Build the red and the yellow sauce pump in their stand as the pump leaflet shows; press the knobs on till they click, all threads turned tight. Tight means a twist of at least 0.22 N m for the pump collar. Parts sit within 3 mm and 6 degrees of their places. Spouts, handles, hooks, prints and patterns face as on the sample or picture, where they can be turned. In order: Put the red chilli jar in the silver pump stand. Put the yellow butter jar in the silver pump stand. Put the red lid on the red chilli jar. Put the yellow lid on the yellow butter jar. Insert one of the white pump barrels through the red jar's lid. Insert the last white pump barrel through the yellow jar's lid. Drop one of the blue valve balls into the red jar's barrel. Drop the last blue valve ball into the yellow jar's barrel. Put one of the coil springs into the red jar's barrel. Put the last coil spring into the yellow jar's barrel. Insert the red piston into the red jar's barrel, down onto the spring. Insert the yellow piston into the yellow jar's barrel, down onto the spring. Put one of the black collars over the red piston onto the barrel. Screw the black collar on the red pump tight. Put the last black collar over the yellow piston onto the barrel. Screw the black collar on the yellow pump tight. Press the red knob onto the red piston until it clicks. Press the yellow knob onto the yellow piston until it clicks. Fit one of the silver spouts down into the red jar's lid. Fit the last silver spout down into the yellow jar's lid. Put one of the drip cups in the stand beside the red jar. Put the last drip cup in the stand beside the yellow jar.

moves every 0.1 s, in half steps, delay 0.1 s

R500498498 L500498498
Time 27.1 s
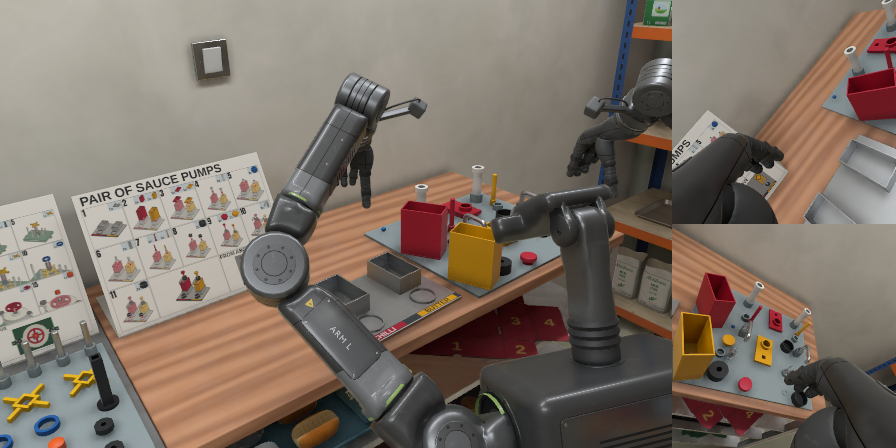C525 R616602504500600500476500597096t515488623i521606624m504606625r487607622l472604602e682602466 L504600500500600500524500403096t515512623i521394624m504394625r487393622l472396602e473599426

R501494496 L501494496
R501484494e495494507 L501482494e502498510
R501470492502500500500e495486507 L503468491502500500500e504492512
R501458492e495472505 L503456491e506480509
R501452492502500500500e496464499 L501452492502500502500e507470507
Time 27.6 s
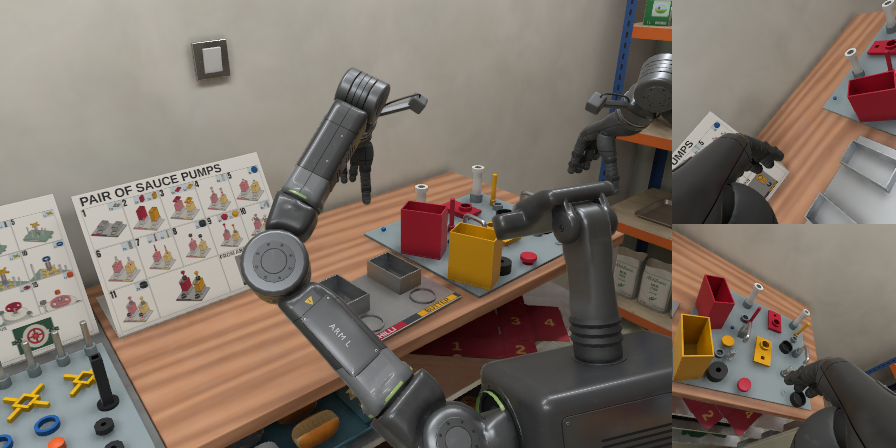C525 R616598504500600500476500597096t515488623i521606624m504606625r487607622l472604602e681599467 L504596500500600501524500403096t515512623i521394624m504394625r487393622l472396602e474597427

R501442494e493454497 L501442494e513460504
R501438496e491452495 L501440496e517456505
R500442498e493450493 L500442498e519454503
R500448500e496452490 L500448500e514456500
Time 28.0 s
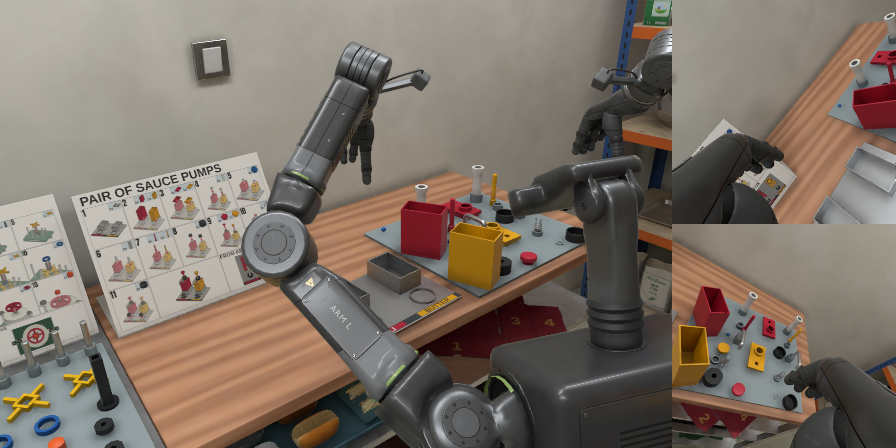C525 R616587502500600501476499597096t515488623i521606624m504606625r487607622l472604602e680589466 L505585498500600501524501403096t515512623i521394624m504394625r487393622l472396602e477588427

R500450498e498452490 L500450498e514456498
R500448498e498452488 L500450498e513454496
R500452498e500454488 L500454498e512458496
R500454500e500454488 L500454500e512458496
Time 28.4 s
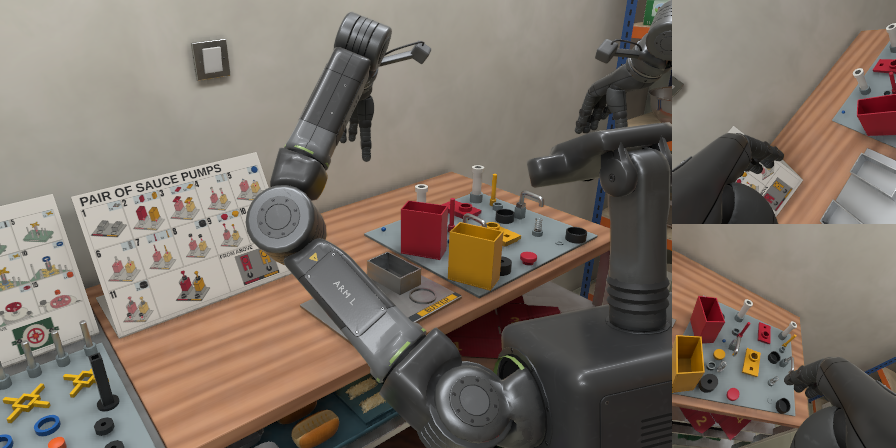C525 R616577502500600501476499597096t515488623i521606624m504606625r487607622l472604602e680579463 L504575498500600501524501403096t515512623i521394624m504394625r487393622l472396602e479580427

R500452500e500454488 L500452500e513456496
R500454500e498456490 L500454500e513458496
R500454498e496456490 L500454498e514458498
R498456498e497458492 L500456500e512460498
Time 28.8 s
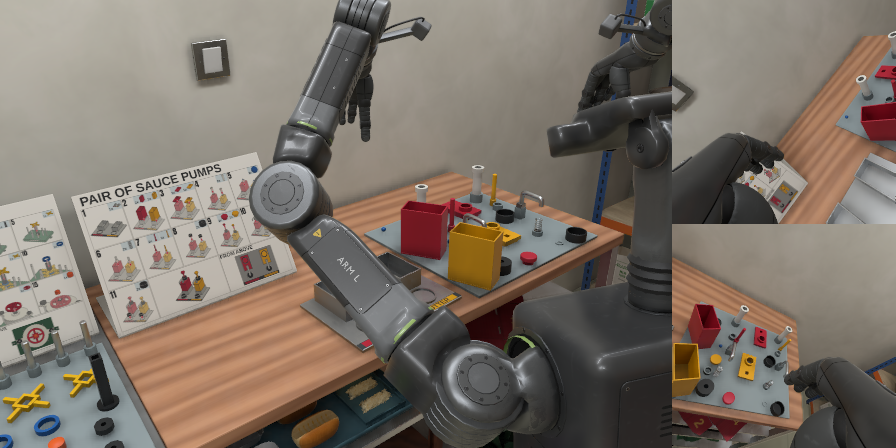C525 R616568503500600501476499597096t515488623i521606624m504606625r487607622l472604602e679570461 L504566499500600501524501403096t515512623i521394624m504394625r487393622l472396602e482571426

R498456498e499456492 L500456500e512458498
R498452500e496452490 L500452500e514456498
R500452500e496454490 L500452500e514456500
R500454500e497456492 L498456500e514458500
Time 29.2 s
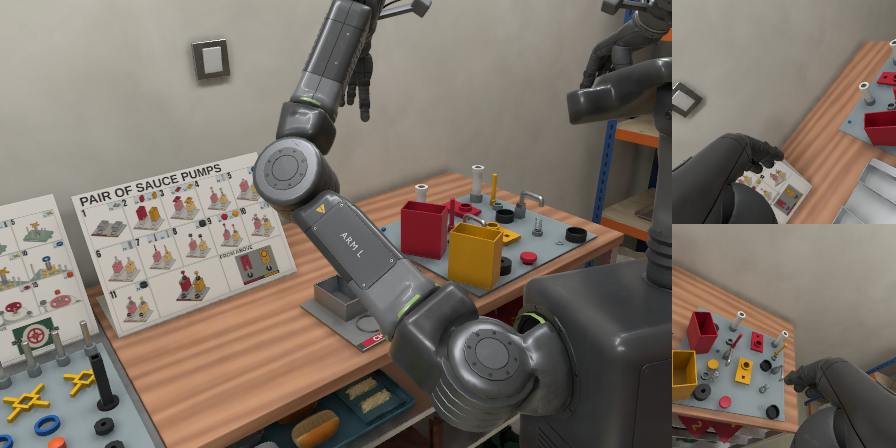C525 R616560503500600501476499597096t515488623i521606624m504606625r487607622l472604602e679561459 L504557499500600501524501403096t515512623i521394624m504394625r487393622l472396602e484563425

R500456500e497458494 L498456500500500500500e514460500
R500456500e497458494 L500458500e514462502
R500456500e495458495 L500456498e514462502
R500460500500500500500e495462497 L500462498500500500500e512466502
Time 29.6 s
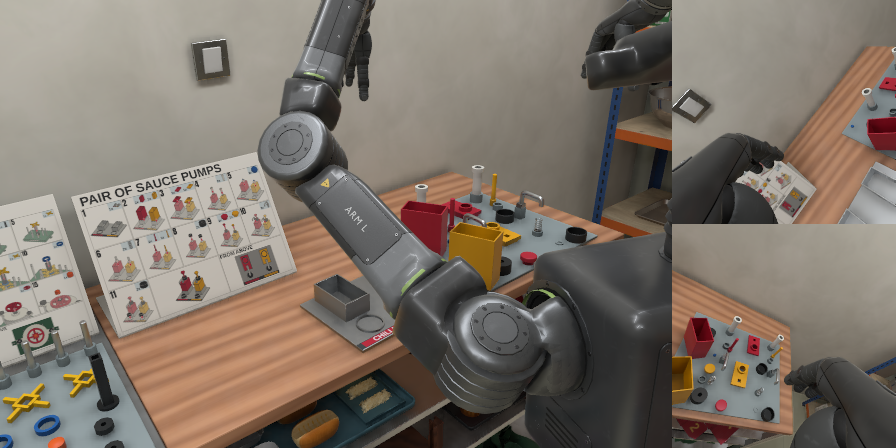C525 R616551504500600501476499597096t515488623i521606624m504606625r487607622l472604602e678553458 L504549500500600501524501403096t515512623i521394624m504394625r487393622l472396602e487555425

R498462500e495464497 L498464500e513468504
R498466500e498466498 L500468500e511472506
R498474500498500500500e502470500 L500474500498500500500e507480507
Le505490507
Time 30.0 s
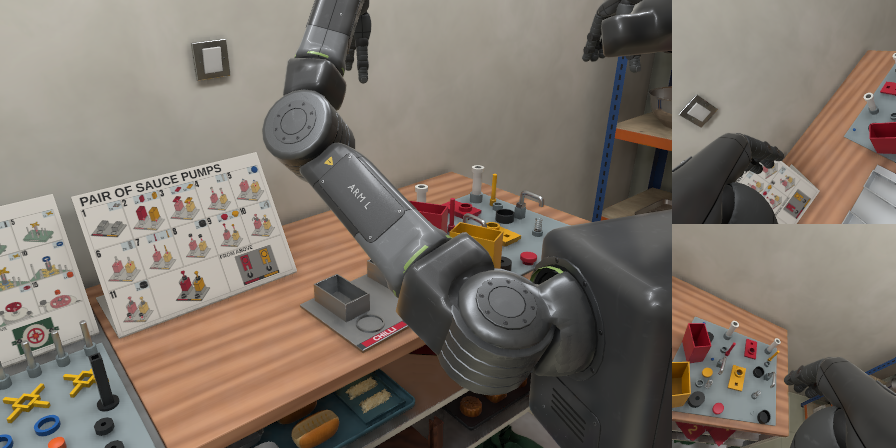C525 R616545504500600500476500597096t515488623i521606624m504606625r487607622l472604602e677546457 L504543500500600500524501403096t515512623i521394624m504394625r487393622l472396602e489550426

L500494500
hold
hold
hold
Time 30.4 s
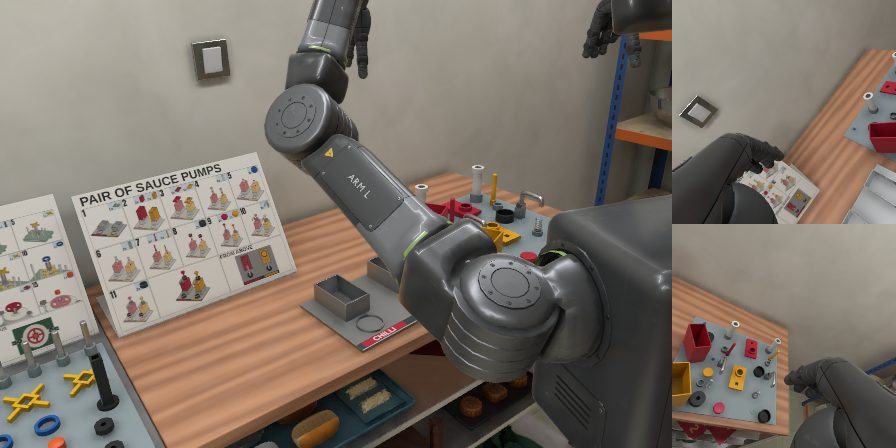C525 R616544504500600499476501597096t515488623i521606624m504606625r487607622l472604602e678545458 L504542501500600499524500403096t515512623i521394624m504394625r487393622l472396602e489549427

L499496494
hold
B503498506
R500496498 B507493517
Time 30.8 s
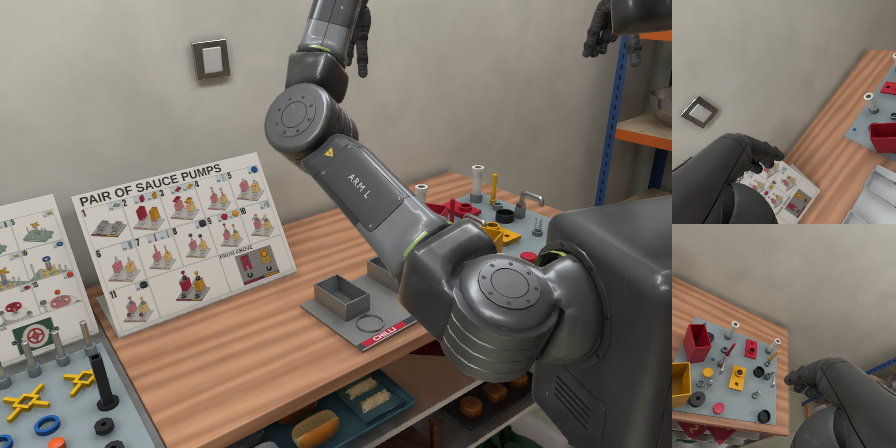C525 R616544504500600499476501597096t515488623i521606624m504606625r487607622l472604602e678545458 L504542500500600500524500403096t515512623i521394624m504394625r487393622l472396602e489549427

B514487531
B520482544
B526477555
B530474564
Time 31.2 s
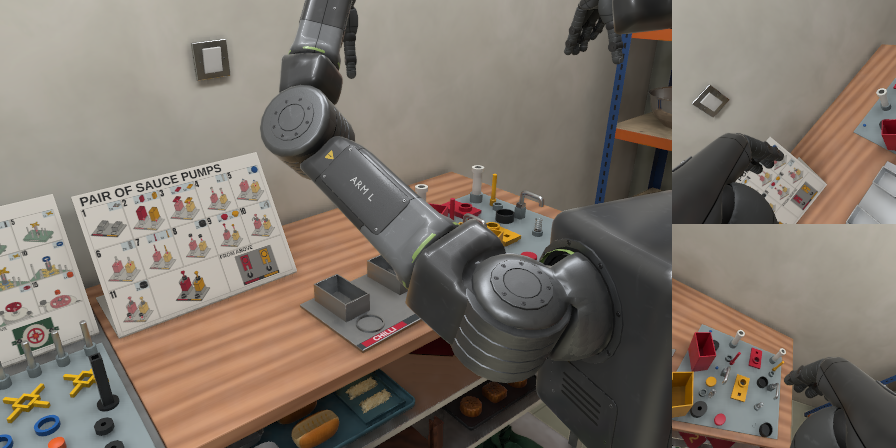C525 R607543513500600500467500594096t515488623i521606624m504606625r487607622l472604602e672545477 L496542498500600500534500406096t515512623i521394624m504394625r487393622l472396602e488549424

B533471572
B535470577
B538468581
B538469580
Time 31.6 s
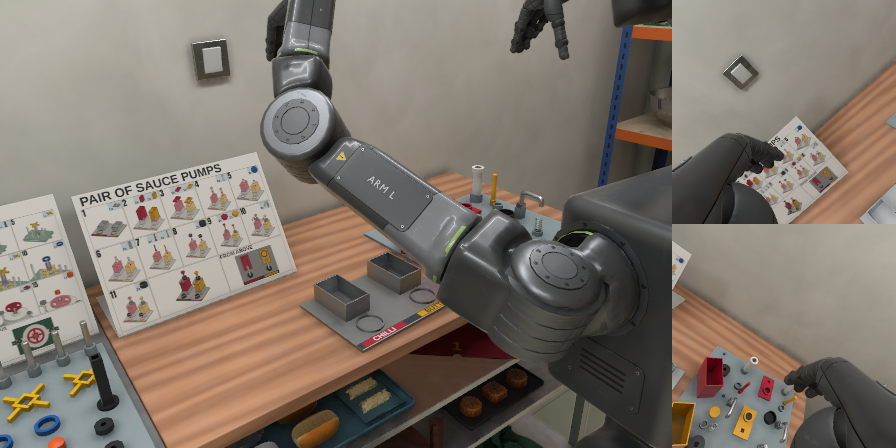C525 R585544531500600499448501585096t515488623i521606624m504606625r487607622l472604602e656545509 L480542494500600500552500415096t515512623i521394624m504394625r487393622l472396602e488549418

B537469579
B534471573
B531473568
L501496494502500500500 B526478557
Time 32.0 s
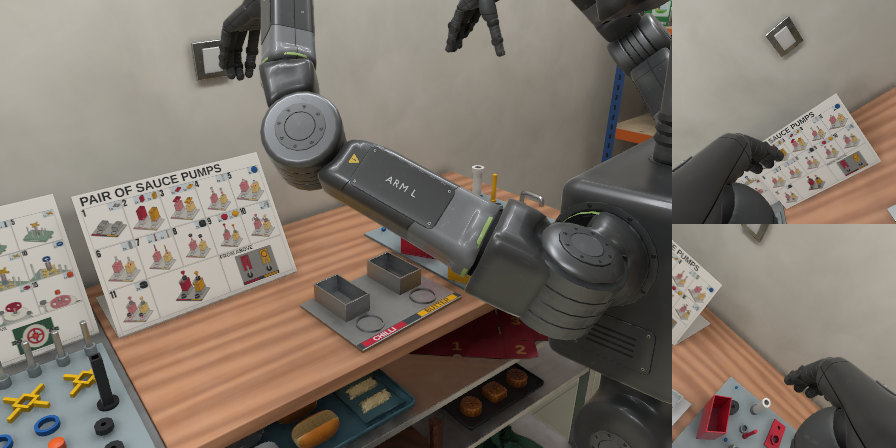C525 R559544545500600499430501572096t515488623i521606624m504606625r487607622l472604602e633545537 L464542485500600499570500428096t515512623i521394624m504394625r487393622l472396602e488549412

B521482547
B515486534
B509491521
hold
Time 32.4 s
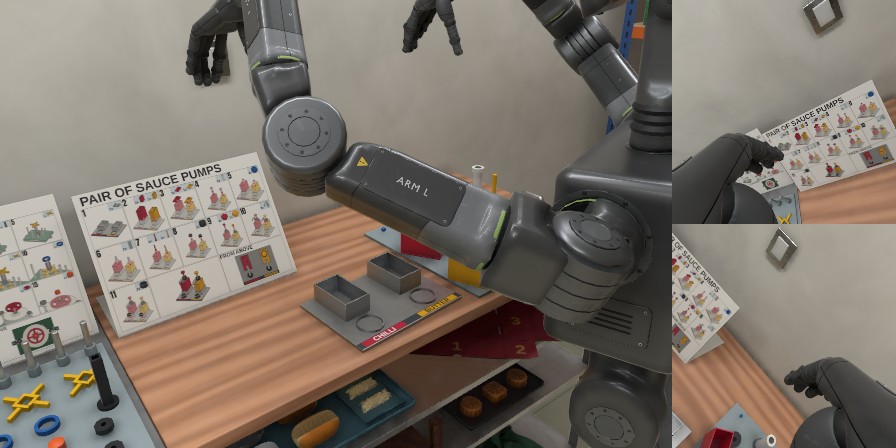C525 R542544548501600499422501563096t515488623i521606624m504606625r487607622l472604602e620545549 L456542478500600500578500438096t515512623i521394624m504394625r487393622l472396602e489550409

hold
hold
hold
hold
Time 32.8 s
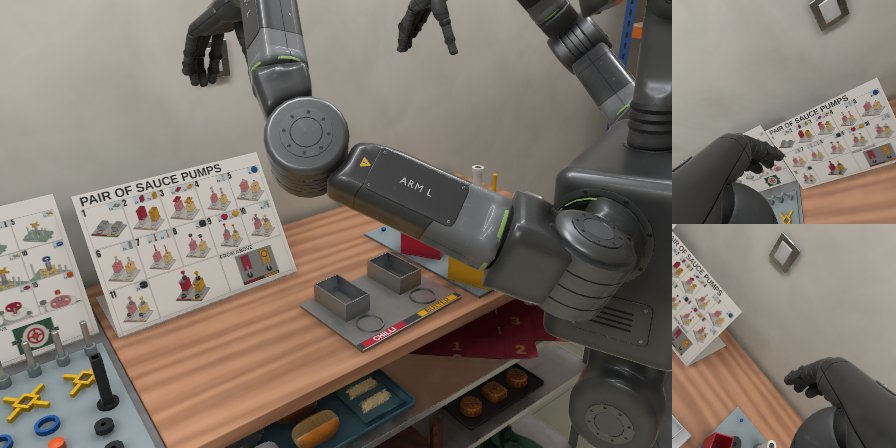C525 R542543548500600500422500562096t515488623i521606624m504606625r487607622l472604602e620545549 L456542477500600500578500438096t515512623i521394624m504394625r487393622l472396602e489550409

hold
hold
hold
hold
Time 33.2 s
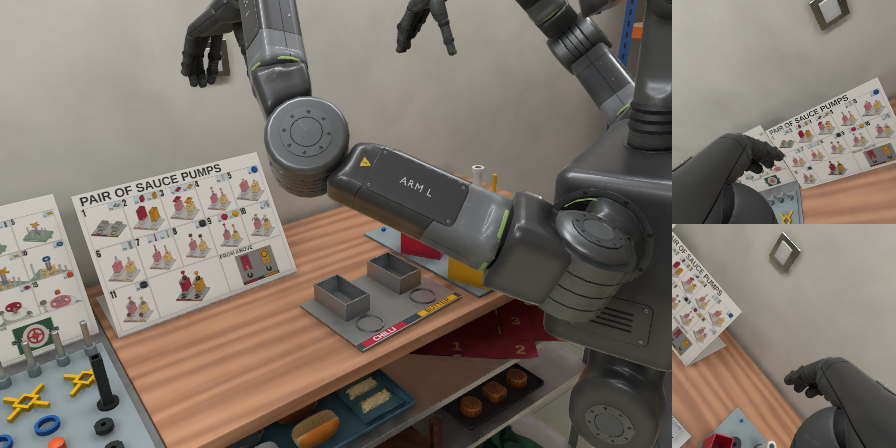C525 R542544549500600499422501562096t515488623i521606624m504606625r487607622l472604602e619545549 L456542478500600500578500438096t515512623i521394624m504394625r487393622l472396602e489550409

hold
hold
hold
R499500496498500500500
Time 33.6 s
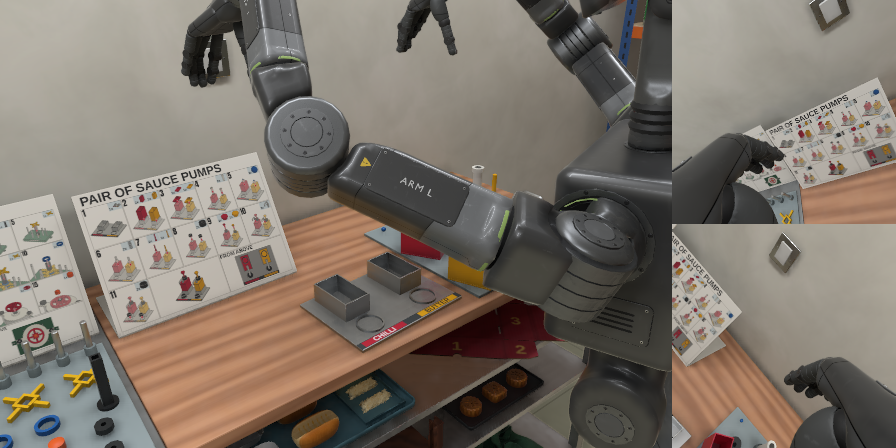C525 R542544548500600500422500562096t515488623i521606624m504606625r487607622l472604602e620545549 L456542477500600500578500438096t515512623i521394624m504394625r487393622l472396602e489550409

R494502491494498503500
R487506484489498508500
R480510475482498511500e503508504
R474514468476496514500e505510505
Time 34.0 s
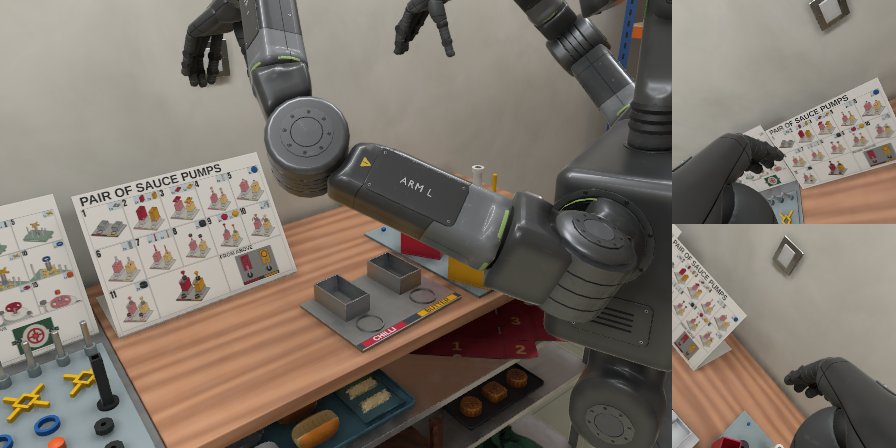C525 R539545546496600493421502561096t515488623i521606624m504606625r487607622l472604602e619547550 L456542477500600500578500438096t515512623i521394624m504394625r487393622l472396602e489550409

R471514458468496515500e507514507
R467514451459496519500e506518509
R466512443451498520500e504520510
R465508435443500522500e508524511
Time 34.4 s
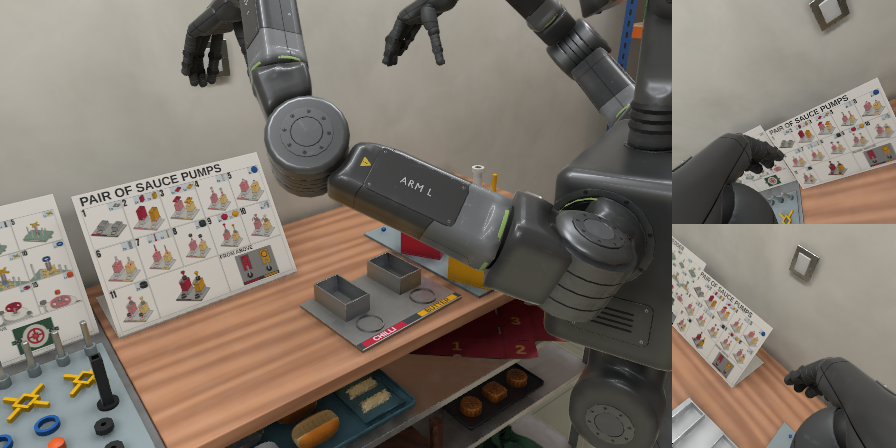C525 R533548536485593467419508558096t515488623i521606624m504606625r487607622l472604602e621549551 L456542477500600500578500438096t515512623i521394624m504394625r487393622l472396602e489550409

R465500427433502521500e508526511
R469490426422504519500e512530512
R474478427412506517500e510532512
R476464431403508512500e512534512
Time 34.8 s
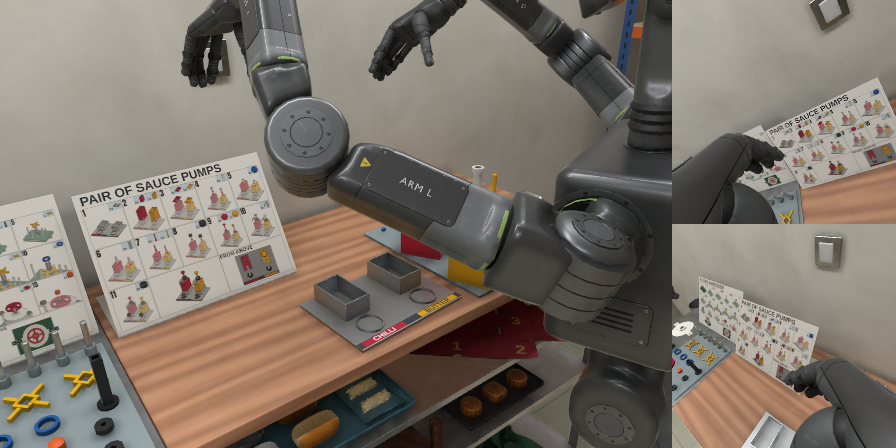C525 R526546520474564428418525552096t515488623i521606624m504606625r487607622l472604602e623555553 L456542477500600500578500438096t515512623i521394624m504394625r487393622l472396602e489549409

R480452441392512508500e514536512
R481438457383514501500e516538511
R482430475373516495500e512536510
R479424497368516488500e510534509
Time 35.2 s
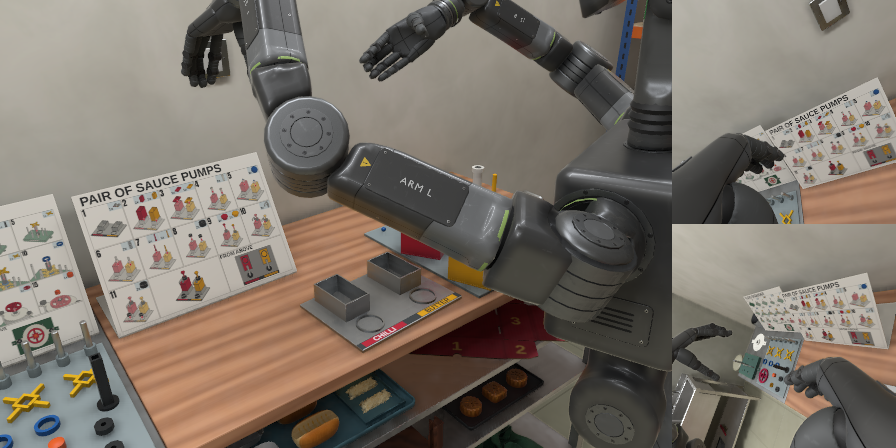C525 R521532511465497406421555527096t515488623i521606624m504606625r487607622l472604602e625561555 L456542477500600500578500438096t515512623i521394624m504394625r487393622l472396602e489549409

R474430514363516478500e507532507
R470440529362514472500e503530506
R466456540361510467500e501524504
R462476549360506463500e494522503
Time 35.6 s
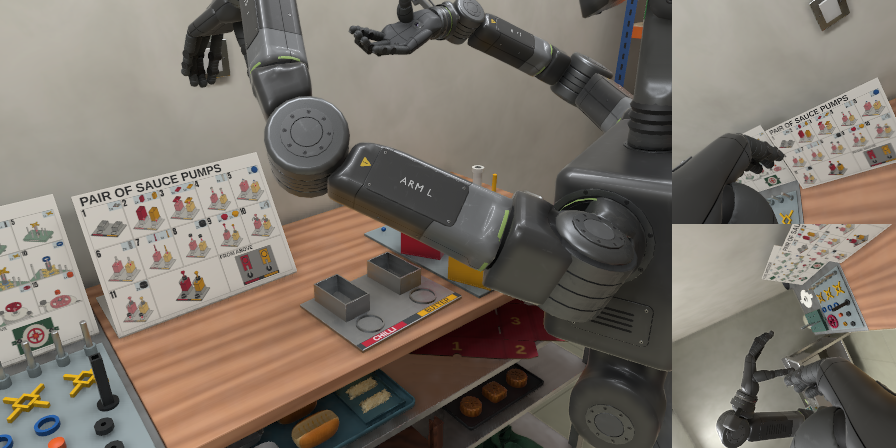C525 R515518517450431447434570472096t515488623i521606624m504606625r487607622l472604602e626567556 L456542477500600500578500438096t515512623i521394624m504394625r487393622l472396602e489550409

R459498558359504459500e492522501
R460524562357502459500
R462548563357502459500
R466572561357502459500
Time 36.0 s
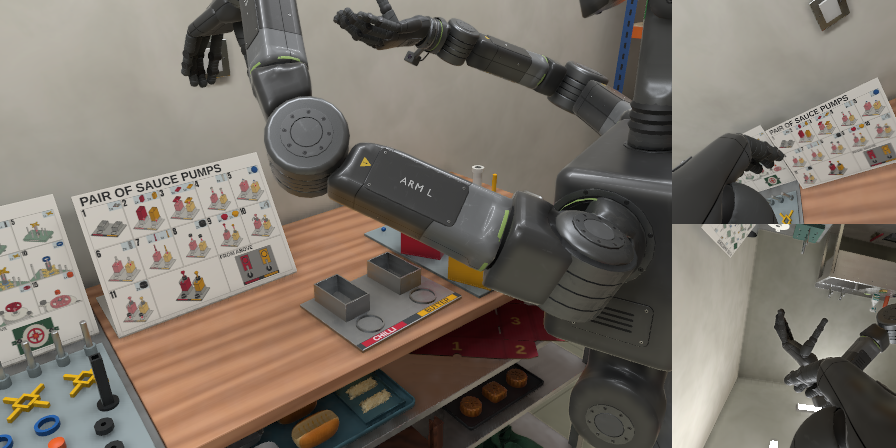C525 R505521532429433519448532421096t515488623i521606624m504606625r487607622l472604602e624571557 L456542477500600500578500438096t515512623i521394624m504394625r487393622l472396602e489550409

R471594556359504459500e492522501
R477614546362508460500e492524501
R486626535368514461500e494518501
R496636523372518463500e494520501
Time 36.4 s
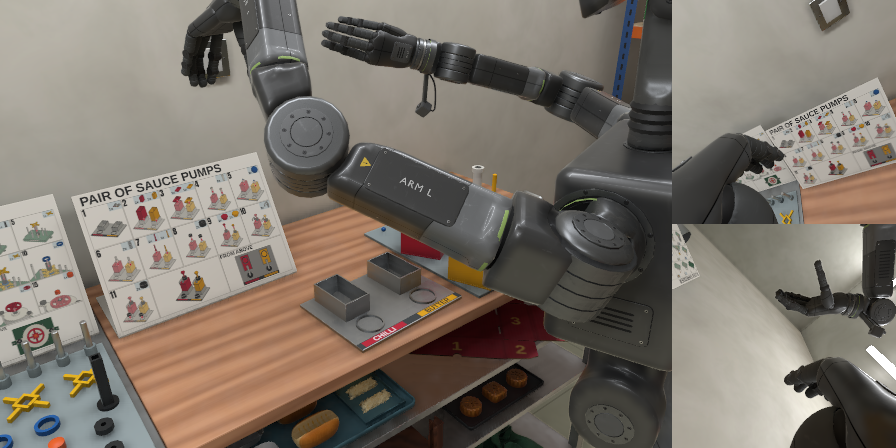C525 R500545544420495560444468423096t515488623i521606624m504606625r487607622l472604602e623575557 L456542477500600500578500438096t515512623i521394624m504394625r487393622l472396602e489549409

R508642513376524464500e496518501
R523642506383530465500e498518500
R538630508395538465500e504514501
R553620515407544465500e508510501
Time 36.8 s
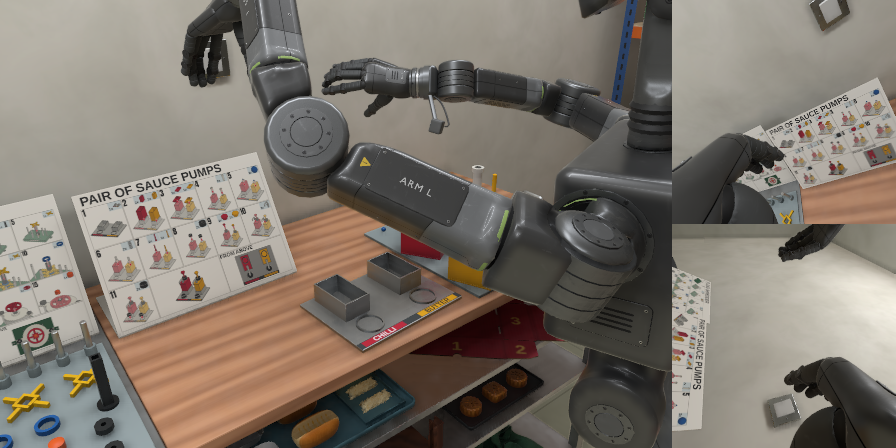C525 R504575546438560551423442475096t515488623i521606624m504606625r487607622l472604602e623579557 L456542477500600500578500438096t515512623i521394624m504394625r487393622l472396602e489550409

R565600526421546467500e518504501
R575582534434548467500
R583568537442548467500
R585552534452546469500
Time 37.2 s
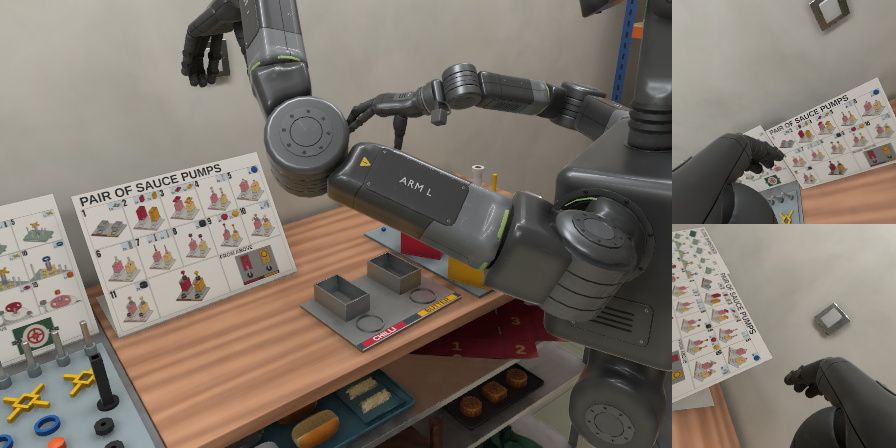C525 R519595551469591529412461527096t515488623i521606624m504606625r487607622l472604602e628580558 L456542477500600500578500438096t515512623i521394624m504394625r487393622l472396602e489549409

R582540529461540472500
R577530524467534475500
R570524517472528478500
R561516512476526480500
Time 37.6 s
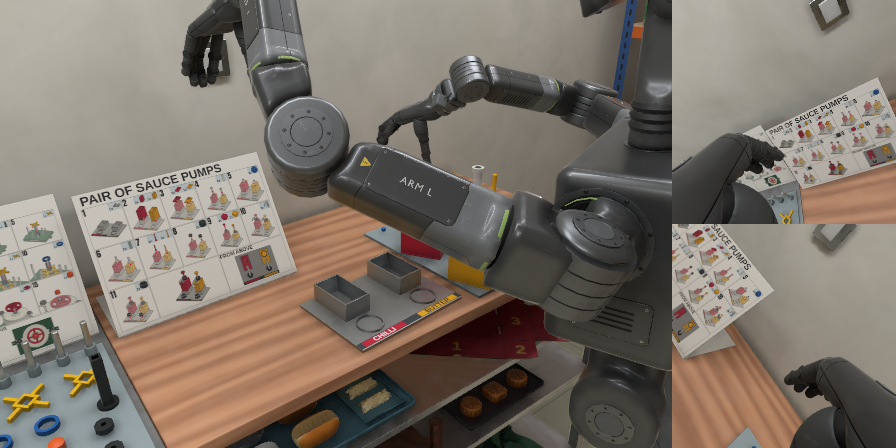C525 R535602556490599511417486554096t515488623i521606624m504606625r487607622l472604602e634579558 L456542477500600500578500438096t515512623i521394624m504394625r487393622l472396602e489550409

R550512508481520483500
R537506504486514488500
R526504500490510491500
R514500498
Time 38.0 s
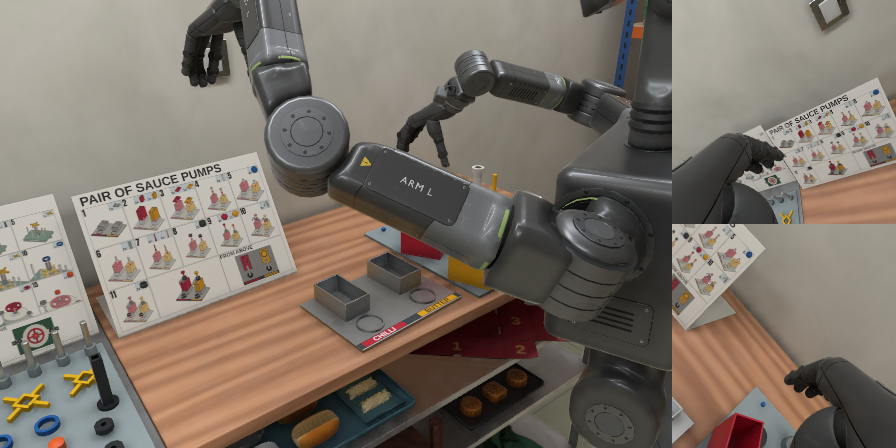C525 R543604557499600500423499564096t515488623i521606624m504606625r487607622l472604602e637579557 L456542477500600500578500438096t515512623i521394624m504394625r487393622l472396602e489549409

hold
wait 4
R501496496
hold
hold
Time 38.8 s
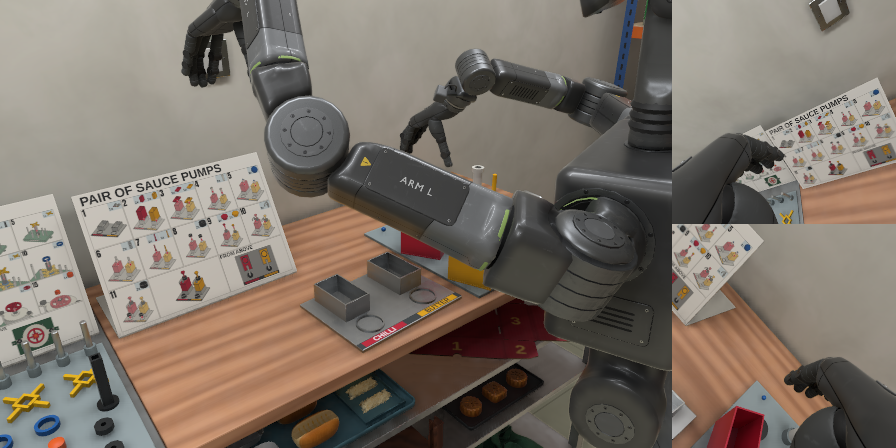C525 R544604556500600500424500564096t515488623i521606624m504606625r487607622l472604602e637579557 L456542477500600500578500438096t515512623i521394624m504394625r487393622l472396602e489549409

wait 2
Ri501500500r500494501l500499501
Ri502500500m501500500r500467498l502482507
Rm502500500r502439474l505451500
Ri502500500r502447453l507438474
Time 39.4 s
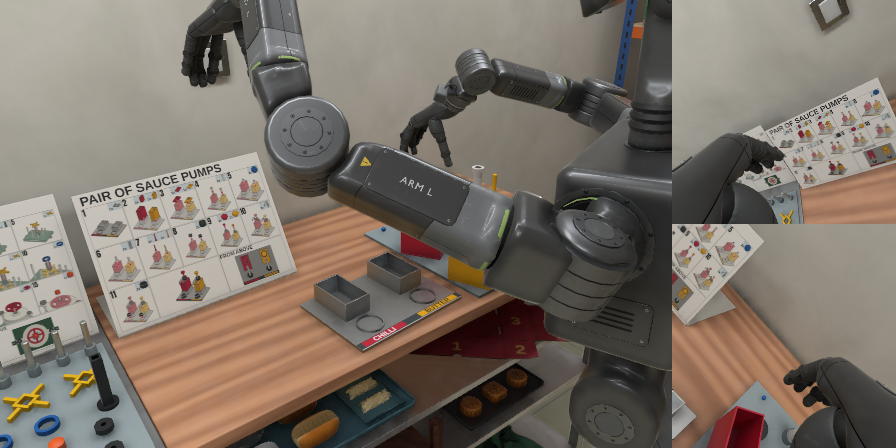C525 R544604556500600500424500564096t515488623i523605624m505606625r486567616l473580609e637579557 L456542477500600500578500438096t515512623i521394624m504394625r487393622l472396602e489549409

Rr504472453l505459452
Rr501494475l503486463
Rl500502483
Rr500500498l500501496
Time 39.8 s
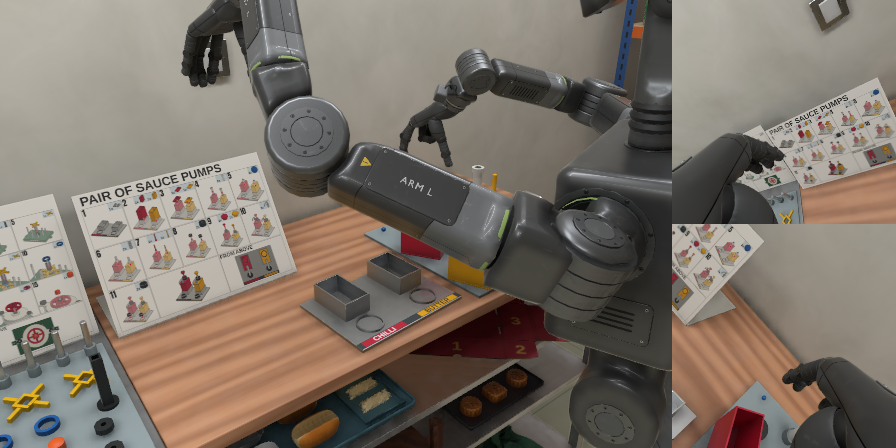C525 R544604556500600500424500564096t515488623i524605624m506606625r490540571l478539563e637579557 L456542477500600500578500438096t515512623i521394624m504394625r487393622l472396602e489549409

R502496498500496500500t500505501i500493501m500495500r500501496l501500497 L501500496502504500500
R502494498500490500500 L502500489504510499500
R502496500500480500500t500504501m500495500r500500497 L503508483508518497500
R500502500500470500500t500505501m500499500l500500499 L502522475512526496500
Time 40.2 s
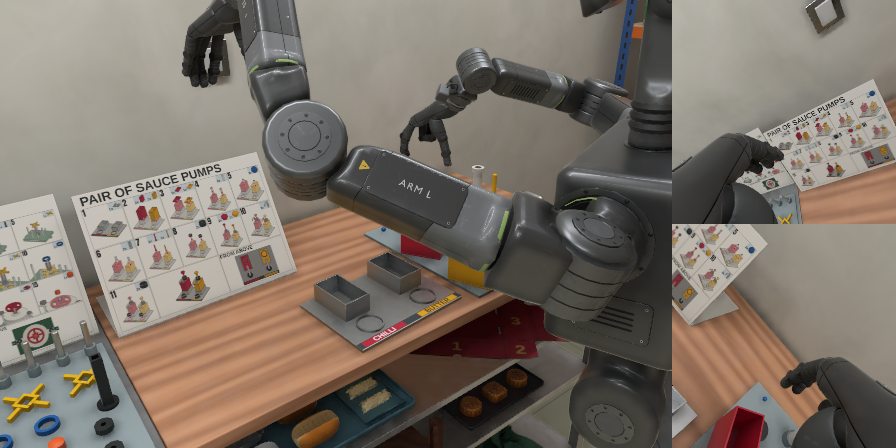C525 R544604557500600500420500560092t515493624i524598625m506601625r490540567l479539560e638579557 L456542476501600502574501433096t515512623i521394624m504394625r487393622l472396602e487551407

R502510500500464500500t500514502i499494501m500494500r500500497l500501498 L501538471514532498500
R500514500500460500500t500502500i500499500m500499500r500500499l500501500 L503548467516536497500
R502518502500458502500i500501500m500499500 L505552467518536497500
R502518502500458502500r500500501l500500501 L505554467518538497500
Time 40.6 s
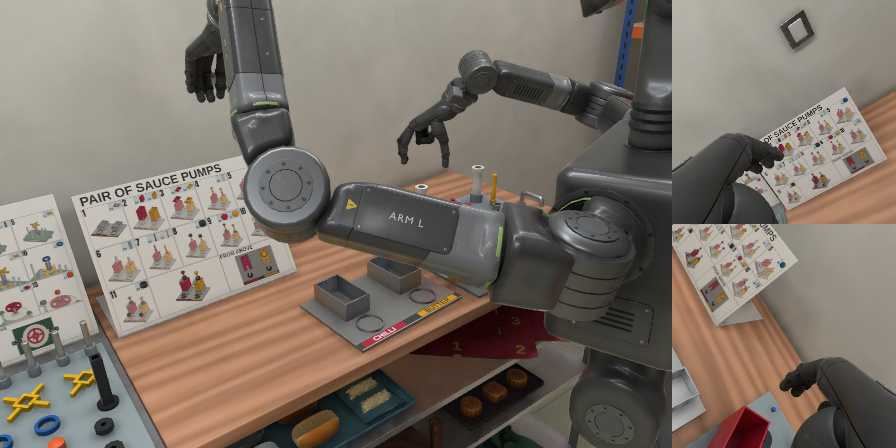C525 R544607557500600500407500537085t515498625i524597626m506599625r490540565l479540559e642581557 L457551471504599512558507419096t515512623i521394624m504394625r487393622l472396602e482564397

R504520501500458500500 L505554467518538499500
R502518502500458500500t500499500 L505552467516536501500
R500520502500458500500 L505552467519536503500
R502520502500458502500 L505554469519536503500
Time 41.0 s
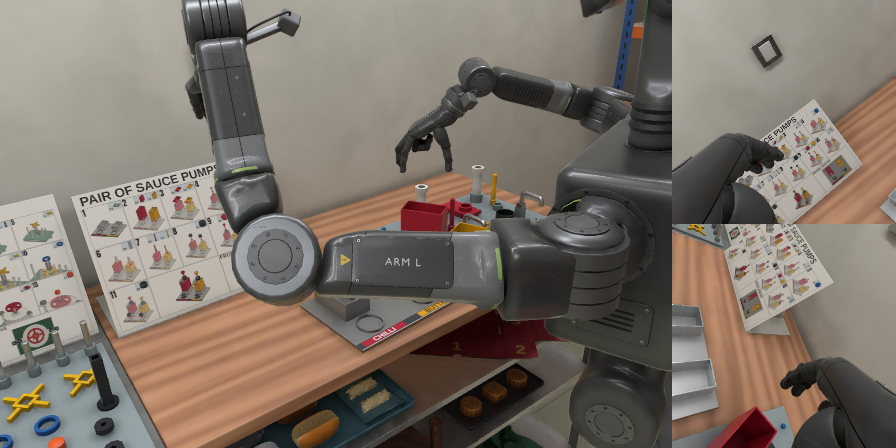C525 R544611558500600500400500509088t515495625i524598626m506599625r490540566l479539560e643583557 L457562466507597522536518408096t515512623i521394624m504394625r487393622l472396602e480579386

R502522502500458500500 L505556469519538503500
R502522502500458500500 L503554469519536503500
R502522502500458500500e488504502 L503554469519536505500
R502520502500458500500 L505556469519536507500e513554457
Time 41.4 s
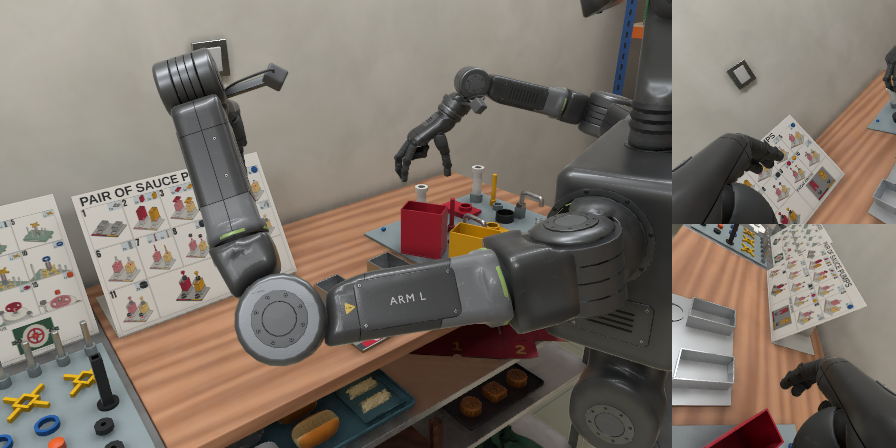C525 R544616558500600500402500481088t515495625i524598626m506599625r490540566l479539560e642586557 L458573460511594533512531406096t515512623i521394624m504394625r487393622l472396602e481591377

R503520504500458500500 L505554469519534507500
R502520502500458500500 L505552469520532509500
R502522502500458500500 L505552471520532509500
R502522502502458502500 L504552473518530509500
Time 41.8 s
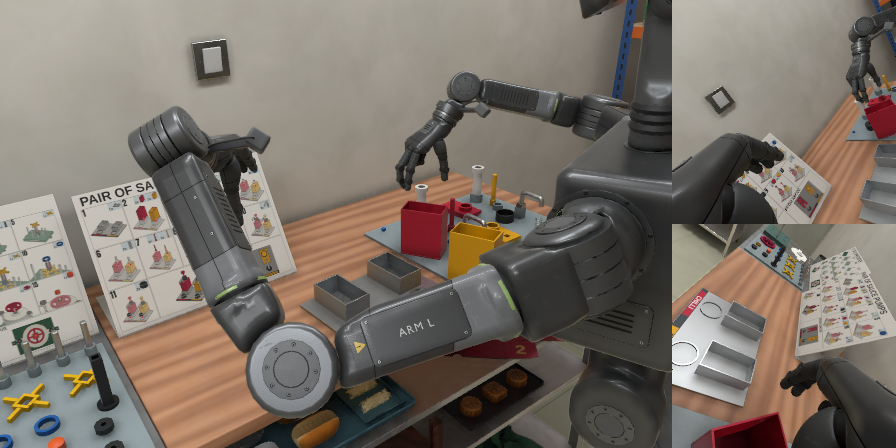C525 R544620559500600500411500454088t515495625i524598626m506599625r490540566l479539560e638587557 L459583455514590542488544411096t515512623i521394624m504394625r487393622l472396602e485601370

R502522502500458502500 L504550477515526508500
R503522504500458500500 L503548481513520506500
R503522504500458500500 L504542487509516505500
R503522504502458500500 L503536491505510503500
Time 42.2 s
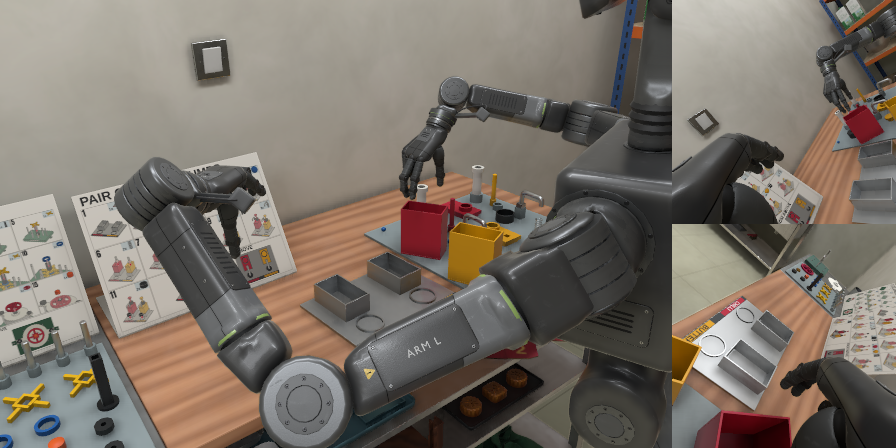C525 R545625560500600500428500431088t515495625i524598626m506599625r490540566l479539560e632590557 L459593452517586548474551418096t515512623i521394624m504394625r487393622l472396602e488608368

R502522502500460500500 L503524495502506502500
R502520502500464500500
R502518502500470500500
R504514501502474500500
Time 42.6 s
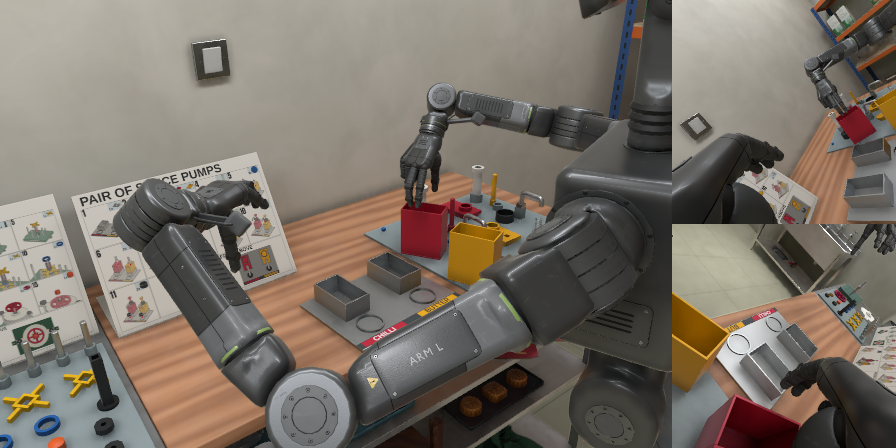C525 R545629560499600500447499415088t515495625i524598626m506599625r490540566l479539560e626592557 L459596451518586549471552419096t515512623i521394624m504394625r487393622l472396602e489610367

R504512499500478500500
R502510500500484500500
R502506500500490500500
R502502500
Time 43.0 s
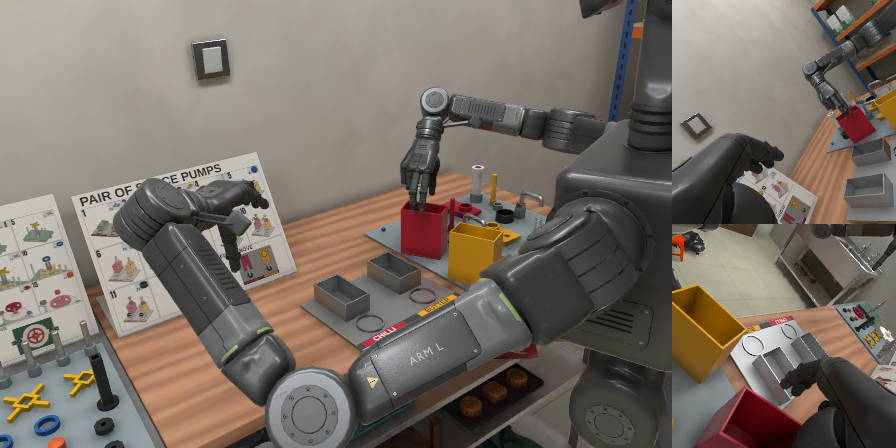C525 R545632560500600500457500410088t515495625i524598626m506599625r490540566l479539560e622593556 L459596451518586548471552419096t515512623i521394624m504394625r487393622l472396602e488610367

hold
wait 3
R502498502 L504498499
hold
L504496497
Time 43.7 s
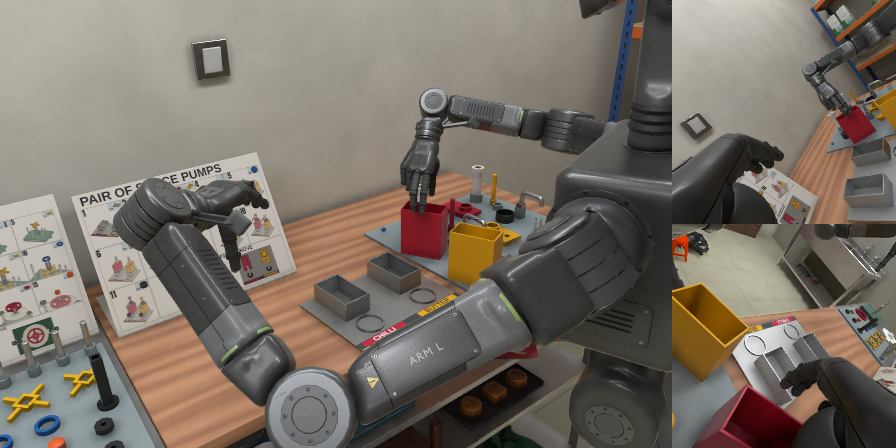C525 R545632561500600500457500409088t515495625i524598626m506599625r490540566l479539560e622593556 L460596451518586548471552419096t515512623i521394624m504394625r487393622l472396602e489610367

hold
hold
L502498500
R502506498t500504500i500496500m500495500
R498520498t500510500i500490500m500489500
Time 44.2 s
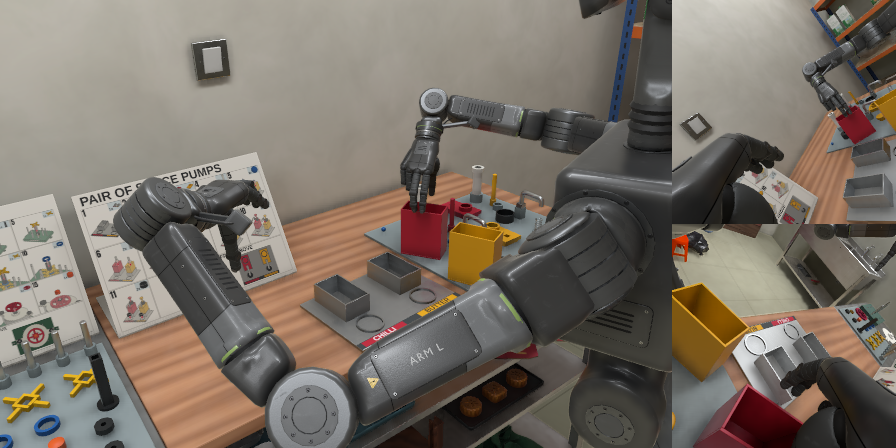C525 R545632561500600500457500410085t515497625i524597626m506597625r490540566l479539560e622593556 L460596451518586548471552419096t515512623i521394624m504394625r487393622l472396602e489610367

R498532498t500511500i500489500m501488500
R498534498t500510500i500490500m501488500e498506498
R500528498t500510500i500489500m500488500e502506498
R502522500t500510500i500491500m500495500
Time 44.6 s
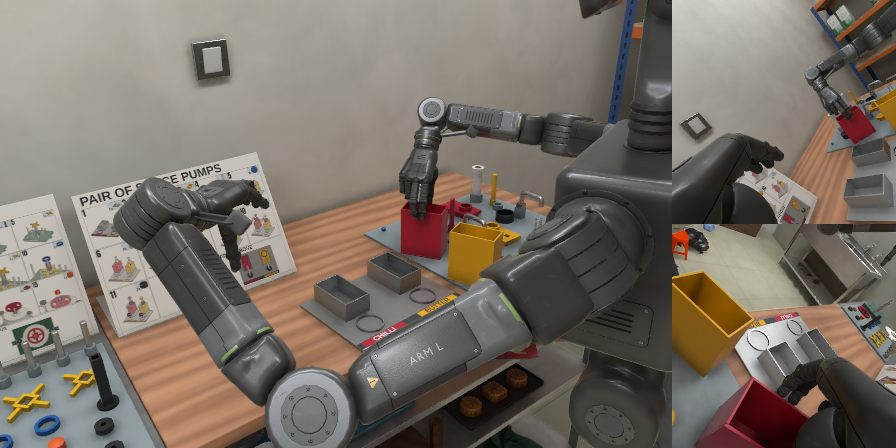C525 R544638560500600500457500410057t515510625i524582626m507581625r490540566l479539560e622595556 L460596451518586548471552419096t515512623i521394624m504394625r487393622l472396602e489610367

R502514500t500502500i500496500
R502508500t500501500m500498500
Rt501510499i499495499m500492499r500500498l500500498
Rt501520497i499490498m499489497r500500497l501500497
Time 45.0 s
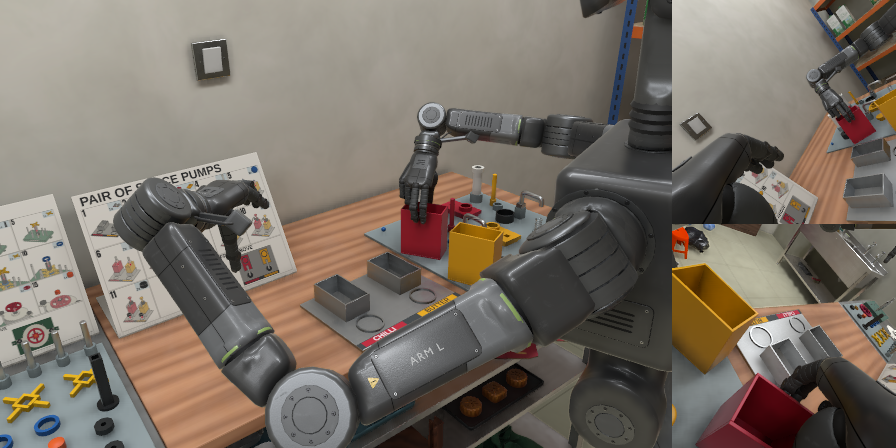C525 R544640560500600500457500410052t515512625i524579626m507579625r490540565l478539559e622596556 L460596451518586548471552419096t515512623i521394624m504394625r487393622l472396602e489610367

Rt501522496i499490498m499489497r500500497
Rt501524496i499487498m500487497r500500497l501501497
Rr500500497
Rr500500497l500500498
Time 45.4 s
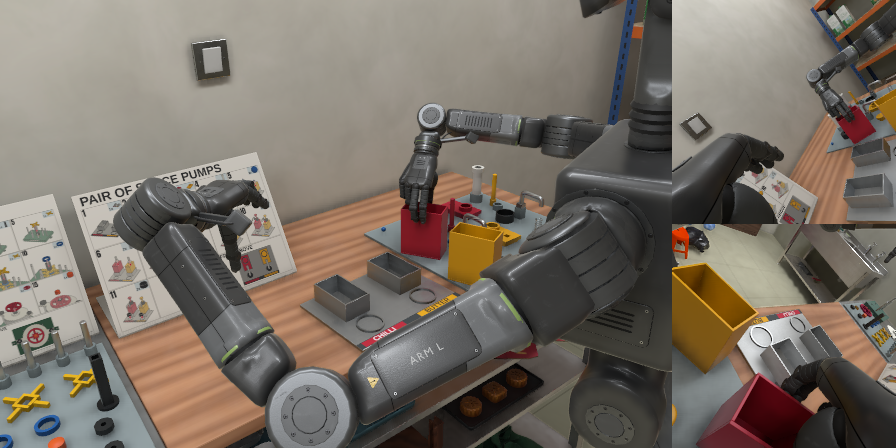C525 R544640560500600500458500409050t515513624i524578625m507578625r490540561l479540555e622596556 L460596451518586548471552419096t515512623i521394624m504394625r487393622l472396602e489610367

Rr500500497l500500498
hold
Rm499487497r500501498l500501498
hold
R502492500
R502482498t502524496r500501499l500501498
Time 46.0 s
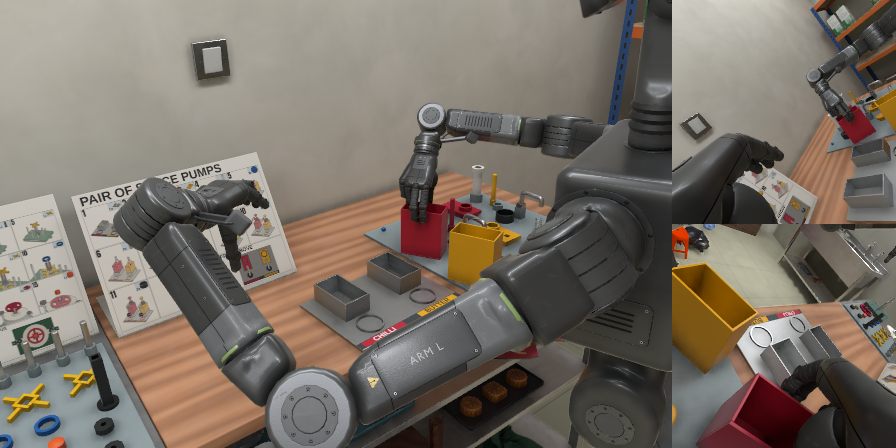C525 R544640560500600500457500409050t515513624i524578625m506578625r490541558l478541552e622596556 L460596451518586548471552419096t515512623i521394624m504394625r487393622l472396602e489610367

R497458492500502500500
R487436482500504500500
R467428459500510502500r499501499
R447436436500514502500
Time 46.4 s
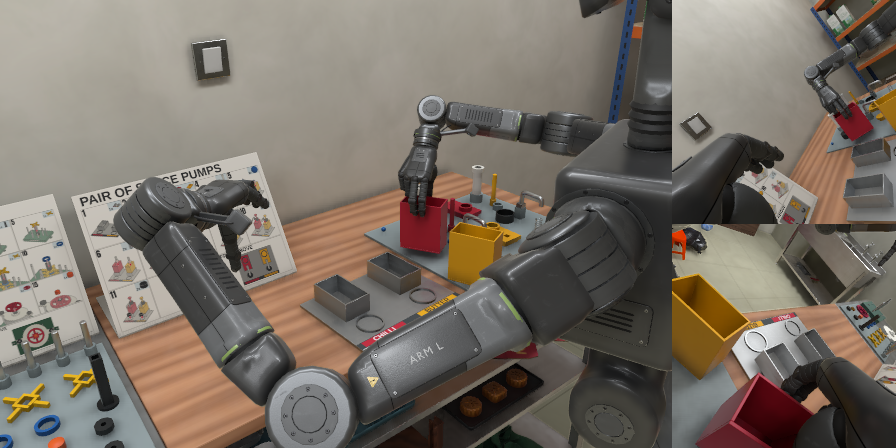C525 R542632558500600500456500410050t515513625i523578625m506578625r490542557l478542551e621593556 L460596451518586548471552419096t515512623i521394624m504394625r487393622l472396602e489610367

R432452418499518504500e467488497
R427466413499520504500e465490496
R424482409499522504500e462498492
R424488409499522506500e458498491
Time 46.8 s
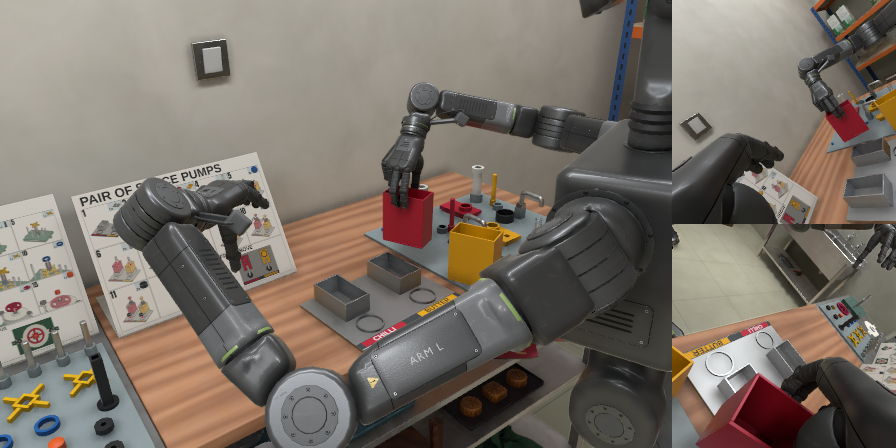C525 R529624543498600500445499416050t515513625i523578625m506578625r490542556l478542551e614591555 L460596451518586548471552419096t515512623i521394624m504394625r487393622l472396602e489610367

R424492409499522506500
R426492411499520506500
R426492409497520505500
R427492413497520507500
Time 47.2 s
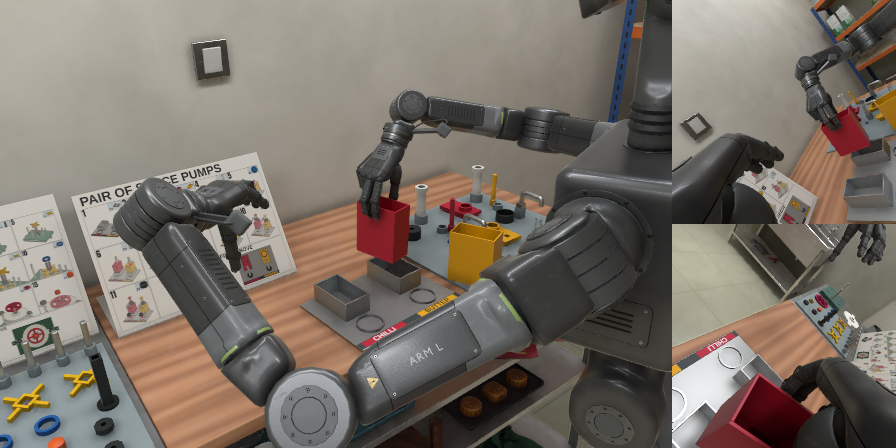C525 R514623525495600500434496425050t515513625i523578625m506578625r490542556l478542551e603591552 L460596451518586548471552419096t515512623i521394624m504394625r487393622l472396602e489610367

R432492420499520504500e443492477
R439494429499518504500e447490476
R452502441499514504500t500524496i499488499r500501499e456496479
R464512453499510504500e466506481
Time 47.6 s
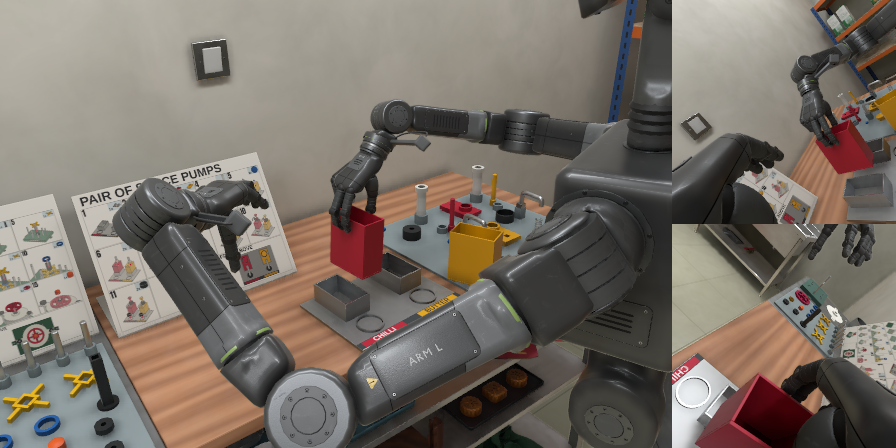C525 R500622510492600499425494434050t515513625i523578625m506578625r490542556l478542551e593590547 L459596451518586548471552419096t515512623i521394624m504394625r487393622l472396602e489610367

R479520471499508504500e478510488
R489520486
R499516494
hold
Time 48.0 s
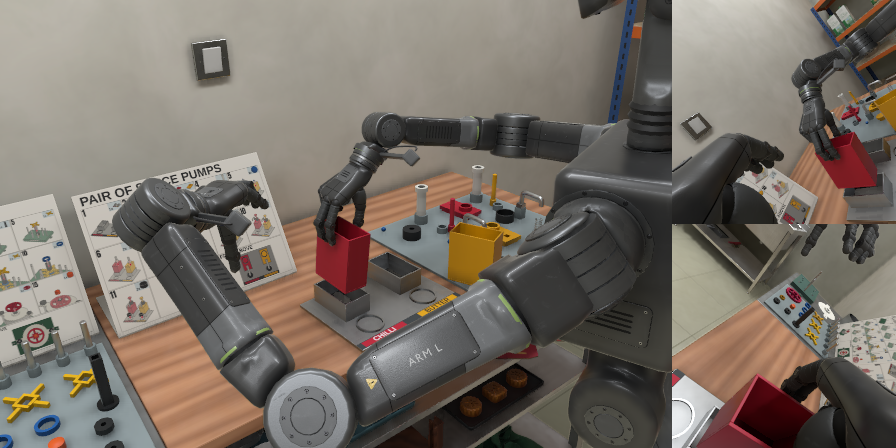C525 R496626505491600499422492438050t514513625i523578626m506578625r490543556l478542551e590592546 L460596451518586548471552419096t515512623i521394624m504394625r487393622l472396602e489610367

hold
hold
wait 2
R503496504
hold
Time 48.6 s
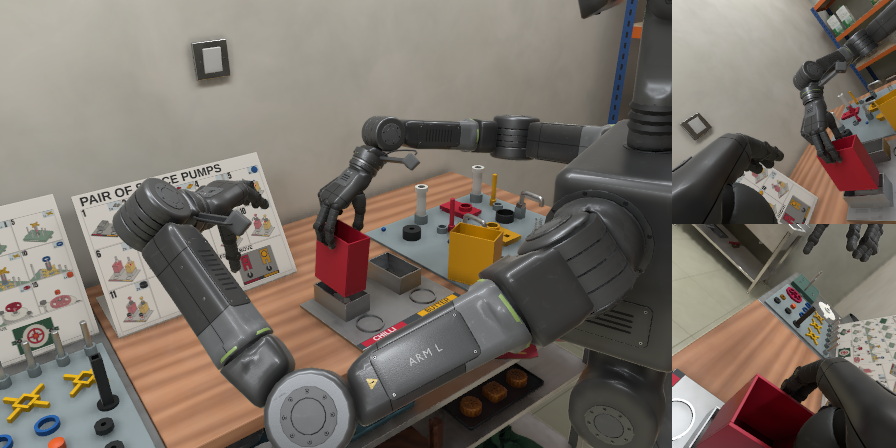C525 R495626505490600499422492438050t514513624i523578626m506578625r490543556l478542551e590592546 L460596451518586549471552419096t515512623i521394624m504394625r487393622l472396602e489610367

hold
hold
R504500499500500498500
R504504499498502498500
R502506500
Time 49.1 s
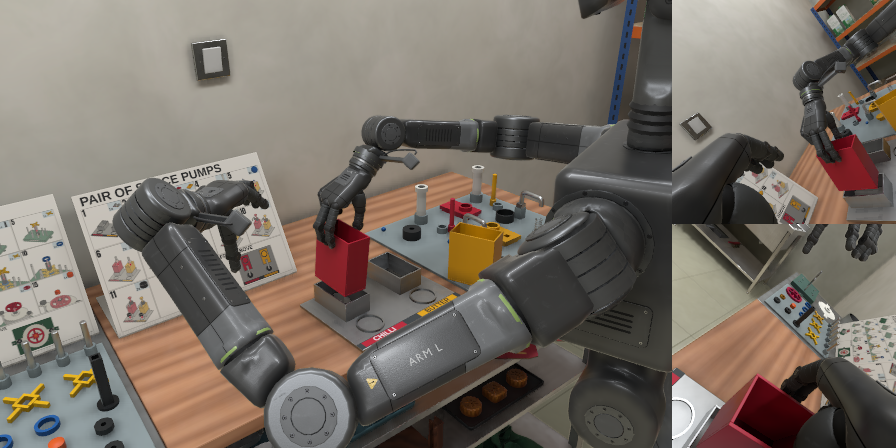C525 R496627505491600499422492438050t514513624i523578626m506578625r490543556l478542551e590592546 L460596451518586549471552419096t515512623i521394624m504394625r487393622l472396602e489610367

R502506502
R502506502498500500500
R504508499
R506504499
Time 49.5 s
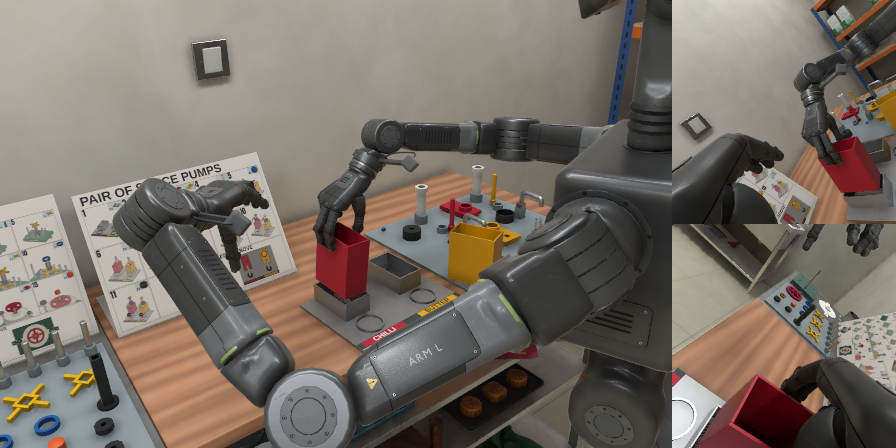C525 R495629505491600497422492438050t514513624i523578626m506578625r490543556l478542551e591593546 L460596451518586549471552419096t515512623i521394624m504394625r487393622l472396602e489610367

R508502499500500498500t502524496
R504504499501500494500
R496508499502500489500
R488514498502500488500
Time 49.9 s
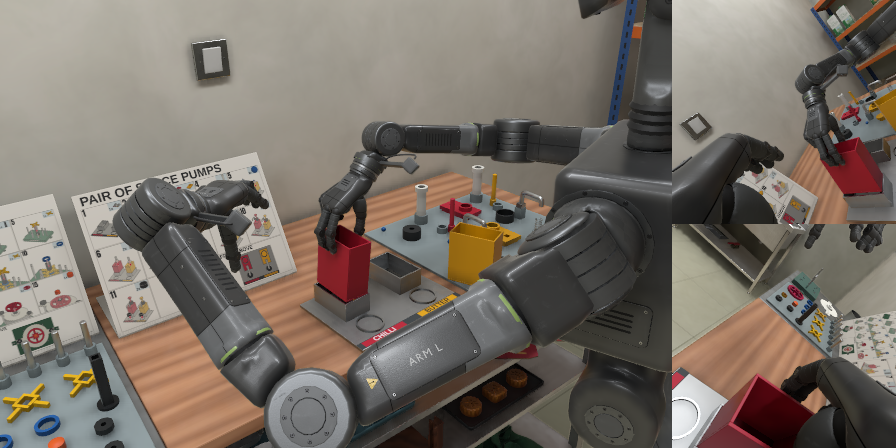C525 R496630505494600497422493438050t514513625i523578626m506578625r490543556l478542551e589593545 L460596451518586549471552419096t515512623i521394624m504394625r487393622l472396602e489610367

R486520498502500488500
R492526499501500492500
R498528500
R502528502
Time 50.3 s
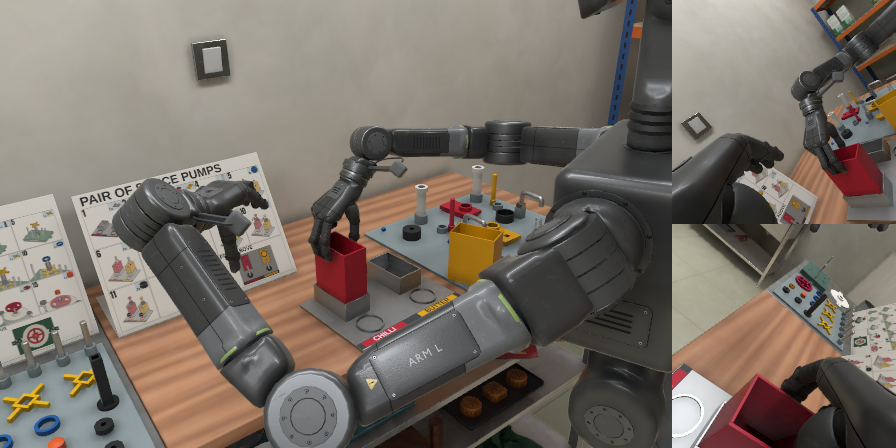C525 R493635504501600498421500438050t515513625i523578626m506578625r490543556l478542551e585594542 L459596451518586548471552419096t515512623i521394624m504394625r487393622l472396602e489610367

R504526499
R504520499
R502514500
hold
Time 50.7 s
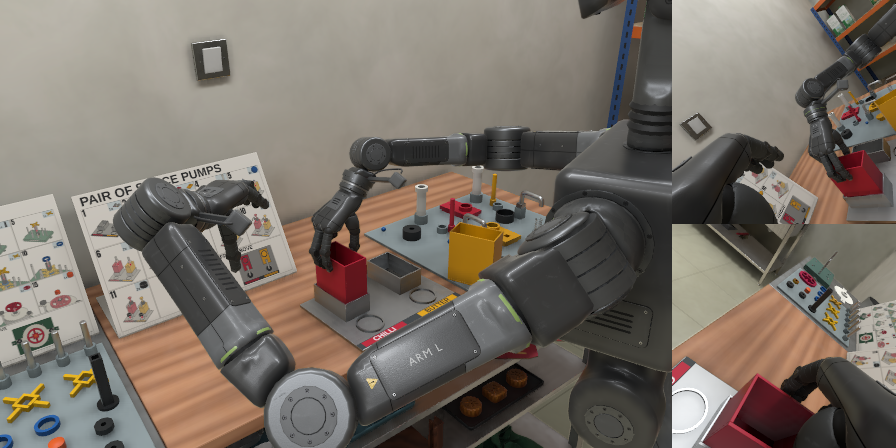C525 R494640504501600498421500438050t515513625i523578626m506578625r490543556l478542551e585597542 L460596451518586549471552419096t515512623i521394624m504394625r487393622l472396602e489610367

R502500500
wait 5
R504500499
hold
hold
hold
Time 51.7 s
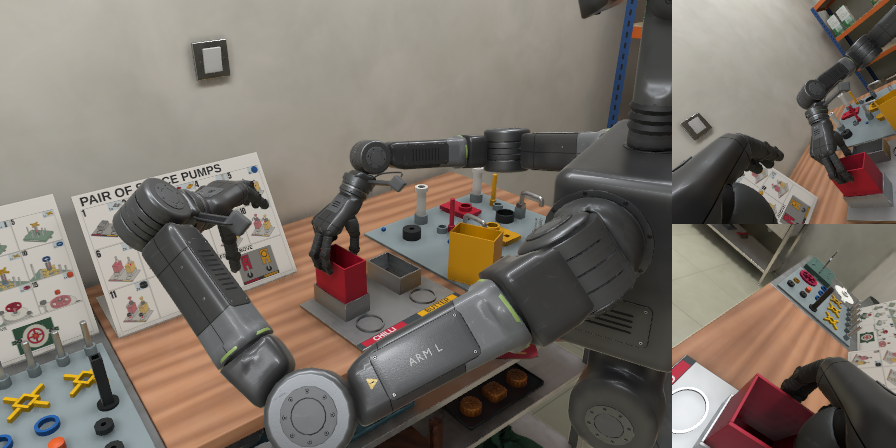C525 R493640504501600498421499438053t514511625i524580626m506579625r490543556l478542551e585597542 L460596451518586549471552419096t515512623i521394624m504394625r487393622l472396602e489610367

Rt501512499i500494499m500494499
Rt500501500i500500501m500499500
Rt500499500i500501500m500501500
Rt500499500i500501500m500501500
Rt500498500i500502500m500502500
Rt500498500i500503500m500503500
Rt500495500i500506500m500507500r500498504l500498503
Rt500497500m500505500r500499504
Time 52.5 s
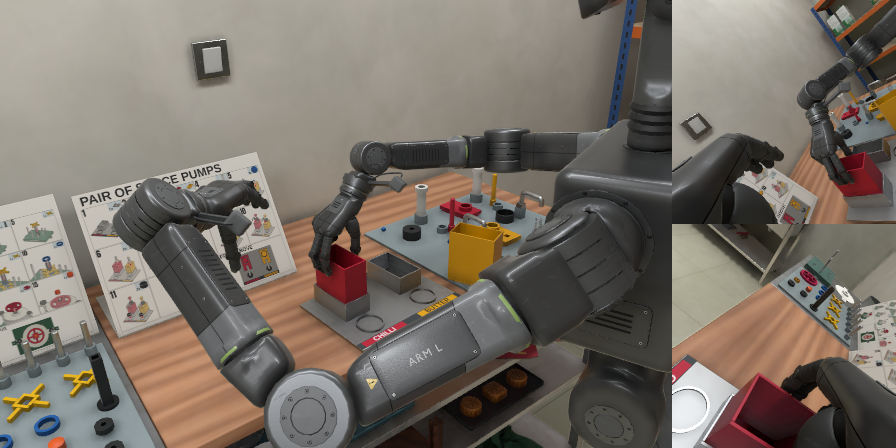C525 R494641504501600498421500438060t514508625i524583626m506584625r490542557l478541551e586597542 L460596451518586549471552419096t515512623i521394624m504394625r487393622l472396602e489610367

Rr500498507l501498506
Rt501500500l501500504
Rr500500503l501500502
Rt500501500r500500502l500500502
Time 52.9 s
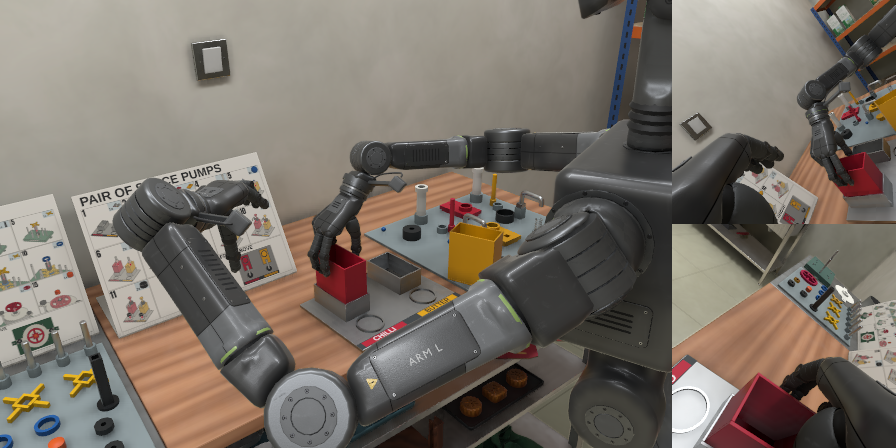C525 R494641504501600498421500438064t515507625i524586626m506586625r490541564l478540558e586597542 L460596451518586549471552419096t515512623i521394624m504394625r487393622l472396602e489610367

Rr500500502
Rr500500502l500500502
hold
R502496500t500496500i500504500m500504500r500500501
R502488500t500491500i500509500m500510500l501499501
R502476500t500489500i500511500m500511500
R502464500
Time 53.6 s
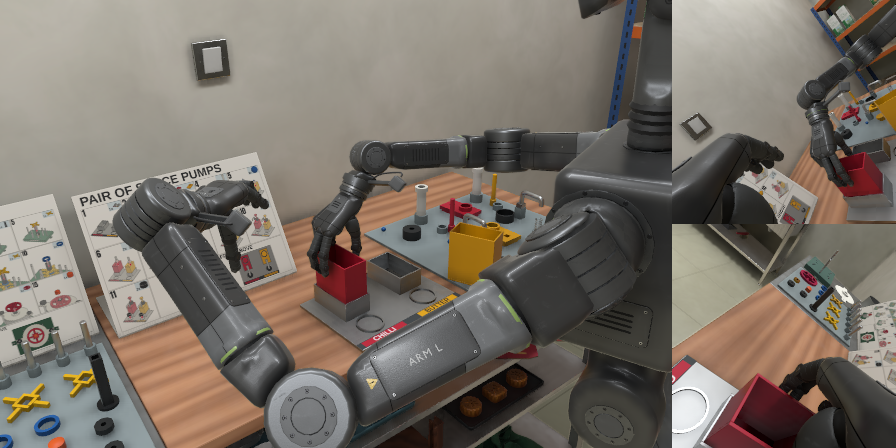C525 R493640504501600498421500438077t515501625i524593626m506593625r490541566l479539559e585596542 L460596451518586549471552419096t515512623i521394624m504394625r487393622l472396602e489610367

R508456501e499472506
R530444507500496500500
R558438517500494500500
R587452526500490500500
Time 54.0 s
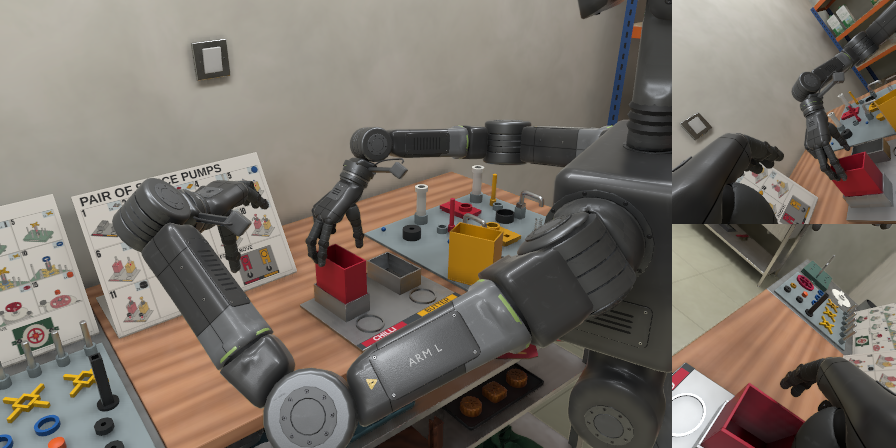C525 R496631505501600498422500437088t515495625i524599626m506598625r490540566l479539560e589591545 L459596451518586549471552419096t515512623i521394624m504394625r487393622l472396602e489610367

R605476531500488500500
R613494532500486500500
R613500532500486500500
R615502531500486500500e602500530
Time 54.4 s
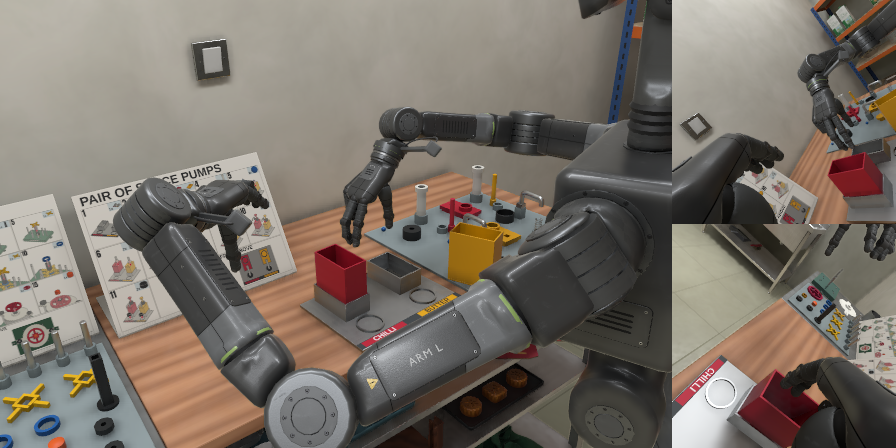C525 R516626511500600499427499431088t515495625i524598626m506598625r490540566l479539560e607592553 L460596451518586549471552419096t515512623i521394624m504394625r487393622l472396602e489610367

R615502531500486500500
R617500533502486498500
R615502531500486498500
R611502532500486498500
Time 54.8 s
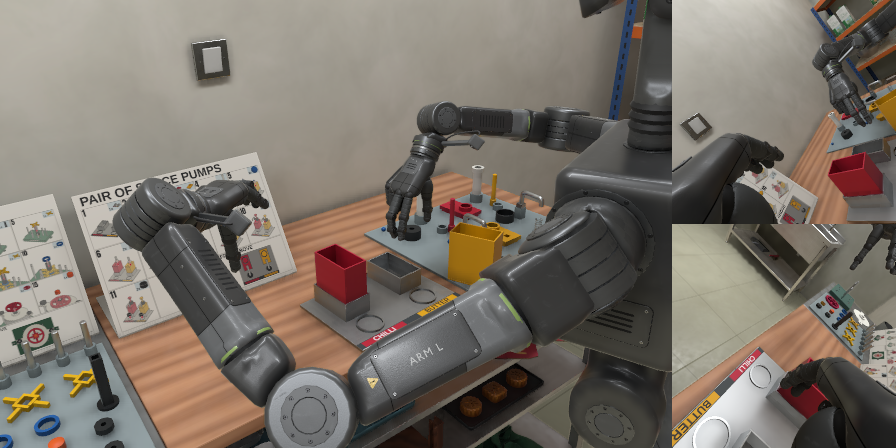C525 R538626517500600500434500425088t515495625i524598626m506598625r490540566l479539560e627591557 L460596451518586549471552419096t515512623i521394624m504394625r487393622l472396602e489610367

R609502531500486500500
R600500528500486500500
R589504524500488498500
R570510519500492498500
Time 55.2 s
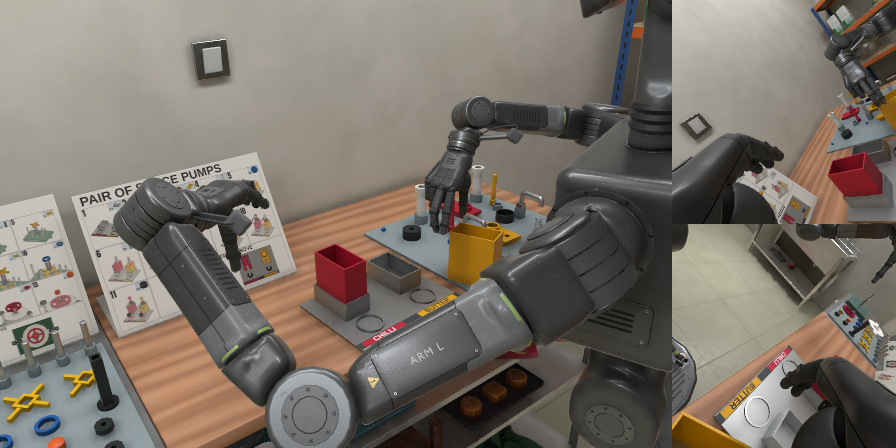C525 R558627523499600500441500419088t515495625i524598626m506598625r490540566l479539560e646590556 L460596451518586549471552419096t515512623i521394624m504394625r487393622l472396602e489610367

R555518515500494498500
R534522510500496500500
R519522505
R508514501
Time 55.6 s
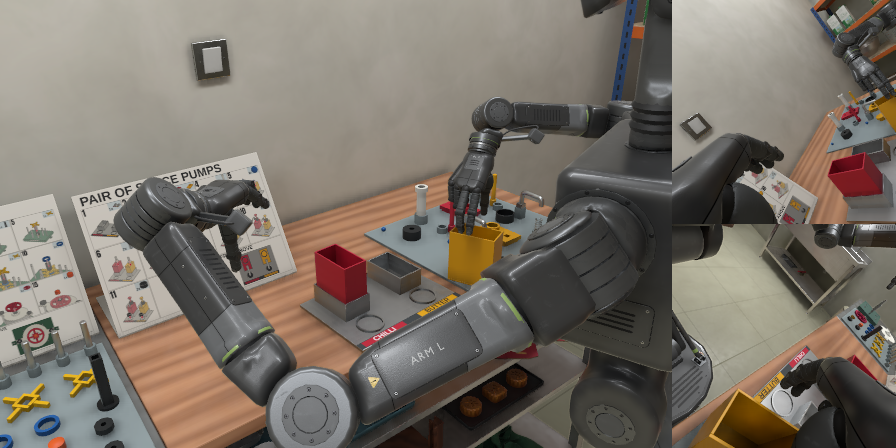C525 R567631526500600500444500417088t515495625i524598626m506598625r490540566l479539560e654590554 L460596451518586548471552419096t515512623i521394624m504394625r487393622l472396602e489610367

hold
hold
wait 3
R498498498
hold
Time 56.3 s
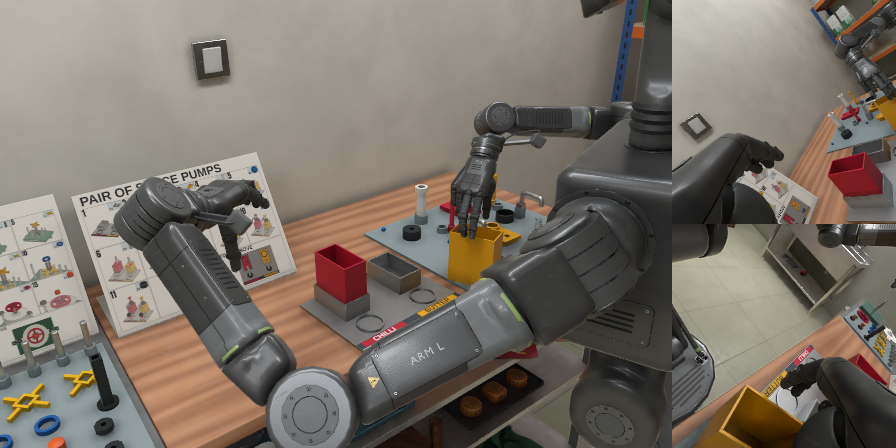C525 R568632526500600500444500417088t515495625i524598626m506598625r490540566l479539560e655590554 L460596451518586548471552419096t515512623i521394624m504394625r487393622l472396602e489610367

hold
hold
R502514500t500502500i500499500m500497500
R502528500t500508500i500494500m500492500
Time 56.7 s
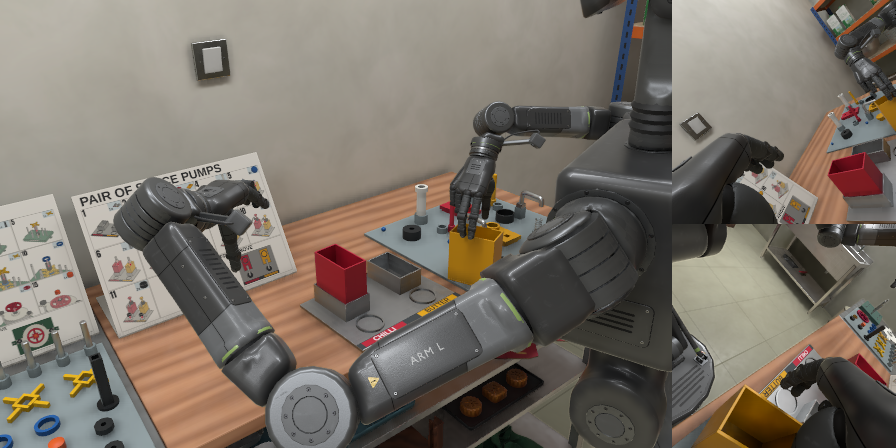C525 R567632526500600500444500417087t515496625i524598626m506597625r490540566l479539560e654590554 L460596451518586548471552419096t515512623i521394624m504394625r487393622l472396602e489610367

R502536500t500511500i500490500m500488500
R502530500t500510500i500491499m500488500e502500500
R502524500t500510500i500491500m500488500
R502516500t500510500i500490500m500495500
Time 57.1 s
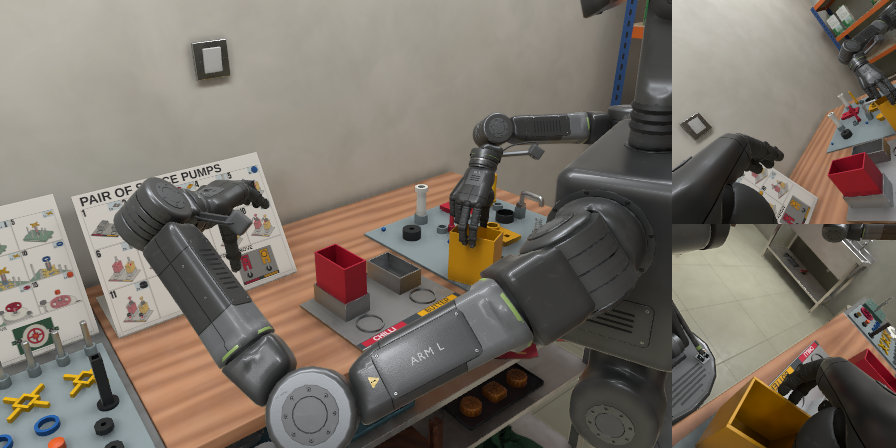C525 R568639526500600500444500417060t515509625i524586626m506582625r490540566l479539560e655591554 L460596451518586548471552419096t515512623i521394624m504394625r487393622l472396602e488610367

R502510500t500508500i500491500m500495500
Rt500497500i500496500m500501500
Rt500502500m500498500
Rt501512498i500495499m500494498r500500498l500501498
Rt502521497i499490499m500489498r500500497l501500497
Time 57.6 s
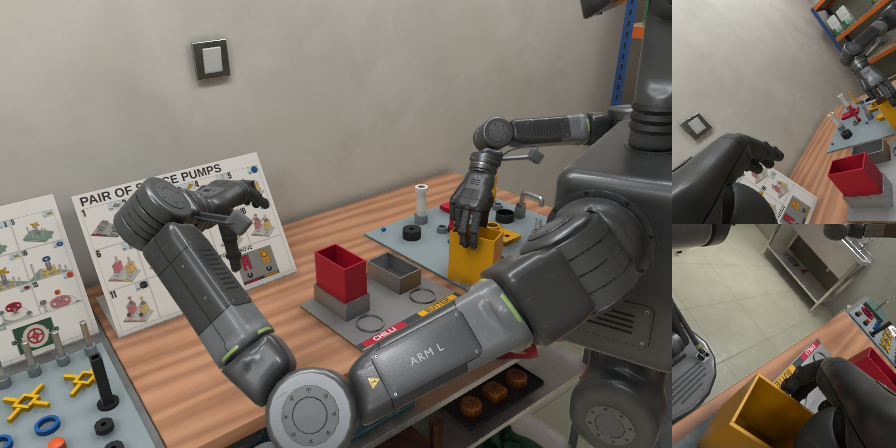C525 R568640526500600500444500417053t515512625i524580626m506580625r490540566l479539560e655591553 L460596451518586548471552419096t515512623i521394624m504394625r487393622l472396602e488610367

Rt502522496i499489498m500489497r500500497l501500497
Rt501523496i499486498m500486497r500500497l501500497
Rr500500497
Rr500500497l500500498
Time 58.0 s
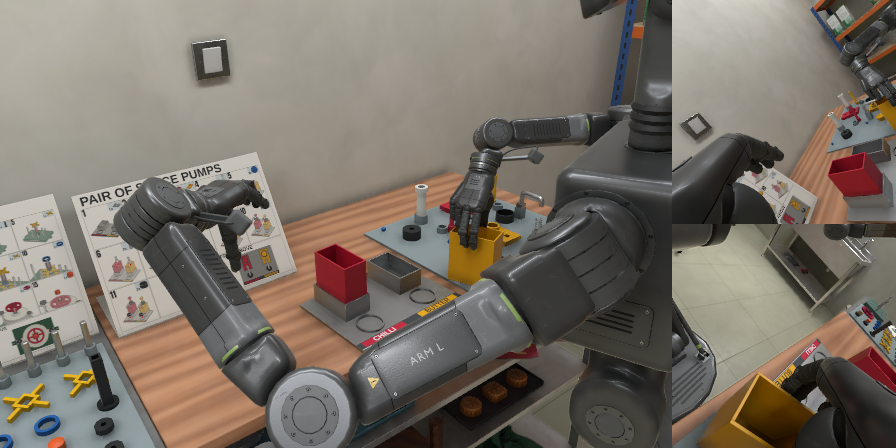C525 R568640526500600500444500417050t515514624i524579625m507579625r490540562l479539556e655592553 L460596451518586548471552419096t515512623i521394624m504394625r487393622l472396602e488610367

Rr500500497l500500498
hold
R500494500r500501497l500501498
R500486500
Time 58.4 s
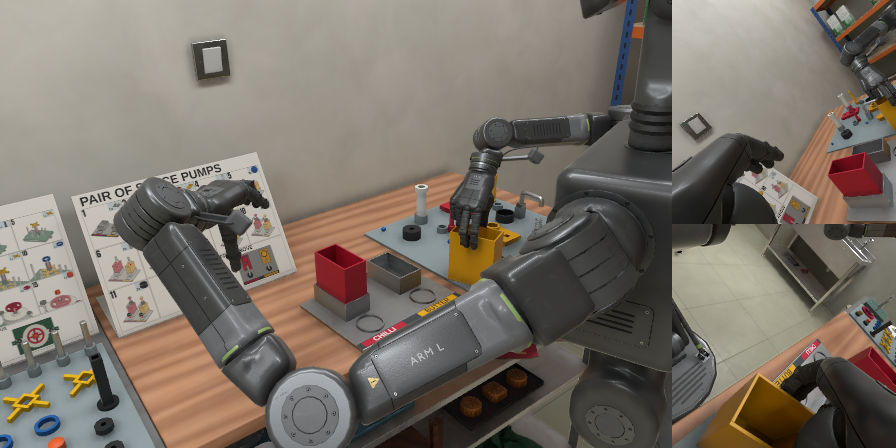C525 R568640526500600500444500417050t515513624i524579625m507579625r490540559l479539553e655591553 L460596451518586548471552419096t515512623i521394624m504394625r487393622l472396602e488610367

R492470499
R478448500500504502500m499488497r500501499l500501499
R447438501501512504500
R417442504499518504500
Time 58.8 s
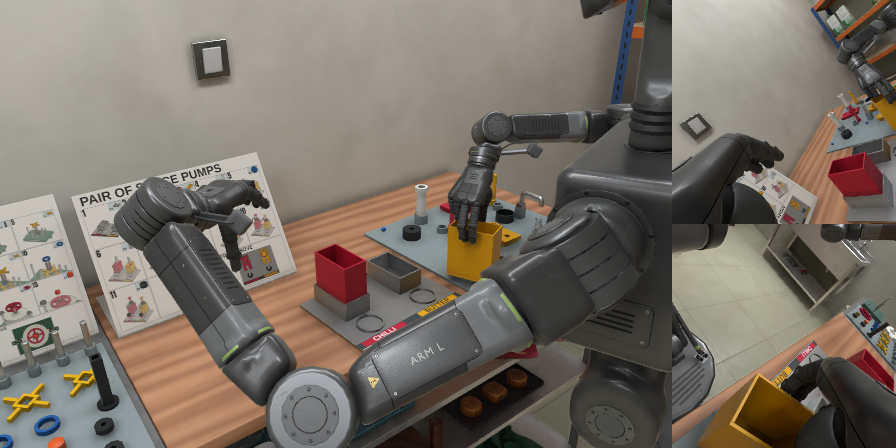C525 R565634526499600500443499418050t515513624i524579625m506579625r490541557l478541552e651591555 L460596451518586548471552419096t515512623i521394624m504394625r487393622l472396602e488610367

R395456505499522506500r499501499l500501499
R388464507499524506500
R390470506499524508500
R401476504497522509500e423494503
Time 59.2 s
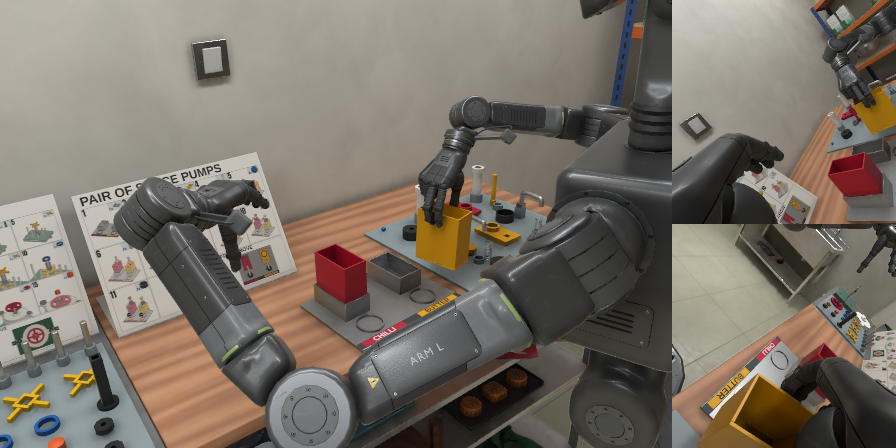C525 R544626527496600499432497427050t515513624i524579625m506579625r490542556l478542551e634592557 L460596451518586548471552419096t515512623i521394624m504394625r487393622l472396602e488610367

R416484504499520508500
R430494504499518506500
R450506502499512504500
R472516503
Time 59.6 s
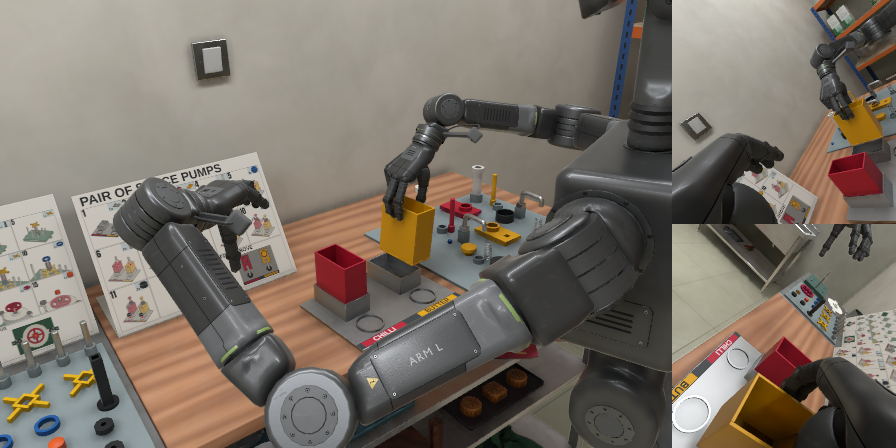C525 R528624528492600499423493437050t515513624i524579625m506579625r490542556l478542551e623591557 L460596451518586548471552419096t515512623i521394624m504394625r487393622l472396602e488610367

R490518502500502502500
R500510500
hold
hold
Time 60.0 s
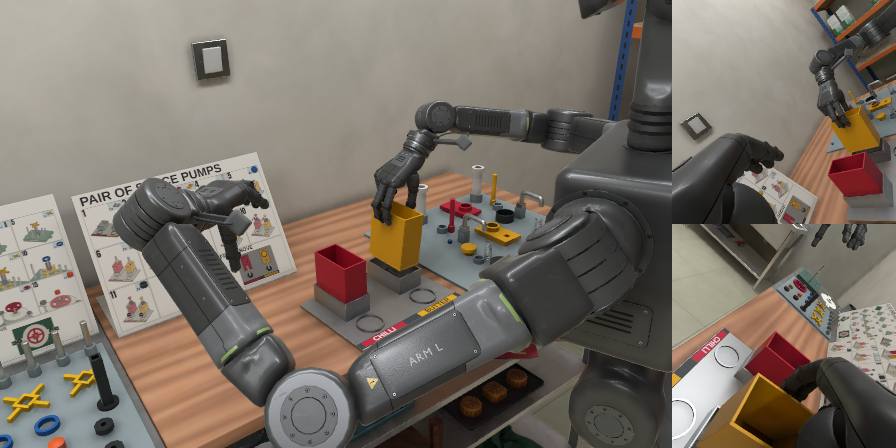C525 R525627528491600499422492438050t515513624i524579625m506579625r490542556l478542551e622593556 L460596451518586548471552419096t515512623i521394624m504394625r487393622l472396602e488610367

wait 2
R502502500
R502504500500502500500
R502506500
R502506500
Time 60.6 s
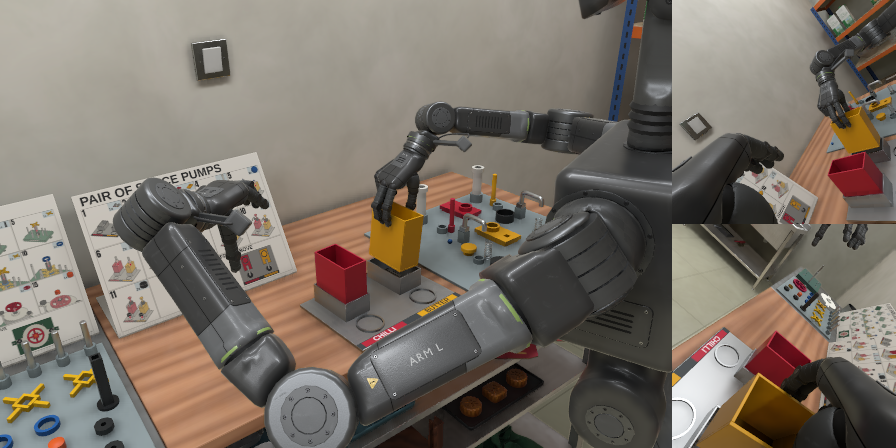C525 R525627528491600499422492438050t515513624i524579625m506579625r490542556l478542551e622593556 L460596451518586548471552419096t515512623i521394624m504394625r487393622l472396602e488610367

R502506500
R502506500
R504504499
R506504499
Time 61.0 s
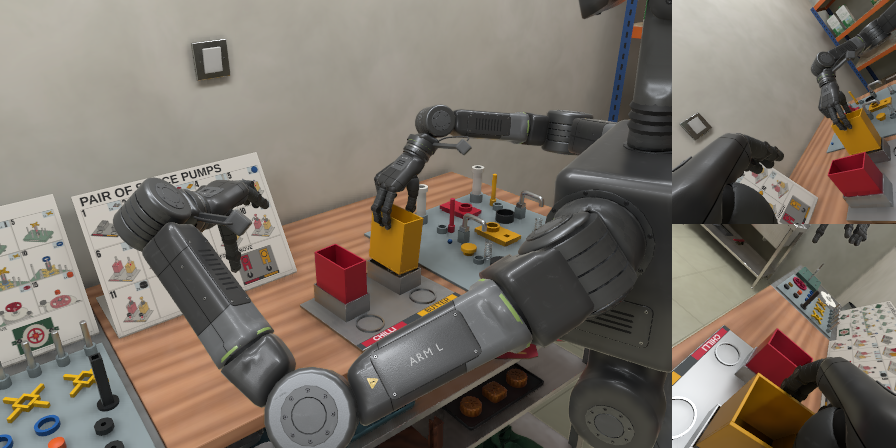C525 R525629528491600499422492438050t515513624i524579625m506579625r490542556l478542551e622594556 L460596451518586548471552419096t515512623i521394624m504394625r487393622l472396602e489610367

R502504498501500496500
R495508497502500489500
R488512498502500488500
R486518498502500488500
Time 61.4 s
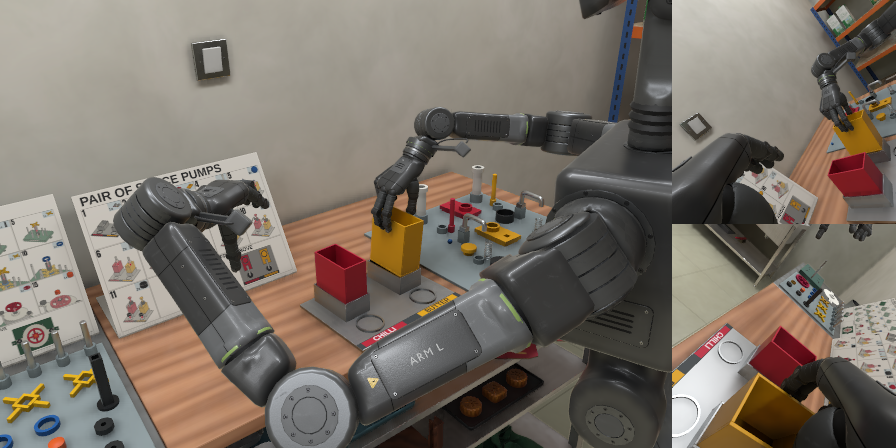C525 R525631528496600500421496438050t515513624i524579625m506579625r490542556l478542551e619594556 L460596451518586548471552419096t515512623i521394624m504394625r487393622l472396602e489610367

R490526500501500492500
R498528498
R502530500
R504526499
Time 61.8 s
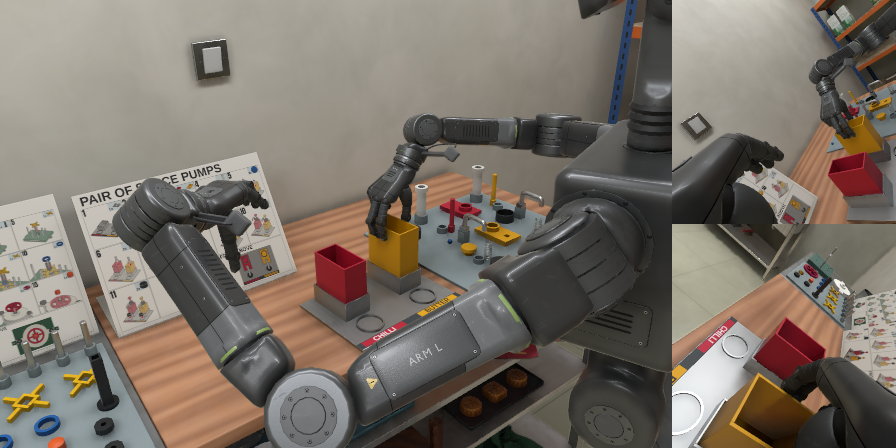C525 R523636528500600500421500438050t515513624i524579625m506579625r490542556l478542551e616596555 L459596451518586548471552419096t515512623i521394624m504394625r487393622l472396602e488610367

R502520500
R502514500
hold
hold
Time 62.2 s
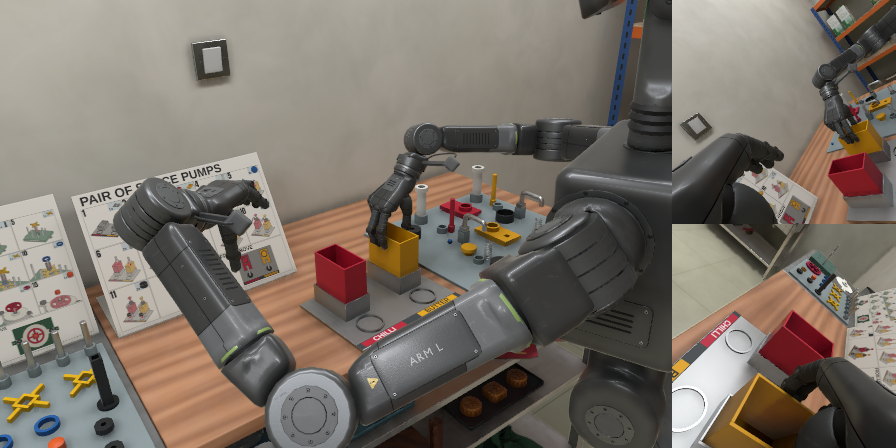C525 R523640528500600500421500438050t515513624i524579625m506579625r490542556l478542551e616597555 L460596451518586548471552419096t515512623i521394624m504394625r487393622l472396602e488610367

R502498500
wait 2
Rt501512499i499494499m500494499
Rt501500500i500499500m500499500
Rt500499500i500501500m500501500
Rt500499500i500502500m500502500
Rt500499500i500502500m500502500
Rt500498500i500503500m500503500
Rt500496500i500505500m500505500r500500503l500499503
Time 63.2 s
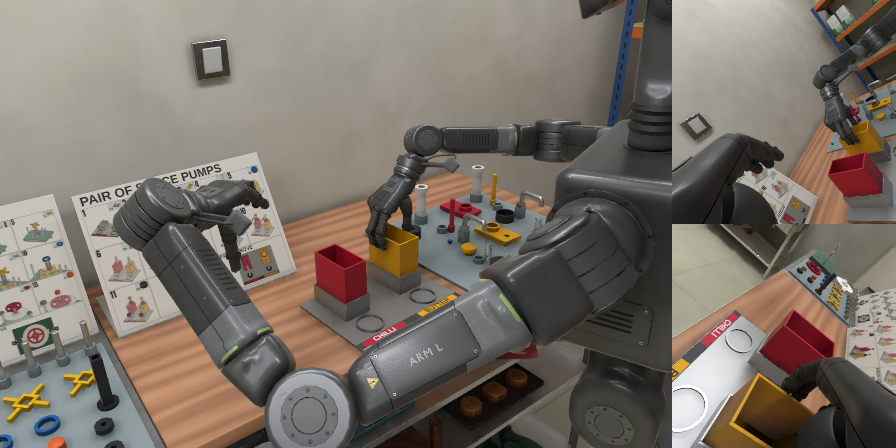C525 R523640527500600500421500438057t515510625i524582625m506582625r490542556l478542551e616597555 L460596451518586548471552419096t515512623i521394624m504394625r487393622l472396602e489610367

Rt500497500i500505500r500499504
Ri500503500m500503500r501497504l501498506
Rr500499505l500499503
Rr500500504l500500503
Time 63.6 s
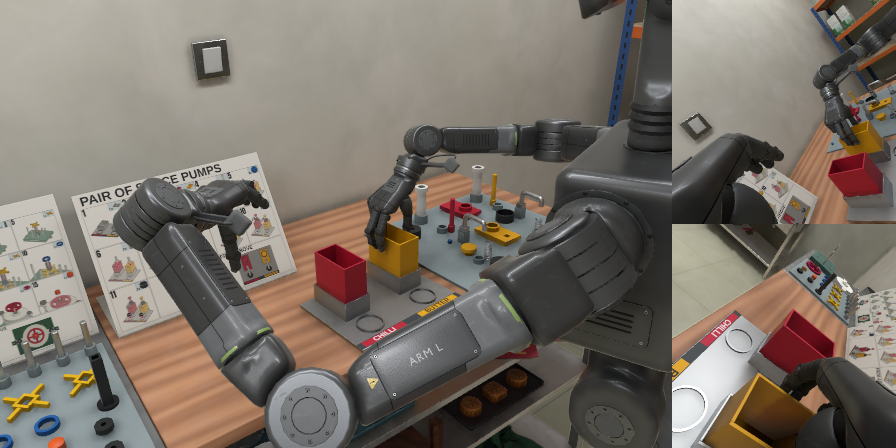C525 R523640527500600500421500438064t515507625i524586625m506586625r490540561l478540556e616597554 L460596451518586549471552419096t515512623i521394624m504394625r487393622l472396602e489610367

Rr500501503l500500502
Rr500500502
Rr500500502l501500501
Rl501500501
Rt500498500i500503500m500503500r500500501
R502488500l500499501
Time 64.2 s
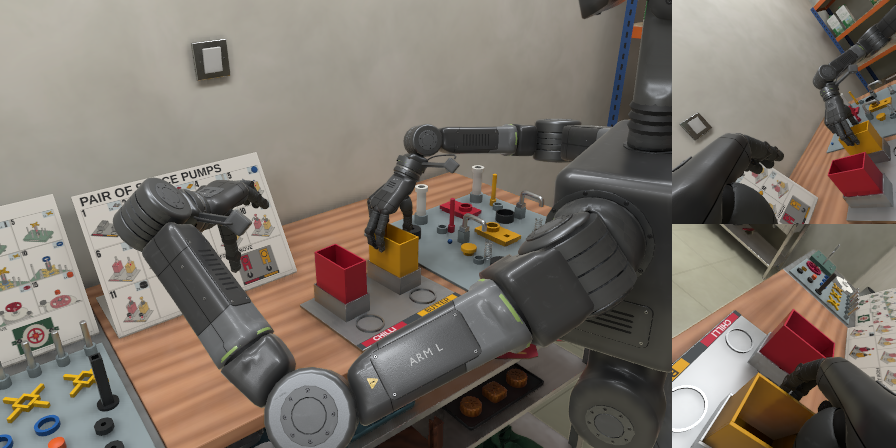C525 R523640527500600500421500438065t515506625i524587625m506587625r490541566l479540559e616597554 L460596451518586548471552419096t515512623i521394624m504394625r487393622l472396602e489610367

R502478500i500502500
R502464500
R504456501500502500500e501476504
R513448514500514500500
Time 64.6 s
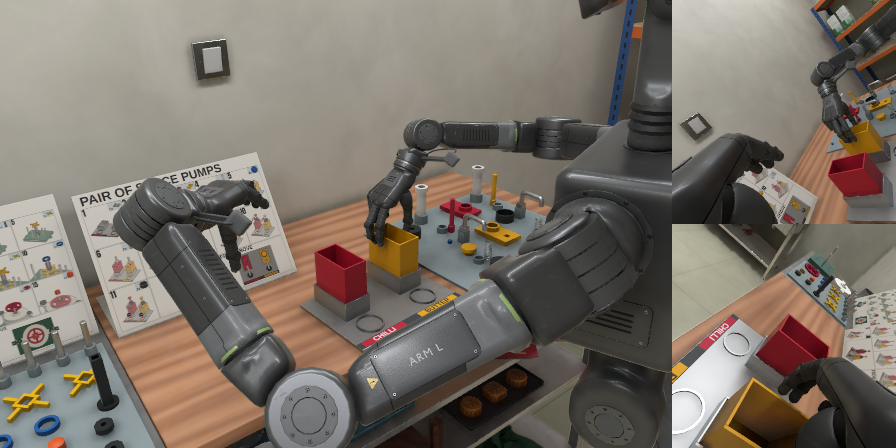C525 R523635528500600500421500439068t515505625i524589625m506589625r490541566l478539559e616595555 L460596451518586548471552419096t515512623i521394624m504394625r487393622l472396602e489610367

R523446529500526500500
R531460539500536500500
R534476543500540500500
R532494545500542500500
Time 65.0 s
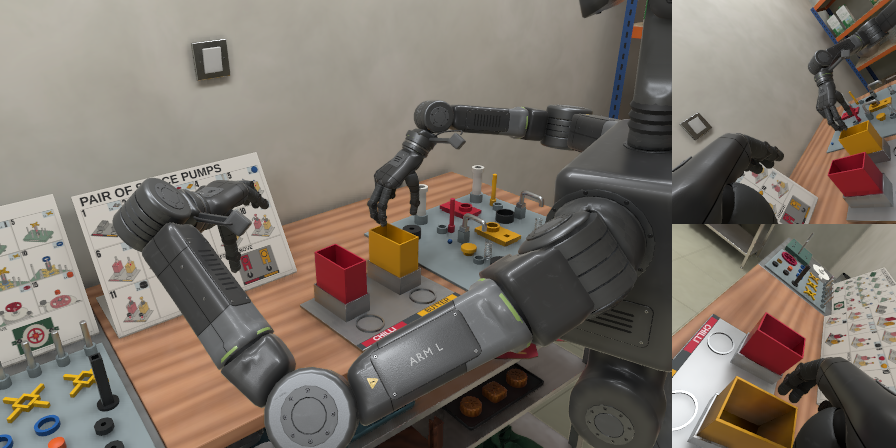C525 R527627534500600500410500457068t515505625i524589625m506589625r490541566l478539559e624590557 L460596451518586549471552419096t515512623i521394624m504394625r487393622l472396602e489610367

R532500547500542500500
R532502545500542500500
R534502545500542500500
R534504543500542500500
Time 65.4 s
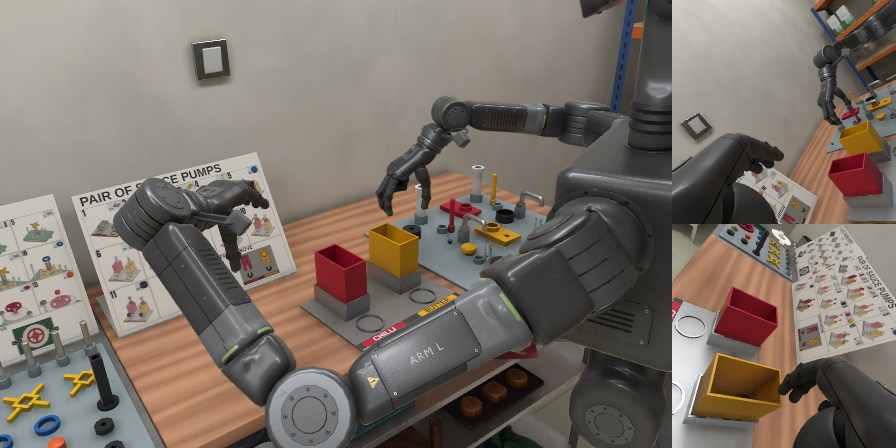C525 R533628543500600500401500484068t515505625i524589625m506589625r490541566l478539559e633589557 L460596451518586548471552419096t515512623i521394624m504394625r487393622l472396602e489610367

R534504545500542500500
R534504543502540500500
R532504545502540500500e536486498
R532504543500540500500e530490497
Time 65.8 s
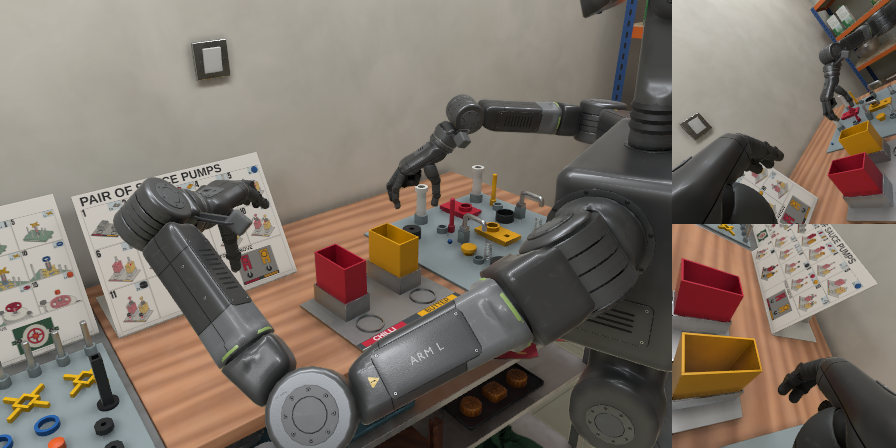C525 R539629552500600500401500511068t515505625i524589625m506589625r490541566l478539559e641588557 L460596451518586548471552419096t515512623i521394624m504394625r487393622l472396602e489610367

R532502545500542500500
R534502543500542500500
R534502545500542500500
R534504545500542500500
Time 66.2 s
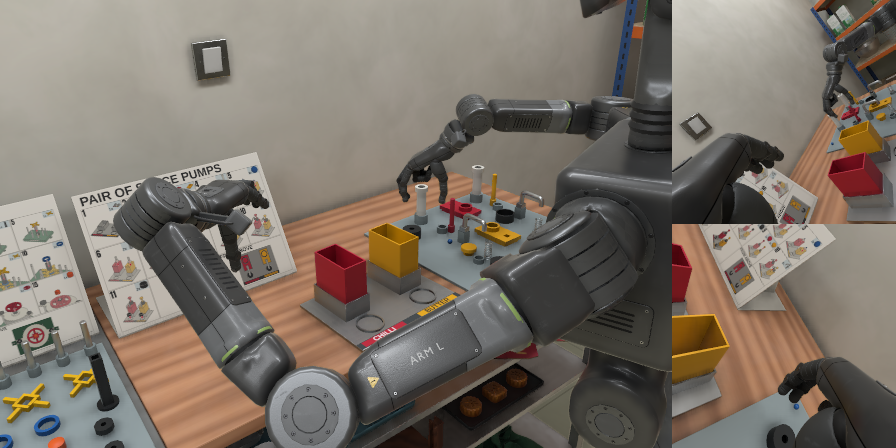C525 R545630561500600500408500539068t515505625i524589625m506589625r490541566l478539559e647587556 L460596451518586548471552419096t515512623i521394624m504394625r487393622l472396602e489610367

R532504543502542500500
R532504543502542500500
R532502543500542500500
R534502543500542500500
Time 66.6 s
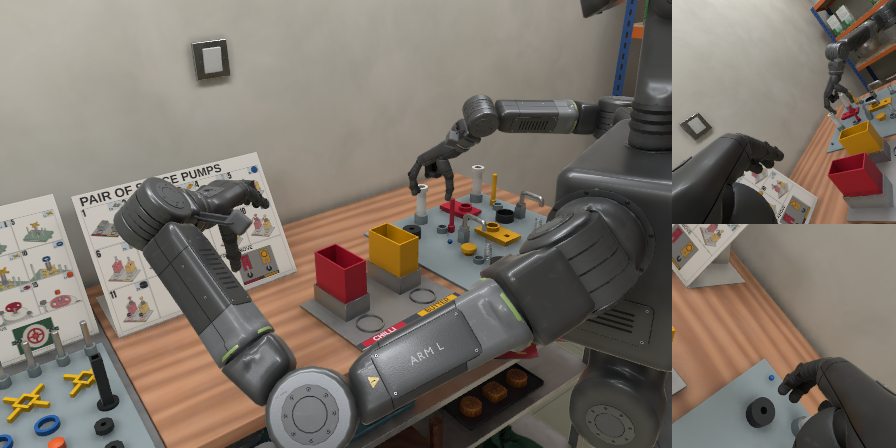C525 R551631570500600500423500563068t515505625i524589625m506589625r490541566l478539559e650587555 L460596451518586548471552419096t515512623i521394624m504394625r487393622l472396602e489610367

R532502543500542500500
R532504543502542500500
R532504543500542500500
R534504543500540500500
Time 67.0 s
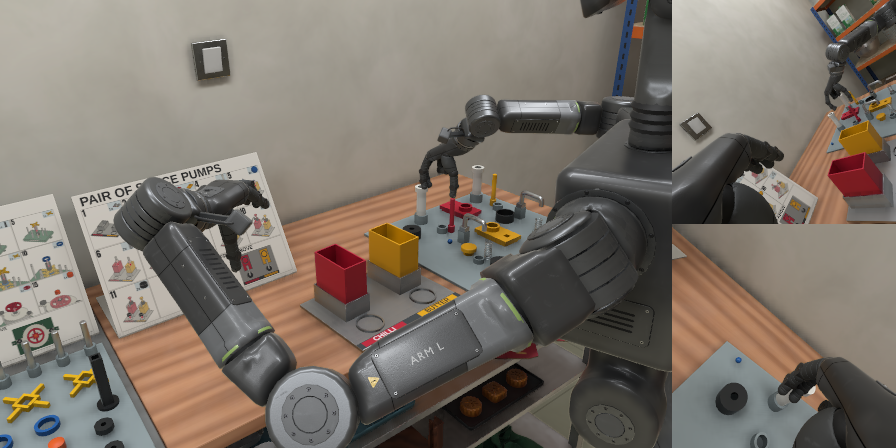C525 R557632578500600500444500583068t515505625i524589625m506589625r490541566l478539559e651588555 L460596451518586548471552419096t515512623i521394624m504394625r487393622l472396602e489610367

R532504543500540500500e496496501
R532506545502542498500e494492503
R532506543502542500500e492500501
R532508543500542500500e492504501
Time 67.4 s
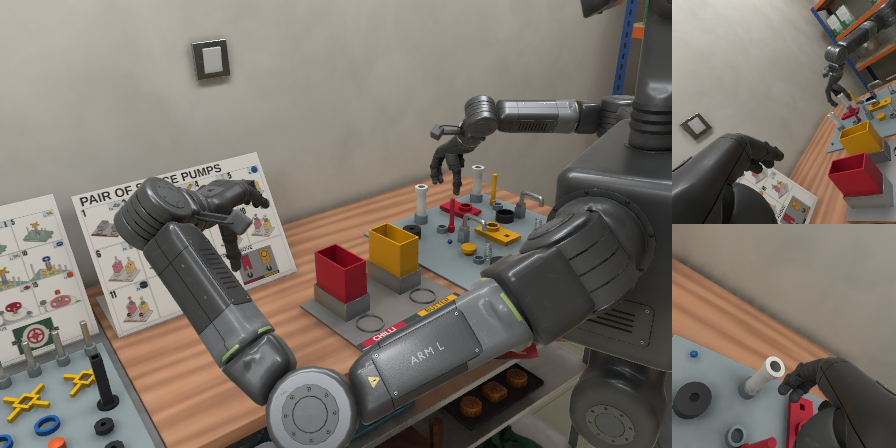C525 R563633587500600500469500595068t515505625i524589625m506589625r490541566l478539559e650587555 L460596451518586548471552419096t515512623i521394624m504394625r487393622l472396602e488610367

R532508543500540500500
R532512543500540498500
R534512543500542500500
R532514543500542500500
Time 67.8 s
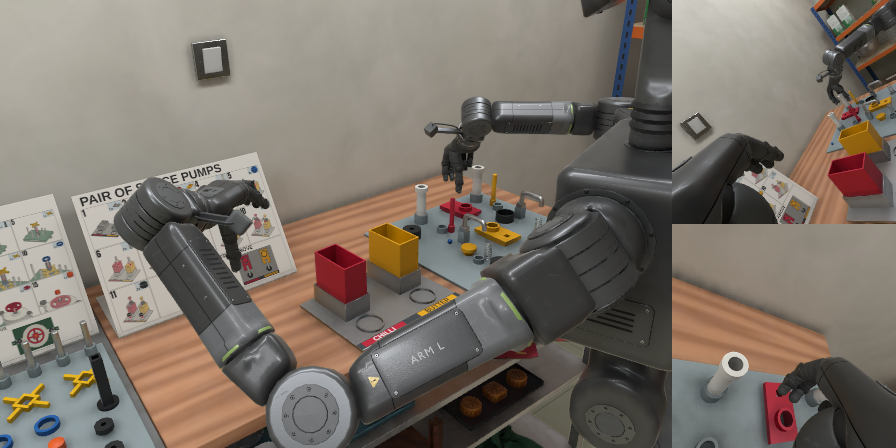C525 R569636596500600499497501600068t515505625i524589625m506589625r490541566l478539559e648588555 L460596451518586548471552419096t515512623i521394624m504394625r487393622l472396602e489610367

R532518543502542500500
R532524543502540500500
R533530541502540500500
R529536538500538500500
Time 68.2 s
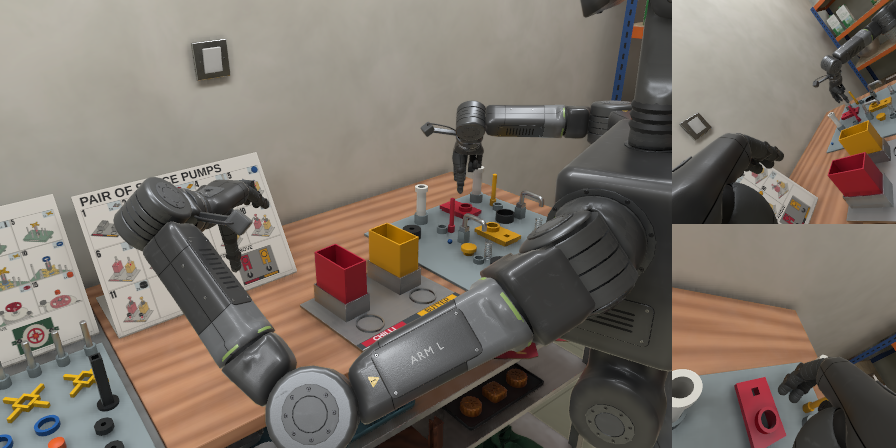C525 R575641605500600500524500597068t515505625i524589625m506589625r490541566l478539559e645590556 L460596451518586548471552419096t515512623i521394624m504394625r487393622l472396602e489610367

R526540534500534500500
R521546529500528500500
R515548520500520500500
R510544511500512500500e486510500
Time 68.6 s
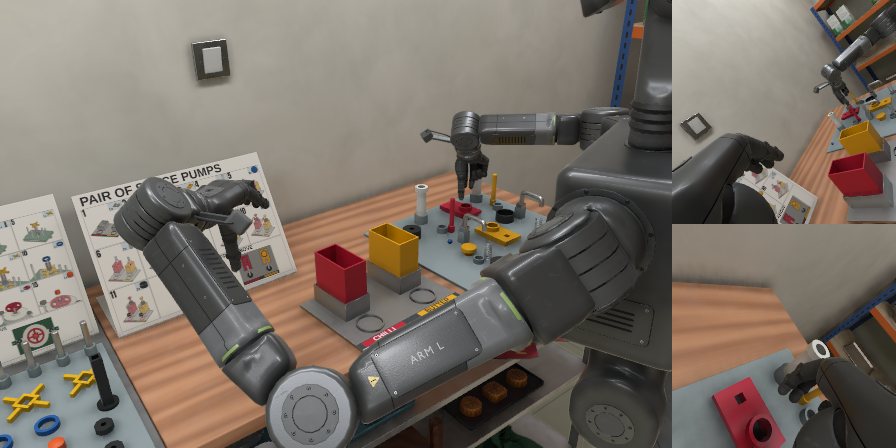C525 R579650611500600499543501590068t515505625i524589625m506589625r490541566l478539559e641594556 L460596451518586548471552419096t515512623i521394624m504394625r487393622l472396602e489610367

R505534505
R504518501
R502506498
hold
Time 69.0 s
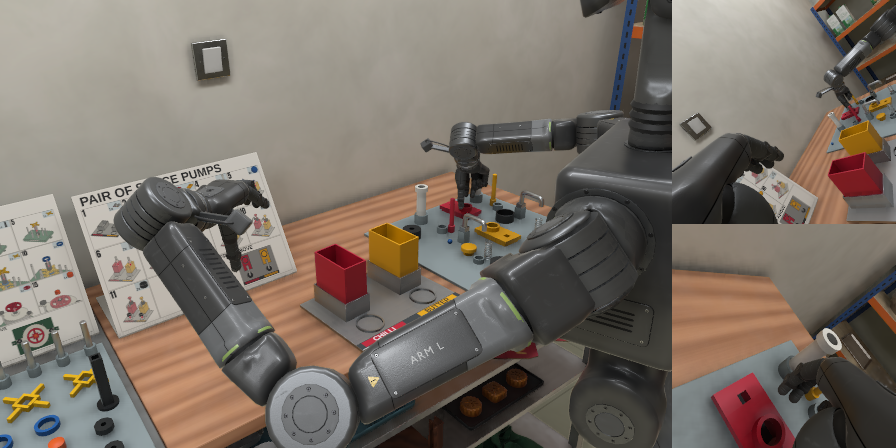C525 R580655612500600499545501589068t515505625i524589625m506589625r490541566l478539559e640595556 L460596451518586548471552419096t515512623i521394624m504394625r487393622l472396602e489610367

hold
hold
R502508498t500505500i500495500m500494500
R504520497502500500500t500511500i500489500m500489500
R504524497t500511500i500488500m500488500
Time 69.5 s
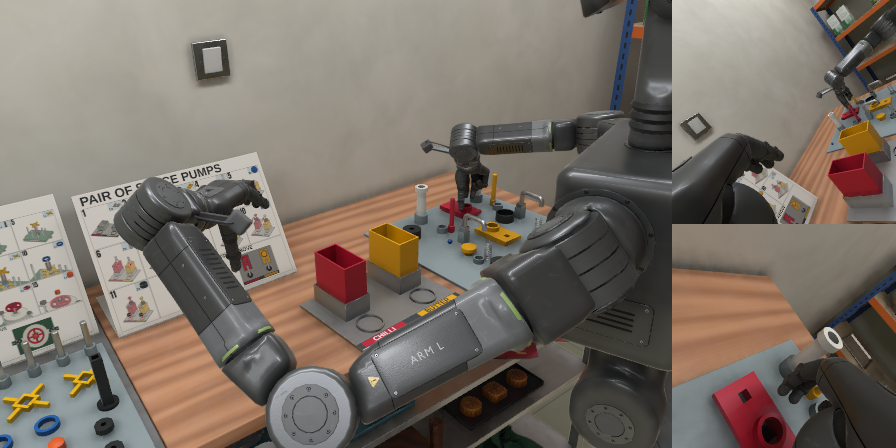C525 R580657612500600500545500589058t515510625i524583625m506583625r490541566l478539559e640595556 L460596451518586548471552419096t515512623i521394624m504394625r487393622l472396602e489610367

R502518498t500511500i500488500m500488500
R502508498t500510500i500488500m500488500
Rt500509500i500495500m500495500
Rt500503500i500495500m500495500
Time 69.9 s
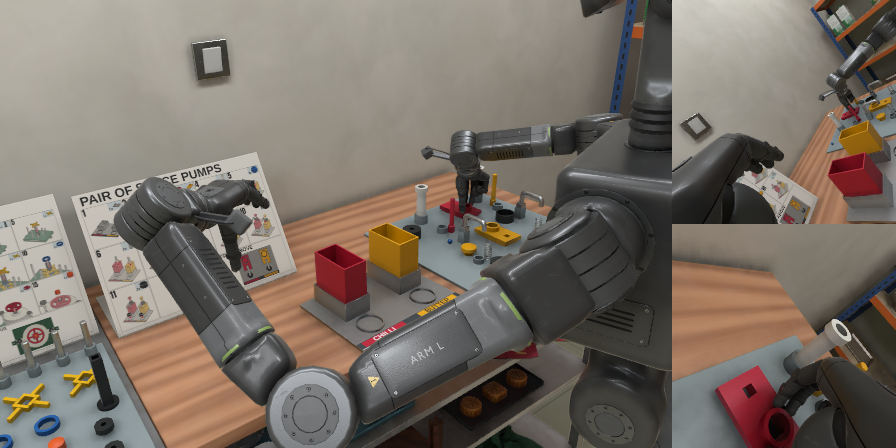C525 R580659611500600500545500589033t515522625i524569626m506570625r490541566l478539559e640596556 L460596451518586548471552419096t515512623i521394624m504394625r487393622l472396602e489610367

Ri500498500m500499500
Rt500506499i499495499m500496499r500500499l501500499
Rt501514497i499493498m500493498r500500497l501500497
Rt501518496i499492498m499492497
Rt501514496i499493498m499494497r500500497l501500497
Rt501510498i499495499m500495498r500500497
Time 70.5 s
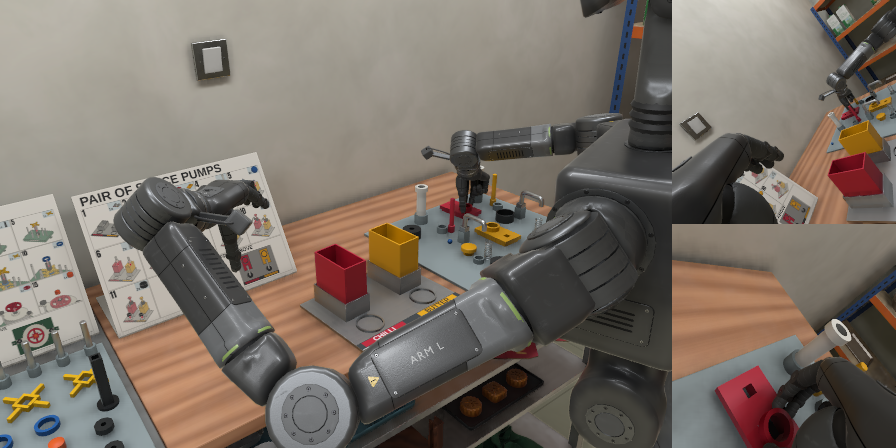C525 R580659611500600500545500589029t515523624i524568625m506568625r490540563l479539556e640596556 L460596451518586548471552419096t515512623i521394624m504394625r487393622l472396602e489610367

Rl501501498
Rr500500497l500500498
Rl500500498
Rr500501497l500500498
R502494500
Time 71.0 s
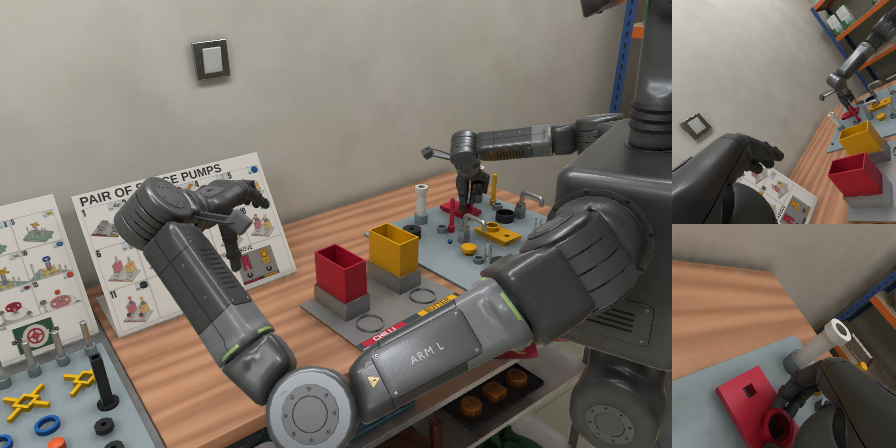C525 R581659612500600500545500589030t515523624i524568625m506568625r490540559l479540553e640596556 L460596451518586548471552419096t515512623i521394624m504394625r487393622l472396602e489610367

R502486500
R500464498t500511498r499501498l500501499
R497436494500496500500
R489410486500488500500
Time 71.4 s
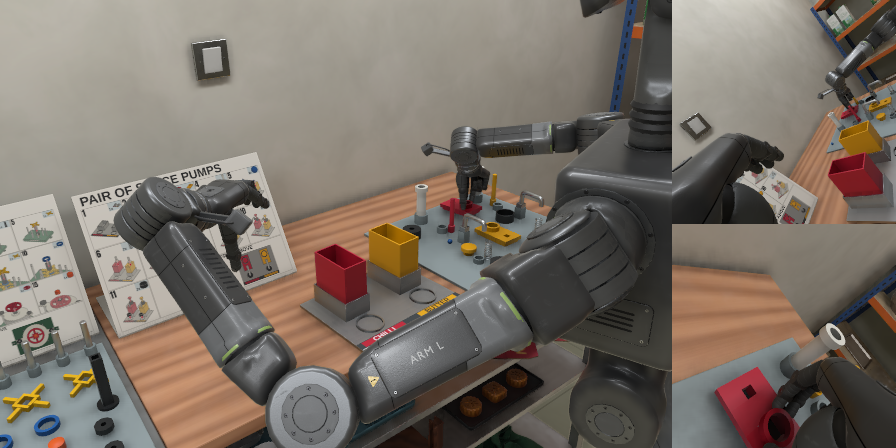C525 R580654611500600500544500590030t515523624i524568625m506568625r490542556l479540552e641595556 L460596451518586548471552419096t515512623i521394624m504394625r487393622l472396602e489610367

R479394473500478500500i499494498r500502499l500501499
R469396461500470502500t501513497i499493498m500494498
R464410453500462502500t501515496m499493498e516470501
R461430452500458500500t501516496i499493498e512470502
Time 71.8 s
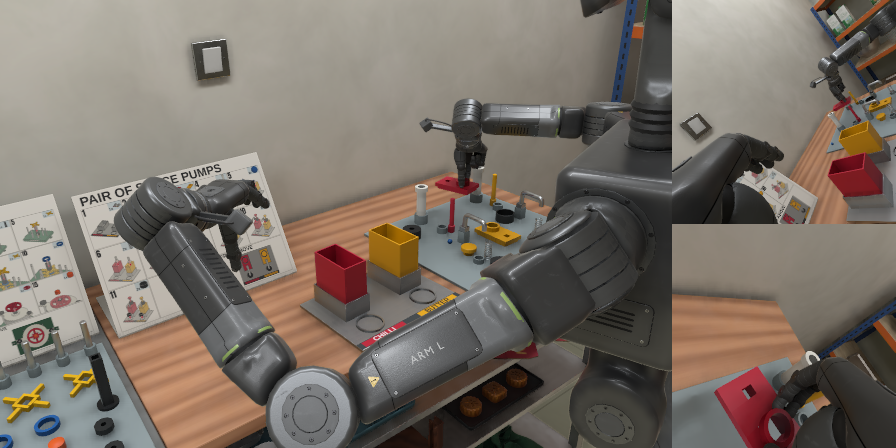C525 R575635605499600500527500596030t515523624i524567625m506568625r490543556l478541551e644589556 L460596451518586548471552419096t515512623i521394624m504394625r487393622l472396602e489610367

R457446450500456500500e508480501
R457458450500456500500i499492498e506490499
R457464448498456502500e506492499
R459470448498456502500
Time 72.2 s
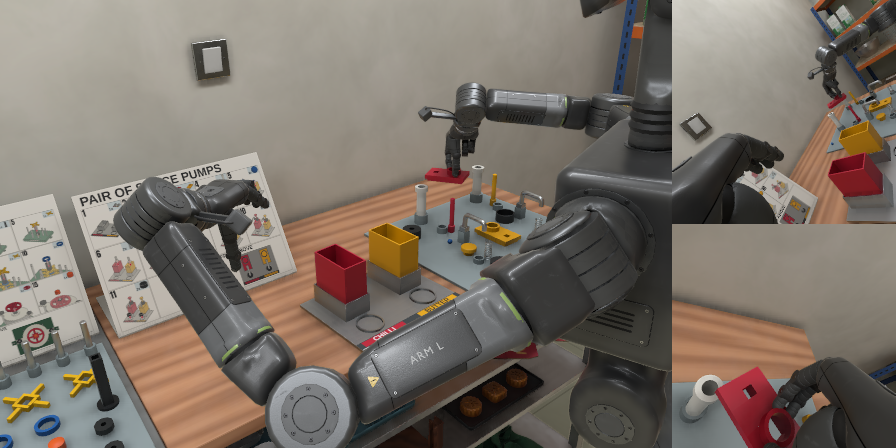C525 R566626595499600500497500600029t515523624i524568625m506568625r490543556l478541551e646585556 L460596451518586548471552419096t515512623i521394624m504394625r487393622l472396602e489610367

R459474450500458502500
R459476450500458502500
R459482448500456502500
R459484448500456502500
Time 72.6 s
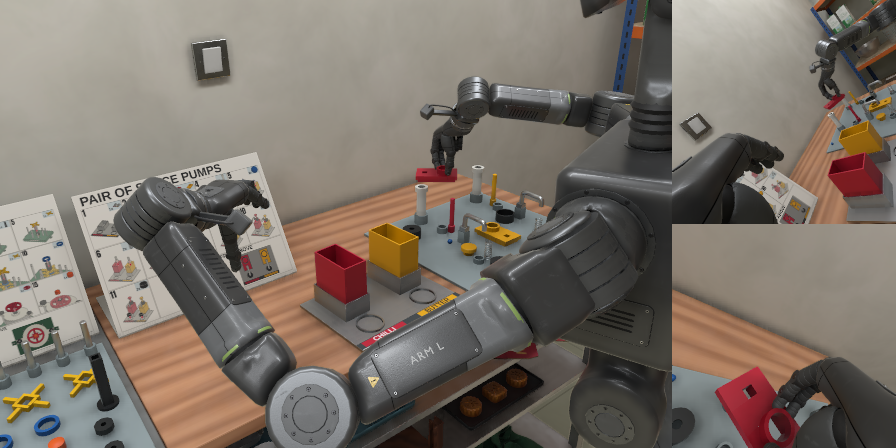C525 R558622586498600500469500595029t514523624i524568625m506568625r490543556l478541551e645585556 L460596451518586548471552419096t515512623i521394624m504394625r487393622l472396602e489610367

R459486448500456502500
R459488450500458502500
R459490450500456502500
R459492450500458502500
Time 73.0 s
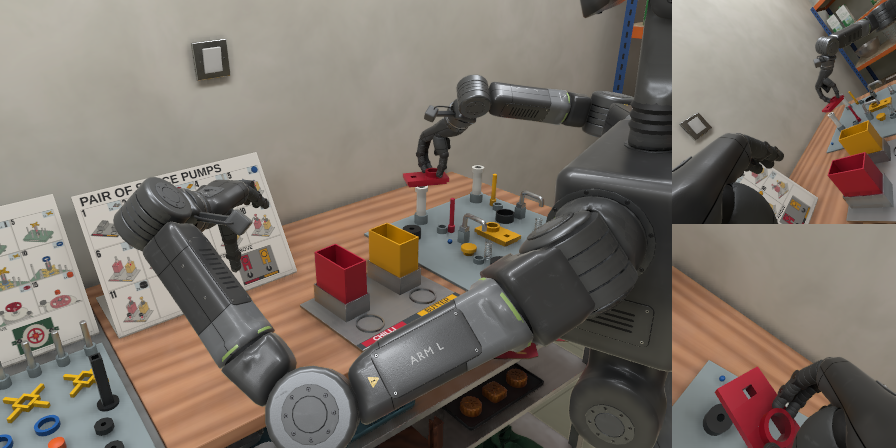C525 R550620576498600500442499582029t514523624i524568625m506568625r490543556l478541551e644585557 L460596451518586548471552419096t515512623i521394624m504394625r487393622l472396602e489610367

R459492448500456502500e486496502
R459494450500458502500
R459494450500458502500
R459498450500456502500
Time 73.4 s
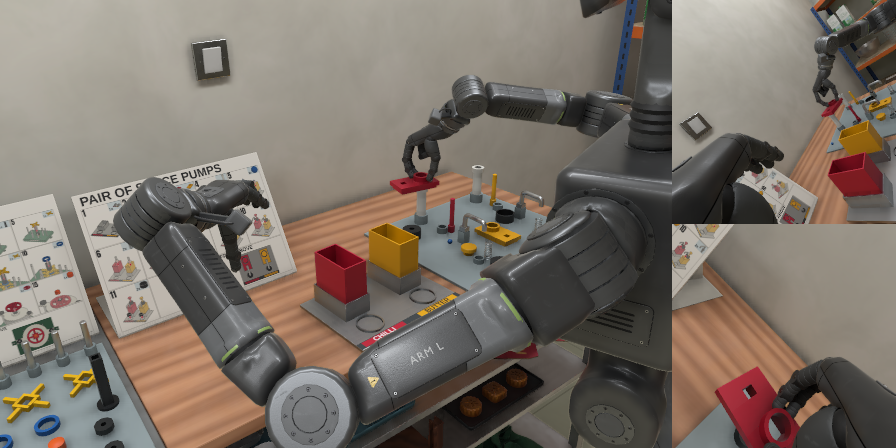C525 R541619566497600499421498562029t514523624i524568625m506568625r490543556l478541551e640585557 L460596451518586548471552419096t515512623i521394624m504394625r487393622l472396602e489610367

R459498448502456502500
R459498450503456504500
R459498450501458504500
R459500450500456502500
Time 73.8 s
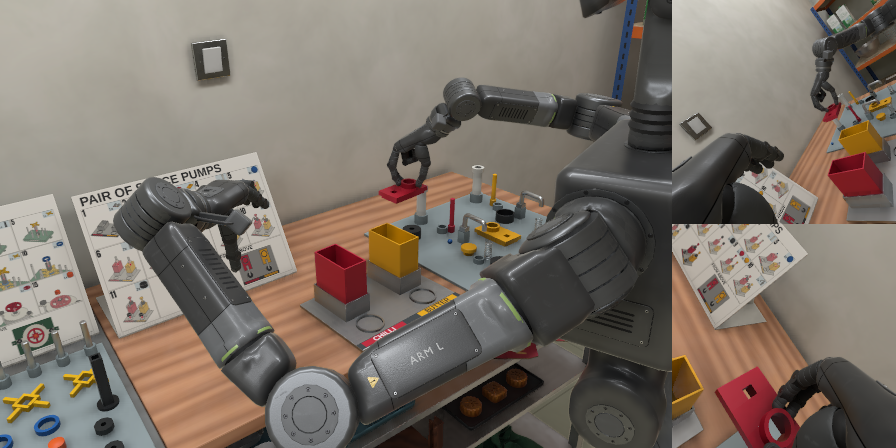C525 R533619557496600500407496536029t514523624i524568625m506568625r490543556l478541551e635586557 L460596451518586548471552419096t515512623i521394624m504394625r487393622l472396602e489610367

R459500450500458502500
R459500450502458502500e462500500
R460498452502458502500
R461498450502456502500
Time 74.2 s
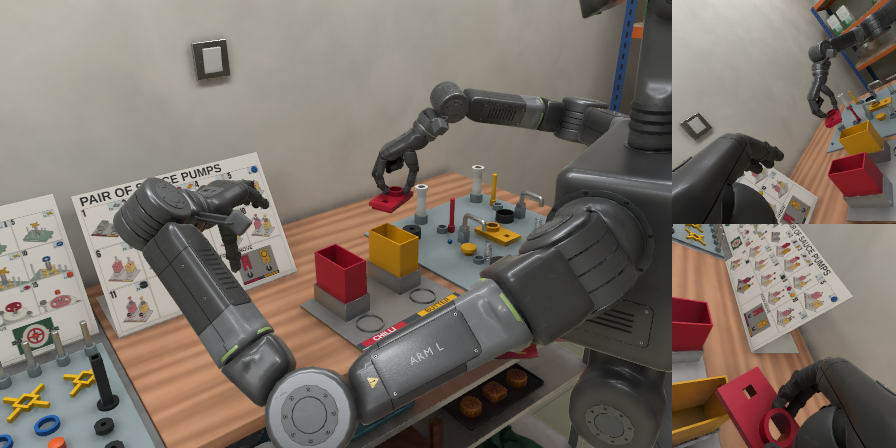C525 R524620547495600500400495508029t514523624i524568625m506568625r490543556l478541551e627587557 L460596451518586548471552419096t515512623i521394624m504394625r487393622l472396602e488610367

R459498450500456502500
R459500450500456502500
R459500450502458502500
R461500450503458504500
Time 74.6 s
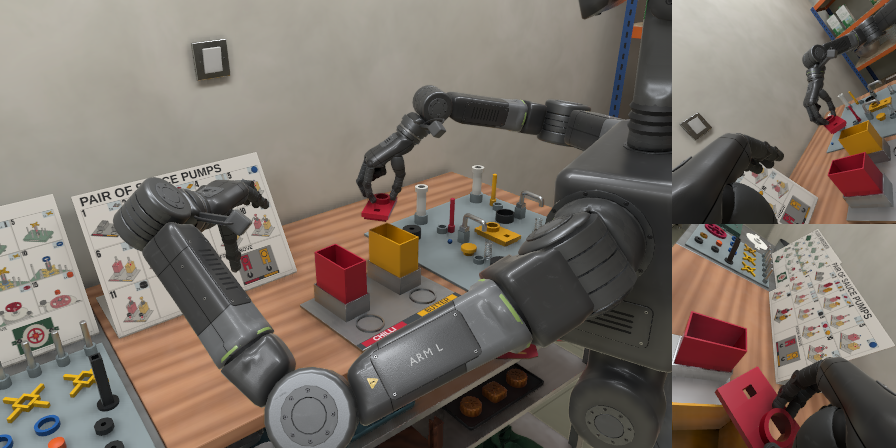C525 R516620537495600499403495478029t514523624i524568625m506568625r490543556l478541551e617589556 L460596451518586548471552419096t515512623i521394624m504394625r487393622l472396602e488610367

R461498450503458504500
R459498450502456502500
R459500450502456502500
R459500450502456502500
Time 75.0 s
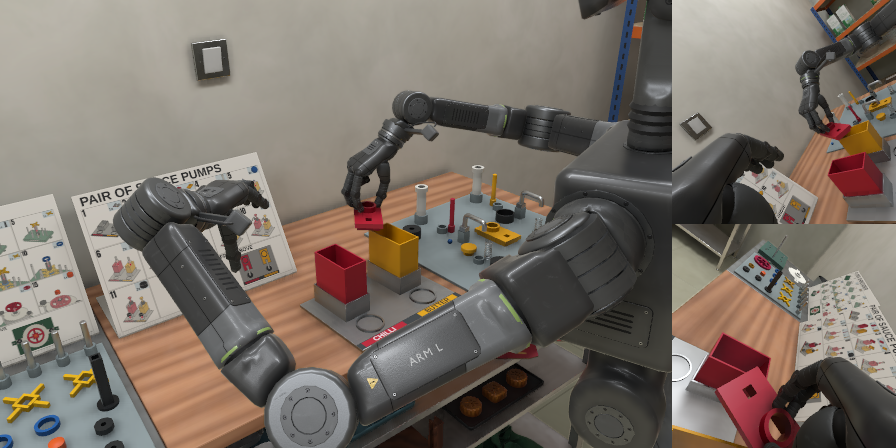C525 R507620527494600499413494451029t514523624i524568625m506568625r490543556l478541551e605590553 L460596451518586548471552419096t515512623i521394624m504394625r487393622l472396602e488610367

R460500452503458504500e435496474
R460498452503458504500e430496469
R461498452503458504500e429496465
R463502451502458502500
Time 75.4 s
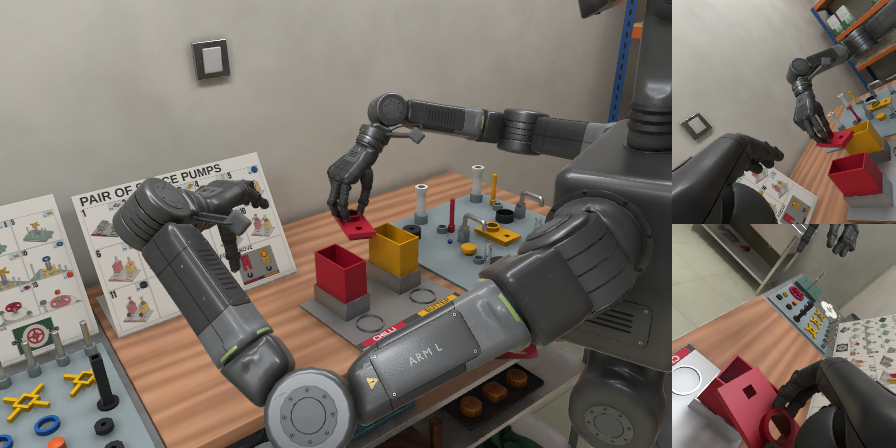C525 R499620518493600499431494428029t514523624i524568625m506568625r490543556l478541551e592590547 L460596451518586548471552419096t515512623i521394624m504394625r487393622l472396602e489610367

R466502457502462502500
R472506464502468502500
R477510469502474502500
R484516478502480502500t501512498i499493499m501493498
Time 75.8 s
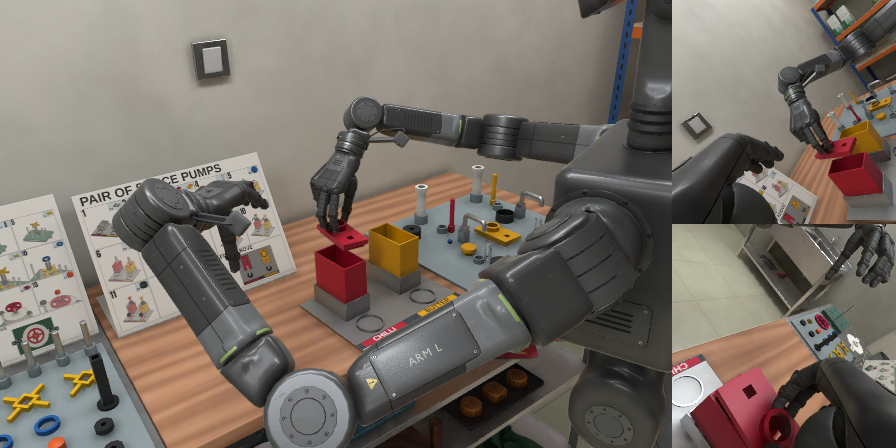C525 R492622510492600498449495414029t514523624i524568625m506568625r490543556l478541551e581590540 L459596451518586548471552419096t515512623i521394624m504394625r487393622l472396602e489610367

R491522485502486502500t501510498i499495499m501495498
R497518494
R502510498500498500500
R502500500
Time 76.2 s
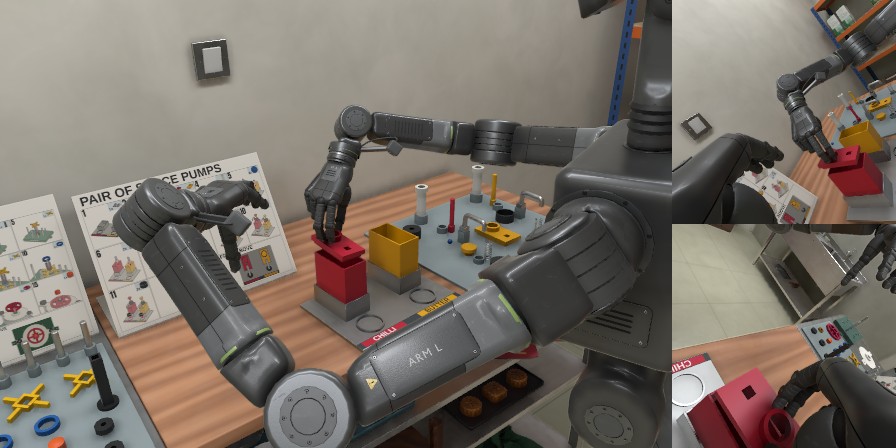C525 R491626508492600499455495411030t514523624i523568625m507568625r490543556l478541551e578592537 L460596451518586548471552419096t515512623i521394624m504394625r487393622l472396602e489610367

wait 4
R504496501
hold
hold
hold
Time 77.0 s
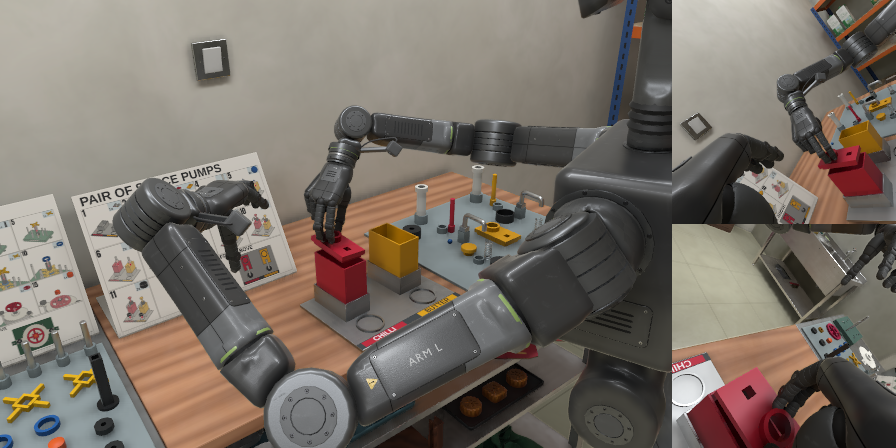C525 R491626508492600499455495411030t514523624i523568625m507568625r490543556l478541551e578592537 L460596451518586549471552419096t515512623i521394624m504394625r487393622l472396602e489610367

R504500501498500498500
R504502499497500496500
R504504499497500494500
R502504498497500494500
R502504500497502496500
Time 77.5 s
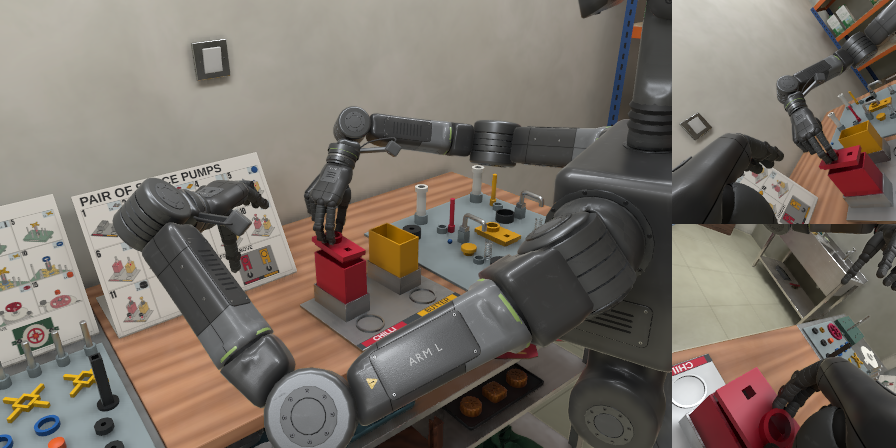C525 R491627508495600497455495411030t514523624i523568625m507568625r490543556l478541551e577592536 L460596451518586549471552419096t515512623i521394624m504394625r487393622l472396602e489610367

hold
R504500501500500498500
R504500501500500498500
R504504499
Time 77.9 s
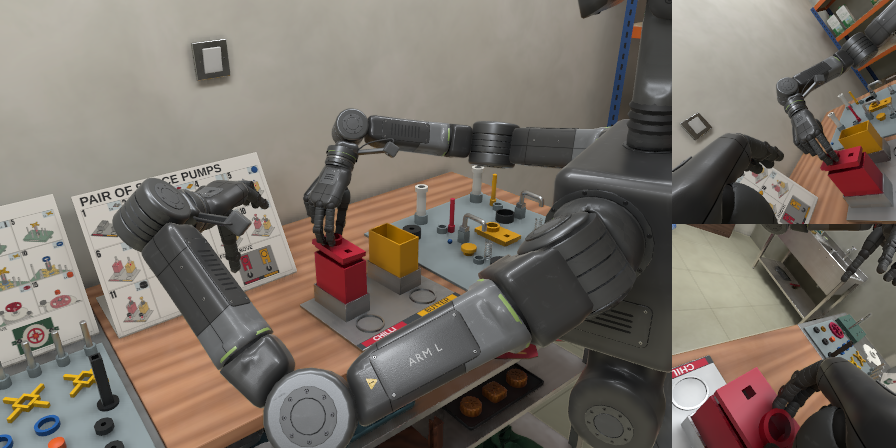C525 R491627508497600496454495411030t514523624i523568625m507568625r490543556l478541551e577592536 L460596451518586549471552419096t515512623i521394624m504394625r487393622l472396602e489610367

R504508499
R506506499
R510502500
R508500499499500496500
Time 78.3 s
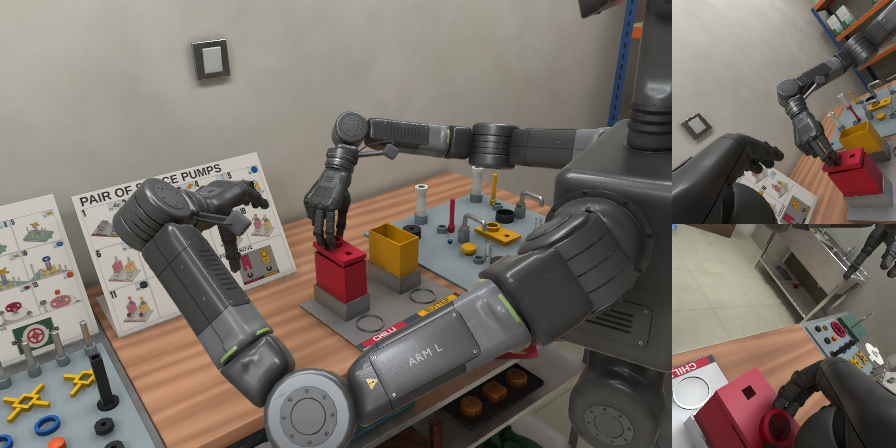C525 R491629508497600496454495411030t514523624i523568625m507568625r490543556l478541551e577593536 L460596451518586549471552419096t515512623i521394624m504394625r487393622l472396602e489610367

R504502499501500492500
R498504498500500488500
R496506499502500489500
R498506498501500492500
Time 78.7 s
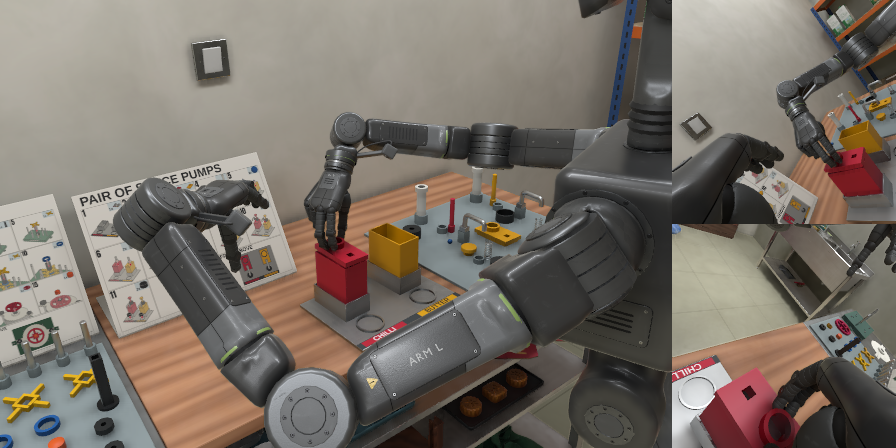C525 R492630508503600496454498411030t514523624i523568625m507568625r490543556l478541551e574592533 L460596451518586549471552419096t515512623i521394624m504394625r487393622l472396602e489610367

R500506500
R502502502500500500500
hold
hold
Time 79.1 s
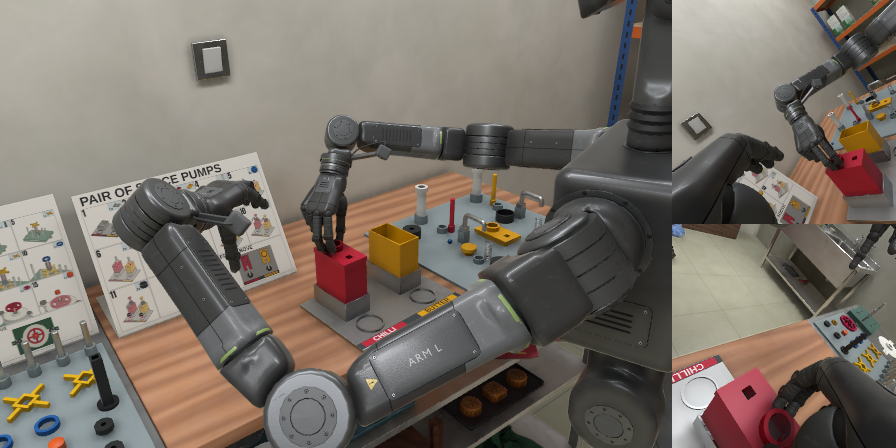C525 R491631508505600497454499411030t515523624i523568625m507568625r490543556l478541551e573592532 L460596451518586549471552419096t515512623i521394624m504394625r487393622l472396602e489610367

hold
Rt501505499i500497499m500498499
R502496500t500500501i500500501m500499500
Rt500499500i500501500m500501500
Rt500499500i500502500m500502500
R504496501t500498500i500502500m500502500
R504494499t500498500i500503500m500503500
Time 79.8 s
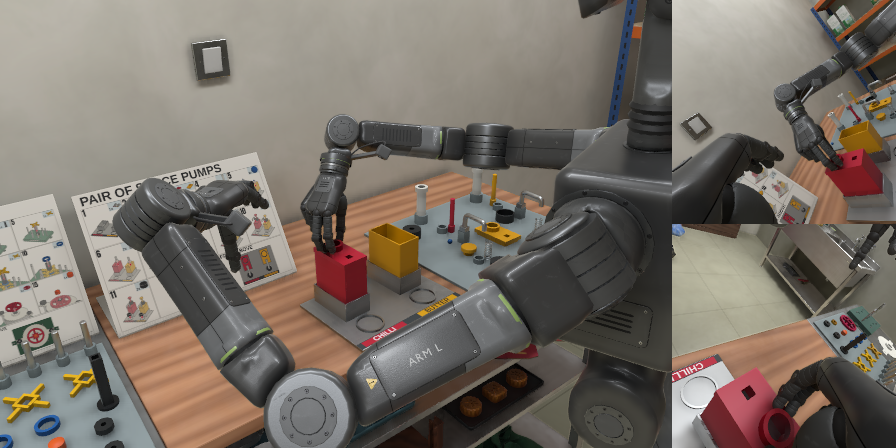C525 R491631508505600497454500411035t514520625i524570626m507571625r490543556l478541551e573592532 L460596451518586549471552419096t515512623i521394624m504394625r487393622l472396602e489610367

R504492499t500495500i500507500m500506500r500498504l500499503
R502492500t500497500
Rr500498507l501498506
Rt501500500r500500504l501499503
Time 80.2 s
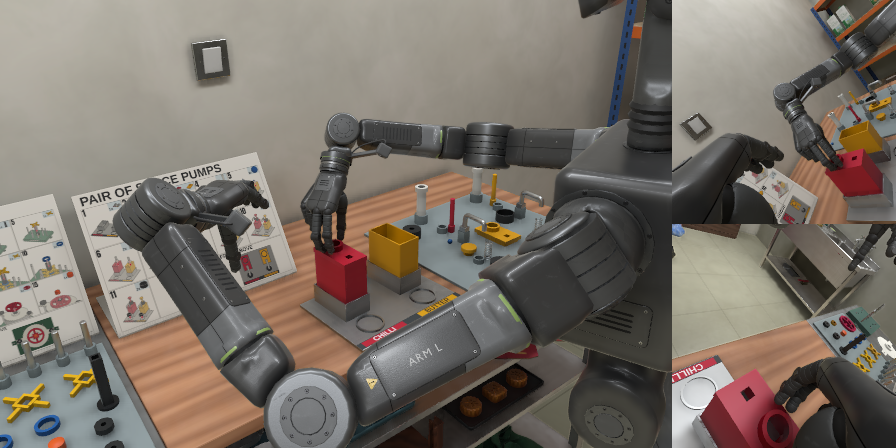C525 R491630508505600497454499411044t514517625i524577626m507576625r490541560l478540554e573591532 L460596451518586549471552419096t515512623i521394624m504394625r487393622l472396602e489610367

Rr500500504
Rl500500502
Rr500500502
R504492499t500495500i500505500m500505501
R504484499t500489500i500511500m500511501r500499501l500500502
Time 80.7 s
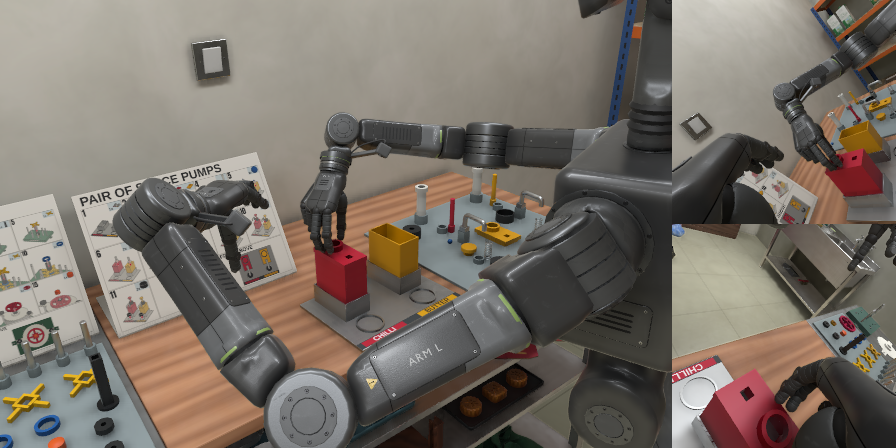C525 R491630508505600497454499411047t515516625i524578626m507578625r490541565l478539558e573591532 L460596451518586549471552419096t515512623i521394624m504394625r487393622l472396602e489610367

R513470508500502500500t500489500i500511500m499511500r500499501
R528456520500506500500l501500501e523478527
R553456536500512502500
R576474552502516502500m500501500
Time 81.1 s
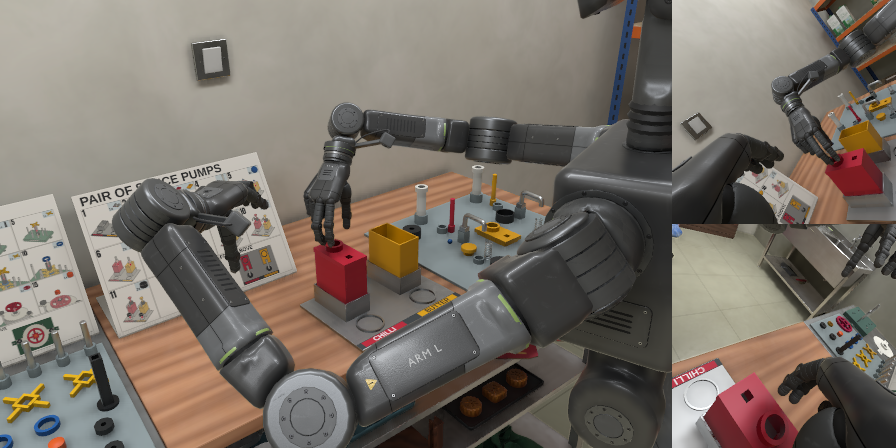C525 R495623511504600497451500413068t515505625i524589626m506589625r490540566l479539559e578588538 L459596451518586549471552419096t515512623i521394624m504394625r487393622l472396602e489610367

R594496565502520500500
R599508569500520500500
R599512569500522500500e612512554
R598514567502520500500e613508544
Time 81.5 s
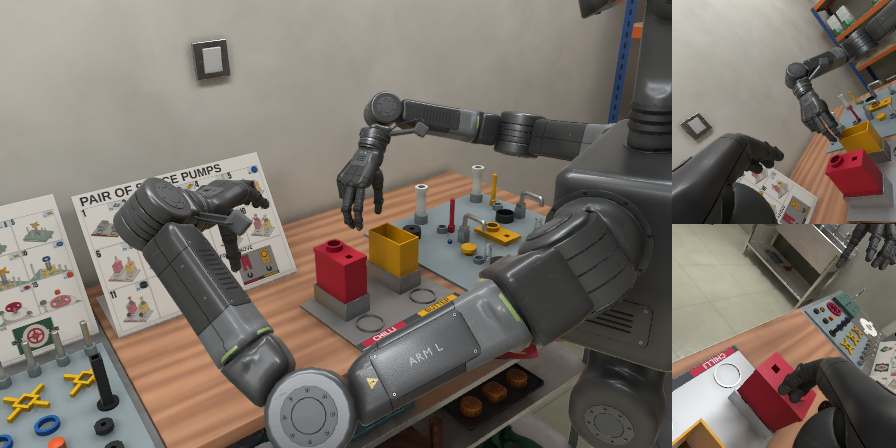C525 R513624524503600497439500421069t515505625i524589626m506589625r490540566l479539559e599592550 L460596451518586549471552419096t515512623i521394624m504394625r487393622l472396602e489610367

R599512569502522500500e618502537
R598514567500520500500
R598512567500522500500
R598514567500520500500
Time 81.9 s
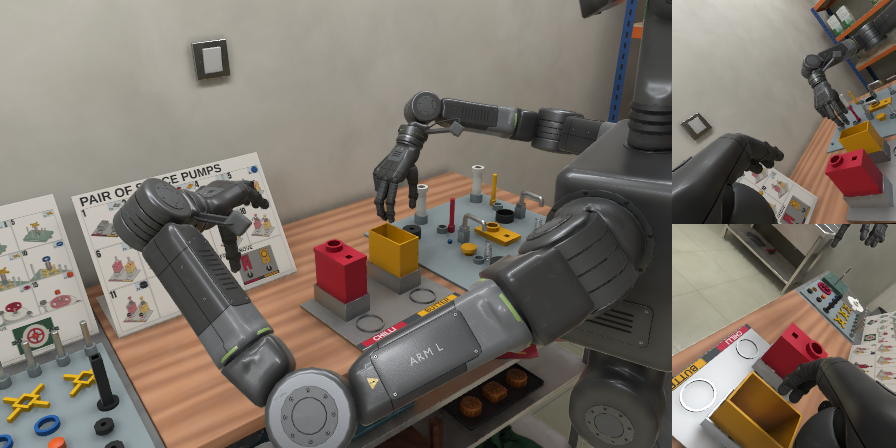C525 R532627537503600498428501430069t515505625i524589626m506589625r490540566l479539559e622593556 L460596451518586549471552419096t515512623i521394624m504394625r487393622l472396602e489610367

R596512567502520502500
R599514569502520500500
R596512567502522500500
R596514567500522500500
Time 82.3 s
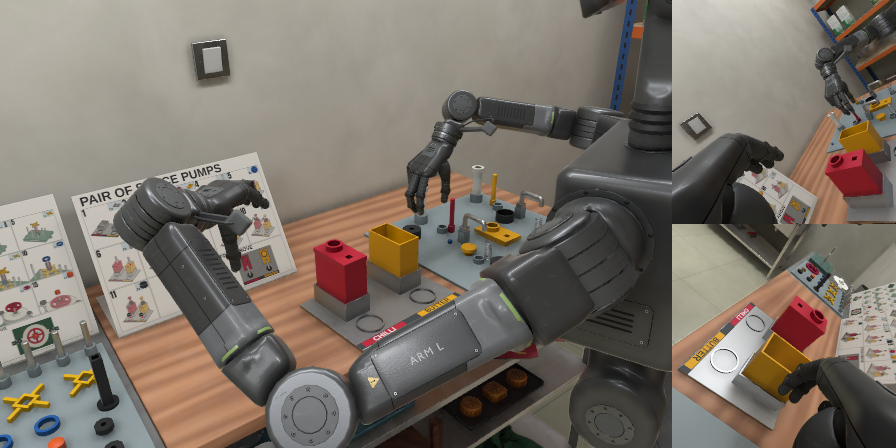C525 R551629550502600499419501441069t515505625i524589626m506589625r490540566l479539559e643592556 L460596451518586549471552419096t515512623i521394624m504394625r487393622l472396602e489610367

R599512569500522502500
R598512567500520502500e593474476
R598514567502520500500
R596516565502520500500
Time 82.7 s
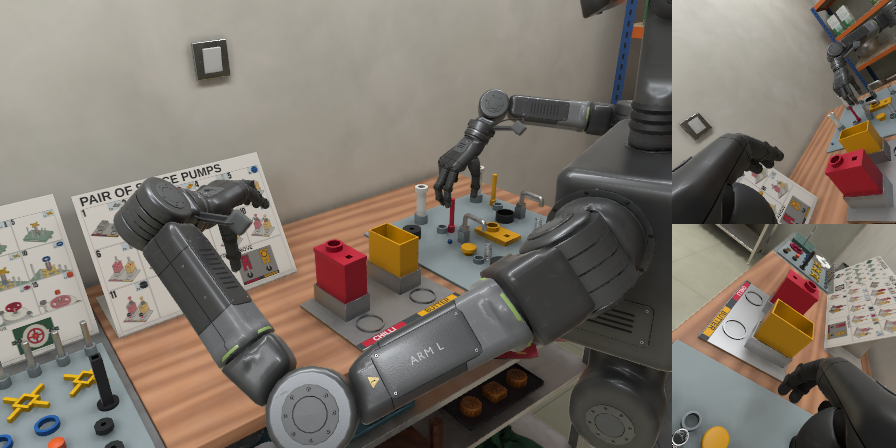C525 R570632564501600499411500454069t515505625i524589626m506589625r490540566l479539559e661588552 L460596451518586548471552419096t515512623i521394624m504394625r487393622l472396602e489610367

R594524563502520500500
R589532562500520502500
R576546552500516502500
R557560539500512500500
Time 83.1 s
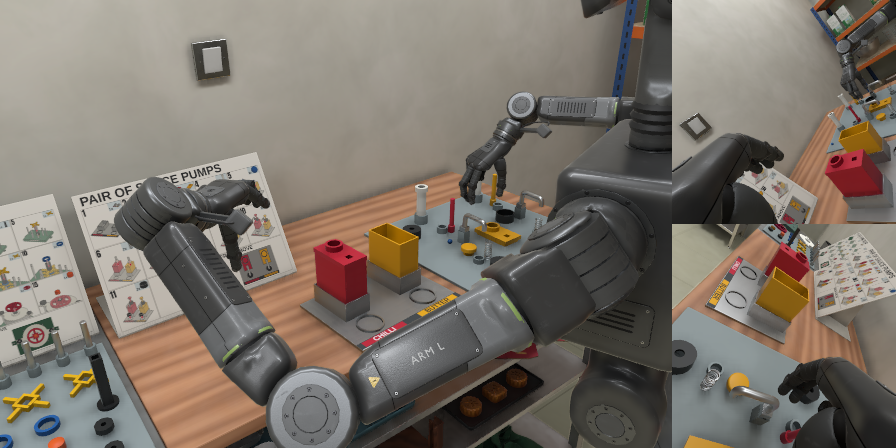C525 R587639576500600499406499466069t515505625i524589626m506589625r490540566l479539559e673584546 L460596451518586548471552419096t515512623i521394624m504394625r487393622l472396602e489610367

R532566521502508500500
R514564510
R502552502
R500540498
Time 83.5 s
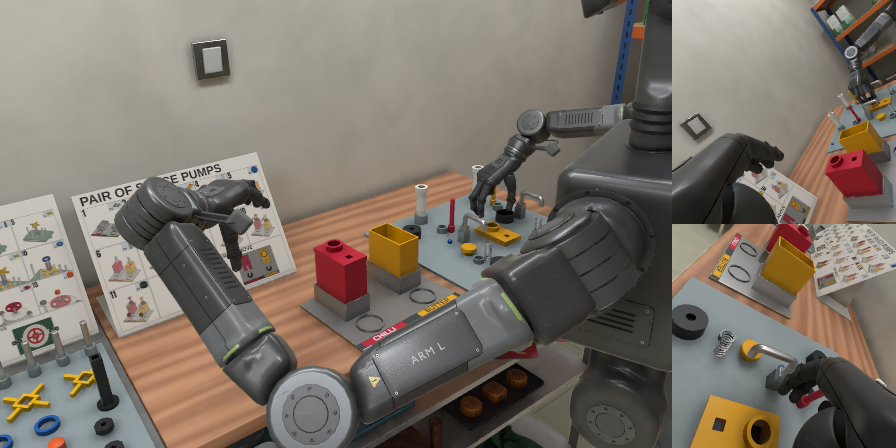C525 R591651579500600500405500469069t515505625i524589626m506589625r490540566l479539559e674585546 L460596451518586548471552419096t515512623i521394624m504394625r487393622l472396602e489610367

R500524498
hold
R500500498500500500500
hold
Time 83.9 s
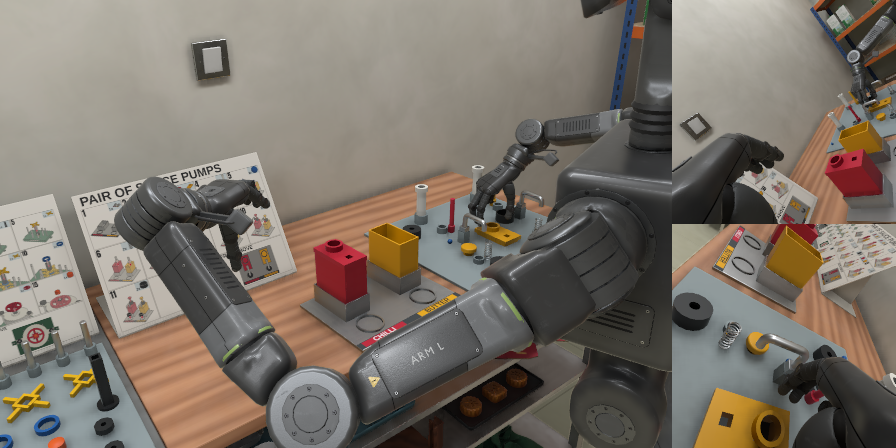C525 R591655579500600500405500469069t515505625i524589626m506589625r490540566l479539559e673586546 L460596451518586548471552419096t515512623i521394624m504394625r487393622l472396602e489610367

hold
hold
hold
R498498498
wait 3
R500508498t500502500i500499500m500497500
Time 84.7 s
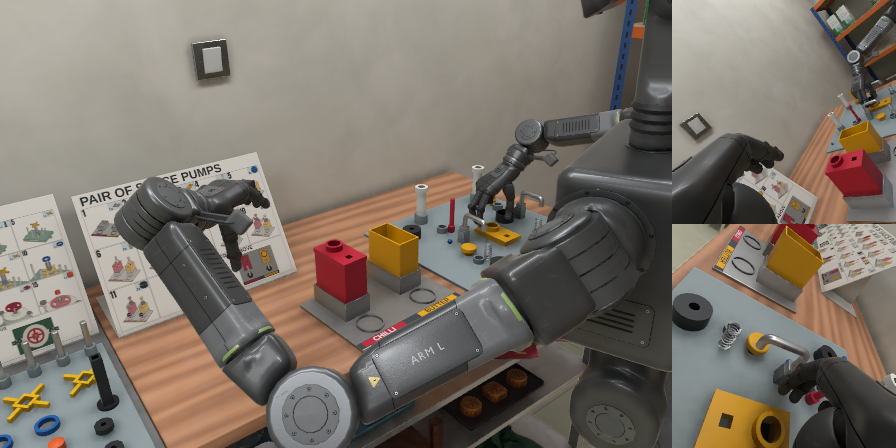C525 R591655579500600500405500469069t515505625i524589626m506589625r490540566l479539559e673586546 L460596451518586548471552419096t515512623i521394624m504394625r487393622l472396602e489610367

R500520498t500508500i500493500m500492500
R500526498t500511500i500489500m500488500
R500520500t500511500i500489500m500488500
Rt500510500i500489500m500488500
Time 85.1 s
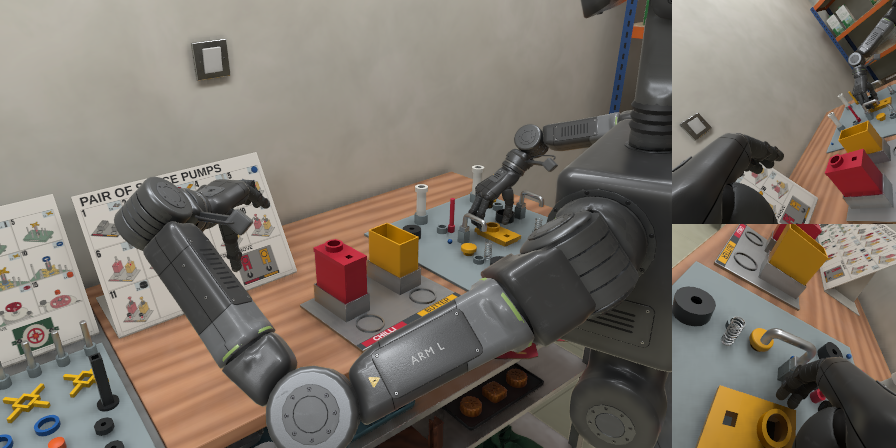C525 R591659579500600500405500469047t515515625i524578626m506577625r490540566l479539559e672588547 L460596451518586548471552419096t515512623i521394624m504394625r487393622l472396602e489610367

Rt500509500i500488500m500493500
R500498498t500509500i500494500m500495500
Rt500501499i500498499m500499499
Rt500505499i499498499m500497499r500500498l500500499
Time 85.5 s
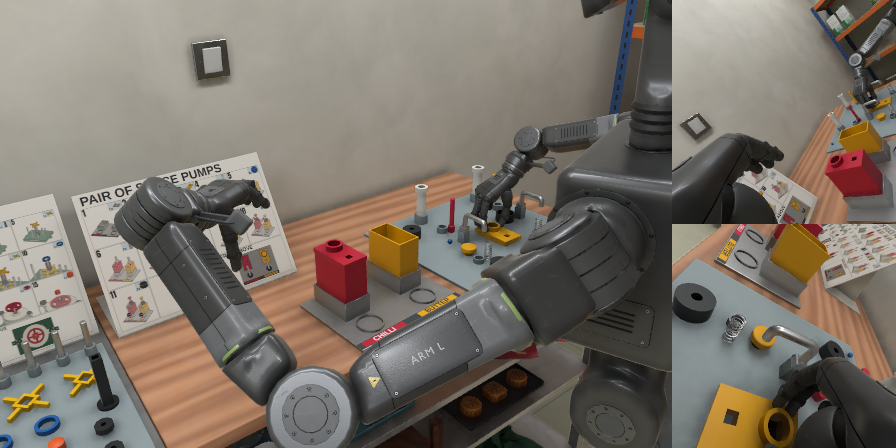C525 R591659579500600500405500469033t515522624i524570625m506570625r490540566l479539559e672588547 L460596451518586548471552419096t515512623i521394624m504394625r487393622l472396602e489610367

Rt501506498i499497499r500500497l500500497
Rt501510498i499494499m500494499r500500497
Rt501511498i500493499m500494499r500500497l501500497
Rr500500497
Rr500500497l501501498
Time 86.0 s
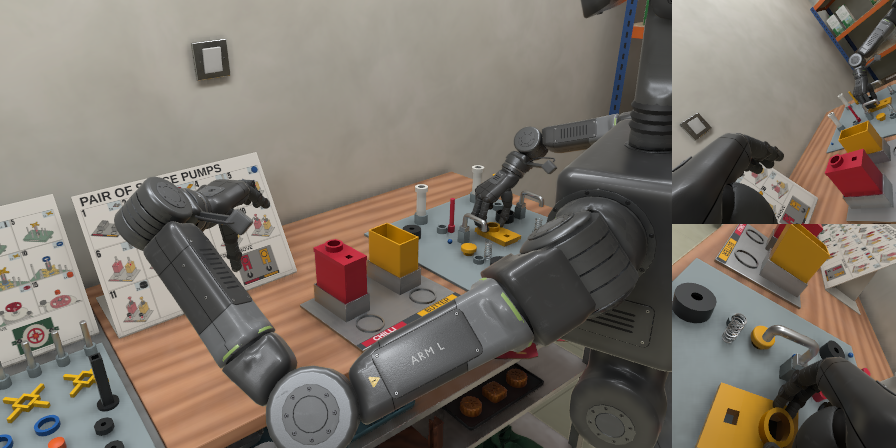C525 R591659579500600500405500469030t515523624i524568625m506568625r490540562l479539556e672588547 L460596451518586548471552419096t515512623i521394624m504394625r487393622l472396602e489610367

Rr500500497l500500498
Rt500511498l500500498
Rr500501498l500500498
R502494498
R500486498
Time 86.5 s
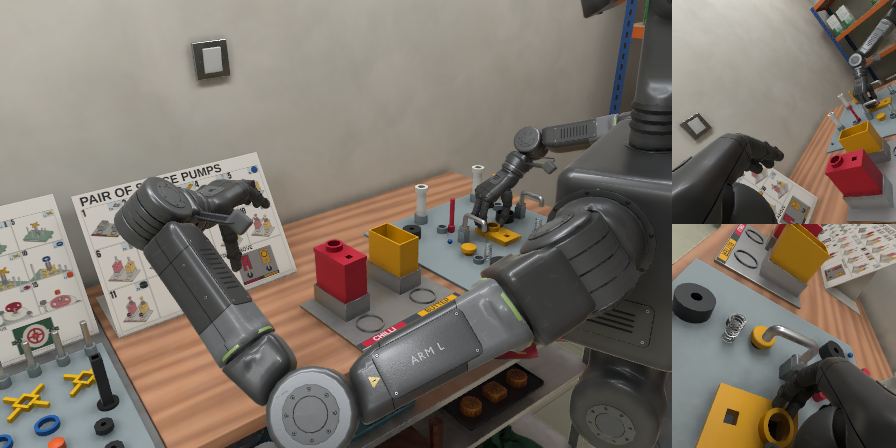C525 R591659579500600500405500469029t515523624i524568625m506568625r490541558l479540553e672588547 L460596451518586548471552419096t515512623i521394624m504394625r487393622l472396602e489610367

R498466498m500494498r500501498l500501499
R495440497
R486416490
R474402480r499502499l500501499
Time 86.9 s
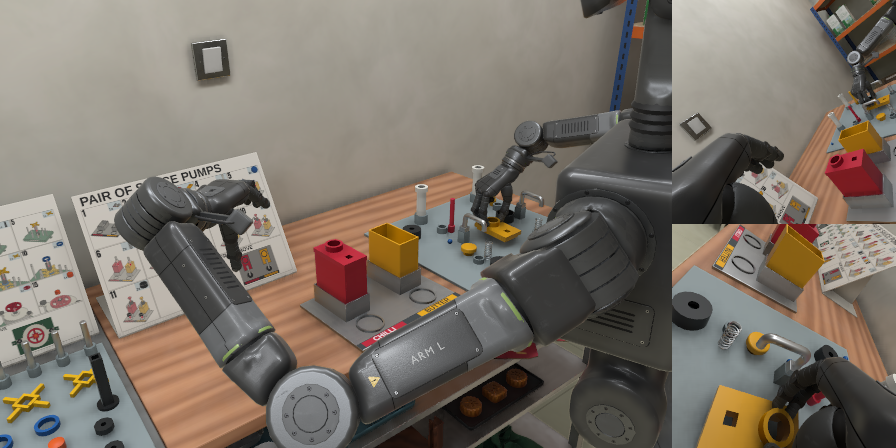C525 R590652579500600500405500469029t515523624i524568625m506568625r490542556l478541551e673585546 L460596451518586548471552419096t515512623i521394624m504394625r487393622l472396602e489610367

R456398469500498502500t501513497i499493498m500494498
R440408459t502515496m500493497
R425424450498498502500t502517496i499492498m500492497
R415438441498498502500e455508524
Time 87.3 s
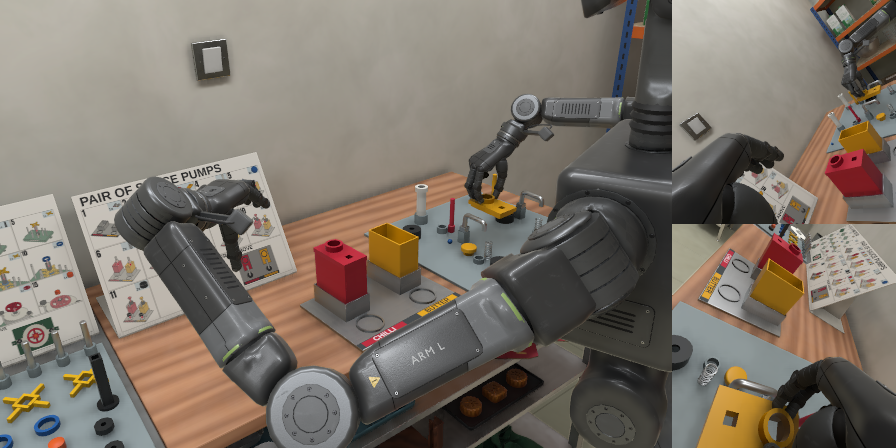C525 R581634573499600500405499468029t515523624i524568625m506567625r490543556l478542551e670585548 L460596451518586548471552419096t515512623i521394624m504394625r487393622l472396602e489610367

R408452436498498502500e447510525
R406464435501498504500e436512527
R404476435499496504500e431516526
R404482435
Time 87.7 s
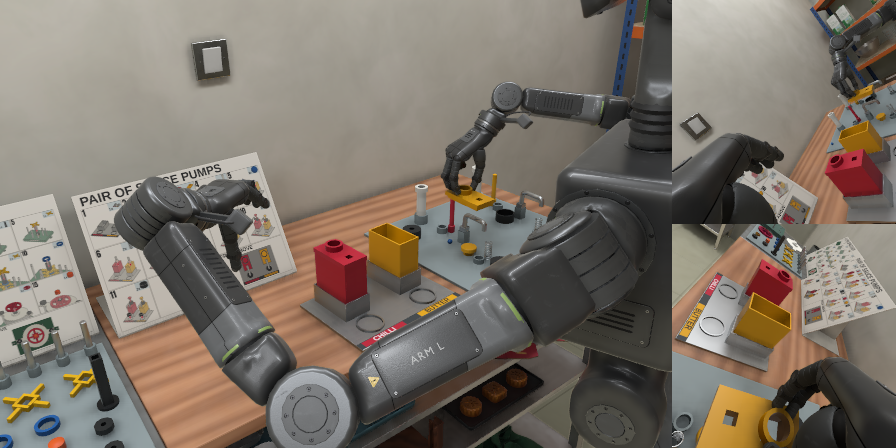C525 R563625561497600500406497467029t515523624i524568625m506567625r490543556l478542551e659588553 L460596451518586548471552419096t515512623i521394624m504394625r487393622l472396602e488610367

R404486433499498504500
R403488431501498504500
R406488433501498504500
R406488435501498504500
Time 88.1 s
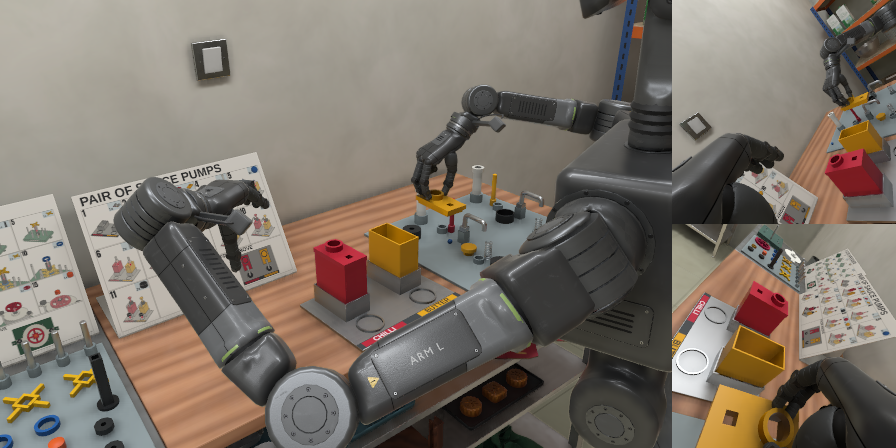C525 R544623548495600499406495465029t515523624i524568625m506567625r490543556l478542551e642591556 L460596451518586548471552419096t515512623i521394624m504394625r487393622l472396602e488610367

R411488438499498504500
R422492444499498504500e423502501
R433498452
R447506462501498504500
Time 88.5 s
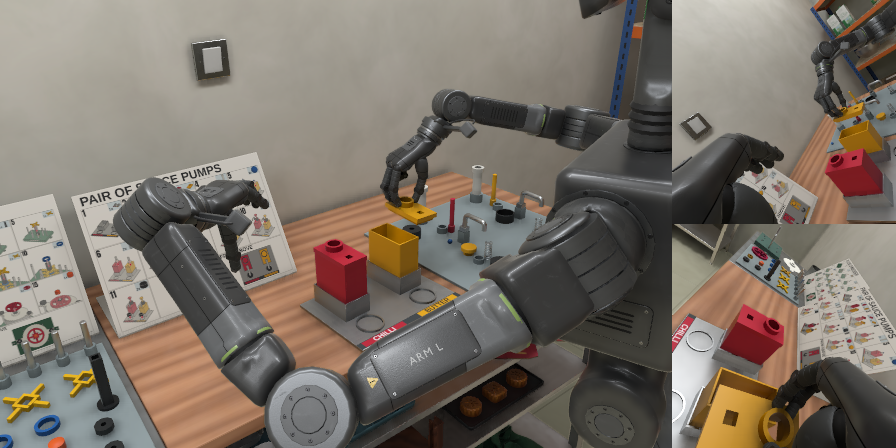C525 R527622536493600498407493464029t515523624i524568625m506567625r490543556l478542551e626592557 L460596451518586548471552419096t515512623i521394624m504394625r487393622l472396602e489610367

R463514472
R479520483
R493518495
hold
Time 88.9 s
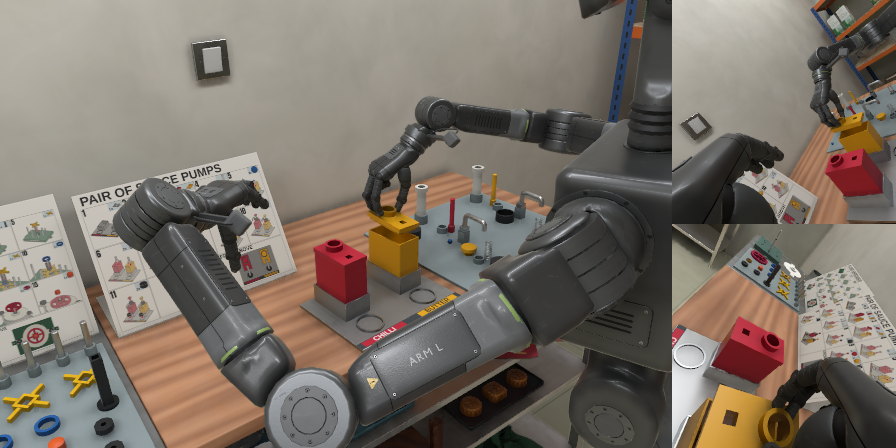C525 R520625531492600499407492463029t515523624i524568625m506567625r490543556l478542551e620594556 L460596451518586549471552419096t515512623i521394624m504394625r487393622l472396602e489610367

hold
hold
hold
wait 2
R504498499
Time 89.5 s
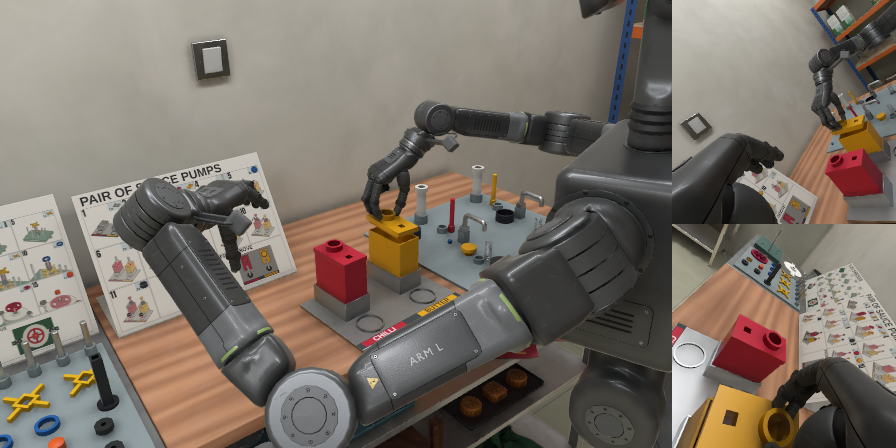C525 R520626531492600499407492463029t515523624i524568625m506567625r490543556l478542551e620594556 L460596451518586548471552419096t515512623i521394624m504394625r487393622l472396602e489610367

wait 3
R502502502498500498500
R502504502496500499500
R502506502496498499500
R502504500496498499500
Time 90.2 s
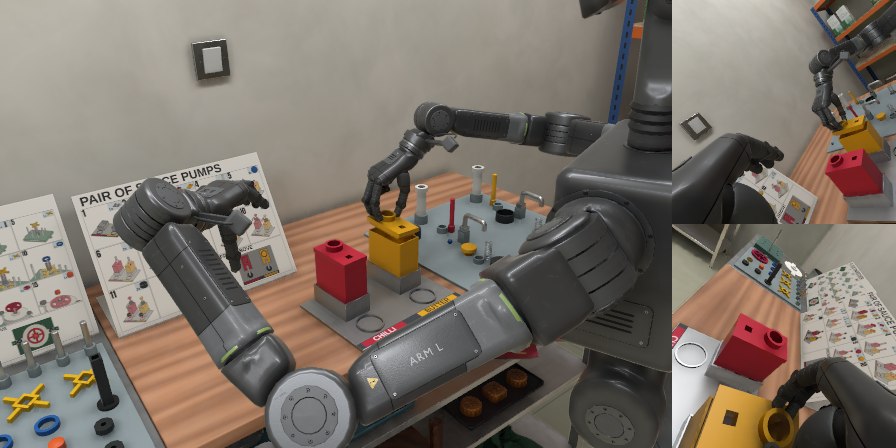C525 R520627531493600496408492463029t515523624i524568625m506567625r490543556l478542551e620595556 L460596451518586548471552419096t515512623i521394624m504394625r487393622l472396602e489610367

R502504500
R502504500498500498500
R502506500
R504508499
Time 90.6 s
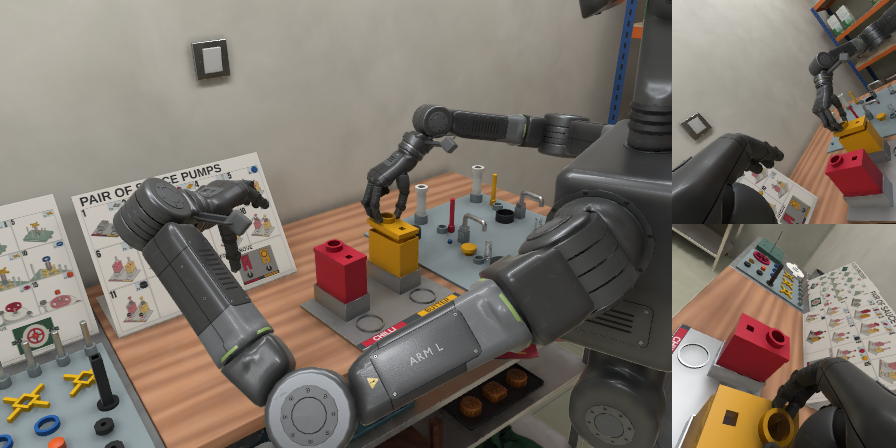C525 R520628531494600495408493462029t515523624i524568625m506567625r490543556l478542551e620595555 L460596451518586548471552419096t515512623i521394624m504394625r487393622l472396602e489610367

R508506499
R510502498
R508500499499500496500
R502502500501500492500
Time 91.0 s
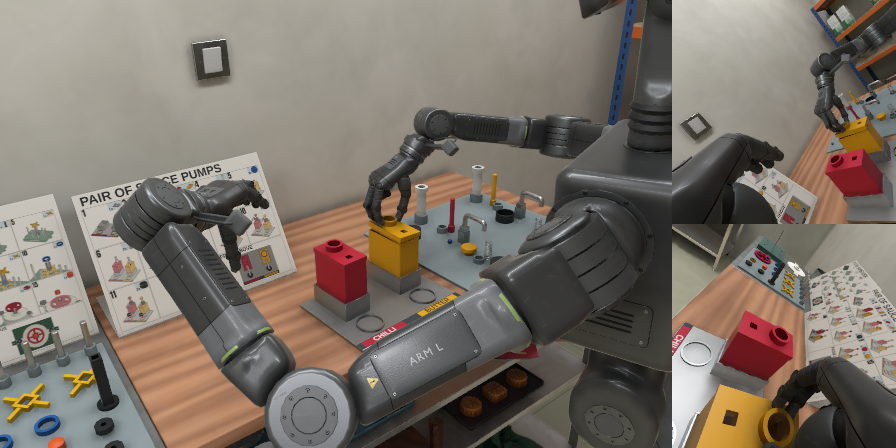C525 R521629531495600495408493462029t515523624i524568625m506567625r490543556l478542551e621596556 L460596451518586548471552419096t515512623i521394624m504394625r487393622l472396602e489610367

R496504499502500489500
R496506499502500489500
R498506498
R500506500
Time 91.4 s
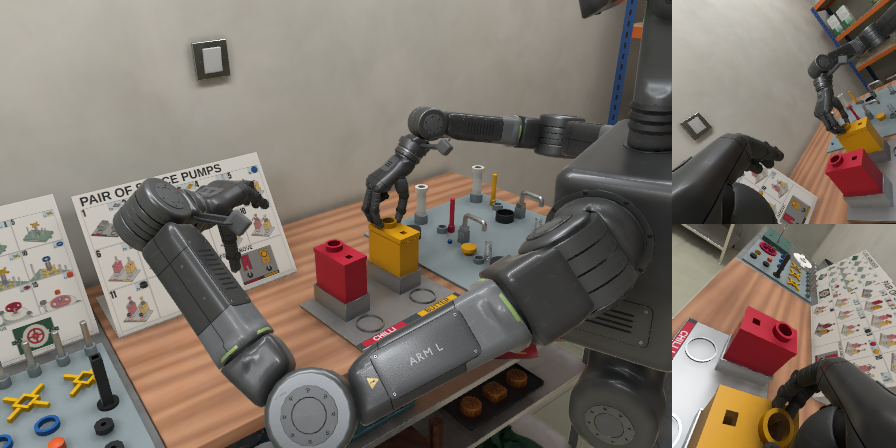C525 R520631531501600496407500462029t515523624i524568625m506567625r490543556l478542551e617595555 L459596451518586548471552419096t515512623i521394624m504394625r487393622l472396602e489610367

hold
R502500500500500500500
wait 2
Rt501508498i499496499m500496499
R502498502t500501500i500500501m500500501
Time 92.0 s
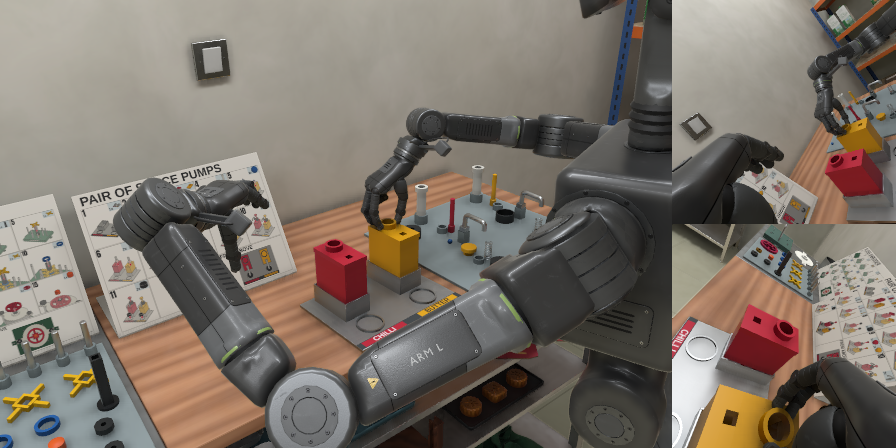C525 R520631531501600496407500462031t516522624i524569626m506568625r490543556l478542551e617595555 L460596451518586548471552419096t515512623i521394624m504394625r487393622l472396602e489610367

Rt500499500i500501500m500501500
R502496500t500499500i500502500m500502500
R502496500t500498500m500502500
R502494500t500498500i500503500m500503500
R502492500t500495500i500507500m500507500r500498504l500499503
Rt500497500
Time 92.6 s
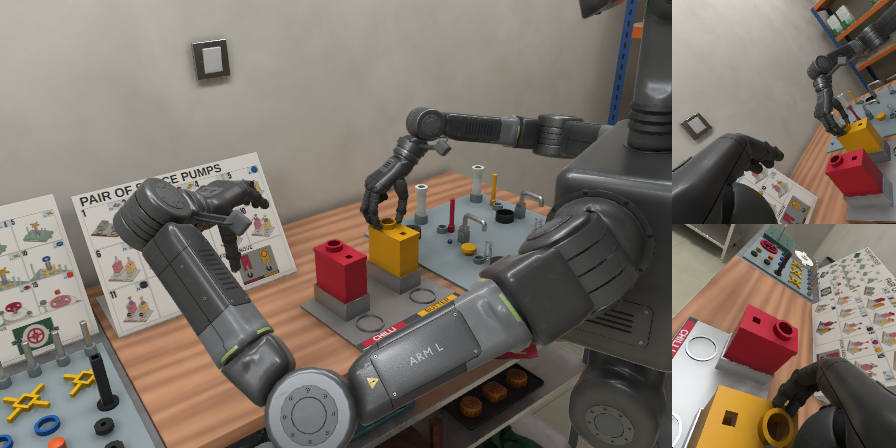C525 R520631531502600496407500462036t515520624i524572626m506571625r490543556l478542551e617595555 L460596451518586548471552419096t515512623i521394624m504394625r487393622l472396602e489610367

Rt500498500r500498507l501498506
Rm500502500r500500504l500499503
Rr500500504l500500503
Rl500500502
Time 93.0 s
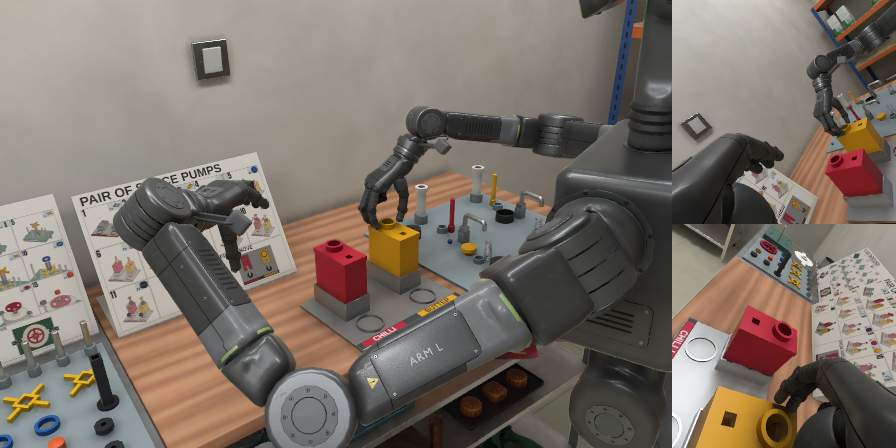C525 R520630531501600496407500462044t515517624i524577626m506577625r490541563l478540556e617595555 L460596451518586549471552419096t515512623i521394624m504394625r487393622l472396602e489610367

Rr500500502
R502492500t500495500i499505500m500505500r500500502l501500501
R504484499t500489500i499510500m500510500l501500501
R508468511m500509500r500499501
R515454528500502500500t500494500
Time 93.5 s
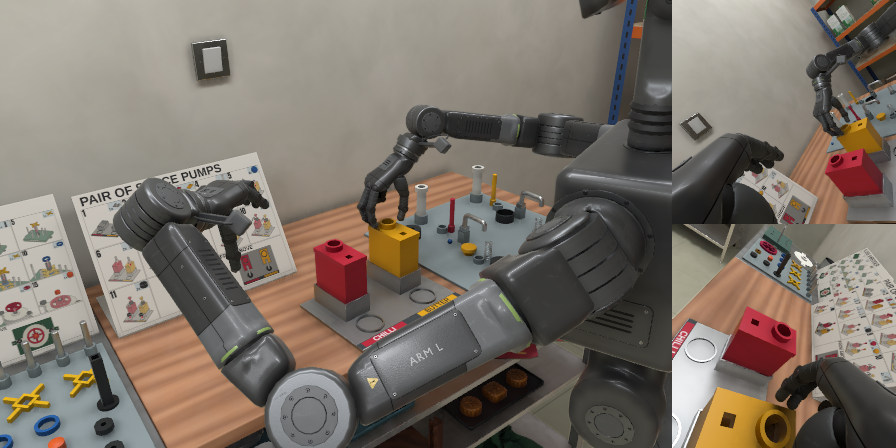C525 R520628531501600496407500462059t515510624i523584626m506584625r490541566l479540559e617594555 L460596451518586548471552419096t515512623i521394624m504394625r487393622l472396602e489610367

R526456557502504500500l500500501
R537476585502506500500e536482508
R544498604502506500500e544490507
R547510612502506500500e543496505
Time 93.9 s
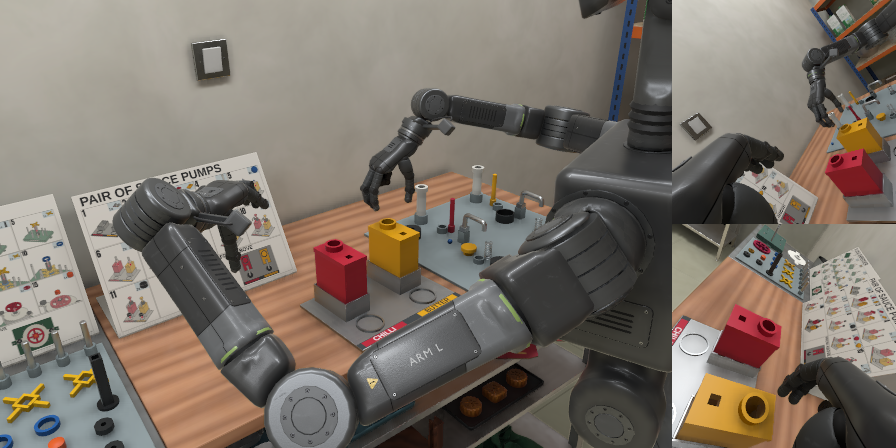C525 R525622544501600497406500465066t515506624i523587626m506587625r490540566l478539560e623590557 L460596451518586549471552419096t515512623i521394624m504394625r487393622l472396602e488610367

R547512610502506502500
R546514608502508500500
R546514608502508500500
R544514608502506502500
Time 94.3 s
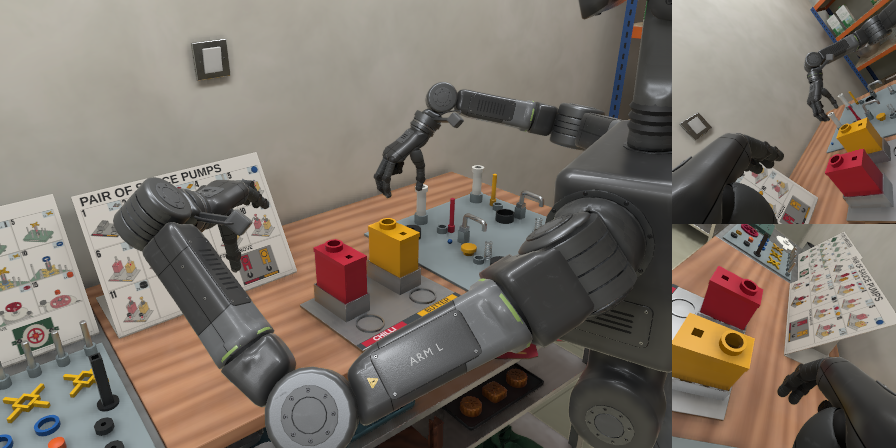C525 R534625565501600498405500469066t515506624i523587626m506587625r490540566l478540560e629591557 L460596451518586548471552419096t515512623i521394624m504394625r487393622l472396602e488610367

R545514610502506502500
R544514608502506500500
R543514600502508500500e492492499
R539512589504506499500
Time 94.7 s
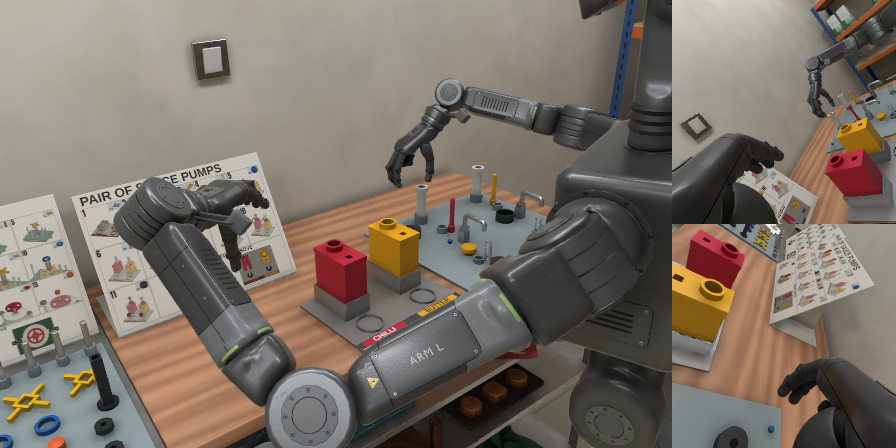C525 R542628587501600498404500473066t515506624i523587626m506587625r490540566l478540560e629591557 L460596451518586548471552419096t515512623i521394624m504394625r487393622l472396602e488610367

R533514576504506501500
R526520559
R517526542
R510526523
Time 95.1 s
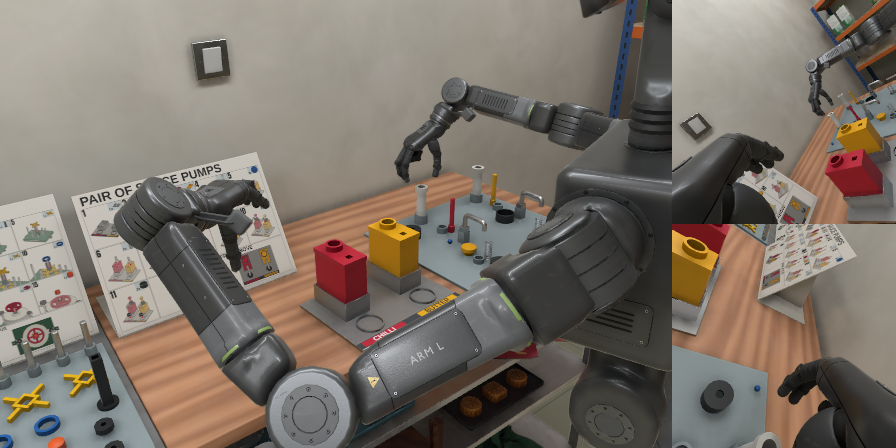C525 R548632601500600500403500477066t515506624i523587626m506587625r490540566l478540560e625591557 L460596451518586548471552419096t515512623i521394624m504394625r487393622l472396602e489610367

R504518510
R502508502
hold
hold
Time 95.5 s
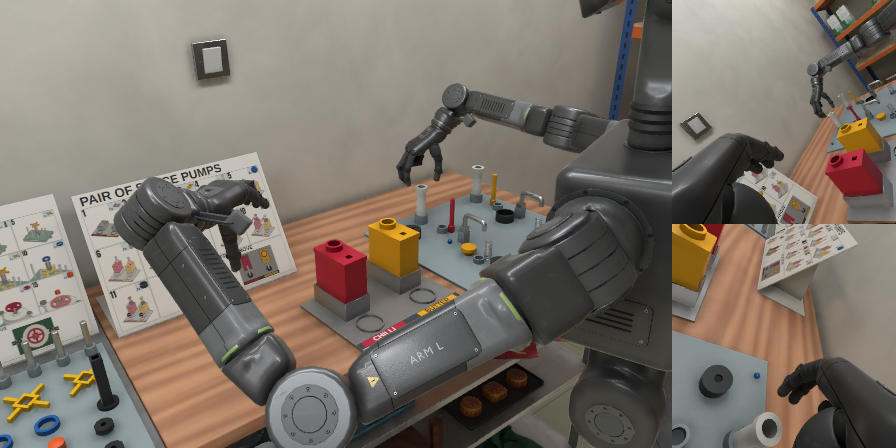C525 R549636603500600500403500477066t515506624i523587626m506587625r490540566l478540560e624592556 L460596451518586548471552419096t515512623i521394624m504394625r487393622l472396602e489610367

R502498498500502500500
hold
hold
hold
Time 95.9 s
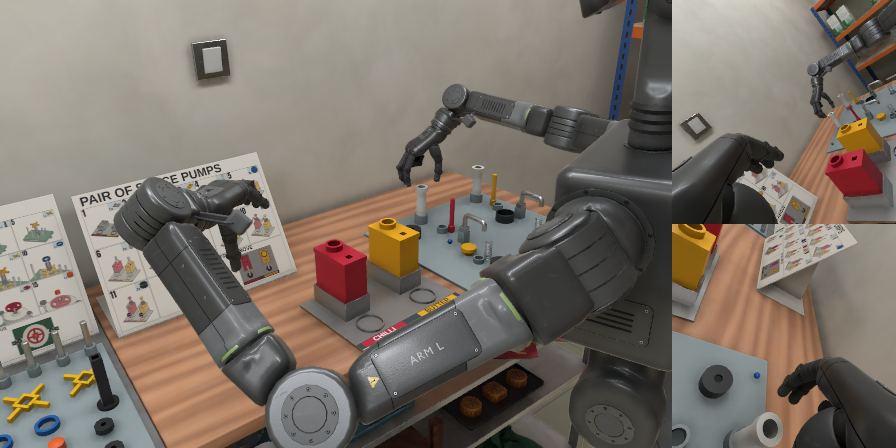C525 R549635603500600500403500477066t515506624i523587626m506587625r490540566l478540560e624592556 L460596451518586548471552419096t515512623i521394624m504394625r487393622l472396602e489610367

hold
R502496498
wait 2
R500510498t500506500i500496500m500494500
R500524498t500512500i500490500m500489500
R502530498t500512500i500489500m500488500
R502520498t500511500i500489500m500488500
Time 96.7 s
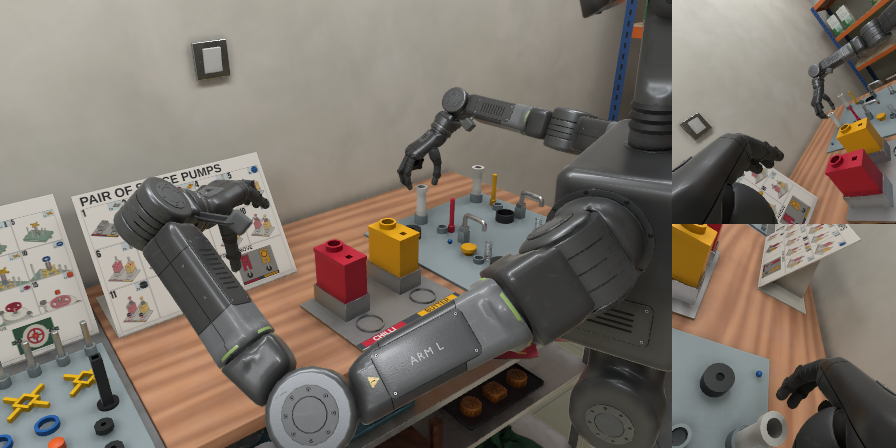C525 R548639603500600500403500477046t515516624i523578626m506577625r490540566l478540560e624594556 L460596451518586548471552419096t515512623i521394624m504394625r487393622l472396602e489610367

R502510498t500510500i500488500m500489500
Rt500509500i500494500m500495500
Rt500503500i500495500m500496500
Rt500501499i500497499m500498499
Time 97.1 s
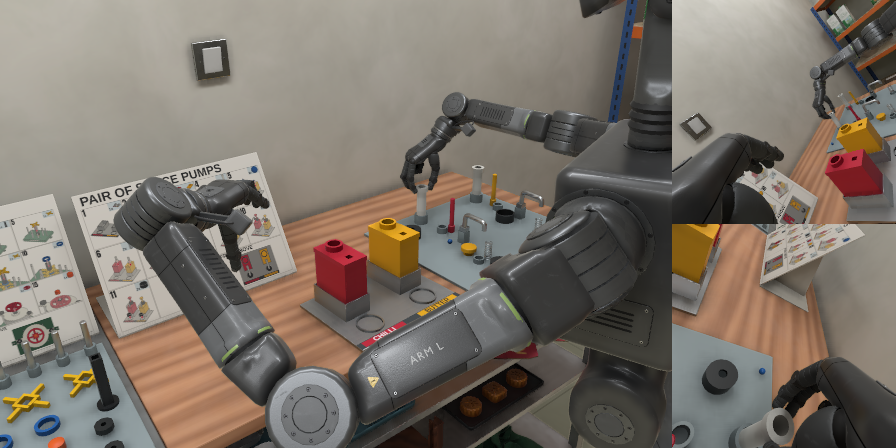C525 R549641603500600500403500477029t515524625i523569626m506568625r490540566l478540560e624594556 L460596451518586548471552419096t515512623i521394624m504394625r487393622l472396602e489610367

Rt500507498i500494498m500495498r500500498l501500498
Rt501515496i499492498m500493498r500500497
Rt502517496m500493498r500500497l501500497
Rt502517496i499492498m499493498r500500497
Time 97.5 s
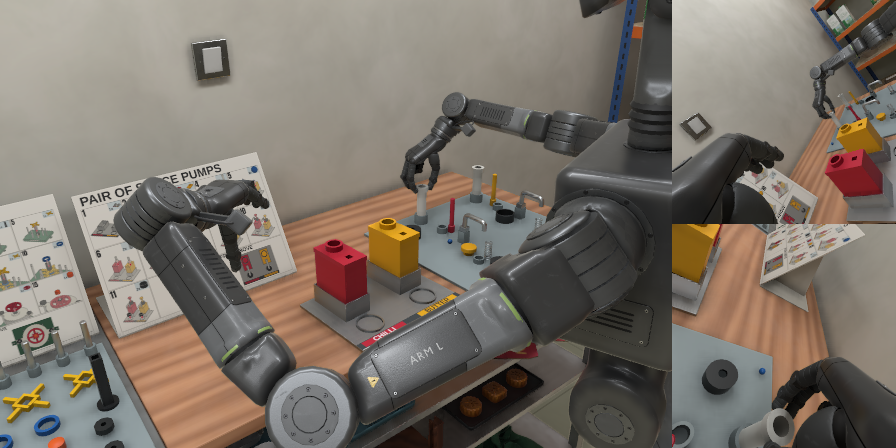C525 R548641603500600500403500477026t515525624i524567625m506566625r490540563l479540557e624594556 L460596451518586548471552419096t515512623i521394624m504394625r487393622l472396602e489610367

Ri499491498m499492497r500500497l500500498
Rr500500497l500500498
Rr500500497l500500498
hold
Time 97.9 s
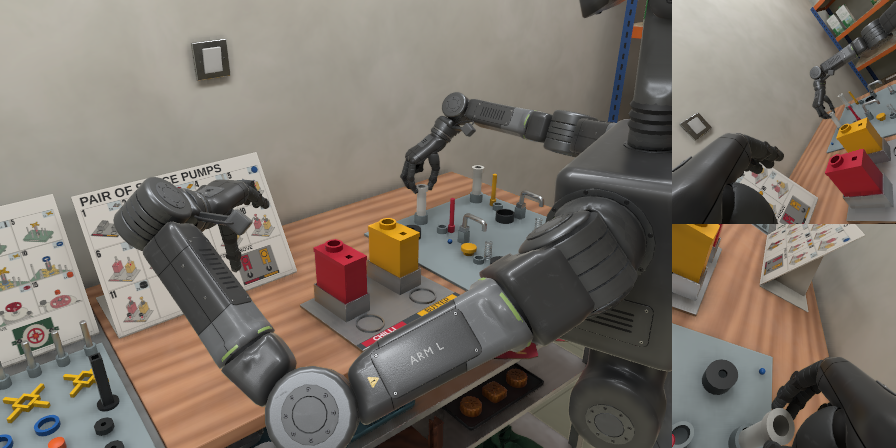C525 R548641603500600500403500477026t515525624i524566626m506566625r490540560l479540554e624594556 L460596451518586548471552419096t515512623i521394624m504394625r487393622l472396602e489610367

Rr500501497l500501498
R502492498
R502482498
R502468498r500501499l500501498
R502458498
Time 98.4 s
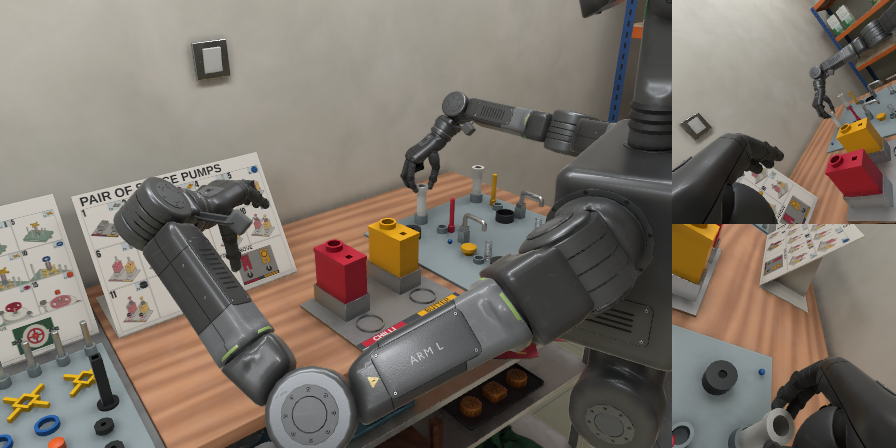C525 R549639603500600500403500477026t515525624i524566626m506566625r490541557l478541552e624593556 L460596451518586548471552419096t515512623i521394624m504394625r487393622l472396602e489610367

R491448483
R474440456r500501499e516480501
R459440426500502502500e523482504
R452448409e521488503
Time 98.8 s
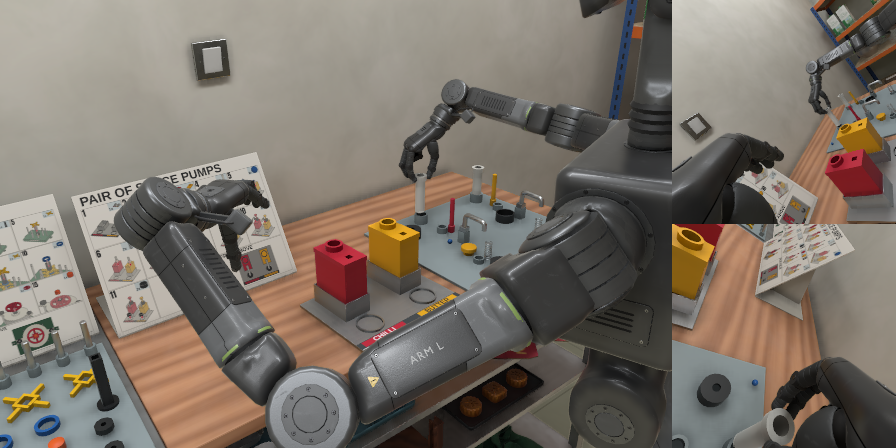C525 R545629598500600500403500477026t515525624i524566626m506566625r490542556l478542551e627590557 L460596451518586548471552419096t515512623i521394624m504394625r487393622l472396602e489610367

R447454401499502504500e511490502
R445458402499502504500e498496500
R443456402499502504500e490492500
R443458400499502504500
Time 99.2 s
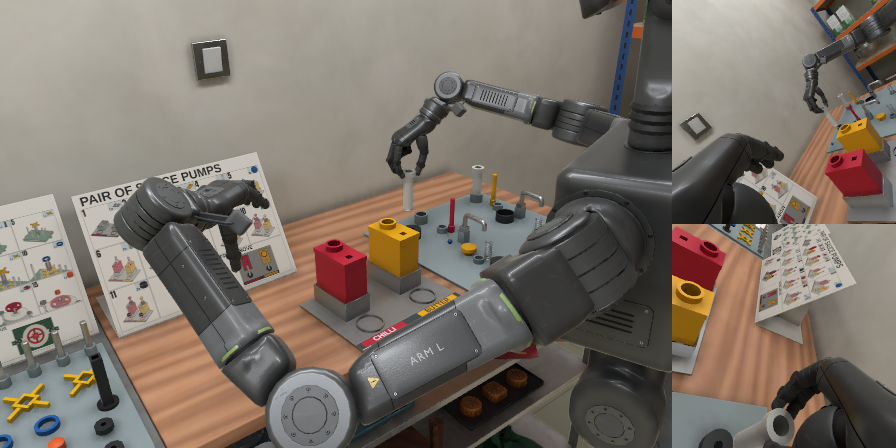C525 R535621580498600500402498479026t515525624i524566626m506566625r490542556l478542551e628588557 L460596451518586548471552419096t515512623i521394624m504394625r487393622l472396602e489610367

R445458400499502504500
R447458401498502502500
R445456402499502504500
R445458402499504504500
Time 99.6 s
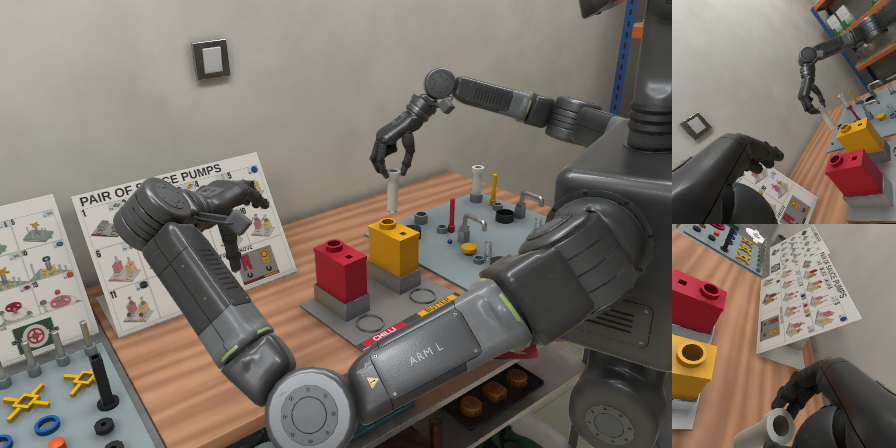C525 R524613560496600499402496480026t515525624i524566626m506566625r490542556l478542551e622586557 L460596451518586548471552419096t515512623i521394624m504394625r487393622l472396602e489610367

R445458402e452476494
R445458404498502502500
R445456404499502504500
R447458403
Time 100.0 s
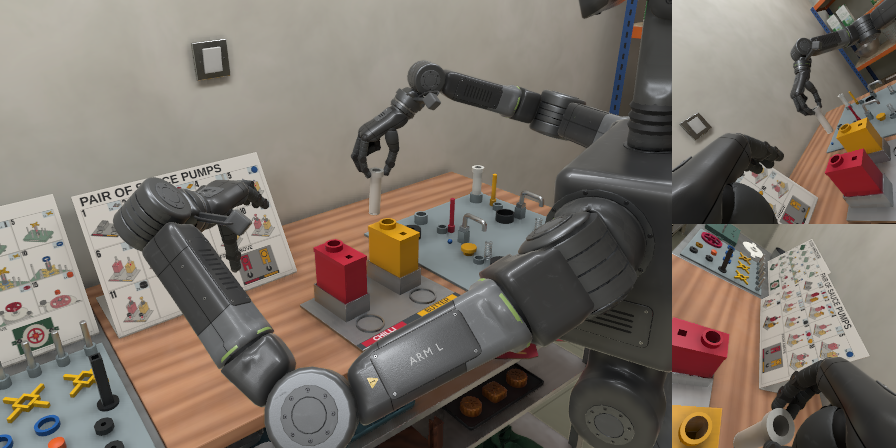C525 R513605541494600499402494482026t515525624i524566626m506566625r490542556l478542551e611582555 L460596451518586548471552419096t515512623i521394624m504394625r487393622l472396602e489610367

R447460403499504504500
R447462403
R450470409501502504500
R453480415501502504500e438478472
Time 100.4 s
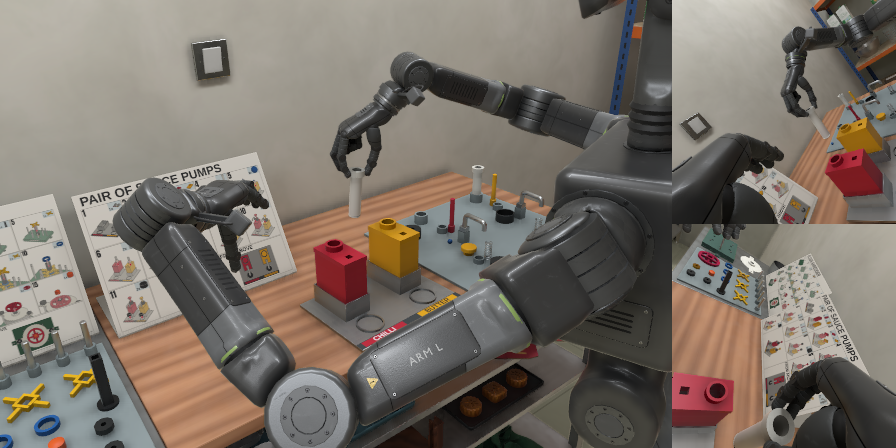C525 R502598522492600498402491484026t515525624i524566626m506566625r490542556l478542551e597578550 L460596451518586548471552419096t515512623i521394624m504394625r487393622l472396602e489610367

R462498431
R473516448498502502500
R484528466
R493532483
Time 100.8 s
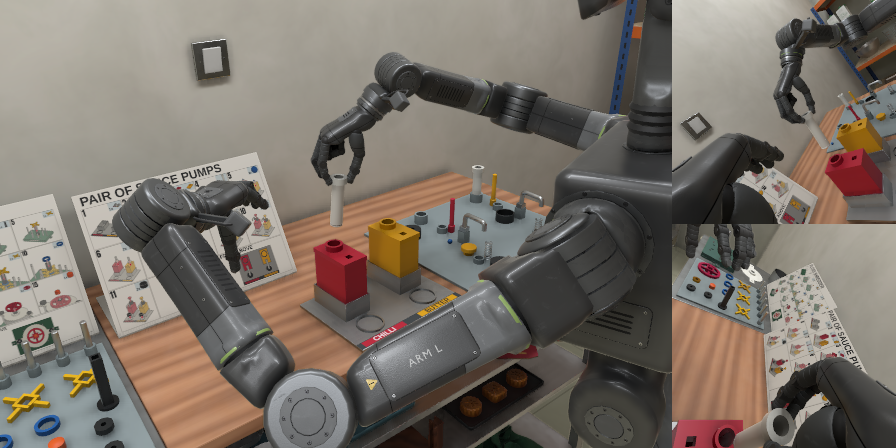C525 R494599510490600498402490486026t515525624i524566626m506566625r490542556l478542551e590577547 L459596451518586549471552419096t515512623i521394624m504394625r487393622l472396602e488610367

R499522494500500502500
Rt501516496i498490497m501493498r499501500
R504500499
hold
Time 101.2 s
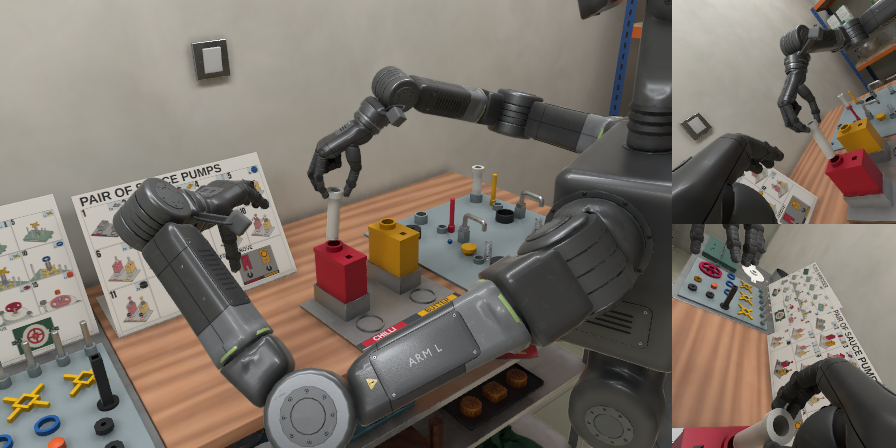C525 R493603508489599498402489486026t515525624i524566625m506566625r490542556l478542551e590579546 L460596451518586548471552419096t515512623i521394624m504394625r487393622l472396602e488610367

hold
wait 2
R505498503
hold
hold
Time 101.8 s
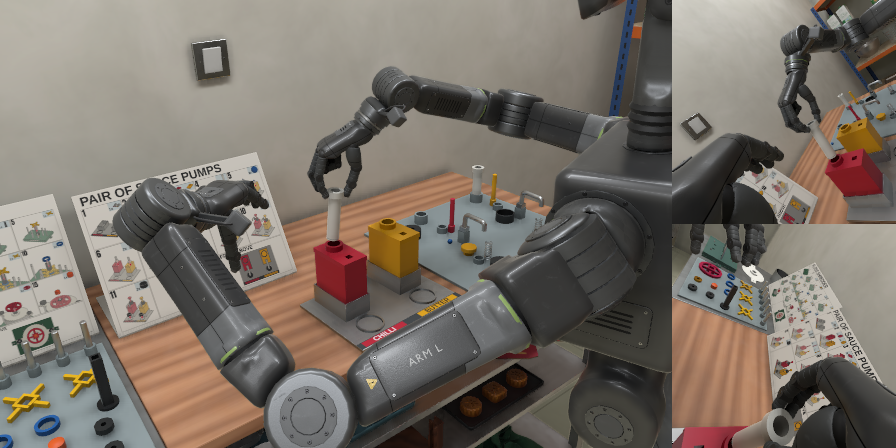C525 R493603508489599499402489486026t515525624i523566625m507566625r490543556l478542551e590579547 L460596451518586549471552419096t515512623i521394624m504394625r487393622l472396602e488610367

hold
R502502500
R504506499
R504508499
R504506501
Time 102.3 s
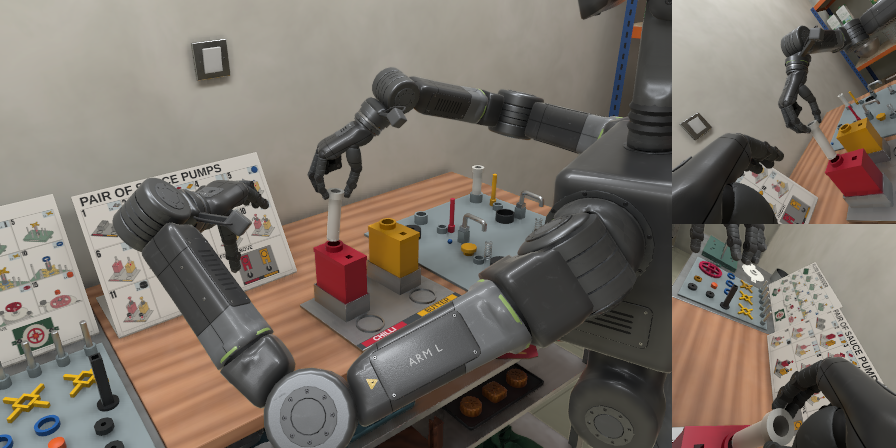C525 R493604508489599498402489486026t515525624i523566625m507566625r490543556l478542551e590580547 L460596451518586549471552419096t515512623i521394624m504394625r487393622l472396602e488610367

R502506502
R504506501
R506504499
R506502501502500500500
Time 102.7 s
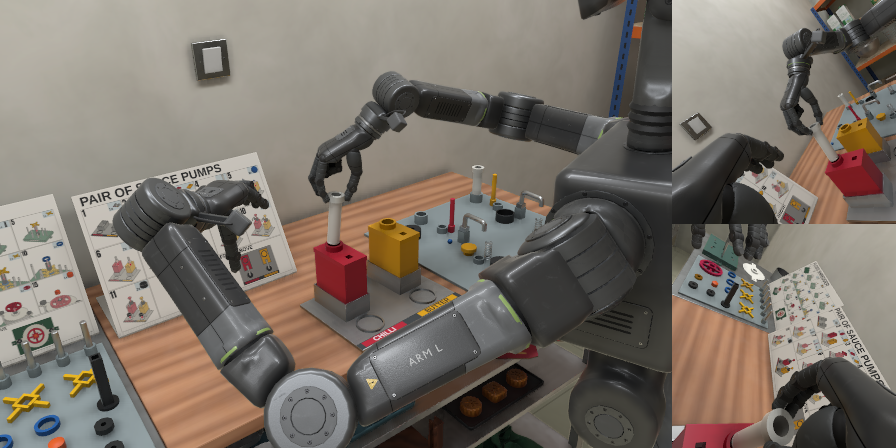C525 R493605508489599499402489486026t515525624i523566625m507566625r490543556l478542551e591581547 L460596451518586549471552419096t515512623i521394624m504394625r487393622l472396602e488610367

R500502500501500496500
R494504499502500489500
R487508496502500486500
R486514498502500486500
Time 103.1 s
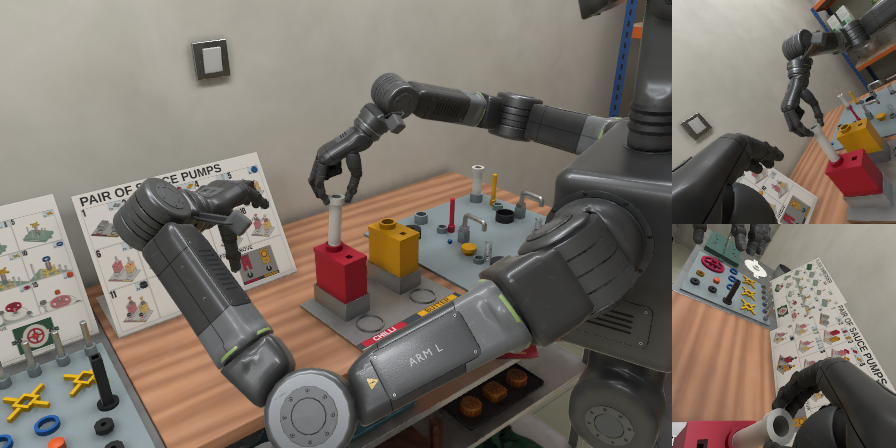C525 R493607508494600500401494486026t515525624i523566625m507566625r490543556l478542551e587580545 L460596451518586548471552419096t515512623i521394624m504394625r487393622l472396602e488610367

R492524499502500489500t503517496
R498534500
R504544501
R504548501
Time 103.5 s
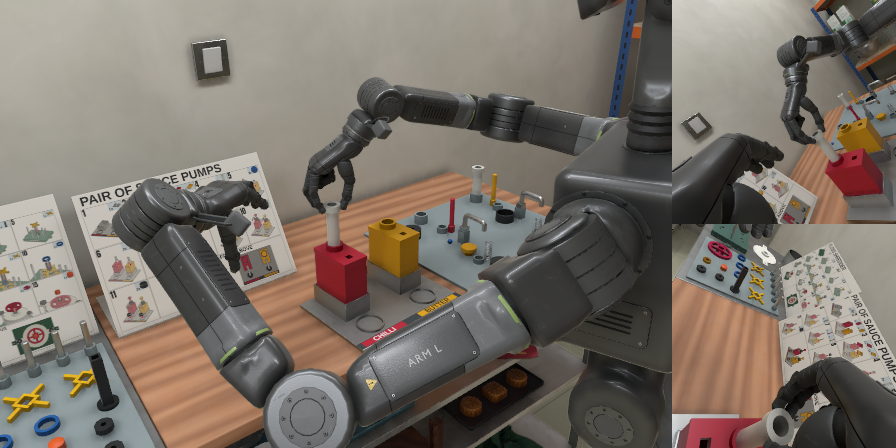C525 R491612508500600501401500485026t516525624i523566625m507566625r490543556l478542551e585582543 L459596451518586549471552419096t515512623i521394624m504394625r487393622l472396602e488610367

R504548499e504520501
R502544500
R502538500
R502536500
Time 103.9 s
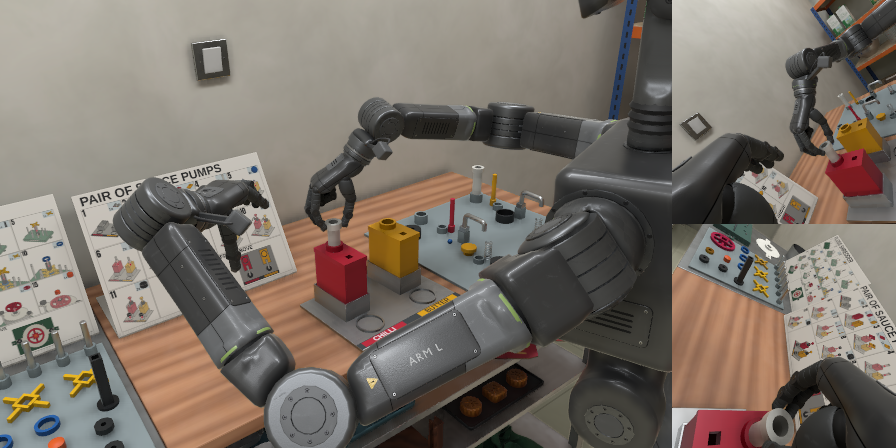C525 R491622508500600501401500486026t516525624i523566625m507566625r490543556l478542551e586586544 L460596451518586549471552419096t515512623i521394624m504394625r487393622l472396602e489610367

R504528499
R504522499
R502516502t500517496i499491498
R502512502
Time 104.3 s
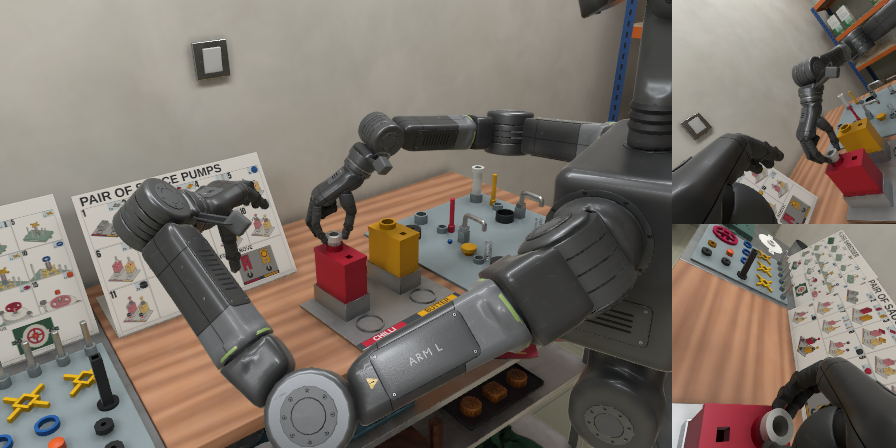C525 R491627508500600501401500486026t516525624i523566625m507566625r490543556l478542551e586589544 L460596451518586549471552419096t515512623i521394624m504394625r487393622l472396602e489610367

R502506500
hold
R504500499t502513497i499492498m499494498
hold
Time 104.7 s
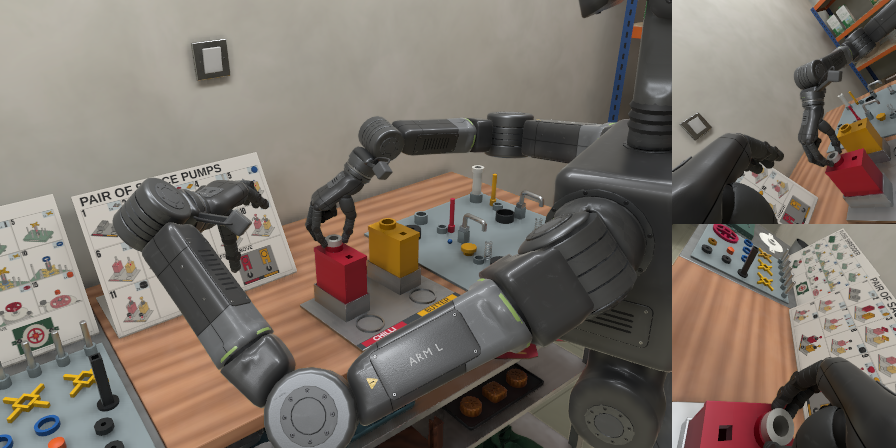C525 R491629508500600501401500486026t515525624i524566626m507566625r490543556l478542551e586589544 L460596451518586549471552419096t515512623i521394624m504394625r487393622l472396602e489610367

hold
Rt501514497
Rt501509498i499495499m500496499
Rt500501500i500499500m500499500
Rt500499500i500501500m500501500
Rt500499500i500502500m500502500
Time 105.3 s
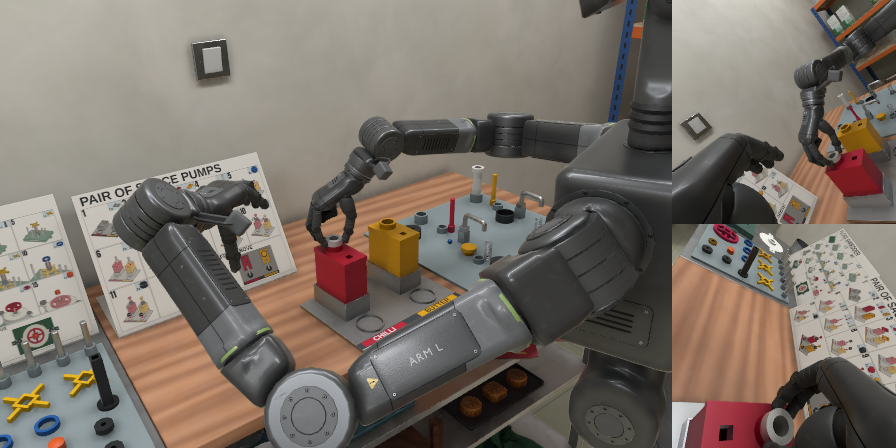C525 R491629508500600501401500486028t515523625i524567626m506567625r490543556l478542551e587589544 L460596451518586549471552419096t515512623i521394624m504394625r487393622l472396602e489610367

Rt500499500i500502500m500502500
Rt500498500i500503500m500503500
Rt500493500i500508500m500507500r500499502l500499502
Rt500494500i500506500r501497504l500499503
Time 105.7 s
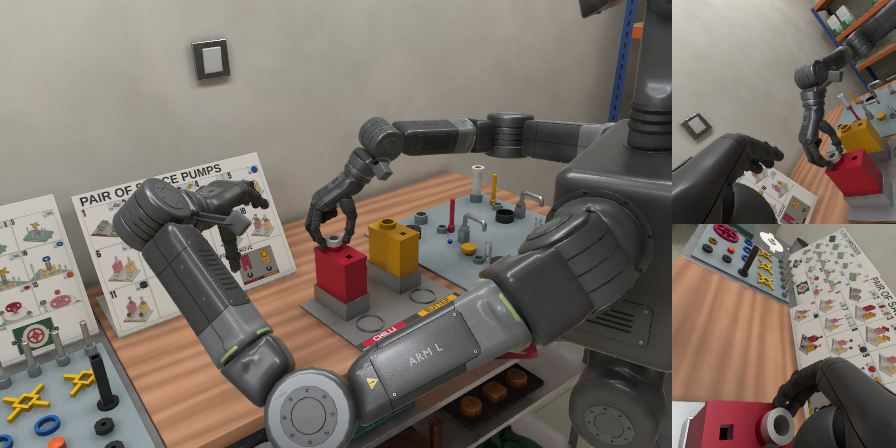C525 R491629508500600501401500486036t515520625i524572626m506571625r490542557l478541551e587590544 L460596451518586549471552419096t515512623i521394624m504394625r487393622l472396602e489610367

Rt500498500r500498506l501497504
Rr500499504l501499505
hold
Rr500500502l500501503
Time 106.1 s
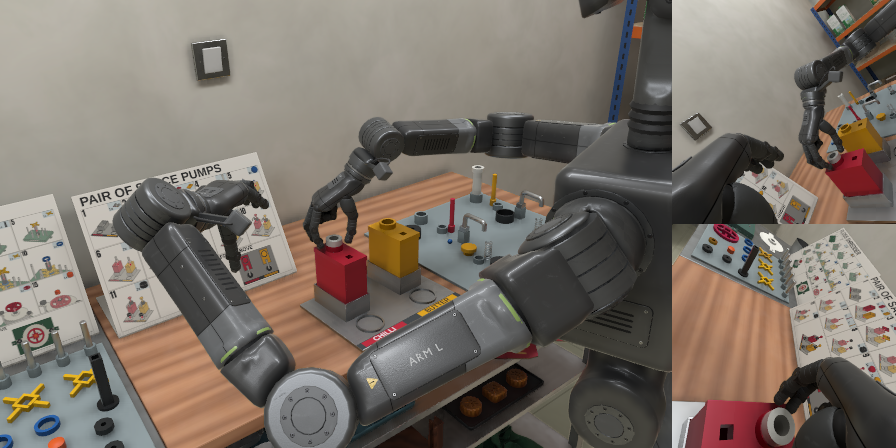C525 R491629508500600501401500486042t515518625i524575626m506575625r490540562l478539557e587590544 L460596451518586549471552419096t515512623i521394624m504394625r487393622l472396602e489610367

Rr500500502l500500502
Rr500500502
Rr500500502
R502496500t500499500i500501500m500501500r500500502l501500501
R502484500t500494500i500507500m500507500
R504468501t500488500i500512500m500512500
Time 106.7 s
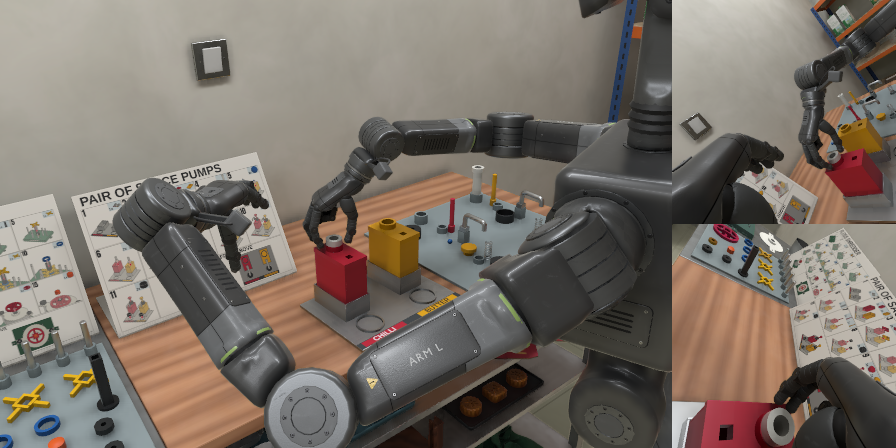C525 R491628508500600501401500486046t515516625i524577626m506577625r490540566l479539559e586589544 L460596451518586548471552419096t515512623i521394624m504394625r487393622l472396602e489610367

R517450517500504500500
R535442539498510500500
R554454566500516500500
R569478584500522500500e576486540
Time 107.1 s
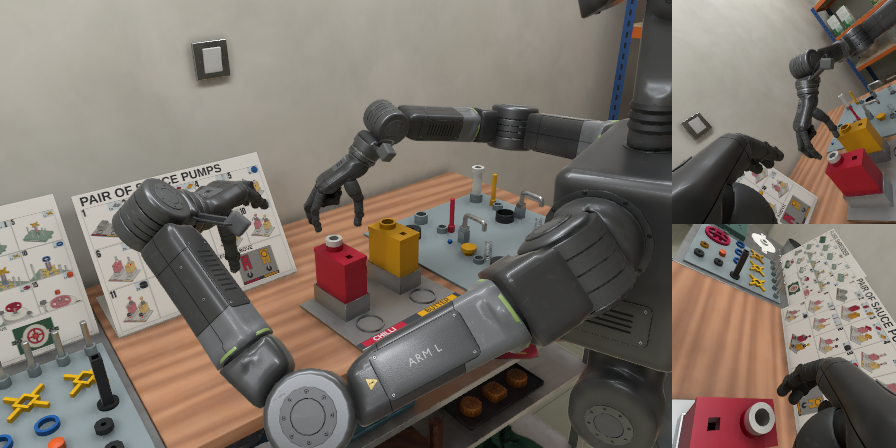C525 R496619514500600501400500491065t515506625i524587626m506587625r490540566l479539560e592585547 L459596451518586549471552419096t515512623i521394624m504394625r487393622l472396602e489610367

R578498592500524500500e584494539
R579506594498524500500e591500535
R578508592498524500500
R579508594500524500500
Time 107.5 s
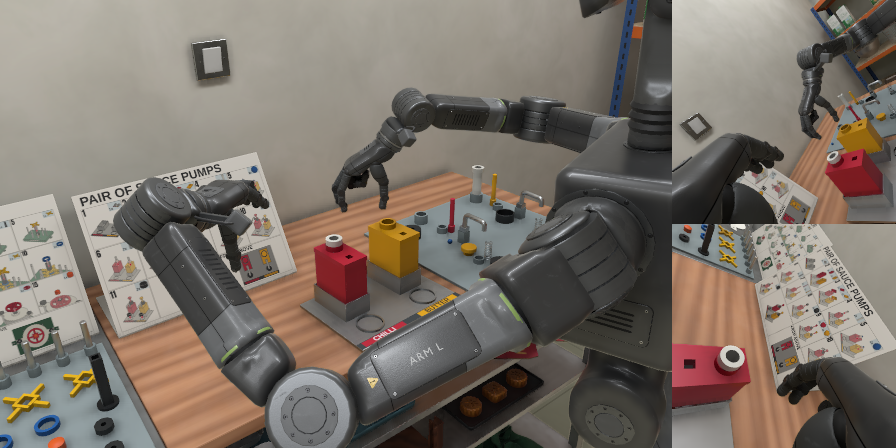C525 R511620533499600500400499508066t515506625i524587626m506587625r490540566l479539560e610585555 L460596451518586549471552419096t515512623i521394624m504394625r487393622l472396602e489610367

R578508592500524498500
R579508594500524498500
R577508595500524500500
R579508594500524500500e582496505
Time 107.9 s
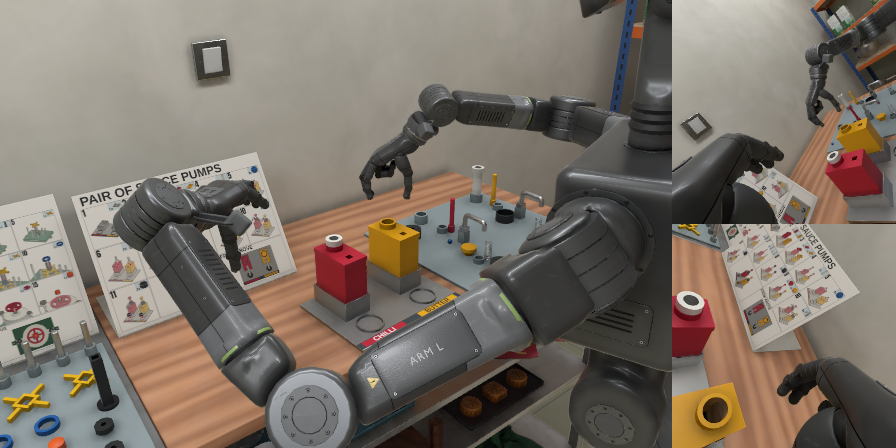C525 R526622551500600500403500524066t515506625i524587626m506587625r490540566l479539560e626586557 L460596451518586549471552419096t515512623i521394624m504394625r487393622l472396602e489610367

R579508594500524500500
R579508594500524500500
R576508593500524500500
R576508593502524500500
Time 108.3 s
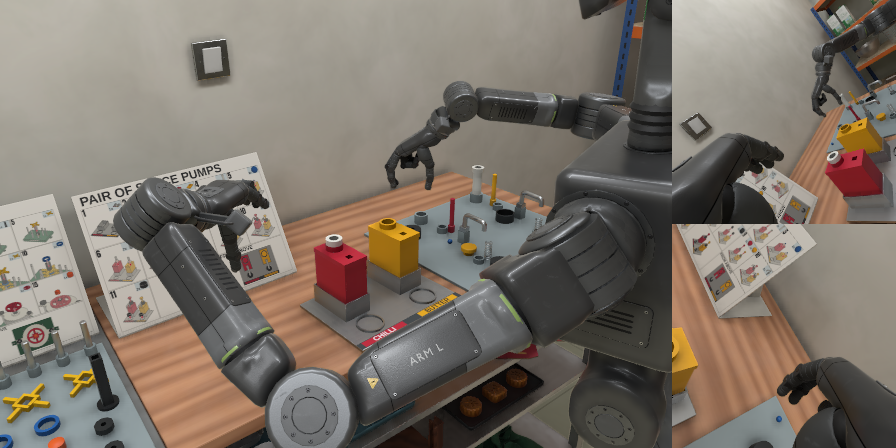C525 R541623570499600500408500539066t515506625i524587626m506587625r490540566l479539560e641586557 L460596451518586548471552419096t515512623i521394624m504394625r487393622l472396602e488610367

R576508593502524498500
R576508593500524500500
R576508591500524500500e543490491
R578508592500524500500
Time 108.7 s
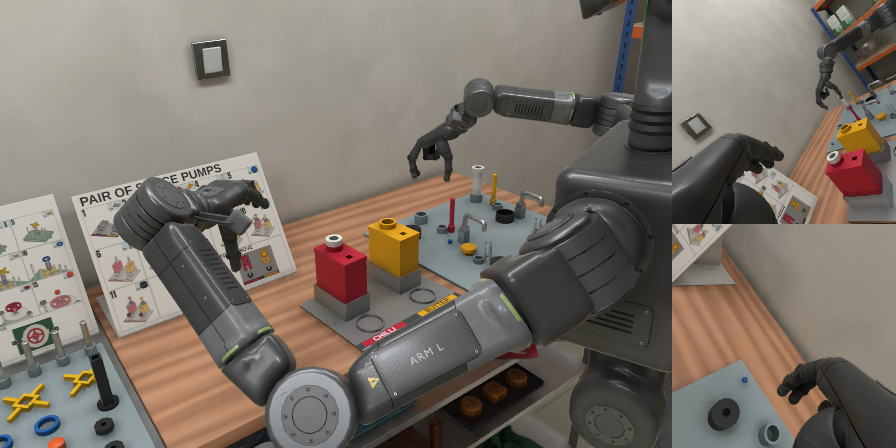C525 R555626588500600500416500554066t515506625i524587626m506587625r490540566l479539560e652585555 L460596451518586548471552419096t515512623i521394624m504394625r487393622l472396602e488610367

R579506594500524500500
R576506593500524500500
R576508593502524500500
R576508591502524500500
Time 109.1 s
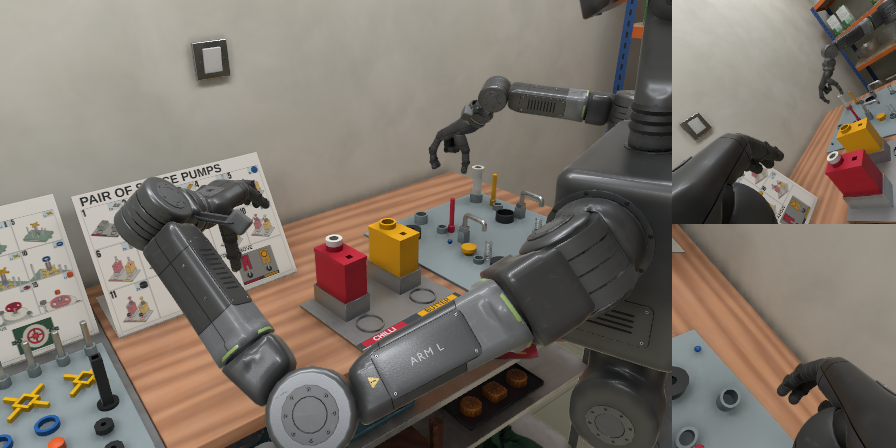C525 R570627607500600500425500567066t515506625i524587626m506587625r490540566l479539560e657585553 L460596451518586548471552419096t515512623i521394624m504394625r487393622l472396602e488610368

R576508591502524500500
R576506591500524500500
R571508583500522500500
R561508573500520500500
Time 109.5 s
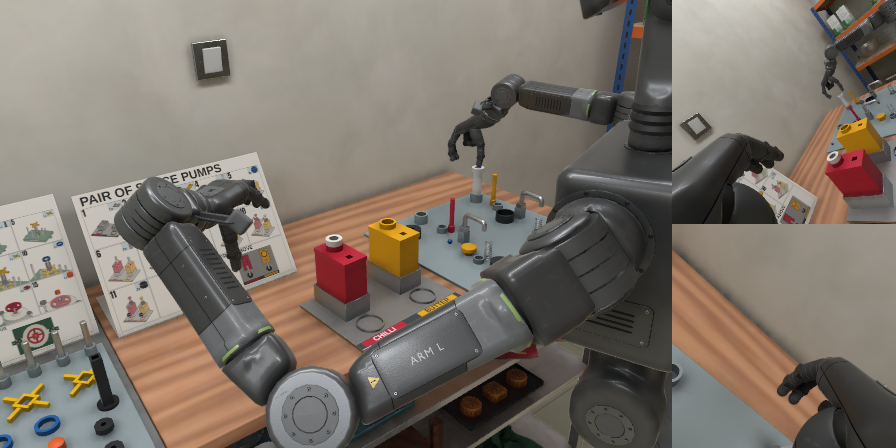C525 R585629624500600499437500578066t515506625i524587626m506587625r490540566l479539560e658585553 L460596451518586548471552419096t515512623i521394624m504394625r487393622l472396602e488610367

R551512560502516500500e488498504
R540518548502514500500
R527522530
R514524514
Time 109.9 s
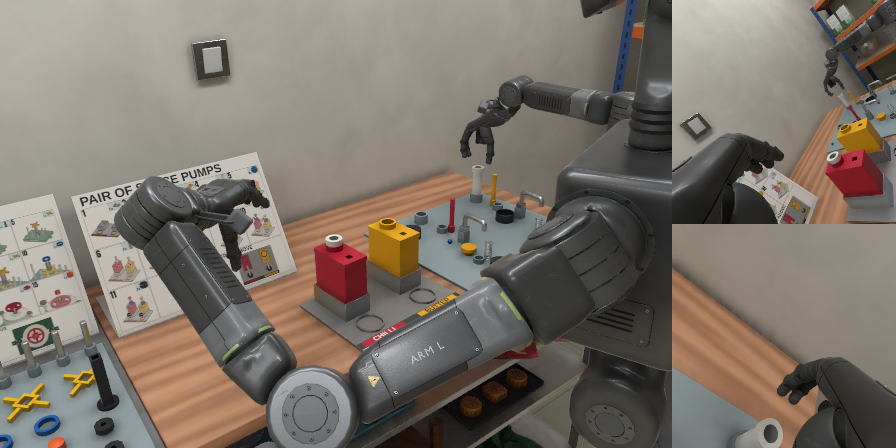C525 R593633635500600499445500583066t515506625i524587626m506587625r490540566l479539560e655586554 L460596451518586548471552419096t515512623i521394624m504394625r487393622l472396602e489610367

R505514505502502500500
hold
hold
hold
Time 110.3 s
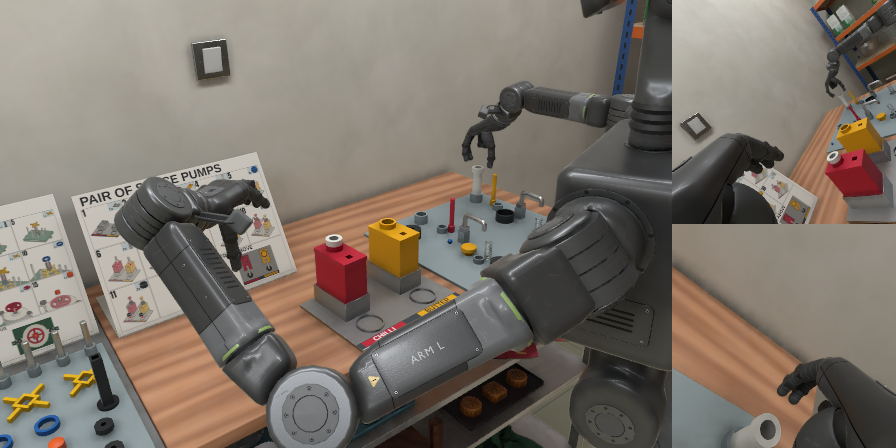C525 R593635636500600500445500584066t515506625i524587626m506587625r490540566l479539560e655586554 L460596451518586548471552419096t515512623i521394624m504394625r487393622l472396602e489610367

R501498496
hold
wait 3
R497496496
hold
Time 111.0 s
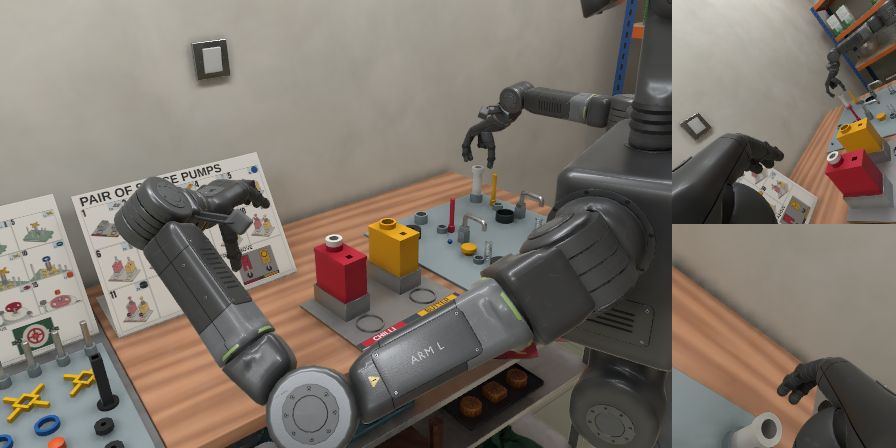C525 R593636636500600500445500584066t515506625i524587626m506587625r490540566l479539560e655586554 L460596451518586548471552419096t515512623i521394624m504394625r487393622l472396602e489610367

hold
R501496496
hold
hold
R500510498t500504500i500498500m500496500
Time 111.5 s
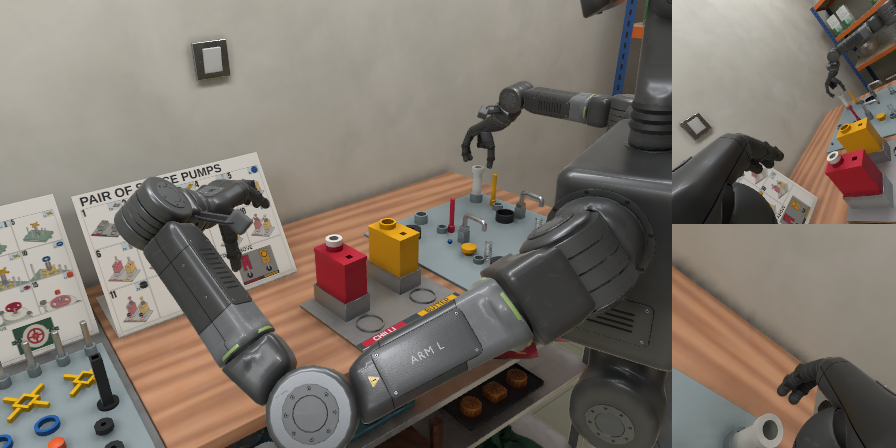C525 R593635635500600500445500584066t515506625i524587626m506587625r490540566l479539560e656586554 L460596451518586548471552419096t515512623i521394624m504394625r487393622l472396602e489610367

R500524498t500510500i500493500m500490500
R500528498t500512500i500490500m500488500
R502520498500500500500t500511500i500490500m500488500
R502510498t500510500i500488500m500488500
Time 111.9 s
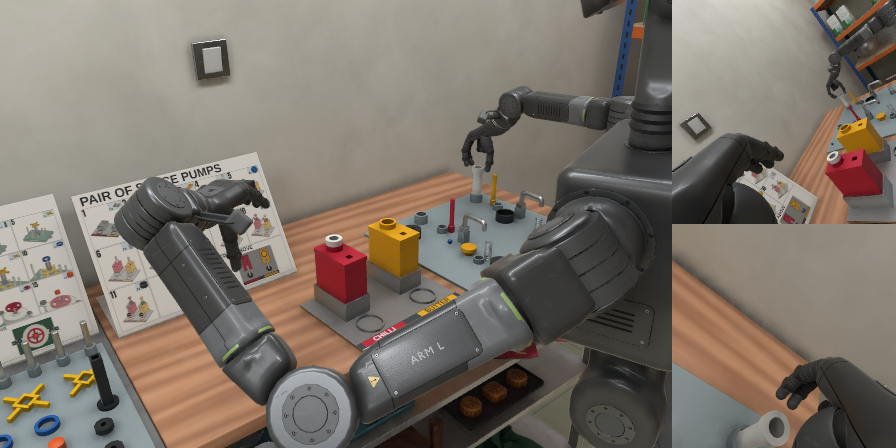C525 R593640635500600500445500584046t515516625i524579626m506576625r490540566l479539560e655588554 L460596451518586548471552419096t515512623i521394624m504394625r487393622l472396602e489610367

Rt500510500m500495500
Rt500503500i500493500m500495500
Rt500499499i500497499m500499499
Rt500505498i499495498m500495498r500500499l500500499
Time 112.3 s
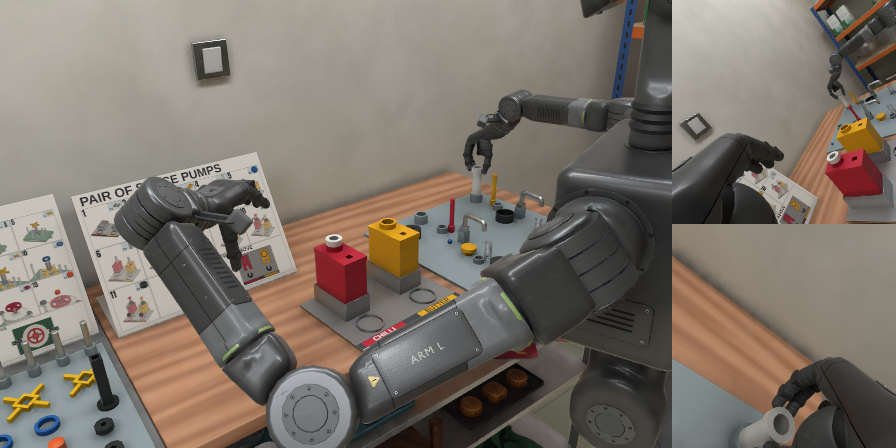C525 R593641635500600500445500584030t515524625i524569626m506568626r490540566l479539560e655588554 L460596451518586548471552419096t515512623i521394624m504394625r487393622l472396602e489610367

Rt501514496i499494498m500494497r500500497l500500497
Rt501518496i499493499m500493498
Rm500493498r500500497l501500497
Ri499492498r500500497
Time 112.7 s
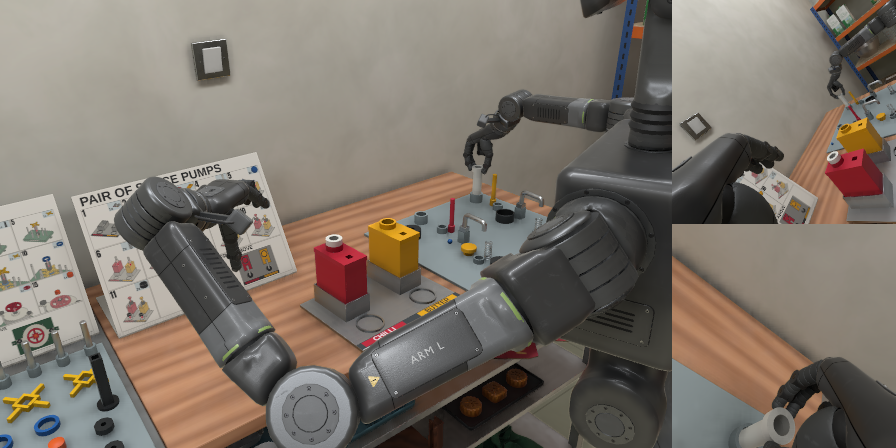C525 R593641635500600500445500584027t515526624i524568626m506567625r490540563l479539557e655588554 L460596451518586548471552419096t515512623i521394624m504394625r487393622l472396602e489610367

Rm500492497l501501498
Rr500500497l500500498
hold
Rr500501497l500500498
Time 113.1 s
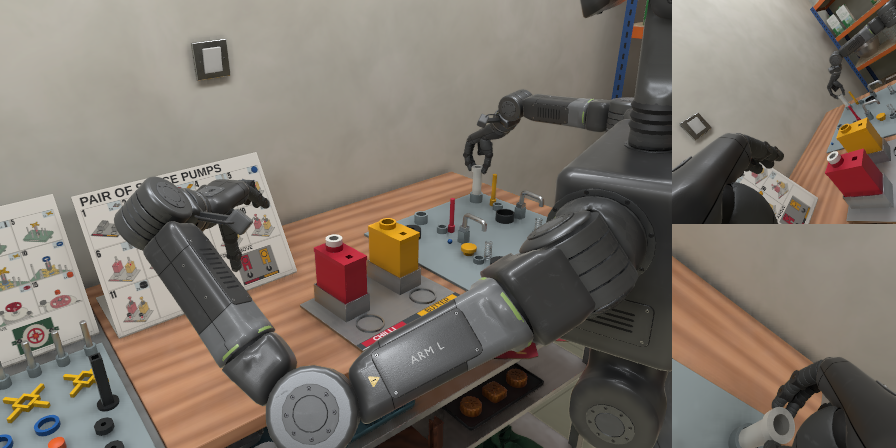C525 R593641635500600500445500584026t515525624i524567625m507567625r490540559l479540554e655588554 L460596451518586548471552419096t515512623i521394624m504394625r487393622l472396602e489610367

R502490498
R502480498
R500468498r500501498l500501499
R500458498
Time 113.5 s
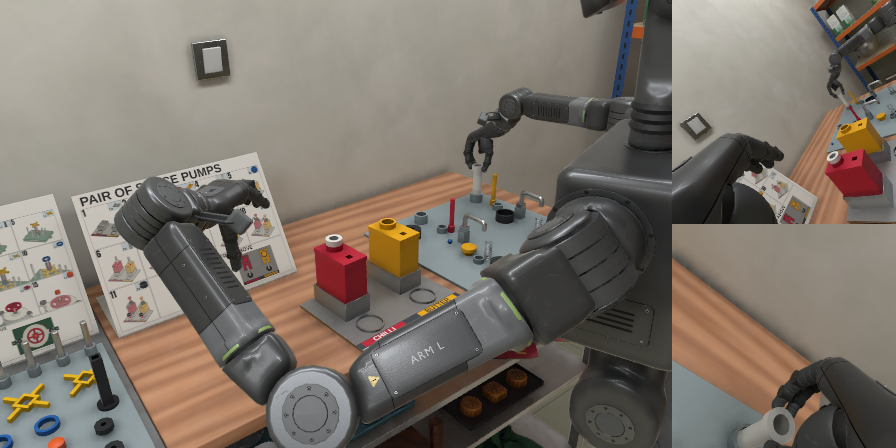C525 R593638635500600500445500584026t515525624i524567625m507567625r490541557l479540552e655587554 L460596451518586548471551419096t515512623i521394624m504394625r487393622l472396602e489610367

R491442485500498500500
R478426465500492500500t502515496r499502499l500501499
R461426438500486502500
R448440418500482502500
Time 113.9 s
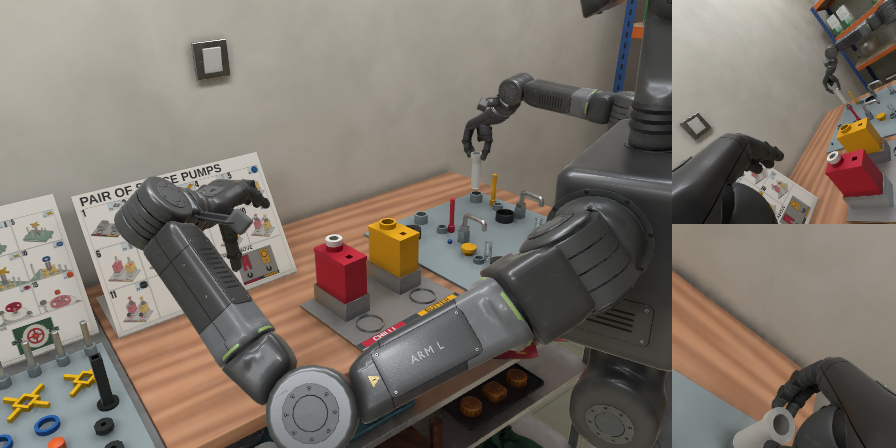C525 R589626630499600500441499581026t515525624i524567625m507567625r490543556l478542551e657584553 L460596451518586548471551419096t515512623i521394624m504394625r487393622l472396602e489610367

R439458405500480502500
R434468399500480502500e513490496
R434470399501480504500e512488496
R432470398501478504500
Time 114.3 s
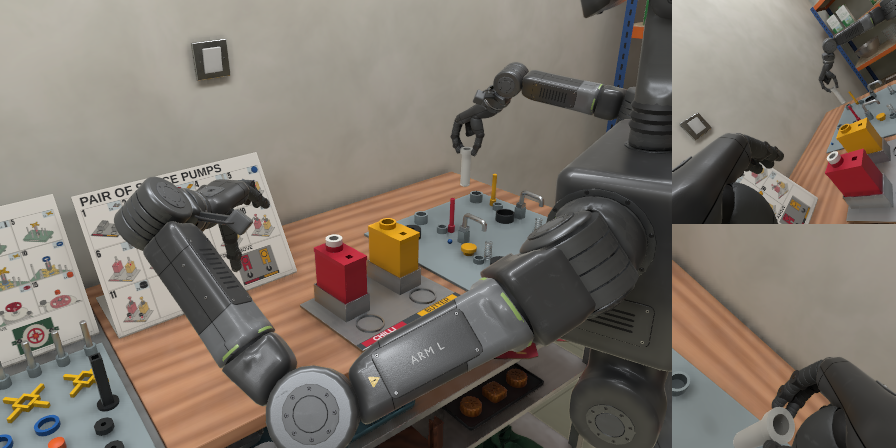C525 R577619611498600501431498573026t516525624i524567625m507567625r490543556l478542551e661582552 L460596451518586548471552419096t515512623i521394624m504394625r487393622l472396602e489610367

R434472399500478502500
R434472399500478502500
R433472400500478502500
R433470400501478504500
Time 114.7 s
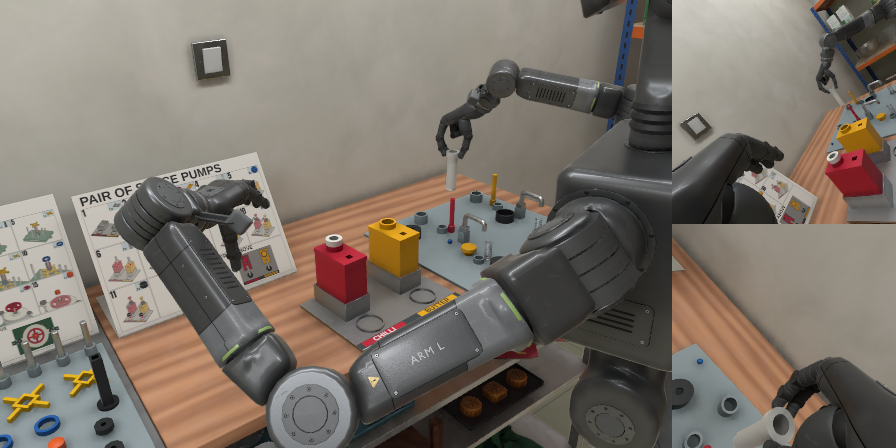C525 R564614592496600501421496562026t516525624i524567625m507567625r490543556l478542551e659582553 L460596451518586548471552419096t515512623i521394624m504394625r487393622l472396602e489610367

R435470401501478504500
R434472399501478504500
R435472401500478502500e456494514
R435472401500480502500e447488513
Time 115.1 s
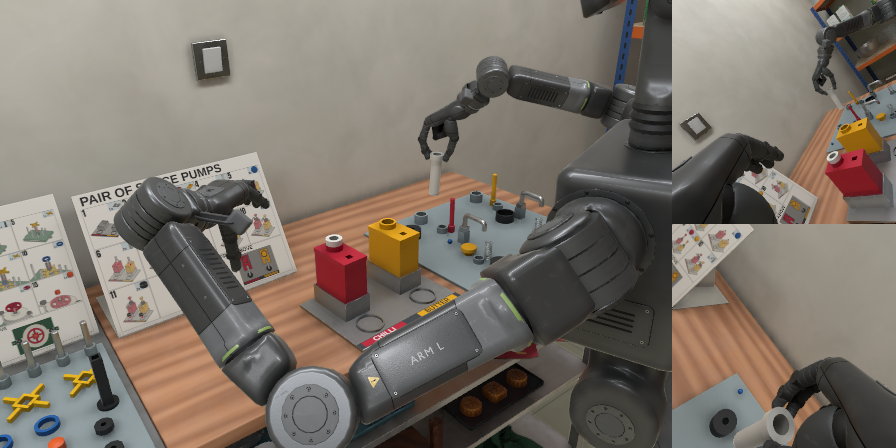C525 R551609572494600502413494549026t516525624i524567625m507567625r490543556l478542551e651582555 L460596451518586548471552419096t515512623i521394624m504394625r487393622l472396602e488610367

R435470401500480502500
R434470399501478504500
R437474401501478504500
R437472403503480504500
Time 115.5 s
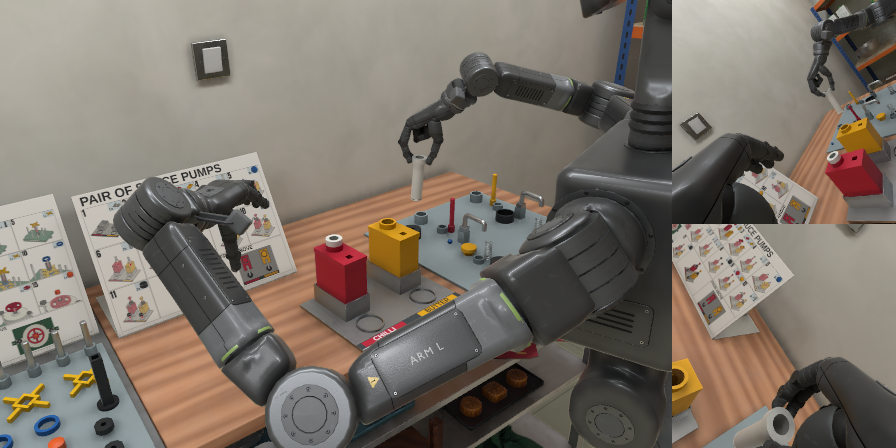C525 R538604553492600501407492537026t516525624i524567625m507567625r490543556l478542551e639580557 L460596451518586548471552419096t515512623i521394624m504394625r487393622l472396602e489610367

R440472407502480502500
R445476416502482502500e429484500
R455484426500484502500
R463494439501486504500
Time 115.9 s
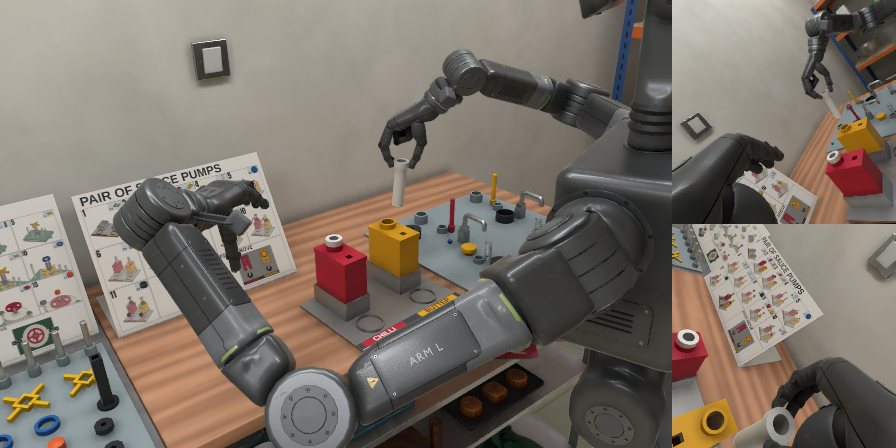C525 R527600537491600502404491525026t516525624i524567625m507567625r490543556l478542551e625578557 L460596451518586548471552419096t515512623i521394624m504394625r487393622l472396602e488610367

R474506456500490502500
R486516474
R494518489500498500500
hold
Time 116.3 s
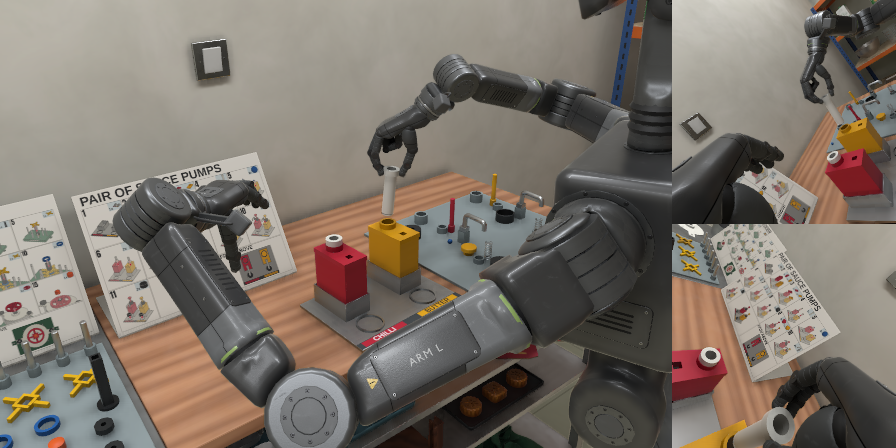C525 R522602530490600502403490520026t516525624i524567625m507567625r490543556l478542551e620579557 L460596451518586549471552419096t515512623i521394624m504394625r487393622l472396602e488610367

hold
R504498499
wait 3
R502498502
R505500503
hold
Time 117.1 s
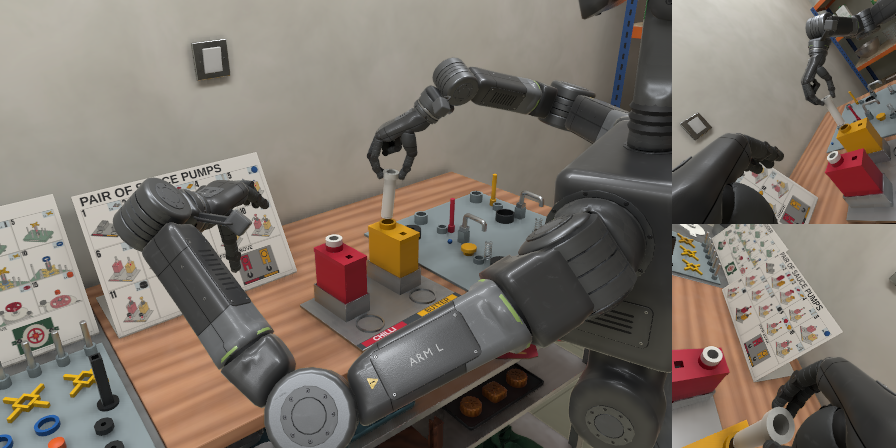C525 R522603530490599502403490520026t516525624i524567625m507567625r490543556l478542551e620579557 L460596451518586548471552419096t515512623i521394624m504394625r487393622l472396602e488610367

R504498501
hold
hold
R502502500
R502508502498500502500
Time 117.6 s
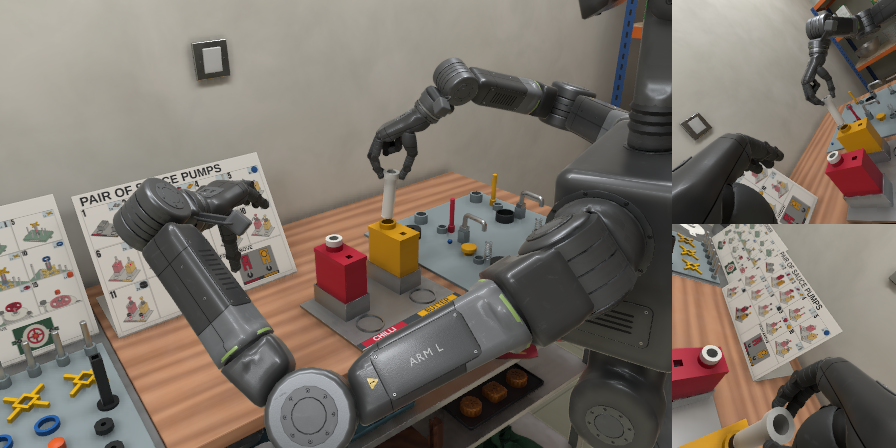C525 R523603531490599502403490520026t516525624i524567625m507567625r490543556l478542551e620579557 L460596451518586548471552419096t515512623i521394624m504394625r487393622l472396602e488610367

R504510501
R504506501
R504504501
R502506502
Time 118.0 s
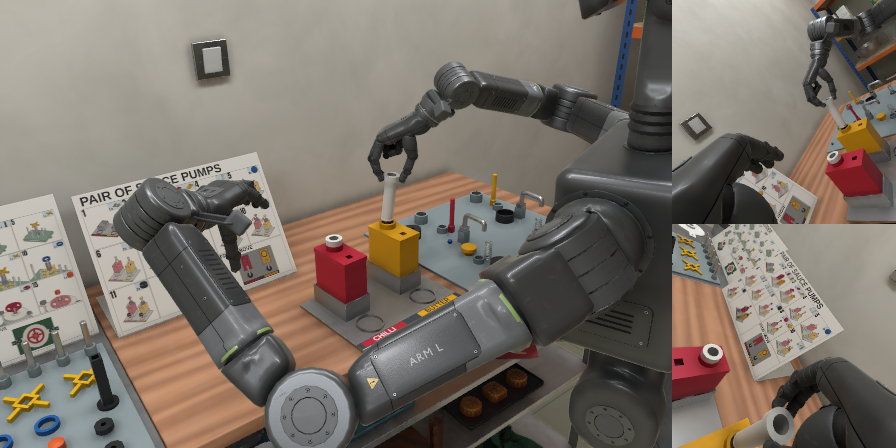C525 R523605531489599501403489520026t516525624i524567625m507567625r490543556l478542551e622580557 L460596451518586548471552419096t515512623i521394624m504394625r487393622l472396602e488610367

R504506499
R506504499500500498500
R502502500497500494500t500516496m499493498
R494504501496500490500
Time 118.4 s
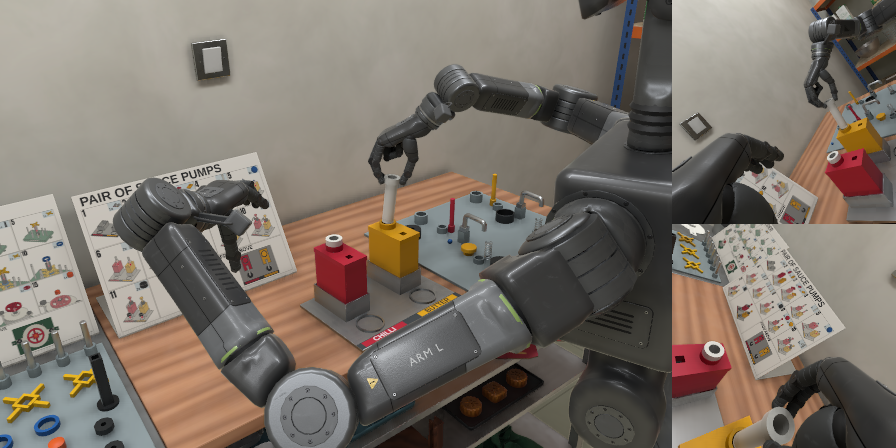C525 R523606531491600500403491520026t516525624i524567625m506567625r490543556l478542551e621581557 L460596451518586548471552419096t515512623i521394624m504394625r487393622l472396602e488610367

R486508502498500486500
R484514503498500486500
R490524502498500490500
R498534500
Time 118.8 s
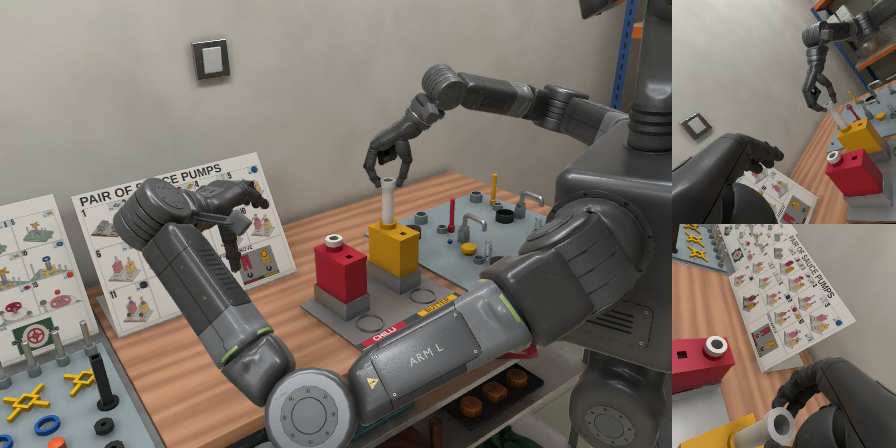C525 R520609531499600498402500520026t515526624i524567625m506567625r490543556l478542551e616581556 L459596451518586548471552419096t515512623i521394624m504394625r487393622l472396602e488610367

R504544501
R504548501500500500500
R504548499e508516501
R502546500
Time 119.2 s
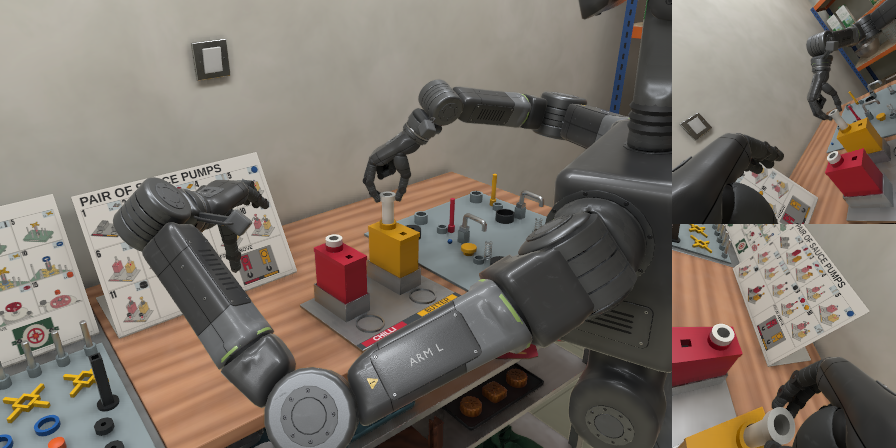C525 R521619532500600498402500520026t515526624i524567625m506567625r490543556l478542551e617585556 L460596451518586548471552419096t515512623i521394624m504394625r487393622l472396602e488610367

R502540500
R502536500
R502526500
R502522500
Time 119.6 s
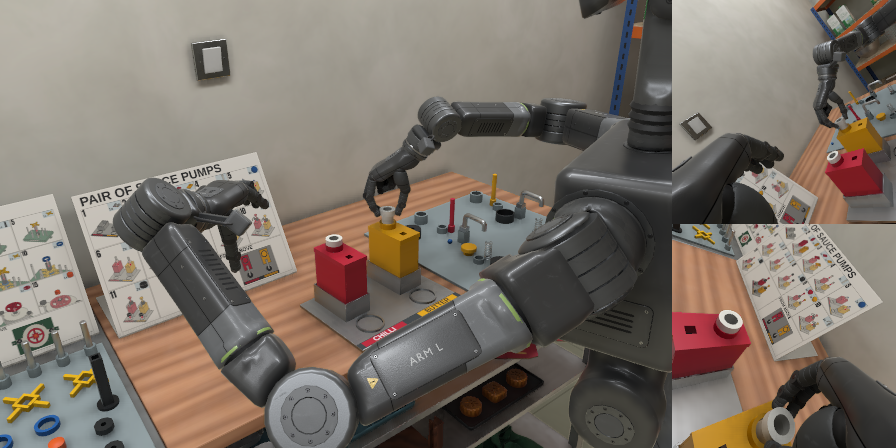C525 R520626532500600498402500520026t515526624i524567625m506567625r490543556l478542551e618588556 L460596451518586548471552419096t515512623i521394624m504394625r487393622l472396602e489610367

R502518500
R504514499
hold
Rt502515496
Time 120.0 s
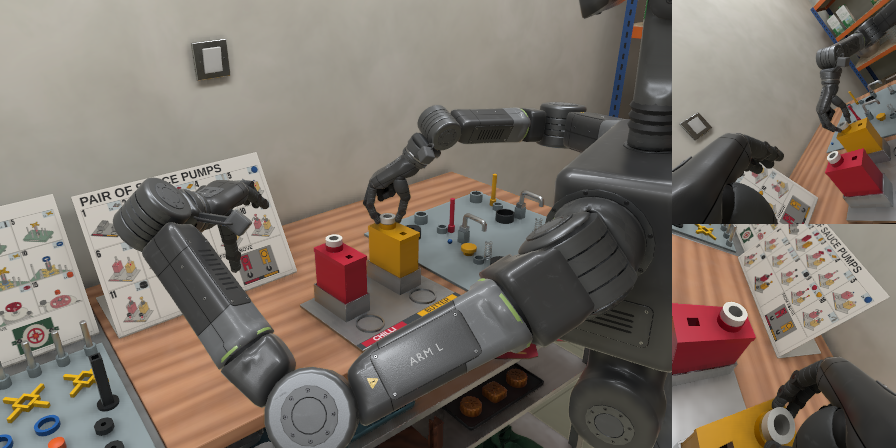C525 R521629531500600498402500520026t515526624i524567625m506567625r490543556l478542551e618589556 L460596451518586548471552419096t515512623i521394624m504394625r487393622l472396602e489610367

hold
hold
Rt501508498i499496499m500496499
Rt499500500i500499500m500500501
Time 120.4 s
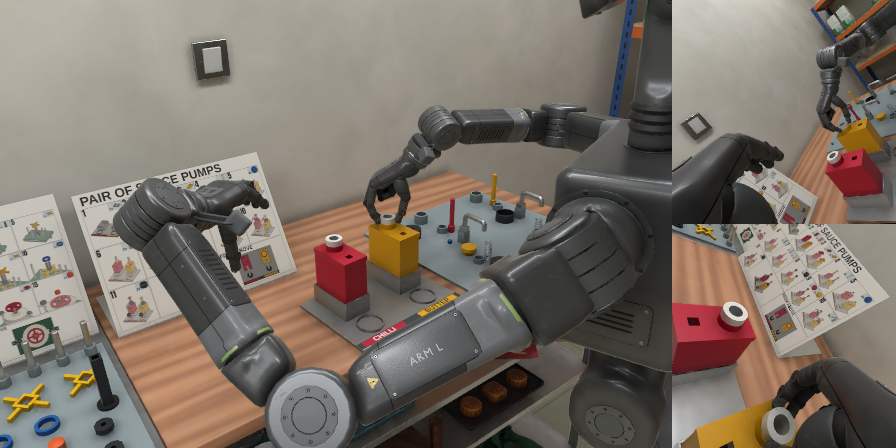C525 R521629531500600498402500520027t515525624i524568625m506567625r490543556l478542551e618589556 L460596451518586548471552419096t515512623i521394624m504394625r487393622l472396602e489610367

R502500500t500499500i500501500m500501500
Rt500499500i500502500m500502500
Rt500499500i500503500m500502500
Rt500498500i500503500m500503500
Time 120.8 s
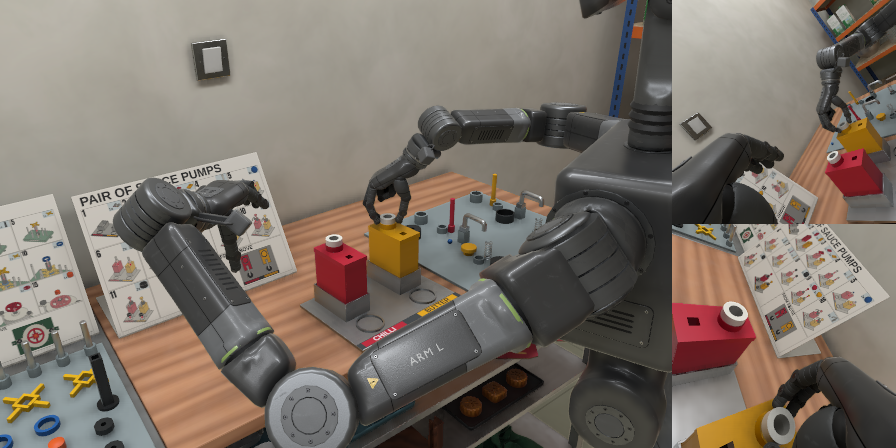C525 R521629531500600498402500520031t515523624i524570625m506569625r490543556l478542551e618589556 L460596451518586548471552419096t515512623i521394624m504394625r487393622l472396602e489610367

Rt500492500i500509500m500509500r500498504l501498502
Rt500492500i500507500r500499504l501498503
Rt500495500r500498507l501498506
hold
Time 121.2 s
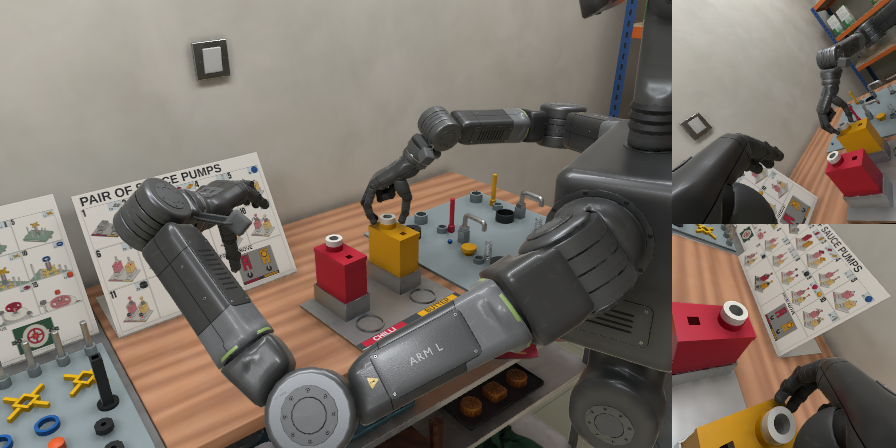C525 R521629531500600498402500520047t515516624i524578625m506578625r490541560l479540555e618589556 L460596451518586549471552419096t515512623i521394624m504394625r487393622l472396602e489610367

Rr500500503
Rr500500502l500500502
Rr500500502l500500502
hold
Rr500500501
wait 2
R502480500t500506500i500494500m500494500
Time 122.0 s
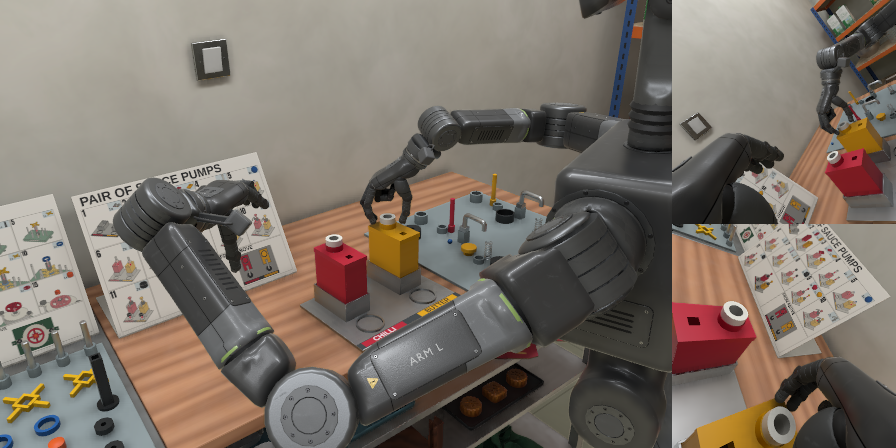C525 R520629531500600498402500520047t515515624i524578625m506578625r490541565l478539559e618589556 L460596451518586548471552419096t515512623i521394624m504394625r487393622l472396602e489610367

R503464506t500511500i500488500m500489500
R503458530500498500500t501504500i499498500m500498500
R506472560500494500500t501504499i499498499m500498499r500500498l501500498
R504502586500492500500t500502500i500496500m500496500r500500501l501500500
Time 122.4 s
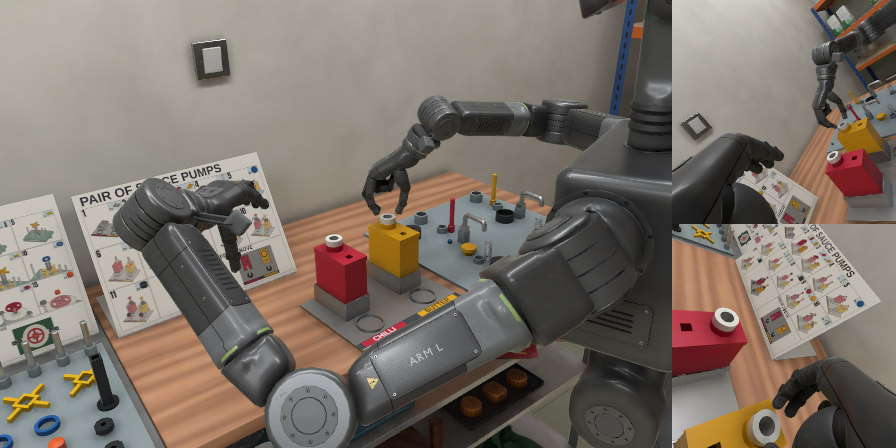C525 R521623537500600499402500519034t515523624i523572625m506572625r490541565l479539559e619587557 L460596451518586549471552419096t515512623i521394624m504394625r487393622l472396602e489610367

R507534600500492500500i500495500m500495500l500500501
R505556605502492500500t500502500
R507560604502492502500t500501500e514518500
R505560603502492502500t500503499i500498499m500498499r500500498l501500498
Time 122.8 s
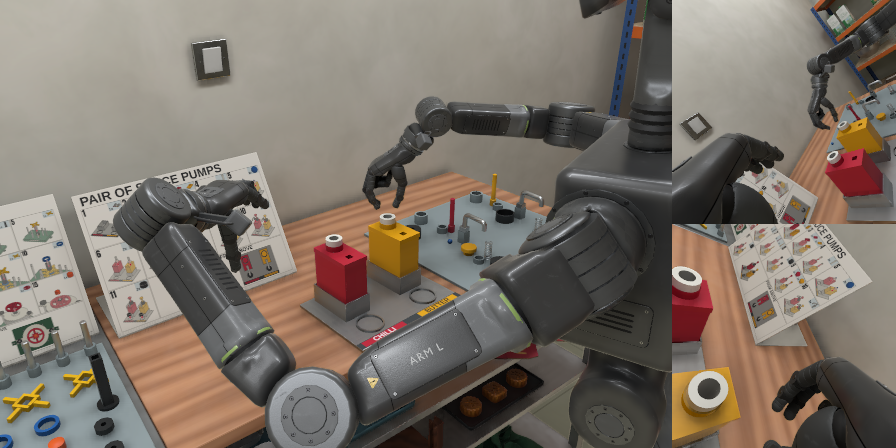C525 R521632556500600499401500513026t515525624i523567625m506567625r490541566l478539560e623590557 L460596451518586548471552419096t515512623i521394624m504394625r487393622l472396602e489610367

R507560602502492502500t500499500i501500500m501500500r500499500l501500500
R504560599502492500500t500502500i500498500m500498500r500500499l500500499
R506560598502490500500t500502500m500499500r500500498l500501498
R505554588m500498500r500500497l500500498
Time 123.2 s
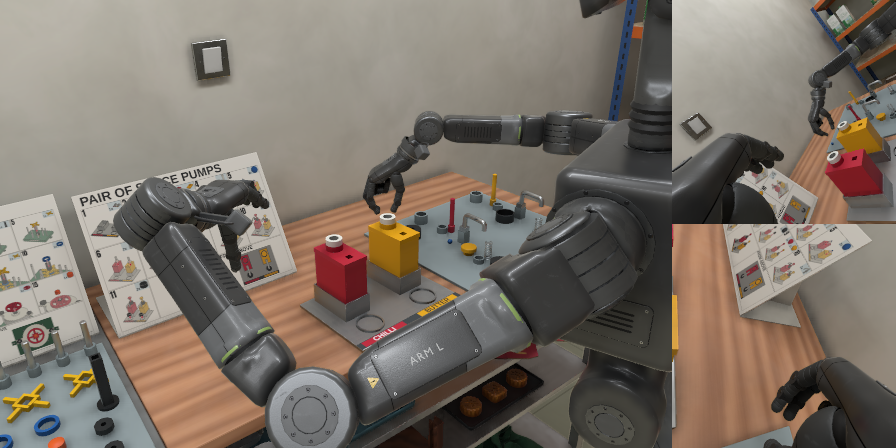C525 R522644576501600499400501507023t515527624i524565625m506565625r490540565l478539558e620595556 L460596451518586548471552419096t515512623i521394624m504394625r487393622l472396602e489610367

R505550578502494502500t500499500i500501500m500501500r500500501l500500501
R504546562502494502500t500499500i500502500
R504542546
R502536526r500500501l501500501
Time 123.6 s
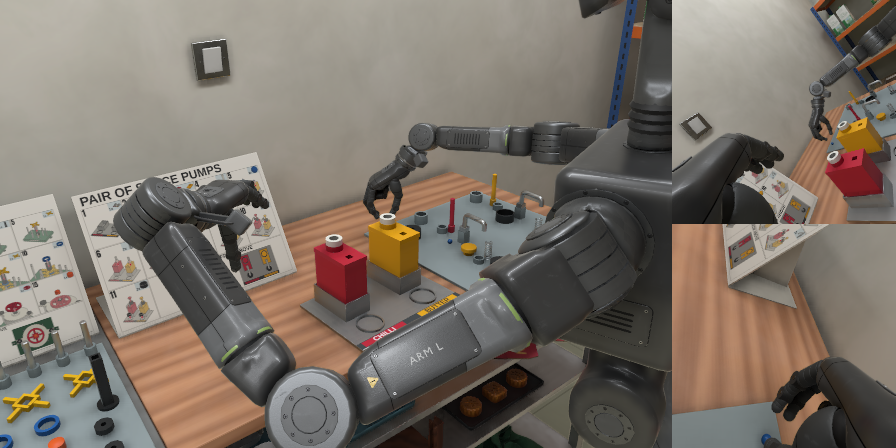C525 R522654590500600500400500504024t515527624i524566625m506566625r490540565l478539559e614600553 L460596451518586548471552419096t515512623i521394624m504394625r487393622l472396602e489610367

R502528512
R503514504
R502504500
R500498500500498500500
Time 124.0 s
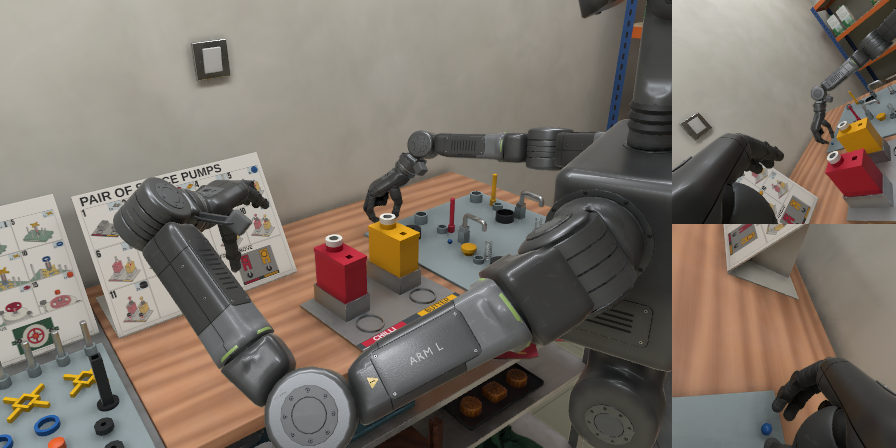C525 R522658591500600500400500504024t515527624i524566625m506566625r490540566l479539559e612601553 L460596451518586548471552419096t515512623i521394624m504394625r487393622l472396602e489610367

hold
hold
hold
hold
R504508499
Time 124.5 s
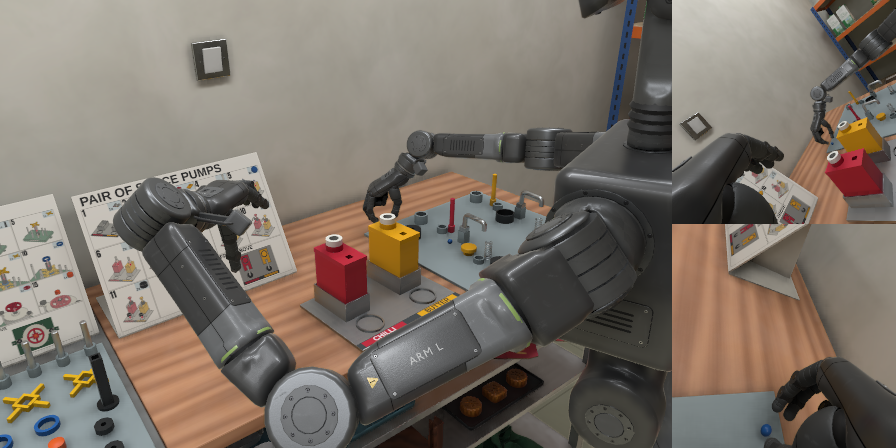C525 R522658591500600500400500503024t515527624i524566625m506566625r490540566l479539559e611601552 L460596451518586548471552419096t515512623i521394624m504394625r487393622l472396602e489610367

R504518497
R504524497
R502520498
R502516500500502500500
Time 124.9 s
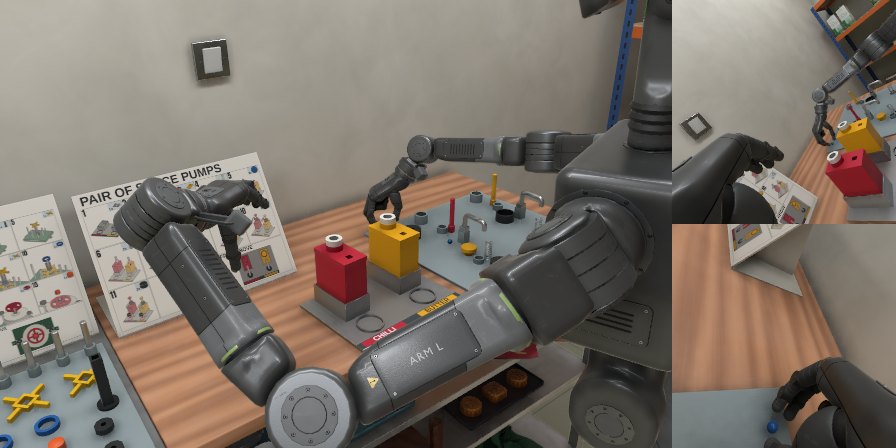C525 R522662591500600500400500503024t515527624i524566625m506566625r490540566l479539559e611603552 L460596451518586548471552419096t515512623i521394624m504394625r487393622l472396602e489610367

R502512500
hold
hold
R502498498t500502500m500499500
R502496498t500503500i500499500r500500497l500500498
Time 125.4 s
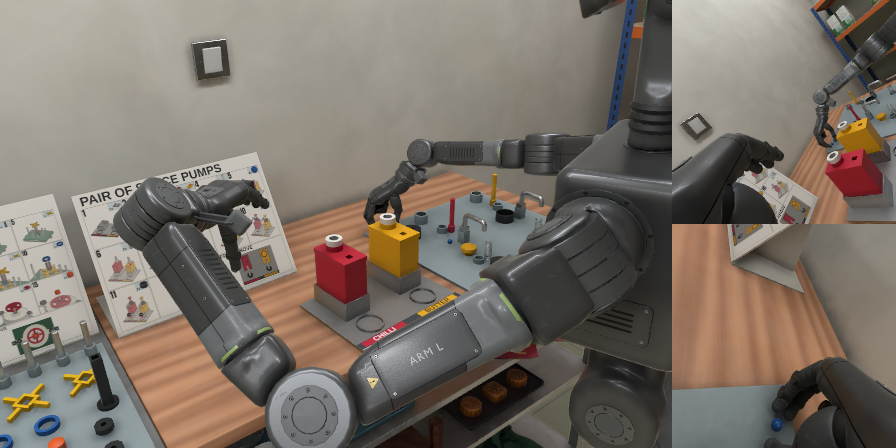C525 R522664591500600500400500504024t515527624i524566625m506566625r490540566l479539559e611604551 L460596451518586548471552419096t515512623i521394624m504394625r487393622l472396602e489610367

hold
Rm500499500r500500497l500500497
R502496500t500501500i500499500m500498500r500501497
Rt500499501r500500503l500500502
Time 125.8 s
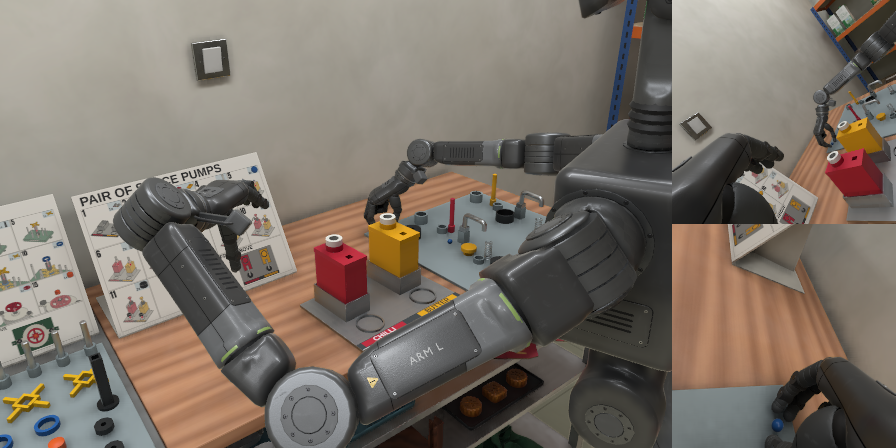C525 R522664591500600500400500504019t515530624i524565625m506564625r490541562l479539556e611604551 L460596451518586548471552419096t515512623i521394624m504394625r487393622l472396602e489610367

Rt500502500i500496500m500496500l500500503
Rt500503500m500496500
Rt500504500i500496500m500496500
R500496498i500496500m500496500
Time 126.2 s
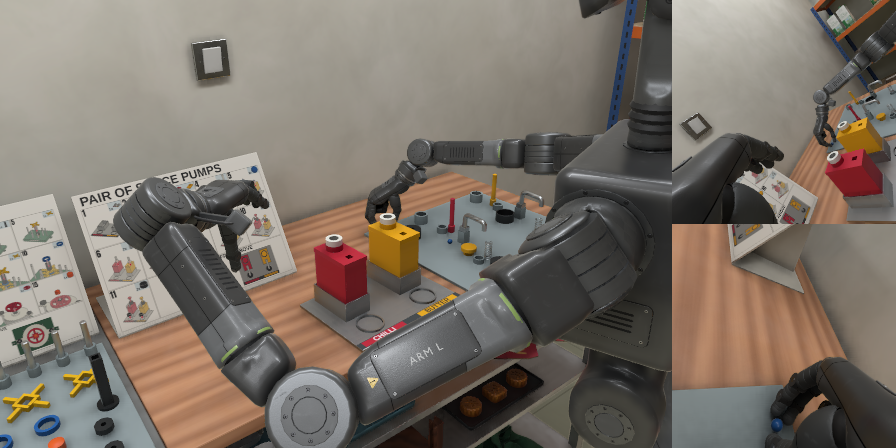C525 R522663591500600500400500504013t515532624i524561625m506560625r490540566l478539559e611604551 L460596451518586548471552419096t515512623i521394624m504394625r487393622l472396602e489610367

Rt500503500i500496500
Ri500499500m500501500
Rt500504499i500499499m500499499r500500499l501500499
Rt499502500i500499500m500499500r500499500l501500500
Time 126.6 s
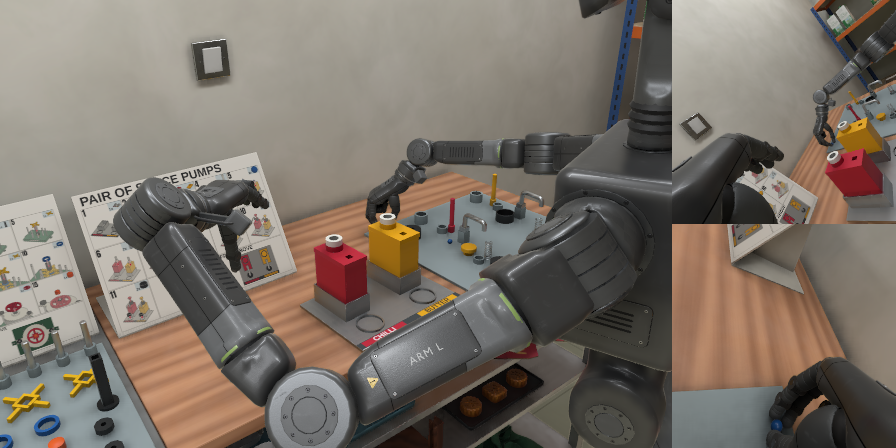C525 R522663591500600500400500504008t515535624i524558625m506558625r490540566l479539559e611604551 L460596451518586548471552419096t515512623i521394624m504394625r487393622l472396602e489610367

Rt500501500r500500499
Rt500502499m500499500r500501498l500500499
Rt501503499i500498499m500498499r500500497l500500498
Rr500500497l500500497
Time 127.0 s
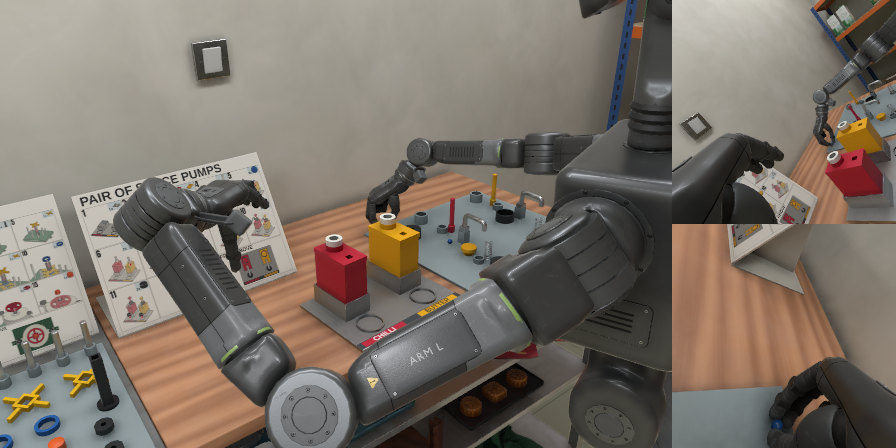C525 R522663591500600500400500504006t515536624i524557625m506557625r490540564l479539558e611604551 L460596451518586548471552419096t515512623i521394624m504394625r487393622l472396602e489610367

Rr500500497
Rr500501498l500501498
hold
R502492500
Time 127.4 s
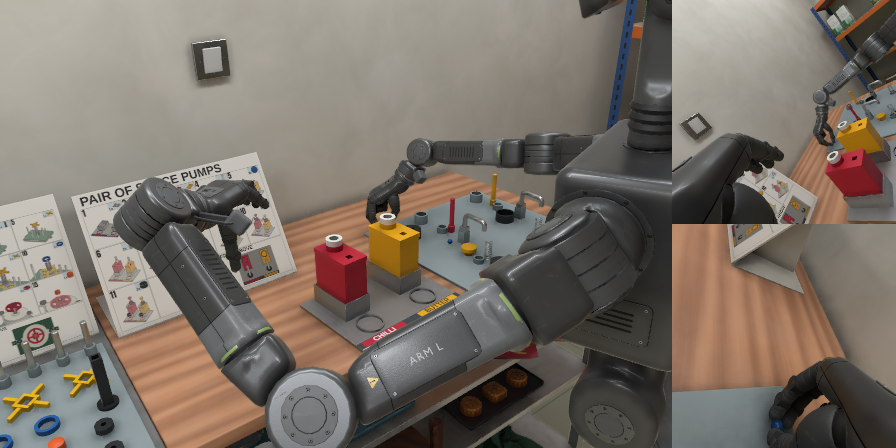C525 R522663591500600500400500504005t516536624i524557625m506557625r490541561l479540555e611604551 L460596451518586548471552419096t515512623i521394624m504394625r487393622l472396602e489610367

R502484500
R498468486
R490454463500498500500
R477444433500496500500
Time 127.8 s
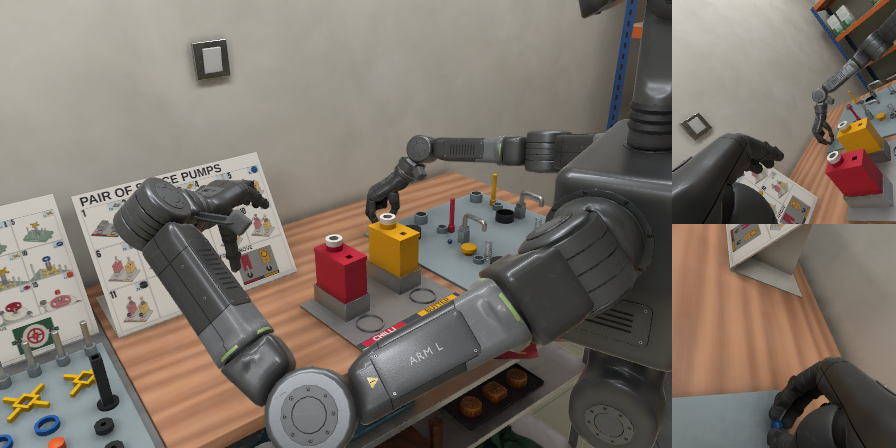C525 R521658588500600500400500503005t516536624i524557625m506557625r490541561l478540555e613602552 L460596451518586548471552419096t515512623i521394624m504394625r487393622l472396602e489610367

R469440410500494500500
R464442394500494500500
R464444393500494500500e495476505
R459442391500492500500e482476501
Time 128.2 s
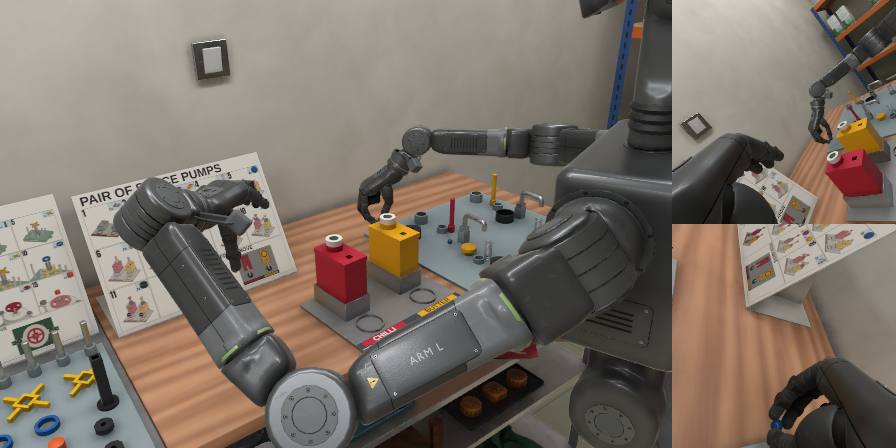C525 R514647570500600500400500499005t516536624i524557625m506557625r490541561l478540555e614598554 L460596451518586548471552419096t515512623i521394624m504394625r487393622l472396602e489610367

R462444393498492500500e473476498
R462446393498492500500e467480495
R461444391500494500500e464476494
R461444391500494500500
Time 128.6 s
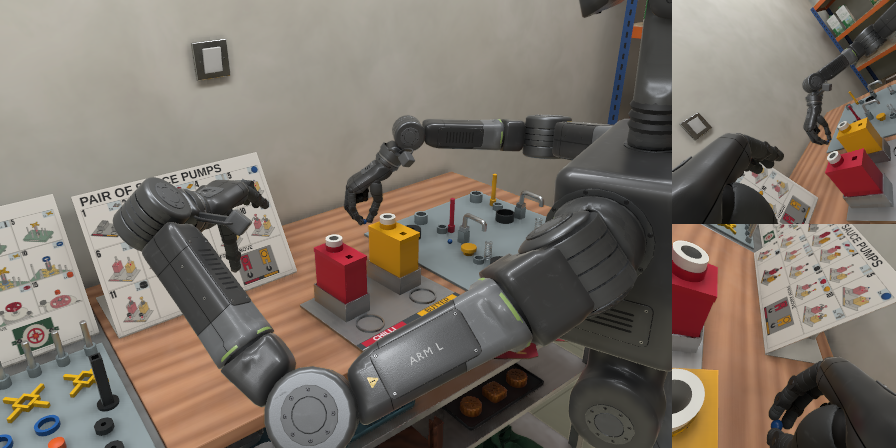C525 R507637549500600500400500494005t516536624i524557625m506557625r490541561l478540555e608594553 L460596451518586548471552419096t515512623i521394624m504394625r487393622l472396602e489610367

R462442393498494500500
R464446394498492500500
R464446394500492500500t500503499i499499500
R465446400500494500500
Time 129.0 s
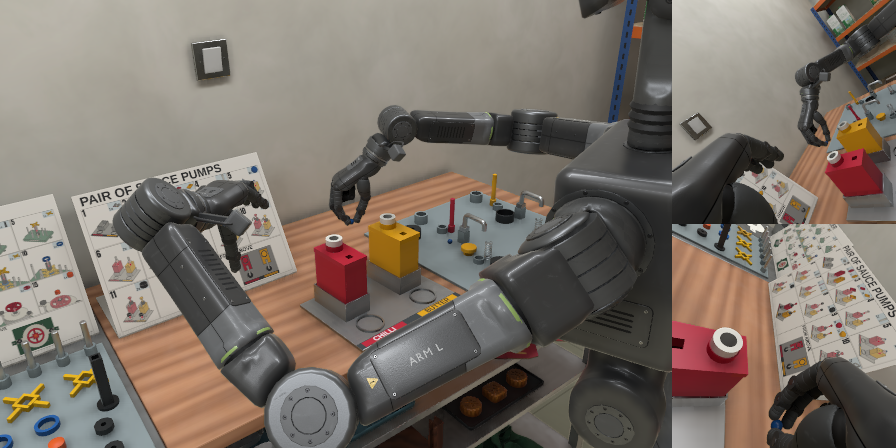C525 R499627528500600500401500490005t516536624i524557625m506557625r490541561l478540555e598589550 L460596451518586548471552419096t515512623i521394624m504394625r487393622l472396602e489610367

R468450408500494500500
R475462421e451474476
R479476433500496500500
R486494452
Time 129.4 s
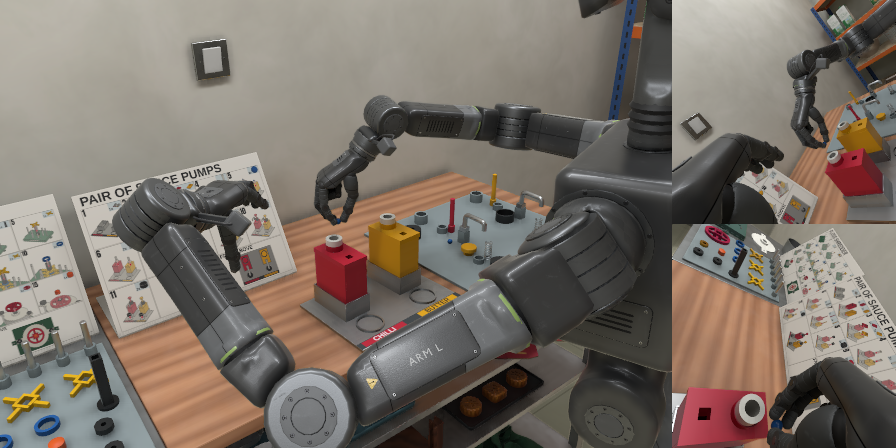C525 R493619512501600500401501487005t516537624i523557625m506557625r490541561l478540555e588585545 L459596451518586549471552419096t515512623i521394624m504394625r487393622l472396602e489610367

R491510471
R498514488498498502500
R501508496
hold
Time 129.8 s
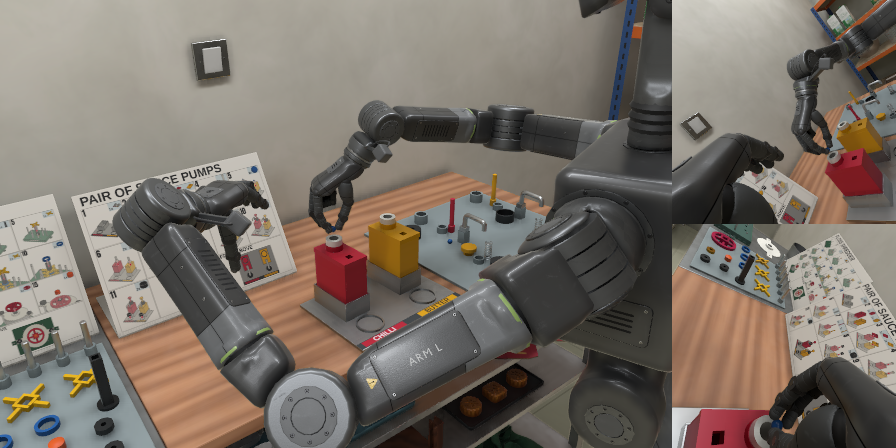C525 R491621508500600500401500485005t516537624i523557625m506557625r490541561l478540555e586586544 L460596451518586548471552419096t515512623i521394624m504394625r487393622l472396602e489610367

hold
hold
R504502499
R504508501502502500500
R504510501
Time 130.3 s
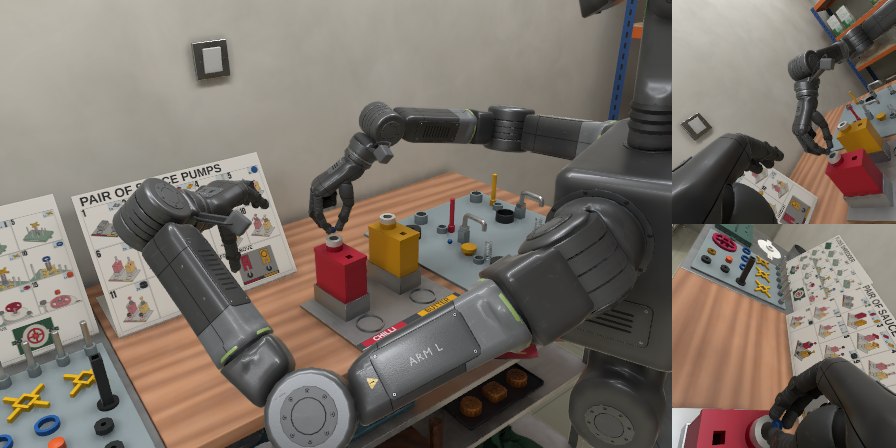C525 R492622508500600500401500486005t516537624i523557625m506557625r490541561l478540555e586586544 L460596451518586549471552419096t515512623i521394624m504394625r487393622l472396602e489610367

R504506501
R504506499
R502506502t499502500i500499500
hold
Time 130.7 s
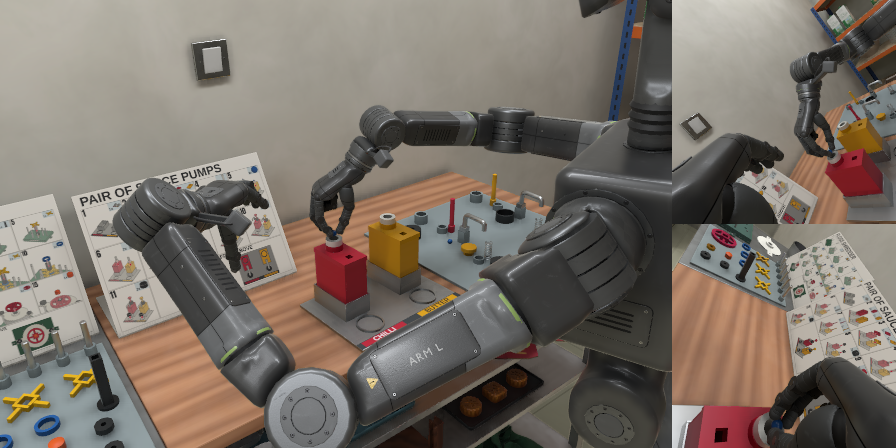C525 R492624508500600501401500486005t515537624i523557625m506557625r490541561l478540555e586587544 L460596451518586549471552419096t515512623i521394624m504394625r487393622l472396602e489610367

hold
Rt500503499
Rm500498500
hold
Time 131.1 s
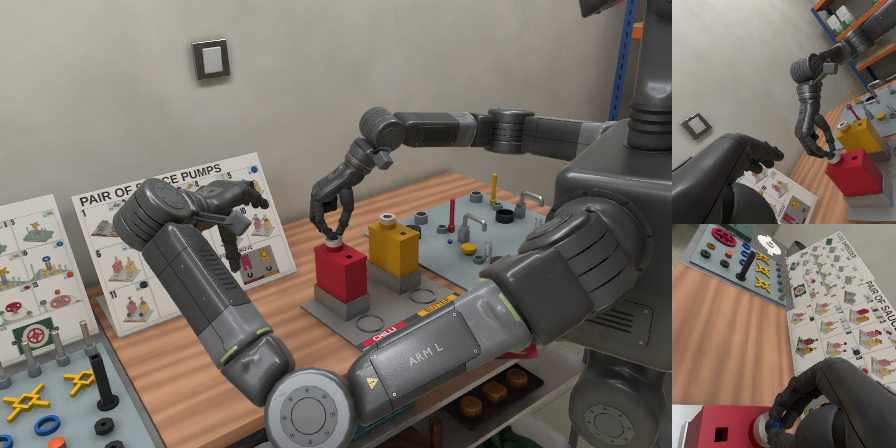C525 R492624508500600501401500486005t515537624i523557625m506557625r490541561l478540555e586587544 L460596451518586549471552419096t515512623i521394624m504394625r487393622l472396602e489610367

Rt500501500m500499500
Rt500500501i500499500m500500499
Rt500499500i500501500m500501499
R504498499t500498500i500502500m500502500
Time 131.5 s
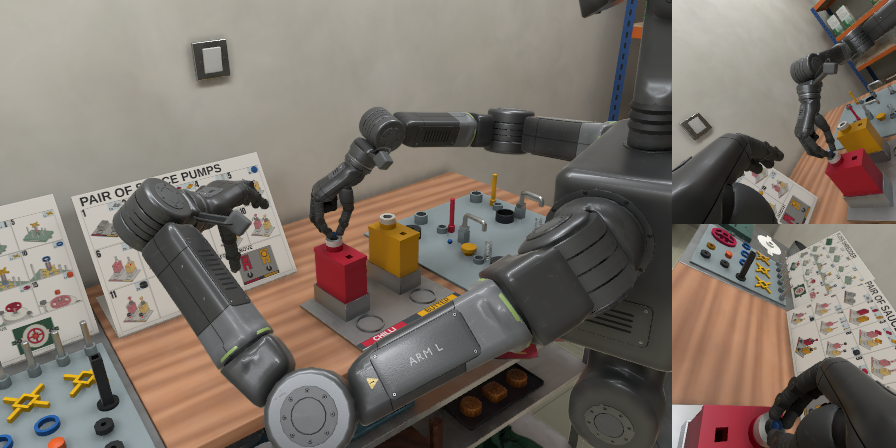C525 R492624508500600501401500486006t515536625i524557625m506557625r490541561l478540555e586587544 L460596451518586549471552419096t515512623i521394624m504394625r487393622l472396602e489610367

Rt500498499i500503500m500503500
Rt500496500i500504500m500504500r500500501
Rt500496500i500505500m500504500r500500502l500500502
Rt500496500m500503500
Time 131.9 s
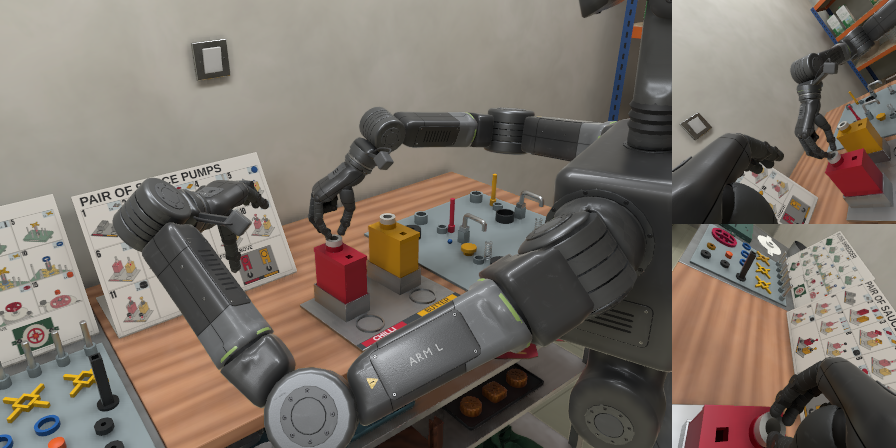C525 R492624508500600501401500486014t515532624i523562625m506562625r490541562l478540556e586587544 L460596451518586549471552419096t515512623i521394624m504394625r487393622l472396602e489610367

Rr500500502
Rr500500502l500500502
Rr500500502
Rr500500502
Rm500501500l500499501
Rr500499501
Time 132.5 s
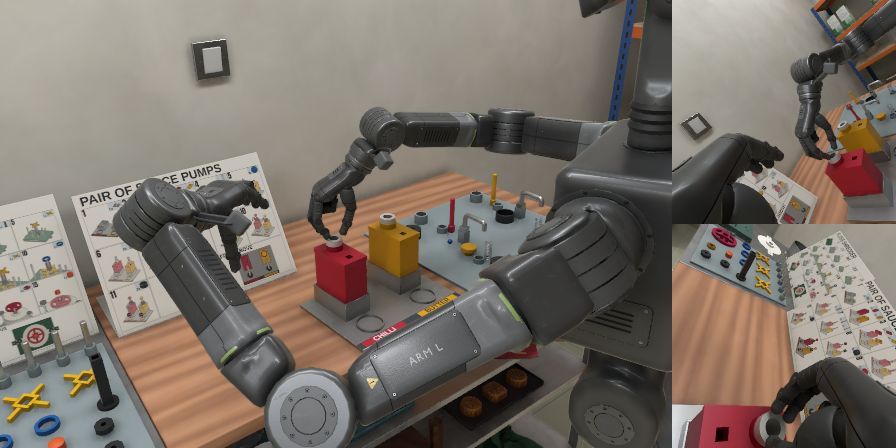C525 R492624508500600501401500486019t515530624i523564625m506564625r490540566l478539559e586587544 L460596451518586549471552419096t515512623i521394624m504394625r487393622l472396602e489610367

Rl501499501
R502496500t500497500i500502500m500503500
R502490500
R507482503500498500500
R523474518500488500500
R545472537500478500500
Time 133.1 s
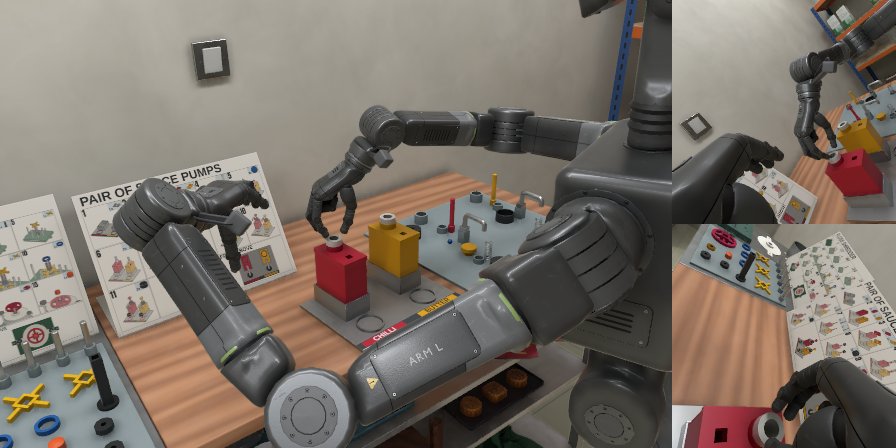C525 R492622508500600501401500485024t515527624i524566625m506567625r490540566l479539560e587586545 L459596451518586549471552419096t515512623i521394624m504394625r487393622l472396602e489610367

R568478557500468500500
R583488569500462500500
R588494577498460500500
R588496575498458498500e576506528
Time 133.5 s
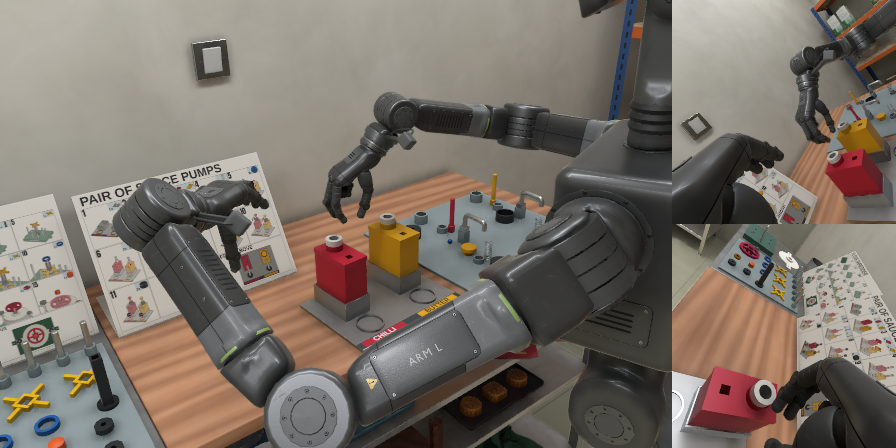C525 R505619519500600501407500464024t515527624i524566625m506567625r490540566l479539560e602588552 L460596451518586549471552419096t515512623i521394624m504394625r487393622l472396602e489610367

R588498575500456498500
R588496575500456500500
R588498575500458500500
R588500575500458500500
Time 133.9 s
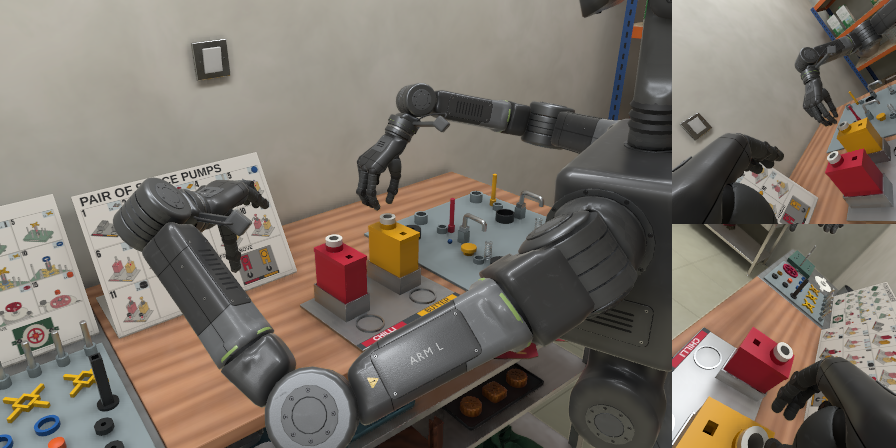C525 R521619534500600500421500439024t515527624i524566625m506567625r490540566l479539560e615589555 L460596451518586549471552419096t515512623i521394624m504394625r487393622l472396602e489610367

R588502575500458498500
R588508575500458498500
R586516575500458500500e535498504
R586528575500456500500
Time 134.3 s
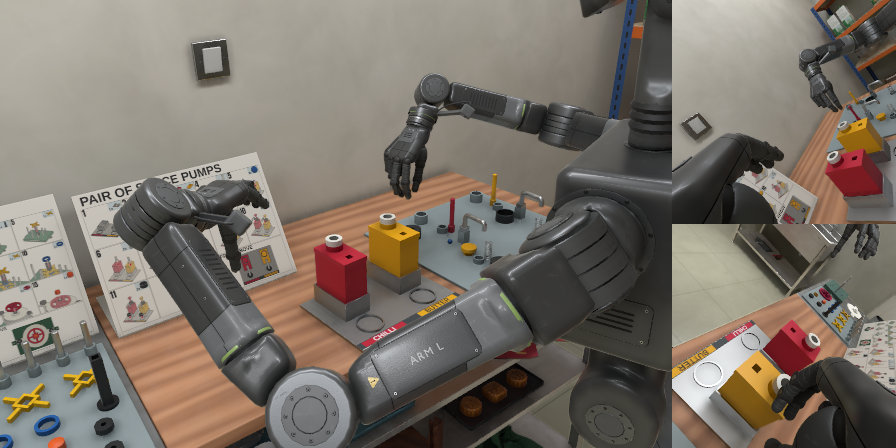C525 R538620548500600500441500420024t515527624i524566625m506567625r490540566l479539560e624590557 L460596451518586548471552419096t515512623i521394624m504394625r487393622l472396602e489610367

R585542573502458500500
R580556566502460498500
R568574557502466498500
R559588549500472498500
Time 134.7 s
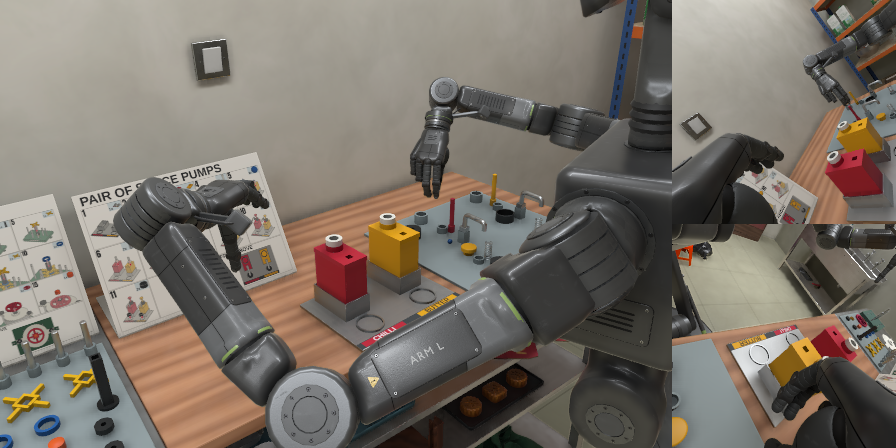C525 R554629562500600500465500406024t515527624i524566625m506567625r490540566l479539560e628593557 L460596451518586548471552419096t515512623i521394624m504394625r487393622l472396602e489610367

R543594537500478500500
R531590525500484500500e499524496
R516582513
R511570506502496500500
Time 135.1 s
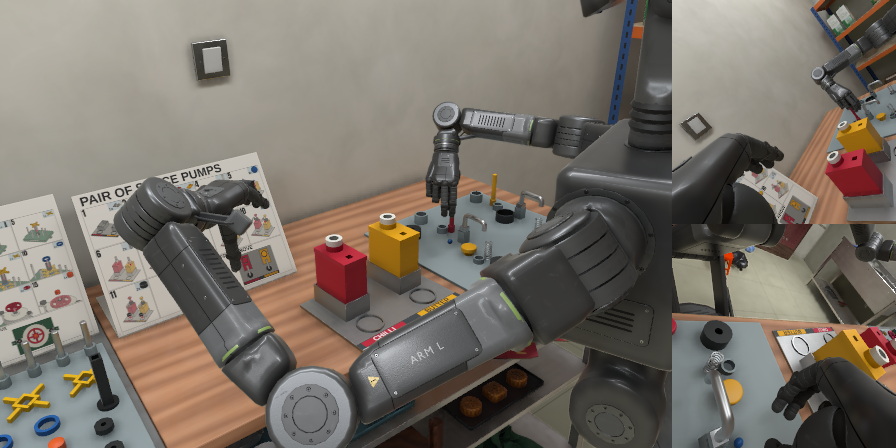C525 R562647569500600499478499402024t515527624i524566625m506567625r490540566l479539560e628598556 L460596451518586548471552419096t515512623i521394624m504394625r487393622l472396602e488610367

R505554503
R504540499
R502522500
R502508498
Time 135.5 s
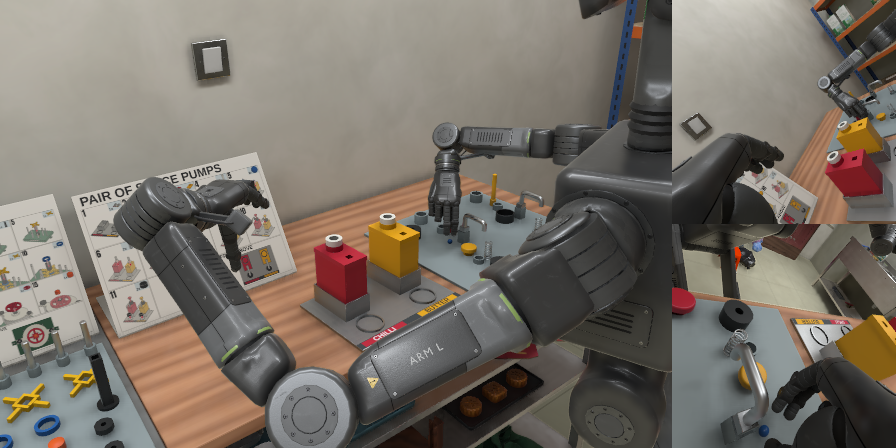C525 R562658570500600500479500402024t515527624i524566625m506567625r490540566l479539560e628602555 L460596451518586548471552419096t515512623i521394624m504394625r487393622l472396602e488610367

hold
hold
hold
R500508500
R500518500500498500500
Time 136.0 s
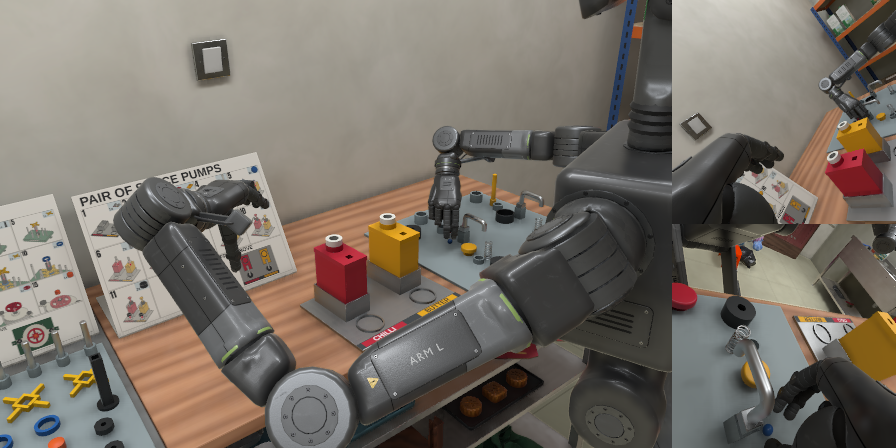C525 R562658570500600500479500402024t515527624i524566625m506567625r490540566l479539560e628602555 L460596451518586548471552419096t515512623i521394624m504394625r487393622l472396602e488610367

R500524498
R502520498
R502516498
R502512500
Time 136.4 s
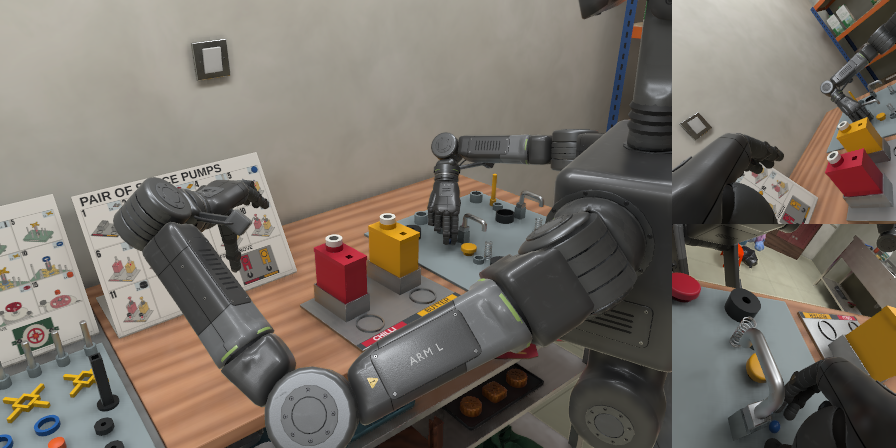C525 R562663570500600500480500402024t515527624i524566625m506567625r490540566l479539560e627604554 L460596451518586548471552419096t515512623i521394624m504394625r487393622l472396602e488610367

hold
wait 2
R500498500t501504500i500498500m500499500r500501498l500500498
R500496500r500500497
Rr500500497l500500497
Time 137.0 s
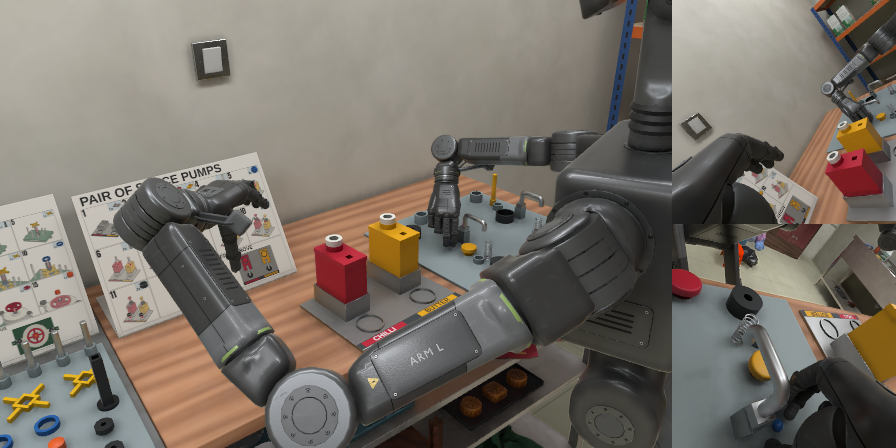C525 R562664570500600500480500402022t515529624i524565625m506566625r490540565l479539559e626604554 L460596451518586548471552419096t515512623i521394624m504394625r487393622l472396602e488610367

R502496500t500502500i500498500m500499500r500500497
Rt500502500m500498500l500501498
Rt500500501m500499500r500500504l500500503
Rt500503501i500495500m500496501
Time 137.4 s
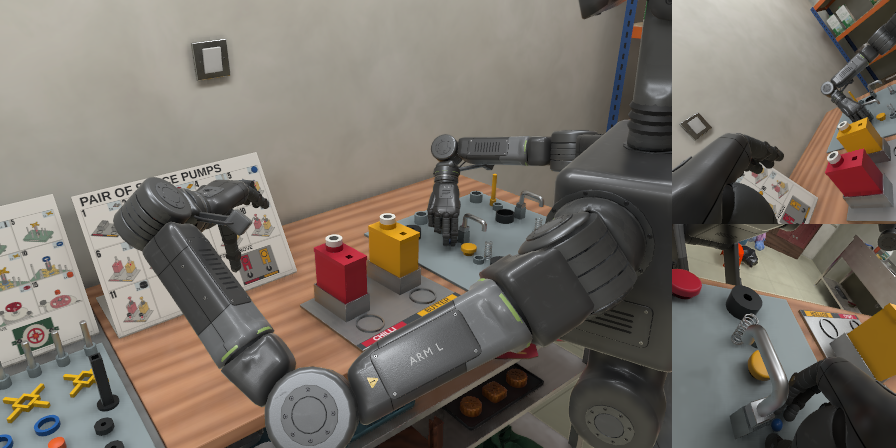C525 R562663570500600500480500402017t516532624i524563625m506565625r491540562l479539556e626604554 L460596451518586548471552419096t515512623i521394624m504394625r487393622l472396602e488610367

Rt500504500
Rt500505500i500495500m500496500
R502496498t500501500i500499500m500499500
Rt500505498i500498499m500498499r500500498l500500499
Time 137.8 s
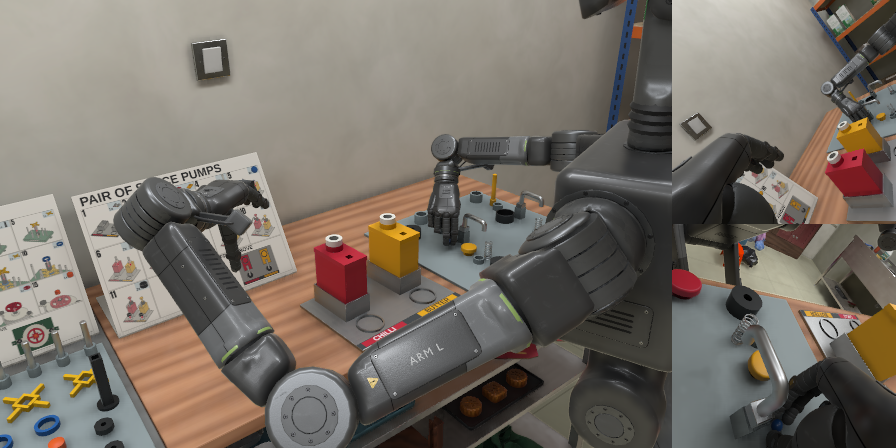C525 R562663570500600500480500402009t515535625i524558626m506561625r491540566l479539560e626604554 L460596451518586548471552419096t515512623i521394624m504394625r487393622l472396602e488610367

Rr500500497l500500498
Rt500504499i500498499m500498499l501500497
Ri499497500r500500497
Rl500501498
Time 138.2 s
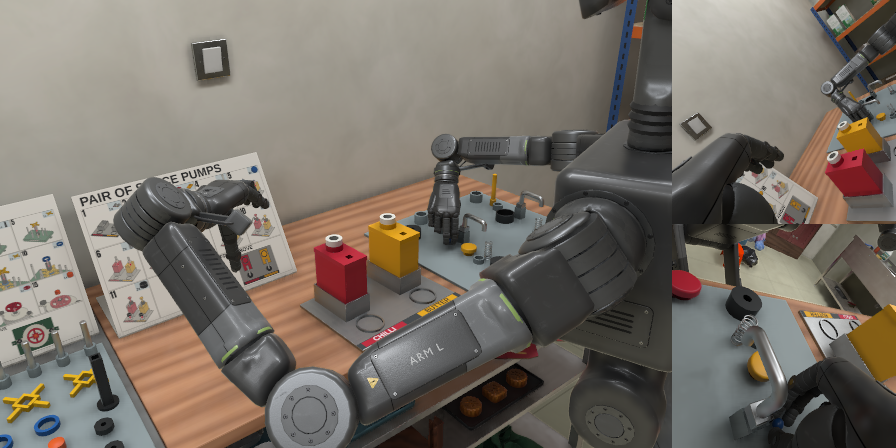C525 R562663570500600500480500402006t515537624i524558625m506559625r491540564l479539557e627604554 L460596451518586548471552419096t515512623i521394624m504394625r487393622l472396602e488610367

Ri499497499r499501498
Rm500499500l500501499
hold
hold
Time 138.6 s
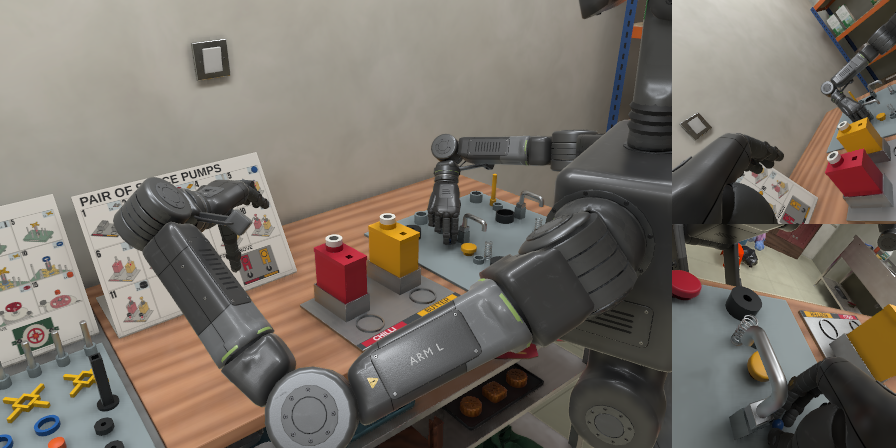C525 R562663570500600500480500402006t515537624i523558625m506559625r490541561l479540555e627604554 L460596451518586548471552419096t515512623i521394624m504394625r487393622l472396602e488610367

R502490500
R500480498
R494458491500504500500
R485438482500510500500
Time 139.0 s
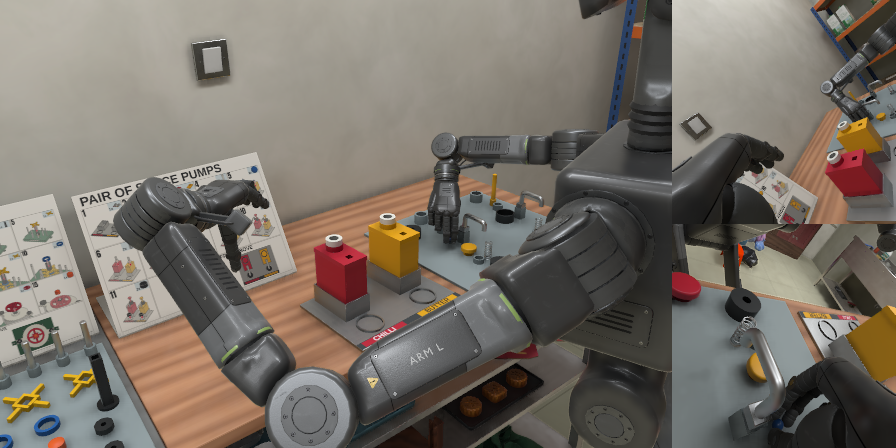C525 R562661570500600500480500402006t515537624i523558625m506559625r490541561l479540555e627603554 L460596451518586548471552419096t515512623i521394624m504394625r487393622l472396602e488610367

R468424467500522500500
R452422453500532500500
R439428441500538500500
R437434440500540500500e499482504
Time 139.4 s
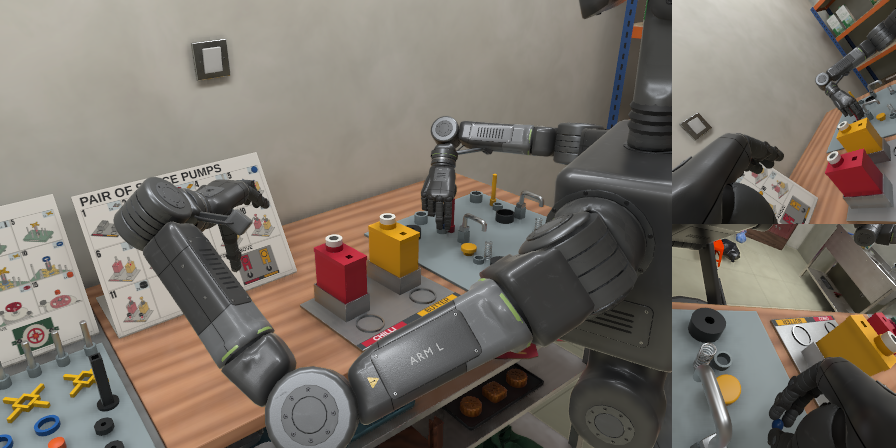C525 R555647563500600500464500407006t515537624i523558625m506559625r490541561l479540555e629599555 L460596451518586548471552419096t515512623i521394624m504394625r487393622l472396602e488610367

R435438438500540500500e494482503
R437440440498540500500e488482504
R437440438498540502500
R437440438500540502500t502503499r500500499
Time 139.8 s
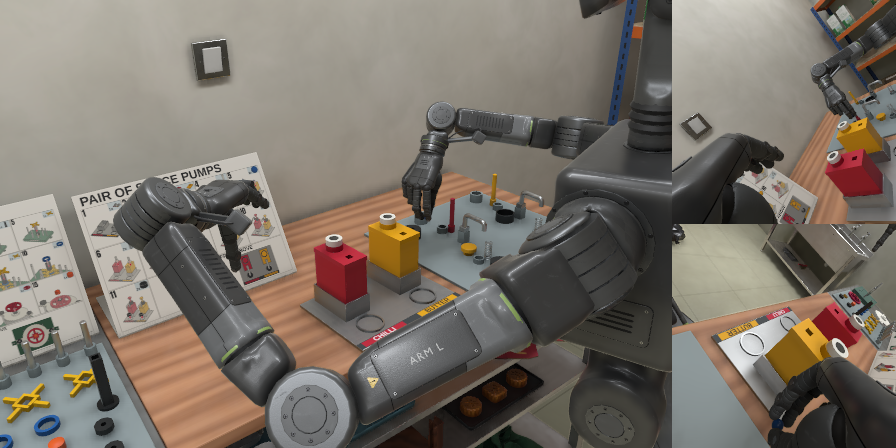C525 R542635551501600500441501419006t515537624i523557625m506559625r490541561l479540555e627596556 L460596451518586548471552419096t515512623i521394624m504394625r487393622l472396602e488610367

R437440438500538502500
R439442441500538500500
R447448448498534500500
R452454453500532500500
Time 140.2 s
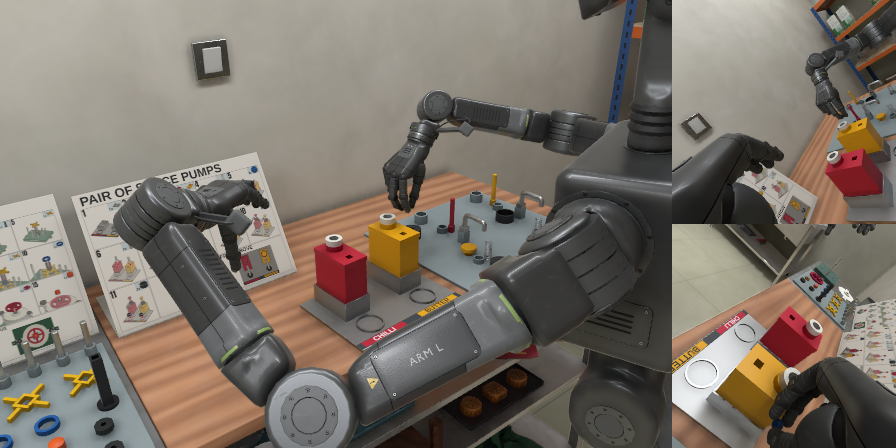C525 R530624540500600501422501437006t516537624i524558625m506558625r490541561l479540555e620592556 L460596451518586548471552419096t515512623i521394624m504394625r487393622l472396602e488610367

R461470460500526500500
R470484468500522500500e477486498
R480500479500514502500
R490512489500508502500
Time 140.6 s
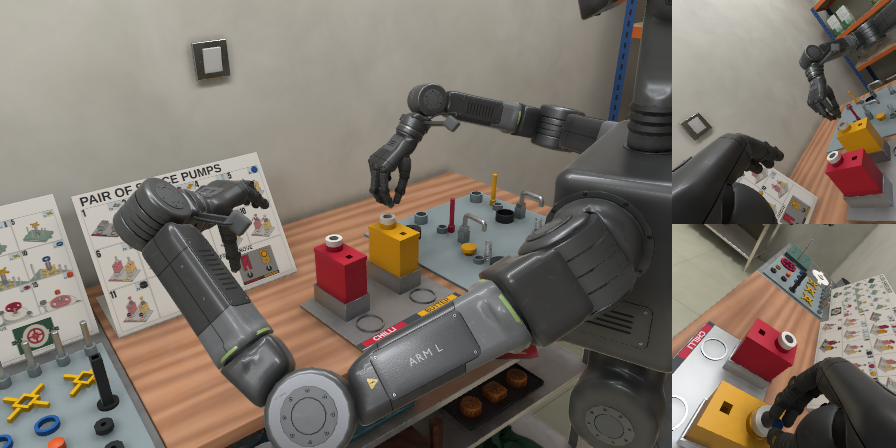C525 R522619532501600500413501451006t516537624i524558625m506558625r490541561l479540555e616590556 L460596451518586548471552419096t515512623i521394624m504394625r487393622l472396602e488610367

R497512494
hold
hold
hold
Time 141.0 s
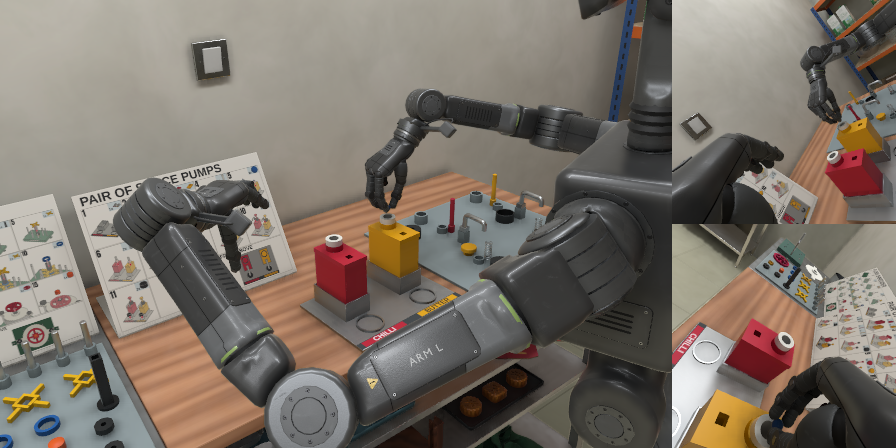C525 R521621531500600500412500453006t516537624i524558625m506558625r490541561l479540555e615591555 L460596451518586548471552419096t515512623i521394624m504394625r487393622l472396602e488610367

R504504499
R504510501
R504510501
R502508502
R502506502
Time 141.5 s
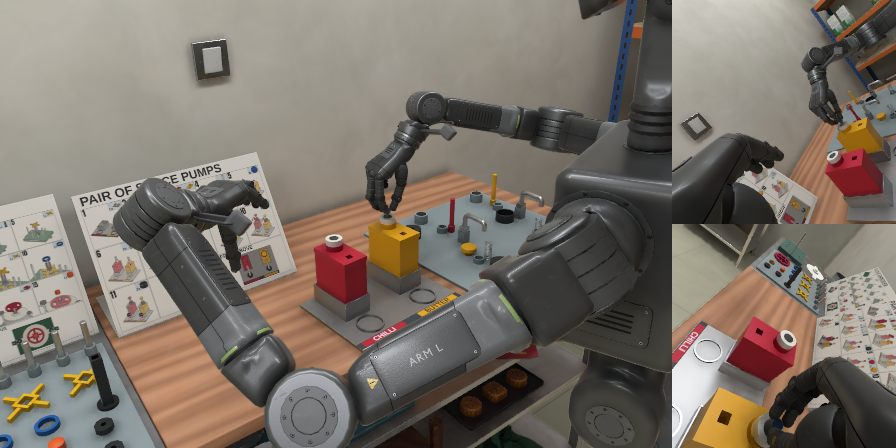C525 R521623531500600500412500453006t516537624i524558625m506558625r490541561l479540555e616592555 L460596451518586548471552419096t515512623i521394624m504394625r487393622l472396602e488610367

R502506500
hold
R502500500t500503499m500498499
hold
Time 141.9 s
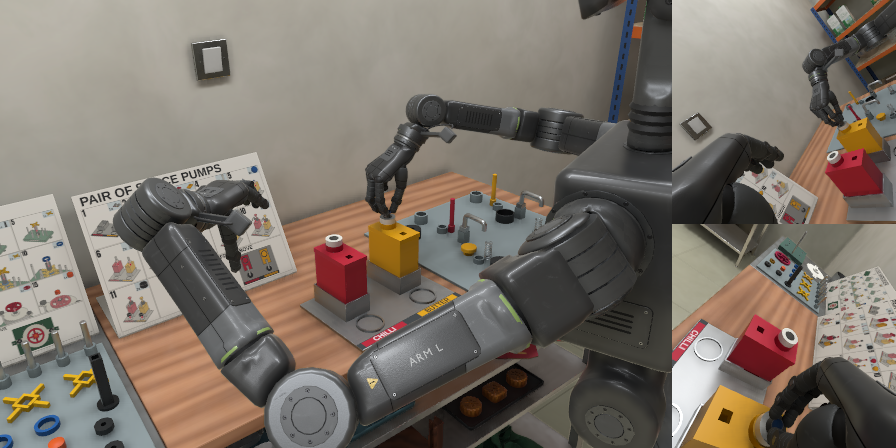C525 R521624531500600500412500453006t516537624i524558625m506558625r490541561l479540555e616592555 L460596451518586548471552419096t515512623i521394624m504394625r487393622l472396602e488610367

hold
Rt500502500i500499500m500499500
Rt501500500i500501500m500501500
Rt500499500
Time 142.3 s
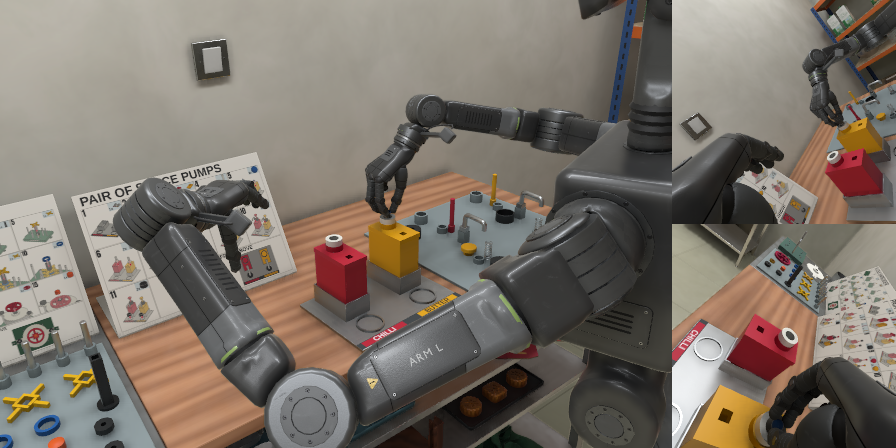C525 R521624532500600500412500453006t515537624i524558625m506558624r490541561l479540555e616592555 L460596451518586548471552419096t515512623i521394624m504394625r487393622l472396602e488610367

Rt500498500i500502500m500502500
Rt500498500i500502500m500503500
Rt500496500i500503500m500504500
Rt500496500i500504500m500503501r500500502l500500502
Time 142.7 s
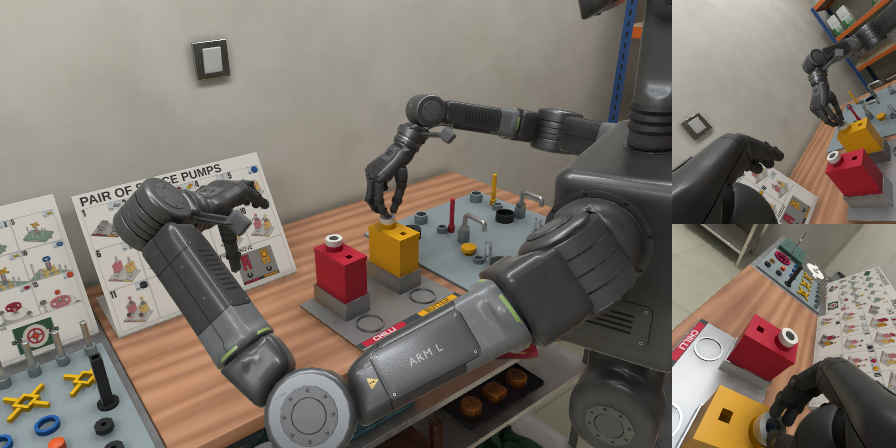C525 R521624531500600500412500453011t515534624i524560625m506561624r490541561l479540555e616592555 L460596451518586548471552419096t515512623i521394624m504394625r487393622l472396602e488610367

Rt500496500m500502501r500500503l500499503
hold
Rr500500502l501499502
Rr500500502
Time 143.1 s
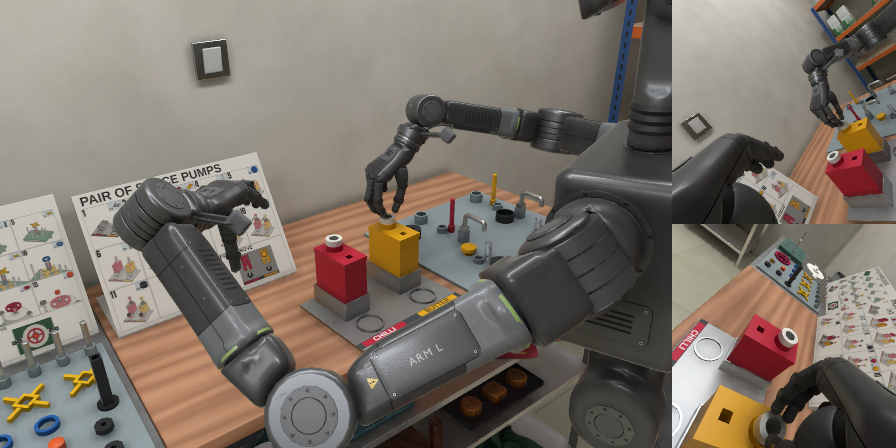C525 R521624531500600500412500453018t515530624i524564625m506563625r490541565l479539559e616592555 L460596451518586548471552419096t515512623i521394624m504394625r487393622l472396602e488610367

Rl500500501
Rr500500501l500500501
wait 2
R504490499t500494500i500506500m500506500
R508484501t500488500i500511500m500512500
R528480511498502500500t500489500i500511500m500512500
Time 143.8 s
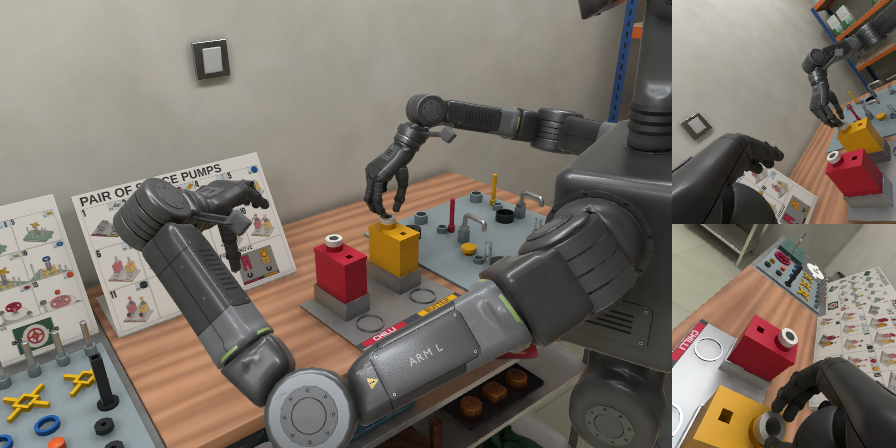C525 R521623532500600500412500453030t515524624i524570625m506569625r490540566l479539560e616592555 L460596451518586548471552419096t515512623i521394624m504394625r487393622l472396602e488610367

R555484523t500493500m500507500
R584494539500502500500
R601508546500502500500
R610518549500502500500e611496500
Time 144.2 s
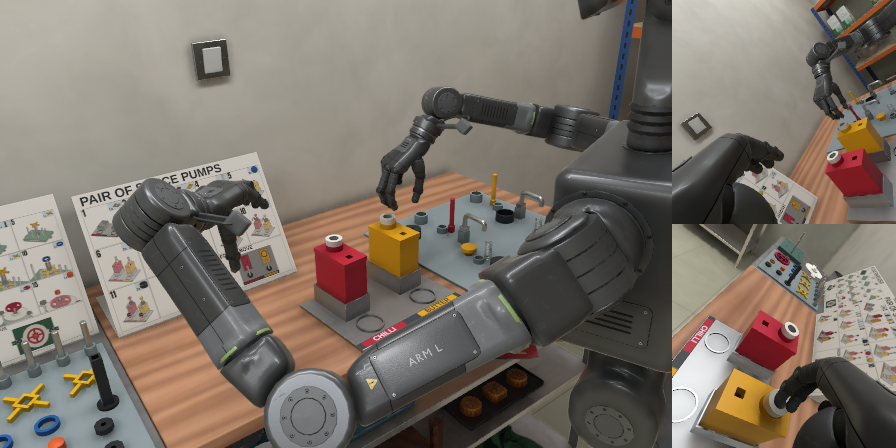C525 R535622538500600500411500454043t515518624i524576625m506576625r490540566l479539560e630591557 L460596451518586549471552419096t515512623i521394624m504394625r487393622l472396602e488610367

R610520549500502500500e614488493
R608520549500502500500
R608520549500504498500
R605520547
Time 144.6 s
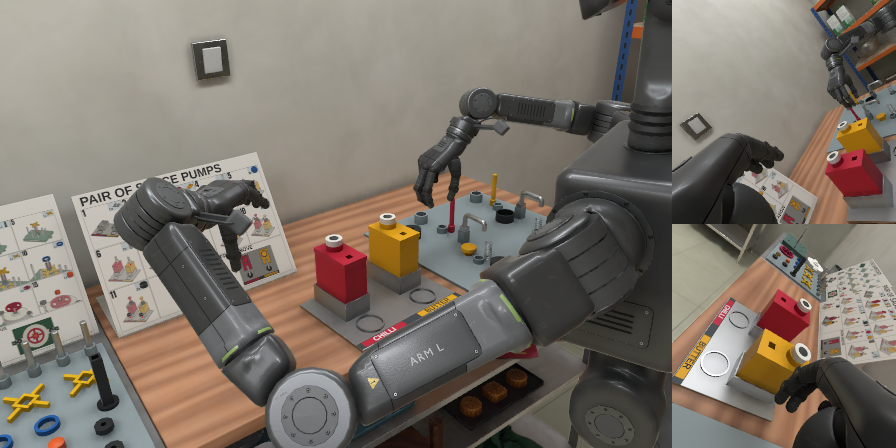C525 R556626548500600500410500456043t515518624i524576625m506576625r490540566l479539560e652589555 L460596451518586548471552419096t515512623i521394624m504394625r487393622l472396602e488610368

R607520547500502500500
R608520549500502500500
R607520547
R605520547500502498500
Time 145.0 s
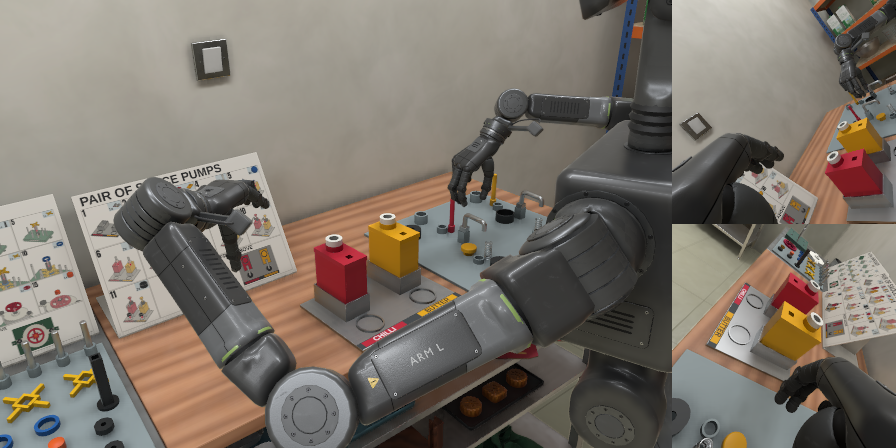C525 R576630557500600500410500457043t515517624i524576625m506576625r490540566l479539560e670585548 L460596451518586548471552419096t515512623i521394624m504394625r487393622l472396602e488610368

R608520549500504500500
R608520549
R607520547500502500500
R603524548500502498500
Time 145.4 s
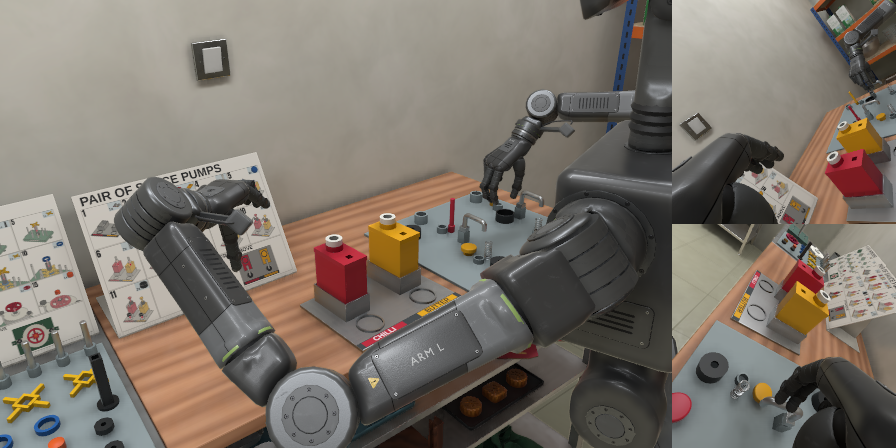C525 R597635567499600500409499459043t515517624i524576625m506576625r490540566l479539560e683578539 L460596451518586549471552419096t515512623i521394624m504394625r487393622l472396602e488610368

R599528546500502498500
R590534540500502498500
R576540532500502500500
R555546523
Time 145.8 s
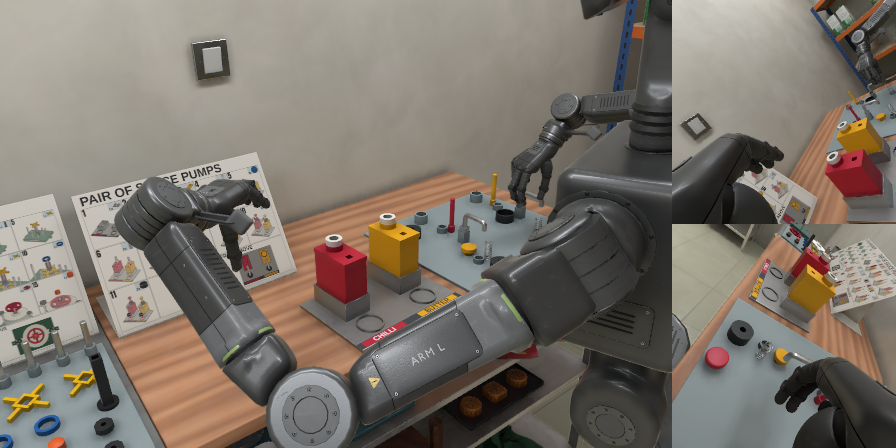C525 R615641575500600500408499460043t515517624i524576625m506576625r490540566l479539560e688574535 L460596451518586548471552419096t515512623i521394624m504394625r487393622l472396602e488610368

R535546516
R518540509
R507530505
R502518500
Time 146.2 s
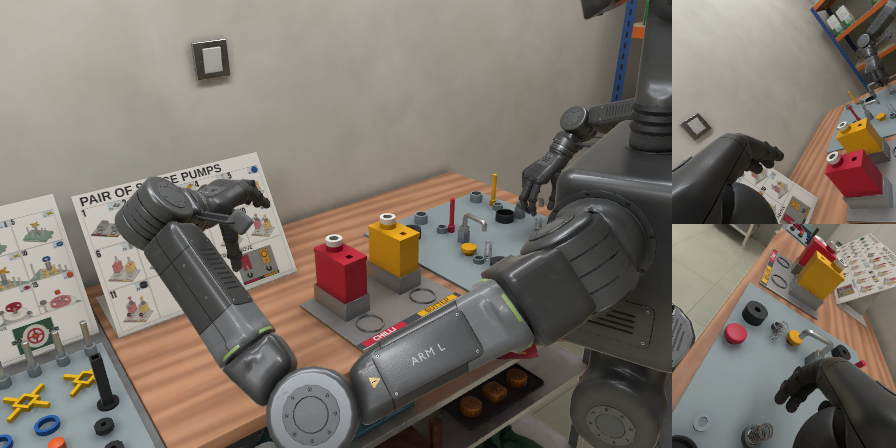C525 R620650577499600500408499460043t515517624i524576625m506576625r490540566l479539560e687574536 L460596451518586548471552419096t515512623i521394624m504394625r487393622l472396602e488610368

hold
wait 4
R498498500
R496498499
hold
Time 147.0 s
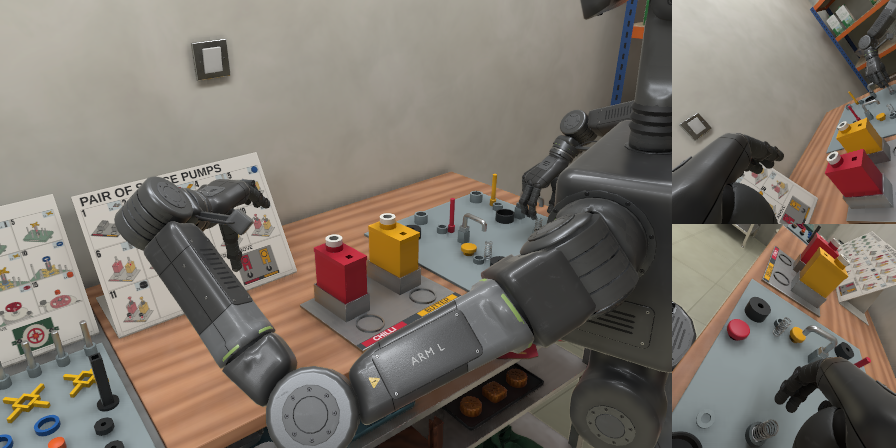C525 R620651577500600500408500460043t515517624i524576625m506576625r490540566l479539560e687575536 L460596451518586548471552419096t515512623i521394624m504394625r487393622l472396602e488610368

hold
hold
R500512500t500503500i500497500m500497500
R500526500t500509500i500492500m500492500
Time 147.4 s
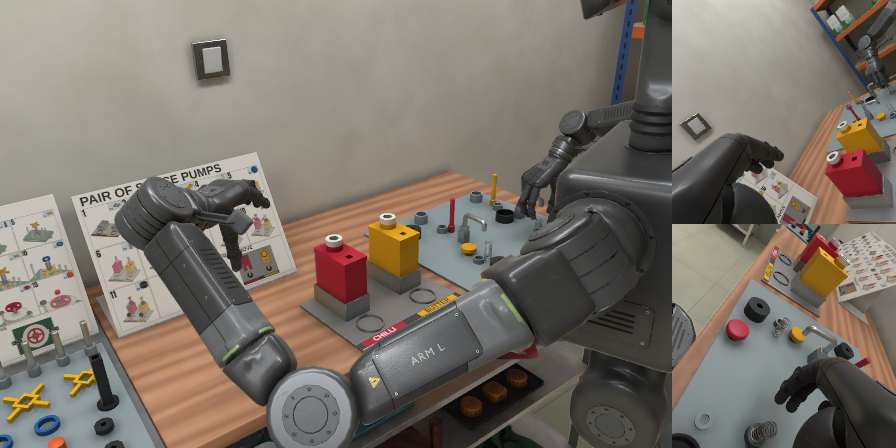C525 R620651577500600500408500460042t515518624i524576625m506576625r490540566l479539560e687575536 L460596451518586548471552419096t515512623i521394624m504394625r487393622l472396602e488610368

R500534500t500512500i500488500m500488500
R500528498t500511500i500488500m500488500
R500522498t500505500i500495500m500498500
R500516498t500504499i500498499m500498499r500500499l500500499
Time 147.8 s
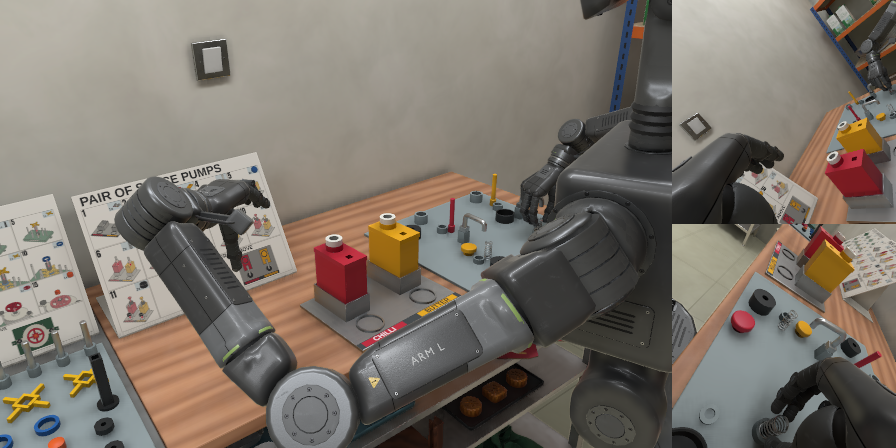C525 R620657577500600500408500460017t515530624i524563625m506563625r490540566l479539560e685576537 L460596451518586548471552419096t515512623i521394624m504394625r487393622l472396602e488610368

R498510500t499500500i500498500m500497500r500500501l501500500
Rt500503500i500496500m500495500r500500501
hold
Rt500503499i500499499m500499499
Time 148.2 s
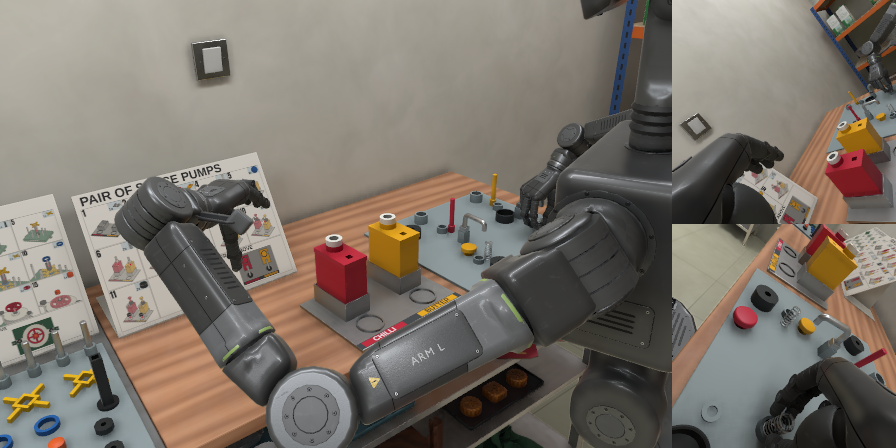C525 R620659578500600500408500460013t515532624i524560625m506560625r490540566l479539560e685577538 L460596451518586548471552419096t515512623i521394624m504394625r487393622l472396602e488610368

Rt501507498i499498499m500497499r500500497l500500498
Rt501508498i499497499l500500497
Rm500497499r500500497
Ri499496499m500496498r500500497l501501497
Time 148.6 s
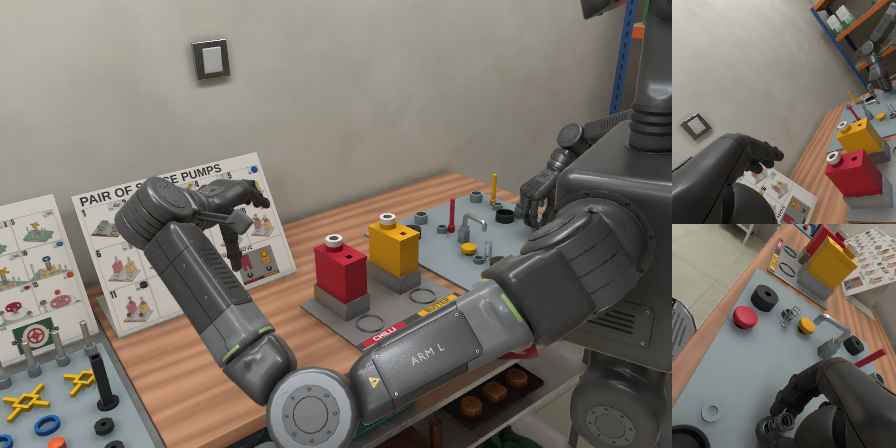C525 R620659577500600500408500460011t515534624i524560625m506560625r490540563l479539557e685577538 L460596451518586548471552419096t515512623i521394624m504394625r487393622l472396602e488610368

Rt500506498i499495499r500500497
R500488498r500500497l501501498
R500472498t500507498r500500497l500500498
R484456490500502500500
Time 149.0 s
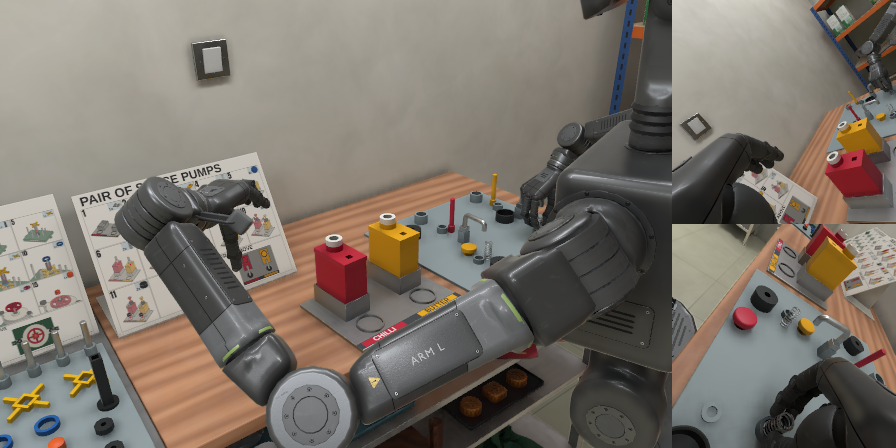C525 R620657577500600500408500460011t515533624i523560625m507559625r490540560l479540554e685576537 L460596451518586548471552419096t515512623i521394624m504394625r487393622l472396602e488610368

R460448476500504500500r500501497l500500498
R431448461500504502500
R411454452500504502500
R400460446498506502500r499501499l500501499
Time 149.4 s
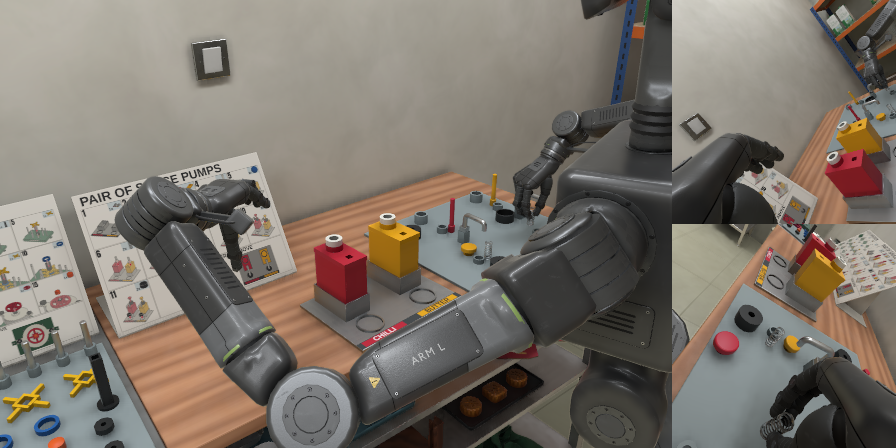C525 R608647571499600500407499463011t515533624i523560625m507559625r490541557l479540552e686575537 L460596451518586548471552419096t515512623i521394624m504394625r487393622l472396602e488610368

R399462444499506504500
R400464446499506504500
R397462444499506504500r500502499l500501499
R399462444499506504500
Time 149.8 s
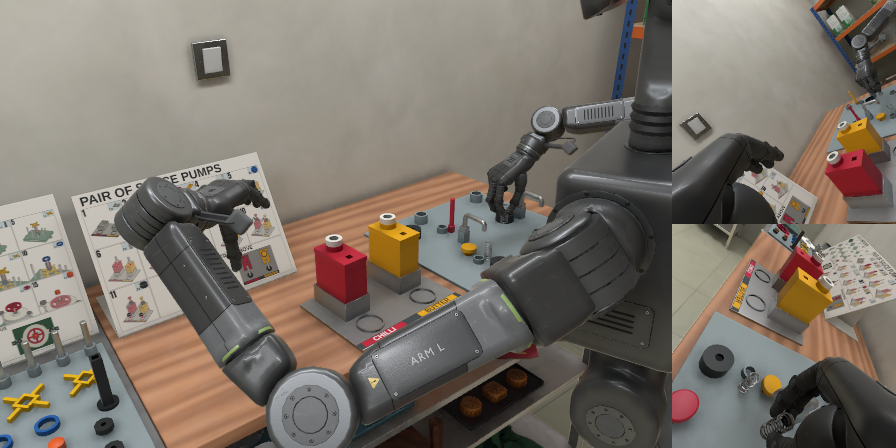C525 R589641561497600499406497467011t515533624i523560625m507559625r490542556l478541551e681579541 L460596451518586548471552419096t515512623i521394624m504394625r487393622l472396602e488610368

R397462444499506504500
R400464446501506504500e443532536
R397462444499506504500e433530538
R399462444499506504500e423524537
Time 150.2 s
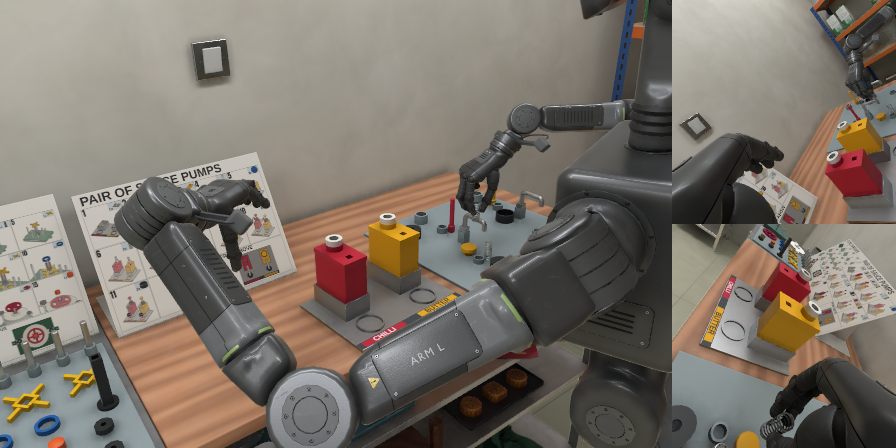C525 R569633550494600499405494470011t515533624i523560625m507559625r490543556l478542551e670586548 L460596451518586548471552419096t515512623i521394624m504394625r487393622l472396602e488610367

R399464444498508502500
R401464444501508504500
R399462444499506504500
R399462444499506504500
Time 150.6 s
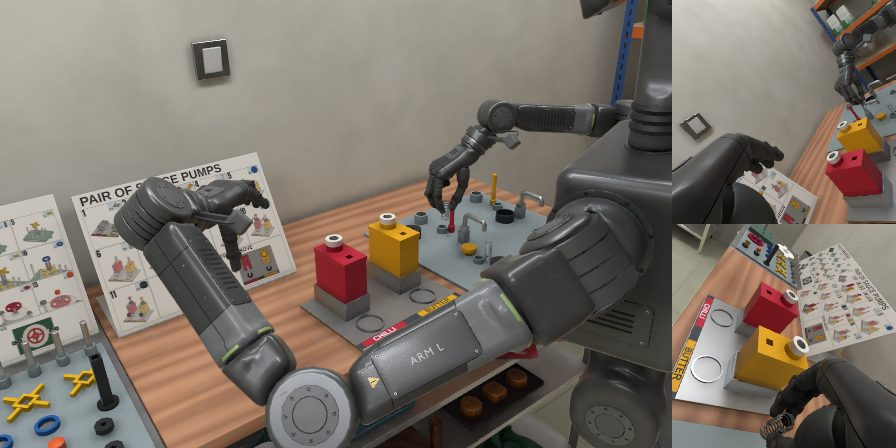C525 R549627539492600499404492474011t515533624i523560625m507559625r490543556l478542551e652590554 L460596451518586548471552419096t515512623i521394624m504394625r487393622l472396602e488610367

R400462446499506504500
R402462445499506504500
R402462445499506504500e387494505
R401462444499506504500
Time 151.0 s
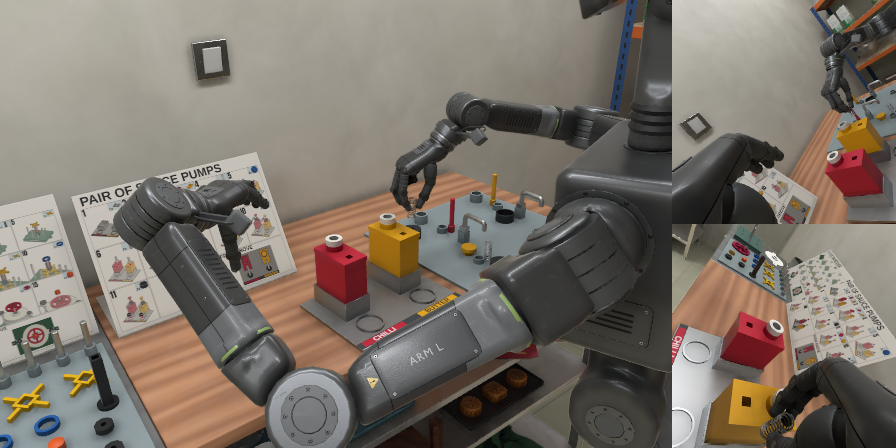C525 R529620528490600498403490478011t515533624i523560625m507559625r490543556l478542551e630592557 L460596451518586548471552419096t515512623i521394624m504394625r487393622l472396602e488610367

R401462444501506504500
R404464445501506504500
R404464445499506504500t500507498m500498499
R408474448499506504500
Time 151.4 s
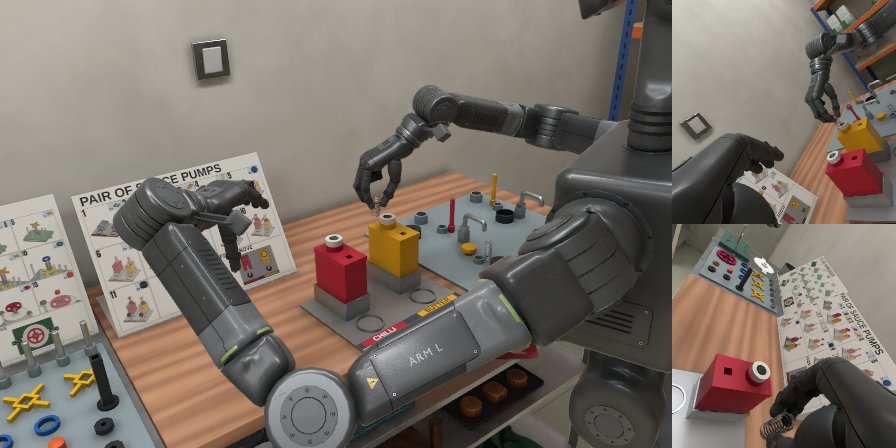C525 R509613518488599498402488482011t515533624i523560625m507559625r490543556l478542551e608589554 L460596451518586548471552419096t515512623i521394624m504394625r487393622l472396602e488610367

R415484451499506504500
R431502461
R448518470501504504500e451502476
R468530481
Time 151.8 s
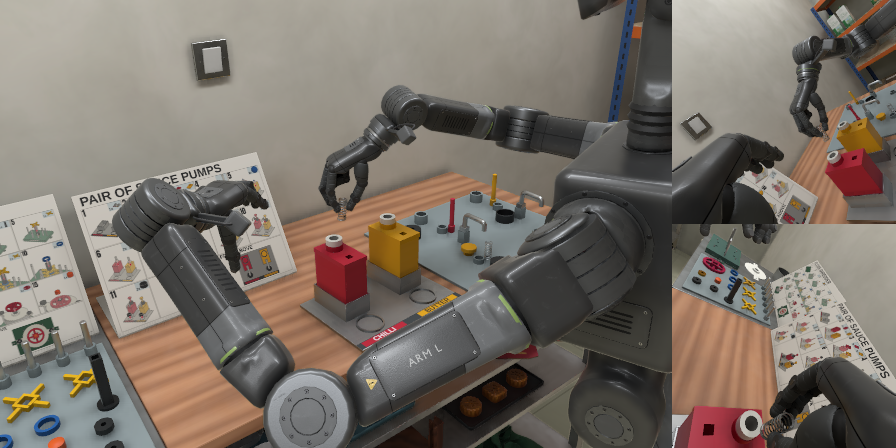C525 R494613509487599498402487485011t515534624i523560625m507560625r490543556l478542551e593589548 L459596451518586549471552419096t515512623i521394624m504394625r487393622l472396602e488610367

R487532492
R498524498
hold
hold
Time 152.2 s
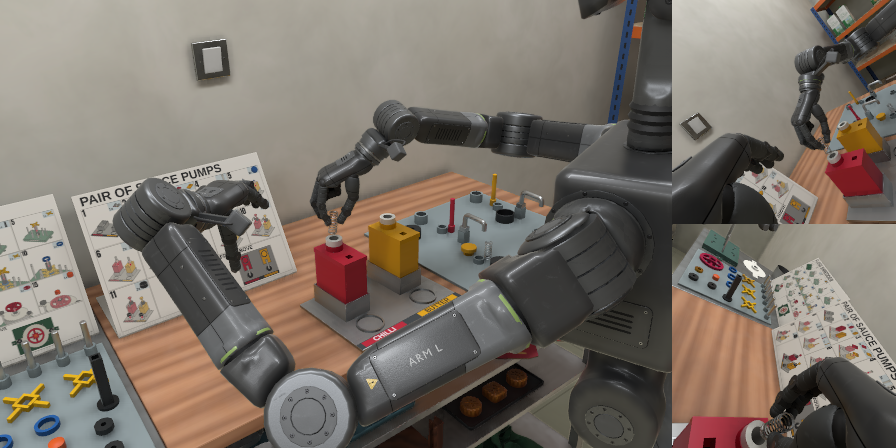C525 R492618508486599498402486486011t515534624i523560625m507560625r490543556l478542551e592591547 L460596451518586548471552419096t515512623i521394624m504394625r487393622l472396602e488610367

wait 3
R504498501
R506498501
R506498501
hold
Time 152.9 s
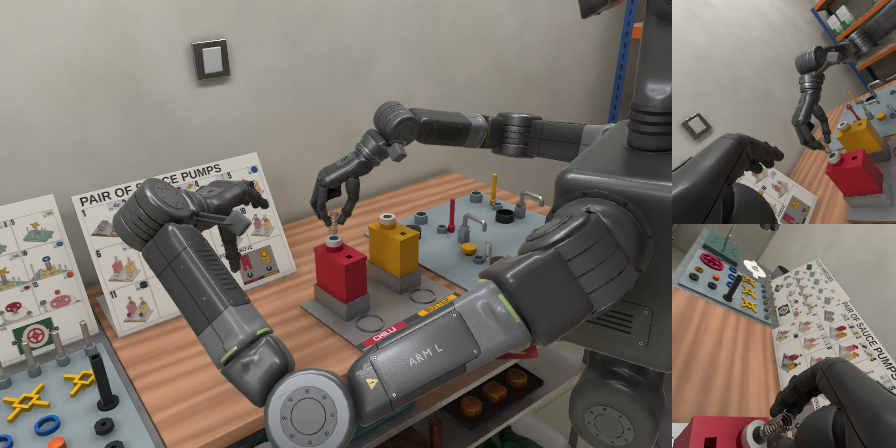C525 R492618508486599498402486486011t515534624i523560625m507560625r490543556l478542551e592591547 L460596451518586549471552419096t515512623i521394624m504394625r487393622l472396602e488610367

hold
hold
R504500499498500502500
R504504499497500505500
R506504499497500505500
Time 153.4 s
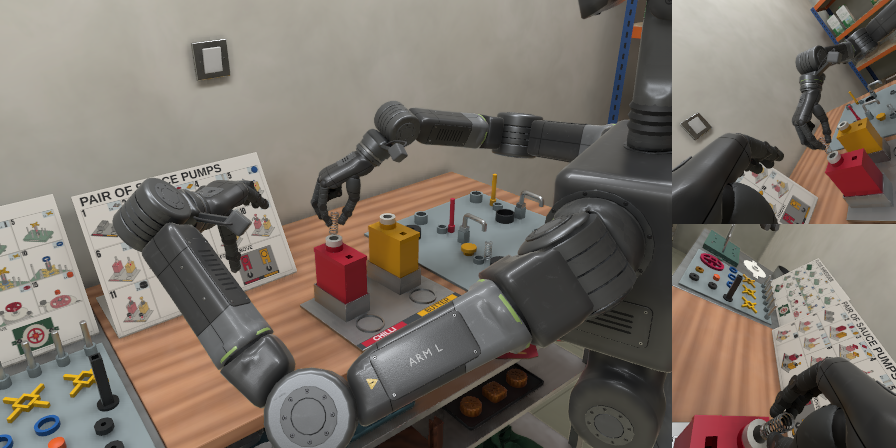C525 R492618508485599498402485486011t515534624i523560625m507560625r490543556l478542551e593592547 L460596451518586549471552419096t515512623i521394624m504394625r487393622l472396602e489610367

R504504501497500505500
R504502499499500504500
R504502499
R504502499
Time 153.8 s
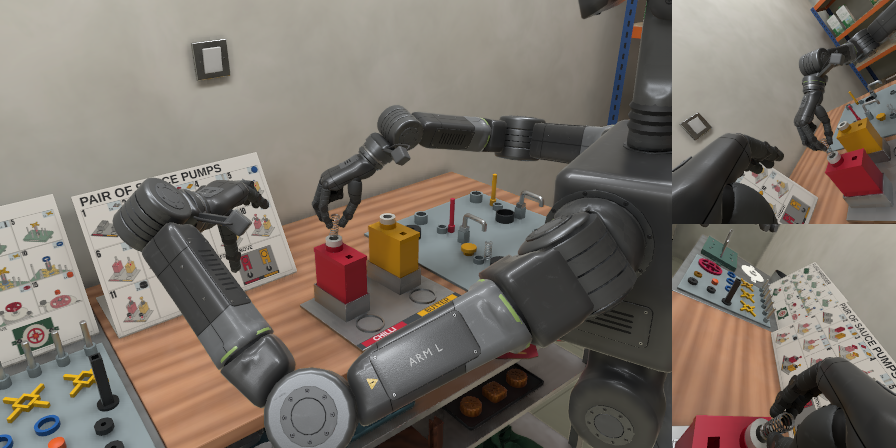C525 R493619508482598496403482486011t515534624i523560625m507560625r490543556l478542551e594593548 L460596451518586549471552419096t515512623i521394624m504394625r487393622l472396602e489610367

R504506501
hold
R506502501
R504502499499500496500
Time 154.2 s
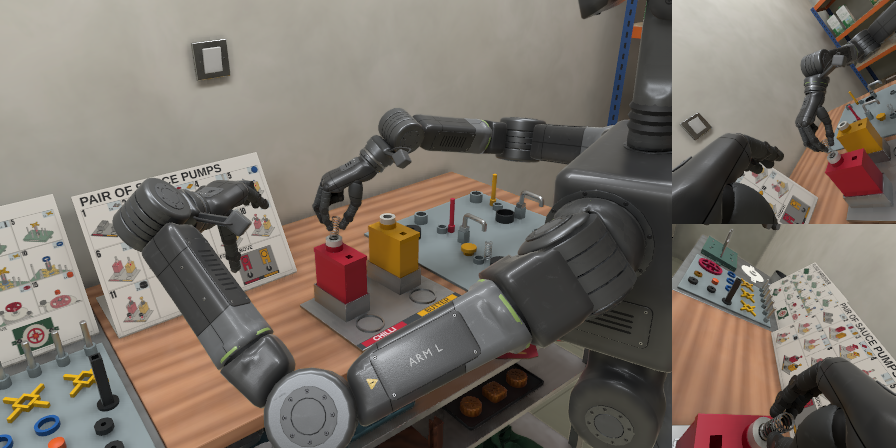C525 R493620508482598496403482486011t515534624i523560625m507560625r490543556l478542551e594594548 L460596451518586549471552419096t515512623i521394624m504394625r487393622l472396602e488610367

R500504500501500492500
R496508499502500486500
R494510499503500483500
R496512499502500486500
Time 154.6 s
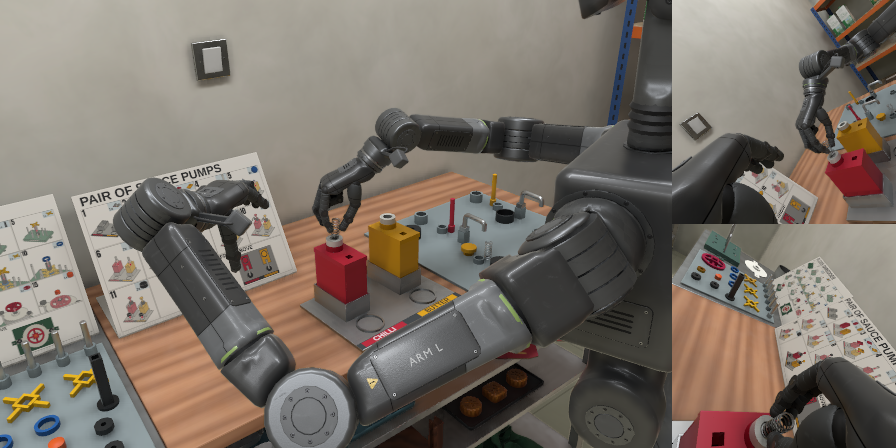C525 R493622508489599497402489486011t515534624i523560625m507560625r490543556l478542551e591592546 L460596451518586549471552419096t515512623i521394624m504394625r487393622l472396602e488610367

R498510500503500491500
R502508500501500496500
R502506500
hold
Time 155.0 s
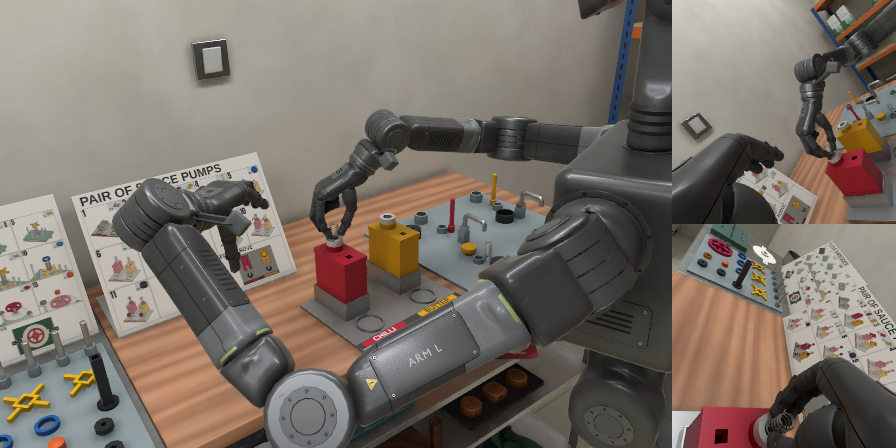C525 R492624508495600498401495486011t515534624i523560625m507560625r490543556l478542551e589592545 L460596451518586548471552419096t515512623i521394624m504394625r487393622l472396602e488610367

hold
hold
Rt501505499i500497499m499498500
Rt500502500i500499500m500499500
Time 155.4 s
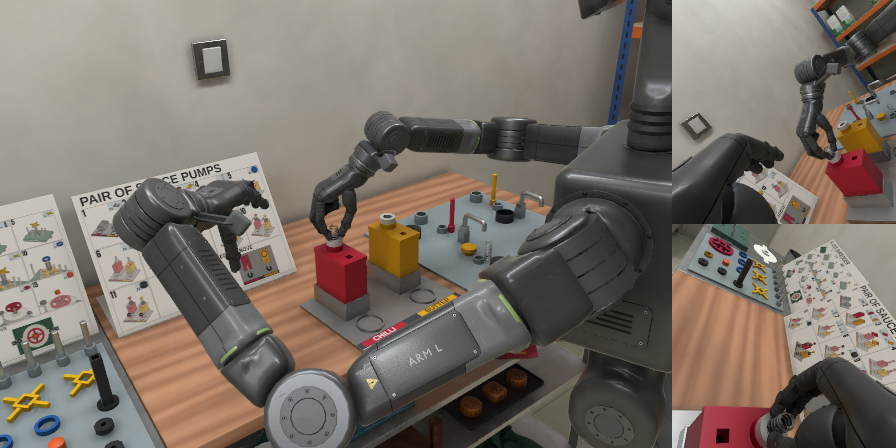C525 R492625508495600498401495486011t515534624i523560625m506560625r490543556l478542551e589592545 L460596451518586549471552419096t515512623i521394624m504394625r487393622l472396602e488610367

Rt500499500i500501500m500501500
Rt500499500i500501500
Rt500498500i500502500m500502500
Rt500498500i500503500m500503500
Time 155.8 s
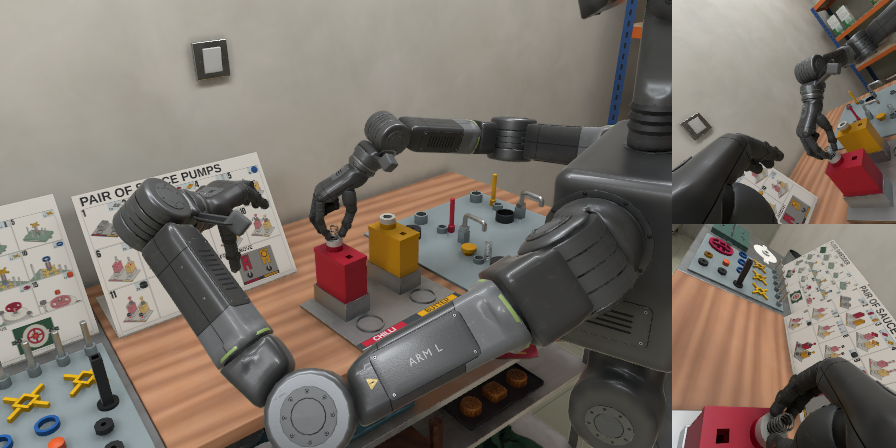C525 R492625508495600498401495486014t514532624i524561626m506561625r490543556l478542551e589592545 L460596451518586549471552419096t515512623i521394624m504394625r487393622l472396602e488610367

Rt500495500i500506500m500505500r500499501l500499501
Rm500505500r500499502l501497503
Rt501497500r500498506l500499504
Rr500499504l500499503
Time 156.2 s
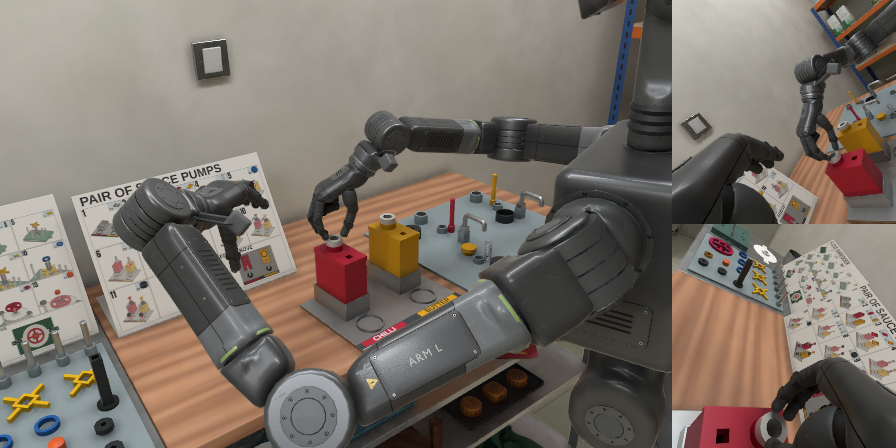C525 R492625508495600498401495486025t514527624i524567626m506567625r490542559l478540553e589592545 L460596451518586549471552419096t515512623i521394624m504394625r487393622l472396602e488610367

Rr500497504l501499505
Rr500498504l501499504
Rl501500504
hold
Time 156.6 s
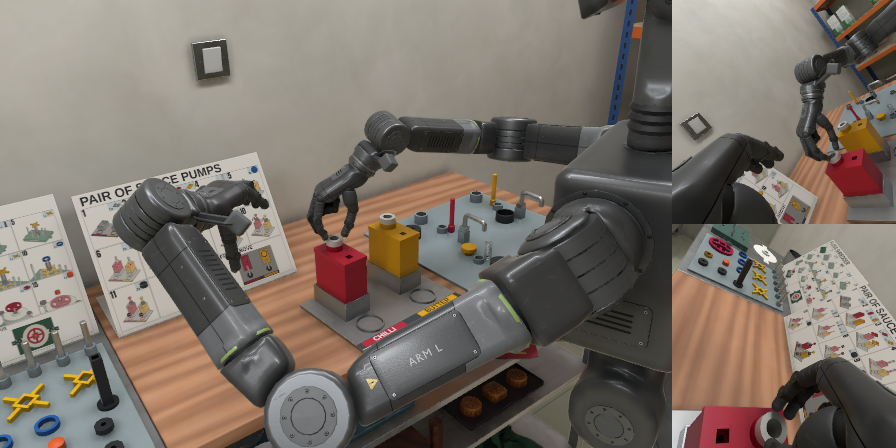C525 R492625508495600498401495486025t515527624i524567626m506567625r490539564l479539559e589592545 L460596451518586549471552419096t515512623i521394624m504394625r487393622l472396602e488610367

Rr500501501
Rr500501501
R502494502t500494500i500506500m500506500r500501501
R502486502t500491500i500509500m500509500
R513472506500498500500t500492500
R533458513500494498500
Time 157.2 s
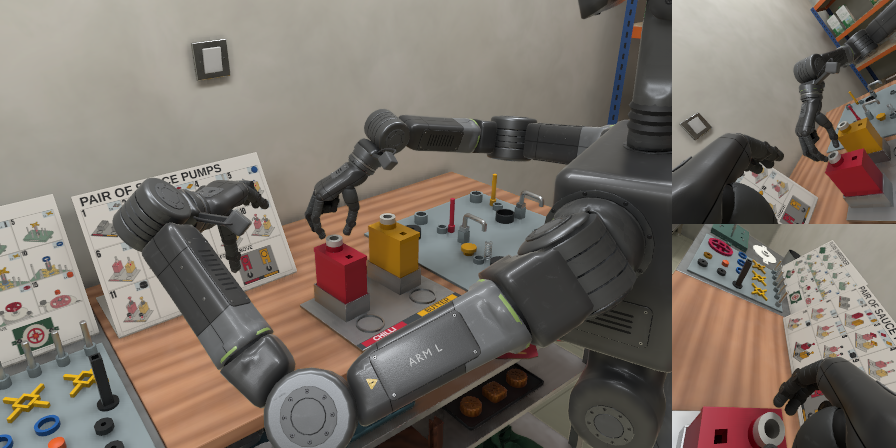C525 R492623508495600498401495485041t515519624i524575626m506575625r490540566l479539560e589591545 L460596451518586549471552419096t515512623i521394624m504394625r487393622l472396602e488610367

R561460526502488498500
R590478540502480500500
R610500549502476500500e603506544
R616514554500474498500e610508538
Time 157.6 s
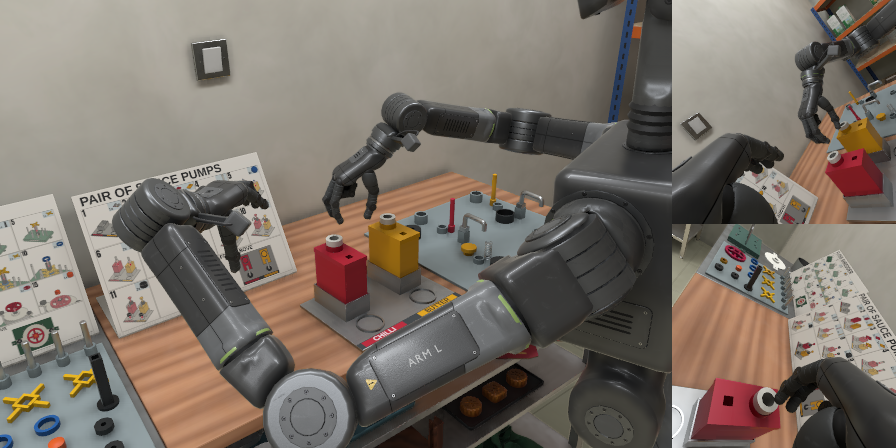C525 R507618515496600499403496474043t515518624i524576626m506576625r490540566l479539560e602590552 L460596451518586549471552419096t515512623i521394624m504394625r487393622l472396602e488610367

R616518552500474498500
R614520552500474498500
R614520552502474498500
R614520552502476498500
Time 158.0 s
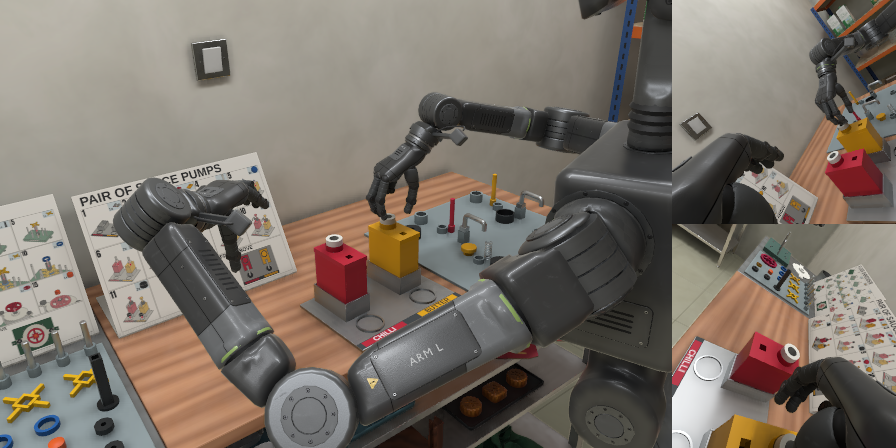C525 R529622525497600499409497458043t515518624i524576626m506576625r490540566l479539560e625592557 L460596451518586549471552419096t515512623i521394624m504394625r487393622l472396602e488610367

R614520552502476498500
R614520550500474498500
R614522550499474496500
R614526550502474498500
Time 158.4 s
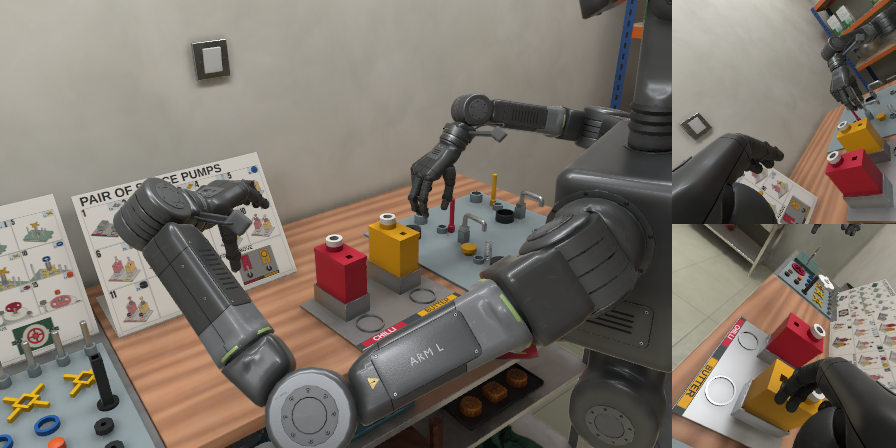C525 R551626535498600499418498444043t515518624i524576626m506576625r490540566l479539560e646592555 L460596451518586549471552419096t515512623i521394624m504394625r487393622l472396602e488610367

R612534550502476498500
R607542547502476498500
R596552543500478498500
R581560535500480498500
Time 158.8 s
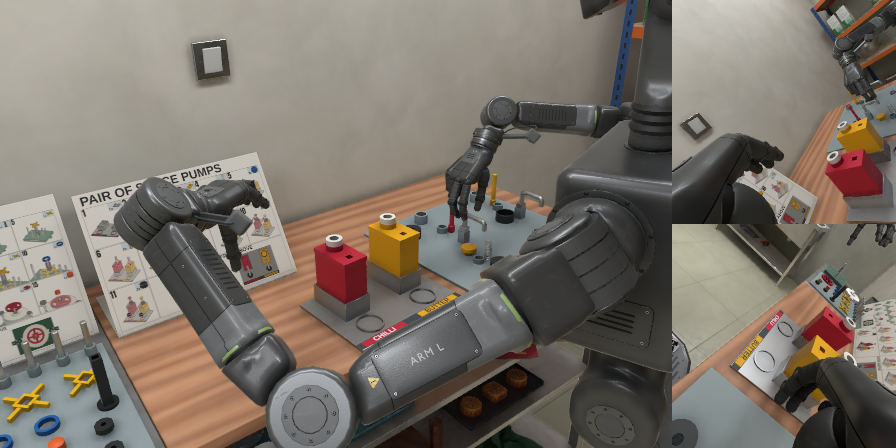C525 R572634544499600500427499431043t515518624i524576626m506576625r490540566l479539560e663590551 L460596451518586549471552419096t515512623i521394624m504394625r487393622l472396602e488610368

R562564528500486498500
R539562518502490498500
R524554510
R511544504
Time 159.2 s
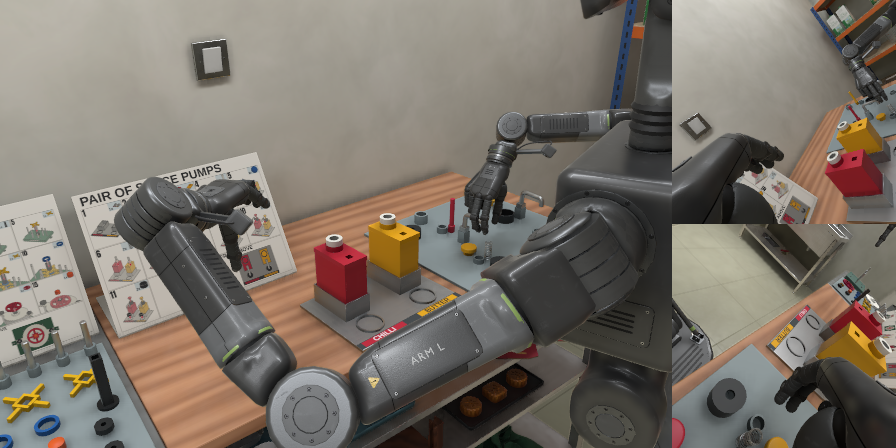C525 R581647549500600500433500426043t515518624i524576626m506576625r490540566l479539560e668590549 L460596451518586548471552419096t515512623i521394624m504394625r487393622l472396602e488610367

R504528501
R502514500
hold
hold
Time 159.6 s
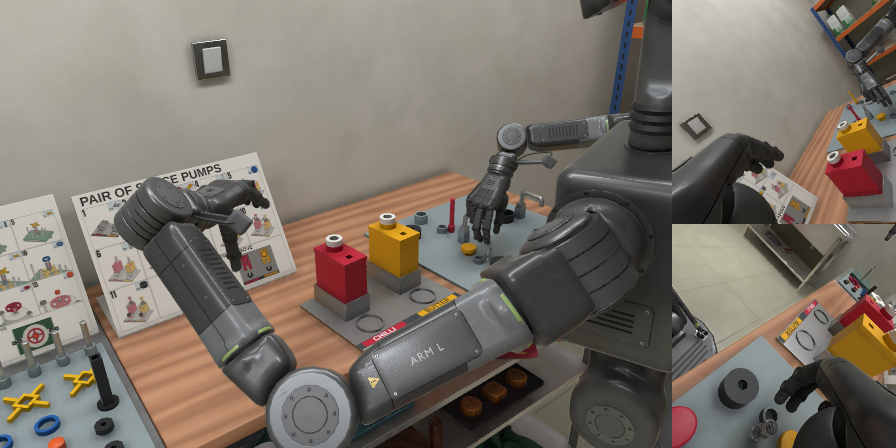C525 R582651549500600500433500426043t515518624i524576626m506576625r490540566l479539560e668590548 L460596451518586548471552419096t515512623i521394624m504394625r487393622l472396602e488610367

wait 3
R498498498e496494503
hold
R498498498
hold
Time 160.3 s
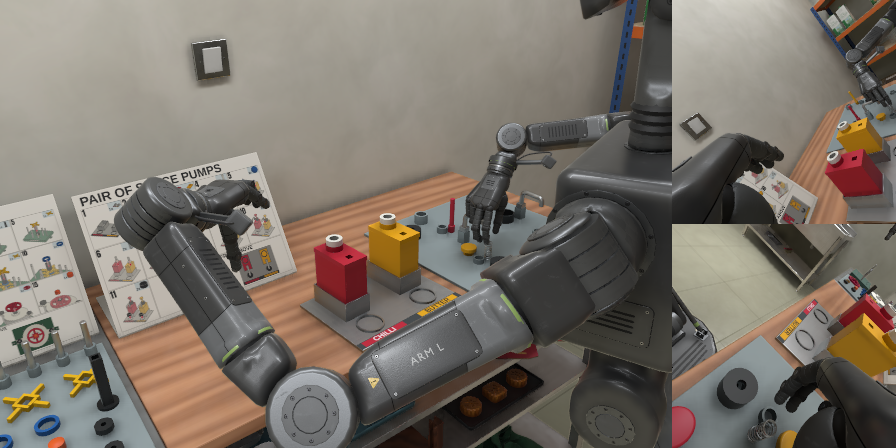C525 R581651549500600500433500426043t515518624i524576626m506576625r490540566l479539560e667590549 L460596451518586548471552419096t515512623i521394624m504394625r487393622l472396602e488610368

hold
R502512498500498500500t500506500i500494500m500494500
R502526498t500512500i500488500m500489500
R502534498t500512500i500487500m500488500
R500530500t500511500m500489500
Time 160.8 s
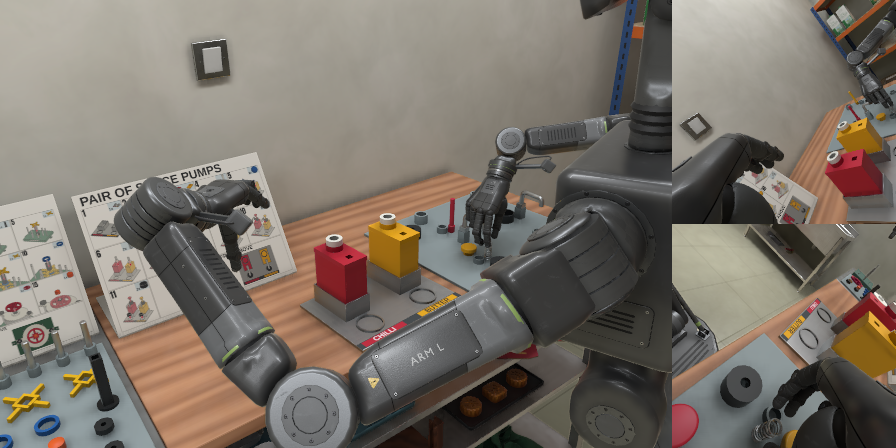C525 R581655549500600500433500425023t515528624i524565626m506566625r490540566l479539560e667591549 L460596451518586548471552419096t515512623i521394624m504394625r487393622l472396602e488610368

R500522500t500503500i500494500m500495500
R500516500t500503500m500496500
R500508500t500501499i500498499
Rt500506499i499497499m500496499r500500499l500500499
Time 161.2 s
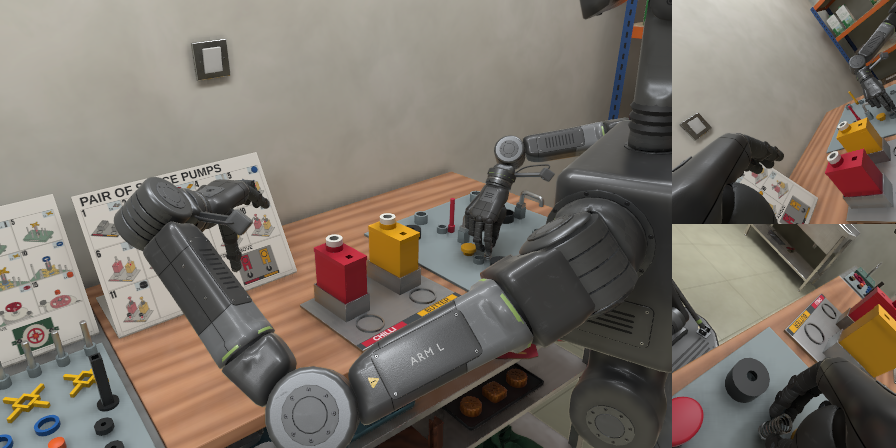C525 R581659549500600500433500425013t515532624i524560626m506560626r490540566l479539560e666592549 L460596451518586548471552419096t515512623i521394624m504394625r487393622l472396602e488610368

Rt501508498i499496499m500496498r500500497l500500497
Ri499496499l501500497
Rt500508498i499495499m500496499r500500497
Rr500500497l501501498
Rl500500498
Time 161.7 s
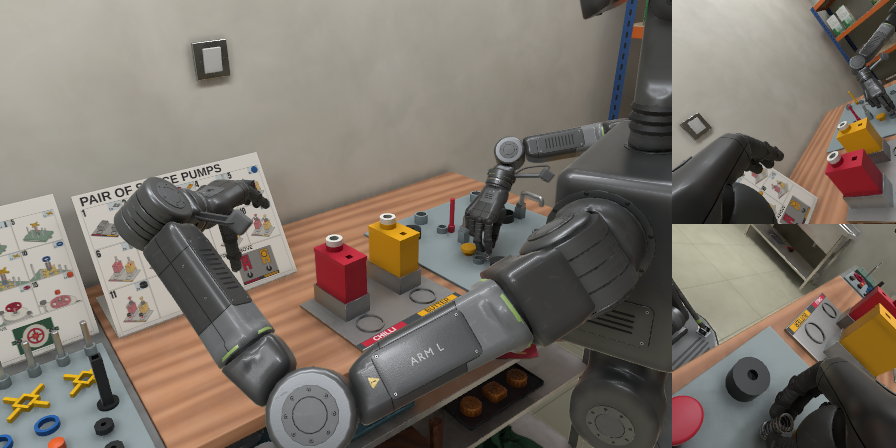C525 R581659549500600500433500425011t515533624i523559626m507559625r490540562l479539556e666592549 L460596451518586548471552419096t515512623i521394624m504394625r487393622l472396602e488610368

Rt501508498m499496498r500500497l500500498
Rt501507498i500497499l500500498
R502494498t501506499m500497499r500501498l500501498
R502488498m500498499
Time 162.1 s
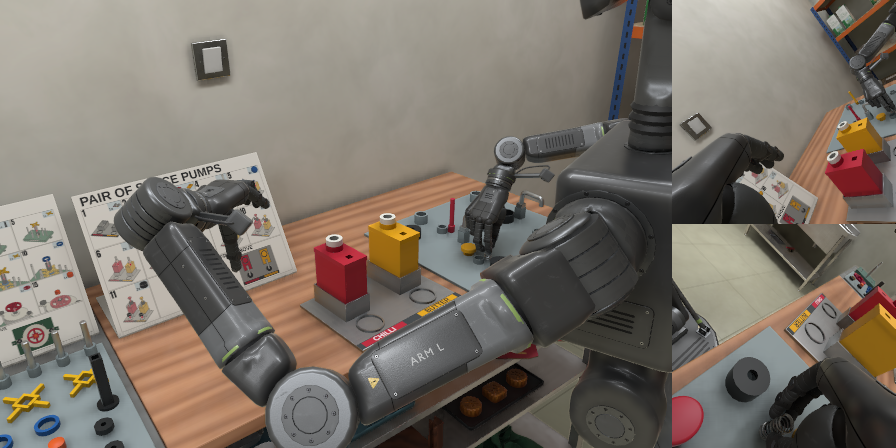C525 R581658549500600500433500425011t515533624i524559626m506559625r490540559l479540553e666592549 L460596451518586548471552419096t515512623i521394624m504394625r487393622l472396602e488610368

R489470496500502502500t500506498r499502499l500501499
R468450491498508502500t500505498i499498499
R442436483499514504500t500503499m500498499r500500501l500500501
R419430475497520505500t500505499m500497499r500500502
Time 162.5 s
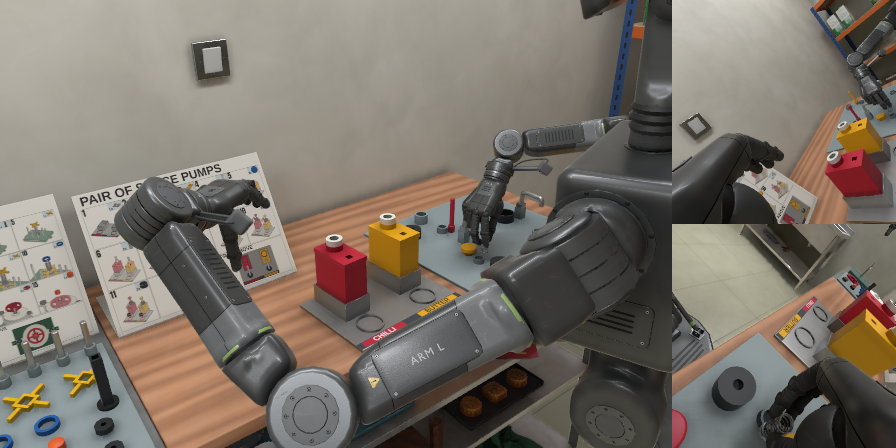C525 R576651547499600499430499429011t515533624i523559625m506559625r490542558l478541553e665592550 L460596451518586548471552419096t515512623i521394624m504394625r487393622l472396602e488610368

R404428471497524507500t501508498i500496499m500496499r500500501
R398426470497526507500t501509498r500501499l500500499
R400428470497526507500m500496498r500501498l500501498
R400428470497526507500r500501498e428498520
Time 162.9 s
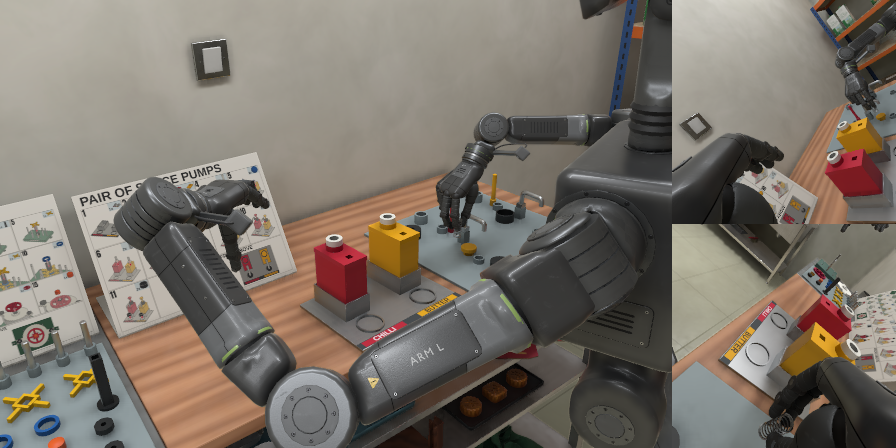C525 R556637542495600498419495441010t515533624i524559626m506559626r490542558l478541553e653594554 L460596451518586548471552419096t515512623i521394624m504394625r487393622l472396602e488610368

R402428470497526507500t500507498
R402428472495526507500t500506499i499497499m500497499
R406432471495524507500t500505499r500499501l501499501
R414438474495522505500
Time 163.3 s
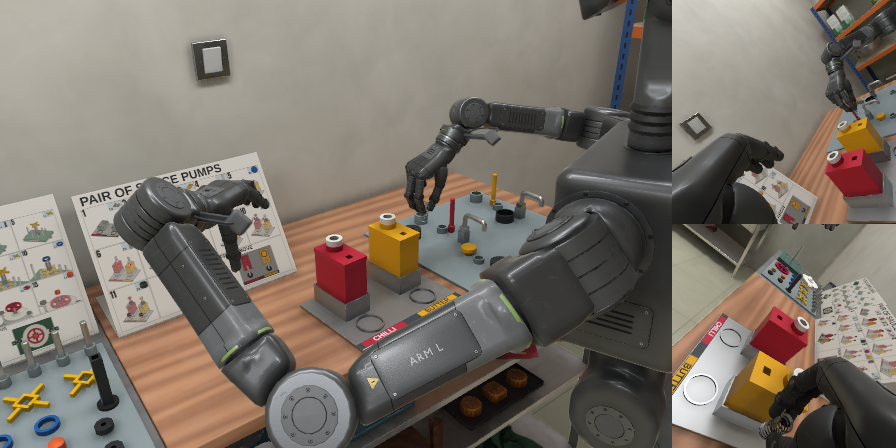C525 R537623536491599496411490456011t515533625i524559625m507559625r490543557l478541552e637593557 L460596451518586548471552419096t515512623i521394624m504394625r487393622l472396602e488610368

R423448476497520505500t500504499i500498500m500498499r500499502l501499502
R434462481497518505500t500503499i500499500r500499502l500499502
R453482486499514504500r500499503l500499502
R472502490t500502499l500500502
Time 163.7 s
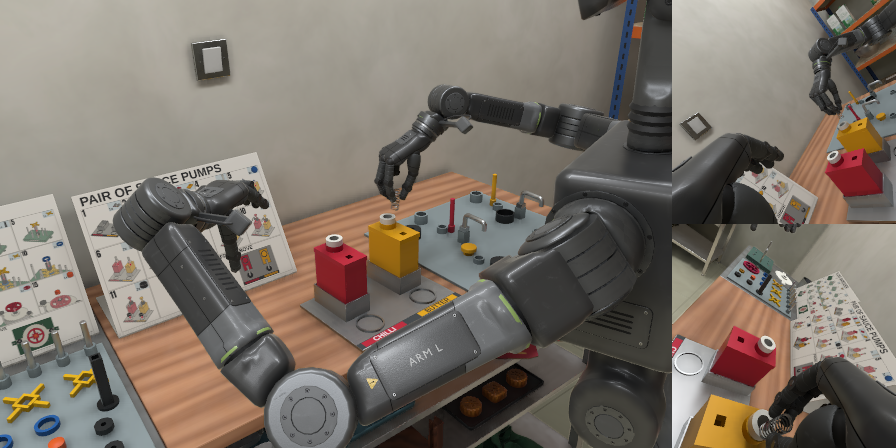C525 R523616532488599495406487467012t515532625i524559626m507559625r490541560l478540554e625591557 L460596451518586548471552419096t515512623i521394624m504394625r487393622l472396602e488610367

R487512494500504502500r500500502l501500502
Rr500500502l501500502
Rt501506499i499498499
Rt501509498i499496499m499496499r500500498l500500499
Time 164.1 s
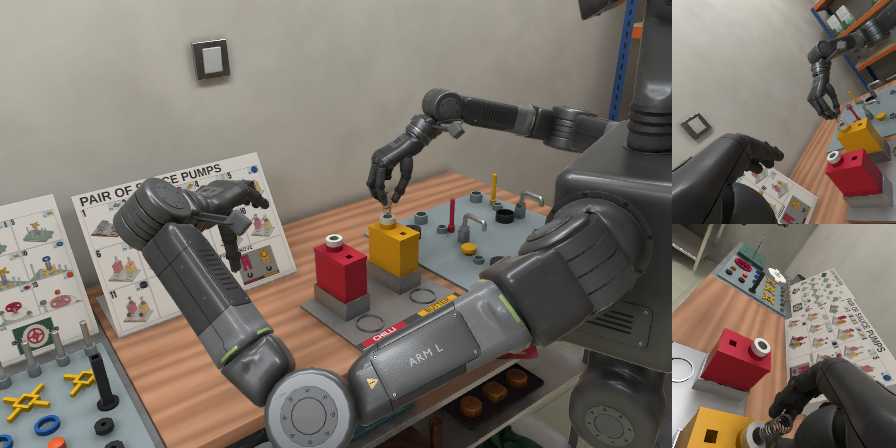C525 R521618532487599496406486469012t515532624i524559626m507559625r490541563l479540557e623592557 L460596451518586548471552419096t515512623i521394624m504394625r487393622l472396602e488610367

Rt501510497m499496498l500500498
Rt501508498r500500497l500500498
Rt501506498r500500497l500501498
R504498501t500505499i499497499m500497499r500501498
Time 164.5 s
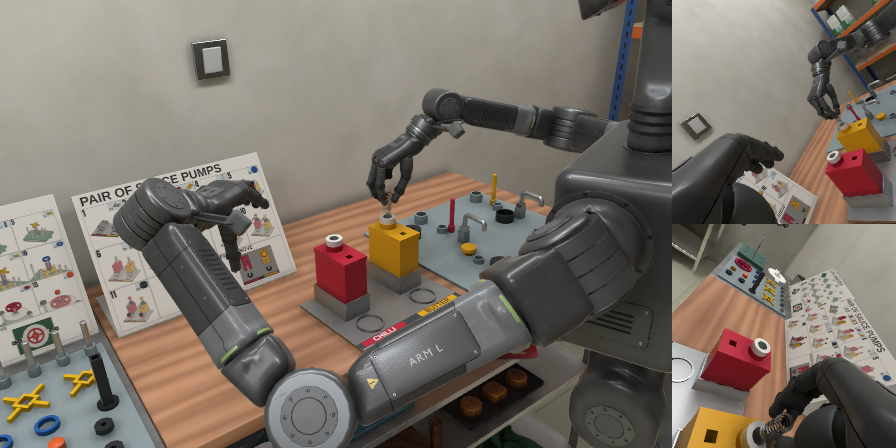C525 R521618532487599496406486469010t515533624i524559626m506559625r490541559l478540554e624592557 L460596451518586548471552419096t515512623i521394624m504394625r487393622l472396602e488610367

Rt500505499
hold
Rr500500501
Rt500504499i500498499m500498499l501500501
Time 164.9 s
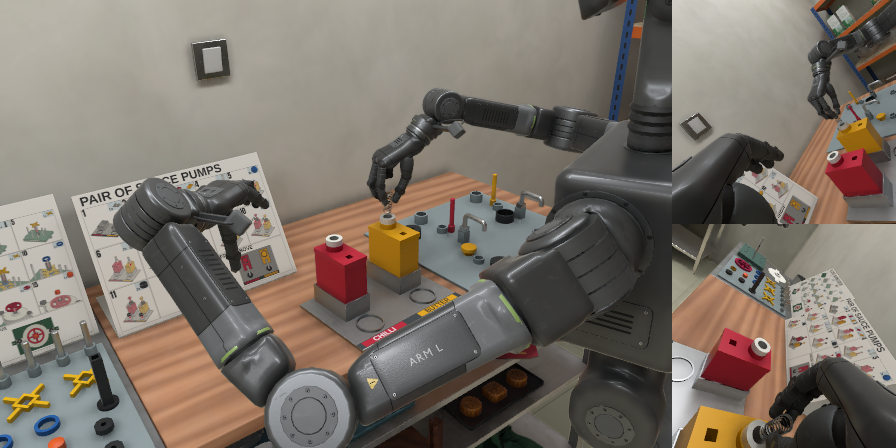C525 R521618532487599496406486469011t515533625i523559626m506559625r490542559l478541553e624592557 L460596451518586548471552419096t515512623i521394624m504394625r487393622l472396602e488610367

Rt500503499r500500502
Ri500499499m500499499l500499502
R504502499498500500500t500504499i500498500r500499502
R504504499494500501500t501508498i499497499m500497499r500500501
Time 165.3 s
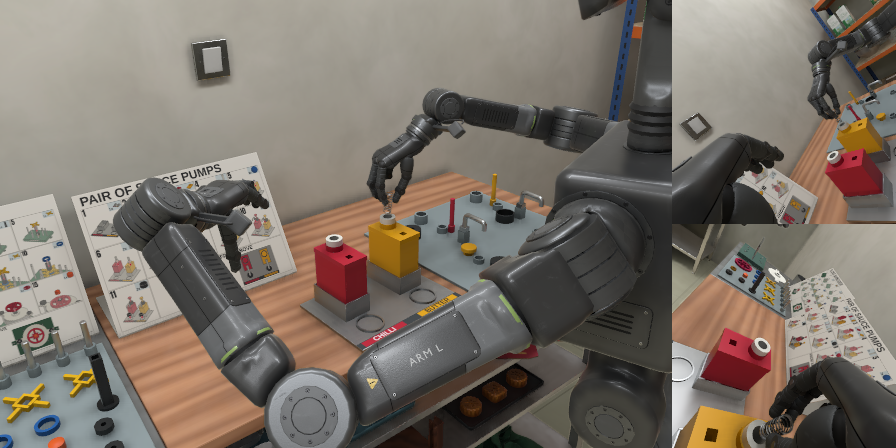C525 R521618532487599495406486469012t515532624i524559626m506559625r490541561l478540555e624592557 L460596451518586548471552419096t515512623i521394624m504394625r487393622l472396602e488610367

R502506500494500501500t501509498i499495499m500496499r499501498l500501498
R502504500494500501500r499500497l501501498
R502504500r500500497l501501498
Rt500507498i499496499r500501498l500501498
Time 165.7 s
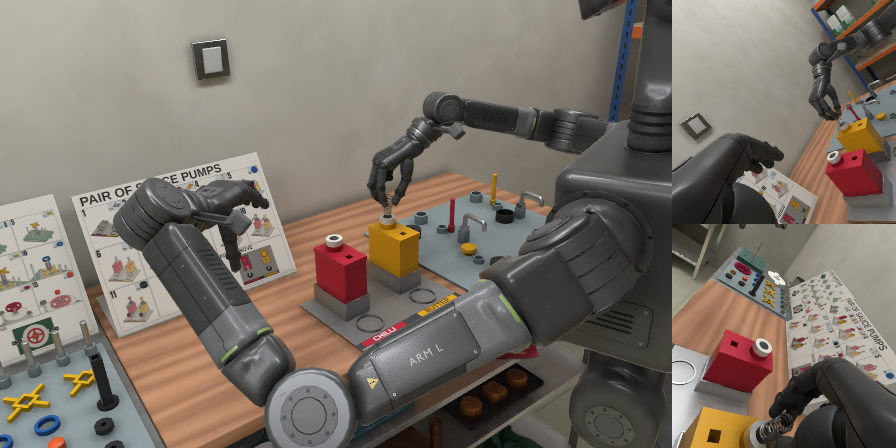C525 R521619532487599491406485469010t515533624i524559626m506559625r490541559l479541554e625593556 L460596451518586548471552419096t515512623i521394624m504394625r487393622l472396602e488610367

R502504500498500500500t500505499i499497499m500497499l500500499
R504506499t500504499i500498499r500500501l500500501
Rt500503499m500498499r500499502l501499502
R506502501t500503499r500499503l501499502
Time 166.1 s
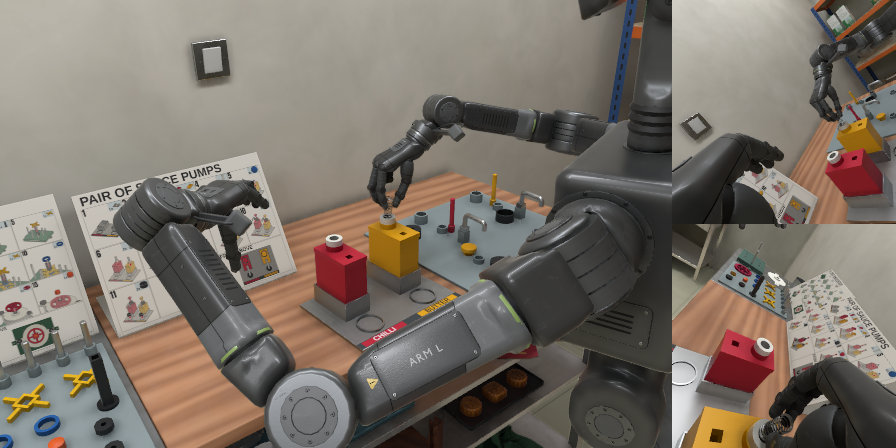C525 R521620532487599490406484469011t515533625i524559626m506559625r490542559l478541554e625594556 L460596451518586548471552419096t515512623i521394624m504394625r487393622l472396602e488610367

R504502501501500496500t500503499r500499503l501499502
R500504500504500489500i499499500m500499500l500499502
R493508497506500485500t501506498i499498499m500498499l500500501
R491510495505500483500t501507498i499497499m500497499r500500499l500501499e465484498
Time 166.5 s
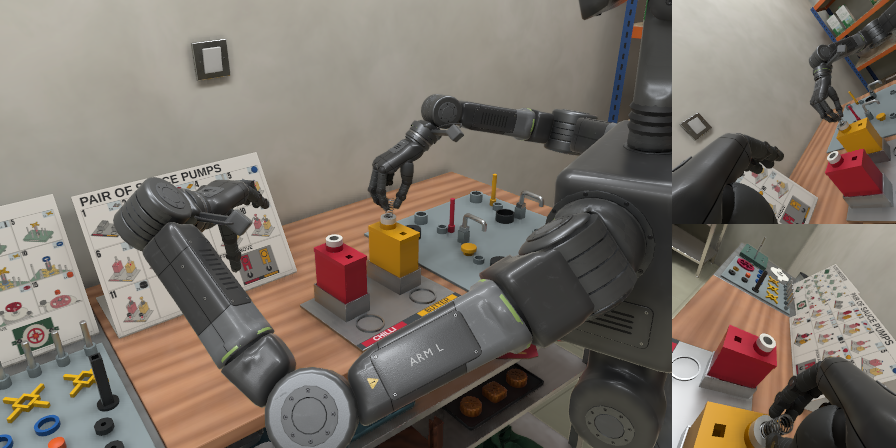C525 R521621532492599493405490469011t515533624i524559626m506559626r490541562l479539556e622593556 L460596451518586548471552419096t515512623i521394624m504394625r487393622l472396602e488610367

R495512497504500487500r500501498
R498510498503500491500t501508498i499496499m500496499r500501498l500501498
R502512500503500495500t501509498i499495499r500501497l500501498
R502508500502500498500m500496498l500501498
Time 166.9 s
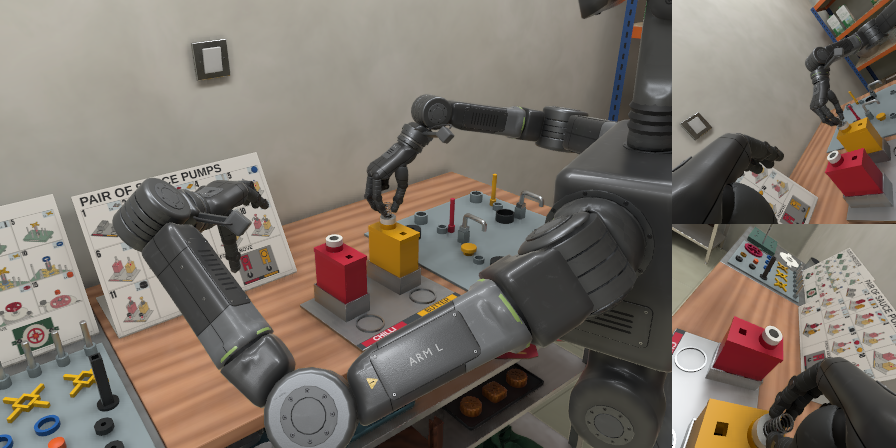C525 R521624531499600495405498469010t515533624i524559626m506559626r490542559l478541554e618592556 L460596451518586549471552419096t515512623i521394624m504394625r487393622l472396602e489610367

Rt500508498r500501497l500501498
R502500498t500506498i500496498
Rt500505499i500497499m500497499r499500500l501499500
Rt500504499i500498499m500498499r500499502l501499502
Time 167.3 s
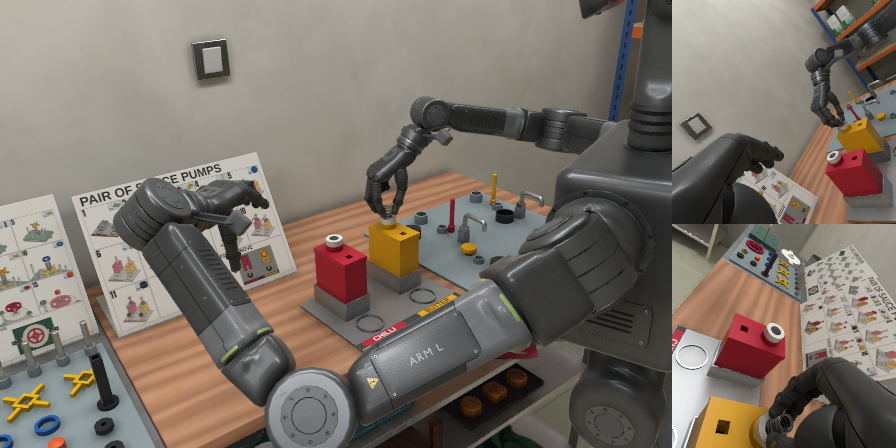C525 R521625531500600495405498469011t515533624i524558625m506559625r490542557l478542552e618592556 L460596451518586548471552419096t515512623i521394624m504394625r487393622l472396602e489610367

Rr500499503
Rt500503500i500499500m500499500r500500501l500500501
Rt500501500i500499500m500499500r500500498l500500499
Rt500499500i500501500m500501500
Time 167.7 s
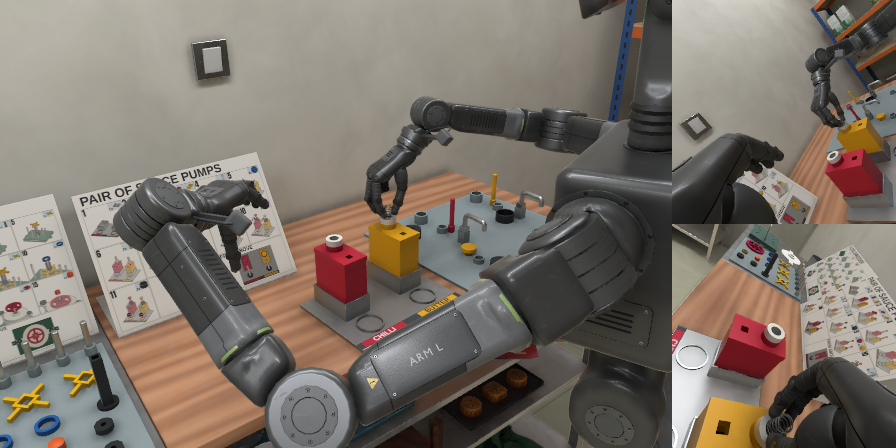C525 R521625531500600495405498469012t515532625i524559626m506559626r490542559l478541553e618592556 L460596451518586548471552419096t515512623i521394624m504394625r487393622l472396602e489610367

Rt500498500i500502500m500502500r500501498l500501499
Rt500498500i500503500m500503500
Rt500497500i500503500m500503500
Rt500495500i500507500m500506500r500500503l501498502
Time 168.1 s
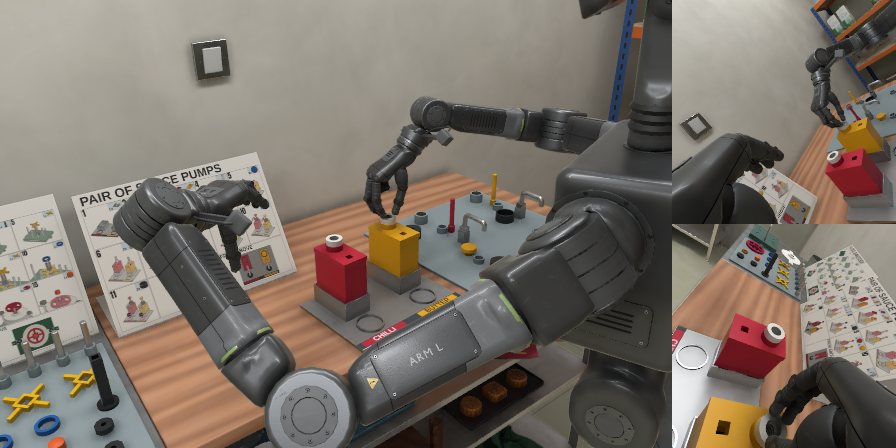C525 R520625531500600495405498469017t514529625i524562626m506562626r490543557l478542552e618592556 L460596451518586548471552419096t515512623i521394624m504394625r487393622l472396602e489610367

Rt501497500r500499504l500499503
Ri499504500l501498505
Rr500497504
Rr500498504l501499503
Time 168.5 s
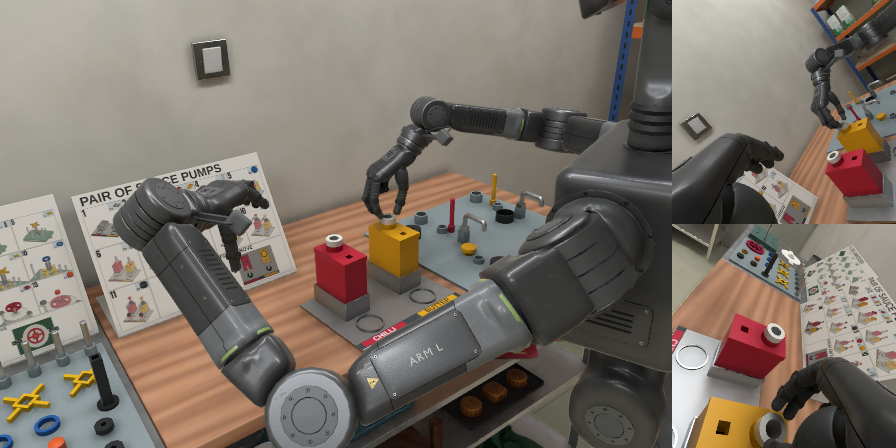C525 R520625531500600495405498469026t515526625i524568626m506567626r490541562l479539557e618592556 L460596451518586548471552419096t515512623i521394624m504394625r487393622l472396602e489610367

Rl500500502
Rr500500502
Rl500500501
Rr500501501
Rr500501501
hold
Rt500499500i500501500m500502500
R502490500t500493500i500507500m500507500
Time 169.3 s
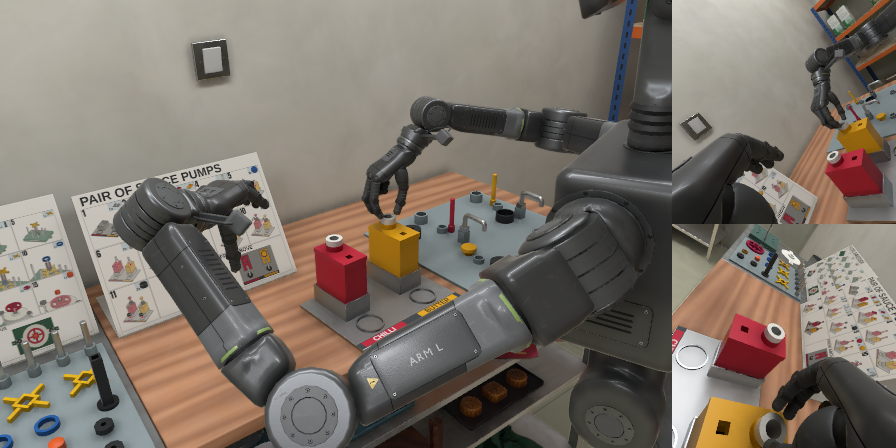C525 R521625531500600495405498469026t515526625i523568626m506567626r490540566l479539559e618592556 L460596451518586548471552419096t515512623i521394624m504394625r487393622l472396602e489610367

R505482505t500488500i500512500m500512500
R522478525
R542484548502502500500
R565498572502504500500
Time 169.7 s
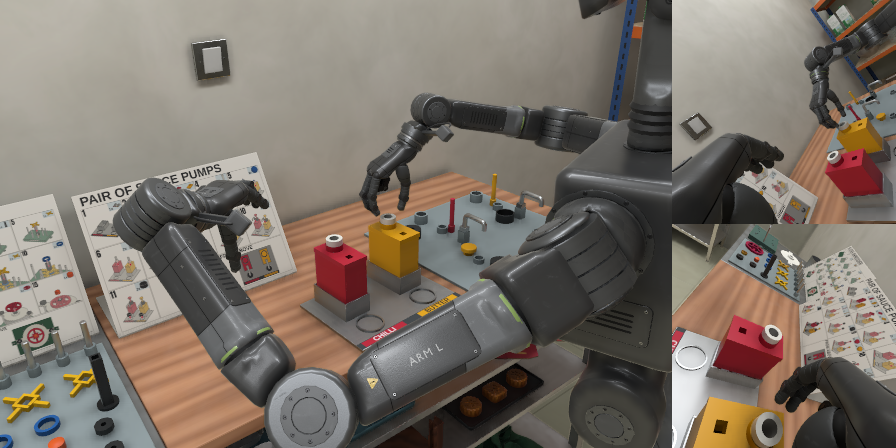C525 R522622534500600495405498469048t515516625i523579626m506579626r490540566l479539559e622591556 L459596451518586549471552419096t515512623i521394624m504394625r487393622l472396602e489610367

R577512586502504500500
R585520595502504500500
R583520596502504500500e579498497
R581520594502504500500e572494494
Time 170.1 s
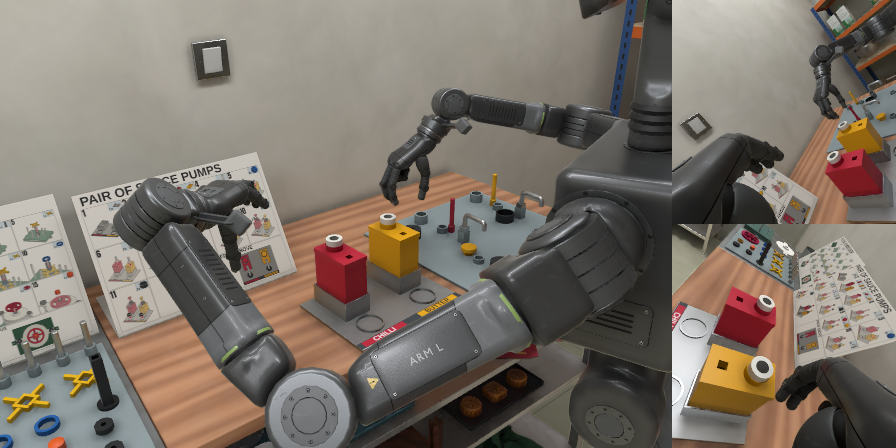C525 R537625551500600497404499472050t515514625i523580626m506579626r490540566l479539559e637591557 L460596451518586549471552419096t515512623i521394624m504394625r487393622l472396602e489610367

R581522594502504500500e566492493
R583522594504504499500
R580520592504504499500
R575518585502504500500
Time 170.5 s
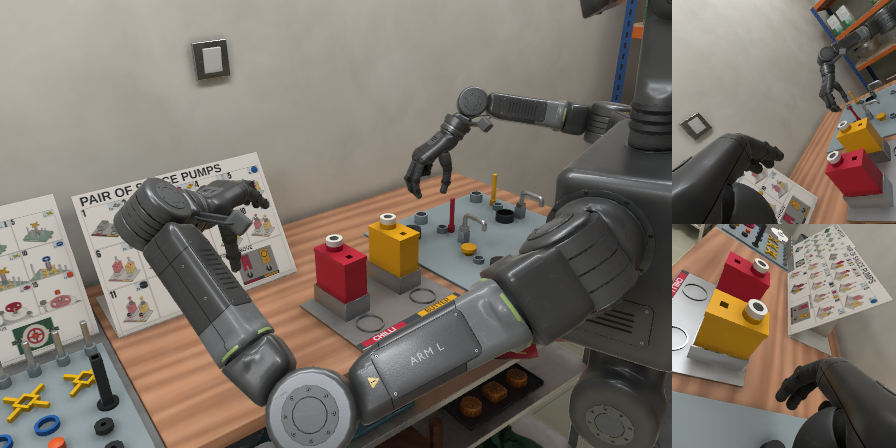C525 R552629569499600499403499474050t515514625i523580626m506580626r490540566l479539559e649590555 L460596451518586548471552419096t515512623i521394624m504394625r487393622l472396602e488610367

R565520574502504500500
R553522560
R540526546502502500500
R527528528
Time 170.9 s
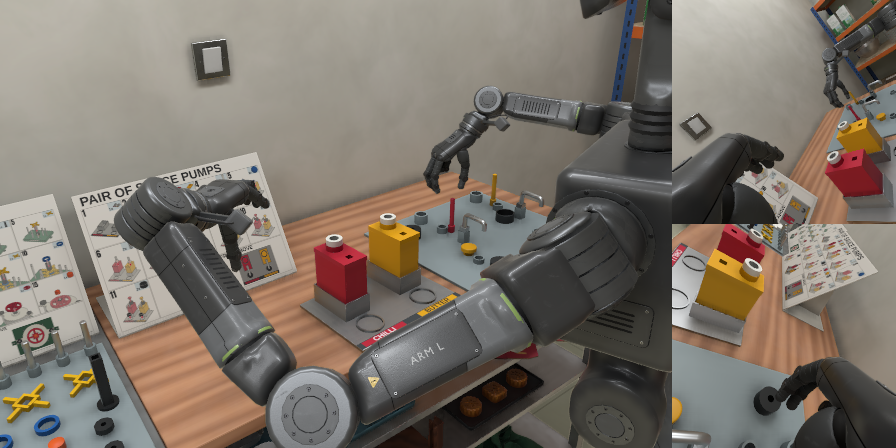C525 R564633584499600499403499476050t515514625i523580626m506580626r490540566l479539559e654591554 L460596451518586548471552419096t515512623i521394624m504394625r487393622l472396602e488610367

R514526514
R505516503
hold
hold
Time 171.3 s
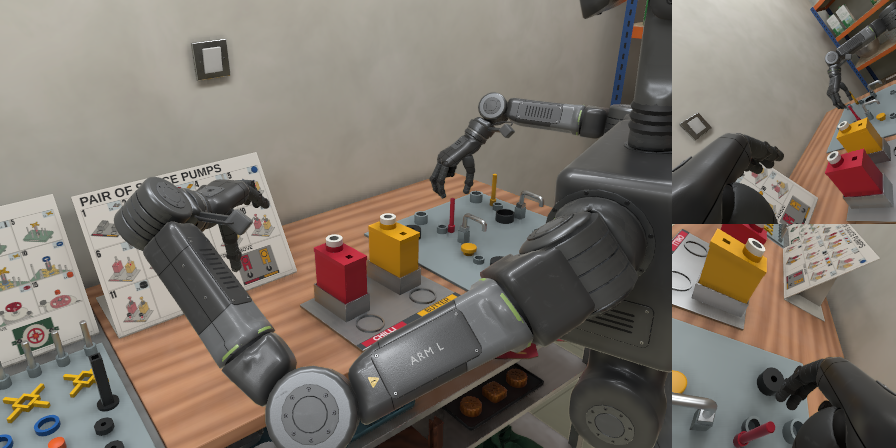C525 R567638587500600500403499477050t515514625i523580626m506580626r490540566l479539559e654592554 L460596451518586548471552419096t515512623i521394624m504394625r487393622l472396602e488610367

hold
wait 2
R499496496
hold
hold
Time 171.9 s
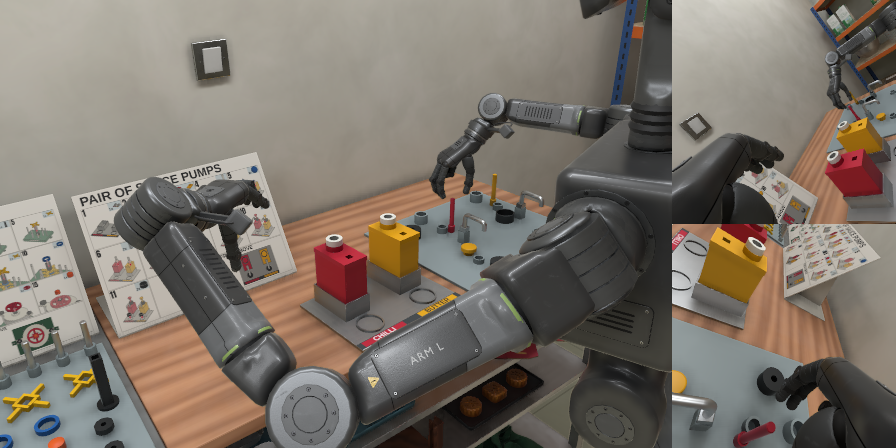C525 R567638586500600500403500477050t515514625i523580626m506580626r490540566l479539559e654592554 L460596451518586548471552419096t515512623i521394624m504394625r487393622l472396602e488610367

hold
R502518498t500505500i500497500m500496500
R502538498t500507500i500495500m500494500
R502552500t500507500i500495500m500494500
R500548500t500505500i500494500m500494500
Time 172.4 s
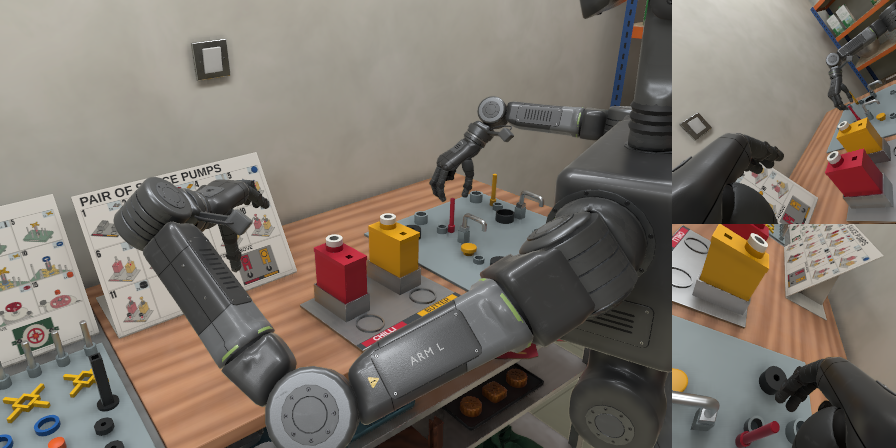C525 R567643586500600500403500477041t515520625i523576626m506575626r490540566l479539559e654594553 L460596451518586548471552419096t515512623i521394624m504394625r487393622l472396602e488610367

R502542500t500505500i500494500m500494500
R502536498t500505500i500494500m500494500
R502528498t500506500i500494500m500494500e498502500
R500520498t500506500i500494500m500494500
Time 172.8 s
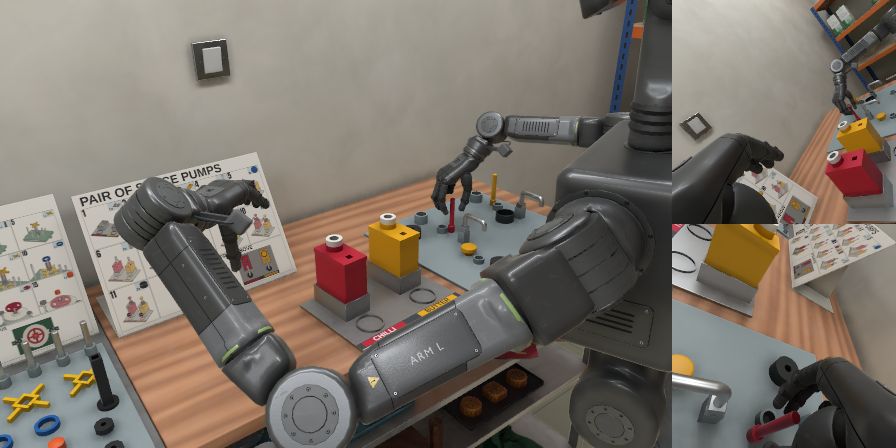C525 R567651587500600500403500477027t515526625i523569626m506567626r490540566l479539559e653596553 L460596451518586548471552419096t515512623i521394624m504394625r487393622l472396602e488610367

Rt500506499i500494499m500494499
R500502498t500506499i500493499m500494499
R502498498t500505500m500494500
Ri500496500m500495500
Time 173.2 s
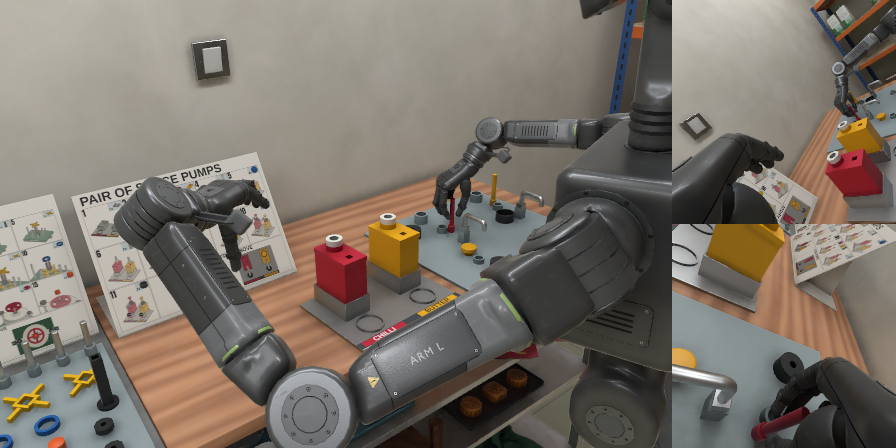C525 R567654587500600500403500477012t515533624i523560625m506560625r490540566l479539559e653596553 L460596451518586548471552419096t515512623i521394624m504394625r487393622l472396602e488610367

Rt500504500i500497500m500495500
Rt499505500i500496501m500495500
Rt499501500i500496501m500499500
Ri500494500m500500499
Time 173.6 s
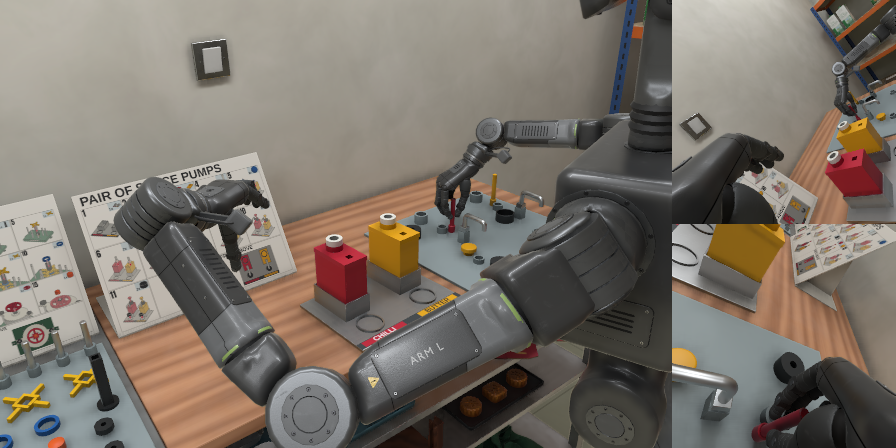C525 R567653586500600500403500477005t515536625i524557626m507555626r490540566l479539559e653596553 L460596451518586548471552419096t515512623i521394624m504394625r487393622l472396602e488610367

Rt500507498i500498499m500496498
Rt501513496i499497498m499493497r500500498l500500498
Rt502514496r500500497l501500497
R502498500i499495498
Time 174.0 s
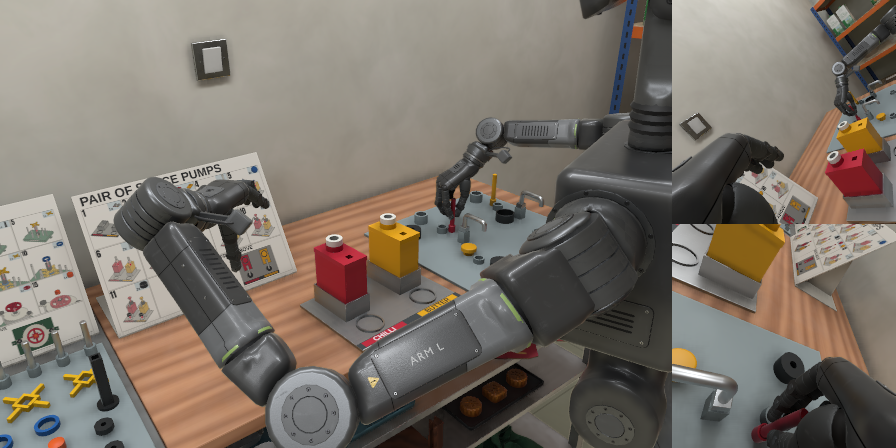C525 R567653586500600500403500477003t515537625i524556626m506555625r490540565l479539558e653596553 L460596451518586548471552419096t515512623i521394624m504394625r487393622l472396602e488610367

Rr500500497l501501497
Rm500494498r500500497
Rl500500498
Ri498493498r500500497l500500498
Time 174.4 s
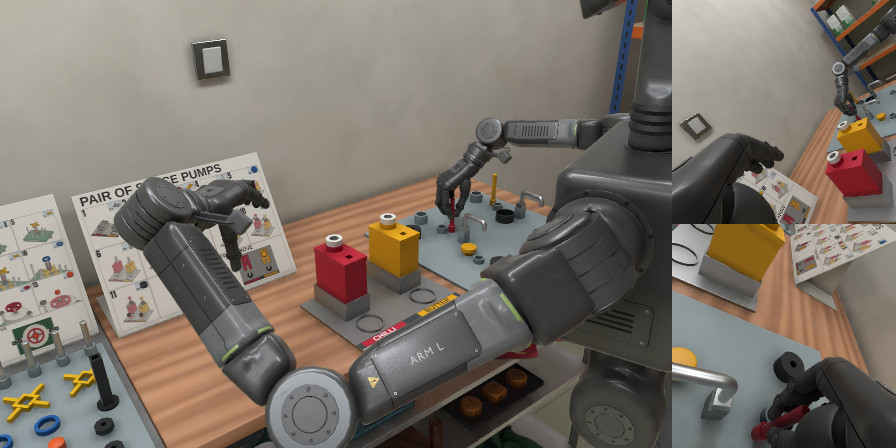C525 R567653587500600500403500477002t516538625i525556626m506554626r491540561l479540555e653596553 L460596451518586548471552419096t515512623i521394624m504394625r487393622l472396602e488610367

hold
R502494498r499501497l500501498
R502488498
R497468496
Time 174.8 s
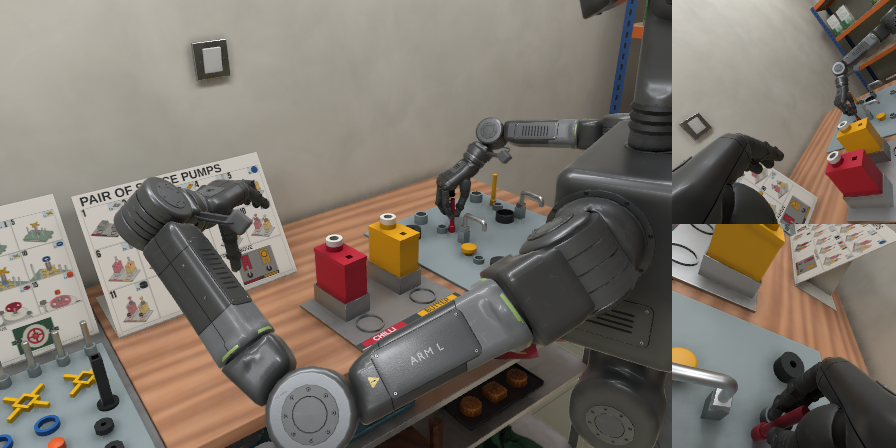C525 R567653587500600500403500477002t516538625i524556626m506554626r490541558l479540552e654595553 L460596451518586548471552419096t515512623i521394624m504394625r487393622l472396602e488610367

R492442489t500511496i498494497r500501499l500501499
R480422475500502500500
R464416457500502502500
R448418442r500501499
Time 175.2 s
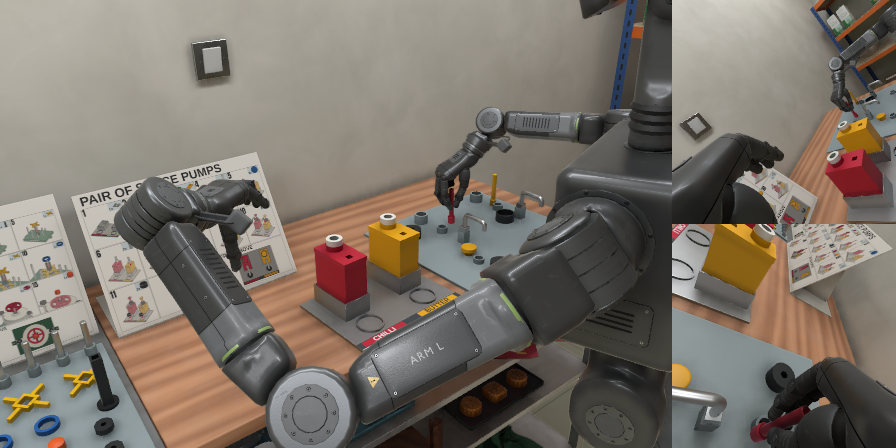C525 R564642584500600500403500478002t516538625i524556625m506554626r490542557l478542551e654592554 L460596451518586548471552419096t515512623i521394624m504394625r487393622l472396602e488610367

R438426431501502504500
R431438424499502504500
R428446419499502504500e461490511
R428452419499502504500e453486512
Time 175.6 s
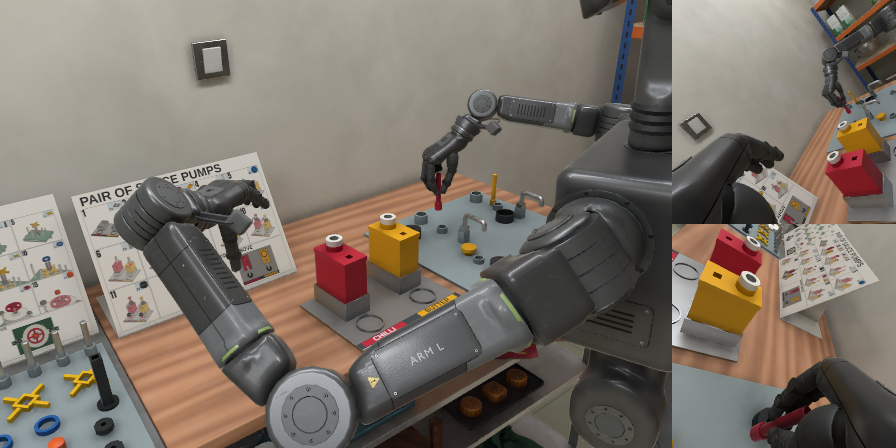C525 R552629570497600500402497479002t516538624i524556625m506554626r490542556l478542551e648591555 L460596451518586548471552419096t515512623i521394624m504394625r487393622l472396602e488610367

R425452417499504504500e447488511
R426452419499504504500
R427452417499502504500
R428452419499502506500
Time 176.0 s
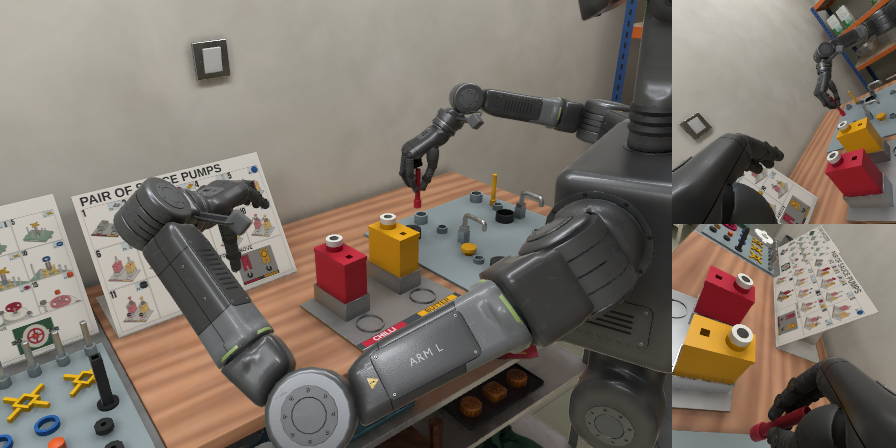C525 R537620555495600499402495481002t516538624i524556625m506554626r490542556l478542551e636589557 L460596451518586548471552419096t515512623i521394624m504394625r487393622l472396602e488610368

R428454419499502506500
R428452419499502506500
R428454419499502504500
R428454419499504504500
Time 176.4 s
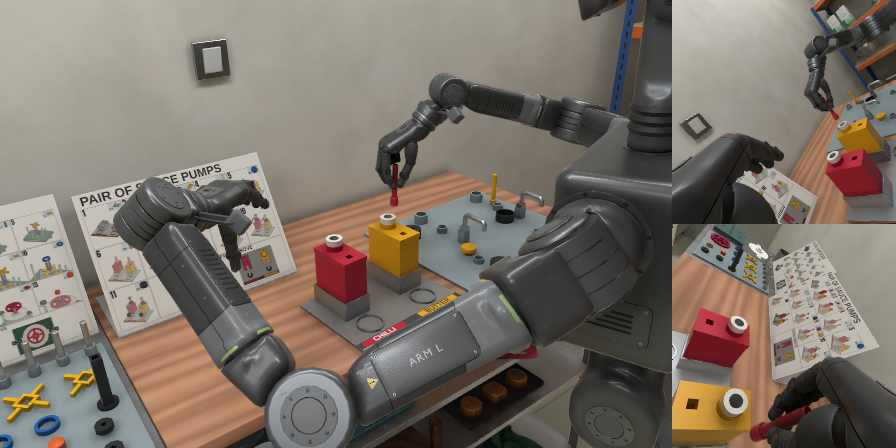C525 R522611539491600498402491482002t516538624i524556625m506554626r490542556l478542551e621587557 L460596451518586548471552419096t515512623i521394624m504394625r487393622l472396602e488610367

R428458419499504504500e412474484
R427462417499502506500e414472480
R425470417499502506500
R430486422
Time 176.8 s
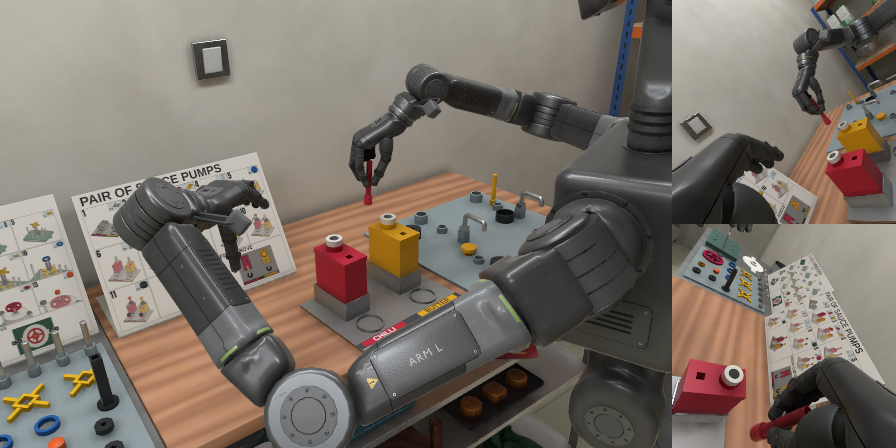C525 R507603523488599498402488484002t516538624i524556625m506554626r490542556l478542551e604582553 L460596451518586548471552419096t515512623i521394624m504394625r487393622l472396602e488610367

R437504429501502504500
R452524445501502504500
R469540463
R485542480
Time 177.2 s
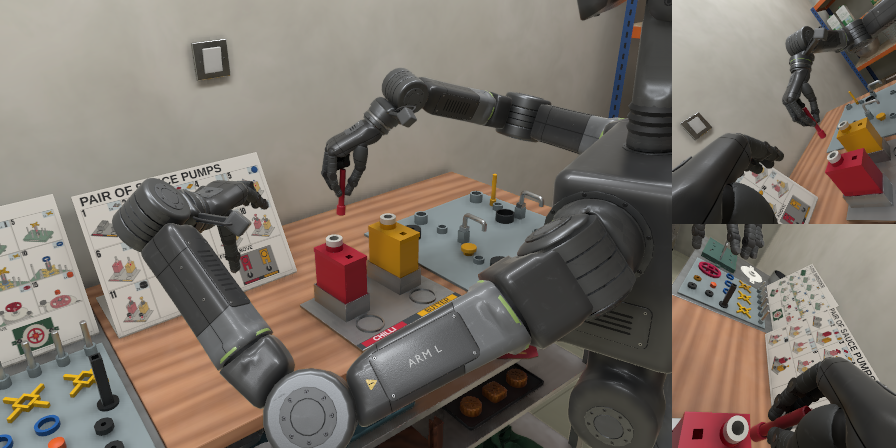C525 R495606510487599498402487485002t516538624i524556625m506554626r490542556l478542551e593583548 L459596451518586548471552419096t515512623i521394624m504394625r487393622l472396602e488610367

R495538493498500502500
R500526498
R502512500
hold
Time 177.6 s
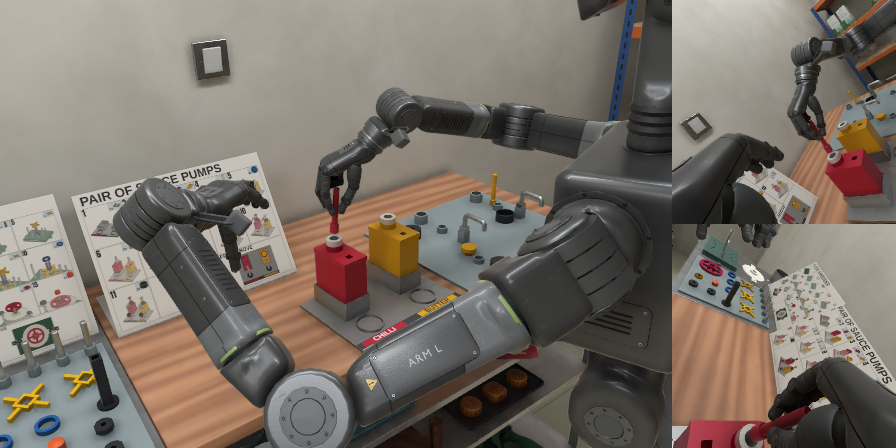C525 R493612508486599497402486486002t516538624i524556625m506554626r490542556l478542551e592587548 L460596451518586548471552419096t515512623i521394624m504394625r487393622l472396602e488610367

R504498499
hold
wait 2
R504496501
R505496503t499510497i498492498m500495498r500501500
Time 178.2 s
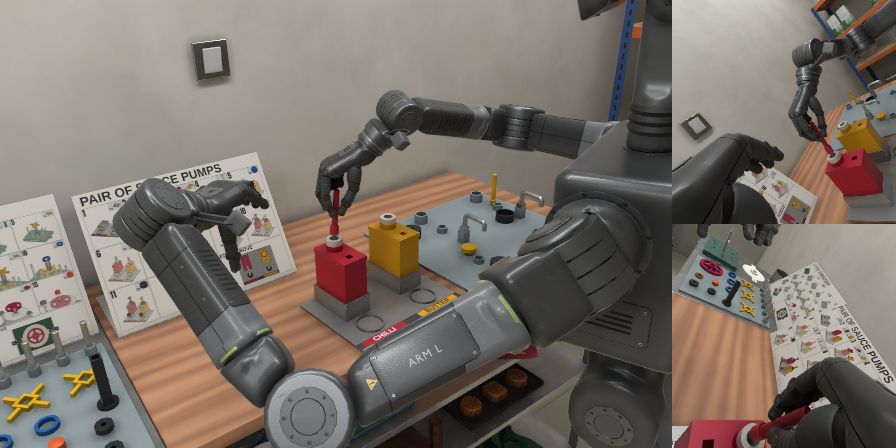C525 R493613508486599497402486486002t516538624i524556625m506554626r490542556l478542551e592587548 L460596451518586549471552419096t515512623i521394624m504394625r487393622l472396602e488610367

hold
hold
hold
R502500500502500502500
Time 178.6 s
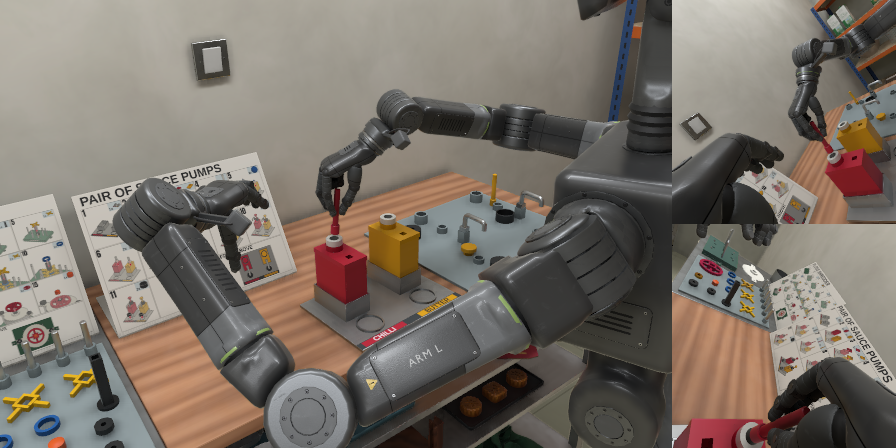C525 R494612508486599497402486486002t515537625i523555626m506554626r490543556l478542551e593587548 L460596451518586549471552419096t515512623i521394624m504394625r487393622l472396602e488610367

R502504500503500504500
R504506499
R504504499501500504500
R504502499501500504500
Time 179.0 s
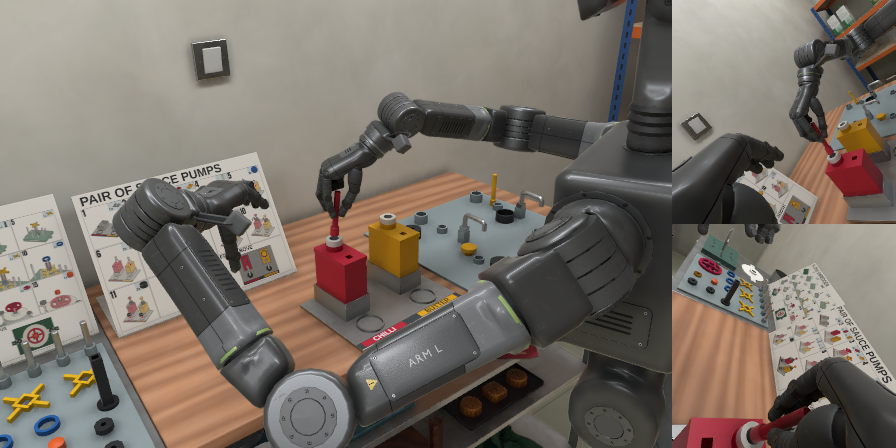C525 R494614508484599499402484485002t515537625i523555626m506554626r490543556l478542551e593588548 L460596451518586549471552419096t515512623i521394624m504394625r487393622l472396602e488610367

R502502500
R502504502
R502504500
R506504501
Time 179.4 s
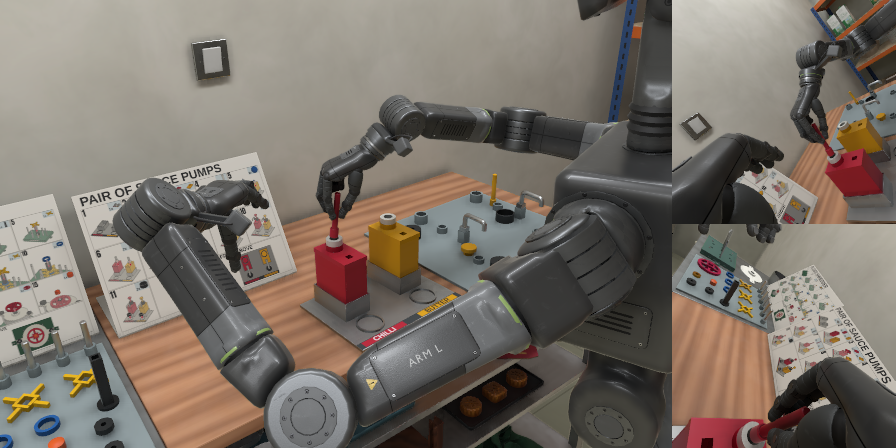C525 R493615508483599499403483485002t515537625i523555626m506554626r490543556l478542551e594589548 L460596451518586549471552419096t515512623i521394624m504394625r487393622l472396602e488610367

R506502501
R504502501501500496500
R498504498501500492500
R493508497502500486500
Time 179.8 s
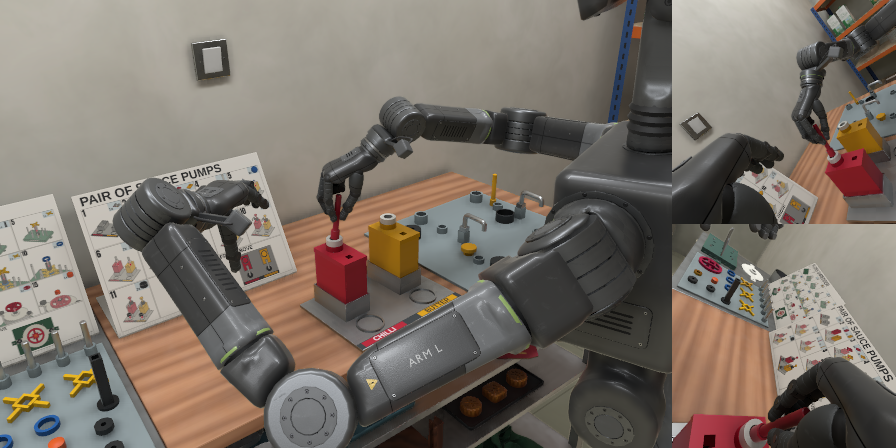C525 R494616508486599499402486485002t515537625i523555626m506554626r490543556l478542551e593588548 L460596451518586549471552419096t515512623i521394624m504394625r487393622l472396602e488610367

R489510498503500483500
R494508499504500485500
R496504501503500491500t501513496i498493497
R500502500501502494500t501514495i498492496m500495497
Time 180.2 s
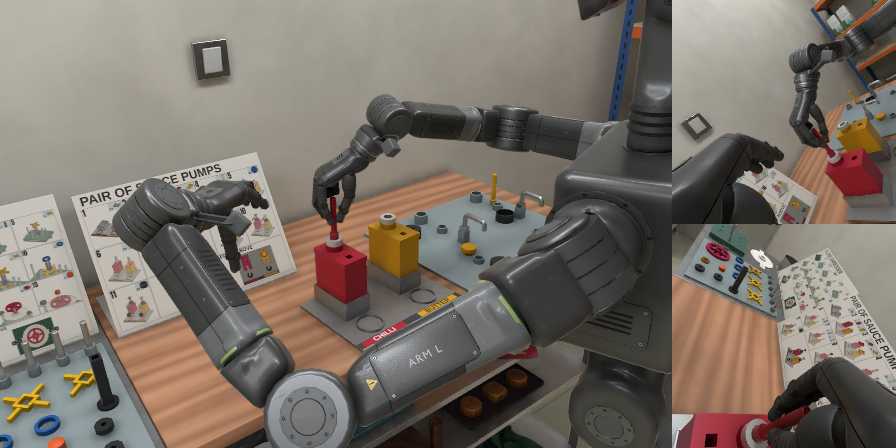C525 R492617508495600501401495485002t515537625i523555626m506553626r490543556l478542551e588586545 L459596451518586549471552419096t515512623i521394624m504394625r487393622l472396602e488610367

Rt501516495i498491496m500494497
R502502502500500498500t501515495
Re500494500
hold
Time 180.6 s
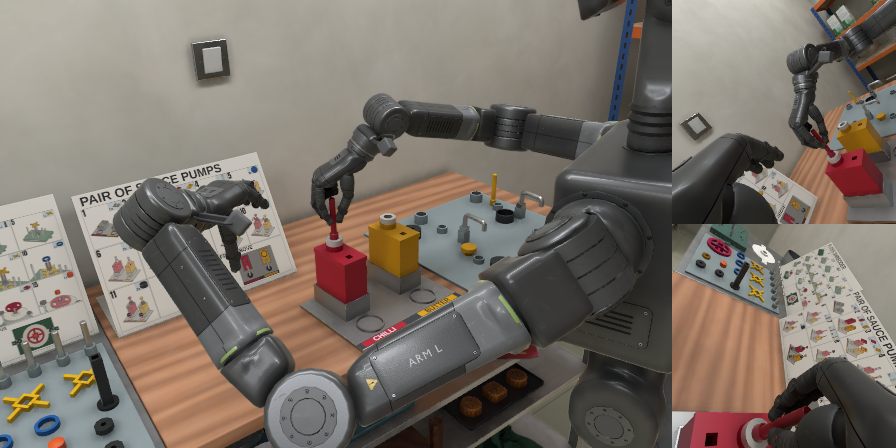C525 R492617508496600501401497485002t515538625i523555625m507554626r490543556l478542551e587585545 L460596451518586548471552419096t515512623i521394624m504394625r487393622l472396602e488610367

R504500499
hold
Rt501508498i499495499m500497499
R504498501t501500500i500499500m500499500
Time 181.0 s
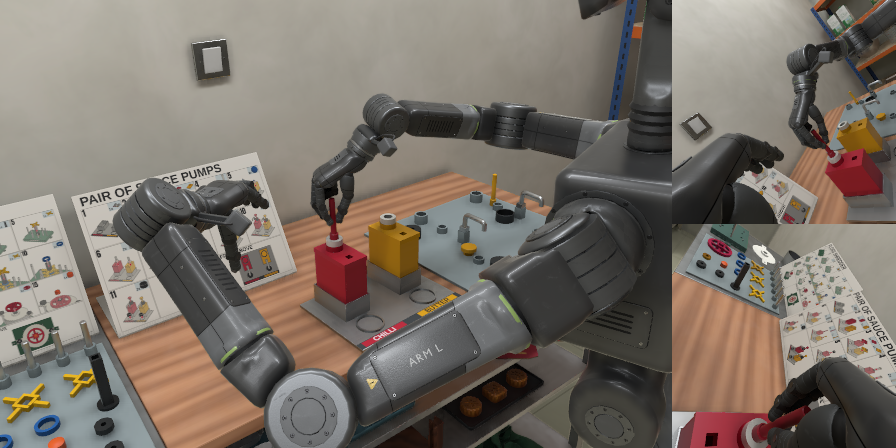C525 R492617508496600501401497485002t515537625i524556626m507554626r490543556l478542551e587585545 L460596451518586549471552419096t515512623i521394624m504394625r487393622l472396602e488610367

R504490501t500499500i500501500m500501500
R504476501t500498500i500502500m500502500
R502460502i499502499m500503499
R502450500t500498499i499502499m500503499
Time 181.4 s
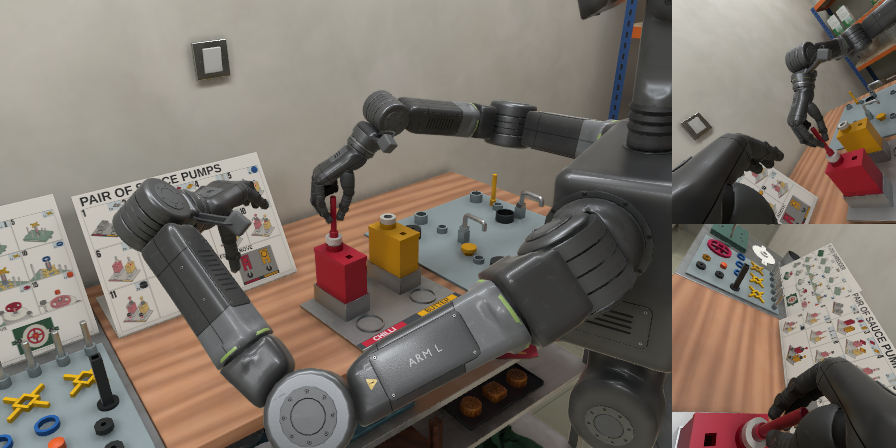C525 R492614508497600501401497485007t515535625i524558626m507556626r490543556l478542551e587583545 L459596451518586548471552419096t515512623i521394624m504394625r487393622l472396602e488610367

R502450500t500494500i500506500m500508500r500498503l500499501
R504454499t500495499r500499503l500498505
R502462502t500497500i500503500m500504500r500498507l500499504
R499470504499500496500r500499505
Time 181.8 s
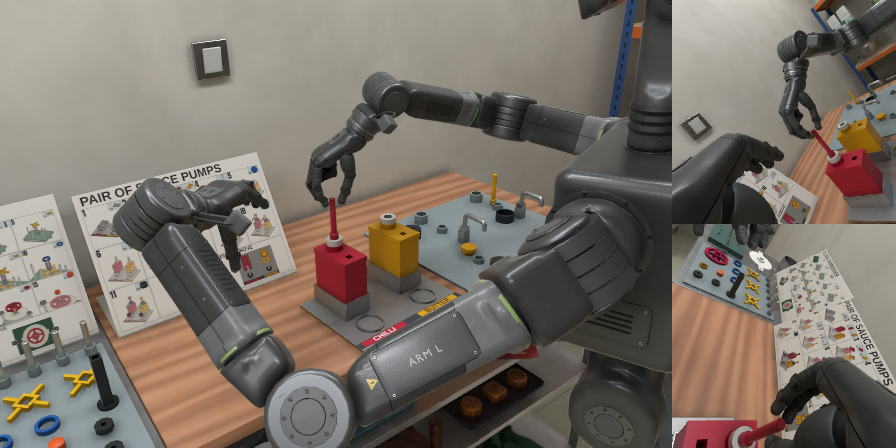C525 R492605508496600501401497485018t515530624i523563626m507563626r490541560l478540555e586579544 L460596451518586549471552419096t515512623i521394624m504394625r487393622l472396602e488610367

R497482505499500494500r500500503l501499503
R497492505499500494500t500501500r500500502
R499496504r500500502l501499503
hold
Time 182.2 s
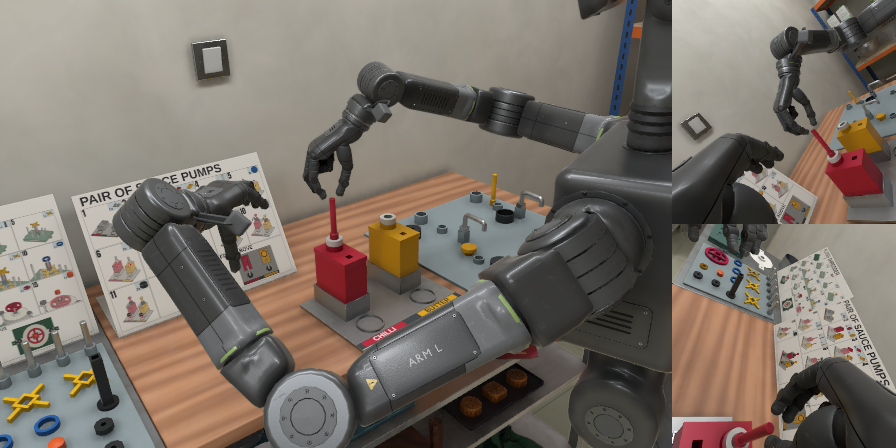C525 R491603509500600500401500485018t515530625i523563625m507563625r490541565l479539558e584577543 L459596451518586549471552419096t515512623i521394624m504394625r487393622l472396602e488610367

Rr500499501
hold
Rr500500501
hold
hold
R504500499
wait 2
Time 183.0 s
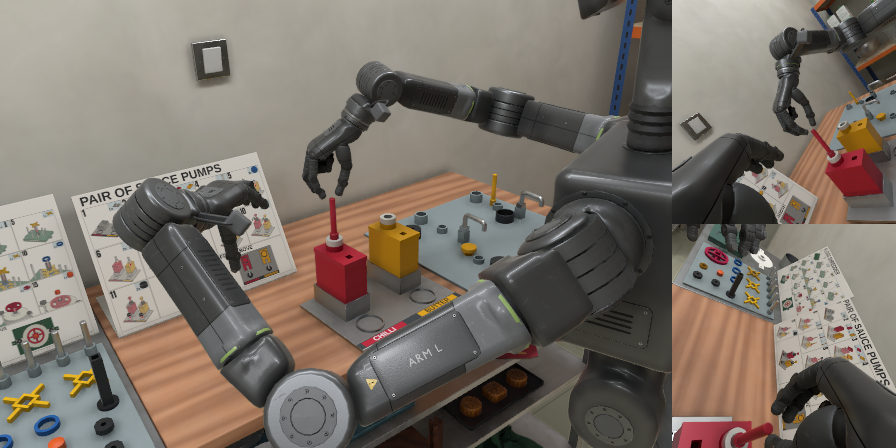C525 R491603509500600500401500485017t515530624i523563625m507563625r490540566l479539559e584577543 L460596451518586549471552419096t515512623i521394624m504394625r487393622l472396602e488610367

hold
Rt500503500i501498500m500497500
R504500501498500500500t500505500i501495500m500495500
Rt500505500m500495500
Rt500505500i500495500m500495500
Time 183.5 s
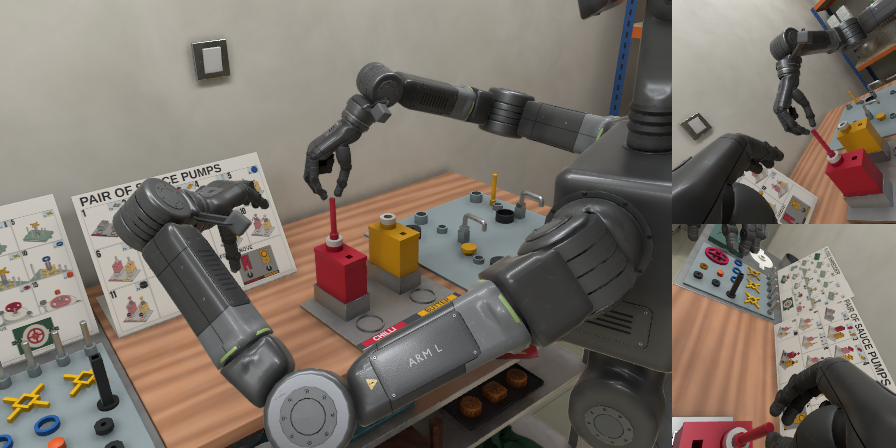C525 R491603509500600500401500486009t515535625i524559625m507559625r490540566l479539559e584578543 L460596451518586549471552419096t515512623i521394624m504394625r487393622l472396602e488610367

Rt500505500i500495500m500495500
Rt500505500i500495500m500495500
R504502499t500505500i500494500m500495500
R504506499t500505498i499497499m500497499
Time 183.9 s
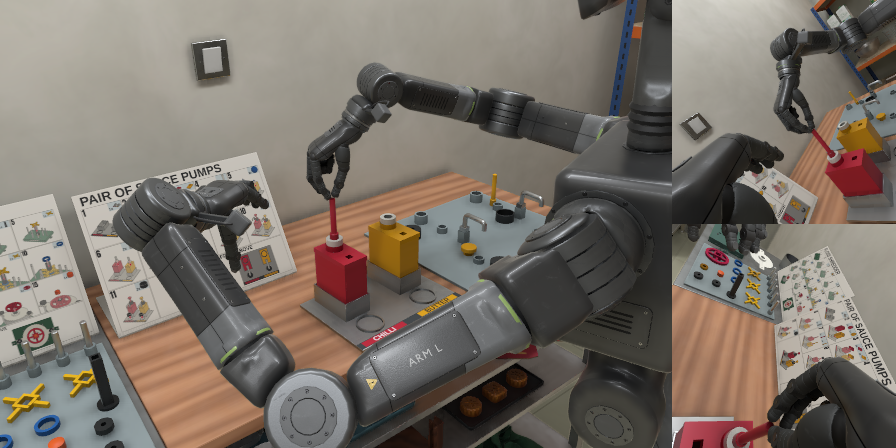C525 R491604509500600500401500485000t516541625i524553626m507553625r490540566l479539559e584578543 L460596451518586549471552419096t515512623i521394624m504394625r487393622l472396602e488610367

R504514499t502520492i497490496m499490495r500500498l500501499
R504518501t504534482i495483492m498483490r500500497l500500497
R504524501t507543472i494477488m497479486
R502528502r500500497l501500497
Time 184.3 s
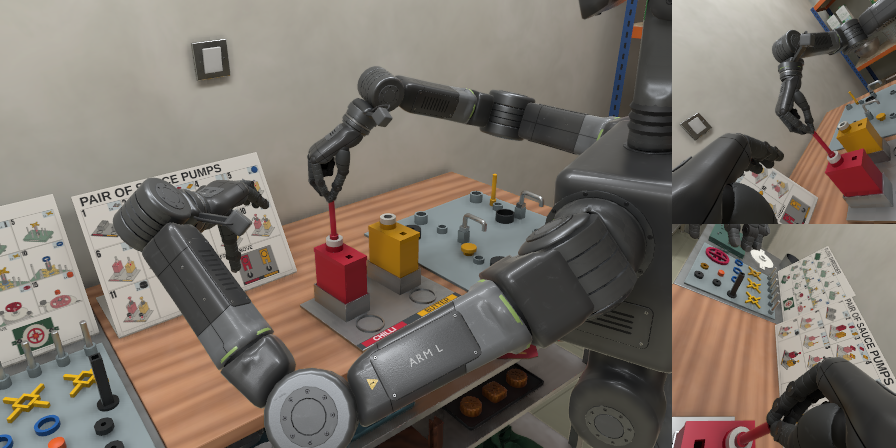C525 R491606509499600500401499485000t516546623i525552625m506547623r490540564l479539557e585579543 L460596451518586549471552419096t515512623i521394624m504394625r487393622l472396602e488610367

R502530502t506540472m498483488r500500497
R504528501t506531476m499491494r500500497l501501498
R504526501t507530477i494480489r500500497l500500498
R506526501l500500498
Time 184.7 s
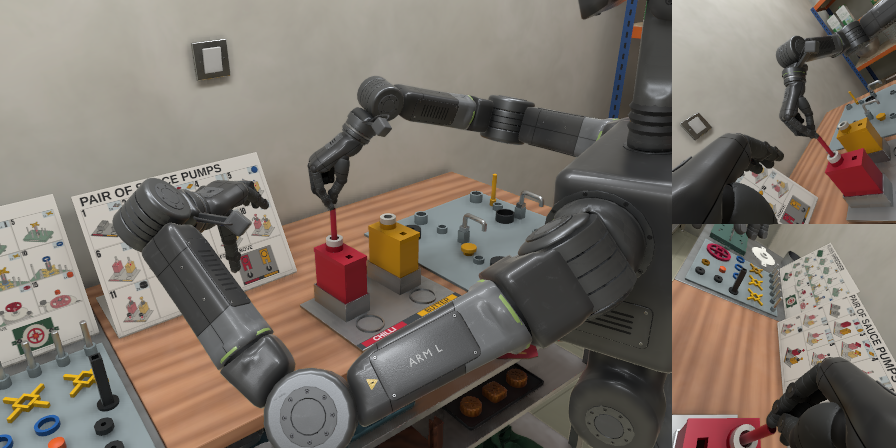C525 R491610509499600500401499485000t515554620i523549624m505540618r491540560l479540554e585582543 L460596451518586549471552419096t515512623i521394624m504394625r487393622l472396602e488610367

R506524501t507530478r499501497l500501498
R506522501i494481489
Rl500501499
Rt505525483i495485492m499494497r500501497l500501498
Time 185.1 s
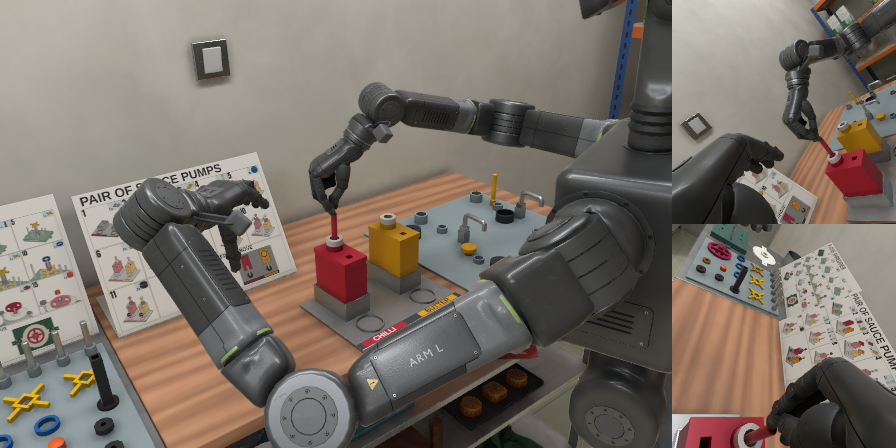C525 R491612508499600499401499485000t515554620i523547623m505540618r490541557l479541552e585583544 L460596451518586549471552419096t515512623i521394624m504394625r487393622l472396602e488610367

R503508504t503518488i497490495m499498500e500494500
R503500504t502511493i499494498m499501502l500501498
R501494504t500503498i499498501m498504505r500501498l500501498
R502490502t499497501i499501502m498506506r500501498
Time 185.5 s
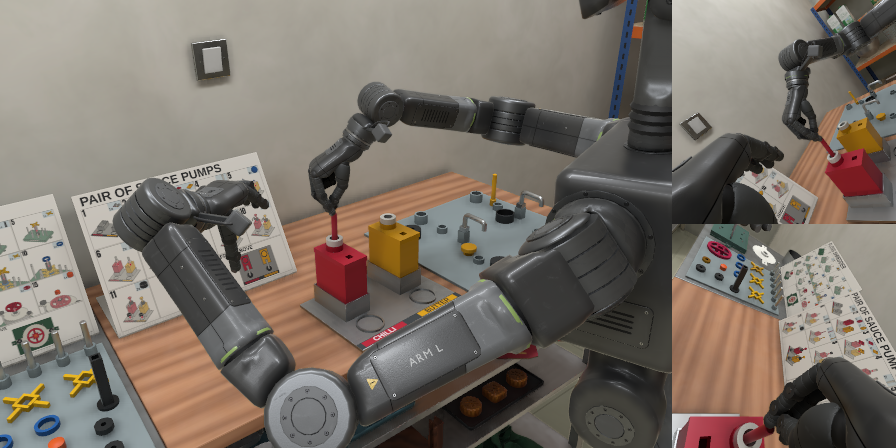C525 R491612509500600499401500485000t516554619i526548624m505541620r490542555l478542549e585582544 L459596451518586548471552419096t515512623i521394624m504394625r487393622l472396602e488610368

R502490502t499492502i499502501m499508505r500502500l500501500
Ri500501500r500500503l500499503
R504496499r500499504l501498504
Rr500499504l501498504
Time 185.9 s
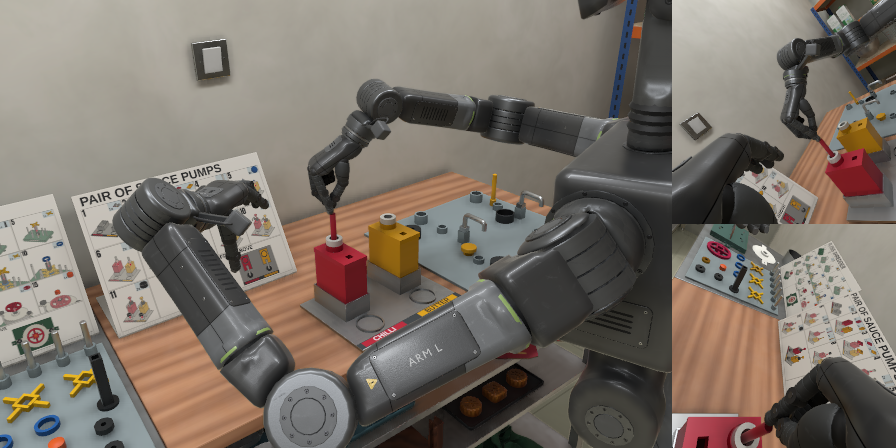C525 R491611509500600500401500485000t516551619i526550626m505541621r490542557l478541551e585581543 L460596451518586549471552419096t515512623i521394624m504394625r487393622l472396602e488610367

Rt498494501r500499503l501499503
R502494502t498491502i501504501m499509505
R502490502t497479503i503515503m499520506r500499503l501499502
R514484512t497467503i504526504m497530506r500499505l501498503
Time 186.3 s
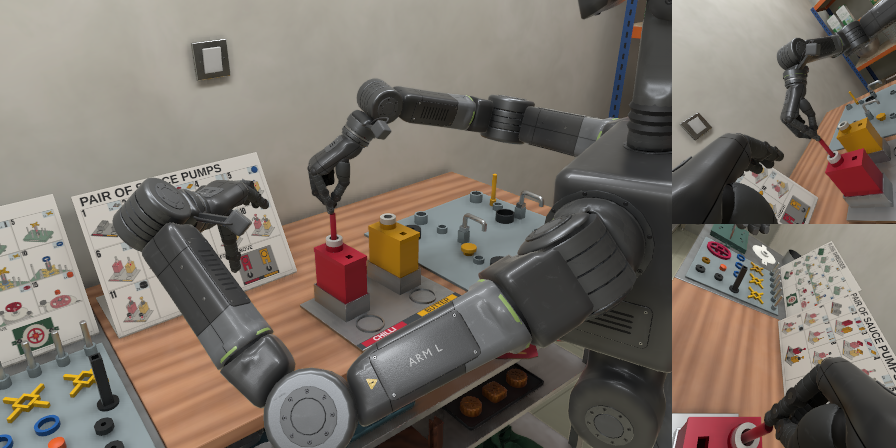C525 R491610509500600500401500485000t516548619i526552626m504544622r490541560l479540554e585581543 L460596451518586549471552419096t515512623i521394624m504394625r487393622l472396602e488610367

R533482529500502500500t497464502i502529502m498530504l501498503
R556486554500506500500t499479500i500520500m501521500r500500504l500500502
R573500573500508500500t500491501i499512499l500500501
R583512583500508500500t501498501i498509498m502505499l500500501
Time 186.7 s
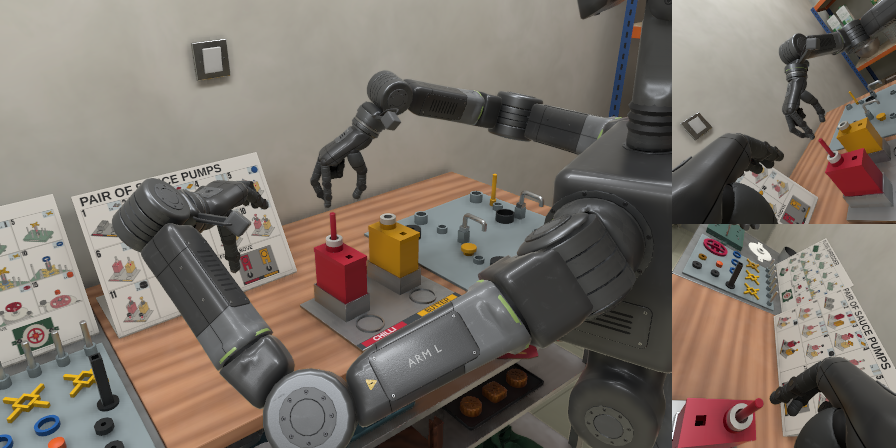C525 R499608518500600500401500489049t513513622i527577630m504578626r491541566l479539558e594581549 L460596451518586549471552419096t515512623i521394624m504394625r487393622l472396602e488610367

R586518587500506500500t501500501i499507498l500500501e596516539
R585518585500506500500t501501501i499503498m501500500e597510532
R585518585500508498500i499498498l500501501
R585518585500508498500m501500500
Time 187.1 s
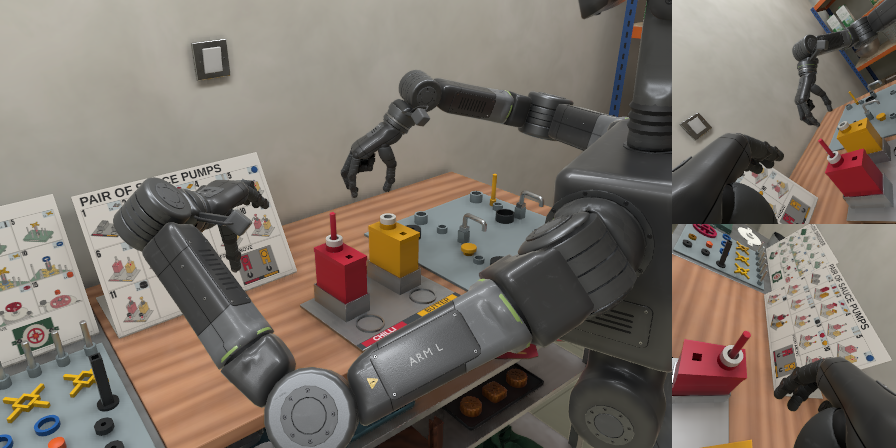C525 R516612535500600500400500493052t514514623i526582627m505579626r490541566l479539559e613584556 L460596451518586549471552419096t515512623i521394624m504394625r487393622l472396602e488610367

R586516587500506500500i499498499
R588518587500506500500
R587518585500508500500t501501501i499499499
R585518585500508498500
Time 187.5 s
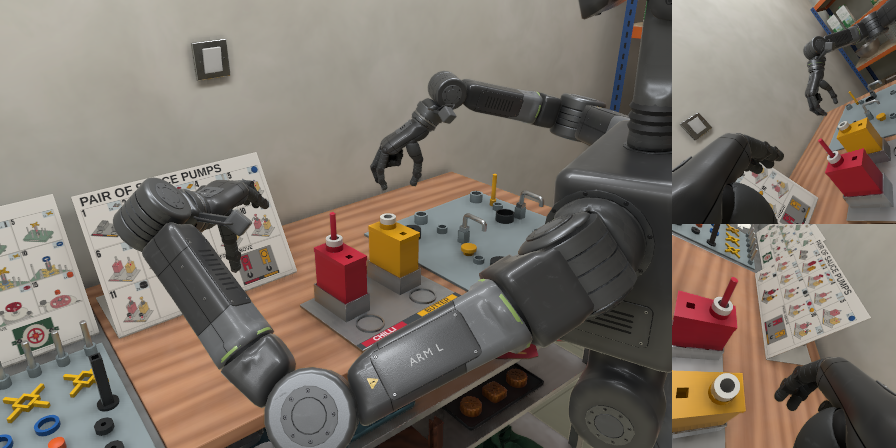C525 R532616552500600500400500498050t514514624i524579626m506579626r490541566l479539559e632586557 L460596451518586549471552419096t515512623i521394624m504394625r487393622l472396602e488610367

R586518587500508498500e582498494
R586518587500508500500e580494491
R585518585500508500500
R585518585500508500500
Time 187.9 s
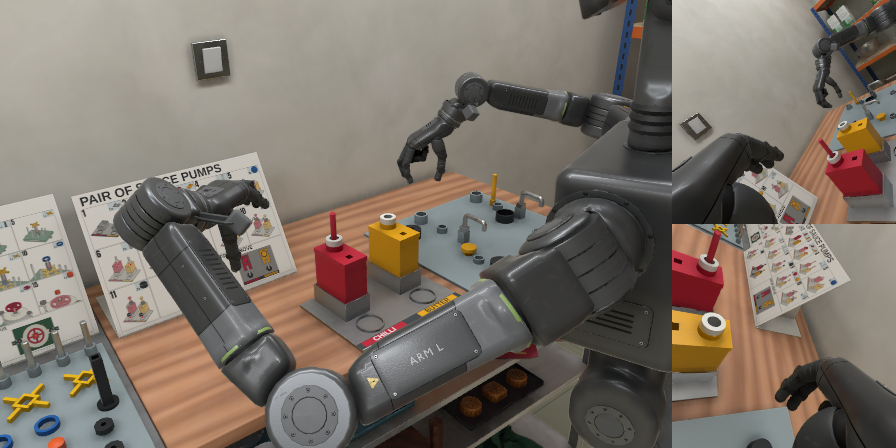C525 R548620569500600500400500504049t515515625i524579625m506579626r490541566l479539559e648586556 L460596451518586549471552419096t515512623i521394624m504394625r487393622l472396602e488610367

R583518585500506500500
R585518585500506500500
R585518585500508500500
R585518585502508500500
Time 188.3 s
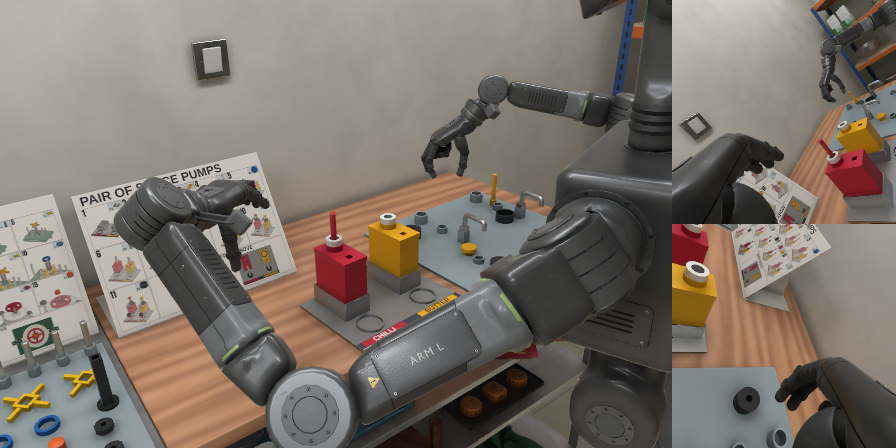C525 R565624586500600499400500508049t515515625i524579625m506579626r490541566l479539559e658586553 L460596451518586548471552419096t515512623i521394624m504394625r487393622l472396602e488610367

R585518583502508500500
R585518585500508500500
R585518585500508500500
R585518585500508498500
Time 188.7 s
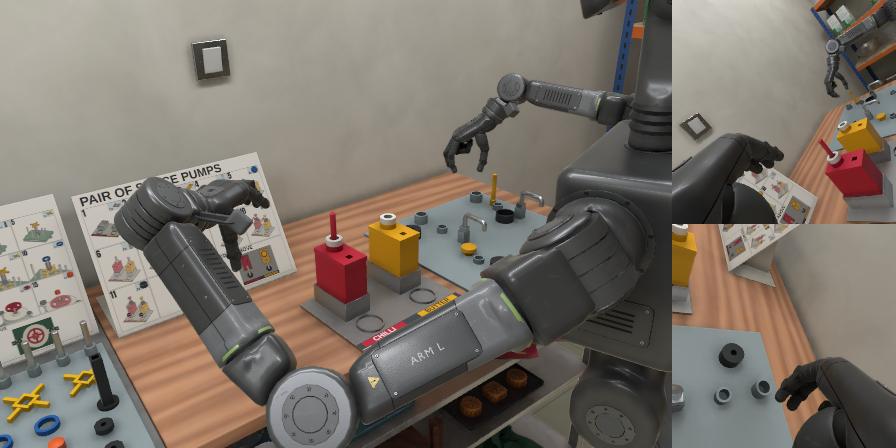C525 R581628603499600500401500514049t515515625i524579625m506579626r490541566l479539559e663586551 L460596451518586548471552419096t515512623i521394624m504394625r487393622l472396602e488610367

R583516583500508498500e494498503
R578516580500506500500e485500507
R571516571502506500500e483500507
R561518559502506500500
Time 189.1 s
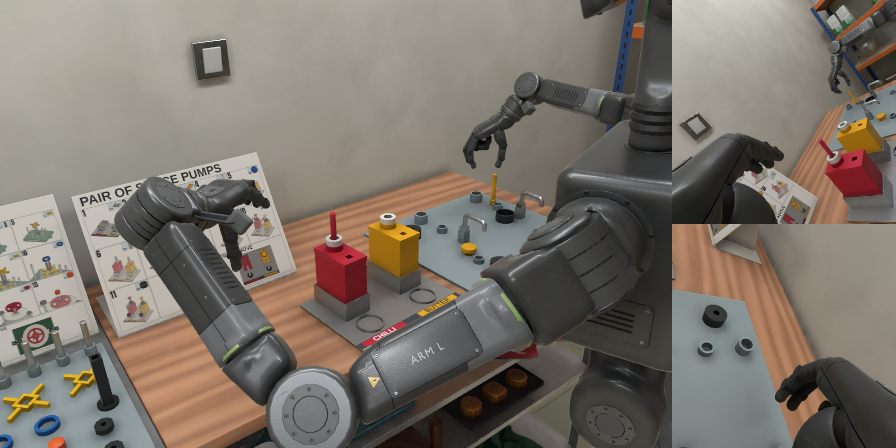C525 R596632618500600499402500518049t515515625i524579625m506579626r490541566l479539559e661586552 L460596451518586548471552419096t515512623i521394624m504394625r487393622l472396602e488610367

R546522547
R534526533
R519526517
R509518507502502500500
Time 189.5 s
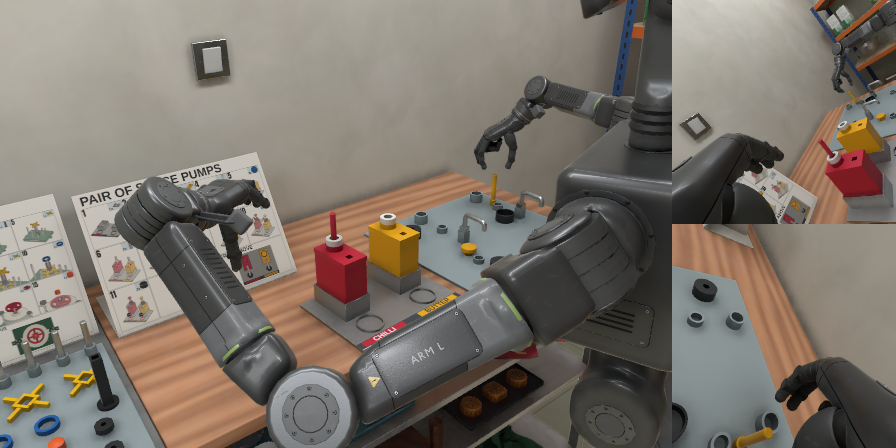C525 R604637626500600499402500520049t515515625i524579625m506579626r490541566l479539559e657588553 L460596451518586548471551419096t515512623i521394624m504394625r487393622l472396602e488610367

R502508500
hold
hold
hold
hold
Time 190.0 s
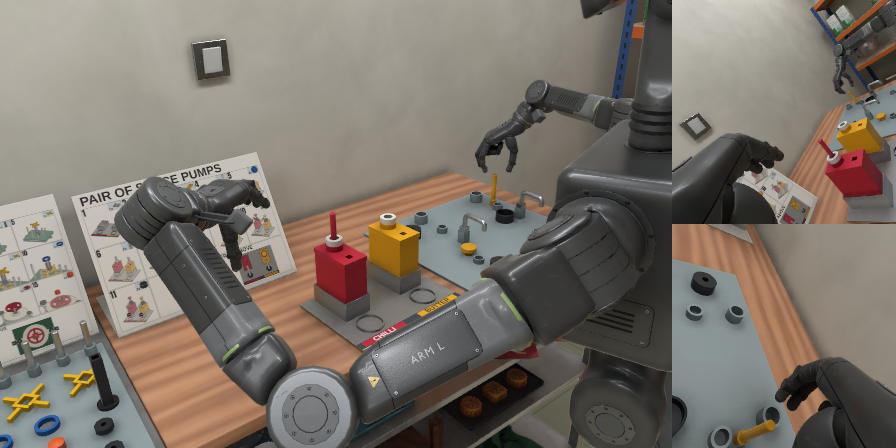C525 R604638626500600500402500520049t515515625i524579625m506579626r490541566l479539559e657589553 L460596451518586548471552419096t515512623i521394624m504394625r487393622l472396602e488610367

hold
R497496496
hold
R497496496
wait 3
R502516498t500505500i500495500m501494500
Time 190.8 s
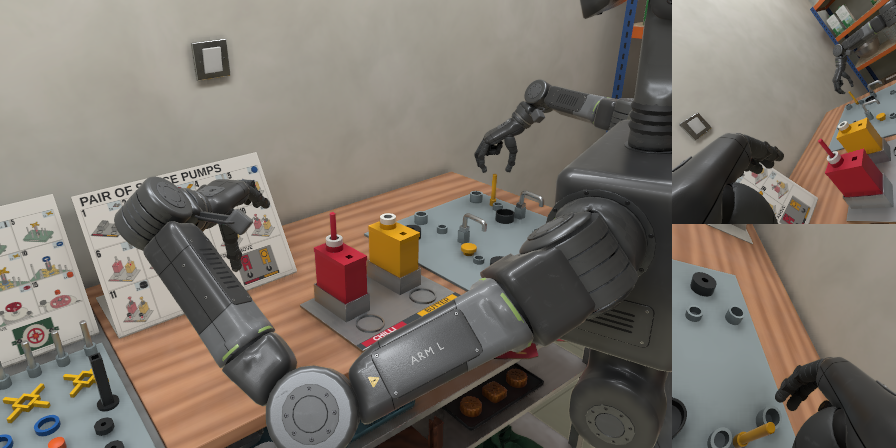C525 R604638626500600500402500521049t515515625i524579625m506579626r490541566l479539559e657589553 L460596451518586548471552419096t515512623i521394624m504394625r487393622l472396602e488610367

R502536498
R500550498t500505500i500495500m500494500
R500548498t500504500i500495500m500494500
R500542498t500504500i500495500m500494500
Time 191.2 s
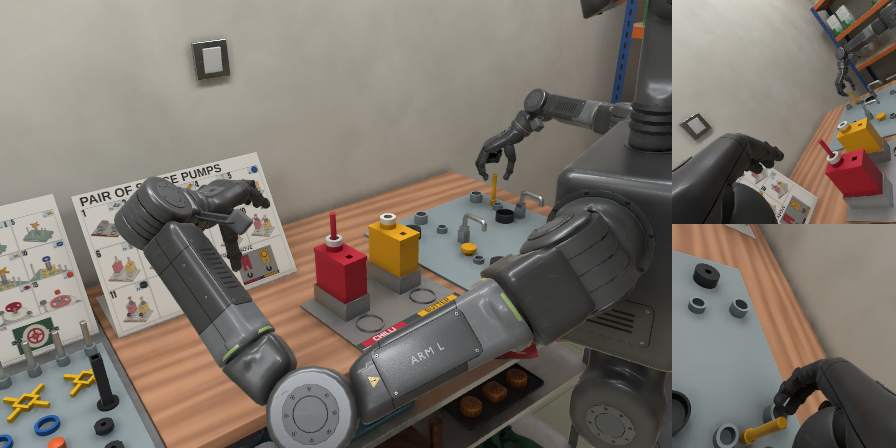C525 R604647626500600500402500521036t515520625i524572625m506571626r490541566l479539559e656592553 L460596451518586548471552419096t515512623i521394624m504394625r487393622l472396602e488610367

R502534498t500504500i500495500m500494500
R500526498500500500500t500505500i500495500m500494500
R501520496t500505500i500495500m500494500
R499508496t500505500i500495500m500494500
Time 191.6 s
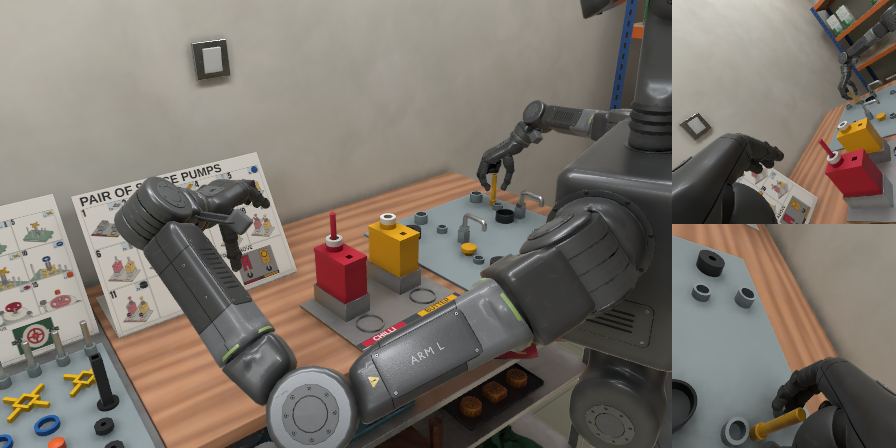C525 R603653626500600500402500520023t515526625i524566625m506563626r490541566l479539559e655594553 L460596451518586548471552419096t515512623i521394624m504394625r487393622l472396602e488610367

Rt500505500i500495500m500494500
Rt500505500i500495500m500494500
Rt500505500i500494500m500494500
Rt500505500i500494500m500494500
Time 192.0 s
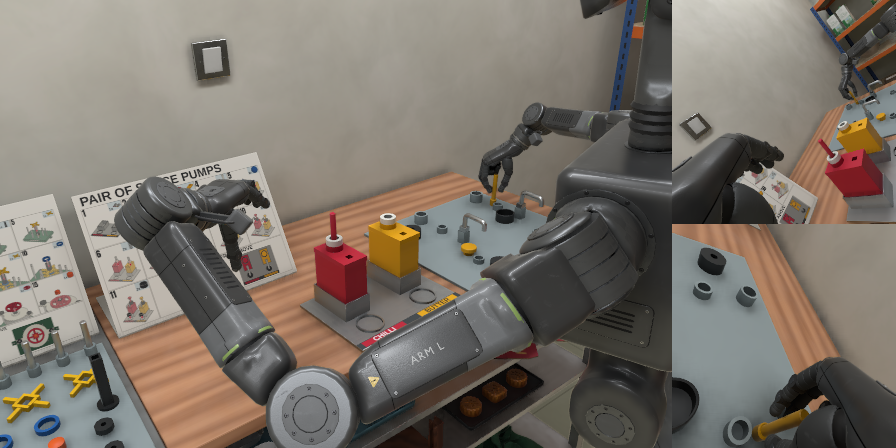C525 R604653626500600500402500520010t515532625i524559626m506556626r490541566l479539559e655594553 L460596451518586548471552419096t515512623i521394624m504394625r487393622l472396602e488610367

Rt500506500i500494500m500495499
Rt500501500i500494500m500498499
Rt500504498i499498499m500497498
Rt500509497i499497498m499494497r500500499l500500499
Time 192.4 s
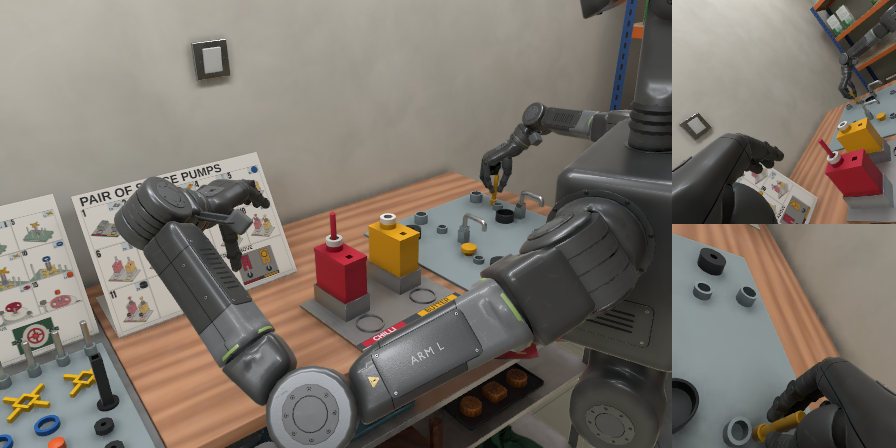C525 R604653626500600500402500520005t516533625i524554626m507553626r490541566l479539559e655594553 L460596451518586548471552419096t515512623i521394624m504394625r487393622l472396602e488610367

R500494498t501513496i499497498m499493497r500500497l500500497
R500486498l501500497
R497466494t500511497r499500497
R491440485r499500497l501501498
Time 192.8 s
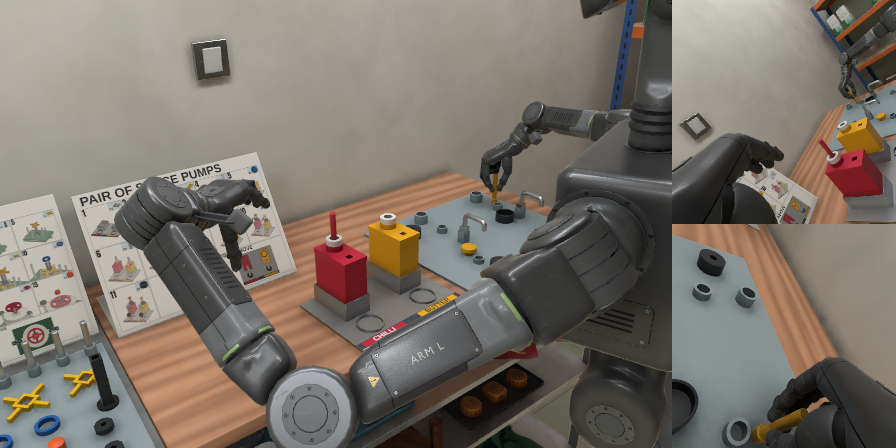C525 R603651626500600500402500521003t516535624i524554625m506553626r490541563l479539556e655593553 L460596451518586548471551419096t515512623i521394624m504394625r487393622l472396602e488610367

R474420468500498500500l500500498
R454416445500496502500i498495498r500500497l500500498
R436426423501496504500l500500498
R429440413501496504500r500501497l500501498
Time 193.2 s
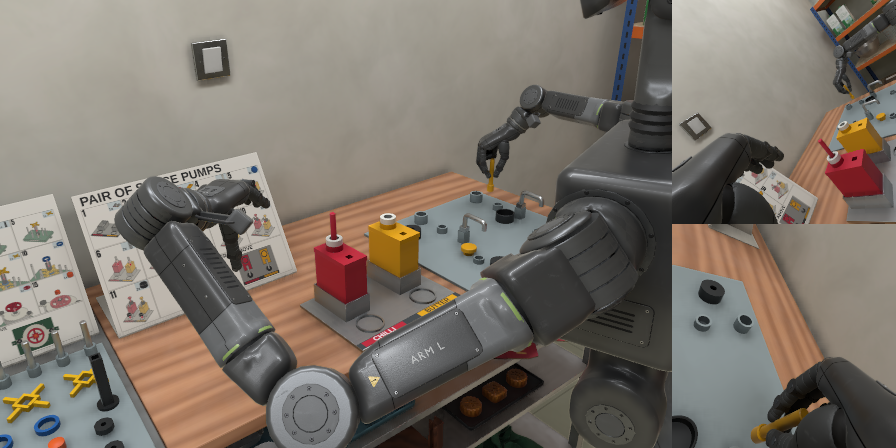C525 R596637617499600500402499519003t516535624i523554625m506553626r490540560l479540554e663588551 L460596451518586548471551419096t515512623i521394624m504394625r487393622l472396602e488610367

R424454407499496504500
R421462406499494504500e517484493
R421466404499494504500r500501498l500501499
R421466404501494504500
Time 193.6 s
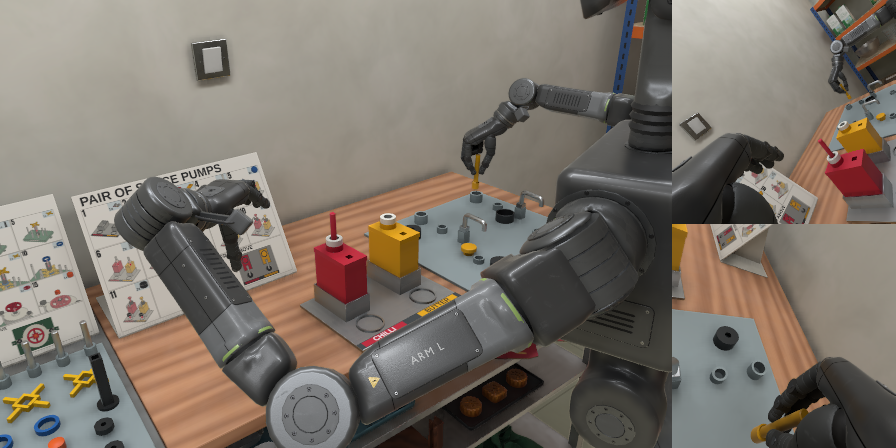C525 R581629599497600500401497515003t516535624i523555625m506552626r490542557l478541552e667585550 L460596451518586548471552419096t515512623i521394624m504394625r487393622l472396602e488610368

R421468406499496506500
R419468404499496506500
R419468406499494504500
R419468404501494504500t499510496i499496498r500501499l500500499
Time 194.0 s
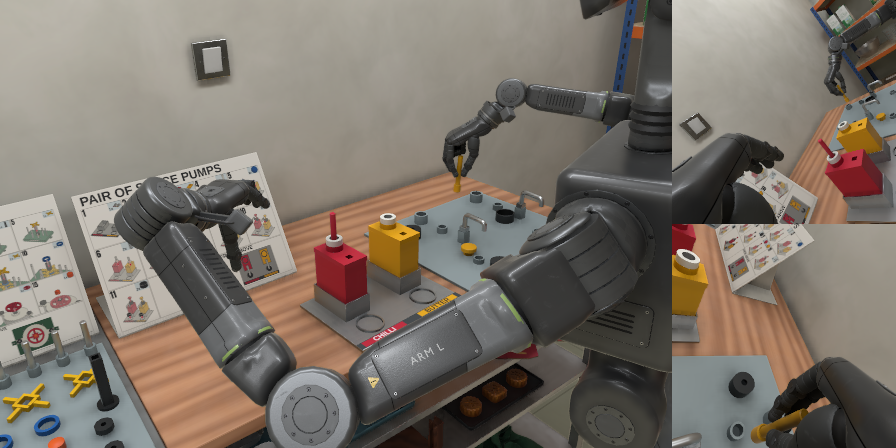C525 R565623581494600500401494512003t516535624i523555625m506552626r490542556l478541552e663586551 L460596451518586548471552419096t515512623i521394624m504394625r487393622l472396602e488610368

R421466406501494504500
R421468406501496506500e450502516
R423468405499496504500e440500518
R421468404499494504500e436498519
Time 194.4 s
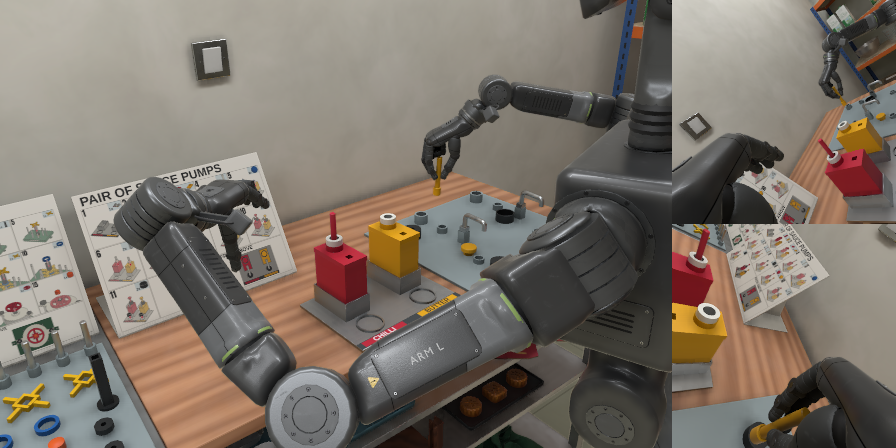C525 R549617563491600500401491509003t516536624i523555625m506552626r490543556l478541551e654586554 L460596451518586548471552419096t515512623i521394624m504394625r487393622l472396602e489610367

R421468406501494504500
R424468407501496506500t498510498
R426470411501496506500
R434474418501496504500
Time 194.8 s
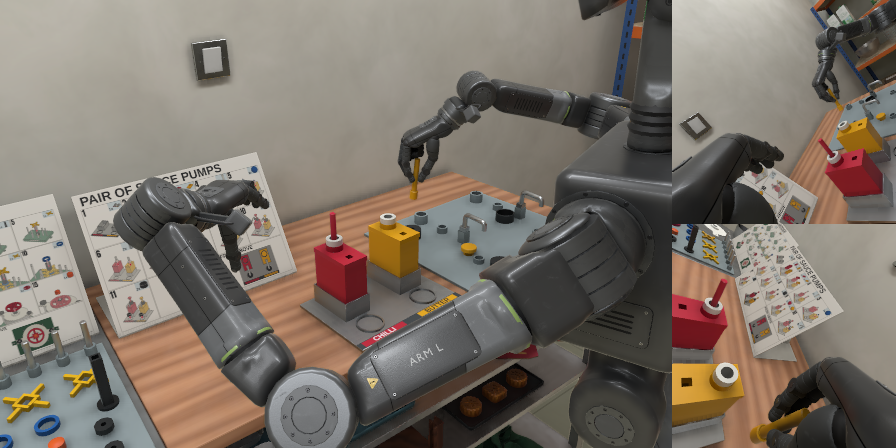C525 R534611544488599500401488506003t515535625i523555625m506552626r490543556l478541551e638586557 L460596451518586548471552419096t515512623i521394624m504394625r487393622l472396602e488610368

R441480429501496504500
R454490441
R466504455500498502500
R481514473500498502500
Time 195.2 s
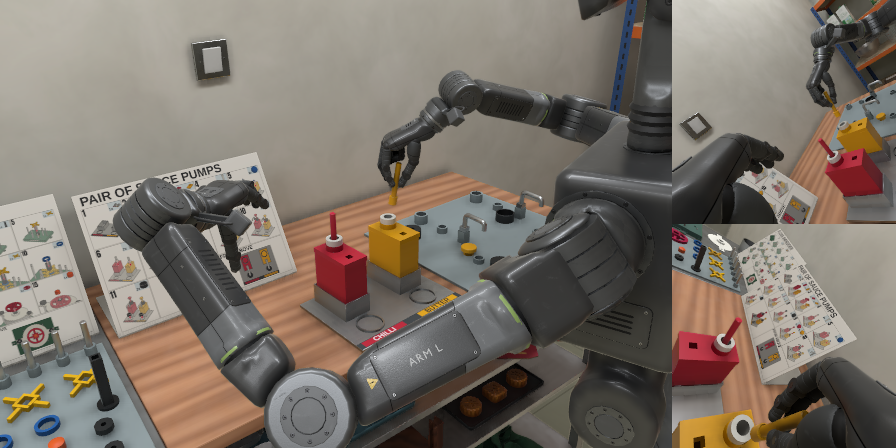C525 R523609532486599500401486504003t515535625i523555625m506553626r490543556l478541551e625587557 L460596451518586548471552419096t515512623i521394624m504394625r487393622l472396602e488610367

R494518489
hold
R502502500
hold
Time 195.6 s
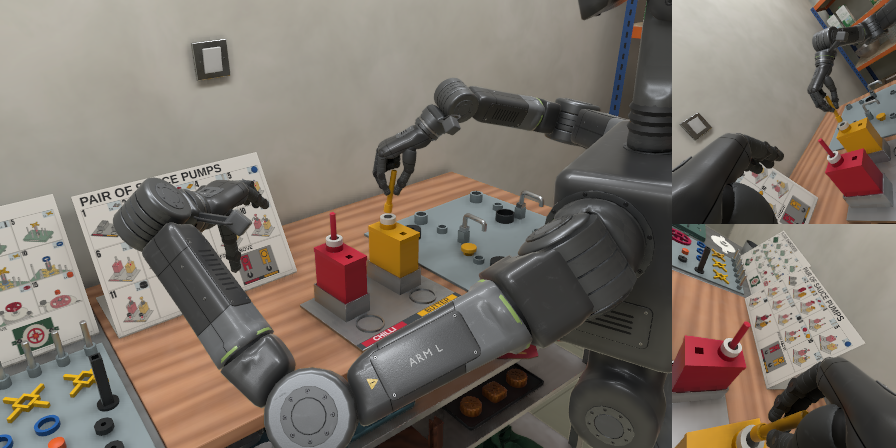C525 R522612531486599500401486503003t515535625i523555625m506553626r490543556l478541551e625588557 L460596451518586548471552419096t515512623i521394624m504394625r487393622l472396602e488610367

R502498500
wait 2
R504498501
R505498503
hold
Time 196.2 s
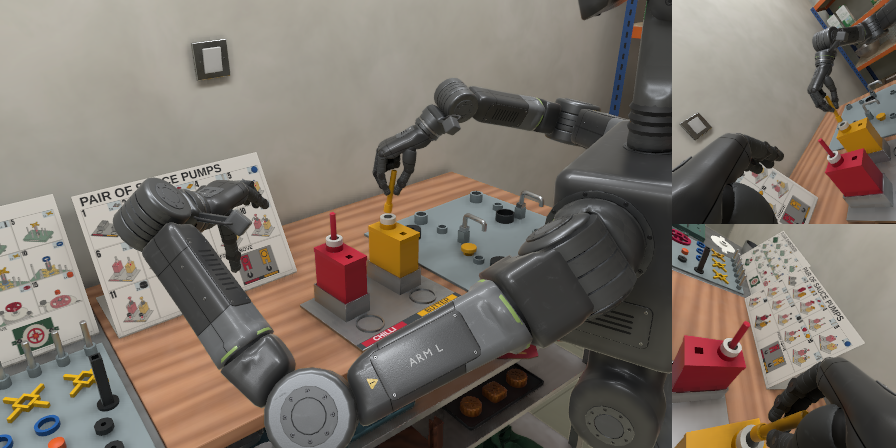C525 R523612531486599500401486503003t515535625i523555625m506553626r490543556l478541551e625588557 L460596451518586548471552419096t515512623i521394624m504394625r487393622l472396602e488610367

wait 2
R502504500502500498500
R500508500
R500508500503500495500
R500506500
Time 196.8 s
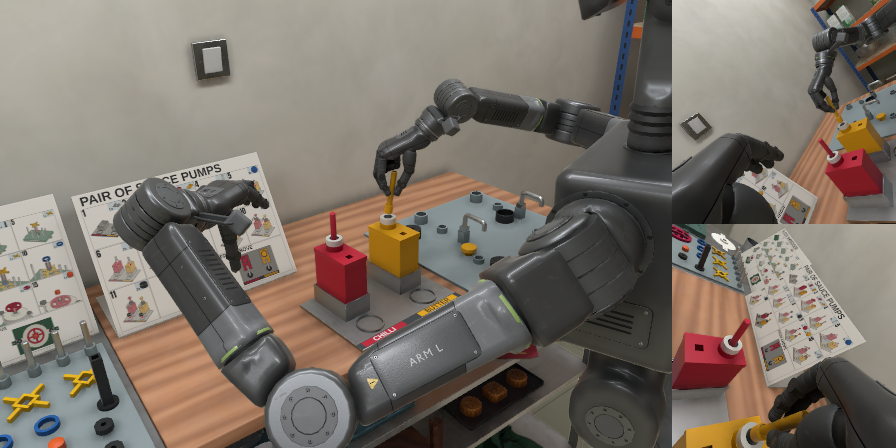C525 R522613531487599501401487503003t515535625i523555625m506553626r490543556l478541551e624588557 L460596451518586548471552419096t515512623i521394624m504394625r487393622l472396602e488610367

R500506500t498510496i500496499
R502508500
R506506499
hold
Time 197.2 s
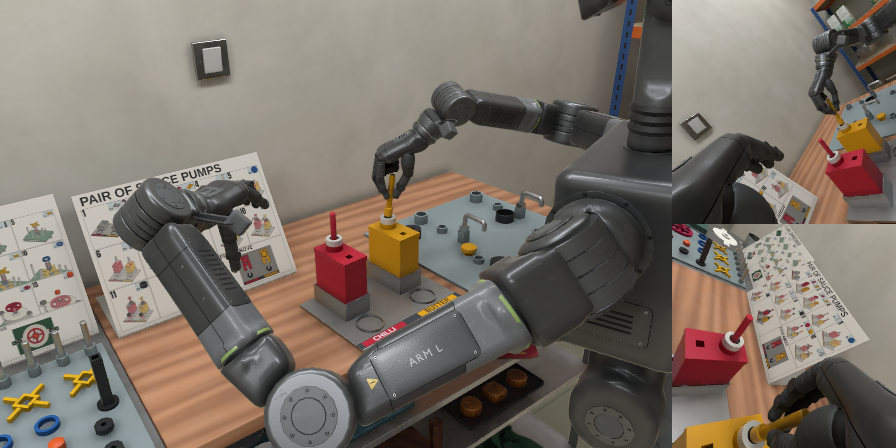C525 R522615531488599502401488503003t515536624i524555625m506553626r490543556l478541551e624589557 L460596451518586548471552419096t515512623i521394624m504394625r487393622l472396602e488610367

R504502499499500496500
R498504500500500490500e482488499
R492508499499500484500
R488510500499500482500
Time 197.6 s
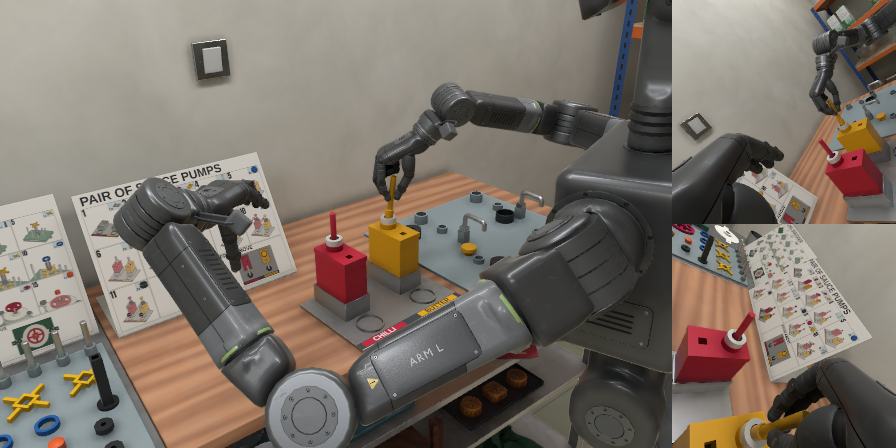C525 R522616531492600502400492503003t515536624i524554625m506553626r490543556l478541551e621587557 L460596451518586548471552419096t515512623i521394624m504394625r487393622l472396602e488610367

R492510499500500486500
R498504500501500492500t498511497m500493497
R502502500501500494500t498513496i499496498m500493496
R502502500t499514495i498495498m499492496
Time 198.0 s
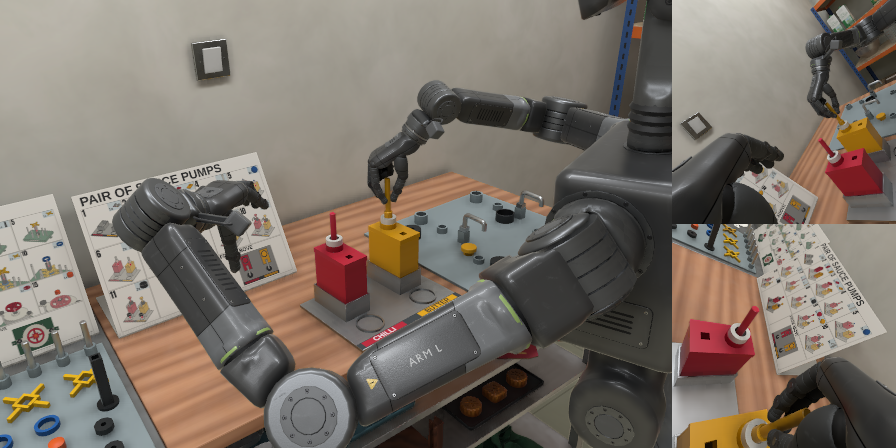C525 R521617531501600501400501503003t515536624i524554625m507553626r490543556l478541551e617586556 L460596451518586549471552419096t515512623i521394624m504394625r487393622l472396602e488610367

hold
hold
R504500501t499510497i499496499m500494497
R504496501t500503499i500498499m500498499
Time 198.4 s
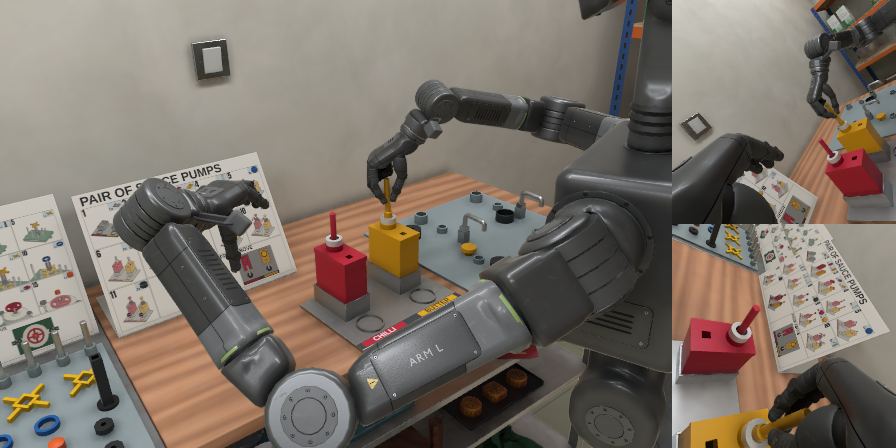C525 R520617531502600502400502503002t515537624i523555625m506553626r490543556l478541551e616586556 L460596451518586549471552419096t515512623i521394624m504394625r487393622l472396602e488610367

R504480501t500499500i500500499m500501500
R502462500t500499500i500501500m500501500
R502446500t500499500i500502500m500502500
R502444500t500498500i500503500m500502500
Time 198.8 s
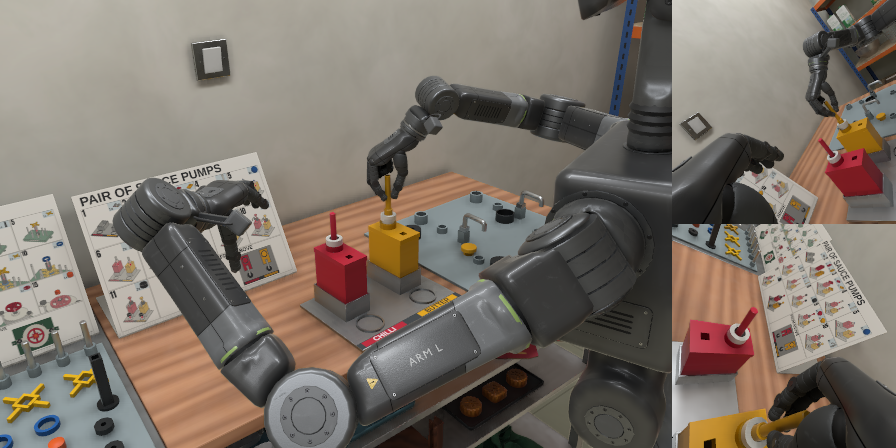C525 R520613531502600501400502503006t515534624i524556625m506554626r490543556l478541551e615584556 L460596451518586548471552419096t515512623i521394624m504394625r487393622l472396602e488610367

R502450500t500494500i500506500m500507500r500499502l500499501
R502460500t500495500m500508499
R501472504498500502500t500498500r500499505l500499504
R501484506497500505500l501499504
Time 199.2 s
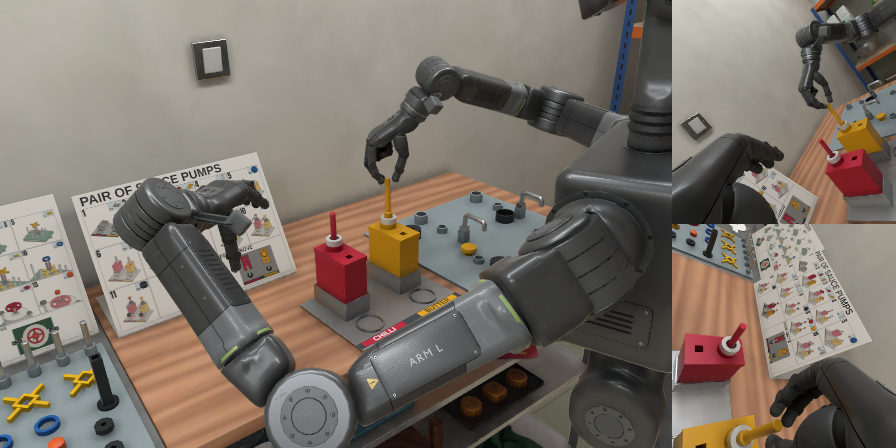C525 R520604531502600501400502503017t515529624i524562625m506562625r490542557l478540552e614580556 L460596451518586549471552419096t515512623i521394624m504394625r487393622l472396602e488610367

R501494506i500501500r500499507l501499506
hold
Rr500499503l501500504
Rr500500502
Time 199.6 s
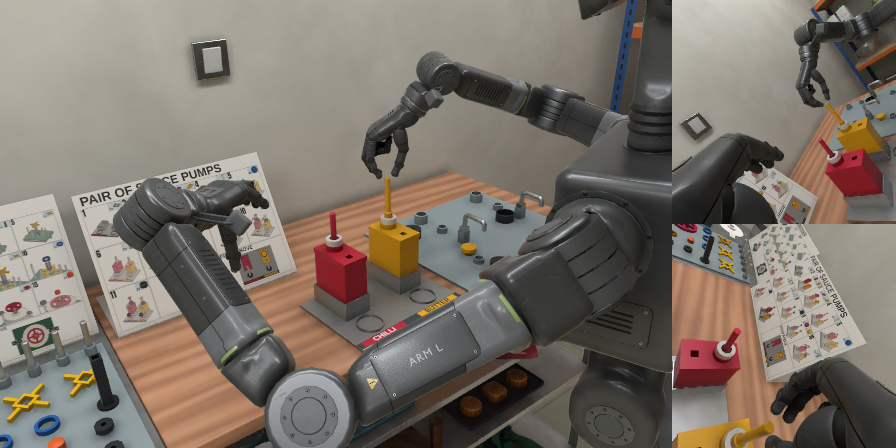C525 R520603532500600500400500503018t515530624i524563625m506563625r490541565l478539558e614581556 L460596451518586548471552419096t515512623i521394624m504394625r487393622l472396602e488610367

hold
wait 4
R504498499t500505500i500496500m500495500
R504500499
Ri500496500m500495500
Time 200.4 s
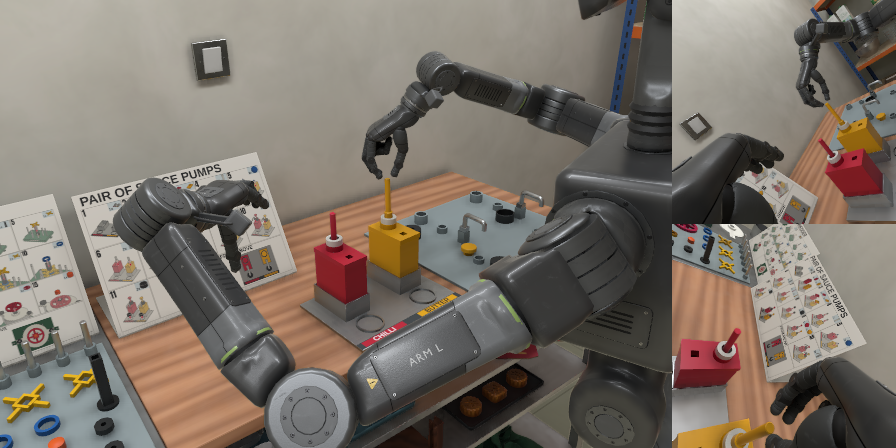C525 R520603532500600500400500503011t515533624i524560625m506560625r490541566l479539560e615581556 L460596451518586548471552419096t515512623i521394624m504394625r487393622l472396602e488610367

Rt500504500i500495500m500495500
Rt500504500m500495500
Rt500504500i500495500m500495500
R502502500t500504500i500495500m500495500
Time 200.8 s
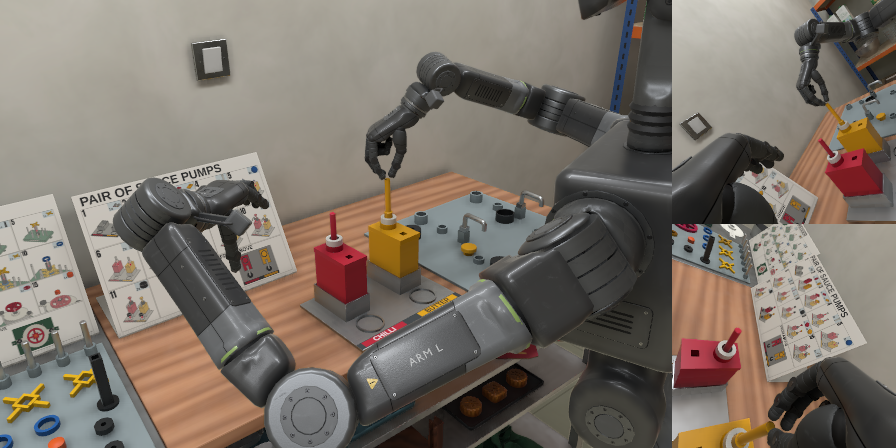C525 R520603532500600500400500503001t515538624i524555625m506554625r490541566l479539560e615581556 L460596451518586548471552419096t515512623i521394624m504394625r487393622l472396602e488610367

R504508499t500504500i500495500
R504514499t500504500
R504518499t501513495i498493497m500494496r500500499l500500499
R504526499t504530485i495485493m499485491r500500497l500500497
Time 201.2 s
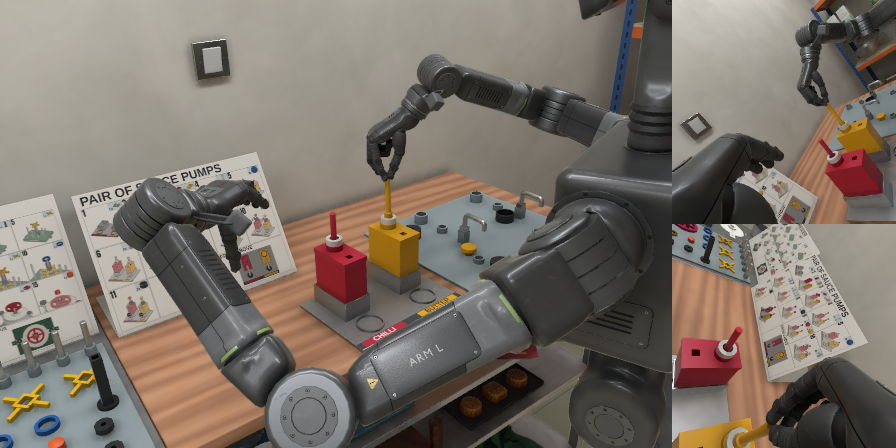C525 R520605532500600500400500503000t515542624i524551626m506550625r490541566l479539560e615582556 L460596451518586549471552419096t515512623i521394624m504394625r487393622l472396602e488610367

R504528499t507543472i493477488m498479486
R504530501t508541472i495477487m498478486r500500497l501500497
R506530501r500500497
R506528501i494477487m498482488l501501498e508506501
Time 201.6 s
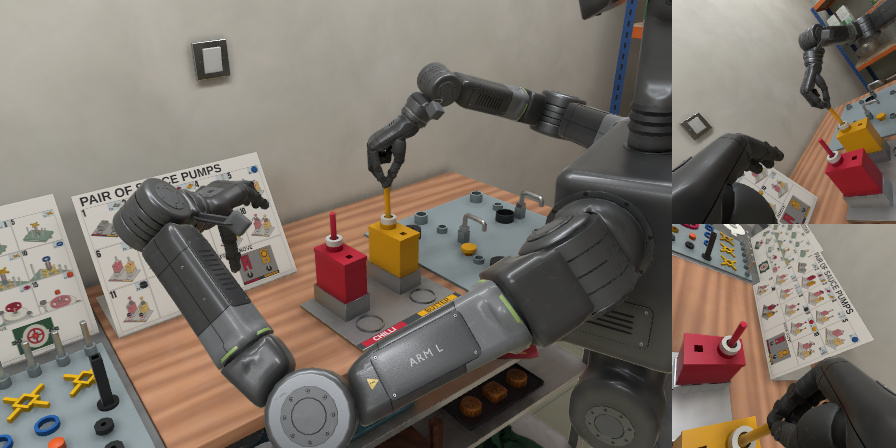C525 R520609532500600500400500503000t515545623i524550625m505546623r490540562l479539556e616584556 L460596451518586548471552419096t515512623i521394624m504394625r487393622l472396602e488610368

R506528501r500500497l500500498
R506526501i493478488l500500498
R506522499r500500497l500500498
R506520499l500501498
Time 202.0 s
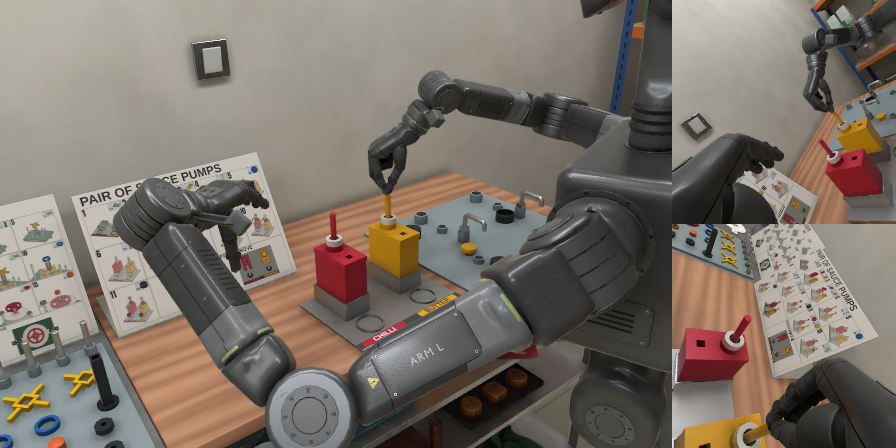C525 R521612532499600500400499503000t516545623i524550625m506545623r491540559l479540553e617585556 L460596451518586549471552419096t515512623i521394624m504394625r487393622l472396602e489610367

R504518501r499501498l500501498
R503512504
R501504504l500501499
R500498502r500501499
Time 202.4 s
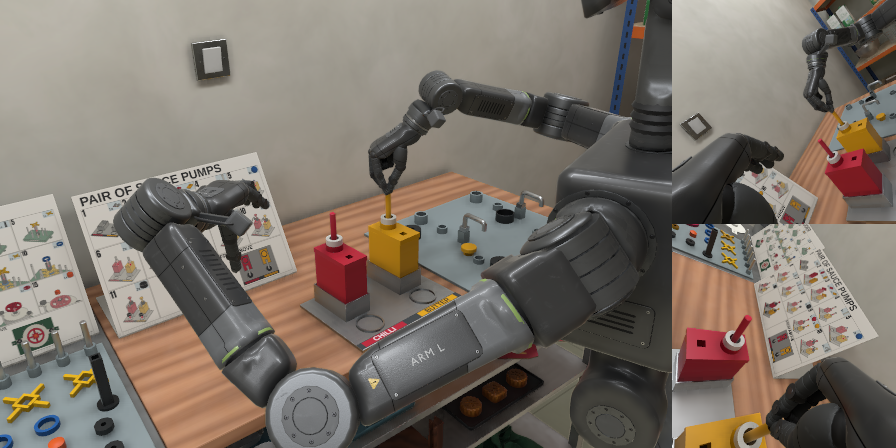C525 R521612532499600500400499503000t516545623i524550625m506545623r490541557l478541552e617585556 L460596451518586549471552419096t515512623i521394624m504394625r487393622l472396602e489610367

R500492502
R502492502r500502499
hold
hold
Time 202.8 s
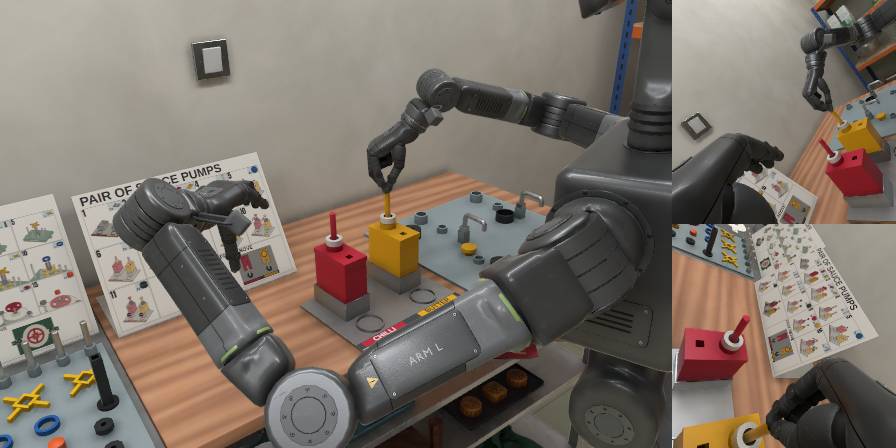C525 R520611532500600500400500503000t516545623i524548625m506546623r490543556l478542551e616584556 L460596451518586548471552419096t515512623i521394624m504394625r487393622l472396602e489610367

R504496499t502519492i497492496m499495497r500500501l500500501
Rr500499502l500499502
Rt503523490i497490496m500493496r500499502
Rt505532481i495482491m500487491
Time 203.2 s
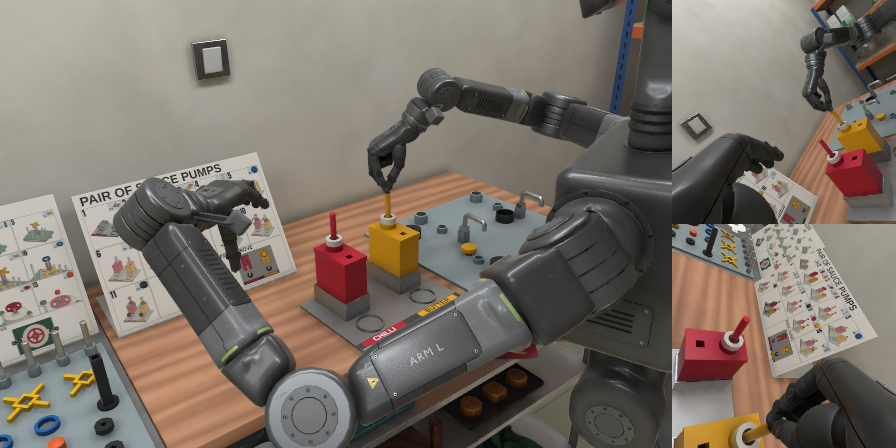C525 R520611532500600500400500503000t515548623i524551625m504546623r490542558l478541553e616584556 L460596451518586548471552419096t515512623i521394624m504394625r487393622l472396602e489610367

Rt506533479i493480490m500486490l501500500
Rt505527483i494482491m500489492r500500499
Rt503521488i495485493m500492495r500501497l500501498
Rt501513493i497490496m499500501
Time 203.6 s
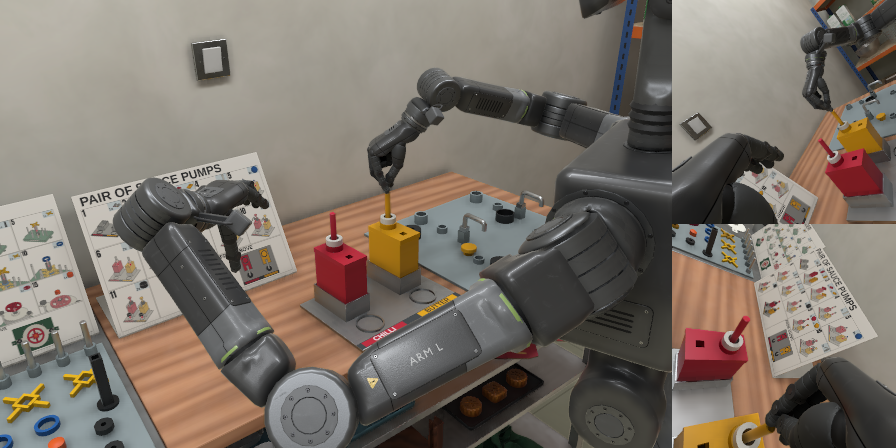C525 R520611532500600500400500503000t516553621i525549625m505540619r490542557l478541552e616584556 L460596451518586548471552419096t515512623i521394624m504394625r487393622l472396602e489610367

Rt500507496i497494498m499502503l500501498
Rt500502498i498498500m500503503r500501498l500501498
Rt500498500i499499499m500504502
R502492500t498486504i501507502m501514505r500499501l501499501
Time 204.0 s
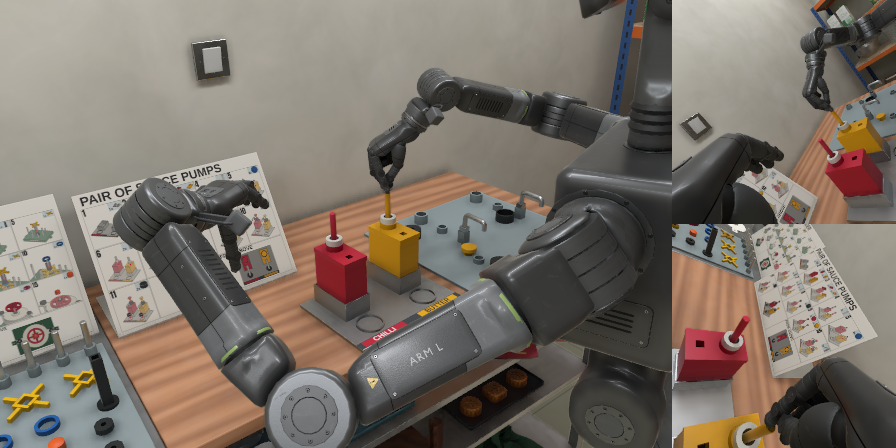C525 R520611532500600500400500503000t516554619i526549625m505541621r490543554l478543550e616584556 L460596451518586548471552419096t515512623i521394624m504394625r487393622l472396602e489610367

R504484499t497463506i502528504m500535508r500498506l501498505
R514464500500498500500t498453505i502543502m500546507r500498508l501497506
R531454501500492500500t496451502i500534500m500544504r500499506l501498508
R563472502500482500500t499473498i499522497m501523498
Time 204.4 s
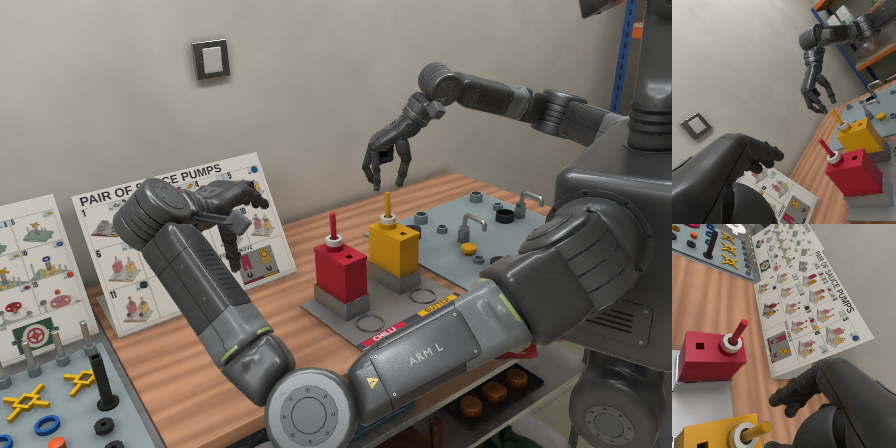C525 R523605532500600500400500501058t514510625i527583629m505584627r490541562l479539556e617582556 L459596451518586549471552419096t515512623i521394624m504394625r487393622l472396602e489610367

R589508501500472500500t500488498i498512497r500500502l500500503
R604540503500468500500t501496500i498509497r500500502
R602556503500468500500i499507497
R598564504500470498500r500500502
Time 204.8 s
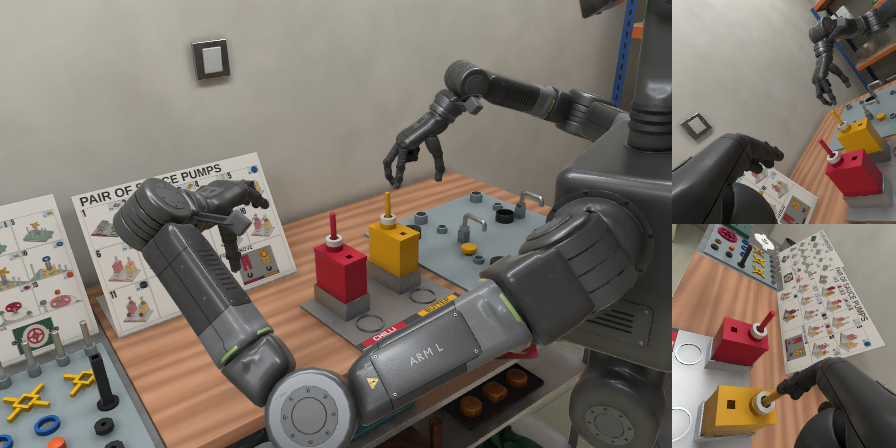C525 R540611533500600501402500482080t514498624i524593628m506594626r490541564l479539559e636586557 L460596451518586549471552419096t515512623i521394624m504394625r487393622l472396602e489610367

R594568503498472498500t501501500
R594568503498472498500i500500499r500499501
R593568501500472500500t501501501i499499500
R595570500500470500500i499499500
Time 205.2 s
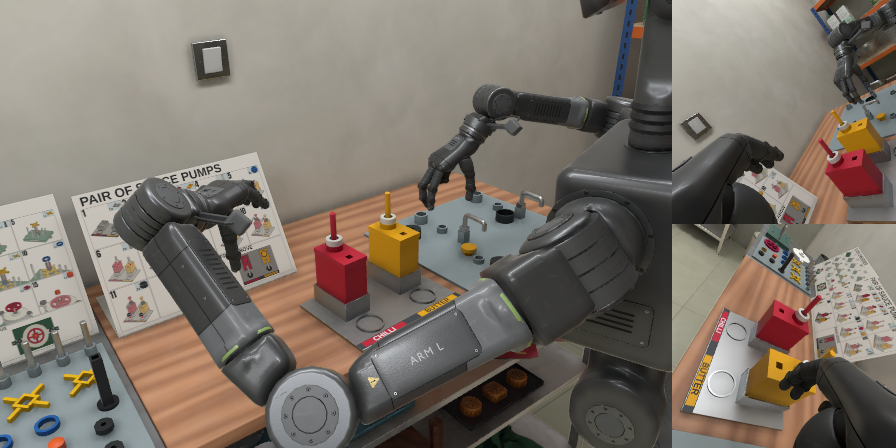C525 R559624533500600500407500463080t515499624i524595626m506594626r490540566l479539559e656588554 L460596451518586548471552419096t515512623i521394624m504394625r487393622l472396602e489610367

R593570501500470500500
R587572502500472498500m501500499
R582572503500474500500
R569572503500478500500
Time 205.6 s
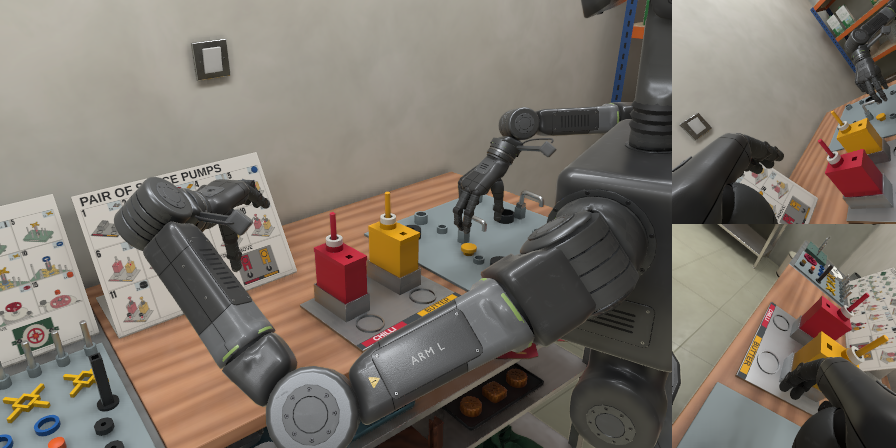C525 R576638533500600500415500447079t515500625i524594626m506594625r490540566l479539559e671585547 L460596451518586549471552419096t515512623i521394624m504394625r487393622l472396602e489610367

R557570503500482500500
R538562500500488500500
R524554500500492500500
R514544500
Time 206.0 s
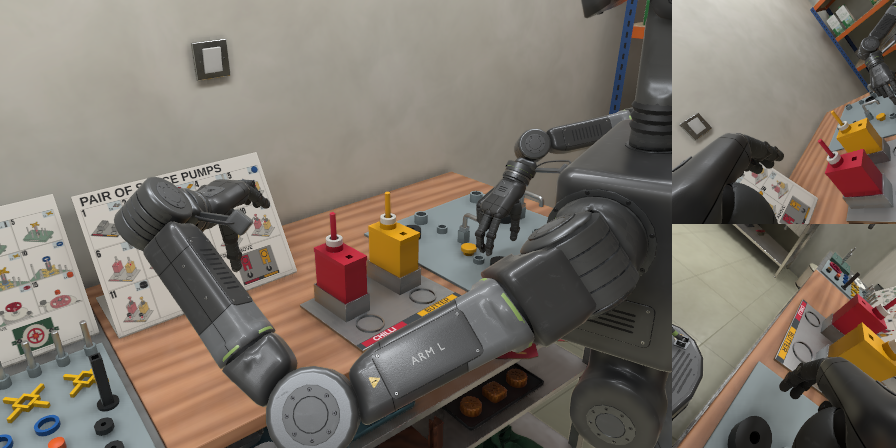C525 R584651534500600500421500439080t515500625i524594626m507594625r490540566l479539559e676584544 L460596451518586548471552419096t515512623i521394624m504394625r487393622l472396602e489610367

R506532501
R502516500
hold
hold
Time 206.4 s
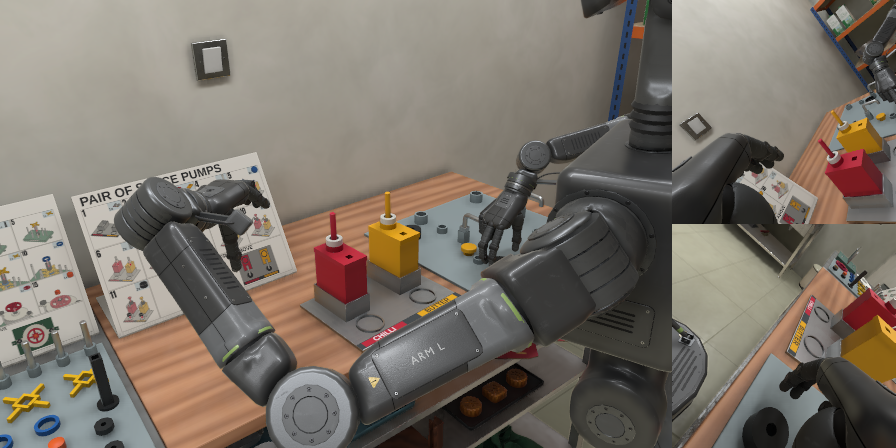C525 R585655534500600500421500439080t515500625i524594626m507594625r490540566l479539559e676585545 L460596451518586548471552419096t515512623i521394624m504394625r487393622l472396602e489610367

hold
hold
R498498500
hold
R498498500
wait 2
R500510498t500504500i500496500m500494501
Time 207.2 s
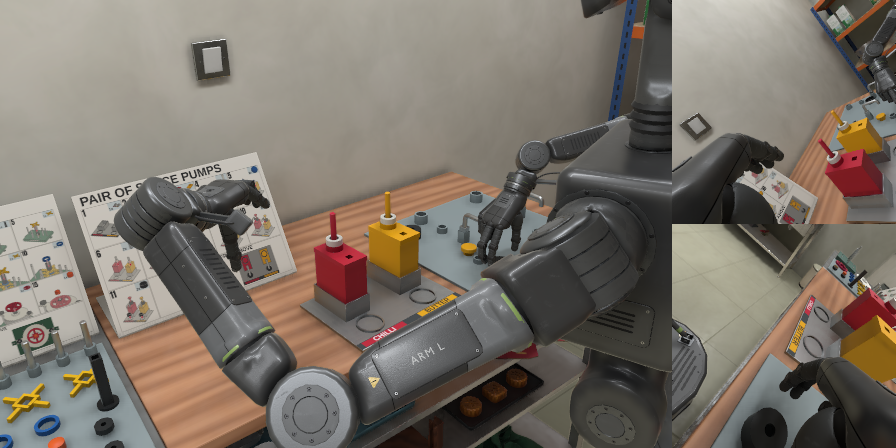C525 R585655534500600500421500439080t515500625i524594626m507594625r490540566l479539559e675585545 L460596451518586548471552419096t515512623i521394624m504394625r487393622l472396602e489610367

R500522498t500510500i500490500m500488501
R500528500500498498500t500510500i500489500m500488500
R500524500t500510500i500489500m500488500
R500518500t500509500i500489500
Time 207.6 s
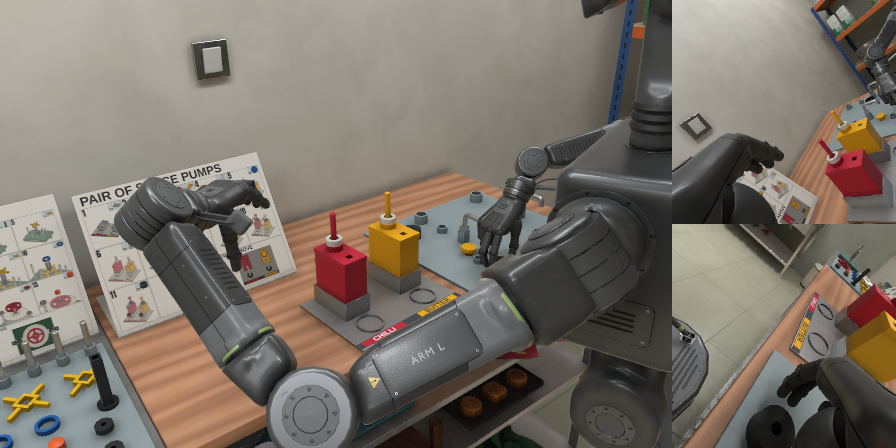C525 R585660534501600500422500438056t515510625i524582626m507581626r490540566l479539559e674587546 L460596451518586548471552419096t515512623i521394624m504394625r487393622l472396602e489610367

R502512500t500509500i500495500m500494500
R502506500t500503500i500495500m500496500
Rt500503500
Rt500505499i500496499m500496499
Rt501513498i499494499m500494498r500500497l500500498
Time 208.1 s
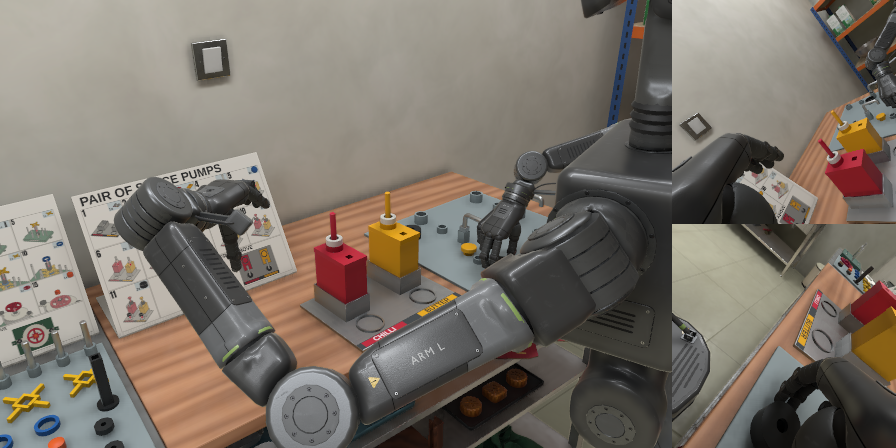C525 R585662534501600500422500438042t515517625i524575625m507574626r490540566l479539559e674587546 L460596451518586548471552419096t515512623i521394624m504394625r487393622l472396602e489610367

Rt501519496i499491498m499491497l501500497
R500500500t501518496r500500497
Rt501519496i499489498m500489497r500500497l501501497
hold
Rr500500497l500500498
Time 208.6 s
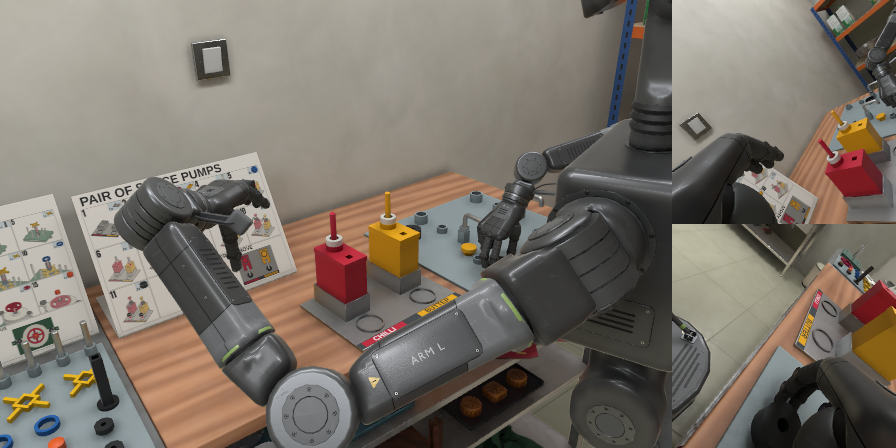C525 R585662534501600500422500438040t515518624i524574625m506574625r491540561l479540555e673587546 L460596451518586548471552419096t515512623i521394624m504394625r487393622l472396602e489610367

Rr500500497l500500498
hold
Rt501518497i499491499m500491498r499501498l500501498
hold
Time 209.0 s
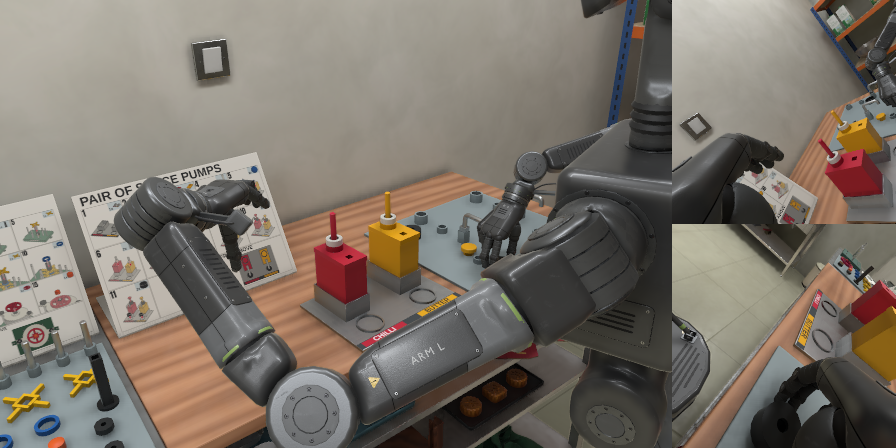C525 R585662534501600500422500438041t515518624i524574626m507573625r490540558l479541552e673587546 L460596451518586548471552419096t515512623i521394624m504394625r487393622l472396602e489610367

Rt501516497
Rt500515497i499492498m500492498r500501499l500501499
Rt500512498i499494499m500494499
Rt500511499r500501499
R502500500r500501499
Rt501512498r500502499
R502498500t501511498
R502490500
R498468498
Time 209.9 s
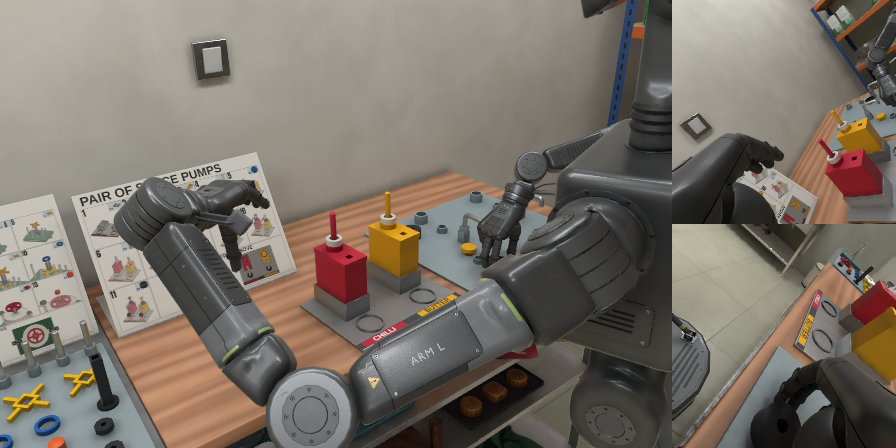C525 R585662534501600500422500438041t515517624i524574626m507573626r490543556l478542551e674587546 L460596451518586548471552419096t515512623i521394624m504394625r487393622l472396602e489610367

R489440498t500513498
R475418494500496502500
R457406487500492500500t501514498
R436406480500486500500t501513498e444514530
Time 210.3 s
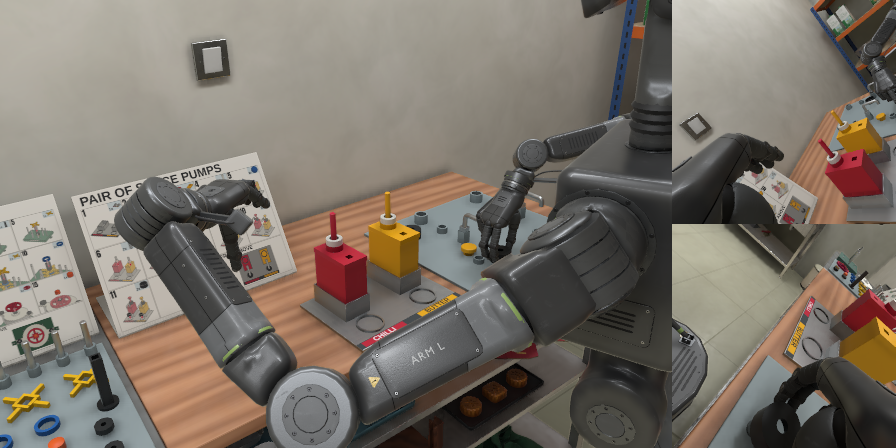C525 R582650533500600500423500437041t515517624i524574626m507573626r490543556l478542551e673586546 L460596451518586548471552419096t515512623i521394624m504394625r487393622l472396602e489610367

R419412477500484500500e419522538
R409422477500482500500t501512498e395522542
R402432474500482500500e387518539
R398440470500482500500e374514533
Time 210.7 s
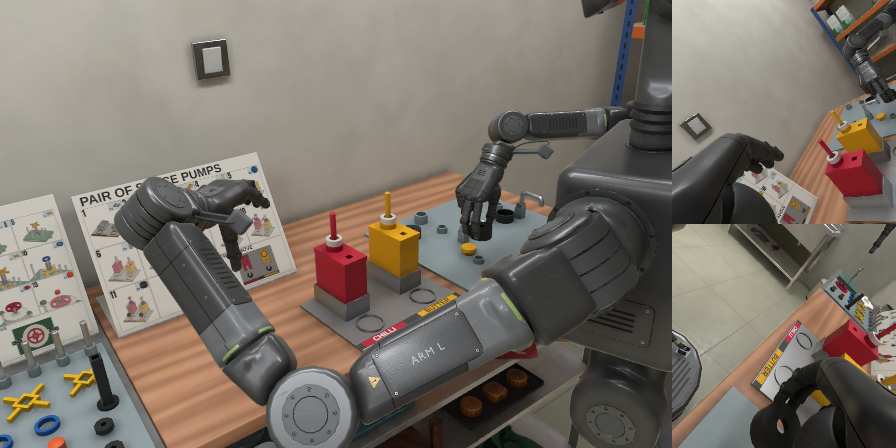C525 R566634529500600500430500429041t515517624i524574626m507573626r490543556l478542551e654590554 L460596451518586548471552419096t515512623i521394624m504394625r487393622l472396602e488610367

R395444469500480500500
R395450469500480500500
R395454469500480500500
R393454467500480502500
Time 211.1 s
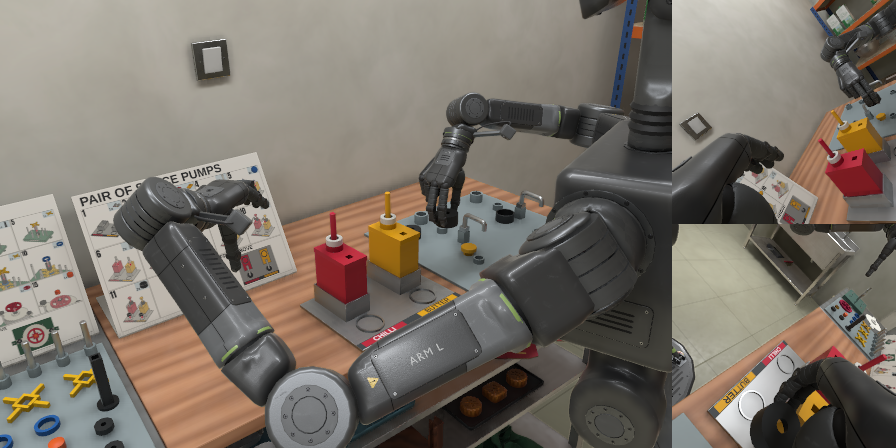C525 R546624523501600500440500420041t515517624i524574626m507573626r490543556l478542551e628591557 L460596451518586548471551419096t515512623i521394624m504394625r487393622l472396602e488610367

R393456469500478502500
R395456469500480502500
R393456469500480500500e372468463
R393454467500480500500e374460452
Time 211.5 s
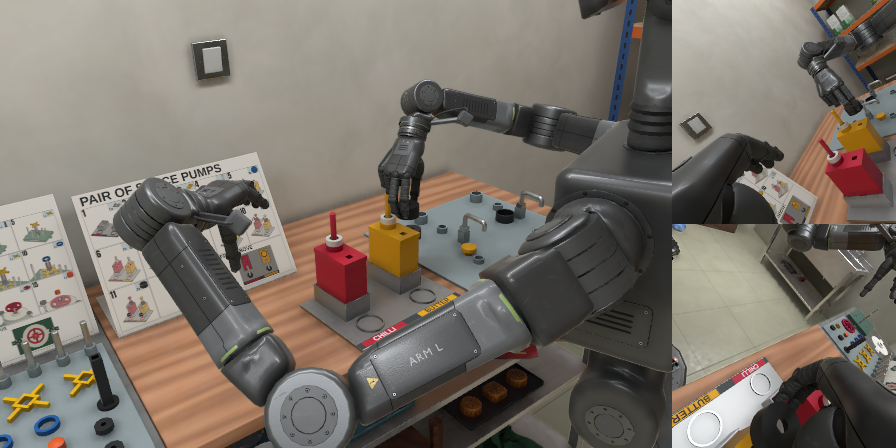C525 R524615517501600500452500412041t515517624i524574626m507573626r490543556l478542551e602588552 L460596451518586548471552419096t515512623i521394624m504394625r487393622l472396602e488610367

R395456469502480502500
R402460472502480502500
R413462476500482502500
R423470478500484502500
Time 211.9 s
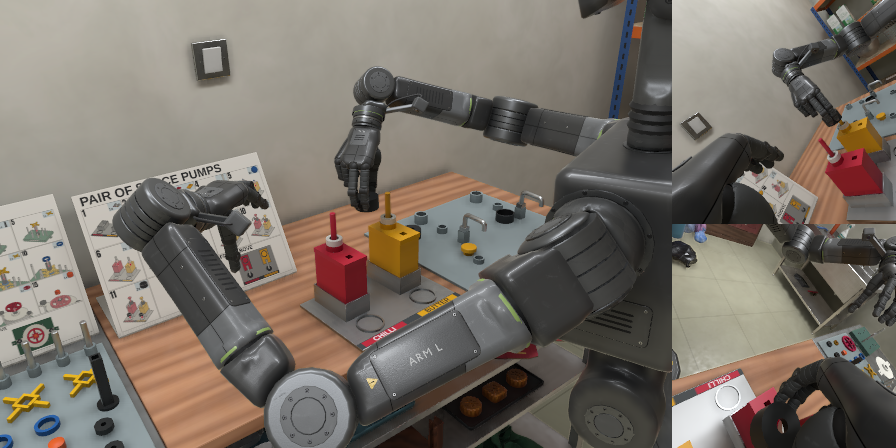C525 R504607511501600500465501406041t515517624i524574626m507573626r490543556l478542551e579580539 L459596451518586548471552419096t515512623i521394624m504394625r487393622l472396602e489610367

R436484482500488502500
R453498488500492500500
R475512494500496500500
R491514497
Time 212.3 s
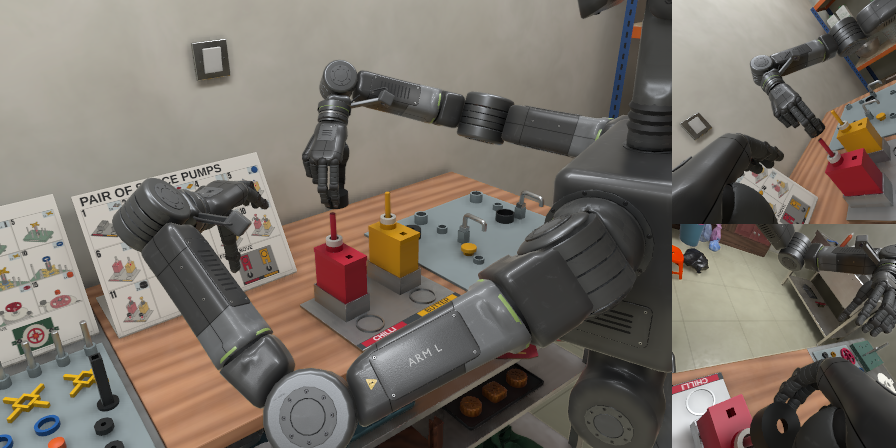C525 R492605507501600500472500404041t515517624i524574626m507573626r490543556l478542551e568576528 L459596451518586548471552419096t515512623i521394624m504394625r487393622l472396602e489610367

R500510500
hold
hold
hold
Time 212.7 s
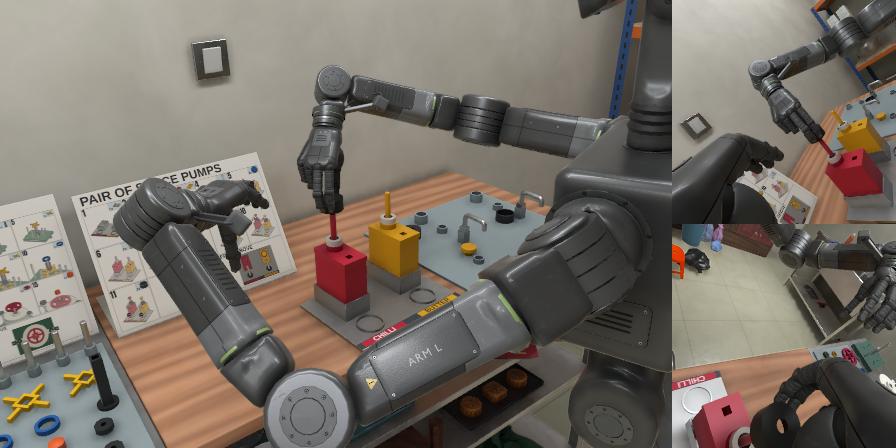C525 R491607507501600500472500404041t515517624i524574626m507573626r490543556l478542551e568577528 L460596451518586549471552419096t515512623i521394624m504394625r487393622l472396602e489610367

hold
hold
R506496501
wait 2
R504498501
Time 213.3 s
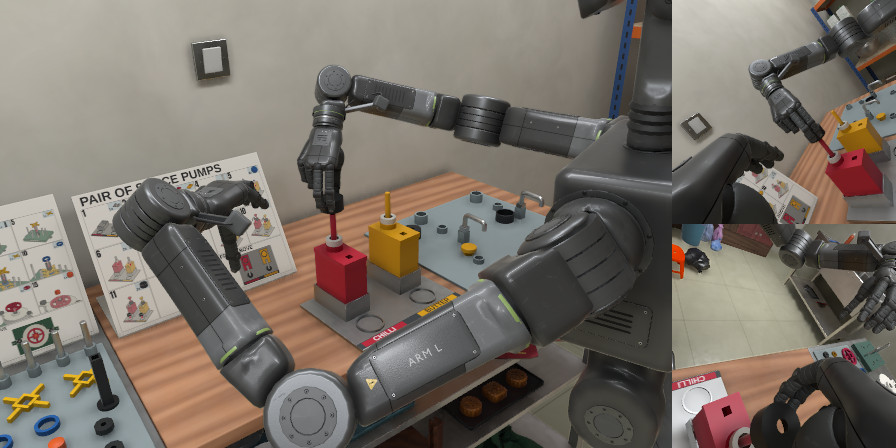C525 R491607507501600500472500404041t515517624i524574626m507573626r490543556l478542551e568577528 L460596451518586549471552419096t515512623i521394624m504394625r487393622l472396602e489610367

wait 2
R504510501500498502500
R504520499
R506526499498500502500
R506524499
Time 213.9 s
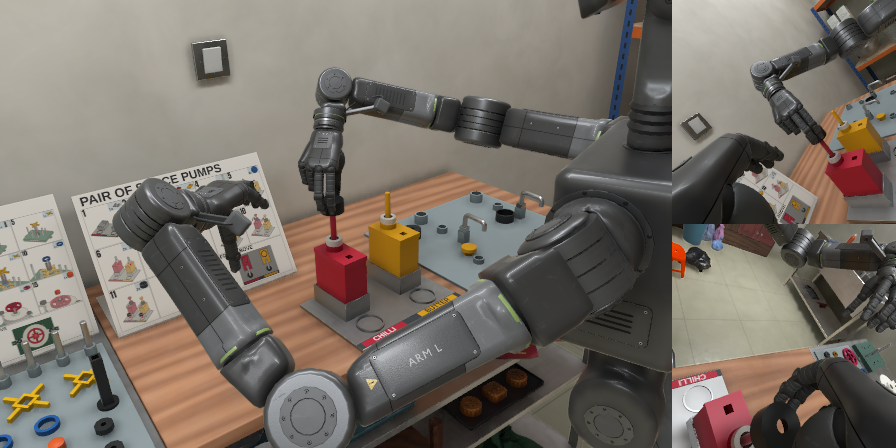C525 R491609507500600500473500404041t515517624i524574626m507573626r490543556l478542551e569579529 L460596451518586549471552419096t515512623i521394624m504394625r487393622l472396602e489610367

R504520501498502502500
R502512500
R504510499500500502500
R504510499
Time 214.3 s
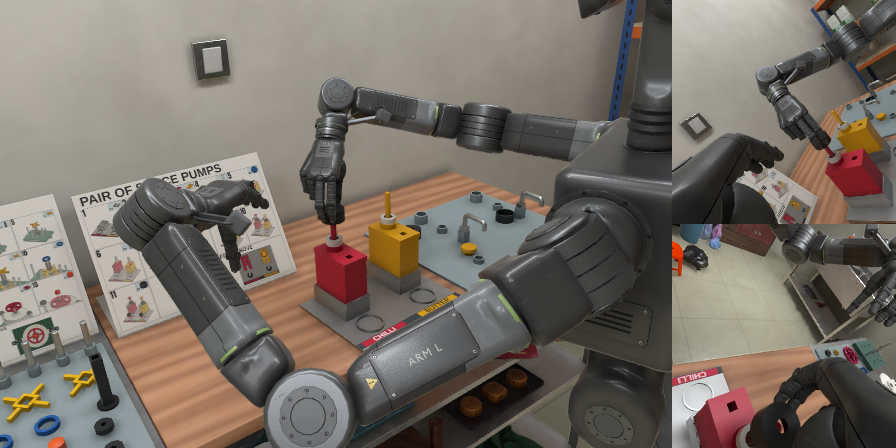C525 R491613507499600499472499404041t515517624i524574626m507573626r490543556l478542551e570582530 L460596451518586549471552419096t515512623i521394624m504394625r487393622l472396602e489610367

R504510501
R502512502
R504520501e505506503
R504530501
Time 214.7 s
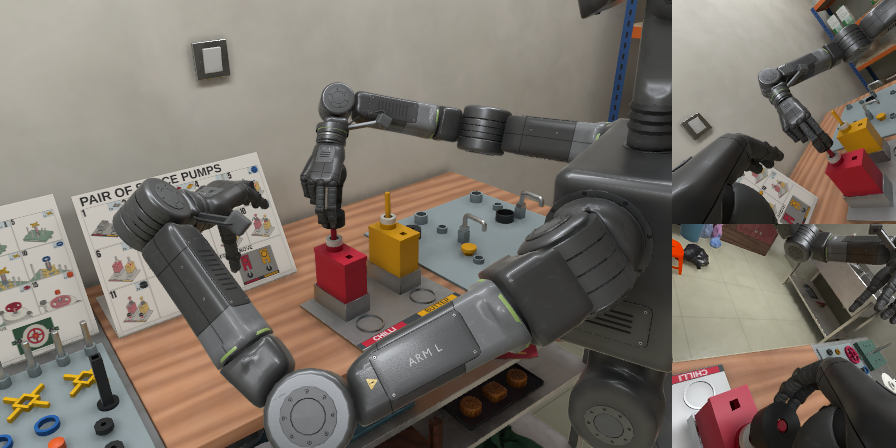C525 R491616507499600500473499404041t515517624i524574626m507573626r490543556l478542551e570583530 L460596451518586549471552419096t515512623i521394624m504394625r487393622l472396602e489610367

R505534503
R502534502
R502530502
R504526499
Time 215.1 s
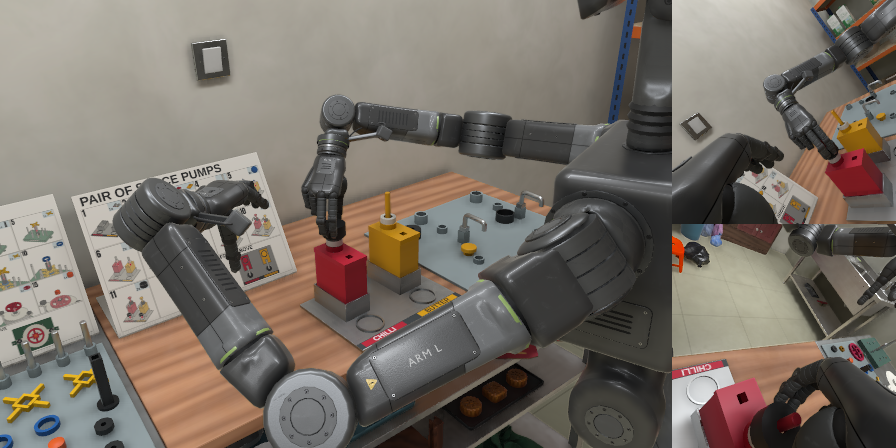C525 R491623508499600500473499404041t515517624i524574626m507573626r490543556l478542551e571587531 L460596451518586548471552419096t515512623i521394624m504394625r487393622l472396602e488610367

R504520499
R504512499
R502504502
hold
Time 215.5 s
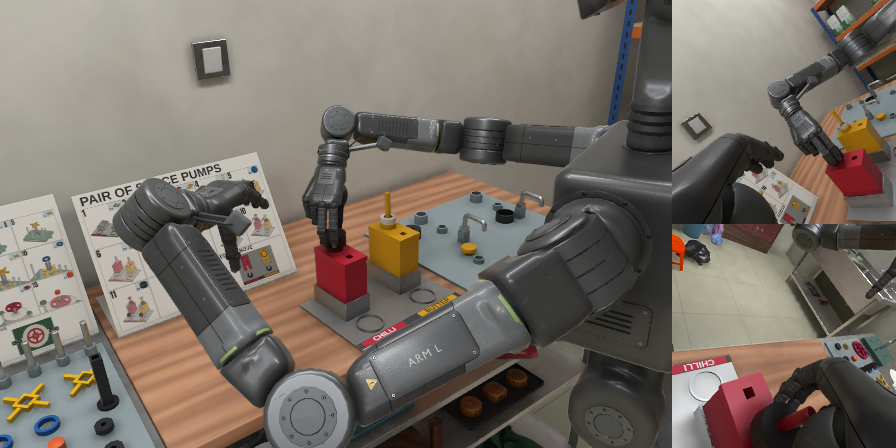C525 R491627508499600500473499404041t515517624i524574626m507573626r490543556l478542551e571588531 L460596451518586549471552419096t515512623i521394624m504394625r487393622l472396602e488610367

Rm499493498
hold
Rt502513499i499493499
R502500502500508500500
R500500502500520498500
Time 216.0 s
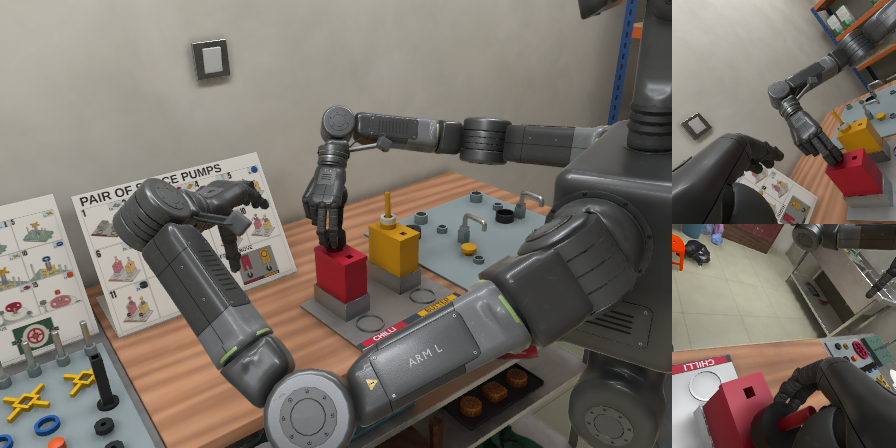C525 R491627508499600500472499404041t515517625i524574626m506573626r490543556l478542551e571588531 L460596451518586549471552419096t515512623i521394624m504394625r487393622l472396602e488610367

R500500502502542498500
R500500502502566498500t501510498i499494499m500494498e546504543
R502500502500586500500t500509498i499495499m501495498
R505500503498596500500t500508499
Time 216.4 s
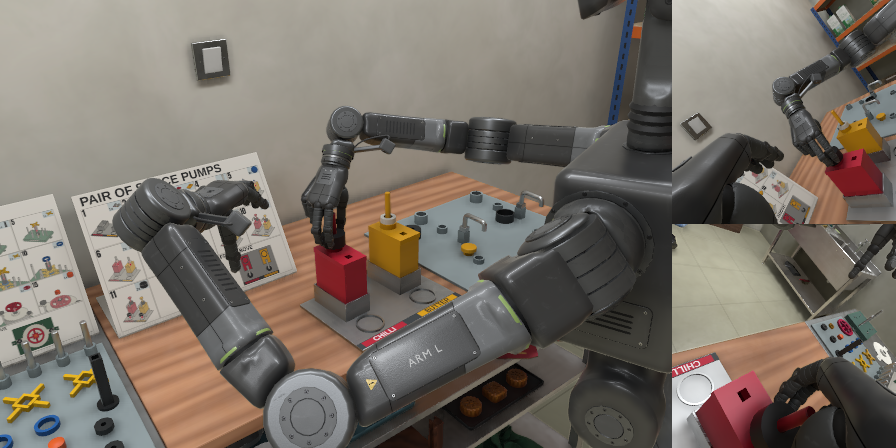C525 R491627508500600501444501417041t516517625i524574626m506573625r490543556l478542551e579589538 L460596451518586549471552419096t515512623i521394624m504394625r487393622l472396602e488610367

R504500501498598502500t500512498i499494499m500494498
R504500501500598500500t501517497i499491498m500491497
R504500499500600500500t502520496i499490498m499490497
R504500499500600500500
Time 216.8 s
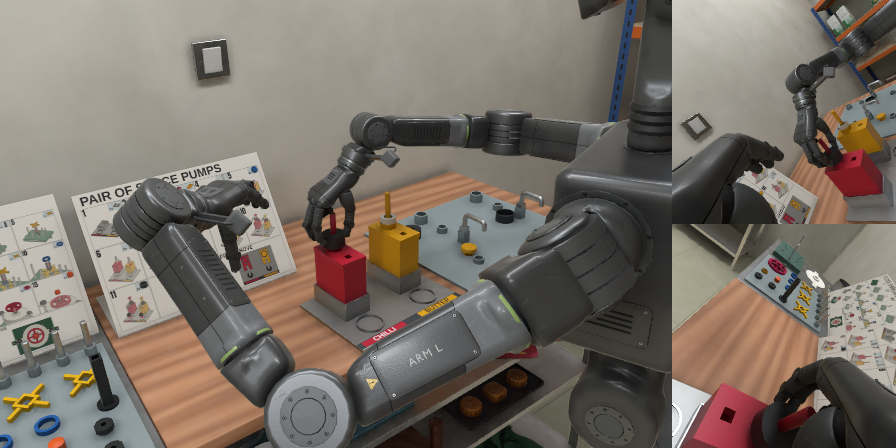C525 R491627508501600500405501468041t515517624i524573625m507573625r490543556l478542551e586586544 L460596451518586549471552419096t515512623i521394624m504394625r487393622l472396602e488610367

R504500499500604502500
R504500499500608500500
R502498500500614500500
R502498500500616500500
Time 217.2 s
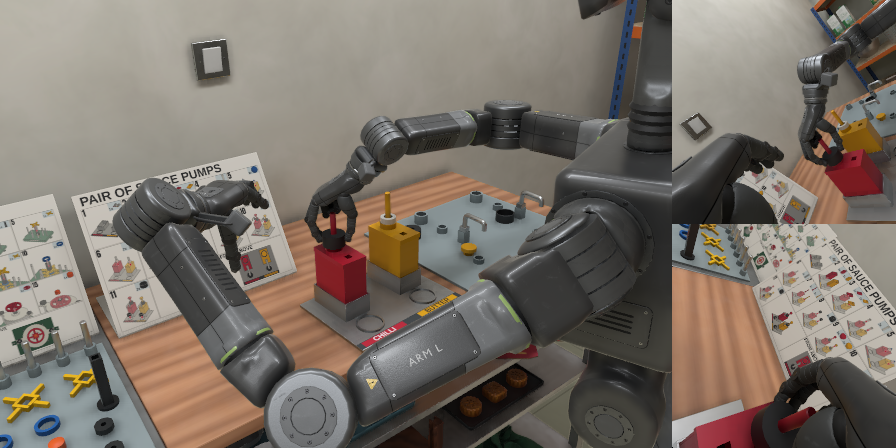C525 R491627508500600499407500537040t515518624i524573625m506573625r490543556l478542551e581583540 L460596451518586548471552419096t515512623i521394624m504394625r487393622l472396602e488610367

R502498500502618500500t502518497
R504498499502620500500e422496420
R504500497500618498500e424480411
R504500497500616498500e432460408
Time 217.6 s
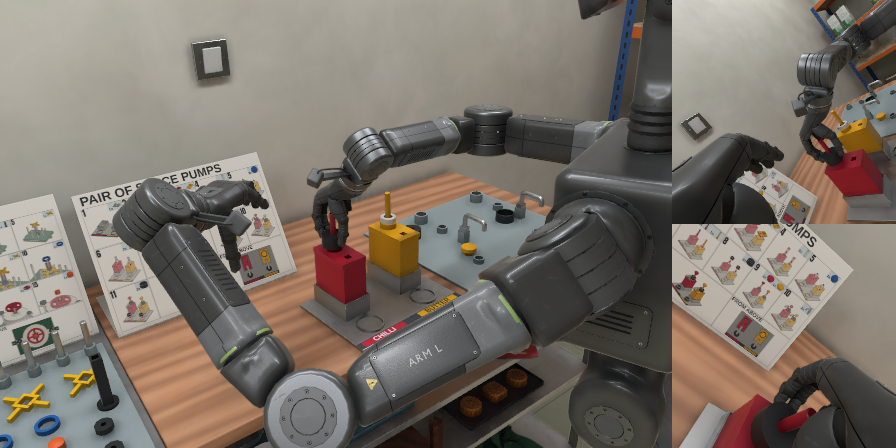C525 R491627508500600500460500592040t515517624i524573625m506573625r490543556l478542551e567582526 L460596451518586548471552419096t515512623i521394624m504394625r487393622l472396602e488610367

R504498499500608498500t502517497i499492499m501492498e442464408
R504498499502592500500
R504498497500570500500
R504500497500544500500t502515498
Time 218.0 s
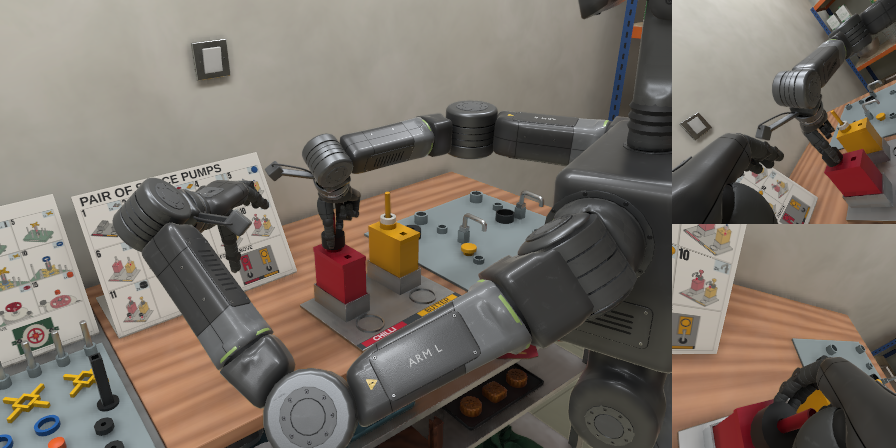C525 R491627508500600500526500596041t515517624i524573626m507573625r490543556l478542551e557578511 L459596451518586549471552419096t515512623i521394624m504394625r487393622l472396602e489610367

R504498499498522500500t502514498i499493499m499492498e486496474
Rt502513498m499493498
hold
Rt502512498
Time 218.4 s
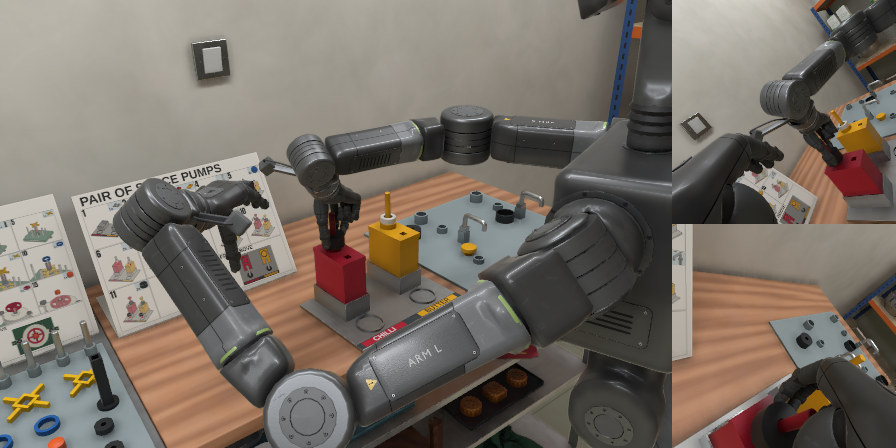C525 R491627508500600500540500592041t515517624i524573626m506573625r490543556l478542551e556577509 L460596451518586548471552419096t515512623i521394624m504394625r487393622l472396602e488610367

hold
Rt502513498
Rt501507499i499497499m500497499
Rt499500500i500499500m500499500
R504498499500500500500t500499500i500501500m500501500
Rt500498500i500502500m500502500
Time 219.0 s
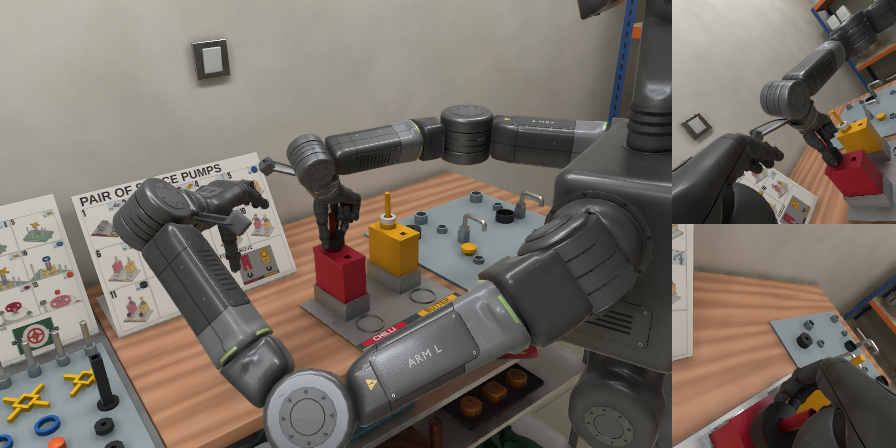C525 R491627508500600500540500592043t515516624i524574626m506574625r490543556l478542551e556577508 L460596451518586549471552419096t515512623i521394624m504394625r487393622l472396602e488610367

Rt500498500i500502500m500502500
Rt500497500i500503500m500502500
Rt500497500i500505500m500505500r500498504l500499501
Rl500498505
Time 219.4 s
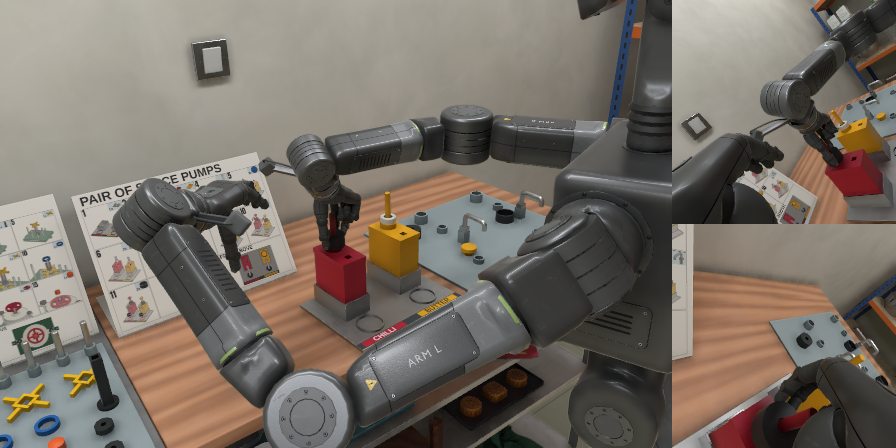C525 R491627508500600500540500592049t515513624i524577626m506577625r490543556l478542551e556577508 L460596451518586549471552419096t515512623i521394624m504394625r487393622l472396602e488610367

Rt500499500r500498507l500499504
Rt500501500
R502498502500492500500t500501500r500500504l501499503
R504498501500478500500r500500502
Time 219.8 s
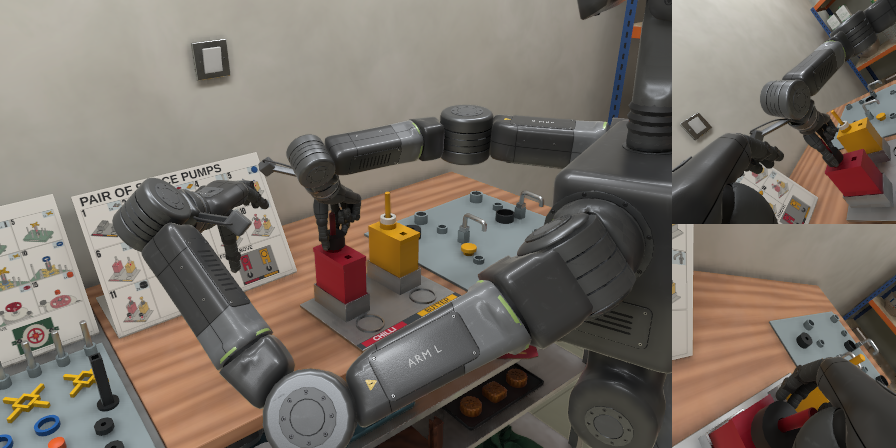C525 R491627508500600500540500592053t515513624i524581626m506581625r490540563l478540556e556577509 L460596451518586549471552419096t515512623i521394624m504394625r487393622l472396602e488610367

R504498501500454500500r500500502l501499503
R504498501500430500500l500500502
R502498502500408500500e545484574
R502498502500390500500
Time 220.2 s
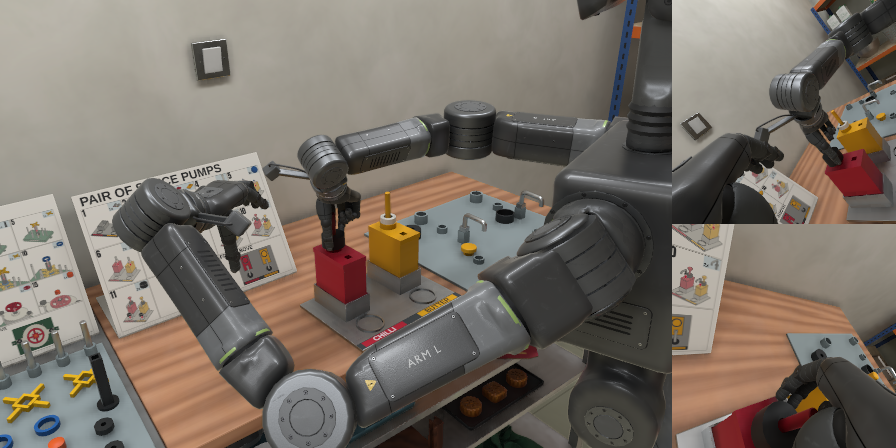C525 R491627508500600500506500600053t515513624i524581626m506581625r490540566l479539559e562576520 L460596451518586549471552419096t515512623i521394624m504394625r487393622l472396602e488610367

R504498499500382500500e567486586
R504496499498380500500
R504496499498380500500e575496575
R502498500498378500500
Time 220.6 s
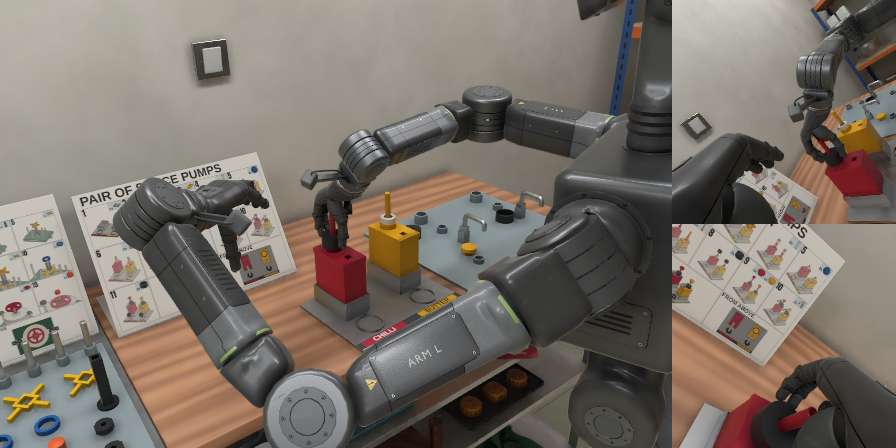C525 R491627508501600500433500574053t515513624i524581626m506581625r490540566l479539559e576574536 L460596451518586549471552419096t515512623i521394624m504394625r487393622l472396602e488610367

R502498500498386500500
R502498500498394500500e551508538
R502498502498400502500
R500496502498406502500
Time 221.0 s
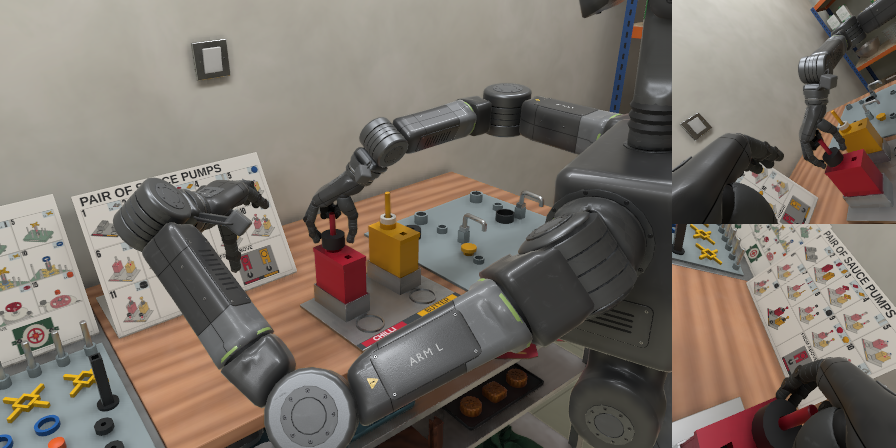C525 R491627508501600501400501508053t515513624i524581626m506581625r490540566l479539559e586575544 L460596451518586549471552419096t515512623i521394624m504394625r487393622l472396602e489610367

R500498502498410500500
R500498502498410500500
R502498500500406500500
R502498500500404500500e455548463
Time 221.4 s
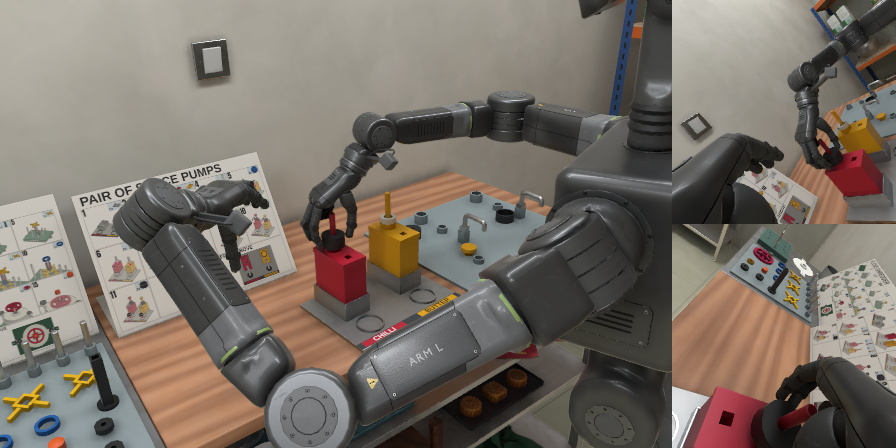C525 R491627508501600500414501449053t515513624i524581626m506581625r490540566l479539559e584583543 L460596451518586549471552419096t515512623i521394624m504394625r487393622l472396602e489610367

R502498500500398500500
R504500499500398500500
R504496499498412502500
R504498499500434502500
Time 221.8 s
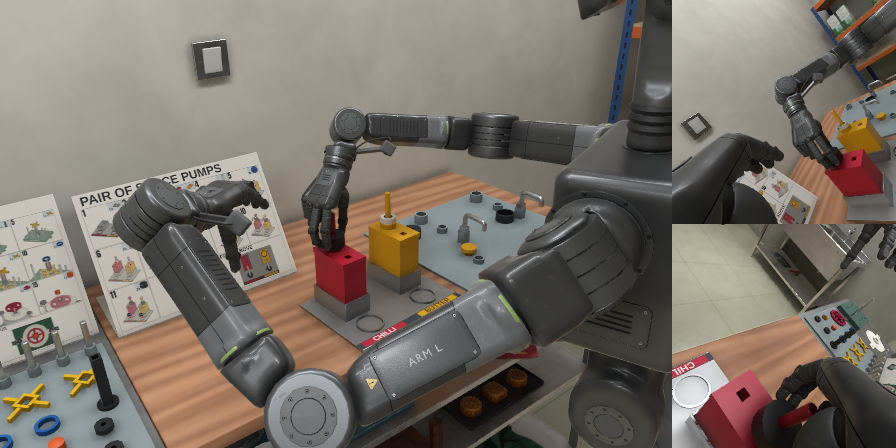C525 R491627508501600500464500407053t515513624i524581626m506581625r490540566l479539559e571587531 L459596451518586548471552419096t515512623i521394624m504394625r487393622l472396602e488610367

R504498501500462502500
hold
R505496503500496500500
R504498501
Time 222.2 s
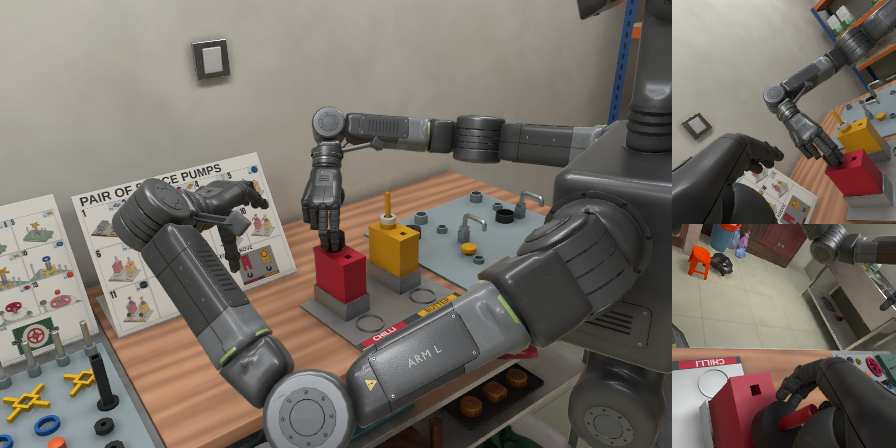C525 R491627508500600500486499401053t515513624i524581626m506581625r490540566l479539559e567586526 L460596451518586549471552419096t515512623i521394624m504394625r487393622l472396602e488610367

hold
hold
Rt500502500i500498500m500498500
Rt500505500i500495500m500495500
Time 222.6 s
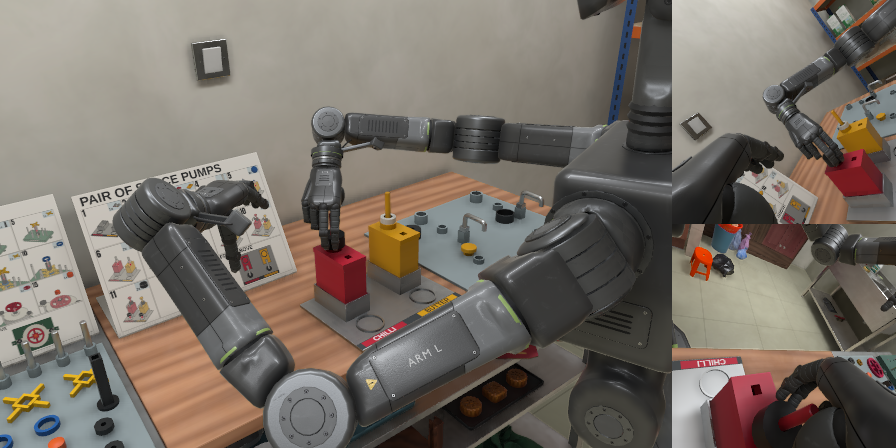C525 R491627508500600500487500401052t515513624i524581626m506580625r490540566l479539559e567585526 L460596451518586549471552419096t515512623i521394624m504394625r487393622l472396602e488610367

Ri500495500
Rt500504500i500495500m500495500
Rt500501500i500499500m500499500
Rt501509499i499496499m500496499r500500499l500500499
Rt501516497i499493499m500494498r500500497l501500497
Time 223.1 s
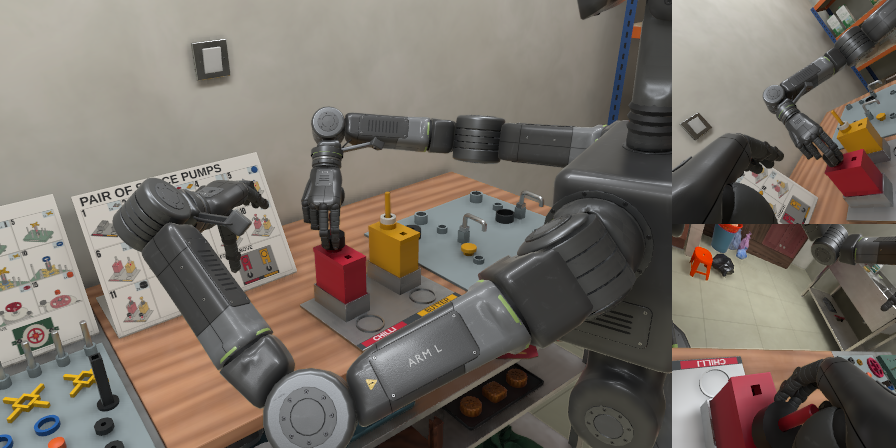C525 R491627508500600500486500401043t515518624i524575625m506575625r490540565l479539559e567585526 L460596451518586549471552419096t515512623i521394624m504394625r487393622l472396602e488610367

Rt501519496i499492498m500492497
Rt501519496i499490498m500490497r500500497l501501497
Rm500490498r500500497
Rl500500498
R502496500502512500500r500500497l500500498
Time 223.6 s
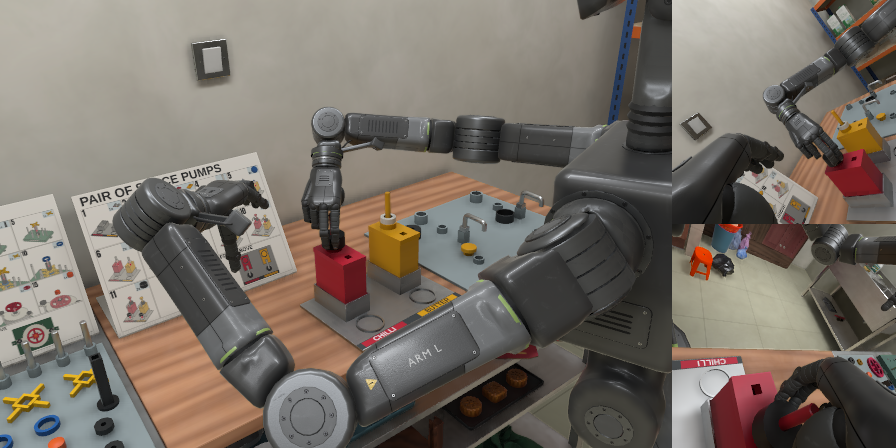C525 R491627508500600500486500401041t515519624i524575625m506575625r490540561l479540555e567586526 L460596451518586549471552419096t515512623i521394624m504394625r487393622l472396602e488610367

R502496500502528500500
R504498501500554500500r500501497l500501498e550508555
R504498501500578500500
R504498501500594500500
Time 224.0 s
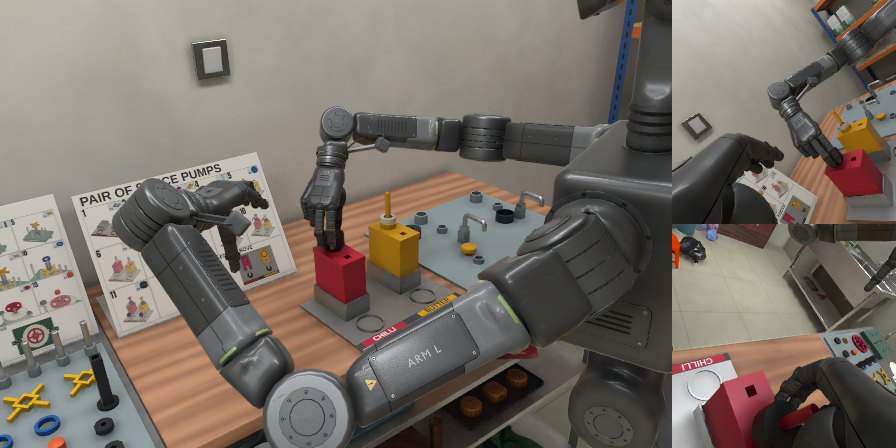C525 R491627508501600501456501410041t514519624i524575625m506575625r491541558l479541552e575587535 L460596451518586549471552419096t515512623i521394624m504394625r487393622l472396602e488610367

R504498499500600502500t502519496r499501499l500501499
R504498499498600502500e554478544
R502498500498596502500
R502498500498592500500r500501499
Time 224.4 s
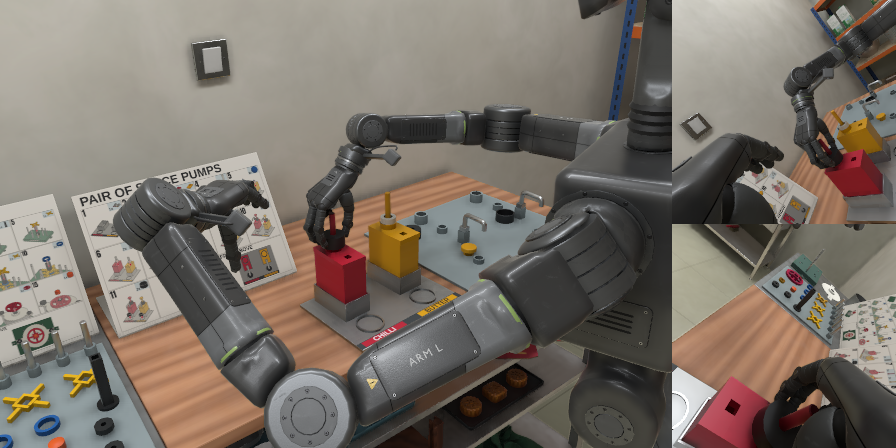C525 R491628508500600501411501455041t514519624i524575625m506575625r490542557l478542552e586583544 L460596451518586549471552419096t515512623i521394624m504394625r487393622l472396602e489610367

R502498500500592500500
R502498500500596500500
R502498500500600500500
R502498500500610500500
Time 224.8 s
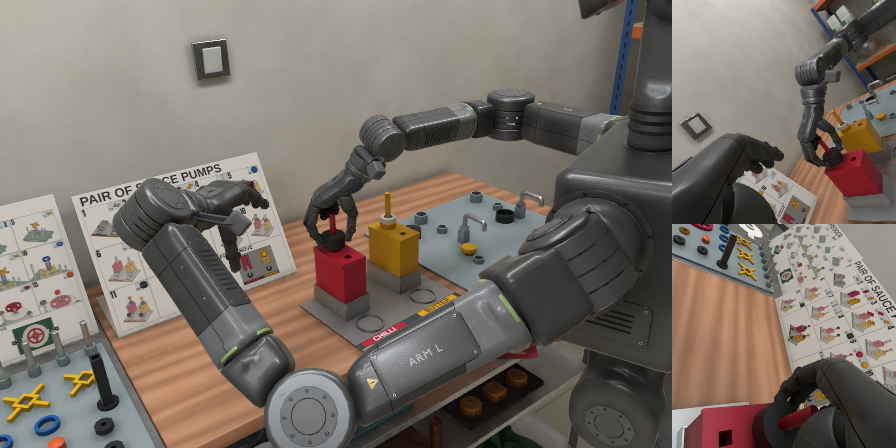C525 R491628508501600500401501516041t514519624i524575625m506575625r490542556l478542551e585578543 L460596451518586549471552419096t515512623i521394624m504394625r487393622l472396602e488610367

R502498502500618500500
R502498502500624502500
R502498502500624500500
R502498500500624500500e420500412
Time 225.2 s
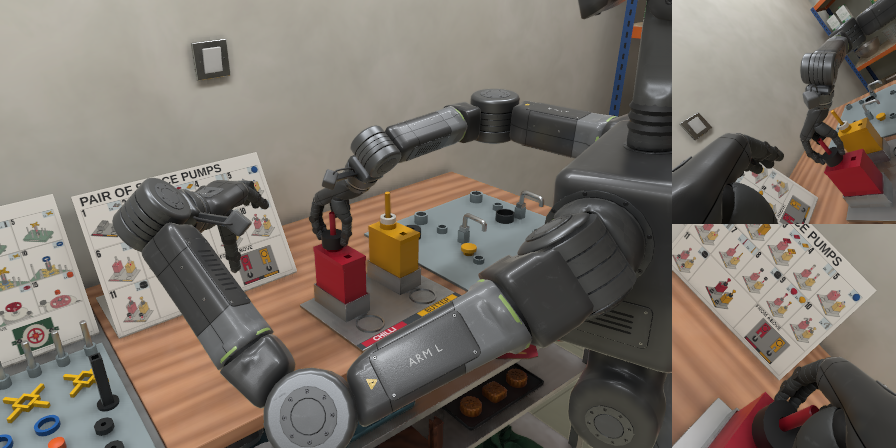C525 R491628508500600500442500582041t514519624i524575625m506575625r490542556l478542551e572577532 L460596451518586548471552419096t515512623i521394624m504394625r487393622l472396602e488610367

R502498500500622500500
R504498499500616500500
R506500499500602498500e444508410
R506498499500580498500
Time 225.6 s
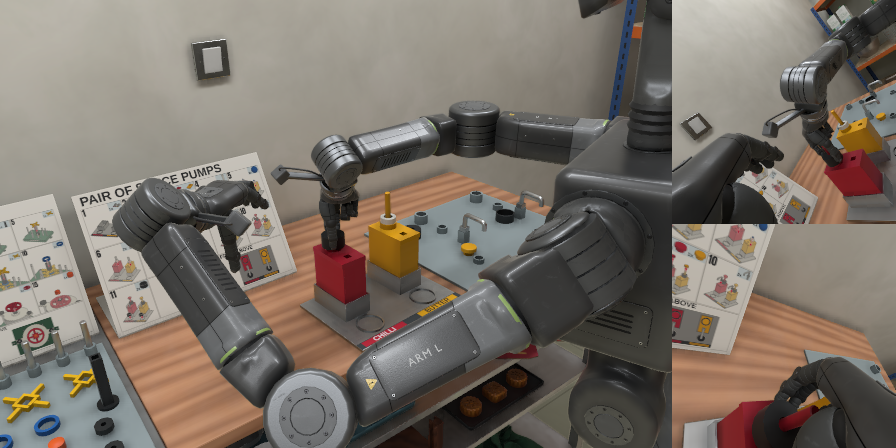C525 R491628508500600500515500599041t514519624i524575625m506575625r490543556l478542551e560579515 L459596451518586548471552419096t515512623i521394624m504394625r487393622l472396602e489610367

R504496501500556500500
R504498501500528500500
R504498501500510500500t503519496l500500499
hold
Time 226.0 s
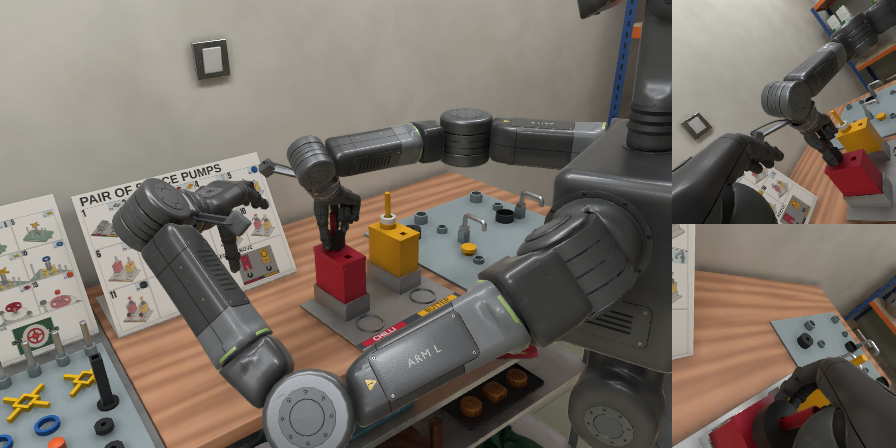C525 R491628508500600500540500592041t515519624i524575625m506575625r490542556l478542551e556579508 L460596451518586548471552419096t515512623i521394624m504394625r487393622l472396602e489610367

hold
Rt502512498i500494499m500494498
Rt500503500i500499500m500499500
Rt499499500i500501500m500501500
Rt499499500i500502500m500502500
Rt500499500i500502500m500502500
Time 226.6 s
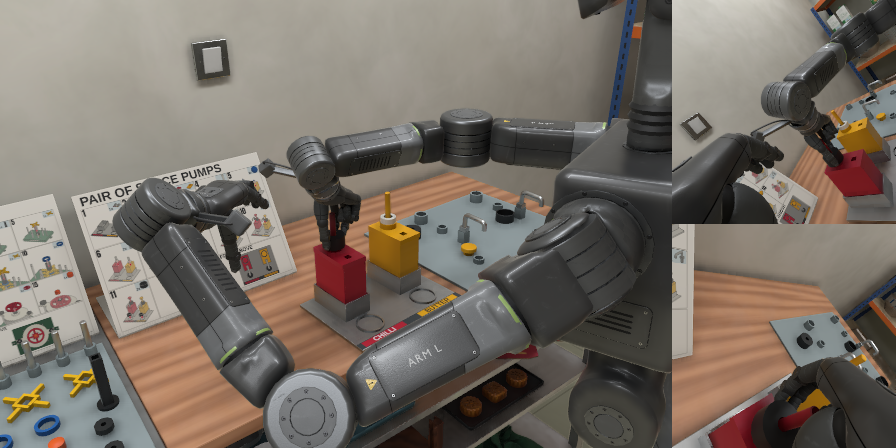C525 R491628508500600500539500592046t515516624i524577625m506577625r490543556l478542551e556579508 L460596451518586549471552419096t515512623i521394624m504394625r487393622l472396602e489610367

Rt500498500i500502500m500503500
Rt500496500i500503500m500504500
Rm500503500
Rt500498500r500498503l500499501
Rr500498506l501498505
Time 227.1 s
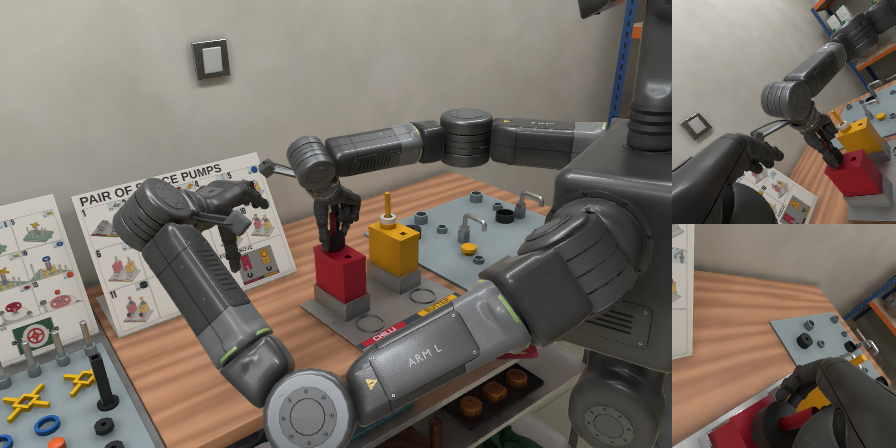C525 R491628508500600500539500592052t515513624i524580625m506581625r490542557l478541551e556579508 L460596451518586549471552419096t515512623i521394624m504394625r487393622l472396602e489610367

R502498500500496500500i500501500r500498506e500494498
R502498500500484500500r500500503e508490511
R502496500500464500500r500500502l500500504
R504496501498436500500r500500502
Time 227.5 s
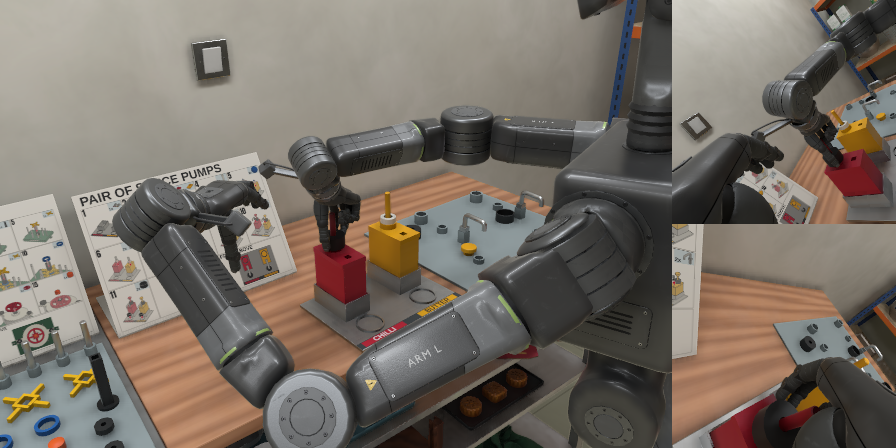C525 R491628508500600500529500596053t515512624i524580625m506581625r490540562l479539556e557577511 L459596451518586549471552419096t515512623i521394624m504394625r487393622l472396602e489610367

R504498501498414500500r500500502l500500503
R504498501500394502500r500500502e555484586
R504498499500386502500r500500502
R504498499500382500500e571488583
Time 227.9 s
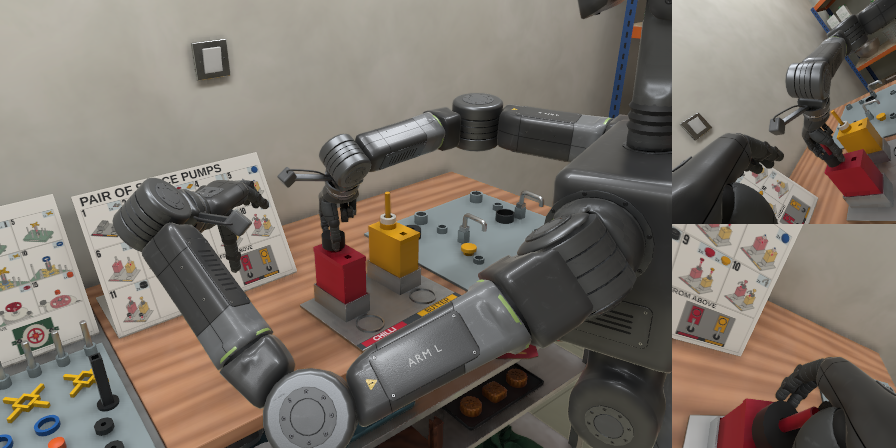C525 R491628508500600500464500593053t515512624i524581625m506581625r490540565l478539559e567575527 L460596451518586548471552419096t515512623i521394624m504394625r487393622l472396602e488611368

R502496500498380500500
R502496500498378500500e577500570
R504498501498380500500
R502498502500390500500e551506540
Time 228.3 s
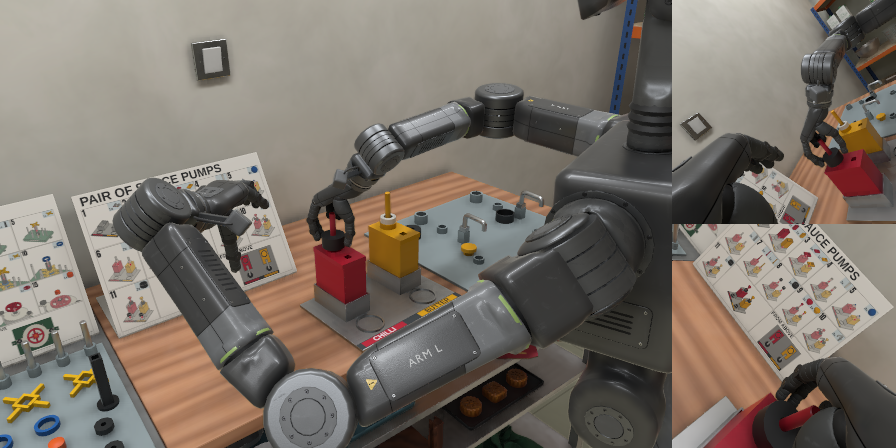C525 R491628508501600500408501539053t515512624i524581625m506581625r490540566l478539559e581575541 L460596451518586549471552419096t515512623i521394624m504394625r487393622l472396602e489610367

R502498502498398500500
R500498502498404500500
R500496502498408502500
R502498500498408502500
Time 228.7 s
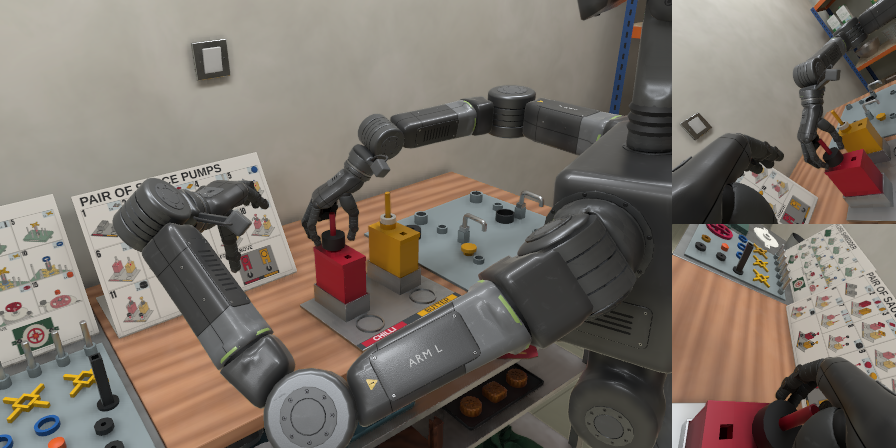C525 R491628508501600500403501474053t515512624i524581625m506581625r490540566l478539559e587579545 L460596451518586549471552419096t515512623i521394624m504394625r487393622l472396602e488610367

R502498500498408500500
R502498500500404500500e456546465
R502498500500400500500
R504500499500398500500
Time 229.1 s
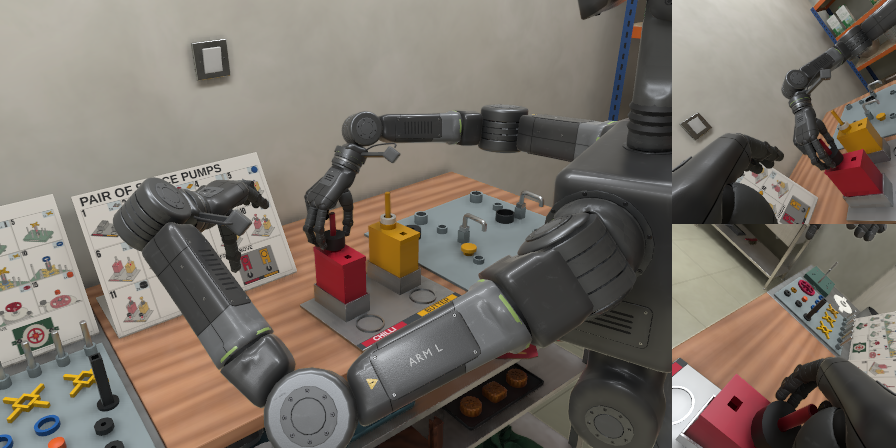C525 R491628508501600500438501422053t515512624i524581625m506581625r490540566l478539559e579587539 L460596451518586549471552419096t515512623i521394624m504394625r487393622l472396602e489610367

R504500499500408502500
R502498500500428502500
R504496501500452502500
hold
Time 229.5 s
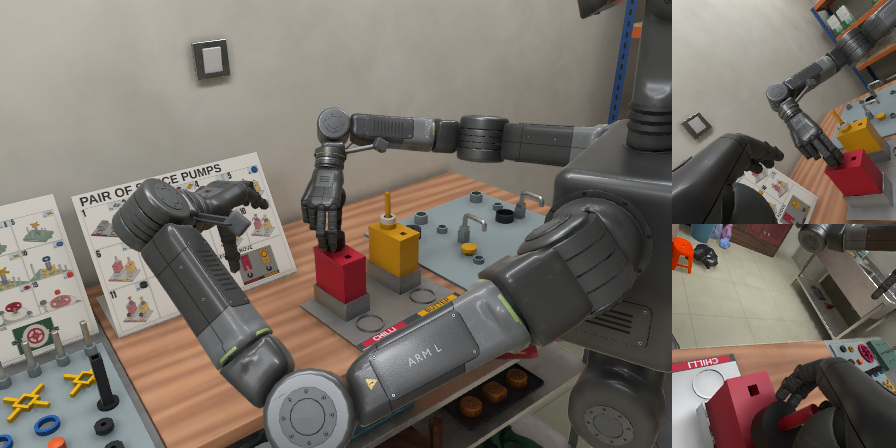C525 R491628508500600500484500401053t515512624i524581625m506581625r490540566l478539559e567586527 L459596451518586549471552419096t515512623i521394624m504394625r487393622l472396602e489610367

hold
hold
hold
Rt500503500i500497500m500497500
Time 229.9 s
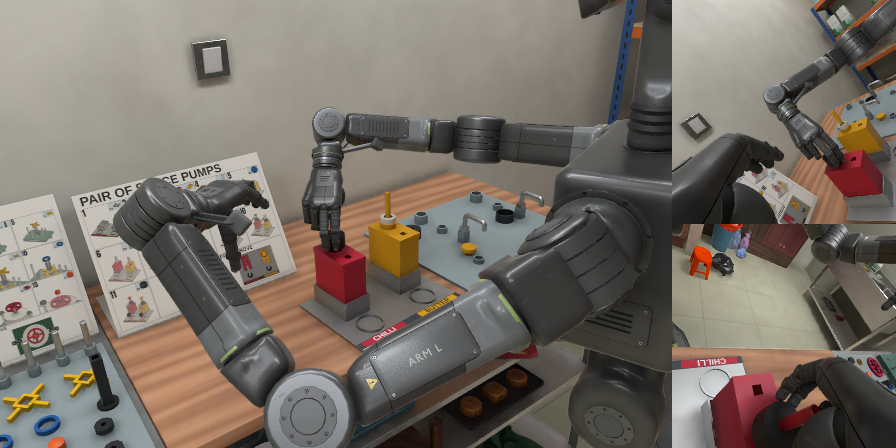C525 R491628508500600500486500401053t515512624i524580625m506581625r490540566l478539559e567586526 L460596451518586548471552419096t515512623i521394624m504394625r487393622l472396602e489610367

Rt500505500i500495500m500495500
Rt500505500m500495500
Rt500505500i500495500m500495500
Rt500501500i499500500m500499500
Rt500507499i499498500m500497499r500500499l500500499
Rt501515497i499494499m500494498r500500497l501500497
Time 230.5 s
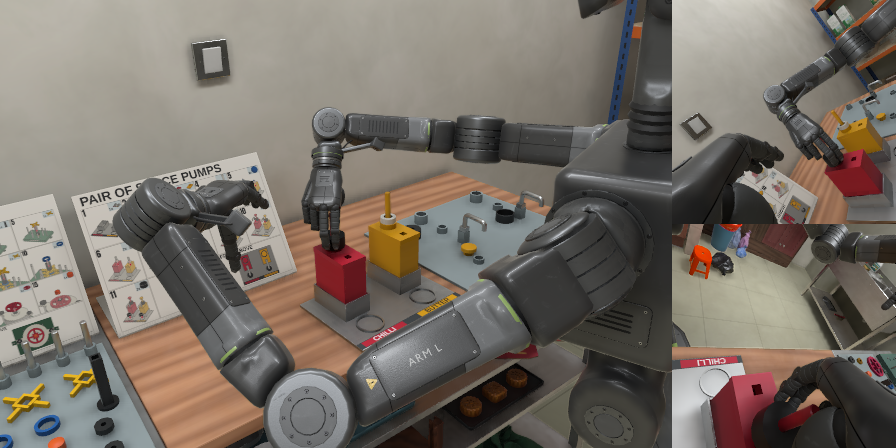C525 R491628508500600500486500401044t515516625i524575625m506576626r490540566l478539559e567586526 L460596451518586549471552419096t515512623i521394624m504394625r487393622l472396602e489610367

Rt501519496i499492498m500491497
Rt501517497i499492499r500500497l501501497
Rt501518496i499490498m500489497r500500497
R502496500500502500500i499490499r500500497l500500498
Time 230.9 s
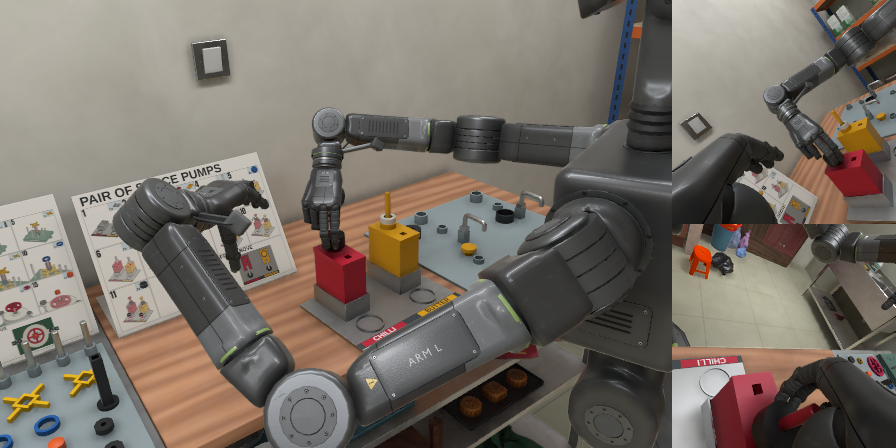C525 R491628508500600500486500401041t515519624i523574625m506575625r490540562l479540555e567586526 L460596451518586549471552419096t515512623i521394624m504394625r487393622l472396602e489610367

R502496500500514500500r500500497l500500498
R502498500500530500500i499491499l500500498
R504498501500558500500r500501497l500501498e554510558
R504498501500582500500
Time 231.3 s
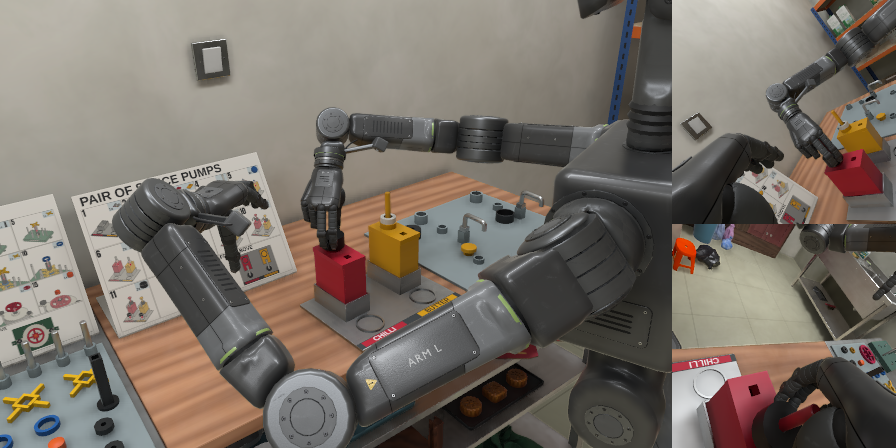C525 R491628508500600500467500406041t514518624i524574625m507575625r490540558l479540553e572587532 L459596451518586549471552419096t515512623i521394624m504394625r487393622l472396602e489610367

R504498501500596500500
R504498501500600502500t502519496r499501499l500501499
R502498502500600502500e554470542
R502498500500594502500
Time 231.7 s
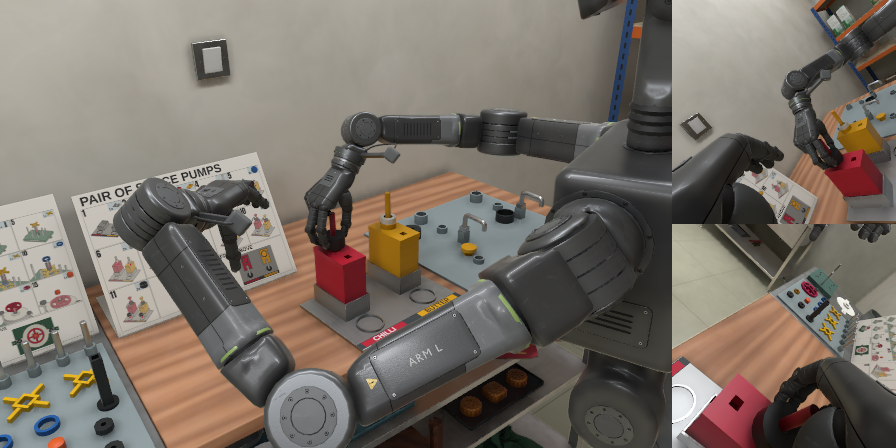C525 R491628508500600500416501445041t514518624i524574625m507575625r490542557l478542552e585585543 L460596451518586549471552419096t515512623i521394624m504394625r487393622l472396602e488610367

R502498500500590500500i499491498r500501499
R504498499500592500500e500478500
R504498501500596500500
R502498500500602500500
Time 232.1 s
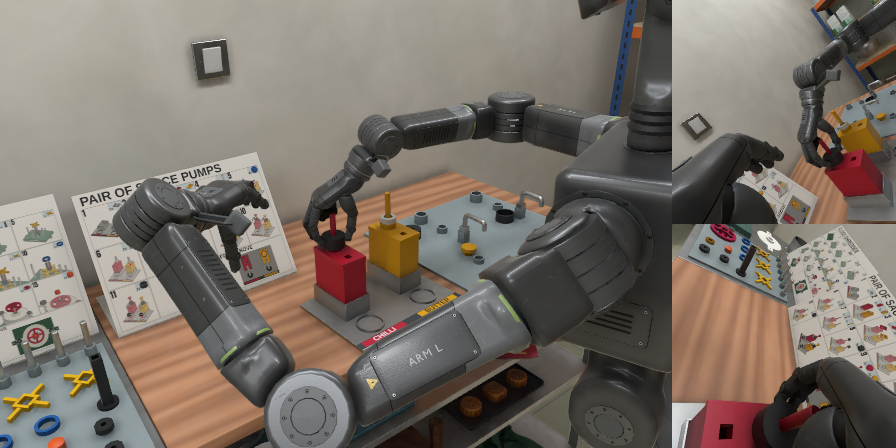C525 R491628508501600500400501503041t514518624i524574625m507575625r490542556l478542551e586580544 L459596451518586549471552419096t515512623i521394624m504394625r487393622l472396602e489610367

R502498500500612500500
R502498500500618500500e435486448
R502498502500624500500t503519497r500501500
R502498502500624500500e420492420
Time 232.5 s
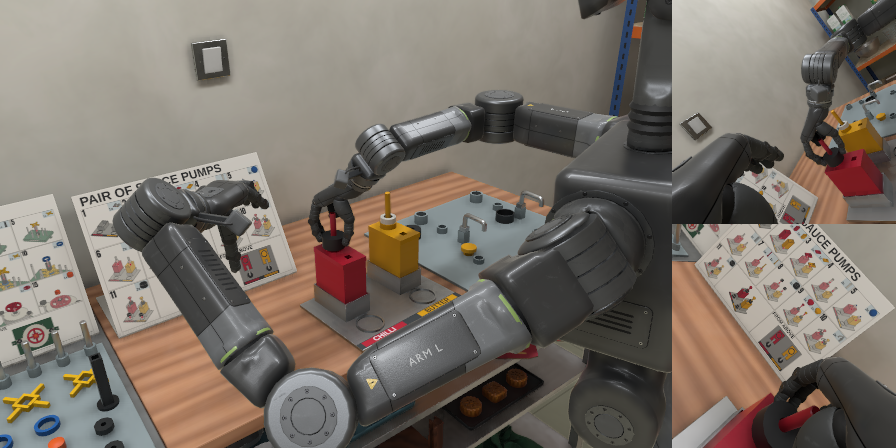C525 R491628508500600500430500571041t515518624i524574625m507574625r490543556l478542551e575577535 L460596451518586548471552419096t515512623i521394624m504394625r487393622l472396602e488610367

R502498502500622500500
R502498500500618500500
R504500499500612498500t503518497i499492499m499491498e433510404
R504498499500600498500t503517497i499493499m499492498
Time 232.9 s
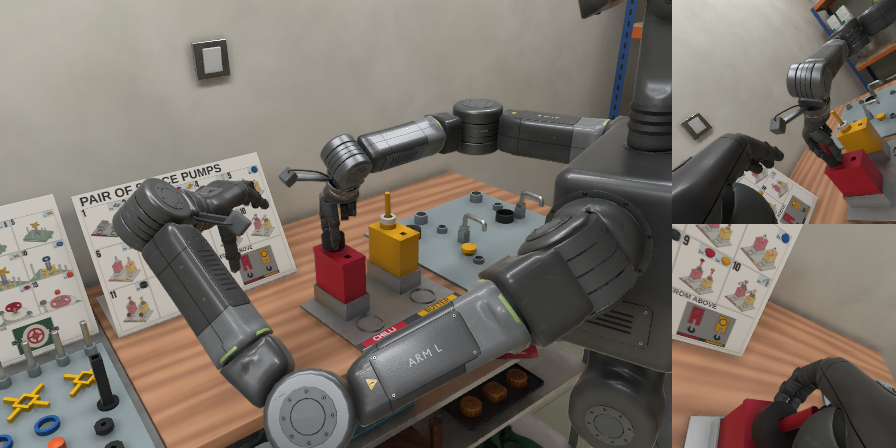C525 R491628508500600500502500600041t515518624i524574625m506574625r490543556l478542551e561579519 L460596451518586548471552419096t515512623i521394624m504394625r487393622l472396602e489610367

R504498499500576498500t503516497e459498426
R504498499500550500500t502515497
R504496499500524500500t501514498i499493499m500493499
hold
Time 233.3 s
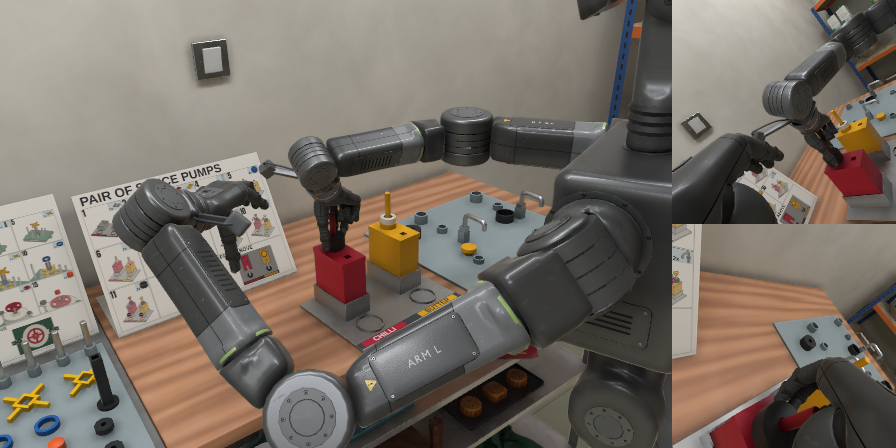C525 R491628508500600500540500592041t516518624i524574625m506575625r490543556l478542551e556579509 L460596451518586548471552419096t515512623i521394624m504394625r487393622l472396602e488610368

Rm500492498
Rm500493498
Rt501510498i499495499m500494498
Rt500504500i500498500m500498500
Rt500499500i500501500m500501500
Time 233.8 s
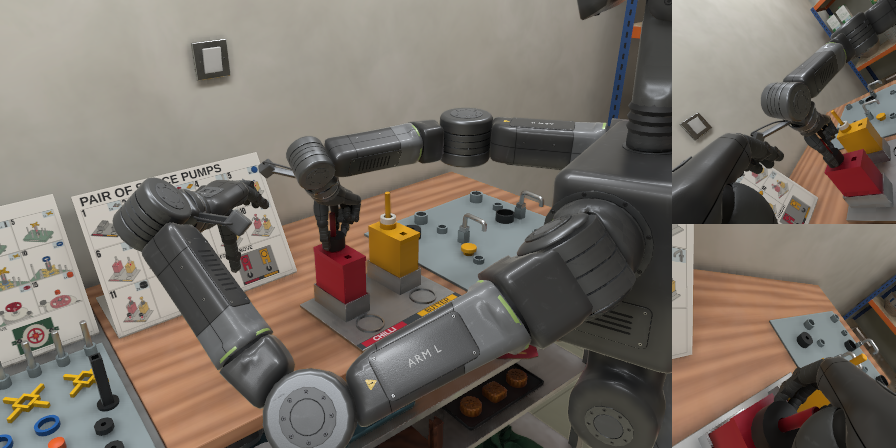C525 R491628508500600500540500592041t515518625i524574625m506575626r490543556l478542551e556579508 L460596451518586549471552419096t515512623i521394624m504394625r487393622l472396602e488610367

Rt500499500m500501500
Rt500499500i500502500m500502500
Rt500498500i500502500m500502500
Rt500496500i500505500m500505500r500500501l500500501
Rr500498503l501498503
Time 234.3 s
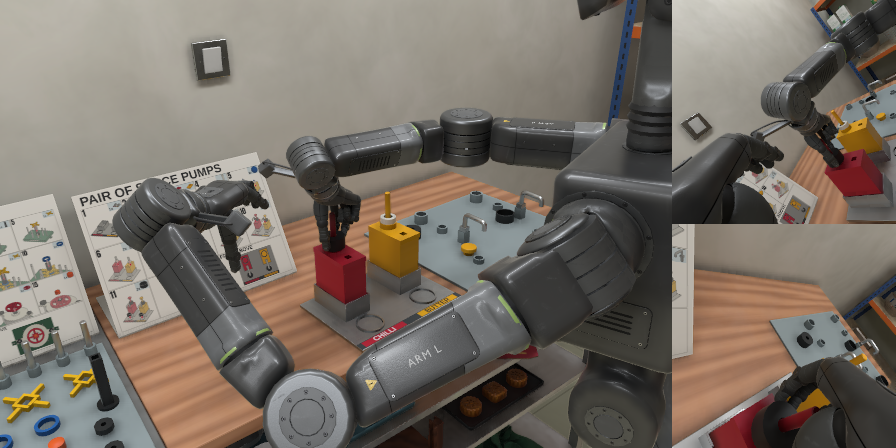C525 R491628508500600500540500592049t515514625i524578626m506579626r490543556l478542552e556579508 L460596451518586549471552419096t515512623i521394624m504394625r487393622l472396602e488610367

Rr500499503l501497504
Rr500498507l500499504
R504498501500498502500l500500503
R504498501500486500500t500501500r500499505l500500503
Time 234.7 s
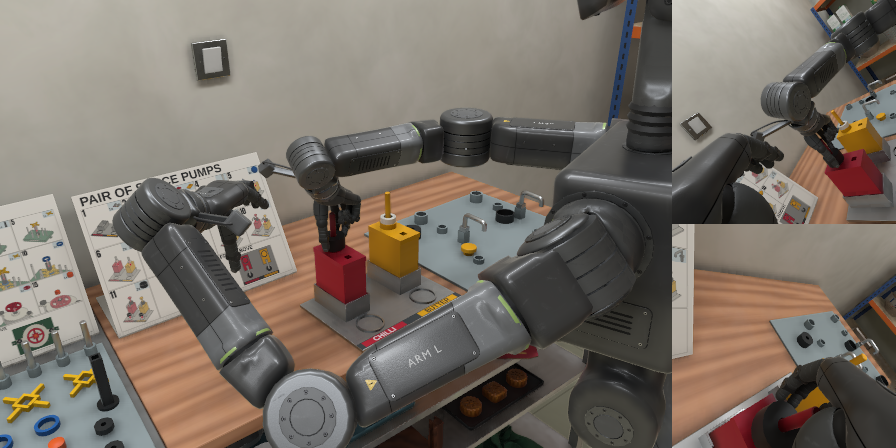C525 R491628508500600500539500592054t515512625i524581626m506581626r490540563l478540556e556579509 L460596451518586549471552419096t515512623i521394624m504394625r487393622l472396602e488610367

R504498499500470500500
R502498500500444500500l500500502
R502498502500420500500e537482565
R504498501500400500500l501500501
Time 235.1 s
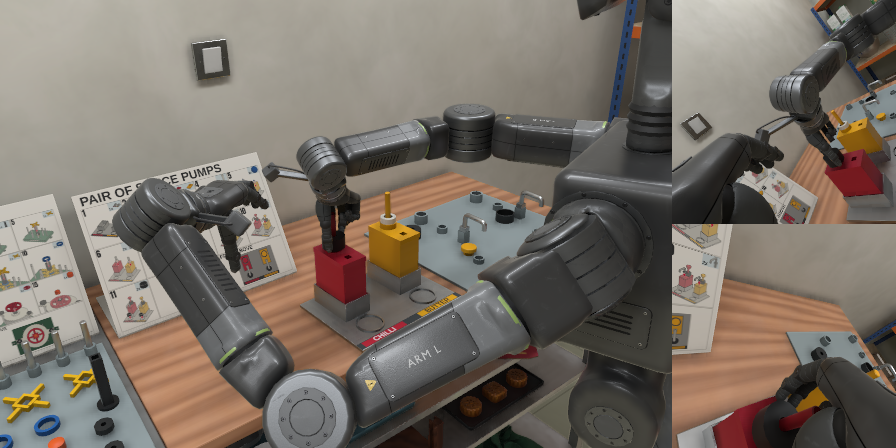C525 R491628508500600500507500600053t515513625i524581626m506582626r490540566l478540559e560577517 L459596451518586549471552419096t515512623i521394624m504394625r487393622l472396602e488610367

R504498501500388500500
R504498501498380500500e571486587
R504498501498380500500
R504496499498378500500
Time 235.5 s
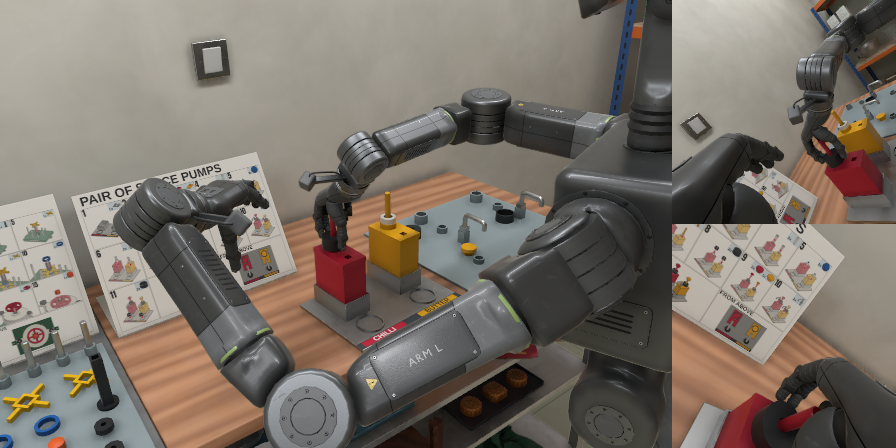C525 R491628508501600500435501576053t515513625i524581626m506582626r490540566l479540559e573574534 L460596451518586549471552419096t515512623i521394624m504394625r487393622l472396602e489610367

R502498498498380502500e569514561
R502496500498388502500e556508545
R502498502498396502500e539504530
R500496502498402500500
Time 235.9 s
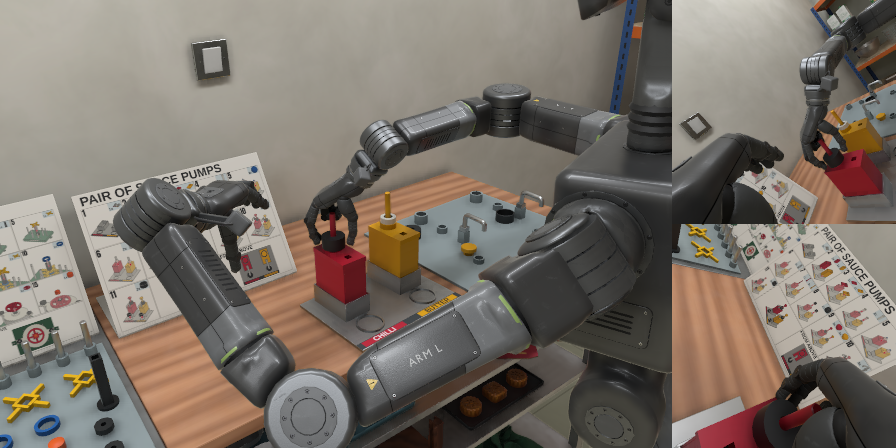C525 R491628508501600500400501509053t515513625i524581626m506582626r490540566l479540559e585576543 L460596451518586549471552419096t515512623i521394624m504394625r487393622l472396602e488610367

R500498502498408500500
R500498502498410500500
R502498502500408502500
R502498500500404502500e463552472
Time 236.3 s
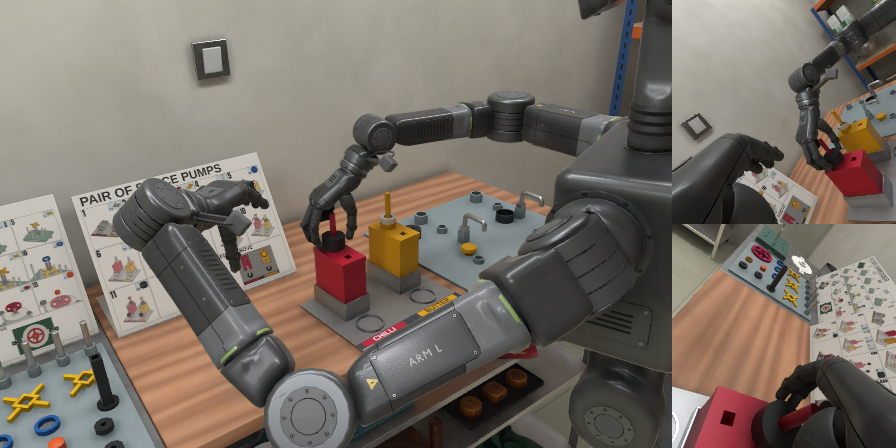C525 R491628508501600500413501451053t515513625i524581626m506582626r490540566l479540559e585582544 L460596451518586549471552419096t515512623i521394624m504394625r487393622l472396602e488610367

R502498500500402502500
R502498500500400500500
R504498499500402500500
R504498497500418500500
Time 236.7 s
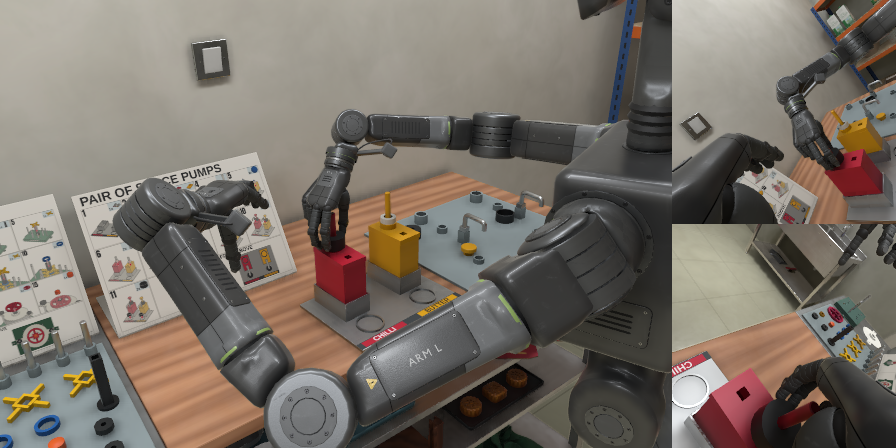C525 R491628508500600500462500408053t515513625i524581626m506582626r490540566l479540559e573587533 L460596451518586548471552419096t515512623i521394624m504394625r487393622l472396602e488610367

R504498499500444500500
R504496501500470500500
hold
hold
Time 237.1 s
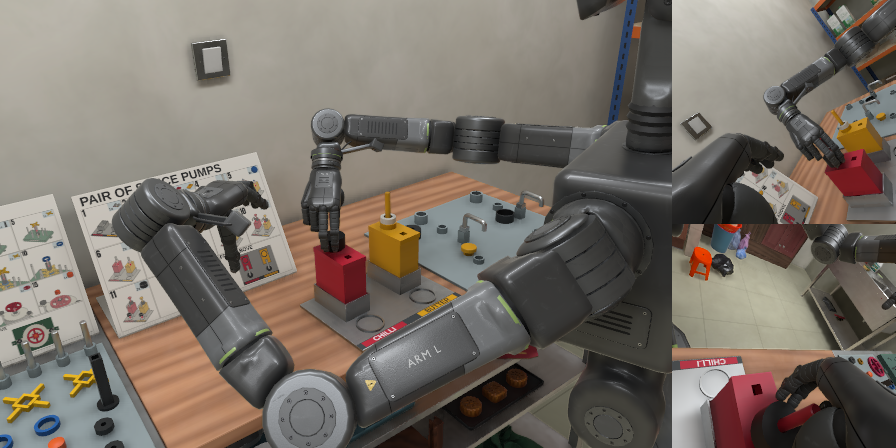C525 R491628508500600499487500401053t515513625i524581626m506582626r490540566l479540559e566586526 L459596451518586549471552419096t515512623i521394624m504394625r487393622l472396602e488610367

hold
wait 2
Rt500504500i500496500m500495500
Rt500505500i500495500
Rt500505500i500495500m500494500
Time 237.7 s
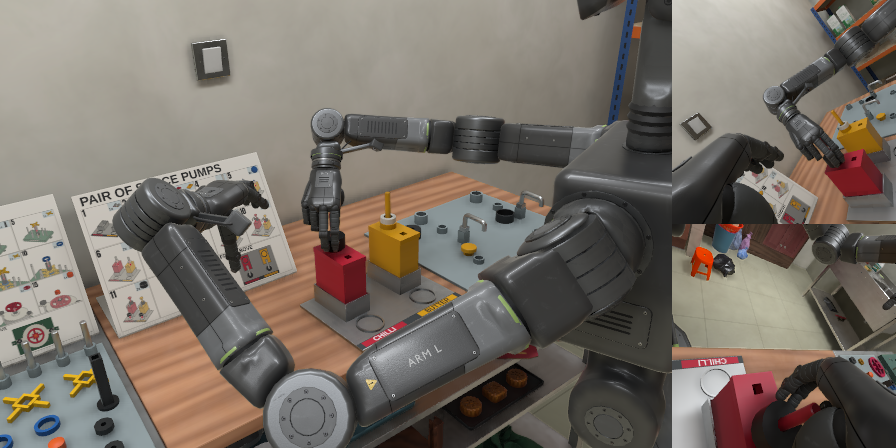C525 R491628508501600500487500401049t515515625i524579626m506579626r490540566l479540559e566585525 L460596451518586549471552419096t515512623i521394624m504394625r487393622l472396602e488610367

Rt500504500i500496500m500496500
Rt500505499m500497499
Rt501512498i499495499m500495498r500500498l500500498
Rt501519496i499492498m500492497r500500497
Ri499492498r500500497l500500497
Rt502519496i499490498m500490497r500500497
Rr500500497l501501498
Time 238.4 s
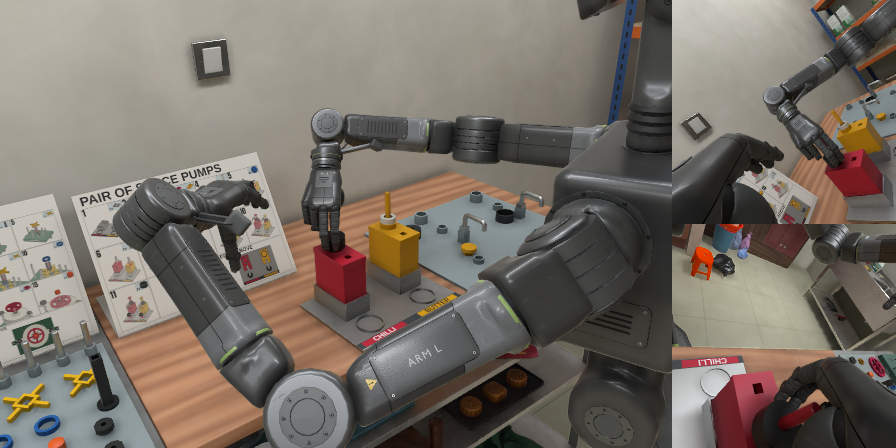C525 R491628508501600500487500401040t515519624i524575625m506575625r490540563l479540557e566586525 L460596451518586549471552419096t515512623i521394624m504394625r487393622l472396602e488610367

R504496499500504502500r500500497l501501498
R504496499500514502500
R504498501500532500500r500501497l500500498
R502498502500554500500e547508549
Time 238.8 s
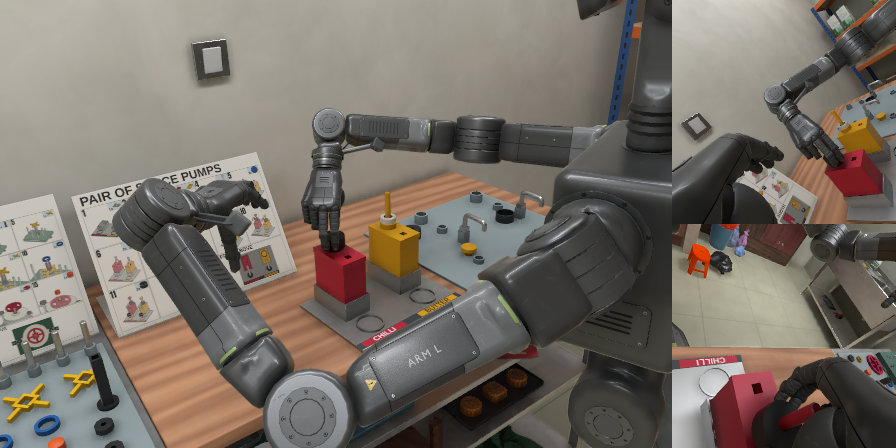C525 R491628508500600500481500402040t515519624i524575625m506575625r490540560l479541554e569587529 L459596451518586549471552419096t515512623i521394624m504394625r487393622l472396602e488610367

R502498502500574500500r500501498l500500498
R504498499500590502500
R504498499500600502500r499501499l500501498
R504498499498602502500e552476544
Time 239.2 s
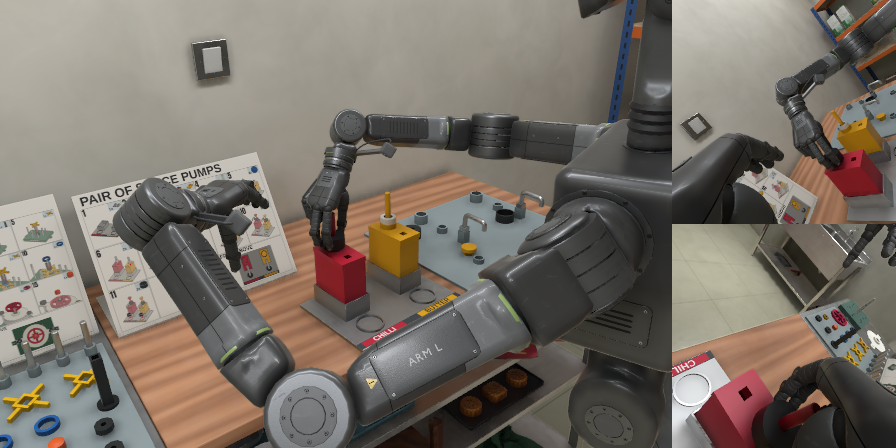C525 R491628508500600501435501424040t515519624i524575625m506574625r490541557l479541552e582587541 L460596451518586549471552419096t515512623i521394624m504394625r487393622l472396602e489610367

R502498500498598500500
R504498499498594500500r500501499
R504498497500590500500e500502500
R502498500500592500500e486522490
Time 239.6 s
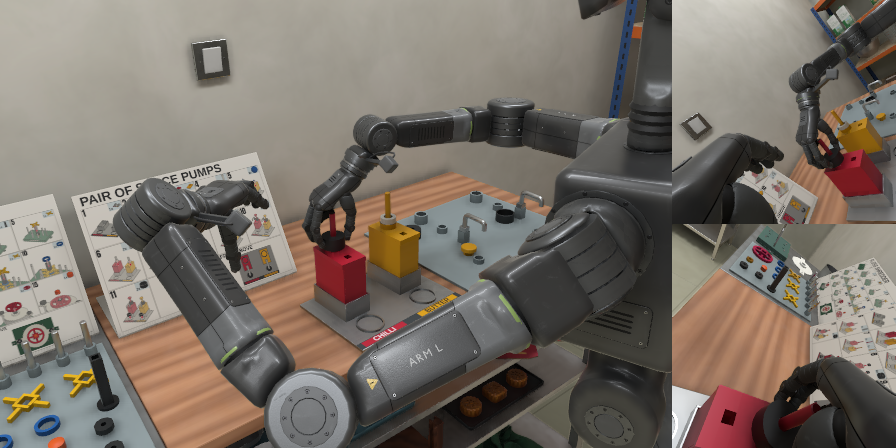C525 R491628508500600501403500478040t515519624i524575625m506575625r490542556l478542551e587582545 L460596451518586549471552419096t515512623i521394624m504394625r487393622l472396602e488610367

R502498500498602500500
R502498500500606500500
R502496500500604500500
R502496500500592500500
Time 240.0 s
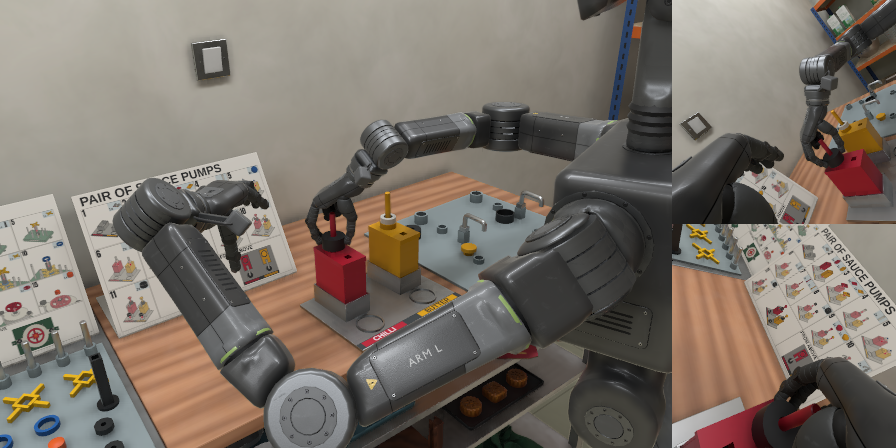C525 R491629508500600500410501543040t515519624i524575625m506574625r490542556l478542551e580584539 L460596451518586548471552419096t515512623i521394624m504394625r487393622l472396602e488610367

R502496502500572500500e455488459
R502498502502548500500e466480469
R502496502502524500500
hold
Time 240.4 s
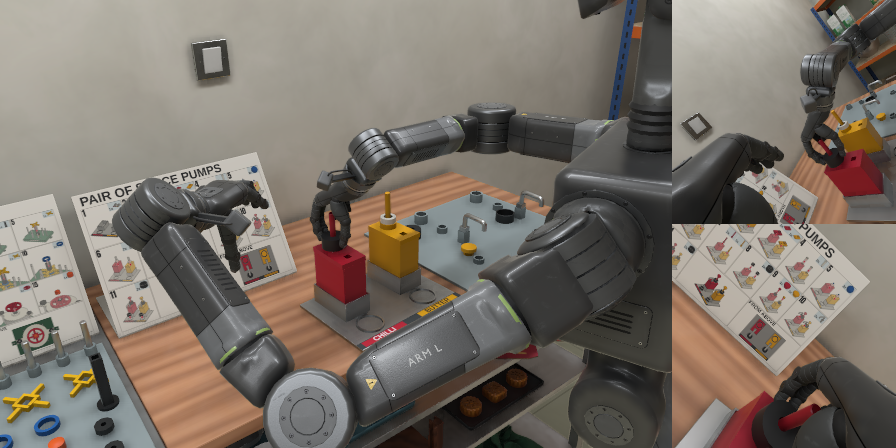C525 R491629508500600500436500577040t515519624i524575625m506574625r490542556l478542551e573581534 L459596451518586549471552419096t515512623i521394624m504394625r487393622l472396602e488610367

R504496499500502500500
hold
hold
R502498500
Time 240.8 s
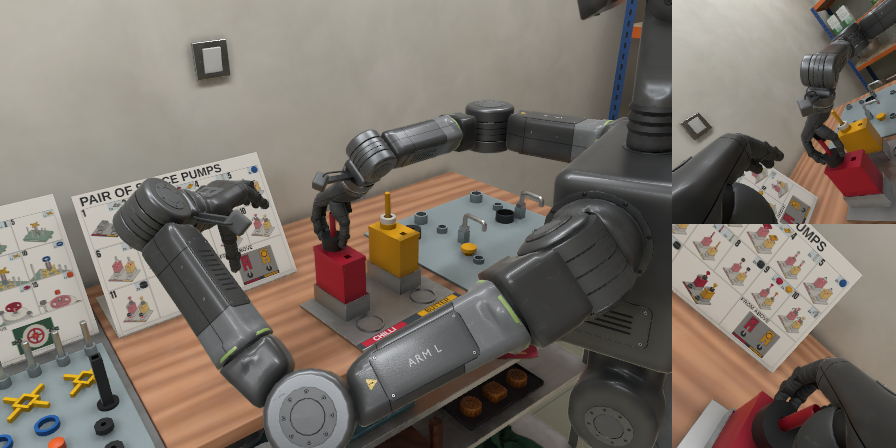C525 R491628508500600500438500578040t515519624i524575625m506574625r490542556l478542551e573581533 L460596451518586548471552419096t515512623i521394624m504394625r487393622l472396602e488610367

R502500500t503529492i498485497m500486496
R502500502500504500500t504536488i498481496m500482495
R504498501500510500500r500501500
R504498499500518500500t505537487i497481495m500482494
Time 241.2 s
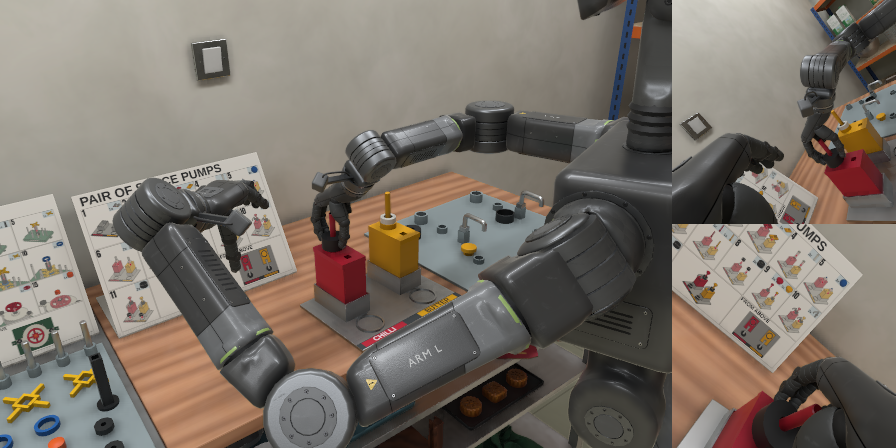C525 R491629508500600500439500579039t515520624i525574625m506574625r490542556l478542551e572581533 L460596451518586549471552419096t515512623i521394624m504394625r487393622l472396602e488610367

R502498500500524500500
R502498500500530500500t505535488
R502498500500538500500t504533489i498482495m499483494
R502498500500542500500t504531490i498483496m499484495
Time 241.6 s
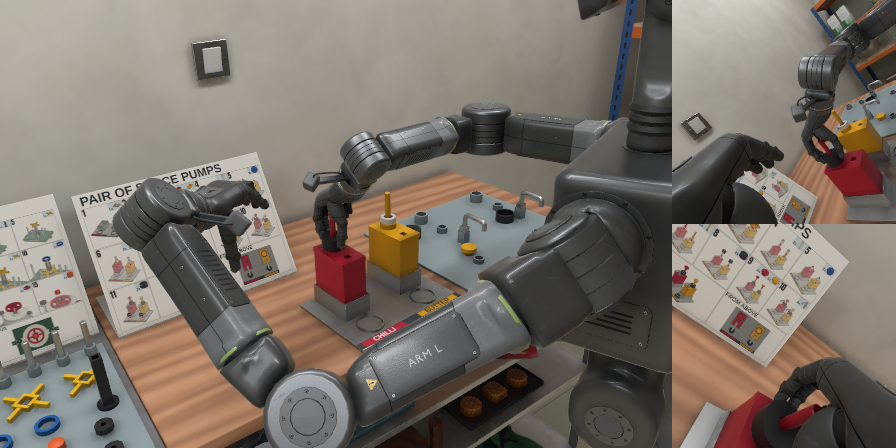C525 R491629508500600500453500588039t515520624i524574625m506574625r490543556l478542551e569582529 L460596451518586548471552419096t515512623i521394624m504394625r487393622l472396602e488610367

R502498500500546500500t504529492i498484497m500485496e472498464
R504498499500546500500t504528492i498485497m500486496
R504498499500548500500e473482462
R504498499500546500500t504526493i498486497m500487496
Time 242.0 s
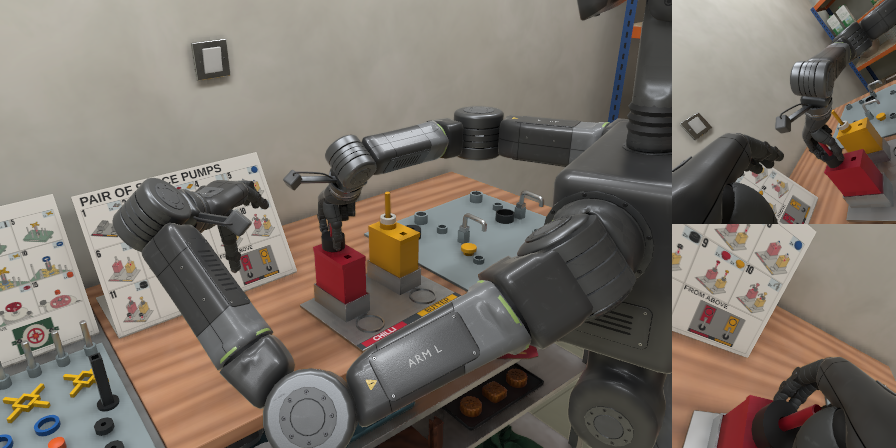C525 R491629508500600500482500598039t514520624i525574625m506574626r490543556l478542551e564581522 L460596451518586548471552419096t515512623i521394624m504394625r487393622l472396602e488610367

R504498501500544500500e475480462
R504498501500540500500t506525494e480484465
R504498501500534500500t508525494
R504498501500528500500t510525494i497487497
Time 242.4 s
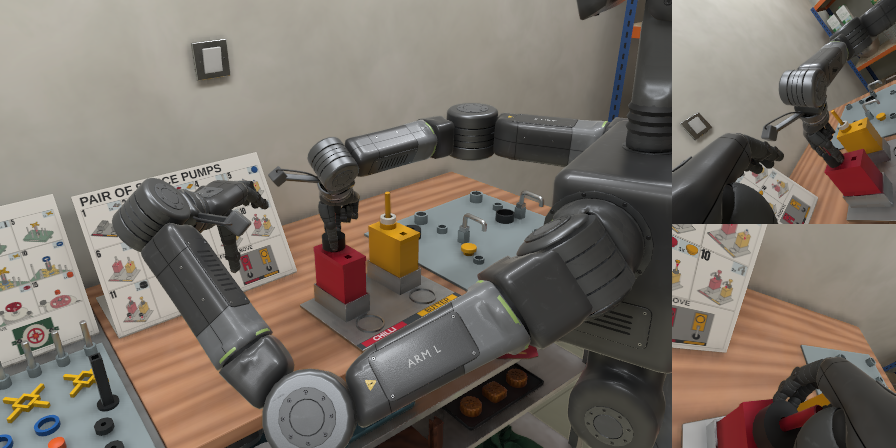C525 R491629508500600500509500600039t510520624i525573625m507575626r490543556l478542551e560578516 L459596451518586549471552419096t515512623i521394624m504394625r487393622l472396602e488610367

R504498501500522500500t512525494i497488497
hold
Rt514527493
hold
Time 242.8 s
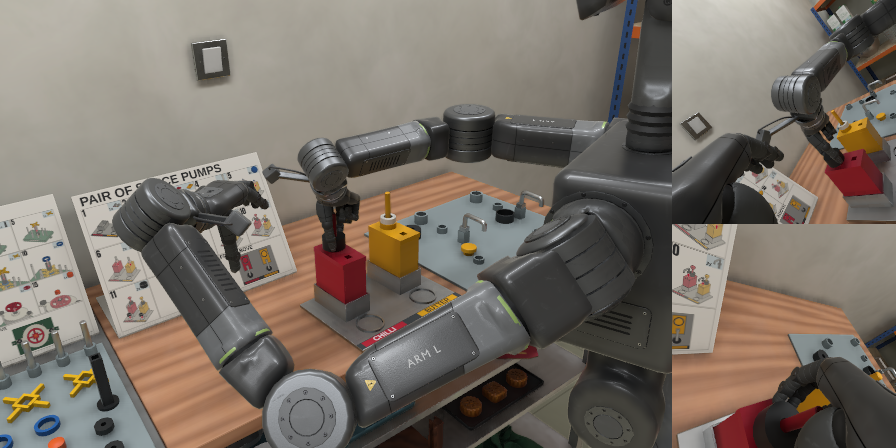C525 R491629508500600500520500598039t509519624i525573625m507575626r490543556l478542551e559578514 L459596451518586549471552419096t515512623i521394624m504394625r487393622l472396602e488610367

Rt516528492i496487497m498485495
hold
R504498499498500500500t509515498i498493499m499492498
R504498499498496500500t499500500i501500500m501500500
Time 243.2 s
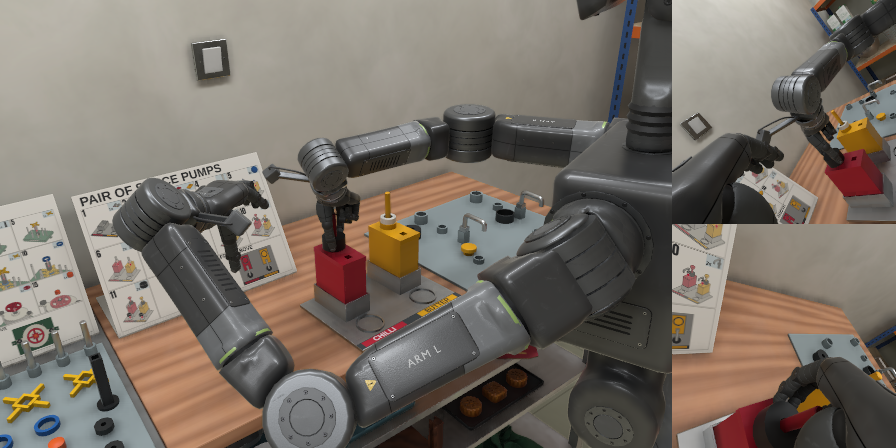C525 R491629508500600500519500598040t510519624i525573625m507575625r490543556l478542551e559578514 L460596451518586549471552419096t515512623i521394624m504394625r487393622l472396602e488610367

R504496499500488500500t499499500i501501500m501501500
R504496501500476500500
R504498501500472500500
R504498501500474500500t506504500i498498500m499498500r500497510l501498508e513490520
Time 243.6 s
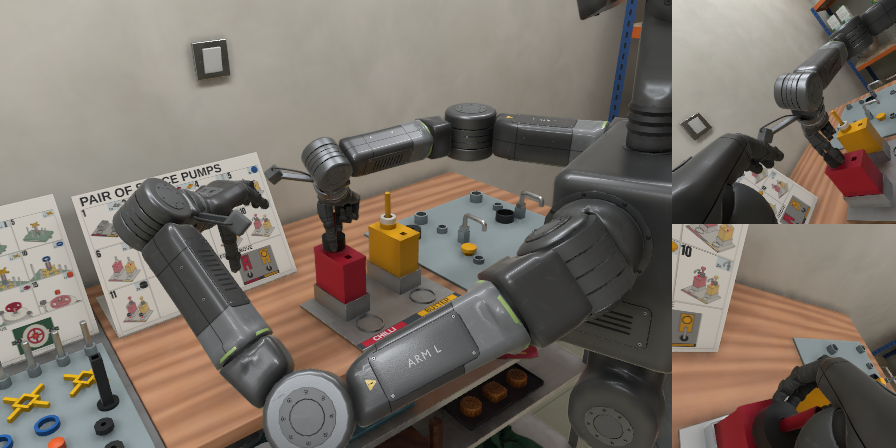C525 R491628508500600500508500600043t509517624i526575625m508576626r490543556l478542551e561578518 L460596451518586549471552419096t515512623i521394624m504394625r487393622l472396602e488610367

R504498499500482500500t506512499i497495500m498495499r500497508
Rt505519497i498491499m499492498r500499503l500499503
Rt502521496i498489498m499491498r500500497l500500498
Rt500519496i499489498
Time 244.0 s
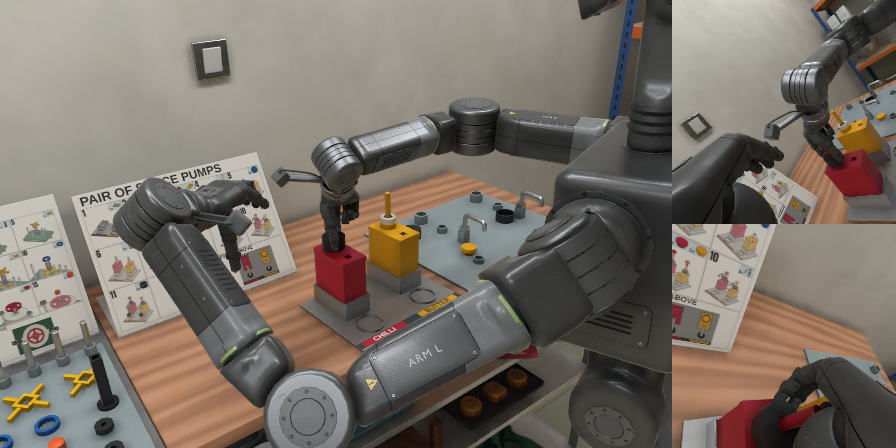C525 R491629508501600500498500600041t513519624i524575626m506575625r490541563l479540557e562577519 L460596451518586549471552419096t515512623i521394624m504394625r487393622l472396602e488610367

Rt500517497i499490498m500492498r500500497l501501498
Rt500515497i499492498m501493498r500500497l501501498
Rt499513498i499493499m501494499l500501498
R502498502500498502500t499511498i499494499m500496499r500501498l500500498
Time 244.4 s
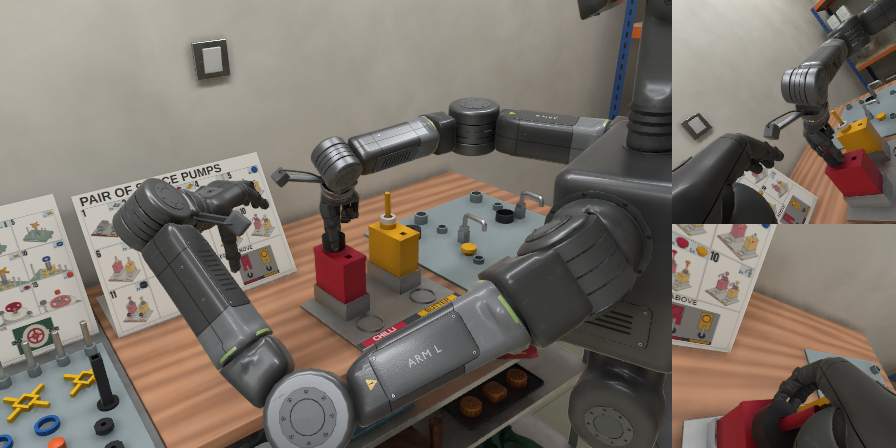C525 R491629508501600500498500600040t512519624i525574625m507575625r490540559l479540554e562577519 L460596451518586549471552419096t515512623i521394624m504394625r487393622l472396602e488610367

Rt499510498i499495499r500501498l500501498
Rt500509499m500496499
Rr499501499l500501499
R504496499500498500500t500513498i499494499m500495499
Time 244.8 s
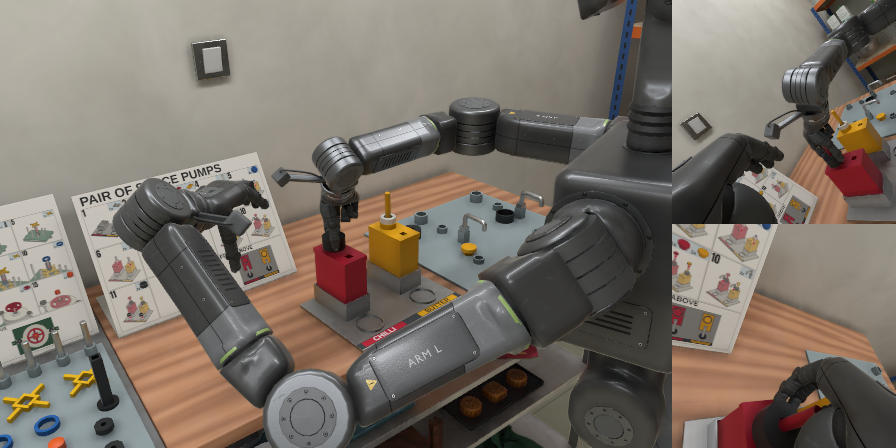C525 R491629508500600500497500600041t511518624i524574625m506575626r490541557l479541551e562577520 L460596451518586549471552419096t515512623i521394624m504394625r487393622l472396602e488610367

R504496499500494500500r500502499
Rt499513497
Ri500494499
hold
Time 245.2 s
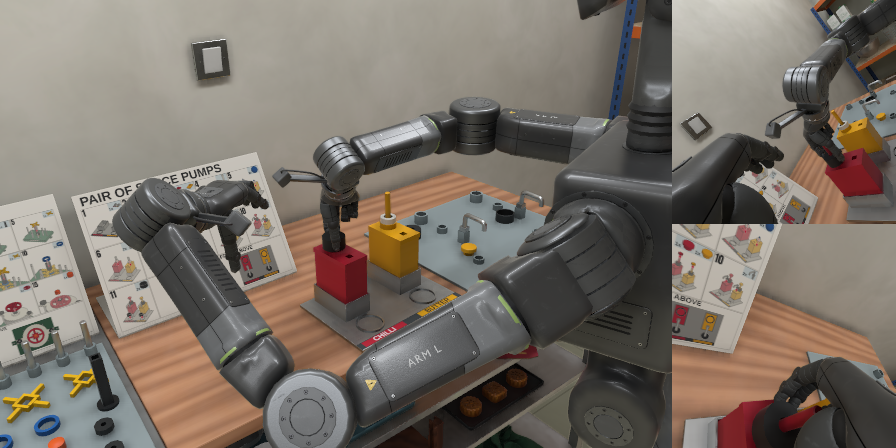C525 R491628508500600500494500600041t510519624i524574625m506575626r490543556l478542551e562577520 L460596451518586549471552419096t515512623i521394624m504394625r487393622l472396602e488610367

Rt499514497i499492499m500493498
Rt499516497
hold
Rt499514498i499493499m500494498
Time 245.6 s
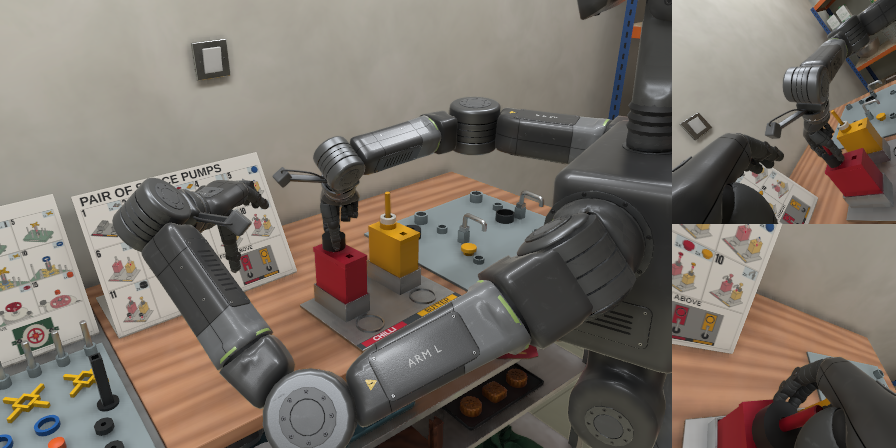C525 R491628508500600500495500600040t510519624i525574625m506575625r490543556l478542551e562577520 L460596451518586549471552419096t515512623i521394624m504394625r487393622l472396602e488610367

Rt500506499i500497499m500497499
Rt500499500i500501500m500501500
Rt500499500m500501500
Rt500499500i500502500m500502500
Rt500498500i500502500m500502500
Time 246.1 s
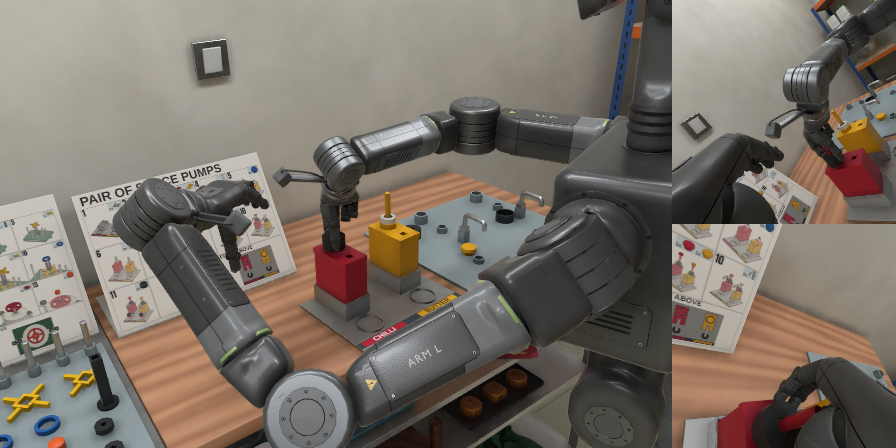C525 R491628508500600500494500600044t510517624i525576625m506576625r490543556l478542551e562577520 L460596451518586549471552419096t515512623i521394624m504394625r487393622l472396602e488610367

Rt500496500i500505500m500504500
Rt502495500i499505500m500505500r500500503l500500503
Rt503496500r500499504l500499504
Rt503498500r500498507l501497504
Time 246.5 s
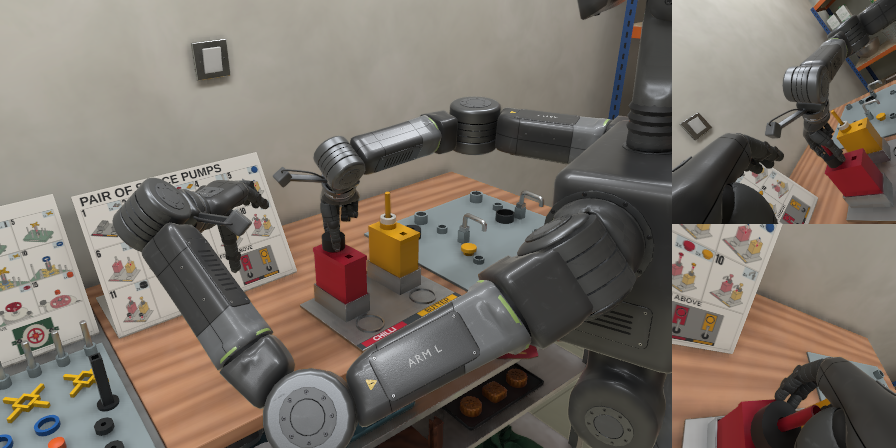C525 R491628508500600500494500600053t512513624i524581625m506581625r490543558l478542553e563577520 L460596451518586549471552419096t515512623i521394624m504394625r487393622l472396602e488610367

Rt502500500r500499504l501498504
Rt502500500r499500503l500500503
Rr499500502l500500503
Rr500500502
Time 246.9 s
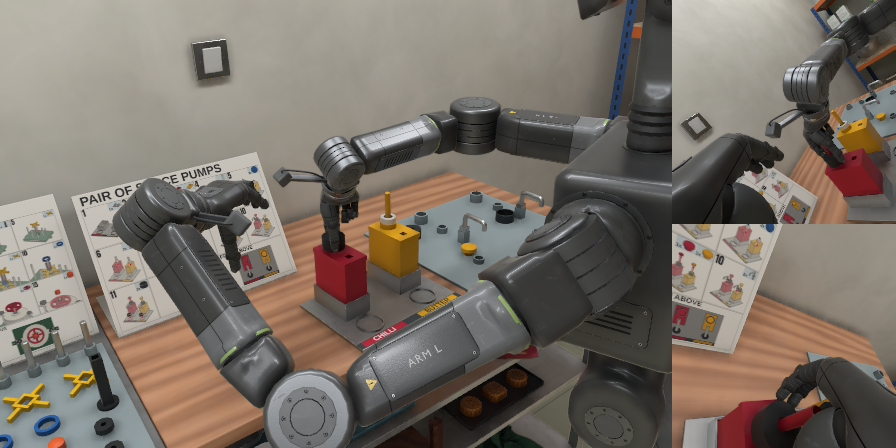C525 R491628508500600500494500600055t515512624i524581625m506582625r490541564l478540558e563577520 L460596451518586549471552419096t515512623i521394624m504394625r487393622l472396602e488610367

hold
Rr500499501
R502492502t500496500i500505500m500504500
R502474502t500490500i500510500m500509500r500499501
R507450505500498500500t500488500i500511500m500511500e504462501
R515424520500494500500e519436515
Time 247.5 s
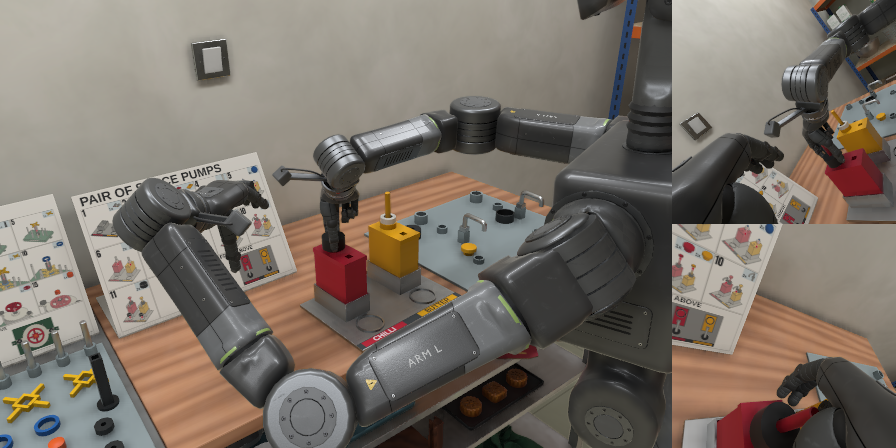C525 R491626508500600500494500600068t515505624i524589626m506589626r490540566l479539559e563574520 L460596451518586549471552419096t515512623i521394624m504394625r487393622l472396602e488610367

R529414540500486500500e540416534 Le500500500
R548422567500480500500i500501500e565426560
R563442587500474500500e584452579
R569462600498470500500e598476587
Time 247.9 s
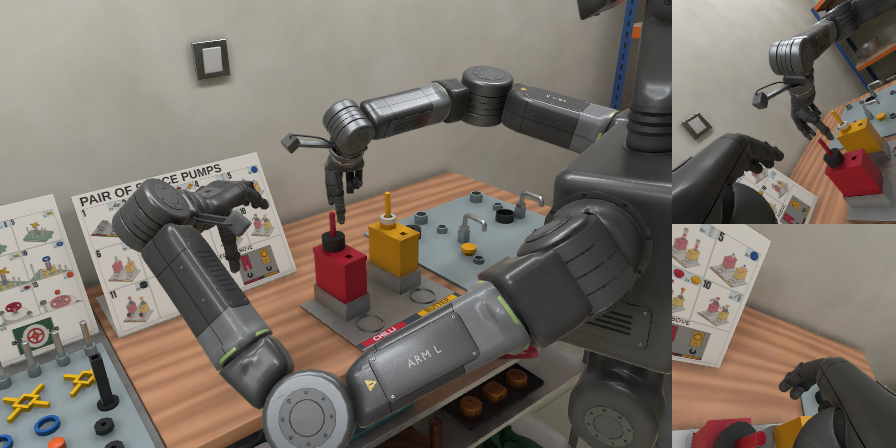C525 R497611517500600500484500599080t515499624i524594626m506594625r490540566l479539559e574560531 L460596451518586549471552419096t515512623i521394624m504394625r487393622l472396602e489610367

R572474604498468498500e603490582
R570476604500468500500e610496575
R572484602500468500500e608506565
R572488602500468500500e613522560
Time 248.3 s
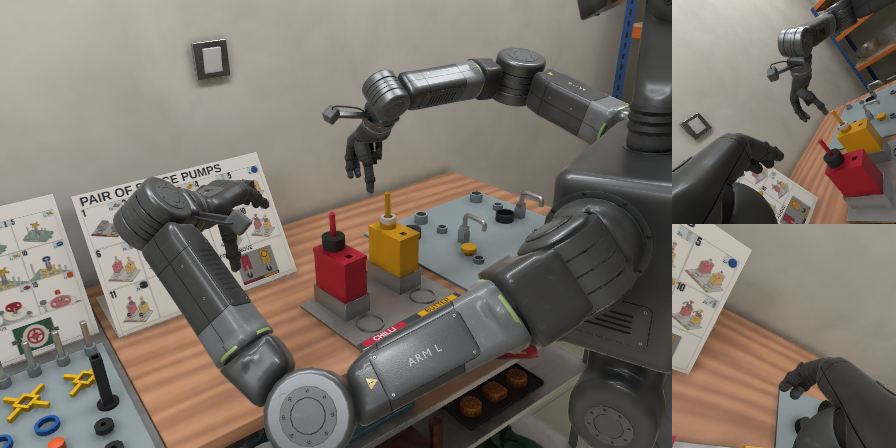C525 R510606537500600500463500593080t515499624i524594626m506594625r490540566l479539559e596559547 L460596451518586549471552419096t515512623i521394624m504394625r487393622l472396602e488610367

R572494602500468500500
R572506604500470500500
R572520602500470500500
R567540596500470500500
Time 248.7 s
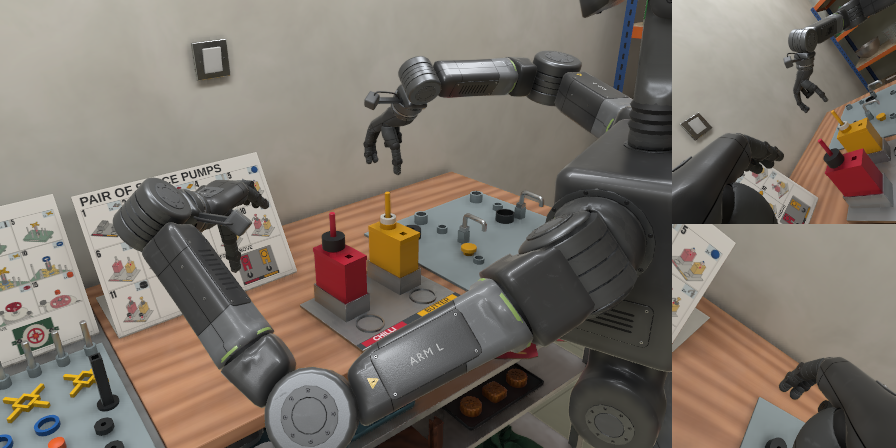C525 R524606557500600500445500583080t515499624i524594626m506594625r490540566l479539559e617565555 L460596451518586549471552419096t515512623i521394624m504394625r487393622l472396602e489610367

R561560585500472500500e590538515
R553580576500476500500
R545594563500482500500
R534606547500486500500
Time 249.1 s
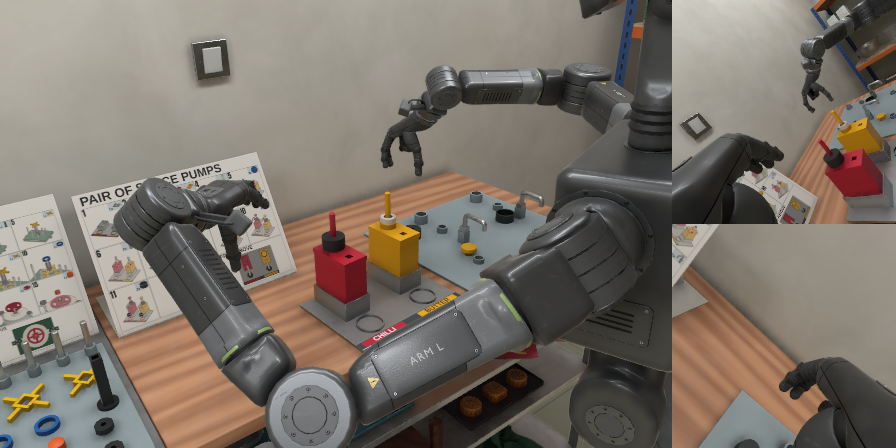C525 R535619573501600499431501572080t515499624i524594626m506594625r490540566l479539559e632574557 L460596451518586548471552419096t515512623i521394624m504394625r487393622l472396602e488610367

R526610534502490502500
R518608523500492502500e512536500
R513600514
R507582507500498500500
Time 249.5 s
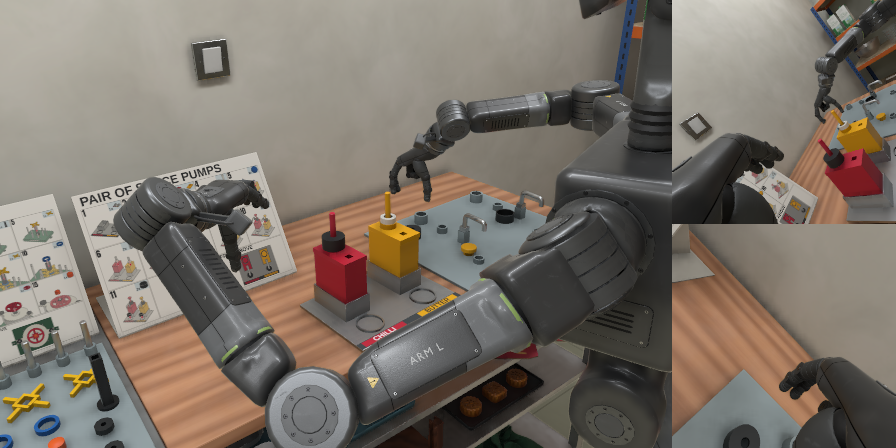C525 R539640580500600499426501567080t515499624i524594626m506594625r490540566l479539559e636581558 L460596451518586548471552419096t515512623i521394624m504394625r487393622l472396602e489610367

R504572501
R502556500
R502542500
R502520500
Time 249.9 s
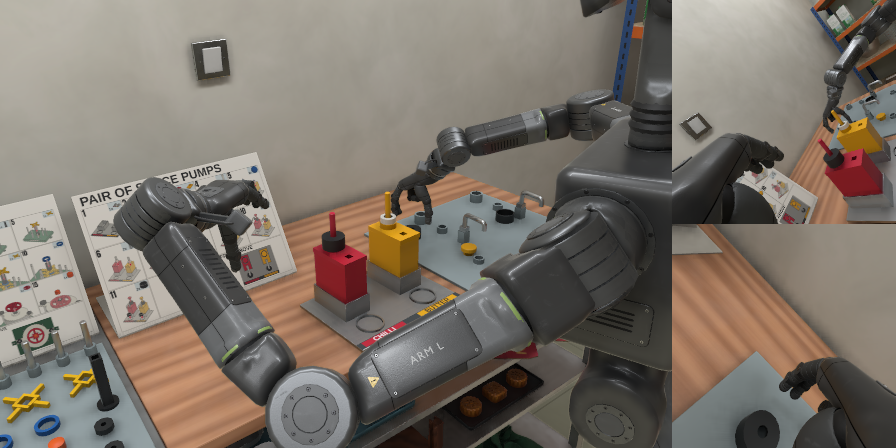C525 R540654581501600499426501567080t515499624i524594626m506594625r490540566l479539559e634586557 L460596451518586548471552419096t515512623i521394624m504394625r487393622l472396602e489610367

hold
hold
hold
R502498498500498500500
R502502498t500506500i500496500m500496500
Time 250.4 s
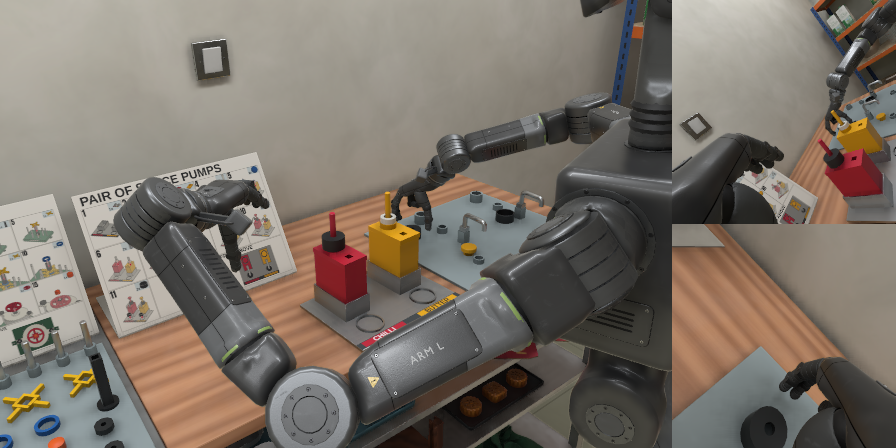C525 R540656581500600500425501567080t515499624i524594626m506594625r490540566l479539559e634587557 L460596451518586548471552419096t515512623i521394624m504394625r487393622l472396602e489610367

R502512500t500512500i500490500m500490500
R502520500t500513500i500489500m500488500
R502524500t500513500i500489500m500488500
R502520498t500511500i500488500m500488500
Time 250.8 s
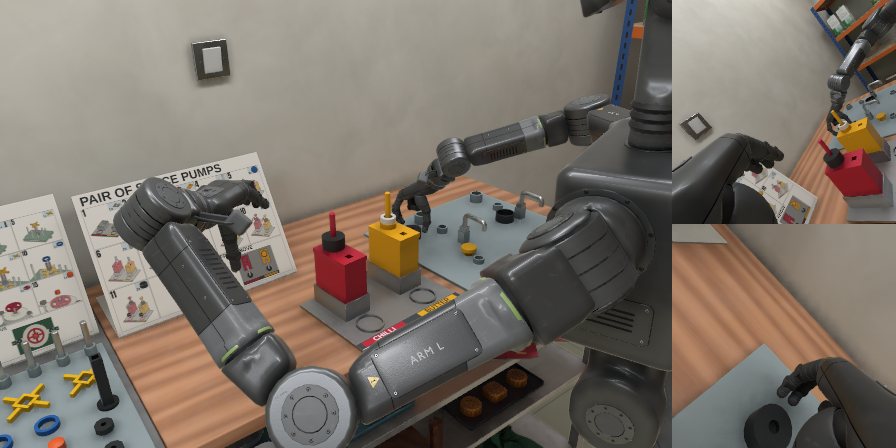C525 R540659581501600500425501566054t515513624i524582626m506581626r490540566l479539559e634588557 L460596451518586548471552419096t515512623i521394624m504394625r487393622l472396602e489610367

R500516498t500503500i500498500m500498500
R500510498t500498500i500499500m500499500
R502506500t500501500i500497500m500498500
Rt501509499i499493499m500493498r500500498l500500499
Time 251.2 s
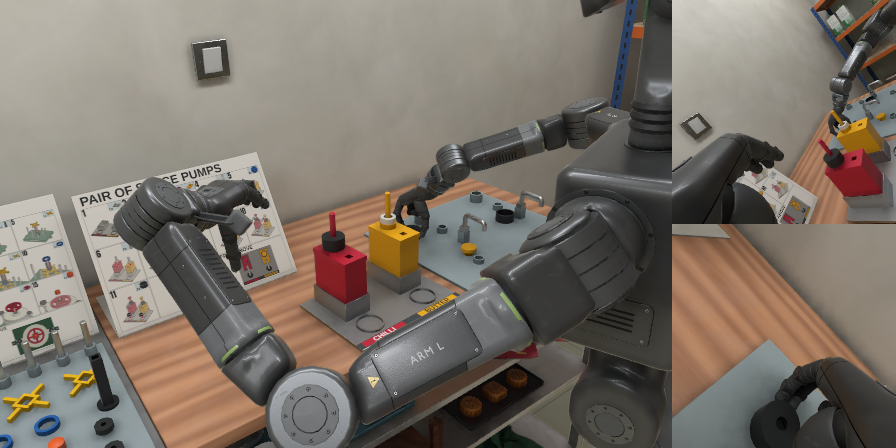C525 R540662581501600500425501566046t515516624i524577626m506576626r490540566l479539559e633589557 L460596451518586548471552419096t515512623i521394624m504394625r487393622l472396602e489610367

R502498500t501516498i499490499m500491498r500500497l501500497
Rt501518497i499490498m500491498r500500497
Rt501519496i499489498m499491498r500500497l501501497
Rm499491498r500500497
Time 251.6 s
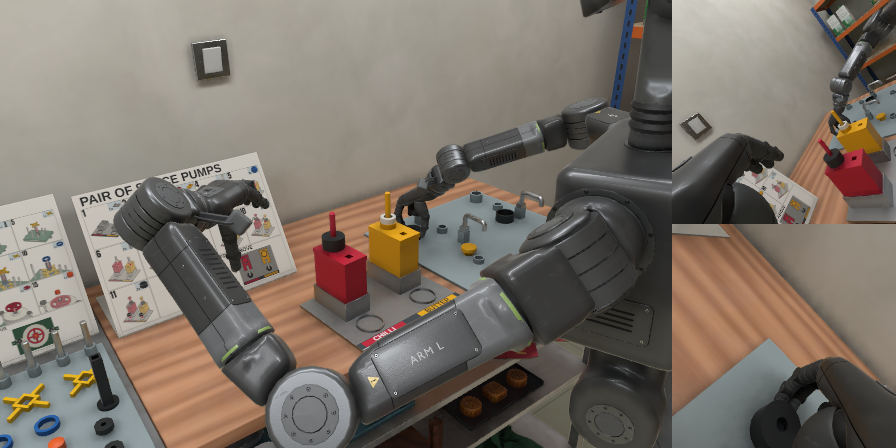C525 R540662581501600500425501566041t515518624i524574625m506573625r490540562l479540556e633589557 L460596451518586548471552419096t515512623i521394624m504394625r487393622l472396602e489610367

Rr500500497l500500498
Rr500500497l500500498
hold
Rr500501497l500501498
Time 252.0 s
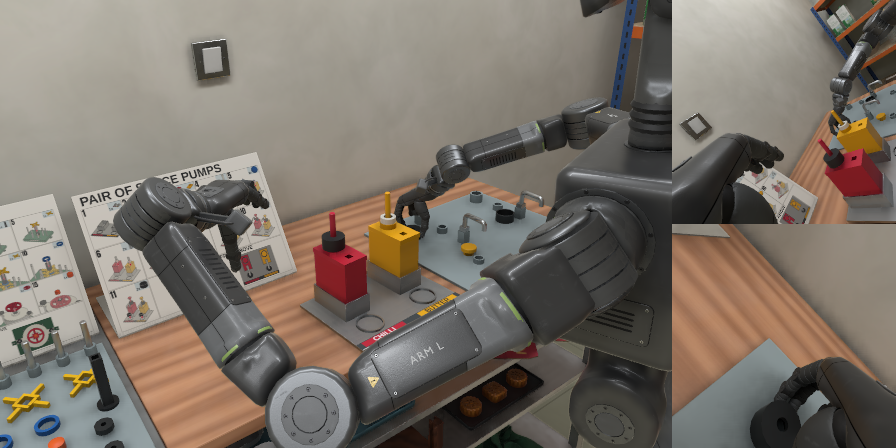C525 R540662581501600500425501566040t515518624i524574625m506573625r490540559l479540553e633589557 L460596451518586548471552419096t515512623i521394624m504394625r487393622l472396602e489610367

hold
R500498498
Rr500501499l500501499
hold
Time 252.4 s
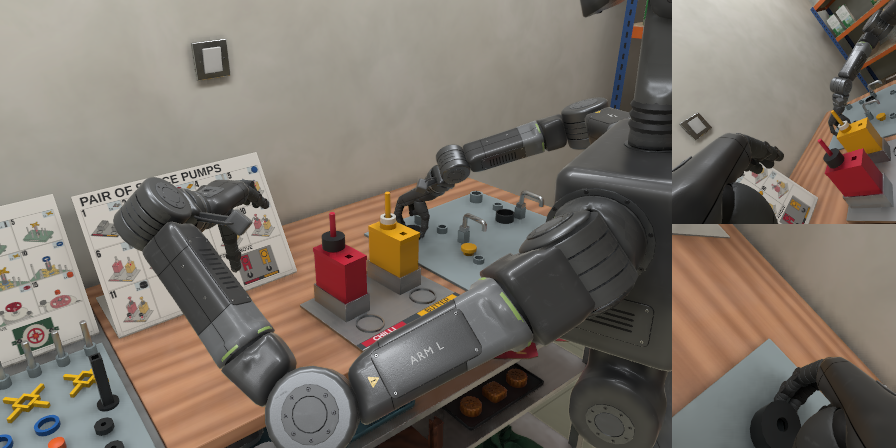C525 R540662581501600500425501566040t515518624i524574625m506573625r490541557l478541552e633589557 L460596451518586548471552419096t515512623i521394624m504394625r487393622l472396602e489610367

hold
R502490500r499501499
R502478498e500488502
R498452490500496502500e507476503
R494430479500492502500
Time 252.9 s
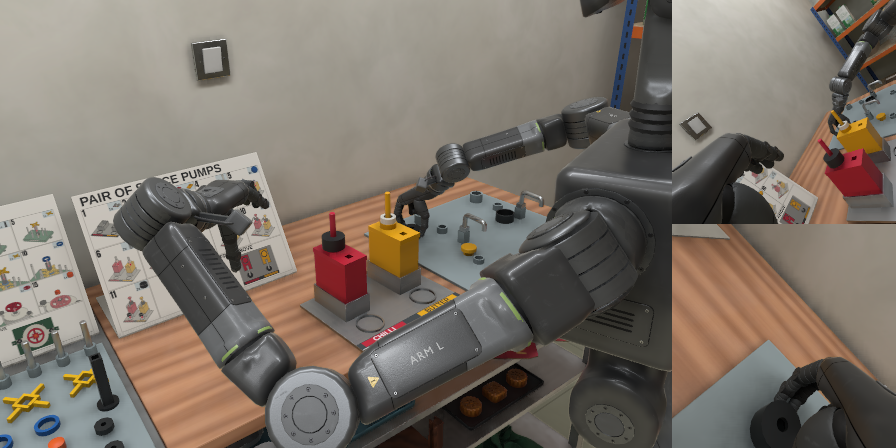C525 R540660581501600500425501566040t515518624i524574625m506573625r490542556l478542551e634587557 L460596451518586548471552419096t515512623i521394624m504394625r487393622l472396602e489610367

R486410462500482500500
R480404442500474500500
R472402430500466500500
R471406424500462500500
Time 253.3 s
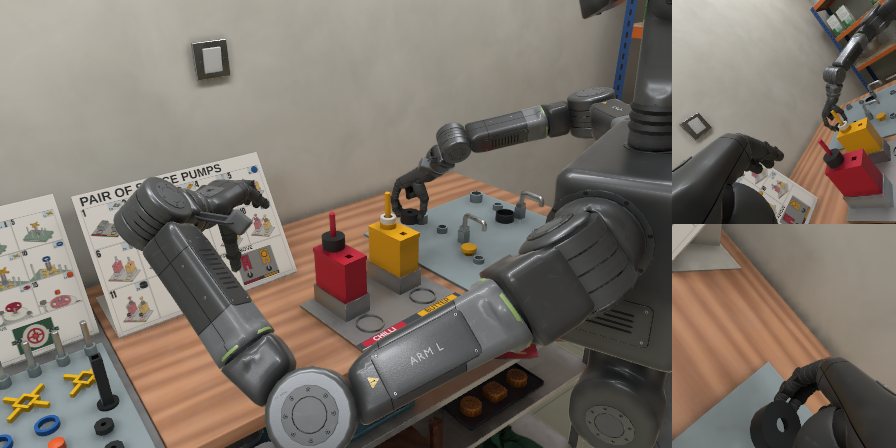C525 R536643573500600500417500556040t515518624i524574625m506573625r490542556l478542551e635581558 L460596451518586548471552419096t515512623i521394624m504394625r487393622l472396602e488610367

R471408422500462498500e484464501
R471412422500462498500e480460499
R471410422500464500500
R471408422498462500500
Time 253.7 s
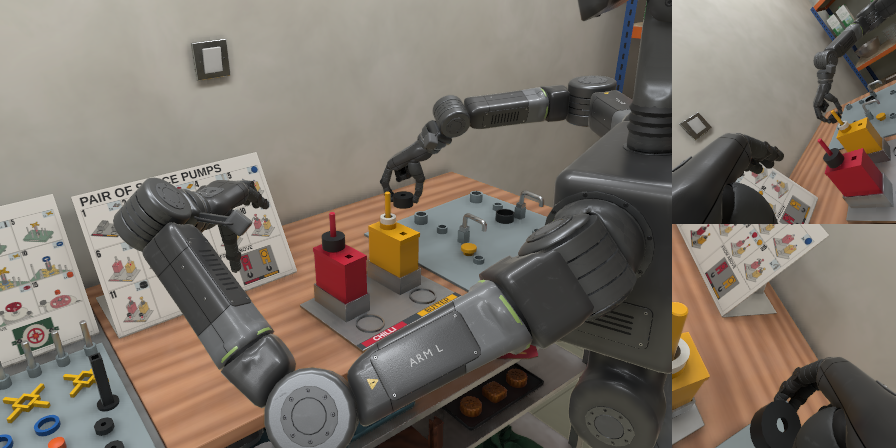C525 R530626558501600500406501533040t515518624i524574625m506573625r490542556l478542551e631574557 L460596451518586548471552419096t515512623i521394624m504394625r487393622l472396602e488610367

R473412421498462500500
R473414423500464500500
R474424427500466500500
R477440433500468498500
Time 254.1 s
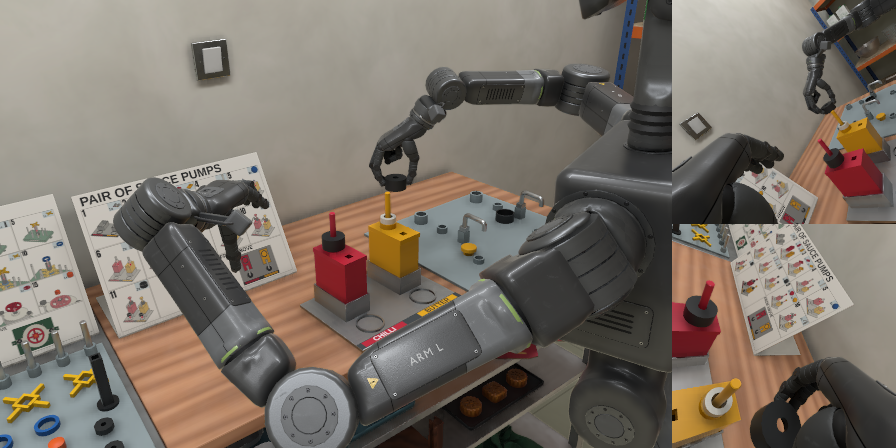C525 R525609542501600501400500508040t515518624i524574625m506573625r490542556l478542551e624568557 L460596451518586548471552419096t515512623i521394624m504394625r487393622l472396602e488610367

R481468444498472500500e466484493
R485494456498478500500
R491516473498488500500
R498522486500494500500
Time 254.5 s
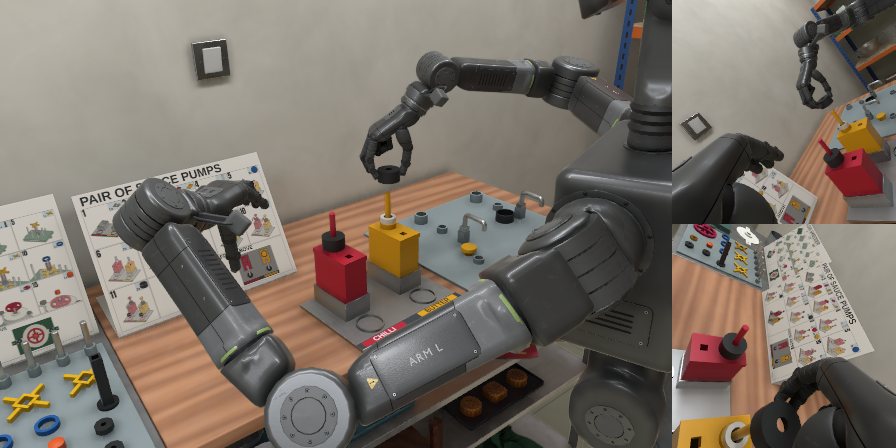C525 R520604532501600500400501491040t515518624i524574625m506573625r490542556l478542551e619567556 L460596451518586549471552419096t515512623i521394624m504394625r487393622l472396602e488610367

R502516498
hold
hold
hold
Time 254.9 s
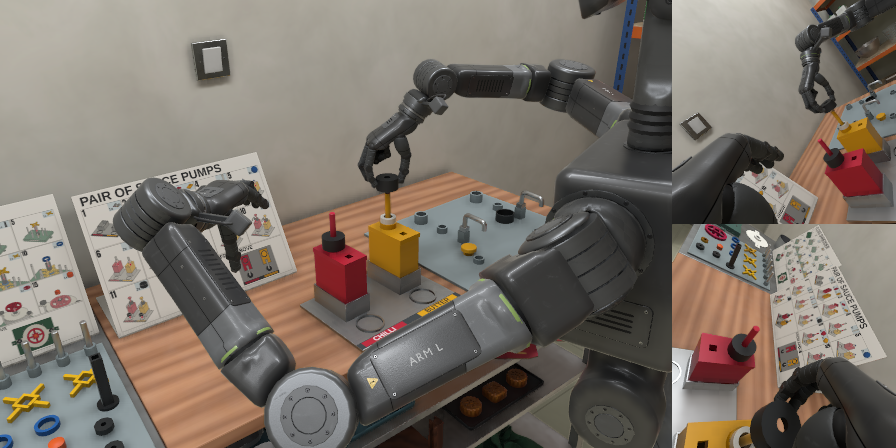C525 R520607531501600500401501489040t515518624i524574625m506573625r490542556l478542551e618568556 L460596451518586548471552419096t515512623i521394624m504394625r487393622l472396602e488610367

R502510500
R502522502
R504530501
R504526501500500502500
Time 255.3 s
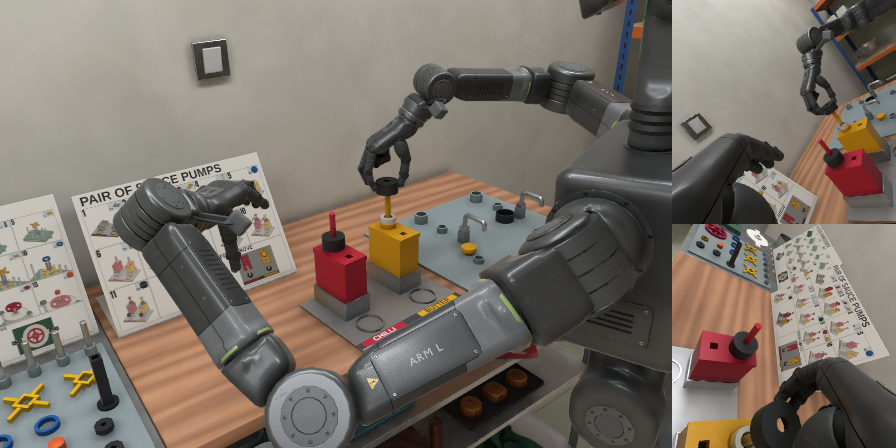C525 R520610531501600500401501489040t515518624i524574625m506573625r490542556l478542551e619570556 L460596451518586548471552419096t515512623i521394624m504394625r487393622l472396602e488610367

R504520501
R502514502
R502510502
R504510499
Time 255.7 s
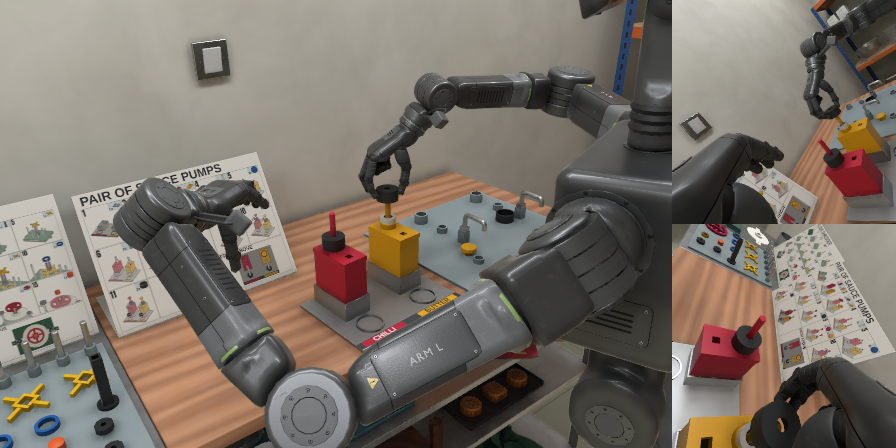C525 R520614532500600500401500489040t515518624i524574625m506573625r490542556l478542551e619571556 L460596451518586548471552419096t515512623i521394624m504394625r487393622l472396602e488610367

R504510499
R504514499
R502522500
R502530500
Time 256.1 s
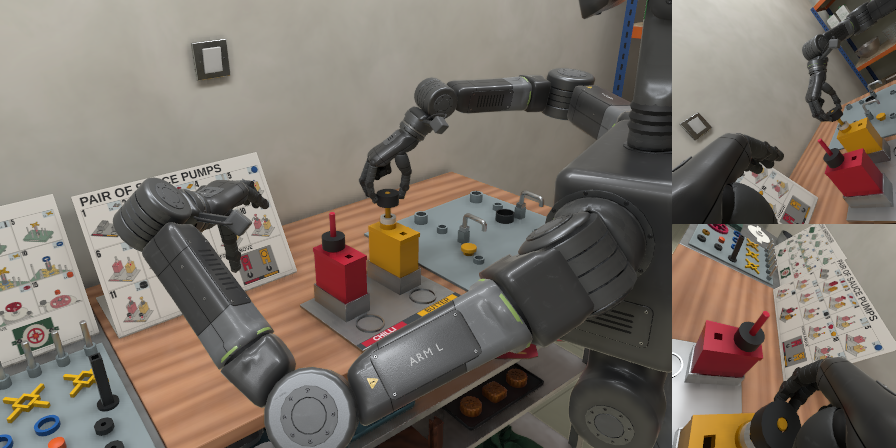C525 R520617532500600500401500489040t515518624i524574625m506573625r490542556l478542551e620573557 L460596451518586548471552419096t515512623i521394624m504394625r487393622l472396602e488610367

R504536499t500518497m501491498r500501500e498510500
R504534499
R504528499
R502524500t502516497i499491498m500492497
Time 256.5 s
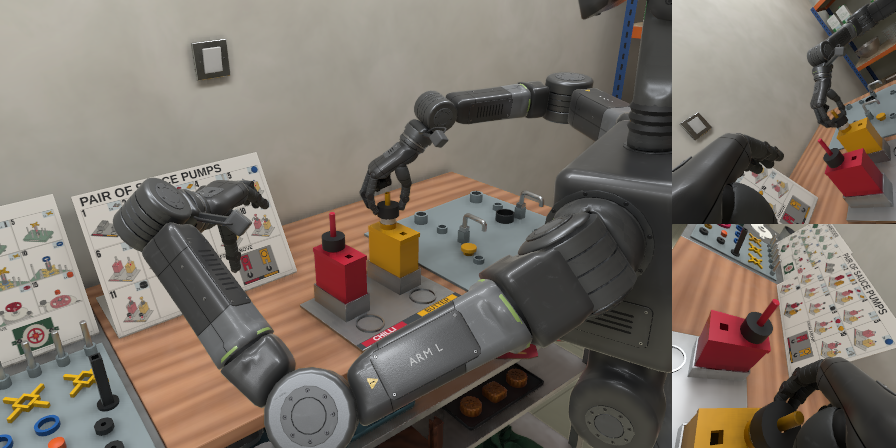C525 R520624532500600500401500489041t513518624i524574625m507573626r490543556l478542551e620575557 L460596451518586548471552419096t515512623i521394624m504394625r487393622l472396602e488610367

R502518500t502514498i499493499m499493498
R502514500t502512498i499494499m499494498
R502506500
Rm500495499
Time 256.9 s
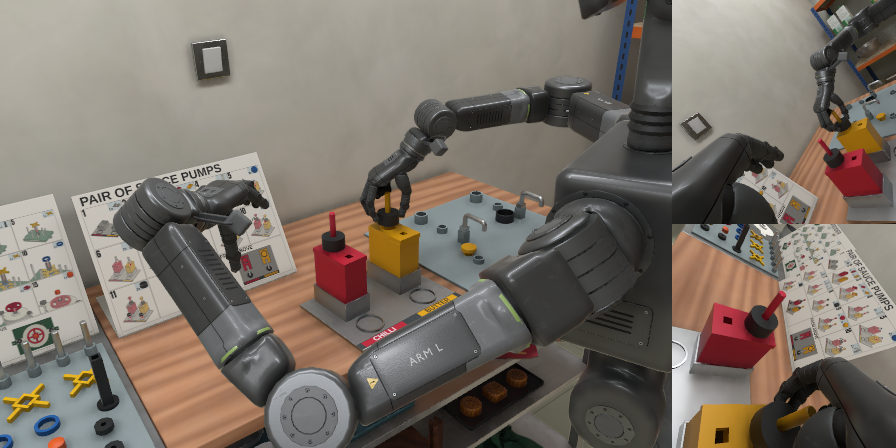C525 R520627531500600500401500489041t514517624i524574625m506573625r490543556l478542551e620577557 L460596451518586548471552419096t515512623i521394624m504394625r487393622l472396602e488610367

Rt502515498i499492499m500494499
Rt502517497i499491498m500492498
hold
R502500500500506500500
R502500498498518500500t502516497m500493498
R502498498500540500500
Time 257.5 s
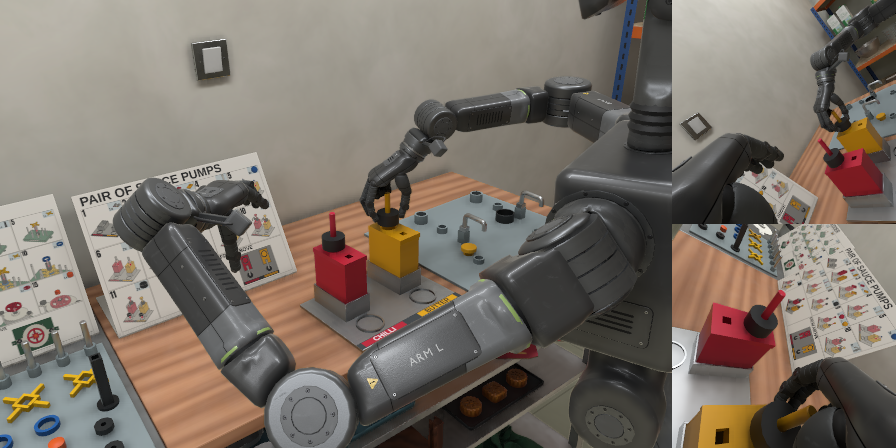C525 R520627531500600500400500494041t514517624i524574625m506573625r490543556l478542551e619576557 L460596451518586548471552419096t515512623i521394624m504394625r487393622l472396602e488610367

R502500498500564500500
R502500498500586500500t503518497m500492498
R502500498500602502500i499491499e447484489
R502500498500612502500
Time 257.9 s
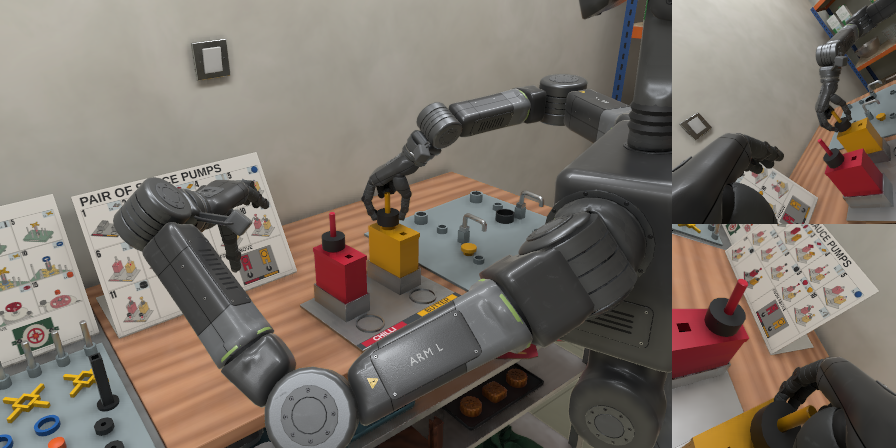C525 R520627531500600499410501545041t513518624i524574625m507573625r490543556l478542551e614574556 L460596451518586548471552419096t515512623i521394624m504394625r487393622l472396602e488610367

R500500498502616500500
R500500498500616500500t504517497e396496463
R500500500500618500500t504515497i499492498m499493498e397496456
R502500500500612500500t504514498i499493499m499494498e404476449
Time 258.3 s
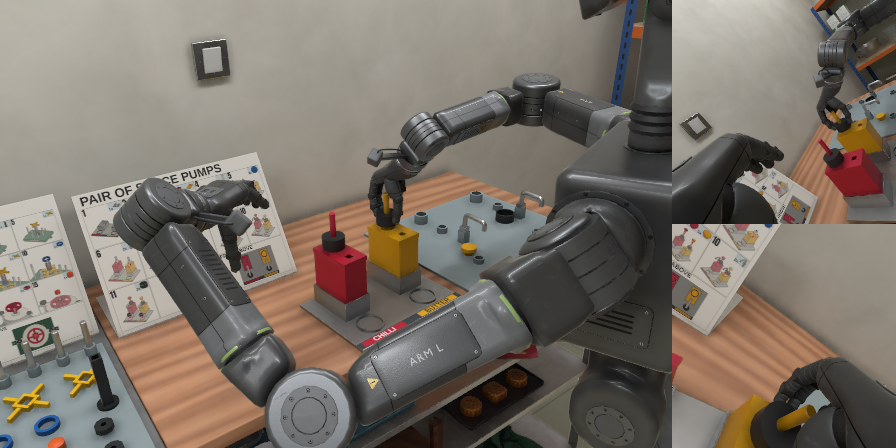C525 R520627531499600499467500594041t514517624i524573625m507573625r490543556l478542551e596573550 L460596451518586548471552419096t515512623i521394624m504394625r487393622l472396602e488610368

R504500499502606498500t503514498e411450442
R504500499502590498500t503517498i499492499m500494499e430438443 Le500498500
R504500499500570498500t503518497i499491498m500493498e452446453
R502498500500544500500e470466468
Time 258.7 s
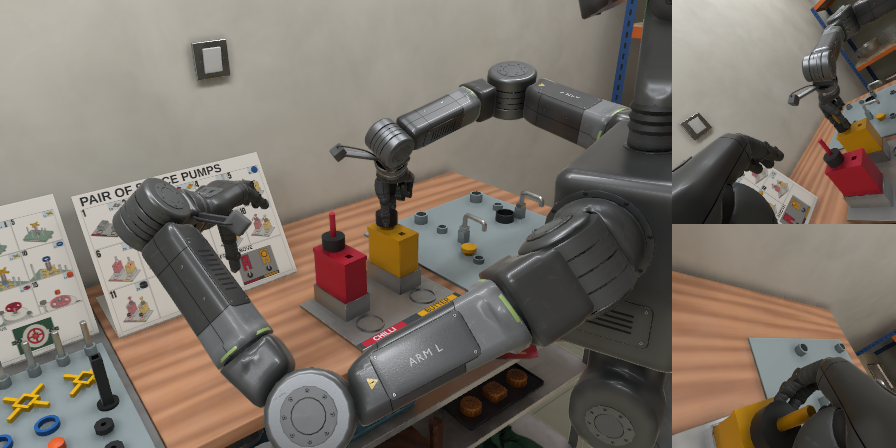C525 R520627531500600500527500596041t514518624i524574626m506573625r490543556l478542551e583563540 L459596451518586549471552419096t515512623i521394624m504394625r487393622l472396602e488610367

R502498502500522500500t503515497i499492498m500493498
hold
hold
Rt503518497i499491499m500492498
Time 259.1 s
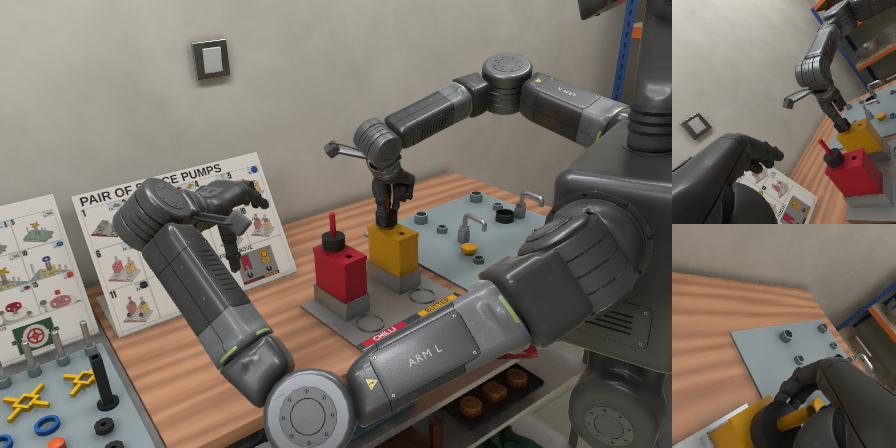C525 R520627531500600500536500593041t514517624i524574625m506573625r490543556l478542551e581561538 L460596451518586549471552419096t515512623i521394624m504394625r487393622l472396602e488610367

Rt503514498i499493499m500494499
Rt501505500i500497500m500498500
R502500500t500499500i500501500m500501500
Rt500499500
Rt500498500i500502500m500502500
Rt500498500i500502500m500502500
Rt500496500i500505500m500506500r500499501l500499501
Rt501498500m500507500r500500503l500500503
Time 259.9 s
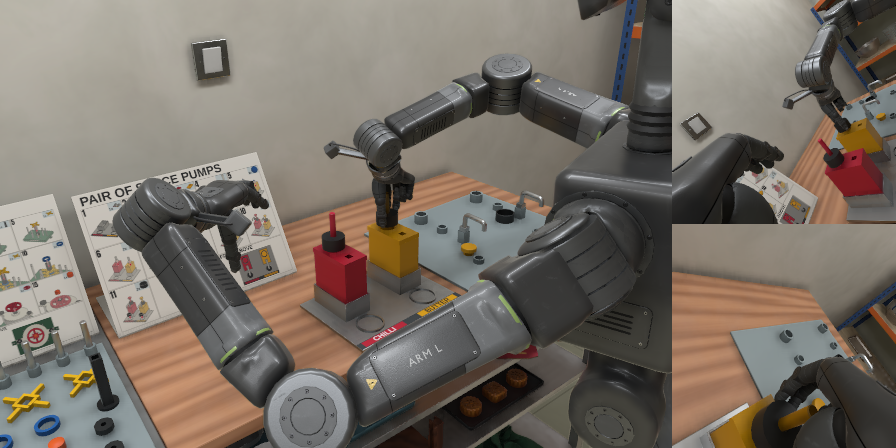C525 R520628531500600500536500593049t514514624i524578626m506577625r490543556l478542551e581561538 L460596451518586548471552419096t515512623i521394624m504394625r487393622l472396602e488610367

Rm500504500r500499504l501498505
Rr500497505l500499503
R504496499500498500500r500497504l501498504
R504496499500486500500r500498503e506482499
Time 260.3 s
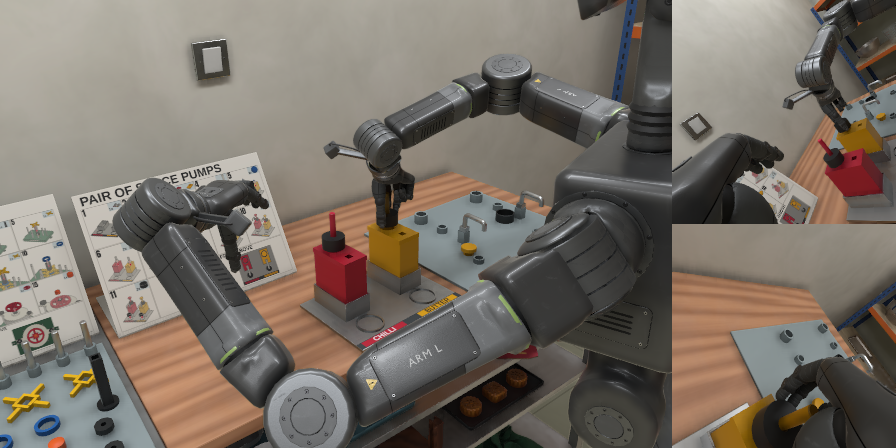C525 R520627531500600500536500593053t515513624i524581626m506581625r490540562l478540556e581561538 L460596451518586549471552419096t515512623i521394624m504394625r487393622l472396602e488610367

R502498502500468500500r500500502l501499503e516466501
R502498502500442500500r500500502
R504500501498418500500
R504498501498398500500r500501502
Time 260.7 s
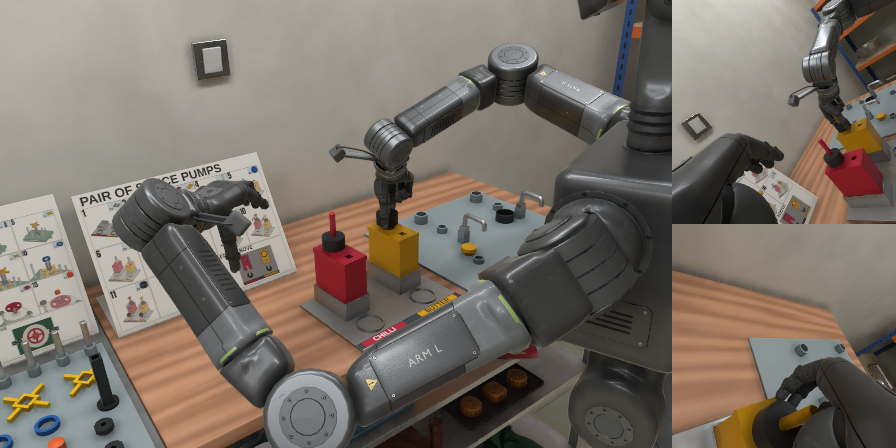C525 R520628531500600500502500600053t515513624i524581626m506581625r490539565l479539559e587556540 L459596451518586549471552419096t515512623i521394624m504394625r487393622l472396602e488610367

R504498501498386500500
R504498499500380500500
R504498499500380502500e599516544
R502498500500384502500
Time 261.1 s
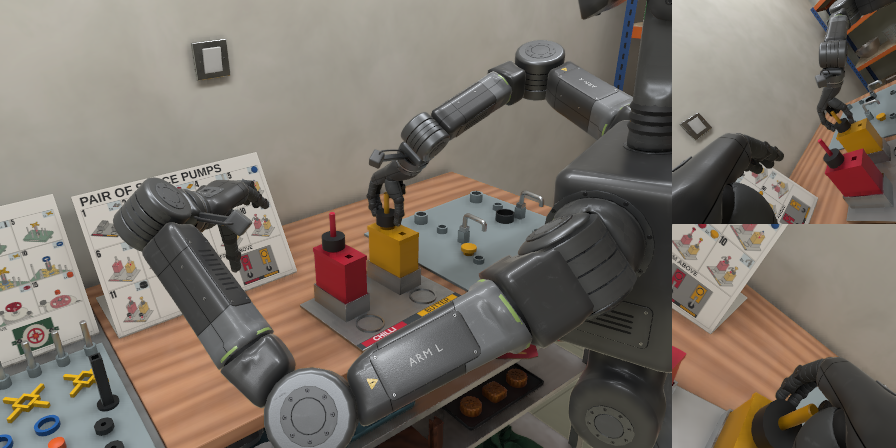C525 R520628531501600500431500572053t515513624i524581626m506581625r490540566l479539559e605558550 L460596451518586549471552419096t515512623i521394624m504394625r487393622l472396602e488610367

R502498500498390502500e577514526
R502498502498402500500
R502498502498414500500
R500498502498422500500
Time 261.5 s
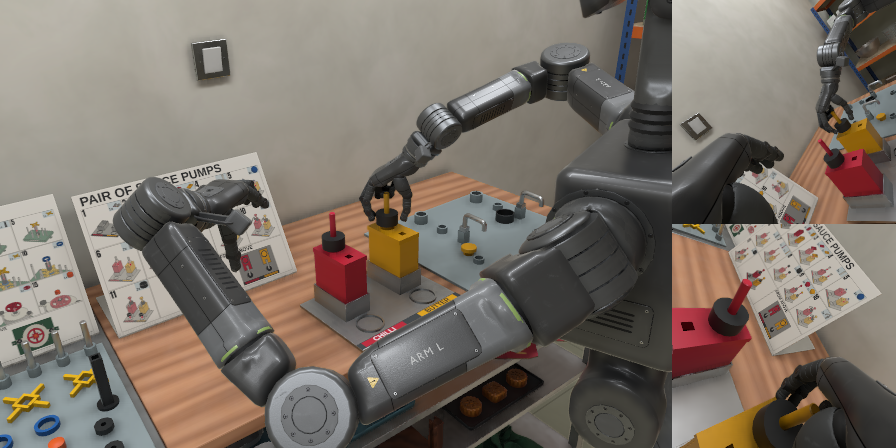C525 R520627531501600500401501513053t515513624i524581626m506581625r490540566l479539559e617561554 L460596451518586549471552419096t515512623i521394624m504394625r487393622l472396602e489610367

R500498502498422502500
R500496502500422502500e502554512
R504498499500422502500
R504500499500416500500
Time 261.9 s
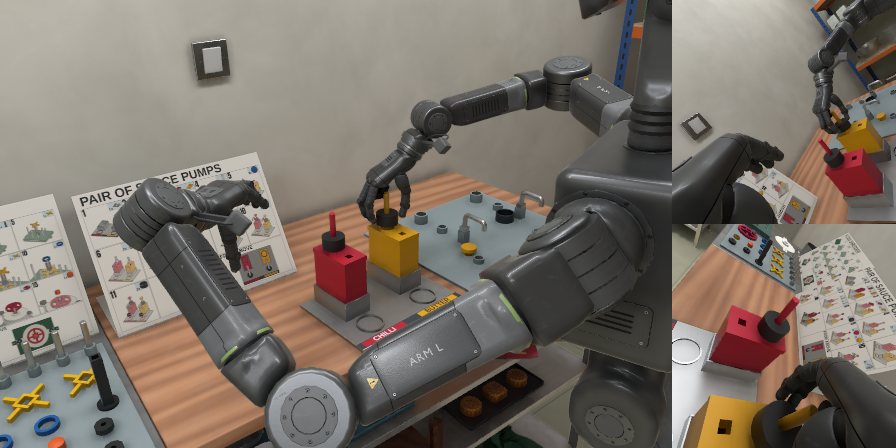C525 R520628531500600500407500463053t515513624i524581626m506581625r490540566l479539559e618570556 L460596451518586548471552419096t515512623i521394624m504394625r487393622l472396602e488611367

R502498500500406500500
R502498500500396500500
R502498498500388500500e409526475
R502498498500384500500
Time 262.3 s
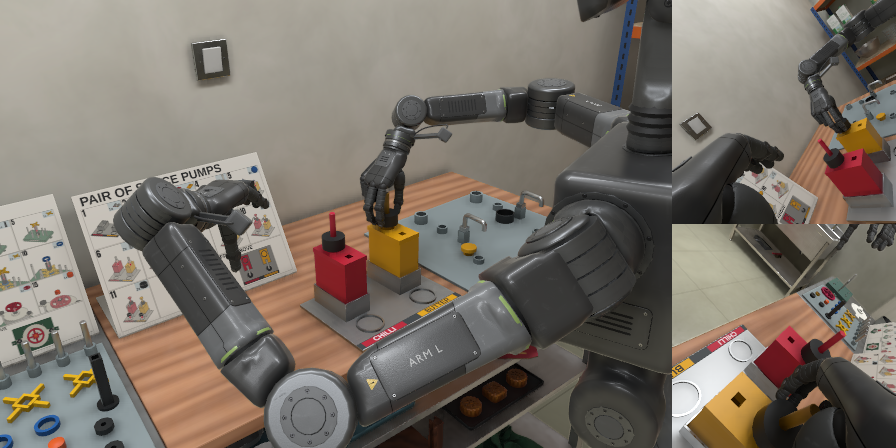C525 R520627531501600500450500413053t515513624i524581626m506581625r490540566l479539559e606578554 L460596451518586548471552419096t515512623i521394624m504394625r487393622l472396602e488610367

R502498498500384500500
R504500499500394500500
R502498500500416500500e419496453
R502498502502442500500
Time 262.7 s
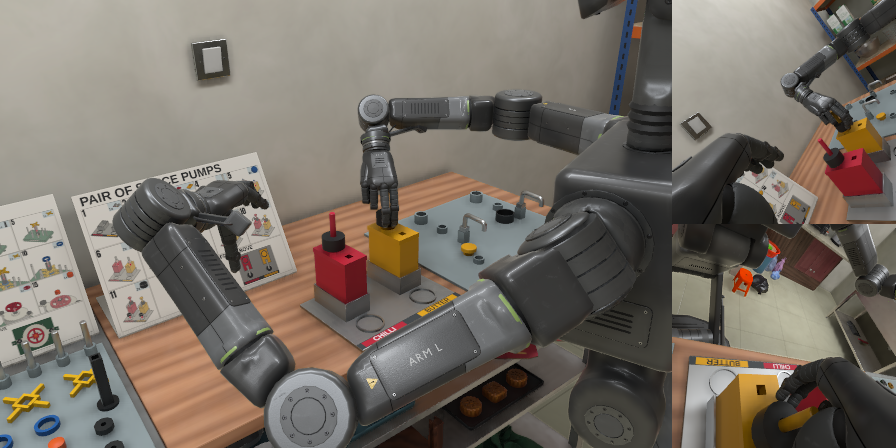C525 R520627531500600499517499402053t515513624i524581626m506581625r490540566l479539559e587579545 L459596451518586548471552419096t515512623i521394624m504394625r487393622l472396602e489610367

R504498501502470500500
R504498501502488500500
R504498501
hold
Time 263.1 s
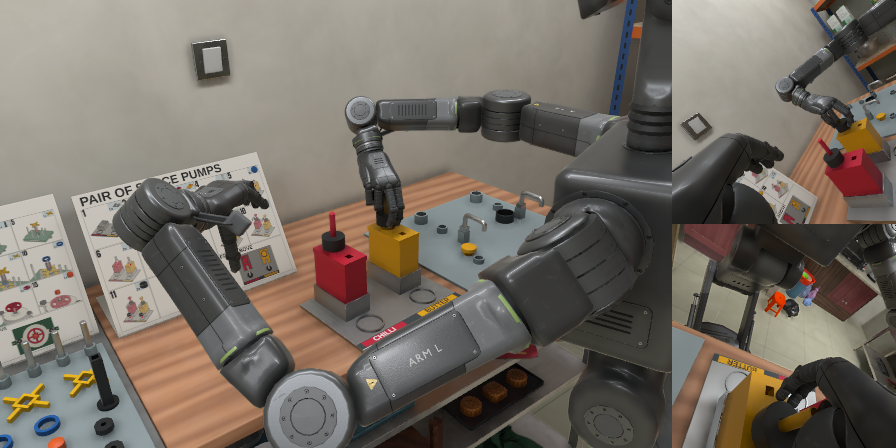C525 R520627531500600499531499405053t515513624i524581626m506581625r490540566l479539559e584579542 L460596451518586548471552419096t515512623i521394624m504394625r487393622l472396602e489610367

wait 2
Rt500504500i500497500m500496500
Rt500505500i500495500m500495500
Rt500505500i500495500m500495500
Rt500504500i500495500m500495500
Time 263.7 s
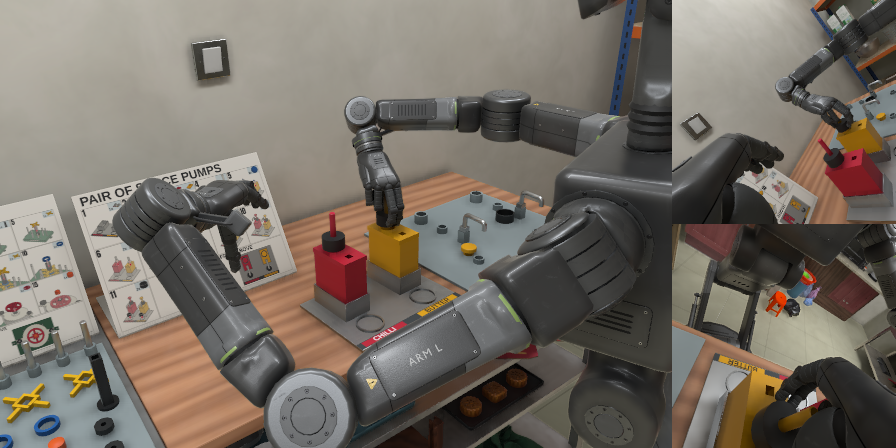C525 R520627531500600500531500405046t515516624i524577626m506577625r490540566l479539559e584579542 L460596451518586549471552419096t515512623i521394624m504394625r487393622l472396602e488610367

Ri500499500m500499500r500500499
Rt501510499i499496499m500496499r500500497l500501498
Rt501517497i499493499m500493498l501500497
Rt501518496i499492498m500492497r500500497l501500497
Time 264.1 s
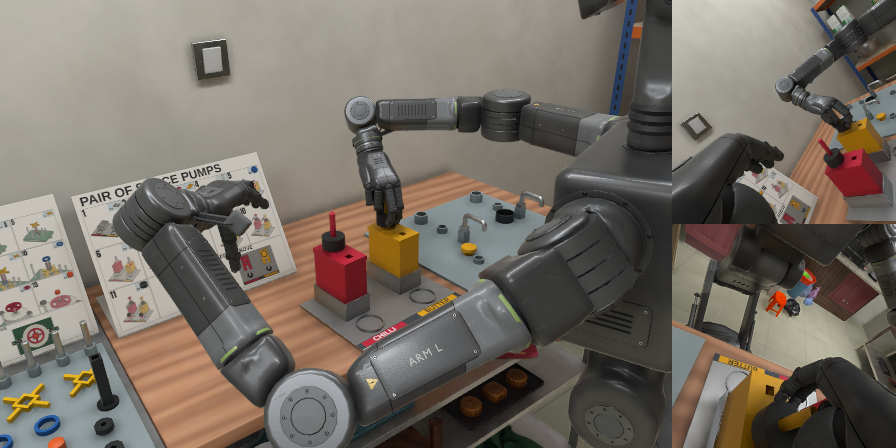C525 R520627531500600500531500405042t515518624i524575625m506576625r490540564l479539558e584579542 L460596451518586549471552419096t515512623i521394624m504394625r487393622l472396602e489610367

Rt501519496i499489498m500490497r500500497l501501498
Rr500500497l501500498
R504498499500504500500r500500497l500500498
R502498500500516500500r500500497l500500498
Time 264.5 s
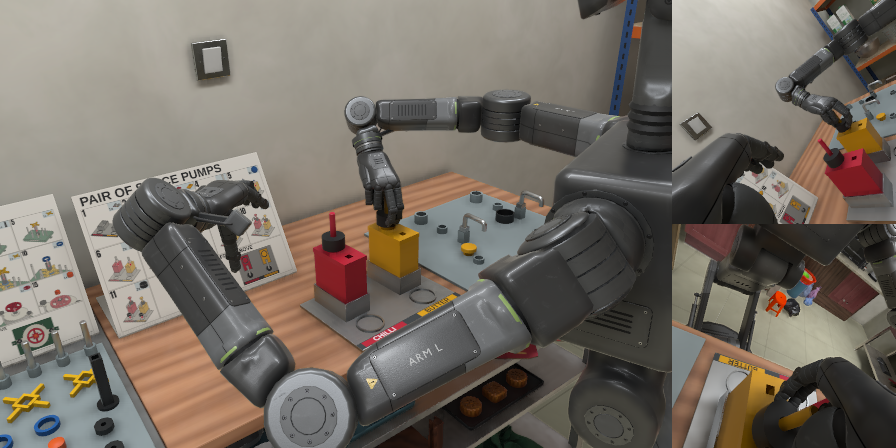C525 R520627531501600500530500405041t515519624i524575625m507575625r490540560l479539554e584579543 L460596451518586549471552419096t515512623i521394624m504394625r487393622l472396602e489610367

R502498500500534500500
R502498502500560502500r500501498l500501498
R504498501500584502500e581498545
R505498503500606502500
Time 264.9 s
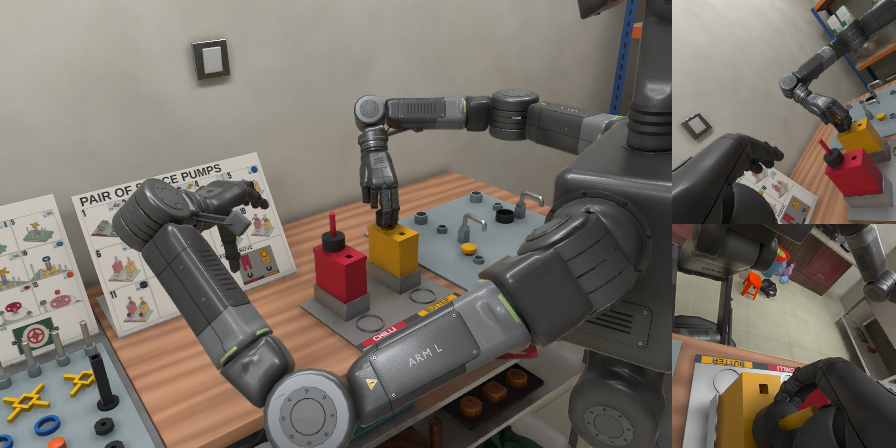C525 R520627531500600500494500400041t515519624i524574625m507575625r490541558l479540552e593579548 L460596451518586549471552419096t515512623i521394624m504394625r487393622l472396602e489610367

R504498501500616500500r500501498l500501499e607484543
R504498499500618502500
R502498500500616502500e587458522
R502498500498602502500t502519496r499502499l500501500e567448511
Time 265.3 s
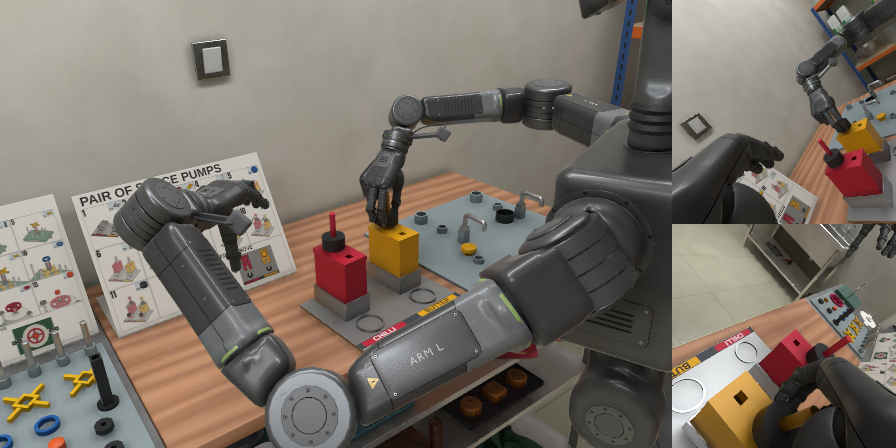C525 R520628531501600501426501433041t515519624i524574625m507575625r490542556l478541551e613575555 L460596451518586549471552419096t515512623i521394624m504394625r487393622l472396602e489610367

R502498500498588502500
R502498500500580502500
R502498500500578500500
R502498500500576500500e494444487
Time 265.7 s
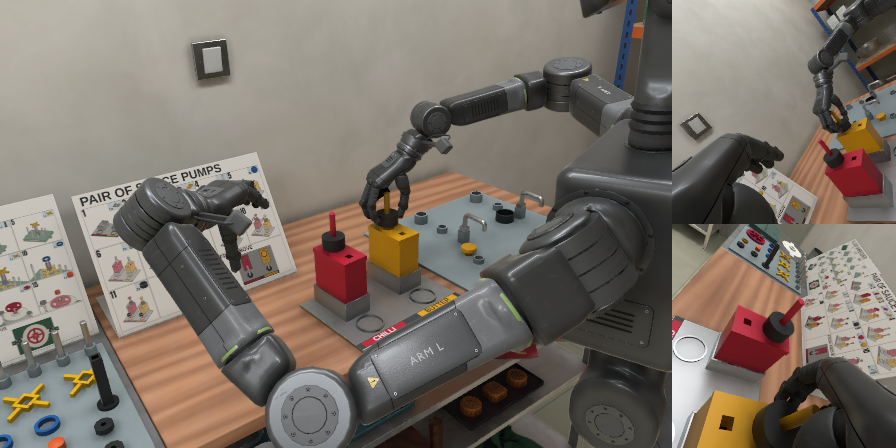C525 R520628531500600500402500482041t515519624i524574625m507575625r490543556l478542551e618565555 L460596451518586548471552419096t515512623i521394624m504394625r487393622l472396602e489610367

R502498500500578500500
R502498500500582500500e469460483
R500498500500590500500
R500498500500598500500e437474476
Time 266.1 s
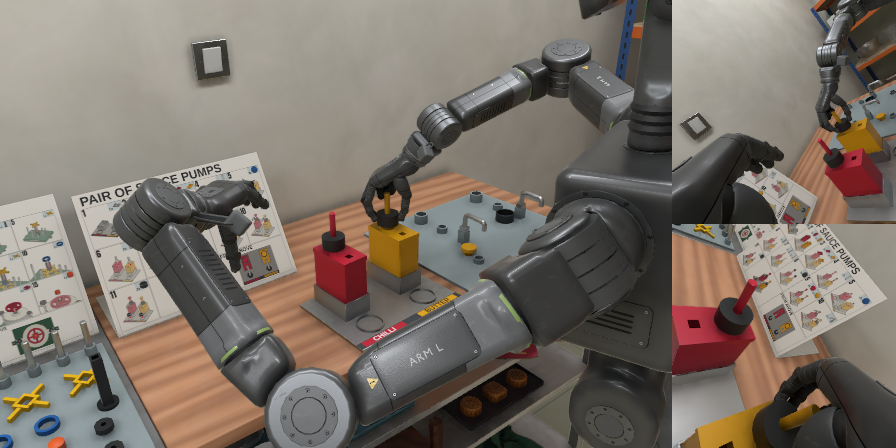C525 R520628531501600500407501536041t514519624i524574625m507575625r490543556l478542551e613557552 L460596451518586548471552419096t515512623i521394624m504394625r487393622l472396602e488610367

R500498500500610502500
R500498500500618502500
R500498500500622500500e399490452
R502498500500620500500t504519496
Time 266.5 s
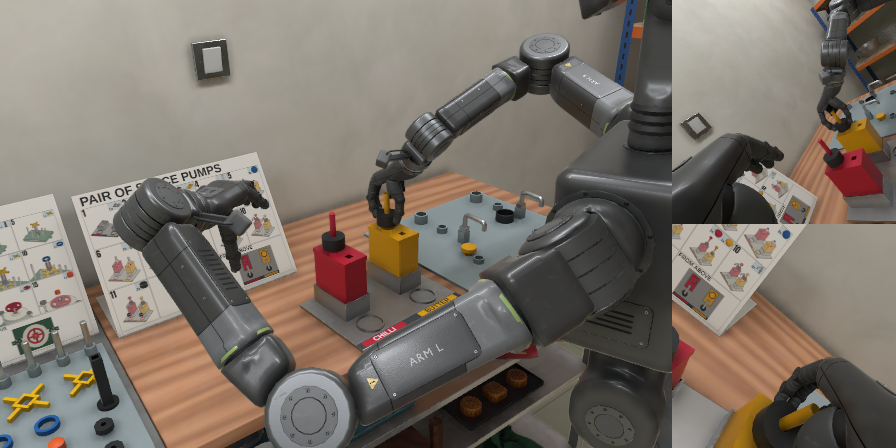C525 R520628531499600500456500590041t514519624i524574625m507575625r490543556l478542551e597554546 L460596451518586548471552419096t515512623i521394624m504394625r487393622l472396602e488610367

R502498500500616500500
R504498499500604498500e423512454
R504500499500584498500
R504498499500556498500
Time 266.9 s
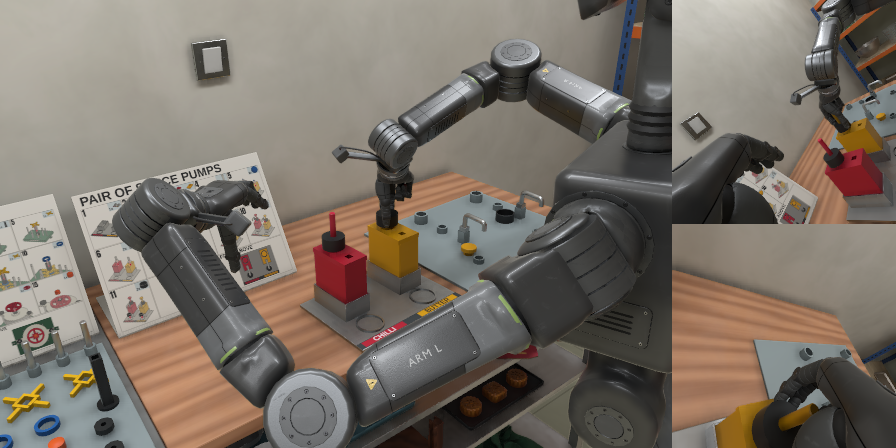C525 R520628531500600501524499597041t515518624i524574625m507575625r490543556l478542551e583555537 L459596451518586549471552419096t515512623i521394624m504394625r487393622l472396602e488610367

R504500499498528500500
R502498500498510500500
hold
hold
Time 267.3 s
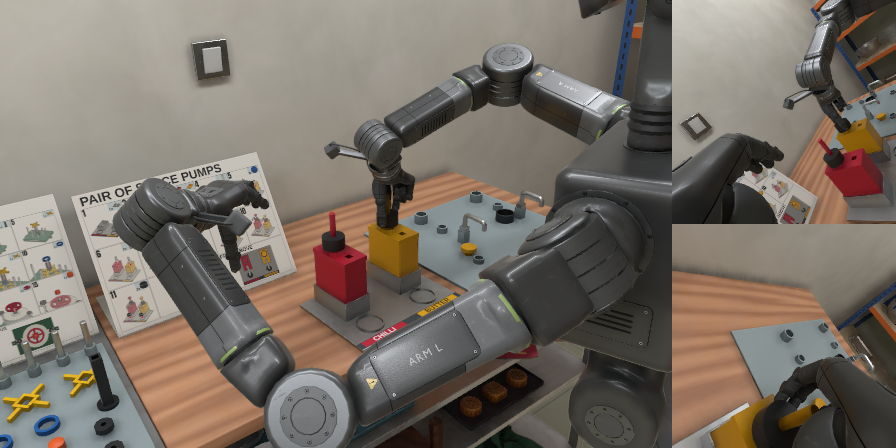C525 R520628531500600500536500593041t515519624i524574625m507575625r490543556l478542551e581557536 L460596451518586548471552419096t515512623i521394624m504394625r487393622l472396602e489610367

Rt502517497i499491499m499491498
Rt501508499i500496499m500496499
R504498499t500499500i500500499m501500500
Rt500499500i500501500m500501500
Rt500499500i500502500m500502500
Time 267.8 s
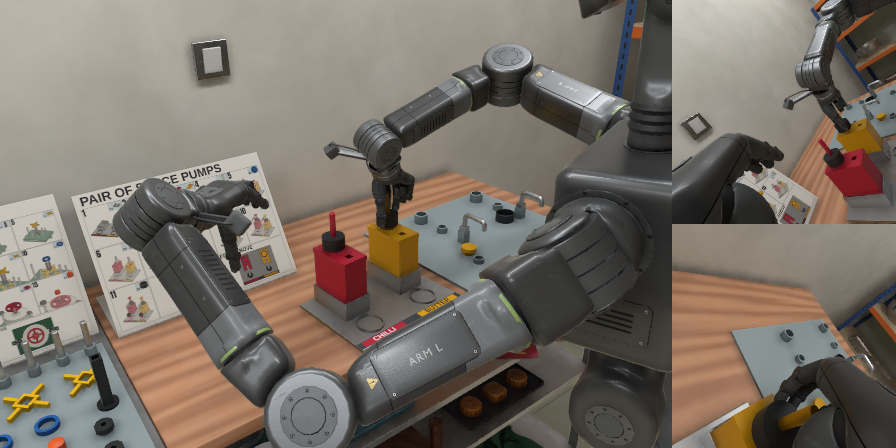C525 R520628531500600500536500593044t515517624i524576625m507576625r490543556l478542551e581557536 L460596451518586549471552419096t515512623i521394624m504394625r487393622l472396602e489610367

Rt500498500i500502500m500502500
Rt500496500i500504500m500504500
Rr500498504l501498503
Rr500499503l500499503
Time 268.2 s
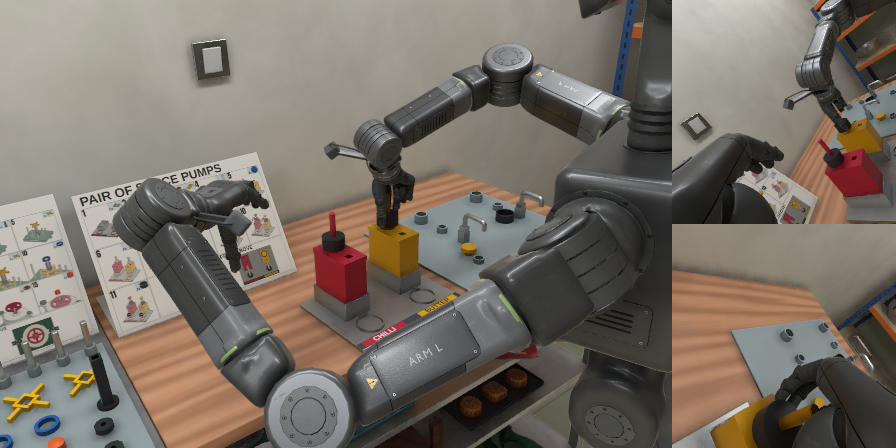C525 R520628531500600500536500593051t515513624i524580625m507580625r490543557l478542552e581557536 L460596451518586549471552419096t515512623i521394624m504394625r487393622l472396602e489610367

Rr500498506l500499504
Rr500499504l500499502
R502498502500490500500r500500504l500500502
R502498502500474500500r500500502l500500502
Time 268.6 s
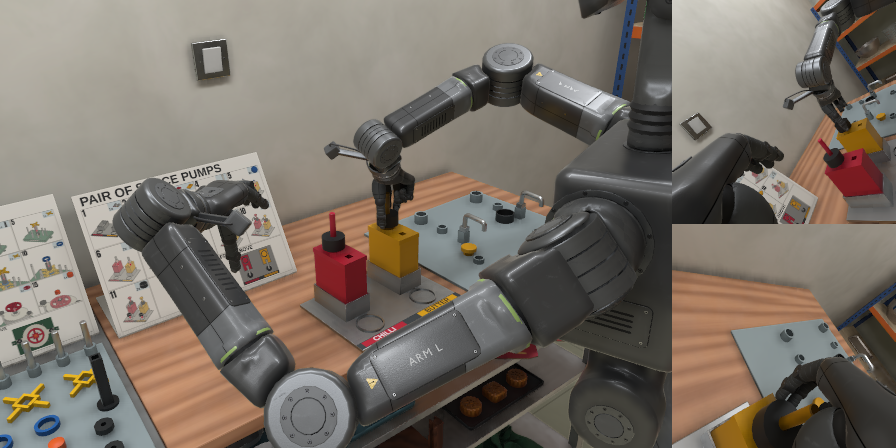C525 R520628531500600500534500594053t515513624i524580625m507581625r490541563l478540556e581556536 L460596451518586549471552419096t515512623i521394624m504394625r487393622l472396602e489610367

R502498502500448500500r500500502
R504498499500426502500r500500502l501500502
R504498499500404502500r500500502e567480537
R504498501500388500500
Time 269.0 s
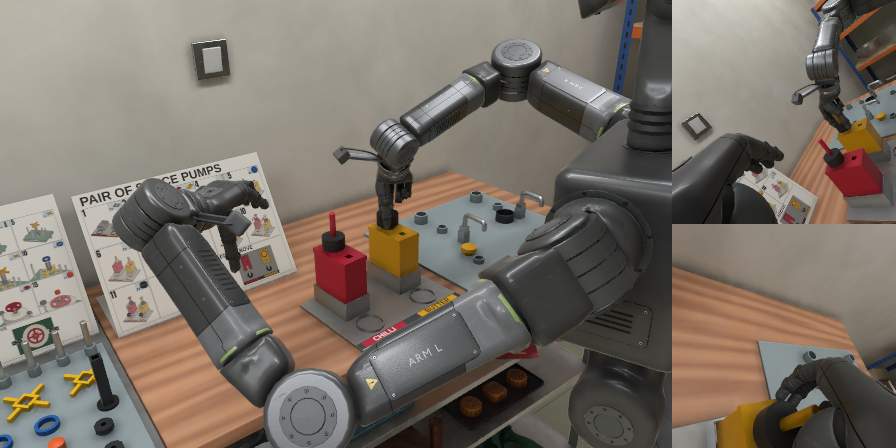C525 R520628531500600500489500599053t515513624i524580625m507581625r490541565l478540558e589554541 L460596451518586549471552419096t515512623i521394624m504394625r487393622l472396602e489610367

R504498501500382500500r500499501l500499501
R504498499500380500500e599512548
R502498500498384500500
R502496500498392500500e578510528
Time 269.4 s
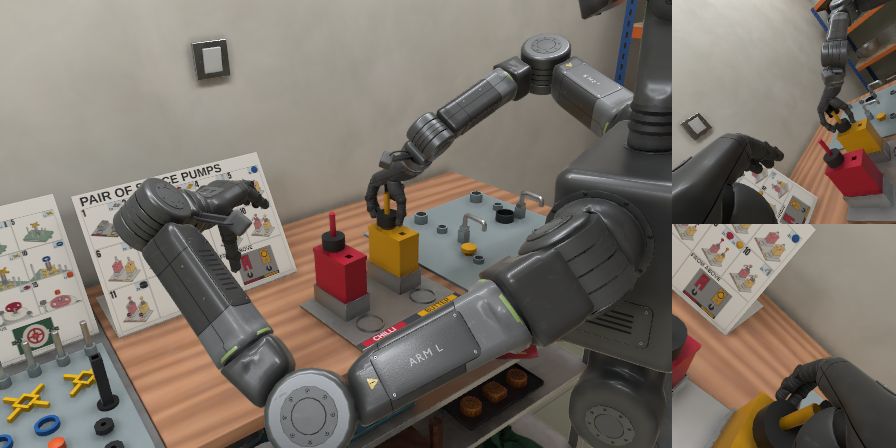C525 R520628531501600500421500562053t515513624i524580625m507581625r490540566l478539559e607555550 L460596451518586549471552419096t515512623i521394624m504394625r487393622l472396602e488610367

R502498502498400500500l501500501e560508518
R502498502498412502500
R502500502498422502500
R500496502498428502500
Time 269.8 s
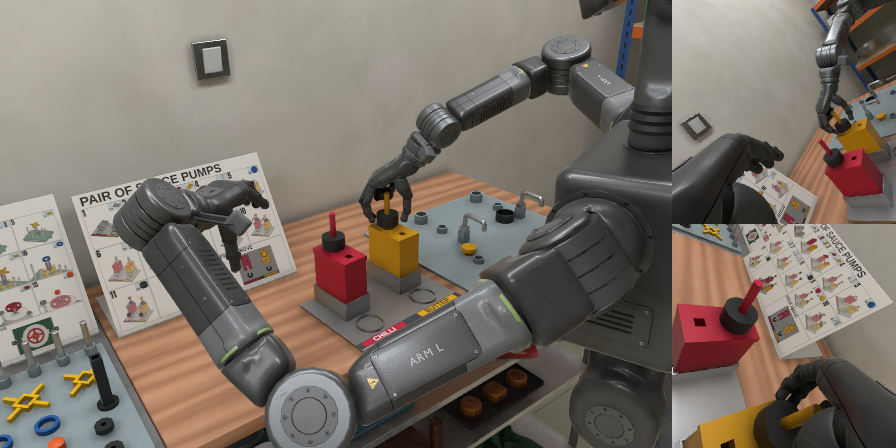C525 R520628531500600500400500505053t515513624i524580625m507581625r490540566l479539560e617558553 L460596451518586549471552419096t515512623i521394624m504394625r487393622l472396602e488610367

R500498502500426502500e511550514
R502498502500426502500
R504500501500422500500
R502498502500416500500
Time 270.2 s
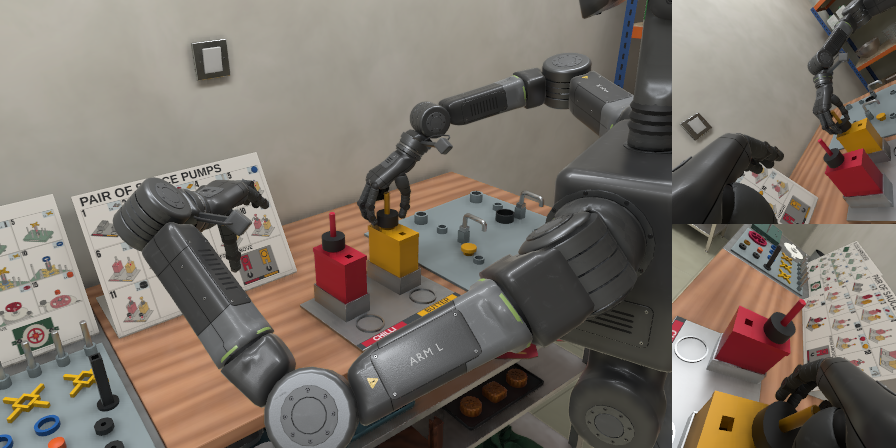C525 R520628531500600500409500458053t515513624i524580625m507581625r490540566l479539560e617568555 L460596451518586548471552419096t515512623i521394624m504394625r487393622l472396602e488610367

R502498500500402500500
R502498498500394500500
R502498498500386500500e404528471
R502498498500382500500
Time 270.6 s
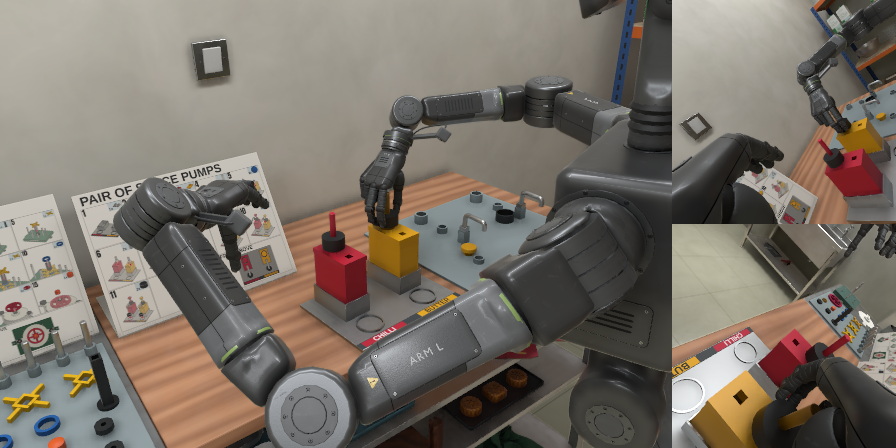C525 R520628531501600500457500410053t515513624i524580625m507581625r490540566l479539560e604577553 L460596451518586548471552419096t515512623i521394624m504394625r487393622l472396602e489610367

R502498498500386502500
R502498500500404500500e409504450
R504498499502426500500
R504498501502452500500
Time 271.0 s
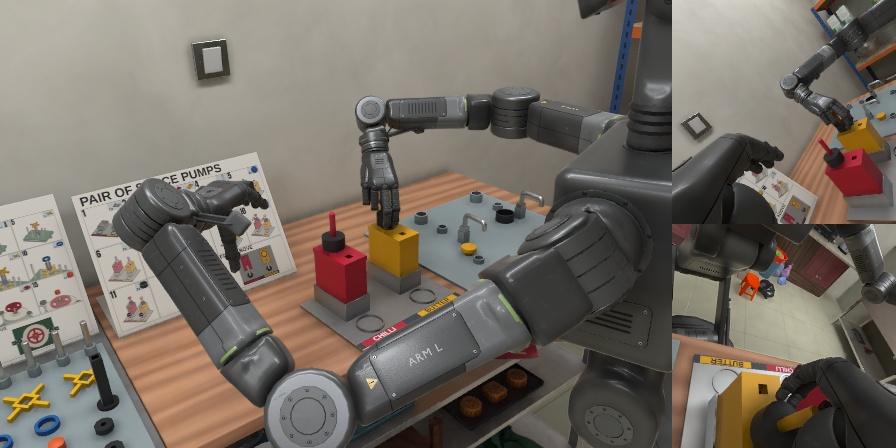C525 R520628531500600499521499402053t515513624i524580625m507581625r490540566l479539560e586578544 L459596451518586548471552419096t515512623i521394624m504394625r487393622l472396602e488610367

R504498501502478500500
hold
hold
hold
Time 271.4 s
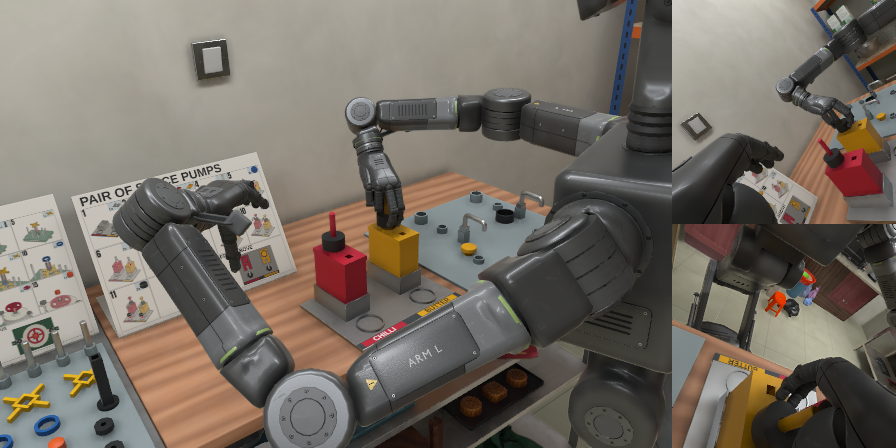C525 R520628531500600500530499405053t515513624i524580625m507581625r490540566l479539560e584578543 L460596451518586548471552419096t515512623i521394624m504394625r487393622l472396602e488610367

Rt500503500i500497500m500497500
Rt500505500i500495500m500495500
Rt500505500m500495500
Rt500505500i500496500m500495500
Rt500501500i499500500m499500500
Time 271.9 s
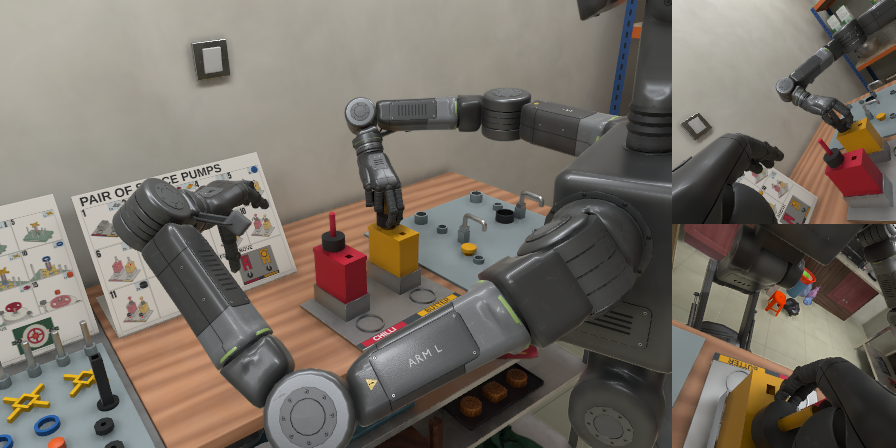C525 R520628531500600500530500405044t515517624i524576625m507576625r490540566l479539560e584578543 L460596451518586549471552419096t515512623i521394624m504394625r487393622l472396602e488610367

Rt500507499i499497500m500497499r500500498l500500499
Rt501515497i499494499m500494498r500500497l500500497
Rt501518497i499491499m500492498r500500497
Rt501517497r500500497l501500497
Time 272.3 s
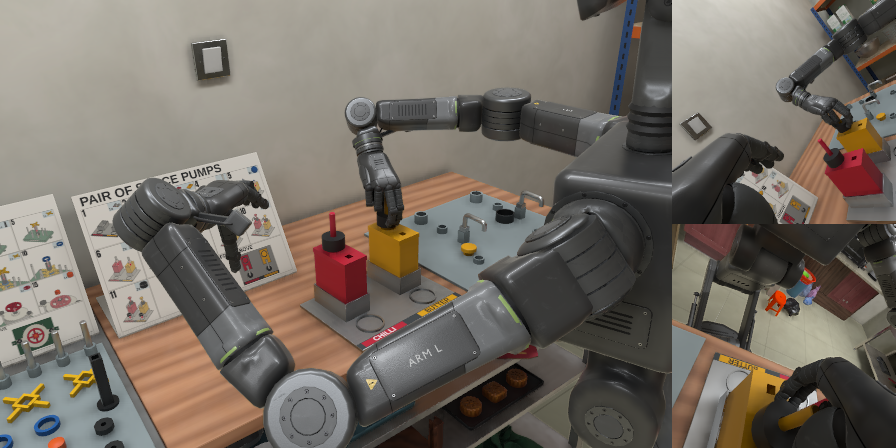C525 R520628531500600500530500405041t515519624i524575625m506575625r490540564l479539557e584578543 L460596451518586549471552419096t515512623i521394624m504394625r487393622l472396602e488610367

Rt501518496i499489498m500490497r500500497
R502498500500502500500r500500497l501501498
R502498500500514500500m500490498r500500497l500500498
R502498500500532500500l500500498
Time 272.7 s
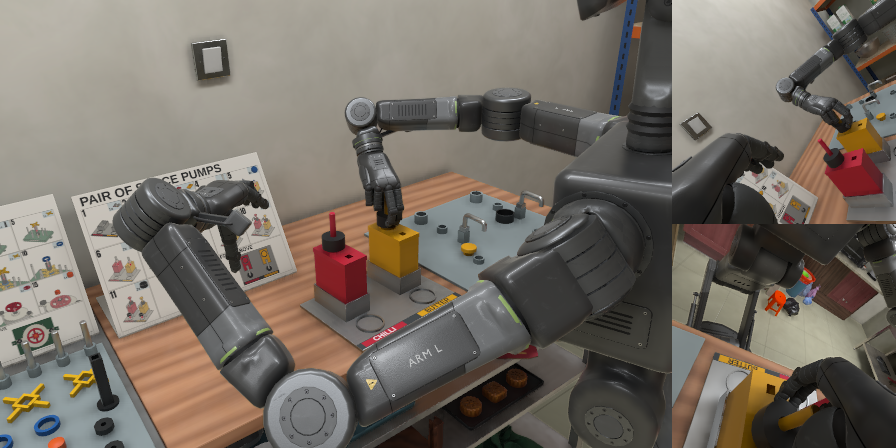C525 R520628531501600500528500404040t515519624i524574625m507574625r490540560l479540555e584578543 L460596451518586549471552419096t515512623i521394624m504394625r487393622l472396602e488610367

R504498501500558500500r500501497l500500498e552496532
R504498501500582502500
R504498501500604502500l500501498e597486549
R504498501500614502500
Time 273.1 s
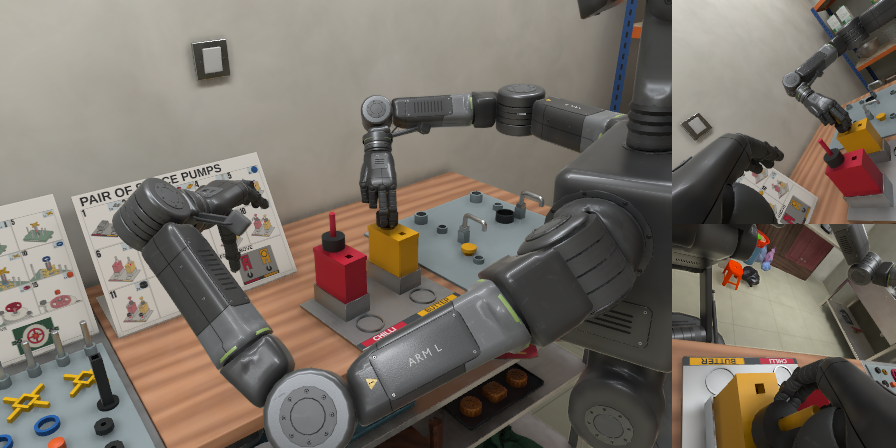C525 R520628531500600500479500402040t515518624i524574625m507574625r490541558l478540552e598577550 L460596451518586549471552419096t515512623i521394624m504394625r487393622l472396602e488610367

R504498501500620500500r500501499l500501499
R502498500500616502500e589456522
R502498498500602502500
R502498500500588502500t503519496r499501499
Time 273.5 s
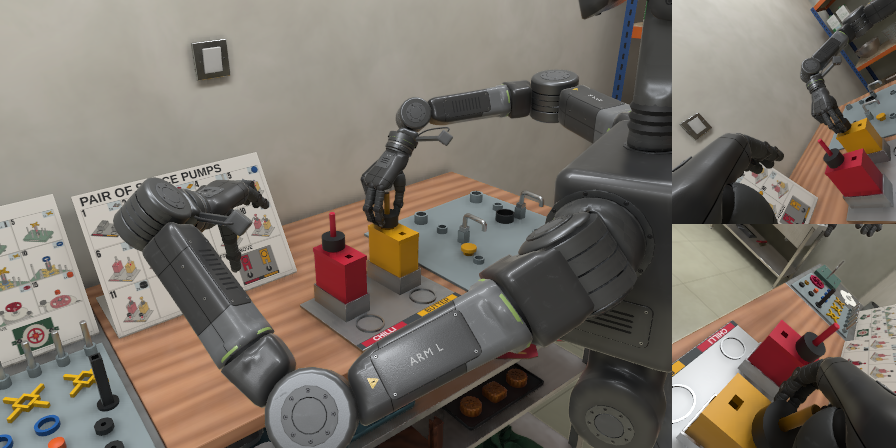C525 R520628531500600500417501444040t514518624i524574625m507574625r490541557l478541551e615569555 L460596451518586549471552419096t515512623i521394624m504394625r487393622l472396602e488610367

R502498500500580500500e521438492
R502498500498576500500
R502498498498572500500e498452488
R502498498500572500500e490474491
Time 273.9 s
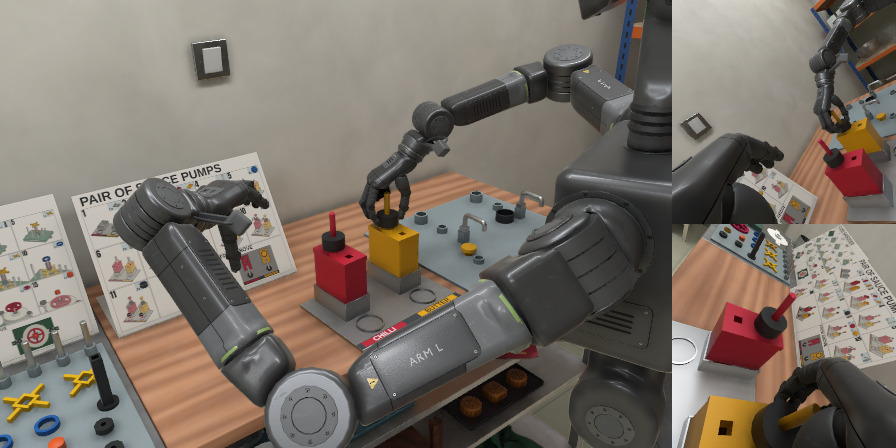C525 R520628531500600500400500492040t515518624i524574625m507574625r490542556l478541551e617559554 L460596451518586548471552419096t515512623i521394624m504394625r487393622l472396602e488610367

R502498498500576500500
R502498500500586500500
R502498500500594500500
R500498500502606500500e427482474
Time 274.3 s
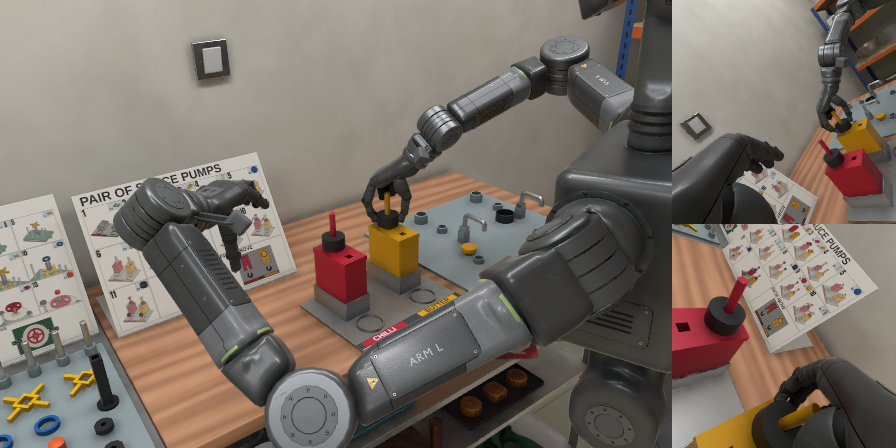C525 R520628531500600499411500545040t515518624i524574625m507574625r490542556l478541551e612556552 L460596451518586548471552419096t515512623i521394624m504394625r487393622l472396602e488610367

R500498500502614500500
R500498500502622500500e397482452
R502498500500624500500
R502498500500618498500
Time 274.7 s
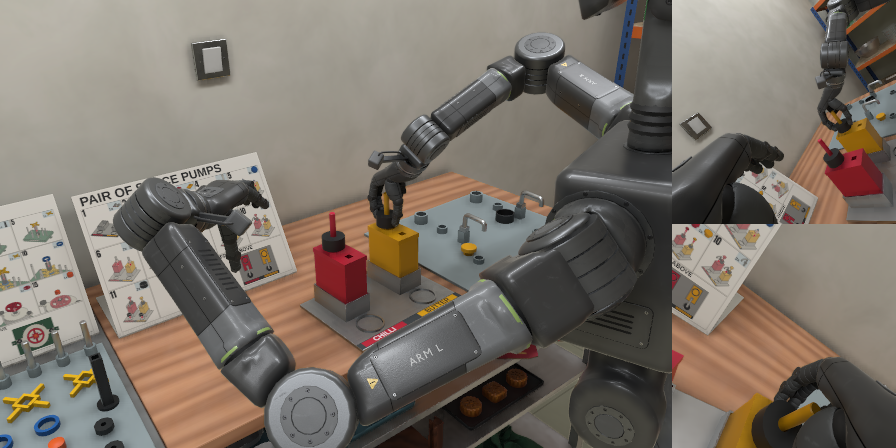C525 R520628531499600500468500595040t515518624i524574625m507574625r490542556l478541551e594553544 L460596451518586549471552419096t515512623i521394624m504394625r487393622l472396602e488610367

R504498499500610498500e417516453
R504498499500590498500
R504498499500570498500
R504498497498540498500
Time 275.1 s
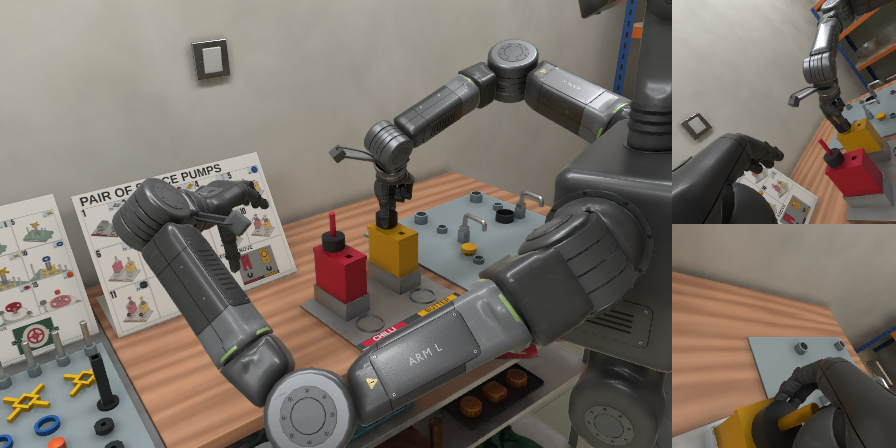C525 R520628531500600501528500596040t515518624i524574625m507574625r490542556l478541551e582556537 L459596451518586548471552419096t515512623i521394624m504394625r487393622l472396602e489610367

hold
R504498499500504500500
R504498499
hold
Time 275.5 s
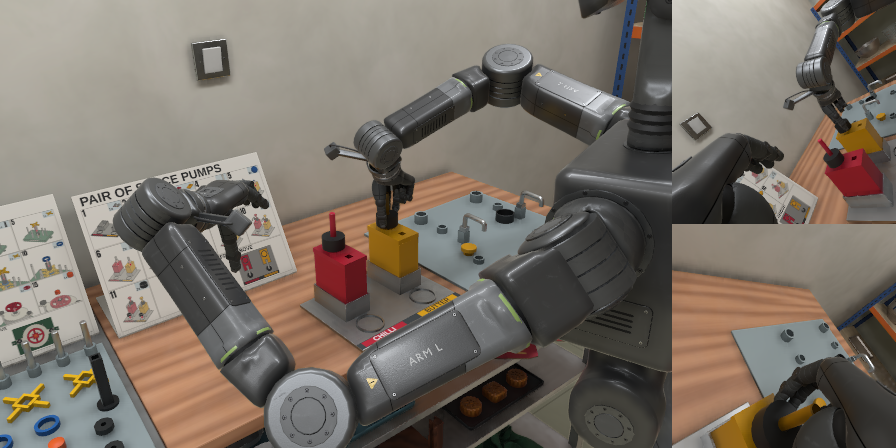C525 R520628531500600501536500593040t515518624i524574625m507574625r490542556l478541551e580557536 L460596451518586549471552419096t515512623i521394624m504394625r487393622l472396602e489610367

hold
Rt503516497i499492499m499492498r500501500
Rt501507499i500497499m500497499
Rt500499500i500501500m501500500r500499500
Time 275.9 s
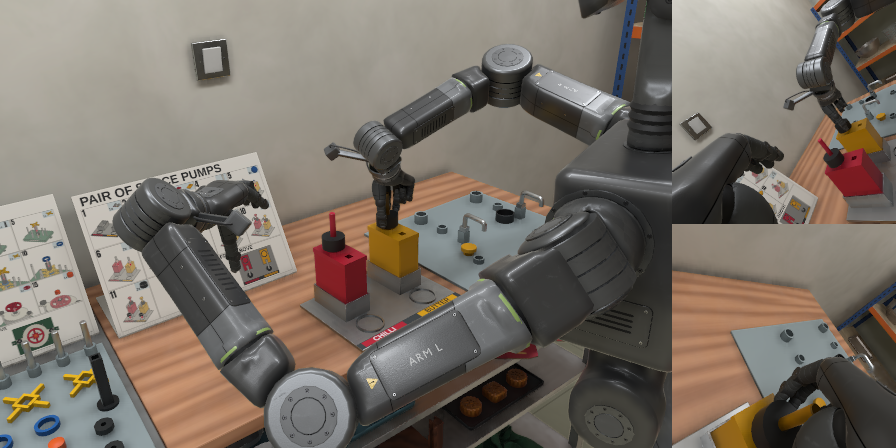C525 R520628531500600501536499593041t515518624i524574625m506574625r490543556l478541551e580557536 L460596451518586549471552419096t515512623i521394624m504394625r487393622l472396602e489610367

Rm500501500r500499500
Rt500499500i500501500m500502500
Rt500498500i500502500m500502500
Rt500496500i500505500m500505500
Rr500499502l500499504
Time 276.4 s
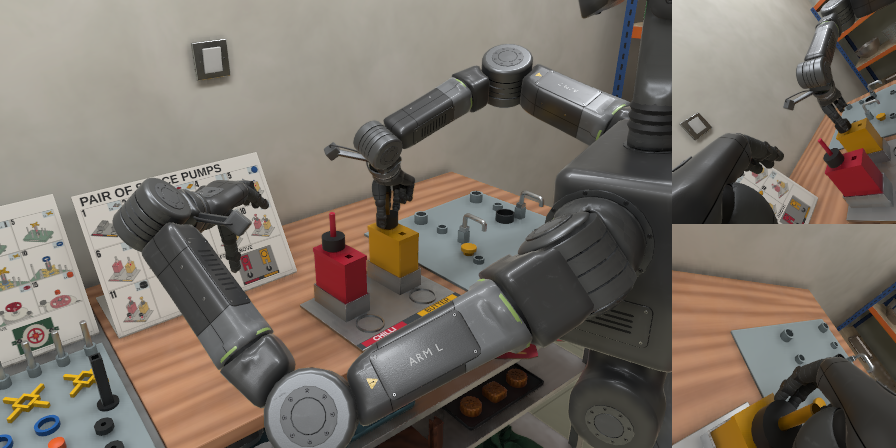C525 R520628531500600500536500593047t515515624i524577625m507577625r490542556l478541551e580557536 L460596451518586549471552419096t515512623i521394624m504394625r487393622l472396602e489610367

Rr500499506l500499503
Rr500499505l501497504
Rl501499504
R502498502500488500500i499500500r500500502l501500504
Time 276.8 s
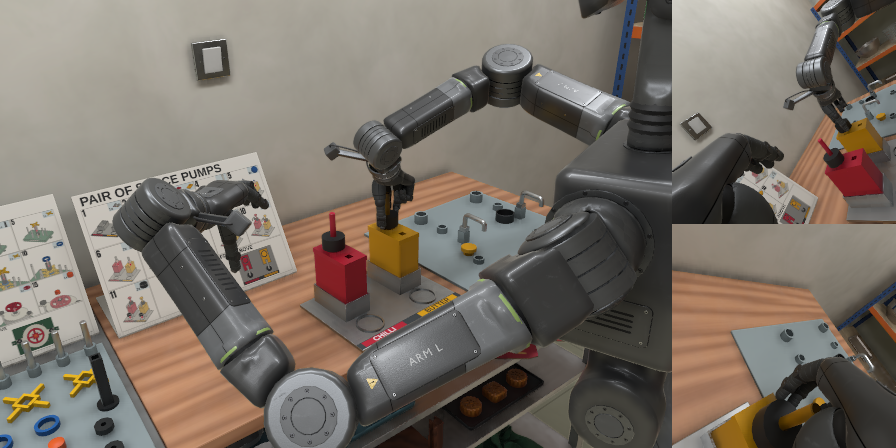C525 R520628531500600500536500593053t515513624i524581625m506581625r490540562l478539556e580557536 L460596451518586549471552419096t515512623i521394624m504394625r487393622l472396602e489610367

R502498502500472500500r500500502
R504498501500446500500r500500502l500500502e531482517
R504498499500422500500r500500502
R504498499500400500500r500500502
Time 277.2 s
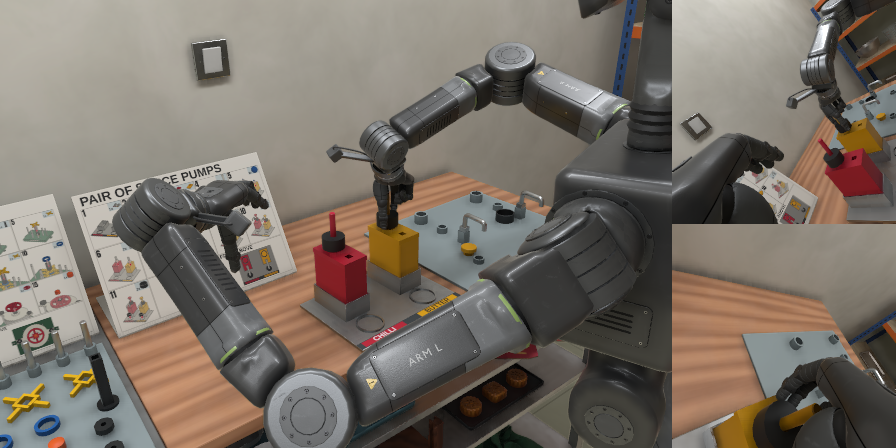C525 R520628531500600500512500599053t515512624i523581625m506581625r490540564l478539559e586554539 L459596451518586549471552419096t515512623i521394624m504394625r487393622l472396602e488610367

R504498499498388500500e585494549
R504498501498382500500
R502498502498380500500e601508548
R502498502500384502500
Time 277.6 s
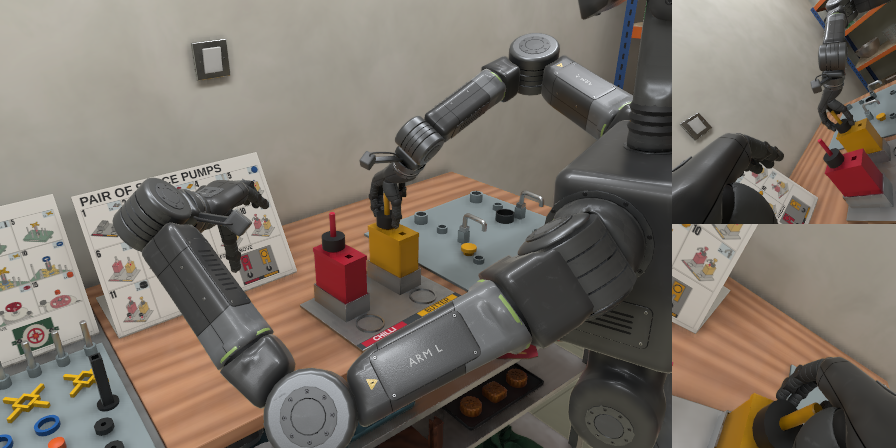C525 R520628531501600500441501581053t515512624i523581625m506581625r490540566l478539560e603555548 L460596451518586549471552419096t515512623i521394624m504394625r487393622l472396602e488610367

R502498500500392502500e575508526
R502498500498400500500
R502496502498414500500e538504510
R502498502498422500500
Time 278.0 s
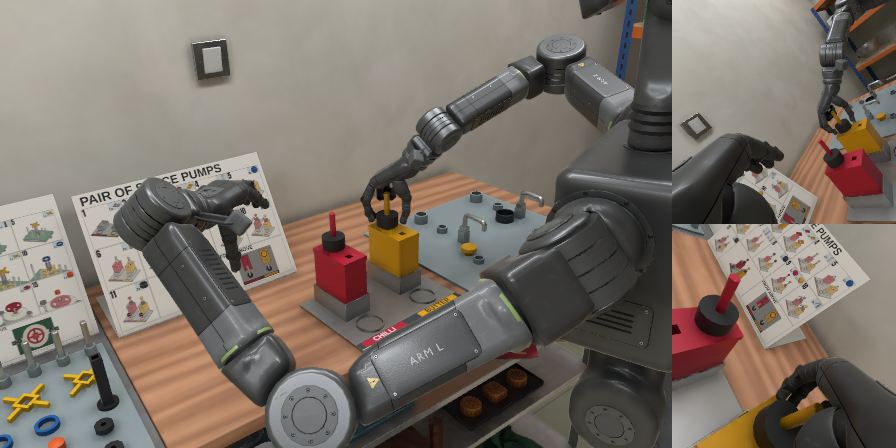C525 R520628531501600500403501523053t515512624i523581625m506581625r490540566l478539560e615556552 L460596451518586549471552419096t515512623i521394624m504394625r487393622l472396602e488610367

R500498502498426502500e519542515
R500498500498426502500e513572520
R502498502500426502500e503582518 Le500502500
R504498501500422502500
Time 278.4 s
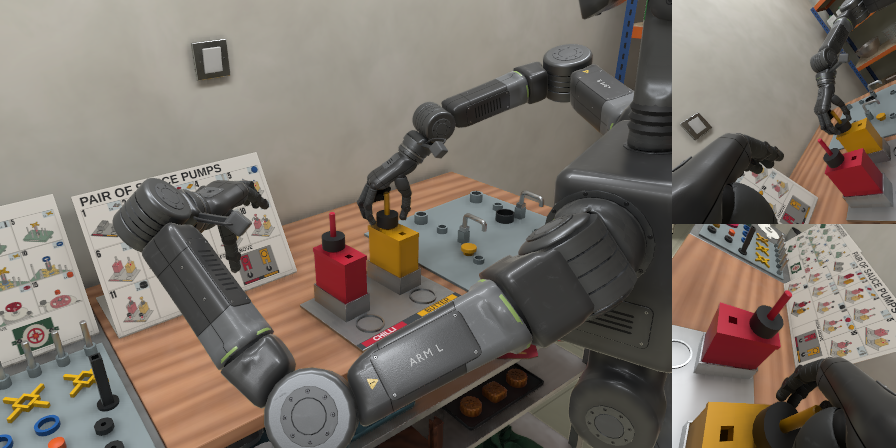C525 R520628531500600499403500474053t515512624i523581625m506581625r490540566l478539560e618567555 L460596451518586549471552419096t515512623i521394624m504394625r487393622l472396602e488610367

R504498501500412500500
R502498500500402500500
R502498498500390500500e420534481
R500498498500384500500
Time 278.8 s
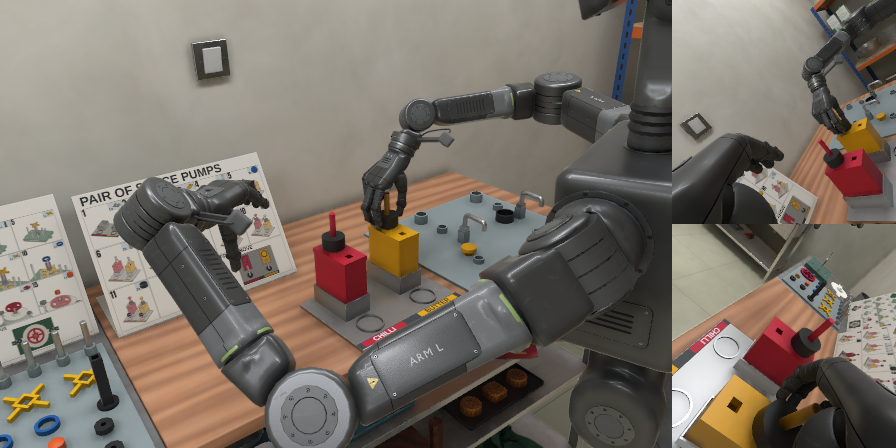C525 R520628531500600500435500424053t515512624i523581625m506581625r490540566l478539560e608577554 L460596451518586548471552419096t515512623i521394624m504394625r487393622l472396602e488610367

R500498498500384502500
R502500500500388500500e392508449
R504500499500406500500
R504496499502426500500
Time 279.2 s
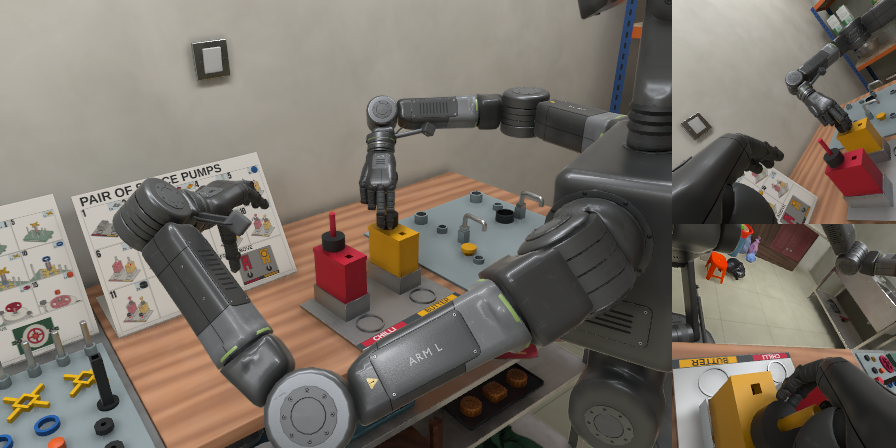C525 R520628531500600499504499400053t515512624i523581625m506581625r490540566l478539560e589579546 L459596451518586548471552419096t515512623i521394624m504394625r487393622l472396602e489610367

R504498501502454500500
hold
hold
hold
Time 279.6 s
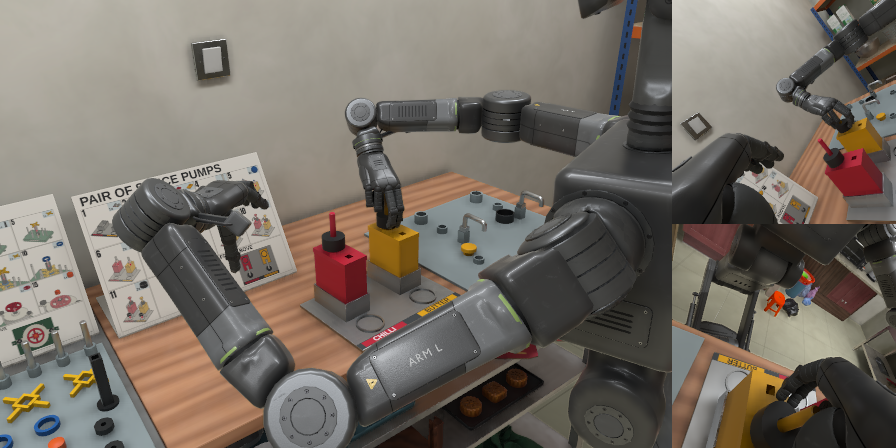C525 R520628531500600499531499405053t515512624i523581625m506581625r490540566l478539560e584579543 L460596451518586549471552419096t515512623i521394624m504394625r487393622l472396602e489610367

hold
Rt500504500i500497500m500496500
Rt500505500i500495500m500495500
Rt500505500m500495500
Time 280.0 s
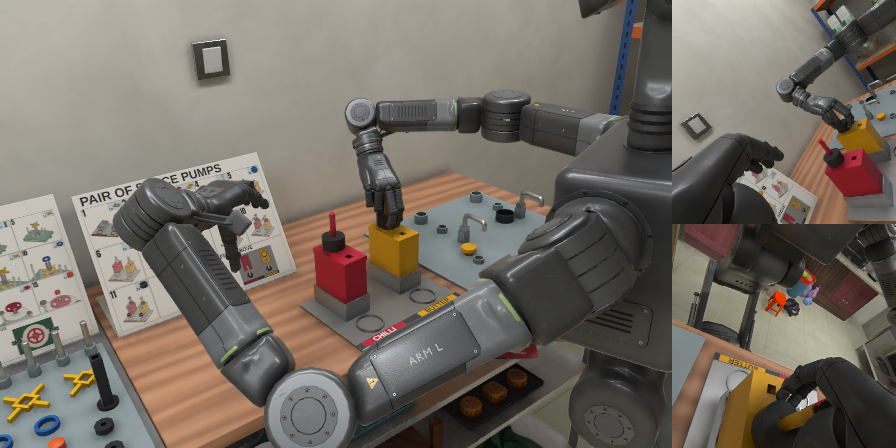C525 R520628531500600500530499405047t515515624i523578625m506578625r490540566l478539560e584579542 L460596451518586549471552419096t515512623i521394624m504394625r487393622l472396602e489610367

Rt500504500i500495500m500495500
Rt500501500i501500500m500499500
Rt501508499i500497500m500497499r500500499l501500499
Rt501515498i499494499m500494498r500500497l501500497
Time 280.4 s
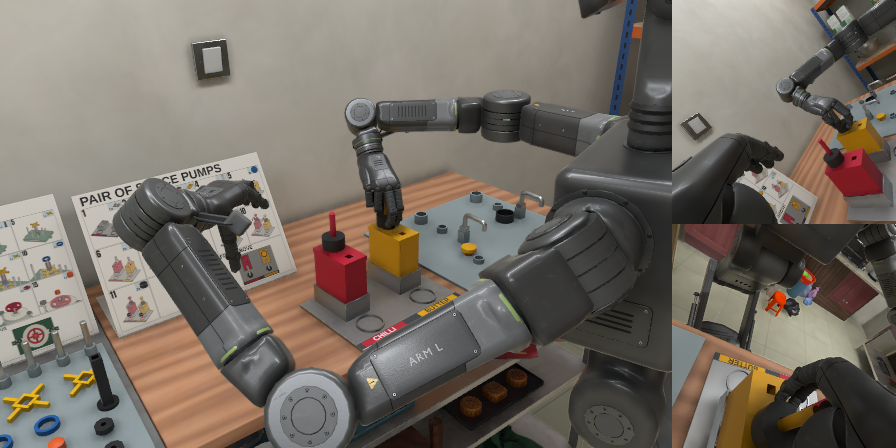C525 R520628531500600500530500405043t515517624i524576625m506575625r490540566l478539559e584579542 L460596451518586549471552419096t515512623i521394624m504394625r487393622l472396602e489610367

Rt501518497i499491499m500492498
Rr500500497l501500497
Rt501519496i499489498m500490497r500500497
R504498499500502500500l501501498
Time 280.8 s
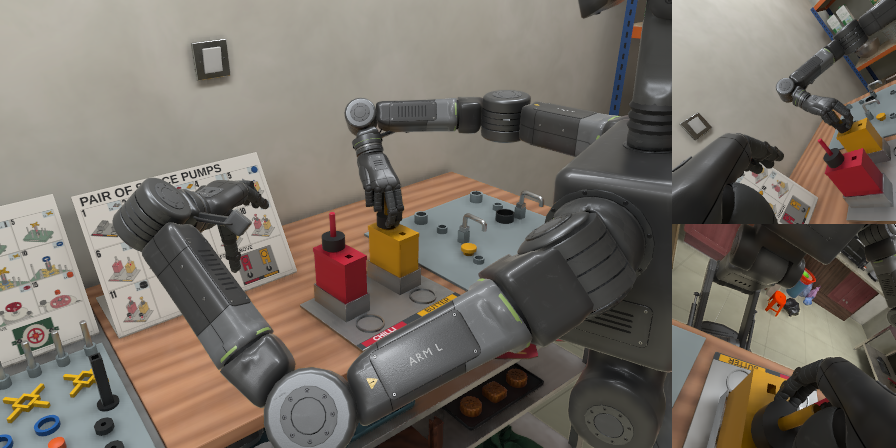C525 R520628531500600500530500405041t515519624i524575625m507574625r490540562l479539556e584579542 L460596451518586549471552419096t515512623i521394624m504394625r487393622l472396602e489610367

R504498499500514500500r500500497l500500498
R502498500500530500500
R502498500500552502500t502519496r500501497l500500498e550496530
R504498501500574502500
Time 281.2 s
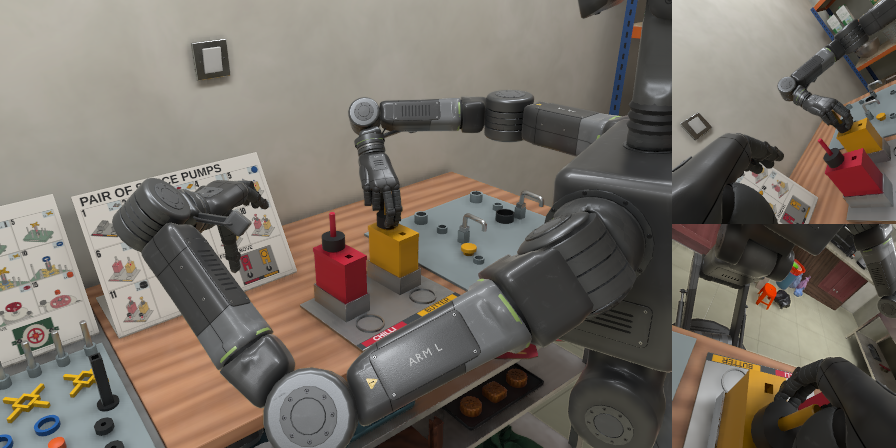C525 R520628531500600500513500401041t514519624i524575625m507574625r490540559l479539553e588579546 L460596451518586549471552419096t515512623i521394624m504394625r487393622l472396602e489610367

R504498501500594500500
R504498501500606500500t503519496r500501499l500501499e598490542
R502498500500612500500
R502498500500610502500
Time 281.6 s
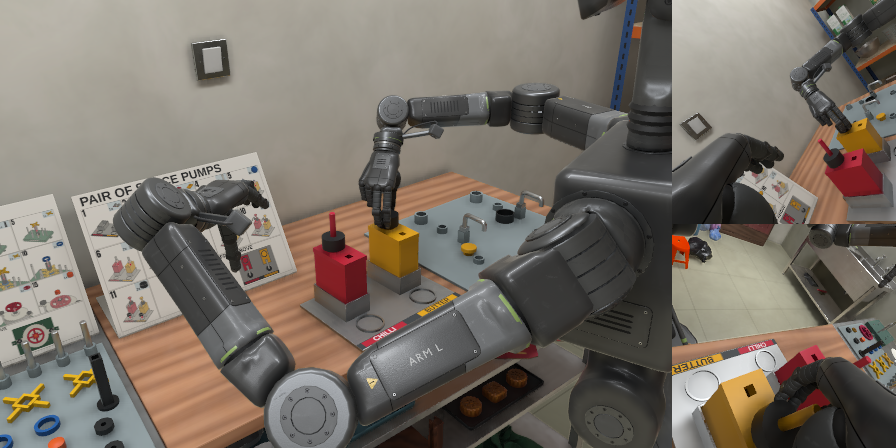C525 R520628531501600501449501414041t515519624i524575625m507574625r490541557l478541552e606577554 L460596451518586549471552419096t515512623i521394624m504394625r487393622l472396602e489610367

R502498498498604502500m499491498r499501499l500501499e569456515
R502498500498594502500
R502498500500586502500e532432497
R502500498500580502500
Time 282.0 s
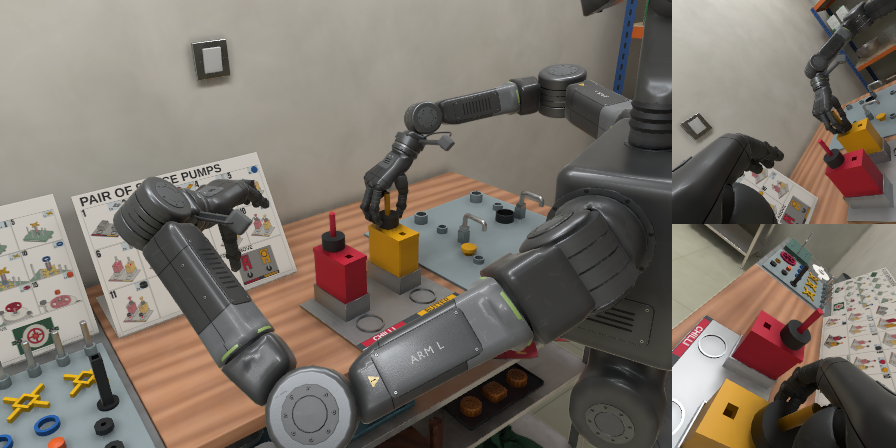C525 R520629531500600500407500463040t515518624i524574625m506574625r490542556l478542551e617567555 L460596451518586549471552419096t515512623i521394624m504394625r487393622l472396602e489610367

R502498498500578500500
R502498498498578500500e495480495
R500498500500584500500e486522502
R500498500500586500500
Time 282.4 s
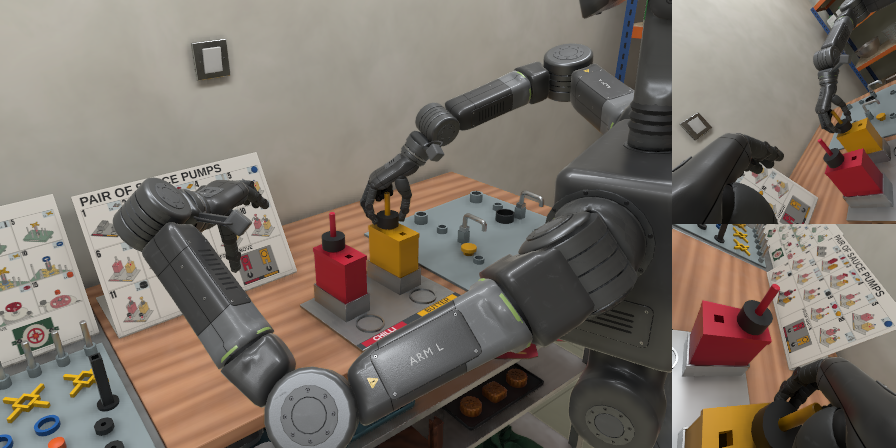C525 R520629531500600500401500514040t515519624i524575625m506574625r490542556l478542551e617562554 L460596451518586548471552419096t515512623i521394624m504394625r487393622l472396602e488610367

R500498500500592500500
R500498500500592500500
R500498500500578500500
R500498500502558500500
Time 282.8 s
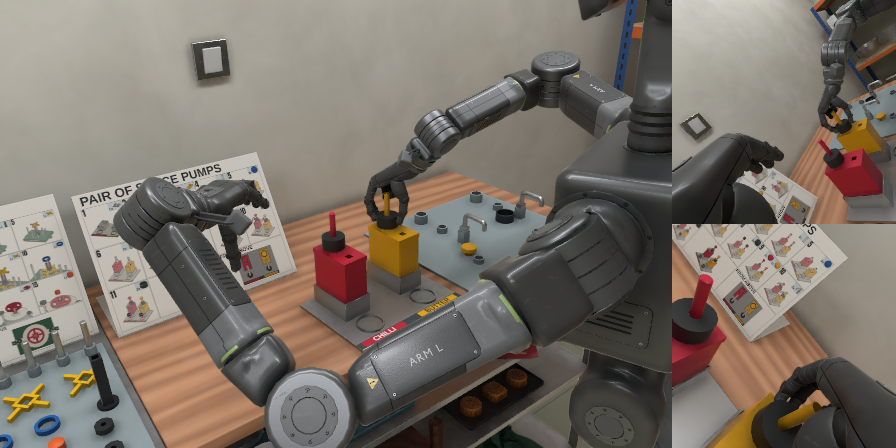C525 R520629531499600500424500565040t515519624i524575625m506574625r490542556l478542551e608563552 L460596451518586548471552419096t515512623i521394624m504394625r487393622l472396602e488610367

R502498502502534500500
hold
hold
hold
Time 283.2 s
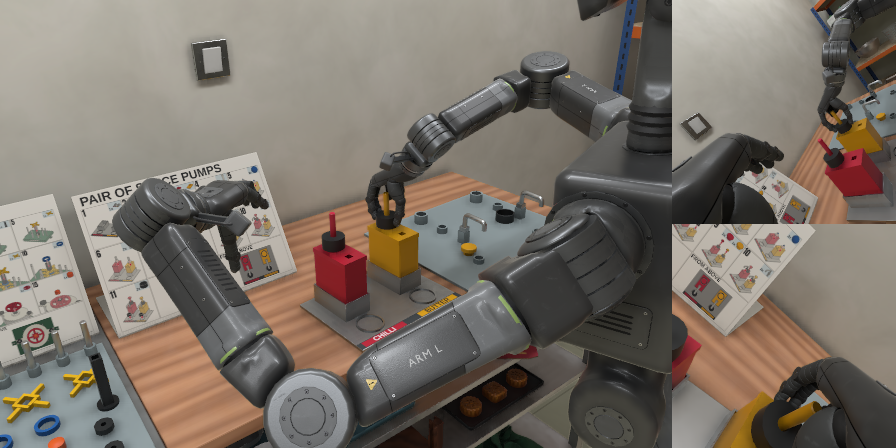C525 R520629531500600500435499576040t515519624i524575625m506574625r490542556l478542551e604563551 L460596451518586549471552419096t515512623i521394624m504394625r487393622l472396602e488610367

hold
Rt503522495i498488498m500490497r500501500
R502500500t504533490i498483496m500484495
R502500500500504500500t504537488i498481495m500483494
R502500500500510500500t504537487i498480495m500482494
R502500500500518500500
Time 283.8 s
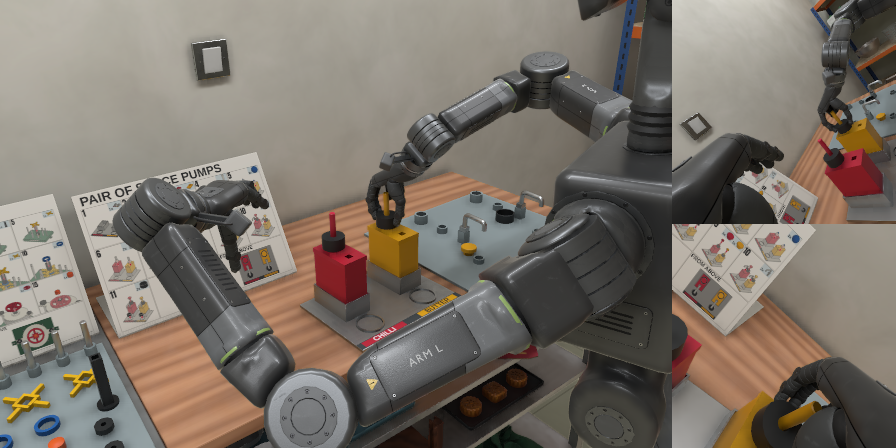C525 R520629531500600500436500577039t515519624i524574625m506574625r490543556l478542551e604563551 L460596451518586549471552419096t515512623i521394624m504394625r487393622l472396602e488610367

R502500500500524500500
R502500500500530500500e476494490
R502500500500536500500t504535488
R502500500500542500500t504533490i498482496m500483495
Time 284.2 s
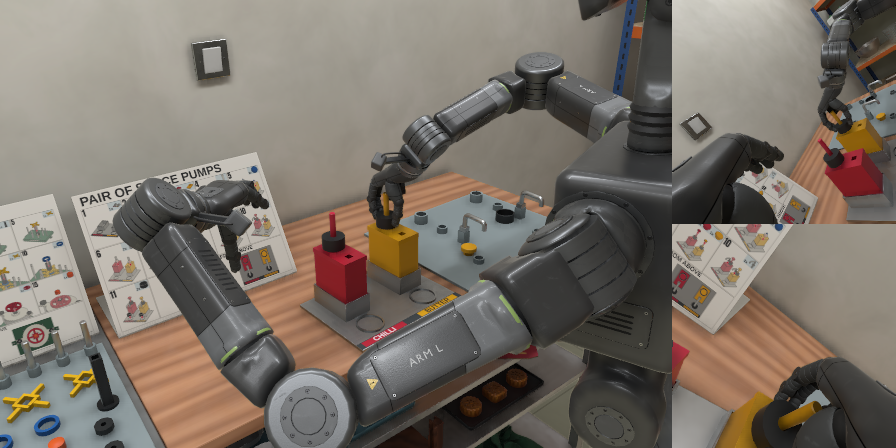C525 R520629531500600500449500586039t515520624i524574625m506574625r490543556l478542551e599562549 L460596451518586548471552419096t515512623i521394624m504394625r487393622l472396602e488610367

R502500500500546500500t504532490i498483496m500484495
R502500500500548500500t504530491m499485495
R502500500500548500500t504529492i497484497m499486496e462502480
R502500500500546500500t505528493i497485497
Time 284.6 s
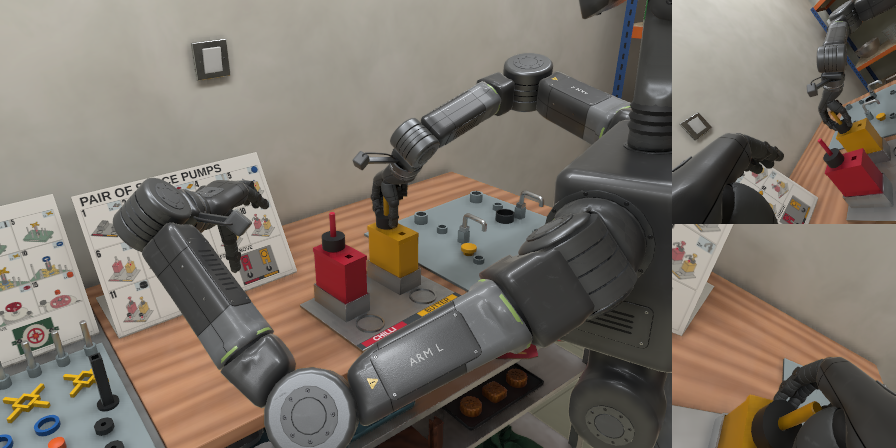C525 R520629531500600500478500598039t514519624i524574625m506574625r490543556l478542551e591563545 L460596451518586549471552419096t515512623i521394624m504394625r487393622l472396602e488610367

R504500499500544500500t506527493
R504500499498540500500t508527493i498486497m500487496
R504500499498534500500t509526493e475502484
R502500500500526500500t511528493m499485496
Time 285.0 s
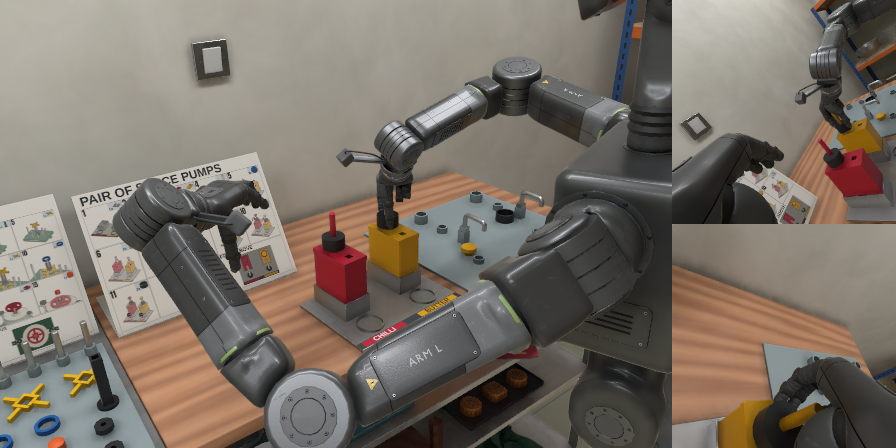C525 R520629531500600500506500600040t510519624i524574625m507575625r490543556l478542551e586564542 L460596451518586548471552419096t515512623i521394624m504394625r487393622l472396602e488610367

R502498500500520500500t512529492i498484496m499484495e484492487
R504498499500514500500t513531491m499483495
Rt514531491i497484496
Rt515531491
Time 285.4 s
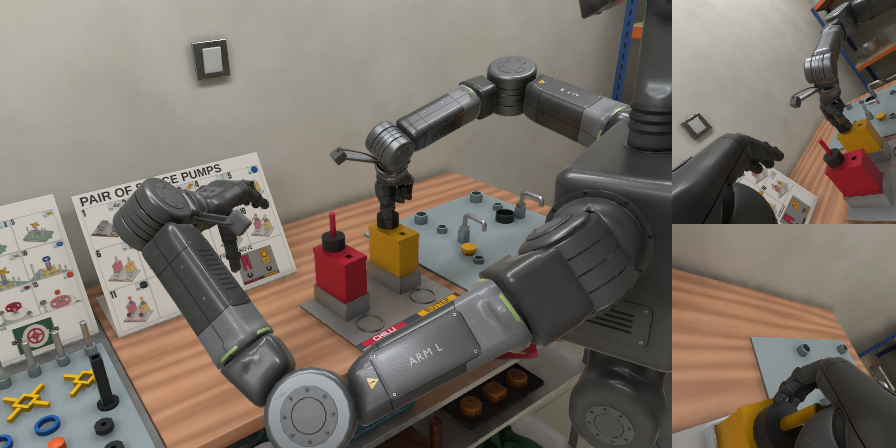C525 R520629531500600501516499599039t509520624i525573625m508575626r490543556l478542551e584563541 L460596451518586549471552419096t515512623i521394624m504394625r487393622l472396602e489610367

hold
Rt516530492m498483495
Rt517530492
hold
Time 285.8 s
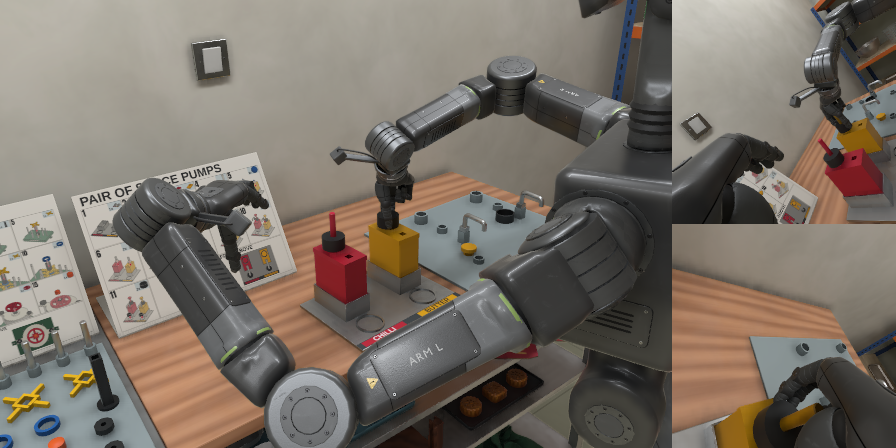C525 R520629531500600501516499599039t510519624i524573625m508575626r490543556l478542551e584563541 L460596451518586549471552419096t515512623i521394624m504394625r487393622l472396602e489610367

R502498500500502500500t511518496i498491498m498490497
R502498500500496500500t501503500i500498500m500498500
R502498500500488500500t499499500i500501500m500501500
R502498500498478500500
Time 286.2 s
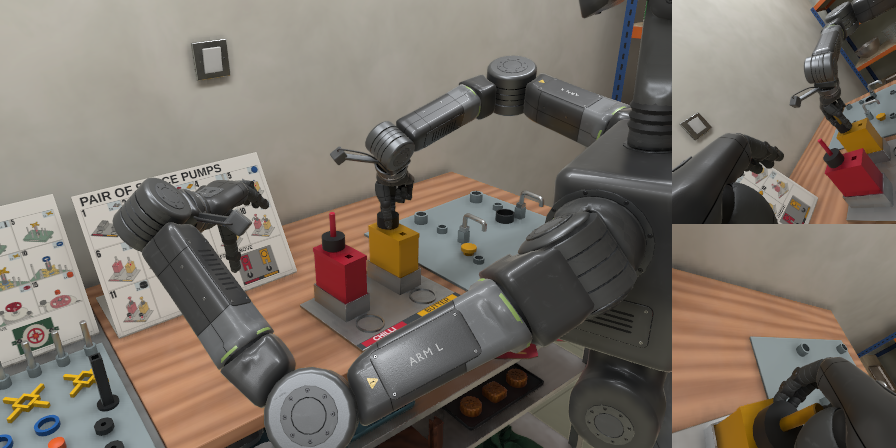C525 R520629531500600501513499599042t509518624i525574625m508576626r490543556l478542551e585563541 L460596451518586548471552419096t515512623i521394624m504394625r487393622l472396602e489610367

R502498500498472500500
R504498499500472500500t506506500i499497500m499497499r500497510l501498508e518492509
R504498501500480502500t506514498i499494499m499494498r500498508l501498507
R502498502500490502500t504520496i499490498m499491497r500500502l501499502
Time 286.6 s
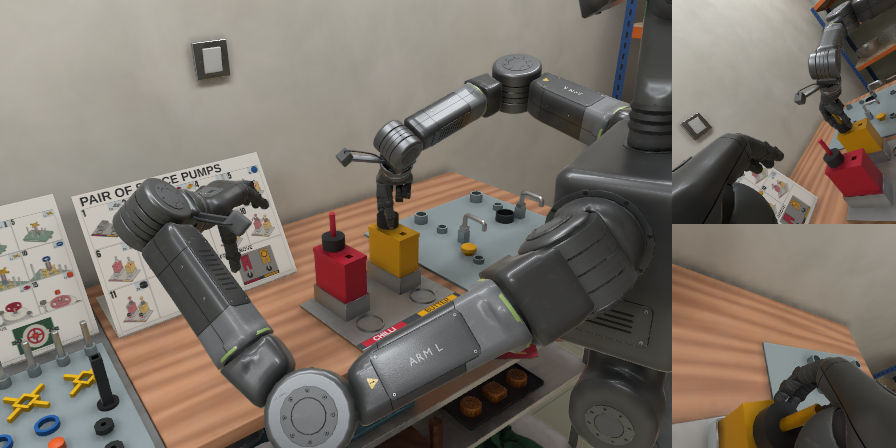C525 R520629531500600500496500600042t512518624i524575626m507576625r490540562l479540555e589562543 L460596451518586549471552419096t515512623i521394624m504394625r487393622l472396602e488610367

R502496502500496500500t502521496i499489498m499491498r500500497
Rt500520496m500491498r500500497
R502498500r500500497l500501498
Rt500519496l500501498
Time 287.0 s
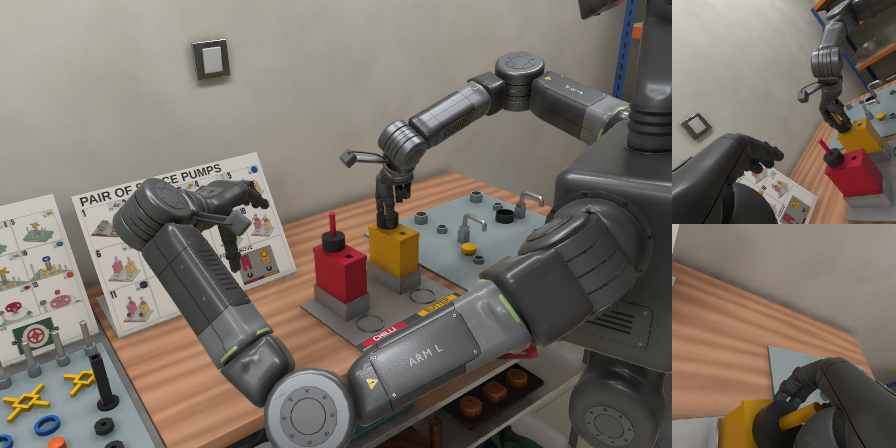C525 R520629531500600500493500600040t512519624i525575625m506575625r490541561l479540555e589562543 L459596451518586549471552419096t515512623i521394624m504394625r487393622l472396602e488610367

Rt500518496i498491498r500501497l500501498
Rt500516497m500492499l500501498
Rm500492498r500501498l500501498
Rt500516497i499492499r500501498
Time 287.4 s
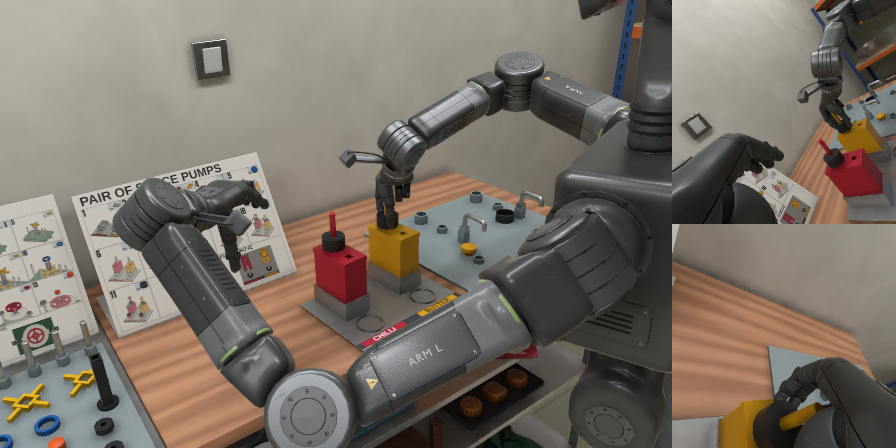C525 R520629531500600500493500600040t511519624i524575625m507575625r490542557l478541552e589562543 L460596451518586549471552419096t515512623i521394624m504394625r487393622l472396602e488610367

Rm500493498
Rt499514497i499493499r500501499
Rt500506499i500497499m500497499
Rt500499500i500500499m500499500r500500501
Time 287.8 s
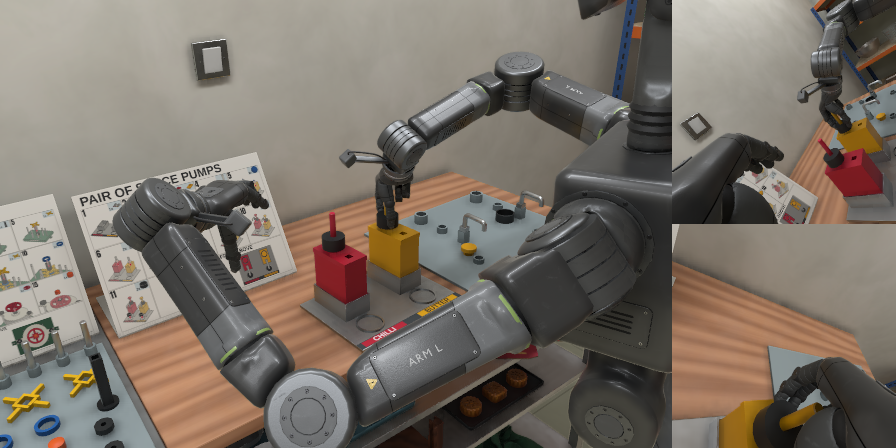C525 R520629531500600500493500600041t511519624i524575625m507575625r490543556l478542551e589562543 L460596451518586549471552419096t515512623i521394624m504394625r487393622l472396602e488610367

Ri500501500m500501500r500499501
Rt500499500i500502500m500502500
Rt500498500i500502500m500503500
Rt500496500i500504500m500504500
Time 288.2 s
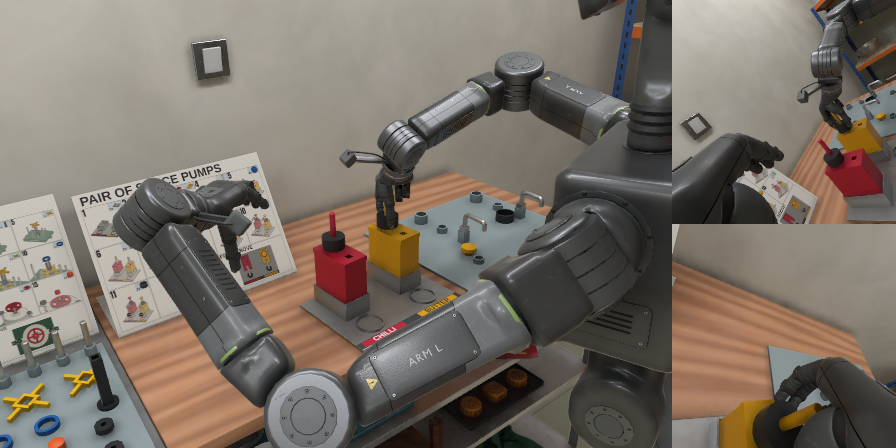C525 R520629531500600500493500600045t511517624i524577625m507577625r490542557l478542551e589562543 L460596451518586549471552419096t515512623i521394624m504394625r487393622l472396602e488610367

Rt502494500i499505500m500504500r500499502l500499504
Rt503496500r500499506l500499503
Rt503498500r500499506l501498505
Rr500500503l501499504
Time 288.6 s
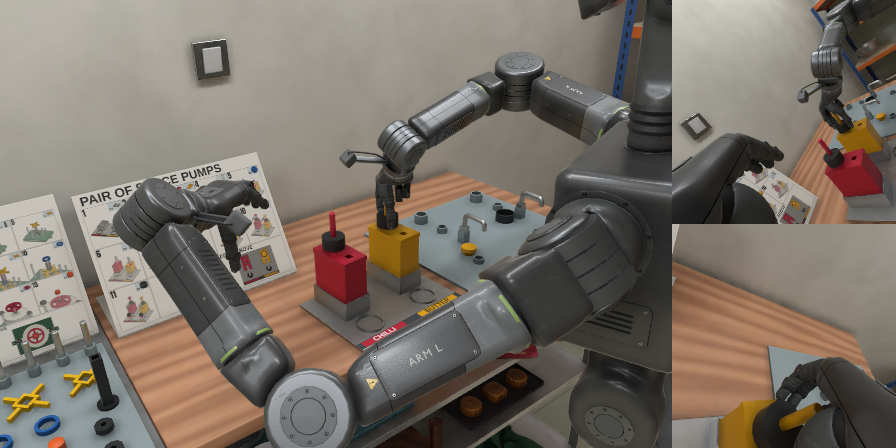C525 R520629531500600500493500600055t513512624i524582625m507581625r490541561l478541554e589562543 L460596451518586548471552419096t515512623i521394624m504394625r487393622l472396602e488610367

Rt501500500r500500502l500500503
Rr500500502l500500502
hold
Rr500500502
Rl500500501
hold
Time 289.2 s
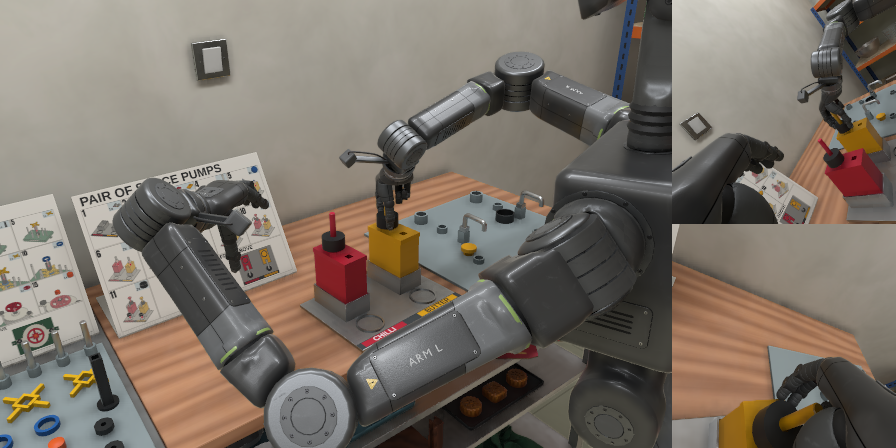C525 R520629531500600500493500600055t514512624i523582625m507582625r490540566l478539559e589562543 L460596451518586549471552419096t515512623i521394624m504394625r487393622l472396602e488610367

hold
R504498501
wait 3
R504478501t501496500i500504500m500504500
R506460501500498500500t501493500i500507500m500508500
R523460502500486502500
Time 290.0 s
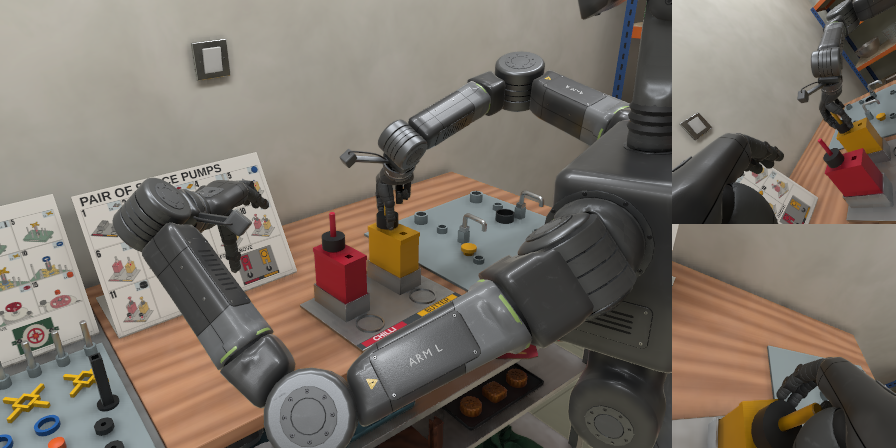C525 R520627531500600500493500600059t515510624i524584625m507584625r490540566l478539559e590560544 L459596451518586548471552419096t515512623i521394624m504394625r487393622l472396602e488610367

R541480505500474500500t500496500
R558498507500464500500e573494534
R562510508500460500500e579498533
R562518508500458500500e583508533
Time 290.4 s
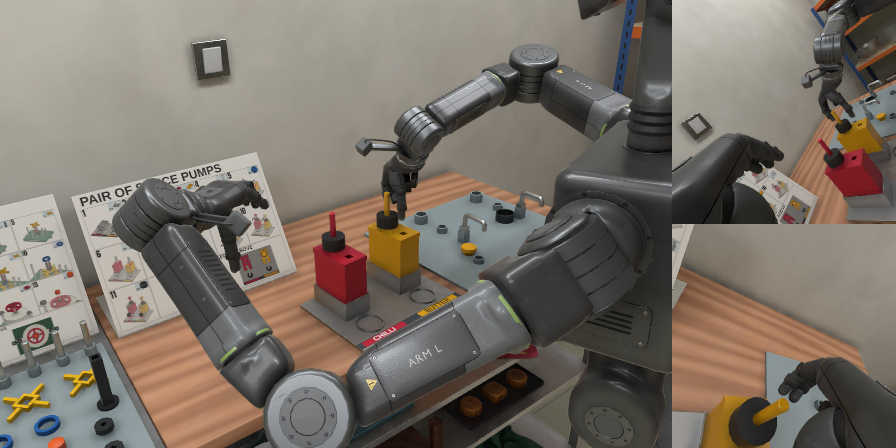C525 R528623532500600500475499597069t515504624i524589625m507589625r490540566l478539559e602558549 L460596451518586549471552419096t515512623i521394624m504394625r487393622l472396602e488610367

R562522508498458500500e586510528
R562522508498458500500e589518526
R562520508500460500500
R564520508500460500500
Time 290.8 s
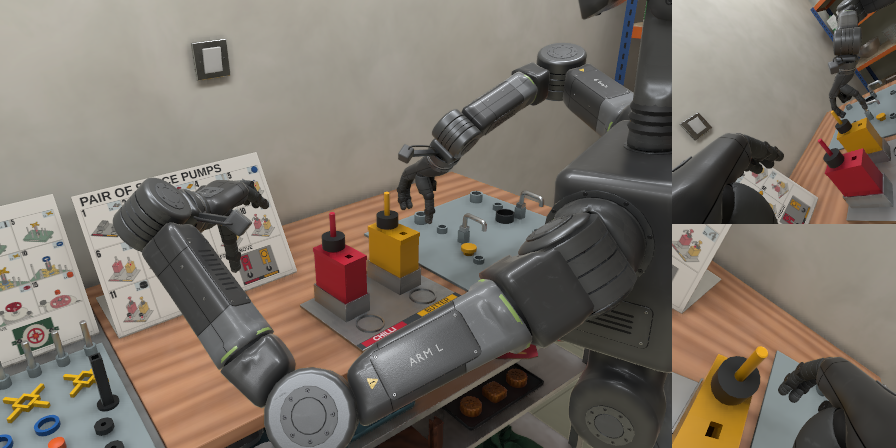C525 R539628534500600500449500586070t515504624i524589625m507589625r490540566l478539559e620561555 L460596451518586549471552419096t515512623i521394624m504394625r487393622l472396602e489610367

R564522508500458500500
R562522508500458500500
R562522508500460500500
R562520506500460500500
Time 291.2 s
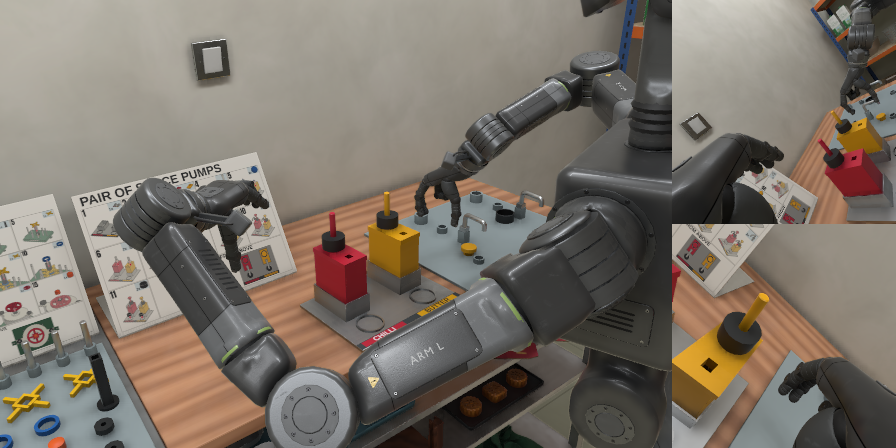C525 R551632535500600500427500569070t515504624i524589625m507589625r490540566l478539559e640567556 L460596451518586549471552419096t515512623i521394624m504394625r487393622l472396602e489610367

R562520506500458500500
R562520508500458500500
R560520508500458500500
R560520508500460500500
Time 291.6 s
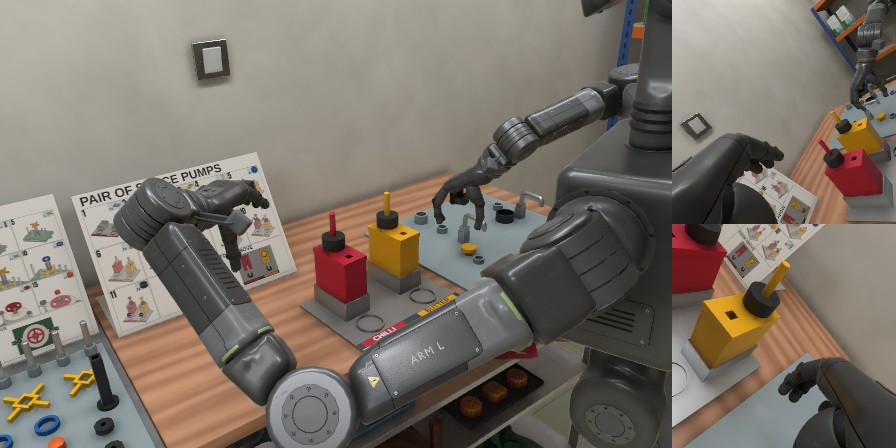C525 R563637537500600500411500546070t515504624i524589625m507589625r490540566l478539559e661574552 L460596451518586549471552419096t515512623i521394624m504394625r487393622l472396602e489610367

R560520506500460500500
R562522508500458500500
R560520508500458500500
R560522508500458498500e567534450
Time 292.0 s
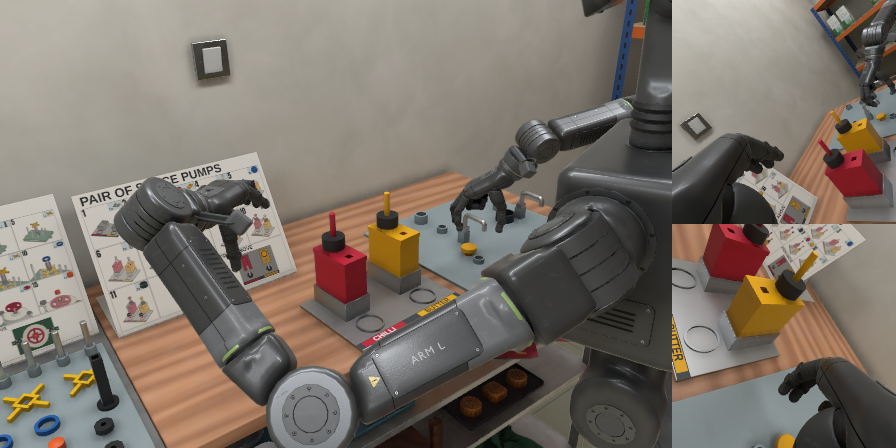C525 R575641538499600500402499520070t515504624i524589625m507589625r490540566l478539559e678580543 L460596451518586549471552419096t515512623i521394624m504394625r487393622l472396602e489610367

R560522506500458498500
R560522508500456500500
R560520508500456500500
R560520508500458500500
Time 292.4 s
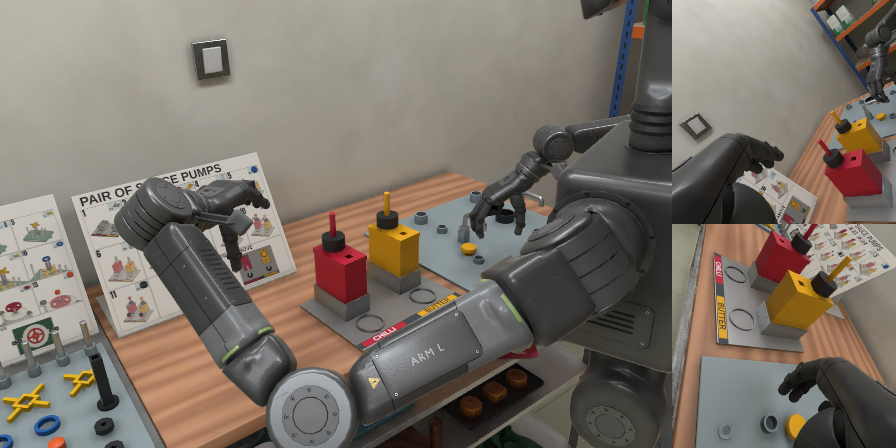C525 R587645540499600500400499492070t515504624i524589625m507589625r490540566l478539559e688586535 L460596451518586548471552419096t515512623i521394624m504394625r487393622l472396602e488610367

R558520507500460498500
R554522505500462500500
R547524504500464500500e515514481
R539526506502470500500
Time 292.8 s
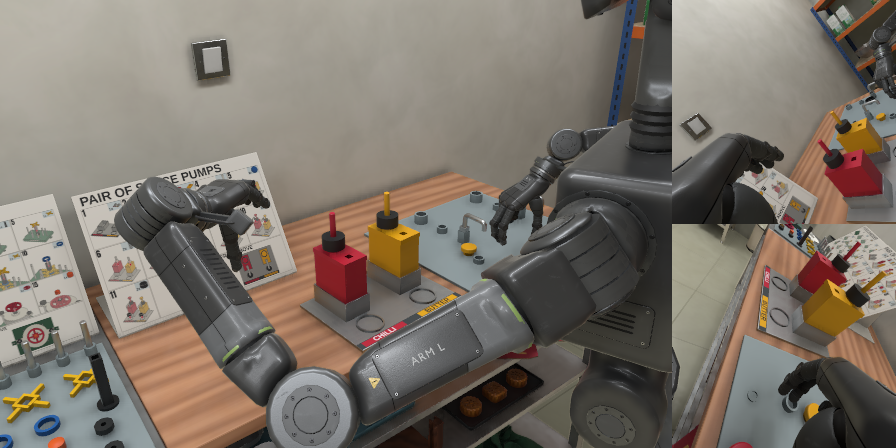C525 R598649541499600499406499466070t515504624i524589625m507589625r490540566l478539559e692588530 L460596451518586549471552419096t515512623i521394624m504394625r487393622l472396602e488610367

R531526505502476500500
R521528503500486498500e499488504
R512526500500492498500
R504516501
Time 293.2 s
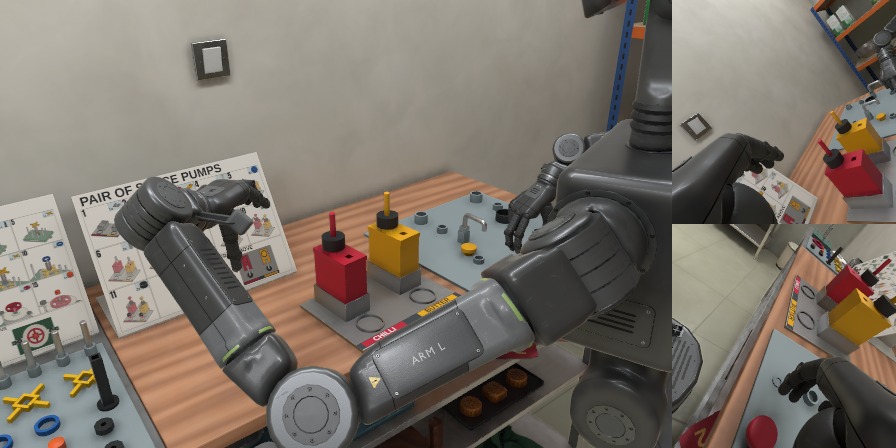C525 R603655542500600499411500454070t515504624i524589625m507589625r490540566l478539559e693588530 L460596451518586548471552419096t515512623i521394624m504394625r487393622l472396602e488610367

hold
hold
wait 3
R496498499
hold
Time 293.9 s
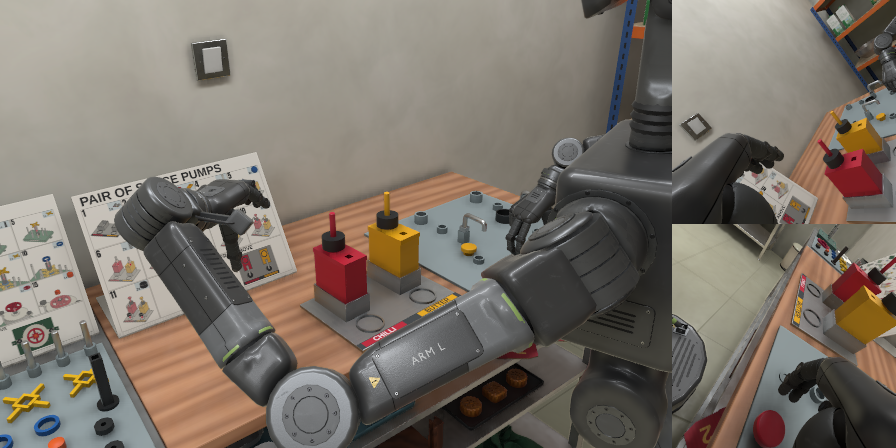C525 R604656542500600500412500453070t515504624i524589625m507589625r490540566l478539559e692587530 L460596451518586548471552419096t515512623i521394624m504394625r487393622l472396602e488610367

hold
hold
R500514500t500504500i500496500m500497500
R500526500t500510500i500490500m500492500e492488512
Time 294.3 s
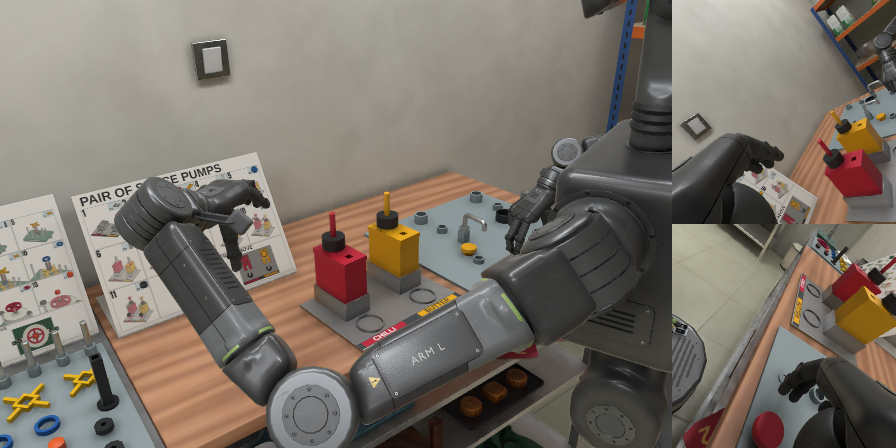C525 R603657542500600500412500453068t515505624i523588625m507589625r490540566l478539559e692587530 L460596451518586548471552419096t515512623i521394624m504394625r487393622l472396602e488610367

R498530500t500513500i500486500m500488500e489482516
R498522500t500512500i500487500m500488500e490488512
R498512502t500510500i500488500m500488500e495494507
Rt500509500i500494500m500488500
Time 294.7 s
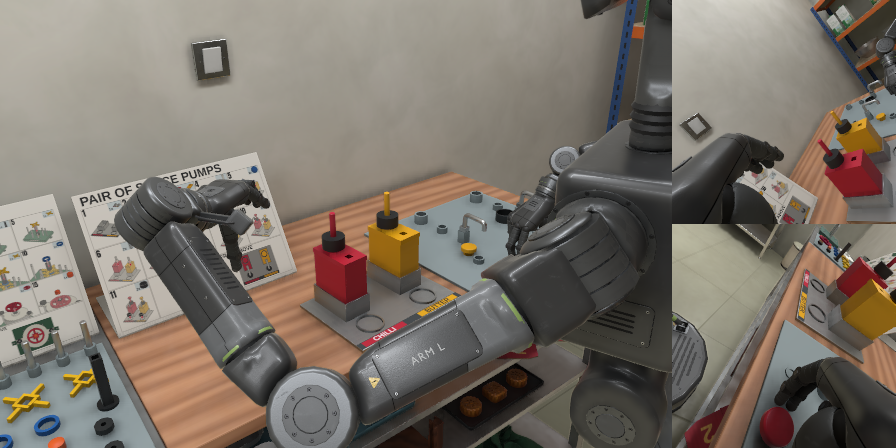C525 R603662542500600500412500453038t515520624i524571625m507574625r490540566l478539559e690585533 L460596451518586548471552419096t515512623i521394624m504394625r487393622l472396602e488610367

Rt500508500i500496500m500495500
Rt500499500i500499500m500500499
Rt501514496i499492498m499493497r500500499l501500499
Rt503530490i498484496m499485494r500500497l501500497
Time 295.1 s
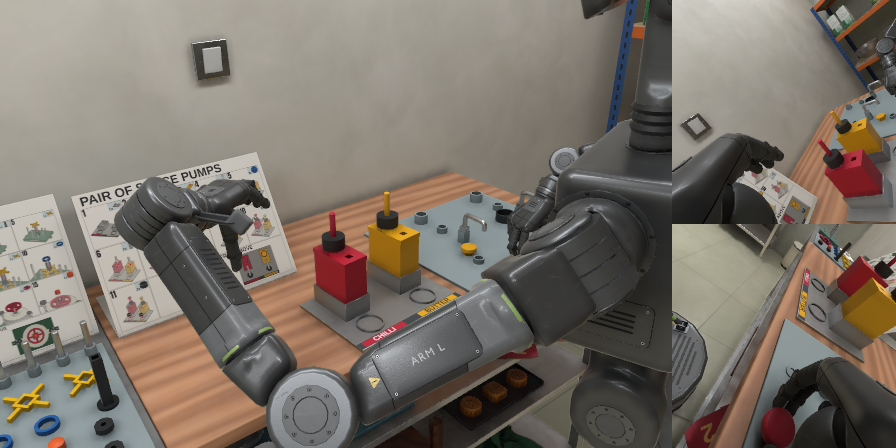C525 R603662542500600500412500453032t515522624i524569625m506569625r490541566l479539559e690585533 L460596451518586548471552419096t515512623i521394624m504394625r487393622l472396602e488610367

Rt505540483i497479493m499480492
Rr500500497l500500497
Rt504540482i497477492m499479491r500500497
Rt504540483l500501498
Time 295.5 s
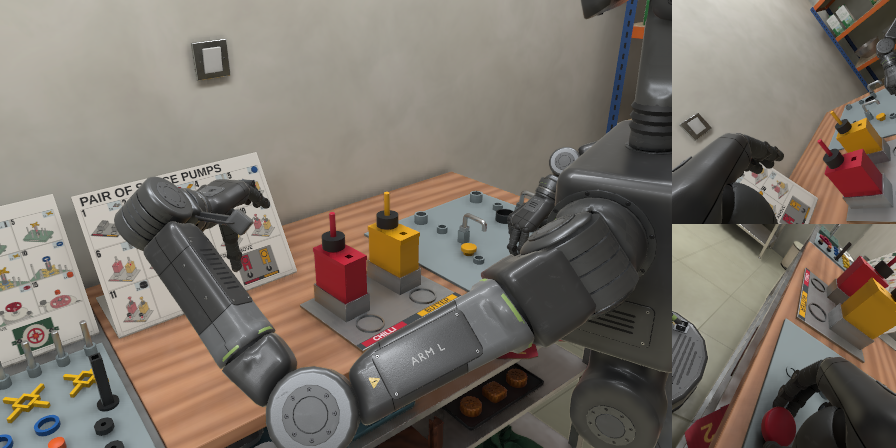C525 R603662542500600500412500453028t515525624i523568625m505568625r490540562l479540556e690585533 L460596451518586548471552419096t515512623i521394624m504394625r487393622l472396602e488610367

Rt504539483r500500497l501501498
Rt503536485i498479493m501481492l501501498
Rt503532488i498483495m501484494r500501497l500501498
R500496500t502526492i498486496m500487496l500500498
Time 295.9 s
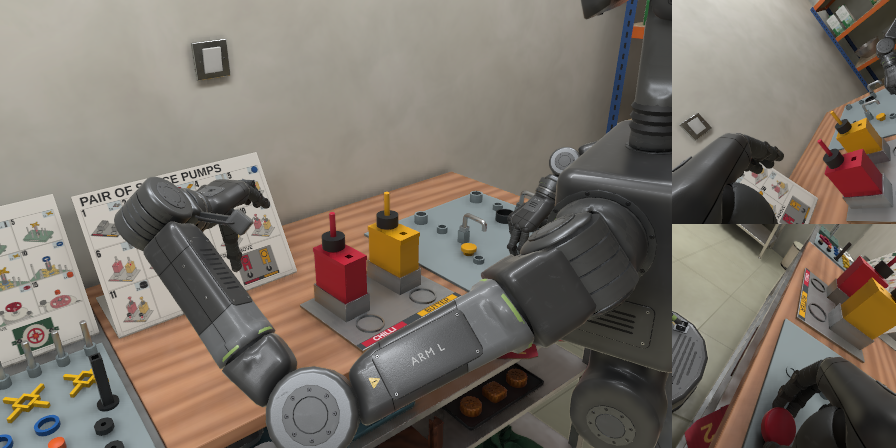C525 R603662542500600500412500453028t515524624i524568625m507568625r491541558l479541553e690585533 L460596451518586548471552419096t515512623i521394624m504394625r487393622l472396602e488610367

R500488498t501523493i498487497m499488496r499501498l500500498
R493470497t501520494i499488497m500489496l500501499
R479446493500500502500t501519495m500490497r499501499
R455432487498502502500t501521494i498487496m500489496
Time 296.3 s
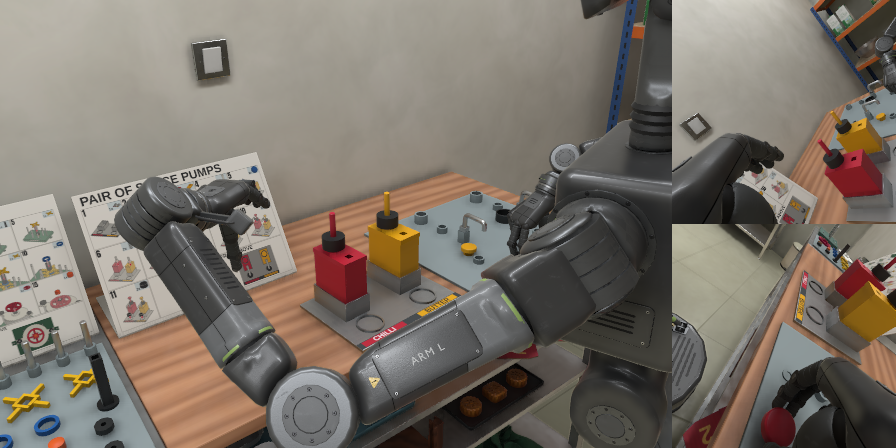C525 R602657541500600500412500453029t515523624i524568625m506568625r490542557l478542551e691585532 L460596451518586548471552419096t515512623i521394624m504394625r487393622l472396602e488610367

R427430478498502502500t502528491i497485495m500486495r500501499
R408438473499504504500t503531489i497484495m500485494
R397444469499504504500t504534487i498482494m499483493
R393448469499506504500t504535487
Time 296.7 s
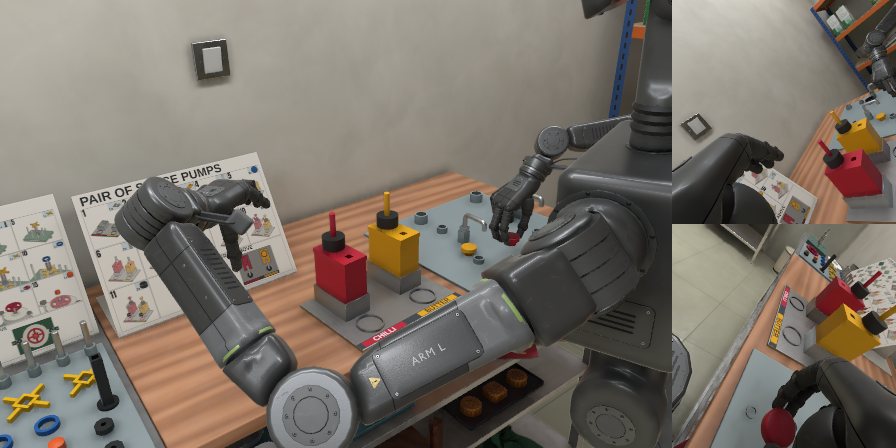C525 R586645537498600499411497455029t515524624i524567625m506568625r490542556l478542551e682582540 L460596451518586548471552419096t515512623i521394624m504394625r487393622l472396602e488610367

R391448468499506504500r500501500
R393450467497506507500t504534487
R395450467497504507500t503532489i497483495m500484494e404466546
R393450467497504507500t503529490i497484495m500485494e399460539 Le500496500
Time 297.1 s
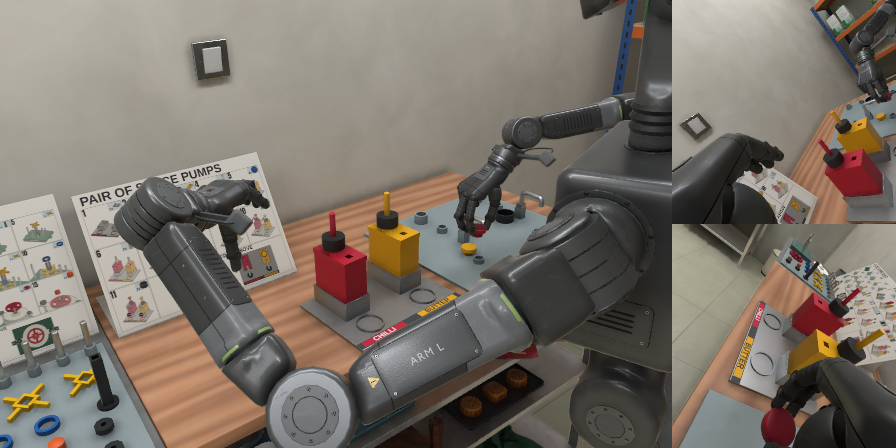C525 R564635530494600498409494458028t515524624i525567625m506568625r490543556l478542551e664577551 L460596451518586548471551419096t515512623i521394624m504394625r487393622l472396602e488610367

R395450469499506504500t503528491i497485496m500486495e398460533
R395452469499506504500t503526492i497486496m500487495e399462525
R395448467499506506500t503525493i497487496m500488496e393460516
R395448467499504506500t502523493i498487496e392460508
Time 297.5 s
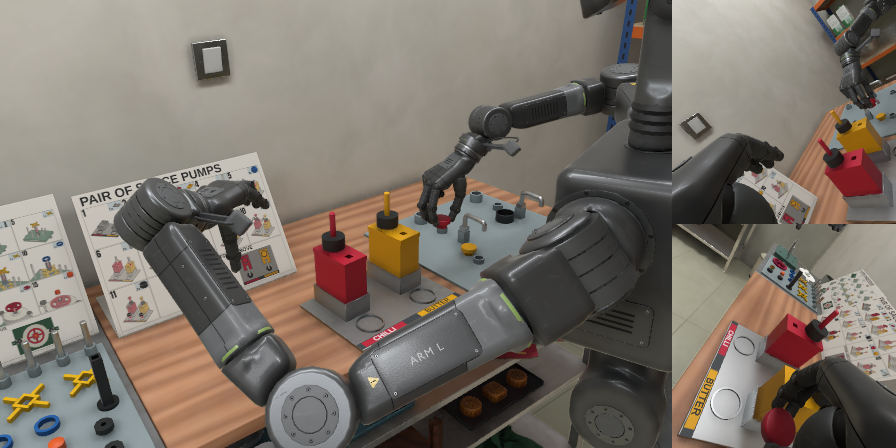C525 R543626524492600497408491461029t515523624i524567625m506568625r490543556l478542551e643569556 L460596451518586548471552419096t515512623i521394624m504394625r487393622l472396602e488610367

R397450467499504506500m500489496e397464501
R395450469497504507500e398468495
R397448469497506507500t503527491i498486495m500487495
R397448469t503528491i497485495
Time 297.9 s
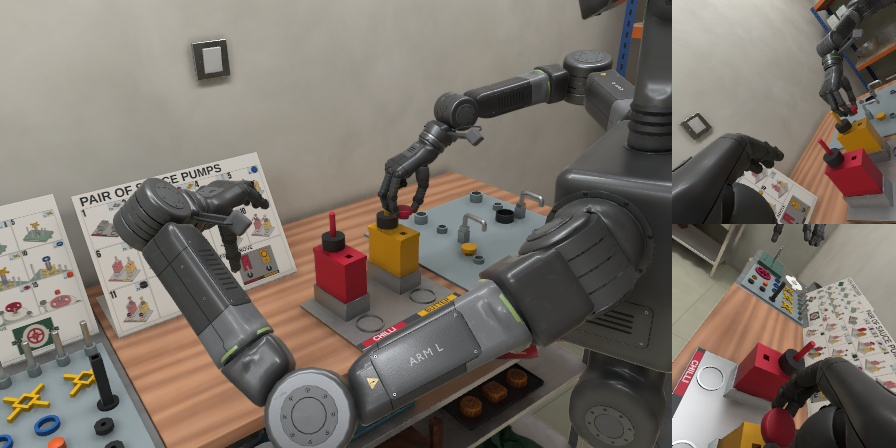C525 R522616518488599495408487464029t515523624i524567625m507568625r490543556l478542551e623562555 L460596451518586548471552419096t515512623i521394624m504394625r487393622l472396602e488610367

R399452468499506504500t503529491m499486495
R404452469499506506500t503531490i497484495
R412456472t503531489i498483495m499485494e420476469
R425466476499504504500e434480470
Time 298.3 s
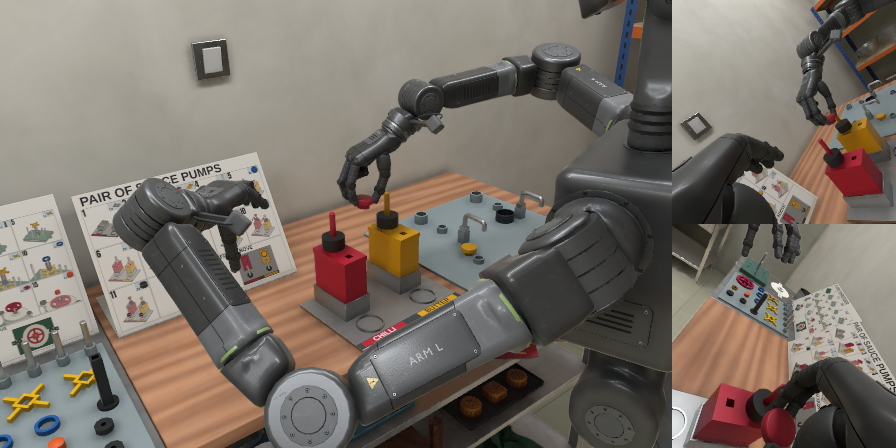C525 R503607512486599495407485467029t515523624i523567625m506568625r490543556l478542551e605558550 L459596451518586548471552419096t515512623i521394624m504394625r487393622l472396602e488610367

R436478480499504504500
R453496488
R472510492t503530490i498484495
R489514498
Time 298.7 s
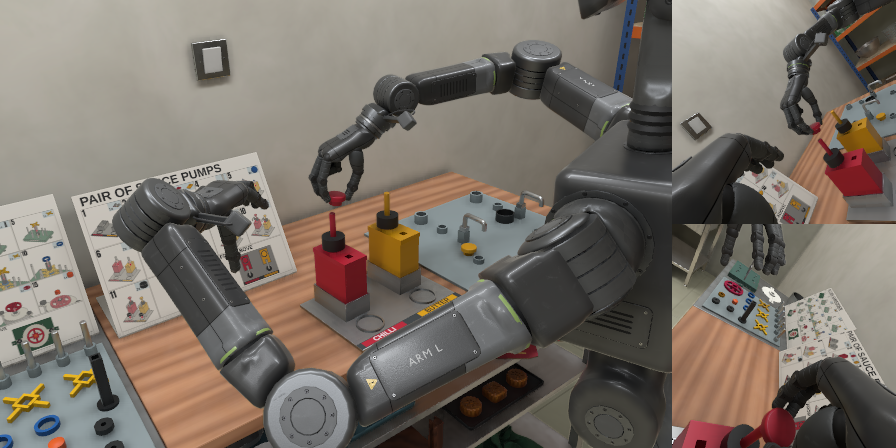C525 R492606508485599495406484469029t515524624i524567625m506568625r490543556l478542551e596557546 L459596451518586549471552419096t515512623i521394624m504394625r487393622l472396602e488610367

R500508500t503528491m500486495
R504502501498500502500
Rt503527491i498485495m500487495
R504498499t503526492m500488495
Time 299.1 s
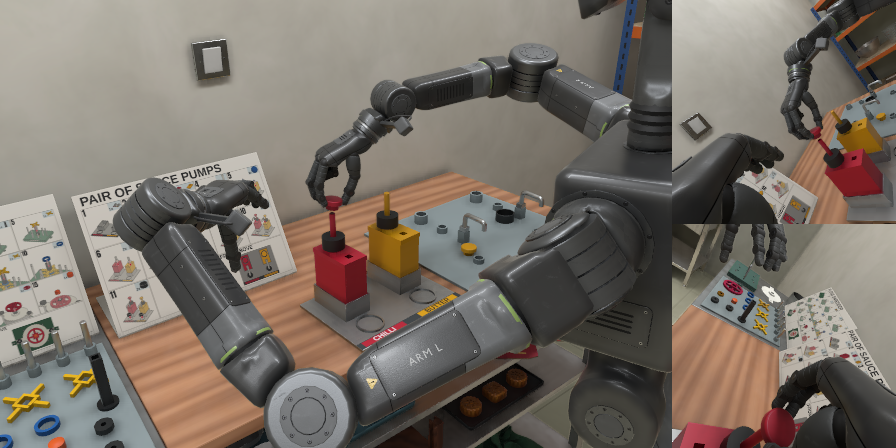C525 R492607508484598494407483469029t515523624i524567625m506568625r490543556l478542551e596558546 L460596451518586549471552419096t515512623i521394624m504394625r487393622l472396602e488610367

hold
Ri497486496
hold
R506496501
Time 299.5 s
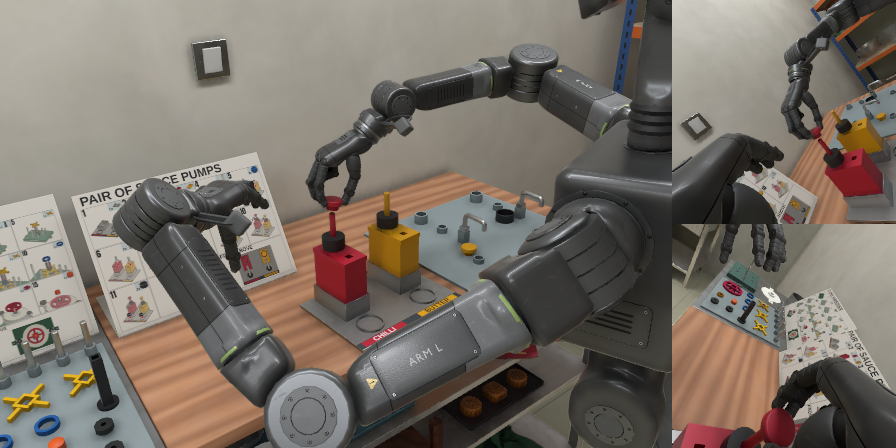C525 R492607508484598494407483469029t515523624i524567625m506568625r490543556l478542551e596558546 L460596451518586549471552419096t515512623i521394624m504394625r487393622l472396602e488610367

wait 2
R504498499
hold
Rt502527491i498485495
R502502500
R502506500498500500500
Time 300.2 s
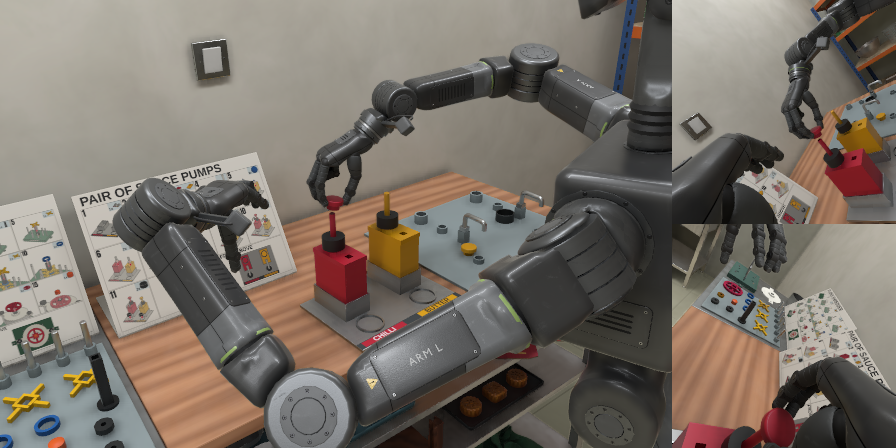C525 R492607508484598494407483469029t515523624i523567625m506568625r490543556l478542551e596558546 L460596451518586549471552419096t515512623i521394624m504394625r487393622l472396602e488610367

R502508500496500501500t503529490i498484495m500486495
R502504500t503530490
R502504500498500500500i498483495
R502504500
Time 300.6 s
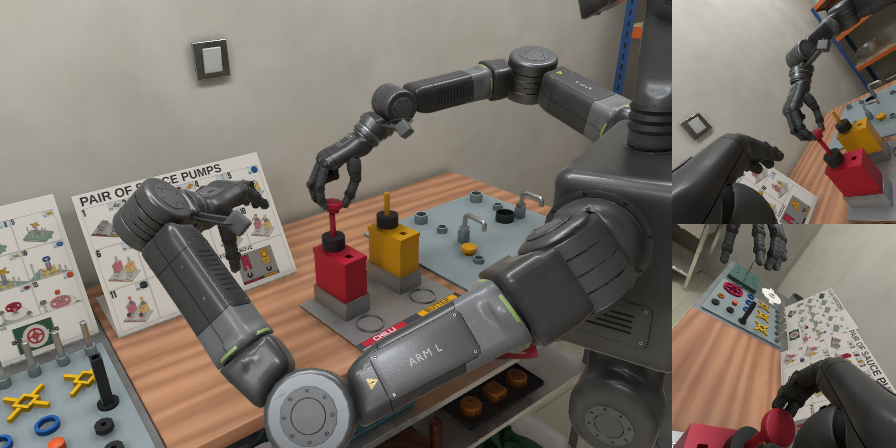C525 R492609508483598492407482469029t515523624i524567625m507568625r490543556l478542551e596560547 L460596451518586548471552419096t515512623i521394624m504394625r487393622l472396602e488610367

R502504498t503529491i497484495
R500502498500500498500
R498502498503500491500t503527492i497485495m499488496
R496502499505500483500t503526492
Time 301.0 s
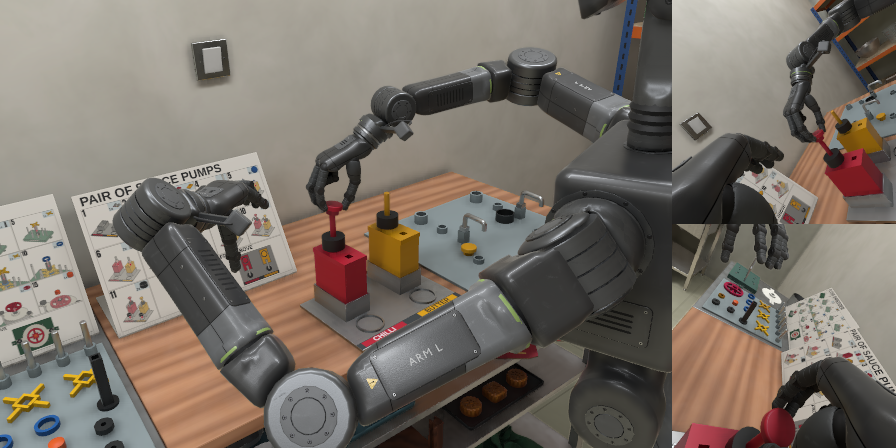C525 R492610508484598492406483469029t515523624i523567625m507568625r490543556l478542551e594560546 L460596451518586549471552419096t515512623i521394624m504394625r487393622l472396602e488610367

R495500497508500476500i498486495
R495502497508500476500
R498508500506500485500t503527492
R503516504t503529491i498484495m500487495
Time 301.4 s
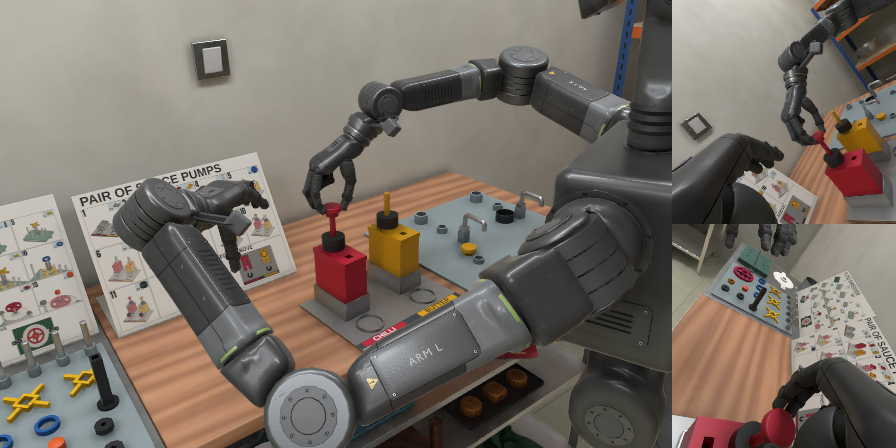C525 R491611507499600497405498469029t515523624i523567625m506568625r490543556l478542551e588558542 L459596451518586549471552419096t515512623i521394624m504394625r487393622l472396602e488610367

R505520505t503530490e494506499
R505526505502500498500t503531490m500486495e493504497
R505532503i498483495
R505538503t503532489
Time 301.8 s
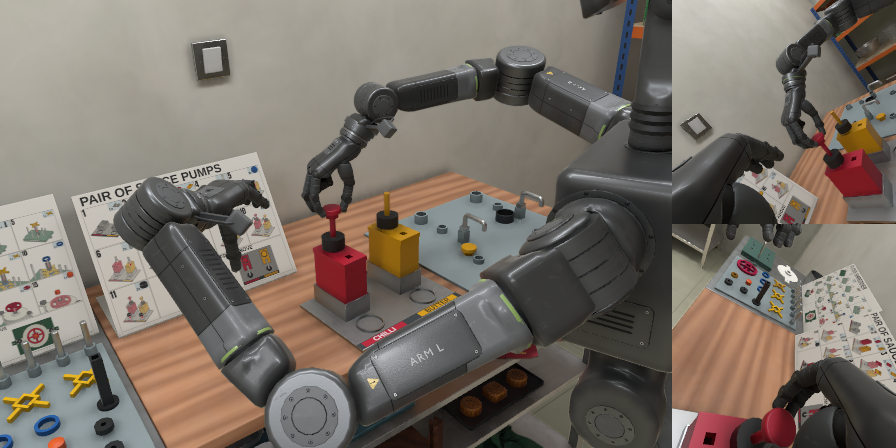C525 R491612508500600498405499469029t515523624i523567625m507568625r490543556l478542551e587558541 L460596451518586549471552419096t515512623i521394624m504394625r487393622l472396602e488610367

R505540503501500496500i498484495m499484494
R505542505
R505544505t503534488i498484495m499484494
Rt504537486i498483494m499483493
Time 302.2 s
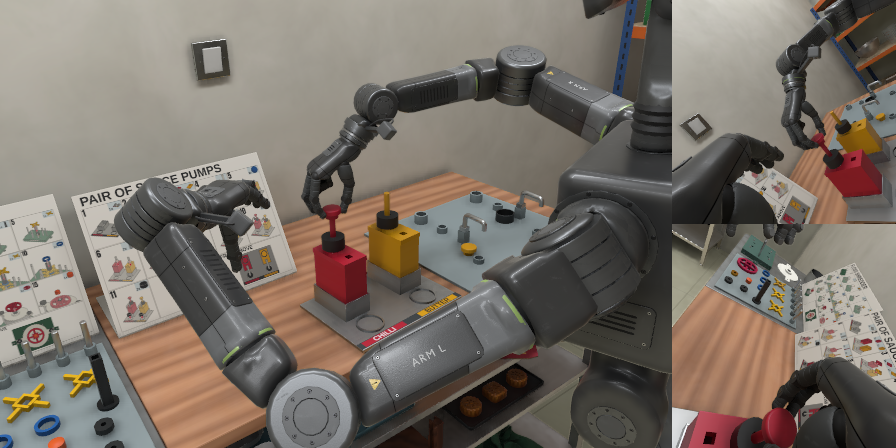C525 R491613508500600498405499469028t515523624i524566625m505567624r490543556l478542551e587558541 L460596450518586549471552419096t515512623i521394624m504394625r487393622l472396602e488610367

R505544505t504538485i497482494m500482493
R505542505t504539484i497482494
R505532505t505541483i497481494m500481492
R505520503500500498500t505542483
R505512503i497480493
R504506501498498500500t504540484i497481494
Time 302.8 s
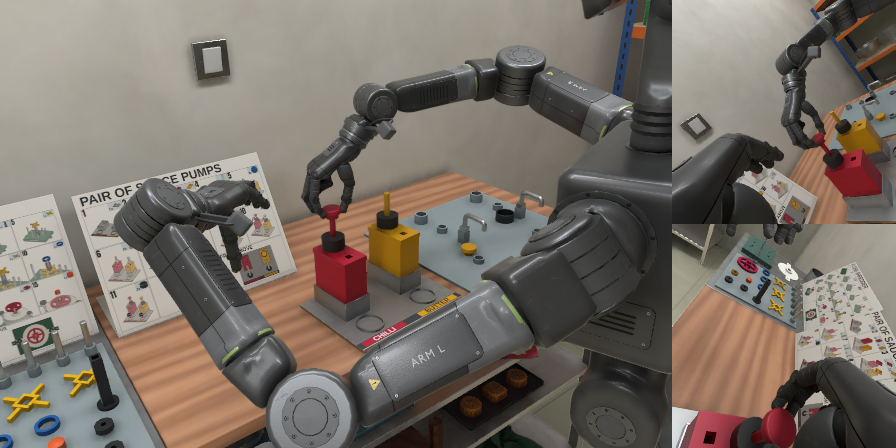C525 R491612508500600498405500469028t515523624i525566625m507567624r490543556l478542551e587558541 L460596451518586549471552419096t515512623i521394624m504394625r487393622l472396602e488610367

R504504501t504538485i497482494m499482493
Rt504536487i497484495m499483494
Rt504534488i497485495m499484494
Rt503532490i497486496m499485494
Rt503530490m499486494
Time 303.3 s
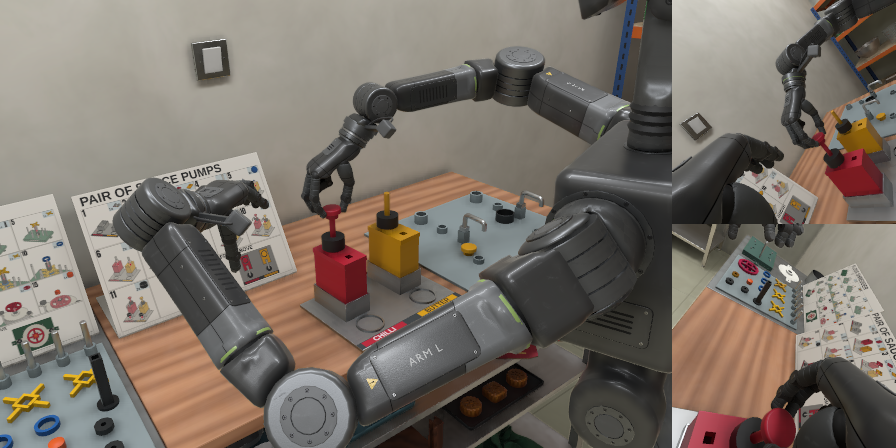C525 R491612508500600498405499468029t515523624i524566625m507567625r490543556l478542551e587559542 L460596451518586549471552419096t515512623i521394624m504394625r487393622l472396602e488610367

Rt501516496i499493498m499493497
R504502501t500500499i500499500m500499500
R504500501t500499500i500501500m501501500
Rt500499500i500501500m501501500
Rt500499500i500502500m500502500
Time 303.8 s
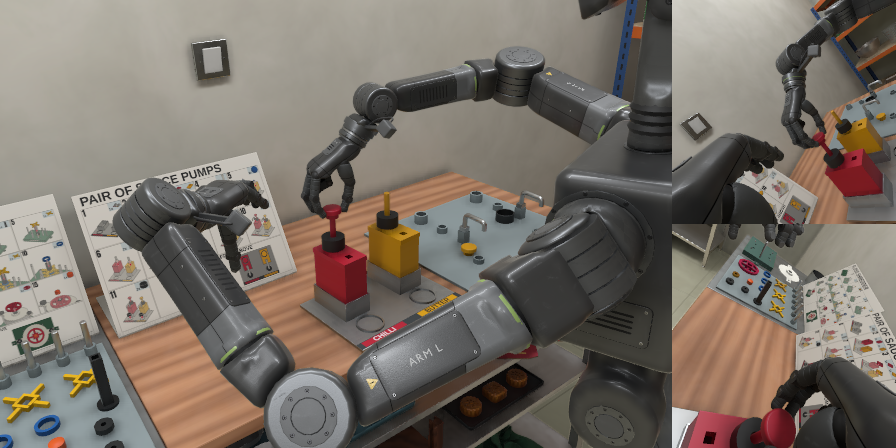C525 R491612508500600497405499468033t515520624i525568625m507569625r490543556l478542551e587559542 L459596451518586549471552419096t515512623i521394624m504394625r487393622l472396602e488610367

Rt500498500i500503500m500503500
Rt500494500i500509500m500509500r500498503l500498502
Rt500496500i499508500r500499503l500499502
Rm499505500r500498506l501498505
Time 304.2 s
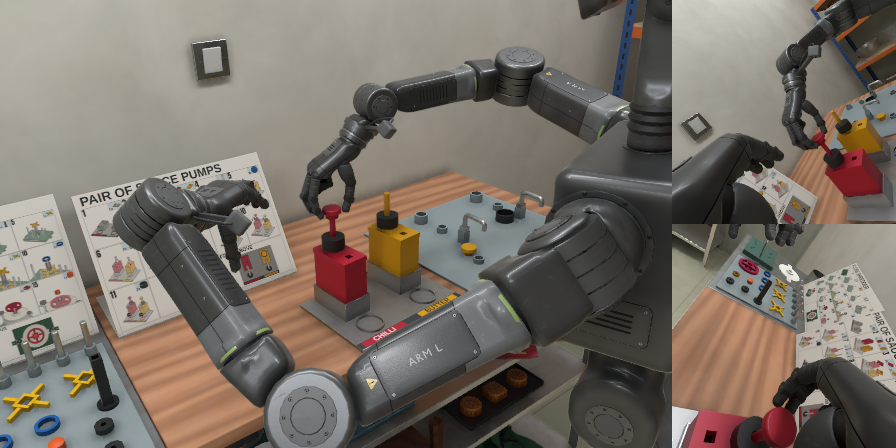C525 R491612508500600497405499468045t515516624i525576625m507577625r490542558l478541553e588559542 L460596451518586549471552419096t515512623i521394624m504394625r487393622l472396602e488610367

R504488499m499501500r500499505l500500504
R504472499t500501501r500500504l500499502
R511450504500496500500r500500502l500500502e508482499
R527434516500488500500r500500502e521480507
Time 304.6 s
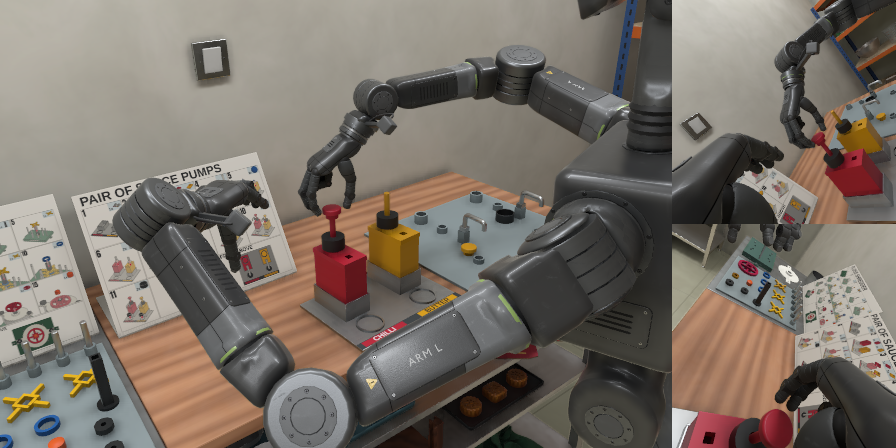C525 R491608508500600497405499467046t514516624i524577625m506578625r490541564l478540557e588557541 L460596451518586549471552419096t515512623i521394624m504394625r487393622l472396602e488610367

R547440527500476502500e534492519
R563462536500466502500r500500502l500500501e546514531
R574492542500460500500r500499501e551532536
R577510546500458500500e548538534
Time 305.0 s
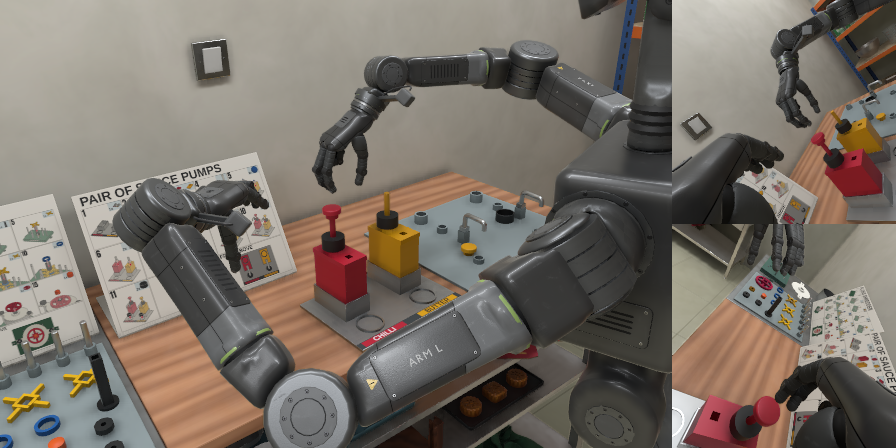C525 R502600514500600498414499449046t514516625i524577625m506578625r490541566l478540558e597558547 L460596451518586549471552419096t515512623i521394624m504394625r487393622l472396602e489610367

R576522544500456500500l501500501e546542531
R576526544500456500500e543542527
R576528544500456500500e544538523
R576530544500458500500l500499501e544530519
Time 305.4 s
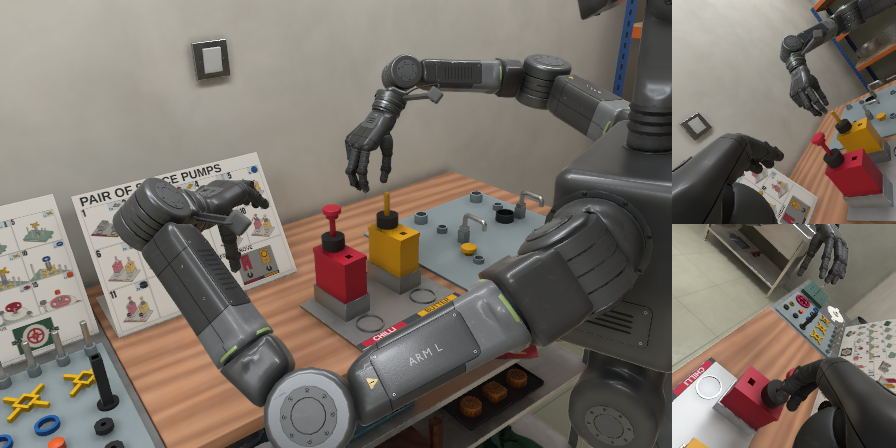C525 R516605523500600498432499427046t514516625i524577625m506578625r490540566l479540559e606566552 L460596451518586549471552419096t515512623i521394624m504394625r487393622l472396602e488610367

R576532544500458500500
R576530544500458500500
R576532544500458500500
R574532544502458500500
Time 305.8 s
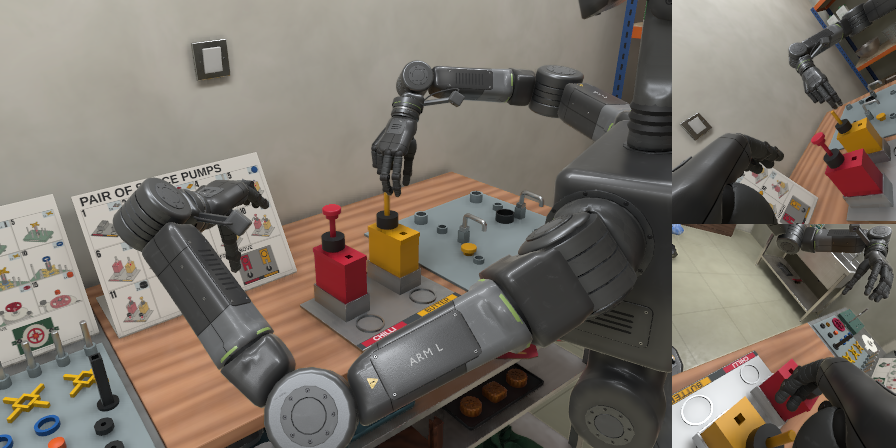C525 R531611532500600498455498410046t514516625i524577625m506578625r490540566l479539560e615572556 L460596451518586549471552419096t515512623i521394624m504394625r487393622l472396602e488610367

R574532544502458500500
R576536544502458500500e532518507
R576540542500458500500e529516505
R576544542500458500500e527516504
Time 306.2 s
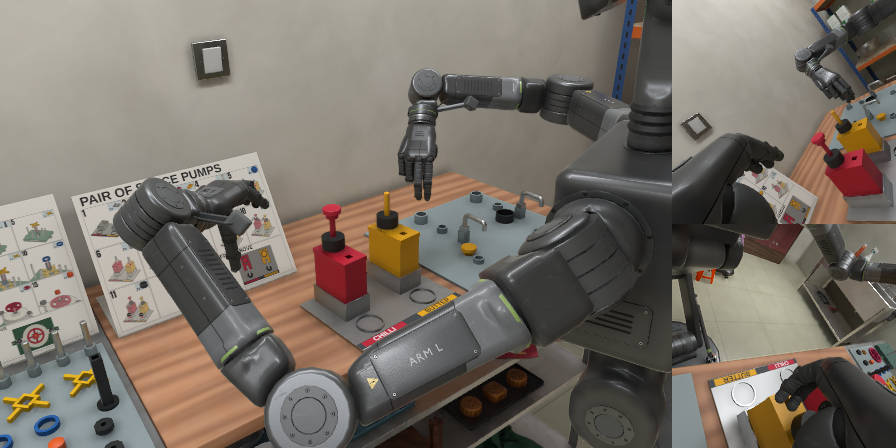C525 R545619540500600499482499402046t515516625i524577625m506578625r490540566l479539560e621576557 L460596451518586548471552419096t515512623i521394624m504394625r487393622l472396602e488610367

R574548542500458500500e527518504
R574558542502458500500
R574570544502458500500
R572574543502458500500
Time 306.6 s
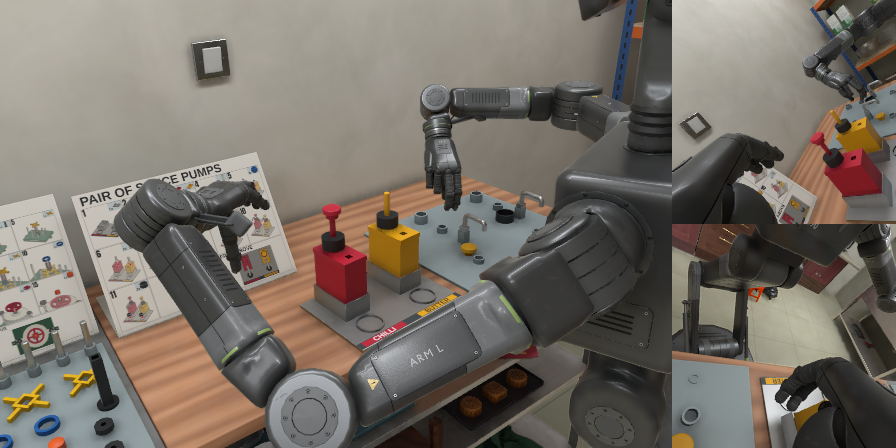C525 R559630549500600499510500401046t514516625i524577625m506578625r490540566l479539560e627580558 L460596451518586548471552419096t515512623i521394624m504394625r487393622l472396602e488610367

R565582536500464500500
R551584528500472500500e512526498
R536580520502480500500e506522497
R524572512502486500500e498520498
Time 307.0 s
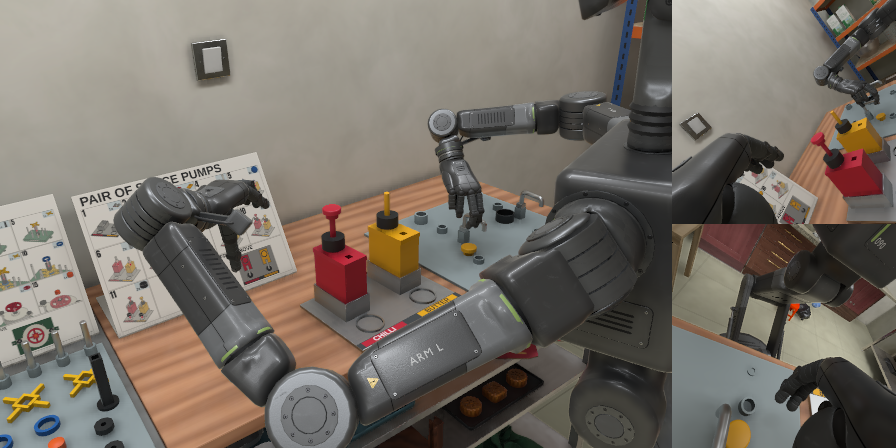C525 R569646555500600500530500405046t514516625i524577625m506578625r490540566l479539560e630585557 L460596451518586549471552419096t515512623i521394624m504394625r487393622l472396602e489610367

R513560506
R507546503500496500500
R502528502
hold
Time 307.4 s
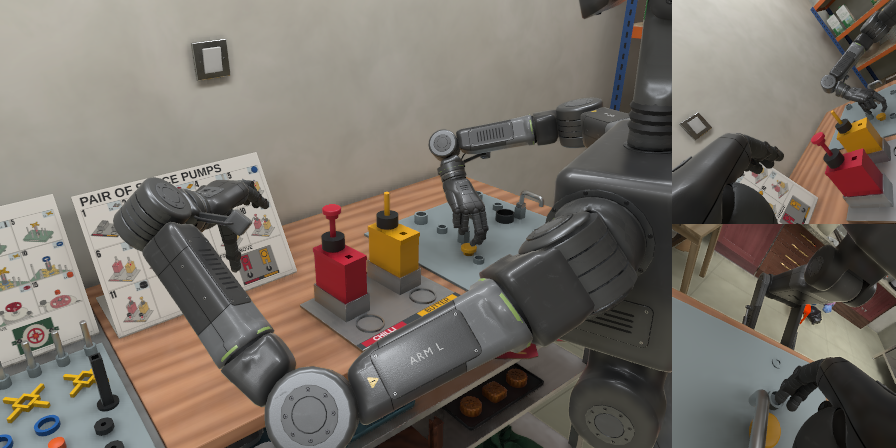C525 R571656556500600500534500406046t514516625i524577625m506578625r490540566l479539560e629589557 L460596451518586548471552419096t515512623i521394624m504394625r487393622l472396602e488610367

hold
R502498498
hold
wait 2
R500510502
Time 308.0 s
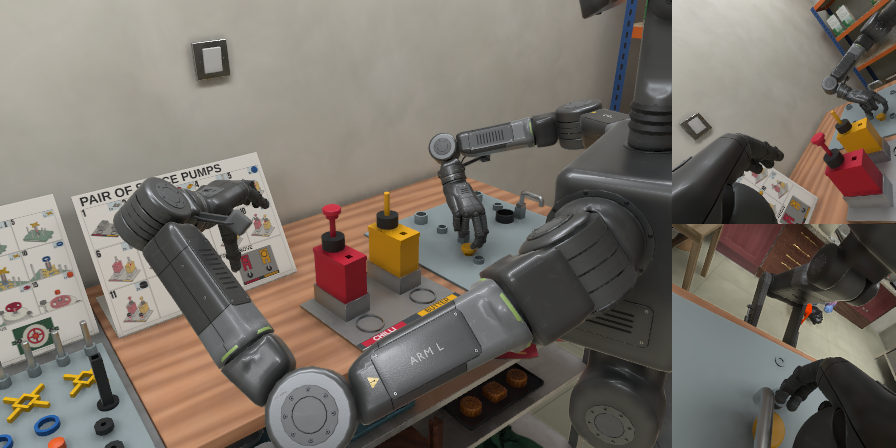C525 R571657556500600500534500406046t514516625i524577625m506578625r490540566l479539560e629590557 L460596451518586548471552419096t515512623i521394624m504394625r487393622l472396602e488610367

R498522502
R498526502
R500520500
R502512498
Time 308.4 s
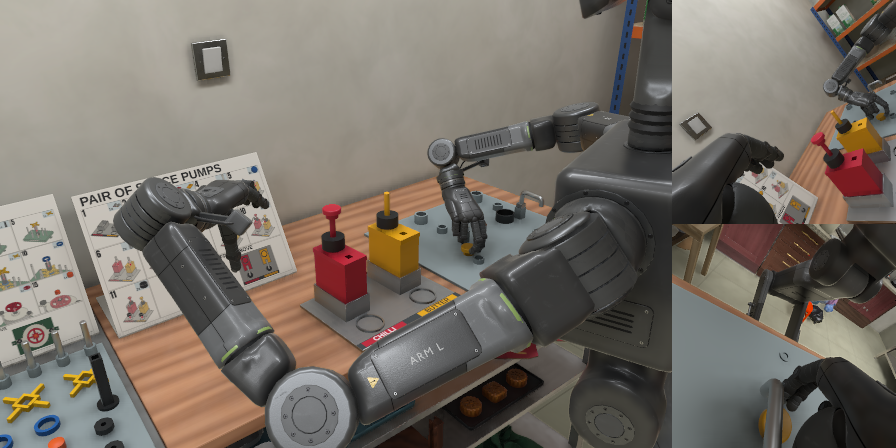C525 R571661557500600500534500406046t514516625i524577625m506578625r490540566l479539560e628592557 L460596451518586548471552419096t515512623i521394624m504394625r487393622l472396602e488610367

hold
hold
hold
Rt501506500i500495500m500495500
Rt501511500i500489500m500489500
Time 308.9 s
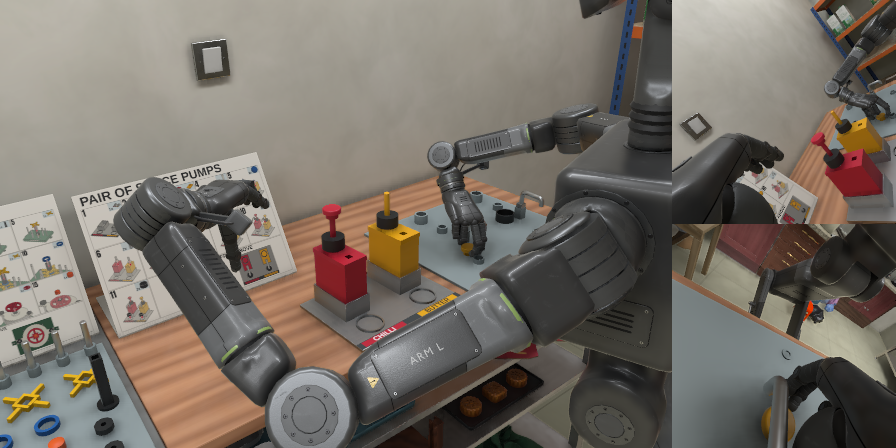C525 R571662556500600500534500406043t515518625i524576625m506576625r490540566l479539560e628592557 L460596451518586548471552419096t515512623i521394624m504394625r487393622l472396602e488610367

R504498497t501505499i500498500m500498500l500500499
R504500497t501519495i499491498m500492497r500501498l500501498
Rt503533488i498484495m500485494r500500497l501500497
Rt504539483i497478493m499479492r500500497l501501497
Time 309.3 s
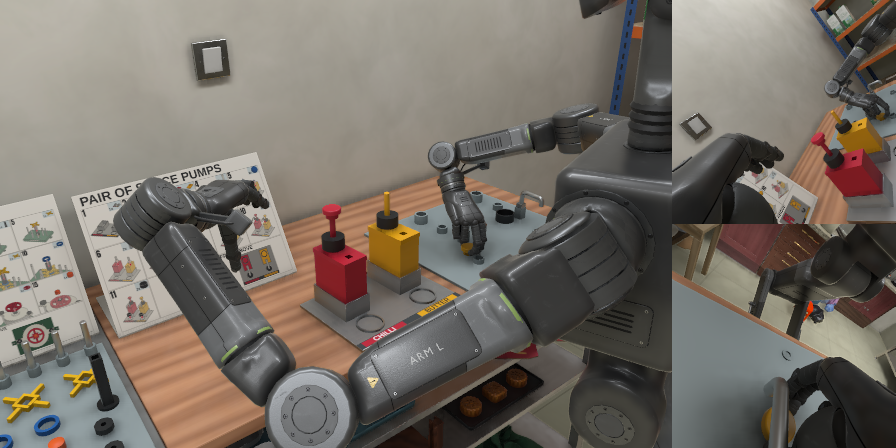C525 R571662556500600500534500406029t515526624i524571625m506571624r490540564l479539558e628592557 L460596451518586548471552419096t515512623i521394624m504394625r487393622l472396602e488610367

Rr500500497
Rt504538483i497478493r500500497l501500498
Rr500500497l500500498
Rr500500497l500500498
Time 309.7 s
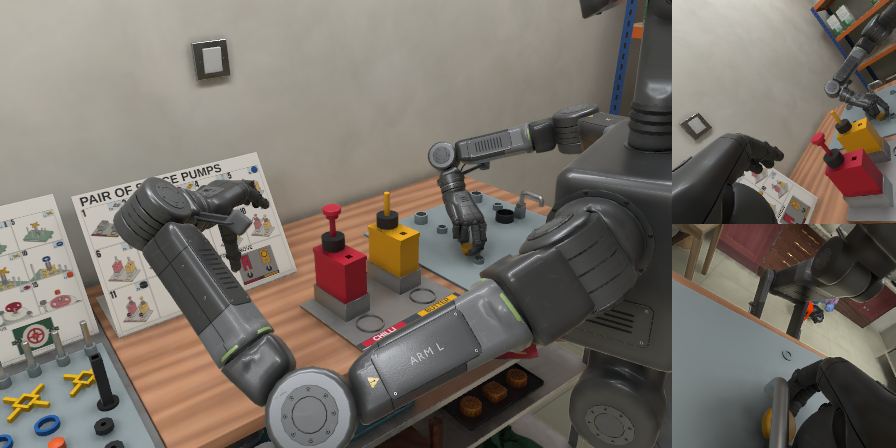C525 R571662556500600500534500406028t515527624i523570625m505570624r490540561l479540555e628592557 L460596451518586548471552419096t515512623i521394624m504394625r487393622l472396602e488610367

hold
R500500498t504537484i498479494r500501497l500501498
Rt504536484i498480494m500482493l500501498
hold
Rt503534486i498482494m500484494r499501499l500501499
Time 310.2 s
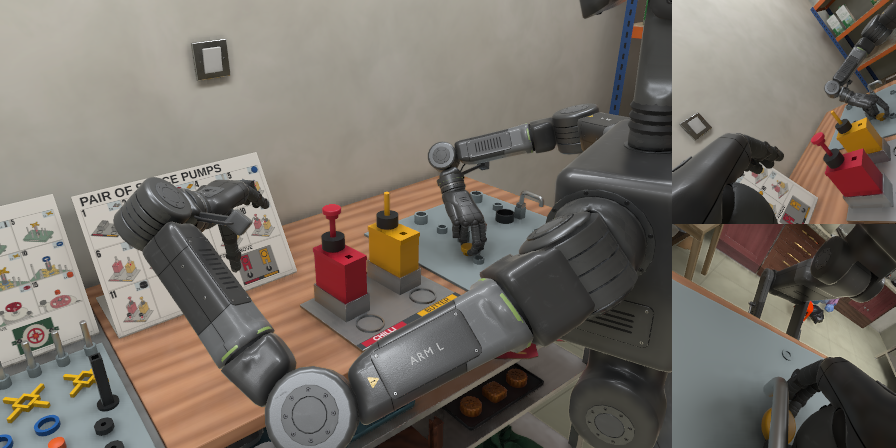C525 R571662556500600500534500406028t515526624i524570625m505570624r490541557l478541552e628592557 L460596451518586548471552419096t515512623i521394624m504394625r487393622l472396602e488610367

Rt503533487i498482495l500501499
Rt503532487r500502499
R502496498t502531488i497483495m501485494
R502488498m501485495
R500468498500502500500t502530489i497484495
R495442497500504500500
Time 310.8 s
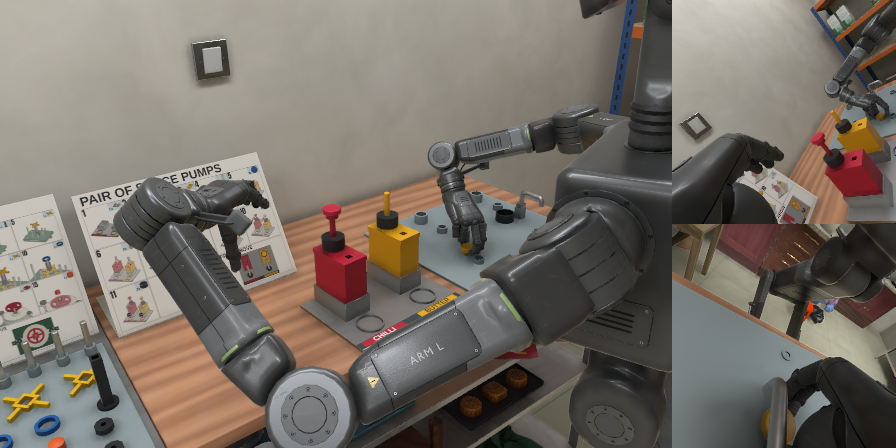C525 R571661556500600500534500406028t515526624i524570625m506570625r490543556l478542551e628591557 L460596451518586548471552419096t515512623i521394624m504394625r487393622l472396602e488610367

R487418492500510502500e505466505
R475402486498520502500e507462503
R464400482496528503500e502464502
R454406477496536503500e498470500
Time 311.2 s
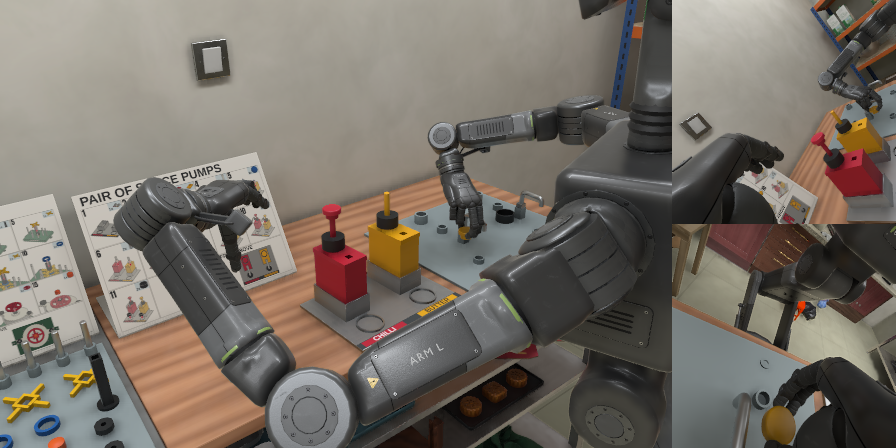C525 R567645554499600499525500403029t514526624i524570625m507570625r490543556l478542551e630585557 L460596451518586548471552419096t515512623i521394624m504394625r487393622l472396602e489610367

R447420474496540503500t504532488i498483495m499484494e492476501
R447430472494540503500e492482501
R447438472495540505500e494484501
R447446474495540505500e494486499
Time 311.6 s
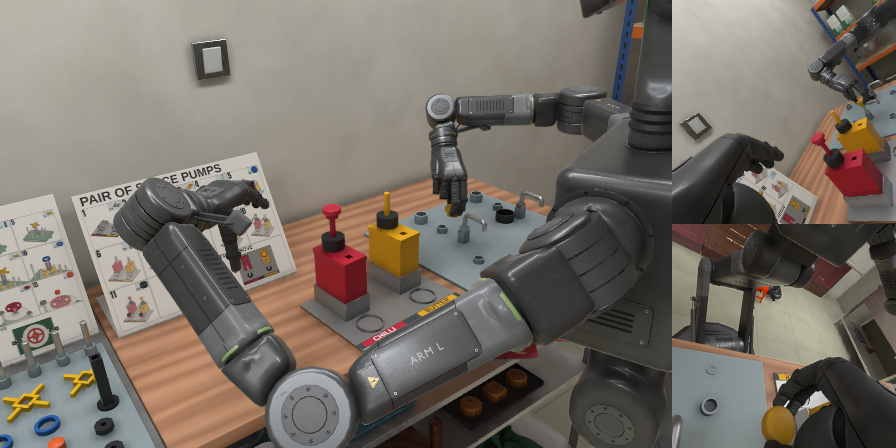C525 R557630549497600497500497400028t515526624i524570625m506570625r490543556l478542551e628581558 L460596451518586548471552419096t515512623i521394624m504394625r487393622l472396602e488610367

R447450474495540505500e494486499
R447452472492540503500e492486499
R449458472492540503500
R447456474494540503500
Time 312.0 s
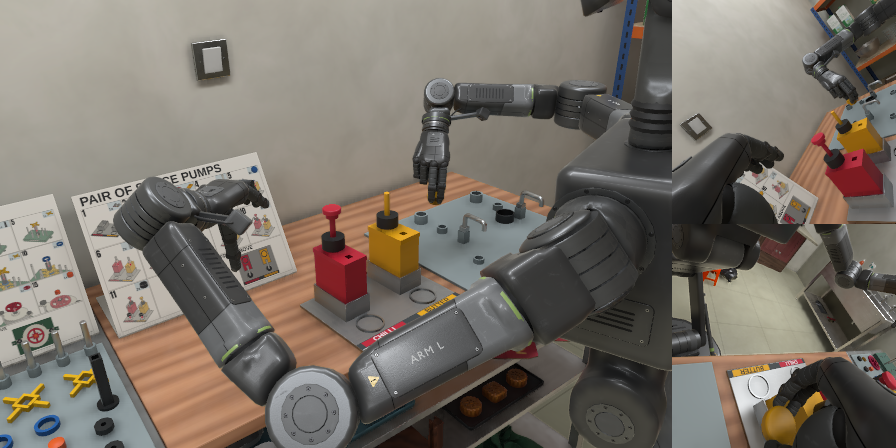C525 R546621544494600494473493404028t515526624i524570625m506570625r490543556l478542551e627578558 L460596451518586548471552419096t515512623i521394624m504394625r487393622l472396602e488610367

R447458474494538503500
R447456474492540503500
R449458474492540503500
R451458474492540501500
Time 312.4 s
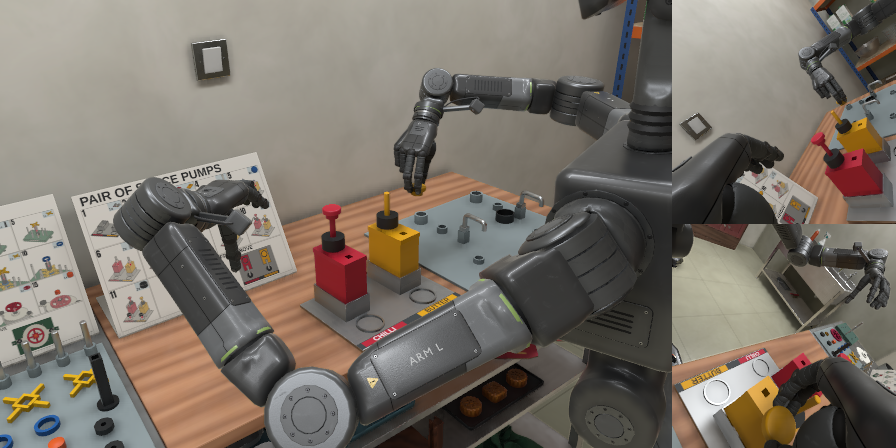C525 R535613539490599492449488415028t515526624i524570625m506570625r490543556l478542551e625576557 L460596451518586548471552419096t515512623i521394624m504394625r487393622l472396602e488610367

R453462475494536501500e485474496
R456468477494532501500 Le500500502
R463476482494528503500
R471490485494524501500
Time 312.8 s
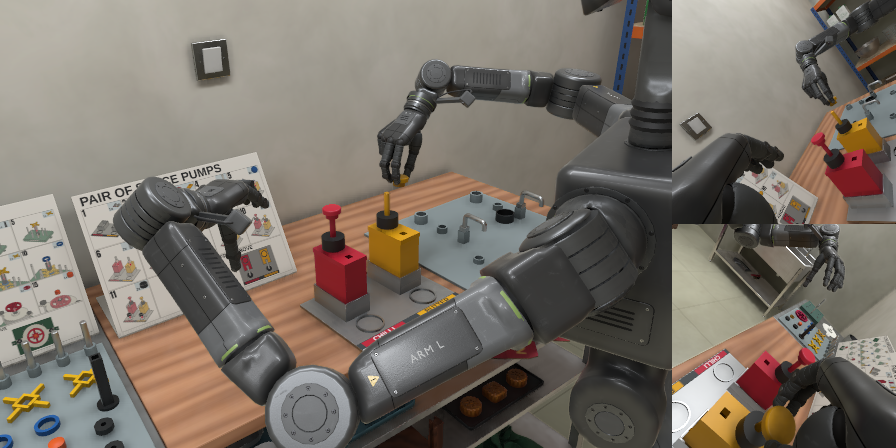C525 R526606534488599490430485430028t515526624i524570625m506570625r490543556l478542551e622572557 L460596451518586549471552419096t515512623i521394624m504394625r487393622l472396602e489610367

R480496489496518503500
R488510492498510500500e494494499
R495514495498506500500
hold
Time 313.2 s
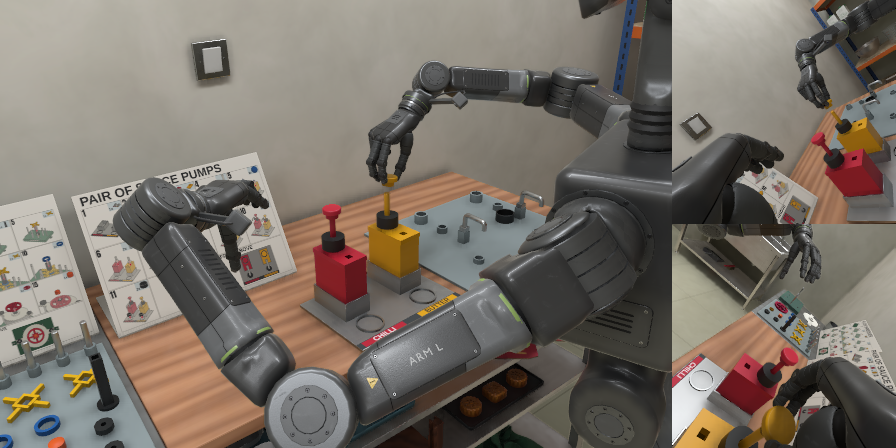C525 R521607532487598489423483438028t515526624i524570625m506570625r490543556l478542551e621571557 L460596451518586548471552419096t515512623i521394624m504394625r487393622l472396602e488610367

hold
hold
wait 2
R504498501
hold
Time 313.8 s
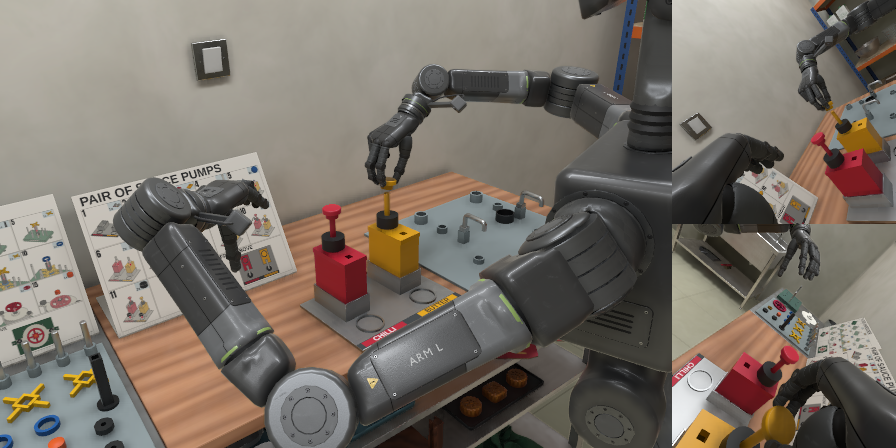C525 R521607532486598489423482439028t515526624i524570625m506570625r490543556l478542551e622571557 L460596451518586548471552419096t515512623i521394624m504394625r487393622l472396602e488610367

hold
Rt505531488
hold
hold
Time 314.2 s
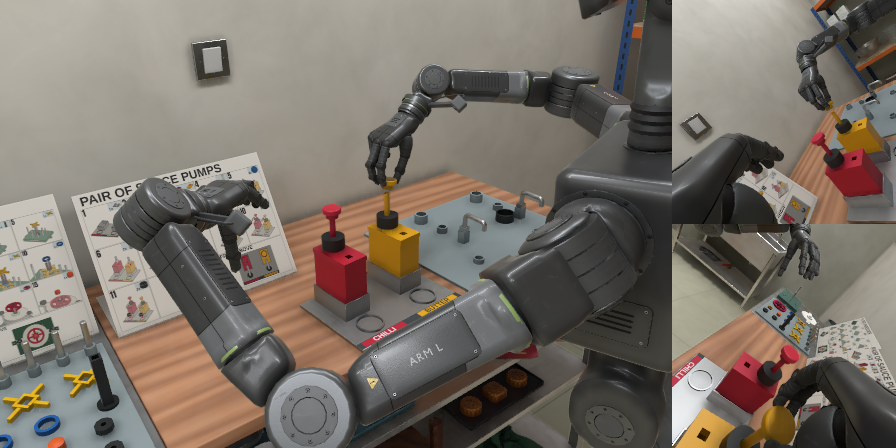C525 R521607532486598489423482439028t516526624i524570625m506570625r490543556l478542551e622571557 L460596451518586548471552419096t515512623i521394624m504394625r487393622l472396602e488610367

R502502500
R504506499500500502500
R504508499
R504506499
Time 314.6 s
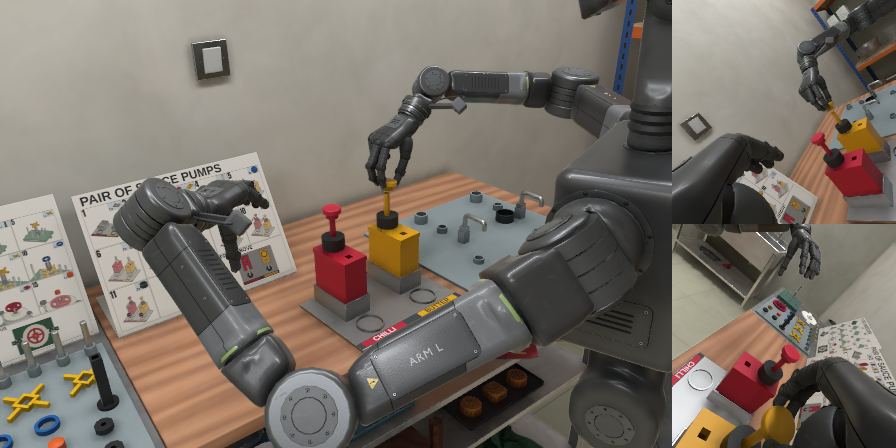C525 R521608532486598489423482439028t516526624i524570625m506569625r490543556l478542551e622572557 L460596451518586548471552419096t515512623i521394624m504394625r487393622l472396602e488610367

R502504498
R502506498
Rt502532488
R500502498
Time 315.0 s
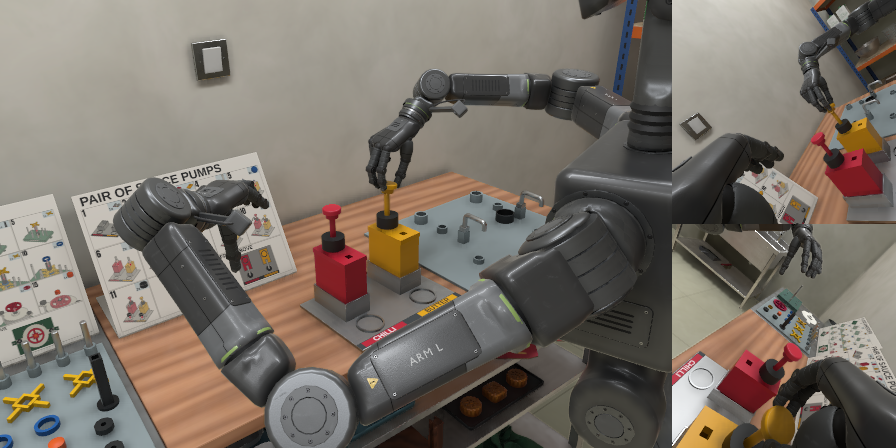C525 R521610532486598489423482439028t516526624i524570625m506569625r490543556l478542551e622573557 L460596451518586548471552419096t515512623i521394624m504394625r487393622l472396602e488610367

R497500496505500493500
R495500495512500486500
R495500495515500481500
R497504494515500481500
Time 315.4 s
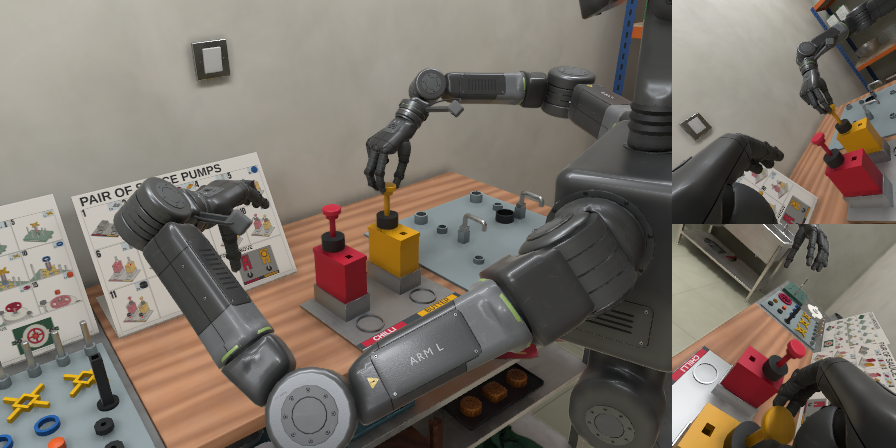C525 R521610532493600495422491438028t516526624i524570625m506570625r490543556l478542551e618570556 L460596451518586548471552419096t515512623i521394624m504394625r487393622l472396602e488610367

R501510496510500488500
R504516497505500495500
R504520501
R504526501502500498500
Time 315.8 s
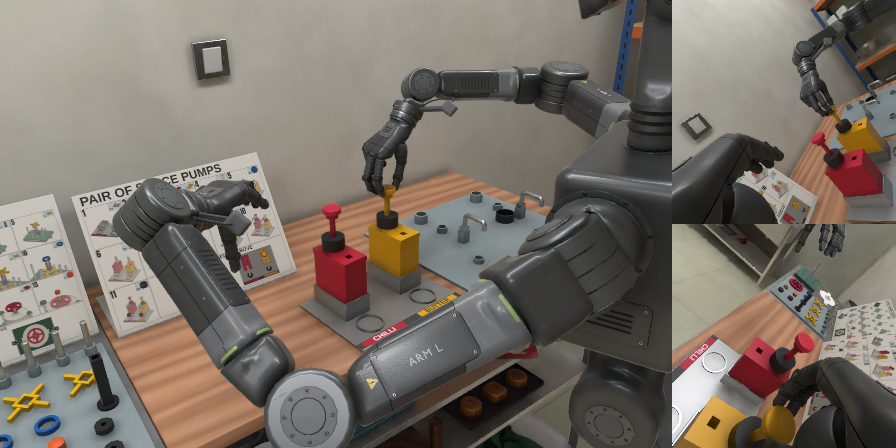C525 R520612531498600500421498438028t515526624i524570625m506570625r490543556l478542551e615569555 L460596451518586549471552419096t515512623i521394624m504394625r487393622l472396602e488610367

R505532503
R505538503501500496500t504534486e496506501
R505540505t504536485i498482495m500484494
R505542503t504539483i498481494m500482493
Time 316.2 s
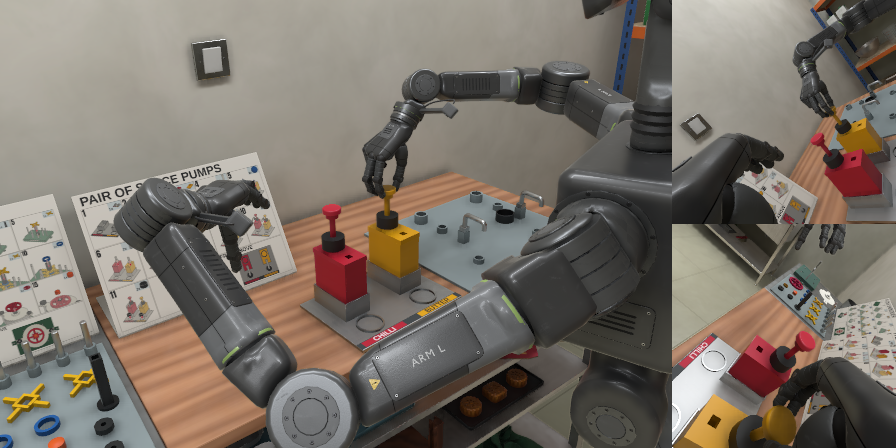C525 R520612531498600501421498439028t515526624i524569625m506569624r490543556l478542551e615568555 L460596450518586549471552419096t515512623i521394624m504394625r487393622l472396602e488610368

R505544503t505540482i497480494
R505544505
hold
R505542505
R505532503
R504520501
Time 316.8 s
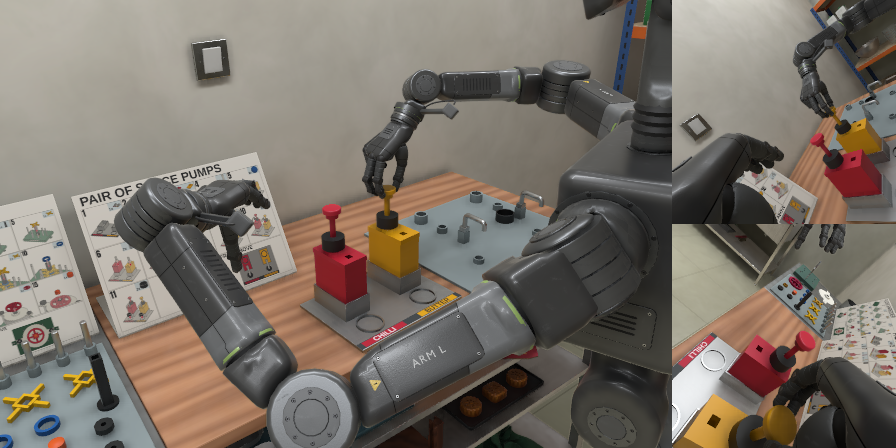C525 R520612531497600501421498439028t515526623i524569625m506569624r490543556l478542551e615568555 L460596450518586549471552419096t515512623i521394624m504394625r487393622l472396602e488610368

R502512502497498496500
R502506502
R504506501498500500500
R504506499
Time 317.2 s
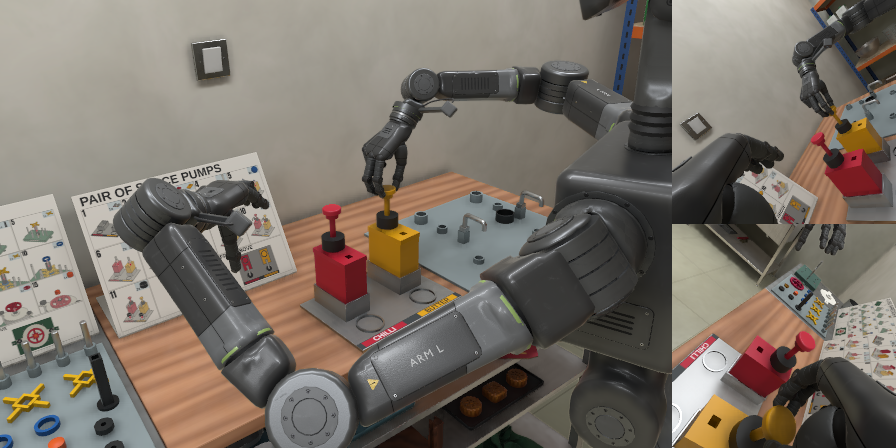C525 R520612531499600499421499438028t515526624i524570625m506570624r490543556l478542551e615568555 L460596451518586549471552419096t515512623i521394624m504394625r487393622l472396602e488610368

Rt504538483i498481494
R504506499t504537484m499482493
hold
R504504499t502519494i498491498m500491497
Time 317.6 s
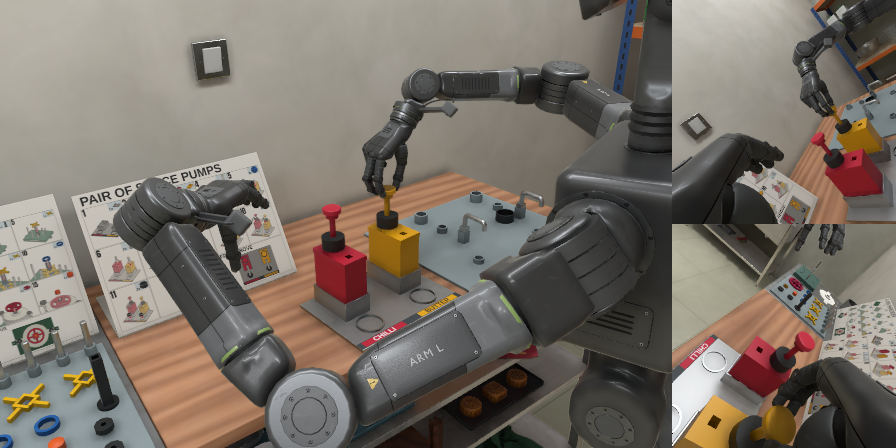C525 R520612531498600499421498438028t515526624i525569625m505570624r490543556l478542551e615568555 L460596451518586549471552419096t515512623i521394624m504394625r487393622l472396602e488610368

R504502499t500499500i499500500m501500500
R504500499i500501500m501501500
Rt500499500i500502500m500502500
Rt500499500i500502500m500502500
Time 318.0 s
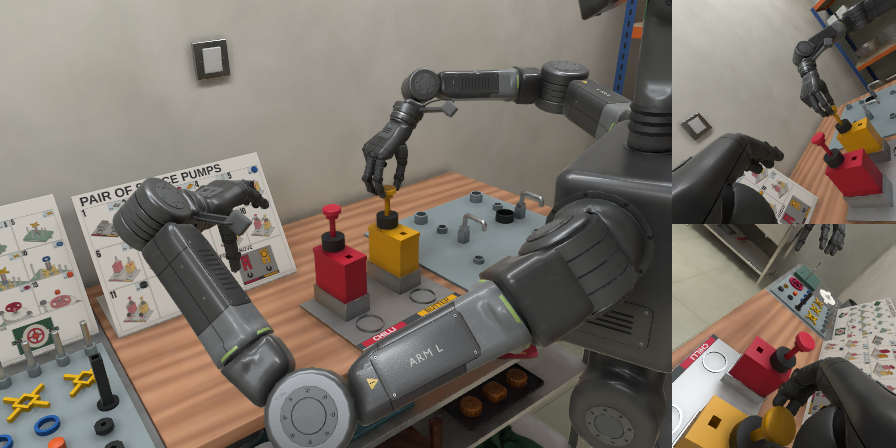C525 R521612531499600499421498438032t515523624i524571625m506571624r490543556l478542551e615568555 L460596451518586548471552419096t515512623i521394624m504394625r487393622l472396602e488610368

Rt500498500i500503500m500502500
Rt500491500i500507500m500508500r500500503l501498502
Rt500493500r500499504l501498503
Ri499502500m500503500r500498507l500498506
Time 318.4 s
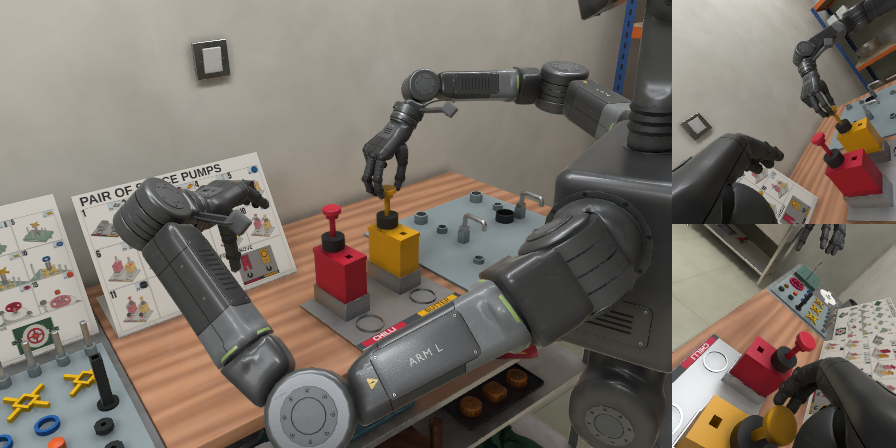C525 R521612531499600499421498438044t515518624i524577625m506577625r490543558l479541552e616568555 L460596451518586549471552419096t515512623i521394624m504394625r487393622l472396602e488610367

R502490500
R502474500t500500501m500498501r499501503
R512458508r500500502l501500502
R534450523r500500502e529480501
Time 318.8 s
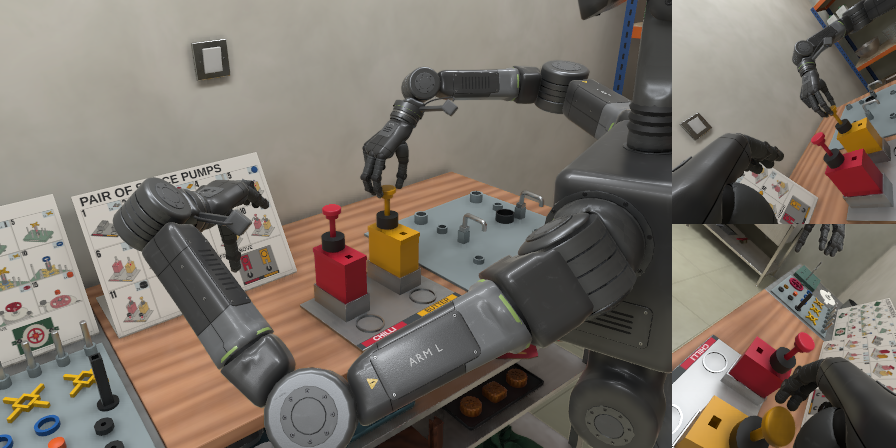C525 R521609531498600499421498438047t515516624i524577625m506578625r490542563l478539558e616567555 L460596451518586548471552419096t515512623i521394624m504394625r487393622l472396602e488610367

R562464540r500499502l500500502e552486506
R584488553l500500501
R593516561r500499501
R596528563500502498500
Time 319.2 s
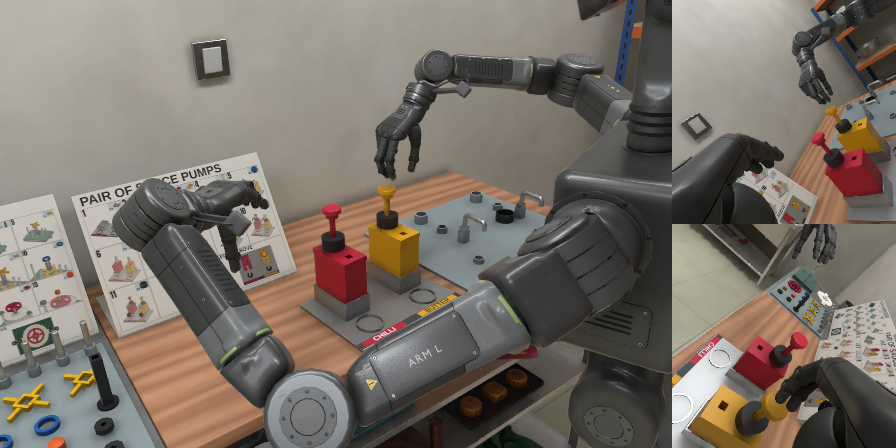C525 R532604539498600499421498438046t515516625i524577625m506577625r490541566l479539559e629567557 L460596451518586549471552419096t515512623i521394624m504394625r487393622l472396602e488610367

R596532565
R596532563e584524494
R595532561e582520492
R595532561e575516487
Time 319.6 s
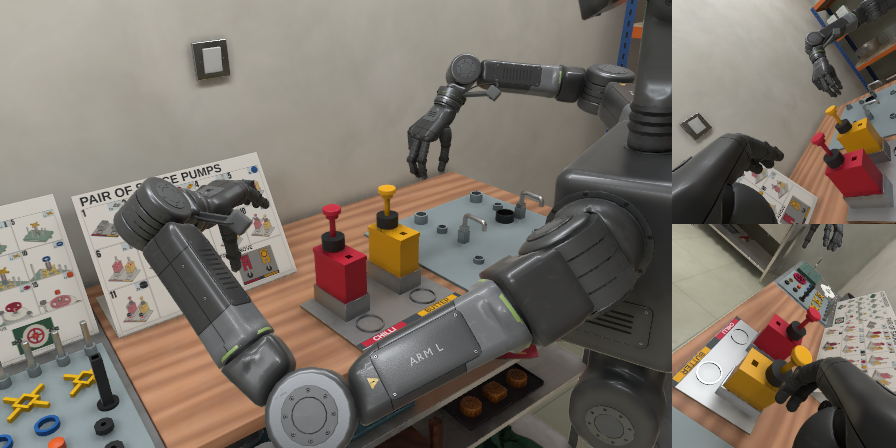C525 R551611552499600499421499439046t515516625i524577625m506577625r490540566l479539559e646572556 L460596451518586548471552419096t515512623i521394624m504394625r487393622l472396602e488610367

R595532561
R596530563500502498500
R593530561
R594530563
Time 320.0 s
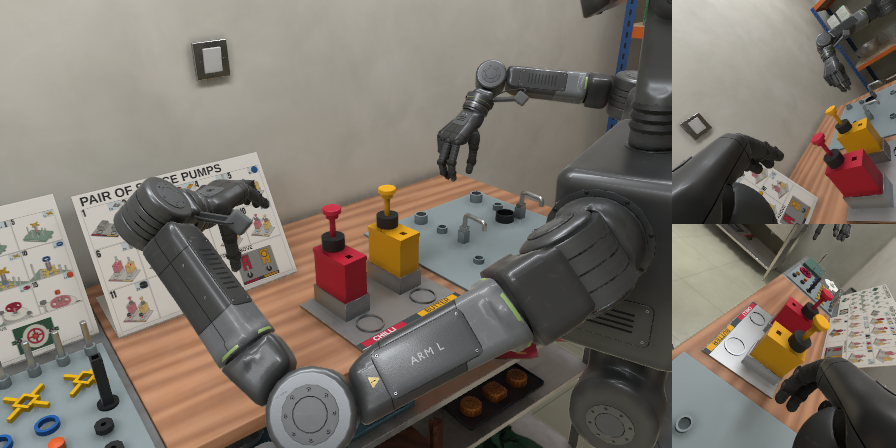C525 R569617564499600499420499440046t515516625i524577625m506577625r490540566l479539559e659576553 L460596451518586548471552419096t515512623i521394624m504394625r487393622l472396602e489610367

R595532561502500500500
R595532561502502500500
R593530561
R591530562
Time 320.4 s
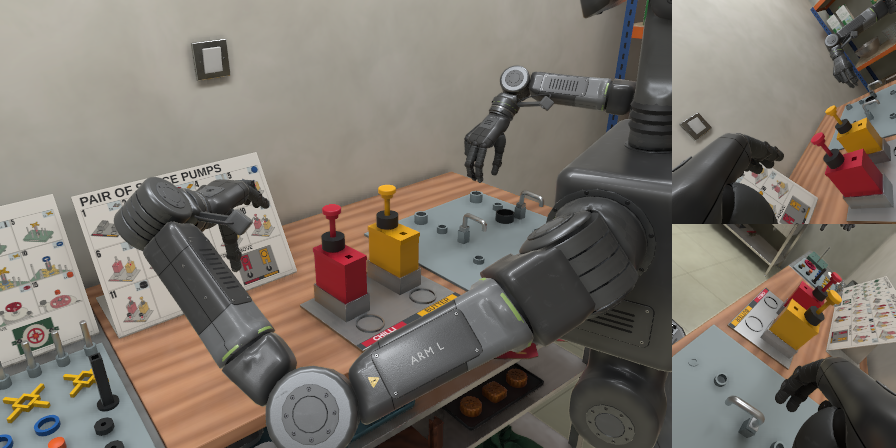C525 R588624577499600500420499441046t515516625i524577625m506577625r490540566l479539559e668579549 L460596451518586548471552419096t515512623i521394624m504394625r487393622l472396602e489610367

R593530561
R593532561
R589530558502502498500
R578528552
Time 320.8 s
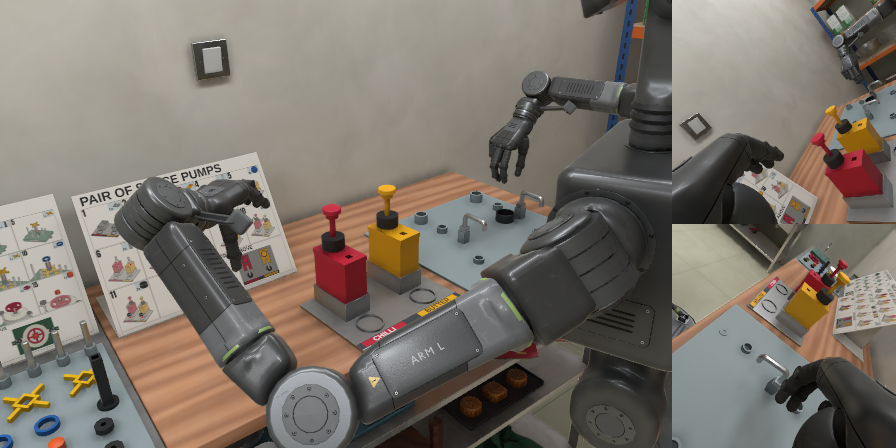C525 R606630589499600500419499441046t515516625i524577625m506577625r490540566l479539559e671580547 L460596451518586548471552419096t515512623i521394624m504394625r487393622l472396602e489610367

R566526542
R550530532
R534532523
R520528513
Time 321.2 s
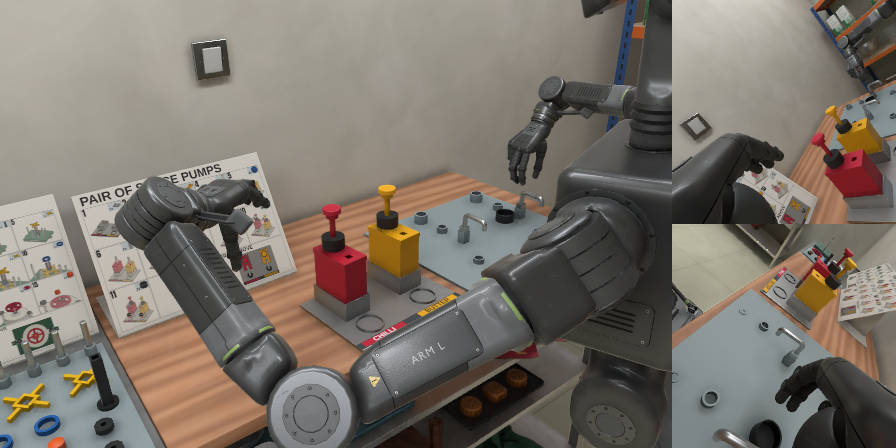C525 R618636597499600500419500441046t515516625i524577625m506577625r490540566l479539559e670581548 L460596451518586548471552419096t515512623i521394624m504394625r487393622l472396602e489610367

R509520505
R502510500
hold
hold
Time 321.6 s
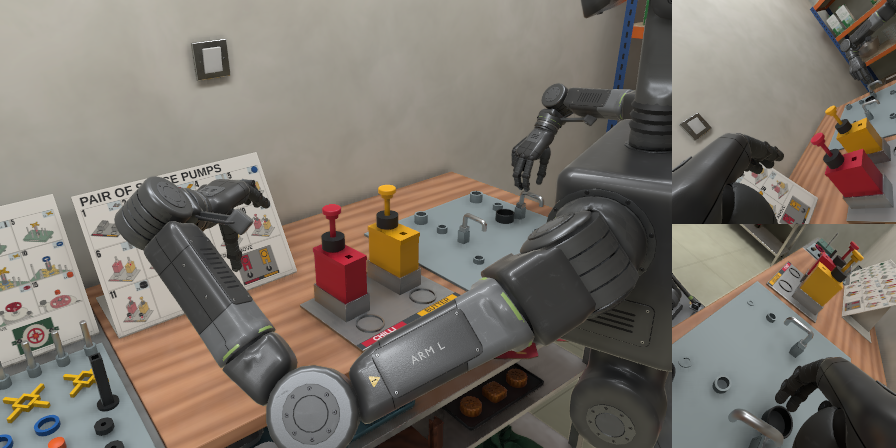C525 R620640599500600500419500441046t515516625i524577625m506577625r490540566l479539559e670582548 L460596451518586548471552419096t515512623i521394624m504394625r487393622l472396602e489610367

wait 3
R497496496
R495496497
hold
hold
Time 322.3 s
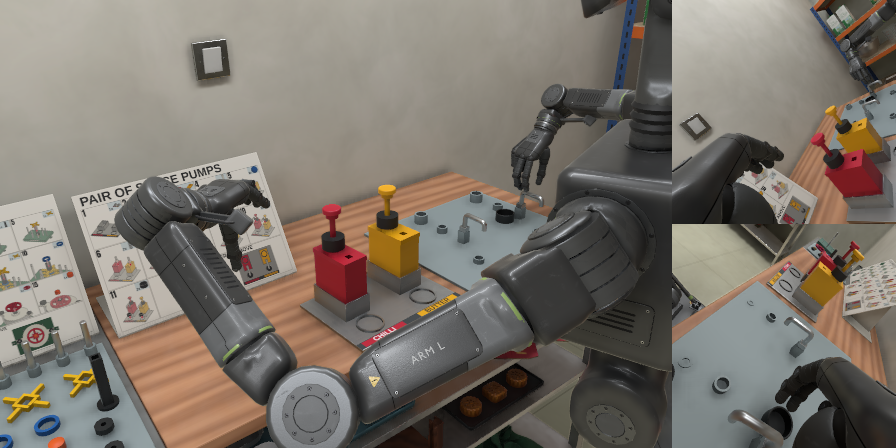C525 R619640598500600500419500441046t515516625i524577625m506577625r490540566l479539559e670582548 L460596451518586548471552419096t515512623i521394624m504394625r487393622l472396602e489610367

hold
R500508498t500506500i500496501m500495500
R502520498t500511500i500490501m500489500
R502526498t500513500i500488500m500488500
R500522498t500512500i500486500m500487500
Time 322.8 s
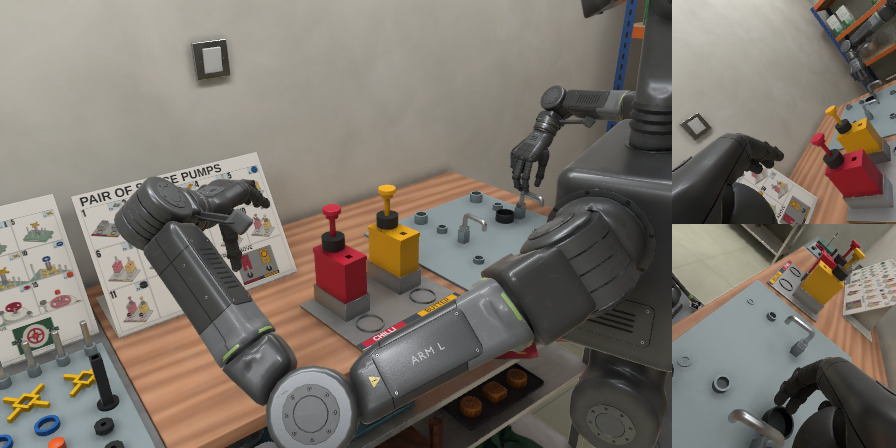C525 R620643598500600500419500441031t515524625i524570626m506570626r490540566l479539559e669582548 L460596451518586548471552419096t515512623i521394624m504394625r487393622l472396602e489610367

R498516498i500493500m500494500
R500512498i500494499m500494499
Rt500502499i500496499m500498499
Rt501506498i500495499m500496499r500500498l500500499
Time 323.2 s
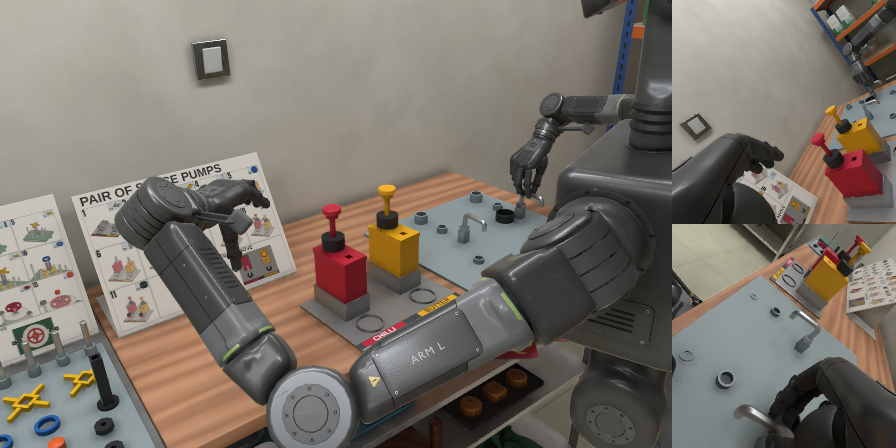C525 R619646599500600500419500441011t515533625i524559625m506560625r490540566l479539559e669583549 L460596451518586548471552419096t515512623i521394624m504394625r487393622l472396602e489610367

Rt500502499i500499500m501500500r499500500l501500500
Rt500506498i499498499m500498499r500500499l500500499
Rt501509497i499496498m500497498r500500497l500500497
R500498498t501509498l501500497
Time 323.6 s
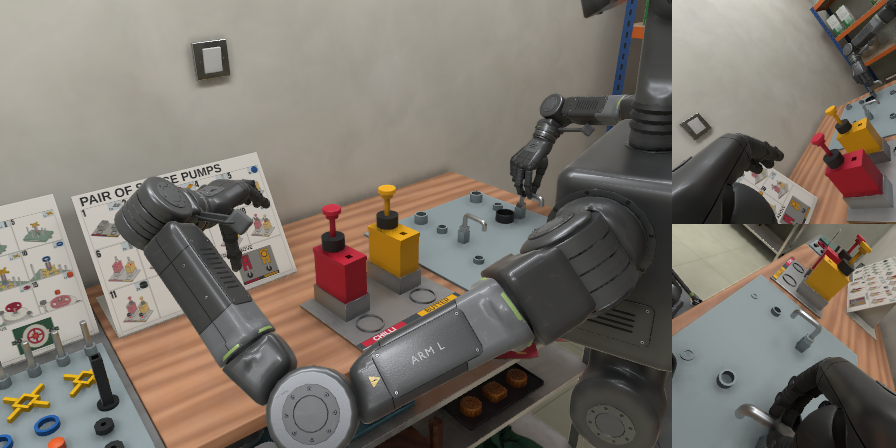C525 R619646599500600500419500441008t515535624i523558625m506558625r490540564l478539558e669583549 L460596451518586548471552419096t515512623i521394624m504394625r487393622l472396602e489610367

Rr500500497
Rr500500497l501501498
Rl500500498
Rm500496499r500500497l500500498
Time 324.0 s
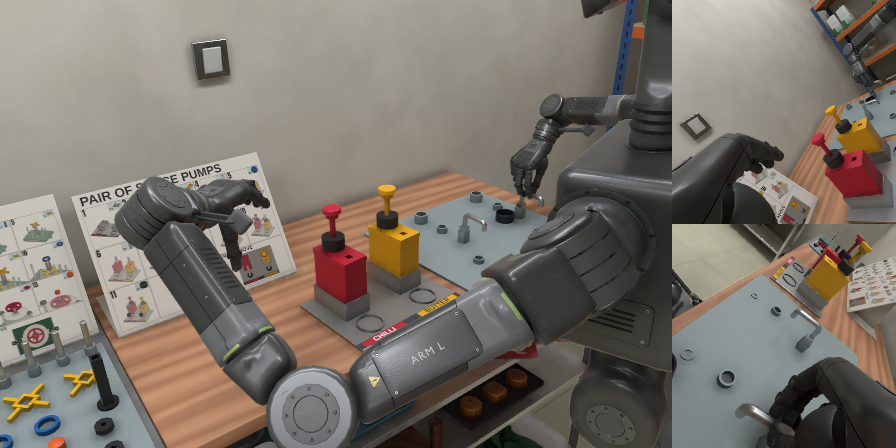C525 R619646599500600500419500441008t515535624i524558625m506559624r490540561l479540555e669583549 L460596451518586548471552419096t515512623i521394624m504394625r487393622l472396602e489610367

Rr500501497l500500498
R500492498
R500480498r500501498l500501498
R500466498
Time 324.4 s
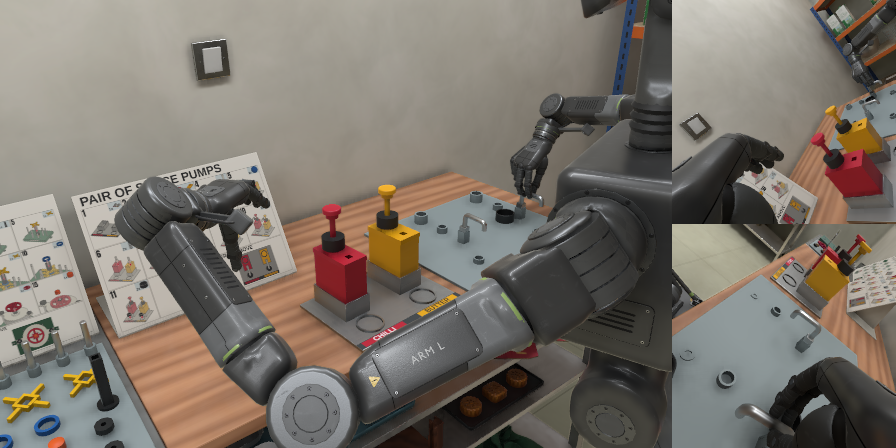C525 R619645599500600500419500441008t515535624i524558625m507558625r490541558l479540552e669583548 L460596451518586548471552419096t515512623i521394624m504394625r487393622l472396602e489610367

R500452498
R486442486r499501499l500501499
R460436464497500496500
R434436444497500494500
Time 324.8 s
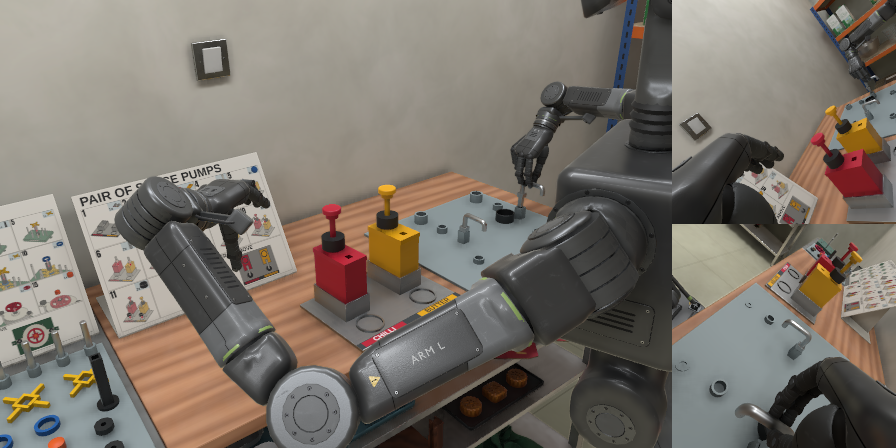C525 R616635596500600500419500441008t515535624i524558625m507558625r490542556l478541551e671581548 L460596451518586548471551419096t515512623i521394624m504394625r487393622l472396602e489610367

R420442432r500502499
R413450427499498494500
R413452427499498494500
R413454427497498494500
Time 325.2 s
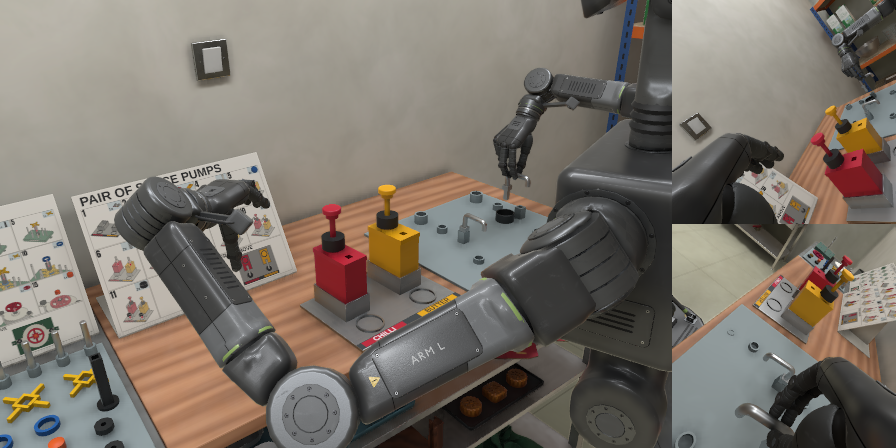C525 R600625583505600499420503441008t515535624i524558625m507558625r490543556l478541551e670580548 L460596451518586548471552419096t515512623i521394624m504394625r487393622l472396602e489610367

R413454427497500494500
R412454425497500494500e463486518
R412454425497500494500e455482522
R415454427497498496500e449480521
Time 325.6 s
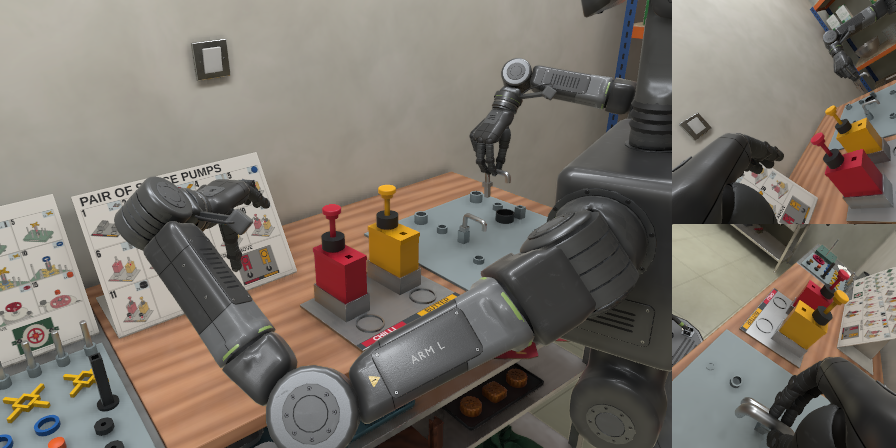C525 R584617569509600497420506440008t515535624i524558625m507558625r490543556l478541551e663578551 L460596451518586548471552419096t515512623i521394624m504394625r487393622l472396602e489610367

R412454425497498494500
R413452427
R413454427497500494500
R415454427497498494500
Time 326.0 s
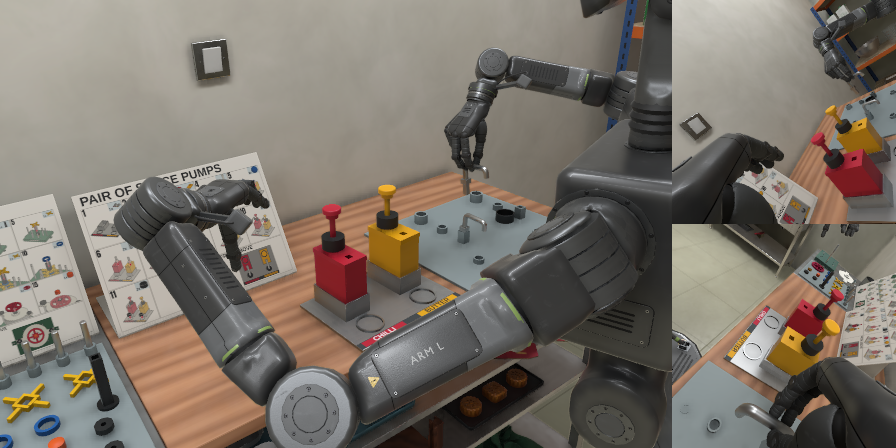C525 R567608554513599496421508439008t515535624i524558625m507558625r490543556l478541551e650575555 L460596451518586548471552419096t515512623i521394624m504394625r487393622l472396602e489610367

R415454427497498494500e415470512 Le500500500
R414454425499498494500
R414454425499500494500
R414458425497500496500
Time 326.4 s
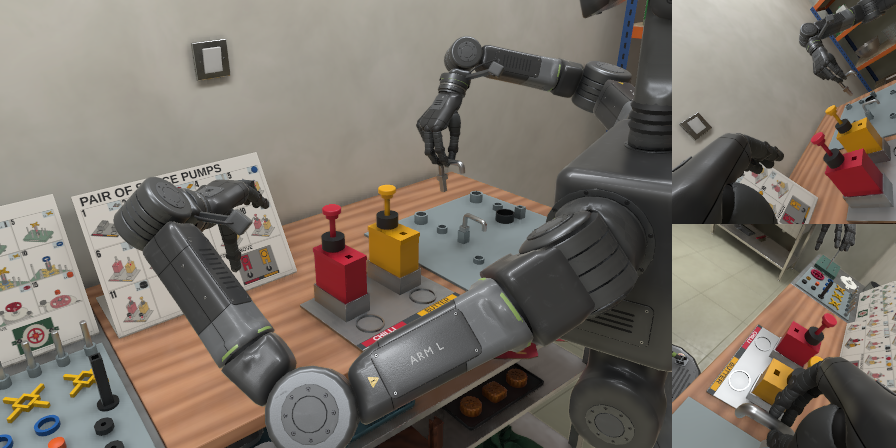C525 R550599540518598495422511438008t515535624i524558625m507558625r490543556l478541551e633569557 L460596451518586548471551419096t515512623i521394624m504394625r487393622l472396602e489610367

R415460427497500496500e405470490
R415462427497498494500e404464482
R412464425499498494500
R410472424499498494500
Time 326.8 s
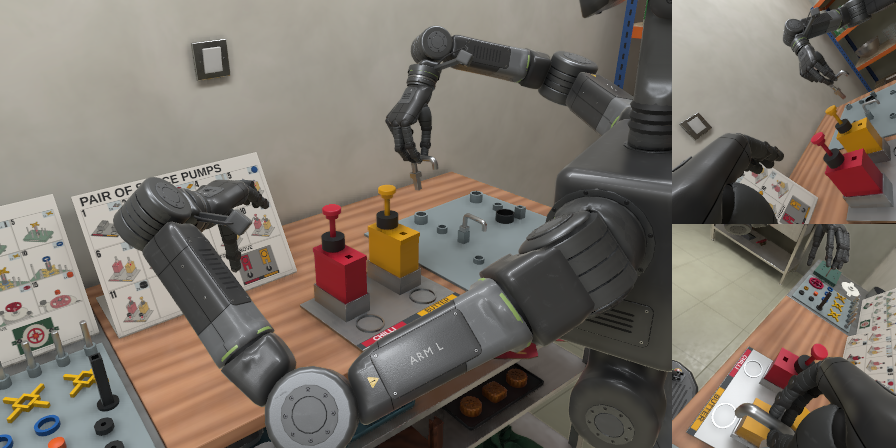C525 R532592526522597493423513437008t515535624i524558625m507558625r490543556l478541551e613562554 L460596451518586548471552419096t515512623i521394624m504394625r487393622l472396602e489610367

R410476424497500496500
R410484422497500496500e395480453
R410494424497500494500e402484445
R412510425499498494500e401492440
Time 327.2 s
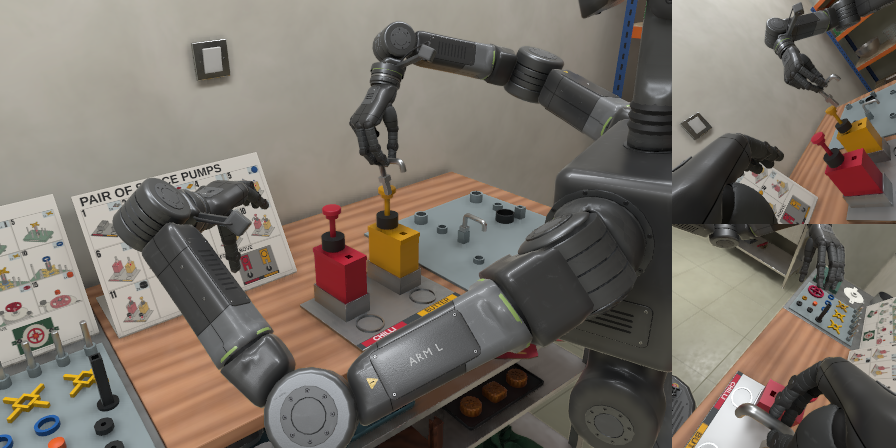C525 R514589511526596492424515437008t515535624i524558625m507558625r490543556l478541551e593558545 L460596451518586548471552419096t515512623i521394624m504394625r487393622l472396602e488610367

R415528429497498496500t501507498i499497499m499495498e409506440
R429550439497500496500
R445566452
R464570467500500498500
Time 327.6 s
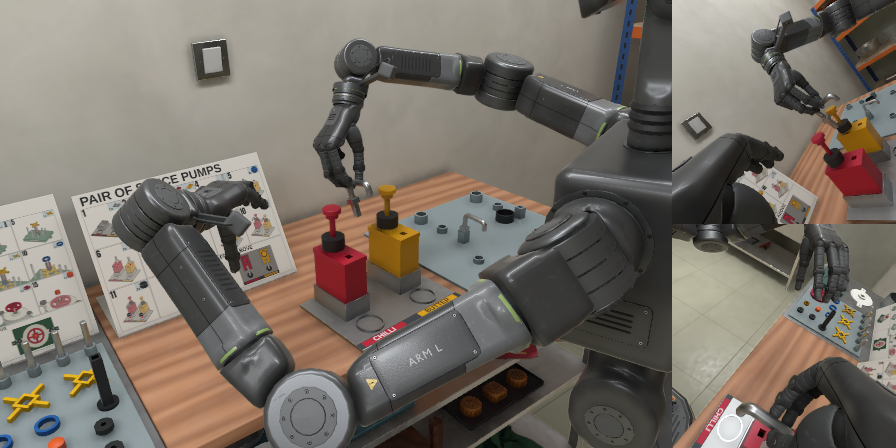C525 R499598498529595491425517436008t515535624i523559625m506558625r490543556l478541551e577561534 L459596451518586548471552419096t515512623i521394624m504394625r487393622l472396602e489610367

R481568481
R492558491
R500548498
R502530500
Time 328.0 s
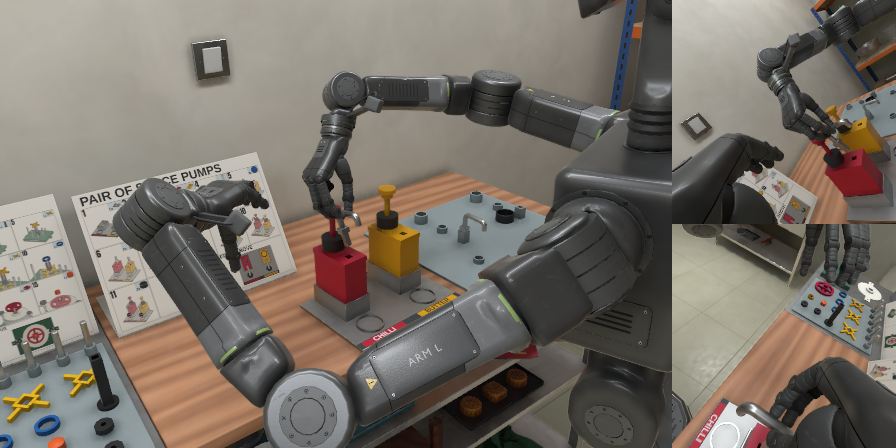C525 R496610495530595491425517436008t516535624i523559625m506558625r490543556l478541551e574568533 L460596451518586548471552419096t515512623i521394624m504394625r487393622l472396602e489610367

R502514502
hold
hold
hold
R504498499
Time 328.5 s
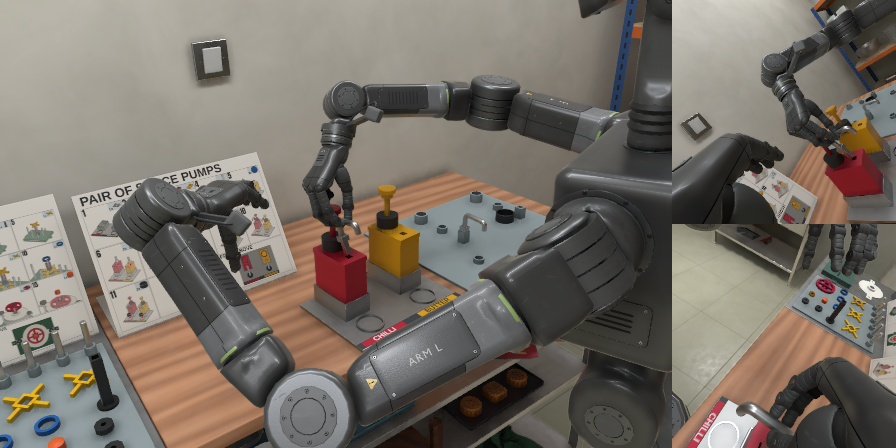C525 R496612495529595491425517436008t516535624i523559625m506558625r490543556l478541551e574569533 L460596451518586549471552419096t515512623i521394624m504394625r487393622l472396602e489610367

hold
R504498499500498500500
R504500499500496500500
R504500499500494498500
R504502499500494498500
hold
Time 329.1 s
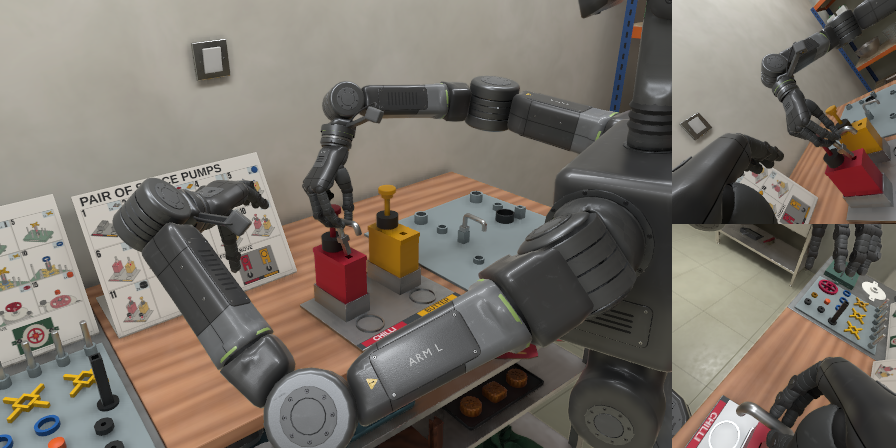C525 R496612495530595492427518434008t516535624i523559625m506558625r490543556l478541551e573570533 L460596451518586548471552419096t515512623i521394624m504394625r487393622l472396602e489610367

R504500499500496500500e495496495
hold
R504498499500496500500
R504502499t499507498m500496498
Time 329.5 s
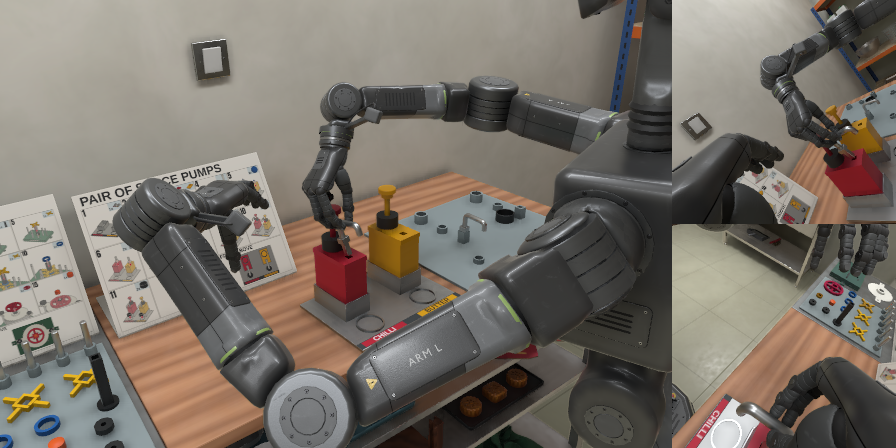C525 R496613495531595493429518432008t516535624i523559625m506558625r490543556l478541551e573569532 L460596451518586549471552419096t515512623i521394624m504394625r487393622l472396602e489610367

R502504500
R500504502
hold
R500498500
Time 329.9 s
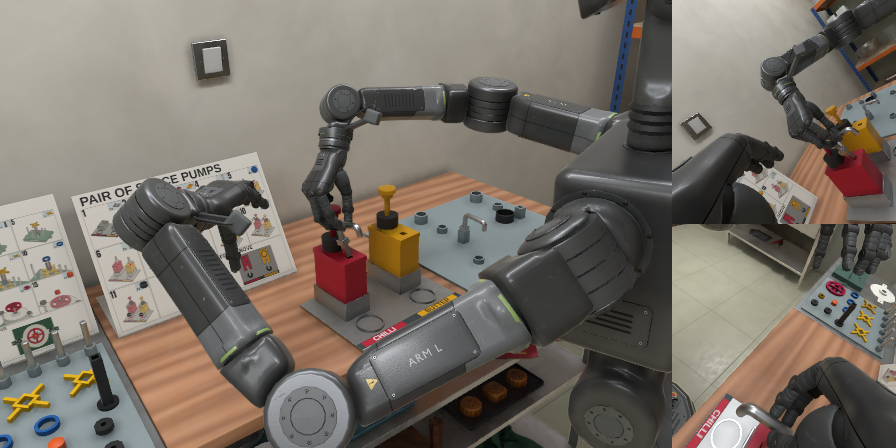C525 R496614495531595493429518432008t515535624i523558625m506558625r490543556l478541551e572570532 L460596451518586549471552419096t515512623i521394624m504394625r487393622l472396602e489610367

R498498500
hold
hold
hold
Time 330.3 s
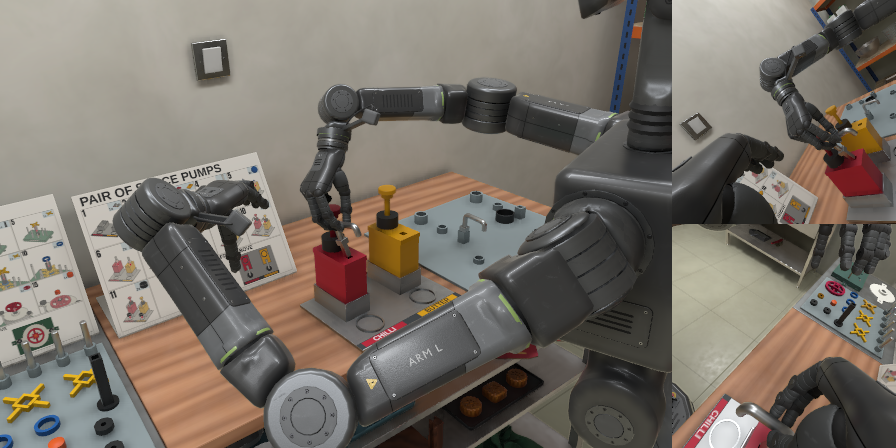C525 R495614495531595493429518432008t515535624i523558625m506558625r490543556l478541551e572570531 L460596451518586549471552419096t515512623i521394624m504394625r487393622l472396602e489610367

hold
hold
R504500501
R507500503
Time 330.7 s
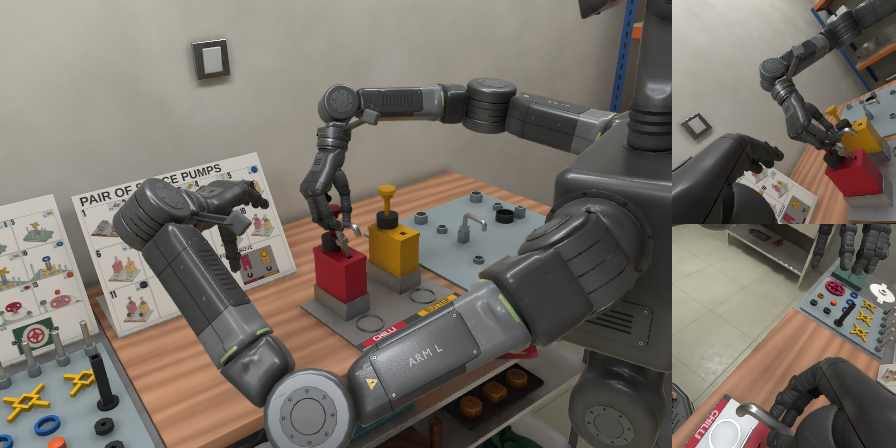C525 R496614495531595493429518432008t515535624i523558625m506558625r490543556l478541551e572570531 L460596451518586549471552419096t515512623i521394624m504394625r487393622l472396602e489610367

hold
hold
hold
hold
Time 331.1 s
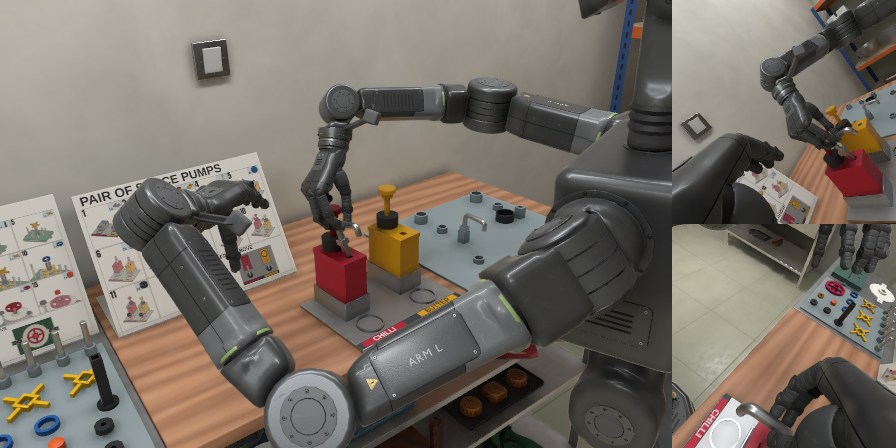C525 R496614495531595493429518432008t515535624i523558625m506558625r490543556l478541551e572570532 L460596451518586549471552419096t515512623i521394624m504394625r487393622l472396602e489610367

hold
hold
hold
hold
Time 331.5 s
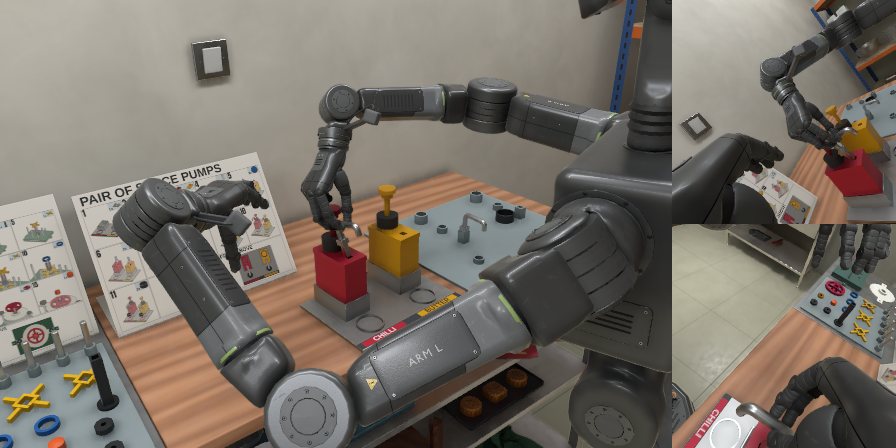C525 R496614495531595493429518432008t515535624i523558625m506558625r490543556l478541551e572570532 L460596451518586549471552419096t515512623i521394624m504394625r487393622l472396602e489610367

hold
R504496501
R504492501
R504490499
hold
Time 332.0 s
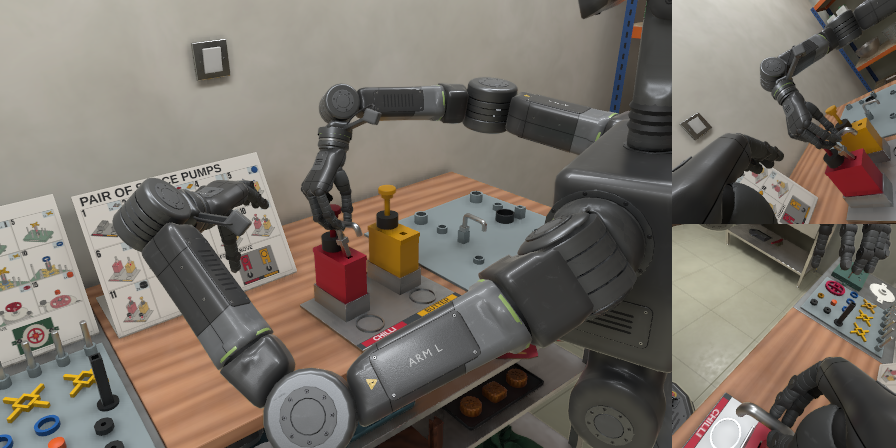C525 R496613496531595493429518432008t515535624i523558625m506558625r490543556l478541551e572570532 L460596451518586549471552419096t515512623i521394624m504394625r487393622l472396602e489610367

hold
hold
hold
R506498501500502498500
R508500501500504498500
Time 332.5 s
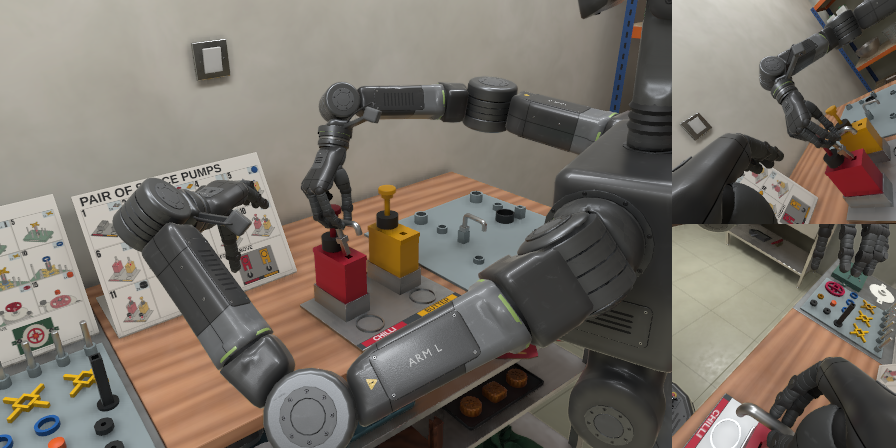C525 R496613495531595493429518432008t515535624i523558625m506558625r490543556l478541551e572570532 L460596451518586549471552419096t515512623i521394624m504394625r487393622l472396602e489610367

R508500501502504498500
R506500499
R504500499
R504504499
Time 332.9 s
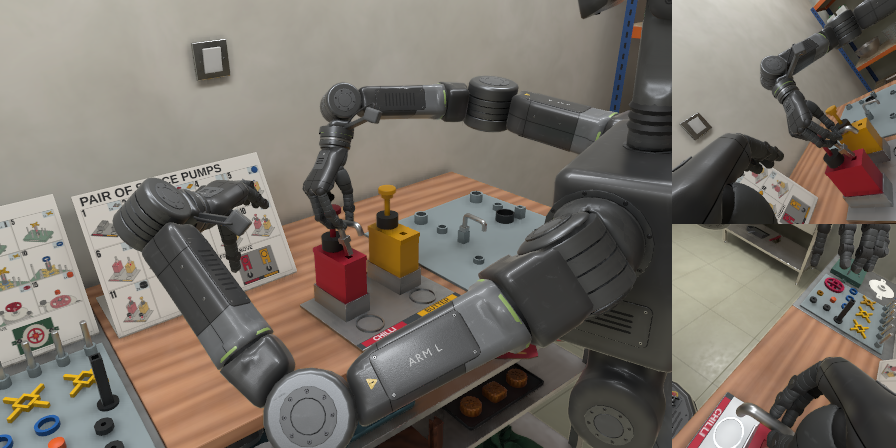C525 R497613495532594493428520433008t515535624i523558625m506558625r490543556l478541551e573569532 L460596451518586549471552419096t515512623i521394624m504394625r487393622l472396602e489610367

R502504502
R500502502
R498498500
hold
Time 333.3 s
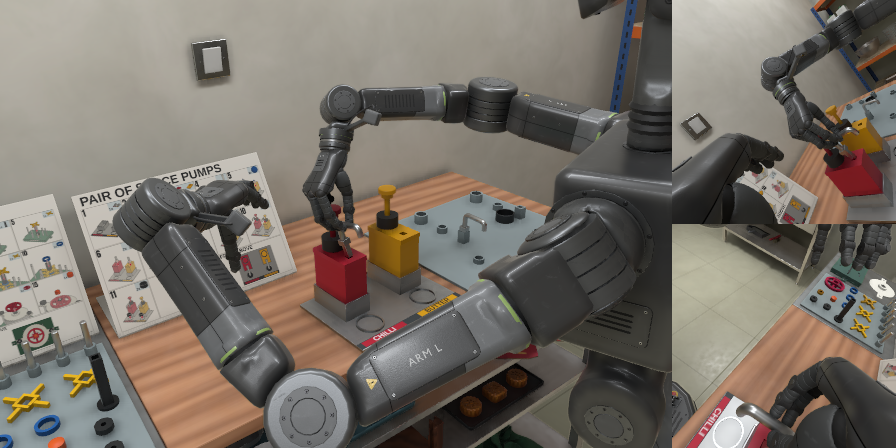C525 R496614495532594493428520433008t515535624i523558625m506558625r490543556l478541551e572570532 L460596451518586548471552419096t515512623i521394624m504394625r487393622l472396602e489610367

R500498500
hold
hold
hold
R506498499501502504500
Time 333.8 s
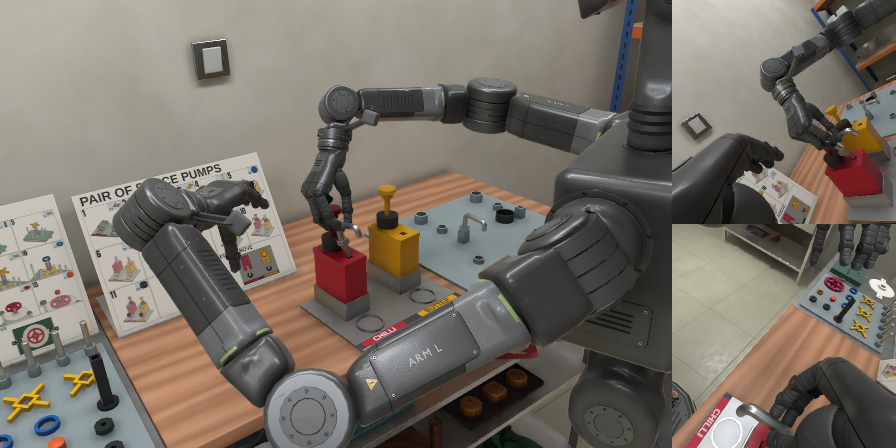C525 R496614495532594493428520433008t515535624i523558625m506558625r490543556l478541551e572570531 L460596451518586549471552419096t515512623i521394624m504394625r487393622l472396602e489610367

R510498498502502510500
R518498499503500518500
R522500498504500522500
R526502498504500524500e547494539
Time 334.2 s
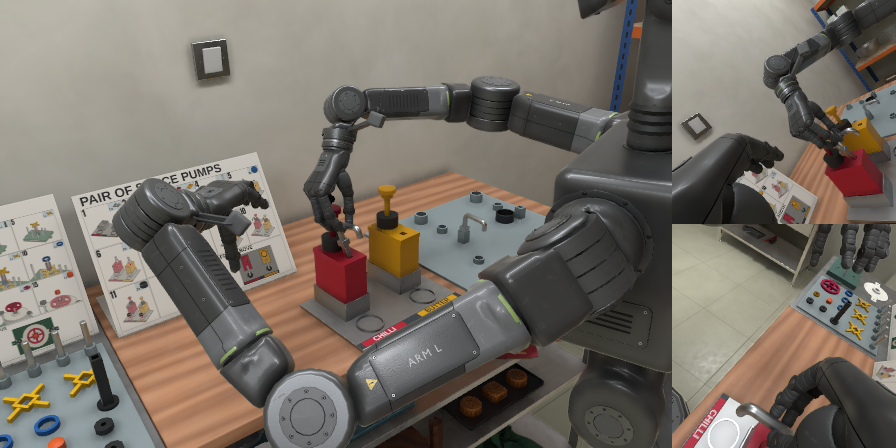C525 R498614495525597494427515434008t515535624i523558625m506558625r490543556l478541551e578570537 L459596451518586549471552419096t515512623i521394624m504394625r487393622l472396602e489610367

R524502496504500522500
R518502497503500518500
R512500498502500510500
R508500499501500506500
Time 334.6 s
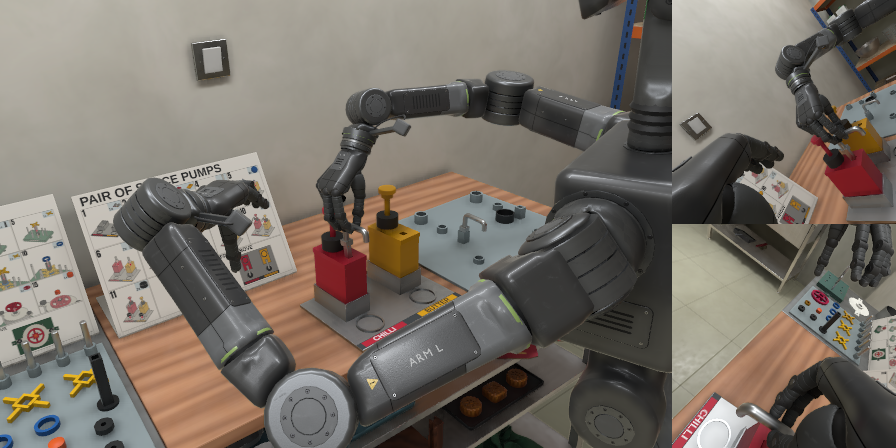C525 R501615494512599496425506434008t515535624i523558625m506558624r490543556l478541551e584569542 L460596451518586549471552419096t515512623i521394624m504394625r487393622l472396602e488610367

R508500501501500506500
R508500501501500506500
R508500501501500506500
R508500501501500504500
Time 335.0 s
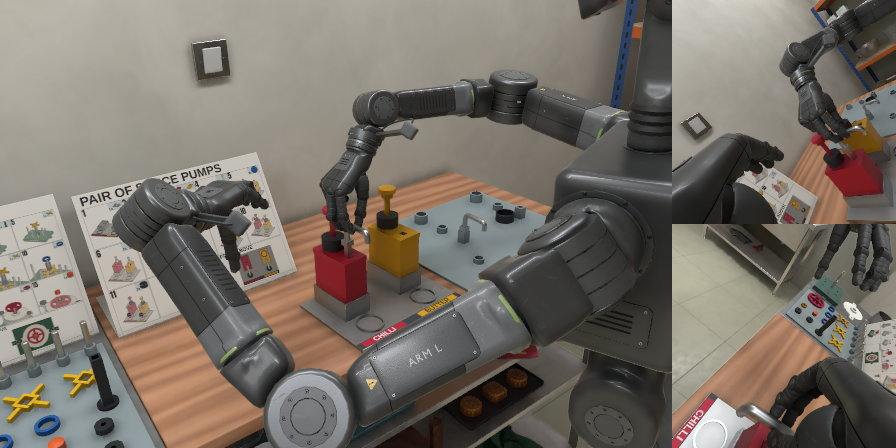C525 R501615494508600497425504434008t515535624i523558625m506558624r490543556l478541551e586569543 L460596451518586549471552419096t515512623i521394624m504394625r487393622l472396602e488610367

R506500499501500504500
R504500499
hold
hold
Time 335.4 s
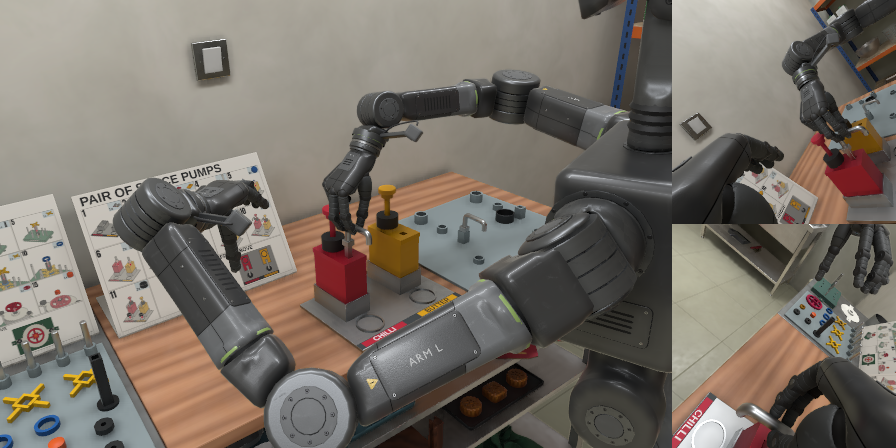C525 R502615494506600498425503434008t515535624i523558625m506558624r490543556l478541551e587569544 L460596451518586549471552419096t515512623i521394624m504394625r487393622l472396602e488610367

Rt500512496i500495498m500494497r500500501
Rt501515495i500493498m500493497
Ri499493498
R504500499m499493497r500500499
R504502499
R502504502
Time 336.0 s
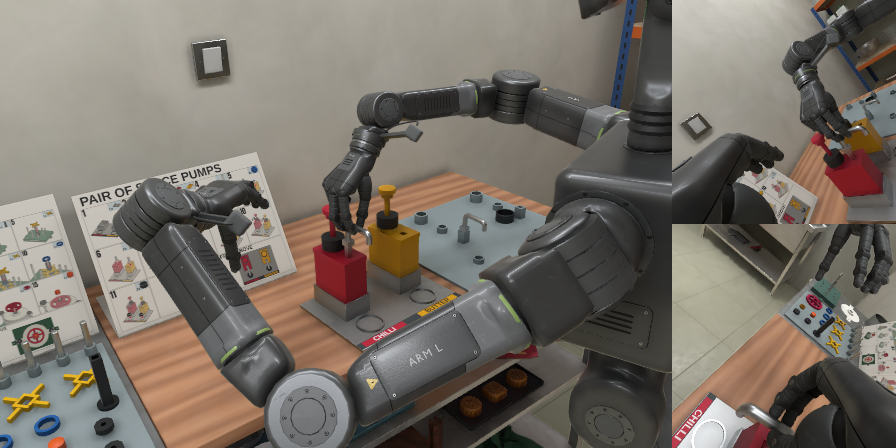C525 R502615494506600498425503434007t515535624i524558625m506557624r490543556l478541551e587569544 L460596451518586549471552419096t515512623i521394624m504394625r487393622l472396602e488610367

hold
R502502502
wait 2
R502500502t500508498i500497499m500496499
R502496502t499500500i500499500m500499500
R502486502t500499500i500501500m500501500
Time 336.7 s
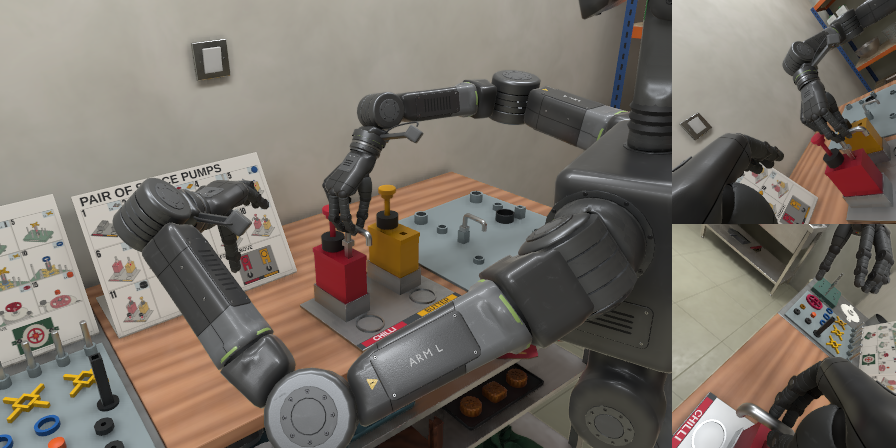C525 R502616494506600498425503434008t515535624i524558625m506557625r490543556l478541551e587570544 L460596451518586549471552419096t515512623i521394624m504394625r487393622l472396602e488610367

R502478502500500502500t500499500i500502500m500502500
R503478504501500506500t500499500i500503500m500502500
R503486504504500510500t500498500m500502500r500499501l500499501
R503494506504500510500t500498500i500502500m500503500r500499502l501498503
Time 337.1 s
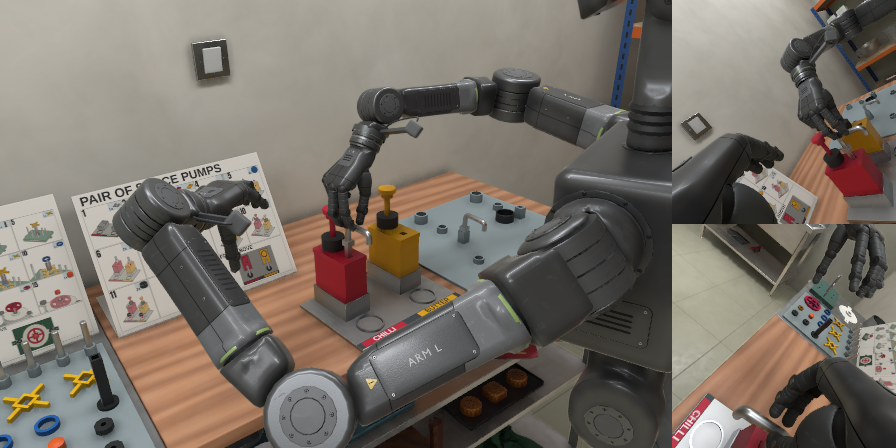C525 R502613495504600498425502434012t515533624i524560625m506560625r490543556l478541551e588568544 L459596451518586549471552419096t515512623i521394624m504394625r487393622l472396602e488610367

Rr500498506l501498505
R503498504501500504500t500499500i500501500r500499504
Rm501501501r500497504
R502498500r500498503l500501503
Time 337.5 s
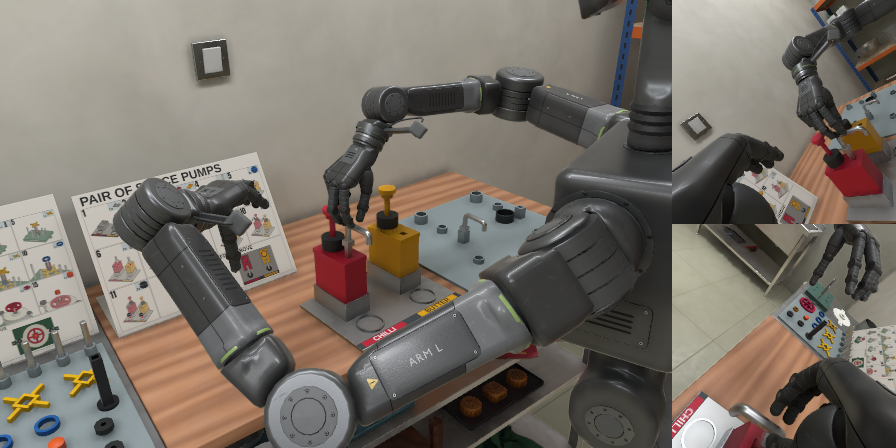C525 R501612496500600500425500434015t515531624i524562625m506562625r490541561l479539556e589568545 L460596451518586549471552419096t515512623i521394624m504394625r487393622l472396602e488610367

Rr500499503
Rl500500502
Rt500505500i500496500m500494500r500501502l500499502
R502498502r500501502
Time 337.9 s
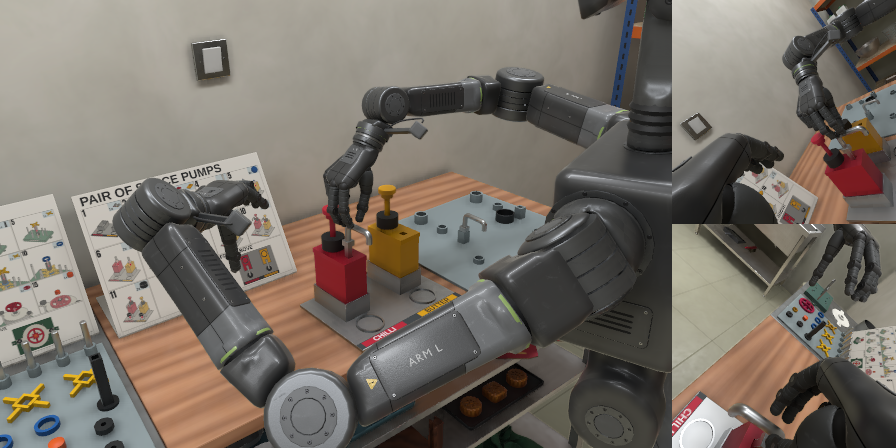C525 R501612495500600500425500434016t515531624i524562625m507563626r490539564l478539558e589568545 L460596451518586549471552419096t515512623i521394624m504394625r487393622l472396602e488610367

Rt500505500i500495500m500494500
Rt500505500i500495500m500494500
R504498501t500505500i500495500m500494500l501500500
Rt500505500i500495500m500495499
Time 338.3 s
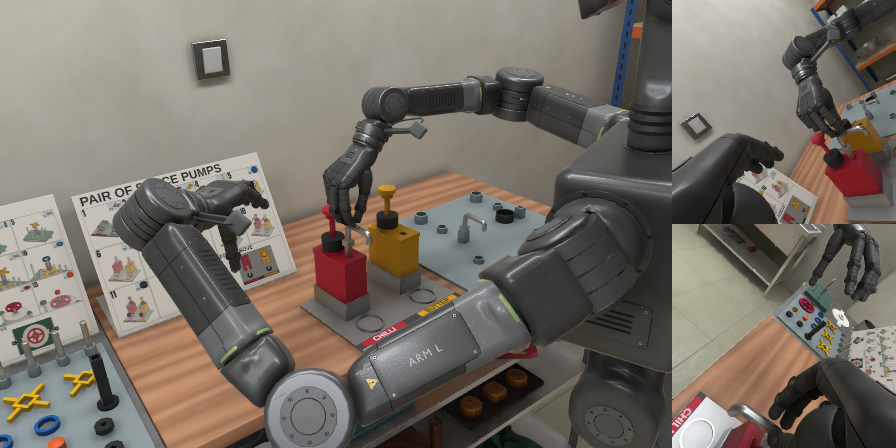C525 R501612496500600500425500434002t515538625i524556625m507554626r490540566l478539560e589568545 L460596451518586549471552419096t515512623i521394624m504394625r487393622l472396602e488610367

R504500501t500501500i500499500m500498499
R502506500t501509497i499496499m499495498r500500499l500500499
R502512500t501508497m499495498r500500498l500501498
R502520500500502500500
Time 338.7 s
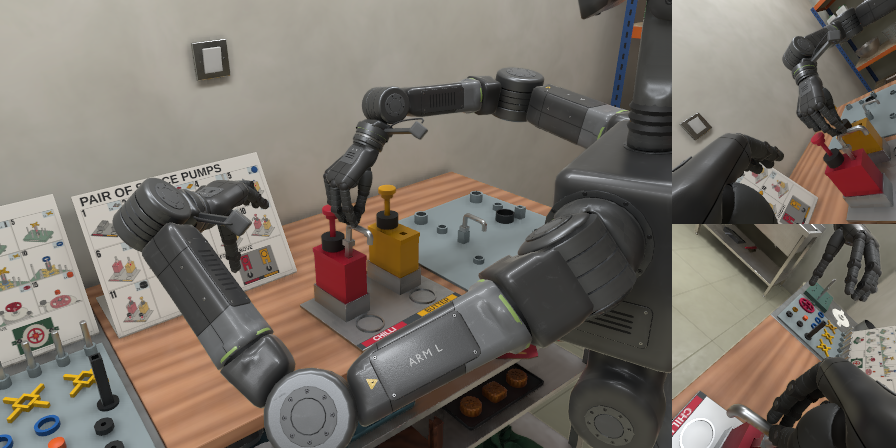C525 R501613495499600500425499434000t515542624i524552625m506552626r490540565l479539559e589569545 L460596451518586549471552419096t515512623i521394624m504394625r487393622l472396602e488610367

R502526502r500500498
R500530502
R500534502502502498500e496510499
R500536502e496510499
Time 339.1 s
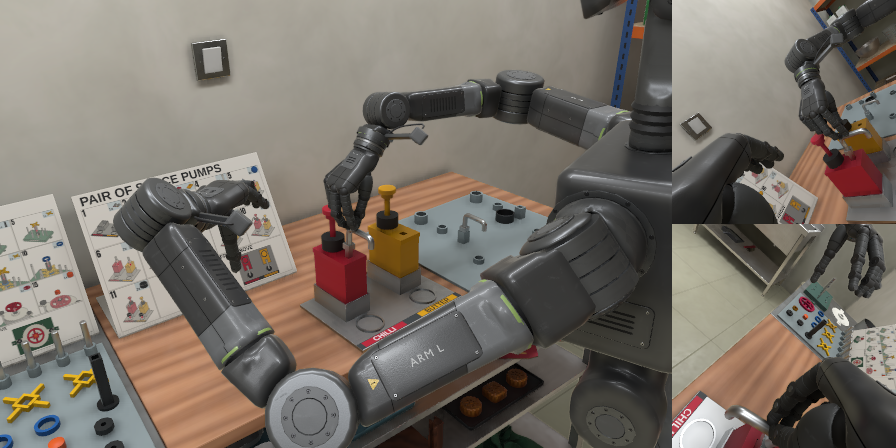C525 R501616495499600500424499435000t516541624i524551625m506553626r490540563l479540558e589570545 L460596451518586549471552419096t515512623i521394624m504394625r487393622l472396602e488610368

R503534504e502508502
R503532504
R501526506
hold
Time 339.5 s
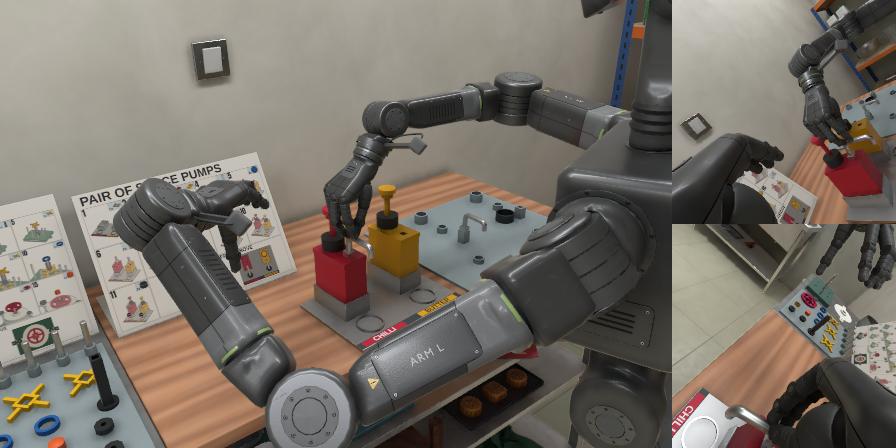C525 R501619495500600500424500435000t516541624i524551625m506553627r490540563l479540558e588571545 L460596451518586549471552419096t515512623i521394624m504394625r487393622l472396602e489610367

R499520508
R498518511t500509497i499497498m499492496l500500499
Rt500511496i499496498m499491496r500501499
hold
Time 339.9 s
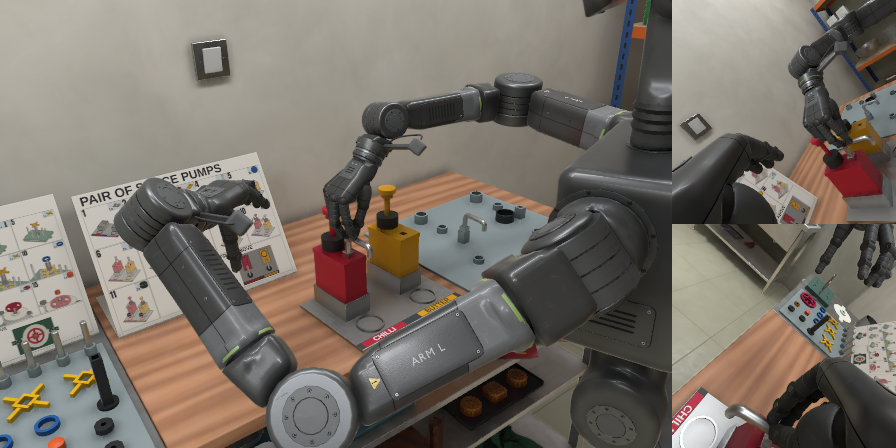C525 R500619496500600500424500435000t516542624i523551625m506553627r490540563l479540557e588571545 L460596451518586549471552419096t515512623i521394624m504394625r487393622l472396602e489610367

Rt501513495i499495498m500490495
hold
R501520506t501515495i498494498m499489495r500500499l500500499
Rt500516494m498488494
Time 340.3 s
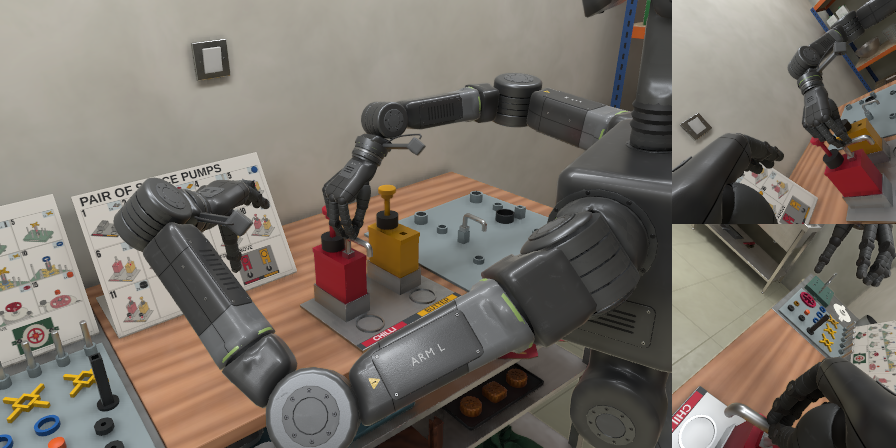C525 R500619496499600500424500435000t517542624i524551625m507554627r490541562l479540557e588571545 L460596451518586549471552419096t515512623i521394624m504394625r487393622l472396602e489610367

hold
Rt501518493i498493497m499487493
R501516506t501515494i499495498m499489494
R502508502t500502498i500505500m500500497r500500501l501500501
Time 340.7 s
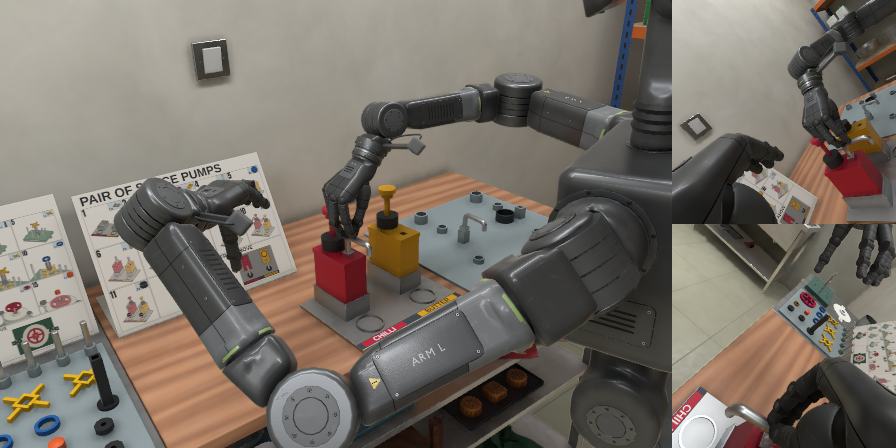C525 R500619496500600500424500435000t516542624i523551625m506554627r490541562l478540556e588571545 L460596451518586549471552419096t515512623i521394624m504394625r487393622l472396602e489610367

R502498500t499485500i501515501m500515499r500499503l501499503
R502488500t499478501i501517501m500520500
R507468505t499476501i500518500m500517500l500500502
R518440513t500488500i500510499m500507499r500500502l500500501
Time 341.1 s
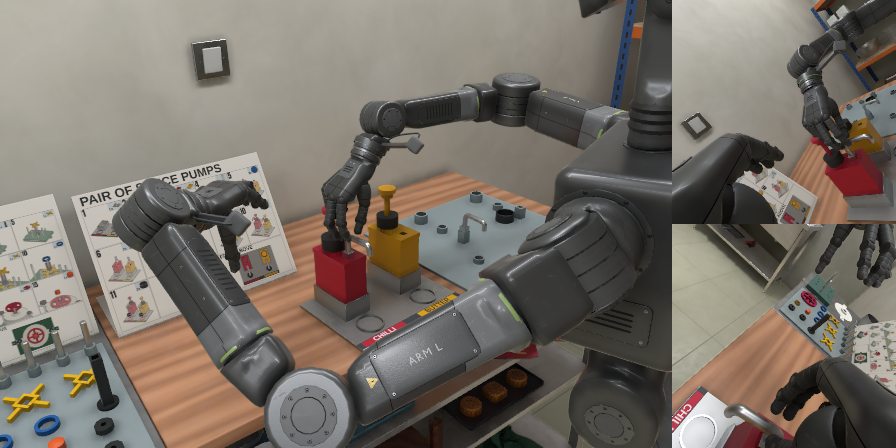C525 R500618496501600500424501435032t515523624i524569626m506572626r490540564l479539559e588570545 L459596451518586548471552419096t515512623i521394624m504394625r487393622l472396602e489610367

R538430530t500497500i500505500l500500501e537466516
R562438555500502502500
R581462574498504500500
R591482584
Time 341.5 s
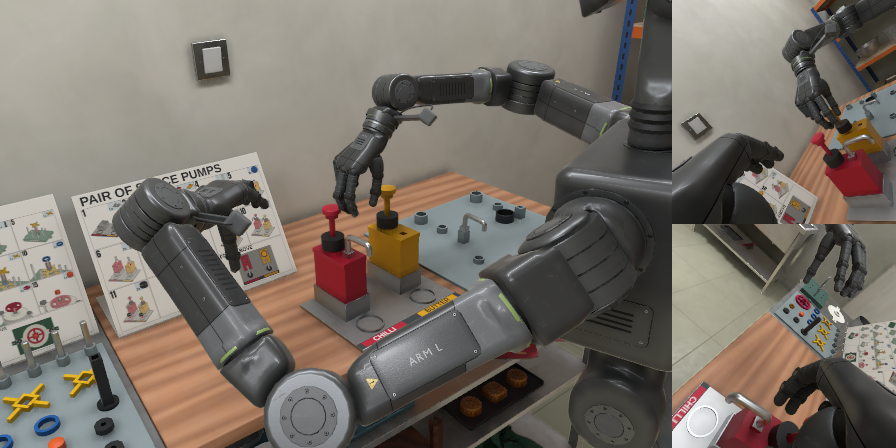C525 R510606505500600500423500436039t515520624i524574625m506573625r491540566l479539560e600566550 L460596451518586549471552419096t515512623i521394624m504394625r487393622l472396602e489610367

R591496584500502498500e597512534
R591504584e600510530
R591508582500502500500e603514521
R591510584500504500500
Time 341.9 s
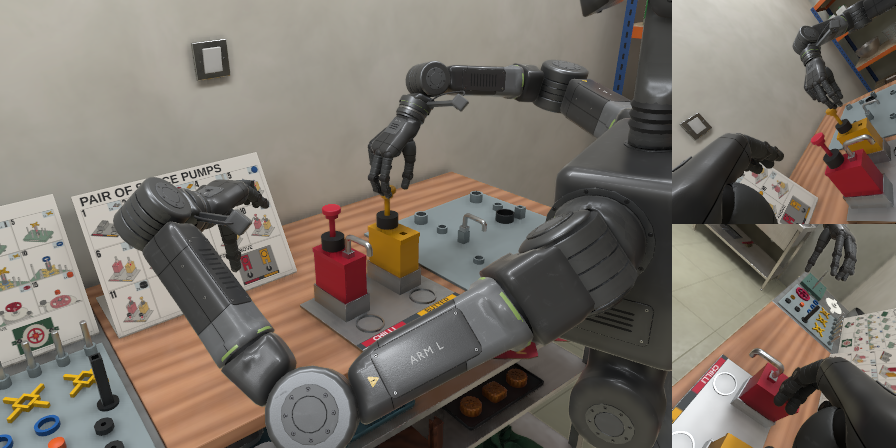C525 R528607522500600500422500437039t515520624i524574626m506573625r491540566l479539560e620569556 L460596451518586548471552419096t515512623i521394624m504394625r487393622l472396602e489610367

R591510582
R591512584500502498500
R591514582500502498500
R589520582e584514492
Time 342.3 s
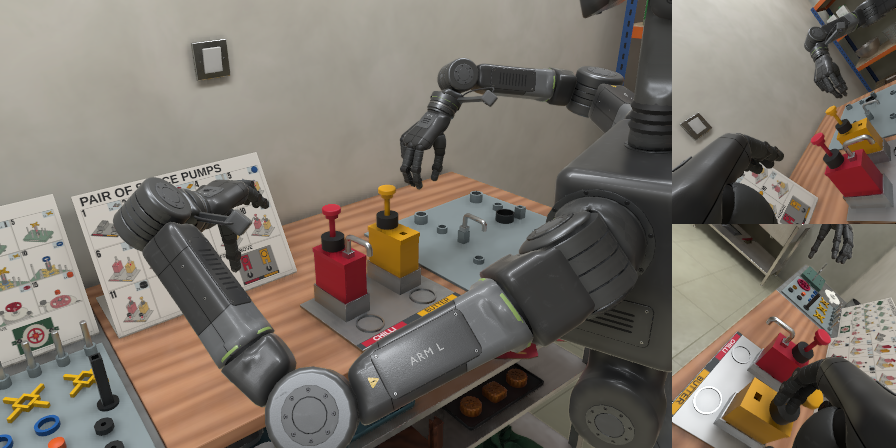C525 R545609538500600500421500439039t515520624i524574626m506573625r491540566l479539560e639574557 L460596451518586549471552419096t515512623i521394624m504394625r487393622l472396602e489610367

R587524581500502500500
R586532579500502500500
R584544577500504500500
R579554574
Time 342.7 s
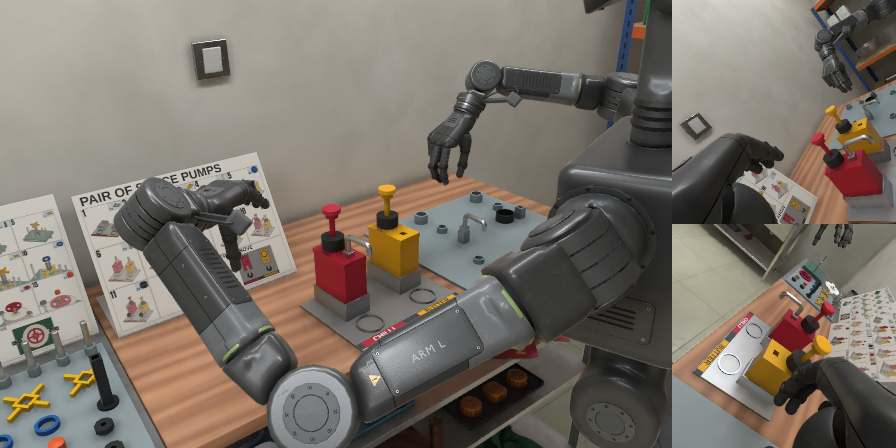C525 R562616554499600500420499440039t515520624i524574626m506573625r491540566l479539560e654577554 L460596451518586548471552419096t515512623i521394624m504394625r487393622l472396602e489610367

R572566565
R557572551
R540574536
R526568522
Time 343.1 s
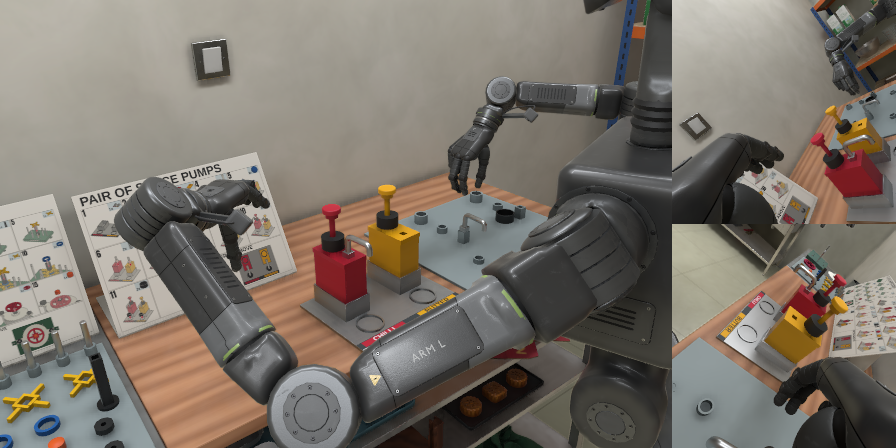C525 R573629565499600499419499441039t515520624i524574626m506573625r491540566l479539560e661580552 L460596451518586548471552419096t515512623i521394624m504394625r487393622l472396602e489610367

R514560512502502498500
R507546505
R502532502
R502514500
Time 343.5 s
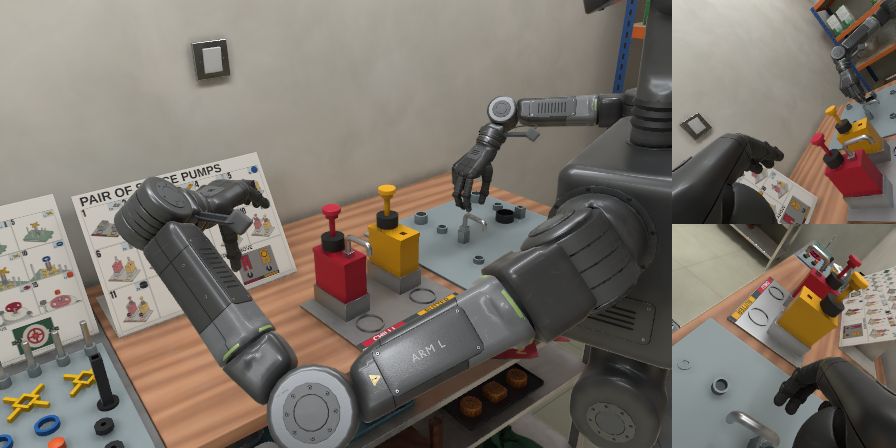C525 R575639567501600500419500442039t515520624i524574626m506573625r491540566l479539560e662583552 L460596451518586548471552419096t515512623i521394624m504394625r487393622l472396602e489609367

hold
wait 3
R500498498
R497498496
hold
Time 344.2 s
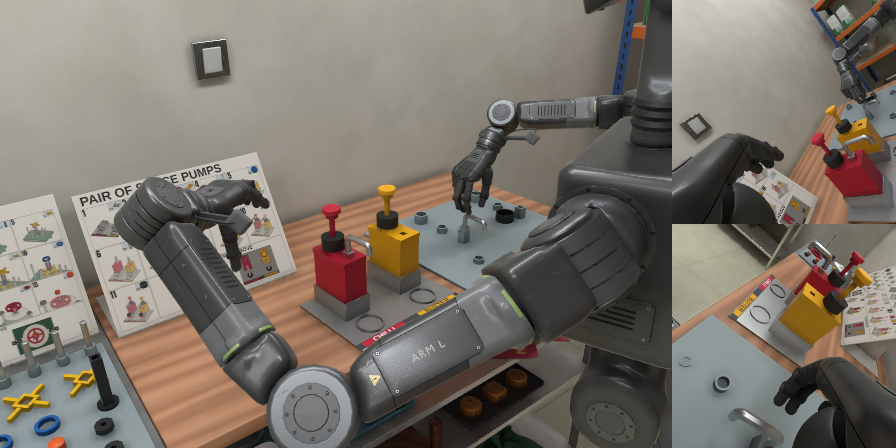C525 R575640567500600500419500442039t515520624i524574626m506573625r491540566l479539560e662583552 L460596451518586548471552419096t515512623i521394624m504394625r487393622l472396602e489609367

hold
hold
R502508498t500503500i500497500m500498500
R502520498t500509500i500492500m500493500
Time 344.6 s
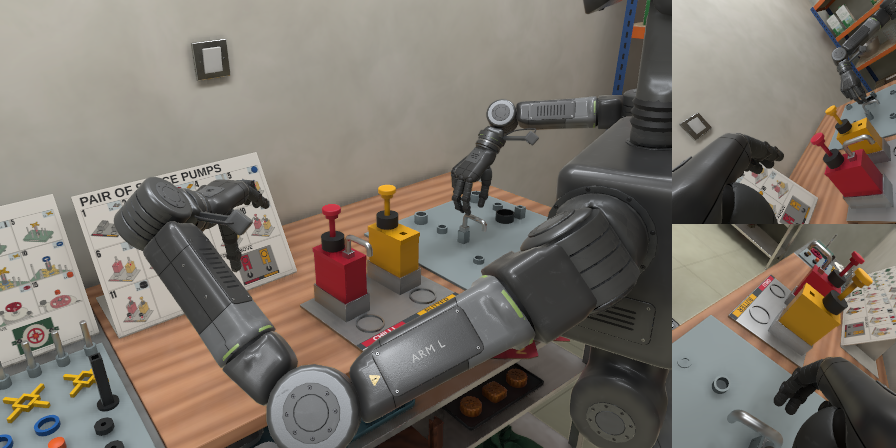C525 R575640566500600500419500442037t515520624i524573626m506573625r491540566l479539560e662583552 L460596451518586548471552419096t515512623i521394624m504394625r487393622l472396602e489609367

R502526498t500513500i500488500m500489500
R500524500500500502500t500512500i500488500m500489500
R500518500t500502500i500498500m500499500
R500512498t501506498i499496499m500497499r500500498l500500498
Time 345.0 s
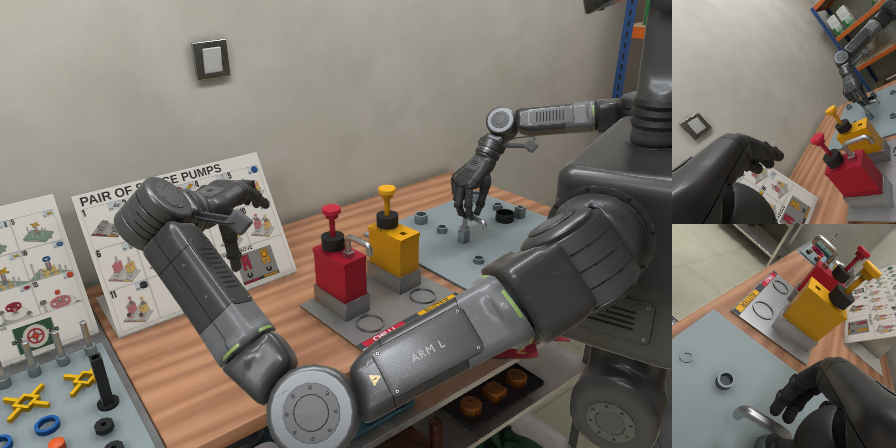C525 R575645566500600500419500442013t515533625i524561626m506562625r491540566l479539560e661584552 L460596451518586548471552419096t515512623i521394624m504394625r487393622l472396602e489610367

R502506498t500503500i500497500m500496500r499500500l501500500
Rt500503499i500496499m500498499l501500500
Rt500506498i499496498m500498499r500501498l500501498
Rt501507497r500500497l500500497
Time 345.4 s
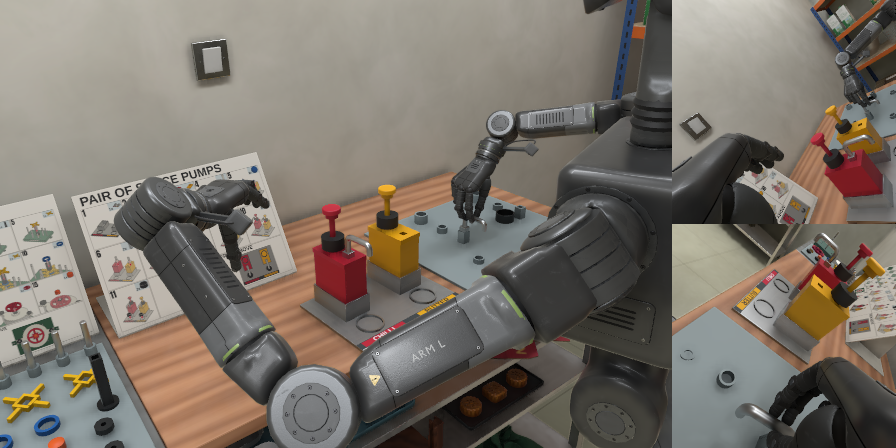C525 R575646566500600500419500442009t515535624i524559625m506560624r490540565l479539559e661584552 L460596451518586548471552419096t515512623i521394624m504394625r487393622l472396602e489610367

Rt501507498i499496499m500498499r500500497
Rr500500497l501500498
Rr500500497l501501498
R500492498l501501498
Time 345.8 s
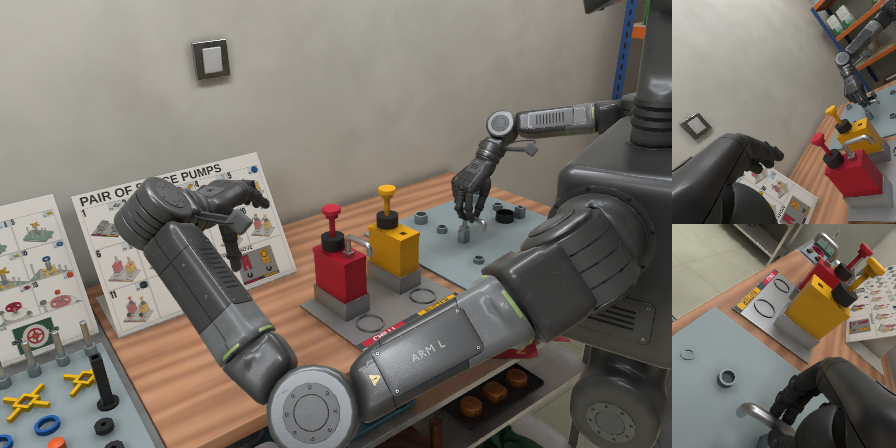C525 R575647566500600500419500442008t515536623i523559625m506560624r490540561l479540555e661584552 L460596451518586548471552419096t515512623i521394624m504394625r487393622l472396602e489610367

R500482498r500501497l500500498
R500466498
R502452500m500497500r500501497l500500498
R487440486498500498500
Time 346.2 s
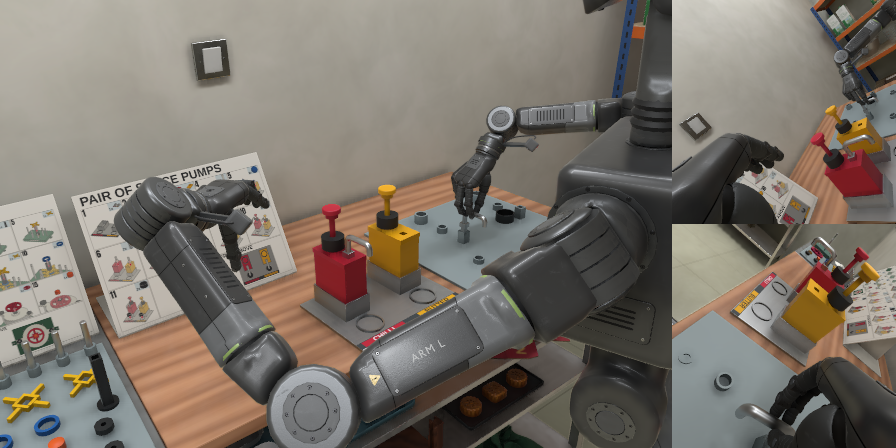C525 R575641566500600500419500441008t515536623i523559625m507560624r490541558l479540553e662583552 L460596451518586548471552419096t515512623i521394624m504394625r487393622l472396602e489610367

R463428464497500492500
R437426440496498488500i500495499r499501499l500501499
R423432426496496487500e431484522
R418440422496496487500e420478521
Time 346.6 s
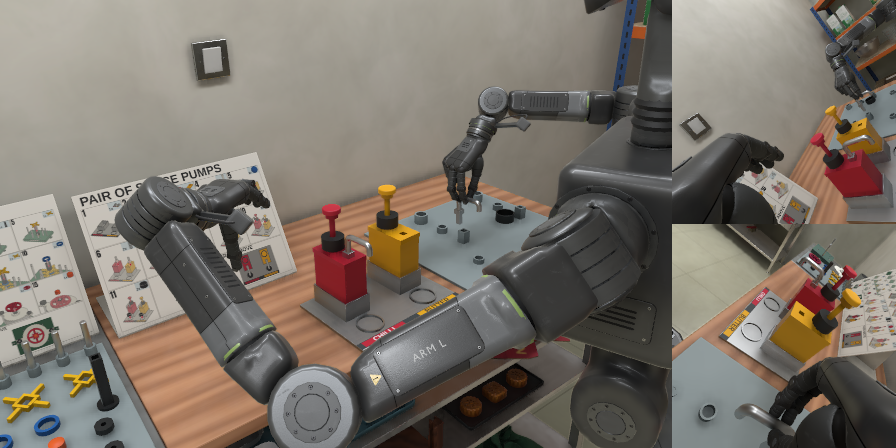C525 R565628557506600498420503441008t515536623i524558625m507560625r490542556l478541551e654581554 L460596451518586548471551419096t515512623i521394624m504394625r487393622l472396602e489609367

R418440420495496485500t502508498m499496498r500502499l500501499
R418442420495498485500
R418440420494498487500
R418442420494498487500e393472502
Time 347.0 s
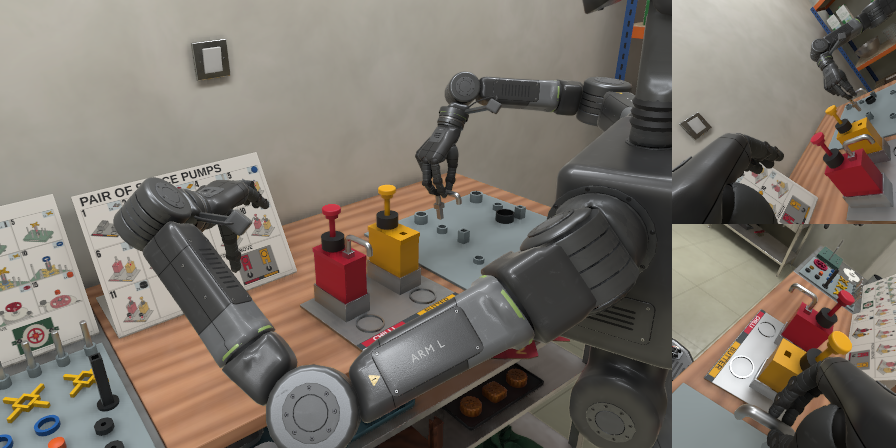C525 R549617541516599495421510439008t515536624i524558626m506559624r490543556l478542551e635577557 L460596451518586548471552419096t515512623i521394624m504394625r487393622l472396602e489609367

R420442420494496487500e391462494
R424448423494496487500
R427460427496498488500
R436480436496498490500
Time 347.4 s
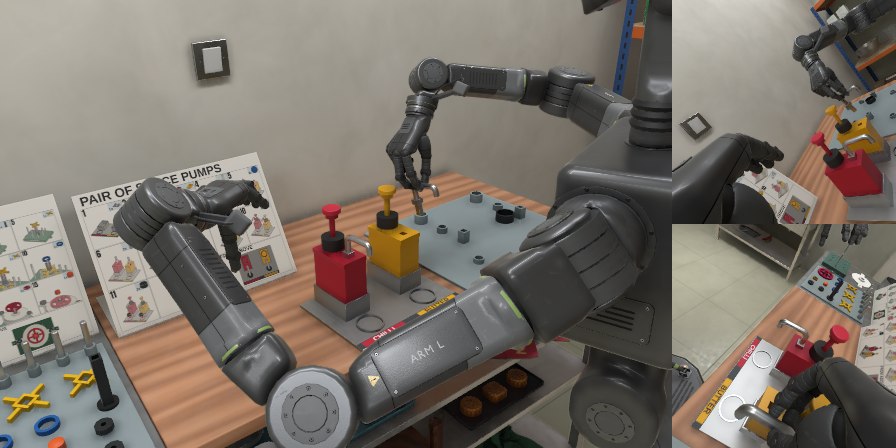C525 R534607526525596491424514437008t515536624i524558626m506559624r490543556l478542551e614570555 L460596451518586548471552419096t515512623i521394624m504394625r487393622l472396602e489609367

R449504450497498492500
R468522467497498494500
R485530484
R497522494
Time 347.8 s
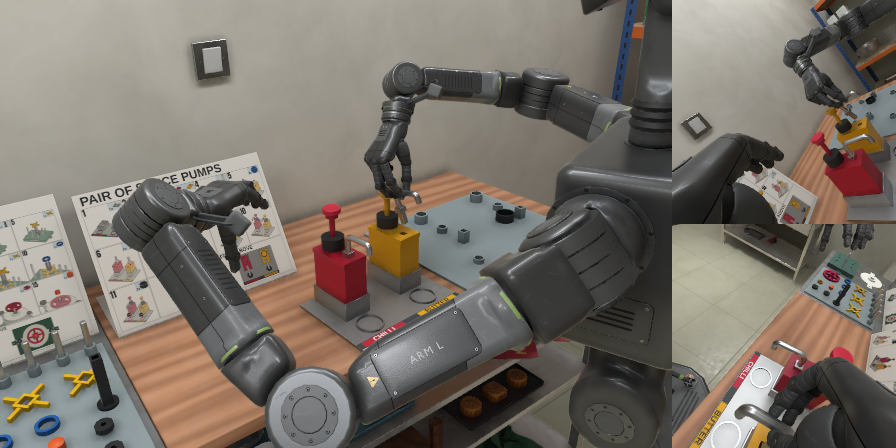C525 R526610519530595490426517435008t515536624i524558626m506559624r490543556l478542551e604571552 L459596451518586549471552419096t515512623i521394624m504394625r487393622l472396602e489610367

R502510500
hold
hold
hold
hold
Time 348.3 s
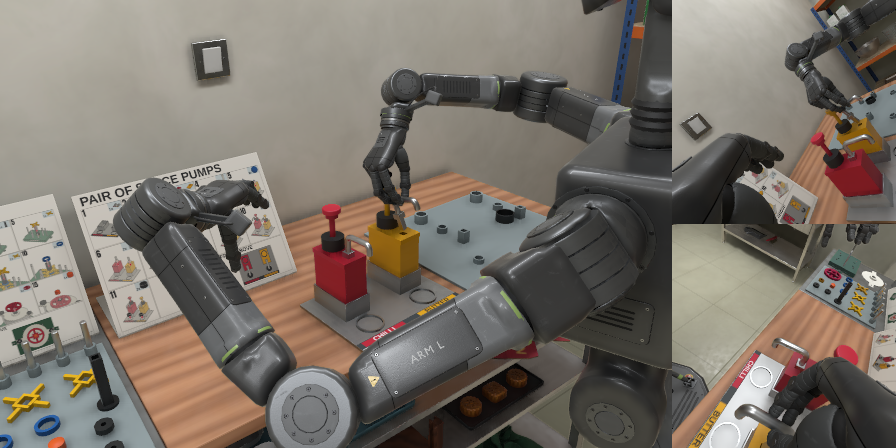C525 R526612518530595490425517435008t515536624i524558626m506559624r490543556l478542551e604572552 L460596451518586549471552419096t515512623i521394624m504394625r487393622l472396602e489610367

R504500501
R507500503i498495498m500497499
hold
hold
hold
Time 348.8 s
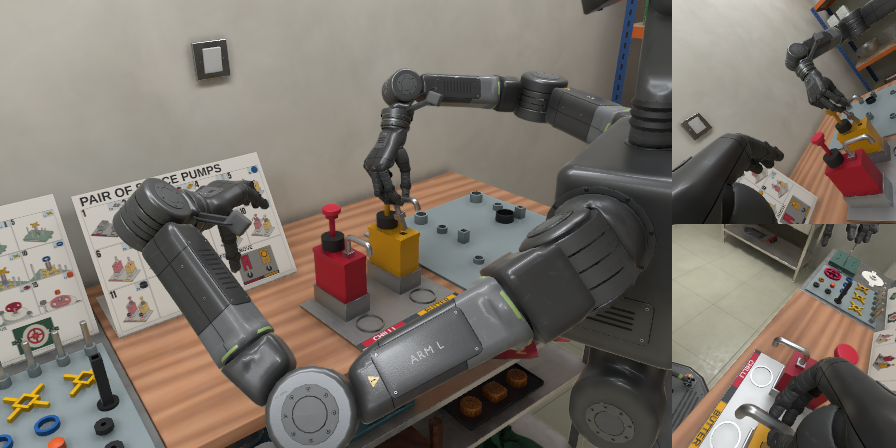C525 R526612519529595490425516435008t515536624i523558625m506559625r490543556l478542551e604572553 L460596451518586548471552419096t515512623i521394624m504394625r487393622l472396602e489610367

R502500500
R504502499498502502500
R504504499
R504502501501502504500
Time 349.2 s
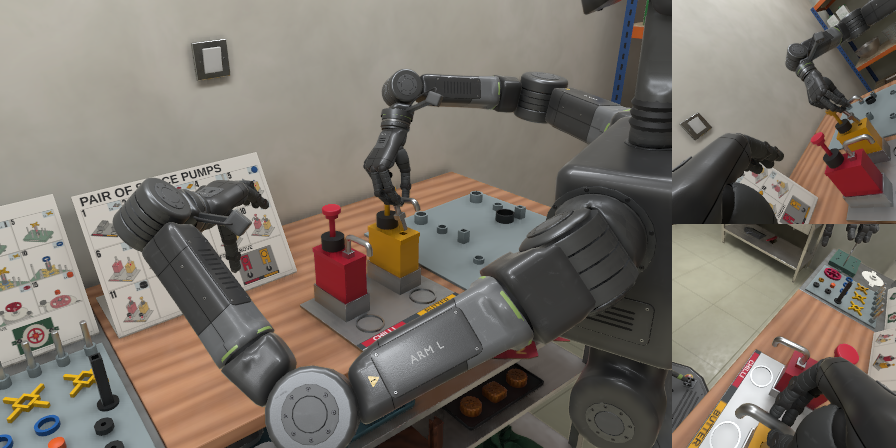C525 R526613519529595489425516436008t515536624i523558625m506559625r490543556l478542551e605573553 L460596451518586549471552419096t515512623i521394624m504394625r487393622l472396602e489610367

R504502499
R502504500
hold
R498502502
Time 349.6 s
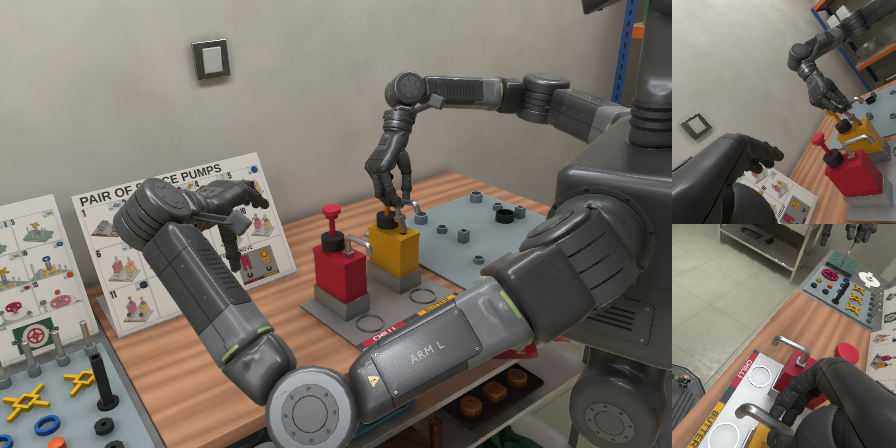C525 R526614519528596490424515436008t515536624i523558625m506559625r490543556l478542551e605573553 L460596451518586549471552419096t515512623i521394624m504394625r487393622l472396602e489610367

R498498500
R498498500
hold
hold
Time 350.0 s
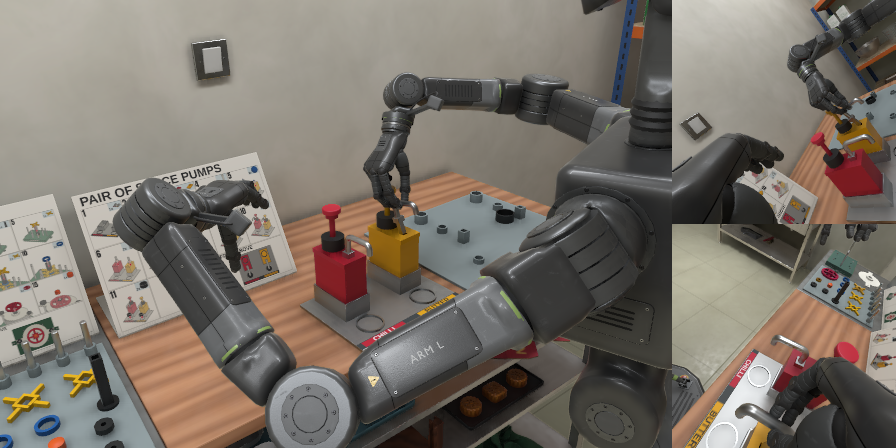C525 R526614519528596490424515436008t515536624i523558625m506559625r490543556l478542551e605573553 L460596451518586548471552419096t515512623i521394624m504394625r487393622l472396602e489610367

hold
R506498499501500504500e511492502
R510498498502500510500e521496507
R518500499503500516500
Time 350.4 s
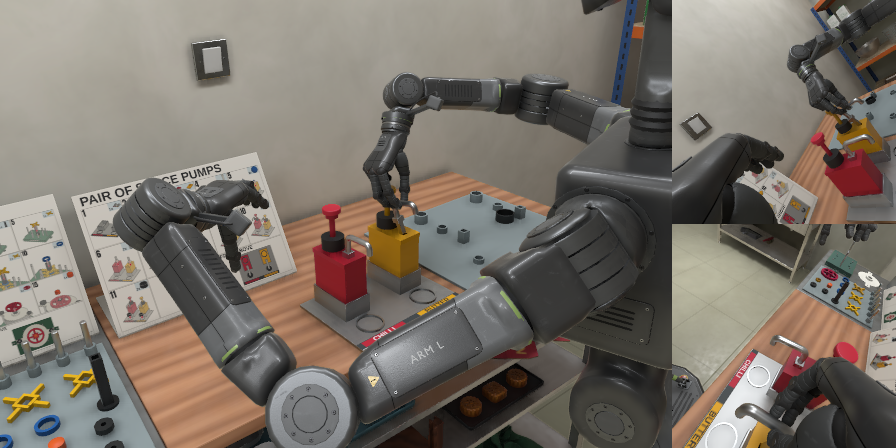C525 R526614519526596490424514436008t515536624i523558625m506559625r490543556l478542551e606572553 L460596451518586548471552419096t515512623i521394624m504394625r487393622l472396602e489609367

R524502498504500522500
R524500496504500524500
R524502496504500524500
R518502497503500518500
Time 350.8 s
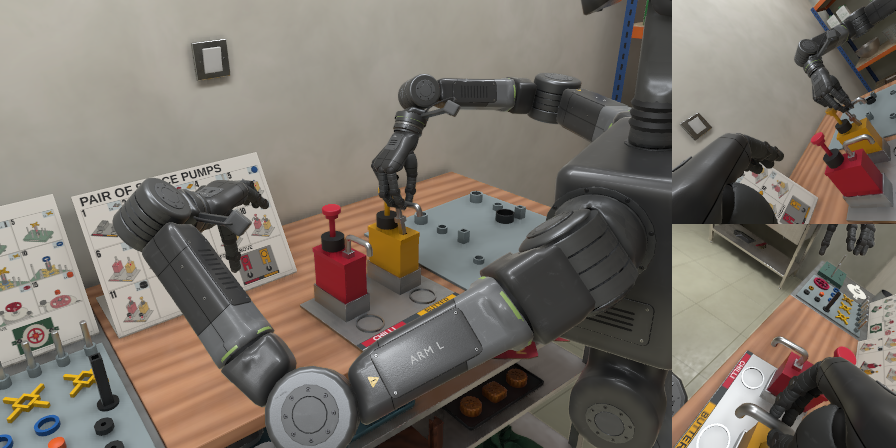C525 R529614518513599493423505437008t515536624i523558625m506559625r490543556l478542551e616575556 L460596451518586549471552419096t515512623i521394624m504394625r487393622l472396602e489610367

R512502500502500510500
R508502499501500506500
R506502499501500506500
R508500499501500506500
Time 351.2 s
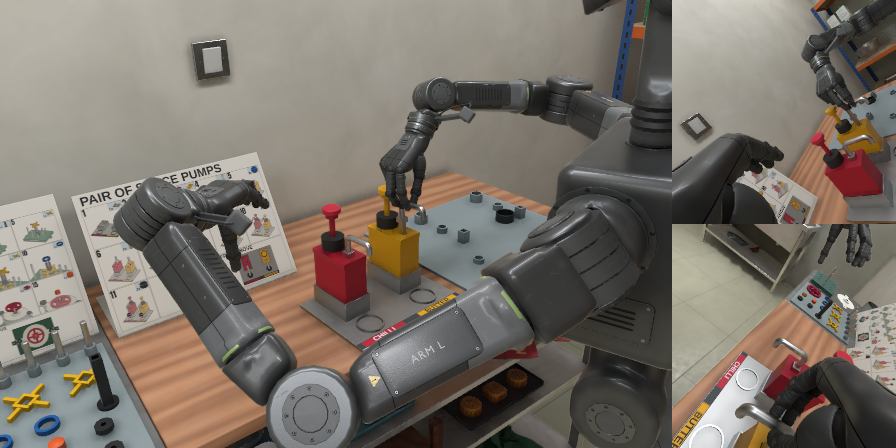C525 R530615518505600494423500437008t515536624i523558625m506559625r490543556l478542551e620576557 L460596451518586548471552419096t515512623i521394624m504394625r487393622l472396602e489610367

R508500499501500504500
R508500501499500504500t500507498i500495499
R506500499499500504500
hold
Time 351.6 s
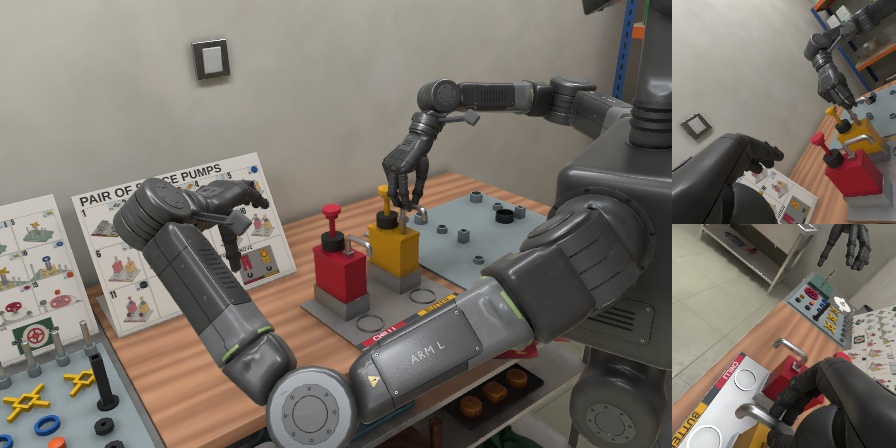C525 R531615518502600494423498437008t515536624i524558626m506559625r490543556l478542551e622576557 L460596451518586549471552419096t515512623i521394624m504394625r487393622l472396602e489610367

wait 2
Rt501512496i498493497m500494497r500500501l500500501
Rt502515495i498492497m500493497
Rt502516495i498492497
R504500501i499492497r500500499l501500500
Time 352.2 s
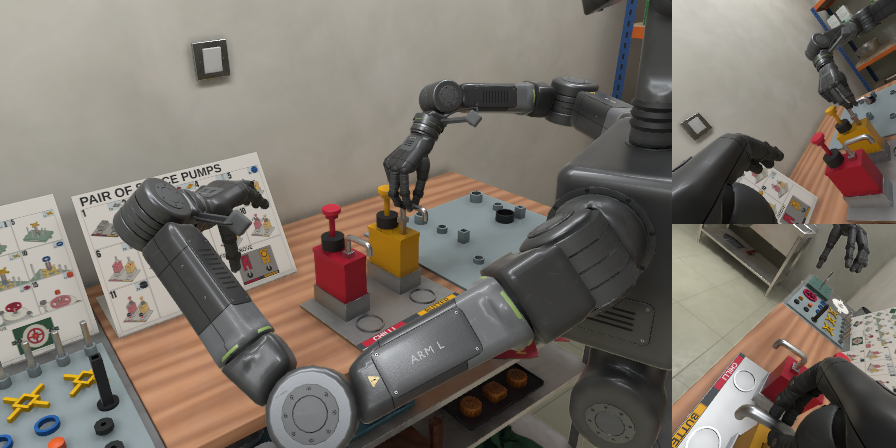C525 R531615518501600494423497437007t515536624i523558625m507558624r490543556l478542551e622577557 L460596451518586548471552419096t515512623i521394624m504394625r487393622l472396602e489610367

R504502501
hold
R502502500
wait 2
R502500500t501508498i499496499m500496499
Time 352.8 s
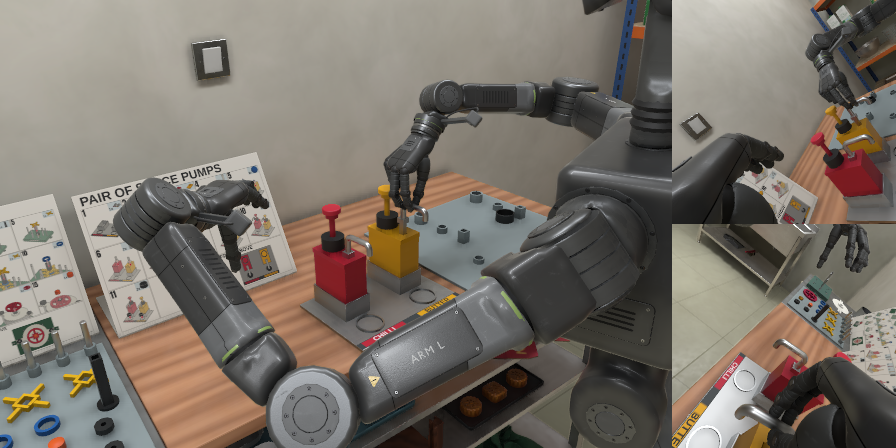C525 R531615518501600494423497437007t515536624i524558625m507559624r490543556l478542551e622577557 L460596451518586549471552419096t515512623i521394624m504394625r487393622l472396602e489610367

R502496500t499500500i500499500m500499500
R502486500502500500500t500499500i500501500m500501500
R502478502t500499500i500502500m500502500
R500478502504500501500t500499500i500503500m500502500
R498486502507500503500t500497500i500504500m500502500r500499502l500499501
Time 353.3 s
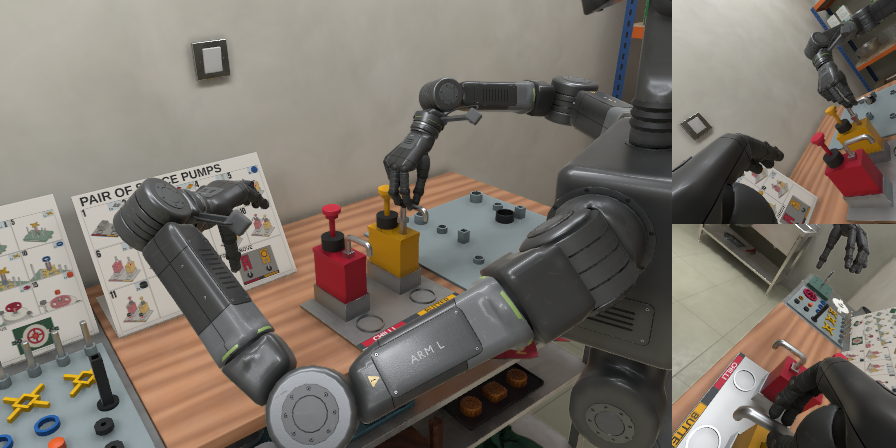C525 R531613518502600495423498437010t515535624i524560626m507560625r490543556l478542551e622575557 L460596451518586548471552419096t515512623i521394624m504394625r487393622l472396602e489610367

R498494502509500503500r500498504l500498503
R500498502506500501500t500498500i500501500m500501500r500497505l501498506
R502498500504500501500r500499506
R502498500t500499500r500499504l500500503
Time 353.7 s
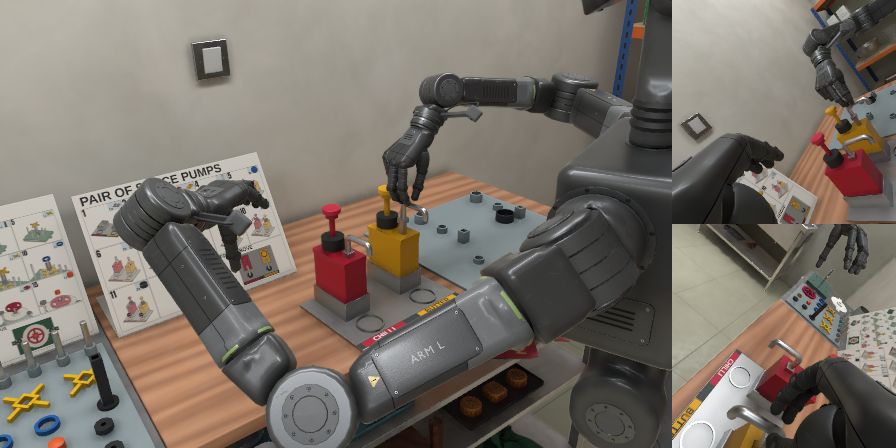C525 R531612519500600499423500437015t515532624i524563626m507562625r490540561l479540556e621574557 L460596451518586549471552419096t515512623i521394624m504394625r487393622l472396602e489610367

Rr500500504l500500502
Rr500500502l500500502
Rr500500502
Rt500505500i500494500m499496501l501499501
hold
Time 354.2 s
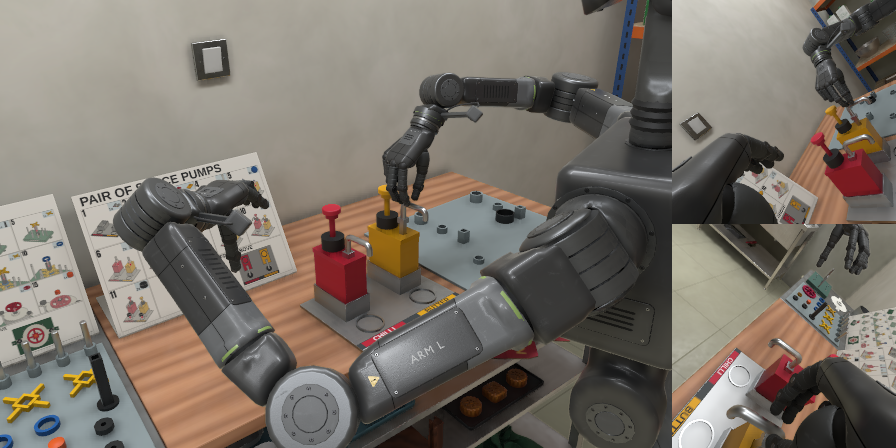C525 R531612519500600500423500437016t515531624i524562626m507562625r490540566l478540559e621574557 L460596451518586548471552419096t515512623i521394624m504394625r487393622l472396602e489610367

R502498502i500494500m500495500
Rt500504500i500494499m500494499
Rt500504500i500494500m500494500
Rt500504500i500495500m500495500
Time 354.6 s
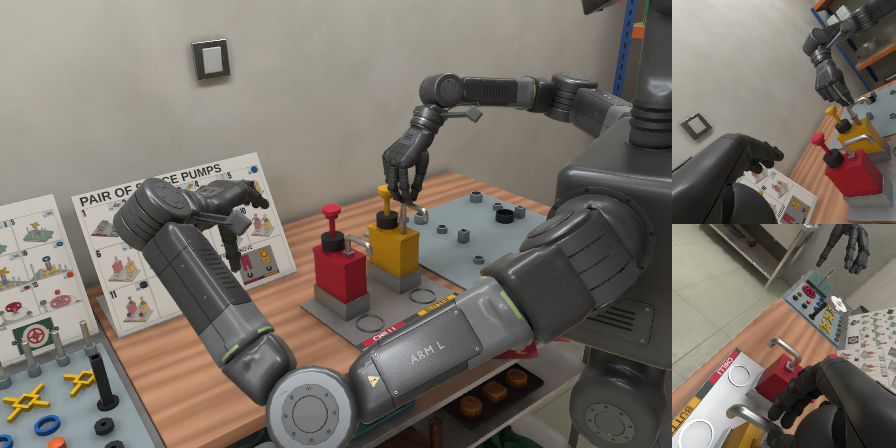C525 R531612519500600500423500437002t515537624i524554625m506555625r490540566l479539559e621574557 L460596451518586548471552419096t515512623i521394624m504394625r487393622l472396602e489610367

Rt500504500m500496500
Rm500499500
Rt501511496i498494497m499494497r500500499l500501499
Rt501508497i498496498m500496498r500500498l500501498
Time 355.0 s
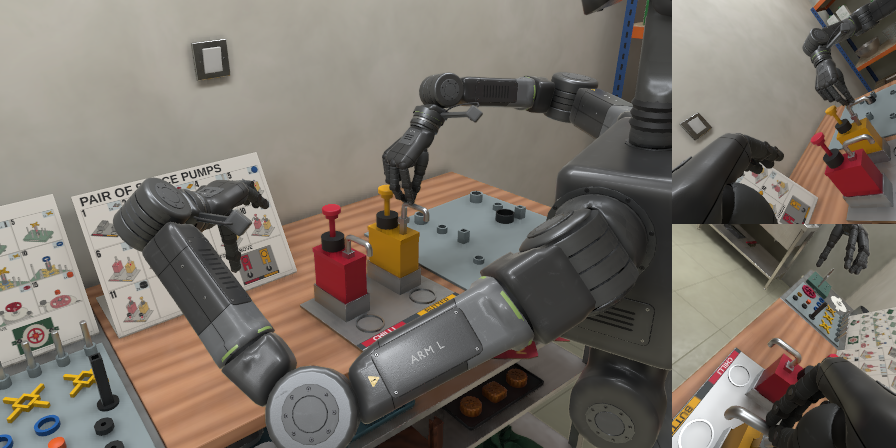C525 R531612519500600500423500437000t515541625i524551626m506551626r490540566l479539559e622574557 L460596451518586548471552419096t515512623i521394624m504394625r487393622l472396602e489610367

Rt501504499i499498499m500497499r500500497l500500498
Rt501502499m500498499r500500497l500500497
R502502500
R502506500r500501498l500501498
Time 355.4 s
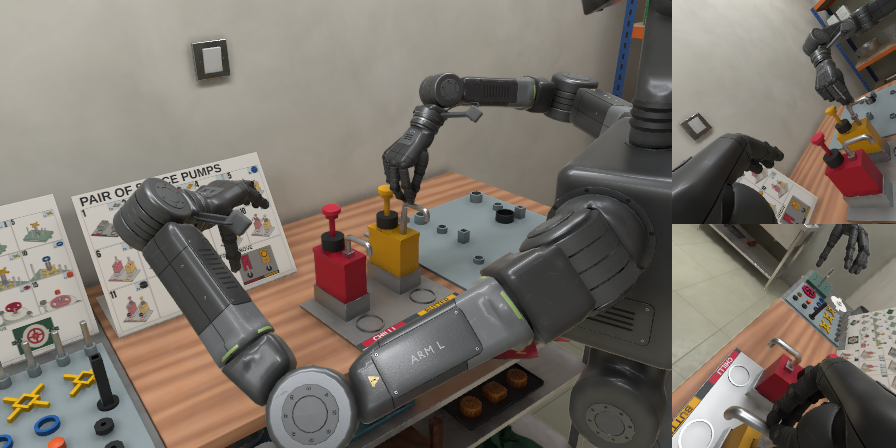C525 R531612519500600500423500437000t515541624i523550625m506550625r490540562l479539556e621574557 L460596451518586548471552419096t515512623i521394624m504394625r487393622l472396602e489610367

R502512500500502500500i500496499
R502518500t501507498i499495499m500497499
R502526500500504500500r500500501l501500501e500506500
R502530500e506504501
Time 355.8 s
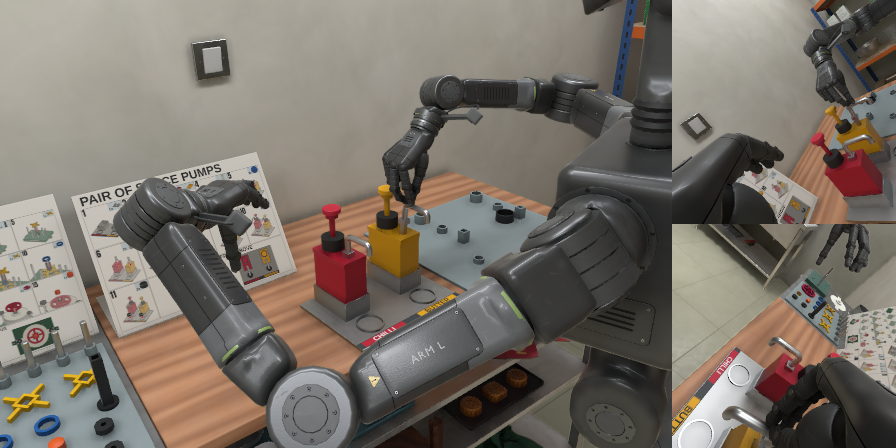C525 R530614519499600500422500437000t515541624i524549625m506550625r490541561l478540555e622575557 L460596451518586549471552419096t515512623i521394624m504394625r487393622l472396602e489610367

R502532502
R502534502500502498500l500499501
R502534502r500500501
R502536502
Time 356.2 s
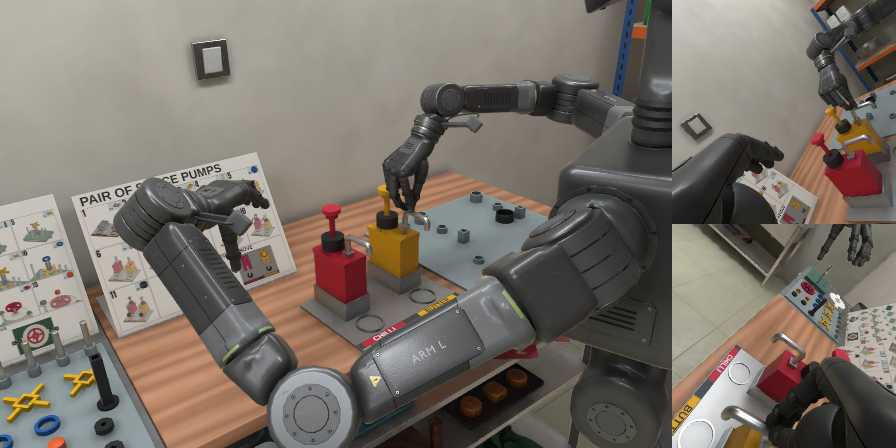C525 R530617518499600500421500439000t515540624i523548625m507551626r490541562l479540556e622576557 L460596451518586549471552419096t515512623i521394624m504394625r487393622l472396602e489609367

R503530504
R501524506
R501520508
R499520508t501509497i499496498m499494497
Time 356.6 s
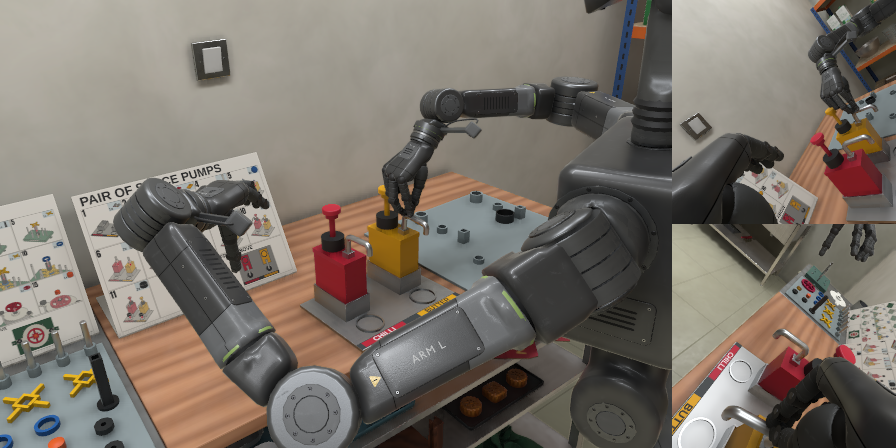C525 R530619518499600500421499439000t515541624i523548625m507552626r490541563l479539557e622577557 L460596451518586549471552419096t515512623i521394624m504394625r487393622l472396602e489609367

hold
R501520508t501511496i498495498m499492496r500500499
Rt501512496i498495498l500501499
Rt502514496i498494498m499491496
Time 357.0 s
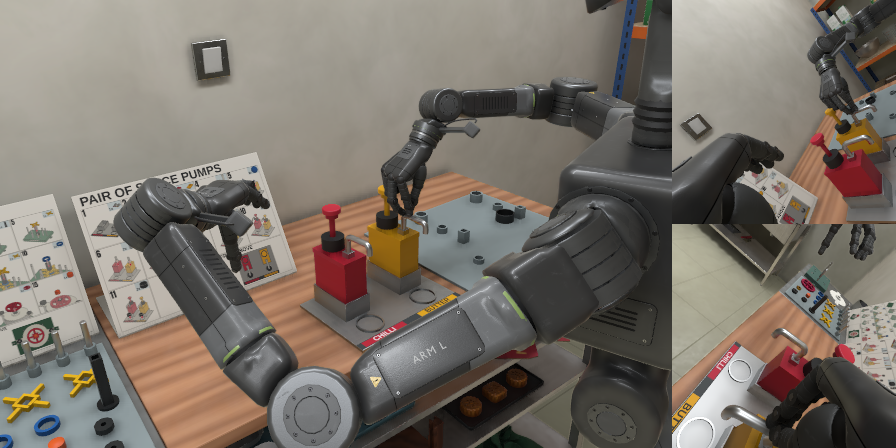C525 R529619519499600500421499439000t515541624i523547625m507552626r490541563l479539557e621577557 L460596451518586549471552419096t515512623i521394624m504394625r487393622l472396602e489609367

Rt502515495m499491495
Rt502516494i498493497m499490495
Rt502516493r499501499
R503520506t502517493i497491496m499489494
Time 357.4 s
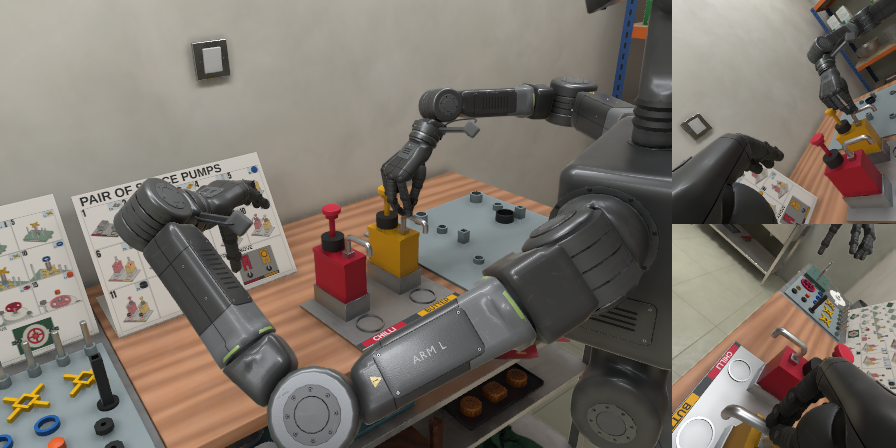C525 R529619519499600500421499439000t515541624i524548625m507552627r490541562l478540556e621577557 L460596451518586549471552419096t515512623i521394624m504394625r487393622l472396602e489609367

R501520506t502519492l500500499
R501520508t502520492m498488493r500500499
R501520508
R501520508t502522491i496490496m498487493
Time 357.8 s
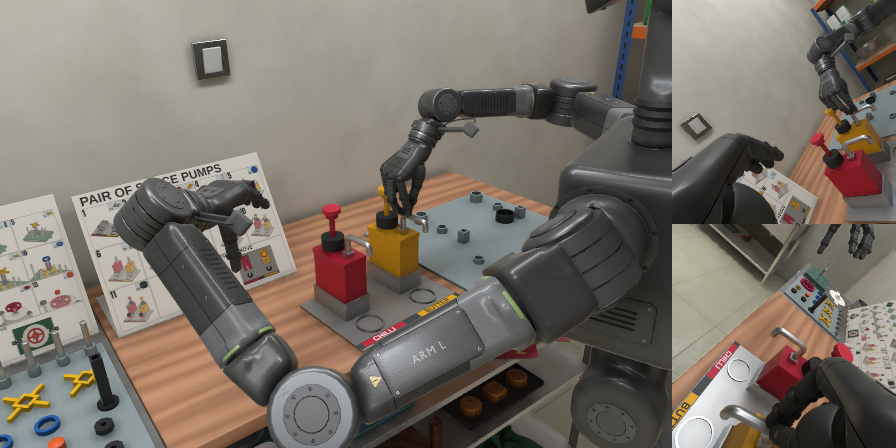C525 R529619520499600500421499439000t515542624i524548625m506552626r490541561l478540555e621577557 L460596451518586549471552419096t515512623i521394624m504394625r487393622l472396602e489609367

Rt503520492i497490496
Rt502514495i498492497m499490495
Rt501509497i499495498m497493496
Rt500506498i499497499m497494497r500500501l501500501
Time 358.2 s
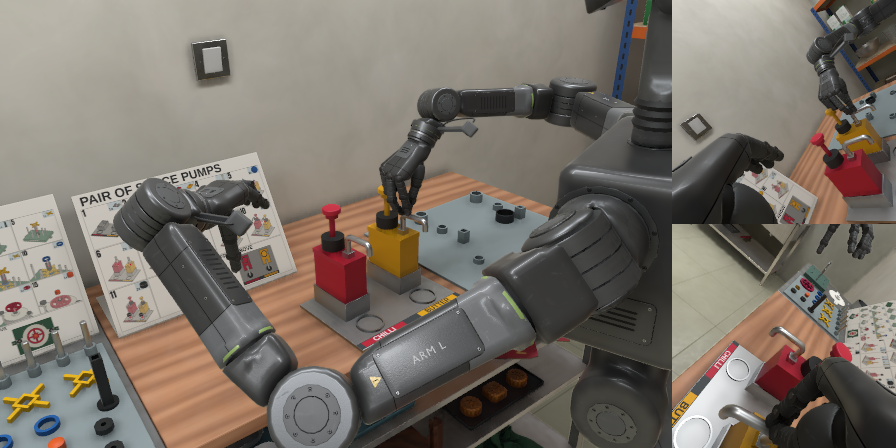C525 R529619520499600500421499439000t515541624i523548625m507552626r490541561l478540555e621577557 L460596450518586549471552419096t515512623i521394624m504394625r487393622l472396602e489609367

hold
hold
hold
Rr500500501l500499501
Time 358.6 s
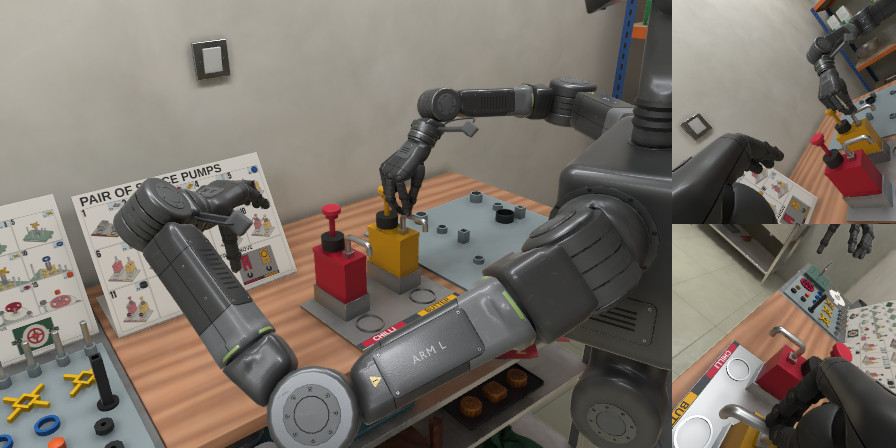C525 R529619520499600500421499439000t515541624i524548625m506551626r490541562l479540556e621577557 L460596451518586549471552419096t515512623i521394624m504394625r487393622l472396602e489609367

hold
R503516504i499498499m500496498
R502508500t500499499i500504501m500502499r500500502l500500501
R500498498t500491500i501512501m500510499l500500502
R500488498t500487501i501517501m500514500r500499503
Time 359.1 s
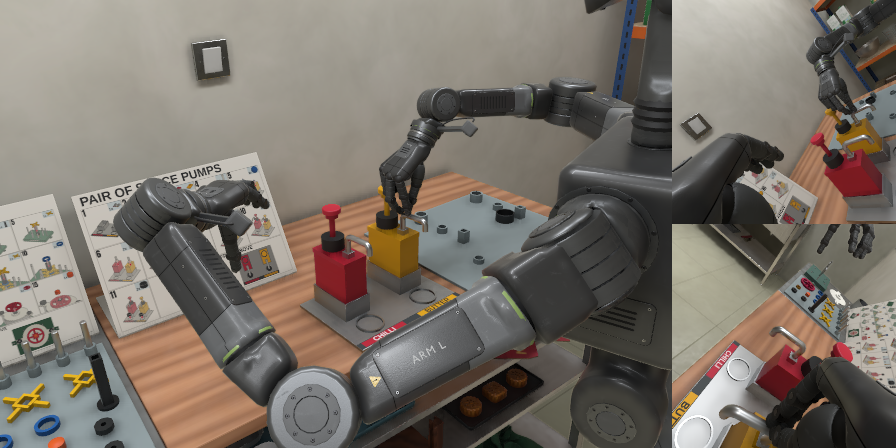C525 R529619520500600500421500439000t515540623i524551626m506554625r490541564l478539558e620577557 L460596451518586549471552419096t515512623i521394624m504394625r487393622l472396602e489609367

R511476504t500487501i500515499r500500502l501500502
R535462512498504502500t500493500i499508499r500500501
R563464524499506504500t500498500
R591488535499510506500
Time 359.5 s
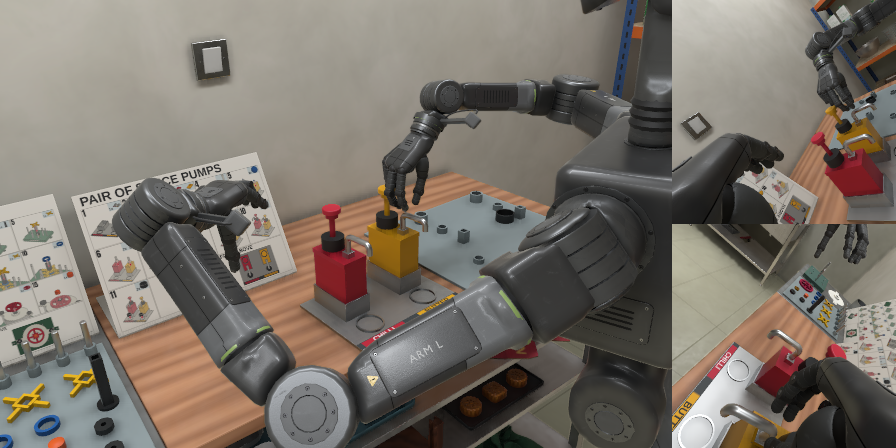C525 R534614522499600500420499441023t515528624i524565625m506565625r490541566l479539559e627575557 L459596451518586549471552419096t515512623i521394624m504394625r487393622l472396602e489609367

R609516545499510504500e625512495
R615534548499512504500e639514485
R615538548497512505500
R613538546497512505500
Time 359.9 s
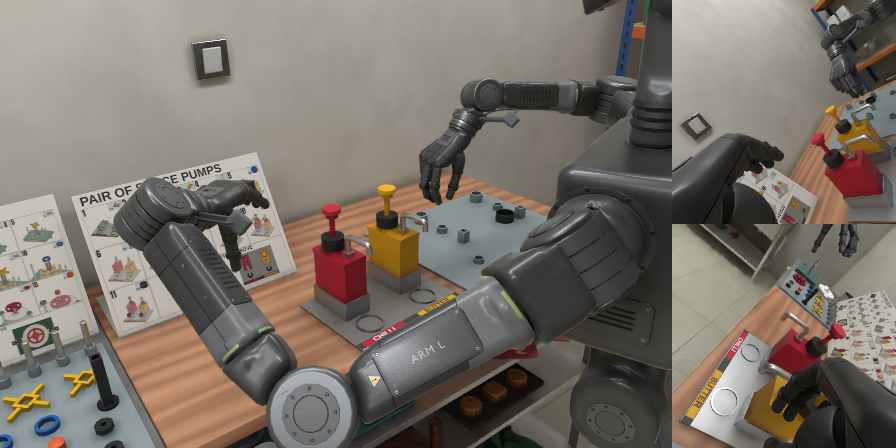C525 R555618531495600499415495447023t515528624i523565625m506565625r490541566l479539560e652578555 L460596451518586549471552419096t515512623i521394624m504394625r487393622l472396602e489610367

R613540546499510504500
R611538544499510504500
R611538544499510504500
R613538546497512505500
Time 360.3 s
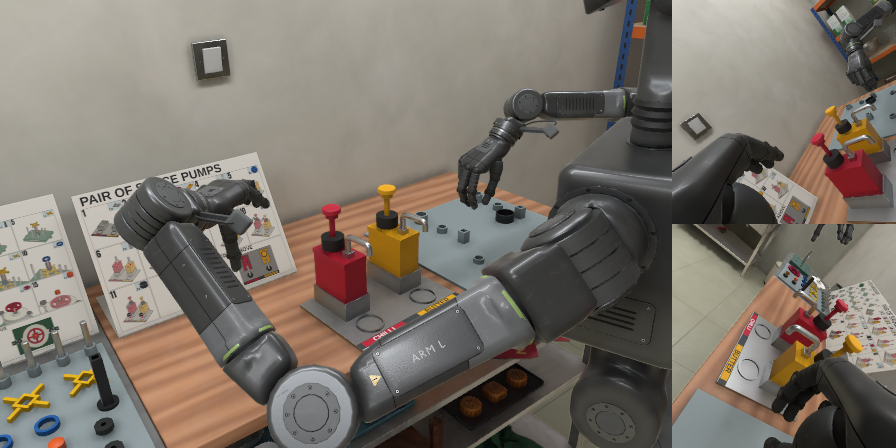C525 R576626540491600498412491454022t515528624i523565625m506565625r490541566l479539560e677579544 L460596451518586549471552419096t515512623i521394624m504394625r487393622l472396602e489610367

R611538546497512505500
R611538548497512505500
R611538546499512504500e567494430
R611538546497510505500e558500434
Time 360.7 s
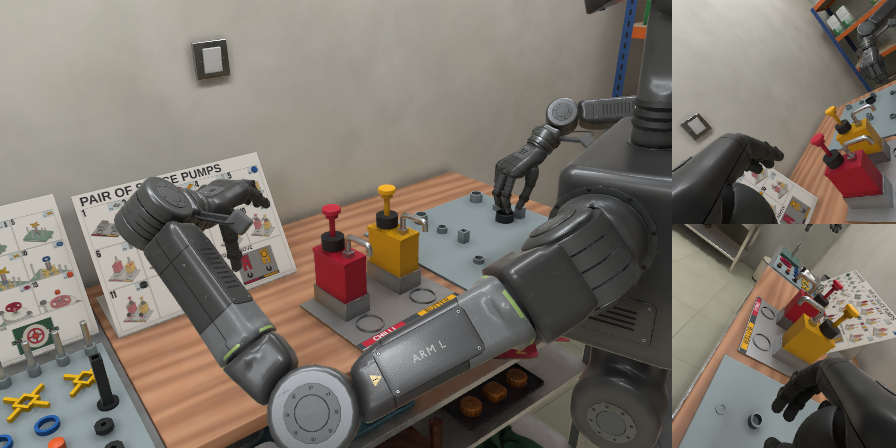C525 R598634549488599497409487461022t515528624i523565625m506565625r490541566l479539560e693577530 L460596451518586549471552419096t515512623i521394624m504394625r487393622l472396602e489609367

R609536547497510505500
R610538549497510505500
R611538546499512504500
R609538545499512504500
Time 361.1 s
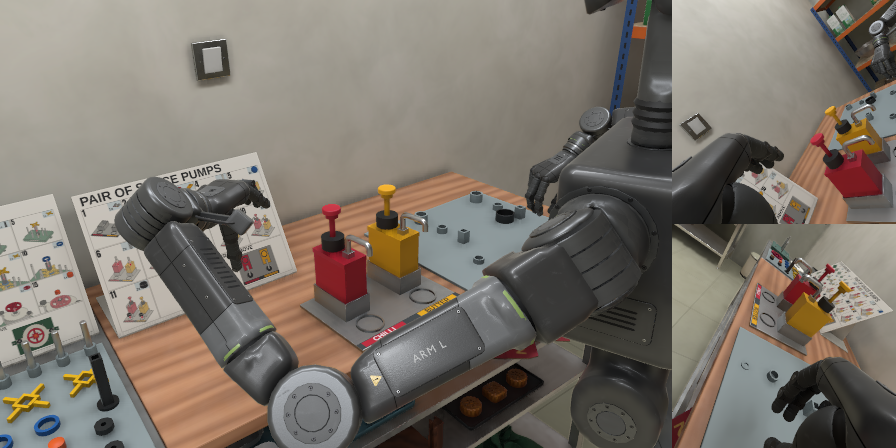C525 R620641558483599496407483468022t515528624i523565625m506565625r490541566l479539560e701577519 L460596451518586549471552419096t515512623i521394624m504394625r487393622l472396602e489610367

R607538545496512503500
R596534541496508503500
R581534535498508502500
R563534528498506502500
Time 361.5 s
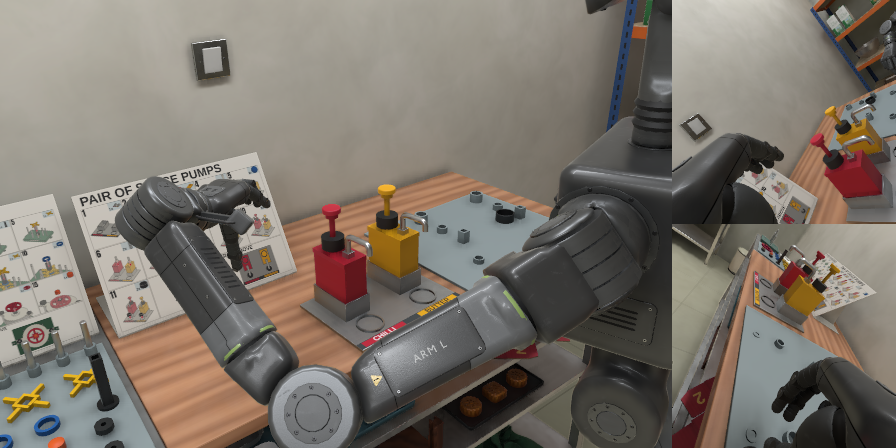C525 R639648566480598495405480475022t515528624i523565625m506565625r490541566l479539560e703579515 L460596451518586549471552419096t515512623i521394624m504394625r487393622l472396602e489610367

R546536521498504500500
R526532512500502500500
R511526506
hold
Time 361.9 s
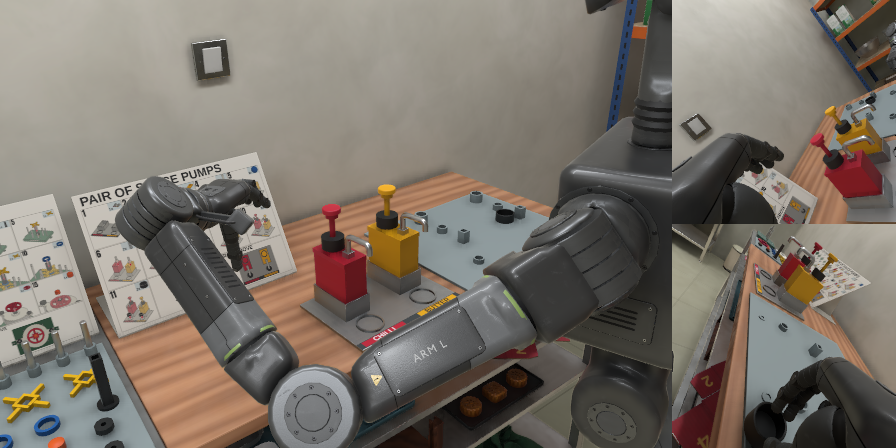C525 R646655569479598495405479477022t515528624i523565625m506565625r490541566l479539560e703580516 L460596451518586548471552419096t515512623i521394624m504394625r487393622l472396602e489610367

hold
hold
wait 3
R496498499
hold
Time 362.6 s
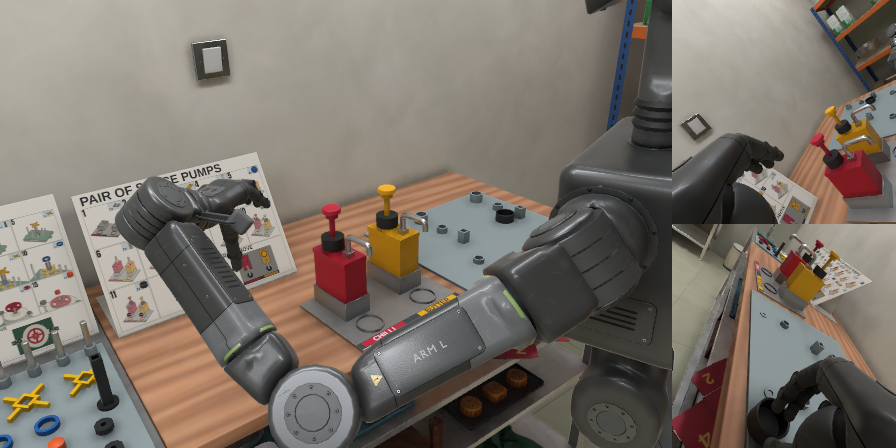C525 R646656569480598495405479477022t515528624i523565625m506565625r490541566l479539560e702581517 L460596451518586548471552419096t515512623i521394624m504394625r487393622l472396602e489610367

R496498499
hold
hold
R498510500
R498520500
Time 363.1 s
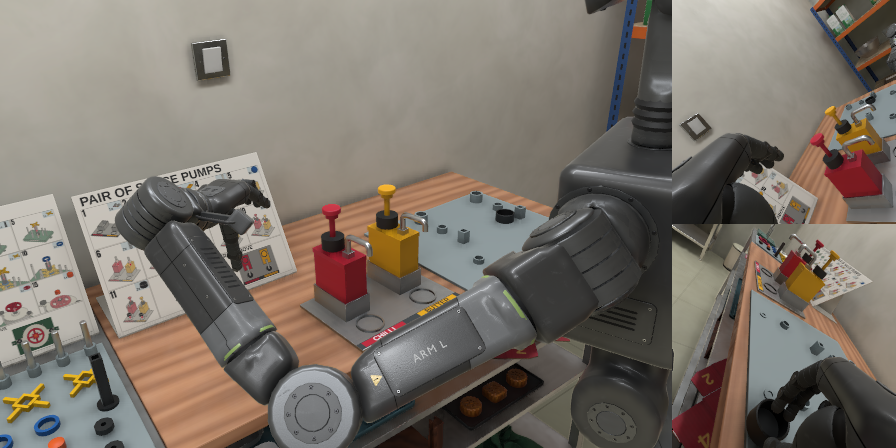C525 R645656569480598495405479477022t515528624i523565625m506565625r490541566l479539560e702581517 L460596451518586548471552419096t515512623i521394624m504394625r487393622l472396602e489610367

R498524500
R498520500
R498516500
R498512500
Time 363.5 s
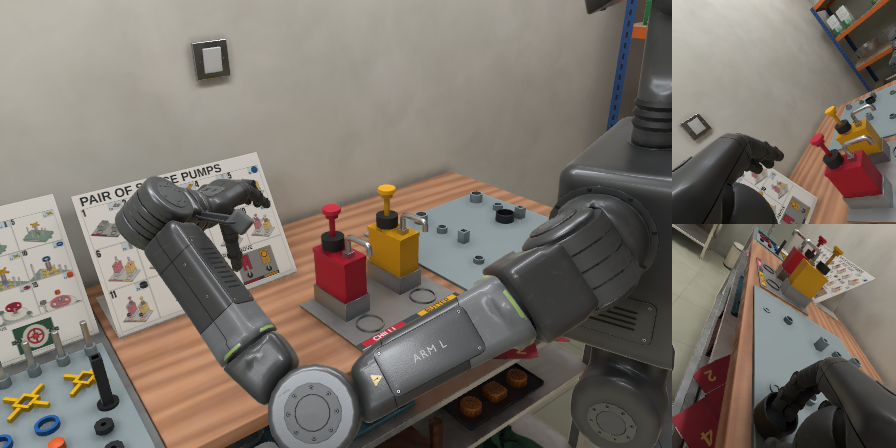C525 R645661569480598495405479477022t515528624i523565625m506565625r490541566l479539560e701582519 L460596451518586548471552419096t515512623i521394624m504394625r487393622l472396602e489610367

hold
hold
hold
Rt500504500i500498500m500497500
Rt500506500i500496500m500495500
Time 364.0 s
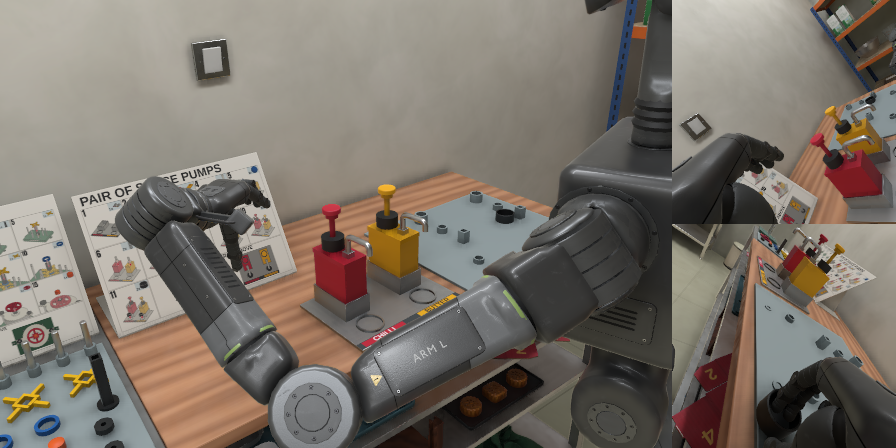C525 R645662569480598495405479477021t515529624i523565625m506565625r490541566l479539560e701582519 L460596451518586548471552419096t515512623i521394624m504394625r487393622l472396602e489610367

Rm500495500
Rt500505500i500496500m500495500
Rt500504500i500496500m500495500
Rt500504500i500496500m500495500
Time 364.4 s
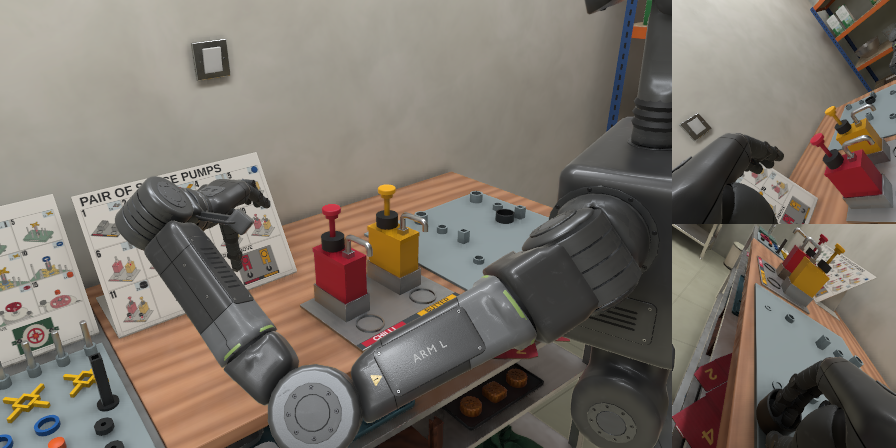C525 R645662569480598495405479477009t515535624i524560625m506558625r490541566l479539560e701582519 L460596451518586548471552419096t515512623i521394624m504394625r487393622l472396602e489610367

Rt500505500i500496500m500495500
Rt500505500i500496500m500495500
Rt500501499i500500499m500499499
Rt500506498i500499499m500498498r500500499l500500499
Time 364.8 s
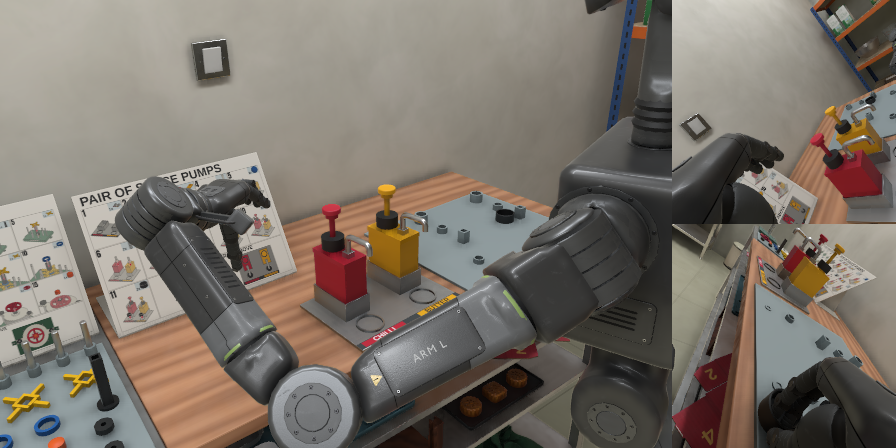C525 R645661569480598495405479477004t515537625i524557625m506555626r490541566l479539560e701582519 L460596451518586548471552419096t515512623i521394624m504394625r487393622l472396602e489610367

Rt500510496i499497499m500496497r500500497l500500497
hold
Rt500508497i499496499r500500497l501500497
Rr500500497
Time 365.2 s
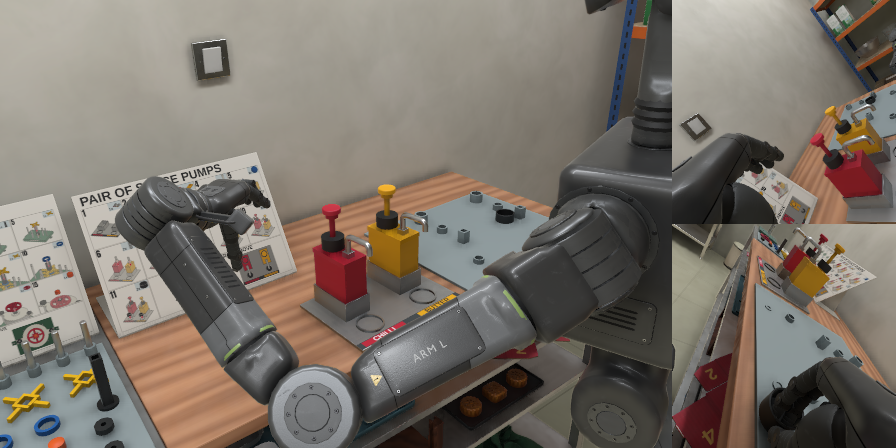C525 R645662569480598495405479477002t515539624i523557625m507555625r490540563l479539556e701582519 L460596451518586548471552419096t515512623i521394624m504394625r487393622l472396602e489610367

Rl501501498
Rr500500497l500500498
hold
Rr500501497l500500498
R498494498
R498488498
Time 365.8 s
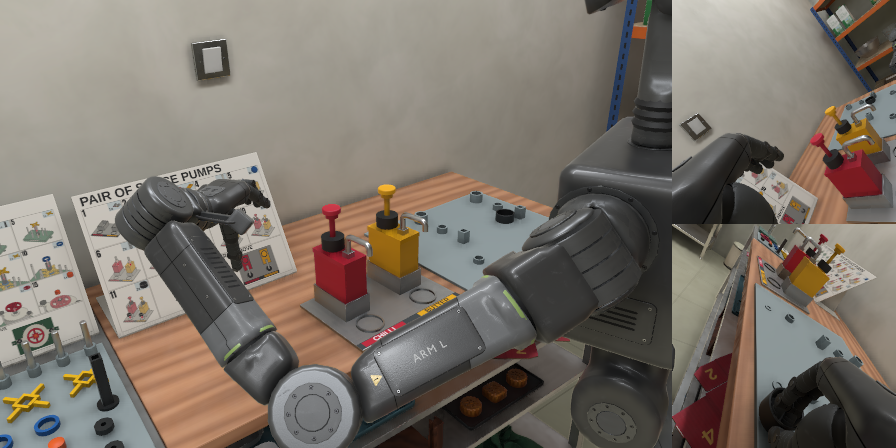C525 R645662569480598495405479477002t515539624i523557625m507555625r490541558l479540553e701582519 L460596451518586548471552419096t515512623i521394624m504394625r487393622l472396602e489610367

R486478490498500500500r499501498l500501499
R465472475498498500500
R440474457496494499500
R419482443496490499500t501507498r500501499l500501499
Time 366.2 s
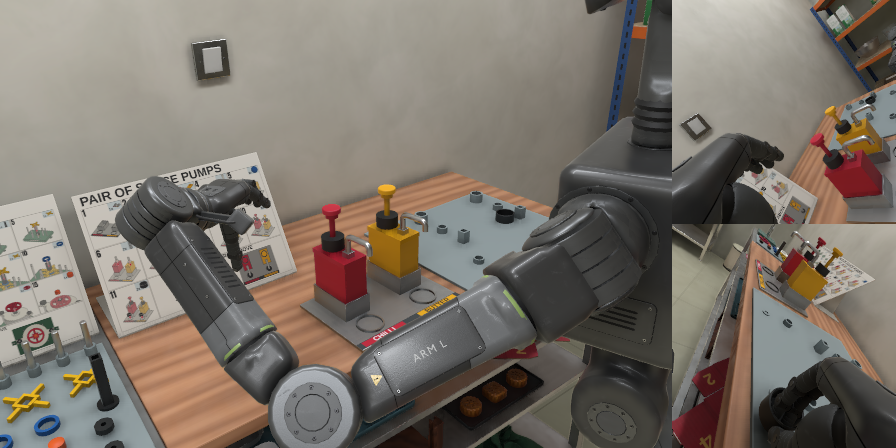C525 R641658566479598494405479477002t515539624i523557625m507555625r490542556l478541552e702580517 L460596451518586548471552419096t515512623i521394624m504394625r487393622l472396602e489610367

R406490433494490501500
R401494429494490501500
R403496429496492501500
R403496429496492501500
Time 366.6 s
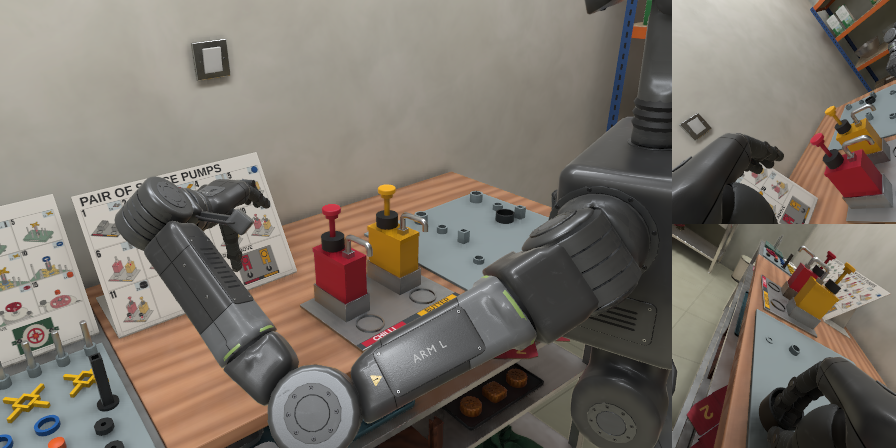C525 R624656553481598489407478471002t516538624i523557625m507554625r490543556l478542551e700579520 L460596451518586548471552419096t515512623i521394624m504394625r487393622l472396602e489610367

R403496429496494501500
R403496431496496501500
R403494431
R403494431498498502500
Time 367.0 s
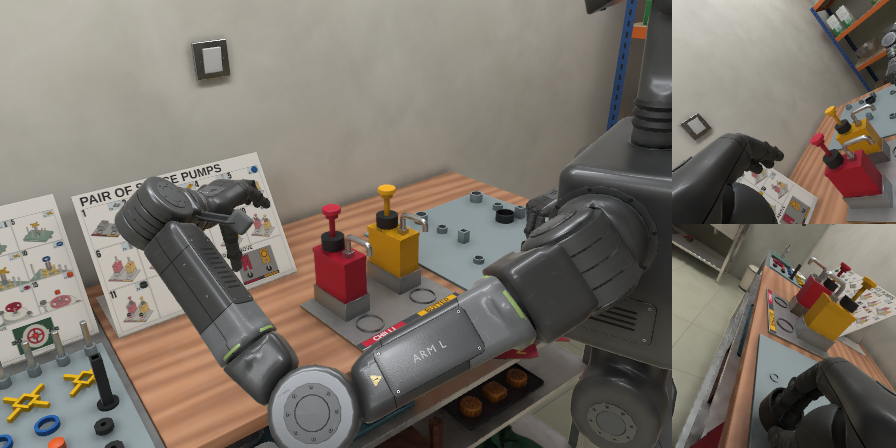C525 R605656540481597487408478468002t516538624i523557625m507554625r490543556l478542551e695578528 L460596451518586548471552419096t515512623i521394624m504394625r487393622l472396602e489610367

R403496429498500502500
R403496429498504500500
R410496434500506500500
R419496441500508500500
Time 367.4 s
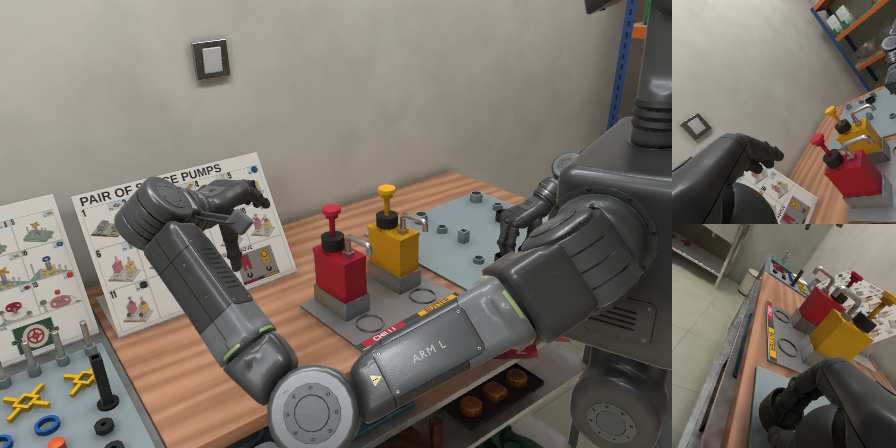C525 R586655526481597486408477469002t516538624i523557625m507554625r490543556l478542551e684580539 L460596451518586548471552419096t515512623i521394624m504394625r487393622l472396602e489610367

R428496445500508502500
R437496450500508502500
R439496453500508502500
R442498457500510500500
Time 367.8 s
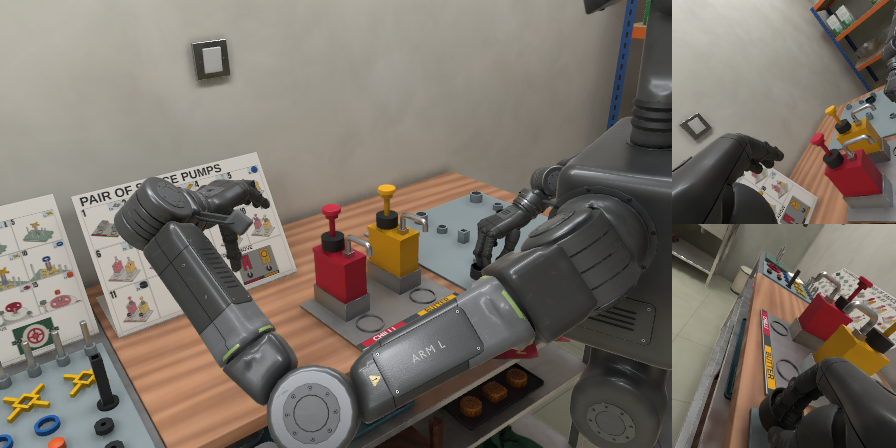C525 R572655515480597487407477473002t516538624i523557625m507554625r490543556l478542551e672584547 L460596451518586548471552419096t515512623i521394624m504394625r487393622l472396602e489610367

R435498452502512500500
R421496442502516500500
R410494434502520502500
R403494431503524504500
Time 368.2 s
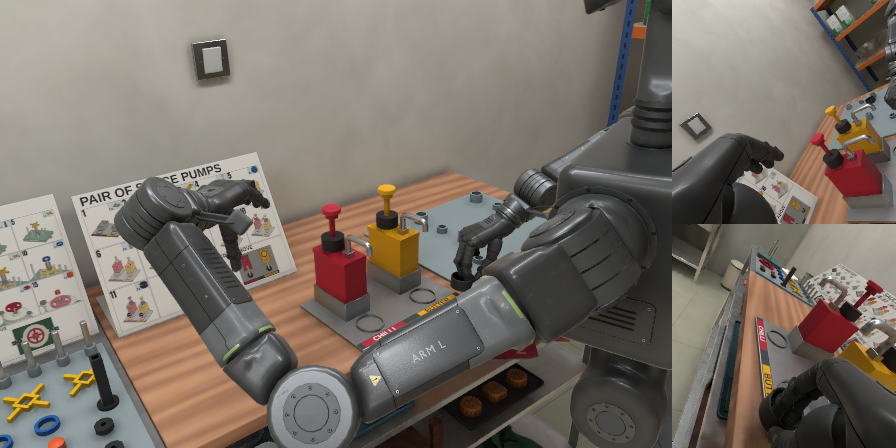C525 R559655505479597489404478480002t516538624i523557625m507554625r490543556l478542551e655595553 L460596451518586548471552419096t515512623i521394624m504394625r487393622l472396602e489610367

R403494429505524503500
R403494427505526503500
R404494433505528503500
R400494438505528505500
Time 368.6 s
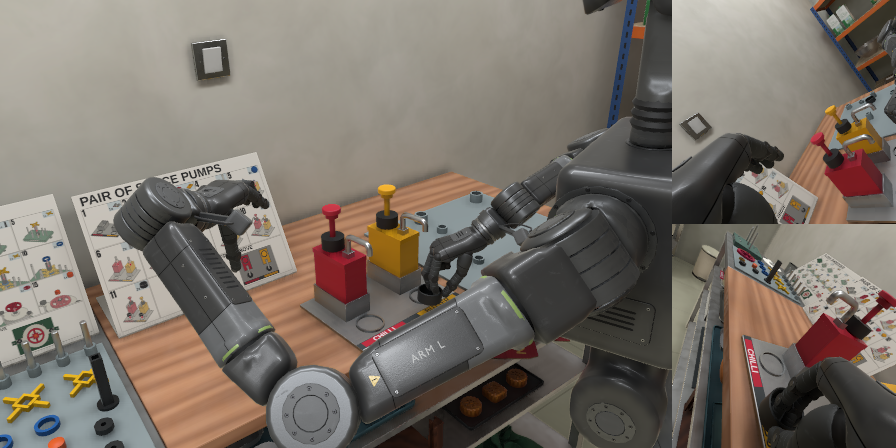C525 R539654491477597495403476496002t516538624i523557625m507554625r490543556l478542551e627613550 L460596451518586548471552419096t515512623i521394624m504394625r487393622l472396602e489610367

R403496451505528505500
R408496471505526503500
R422502493503522504500
R439508510503518504500
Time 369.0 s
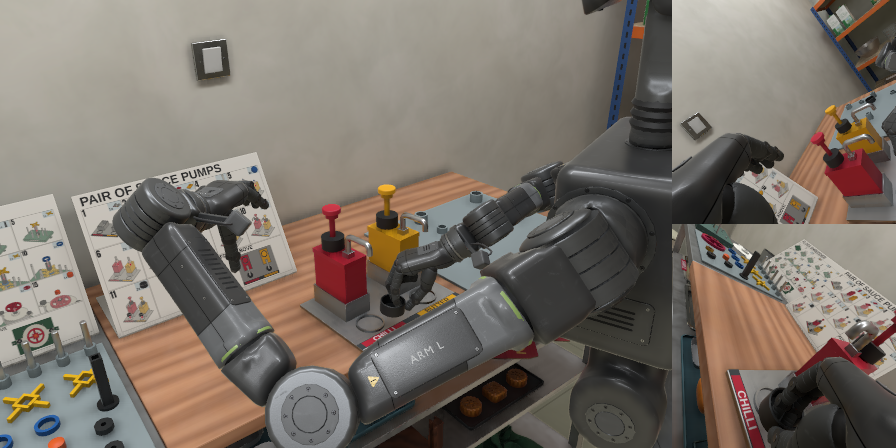C525 R520653483474597502404474513002t516538624i523557625m507554625r490543556l478542551e605622540 L459596451518586548471552419096t515512623i521394624m504394625r487393622l472396602e489609367

R458518517503512504500e475508484
R478522512e488506490
R493520505500502502500e497506494
R500512500
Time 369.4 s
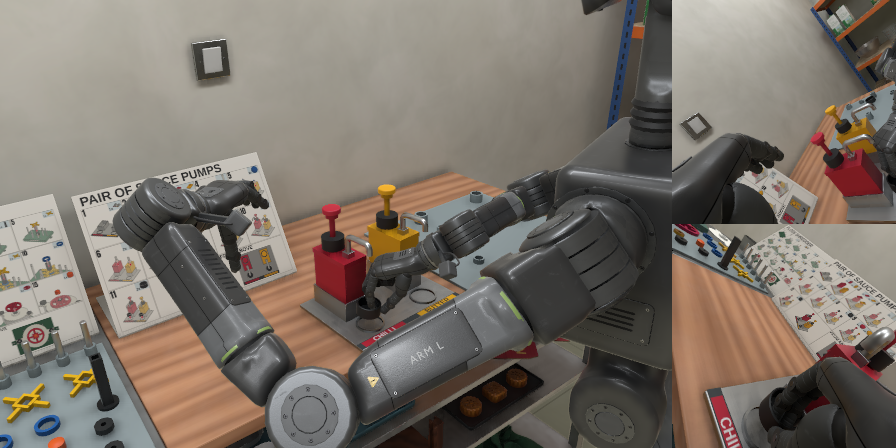C525 R512657486473596505406472519002t516538624i523557625m507554625r490543556l478542551e602624538 L460596451518586548471552419096t515512623i521394624m504394625r487393622l472396602e489610367

hold
hold
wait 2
R504498501
R506498501
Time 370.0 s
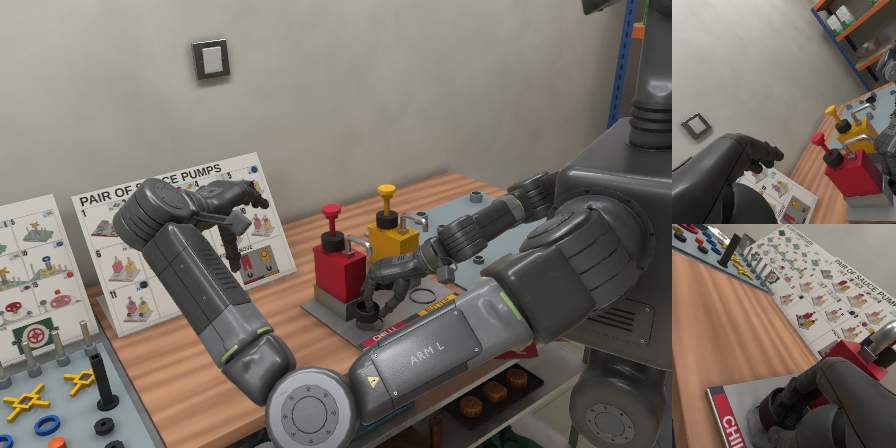C525 R512658485473596505406472520002t516538624i523557625m507554625r490543556l478542551e602624538 L460596451518586549471552419096t515512623i521394624m504394625r487393622l472396602e489610367

R506498501
hold
hold
hold
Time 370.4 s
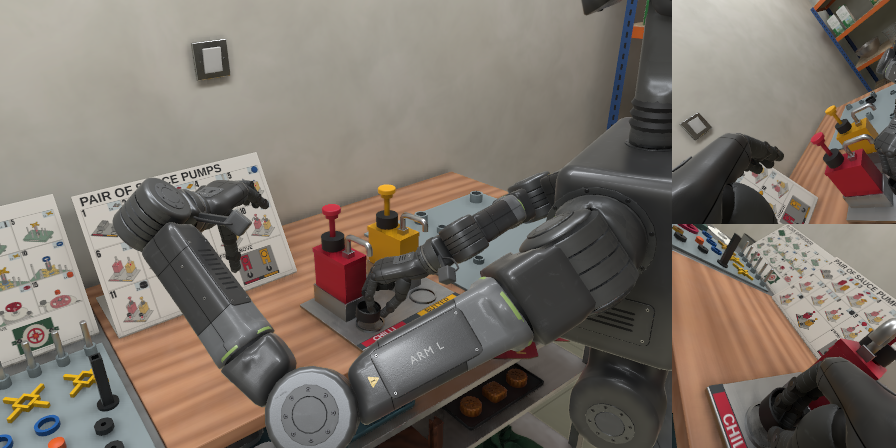C525 R513658486473596505406472520002t516538624i523557625m507554625r490543556l478542551e602624538 L460596451518586549471552419096t515512623i521394624m504394625r487393622l472396602e489610367

R504500501500500498500
R504502499498500498500
R504504499495500497500
R504504499495500497500
R504502499
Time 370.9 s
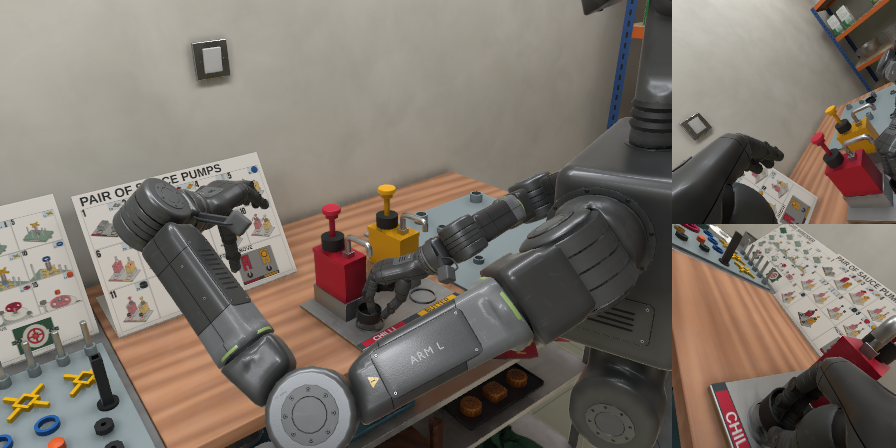C525 R513659485475597503405475520002t516538624i523557625m507554625r490543556l478542551e602624538 L460596451518586549471552419096t515512623i521394624m504394625r487393622l472396602e489610367

R504502499498500498500
R504502499498500498500
R504502501498500498500
R502504502
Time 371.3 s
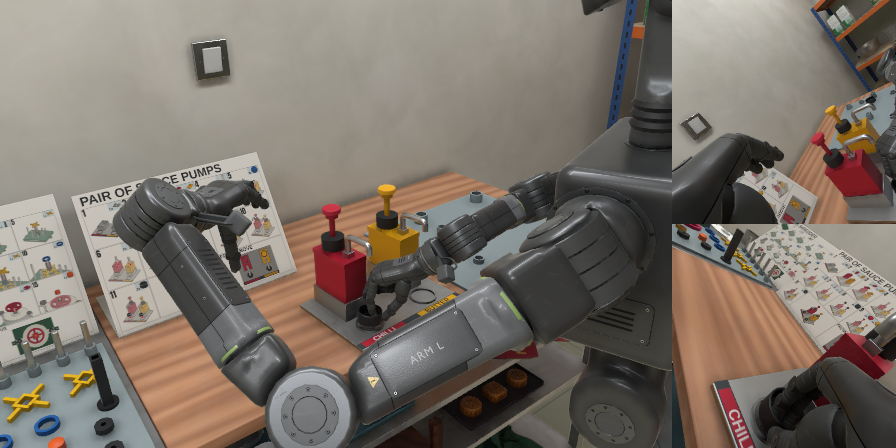C525 R513660485476597502405476520002t516538624i523557625m507554625r490543556l478542551e603624538 L460596451518586549471552419096t515512623i521394624m504394625r487393622l472396602e489610367

R502506500
R504504499500500498500
R506502499
R504500499499500496500
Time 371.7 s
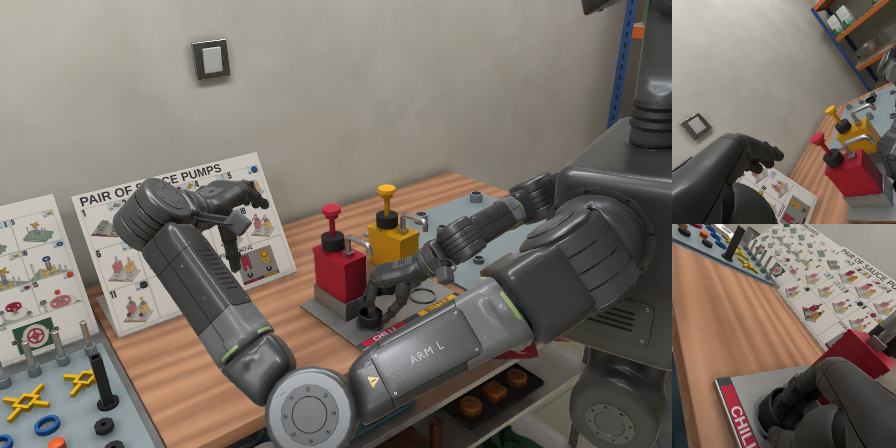C525 R514661485477597501405477521002t516538624i523557625m507554625r490543556l478542551e603624538 L460596451518586549471552419096t515512623i521394624m504394625r487393622l472396602e489610367

R502500500499500496500
R500498500499500496500
R500498502499500496500
R500498502499500496500
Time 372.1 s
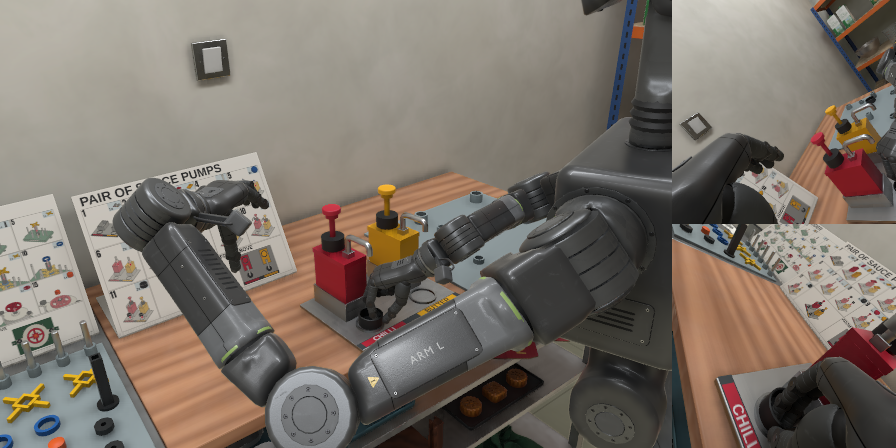C525 R514662485480598501404480521002t516538624i523557625m507554625r490543556l478542551e602624538 L460596451518586549471552419096t515512623i521394624m504394625r487393622l472396602e489610367

R500500502499500496500
R500500500497500496500
hold
R502498500500500498500
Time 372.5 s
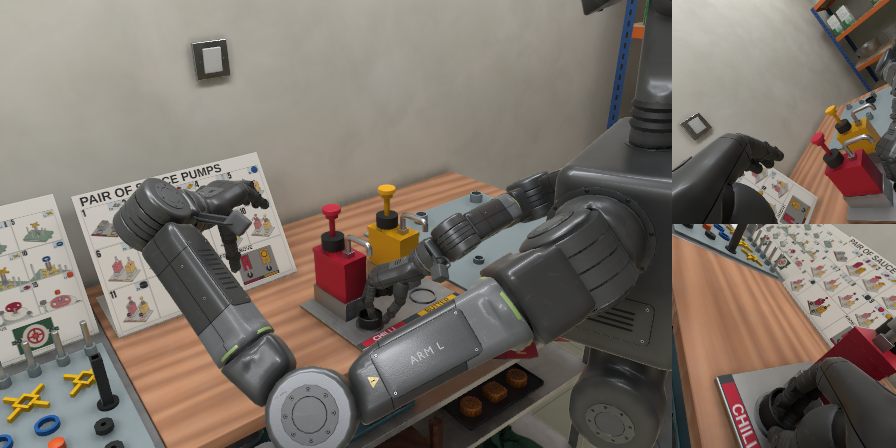C525 R513662485482598500404483521002t516538624i523557625m507554625r490543556l478542551e601623538 L460596451518586549471552419096t515512623i521394624m504394625r487393622l472396602e489610367

hold
hold
Rt500506498i500498499m499498499
Rt500502500i500499500m500499500
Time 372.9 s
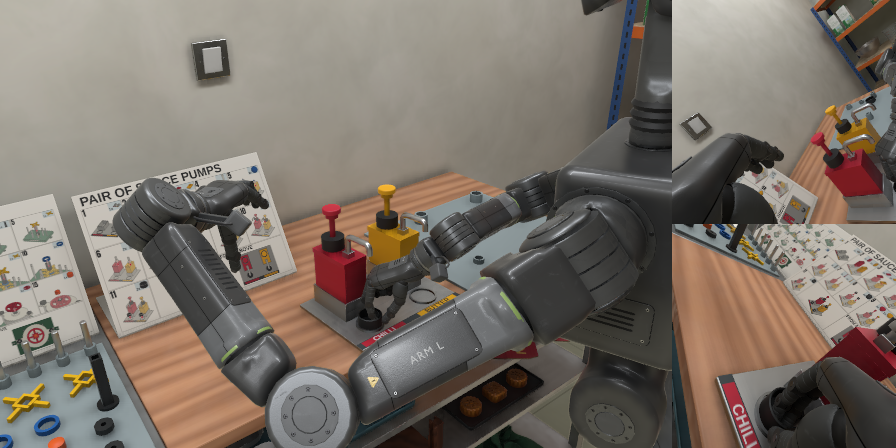C525 R513662485483599500404483521002t516538624i523556625m506555625r490543556l478542551e601623537 L460596451518586549471552419096t515512623i521394624m504394625r487393622l472396602e489610367

Rt500499500i500501500m500501500
Rt500499500i500501500
Rt500498500i500502500m500502500
Rt500498500i500503500m500503500
Rt500496500i500504500m500504500
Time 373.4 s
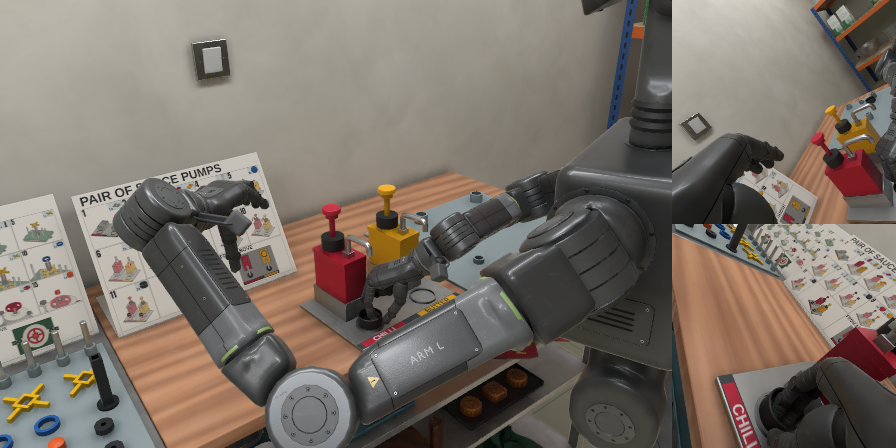C525 R513662485483599500404483521007t515536624i523559625m506557625r490543556l478542551e601623537 L460596451518586549471552419096t515512623i521394624m504394625r487393622l472396602e489610367

Ri500502500m500504500r500498502l500499501
Rm500503500r500498506l501498505
Rr500498505l500499504
Rt500499500l500499503
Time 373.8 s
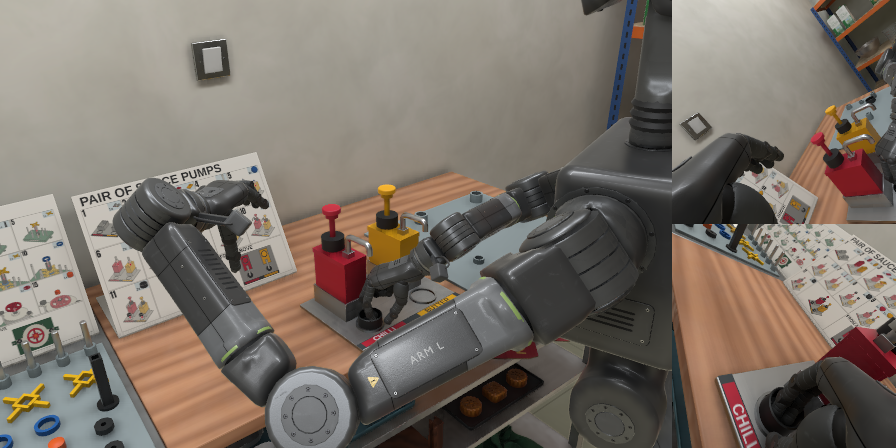C525 R513662485483599500404483521013t515533624i523561625m506561625r490540561l478540555e601623537 L460596451518586549471552419096t515512623i521394624m504394625r487393622l472396602e489610367

Ri500501500r500501504l500500502
Rr500500504
Rr500501503l501500502
Rr500500502
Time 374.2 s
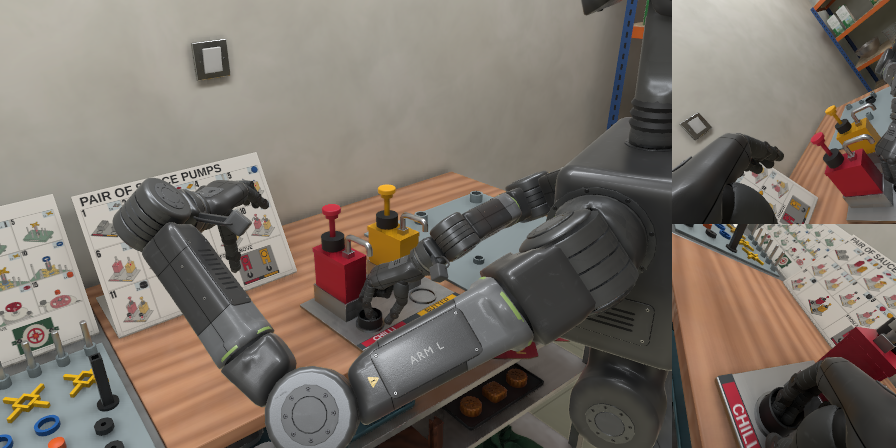C525 R513662485483599500404483521014t515532624i523562625m506561625r490541565l479540557e601623538 L460596451518586549471552419096t515512623i521394624m504394625r487393622l472396602e489610367

Rl500500502
R502488500t500496500i500503500m500504500l500500502
R502472500
R519458495498498500500
R550458485493494497500e517482519
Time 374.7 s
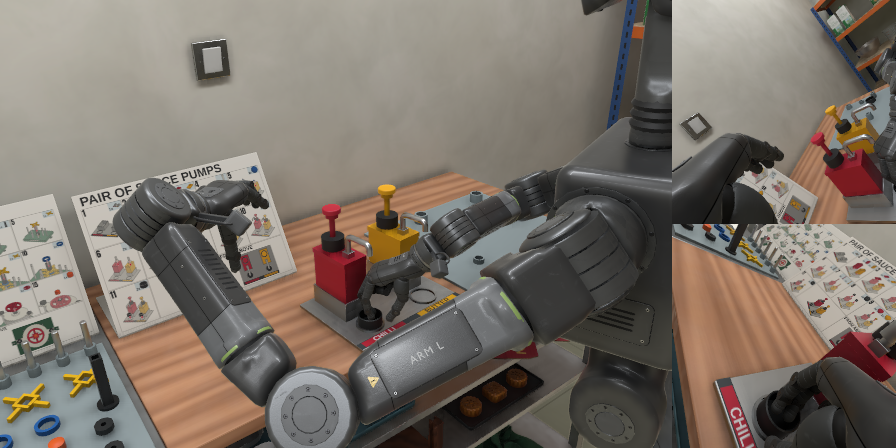C525 R514658485483599500404483521021t515528624i523565625m506565625r490541566l478540559e600622538 L460596451518586549471552419096t515512623i521394624m504394625r487393622l472396602e489610367

R585468490489492496500e550482532
R607482510487490494500e588478544
R614494538485490494500e624472550
R611498558485490492500e642456549
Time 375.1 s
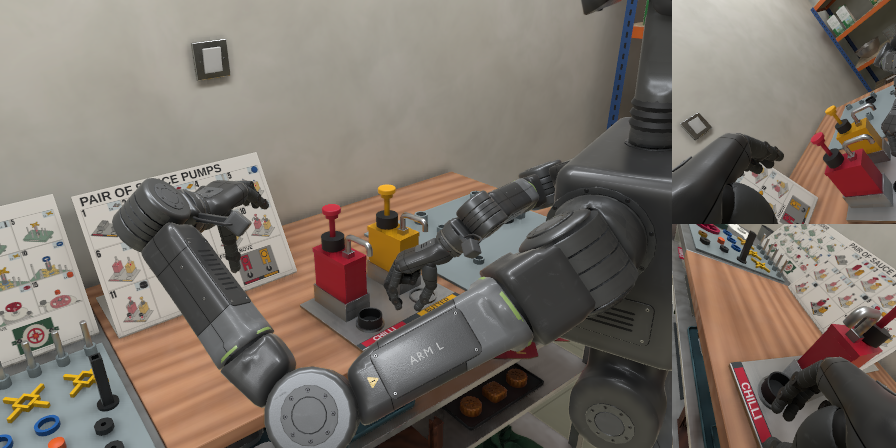C525 R532654486486599491402488516022t515528624i523565625m506565625r490541566l478540559e616618546 L460596451518586549471552419096t515512623i521394624m504394625r487393622l472396602e489609367

R607498569487490494500e651440542
R600496575489492494500
R596496579489494496500
R593496586491496495500
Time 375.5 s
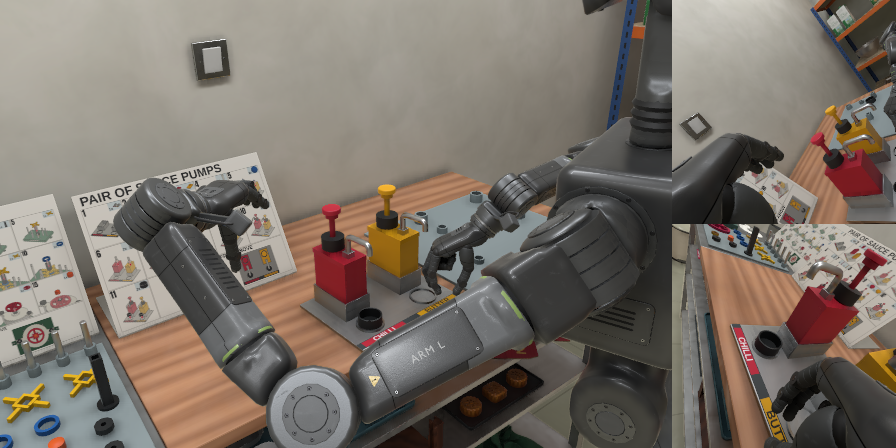C525 R552653500491598482401493511022t515528624i523565625m506565625r490541566l478540559e645605552 L460596451518586549471552419096t515512623i521394624m504394625r487393622l472396602e489610367

R588496591493498495500
R581496596495500497500
R574496601495504497500
R566496605497506496500
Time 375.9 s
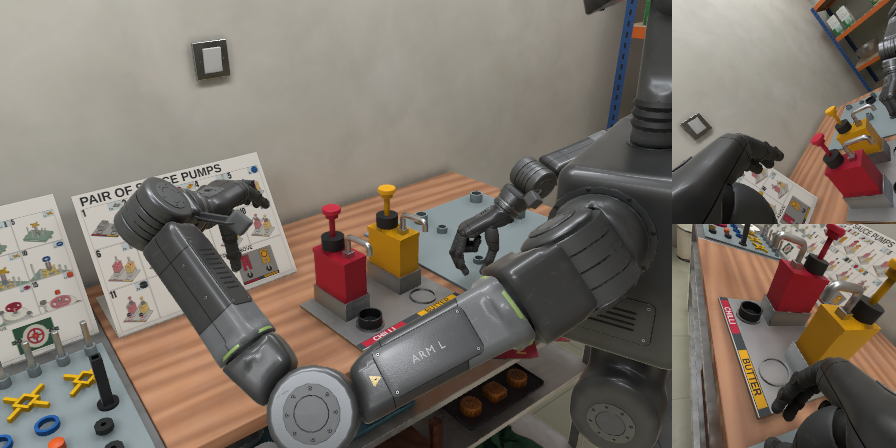C525 R568653518493597479401495511022t515528624i523565625m506565625r490541566l478540559e669589548 L460596451518586549471552419096t515512623i521394624m504394625r487393622l472396602e489610367

R561496607501508496500
R557496608504510497500
R557496608506514499500
R557496608508516499500
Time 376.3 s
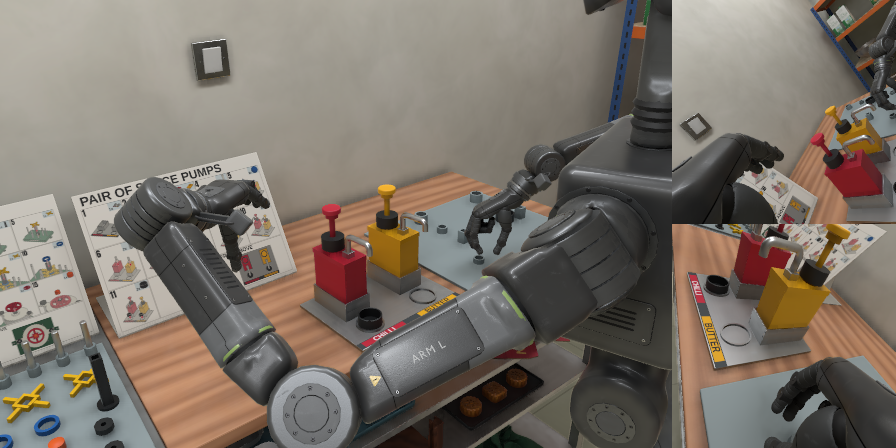C525 R580652539493598481402496518022t515528624i523565625m506565625r490541566l478540559e680580542 L460596451518586549471552419096t515512623i521394624m504394625r487393622l472396602e489610367

R559496608510518500500
R559496608512520500500
R559496610514524502500
R557496608514526502500
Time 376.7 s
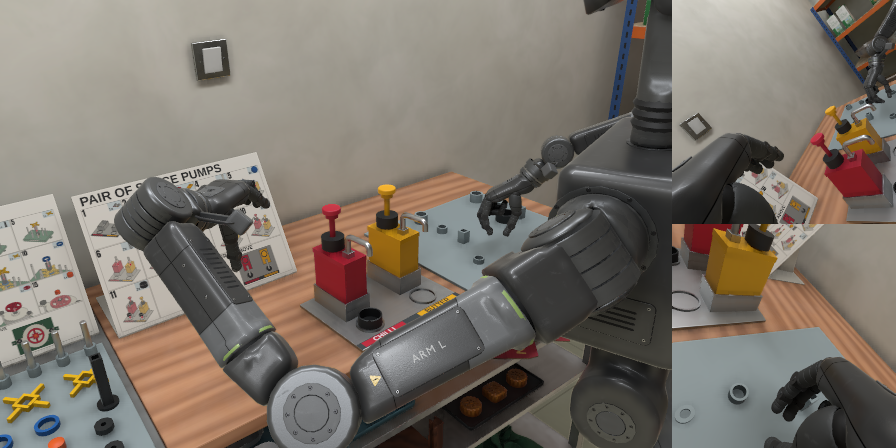C525 R591651561490599489405494531022t515528624i523565625m506565625r490541566l478540559e686574537 L460596451518586548471552419096t515512623i521394624m504394625r487393622l472396602e489610367

R556498604515528504500e517492483
R556496604517528503500
R553496599517528505500
R550496593515526506500
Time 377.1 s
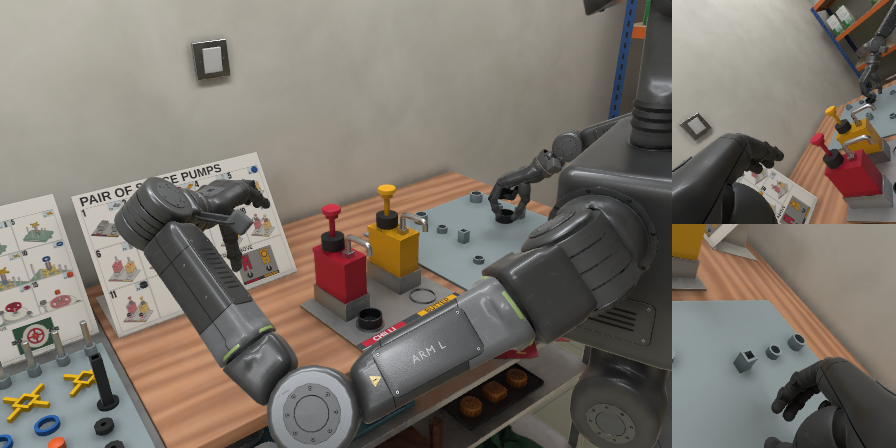C525 R601651582487599502413487548022t515528624i523565625m506565625r490541566l478540559e689573534 L460596451518586548471552419096t515512623i521394624m504394625r487393622l472396602e489610367

R541504578513524506500
R533510565511520506500
R524518545509514505500
R514522526
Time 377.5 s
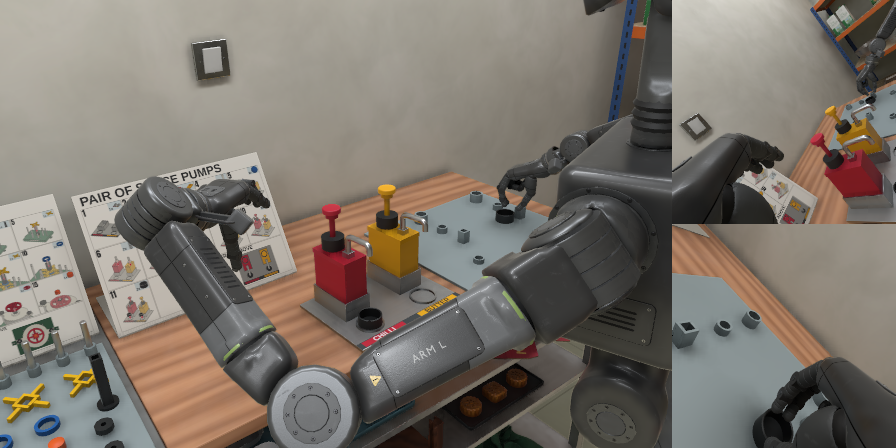C525 R608653596483598511421480558022t515528624i523565625m506565625r490541566l478540559e688573534 L460596451518586548471552419096t515512623i521394624m504394625r487393622l472396602e489610367

R506520511
R503510504502502500500
hold
R500498498
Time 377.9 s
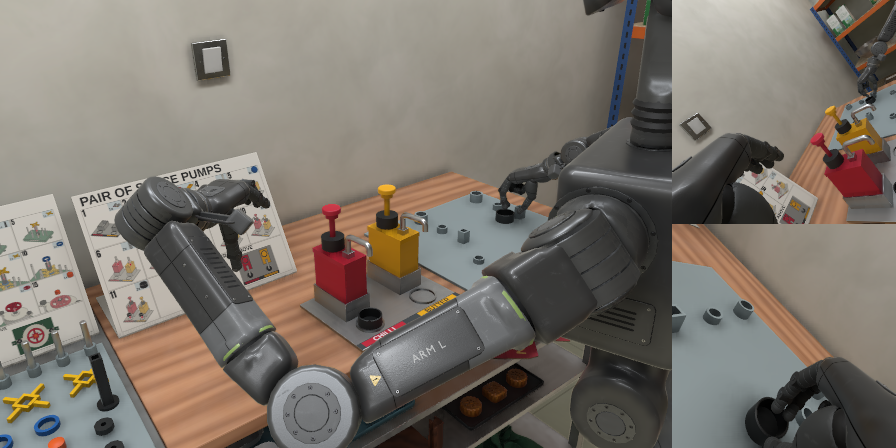C525 R609656597483598513422479559022t515528624i523565625m506565625r490541566l478540559e688574535 L460596451518586548471552419096t515512623i521394624m504394625r487393622l472396602e489610367

hold
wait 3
R498498498
R496498499
hold
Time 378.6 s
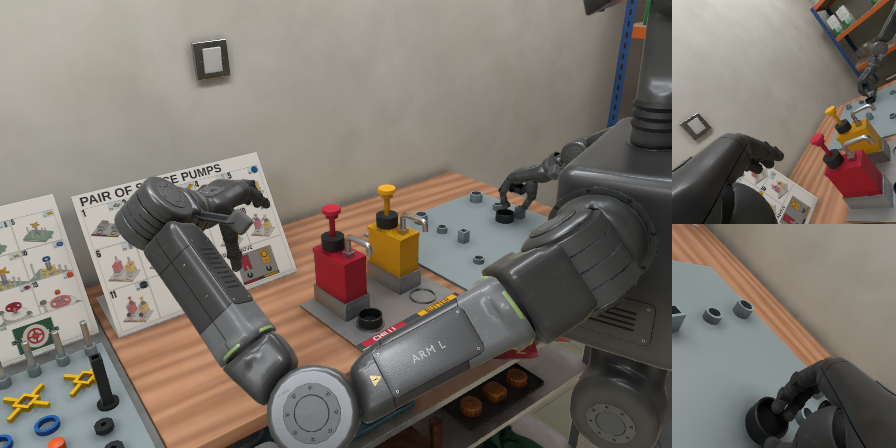C525 R609656597483598513422479559022t515528624i523565625m506565625r490541566l478540559e687574535 L460596451518586548471552419096t515512623i521394624m504394625r487393622l472396602e489610367

R498498498
hold
hold
R500512498
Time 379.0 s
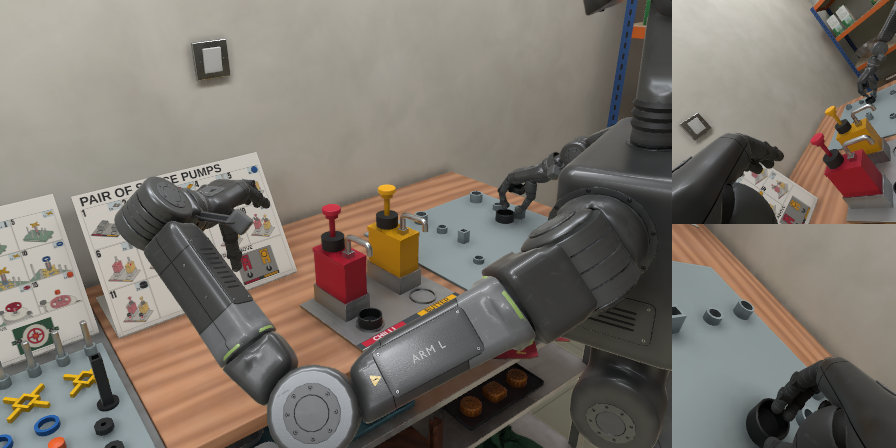C525 R609656597483598513422479559022t515528624i523565625m506565625r490541566l478540559e687574535 L460596451518586548471552419096t515512623i521394624m504394625r487393622l472396602e489610367

R500526498
R500532498
R500524500
hold
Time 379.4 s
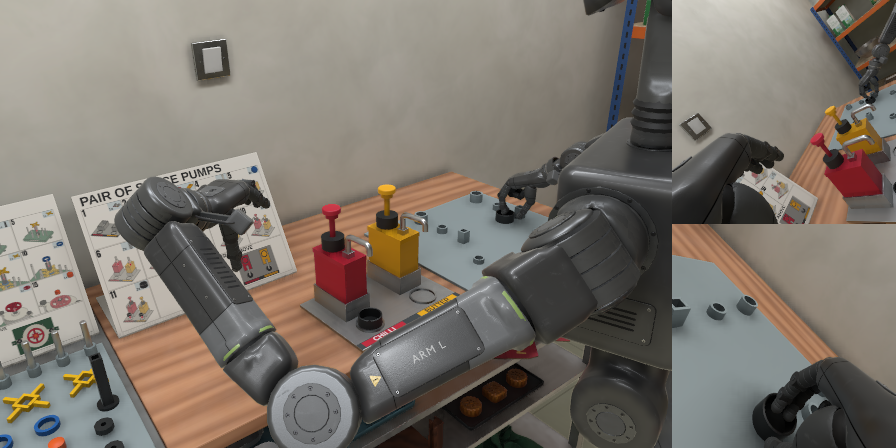C525 R609660597483598512422479559022t515528624i523565625m506565625r490541566l478540559e686575537 L460596451518586548471552419096t515512623i521394624m504394625r487393622l472396602e489610367

hold
R500498498
hold
hold
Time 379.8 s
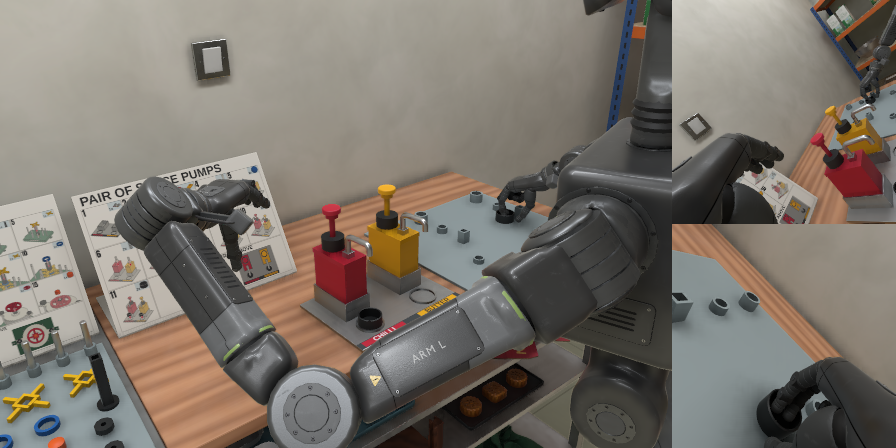C525 R609662597483598513422479559022t515528624i523565625m506565625r490541566l478540559e686576537 L460596451518586548471552419096t515512623i521394624m504394625r487393622l472396602e489610367

Rt500506500i500496500m500495500
hold
Rt500505500i500496500m500495500
Rt500504500i500496500m500495500
Rt500504500i500496500m500495500
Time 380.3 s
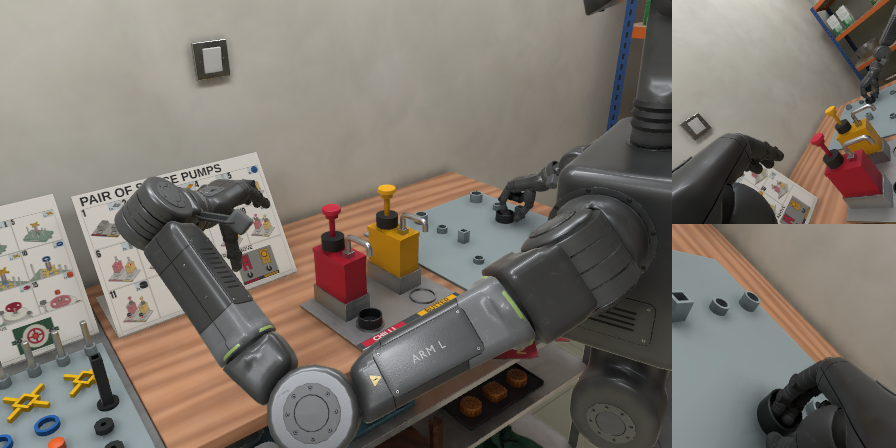C525 R609662597483598513422479559011t515534624i523561625m506560625r490541566l478540559e686576537 L460596451518586548471552419096t515512623i521394624m504394625r487393622l472396602e489610367

Rt500504500i500495500m500495500
Rt500505500i500495500m500495500
Rt499500500i500495500m500494500
Rt500504498i500499499m500498499
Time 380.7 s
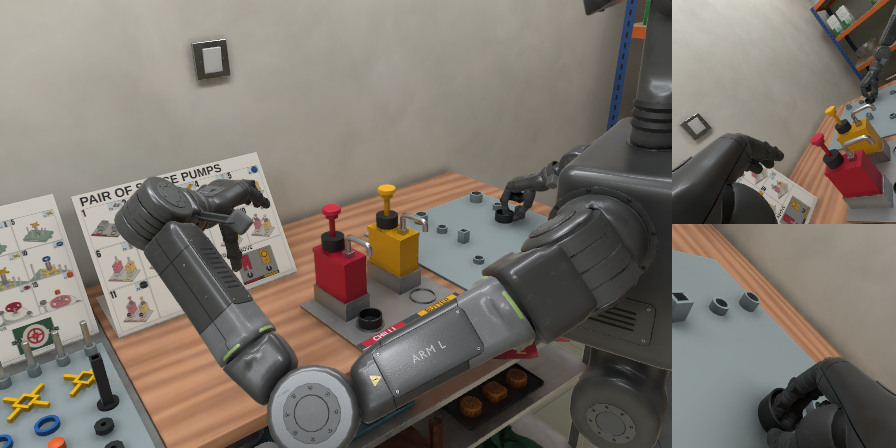C525 R609661597483598513422479559003t515537625i524556626m507555626r490541566l478540559e686576537 L460596451518586548471552419096t515512623i521394624m504394625r487393622l472396602e489610367

Rt501509497i499498499m499498498r500500498l501500498
Rt501512496r500500497
Rt501510497i499496499m499496498r500500497l501500497
Ri499495498r500500497
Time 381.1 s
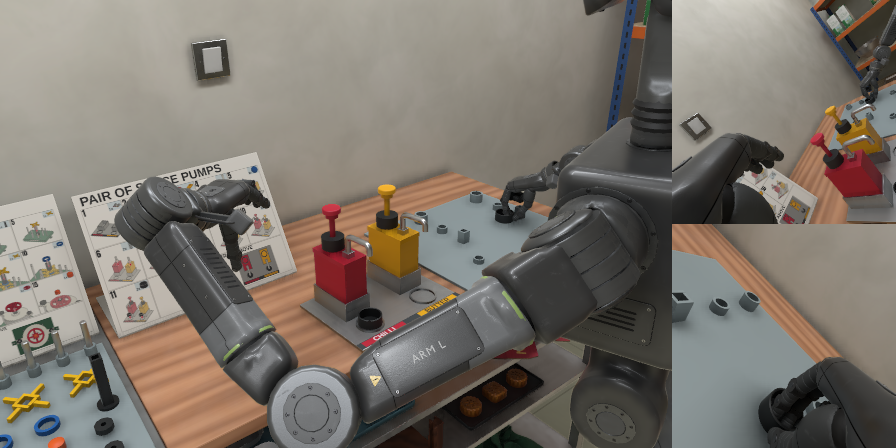C525 R609662597483598513422479559002t515538624i523556626m506555626r490541564l479540557e686576537 L460596451518586548471552419096t515512623i521394624m504394625r487393622l472396602e489610367

Rt501508498r500500497l500500498
Rr500500497l500500498
hold
Rt501509497m500496498r500501497l500501498
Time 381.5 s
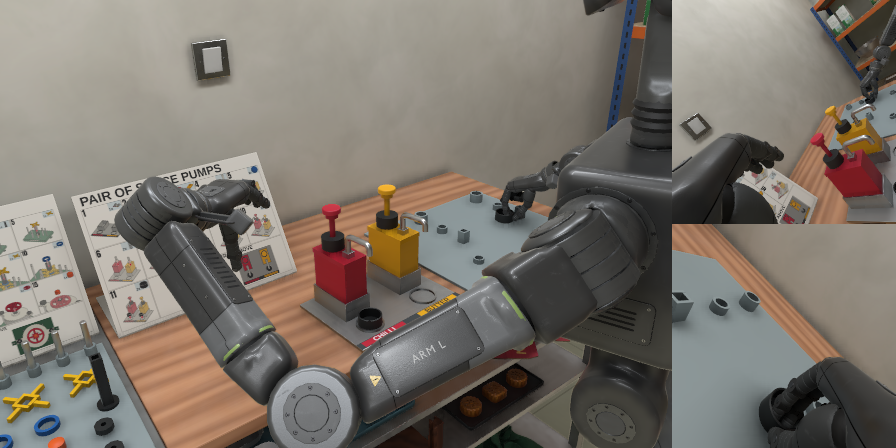C525 R609662597483598513422479559002t515538624i523555625m506554625r490540560l479540555e686576537 L460596451518586548471552419096t515512623i521394624m504394625r487393622l472396602e489610367

Re504508497 Le502500500
Rr500501498l500501498
Re505512495 Le502500500
Rr500501498l500501498
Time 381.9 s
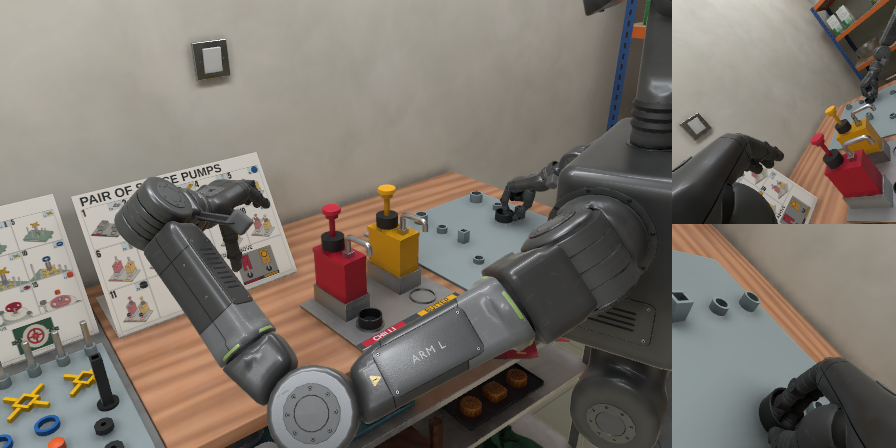C525 R609662597483598513422479559002t515538624i523556625m506554625r490541558l478541552e686577537 L460596451518586548471552419096t515512623i521394624m504394625r487393622l472396602e489610367

R500494500
R500486500e509504494
R497482494500502500500
R492482487500506500500
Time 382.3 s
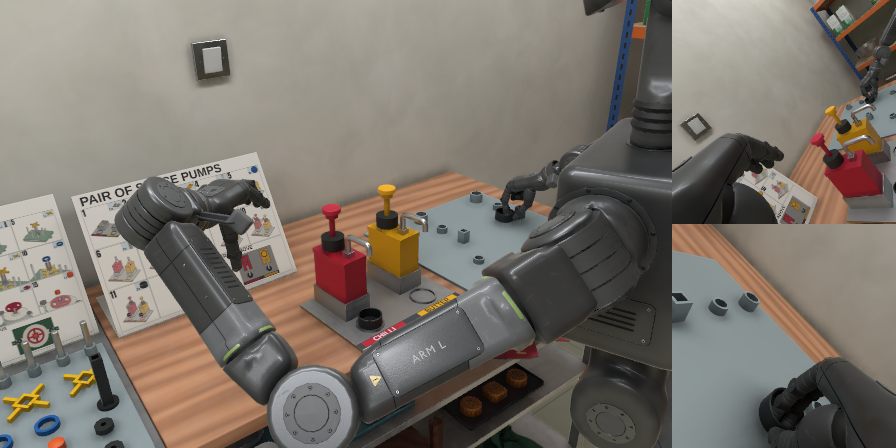C525 R609660597483598513422479559002t515538624i523556625m506554625r490542556l478542551e688578535 L460596451518586548471552419096t515512623i521394624m504394625r487393622l472396602e489610367

R488486480500510502500
R487484480501512504500
R484484478501514504500e509504492
R479488471503518504500
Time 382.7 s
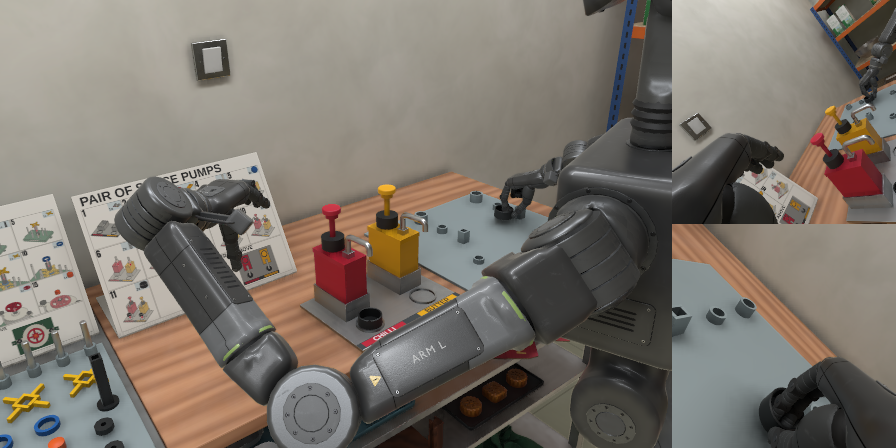C525 R607658594483598514426478564002t515538624i523556625m506554625r490542556l478542551e689578534 L460596451518586548471552419096t515512623i521394624m504394625r487393622l472396602e489610367

R471492460503524506500
R463494451503530508500
R455494439504536510500
R447494428504540512500
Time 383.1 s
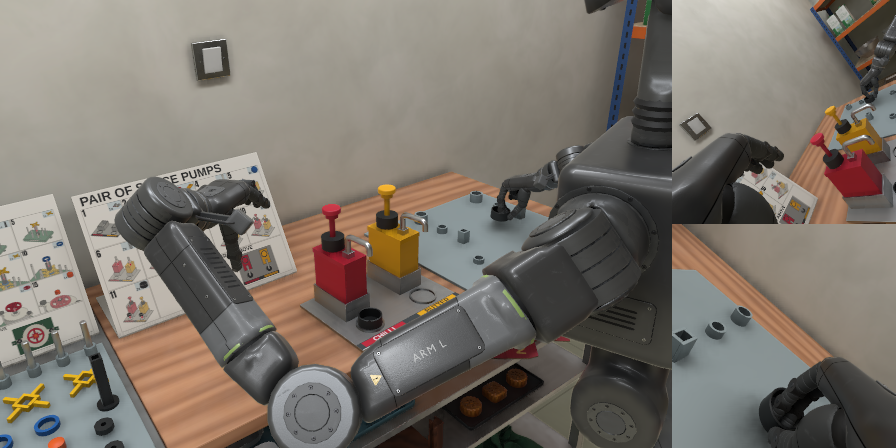C525 R601656586482597518439474575002t515538624i523556625m506554625r490542556l478542551e690582533 L460596451518586548471552419096t515512623i521394624m504394625r487393622l472396602e489609367

R441494415504540513500
R438494407504540513500
R436496397502534512500
R435496391502528510500e375518576
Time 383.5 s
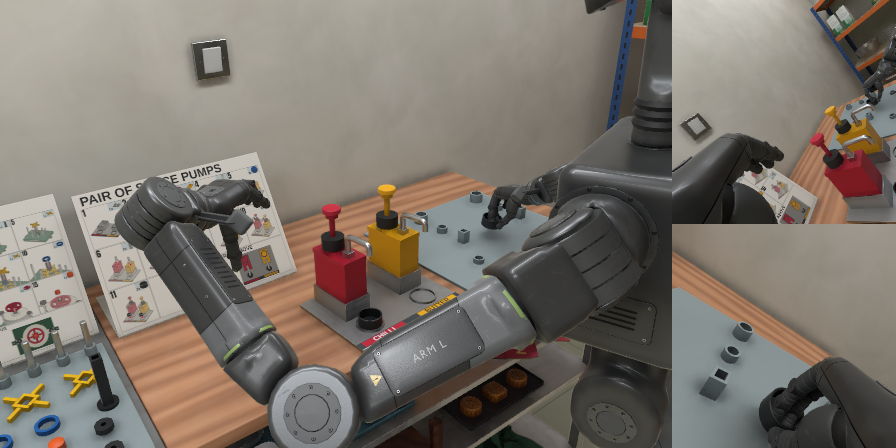C525 R590655569479594526463468587002t515538624i523556625m506554625r490542556l478542551e676582544 L460596451518586548471552419096t515512623i521394624m504394625r487393622l472396602e489609367

R439496389501520508500
R440498386501512506500
R445496388500502502500
R446496385500494498500e349546521
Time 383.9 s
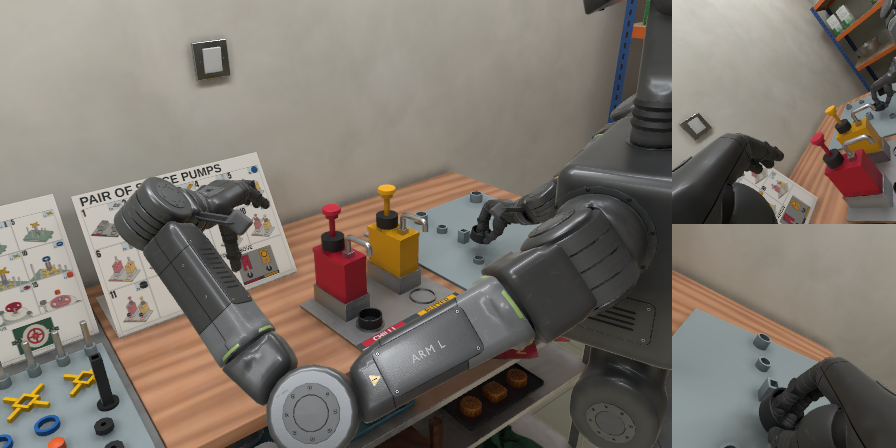C525 R577655548477593530475465590002t515538624i523556625m506554625r490542556l478542551e649590555 L460596451518586548471552419096t515512623i521394624m504394625r487393622l472396602e489609367

R448496385501488494500e347546507
R447498387501482492500e351546495
R448500397501478492500e353524484
R454498406499476494500e327462474
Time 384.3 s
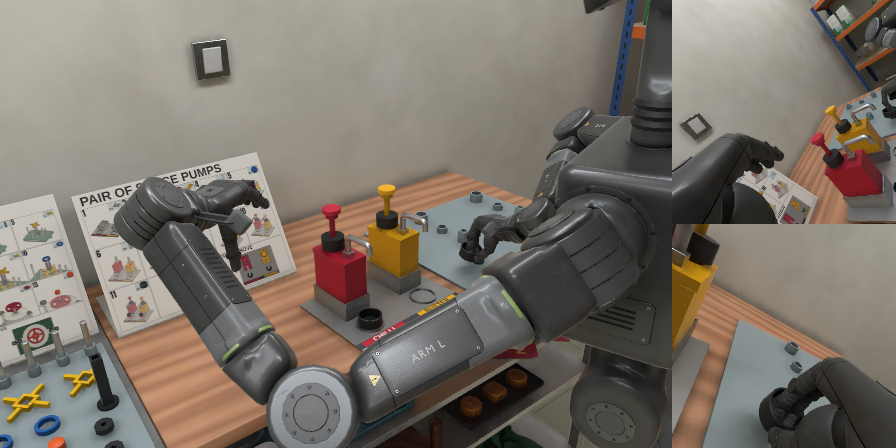C525 R567654525478594528466466588002t515538624i523556625m506554625r490542556l478542551e620598555 L460596451518586548471552419096t515512623i521394624m504394625r487393622l472396602e489610367

R453492415501474492500e332438465
R442490418500468490500e367452457
R430494433500464488500e419472467
R422496460498464490500e459464483
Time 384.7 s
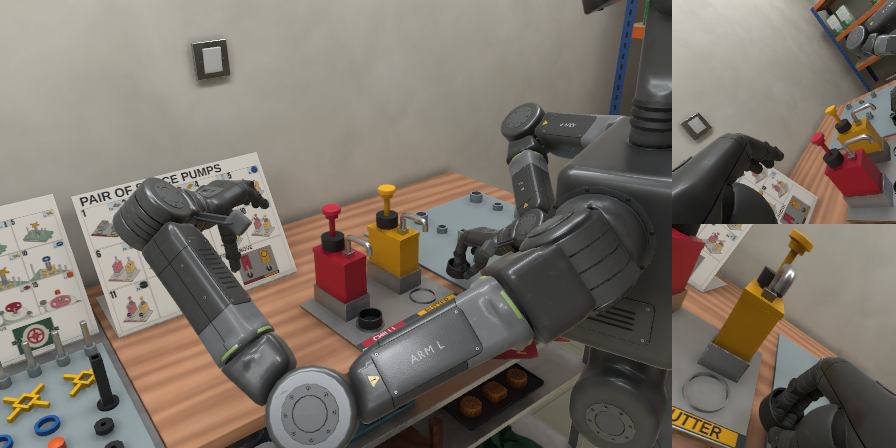C525 R556654508479595524448468579002t515538624i523556625m506554625r490542556l478542551e594589548 L459596451518586548471552419096t515512623i521394624m504394625r487393622l472396602e489609367

R429500490499468492500e488458498
R442506506499472494500
R459514509499480496500
R477520508500488498500
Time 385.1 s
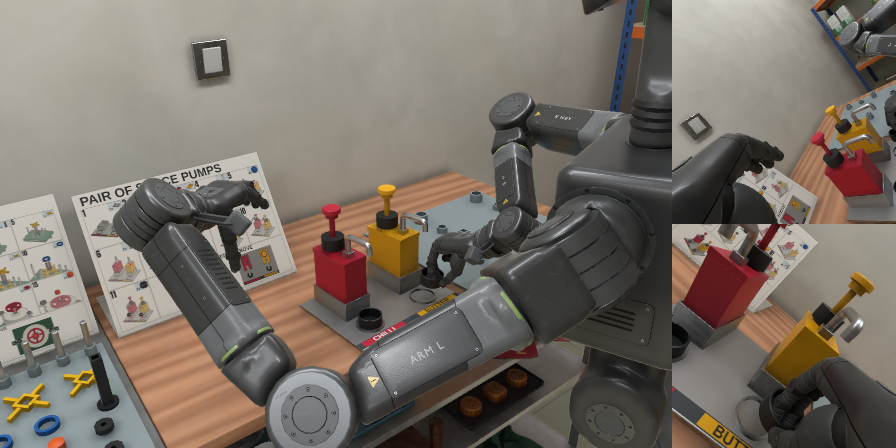C525 R543655506480596520431472566002t515538624i523556625m506554625r490542556l478542551e592582547 L460596451518586548471552419096t515512623i521394624m504394625r487393622l472396602e489610367

R492522503500494500500
hold
hold
hold
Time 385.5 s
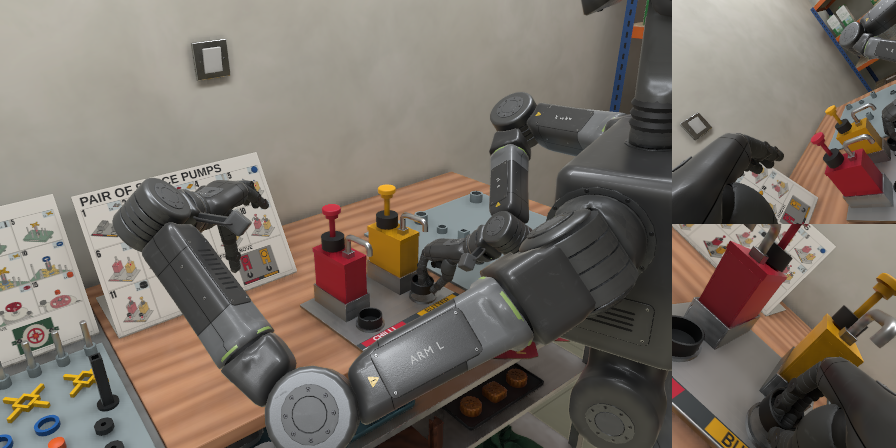C525 R541658506479596519428472564002t515538624i523556625m506554625r490542556l478542551e592584548 L460596451518586549471552419096t515512623i521394624m504394625r487393622l472396602e489610367

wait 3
R504498501
hold
R504498501
hold
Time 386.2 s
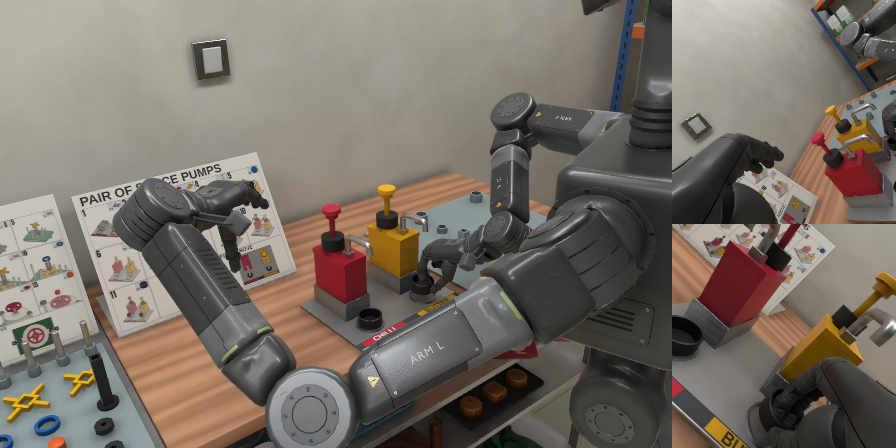C525 R541658506479596519428472564002t515538624i523556625m506554625r490542556l478542551e593584548 L460596451518586549471552419096t515512623i521394624m504394625r487393622l472396602e489610367

hold
R502500500498500498500
R504504499495500497500
R504504499493500497500
R504504499
R502504500496500499500
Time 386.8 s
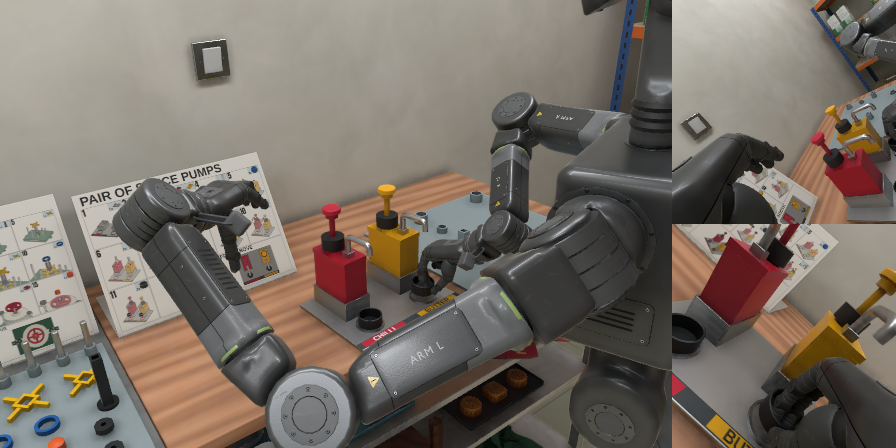C525 R541659506481597516428475565002t515538624i523556625m506554625r490542556l478542551e594584548 L460596451518586549471552419096t515512623i521394624m504394625r487393622l472396602e489610367

R502504500497500496500
hold
R504502499498500498500
R504504499e500496502
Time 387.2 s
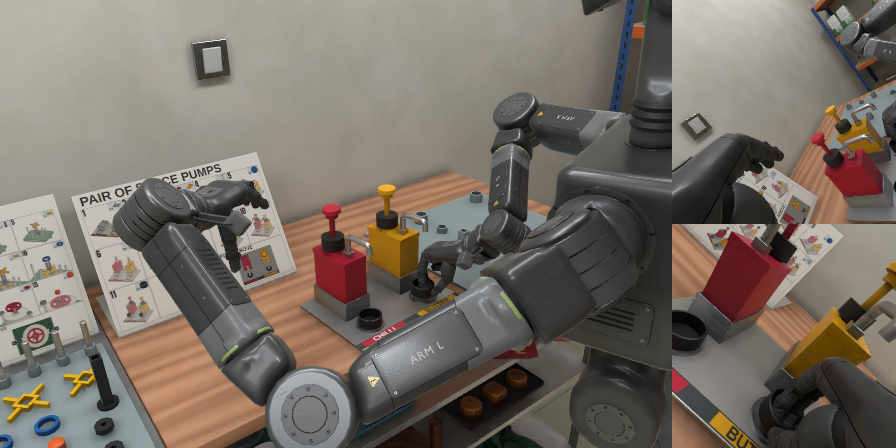C525 R541660506483597514427478565002t515538624i523556625m506554625r490542556l478542551e594584548 L459596451518586549471552419096t515512623i521394624m504394625r487393622l472396602e489610367

R504506501t500508498r499501500e498498498
R504504499
R504504499498500498500
R502500500497500496500
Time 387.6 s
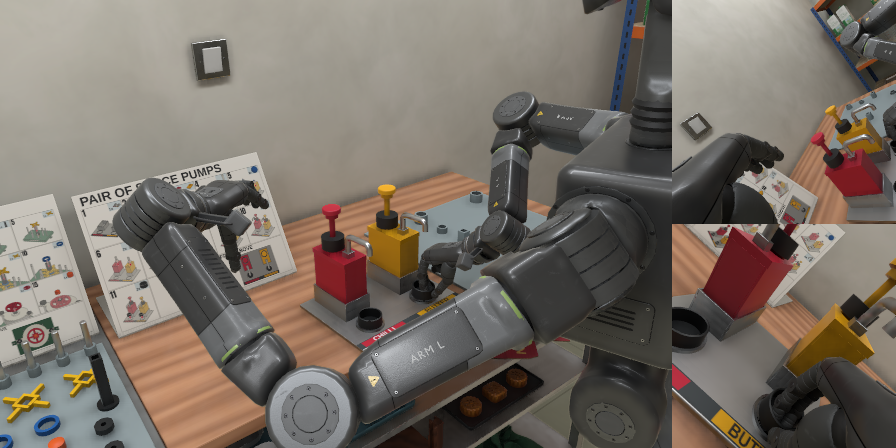C525 R541661506483598514427478565002t515538625i523555625m506554625r490543556l478542551e594584548 L460596451518586549471552419096t515512623i521394624m504394625r487393622l472396602e489609367

R502500502495500497500
hold
R502500502497500496500
R500498502497500496500
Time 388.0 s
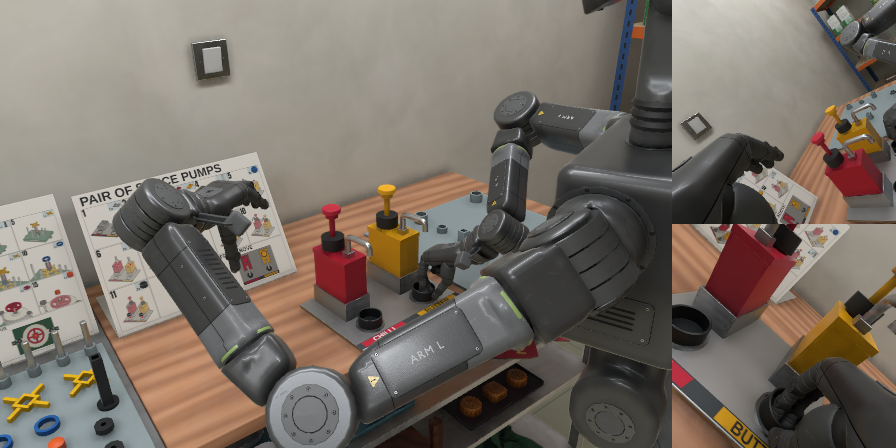C525 R541662506485598511427481566002t515538625i523555625m506554625r490543556l478542551e595583549 L460596451518586549471552419096t515512623i521394624m504394625r487393622l472396602e489609367

R500498502497500496500
R500500502498500498500
R502500502498500498500
hold
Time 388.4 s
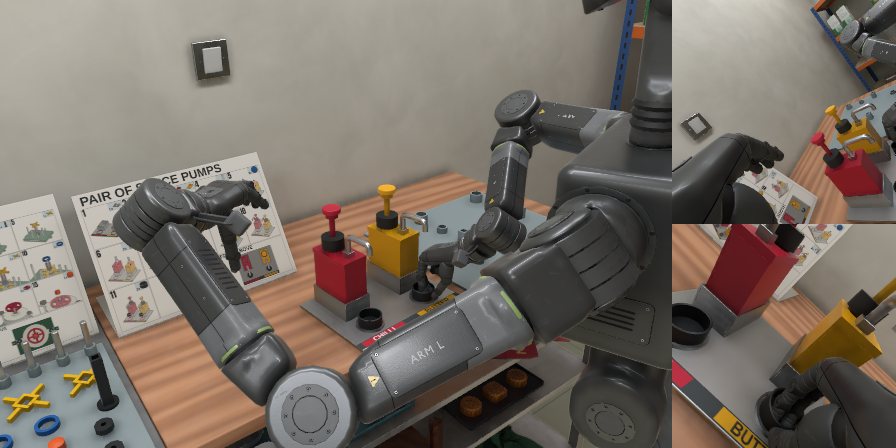C525 R541662506487599510426484566002t515538625i523555625m506554625r490543556l478542551e595583549 L460596451518586549471552419096t515512623i521394624m504394625r487393622l472396602e489609367

hold
hold
Rt500504499i500498500m500498499
Rt501500500i500499500m500499500
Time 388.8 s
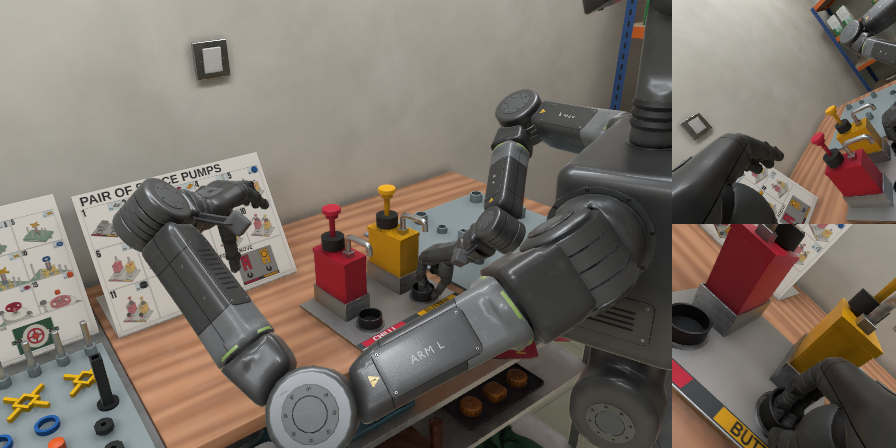C525 R541662506488599509426485566002t515538625i523556625m506554625r490543556l478542551e595583549 L460596451518586549471552419096t515512623i521394624m504394625r487393622l472396602e489609367

Rt500499500i500501500m500501500
Rt500498500i500502500m500502500
Rt500498500i500503500m500503500
Rt500497500i500503500m500503500
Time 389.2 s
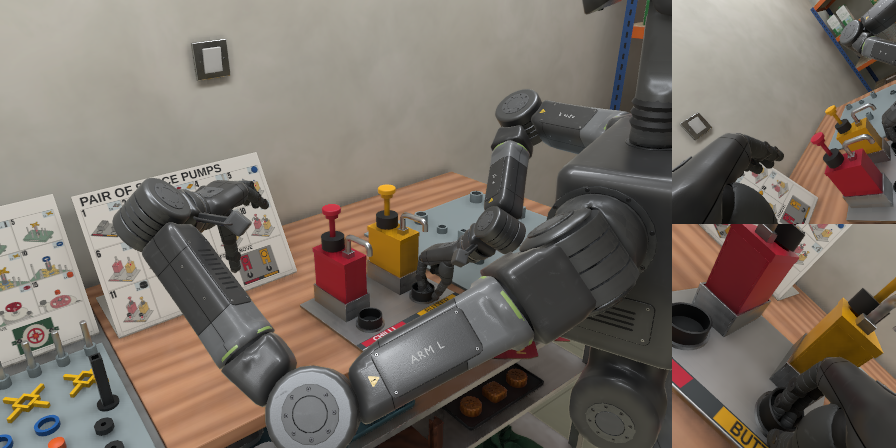C525 R541662506488599509426485566006t515536625i523558626m506557626r490543556l478542551e595583549 L460596451518586549471552419096t515512623i521394624m504394625r487393622l472396602e489609367

Rt500496500i500505500m500505500r500499504l500499503
Ri500503500
Rr501497504l501498506
Rr500499505l500499503
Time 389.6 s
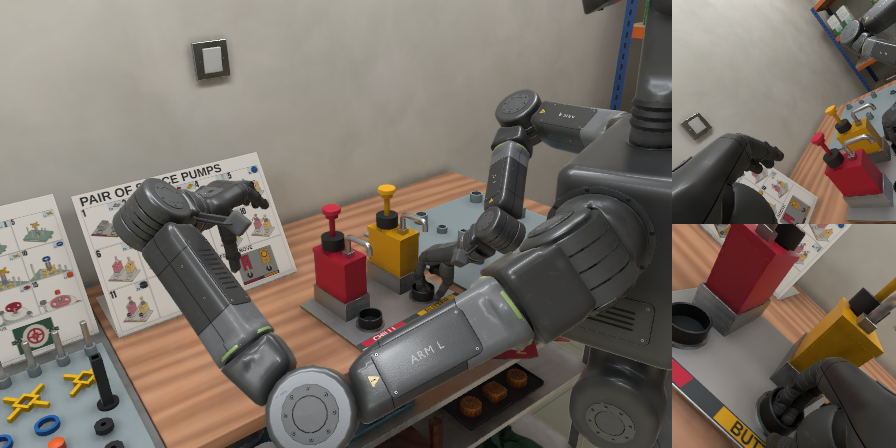C525 R541662506488599509426485566014t515532625i523562626m506561626r490541560l478540555e595583549 L460596451518586549471552419096t515512623i521394624m504394625r487393622l472396602e489609367

Rr500499505l500500503
Rr500501503l500500502
Rr500500502
Rl501500501
Rl501500501
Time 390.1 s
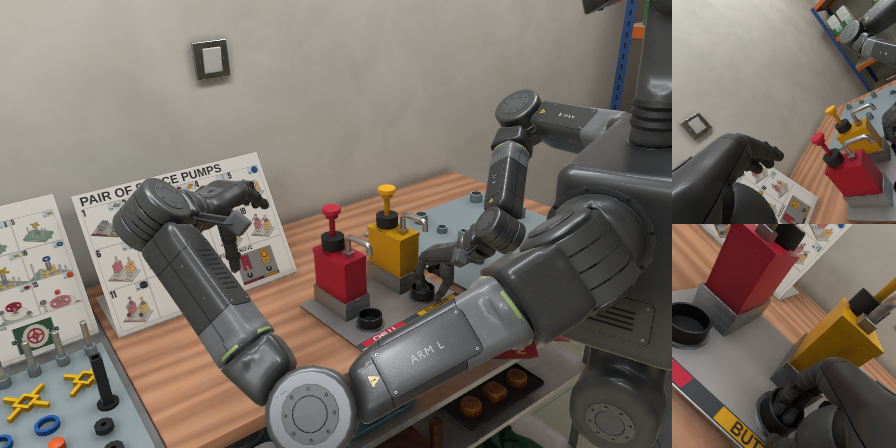C525 R541662506488599509426485566015t515532625i523562626m506562626r490540566l479540559e595583549 L460596451518586549471552419096t515512623i521394624m504394625r487393622l472396602e489609367

Rr500500501
Rl500499501
R502494502
R504480501
R509462505
R527450518e537458518
R544442535e565446526
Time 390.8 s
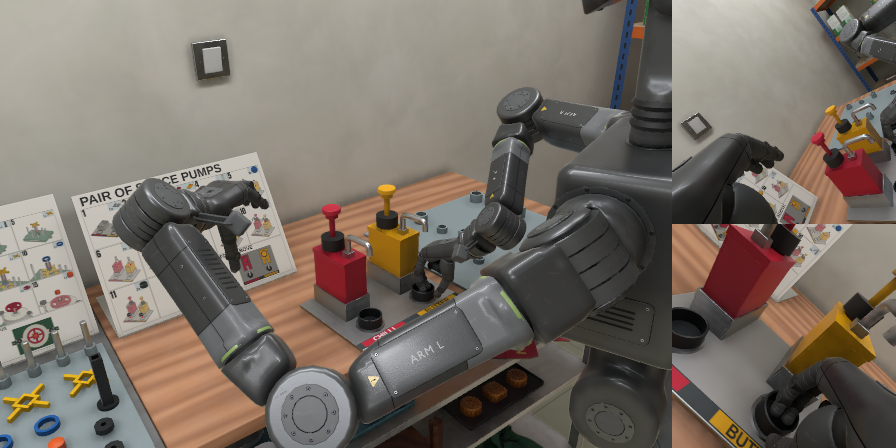C525 R542657506488599509426485566015t515532625i523562626m506562626r490540566l478539560e599579551 L460596451518586549471552419096t515512623i521394624m504394625r487393622l472396602e489609367

R544426543497500496500e586430528
R531410541494500491500e588424520 Le500502500
R509402531492500489500e572420506
R497404521490500488500e554426495
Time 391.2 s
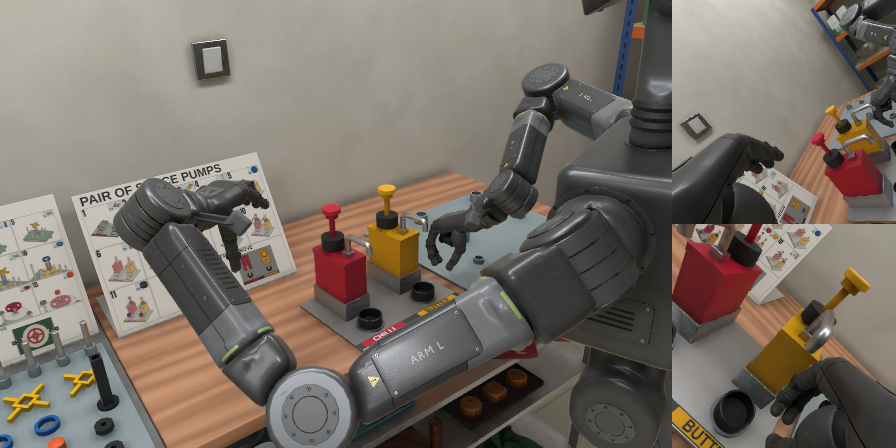C525 R549643514491599507426489566015t515532625i523562626m506562626r490540566l478539560e615565555 L460596451518586549471552419096t515512623i521394624m504394625r487393622l472396602e489610367

R492412515492500489500e541440493
R490422512492500491500e533450492
R487442504495500493500e511460490
R483456497495500495500
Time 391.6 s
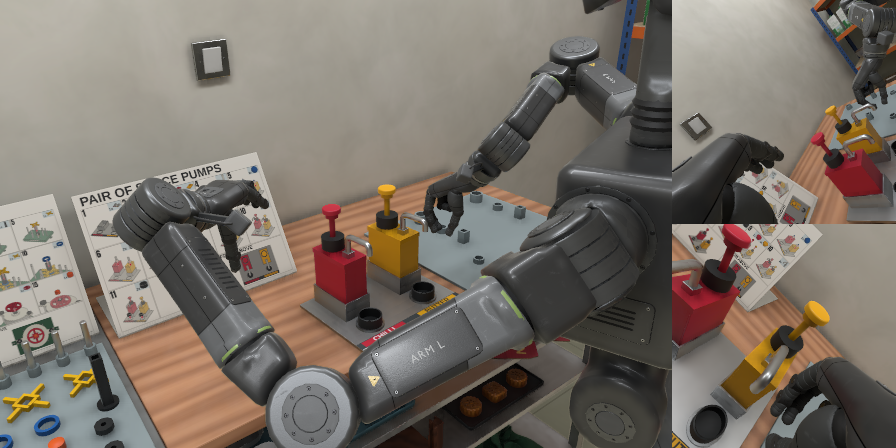C525 R547627517498600501425498567015t515532625i523562626m506562626r490540566l478539560e621554553 L460596451518586549471552419096t515512623i521394624m504394625r487393622l472396602e489610367

R480472489
R484486489500500498500
R488494490
R495498495
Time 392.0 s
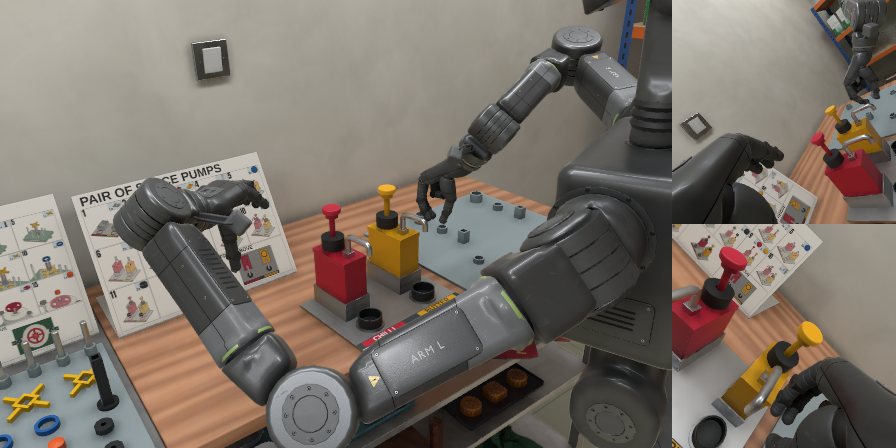C525 R544622515500600500425500567015t515532625i523562626m506562626r490540566l478539560e617551551 L460596451518586548471552419096t515512623i521394624m504394625r487393622l472396602e489610367

R497498496
R497498496
R497498496
R497500496
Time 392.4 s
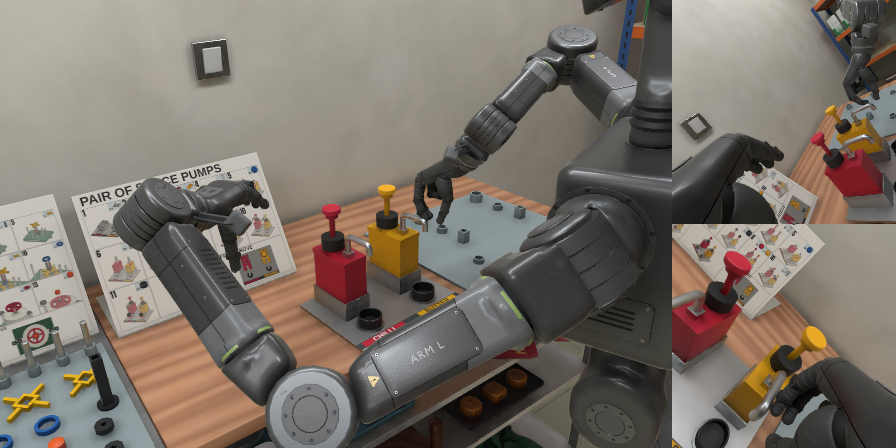C525 R542622514500600500425500567015t515532625i523562626m506562626r490540566l478539560e615551551 L460596451518586548471552419096t515512623i521394624m504394625r487393622l472396602e489610367

hold
R502498498i501500500
hold
hold
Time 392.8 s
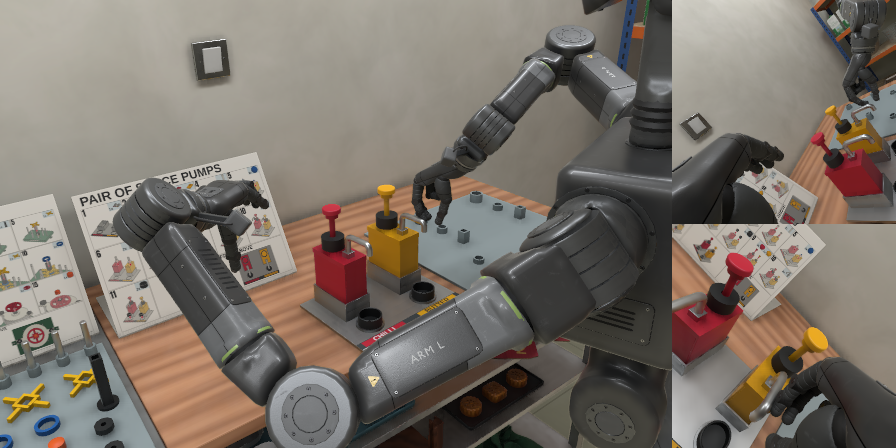C525 R542622514500600500425500567015t515532625i524561625m506562626r490540566l478539560e615551551 L460596451518586548471552419096t515512623i521394624m504394625r487393622l472396602e489610367

hold
Ri500501500
hold
R509498503
R520496511
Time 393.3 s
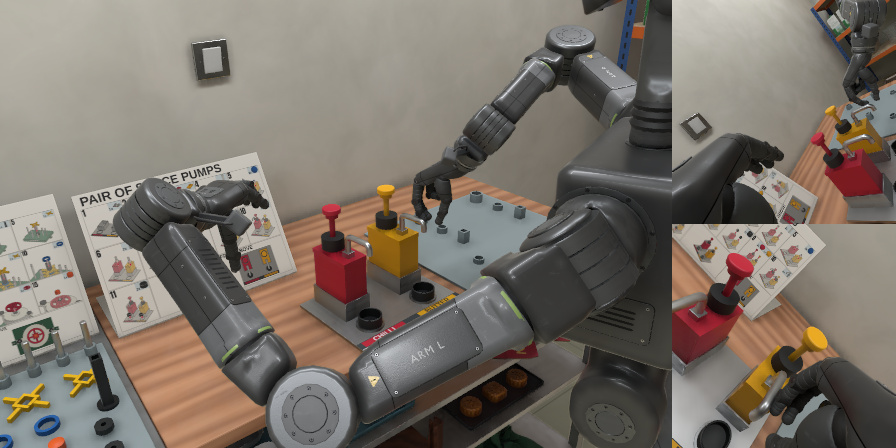C525 R542622514500600500425500567015t515532625i524562625m506562626r490540566l478539560e615551551 L460596451518586548471552419096t515512623i521394624m504394625r487393622l472396602e489610367

R531494517
R536492522
R533494517i500499500
R520496509
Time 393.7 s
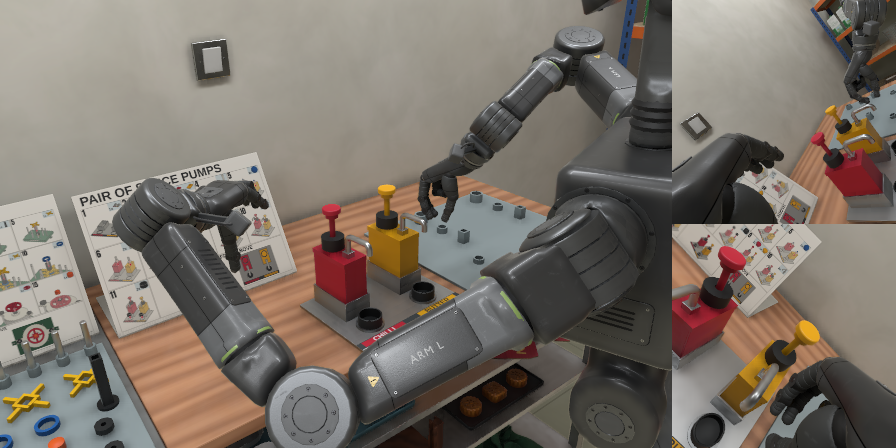C525 R547621517500600500425500567015t515532625i524562625m506562626r490540566l478539560e623552553 L460596451518586549471552419096t515512623i521394624m504394625r487393622l472396602e489610367

hold
hold
hold
hold
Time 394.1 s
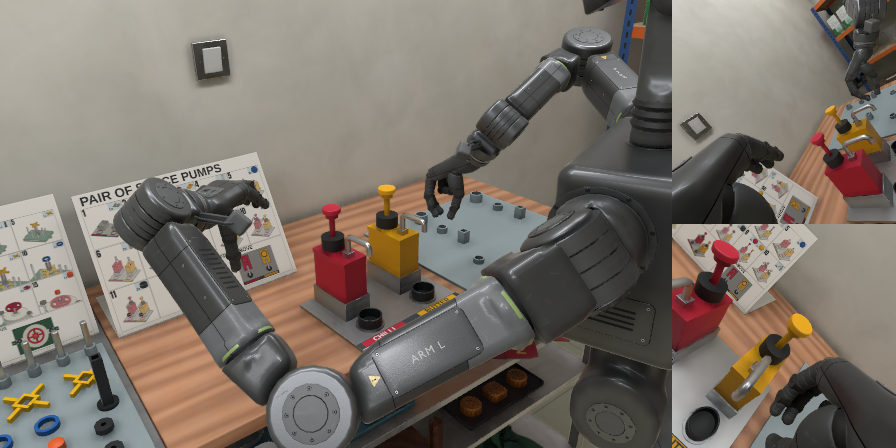C525 R548621517500600500425500567015t515532625i524561625m506562626r490540566l478539560e624552553 L460596451518586549471552419096t515512623i521394624m504394625r487393622l472396602e489610367

R517494517500496500500t500496500i500504500m500504500
R532490535500490500500t500491500i500510500m500510500
R550484555500484500500t500486500i500514500m500514500e615522507
R560482565500480500500t500486500i500514500m500513500e632532498
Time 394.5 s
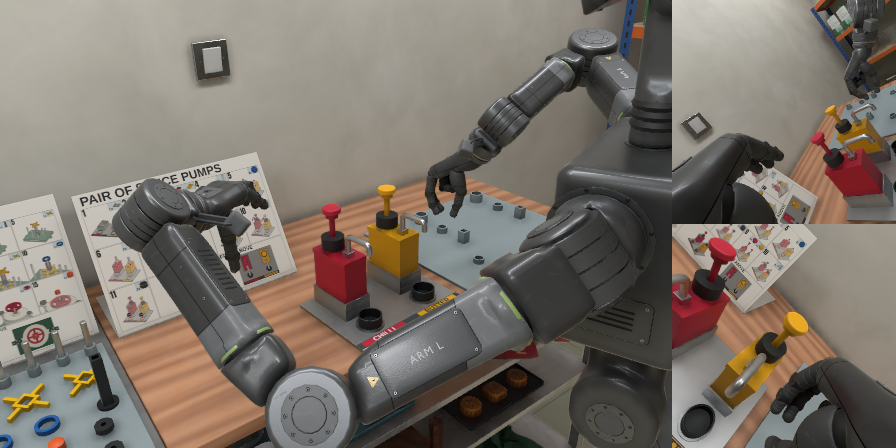C525 R552620522500600500423500563028t515526625i524568625m506569626r490540566l478539560e636555554 L459596451518586549471552419096t515512623i521394624m504394625r487393622l472396602e489610367

R560480565500480502500
R552484558500482500500
R540488544500486500500
R528490532500490500500
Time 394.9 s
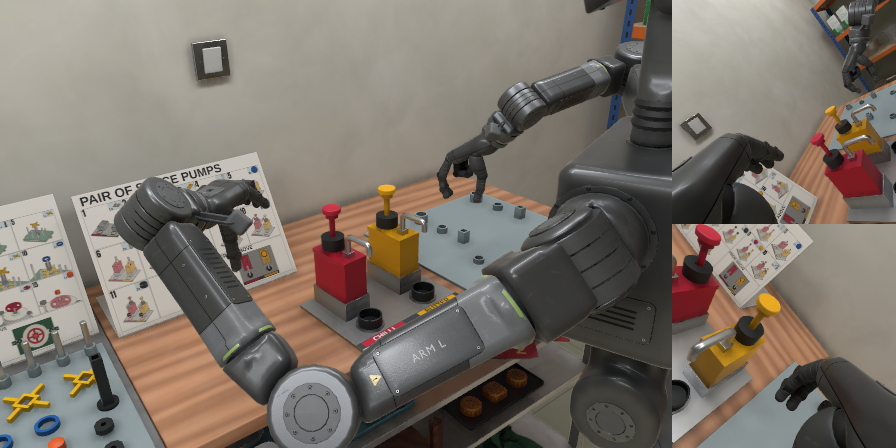C525 R562617534500600500415500553050t515514625i524579625m506579626r490540566l478539560e658563552 L460596451518586549471552419096t515512623i521394624m504394625r487393622l472396602e489609367

R515494518
R507496507
hold
hold
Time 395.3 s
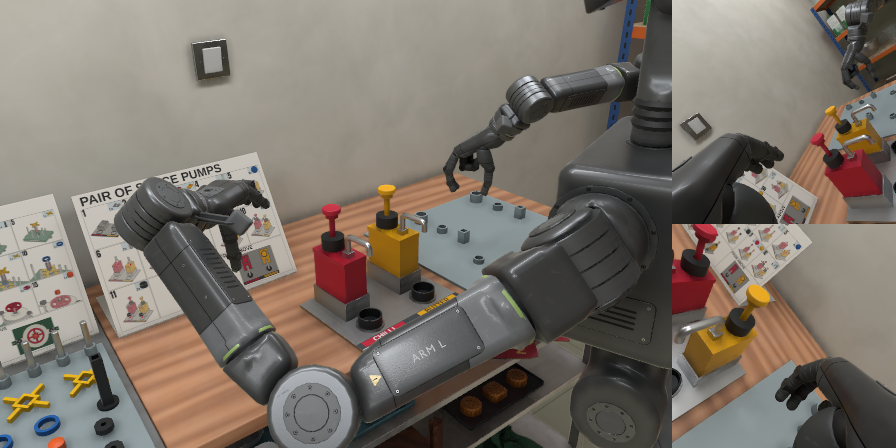C525 R565616537500600500414500550050t515514625i524580625m506579626r490540566l478539560e662566551 L460596451518586548471552419096t515512623i521394624m504394625r487393622l472396602e489609367

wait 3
R500498498
hold
hold
R500500500
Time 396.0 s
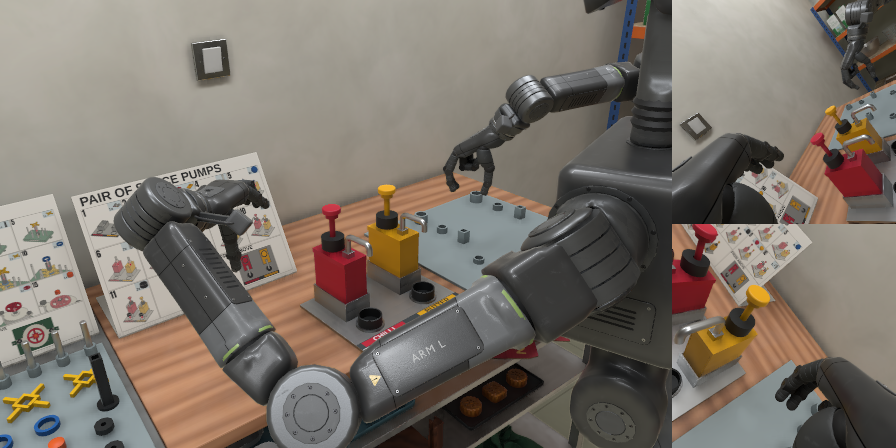C525 R565616537500600500414500551050t515514625i524580625m506579626r490540566l478539560e661565551 L460596451518586548471552419096t515512623i521394624m504394625r487393622l472396602e489609367

hold
hold
hold
hold
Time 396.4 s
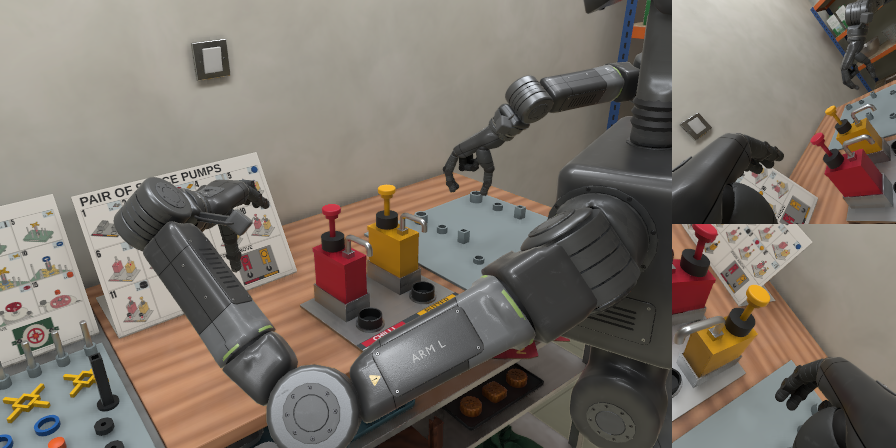C525 R565616537500600500414500551050t515514625i524580625m506579626r490540566l478539560e661565551 L460596451518586548471552419096t515512623i521394624m504394625r487393622l472396602e489609367

hold
hold
hold
hold
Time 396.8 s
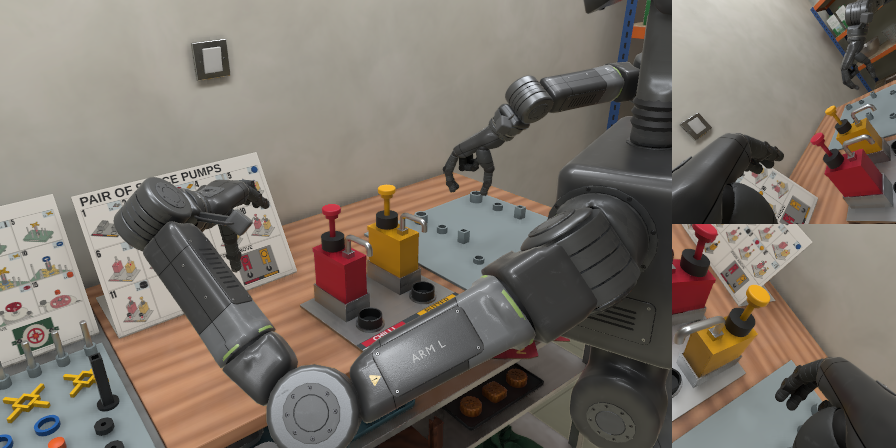C525 R565616537500600500414500551050t515514625i524580625m506579626r490540566l478539560e661565551 L460596451518586548471552419096t515512623i521394624m504394625r487393622l472396602e489609367

done
